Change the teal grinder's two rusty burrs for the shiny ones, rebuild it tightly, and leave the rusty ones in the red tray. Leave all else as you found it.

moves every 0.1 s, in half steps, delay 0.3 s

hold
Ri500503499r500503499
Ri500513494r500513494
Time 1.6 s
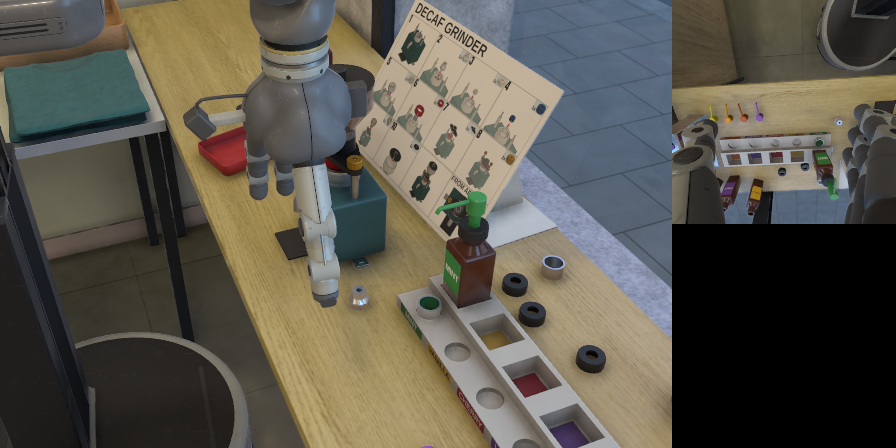C537 R486623408500600500475500597152t500408676i530590678m500590678r470590678e405511446

Ri500520490r500520490
Ri500527483r500527483
Ri500521485r500521485
Ri500513490r500513490
Ri500507494r500507494
hold
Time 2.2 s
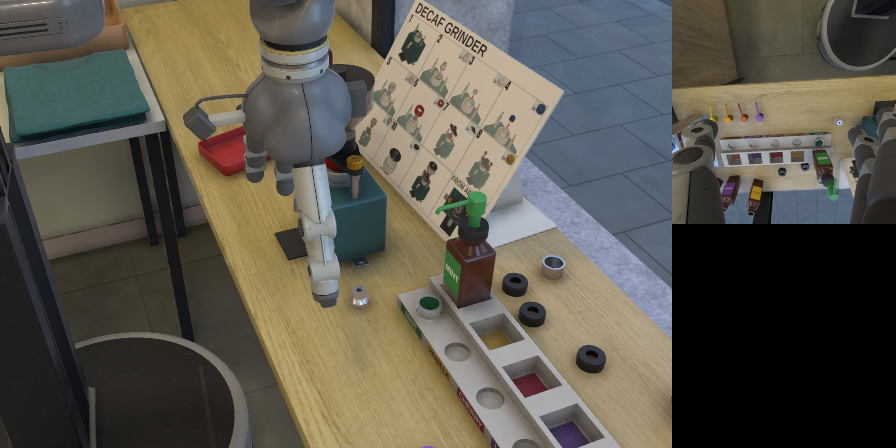C537 R485623408500600500475500597152t500407676i530615665m500590678r470615665e405511446

Rt500501500m500499500
R499492510t500505500m500495500
R496482524500498500500
R490472547t500504500m500496500
R486466571500498500500t500504500m500496500
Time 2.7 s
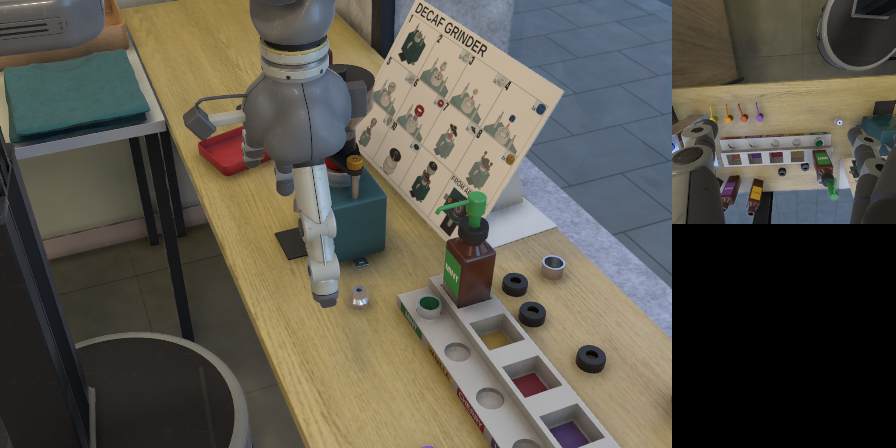C537 R485622408500600500475500597152t500408676i530625657m500589678r470625657e405511446

R485464589500496500500t500504500m500496500
R484464599t500504500e476448547
R482464603501496501500t500502501i500499501m500495501r500499501e476450550
R481466605t500510503i500494505m500482504r500494505e479452555
R481468605501496501500t500502501i500499501m500496501r500499501e488446572
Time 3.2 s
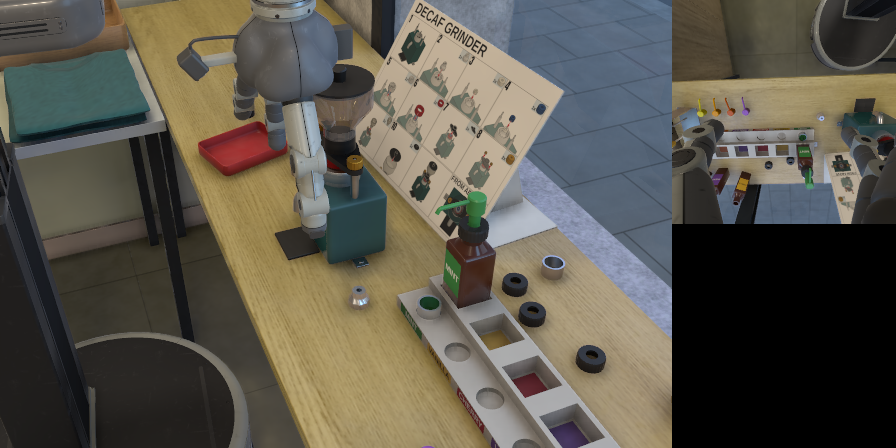C537 R482614426501600499473501596142t500416676i530625657m500581679r470625657e401500454

R481470608t500508501i500496504m500488501r500496504e499438595
R482470609503496500500t500496498i500503497m500510497r500503497e503440605
R484470608503496500500e501450607
R482472606503496500500t500495498e499458615
R482474606e494464617
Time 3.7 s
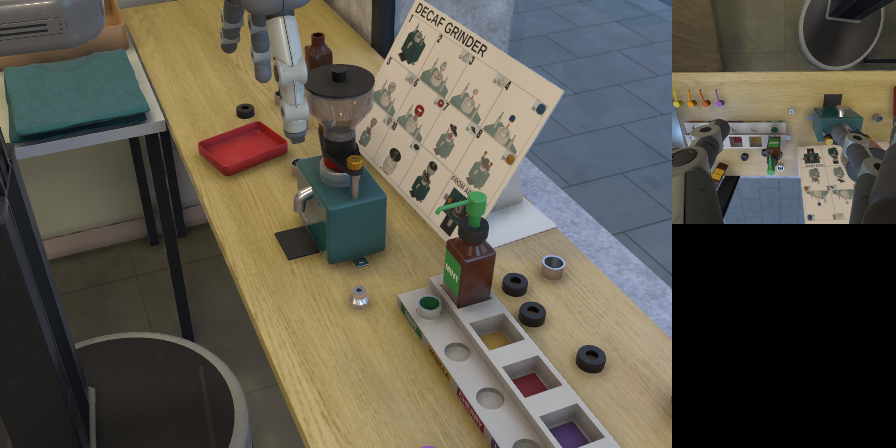C537 R477605455500600499470501595123t500422678i530622660m500568681r470622660e396485474

R482474609501496501500e491472617
R482476609501496501500e486480619
R484480602503496500500
R486484591503496500500
R489492571503496500500
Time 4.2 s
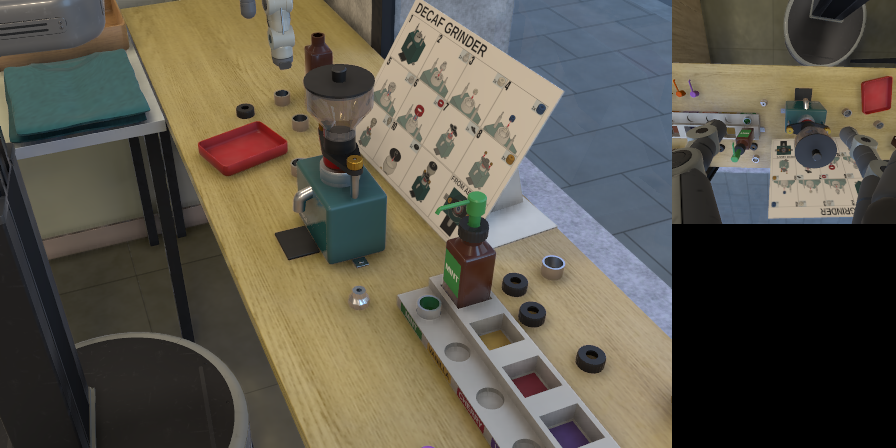C537 R472598485500600499467501594139t500418676i530624657m500580678r470624657e395473507

R493502550
R497504528503498500500
R500502511
hold
hold
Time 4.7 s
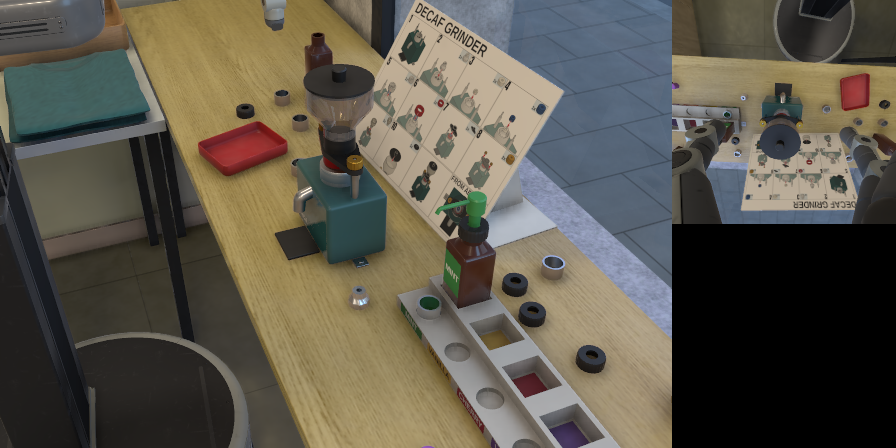C537 R468597505500600499465501593139t500417676i530625657m500580678r470625657e390472530

R504496501500512500500t500506500m500496500
R511494503500528500500
R520500506500542500500m500496500
R530508507500550500500m500496500
R535514507500550500500t500501500
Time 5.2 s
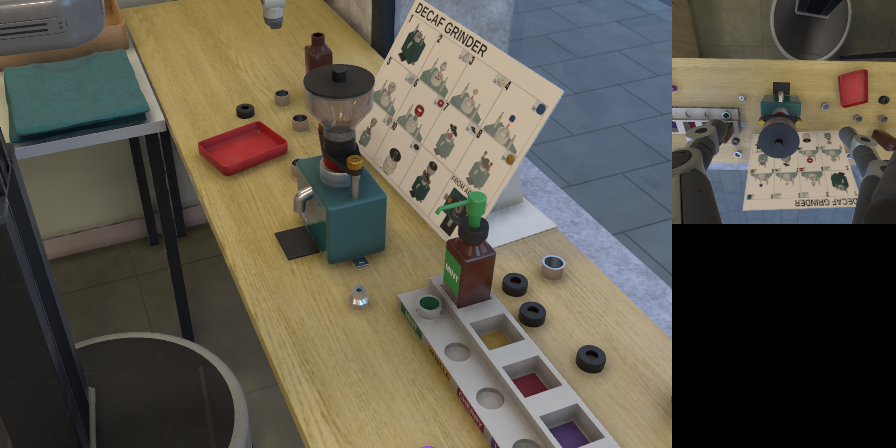C537 R469596505500600500471500596134t500420676i530625657m500578678r470625657e390472530

R535520510500548500500t500502500
R534522511500546500500t500503501i500499502m500493501r500499502
R537526511501548499500t500501500i500500501m500499500r500500501
R541532513501554499500t500504501i500499502m500493501r500499502
R544536513500558500500t500500499i500499500m500503499r500499500
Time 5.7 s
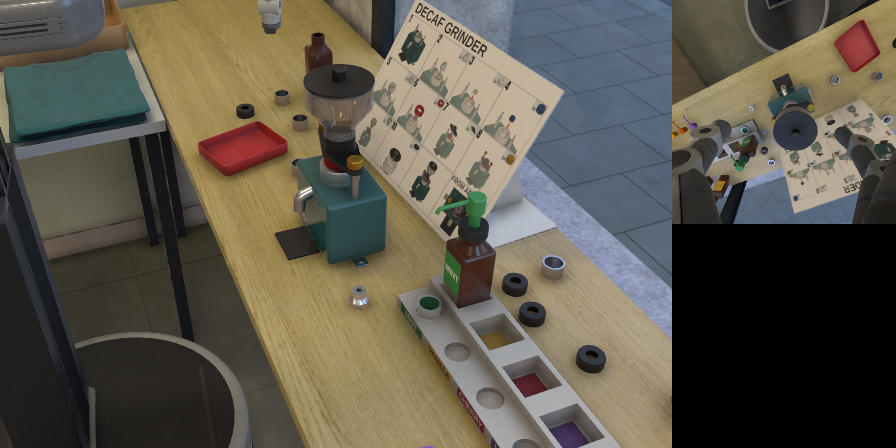C537 R477599508500600500516500599125t500424676i530625657m500573678r470625657e396472513

R547540512499562499500i500500499r500500499
R550544515499566499500
R545546514500566497500
R540544511500562497500i500501500r500501500
R528536506500550497500i500500501r500500501
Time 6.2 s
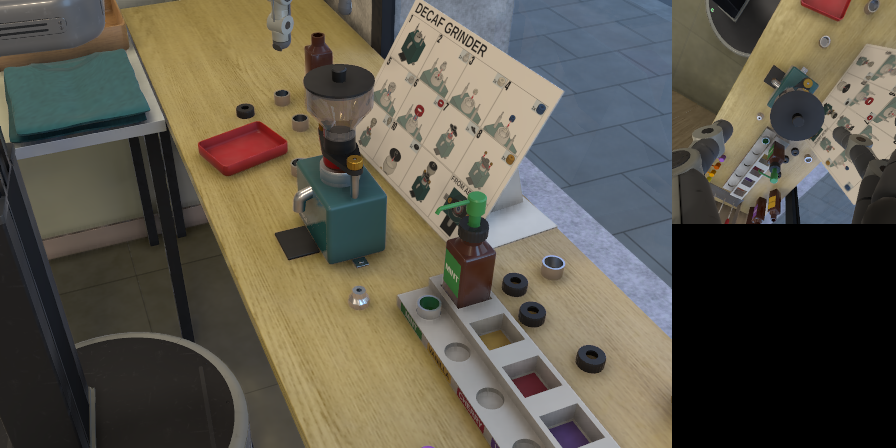C537 R491611511499600500570501571123t500425676i530624657m500572678r470624657e416480496

R516526504500536497500i500500501r500500501
R507516501499522499500
R500506500500510500500
Ri500501499r500501499
hold
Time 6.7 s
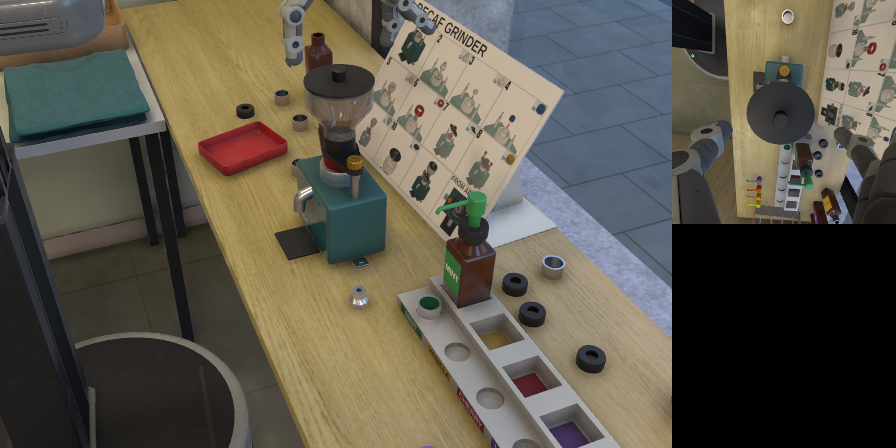C537 R497620513500600500593500538124t500425676i530625657m500572678r470625657e425484496

hold
R500514500
R500532500
R497548500
R496554499e530522484
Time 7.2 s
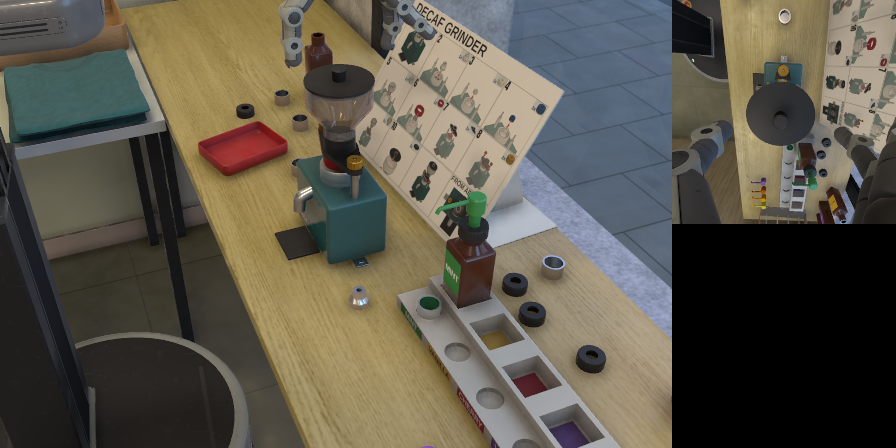C537 R497620513500600500594500535124t500425676i530623658m500572678r470623658e426485496

R496550499
R496542499
R497530500
R497520500
R500510500
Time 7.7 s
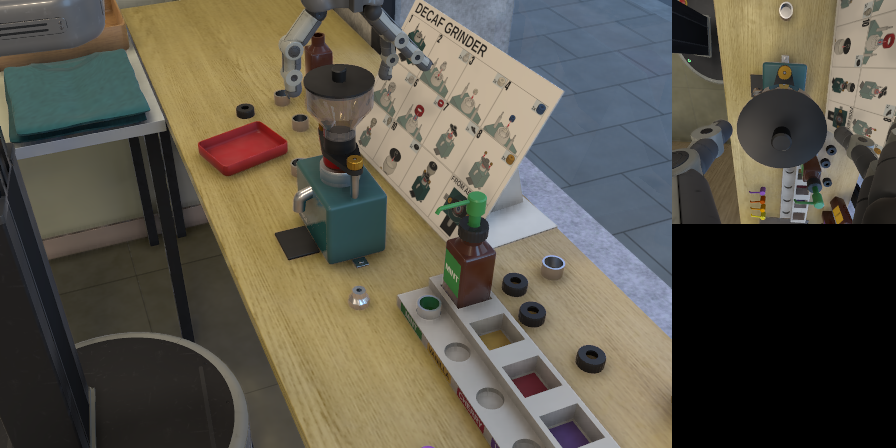C537 R497633513500600500594500535124t500425676i530623658m500572678r470623658e434490493

hold
hold
Rt500504500m500495500
Rt500505500m500494500
Rm500494500
Rt500503500m500494500
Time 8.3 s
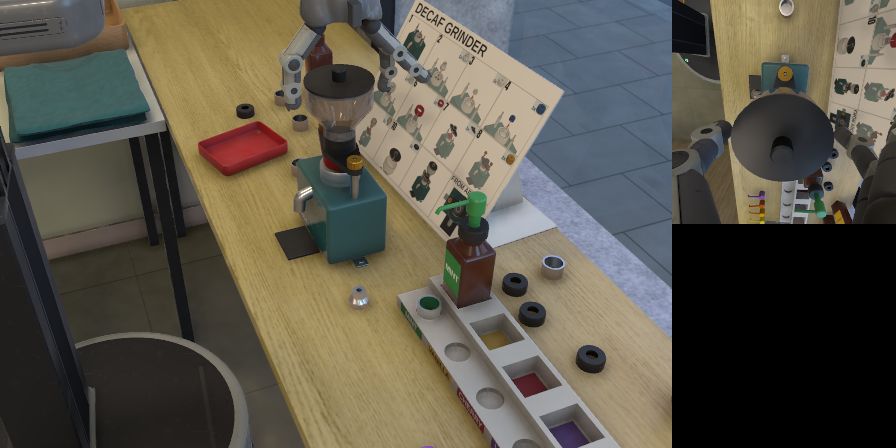C537 R496637513500600500594500535124t500425676i530623658m500572678r470623658e437492492

Rt500502500m500494500
Rt500503500m500494500
Rt500504500m500494500
Rt500504500m500494500
Rt500504500m500499500
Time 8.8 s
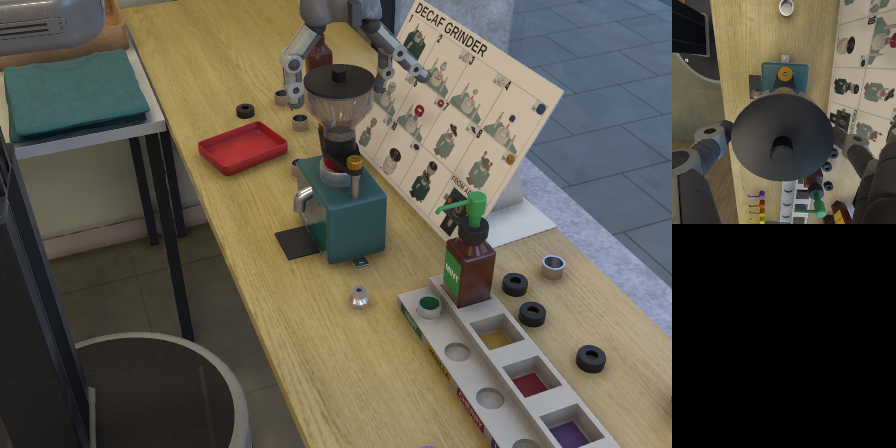C537 R496637513500600500594500535110t500430676i530623658m500564678r470623658e437492492

Rt500504500
Rt500503501i500501499m500493501r500501499
Rt500509501i500498502m500481500r500498502
Rt500516501i500494505m500471498r500494505
Rt500518500i500491507m500472497r500491507
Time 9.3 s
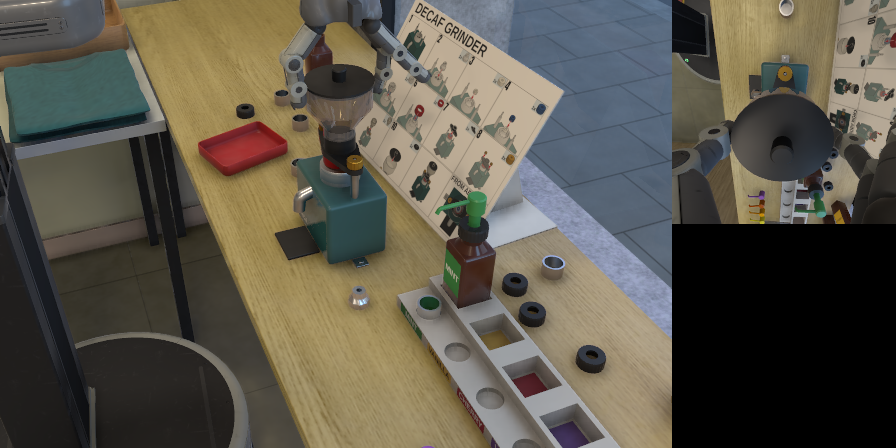C537 R496637513500600500594500535102t500434676i530623658m500560678r470623658e437492492

Rt500520500i500491507m500471497r500491507
Ri500494504m500471496r500494504
Ri500498502r500498502
Rr500499500
hold
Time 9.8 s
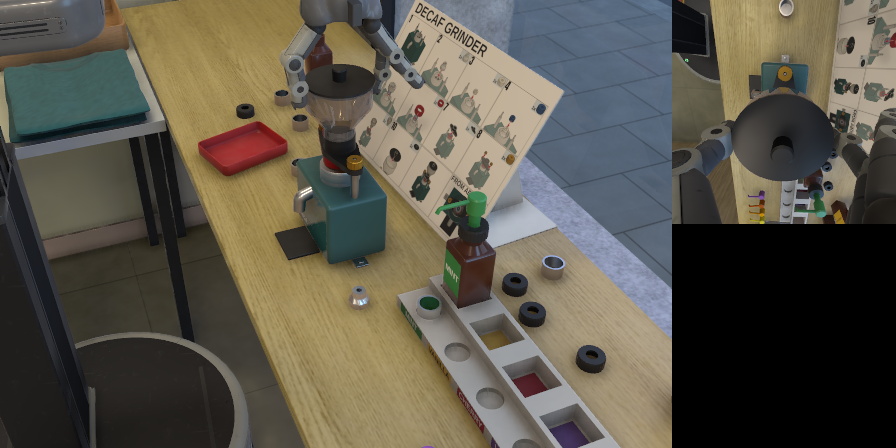C537 R496637513500600500594500535098t500435676i530611668m500556678r470611668e437492492

R499498499i500499501r500498501
R499490499i500496502r500494504
R500480500
R499472501
R500470500i500496502r500500499
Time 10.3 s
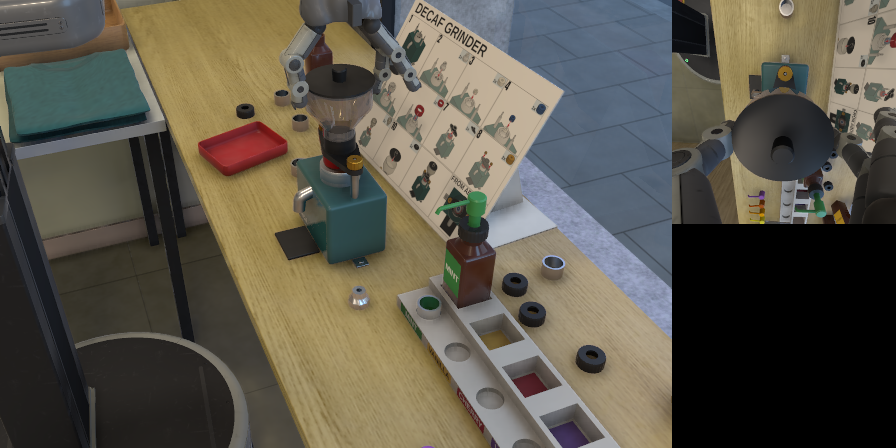C537 R496637513500600500594500535098t500435676i530609670m500557678r470607670e436492492

R500466494500510500500i500495503
R503462486500520500500r500500499
R504466470500534500500i500497501r500495502
R505474452500546500500i500499500r500493503
R511492429500556500500i500499500r500494503
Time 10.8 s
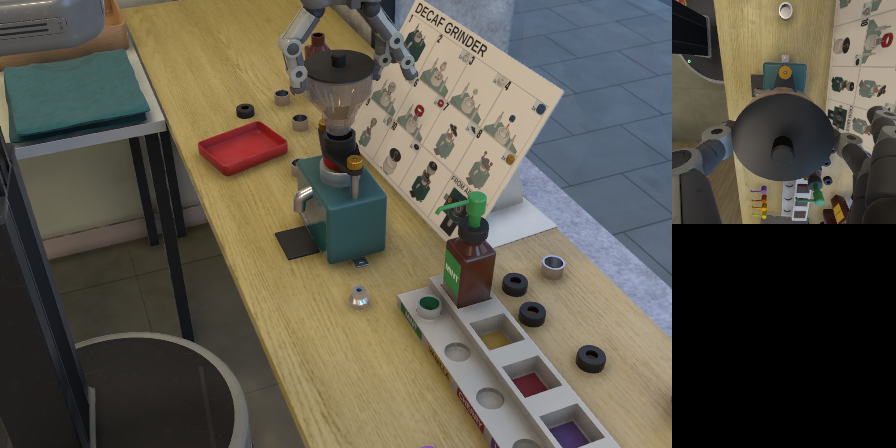C537 R496630512500600500595500532098t500435676i530602673m500556678r470602673e431488494

R514508409500564500500i500497501e504512473
R514522401500564500500
R512530400500560500500
R512536405500556500500
R512542405500552500500
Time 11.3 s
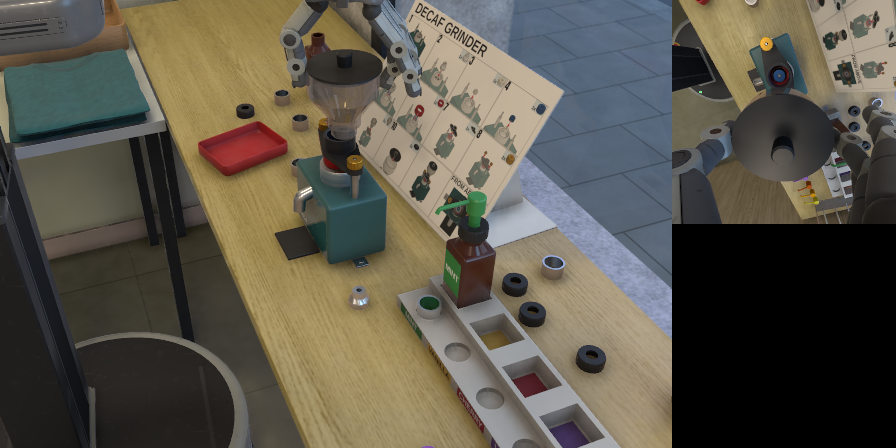C537 R499625497500600500599500487098t500435676i530598675m500556678r470595676e428487492

R512544405499548499500
R512546408499546499500
R512550411499542499500e525546457
R512552411497538500500e525550455
R511552412499536499500e527552459
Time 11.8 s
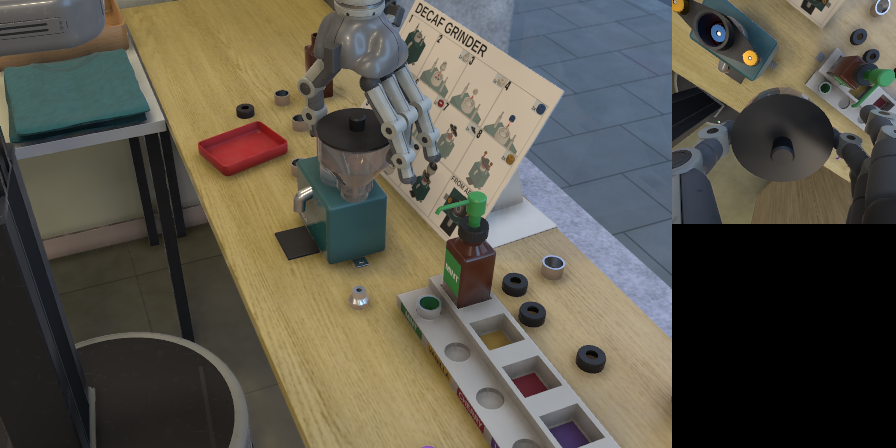C537 R502636470500600501578501438098t500435676i530596676m500556678r470595676e435496482

R511554412499532499500e525554460
R511556415499526499500
R511558415499520499500
R511562418499512499500
R511564421
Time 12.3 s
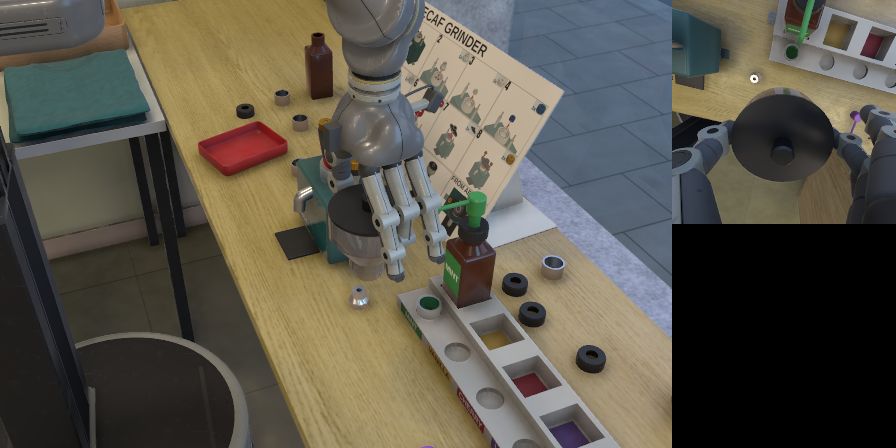C537 R506652443499600500548501412098t500435676i530596676m500556678r470595676e444514467

R511566426
R510566433
R508560449
R505552466
R503538486
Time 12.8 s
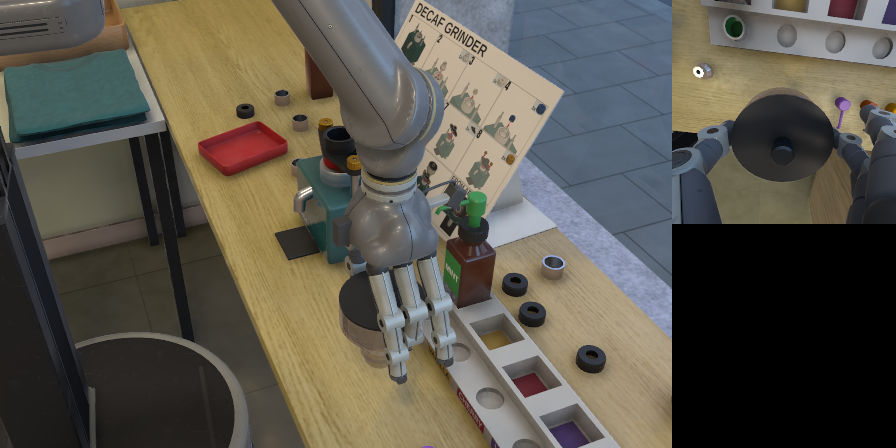C537 R508668423499600501541501409098t500435676i530596676m500556678r470595676e447531458

R503528497499500499500t500515500i500499500m500478498
R501514501t500505500m500493500
Rt500499500i500501500m500501500
Rt500498500i500501500m500502500
Rt500497501m500503500
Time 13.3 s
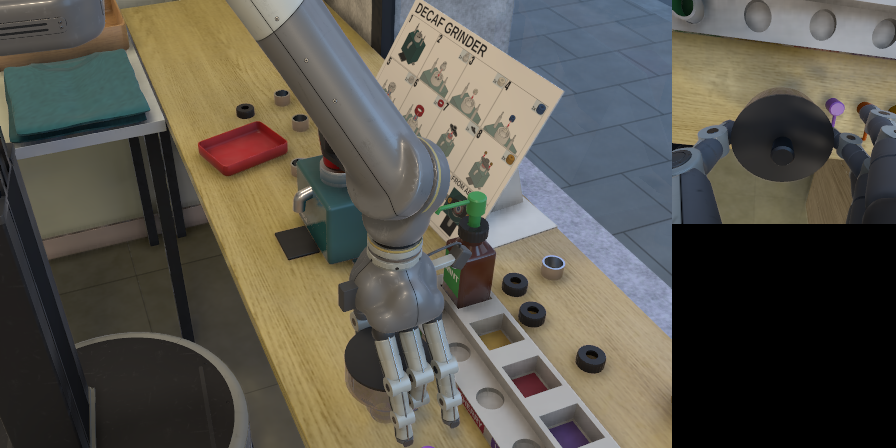C537 R510682414500600500541501409098t500435676i530595676m500556678r470595676e450545454

Rt500496501m500503500
Rt500490501i500514492m500513500r500515492
Rt500492500i500519489r500520489
Rt500495499i500519488m500508500r500519488
Rt500500499i500514490r500515489
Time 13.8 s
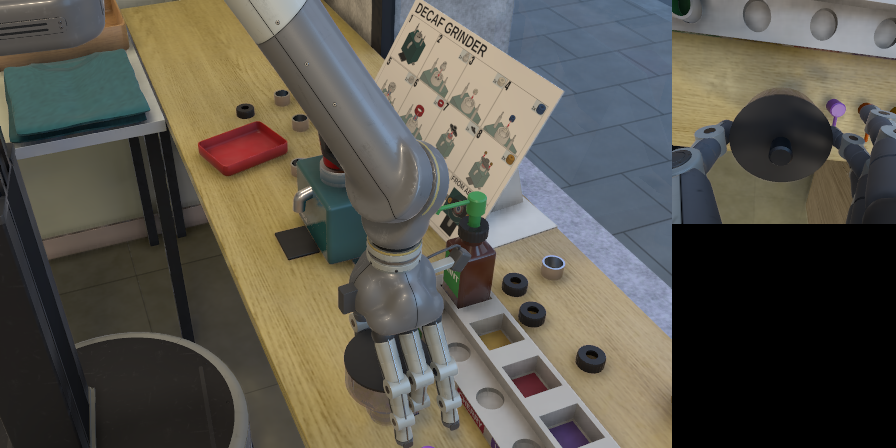C537 R510682414500600500541500409106t500431676i530596676m500560678r470595676e450545454

Rt500503500i500510492r500511491
Rt500503500i500507494
Rr500504497
Ri500503498
hold
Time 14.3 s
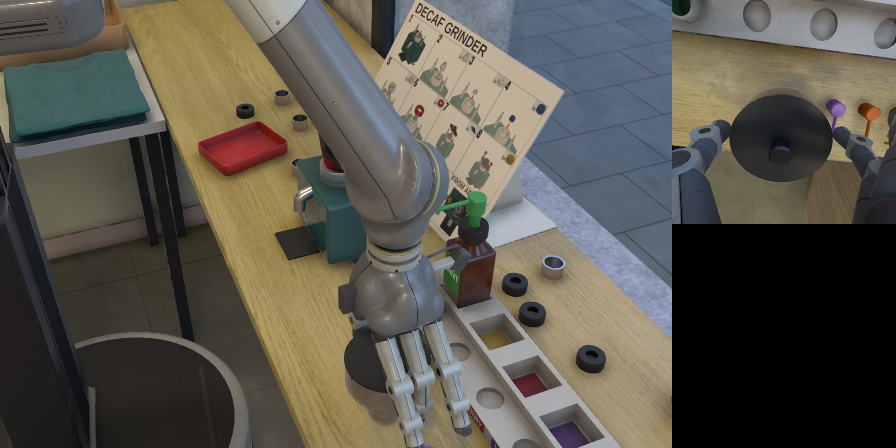C537 R510682414500600500541500409123t500425676i530620661m500571678r470621660e450545454

hold
R500482500
R500464500e489474500
R500454500500502500500t500499500e486468500
R499452504500504500500t500503500m500497500
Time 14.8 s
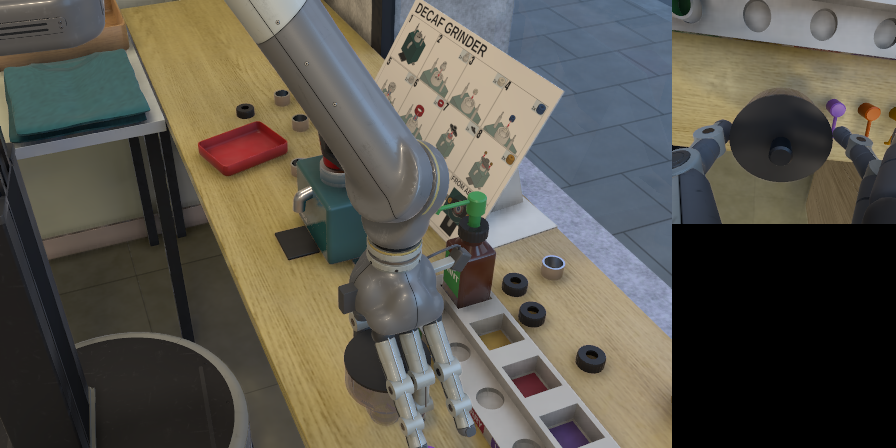C537 R510682414500600500541500409121t500427676i530625657m500571678r470625657e449544454

R499452510500514500500t500511500m500489500
R496458521501524501500m500489500
R496464533501528501500t500509500m500489500
R497470540500530500500t500506500m500489500
R496476544500528500500t500505500m500488500
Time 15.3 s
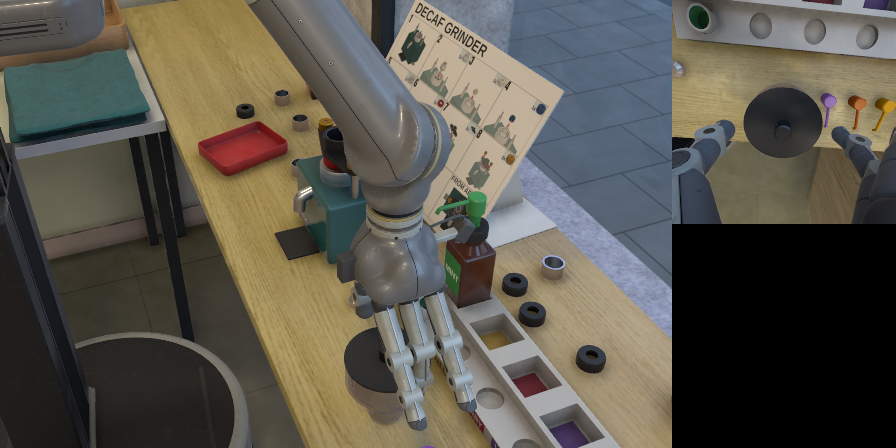C537 R510670415501600500536500407114t500430676i530625657m500567678r470624657e447535455

R495478545501526501500t500506500m500488500
R496480547501526501500t500508500m500488500
R495484548500526500500t500509500m500488500
R495486548500526500500t500508500m500488500
R496484550500526500500t500510500m500488500
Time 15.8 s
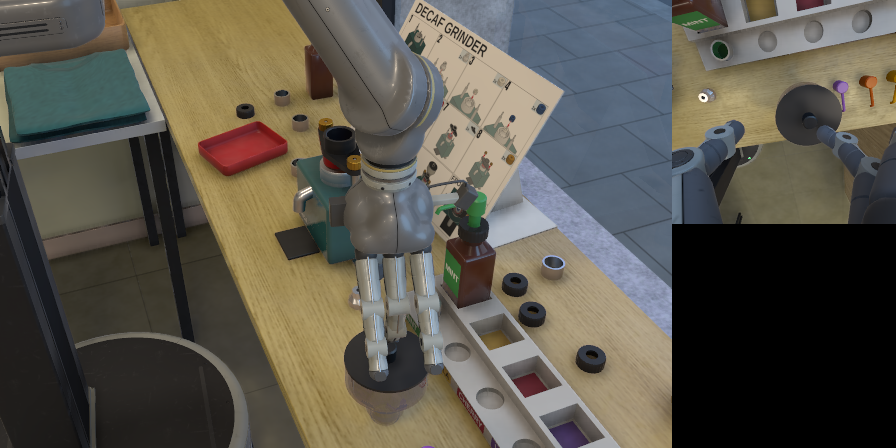C537 R508662426500600500510500400085t500441676i530625657m500549678r470624657e448524463

R495486548499524501500t500511500m500489500
R495488548501524501500t500512500m500494500
R496488550501524501500t500512500m500496500
R495488548500524500500t500513500e500478528
R496488550500524500500t500504499i500499500m500494499
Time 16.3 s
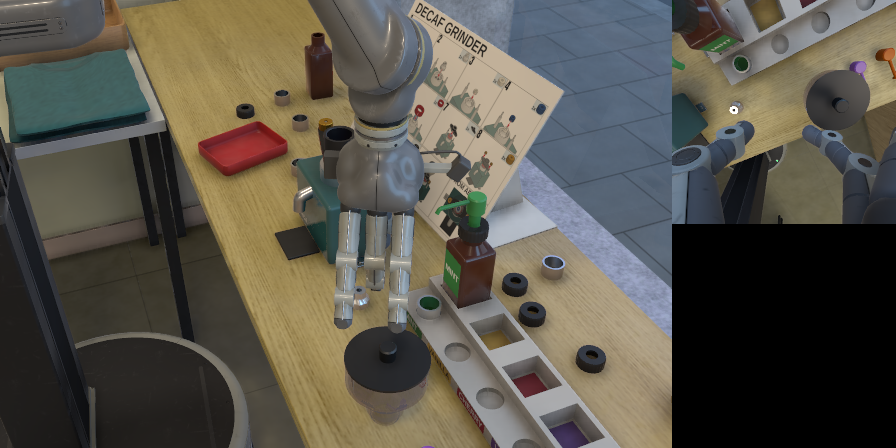C537 R507658441500600499483500402051t500455676i530625657m500530678r470624657e450514474

R496488550500524500500t500511497i500497503m500481494r500497502
R496490550501524501500t500503499i500500499m500498499r500500499
R496492550501524501500t500511498i500497503m500492497r500497502
R495492551500524500500t500501501i500501499m500510503r500503498
R493492550500524500500i500504496
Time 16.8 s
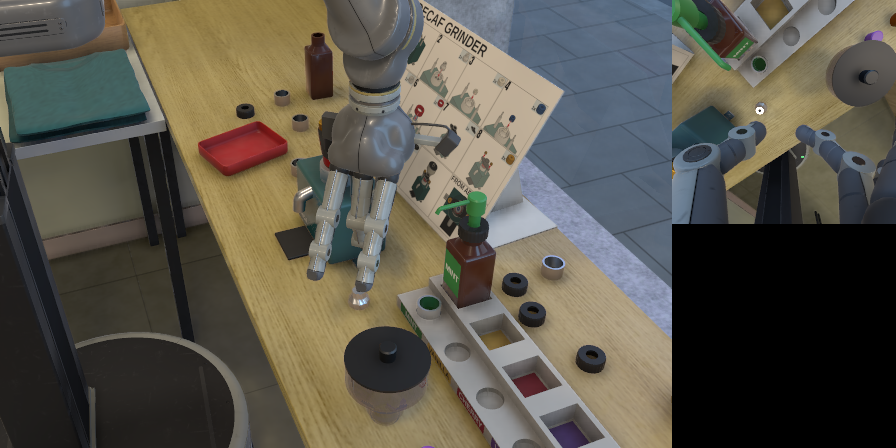C537 R506655453500600500462500408030t500467676i530624658m500521677r470623658e450509482

R495492551500524500500i500504496
R496494550500524500500i500504497
R495494548500524500500i500503497
R493494550501526501500m500501500
R495494551501526501500
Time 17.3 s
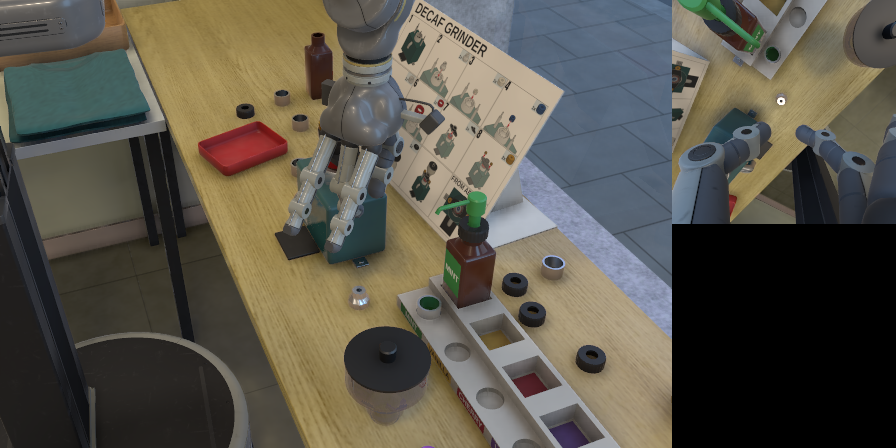C537 R504653467500600500441500419030t500472676i530622660m500525678r470625656e451504492

R497494551500526500500
R496498550499526501500e500490534
R495498551500526500500e502492533
R493498550500528500500e502492538
R496500550500530500500
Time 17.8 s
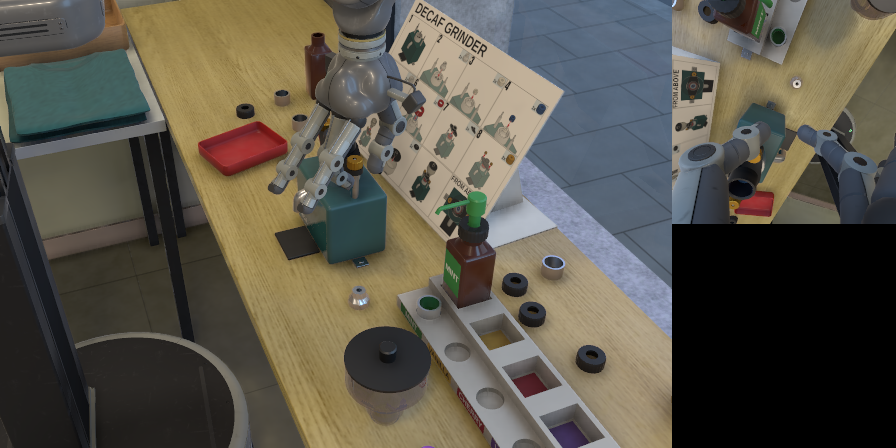C537 R503651481500600500423500437032t500472676i530624657m500527678r470625657e451501503

R495504548500534500500
R496508541500534500500
R499520527500526500500
R499532513500516500500
R500530503
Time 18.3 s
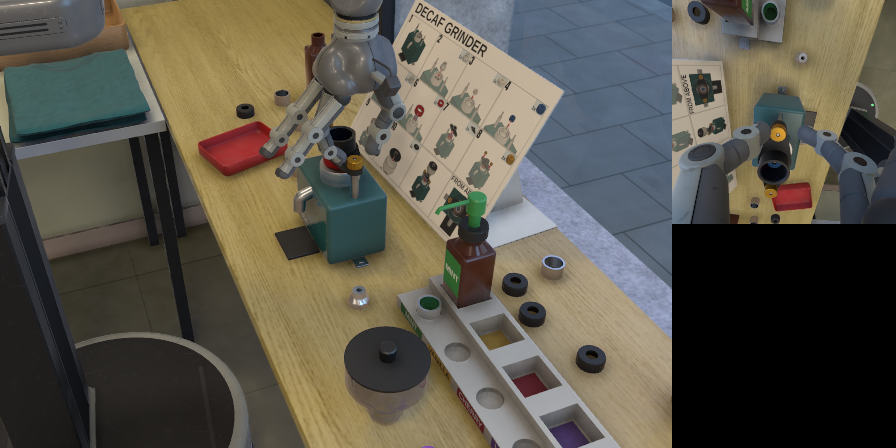C537 R502651494500600500408500461032t500472676i530625657m500527678r470625657e451499513

R500522500500502500500
hold
hold
R500500500
Rt500505500m500495500
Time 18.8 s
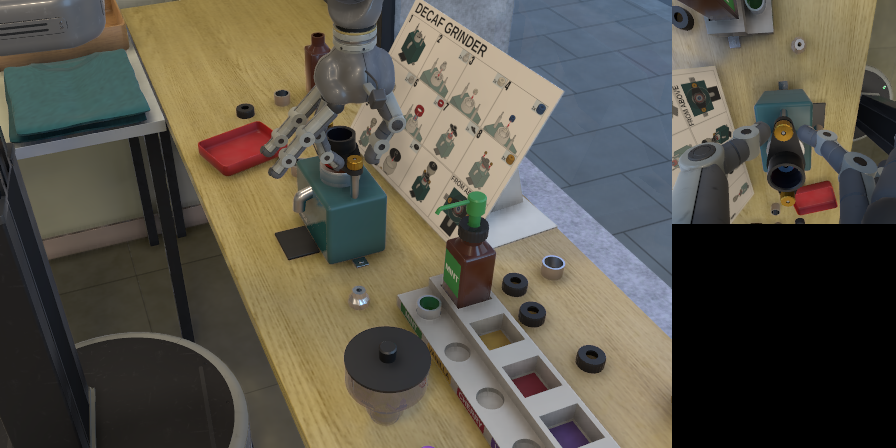C537 R501658498500600500403500475032t500472676i530625657m500527678r470625657e456503516

hold
Rt500505500m500495500
Rt500505500m500495500
Rt500499500m500495500
Rt500501500m500499500
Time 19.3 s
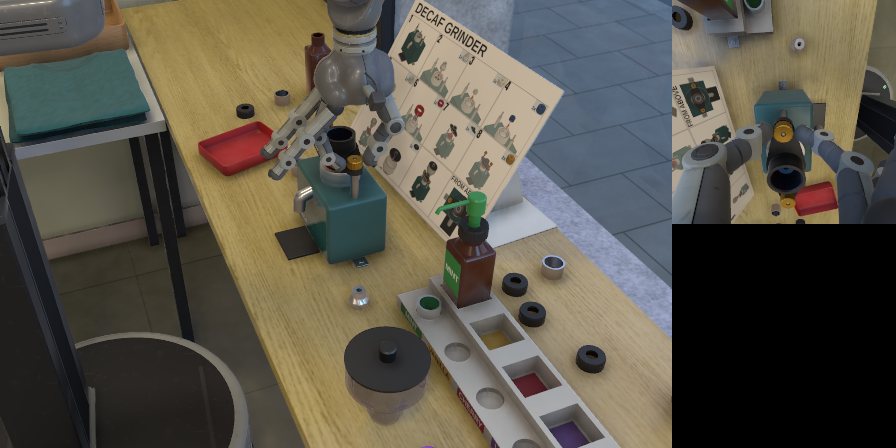C537 R501658498500600500403500475024t500475676i530625657m500523678r470625657e456503516

Rt500512496i500497503m500483493r500498502
Rt500523490i500493506m500468484r500494505
Rt500530485i500493506m500458475r500491508
Rt500529486i500492506m500459477r500492507
Ri500492506m500459477r500492506
Ri500492506r500492506
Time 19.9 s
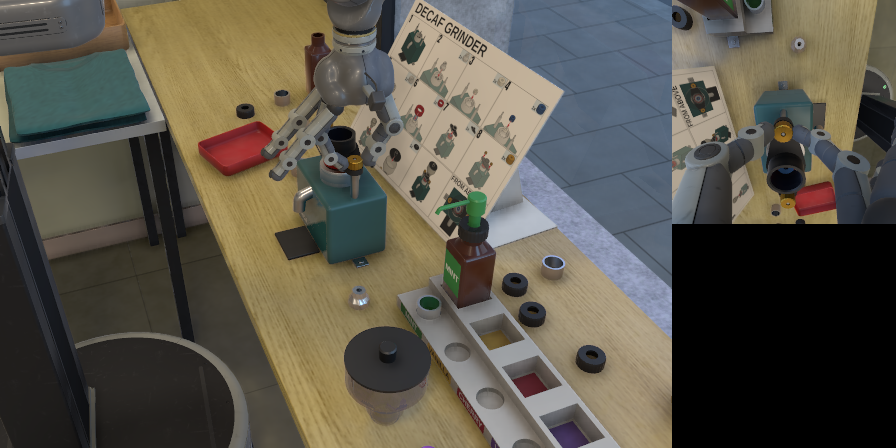C537 R501658498500600500403500475018t500478676i530622659m500519677r470623659e456503516

Ri500492505
Ri500492505r500498501
Ri500492505
Ri500492505
Rr500497502
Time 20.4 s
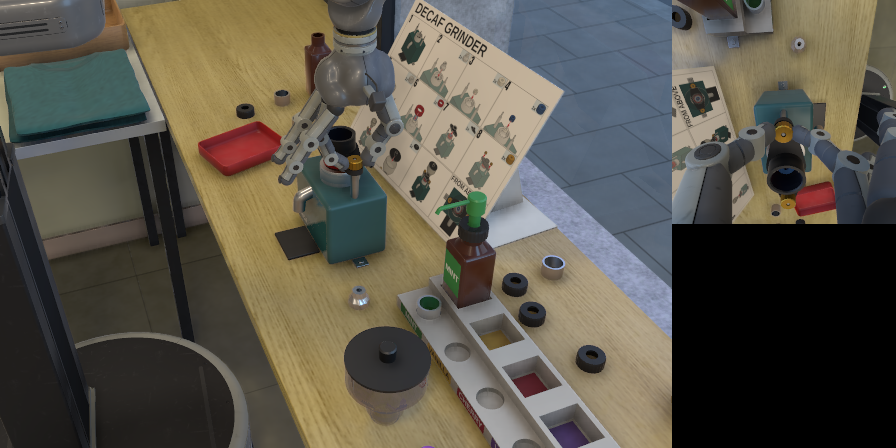C537 R501658498500600500403500475016t500479675i530610669m500518677r470609670e456503516

R499496499r500495503
hold
hold
R499496499500484500500
R499496499500468500500
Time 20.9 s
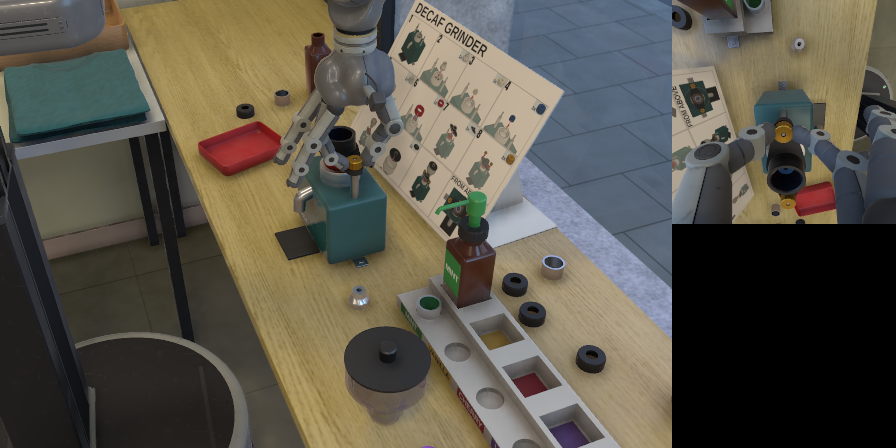C537 R501658498500600500403500475016t500479675i530599675m500518677r470605672e456503516

R499496499500462500500r500498501
R499496499501462499500
R499496499501462499500
R499496499500462500500
R499496499500462500500e494498480
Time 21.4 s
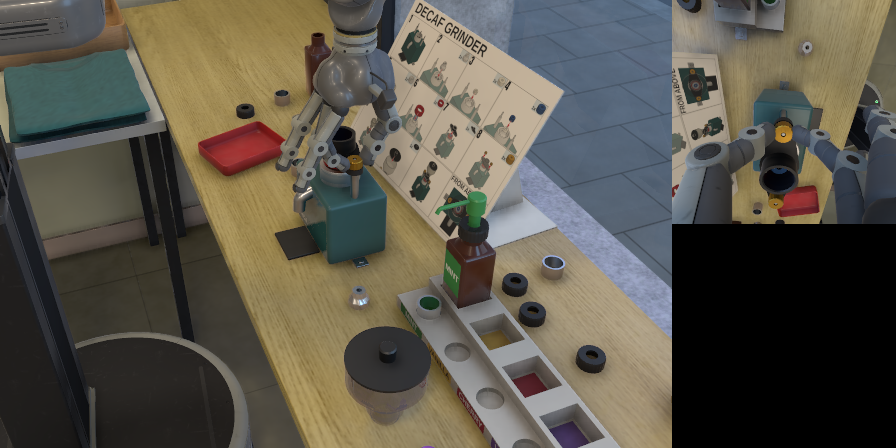C537 R501658498500600499410500457016t500478675i530599675m500518677r470603673e456503515

R499496499500466500500t500522490m500468484r500499500
R499496499500478500500t500508498m500488496
Rt500499500m500501500r500501500
Rt500498500m500502500
Rt500497499m500503499
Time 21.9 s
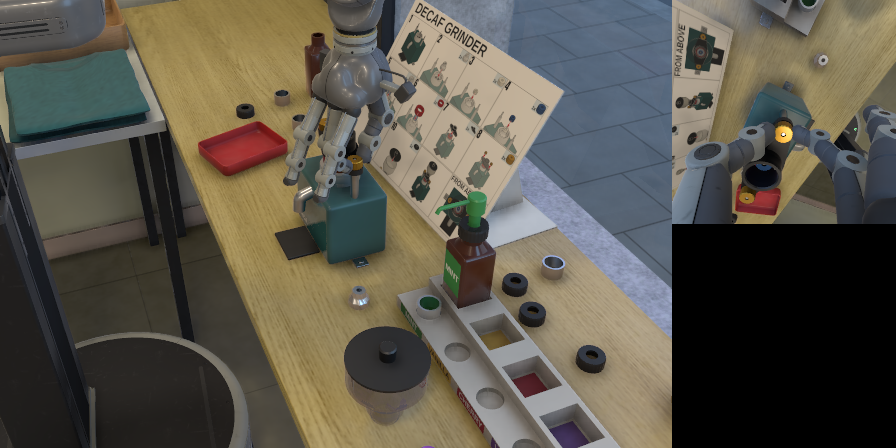C537 R501658498500600500432500427017t500478675i530599675m500518677r470600674e455503510

Rt500497499m500503499
hold
hold
Ri500510494m500502501r500508495
Rt500499501i500514491m500502501r500510494
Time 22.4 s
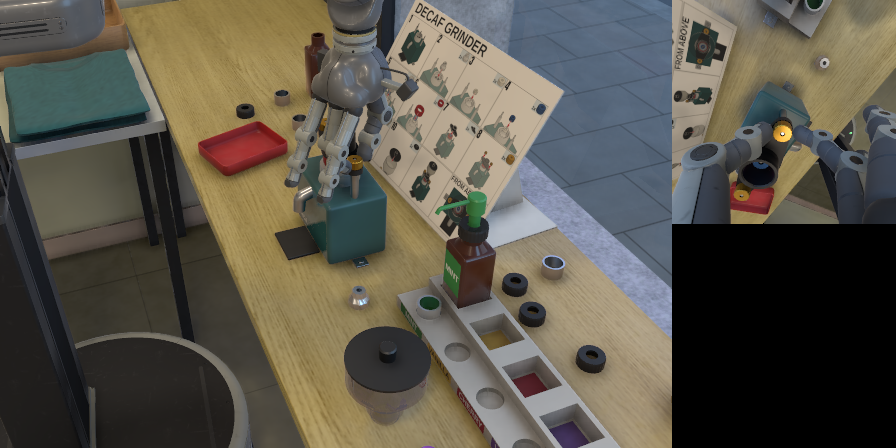C537 R501658498500600500433500426024t500474675i530599675m500522677r470602674e454502510

Ri500515490m500502501r500516488
Ri500514490r500512491
Ri500512491m500502500
Ri500508493
Ri500504496m500501500r500505496
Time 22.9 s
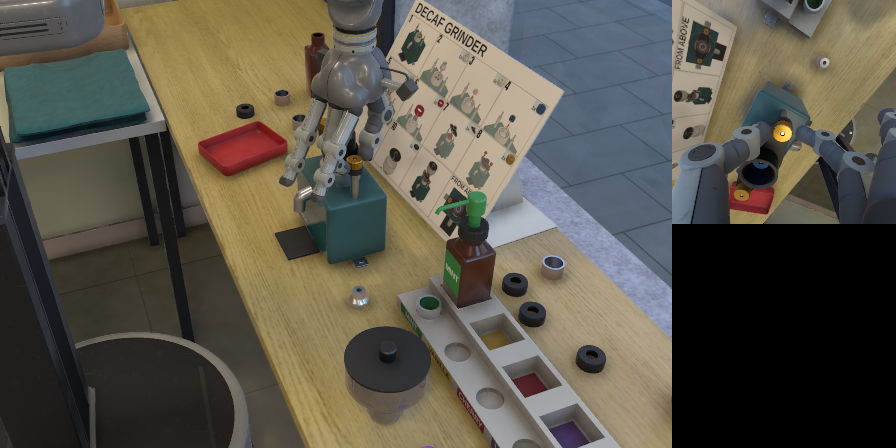C537 R501658498500600500433500426029t500472676i530613666m500525678r470613667e454502510

Ri500502498r500505495
R501502501i500503497
Ri500503497r500505496
Ri500503497
Ri500503497
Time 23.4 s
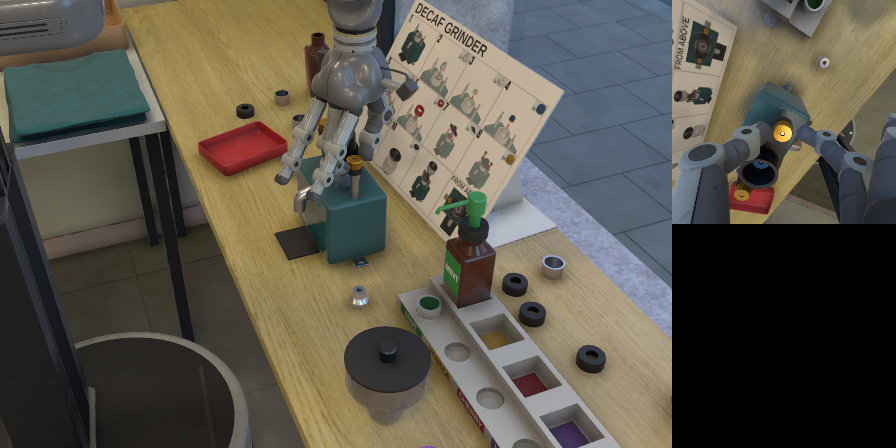C537 R501658498500600500433500426031t500472676i530620661m500526678r470621661e454502510

Ri500503497
R499490499506500503500i500503497
R500472497516500507500i500503497
R503468494517518506500t500505500i500508493m500496500r500501498
R501482496509552506500i500508493
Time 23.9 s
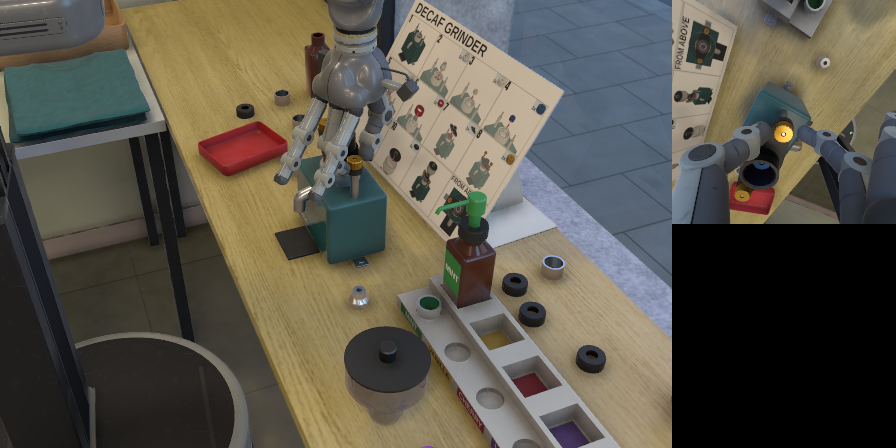C537 R501658498500600500433500426031t500472676i530618663m500526678r470623658e455503510

R500496503500574508500t500505500m500496500e504500518
R501500504497580508500t500505500m500496500
R500500500496582507500t500505500m500496500
R500500500496580507500m500496500
R500500503497580506500t500503499i500503497m500496499r500505496
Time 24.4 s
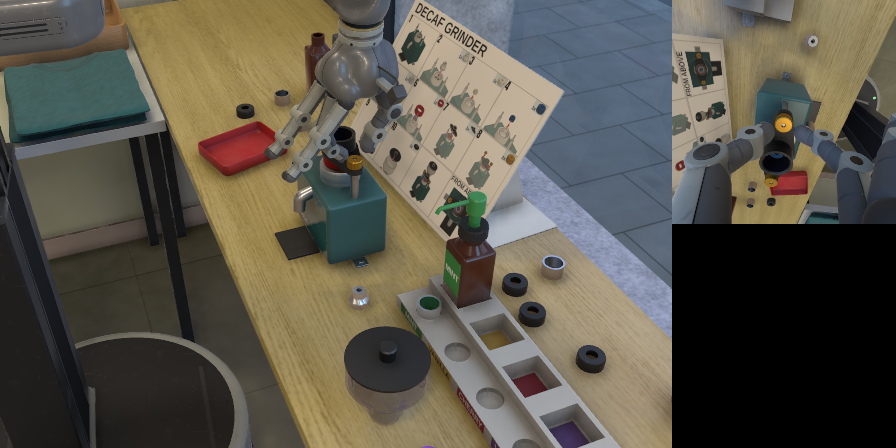C537 R502653498496600509408500460022t500477676i530621660m500522678r470620662e452501506

R500500503497580506500t500509497i500500499m500487495r500502498
R499506499497562506500t500502499i500503497m500497499r500505496
R499520499499528504500t500506498i500502498m500492497r500501499e517518523
R501522499501480499500t500496502i500505496m500506503r500505496
R500514500503430494500r500505496
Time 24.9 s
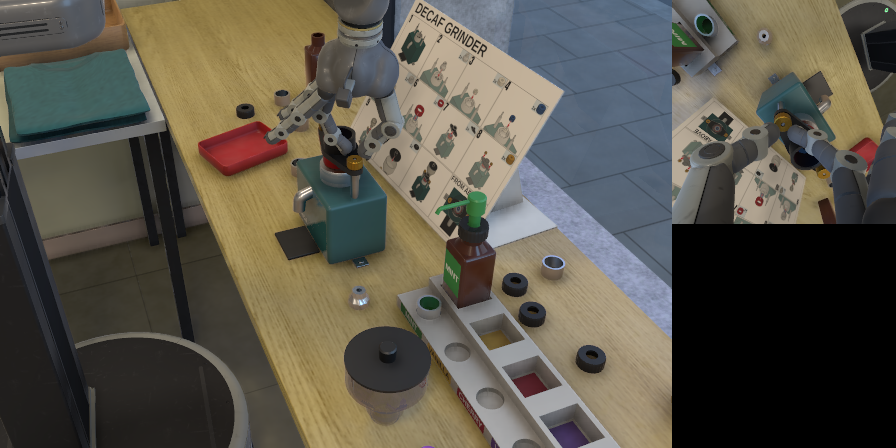C537 R501654498497600509408494539003t500485674i530618663m500511675r470620662e455503518

R500514500503400492500t500494502m500506504
R501514499504390490500t500498501i500503497m500504503r500502498
R501514499504388490500t500502500i500499500m500499501r500498502
R503514500504388490500t500506498i500494505m500495500r500493506e494504443
R503514500506388489500t500507498i500493506m500494500r500493506
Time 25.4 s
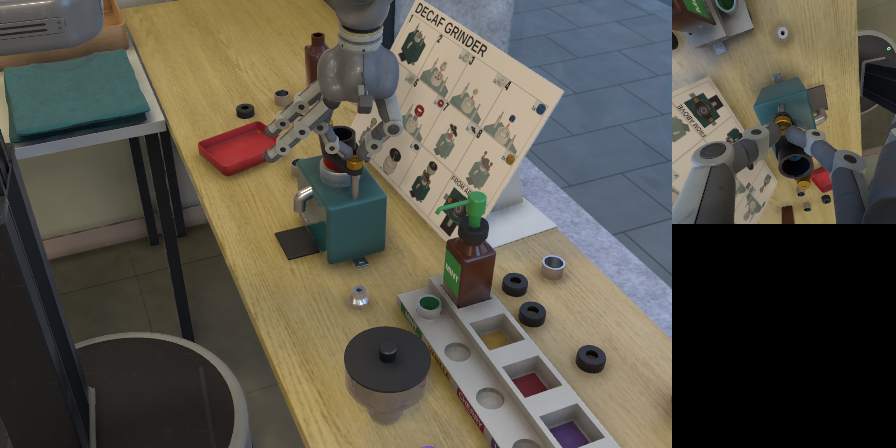C537 R501655498496600509401497488006t500483675i530622659m500512675r470624658e456503514

R504514501506388489500t500506498i500494505m500495500r500492506
R506514503506388489500t500504498i500495504m500496500r500492506
R504514504506390491500t500502499i500495503m500499501r500492506
R504512504506390491500t500500501m500502502r500492505
R503512506507388490500m500503503r500495503e493514448
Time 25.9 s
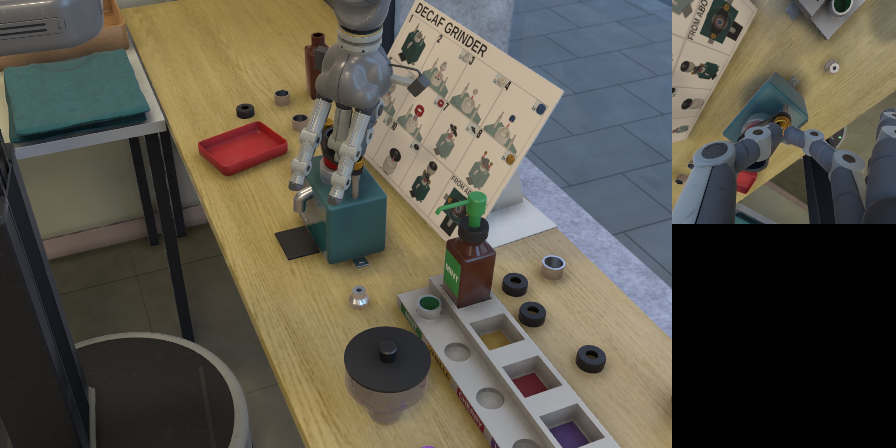C537 R501655497497600508470507405000t500487674i530612668m500509673r470614666e452503499

R501512504506390489500t500499500i500498501r500498501e491516446
R501512504504390490500t500498500m500504503r500498501e493518451
R500512506504388490500t500498501i500499500m500506504r500500499
R500512506506388491500t500498501i500502498r500503498
R499512504506390491500i500503498m500505504
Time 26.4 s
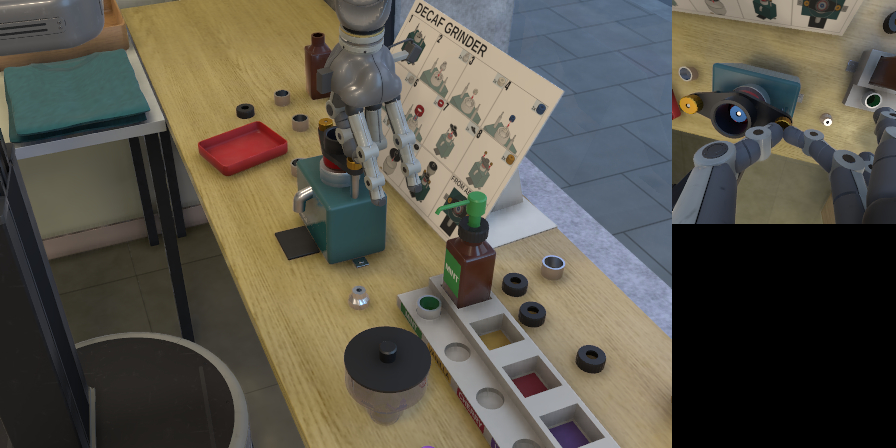C537 R502655497497600508559509420000t500486674i530608670m500509673r470607670e450504489

R499514504506390491500t500499501
R496514504506390491500
R497514503507390490500t500498501e490526451
R497514503507390490500i500501499m500506503r500501499e490530451
R497514503504388490500i500503498m500507503r500503498e491530458
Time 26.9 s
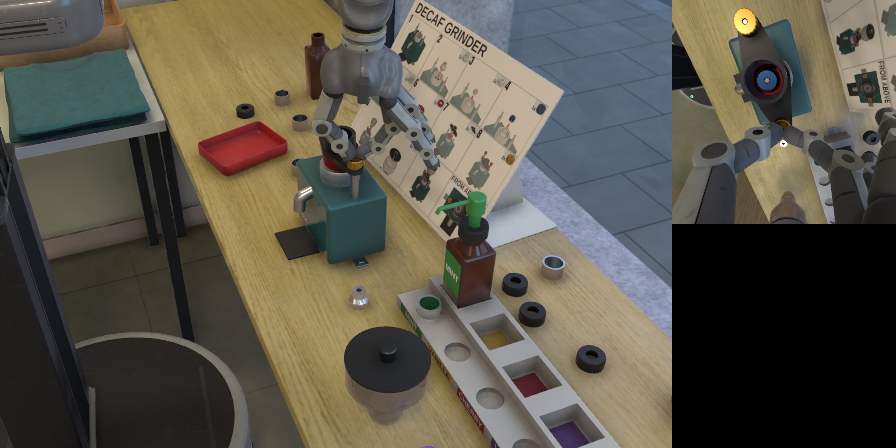C537 R502655498496600508598502521000t500487674i530610668m500509674r470610668e446508477

R497514503504390490500t500496502i500505497r500505497
R499514501506392491500t500496502i500505497m500506503r500505496
R499514501506394491500t500497502i500501499m500504503r500501499
R499514501506396491500t500498502i500498501m500502502r500498501
R499514501506396491500i500496503r500495504
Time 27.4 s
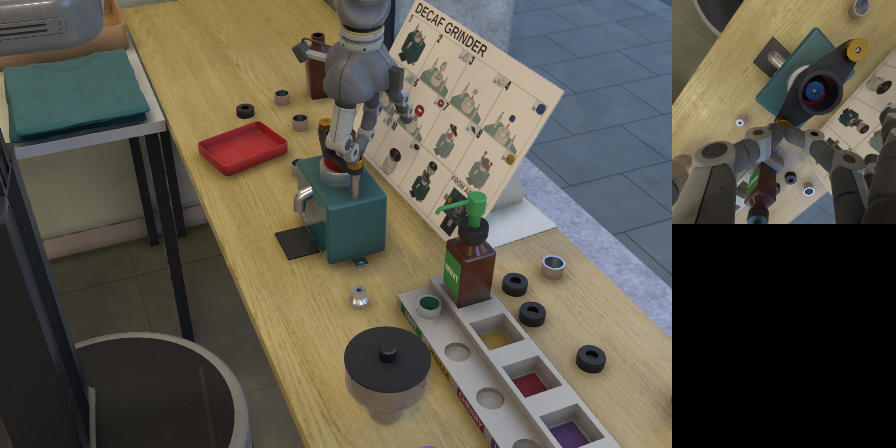C537 R502655498497600508542494591000t500487673i530614666m500510674r470614666e443512468

R499516501506396491500t500497502i500495503m500503502r500495504e496530467
R499516501504408493500t500496502i500497502m500504502r500497502e496530470
R500516503503446494500i500501499m500505502r500501499
R500516503501480499500t500495502i500505497r500504497
Ri500506496m500505503r500506496
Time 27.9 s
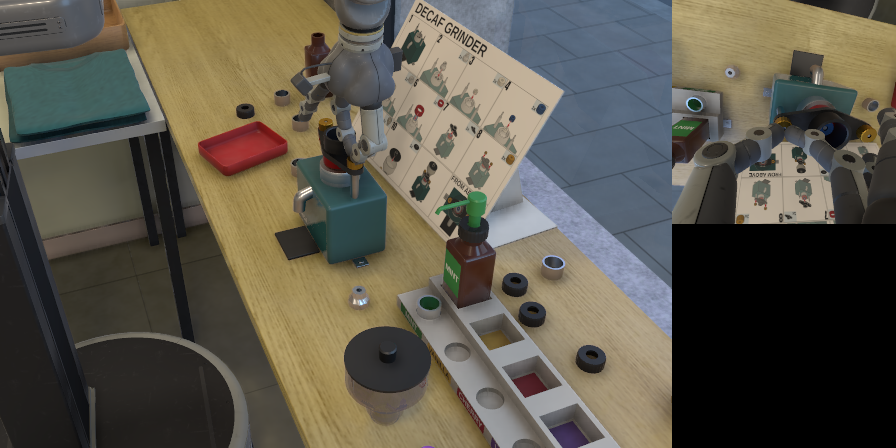C537 R502655498497600509448491585000t500488673i530610668m500511675r470610668e440517461

Rt500496502i500503498m500503502r500504497
R500512503t500497502m500502502r500501499
R500504503t500495503i500502498m500504503r500503498
R500496503501508501500t500494503i500510492m500506503r500510492
R500496503499546504500t500492504m500507504e507474527
R501498499497584506500t500492503
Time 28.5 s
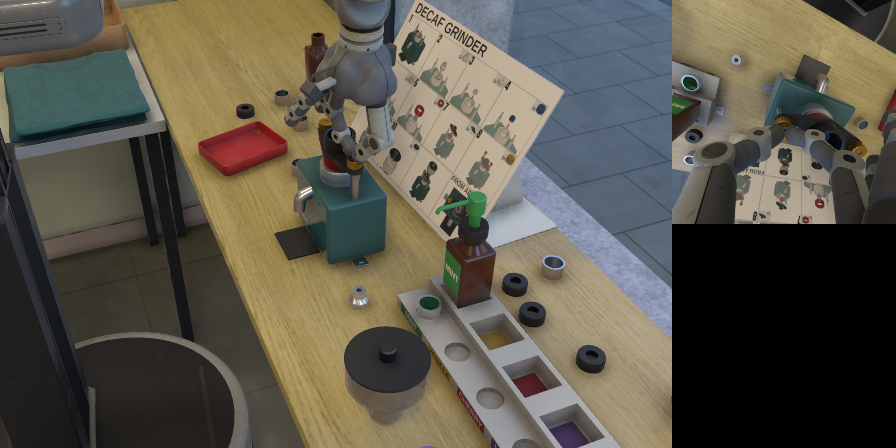C537 R502655498497600508436491576000t500488673i530615665m500511675r470615665e440519459

R503498500496600507500t500493502m500501500
R501498499496604510500t500496501
R501500499496606510500t500499500
R503500500497606508500t500502499
R501500501497606508500
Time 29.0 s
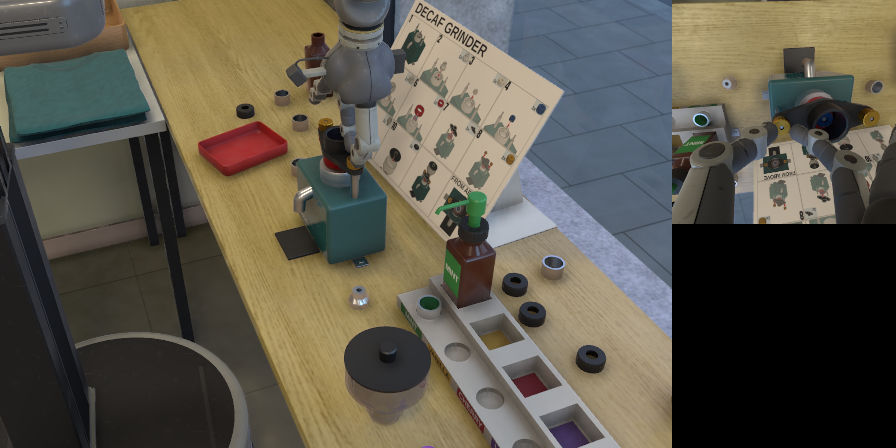C537 R502654498497600509485491598014t500480676i530625657m500517679r470624657e442513466

R499500499496606510500
R499500499496608510500
R500500500496608510500t500501500
R500500500496606510500e510488532
R501500499496606510500
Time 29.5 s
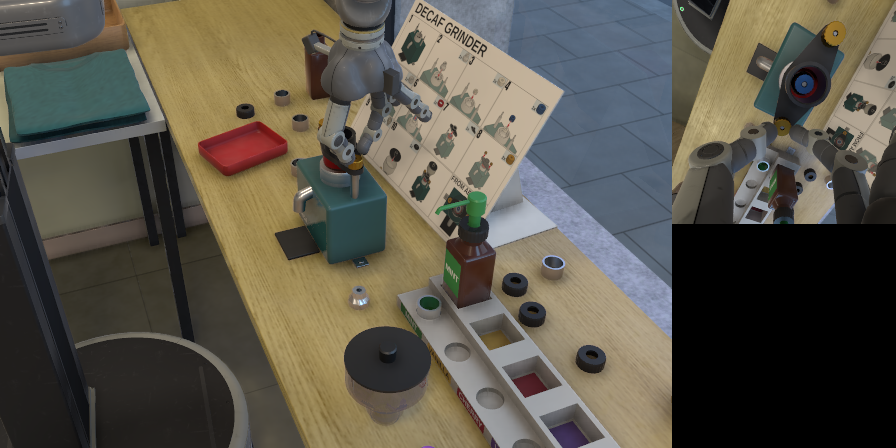C537 R502654498496600509583498555013t500480676i530625657m500517678r470624657e446507478

R500500500496606510500
R499500501496606510500
R499500501496608510500
R499500499494608509500
R499500499494606509500
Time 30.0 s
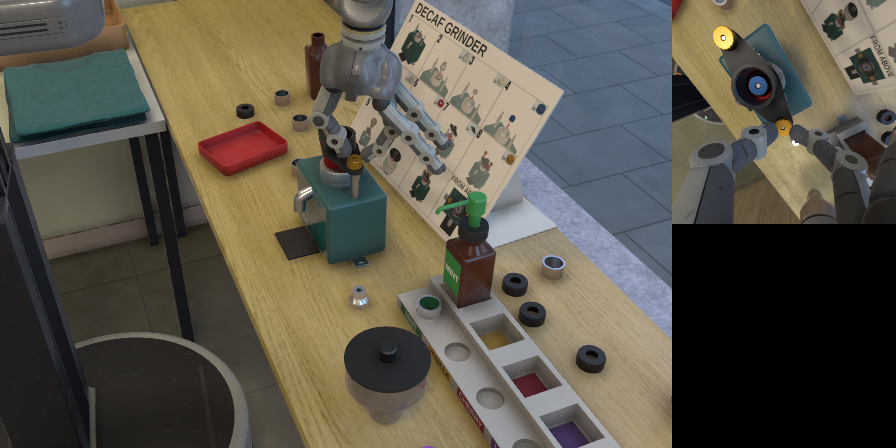C537 R502654498496600509594507466013t500481676i530625657m500517678r470624657e448504486

R499500501497606508500e507494535
R500500500497606508500
R499500499496606510500
R500500500496606510500e510498544
R500500503496608510500
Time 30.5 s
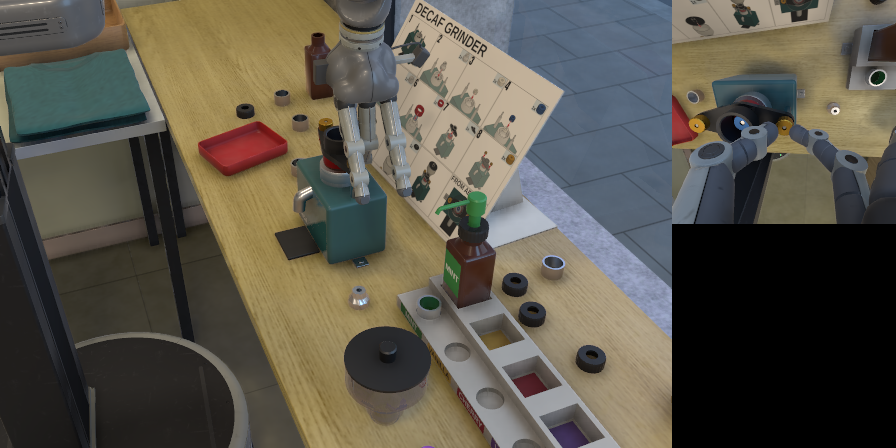C537 R502654498497600509517510402013t500481676i530625657m500517678r470624657e451502498

R499500501496608510500
R499500501496606510500e510502544
R500500500494606511500
R500500500494606511500
R500500503496606510500e509508545
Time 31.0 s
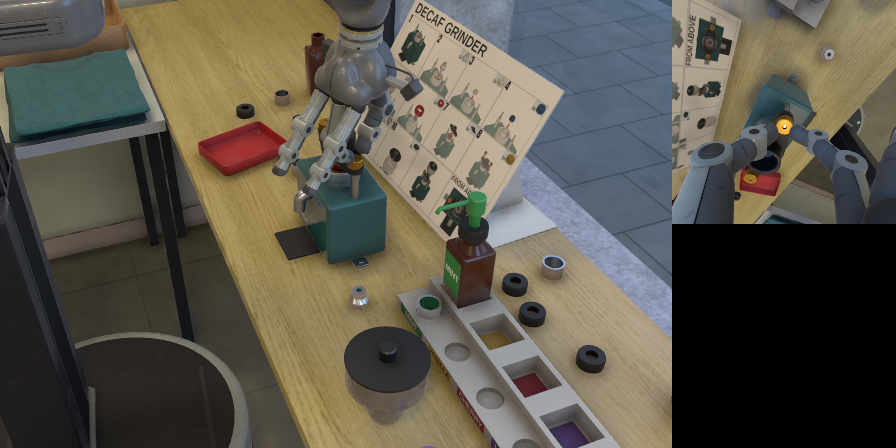C537 R502654498497599510424504436013t500481676i530625657m500517678r470624657e454502510

R499502501494602509500
R499508499497566506500
R500516500499518501500
R501514499501460496500
R499508499504414493500
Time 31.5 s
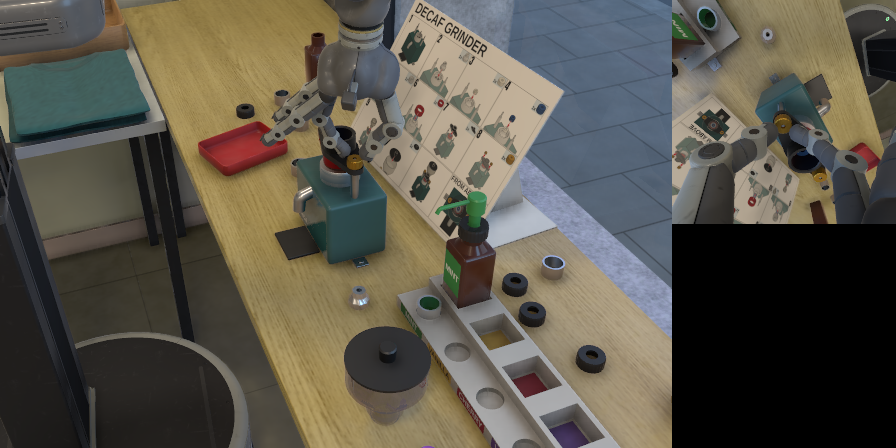C537 R501654498496600509405494532013t500481676i530625657m500517678r470624657e457504523

R497508500503394492500e493494445
R499508499503388492500t500501500m500498500e491496443
R499506499504388490500t500504499i500497502m500493498r500496503e493498448
R499508499504388490500i500495504r500493506
R501508499504388490500i500494505r500492506
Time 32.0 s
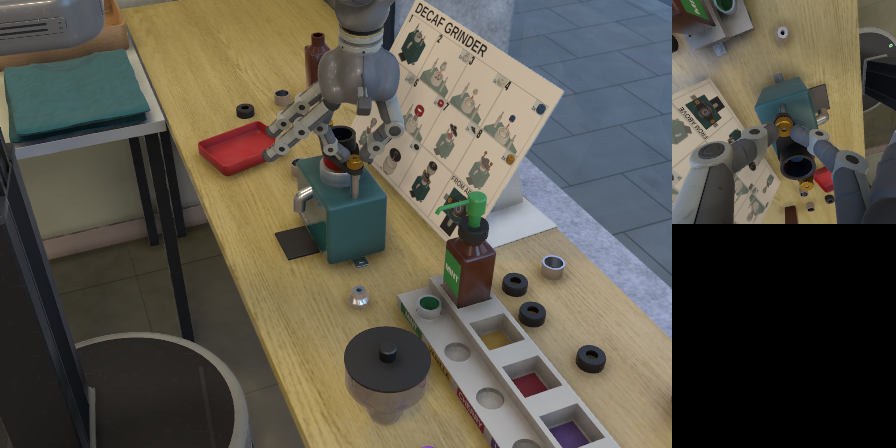C537 R502656498497600509400498491013t500482675i530625657m500518678r470624657e456504517

R501508499506388491500i500492506m500495499r500492506
R501508499504390490500i500492506r500493505
R503508500504390490500i500493505r500494504e490506448
R503508500504388490500
R503508500504388490500i500496502
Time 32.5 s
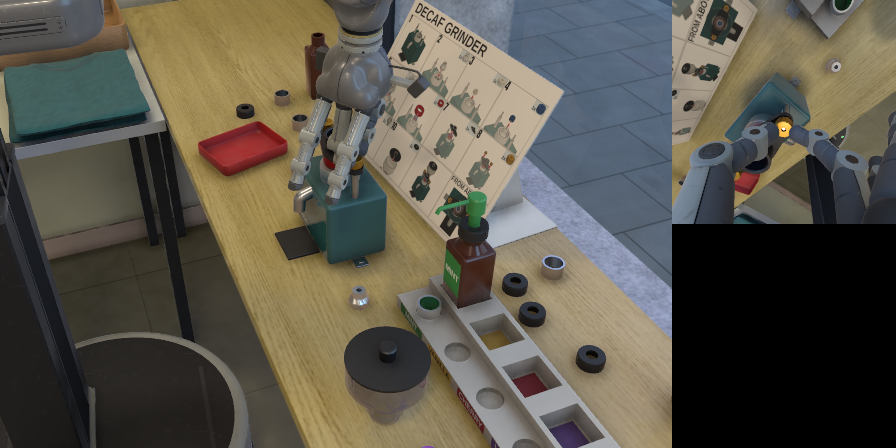C537 R501655498497600509458507409011t500482675i530618663m500516677r470616664e454503504

R503508503504390490500
R503508503506390491500
R503508503506390491500
R503508503504388490500e490516451
R500508503504388490500i500500501m500496499r500499501
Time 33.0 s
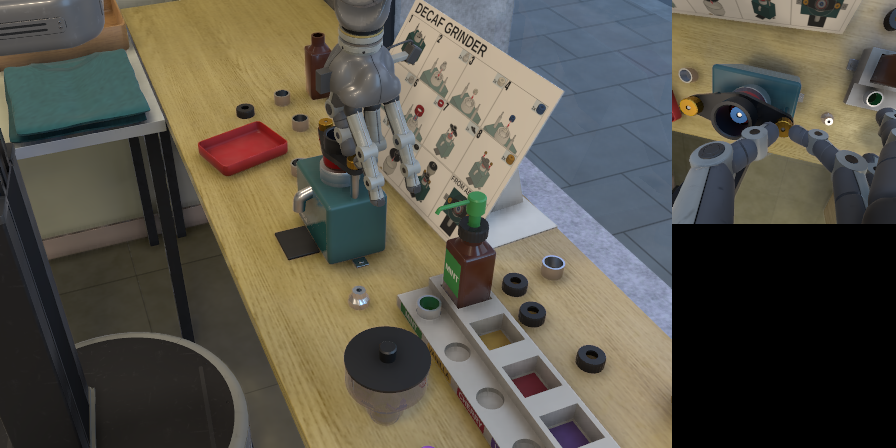C537 R502655497497600508557509419011t500482675i530609668m500516677r470610668e451504493

R500508503504390490500
R501508504504390490500
R501508504504388490500
R500508503506388491500
R500508503506390491500
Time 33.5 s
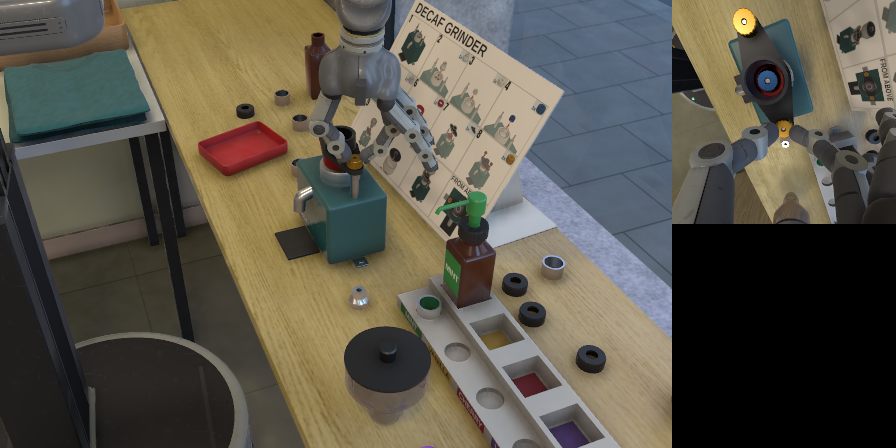C537 R502655498497600508600503509011t500482675i530610668m500516677r470610668e447507481

R500508503506390489500e488526455
R499508504506388489500e487528456
R499508504504390490500e491526463
R499508504504394490500
R499510504506394491500i500501499
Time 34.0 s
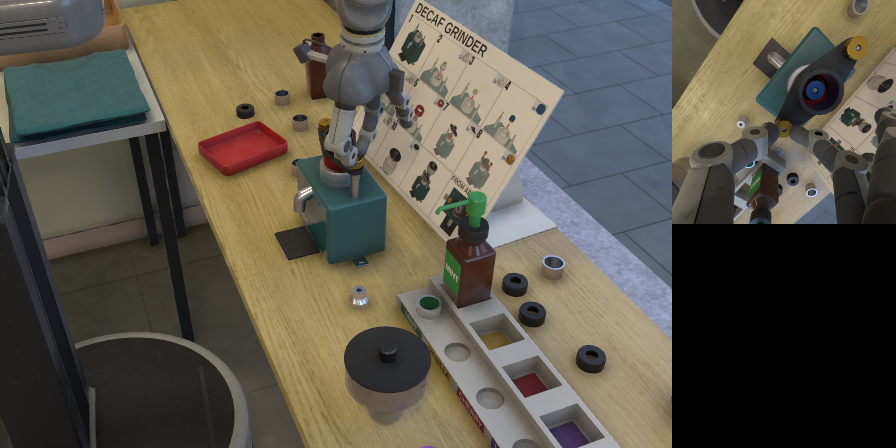C537 R502655498496600509543494590011t500482675i530609669m500517677r470609669e444511470

R497510503506396491500
R497508503503426494500
R497508503501468499500r500501500
hold
hold
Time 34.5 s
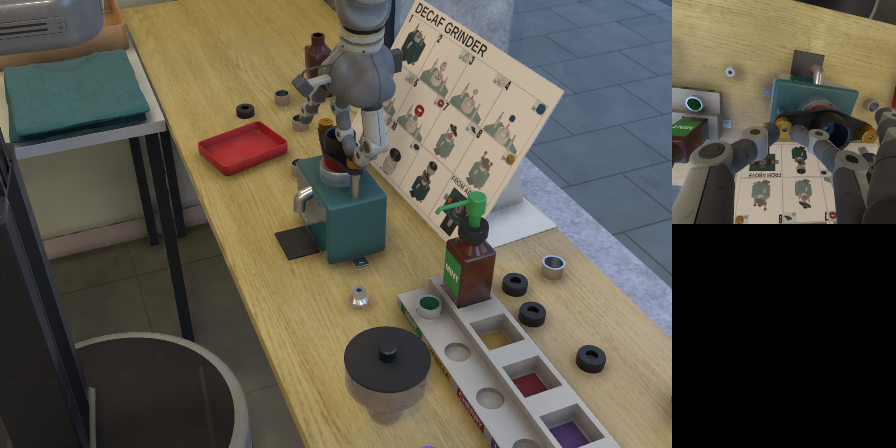C537 R502655498497600509447491584011t500483675i530609669m500517677r470609669e441516462

R497498503t500502499m500496499
R497490503500504500500t500499501i500515489m500499500r500514489
R499492501500542503500t500503499i500511492m500495498r500511491e503476525
R500494500499582507500t500499501i500511491m500502501r500509493e510472538
R504498501496600510500r500505495
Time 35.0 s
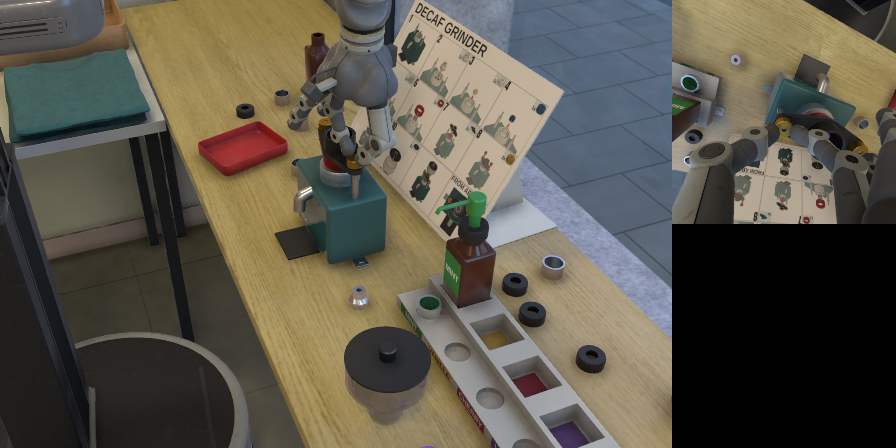C537 R502655498496600509436491577010t500482675i530610668m500516677r470610669e441517462

R503500500496606510500
R501498499496608510500i500504496
R500500500496608510500
R500500500496606510500e510484532
R500500500496606510500i500504496
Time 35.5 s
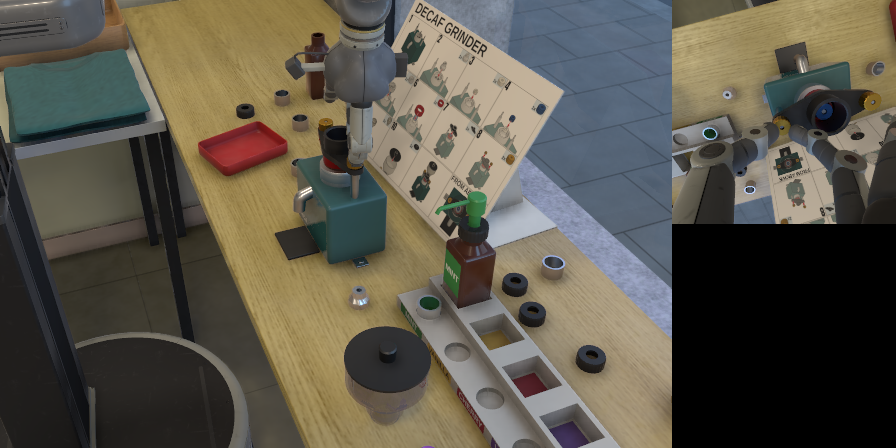C537 R502654498496600509504491599011t500482676i530622659m500516678r470623658e443511470

R501500499496608510500i500503497
R500500500496608510500
R500500500494606509500
R500500500496606510500e510488535
R499500499496608510500
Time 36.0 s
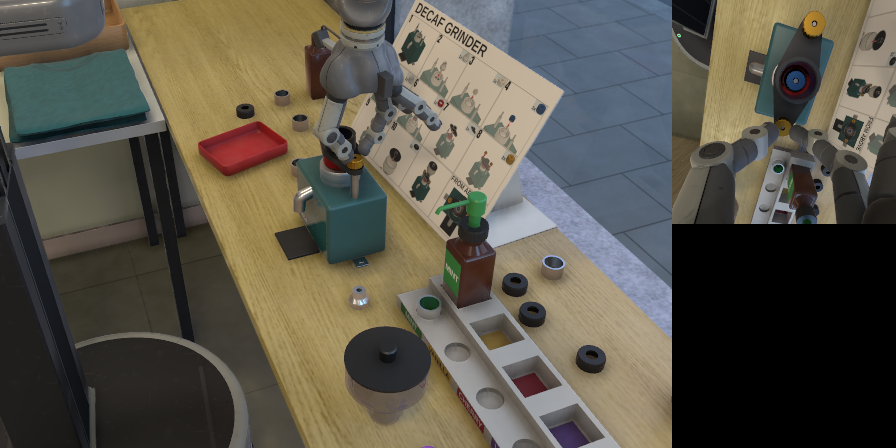C537 R502654498496599509589499546012t500482676i530622660m500516678r470624657e446506481

R500500497496608510500i500503497
R499500501496606510500
R499500501496606510500
R499500499494606509500i500503497e507494538
R499498499494606509500
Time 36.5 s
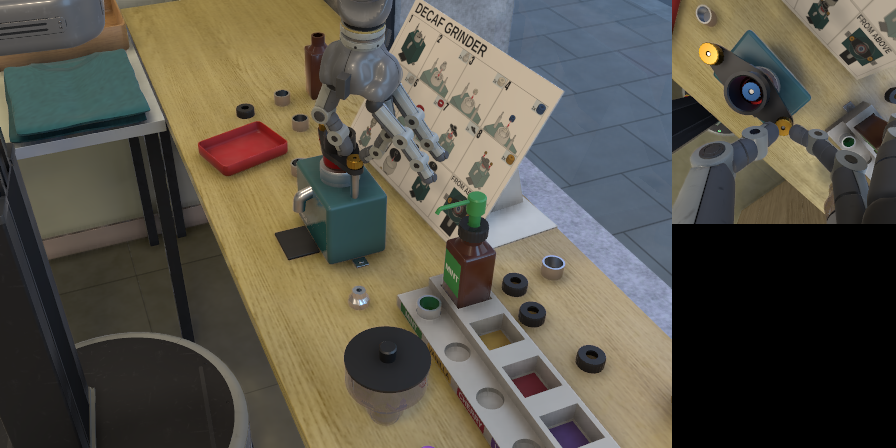C537 R502654498496600509584508447012t500482676i530621661m500516678r470624657e450503492

R499498501496606510500i500503497
R500500503496608510500i500503497
R500502500496608510500i500506495
R499500499496606510500i500507494
R500500500496606510500i500505496
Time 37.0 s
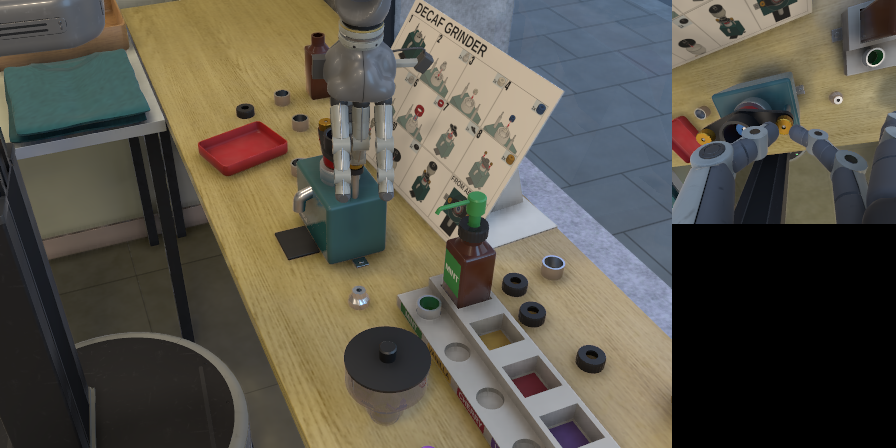C537 R502654498496600509497509400012t500482676i530619662m500516678r470625657e452502503

R500500503494606509500i500503497e509504542
R500500503494606509500
R499500501496606510500
R500500500496608510500
R500502500496602510500
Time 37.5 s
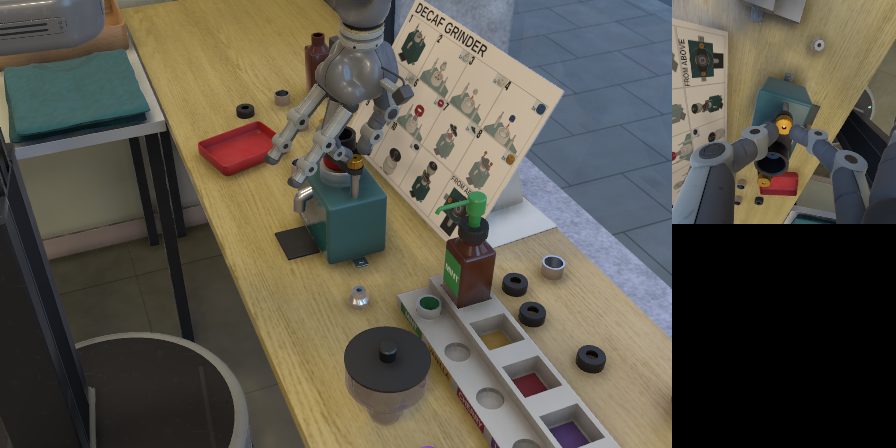C537 R502654498497600509412501452012t500482676i530623658m500516678r470625657e455502516

R500508500497564506500
R500516500499518501500
R499514499501462496500
R497508500504414493500e494492452
R497506500503392492500e491490443
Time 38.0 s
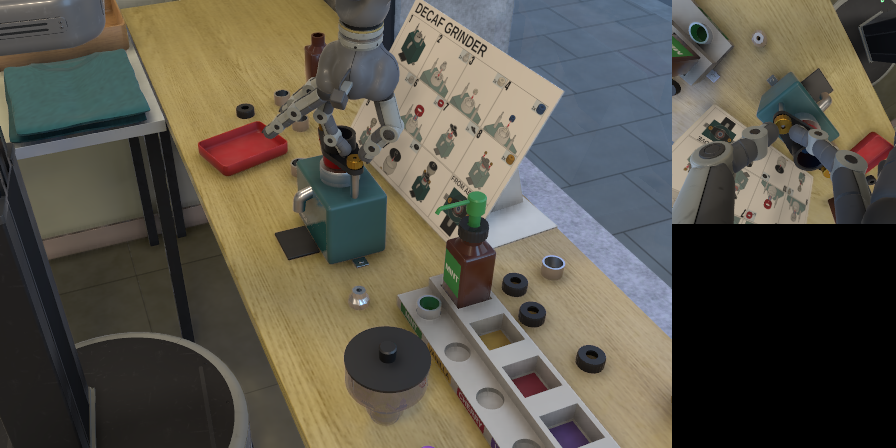C537 R502655498497600509409493540012t500482676i530625657m500516678r470625657e459506528

R499506499504388490500t500499500
R500506500504388490500
R500506500504390490500m500499501
R501506499504390490500
R501506499504388490500
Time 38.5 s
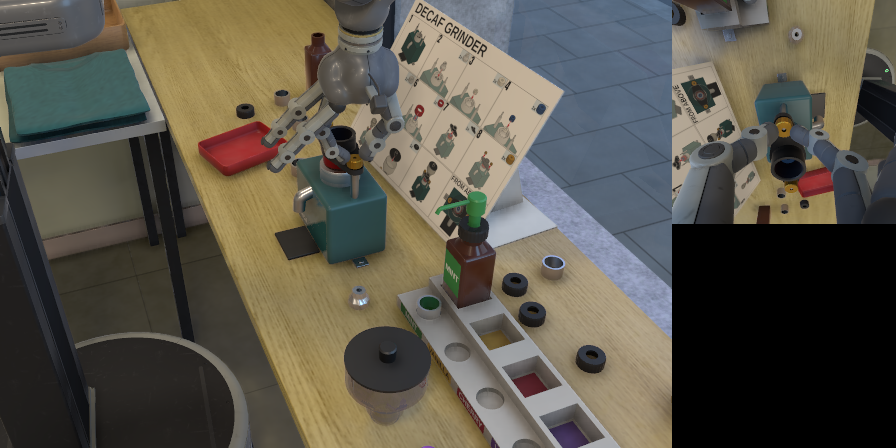C537 R501655498497600509405500470013t500481676i530625657m500517678r470625657e456504517

R501506501504388490500
R501506501504390490500t500501501e490504448
R501506501504390490500
R501504501504390490500m500498500
R501506501506390491500t500502500
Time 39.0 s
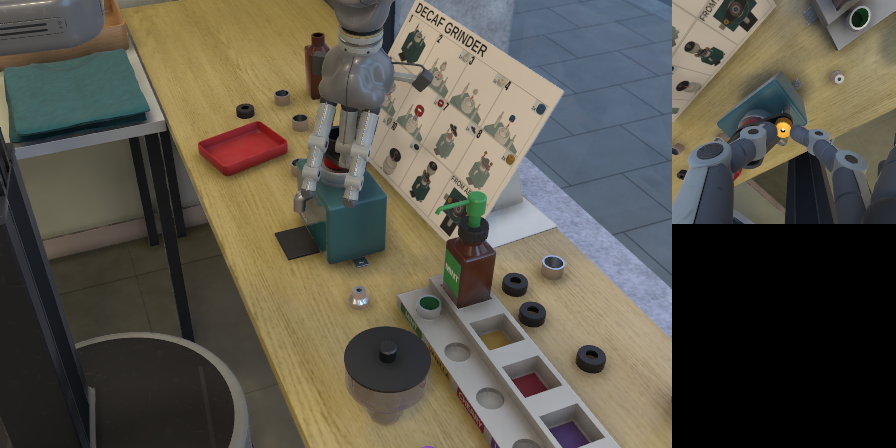C537 R501656498497600509489508401015t500480676i530625657m500518678r470625657e453503503

R501506501506388491500t500503499
R501506501504388490500
R500506503504390490500m500497500e490512451
R500506503504390490500t500503499
R501506501504390490500t500503499
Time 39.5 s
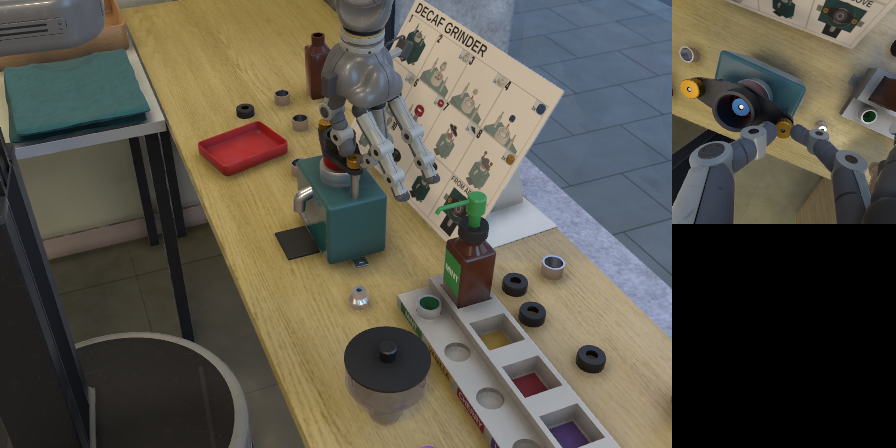C537 R502655498496600509580508441015t500480677i530625657m500518678r470625657e450504491

R500506503504390490500
R500506503506388491500t500504499m500496499
R501506501506388491500
R500506503504390490500
R500506503506390489500m500495498
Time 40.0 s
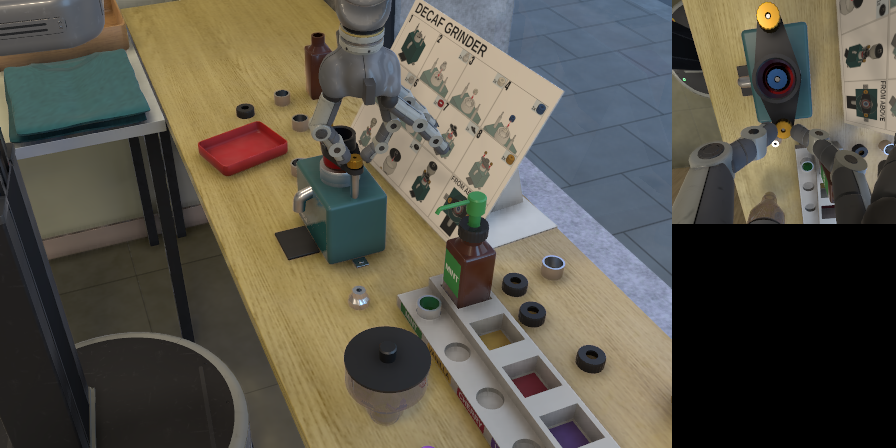C537 R502655498497600508592500539015t500480676i530625657m500518679r470625657e447507480

R500506503506388489500e488526455
R500506503504388490500t500504499
R500506503504390490500
R500506503504392490500m500494498
R500506503506396491500
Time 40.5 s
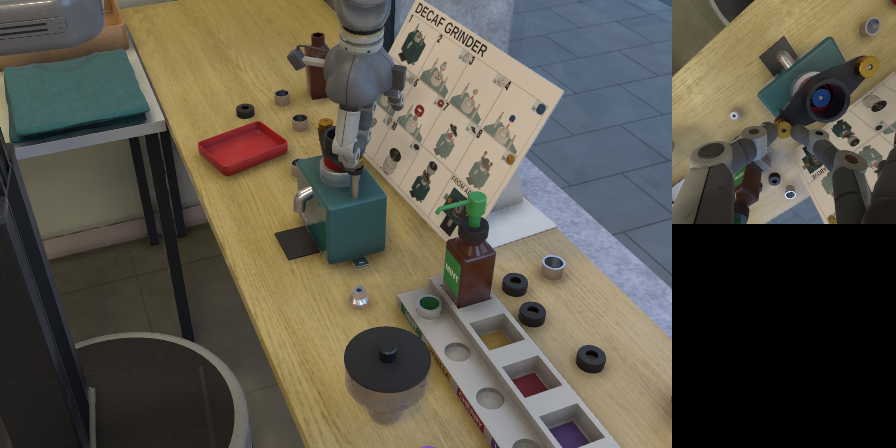C537 R502655498497600509523492597014t500480676i530625657m500518679r470625657e444511471

R499506501503430494500
R499506501501472499500
Rm500493498
hold
Rt500501500m500496498
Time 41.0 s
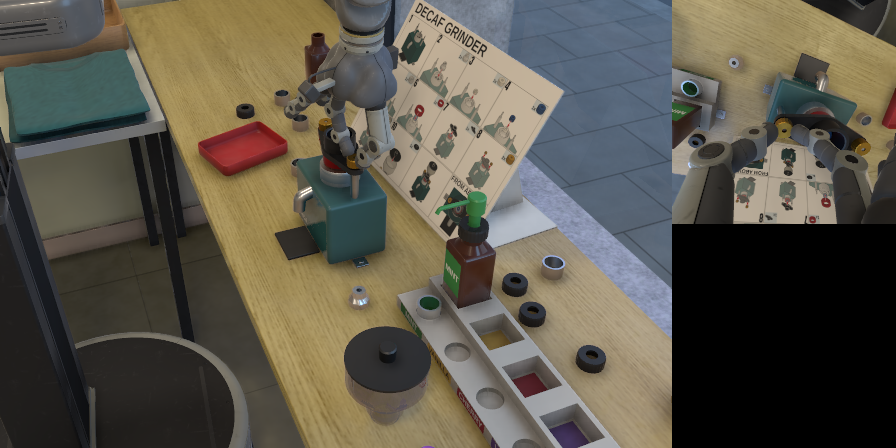C537 R502655498497600509436491577014t500481676i530625657m500518679r470625657e442515464

R499498504m500496497
R497488503500500500500t500503500m500493497e491496494
R499488501499534501500t500503500m500497499
R500494500497576506500t500504499i500498502m500498500r500499502
R504498501497596508500t500499500i500500501m500503502r500500501
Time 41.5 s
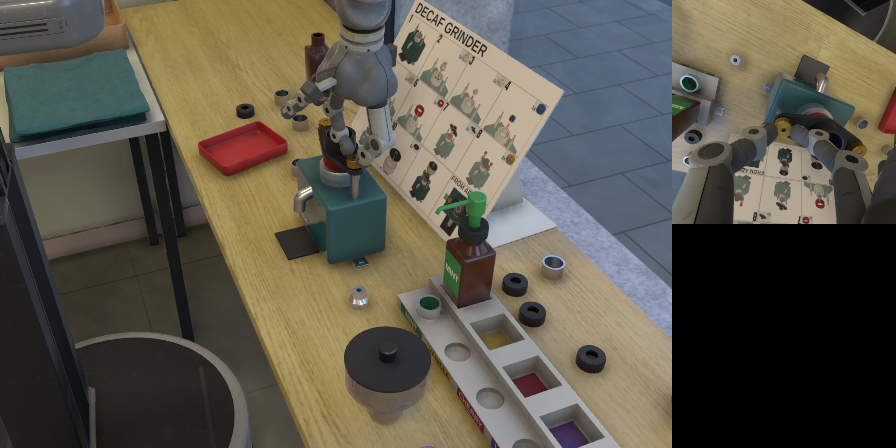C537 R502655498496600509436491577013t500480676i530625657m500516677r470625657e442515464

R504500501497600508500m500503502
R501500499497602508500
R499500499496602510500r500500499
R500498500496602510500i500501499m500501500e509486531
R501500501497602508500r500503497
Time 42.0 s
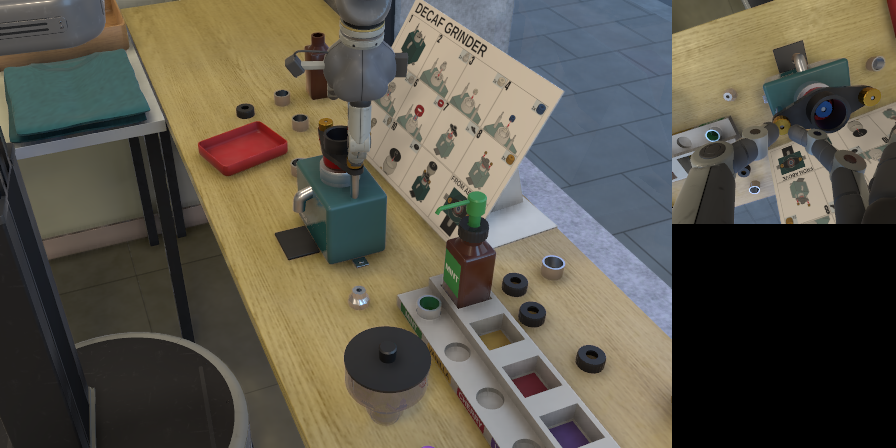C537 R502654498497600509508491599011t500482676i530624658m500516678r470624658e443511469

R500500500497602508500i500502498r500503497
R501498499496600510500r500503497
R500500500496600510500r500503497
R500500500496602510500r500503497
R499500499496602510500r500503497e510490532
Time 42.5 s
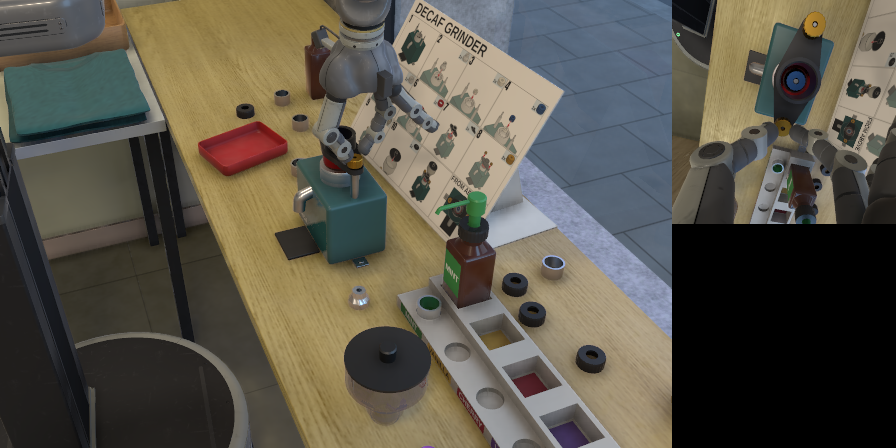C537 R502654498497600509588499548012t500481676i530623659m500517678r470620661e445507478

R500500500496600507500r500503497
R500500500496600507500r500506494
R500500500496602510500
R499500499496602510500
R499500499497600508500
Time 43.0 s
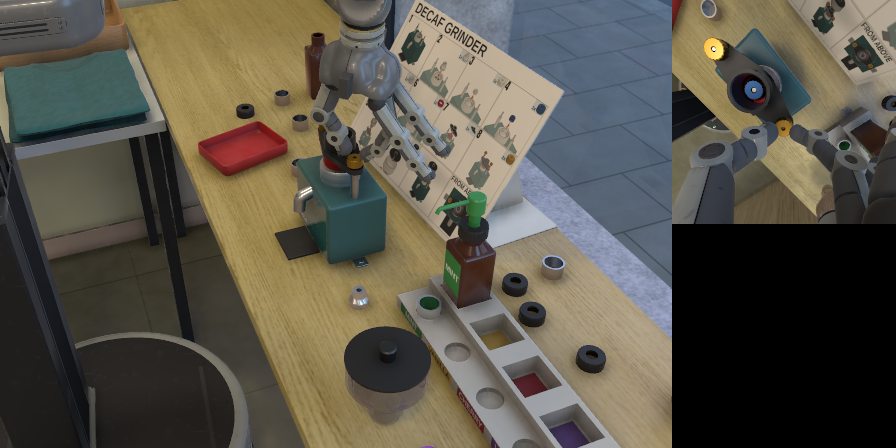C537 R502654498497600509588507454013t500481676i530623659m500517678r470618663e448503488

R499500501497600508500
R500500500496598510500e509498537
R500506500496566507500
R500516500499522501500
R500514500501468496500
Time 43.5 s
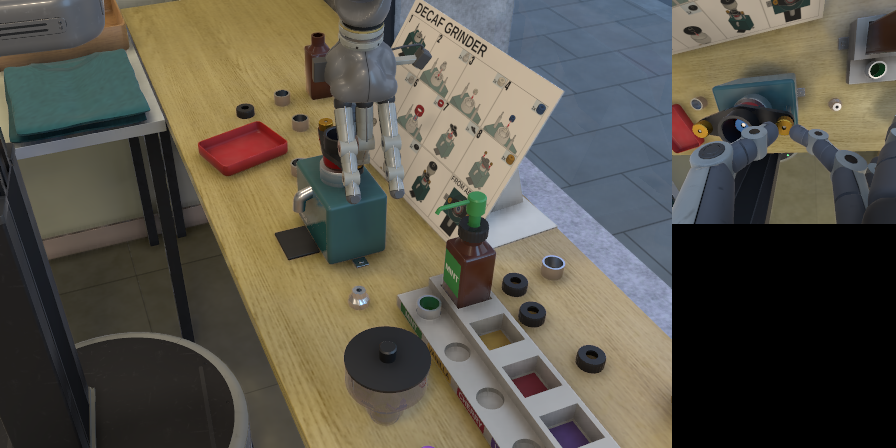C537 R502654498497599510510510401013t500481676i530623659m500517678r470619662e451502500

R500508500503422492500
R500506503503400492500
R500506503503394492500m500500501
R499506501504394493500t500501500
R499506501506396491500e491512449
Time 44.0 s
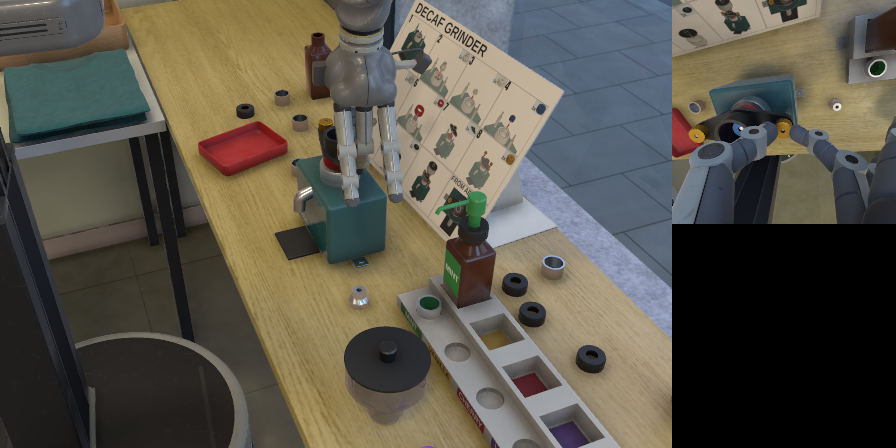C537 R502655498497600509536509407013t500480676i530623659m500517677r470619662e452503498

R499508501506396491500m500500501
R499506501504394490500
R499506501504394490500t500502499
R500506500503396492500m500500501
R500506500503396492500e491520455
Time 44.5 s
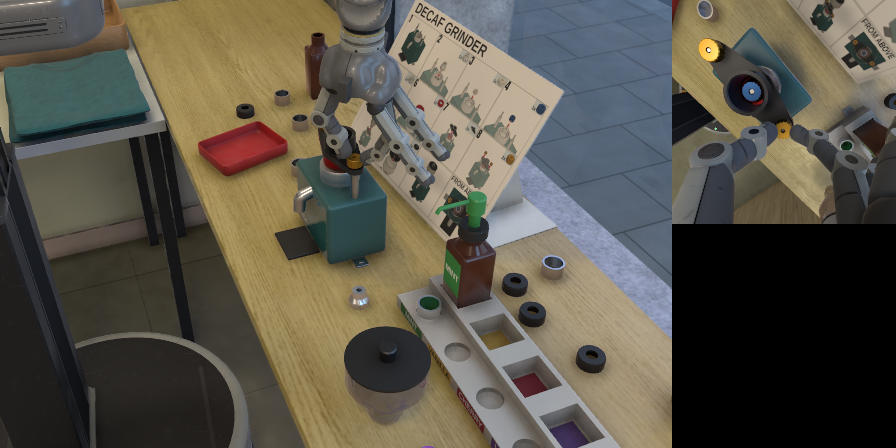C537 R502655498497600509595506470014t500480676i530623659m500517678r470619662e449504489

R501506501504396490500
R500506500506396491500t500502500
R501506501504394493500
R501508501504394490500t500502500m500499500
R500508503504396490500
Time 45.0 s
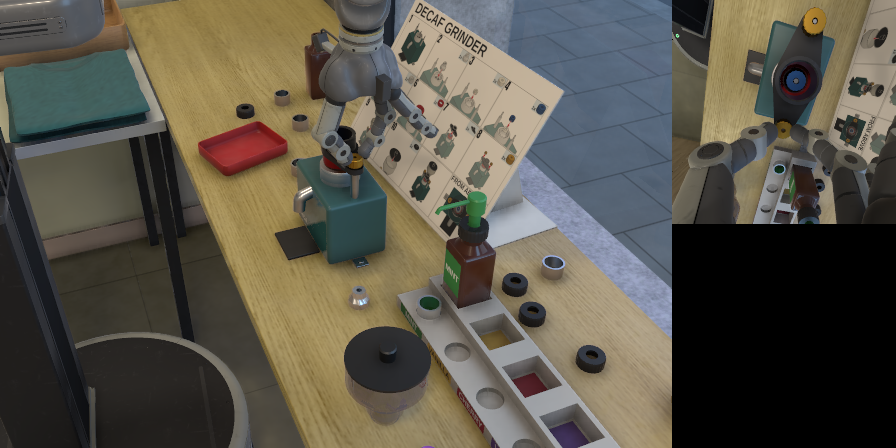C537 R502655498497600509572496570014t500481676i530623659m500517678r470619662e445509475

R500506503504396490500
R500508503504394490500
R500508503504394490500m500498500
R500506503504398490500t500503500e491528466
R500506503503430494500
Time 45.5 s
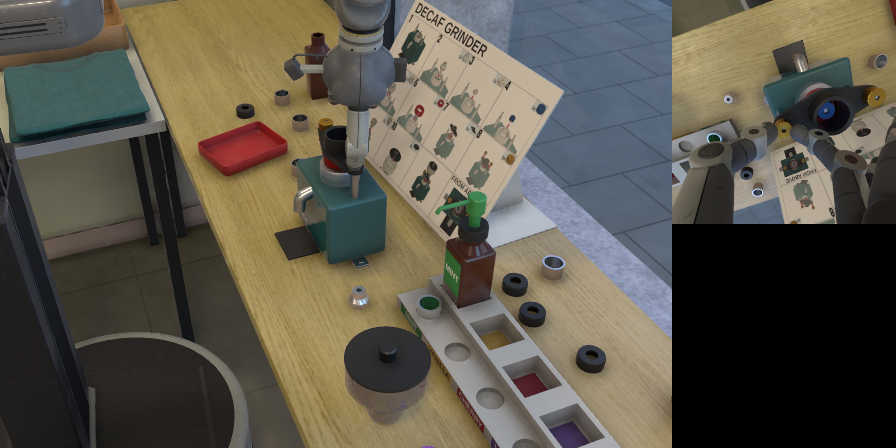C537 R502655498497600509481491598014t500481676i530623659m500518679r470619662e443513467

R499508501501472499500
R500508503t500502500m500497499
hold
hold
R499488504490498496500t500499500m500499499
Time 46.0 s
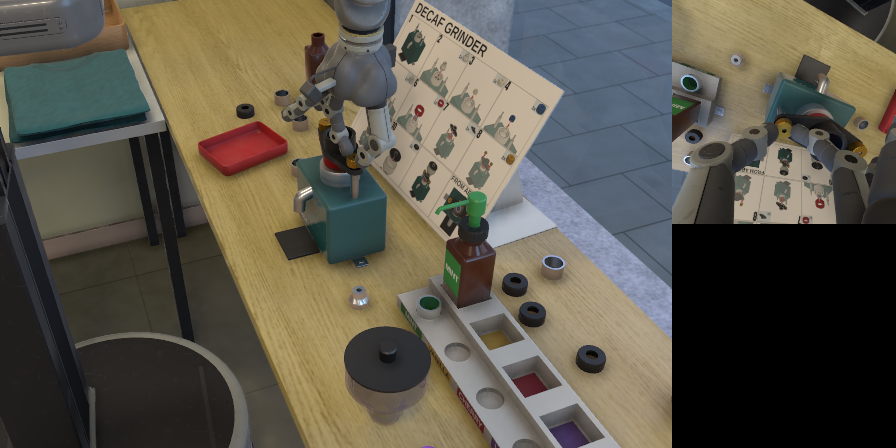C537 R502655498497600509436491576014t500481676i530623659m500518679r470619662e441516463

R499474507482504493500
R499478507487538496500t500498500m500501499
R500490503496576499500t500498500m500502500
R501498496499592501500t500498500
R503500500500594500500m500502501e509490523
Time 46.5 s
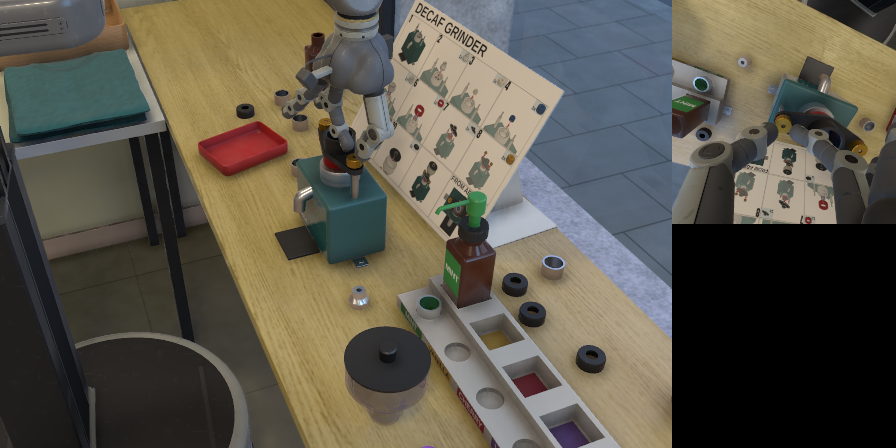C537 R501652499500600501440499580013t500481676i530623659m500517678r470619662e441511468

R501500501500596500500
R500500500500594500500m500501500
R501500499500594500500
R500500500500594500500t500496500m500504500
R499500501500594500500t500493500m500507500
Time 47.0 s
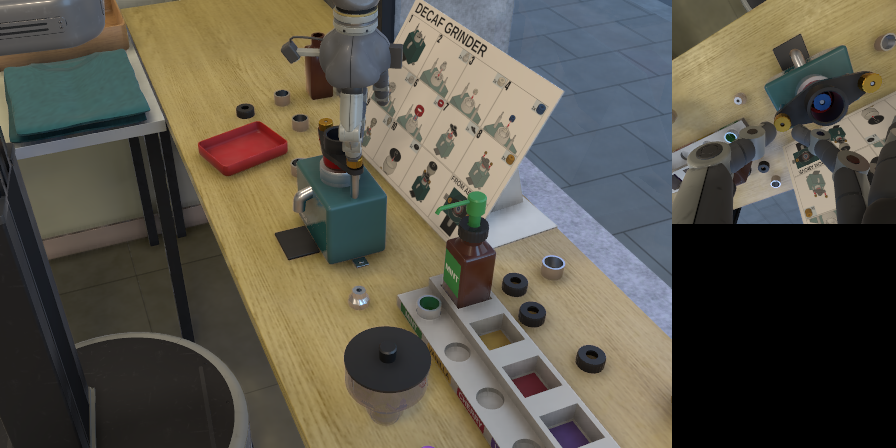C537 R502651499500600500533500595018t500478676i530623659m500519678r470619662e443505477

R500498500500594500500e506490528
R501498499500594500500
R501500499500594500500
R500500500500594500500
R500502500500588500500
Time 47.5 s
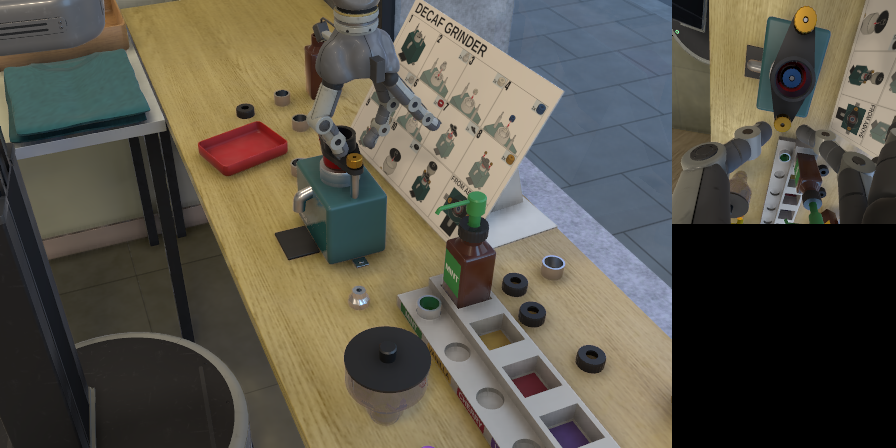C537 R502651498500600500592500540030t500473676i530623659m500526678r470619662e445502484

R499512499500554500500e510504513
R499522499e513512499
R500524500e514514497
R500520500e513512499
R499514501e508508500
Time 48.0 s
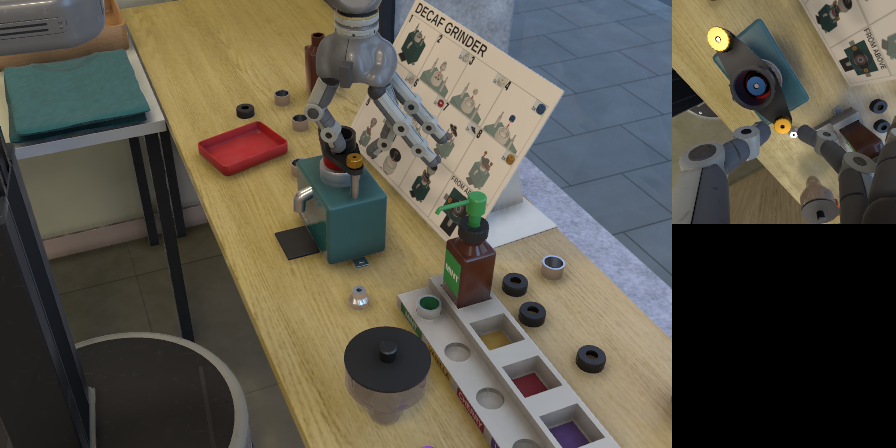C537 R502653498500600500596500472031t500472676i530623659m500526678r470619662e447501492

R499508501e504506501
R500504500e501504501
Re500502500
Rt500505500i500502498m500496500
Rt500506500m500495500
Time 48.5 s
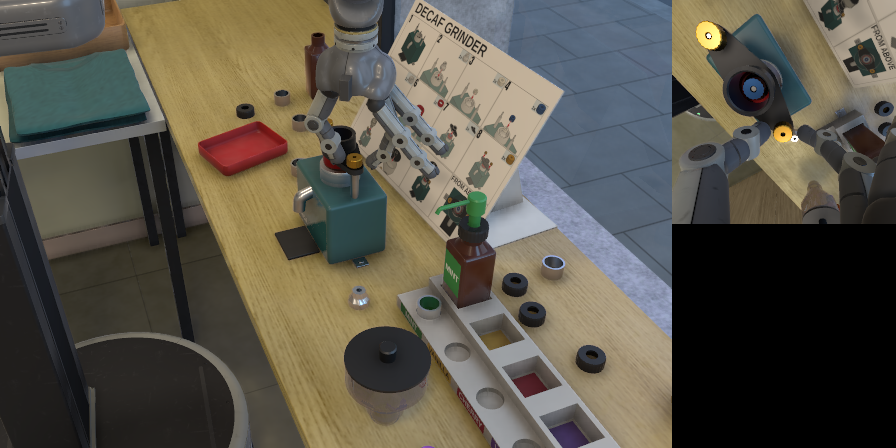C537 R502657498500600500596500473032t500472676i530623659m500526678r470619662e450504492

Rt500501500m500495500
Rm500495500
Rm500495500
Rm500495500
Rt500502500m500499500
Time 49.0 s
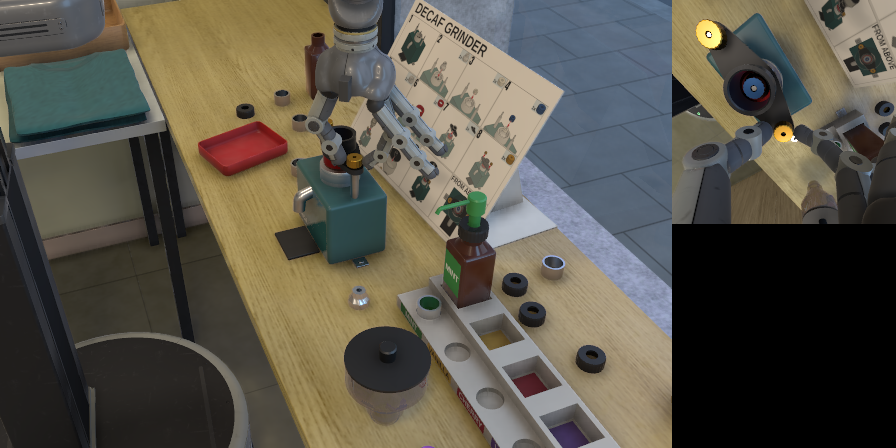C537 R502657498500600500596500473024t500473676i530622659m500521678r470619662e450504492

Rt500505498i500502498m500495498r500505496
Rt500509497i500499501m500489495r500502499
Rt500513496i500495504m500483493r500497502
Rt500513496i500492506m500483493r500492506
Ri500491507r500492506
R501498504500502500500i500492506r500492506
Ri500492505r500492505
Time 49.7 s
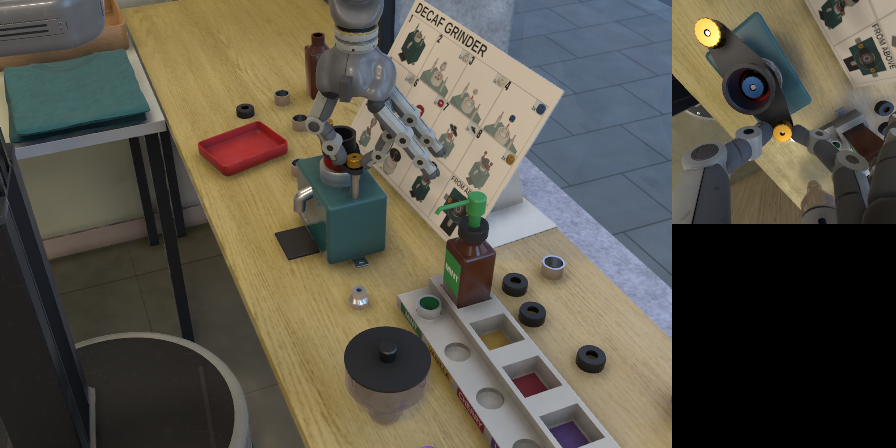C537 R502657498500600500596500473019t500475676i530617664m500517677r470617664e450504491

Ri500496502r500492505
Ri500497502r500493504
Ri500494503r500493504
R501498504501496499500
R501498504501466499500i500496502r500496502
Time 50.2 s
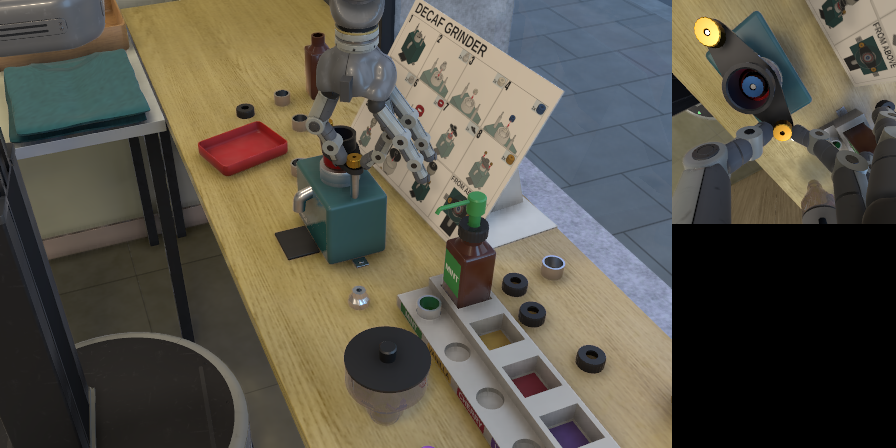C537 R502657498500600500596500473019t500475676i530607670m500517677r470605672e450504492

R500500506500434500500i500496502r500497501
R499500504500418500500
R500500503500416500500i500496502m500483493r500497501
R499500501500416500500i500497501r500497501
R497500503501416501500e491512463
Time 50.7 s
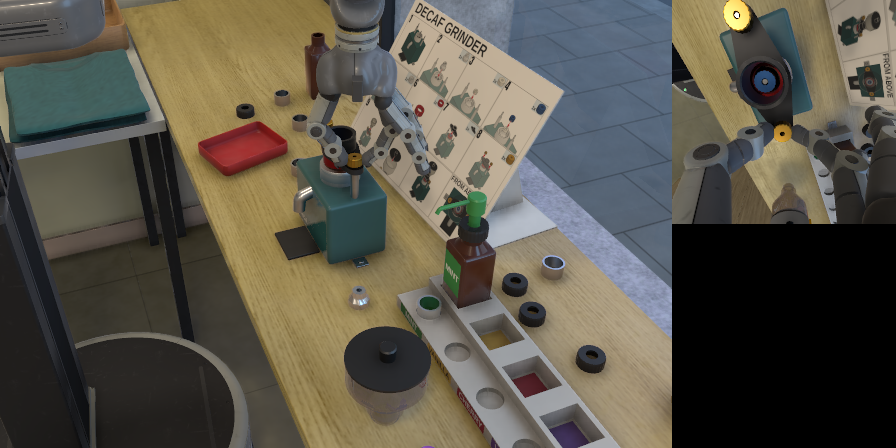C537 R502657498500600500599500515017t500477675i530599675m500517677r470598675e449505488

R499500501501416501500i500498501
R499498501500422500500
R499498501500454500500
R499498501500486500500
R500496500
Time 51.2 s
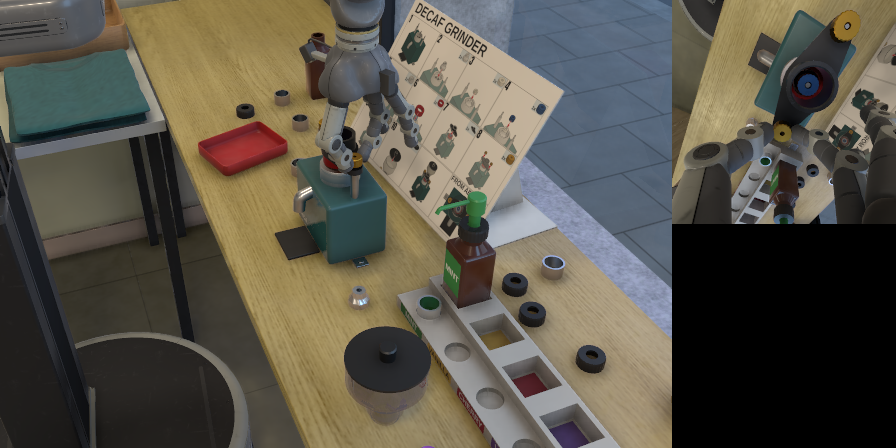C537 R502657498500600500564500577017t500477675i530596676m500517677r470595676e448507481

hold
Rt500506498i500499500m500489496r500499501
Rt500503499m500493498
Ri500501499r500501500
Ri500502499r500502499
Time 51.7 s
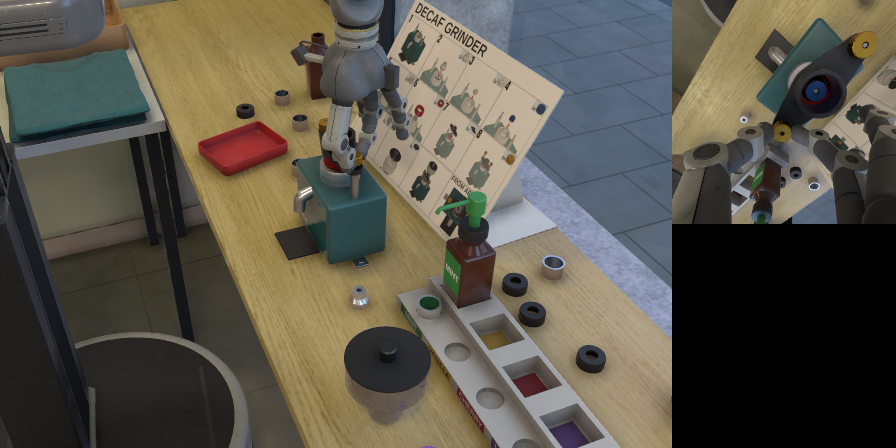C537 R502656499500600500553500585017t500477676i530595677m500517677r470595676e447508479

R499496501i500503499
R499488501
R499478499500502500500
R497468497500512500500
R496462493500526500500
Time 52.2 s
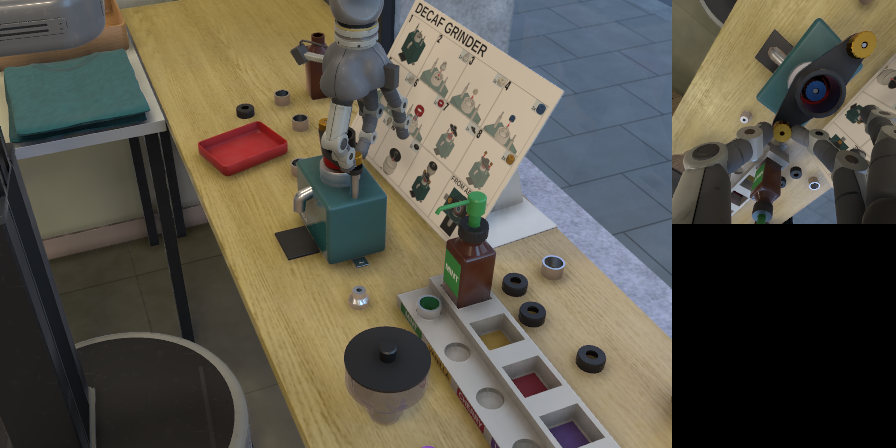C537 R502656499500600500553500585019t500476676i530597675m500518678r470596676e447507479

R493468487500538500500
R489480480500550500500t500505498i500499500m500491496
R480502469501564501500t500507498i500498500m500489496r500499500e490492499
R474524461501574501500t500508497m500487495e500502494
R471542455500578500500t500509497i500499501m500486495e511510497
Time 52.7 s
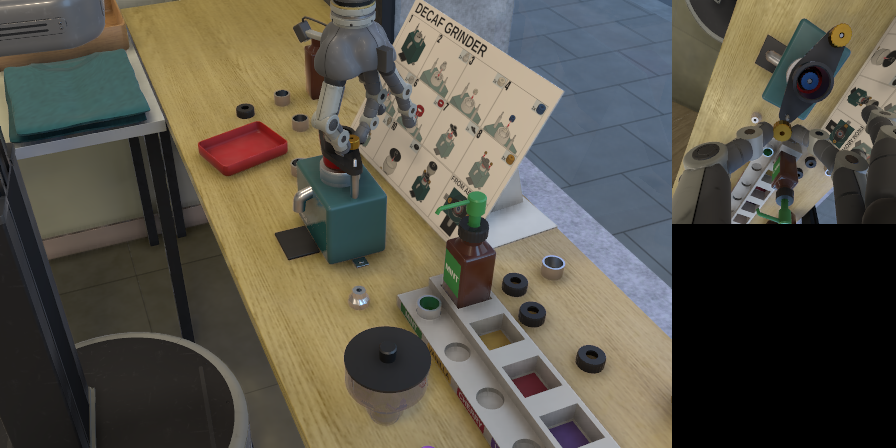C537 R500648497500600500571500570018t500476676i530597675m500518678r470597676e442501481

R470554453500578500500t500510497m500484494r500499500e520518497
R470566453500578500500m500484493e527528496
R470572451499580499500i500499500e534536497
R469578449499580499500
R469582452500578500500
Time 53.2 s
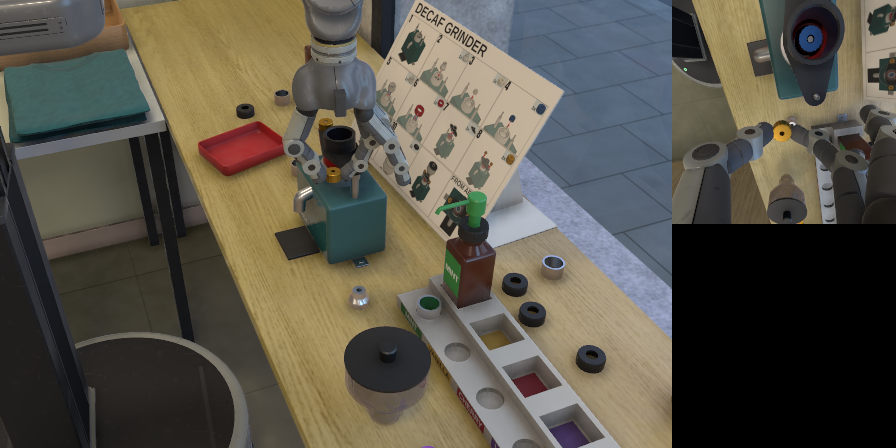C537 R492660484500600501600500498017t500476675i530596676m500517677r470595676e445504480

R469584452499578501500
R470584453497578500500
R473582459499576499500
R476576465499572499500
R481560473499562499500
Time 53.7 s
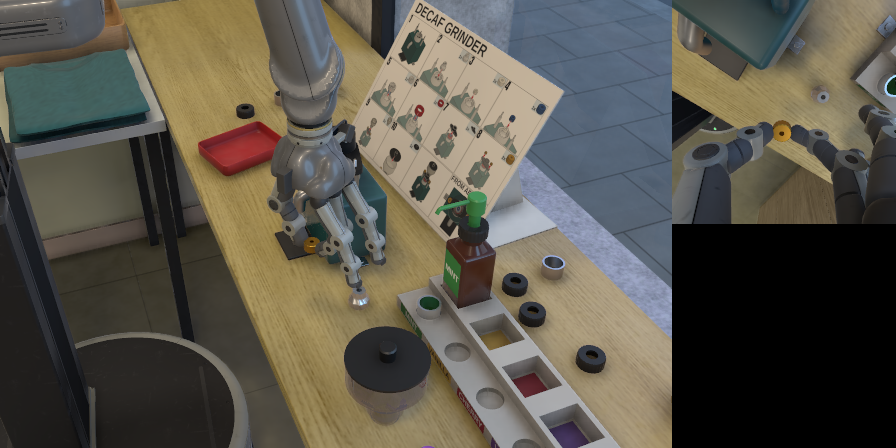C537 R485680471499600501576501434017t500476676i530595676m500516677r470594676e453516478

R490546484499548499500
R494534494499528499500
R499524499499510499500t500508497m500488495
R500512500500502500500t500503499m500496499
Rt500499500m500501500
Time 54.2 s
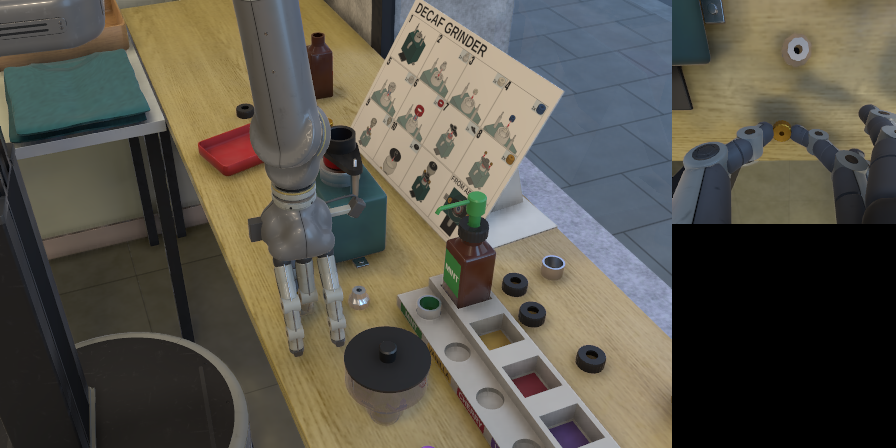C537 R480698464500600500527500404017t500476676i530595676m500516677r470594676e460532473

R499500501t500498500m500502500
Rt500496500m500502499
Rt500495500m500503500
Rt500494500i500514493m500507500r500513493
Rt500495500i500517491r500517491
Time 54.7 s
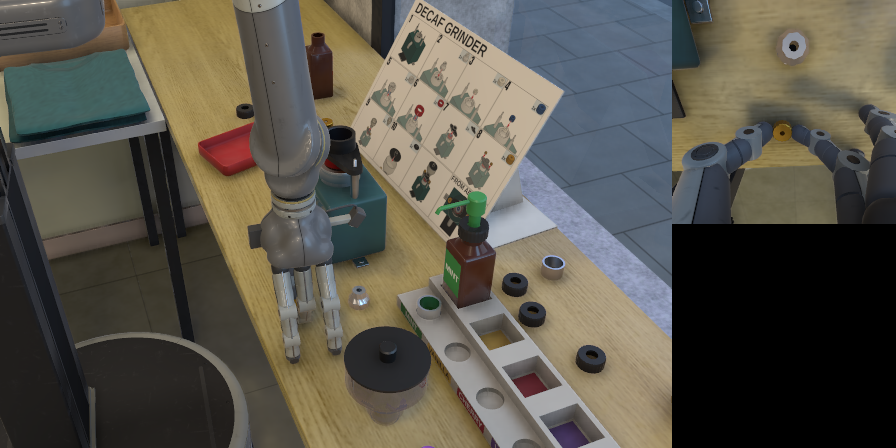C537 R480700464500600500525500403021t500475676i530595676m500519678r470594676e461535473

Ri500517490r500521488
Rt500501500i500516489r500514491
Rt500503500i500513490r500512491
Ri500509493r500508494
hold
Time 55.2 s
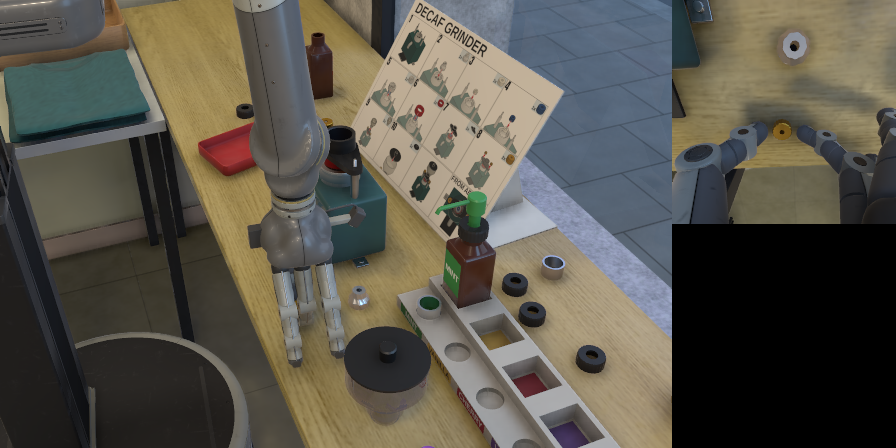C537 R480700464500600500525500403035t500468676i530613666m500526678r470614665e461535473

Ri500504496r500502498
Ri500503497r500501499
R500498500i500503497
R500482500500502500500i500504496
R499464501500506500500
R493446513500518500500
R485436527500534500500
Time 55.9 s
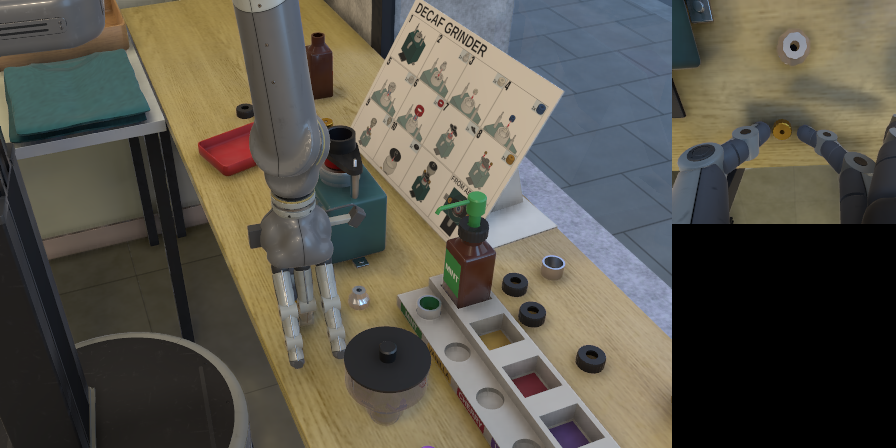C537 R480700464500600500525500403032t500471676i530622660m500526678r470624657e461535473

R478428545500546500500i500503497
R475424560500550500500
R478424568499552501500i500504496
R482428572500554503500
R488430575501554501500
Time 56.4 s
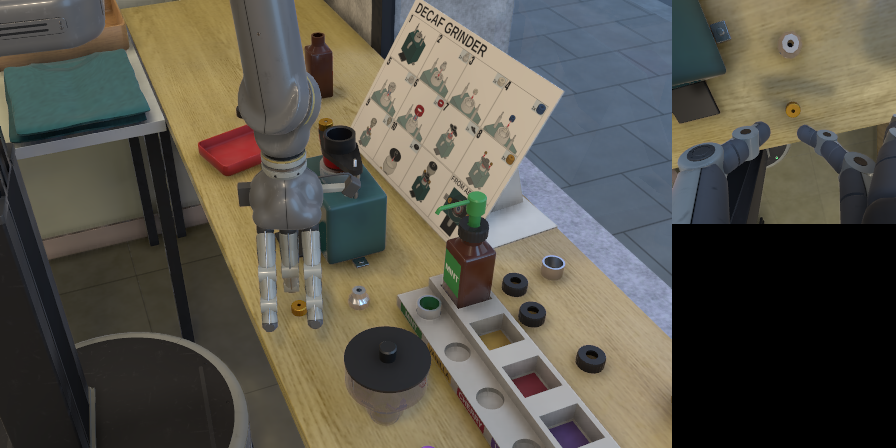C537 R476683471501600500496500400032t500471676i530622660m500526678r470625657e456515483

R495430576500554500500
R500432579501556501500e467442591
R509436582501556501500e465450592
R517444576501554501500e467460591
R522450572500552500500e468470586
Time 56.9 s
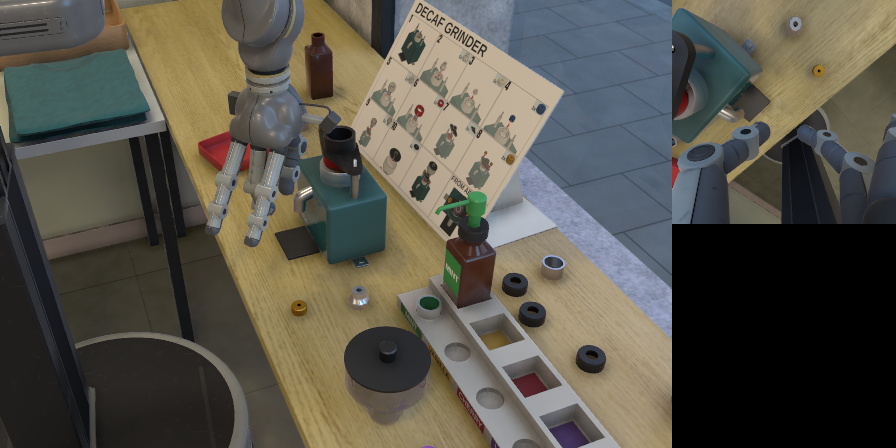C537 R472665489501600499451500413032t500471676i530622660m500526678r470625657e450500502

R527456569500554500500
R537462571501556501500
R544472569501558501500
R548486562499558501500
R547504552500554500500
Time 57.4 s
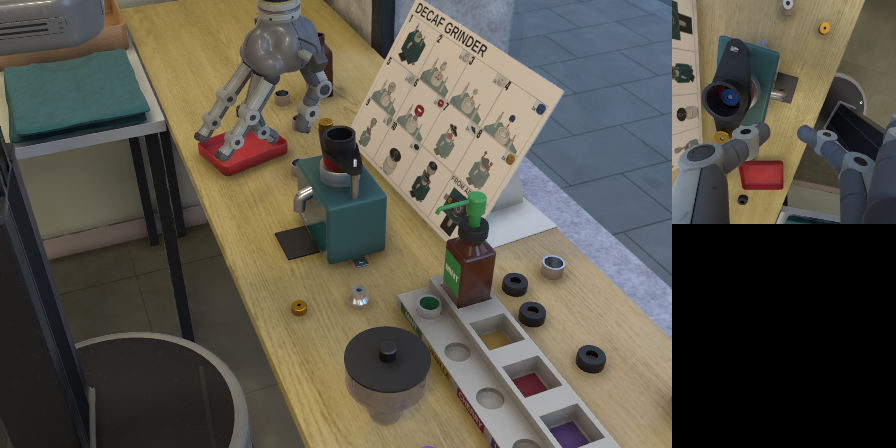C537 R477650510501600500413501450032t500471676i530622660m500526678r470625657e441490526

R538524538500546500500
R526540523500534500500
R513546510501520499500
R504542501501510499500
R500532497
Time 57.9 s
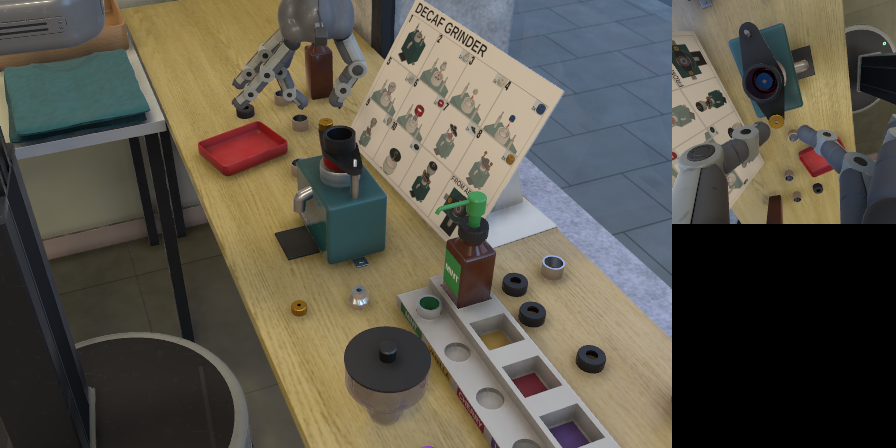C537 R488648526500600500400500501032t500471676i530622660m500526678r470625657e442494545

R499520499t500504500i500503497m500496500
hold
Rt500504500
Rt500504500m500496500
Rt500504500
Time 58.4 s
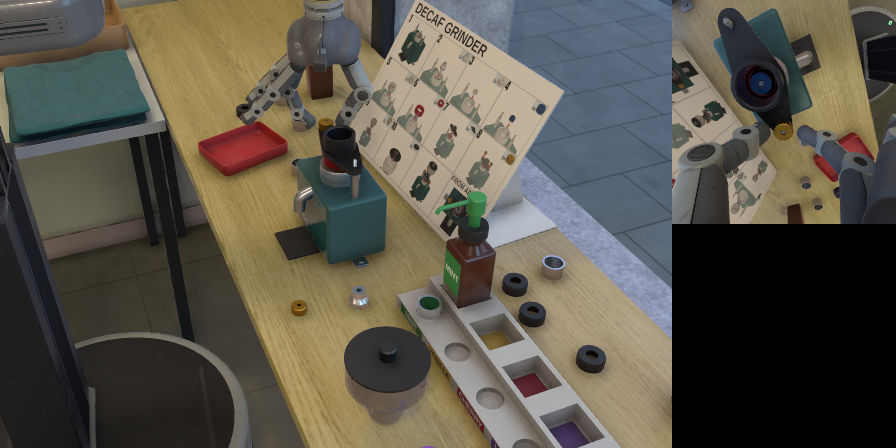C537 R490658527500600500401500511030t500472676i530621660m500526678r470625657e449501547

Rt500504500m500496500
Rt500499500m500496500
Rt500507497i500503497m500489496r500498502
Rt500519492i500499500m500473487r500493506
Rt500529486i500496503m500460477
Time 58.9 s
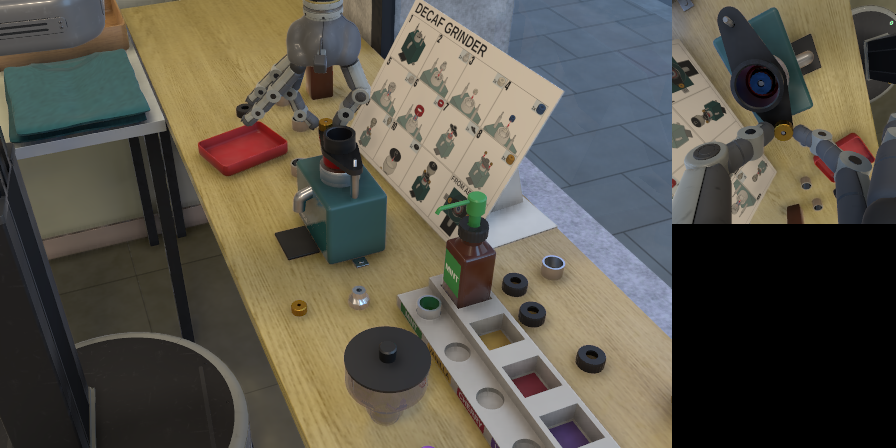C537 R490658527500600500401500511020t500477676i530621661m500520678r470625657e449501546

R500500500t500529486i500494504r500492506
Ri500496503m500460478r500492506
Rt500528487i500498502r500492506
Ri500499500r500492505
Rr500492505
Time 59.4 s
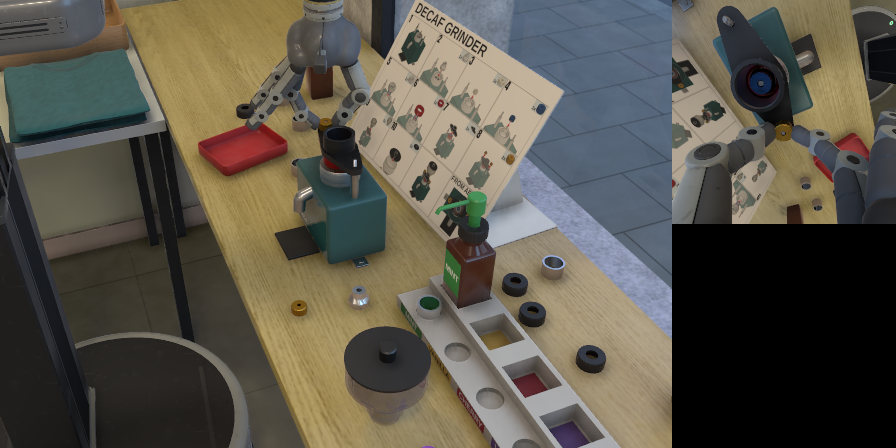C537 R490658527500600500401500511016t500479675i530612667m500518677r470617663e449501546

R500500500500494500500i500498501r500492505
R500500500500480500500i500493504r500492505
R499498499499468499500e500494480
R499498499499462499500
R499500499500462500500i500496502m500460477
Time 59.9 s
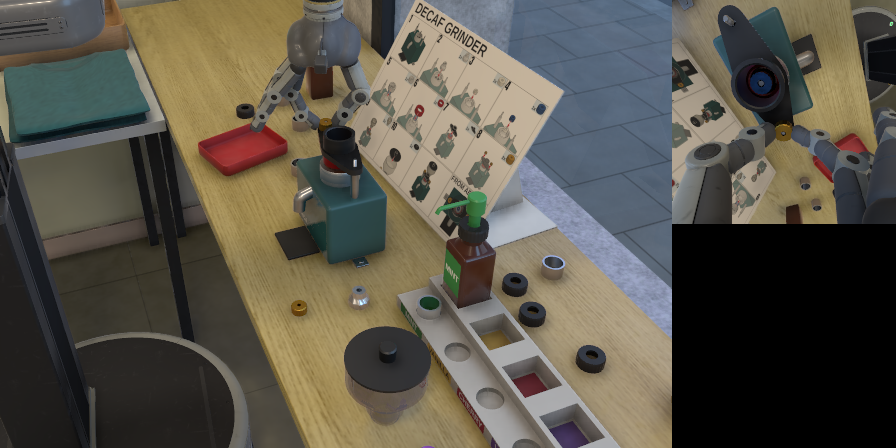C537 R490658527500600500400500509016t500479675i530608670m500518677r470605671e450501546

R500500500500464500500
R500498500500462500500
R499498499500462500500i500497501
R500500500501470499500t500517493i500499500m500474488
R500500500501484499500t500503499i500501500m500495499
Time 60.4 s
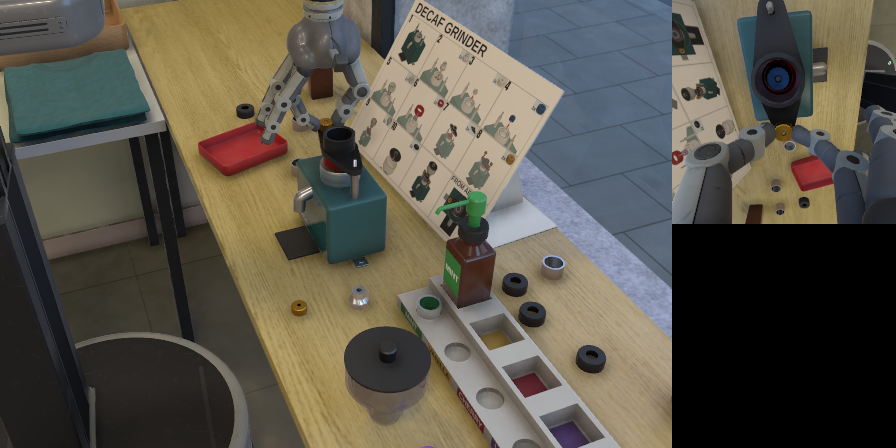C537 R490658527500600500403500475016t500479675i530600675m500518677r470600675e450500542

Rt500499500i500502499m500501500
R500500500t500498500m500502500
Rt500497500m500503500
Rt500497500
hold
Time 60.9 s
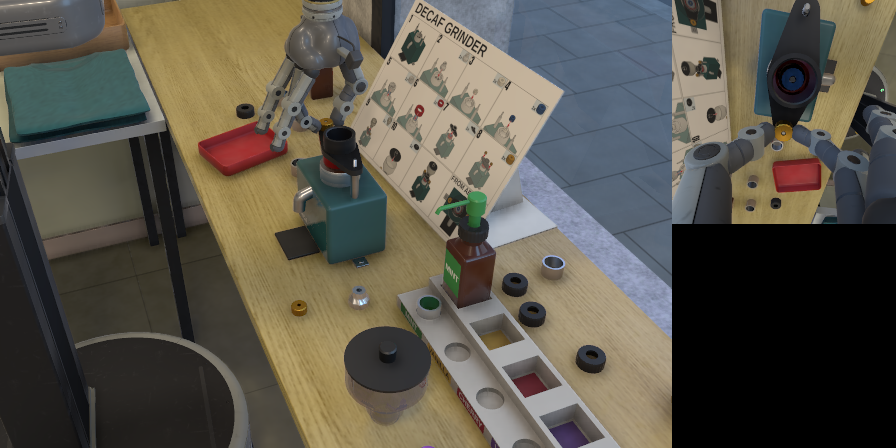C537 R490658527500600500411500454019t500477675i530599675m500519677r470599675e450499539

Ri500511494m500503500r500510494
Rt500498500i500516490r500515491
Ri500516489m500503500r500515490
Rt500498501i500514489r500511492
Ri500510492m500501501
Ri500507495r500507495
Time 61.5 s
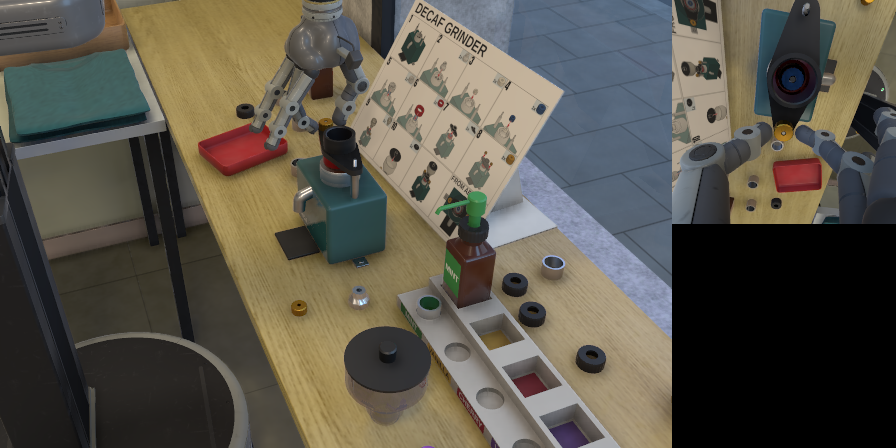C537 R490658527500600500411500455028t500473675i530611668m500524677r470611668e450499539

Ri500504497
Rr500506495
R500492500496500499500r500506495
R499476501487500496500i500503497
R497468506483508494500t500506500i500503497m500494500e461486560
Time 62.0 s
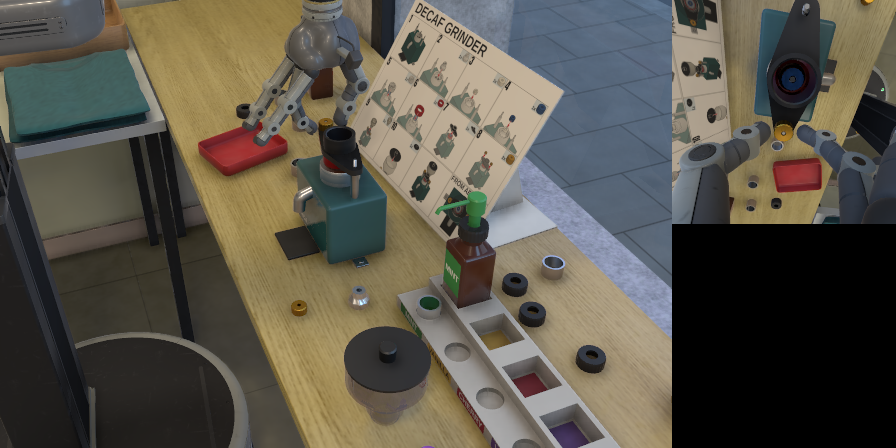C537 R490658527500600500411500455031t500472676i530623659m500526678r470621660e450499539

R500480506489530494500e473494544
R501494501497550494500t500506500m500494500e490504533
R501502499501556496500t500506500m500495500
R500502500501554496500t500505498i500503497m500492497r500499500
R499500501501554496500t500502500m500498500r500500499
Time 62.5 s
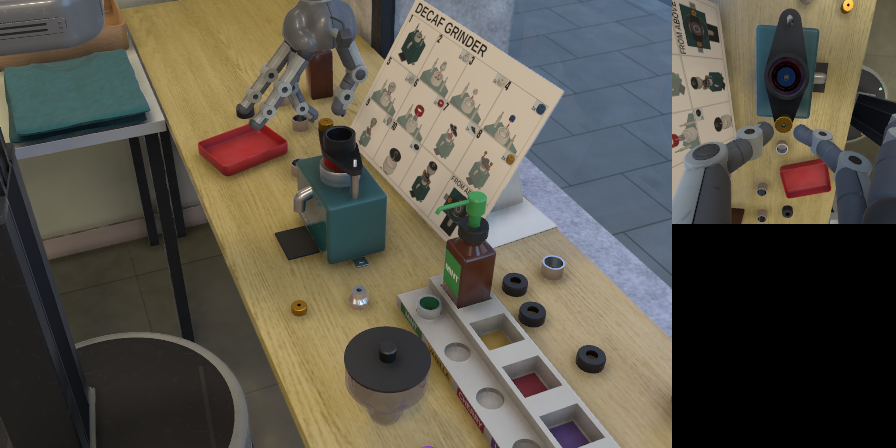C537 R490653528504600491405501469022t500476676i530621660m500521678r470625657e444497548

R500504500501546496500t500501500i500505496r500501499e496514535
R500518500500524497500m500502501
R500522500500488500500
R500514500499440504500i500501499
R500506497497404508500
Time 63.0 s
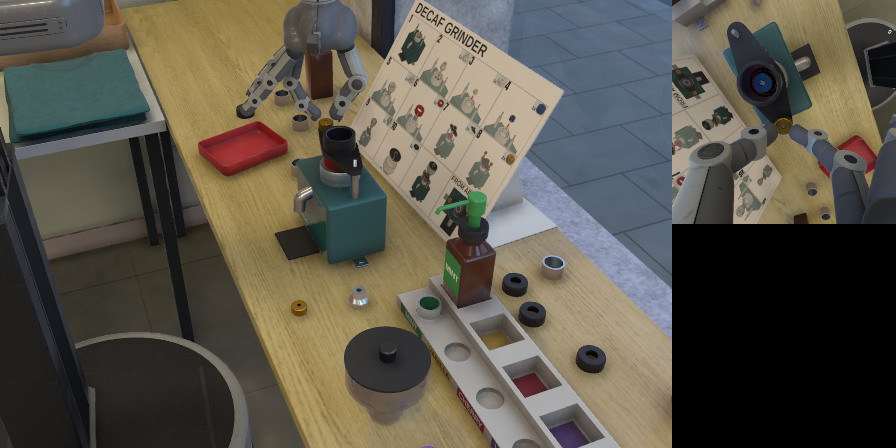C537 R490655528503600491402505517013t500481676i530624658m500517678r470625656e444501557

R500506497496392510500
R501506499496390510500t500501500m500498499r500499501
R500506497497390511500t500504499i500496503m500493498r500496504
R500506497497390511500i500494505m500492498r500493506
R501506499496388510500i500493506e511496455
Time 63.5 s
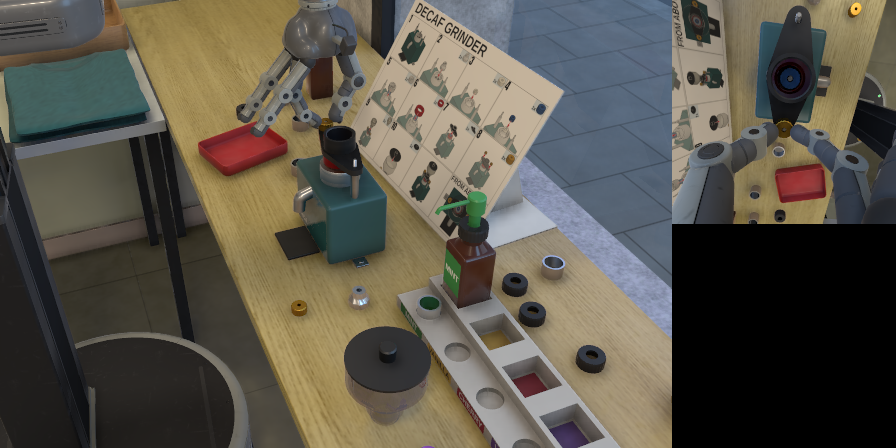C537 R490656528504600491414499449014t500481675i530625657m500518678r470625657e446499550

R501506499496390510500i500493506r500496504
R501506499496390510500i500493505r500495503
R501506499496390510500i500496503r500497502
R501506499497390511500i500497502r500499501
R504506499497390511500i500496502
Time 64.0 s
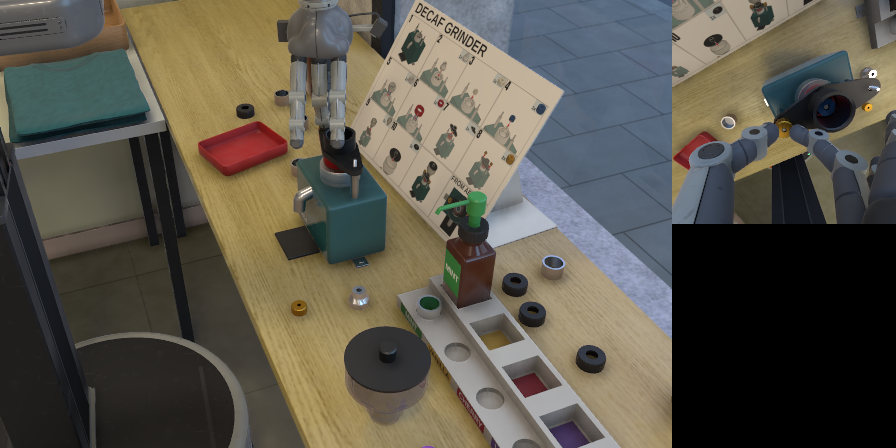C537 R490656528504600491511491401012t500482675i530615665m500517678r470617664e448497537

R504506499496390510500r500504497
R503506500496390510500i500496502
R504506501496390510500i500498502
R504506501497390511500i500498502r500499501e510508453
R501508501497390511500i500497502m500494498
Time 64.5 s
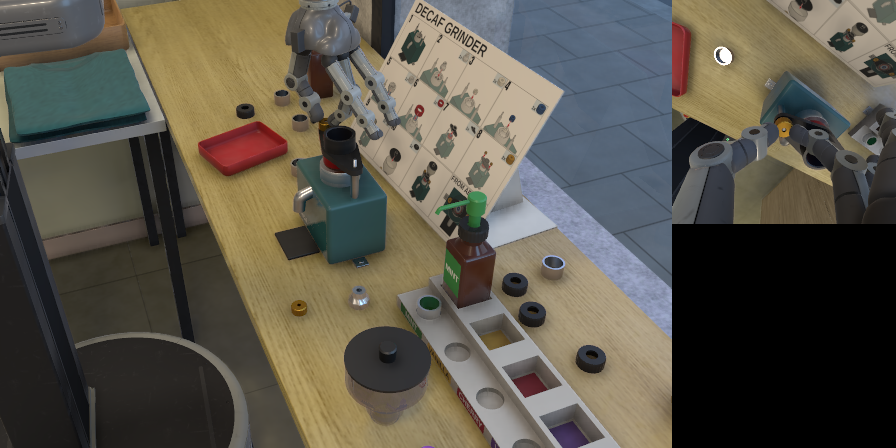C537 R490656527503600491587492451012t500482675i530609668m500517678r470615665e449496529

R501508501499390510500r500498501
R500506503499390510500i500497501
R500506503496388510500i500499500
R499508501496390510500i500501500m500495499
R499508501497390511500t500505498i500502499r500506496
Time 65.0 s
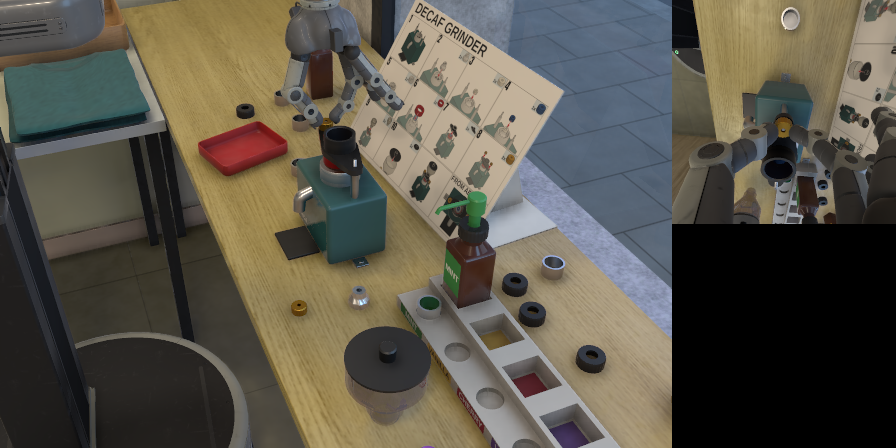C537 R491656528503600491581502558012t500481676i530605671m500516677r470610669e450498516

R500506500497390511500i500502499
R499506499496390510500m500496499
R499508499496392510500i500502499r500504497e507514465
R499508499496396510500i500502499e507516462
R499506499499396510500i500502498e507514467
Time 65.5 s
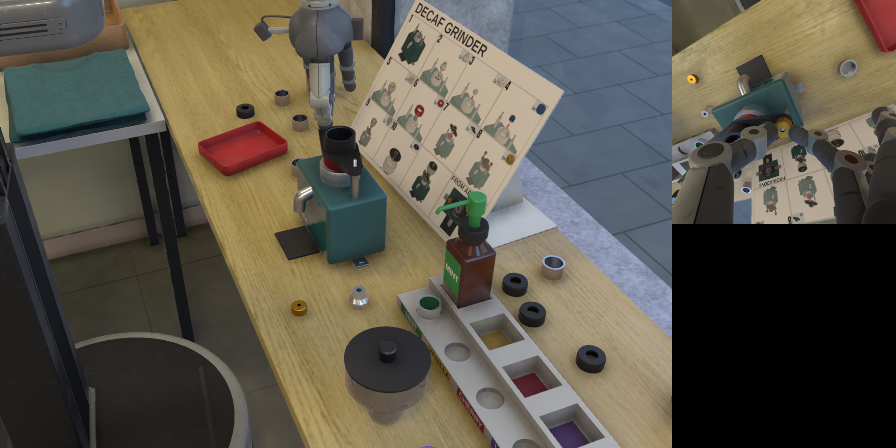C537 R490656528503600491490509599012t500481675i530607670m500516677r470614666e451500507

R500506500497404508500i500502498r500502499
R500508500497444506500i500503498
R500506500499482501500r500502498
R501506499500496500500i500502499r500499500
Ri500501499r500498501
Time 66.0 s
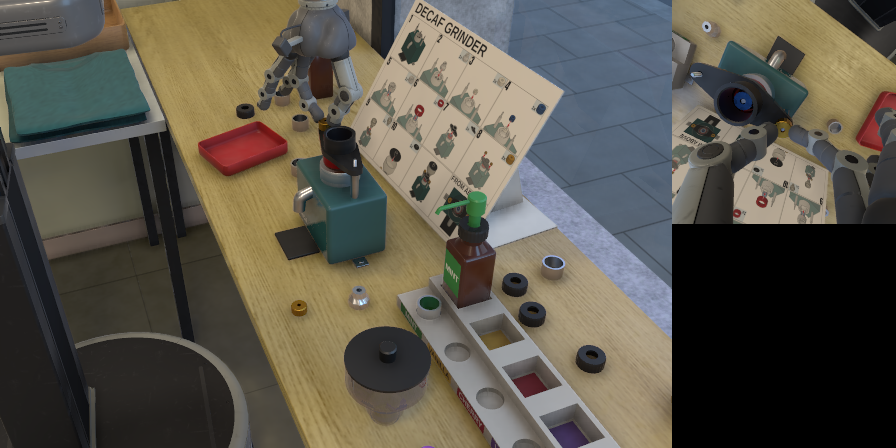C537 R490656528504600491421508560012t500481675i530609668m500516677r470616665e452501501

Rr500497502
R500504500t500504499m500497500r500499501
R500496500t500501500m500499500r500501500
R500488500500510500500i500512491r500510492
R501490499501548496500t500504499i500508494m500495499r500506495e490484527
R503494500503584492500t500504499i500502499m500494499r500501499e493484541
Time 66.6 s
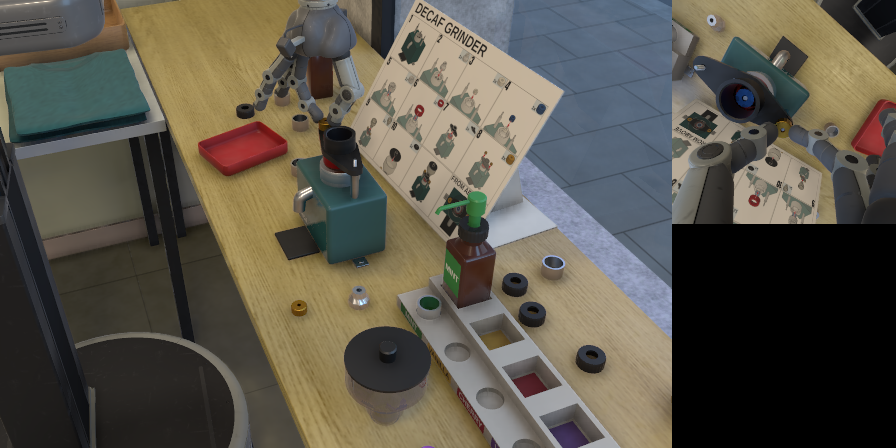C537 R490656528503600491419508558012t500481675i530612666m500516677r470614665e451501500

R503498503504602490500t500499500i500505496m500503501r500504496
R503500500504606490500t500498501m500504502
R500500497504608490500
R500500500503608492500
R501500501503606492500
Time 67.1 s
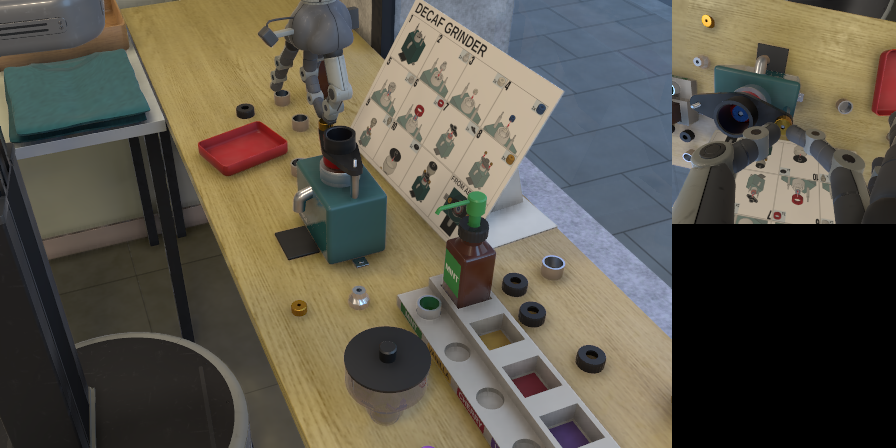C537 R490654528503600491462510592006t500484675i530620661m500513677r470620660e450498507

R500500500503606489500
R500500497503608489500
R500500500504608490500
R500500500504606490500
R501500499503606492500
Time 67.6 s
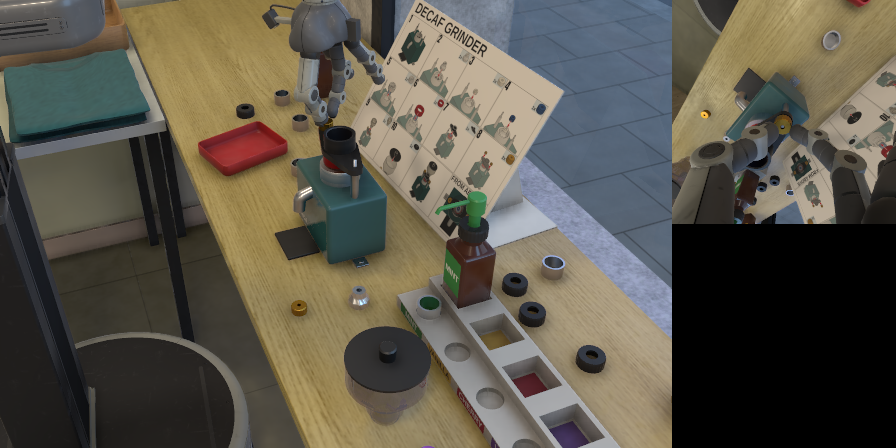C537 R491654528504600491569504573012t500482676i530625657m500517679r470624657e449496519

R500498500503606492500
R500500500504606490500
R499500499503606489500
R499500499503608492500
R499500501504608490500e496502530
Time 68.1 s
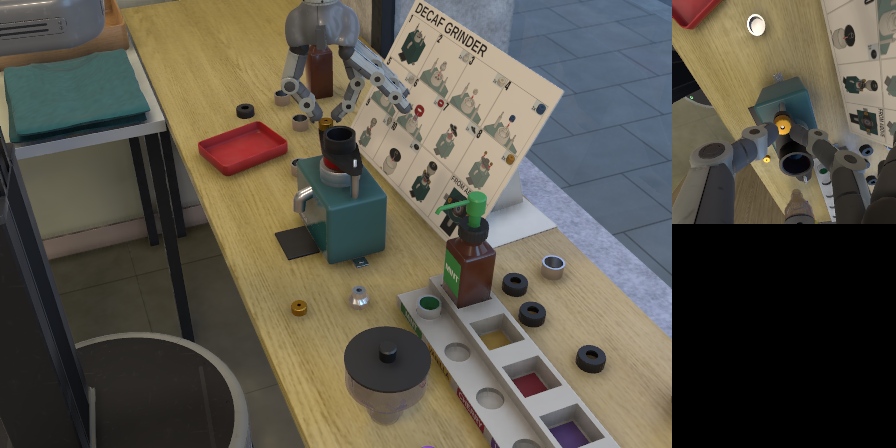C537 R491654528503600491599496488012t500481676i530625657m500517679r470624657e448495527

R500500500503606489500
R499500499501606490500
R497500500503606492500
R499500501504606490500
R500500500503606489500
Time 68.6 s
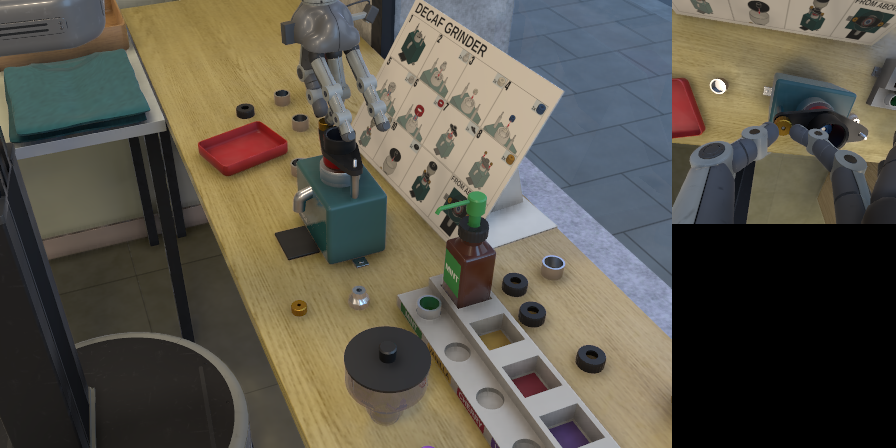C537 R491654527503600491539490408012t500481676i530625657m500517679r470624657e446496537

R500500500503606489500e495508537
R499500501504606490500
R497500500503606492500
R499500501503606492500
R500500503504606490500
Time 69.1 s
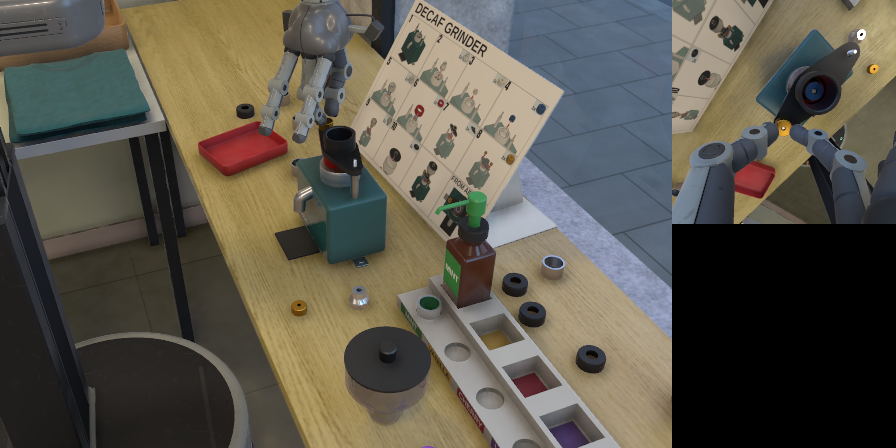C537 R490654528504600491432496426012t500481676i530625657m500517679r470624657e444498549

R501502501503600492500
R500510500500562494500
R500518500499512499500
R499514499499454504500m500500499e515494467
R500506497497410508500
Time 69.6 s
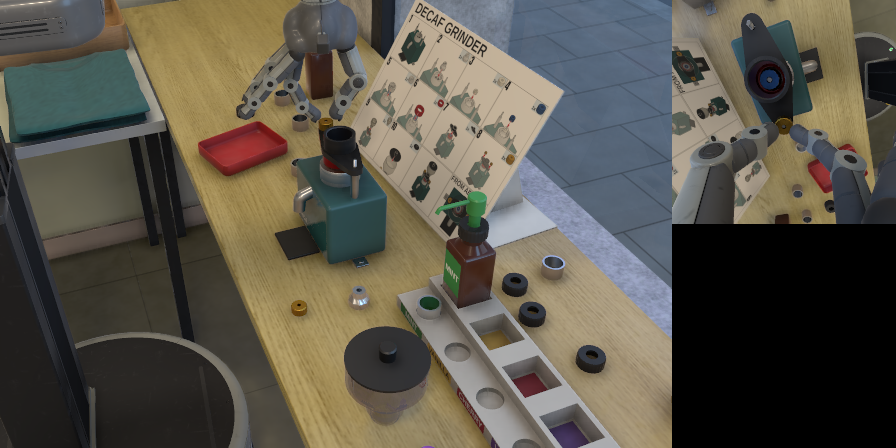C537 R490654528503600491401504514012t500481676i530625657m500517679r470624657e443503562

R500506497497392511500
R500506500497388511500
R501504499496388510500
R500504497496388510500m500498500
R501506499497390511500
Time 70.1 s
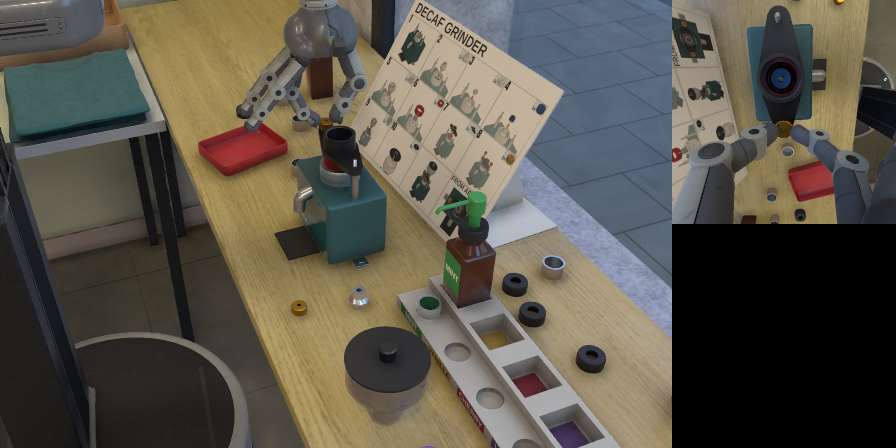C537 R490656528503600491407500464014t500481676i530625657m500518678r470624657e445500555

R501506499497390511500
R501504499497388511500m500497500
R501504499496388510500t500499501e510496453
R501506499496390510500m500496500
R501506499497390511500
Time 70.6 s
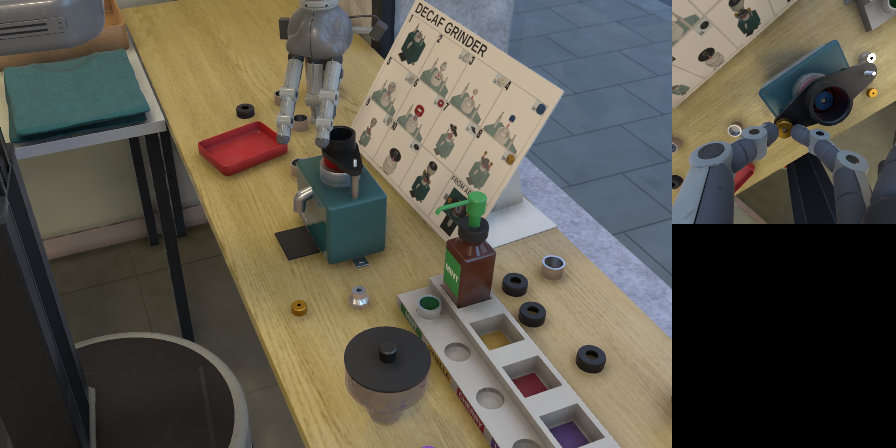C537 R490656528503600491484491402014t500481675i530625657m500519678r470624657e447498543

R503506500497390511500
R503506500499390510500m500496499
R503506500497388508500m500495499
R503506500496388510500t500500501
R501506501496388510500
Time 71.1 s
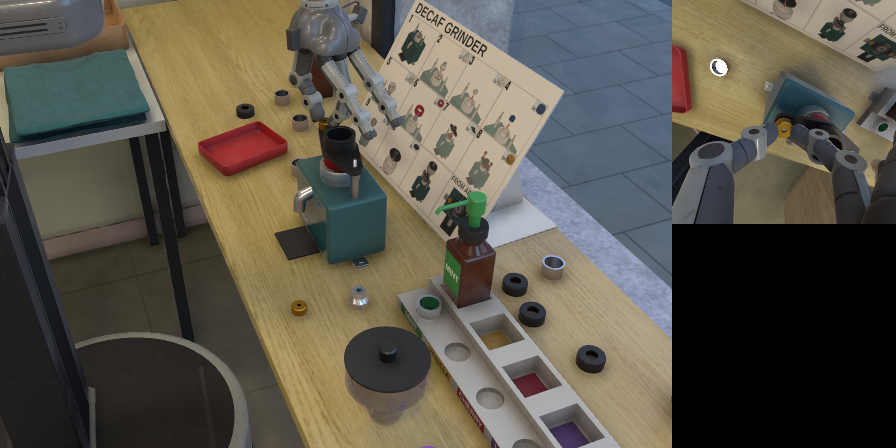C537 R490656528503600491583492445014t500481676i530625657m500518679r470624657e449496530

R501506501497390511500m500496499
R500506500497390511500
R500508500497388511500t500501500
R499508501496388510500m500496499
R500506500497390508500t500502500
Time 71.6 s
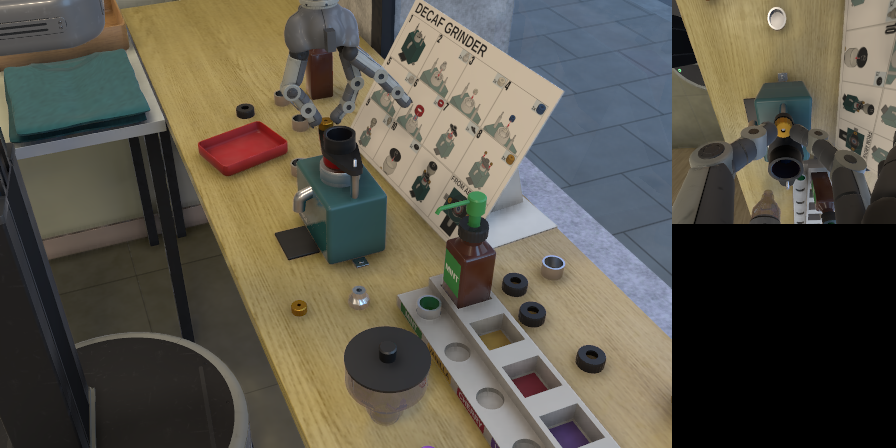C537 R491655528503600491594500534014t500480676i530625657m500517679r470624657e449497523

R500506500497390511500m500496499
R499506499497390511500t500503499
R499506499497388511500m500497499
R499506499496390510500t500504499e507514459
R501508499497392508500t500504499
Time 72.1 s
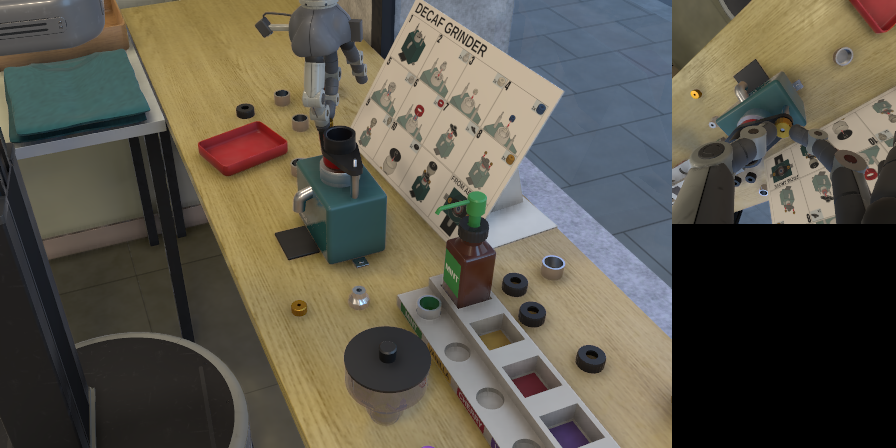C537 R490656528503600491517509598014t500479677i530625657m500516678r470624657e451498513

R501506499497398508500
R500506500499434507500
R500506500500474503500t500504498
Rt500505498
hold
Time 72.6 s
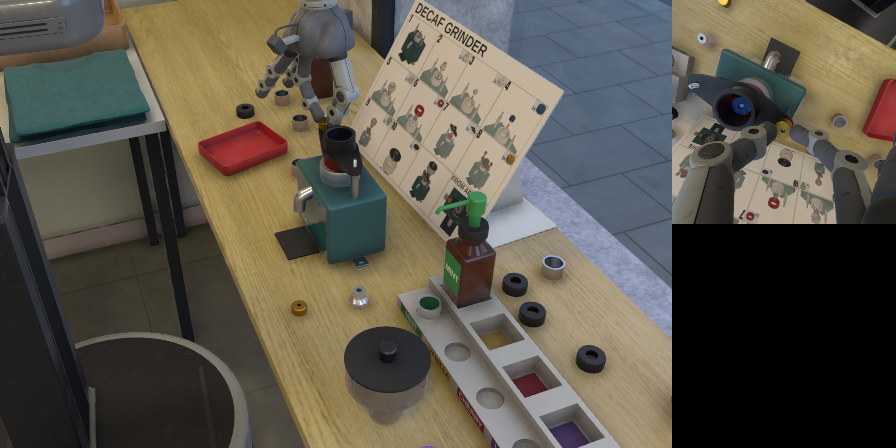C537 R490656528504600491426509567014t500480677i530625657m500517678r470624657e451501503

Rt500502499m500499500
R500498500m500501500
R500488500500502500500t500504499m500498500
R503488500501538496500t500503499m500497499r500500501
R503494500503580492500t500505499i500496504m500493498r500497503
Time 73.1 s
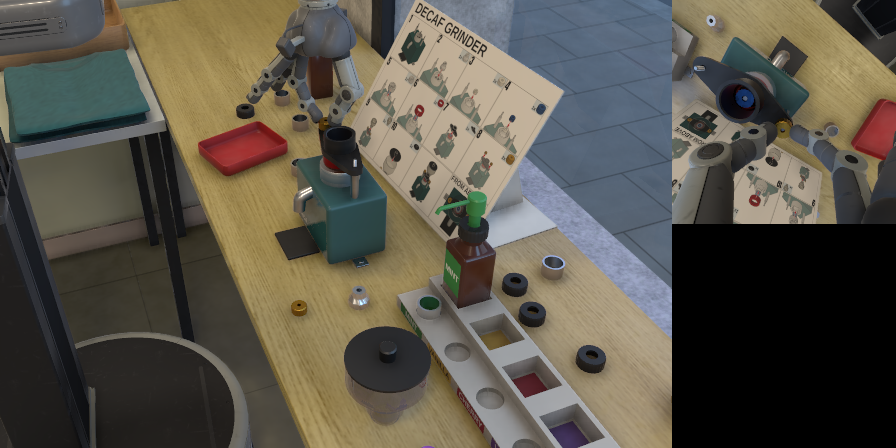C537 R490656528503600491419508558014t500480676i530625657m500517678r470624657e451501502

R501498501503598492500t500499501i500501500m500501501r500500501
R501498501503602492500t500498501
R503500500504604490500m500503501
R501500499504606490500
R500500500504606490500
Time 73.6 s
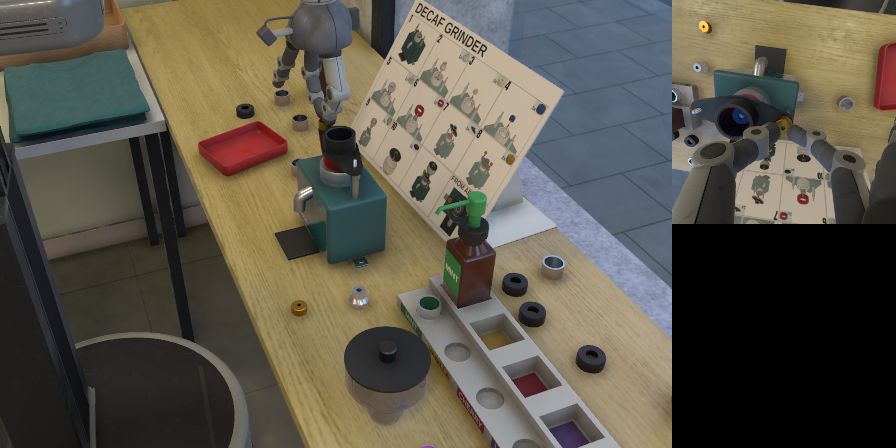C537 R490654528503600491476510597010t500482676i530624657m500515678r470624658e450498508

R500500500501608490500
R500500500503608492500
R501498501504606490500e496496527
R501498499503606489500
R500500497504608490500
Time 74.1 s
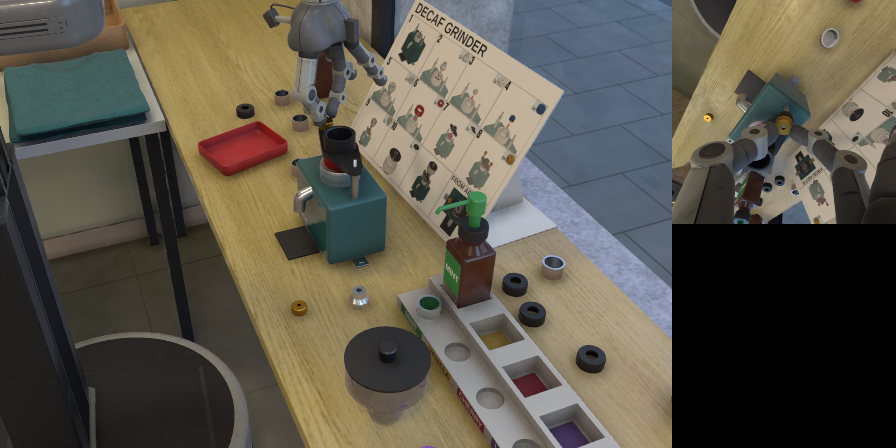C537 R490654528503600491564505576012t500481676i530624657m500517678r470624657e449496516

R500500500504606490500
R500500500503606492500
R499500499503606492500
R499500499503606489500
R500500500503606489500
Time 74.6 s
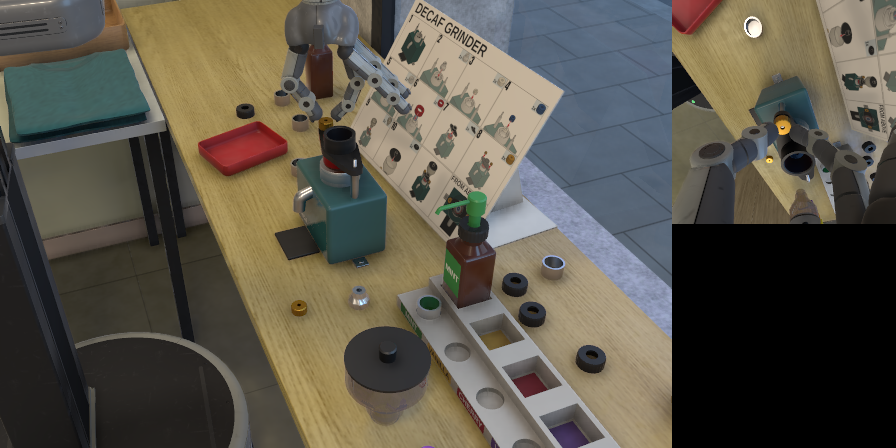C537 R491654528503600491599495484012t500481676i530624657m500517678r470624657e448495525

R499500501504606490500
R499500499504608490500
R499500499503608492500
R499500501503606492500e496506535
R499500501501606490500
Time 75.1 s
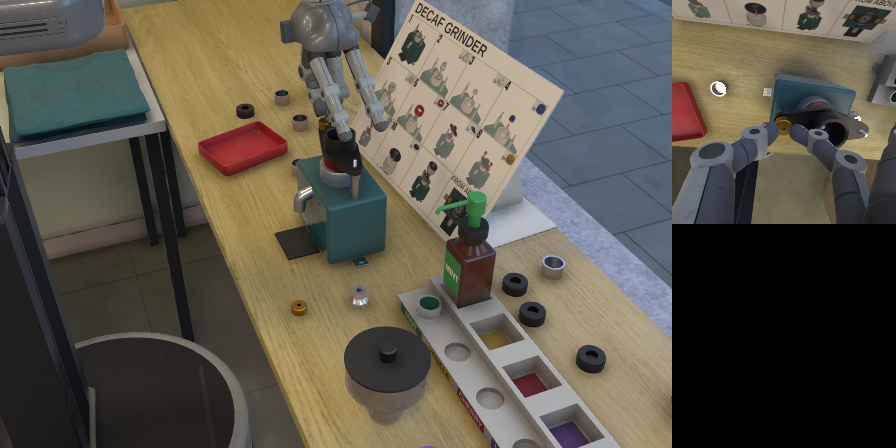C537 R491654527504600491525491404012t500481676i530624657m500517678r470624657e446495537

R499500499503606489500
R499500501504606490500
R499502501503606492500
R500502500503606492500e493512544
R500500503503606489500
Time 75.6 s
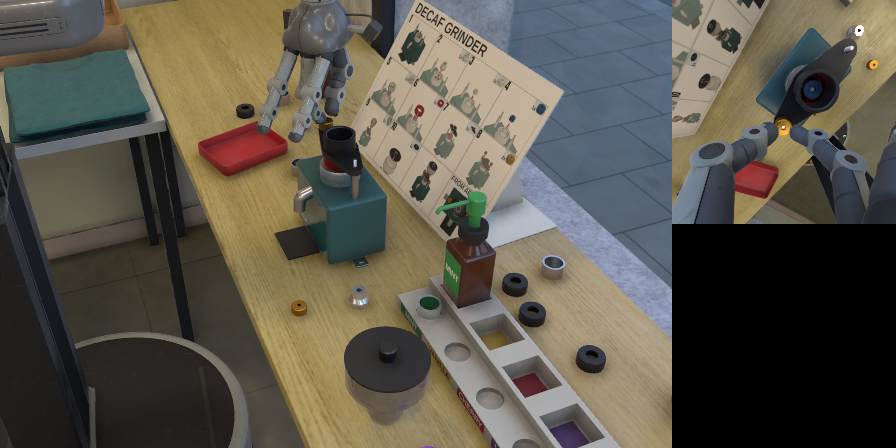C537 R490654527504600491437496423012t500481676i530624657m500517678r470624657e445497546

R500500500501606490500
R500506500503574494500
R500516500
R500514497499472501500e514500477
R500508497497422506500
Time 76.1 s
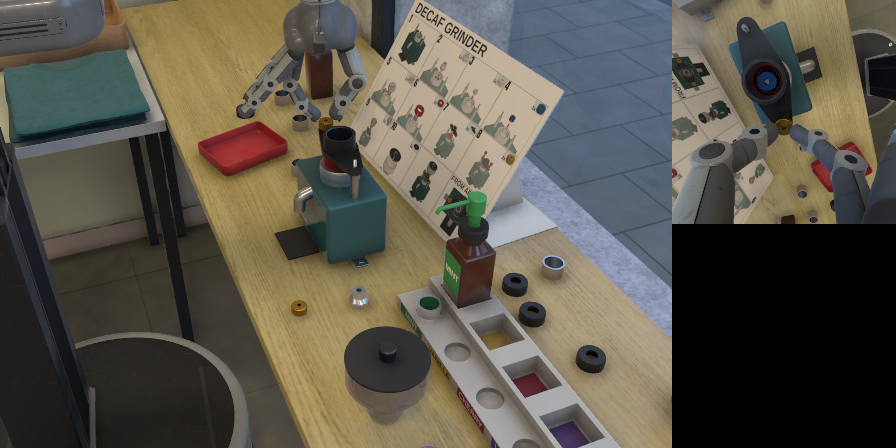C537 R490654528503600491401504511012t500481676i530624657m500517678r470624657e442501559

R500508497496396510500
R500506497496388510500
R501506499496388510500
R503506497496388510500
R503506497497388511500m500498500
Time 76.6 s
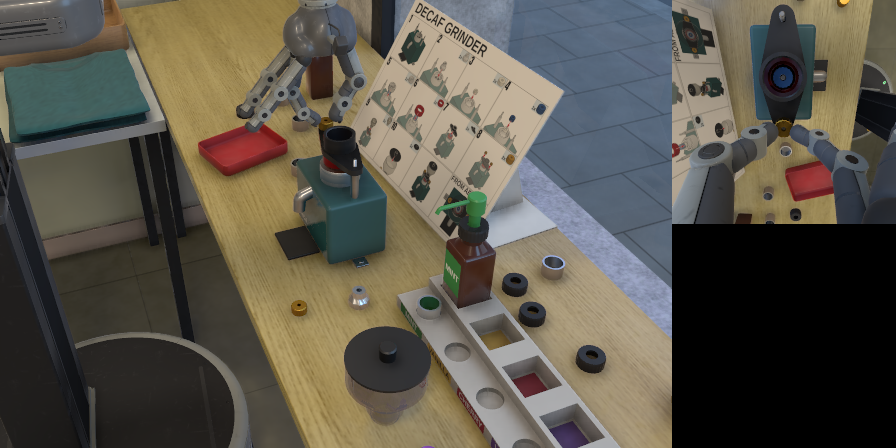C537 R490655528504600491408500461014t500481676i530624657m500518678r470624657e445500554

R503506497497390511500
R501506499496390510500e511496455
R501506499496388510500m500497500
R501506499497388511500
R501506499497390511500
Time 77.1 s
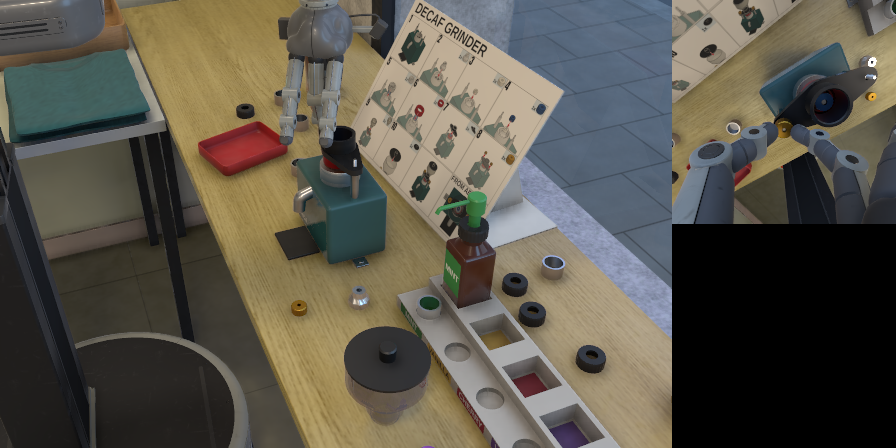C537 R490655528503600491488492401014t500481676i530624657m500518678r470624657e447497543

R503506500496390510500m500496499
R503506500496388510500
R503506500496388510500
R503506500499390510500m500496499
R501506501497390511500t500501500m500496499
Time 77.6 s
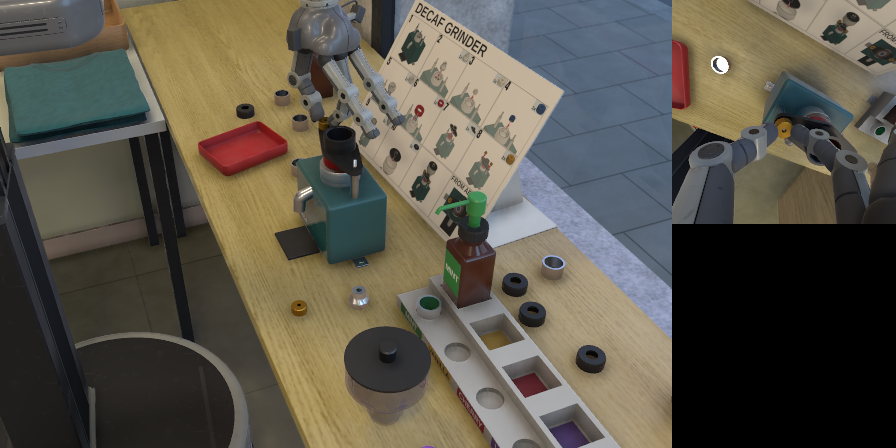C537 R490655528503600491586492449014t500481676i530624657m500518679r470624657e449496530

R501506501496388510500
R501506501496388510500m500495499
R501506501497390511500
R500506500497390511500e508510452
R500506500499388510500t500502500
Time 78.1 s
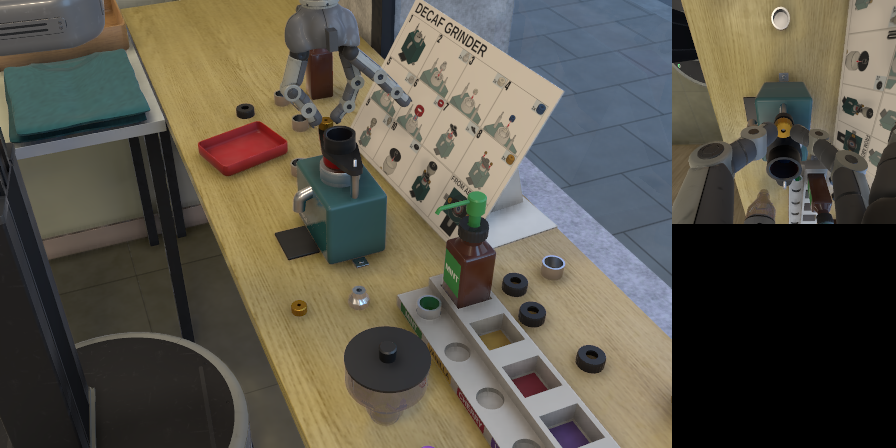C537 R491655528503600491592500539014t500480676i530624657m500517678r470624657e449497523

R499506501497390508500
R500506500496390510500t500503500
R500506500496390510500
R499506499497392511500t500504499
R499506499497394511500
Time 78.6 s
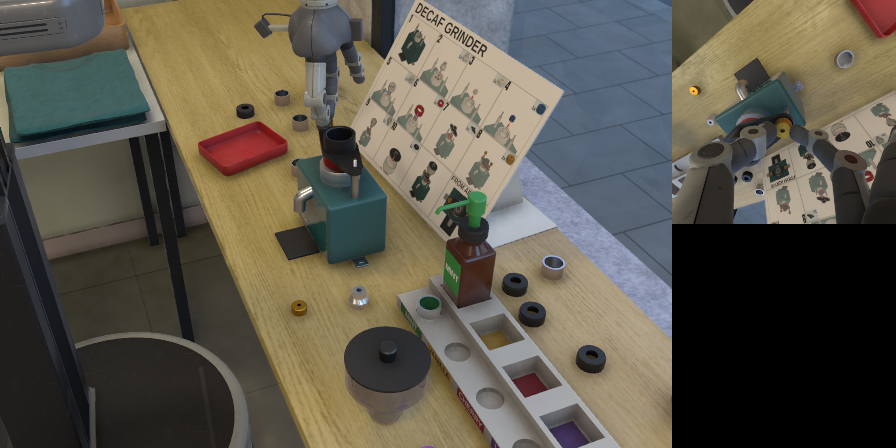C537 R490655528504600491503509600014t500479677i530624657m500516678r470624657e451499510

R501506499497396508500t500505499
R501506499497418506500
R501506499499460504500t500505498
Rt500505498m500497499
hold
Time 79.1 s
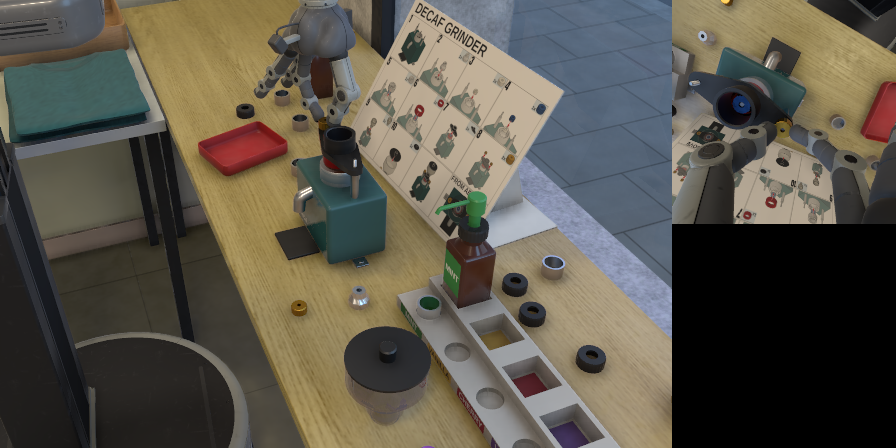C537 R490655528504600491422509562014t500480677i530624657m500517678r470624657e451501502

hold
R500496500t500501499m500499500
R500488500501504499500t500504499m500497500
R500490500501542496500
R501494501503584492500t500501500m500499500e496492518
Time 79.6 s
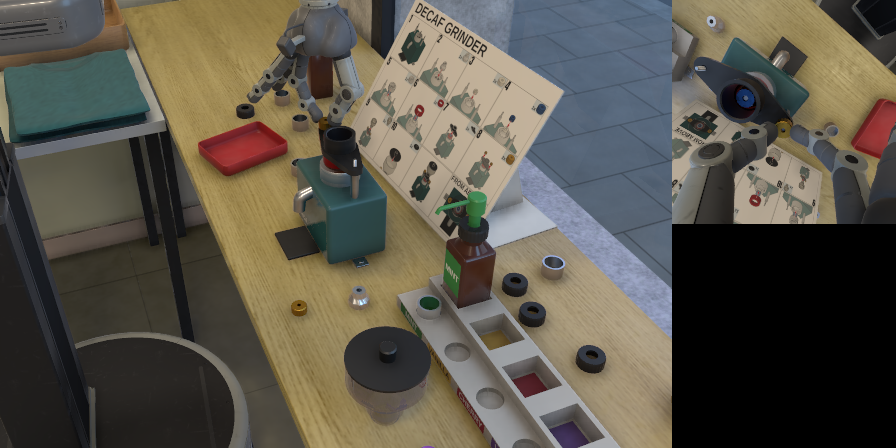C537 R490655528503600491419508559013t500481676i530624657m500517678r470624657e451501502

R503498503501600490500t500498500m500501500
R501500501503604492500
R501500499504604490500
R501500499504604490500m500501500
R500498500504604490500
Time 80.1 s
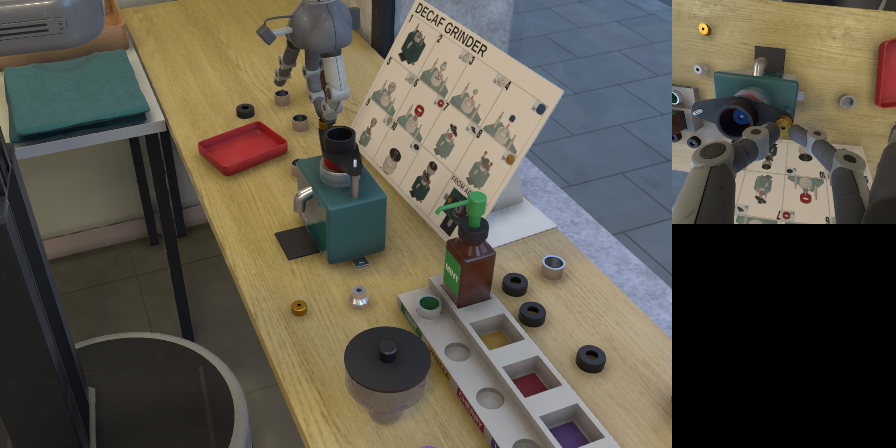C537 R490654528503600491469510595010t500482675i530624657m500516678r470624657e450499505

R501498501504604490500
R500500500503604492500
R500500497503604492500
R501500499503602492500
R500500500503604492500e497496531
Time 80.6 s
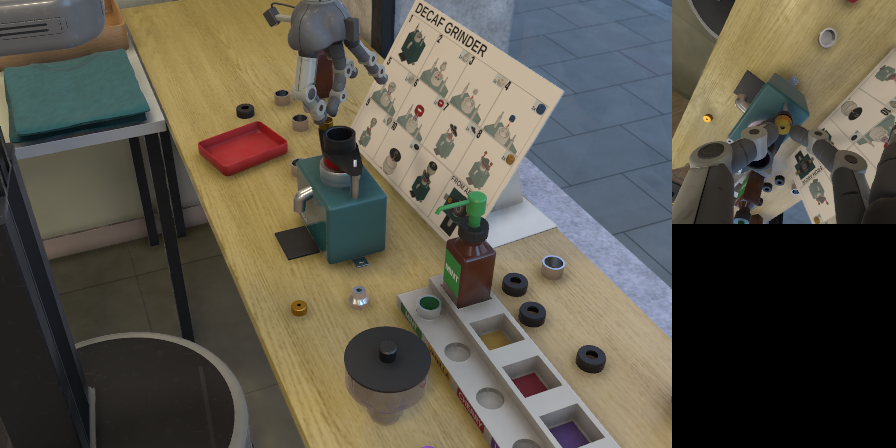C537 R491653528503600491565504576012t500481675i530624657m500517678r470624657e449496514

R500500500503604489500
R500500500503602489500
R499500499503604492500
R499500499503604492500
R499500499504602490500
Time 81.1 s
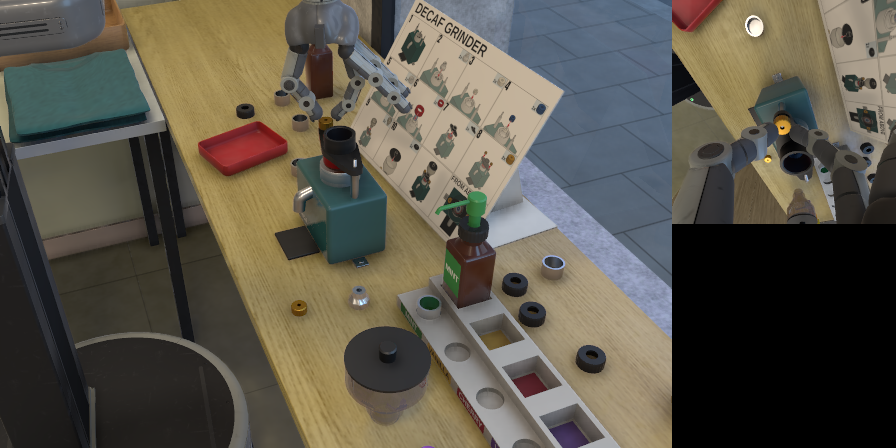C537 R491654528504600491599495486012t500481675i530624657m500517678r470624657e448495524

R499500501504602490500
R500500500503604492500e496502533
R500500500501604490500
R499500499501602490500
R497500500503602492500
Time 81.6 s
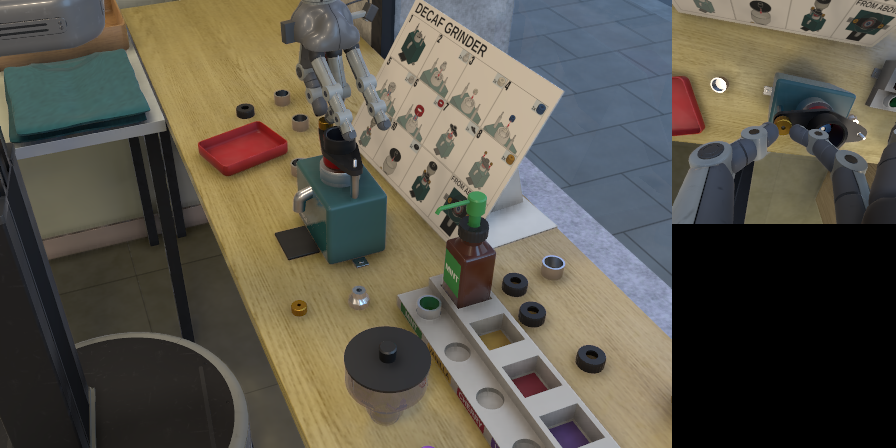C537 R491653527503600492531491405012t500481675i530624657m500517678r470624657e446495536

R499500501504604490500
R500502500503596492500e497506531
R500510500500558494500
R500516500500512497500
R500512500499456504500
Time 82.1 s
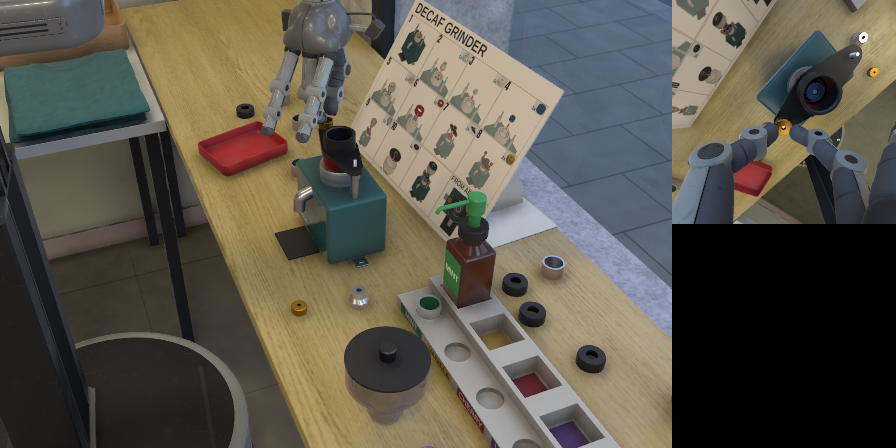C537 R490653528503600491445495417012t500481675i530624657m500517678r470624657e445496544

R499506499497414508500t500500501
R500506500496396510500t500501500i500499500m500496499
R500506500496392510500t500504499i500497502m500493498r500495504
R501506499497392511500i500496503r500493506
R501506499497392511500i500498501r500492506
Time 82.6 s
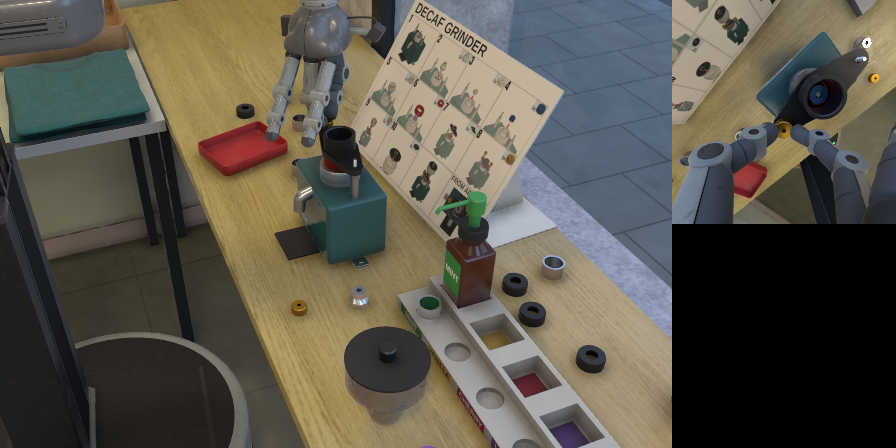C537 R490655528504600491467493406014t500481675i530624657m500518678r470624657e447497544

R501506499497392511500i500501500r500492506
R501506499496394510500e510502456
R501506499497394508500i500502498r500495504
R501506499499392510500i500498501
R503506500497392511500i500495503r500497502
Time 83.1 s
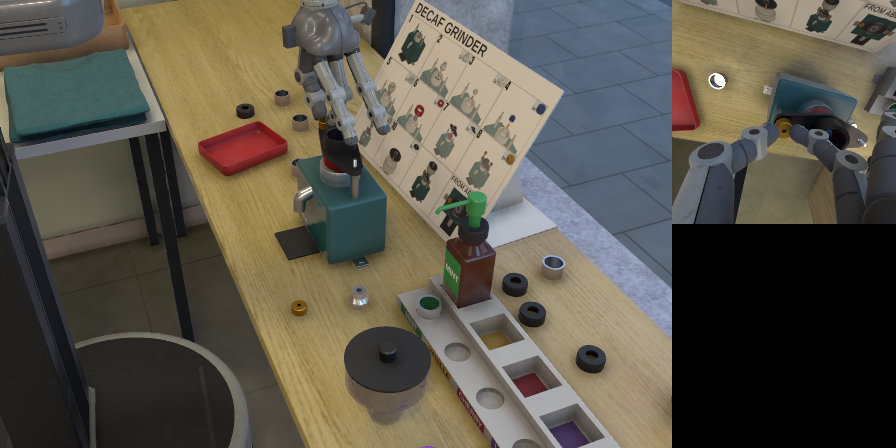C537 R490655528503599491570491429012t500482675i530616664m500517678r470614665e448496532

R503506500496392510500i500495504
R501506501496392510500i500495503
R501506501496394510500
R501506499496394510500
R500506500499392510500
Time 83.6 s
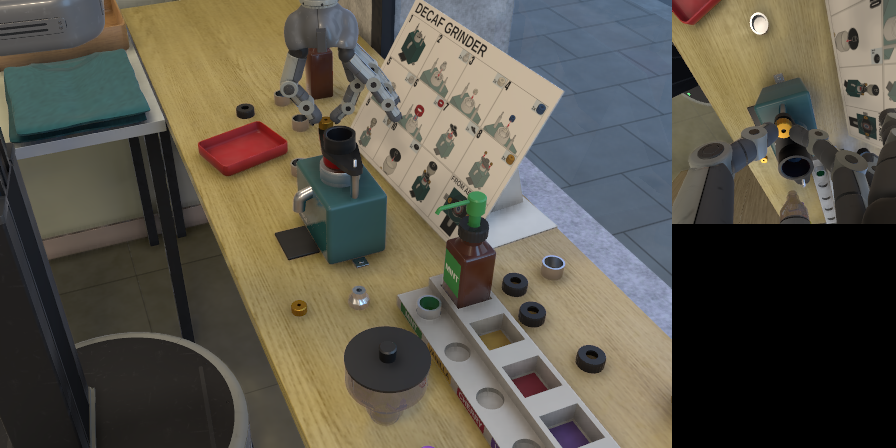C537 R490655528503600491599498512012t500481675i530612667m500516677r470610668e449496523

R500506500497392511500
R500506500496392510500
R500506500496392510500
R500506500496394510500
R501506499497394511500
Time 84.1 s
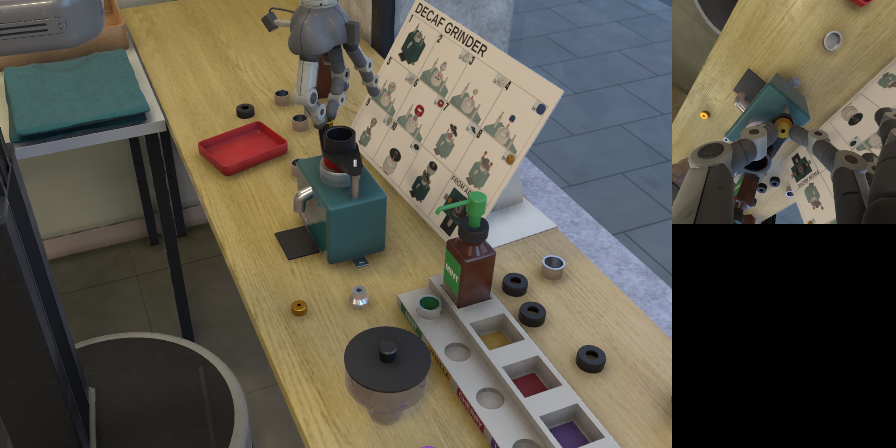C537 R490655528503600491543507590012t500481675i530609669m500516677r470610668e450498514

R501506499497392511500
R501506499497394508500t500505498m500497499e505514463
R501506499497402508500
R501506499497436506500
Ri500501500
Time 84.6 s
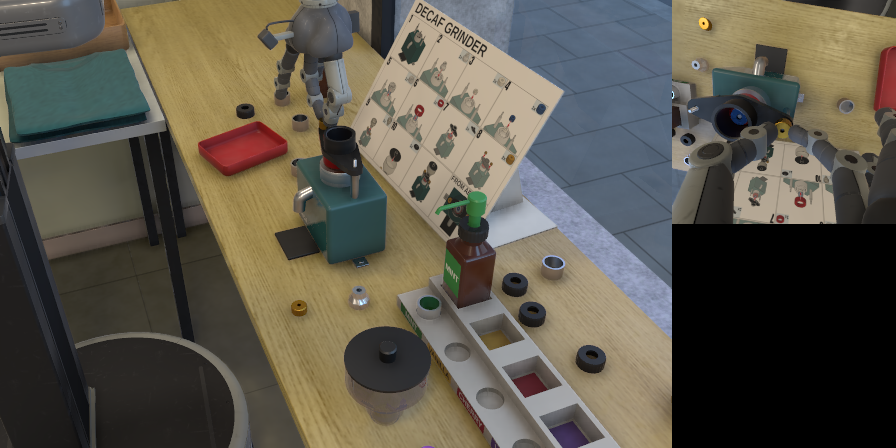C537 R490655528503600491446509584012t500480676i530609669m500515677r470610668e451500505

R501506501500494500500i500502499r500501499
Ri500503498r500502498
Rm500496500r500503498
R500504500501498501500t500504499m500497500
R501490499510498504500t500501500i500500501m500499500r500500501
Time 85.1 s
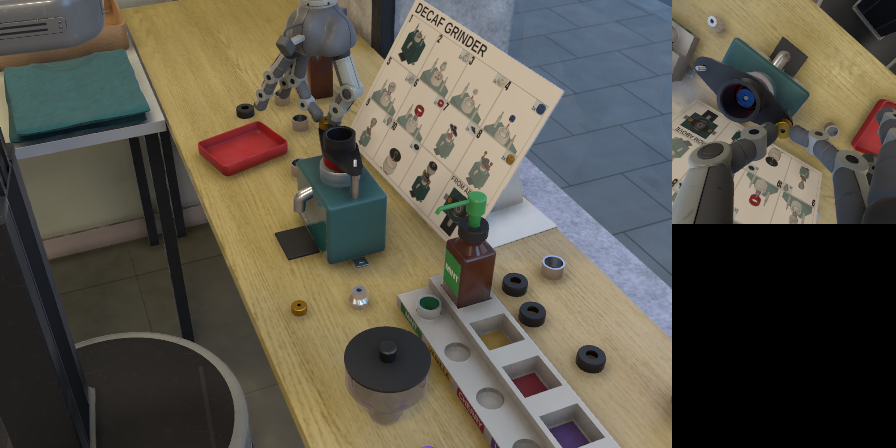C537 R490655528503600491419508558012t500481675i530610668m500516676r470610668e451501501

R501474496517504506500t500499500i500498501m500501500r500497502
R503476494514540503500t500499500m500501500
R503488497506580500500t500498500i500505496m500502500r500505496
R504498504503600500500i500511492m500502501r500511492
R503500503500604500500t500498500i500511492m500503501r500512491
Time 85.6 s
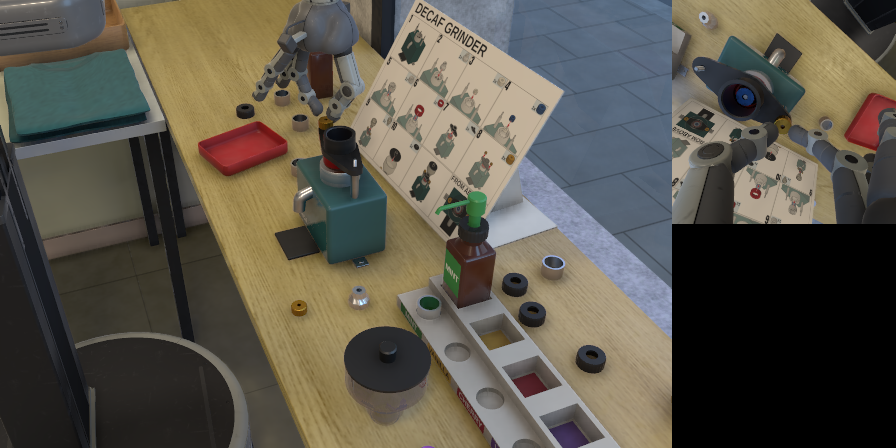C537 R490652527500600498422501563012t500481675i530611668m500516677r470611668e448501494

R500500497500604500500i500508494r500508494
R499500499500602500500r500504496
R501500501500602500500i500502498r500502498
R501500501500604500500t500496500i500501499m500505500r500502498
R500500500500604500500t500493500m500508500r500505496
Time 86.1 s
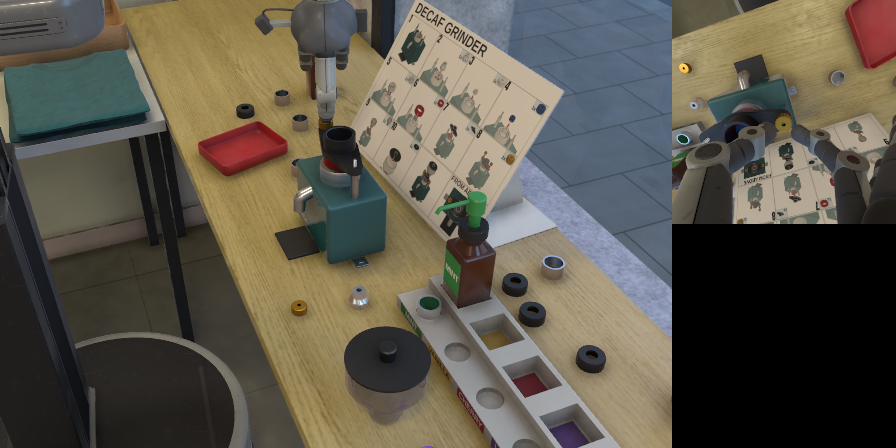C537 R491651527500600500507500600017t500479675i530623659m500519678r470623658e447498500

R499500499500602500500
R501498499500602500500r500502498
R500500500499602501500
R500500500500604500500e499498533
R500502500500598500500
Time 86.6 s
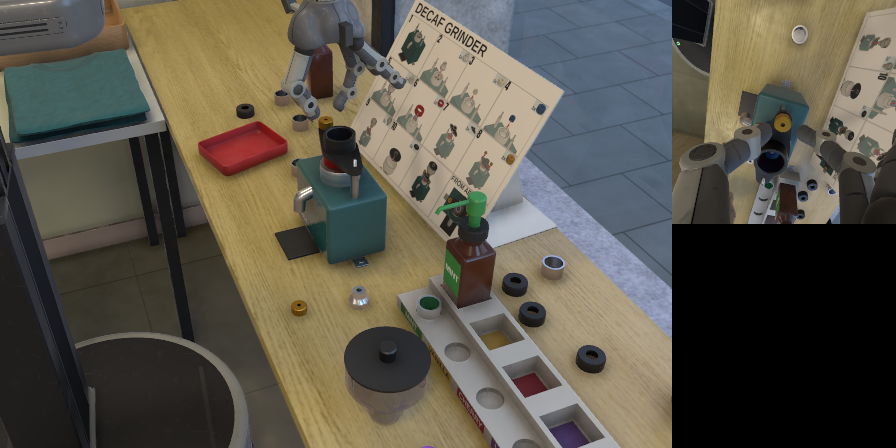C537 R491651527500600500588500548030t500473675i530624657m500526678r470625657e447495511

R499510499500562500500
R499520499500522500500
R499524499
R501522499
R500514500
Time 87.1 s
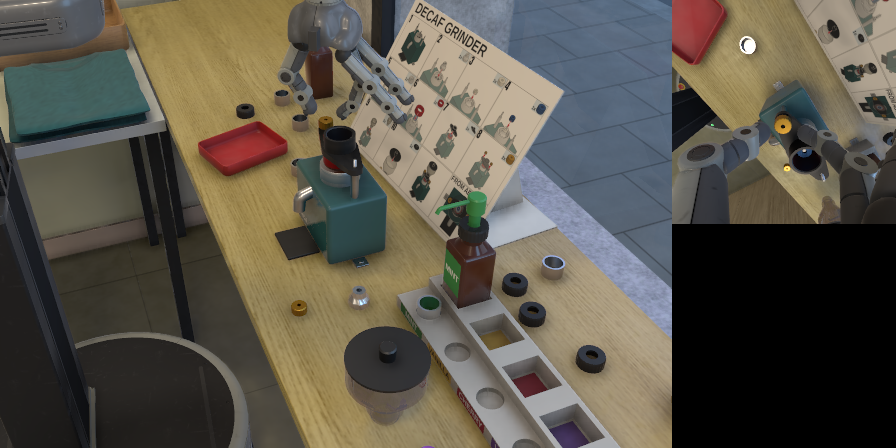C537 R491653527500600500596500472032t500472675i530624657m500527678r470624657e447495519

R499508501
R500504500
hold
hold
Rt500504500m500496500
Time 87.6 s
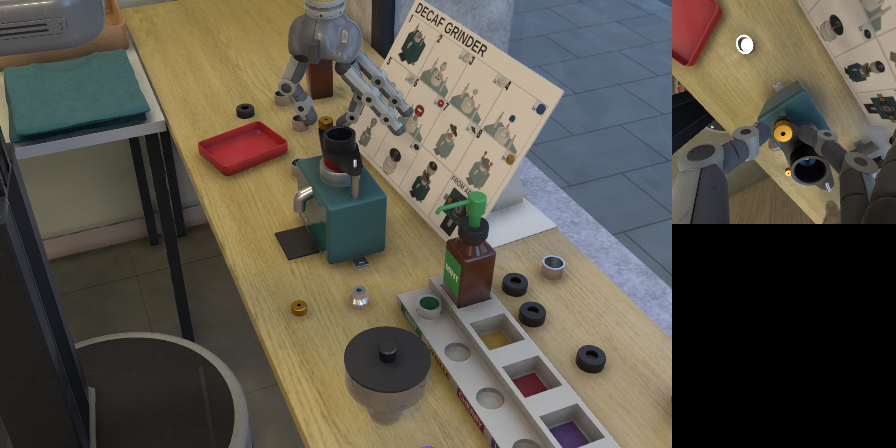C537 R491657527500600500596500472032t500472675i530624657m500527678r470624657e451498519

hold
Rm500496500
Rt500504500m500496500
Rm500496500
Rt500499500m500496500
Rt500501500m500499500
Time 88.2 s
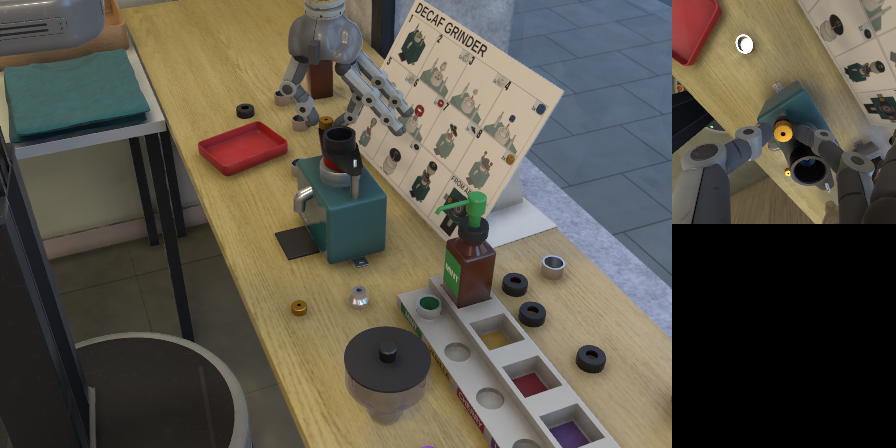C537 R491657527500600500596500472025t500475675i530624657m500523678r470624657e451498519

Rt500506498i500496503m500492497r500496503
Rt500511497i500493506m500486495r500493506
Rt500512496i500492506m500484494r500492506
Ri500492506m500484494r500492506
Rt500511496i500492506m500484494r500492506
Ri500492505r500492505
Ri500492505r500492505
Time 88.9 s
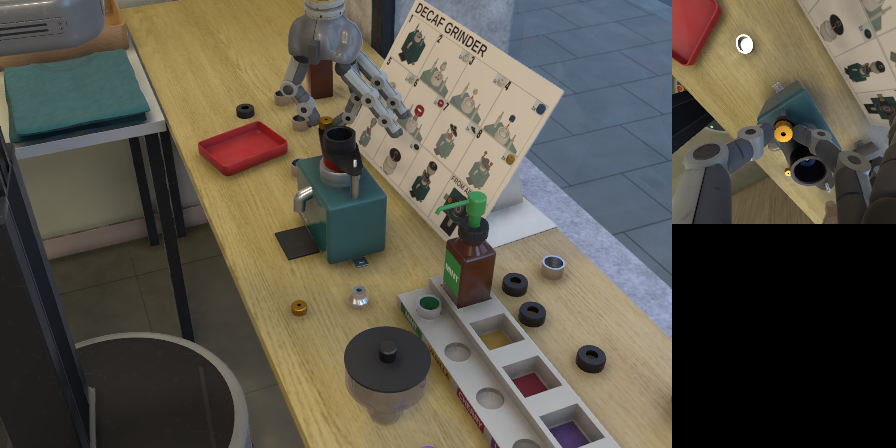C537 R491657527500600500596500472019t500477675i530618662m500519677r470618662e451498519

Ri500492505r500492505
R500500500500484500500i500492505r500492505
R501500501500450500500i500492505r500492505
R500500500500424500500i500493504r500493504
R500500500500416500500
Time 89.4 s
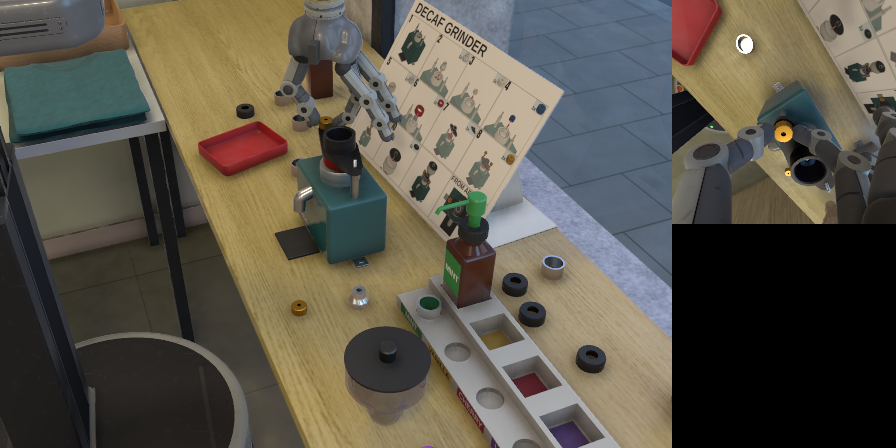C537 R491657527500600500596500472019t500477675i530606670m500519677r470606670e451498519

R500500500500416500500
R500500500500418500500
R500500500500418500500
R499500501500416500500
R500498503500432500500
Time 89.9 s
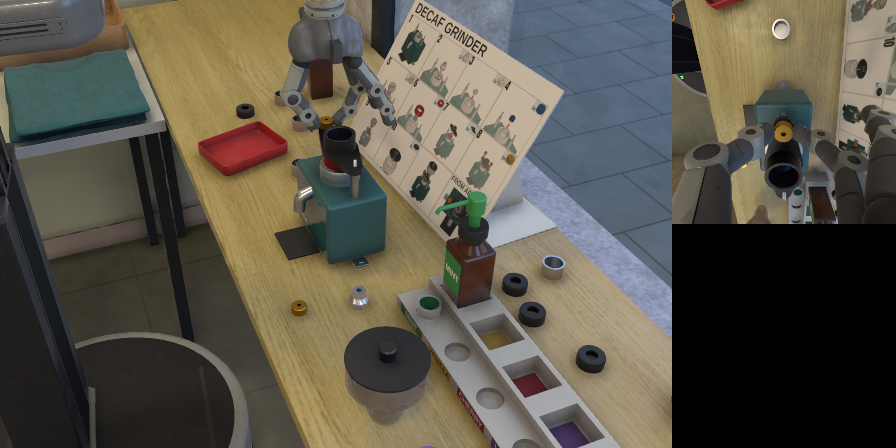C537 R491657527500600500593500537019t500477675i530597676m500519677r470597676e451499513

R500498500500468500500
R500496500
hold
R500496500
R500498500500500500500
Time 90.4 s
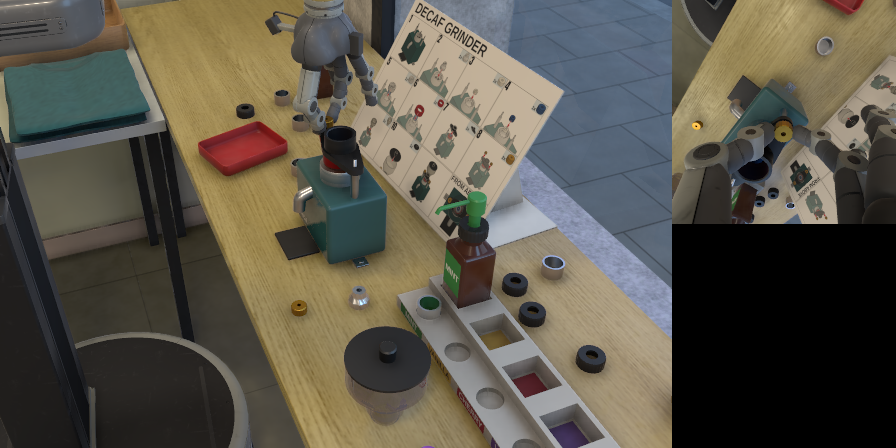C537 R491657527500600500553500585019t500477675i530597676m500519677r470597676e451500507

hold
hold
R500490500e493496490
R500478500500504500500
R500472497500518500500
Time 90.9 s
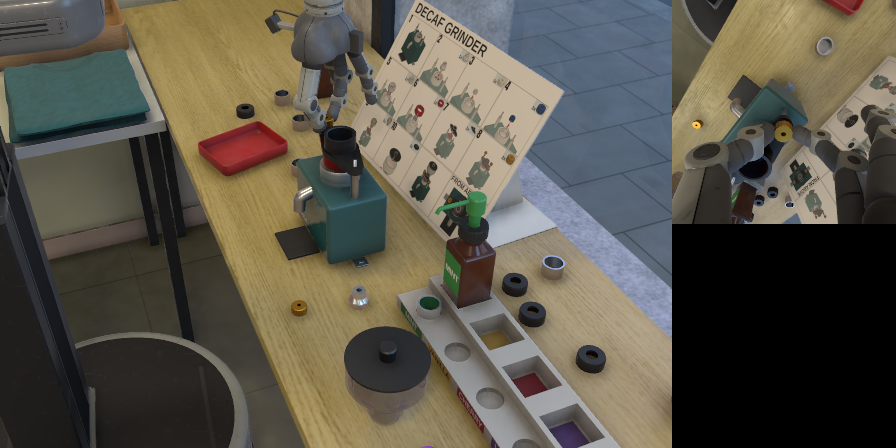C537 R491656527500600500553500585019t500477675i530597676m500519677r470597676e451499507

R497472494500536500500
R494472486500554500500
R491470477500568500500
R490472468500578500500
R489476463501582501500
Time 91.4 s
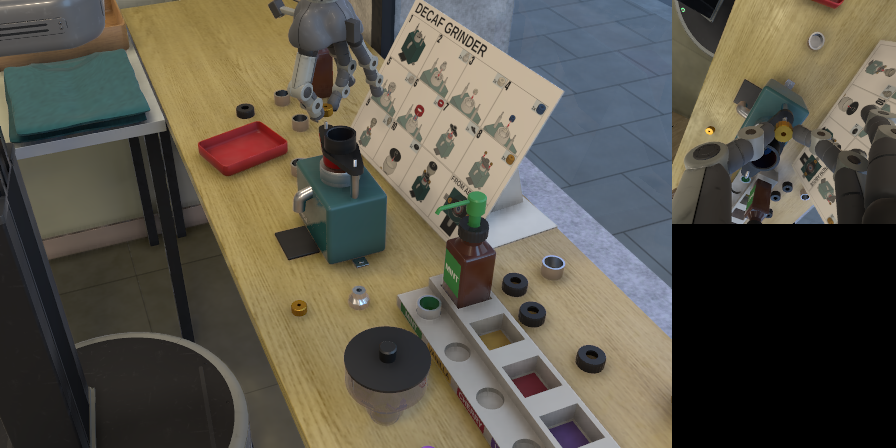C537 R490650527500600500569500573019t500477675i530597676m500519677r470597676e447496507

R486480460501584501500
R486486458500584500500
R486490458500582500500
R483494458499582501500
R484500456499584501500
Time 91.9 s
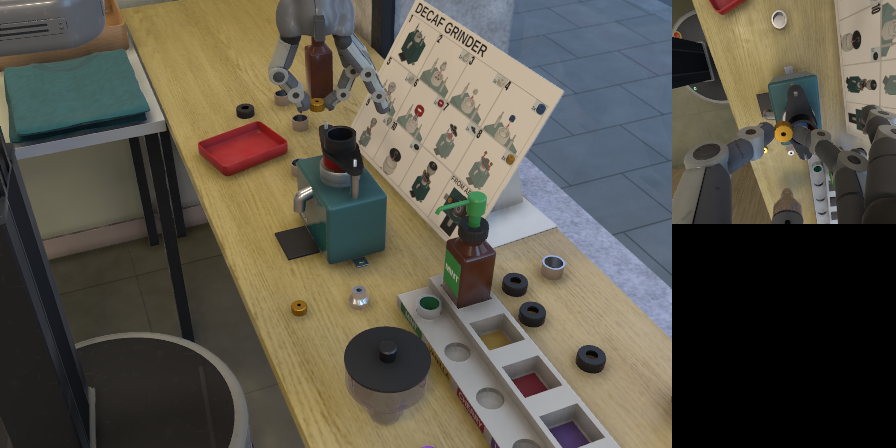C537 R487644517500600500600500504019t500477675i530597676m500519677r470597676e439489509

R483504455500584500500
R483508455500582500500
R483512455499582501500
R483518455497582500500
R483524455499582499500e517512491
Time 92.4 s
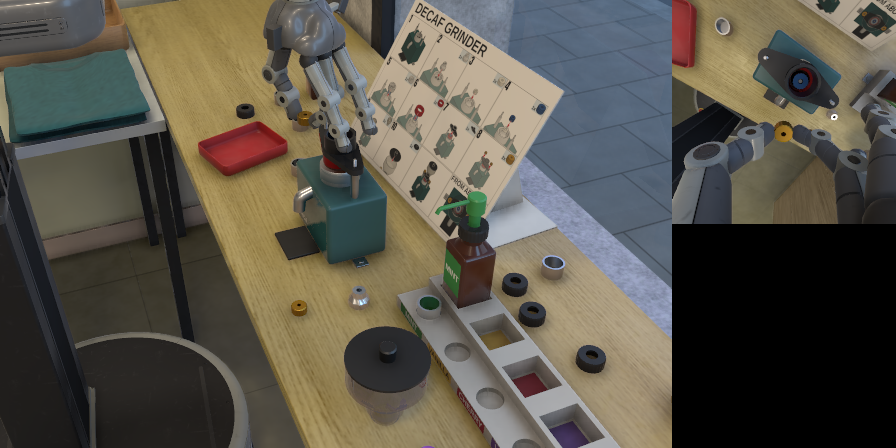C537 R483643505500600501572500430019t500477675i530597676m500519677r470597676e436487510

R483530455500584500500e523516486
R483536455500584500500e528524486
R484546459499582499500e535530484
R484554459497582500500e541538479
R484566459499584501500e548550469
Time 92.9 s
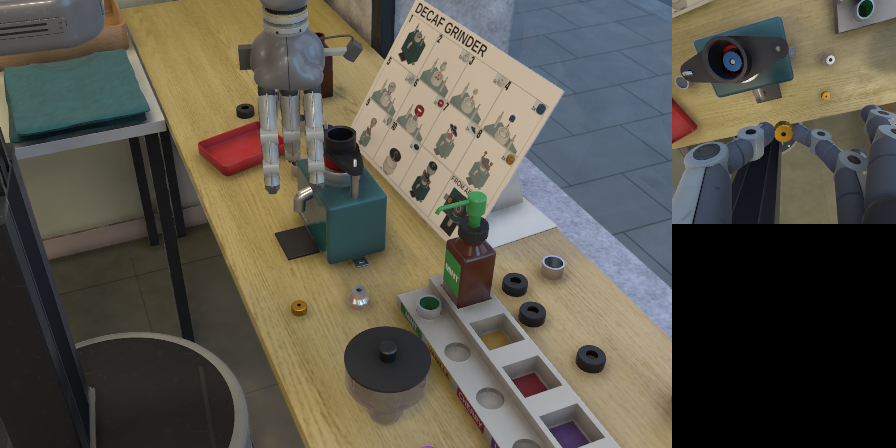C537 R478650492500600501499501400019t500477675i530597676m500519677r470597676e440490509

R486580463500582500500e551560457
R489592466499576499500
R490598473499570499500
R491600480499558499500
R494598489499546499500
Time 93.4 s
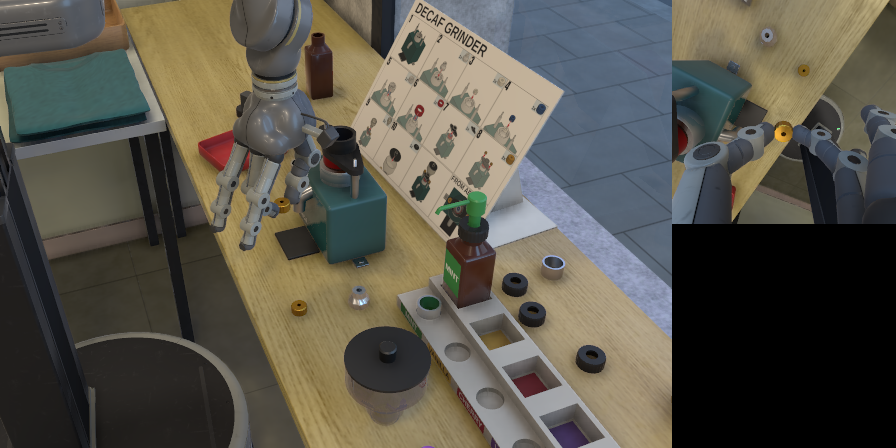C537 R474669481499600500428500431019t500477675i530597676m500519677r470597676e452503501

R497584494499534499500
R499568499499524499500
R500546500499512499500
R500530500501504499500t500508498m500488496
R500514500501502499500t500503499m500496499
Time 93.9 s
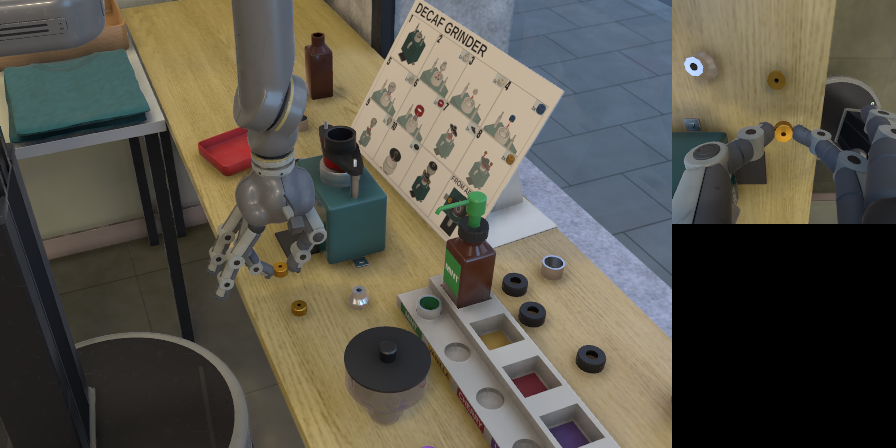C537 R472695477499600500404499471019t500477675i530597676m500519677r470597676e463526485

Rt500499500m500501500
Rt500498500m500502500
R500500500t500496500m500502500
R500500500t500496500m500503500
hold
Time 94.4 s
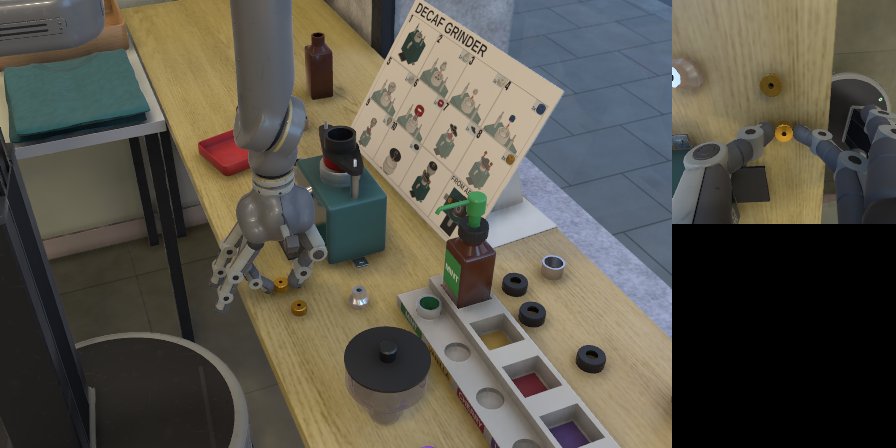C537 R472700477500600500403500476023t500476675i530597676m500522678r470597676e464533479

hold
hold
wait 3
R500480500
R500458500t500497500i500505497m500504500r500505497
R501434504t500488500i500515491m500513500r500516491
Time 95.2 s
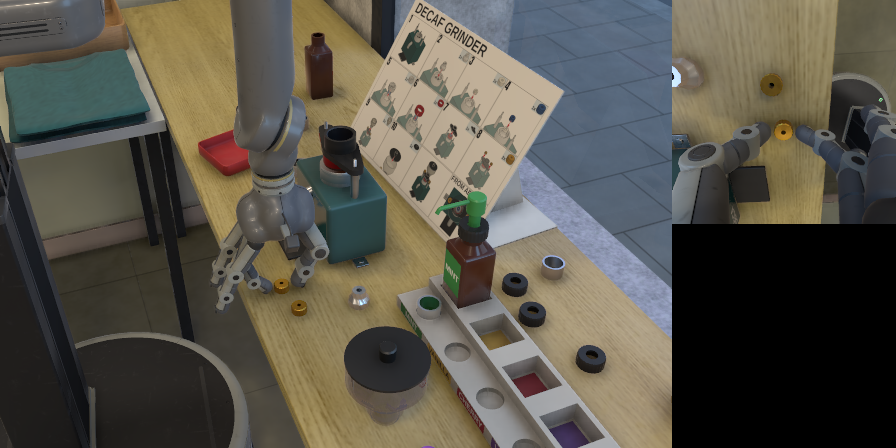C537 R472700477500600500403500475029t500472675i530597676m500524678r470597676e464533479

R504416507500498500500t500485500i500520487m500516500r500520487
R509402514i500516489r500518487
R514396523499498501500t500493500i500513490m500507500r500511491
R521396535499496501500i500509493r500508494
R529400545501496501500r500505496
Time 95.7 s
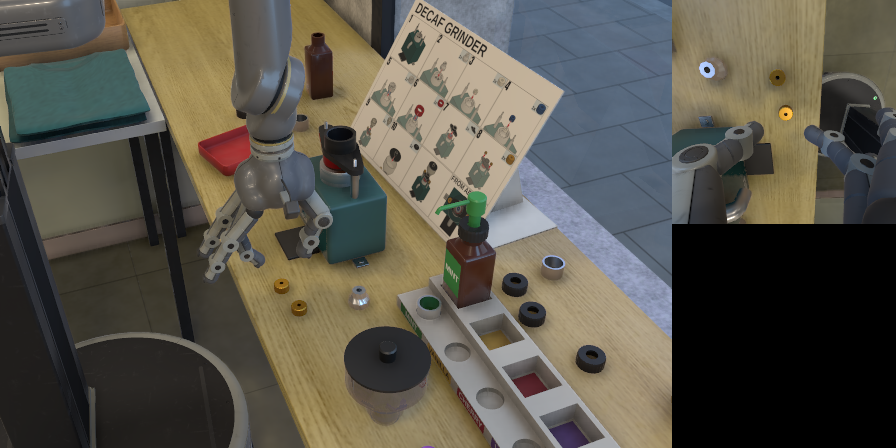C537 R473684478501600500403501475053t500461676i530613666m500537678r470613666e461520487

R534408551501496501500e461442602
R538416558500494503500t500499500i500501499e459452595
R546426568499494501500
R553438578500494500500
R551460579501494501500
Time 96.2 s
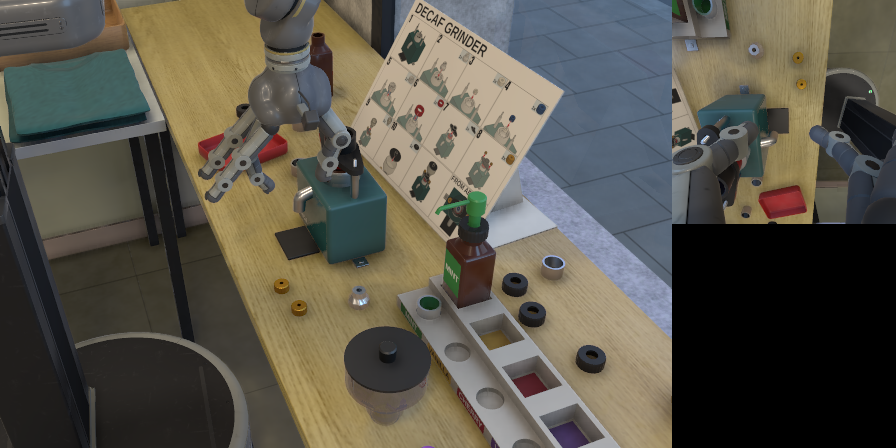C537 R480657489501600500404501471061t500457676i530624657m500542678r470624657e452499516

R548480570500494503500
R538506555500494500500
R527526541
R513542521500498500500
R506548506
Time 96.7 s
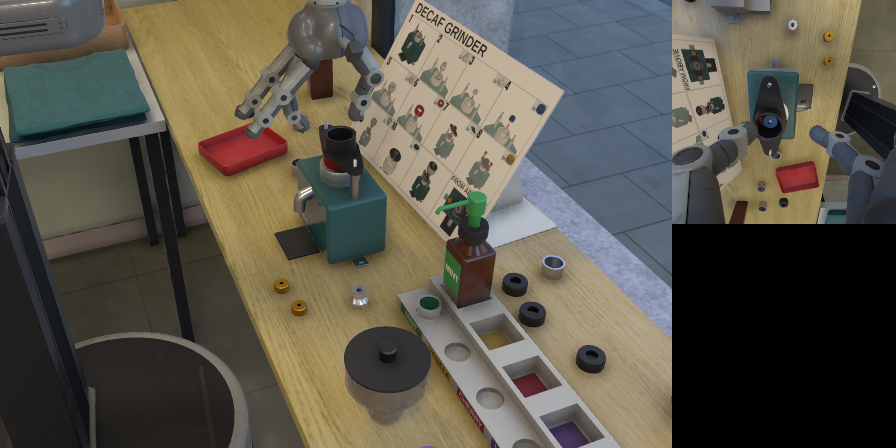C537 R494646510500600500406500466062t500456676i530624657m500542678r470624657e446495537

R501540501
R499526499
R499512499
hold
hold
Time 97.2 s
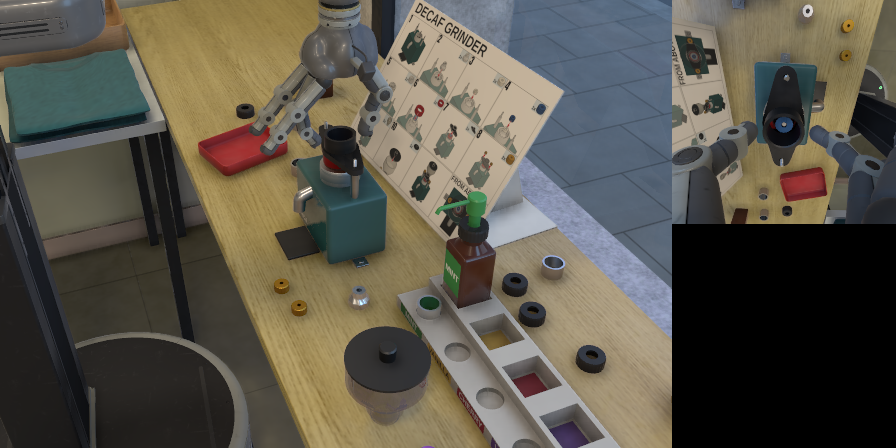C537 R496656513500600500406499465062t500456676i530624657m500542678r470624657e452501538

Rt500504500m500496500
Rt500505500m500495500
Rm500495500
Rt500505500m500495500
Rt500505500m500495500
Rt500505500m500495500
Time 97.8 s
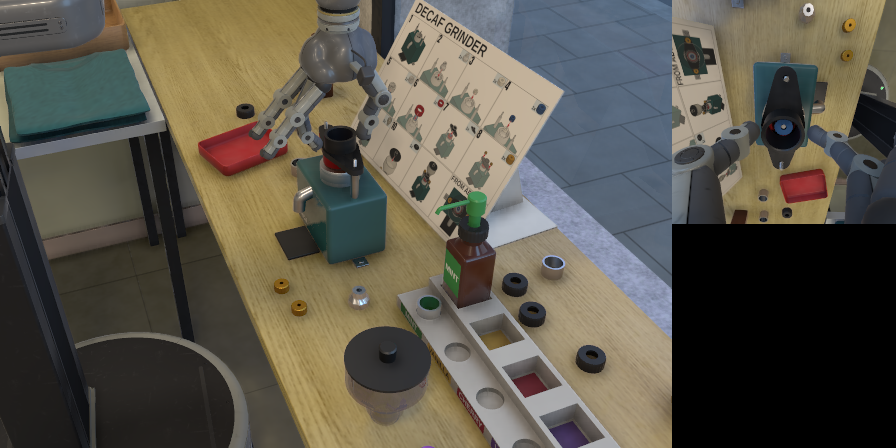C537 R496657513500600500406500465054t500460676i530624657m500538678r470624657e453502538

Rt500500501m500499500
Rt500507498i500497502m500487496r500498502
Rt500516495i500493506m500474491r500493506
Rt500524492i500492506m500465487
Rt500523493i500492506r500492506
Rt500523493i500492506r500492506
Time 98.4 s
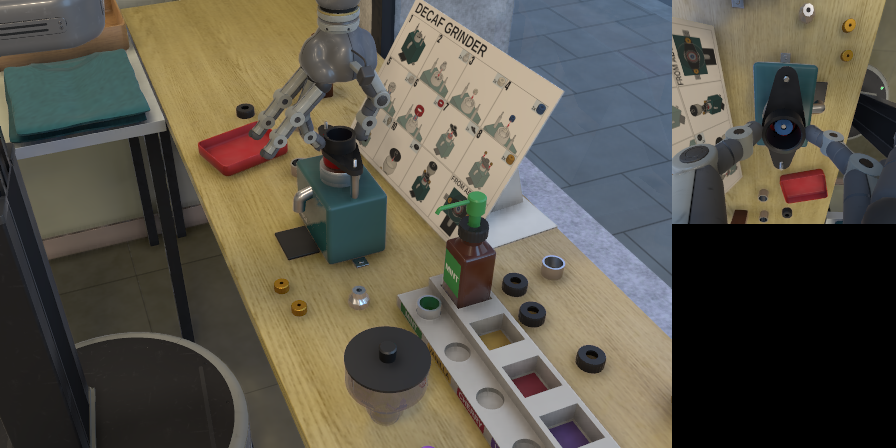C537 R496657513500600500406500465047t500463676i530624658m500533678r470624657e453502538

Ri500492505r500492506
Ri500492505r500492505
Ri500492505r500492505
R500498500i500492505r500493504
R500488500i500492504r500492504
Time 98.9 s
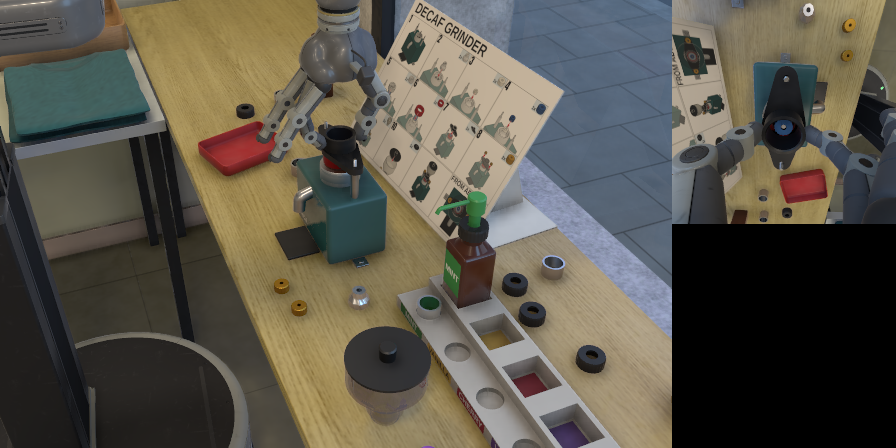C537 R496657513500600500406500465044t500465675i530611667m500532677r470612667e453502538

R499478501i500492504
R499472501i500493503r500494503
R499472501r500494502
R494470506500502500500
R485468513500506500500
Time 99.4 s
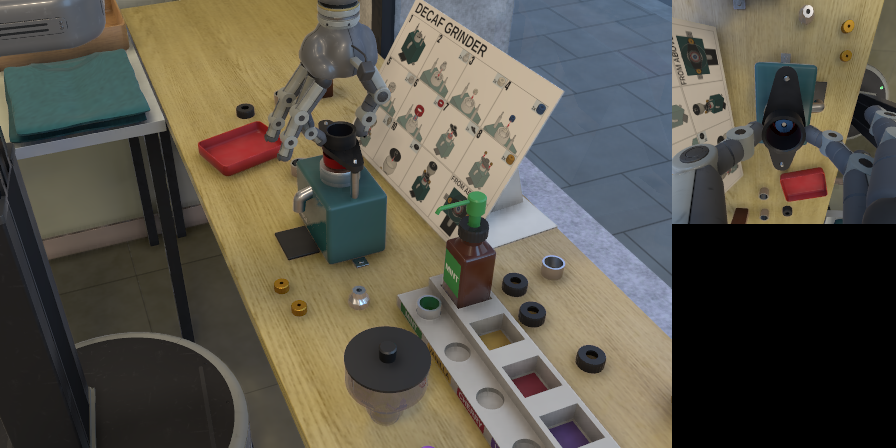C537 R496654513500600500406500465044t500465675i530599674m500532677r470600674e451500538

R466466531500510500500
R445470547500514500500
R432486560500516500500
R425508567500516500500
R428536564499516501500
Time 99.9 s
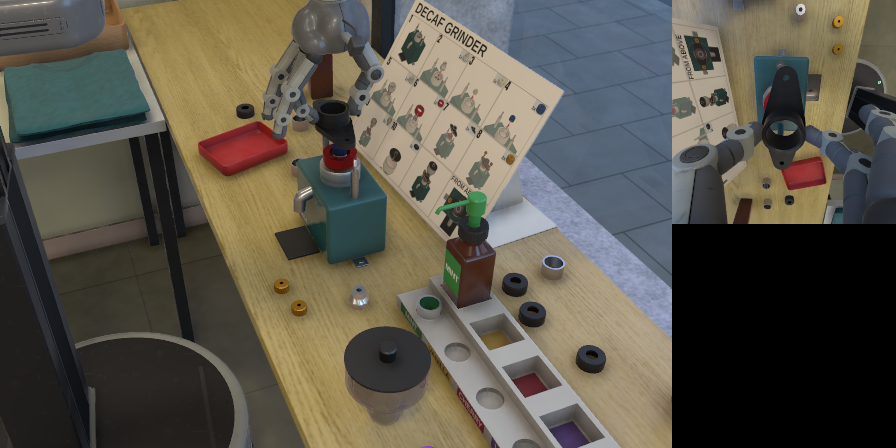C537 R490645518500600500405500470044t500465675i530595676m500532677r470594676e440492543

R435560557500514503500
R448580547501512501500e549534496
R461590534501510501500
R473588521501506501500
R482582516500504500500
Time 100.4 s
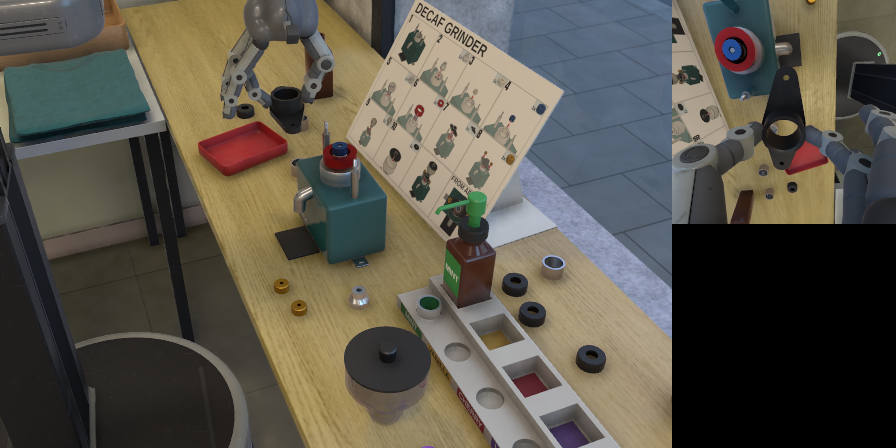C537 R473651533500600499401500483044t500465675i530595676m500532677r470594676e436492550

R486580511500504500500
R489590509503504500500e589586399
R494594509
R499584507501502499500
R499568504501502499500
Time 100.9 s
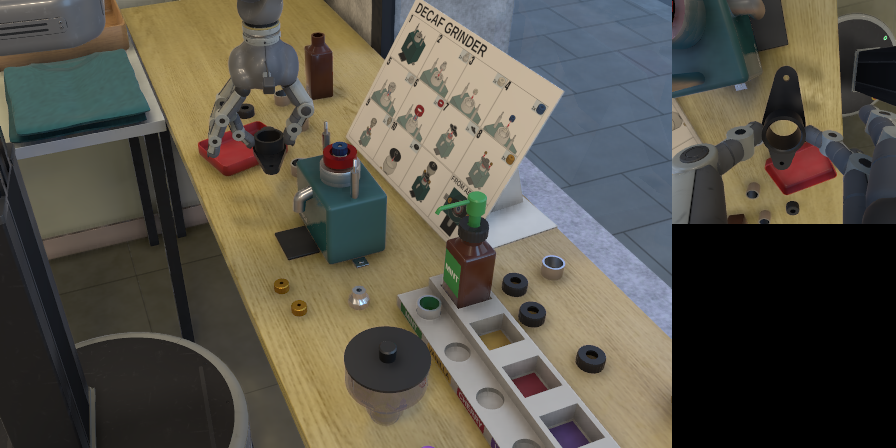C537 R465675539499600498401499490044t500465675i530595676m500532677r470594676e458508538

R499548501
R499530499t500515496m500477493
R499512499t500504499m500494499
R500502500t500499500m500501500
Rt500497500m500502500
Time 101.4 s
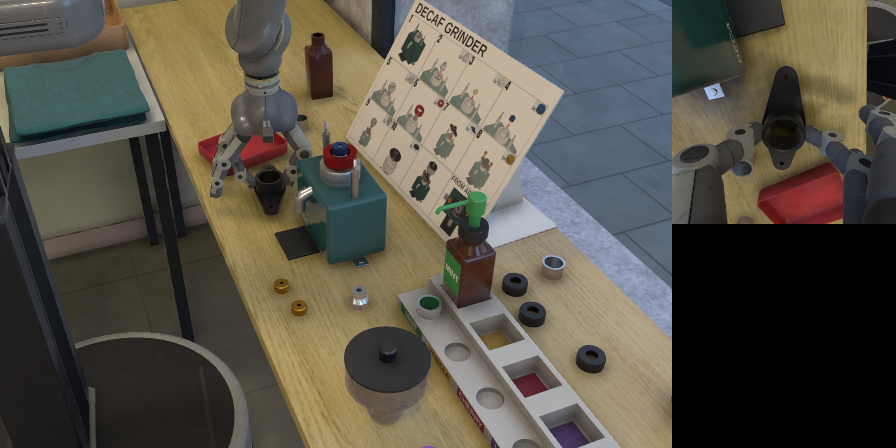C537 R464696541500600500400500492044t500465675i530595676m500532677r470594676e473530523

Rt500497500m500502500
Rt500495500i500504498m500505500r500504498
Rt500494500i500514493m500506500r500514493
Ri500522488r500522488
Ri500519488r500518489
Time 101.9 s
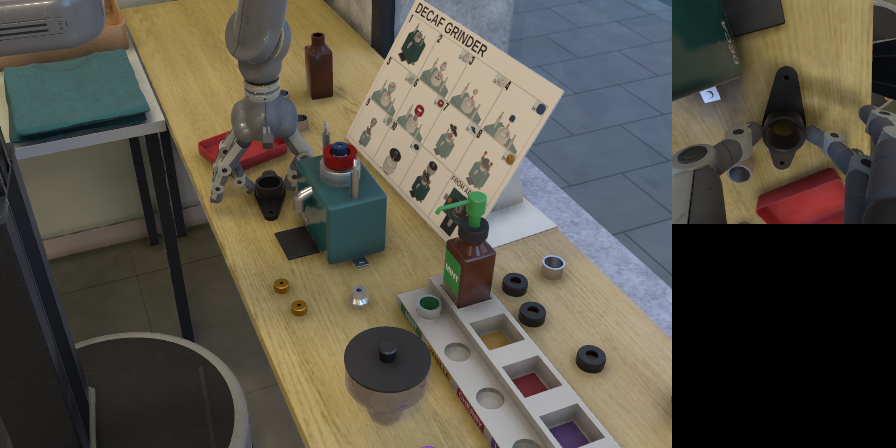C537 R464698541500600500400500492050t500462675i530595676m500535678r470594676e474532521

Ri500514490r500513491
Ri500509493r500510492
Ri500506495
Rr500505496
Ri500501499
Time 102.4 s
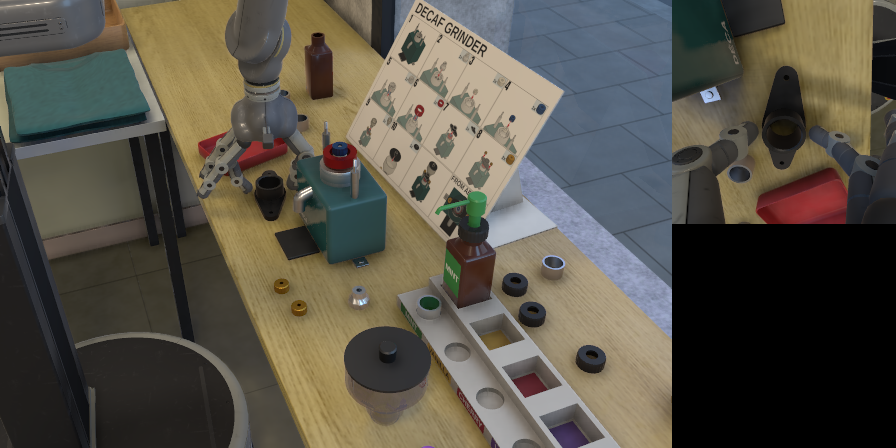C537 R464698541500600500400500492061t500457675i530620661m500541678r470618662e474532521

Ri500504497
R500494500
R500478500i500502498
R503460500
R510444501500498500500
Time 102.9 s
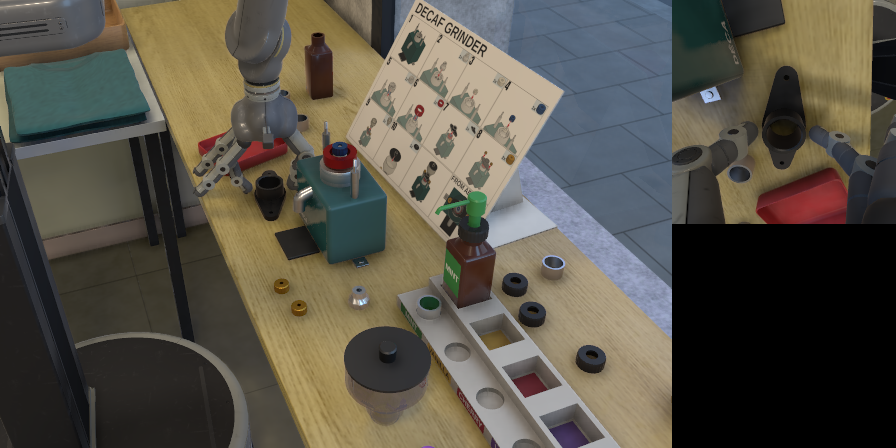C537 R464698541500600500400500492061t500457675i530623659m500541678r470625657e474532521

R518436504500496500500t500498500m500502500
R531438503500494500500
R540442503500494500500
R548440503500494500500t500499501e438450608
R557430497499492501500e434454598
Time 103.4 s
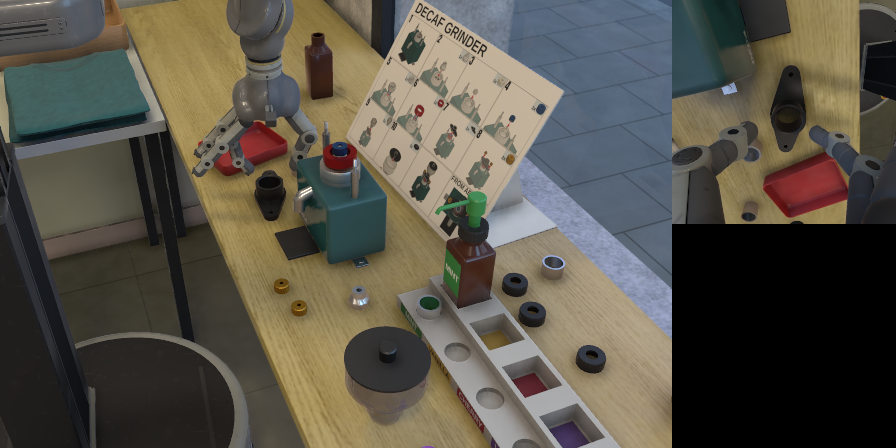C537 R466686541500600500400500491062t500456675i530625656m500541678r470625657e467519528

R562422488497490500500e438458568
R564420476497490500500e449464537
R562424463500488500500e463470511
R556430449500488500500e476474490
R548438438500488500500e487476473
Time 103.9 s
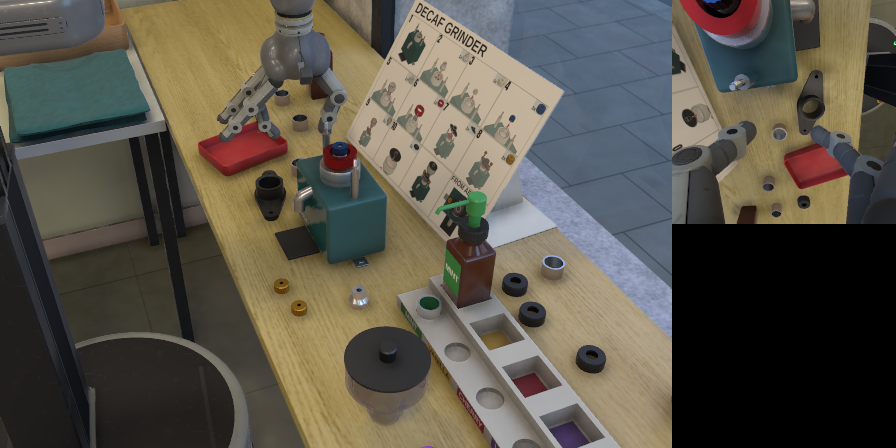C537 R482665540500600500402500482065t500455676i530625657m500543678r470625657e448502552

R536452426499488501500e497482460
R525472424499488501500e507490456
R514496432499490499500e515500459
R505520446499492499500e525512466
R500544463500494500500e535526473
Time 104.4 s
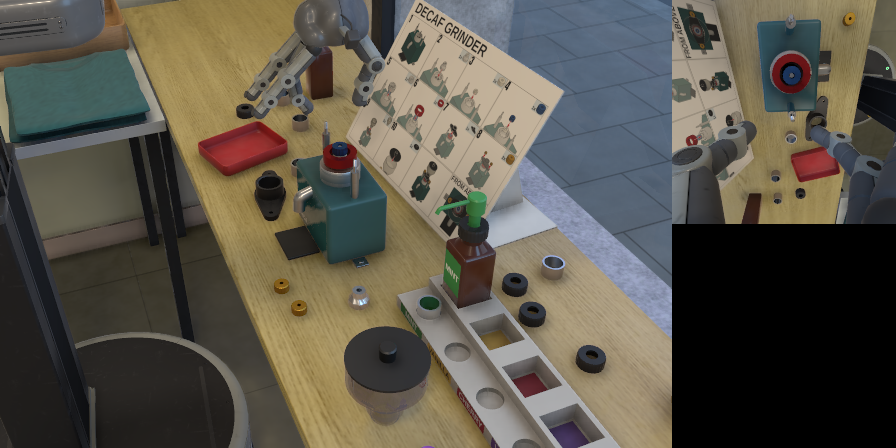C537 R495648524500600500404500471065t500455676i530625657m500543678r470625657e445496544

R498554479500496500500e539532477
R497554492
R499546499
R500532500
R500518500
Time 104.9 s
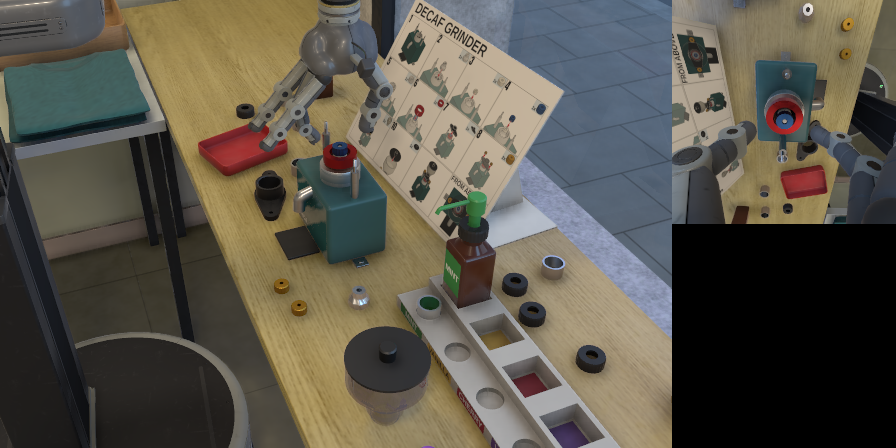C537 R496655513499600500406500465065t500455676i530625657m500543678r470625657e452501538

R499508501
hold
hold
Rt500505500m500495501
hold
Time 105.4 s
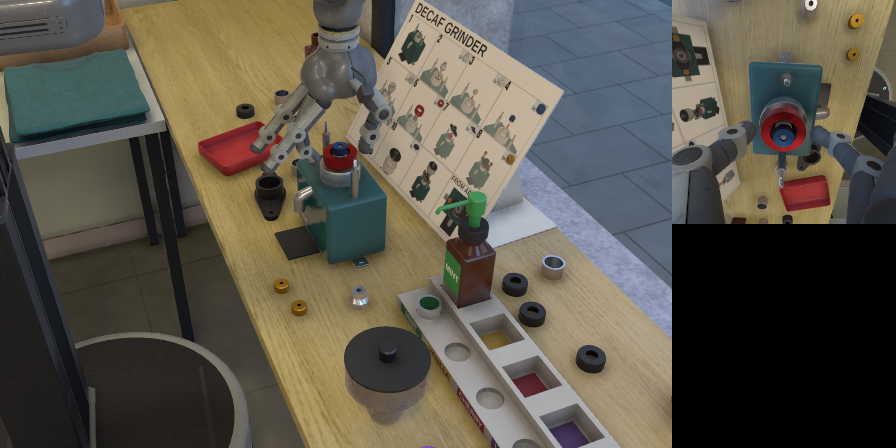C537 R496663513500600500406500465065t500455676i530625657m500543678r470625657e457506536

Rt500505500m500495500
Rt500506500m500494500
Rt500506500m500494500
Rt500506500m500495500
Rt500504499i500499501m500493498r500499501
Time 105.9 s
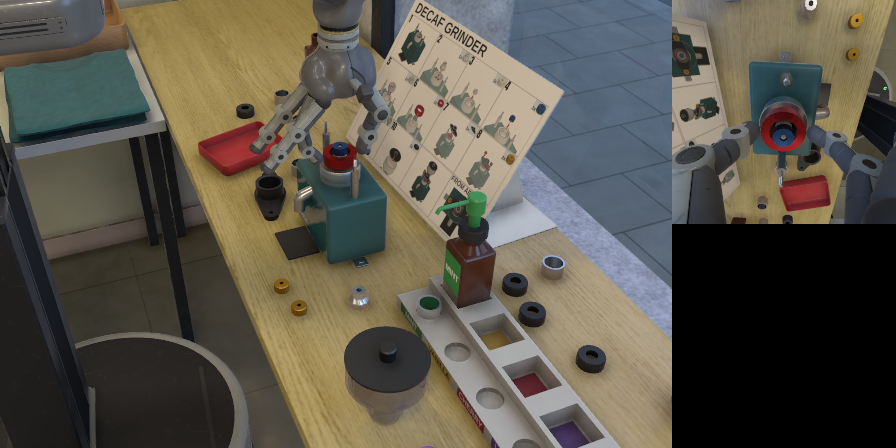C537 R496663513500600500406500465054t500460676i530625657m500537678r470625657e457506536

Rt500510497i500494505m500484495r500495504
Rt500516495i500493506m500475492r500493506
Ri500493506r500493506
Rt500516496i500492506m500475493r500492506
Ri500492506r500492506
Ri500492506r500492506
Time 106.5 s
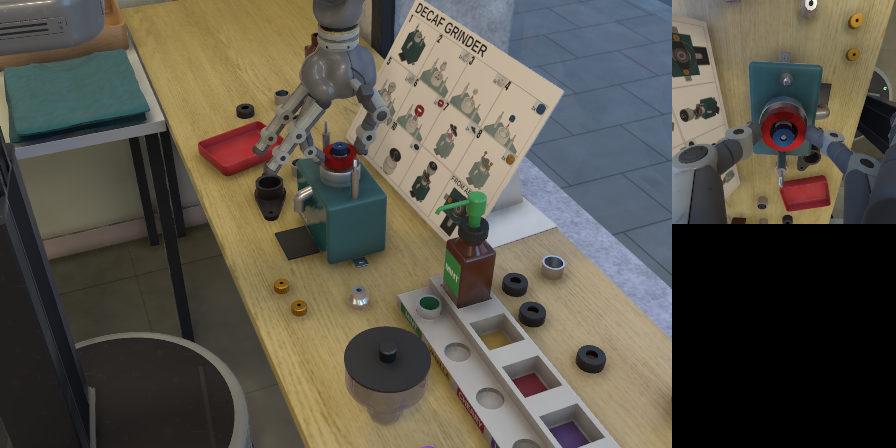C537 R496663513500600500406500465048t500463676i530620661m500534678r470620661e457506536

Ri500492505r500492505
Ri500492505r500492505
R500496500
R500486500i500494503r500494503
R500476500
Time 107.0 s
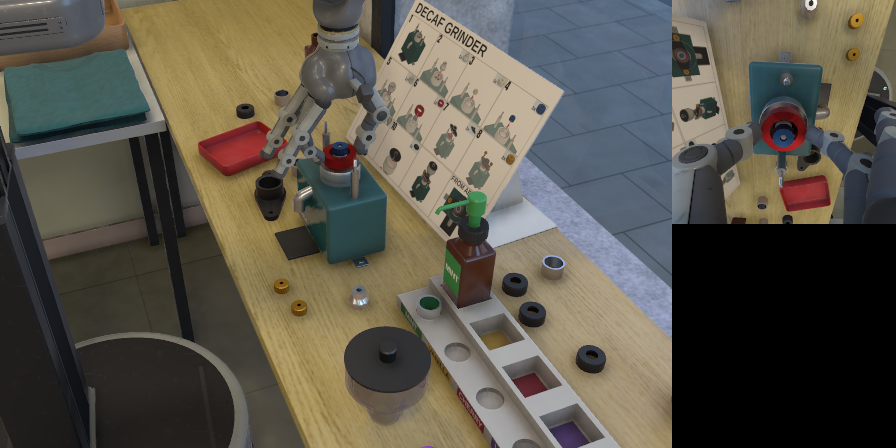C537 R496663513500600500406500465048t500463676i530607670m500534678r470607670e457506536

R500472500i500495502r500496502
R500472500i500495502r500496502
R499474499
R494474497i500496502r500497501
R486472486
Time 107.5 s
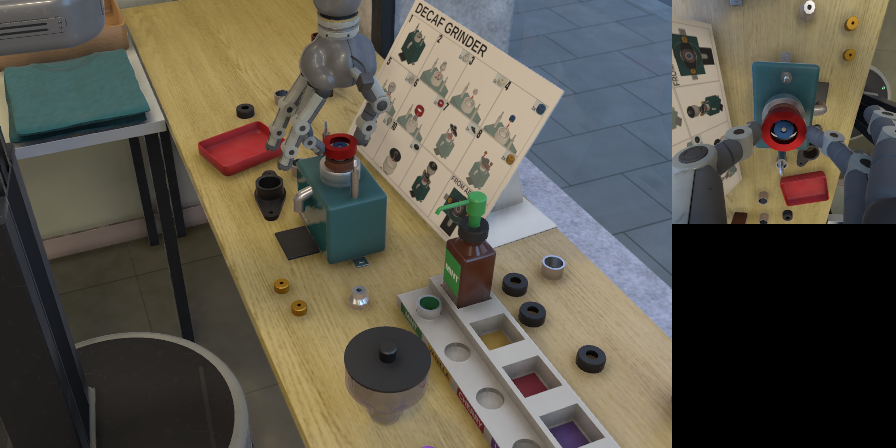C537 R496658513500600500406500465048t500463676i530599674m500534678r470600674e455503537

R472476472500502500500r500498501
R457488452
R449504432500504500500
R450518420500504500500
R456530414501504501500
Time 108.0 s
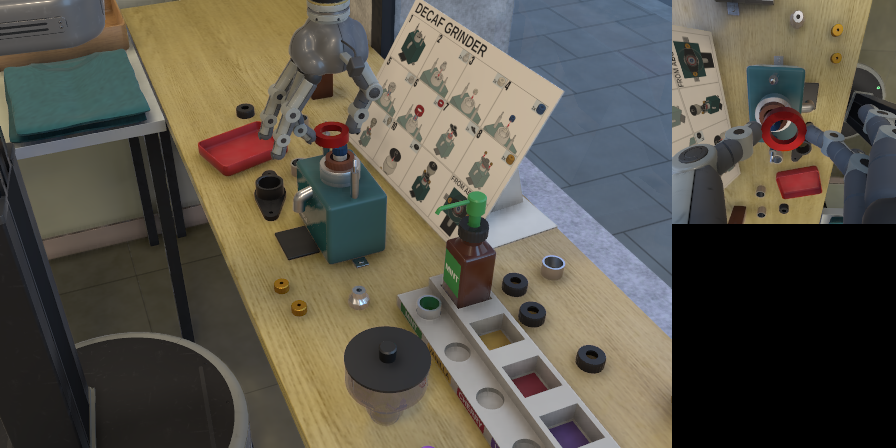C537 R491652508500600500406500466048t500463676i530594677m500534678r470596676e449498536

R464540408501504501500
R474546407500504500500
R487550408499504501500
R495554411499504501500e525548415
R504558414499504499500e522554415
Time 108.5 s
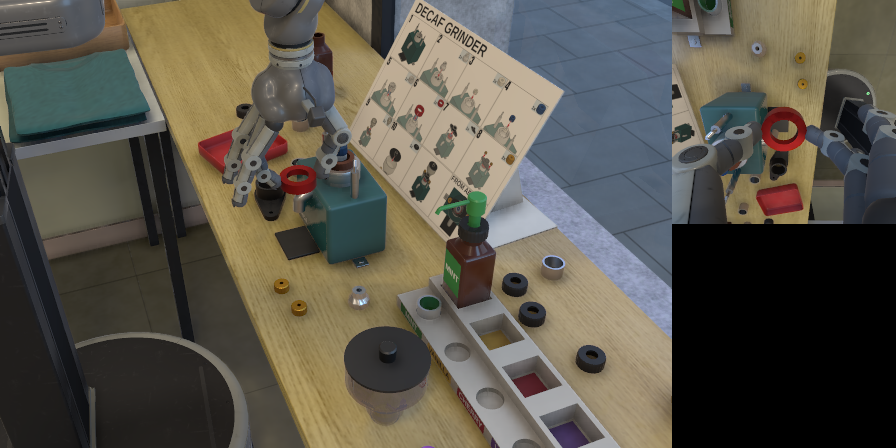C537 R479659485500600501405500469048t500463676i530594677m500534678r470595676e452499517

R511562415499504499500e525560426
R518566422499504499500e527570433
R524572431e527574442
R525576440499502499500
R524574453499504499500
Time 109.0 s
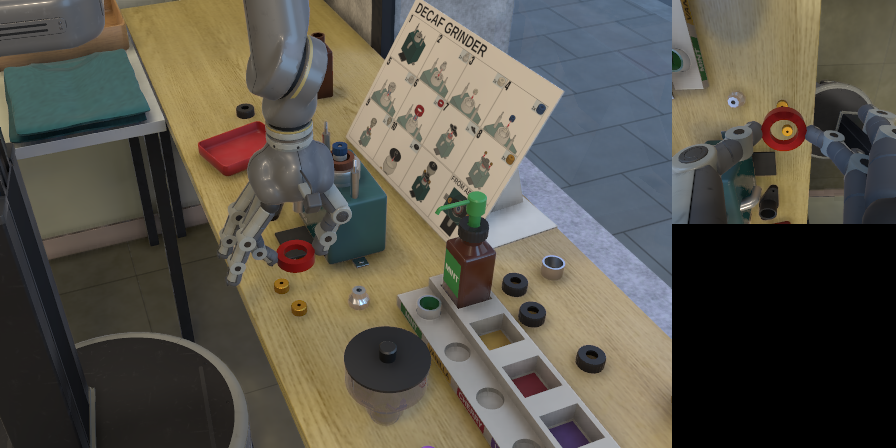C537 R481678459499600500404499473048t500463676i530594677m500534678r470595676e461517491

R518568470
R510556484
R504540496
R503524500t500510498m500485496
R501510501t500502500m500497500
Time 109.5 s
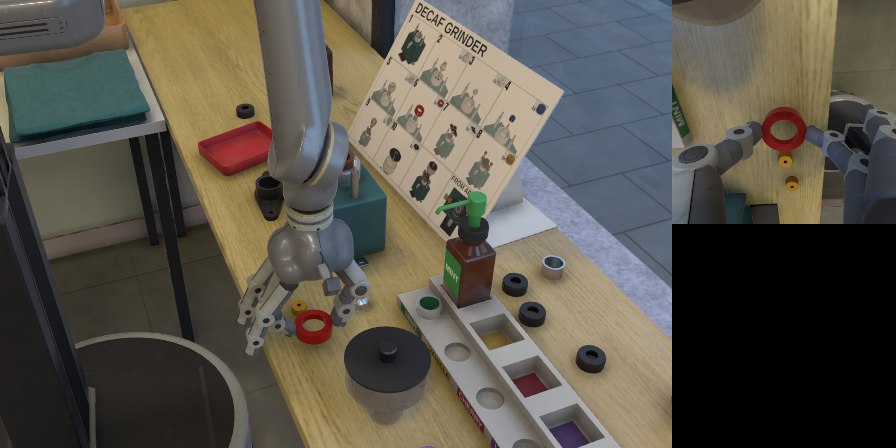C537 R485696448499600500403499475048t500463676i530594677m500534678r470595676e467534483

Rt500499500m500501500
Rt500497500m500502500
Rt500497500m500503500
Rt500494500i500506497m500506500r500505497
Rt500494500i500517491m500507500r500517491
Ri500517491m500507500r500519489
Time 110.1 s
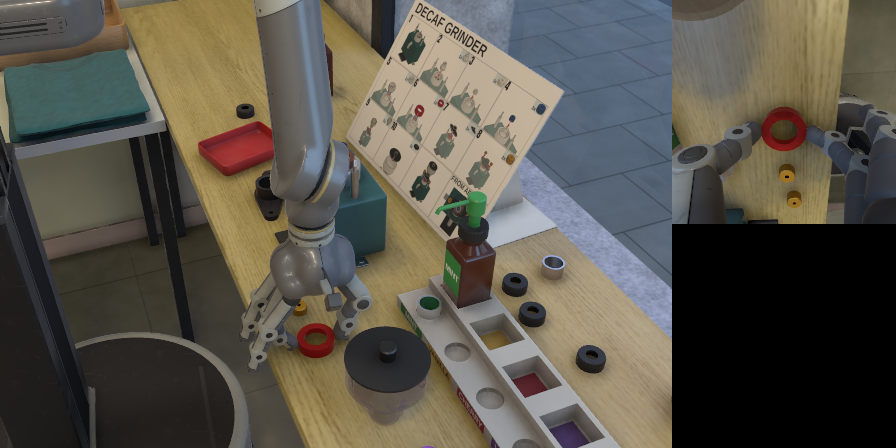C537 R486700448500600500403500475052t500461676i530594677m500537678r470595676e468540481

Rt500498500i500516490m500503500r500516489
Ri500514490r500511492
Ri500511491m500499500r500510492
Ri500508493r500507494
Rr500504496
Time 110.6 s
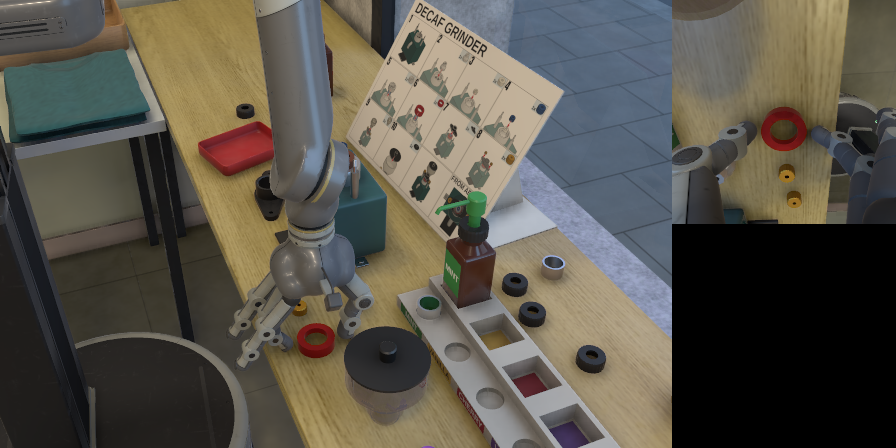C537 R486700448500600500403500475066t500455676i530612667m500544678r470613666e468540481

hold
hold
R500482500
R500462500t500504500m500496500
R501440507t500512500m500488500
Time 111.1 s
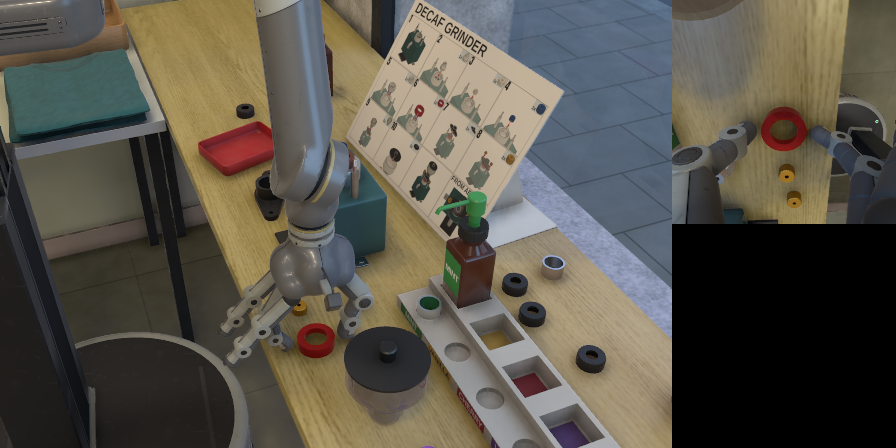C537 R486700448500600500403500475065t500455676i530624657m500543678r470624657e468540481

R502426518t500512500m500488500
R504416533t500512500m500488500
R507412547t500504499i500499501m500494499r500500501
R509416559501498501500t500514496i500495504m500480494r500496504
R510420566t500503499i500501500m500496499r500500501e478434568
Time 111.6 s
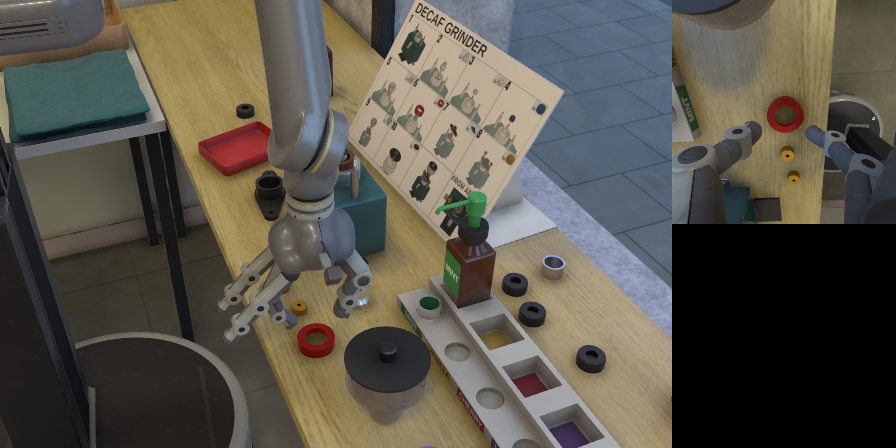C537 R486688449500600499403500475048t500463676i530624657m500534678r470624657e466529486

R512426573t500511497i500497503m500485495r500496503
R512432579501498501500t500497502i500503498m500507503r500502498
R513438583m500508503r500503497
R513442586r500505496
R515448588500498500500r500505496
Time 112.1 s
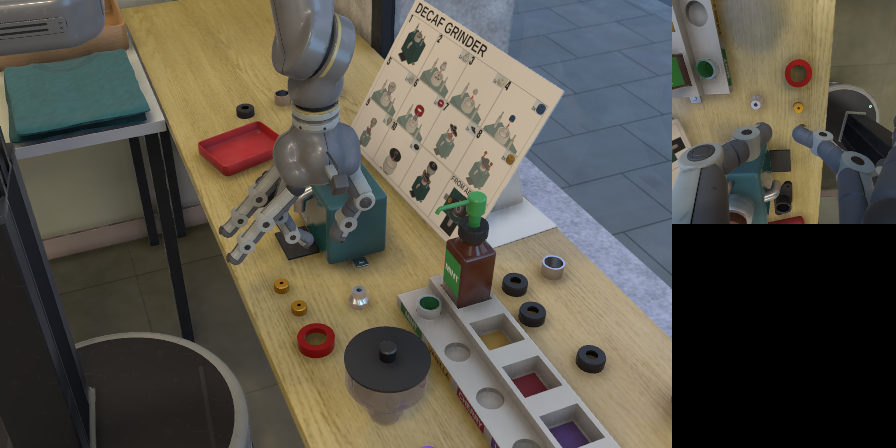C537 R489666465501600500403500474021t500474674i530623658m500519675r470622659e460510504

R515454590
R516462595500498503500
R515474596500498503500
R513492586
R509510571500498500500
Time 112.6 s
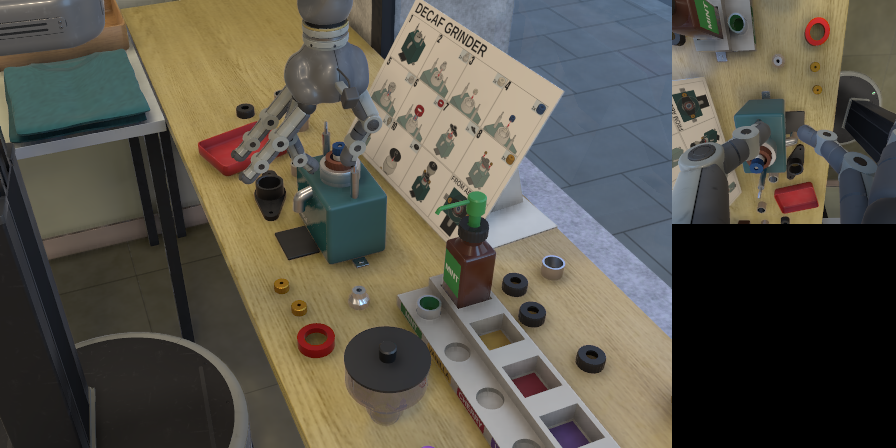C537 R492650489501600500404501473032t500471676i530624658m500527678r470624658e451498525

R507532549
R507548532503498500500
R504552516
R501548504e530526484
R500536500e521520484
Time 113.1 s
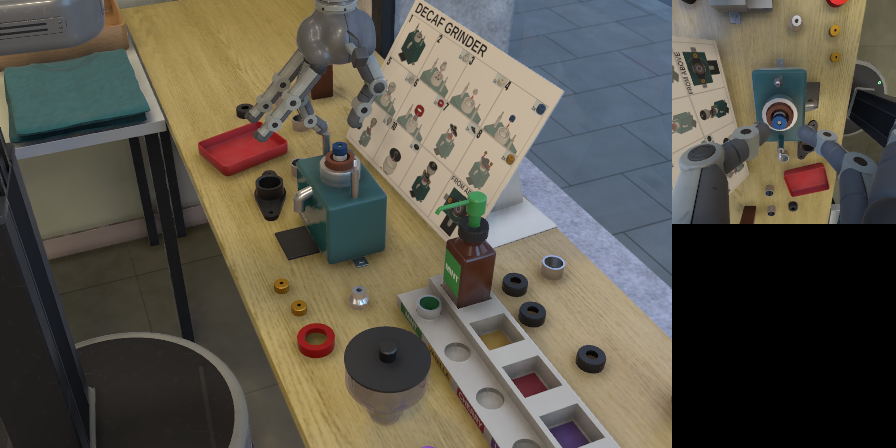C537 R495650511500600499404500471032t500471676i530624658m500527678r470623658e449498539

R500522500e513512490
R499510501e506504494
Re501500499
hold
Rt500504500m500496500
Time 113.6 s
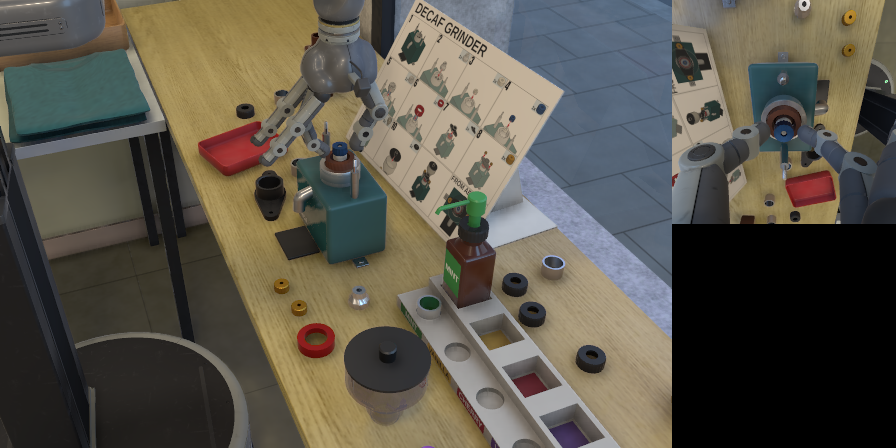C537 R496661513500600500404500471032t500471676i530624658m500527678r470623658e456505537

Rt500505500m500495500
Rt500505500
Rt500505500m500495500
Rt500502500m500495500
Rt500499500m500495500
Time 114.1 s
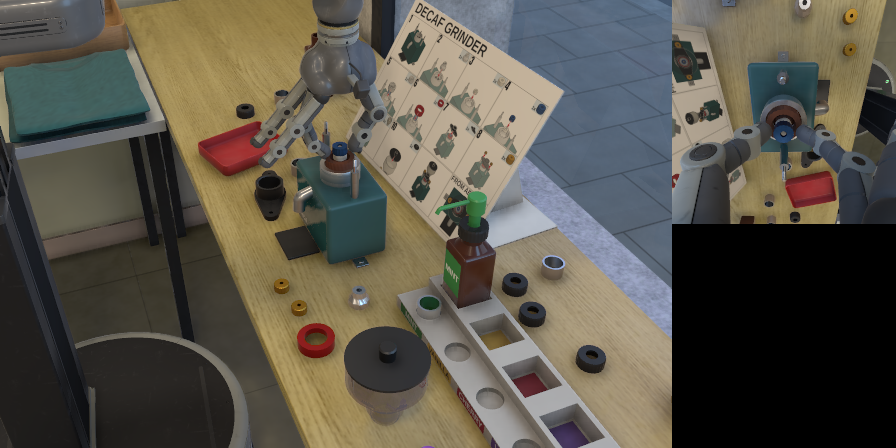C537 R496661513500600500404500471027t500474676i530624658m500524678r470623658e456505537

Rt500511496i500499501m500485494r500499500
Rt500522491i500496504m500470485r500496503
Rt500531485i500492507m500459475r500493506
R501498499i500491507m500460477r500494505
Ri500492506m500459477r500495504
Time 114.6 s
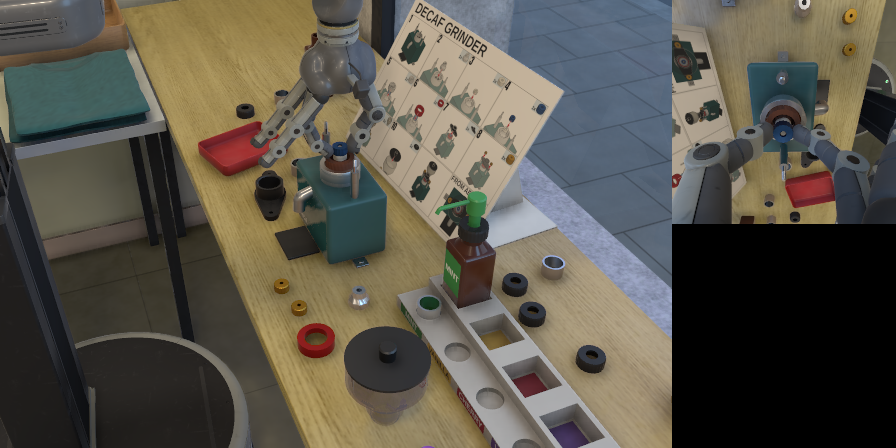C537 R496661513500600500404500471019t500477676i530623658m500519678r470621661e456505537

Ri500492506r500495503
Ri500492505r500496503
R500498497499496499500r500497502
R500498497499476499500r500495503
R500498497500456500500i500495503r500498501
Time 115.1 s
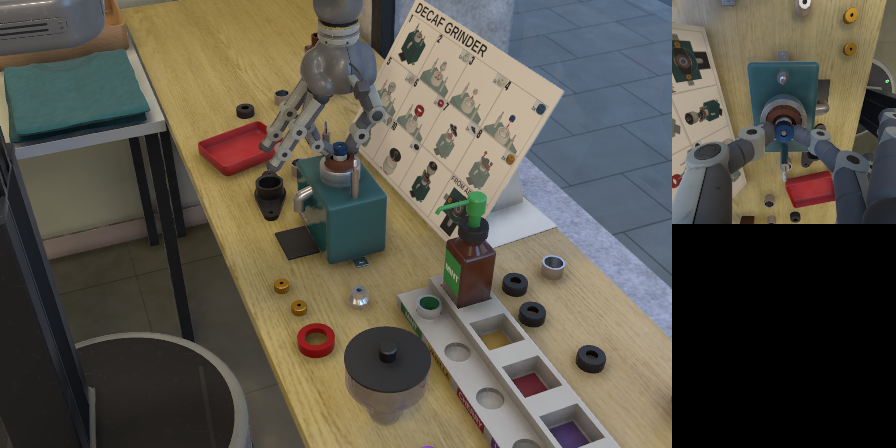C537 R496662513500600500404500471017t500478675i530611668m500518677r470610669e456505537

R500498497500446500500i500493504r500498501
R503498497500444500500r500497502
R503498497500444500500
R503498497501446499500
R503498497501446499500
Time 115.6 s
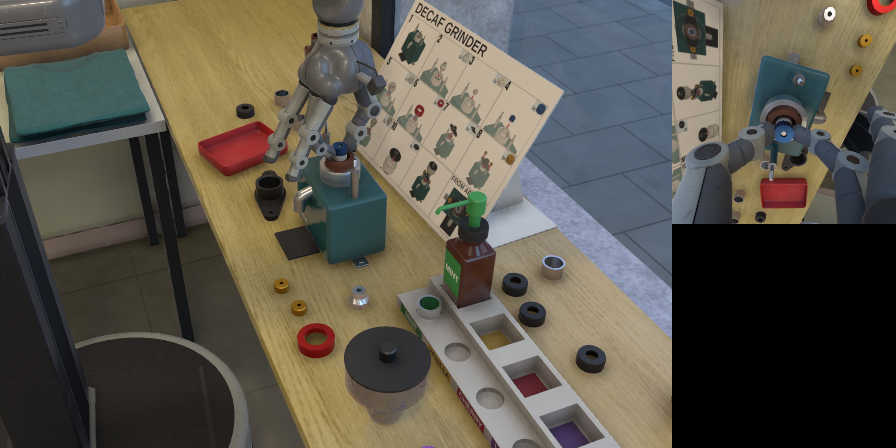C537 R496662513500600500422499437017t500479675i530600674m500518677r470605672e456504533

R503498497500448500500i500498500r500501499
R503498497500468500500
R503498497501488499500t500529487i500498501r500500499
Ri500497501r500498501
Rr500496502
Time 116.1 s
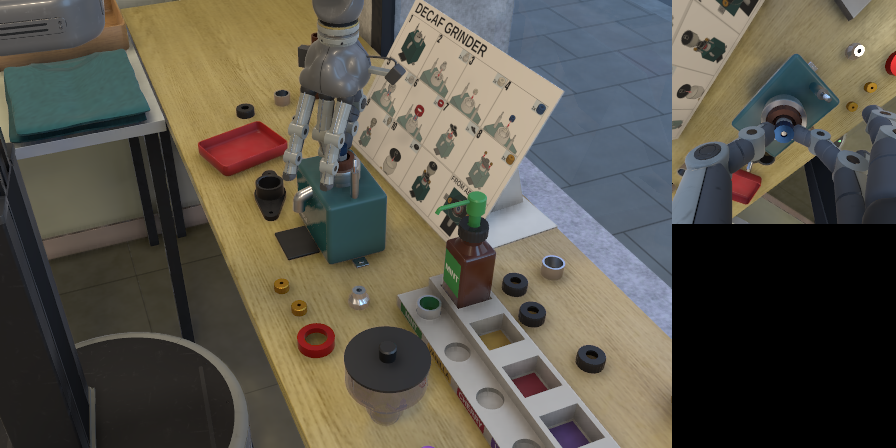C537 R496662513499600500456499410017t500479675i530598675m500518677r470603673e456503528

R504498499500494500500r500495503
R504498499500456500500e497496477
R504498499500416500500
R504498499501398499500
R504498499501394499500
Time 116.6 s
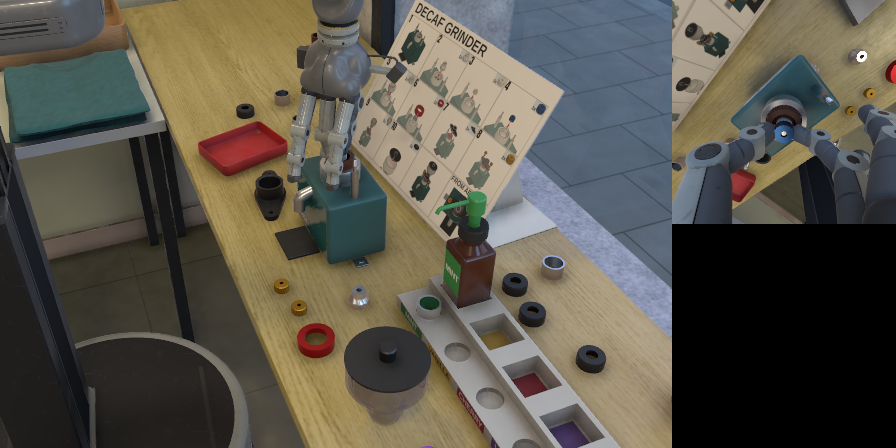C537 R496662513499600500464500407017t500479675i530594676m500519677r470599675e456503527

R506498500501394499500
R506498500500394500500
R504498501500394500500
R506498503501394499500
R504498504503394500500
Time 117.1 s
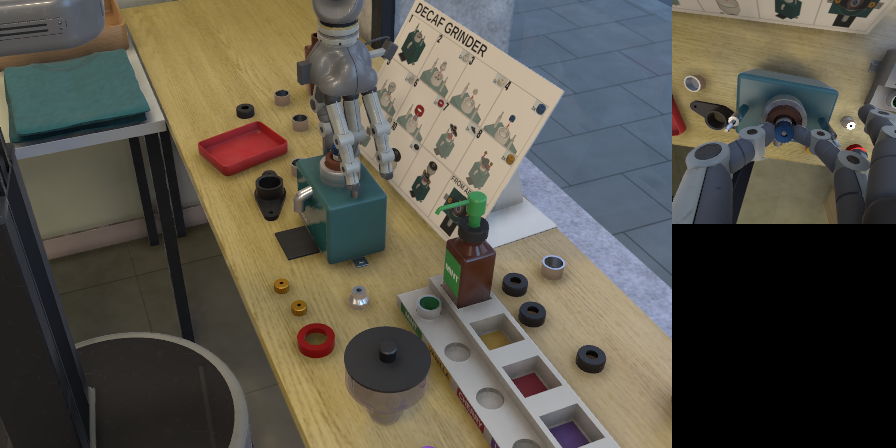C537 R496662512500600500555500417017t500479675i530594676m500518677r470598676e455503517

R504498504500394500500e496504453
R503498506500394500500
R503498506501394501500
R501498504501394501500
R500498506500394500500
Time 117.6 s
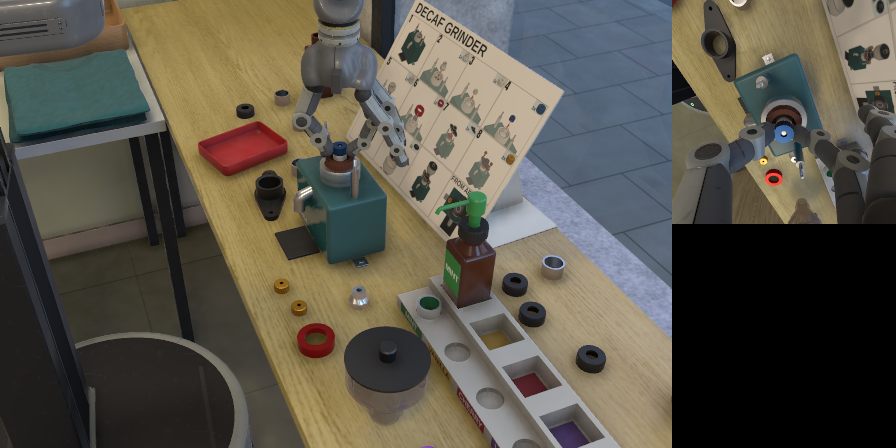C537 R496661512500600499599500512017t500479675i530594676m500518677r470598676e454503504

R500498506500394500500
R499498504501396501500
R497498506501396501500
R496498504500394500500
R496498504500396500500
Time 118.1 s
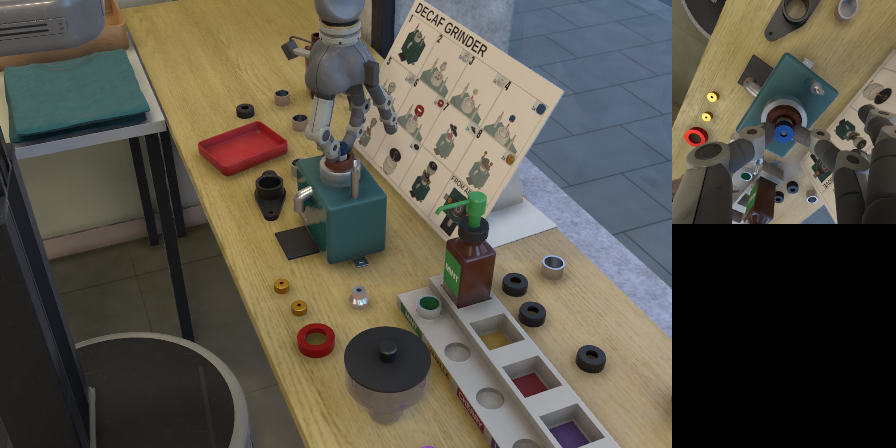C537 R496661513500600500552500585017t500479675i530594676m500518677r470598676e453505496

R496498504500396500500
R496498501501396501500
R496498501501402501500
R496498501500440500500
R497498500500480500500
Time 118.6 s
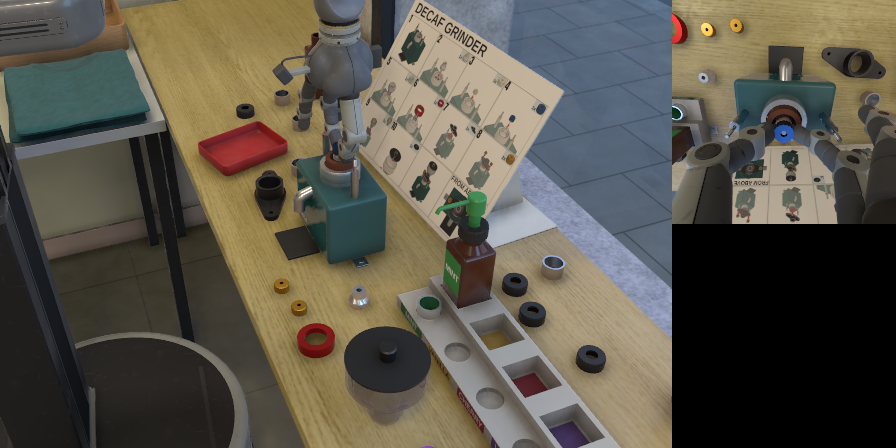C537 R496661513500600500457500590017t500478675i530594676m500518677r470598676e451508486

R497498500
hold
Rt500522490m500468484r500500499
Rt500508497m500488496r500500499
Rt500499500m500501500r500501500
Rt500498500m500502500r500501500
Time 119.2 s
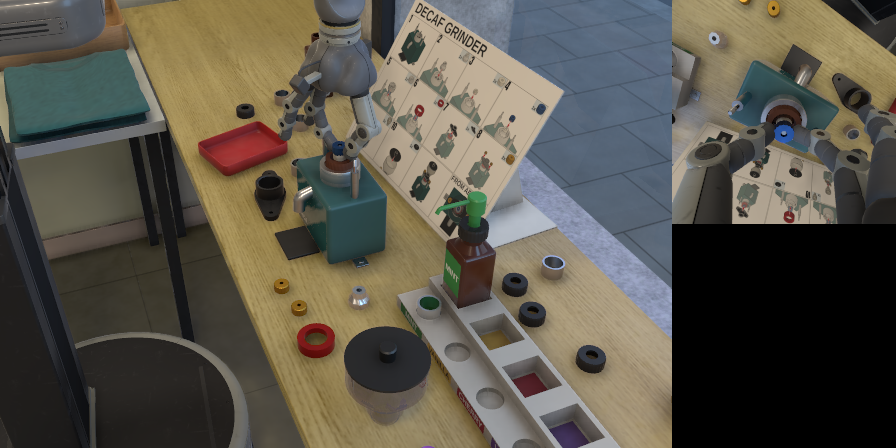C537 R496661513500600501427500568017t500479675i530594676m500518677r470598676e451510481

Rt500497500m500503500
hold
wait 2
R500500500499506499500
R500500500499544499500i500506497m500501500r500505498
R500500503500584500500t500499500i500516492m500502500r500515491e504492518
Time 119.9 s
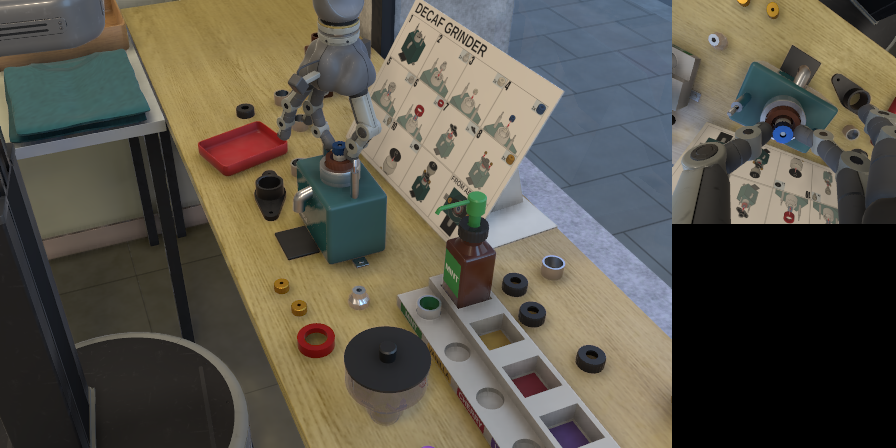C537 R496661513500600500427500568025t500474676i530594676m500522678r470598675e451510481

R501500501500602500500i500517491r500515491
R501500499500606500500i500519488r500512492
R501498499500608500500i500514490m500501500r500510492
R501498501500608500500i500511492r500507494
R501500501500608500500i500506495r500508493
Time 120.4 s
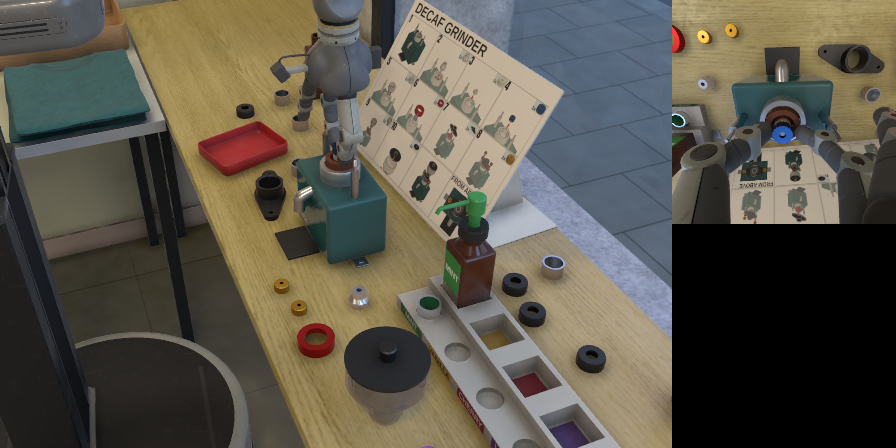C537 R496661513500600500482500598027t500473676i530610668m500524678r470612667e452508486

R500500500500608500500i500503497r500509492
R499500499500608500500i500502498
R499500499500608500500i500504496r500505496
R500500500500606500500r500505496
R500500500500606500500r500503497
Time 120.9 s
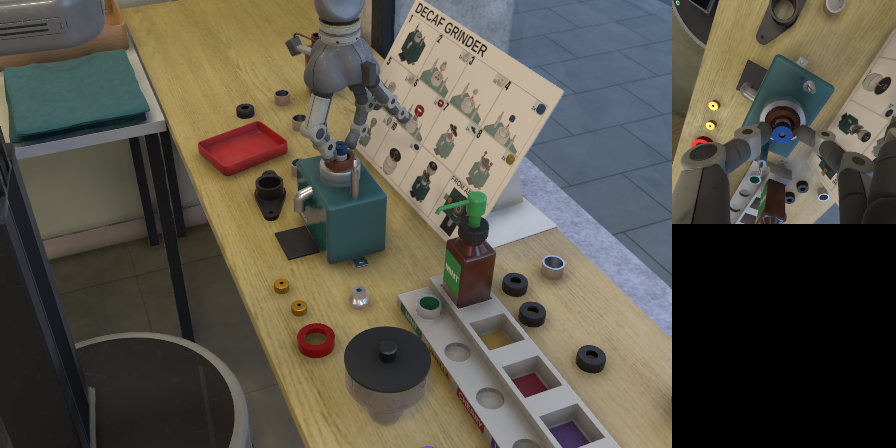C537 R496661513500600500576500565028t500473676i530621660m500525678r470621661e453505497

R500500500500608500500
R500498500500608500500
R500498500500606500500r500503497e502496533
R499500499500606500500
R499500499500606500500
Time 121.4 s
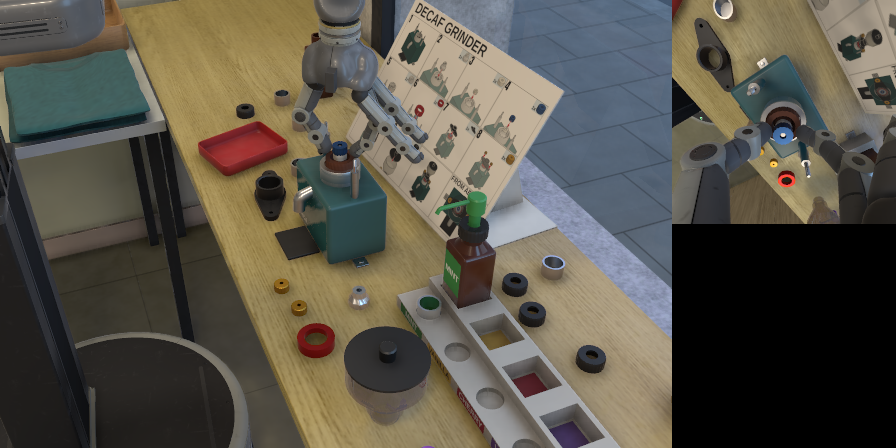C537 R496661513500600500594500466028t500473676i530622660m500525678r470622659e454503508

R500500500500606500500
R500500500500608500500
R499500501499608501500
R497500500499606501500
R499500501499606499500e500504540
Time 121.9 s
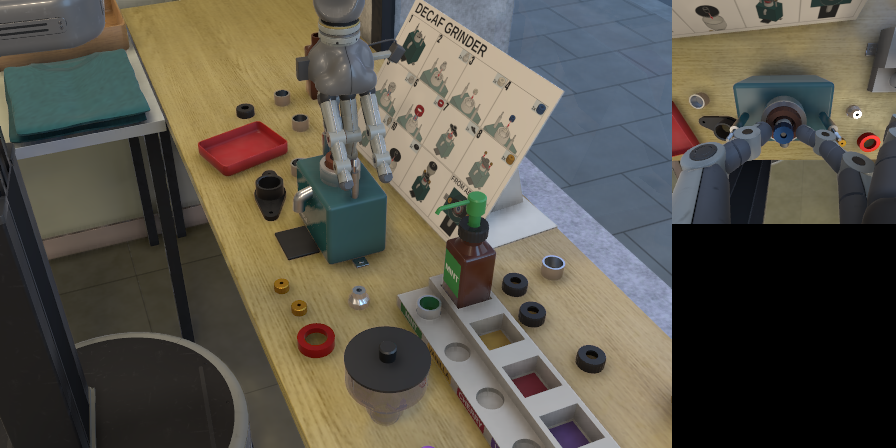C537 R496661513500600501519501402028t500473676i530622660m500525678r470622659e455502518

R499500501499608499500
R500500500500608500500
R500500500500606500500
R500500500499606501500
R500500503499606501500e502514552
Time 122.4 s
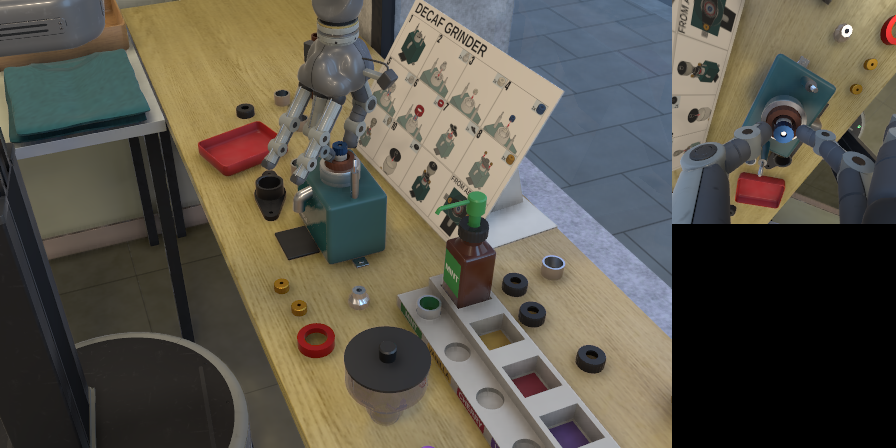C537 R496661513500600500418500443028t500473676i530622660m500525678r470622659e456504532

R500500503500602500500
R500500500499566499500
hold
R500500500500502500500
Rt500503500i500503497m500497500r500502498
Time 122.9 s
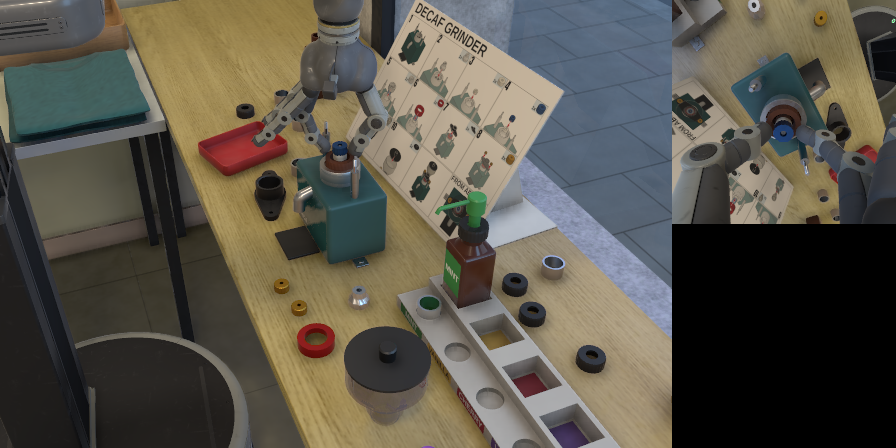C537 R496661513500600500404500527028t500473676i530622660m500525678r470622659e456507543

Rt500505500m500495500
hold
Rt500505500m500495500r500503497
Rt500499500m500495500
Rt500503499i500503497m500496499
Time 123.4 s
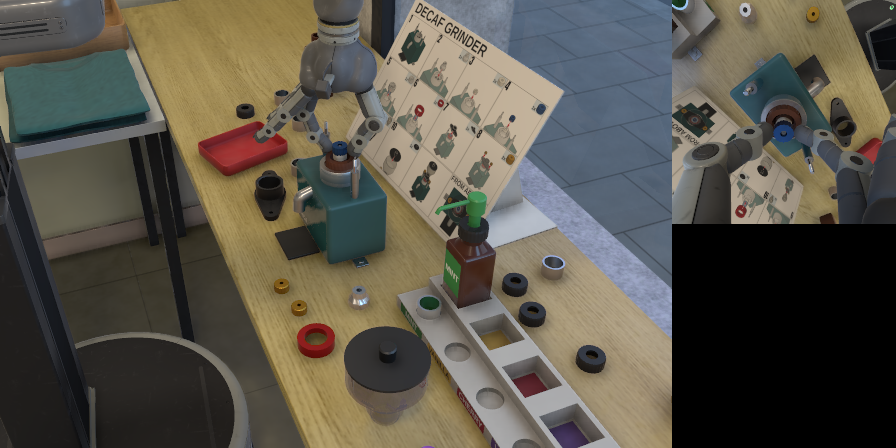C537 R496661513500600500405500530022t500476676i530621660m500522678r470621660e456507545

Rt500509497i500501499m500488495r500501499
Rt500515494i500497503m500480491r500497503
R499500499500494500500t500516494i500494505m500478490r500493505
R499500499500458500500t500516494i500493506r500492506
R499500499500416500500i500493505m500478491r500492506
R500498497500396500500i500494504r500492505
R500498497500392500500i500494504r500494504
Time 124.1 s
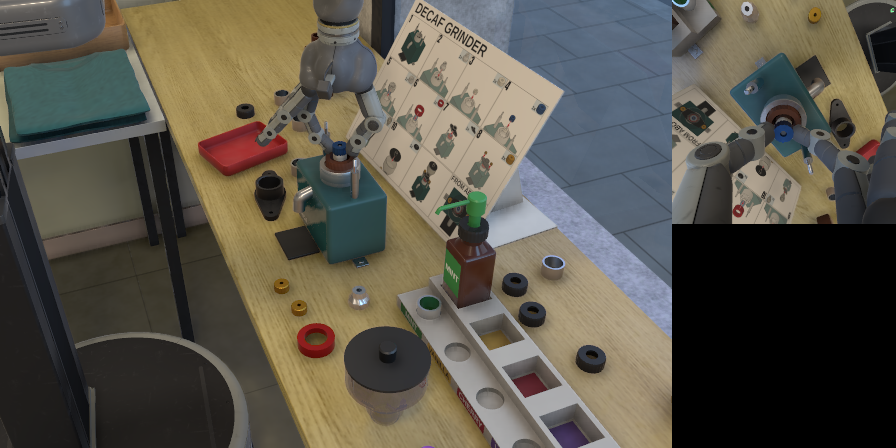C537 R496661513500600500403500524017t500478675i530616664m500518677r470615665e456507544

R500500497500392500500i500494504
R501500499500392500500i500495503r500496502e498490445
R503498497500392500500
R503498497500392500500
R504500499500394500500i500498501r500496502
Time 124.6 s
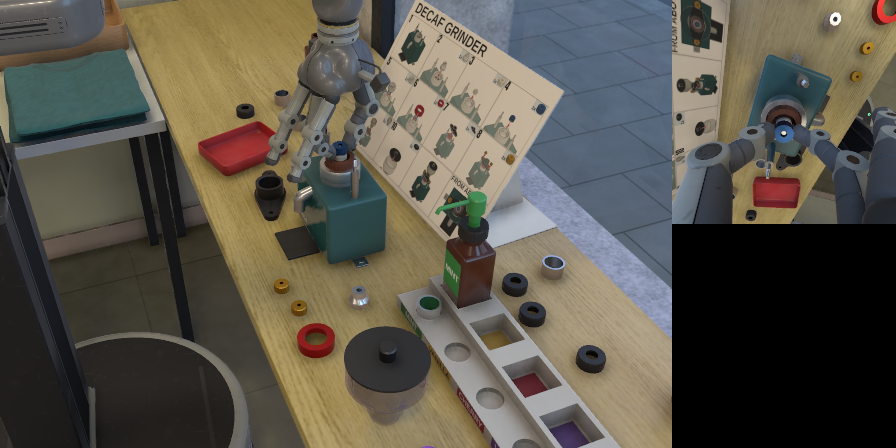C537 R496661513500600500427500431017t500479675i530606671m500519678r470606671e456504533

R504500499501394501500
R504498499503392500500i500497501r500496502
R503500500501392499500
R504500501500392500500i500497501r500497501
R504500501500394500500i500496502
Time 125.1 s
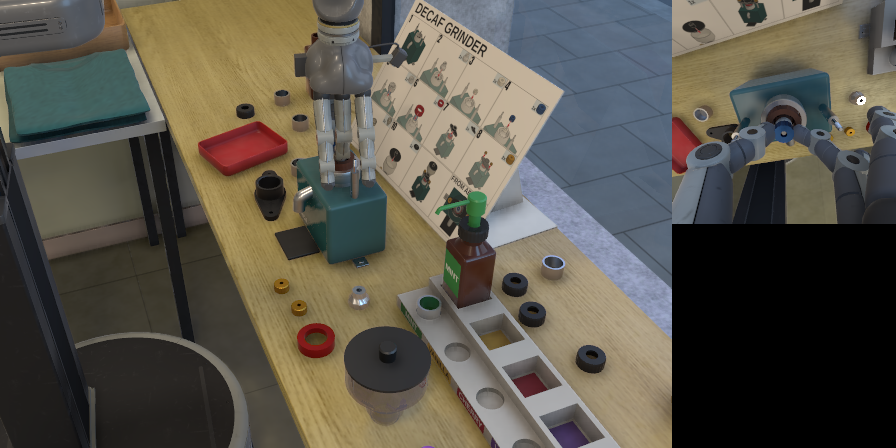C537 R496661512500600500533500405017t500479675i530602673m500519678r470600674e455502518

R504500501501394501500i500495502r500497501
R503500503501392501500
R503500503500392500500
R501500504500392500500e496506453
R501500504501392501500
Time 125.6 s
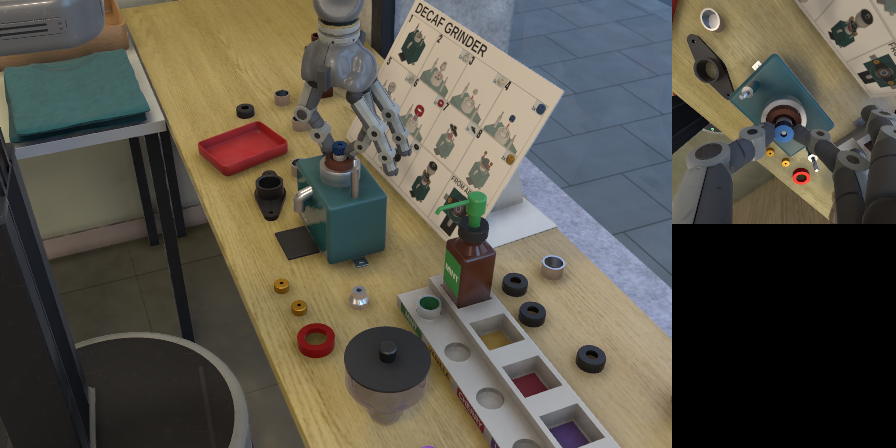C537 R496661512500600500595500470017t500479675i530596676m500519678r470596676e454502510

R501500504501392501500
R500500506501394501500
R499500504500394500500
R499500504500392500500
R497500503501392501500
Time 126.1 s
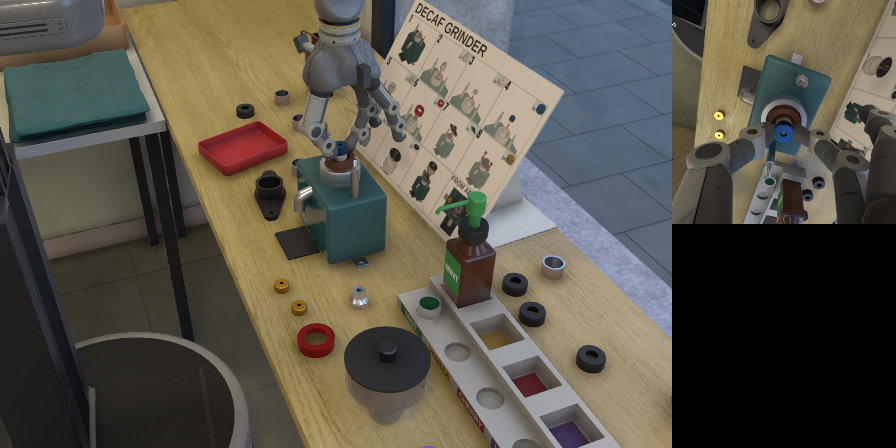C537 R496661513500600500574500568017t500479676i530595676m500518678r470595676e453504498

R497500503501392501500
R497500503500394500500
R496500501500396500500
R496500501499398501500
R497500500499432501500
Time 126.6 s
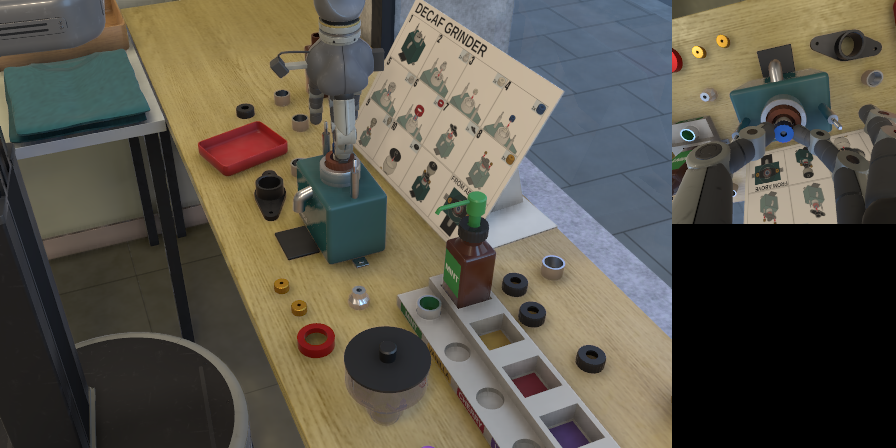C537 R496661513500600500479500598017t500479676i530595676m500518678r470595676e451507487

R497500500500476500500
hold
hold
Rt500509497m500486495
R497500500500500500500t500502499m500497499
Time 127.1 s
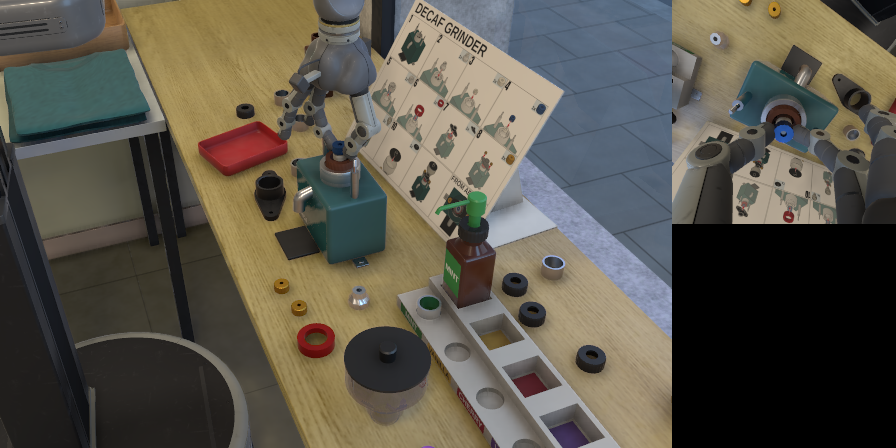C537 R496661513500600500427500568017t500479676i530595676m500518678r470595676e451510482

Rt500499500m500501500
Rt500498500m500502500
Rt500497500m500503500
Rt500497500m500503500
Rt500497500m500503500
Rt500499500i500505497r500505497
Ri500516491m500502500r500516491
Ri500517491r500520488
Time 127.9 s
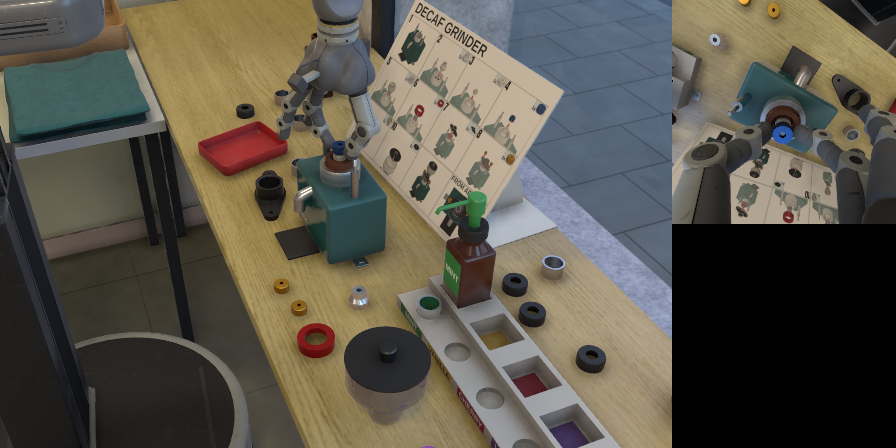C537 R496661513500600500427500568026t500474676i530595676m500523678r470595676e450510482

R500500500500516500500i500520487r500519488
R500500500500558500500i500515489r500514490e501496510
R501500501500592500500i500510492r500509493
R501500501500604500500i500506495r500505496
R503498500500606500500
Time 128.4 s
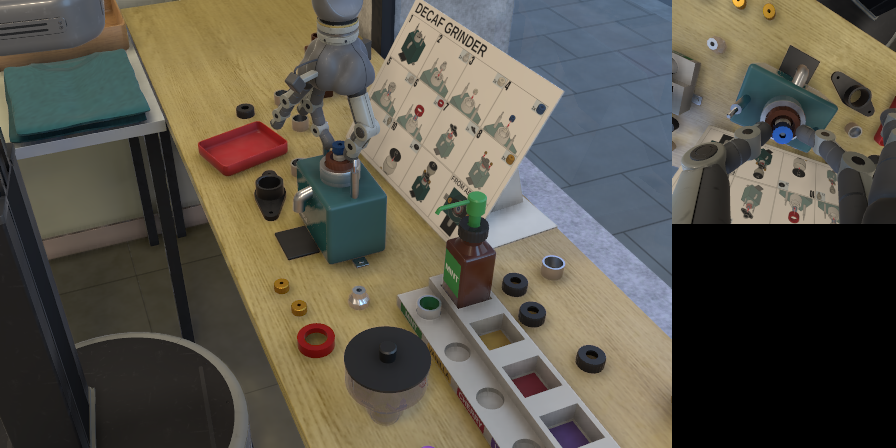C537 R496661513500600500435500576028t500473676i530616664m500525678r470617663e451510482

R501498499500608500500r500501499
R500500500500608500500t500499500
R500500500500608500500
R500500500500608500500
R500500500500608500500
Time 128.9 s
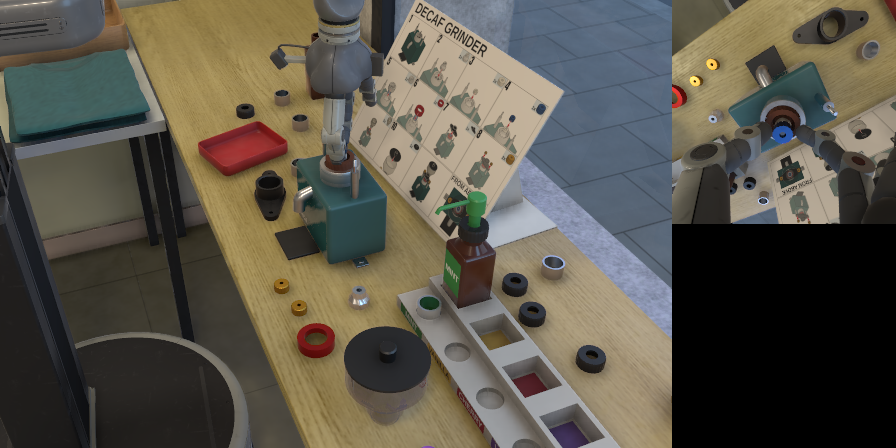C537 R496661513500600500539500592028t500473676i530624657m500525678r470624658e452506492

R501498499500608500500
R501498499500606500500
R499500499500606500500e504496533
R499500499500608500500
R499500499500608500500
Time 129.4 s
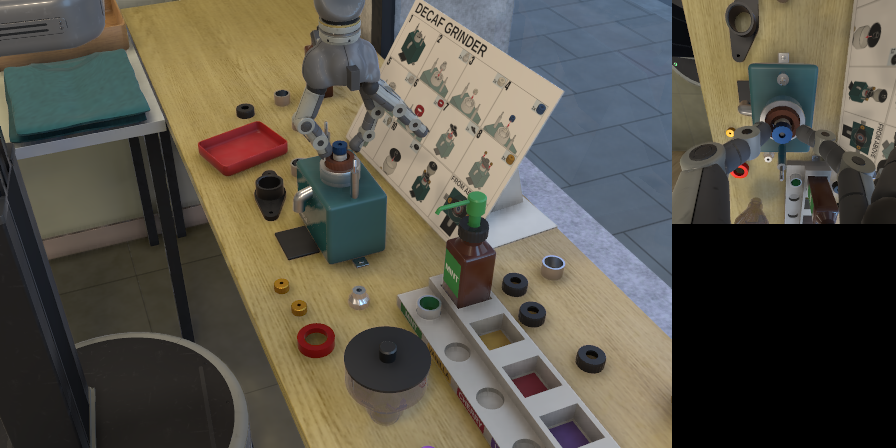C537 R497661513500600500598500522029t500472676i530624657m500525678r470624657e453503501

R500500500500606500500
R499500501500606500500
R500500500499606501500
R499500499499608501500
R499500501499608499500
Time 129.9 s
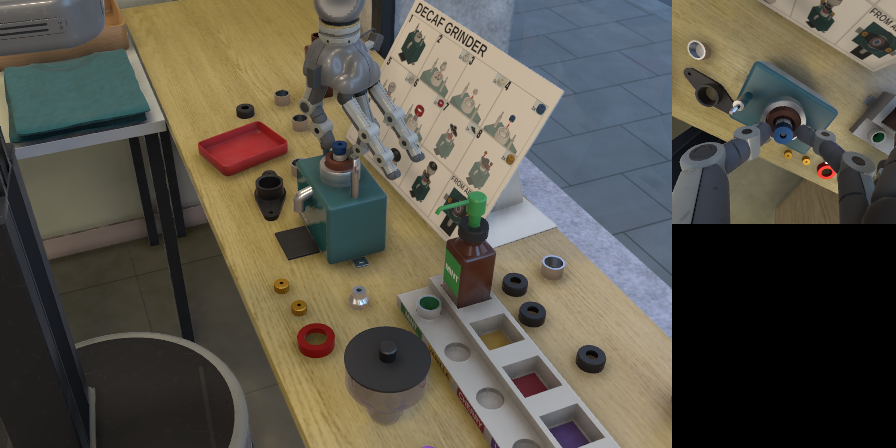C537 R496661513500600500568500427029t500472676i530624657m500525678r470624657e454502511

R499500501499606499500e502500535
R499498501500606500500
R500500500500606500500
R500500500500606500500
R499500501500608500500
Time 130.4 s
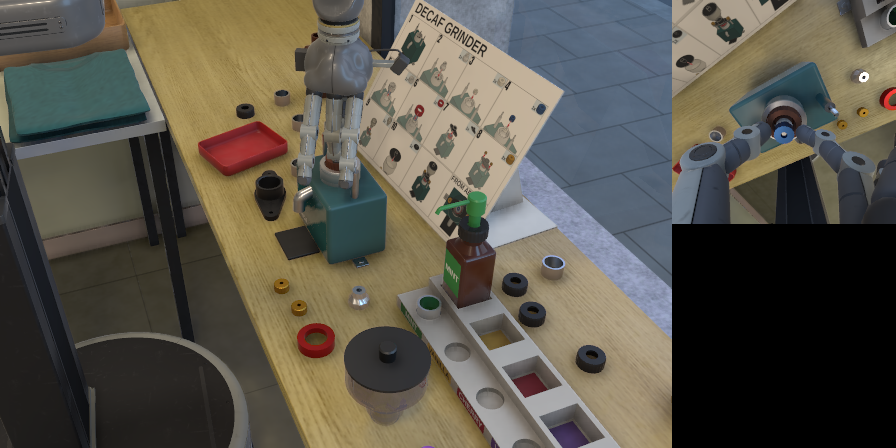C537 R496661513500600500471500404029t500472676i530624657m500525678r470624657e455502523

R499500501500608500500
R500500500499606501500
R501500501499606501500e499514552
R500500503499592499500
R500500500499552499500
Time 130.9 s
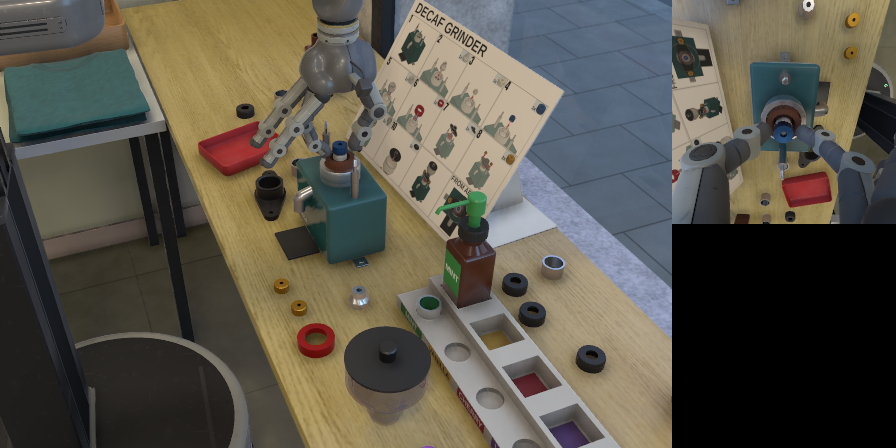C537 R496661513500600501403500477029t500472676i530624657m500525678r470624657e456504535

hold
hold
Rt500505500m500495500
hold
Rt500505500m500495500
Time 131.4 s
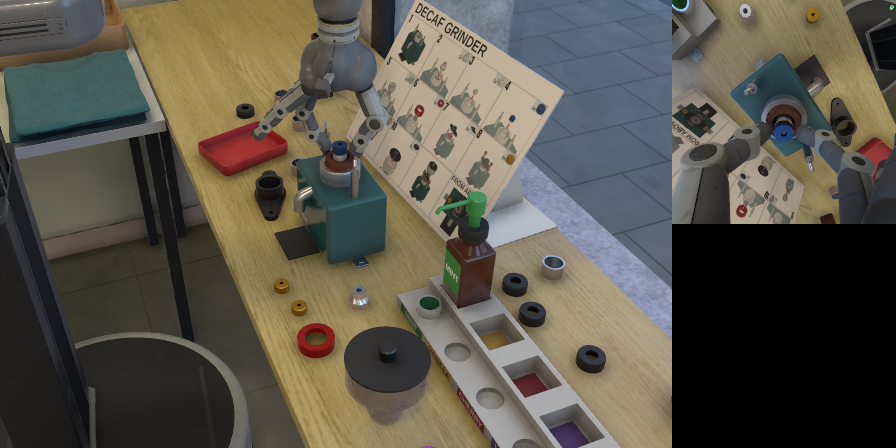C537 R496661513500600500405500531029t500472676i530624657m500525678r470624657e455507544

Rt500505500m500499500
Rt500504499i500499501m500493498r500499501
Rt500509496i500494505m500485494r500494505
Rt500514494i500493506m500476490r500493506
Rt500515494i500492506r500492506
R499500499500486500500i500492506m500477490r500492506
R499498499500446500500i500492506r500492506
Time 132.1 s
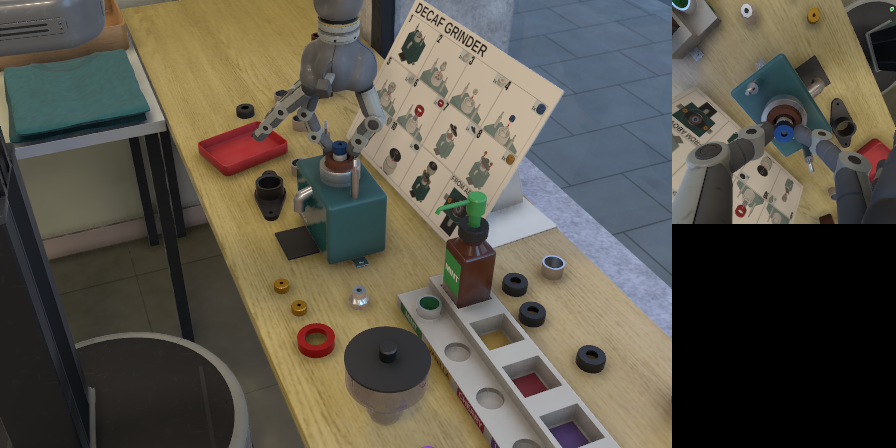C537 R496661513500600500405500530019t500478676i530621660m500520678r470621660e456507544

R499498499501408501500i500492505r500492505
R500500497501392501500i500492505m500477491r500492505
R500498497500392500500i500492505r500492505
R500498497500392500500i500492505r500492505
R501500499500392500500i500492504r500492504e498490445
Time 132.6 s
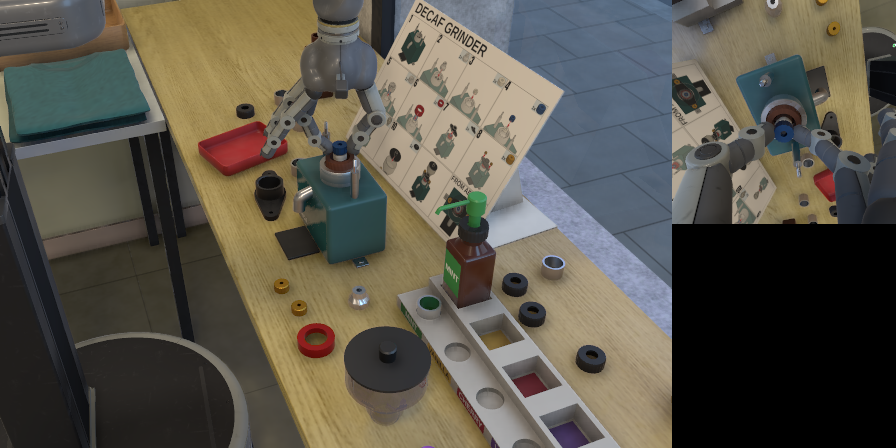C537 R496661513500600500402500481018t500478676i530609669m500519677r470609669e456505536

R501500499501392499500
R503498497501392499500i500496502r500496502
R504498499500392500500i500497501r500497501
R503500500500394500500
R503500500501394501500
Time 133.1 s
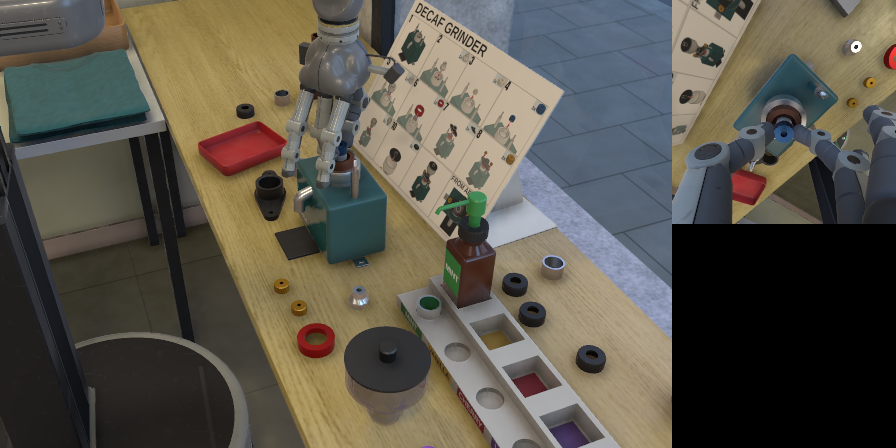C537 R496661513500600500457500409018t500478676i530598675m500519678r470598675e455502525

R504498501501392501500
R504500501501392499500
R504500501501392499500
R503500503500392500500
R503500503501392501500
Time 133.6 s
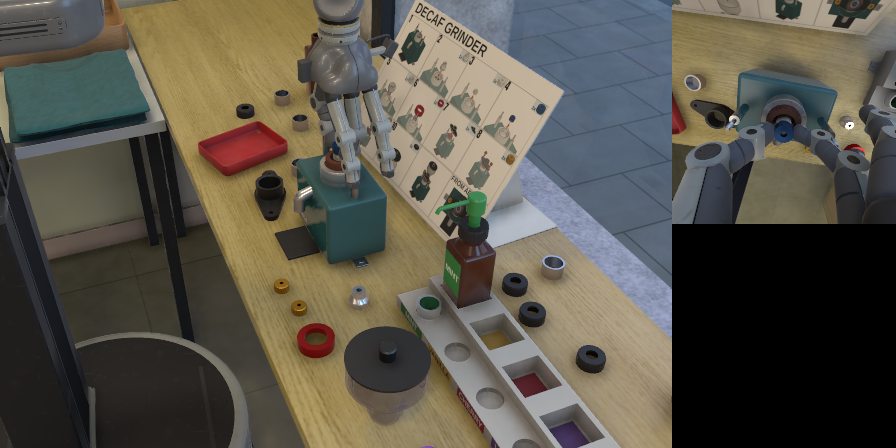C537 R496661512500600500565500424018t500478676i530595676m500519678r470595676e454502512

R501500504501392501500
R501500504500392500500
R501500504500394500500
R500500506501394501500e496510453
R499500504501392501500
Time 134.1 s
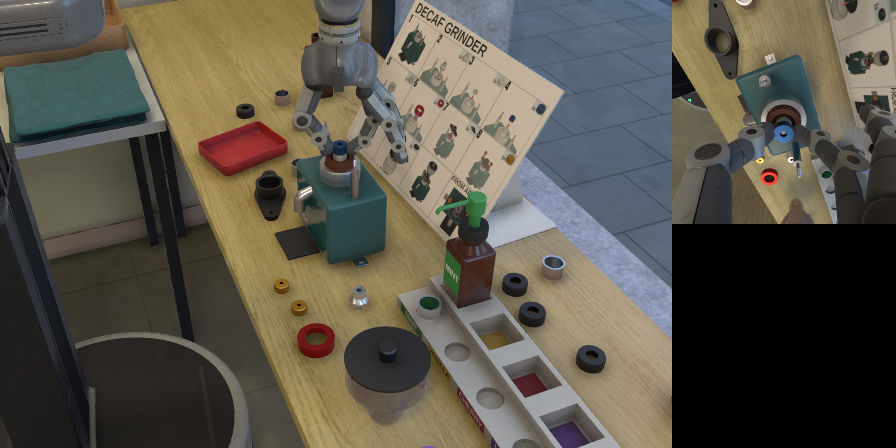C537 R496661512500600500600500508018t500478676i530595676m500519678r470595676e453503504

R499500504500392500500
R497500503500392500500
R497500503500392500500
R497500503500392500500
R496500501499394501500e494516460
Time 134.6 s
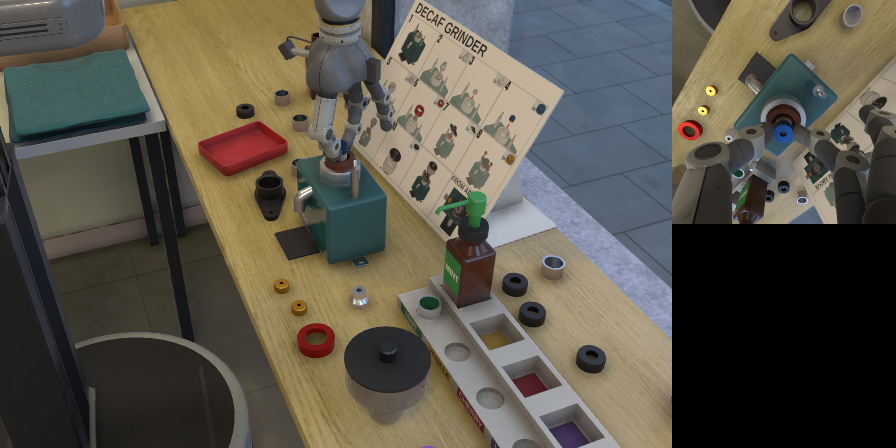C537 R497661513500600500544500590018t500478676i530595676m500519678r470595676e452505493

R497500500499396501500
R497500500501406501500
R497500500501446501500
R499500499500484500500
hold
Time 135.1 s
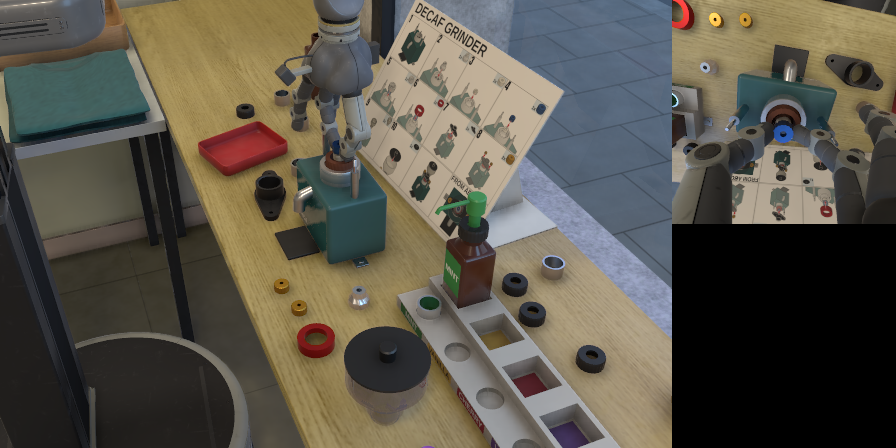C537 R496661513500600500438500579018t500478676i530595676m500519678r470595676e450510481

hold
Rt500511496m500484494
Rt500503499m500495499
Rt500499500m500501500
Rt500498500m500502500
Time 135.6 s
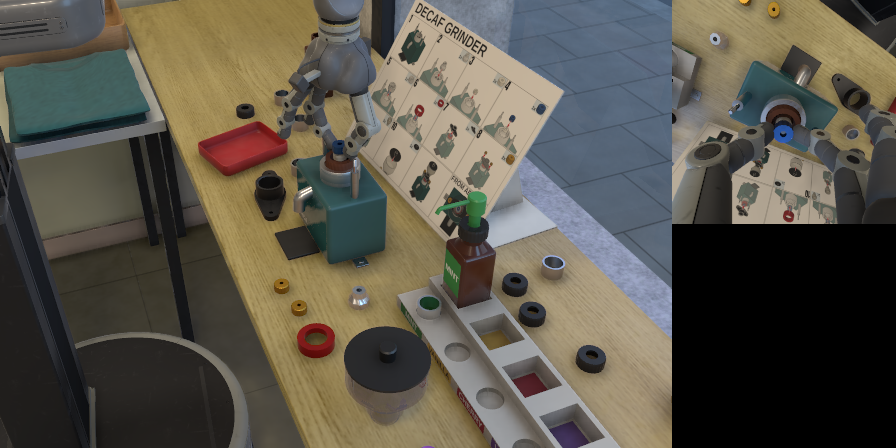C537 R496661513500600500427500568020t500477676i530595676m500520678r470595676e450510480

Rt500497500m500503500
Rt500497500
Rm500502500
Rt500499500i500511494m500502500r500511494
R500500500500510500500i500520489r500517491
R500500500500548500500i500520488r500517490
R501500501500586500500i500514490m500501500r500515490
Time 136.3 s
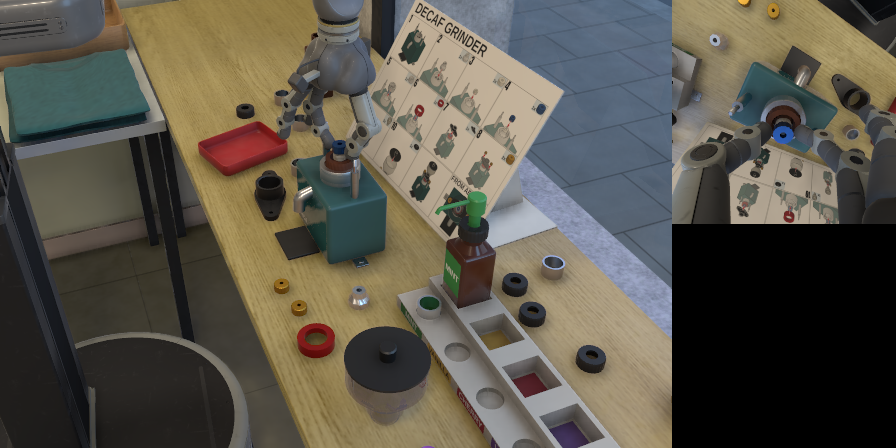C537 R496661513500600500427500568027t500473676i530595676m500523678r470595676e450510480

R501498501500602500500i500511492r500513490
R500498500500608500500i500508494r500510492
R500500500500608500500i500505496r500506495
R500500500499608501500e506490534
R501500499499608501500i500502498
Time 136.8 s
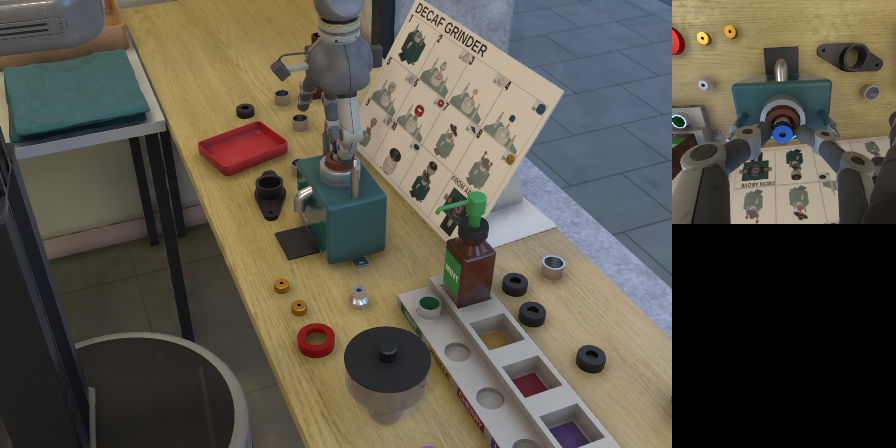C537 R496661513500600500484500599029t500473676i530622660m500525678r470620661e451508485

R500500500500608500500i500503497
R500500500500608500500
R500500500500608500500
R501498499499606499500i500504496
R499500499500606500500
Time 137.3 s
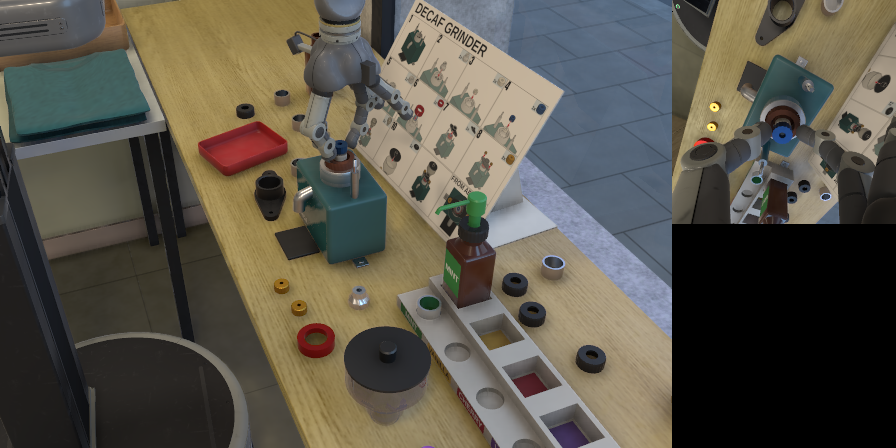C537 R496661513500600500578500563029t500473676i530622659m500525678r470624657e453505496

R497500500500608500500
R500500500500608500500
R500498500500606500500
R499498499500606500500e503496534
R499500499500608500500
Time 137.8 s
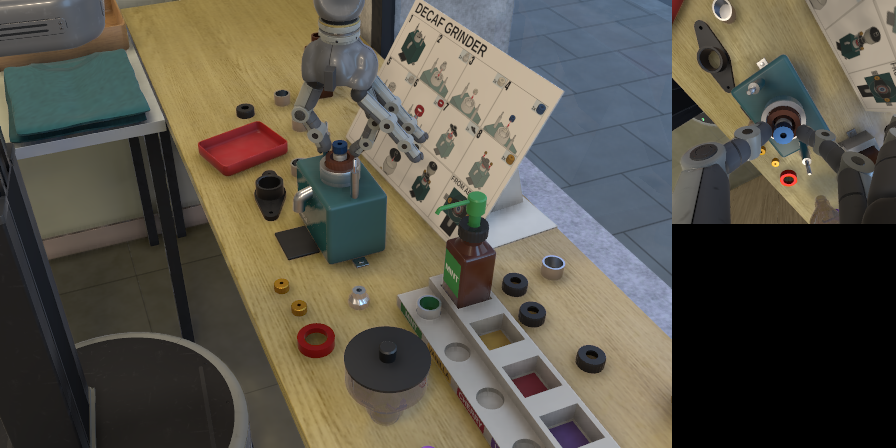C537 R496661513500600500594500465029t500473676i530622659m500525678r470624657e454503507

R500502500499608501500
R500500500499606501500
R499500501499606499500e500500537
R497500500499606499500
R499500499500606500500
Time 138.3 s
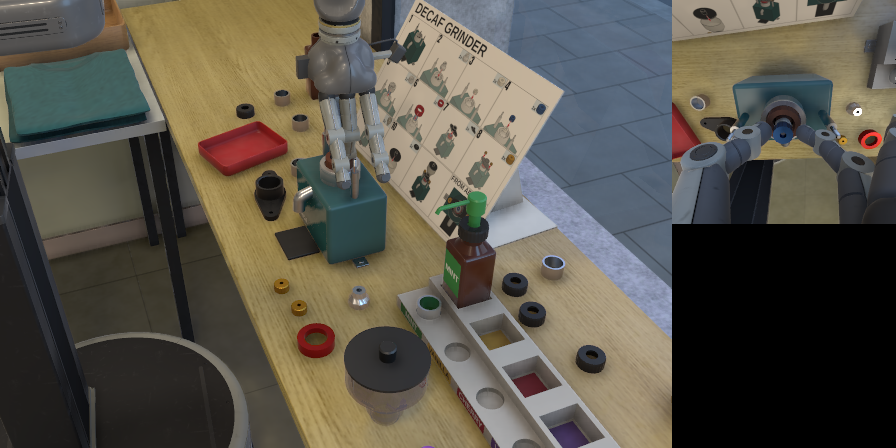C537 R496661513499600500516500401029t500473676i530622659m500525678r470624657e455502517

R500500503500608500500
R500500503500608500500
R499500501499606501500
R500500500499606501500e502512549
R501500501499606499500
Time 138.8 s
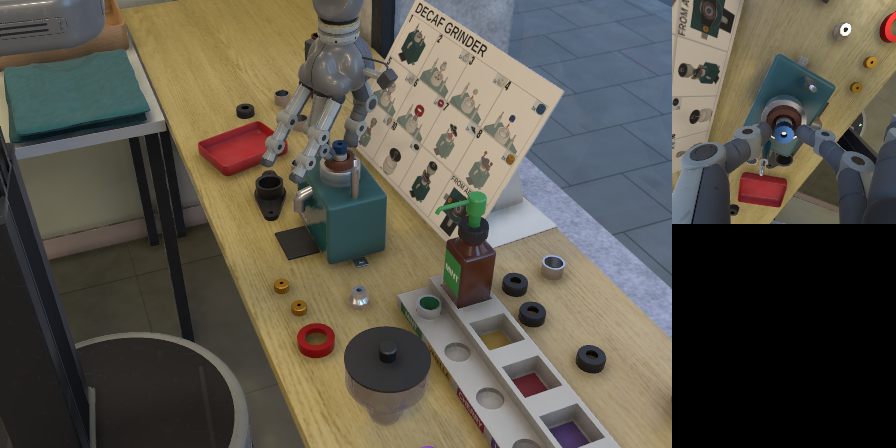C537 R496661513500600500423500436029t500473676i530622659m500525678r470624657e455503529

R500500500499600499500
R499500501500560500500
R500500500500520500500
hold
Rt500505500i500503497m500495500
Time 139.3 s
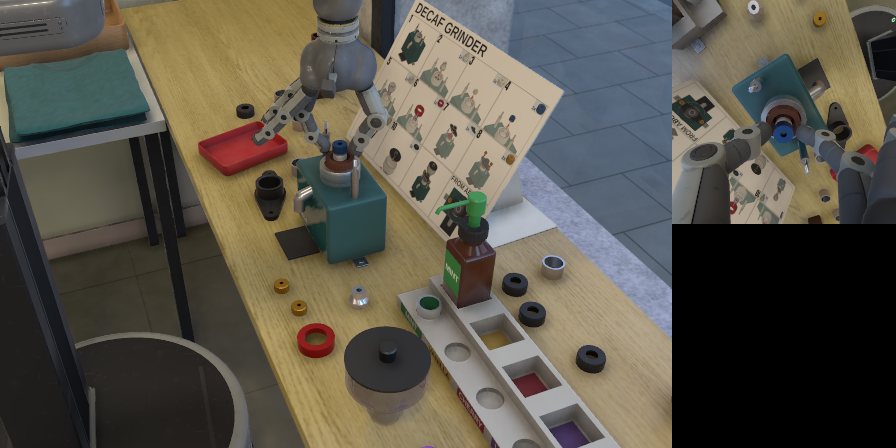C537 R496661513500600500404500527029t500473676i530622659m500525678r470624657e455506542

Rm500494500
Rt500505500m500494500
Rt500501500i500503497m500494500
Rt500503499m500495498
Rt500509497i500500499m500487495r500496504
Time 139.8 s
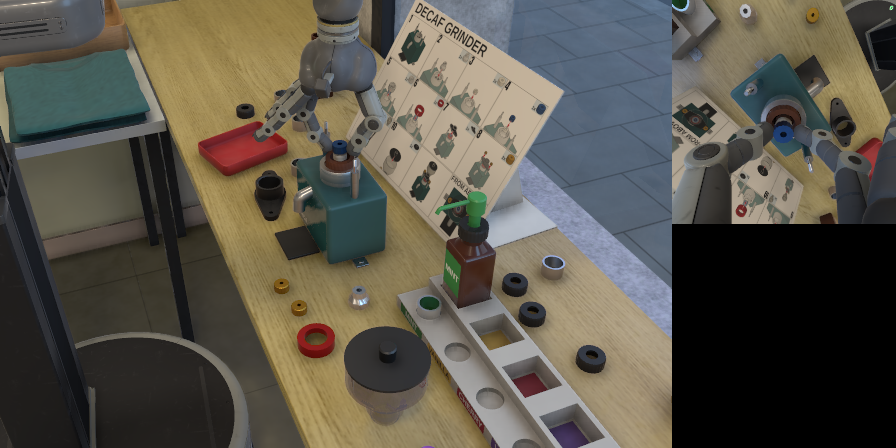C537 R496661513500600500405500531021t500476676i530621660m500521678r470624657e455507544

Rt500515494i500497503m500479490r500493506
Rt500516494i500494505m500477490r500493506
R500498500500492500500t500516494i500494505m500477490r500492506
R500498500500454500500i500493505r500492506
R500498500500412500500i500494504r500492506
R499498499500394500500i500496503r500492505e500484446
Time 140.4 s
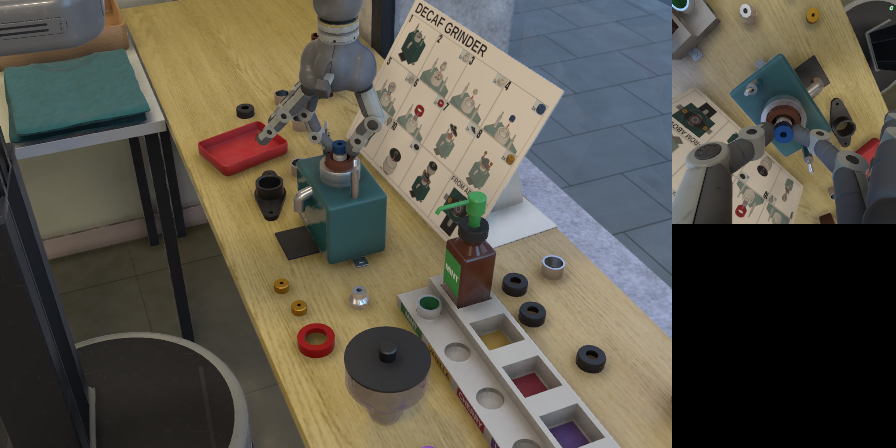C537 R496661513500600500404500530017t500478676i530616665m500518678r470618663e456507544

R499498499500392500500i500495503r500492505
R501498499500392500500
R501498499500392500500i500498501r500494503
R501498499500392500500i500497501
R501498499501392501500i500497502r500496502
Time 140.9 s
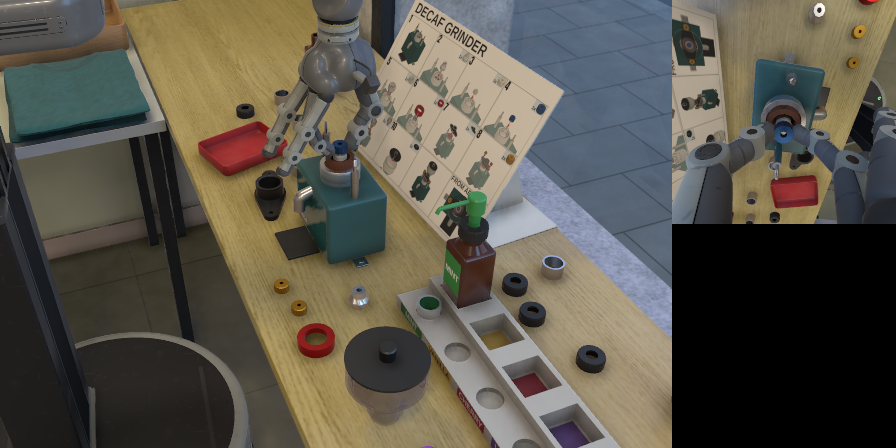C537 R496661513500600500416500446017t500478676i530607671m500518678r470605671e455504533

R501498499501394501500i500496502r500495502e495496448
R501500499501394499500i500496502
R501500501501392499500
R501500501500392500500i500497501r500498501
R501500501500394500500
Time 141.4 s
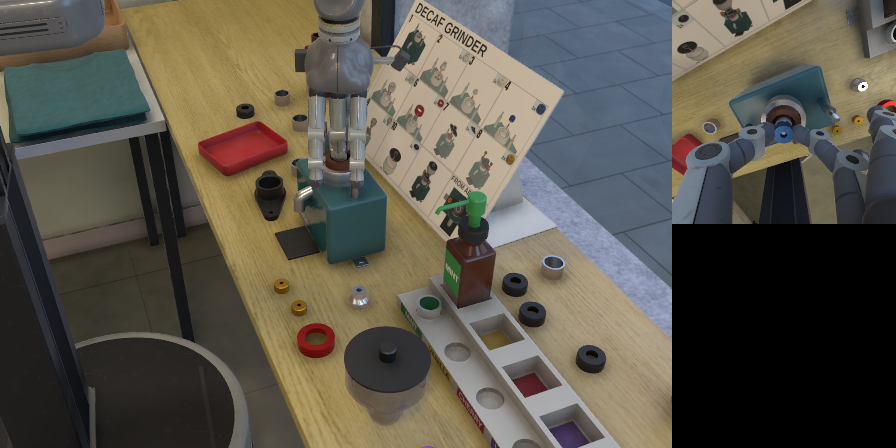C537 R496661512500600500514500401017t500478676i530601674m500518678r470597675e455502518

R501500501501394501500i500497501
R501500501501392501500i500497501
R501500501500392500500
R501500501500394500500
R500500503500394500500
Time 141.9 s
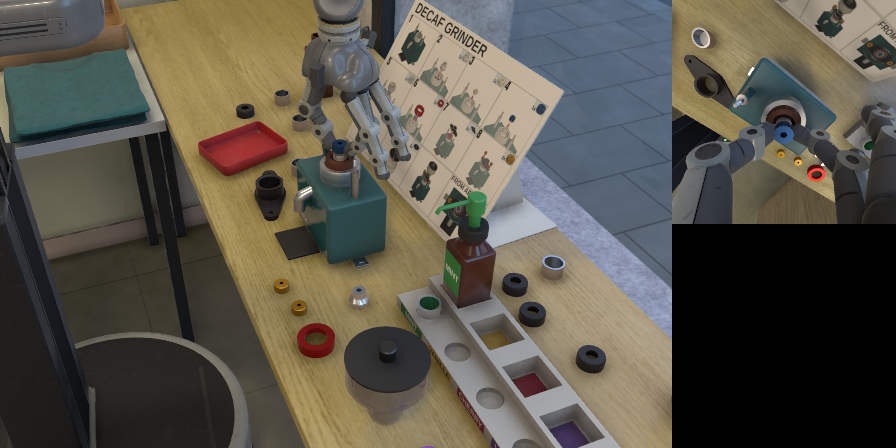C537 R496661513500600500588500453017t500478676i530597675m500518678r470595676e454502510

R500500503500392500500
R500500503501392501500e496510453
R500500503501394501500
R499500501500394500500
R497500503500392500500
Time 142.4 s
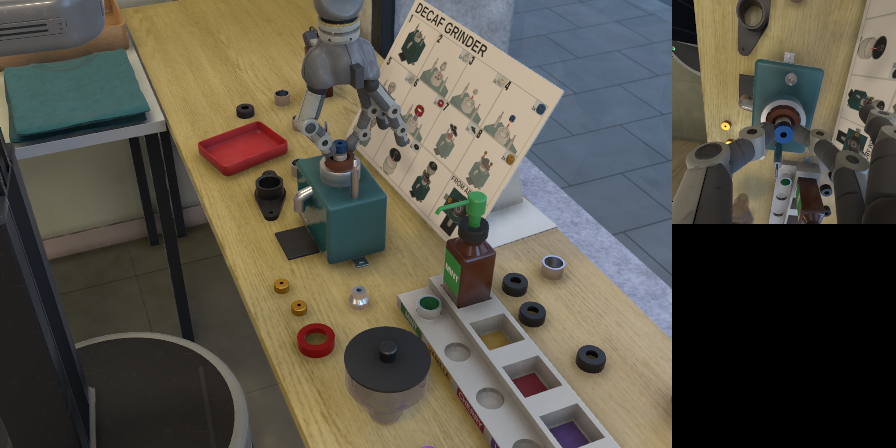C537 R496660513500600500585500553017t500478676i530595676m500518678r470595676e453503500

R497500503500392500500
R499500501500394500500e493516459
R499498501499398501500
R497496500499398501500
R497496500501400501500
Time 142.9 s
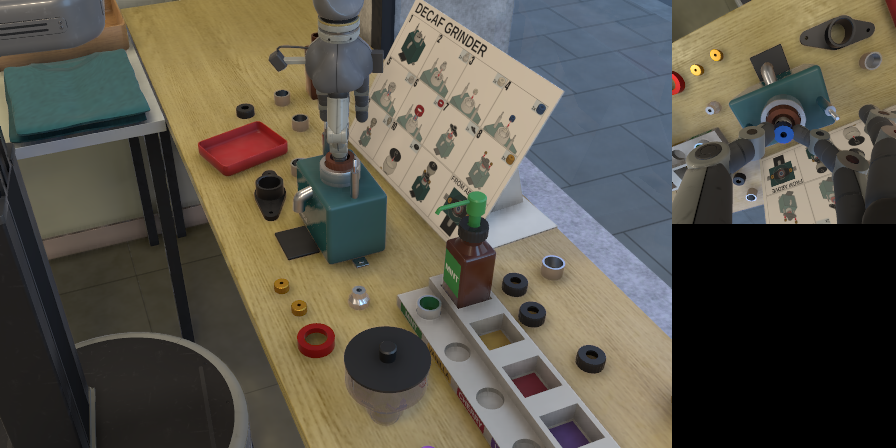C537 R496660513500600500497500600017t500478676i530595676m500518678r470595676e451506489

R499498499501434501500
R500500500500476500500
R500500503500496500500
hold
hold
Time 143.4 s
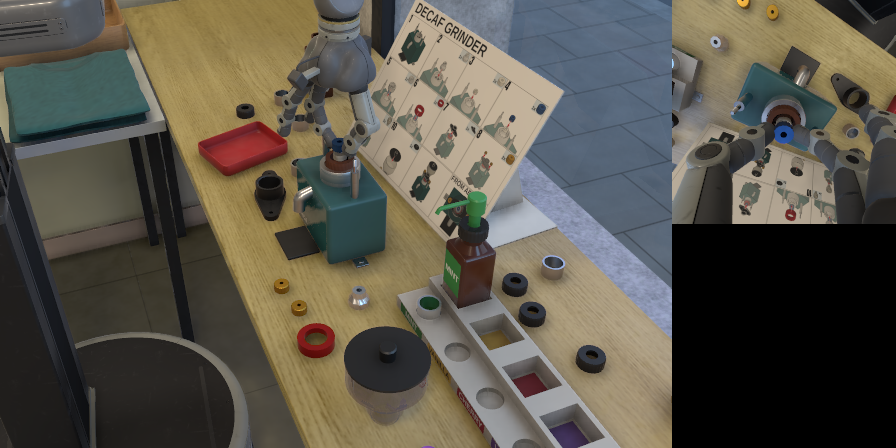C537 R496660513500600500427500568017t500478676i530595676m500518678r470595676e450510480

R499488499500502500500
R501474499500506500500
R506464491500518500500
R514458477500532500500
R529460456500550500500
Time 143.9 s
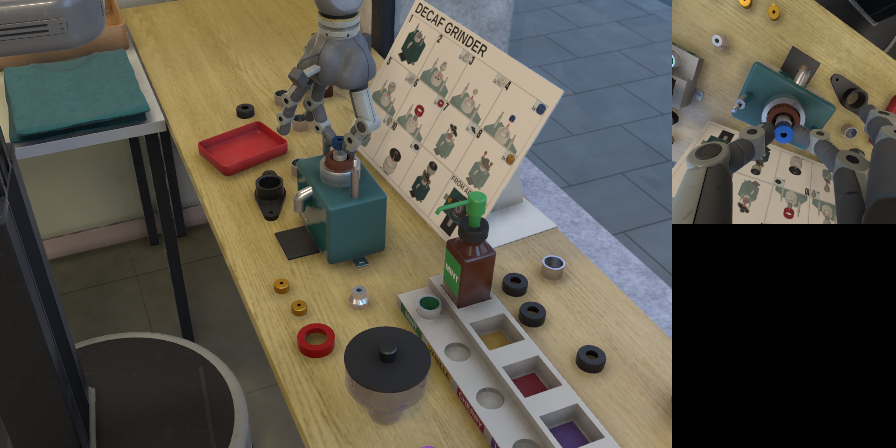C537 R496658513500600500427500569017t500478676i530595676m500518678r470595676e449509480

R544468436500564500500
R543486422500576500500e494508477
R541502416500582500500
R528518418500584500500
R514528426500584500500
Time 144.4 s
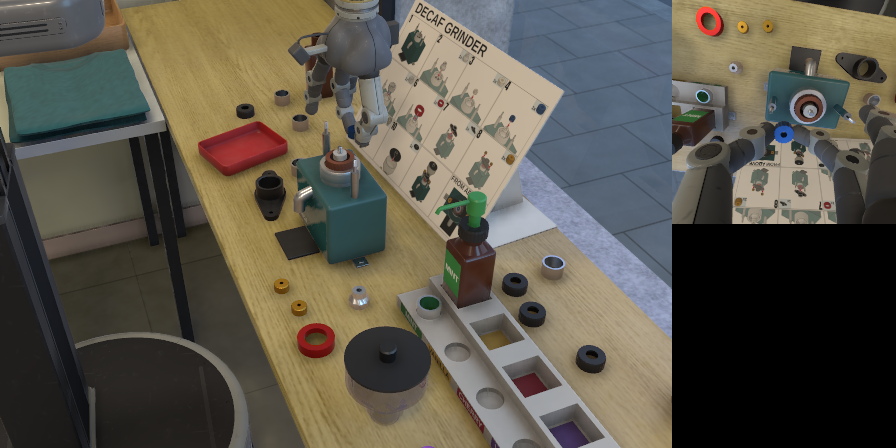C537 R504648502500600500464500593017t500478676i530595676m500518678r470595676e443504479

R495538436499584499500
R480544446499584499500
R464552456499584499500
R449558466499582501500
R435564478500582500500
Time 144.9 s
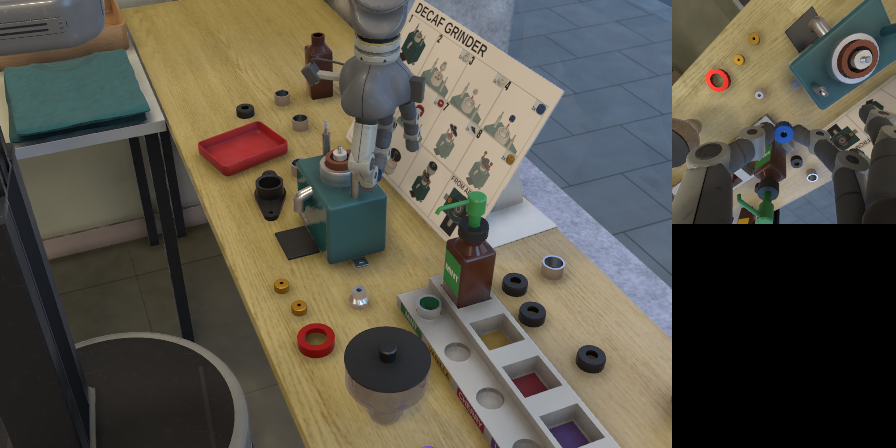C537 R507655481500600500544500590017t500478676i530595676m500518678r470595676e445509474

R425570488499580499500
R421572498499574499500
R421572506499568501500
R425572510499562501500
R432574512500556500500
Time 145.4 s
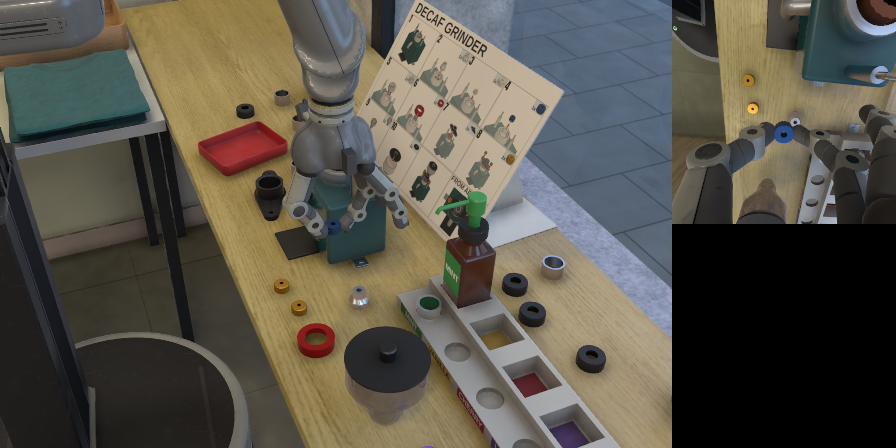C537 R491673474500600500595500533017t500478676i530595676m500518678r470595676e450513476

R451568510500548500500
R468560507500536500500
R486546506499520499500
R494530503499508499500t500511496m500482493
R499514501t500504499m500494498
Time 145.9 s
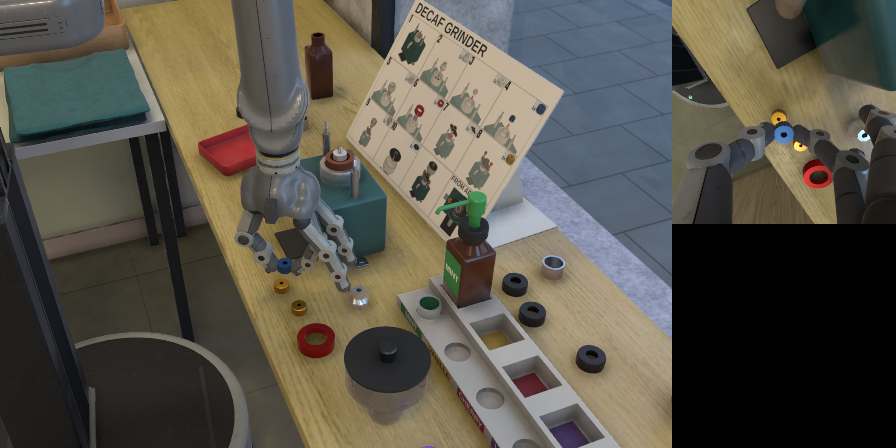C537 R474693477500600501598500479017t500479676i530595676m500518678r470595676e461525481

R500504500t500499500m500501500
Rt500498500m500502500
Rt500497500m500503500
Rt500496500m500504500
Rt500494500i500514493m500506500r500515492
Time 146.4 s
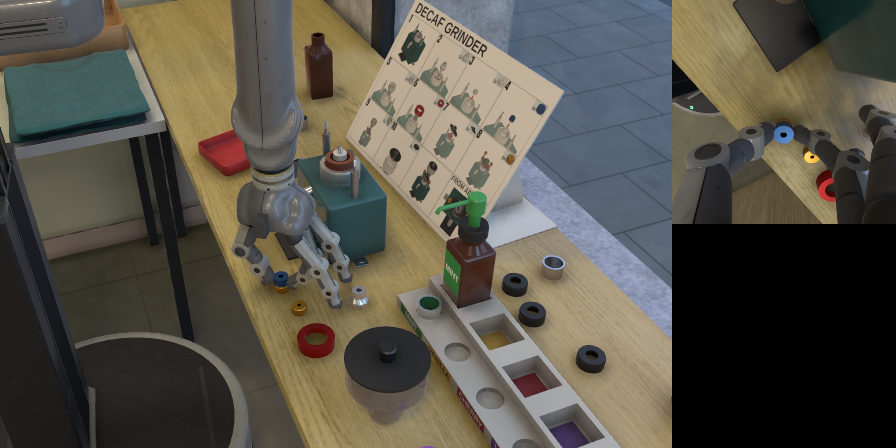C537 R472699477501600500596499473020t500477676i530595676m500520678r470595676e465531482

Rt500496500i500520489r500519489
Ri500522486r500522486
Ri500515489r500515489
Ri500510492r500510492
Ri500506495r500506495
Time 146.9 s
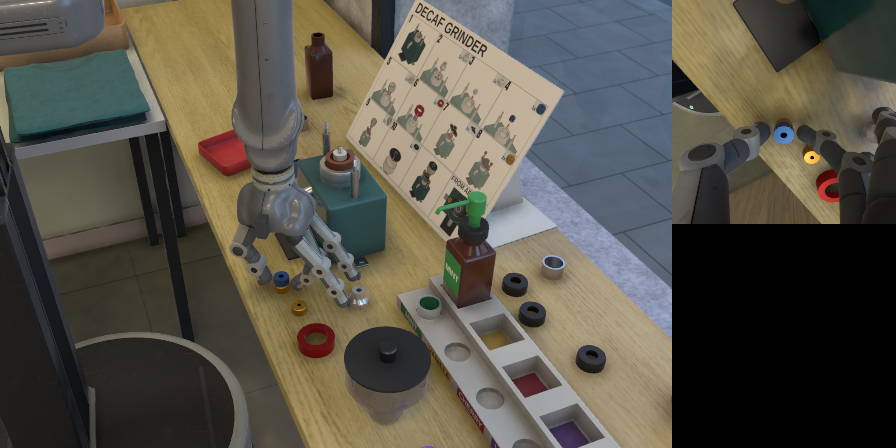C537 R472699477501600500596499473032t500471676i530610668m500526678r470610668e465531482

hold
Ri500502498r500502498
hold
R500498500
R500484500
R500470500
R500466500
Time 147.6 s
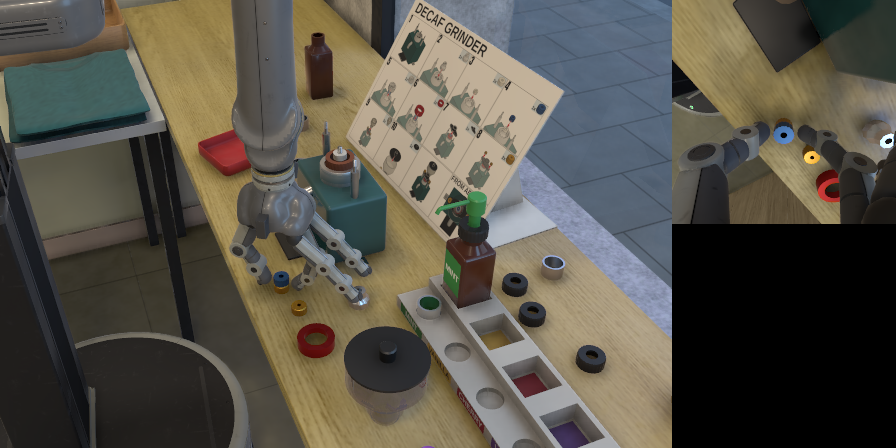C537 R472699477501600500596499473033t500471676i530624657m500527678r470624657e465531482

R500472500
R500484500
hold
hold
hold
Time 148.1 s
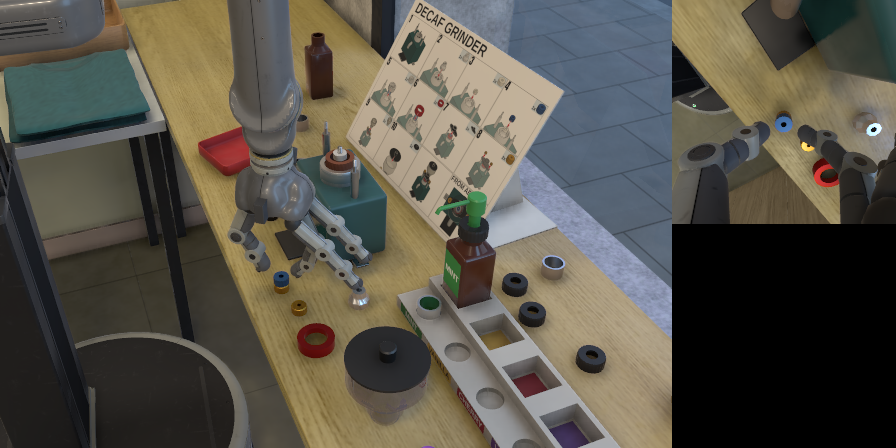C537 R472692477501600500596499473033t500471676i530625657m500527678r470624657e461524482

Rt500491503m500509503
Rt500470507m500530506
Rt500450504m500548503
Rt500447497m500548497
Rm500535494
Rt500480494
Rt500491496
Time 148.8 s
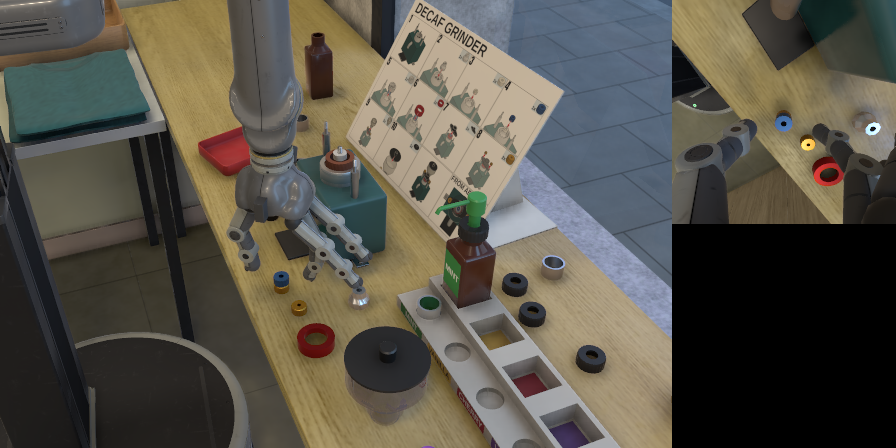C537 R472692477501600500596499473087t500445683i530625657m500555684r470624657e461524482

Rt500496498
Rt500502499m500497500
Rt500510499m500489499
Rt500511499m500489499
Rt500510499m500490499
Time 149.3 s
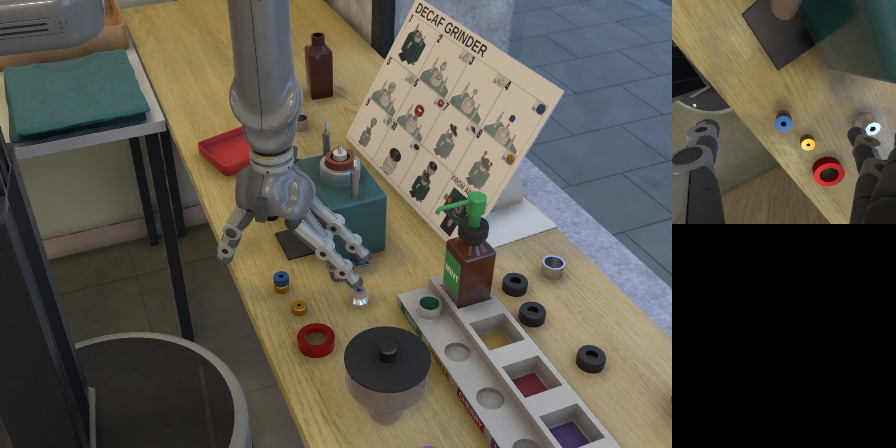C537 R472692477501600500596499473152t500409677i530625657m500590678r470624657e461524482

Rt500508500m500488500
Rt500507500m500487500
Rt500506500m500488500
Rt500507499m500488500
Rt500507499m500494500
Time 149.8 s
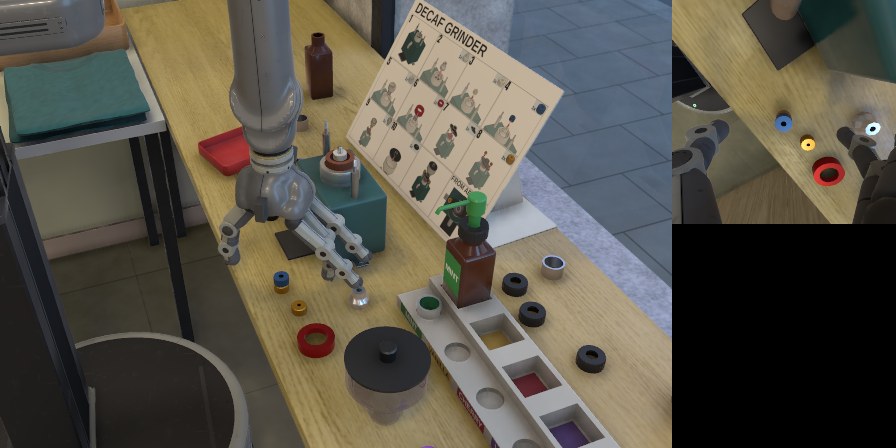C537 R472692477501600500596499473128t500423676i530625657m500574678r470624657e461524482

Rt500508500m500495500
Rt500509500m500496500
Rt500509500
Rt500500501i500499501m500495500r500500501
Rt500504501i500495504m500487500r500496504
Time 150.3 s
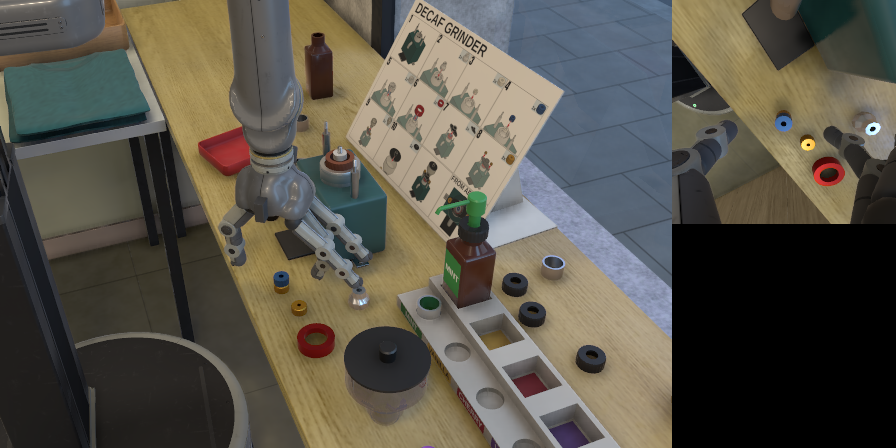C537 R472692477501600500596499473101t500433676i530625657m500558678r470624657e461524482

Rt500503500i500501500m500501500r500501500
Rt500505499m500504500r500501499
hold
hold
Rr500503497
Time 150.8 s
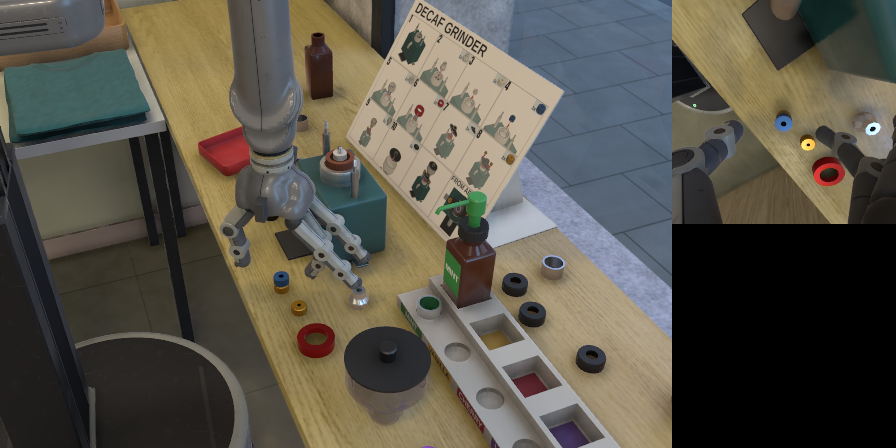C537 R472692477501600500596499473087t500439677i530622659m500549678r470623658e461524482

hold
hold
R500480500t500508500m500491500r500503497
R501460501t500512495m500488494
R503442506t500512493m500488492
R504430510t500511489m500487484r500503497
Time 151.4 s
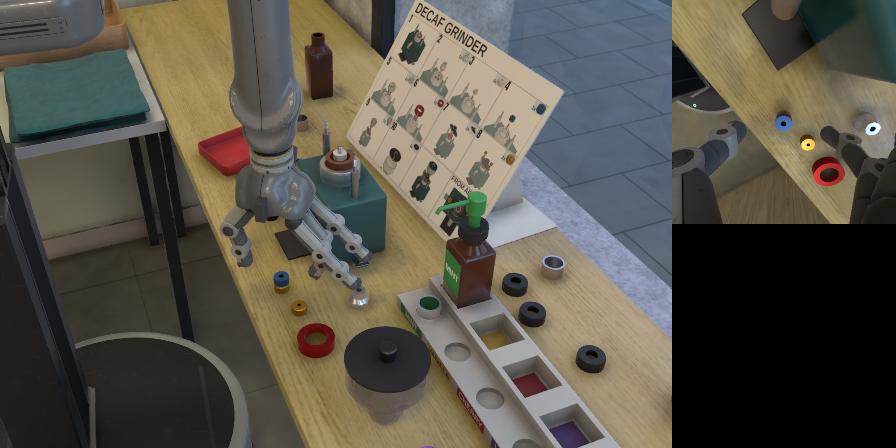C537 R472691477500600500596500473089t500443676i530625657m500555678r470622659e461524482

R510424516t500511487m500495493
R514424523t500504493m500496492
R519426530t500501497m500497496
R524430535t500499499
R530438544501498501500t500500498
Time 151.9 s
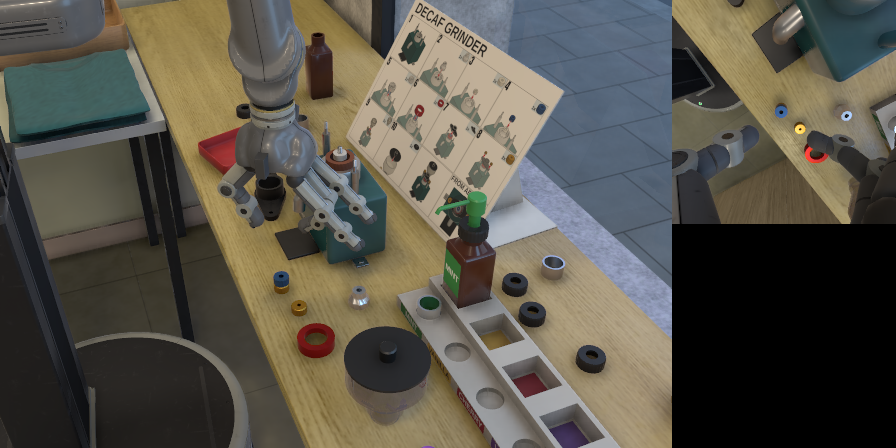C537 R474673480501600500596499473052t500461663i530625657m500537664r470621660e453510486

R533446549t500502497e475468531
R537456556t500501501m500498499e486476534
R541466561t500502503i500496503m500494498r500502498e497484537
R546480565500498500500t500501500i500500501m500501500r500504496e509496540
R546494565t500501498i500501499e519506538
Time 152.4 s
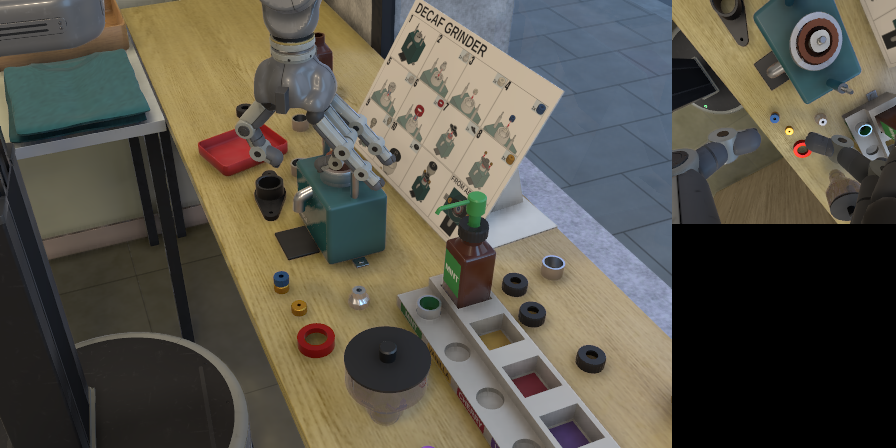C537 R482656492501600500597499474047t500463658i530625657m500533660r470621661e443496495

R543512562m500503501r500503497e530516535
R537528554r500503497e538526530
R524544535r500503497e543536520
R513556518500498497500r500503497e542540511
R504556507r500506494
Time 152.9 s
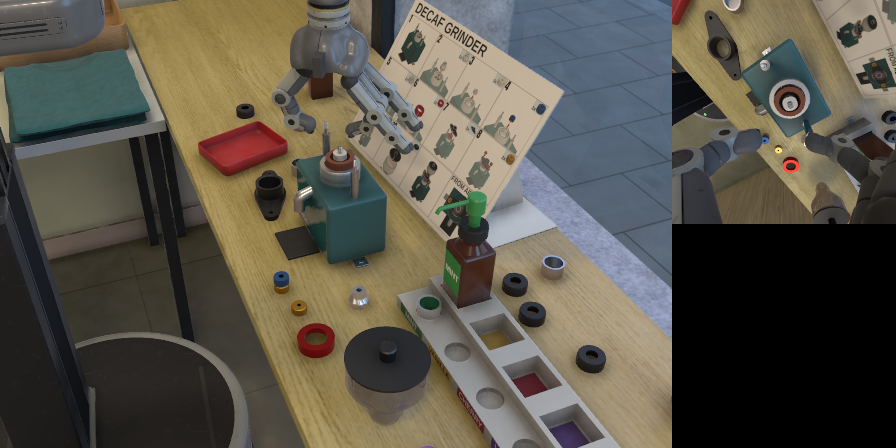C537 R494654509500600500597500475046t500464658i530624657m500533660r470619662e447496506

R501550501
R500536500500500500500
R497524500
R500510500
R500504500
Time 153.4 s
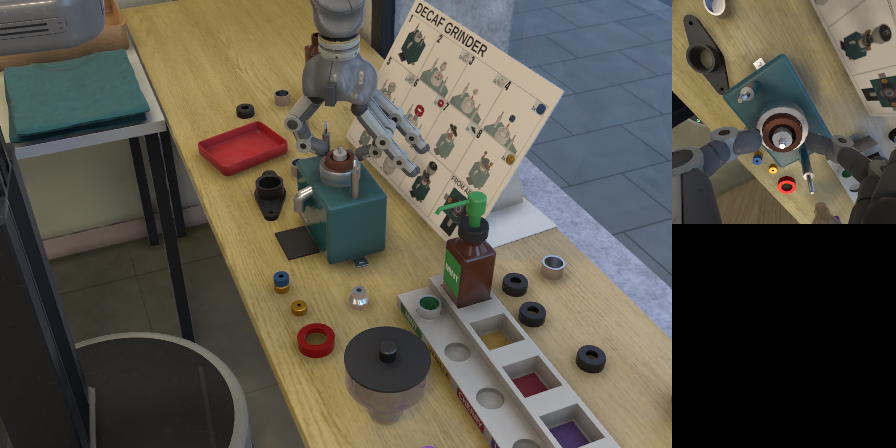C537 R496668513501600500597499475046t500464658i530625657m500533660r470619662e458506509

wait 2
R500502500t500499501m500496501
hold
Rm500495500
Rt500503500i500499501m500496499
Rt500510497i500496504m500485494r500503498
Rt500517494i500493506m500475487r500499501
Rt500518493i500492506m500472485r500495504
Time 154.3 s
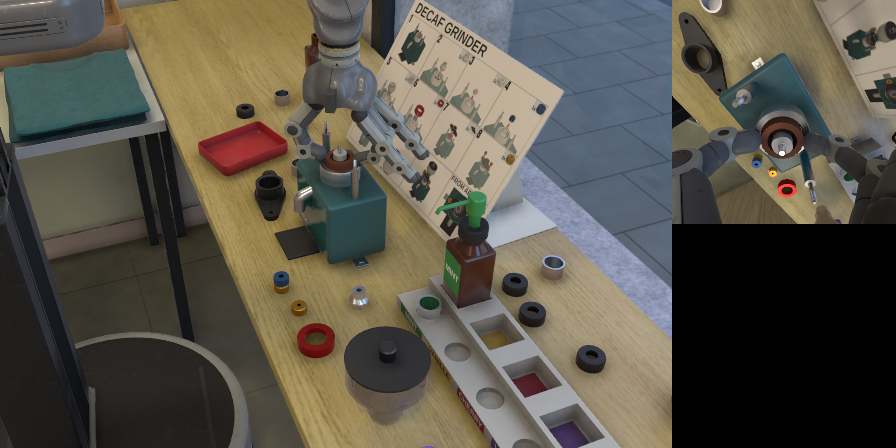C537 R497670513501600500597499475044t500463658i530624657m500530660r470619662e460509510

R500498500t500520492i500492506m500470485r500492506
Ri500492506r500492506
R500496500500500500500i500492505r500494504
R500494500500500503500i500492505r500494504
R500492500501500507500i500492505r500495503
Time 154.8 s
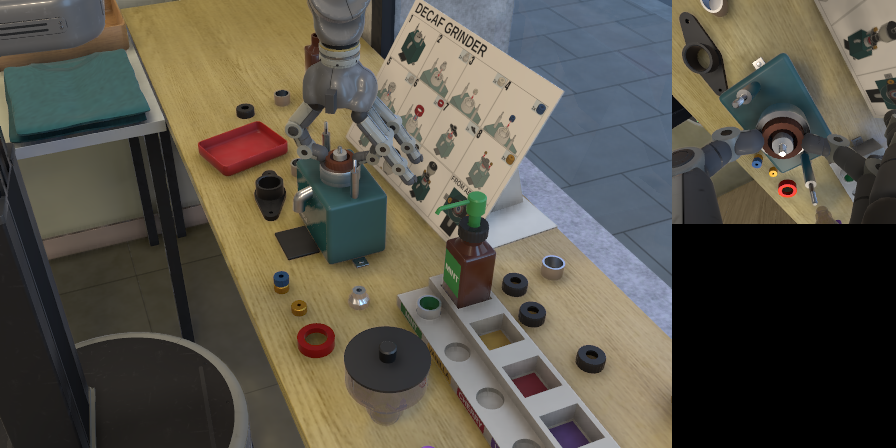C537 R496670513500600500597500476039t500466657i530615665m500529659r470614666e460509509

R500490500503500508500i500492505r500495503
R501488499503500508500i500492505r500496503
R503490500503500508500i500493504r500496502
R501492501501500507500r500498501
R501490501501500504500r500501499
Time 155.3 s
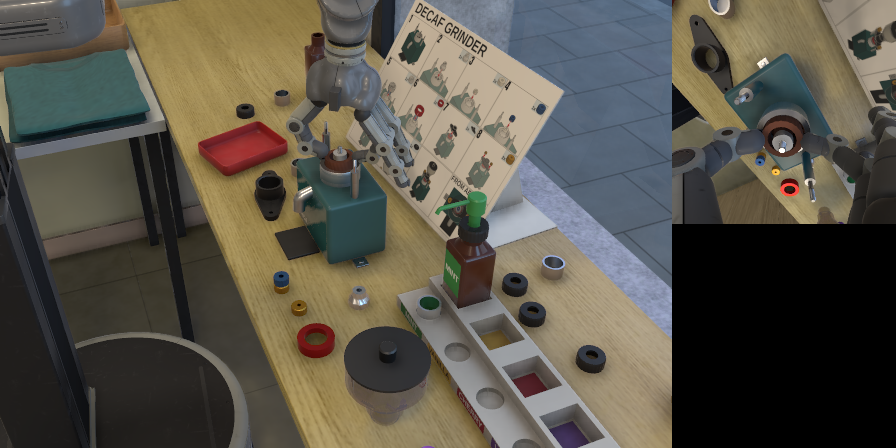C537 R496668513495600501597505476038t500467658i530602673m500528660r470605672e460509507

Rt500520489r500499500
R499494501501500501500
Ri500499500r500496502
Rr500496502
R500500500
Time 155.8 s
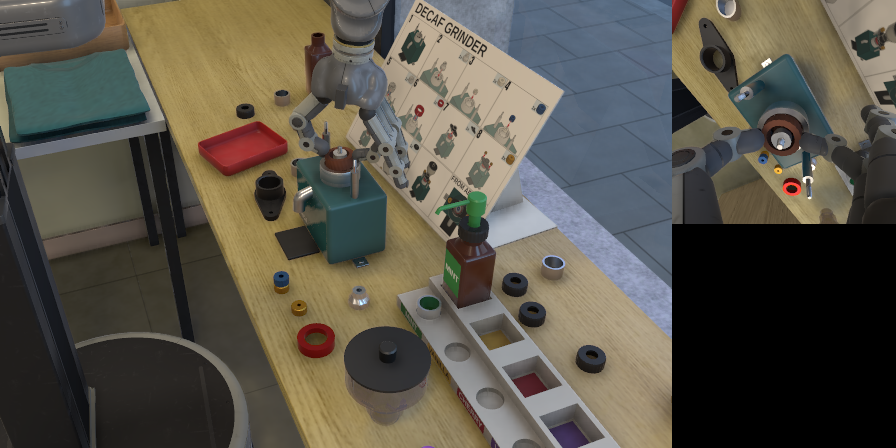C537 R497667513490600503597510476037t500466659i530597676m500527660r470602673e460510505

Ri500499500r500497501
hold
Rm500472485r500497501
Rt500518492m500476488
Rt500508497m500489496r500499500
Rt500499501m500500501r500501500
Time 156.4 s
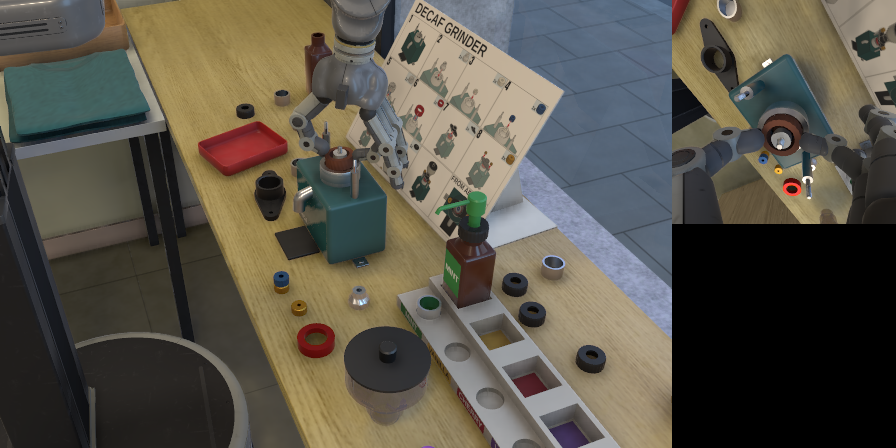C537 R497667513490599503596510476037t500466659i530595676m500527660r470595676e460510505

Rt500498503m500502500
R499500501t500498504m500503500
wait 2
Rt500499502m500501500
Rt500498501
hold
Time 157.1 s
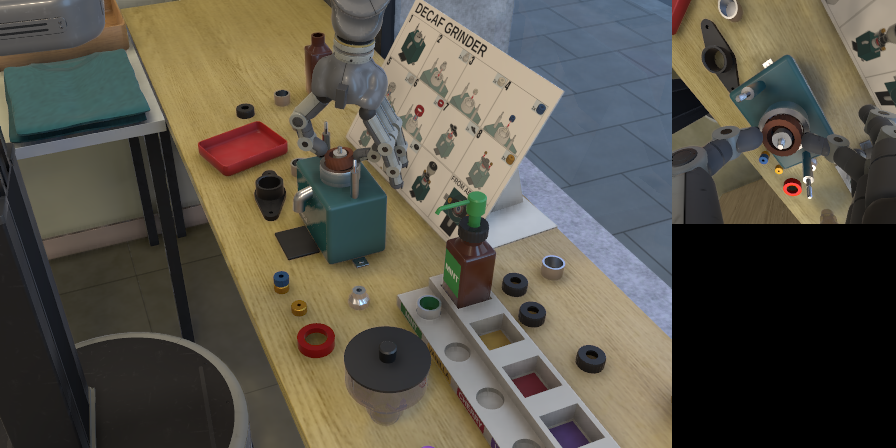C537 R497667513490599503596511476042t500464663i530595676m500529660r470597676e460510505

Rt500501498
Rt500502497
Rt500501500
Rt500500501
Rt500500501
Rt500500499
Rt500501498
hold
Rt500500498
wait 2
Rt500499501i500509496m500504500r500508496
Rt500500499i500519490r500516491
Rt500500497i500520488m500504500r500516490
Ri500515489r500514490
Ri500512491r500513490
Rt500499500i500509493r500510492
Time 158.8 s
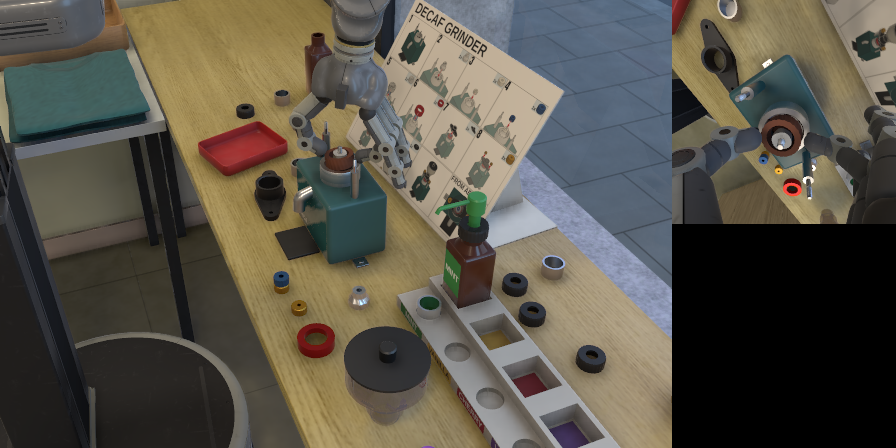C537 R497667513490599503596510476046t500463661i530604672m500533660r470604672e460510505

Rr500507495
Ri500502498
Rr500501499
R499504499499500496500
R497508500496500490500i500503498r500502498
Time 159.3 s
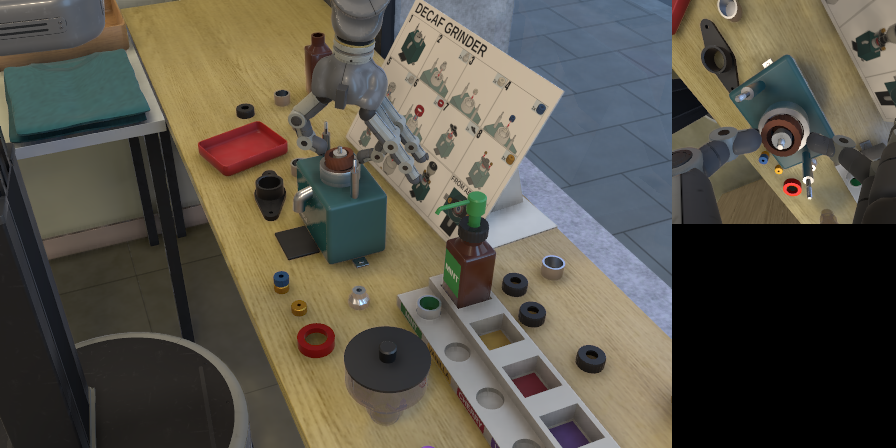C537 R497667513490599503596510476048t500463658i530624658m500535660r470623658e460510505

R499508501496500487500
R499508501497500489500i500502498
R500508500499500490500
R501508499
R499504499500500497500m500500501
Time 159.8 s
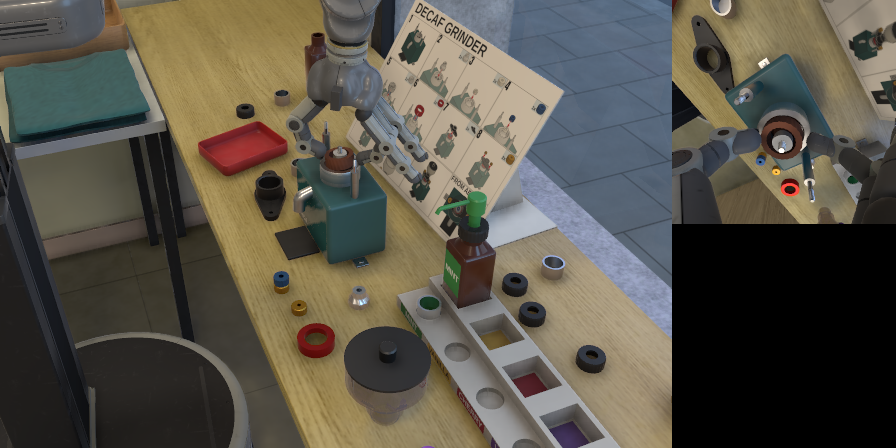C537 R496669513496600501597504476049t500463659i530624658m500535660r470622659e460509508

hold
Rm500500501
hold
Rm500498501r500502498
Rm500495500
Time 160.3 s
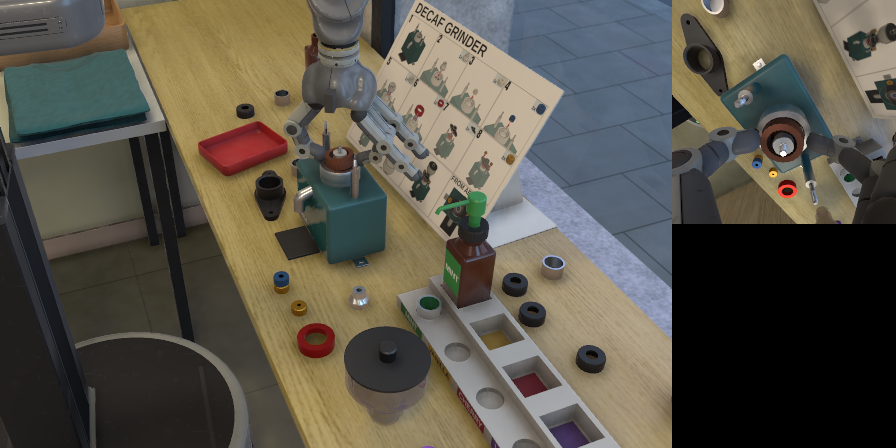C537 R496669513501600500597499476049t500463658i530625656m500535660r470623659e460508509

R501502499
Rm500495500
Rm500495500
Rt500506499i500497502m500491497r500501499
R499502499t500514496i500493506m500481491r500498502
Rt500521492i500493506m500472484r500494504
R500500500i500492506r500492506
R500498500t500520492i500492506m500470485r500492506
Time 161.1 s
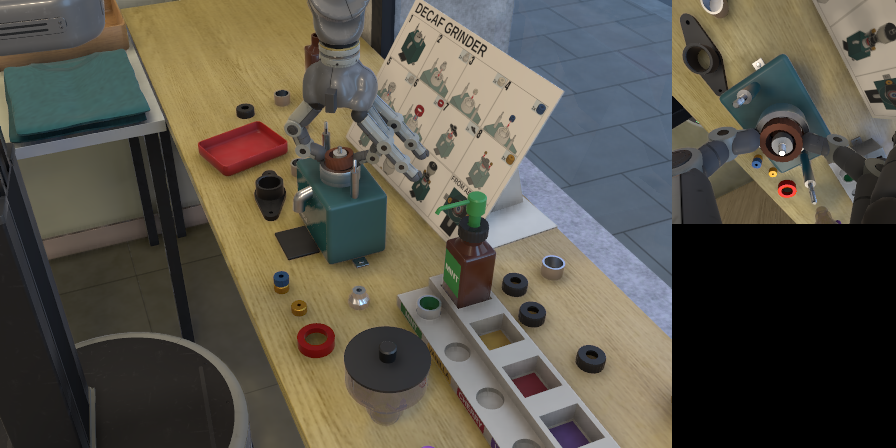C537 R496669513501600500597499476042t500463658i530623658m500529660r470621660e460509509

R500496500t500516494i500492506m500475488r500495503
R500494500t500512496i500492505m500480492r500496502
R501492499i500492505m500480491r500499500
R501490499499500501500t500514494i500492505m500477489r500503498
R501488499t500517493i500492505m500474486r500506496
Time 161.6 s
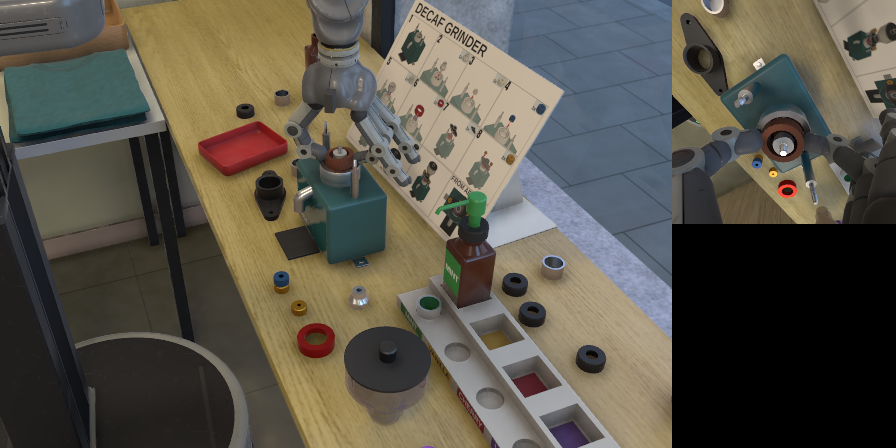C537 R496669513501600500597499476040t500466658i530610668m500529660r470604673e459508509

R500488500501500501500t500518492i500492504m500471484
R499492501t500515494i500494503m500474487
R500492500t500511496i500493503m500480491r500504498
R500494500499500501500t500509497i500494502m500482492
Rt500512496i500496501m500479490r500504497
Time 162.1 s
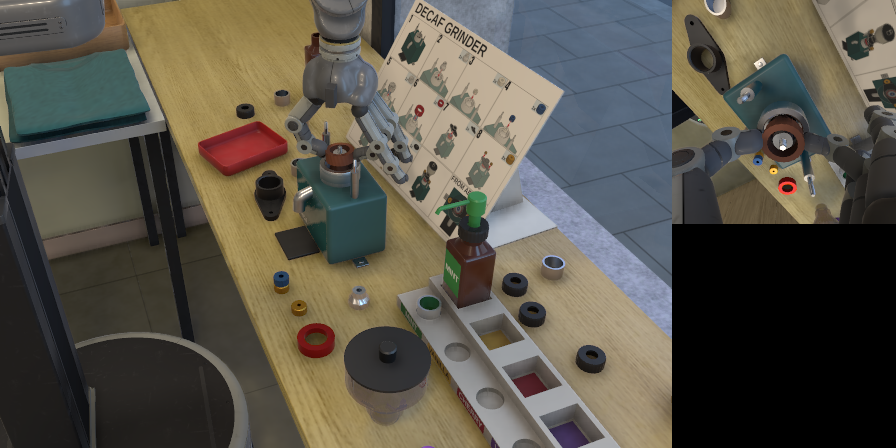C537 R496667513500600500597500476040t500466657i530599675m500529660r470602674e458507509

Rt500514495i500499500m500476488r500503498
Rt500516494i500502500m500473486r500501499
R500498500t500518493m500471484r500498501
R500488500t500517493i500501500m500472485
R500476500t500515494m500474487r500497501
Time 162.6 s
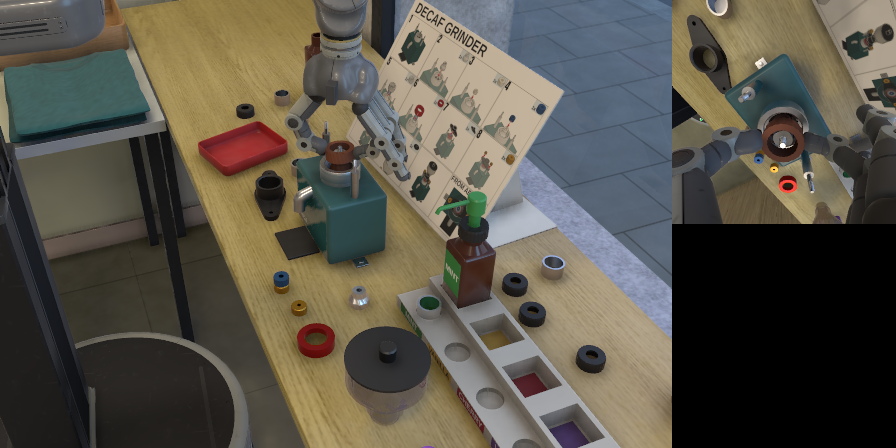C537 R496666513499600500597501476040t500466658i530593677m500529660r470606671e458507509

R500470500t500514495m500475488r500497501
R499468501m500476488r500497502
R497462503t500513495r500495502
R496456507500496500500m500477489r500496502
R489454520501492499500
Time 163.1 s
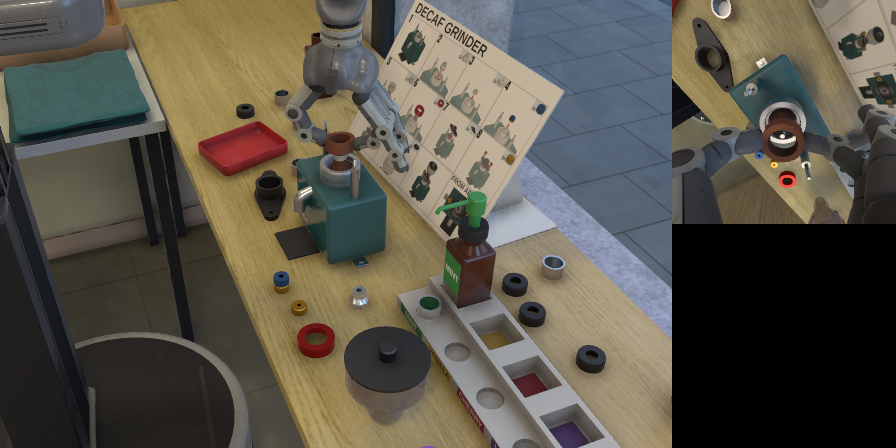C537 R496660513499600500597501476040t500466658i530594677m500529660r470601673e454502509

R478454537503488497500t500513496m500478489r500497501
R464466560501486496500r500498501
R452482579500484494500
R445502589501482493500
R444516591501482493500
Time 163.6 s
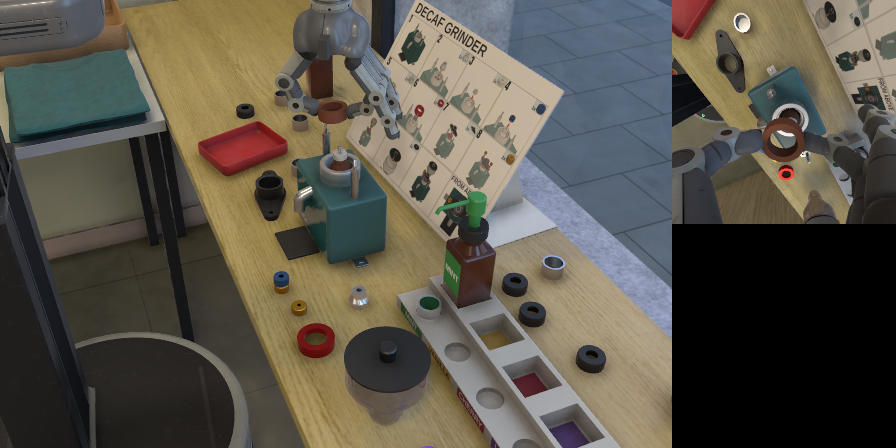C537 R493650519501600501598499482040t500466658i530594677m500529660r470596676e446495510

R448524584501484493500
R454528575501486493500
R455532571500486494500
R458536568500488494500
R461540565500488494500
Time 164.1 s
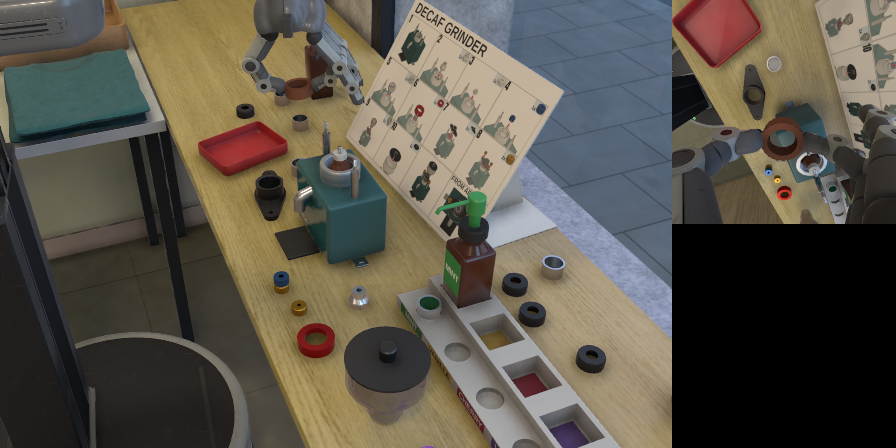C537 R477653544509600502600491500040t500466658i530594677m500529660r470596676e442491532

R459546567500488494500
R458552568500486494500
R456560567500486494500
R459570567501486493500
R465576558499486493500
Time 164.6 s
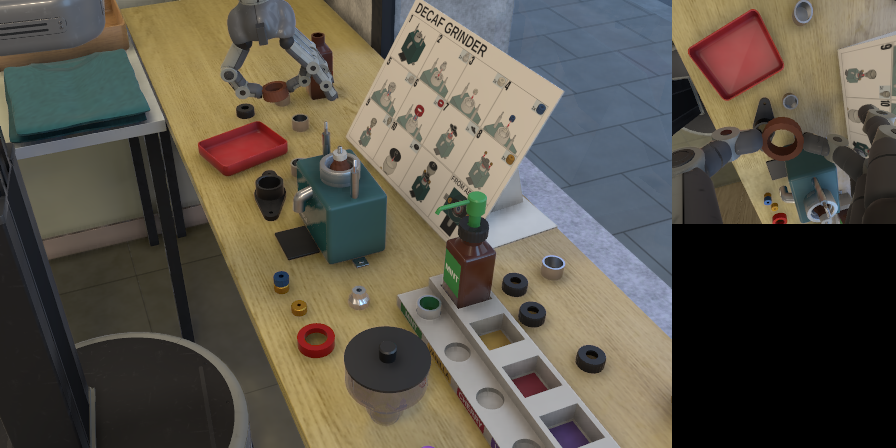C537 R467664561513599503599487510040t500466658i530594677m500529660r470596676e442497553

R472576543499488496500
R482566527500492497500
R492550511500494497500
R496530504
hold
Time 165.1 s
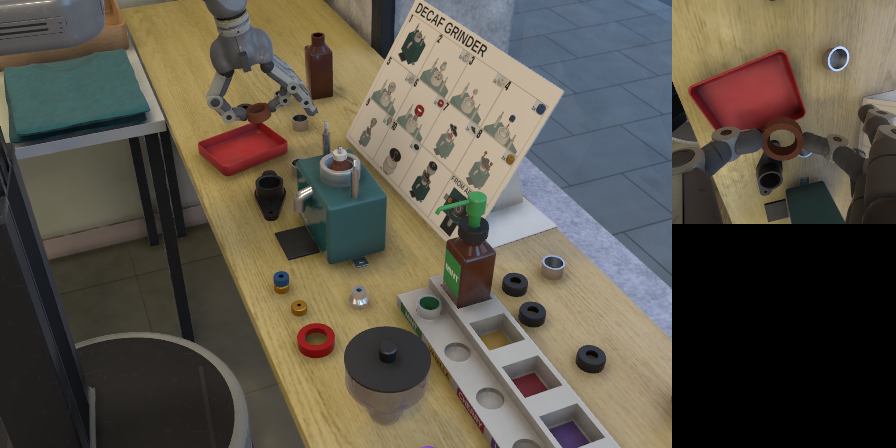C537 R458684577517598504596482522040t500466658i530594677m500529660r470596676e439516582

hold
hold
hold
R501516499
R501532496
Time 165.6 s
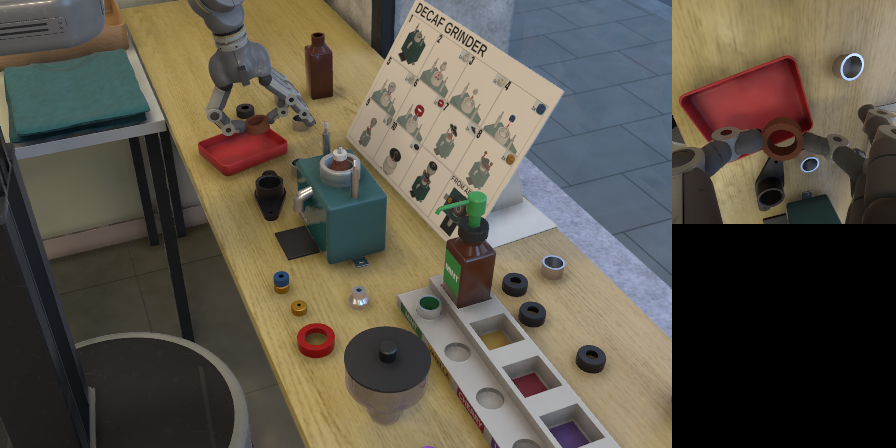C537 R457690578518598505595481524040t500466658i530594677m500529660r470596676e439524588

R501538496
R501538496
R500530497
R499520499t500510496m500484493r500499500
R500510500t500503499m500494498
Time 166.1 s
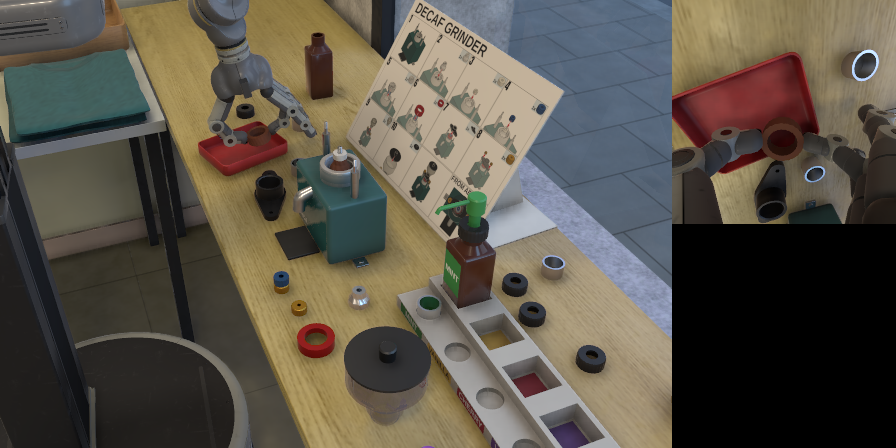C537 R457698577518598505595481524040t500466658i530594677m500529660r470596676e442532590

Rt500499500m500501500r500501500
Rt500498500m500501500r500501500
Rt500497500m500502500
hold
Ri500502499m500502500r500502499
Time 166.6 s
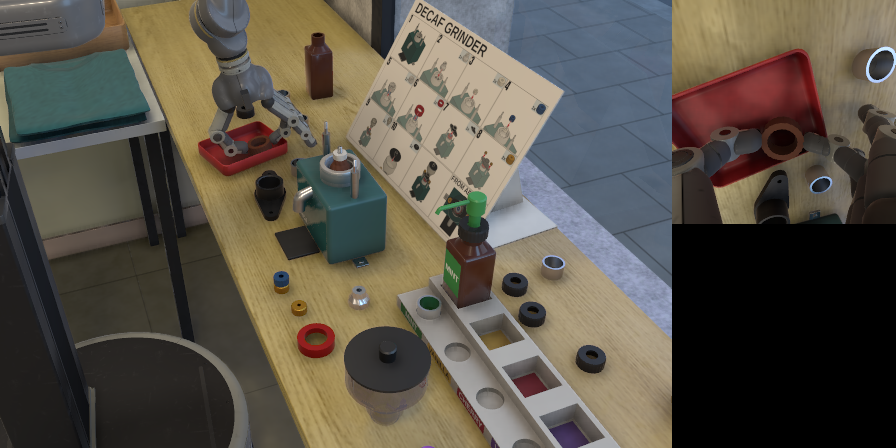C537 R457701577518598505595481524043t500464658i530594677m500530661r470596676e443535591

Rt500501500i500515492r500514492
Rt500502500i500520488r500520487
R500496500i500520487r500520487
R501482499i500516489m500500499r500515489
R503464494500498500500t500504499i500512491m500495499r500510492
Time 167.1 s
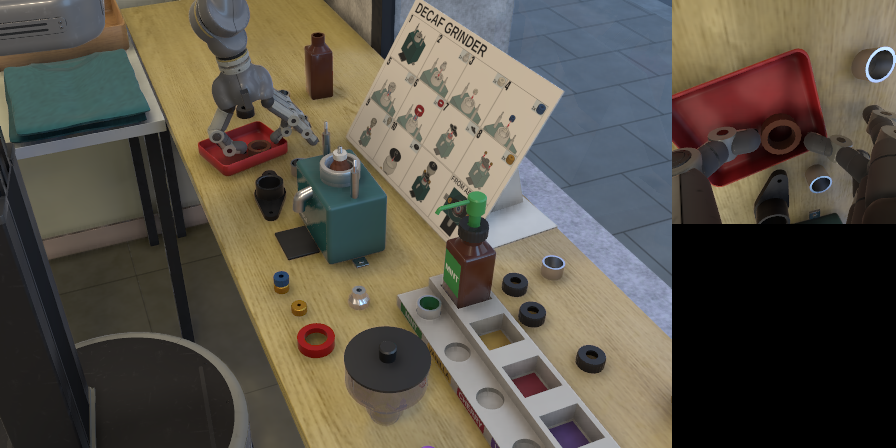C537 R457701577518598505595481524047t500463658i530607670m500533661r470608670e443535591

R511444480
R521432465500498503500m500495500r500503497
R531428449499498504500t500503500m500499500
R539428438499496504500t500503499i500499501m500498499r500499501
R542430432499496504500t500503500i500500499m500498500r500501500
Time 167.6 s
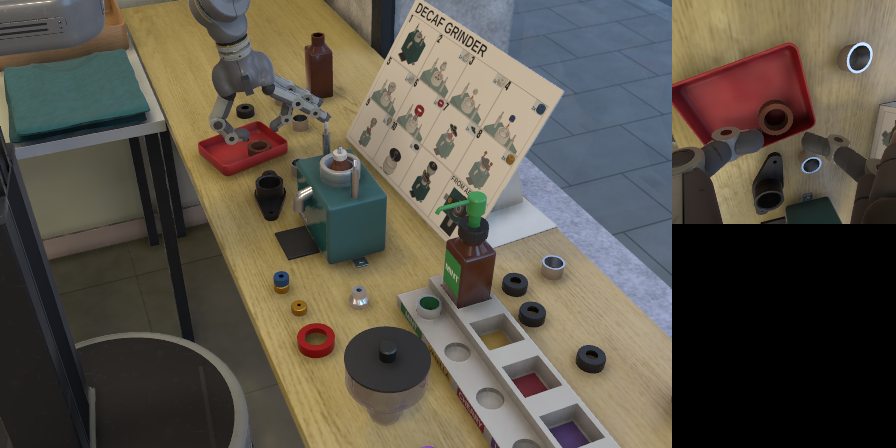C537 R459691574518598505595481525039t500466658i530624657m500529660r470624658e443527587

R543434430497498506500t500501500i500500499m500498500
R542442432497498506500t500502500i500499501m500495499r500496503
R539448438499498504500t500501500i500503497m500499500r500499500
R536454440499498504500t500502499i500503497m500497499r500501499
R535458442499498504500t500502500i500504496m500502501r500503497
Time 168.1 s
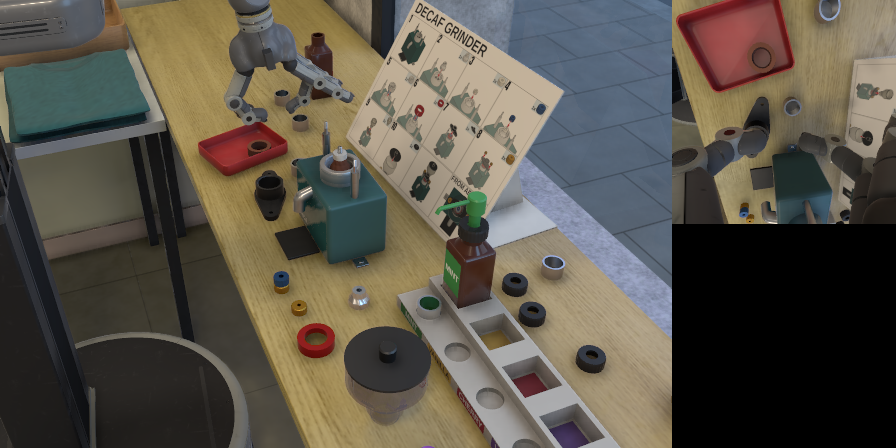C537 R470672556514599504595485528033t500469658i530621660m500526660r470624658e448507561

R536460440499498504500i500503497
R539462438499498504500
R544462433500498506500i500503497r500503497e488484404
R545466429500498506500
R548472423500496506500i500503497
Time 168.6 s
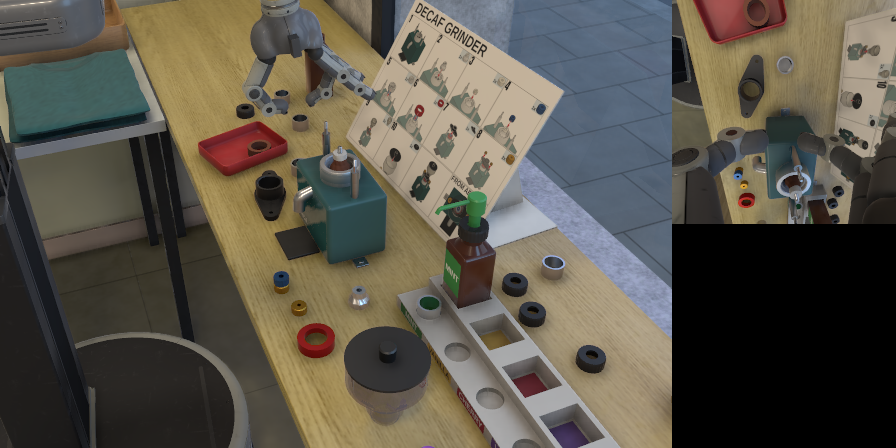C537 R480659540511599503594489531031t500471658i530620661m500525660r470617663e448496532

R548482423499496504500i500503497
R542500432499498504500i500503497r500506495
R531522449499498504500i500503497
R520544469
R511556483499498501500i500505496r500505496
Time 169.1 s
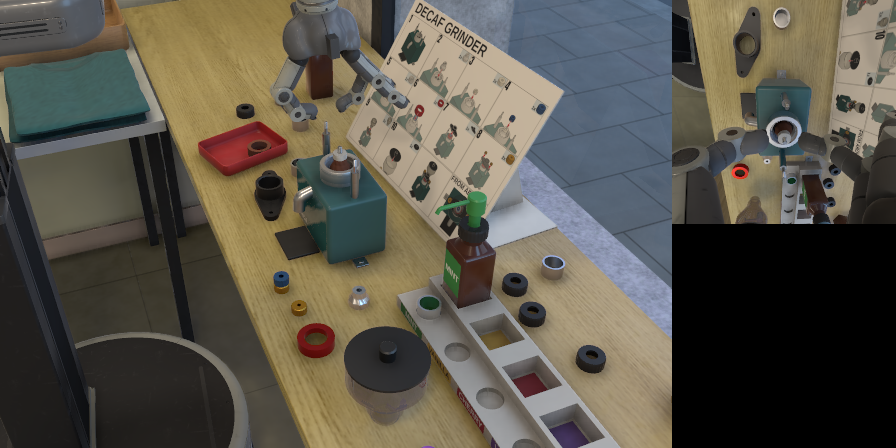C537 R492652519506600502594494534031t500472658i530617663m500526660r470615665e445494508

R503554494i500506495r500505496
R501544499i500506495r500505496
R499532501i500505496r500504496
R500520500i500505496
Ri500504496
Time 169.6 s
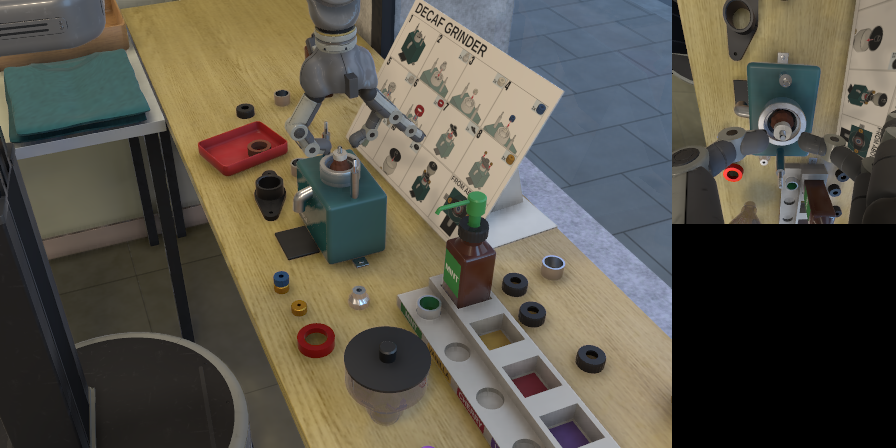C537 R496666513503600502593496535031t500472658i530619662m500526660r470622660e456506503

R500500500
Ri500503497
Rt500505500i500504497m500495500
hold
Rm500495500
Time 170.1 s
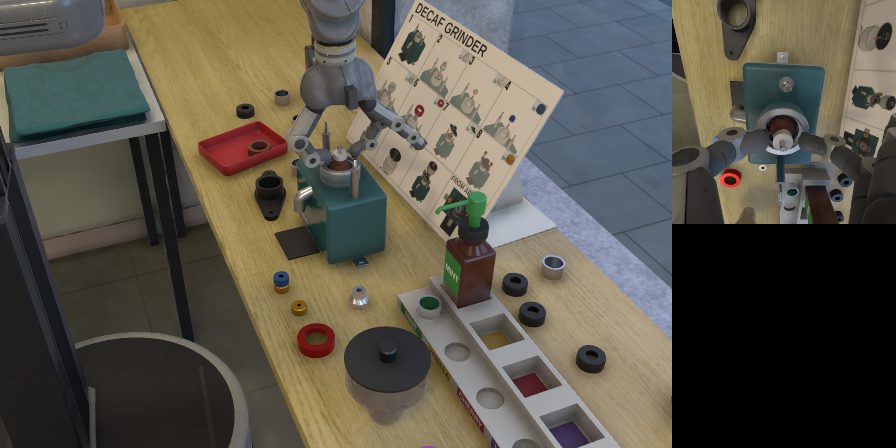C537 R496668513504600502593496535031t500472658i530621660m500526660r470624657e458507504

Rt500503500m500495500
Rt500503500m500495500
Rt500499500m500499500
Rt500500499i500498502m500497498r500498502
Rt500502498i500493506m500495497r500494505
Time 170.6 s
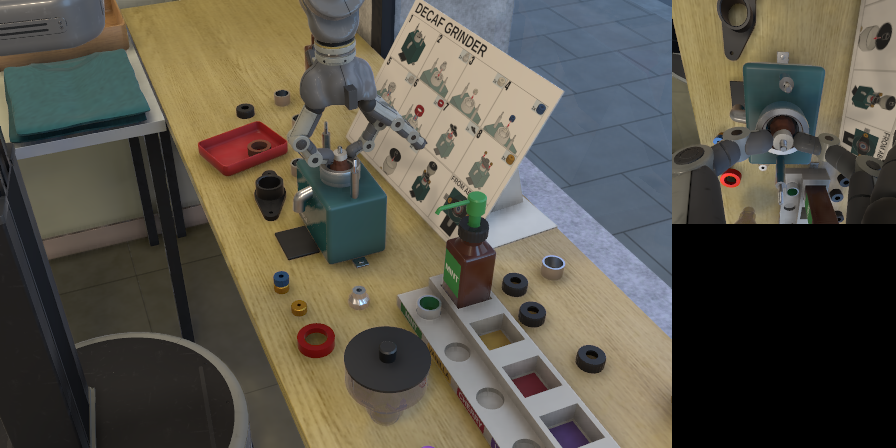C537 R496668513504600502593496535020t500476658i530625657m500520660r470624657e458507504

Rt500504498m500493496r500493506
Ri500492506m500494497r500492506
Rt500505498i500492506m500493497r500492506
Ri500492506r500492506
Ri500492505r500492505
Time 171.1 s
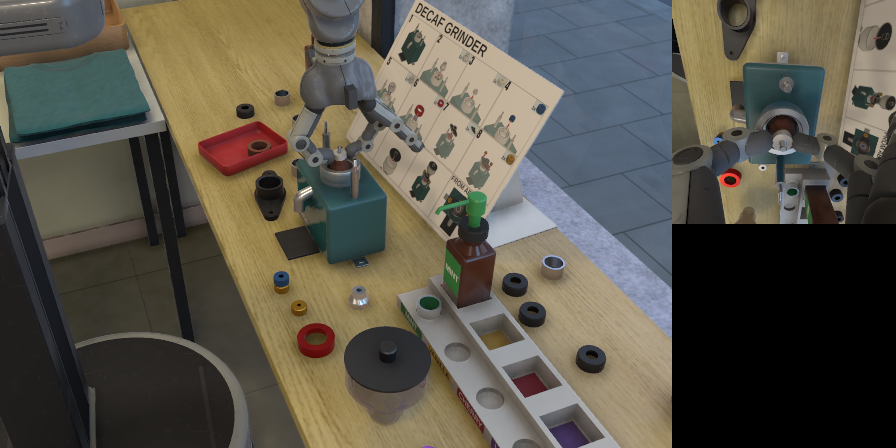C537 R496668513504600502593496535018t500476657i530618663m500518659r470618663e458507504

Ri500492505r500492505
Ri500492505r500492505
R500494500i500492505r500492505
R500484500i500493504r500492504
R500476500
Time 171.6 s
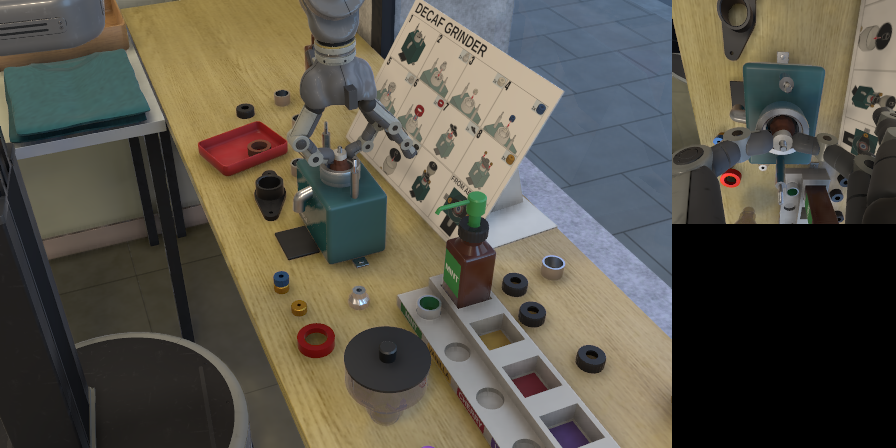C537 R496668513504600502593496535018t500477657i530606671m500518659r470606670e458507504

R499474501r500496502
R497472500500504500500r500497501
R499466496500514500500
R497462489501528501500
R494460480501544501500
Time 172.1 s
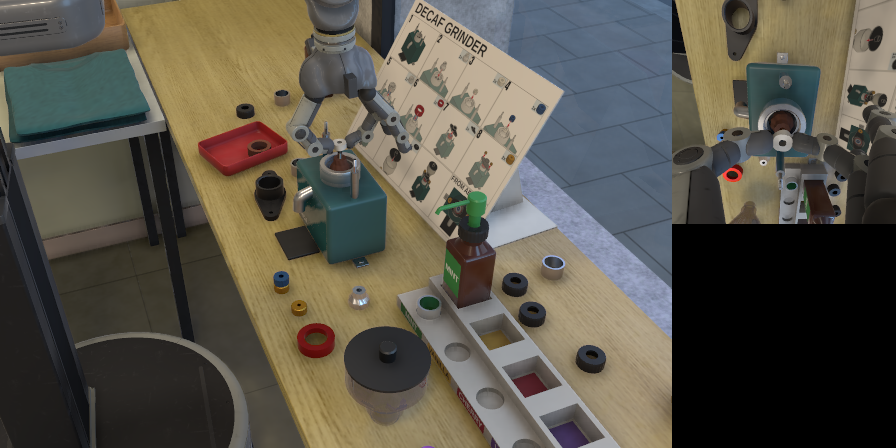C537 R496662513504600501594496534017t500477657i530599675m500517659r470596676e454503504

R489466469501560501500
R486482458501570501500
R483498449501576504500
R483512441501580504500
R480524438500580503500
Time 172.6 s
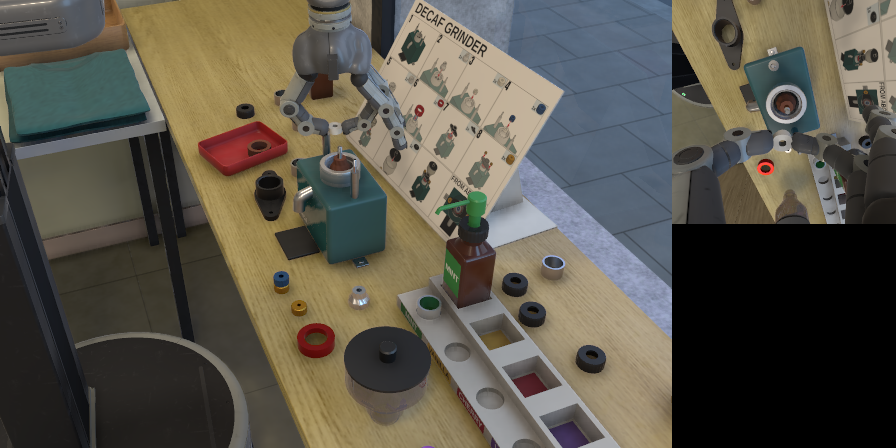C537 R494653506504600501599496488017t500477657i530599675m500517659r470595676e447496504

R477536438499580501500
R477544438497580503500
R480550438497580503500
R480556438497578500500
R478564436497578500500
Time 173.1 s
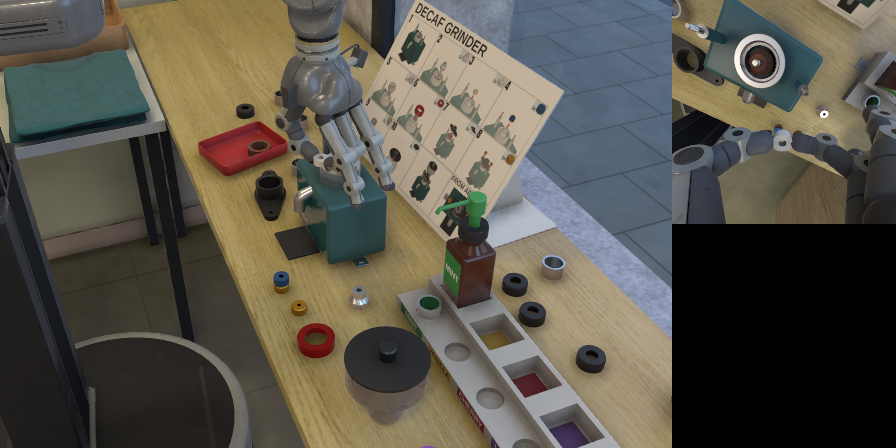C537 R489659491501600500568499427017t500477657i530599675m500517659r470595676e449499502

R478570439497580500500
R480578444496580499500
R481584451494574500500
R484586459496568499500
R489580469496558499500
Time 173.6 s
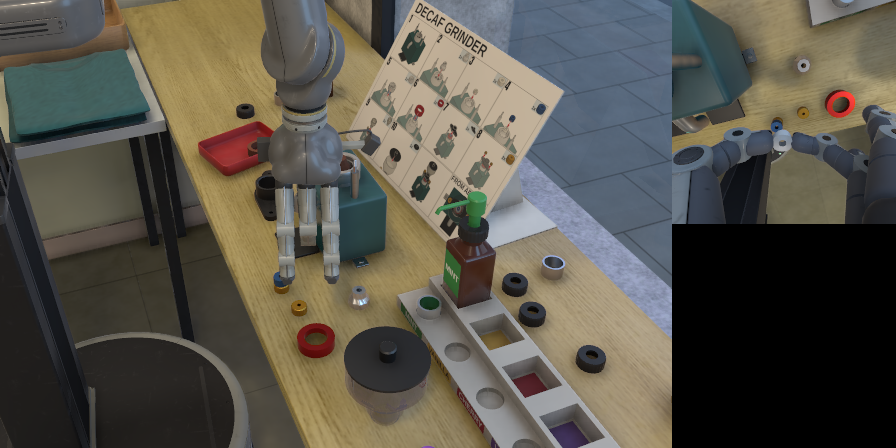C537 R483677474499600498497498400017t500477657i530599675m500517659r470595676e459512495

R493570482499544499500
R497554492499528499500
R497538497499512499500
R499522501499504499500t500502499m500496499
R500510500t500501500m500499500
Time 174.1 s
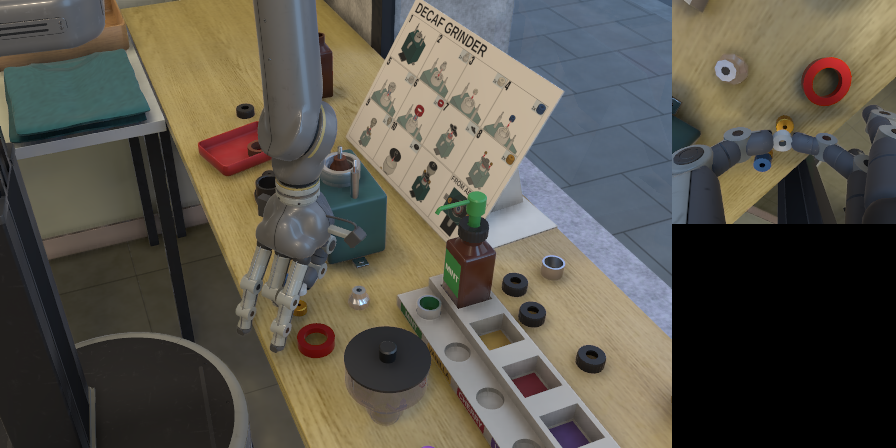C537 R480700465497600497443496418017t500477657i530599675m500517659r470595676e468535486

Rt500499500m500501501
R501502501t500497500m500503501
Rt500496500m500505501
Rt500495500i500506497m500508501r500507497
Ri500513492m500509502r500516491
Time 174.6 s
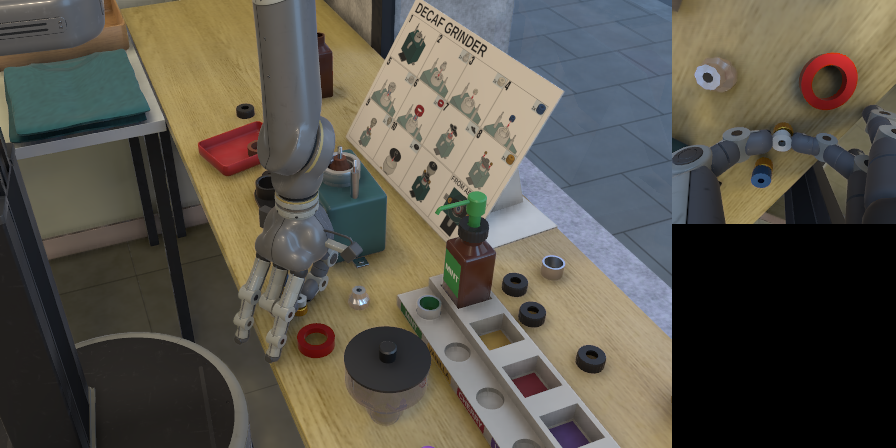C537 R479703465497600496441496419018t500476657i530599675m500517658r470595676e469537485

Rt500499500i500517489m500508502r500517490
Ri500514490r500516490
Ri500513490m500500501r500512492
Ri500509492r500510492
Rt500500501i500506495m500498500r500507494
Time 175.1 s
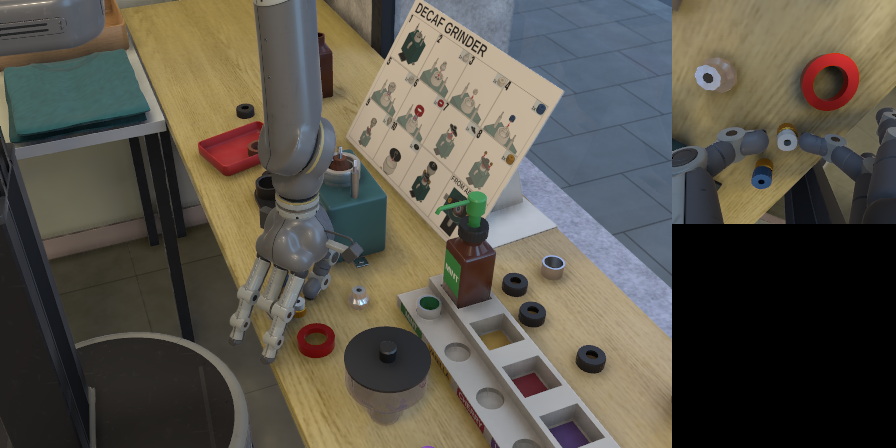C537 R480703465497600496441496419032t500471657i530613667m500527660r470610667e469538485

Ri500503497r500505496
hold
hold
R497494497
R496484496i500501500
R497472497
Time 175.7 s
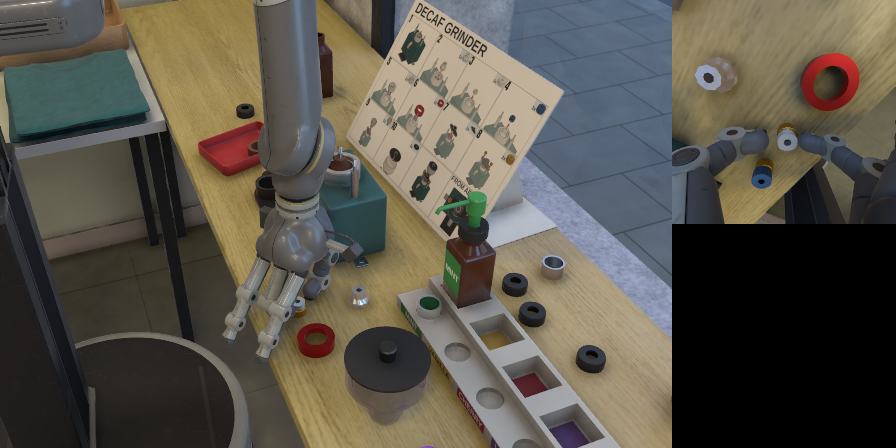C537 R480703465497600497442496419031t500472658i530624657m500526660r470625657e469538485

R500460500t500504500m500497500
R501440504t500503499i500498502m500494498r500499501
R503422508t500503500i500499500m500497500r500500499e479432530
R506410520t500504498i500498501m500494497r500499501
R509406528t500501500i500501499m500501501r500501499
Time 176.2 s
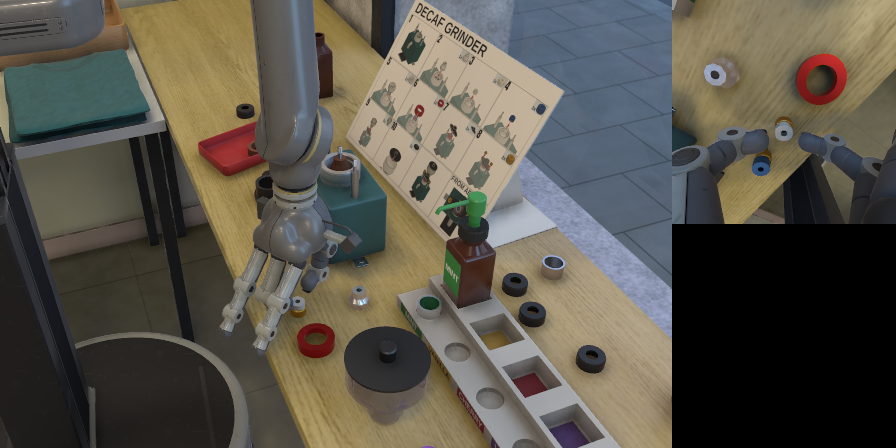C537 R479697464498600497442496419030t500472658i530625657m500525660r470625657e467532486

R514408542t500502499i500502498m500495499r500501499
R520414554503498500500t500499501i500505496m500503502r500503497
R523422565i500505496m500502501
R526430573
R530444583503500500500i500502498
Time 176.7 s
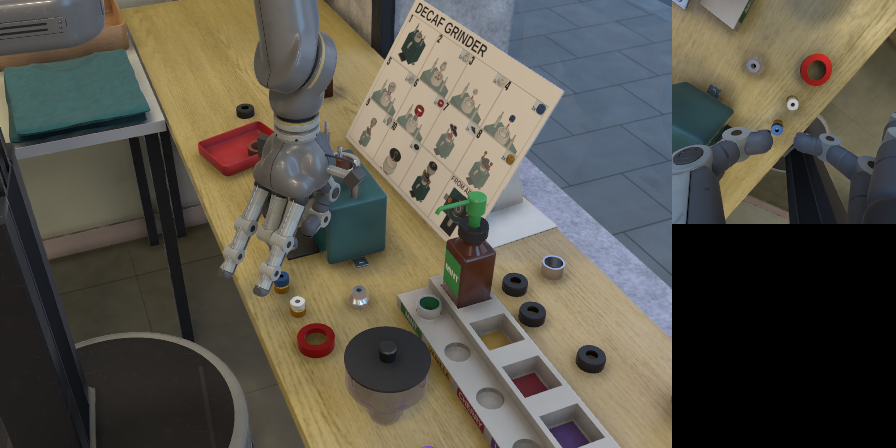C537 R481673471498600496442496419021t500476657i530621661m500520659r470622659e460512500

R532456590
R532470593503498500500
R533484595
R530506583501498499500
R524522566
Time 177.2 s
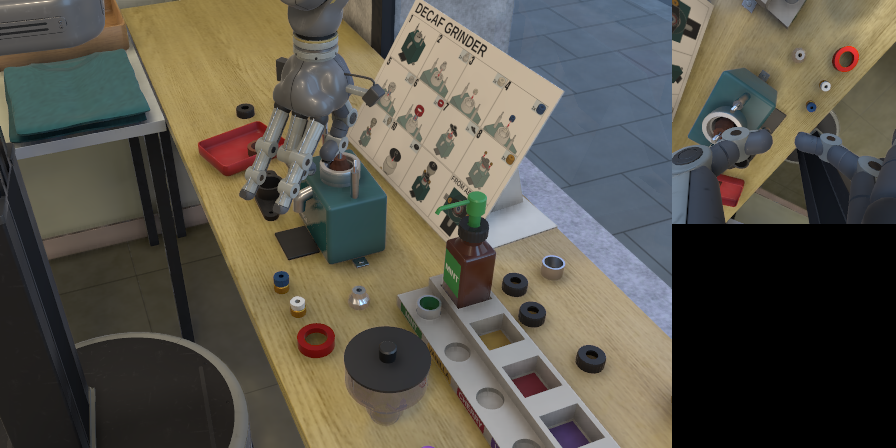C537 R489655492499600498442498419024t500475658i530624657m500522660r470622660e452499520

R516540541
R507550521
R503552508
R501548501501500499500
R499538499
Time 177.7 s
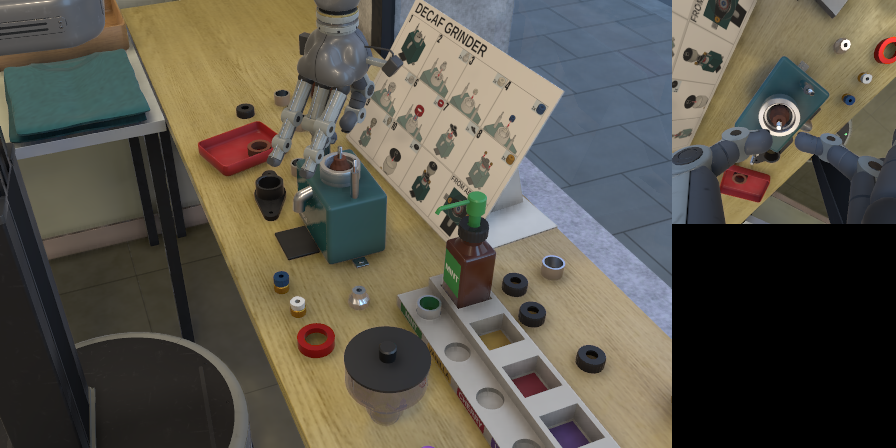C537 R496660512500600499443499418024t500475658i530624657m500522660r470622660e456504533

R499524499
R500510500
hold
hold
Rt500505500m500495500r500503497
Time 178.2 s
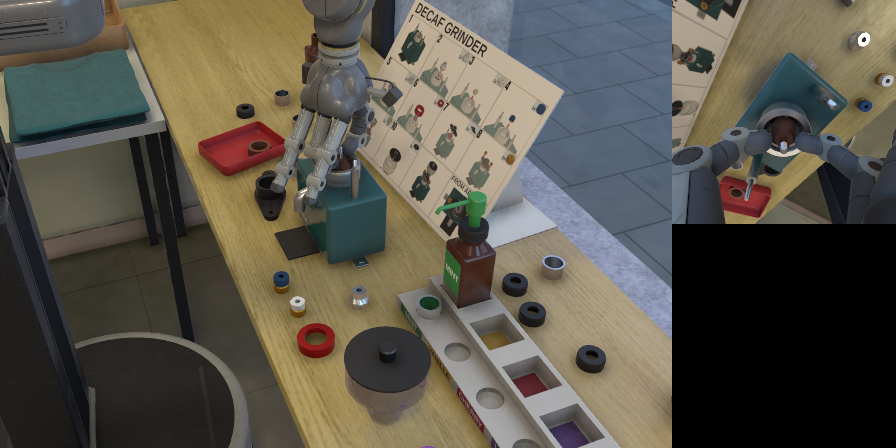C537 R496670513500600500443500418023t500475658i530624657m500522660r470622660e461510531

R500500500
Rm500495500
Rt500499500m500499499
Rt500504497i500497502m500489494r500501499
Rt500511493i500493506m500479487r500498502
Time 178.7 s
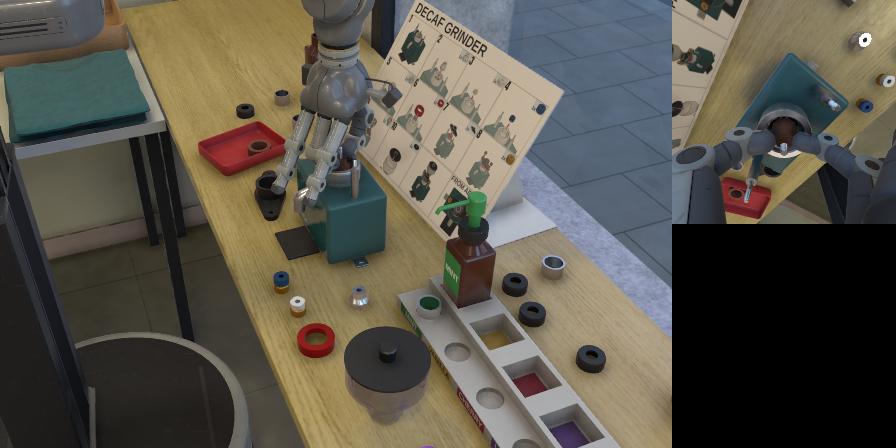C537 R496670513500600500443500418017t500479658i530624657m500519661r470621660e461510530

Rt500517490i500492506m500472482r500494504
Rt500516491i500492506r500493506
R500498500500508500500t500517490i500492506m500472482r500492506
R500498500500544500500i500492505r500492505e499502513
R499498501500584500500i500492505r500493505
R500496503500602500500t500517490i500492505r500494504
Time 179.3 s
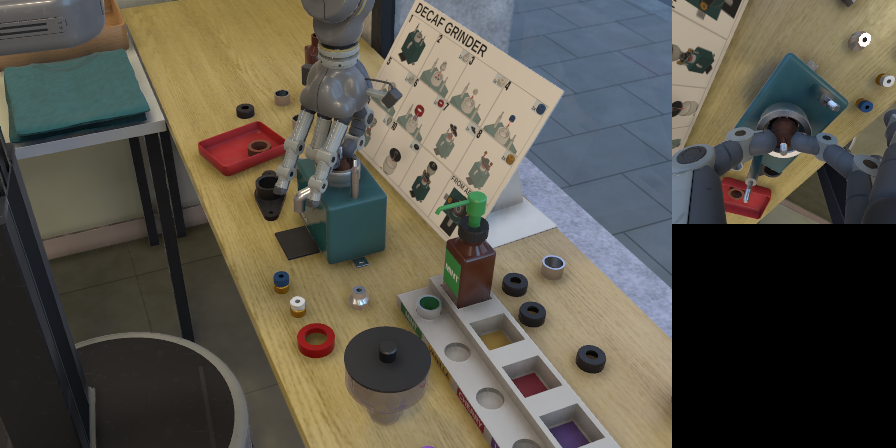C537 R496670513500600500442500418014t500480657i530615665m500518660r470614665e461510530

R500496503500604500500i500492505r500494503
R501496501500602500500i500492505r500498501
R501494501499588501500t500519489i500492504m500471481r500498501
R501494501499514501500r500496502e496498510
R500494500500436500500
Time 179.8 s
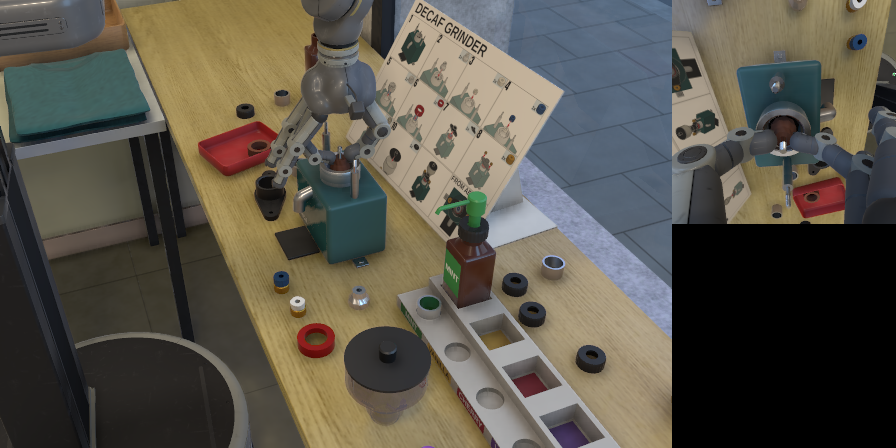C537 R496669513500600500401500488013t500480658i530602673m500517660r470603673e461512539

R500494500501400499500
R500494500500392500500i500498501r500497501
R500492500500394500500
R501492499500410500500r500497501
R501494499501484499500r500497501
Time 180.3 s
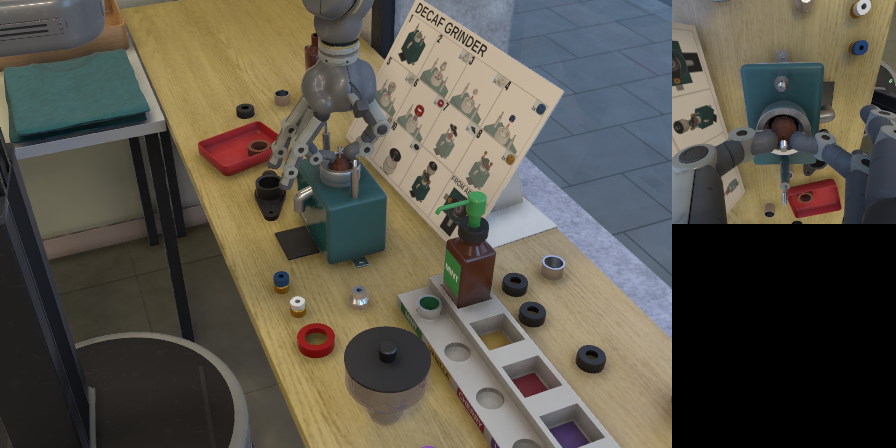C537 R496669513500600500408500462013t500481658i530596676m500517661r470600674e460511539

R500494500501564499500
R499492501500602500500
R499492501499606501500e496508552
R499494501500604500500e496512552
R500496500500590500500
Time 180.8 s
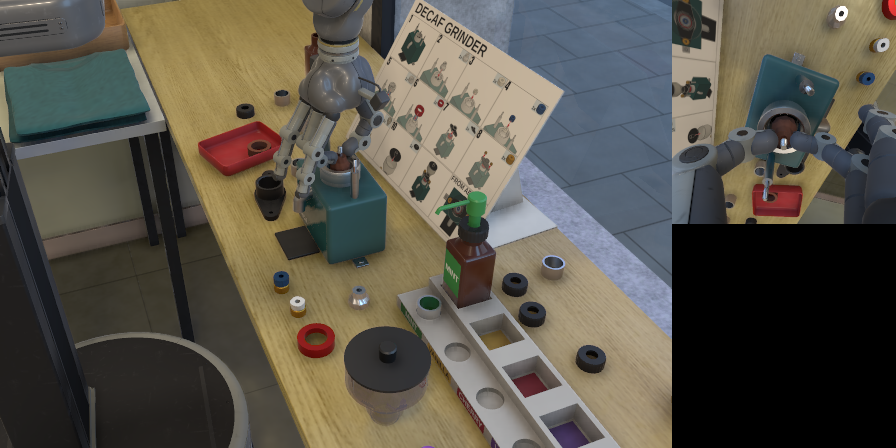C537 R496668513500600500414500449012t500481658i530595676m500517661r470595676e460509534

R500498500500516500500
R500498500499436499500
R500496497500400500500e500480449
R501496499500392500500
R501496499500394500500
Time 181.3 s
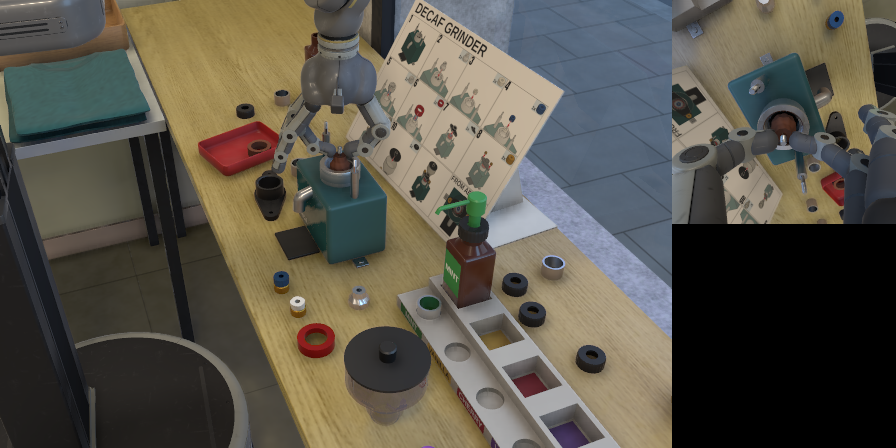C537 R496667513500600500400500501011t500481658i530595677m500516661r470595676e459512545

R501494499500404500500
R501494499500440500500
hold
hold
hold
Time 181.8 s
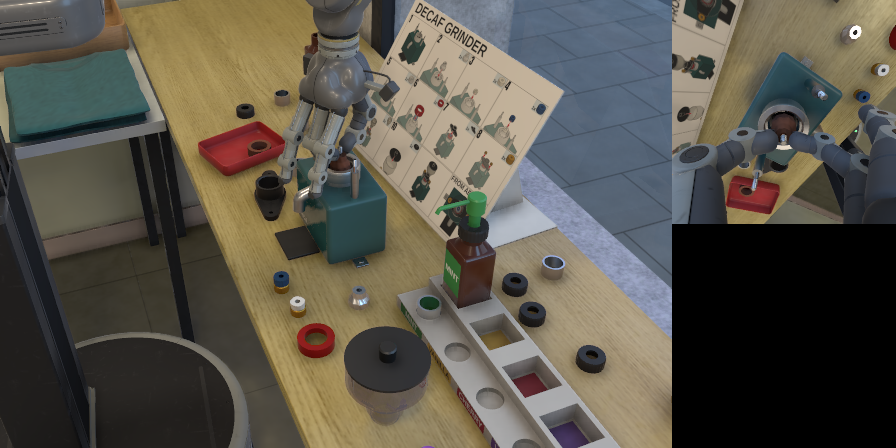C537 R496666513500600500440500420011t500481659i530595677m500516661r470595676e459508533

R500500500500500500500
hold
hold
hold
hold
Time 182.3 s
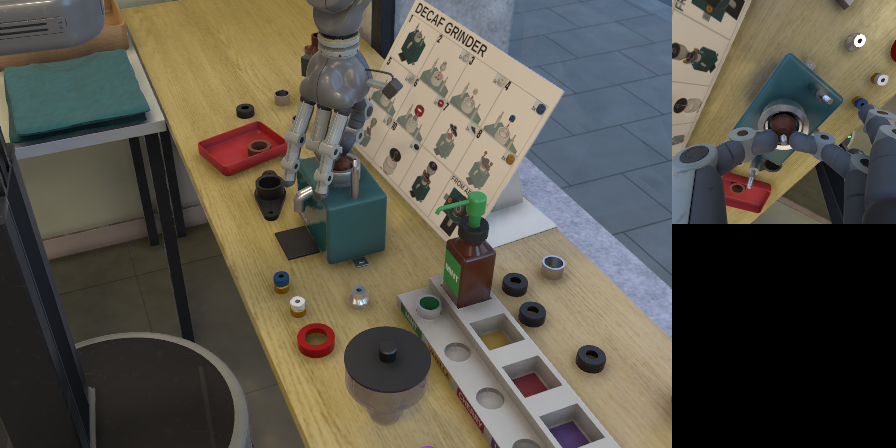C537 R496666513500600500443500418011t500481659i530595677m500516661r470595676e459507532

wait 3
Rt500513491m500479487
Rt500504498m500493497
Rt500499500m500501500
Rt500497500m500502500
Rt500496500m500504500
Rt500493500i500509496m500508500r500509496
Rt500493499i500517491m500507499r500517491
Rt500496499i500522486r500517490
Ri500518487r500516489
Ri500513490r500514490
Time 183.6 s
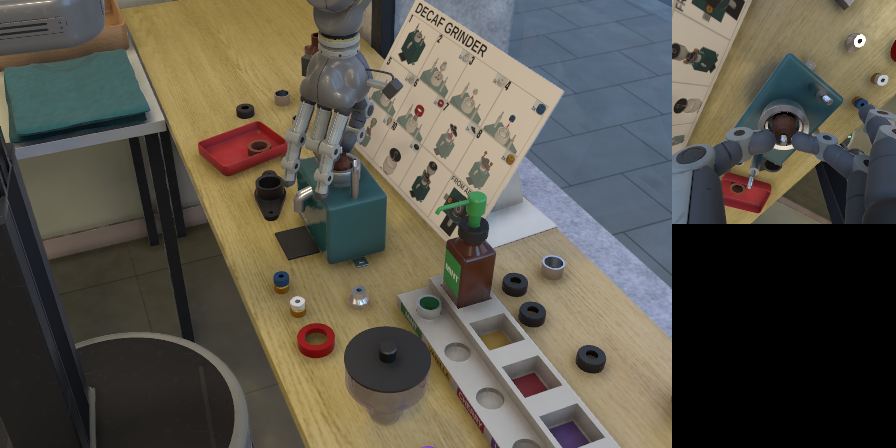C537 R496666513500600500443500418019t500477659i530597676m500520661r470597675e459507532

Ri500508494r500511492
hold
Ri500502498r500502498
hold
Rr500503497
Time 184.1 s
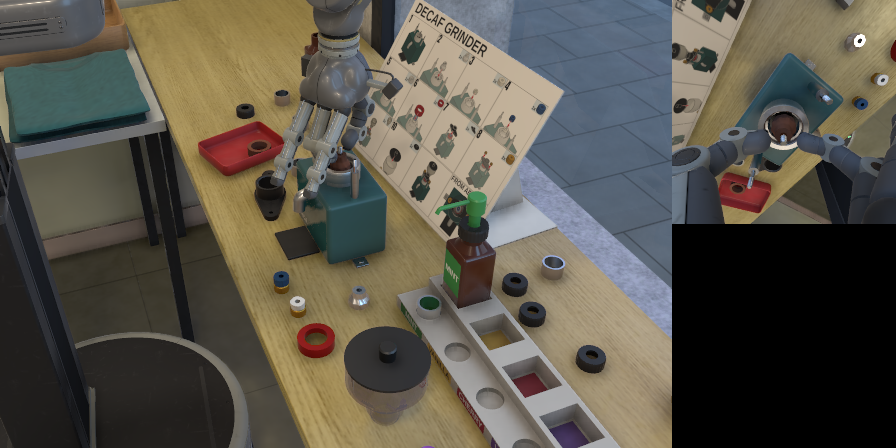C537 R496666513500600500443500418028t500473658i530624658m500524660r470624658e459507532

R500502500
R500506500
R500510500
R500510500
R500508500
R501504501
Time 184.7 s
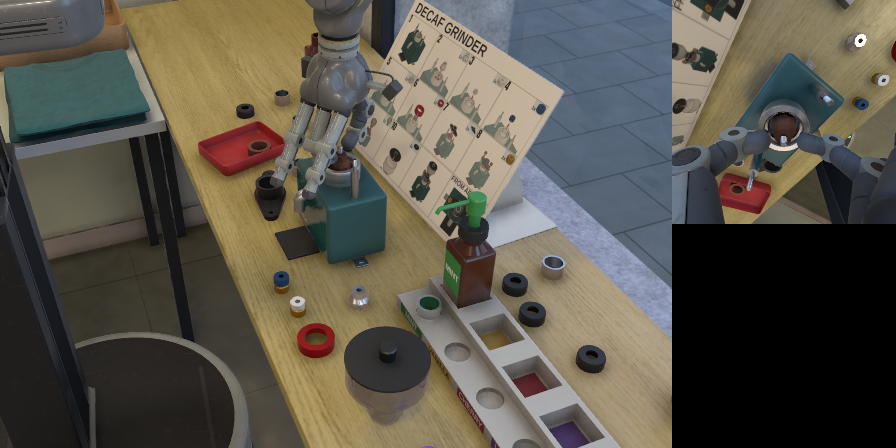C537 R496667513500600500443500418028t500473658i530625657m500524660r470622659e459508532

hold
R501500499
hold
hold
Rt500501500m500499500r500503498
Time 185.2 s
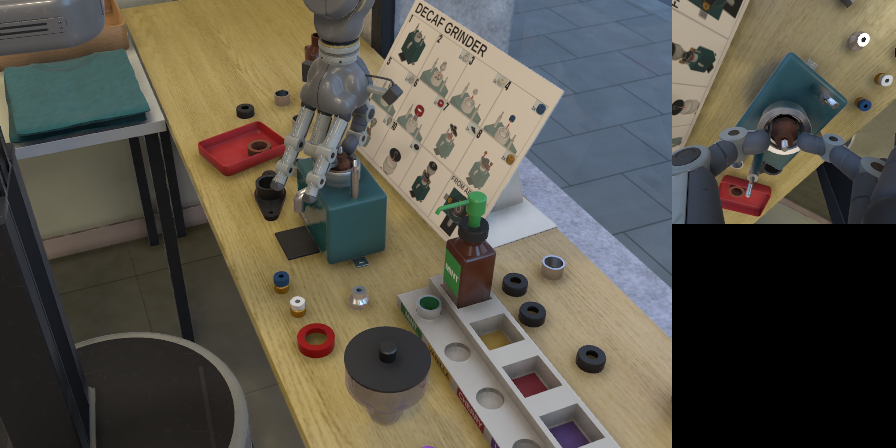C537 R496669513500600500443500418028t500473658i530625657m500524660r470622659e460509531

Rt500505500m500495500
hold
Rt500504500m500495500
Rt500503500m500495500
Rt500503500m500495500
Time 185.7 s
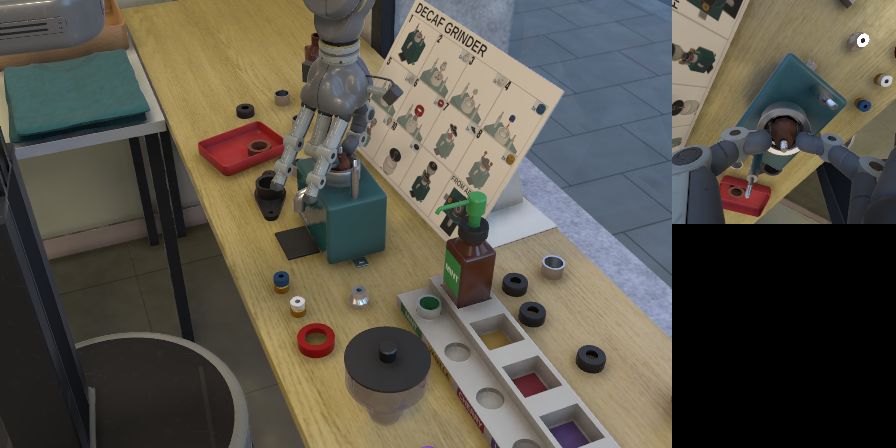C537 R496669513500600500443500418023t500476658i530625657m500522660r470624658e460509531

Rt500498500m500499500
Rt500505497i500496503m500489494r500497503
Rt500512492i500493506m500478486r500493506
Rt500517490i500492506m500472481r500493506
Ri500492506m500473482r500492506
Rt500518490i500492506m500472482r500492506
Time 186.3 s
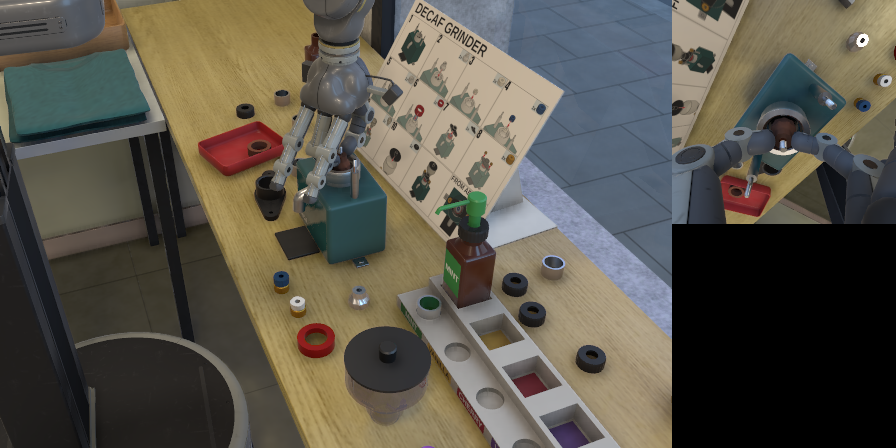C537 R496669512500600500443500418015t500479657i530622659m500517660r470623658e460509531

Ri500492505r500492506
Ri500492505r500492505
Rt500517490i500492505r500492505
Ri500492505r500492505
Ri500492504r500492505
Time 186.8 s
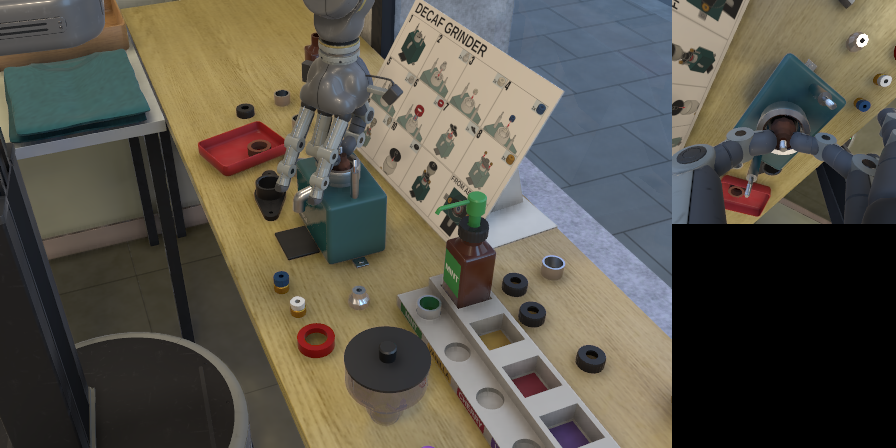C537 R496668512500600500443500418013t500480657i530608669m500517660r470610669e460509531

Ri500491504
R500500503500528500500
R500500503500572500500
R500498503500598500500
R500498503499604499500
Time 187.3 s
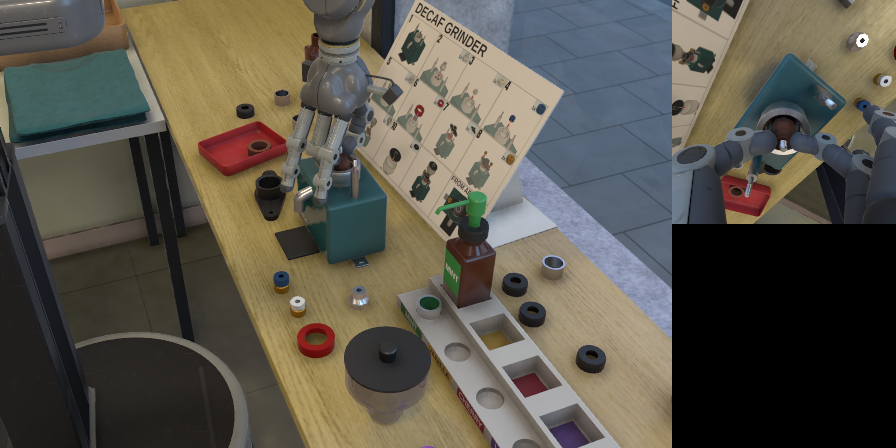C537 R496668512500600500441500419013t500480657i530597675m500517660r470600675e460509531

R500498503499604499500
R500496503500604500500e497514551
R500496503500550500500
R500496500500464500500
R500494500500410500500
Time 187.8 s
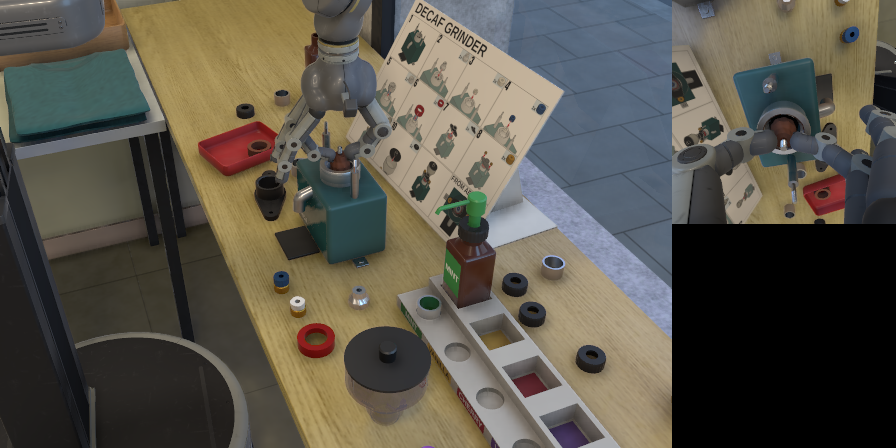C537 R496668513500600500400500499013t500480658i530595675m500517660r470599675e460512543

R501494501500394500500
R500494500500394500500
R500494500500396500500
R501494501500450500500
R501492501501536499500
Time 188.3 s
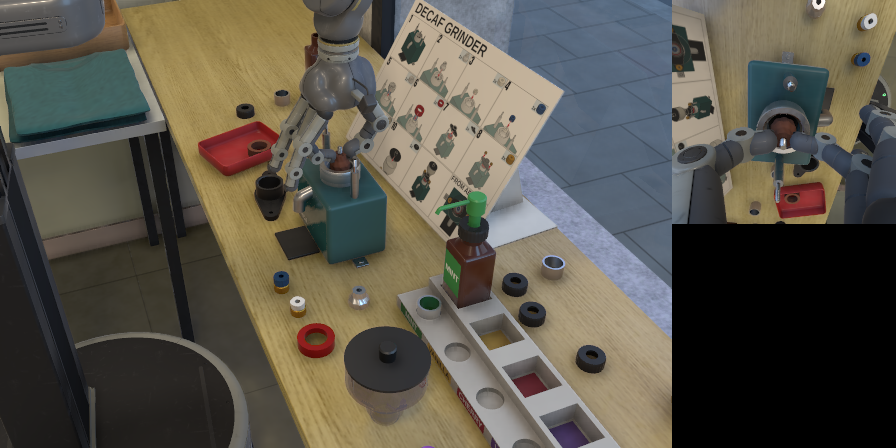C537 R496668513500600499418500443013t500480658i530595675m500517660r470599675e460509537

R500492503501590499500e496504533
R500492503500604500500e496510547
R500494503500606500500i500499501m500471480
R500494503500606500500
R500494503500550500500
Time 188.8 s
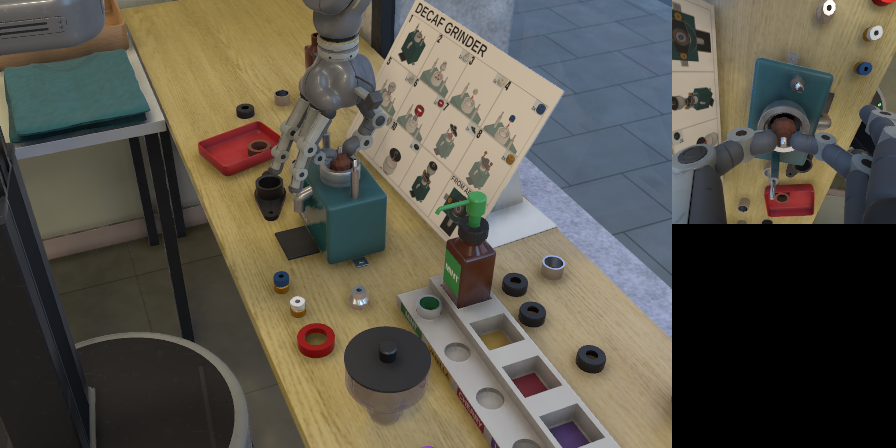C537 R496667513500600500405500469013t500480658i530595675m500517661r470599675e459510540

R500494500500464500500
R500494500500410500500
R500494500500394500500
R501494501500394500500
R501494501500396500500
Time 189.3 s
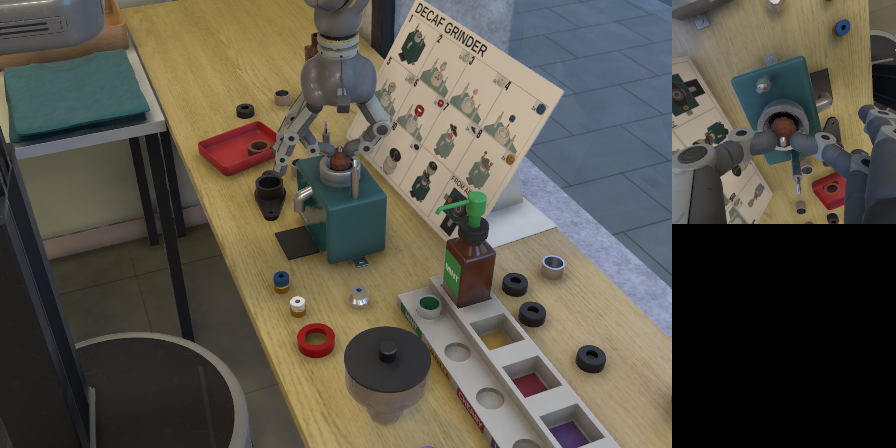C537 R496666513500600500401500490013t500480658i530594676m500517661r470599675e459511545

R500494500500424500500e496486459
R500494500500466500500
R501496501
hold
hold
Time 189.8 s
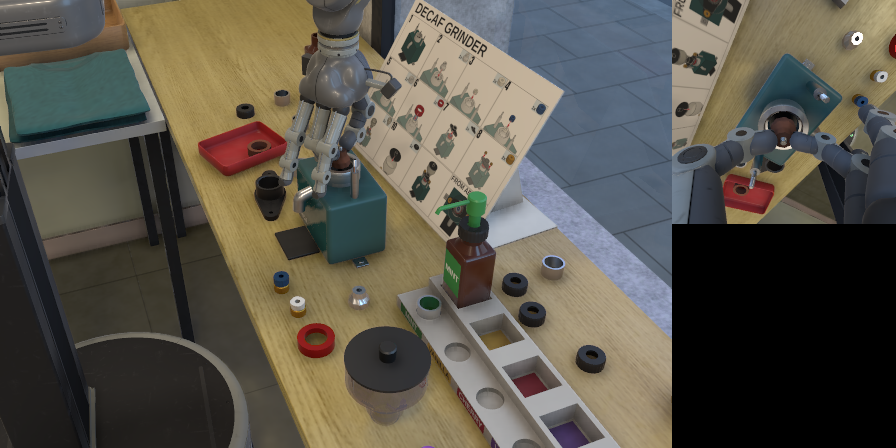C537 R496666512500600500442500418013t500480658i530594676m500517661r470599675e459507533

R501496501500528500500
R500494503500572500500
R500494503500598500500
R500494503500606500500
R500494503500606500500
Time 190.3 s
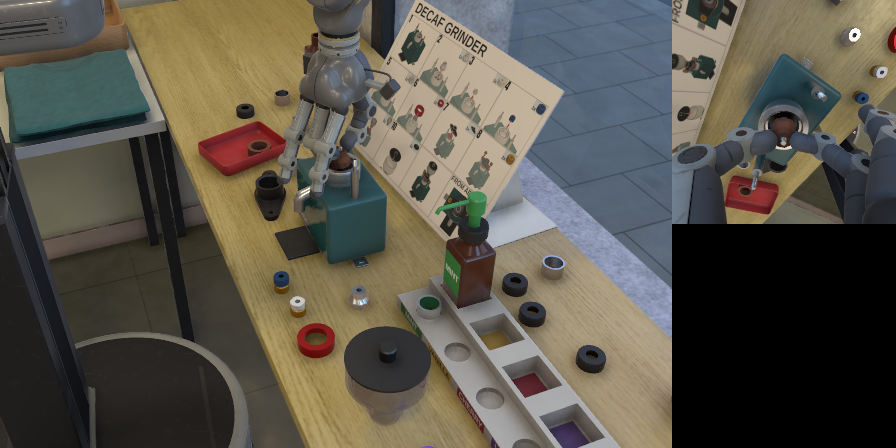C537 R496666513500600500431500427013t500480658i530594676m500517661r470599675e459507533

R500494503500606500500
R500494503500552500500
R499494501499464499500e497486477
R500494500500410500500
R500494500501396499500
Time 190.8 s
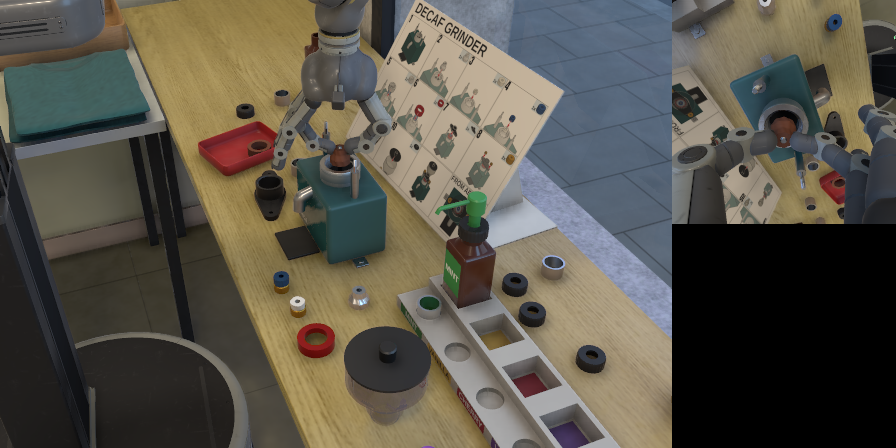C537 R496665513499600500401499513013t500480658i530594676m500516661r470599675e458511548

R500494500501396499500
R501492501500396500500
R501494501500452500500
R501494501500538500500
R500492503500590500500
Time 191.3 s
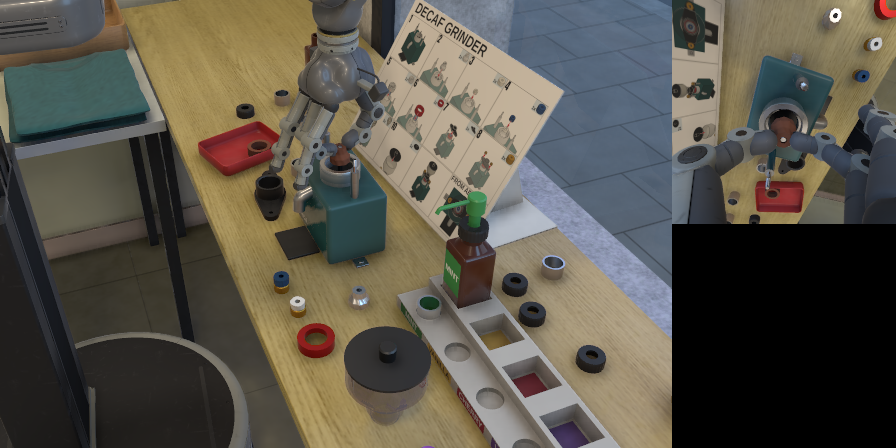C537 R496664513500600500425500434013t500480658i530594676m500516661r470599675e458507537

R500492503500604500500e495510548
R500494503500608500500e496514550
R500494503500606500500
R501494501500550500500
R500494500500464500500
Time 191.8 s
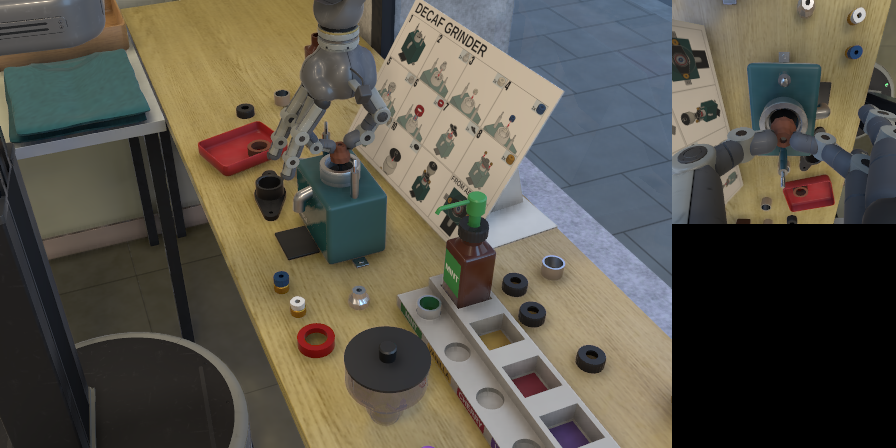C537 R496663513500600500401500489013t500480658i530594676m500516661r470599675e457509544

R500494500500410500500
R500494500500394500500
R500494500500394500500
R500494500501396499500
R501494499501424499500
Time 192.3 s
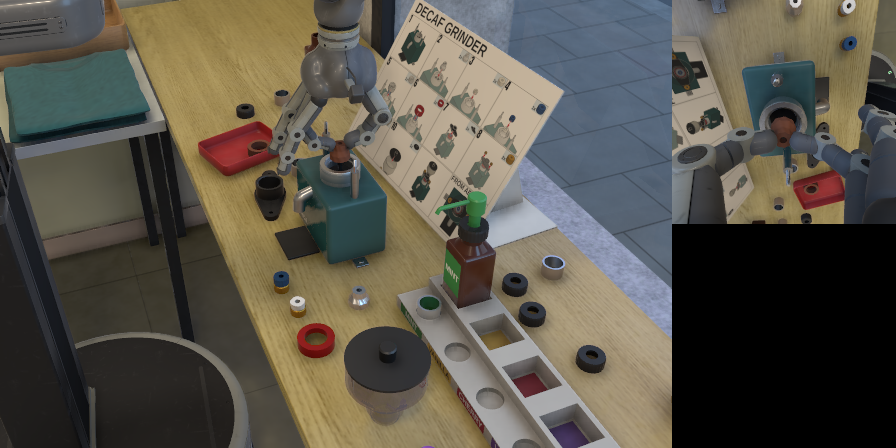C537 R496663513500600500405500469013t500480658i530594676m500517661r470599675e457508544

R501494501500466500500
R501496501
Rt500516490m500471478
hold
R501496501500530500500
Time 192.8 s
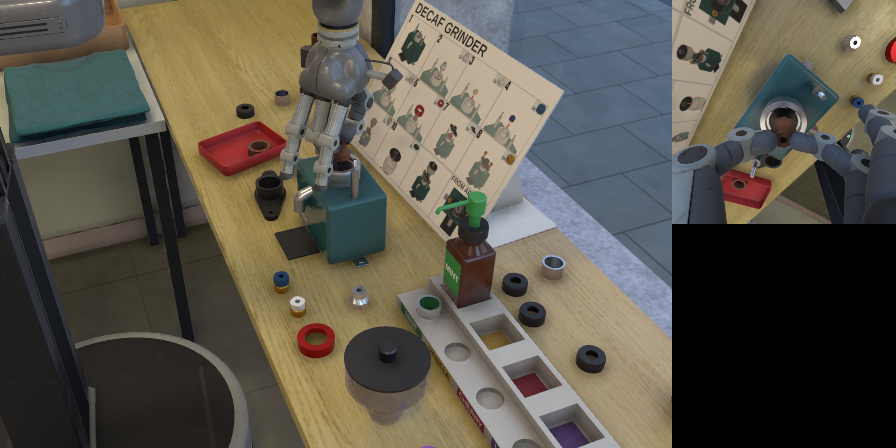C537 R496662513500600500444500417013t500481658i530594676m500517661r470599675e457505534

R501494501500572500500e497504528
R500494503500598500500
R500494503500606500500
R500494503500608500500
R500494503500606500500
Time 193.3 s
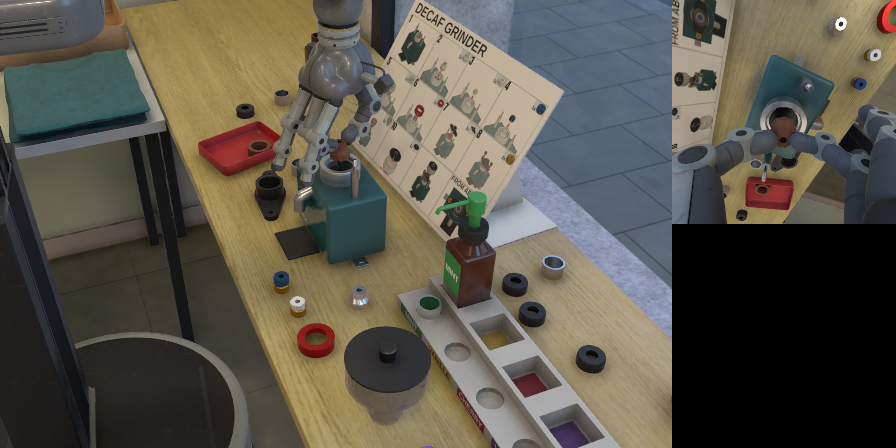C537 R496662513500600500419500441013t500480658i530594676m500516661r470599675e457506537

R501494501500550500500
R500496500500464500500t500515491m500472480
R500494500500438500500t500508496m500485492
R500496500500466500500t500499500m500499500
R501496501t500498500m500502500
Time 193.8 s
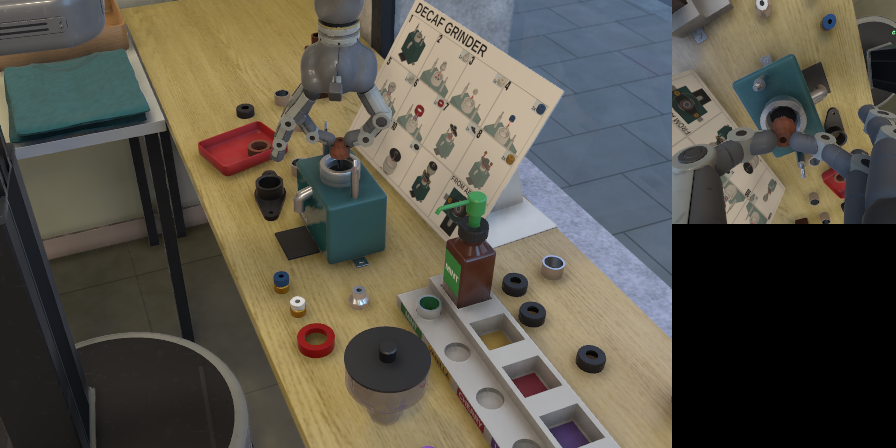C537 R496662513500600500400500507013t500480658i530594676m500516661r470599675e456509549

Rt500497500m500503500
Rt500496499m500503499
Rt500494500i500510495m500507499r500508495
Rt500496500i500519489m500505499r500514491
Ri500520488r500519487
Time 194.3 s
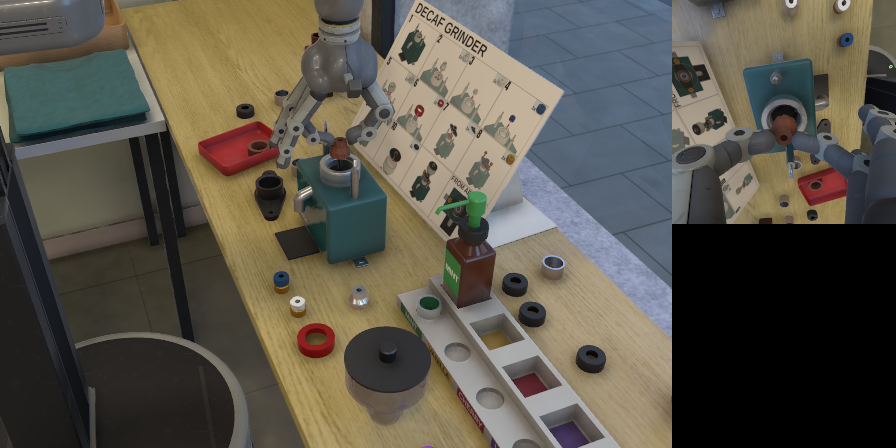C537 R496661513500600500401500484018t500478658i530594676m500519661r470599675e456508546

Ri500518488r500516489
Ri500513491r500511491
Ri500508494r500506495
Rr500504497
Ri500501498
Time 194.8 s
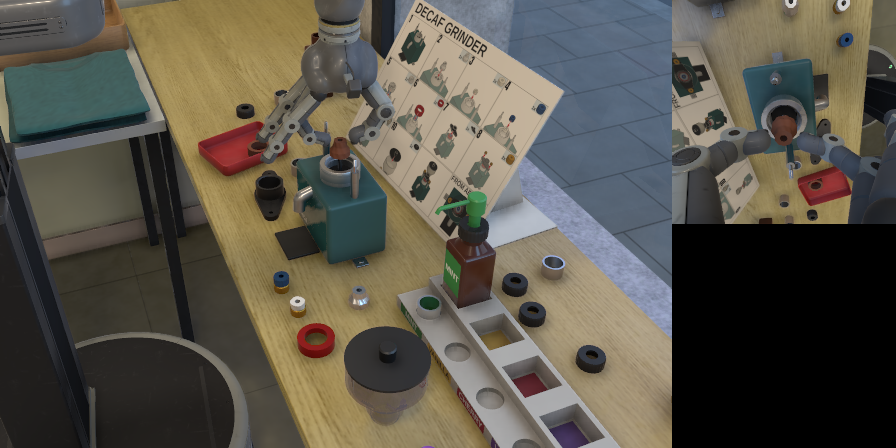C537 R496661513500600500401500484028t500473658i530620661m500524660r470621661e456508546

hold
Ri500502498
Rt500497503i500503497m500503503r500502498
Rt500483515m500518514r500502498
Rt500458521i500505496m500543520
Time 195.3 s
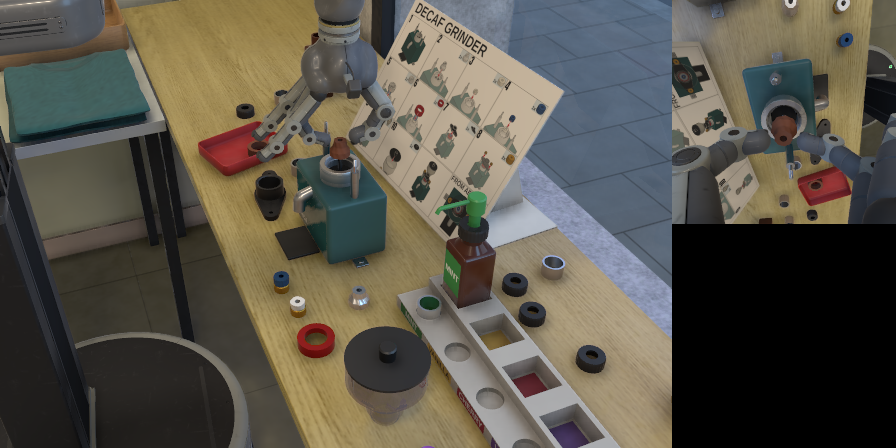C537 R496661513500600500401500484028t500473658i530620661m500524660r470623658e456508546

Rt500446515i500503497m500554514
Rt500456505i500504496m500545503r500503497
Rt500475498i500502498m500525497
Rt500486496
hold
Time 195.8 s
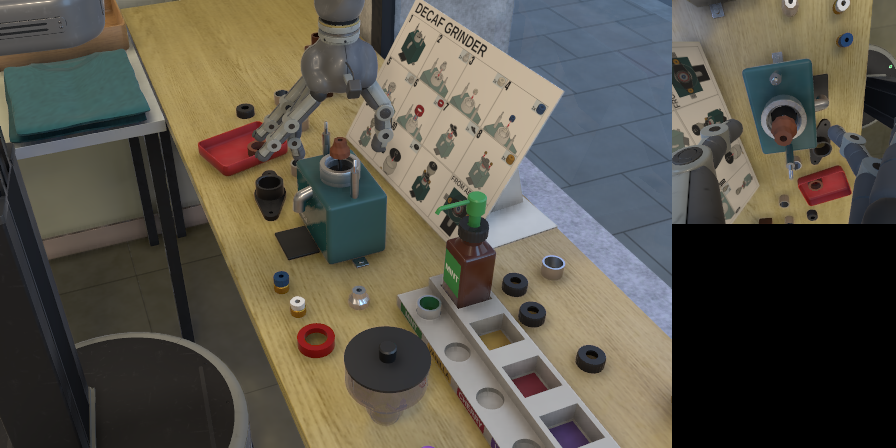C537 R496661513500600500401500484123t500428680i530623658m500574681r470622659e456508545

Rt500496498m500500499r500502498
Rt500507499m500491500
R500500500499500501500t500511500m500488500
R500500500500500503500t500511500m500489500
R501500501500500503500t500509499m500489499
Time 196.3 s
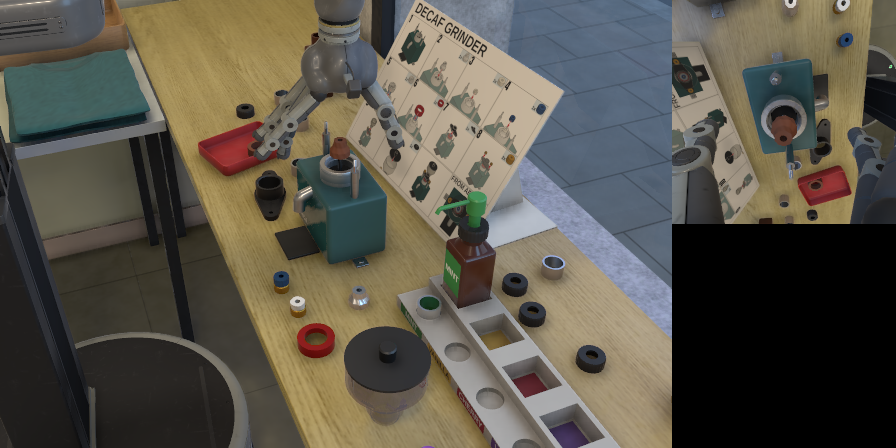C537 R496661513500600500401500484152t500409676i530625656m500589678r470622660e456508546

R501500499499500504500t500507499m500489499
Rt500506500m500489500
R501500501t500506500m500487500
Rt500507500m500487501
Rt500508499m500488500
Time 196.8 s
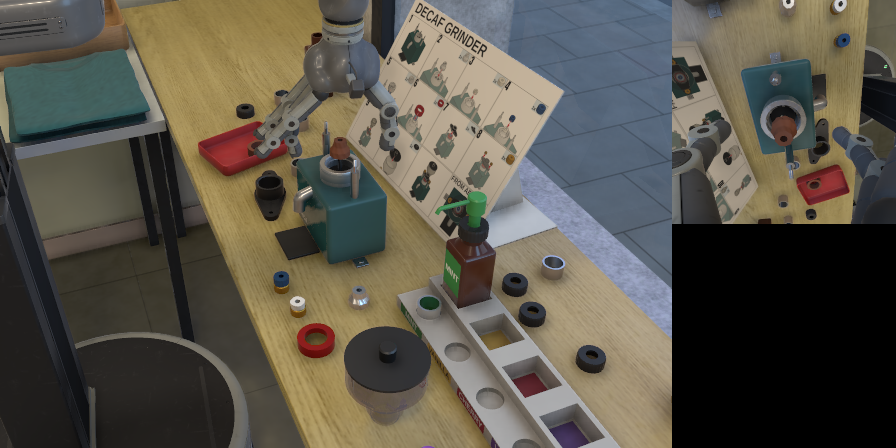C537 R496661513497600499401497484121t500425676i530625656m500569678r470621660e456509547

Rt500509500m500488500
R500502500t500509500m500488500
R500506500t500509500m500488500
R500508500t500510500m500488500
R500508500t500510500m500488500
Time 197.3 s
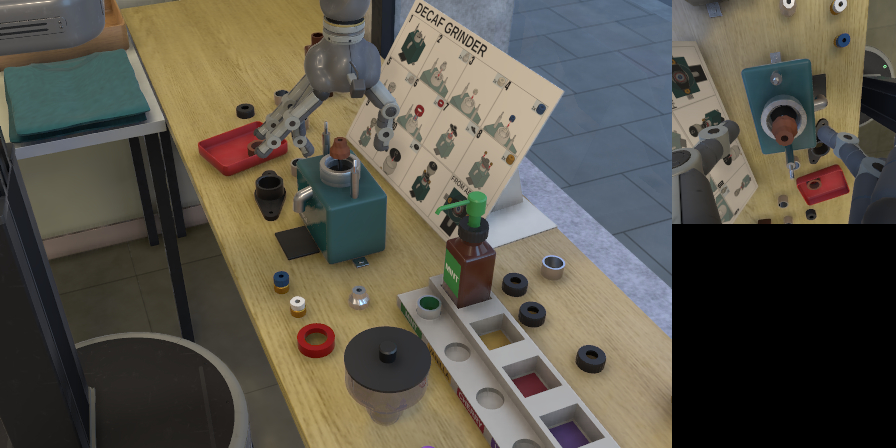C537 R496661513497600499401497484089t500436676i530625656m500548678r470621660e457509548

Rt500510500m500495500
R500502500t500511500m500495500
Rt500504500m500495500
Rt500505500m500495500
Rt500505500m500495500
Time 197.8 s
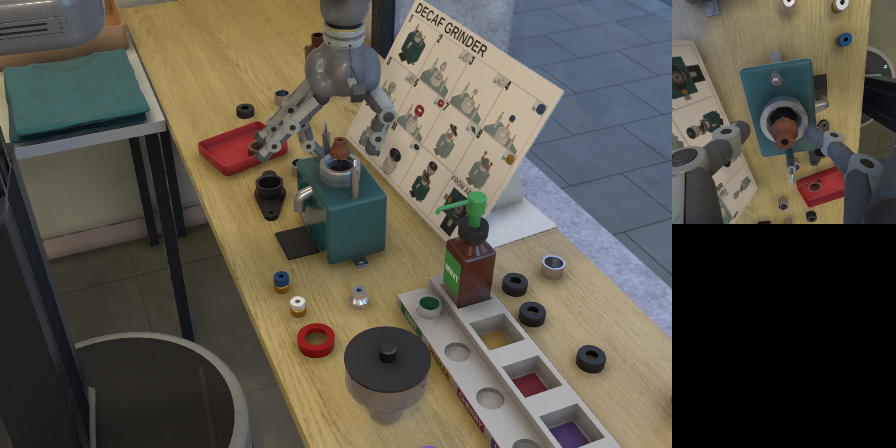C537 R496663513497600499401497484064t500448676i530625656m500535678r470621660e457510547

Rm500495500
Rt500505500m500495500
Rt500505500m500495500
Rt500505500m500495500
Rt500506500m500499500
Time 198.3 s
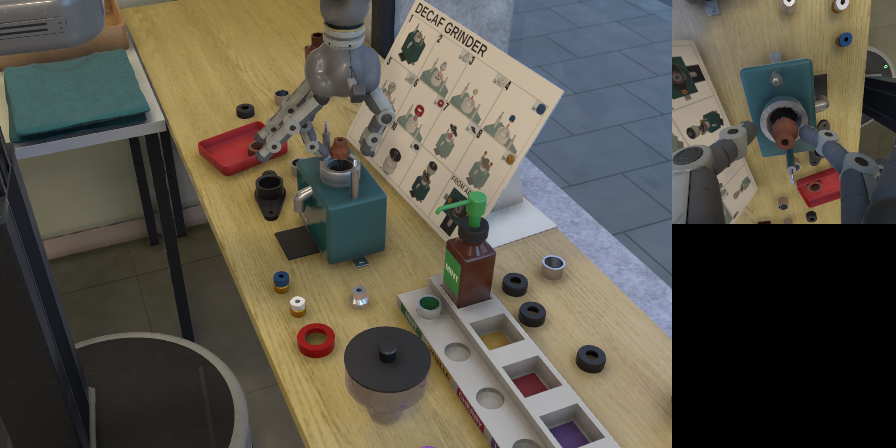C537 R496663513497600499401497484049t500456676i530625656m500528678r470621660e458510547

Rt500506500
Rt500506500
Rt500506500
Rt500506500
Rt500506500
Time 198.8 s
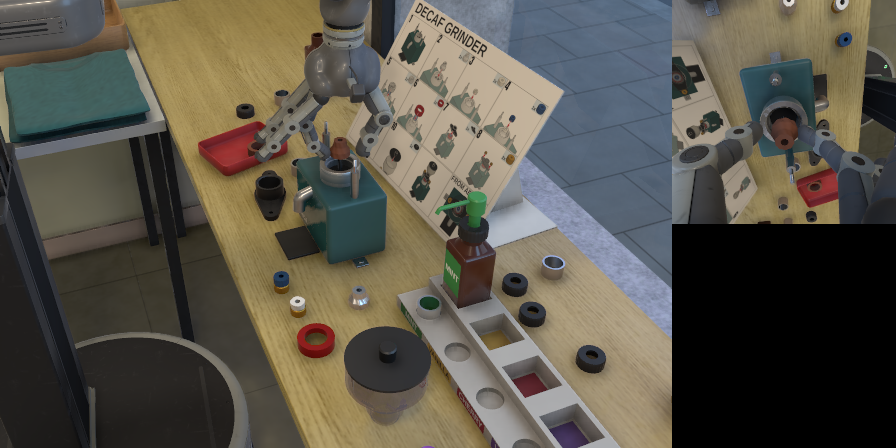C537 R496663513497600499401497484039t500463676i530625656m500526679r470621660e458510547

Rt500506500
Rt500506500
Rt500506500
Rt500506500
Rt500502499i500499501m500497499
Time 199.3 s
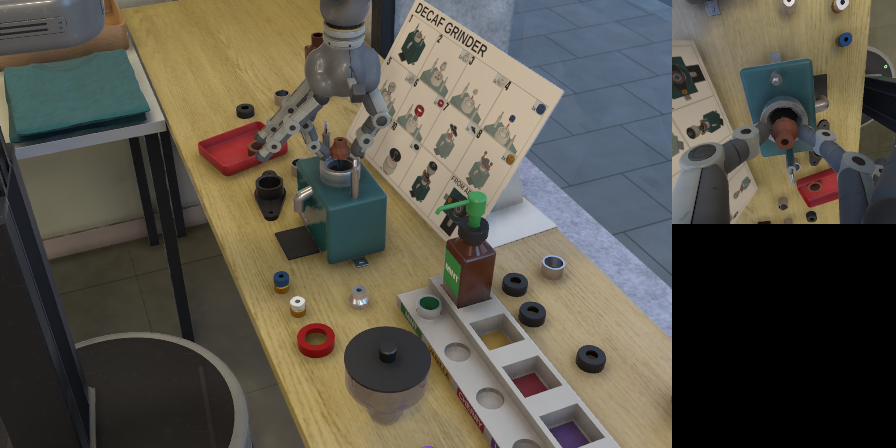C537 R496663513497600499401497484031t500472676i530625656m500526679r470621660e458510547

R499500499t500509496i500495504m500483494r500501499
Rt500517493i500493506m500470488r500497502
Rt500523490i500493506m500465484r500494505
Ri500492506r500493505
Ri500492506r500495504
Ri500492506r500496503
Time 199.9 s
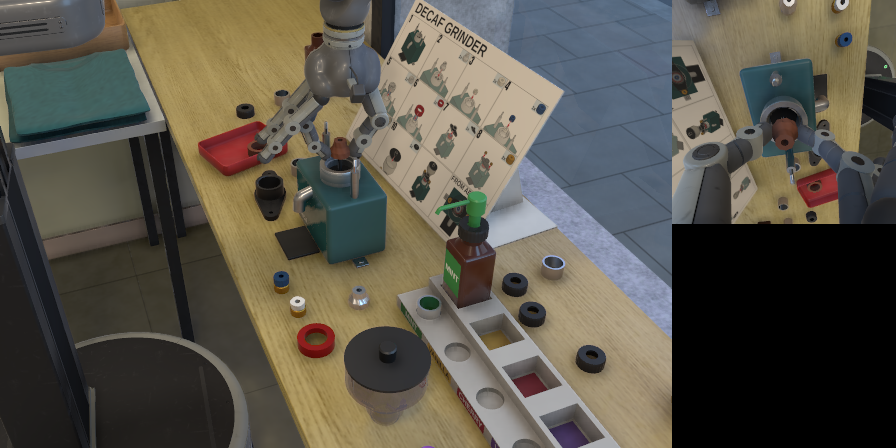C537 R496663513497600499401497484024t500476676i530620661m500523678r470617664e458510547

Ri500492505r500499501
Ri500492505
Ri500492505r500499500
Ri500492505
Ri500494503r500498501
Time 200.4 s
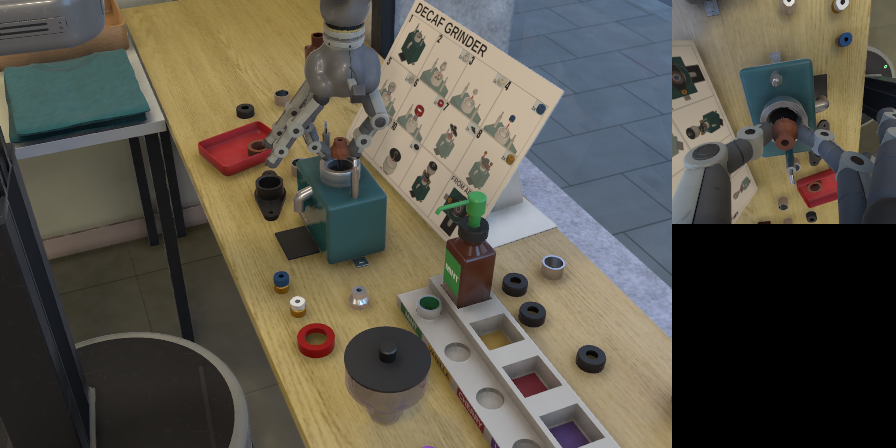C537 R496663513497600499401496484024t500476675i530608670m500523678r470609670e458510547

R499496499i500497501r500495503
Ri500498500r500494503
Ri500497501
Ri500496501r500496502
R501494499i500497501r500495502
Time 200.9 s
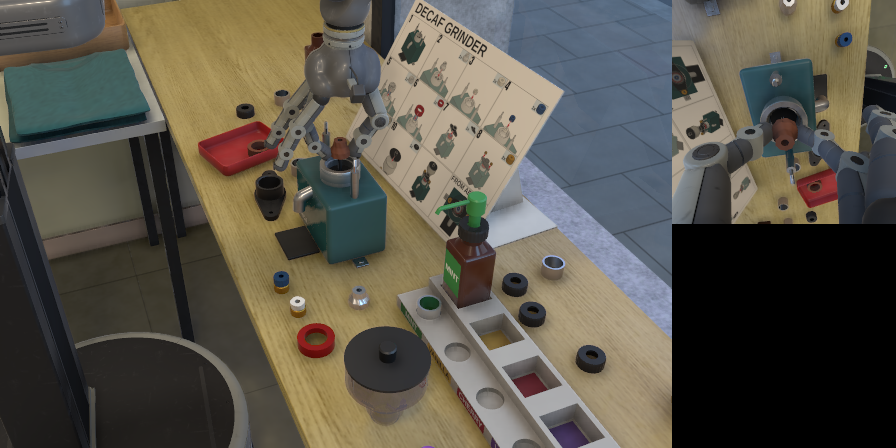C537 R496663513497600499401497484024t500476675i530598675m500523678r470606671e458510547

R499492499
R499488499
R500486500r500498501
R500488500
hold
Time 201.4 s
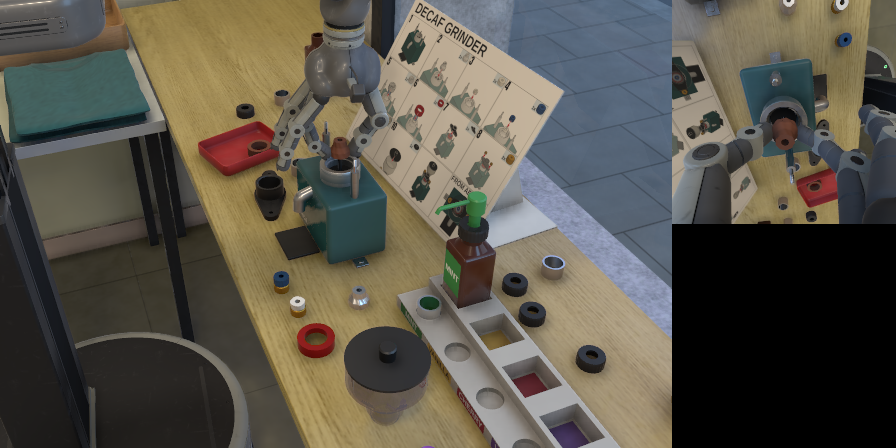C537 R496663513497600499401496484024t500476675i530594676m500523678r470596675e457510547

hold
R499494499
R499490499
R499486499
R500482500
R500482500
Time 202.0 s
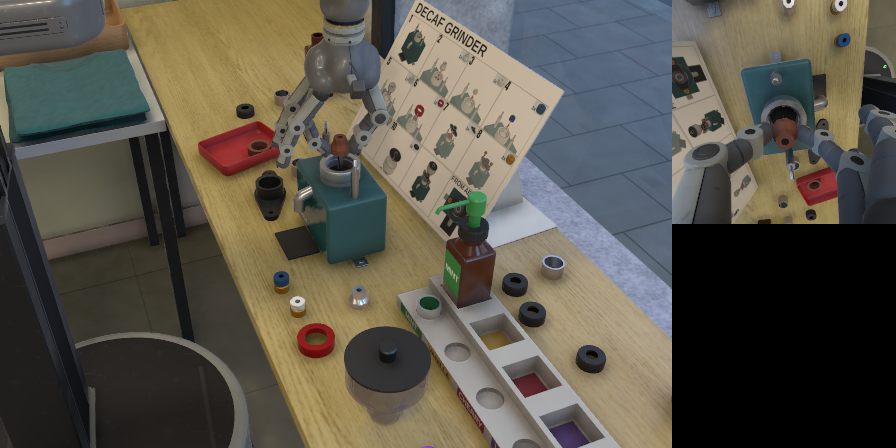C537 R496661513497600499401497484024t500476675i530594676m500523678r470595676e456509548

R500478500
R499480499
R497494500
R499504501
hold
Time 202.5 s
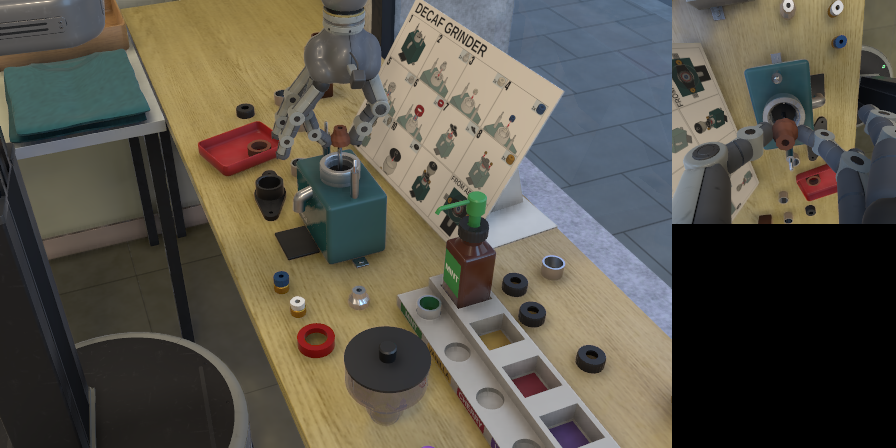C537 R496656513497600499401497484024t500476675i530594676m500523678r470595676e454506548

hold
hold
hold
R500500500
R500502500
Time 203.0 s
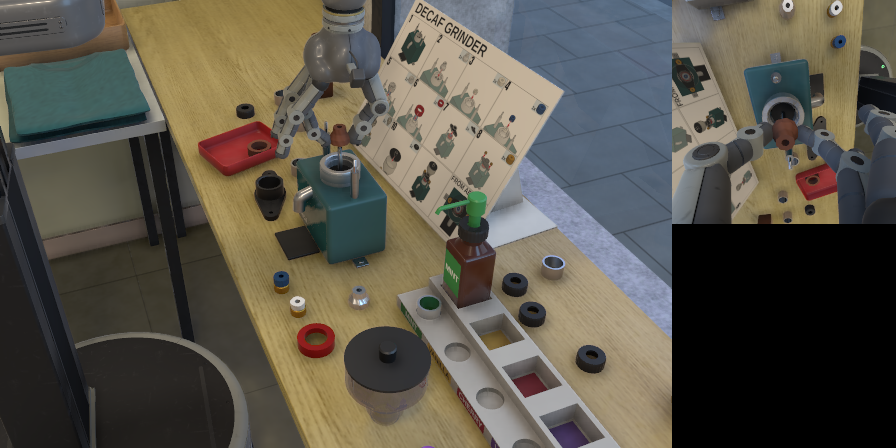C537 R496657513497600499401497484024t500476675i530594676m500523678r470595676e454507548

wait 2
R500498500
hold
R499490501500496500500t500520492m500470487r500499500
R496474504500488500500t500518493m500472488e483478492
R490462513500478500500t500516494m500474490
R480460523501466501500m500475491
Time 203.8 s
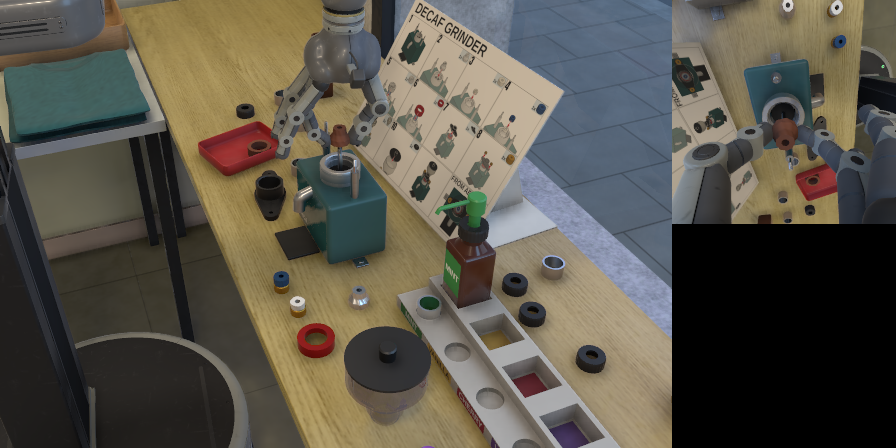C537 R496657513497600499401497484024t500476675i530594676m500523678r470595676e454507548

R468470541501452501500t500515495m500476491
R454486558501440499500t500514495m500477491
R444502568501436499500
R438514574501438501500m500478491
R440526575501442501500m500478492
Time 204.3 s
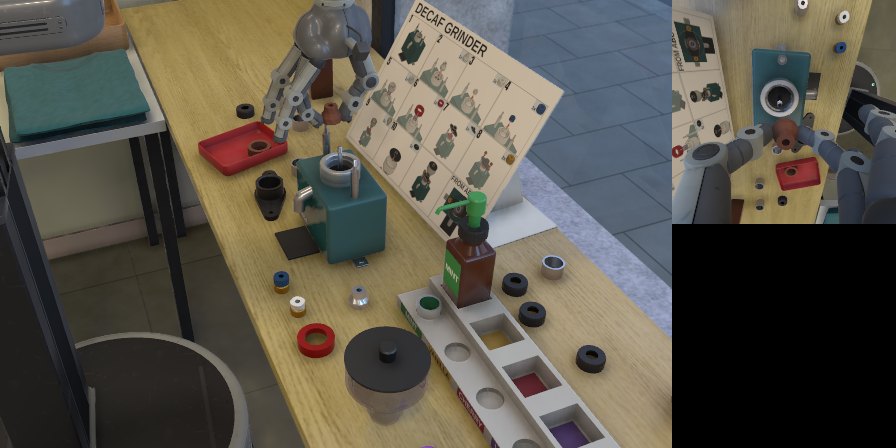C537 R490649520497600499412497453024t500476675i530594676m500524678r470594676e444496547

R440534575501446501500t500513496
R441538574500452500500
R441540571500454500500
R442544570500458500500
R445548570501462501500
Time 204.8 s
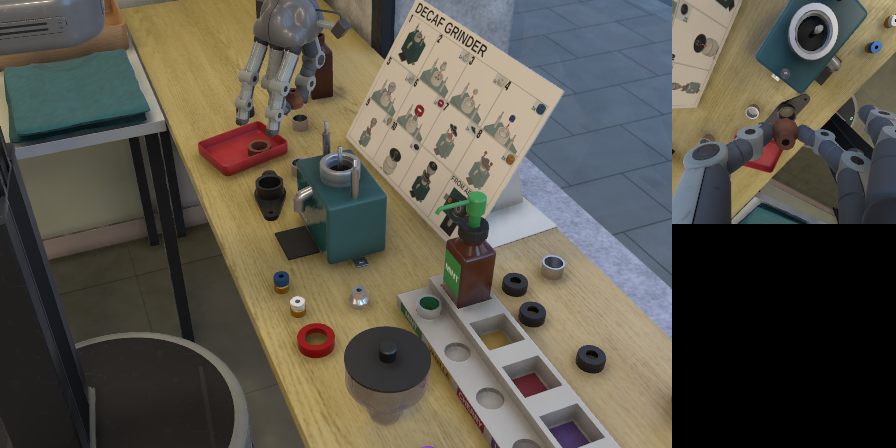C537 R475654538498600498447497415024t500476675i530594676m500524678r470594676e440494550

R444550568501470501500
R445552567500476500500
R447556565500484500500
R449560562501494499500
R455560554
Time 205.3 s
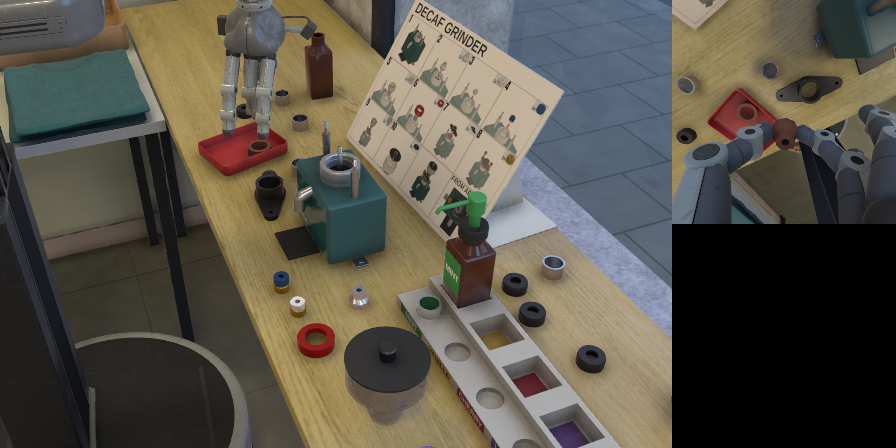C537 R458668560498600497485497401025t500476676i530594676m500524678r470594676e443503563

R463558543
R475548531
R486538517500500500500
R494524509
R499510501
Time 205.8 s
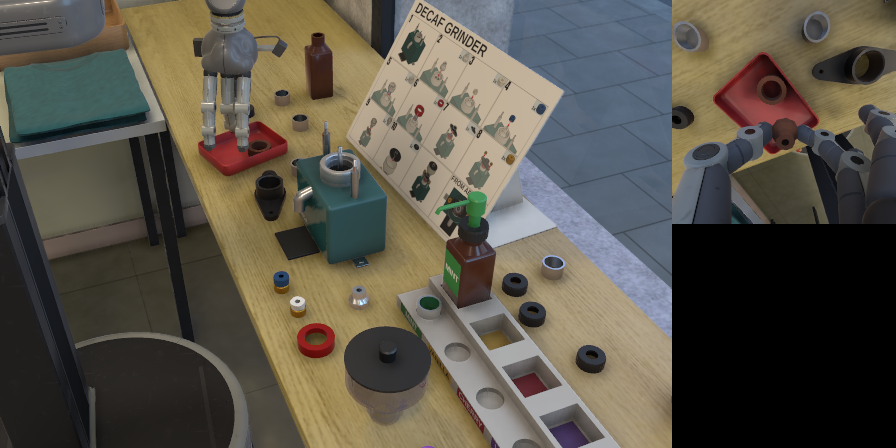C537 R447684574499600497490497401025t500476676i530594676m500524678r470594676e447516573

hold
hold
hold
hold
R499514501
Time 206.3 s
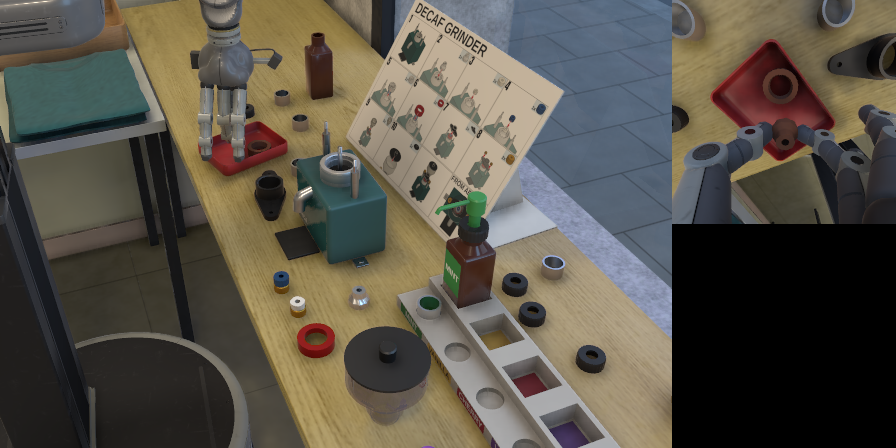C537 R445690576499600496490496401025t500476676i530594676m500524678r470594676e450522576

R499530504
R499536504e514538511
R499534501
R499528501
R500520500t500510496m500484494
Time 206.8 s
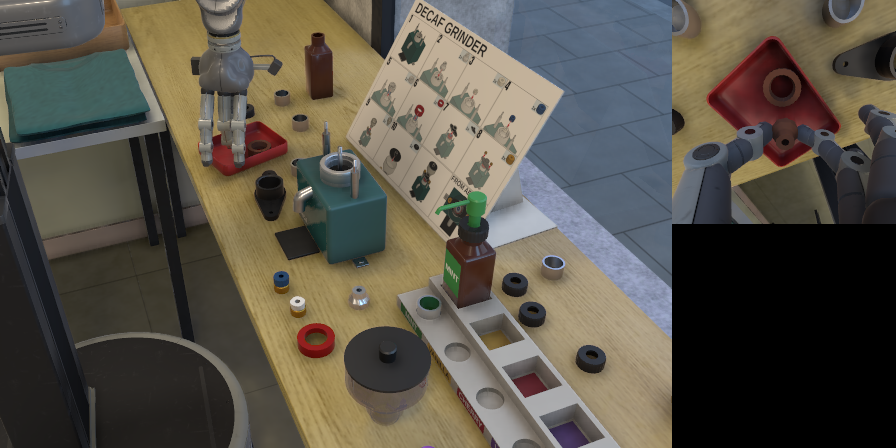C537 R445694577499600497490497401025t500476676i530594676m500524678r470594676e452525576

Rt500503499m500494498
Rt500499500m500501500
R499502499499502499500t500497500m500502500
Rt500496500m500502500
R500502500500500500500t500495501m500503500
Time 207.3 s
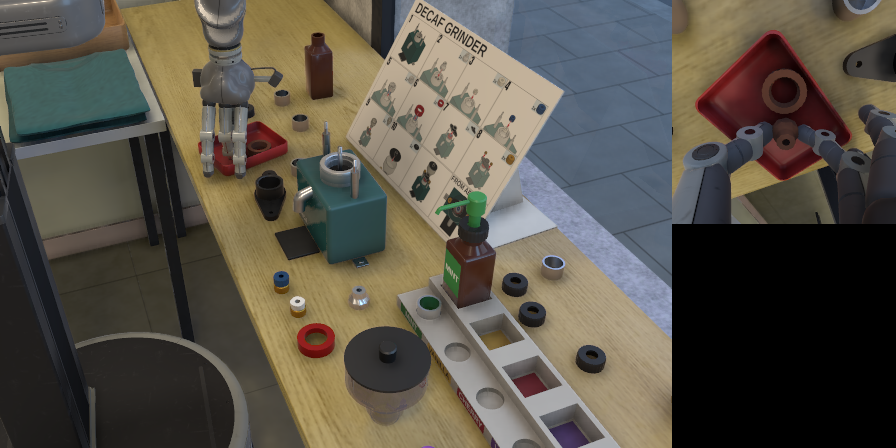C537 R444699577499600497490497401027t500476675i530594676m500526678r470594676e455532577

Rt500492501i500514493m500504500r500514493
Rt500491501i500520489m500502500r500517491
Rt500491501r500520488
Rt500492501i500515490r500518488
Ri500512491
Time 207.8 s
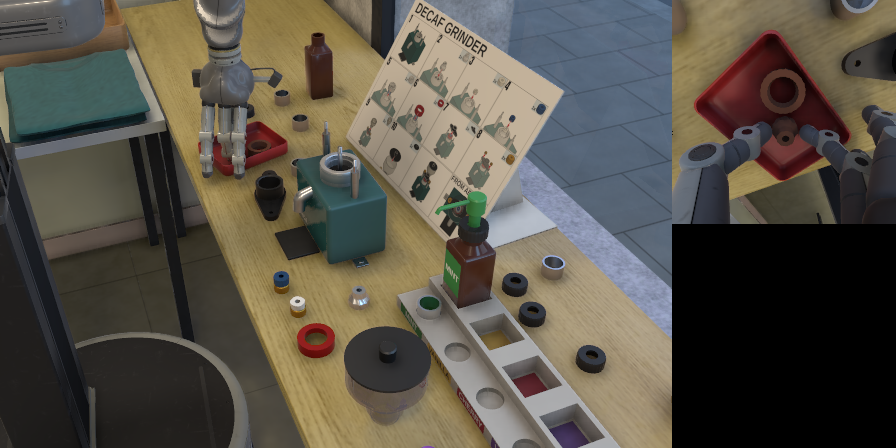C537 R444699577500600497489497401034t500472675i530602673m500530679r470601673e455532577

Rr500508494
Ri500504496
Rt500496501
Rr500502498
R500500500t500497501i500501499
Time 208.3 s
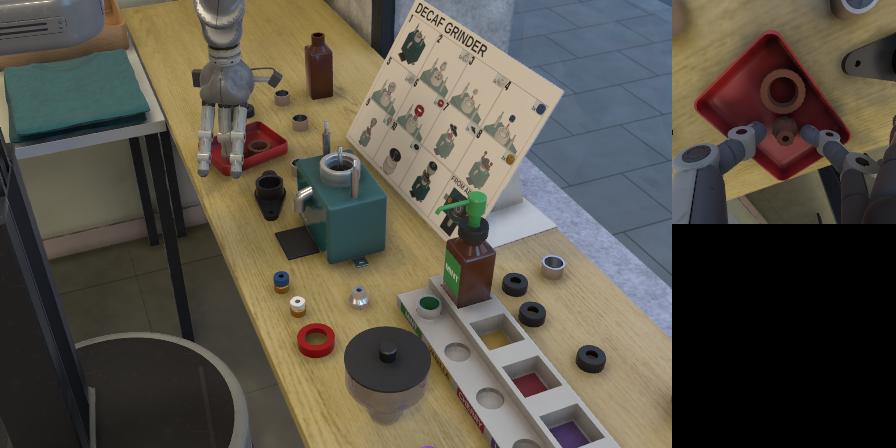C537 R444699577500600497489497401040t500467675i530623658m500530679r470623658e455532577

R500484500
R501464499t500498501
R503450494t500502500
R508444486500498500500t500505500m500495500r500502498
R524444467499494501500t500506499
R538448447499494501500t500506500
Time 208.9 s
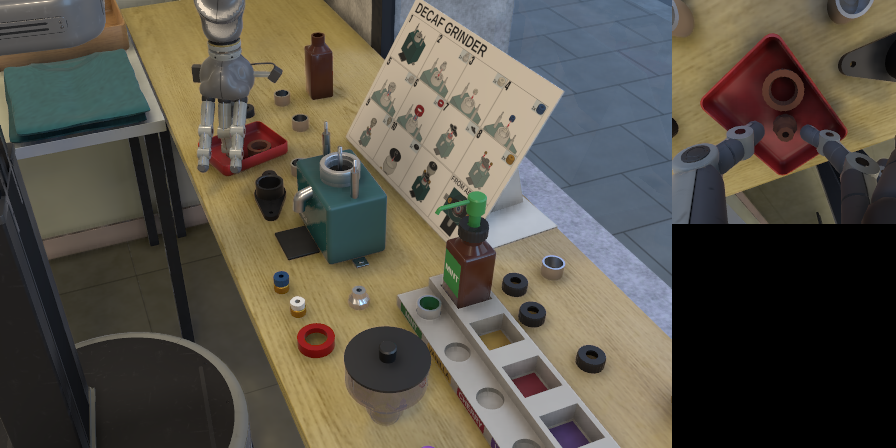C537 R445695577500600497490497401043t500464676i530624657m500530679r470623659e453528576

R545454429500494500500t500503499m500496499r500502498
R546458416500494500500t500506498i500497503m500491497r500500499
R543462411500494500500t500502500i500501500m500501500r500503497
R539466406m500503501r500505496
R535470402500496500500r500505496
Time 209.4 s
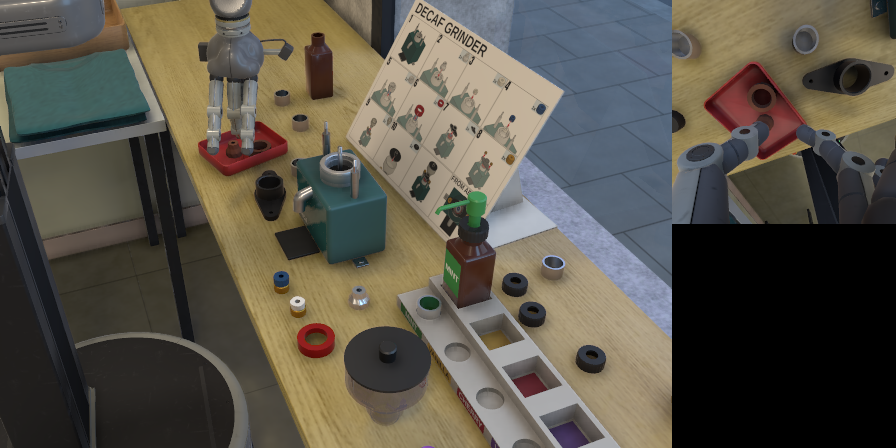C537 R453680563500600497495497400030t500471676i530624657m500524678r470622660e451511561

R529472399499494501500m500502500
R524476399
R518476400499496499500r500501499
R512478397499494499500
R511480395500494500500
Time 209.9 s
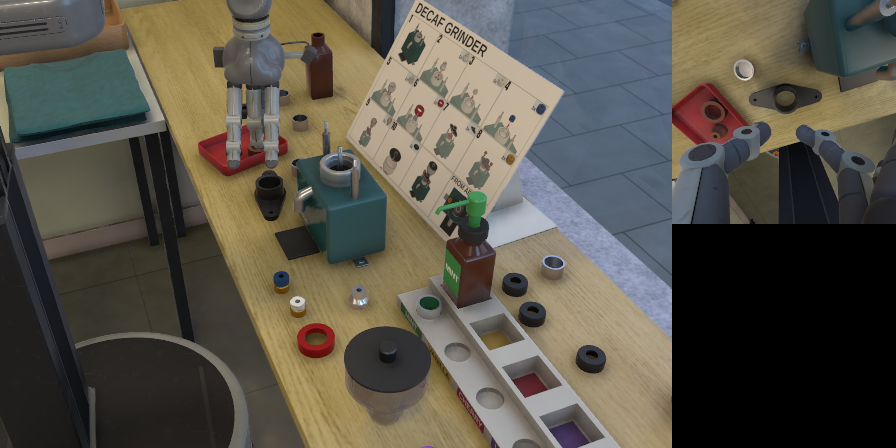C537 R463671537500600497500497400030t500472676i530625657m500525678r470624658e454503538

R518484402499496501500
R531488409499496501500
R546492414500494500500
R559496412499494499500
R565500412497494500500
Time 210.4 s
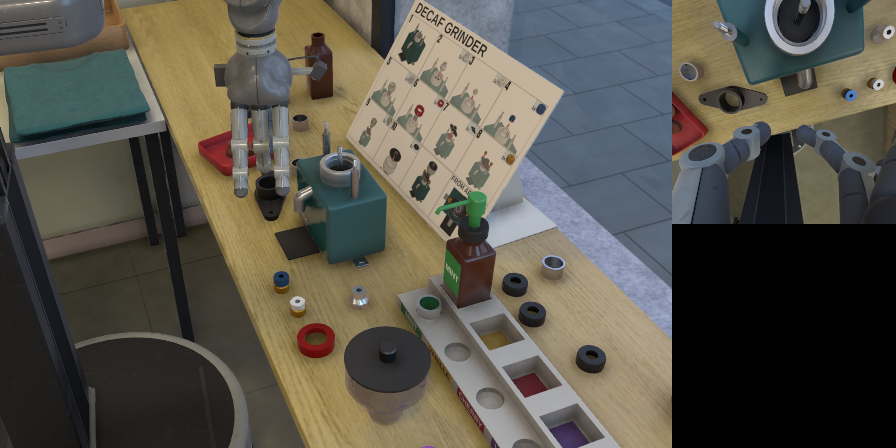C537 R467666511500600497504497400030t500472676i530625657m500525678r470623658e452499519

R567506418499494501500
R570516423500496500500e520534446
R570526426499496499500
R568540432499494499500
R563552445499494499500
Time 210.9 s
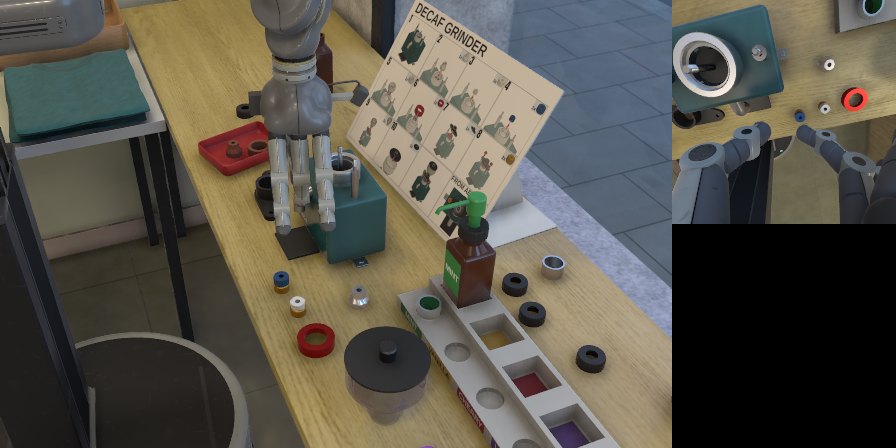C537 R483665487500600496510496401030t500472676i530625657m500525678r470623658e454503505

R548562460499496499500
R532566476499496499500
R517554489
R507538496500498497500
R501520499
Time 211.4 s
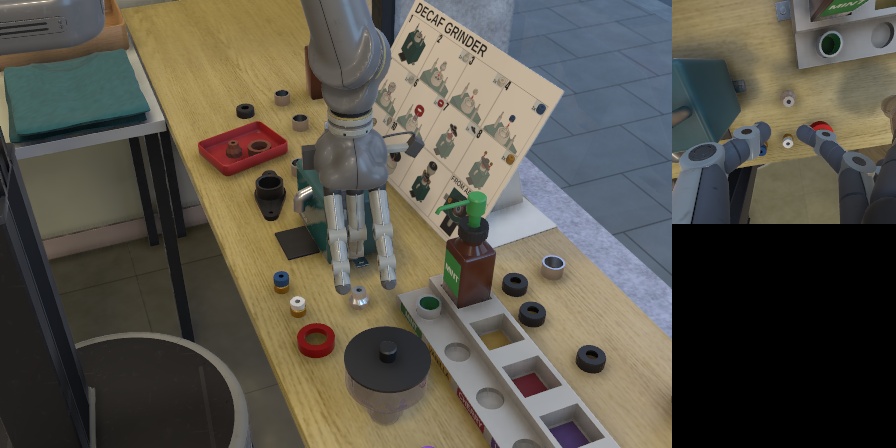C537 R500677470500600496515496401030t500472676i530625657m500525678r470623658e463519493

hold
hold
hold
hold
R501516501
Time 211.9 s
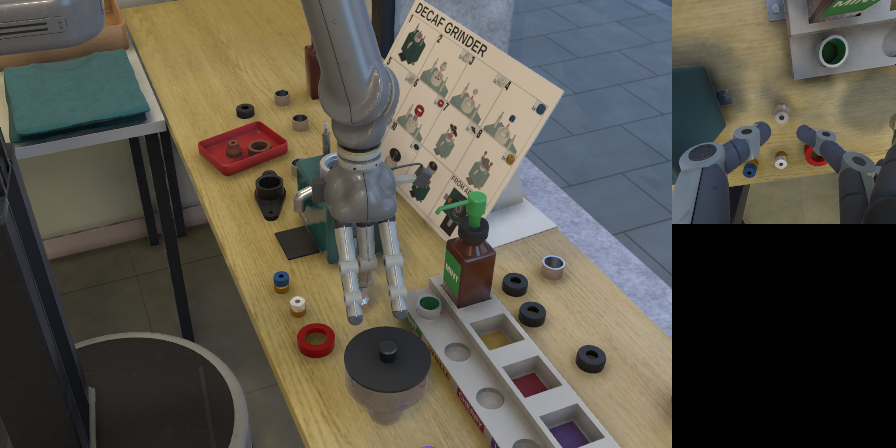C537 R502687468501600496516496401030t500472676i530625657m500525678r470623658e467527490

R501534501
R500544503
R501544501
R499534501
R500522500
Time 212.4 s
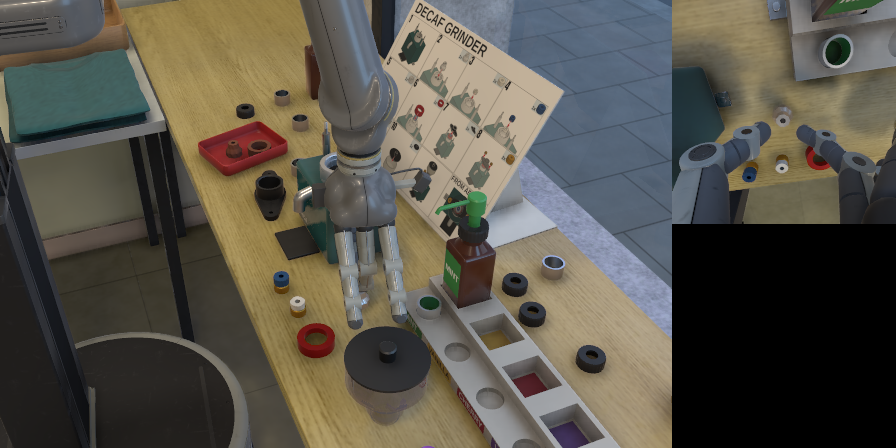C537 R502690469501600496516496401030t500472676i530625657m500525678r470623658e468530490

R500510500
hold
hold
R500500500t500504500m500496500
Rt500505500m500495500
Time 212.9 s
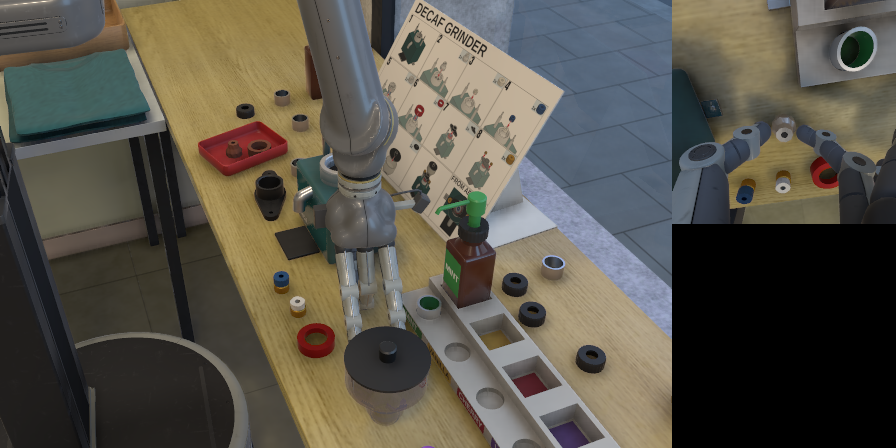C537 R503698469501600496516496401030t500472676i530625657m500525678r470623658e470537489

Rt500505500
Rt500505500m500495500
Rt500505500m500495500
Rt500505500m500495500
Rt500503499i500499501m500494498r500501499
Rt500509496i500495504m500485493r500498502
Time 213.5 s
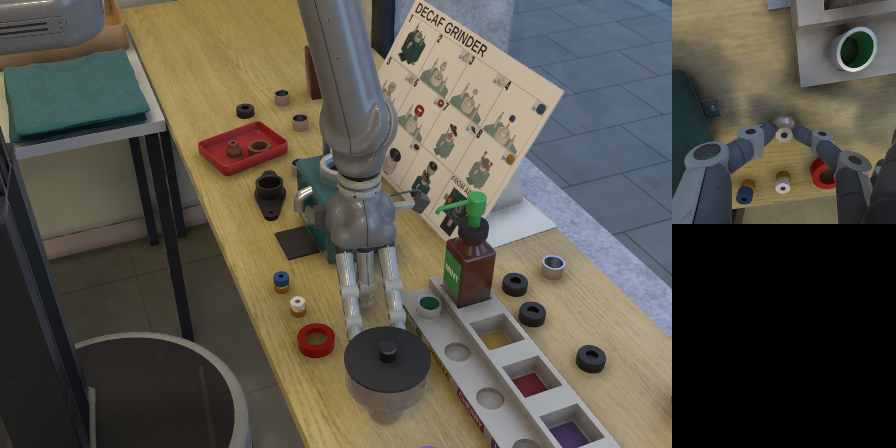C537 R503698469501600496516496401019t500478676i530625657m500520678r470623658e470537489

Rt500515493i500493506m500476489r500494505
Rt500516493i500493506m500475489r500491507
Rt500517493i500492506m500475489r500491507
Ri500492506r500494504
Ri500492506r500498502
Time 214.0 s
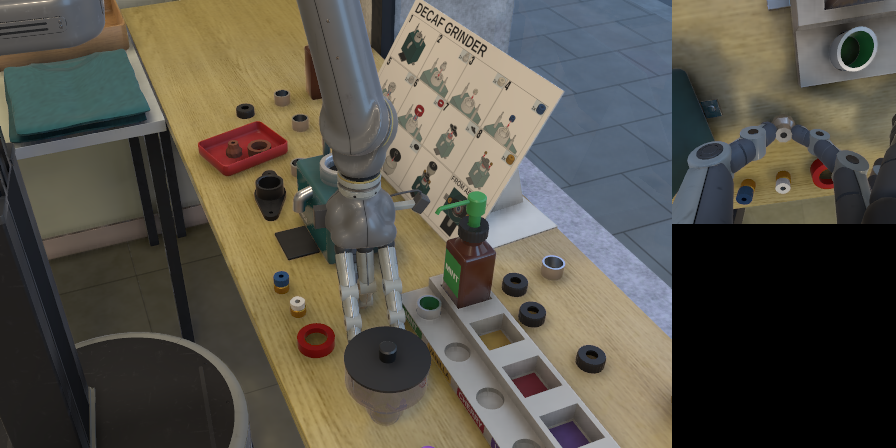C537 R503698469501600496516496401015t500480676i530621660m500518677r470620661e470537489

Ri500492505
Ri500493505r500501499
R500498500i500495503r500499501
R499486501500502500500i500496502r500496502
R499470501500504500500i500500499
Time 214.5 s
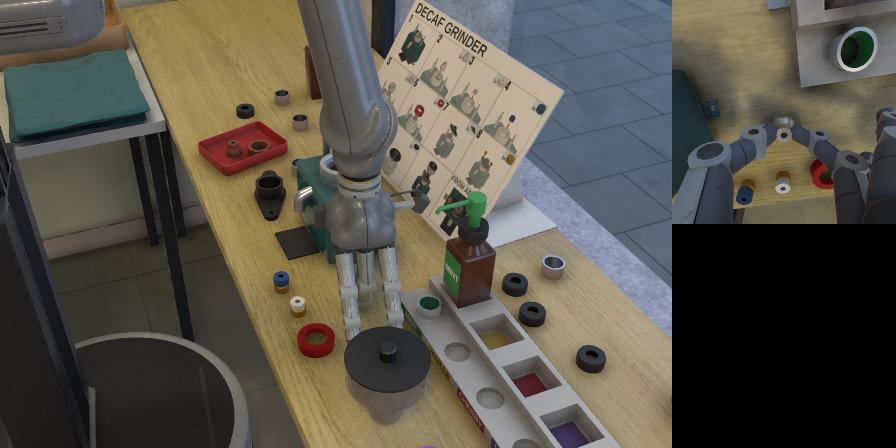C537 R503698469501600496516496401014t500480675i530609669m500518677r470608670e470537489

R496452504500508500500i500498501r500498501
R492434506500512500500i500496502r500496502
R480418511500520500500
R470408519500528500500
R462408530501534501500i500497501r500496502
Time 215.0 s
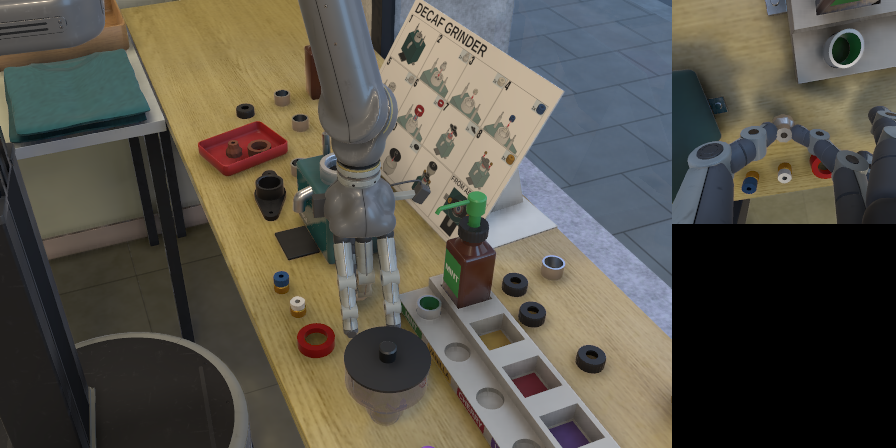C537 R502692469501600496513496401014t500480675i530604672m500518677r470604672e469532491

R458412540501540501500e455420543
R458420554501546501500i500497501r500497501
R459426564501554501500i500497501r500498501
R471436578501560501500r500498501
R485446589500566503500
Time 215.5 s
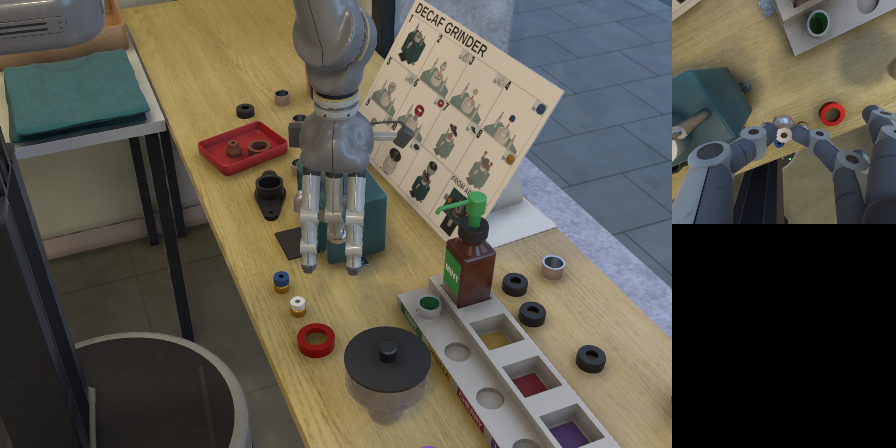C537 R494668476500600496485496401014t500480675i530598675m500518677r470599675e458509500

R505460595500570503500
R525474595500570503500
R536490580500562503500
R539502563500552503500
R528512539500538500500
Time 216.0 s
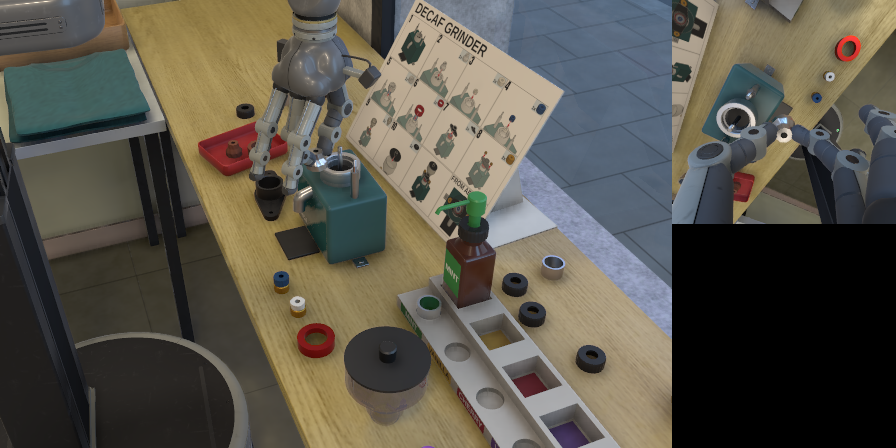C537 R488652498498600497432497427014t500480675i530595676m500518677r470596676e449496524

R517516520500524500500
R509512506500512500500
hold
hold
hold
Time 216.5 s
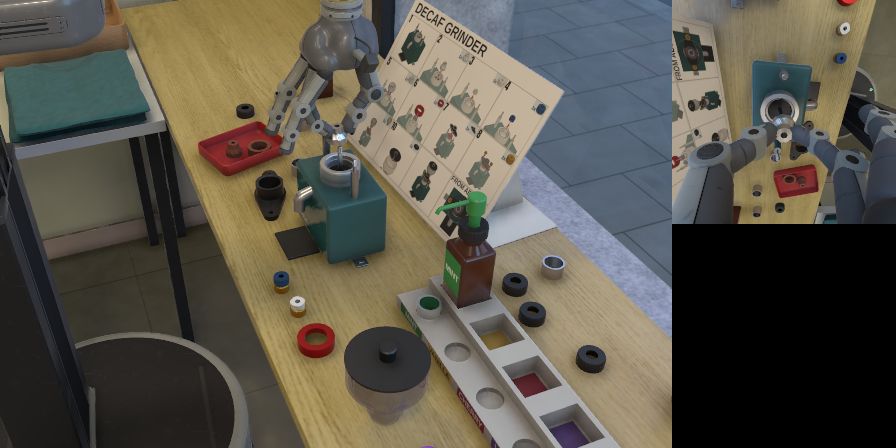C537 R495653513496600498407495463014t500480675i530595676m500518677r470596676e451501540

hold
R500502500
R500504497
R500506497
R500508500
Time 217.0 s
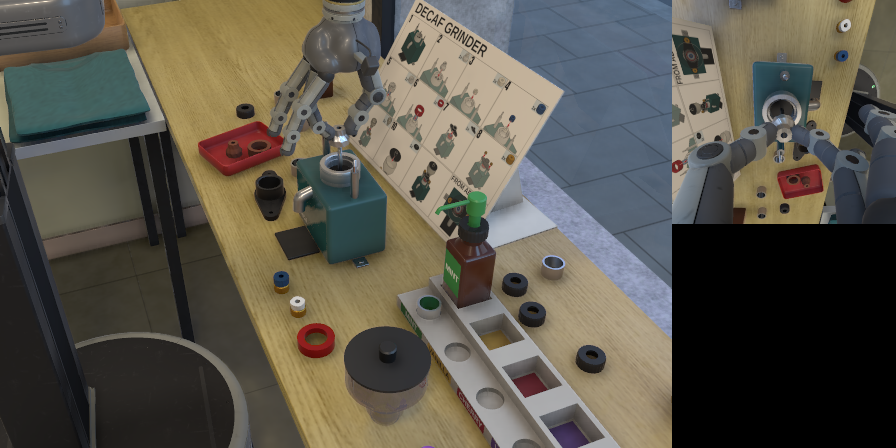C537 R496653513496600498407496465014t500480675i530595676m500518677r470596676e452501540

R500510500
R500510500
R500510500
R500510500
R500510500
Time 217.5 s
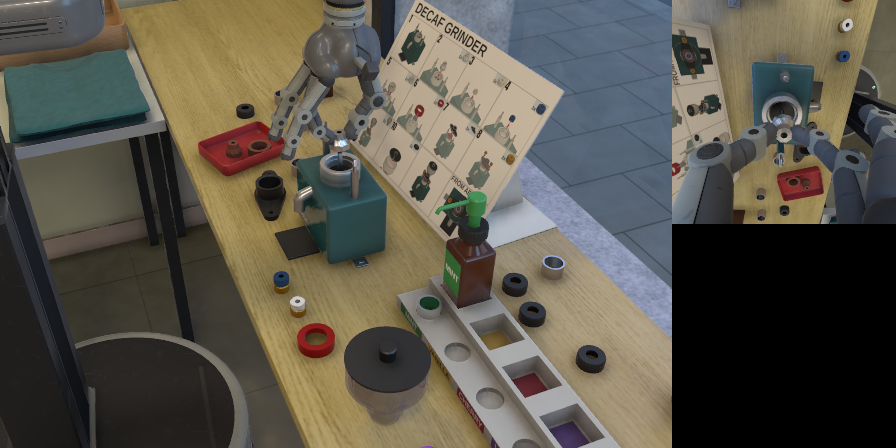C537 R496655513496600498407495464014t500480675i530595676m500518677r470596676e453503540

R500510500
R500510500
R500508500
R500508500
R500510500
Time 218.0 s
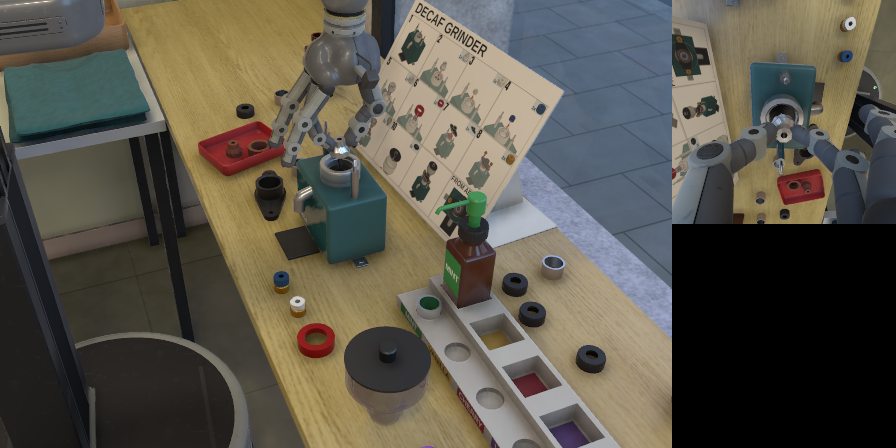C537 R496659512496600498407495464014t500480675i530595676m500518677r470596676e456505539

R500510500
R500510500
R500510500
R499510499
R500510500
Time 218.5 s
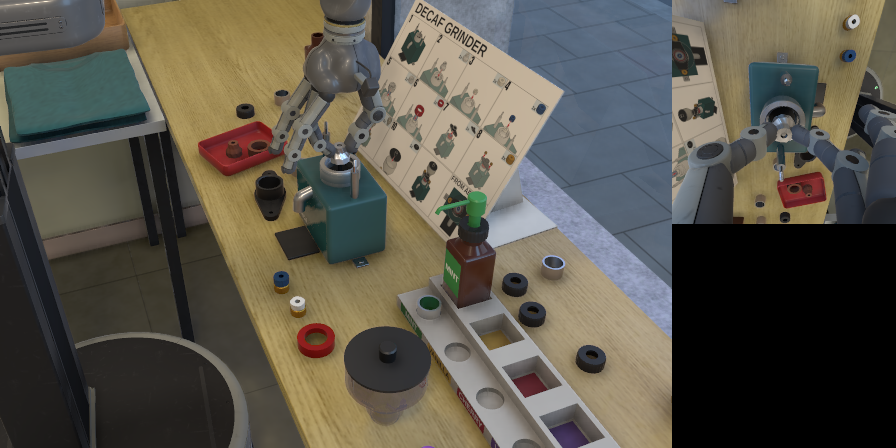C537 R496662513496600498407496465014t500480675i530595676m500518677r470596676e457507539

R499510501
R499508501e504504490
R499508499
hold
hold
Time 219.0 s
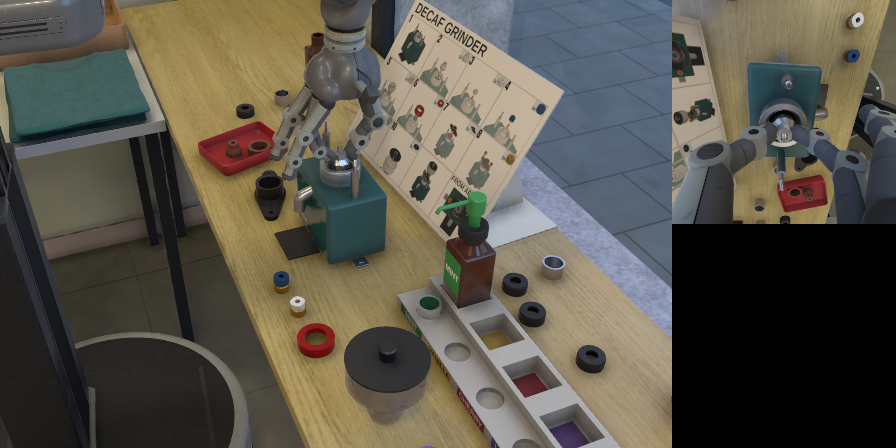C537 R496664513496600498407495464014t500480675i530595676m500518677r470596676e459508538

R500502500t500512495m500481492r500499500
Rt500504499m500493498r500499500
Rt500499500m500501500r500501500
Rt500498500m500502500r500501500
Rt500497500m500502500
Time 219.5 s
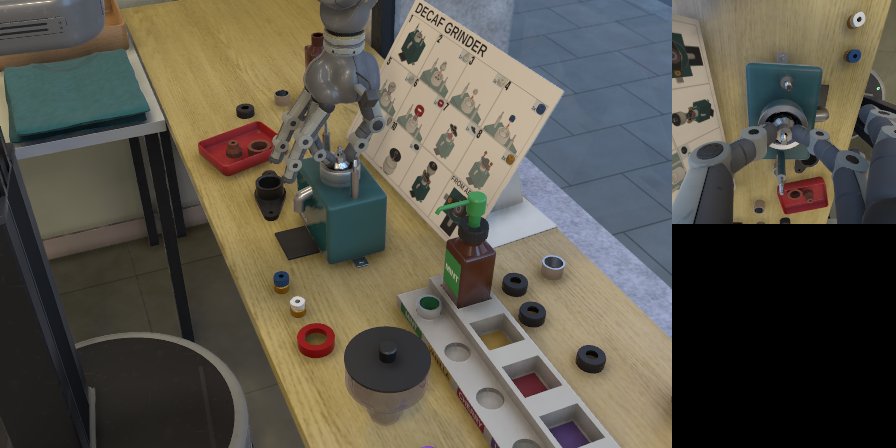C537 R496665512496600498407496464014t500481675i530595676m500518677r470595676e459509537

hold
Rt500497501
Rt500496501
hold
Rt500495501
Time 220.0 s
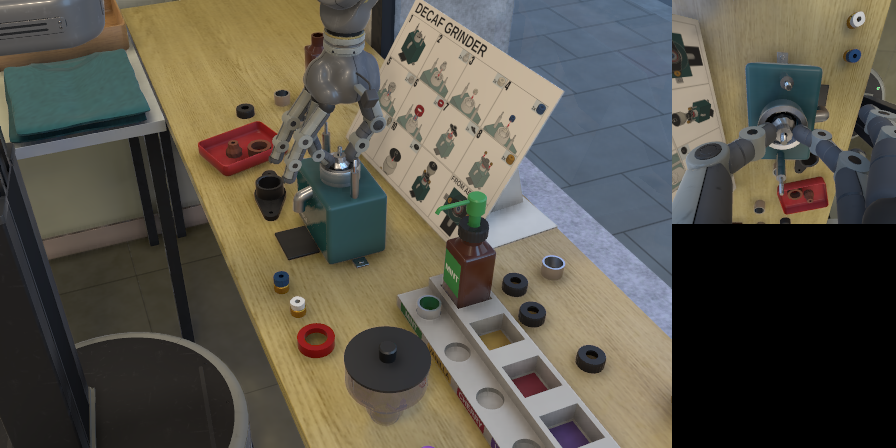C537 R496666512496600498407496465018t500480674i530595676m500521678r470596676e459509537

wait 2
R501498501t500495502
R501494501t500491502i500504498m500504500r500503498
R501492501t500489502i500515492m500505500r500515491
R500488500t500488502i500520489r500520487
R501478499t500492501i500519488
R499464499t500501500i500514490r500513490
R499450496i500510492r500509494
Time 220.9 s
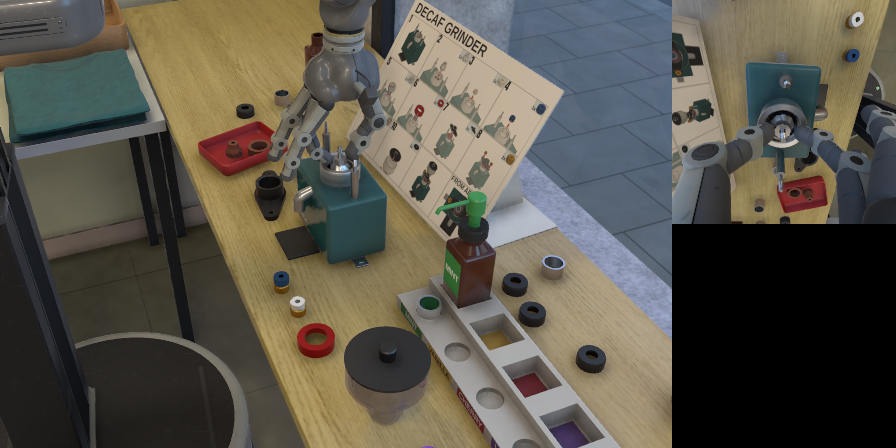C537 R496664513496600498407496465026t500475675i530600674m500523678r470601673e459508537

R497444492t500504499r500506495
R490450473500498500500i500503497r500504497
R483462452t500502500i500502498
R477476429500498500500t500501500
R471490412
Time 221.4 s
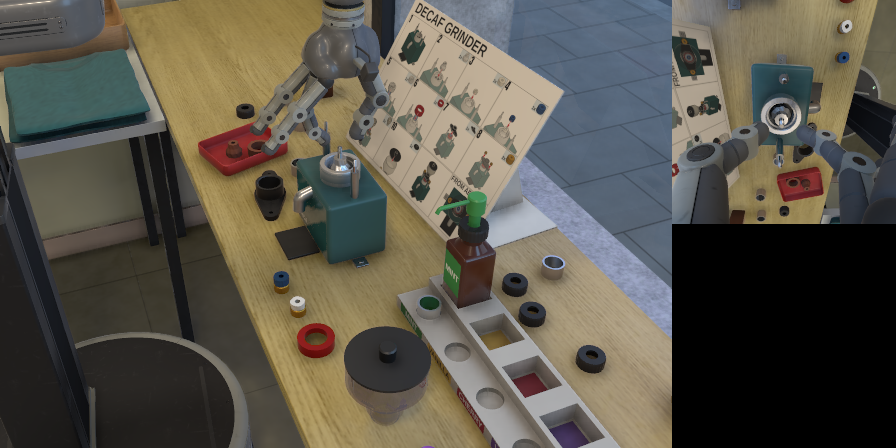C537 R496654511496600498407496465032t500470676i530623659m500525678r470622659e452501538

R468508407501498501500
R467524408501496501500
R470540414
R473552420497498500500
R476564431497498500500
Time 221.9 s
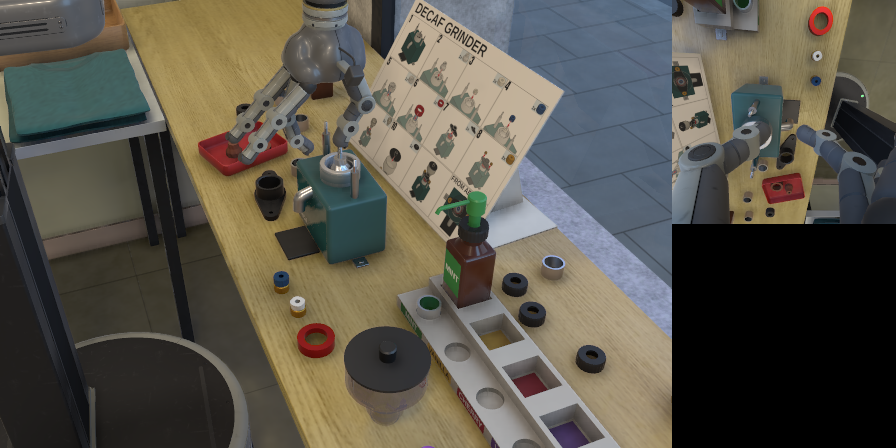C537 R488649489496600499408496462031t500472676i530624657m500525678r470625657e451498523

R478574439500498500500e531548421
R481584451500498500500e532556419
R487588462
R493582479
R496572490
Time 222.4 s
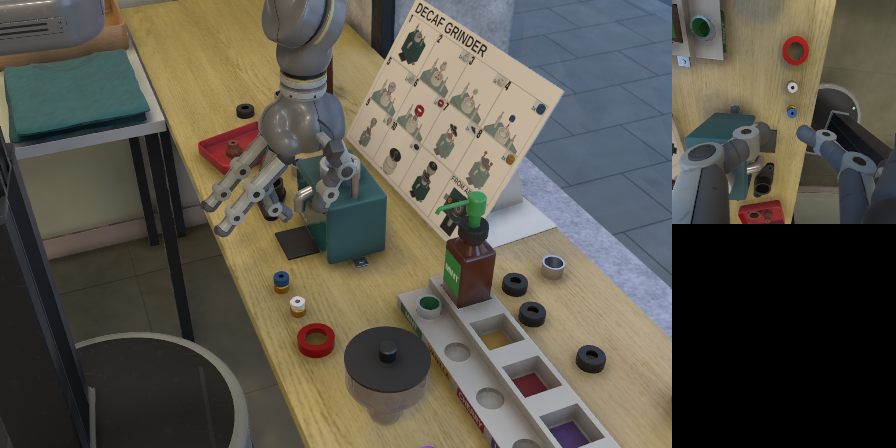C537 R482664471495600499409495460031t500472676i530624657m500525678r470625657e458507507

R497554494
R499536496
R500516497
hold
hold
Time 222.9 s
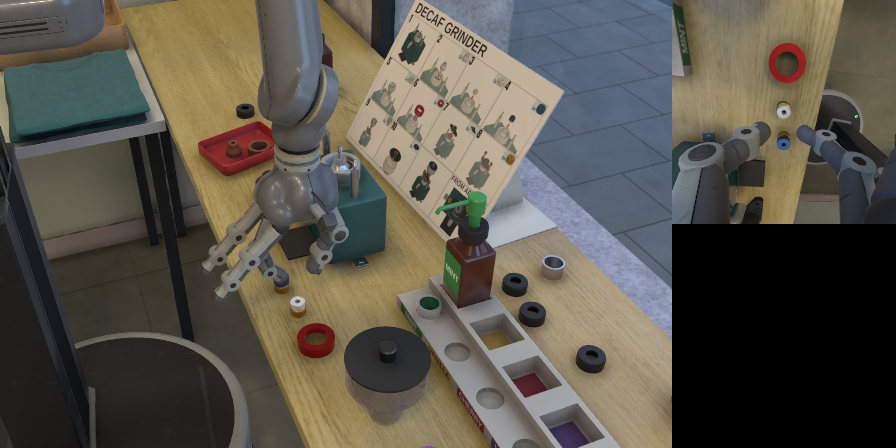C537 R479686465495600498409495459031t500472676i530624657m500526678r470625657e466524492

R500500503500498500500
R500502500
R500516500
R499532499
R499542499
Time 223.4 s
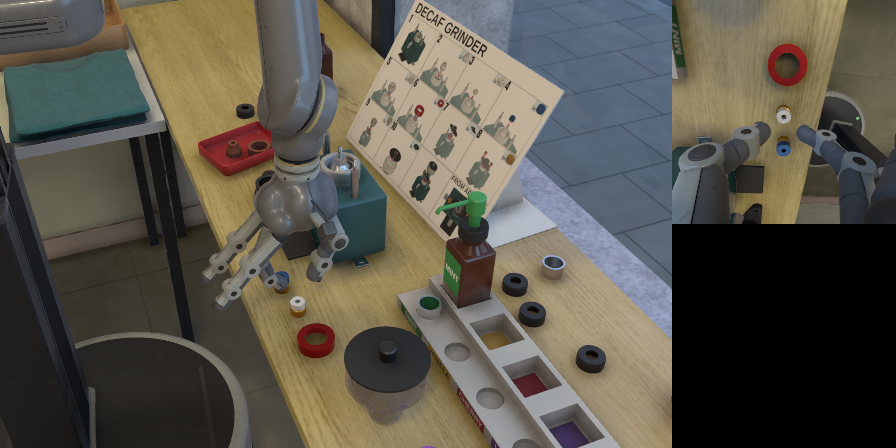C537 R479687465496600498409495459031t500472676i530624657m500526678r470625657e466524492

R500542497
R500532500
R500522500
hold
hold
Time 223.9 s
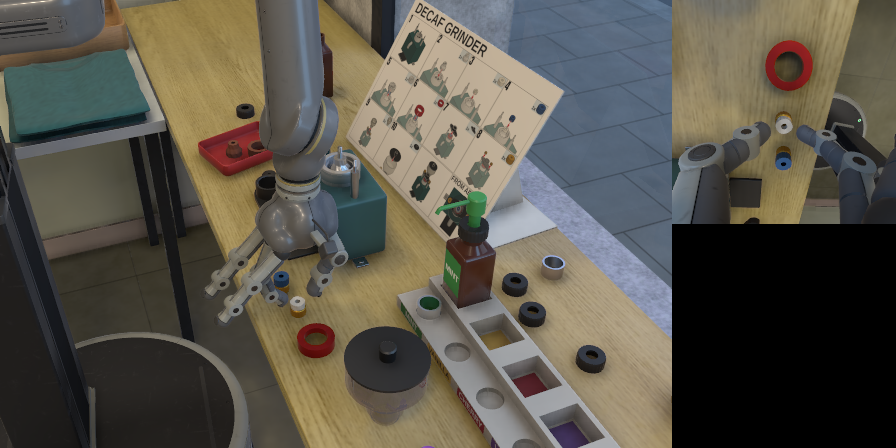C537 R479696464495600498409495459031t500472676i530624657m500526678r470625657e468532489

R500500500
Rt500504500m500496500
Rt500505500
Rm500495500
Rt500505500m500495500
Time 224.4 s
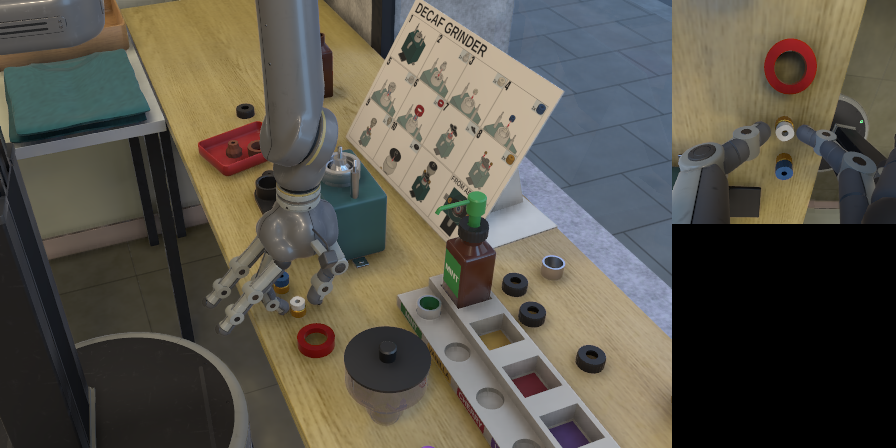C537 R479699464496600498409495459030t500472676i530624657m500525678r470625657e469534488

Rt500505500m500495500
Rt500501500m500499500
Rt500502499i500498502m500495498r500499501
Rt500505498i500493506m500490496r500495504
Rt500507497m500488495r500492507
Ri500492506r500493506
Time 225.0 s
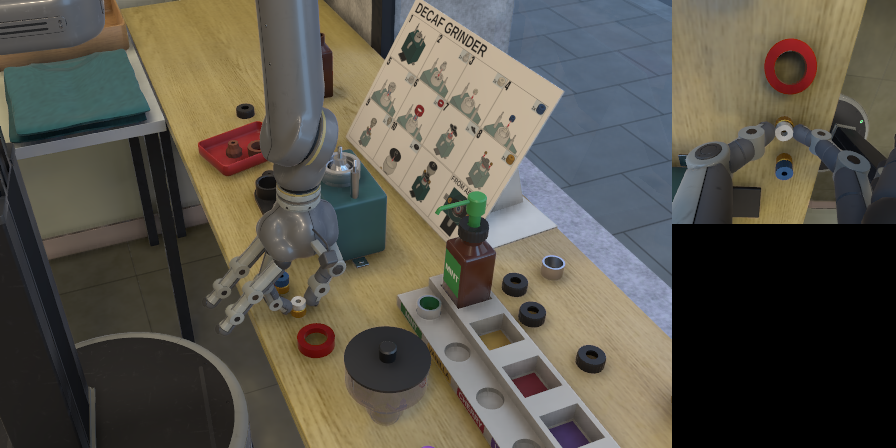C537 R479699464496600498409495459020t500478676i530624657m500520679r470625657e469534488

Rt500508497i500492506r500492506
Ri500492506m500489497r500491506
Rt500507498i500492505r500493505
R499498501i500492505r500492505
R497488503i500492505m500489496r500492505
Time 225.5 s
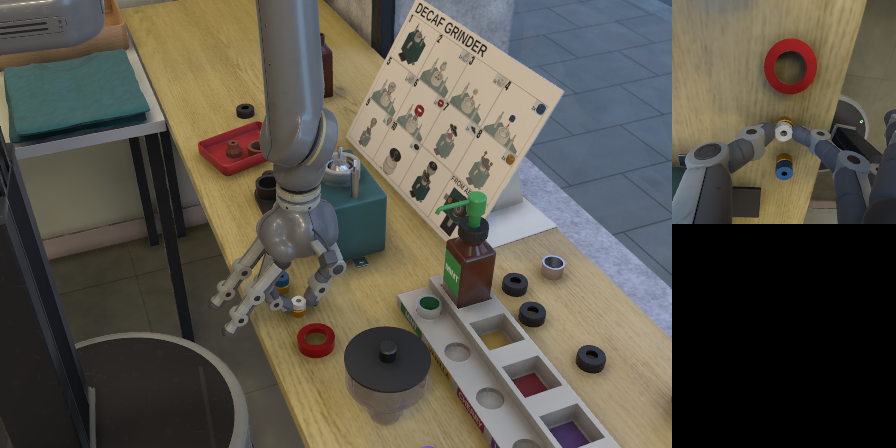C537 R479699464496600498409495459017t500478675i530615665m500519677r470616665e469534488

R496474507i500492505
R490460521500502500500i500492504r500495502
R486452534
R482440550500502500500r500496502
R482430561i500497501r500495502
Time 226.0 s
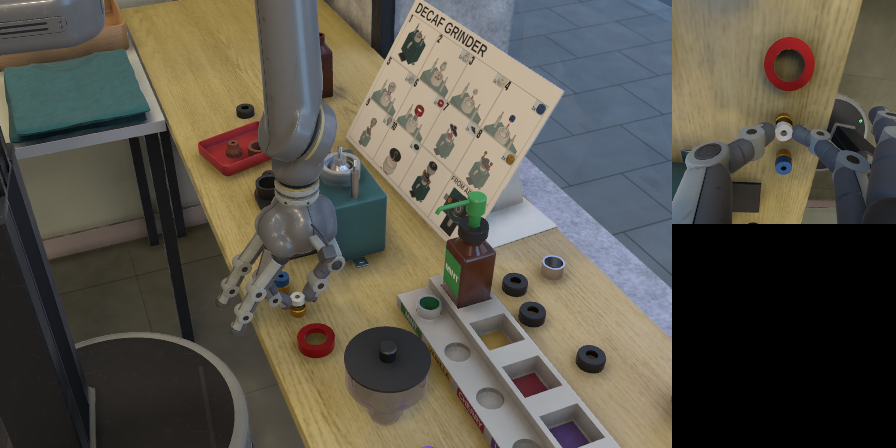C537 R479696465496600498409495459018t500478675i530603673m500519678r470604673e468532489

R488426567500502500500
R493424569
R502424569501502501500
R510424569
R522426569e461450596
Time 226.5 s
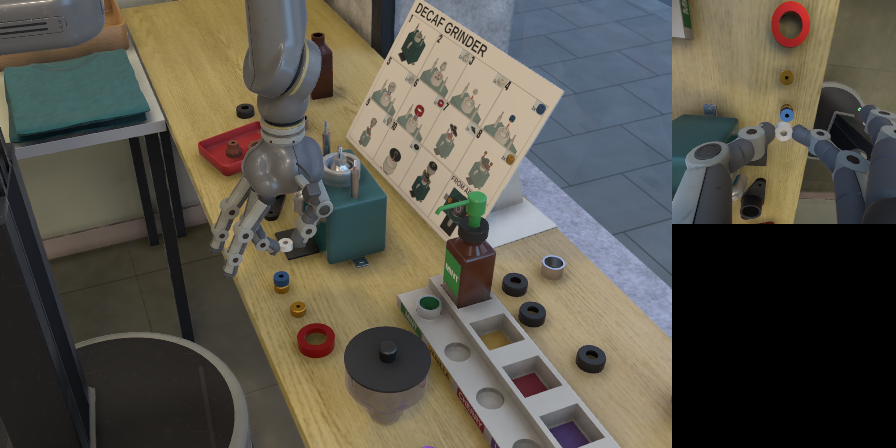C537 R475679479497600498408496461018t500478675i530595676m500519678r470596676e462514501

R531430571500502503500e458458591
R544436566e464470585
R554446562500502500500
R561464555500502500500
R560484542500502500500
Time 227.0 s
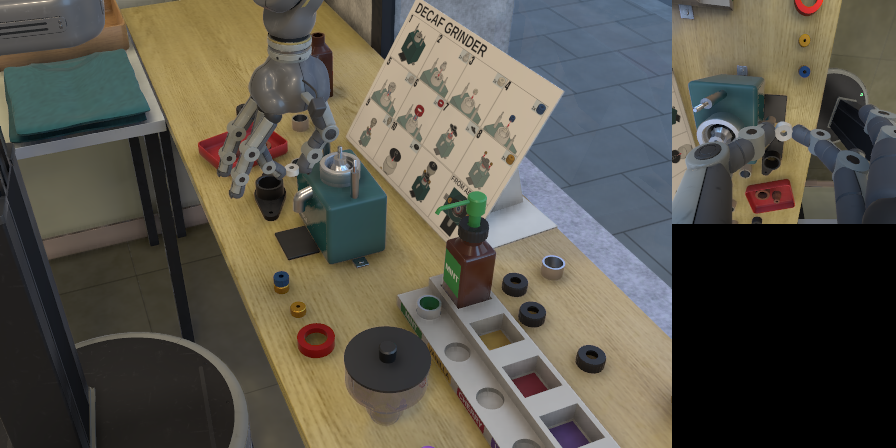C537 R479656500496600498407496462018t500478675i530595676m500519678r470595676e450497530

R550508529500502500500
R537526517
R520534508
R508532503
R501520501
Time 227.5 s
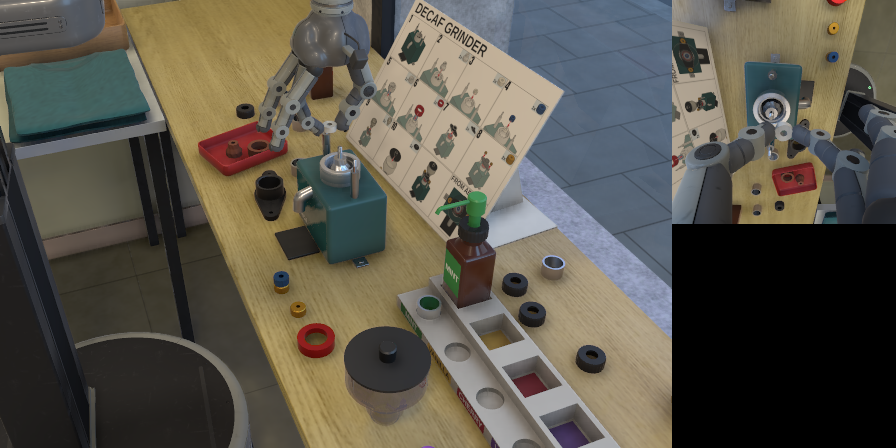C537 R493651511496600498407496464018t500478675i530595676m500519678r470595676e449499540

hold
hold
hold
R500500500
R501502501
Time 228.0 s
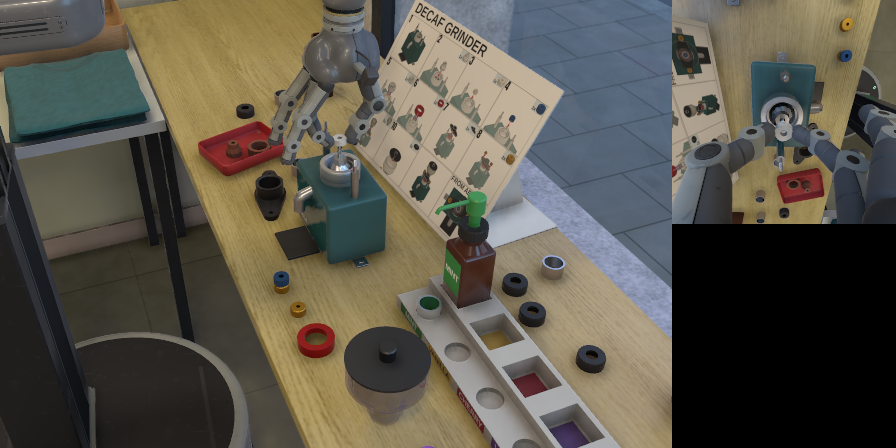C537 R496657513496600498407496464018t500478675i530595676m500519678r470595676e454504540

R501504501
R500508500
R500510500
R500510500
R500508500
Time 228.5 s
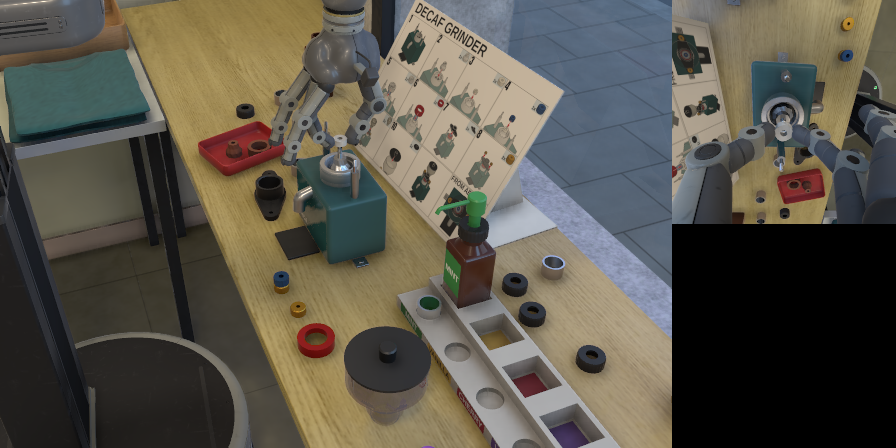C537 R496658513496600498407496464018t500478675i530595676m500519678r470595676e454504540

R500508500
R500510500
R500510500
R500510500
R500508500
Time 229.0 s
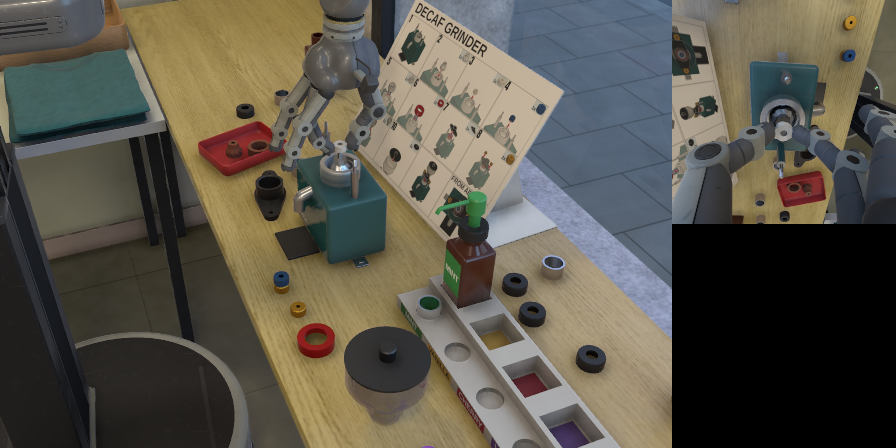C537 R496660513496600498407496464018t500478675i530595676m500519678r470595676e456506540

R500508500
R500510500
R500510500
hold
hold
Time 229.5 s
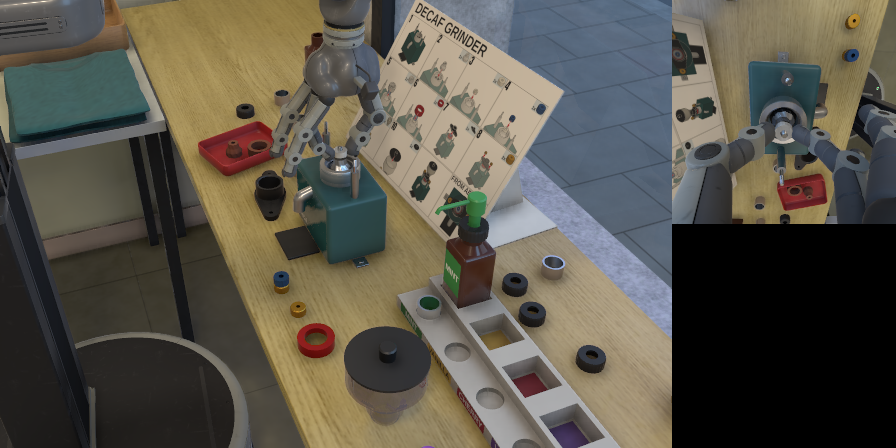C537 R496663513496600498407496464017t500478675i530595676m500519678r470595676e458507540

hold
hold
Rt500504499m500494498
Rt500499500m500499500
Rt500498500m500501500
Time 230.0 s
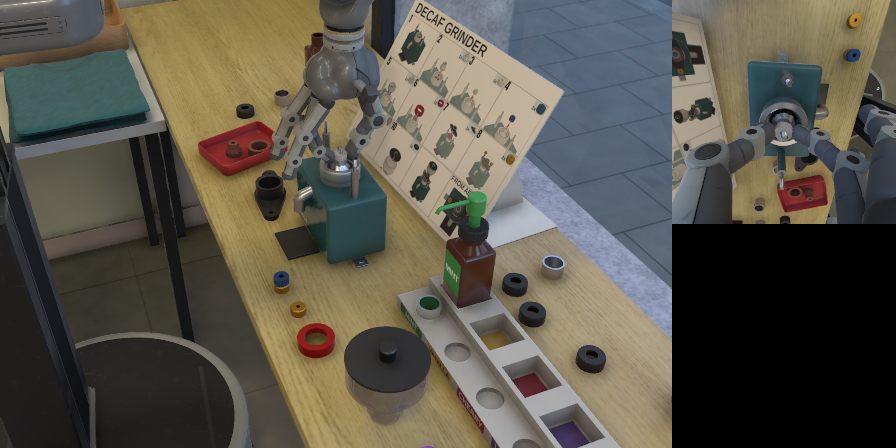C537 R496664513496600498407496464017t500478675i530595676m500519678r470595676e458508539

Rt500497500m500503500
Rt500497500m500503500
hold
Rt500499500i500511494m500502500r500511494
Ri500517491r500517491
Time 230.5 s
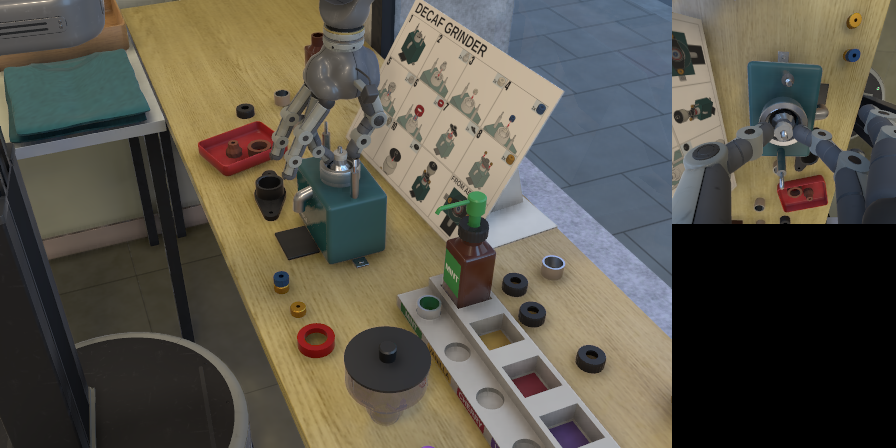C537 R496664513496600498407496464023t500475676i530595676m500521678r470595676e458508539

Ri500517490r500517490
Ri500515490m500501500r500515490
Ri500513490r500513490
Ri500510492
Ri500506495r500506495
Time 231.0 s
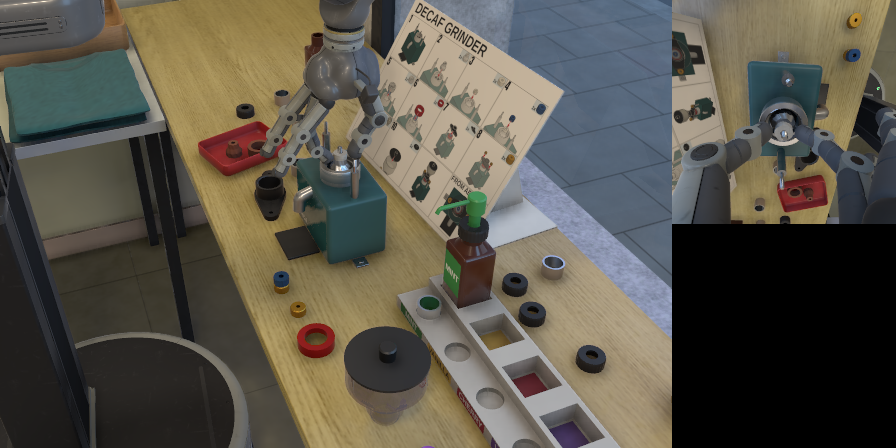C537 R496664513496600498407496464026t500474676i530612667m500523678r470612667e458508539

R499492499i500503497
R499474499i500502499
R499458499500494500500
R497448497501486501500
R494452492501468501500t500497500m500503500
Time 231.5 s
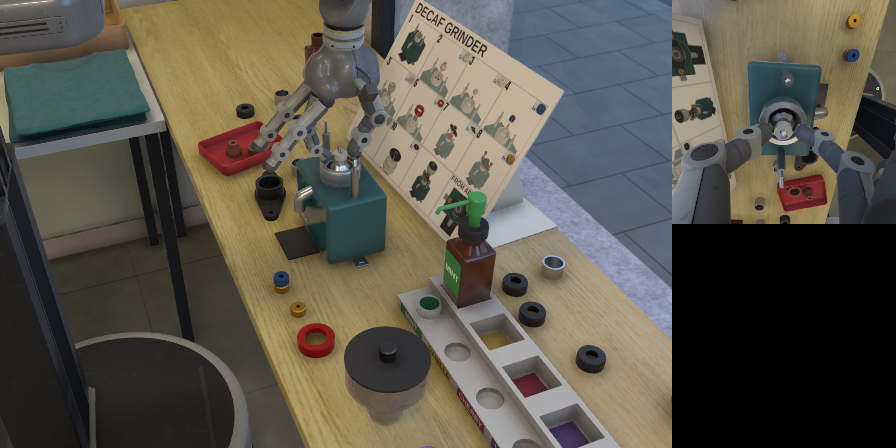C537 R496662513496600498407496464027t500474676i530624657m500524678r470624657e457506540

R490464482501450501500
R481480470503434500500m500502500
R476492462504424501500
R473502456504420501500e491486427
R473510453503420500500
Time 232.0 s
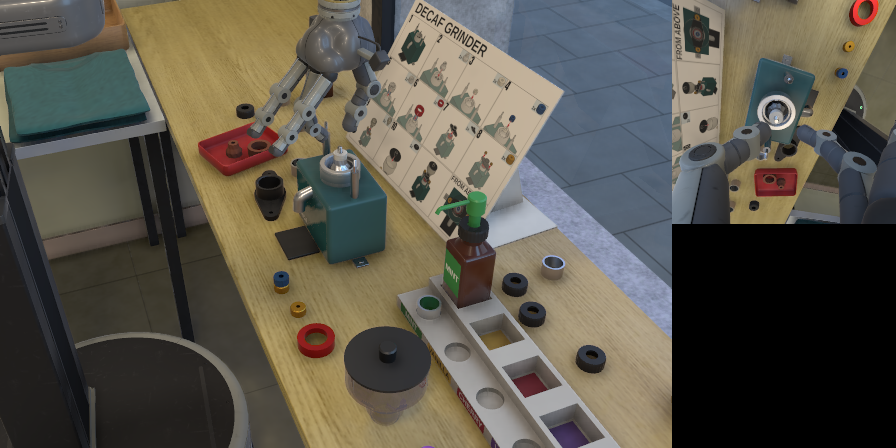C537 R493651509497600498427497432032t500472676i530624658m500527678r470625657e450498534

R469518452503420500500
R467524453504420499500
R467532453504420499500
R469536452501420499500
R469542452501420499500
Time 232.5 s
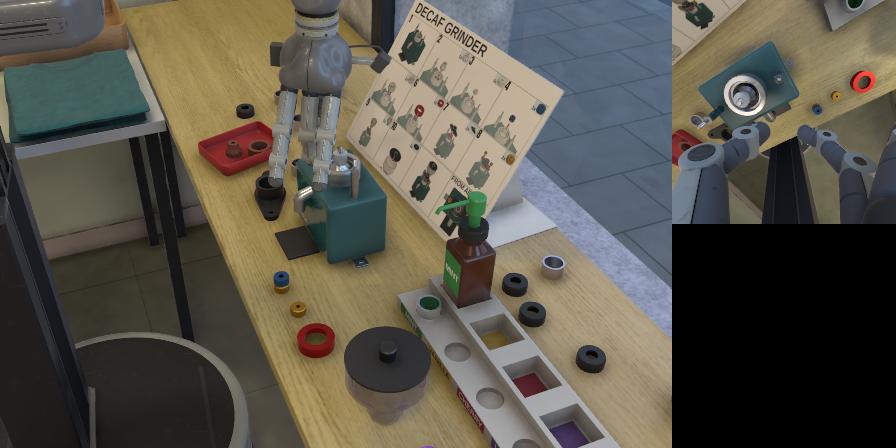C537 R485654496498600499496499400032t500471676i530624658m500527678r470625657e448496514

R469550455501418499500
R471558455501420499500
R472566458501420499500
R476572465501426499500
R483572475500440500500
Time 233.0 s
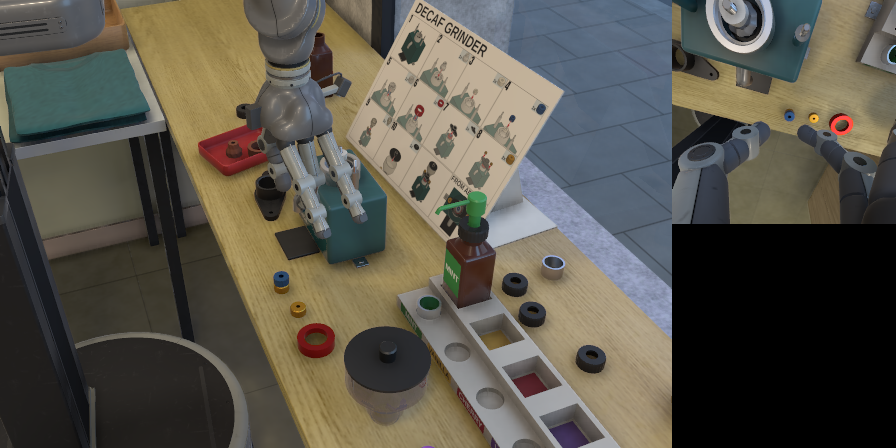C537 R477667483499600500568500426032t500471676i530624658m500527678r470625657e451504493

R490562484500456500500
R496548493499470499500
R497528497499484499500
R497510500
Ri500501499
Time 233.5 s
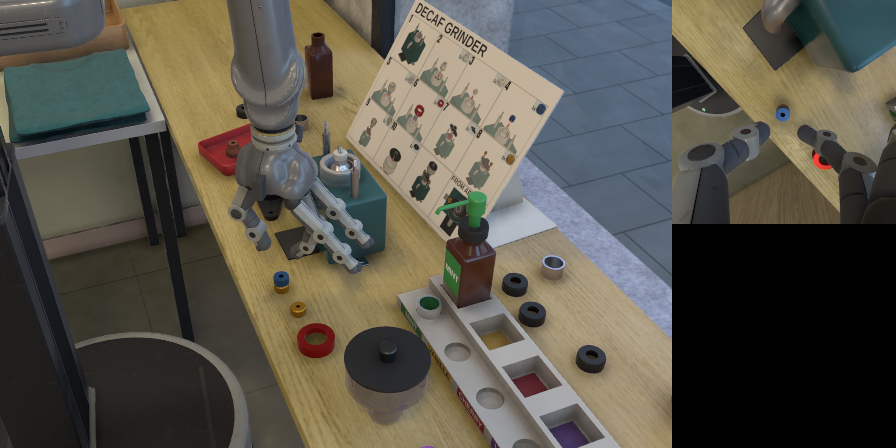C537 R473685477500600500596500471032t500471676i530624658m500527678r470625657e457518482

hold
hold
R501516501
R500534503
R499546501
R500546500
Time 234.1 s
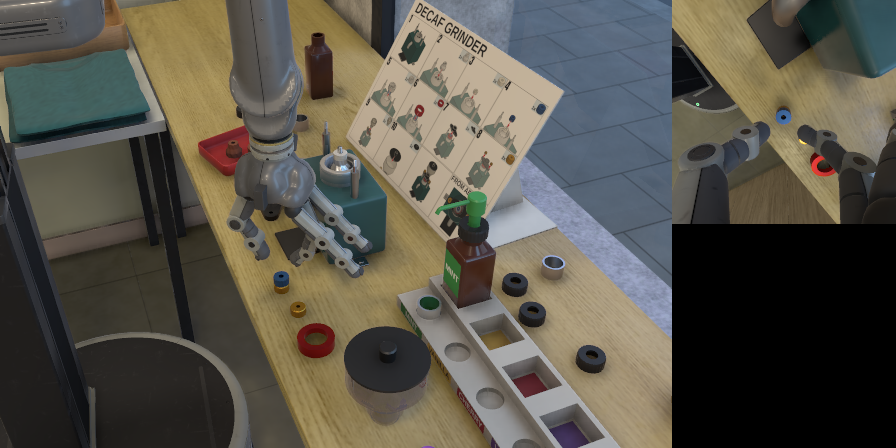C537 R473686477500600500596500473032t500471676i530623658m500527678r470625657e458520482

R499536501
R500522500
R500510500i500502498
hold
hold
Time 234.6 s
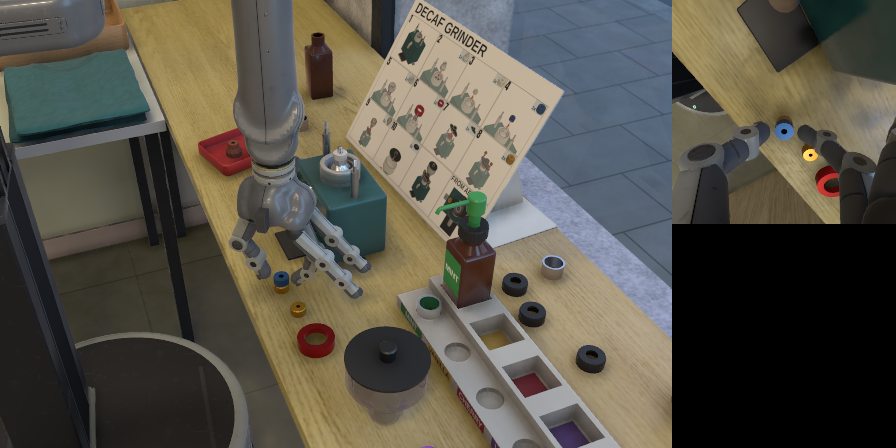C537 R472697478500600500596500473032t500471676i530623658m500527678r470625657e464530482

Rt500504500i500502498m500496500
R500500500t500505500m500495500
Rt500505500m500495500
Rt500505500m500495500
Rt500505500m500495500
Rt500505500m500495500
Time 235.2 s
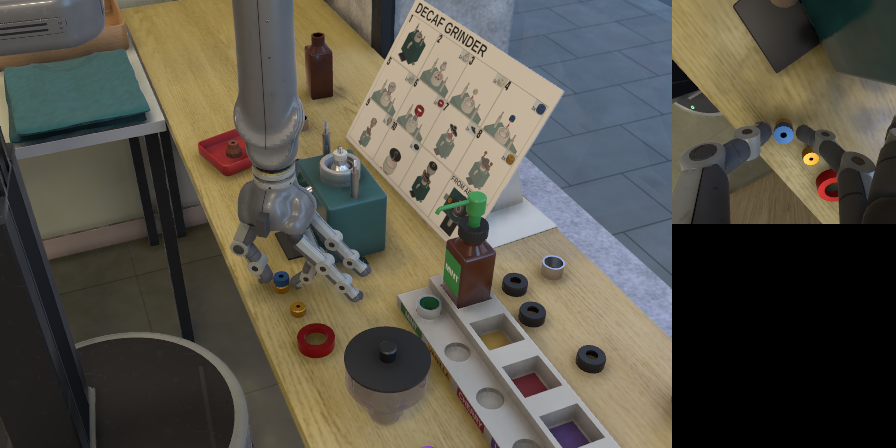C537 R473699478500600500596500473027t500474676i530622659m500524678r470625657e465531482

Rt500503499i500502498m500495498r500499501
Rt500507497i500499501m500487495r500494505
Rt500512495i500495504m500480491r500493506
Rt500513495i500492506m500480491r500492506
Rt500513495i500491507m500479491r500492506
Ri500492506m500479492r500492506
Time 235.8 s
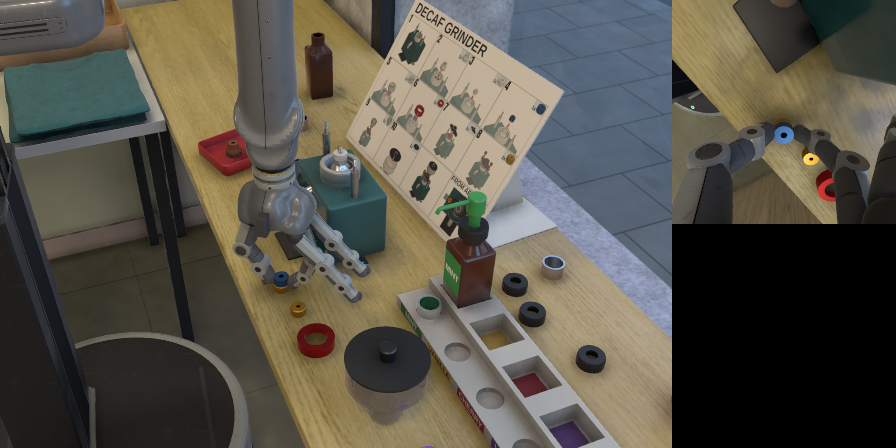C537 R473699478500600500596500473018t500478676i530621660m500519678r470621660e465531482

Ri500492505r500492505
Ri500495503r500492505
Ri500496503r500492505
R500498500i500494503r500492505
R500488500500496500500i500496502r500492505
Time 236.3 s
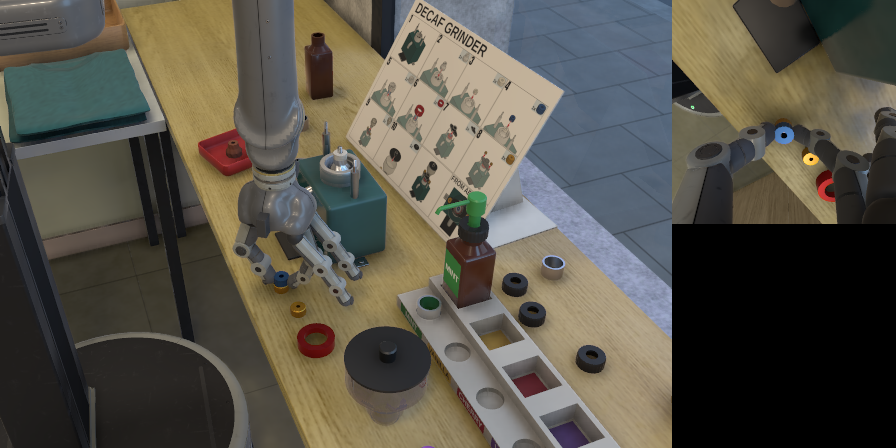C537 R473699478500600500596500473017t500479676i530608670m500519678r470609669e465531482

R504474499500490500500
R514458497500480500500i500497501r500497501
R525446494500470500500
R542436491500460500500i500496502
R558430487501450501500i500495502r500497501
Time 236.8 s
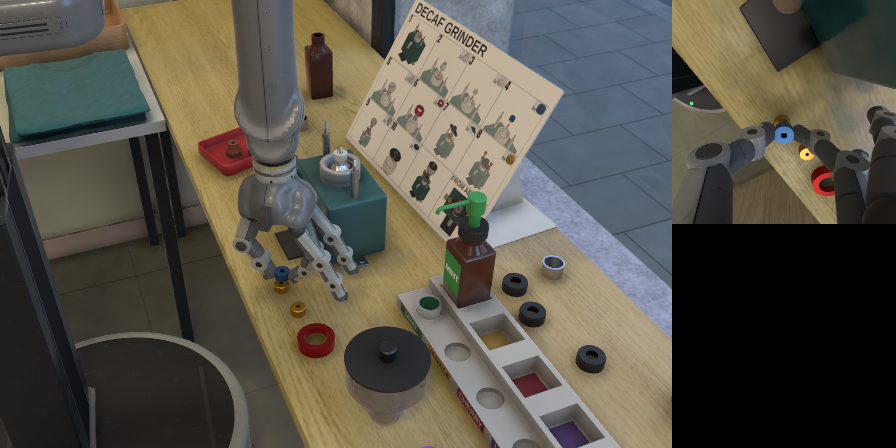C537 R473695477500600500598500478017t500479676i530603673m500519678r470598675e463528482

R568428488501442501500e452462463
R572430493500438500500e456472465
R575430498500434500500
R574430505500430500500
R567434515500424500500
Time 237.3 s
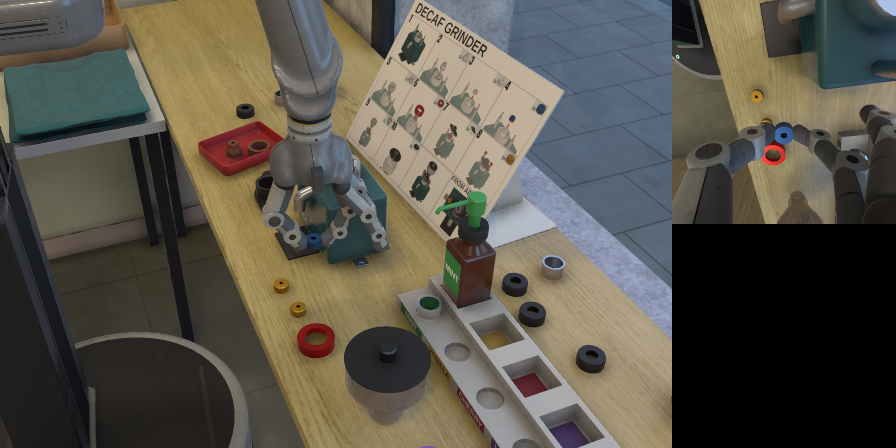C537 R488676475500600500597500524017t500479676i530595676m500519678r470595676e453516477

R555438527500422500500
R543444537500420500500
R530448544500420500500
R514456554501420501500
R500464562501420501500
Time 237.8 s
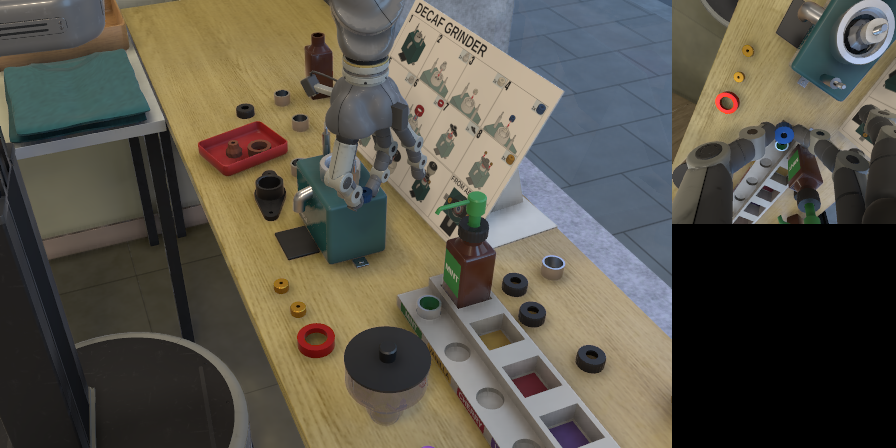C537 R505658479500600499558500582017t500479676i530595676m500519678r470595676e445511473

R488474569500420500500
R475482576501422499500e492486506
R462496581501424501500
R457510575500426500500
R461526562500436500500
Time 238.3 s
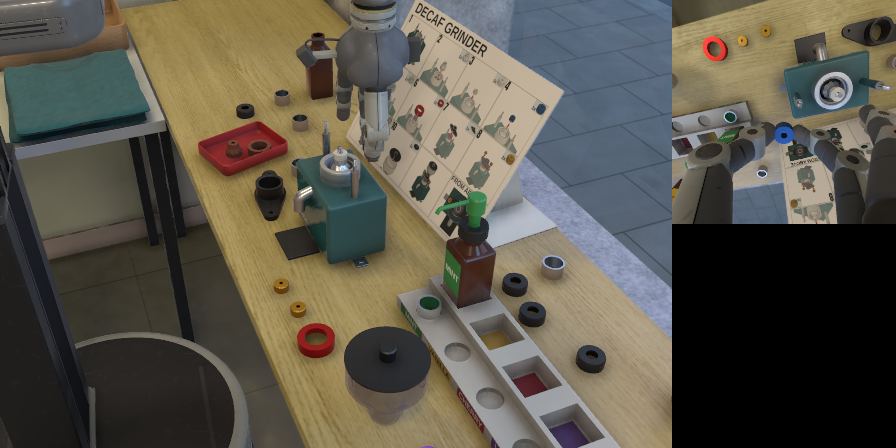C537 R506648496500600499484501599017t500479676i530595676m500519678r470595676e443506475

R469536545501450501500
R480538526501466501500
R492534509501482499500
R497518503500492500500
R499504501
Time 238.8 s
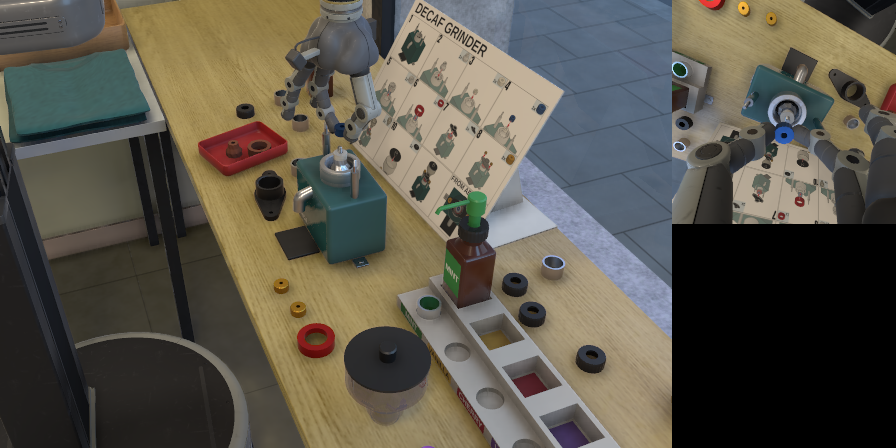C537 R496654513500600500429500571017t500479676i530595676m500519678r470594676e446507478

hold
R500500500
hold
R500502500
R500504497
R500506497
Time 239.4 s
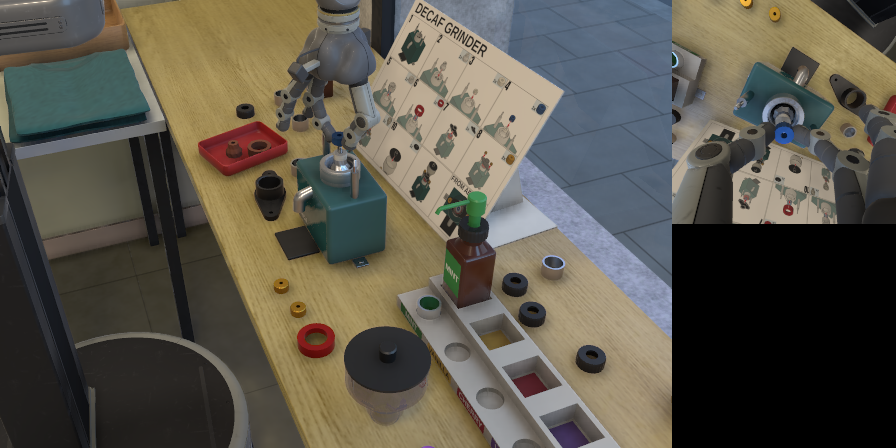C537 R496657513500600500427500568017t500479676i530595676m500519678r470594676e448509478

R499508499
R500510500
R500508500
R500508500
R500508500
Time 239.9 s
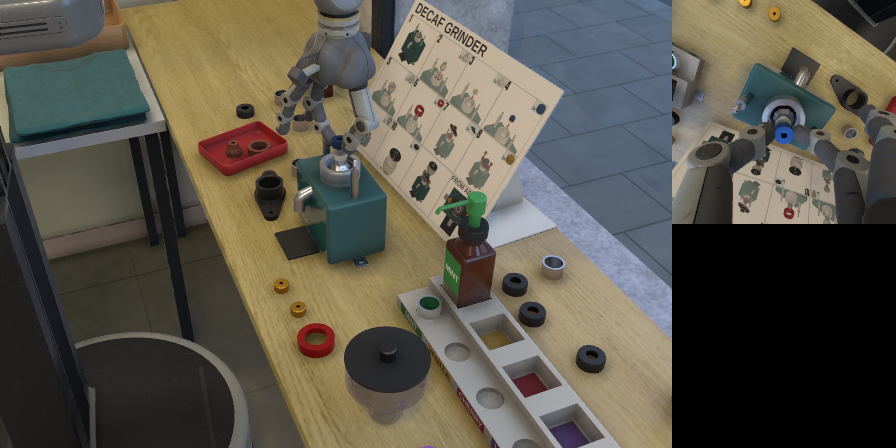C537 R496659513500600500427500568017t500479676i530595676m500519678r470594676e449510478

hold
hold
hold
R499500501500544500500e504488527
R500500503500588500500
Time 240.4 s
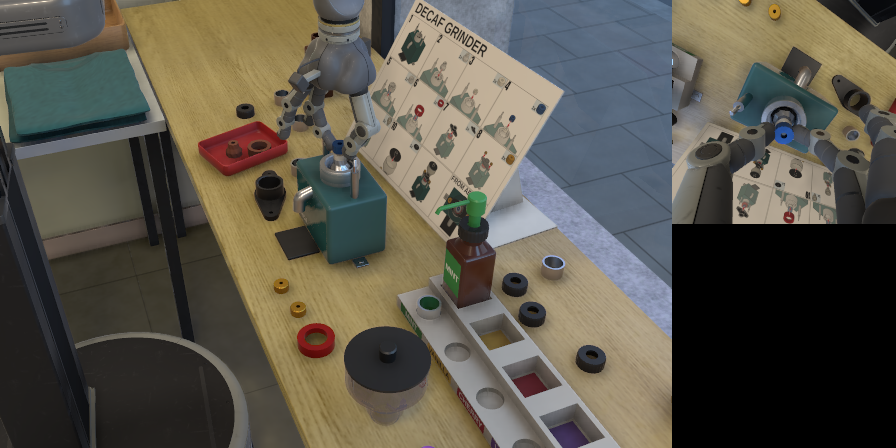C537 R496660513500600500427500568017t500479676i530595676m500519678r470594676e450511478

R500500503500604500500
R500500503500608500500
R501500501499610499500
R501500501499608499500
R501500501500608500500
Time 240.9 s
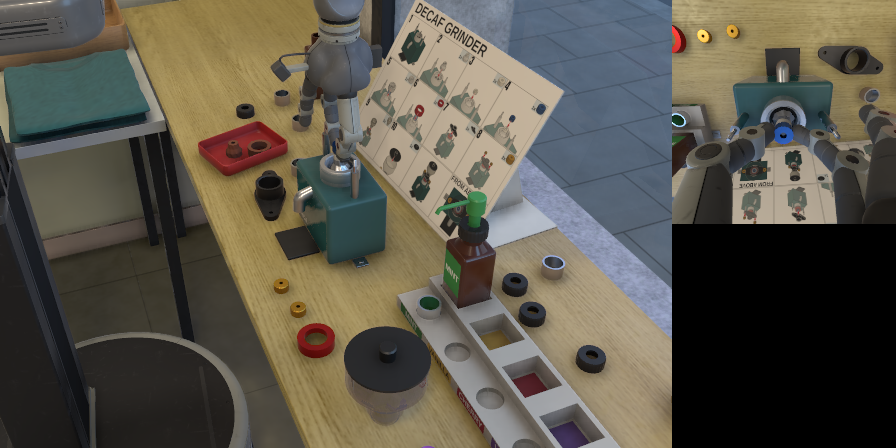C537 R496661513500600500482500598017t500478676i530595676m500518678r470594676e451508485

R501500501500608500500
R501500501500608500500
R501500501500608500500
R500500500500606500500
R500500500500606500500
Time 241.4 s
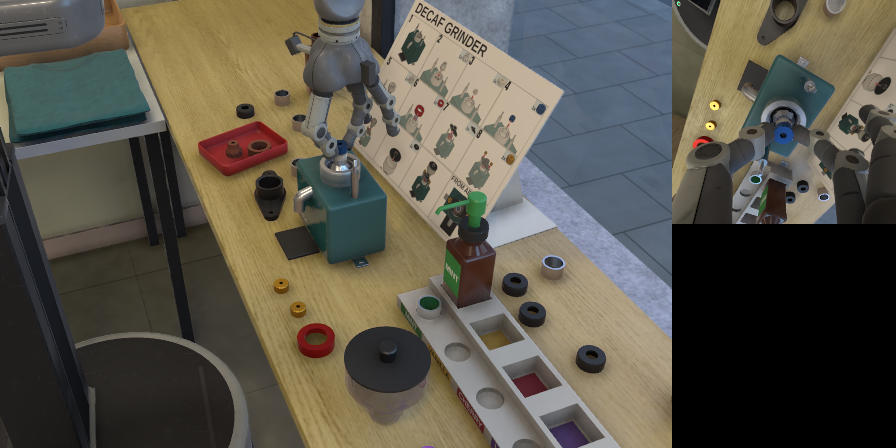C537 R496661513500600500576500565017t500478676i530595676m500518678r470594676e453504496

R500500500500608500500
R500500500500608500500
R500500500500608500500
R500500500499608501500e504498535
R500500500499608501500
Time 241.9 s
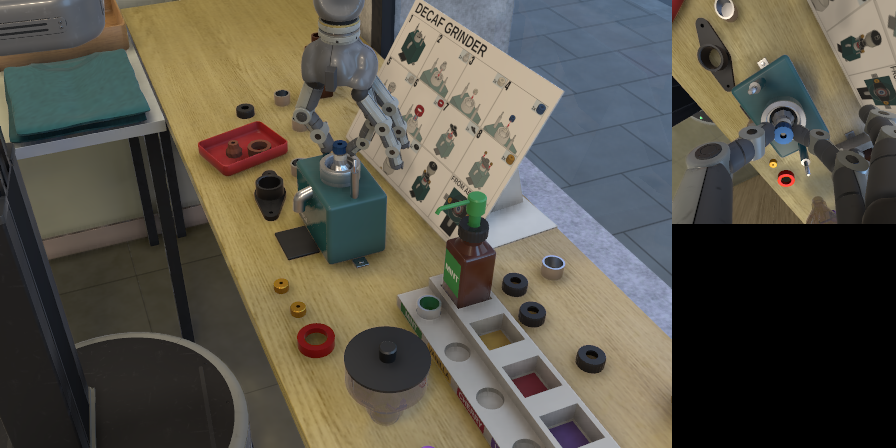C537 R496661513500600500594500467017t500478676i530595676m500518678r470594676e454502507

R500500500500608500500
R499500501499606499500
R499500501499606499500
R499500501500608500500
R499500501500608500500
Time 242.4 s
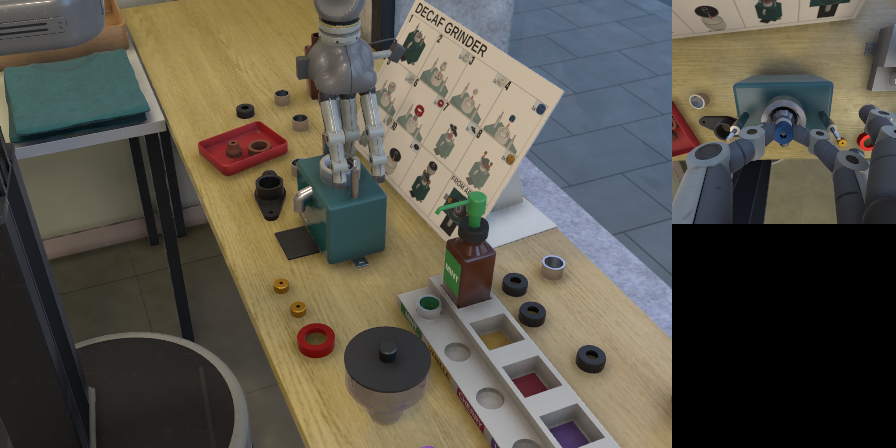C537 R496661513500600500519500402017t500478676i530595676m500518678r470594676e455502517

R499500501500606500500
R499500501500606500500e502506541
R499500501500608500500
R499500501500608500500
R500500503500606500500
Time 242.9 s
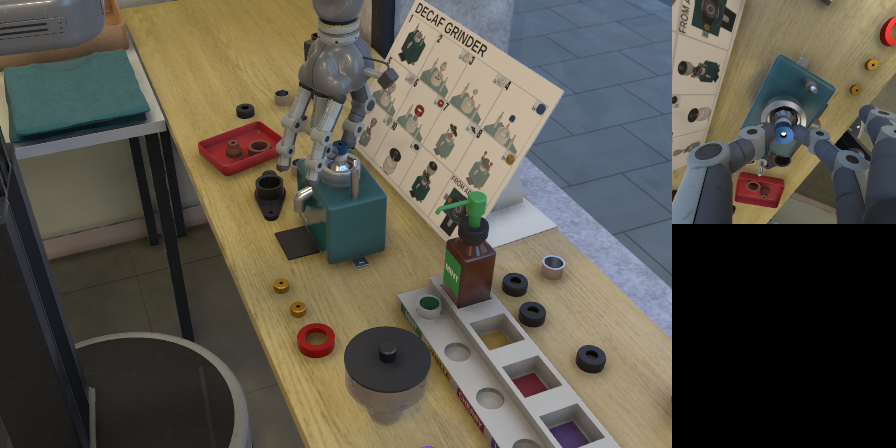C537 R496661513500600500418500442017t500478676i530595676m500518678r470594676e456503531

R500500503500602500500e500516548
R500500503500566500500
hold
R500500503500502500500
hold
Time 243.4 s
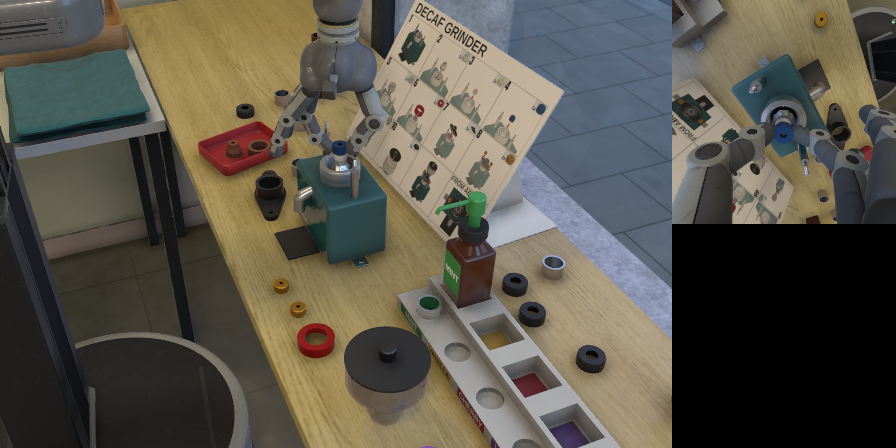C537 R496661513500600500404500526017t500478676i530595676m500518678r470594676e456506542

Rt500511496m500484494
Rt500504499m500494498
Rt500499500m500501500
Rt500498500m500502500
Rt500497500m500503500
Rt500496500m500503500
Rm500503500
Rt500498500i500508496m500503500r500509496
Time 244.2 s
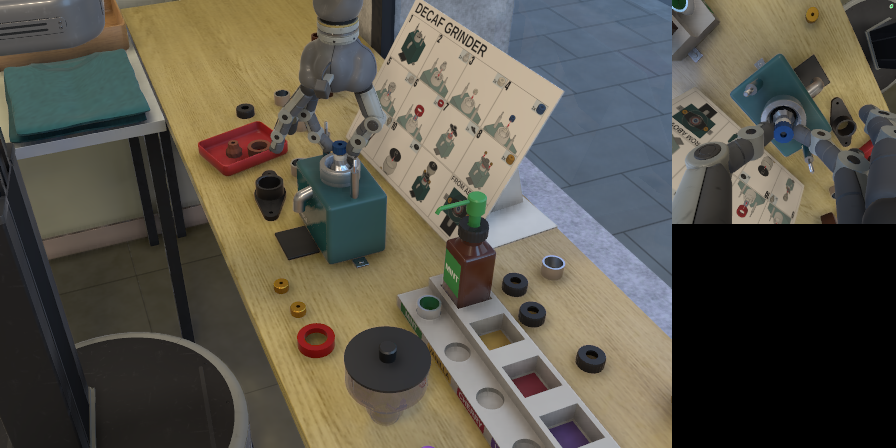C537 R496661513500600500405500531021t500476676i530595676m500520678r470594676e456507544

Ri500517491r500519490
Ri500517490r500522486
R499500499500494500500i500516489r500518487
R499500499500458500500i500514490r500512491
R499500499500416500500r500507494
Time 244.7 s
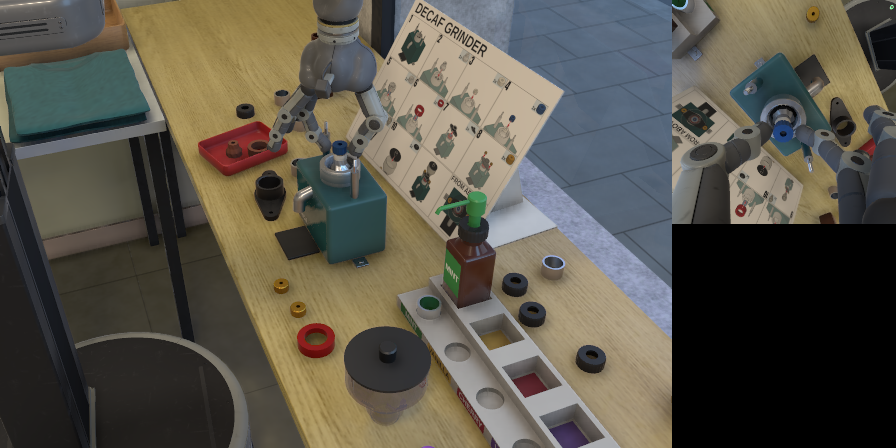C537 R496661513500600500405500530029t500473676i530607670m500525678r470608670e456507544

R500500497500396500500i500506495r500504497e500484449
R501500499500392500500
R501500499500392500500
R501498499500392500500i500504497
R500498500500392500500
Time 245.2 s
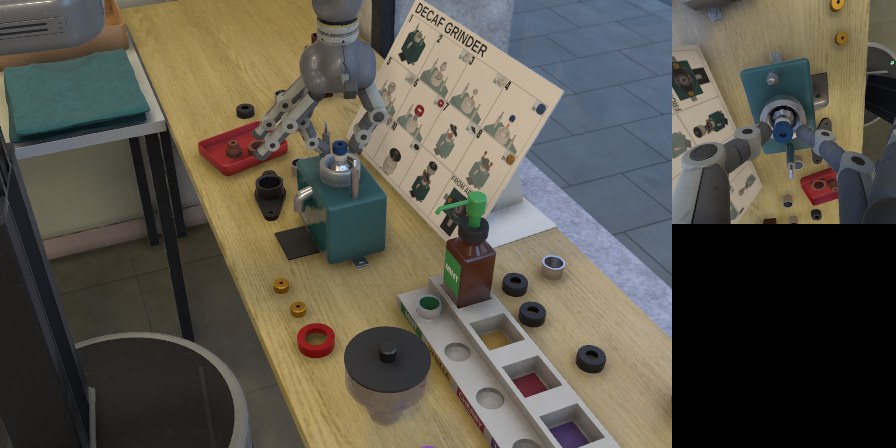C537 R496661513500600500403500477029t500473676i530623658m500525678r470623658e456505537

R500500500500392500500i500502498e497494449
R500500500501394501500
R501500499501394501500
R501500499500394500500
R501500501500394500500
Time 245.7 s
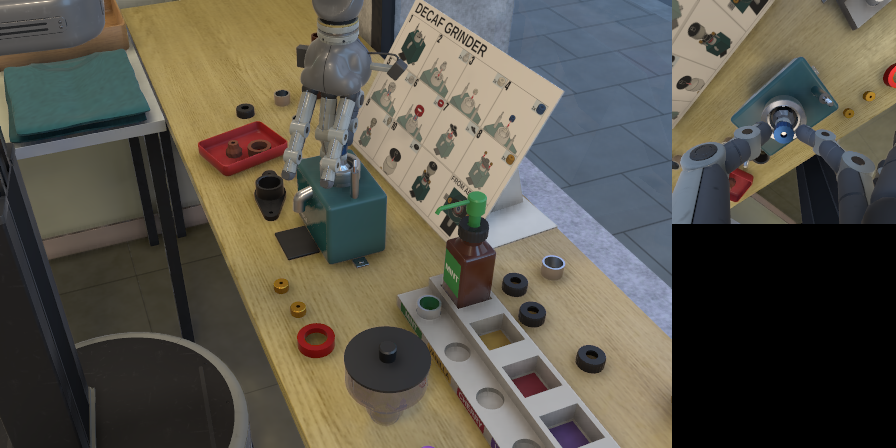C537 R496661513500600499472500404029t500473676i530625657m500525678r470625657e455502524

R501498501501392501500
R500500500501392501500
R500500500501394499500
R499500501500394500500
R499500501500394500500
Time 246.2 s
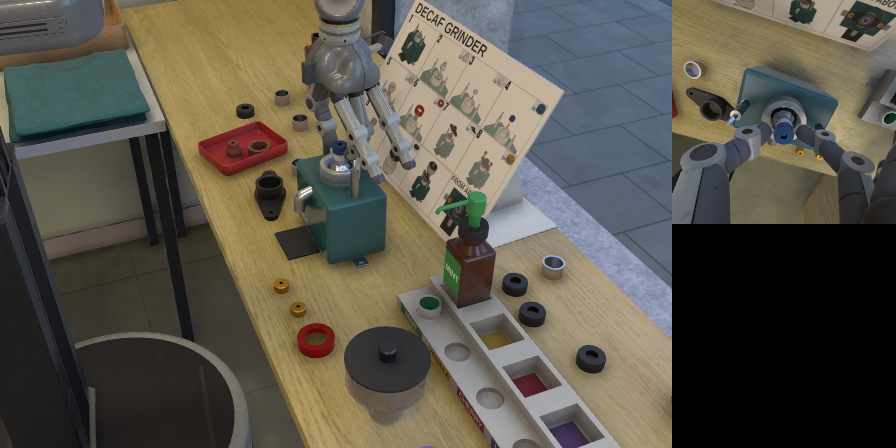C537 R496661513500600500568500427029t500473676i530624657m500525678r470625657e455502513

R500500500501394501500
R499500499501394501500e496510451
R500500500500392500500
R499500501500392500500
R499500501500394500500
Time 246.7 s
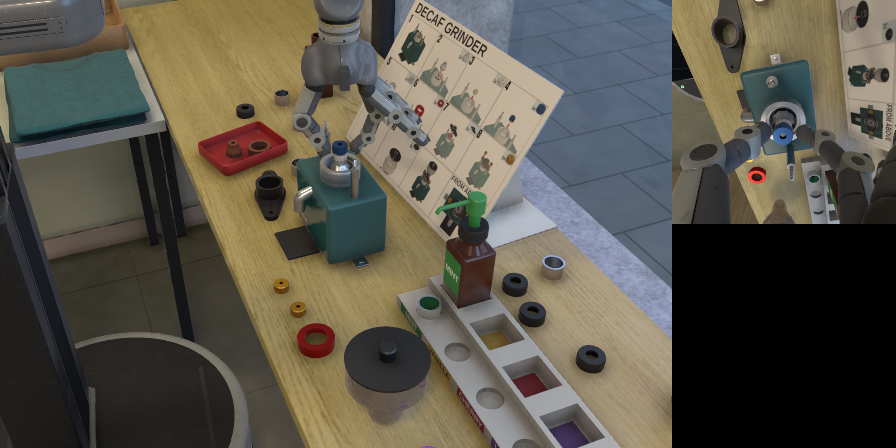C537 R496661513500600500598500522029t500473676i530624657m500525678r470625657e454503502

R500500500500394500500
R499502499500392500500
R500500500500392500500
R500500500500394500500e494516458
R499500499500394500500
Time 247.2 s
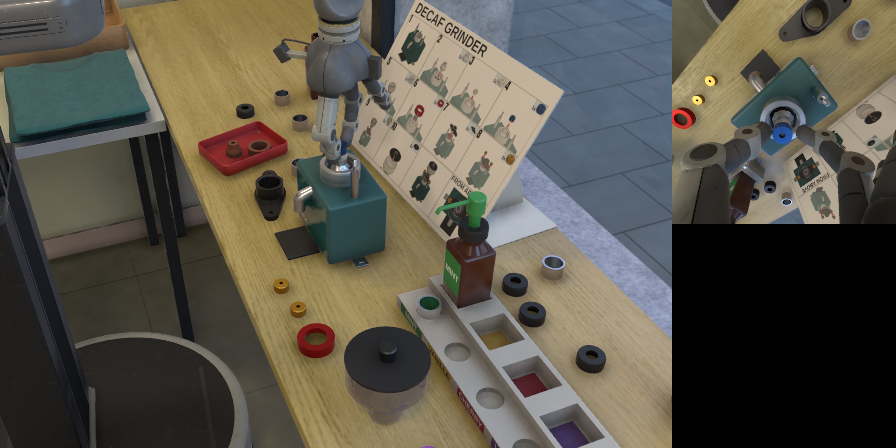C537 R496661513500600500530500595029t500473676i530624657m500525678r470625657e452506492

R499500499500400500500
R499500501500434500500
R500500503500474500500
hold
Rt500503500m500497500
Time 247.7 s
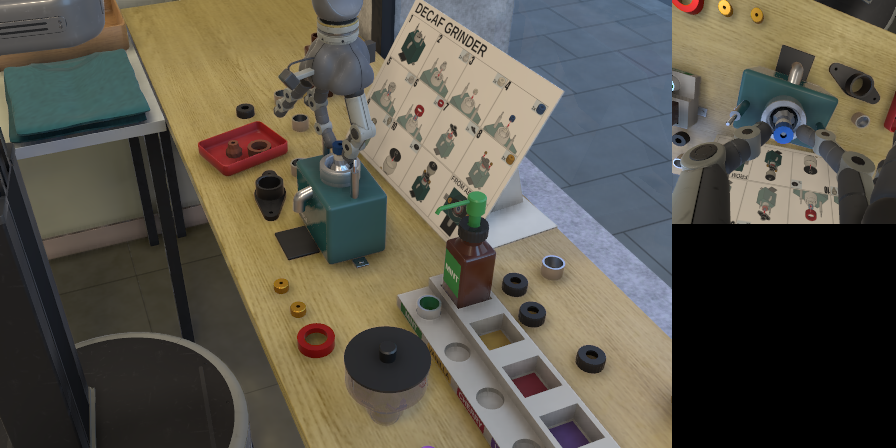C537 R496661513500600500435500576029t500473676i530624657m500525678r470625657e451510481

Rt500506500m500494500
hold
Rt500501500m500494500
Rt500503499m500497499
Rt500509497i500496503m500488495r500498502
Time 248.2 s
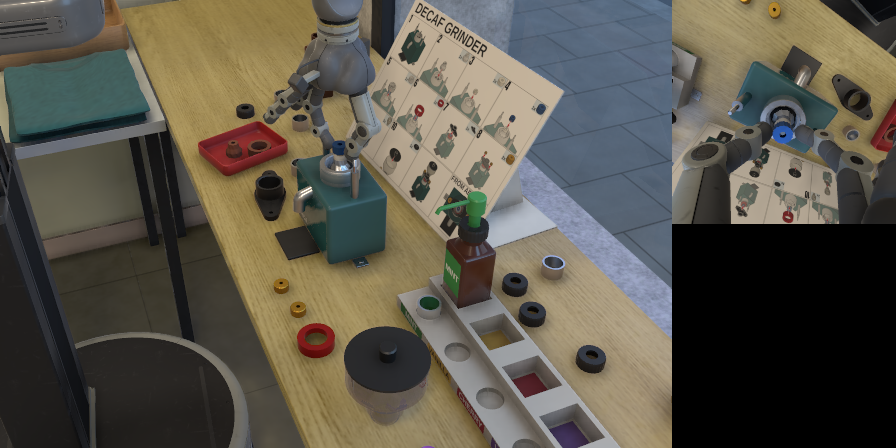C537 R496661513500600500427500568023t500475676i530624657m500521678r470625657e451510481

Rt500515494i500493506m500480491r500494505
Rt500517493i500492506m500477490r500492507
R500500500500504500500i500492506r500492506
R500498500500536500500t500516494i500492506r500492506
R500498500500578500500t500512496i500492505m500482493r500492506
R499500501500600500500t500510497i500492505m500486495r500492505
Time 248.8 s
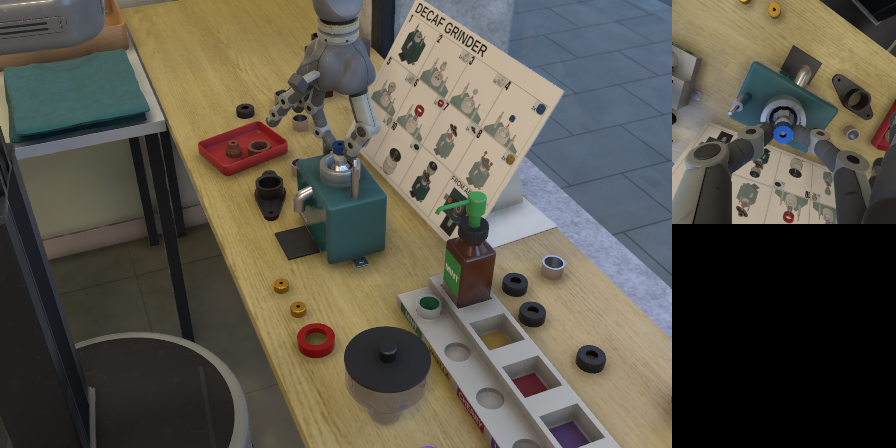C537 R496661513500600500427500568018t500477676i530618662m500519678r470620661e451510481

R499498501500606500500t500512496i500492505m500483494r500492505
R499498501500608500500t500514495i500492505m500481492e504490530
R499500501500608500500t500515494i500492505m500479491r500494503
R499500501500608500500t500516494i500492504m500477490r500494503
R499500501500608500500r500495503
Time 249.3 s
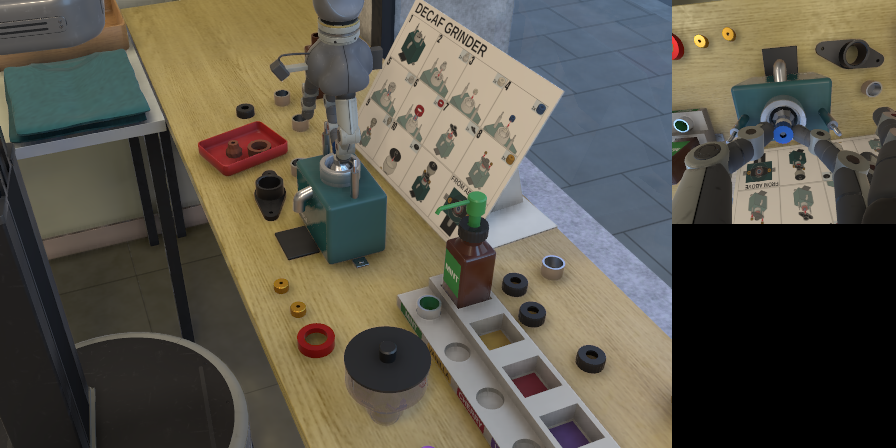C537 R496661513500600500488500599019t500477676i530606670m500519678r470607671e452507487

R499498501500608500500r500495502
R499498501500608500500i500498501
R500500503500608500500
R500498503500608500500r500498501
R501498501500608500500
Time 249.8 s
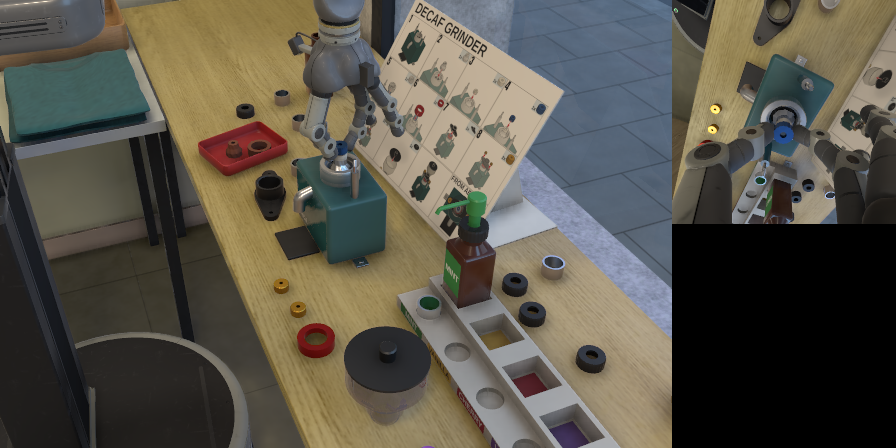C537 R496661513500600500580500560018t500477676i530596676m500519678r470599675e453504497

R501500501500608500500
R500498503500608500500
R501498501500608500500
R501500501500608500500e503498534
R501498501500608500500
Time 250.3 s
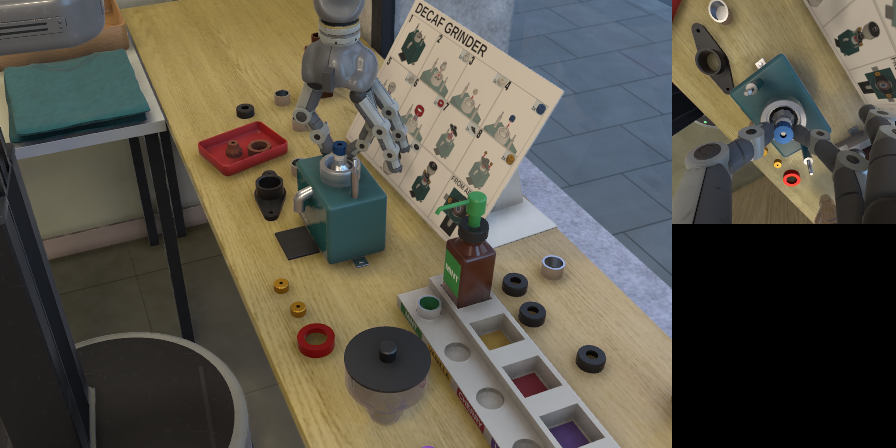C537 R496661512500600500592500461018t500477676i530595676m500519678r470595676e454503508

R501498501500608500500
R501500501499606499500
R500498500499606499500
R501498501500608500500
R501500501500608500500e502506541
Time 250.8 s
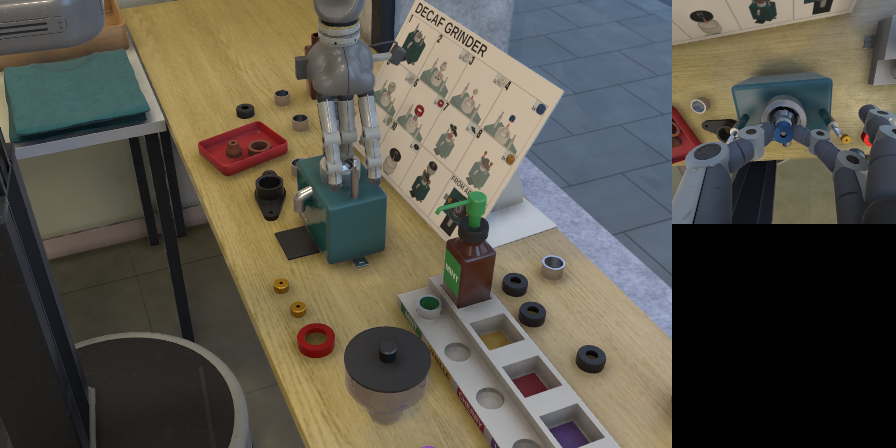C537 R496661512500600500513501401018t500478676i530595676m500519678r470595676e455502518

R500498500500608500500
R500498500500608500500
R500500500500608500500
R500498500499608501500e500512551
R499498501499606501500
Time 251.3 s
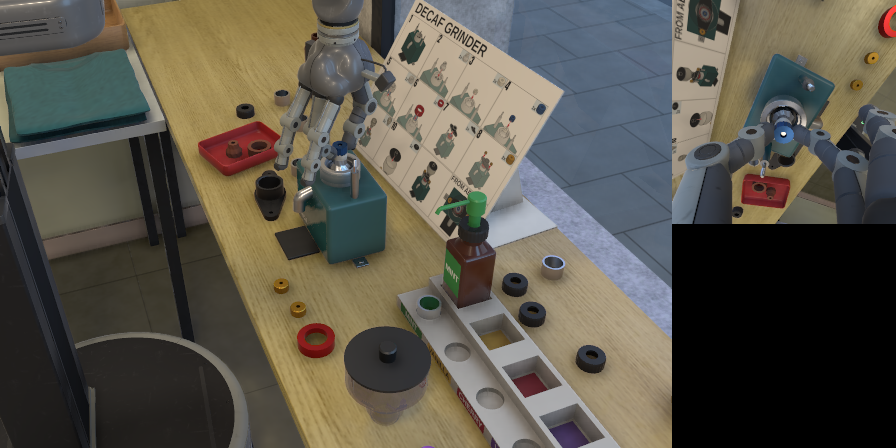C537 R496661513500600500421500439018t500478676i530595676m500519678r470595676e456503530

R499500501499574499500
R500498500499530499500
R500498500500504500500
hold
hold
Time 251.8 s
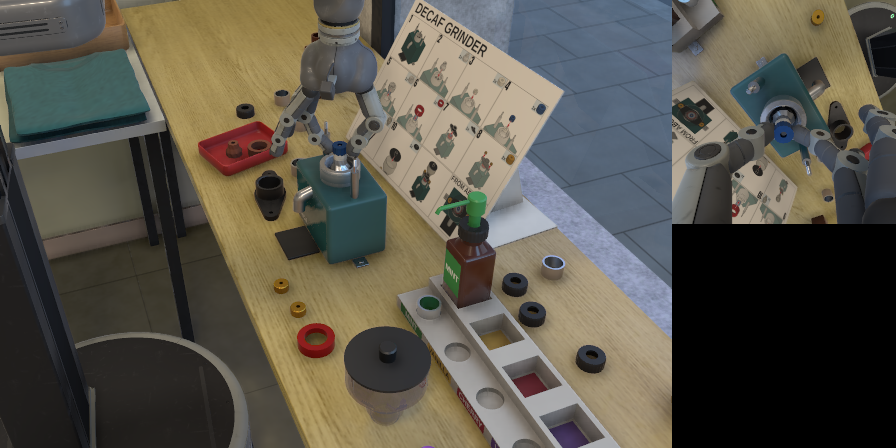C537 R496661513500600500404500528018t500478676i530595676m500519678r470595676e456507543

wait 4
Rt500510496m500485494
Rt500502499m500496499
Rt500499500m500501500
Rt500498500m500502500
R500498500t500497500m500503500
Rt500497500
hold
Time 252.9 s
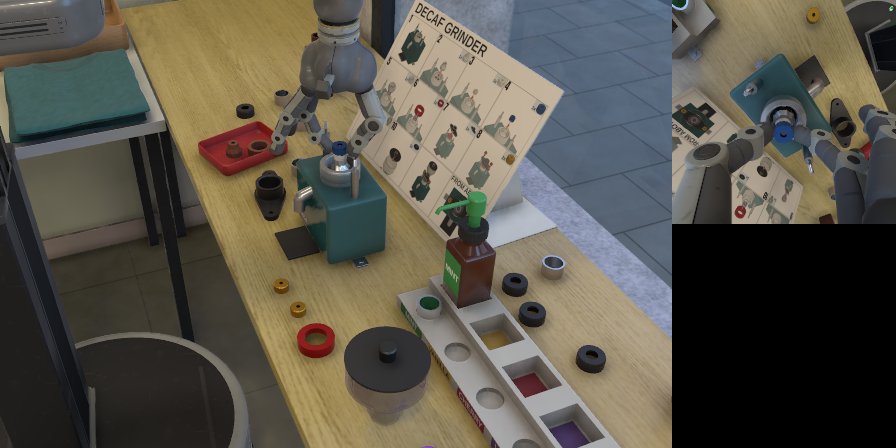C537 R496661513500600500405500530022t500476676i530595676m500521678r470595676e456507543

Rt500499500i500515492m500502500r500514492
R500500500500486500500i500519489r500517491
R499500499500444500500i500518489r500519488
R499500499500408500500i500515489m500501500r500516489
R499500499500394500500i500512491r500512490
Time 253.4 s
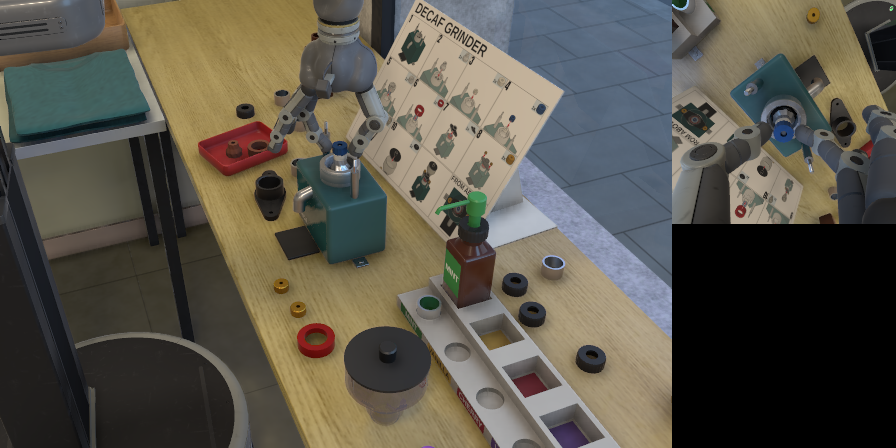C537 R496661513500600500403500526028t500473676i530607670m500524678r470606671e456506543

R500500500500392500500r500508494
R501498499500392500500i500504496e498488445
R501498499500392500500r500505496
R501500499501392501500i500502498
R500500500501394501500r500502498
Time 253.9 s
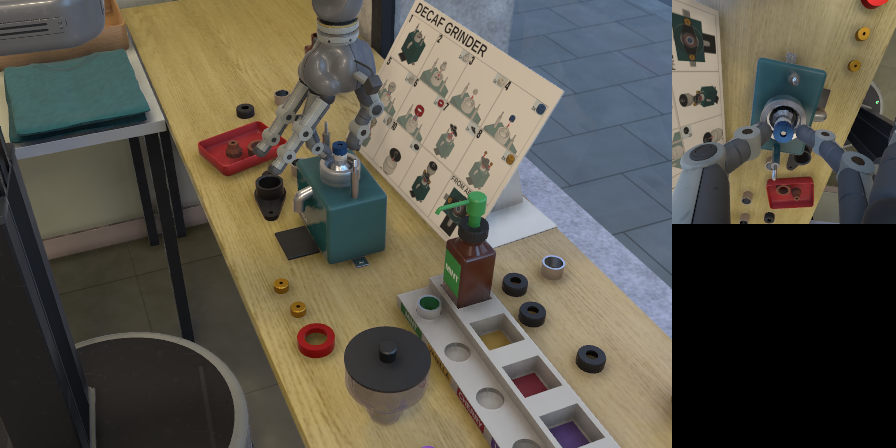C537 R496661513500600499424500434029t500473676i530624658m500525678r470621660e455503530

R500500500500394500500
R500500500500394500500
R500500500501392501500
R501500501501392501500
R501500499500394500500
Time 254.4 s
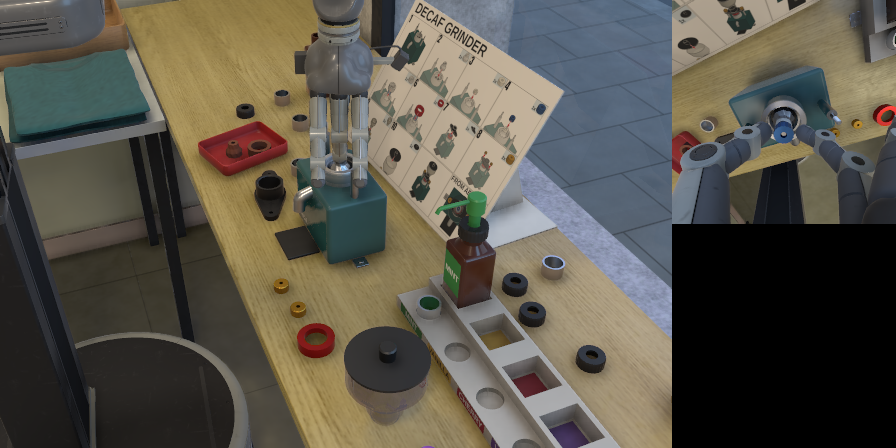C537 R496661513500600499508499400029t500473676i530623659m500525678r470624657e455502521

R500500500500394500500e496502453
R499500501501394501500
R500500500501394501500
R500500500500392500500
R499500501500392500500
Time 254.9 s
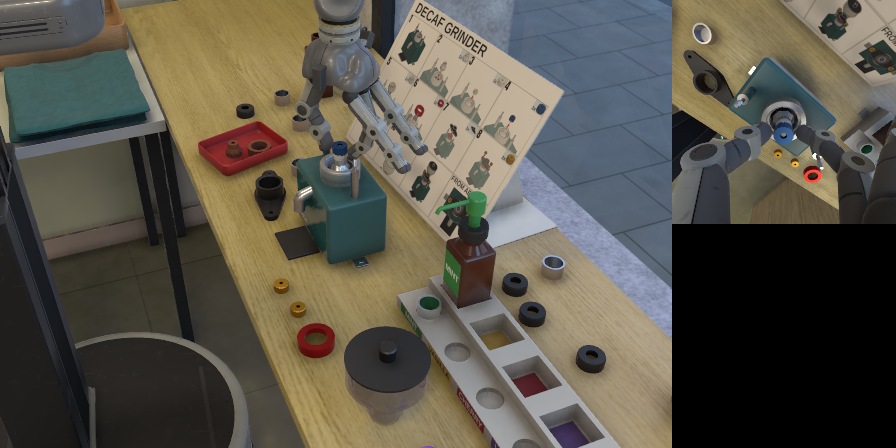C537 R496661513500600500590500457029t500473676i530623658m500525678r470624657e454502510

R499500501501394501500
R500500500501394501500
R501500499500392500500
R499500501500392500500
R499500501500394500500
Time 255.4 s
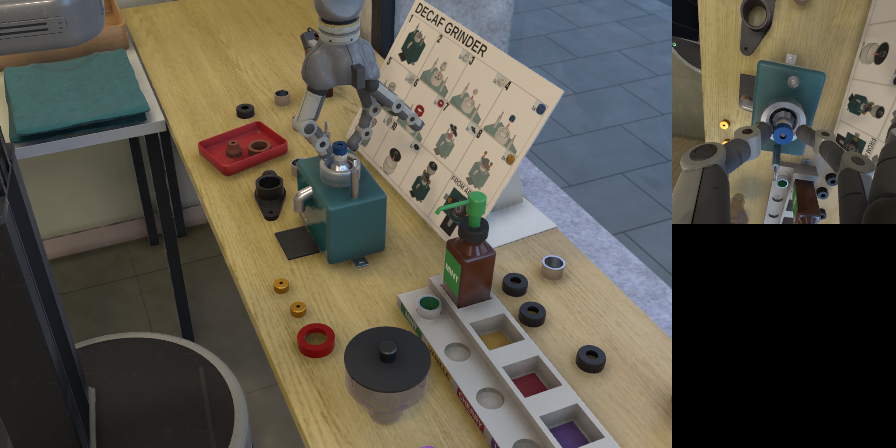C537 R496661513500600500583500556029t500473676i530623658m500525678r470624657e453504499

R499500499500394500500
R499500499501392501500
R499500501501392501500
R500500500500396500500e494516463
R500500500500408500500
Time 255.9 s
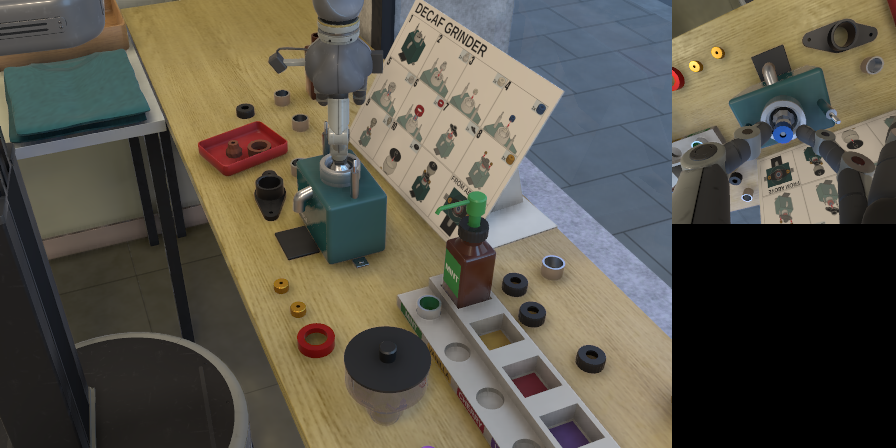C537 R496661513500600500483500599029t500473676i530623658m500525678r470624657e451508486

R500500500500446500500
hold
hold
Rt500505500i500502498m500494500
R499500499500500500500
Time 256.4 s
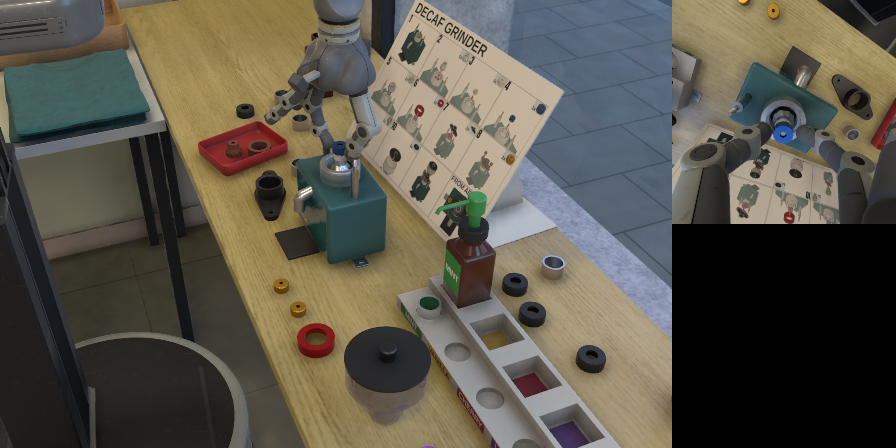C537 R496661513500600500427500568029t500473676i530623658m500525678r470624657e451511480

Rt500505500m500494500
Rt500499500i500502498m500494500
Rt500504499m500494498
Rt500510496i500499501m500486494r500495505
Rt500516494i500495504m500479490r500493506
Rt500516494i500492506m500478490r500493506
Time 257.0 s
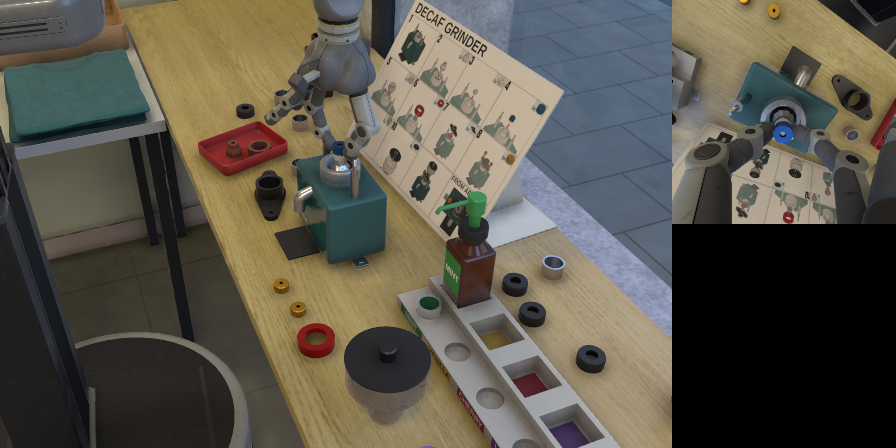C537 R496661513500600500427500568020t500475676i530622659m500519679r470624657e450510480

R500500500500510500500t500516494i500491507m500478490r500492506
R500500500500548500500i500492506r500492506
R501498501500586500500i500492505r500492506
R501498501500602500500r500492505
R500500500500604500500i500495503r500493504
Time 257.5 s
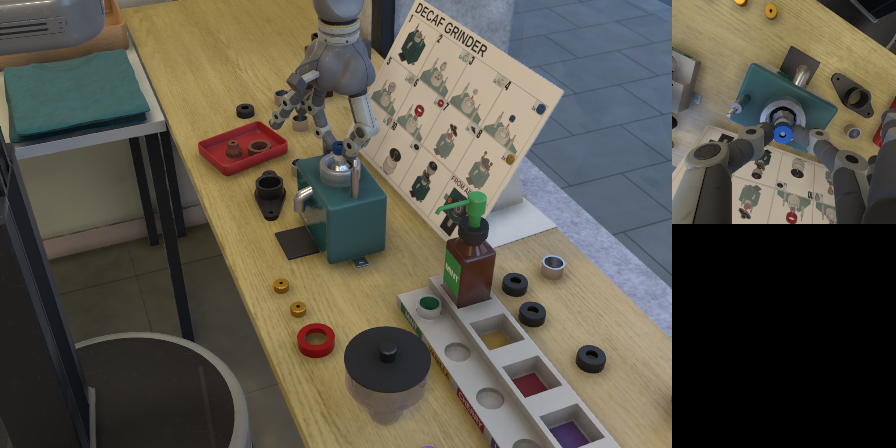C537 R496661513500600500432500574017t500477676i530613666m500518678r470615665e451510480

R500498500499606499500i500494504e504488530
R500498500499606499500i500494504r500494503
R500500500500608500500i500497502r500494503
R500498500500608500500r500494503
R500498500500608500500i500501499r500495502
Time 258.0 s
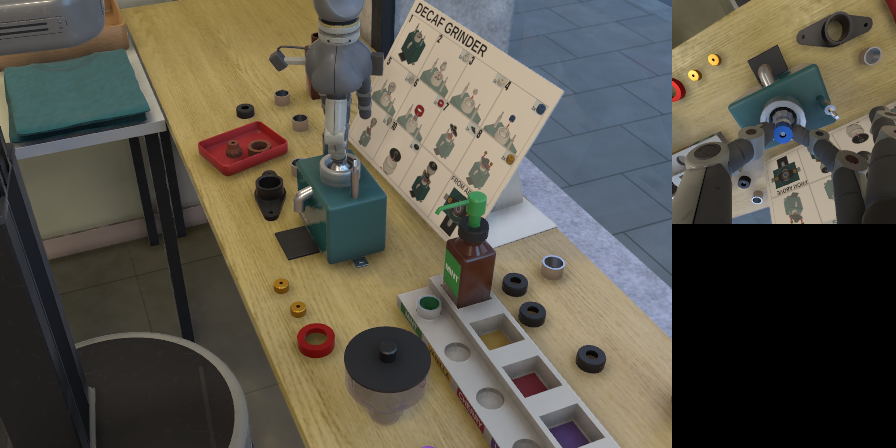C537 R496661513500600500533500594017t500477676i530602674m500518678r470604672e452506490

R500500500500608500500
R500498500500608500500r500497501
R500498500500608500500i500498501r500498501
R500500500500608500500
R500500500500608500500
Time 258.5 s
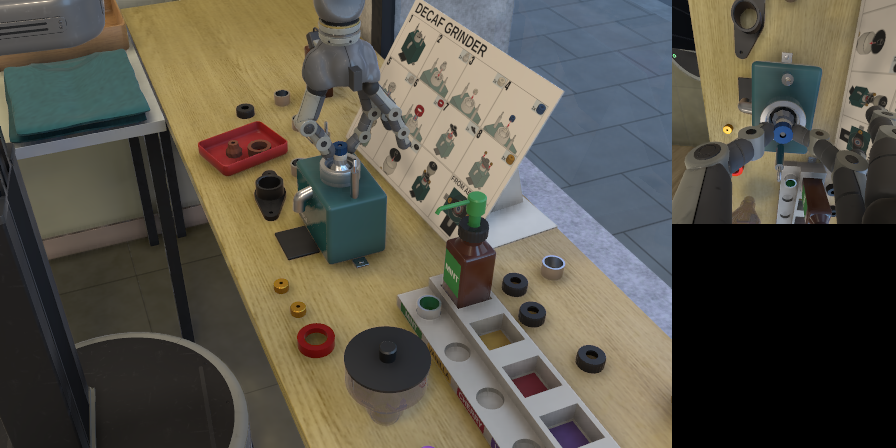C537 R496661513500600500596500528017t500477676i530602674m500518678r470596676e453504499

R499498501500606500500
R499498501500606500500
R499500501500608500500
R499498501500608500500
R499498501500608500500
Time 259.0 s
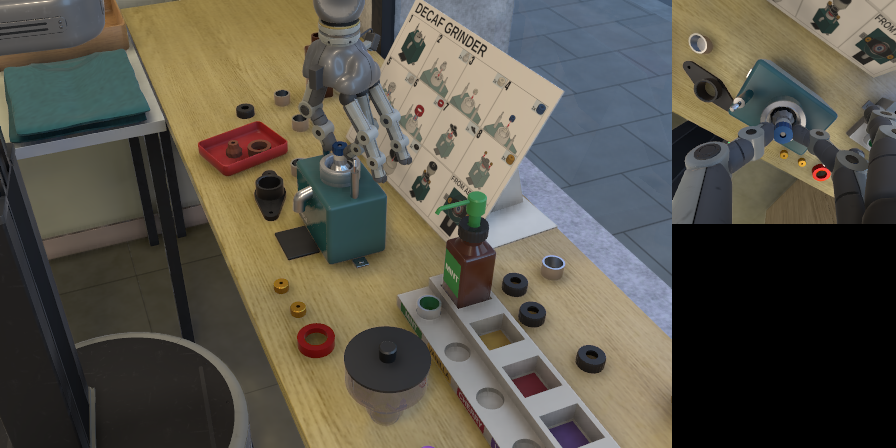C537 R496661512500600500573500432017t500478675i530600674m500518678r470595676e455502510

R499500501499608501500e502502538
R499498501499606501500
R499498501500606500500
R500500503500608500500
R500498503500608500500
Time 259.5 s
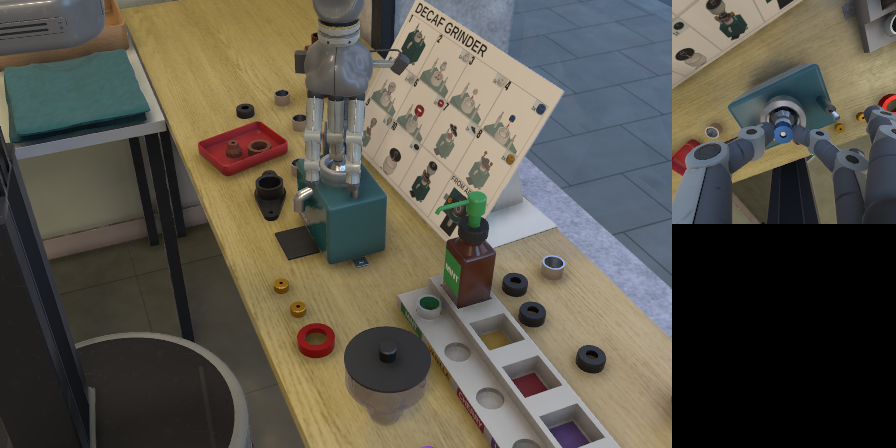C537 R496661512500600500477500403017t500478675i530600675m500518678r470595676e455502521

R500498503499608499500
R499500501499606499500
R500498503500606500500e502510547
R500498503500602500500
R501500501500566500500
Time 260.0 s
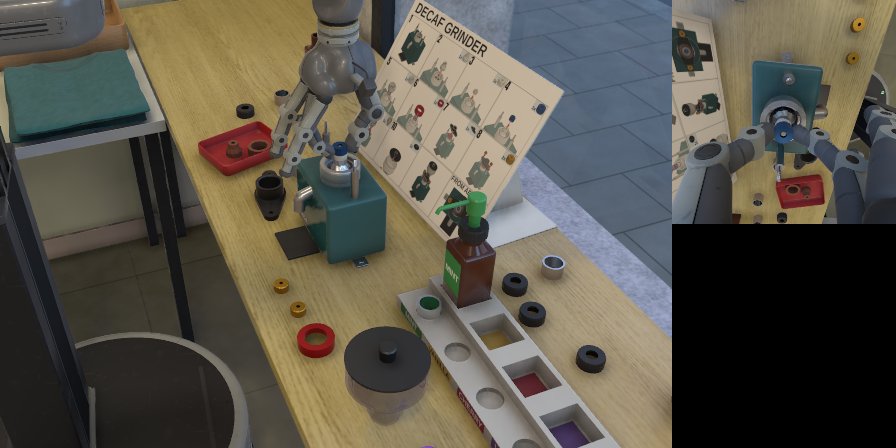C537 R496661513500600500404500471017t500478675i530600675m500518678r470595676e456504533

hold
R500498500500502500500
hold
Rt500512496i500499500m500481493
Rt500505499m500493498
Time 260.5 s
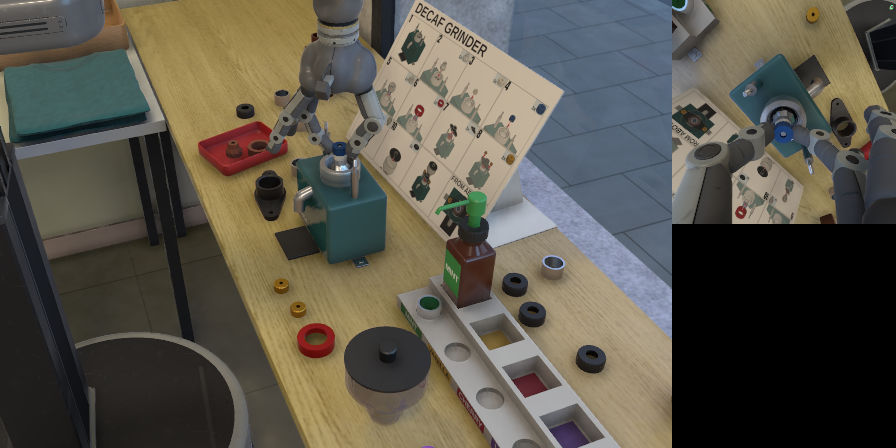C537 R496661513500600500405500531017t500478675i530600675m500518678r470595676e456507543

Rt500499500i500501500m500501500
Rt500498500m500502500
Rt500497499m500503499
R499500501t500496499i500499500m500503499
Rt500497500
Rt500499500i500509494m500503500r500511494
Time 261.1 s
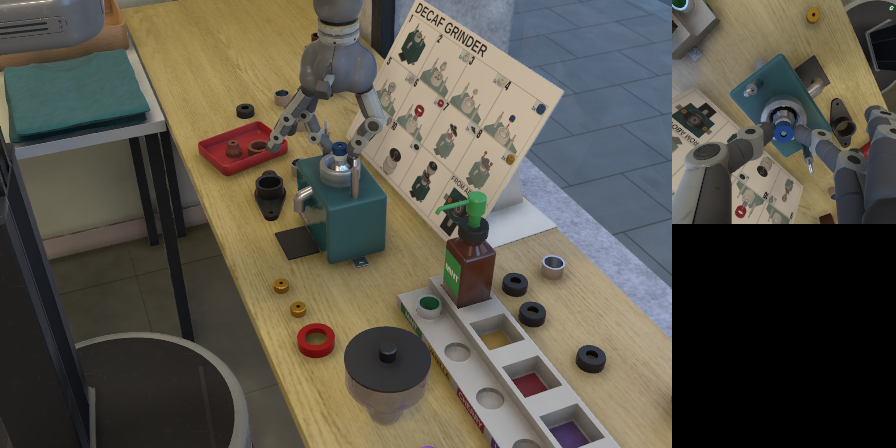C537 R496661513500600500405500530022t500476676i530601674m500521678r470595676e456507543

R500500500500494500500i500515490r500519489
R500500500500458500500i500516489r500520488
R500500497500418500500t500500501i500515490r500518488
R500500497500398500500i500510492r500511492e498486448
R501500499500392500500i500507494r500507494
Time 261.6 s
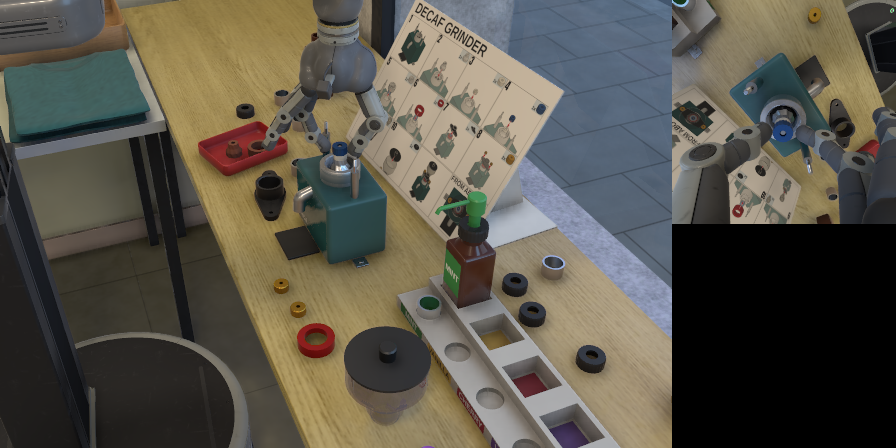C537 R496661513500600500403500524028t500473675i530610668m500525678r470608669e456506543

R500500500500392500500r500504496
R500498500500394500500i500503498
R500498500500394500500
R501500499501394501500
R501500499501394501500
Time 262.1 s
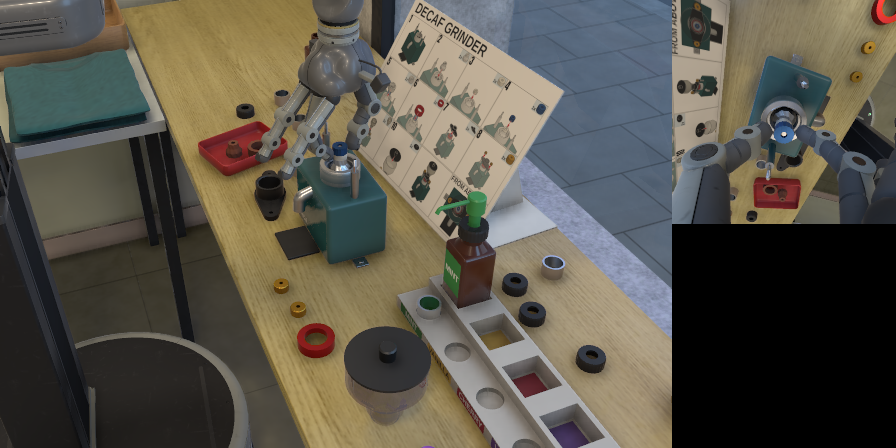C537 R496661513500600500427500432029t500473676i530623658m500525678r470623658e456503530

R500500500500394500500e497498452
R500500500500394500500
R500500500501394501500
R500500500501394501500
R500500500500394500500
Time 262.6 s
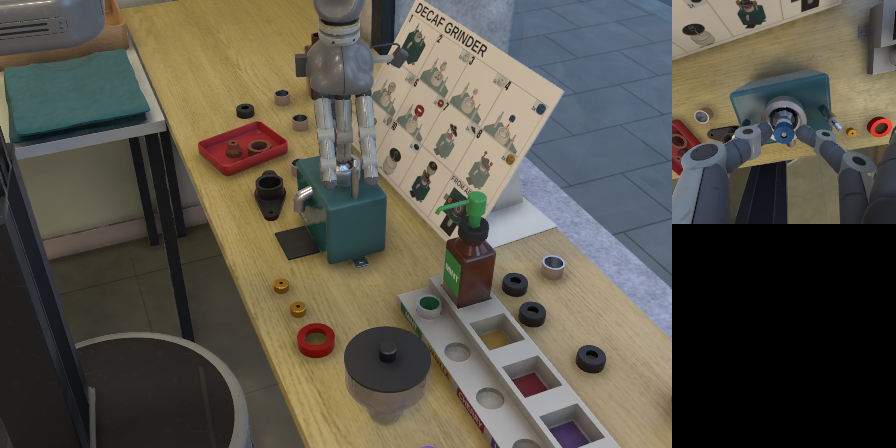C537 R496661513500600499521499402029t500473676i530625657m500525678r470624657e455502519

R500500500500394500500
R500500500501394501500
R500500500501394501500
R500500500500400500500
R499500501500436500500
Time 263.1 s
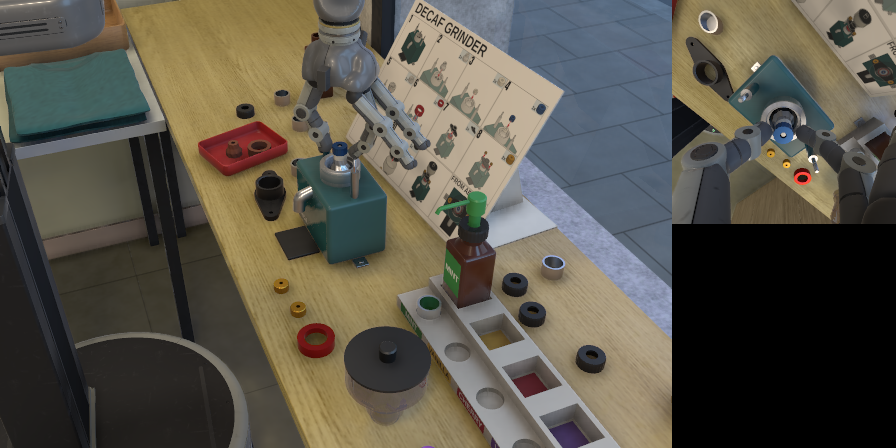C537 R496661513500600500598500478029t500473676i530625657m500525678r470624657e454503506

R499500501500478500500
hold
Rt500504499m500497500
Rt500506499m500496500
Rt500506500
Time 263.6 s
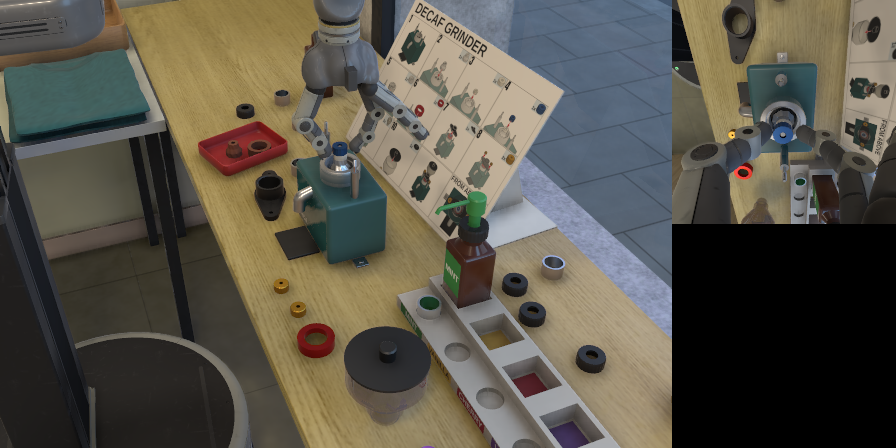C537 R496661513500600500596500528029t500473676i530625657m500525678r470624657e454504501

Rt500499500m500496500
Rt500499500m500496500
Rt500506498m500494498r500500501
Rt500519493i500497503m500479491r500497503
Rt500529487i500493506m500465481r500493506
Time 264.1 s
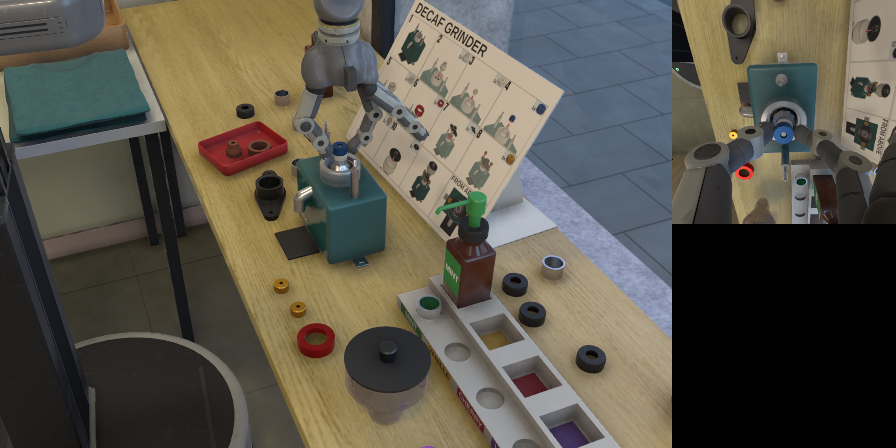C537 R496661513500600500596500527022t500475676i530625657m500521678r470624657e454504501

Rt500531485i500491508m500460477r500493506
Ri500492506m500459477r500492506
Rt500529486i500492506r500492506
Ri500494505r500492506
Rr500492505
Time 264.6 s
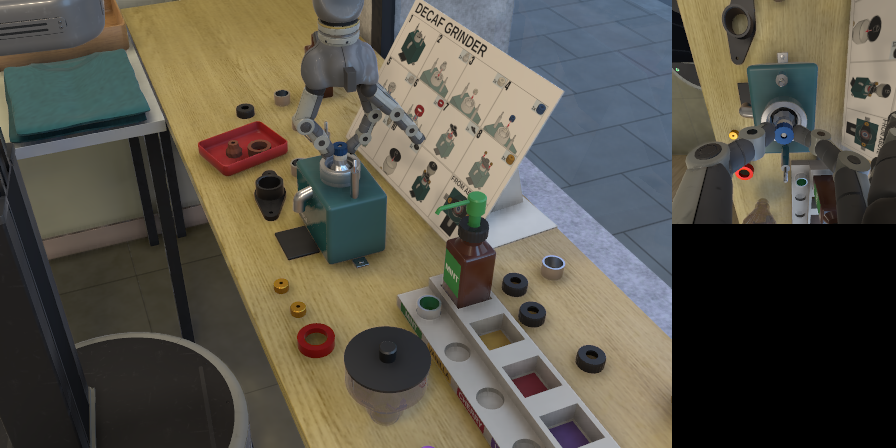C537 R496661513500600500596500527017t500479675i530618663m500519677r470618662e454504501

R503498500500502500500i500499500r500492505
R503498500500524500500i500498501r500492505
R503498500500548500500i500495503m500460478r500492505
R503498500500560500500i500494503
R503498500500562500500
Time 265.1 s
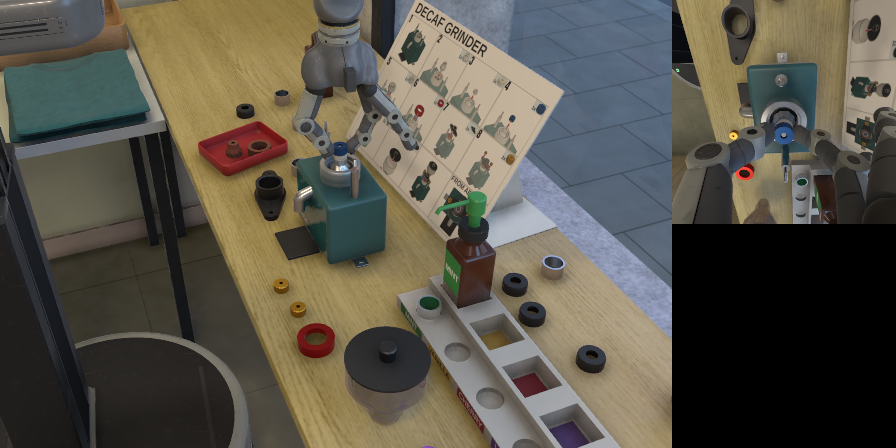C537 R496661513500600500597500524017t500479675i530608670m500518677r470606671e454504501

R501498499500562500500i500496502r500499500e501496513
R501498499500562500500i500495502
R501498499500562500500
R501498499500562500500i500496502r500497501
R501498499500562500500i500497501
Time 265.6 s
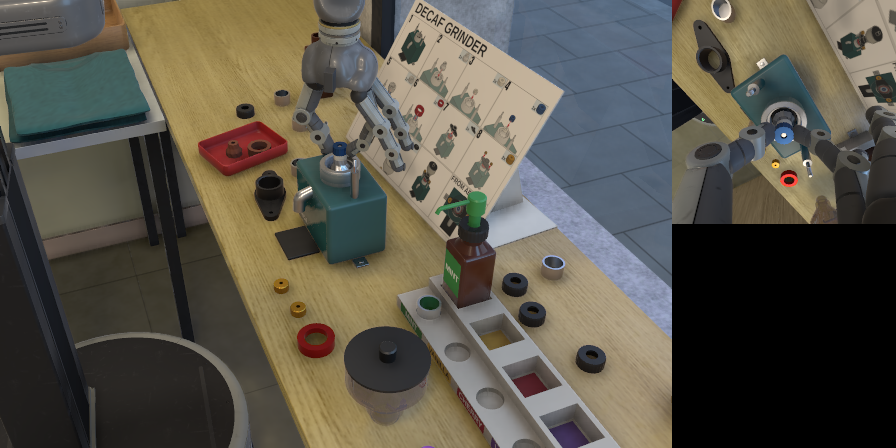C537 R496661513500600500595500469017t500479675i530601674m500519677r470599675e454503506

R500498500500562500500
R500498500499562499500
R500498500499560499500
R499498499500560500500
R499498499500562500500
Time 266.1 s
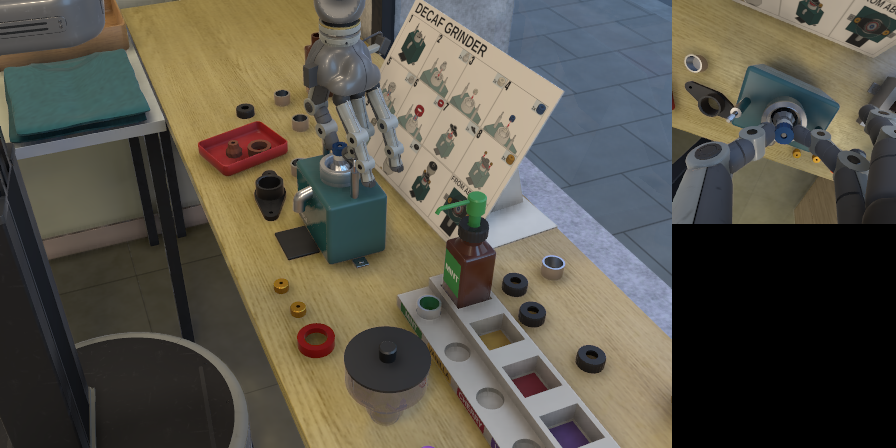C537 R496662513500600500561500421017t500479675i530595676m500519677r470596676e455503512

R499498499500562500500
R499498499500558500500
R499498499500536500500t500525489i500498501m500465482r500497501
R499498499500514500500t500520492i500496502m500472487r500495502
Rt500521491i500498501m500471486r500497501
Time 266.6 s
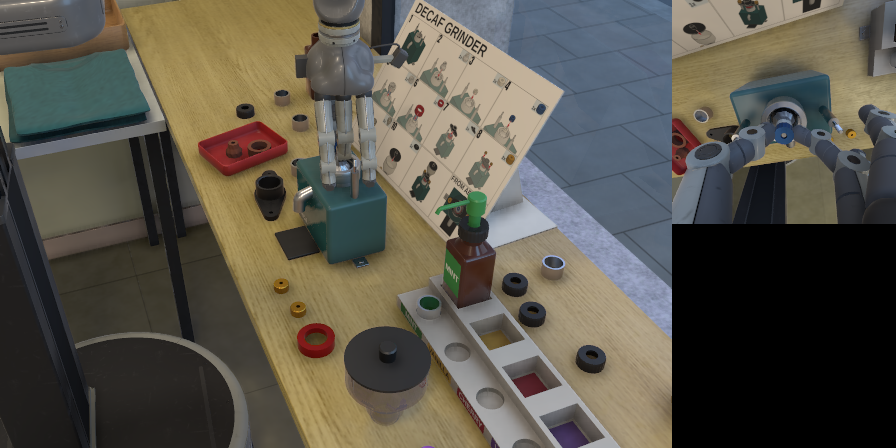C537 R496661513500600500507500400017t500479675i530595676m500519677r470596676e456502519

Rt500524489m500467483
R500498500500502500500t500528487i500502499m500461479r500501500
R499498499500524500500t500530486m500459477r500502499
R497498500500548500500
R497498500500560500500
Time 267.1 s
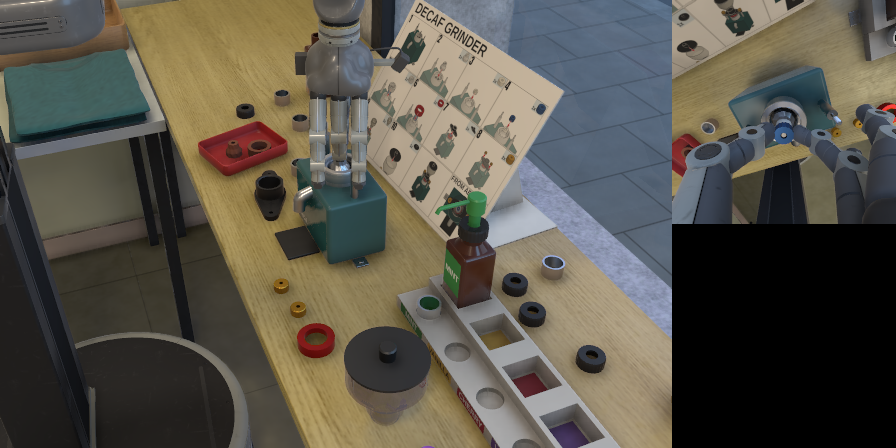C537 R496661513500600500495500400017t500478675i530592677m500519677r470592677e456502521

R499498501500564500500e500502517
R501498499500564500500
R501498499500564500500
R501498499500564500500
R499498499500560500500
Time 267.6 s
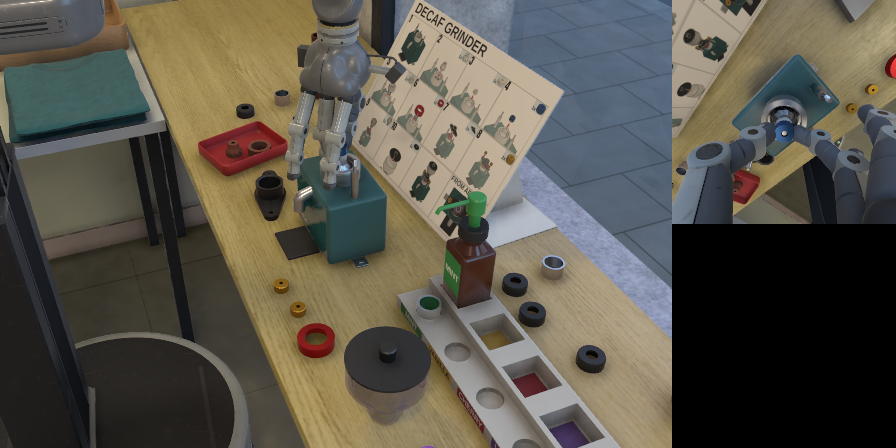C537 R496661513500600500450500414016t500480675i530594676m500519677r470594676e456503525

R499498499500538500500
R499498499500514500500
hold
hold
Rt500516494m500476490
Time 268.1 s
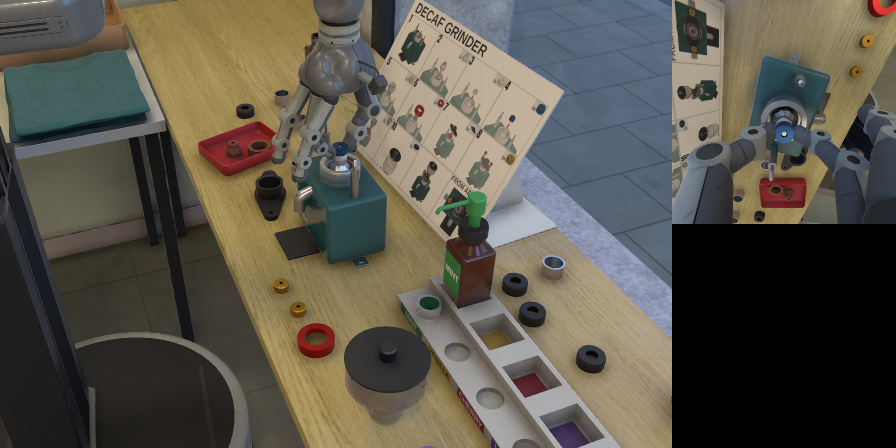C537 R496661513500600500416500445016t500480675i530594676m500519677r470594676e456504531

Rt500502499m500497499
Rt500499500m500501500
Rt500498500m500502500
R500500500t500497500m500503500
hold
Rt500497500i500502499r500502499
Ri500507497m500501500r500507497
Ri500516491m500502500r500518490
Ri500517491r500520488
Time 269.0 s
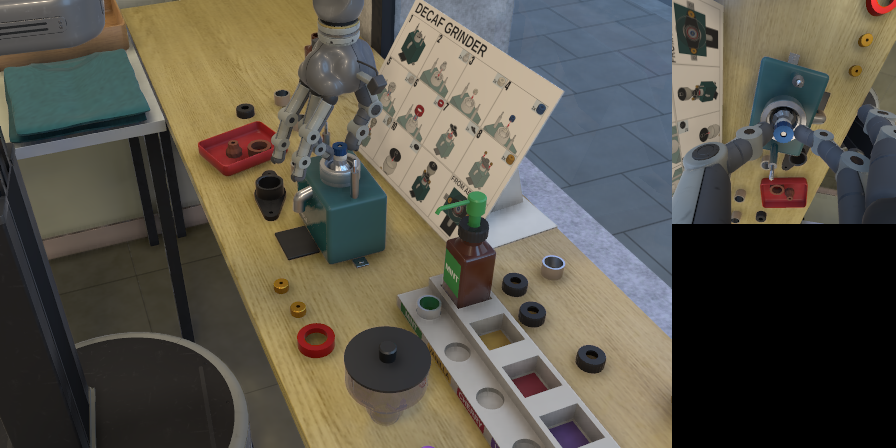C537 R496661513500600500416500446025t500475676i530594676m500523678r470594676e456504531

Rt500499500i500516490r500519487
Ri500514490r500513490
Ri500511491
Ri500508494r500504497
hold
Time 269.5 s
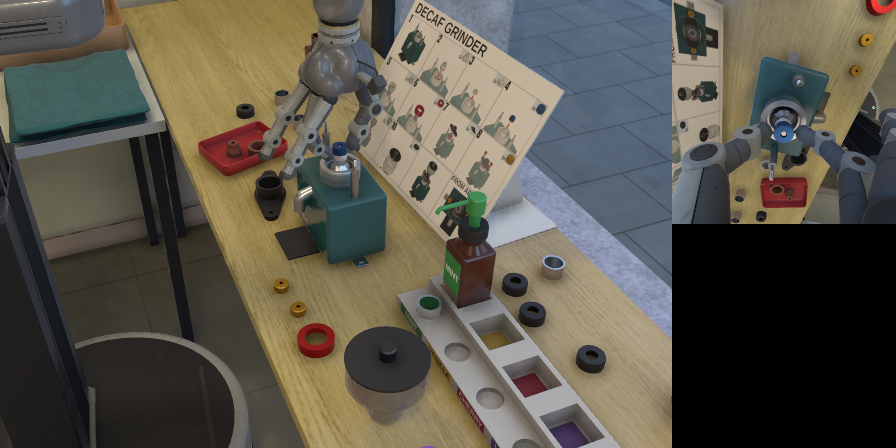C537 R496661513500600500416500446028t500473676i530614665m500525678r470617662e456504531

R500492500r500502499
R500474500
R497458503500496500500
R492452509499488499500
R482456524499474499500t500492500m500508501
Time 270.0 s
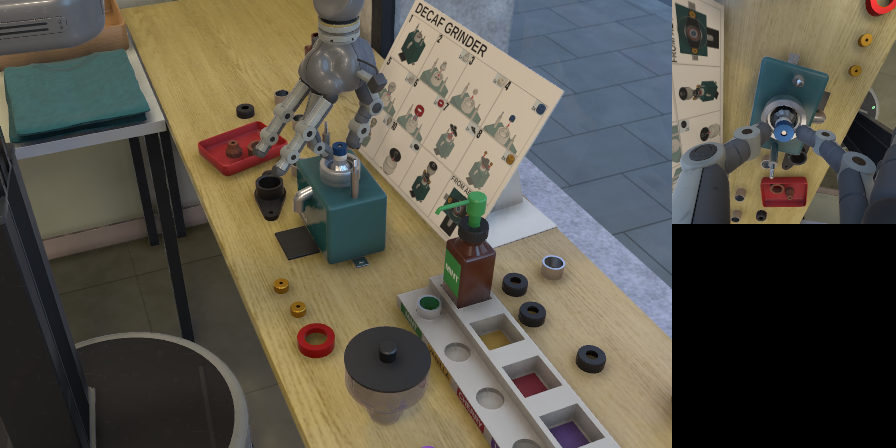C537 R496659513500600500416500446029t500473676i530624657m500525678r470625657e454502531

R471466544497456500500t500487500i500500499m500514501
R459476564494440500500t500488500m500512500
R452482579494428500500i500501499
R451488584494420500500
R454492581493416501500
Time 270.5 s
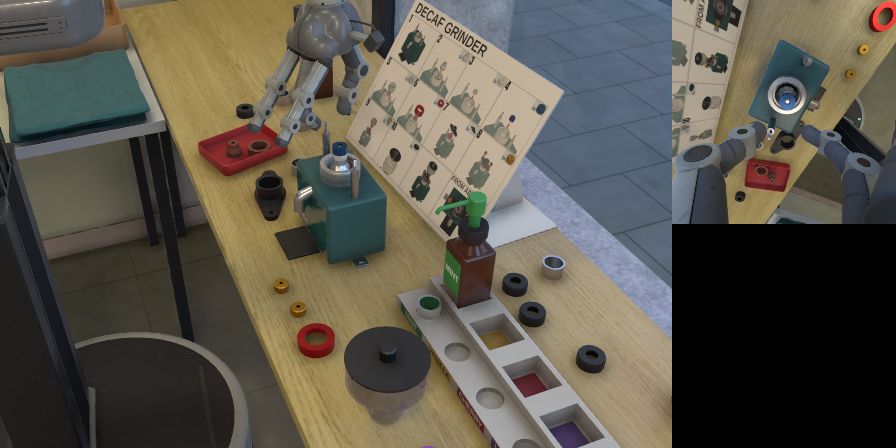C537 R491649520501600498433500426046t500465676i530623658m500534678r470625657e445494534

R457496581492416503500
R462498581492416503500
R465500581493418504500
R466500579492418506500e480498528
R469502579492418506500e483502531
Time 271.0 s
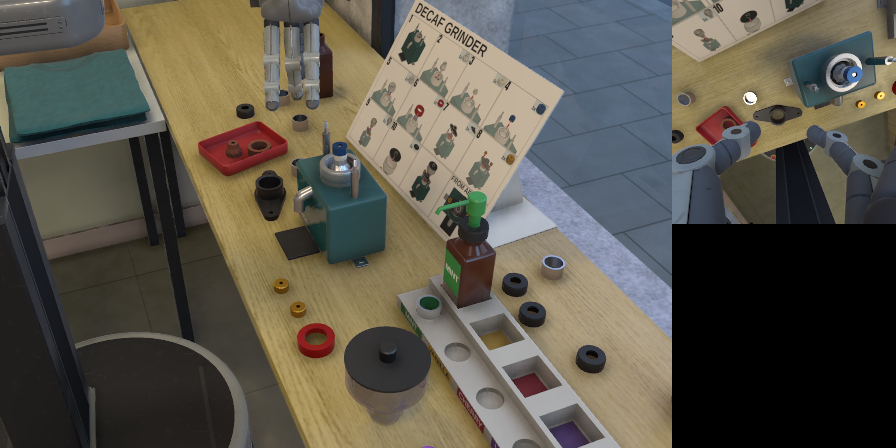C537 R478646542504600493505493400055t500459676i530625657m500538678r470625657e434488544

R474504581492418506500
R478506585490418507500
R483506588489418509500
R489508591489418509500
R496510595490418510500
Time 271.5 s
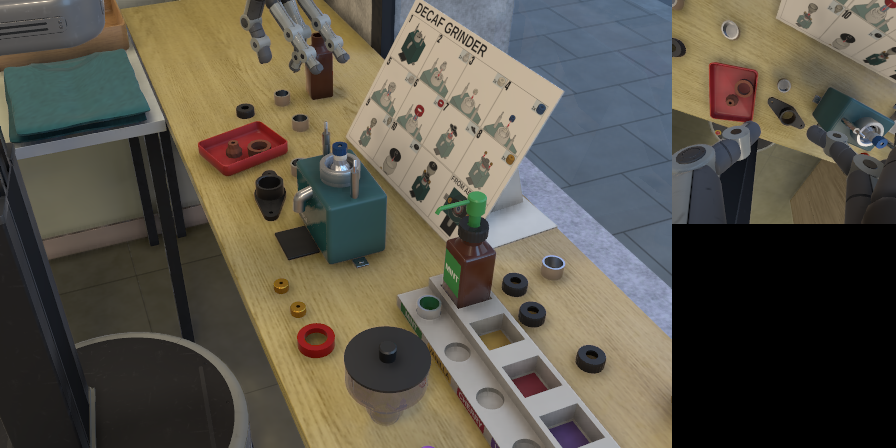C537 R470647565507599488576487436055t500459676i530625657m500538678r470625657e428488555

R510514598489420511500
R527518597487422510500
R543524593489434509500
R558528586492458506500
R572530572494480500500
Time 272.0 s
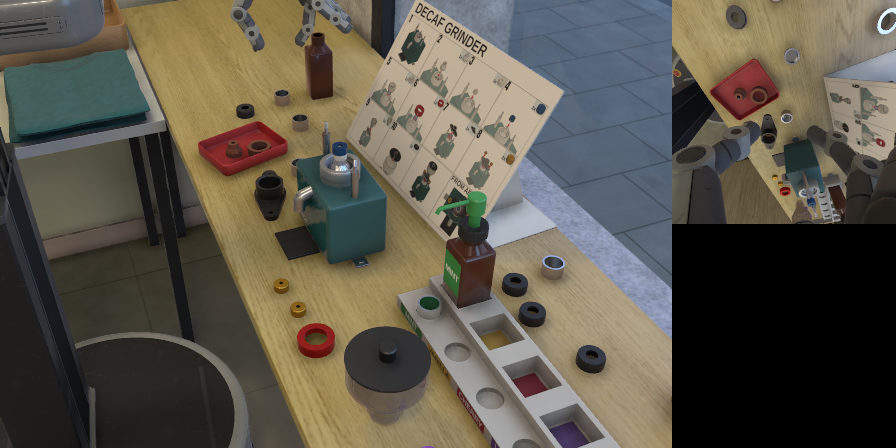C537 R470650591509598483599493511056t500459676i530625657m500538678r470624657e429495566

R581534560
R587538552499498499500
R591542542
R594546533
R593550528e550588507
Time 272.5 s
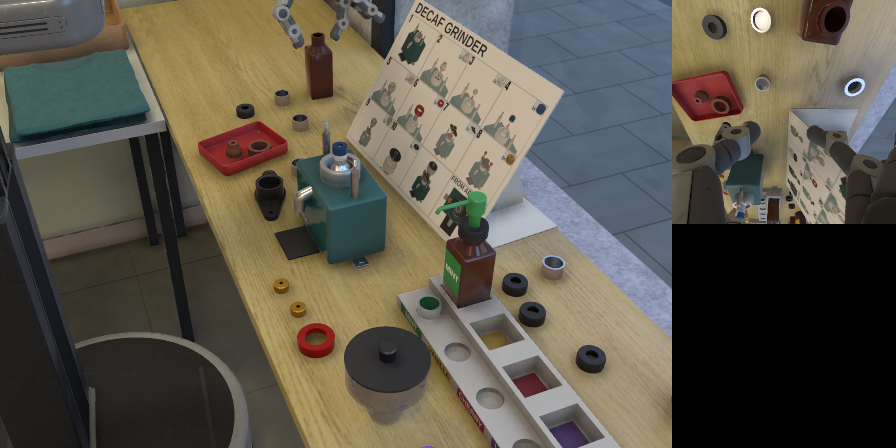C537 R488658612511597478592498538056t500459676i530625657m500538678r470624657e440512577

R589554524
R588560519
R578564518
R564566512
R547560507
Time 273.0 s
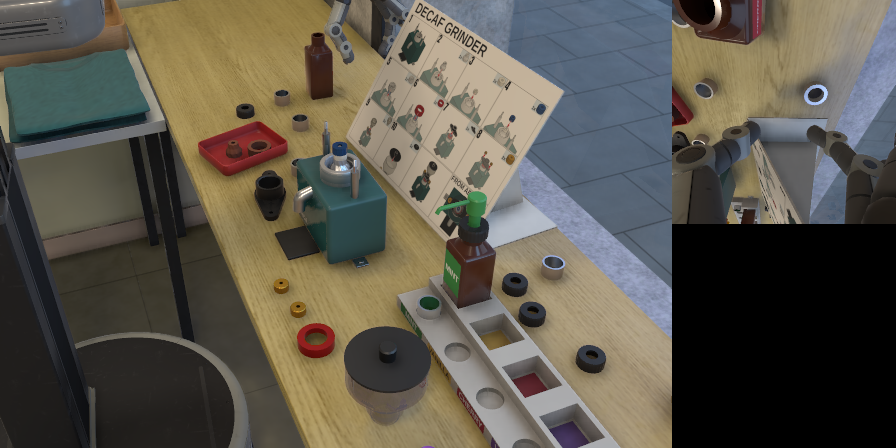C537 R513672621510597478592499539056t500459676i530625657m500538678r470624657e453537582

R535546504r500502498
R531532503i500506495r500510491
Ri500510492r500514488
Ri500515487r500517485
Ri500517485r500520484
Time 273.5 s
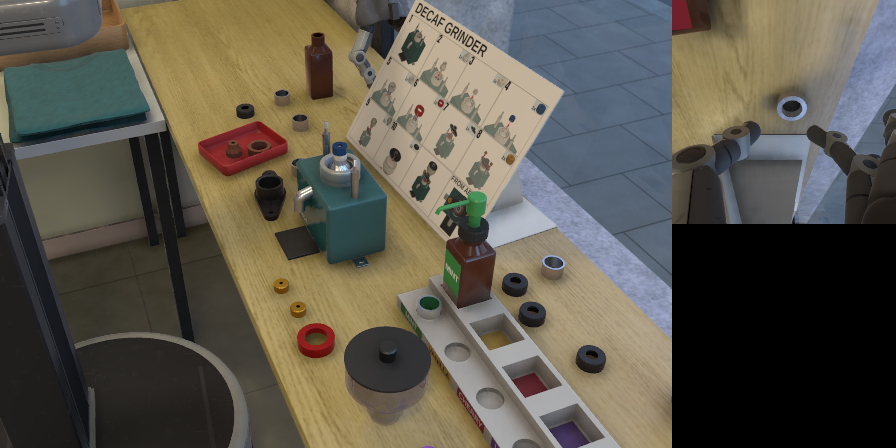C537 R523687623512597478592497538056t500459676i530614665m500538678r470612667e458561584

Ri500517486r500518485
R513498499i500516487r500522482
R497498494501498501500i500518485r500523480
R483494492501494501500r500523479
R473492490501486501500i500516484r500520480
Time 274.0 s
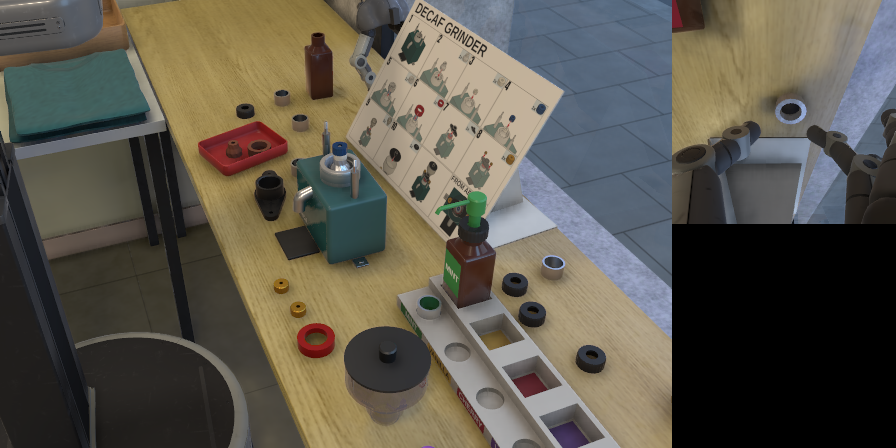C537 R524689623512597479592497539056t500459676i530614665m500538678r470613666e458563584

R473492493503480500500i500512487r500516483
R484496496504474501500i500498502
R492498497503470503500i500494507r500500499
R496500499503468503500i500491509r500496505
R497500500503466503500r500492509
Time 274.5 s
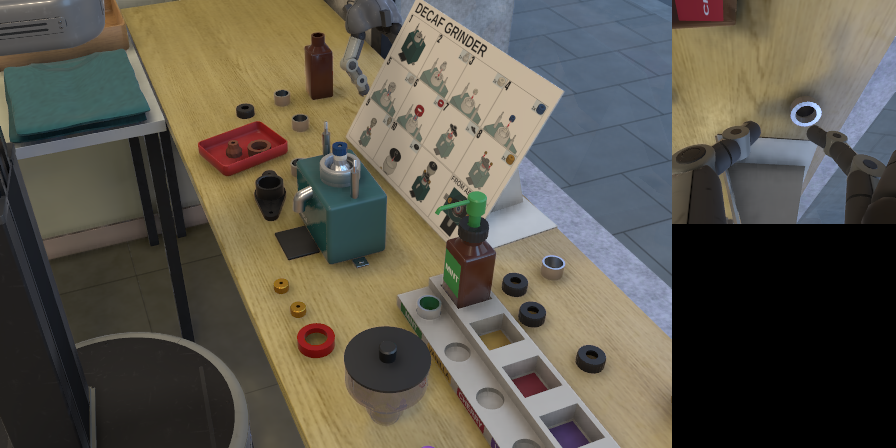C537 R518688621513597482587497549056t500459676i530634648m500538678r470635646e458554583

R501500501503466503500i500498501r500494506
R506502503503466503500i500503497r500494505
R511504503503464503500
R511504503501464504500r500499501
R511504503500466503500
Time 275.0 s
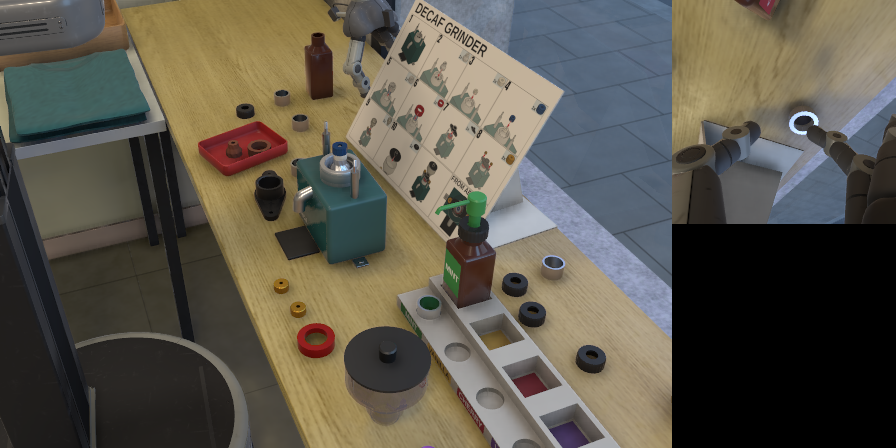C537 R517688621516598489567497575056t500459676i530621660m500538678r470627655e460549579

R516504504501466501500
R521504504503466503500
R524506504503466503500
R524506504503470503500
R518506507501474501500
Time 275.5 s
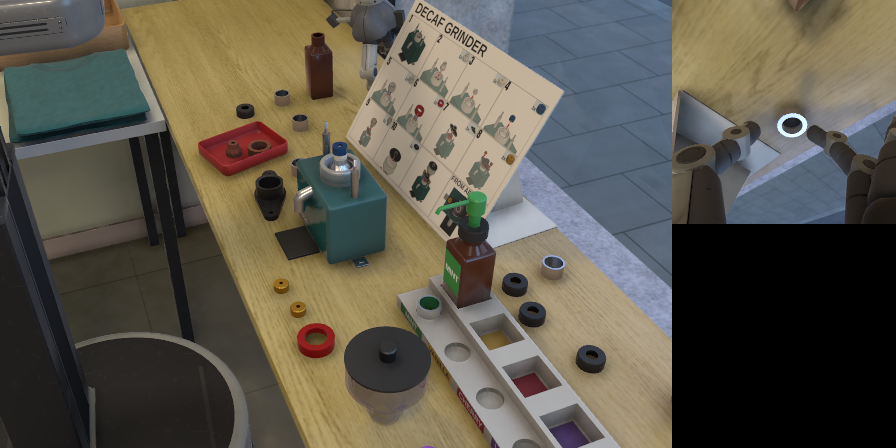C537 R521690622516599496538498593056t500459676i530623659m500538678r470625657e464551574

R514504503501482501500
R507504501501490501500
R506500500500496500500
hold
hold
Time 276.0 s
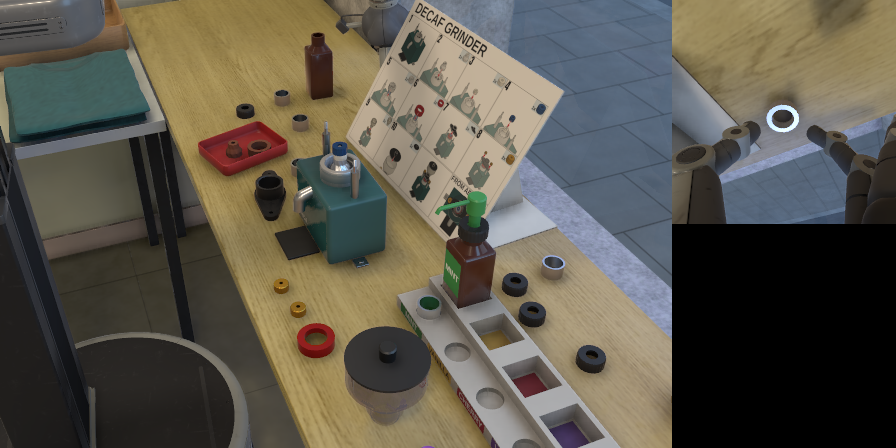C537 R526691624514599501514497599056t500459676i530623659m500538678r470625657e468556569

hold
R499512499
R499524499
R499532499
R500530500
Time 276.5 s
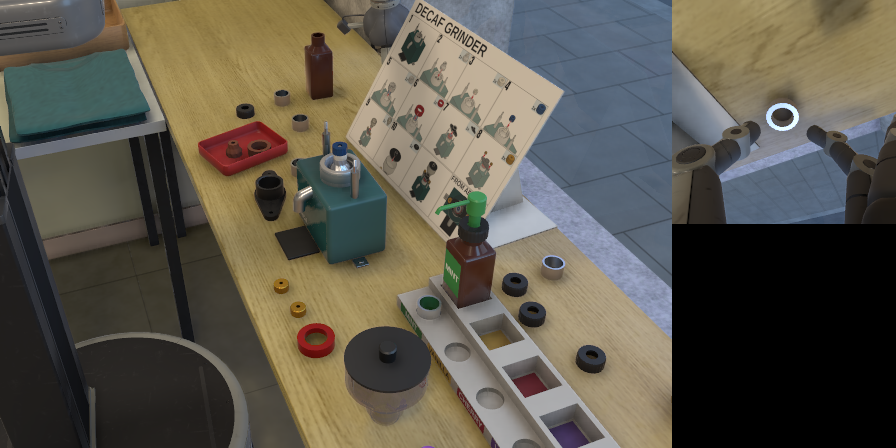C537 R527691624514599501513497599056t500459676i530623659m500538678r470625657e468557568

R500524500
R499516499
R501508499
hold
R499500499
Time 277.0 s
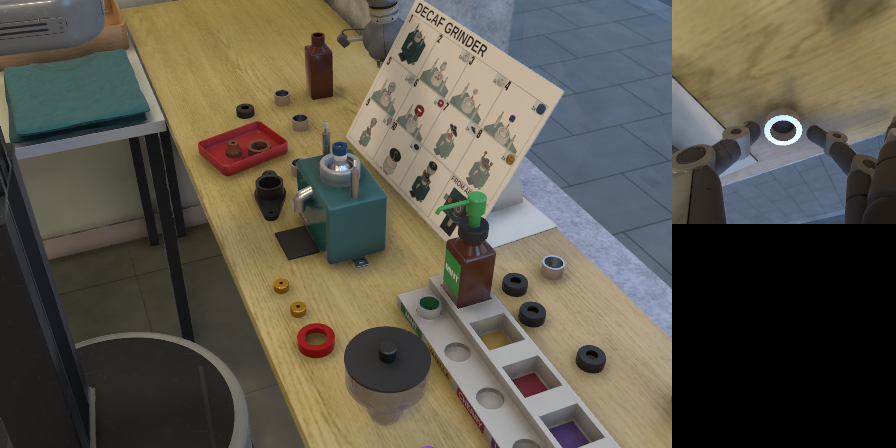C537 R526699624514599500513498599056t500459676i530623659m500538678r470625657e468563569

Rt500505500i500502498m500496500
Rm500495500
Rt500505500
Rt500506500m500495500
Rt500506500m500495500
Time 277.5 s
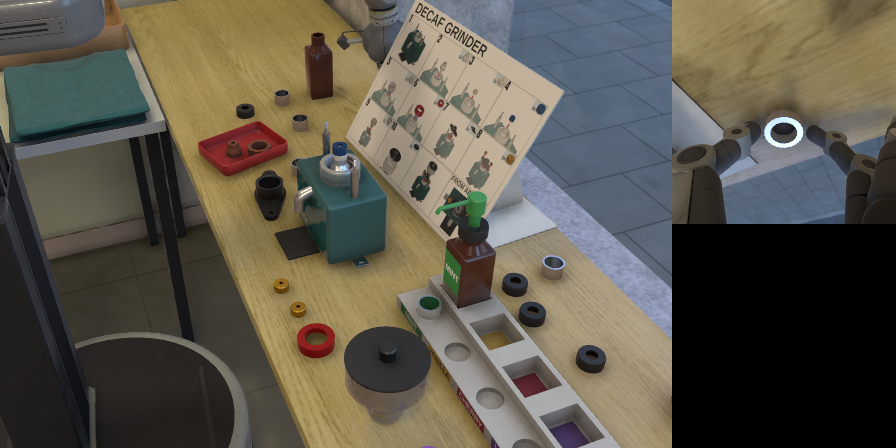C537 R526699624514599501513497599050t500462676i530622659m500535678r470625657e468563569

Rt500502500m500495500
Rt500507498i500501499m500489497r500497502
Rt500515495i500498502m500477492r500493506
Rt500522493i500494505m500468488r500493506
Rt500521493i500492506r500492506
Rt500522493i500492506m500468488r500492506
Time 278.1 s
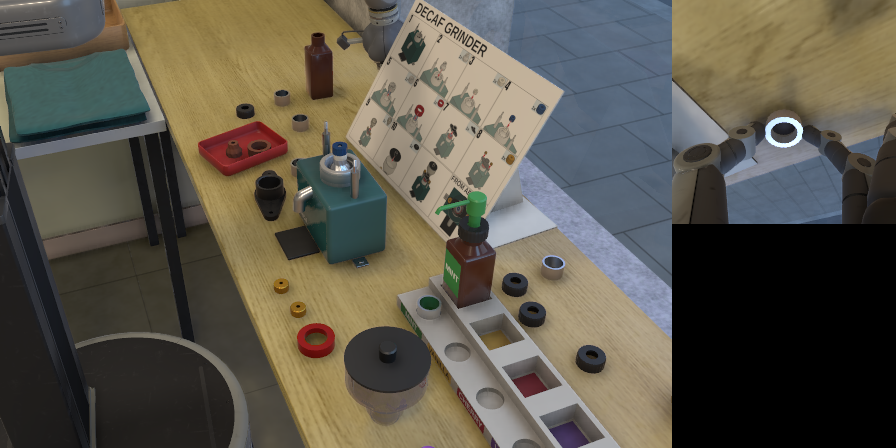C537 R526699624514599501513497599042t500466676i530621660m500531678r470623658e468563569

Ri500493505r500492505
Ri500493505r500492505
R500498500i500494504r500492505
R499490501i500497502r500492505
R494478503r500492505
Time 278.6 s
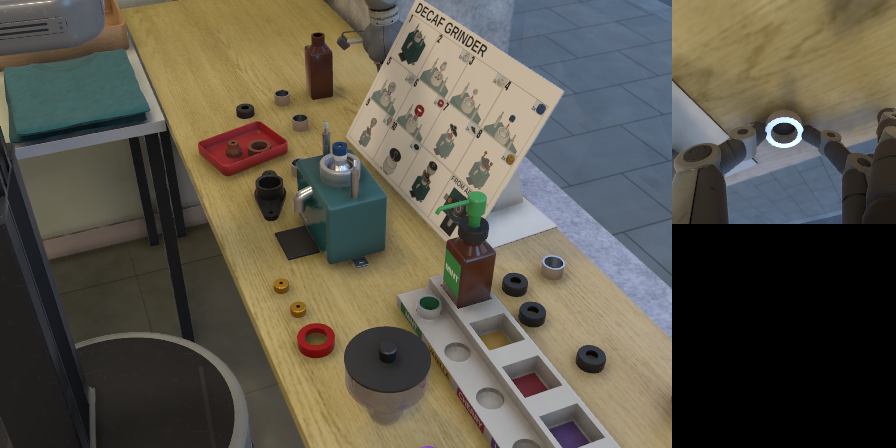C537 R526700624514599501513497599040t500468676i530610668m500531677r470611667e468564569

R484466504i500499500r500491504e500464494
R473454507
R462438507i500498501r500495502
R452422503i500495502
R445414490
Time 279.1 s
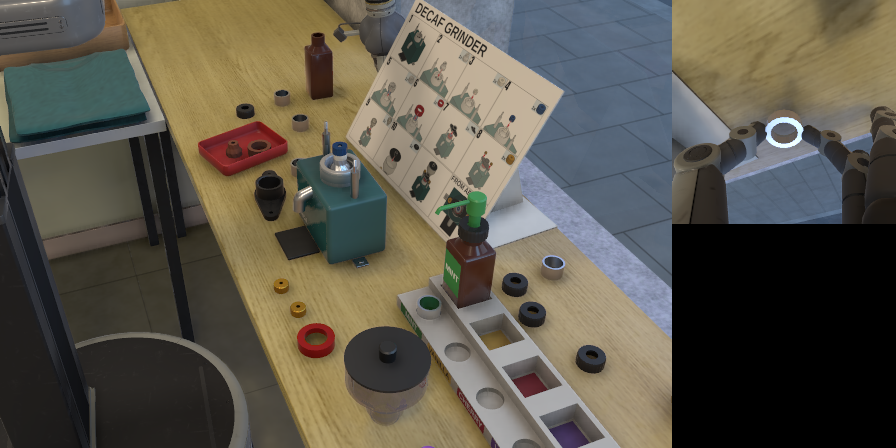C537 R524694624514599501513497599040t500468676i530605672m500531677r470598675e468559569

R443412475i500495502
R446416461i500495502
R450422448i500495502
R454432432
R460438421
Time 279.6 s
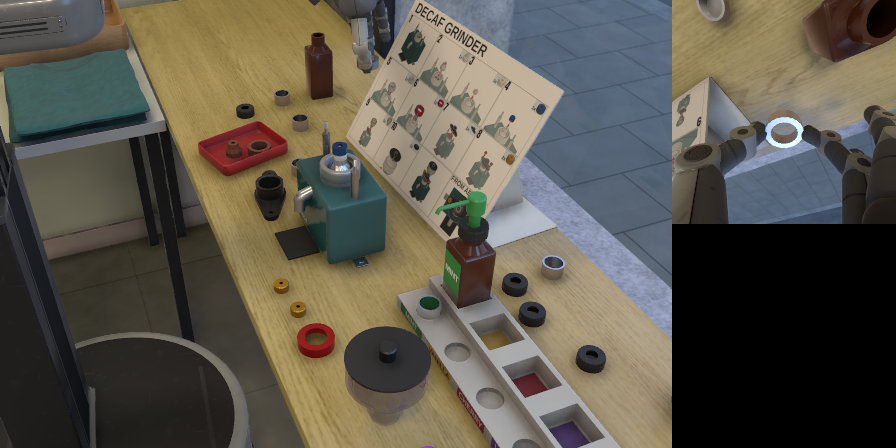C537 R510672622515599501513497599040t500468676i530599674m500531677r470595676e463534567

R466446412499506501500
R471452407499516501500
R475460403499526501500
R480468401500532503500
R485474401500536503500
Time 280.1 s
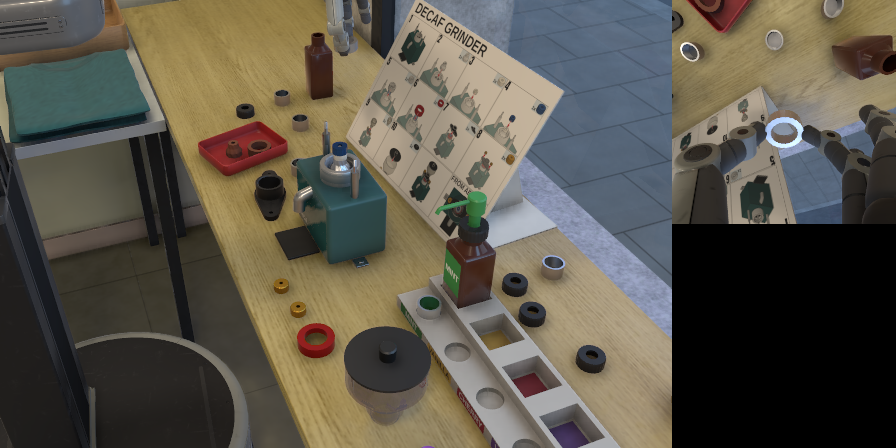C537 R499655601515599501517497599040t500468676i530595676m500531677r470595676e454509555

R490478402499538501500
R490482405499538501500
R491486410499536501500e484480462
R497490410499536501500
R498492408499536501500
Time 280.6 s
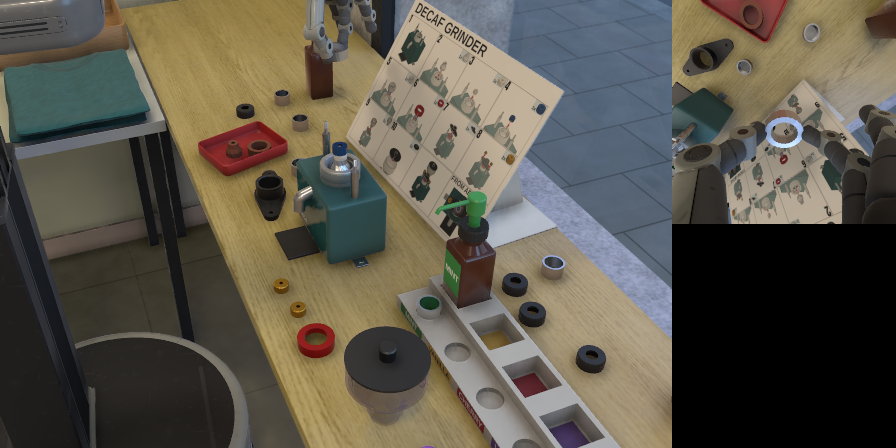C537 R494647572514599496550496586040t500468676i530595676m500531677r470595676e444494541

R498494408499536501500
R501496408499536501500
R501500405499536501500
R505504401499536499500
R507510397499536499500
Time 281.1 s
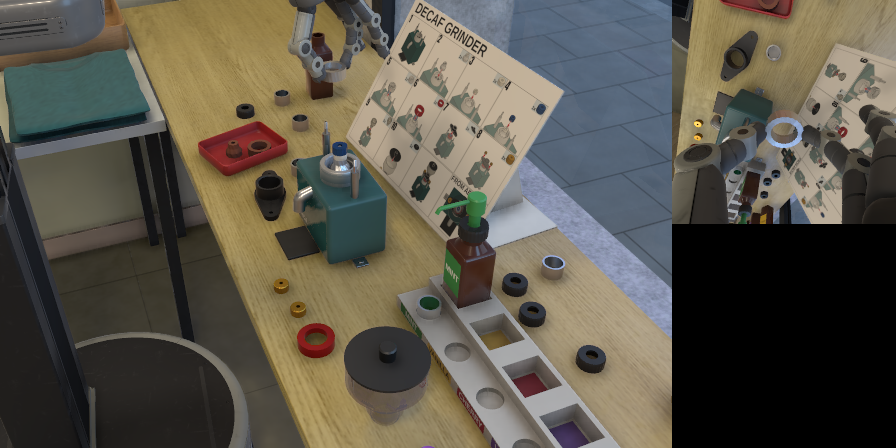C537 R493645549511599492574497567040t500468676i530595676m500531677r470595676e442491533

R508516398499532501500
R511522412499522501500
R511528429500514500500
R507532456
R503530480
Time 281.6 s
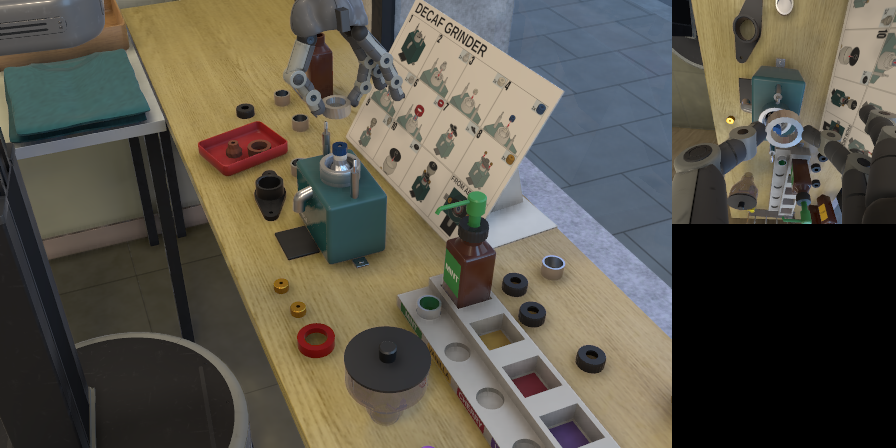C537 R495648521507599488592498540040t500468676i530595676m500531677r470594676e444492523

R500518494
hold
hold
hold
hold
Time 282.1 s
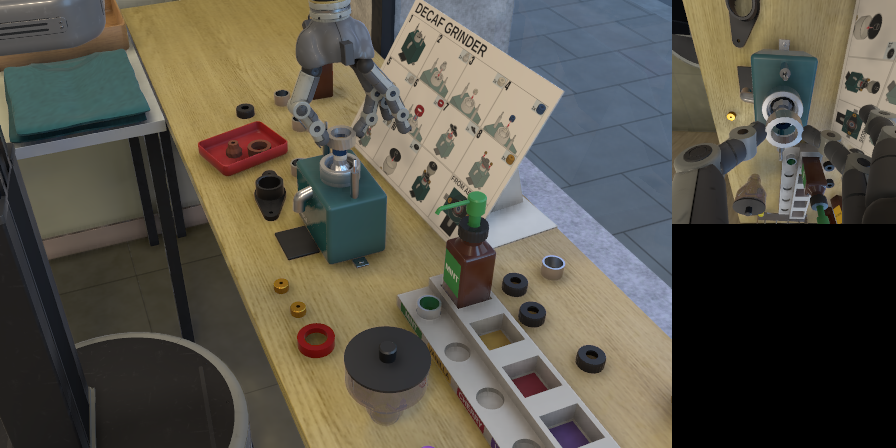C537 R496655513507599488593498536040t500468676i530595676m500531677r470594676e450497519

R499502501
R499504501
R497508500
R500510500
R500510500
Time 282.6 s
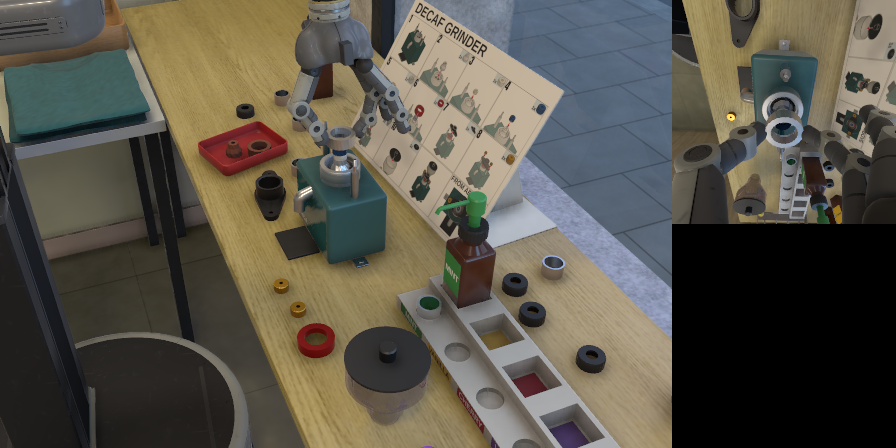C537 R496655513507599488593498536040t500468676i530595676m500531677r470594676e450497520

R500508500
R500510500
R500510500
R500510500
R500510500
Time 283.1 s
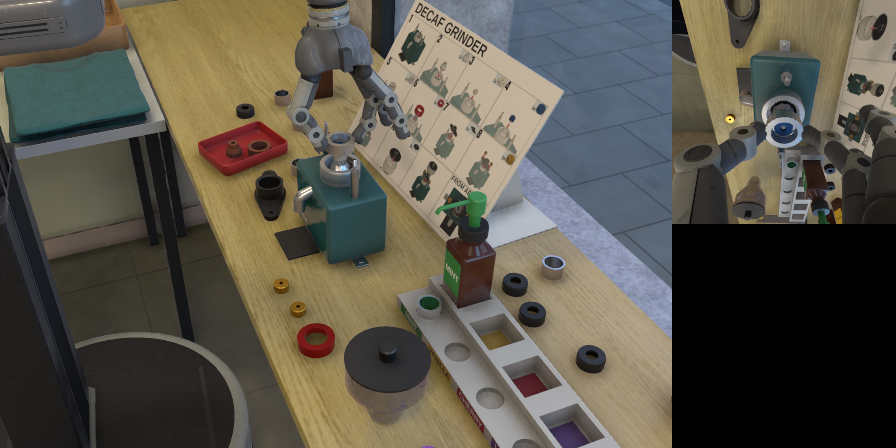C537 R496658513507599488593498536040t500468676i530595676m500531677r470594676e452498520

R500510500
R500510500
R500510500
R500510500
R500510500
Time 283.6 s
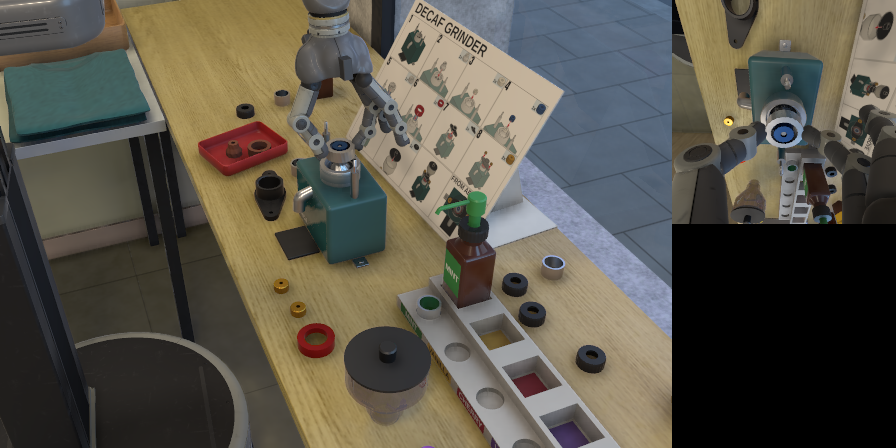C537 R496661513507599488593498536040t500468676i530595676m500531677r470594676e454501521

R500508500
R500508500
R499510499
hold
hold
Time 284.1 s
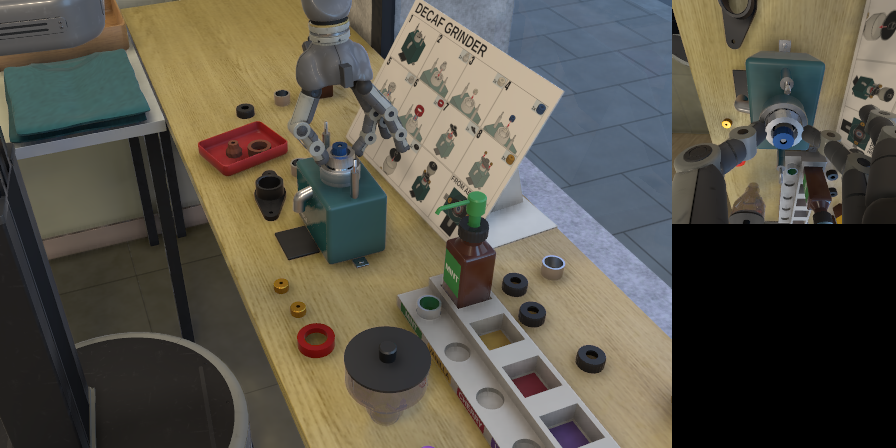C537 R496664513507599488593498536040t500468676i530595676m500531677r470594676e456503522

R500502500t500516495m500476492
Rt500506499m500491498
Rt500499500m500501500
Rt500498500m500502500
Rt500498499m500503500
Rt500497499m500504500
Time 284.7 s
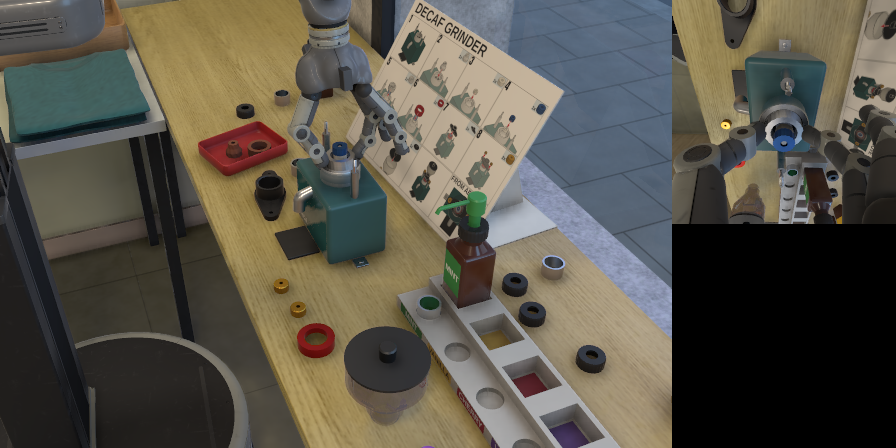C537 R496665513507599488593497536040t500467676i530595676m500531677r470594676e457504522

hold
hold
Ri500514493m500501501r500514493
Rt500499501i500517491m500501501r500517491
Ri500516490r500520488
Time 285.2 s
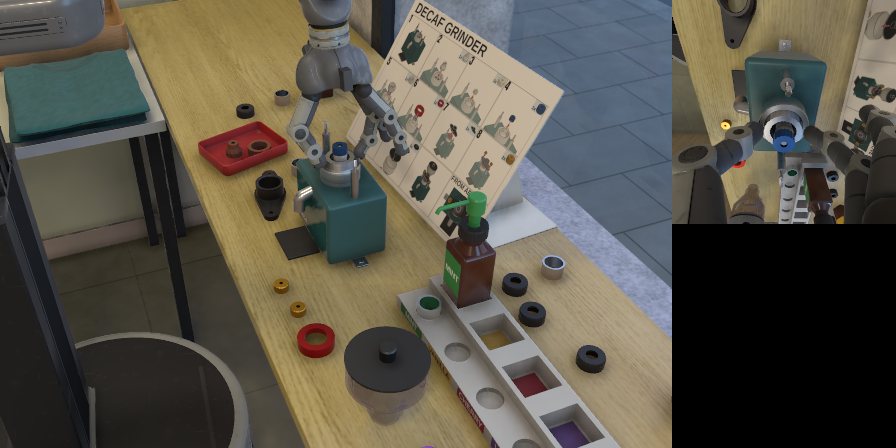C537 R496665513507599488593497536049t500463675i530595676m500534677r470594676e457504522

Ri500516489r500517488
Ri500512491r500512491
R500498500i500509493r500507494
R500482500r500504497
R500466500
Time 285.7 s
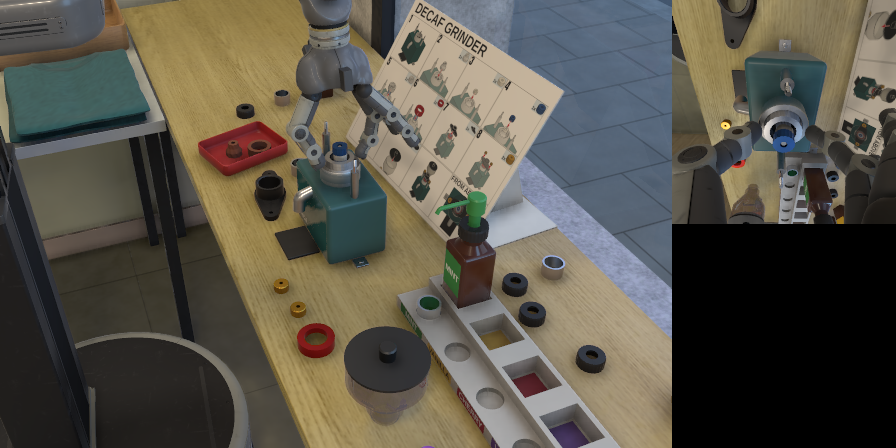C537 R496665513507599488593498536052t500461676i530618662m500536678r470619662e457504522

R499452499i500501499
R501448496500496500500t500496500m500504500
R510458484500490503500t500493500m500507500
R518476467500486503500
R527496445501482504500
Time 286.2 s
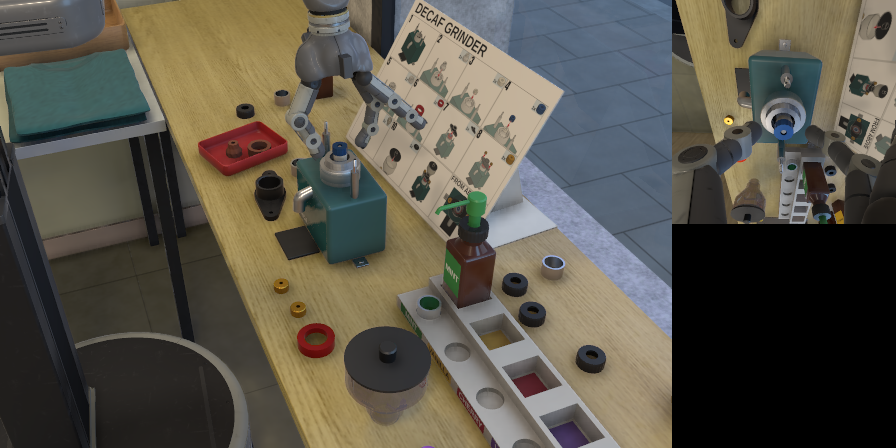C537 R496658513507599488593497536052t500461676i530624658m500536678r470625657e452499521

R529512428503478506500
R525526415503476506500e515534408
R519536409504474504500e512540405
R509542408504474504500e509544411
R501546408504476504500
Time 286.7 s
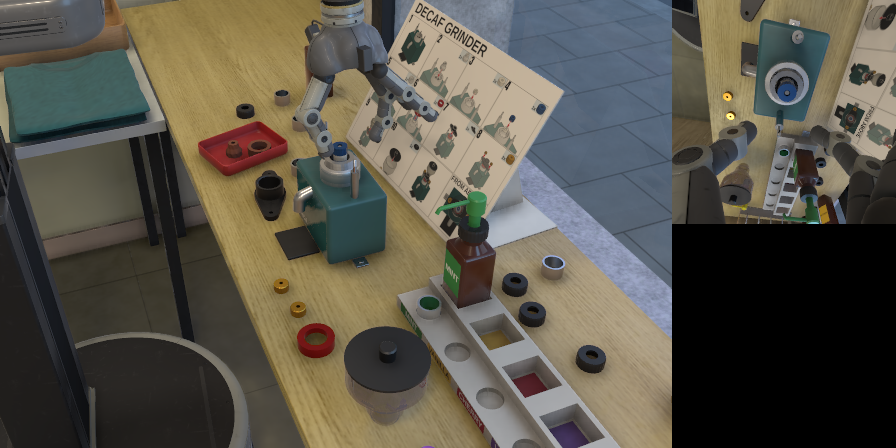C537 R501654502506599490587500550064t500455676i530624657m500543678r470625657e450498507

R491548410503476503500
R481552414503476503500
R474552418504476501500
R466554421504478501500
R459554422503478503500
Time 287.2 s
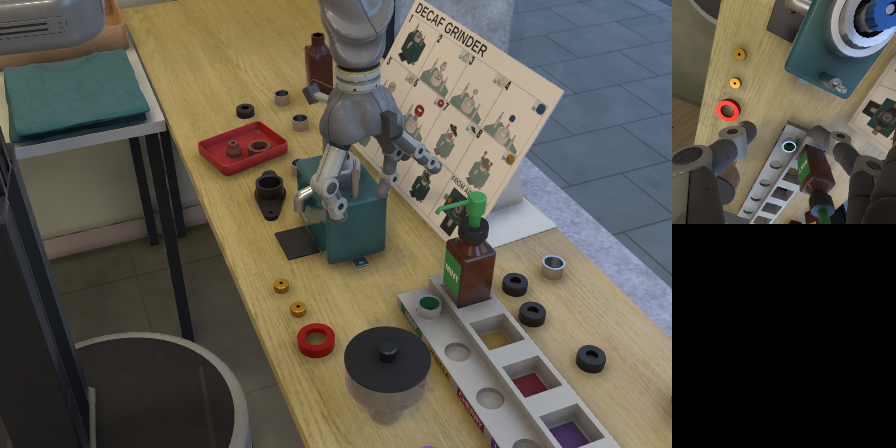C537 R503665477503600494572502569065t500455676i530624657m500543678r470625657e452511482

R456554431503476503500
R456550445503478503500
R459544456501482501500
R470534470500486500500
R482524482500488500500
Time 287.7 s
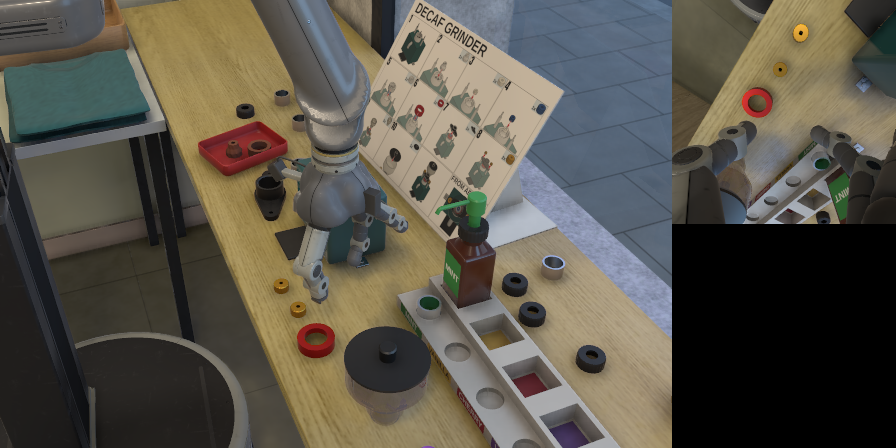C537 R492682454500600499553501585065t500455676i530624657m500543678r470624657e446526459

R491512494
hold
hold
hold
R501516499
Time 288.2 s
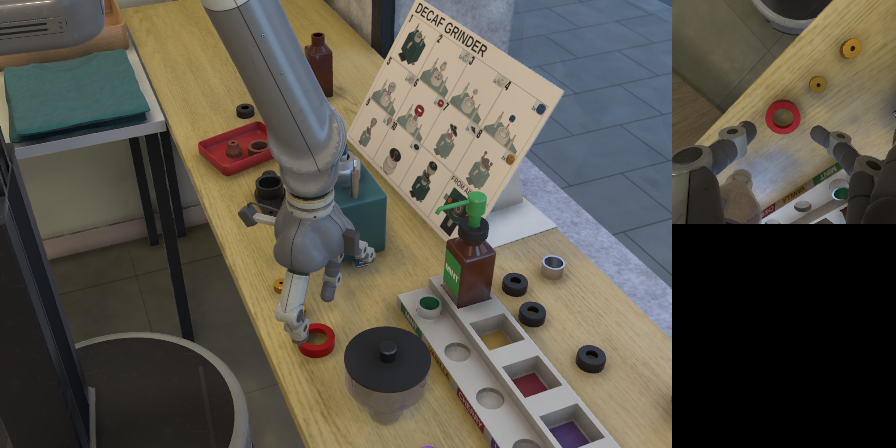C537 R486689448500600500543500590065t500455676i530624657m500543678r470624657e444531454

R501532496
R503542497
R501542499
R500534500
R500522500
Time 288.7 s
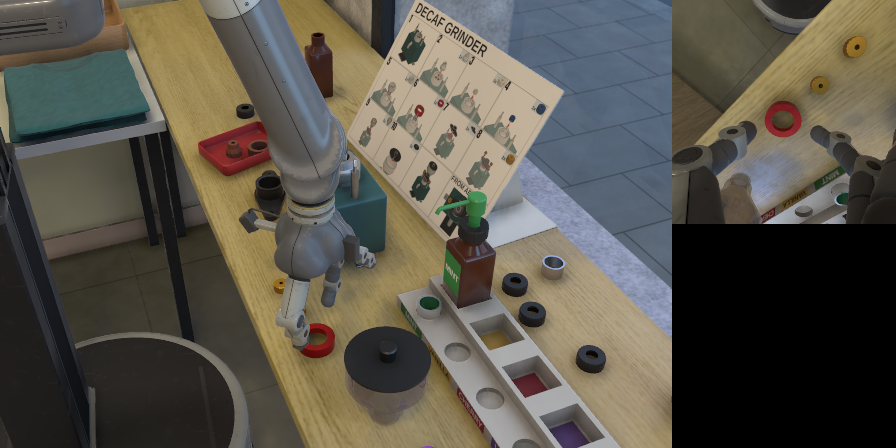C537 R486692448500600500543500590065t500455676i530624657m500543678r470624657e445534454

hold
R499502501
Rt500504500m500496500
R500500500t500505500m500495500
Rt500505500m500495500
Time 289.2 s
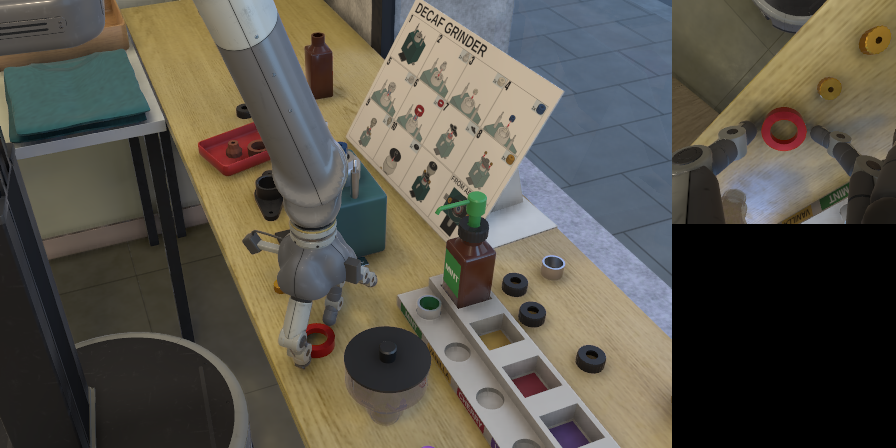C537 R486700447500600500544500590065t500455676i530624657m500543678r470624657e448540453

Rt500506500m500495500
Rt500506500m500495500
Rt500506500m500495500
Rt500503499m500496499
Rt500508498i500495504m500487497r500497502
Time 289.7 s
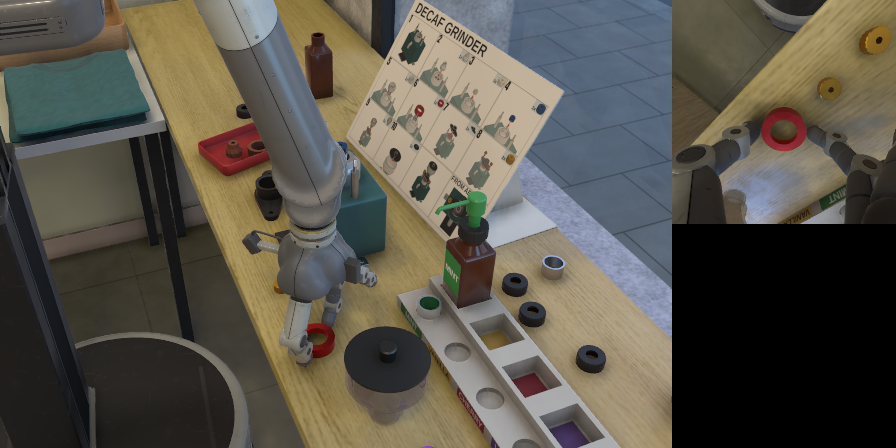C537 R486700447500600500543500590055t500460676i530624657m500537678r470624657e448540454

Rt500514496i500493506m500478494r500493506
Rt500516496i500492506m500476493r500493506
Rt500517496i500492506m500475493r500492506
Ri500492506r500492506
Ri500492505r500492506
Rt500516496i500492505r500492505
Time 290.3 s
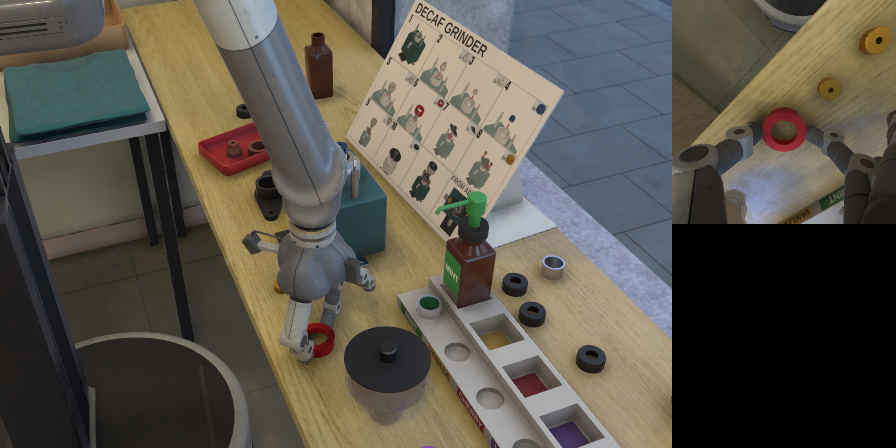C537 R486700447500600500543500590048t500464676i530615664m500535678r470617664e448540454

Ri500492505r500492505
R500498500i500492505
R500486500i500492505r500494503
R499470501
R500452503500502500500i500496502r500495502
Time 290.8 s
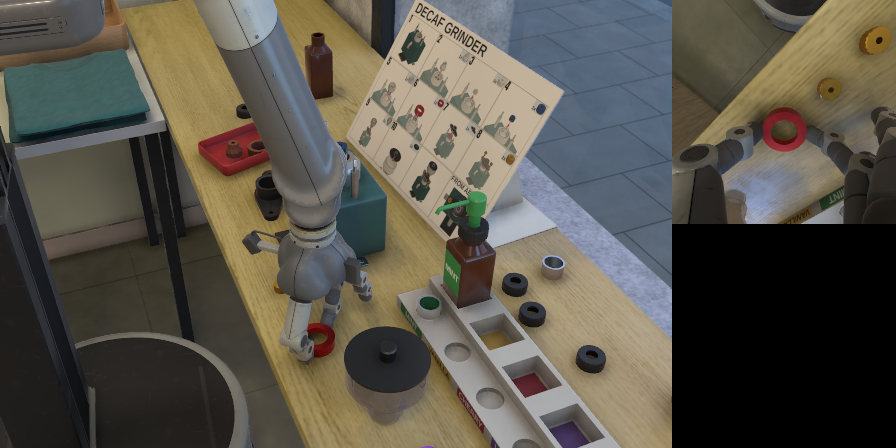C537 R486700447500600500543500590048t500464676i530603672m500535678r470605672e448540454

R501436504500504500500i500499500r500495502
R501418510500508500500i500499500r500495502
R503404517500510500500i500498500
R504400527501512501500
R504402535501514501500
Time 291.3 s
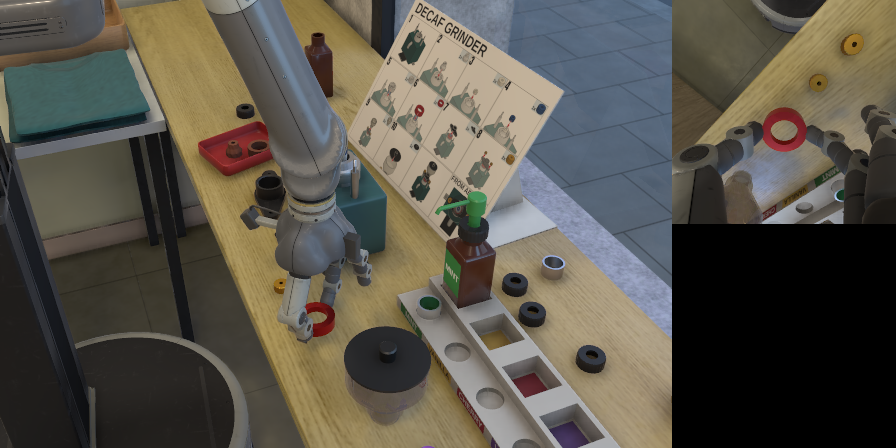C537 R486688448500600500545500589048t500464676i530597675m500535678r470597675e445532455

R507408549501516501500e472430537
R510414561501518501500e476436544
R512426573501522501500e488442552
R513438583501524501500e497450559
R515454593500526500500e506460562
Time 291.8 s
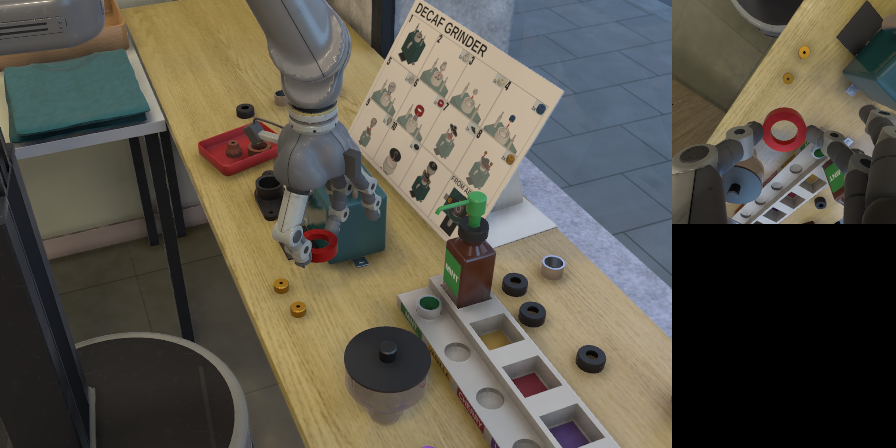C537 R488659460500600500558500581048t500464676i530595676m500535678r470595676e435507466

R515468599500528500500
R515482602501528501500
R516492603501528501500
R517504602500528500500
R516514600500530500500
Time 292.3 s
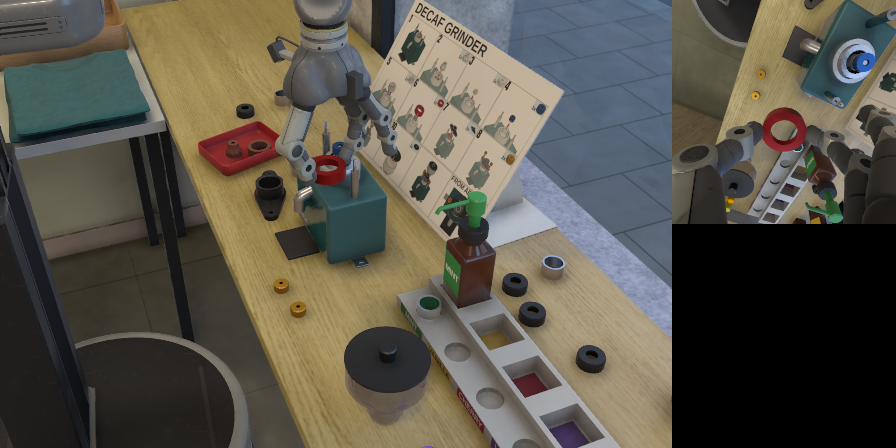C537 R492648485500600500577500564048t500464676i530595676m500535678r470595676e437496484

R512524588501528501500
R510528569501524499500
R506528542501518499500
R503522520500512500500
R500512506
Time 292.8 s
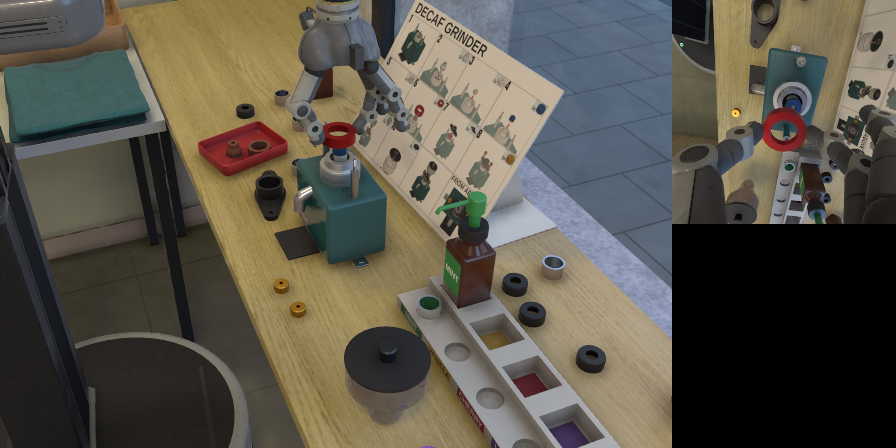C537 R496651509500600500590501543048t500464676i530595676m500535678r470595676e446497498

R500504500
R500500500501500499500
hold
hold
hold
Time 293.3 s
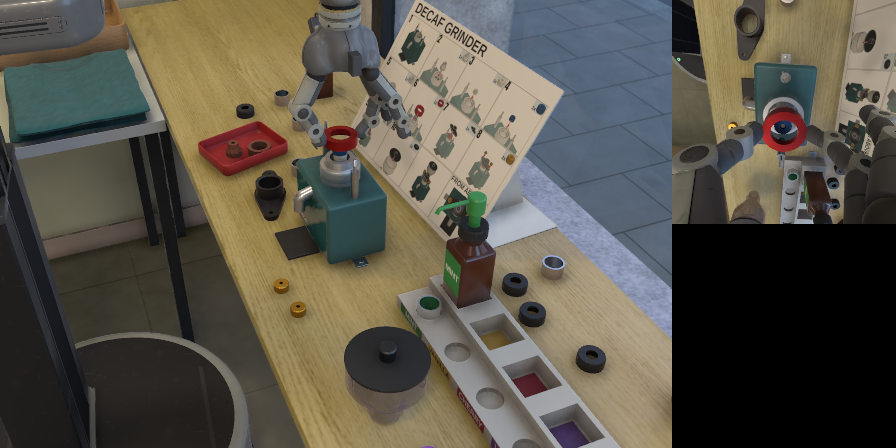C537 R496656513500600500593500536048t500464676i530595676m500535678r470595676e450500503

R499500496
R497504494
R499508496
R500510500
R501510501
R500510500
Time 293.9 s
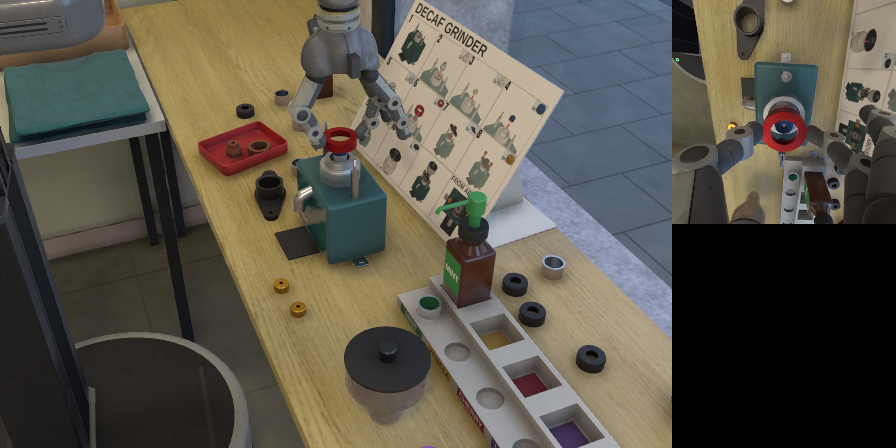C537 R496656512500600500593500536048t500464676i530595676m500535678r470595676e450500502

R500510500
R500510500
R500510500
R500510500
R500510500
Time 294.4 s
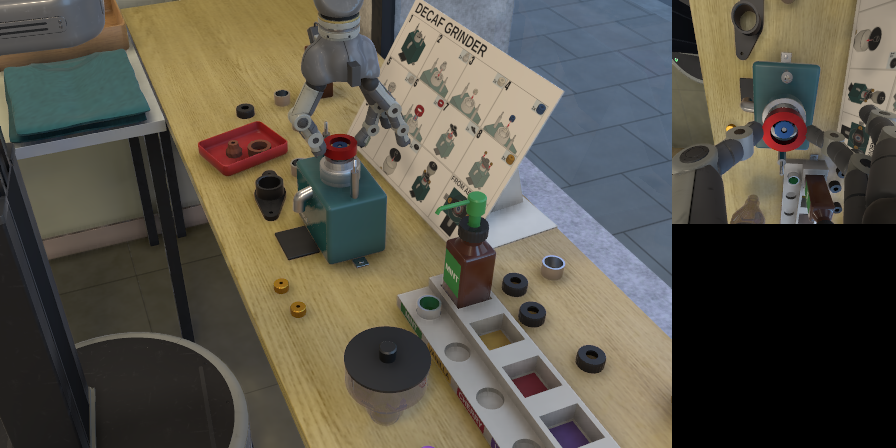C537 R496659512500600500593500536048t500464676i530595676m500535678r470595676e452502502

R500510500
R500510500
R500508500
hold
hold
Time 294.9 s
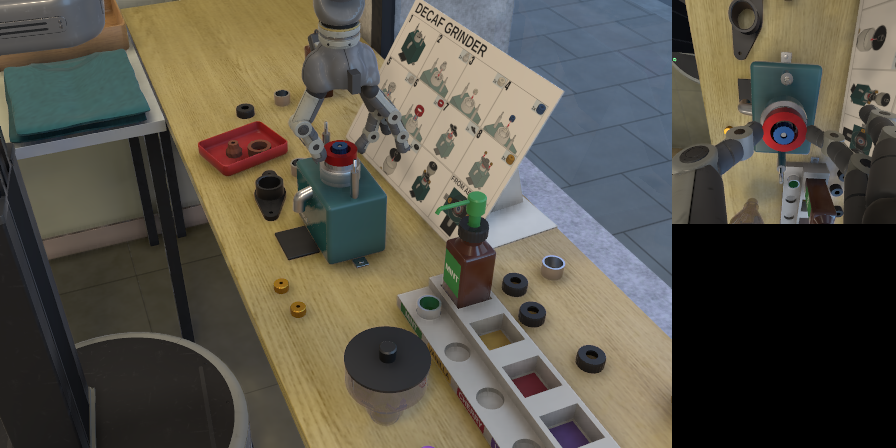C537 R496662512500600500593500536048t500464676i530595676m500535678r470595676e454504502

R497500500
hold
R500500500t500512497m500481495
Rt500504499m500493499
Rt500499500m500501500
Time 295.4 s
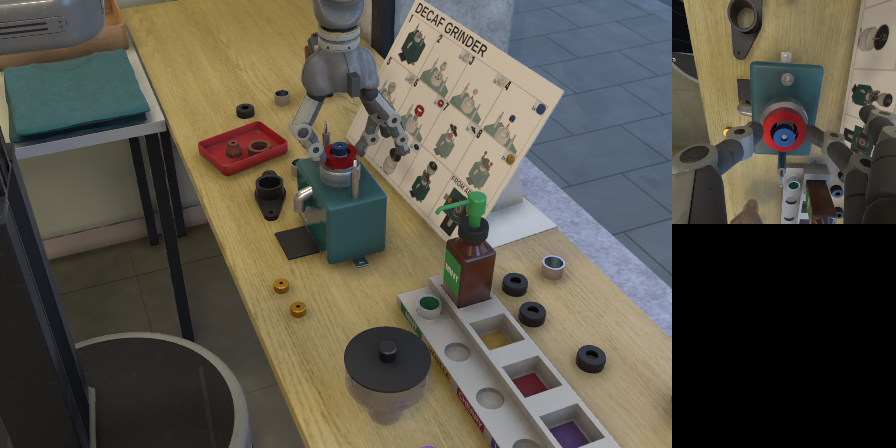C537 R496663512500600500593500536048t500464676i530595676m500535678r470595676e455505502

Rt500498500m500502500
Rt500497500m500503500
Rt500496500m500504500
Rt500495500i500514493m500504500r500514493
Ri500517491r500520489
Rt500498500i500520488m500501500r500519488
Ri500515489r500515489
Ri500512491r500511492
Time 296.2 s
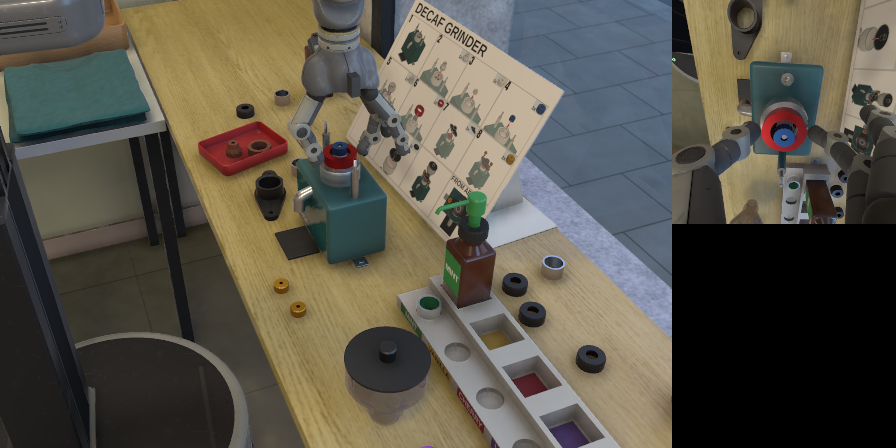C537 R496663512500600500593500536058t500459676i530598674m500540678r470598675e455505502

Rr500507494
Ri500504497r500503497
Ri500501499r500502498
Rr500505496
R500496500i500501499
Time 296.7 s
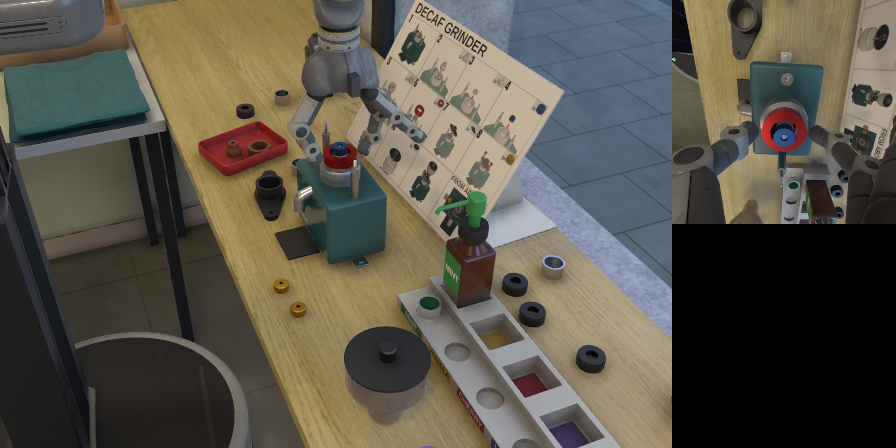C537 R496663512500600500593500536061t500457676i530624658m500541678r470622660e455505502

R500480500i500502498r500503497
R500464500500504500500
R499454501500516500500
R494454503500530500500t500499500i500503497m500501500
R490462510500550500500
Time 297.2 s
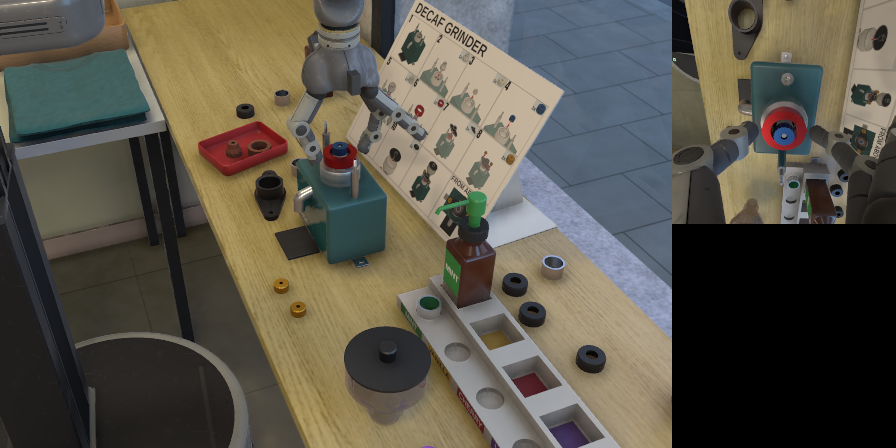C537 R496662512500600500593500536061t500457676i530623659m500541678r470625657e454503502

R483474514499568501500
R477484520499578501500
R473492524500584500500
R472500526500584500500
R469504526500584500500e493494538
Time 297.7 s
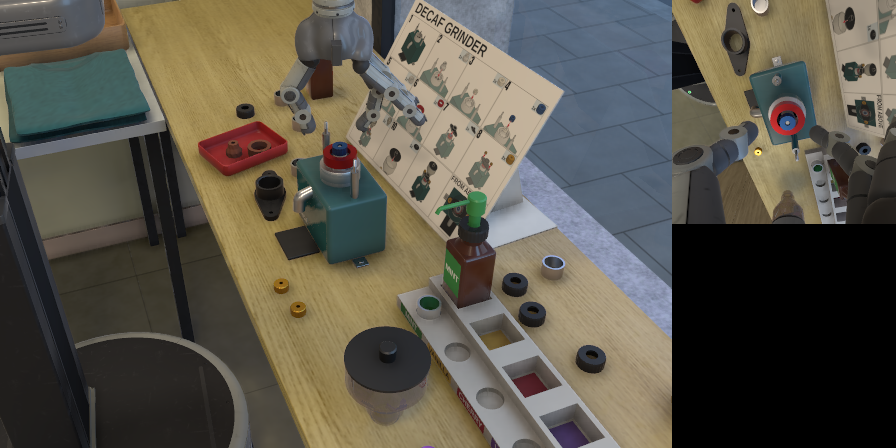C537 R494651514500600500600500498062t500457676i530622659m500541678r470625657e447495508

R468510527500586500500
R466514528500586500500
R468516530500584500500
R468520530500584500500
R465524530500586500500
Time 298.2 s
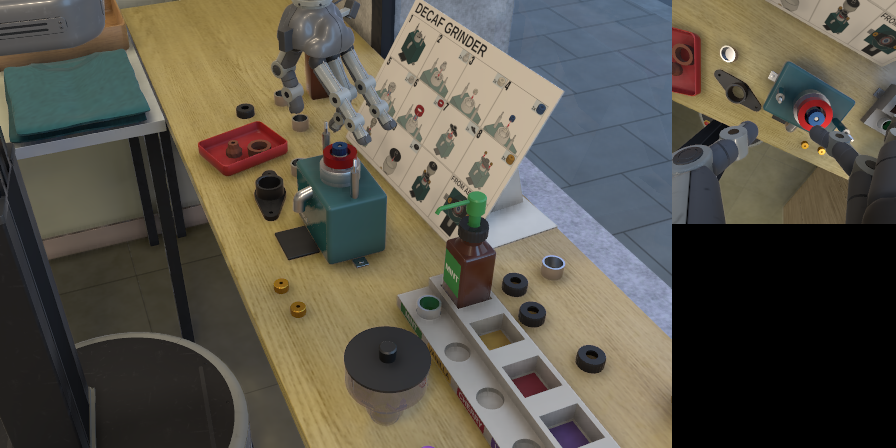C537 R486651521500600500567500426062t500457676i530622659m500542678r470625657e444492520

R465528530500586500500
R468532530500584500500
R468536530500584500500
R469540528500584500500
R469544528500584500500
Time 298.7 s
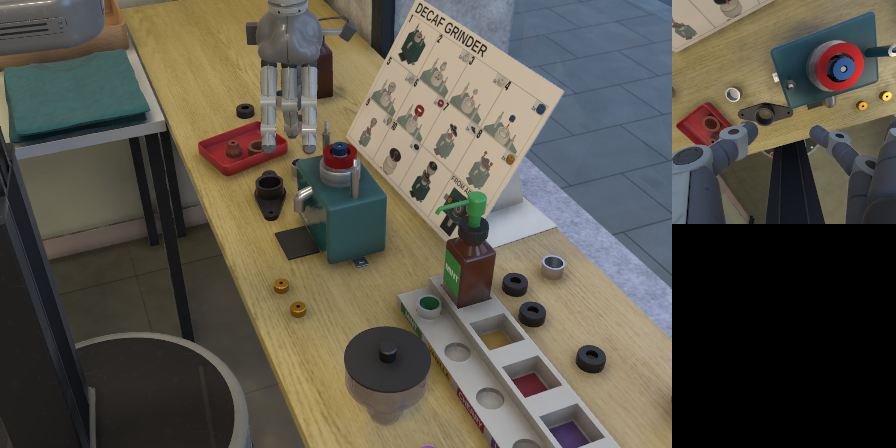C537 R476657529500600500490500400062t500457676i530622659m500542678r470625657e446494533

R469550526500586500500
R473556524500584500500
R479562518500576500500
R485562516500564500500
R490552510501548499500e549556439
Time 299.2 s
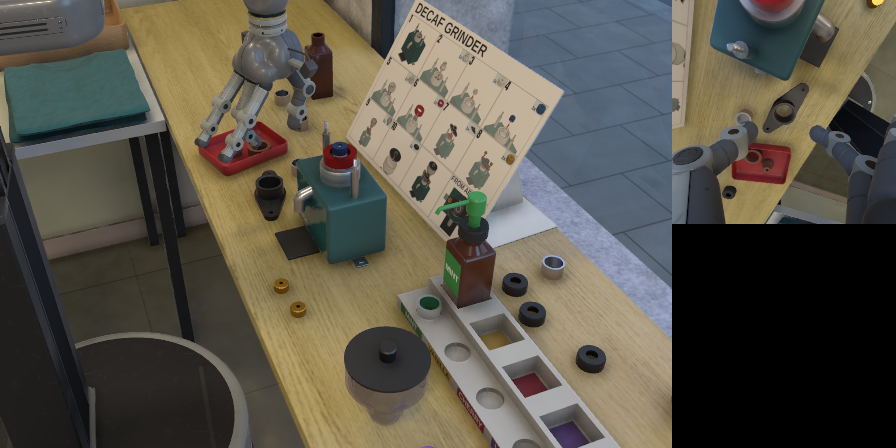C537 R468669537500600500420500440062t500456676i530622659m500542678r470625657e453502539

R496538504501532499500e535544450
R499520501501516499500e518524470
Re506508486
hold
hold
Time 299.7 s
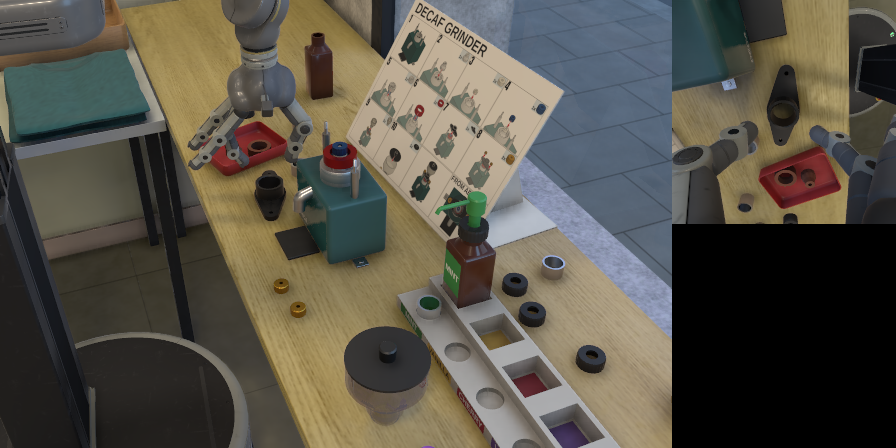C537 R464684541500600500400500491062t500456676i530622659m500542678r470625657e466517527

R501518501500498500500
R503536500
R503546500500498500500
R503548497
R500538497
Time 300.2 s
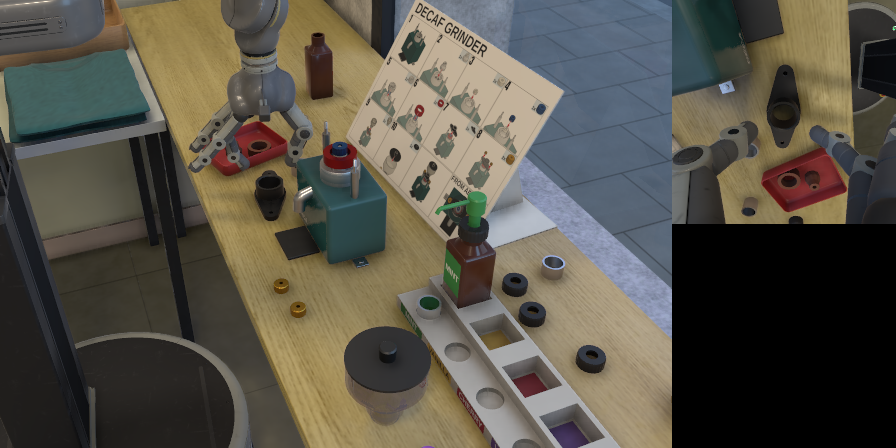C537 R464686541500600500400500492062t500456676i530622659m500542678r470625657e468520525

R500524500
R501512501
hold
R500500500
Rt500504500i500502498m500496500
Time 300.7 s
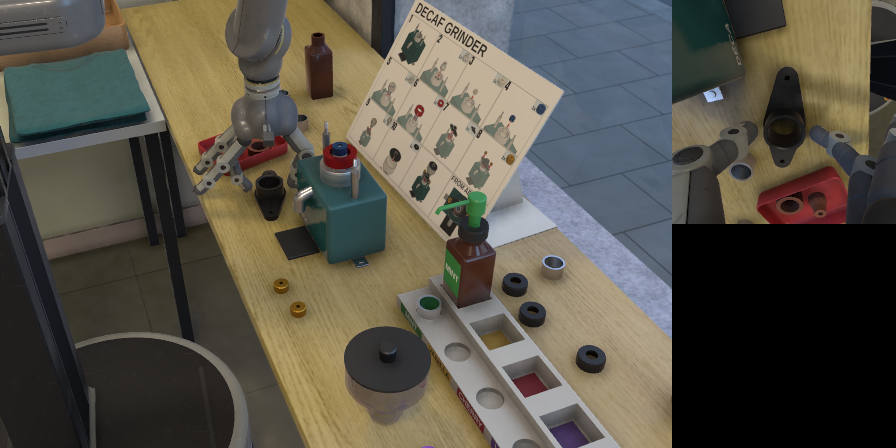C537 R464697541500600500400500492062t500456676i530622659m500542678r470625657e474532521

Rt500505500m500495500
Rt500505500m500495500
Rt500505500i500503497m500495500
Rt500505500m500495500
Rt500505500m500495500
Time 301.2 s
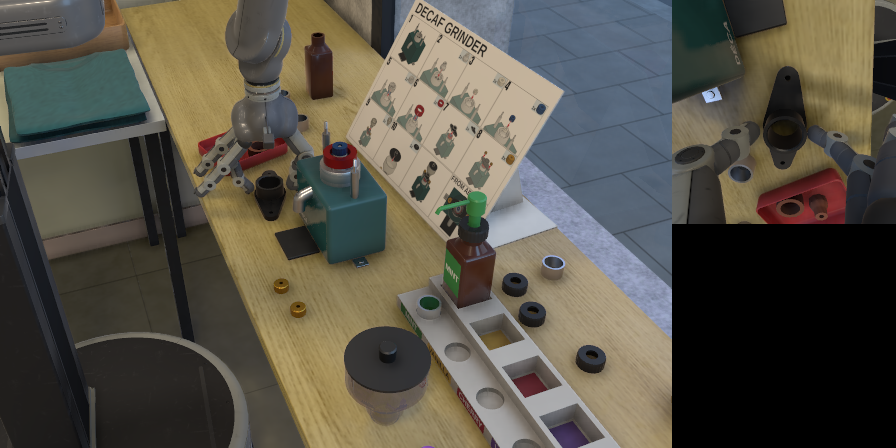C537 R464698541500600500400500492055t500460676i530621660m500538678r470625657e474532521

Rt500501500m500499500
Rt500508498i500502498m500487496r500497503
Rt500517495i500499501m500473491r500493506
Rt500523493i500495504m500465487r500493506
Rt500523493i500493505r500492506
Rt500524493i500492506m500466488r500492506
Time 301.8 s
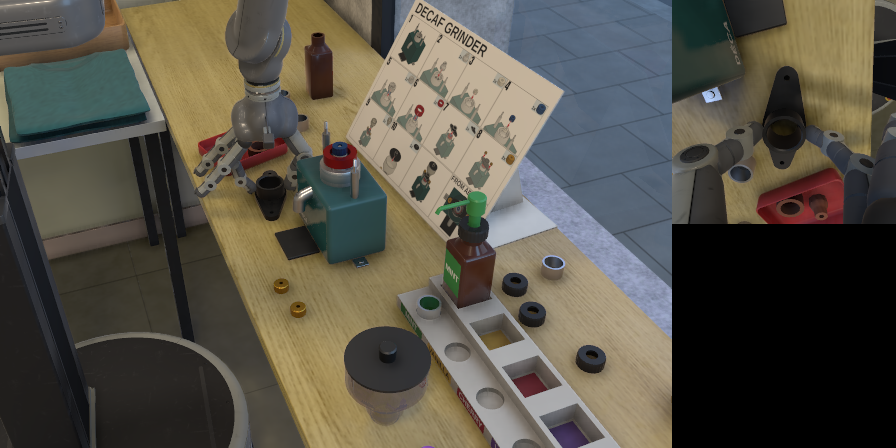C537 R464698541500600500400500492047t500464676i530620661m500534678r470625657e474532521

Ri500492505r500492506
Ri500492505r500492505
Rt500523493i500494504m500465487r500492505
R500496500i500493504r500492505
R500486500i500495503r500492505
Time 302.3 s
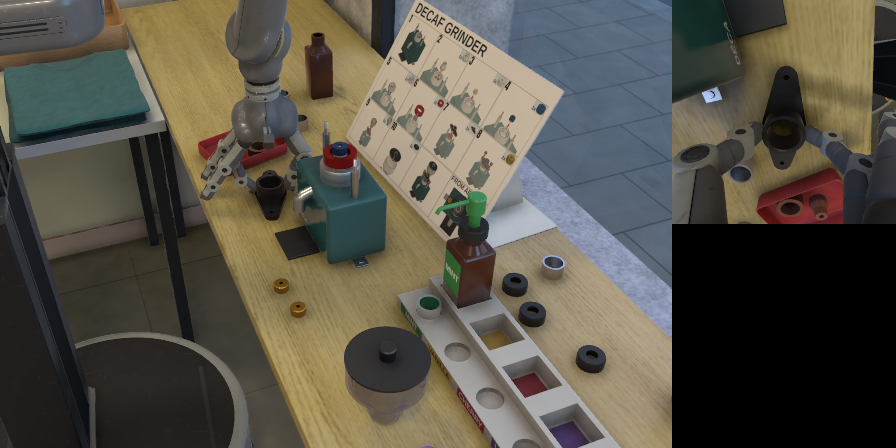C537 R464698541500600500400500492044t500465675i530609669m500533677r470611668e474532521

R499472499
R497454494500498500500i500498501
R499436490500496500500
R500420480500496500500
R500408466499494501500i500499500
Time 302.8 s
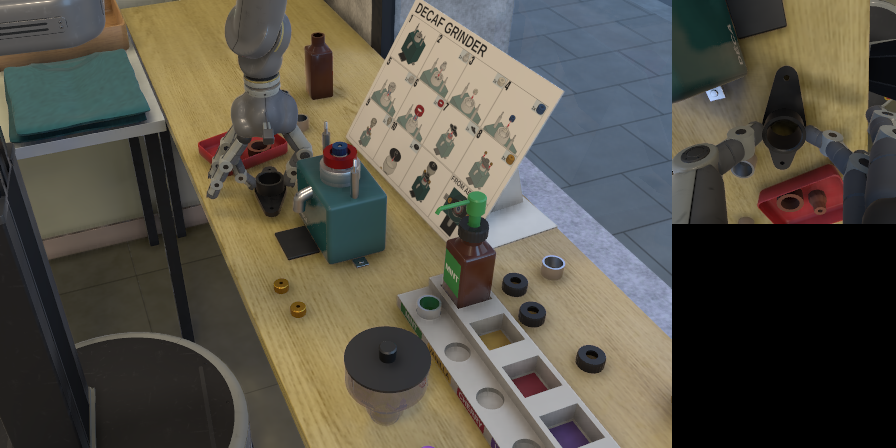C537 R464693540500600500400500492044t500465675i530601674m500533677r470600674e471525522

R504408453499492501500
R508412446500492500500i500498501
R517416438500492500500i500497501
R527422433499490501500
R544432436499488501500
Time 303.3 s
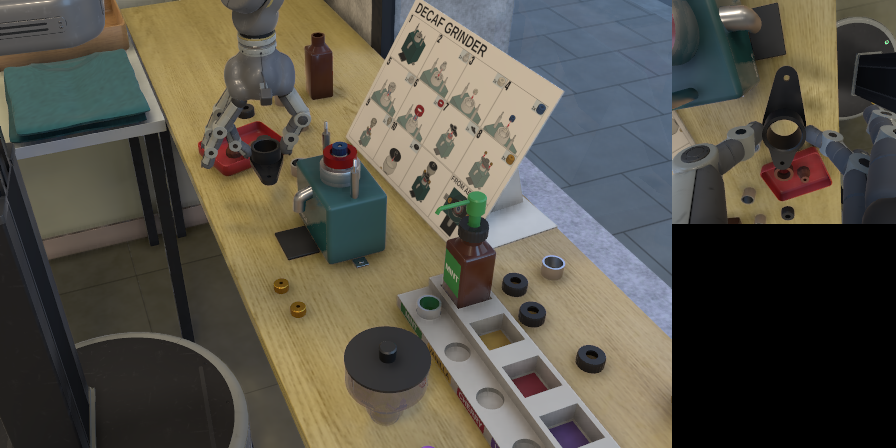C537 R465670532500600500401500486044t500465675i530599675m500533677r470599675e453500530

R562440440499486501500i500498501
R579454452499486501500
R588468466499486501500
R583484484497488500500e521518504
R572498498499490499500e525522503
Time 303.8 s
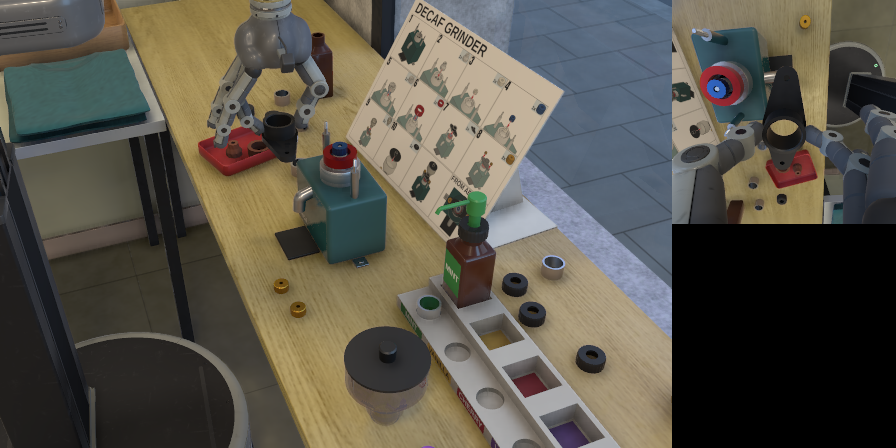C537 R474652517500600501403500476044t500465675i530596676m500533677r470599675e442492537

R551510503500492500500
R530516504500494500500
R513512504
hold
hold
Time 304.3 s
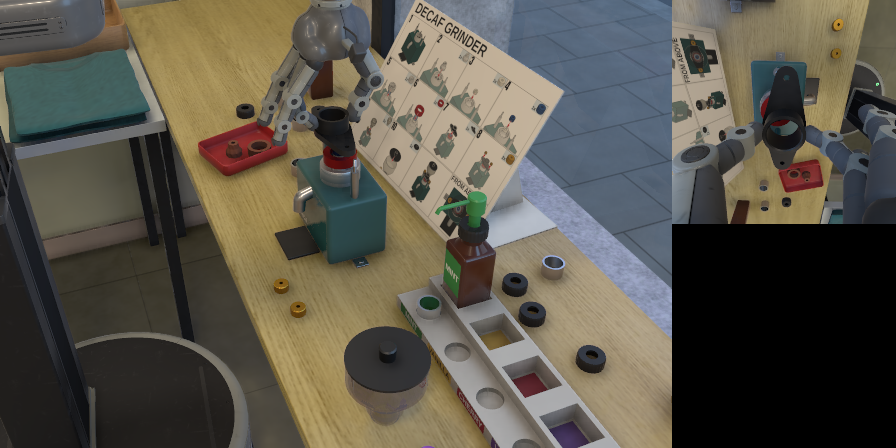C537 R494648512499600500406499466044t500465675i530594677m500533677r470599675e447497539

hold
hold
hold
R500500500
hold
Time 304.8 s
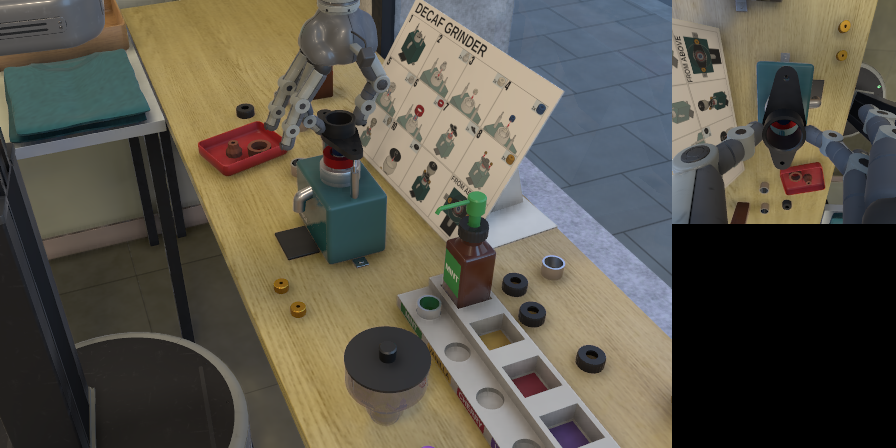C537 R496650513500600500406500465044t500465675i530594677m500533677r470599675e449498539

hold
R500502500
R500504500
R500506500
R500508500
R499510499
R499512499
R500510500
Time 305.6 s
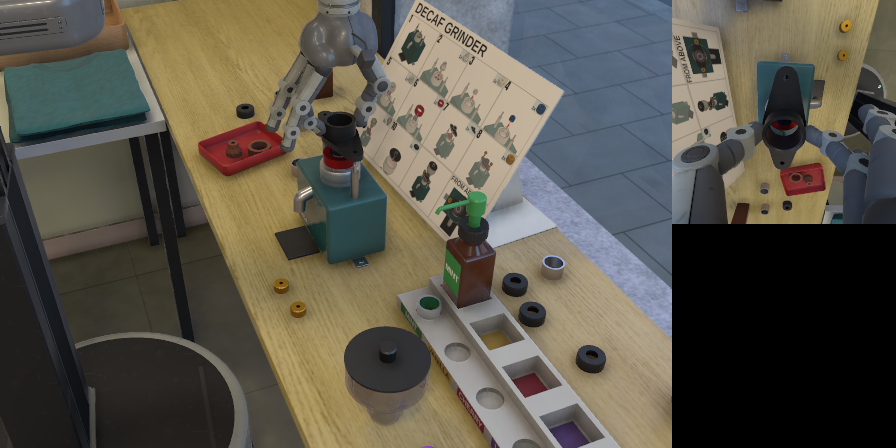C537 R496651513500600500406500465044t500465675i530594677m500533677r470599675e450499539

R500510500
R500510500
R500512500
R500512500
R500510500
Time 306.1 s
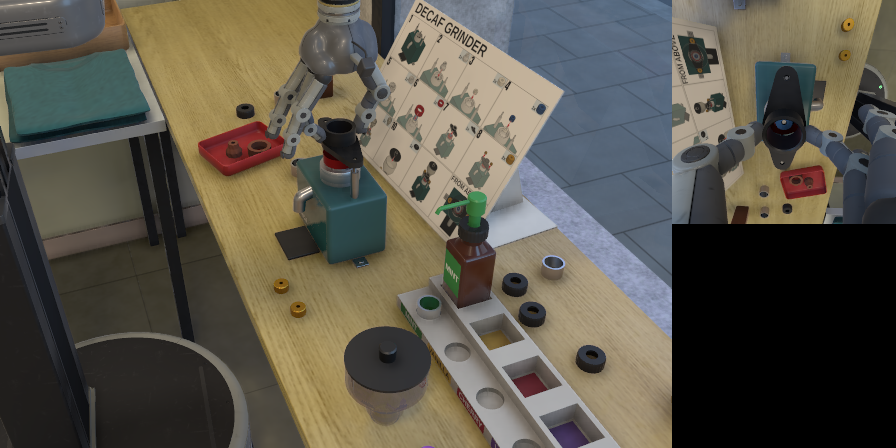C537 R496654513500600500406500465044t500465675i530594677m500533677r470599675e452501538

R500506500
hold
hold
Rt500517495m500473492
Rt500506499m500491498
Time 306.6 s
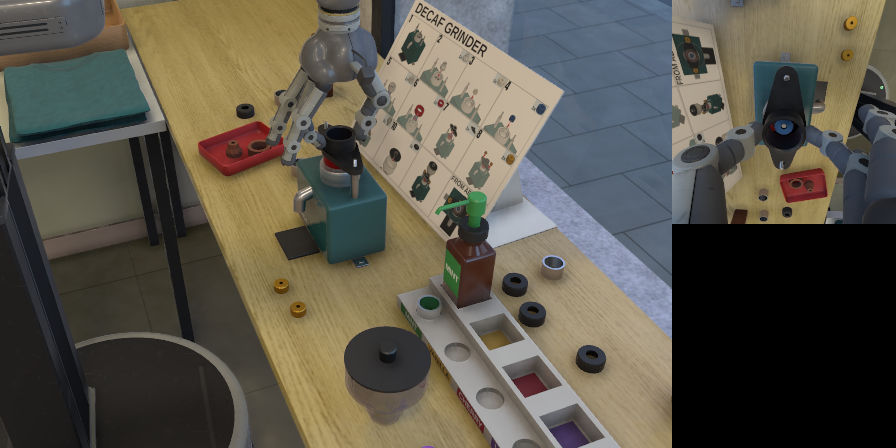C537 R496657513500600500406500465044t500465675i530594677m500533677r470599675e453502538

Rt500499500m500501500
Rt500498500m500502500
R500502500t500497500m500502500
Rt500496500m500503500
Rt500494500i500515492m500505500r500512492
Ri500517491m500504500r500515491
Rt500497500i500517490r500516490
Ri500515489r500513490
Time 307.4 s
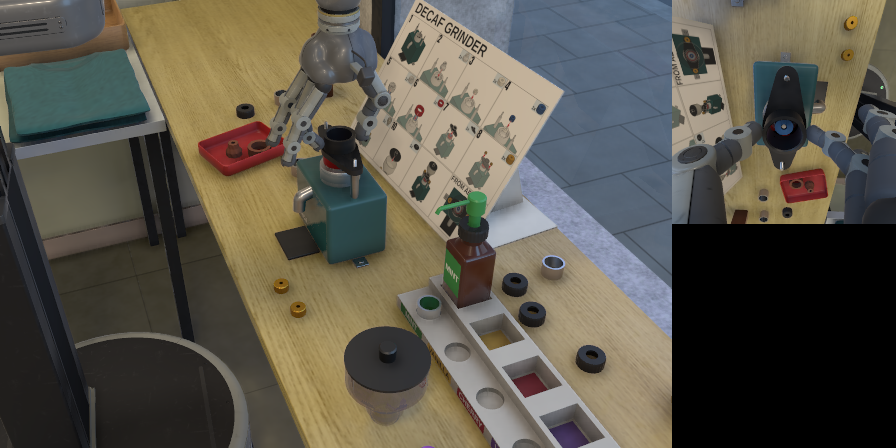C537 R496657513500600500406500465053t500461676i530595676m500537678r470600675e453502538

Ri500513490r500507494
Ri500510492r500508493
Rr500507494
Rr500505496
Rr500504496
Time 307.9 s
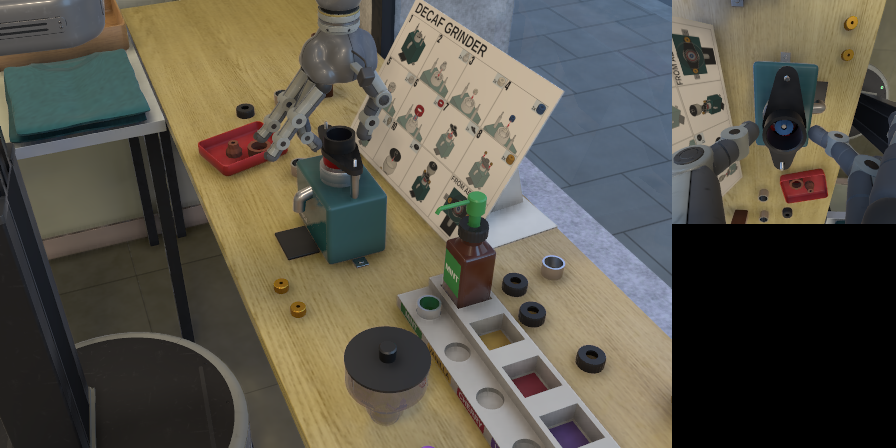C537 R496657513500600500406500465059t500458676i530621660m500540678r470618663e453502538

R500496500r500502498
R500480500
R500466500
R500460500
R500466500
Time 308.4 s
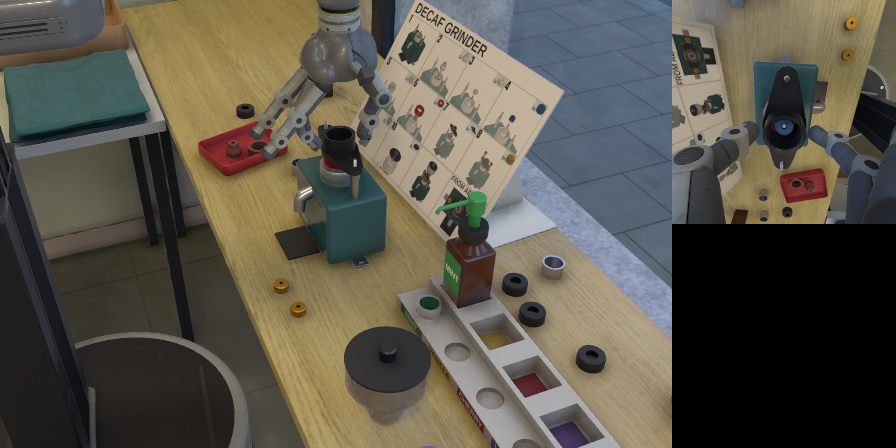C537 R496656513500600500406500465059t500458676i530625657m500540678r470624657e453502538

R500480500500500500500
hold
hold
R500500500
hold
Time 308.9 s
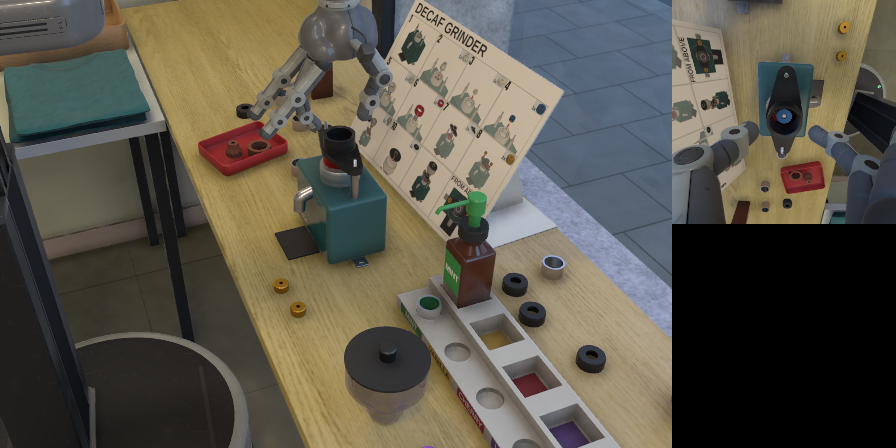C537 R496648513500600500406500465059t500458676i530625657m500540678r470625657e448497539

Rt500492503m500508502
Rt500476505m500524504
Rt500460503m500534503
Rt500458498m500540498
Rt500472496m500528496
Rt500485495
hold
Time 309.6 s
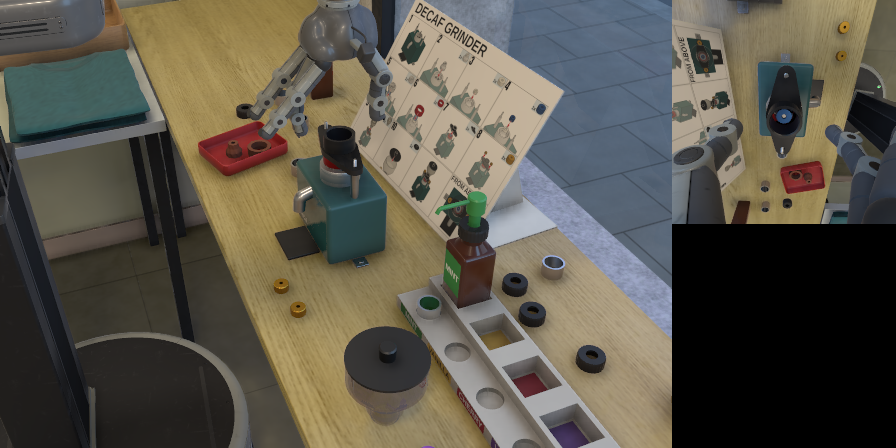C537 R496648513500600500406500465131t500422680i530625657m500576682r470625657e448497539

hold
Rt500502499m500496499
Rt500511500m500488500
Rt500512500m500489500
Rt500511500m500489500
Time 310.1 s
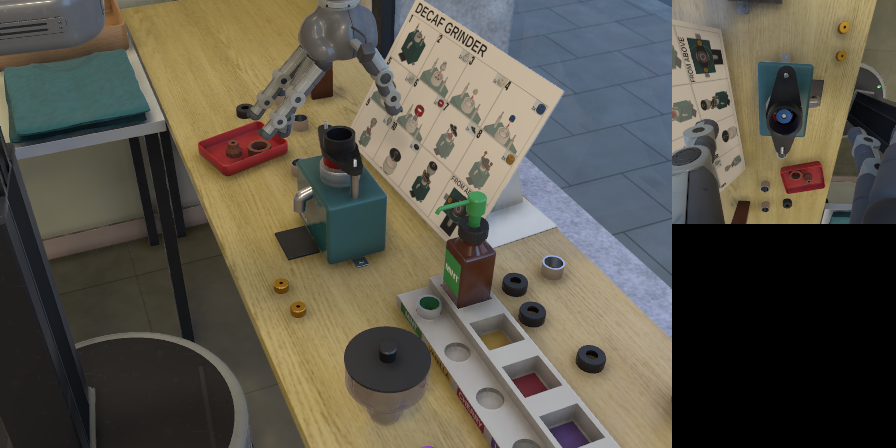C537 R496648513500600500406500465152t500408676i530625657m500590678r470625657e448497539

Rt500508499m500490499
Rt500507499m500490499
Rt500506500m500489500
Rt500506500m500488500
Rt500507500m500488500
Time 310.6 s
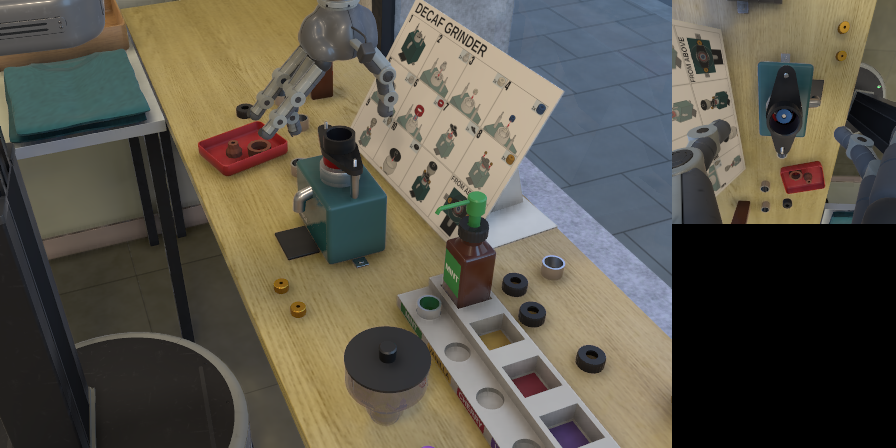C537 R496648513500600500406500465124t500424676i530625657m500571678r470625657e448497539

Rt500509500m500488500
Rt500509500m500495500
Rt500509500m500495500
Rt500509500m500496500
Rt500509500m500496500
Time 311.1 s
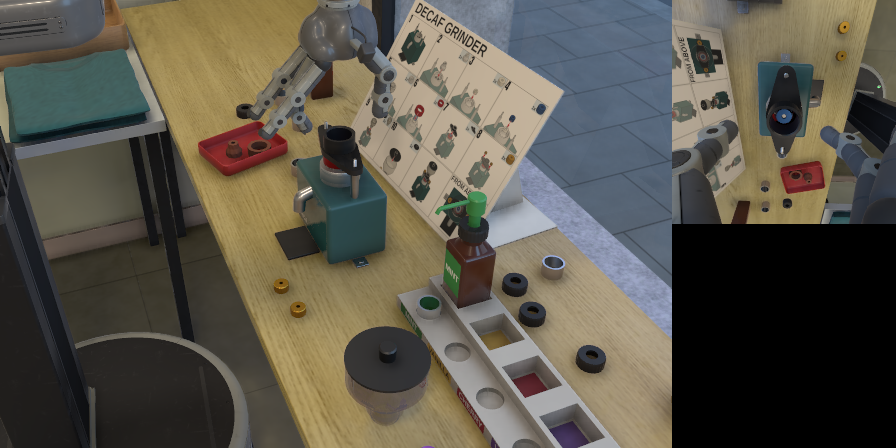C537 R496648513500600500406500465097t500434676i530625657m500554678r470625657e448497539

Rt500509500
Rt500502500i500499501m500491500r500498501
Ri500500499m500499500r500500499
Rt500501500m500498500r500501499
Rt500510499i500498501m500489498r500498502
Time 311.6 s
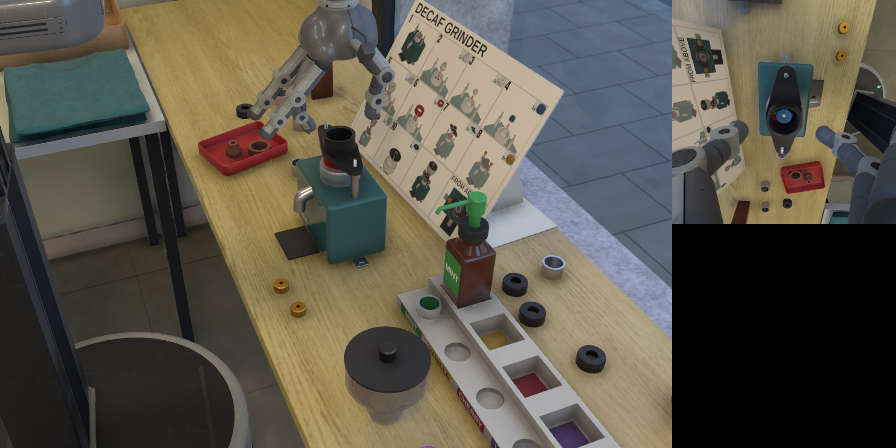C537 R496648513500600500406500465078t500446676i530624657m500547678r470624658e448497539

Rt500503500i500503497m500503500r500501500
Rt500502500i500503497
Ri500503497m500508501
Ri500506495
hold
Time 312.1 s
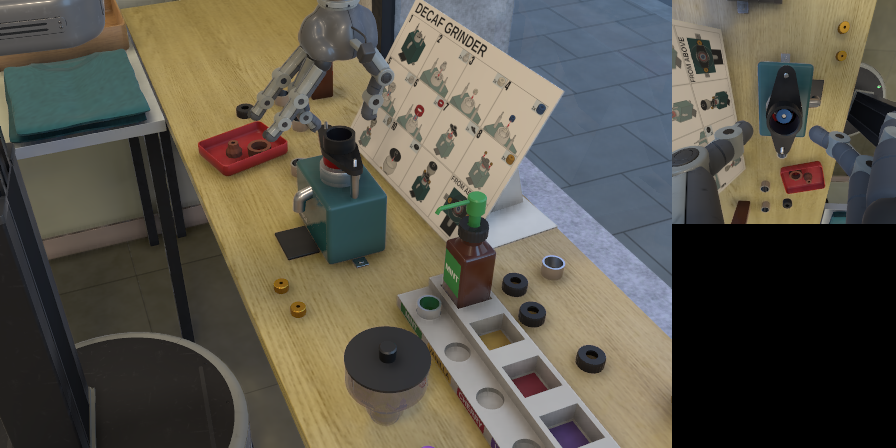C537 R496648513500600500406500465070t500450676i530619662m500543678r470624657e448497539

Ri500508493
R500498497t500504496i500503497m500496496
R494490486500496500500t500509489m500488484
R487484468500492500500t500512484m500487483
R480490444500490500500t500512486m500489488
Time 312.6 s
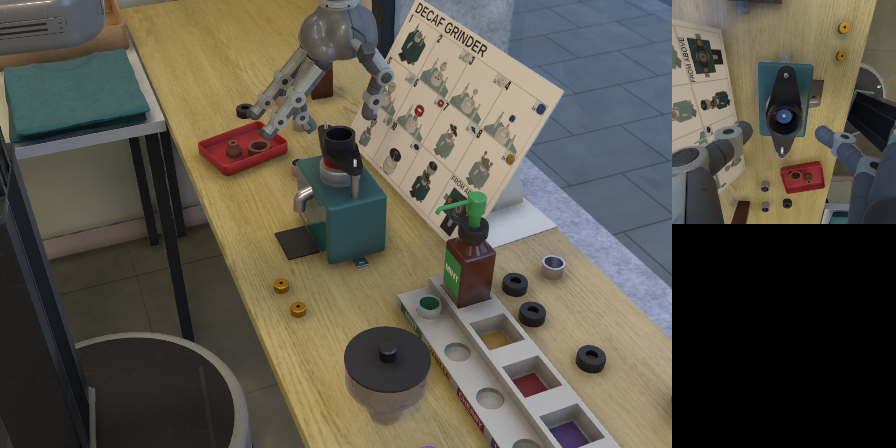C537 R496648513500600500406500465073t500451675i530625657m500547677r470625657e448497539

R474502421500490500500t500509491m500491496
R470516408500490500500m500497499
R467530403500488500500m500496499
R467542405500488500500t500502500e524520414
R470554411500490500500t500494506i500499501m500496499r500499500
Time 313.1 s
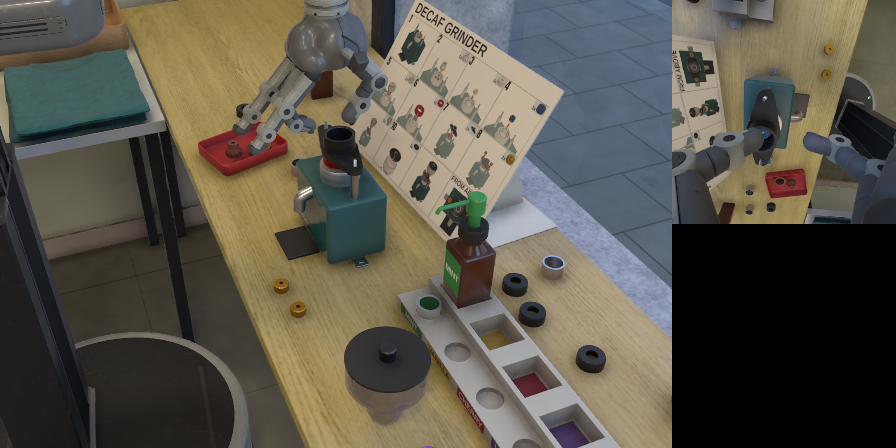C537 R491647498500600500409500458040t500467659i530625657m500530661r470625657e447495531

R473568420500490500500t500503501i500500501m500499500
R476578431500492500500r500500499
R480588444499492499500
R484594456499494499500
R490590470499496499500i500501499r500500501
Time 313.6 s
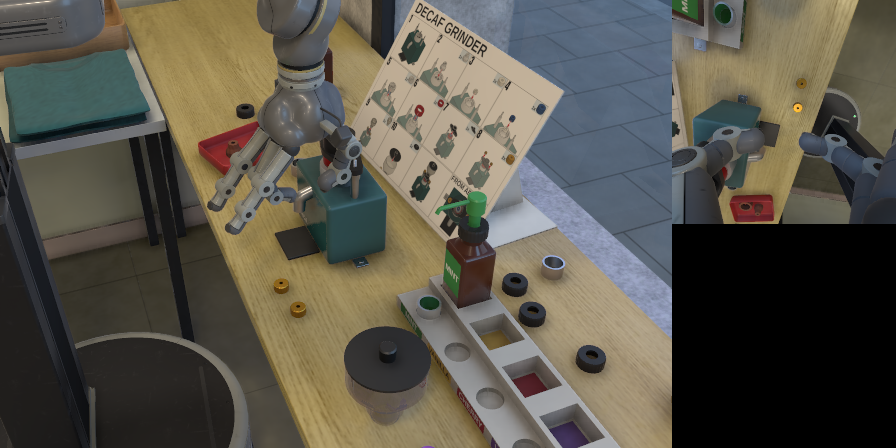C537 R483662474499600500415500448036t500468659i530625657m500527660r470623658e454502508

R494580483499496499500
R496562493r500500501
R499542499
R500520500
Rr500501499
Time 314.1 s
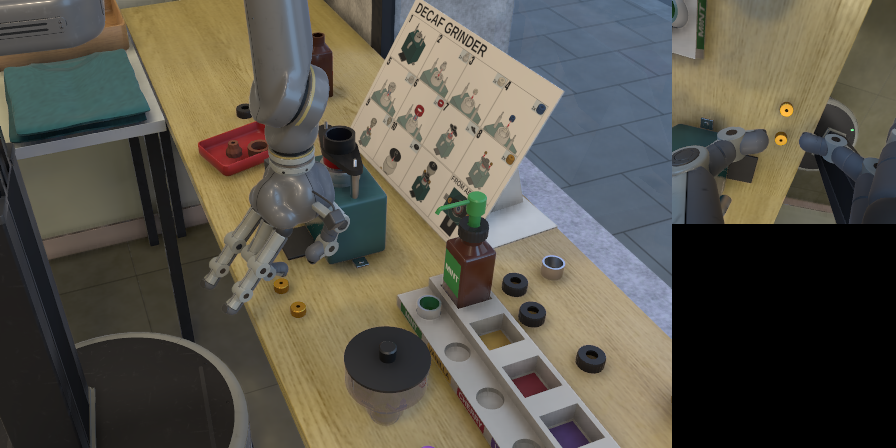C537 R480686465500600500417500444033t500471658i530623658m500527660r470625657e462521488

hold
hold
R499514499r500502498
R499532496
R499548496
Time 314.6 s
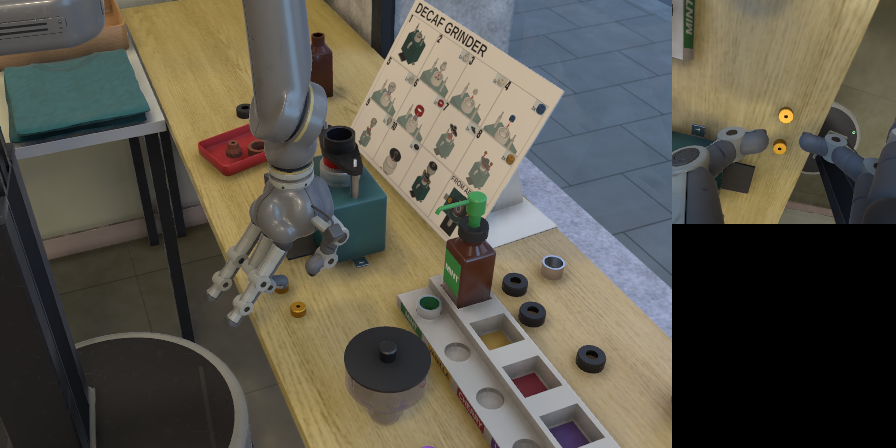C537 R479690465500600500417500444032t500471658i530623658m500527660r470623658e463525485

R499554496
R497548497r500503497
R499538499
R500526500500500500500
R500518500
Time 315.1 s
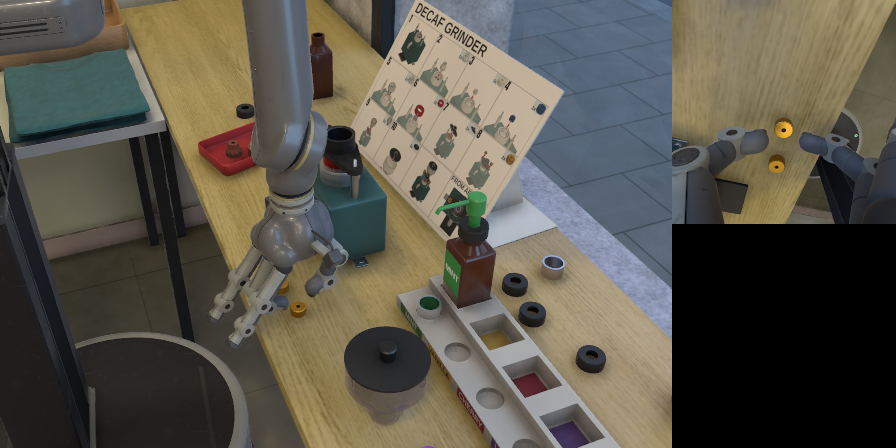C537 R479701464500600500417500444032t500471658i530623658m500527660r470623659e465534481

hold
Rt500504501m500496501r500502498
hold
Rt500504500m500496500
Rt500503500m500495500
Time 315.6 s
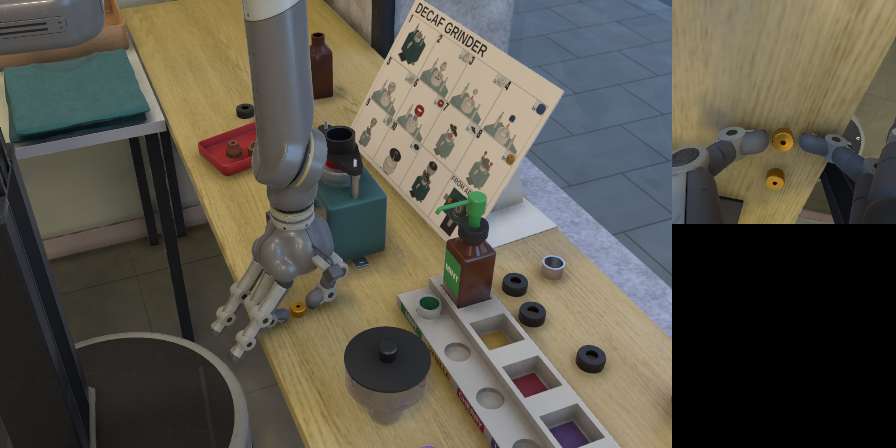C537 R479706464500600500417500444032t500471657i530623658m500527659r470622659e466540478

Rt500503500
Rm500496501
Rt500499500m500499500
Rt500500499i500499500m500497498r500501499
Rt500502498i500495504m500494497r500497502
Rt500503499i500492506r500493505
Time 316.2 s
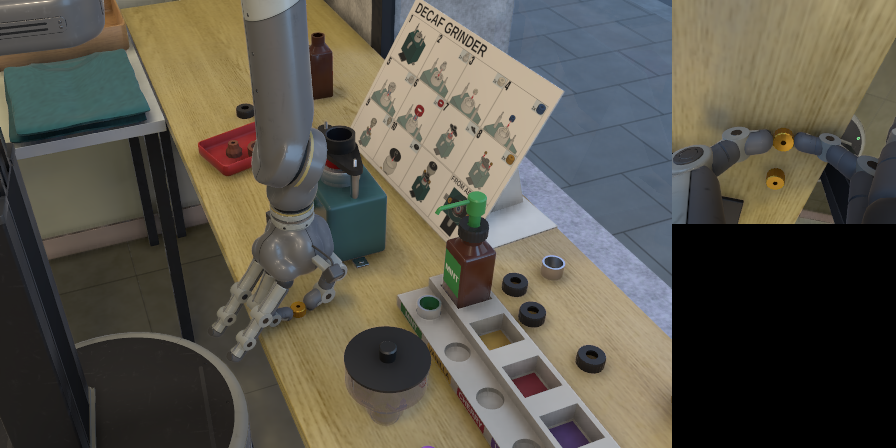C537 R479706464500600500417500444022t500476658i530623658m500521660r470621660e466539478

Rt500504499i500493505m500494498r500493506
Ri500496503m500494498r500496503
Rt500504499i500499501r500498501
Rr500498501
Ri500500499m500494498r500496502
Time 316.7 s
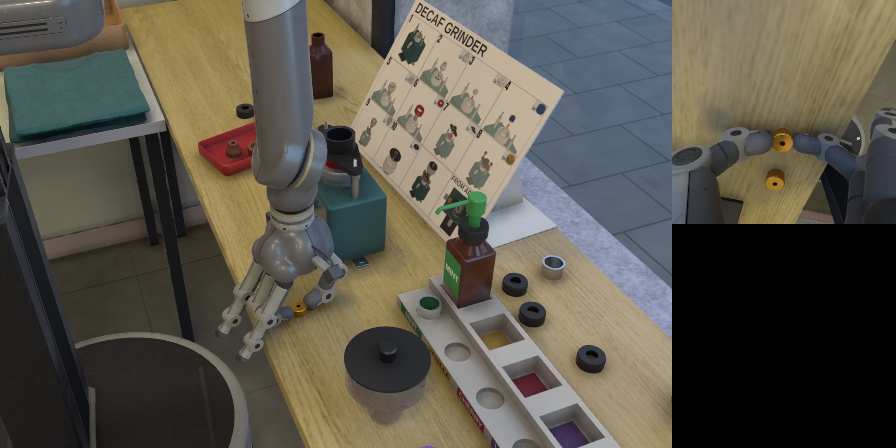C537 R479706464500600500417500444020t500476657i530608670m500519659r470611668e466540478

R499500501t500504499r500495503
R499490501i500499501r500494504
R499474501t500505499i500493504m500493498r500494503
R501454501500498500500
R503436503500496500500i500497501
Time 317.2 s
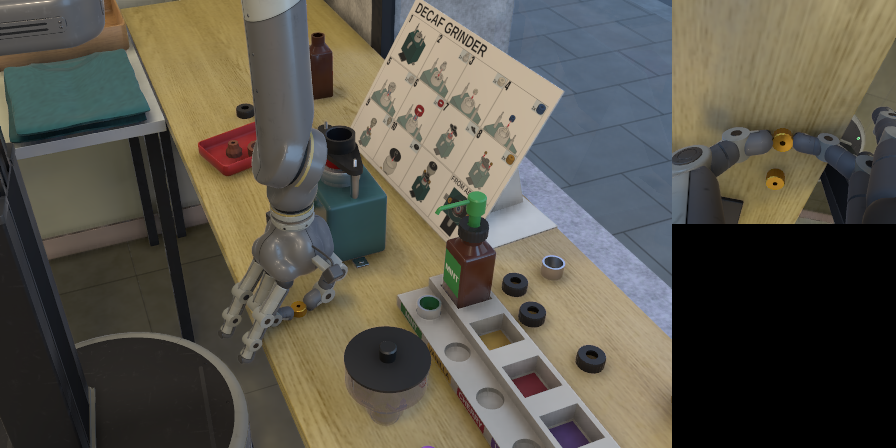C537 R479706464500600500417500444020t500476657i530607670m500519659r470605671e466540478

R507418510500494500500i500498501r500497501
R511404517500492500500i500497501m500492496r500496502e479418552
R517398528501490501500e478416565
R521398535501488501500i500496502r500496501
R530404547500486500500i500496502
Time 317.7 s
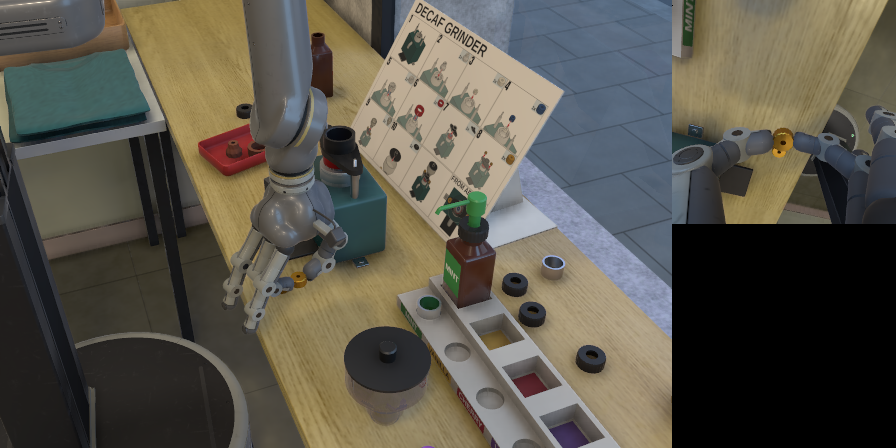C537 R480689465501600500419500441020t500477657i530601674m500519660r470599675e464527484

R536412555499484501500
R541420563500482503500
R547430569501480501500
R550446572501478501500
R548466573501478501500
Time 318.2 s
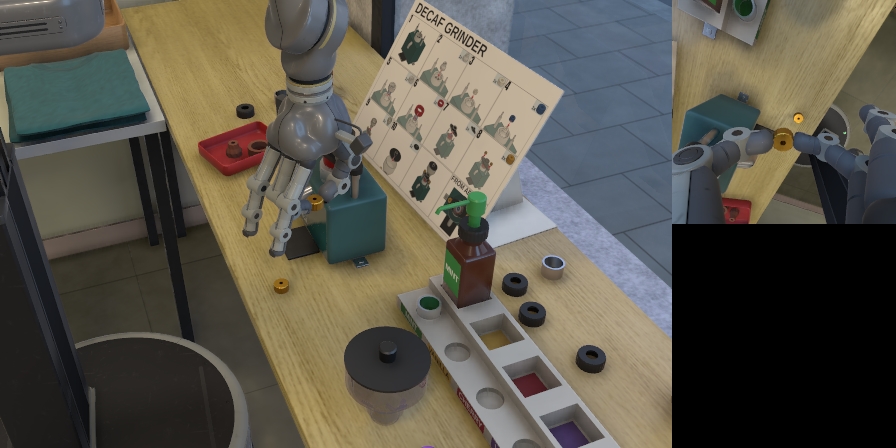C537 R488662477501600500428500431020t500477657i530595676m500519660r470594676e456506505

R541492563500480500500
R533512547500482500500
R517526525500488500500
R509532511500494500500
R501522504
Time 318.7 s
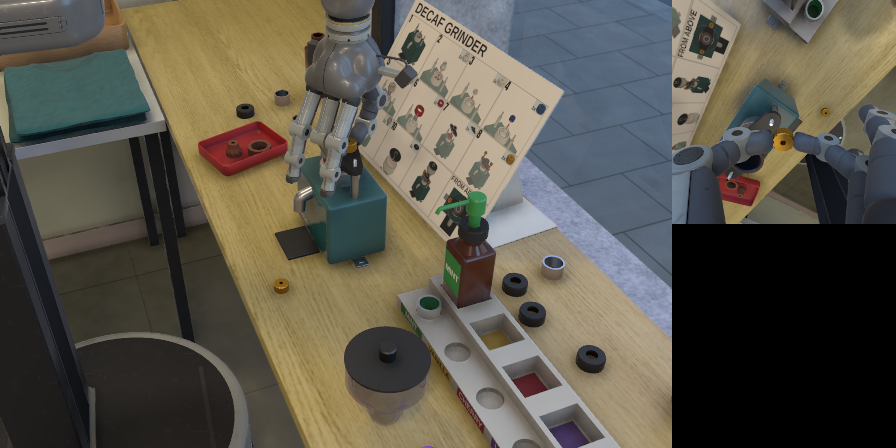C537 R500653496500600500443500418020t500477657i530595677m500519660r470594676e453500521

hold
hold
hold
hold
R501502499
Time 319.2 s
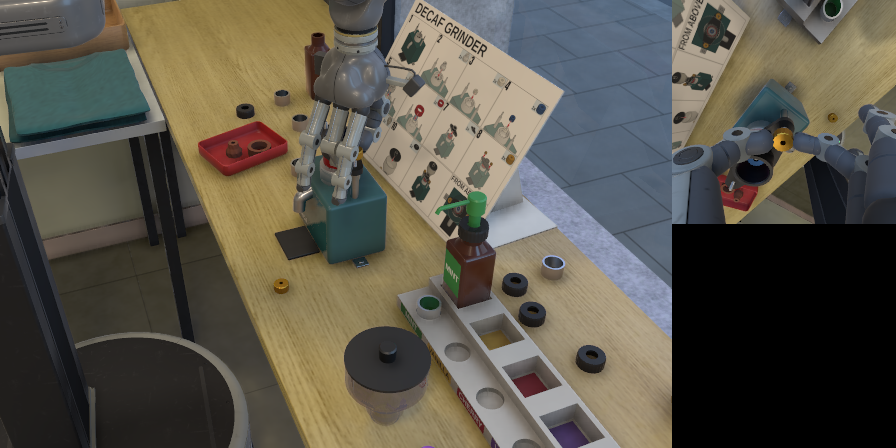C537 R501658498500600500446500416020t500477657i530595677m500519660r470594676e457504523

R500504497
R500506497
R501508499
R500510500
R500510500
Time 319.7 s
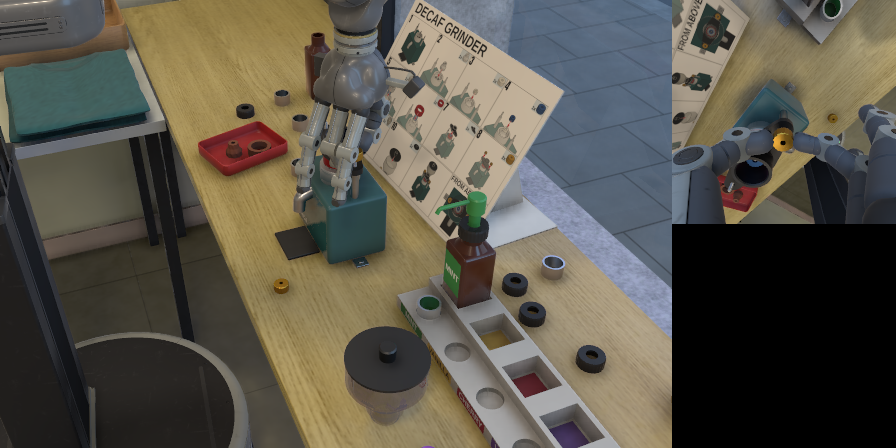C537 R501659498500600500446500416020t500477657i530595677m500519660r470594676e458505522

R500508500
R500508500
hold
R500502500
hold
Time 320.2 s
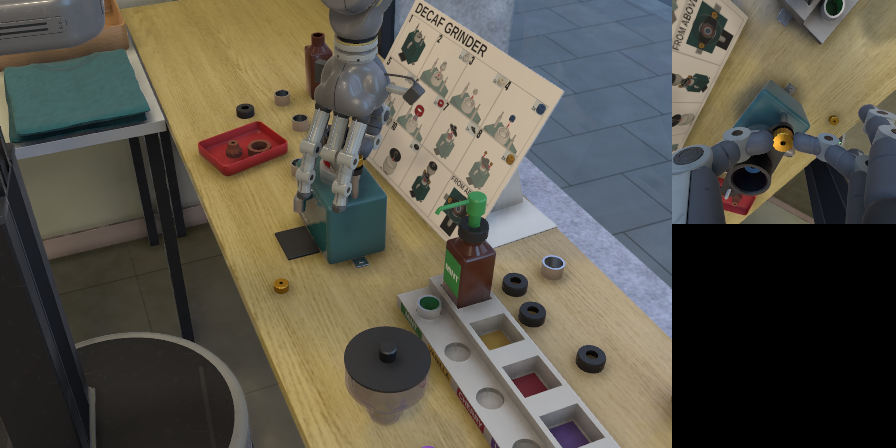C537 R502661498500600500446500416020t500477657i530595677m500519660r470594676e459506522

hold
R500500500500534500500
R499500501500570500500e503506523
R499502501500584500500
R499500501500584500500
R499500501500584500500
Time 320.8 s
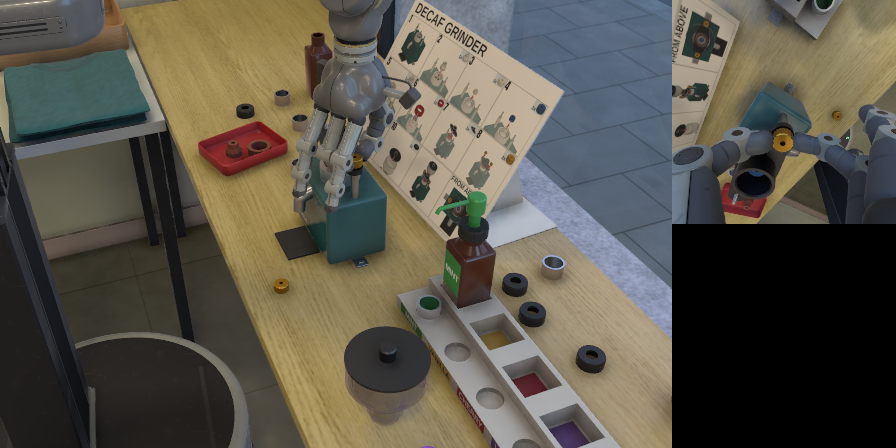C537 R501662498500600500432500427019t500477657i530595677m500519659r470594676e459507523

R499502501500584500500
R499500501500582500500
R500500503500576500500t500503499m500494498
R500502503499548501500t500501499m500498499
Rt500499500m500501500
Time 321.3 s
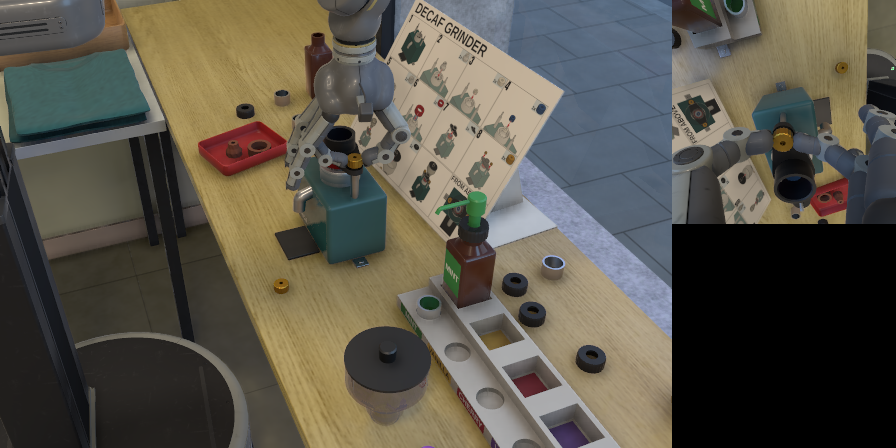C537 R501662498500600500400500499019t500477657i530595677m500519659r470594676e460509533

Rt500498500m500502500
Rt500497500m500503500
Rt500496500m500504500
Rt500495501i500515492m500505500r500514493
Rt500497500i500522487m500504500r500517491
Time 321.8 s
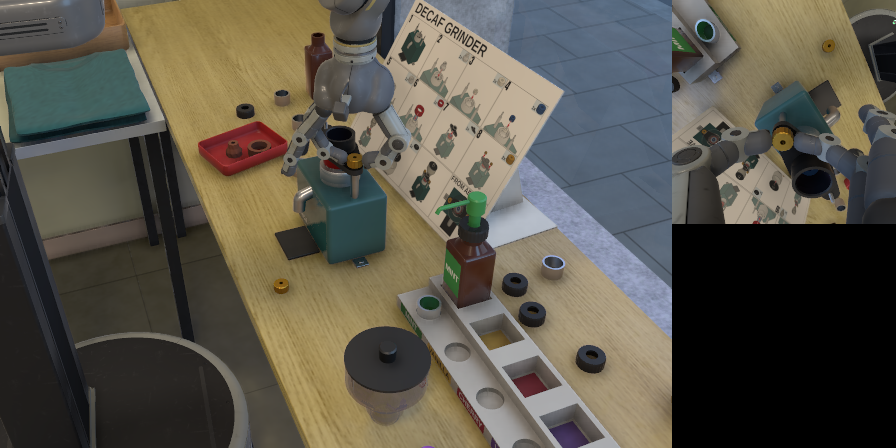C537 R501662498500600500404500528024t500474657i530595677m500521660r470594676e461512539

Ri500522486r500521488
Ri500514490r500514491
Ri500509493r500512491
Ri500505495m500501500r500508493
Ri500503497
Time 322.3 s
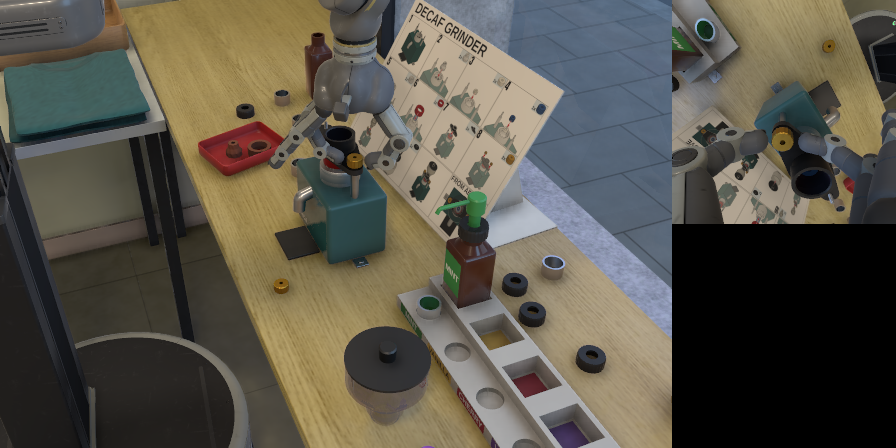C537 R501662498500600500404500528032t500471657i530619662m500526660r470616664e461512539

Ri500504497
Ri500503497
R500496500i500503497
R500482500r500501500
R499466499
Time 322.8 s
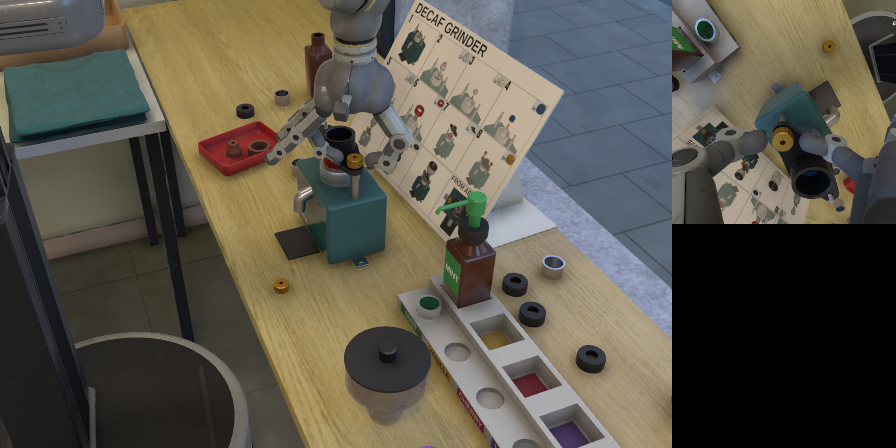C537 R501662498500600500404500528034t500470657i530623659m500527660r470624657e461512539

R496454499500498500500
R492452497500496500500
R482464487500492500500
R470482479500488500500
R456504465500484500500e491480458
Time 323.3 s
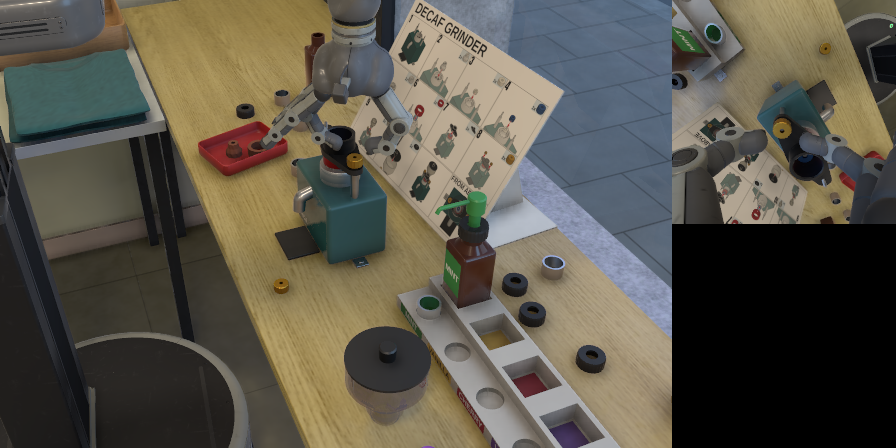C537 R500652498500600500404500526034t500470657i530624657m500527660r470625657e456506540

R446524458500482500500e501490442
R439544456501482501500
R439558456501482501500
R443570458500482500500
R449576461500484500500
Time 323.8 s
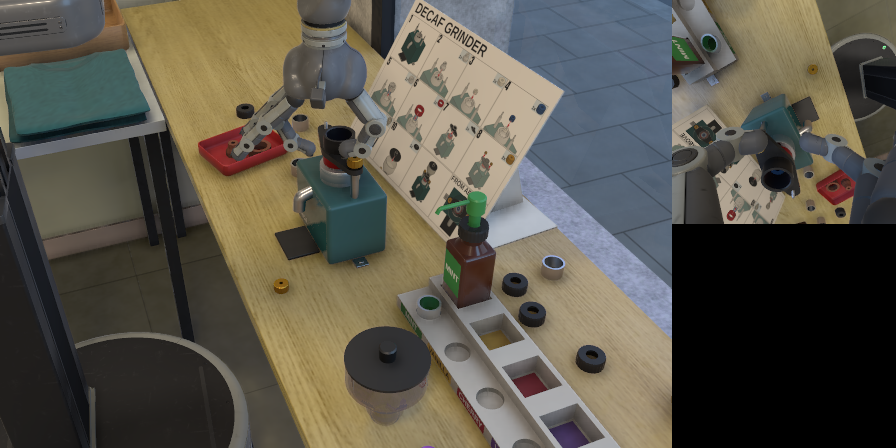C537 R488656489500600500401500511034t500470657i530624657m500527660r470625657e455502528

R456580468500486500500
R465584476500488500500
R474578483499492499500
R484568490499494499500
R491550494500496500500
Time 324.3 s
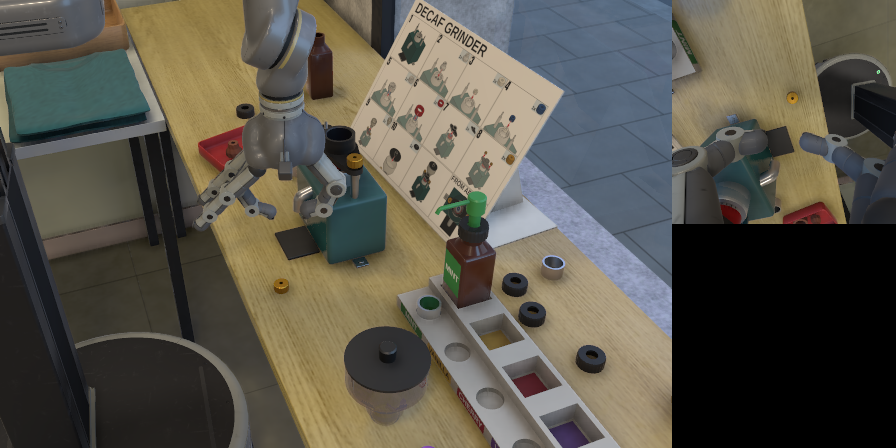C537 R475675480500600500400500497034t500470657i530624657m500527660r470625657e460510508

R497534497500498500500
R500518500
hold
hold
hold
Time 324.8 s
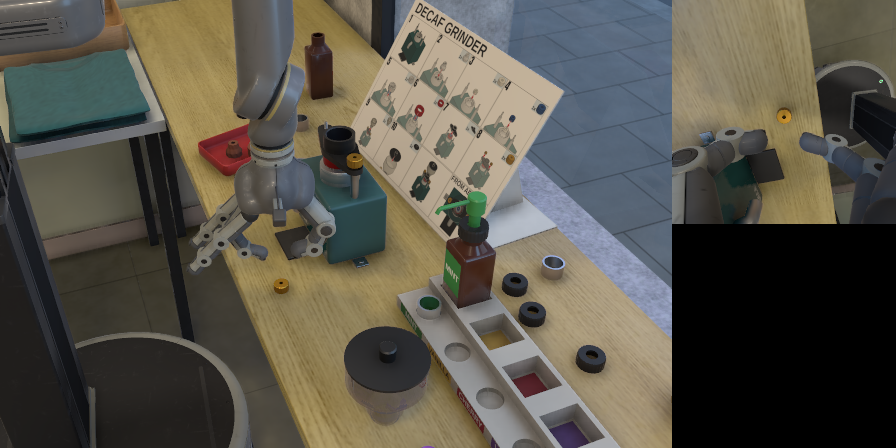C537 R472690478500600500400500493034t500470657i530624657m500527660r470625657e463523488

R499514499
R499532499
R499546499
R499554499
R499550501
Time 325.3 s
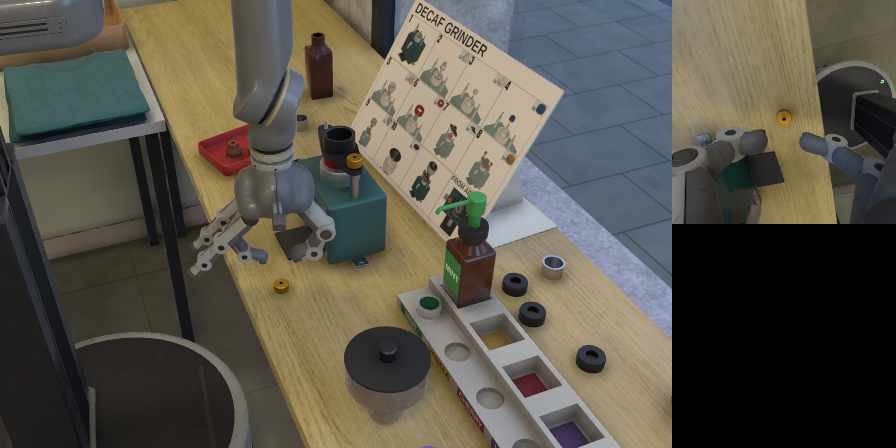C537 R472692477500600500400500493034t500470657i530624657m500527660r470625657e463524487

R497538500
R500524500
R500516500
R500508500
Rm500500501
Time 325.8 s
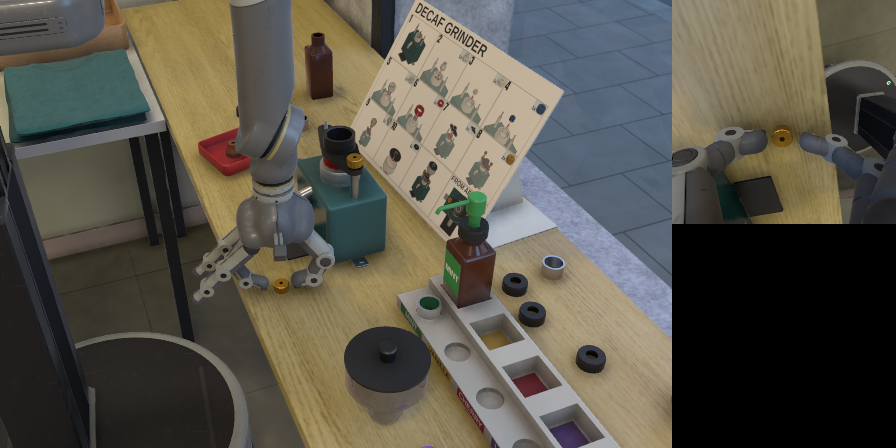C537 R472705477499600500400499493034t500470657i530624657m500527660r470625657e464536477

Rt500505501m500496501
hold
Rm500496501
Rt500503501m500496501
Rm500496501
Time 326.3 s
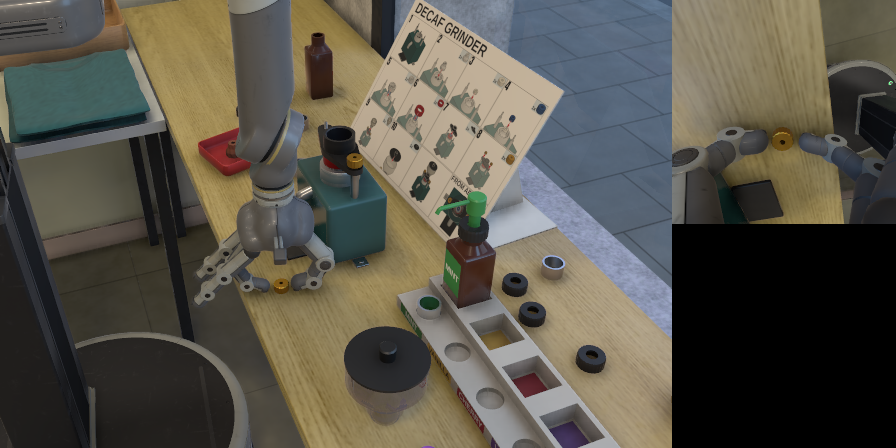C537 R472706477500600500400500493030t500472657i530624657m500525659r470625657e464538475

Rt500503500m500495500
Rt500503500m500495500
Rt500499500m500500501
Rt500500499i500499501m500498499r500498501
Rt500502499i500493506m500495498r500495504
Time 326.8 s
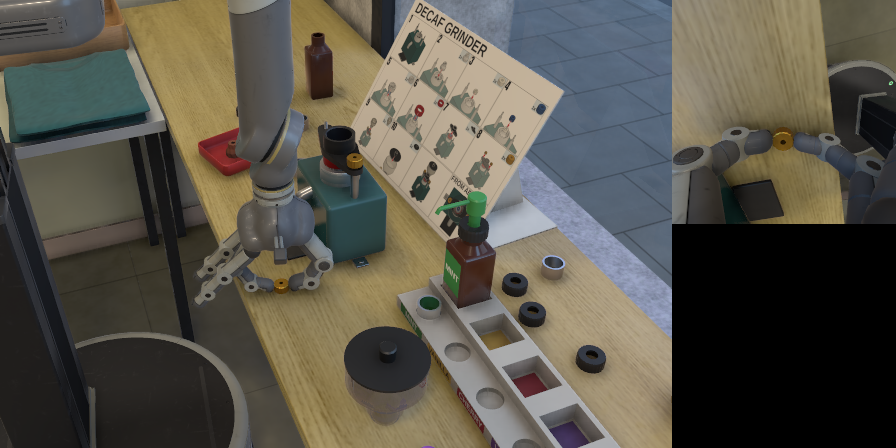C537 R472706477500600500400500493021t500476658i530624657m500520660r470625657e464538475

Rt500504498m500494497r500493506
Rt500504499i500492506r500492506
Rt500505499i500492506m500494498r500492506
Ri500492506r500492506
Ri500492505r500492505
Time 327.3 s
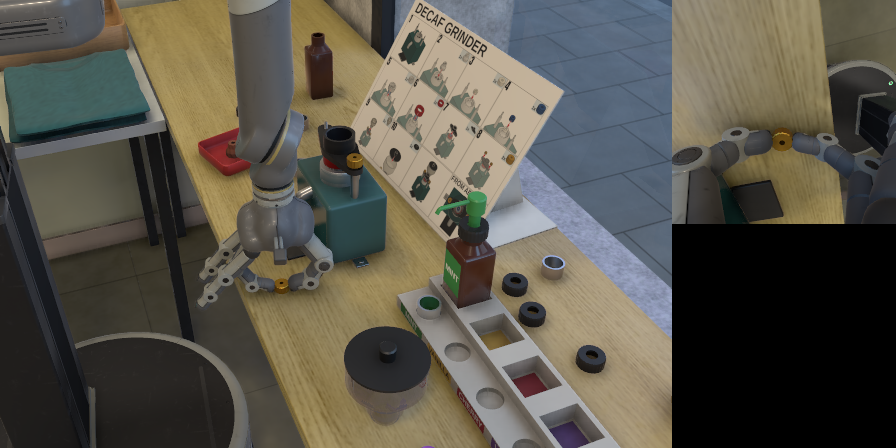C537 R472706477500600500400500493019t500476657i530618662m500518659r470619662e464538475

Ri500492505m500493498r500492505
Ri500492505r500492505
R500496500i500492505r500492505
R500484500500498500500i500493504r500492504
R500466500500496500500
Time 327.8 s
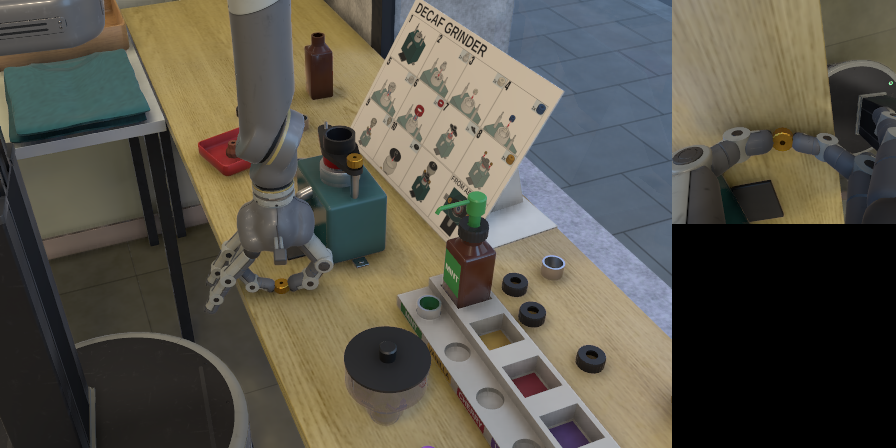C537 R472706477500600500400500493018t500477657i530605671m500518659r470605671e464538475

R499446501500494500500r500496502
R500426506500490500500i500498500m500493496r500497501
R504408510500486500500
R506398517501480501500i500498501r500498501e486410596
R509396525501474501500e478412605
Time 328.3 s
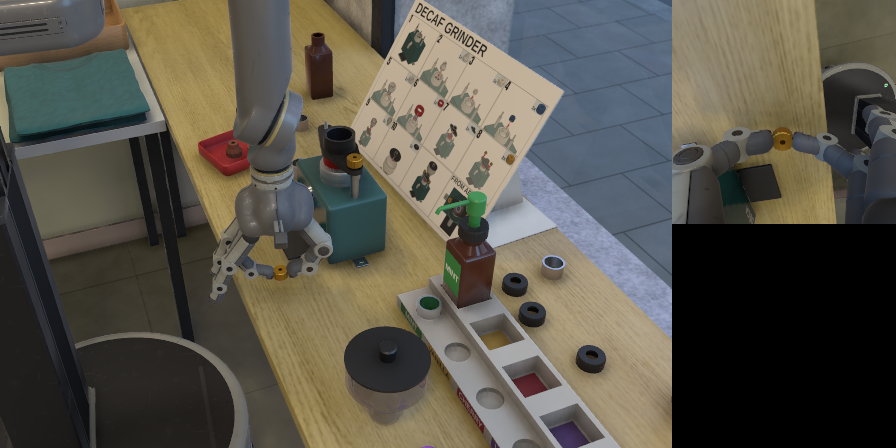C537 R472696477500600500401500489018t500477657i530598675m500518660r470597675e463531479

R510400532499470501500
R516408541499466501500
R519420547501462501500
R520434551501462501500
R520448554499462501500
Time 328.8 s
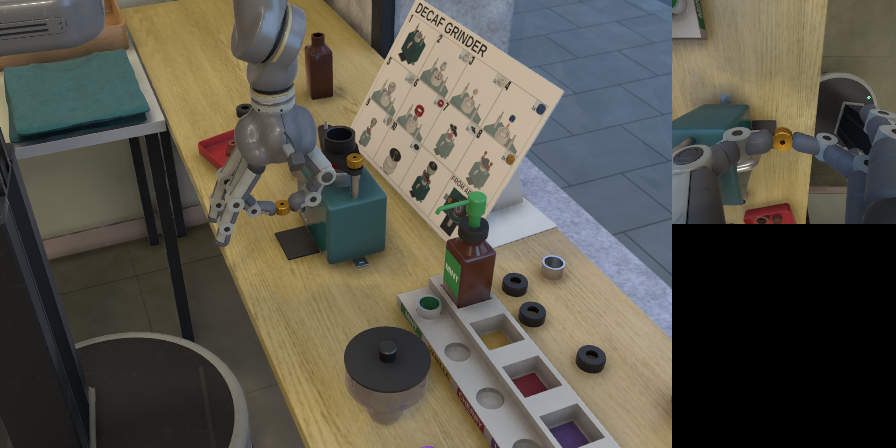C537 R475667485501600500407500463018t500477657i530596676m500518660r470595676e455503509

R522460558499462501500
R523470562501462501500
R526476565501462501500
R529486571500464500500
R532498582500466500500
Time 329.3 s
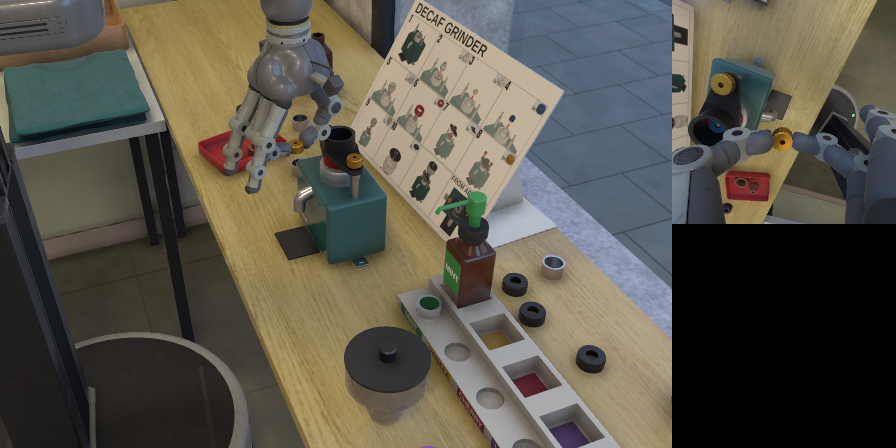C537 R480653499500600500424500435018t500477657i530596676m500518660r470595676e448495523

R532510588500474500500
R530520580500488500500
R523526559
R513530535
R506524517
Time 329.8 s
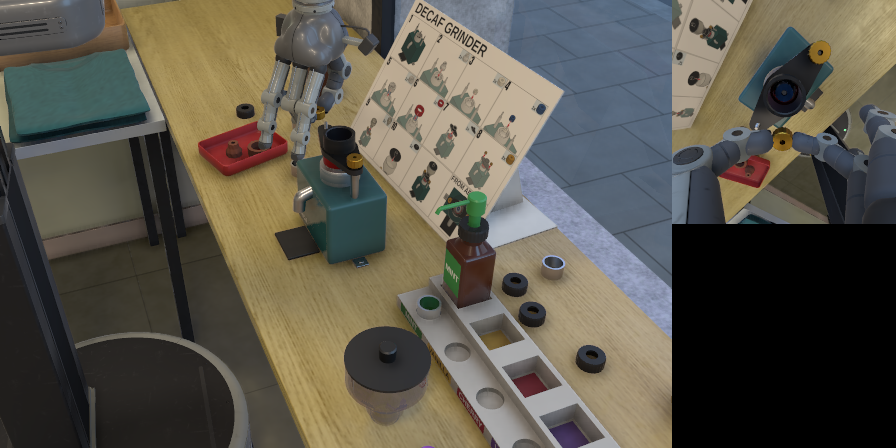C537 R488652520500600499446499416018t500477657i530596676m500518660r470595676e446495536

R501510504
R500500500501500499500
hold
hold
R500500497
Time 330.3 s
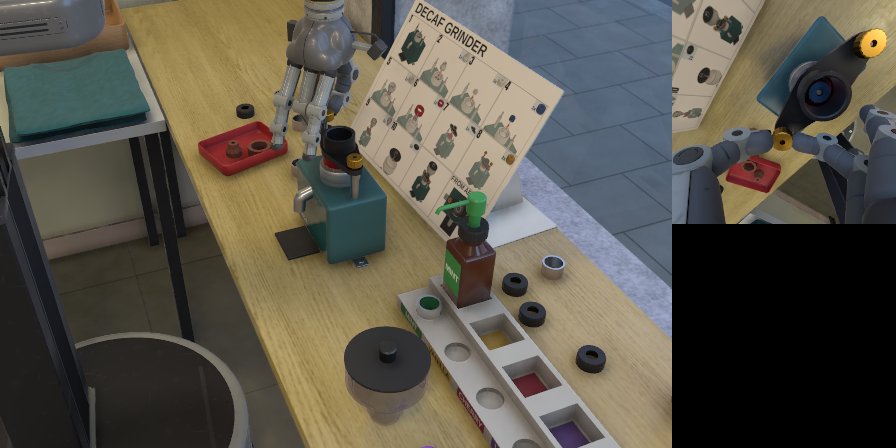C537 R491658527500600500446500416018t500477657i530596676m500518660r470595676e450500542

R499504496
R499506496
R500508497
R500508500
R500508500
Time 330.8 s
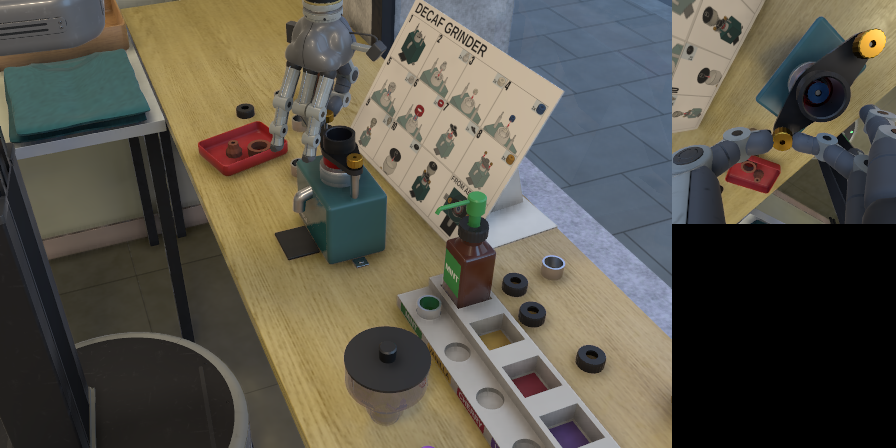C537 R490659527500600500447500416018t500477657i530596676m500518660r470595676e450500541

R500510500
R499510499
R500506500
R500502500
hold
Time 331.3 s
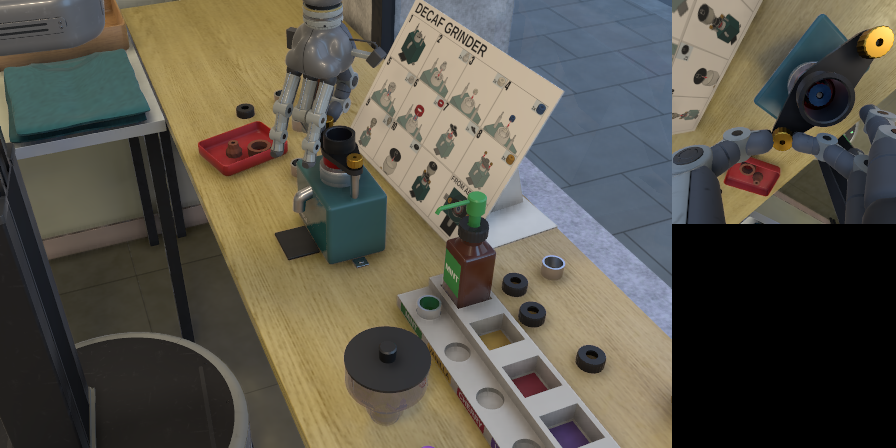C537 R490661527500600500446500416018t500476657i530596676m500518659r470595676e452502540

hold
R500500500500534500500
R497500500500570500500e499506524
R499502501500582500500
R499502501500582500500
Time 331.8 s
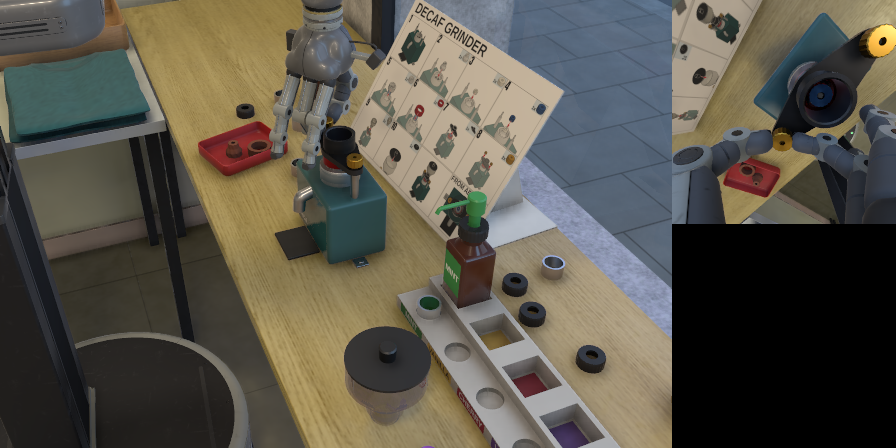C537 R490662527500600500444500417018t500477657i530596676m500518659r470595676e452502540

R499500501500582500500
R499500501500582500500
R497500503500580500500
R499500504500574500500t500503499i500499500m500495498
R499502501500546500500t500501499i500499500m500498499
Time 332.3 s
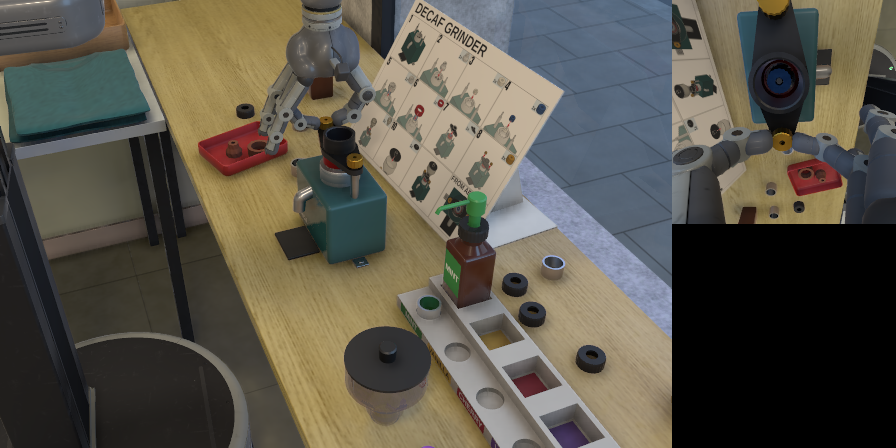C537 R490662527500600500401500490018t500477657i530596676m500518659r470595676e451505551

R499500501t500499500i500501500m500501500
Rt500498500i500501500m500502500
Rt500497500m500503500
R500502500499500501500t500496500m500504500
Rt500494501i500514492m500507501r500515492
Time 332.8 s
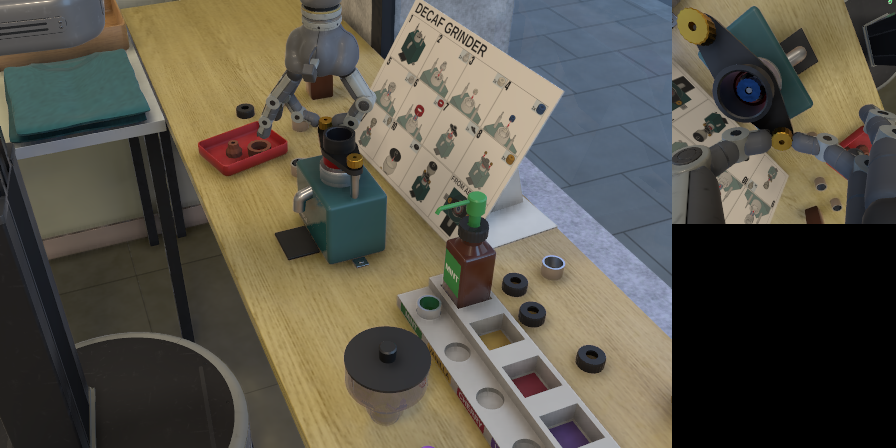C537 R490662527500600500403500526020t500475658i530596676m500518659r470595676e450507557

R500500500t500496500i500521487r500517491
Rt500499500i500520487r500520487
Rt500501500i500514489m500502500r500515489
Ri500509493r500512490
Ri500506495r500508494
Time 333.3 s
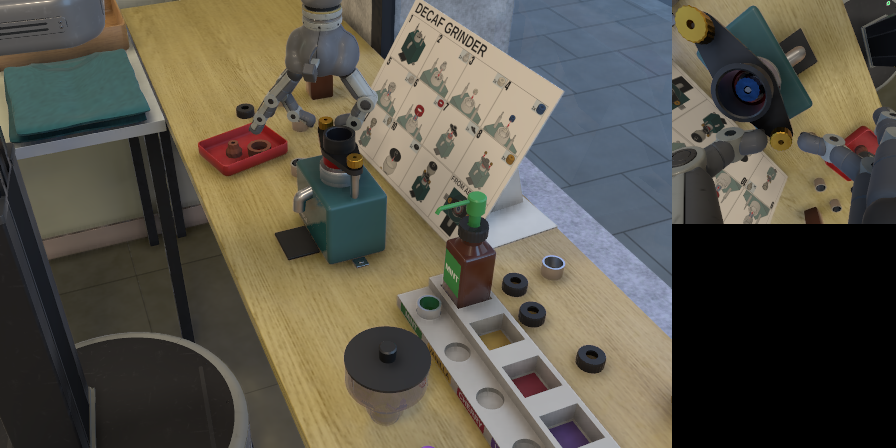C537 R490662528500600500403500525033t500470658i530611667m500525660r470609669e450507558

hold
Ri500502499r500502499
hold
R500498500
R500488500r500501499
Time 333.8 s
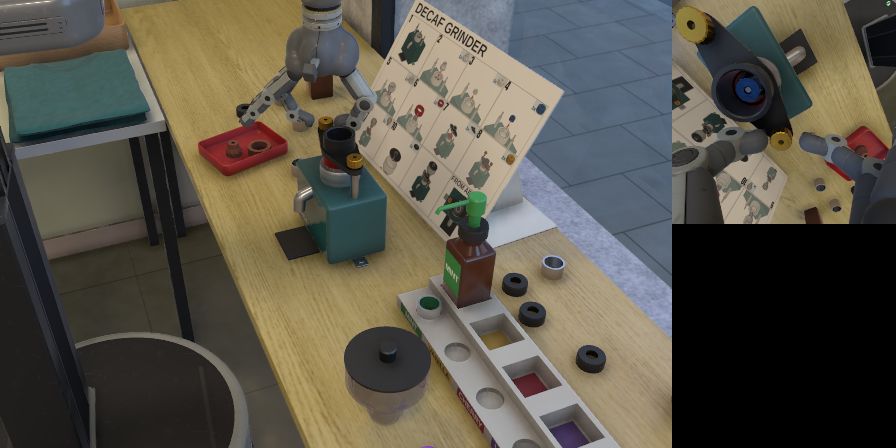C537 R490662528500600500403500525033t500471658i530623658m500527660r470625657e450507558

R500476500r500502498
R500466500i500501499e479476496
R499462501e475472494
R499466499e476478502
R500474500i500502498e482486504
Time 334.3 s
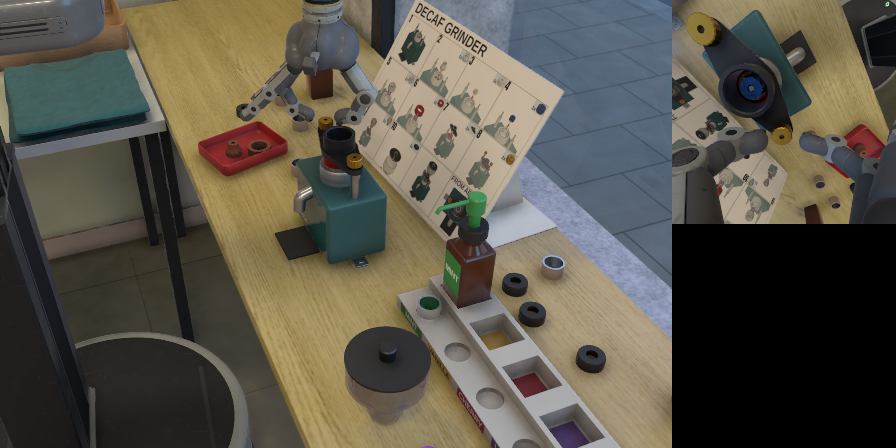C537 R490658528500600500403500525033t500471658i530624658m500527660r470623659e448506558

Re492494503
hold
R501500499
hold
hold
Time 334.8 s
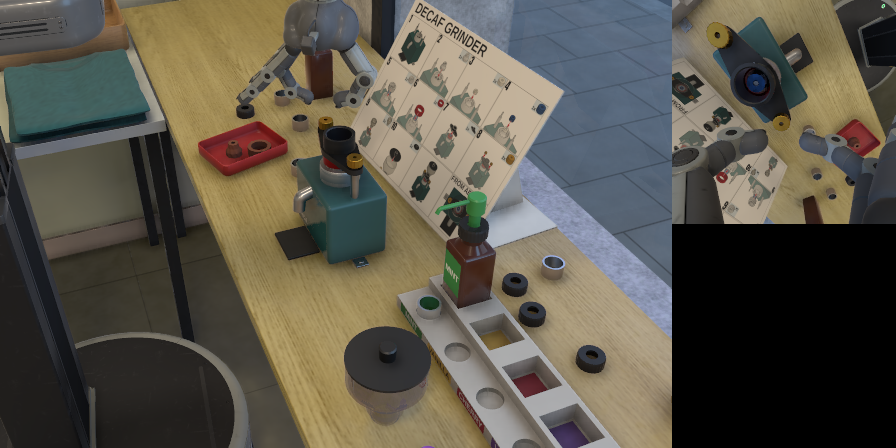C537 R490651528500600500403500525033t500471658i530623659m500527660r470623659e443500558

Rt500493508m500508507
Rt500475518m500527517
Rt500452519m500549518
Rt500451511m500552509
Rt500464502
Rt500480498m500516498
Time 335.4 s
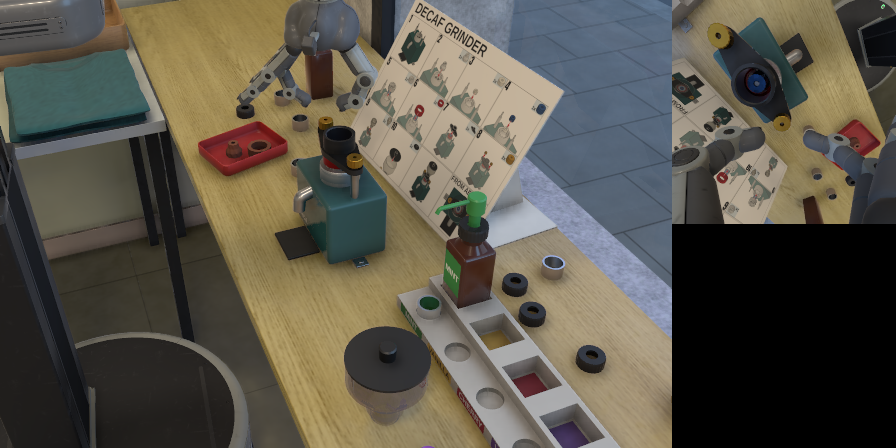C537 R490651527500600500403500525052t500462667i530623659m500537669r470623659e443501558

Rt500490497
hold
Rt500502499i500502498m500496500r500502498
Rt500510499m500488500
Rt500511500m500489500
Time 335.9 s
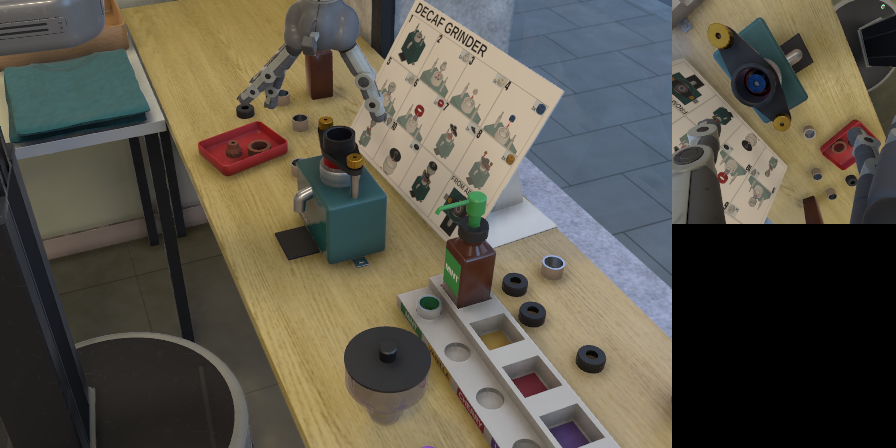C537 R490651527500600500403500525152t500409677i530623659m500590678r470623659e443501558

Rt500510499m500490499
Rt500508499m500490499
Rt500507500m500489500
Rt500506500m500488500
Rt500507500m500488500
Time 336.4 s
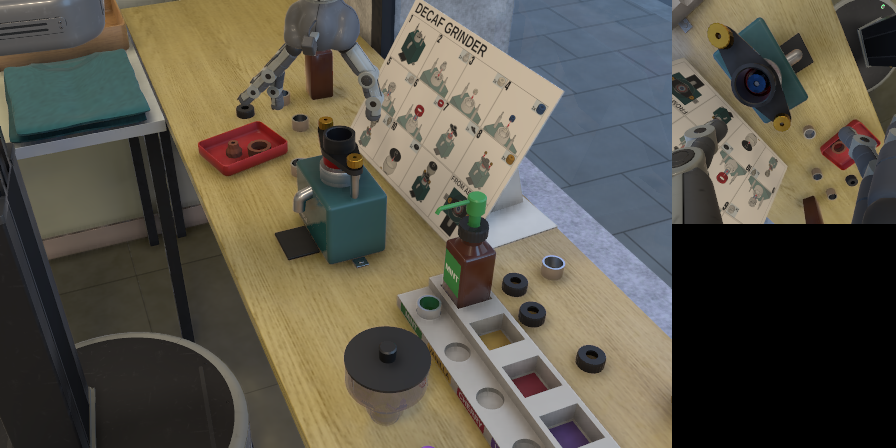C537 R490651527500600500403500525131t500422676i530622659m500575678r470622660e443501558

Rt500507500m500488500
Rt500508500m500495500
Rt500508499m500496500
Rt500509500
Rt500506500m500499500
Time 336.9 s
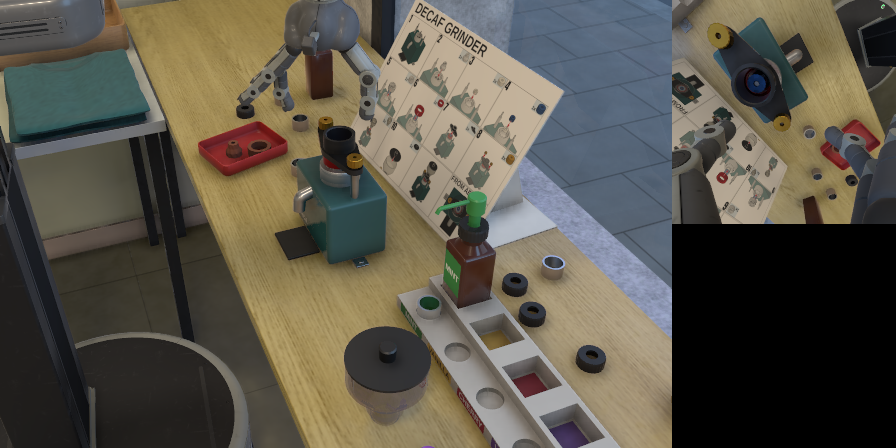C537 R490651527500600500403500525105t500430676i530622659m500559678r470622660e443501558

Rt500500501i500502498m500494500r500502498
Rt500501500m500499500r500503497
Rt500504500i500503497
Rt500501499i500503497m500501500
Rt500503500i500502498m500495500r500502498
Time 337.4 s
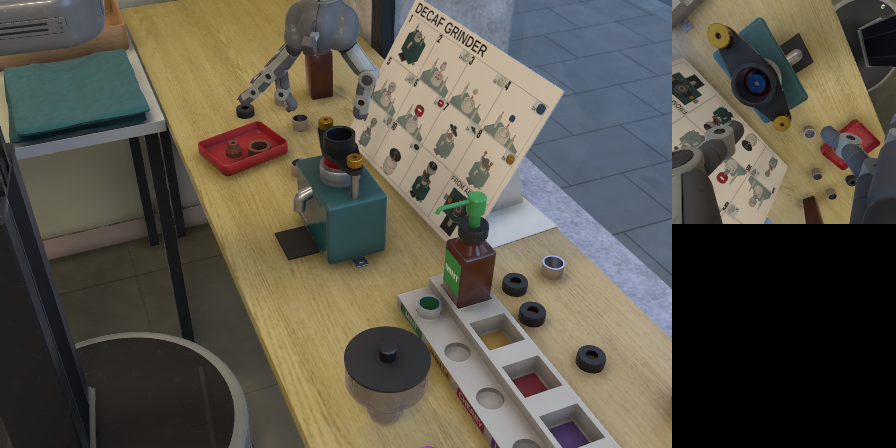C537 R490651527500600500403500525092t500439676i530622659m500555678r470622660e443501558

Rt500502500i500503497m500501500r500503497
Rm500498500
Rt500502500i500505496m500503500r500505496
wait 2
R500500500500486500500t500503500m500495500
R500498500500468500500t500511500m500488500
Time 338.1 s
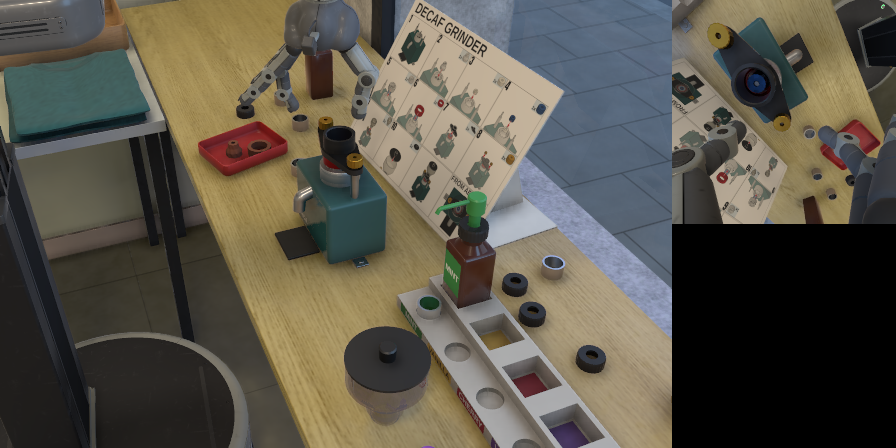C537 R490651527500600500403500525087t500442676i530622659m500553678r470622659e443501558

R499498499500452500500t500511500m500488500
R499498499500438500500t500511500m500488500
R500496500500426500500t500512500m500488500
R501494499500420500500t500512500m500488500
R500494500500418500500t500512500m500488500
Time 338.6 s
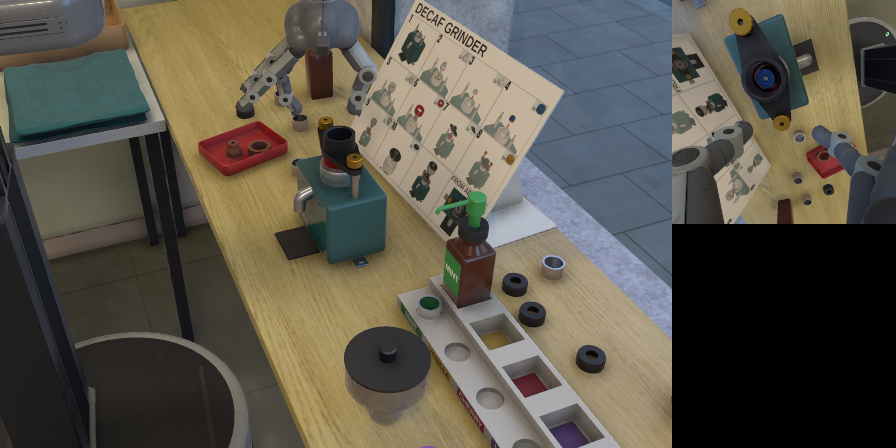C537 R490651527500600500400500490066t500453676i530625657m500542678r470625657e444498553

R500494500499416499500t500513500m500488500
R500496500497416500500t500513500m500488500
R500494500499418501500t500513500m500494500
R501494499499418501500t500506500m500494500
R501494499499418501500t500506500m500496500
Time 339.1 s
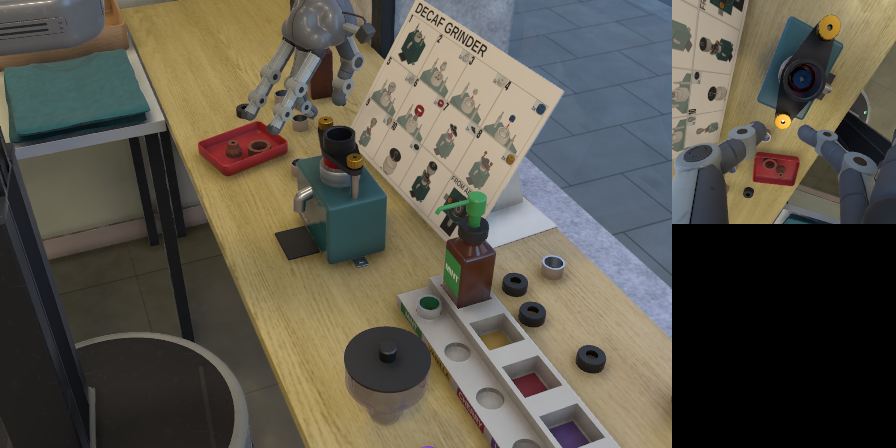C537 R490650527501600499432500427033t500469676i530625657m500525678r470625657e443495546

R500494500499418501500t500503499i500499501m500495499r500499501
R501496501499418501500t500506498i500496504m500491497r500496504
R500496500497418503500t500502499i500499500m500498499r500499500
R501496499497416503500t500501500i500501499m500502501r500501499
R501494501497416503500i500504496
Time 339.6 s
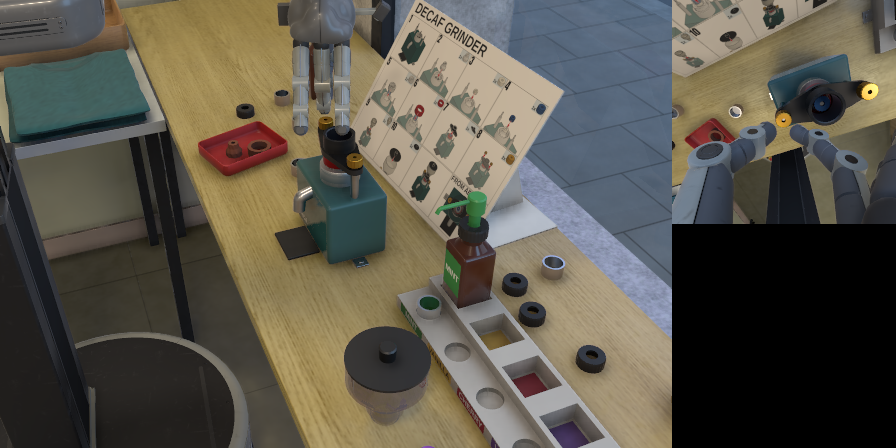C537 R490648527501600497505497400014t500479676i530625657m500516678r470625657e443493538

R500494500497418503500r500505496e500494466
R500496500497418503500
R500498500499418504500r500501499
R501498501499418504500
R501498501499418504500
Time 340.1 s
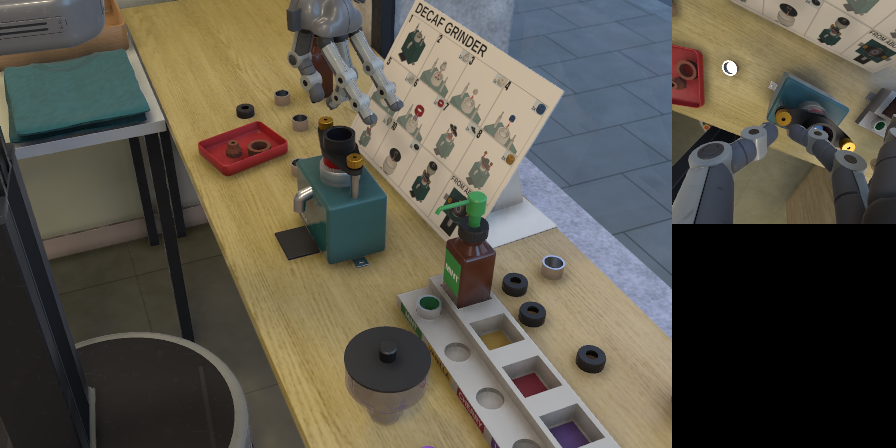C537 R490647527502600495576496435012t500481676i530622659m500516678r470624658e442491531

R500498500497418503500
R500498500497416503500
R499498501497416506500
R499500501497418506500
R500500500496418504500
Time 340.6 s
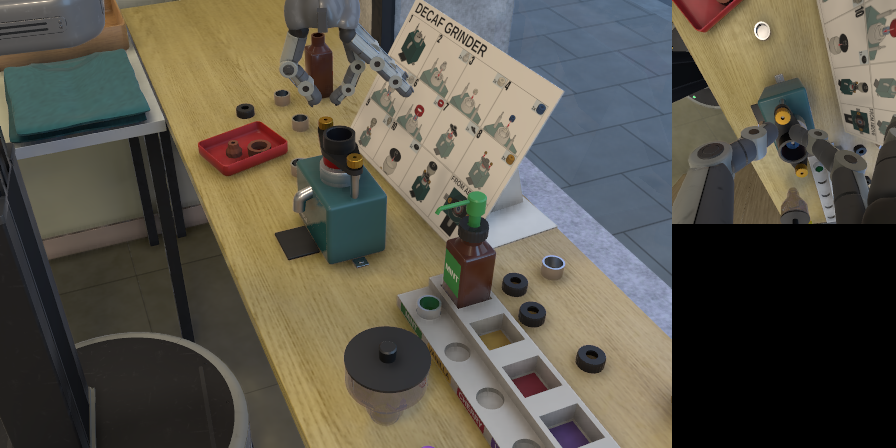C537 R491646528503600494598498518013t500481676i530622659m500516678r470625657e443491522

R500502500496418504500
R499502501497418506500
R499502501497416506500
R500504500497416506500
R500506500496418507500
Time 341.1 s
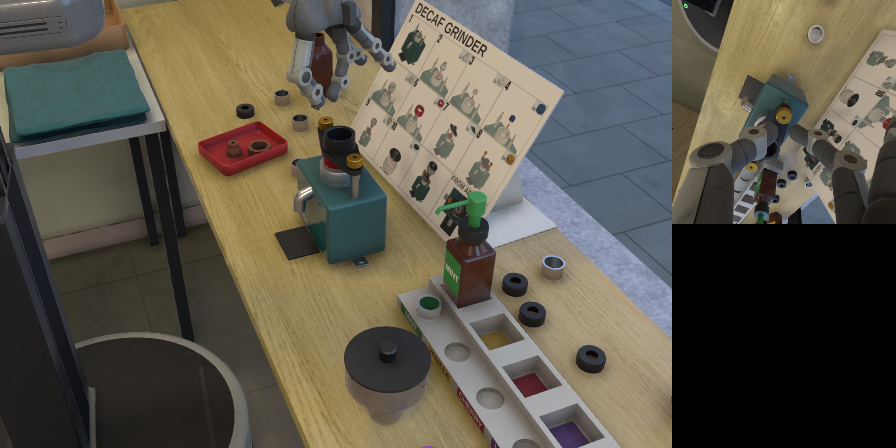C537 R491647528503600493562504579013t500481676i530622659m500516678r470625657e443491518

R500508500496418507500
R500510500497418506500
R499512499497418506500
R497514500496418507500
R499516501497426506500
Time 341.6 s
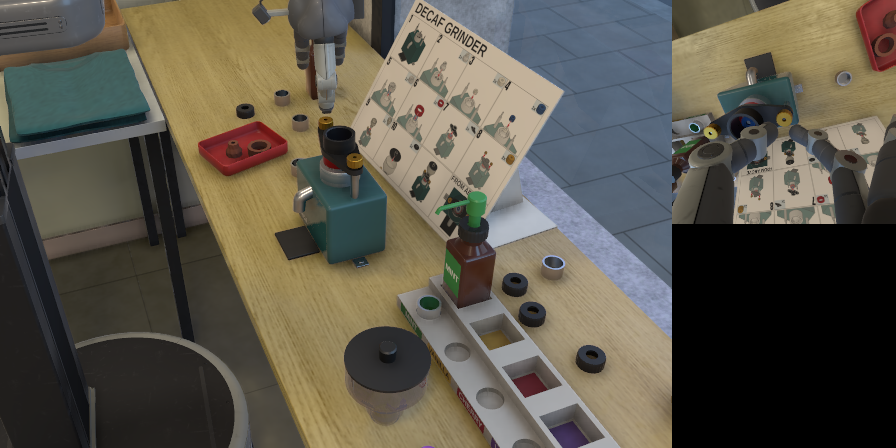C537 R490648528503600492485508599013t500481676i530622659m500516678r470625657e445493511

R503518500499438504500
R500516500499454504500
R499512499497468503500
R500506500499484501500
R499502501500496500500
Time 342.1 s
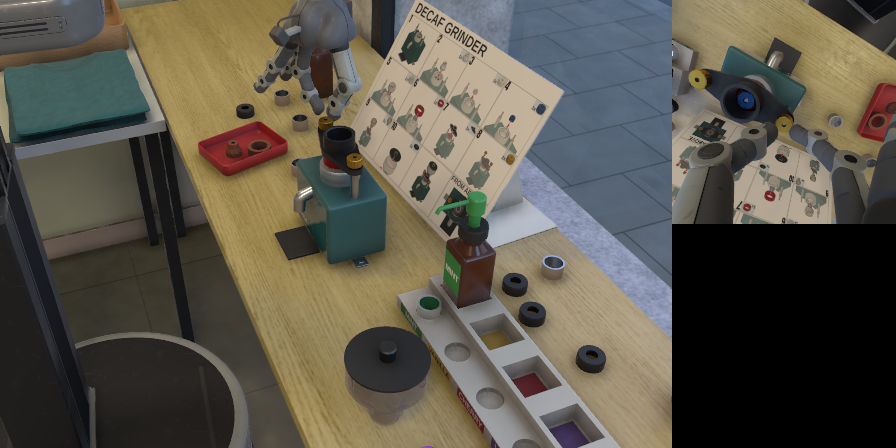C537 R490653528503600491425508566013t500481676i530622659m500516678r470625657e448497506

hold
hold
R500508500
R500516500500508500500
R500514500501544496500
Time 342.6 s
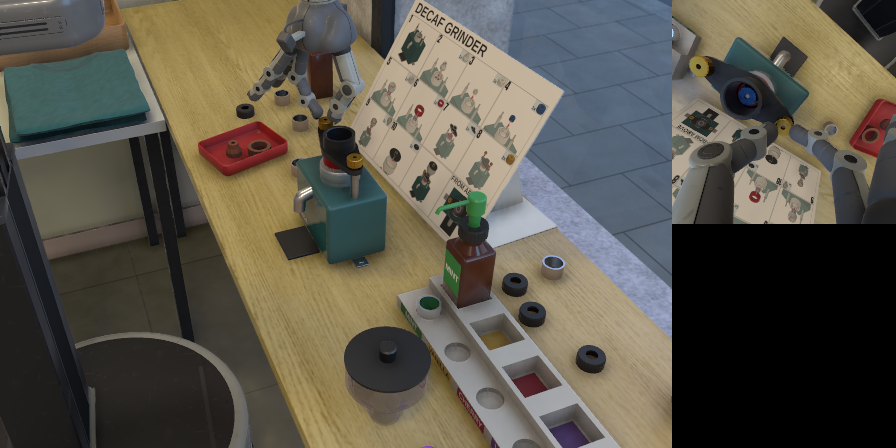C537 R490654528503600491419508558013t500481676i530622659m500516678r470625657e450498506

R501508499503582492500
R501508499504602490500i500503498
R503508500504610490500t500503499i500501499m500496499r500498501
R501508499503610492500t500504499i500498502m500493498r500495504
R501508499503610492500i500494505m500494498r500493506
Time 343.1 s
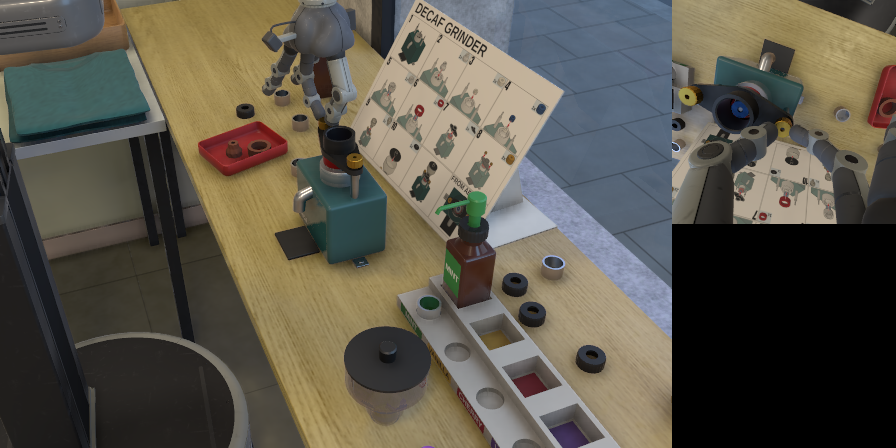C537 R490655528504600491450510586013t500481675i530622659m500517677r470625657e451498509

R501508499504610490500i500493506r500493506e502500533
R500508500504610490500m500495499r500492506e500502531
R500508500504608490500i500496503
R500508500504608490500i500498501r500495503
R500508500504610490500r500495503
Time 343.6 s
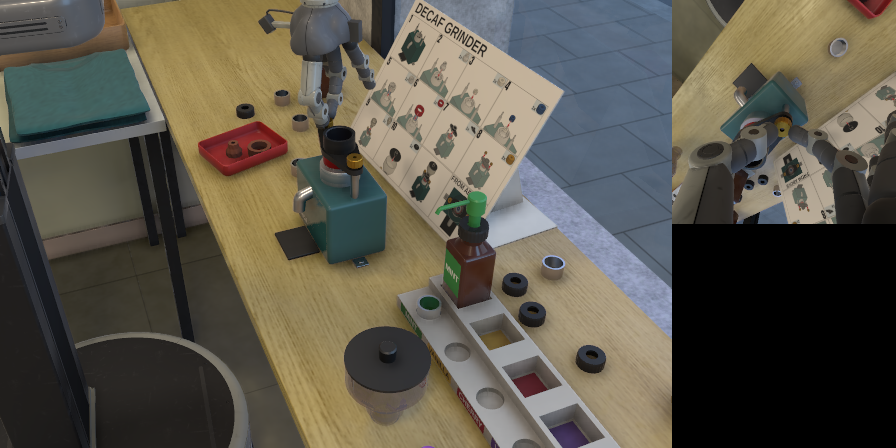C537 R491655528503600491558505581011t500481675i530617664m500516677r470615665e450497521

R500508500504610490500i500497502
R500508500504610490500i500495504
R501508501504608490500
R501510501503608489500
R501510501503610489500i500501499m500493498
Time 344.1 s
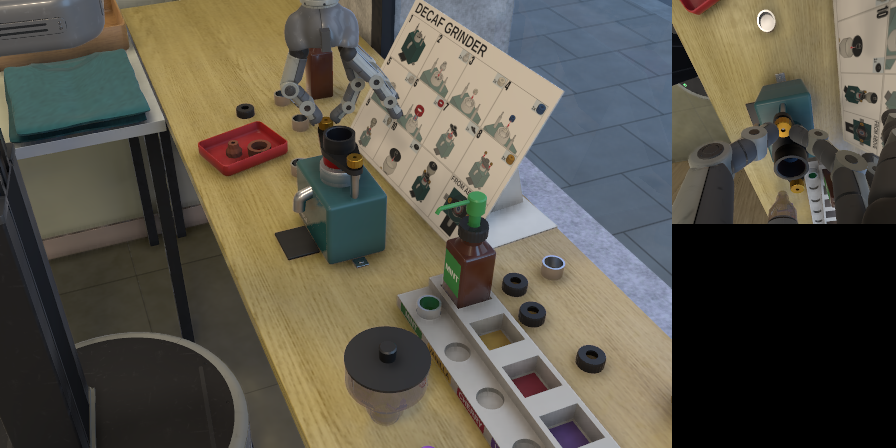C537 R491655528503600491600497501011t500482675i530613666m500516677r470609669e448496529

R501508501503610489500
R501510499504608490500
R501510499504608490500i500499500
R500510500503610489500
R500510500501610490500i500497502m500492497
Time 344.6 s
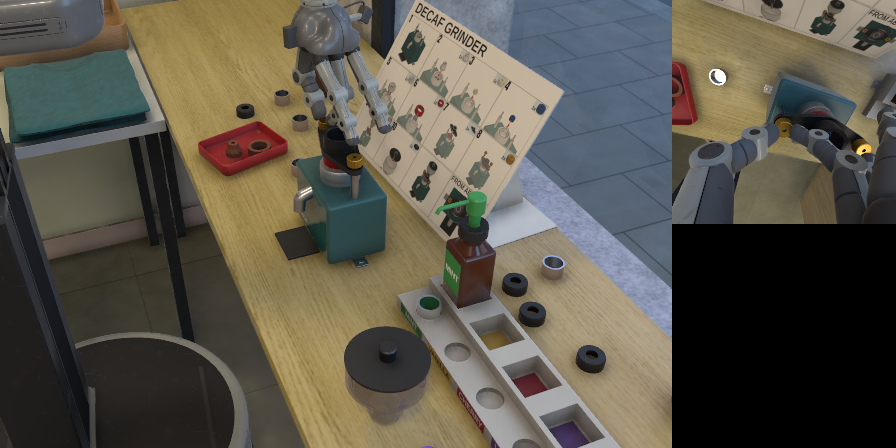C537 R490655528503600491551491415011t500483674i530611668m500517678r470609669e447497539

R500510500503610492500e500514540
R500510500504610490500e502516538
R500508500504608490500e497518545
R499508501503608492500e496522550
R500510503503610492500e496524552
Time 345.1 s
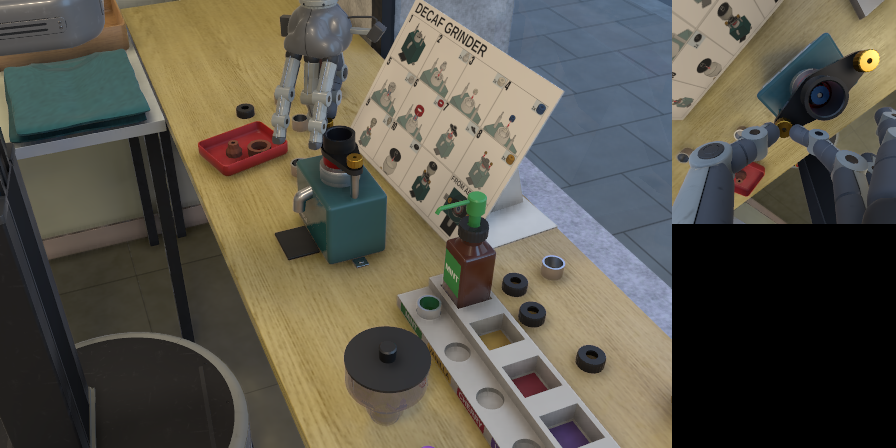C537 R490655527503600492443495418011t500482675i530609669m500517677r470609669e445499552

R501510501501610490500e496528555
R501510501503604492500e495530557
R501508501503568494500e497522537
R501508501500526497500e501512513
Re504506501
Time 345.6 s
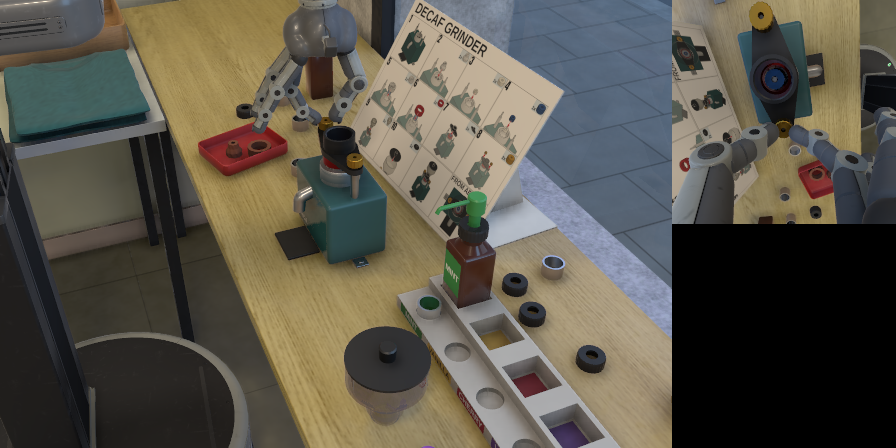C537 R490655528503600491400503497011t500482675i530608669m500516677r470609669e443503563

hold
Rt500502499m500495499
R501500501t500501500m500498500
R501490501501494501500t500499500i500516487m500502501r500516488
R500490500499458504500t500502499i500514489m500497499r500514490
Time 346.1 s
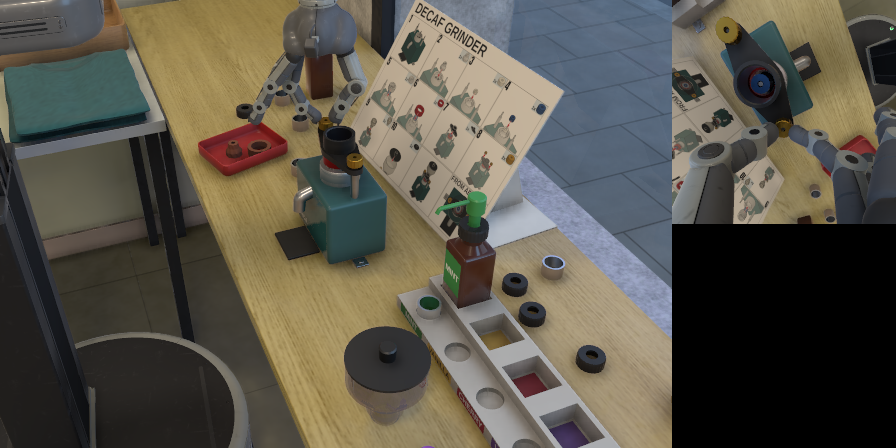C537 R490655528504599491402505517011t500482675i530608669m500516677r470609669e442506568

R501494499497416508500t500504499i500505496m500494498r500505497
R500500497497398508500t500504499i500495504m500493498r500492506
R501500499497394508500t500498501i500505497m500503502r500504497
R500500500496392510500
R500500500496392510500
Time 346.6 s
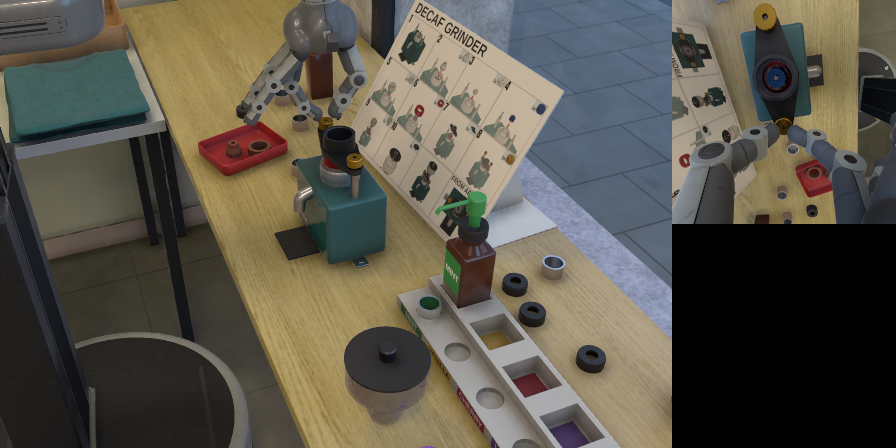C537 R490654528503600491403501474006t500483674i530619661m500513676r470620661e442503563

R500500500497394511500m500503501
R501500499497394511500m500501500r500502498
R501500499499394510500
R501500501497394508500
R500500500496394510500r500503497
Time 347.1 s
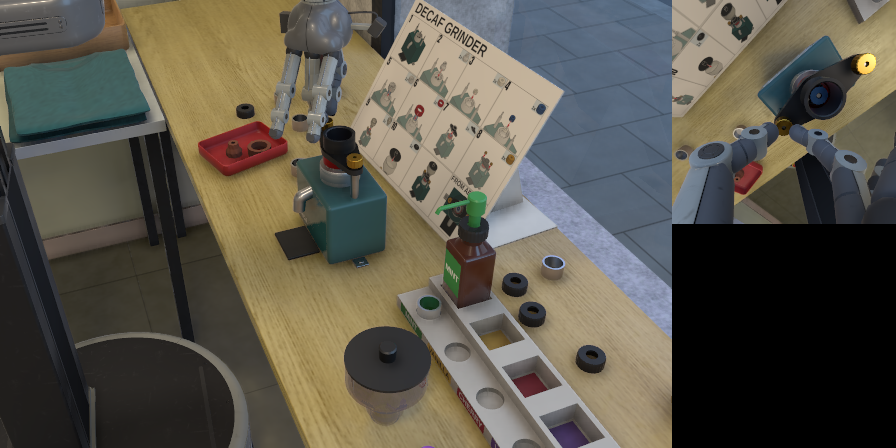C537 R490654527503600491484491402012t500481675i530624657m500517678r470623659e445497548

R500500500497392511500r500503497
R500500500497392511500e507494450
R501500499497394508500
R500500500497394508500
R499500501497394511500
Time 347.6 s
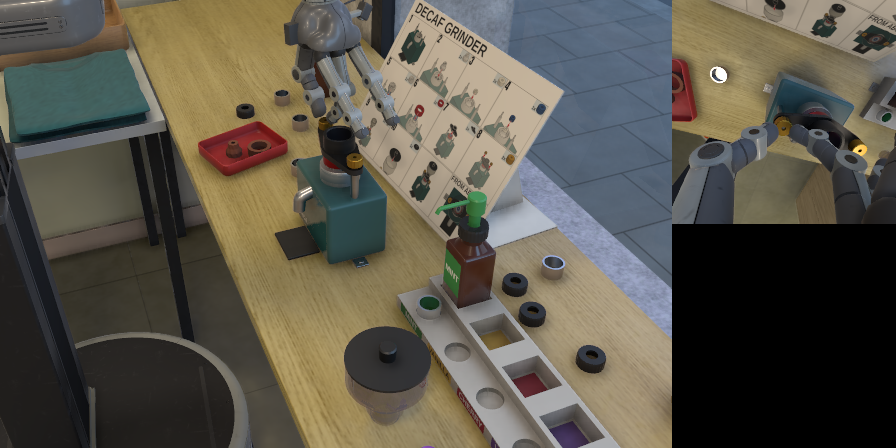C537 R491654528503600491570491429013t500481675i530624657m500517678r470623659e446496540

R500500500497394511500
R501500499496394510500
R500500500496394510500
R497500503496394510500
R499500501497394511500
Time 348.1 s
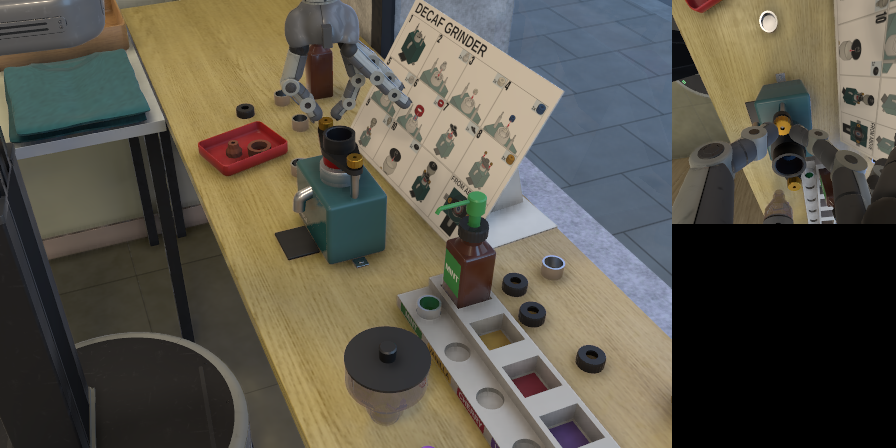C537 R491654528504600491594500535013t500481675i530624657m500517678r470622659e448495527

R500500500497394511500
R501500499497394508500
R499500499497394508500
R497500500497392511500
R497502500497392511500
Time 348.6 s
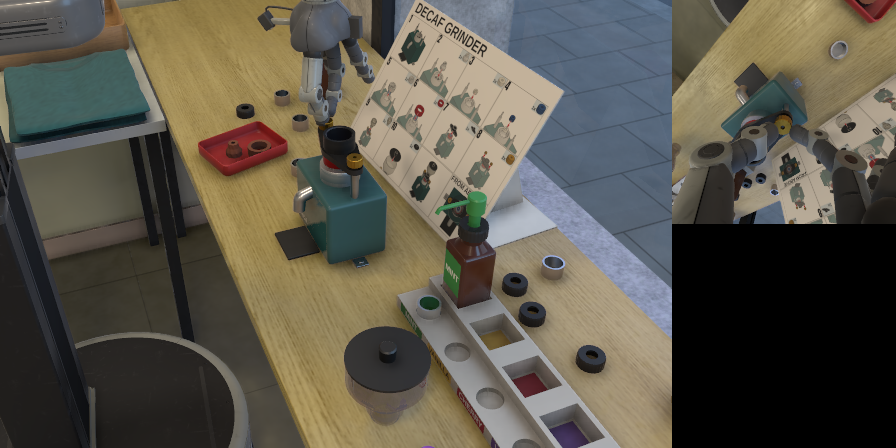C537 R491654528503600491528508596013t500481675i530624657m500517678r470622659e449496518

R500502500496394510500
R500500500497398508500
R500508500497434506500
R499516499499482501500
R501514501501540496500
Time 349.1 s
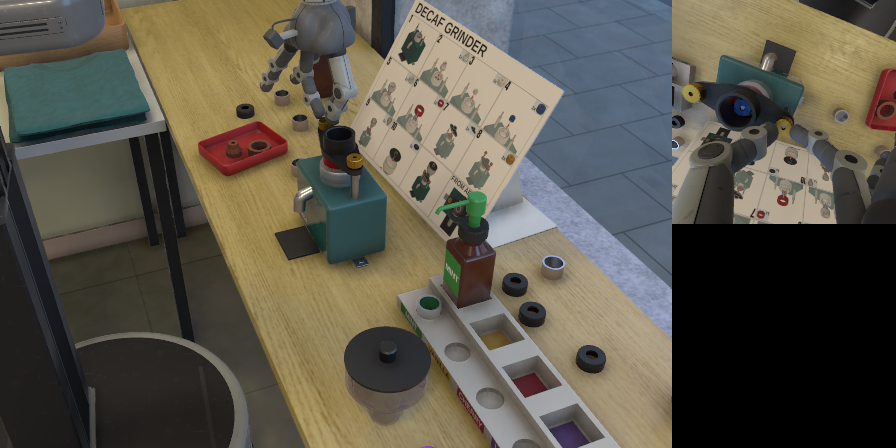C537 R490654528503600491432509572013t500481675i530624657m500517678r470622659e450498509

R501508501503586492500
R500506500504606490500
R501506499504610490500
R501506499504612490500t500501501
R500506500504612490500m500499501
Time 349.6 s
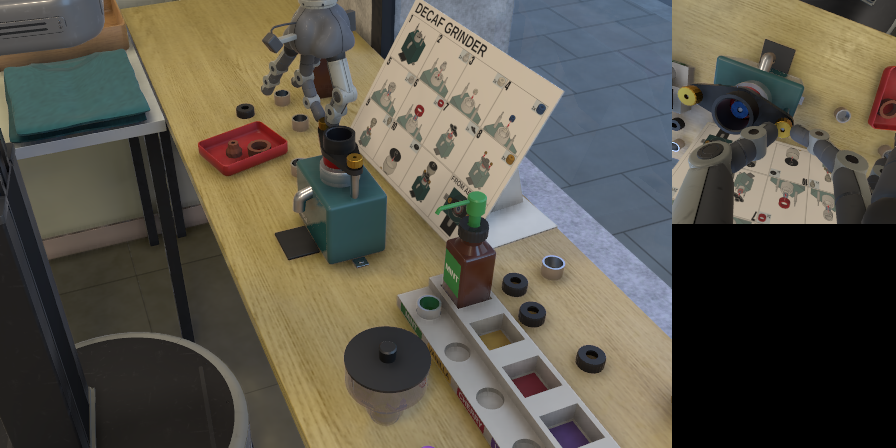C537 R490656528504600491449510586014t500481675i530624657m500517678r470622659e451499510

R501506501504610490500
R501506501504610490500
R500506500504610490500m500498500
R500508500504610490500
R500508500504610490500
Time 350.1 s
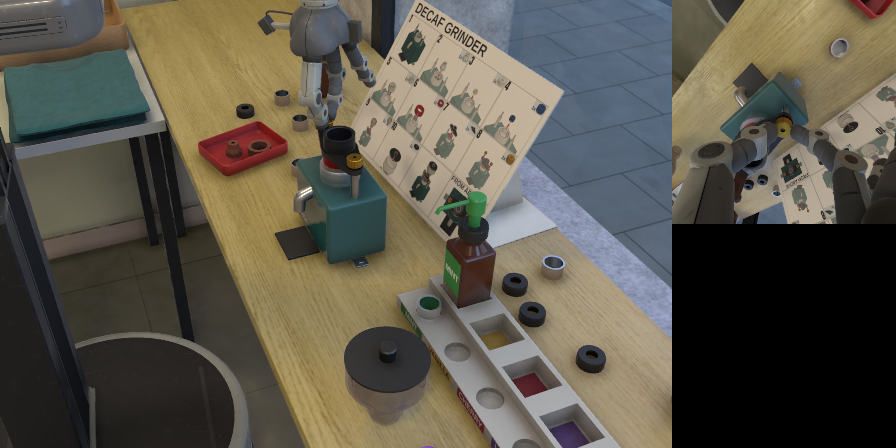C537 R491655528504600491558506581014t500481676i530624657m500518679r470622659e450497522

R501506501504610490500m500497499
R501508501504610490500
R503508500503610489500e500506531
R503506500503612489500e500506531
R501506499504610487500t500502500m500496498
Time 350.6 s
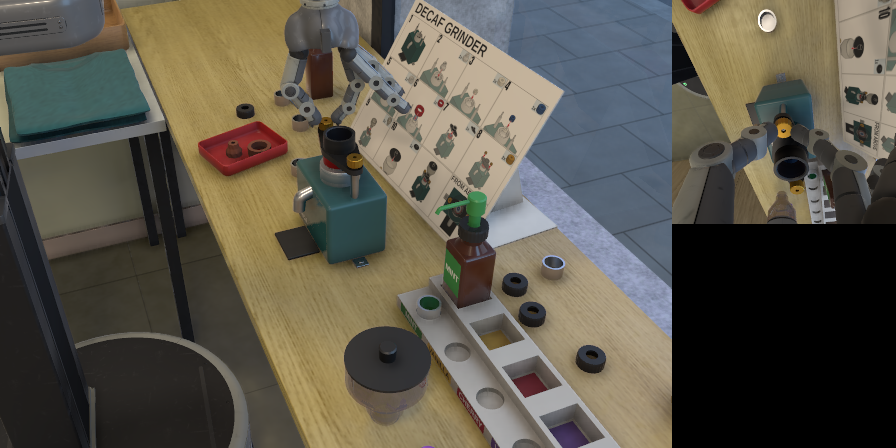C537 R491656528503600491600497502015t500480676i530624657m500518679r470622659e449496530

R501508499503610489500m500495498
R500508500504610490500
R503506500503610489500
R501506499503612489500m500494498
R501508499503610489500m500493498
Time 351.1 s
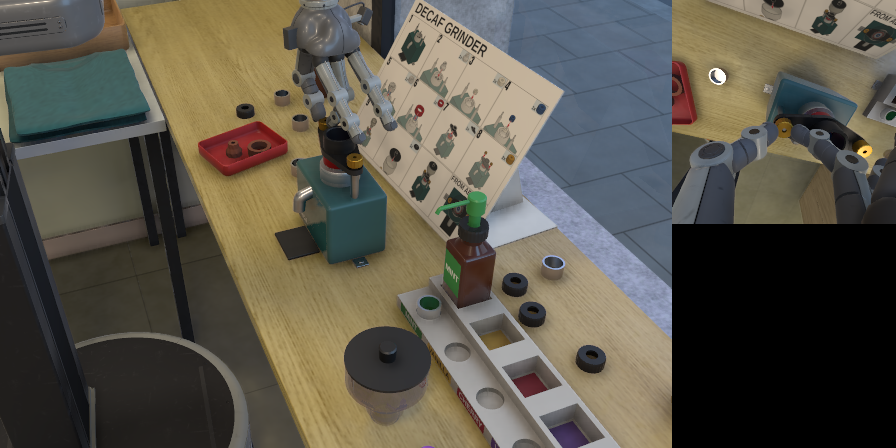C537 R490656528503600491543491410014t500481676i530624657m500519679r470622659e447497540

R501506499501610490500
R500506500503610492500
R500508500504610490500t500501500m500493498
R500508500503610489500m500492498
R499508501501610490500e493522552
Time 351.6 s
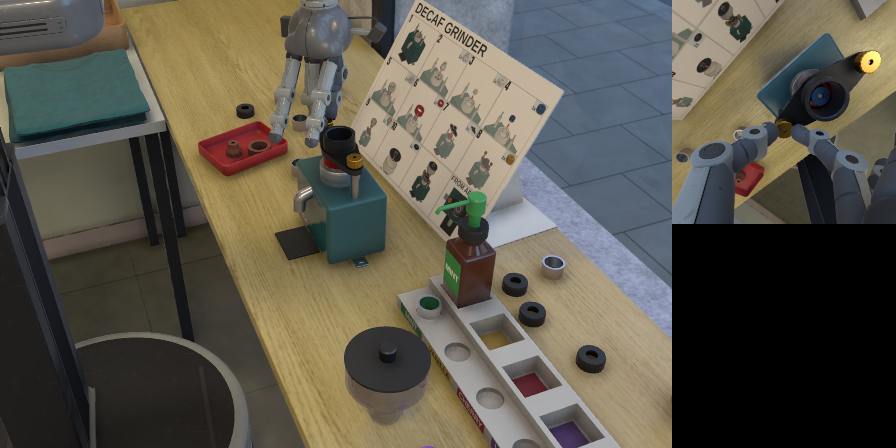C537 R490656528503600491452494412014t500481676i530624657m500518678r470622659e446499550

R500508503503612492500t500501500
R501508501503606492500m500492498
R501506501501568493500
R501506501500526497500
hold
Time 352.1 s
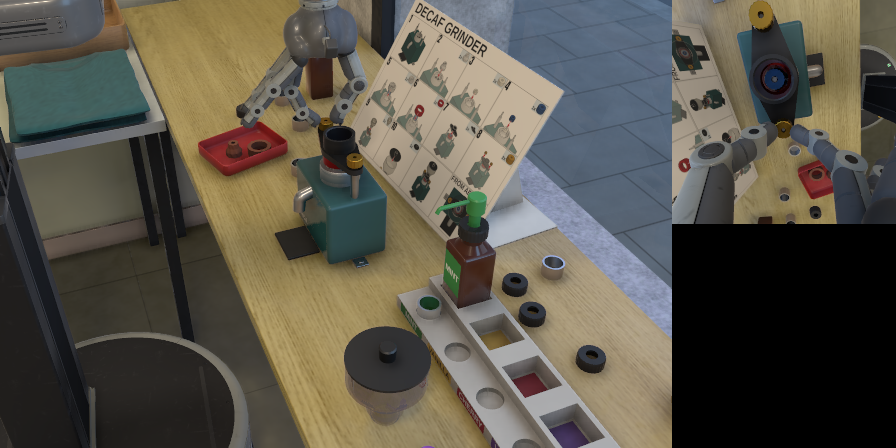C537 R490656528503600491400503497014t500480676i530624657m500518678r470622659e444504563

Rm500493498
Rt500500499m500496498
R501498501
R501488501500496500500t500503499m500494498
R503488500500460503500t500502500m500496499r500502498
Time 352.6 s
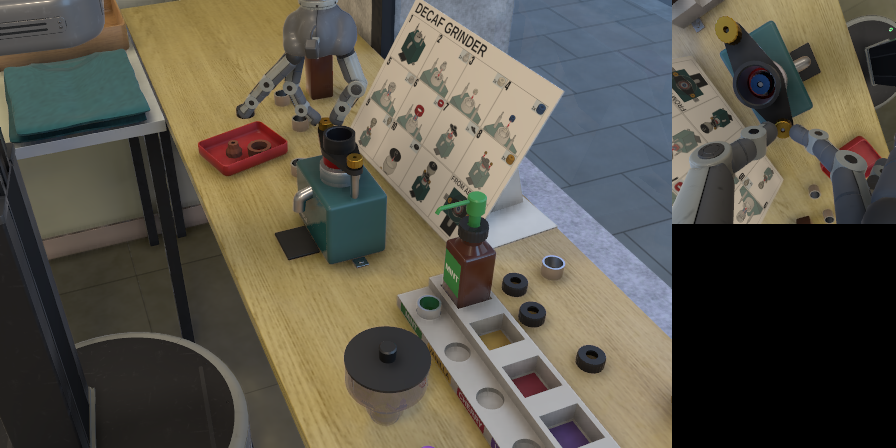C537 R490656528503600491401505517014t500480676i530624657m500517678r470622659e442506568

R501494499499418507500t500504499i500498502m500496499r500501499
R500498497497396508500t500500501i500501500m500503501r500504496
R501500499496392510500m500504502r500504496
R500500500496394510500m500504502
R501500501496394510500r500505496
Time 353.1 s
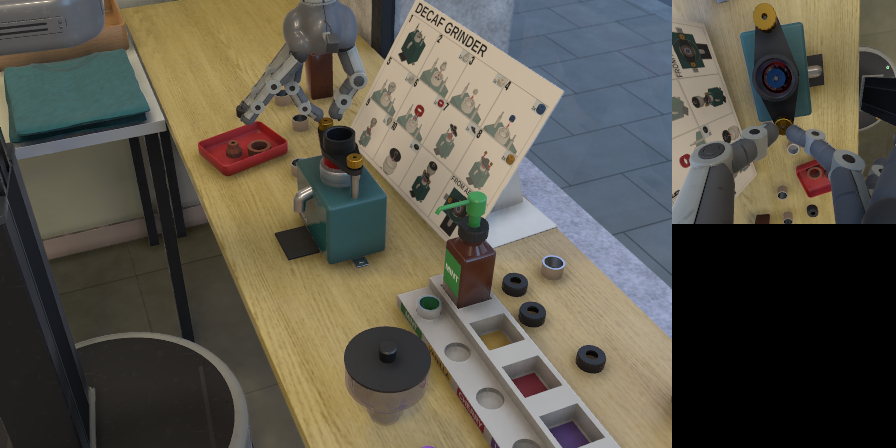C537 R490654528503600491403501474007t500482675i530624658m500512676r470621660e442503563

R501500499497392511500t500500499m500501500
R501500499499392510500r500502498e510486445
R500500500499394510500
R500498500497394508500
R500500500496394510500
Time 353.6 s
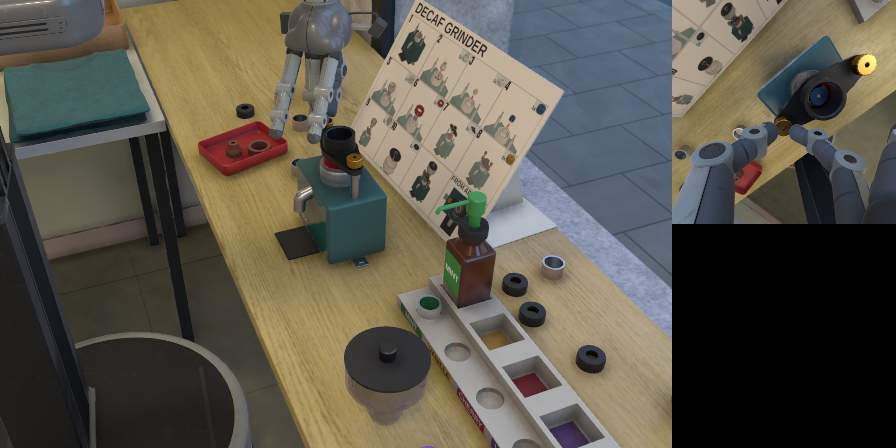C537 R490654527503600491474492404012t500481676i530624658m500516678r470625657e444498551

R500500500496394510500
R501500501497394511500
R500500500497394511500
R501500499497394508500
R501500501497394508500
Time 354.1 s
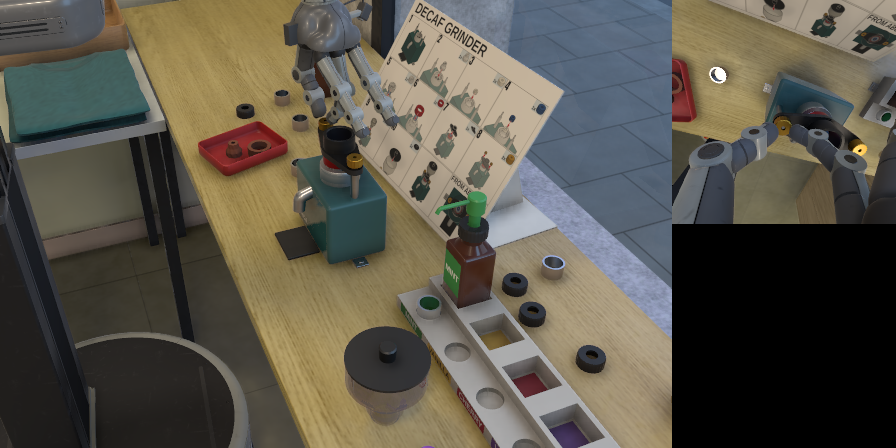C537 R491654528504600491570491429012t500481675i530624658m500517678r470625657e446496540

R499500501497394511500
R500500500497394511500
R500500500496394510500
R500500500496394510500e505502458
R499500501496392510500
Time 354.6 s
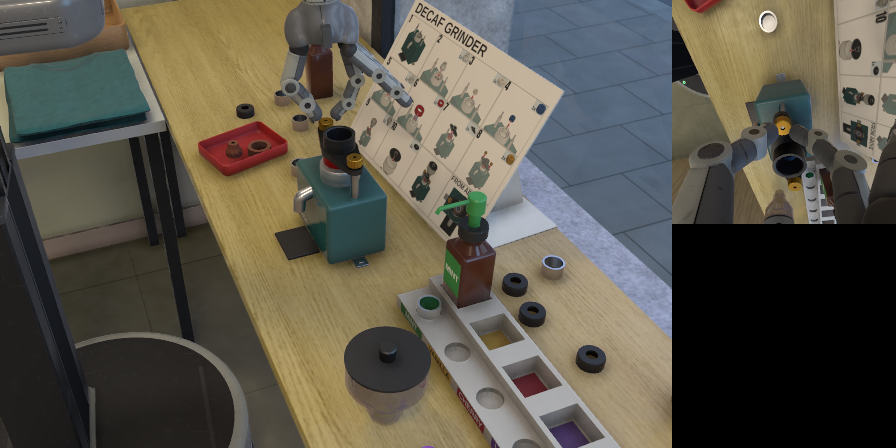C537 R491654528503600491594500534012t500481675i530624658m500517678r470625657e448495527

R499500499499394510500
R499502499499394510500
R499500499496394510500
R499500501496392510500
R499500501496392510500
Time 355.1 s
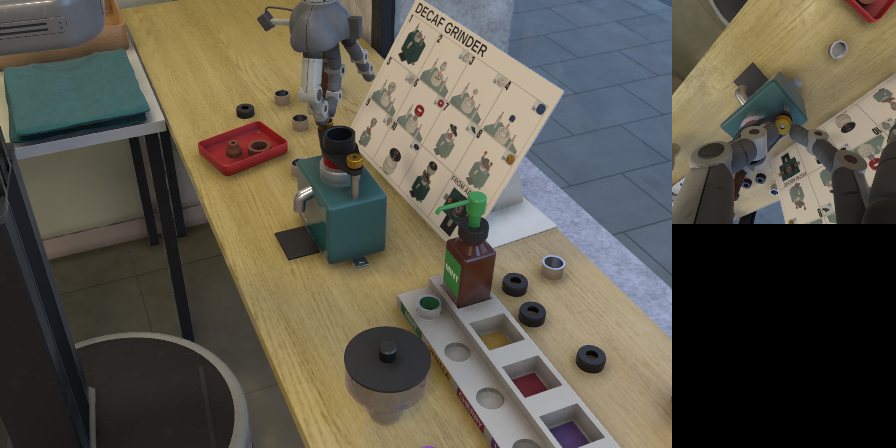C537 R491654528503600491528507596012t500481675i530624658m500517678r470625657e449496518

R499500499496394510500
R499502499496400510500
R500510500499434507500
R500516500501482501500
R501512501501538496500
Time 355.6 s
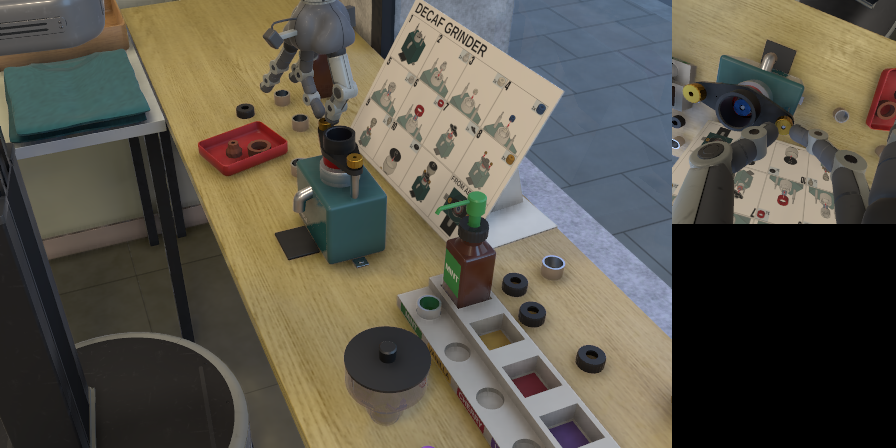C537 R490654528503599491432509572012t500481675i530624658m500517678r470625657e450498509

R500508500503586492500t500500501
R501508499503608492500
R501506499504610490500
R500506500504610490500
R500506500504612490500
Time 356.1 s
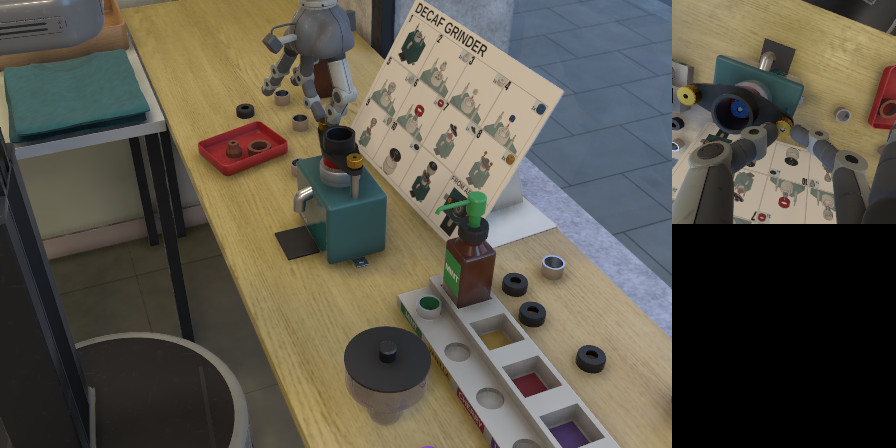C537 R490656528504600491449510586013t500481675i530624658m500517678r470625657e451499509

R500506500504612490500
R500506500504610490500
R500508500504610490500m500498500
R500508500504610490500
R501506501504610490500
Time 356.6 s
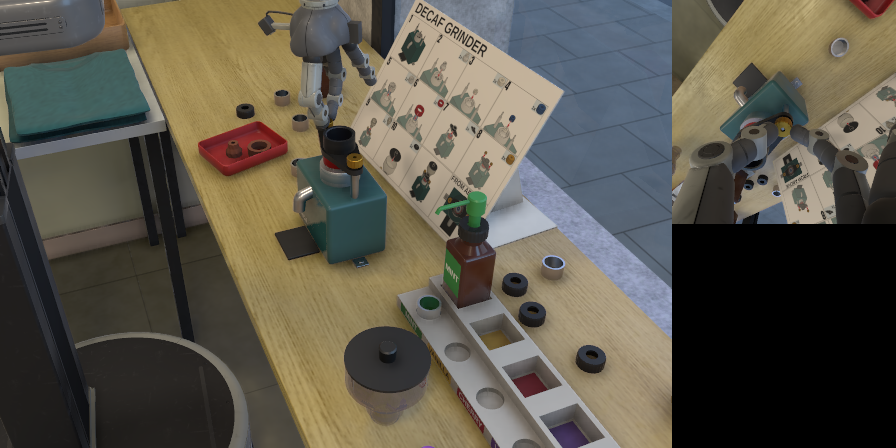C537 R491656528504600491549506587013t500481676i530624658m500518678r470625657e450497520

R501508501504612490500
R501506501504612490500
R501506501503610489500m500497500
R501508501503610489500
R501506501504610487500m500496499
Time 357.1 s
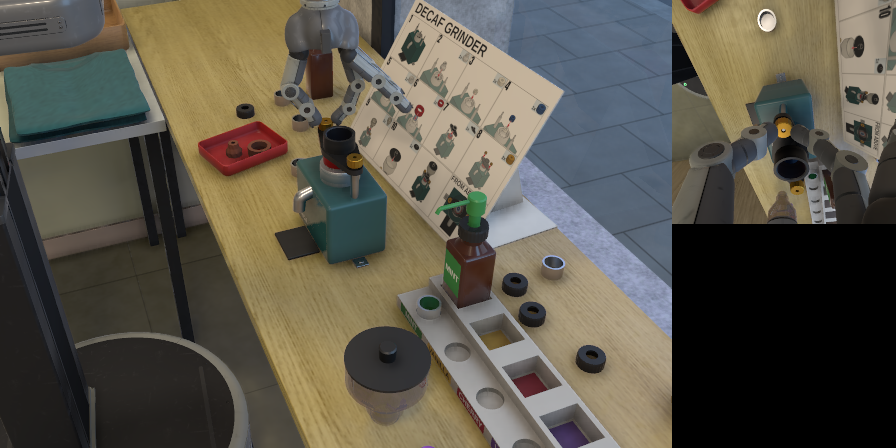C537 R491656528503600491600497502014t500481676i530624658m500518679r470625657e449497530

R501506499503610489500e500506528
R501506499504610490500
R501506499504610490500m500495498
R500508500503610489500
R500506500503612489500m500494498
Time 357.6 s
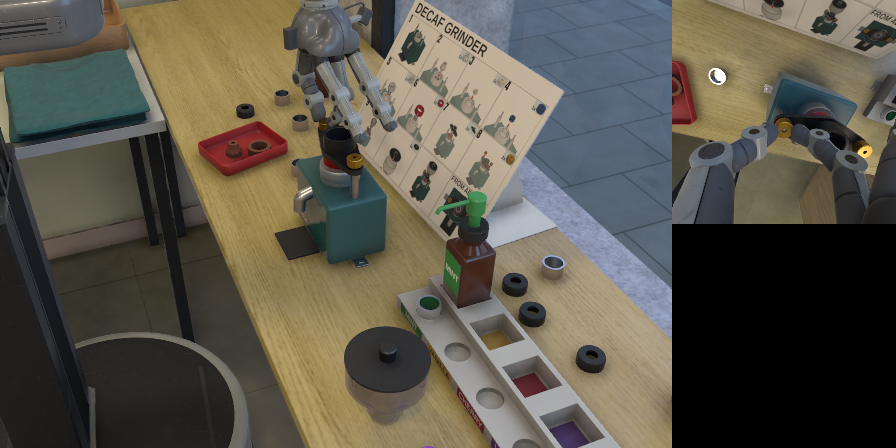C537 R490656528503600491543491410014t500481676i530624658m500518679r470625657e448497540

R500506500501610490500
R500508500501610490500
R500506500503610489500
R500506500504610490500m500493498
R500508500504612490500
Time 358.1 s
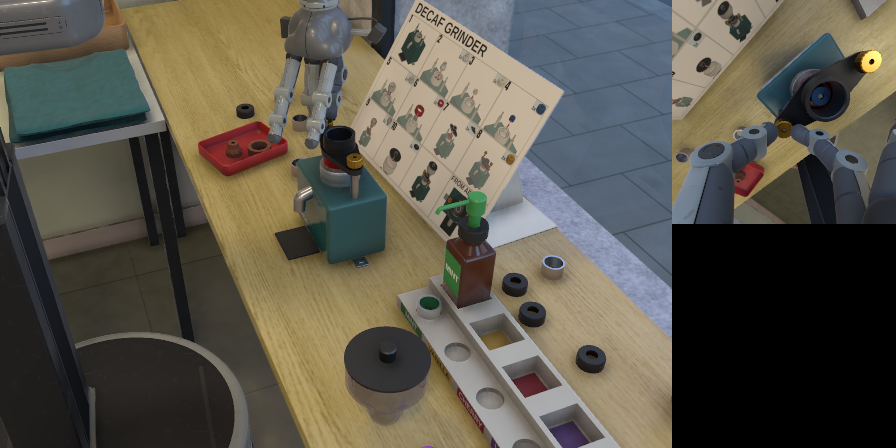C537 R490656528503600491453494412014t500481676i530624658m500518679r470625657e446499549

R500506503503612492500
R500506503503606492500m500493498
R501508501501568493500t500502500
R501506501500526497500
Rt500503500
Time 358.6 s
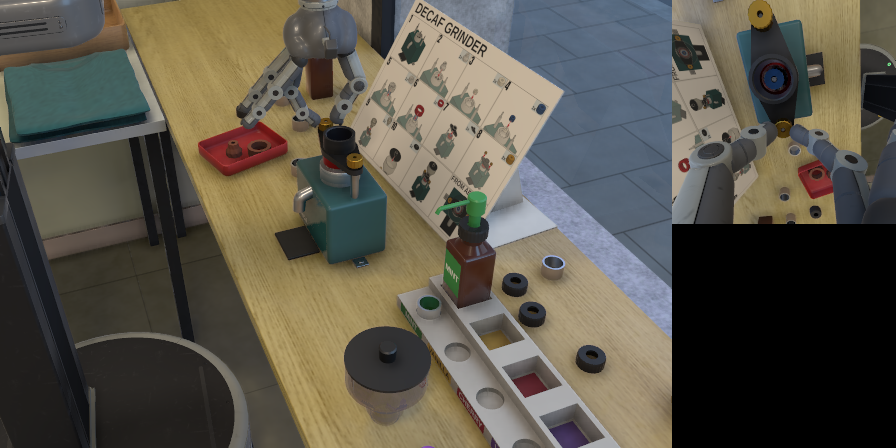C537 R490656528503600491400503497014t500480676i530624658m500517678r470625657e444504564

hold
Rt500500499m500497498
R501498501
R501488501500496500500t500503499m500495498
R503488500499460504500t500502499i500501499m500498499e497480475
R501494499497416508500t500504499i500499500m500497500r500498502
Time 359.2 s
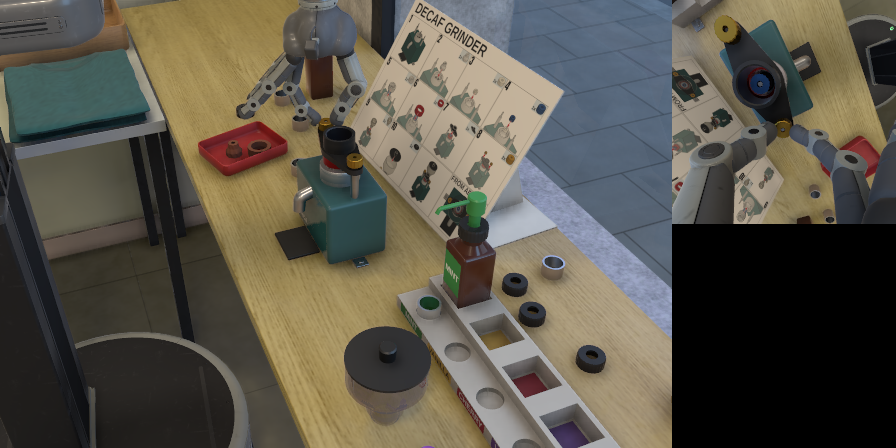C537 R490656528503600491402505517015t500479676i530624658m500517677r470625657e442506569

R501498496497396508500t500501500i500501499m500503502r500499500
R501500499497394508500t500500501i500503497r500500499
R500500500496394510500i500503497r500501499
R500500500496392510500t500499500i500504496
R500500500497392511500
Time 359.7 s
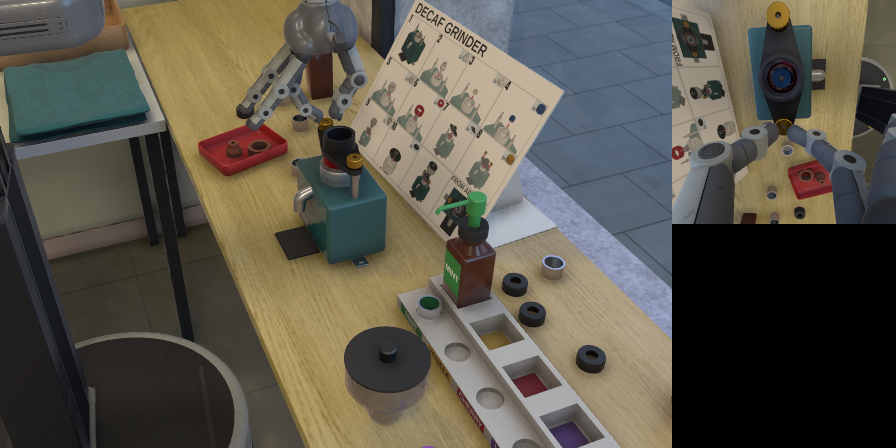C537 R490654527503600491407500464009t500482675i530621661m500514677r470623658e443502560

R501500499499394510500i500503497
R501500499497394508500
R500498500496394510500
R500500500496394510500i500503497
R501500501497394511500
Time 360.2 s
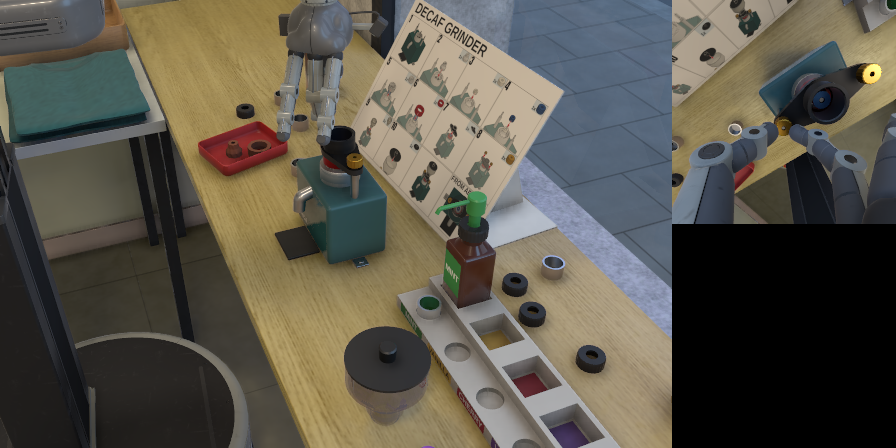C537 R490654527503600491484492402012t500481676i530621660m500516678r470625657e445498548

R500500500497394511500i500503497
R500500500497394508500i500503497
R500500500497394508500i500506494
R500500500497394511500e508498455
R500500500497394511500
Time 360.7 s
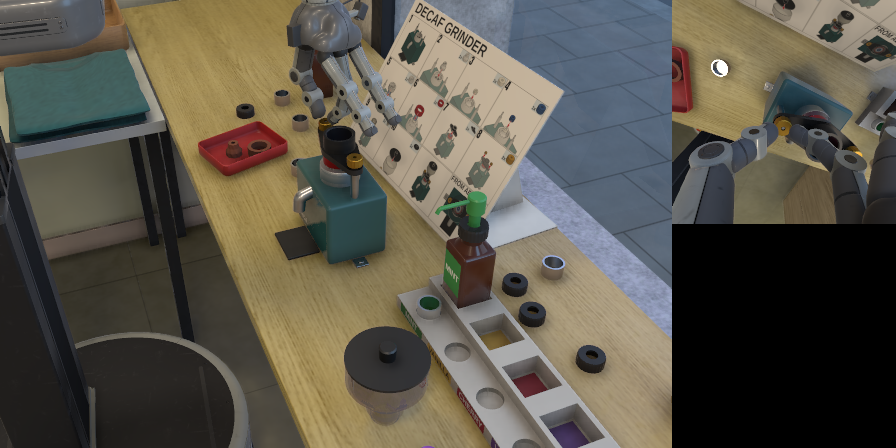C537 R491654528503600491577492437012t500481676i530618662m500517678r470625657e446496538

R500500500496394510500
R499500501496394510500
R499500501496394510500
R500500500497392511500
R500500500497392511500
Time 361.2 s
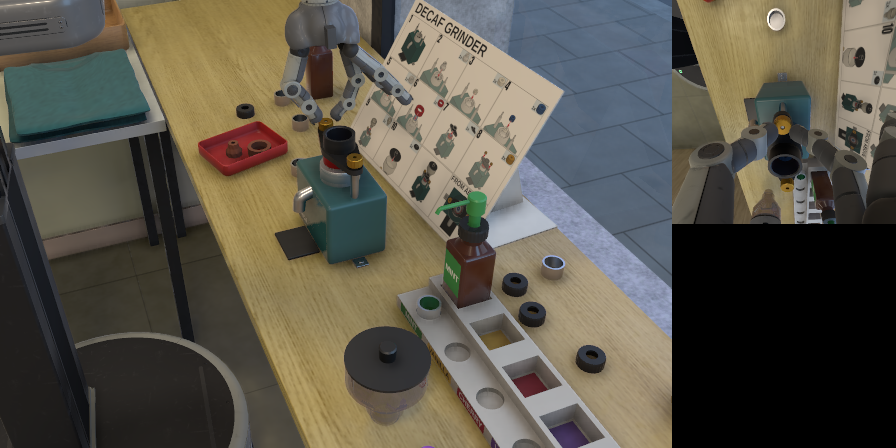C537 R491654528504600491594500534012t500481676i530619662m500517678r470625657e448495527

R500500500497394508500
R499500499497394508500
R499502499496394510500
R499502499496394510500
R500500500497392511500
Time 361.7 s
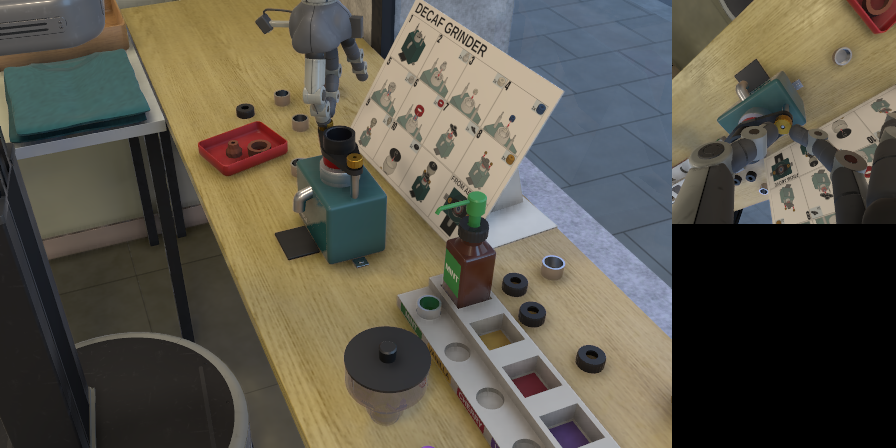C537 R491654528504600491507509599012t500481676i530619662m500517678r470624657e449496515

R500500500497398511500
R500508500497436506500
R500518500500482500500
R500514503501538496500
R500508500503586492500
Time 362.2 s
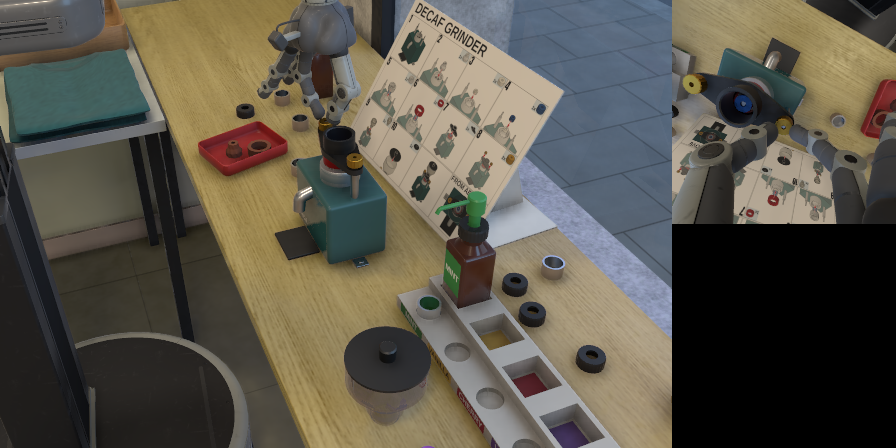C537 R490654528503600491425508566012t500481676i530619662m500517678r470624657e450498507

R501508499504606490500e503498528
R501508499504610490500
R501508499504612490500t500501500m500501501
R500508500503612492500
R500508500504612490500t500502501
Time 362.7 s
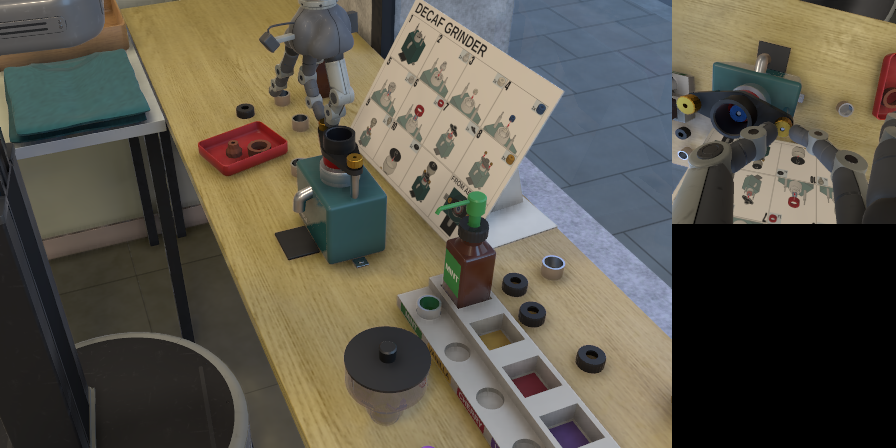C537 R490656528504600491458510590013t500480676i530619662m500516677r470624657e451498511

R500508500504612490500m500501502
R500508500504610490500
R500508500504610490500
R501508501504610490500
R501510501504610490500
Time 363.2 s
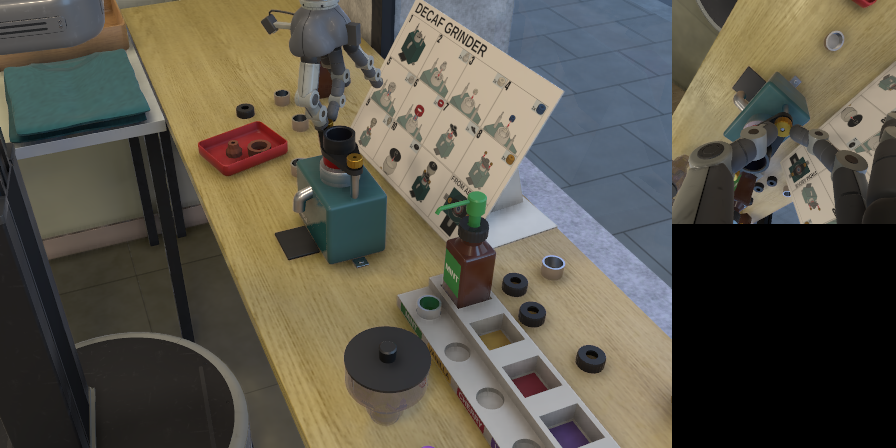C537 R491656528504600491558505581014t500481676i530619662m500517678r470624657e450497521

R501510501504610490500m500499500
R501508501504610490500
R503508500503610489500
R503508500503612489500t500501499m500498499
R503508500503610489500
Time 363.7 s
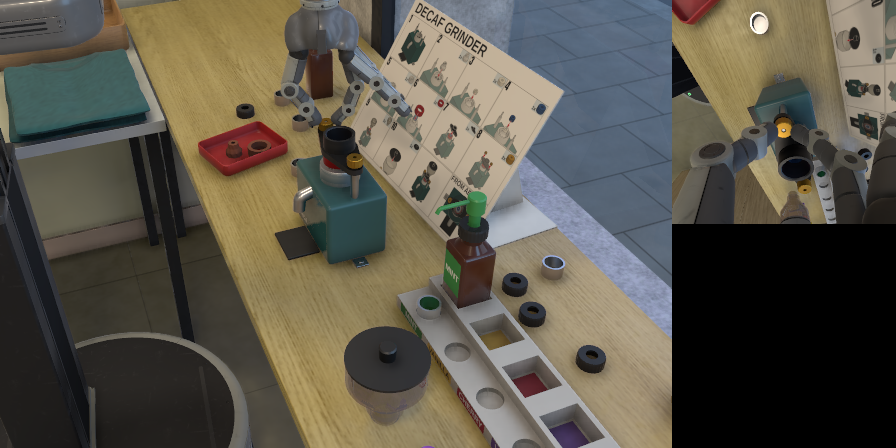C537 R490656528503600491600496492014t500481676i530619662m500518679r470624657e449497531

R501508499503610489500m500497499
R501508499503610489500
R501508499503610489500m500496499
R501506499503612489500i500503497
R501506499503612489500t500500501
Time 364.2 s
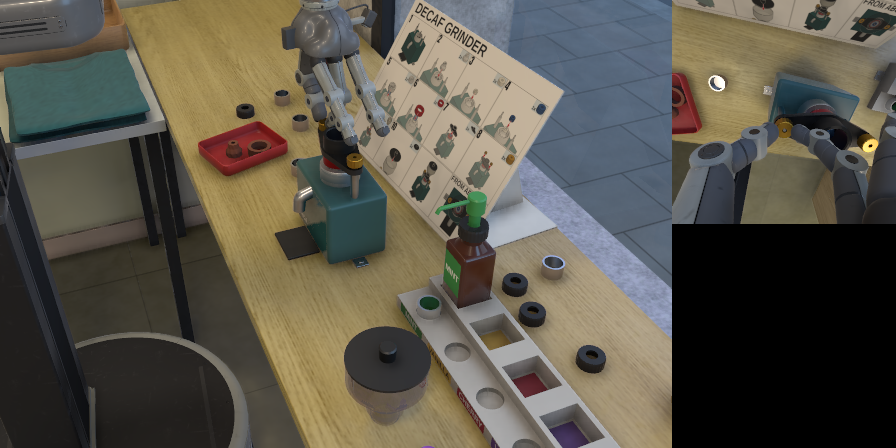C537 R490656528503600491543491410014t500482675i530619662m500519679r470624657e448497542

R500508500503610489500i500503497m500495498e497516540
R500508500504610490500i500503497
R500508500503610492500
R500508500503610492500i500505496m500495499
R501506501501612490500m500495499
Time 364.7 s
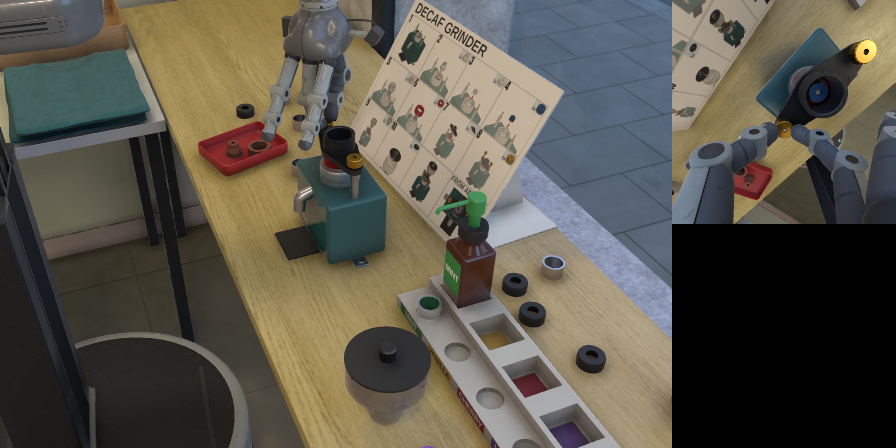C537 R490656528504600491435496424014t500481676i530617664m500518678r470624657e445501554

R500506500501606490500i500506495m500494499
R503508497501570493500i500505496
R501506493500528497500i500505496
hold
hold
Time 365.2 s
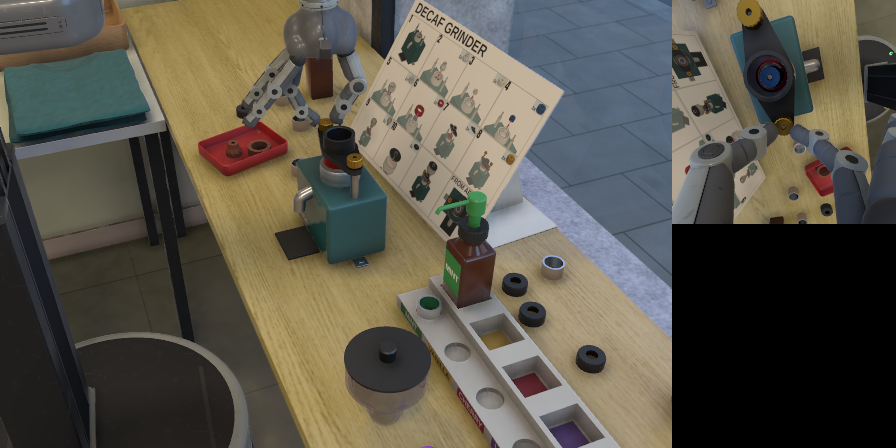C537 R490656529503600491400504505014t500480676i530620661m500517678r470624657e443506567

R500486492510502504500t500499500i500502498m500497498
R500470489518496507500
R503476489513456507500t500499500m500501500e508468435
R503490497504414504500t500498500m500504501
R501498501500396500500m500505501
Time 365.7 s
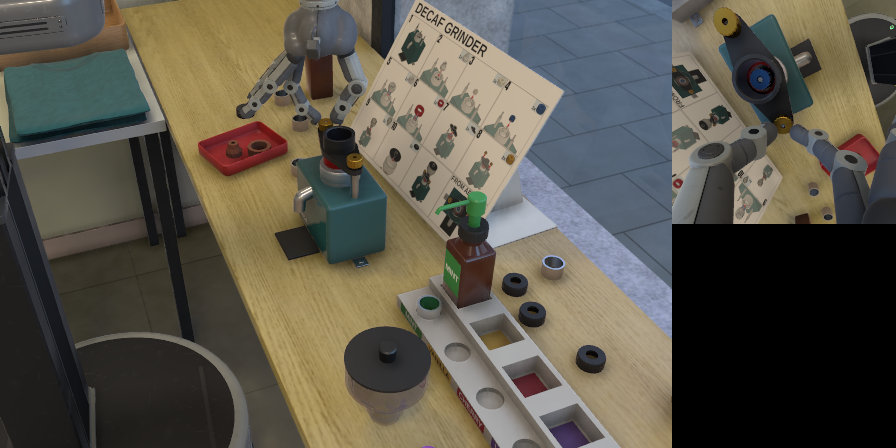C537 R490654528502600496401502516012t500480676i530623659m500515677r470624657e443504563

R501500501500394500500
R500500497501394501500
R503500497501392499500
R501500499501392499500
R500498500500394500500
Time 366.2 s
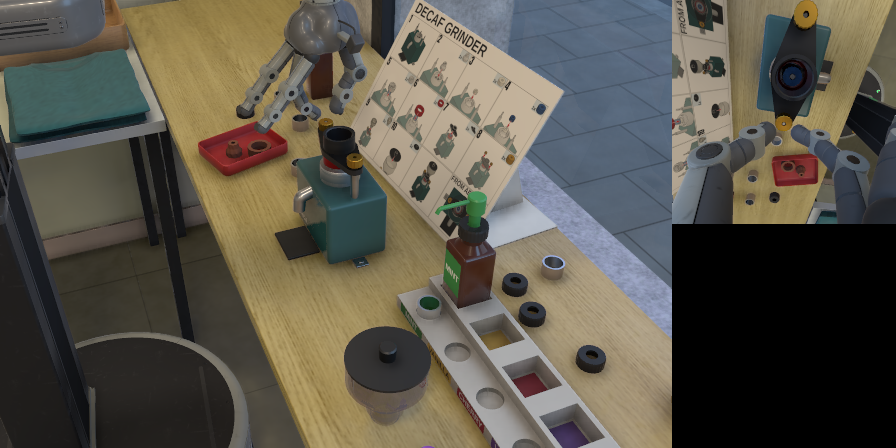C537 R490652527500600499417500444018t500478676i530623659m500519678r470624657e445499551

R500500500500394500500
R500500500501394501500
R501500499501394501500
R500500500500394500500
R499500501500394500500
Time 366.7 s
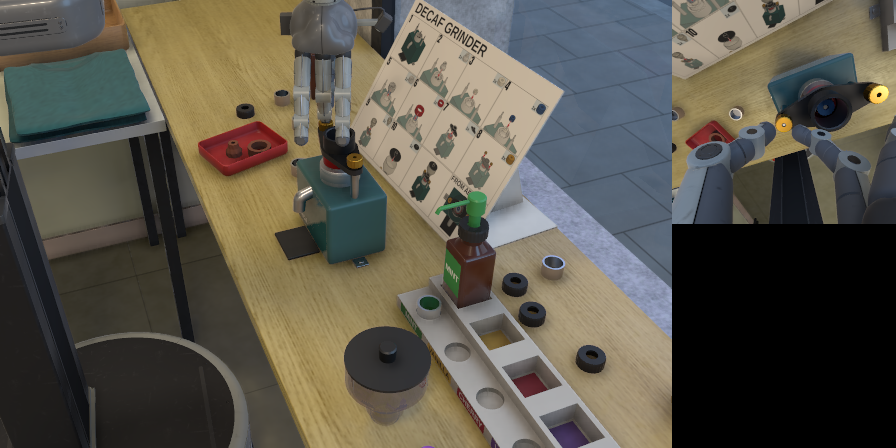C537 R491652527500600500506500400019t500478676i530623659m500520678r470624657e446495538

R499500501500394500500t500496499m500504500
R503500500500392500500t500493499m500507500
R501500499500392500500t500494500
R500500500501394501500
R499500501501394501500
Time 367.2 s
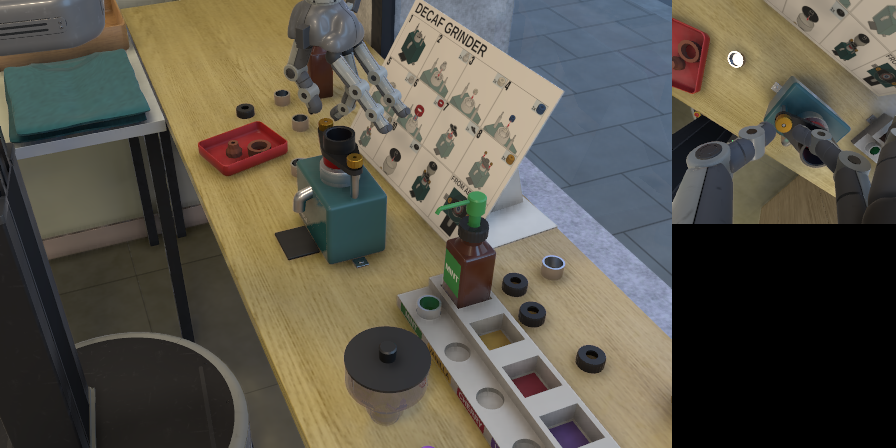C537 R491652527500600500593500464022t500476676i530623659m500522678r470624657e447494525

R499500501500394500500
R499504501500402500500e504506459
R500514500500440500500
R501524499500480500500
R500524500
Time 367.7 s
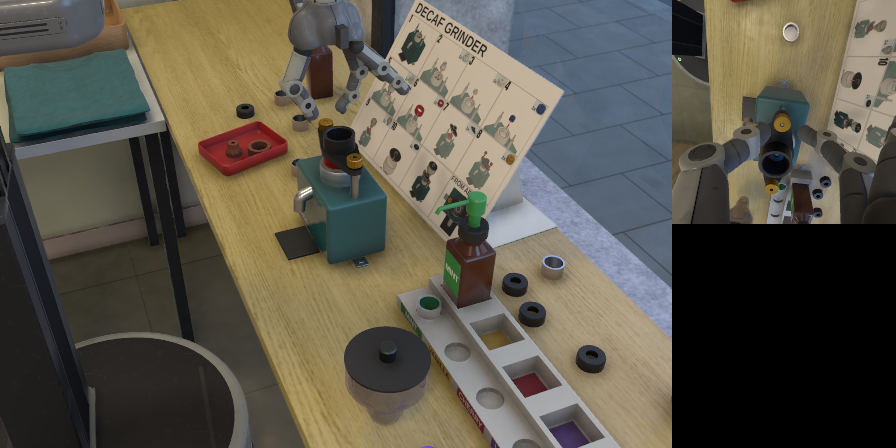C537 R491652528500600500585500553032t500472676i530623659m500527678r470624657e447495517

R499520501
R500514500
R499508499
R500504500
hold
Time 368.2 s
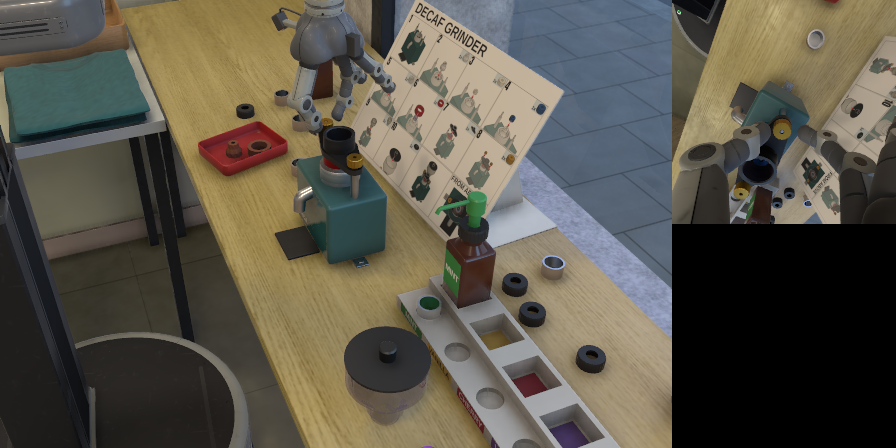C537 R491657528500600500567500574032t500472676i530623659m500527678r470624657e451499514

hold
Rt500504500i500502498m500496500
Rt500505500
Rt500505500m500496500
Rt500506500m500496500
Rt500506499m500496500
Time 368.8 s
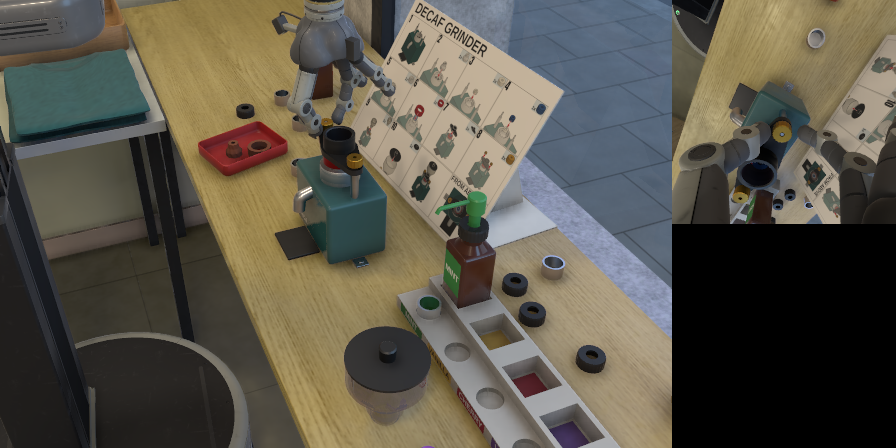C537 R491658528500600500567500574031t500472676i530623659m500526678r470624657e452499514

Rt500507499m500496500
Rt500507499m500501500
Rm500501500
Rt500512496i500501499m500483494r500497502
Rt500522490i500498502m500466484r500493506
Rt500531485i500494505m500456475r500492506
Rt500530485i500492506r500492506
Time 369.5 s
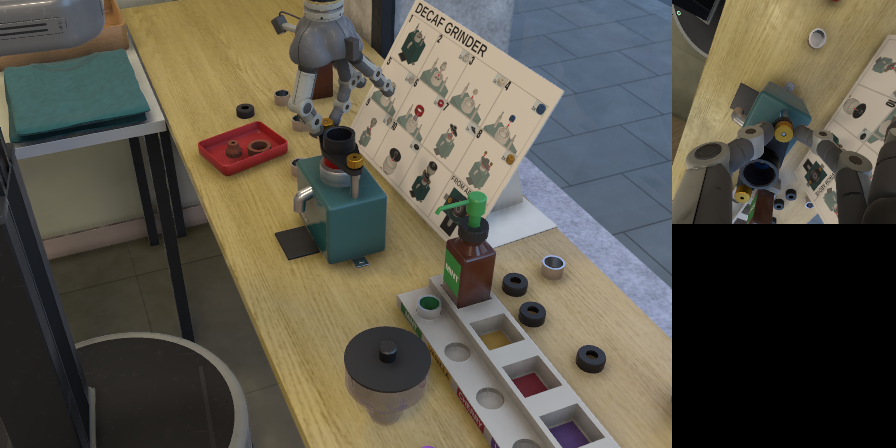C537 R490658527500600500567500574022t500476677i530622659m500522678r470624657e452499514

Rt500530485i500492506r500492506
Ri500494504r500492505
Ri500498501r500492505
R501500501501502499500r500492505
R501500501501520499500i500503498r500492505
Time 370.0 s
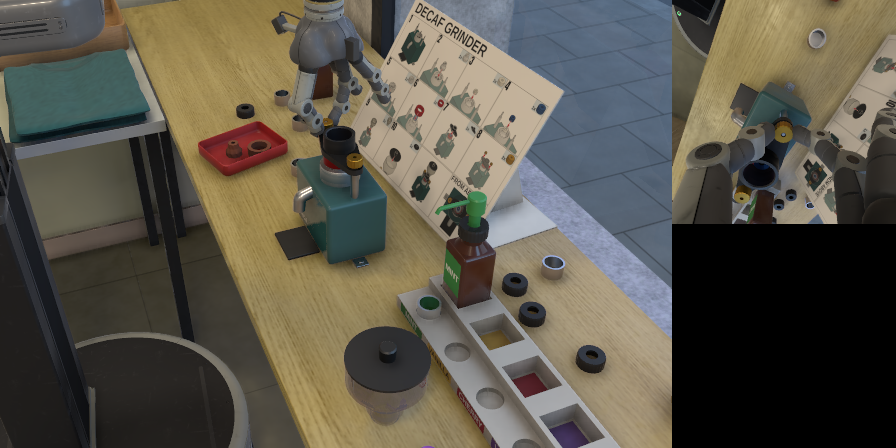C537 R491658527500600500567501574018t500478676i530609669m500519677r470613666e452499514

R501500501500540500500r500492504
R503500503500548500500i500504497r500491504
R501500501500550500500
R501498501500550500500
R503498500500548500500
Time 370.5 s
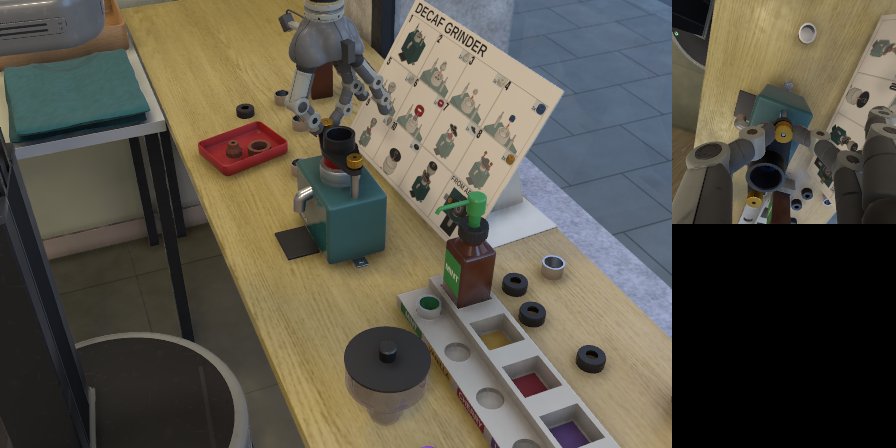C537 R491658527500600500581500559016t500479675i530605672m500518677r470600673e452499516

R501500501500530500500
hold
hold
Rt500522490i500505497m500468484r500499501
Rt500508497i500502499m500488496r500500501
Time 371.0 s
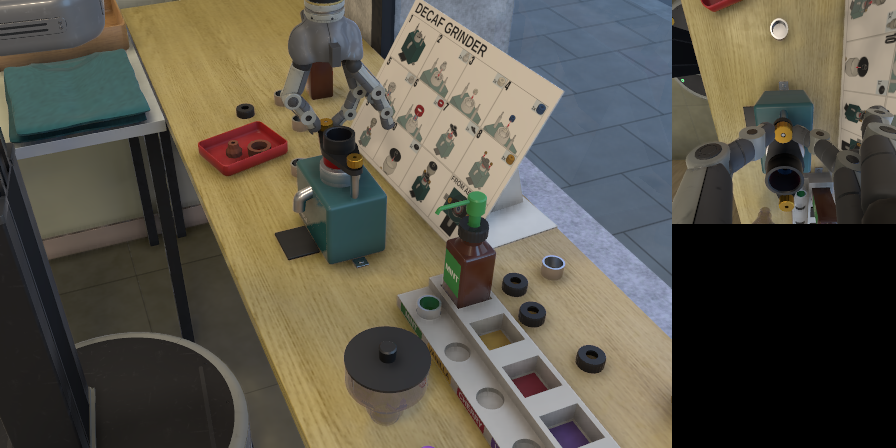C537 R491658527500600500597500526016t500479675i530602674m500518677r470595675e452499519

Rt500499500i500501500m500501500r500500499
Rt500498500m500502500r500500499
Rt500498500i500499500m500503500
Rt500497500i500498501m500503500r500501500
R500500500i500504498m500503500r500506498
hold
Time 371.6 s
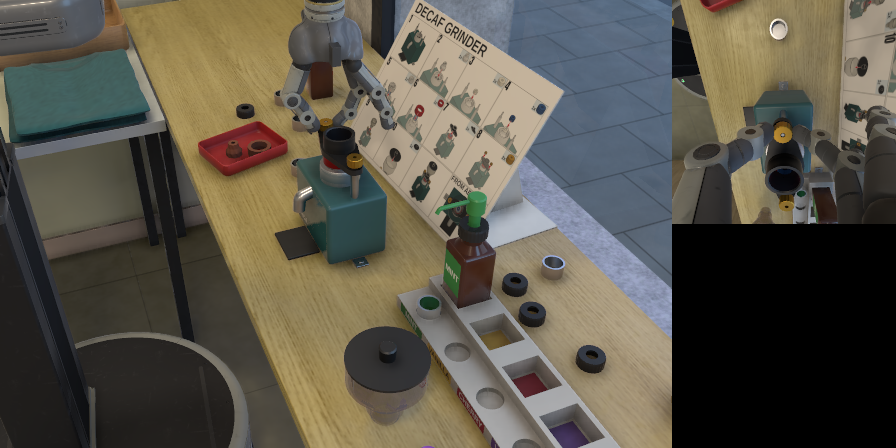C537 R491658527500600500597500526020t500476676i530602674m500520677r470595675e452499520

Ri500510494m500502500r500511494
Ri500513491r500517490
Ri500510493m500502501r500518488
Ri500506495r500514490
Rt500499500i500505496r500509493
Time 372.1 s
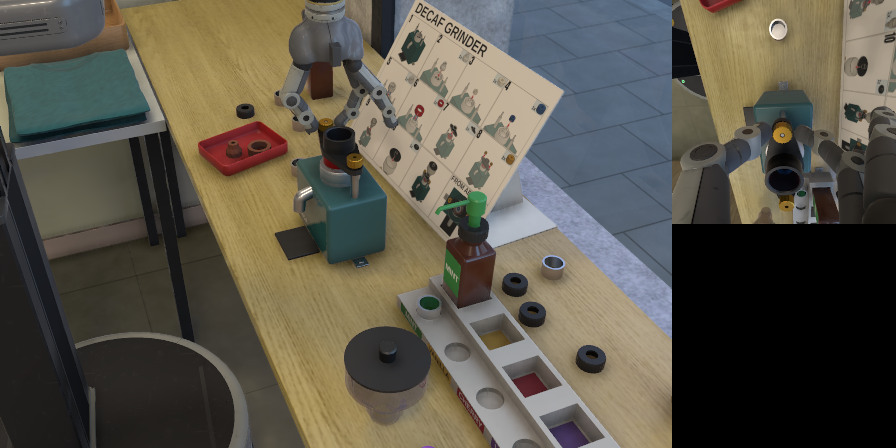C537 R491658527500600500597500526027t500473676i530609670m500523677r470605671e452499520

R500496500i500508493
R500480500i500508493r500503497
R500464500500498500500
R500456497500490500500
R501458493500476500500t500504500m500495500
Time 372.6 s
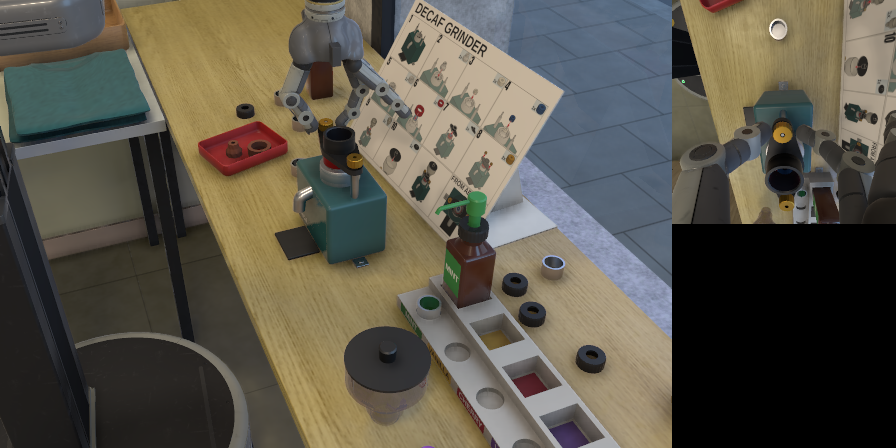C537 R491658527500600500597500526029t500473676i530619662m500525678r470623658e452499520

R507468484503456500500t500505500
R510476473503438500500t500505500m500494500
R514482460504426501500t500505500m500495500
R517484455504420501500t500501500m500499500
R520490452506418500500t500506498i500498502m500490496r500498502
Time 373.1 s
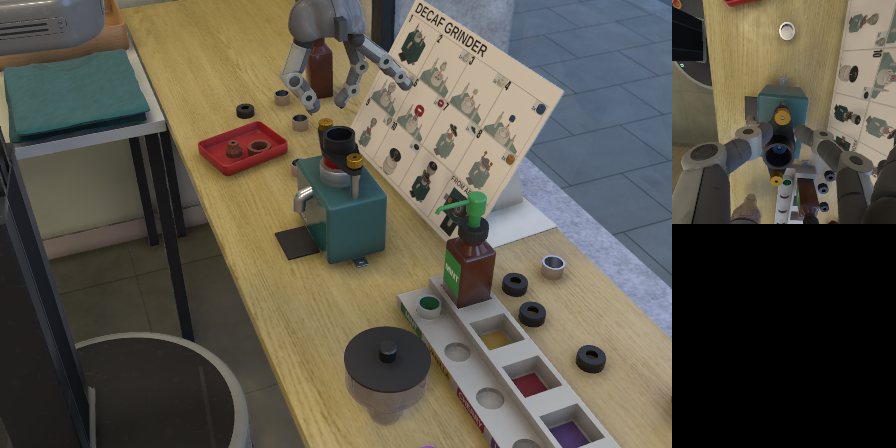C537 R492648526500600501590500544024t500475676i530624657m500522678r470624657e444493515

R518494450507416499500t500503500i500501500m500499500r500501500
R520498449506416497500t500504499i500499501m500493498r500499501
R518504448506416497500t500508497i500495504m500487495r500493506
R518512450506416497500t500499501i500501499m500503501r500501500
R517518455507418496500
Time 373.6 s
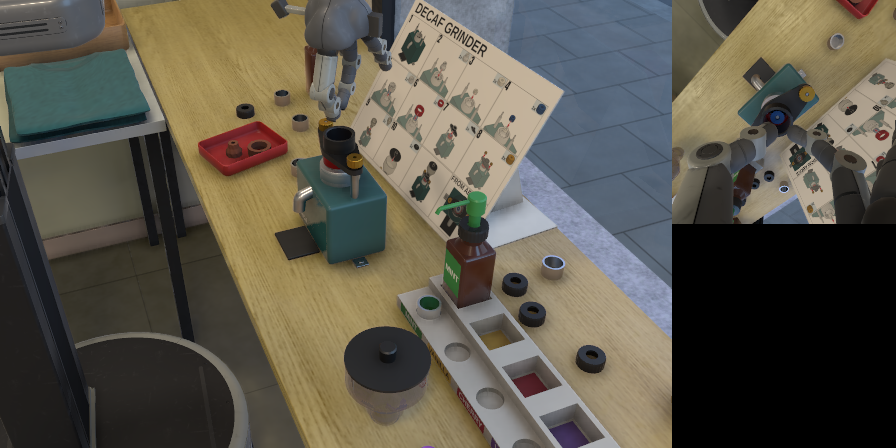C537 R497644512498600505526496596010t500481675i530625657m500514677r470625657e442495493

R513524462507426496500i500505496
R510530470504438496500t500498501i500504496
R507532482501452496500i500502498
R504530493501468496500
R503518497500484497500
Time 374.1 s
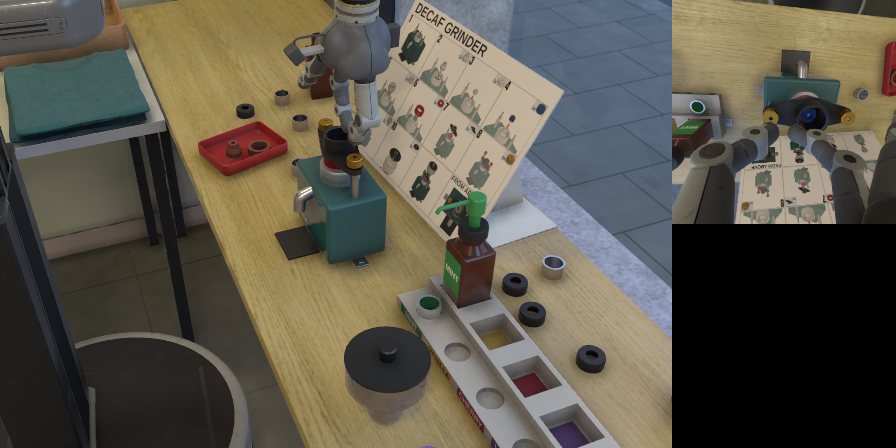C537 R501648501497600509458491590011t500482676i530623659m500515678r470624657e442503478

hold
R499500501500500500500
R499500501
hold
hold
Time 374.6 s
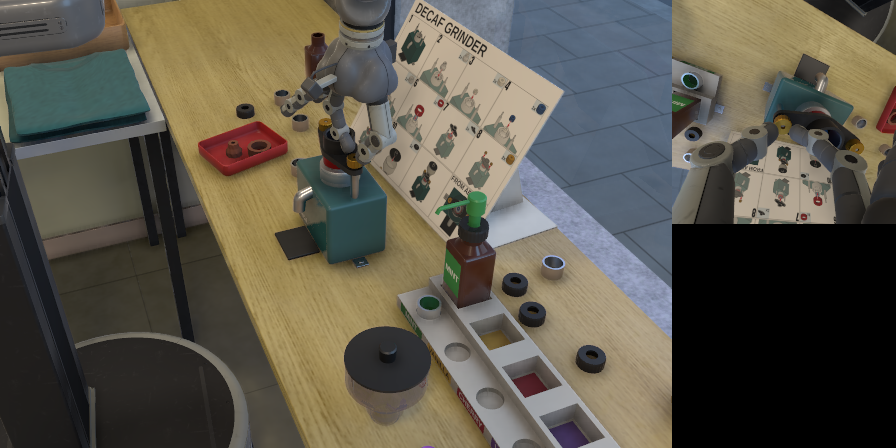C537 R502654498497600509435491576012t500481676i530625657m500517678r470625657e444509474

R500508500
R500516500500508500500
R500514500499546504500
R499510501497586508500
R497510503496606510500
R497510503497610511500
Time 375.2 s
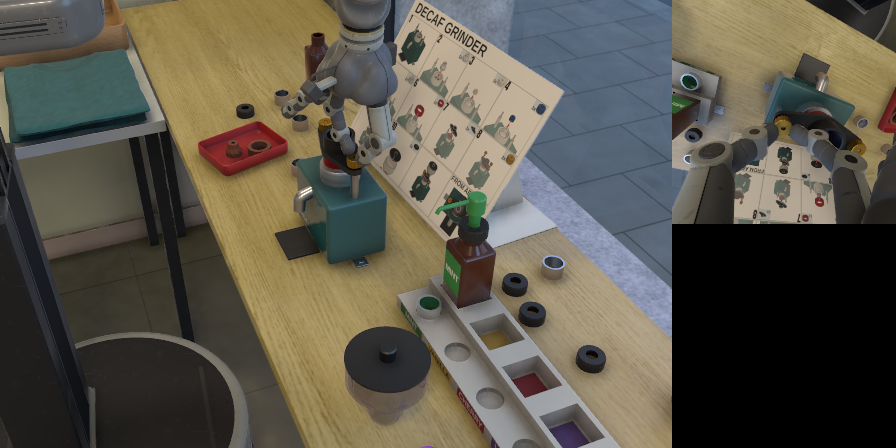C537 R502655498497600509437491577012t500482676i530625657m500517678r470625657e445509474

R497508503497610511500
R497508503497610511500
R499510504496608510500m500499501
R499508504496608510500
R499508504497608511500
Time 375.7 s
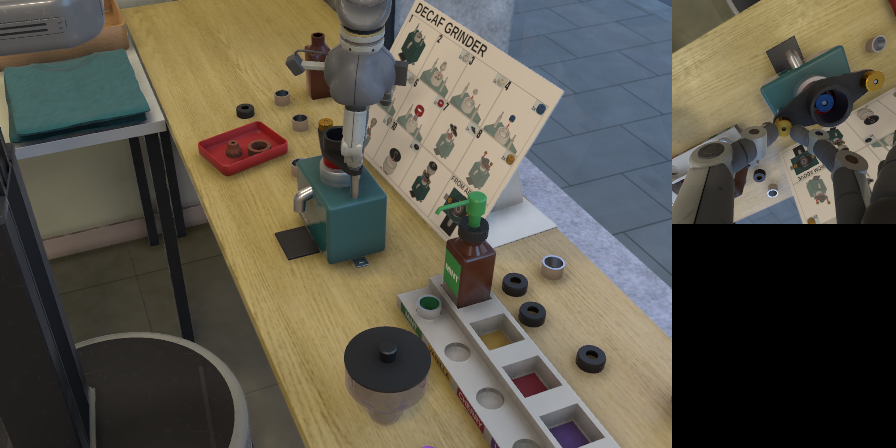C537 R502655498497600509526492596013t500481675i530625657m500517678r470625657e448506484

R499510504499610510500t500500501
R499510504497610508500
R499508504496608510500t500502500
R499508504496608510500
R499510504496610510500e516504538
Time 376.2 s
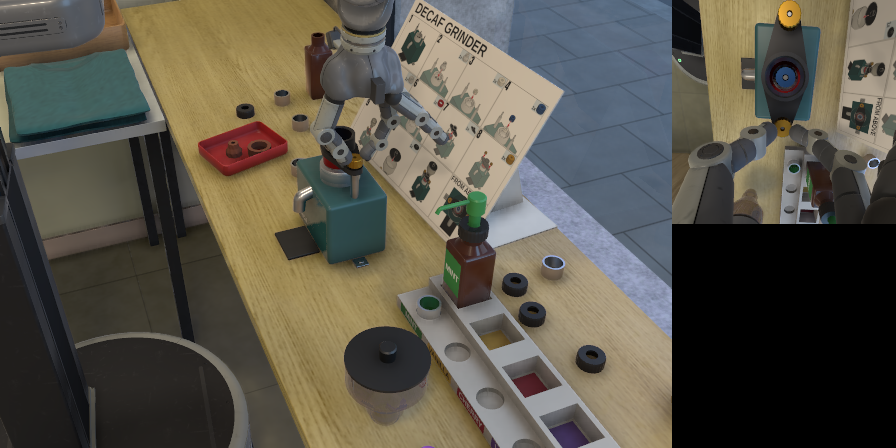C537 R502655497497600509599502516014t500479676i530625657m500517678r470625657e452503497

R500510506497610511500t500503499
R500510506497608511500
R500508506496608510500t500504499
R500508506496608510500m500499500
R501510504496610510500
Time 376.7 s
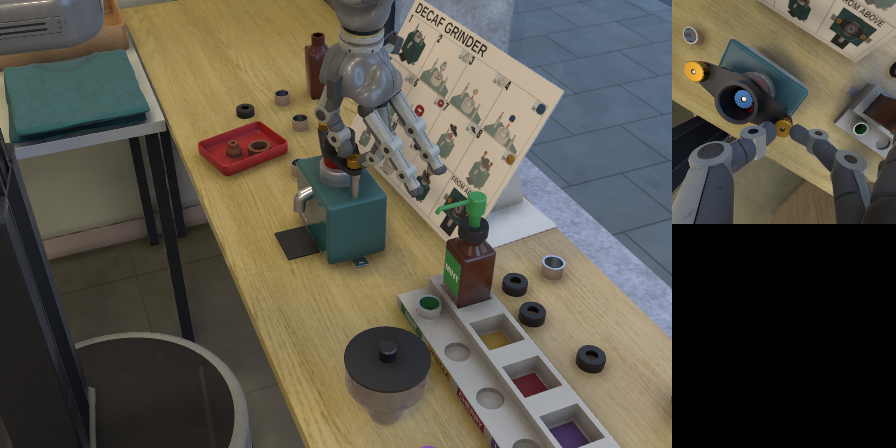C537 R502655497497600509571509430015t500479676i530625657m500517678r470625657e454503506

R503508503496608510500
R503508503496608510500t500504499
R503510503496610510500m500497499
R501508501496610510500m500496499
R501508501496608510500
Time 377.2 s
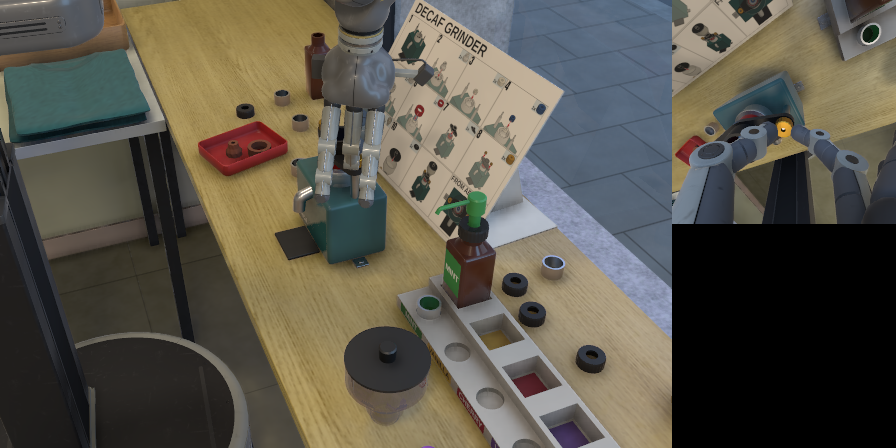C537 R501655498496599509475508403015t500480676i530625657m500519678r470625657e457504519

R501508501496608510500m500495499
R500508500494608511500m500494499
R500510500494610511500e512530551
R500508500496602510500t500502500m500493499
R497508500497562506500
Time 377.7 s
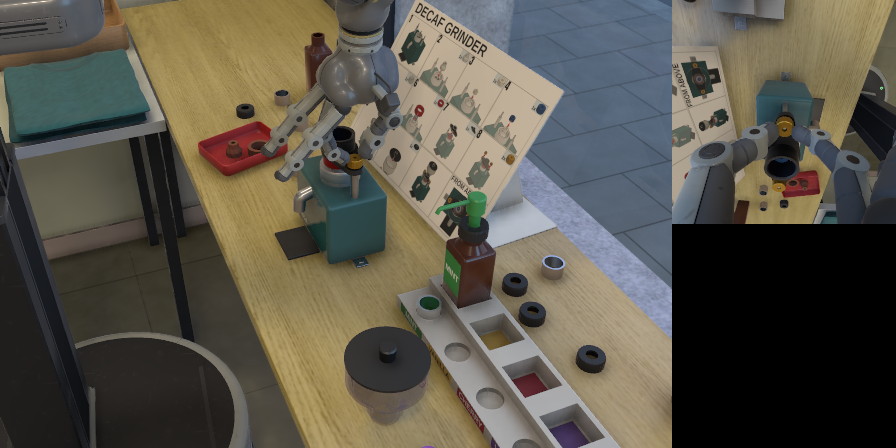C537 R502655498497599510404500472015t500482676i530625657m500519678r470625657e460509534

R499510501499522501500
Rm500492498
R497508500
Rt500499500m500495498
R497500500t500498500
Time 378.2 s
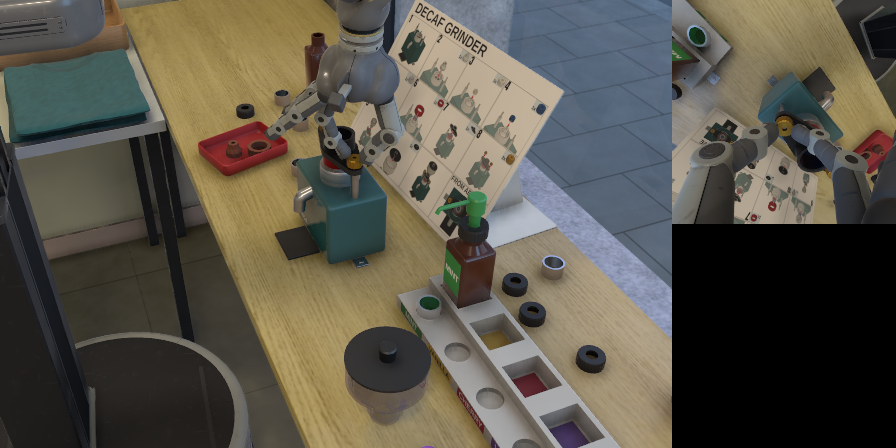C537 R502655498497600509409494541014t500482676i530625657m500519679r470625657e461513543

R497490500501492501500t500501500m500492498
R500490500501454499500m500493498
R501496499503414492500m500499500
R500500497504396490500t500501500m500503501
R500500497504392490500t500499500m500505501
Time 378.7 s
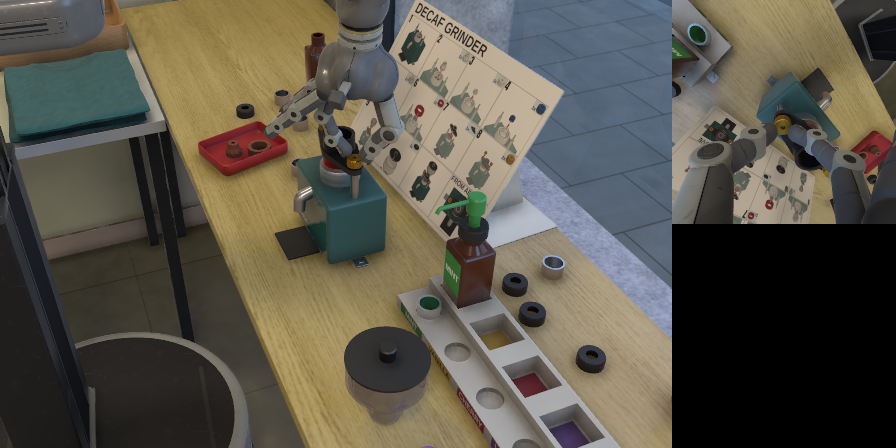C537 R501654498497600509406494534010t500480676i530625657m500513677r470625657e460512543

R501502499504392490500t500499500m500505501
R500500500504392490500
R500498500504392490500m500501500
R500500500504394490500
R501500499504394490500
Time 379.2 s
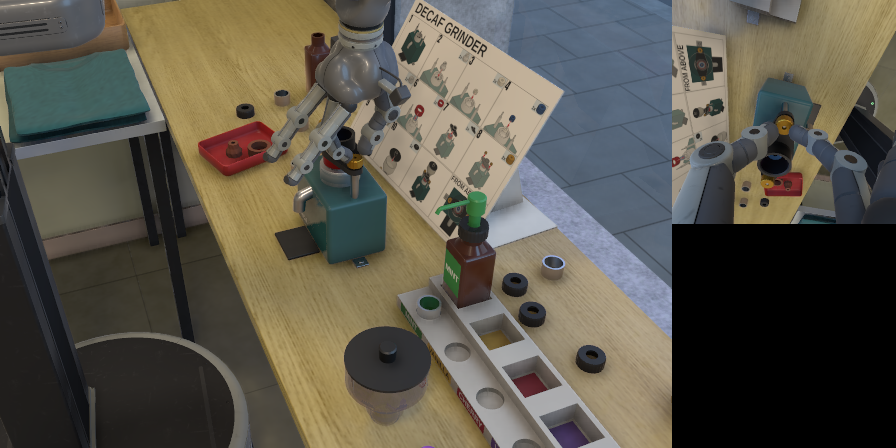C537 R502654498497600509428504431013t500481676i530625657m500517678r470625657e458505527

R501500499504394490500
R500500500504394490500e490492448
R500500500504392490500
R500500500504392490500
R501500501504394490500
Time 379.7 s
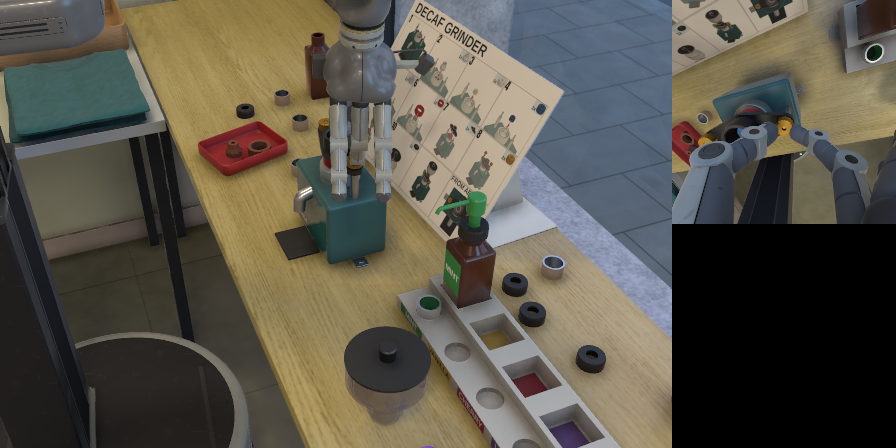C537 R502654498497600509513509401013t500481676i530625657m500517678r470625657e456503517

R500500503503394492500
R500500500503394492500
R500500500506394491500
R500500500506394491500
R500500500504394490500
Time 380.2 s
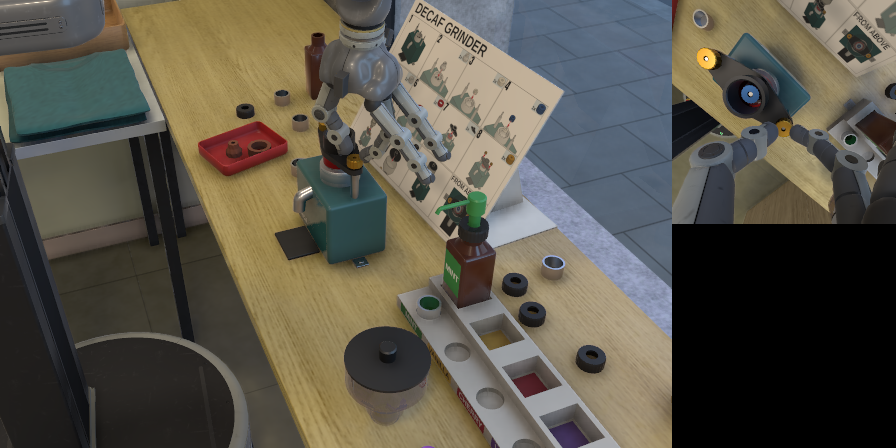C537 R502654498497600508592506462013t500481676i530625657m500517678r470625657e453502504

R499500501504394490500
R499500501504392490500
R499500501504392490500
R497500500504394490500
R499500501503394492500
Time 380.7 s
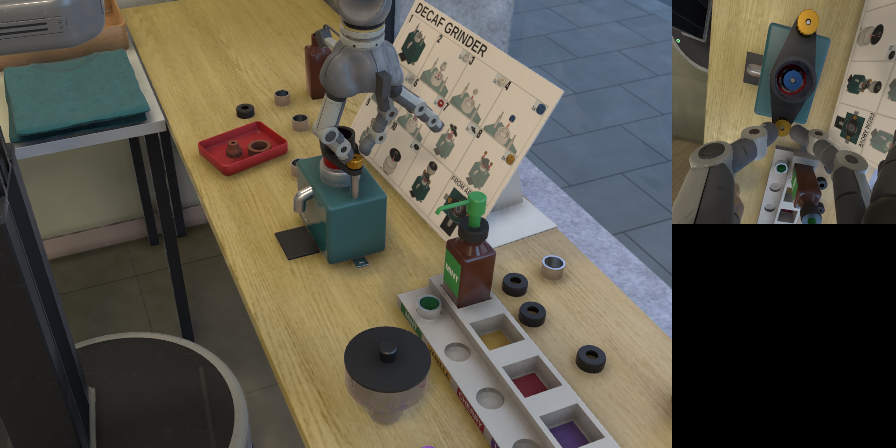C537 R502654498497600509580497560013t500481676i530625657m500517678r470625657e450503493

R500500500503394492500
R500500500504394490500
R499502499506394491500
R499502499503400492500
R500510500503438494500
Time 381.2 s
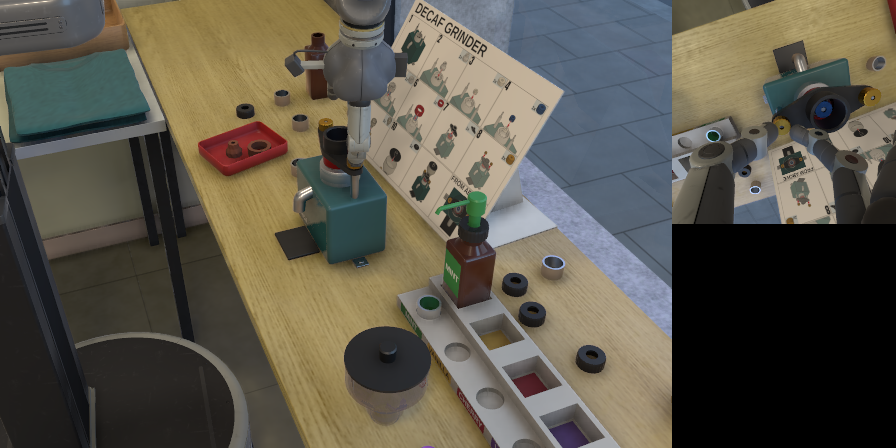C537 R502654498497600509489491599013t500481676i530625657m500517678r470625657e447505482

R500516503501488499500
R501512501499546504500
R499508501497590508500
R497508503496606510500
R499508504496610510500t500503499i500498502m500494498r500498502
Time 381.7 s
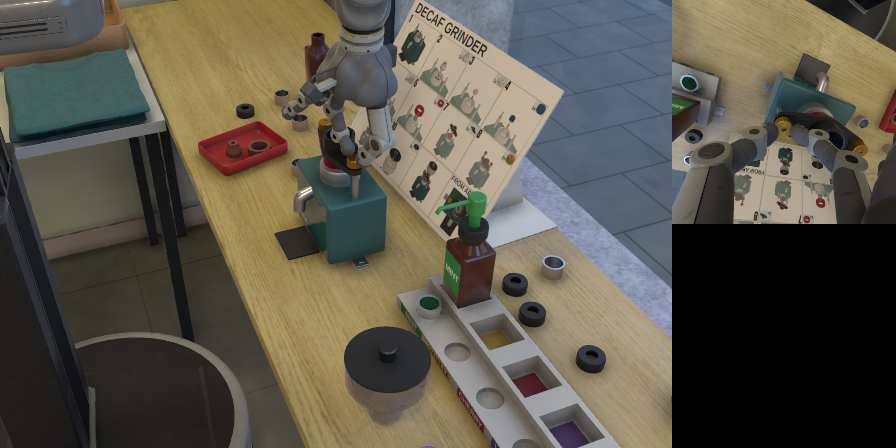C537 R502655498497600509440491580013t500481675i530625657m500517678r470625657e445509474

R500508503497612511500t500504499i500494505m500493498r500494505
R500508503497612511500i500493506r500493506e513496532
R500508503496610510500r500492506
R500508503496610510500i500495504r500493505
R500508503496612510500i500496503r500494504
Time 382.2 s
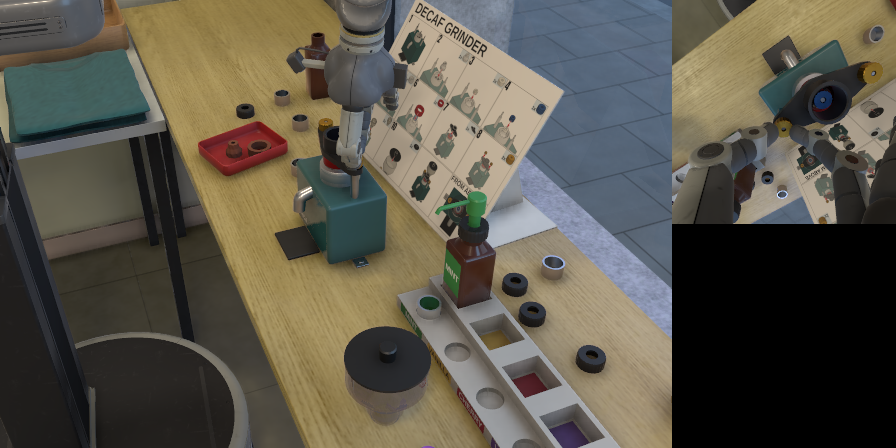C537 R502655498497600509536493593012t500481675i530621660m500517677r470621660e448506484

R500508503497612508500r500496503
R500508503497610508500i500497502m500495499
R500508503497610511500
R500508503497610511500i500497502r500499501
R500508503496610510500i500497502r500499501
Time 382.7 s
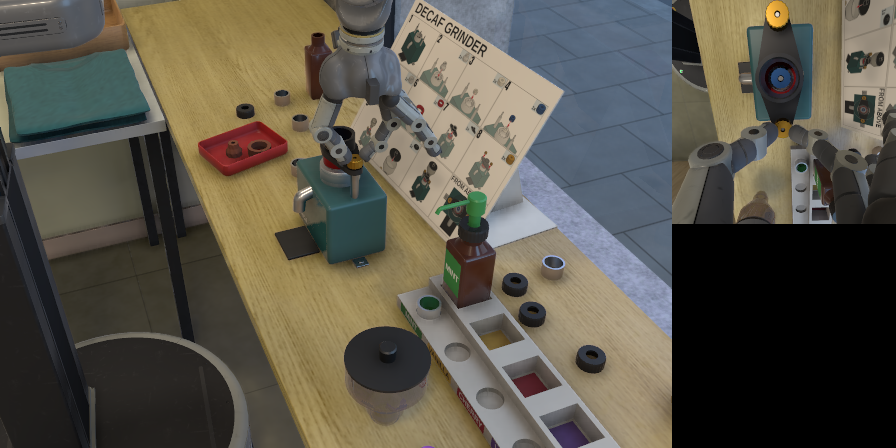C537 R502655498497600509599502516012t500481675i530615665m500516677r470612666e451503495

R499508501496610510500t500505498m500496499
R500508503496610510500
R500508503496612510500
R500508503496612510500
R500508503496610510500
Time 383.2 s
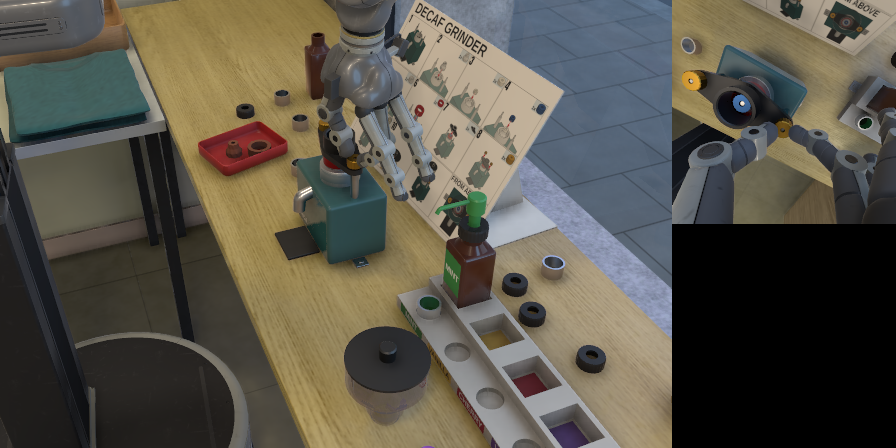C537 R502656497496600509564509424012t500481675i530611667m500516677r470611668e454503507

R500508503496610510500i500501499r500501499
R501508504496610510500
R501508504496610510500i500502499r500502499
R501508501496612510500t500504499i500502499r500502499
R501508501496612510500e513520549
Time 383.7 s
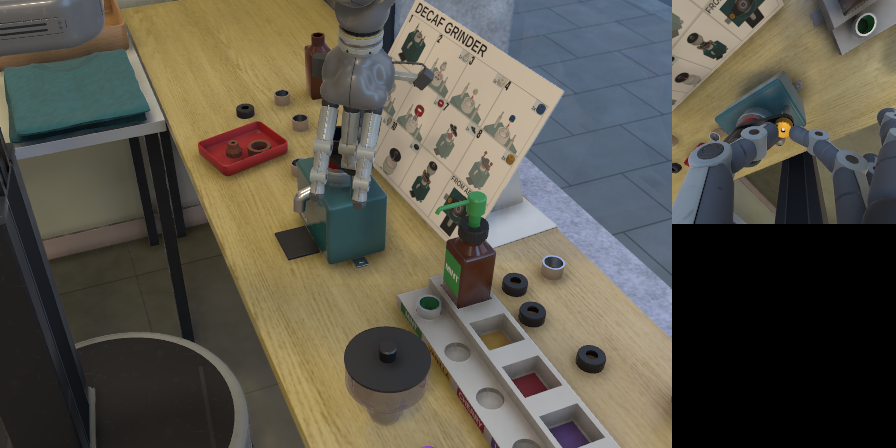C537 R501656498496600509466507406012t500481675i530611667m500516677r470611667e457505520

R501508501496610510500e513522549
R501508501496610510500m500494499e512526554
R500508503496610510500r500501499e510530555
R500506503496602510500e509530551
R501508501496564507500
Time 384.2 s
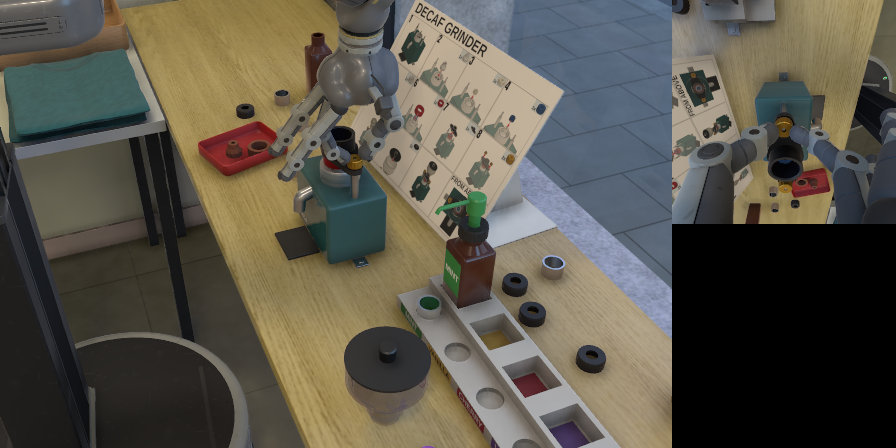C537 R501656498497599509402498482012t500482675i530613666m500517677r470613666e460509534

R500508500497524503500
R499506501500506500500r500499500
Rr500499501
Rt500503500m500496499
R499498501t500501500m500499500r500501500
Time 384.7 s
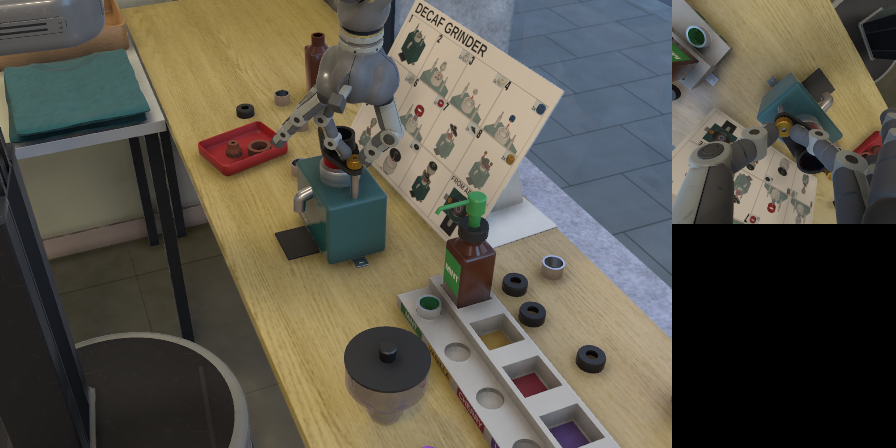C537 R502656498497600509409493540012t500482675i530613666m500517677r470614665e462514544

R499488501500494500500t500499501i500511491r500511491
R500490500501456496500t500503499i500508494m500494498r500507494
R500496500504414493500t500504499i500501499m500493498r500500499
R501498496504396490500t500499501i500504496m500502501r500504496
R503498497504392490500t500498501i500504496
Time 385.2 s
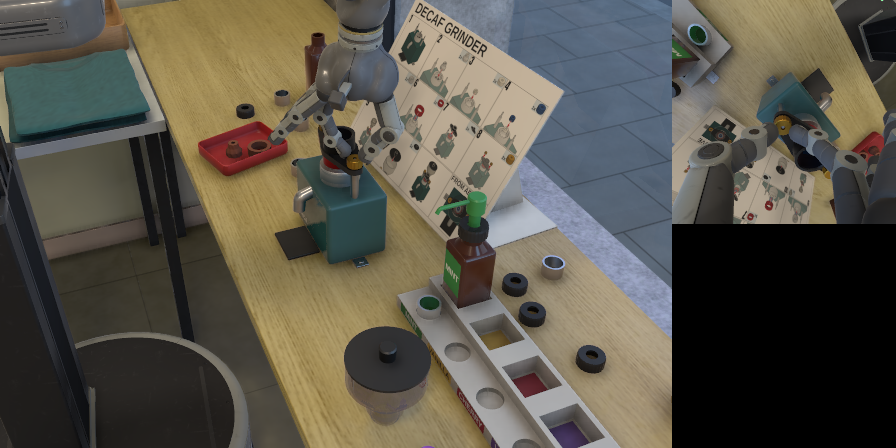C537 R501654498497600509404494526010t500482675i530621660m500515677r470620660e460512542

R503500500504392490500r500505496
R501500501504394490500
R499500499504394490500
R499500499504392490500
R500500500504392490500
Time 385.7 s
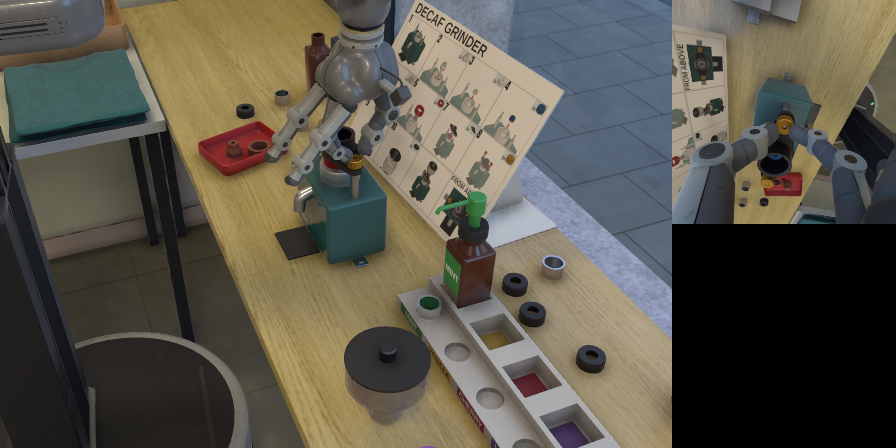C537 R502654498496600509421503439012t500482676i530624657m500516678r470624657e459507531

R503500500504394490500e488488446
R501500499504394490500
R500500500504394490500
R500500500504394490500
R501498501504394490500
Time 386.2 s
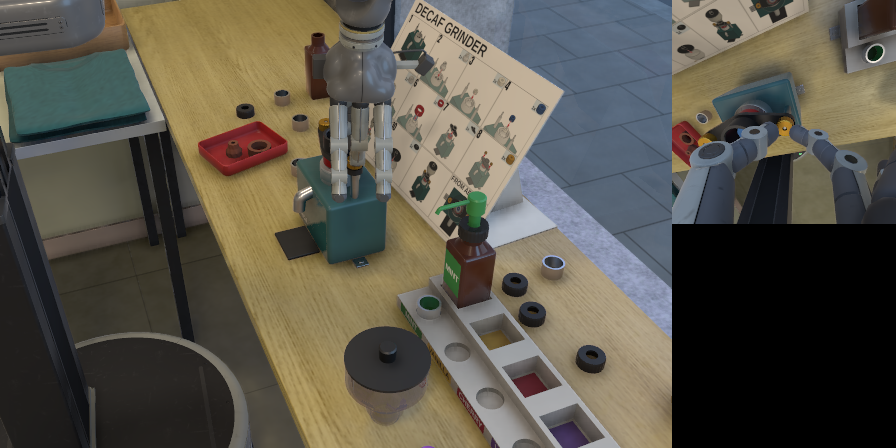C537 R502654498497600509513509401012t500481676i530624657m500517678r470624657e456503517

R500498500504394490500
R500500500503392492500
R499502501503392492500
R500502503506394491500
R500500500506394491500
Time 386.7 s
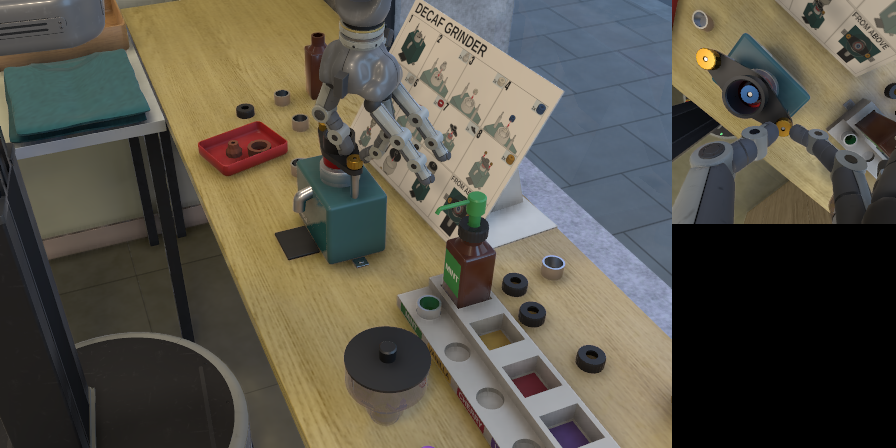C537 R502654498497600508596505472012t500481676i530624657m500517678r470624657e452502502

R499498499504394490500
R499500501504394490500
R499500501504394490500
R500500500504394490500
R499502499503394492500
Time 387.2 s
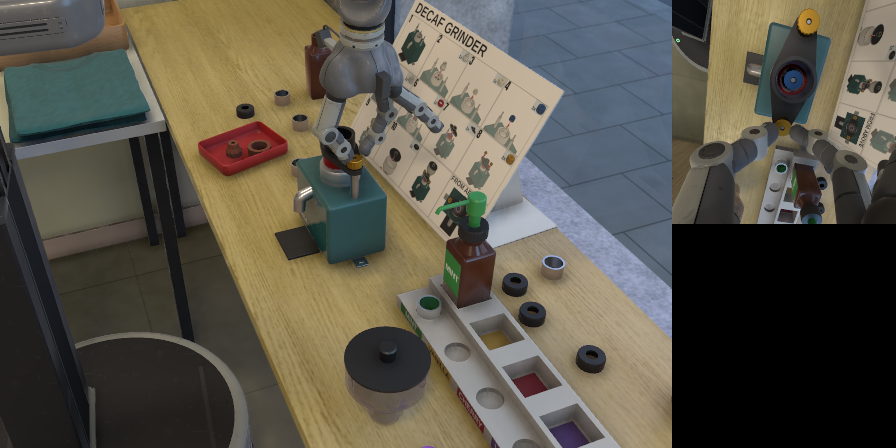C537 R502654498497600509580497560012t500481676i530624657m500517678r470624657e450503493

R500500500503392492500
R499500501504392490500
R497500500504394490500
R499502499504402490500
R500510500503440494500
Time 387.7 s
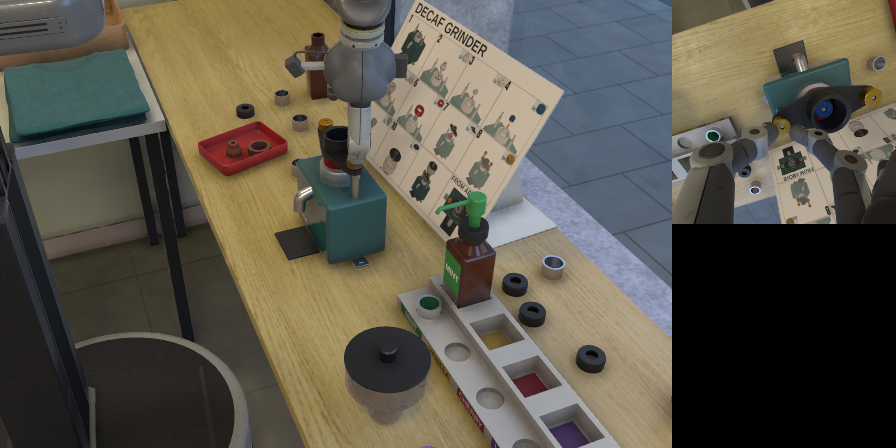C537 R502654498497600509488491599012t500481676i530624657m500517678r470624657e447505482

R501518501500488500500
R501514501499544504500
R499508504497588508500
R497508503497608511500t500499501
R499508501497612511500t500499501m500498500
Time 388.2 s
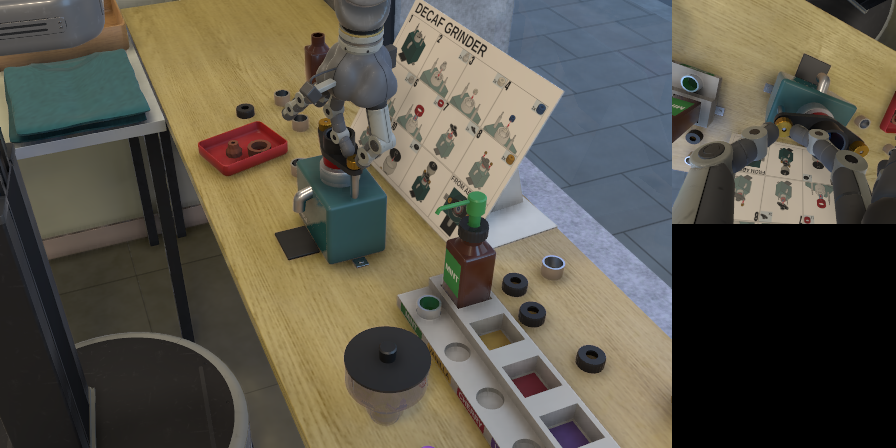C537 R502655498497600509440491580013t500482675i530624657m500518678r470624657e445509475

R497508503497612511500
R499508504497610511500
R499508504497610511500
R499508504496610510500t500499501
R500508503496610510500
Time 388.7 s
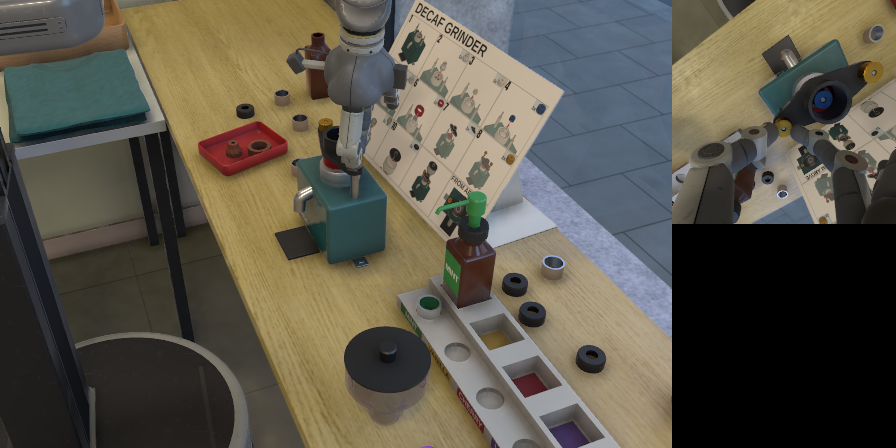C537 R502656498497600509545493589013t500481675i530624657m500517678r470624657e449505487

R500508503496612510500m500498499
R500508503496612510500t500500501
R500508503497610508500
R500508503497610508500t500501501
R500508503496612510500
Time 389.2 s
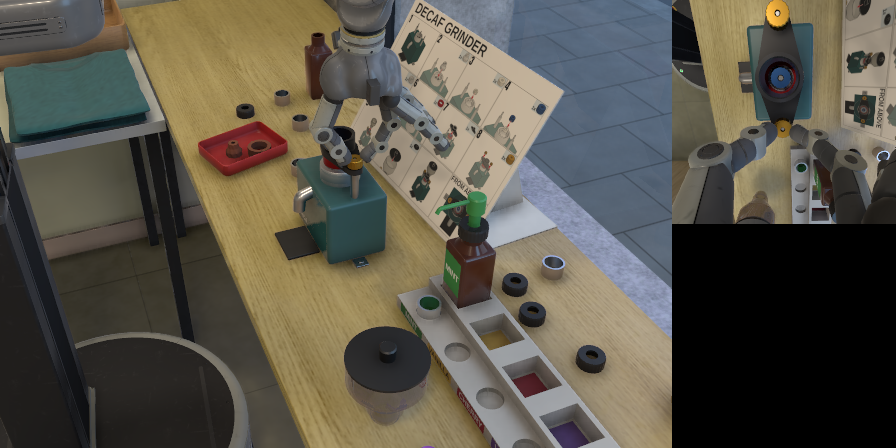C537 R502656498497600508599502516014t500480676i530624657m500517678r470624657e452503496

R500508503496610510500t500502500
R500508503496610510500m500499501e511506537
R500508503496610510500t500503500e513506538
R500506503496610510500t500503499e514508545
R500506503496612510500
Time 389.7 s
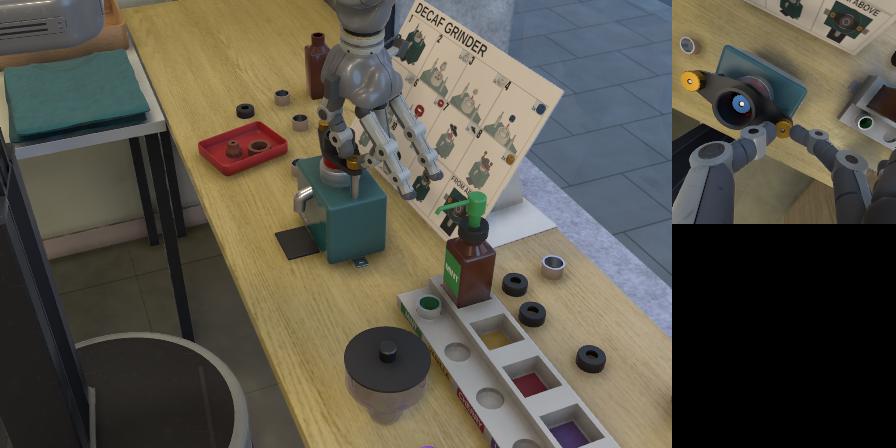C537 R502656497496600509564509424014t500479677i530624657m500517677r470624657e455503508

R500508503496612510500t500503499m500497500
R501508501494610509500
R501506501494610509500
R501508501496610510500t500503499m500496499
R501508501496610510500
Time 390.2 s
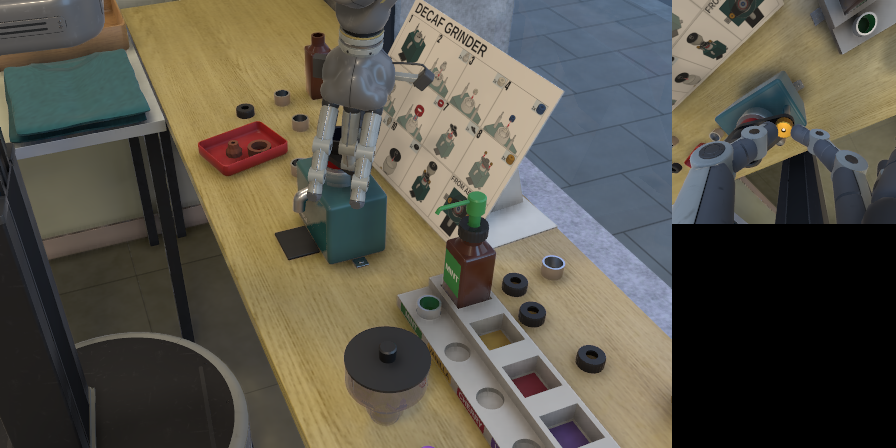C537 R501656498496599509466507406015t500481676i530624657m500518679r470624657e458505520

R501508501496612510500m500495499
R500508503496612510500
R499508501496610510500t500502499m500494498
R501508501496602510500
R500506503496564507500m500494498
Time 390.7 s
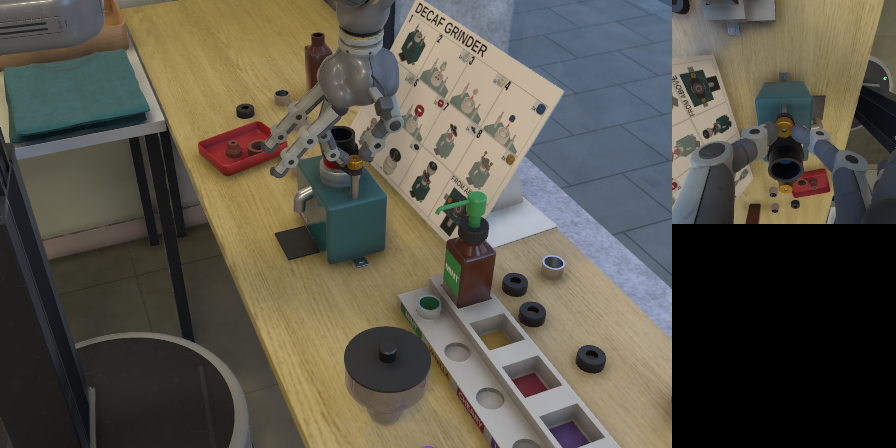C537 R502656498497600509402498482014t500481676i530624657m500519679r470624657e460510534

R500506503497524503500m500494498
R499506501500506500500m500493498
hold
Rt500499500m500496498
R501496501
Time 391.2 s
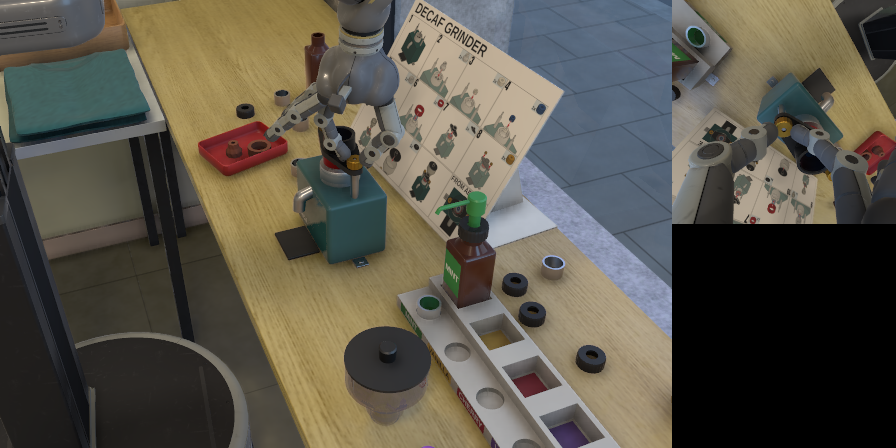C537 R502656498497600508409494540014t500481675i530624657m500518678r470624657e462515545

R501488501500494500500t500502500m500495498
R500490500501456496500t500503499i500499501m500495499
R500494500504414493500t500505498i500496504m500494498r500496504
R501498499504398490500t500500501i500501500m500503502r500501500
R503498497504394490500t500499501i500501499m500505502e490472442
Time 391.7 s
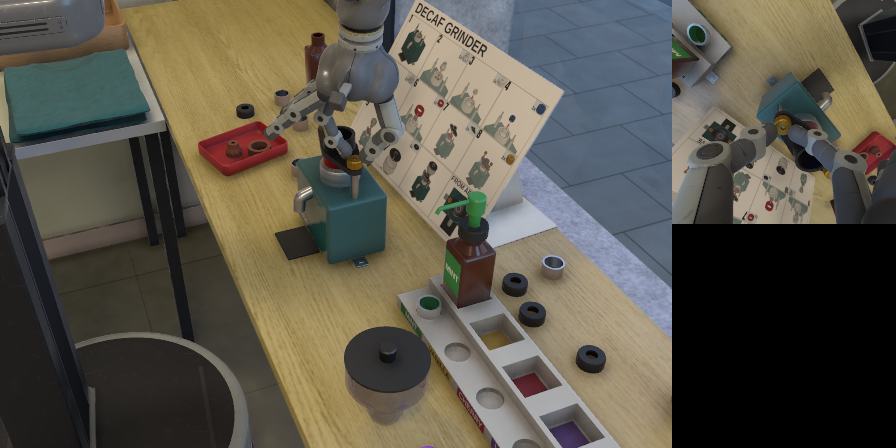C537 R501655498497600509406494534010t500481675i530624657m500514677r470624657e461514545

R500500500504394490500
R501502499504394490500i500502498
R501500499504394490500
R500498500504394490500
R500500500504394490500
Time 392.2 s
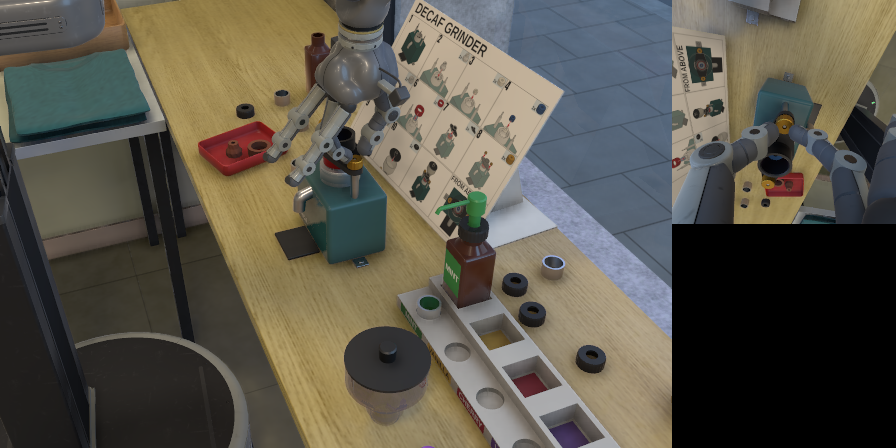C537 R501654498497600509420503440012t500482676i530621660m500516678r470625657e459507531

R500500500504394490500
R501500499504394490500
R500500500503394492500
R500500500503394492500
R500500500504396490500
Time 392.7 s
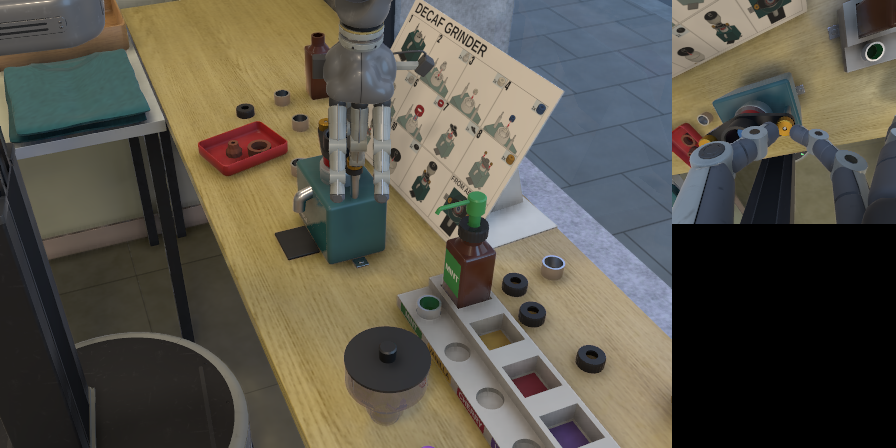C537 R502654498497600509511509401012t500482676i530623659m500517678r470625657e456503518

R500500500506396491500
R500500500504402493500
R501508501503440494500
R499516501501488499500
R499514499499544504500
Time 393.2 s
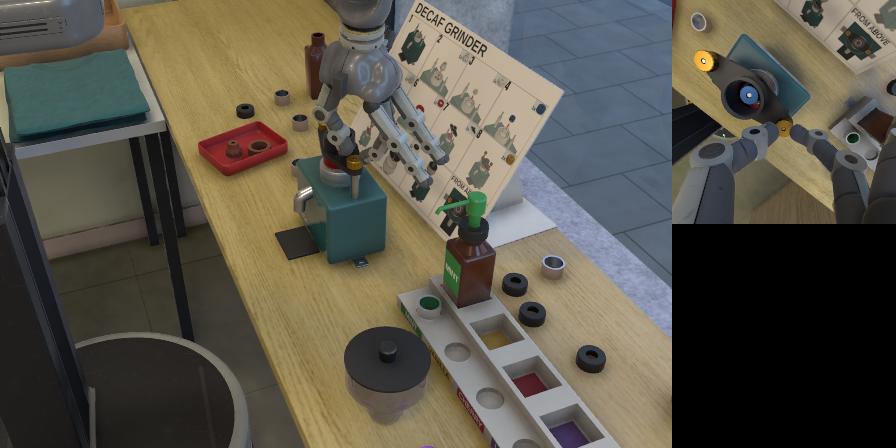C537 R502654498497600509590507458012t500482676i530623659m500517678r470625657e453502506

R499508499497588508500
R499508501496606510500t500499501m500499500
R499508501496610510500
R499508501496610510500
R499508501496610510500
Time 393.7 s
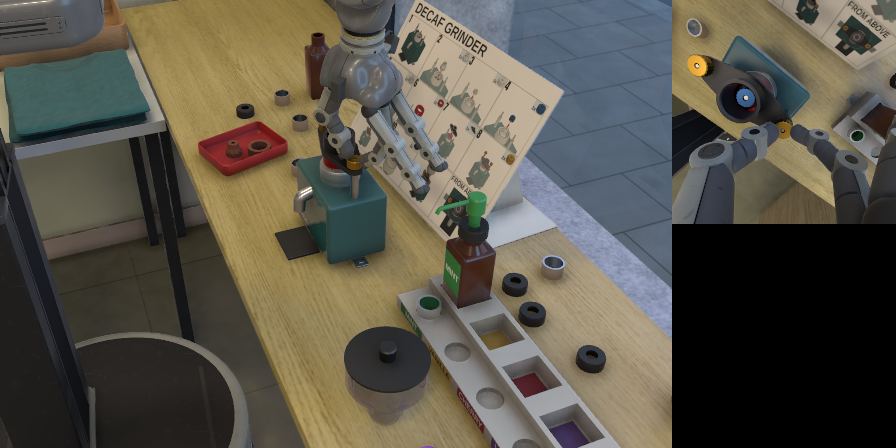C537 R502656498497600509577509436013t500482675i530623658m500518678r470625657e454503506

R499508501496610510500e513510544
R499508501496610510500t500498501m500498499e512512545
R499508501496610510500m500497499e512516551
R500508503494608511500e513518555
R500508503494608511500
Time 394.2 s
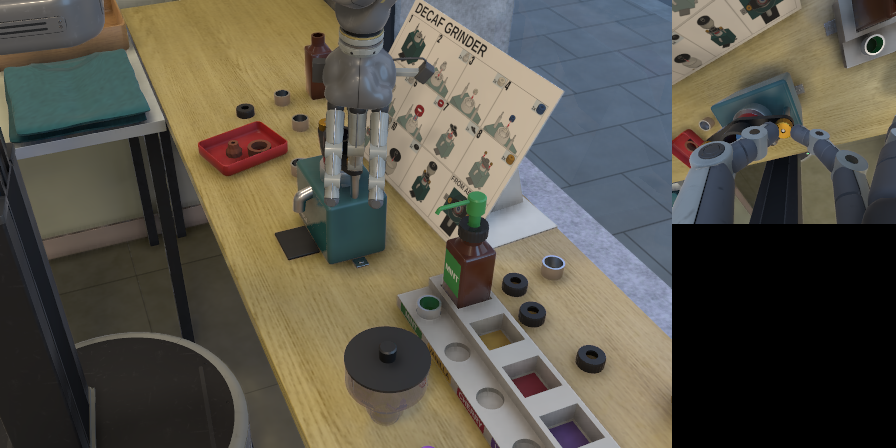C537 R502656497497600509484509402013t500482675i530623658m500518678r470625657e457504518

R500508503496610510500
R500508503496610510500t500498502
R500508503496610510500m500496499
R501508501494610511500t500498502
R501508501496602510500m500495499
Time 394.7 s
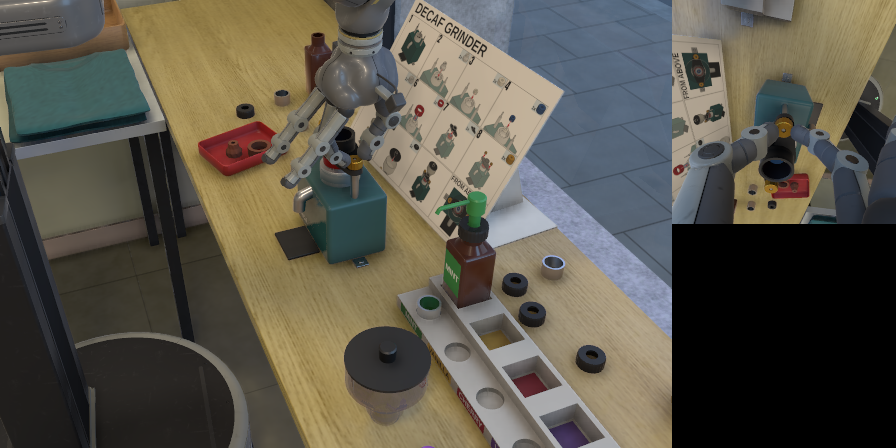C537 R501656498497600509404500472014t500481676i530623658m500518678r470625657e460510535

R500508500497564506500t500499501
R499508499500524503500
R500506500m500495499
Rt500502499
R501502501497502500500t500500499m500498500
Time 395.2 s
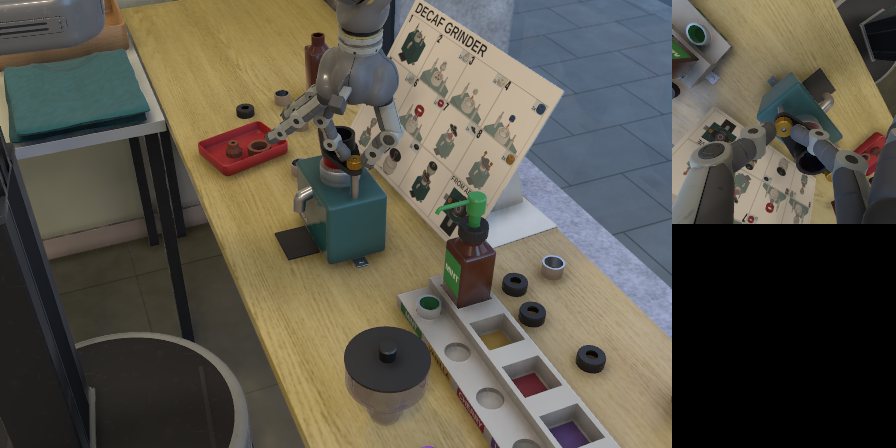C537 R502656498497600509408494540016t500478677i530623658m500518678r470625657e462515545

R500486503489502497500t500500498
R499472504482496493500m500499499
R500476506487466493500m500500499
R499490501494434497500t500498500m500505500
R501500496500422500500t500493500m500510500
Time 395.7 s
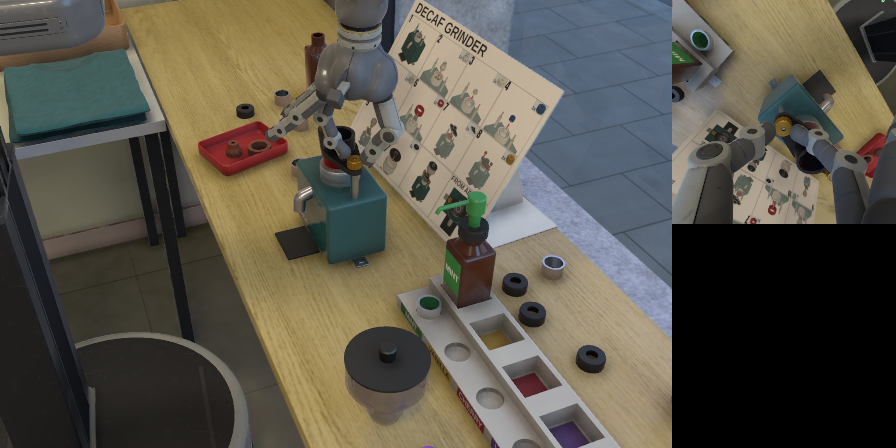C537 R502654498498600504408497540015t500478676i530623658m500517678r470625657e461514548

R500502497501420501500
R500498500500418500500m500506500
R499498501500418500500e493478453
R500500500500420500500
R501502499500426500500
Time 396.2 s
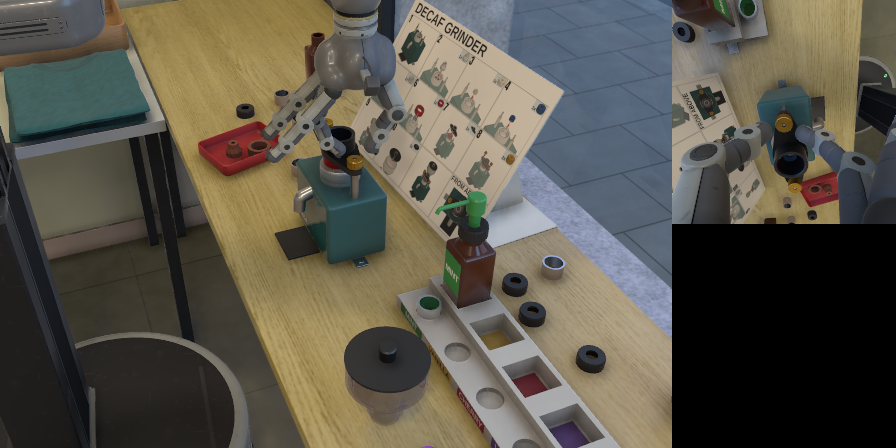C537 R501652498500600500403500477029t500473676i530623658m500525677r470625657e457508544

R500512500500454500500
R500522500
R500526500
R500522500
R500514500
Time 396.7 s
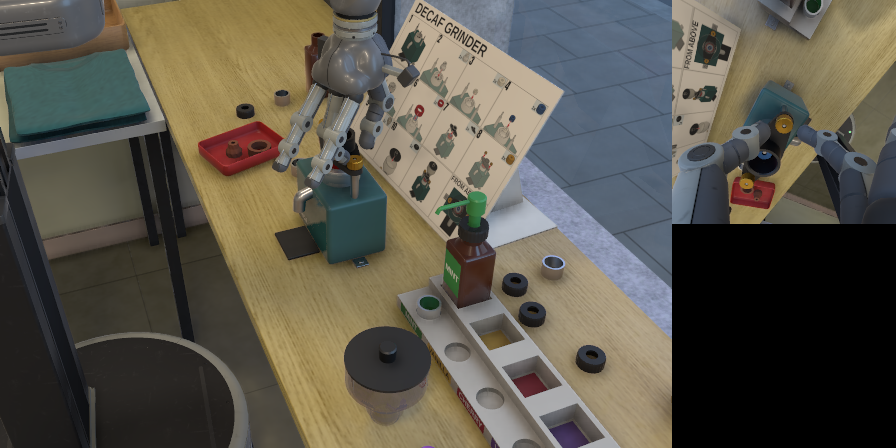C537 R501654498500600500433500425032t500471676i530623658m500526678r470625657e456504534

R500508500
hold
hold
hold
Rt500505500i500501498m500496500
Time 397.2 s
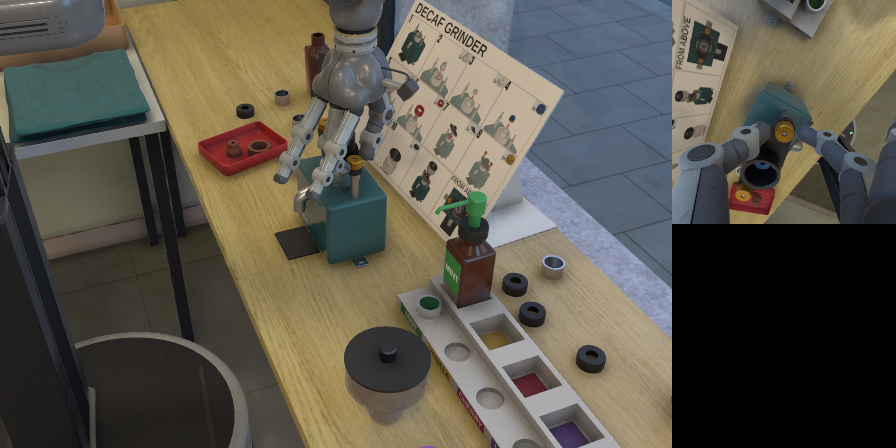C537 R501658498500600500433500426032t500471676i530623658m500526678r470625657e458507533

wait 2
Rt500505500m500496500
Rt500505500m500496500
Rt500505500m500501500
Rt500506500
Rt500505498m500492498r500499501
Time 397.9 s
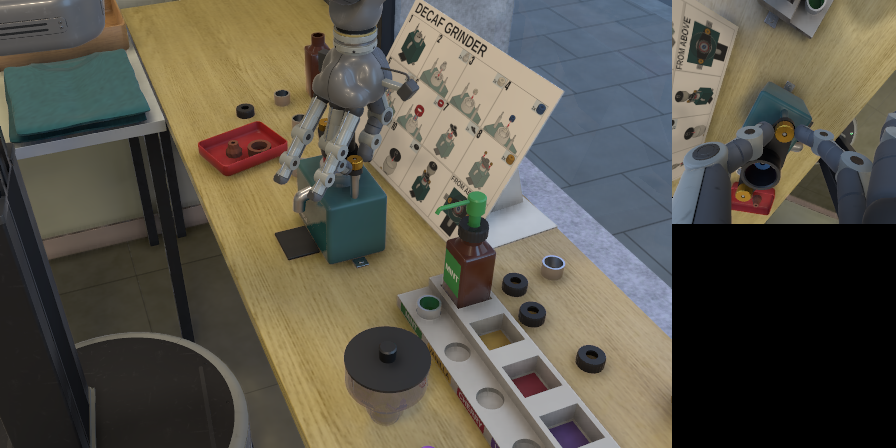C537 R502658498500600500433500426022t500477676i530619662m500522678r470625657e458507533

Rt500516493i500502498m500475490r500496504
Rt500526487i500498501m500461480r500493506
Rt500529485i500495504m500458476r500491507
Ri500495504m500458477r500491507
Rt500524489i500496503m500465483r500493505
Rt500522490i500497502m500466484r500497502
Rt500520492i500497502m500470487r500499501
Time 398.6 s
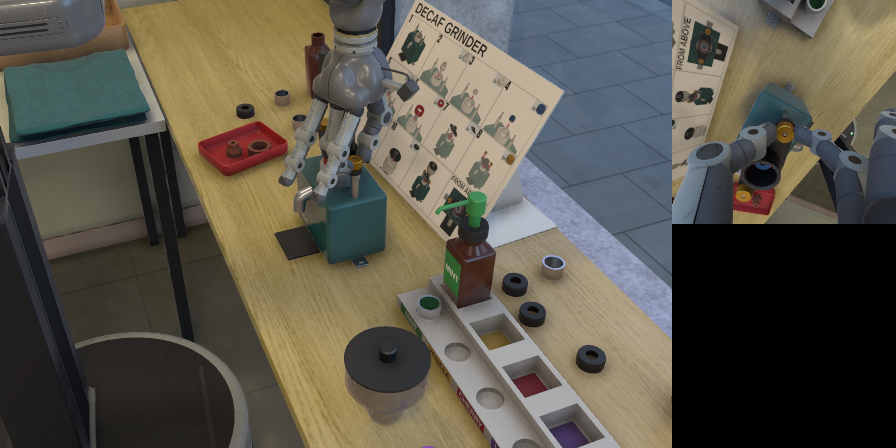C537 R502658498500600500433500426017t500480675i530612667m500520677r470614666e458507533

R499500499500512500500t500524489m500464482
R499500499500532500500t500527487i500499501m500460478
R499500501500544500500t500524489m500464482
R499500501500550500500t500527487m500461479
R499498501500552500500t500528486m500459477
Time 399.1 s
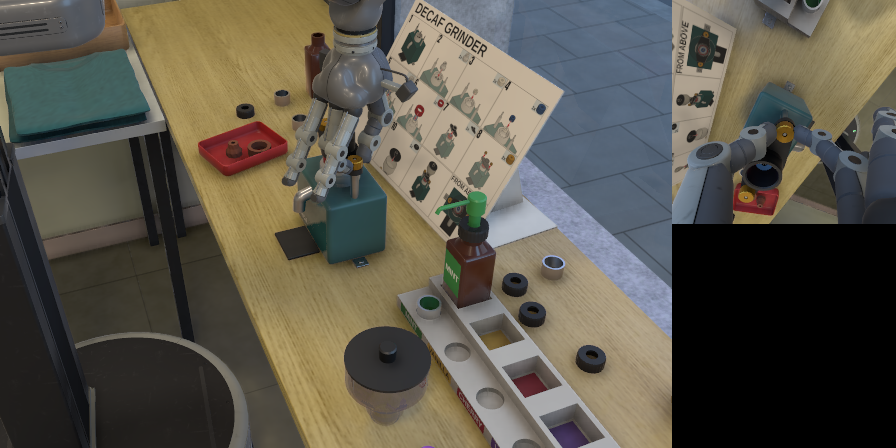C537 R502658498500600500428500431017t500480675i530608670m500520677r470607671e458507533

R499498501500550500500
R499500501500538500500
R499498501500518500500
hold
hold
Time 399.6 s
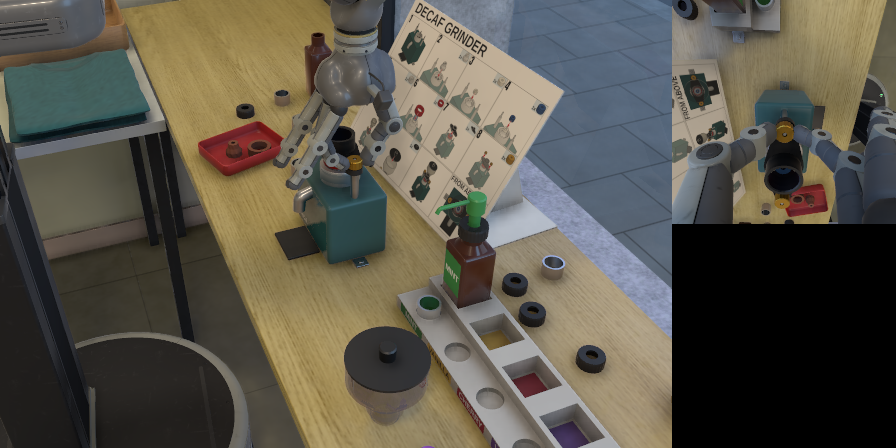C537 R502658498500600500405500470016t500480675i530606672m500520677r470608670e459510540

hold
Rt500515494m500478491
Rt500499500i500501500m500499500
Rt500498500m500501500
R499500501t500498500m500503500
Rt500498500i500500501m500503500
Ri500500501
Ri500499501m500501500
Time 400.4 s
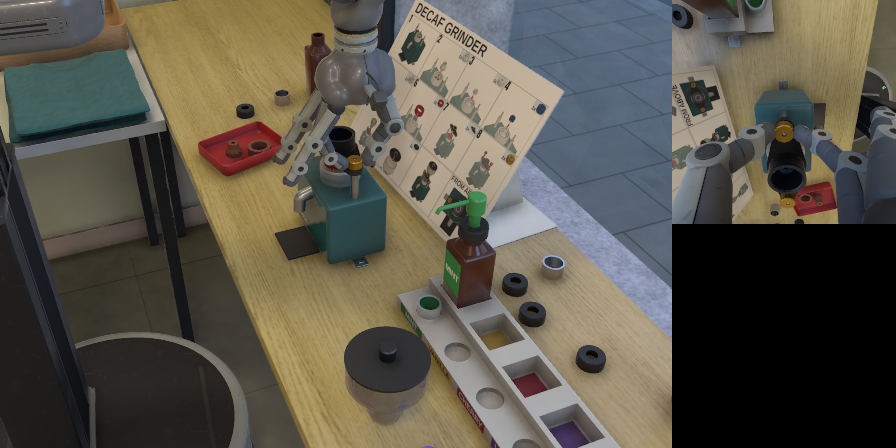C537 R501658498500600500403500474020t500477676i530606672m500521678r470608670e459510541

Rt500498500i500505497r500504497
Rt500498500i500511492m500501500r500509494
Rt500498500i500512491r500513490
Rt500498500i500509493r500508493
Rr500505496
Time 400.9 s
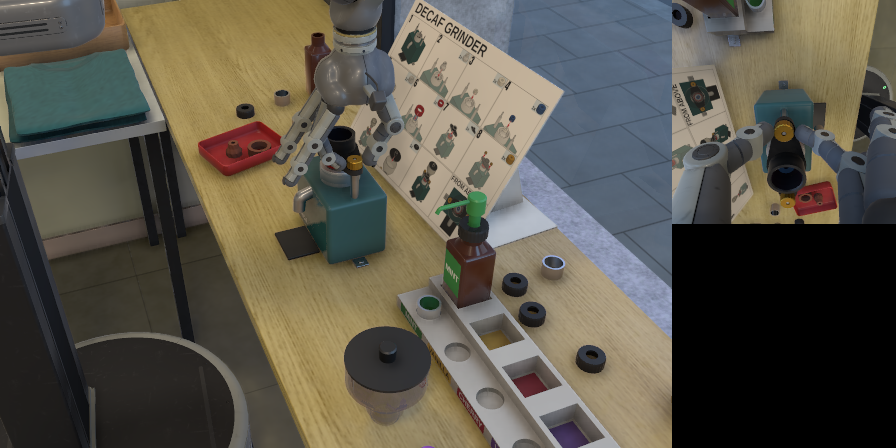C537 R501658498500600500403500474025t500475676i530607671m500524678r470608670e459510541

Ri500505496m500501500r500505496
R500500500500484500500i500505496r500505496
R500500500500454500500i500505496r500505496
R500500497500432500500i500505496r500504496
R499500499500426500500i500505496
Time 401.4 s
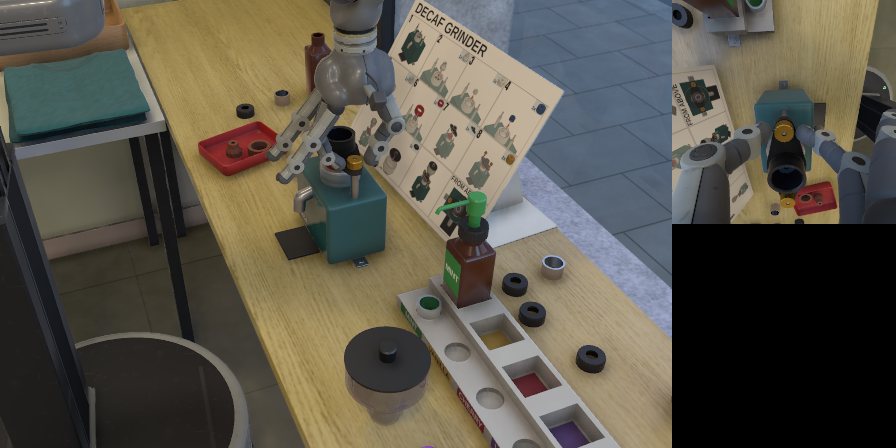C537 R501658498500600500403500474029t500473676i530615665m500525678r470619662e459510541

R500498500500442500500i500505495r500504497
R501498501500472500500i500504496r500503497
Ri500505496
hold
Rt500505500i500503497m500496500
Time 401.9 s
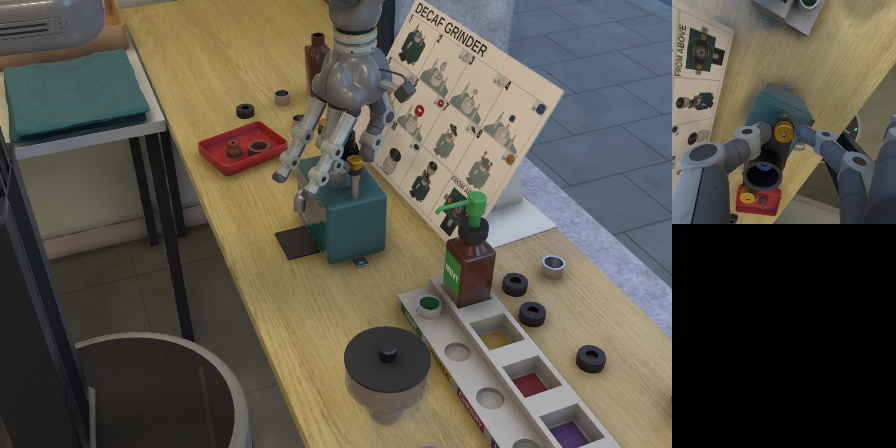C537 R501658498500600500431500428029t500473676i530621660m500525678r470622660e458507534

Ri500501499
Rt500505500m500496500
Rt500505500m500501500
Rt500506500m500501500
Rt500506499
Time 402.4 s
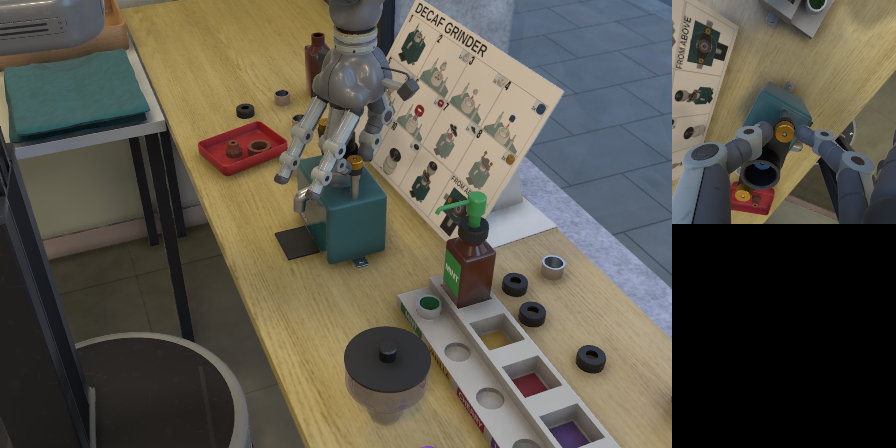C537 R502658498500600500433500426025t500475676i530624657m500523678r470624657e458507534

Rt500507499
Rt500507497i500499501m500491497r500499501
Rt500518493i500494505m500474490r500494505
Rt500527487i500493506m500460480r500493506
Rt500530485i500493506m500457477r500492506
Ri500492506r500492506
R499500499t500530485i500492506r500492506
Ri500492506r500492505
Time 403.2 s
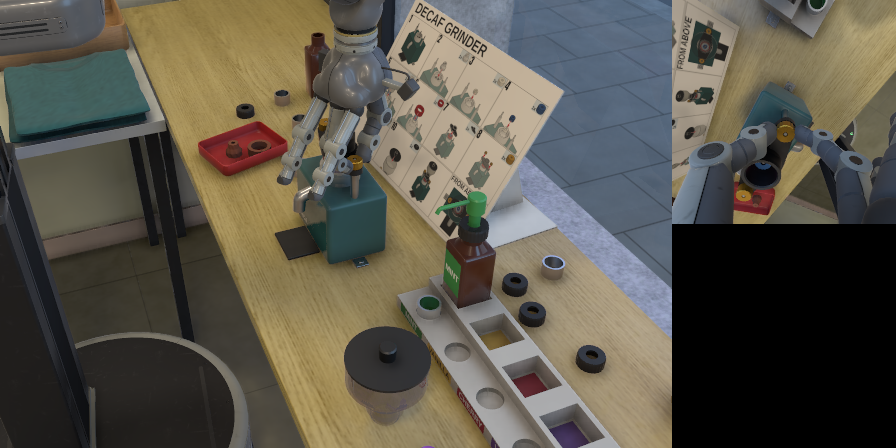C537 R502658498500600500433500426018t500480676i530619662m500521677r470619662e458507533

Ri500492505r500492505
Ri500493505r500492505
R499500499500512500500i500495503r500492505
R499500499500532500500r500492504
R499500499500546500500i500500499r500494503
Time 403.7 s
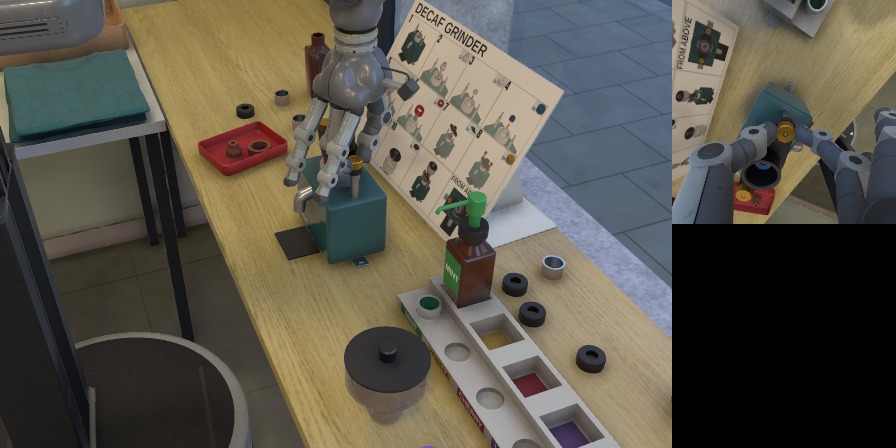C537 R502658498500600500433500426017t500480676i530607670m500521677r470606670e458507533

R499500499500550500500i500499500r500495502
R497500500500550500500i500497502r500496502
R499500499500550500500i500494503
R497500500500540500500
R497500500500520500500i500498501
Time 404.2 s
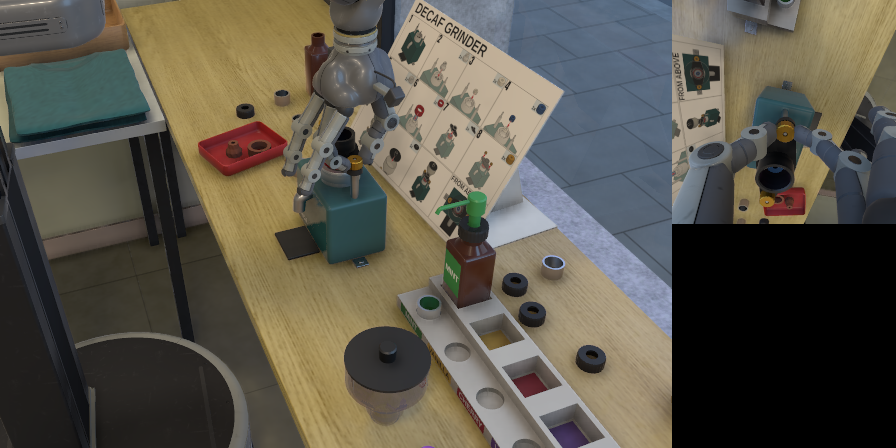C537 R502658498500600500412500453016t500481676i530604672m500520677r470596676e459509537

Ri500498501
hold
hold
hold
R500500500500500500500
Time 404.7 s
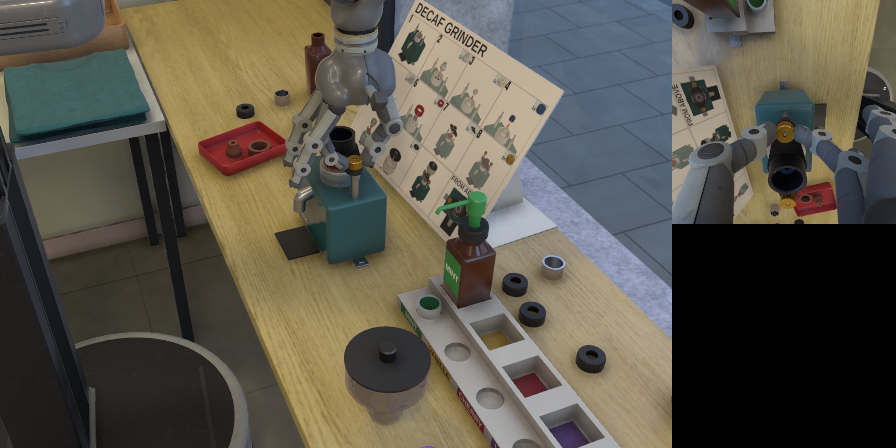C537 R502658498500600500404500474016t500481676i530597676m500520677r470594677e460511542

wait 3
Rt500519492m500474489
Rt500503499m500495499
Rt500499500m500501500
Rt500498500m500502500
Rt500497500m500503500
Rt500497500m500503500
hold
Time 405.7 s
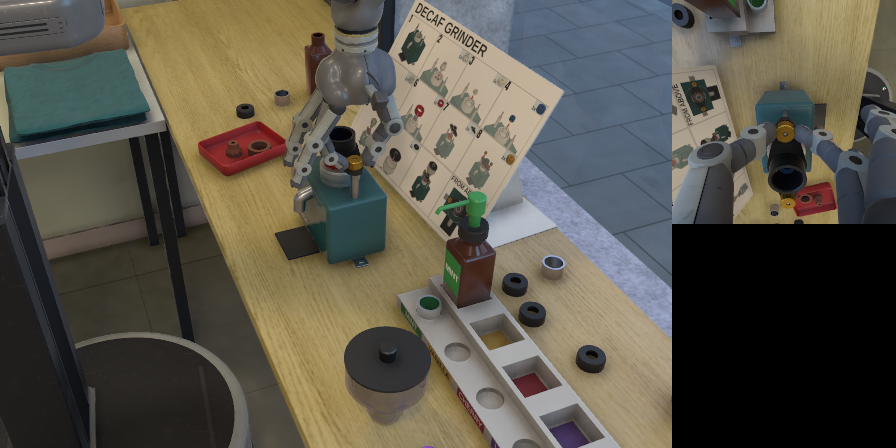C537 R502658498500600500404500474020t500478676i530597676m500522678r470594677e460511542

Rt500496500i500508496m500499500r500509496
Ri500516490m500499500r500517491
Ri500516490m500500501r500517490
Ri500515489m500501500r500515490
Ri500513490m500501500r500513490
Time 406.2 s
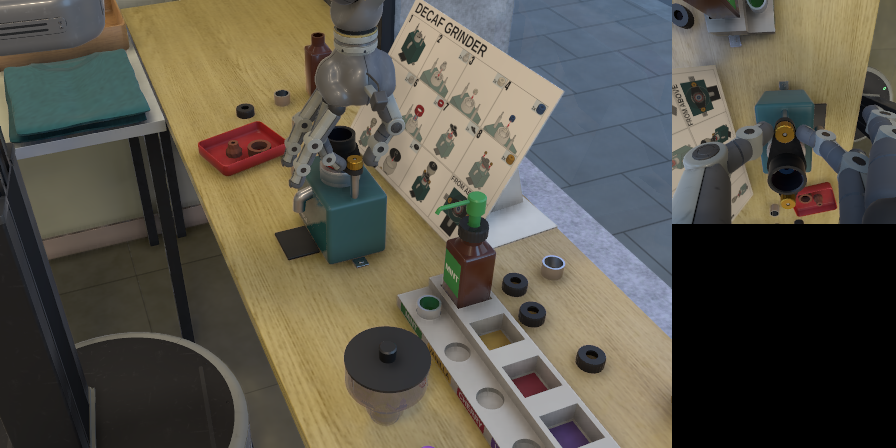C537 R502658498500600500404500474027t500474676i530601674m500524678r470600675e460511542

Ri500510492r500511491
hold
Ri500503498
R500500500500490500500r500502498
R497500500500460500500
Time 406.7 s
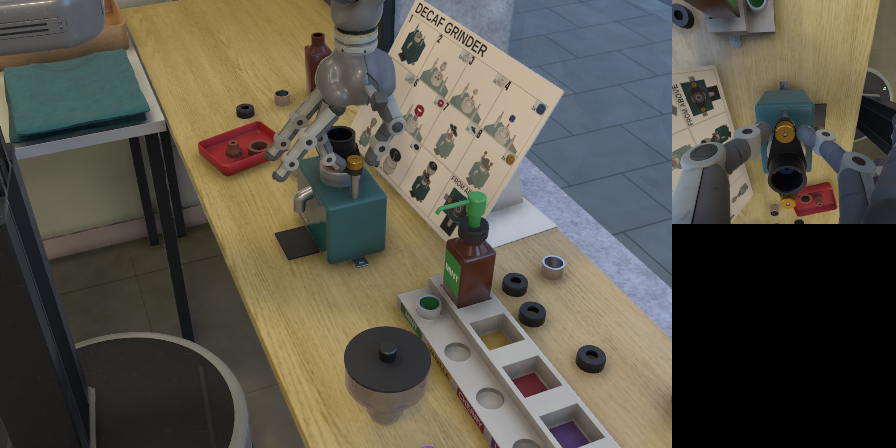C537 R502658498500600500404500474029t500473676i530623659m500525678r470622659e460511542

R497498500500436500500
R499498499501426501500
R500500500501438501500
R501500499500468500500
R500500500
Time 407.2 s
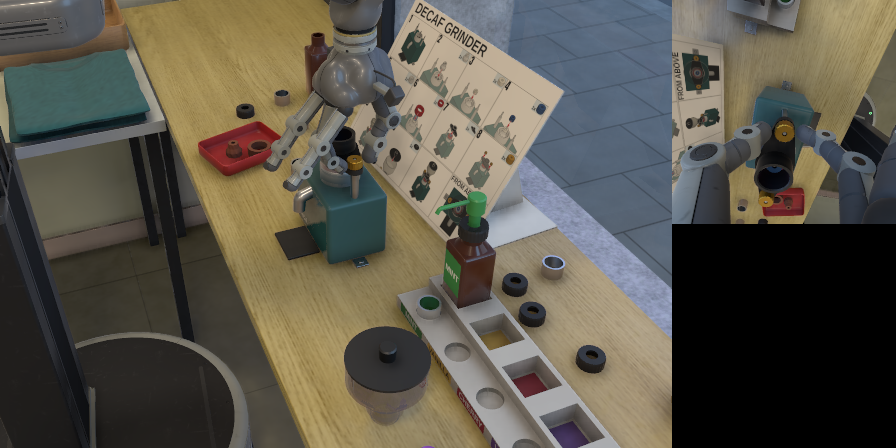C537 R501658498500600500423500436029t500473676i530625657m500525678r470624657e459508536

hold
Rt500506500m500495500
hold
Rm500495500
Rt500507499m500501500
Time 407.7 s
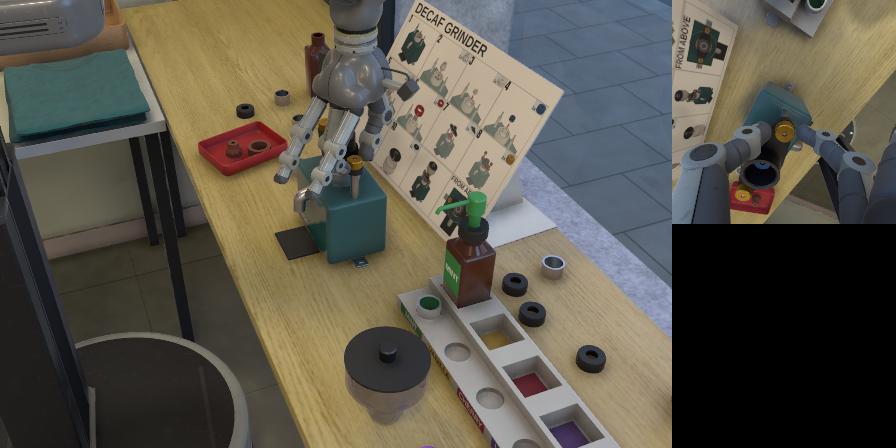C537 R501658498500600500433500426028t500473676i530625657m500524678r470624657e459507534

Rt500507499m500500499
Rt500507499
Rt500507499m500499500
Rt500508499m500500501
Rm500499500
Rt500508499m500500499
Rt500509498
Rt500509498
Rt500509498
Rt500509498
Rt500509498m500499500
Rt500505498
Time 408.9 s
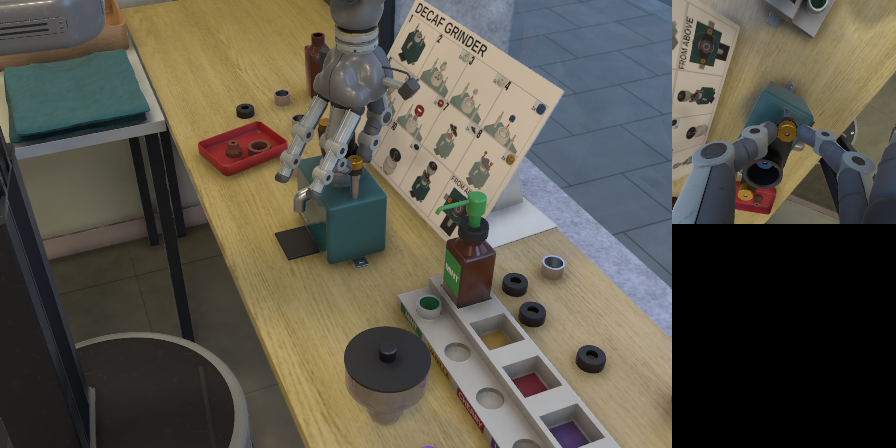C537 R502658499500600500433500426021t500481678i530625657m500525678r470624657e458507534

Rt500514494i500499501m500486495r500498502
Rt500524488i500495504m500469487r500494505
Rt500534482i500492507m500457477r500493506
Ri500492506r500492506
Ri500492506r500492506
Ri500492506r500492506
Ri500492505r500492505
Ri500492505r500492505
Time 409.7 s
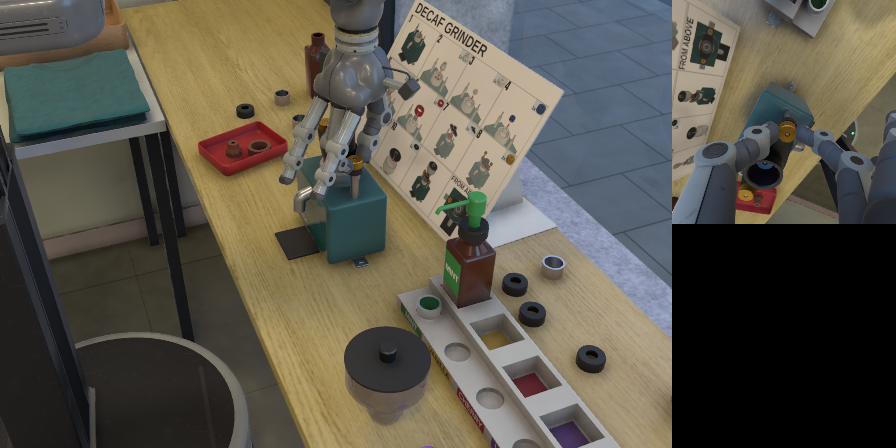C537 R502658499501600500433501426016t500483677i530615665m500522677r470615664e458507534

Ri500493504r500492505
Rt500532483i500493504r500492505
Ri500494503r500492504
R496502496499506501500i500495503r500494503
R496502496499526501500i500496502r500495502
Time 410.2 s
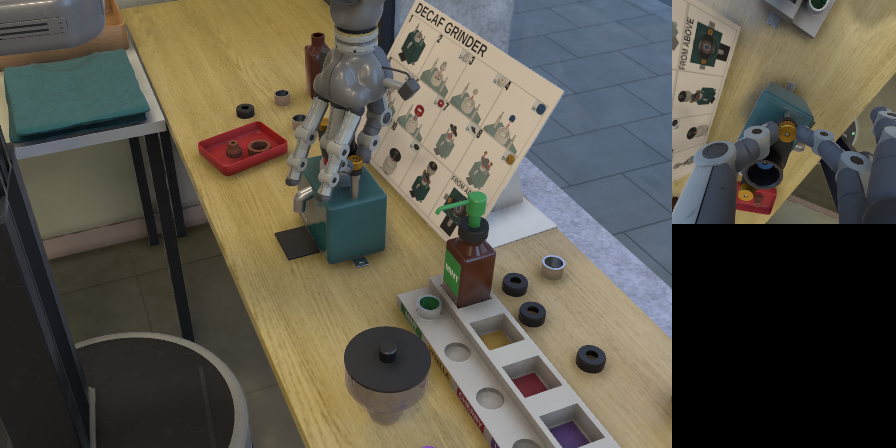C537 R502658499501600500432501426016t500483677i530604672m500522677r470604672e458507534

R496502496499544501500
R496500496499550501500
R494500497499552501500
R494500497500552500500i500498500r500499501
R493500499500544500500
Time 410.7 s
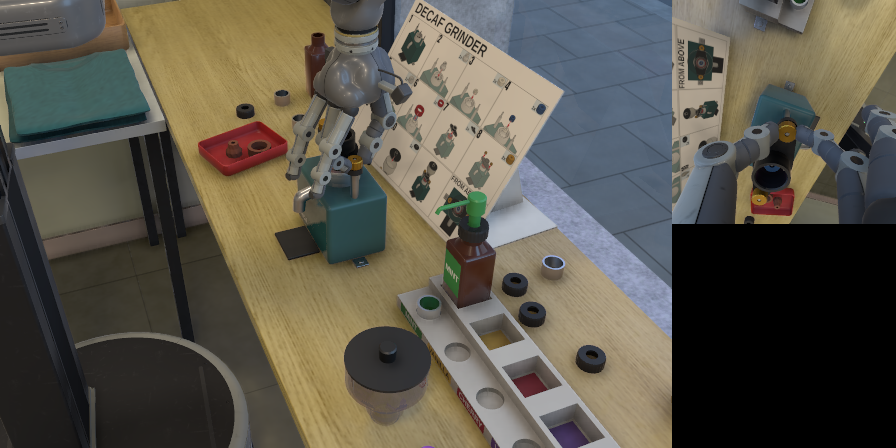C537 R502658499500600500418500443016t500483677i530597675m500522677r470596676e459508536

R493500499499524501500
hold
R494500500501504501500
hold
hold
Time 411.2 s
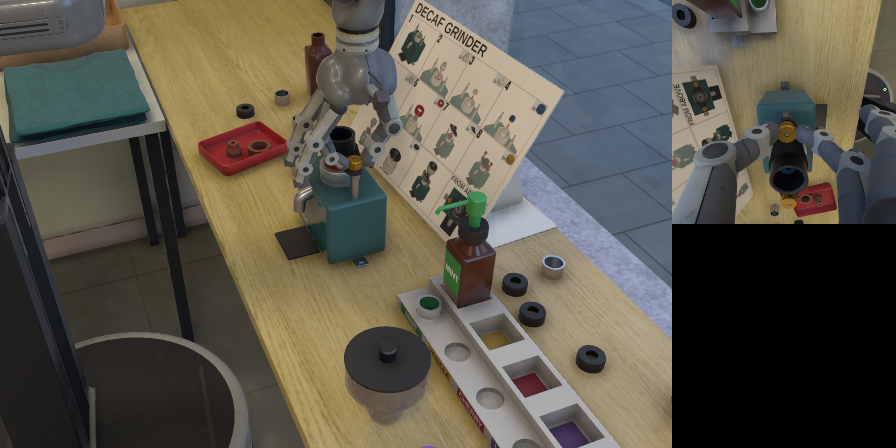C537 R502658498500600499404500473016t500483677i530595676m500522677r470595677e459511542

R500500500500500500500
hold
hold
hold
Rt500523489m500469486
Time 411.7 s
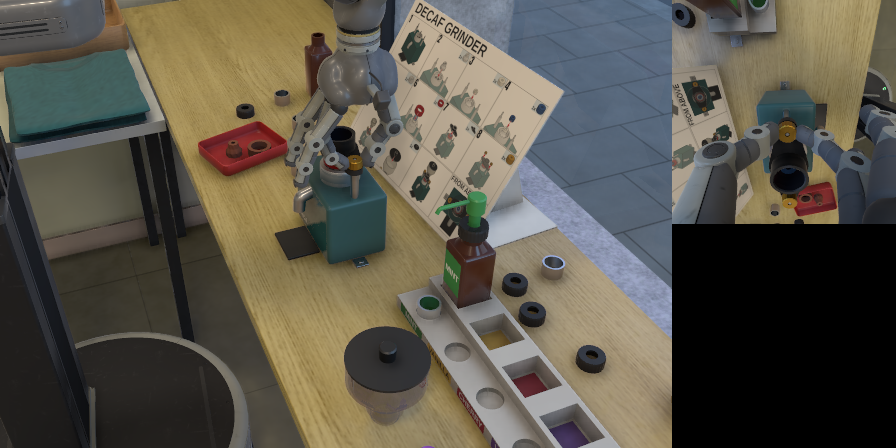C537 R502658498500600500404500473016t500484676i530595676m500523677r470595677e460511542

Rt500507497m500490497
Rt500499500m500501500
Rt500498500m500502500
R499500499t500497500m500503500
Rt500495500i500502499m500504500r500502499
Rt500490499i500514493m500504500r500516491
Ri500520489m500501500r500517491
Rt500495499i500516490m500498500r500516490
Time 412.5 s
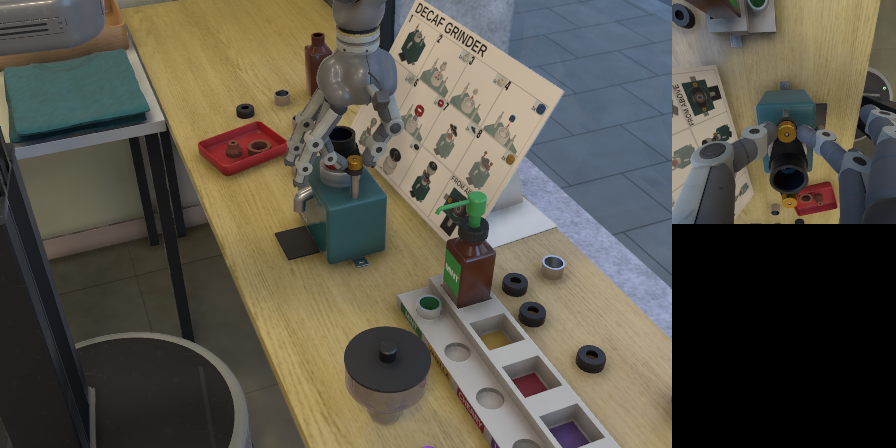C537 R502658498500600500404500474023t500480677i530595676m500526677r470595677e460511542

Rt500499500i500515489m500497501r500514490
Ri500511492r500512491
Ri500508494r500509493
Rm500499500r500504496
Ri500501499r500502498
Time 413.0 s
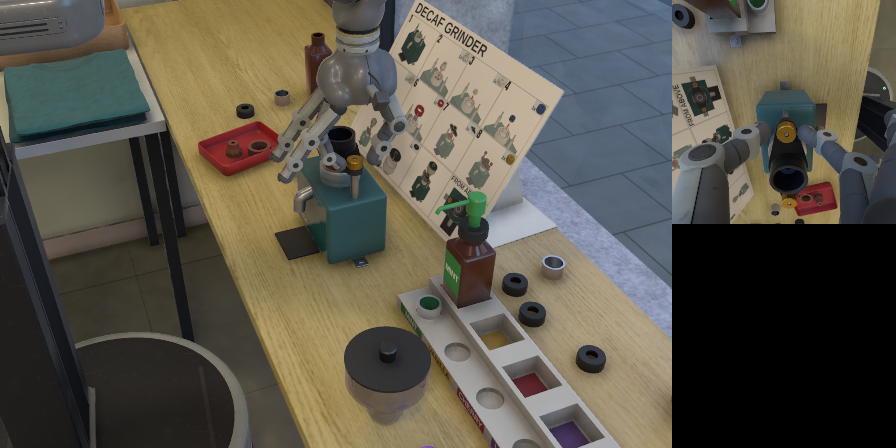C537 R502658498500600500403500474031t500472676i530619662m500526678r470618663e460511542

hold
R499500501500494500500
R496500501500466500500i500502498
R494500500500438500500i500503497
R496500499500428500500
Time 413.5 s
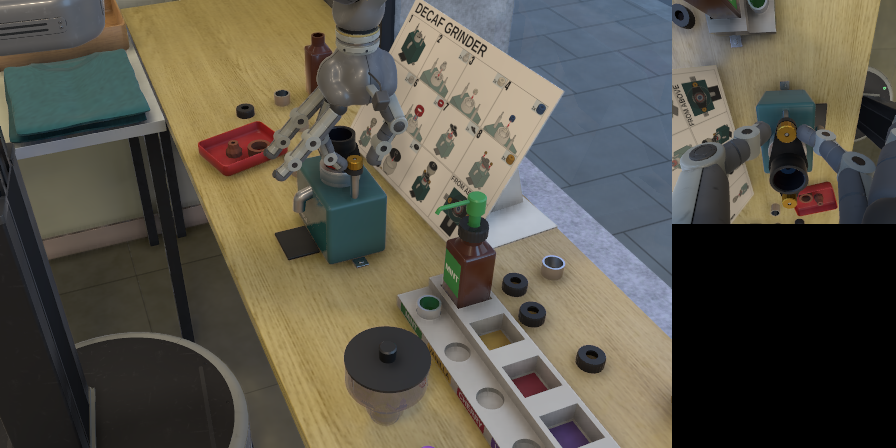C537 R502658498500600500404500473030t500472676i530623659m500525678r470624657e460511542

R499500499500434500500
R501500501501460501500
hold
R500500500500500500500
Rt500506500i500503497m500494500
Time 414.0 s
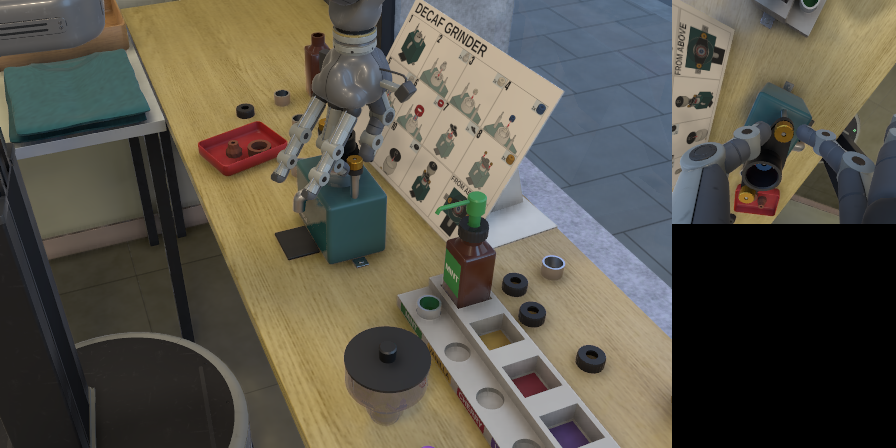C537 R501658498500600500432500427030t500472676i530622659m500525678r470624657e459508535

hold
Rt500506500m500494500
Rt500507499i500503497m500499499
Rt500507499
Rt500507499
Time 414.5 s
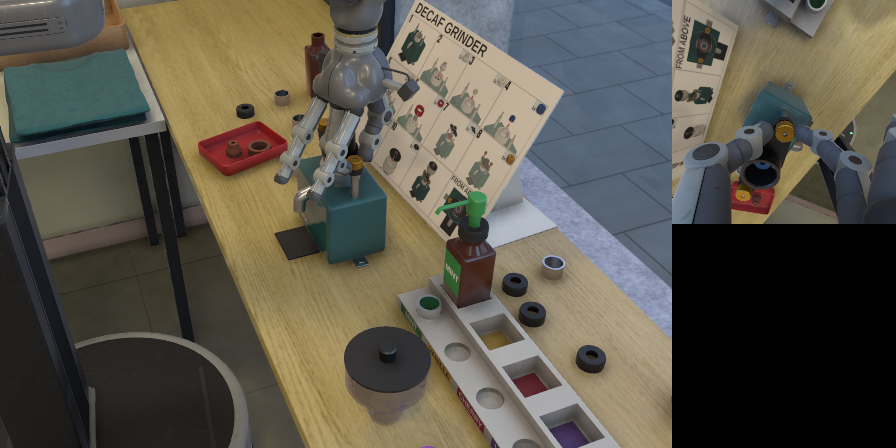C537 R502658498500600500433500426023t500477677i530621660m500523679r470624657e459508534

Rt500507499
Rt500507499
Rt500507499m500498500
Rt500508499
Rm500498499
Rt500506498
Rt500515493i500502498m500479492r500497503
Rt500526487i500498501m500463483r500493506
Rt500532483i500495504m500454475r500493506
Ri500494505r500492506
Ri500495503r500492506
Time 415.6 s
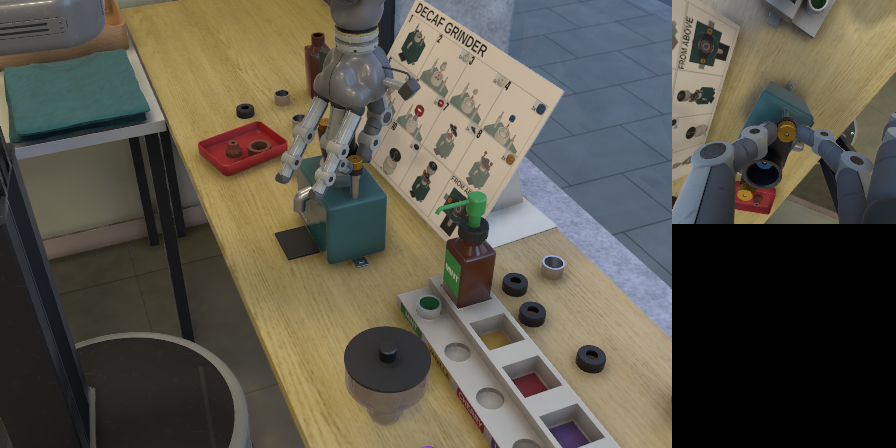C537 R502658499500600500433500426019t500481677i530620661m500523678r470623658e459507534

Ri500496502r500492506
Ri500496502r500492505
R497500497500506500500i500492505r500493505
R496500499500524500500i500492505r500494504
R496500499499542501500i500492504
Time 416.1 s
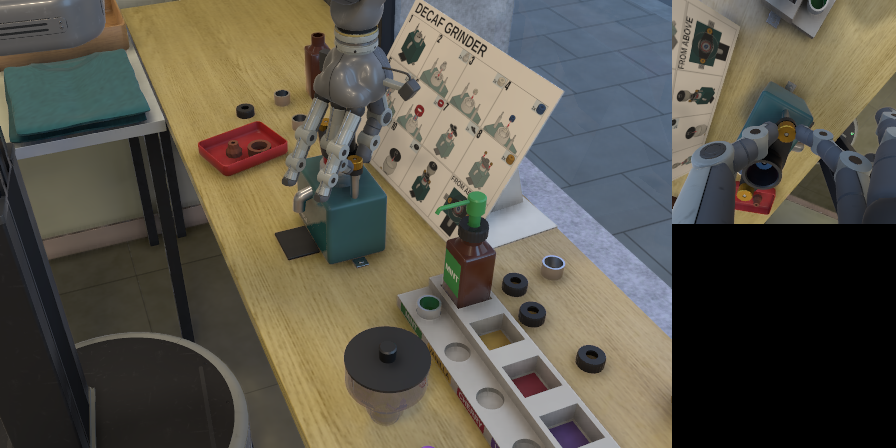C537 R502658499500600500433500426017t500482676i530609669m500522678r470609669e459507534

R497500497499550501500i500496502r500500499
R496500499500552500500i500497501r500501499
R496500499500552500500i500496502r500499500
R496500496500548500500r500495503
R496500496500528500500
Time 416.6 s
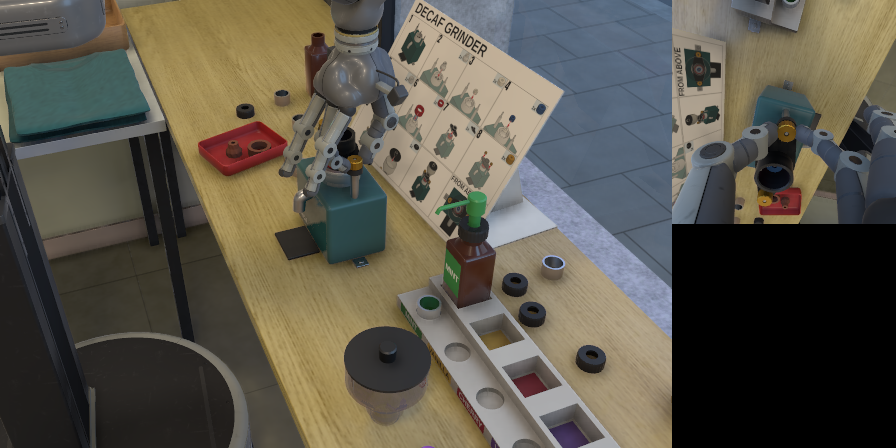C537 R502658499500600500414500449017t500482676i530599674m500522678r470604672e459509538

R496500499500510500500
hold
hold
R500500500500500500500
hold
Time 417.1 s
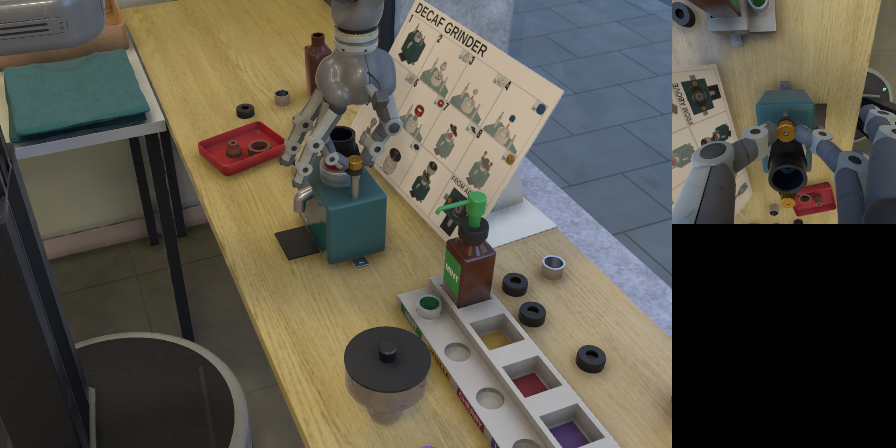C537 R502658499500600499404500473016t500482676i530596676m500521678r470600675e460511543

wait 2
Rt500525488i500499500m500464482
Rt500510496m500485495
Rt500499500i500501500m500501500
Rt500498500i500501500m500502500
R499500499t500497500m500503500
Rt500497500m500503500
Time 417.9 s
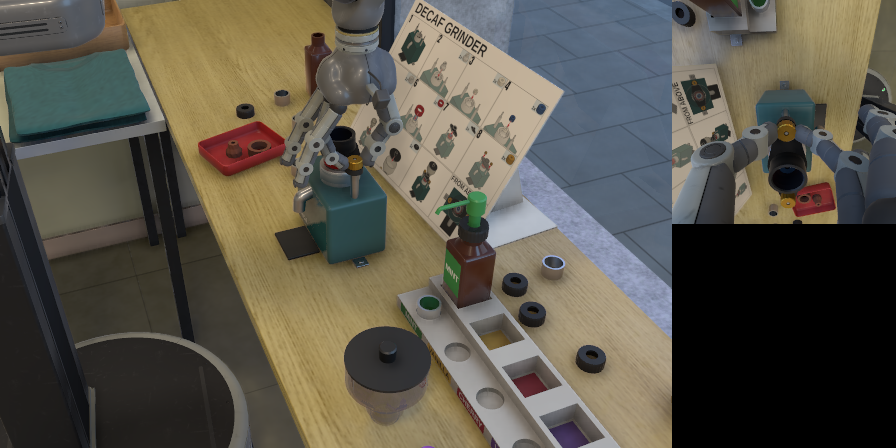C537 R502658499500600499404500472017t500481676i530595676m500522678r470600675e460511543

Rt500492499i500513493m500504500r500511493
Ri500517490m500501500r500514491
Rt500496500i500516490m500499500r500515490
Rt500499500i500514490r500514489
Ri500513490r500511491
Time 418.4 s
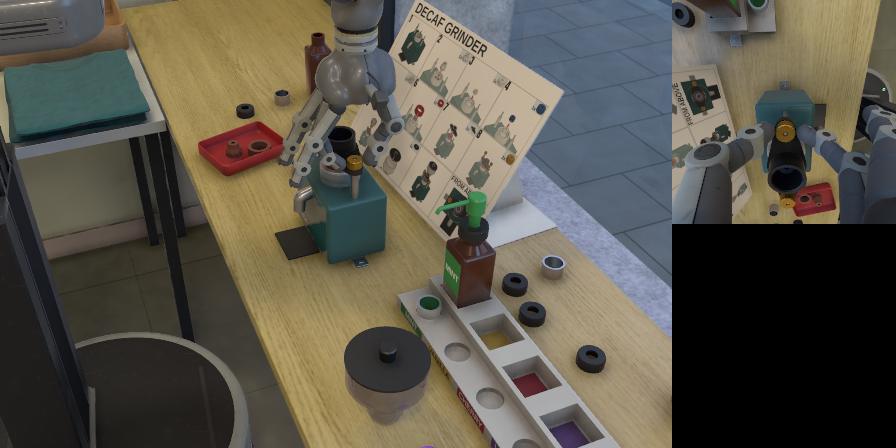C537 R502658498500600499404500473029t500475676i530603673m500526678r470605672e460511543

Rr500508494
Ri500505495
hold
Rr500501499
R500500500500498500500
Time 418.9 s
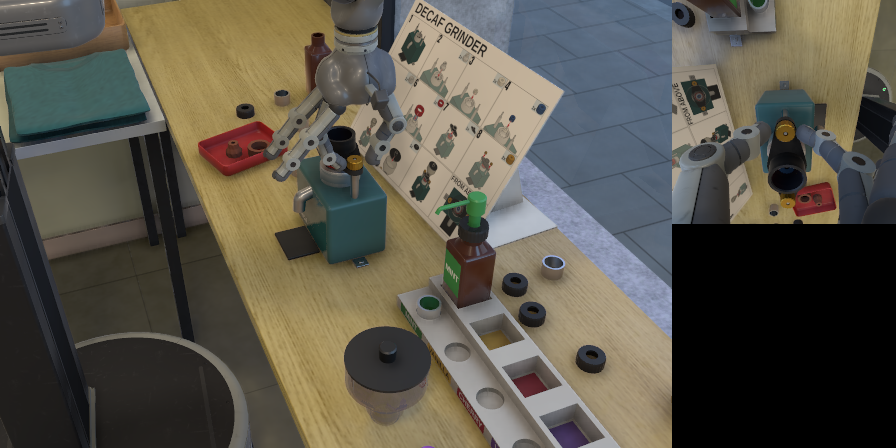C537 R502658498500600499404500473030t500472676i530623659m500525678r470624658e460511543

R499500499501474501500
R497500497501444501500i500501500
R499500499500428500500
R500500500500430500500
R500500500500456500500
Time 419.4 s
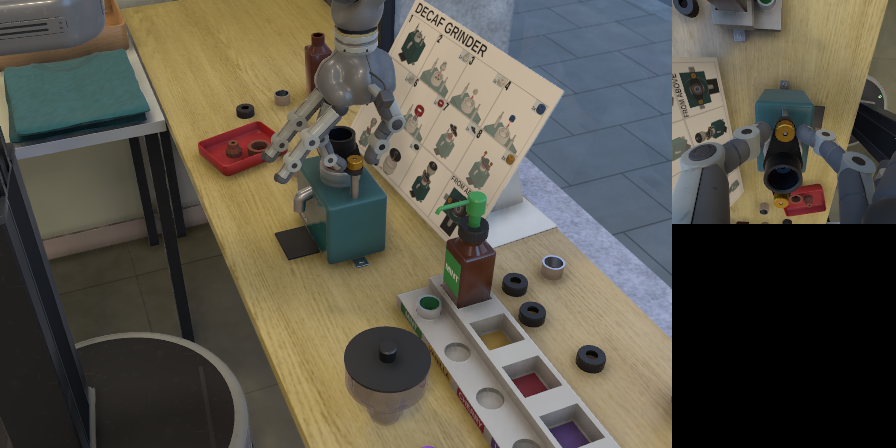C537 R502658498500600500409500460030t500472676i530624657m500525678r470625657e460511542

R500498500501484499500
hold
Rt500504500m500497500
Rt500505500m500495500
Rt500505500m500495500
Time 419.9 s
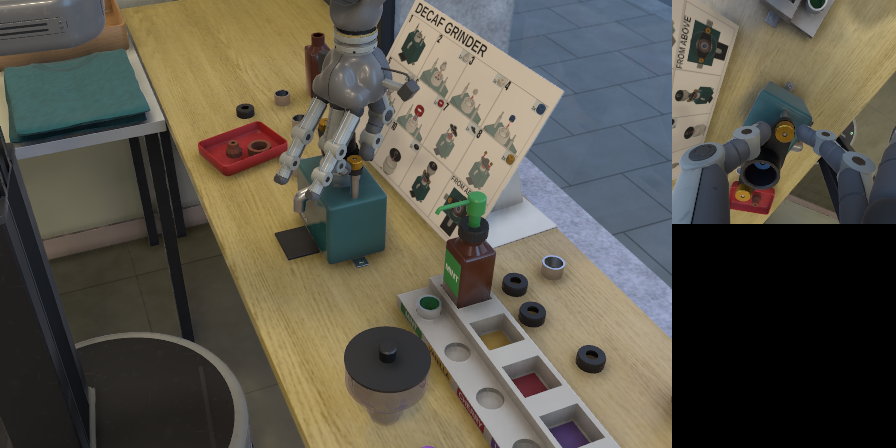C537 R501658498500600500433500426030t500472676i530625657m500525678r470625657e459507534

Rt500505500m500495500
Rt500506500m500500499
Rm500501500
Rt500507499
Rt500507499
Rt500507499
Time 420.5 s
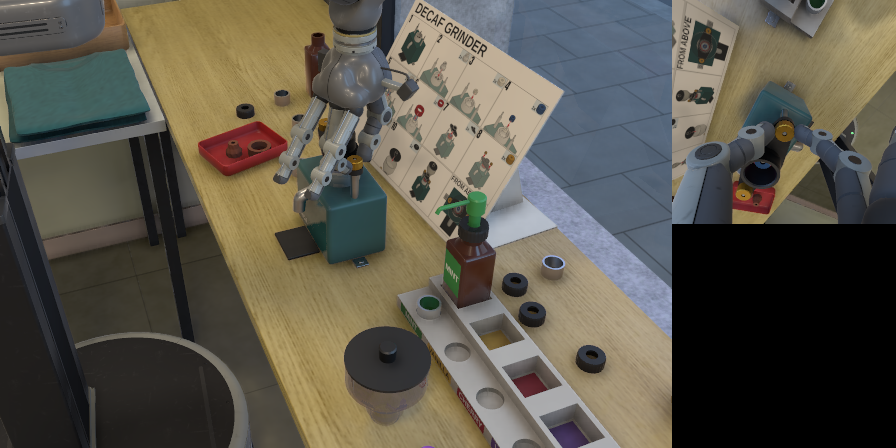C537 R501658498500600500433500426022t500477677i530625657m500522678r470625657e459507534

Rt500511496i500498501m500484494r500497502
Rt500521490i500495504m500468485r500493506
Rt500530484i500493506m500455475r500493506
Ri500492506r500492506
R499500499499500501500t500530484i500492506r500492506
Ri500492506r500492506
Ri500492505r500492505
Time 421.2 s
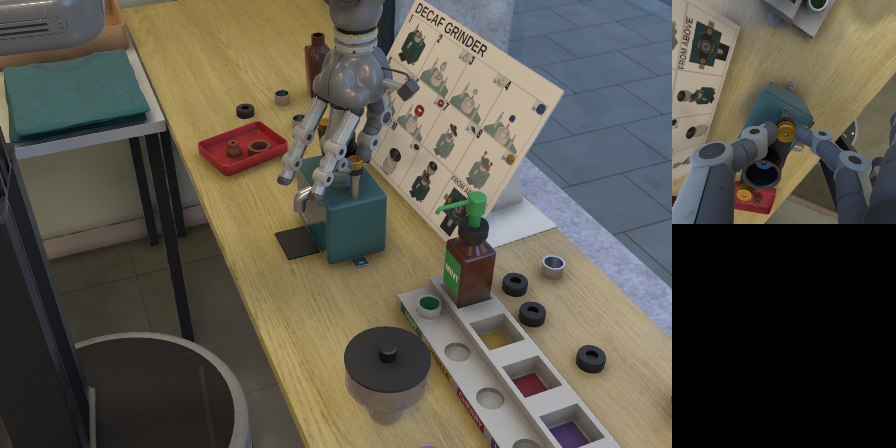C537 R502658499501600501433501426016t500481676i530619662m500521678r470618662e459507534

Ri500492505r500492505
R497500497499502501500i500492505r500492505
R497500497499518501500i500492505r500492505
R497500497499538501500i500492504r500492504
R499500499500550500500
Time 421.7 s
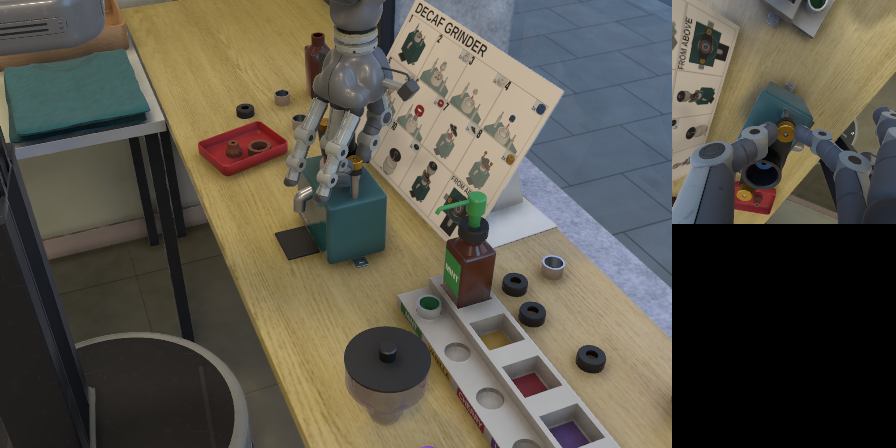C537 R502658499500600500432501426016t500481676i530606670m500521678r470606671e459508534

R497500500500552500500
R497500500500552500500t500529485i500497501r500497501
R497500500500550500500
R497500500500534500500
hold
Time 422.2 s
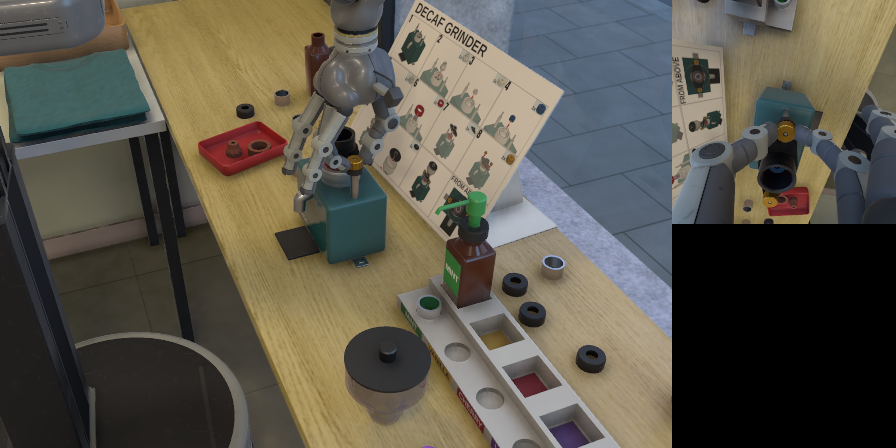C537 R502658498500600500410500456016t500481676i530597675m500521678r470597675e459510539

hold
R500500500500500500500
hold
hold
hold
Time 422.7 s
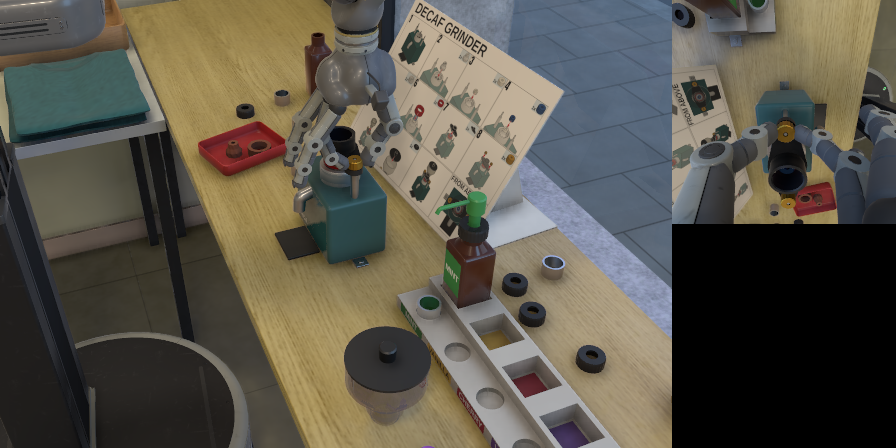C537 R502658498500600500404500473016t500481676i530595676m500521678r470595676e460511543

Rt500527487m500460479
Rt500512495m500481493
Rt500499500m500500501
Rt500498500m500501500
Rt500498500m500503500
Rt500497499m500503499
R500500500t500493500i500511494m500504500r500511494
Ri500517491r500517491
Rt500496500i500517490m500500501r500517490
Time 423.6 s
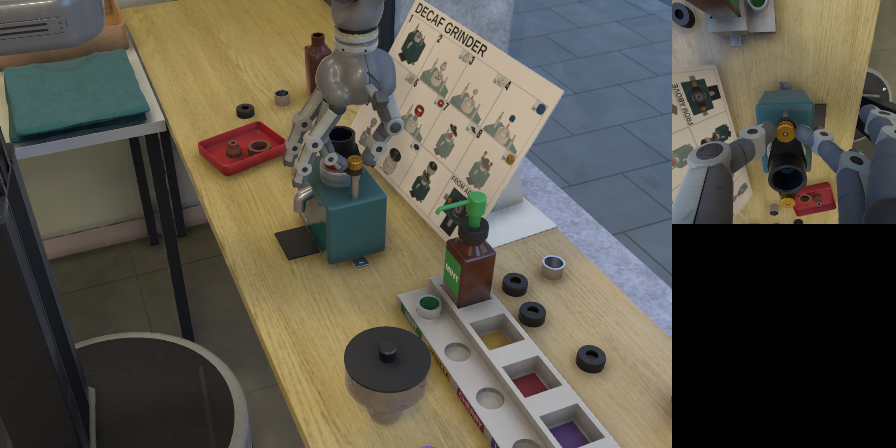C537 R502658498500600500404500473022t500478676i530595676m500524678r470595676e460512543

Ri500515490m500499500r500515490
Ri500513490r500513491
Ri500510492r500510492
Rr500506495
hold
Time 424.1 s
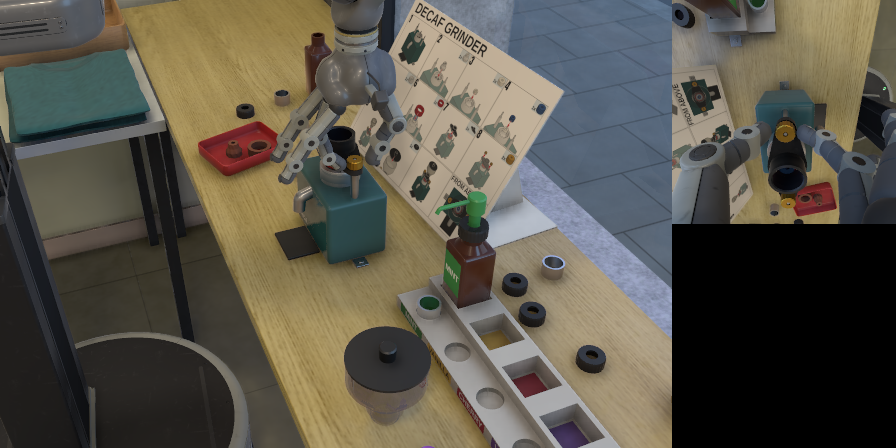C537 R502658498500600500404500473030t500472676i530616664m500526678r470616664e460511543

R497500500500478500500i500502499
R497500500500444500500
R499498499500424500500
R499498499501420501500
R500500500501442501500
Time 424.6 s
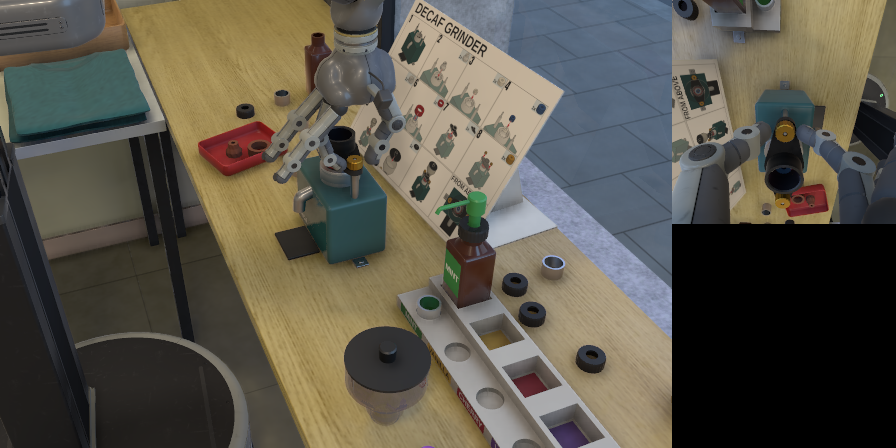C537 R502658498500600500408500461030t500472676i530625657m500525678r470624657e460511542

hold
hold
Rt500501500m500498500
R500498500500500500500t500505500m500495500
hold
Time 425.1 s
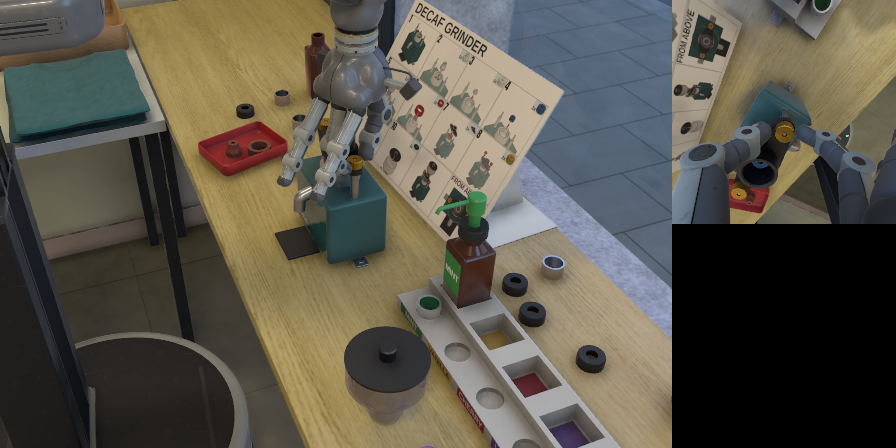C537 R502658498500600500437500422030t500472676i530625657m500525678r470624657e459508534

Rt500505500m500495500
Rt500505500m500500499
Rt500501500m500496499
Rt500512495i500497503m500479491r500496503
Rt500522490i500493506m500463482r500493506
Rt500528486i500492506m500456475r500492506
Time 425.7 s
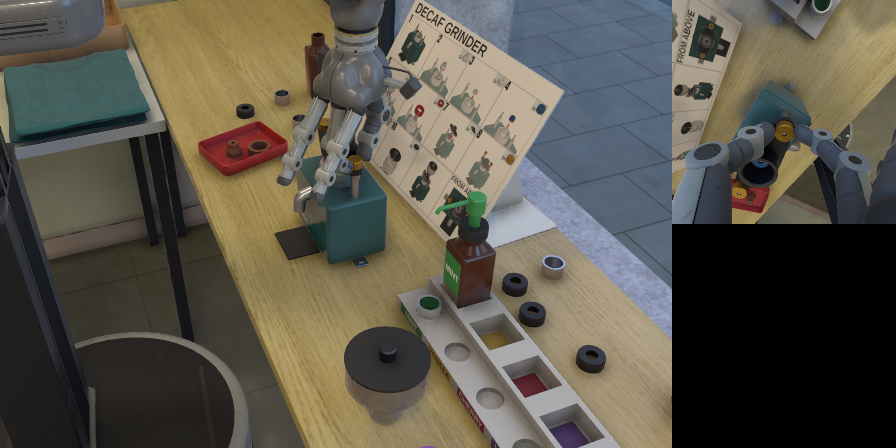C537 R502658498500600500437500422022t500478676i530625657m500523678r470624657e459508534

R499500501i500492506m500457476r500492506
Rt500528486i500492506r500492506
R499500501500500500500i500492505r500492505
Ri500492505r500492505
Ri500492505r500492505
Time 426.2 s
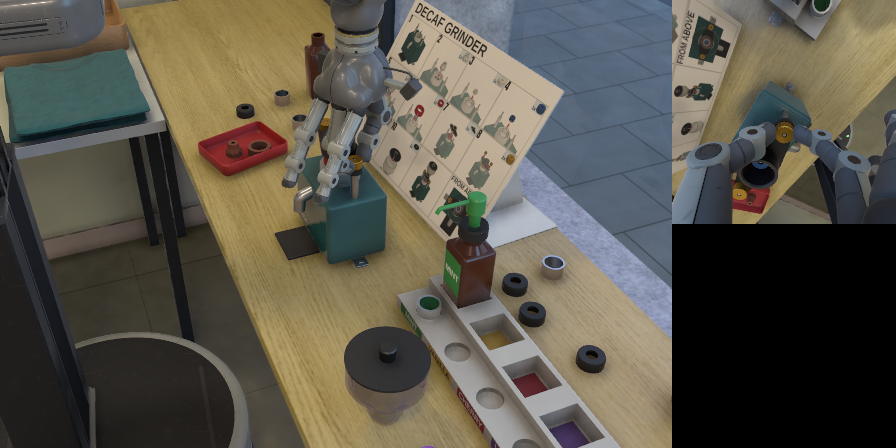C537 R502658498500600500437500423017t500479675i530615664m500520677r470615665e459508534

Ri500492505r500492505
Rt500527487i500492505r500492505
R497498503500502500500i500493504r500492504
R497498503500516500500
R497500503500532500500
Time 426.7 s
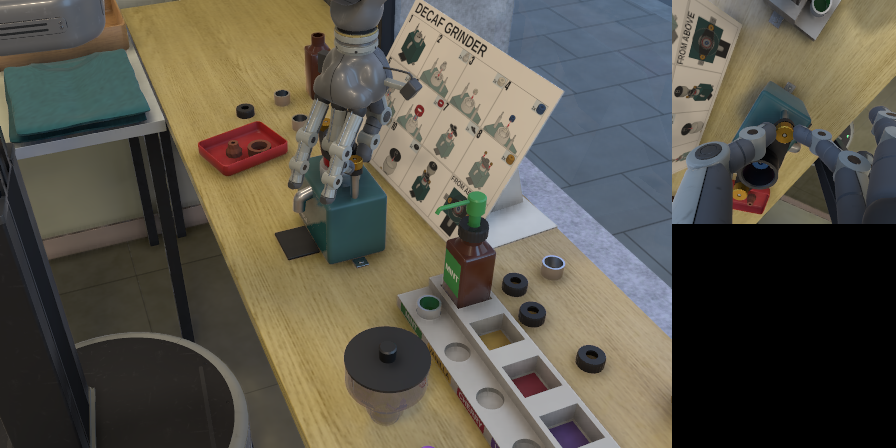C537 R502658498500600500437500423017t500479675i530603673m500520677r470602673e459508534

R499498501500540500500
R499498501500542500500
R497500503500544500500
R499498501500544500500
R499498501500542500500
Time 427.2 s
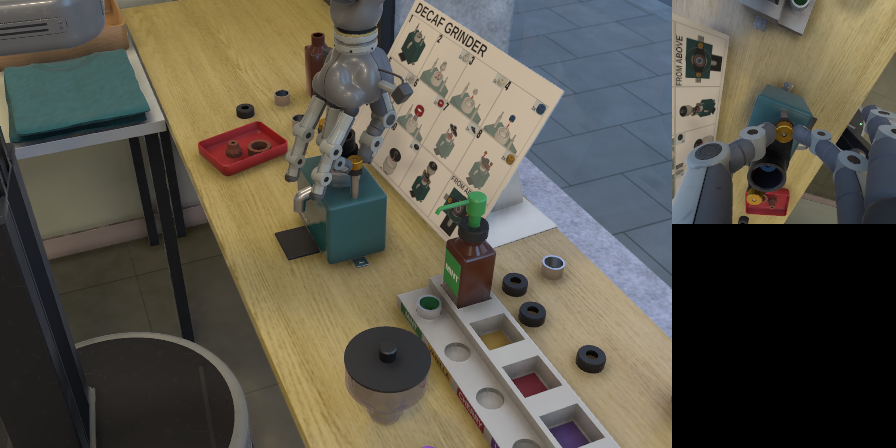C537 R502658498500600500418500443016t500480675i530598676m500519677r470596676e459509539

R499500501501540499500
R499498501501526499500
R500498503500510500500
hold
hold
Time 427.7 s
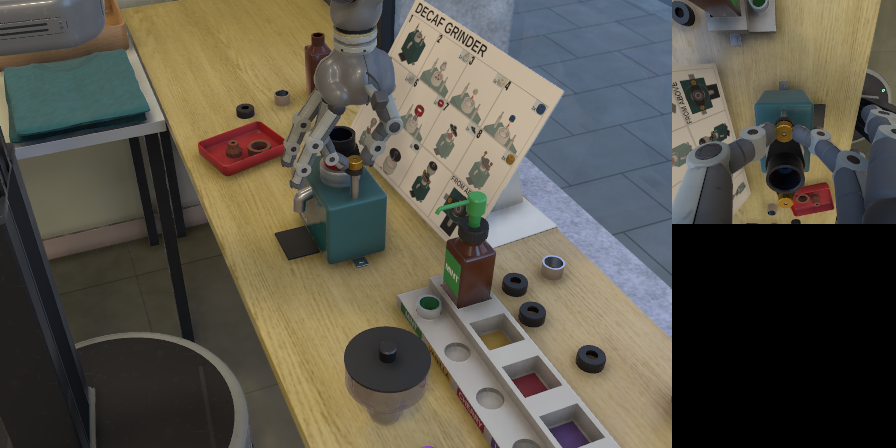C537 R501658498500600500403500475016t500479675i530597676m500519677r470596676e460512544

R500500500500500500500
hold
hold
hold
Rt500525488m500462480r500499500
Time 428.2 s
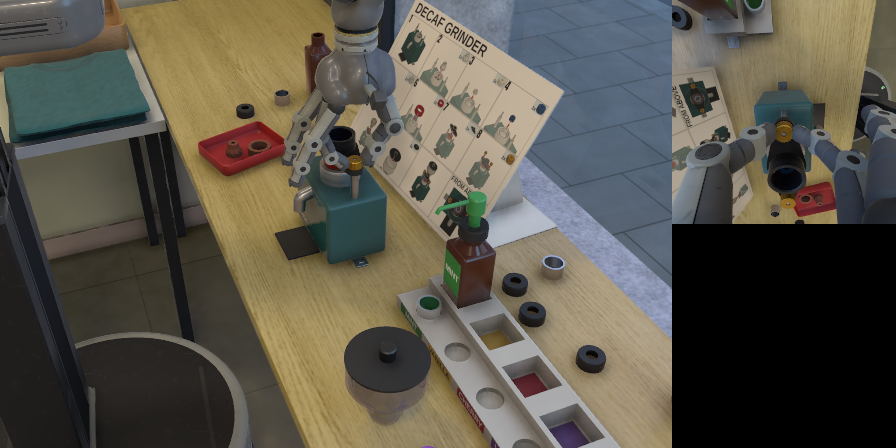C537 R501658498499600499403499474016t500480675i530597676m500519677r470596676e460512545

Rt500512496m500482493
Rt500499500m500500501r500501500
Rt500498500m500501500r500501500
Rt500497500m500502500
Rt500497499m500503499
Rt500498500
Rt500499500
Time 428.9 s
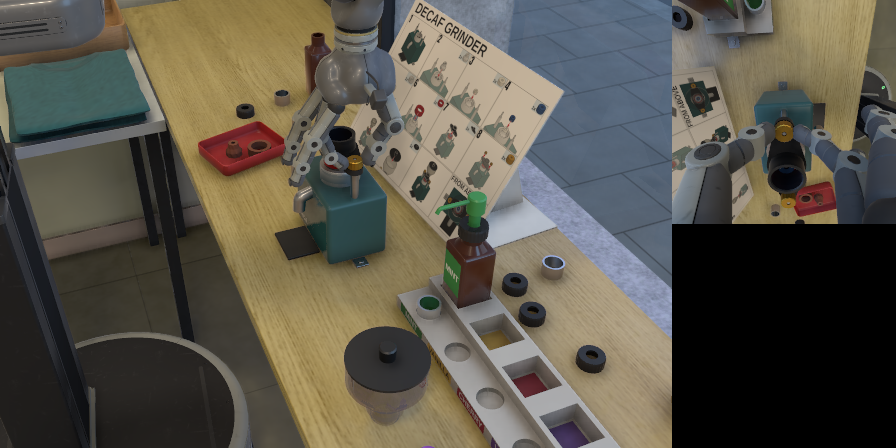C537 R501658498500600499403499475021t500477675i530597676m500521678r470596676e460512544

Rt500498500i500513492m500502500r500514492
Rt500498501i500516490m500502501r500518489
Ri500516490r500522486
Ri500515489r500516489
Rt500499500i500512491r500510492
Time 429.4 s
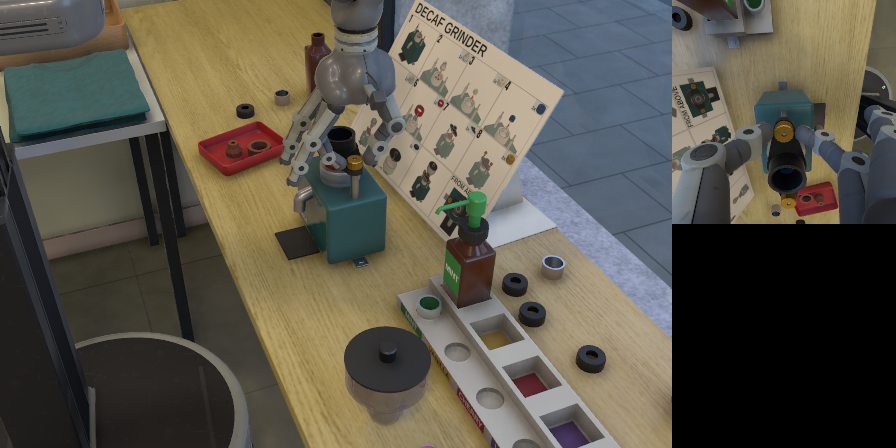C537 R501658498500600499403499475027t500474675i530607670m500524678r470607670e460512544

hold
R499488501501502499500i500504497r500502498
R499470501i500501499r500505496
R499460499500498500500
R501460496501492501500t500498500m500502500r500503497
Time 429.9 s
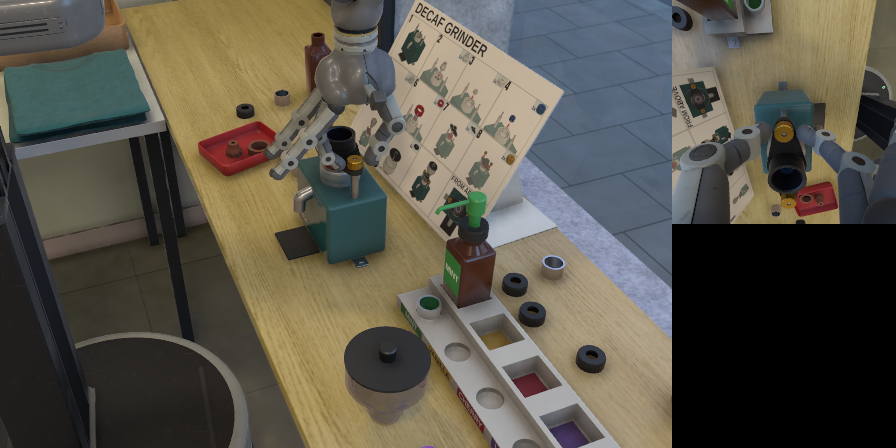C537 R501658498500600499403500475029t500473676i530624658m500525678r470621661e460512544

R503472480501486501500t500490500i500502498m500510500
R504484465500480500500t500482500m500518500
R503494455500476500500t500476500i500503497m500524500
R505498455500478500500t500473500m500526500
R505500455500480500500t500471500m500527500
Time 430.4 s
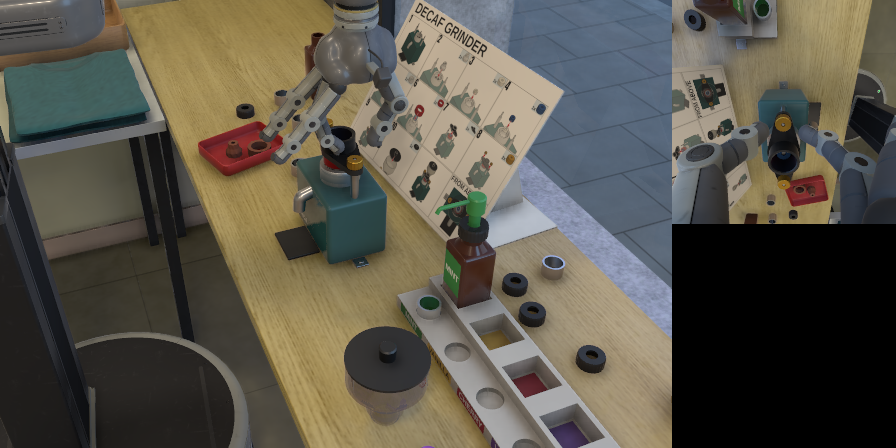C537 R502649495500600500405500468040t500468676i530623659m500531678r470625657e455506543

R504502453500482500500t500477500m500521500
R504502453500482500500m500512499
R504502453500482500500m500505499
R503504455500484500500
R504504456500484500500
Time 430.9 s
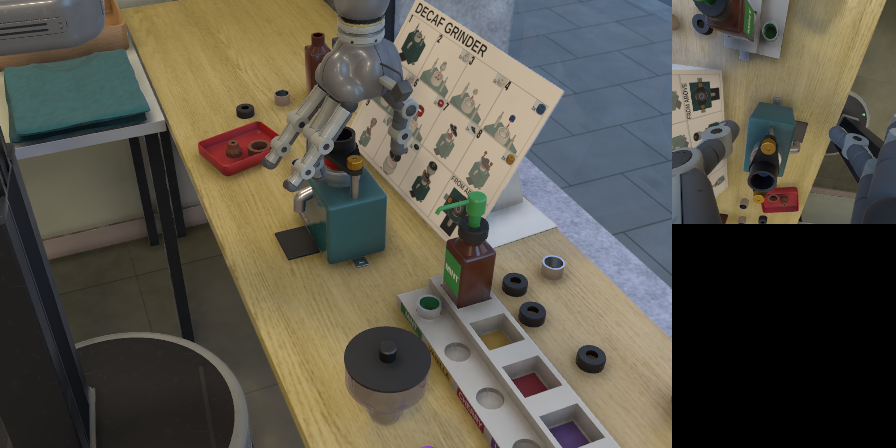C537 R503649483500600500413500450114t500431676i530622659m500568679r470625657e458506533

R504504453500484500500
R505504452499484499500
R505506455499484499500
R504506456500484500500
R503506455500484500500
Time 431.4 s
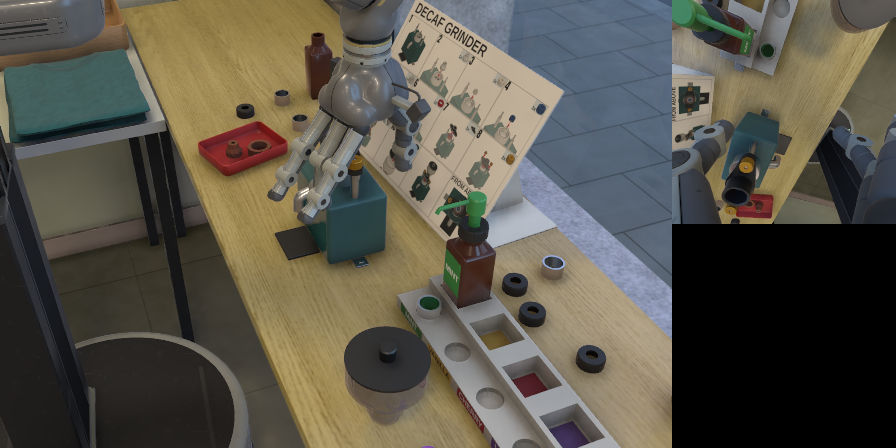C537 R504650470500600500423500436121t500427676i530622659m500571678r470625657e461509523

R504504453500486500500
R505504455500486500500
R504506456500484500500
R504508456500484500500
R504508453500484497500
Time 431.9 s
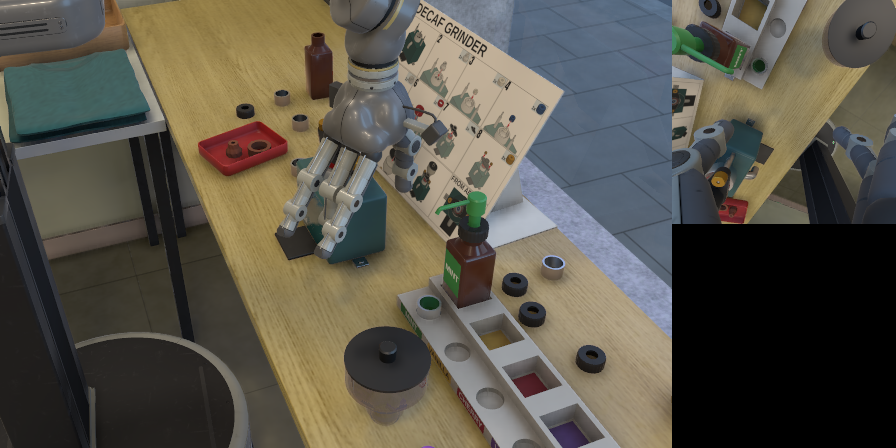C537 R505652456499600500435500424121t500427676i530622659m500571678r470625657e463513512

R504508453500484497500
R504506453500484500500
R504506456500484500500
R504508456500484500500
R504508456500484500500
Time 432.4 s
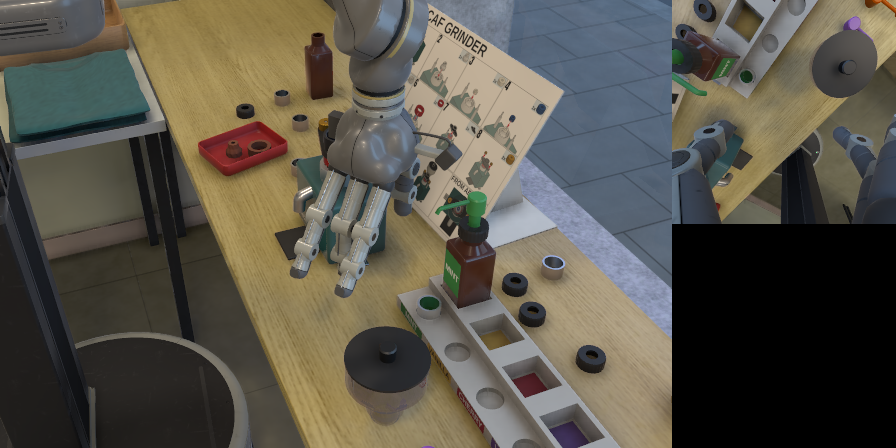C537 R507654444500600500446500416121t500427676i530622659m500571678r470625657e464516503

R505508455499484499500
R503510455499484499500
R504510456500484500500
R504510456500484500500
R505512455499482499500
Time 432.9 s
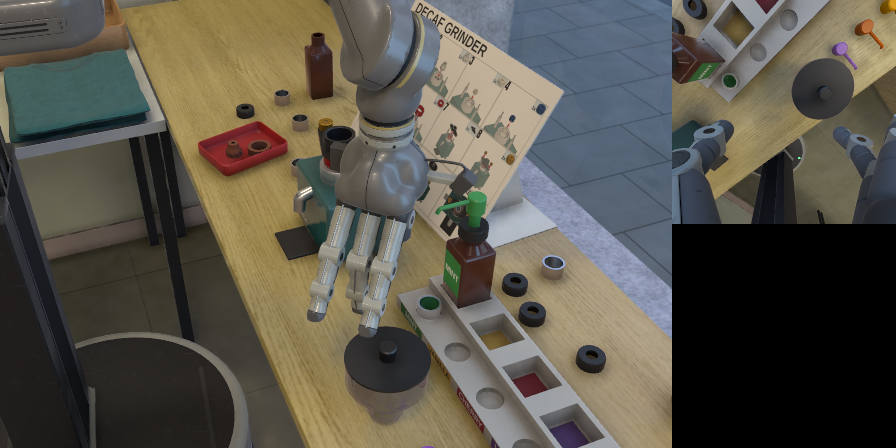C537 R508656431500600500462500408121t500427676i530622659m500571678r470625657e464522492

R504512456499480499500
R503514458500480500500
R504516462500480500500
R503518469500478500500
R501514482499484499500
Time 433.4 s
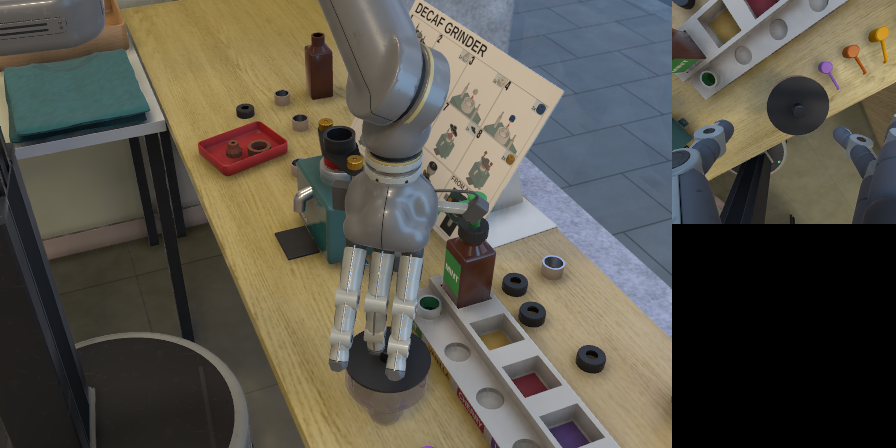C537 R509659420500600500477500403121t500427676i530622659m500571678r470625657e464528484

R500504494499494499500
hold
hold
R499518501
R499536501
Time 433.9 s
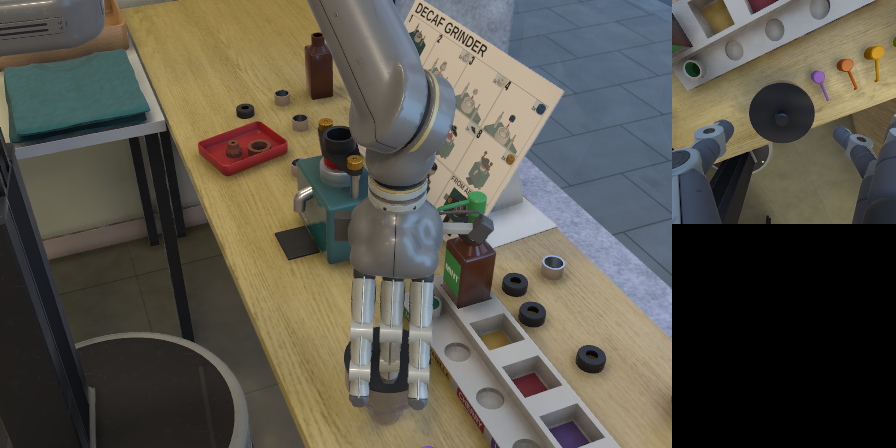C537 R510662414500600500490500400121t500427676i530622659m500571678r470625657e463533478

R499554504
R500562506
R499562504
R500550500
R500534500
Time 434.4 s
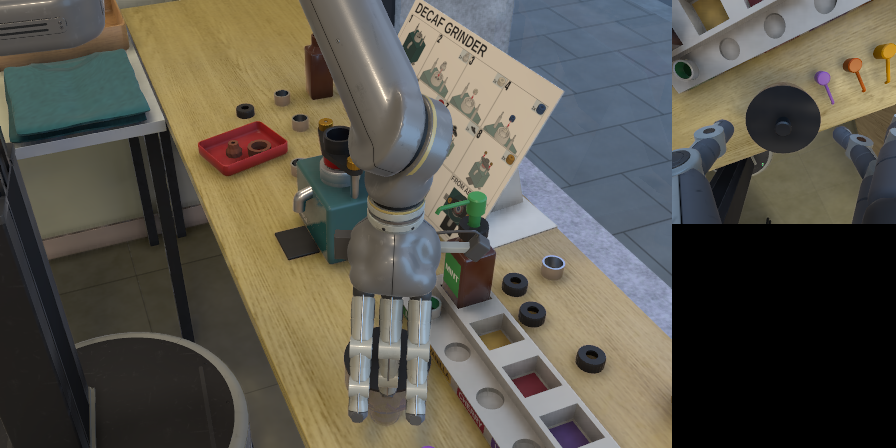C537 R509671415500600500490500400121t500427676i530622659m500571678r470625657e465538477

R499522501
R500510500
R500504500
hold
Rt500506500i500502498m500496500
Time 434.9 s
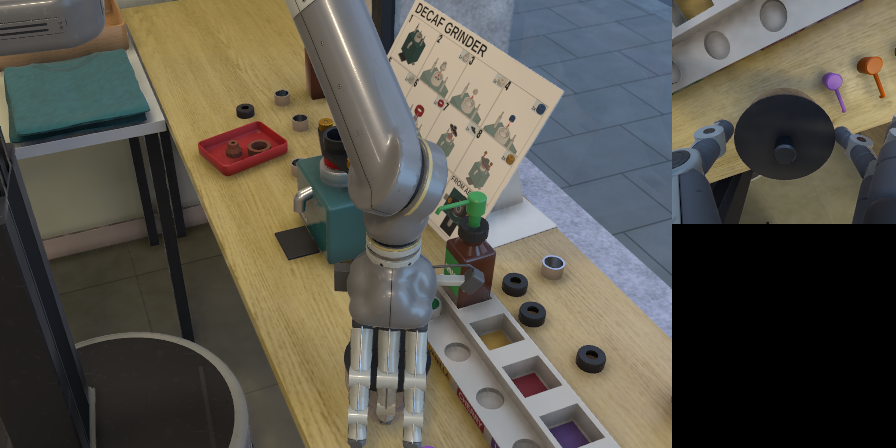C537 R509682415500600500490500400121t500427676i530622659m500571678r470625657e466546475

Rm500495500
Rm500495500
Rm500495500
Rm500495500
Rt500502500m500495500
Rt500503499m500495500
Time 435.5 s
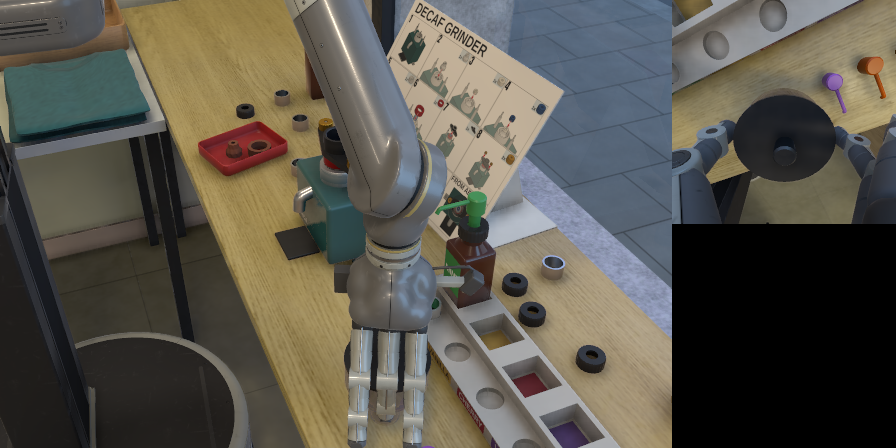C537 R509682415500600500490500400111t500432676i530621660m500566678r470625657e466547474

Rt500504499m500495500
Rt500504500m500494500
Rt500503500m500499500
Rm500495500r500499501
Rt500509501i500500499m500484500r500494505
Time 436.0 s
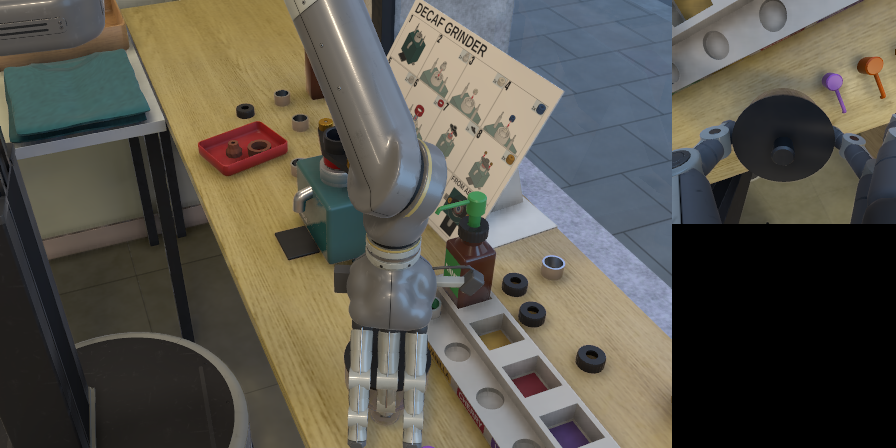C537 R509682415500600500490500400101t500435676i530621660m500559678r470625657e466546474

Rt500515500i500496503m500474498r500493506
Rt500517500i500493505m500473497r500492506
Rt500520500i500494504m500471497r500492506
Ri500497502r500492506
Ri500499500r500492505
Rr500492505
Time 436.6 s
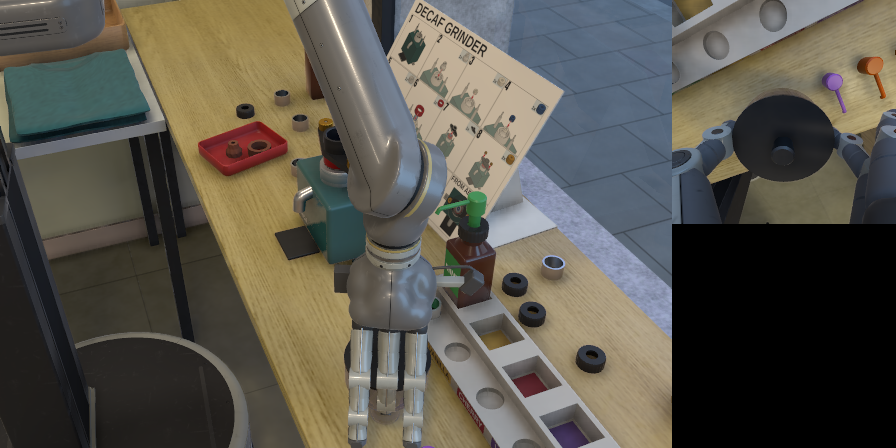C537 R509682415500600500490500400097t500437676i530611668m500556678r470617663e466546474

Rr500492505
R499498501i500504497r500492505
R499486501500498500500r500492505
R501470504500494500500r500493503
R499452513500488500500
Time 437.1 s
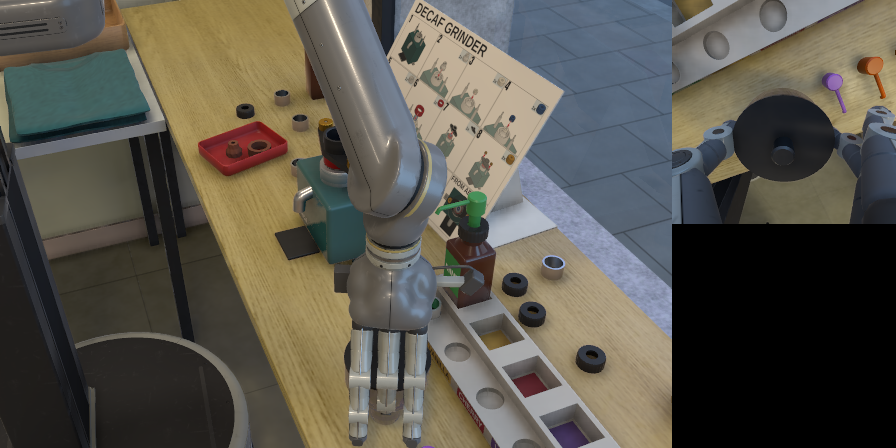C537 R509682415500600500490500400096t500437676i530603673m500556678r470606671e466546474

R496438527500480500500
R495428545500472500500r500498501
R492424562501468501500
R490426575501466501500
R488430584501464501500
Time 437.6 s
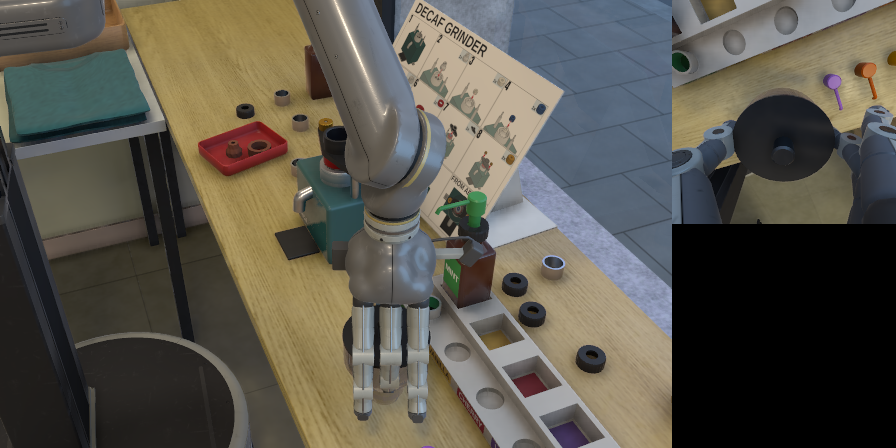C537 R509673418500600500499500400096t500437676i530602674m500557678r470596675e465537477

R488436589501464501500
R488440589501464501500
R488446592501464501500
R488448595501466501500
R486452596500466503500
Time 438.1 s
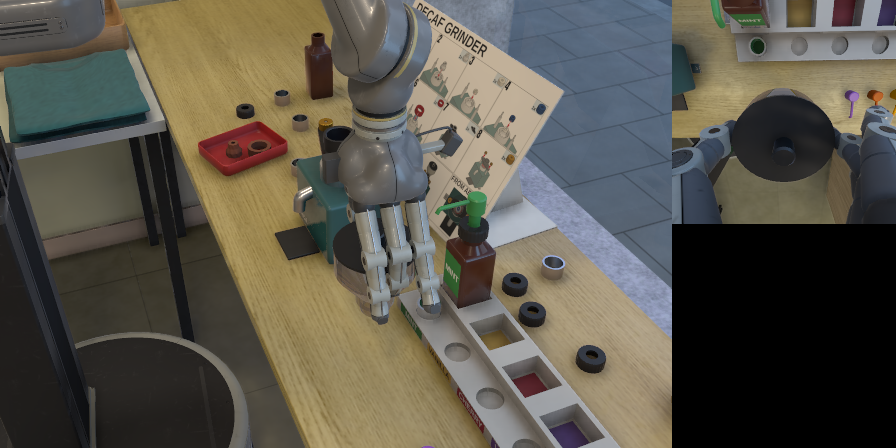C537 R506653439501600500532500405096t500437676i530602674m500557678r470595676e458514490

R488454598500464503500
R488456600501464501500
R488460598501464501500
R486464596501464501500
R488466598501464501500
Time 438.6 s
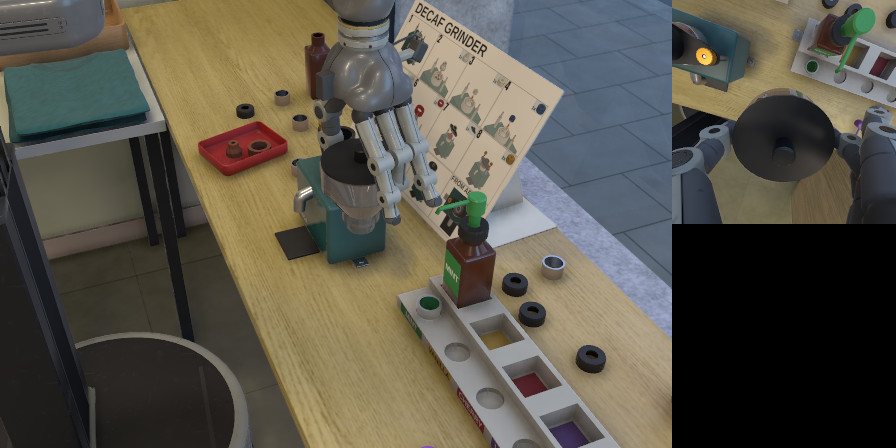C537 R503639465501600499562499422096t500437676i530602674m500557678r470595676e448497504

R488470595501462501500
R488476592501462501500
R491484586501464501500
R490492578501466501500
R492502562501468501500
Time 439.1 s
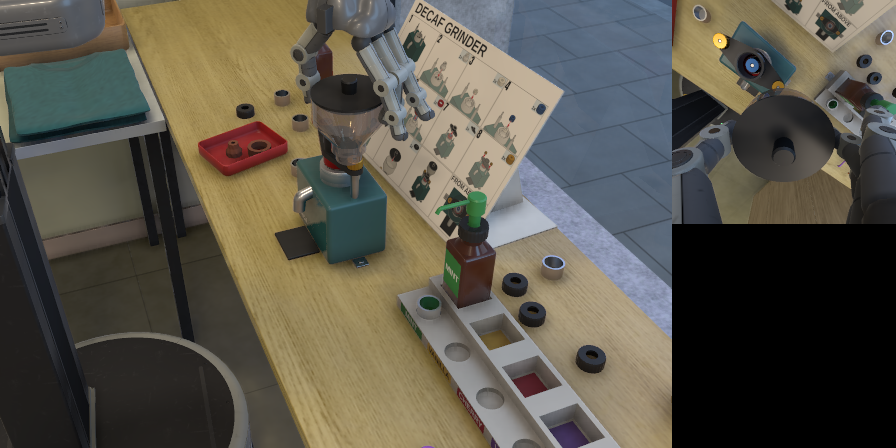C537 R499629492501600500586499448096t500437676i530602674m500557678r470595676e436487515

R495512545500472500500
R496518527500480500500
R499520513501488501500
R500514503501494501500
hold
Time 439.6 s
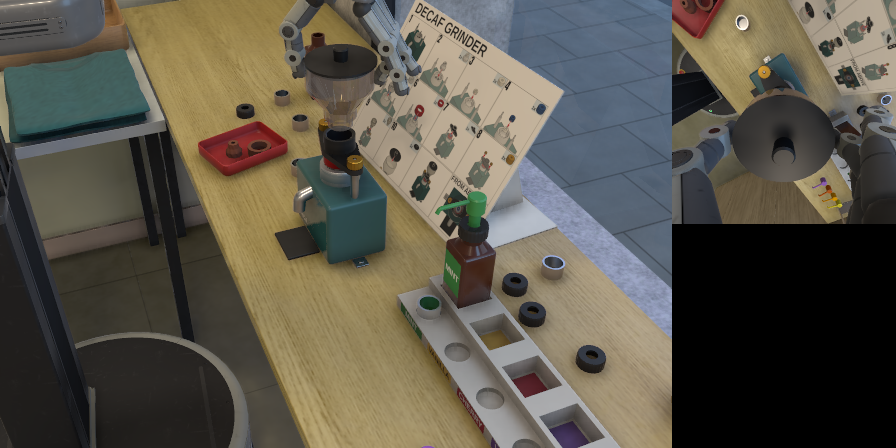C537 R497628511500600500598500478096t500437676i530602674m500557678r470595676e433484521

hold
R499498501
hold
hold
R499500499
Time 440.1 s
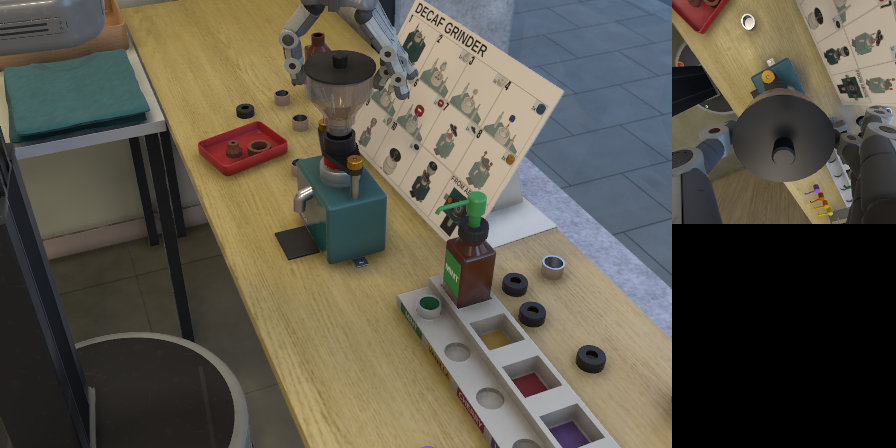C537 R496632513500600500599500484096t500437676i530602674m500557678r470595676e435486521

R499502499
R499506499
R500508500
R500508500
R500508500
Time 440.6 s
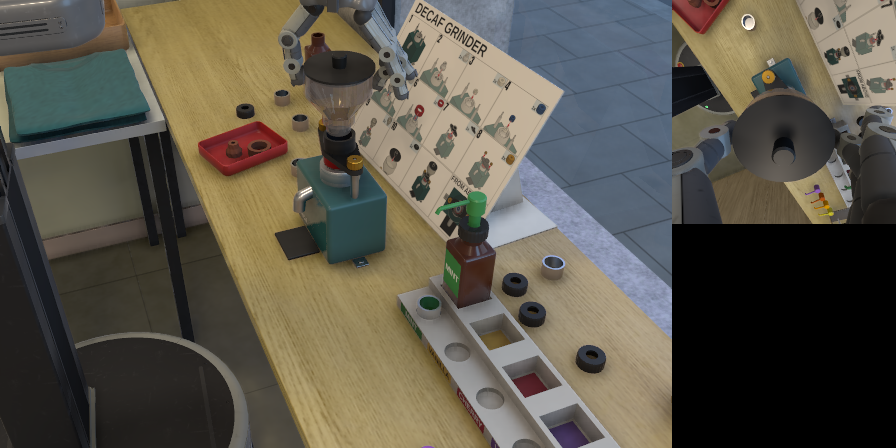C537 R496632513500600500599500484096t500437676i530602674m500557678r470595676e435486521

R500508500
R500508500
R500508500
R500508500
R500508500
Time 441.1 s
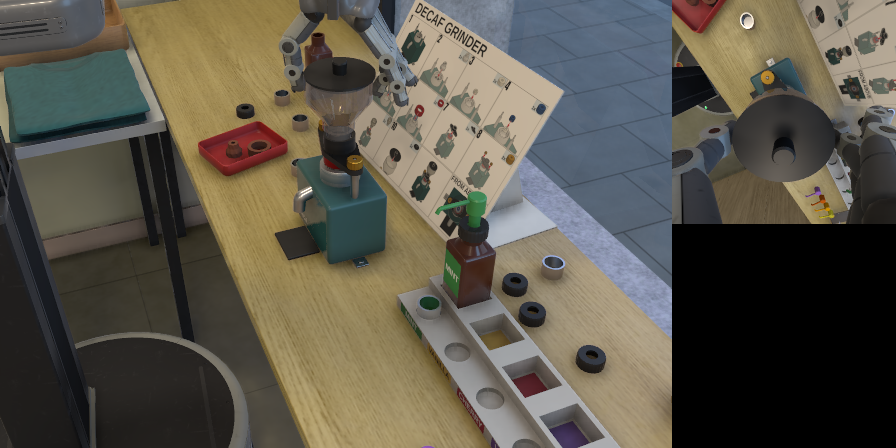C537 R496635513500600500599500484096t500437676i530602674m500557678r470595676e437487521

R500510500
hold
R500502500
hold
hold
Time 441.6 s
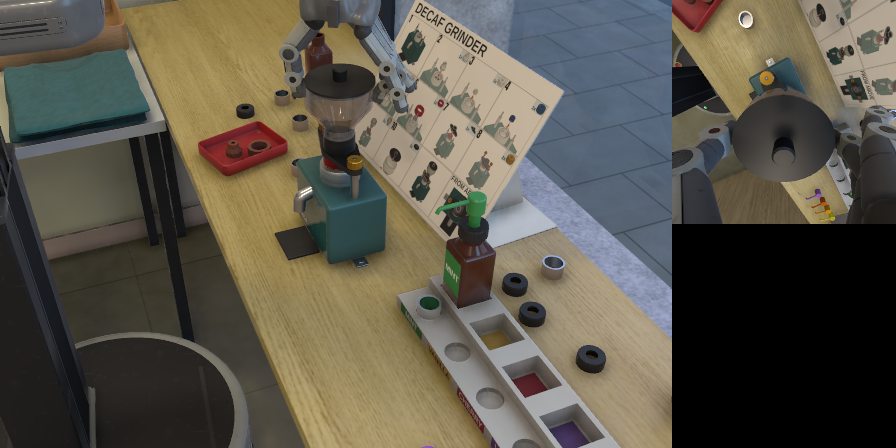C537 R496637513500600500599500484096t500437676i530602674m500557678r470595676e439488520

Rt500514500i500505497m500478499
Rt500505500i500502499m500492500
Rt500499500i500501500m500501500
Rt500498500i500499500m500502500
Rt500497501m500503500
Rt500496501i500497502m500503500
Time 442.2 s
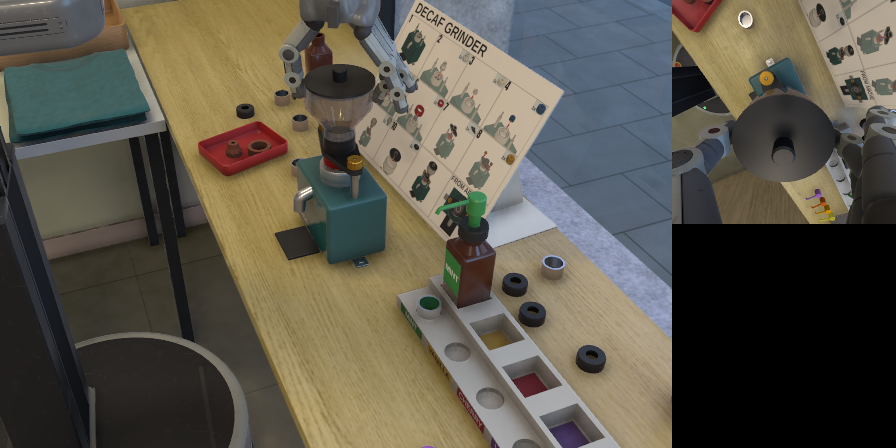C537 R496637513500600500599500484098t500436676i530603674m500557678r470595676e439488520

Rt500489501i500510494m500513500r500515492
Rt500490500i500515490r500517491
Rt500493499i500518487r500519488
Rt500499499r500516489
Rt500501499i500509493r500513490
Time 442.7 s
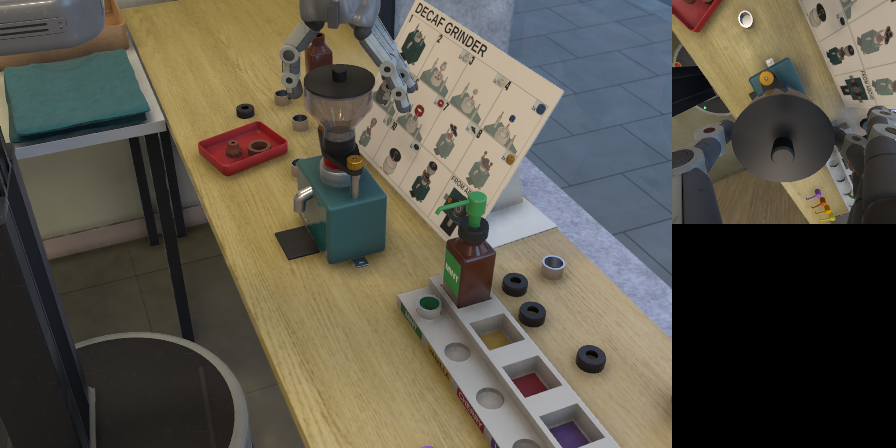C537 R496637513500600500599500484120t500426677i530609670m500569678r470606671e439488520

hold
Ri500504496
Rr500504497
hold
Rr500502498
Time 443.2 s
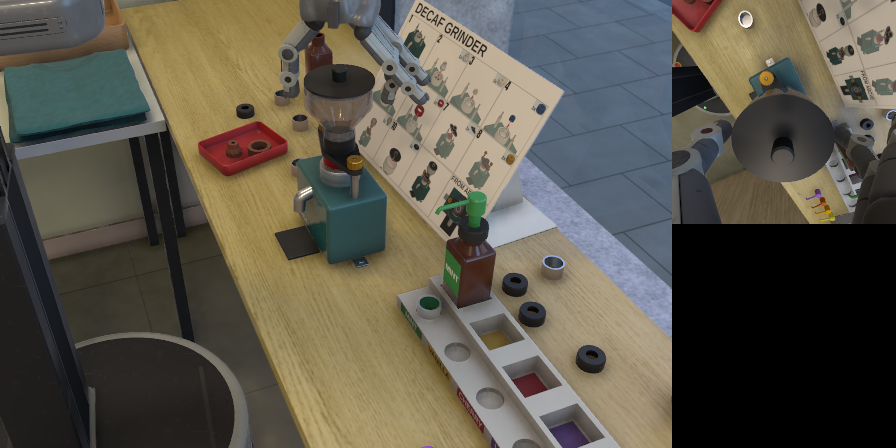C537 R496637513500600500599500484123t500425676i530622659m500572678r470622660e439488520

Rr500501499
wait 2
R500484500t500492500m500508500
R499464501t500484500m500517500
R496444499t500484500m500517500
R490434496
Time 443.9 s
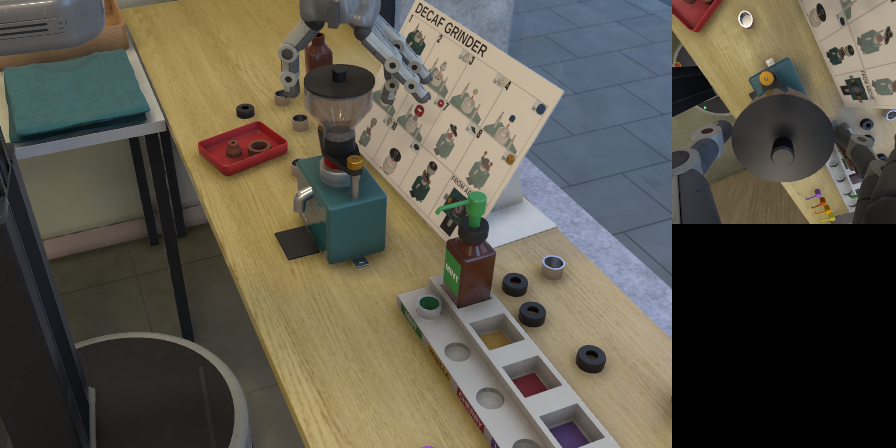C537 R496637513500600500599500484123t500426676i530624657m500572678r470625657e439488520

R474432489
R457438483t500498500
R449448480m500499500
R448458482
R459470485
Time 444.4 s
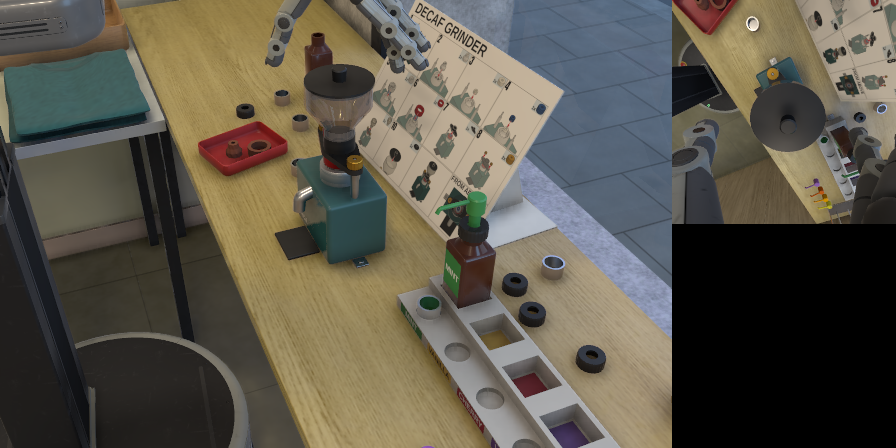C537 R492621511500600500599500484152t500408676i530624657m500591678r470625657e422479520

R472480489
R486490494
hold
R500500500
hold
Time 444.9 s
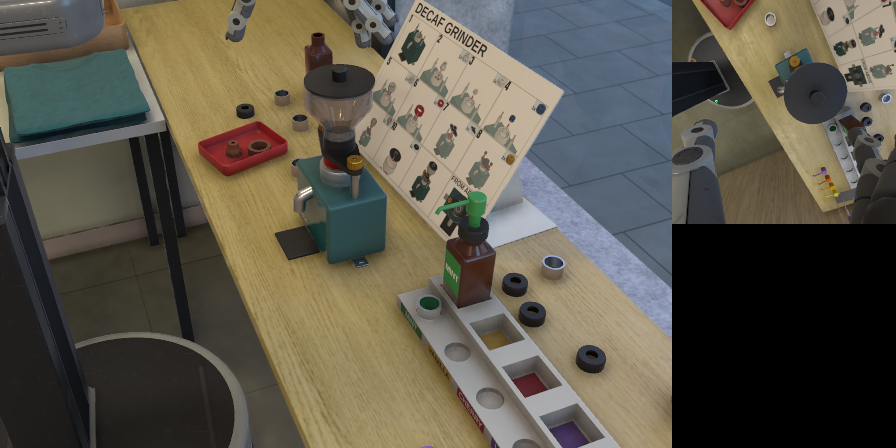C537 R482612507500600500599500484152t500407676i530624657m500590678r470625657e411475520

hold
hold
hold
hold
hold
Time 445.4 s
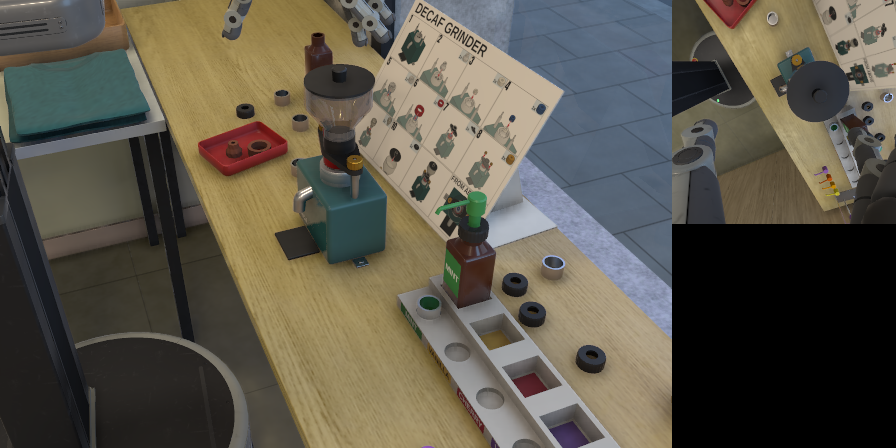C537 R481611507500600500599500484152t500407676i530624657m500590678r470625657e410475520

hold
hold
hold
hold
hold
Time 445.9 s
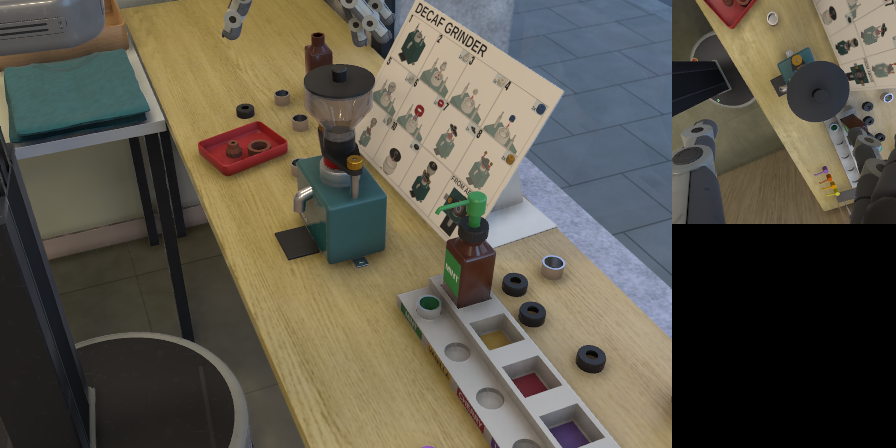C537 R481611507500600500599500484152t500407676i530624657m500590678r470625657e410475519

done
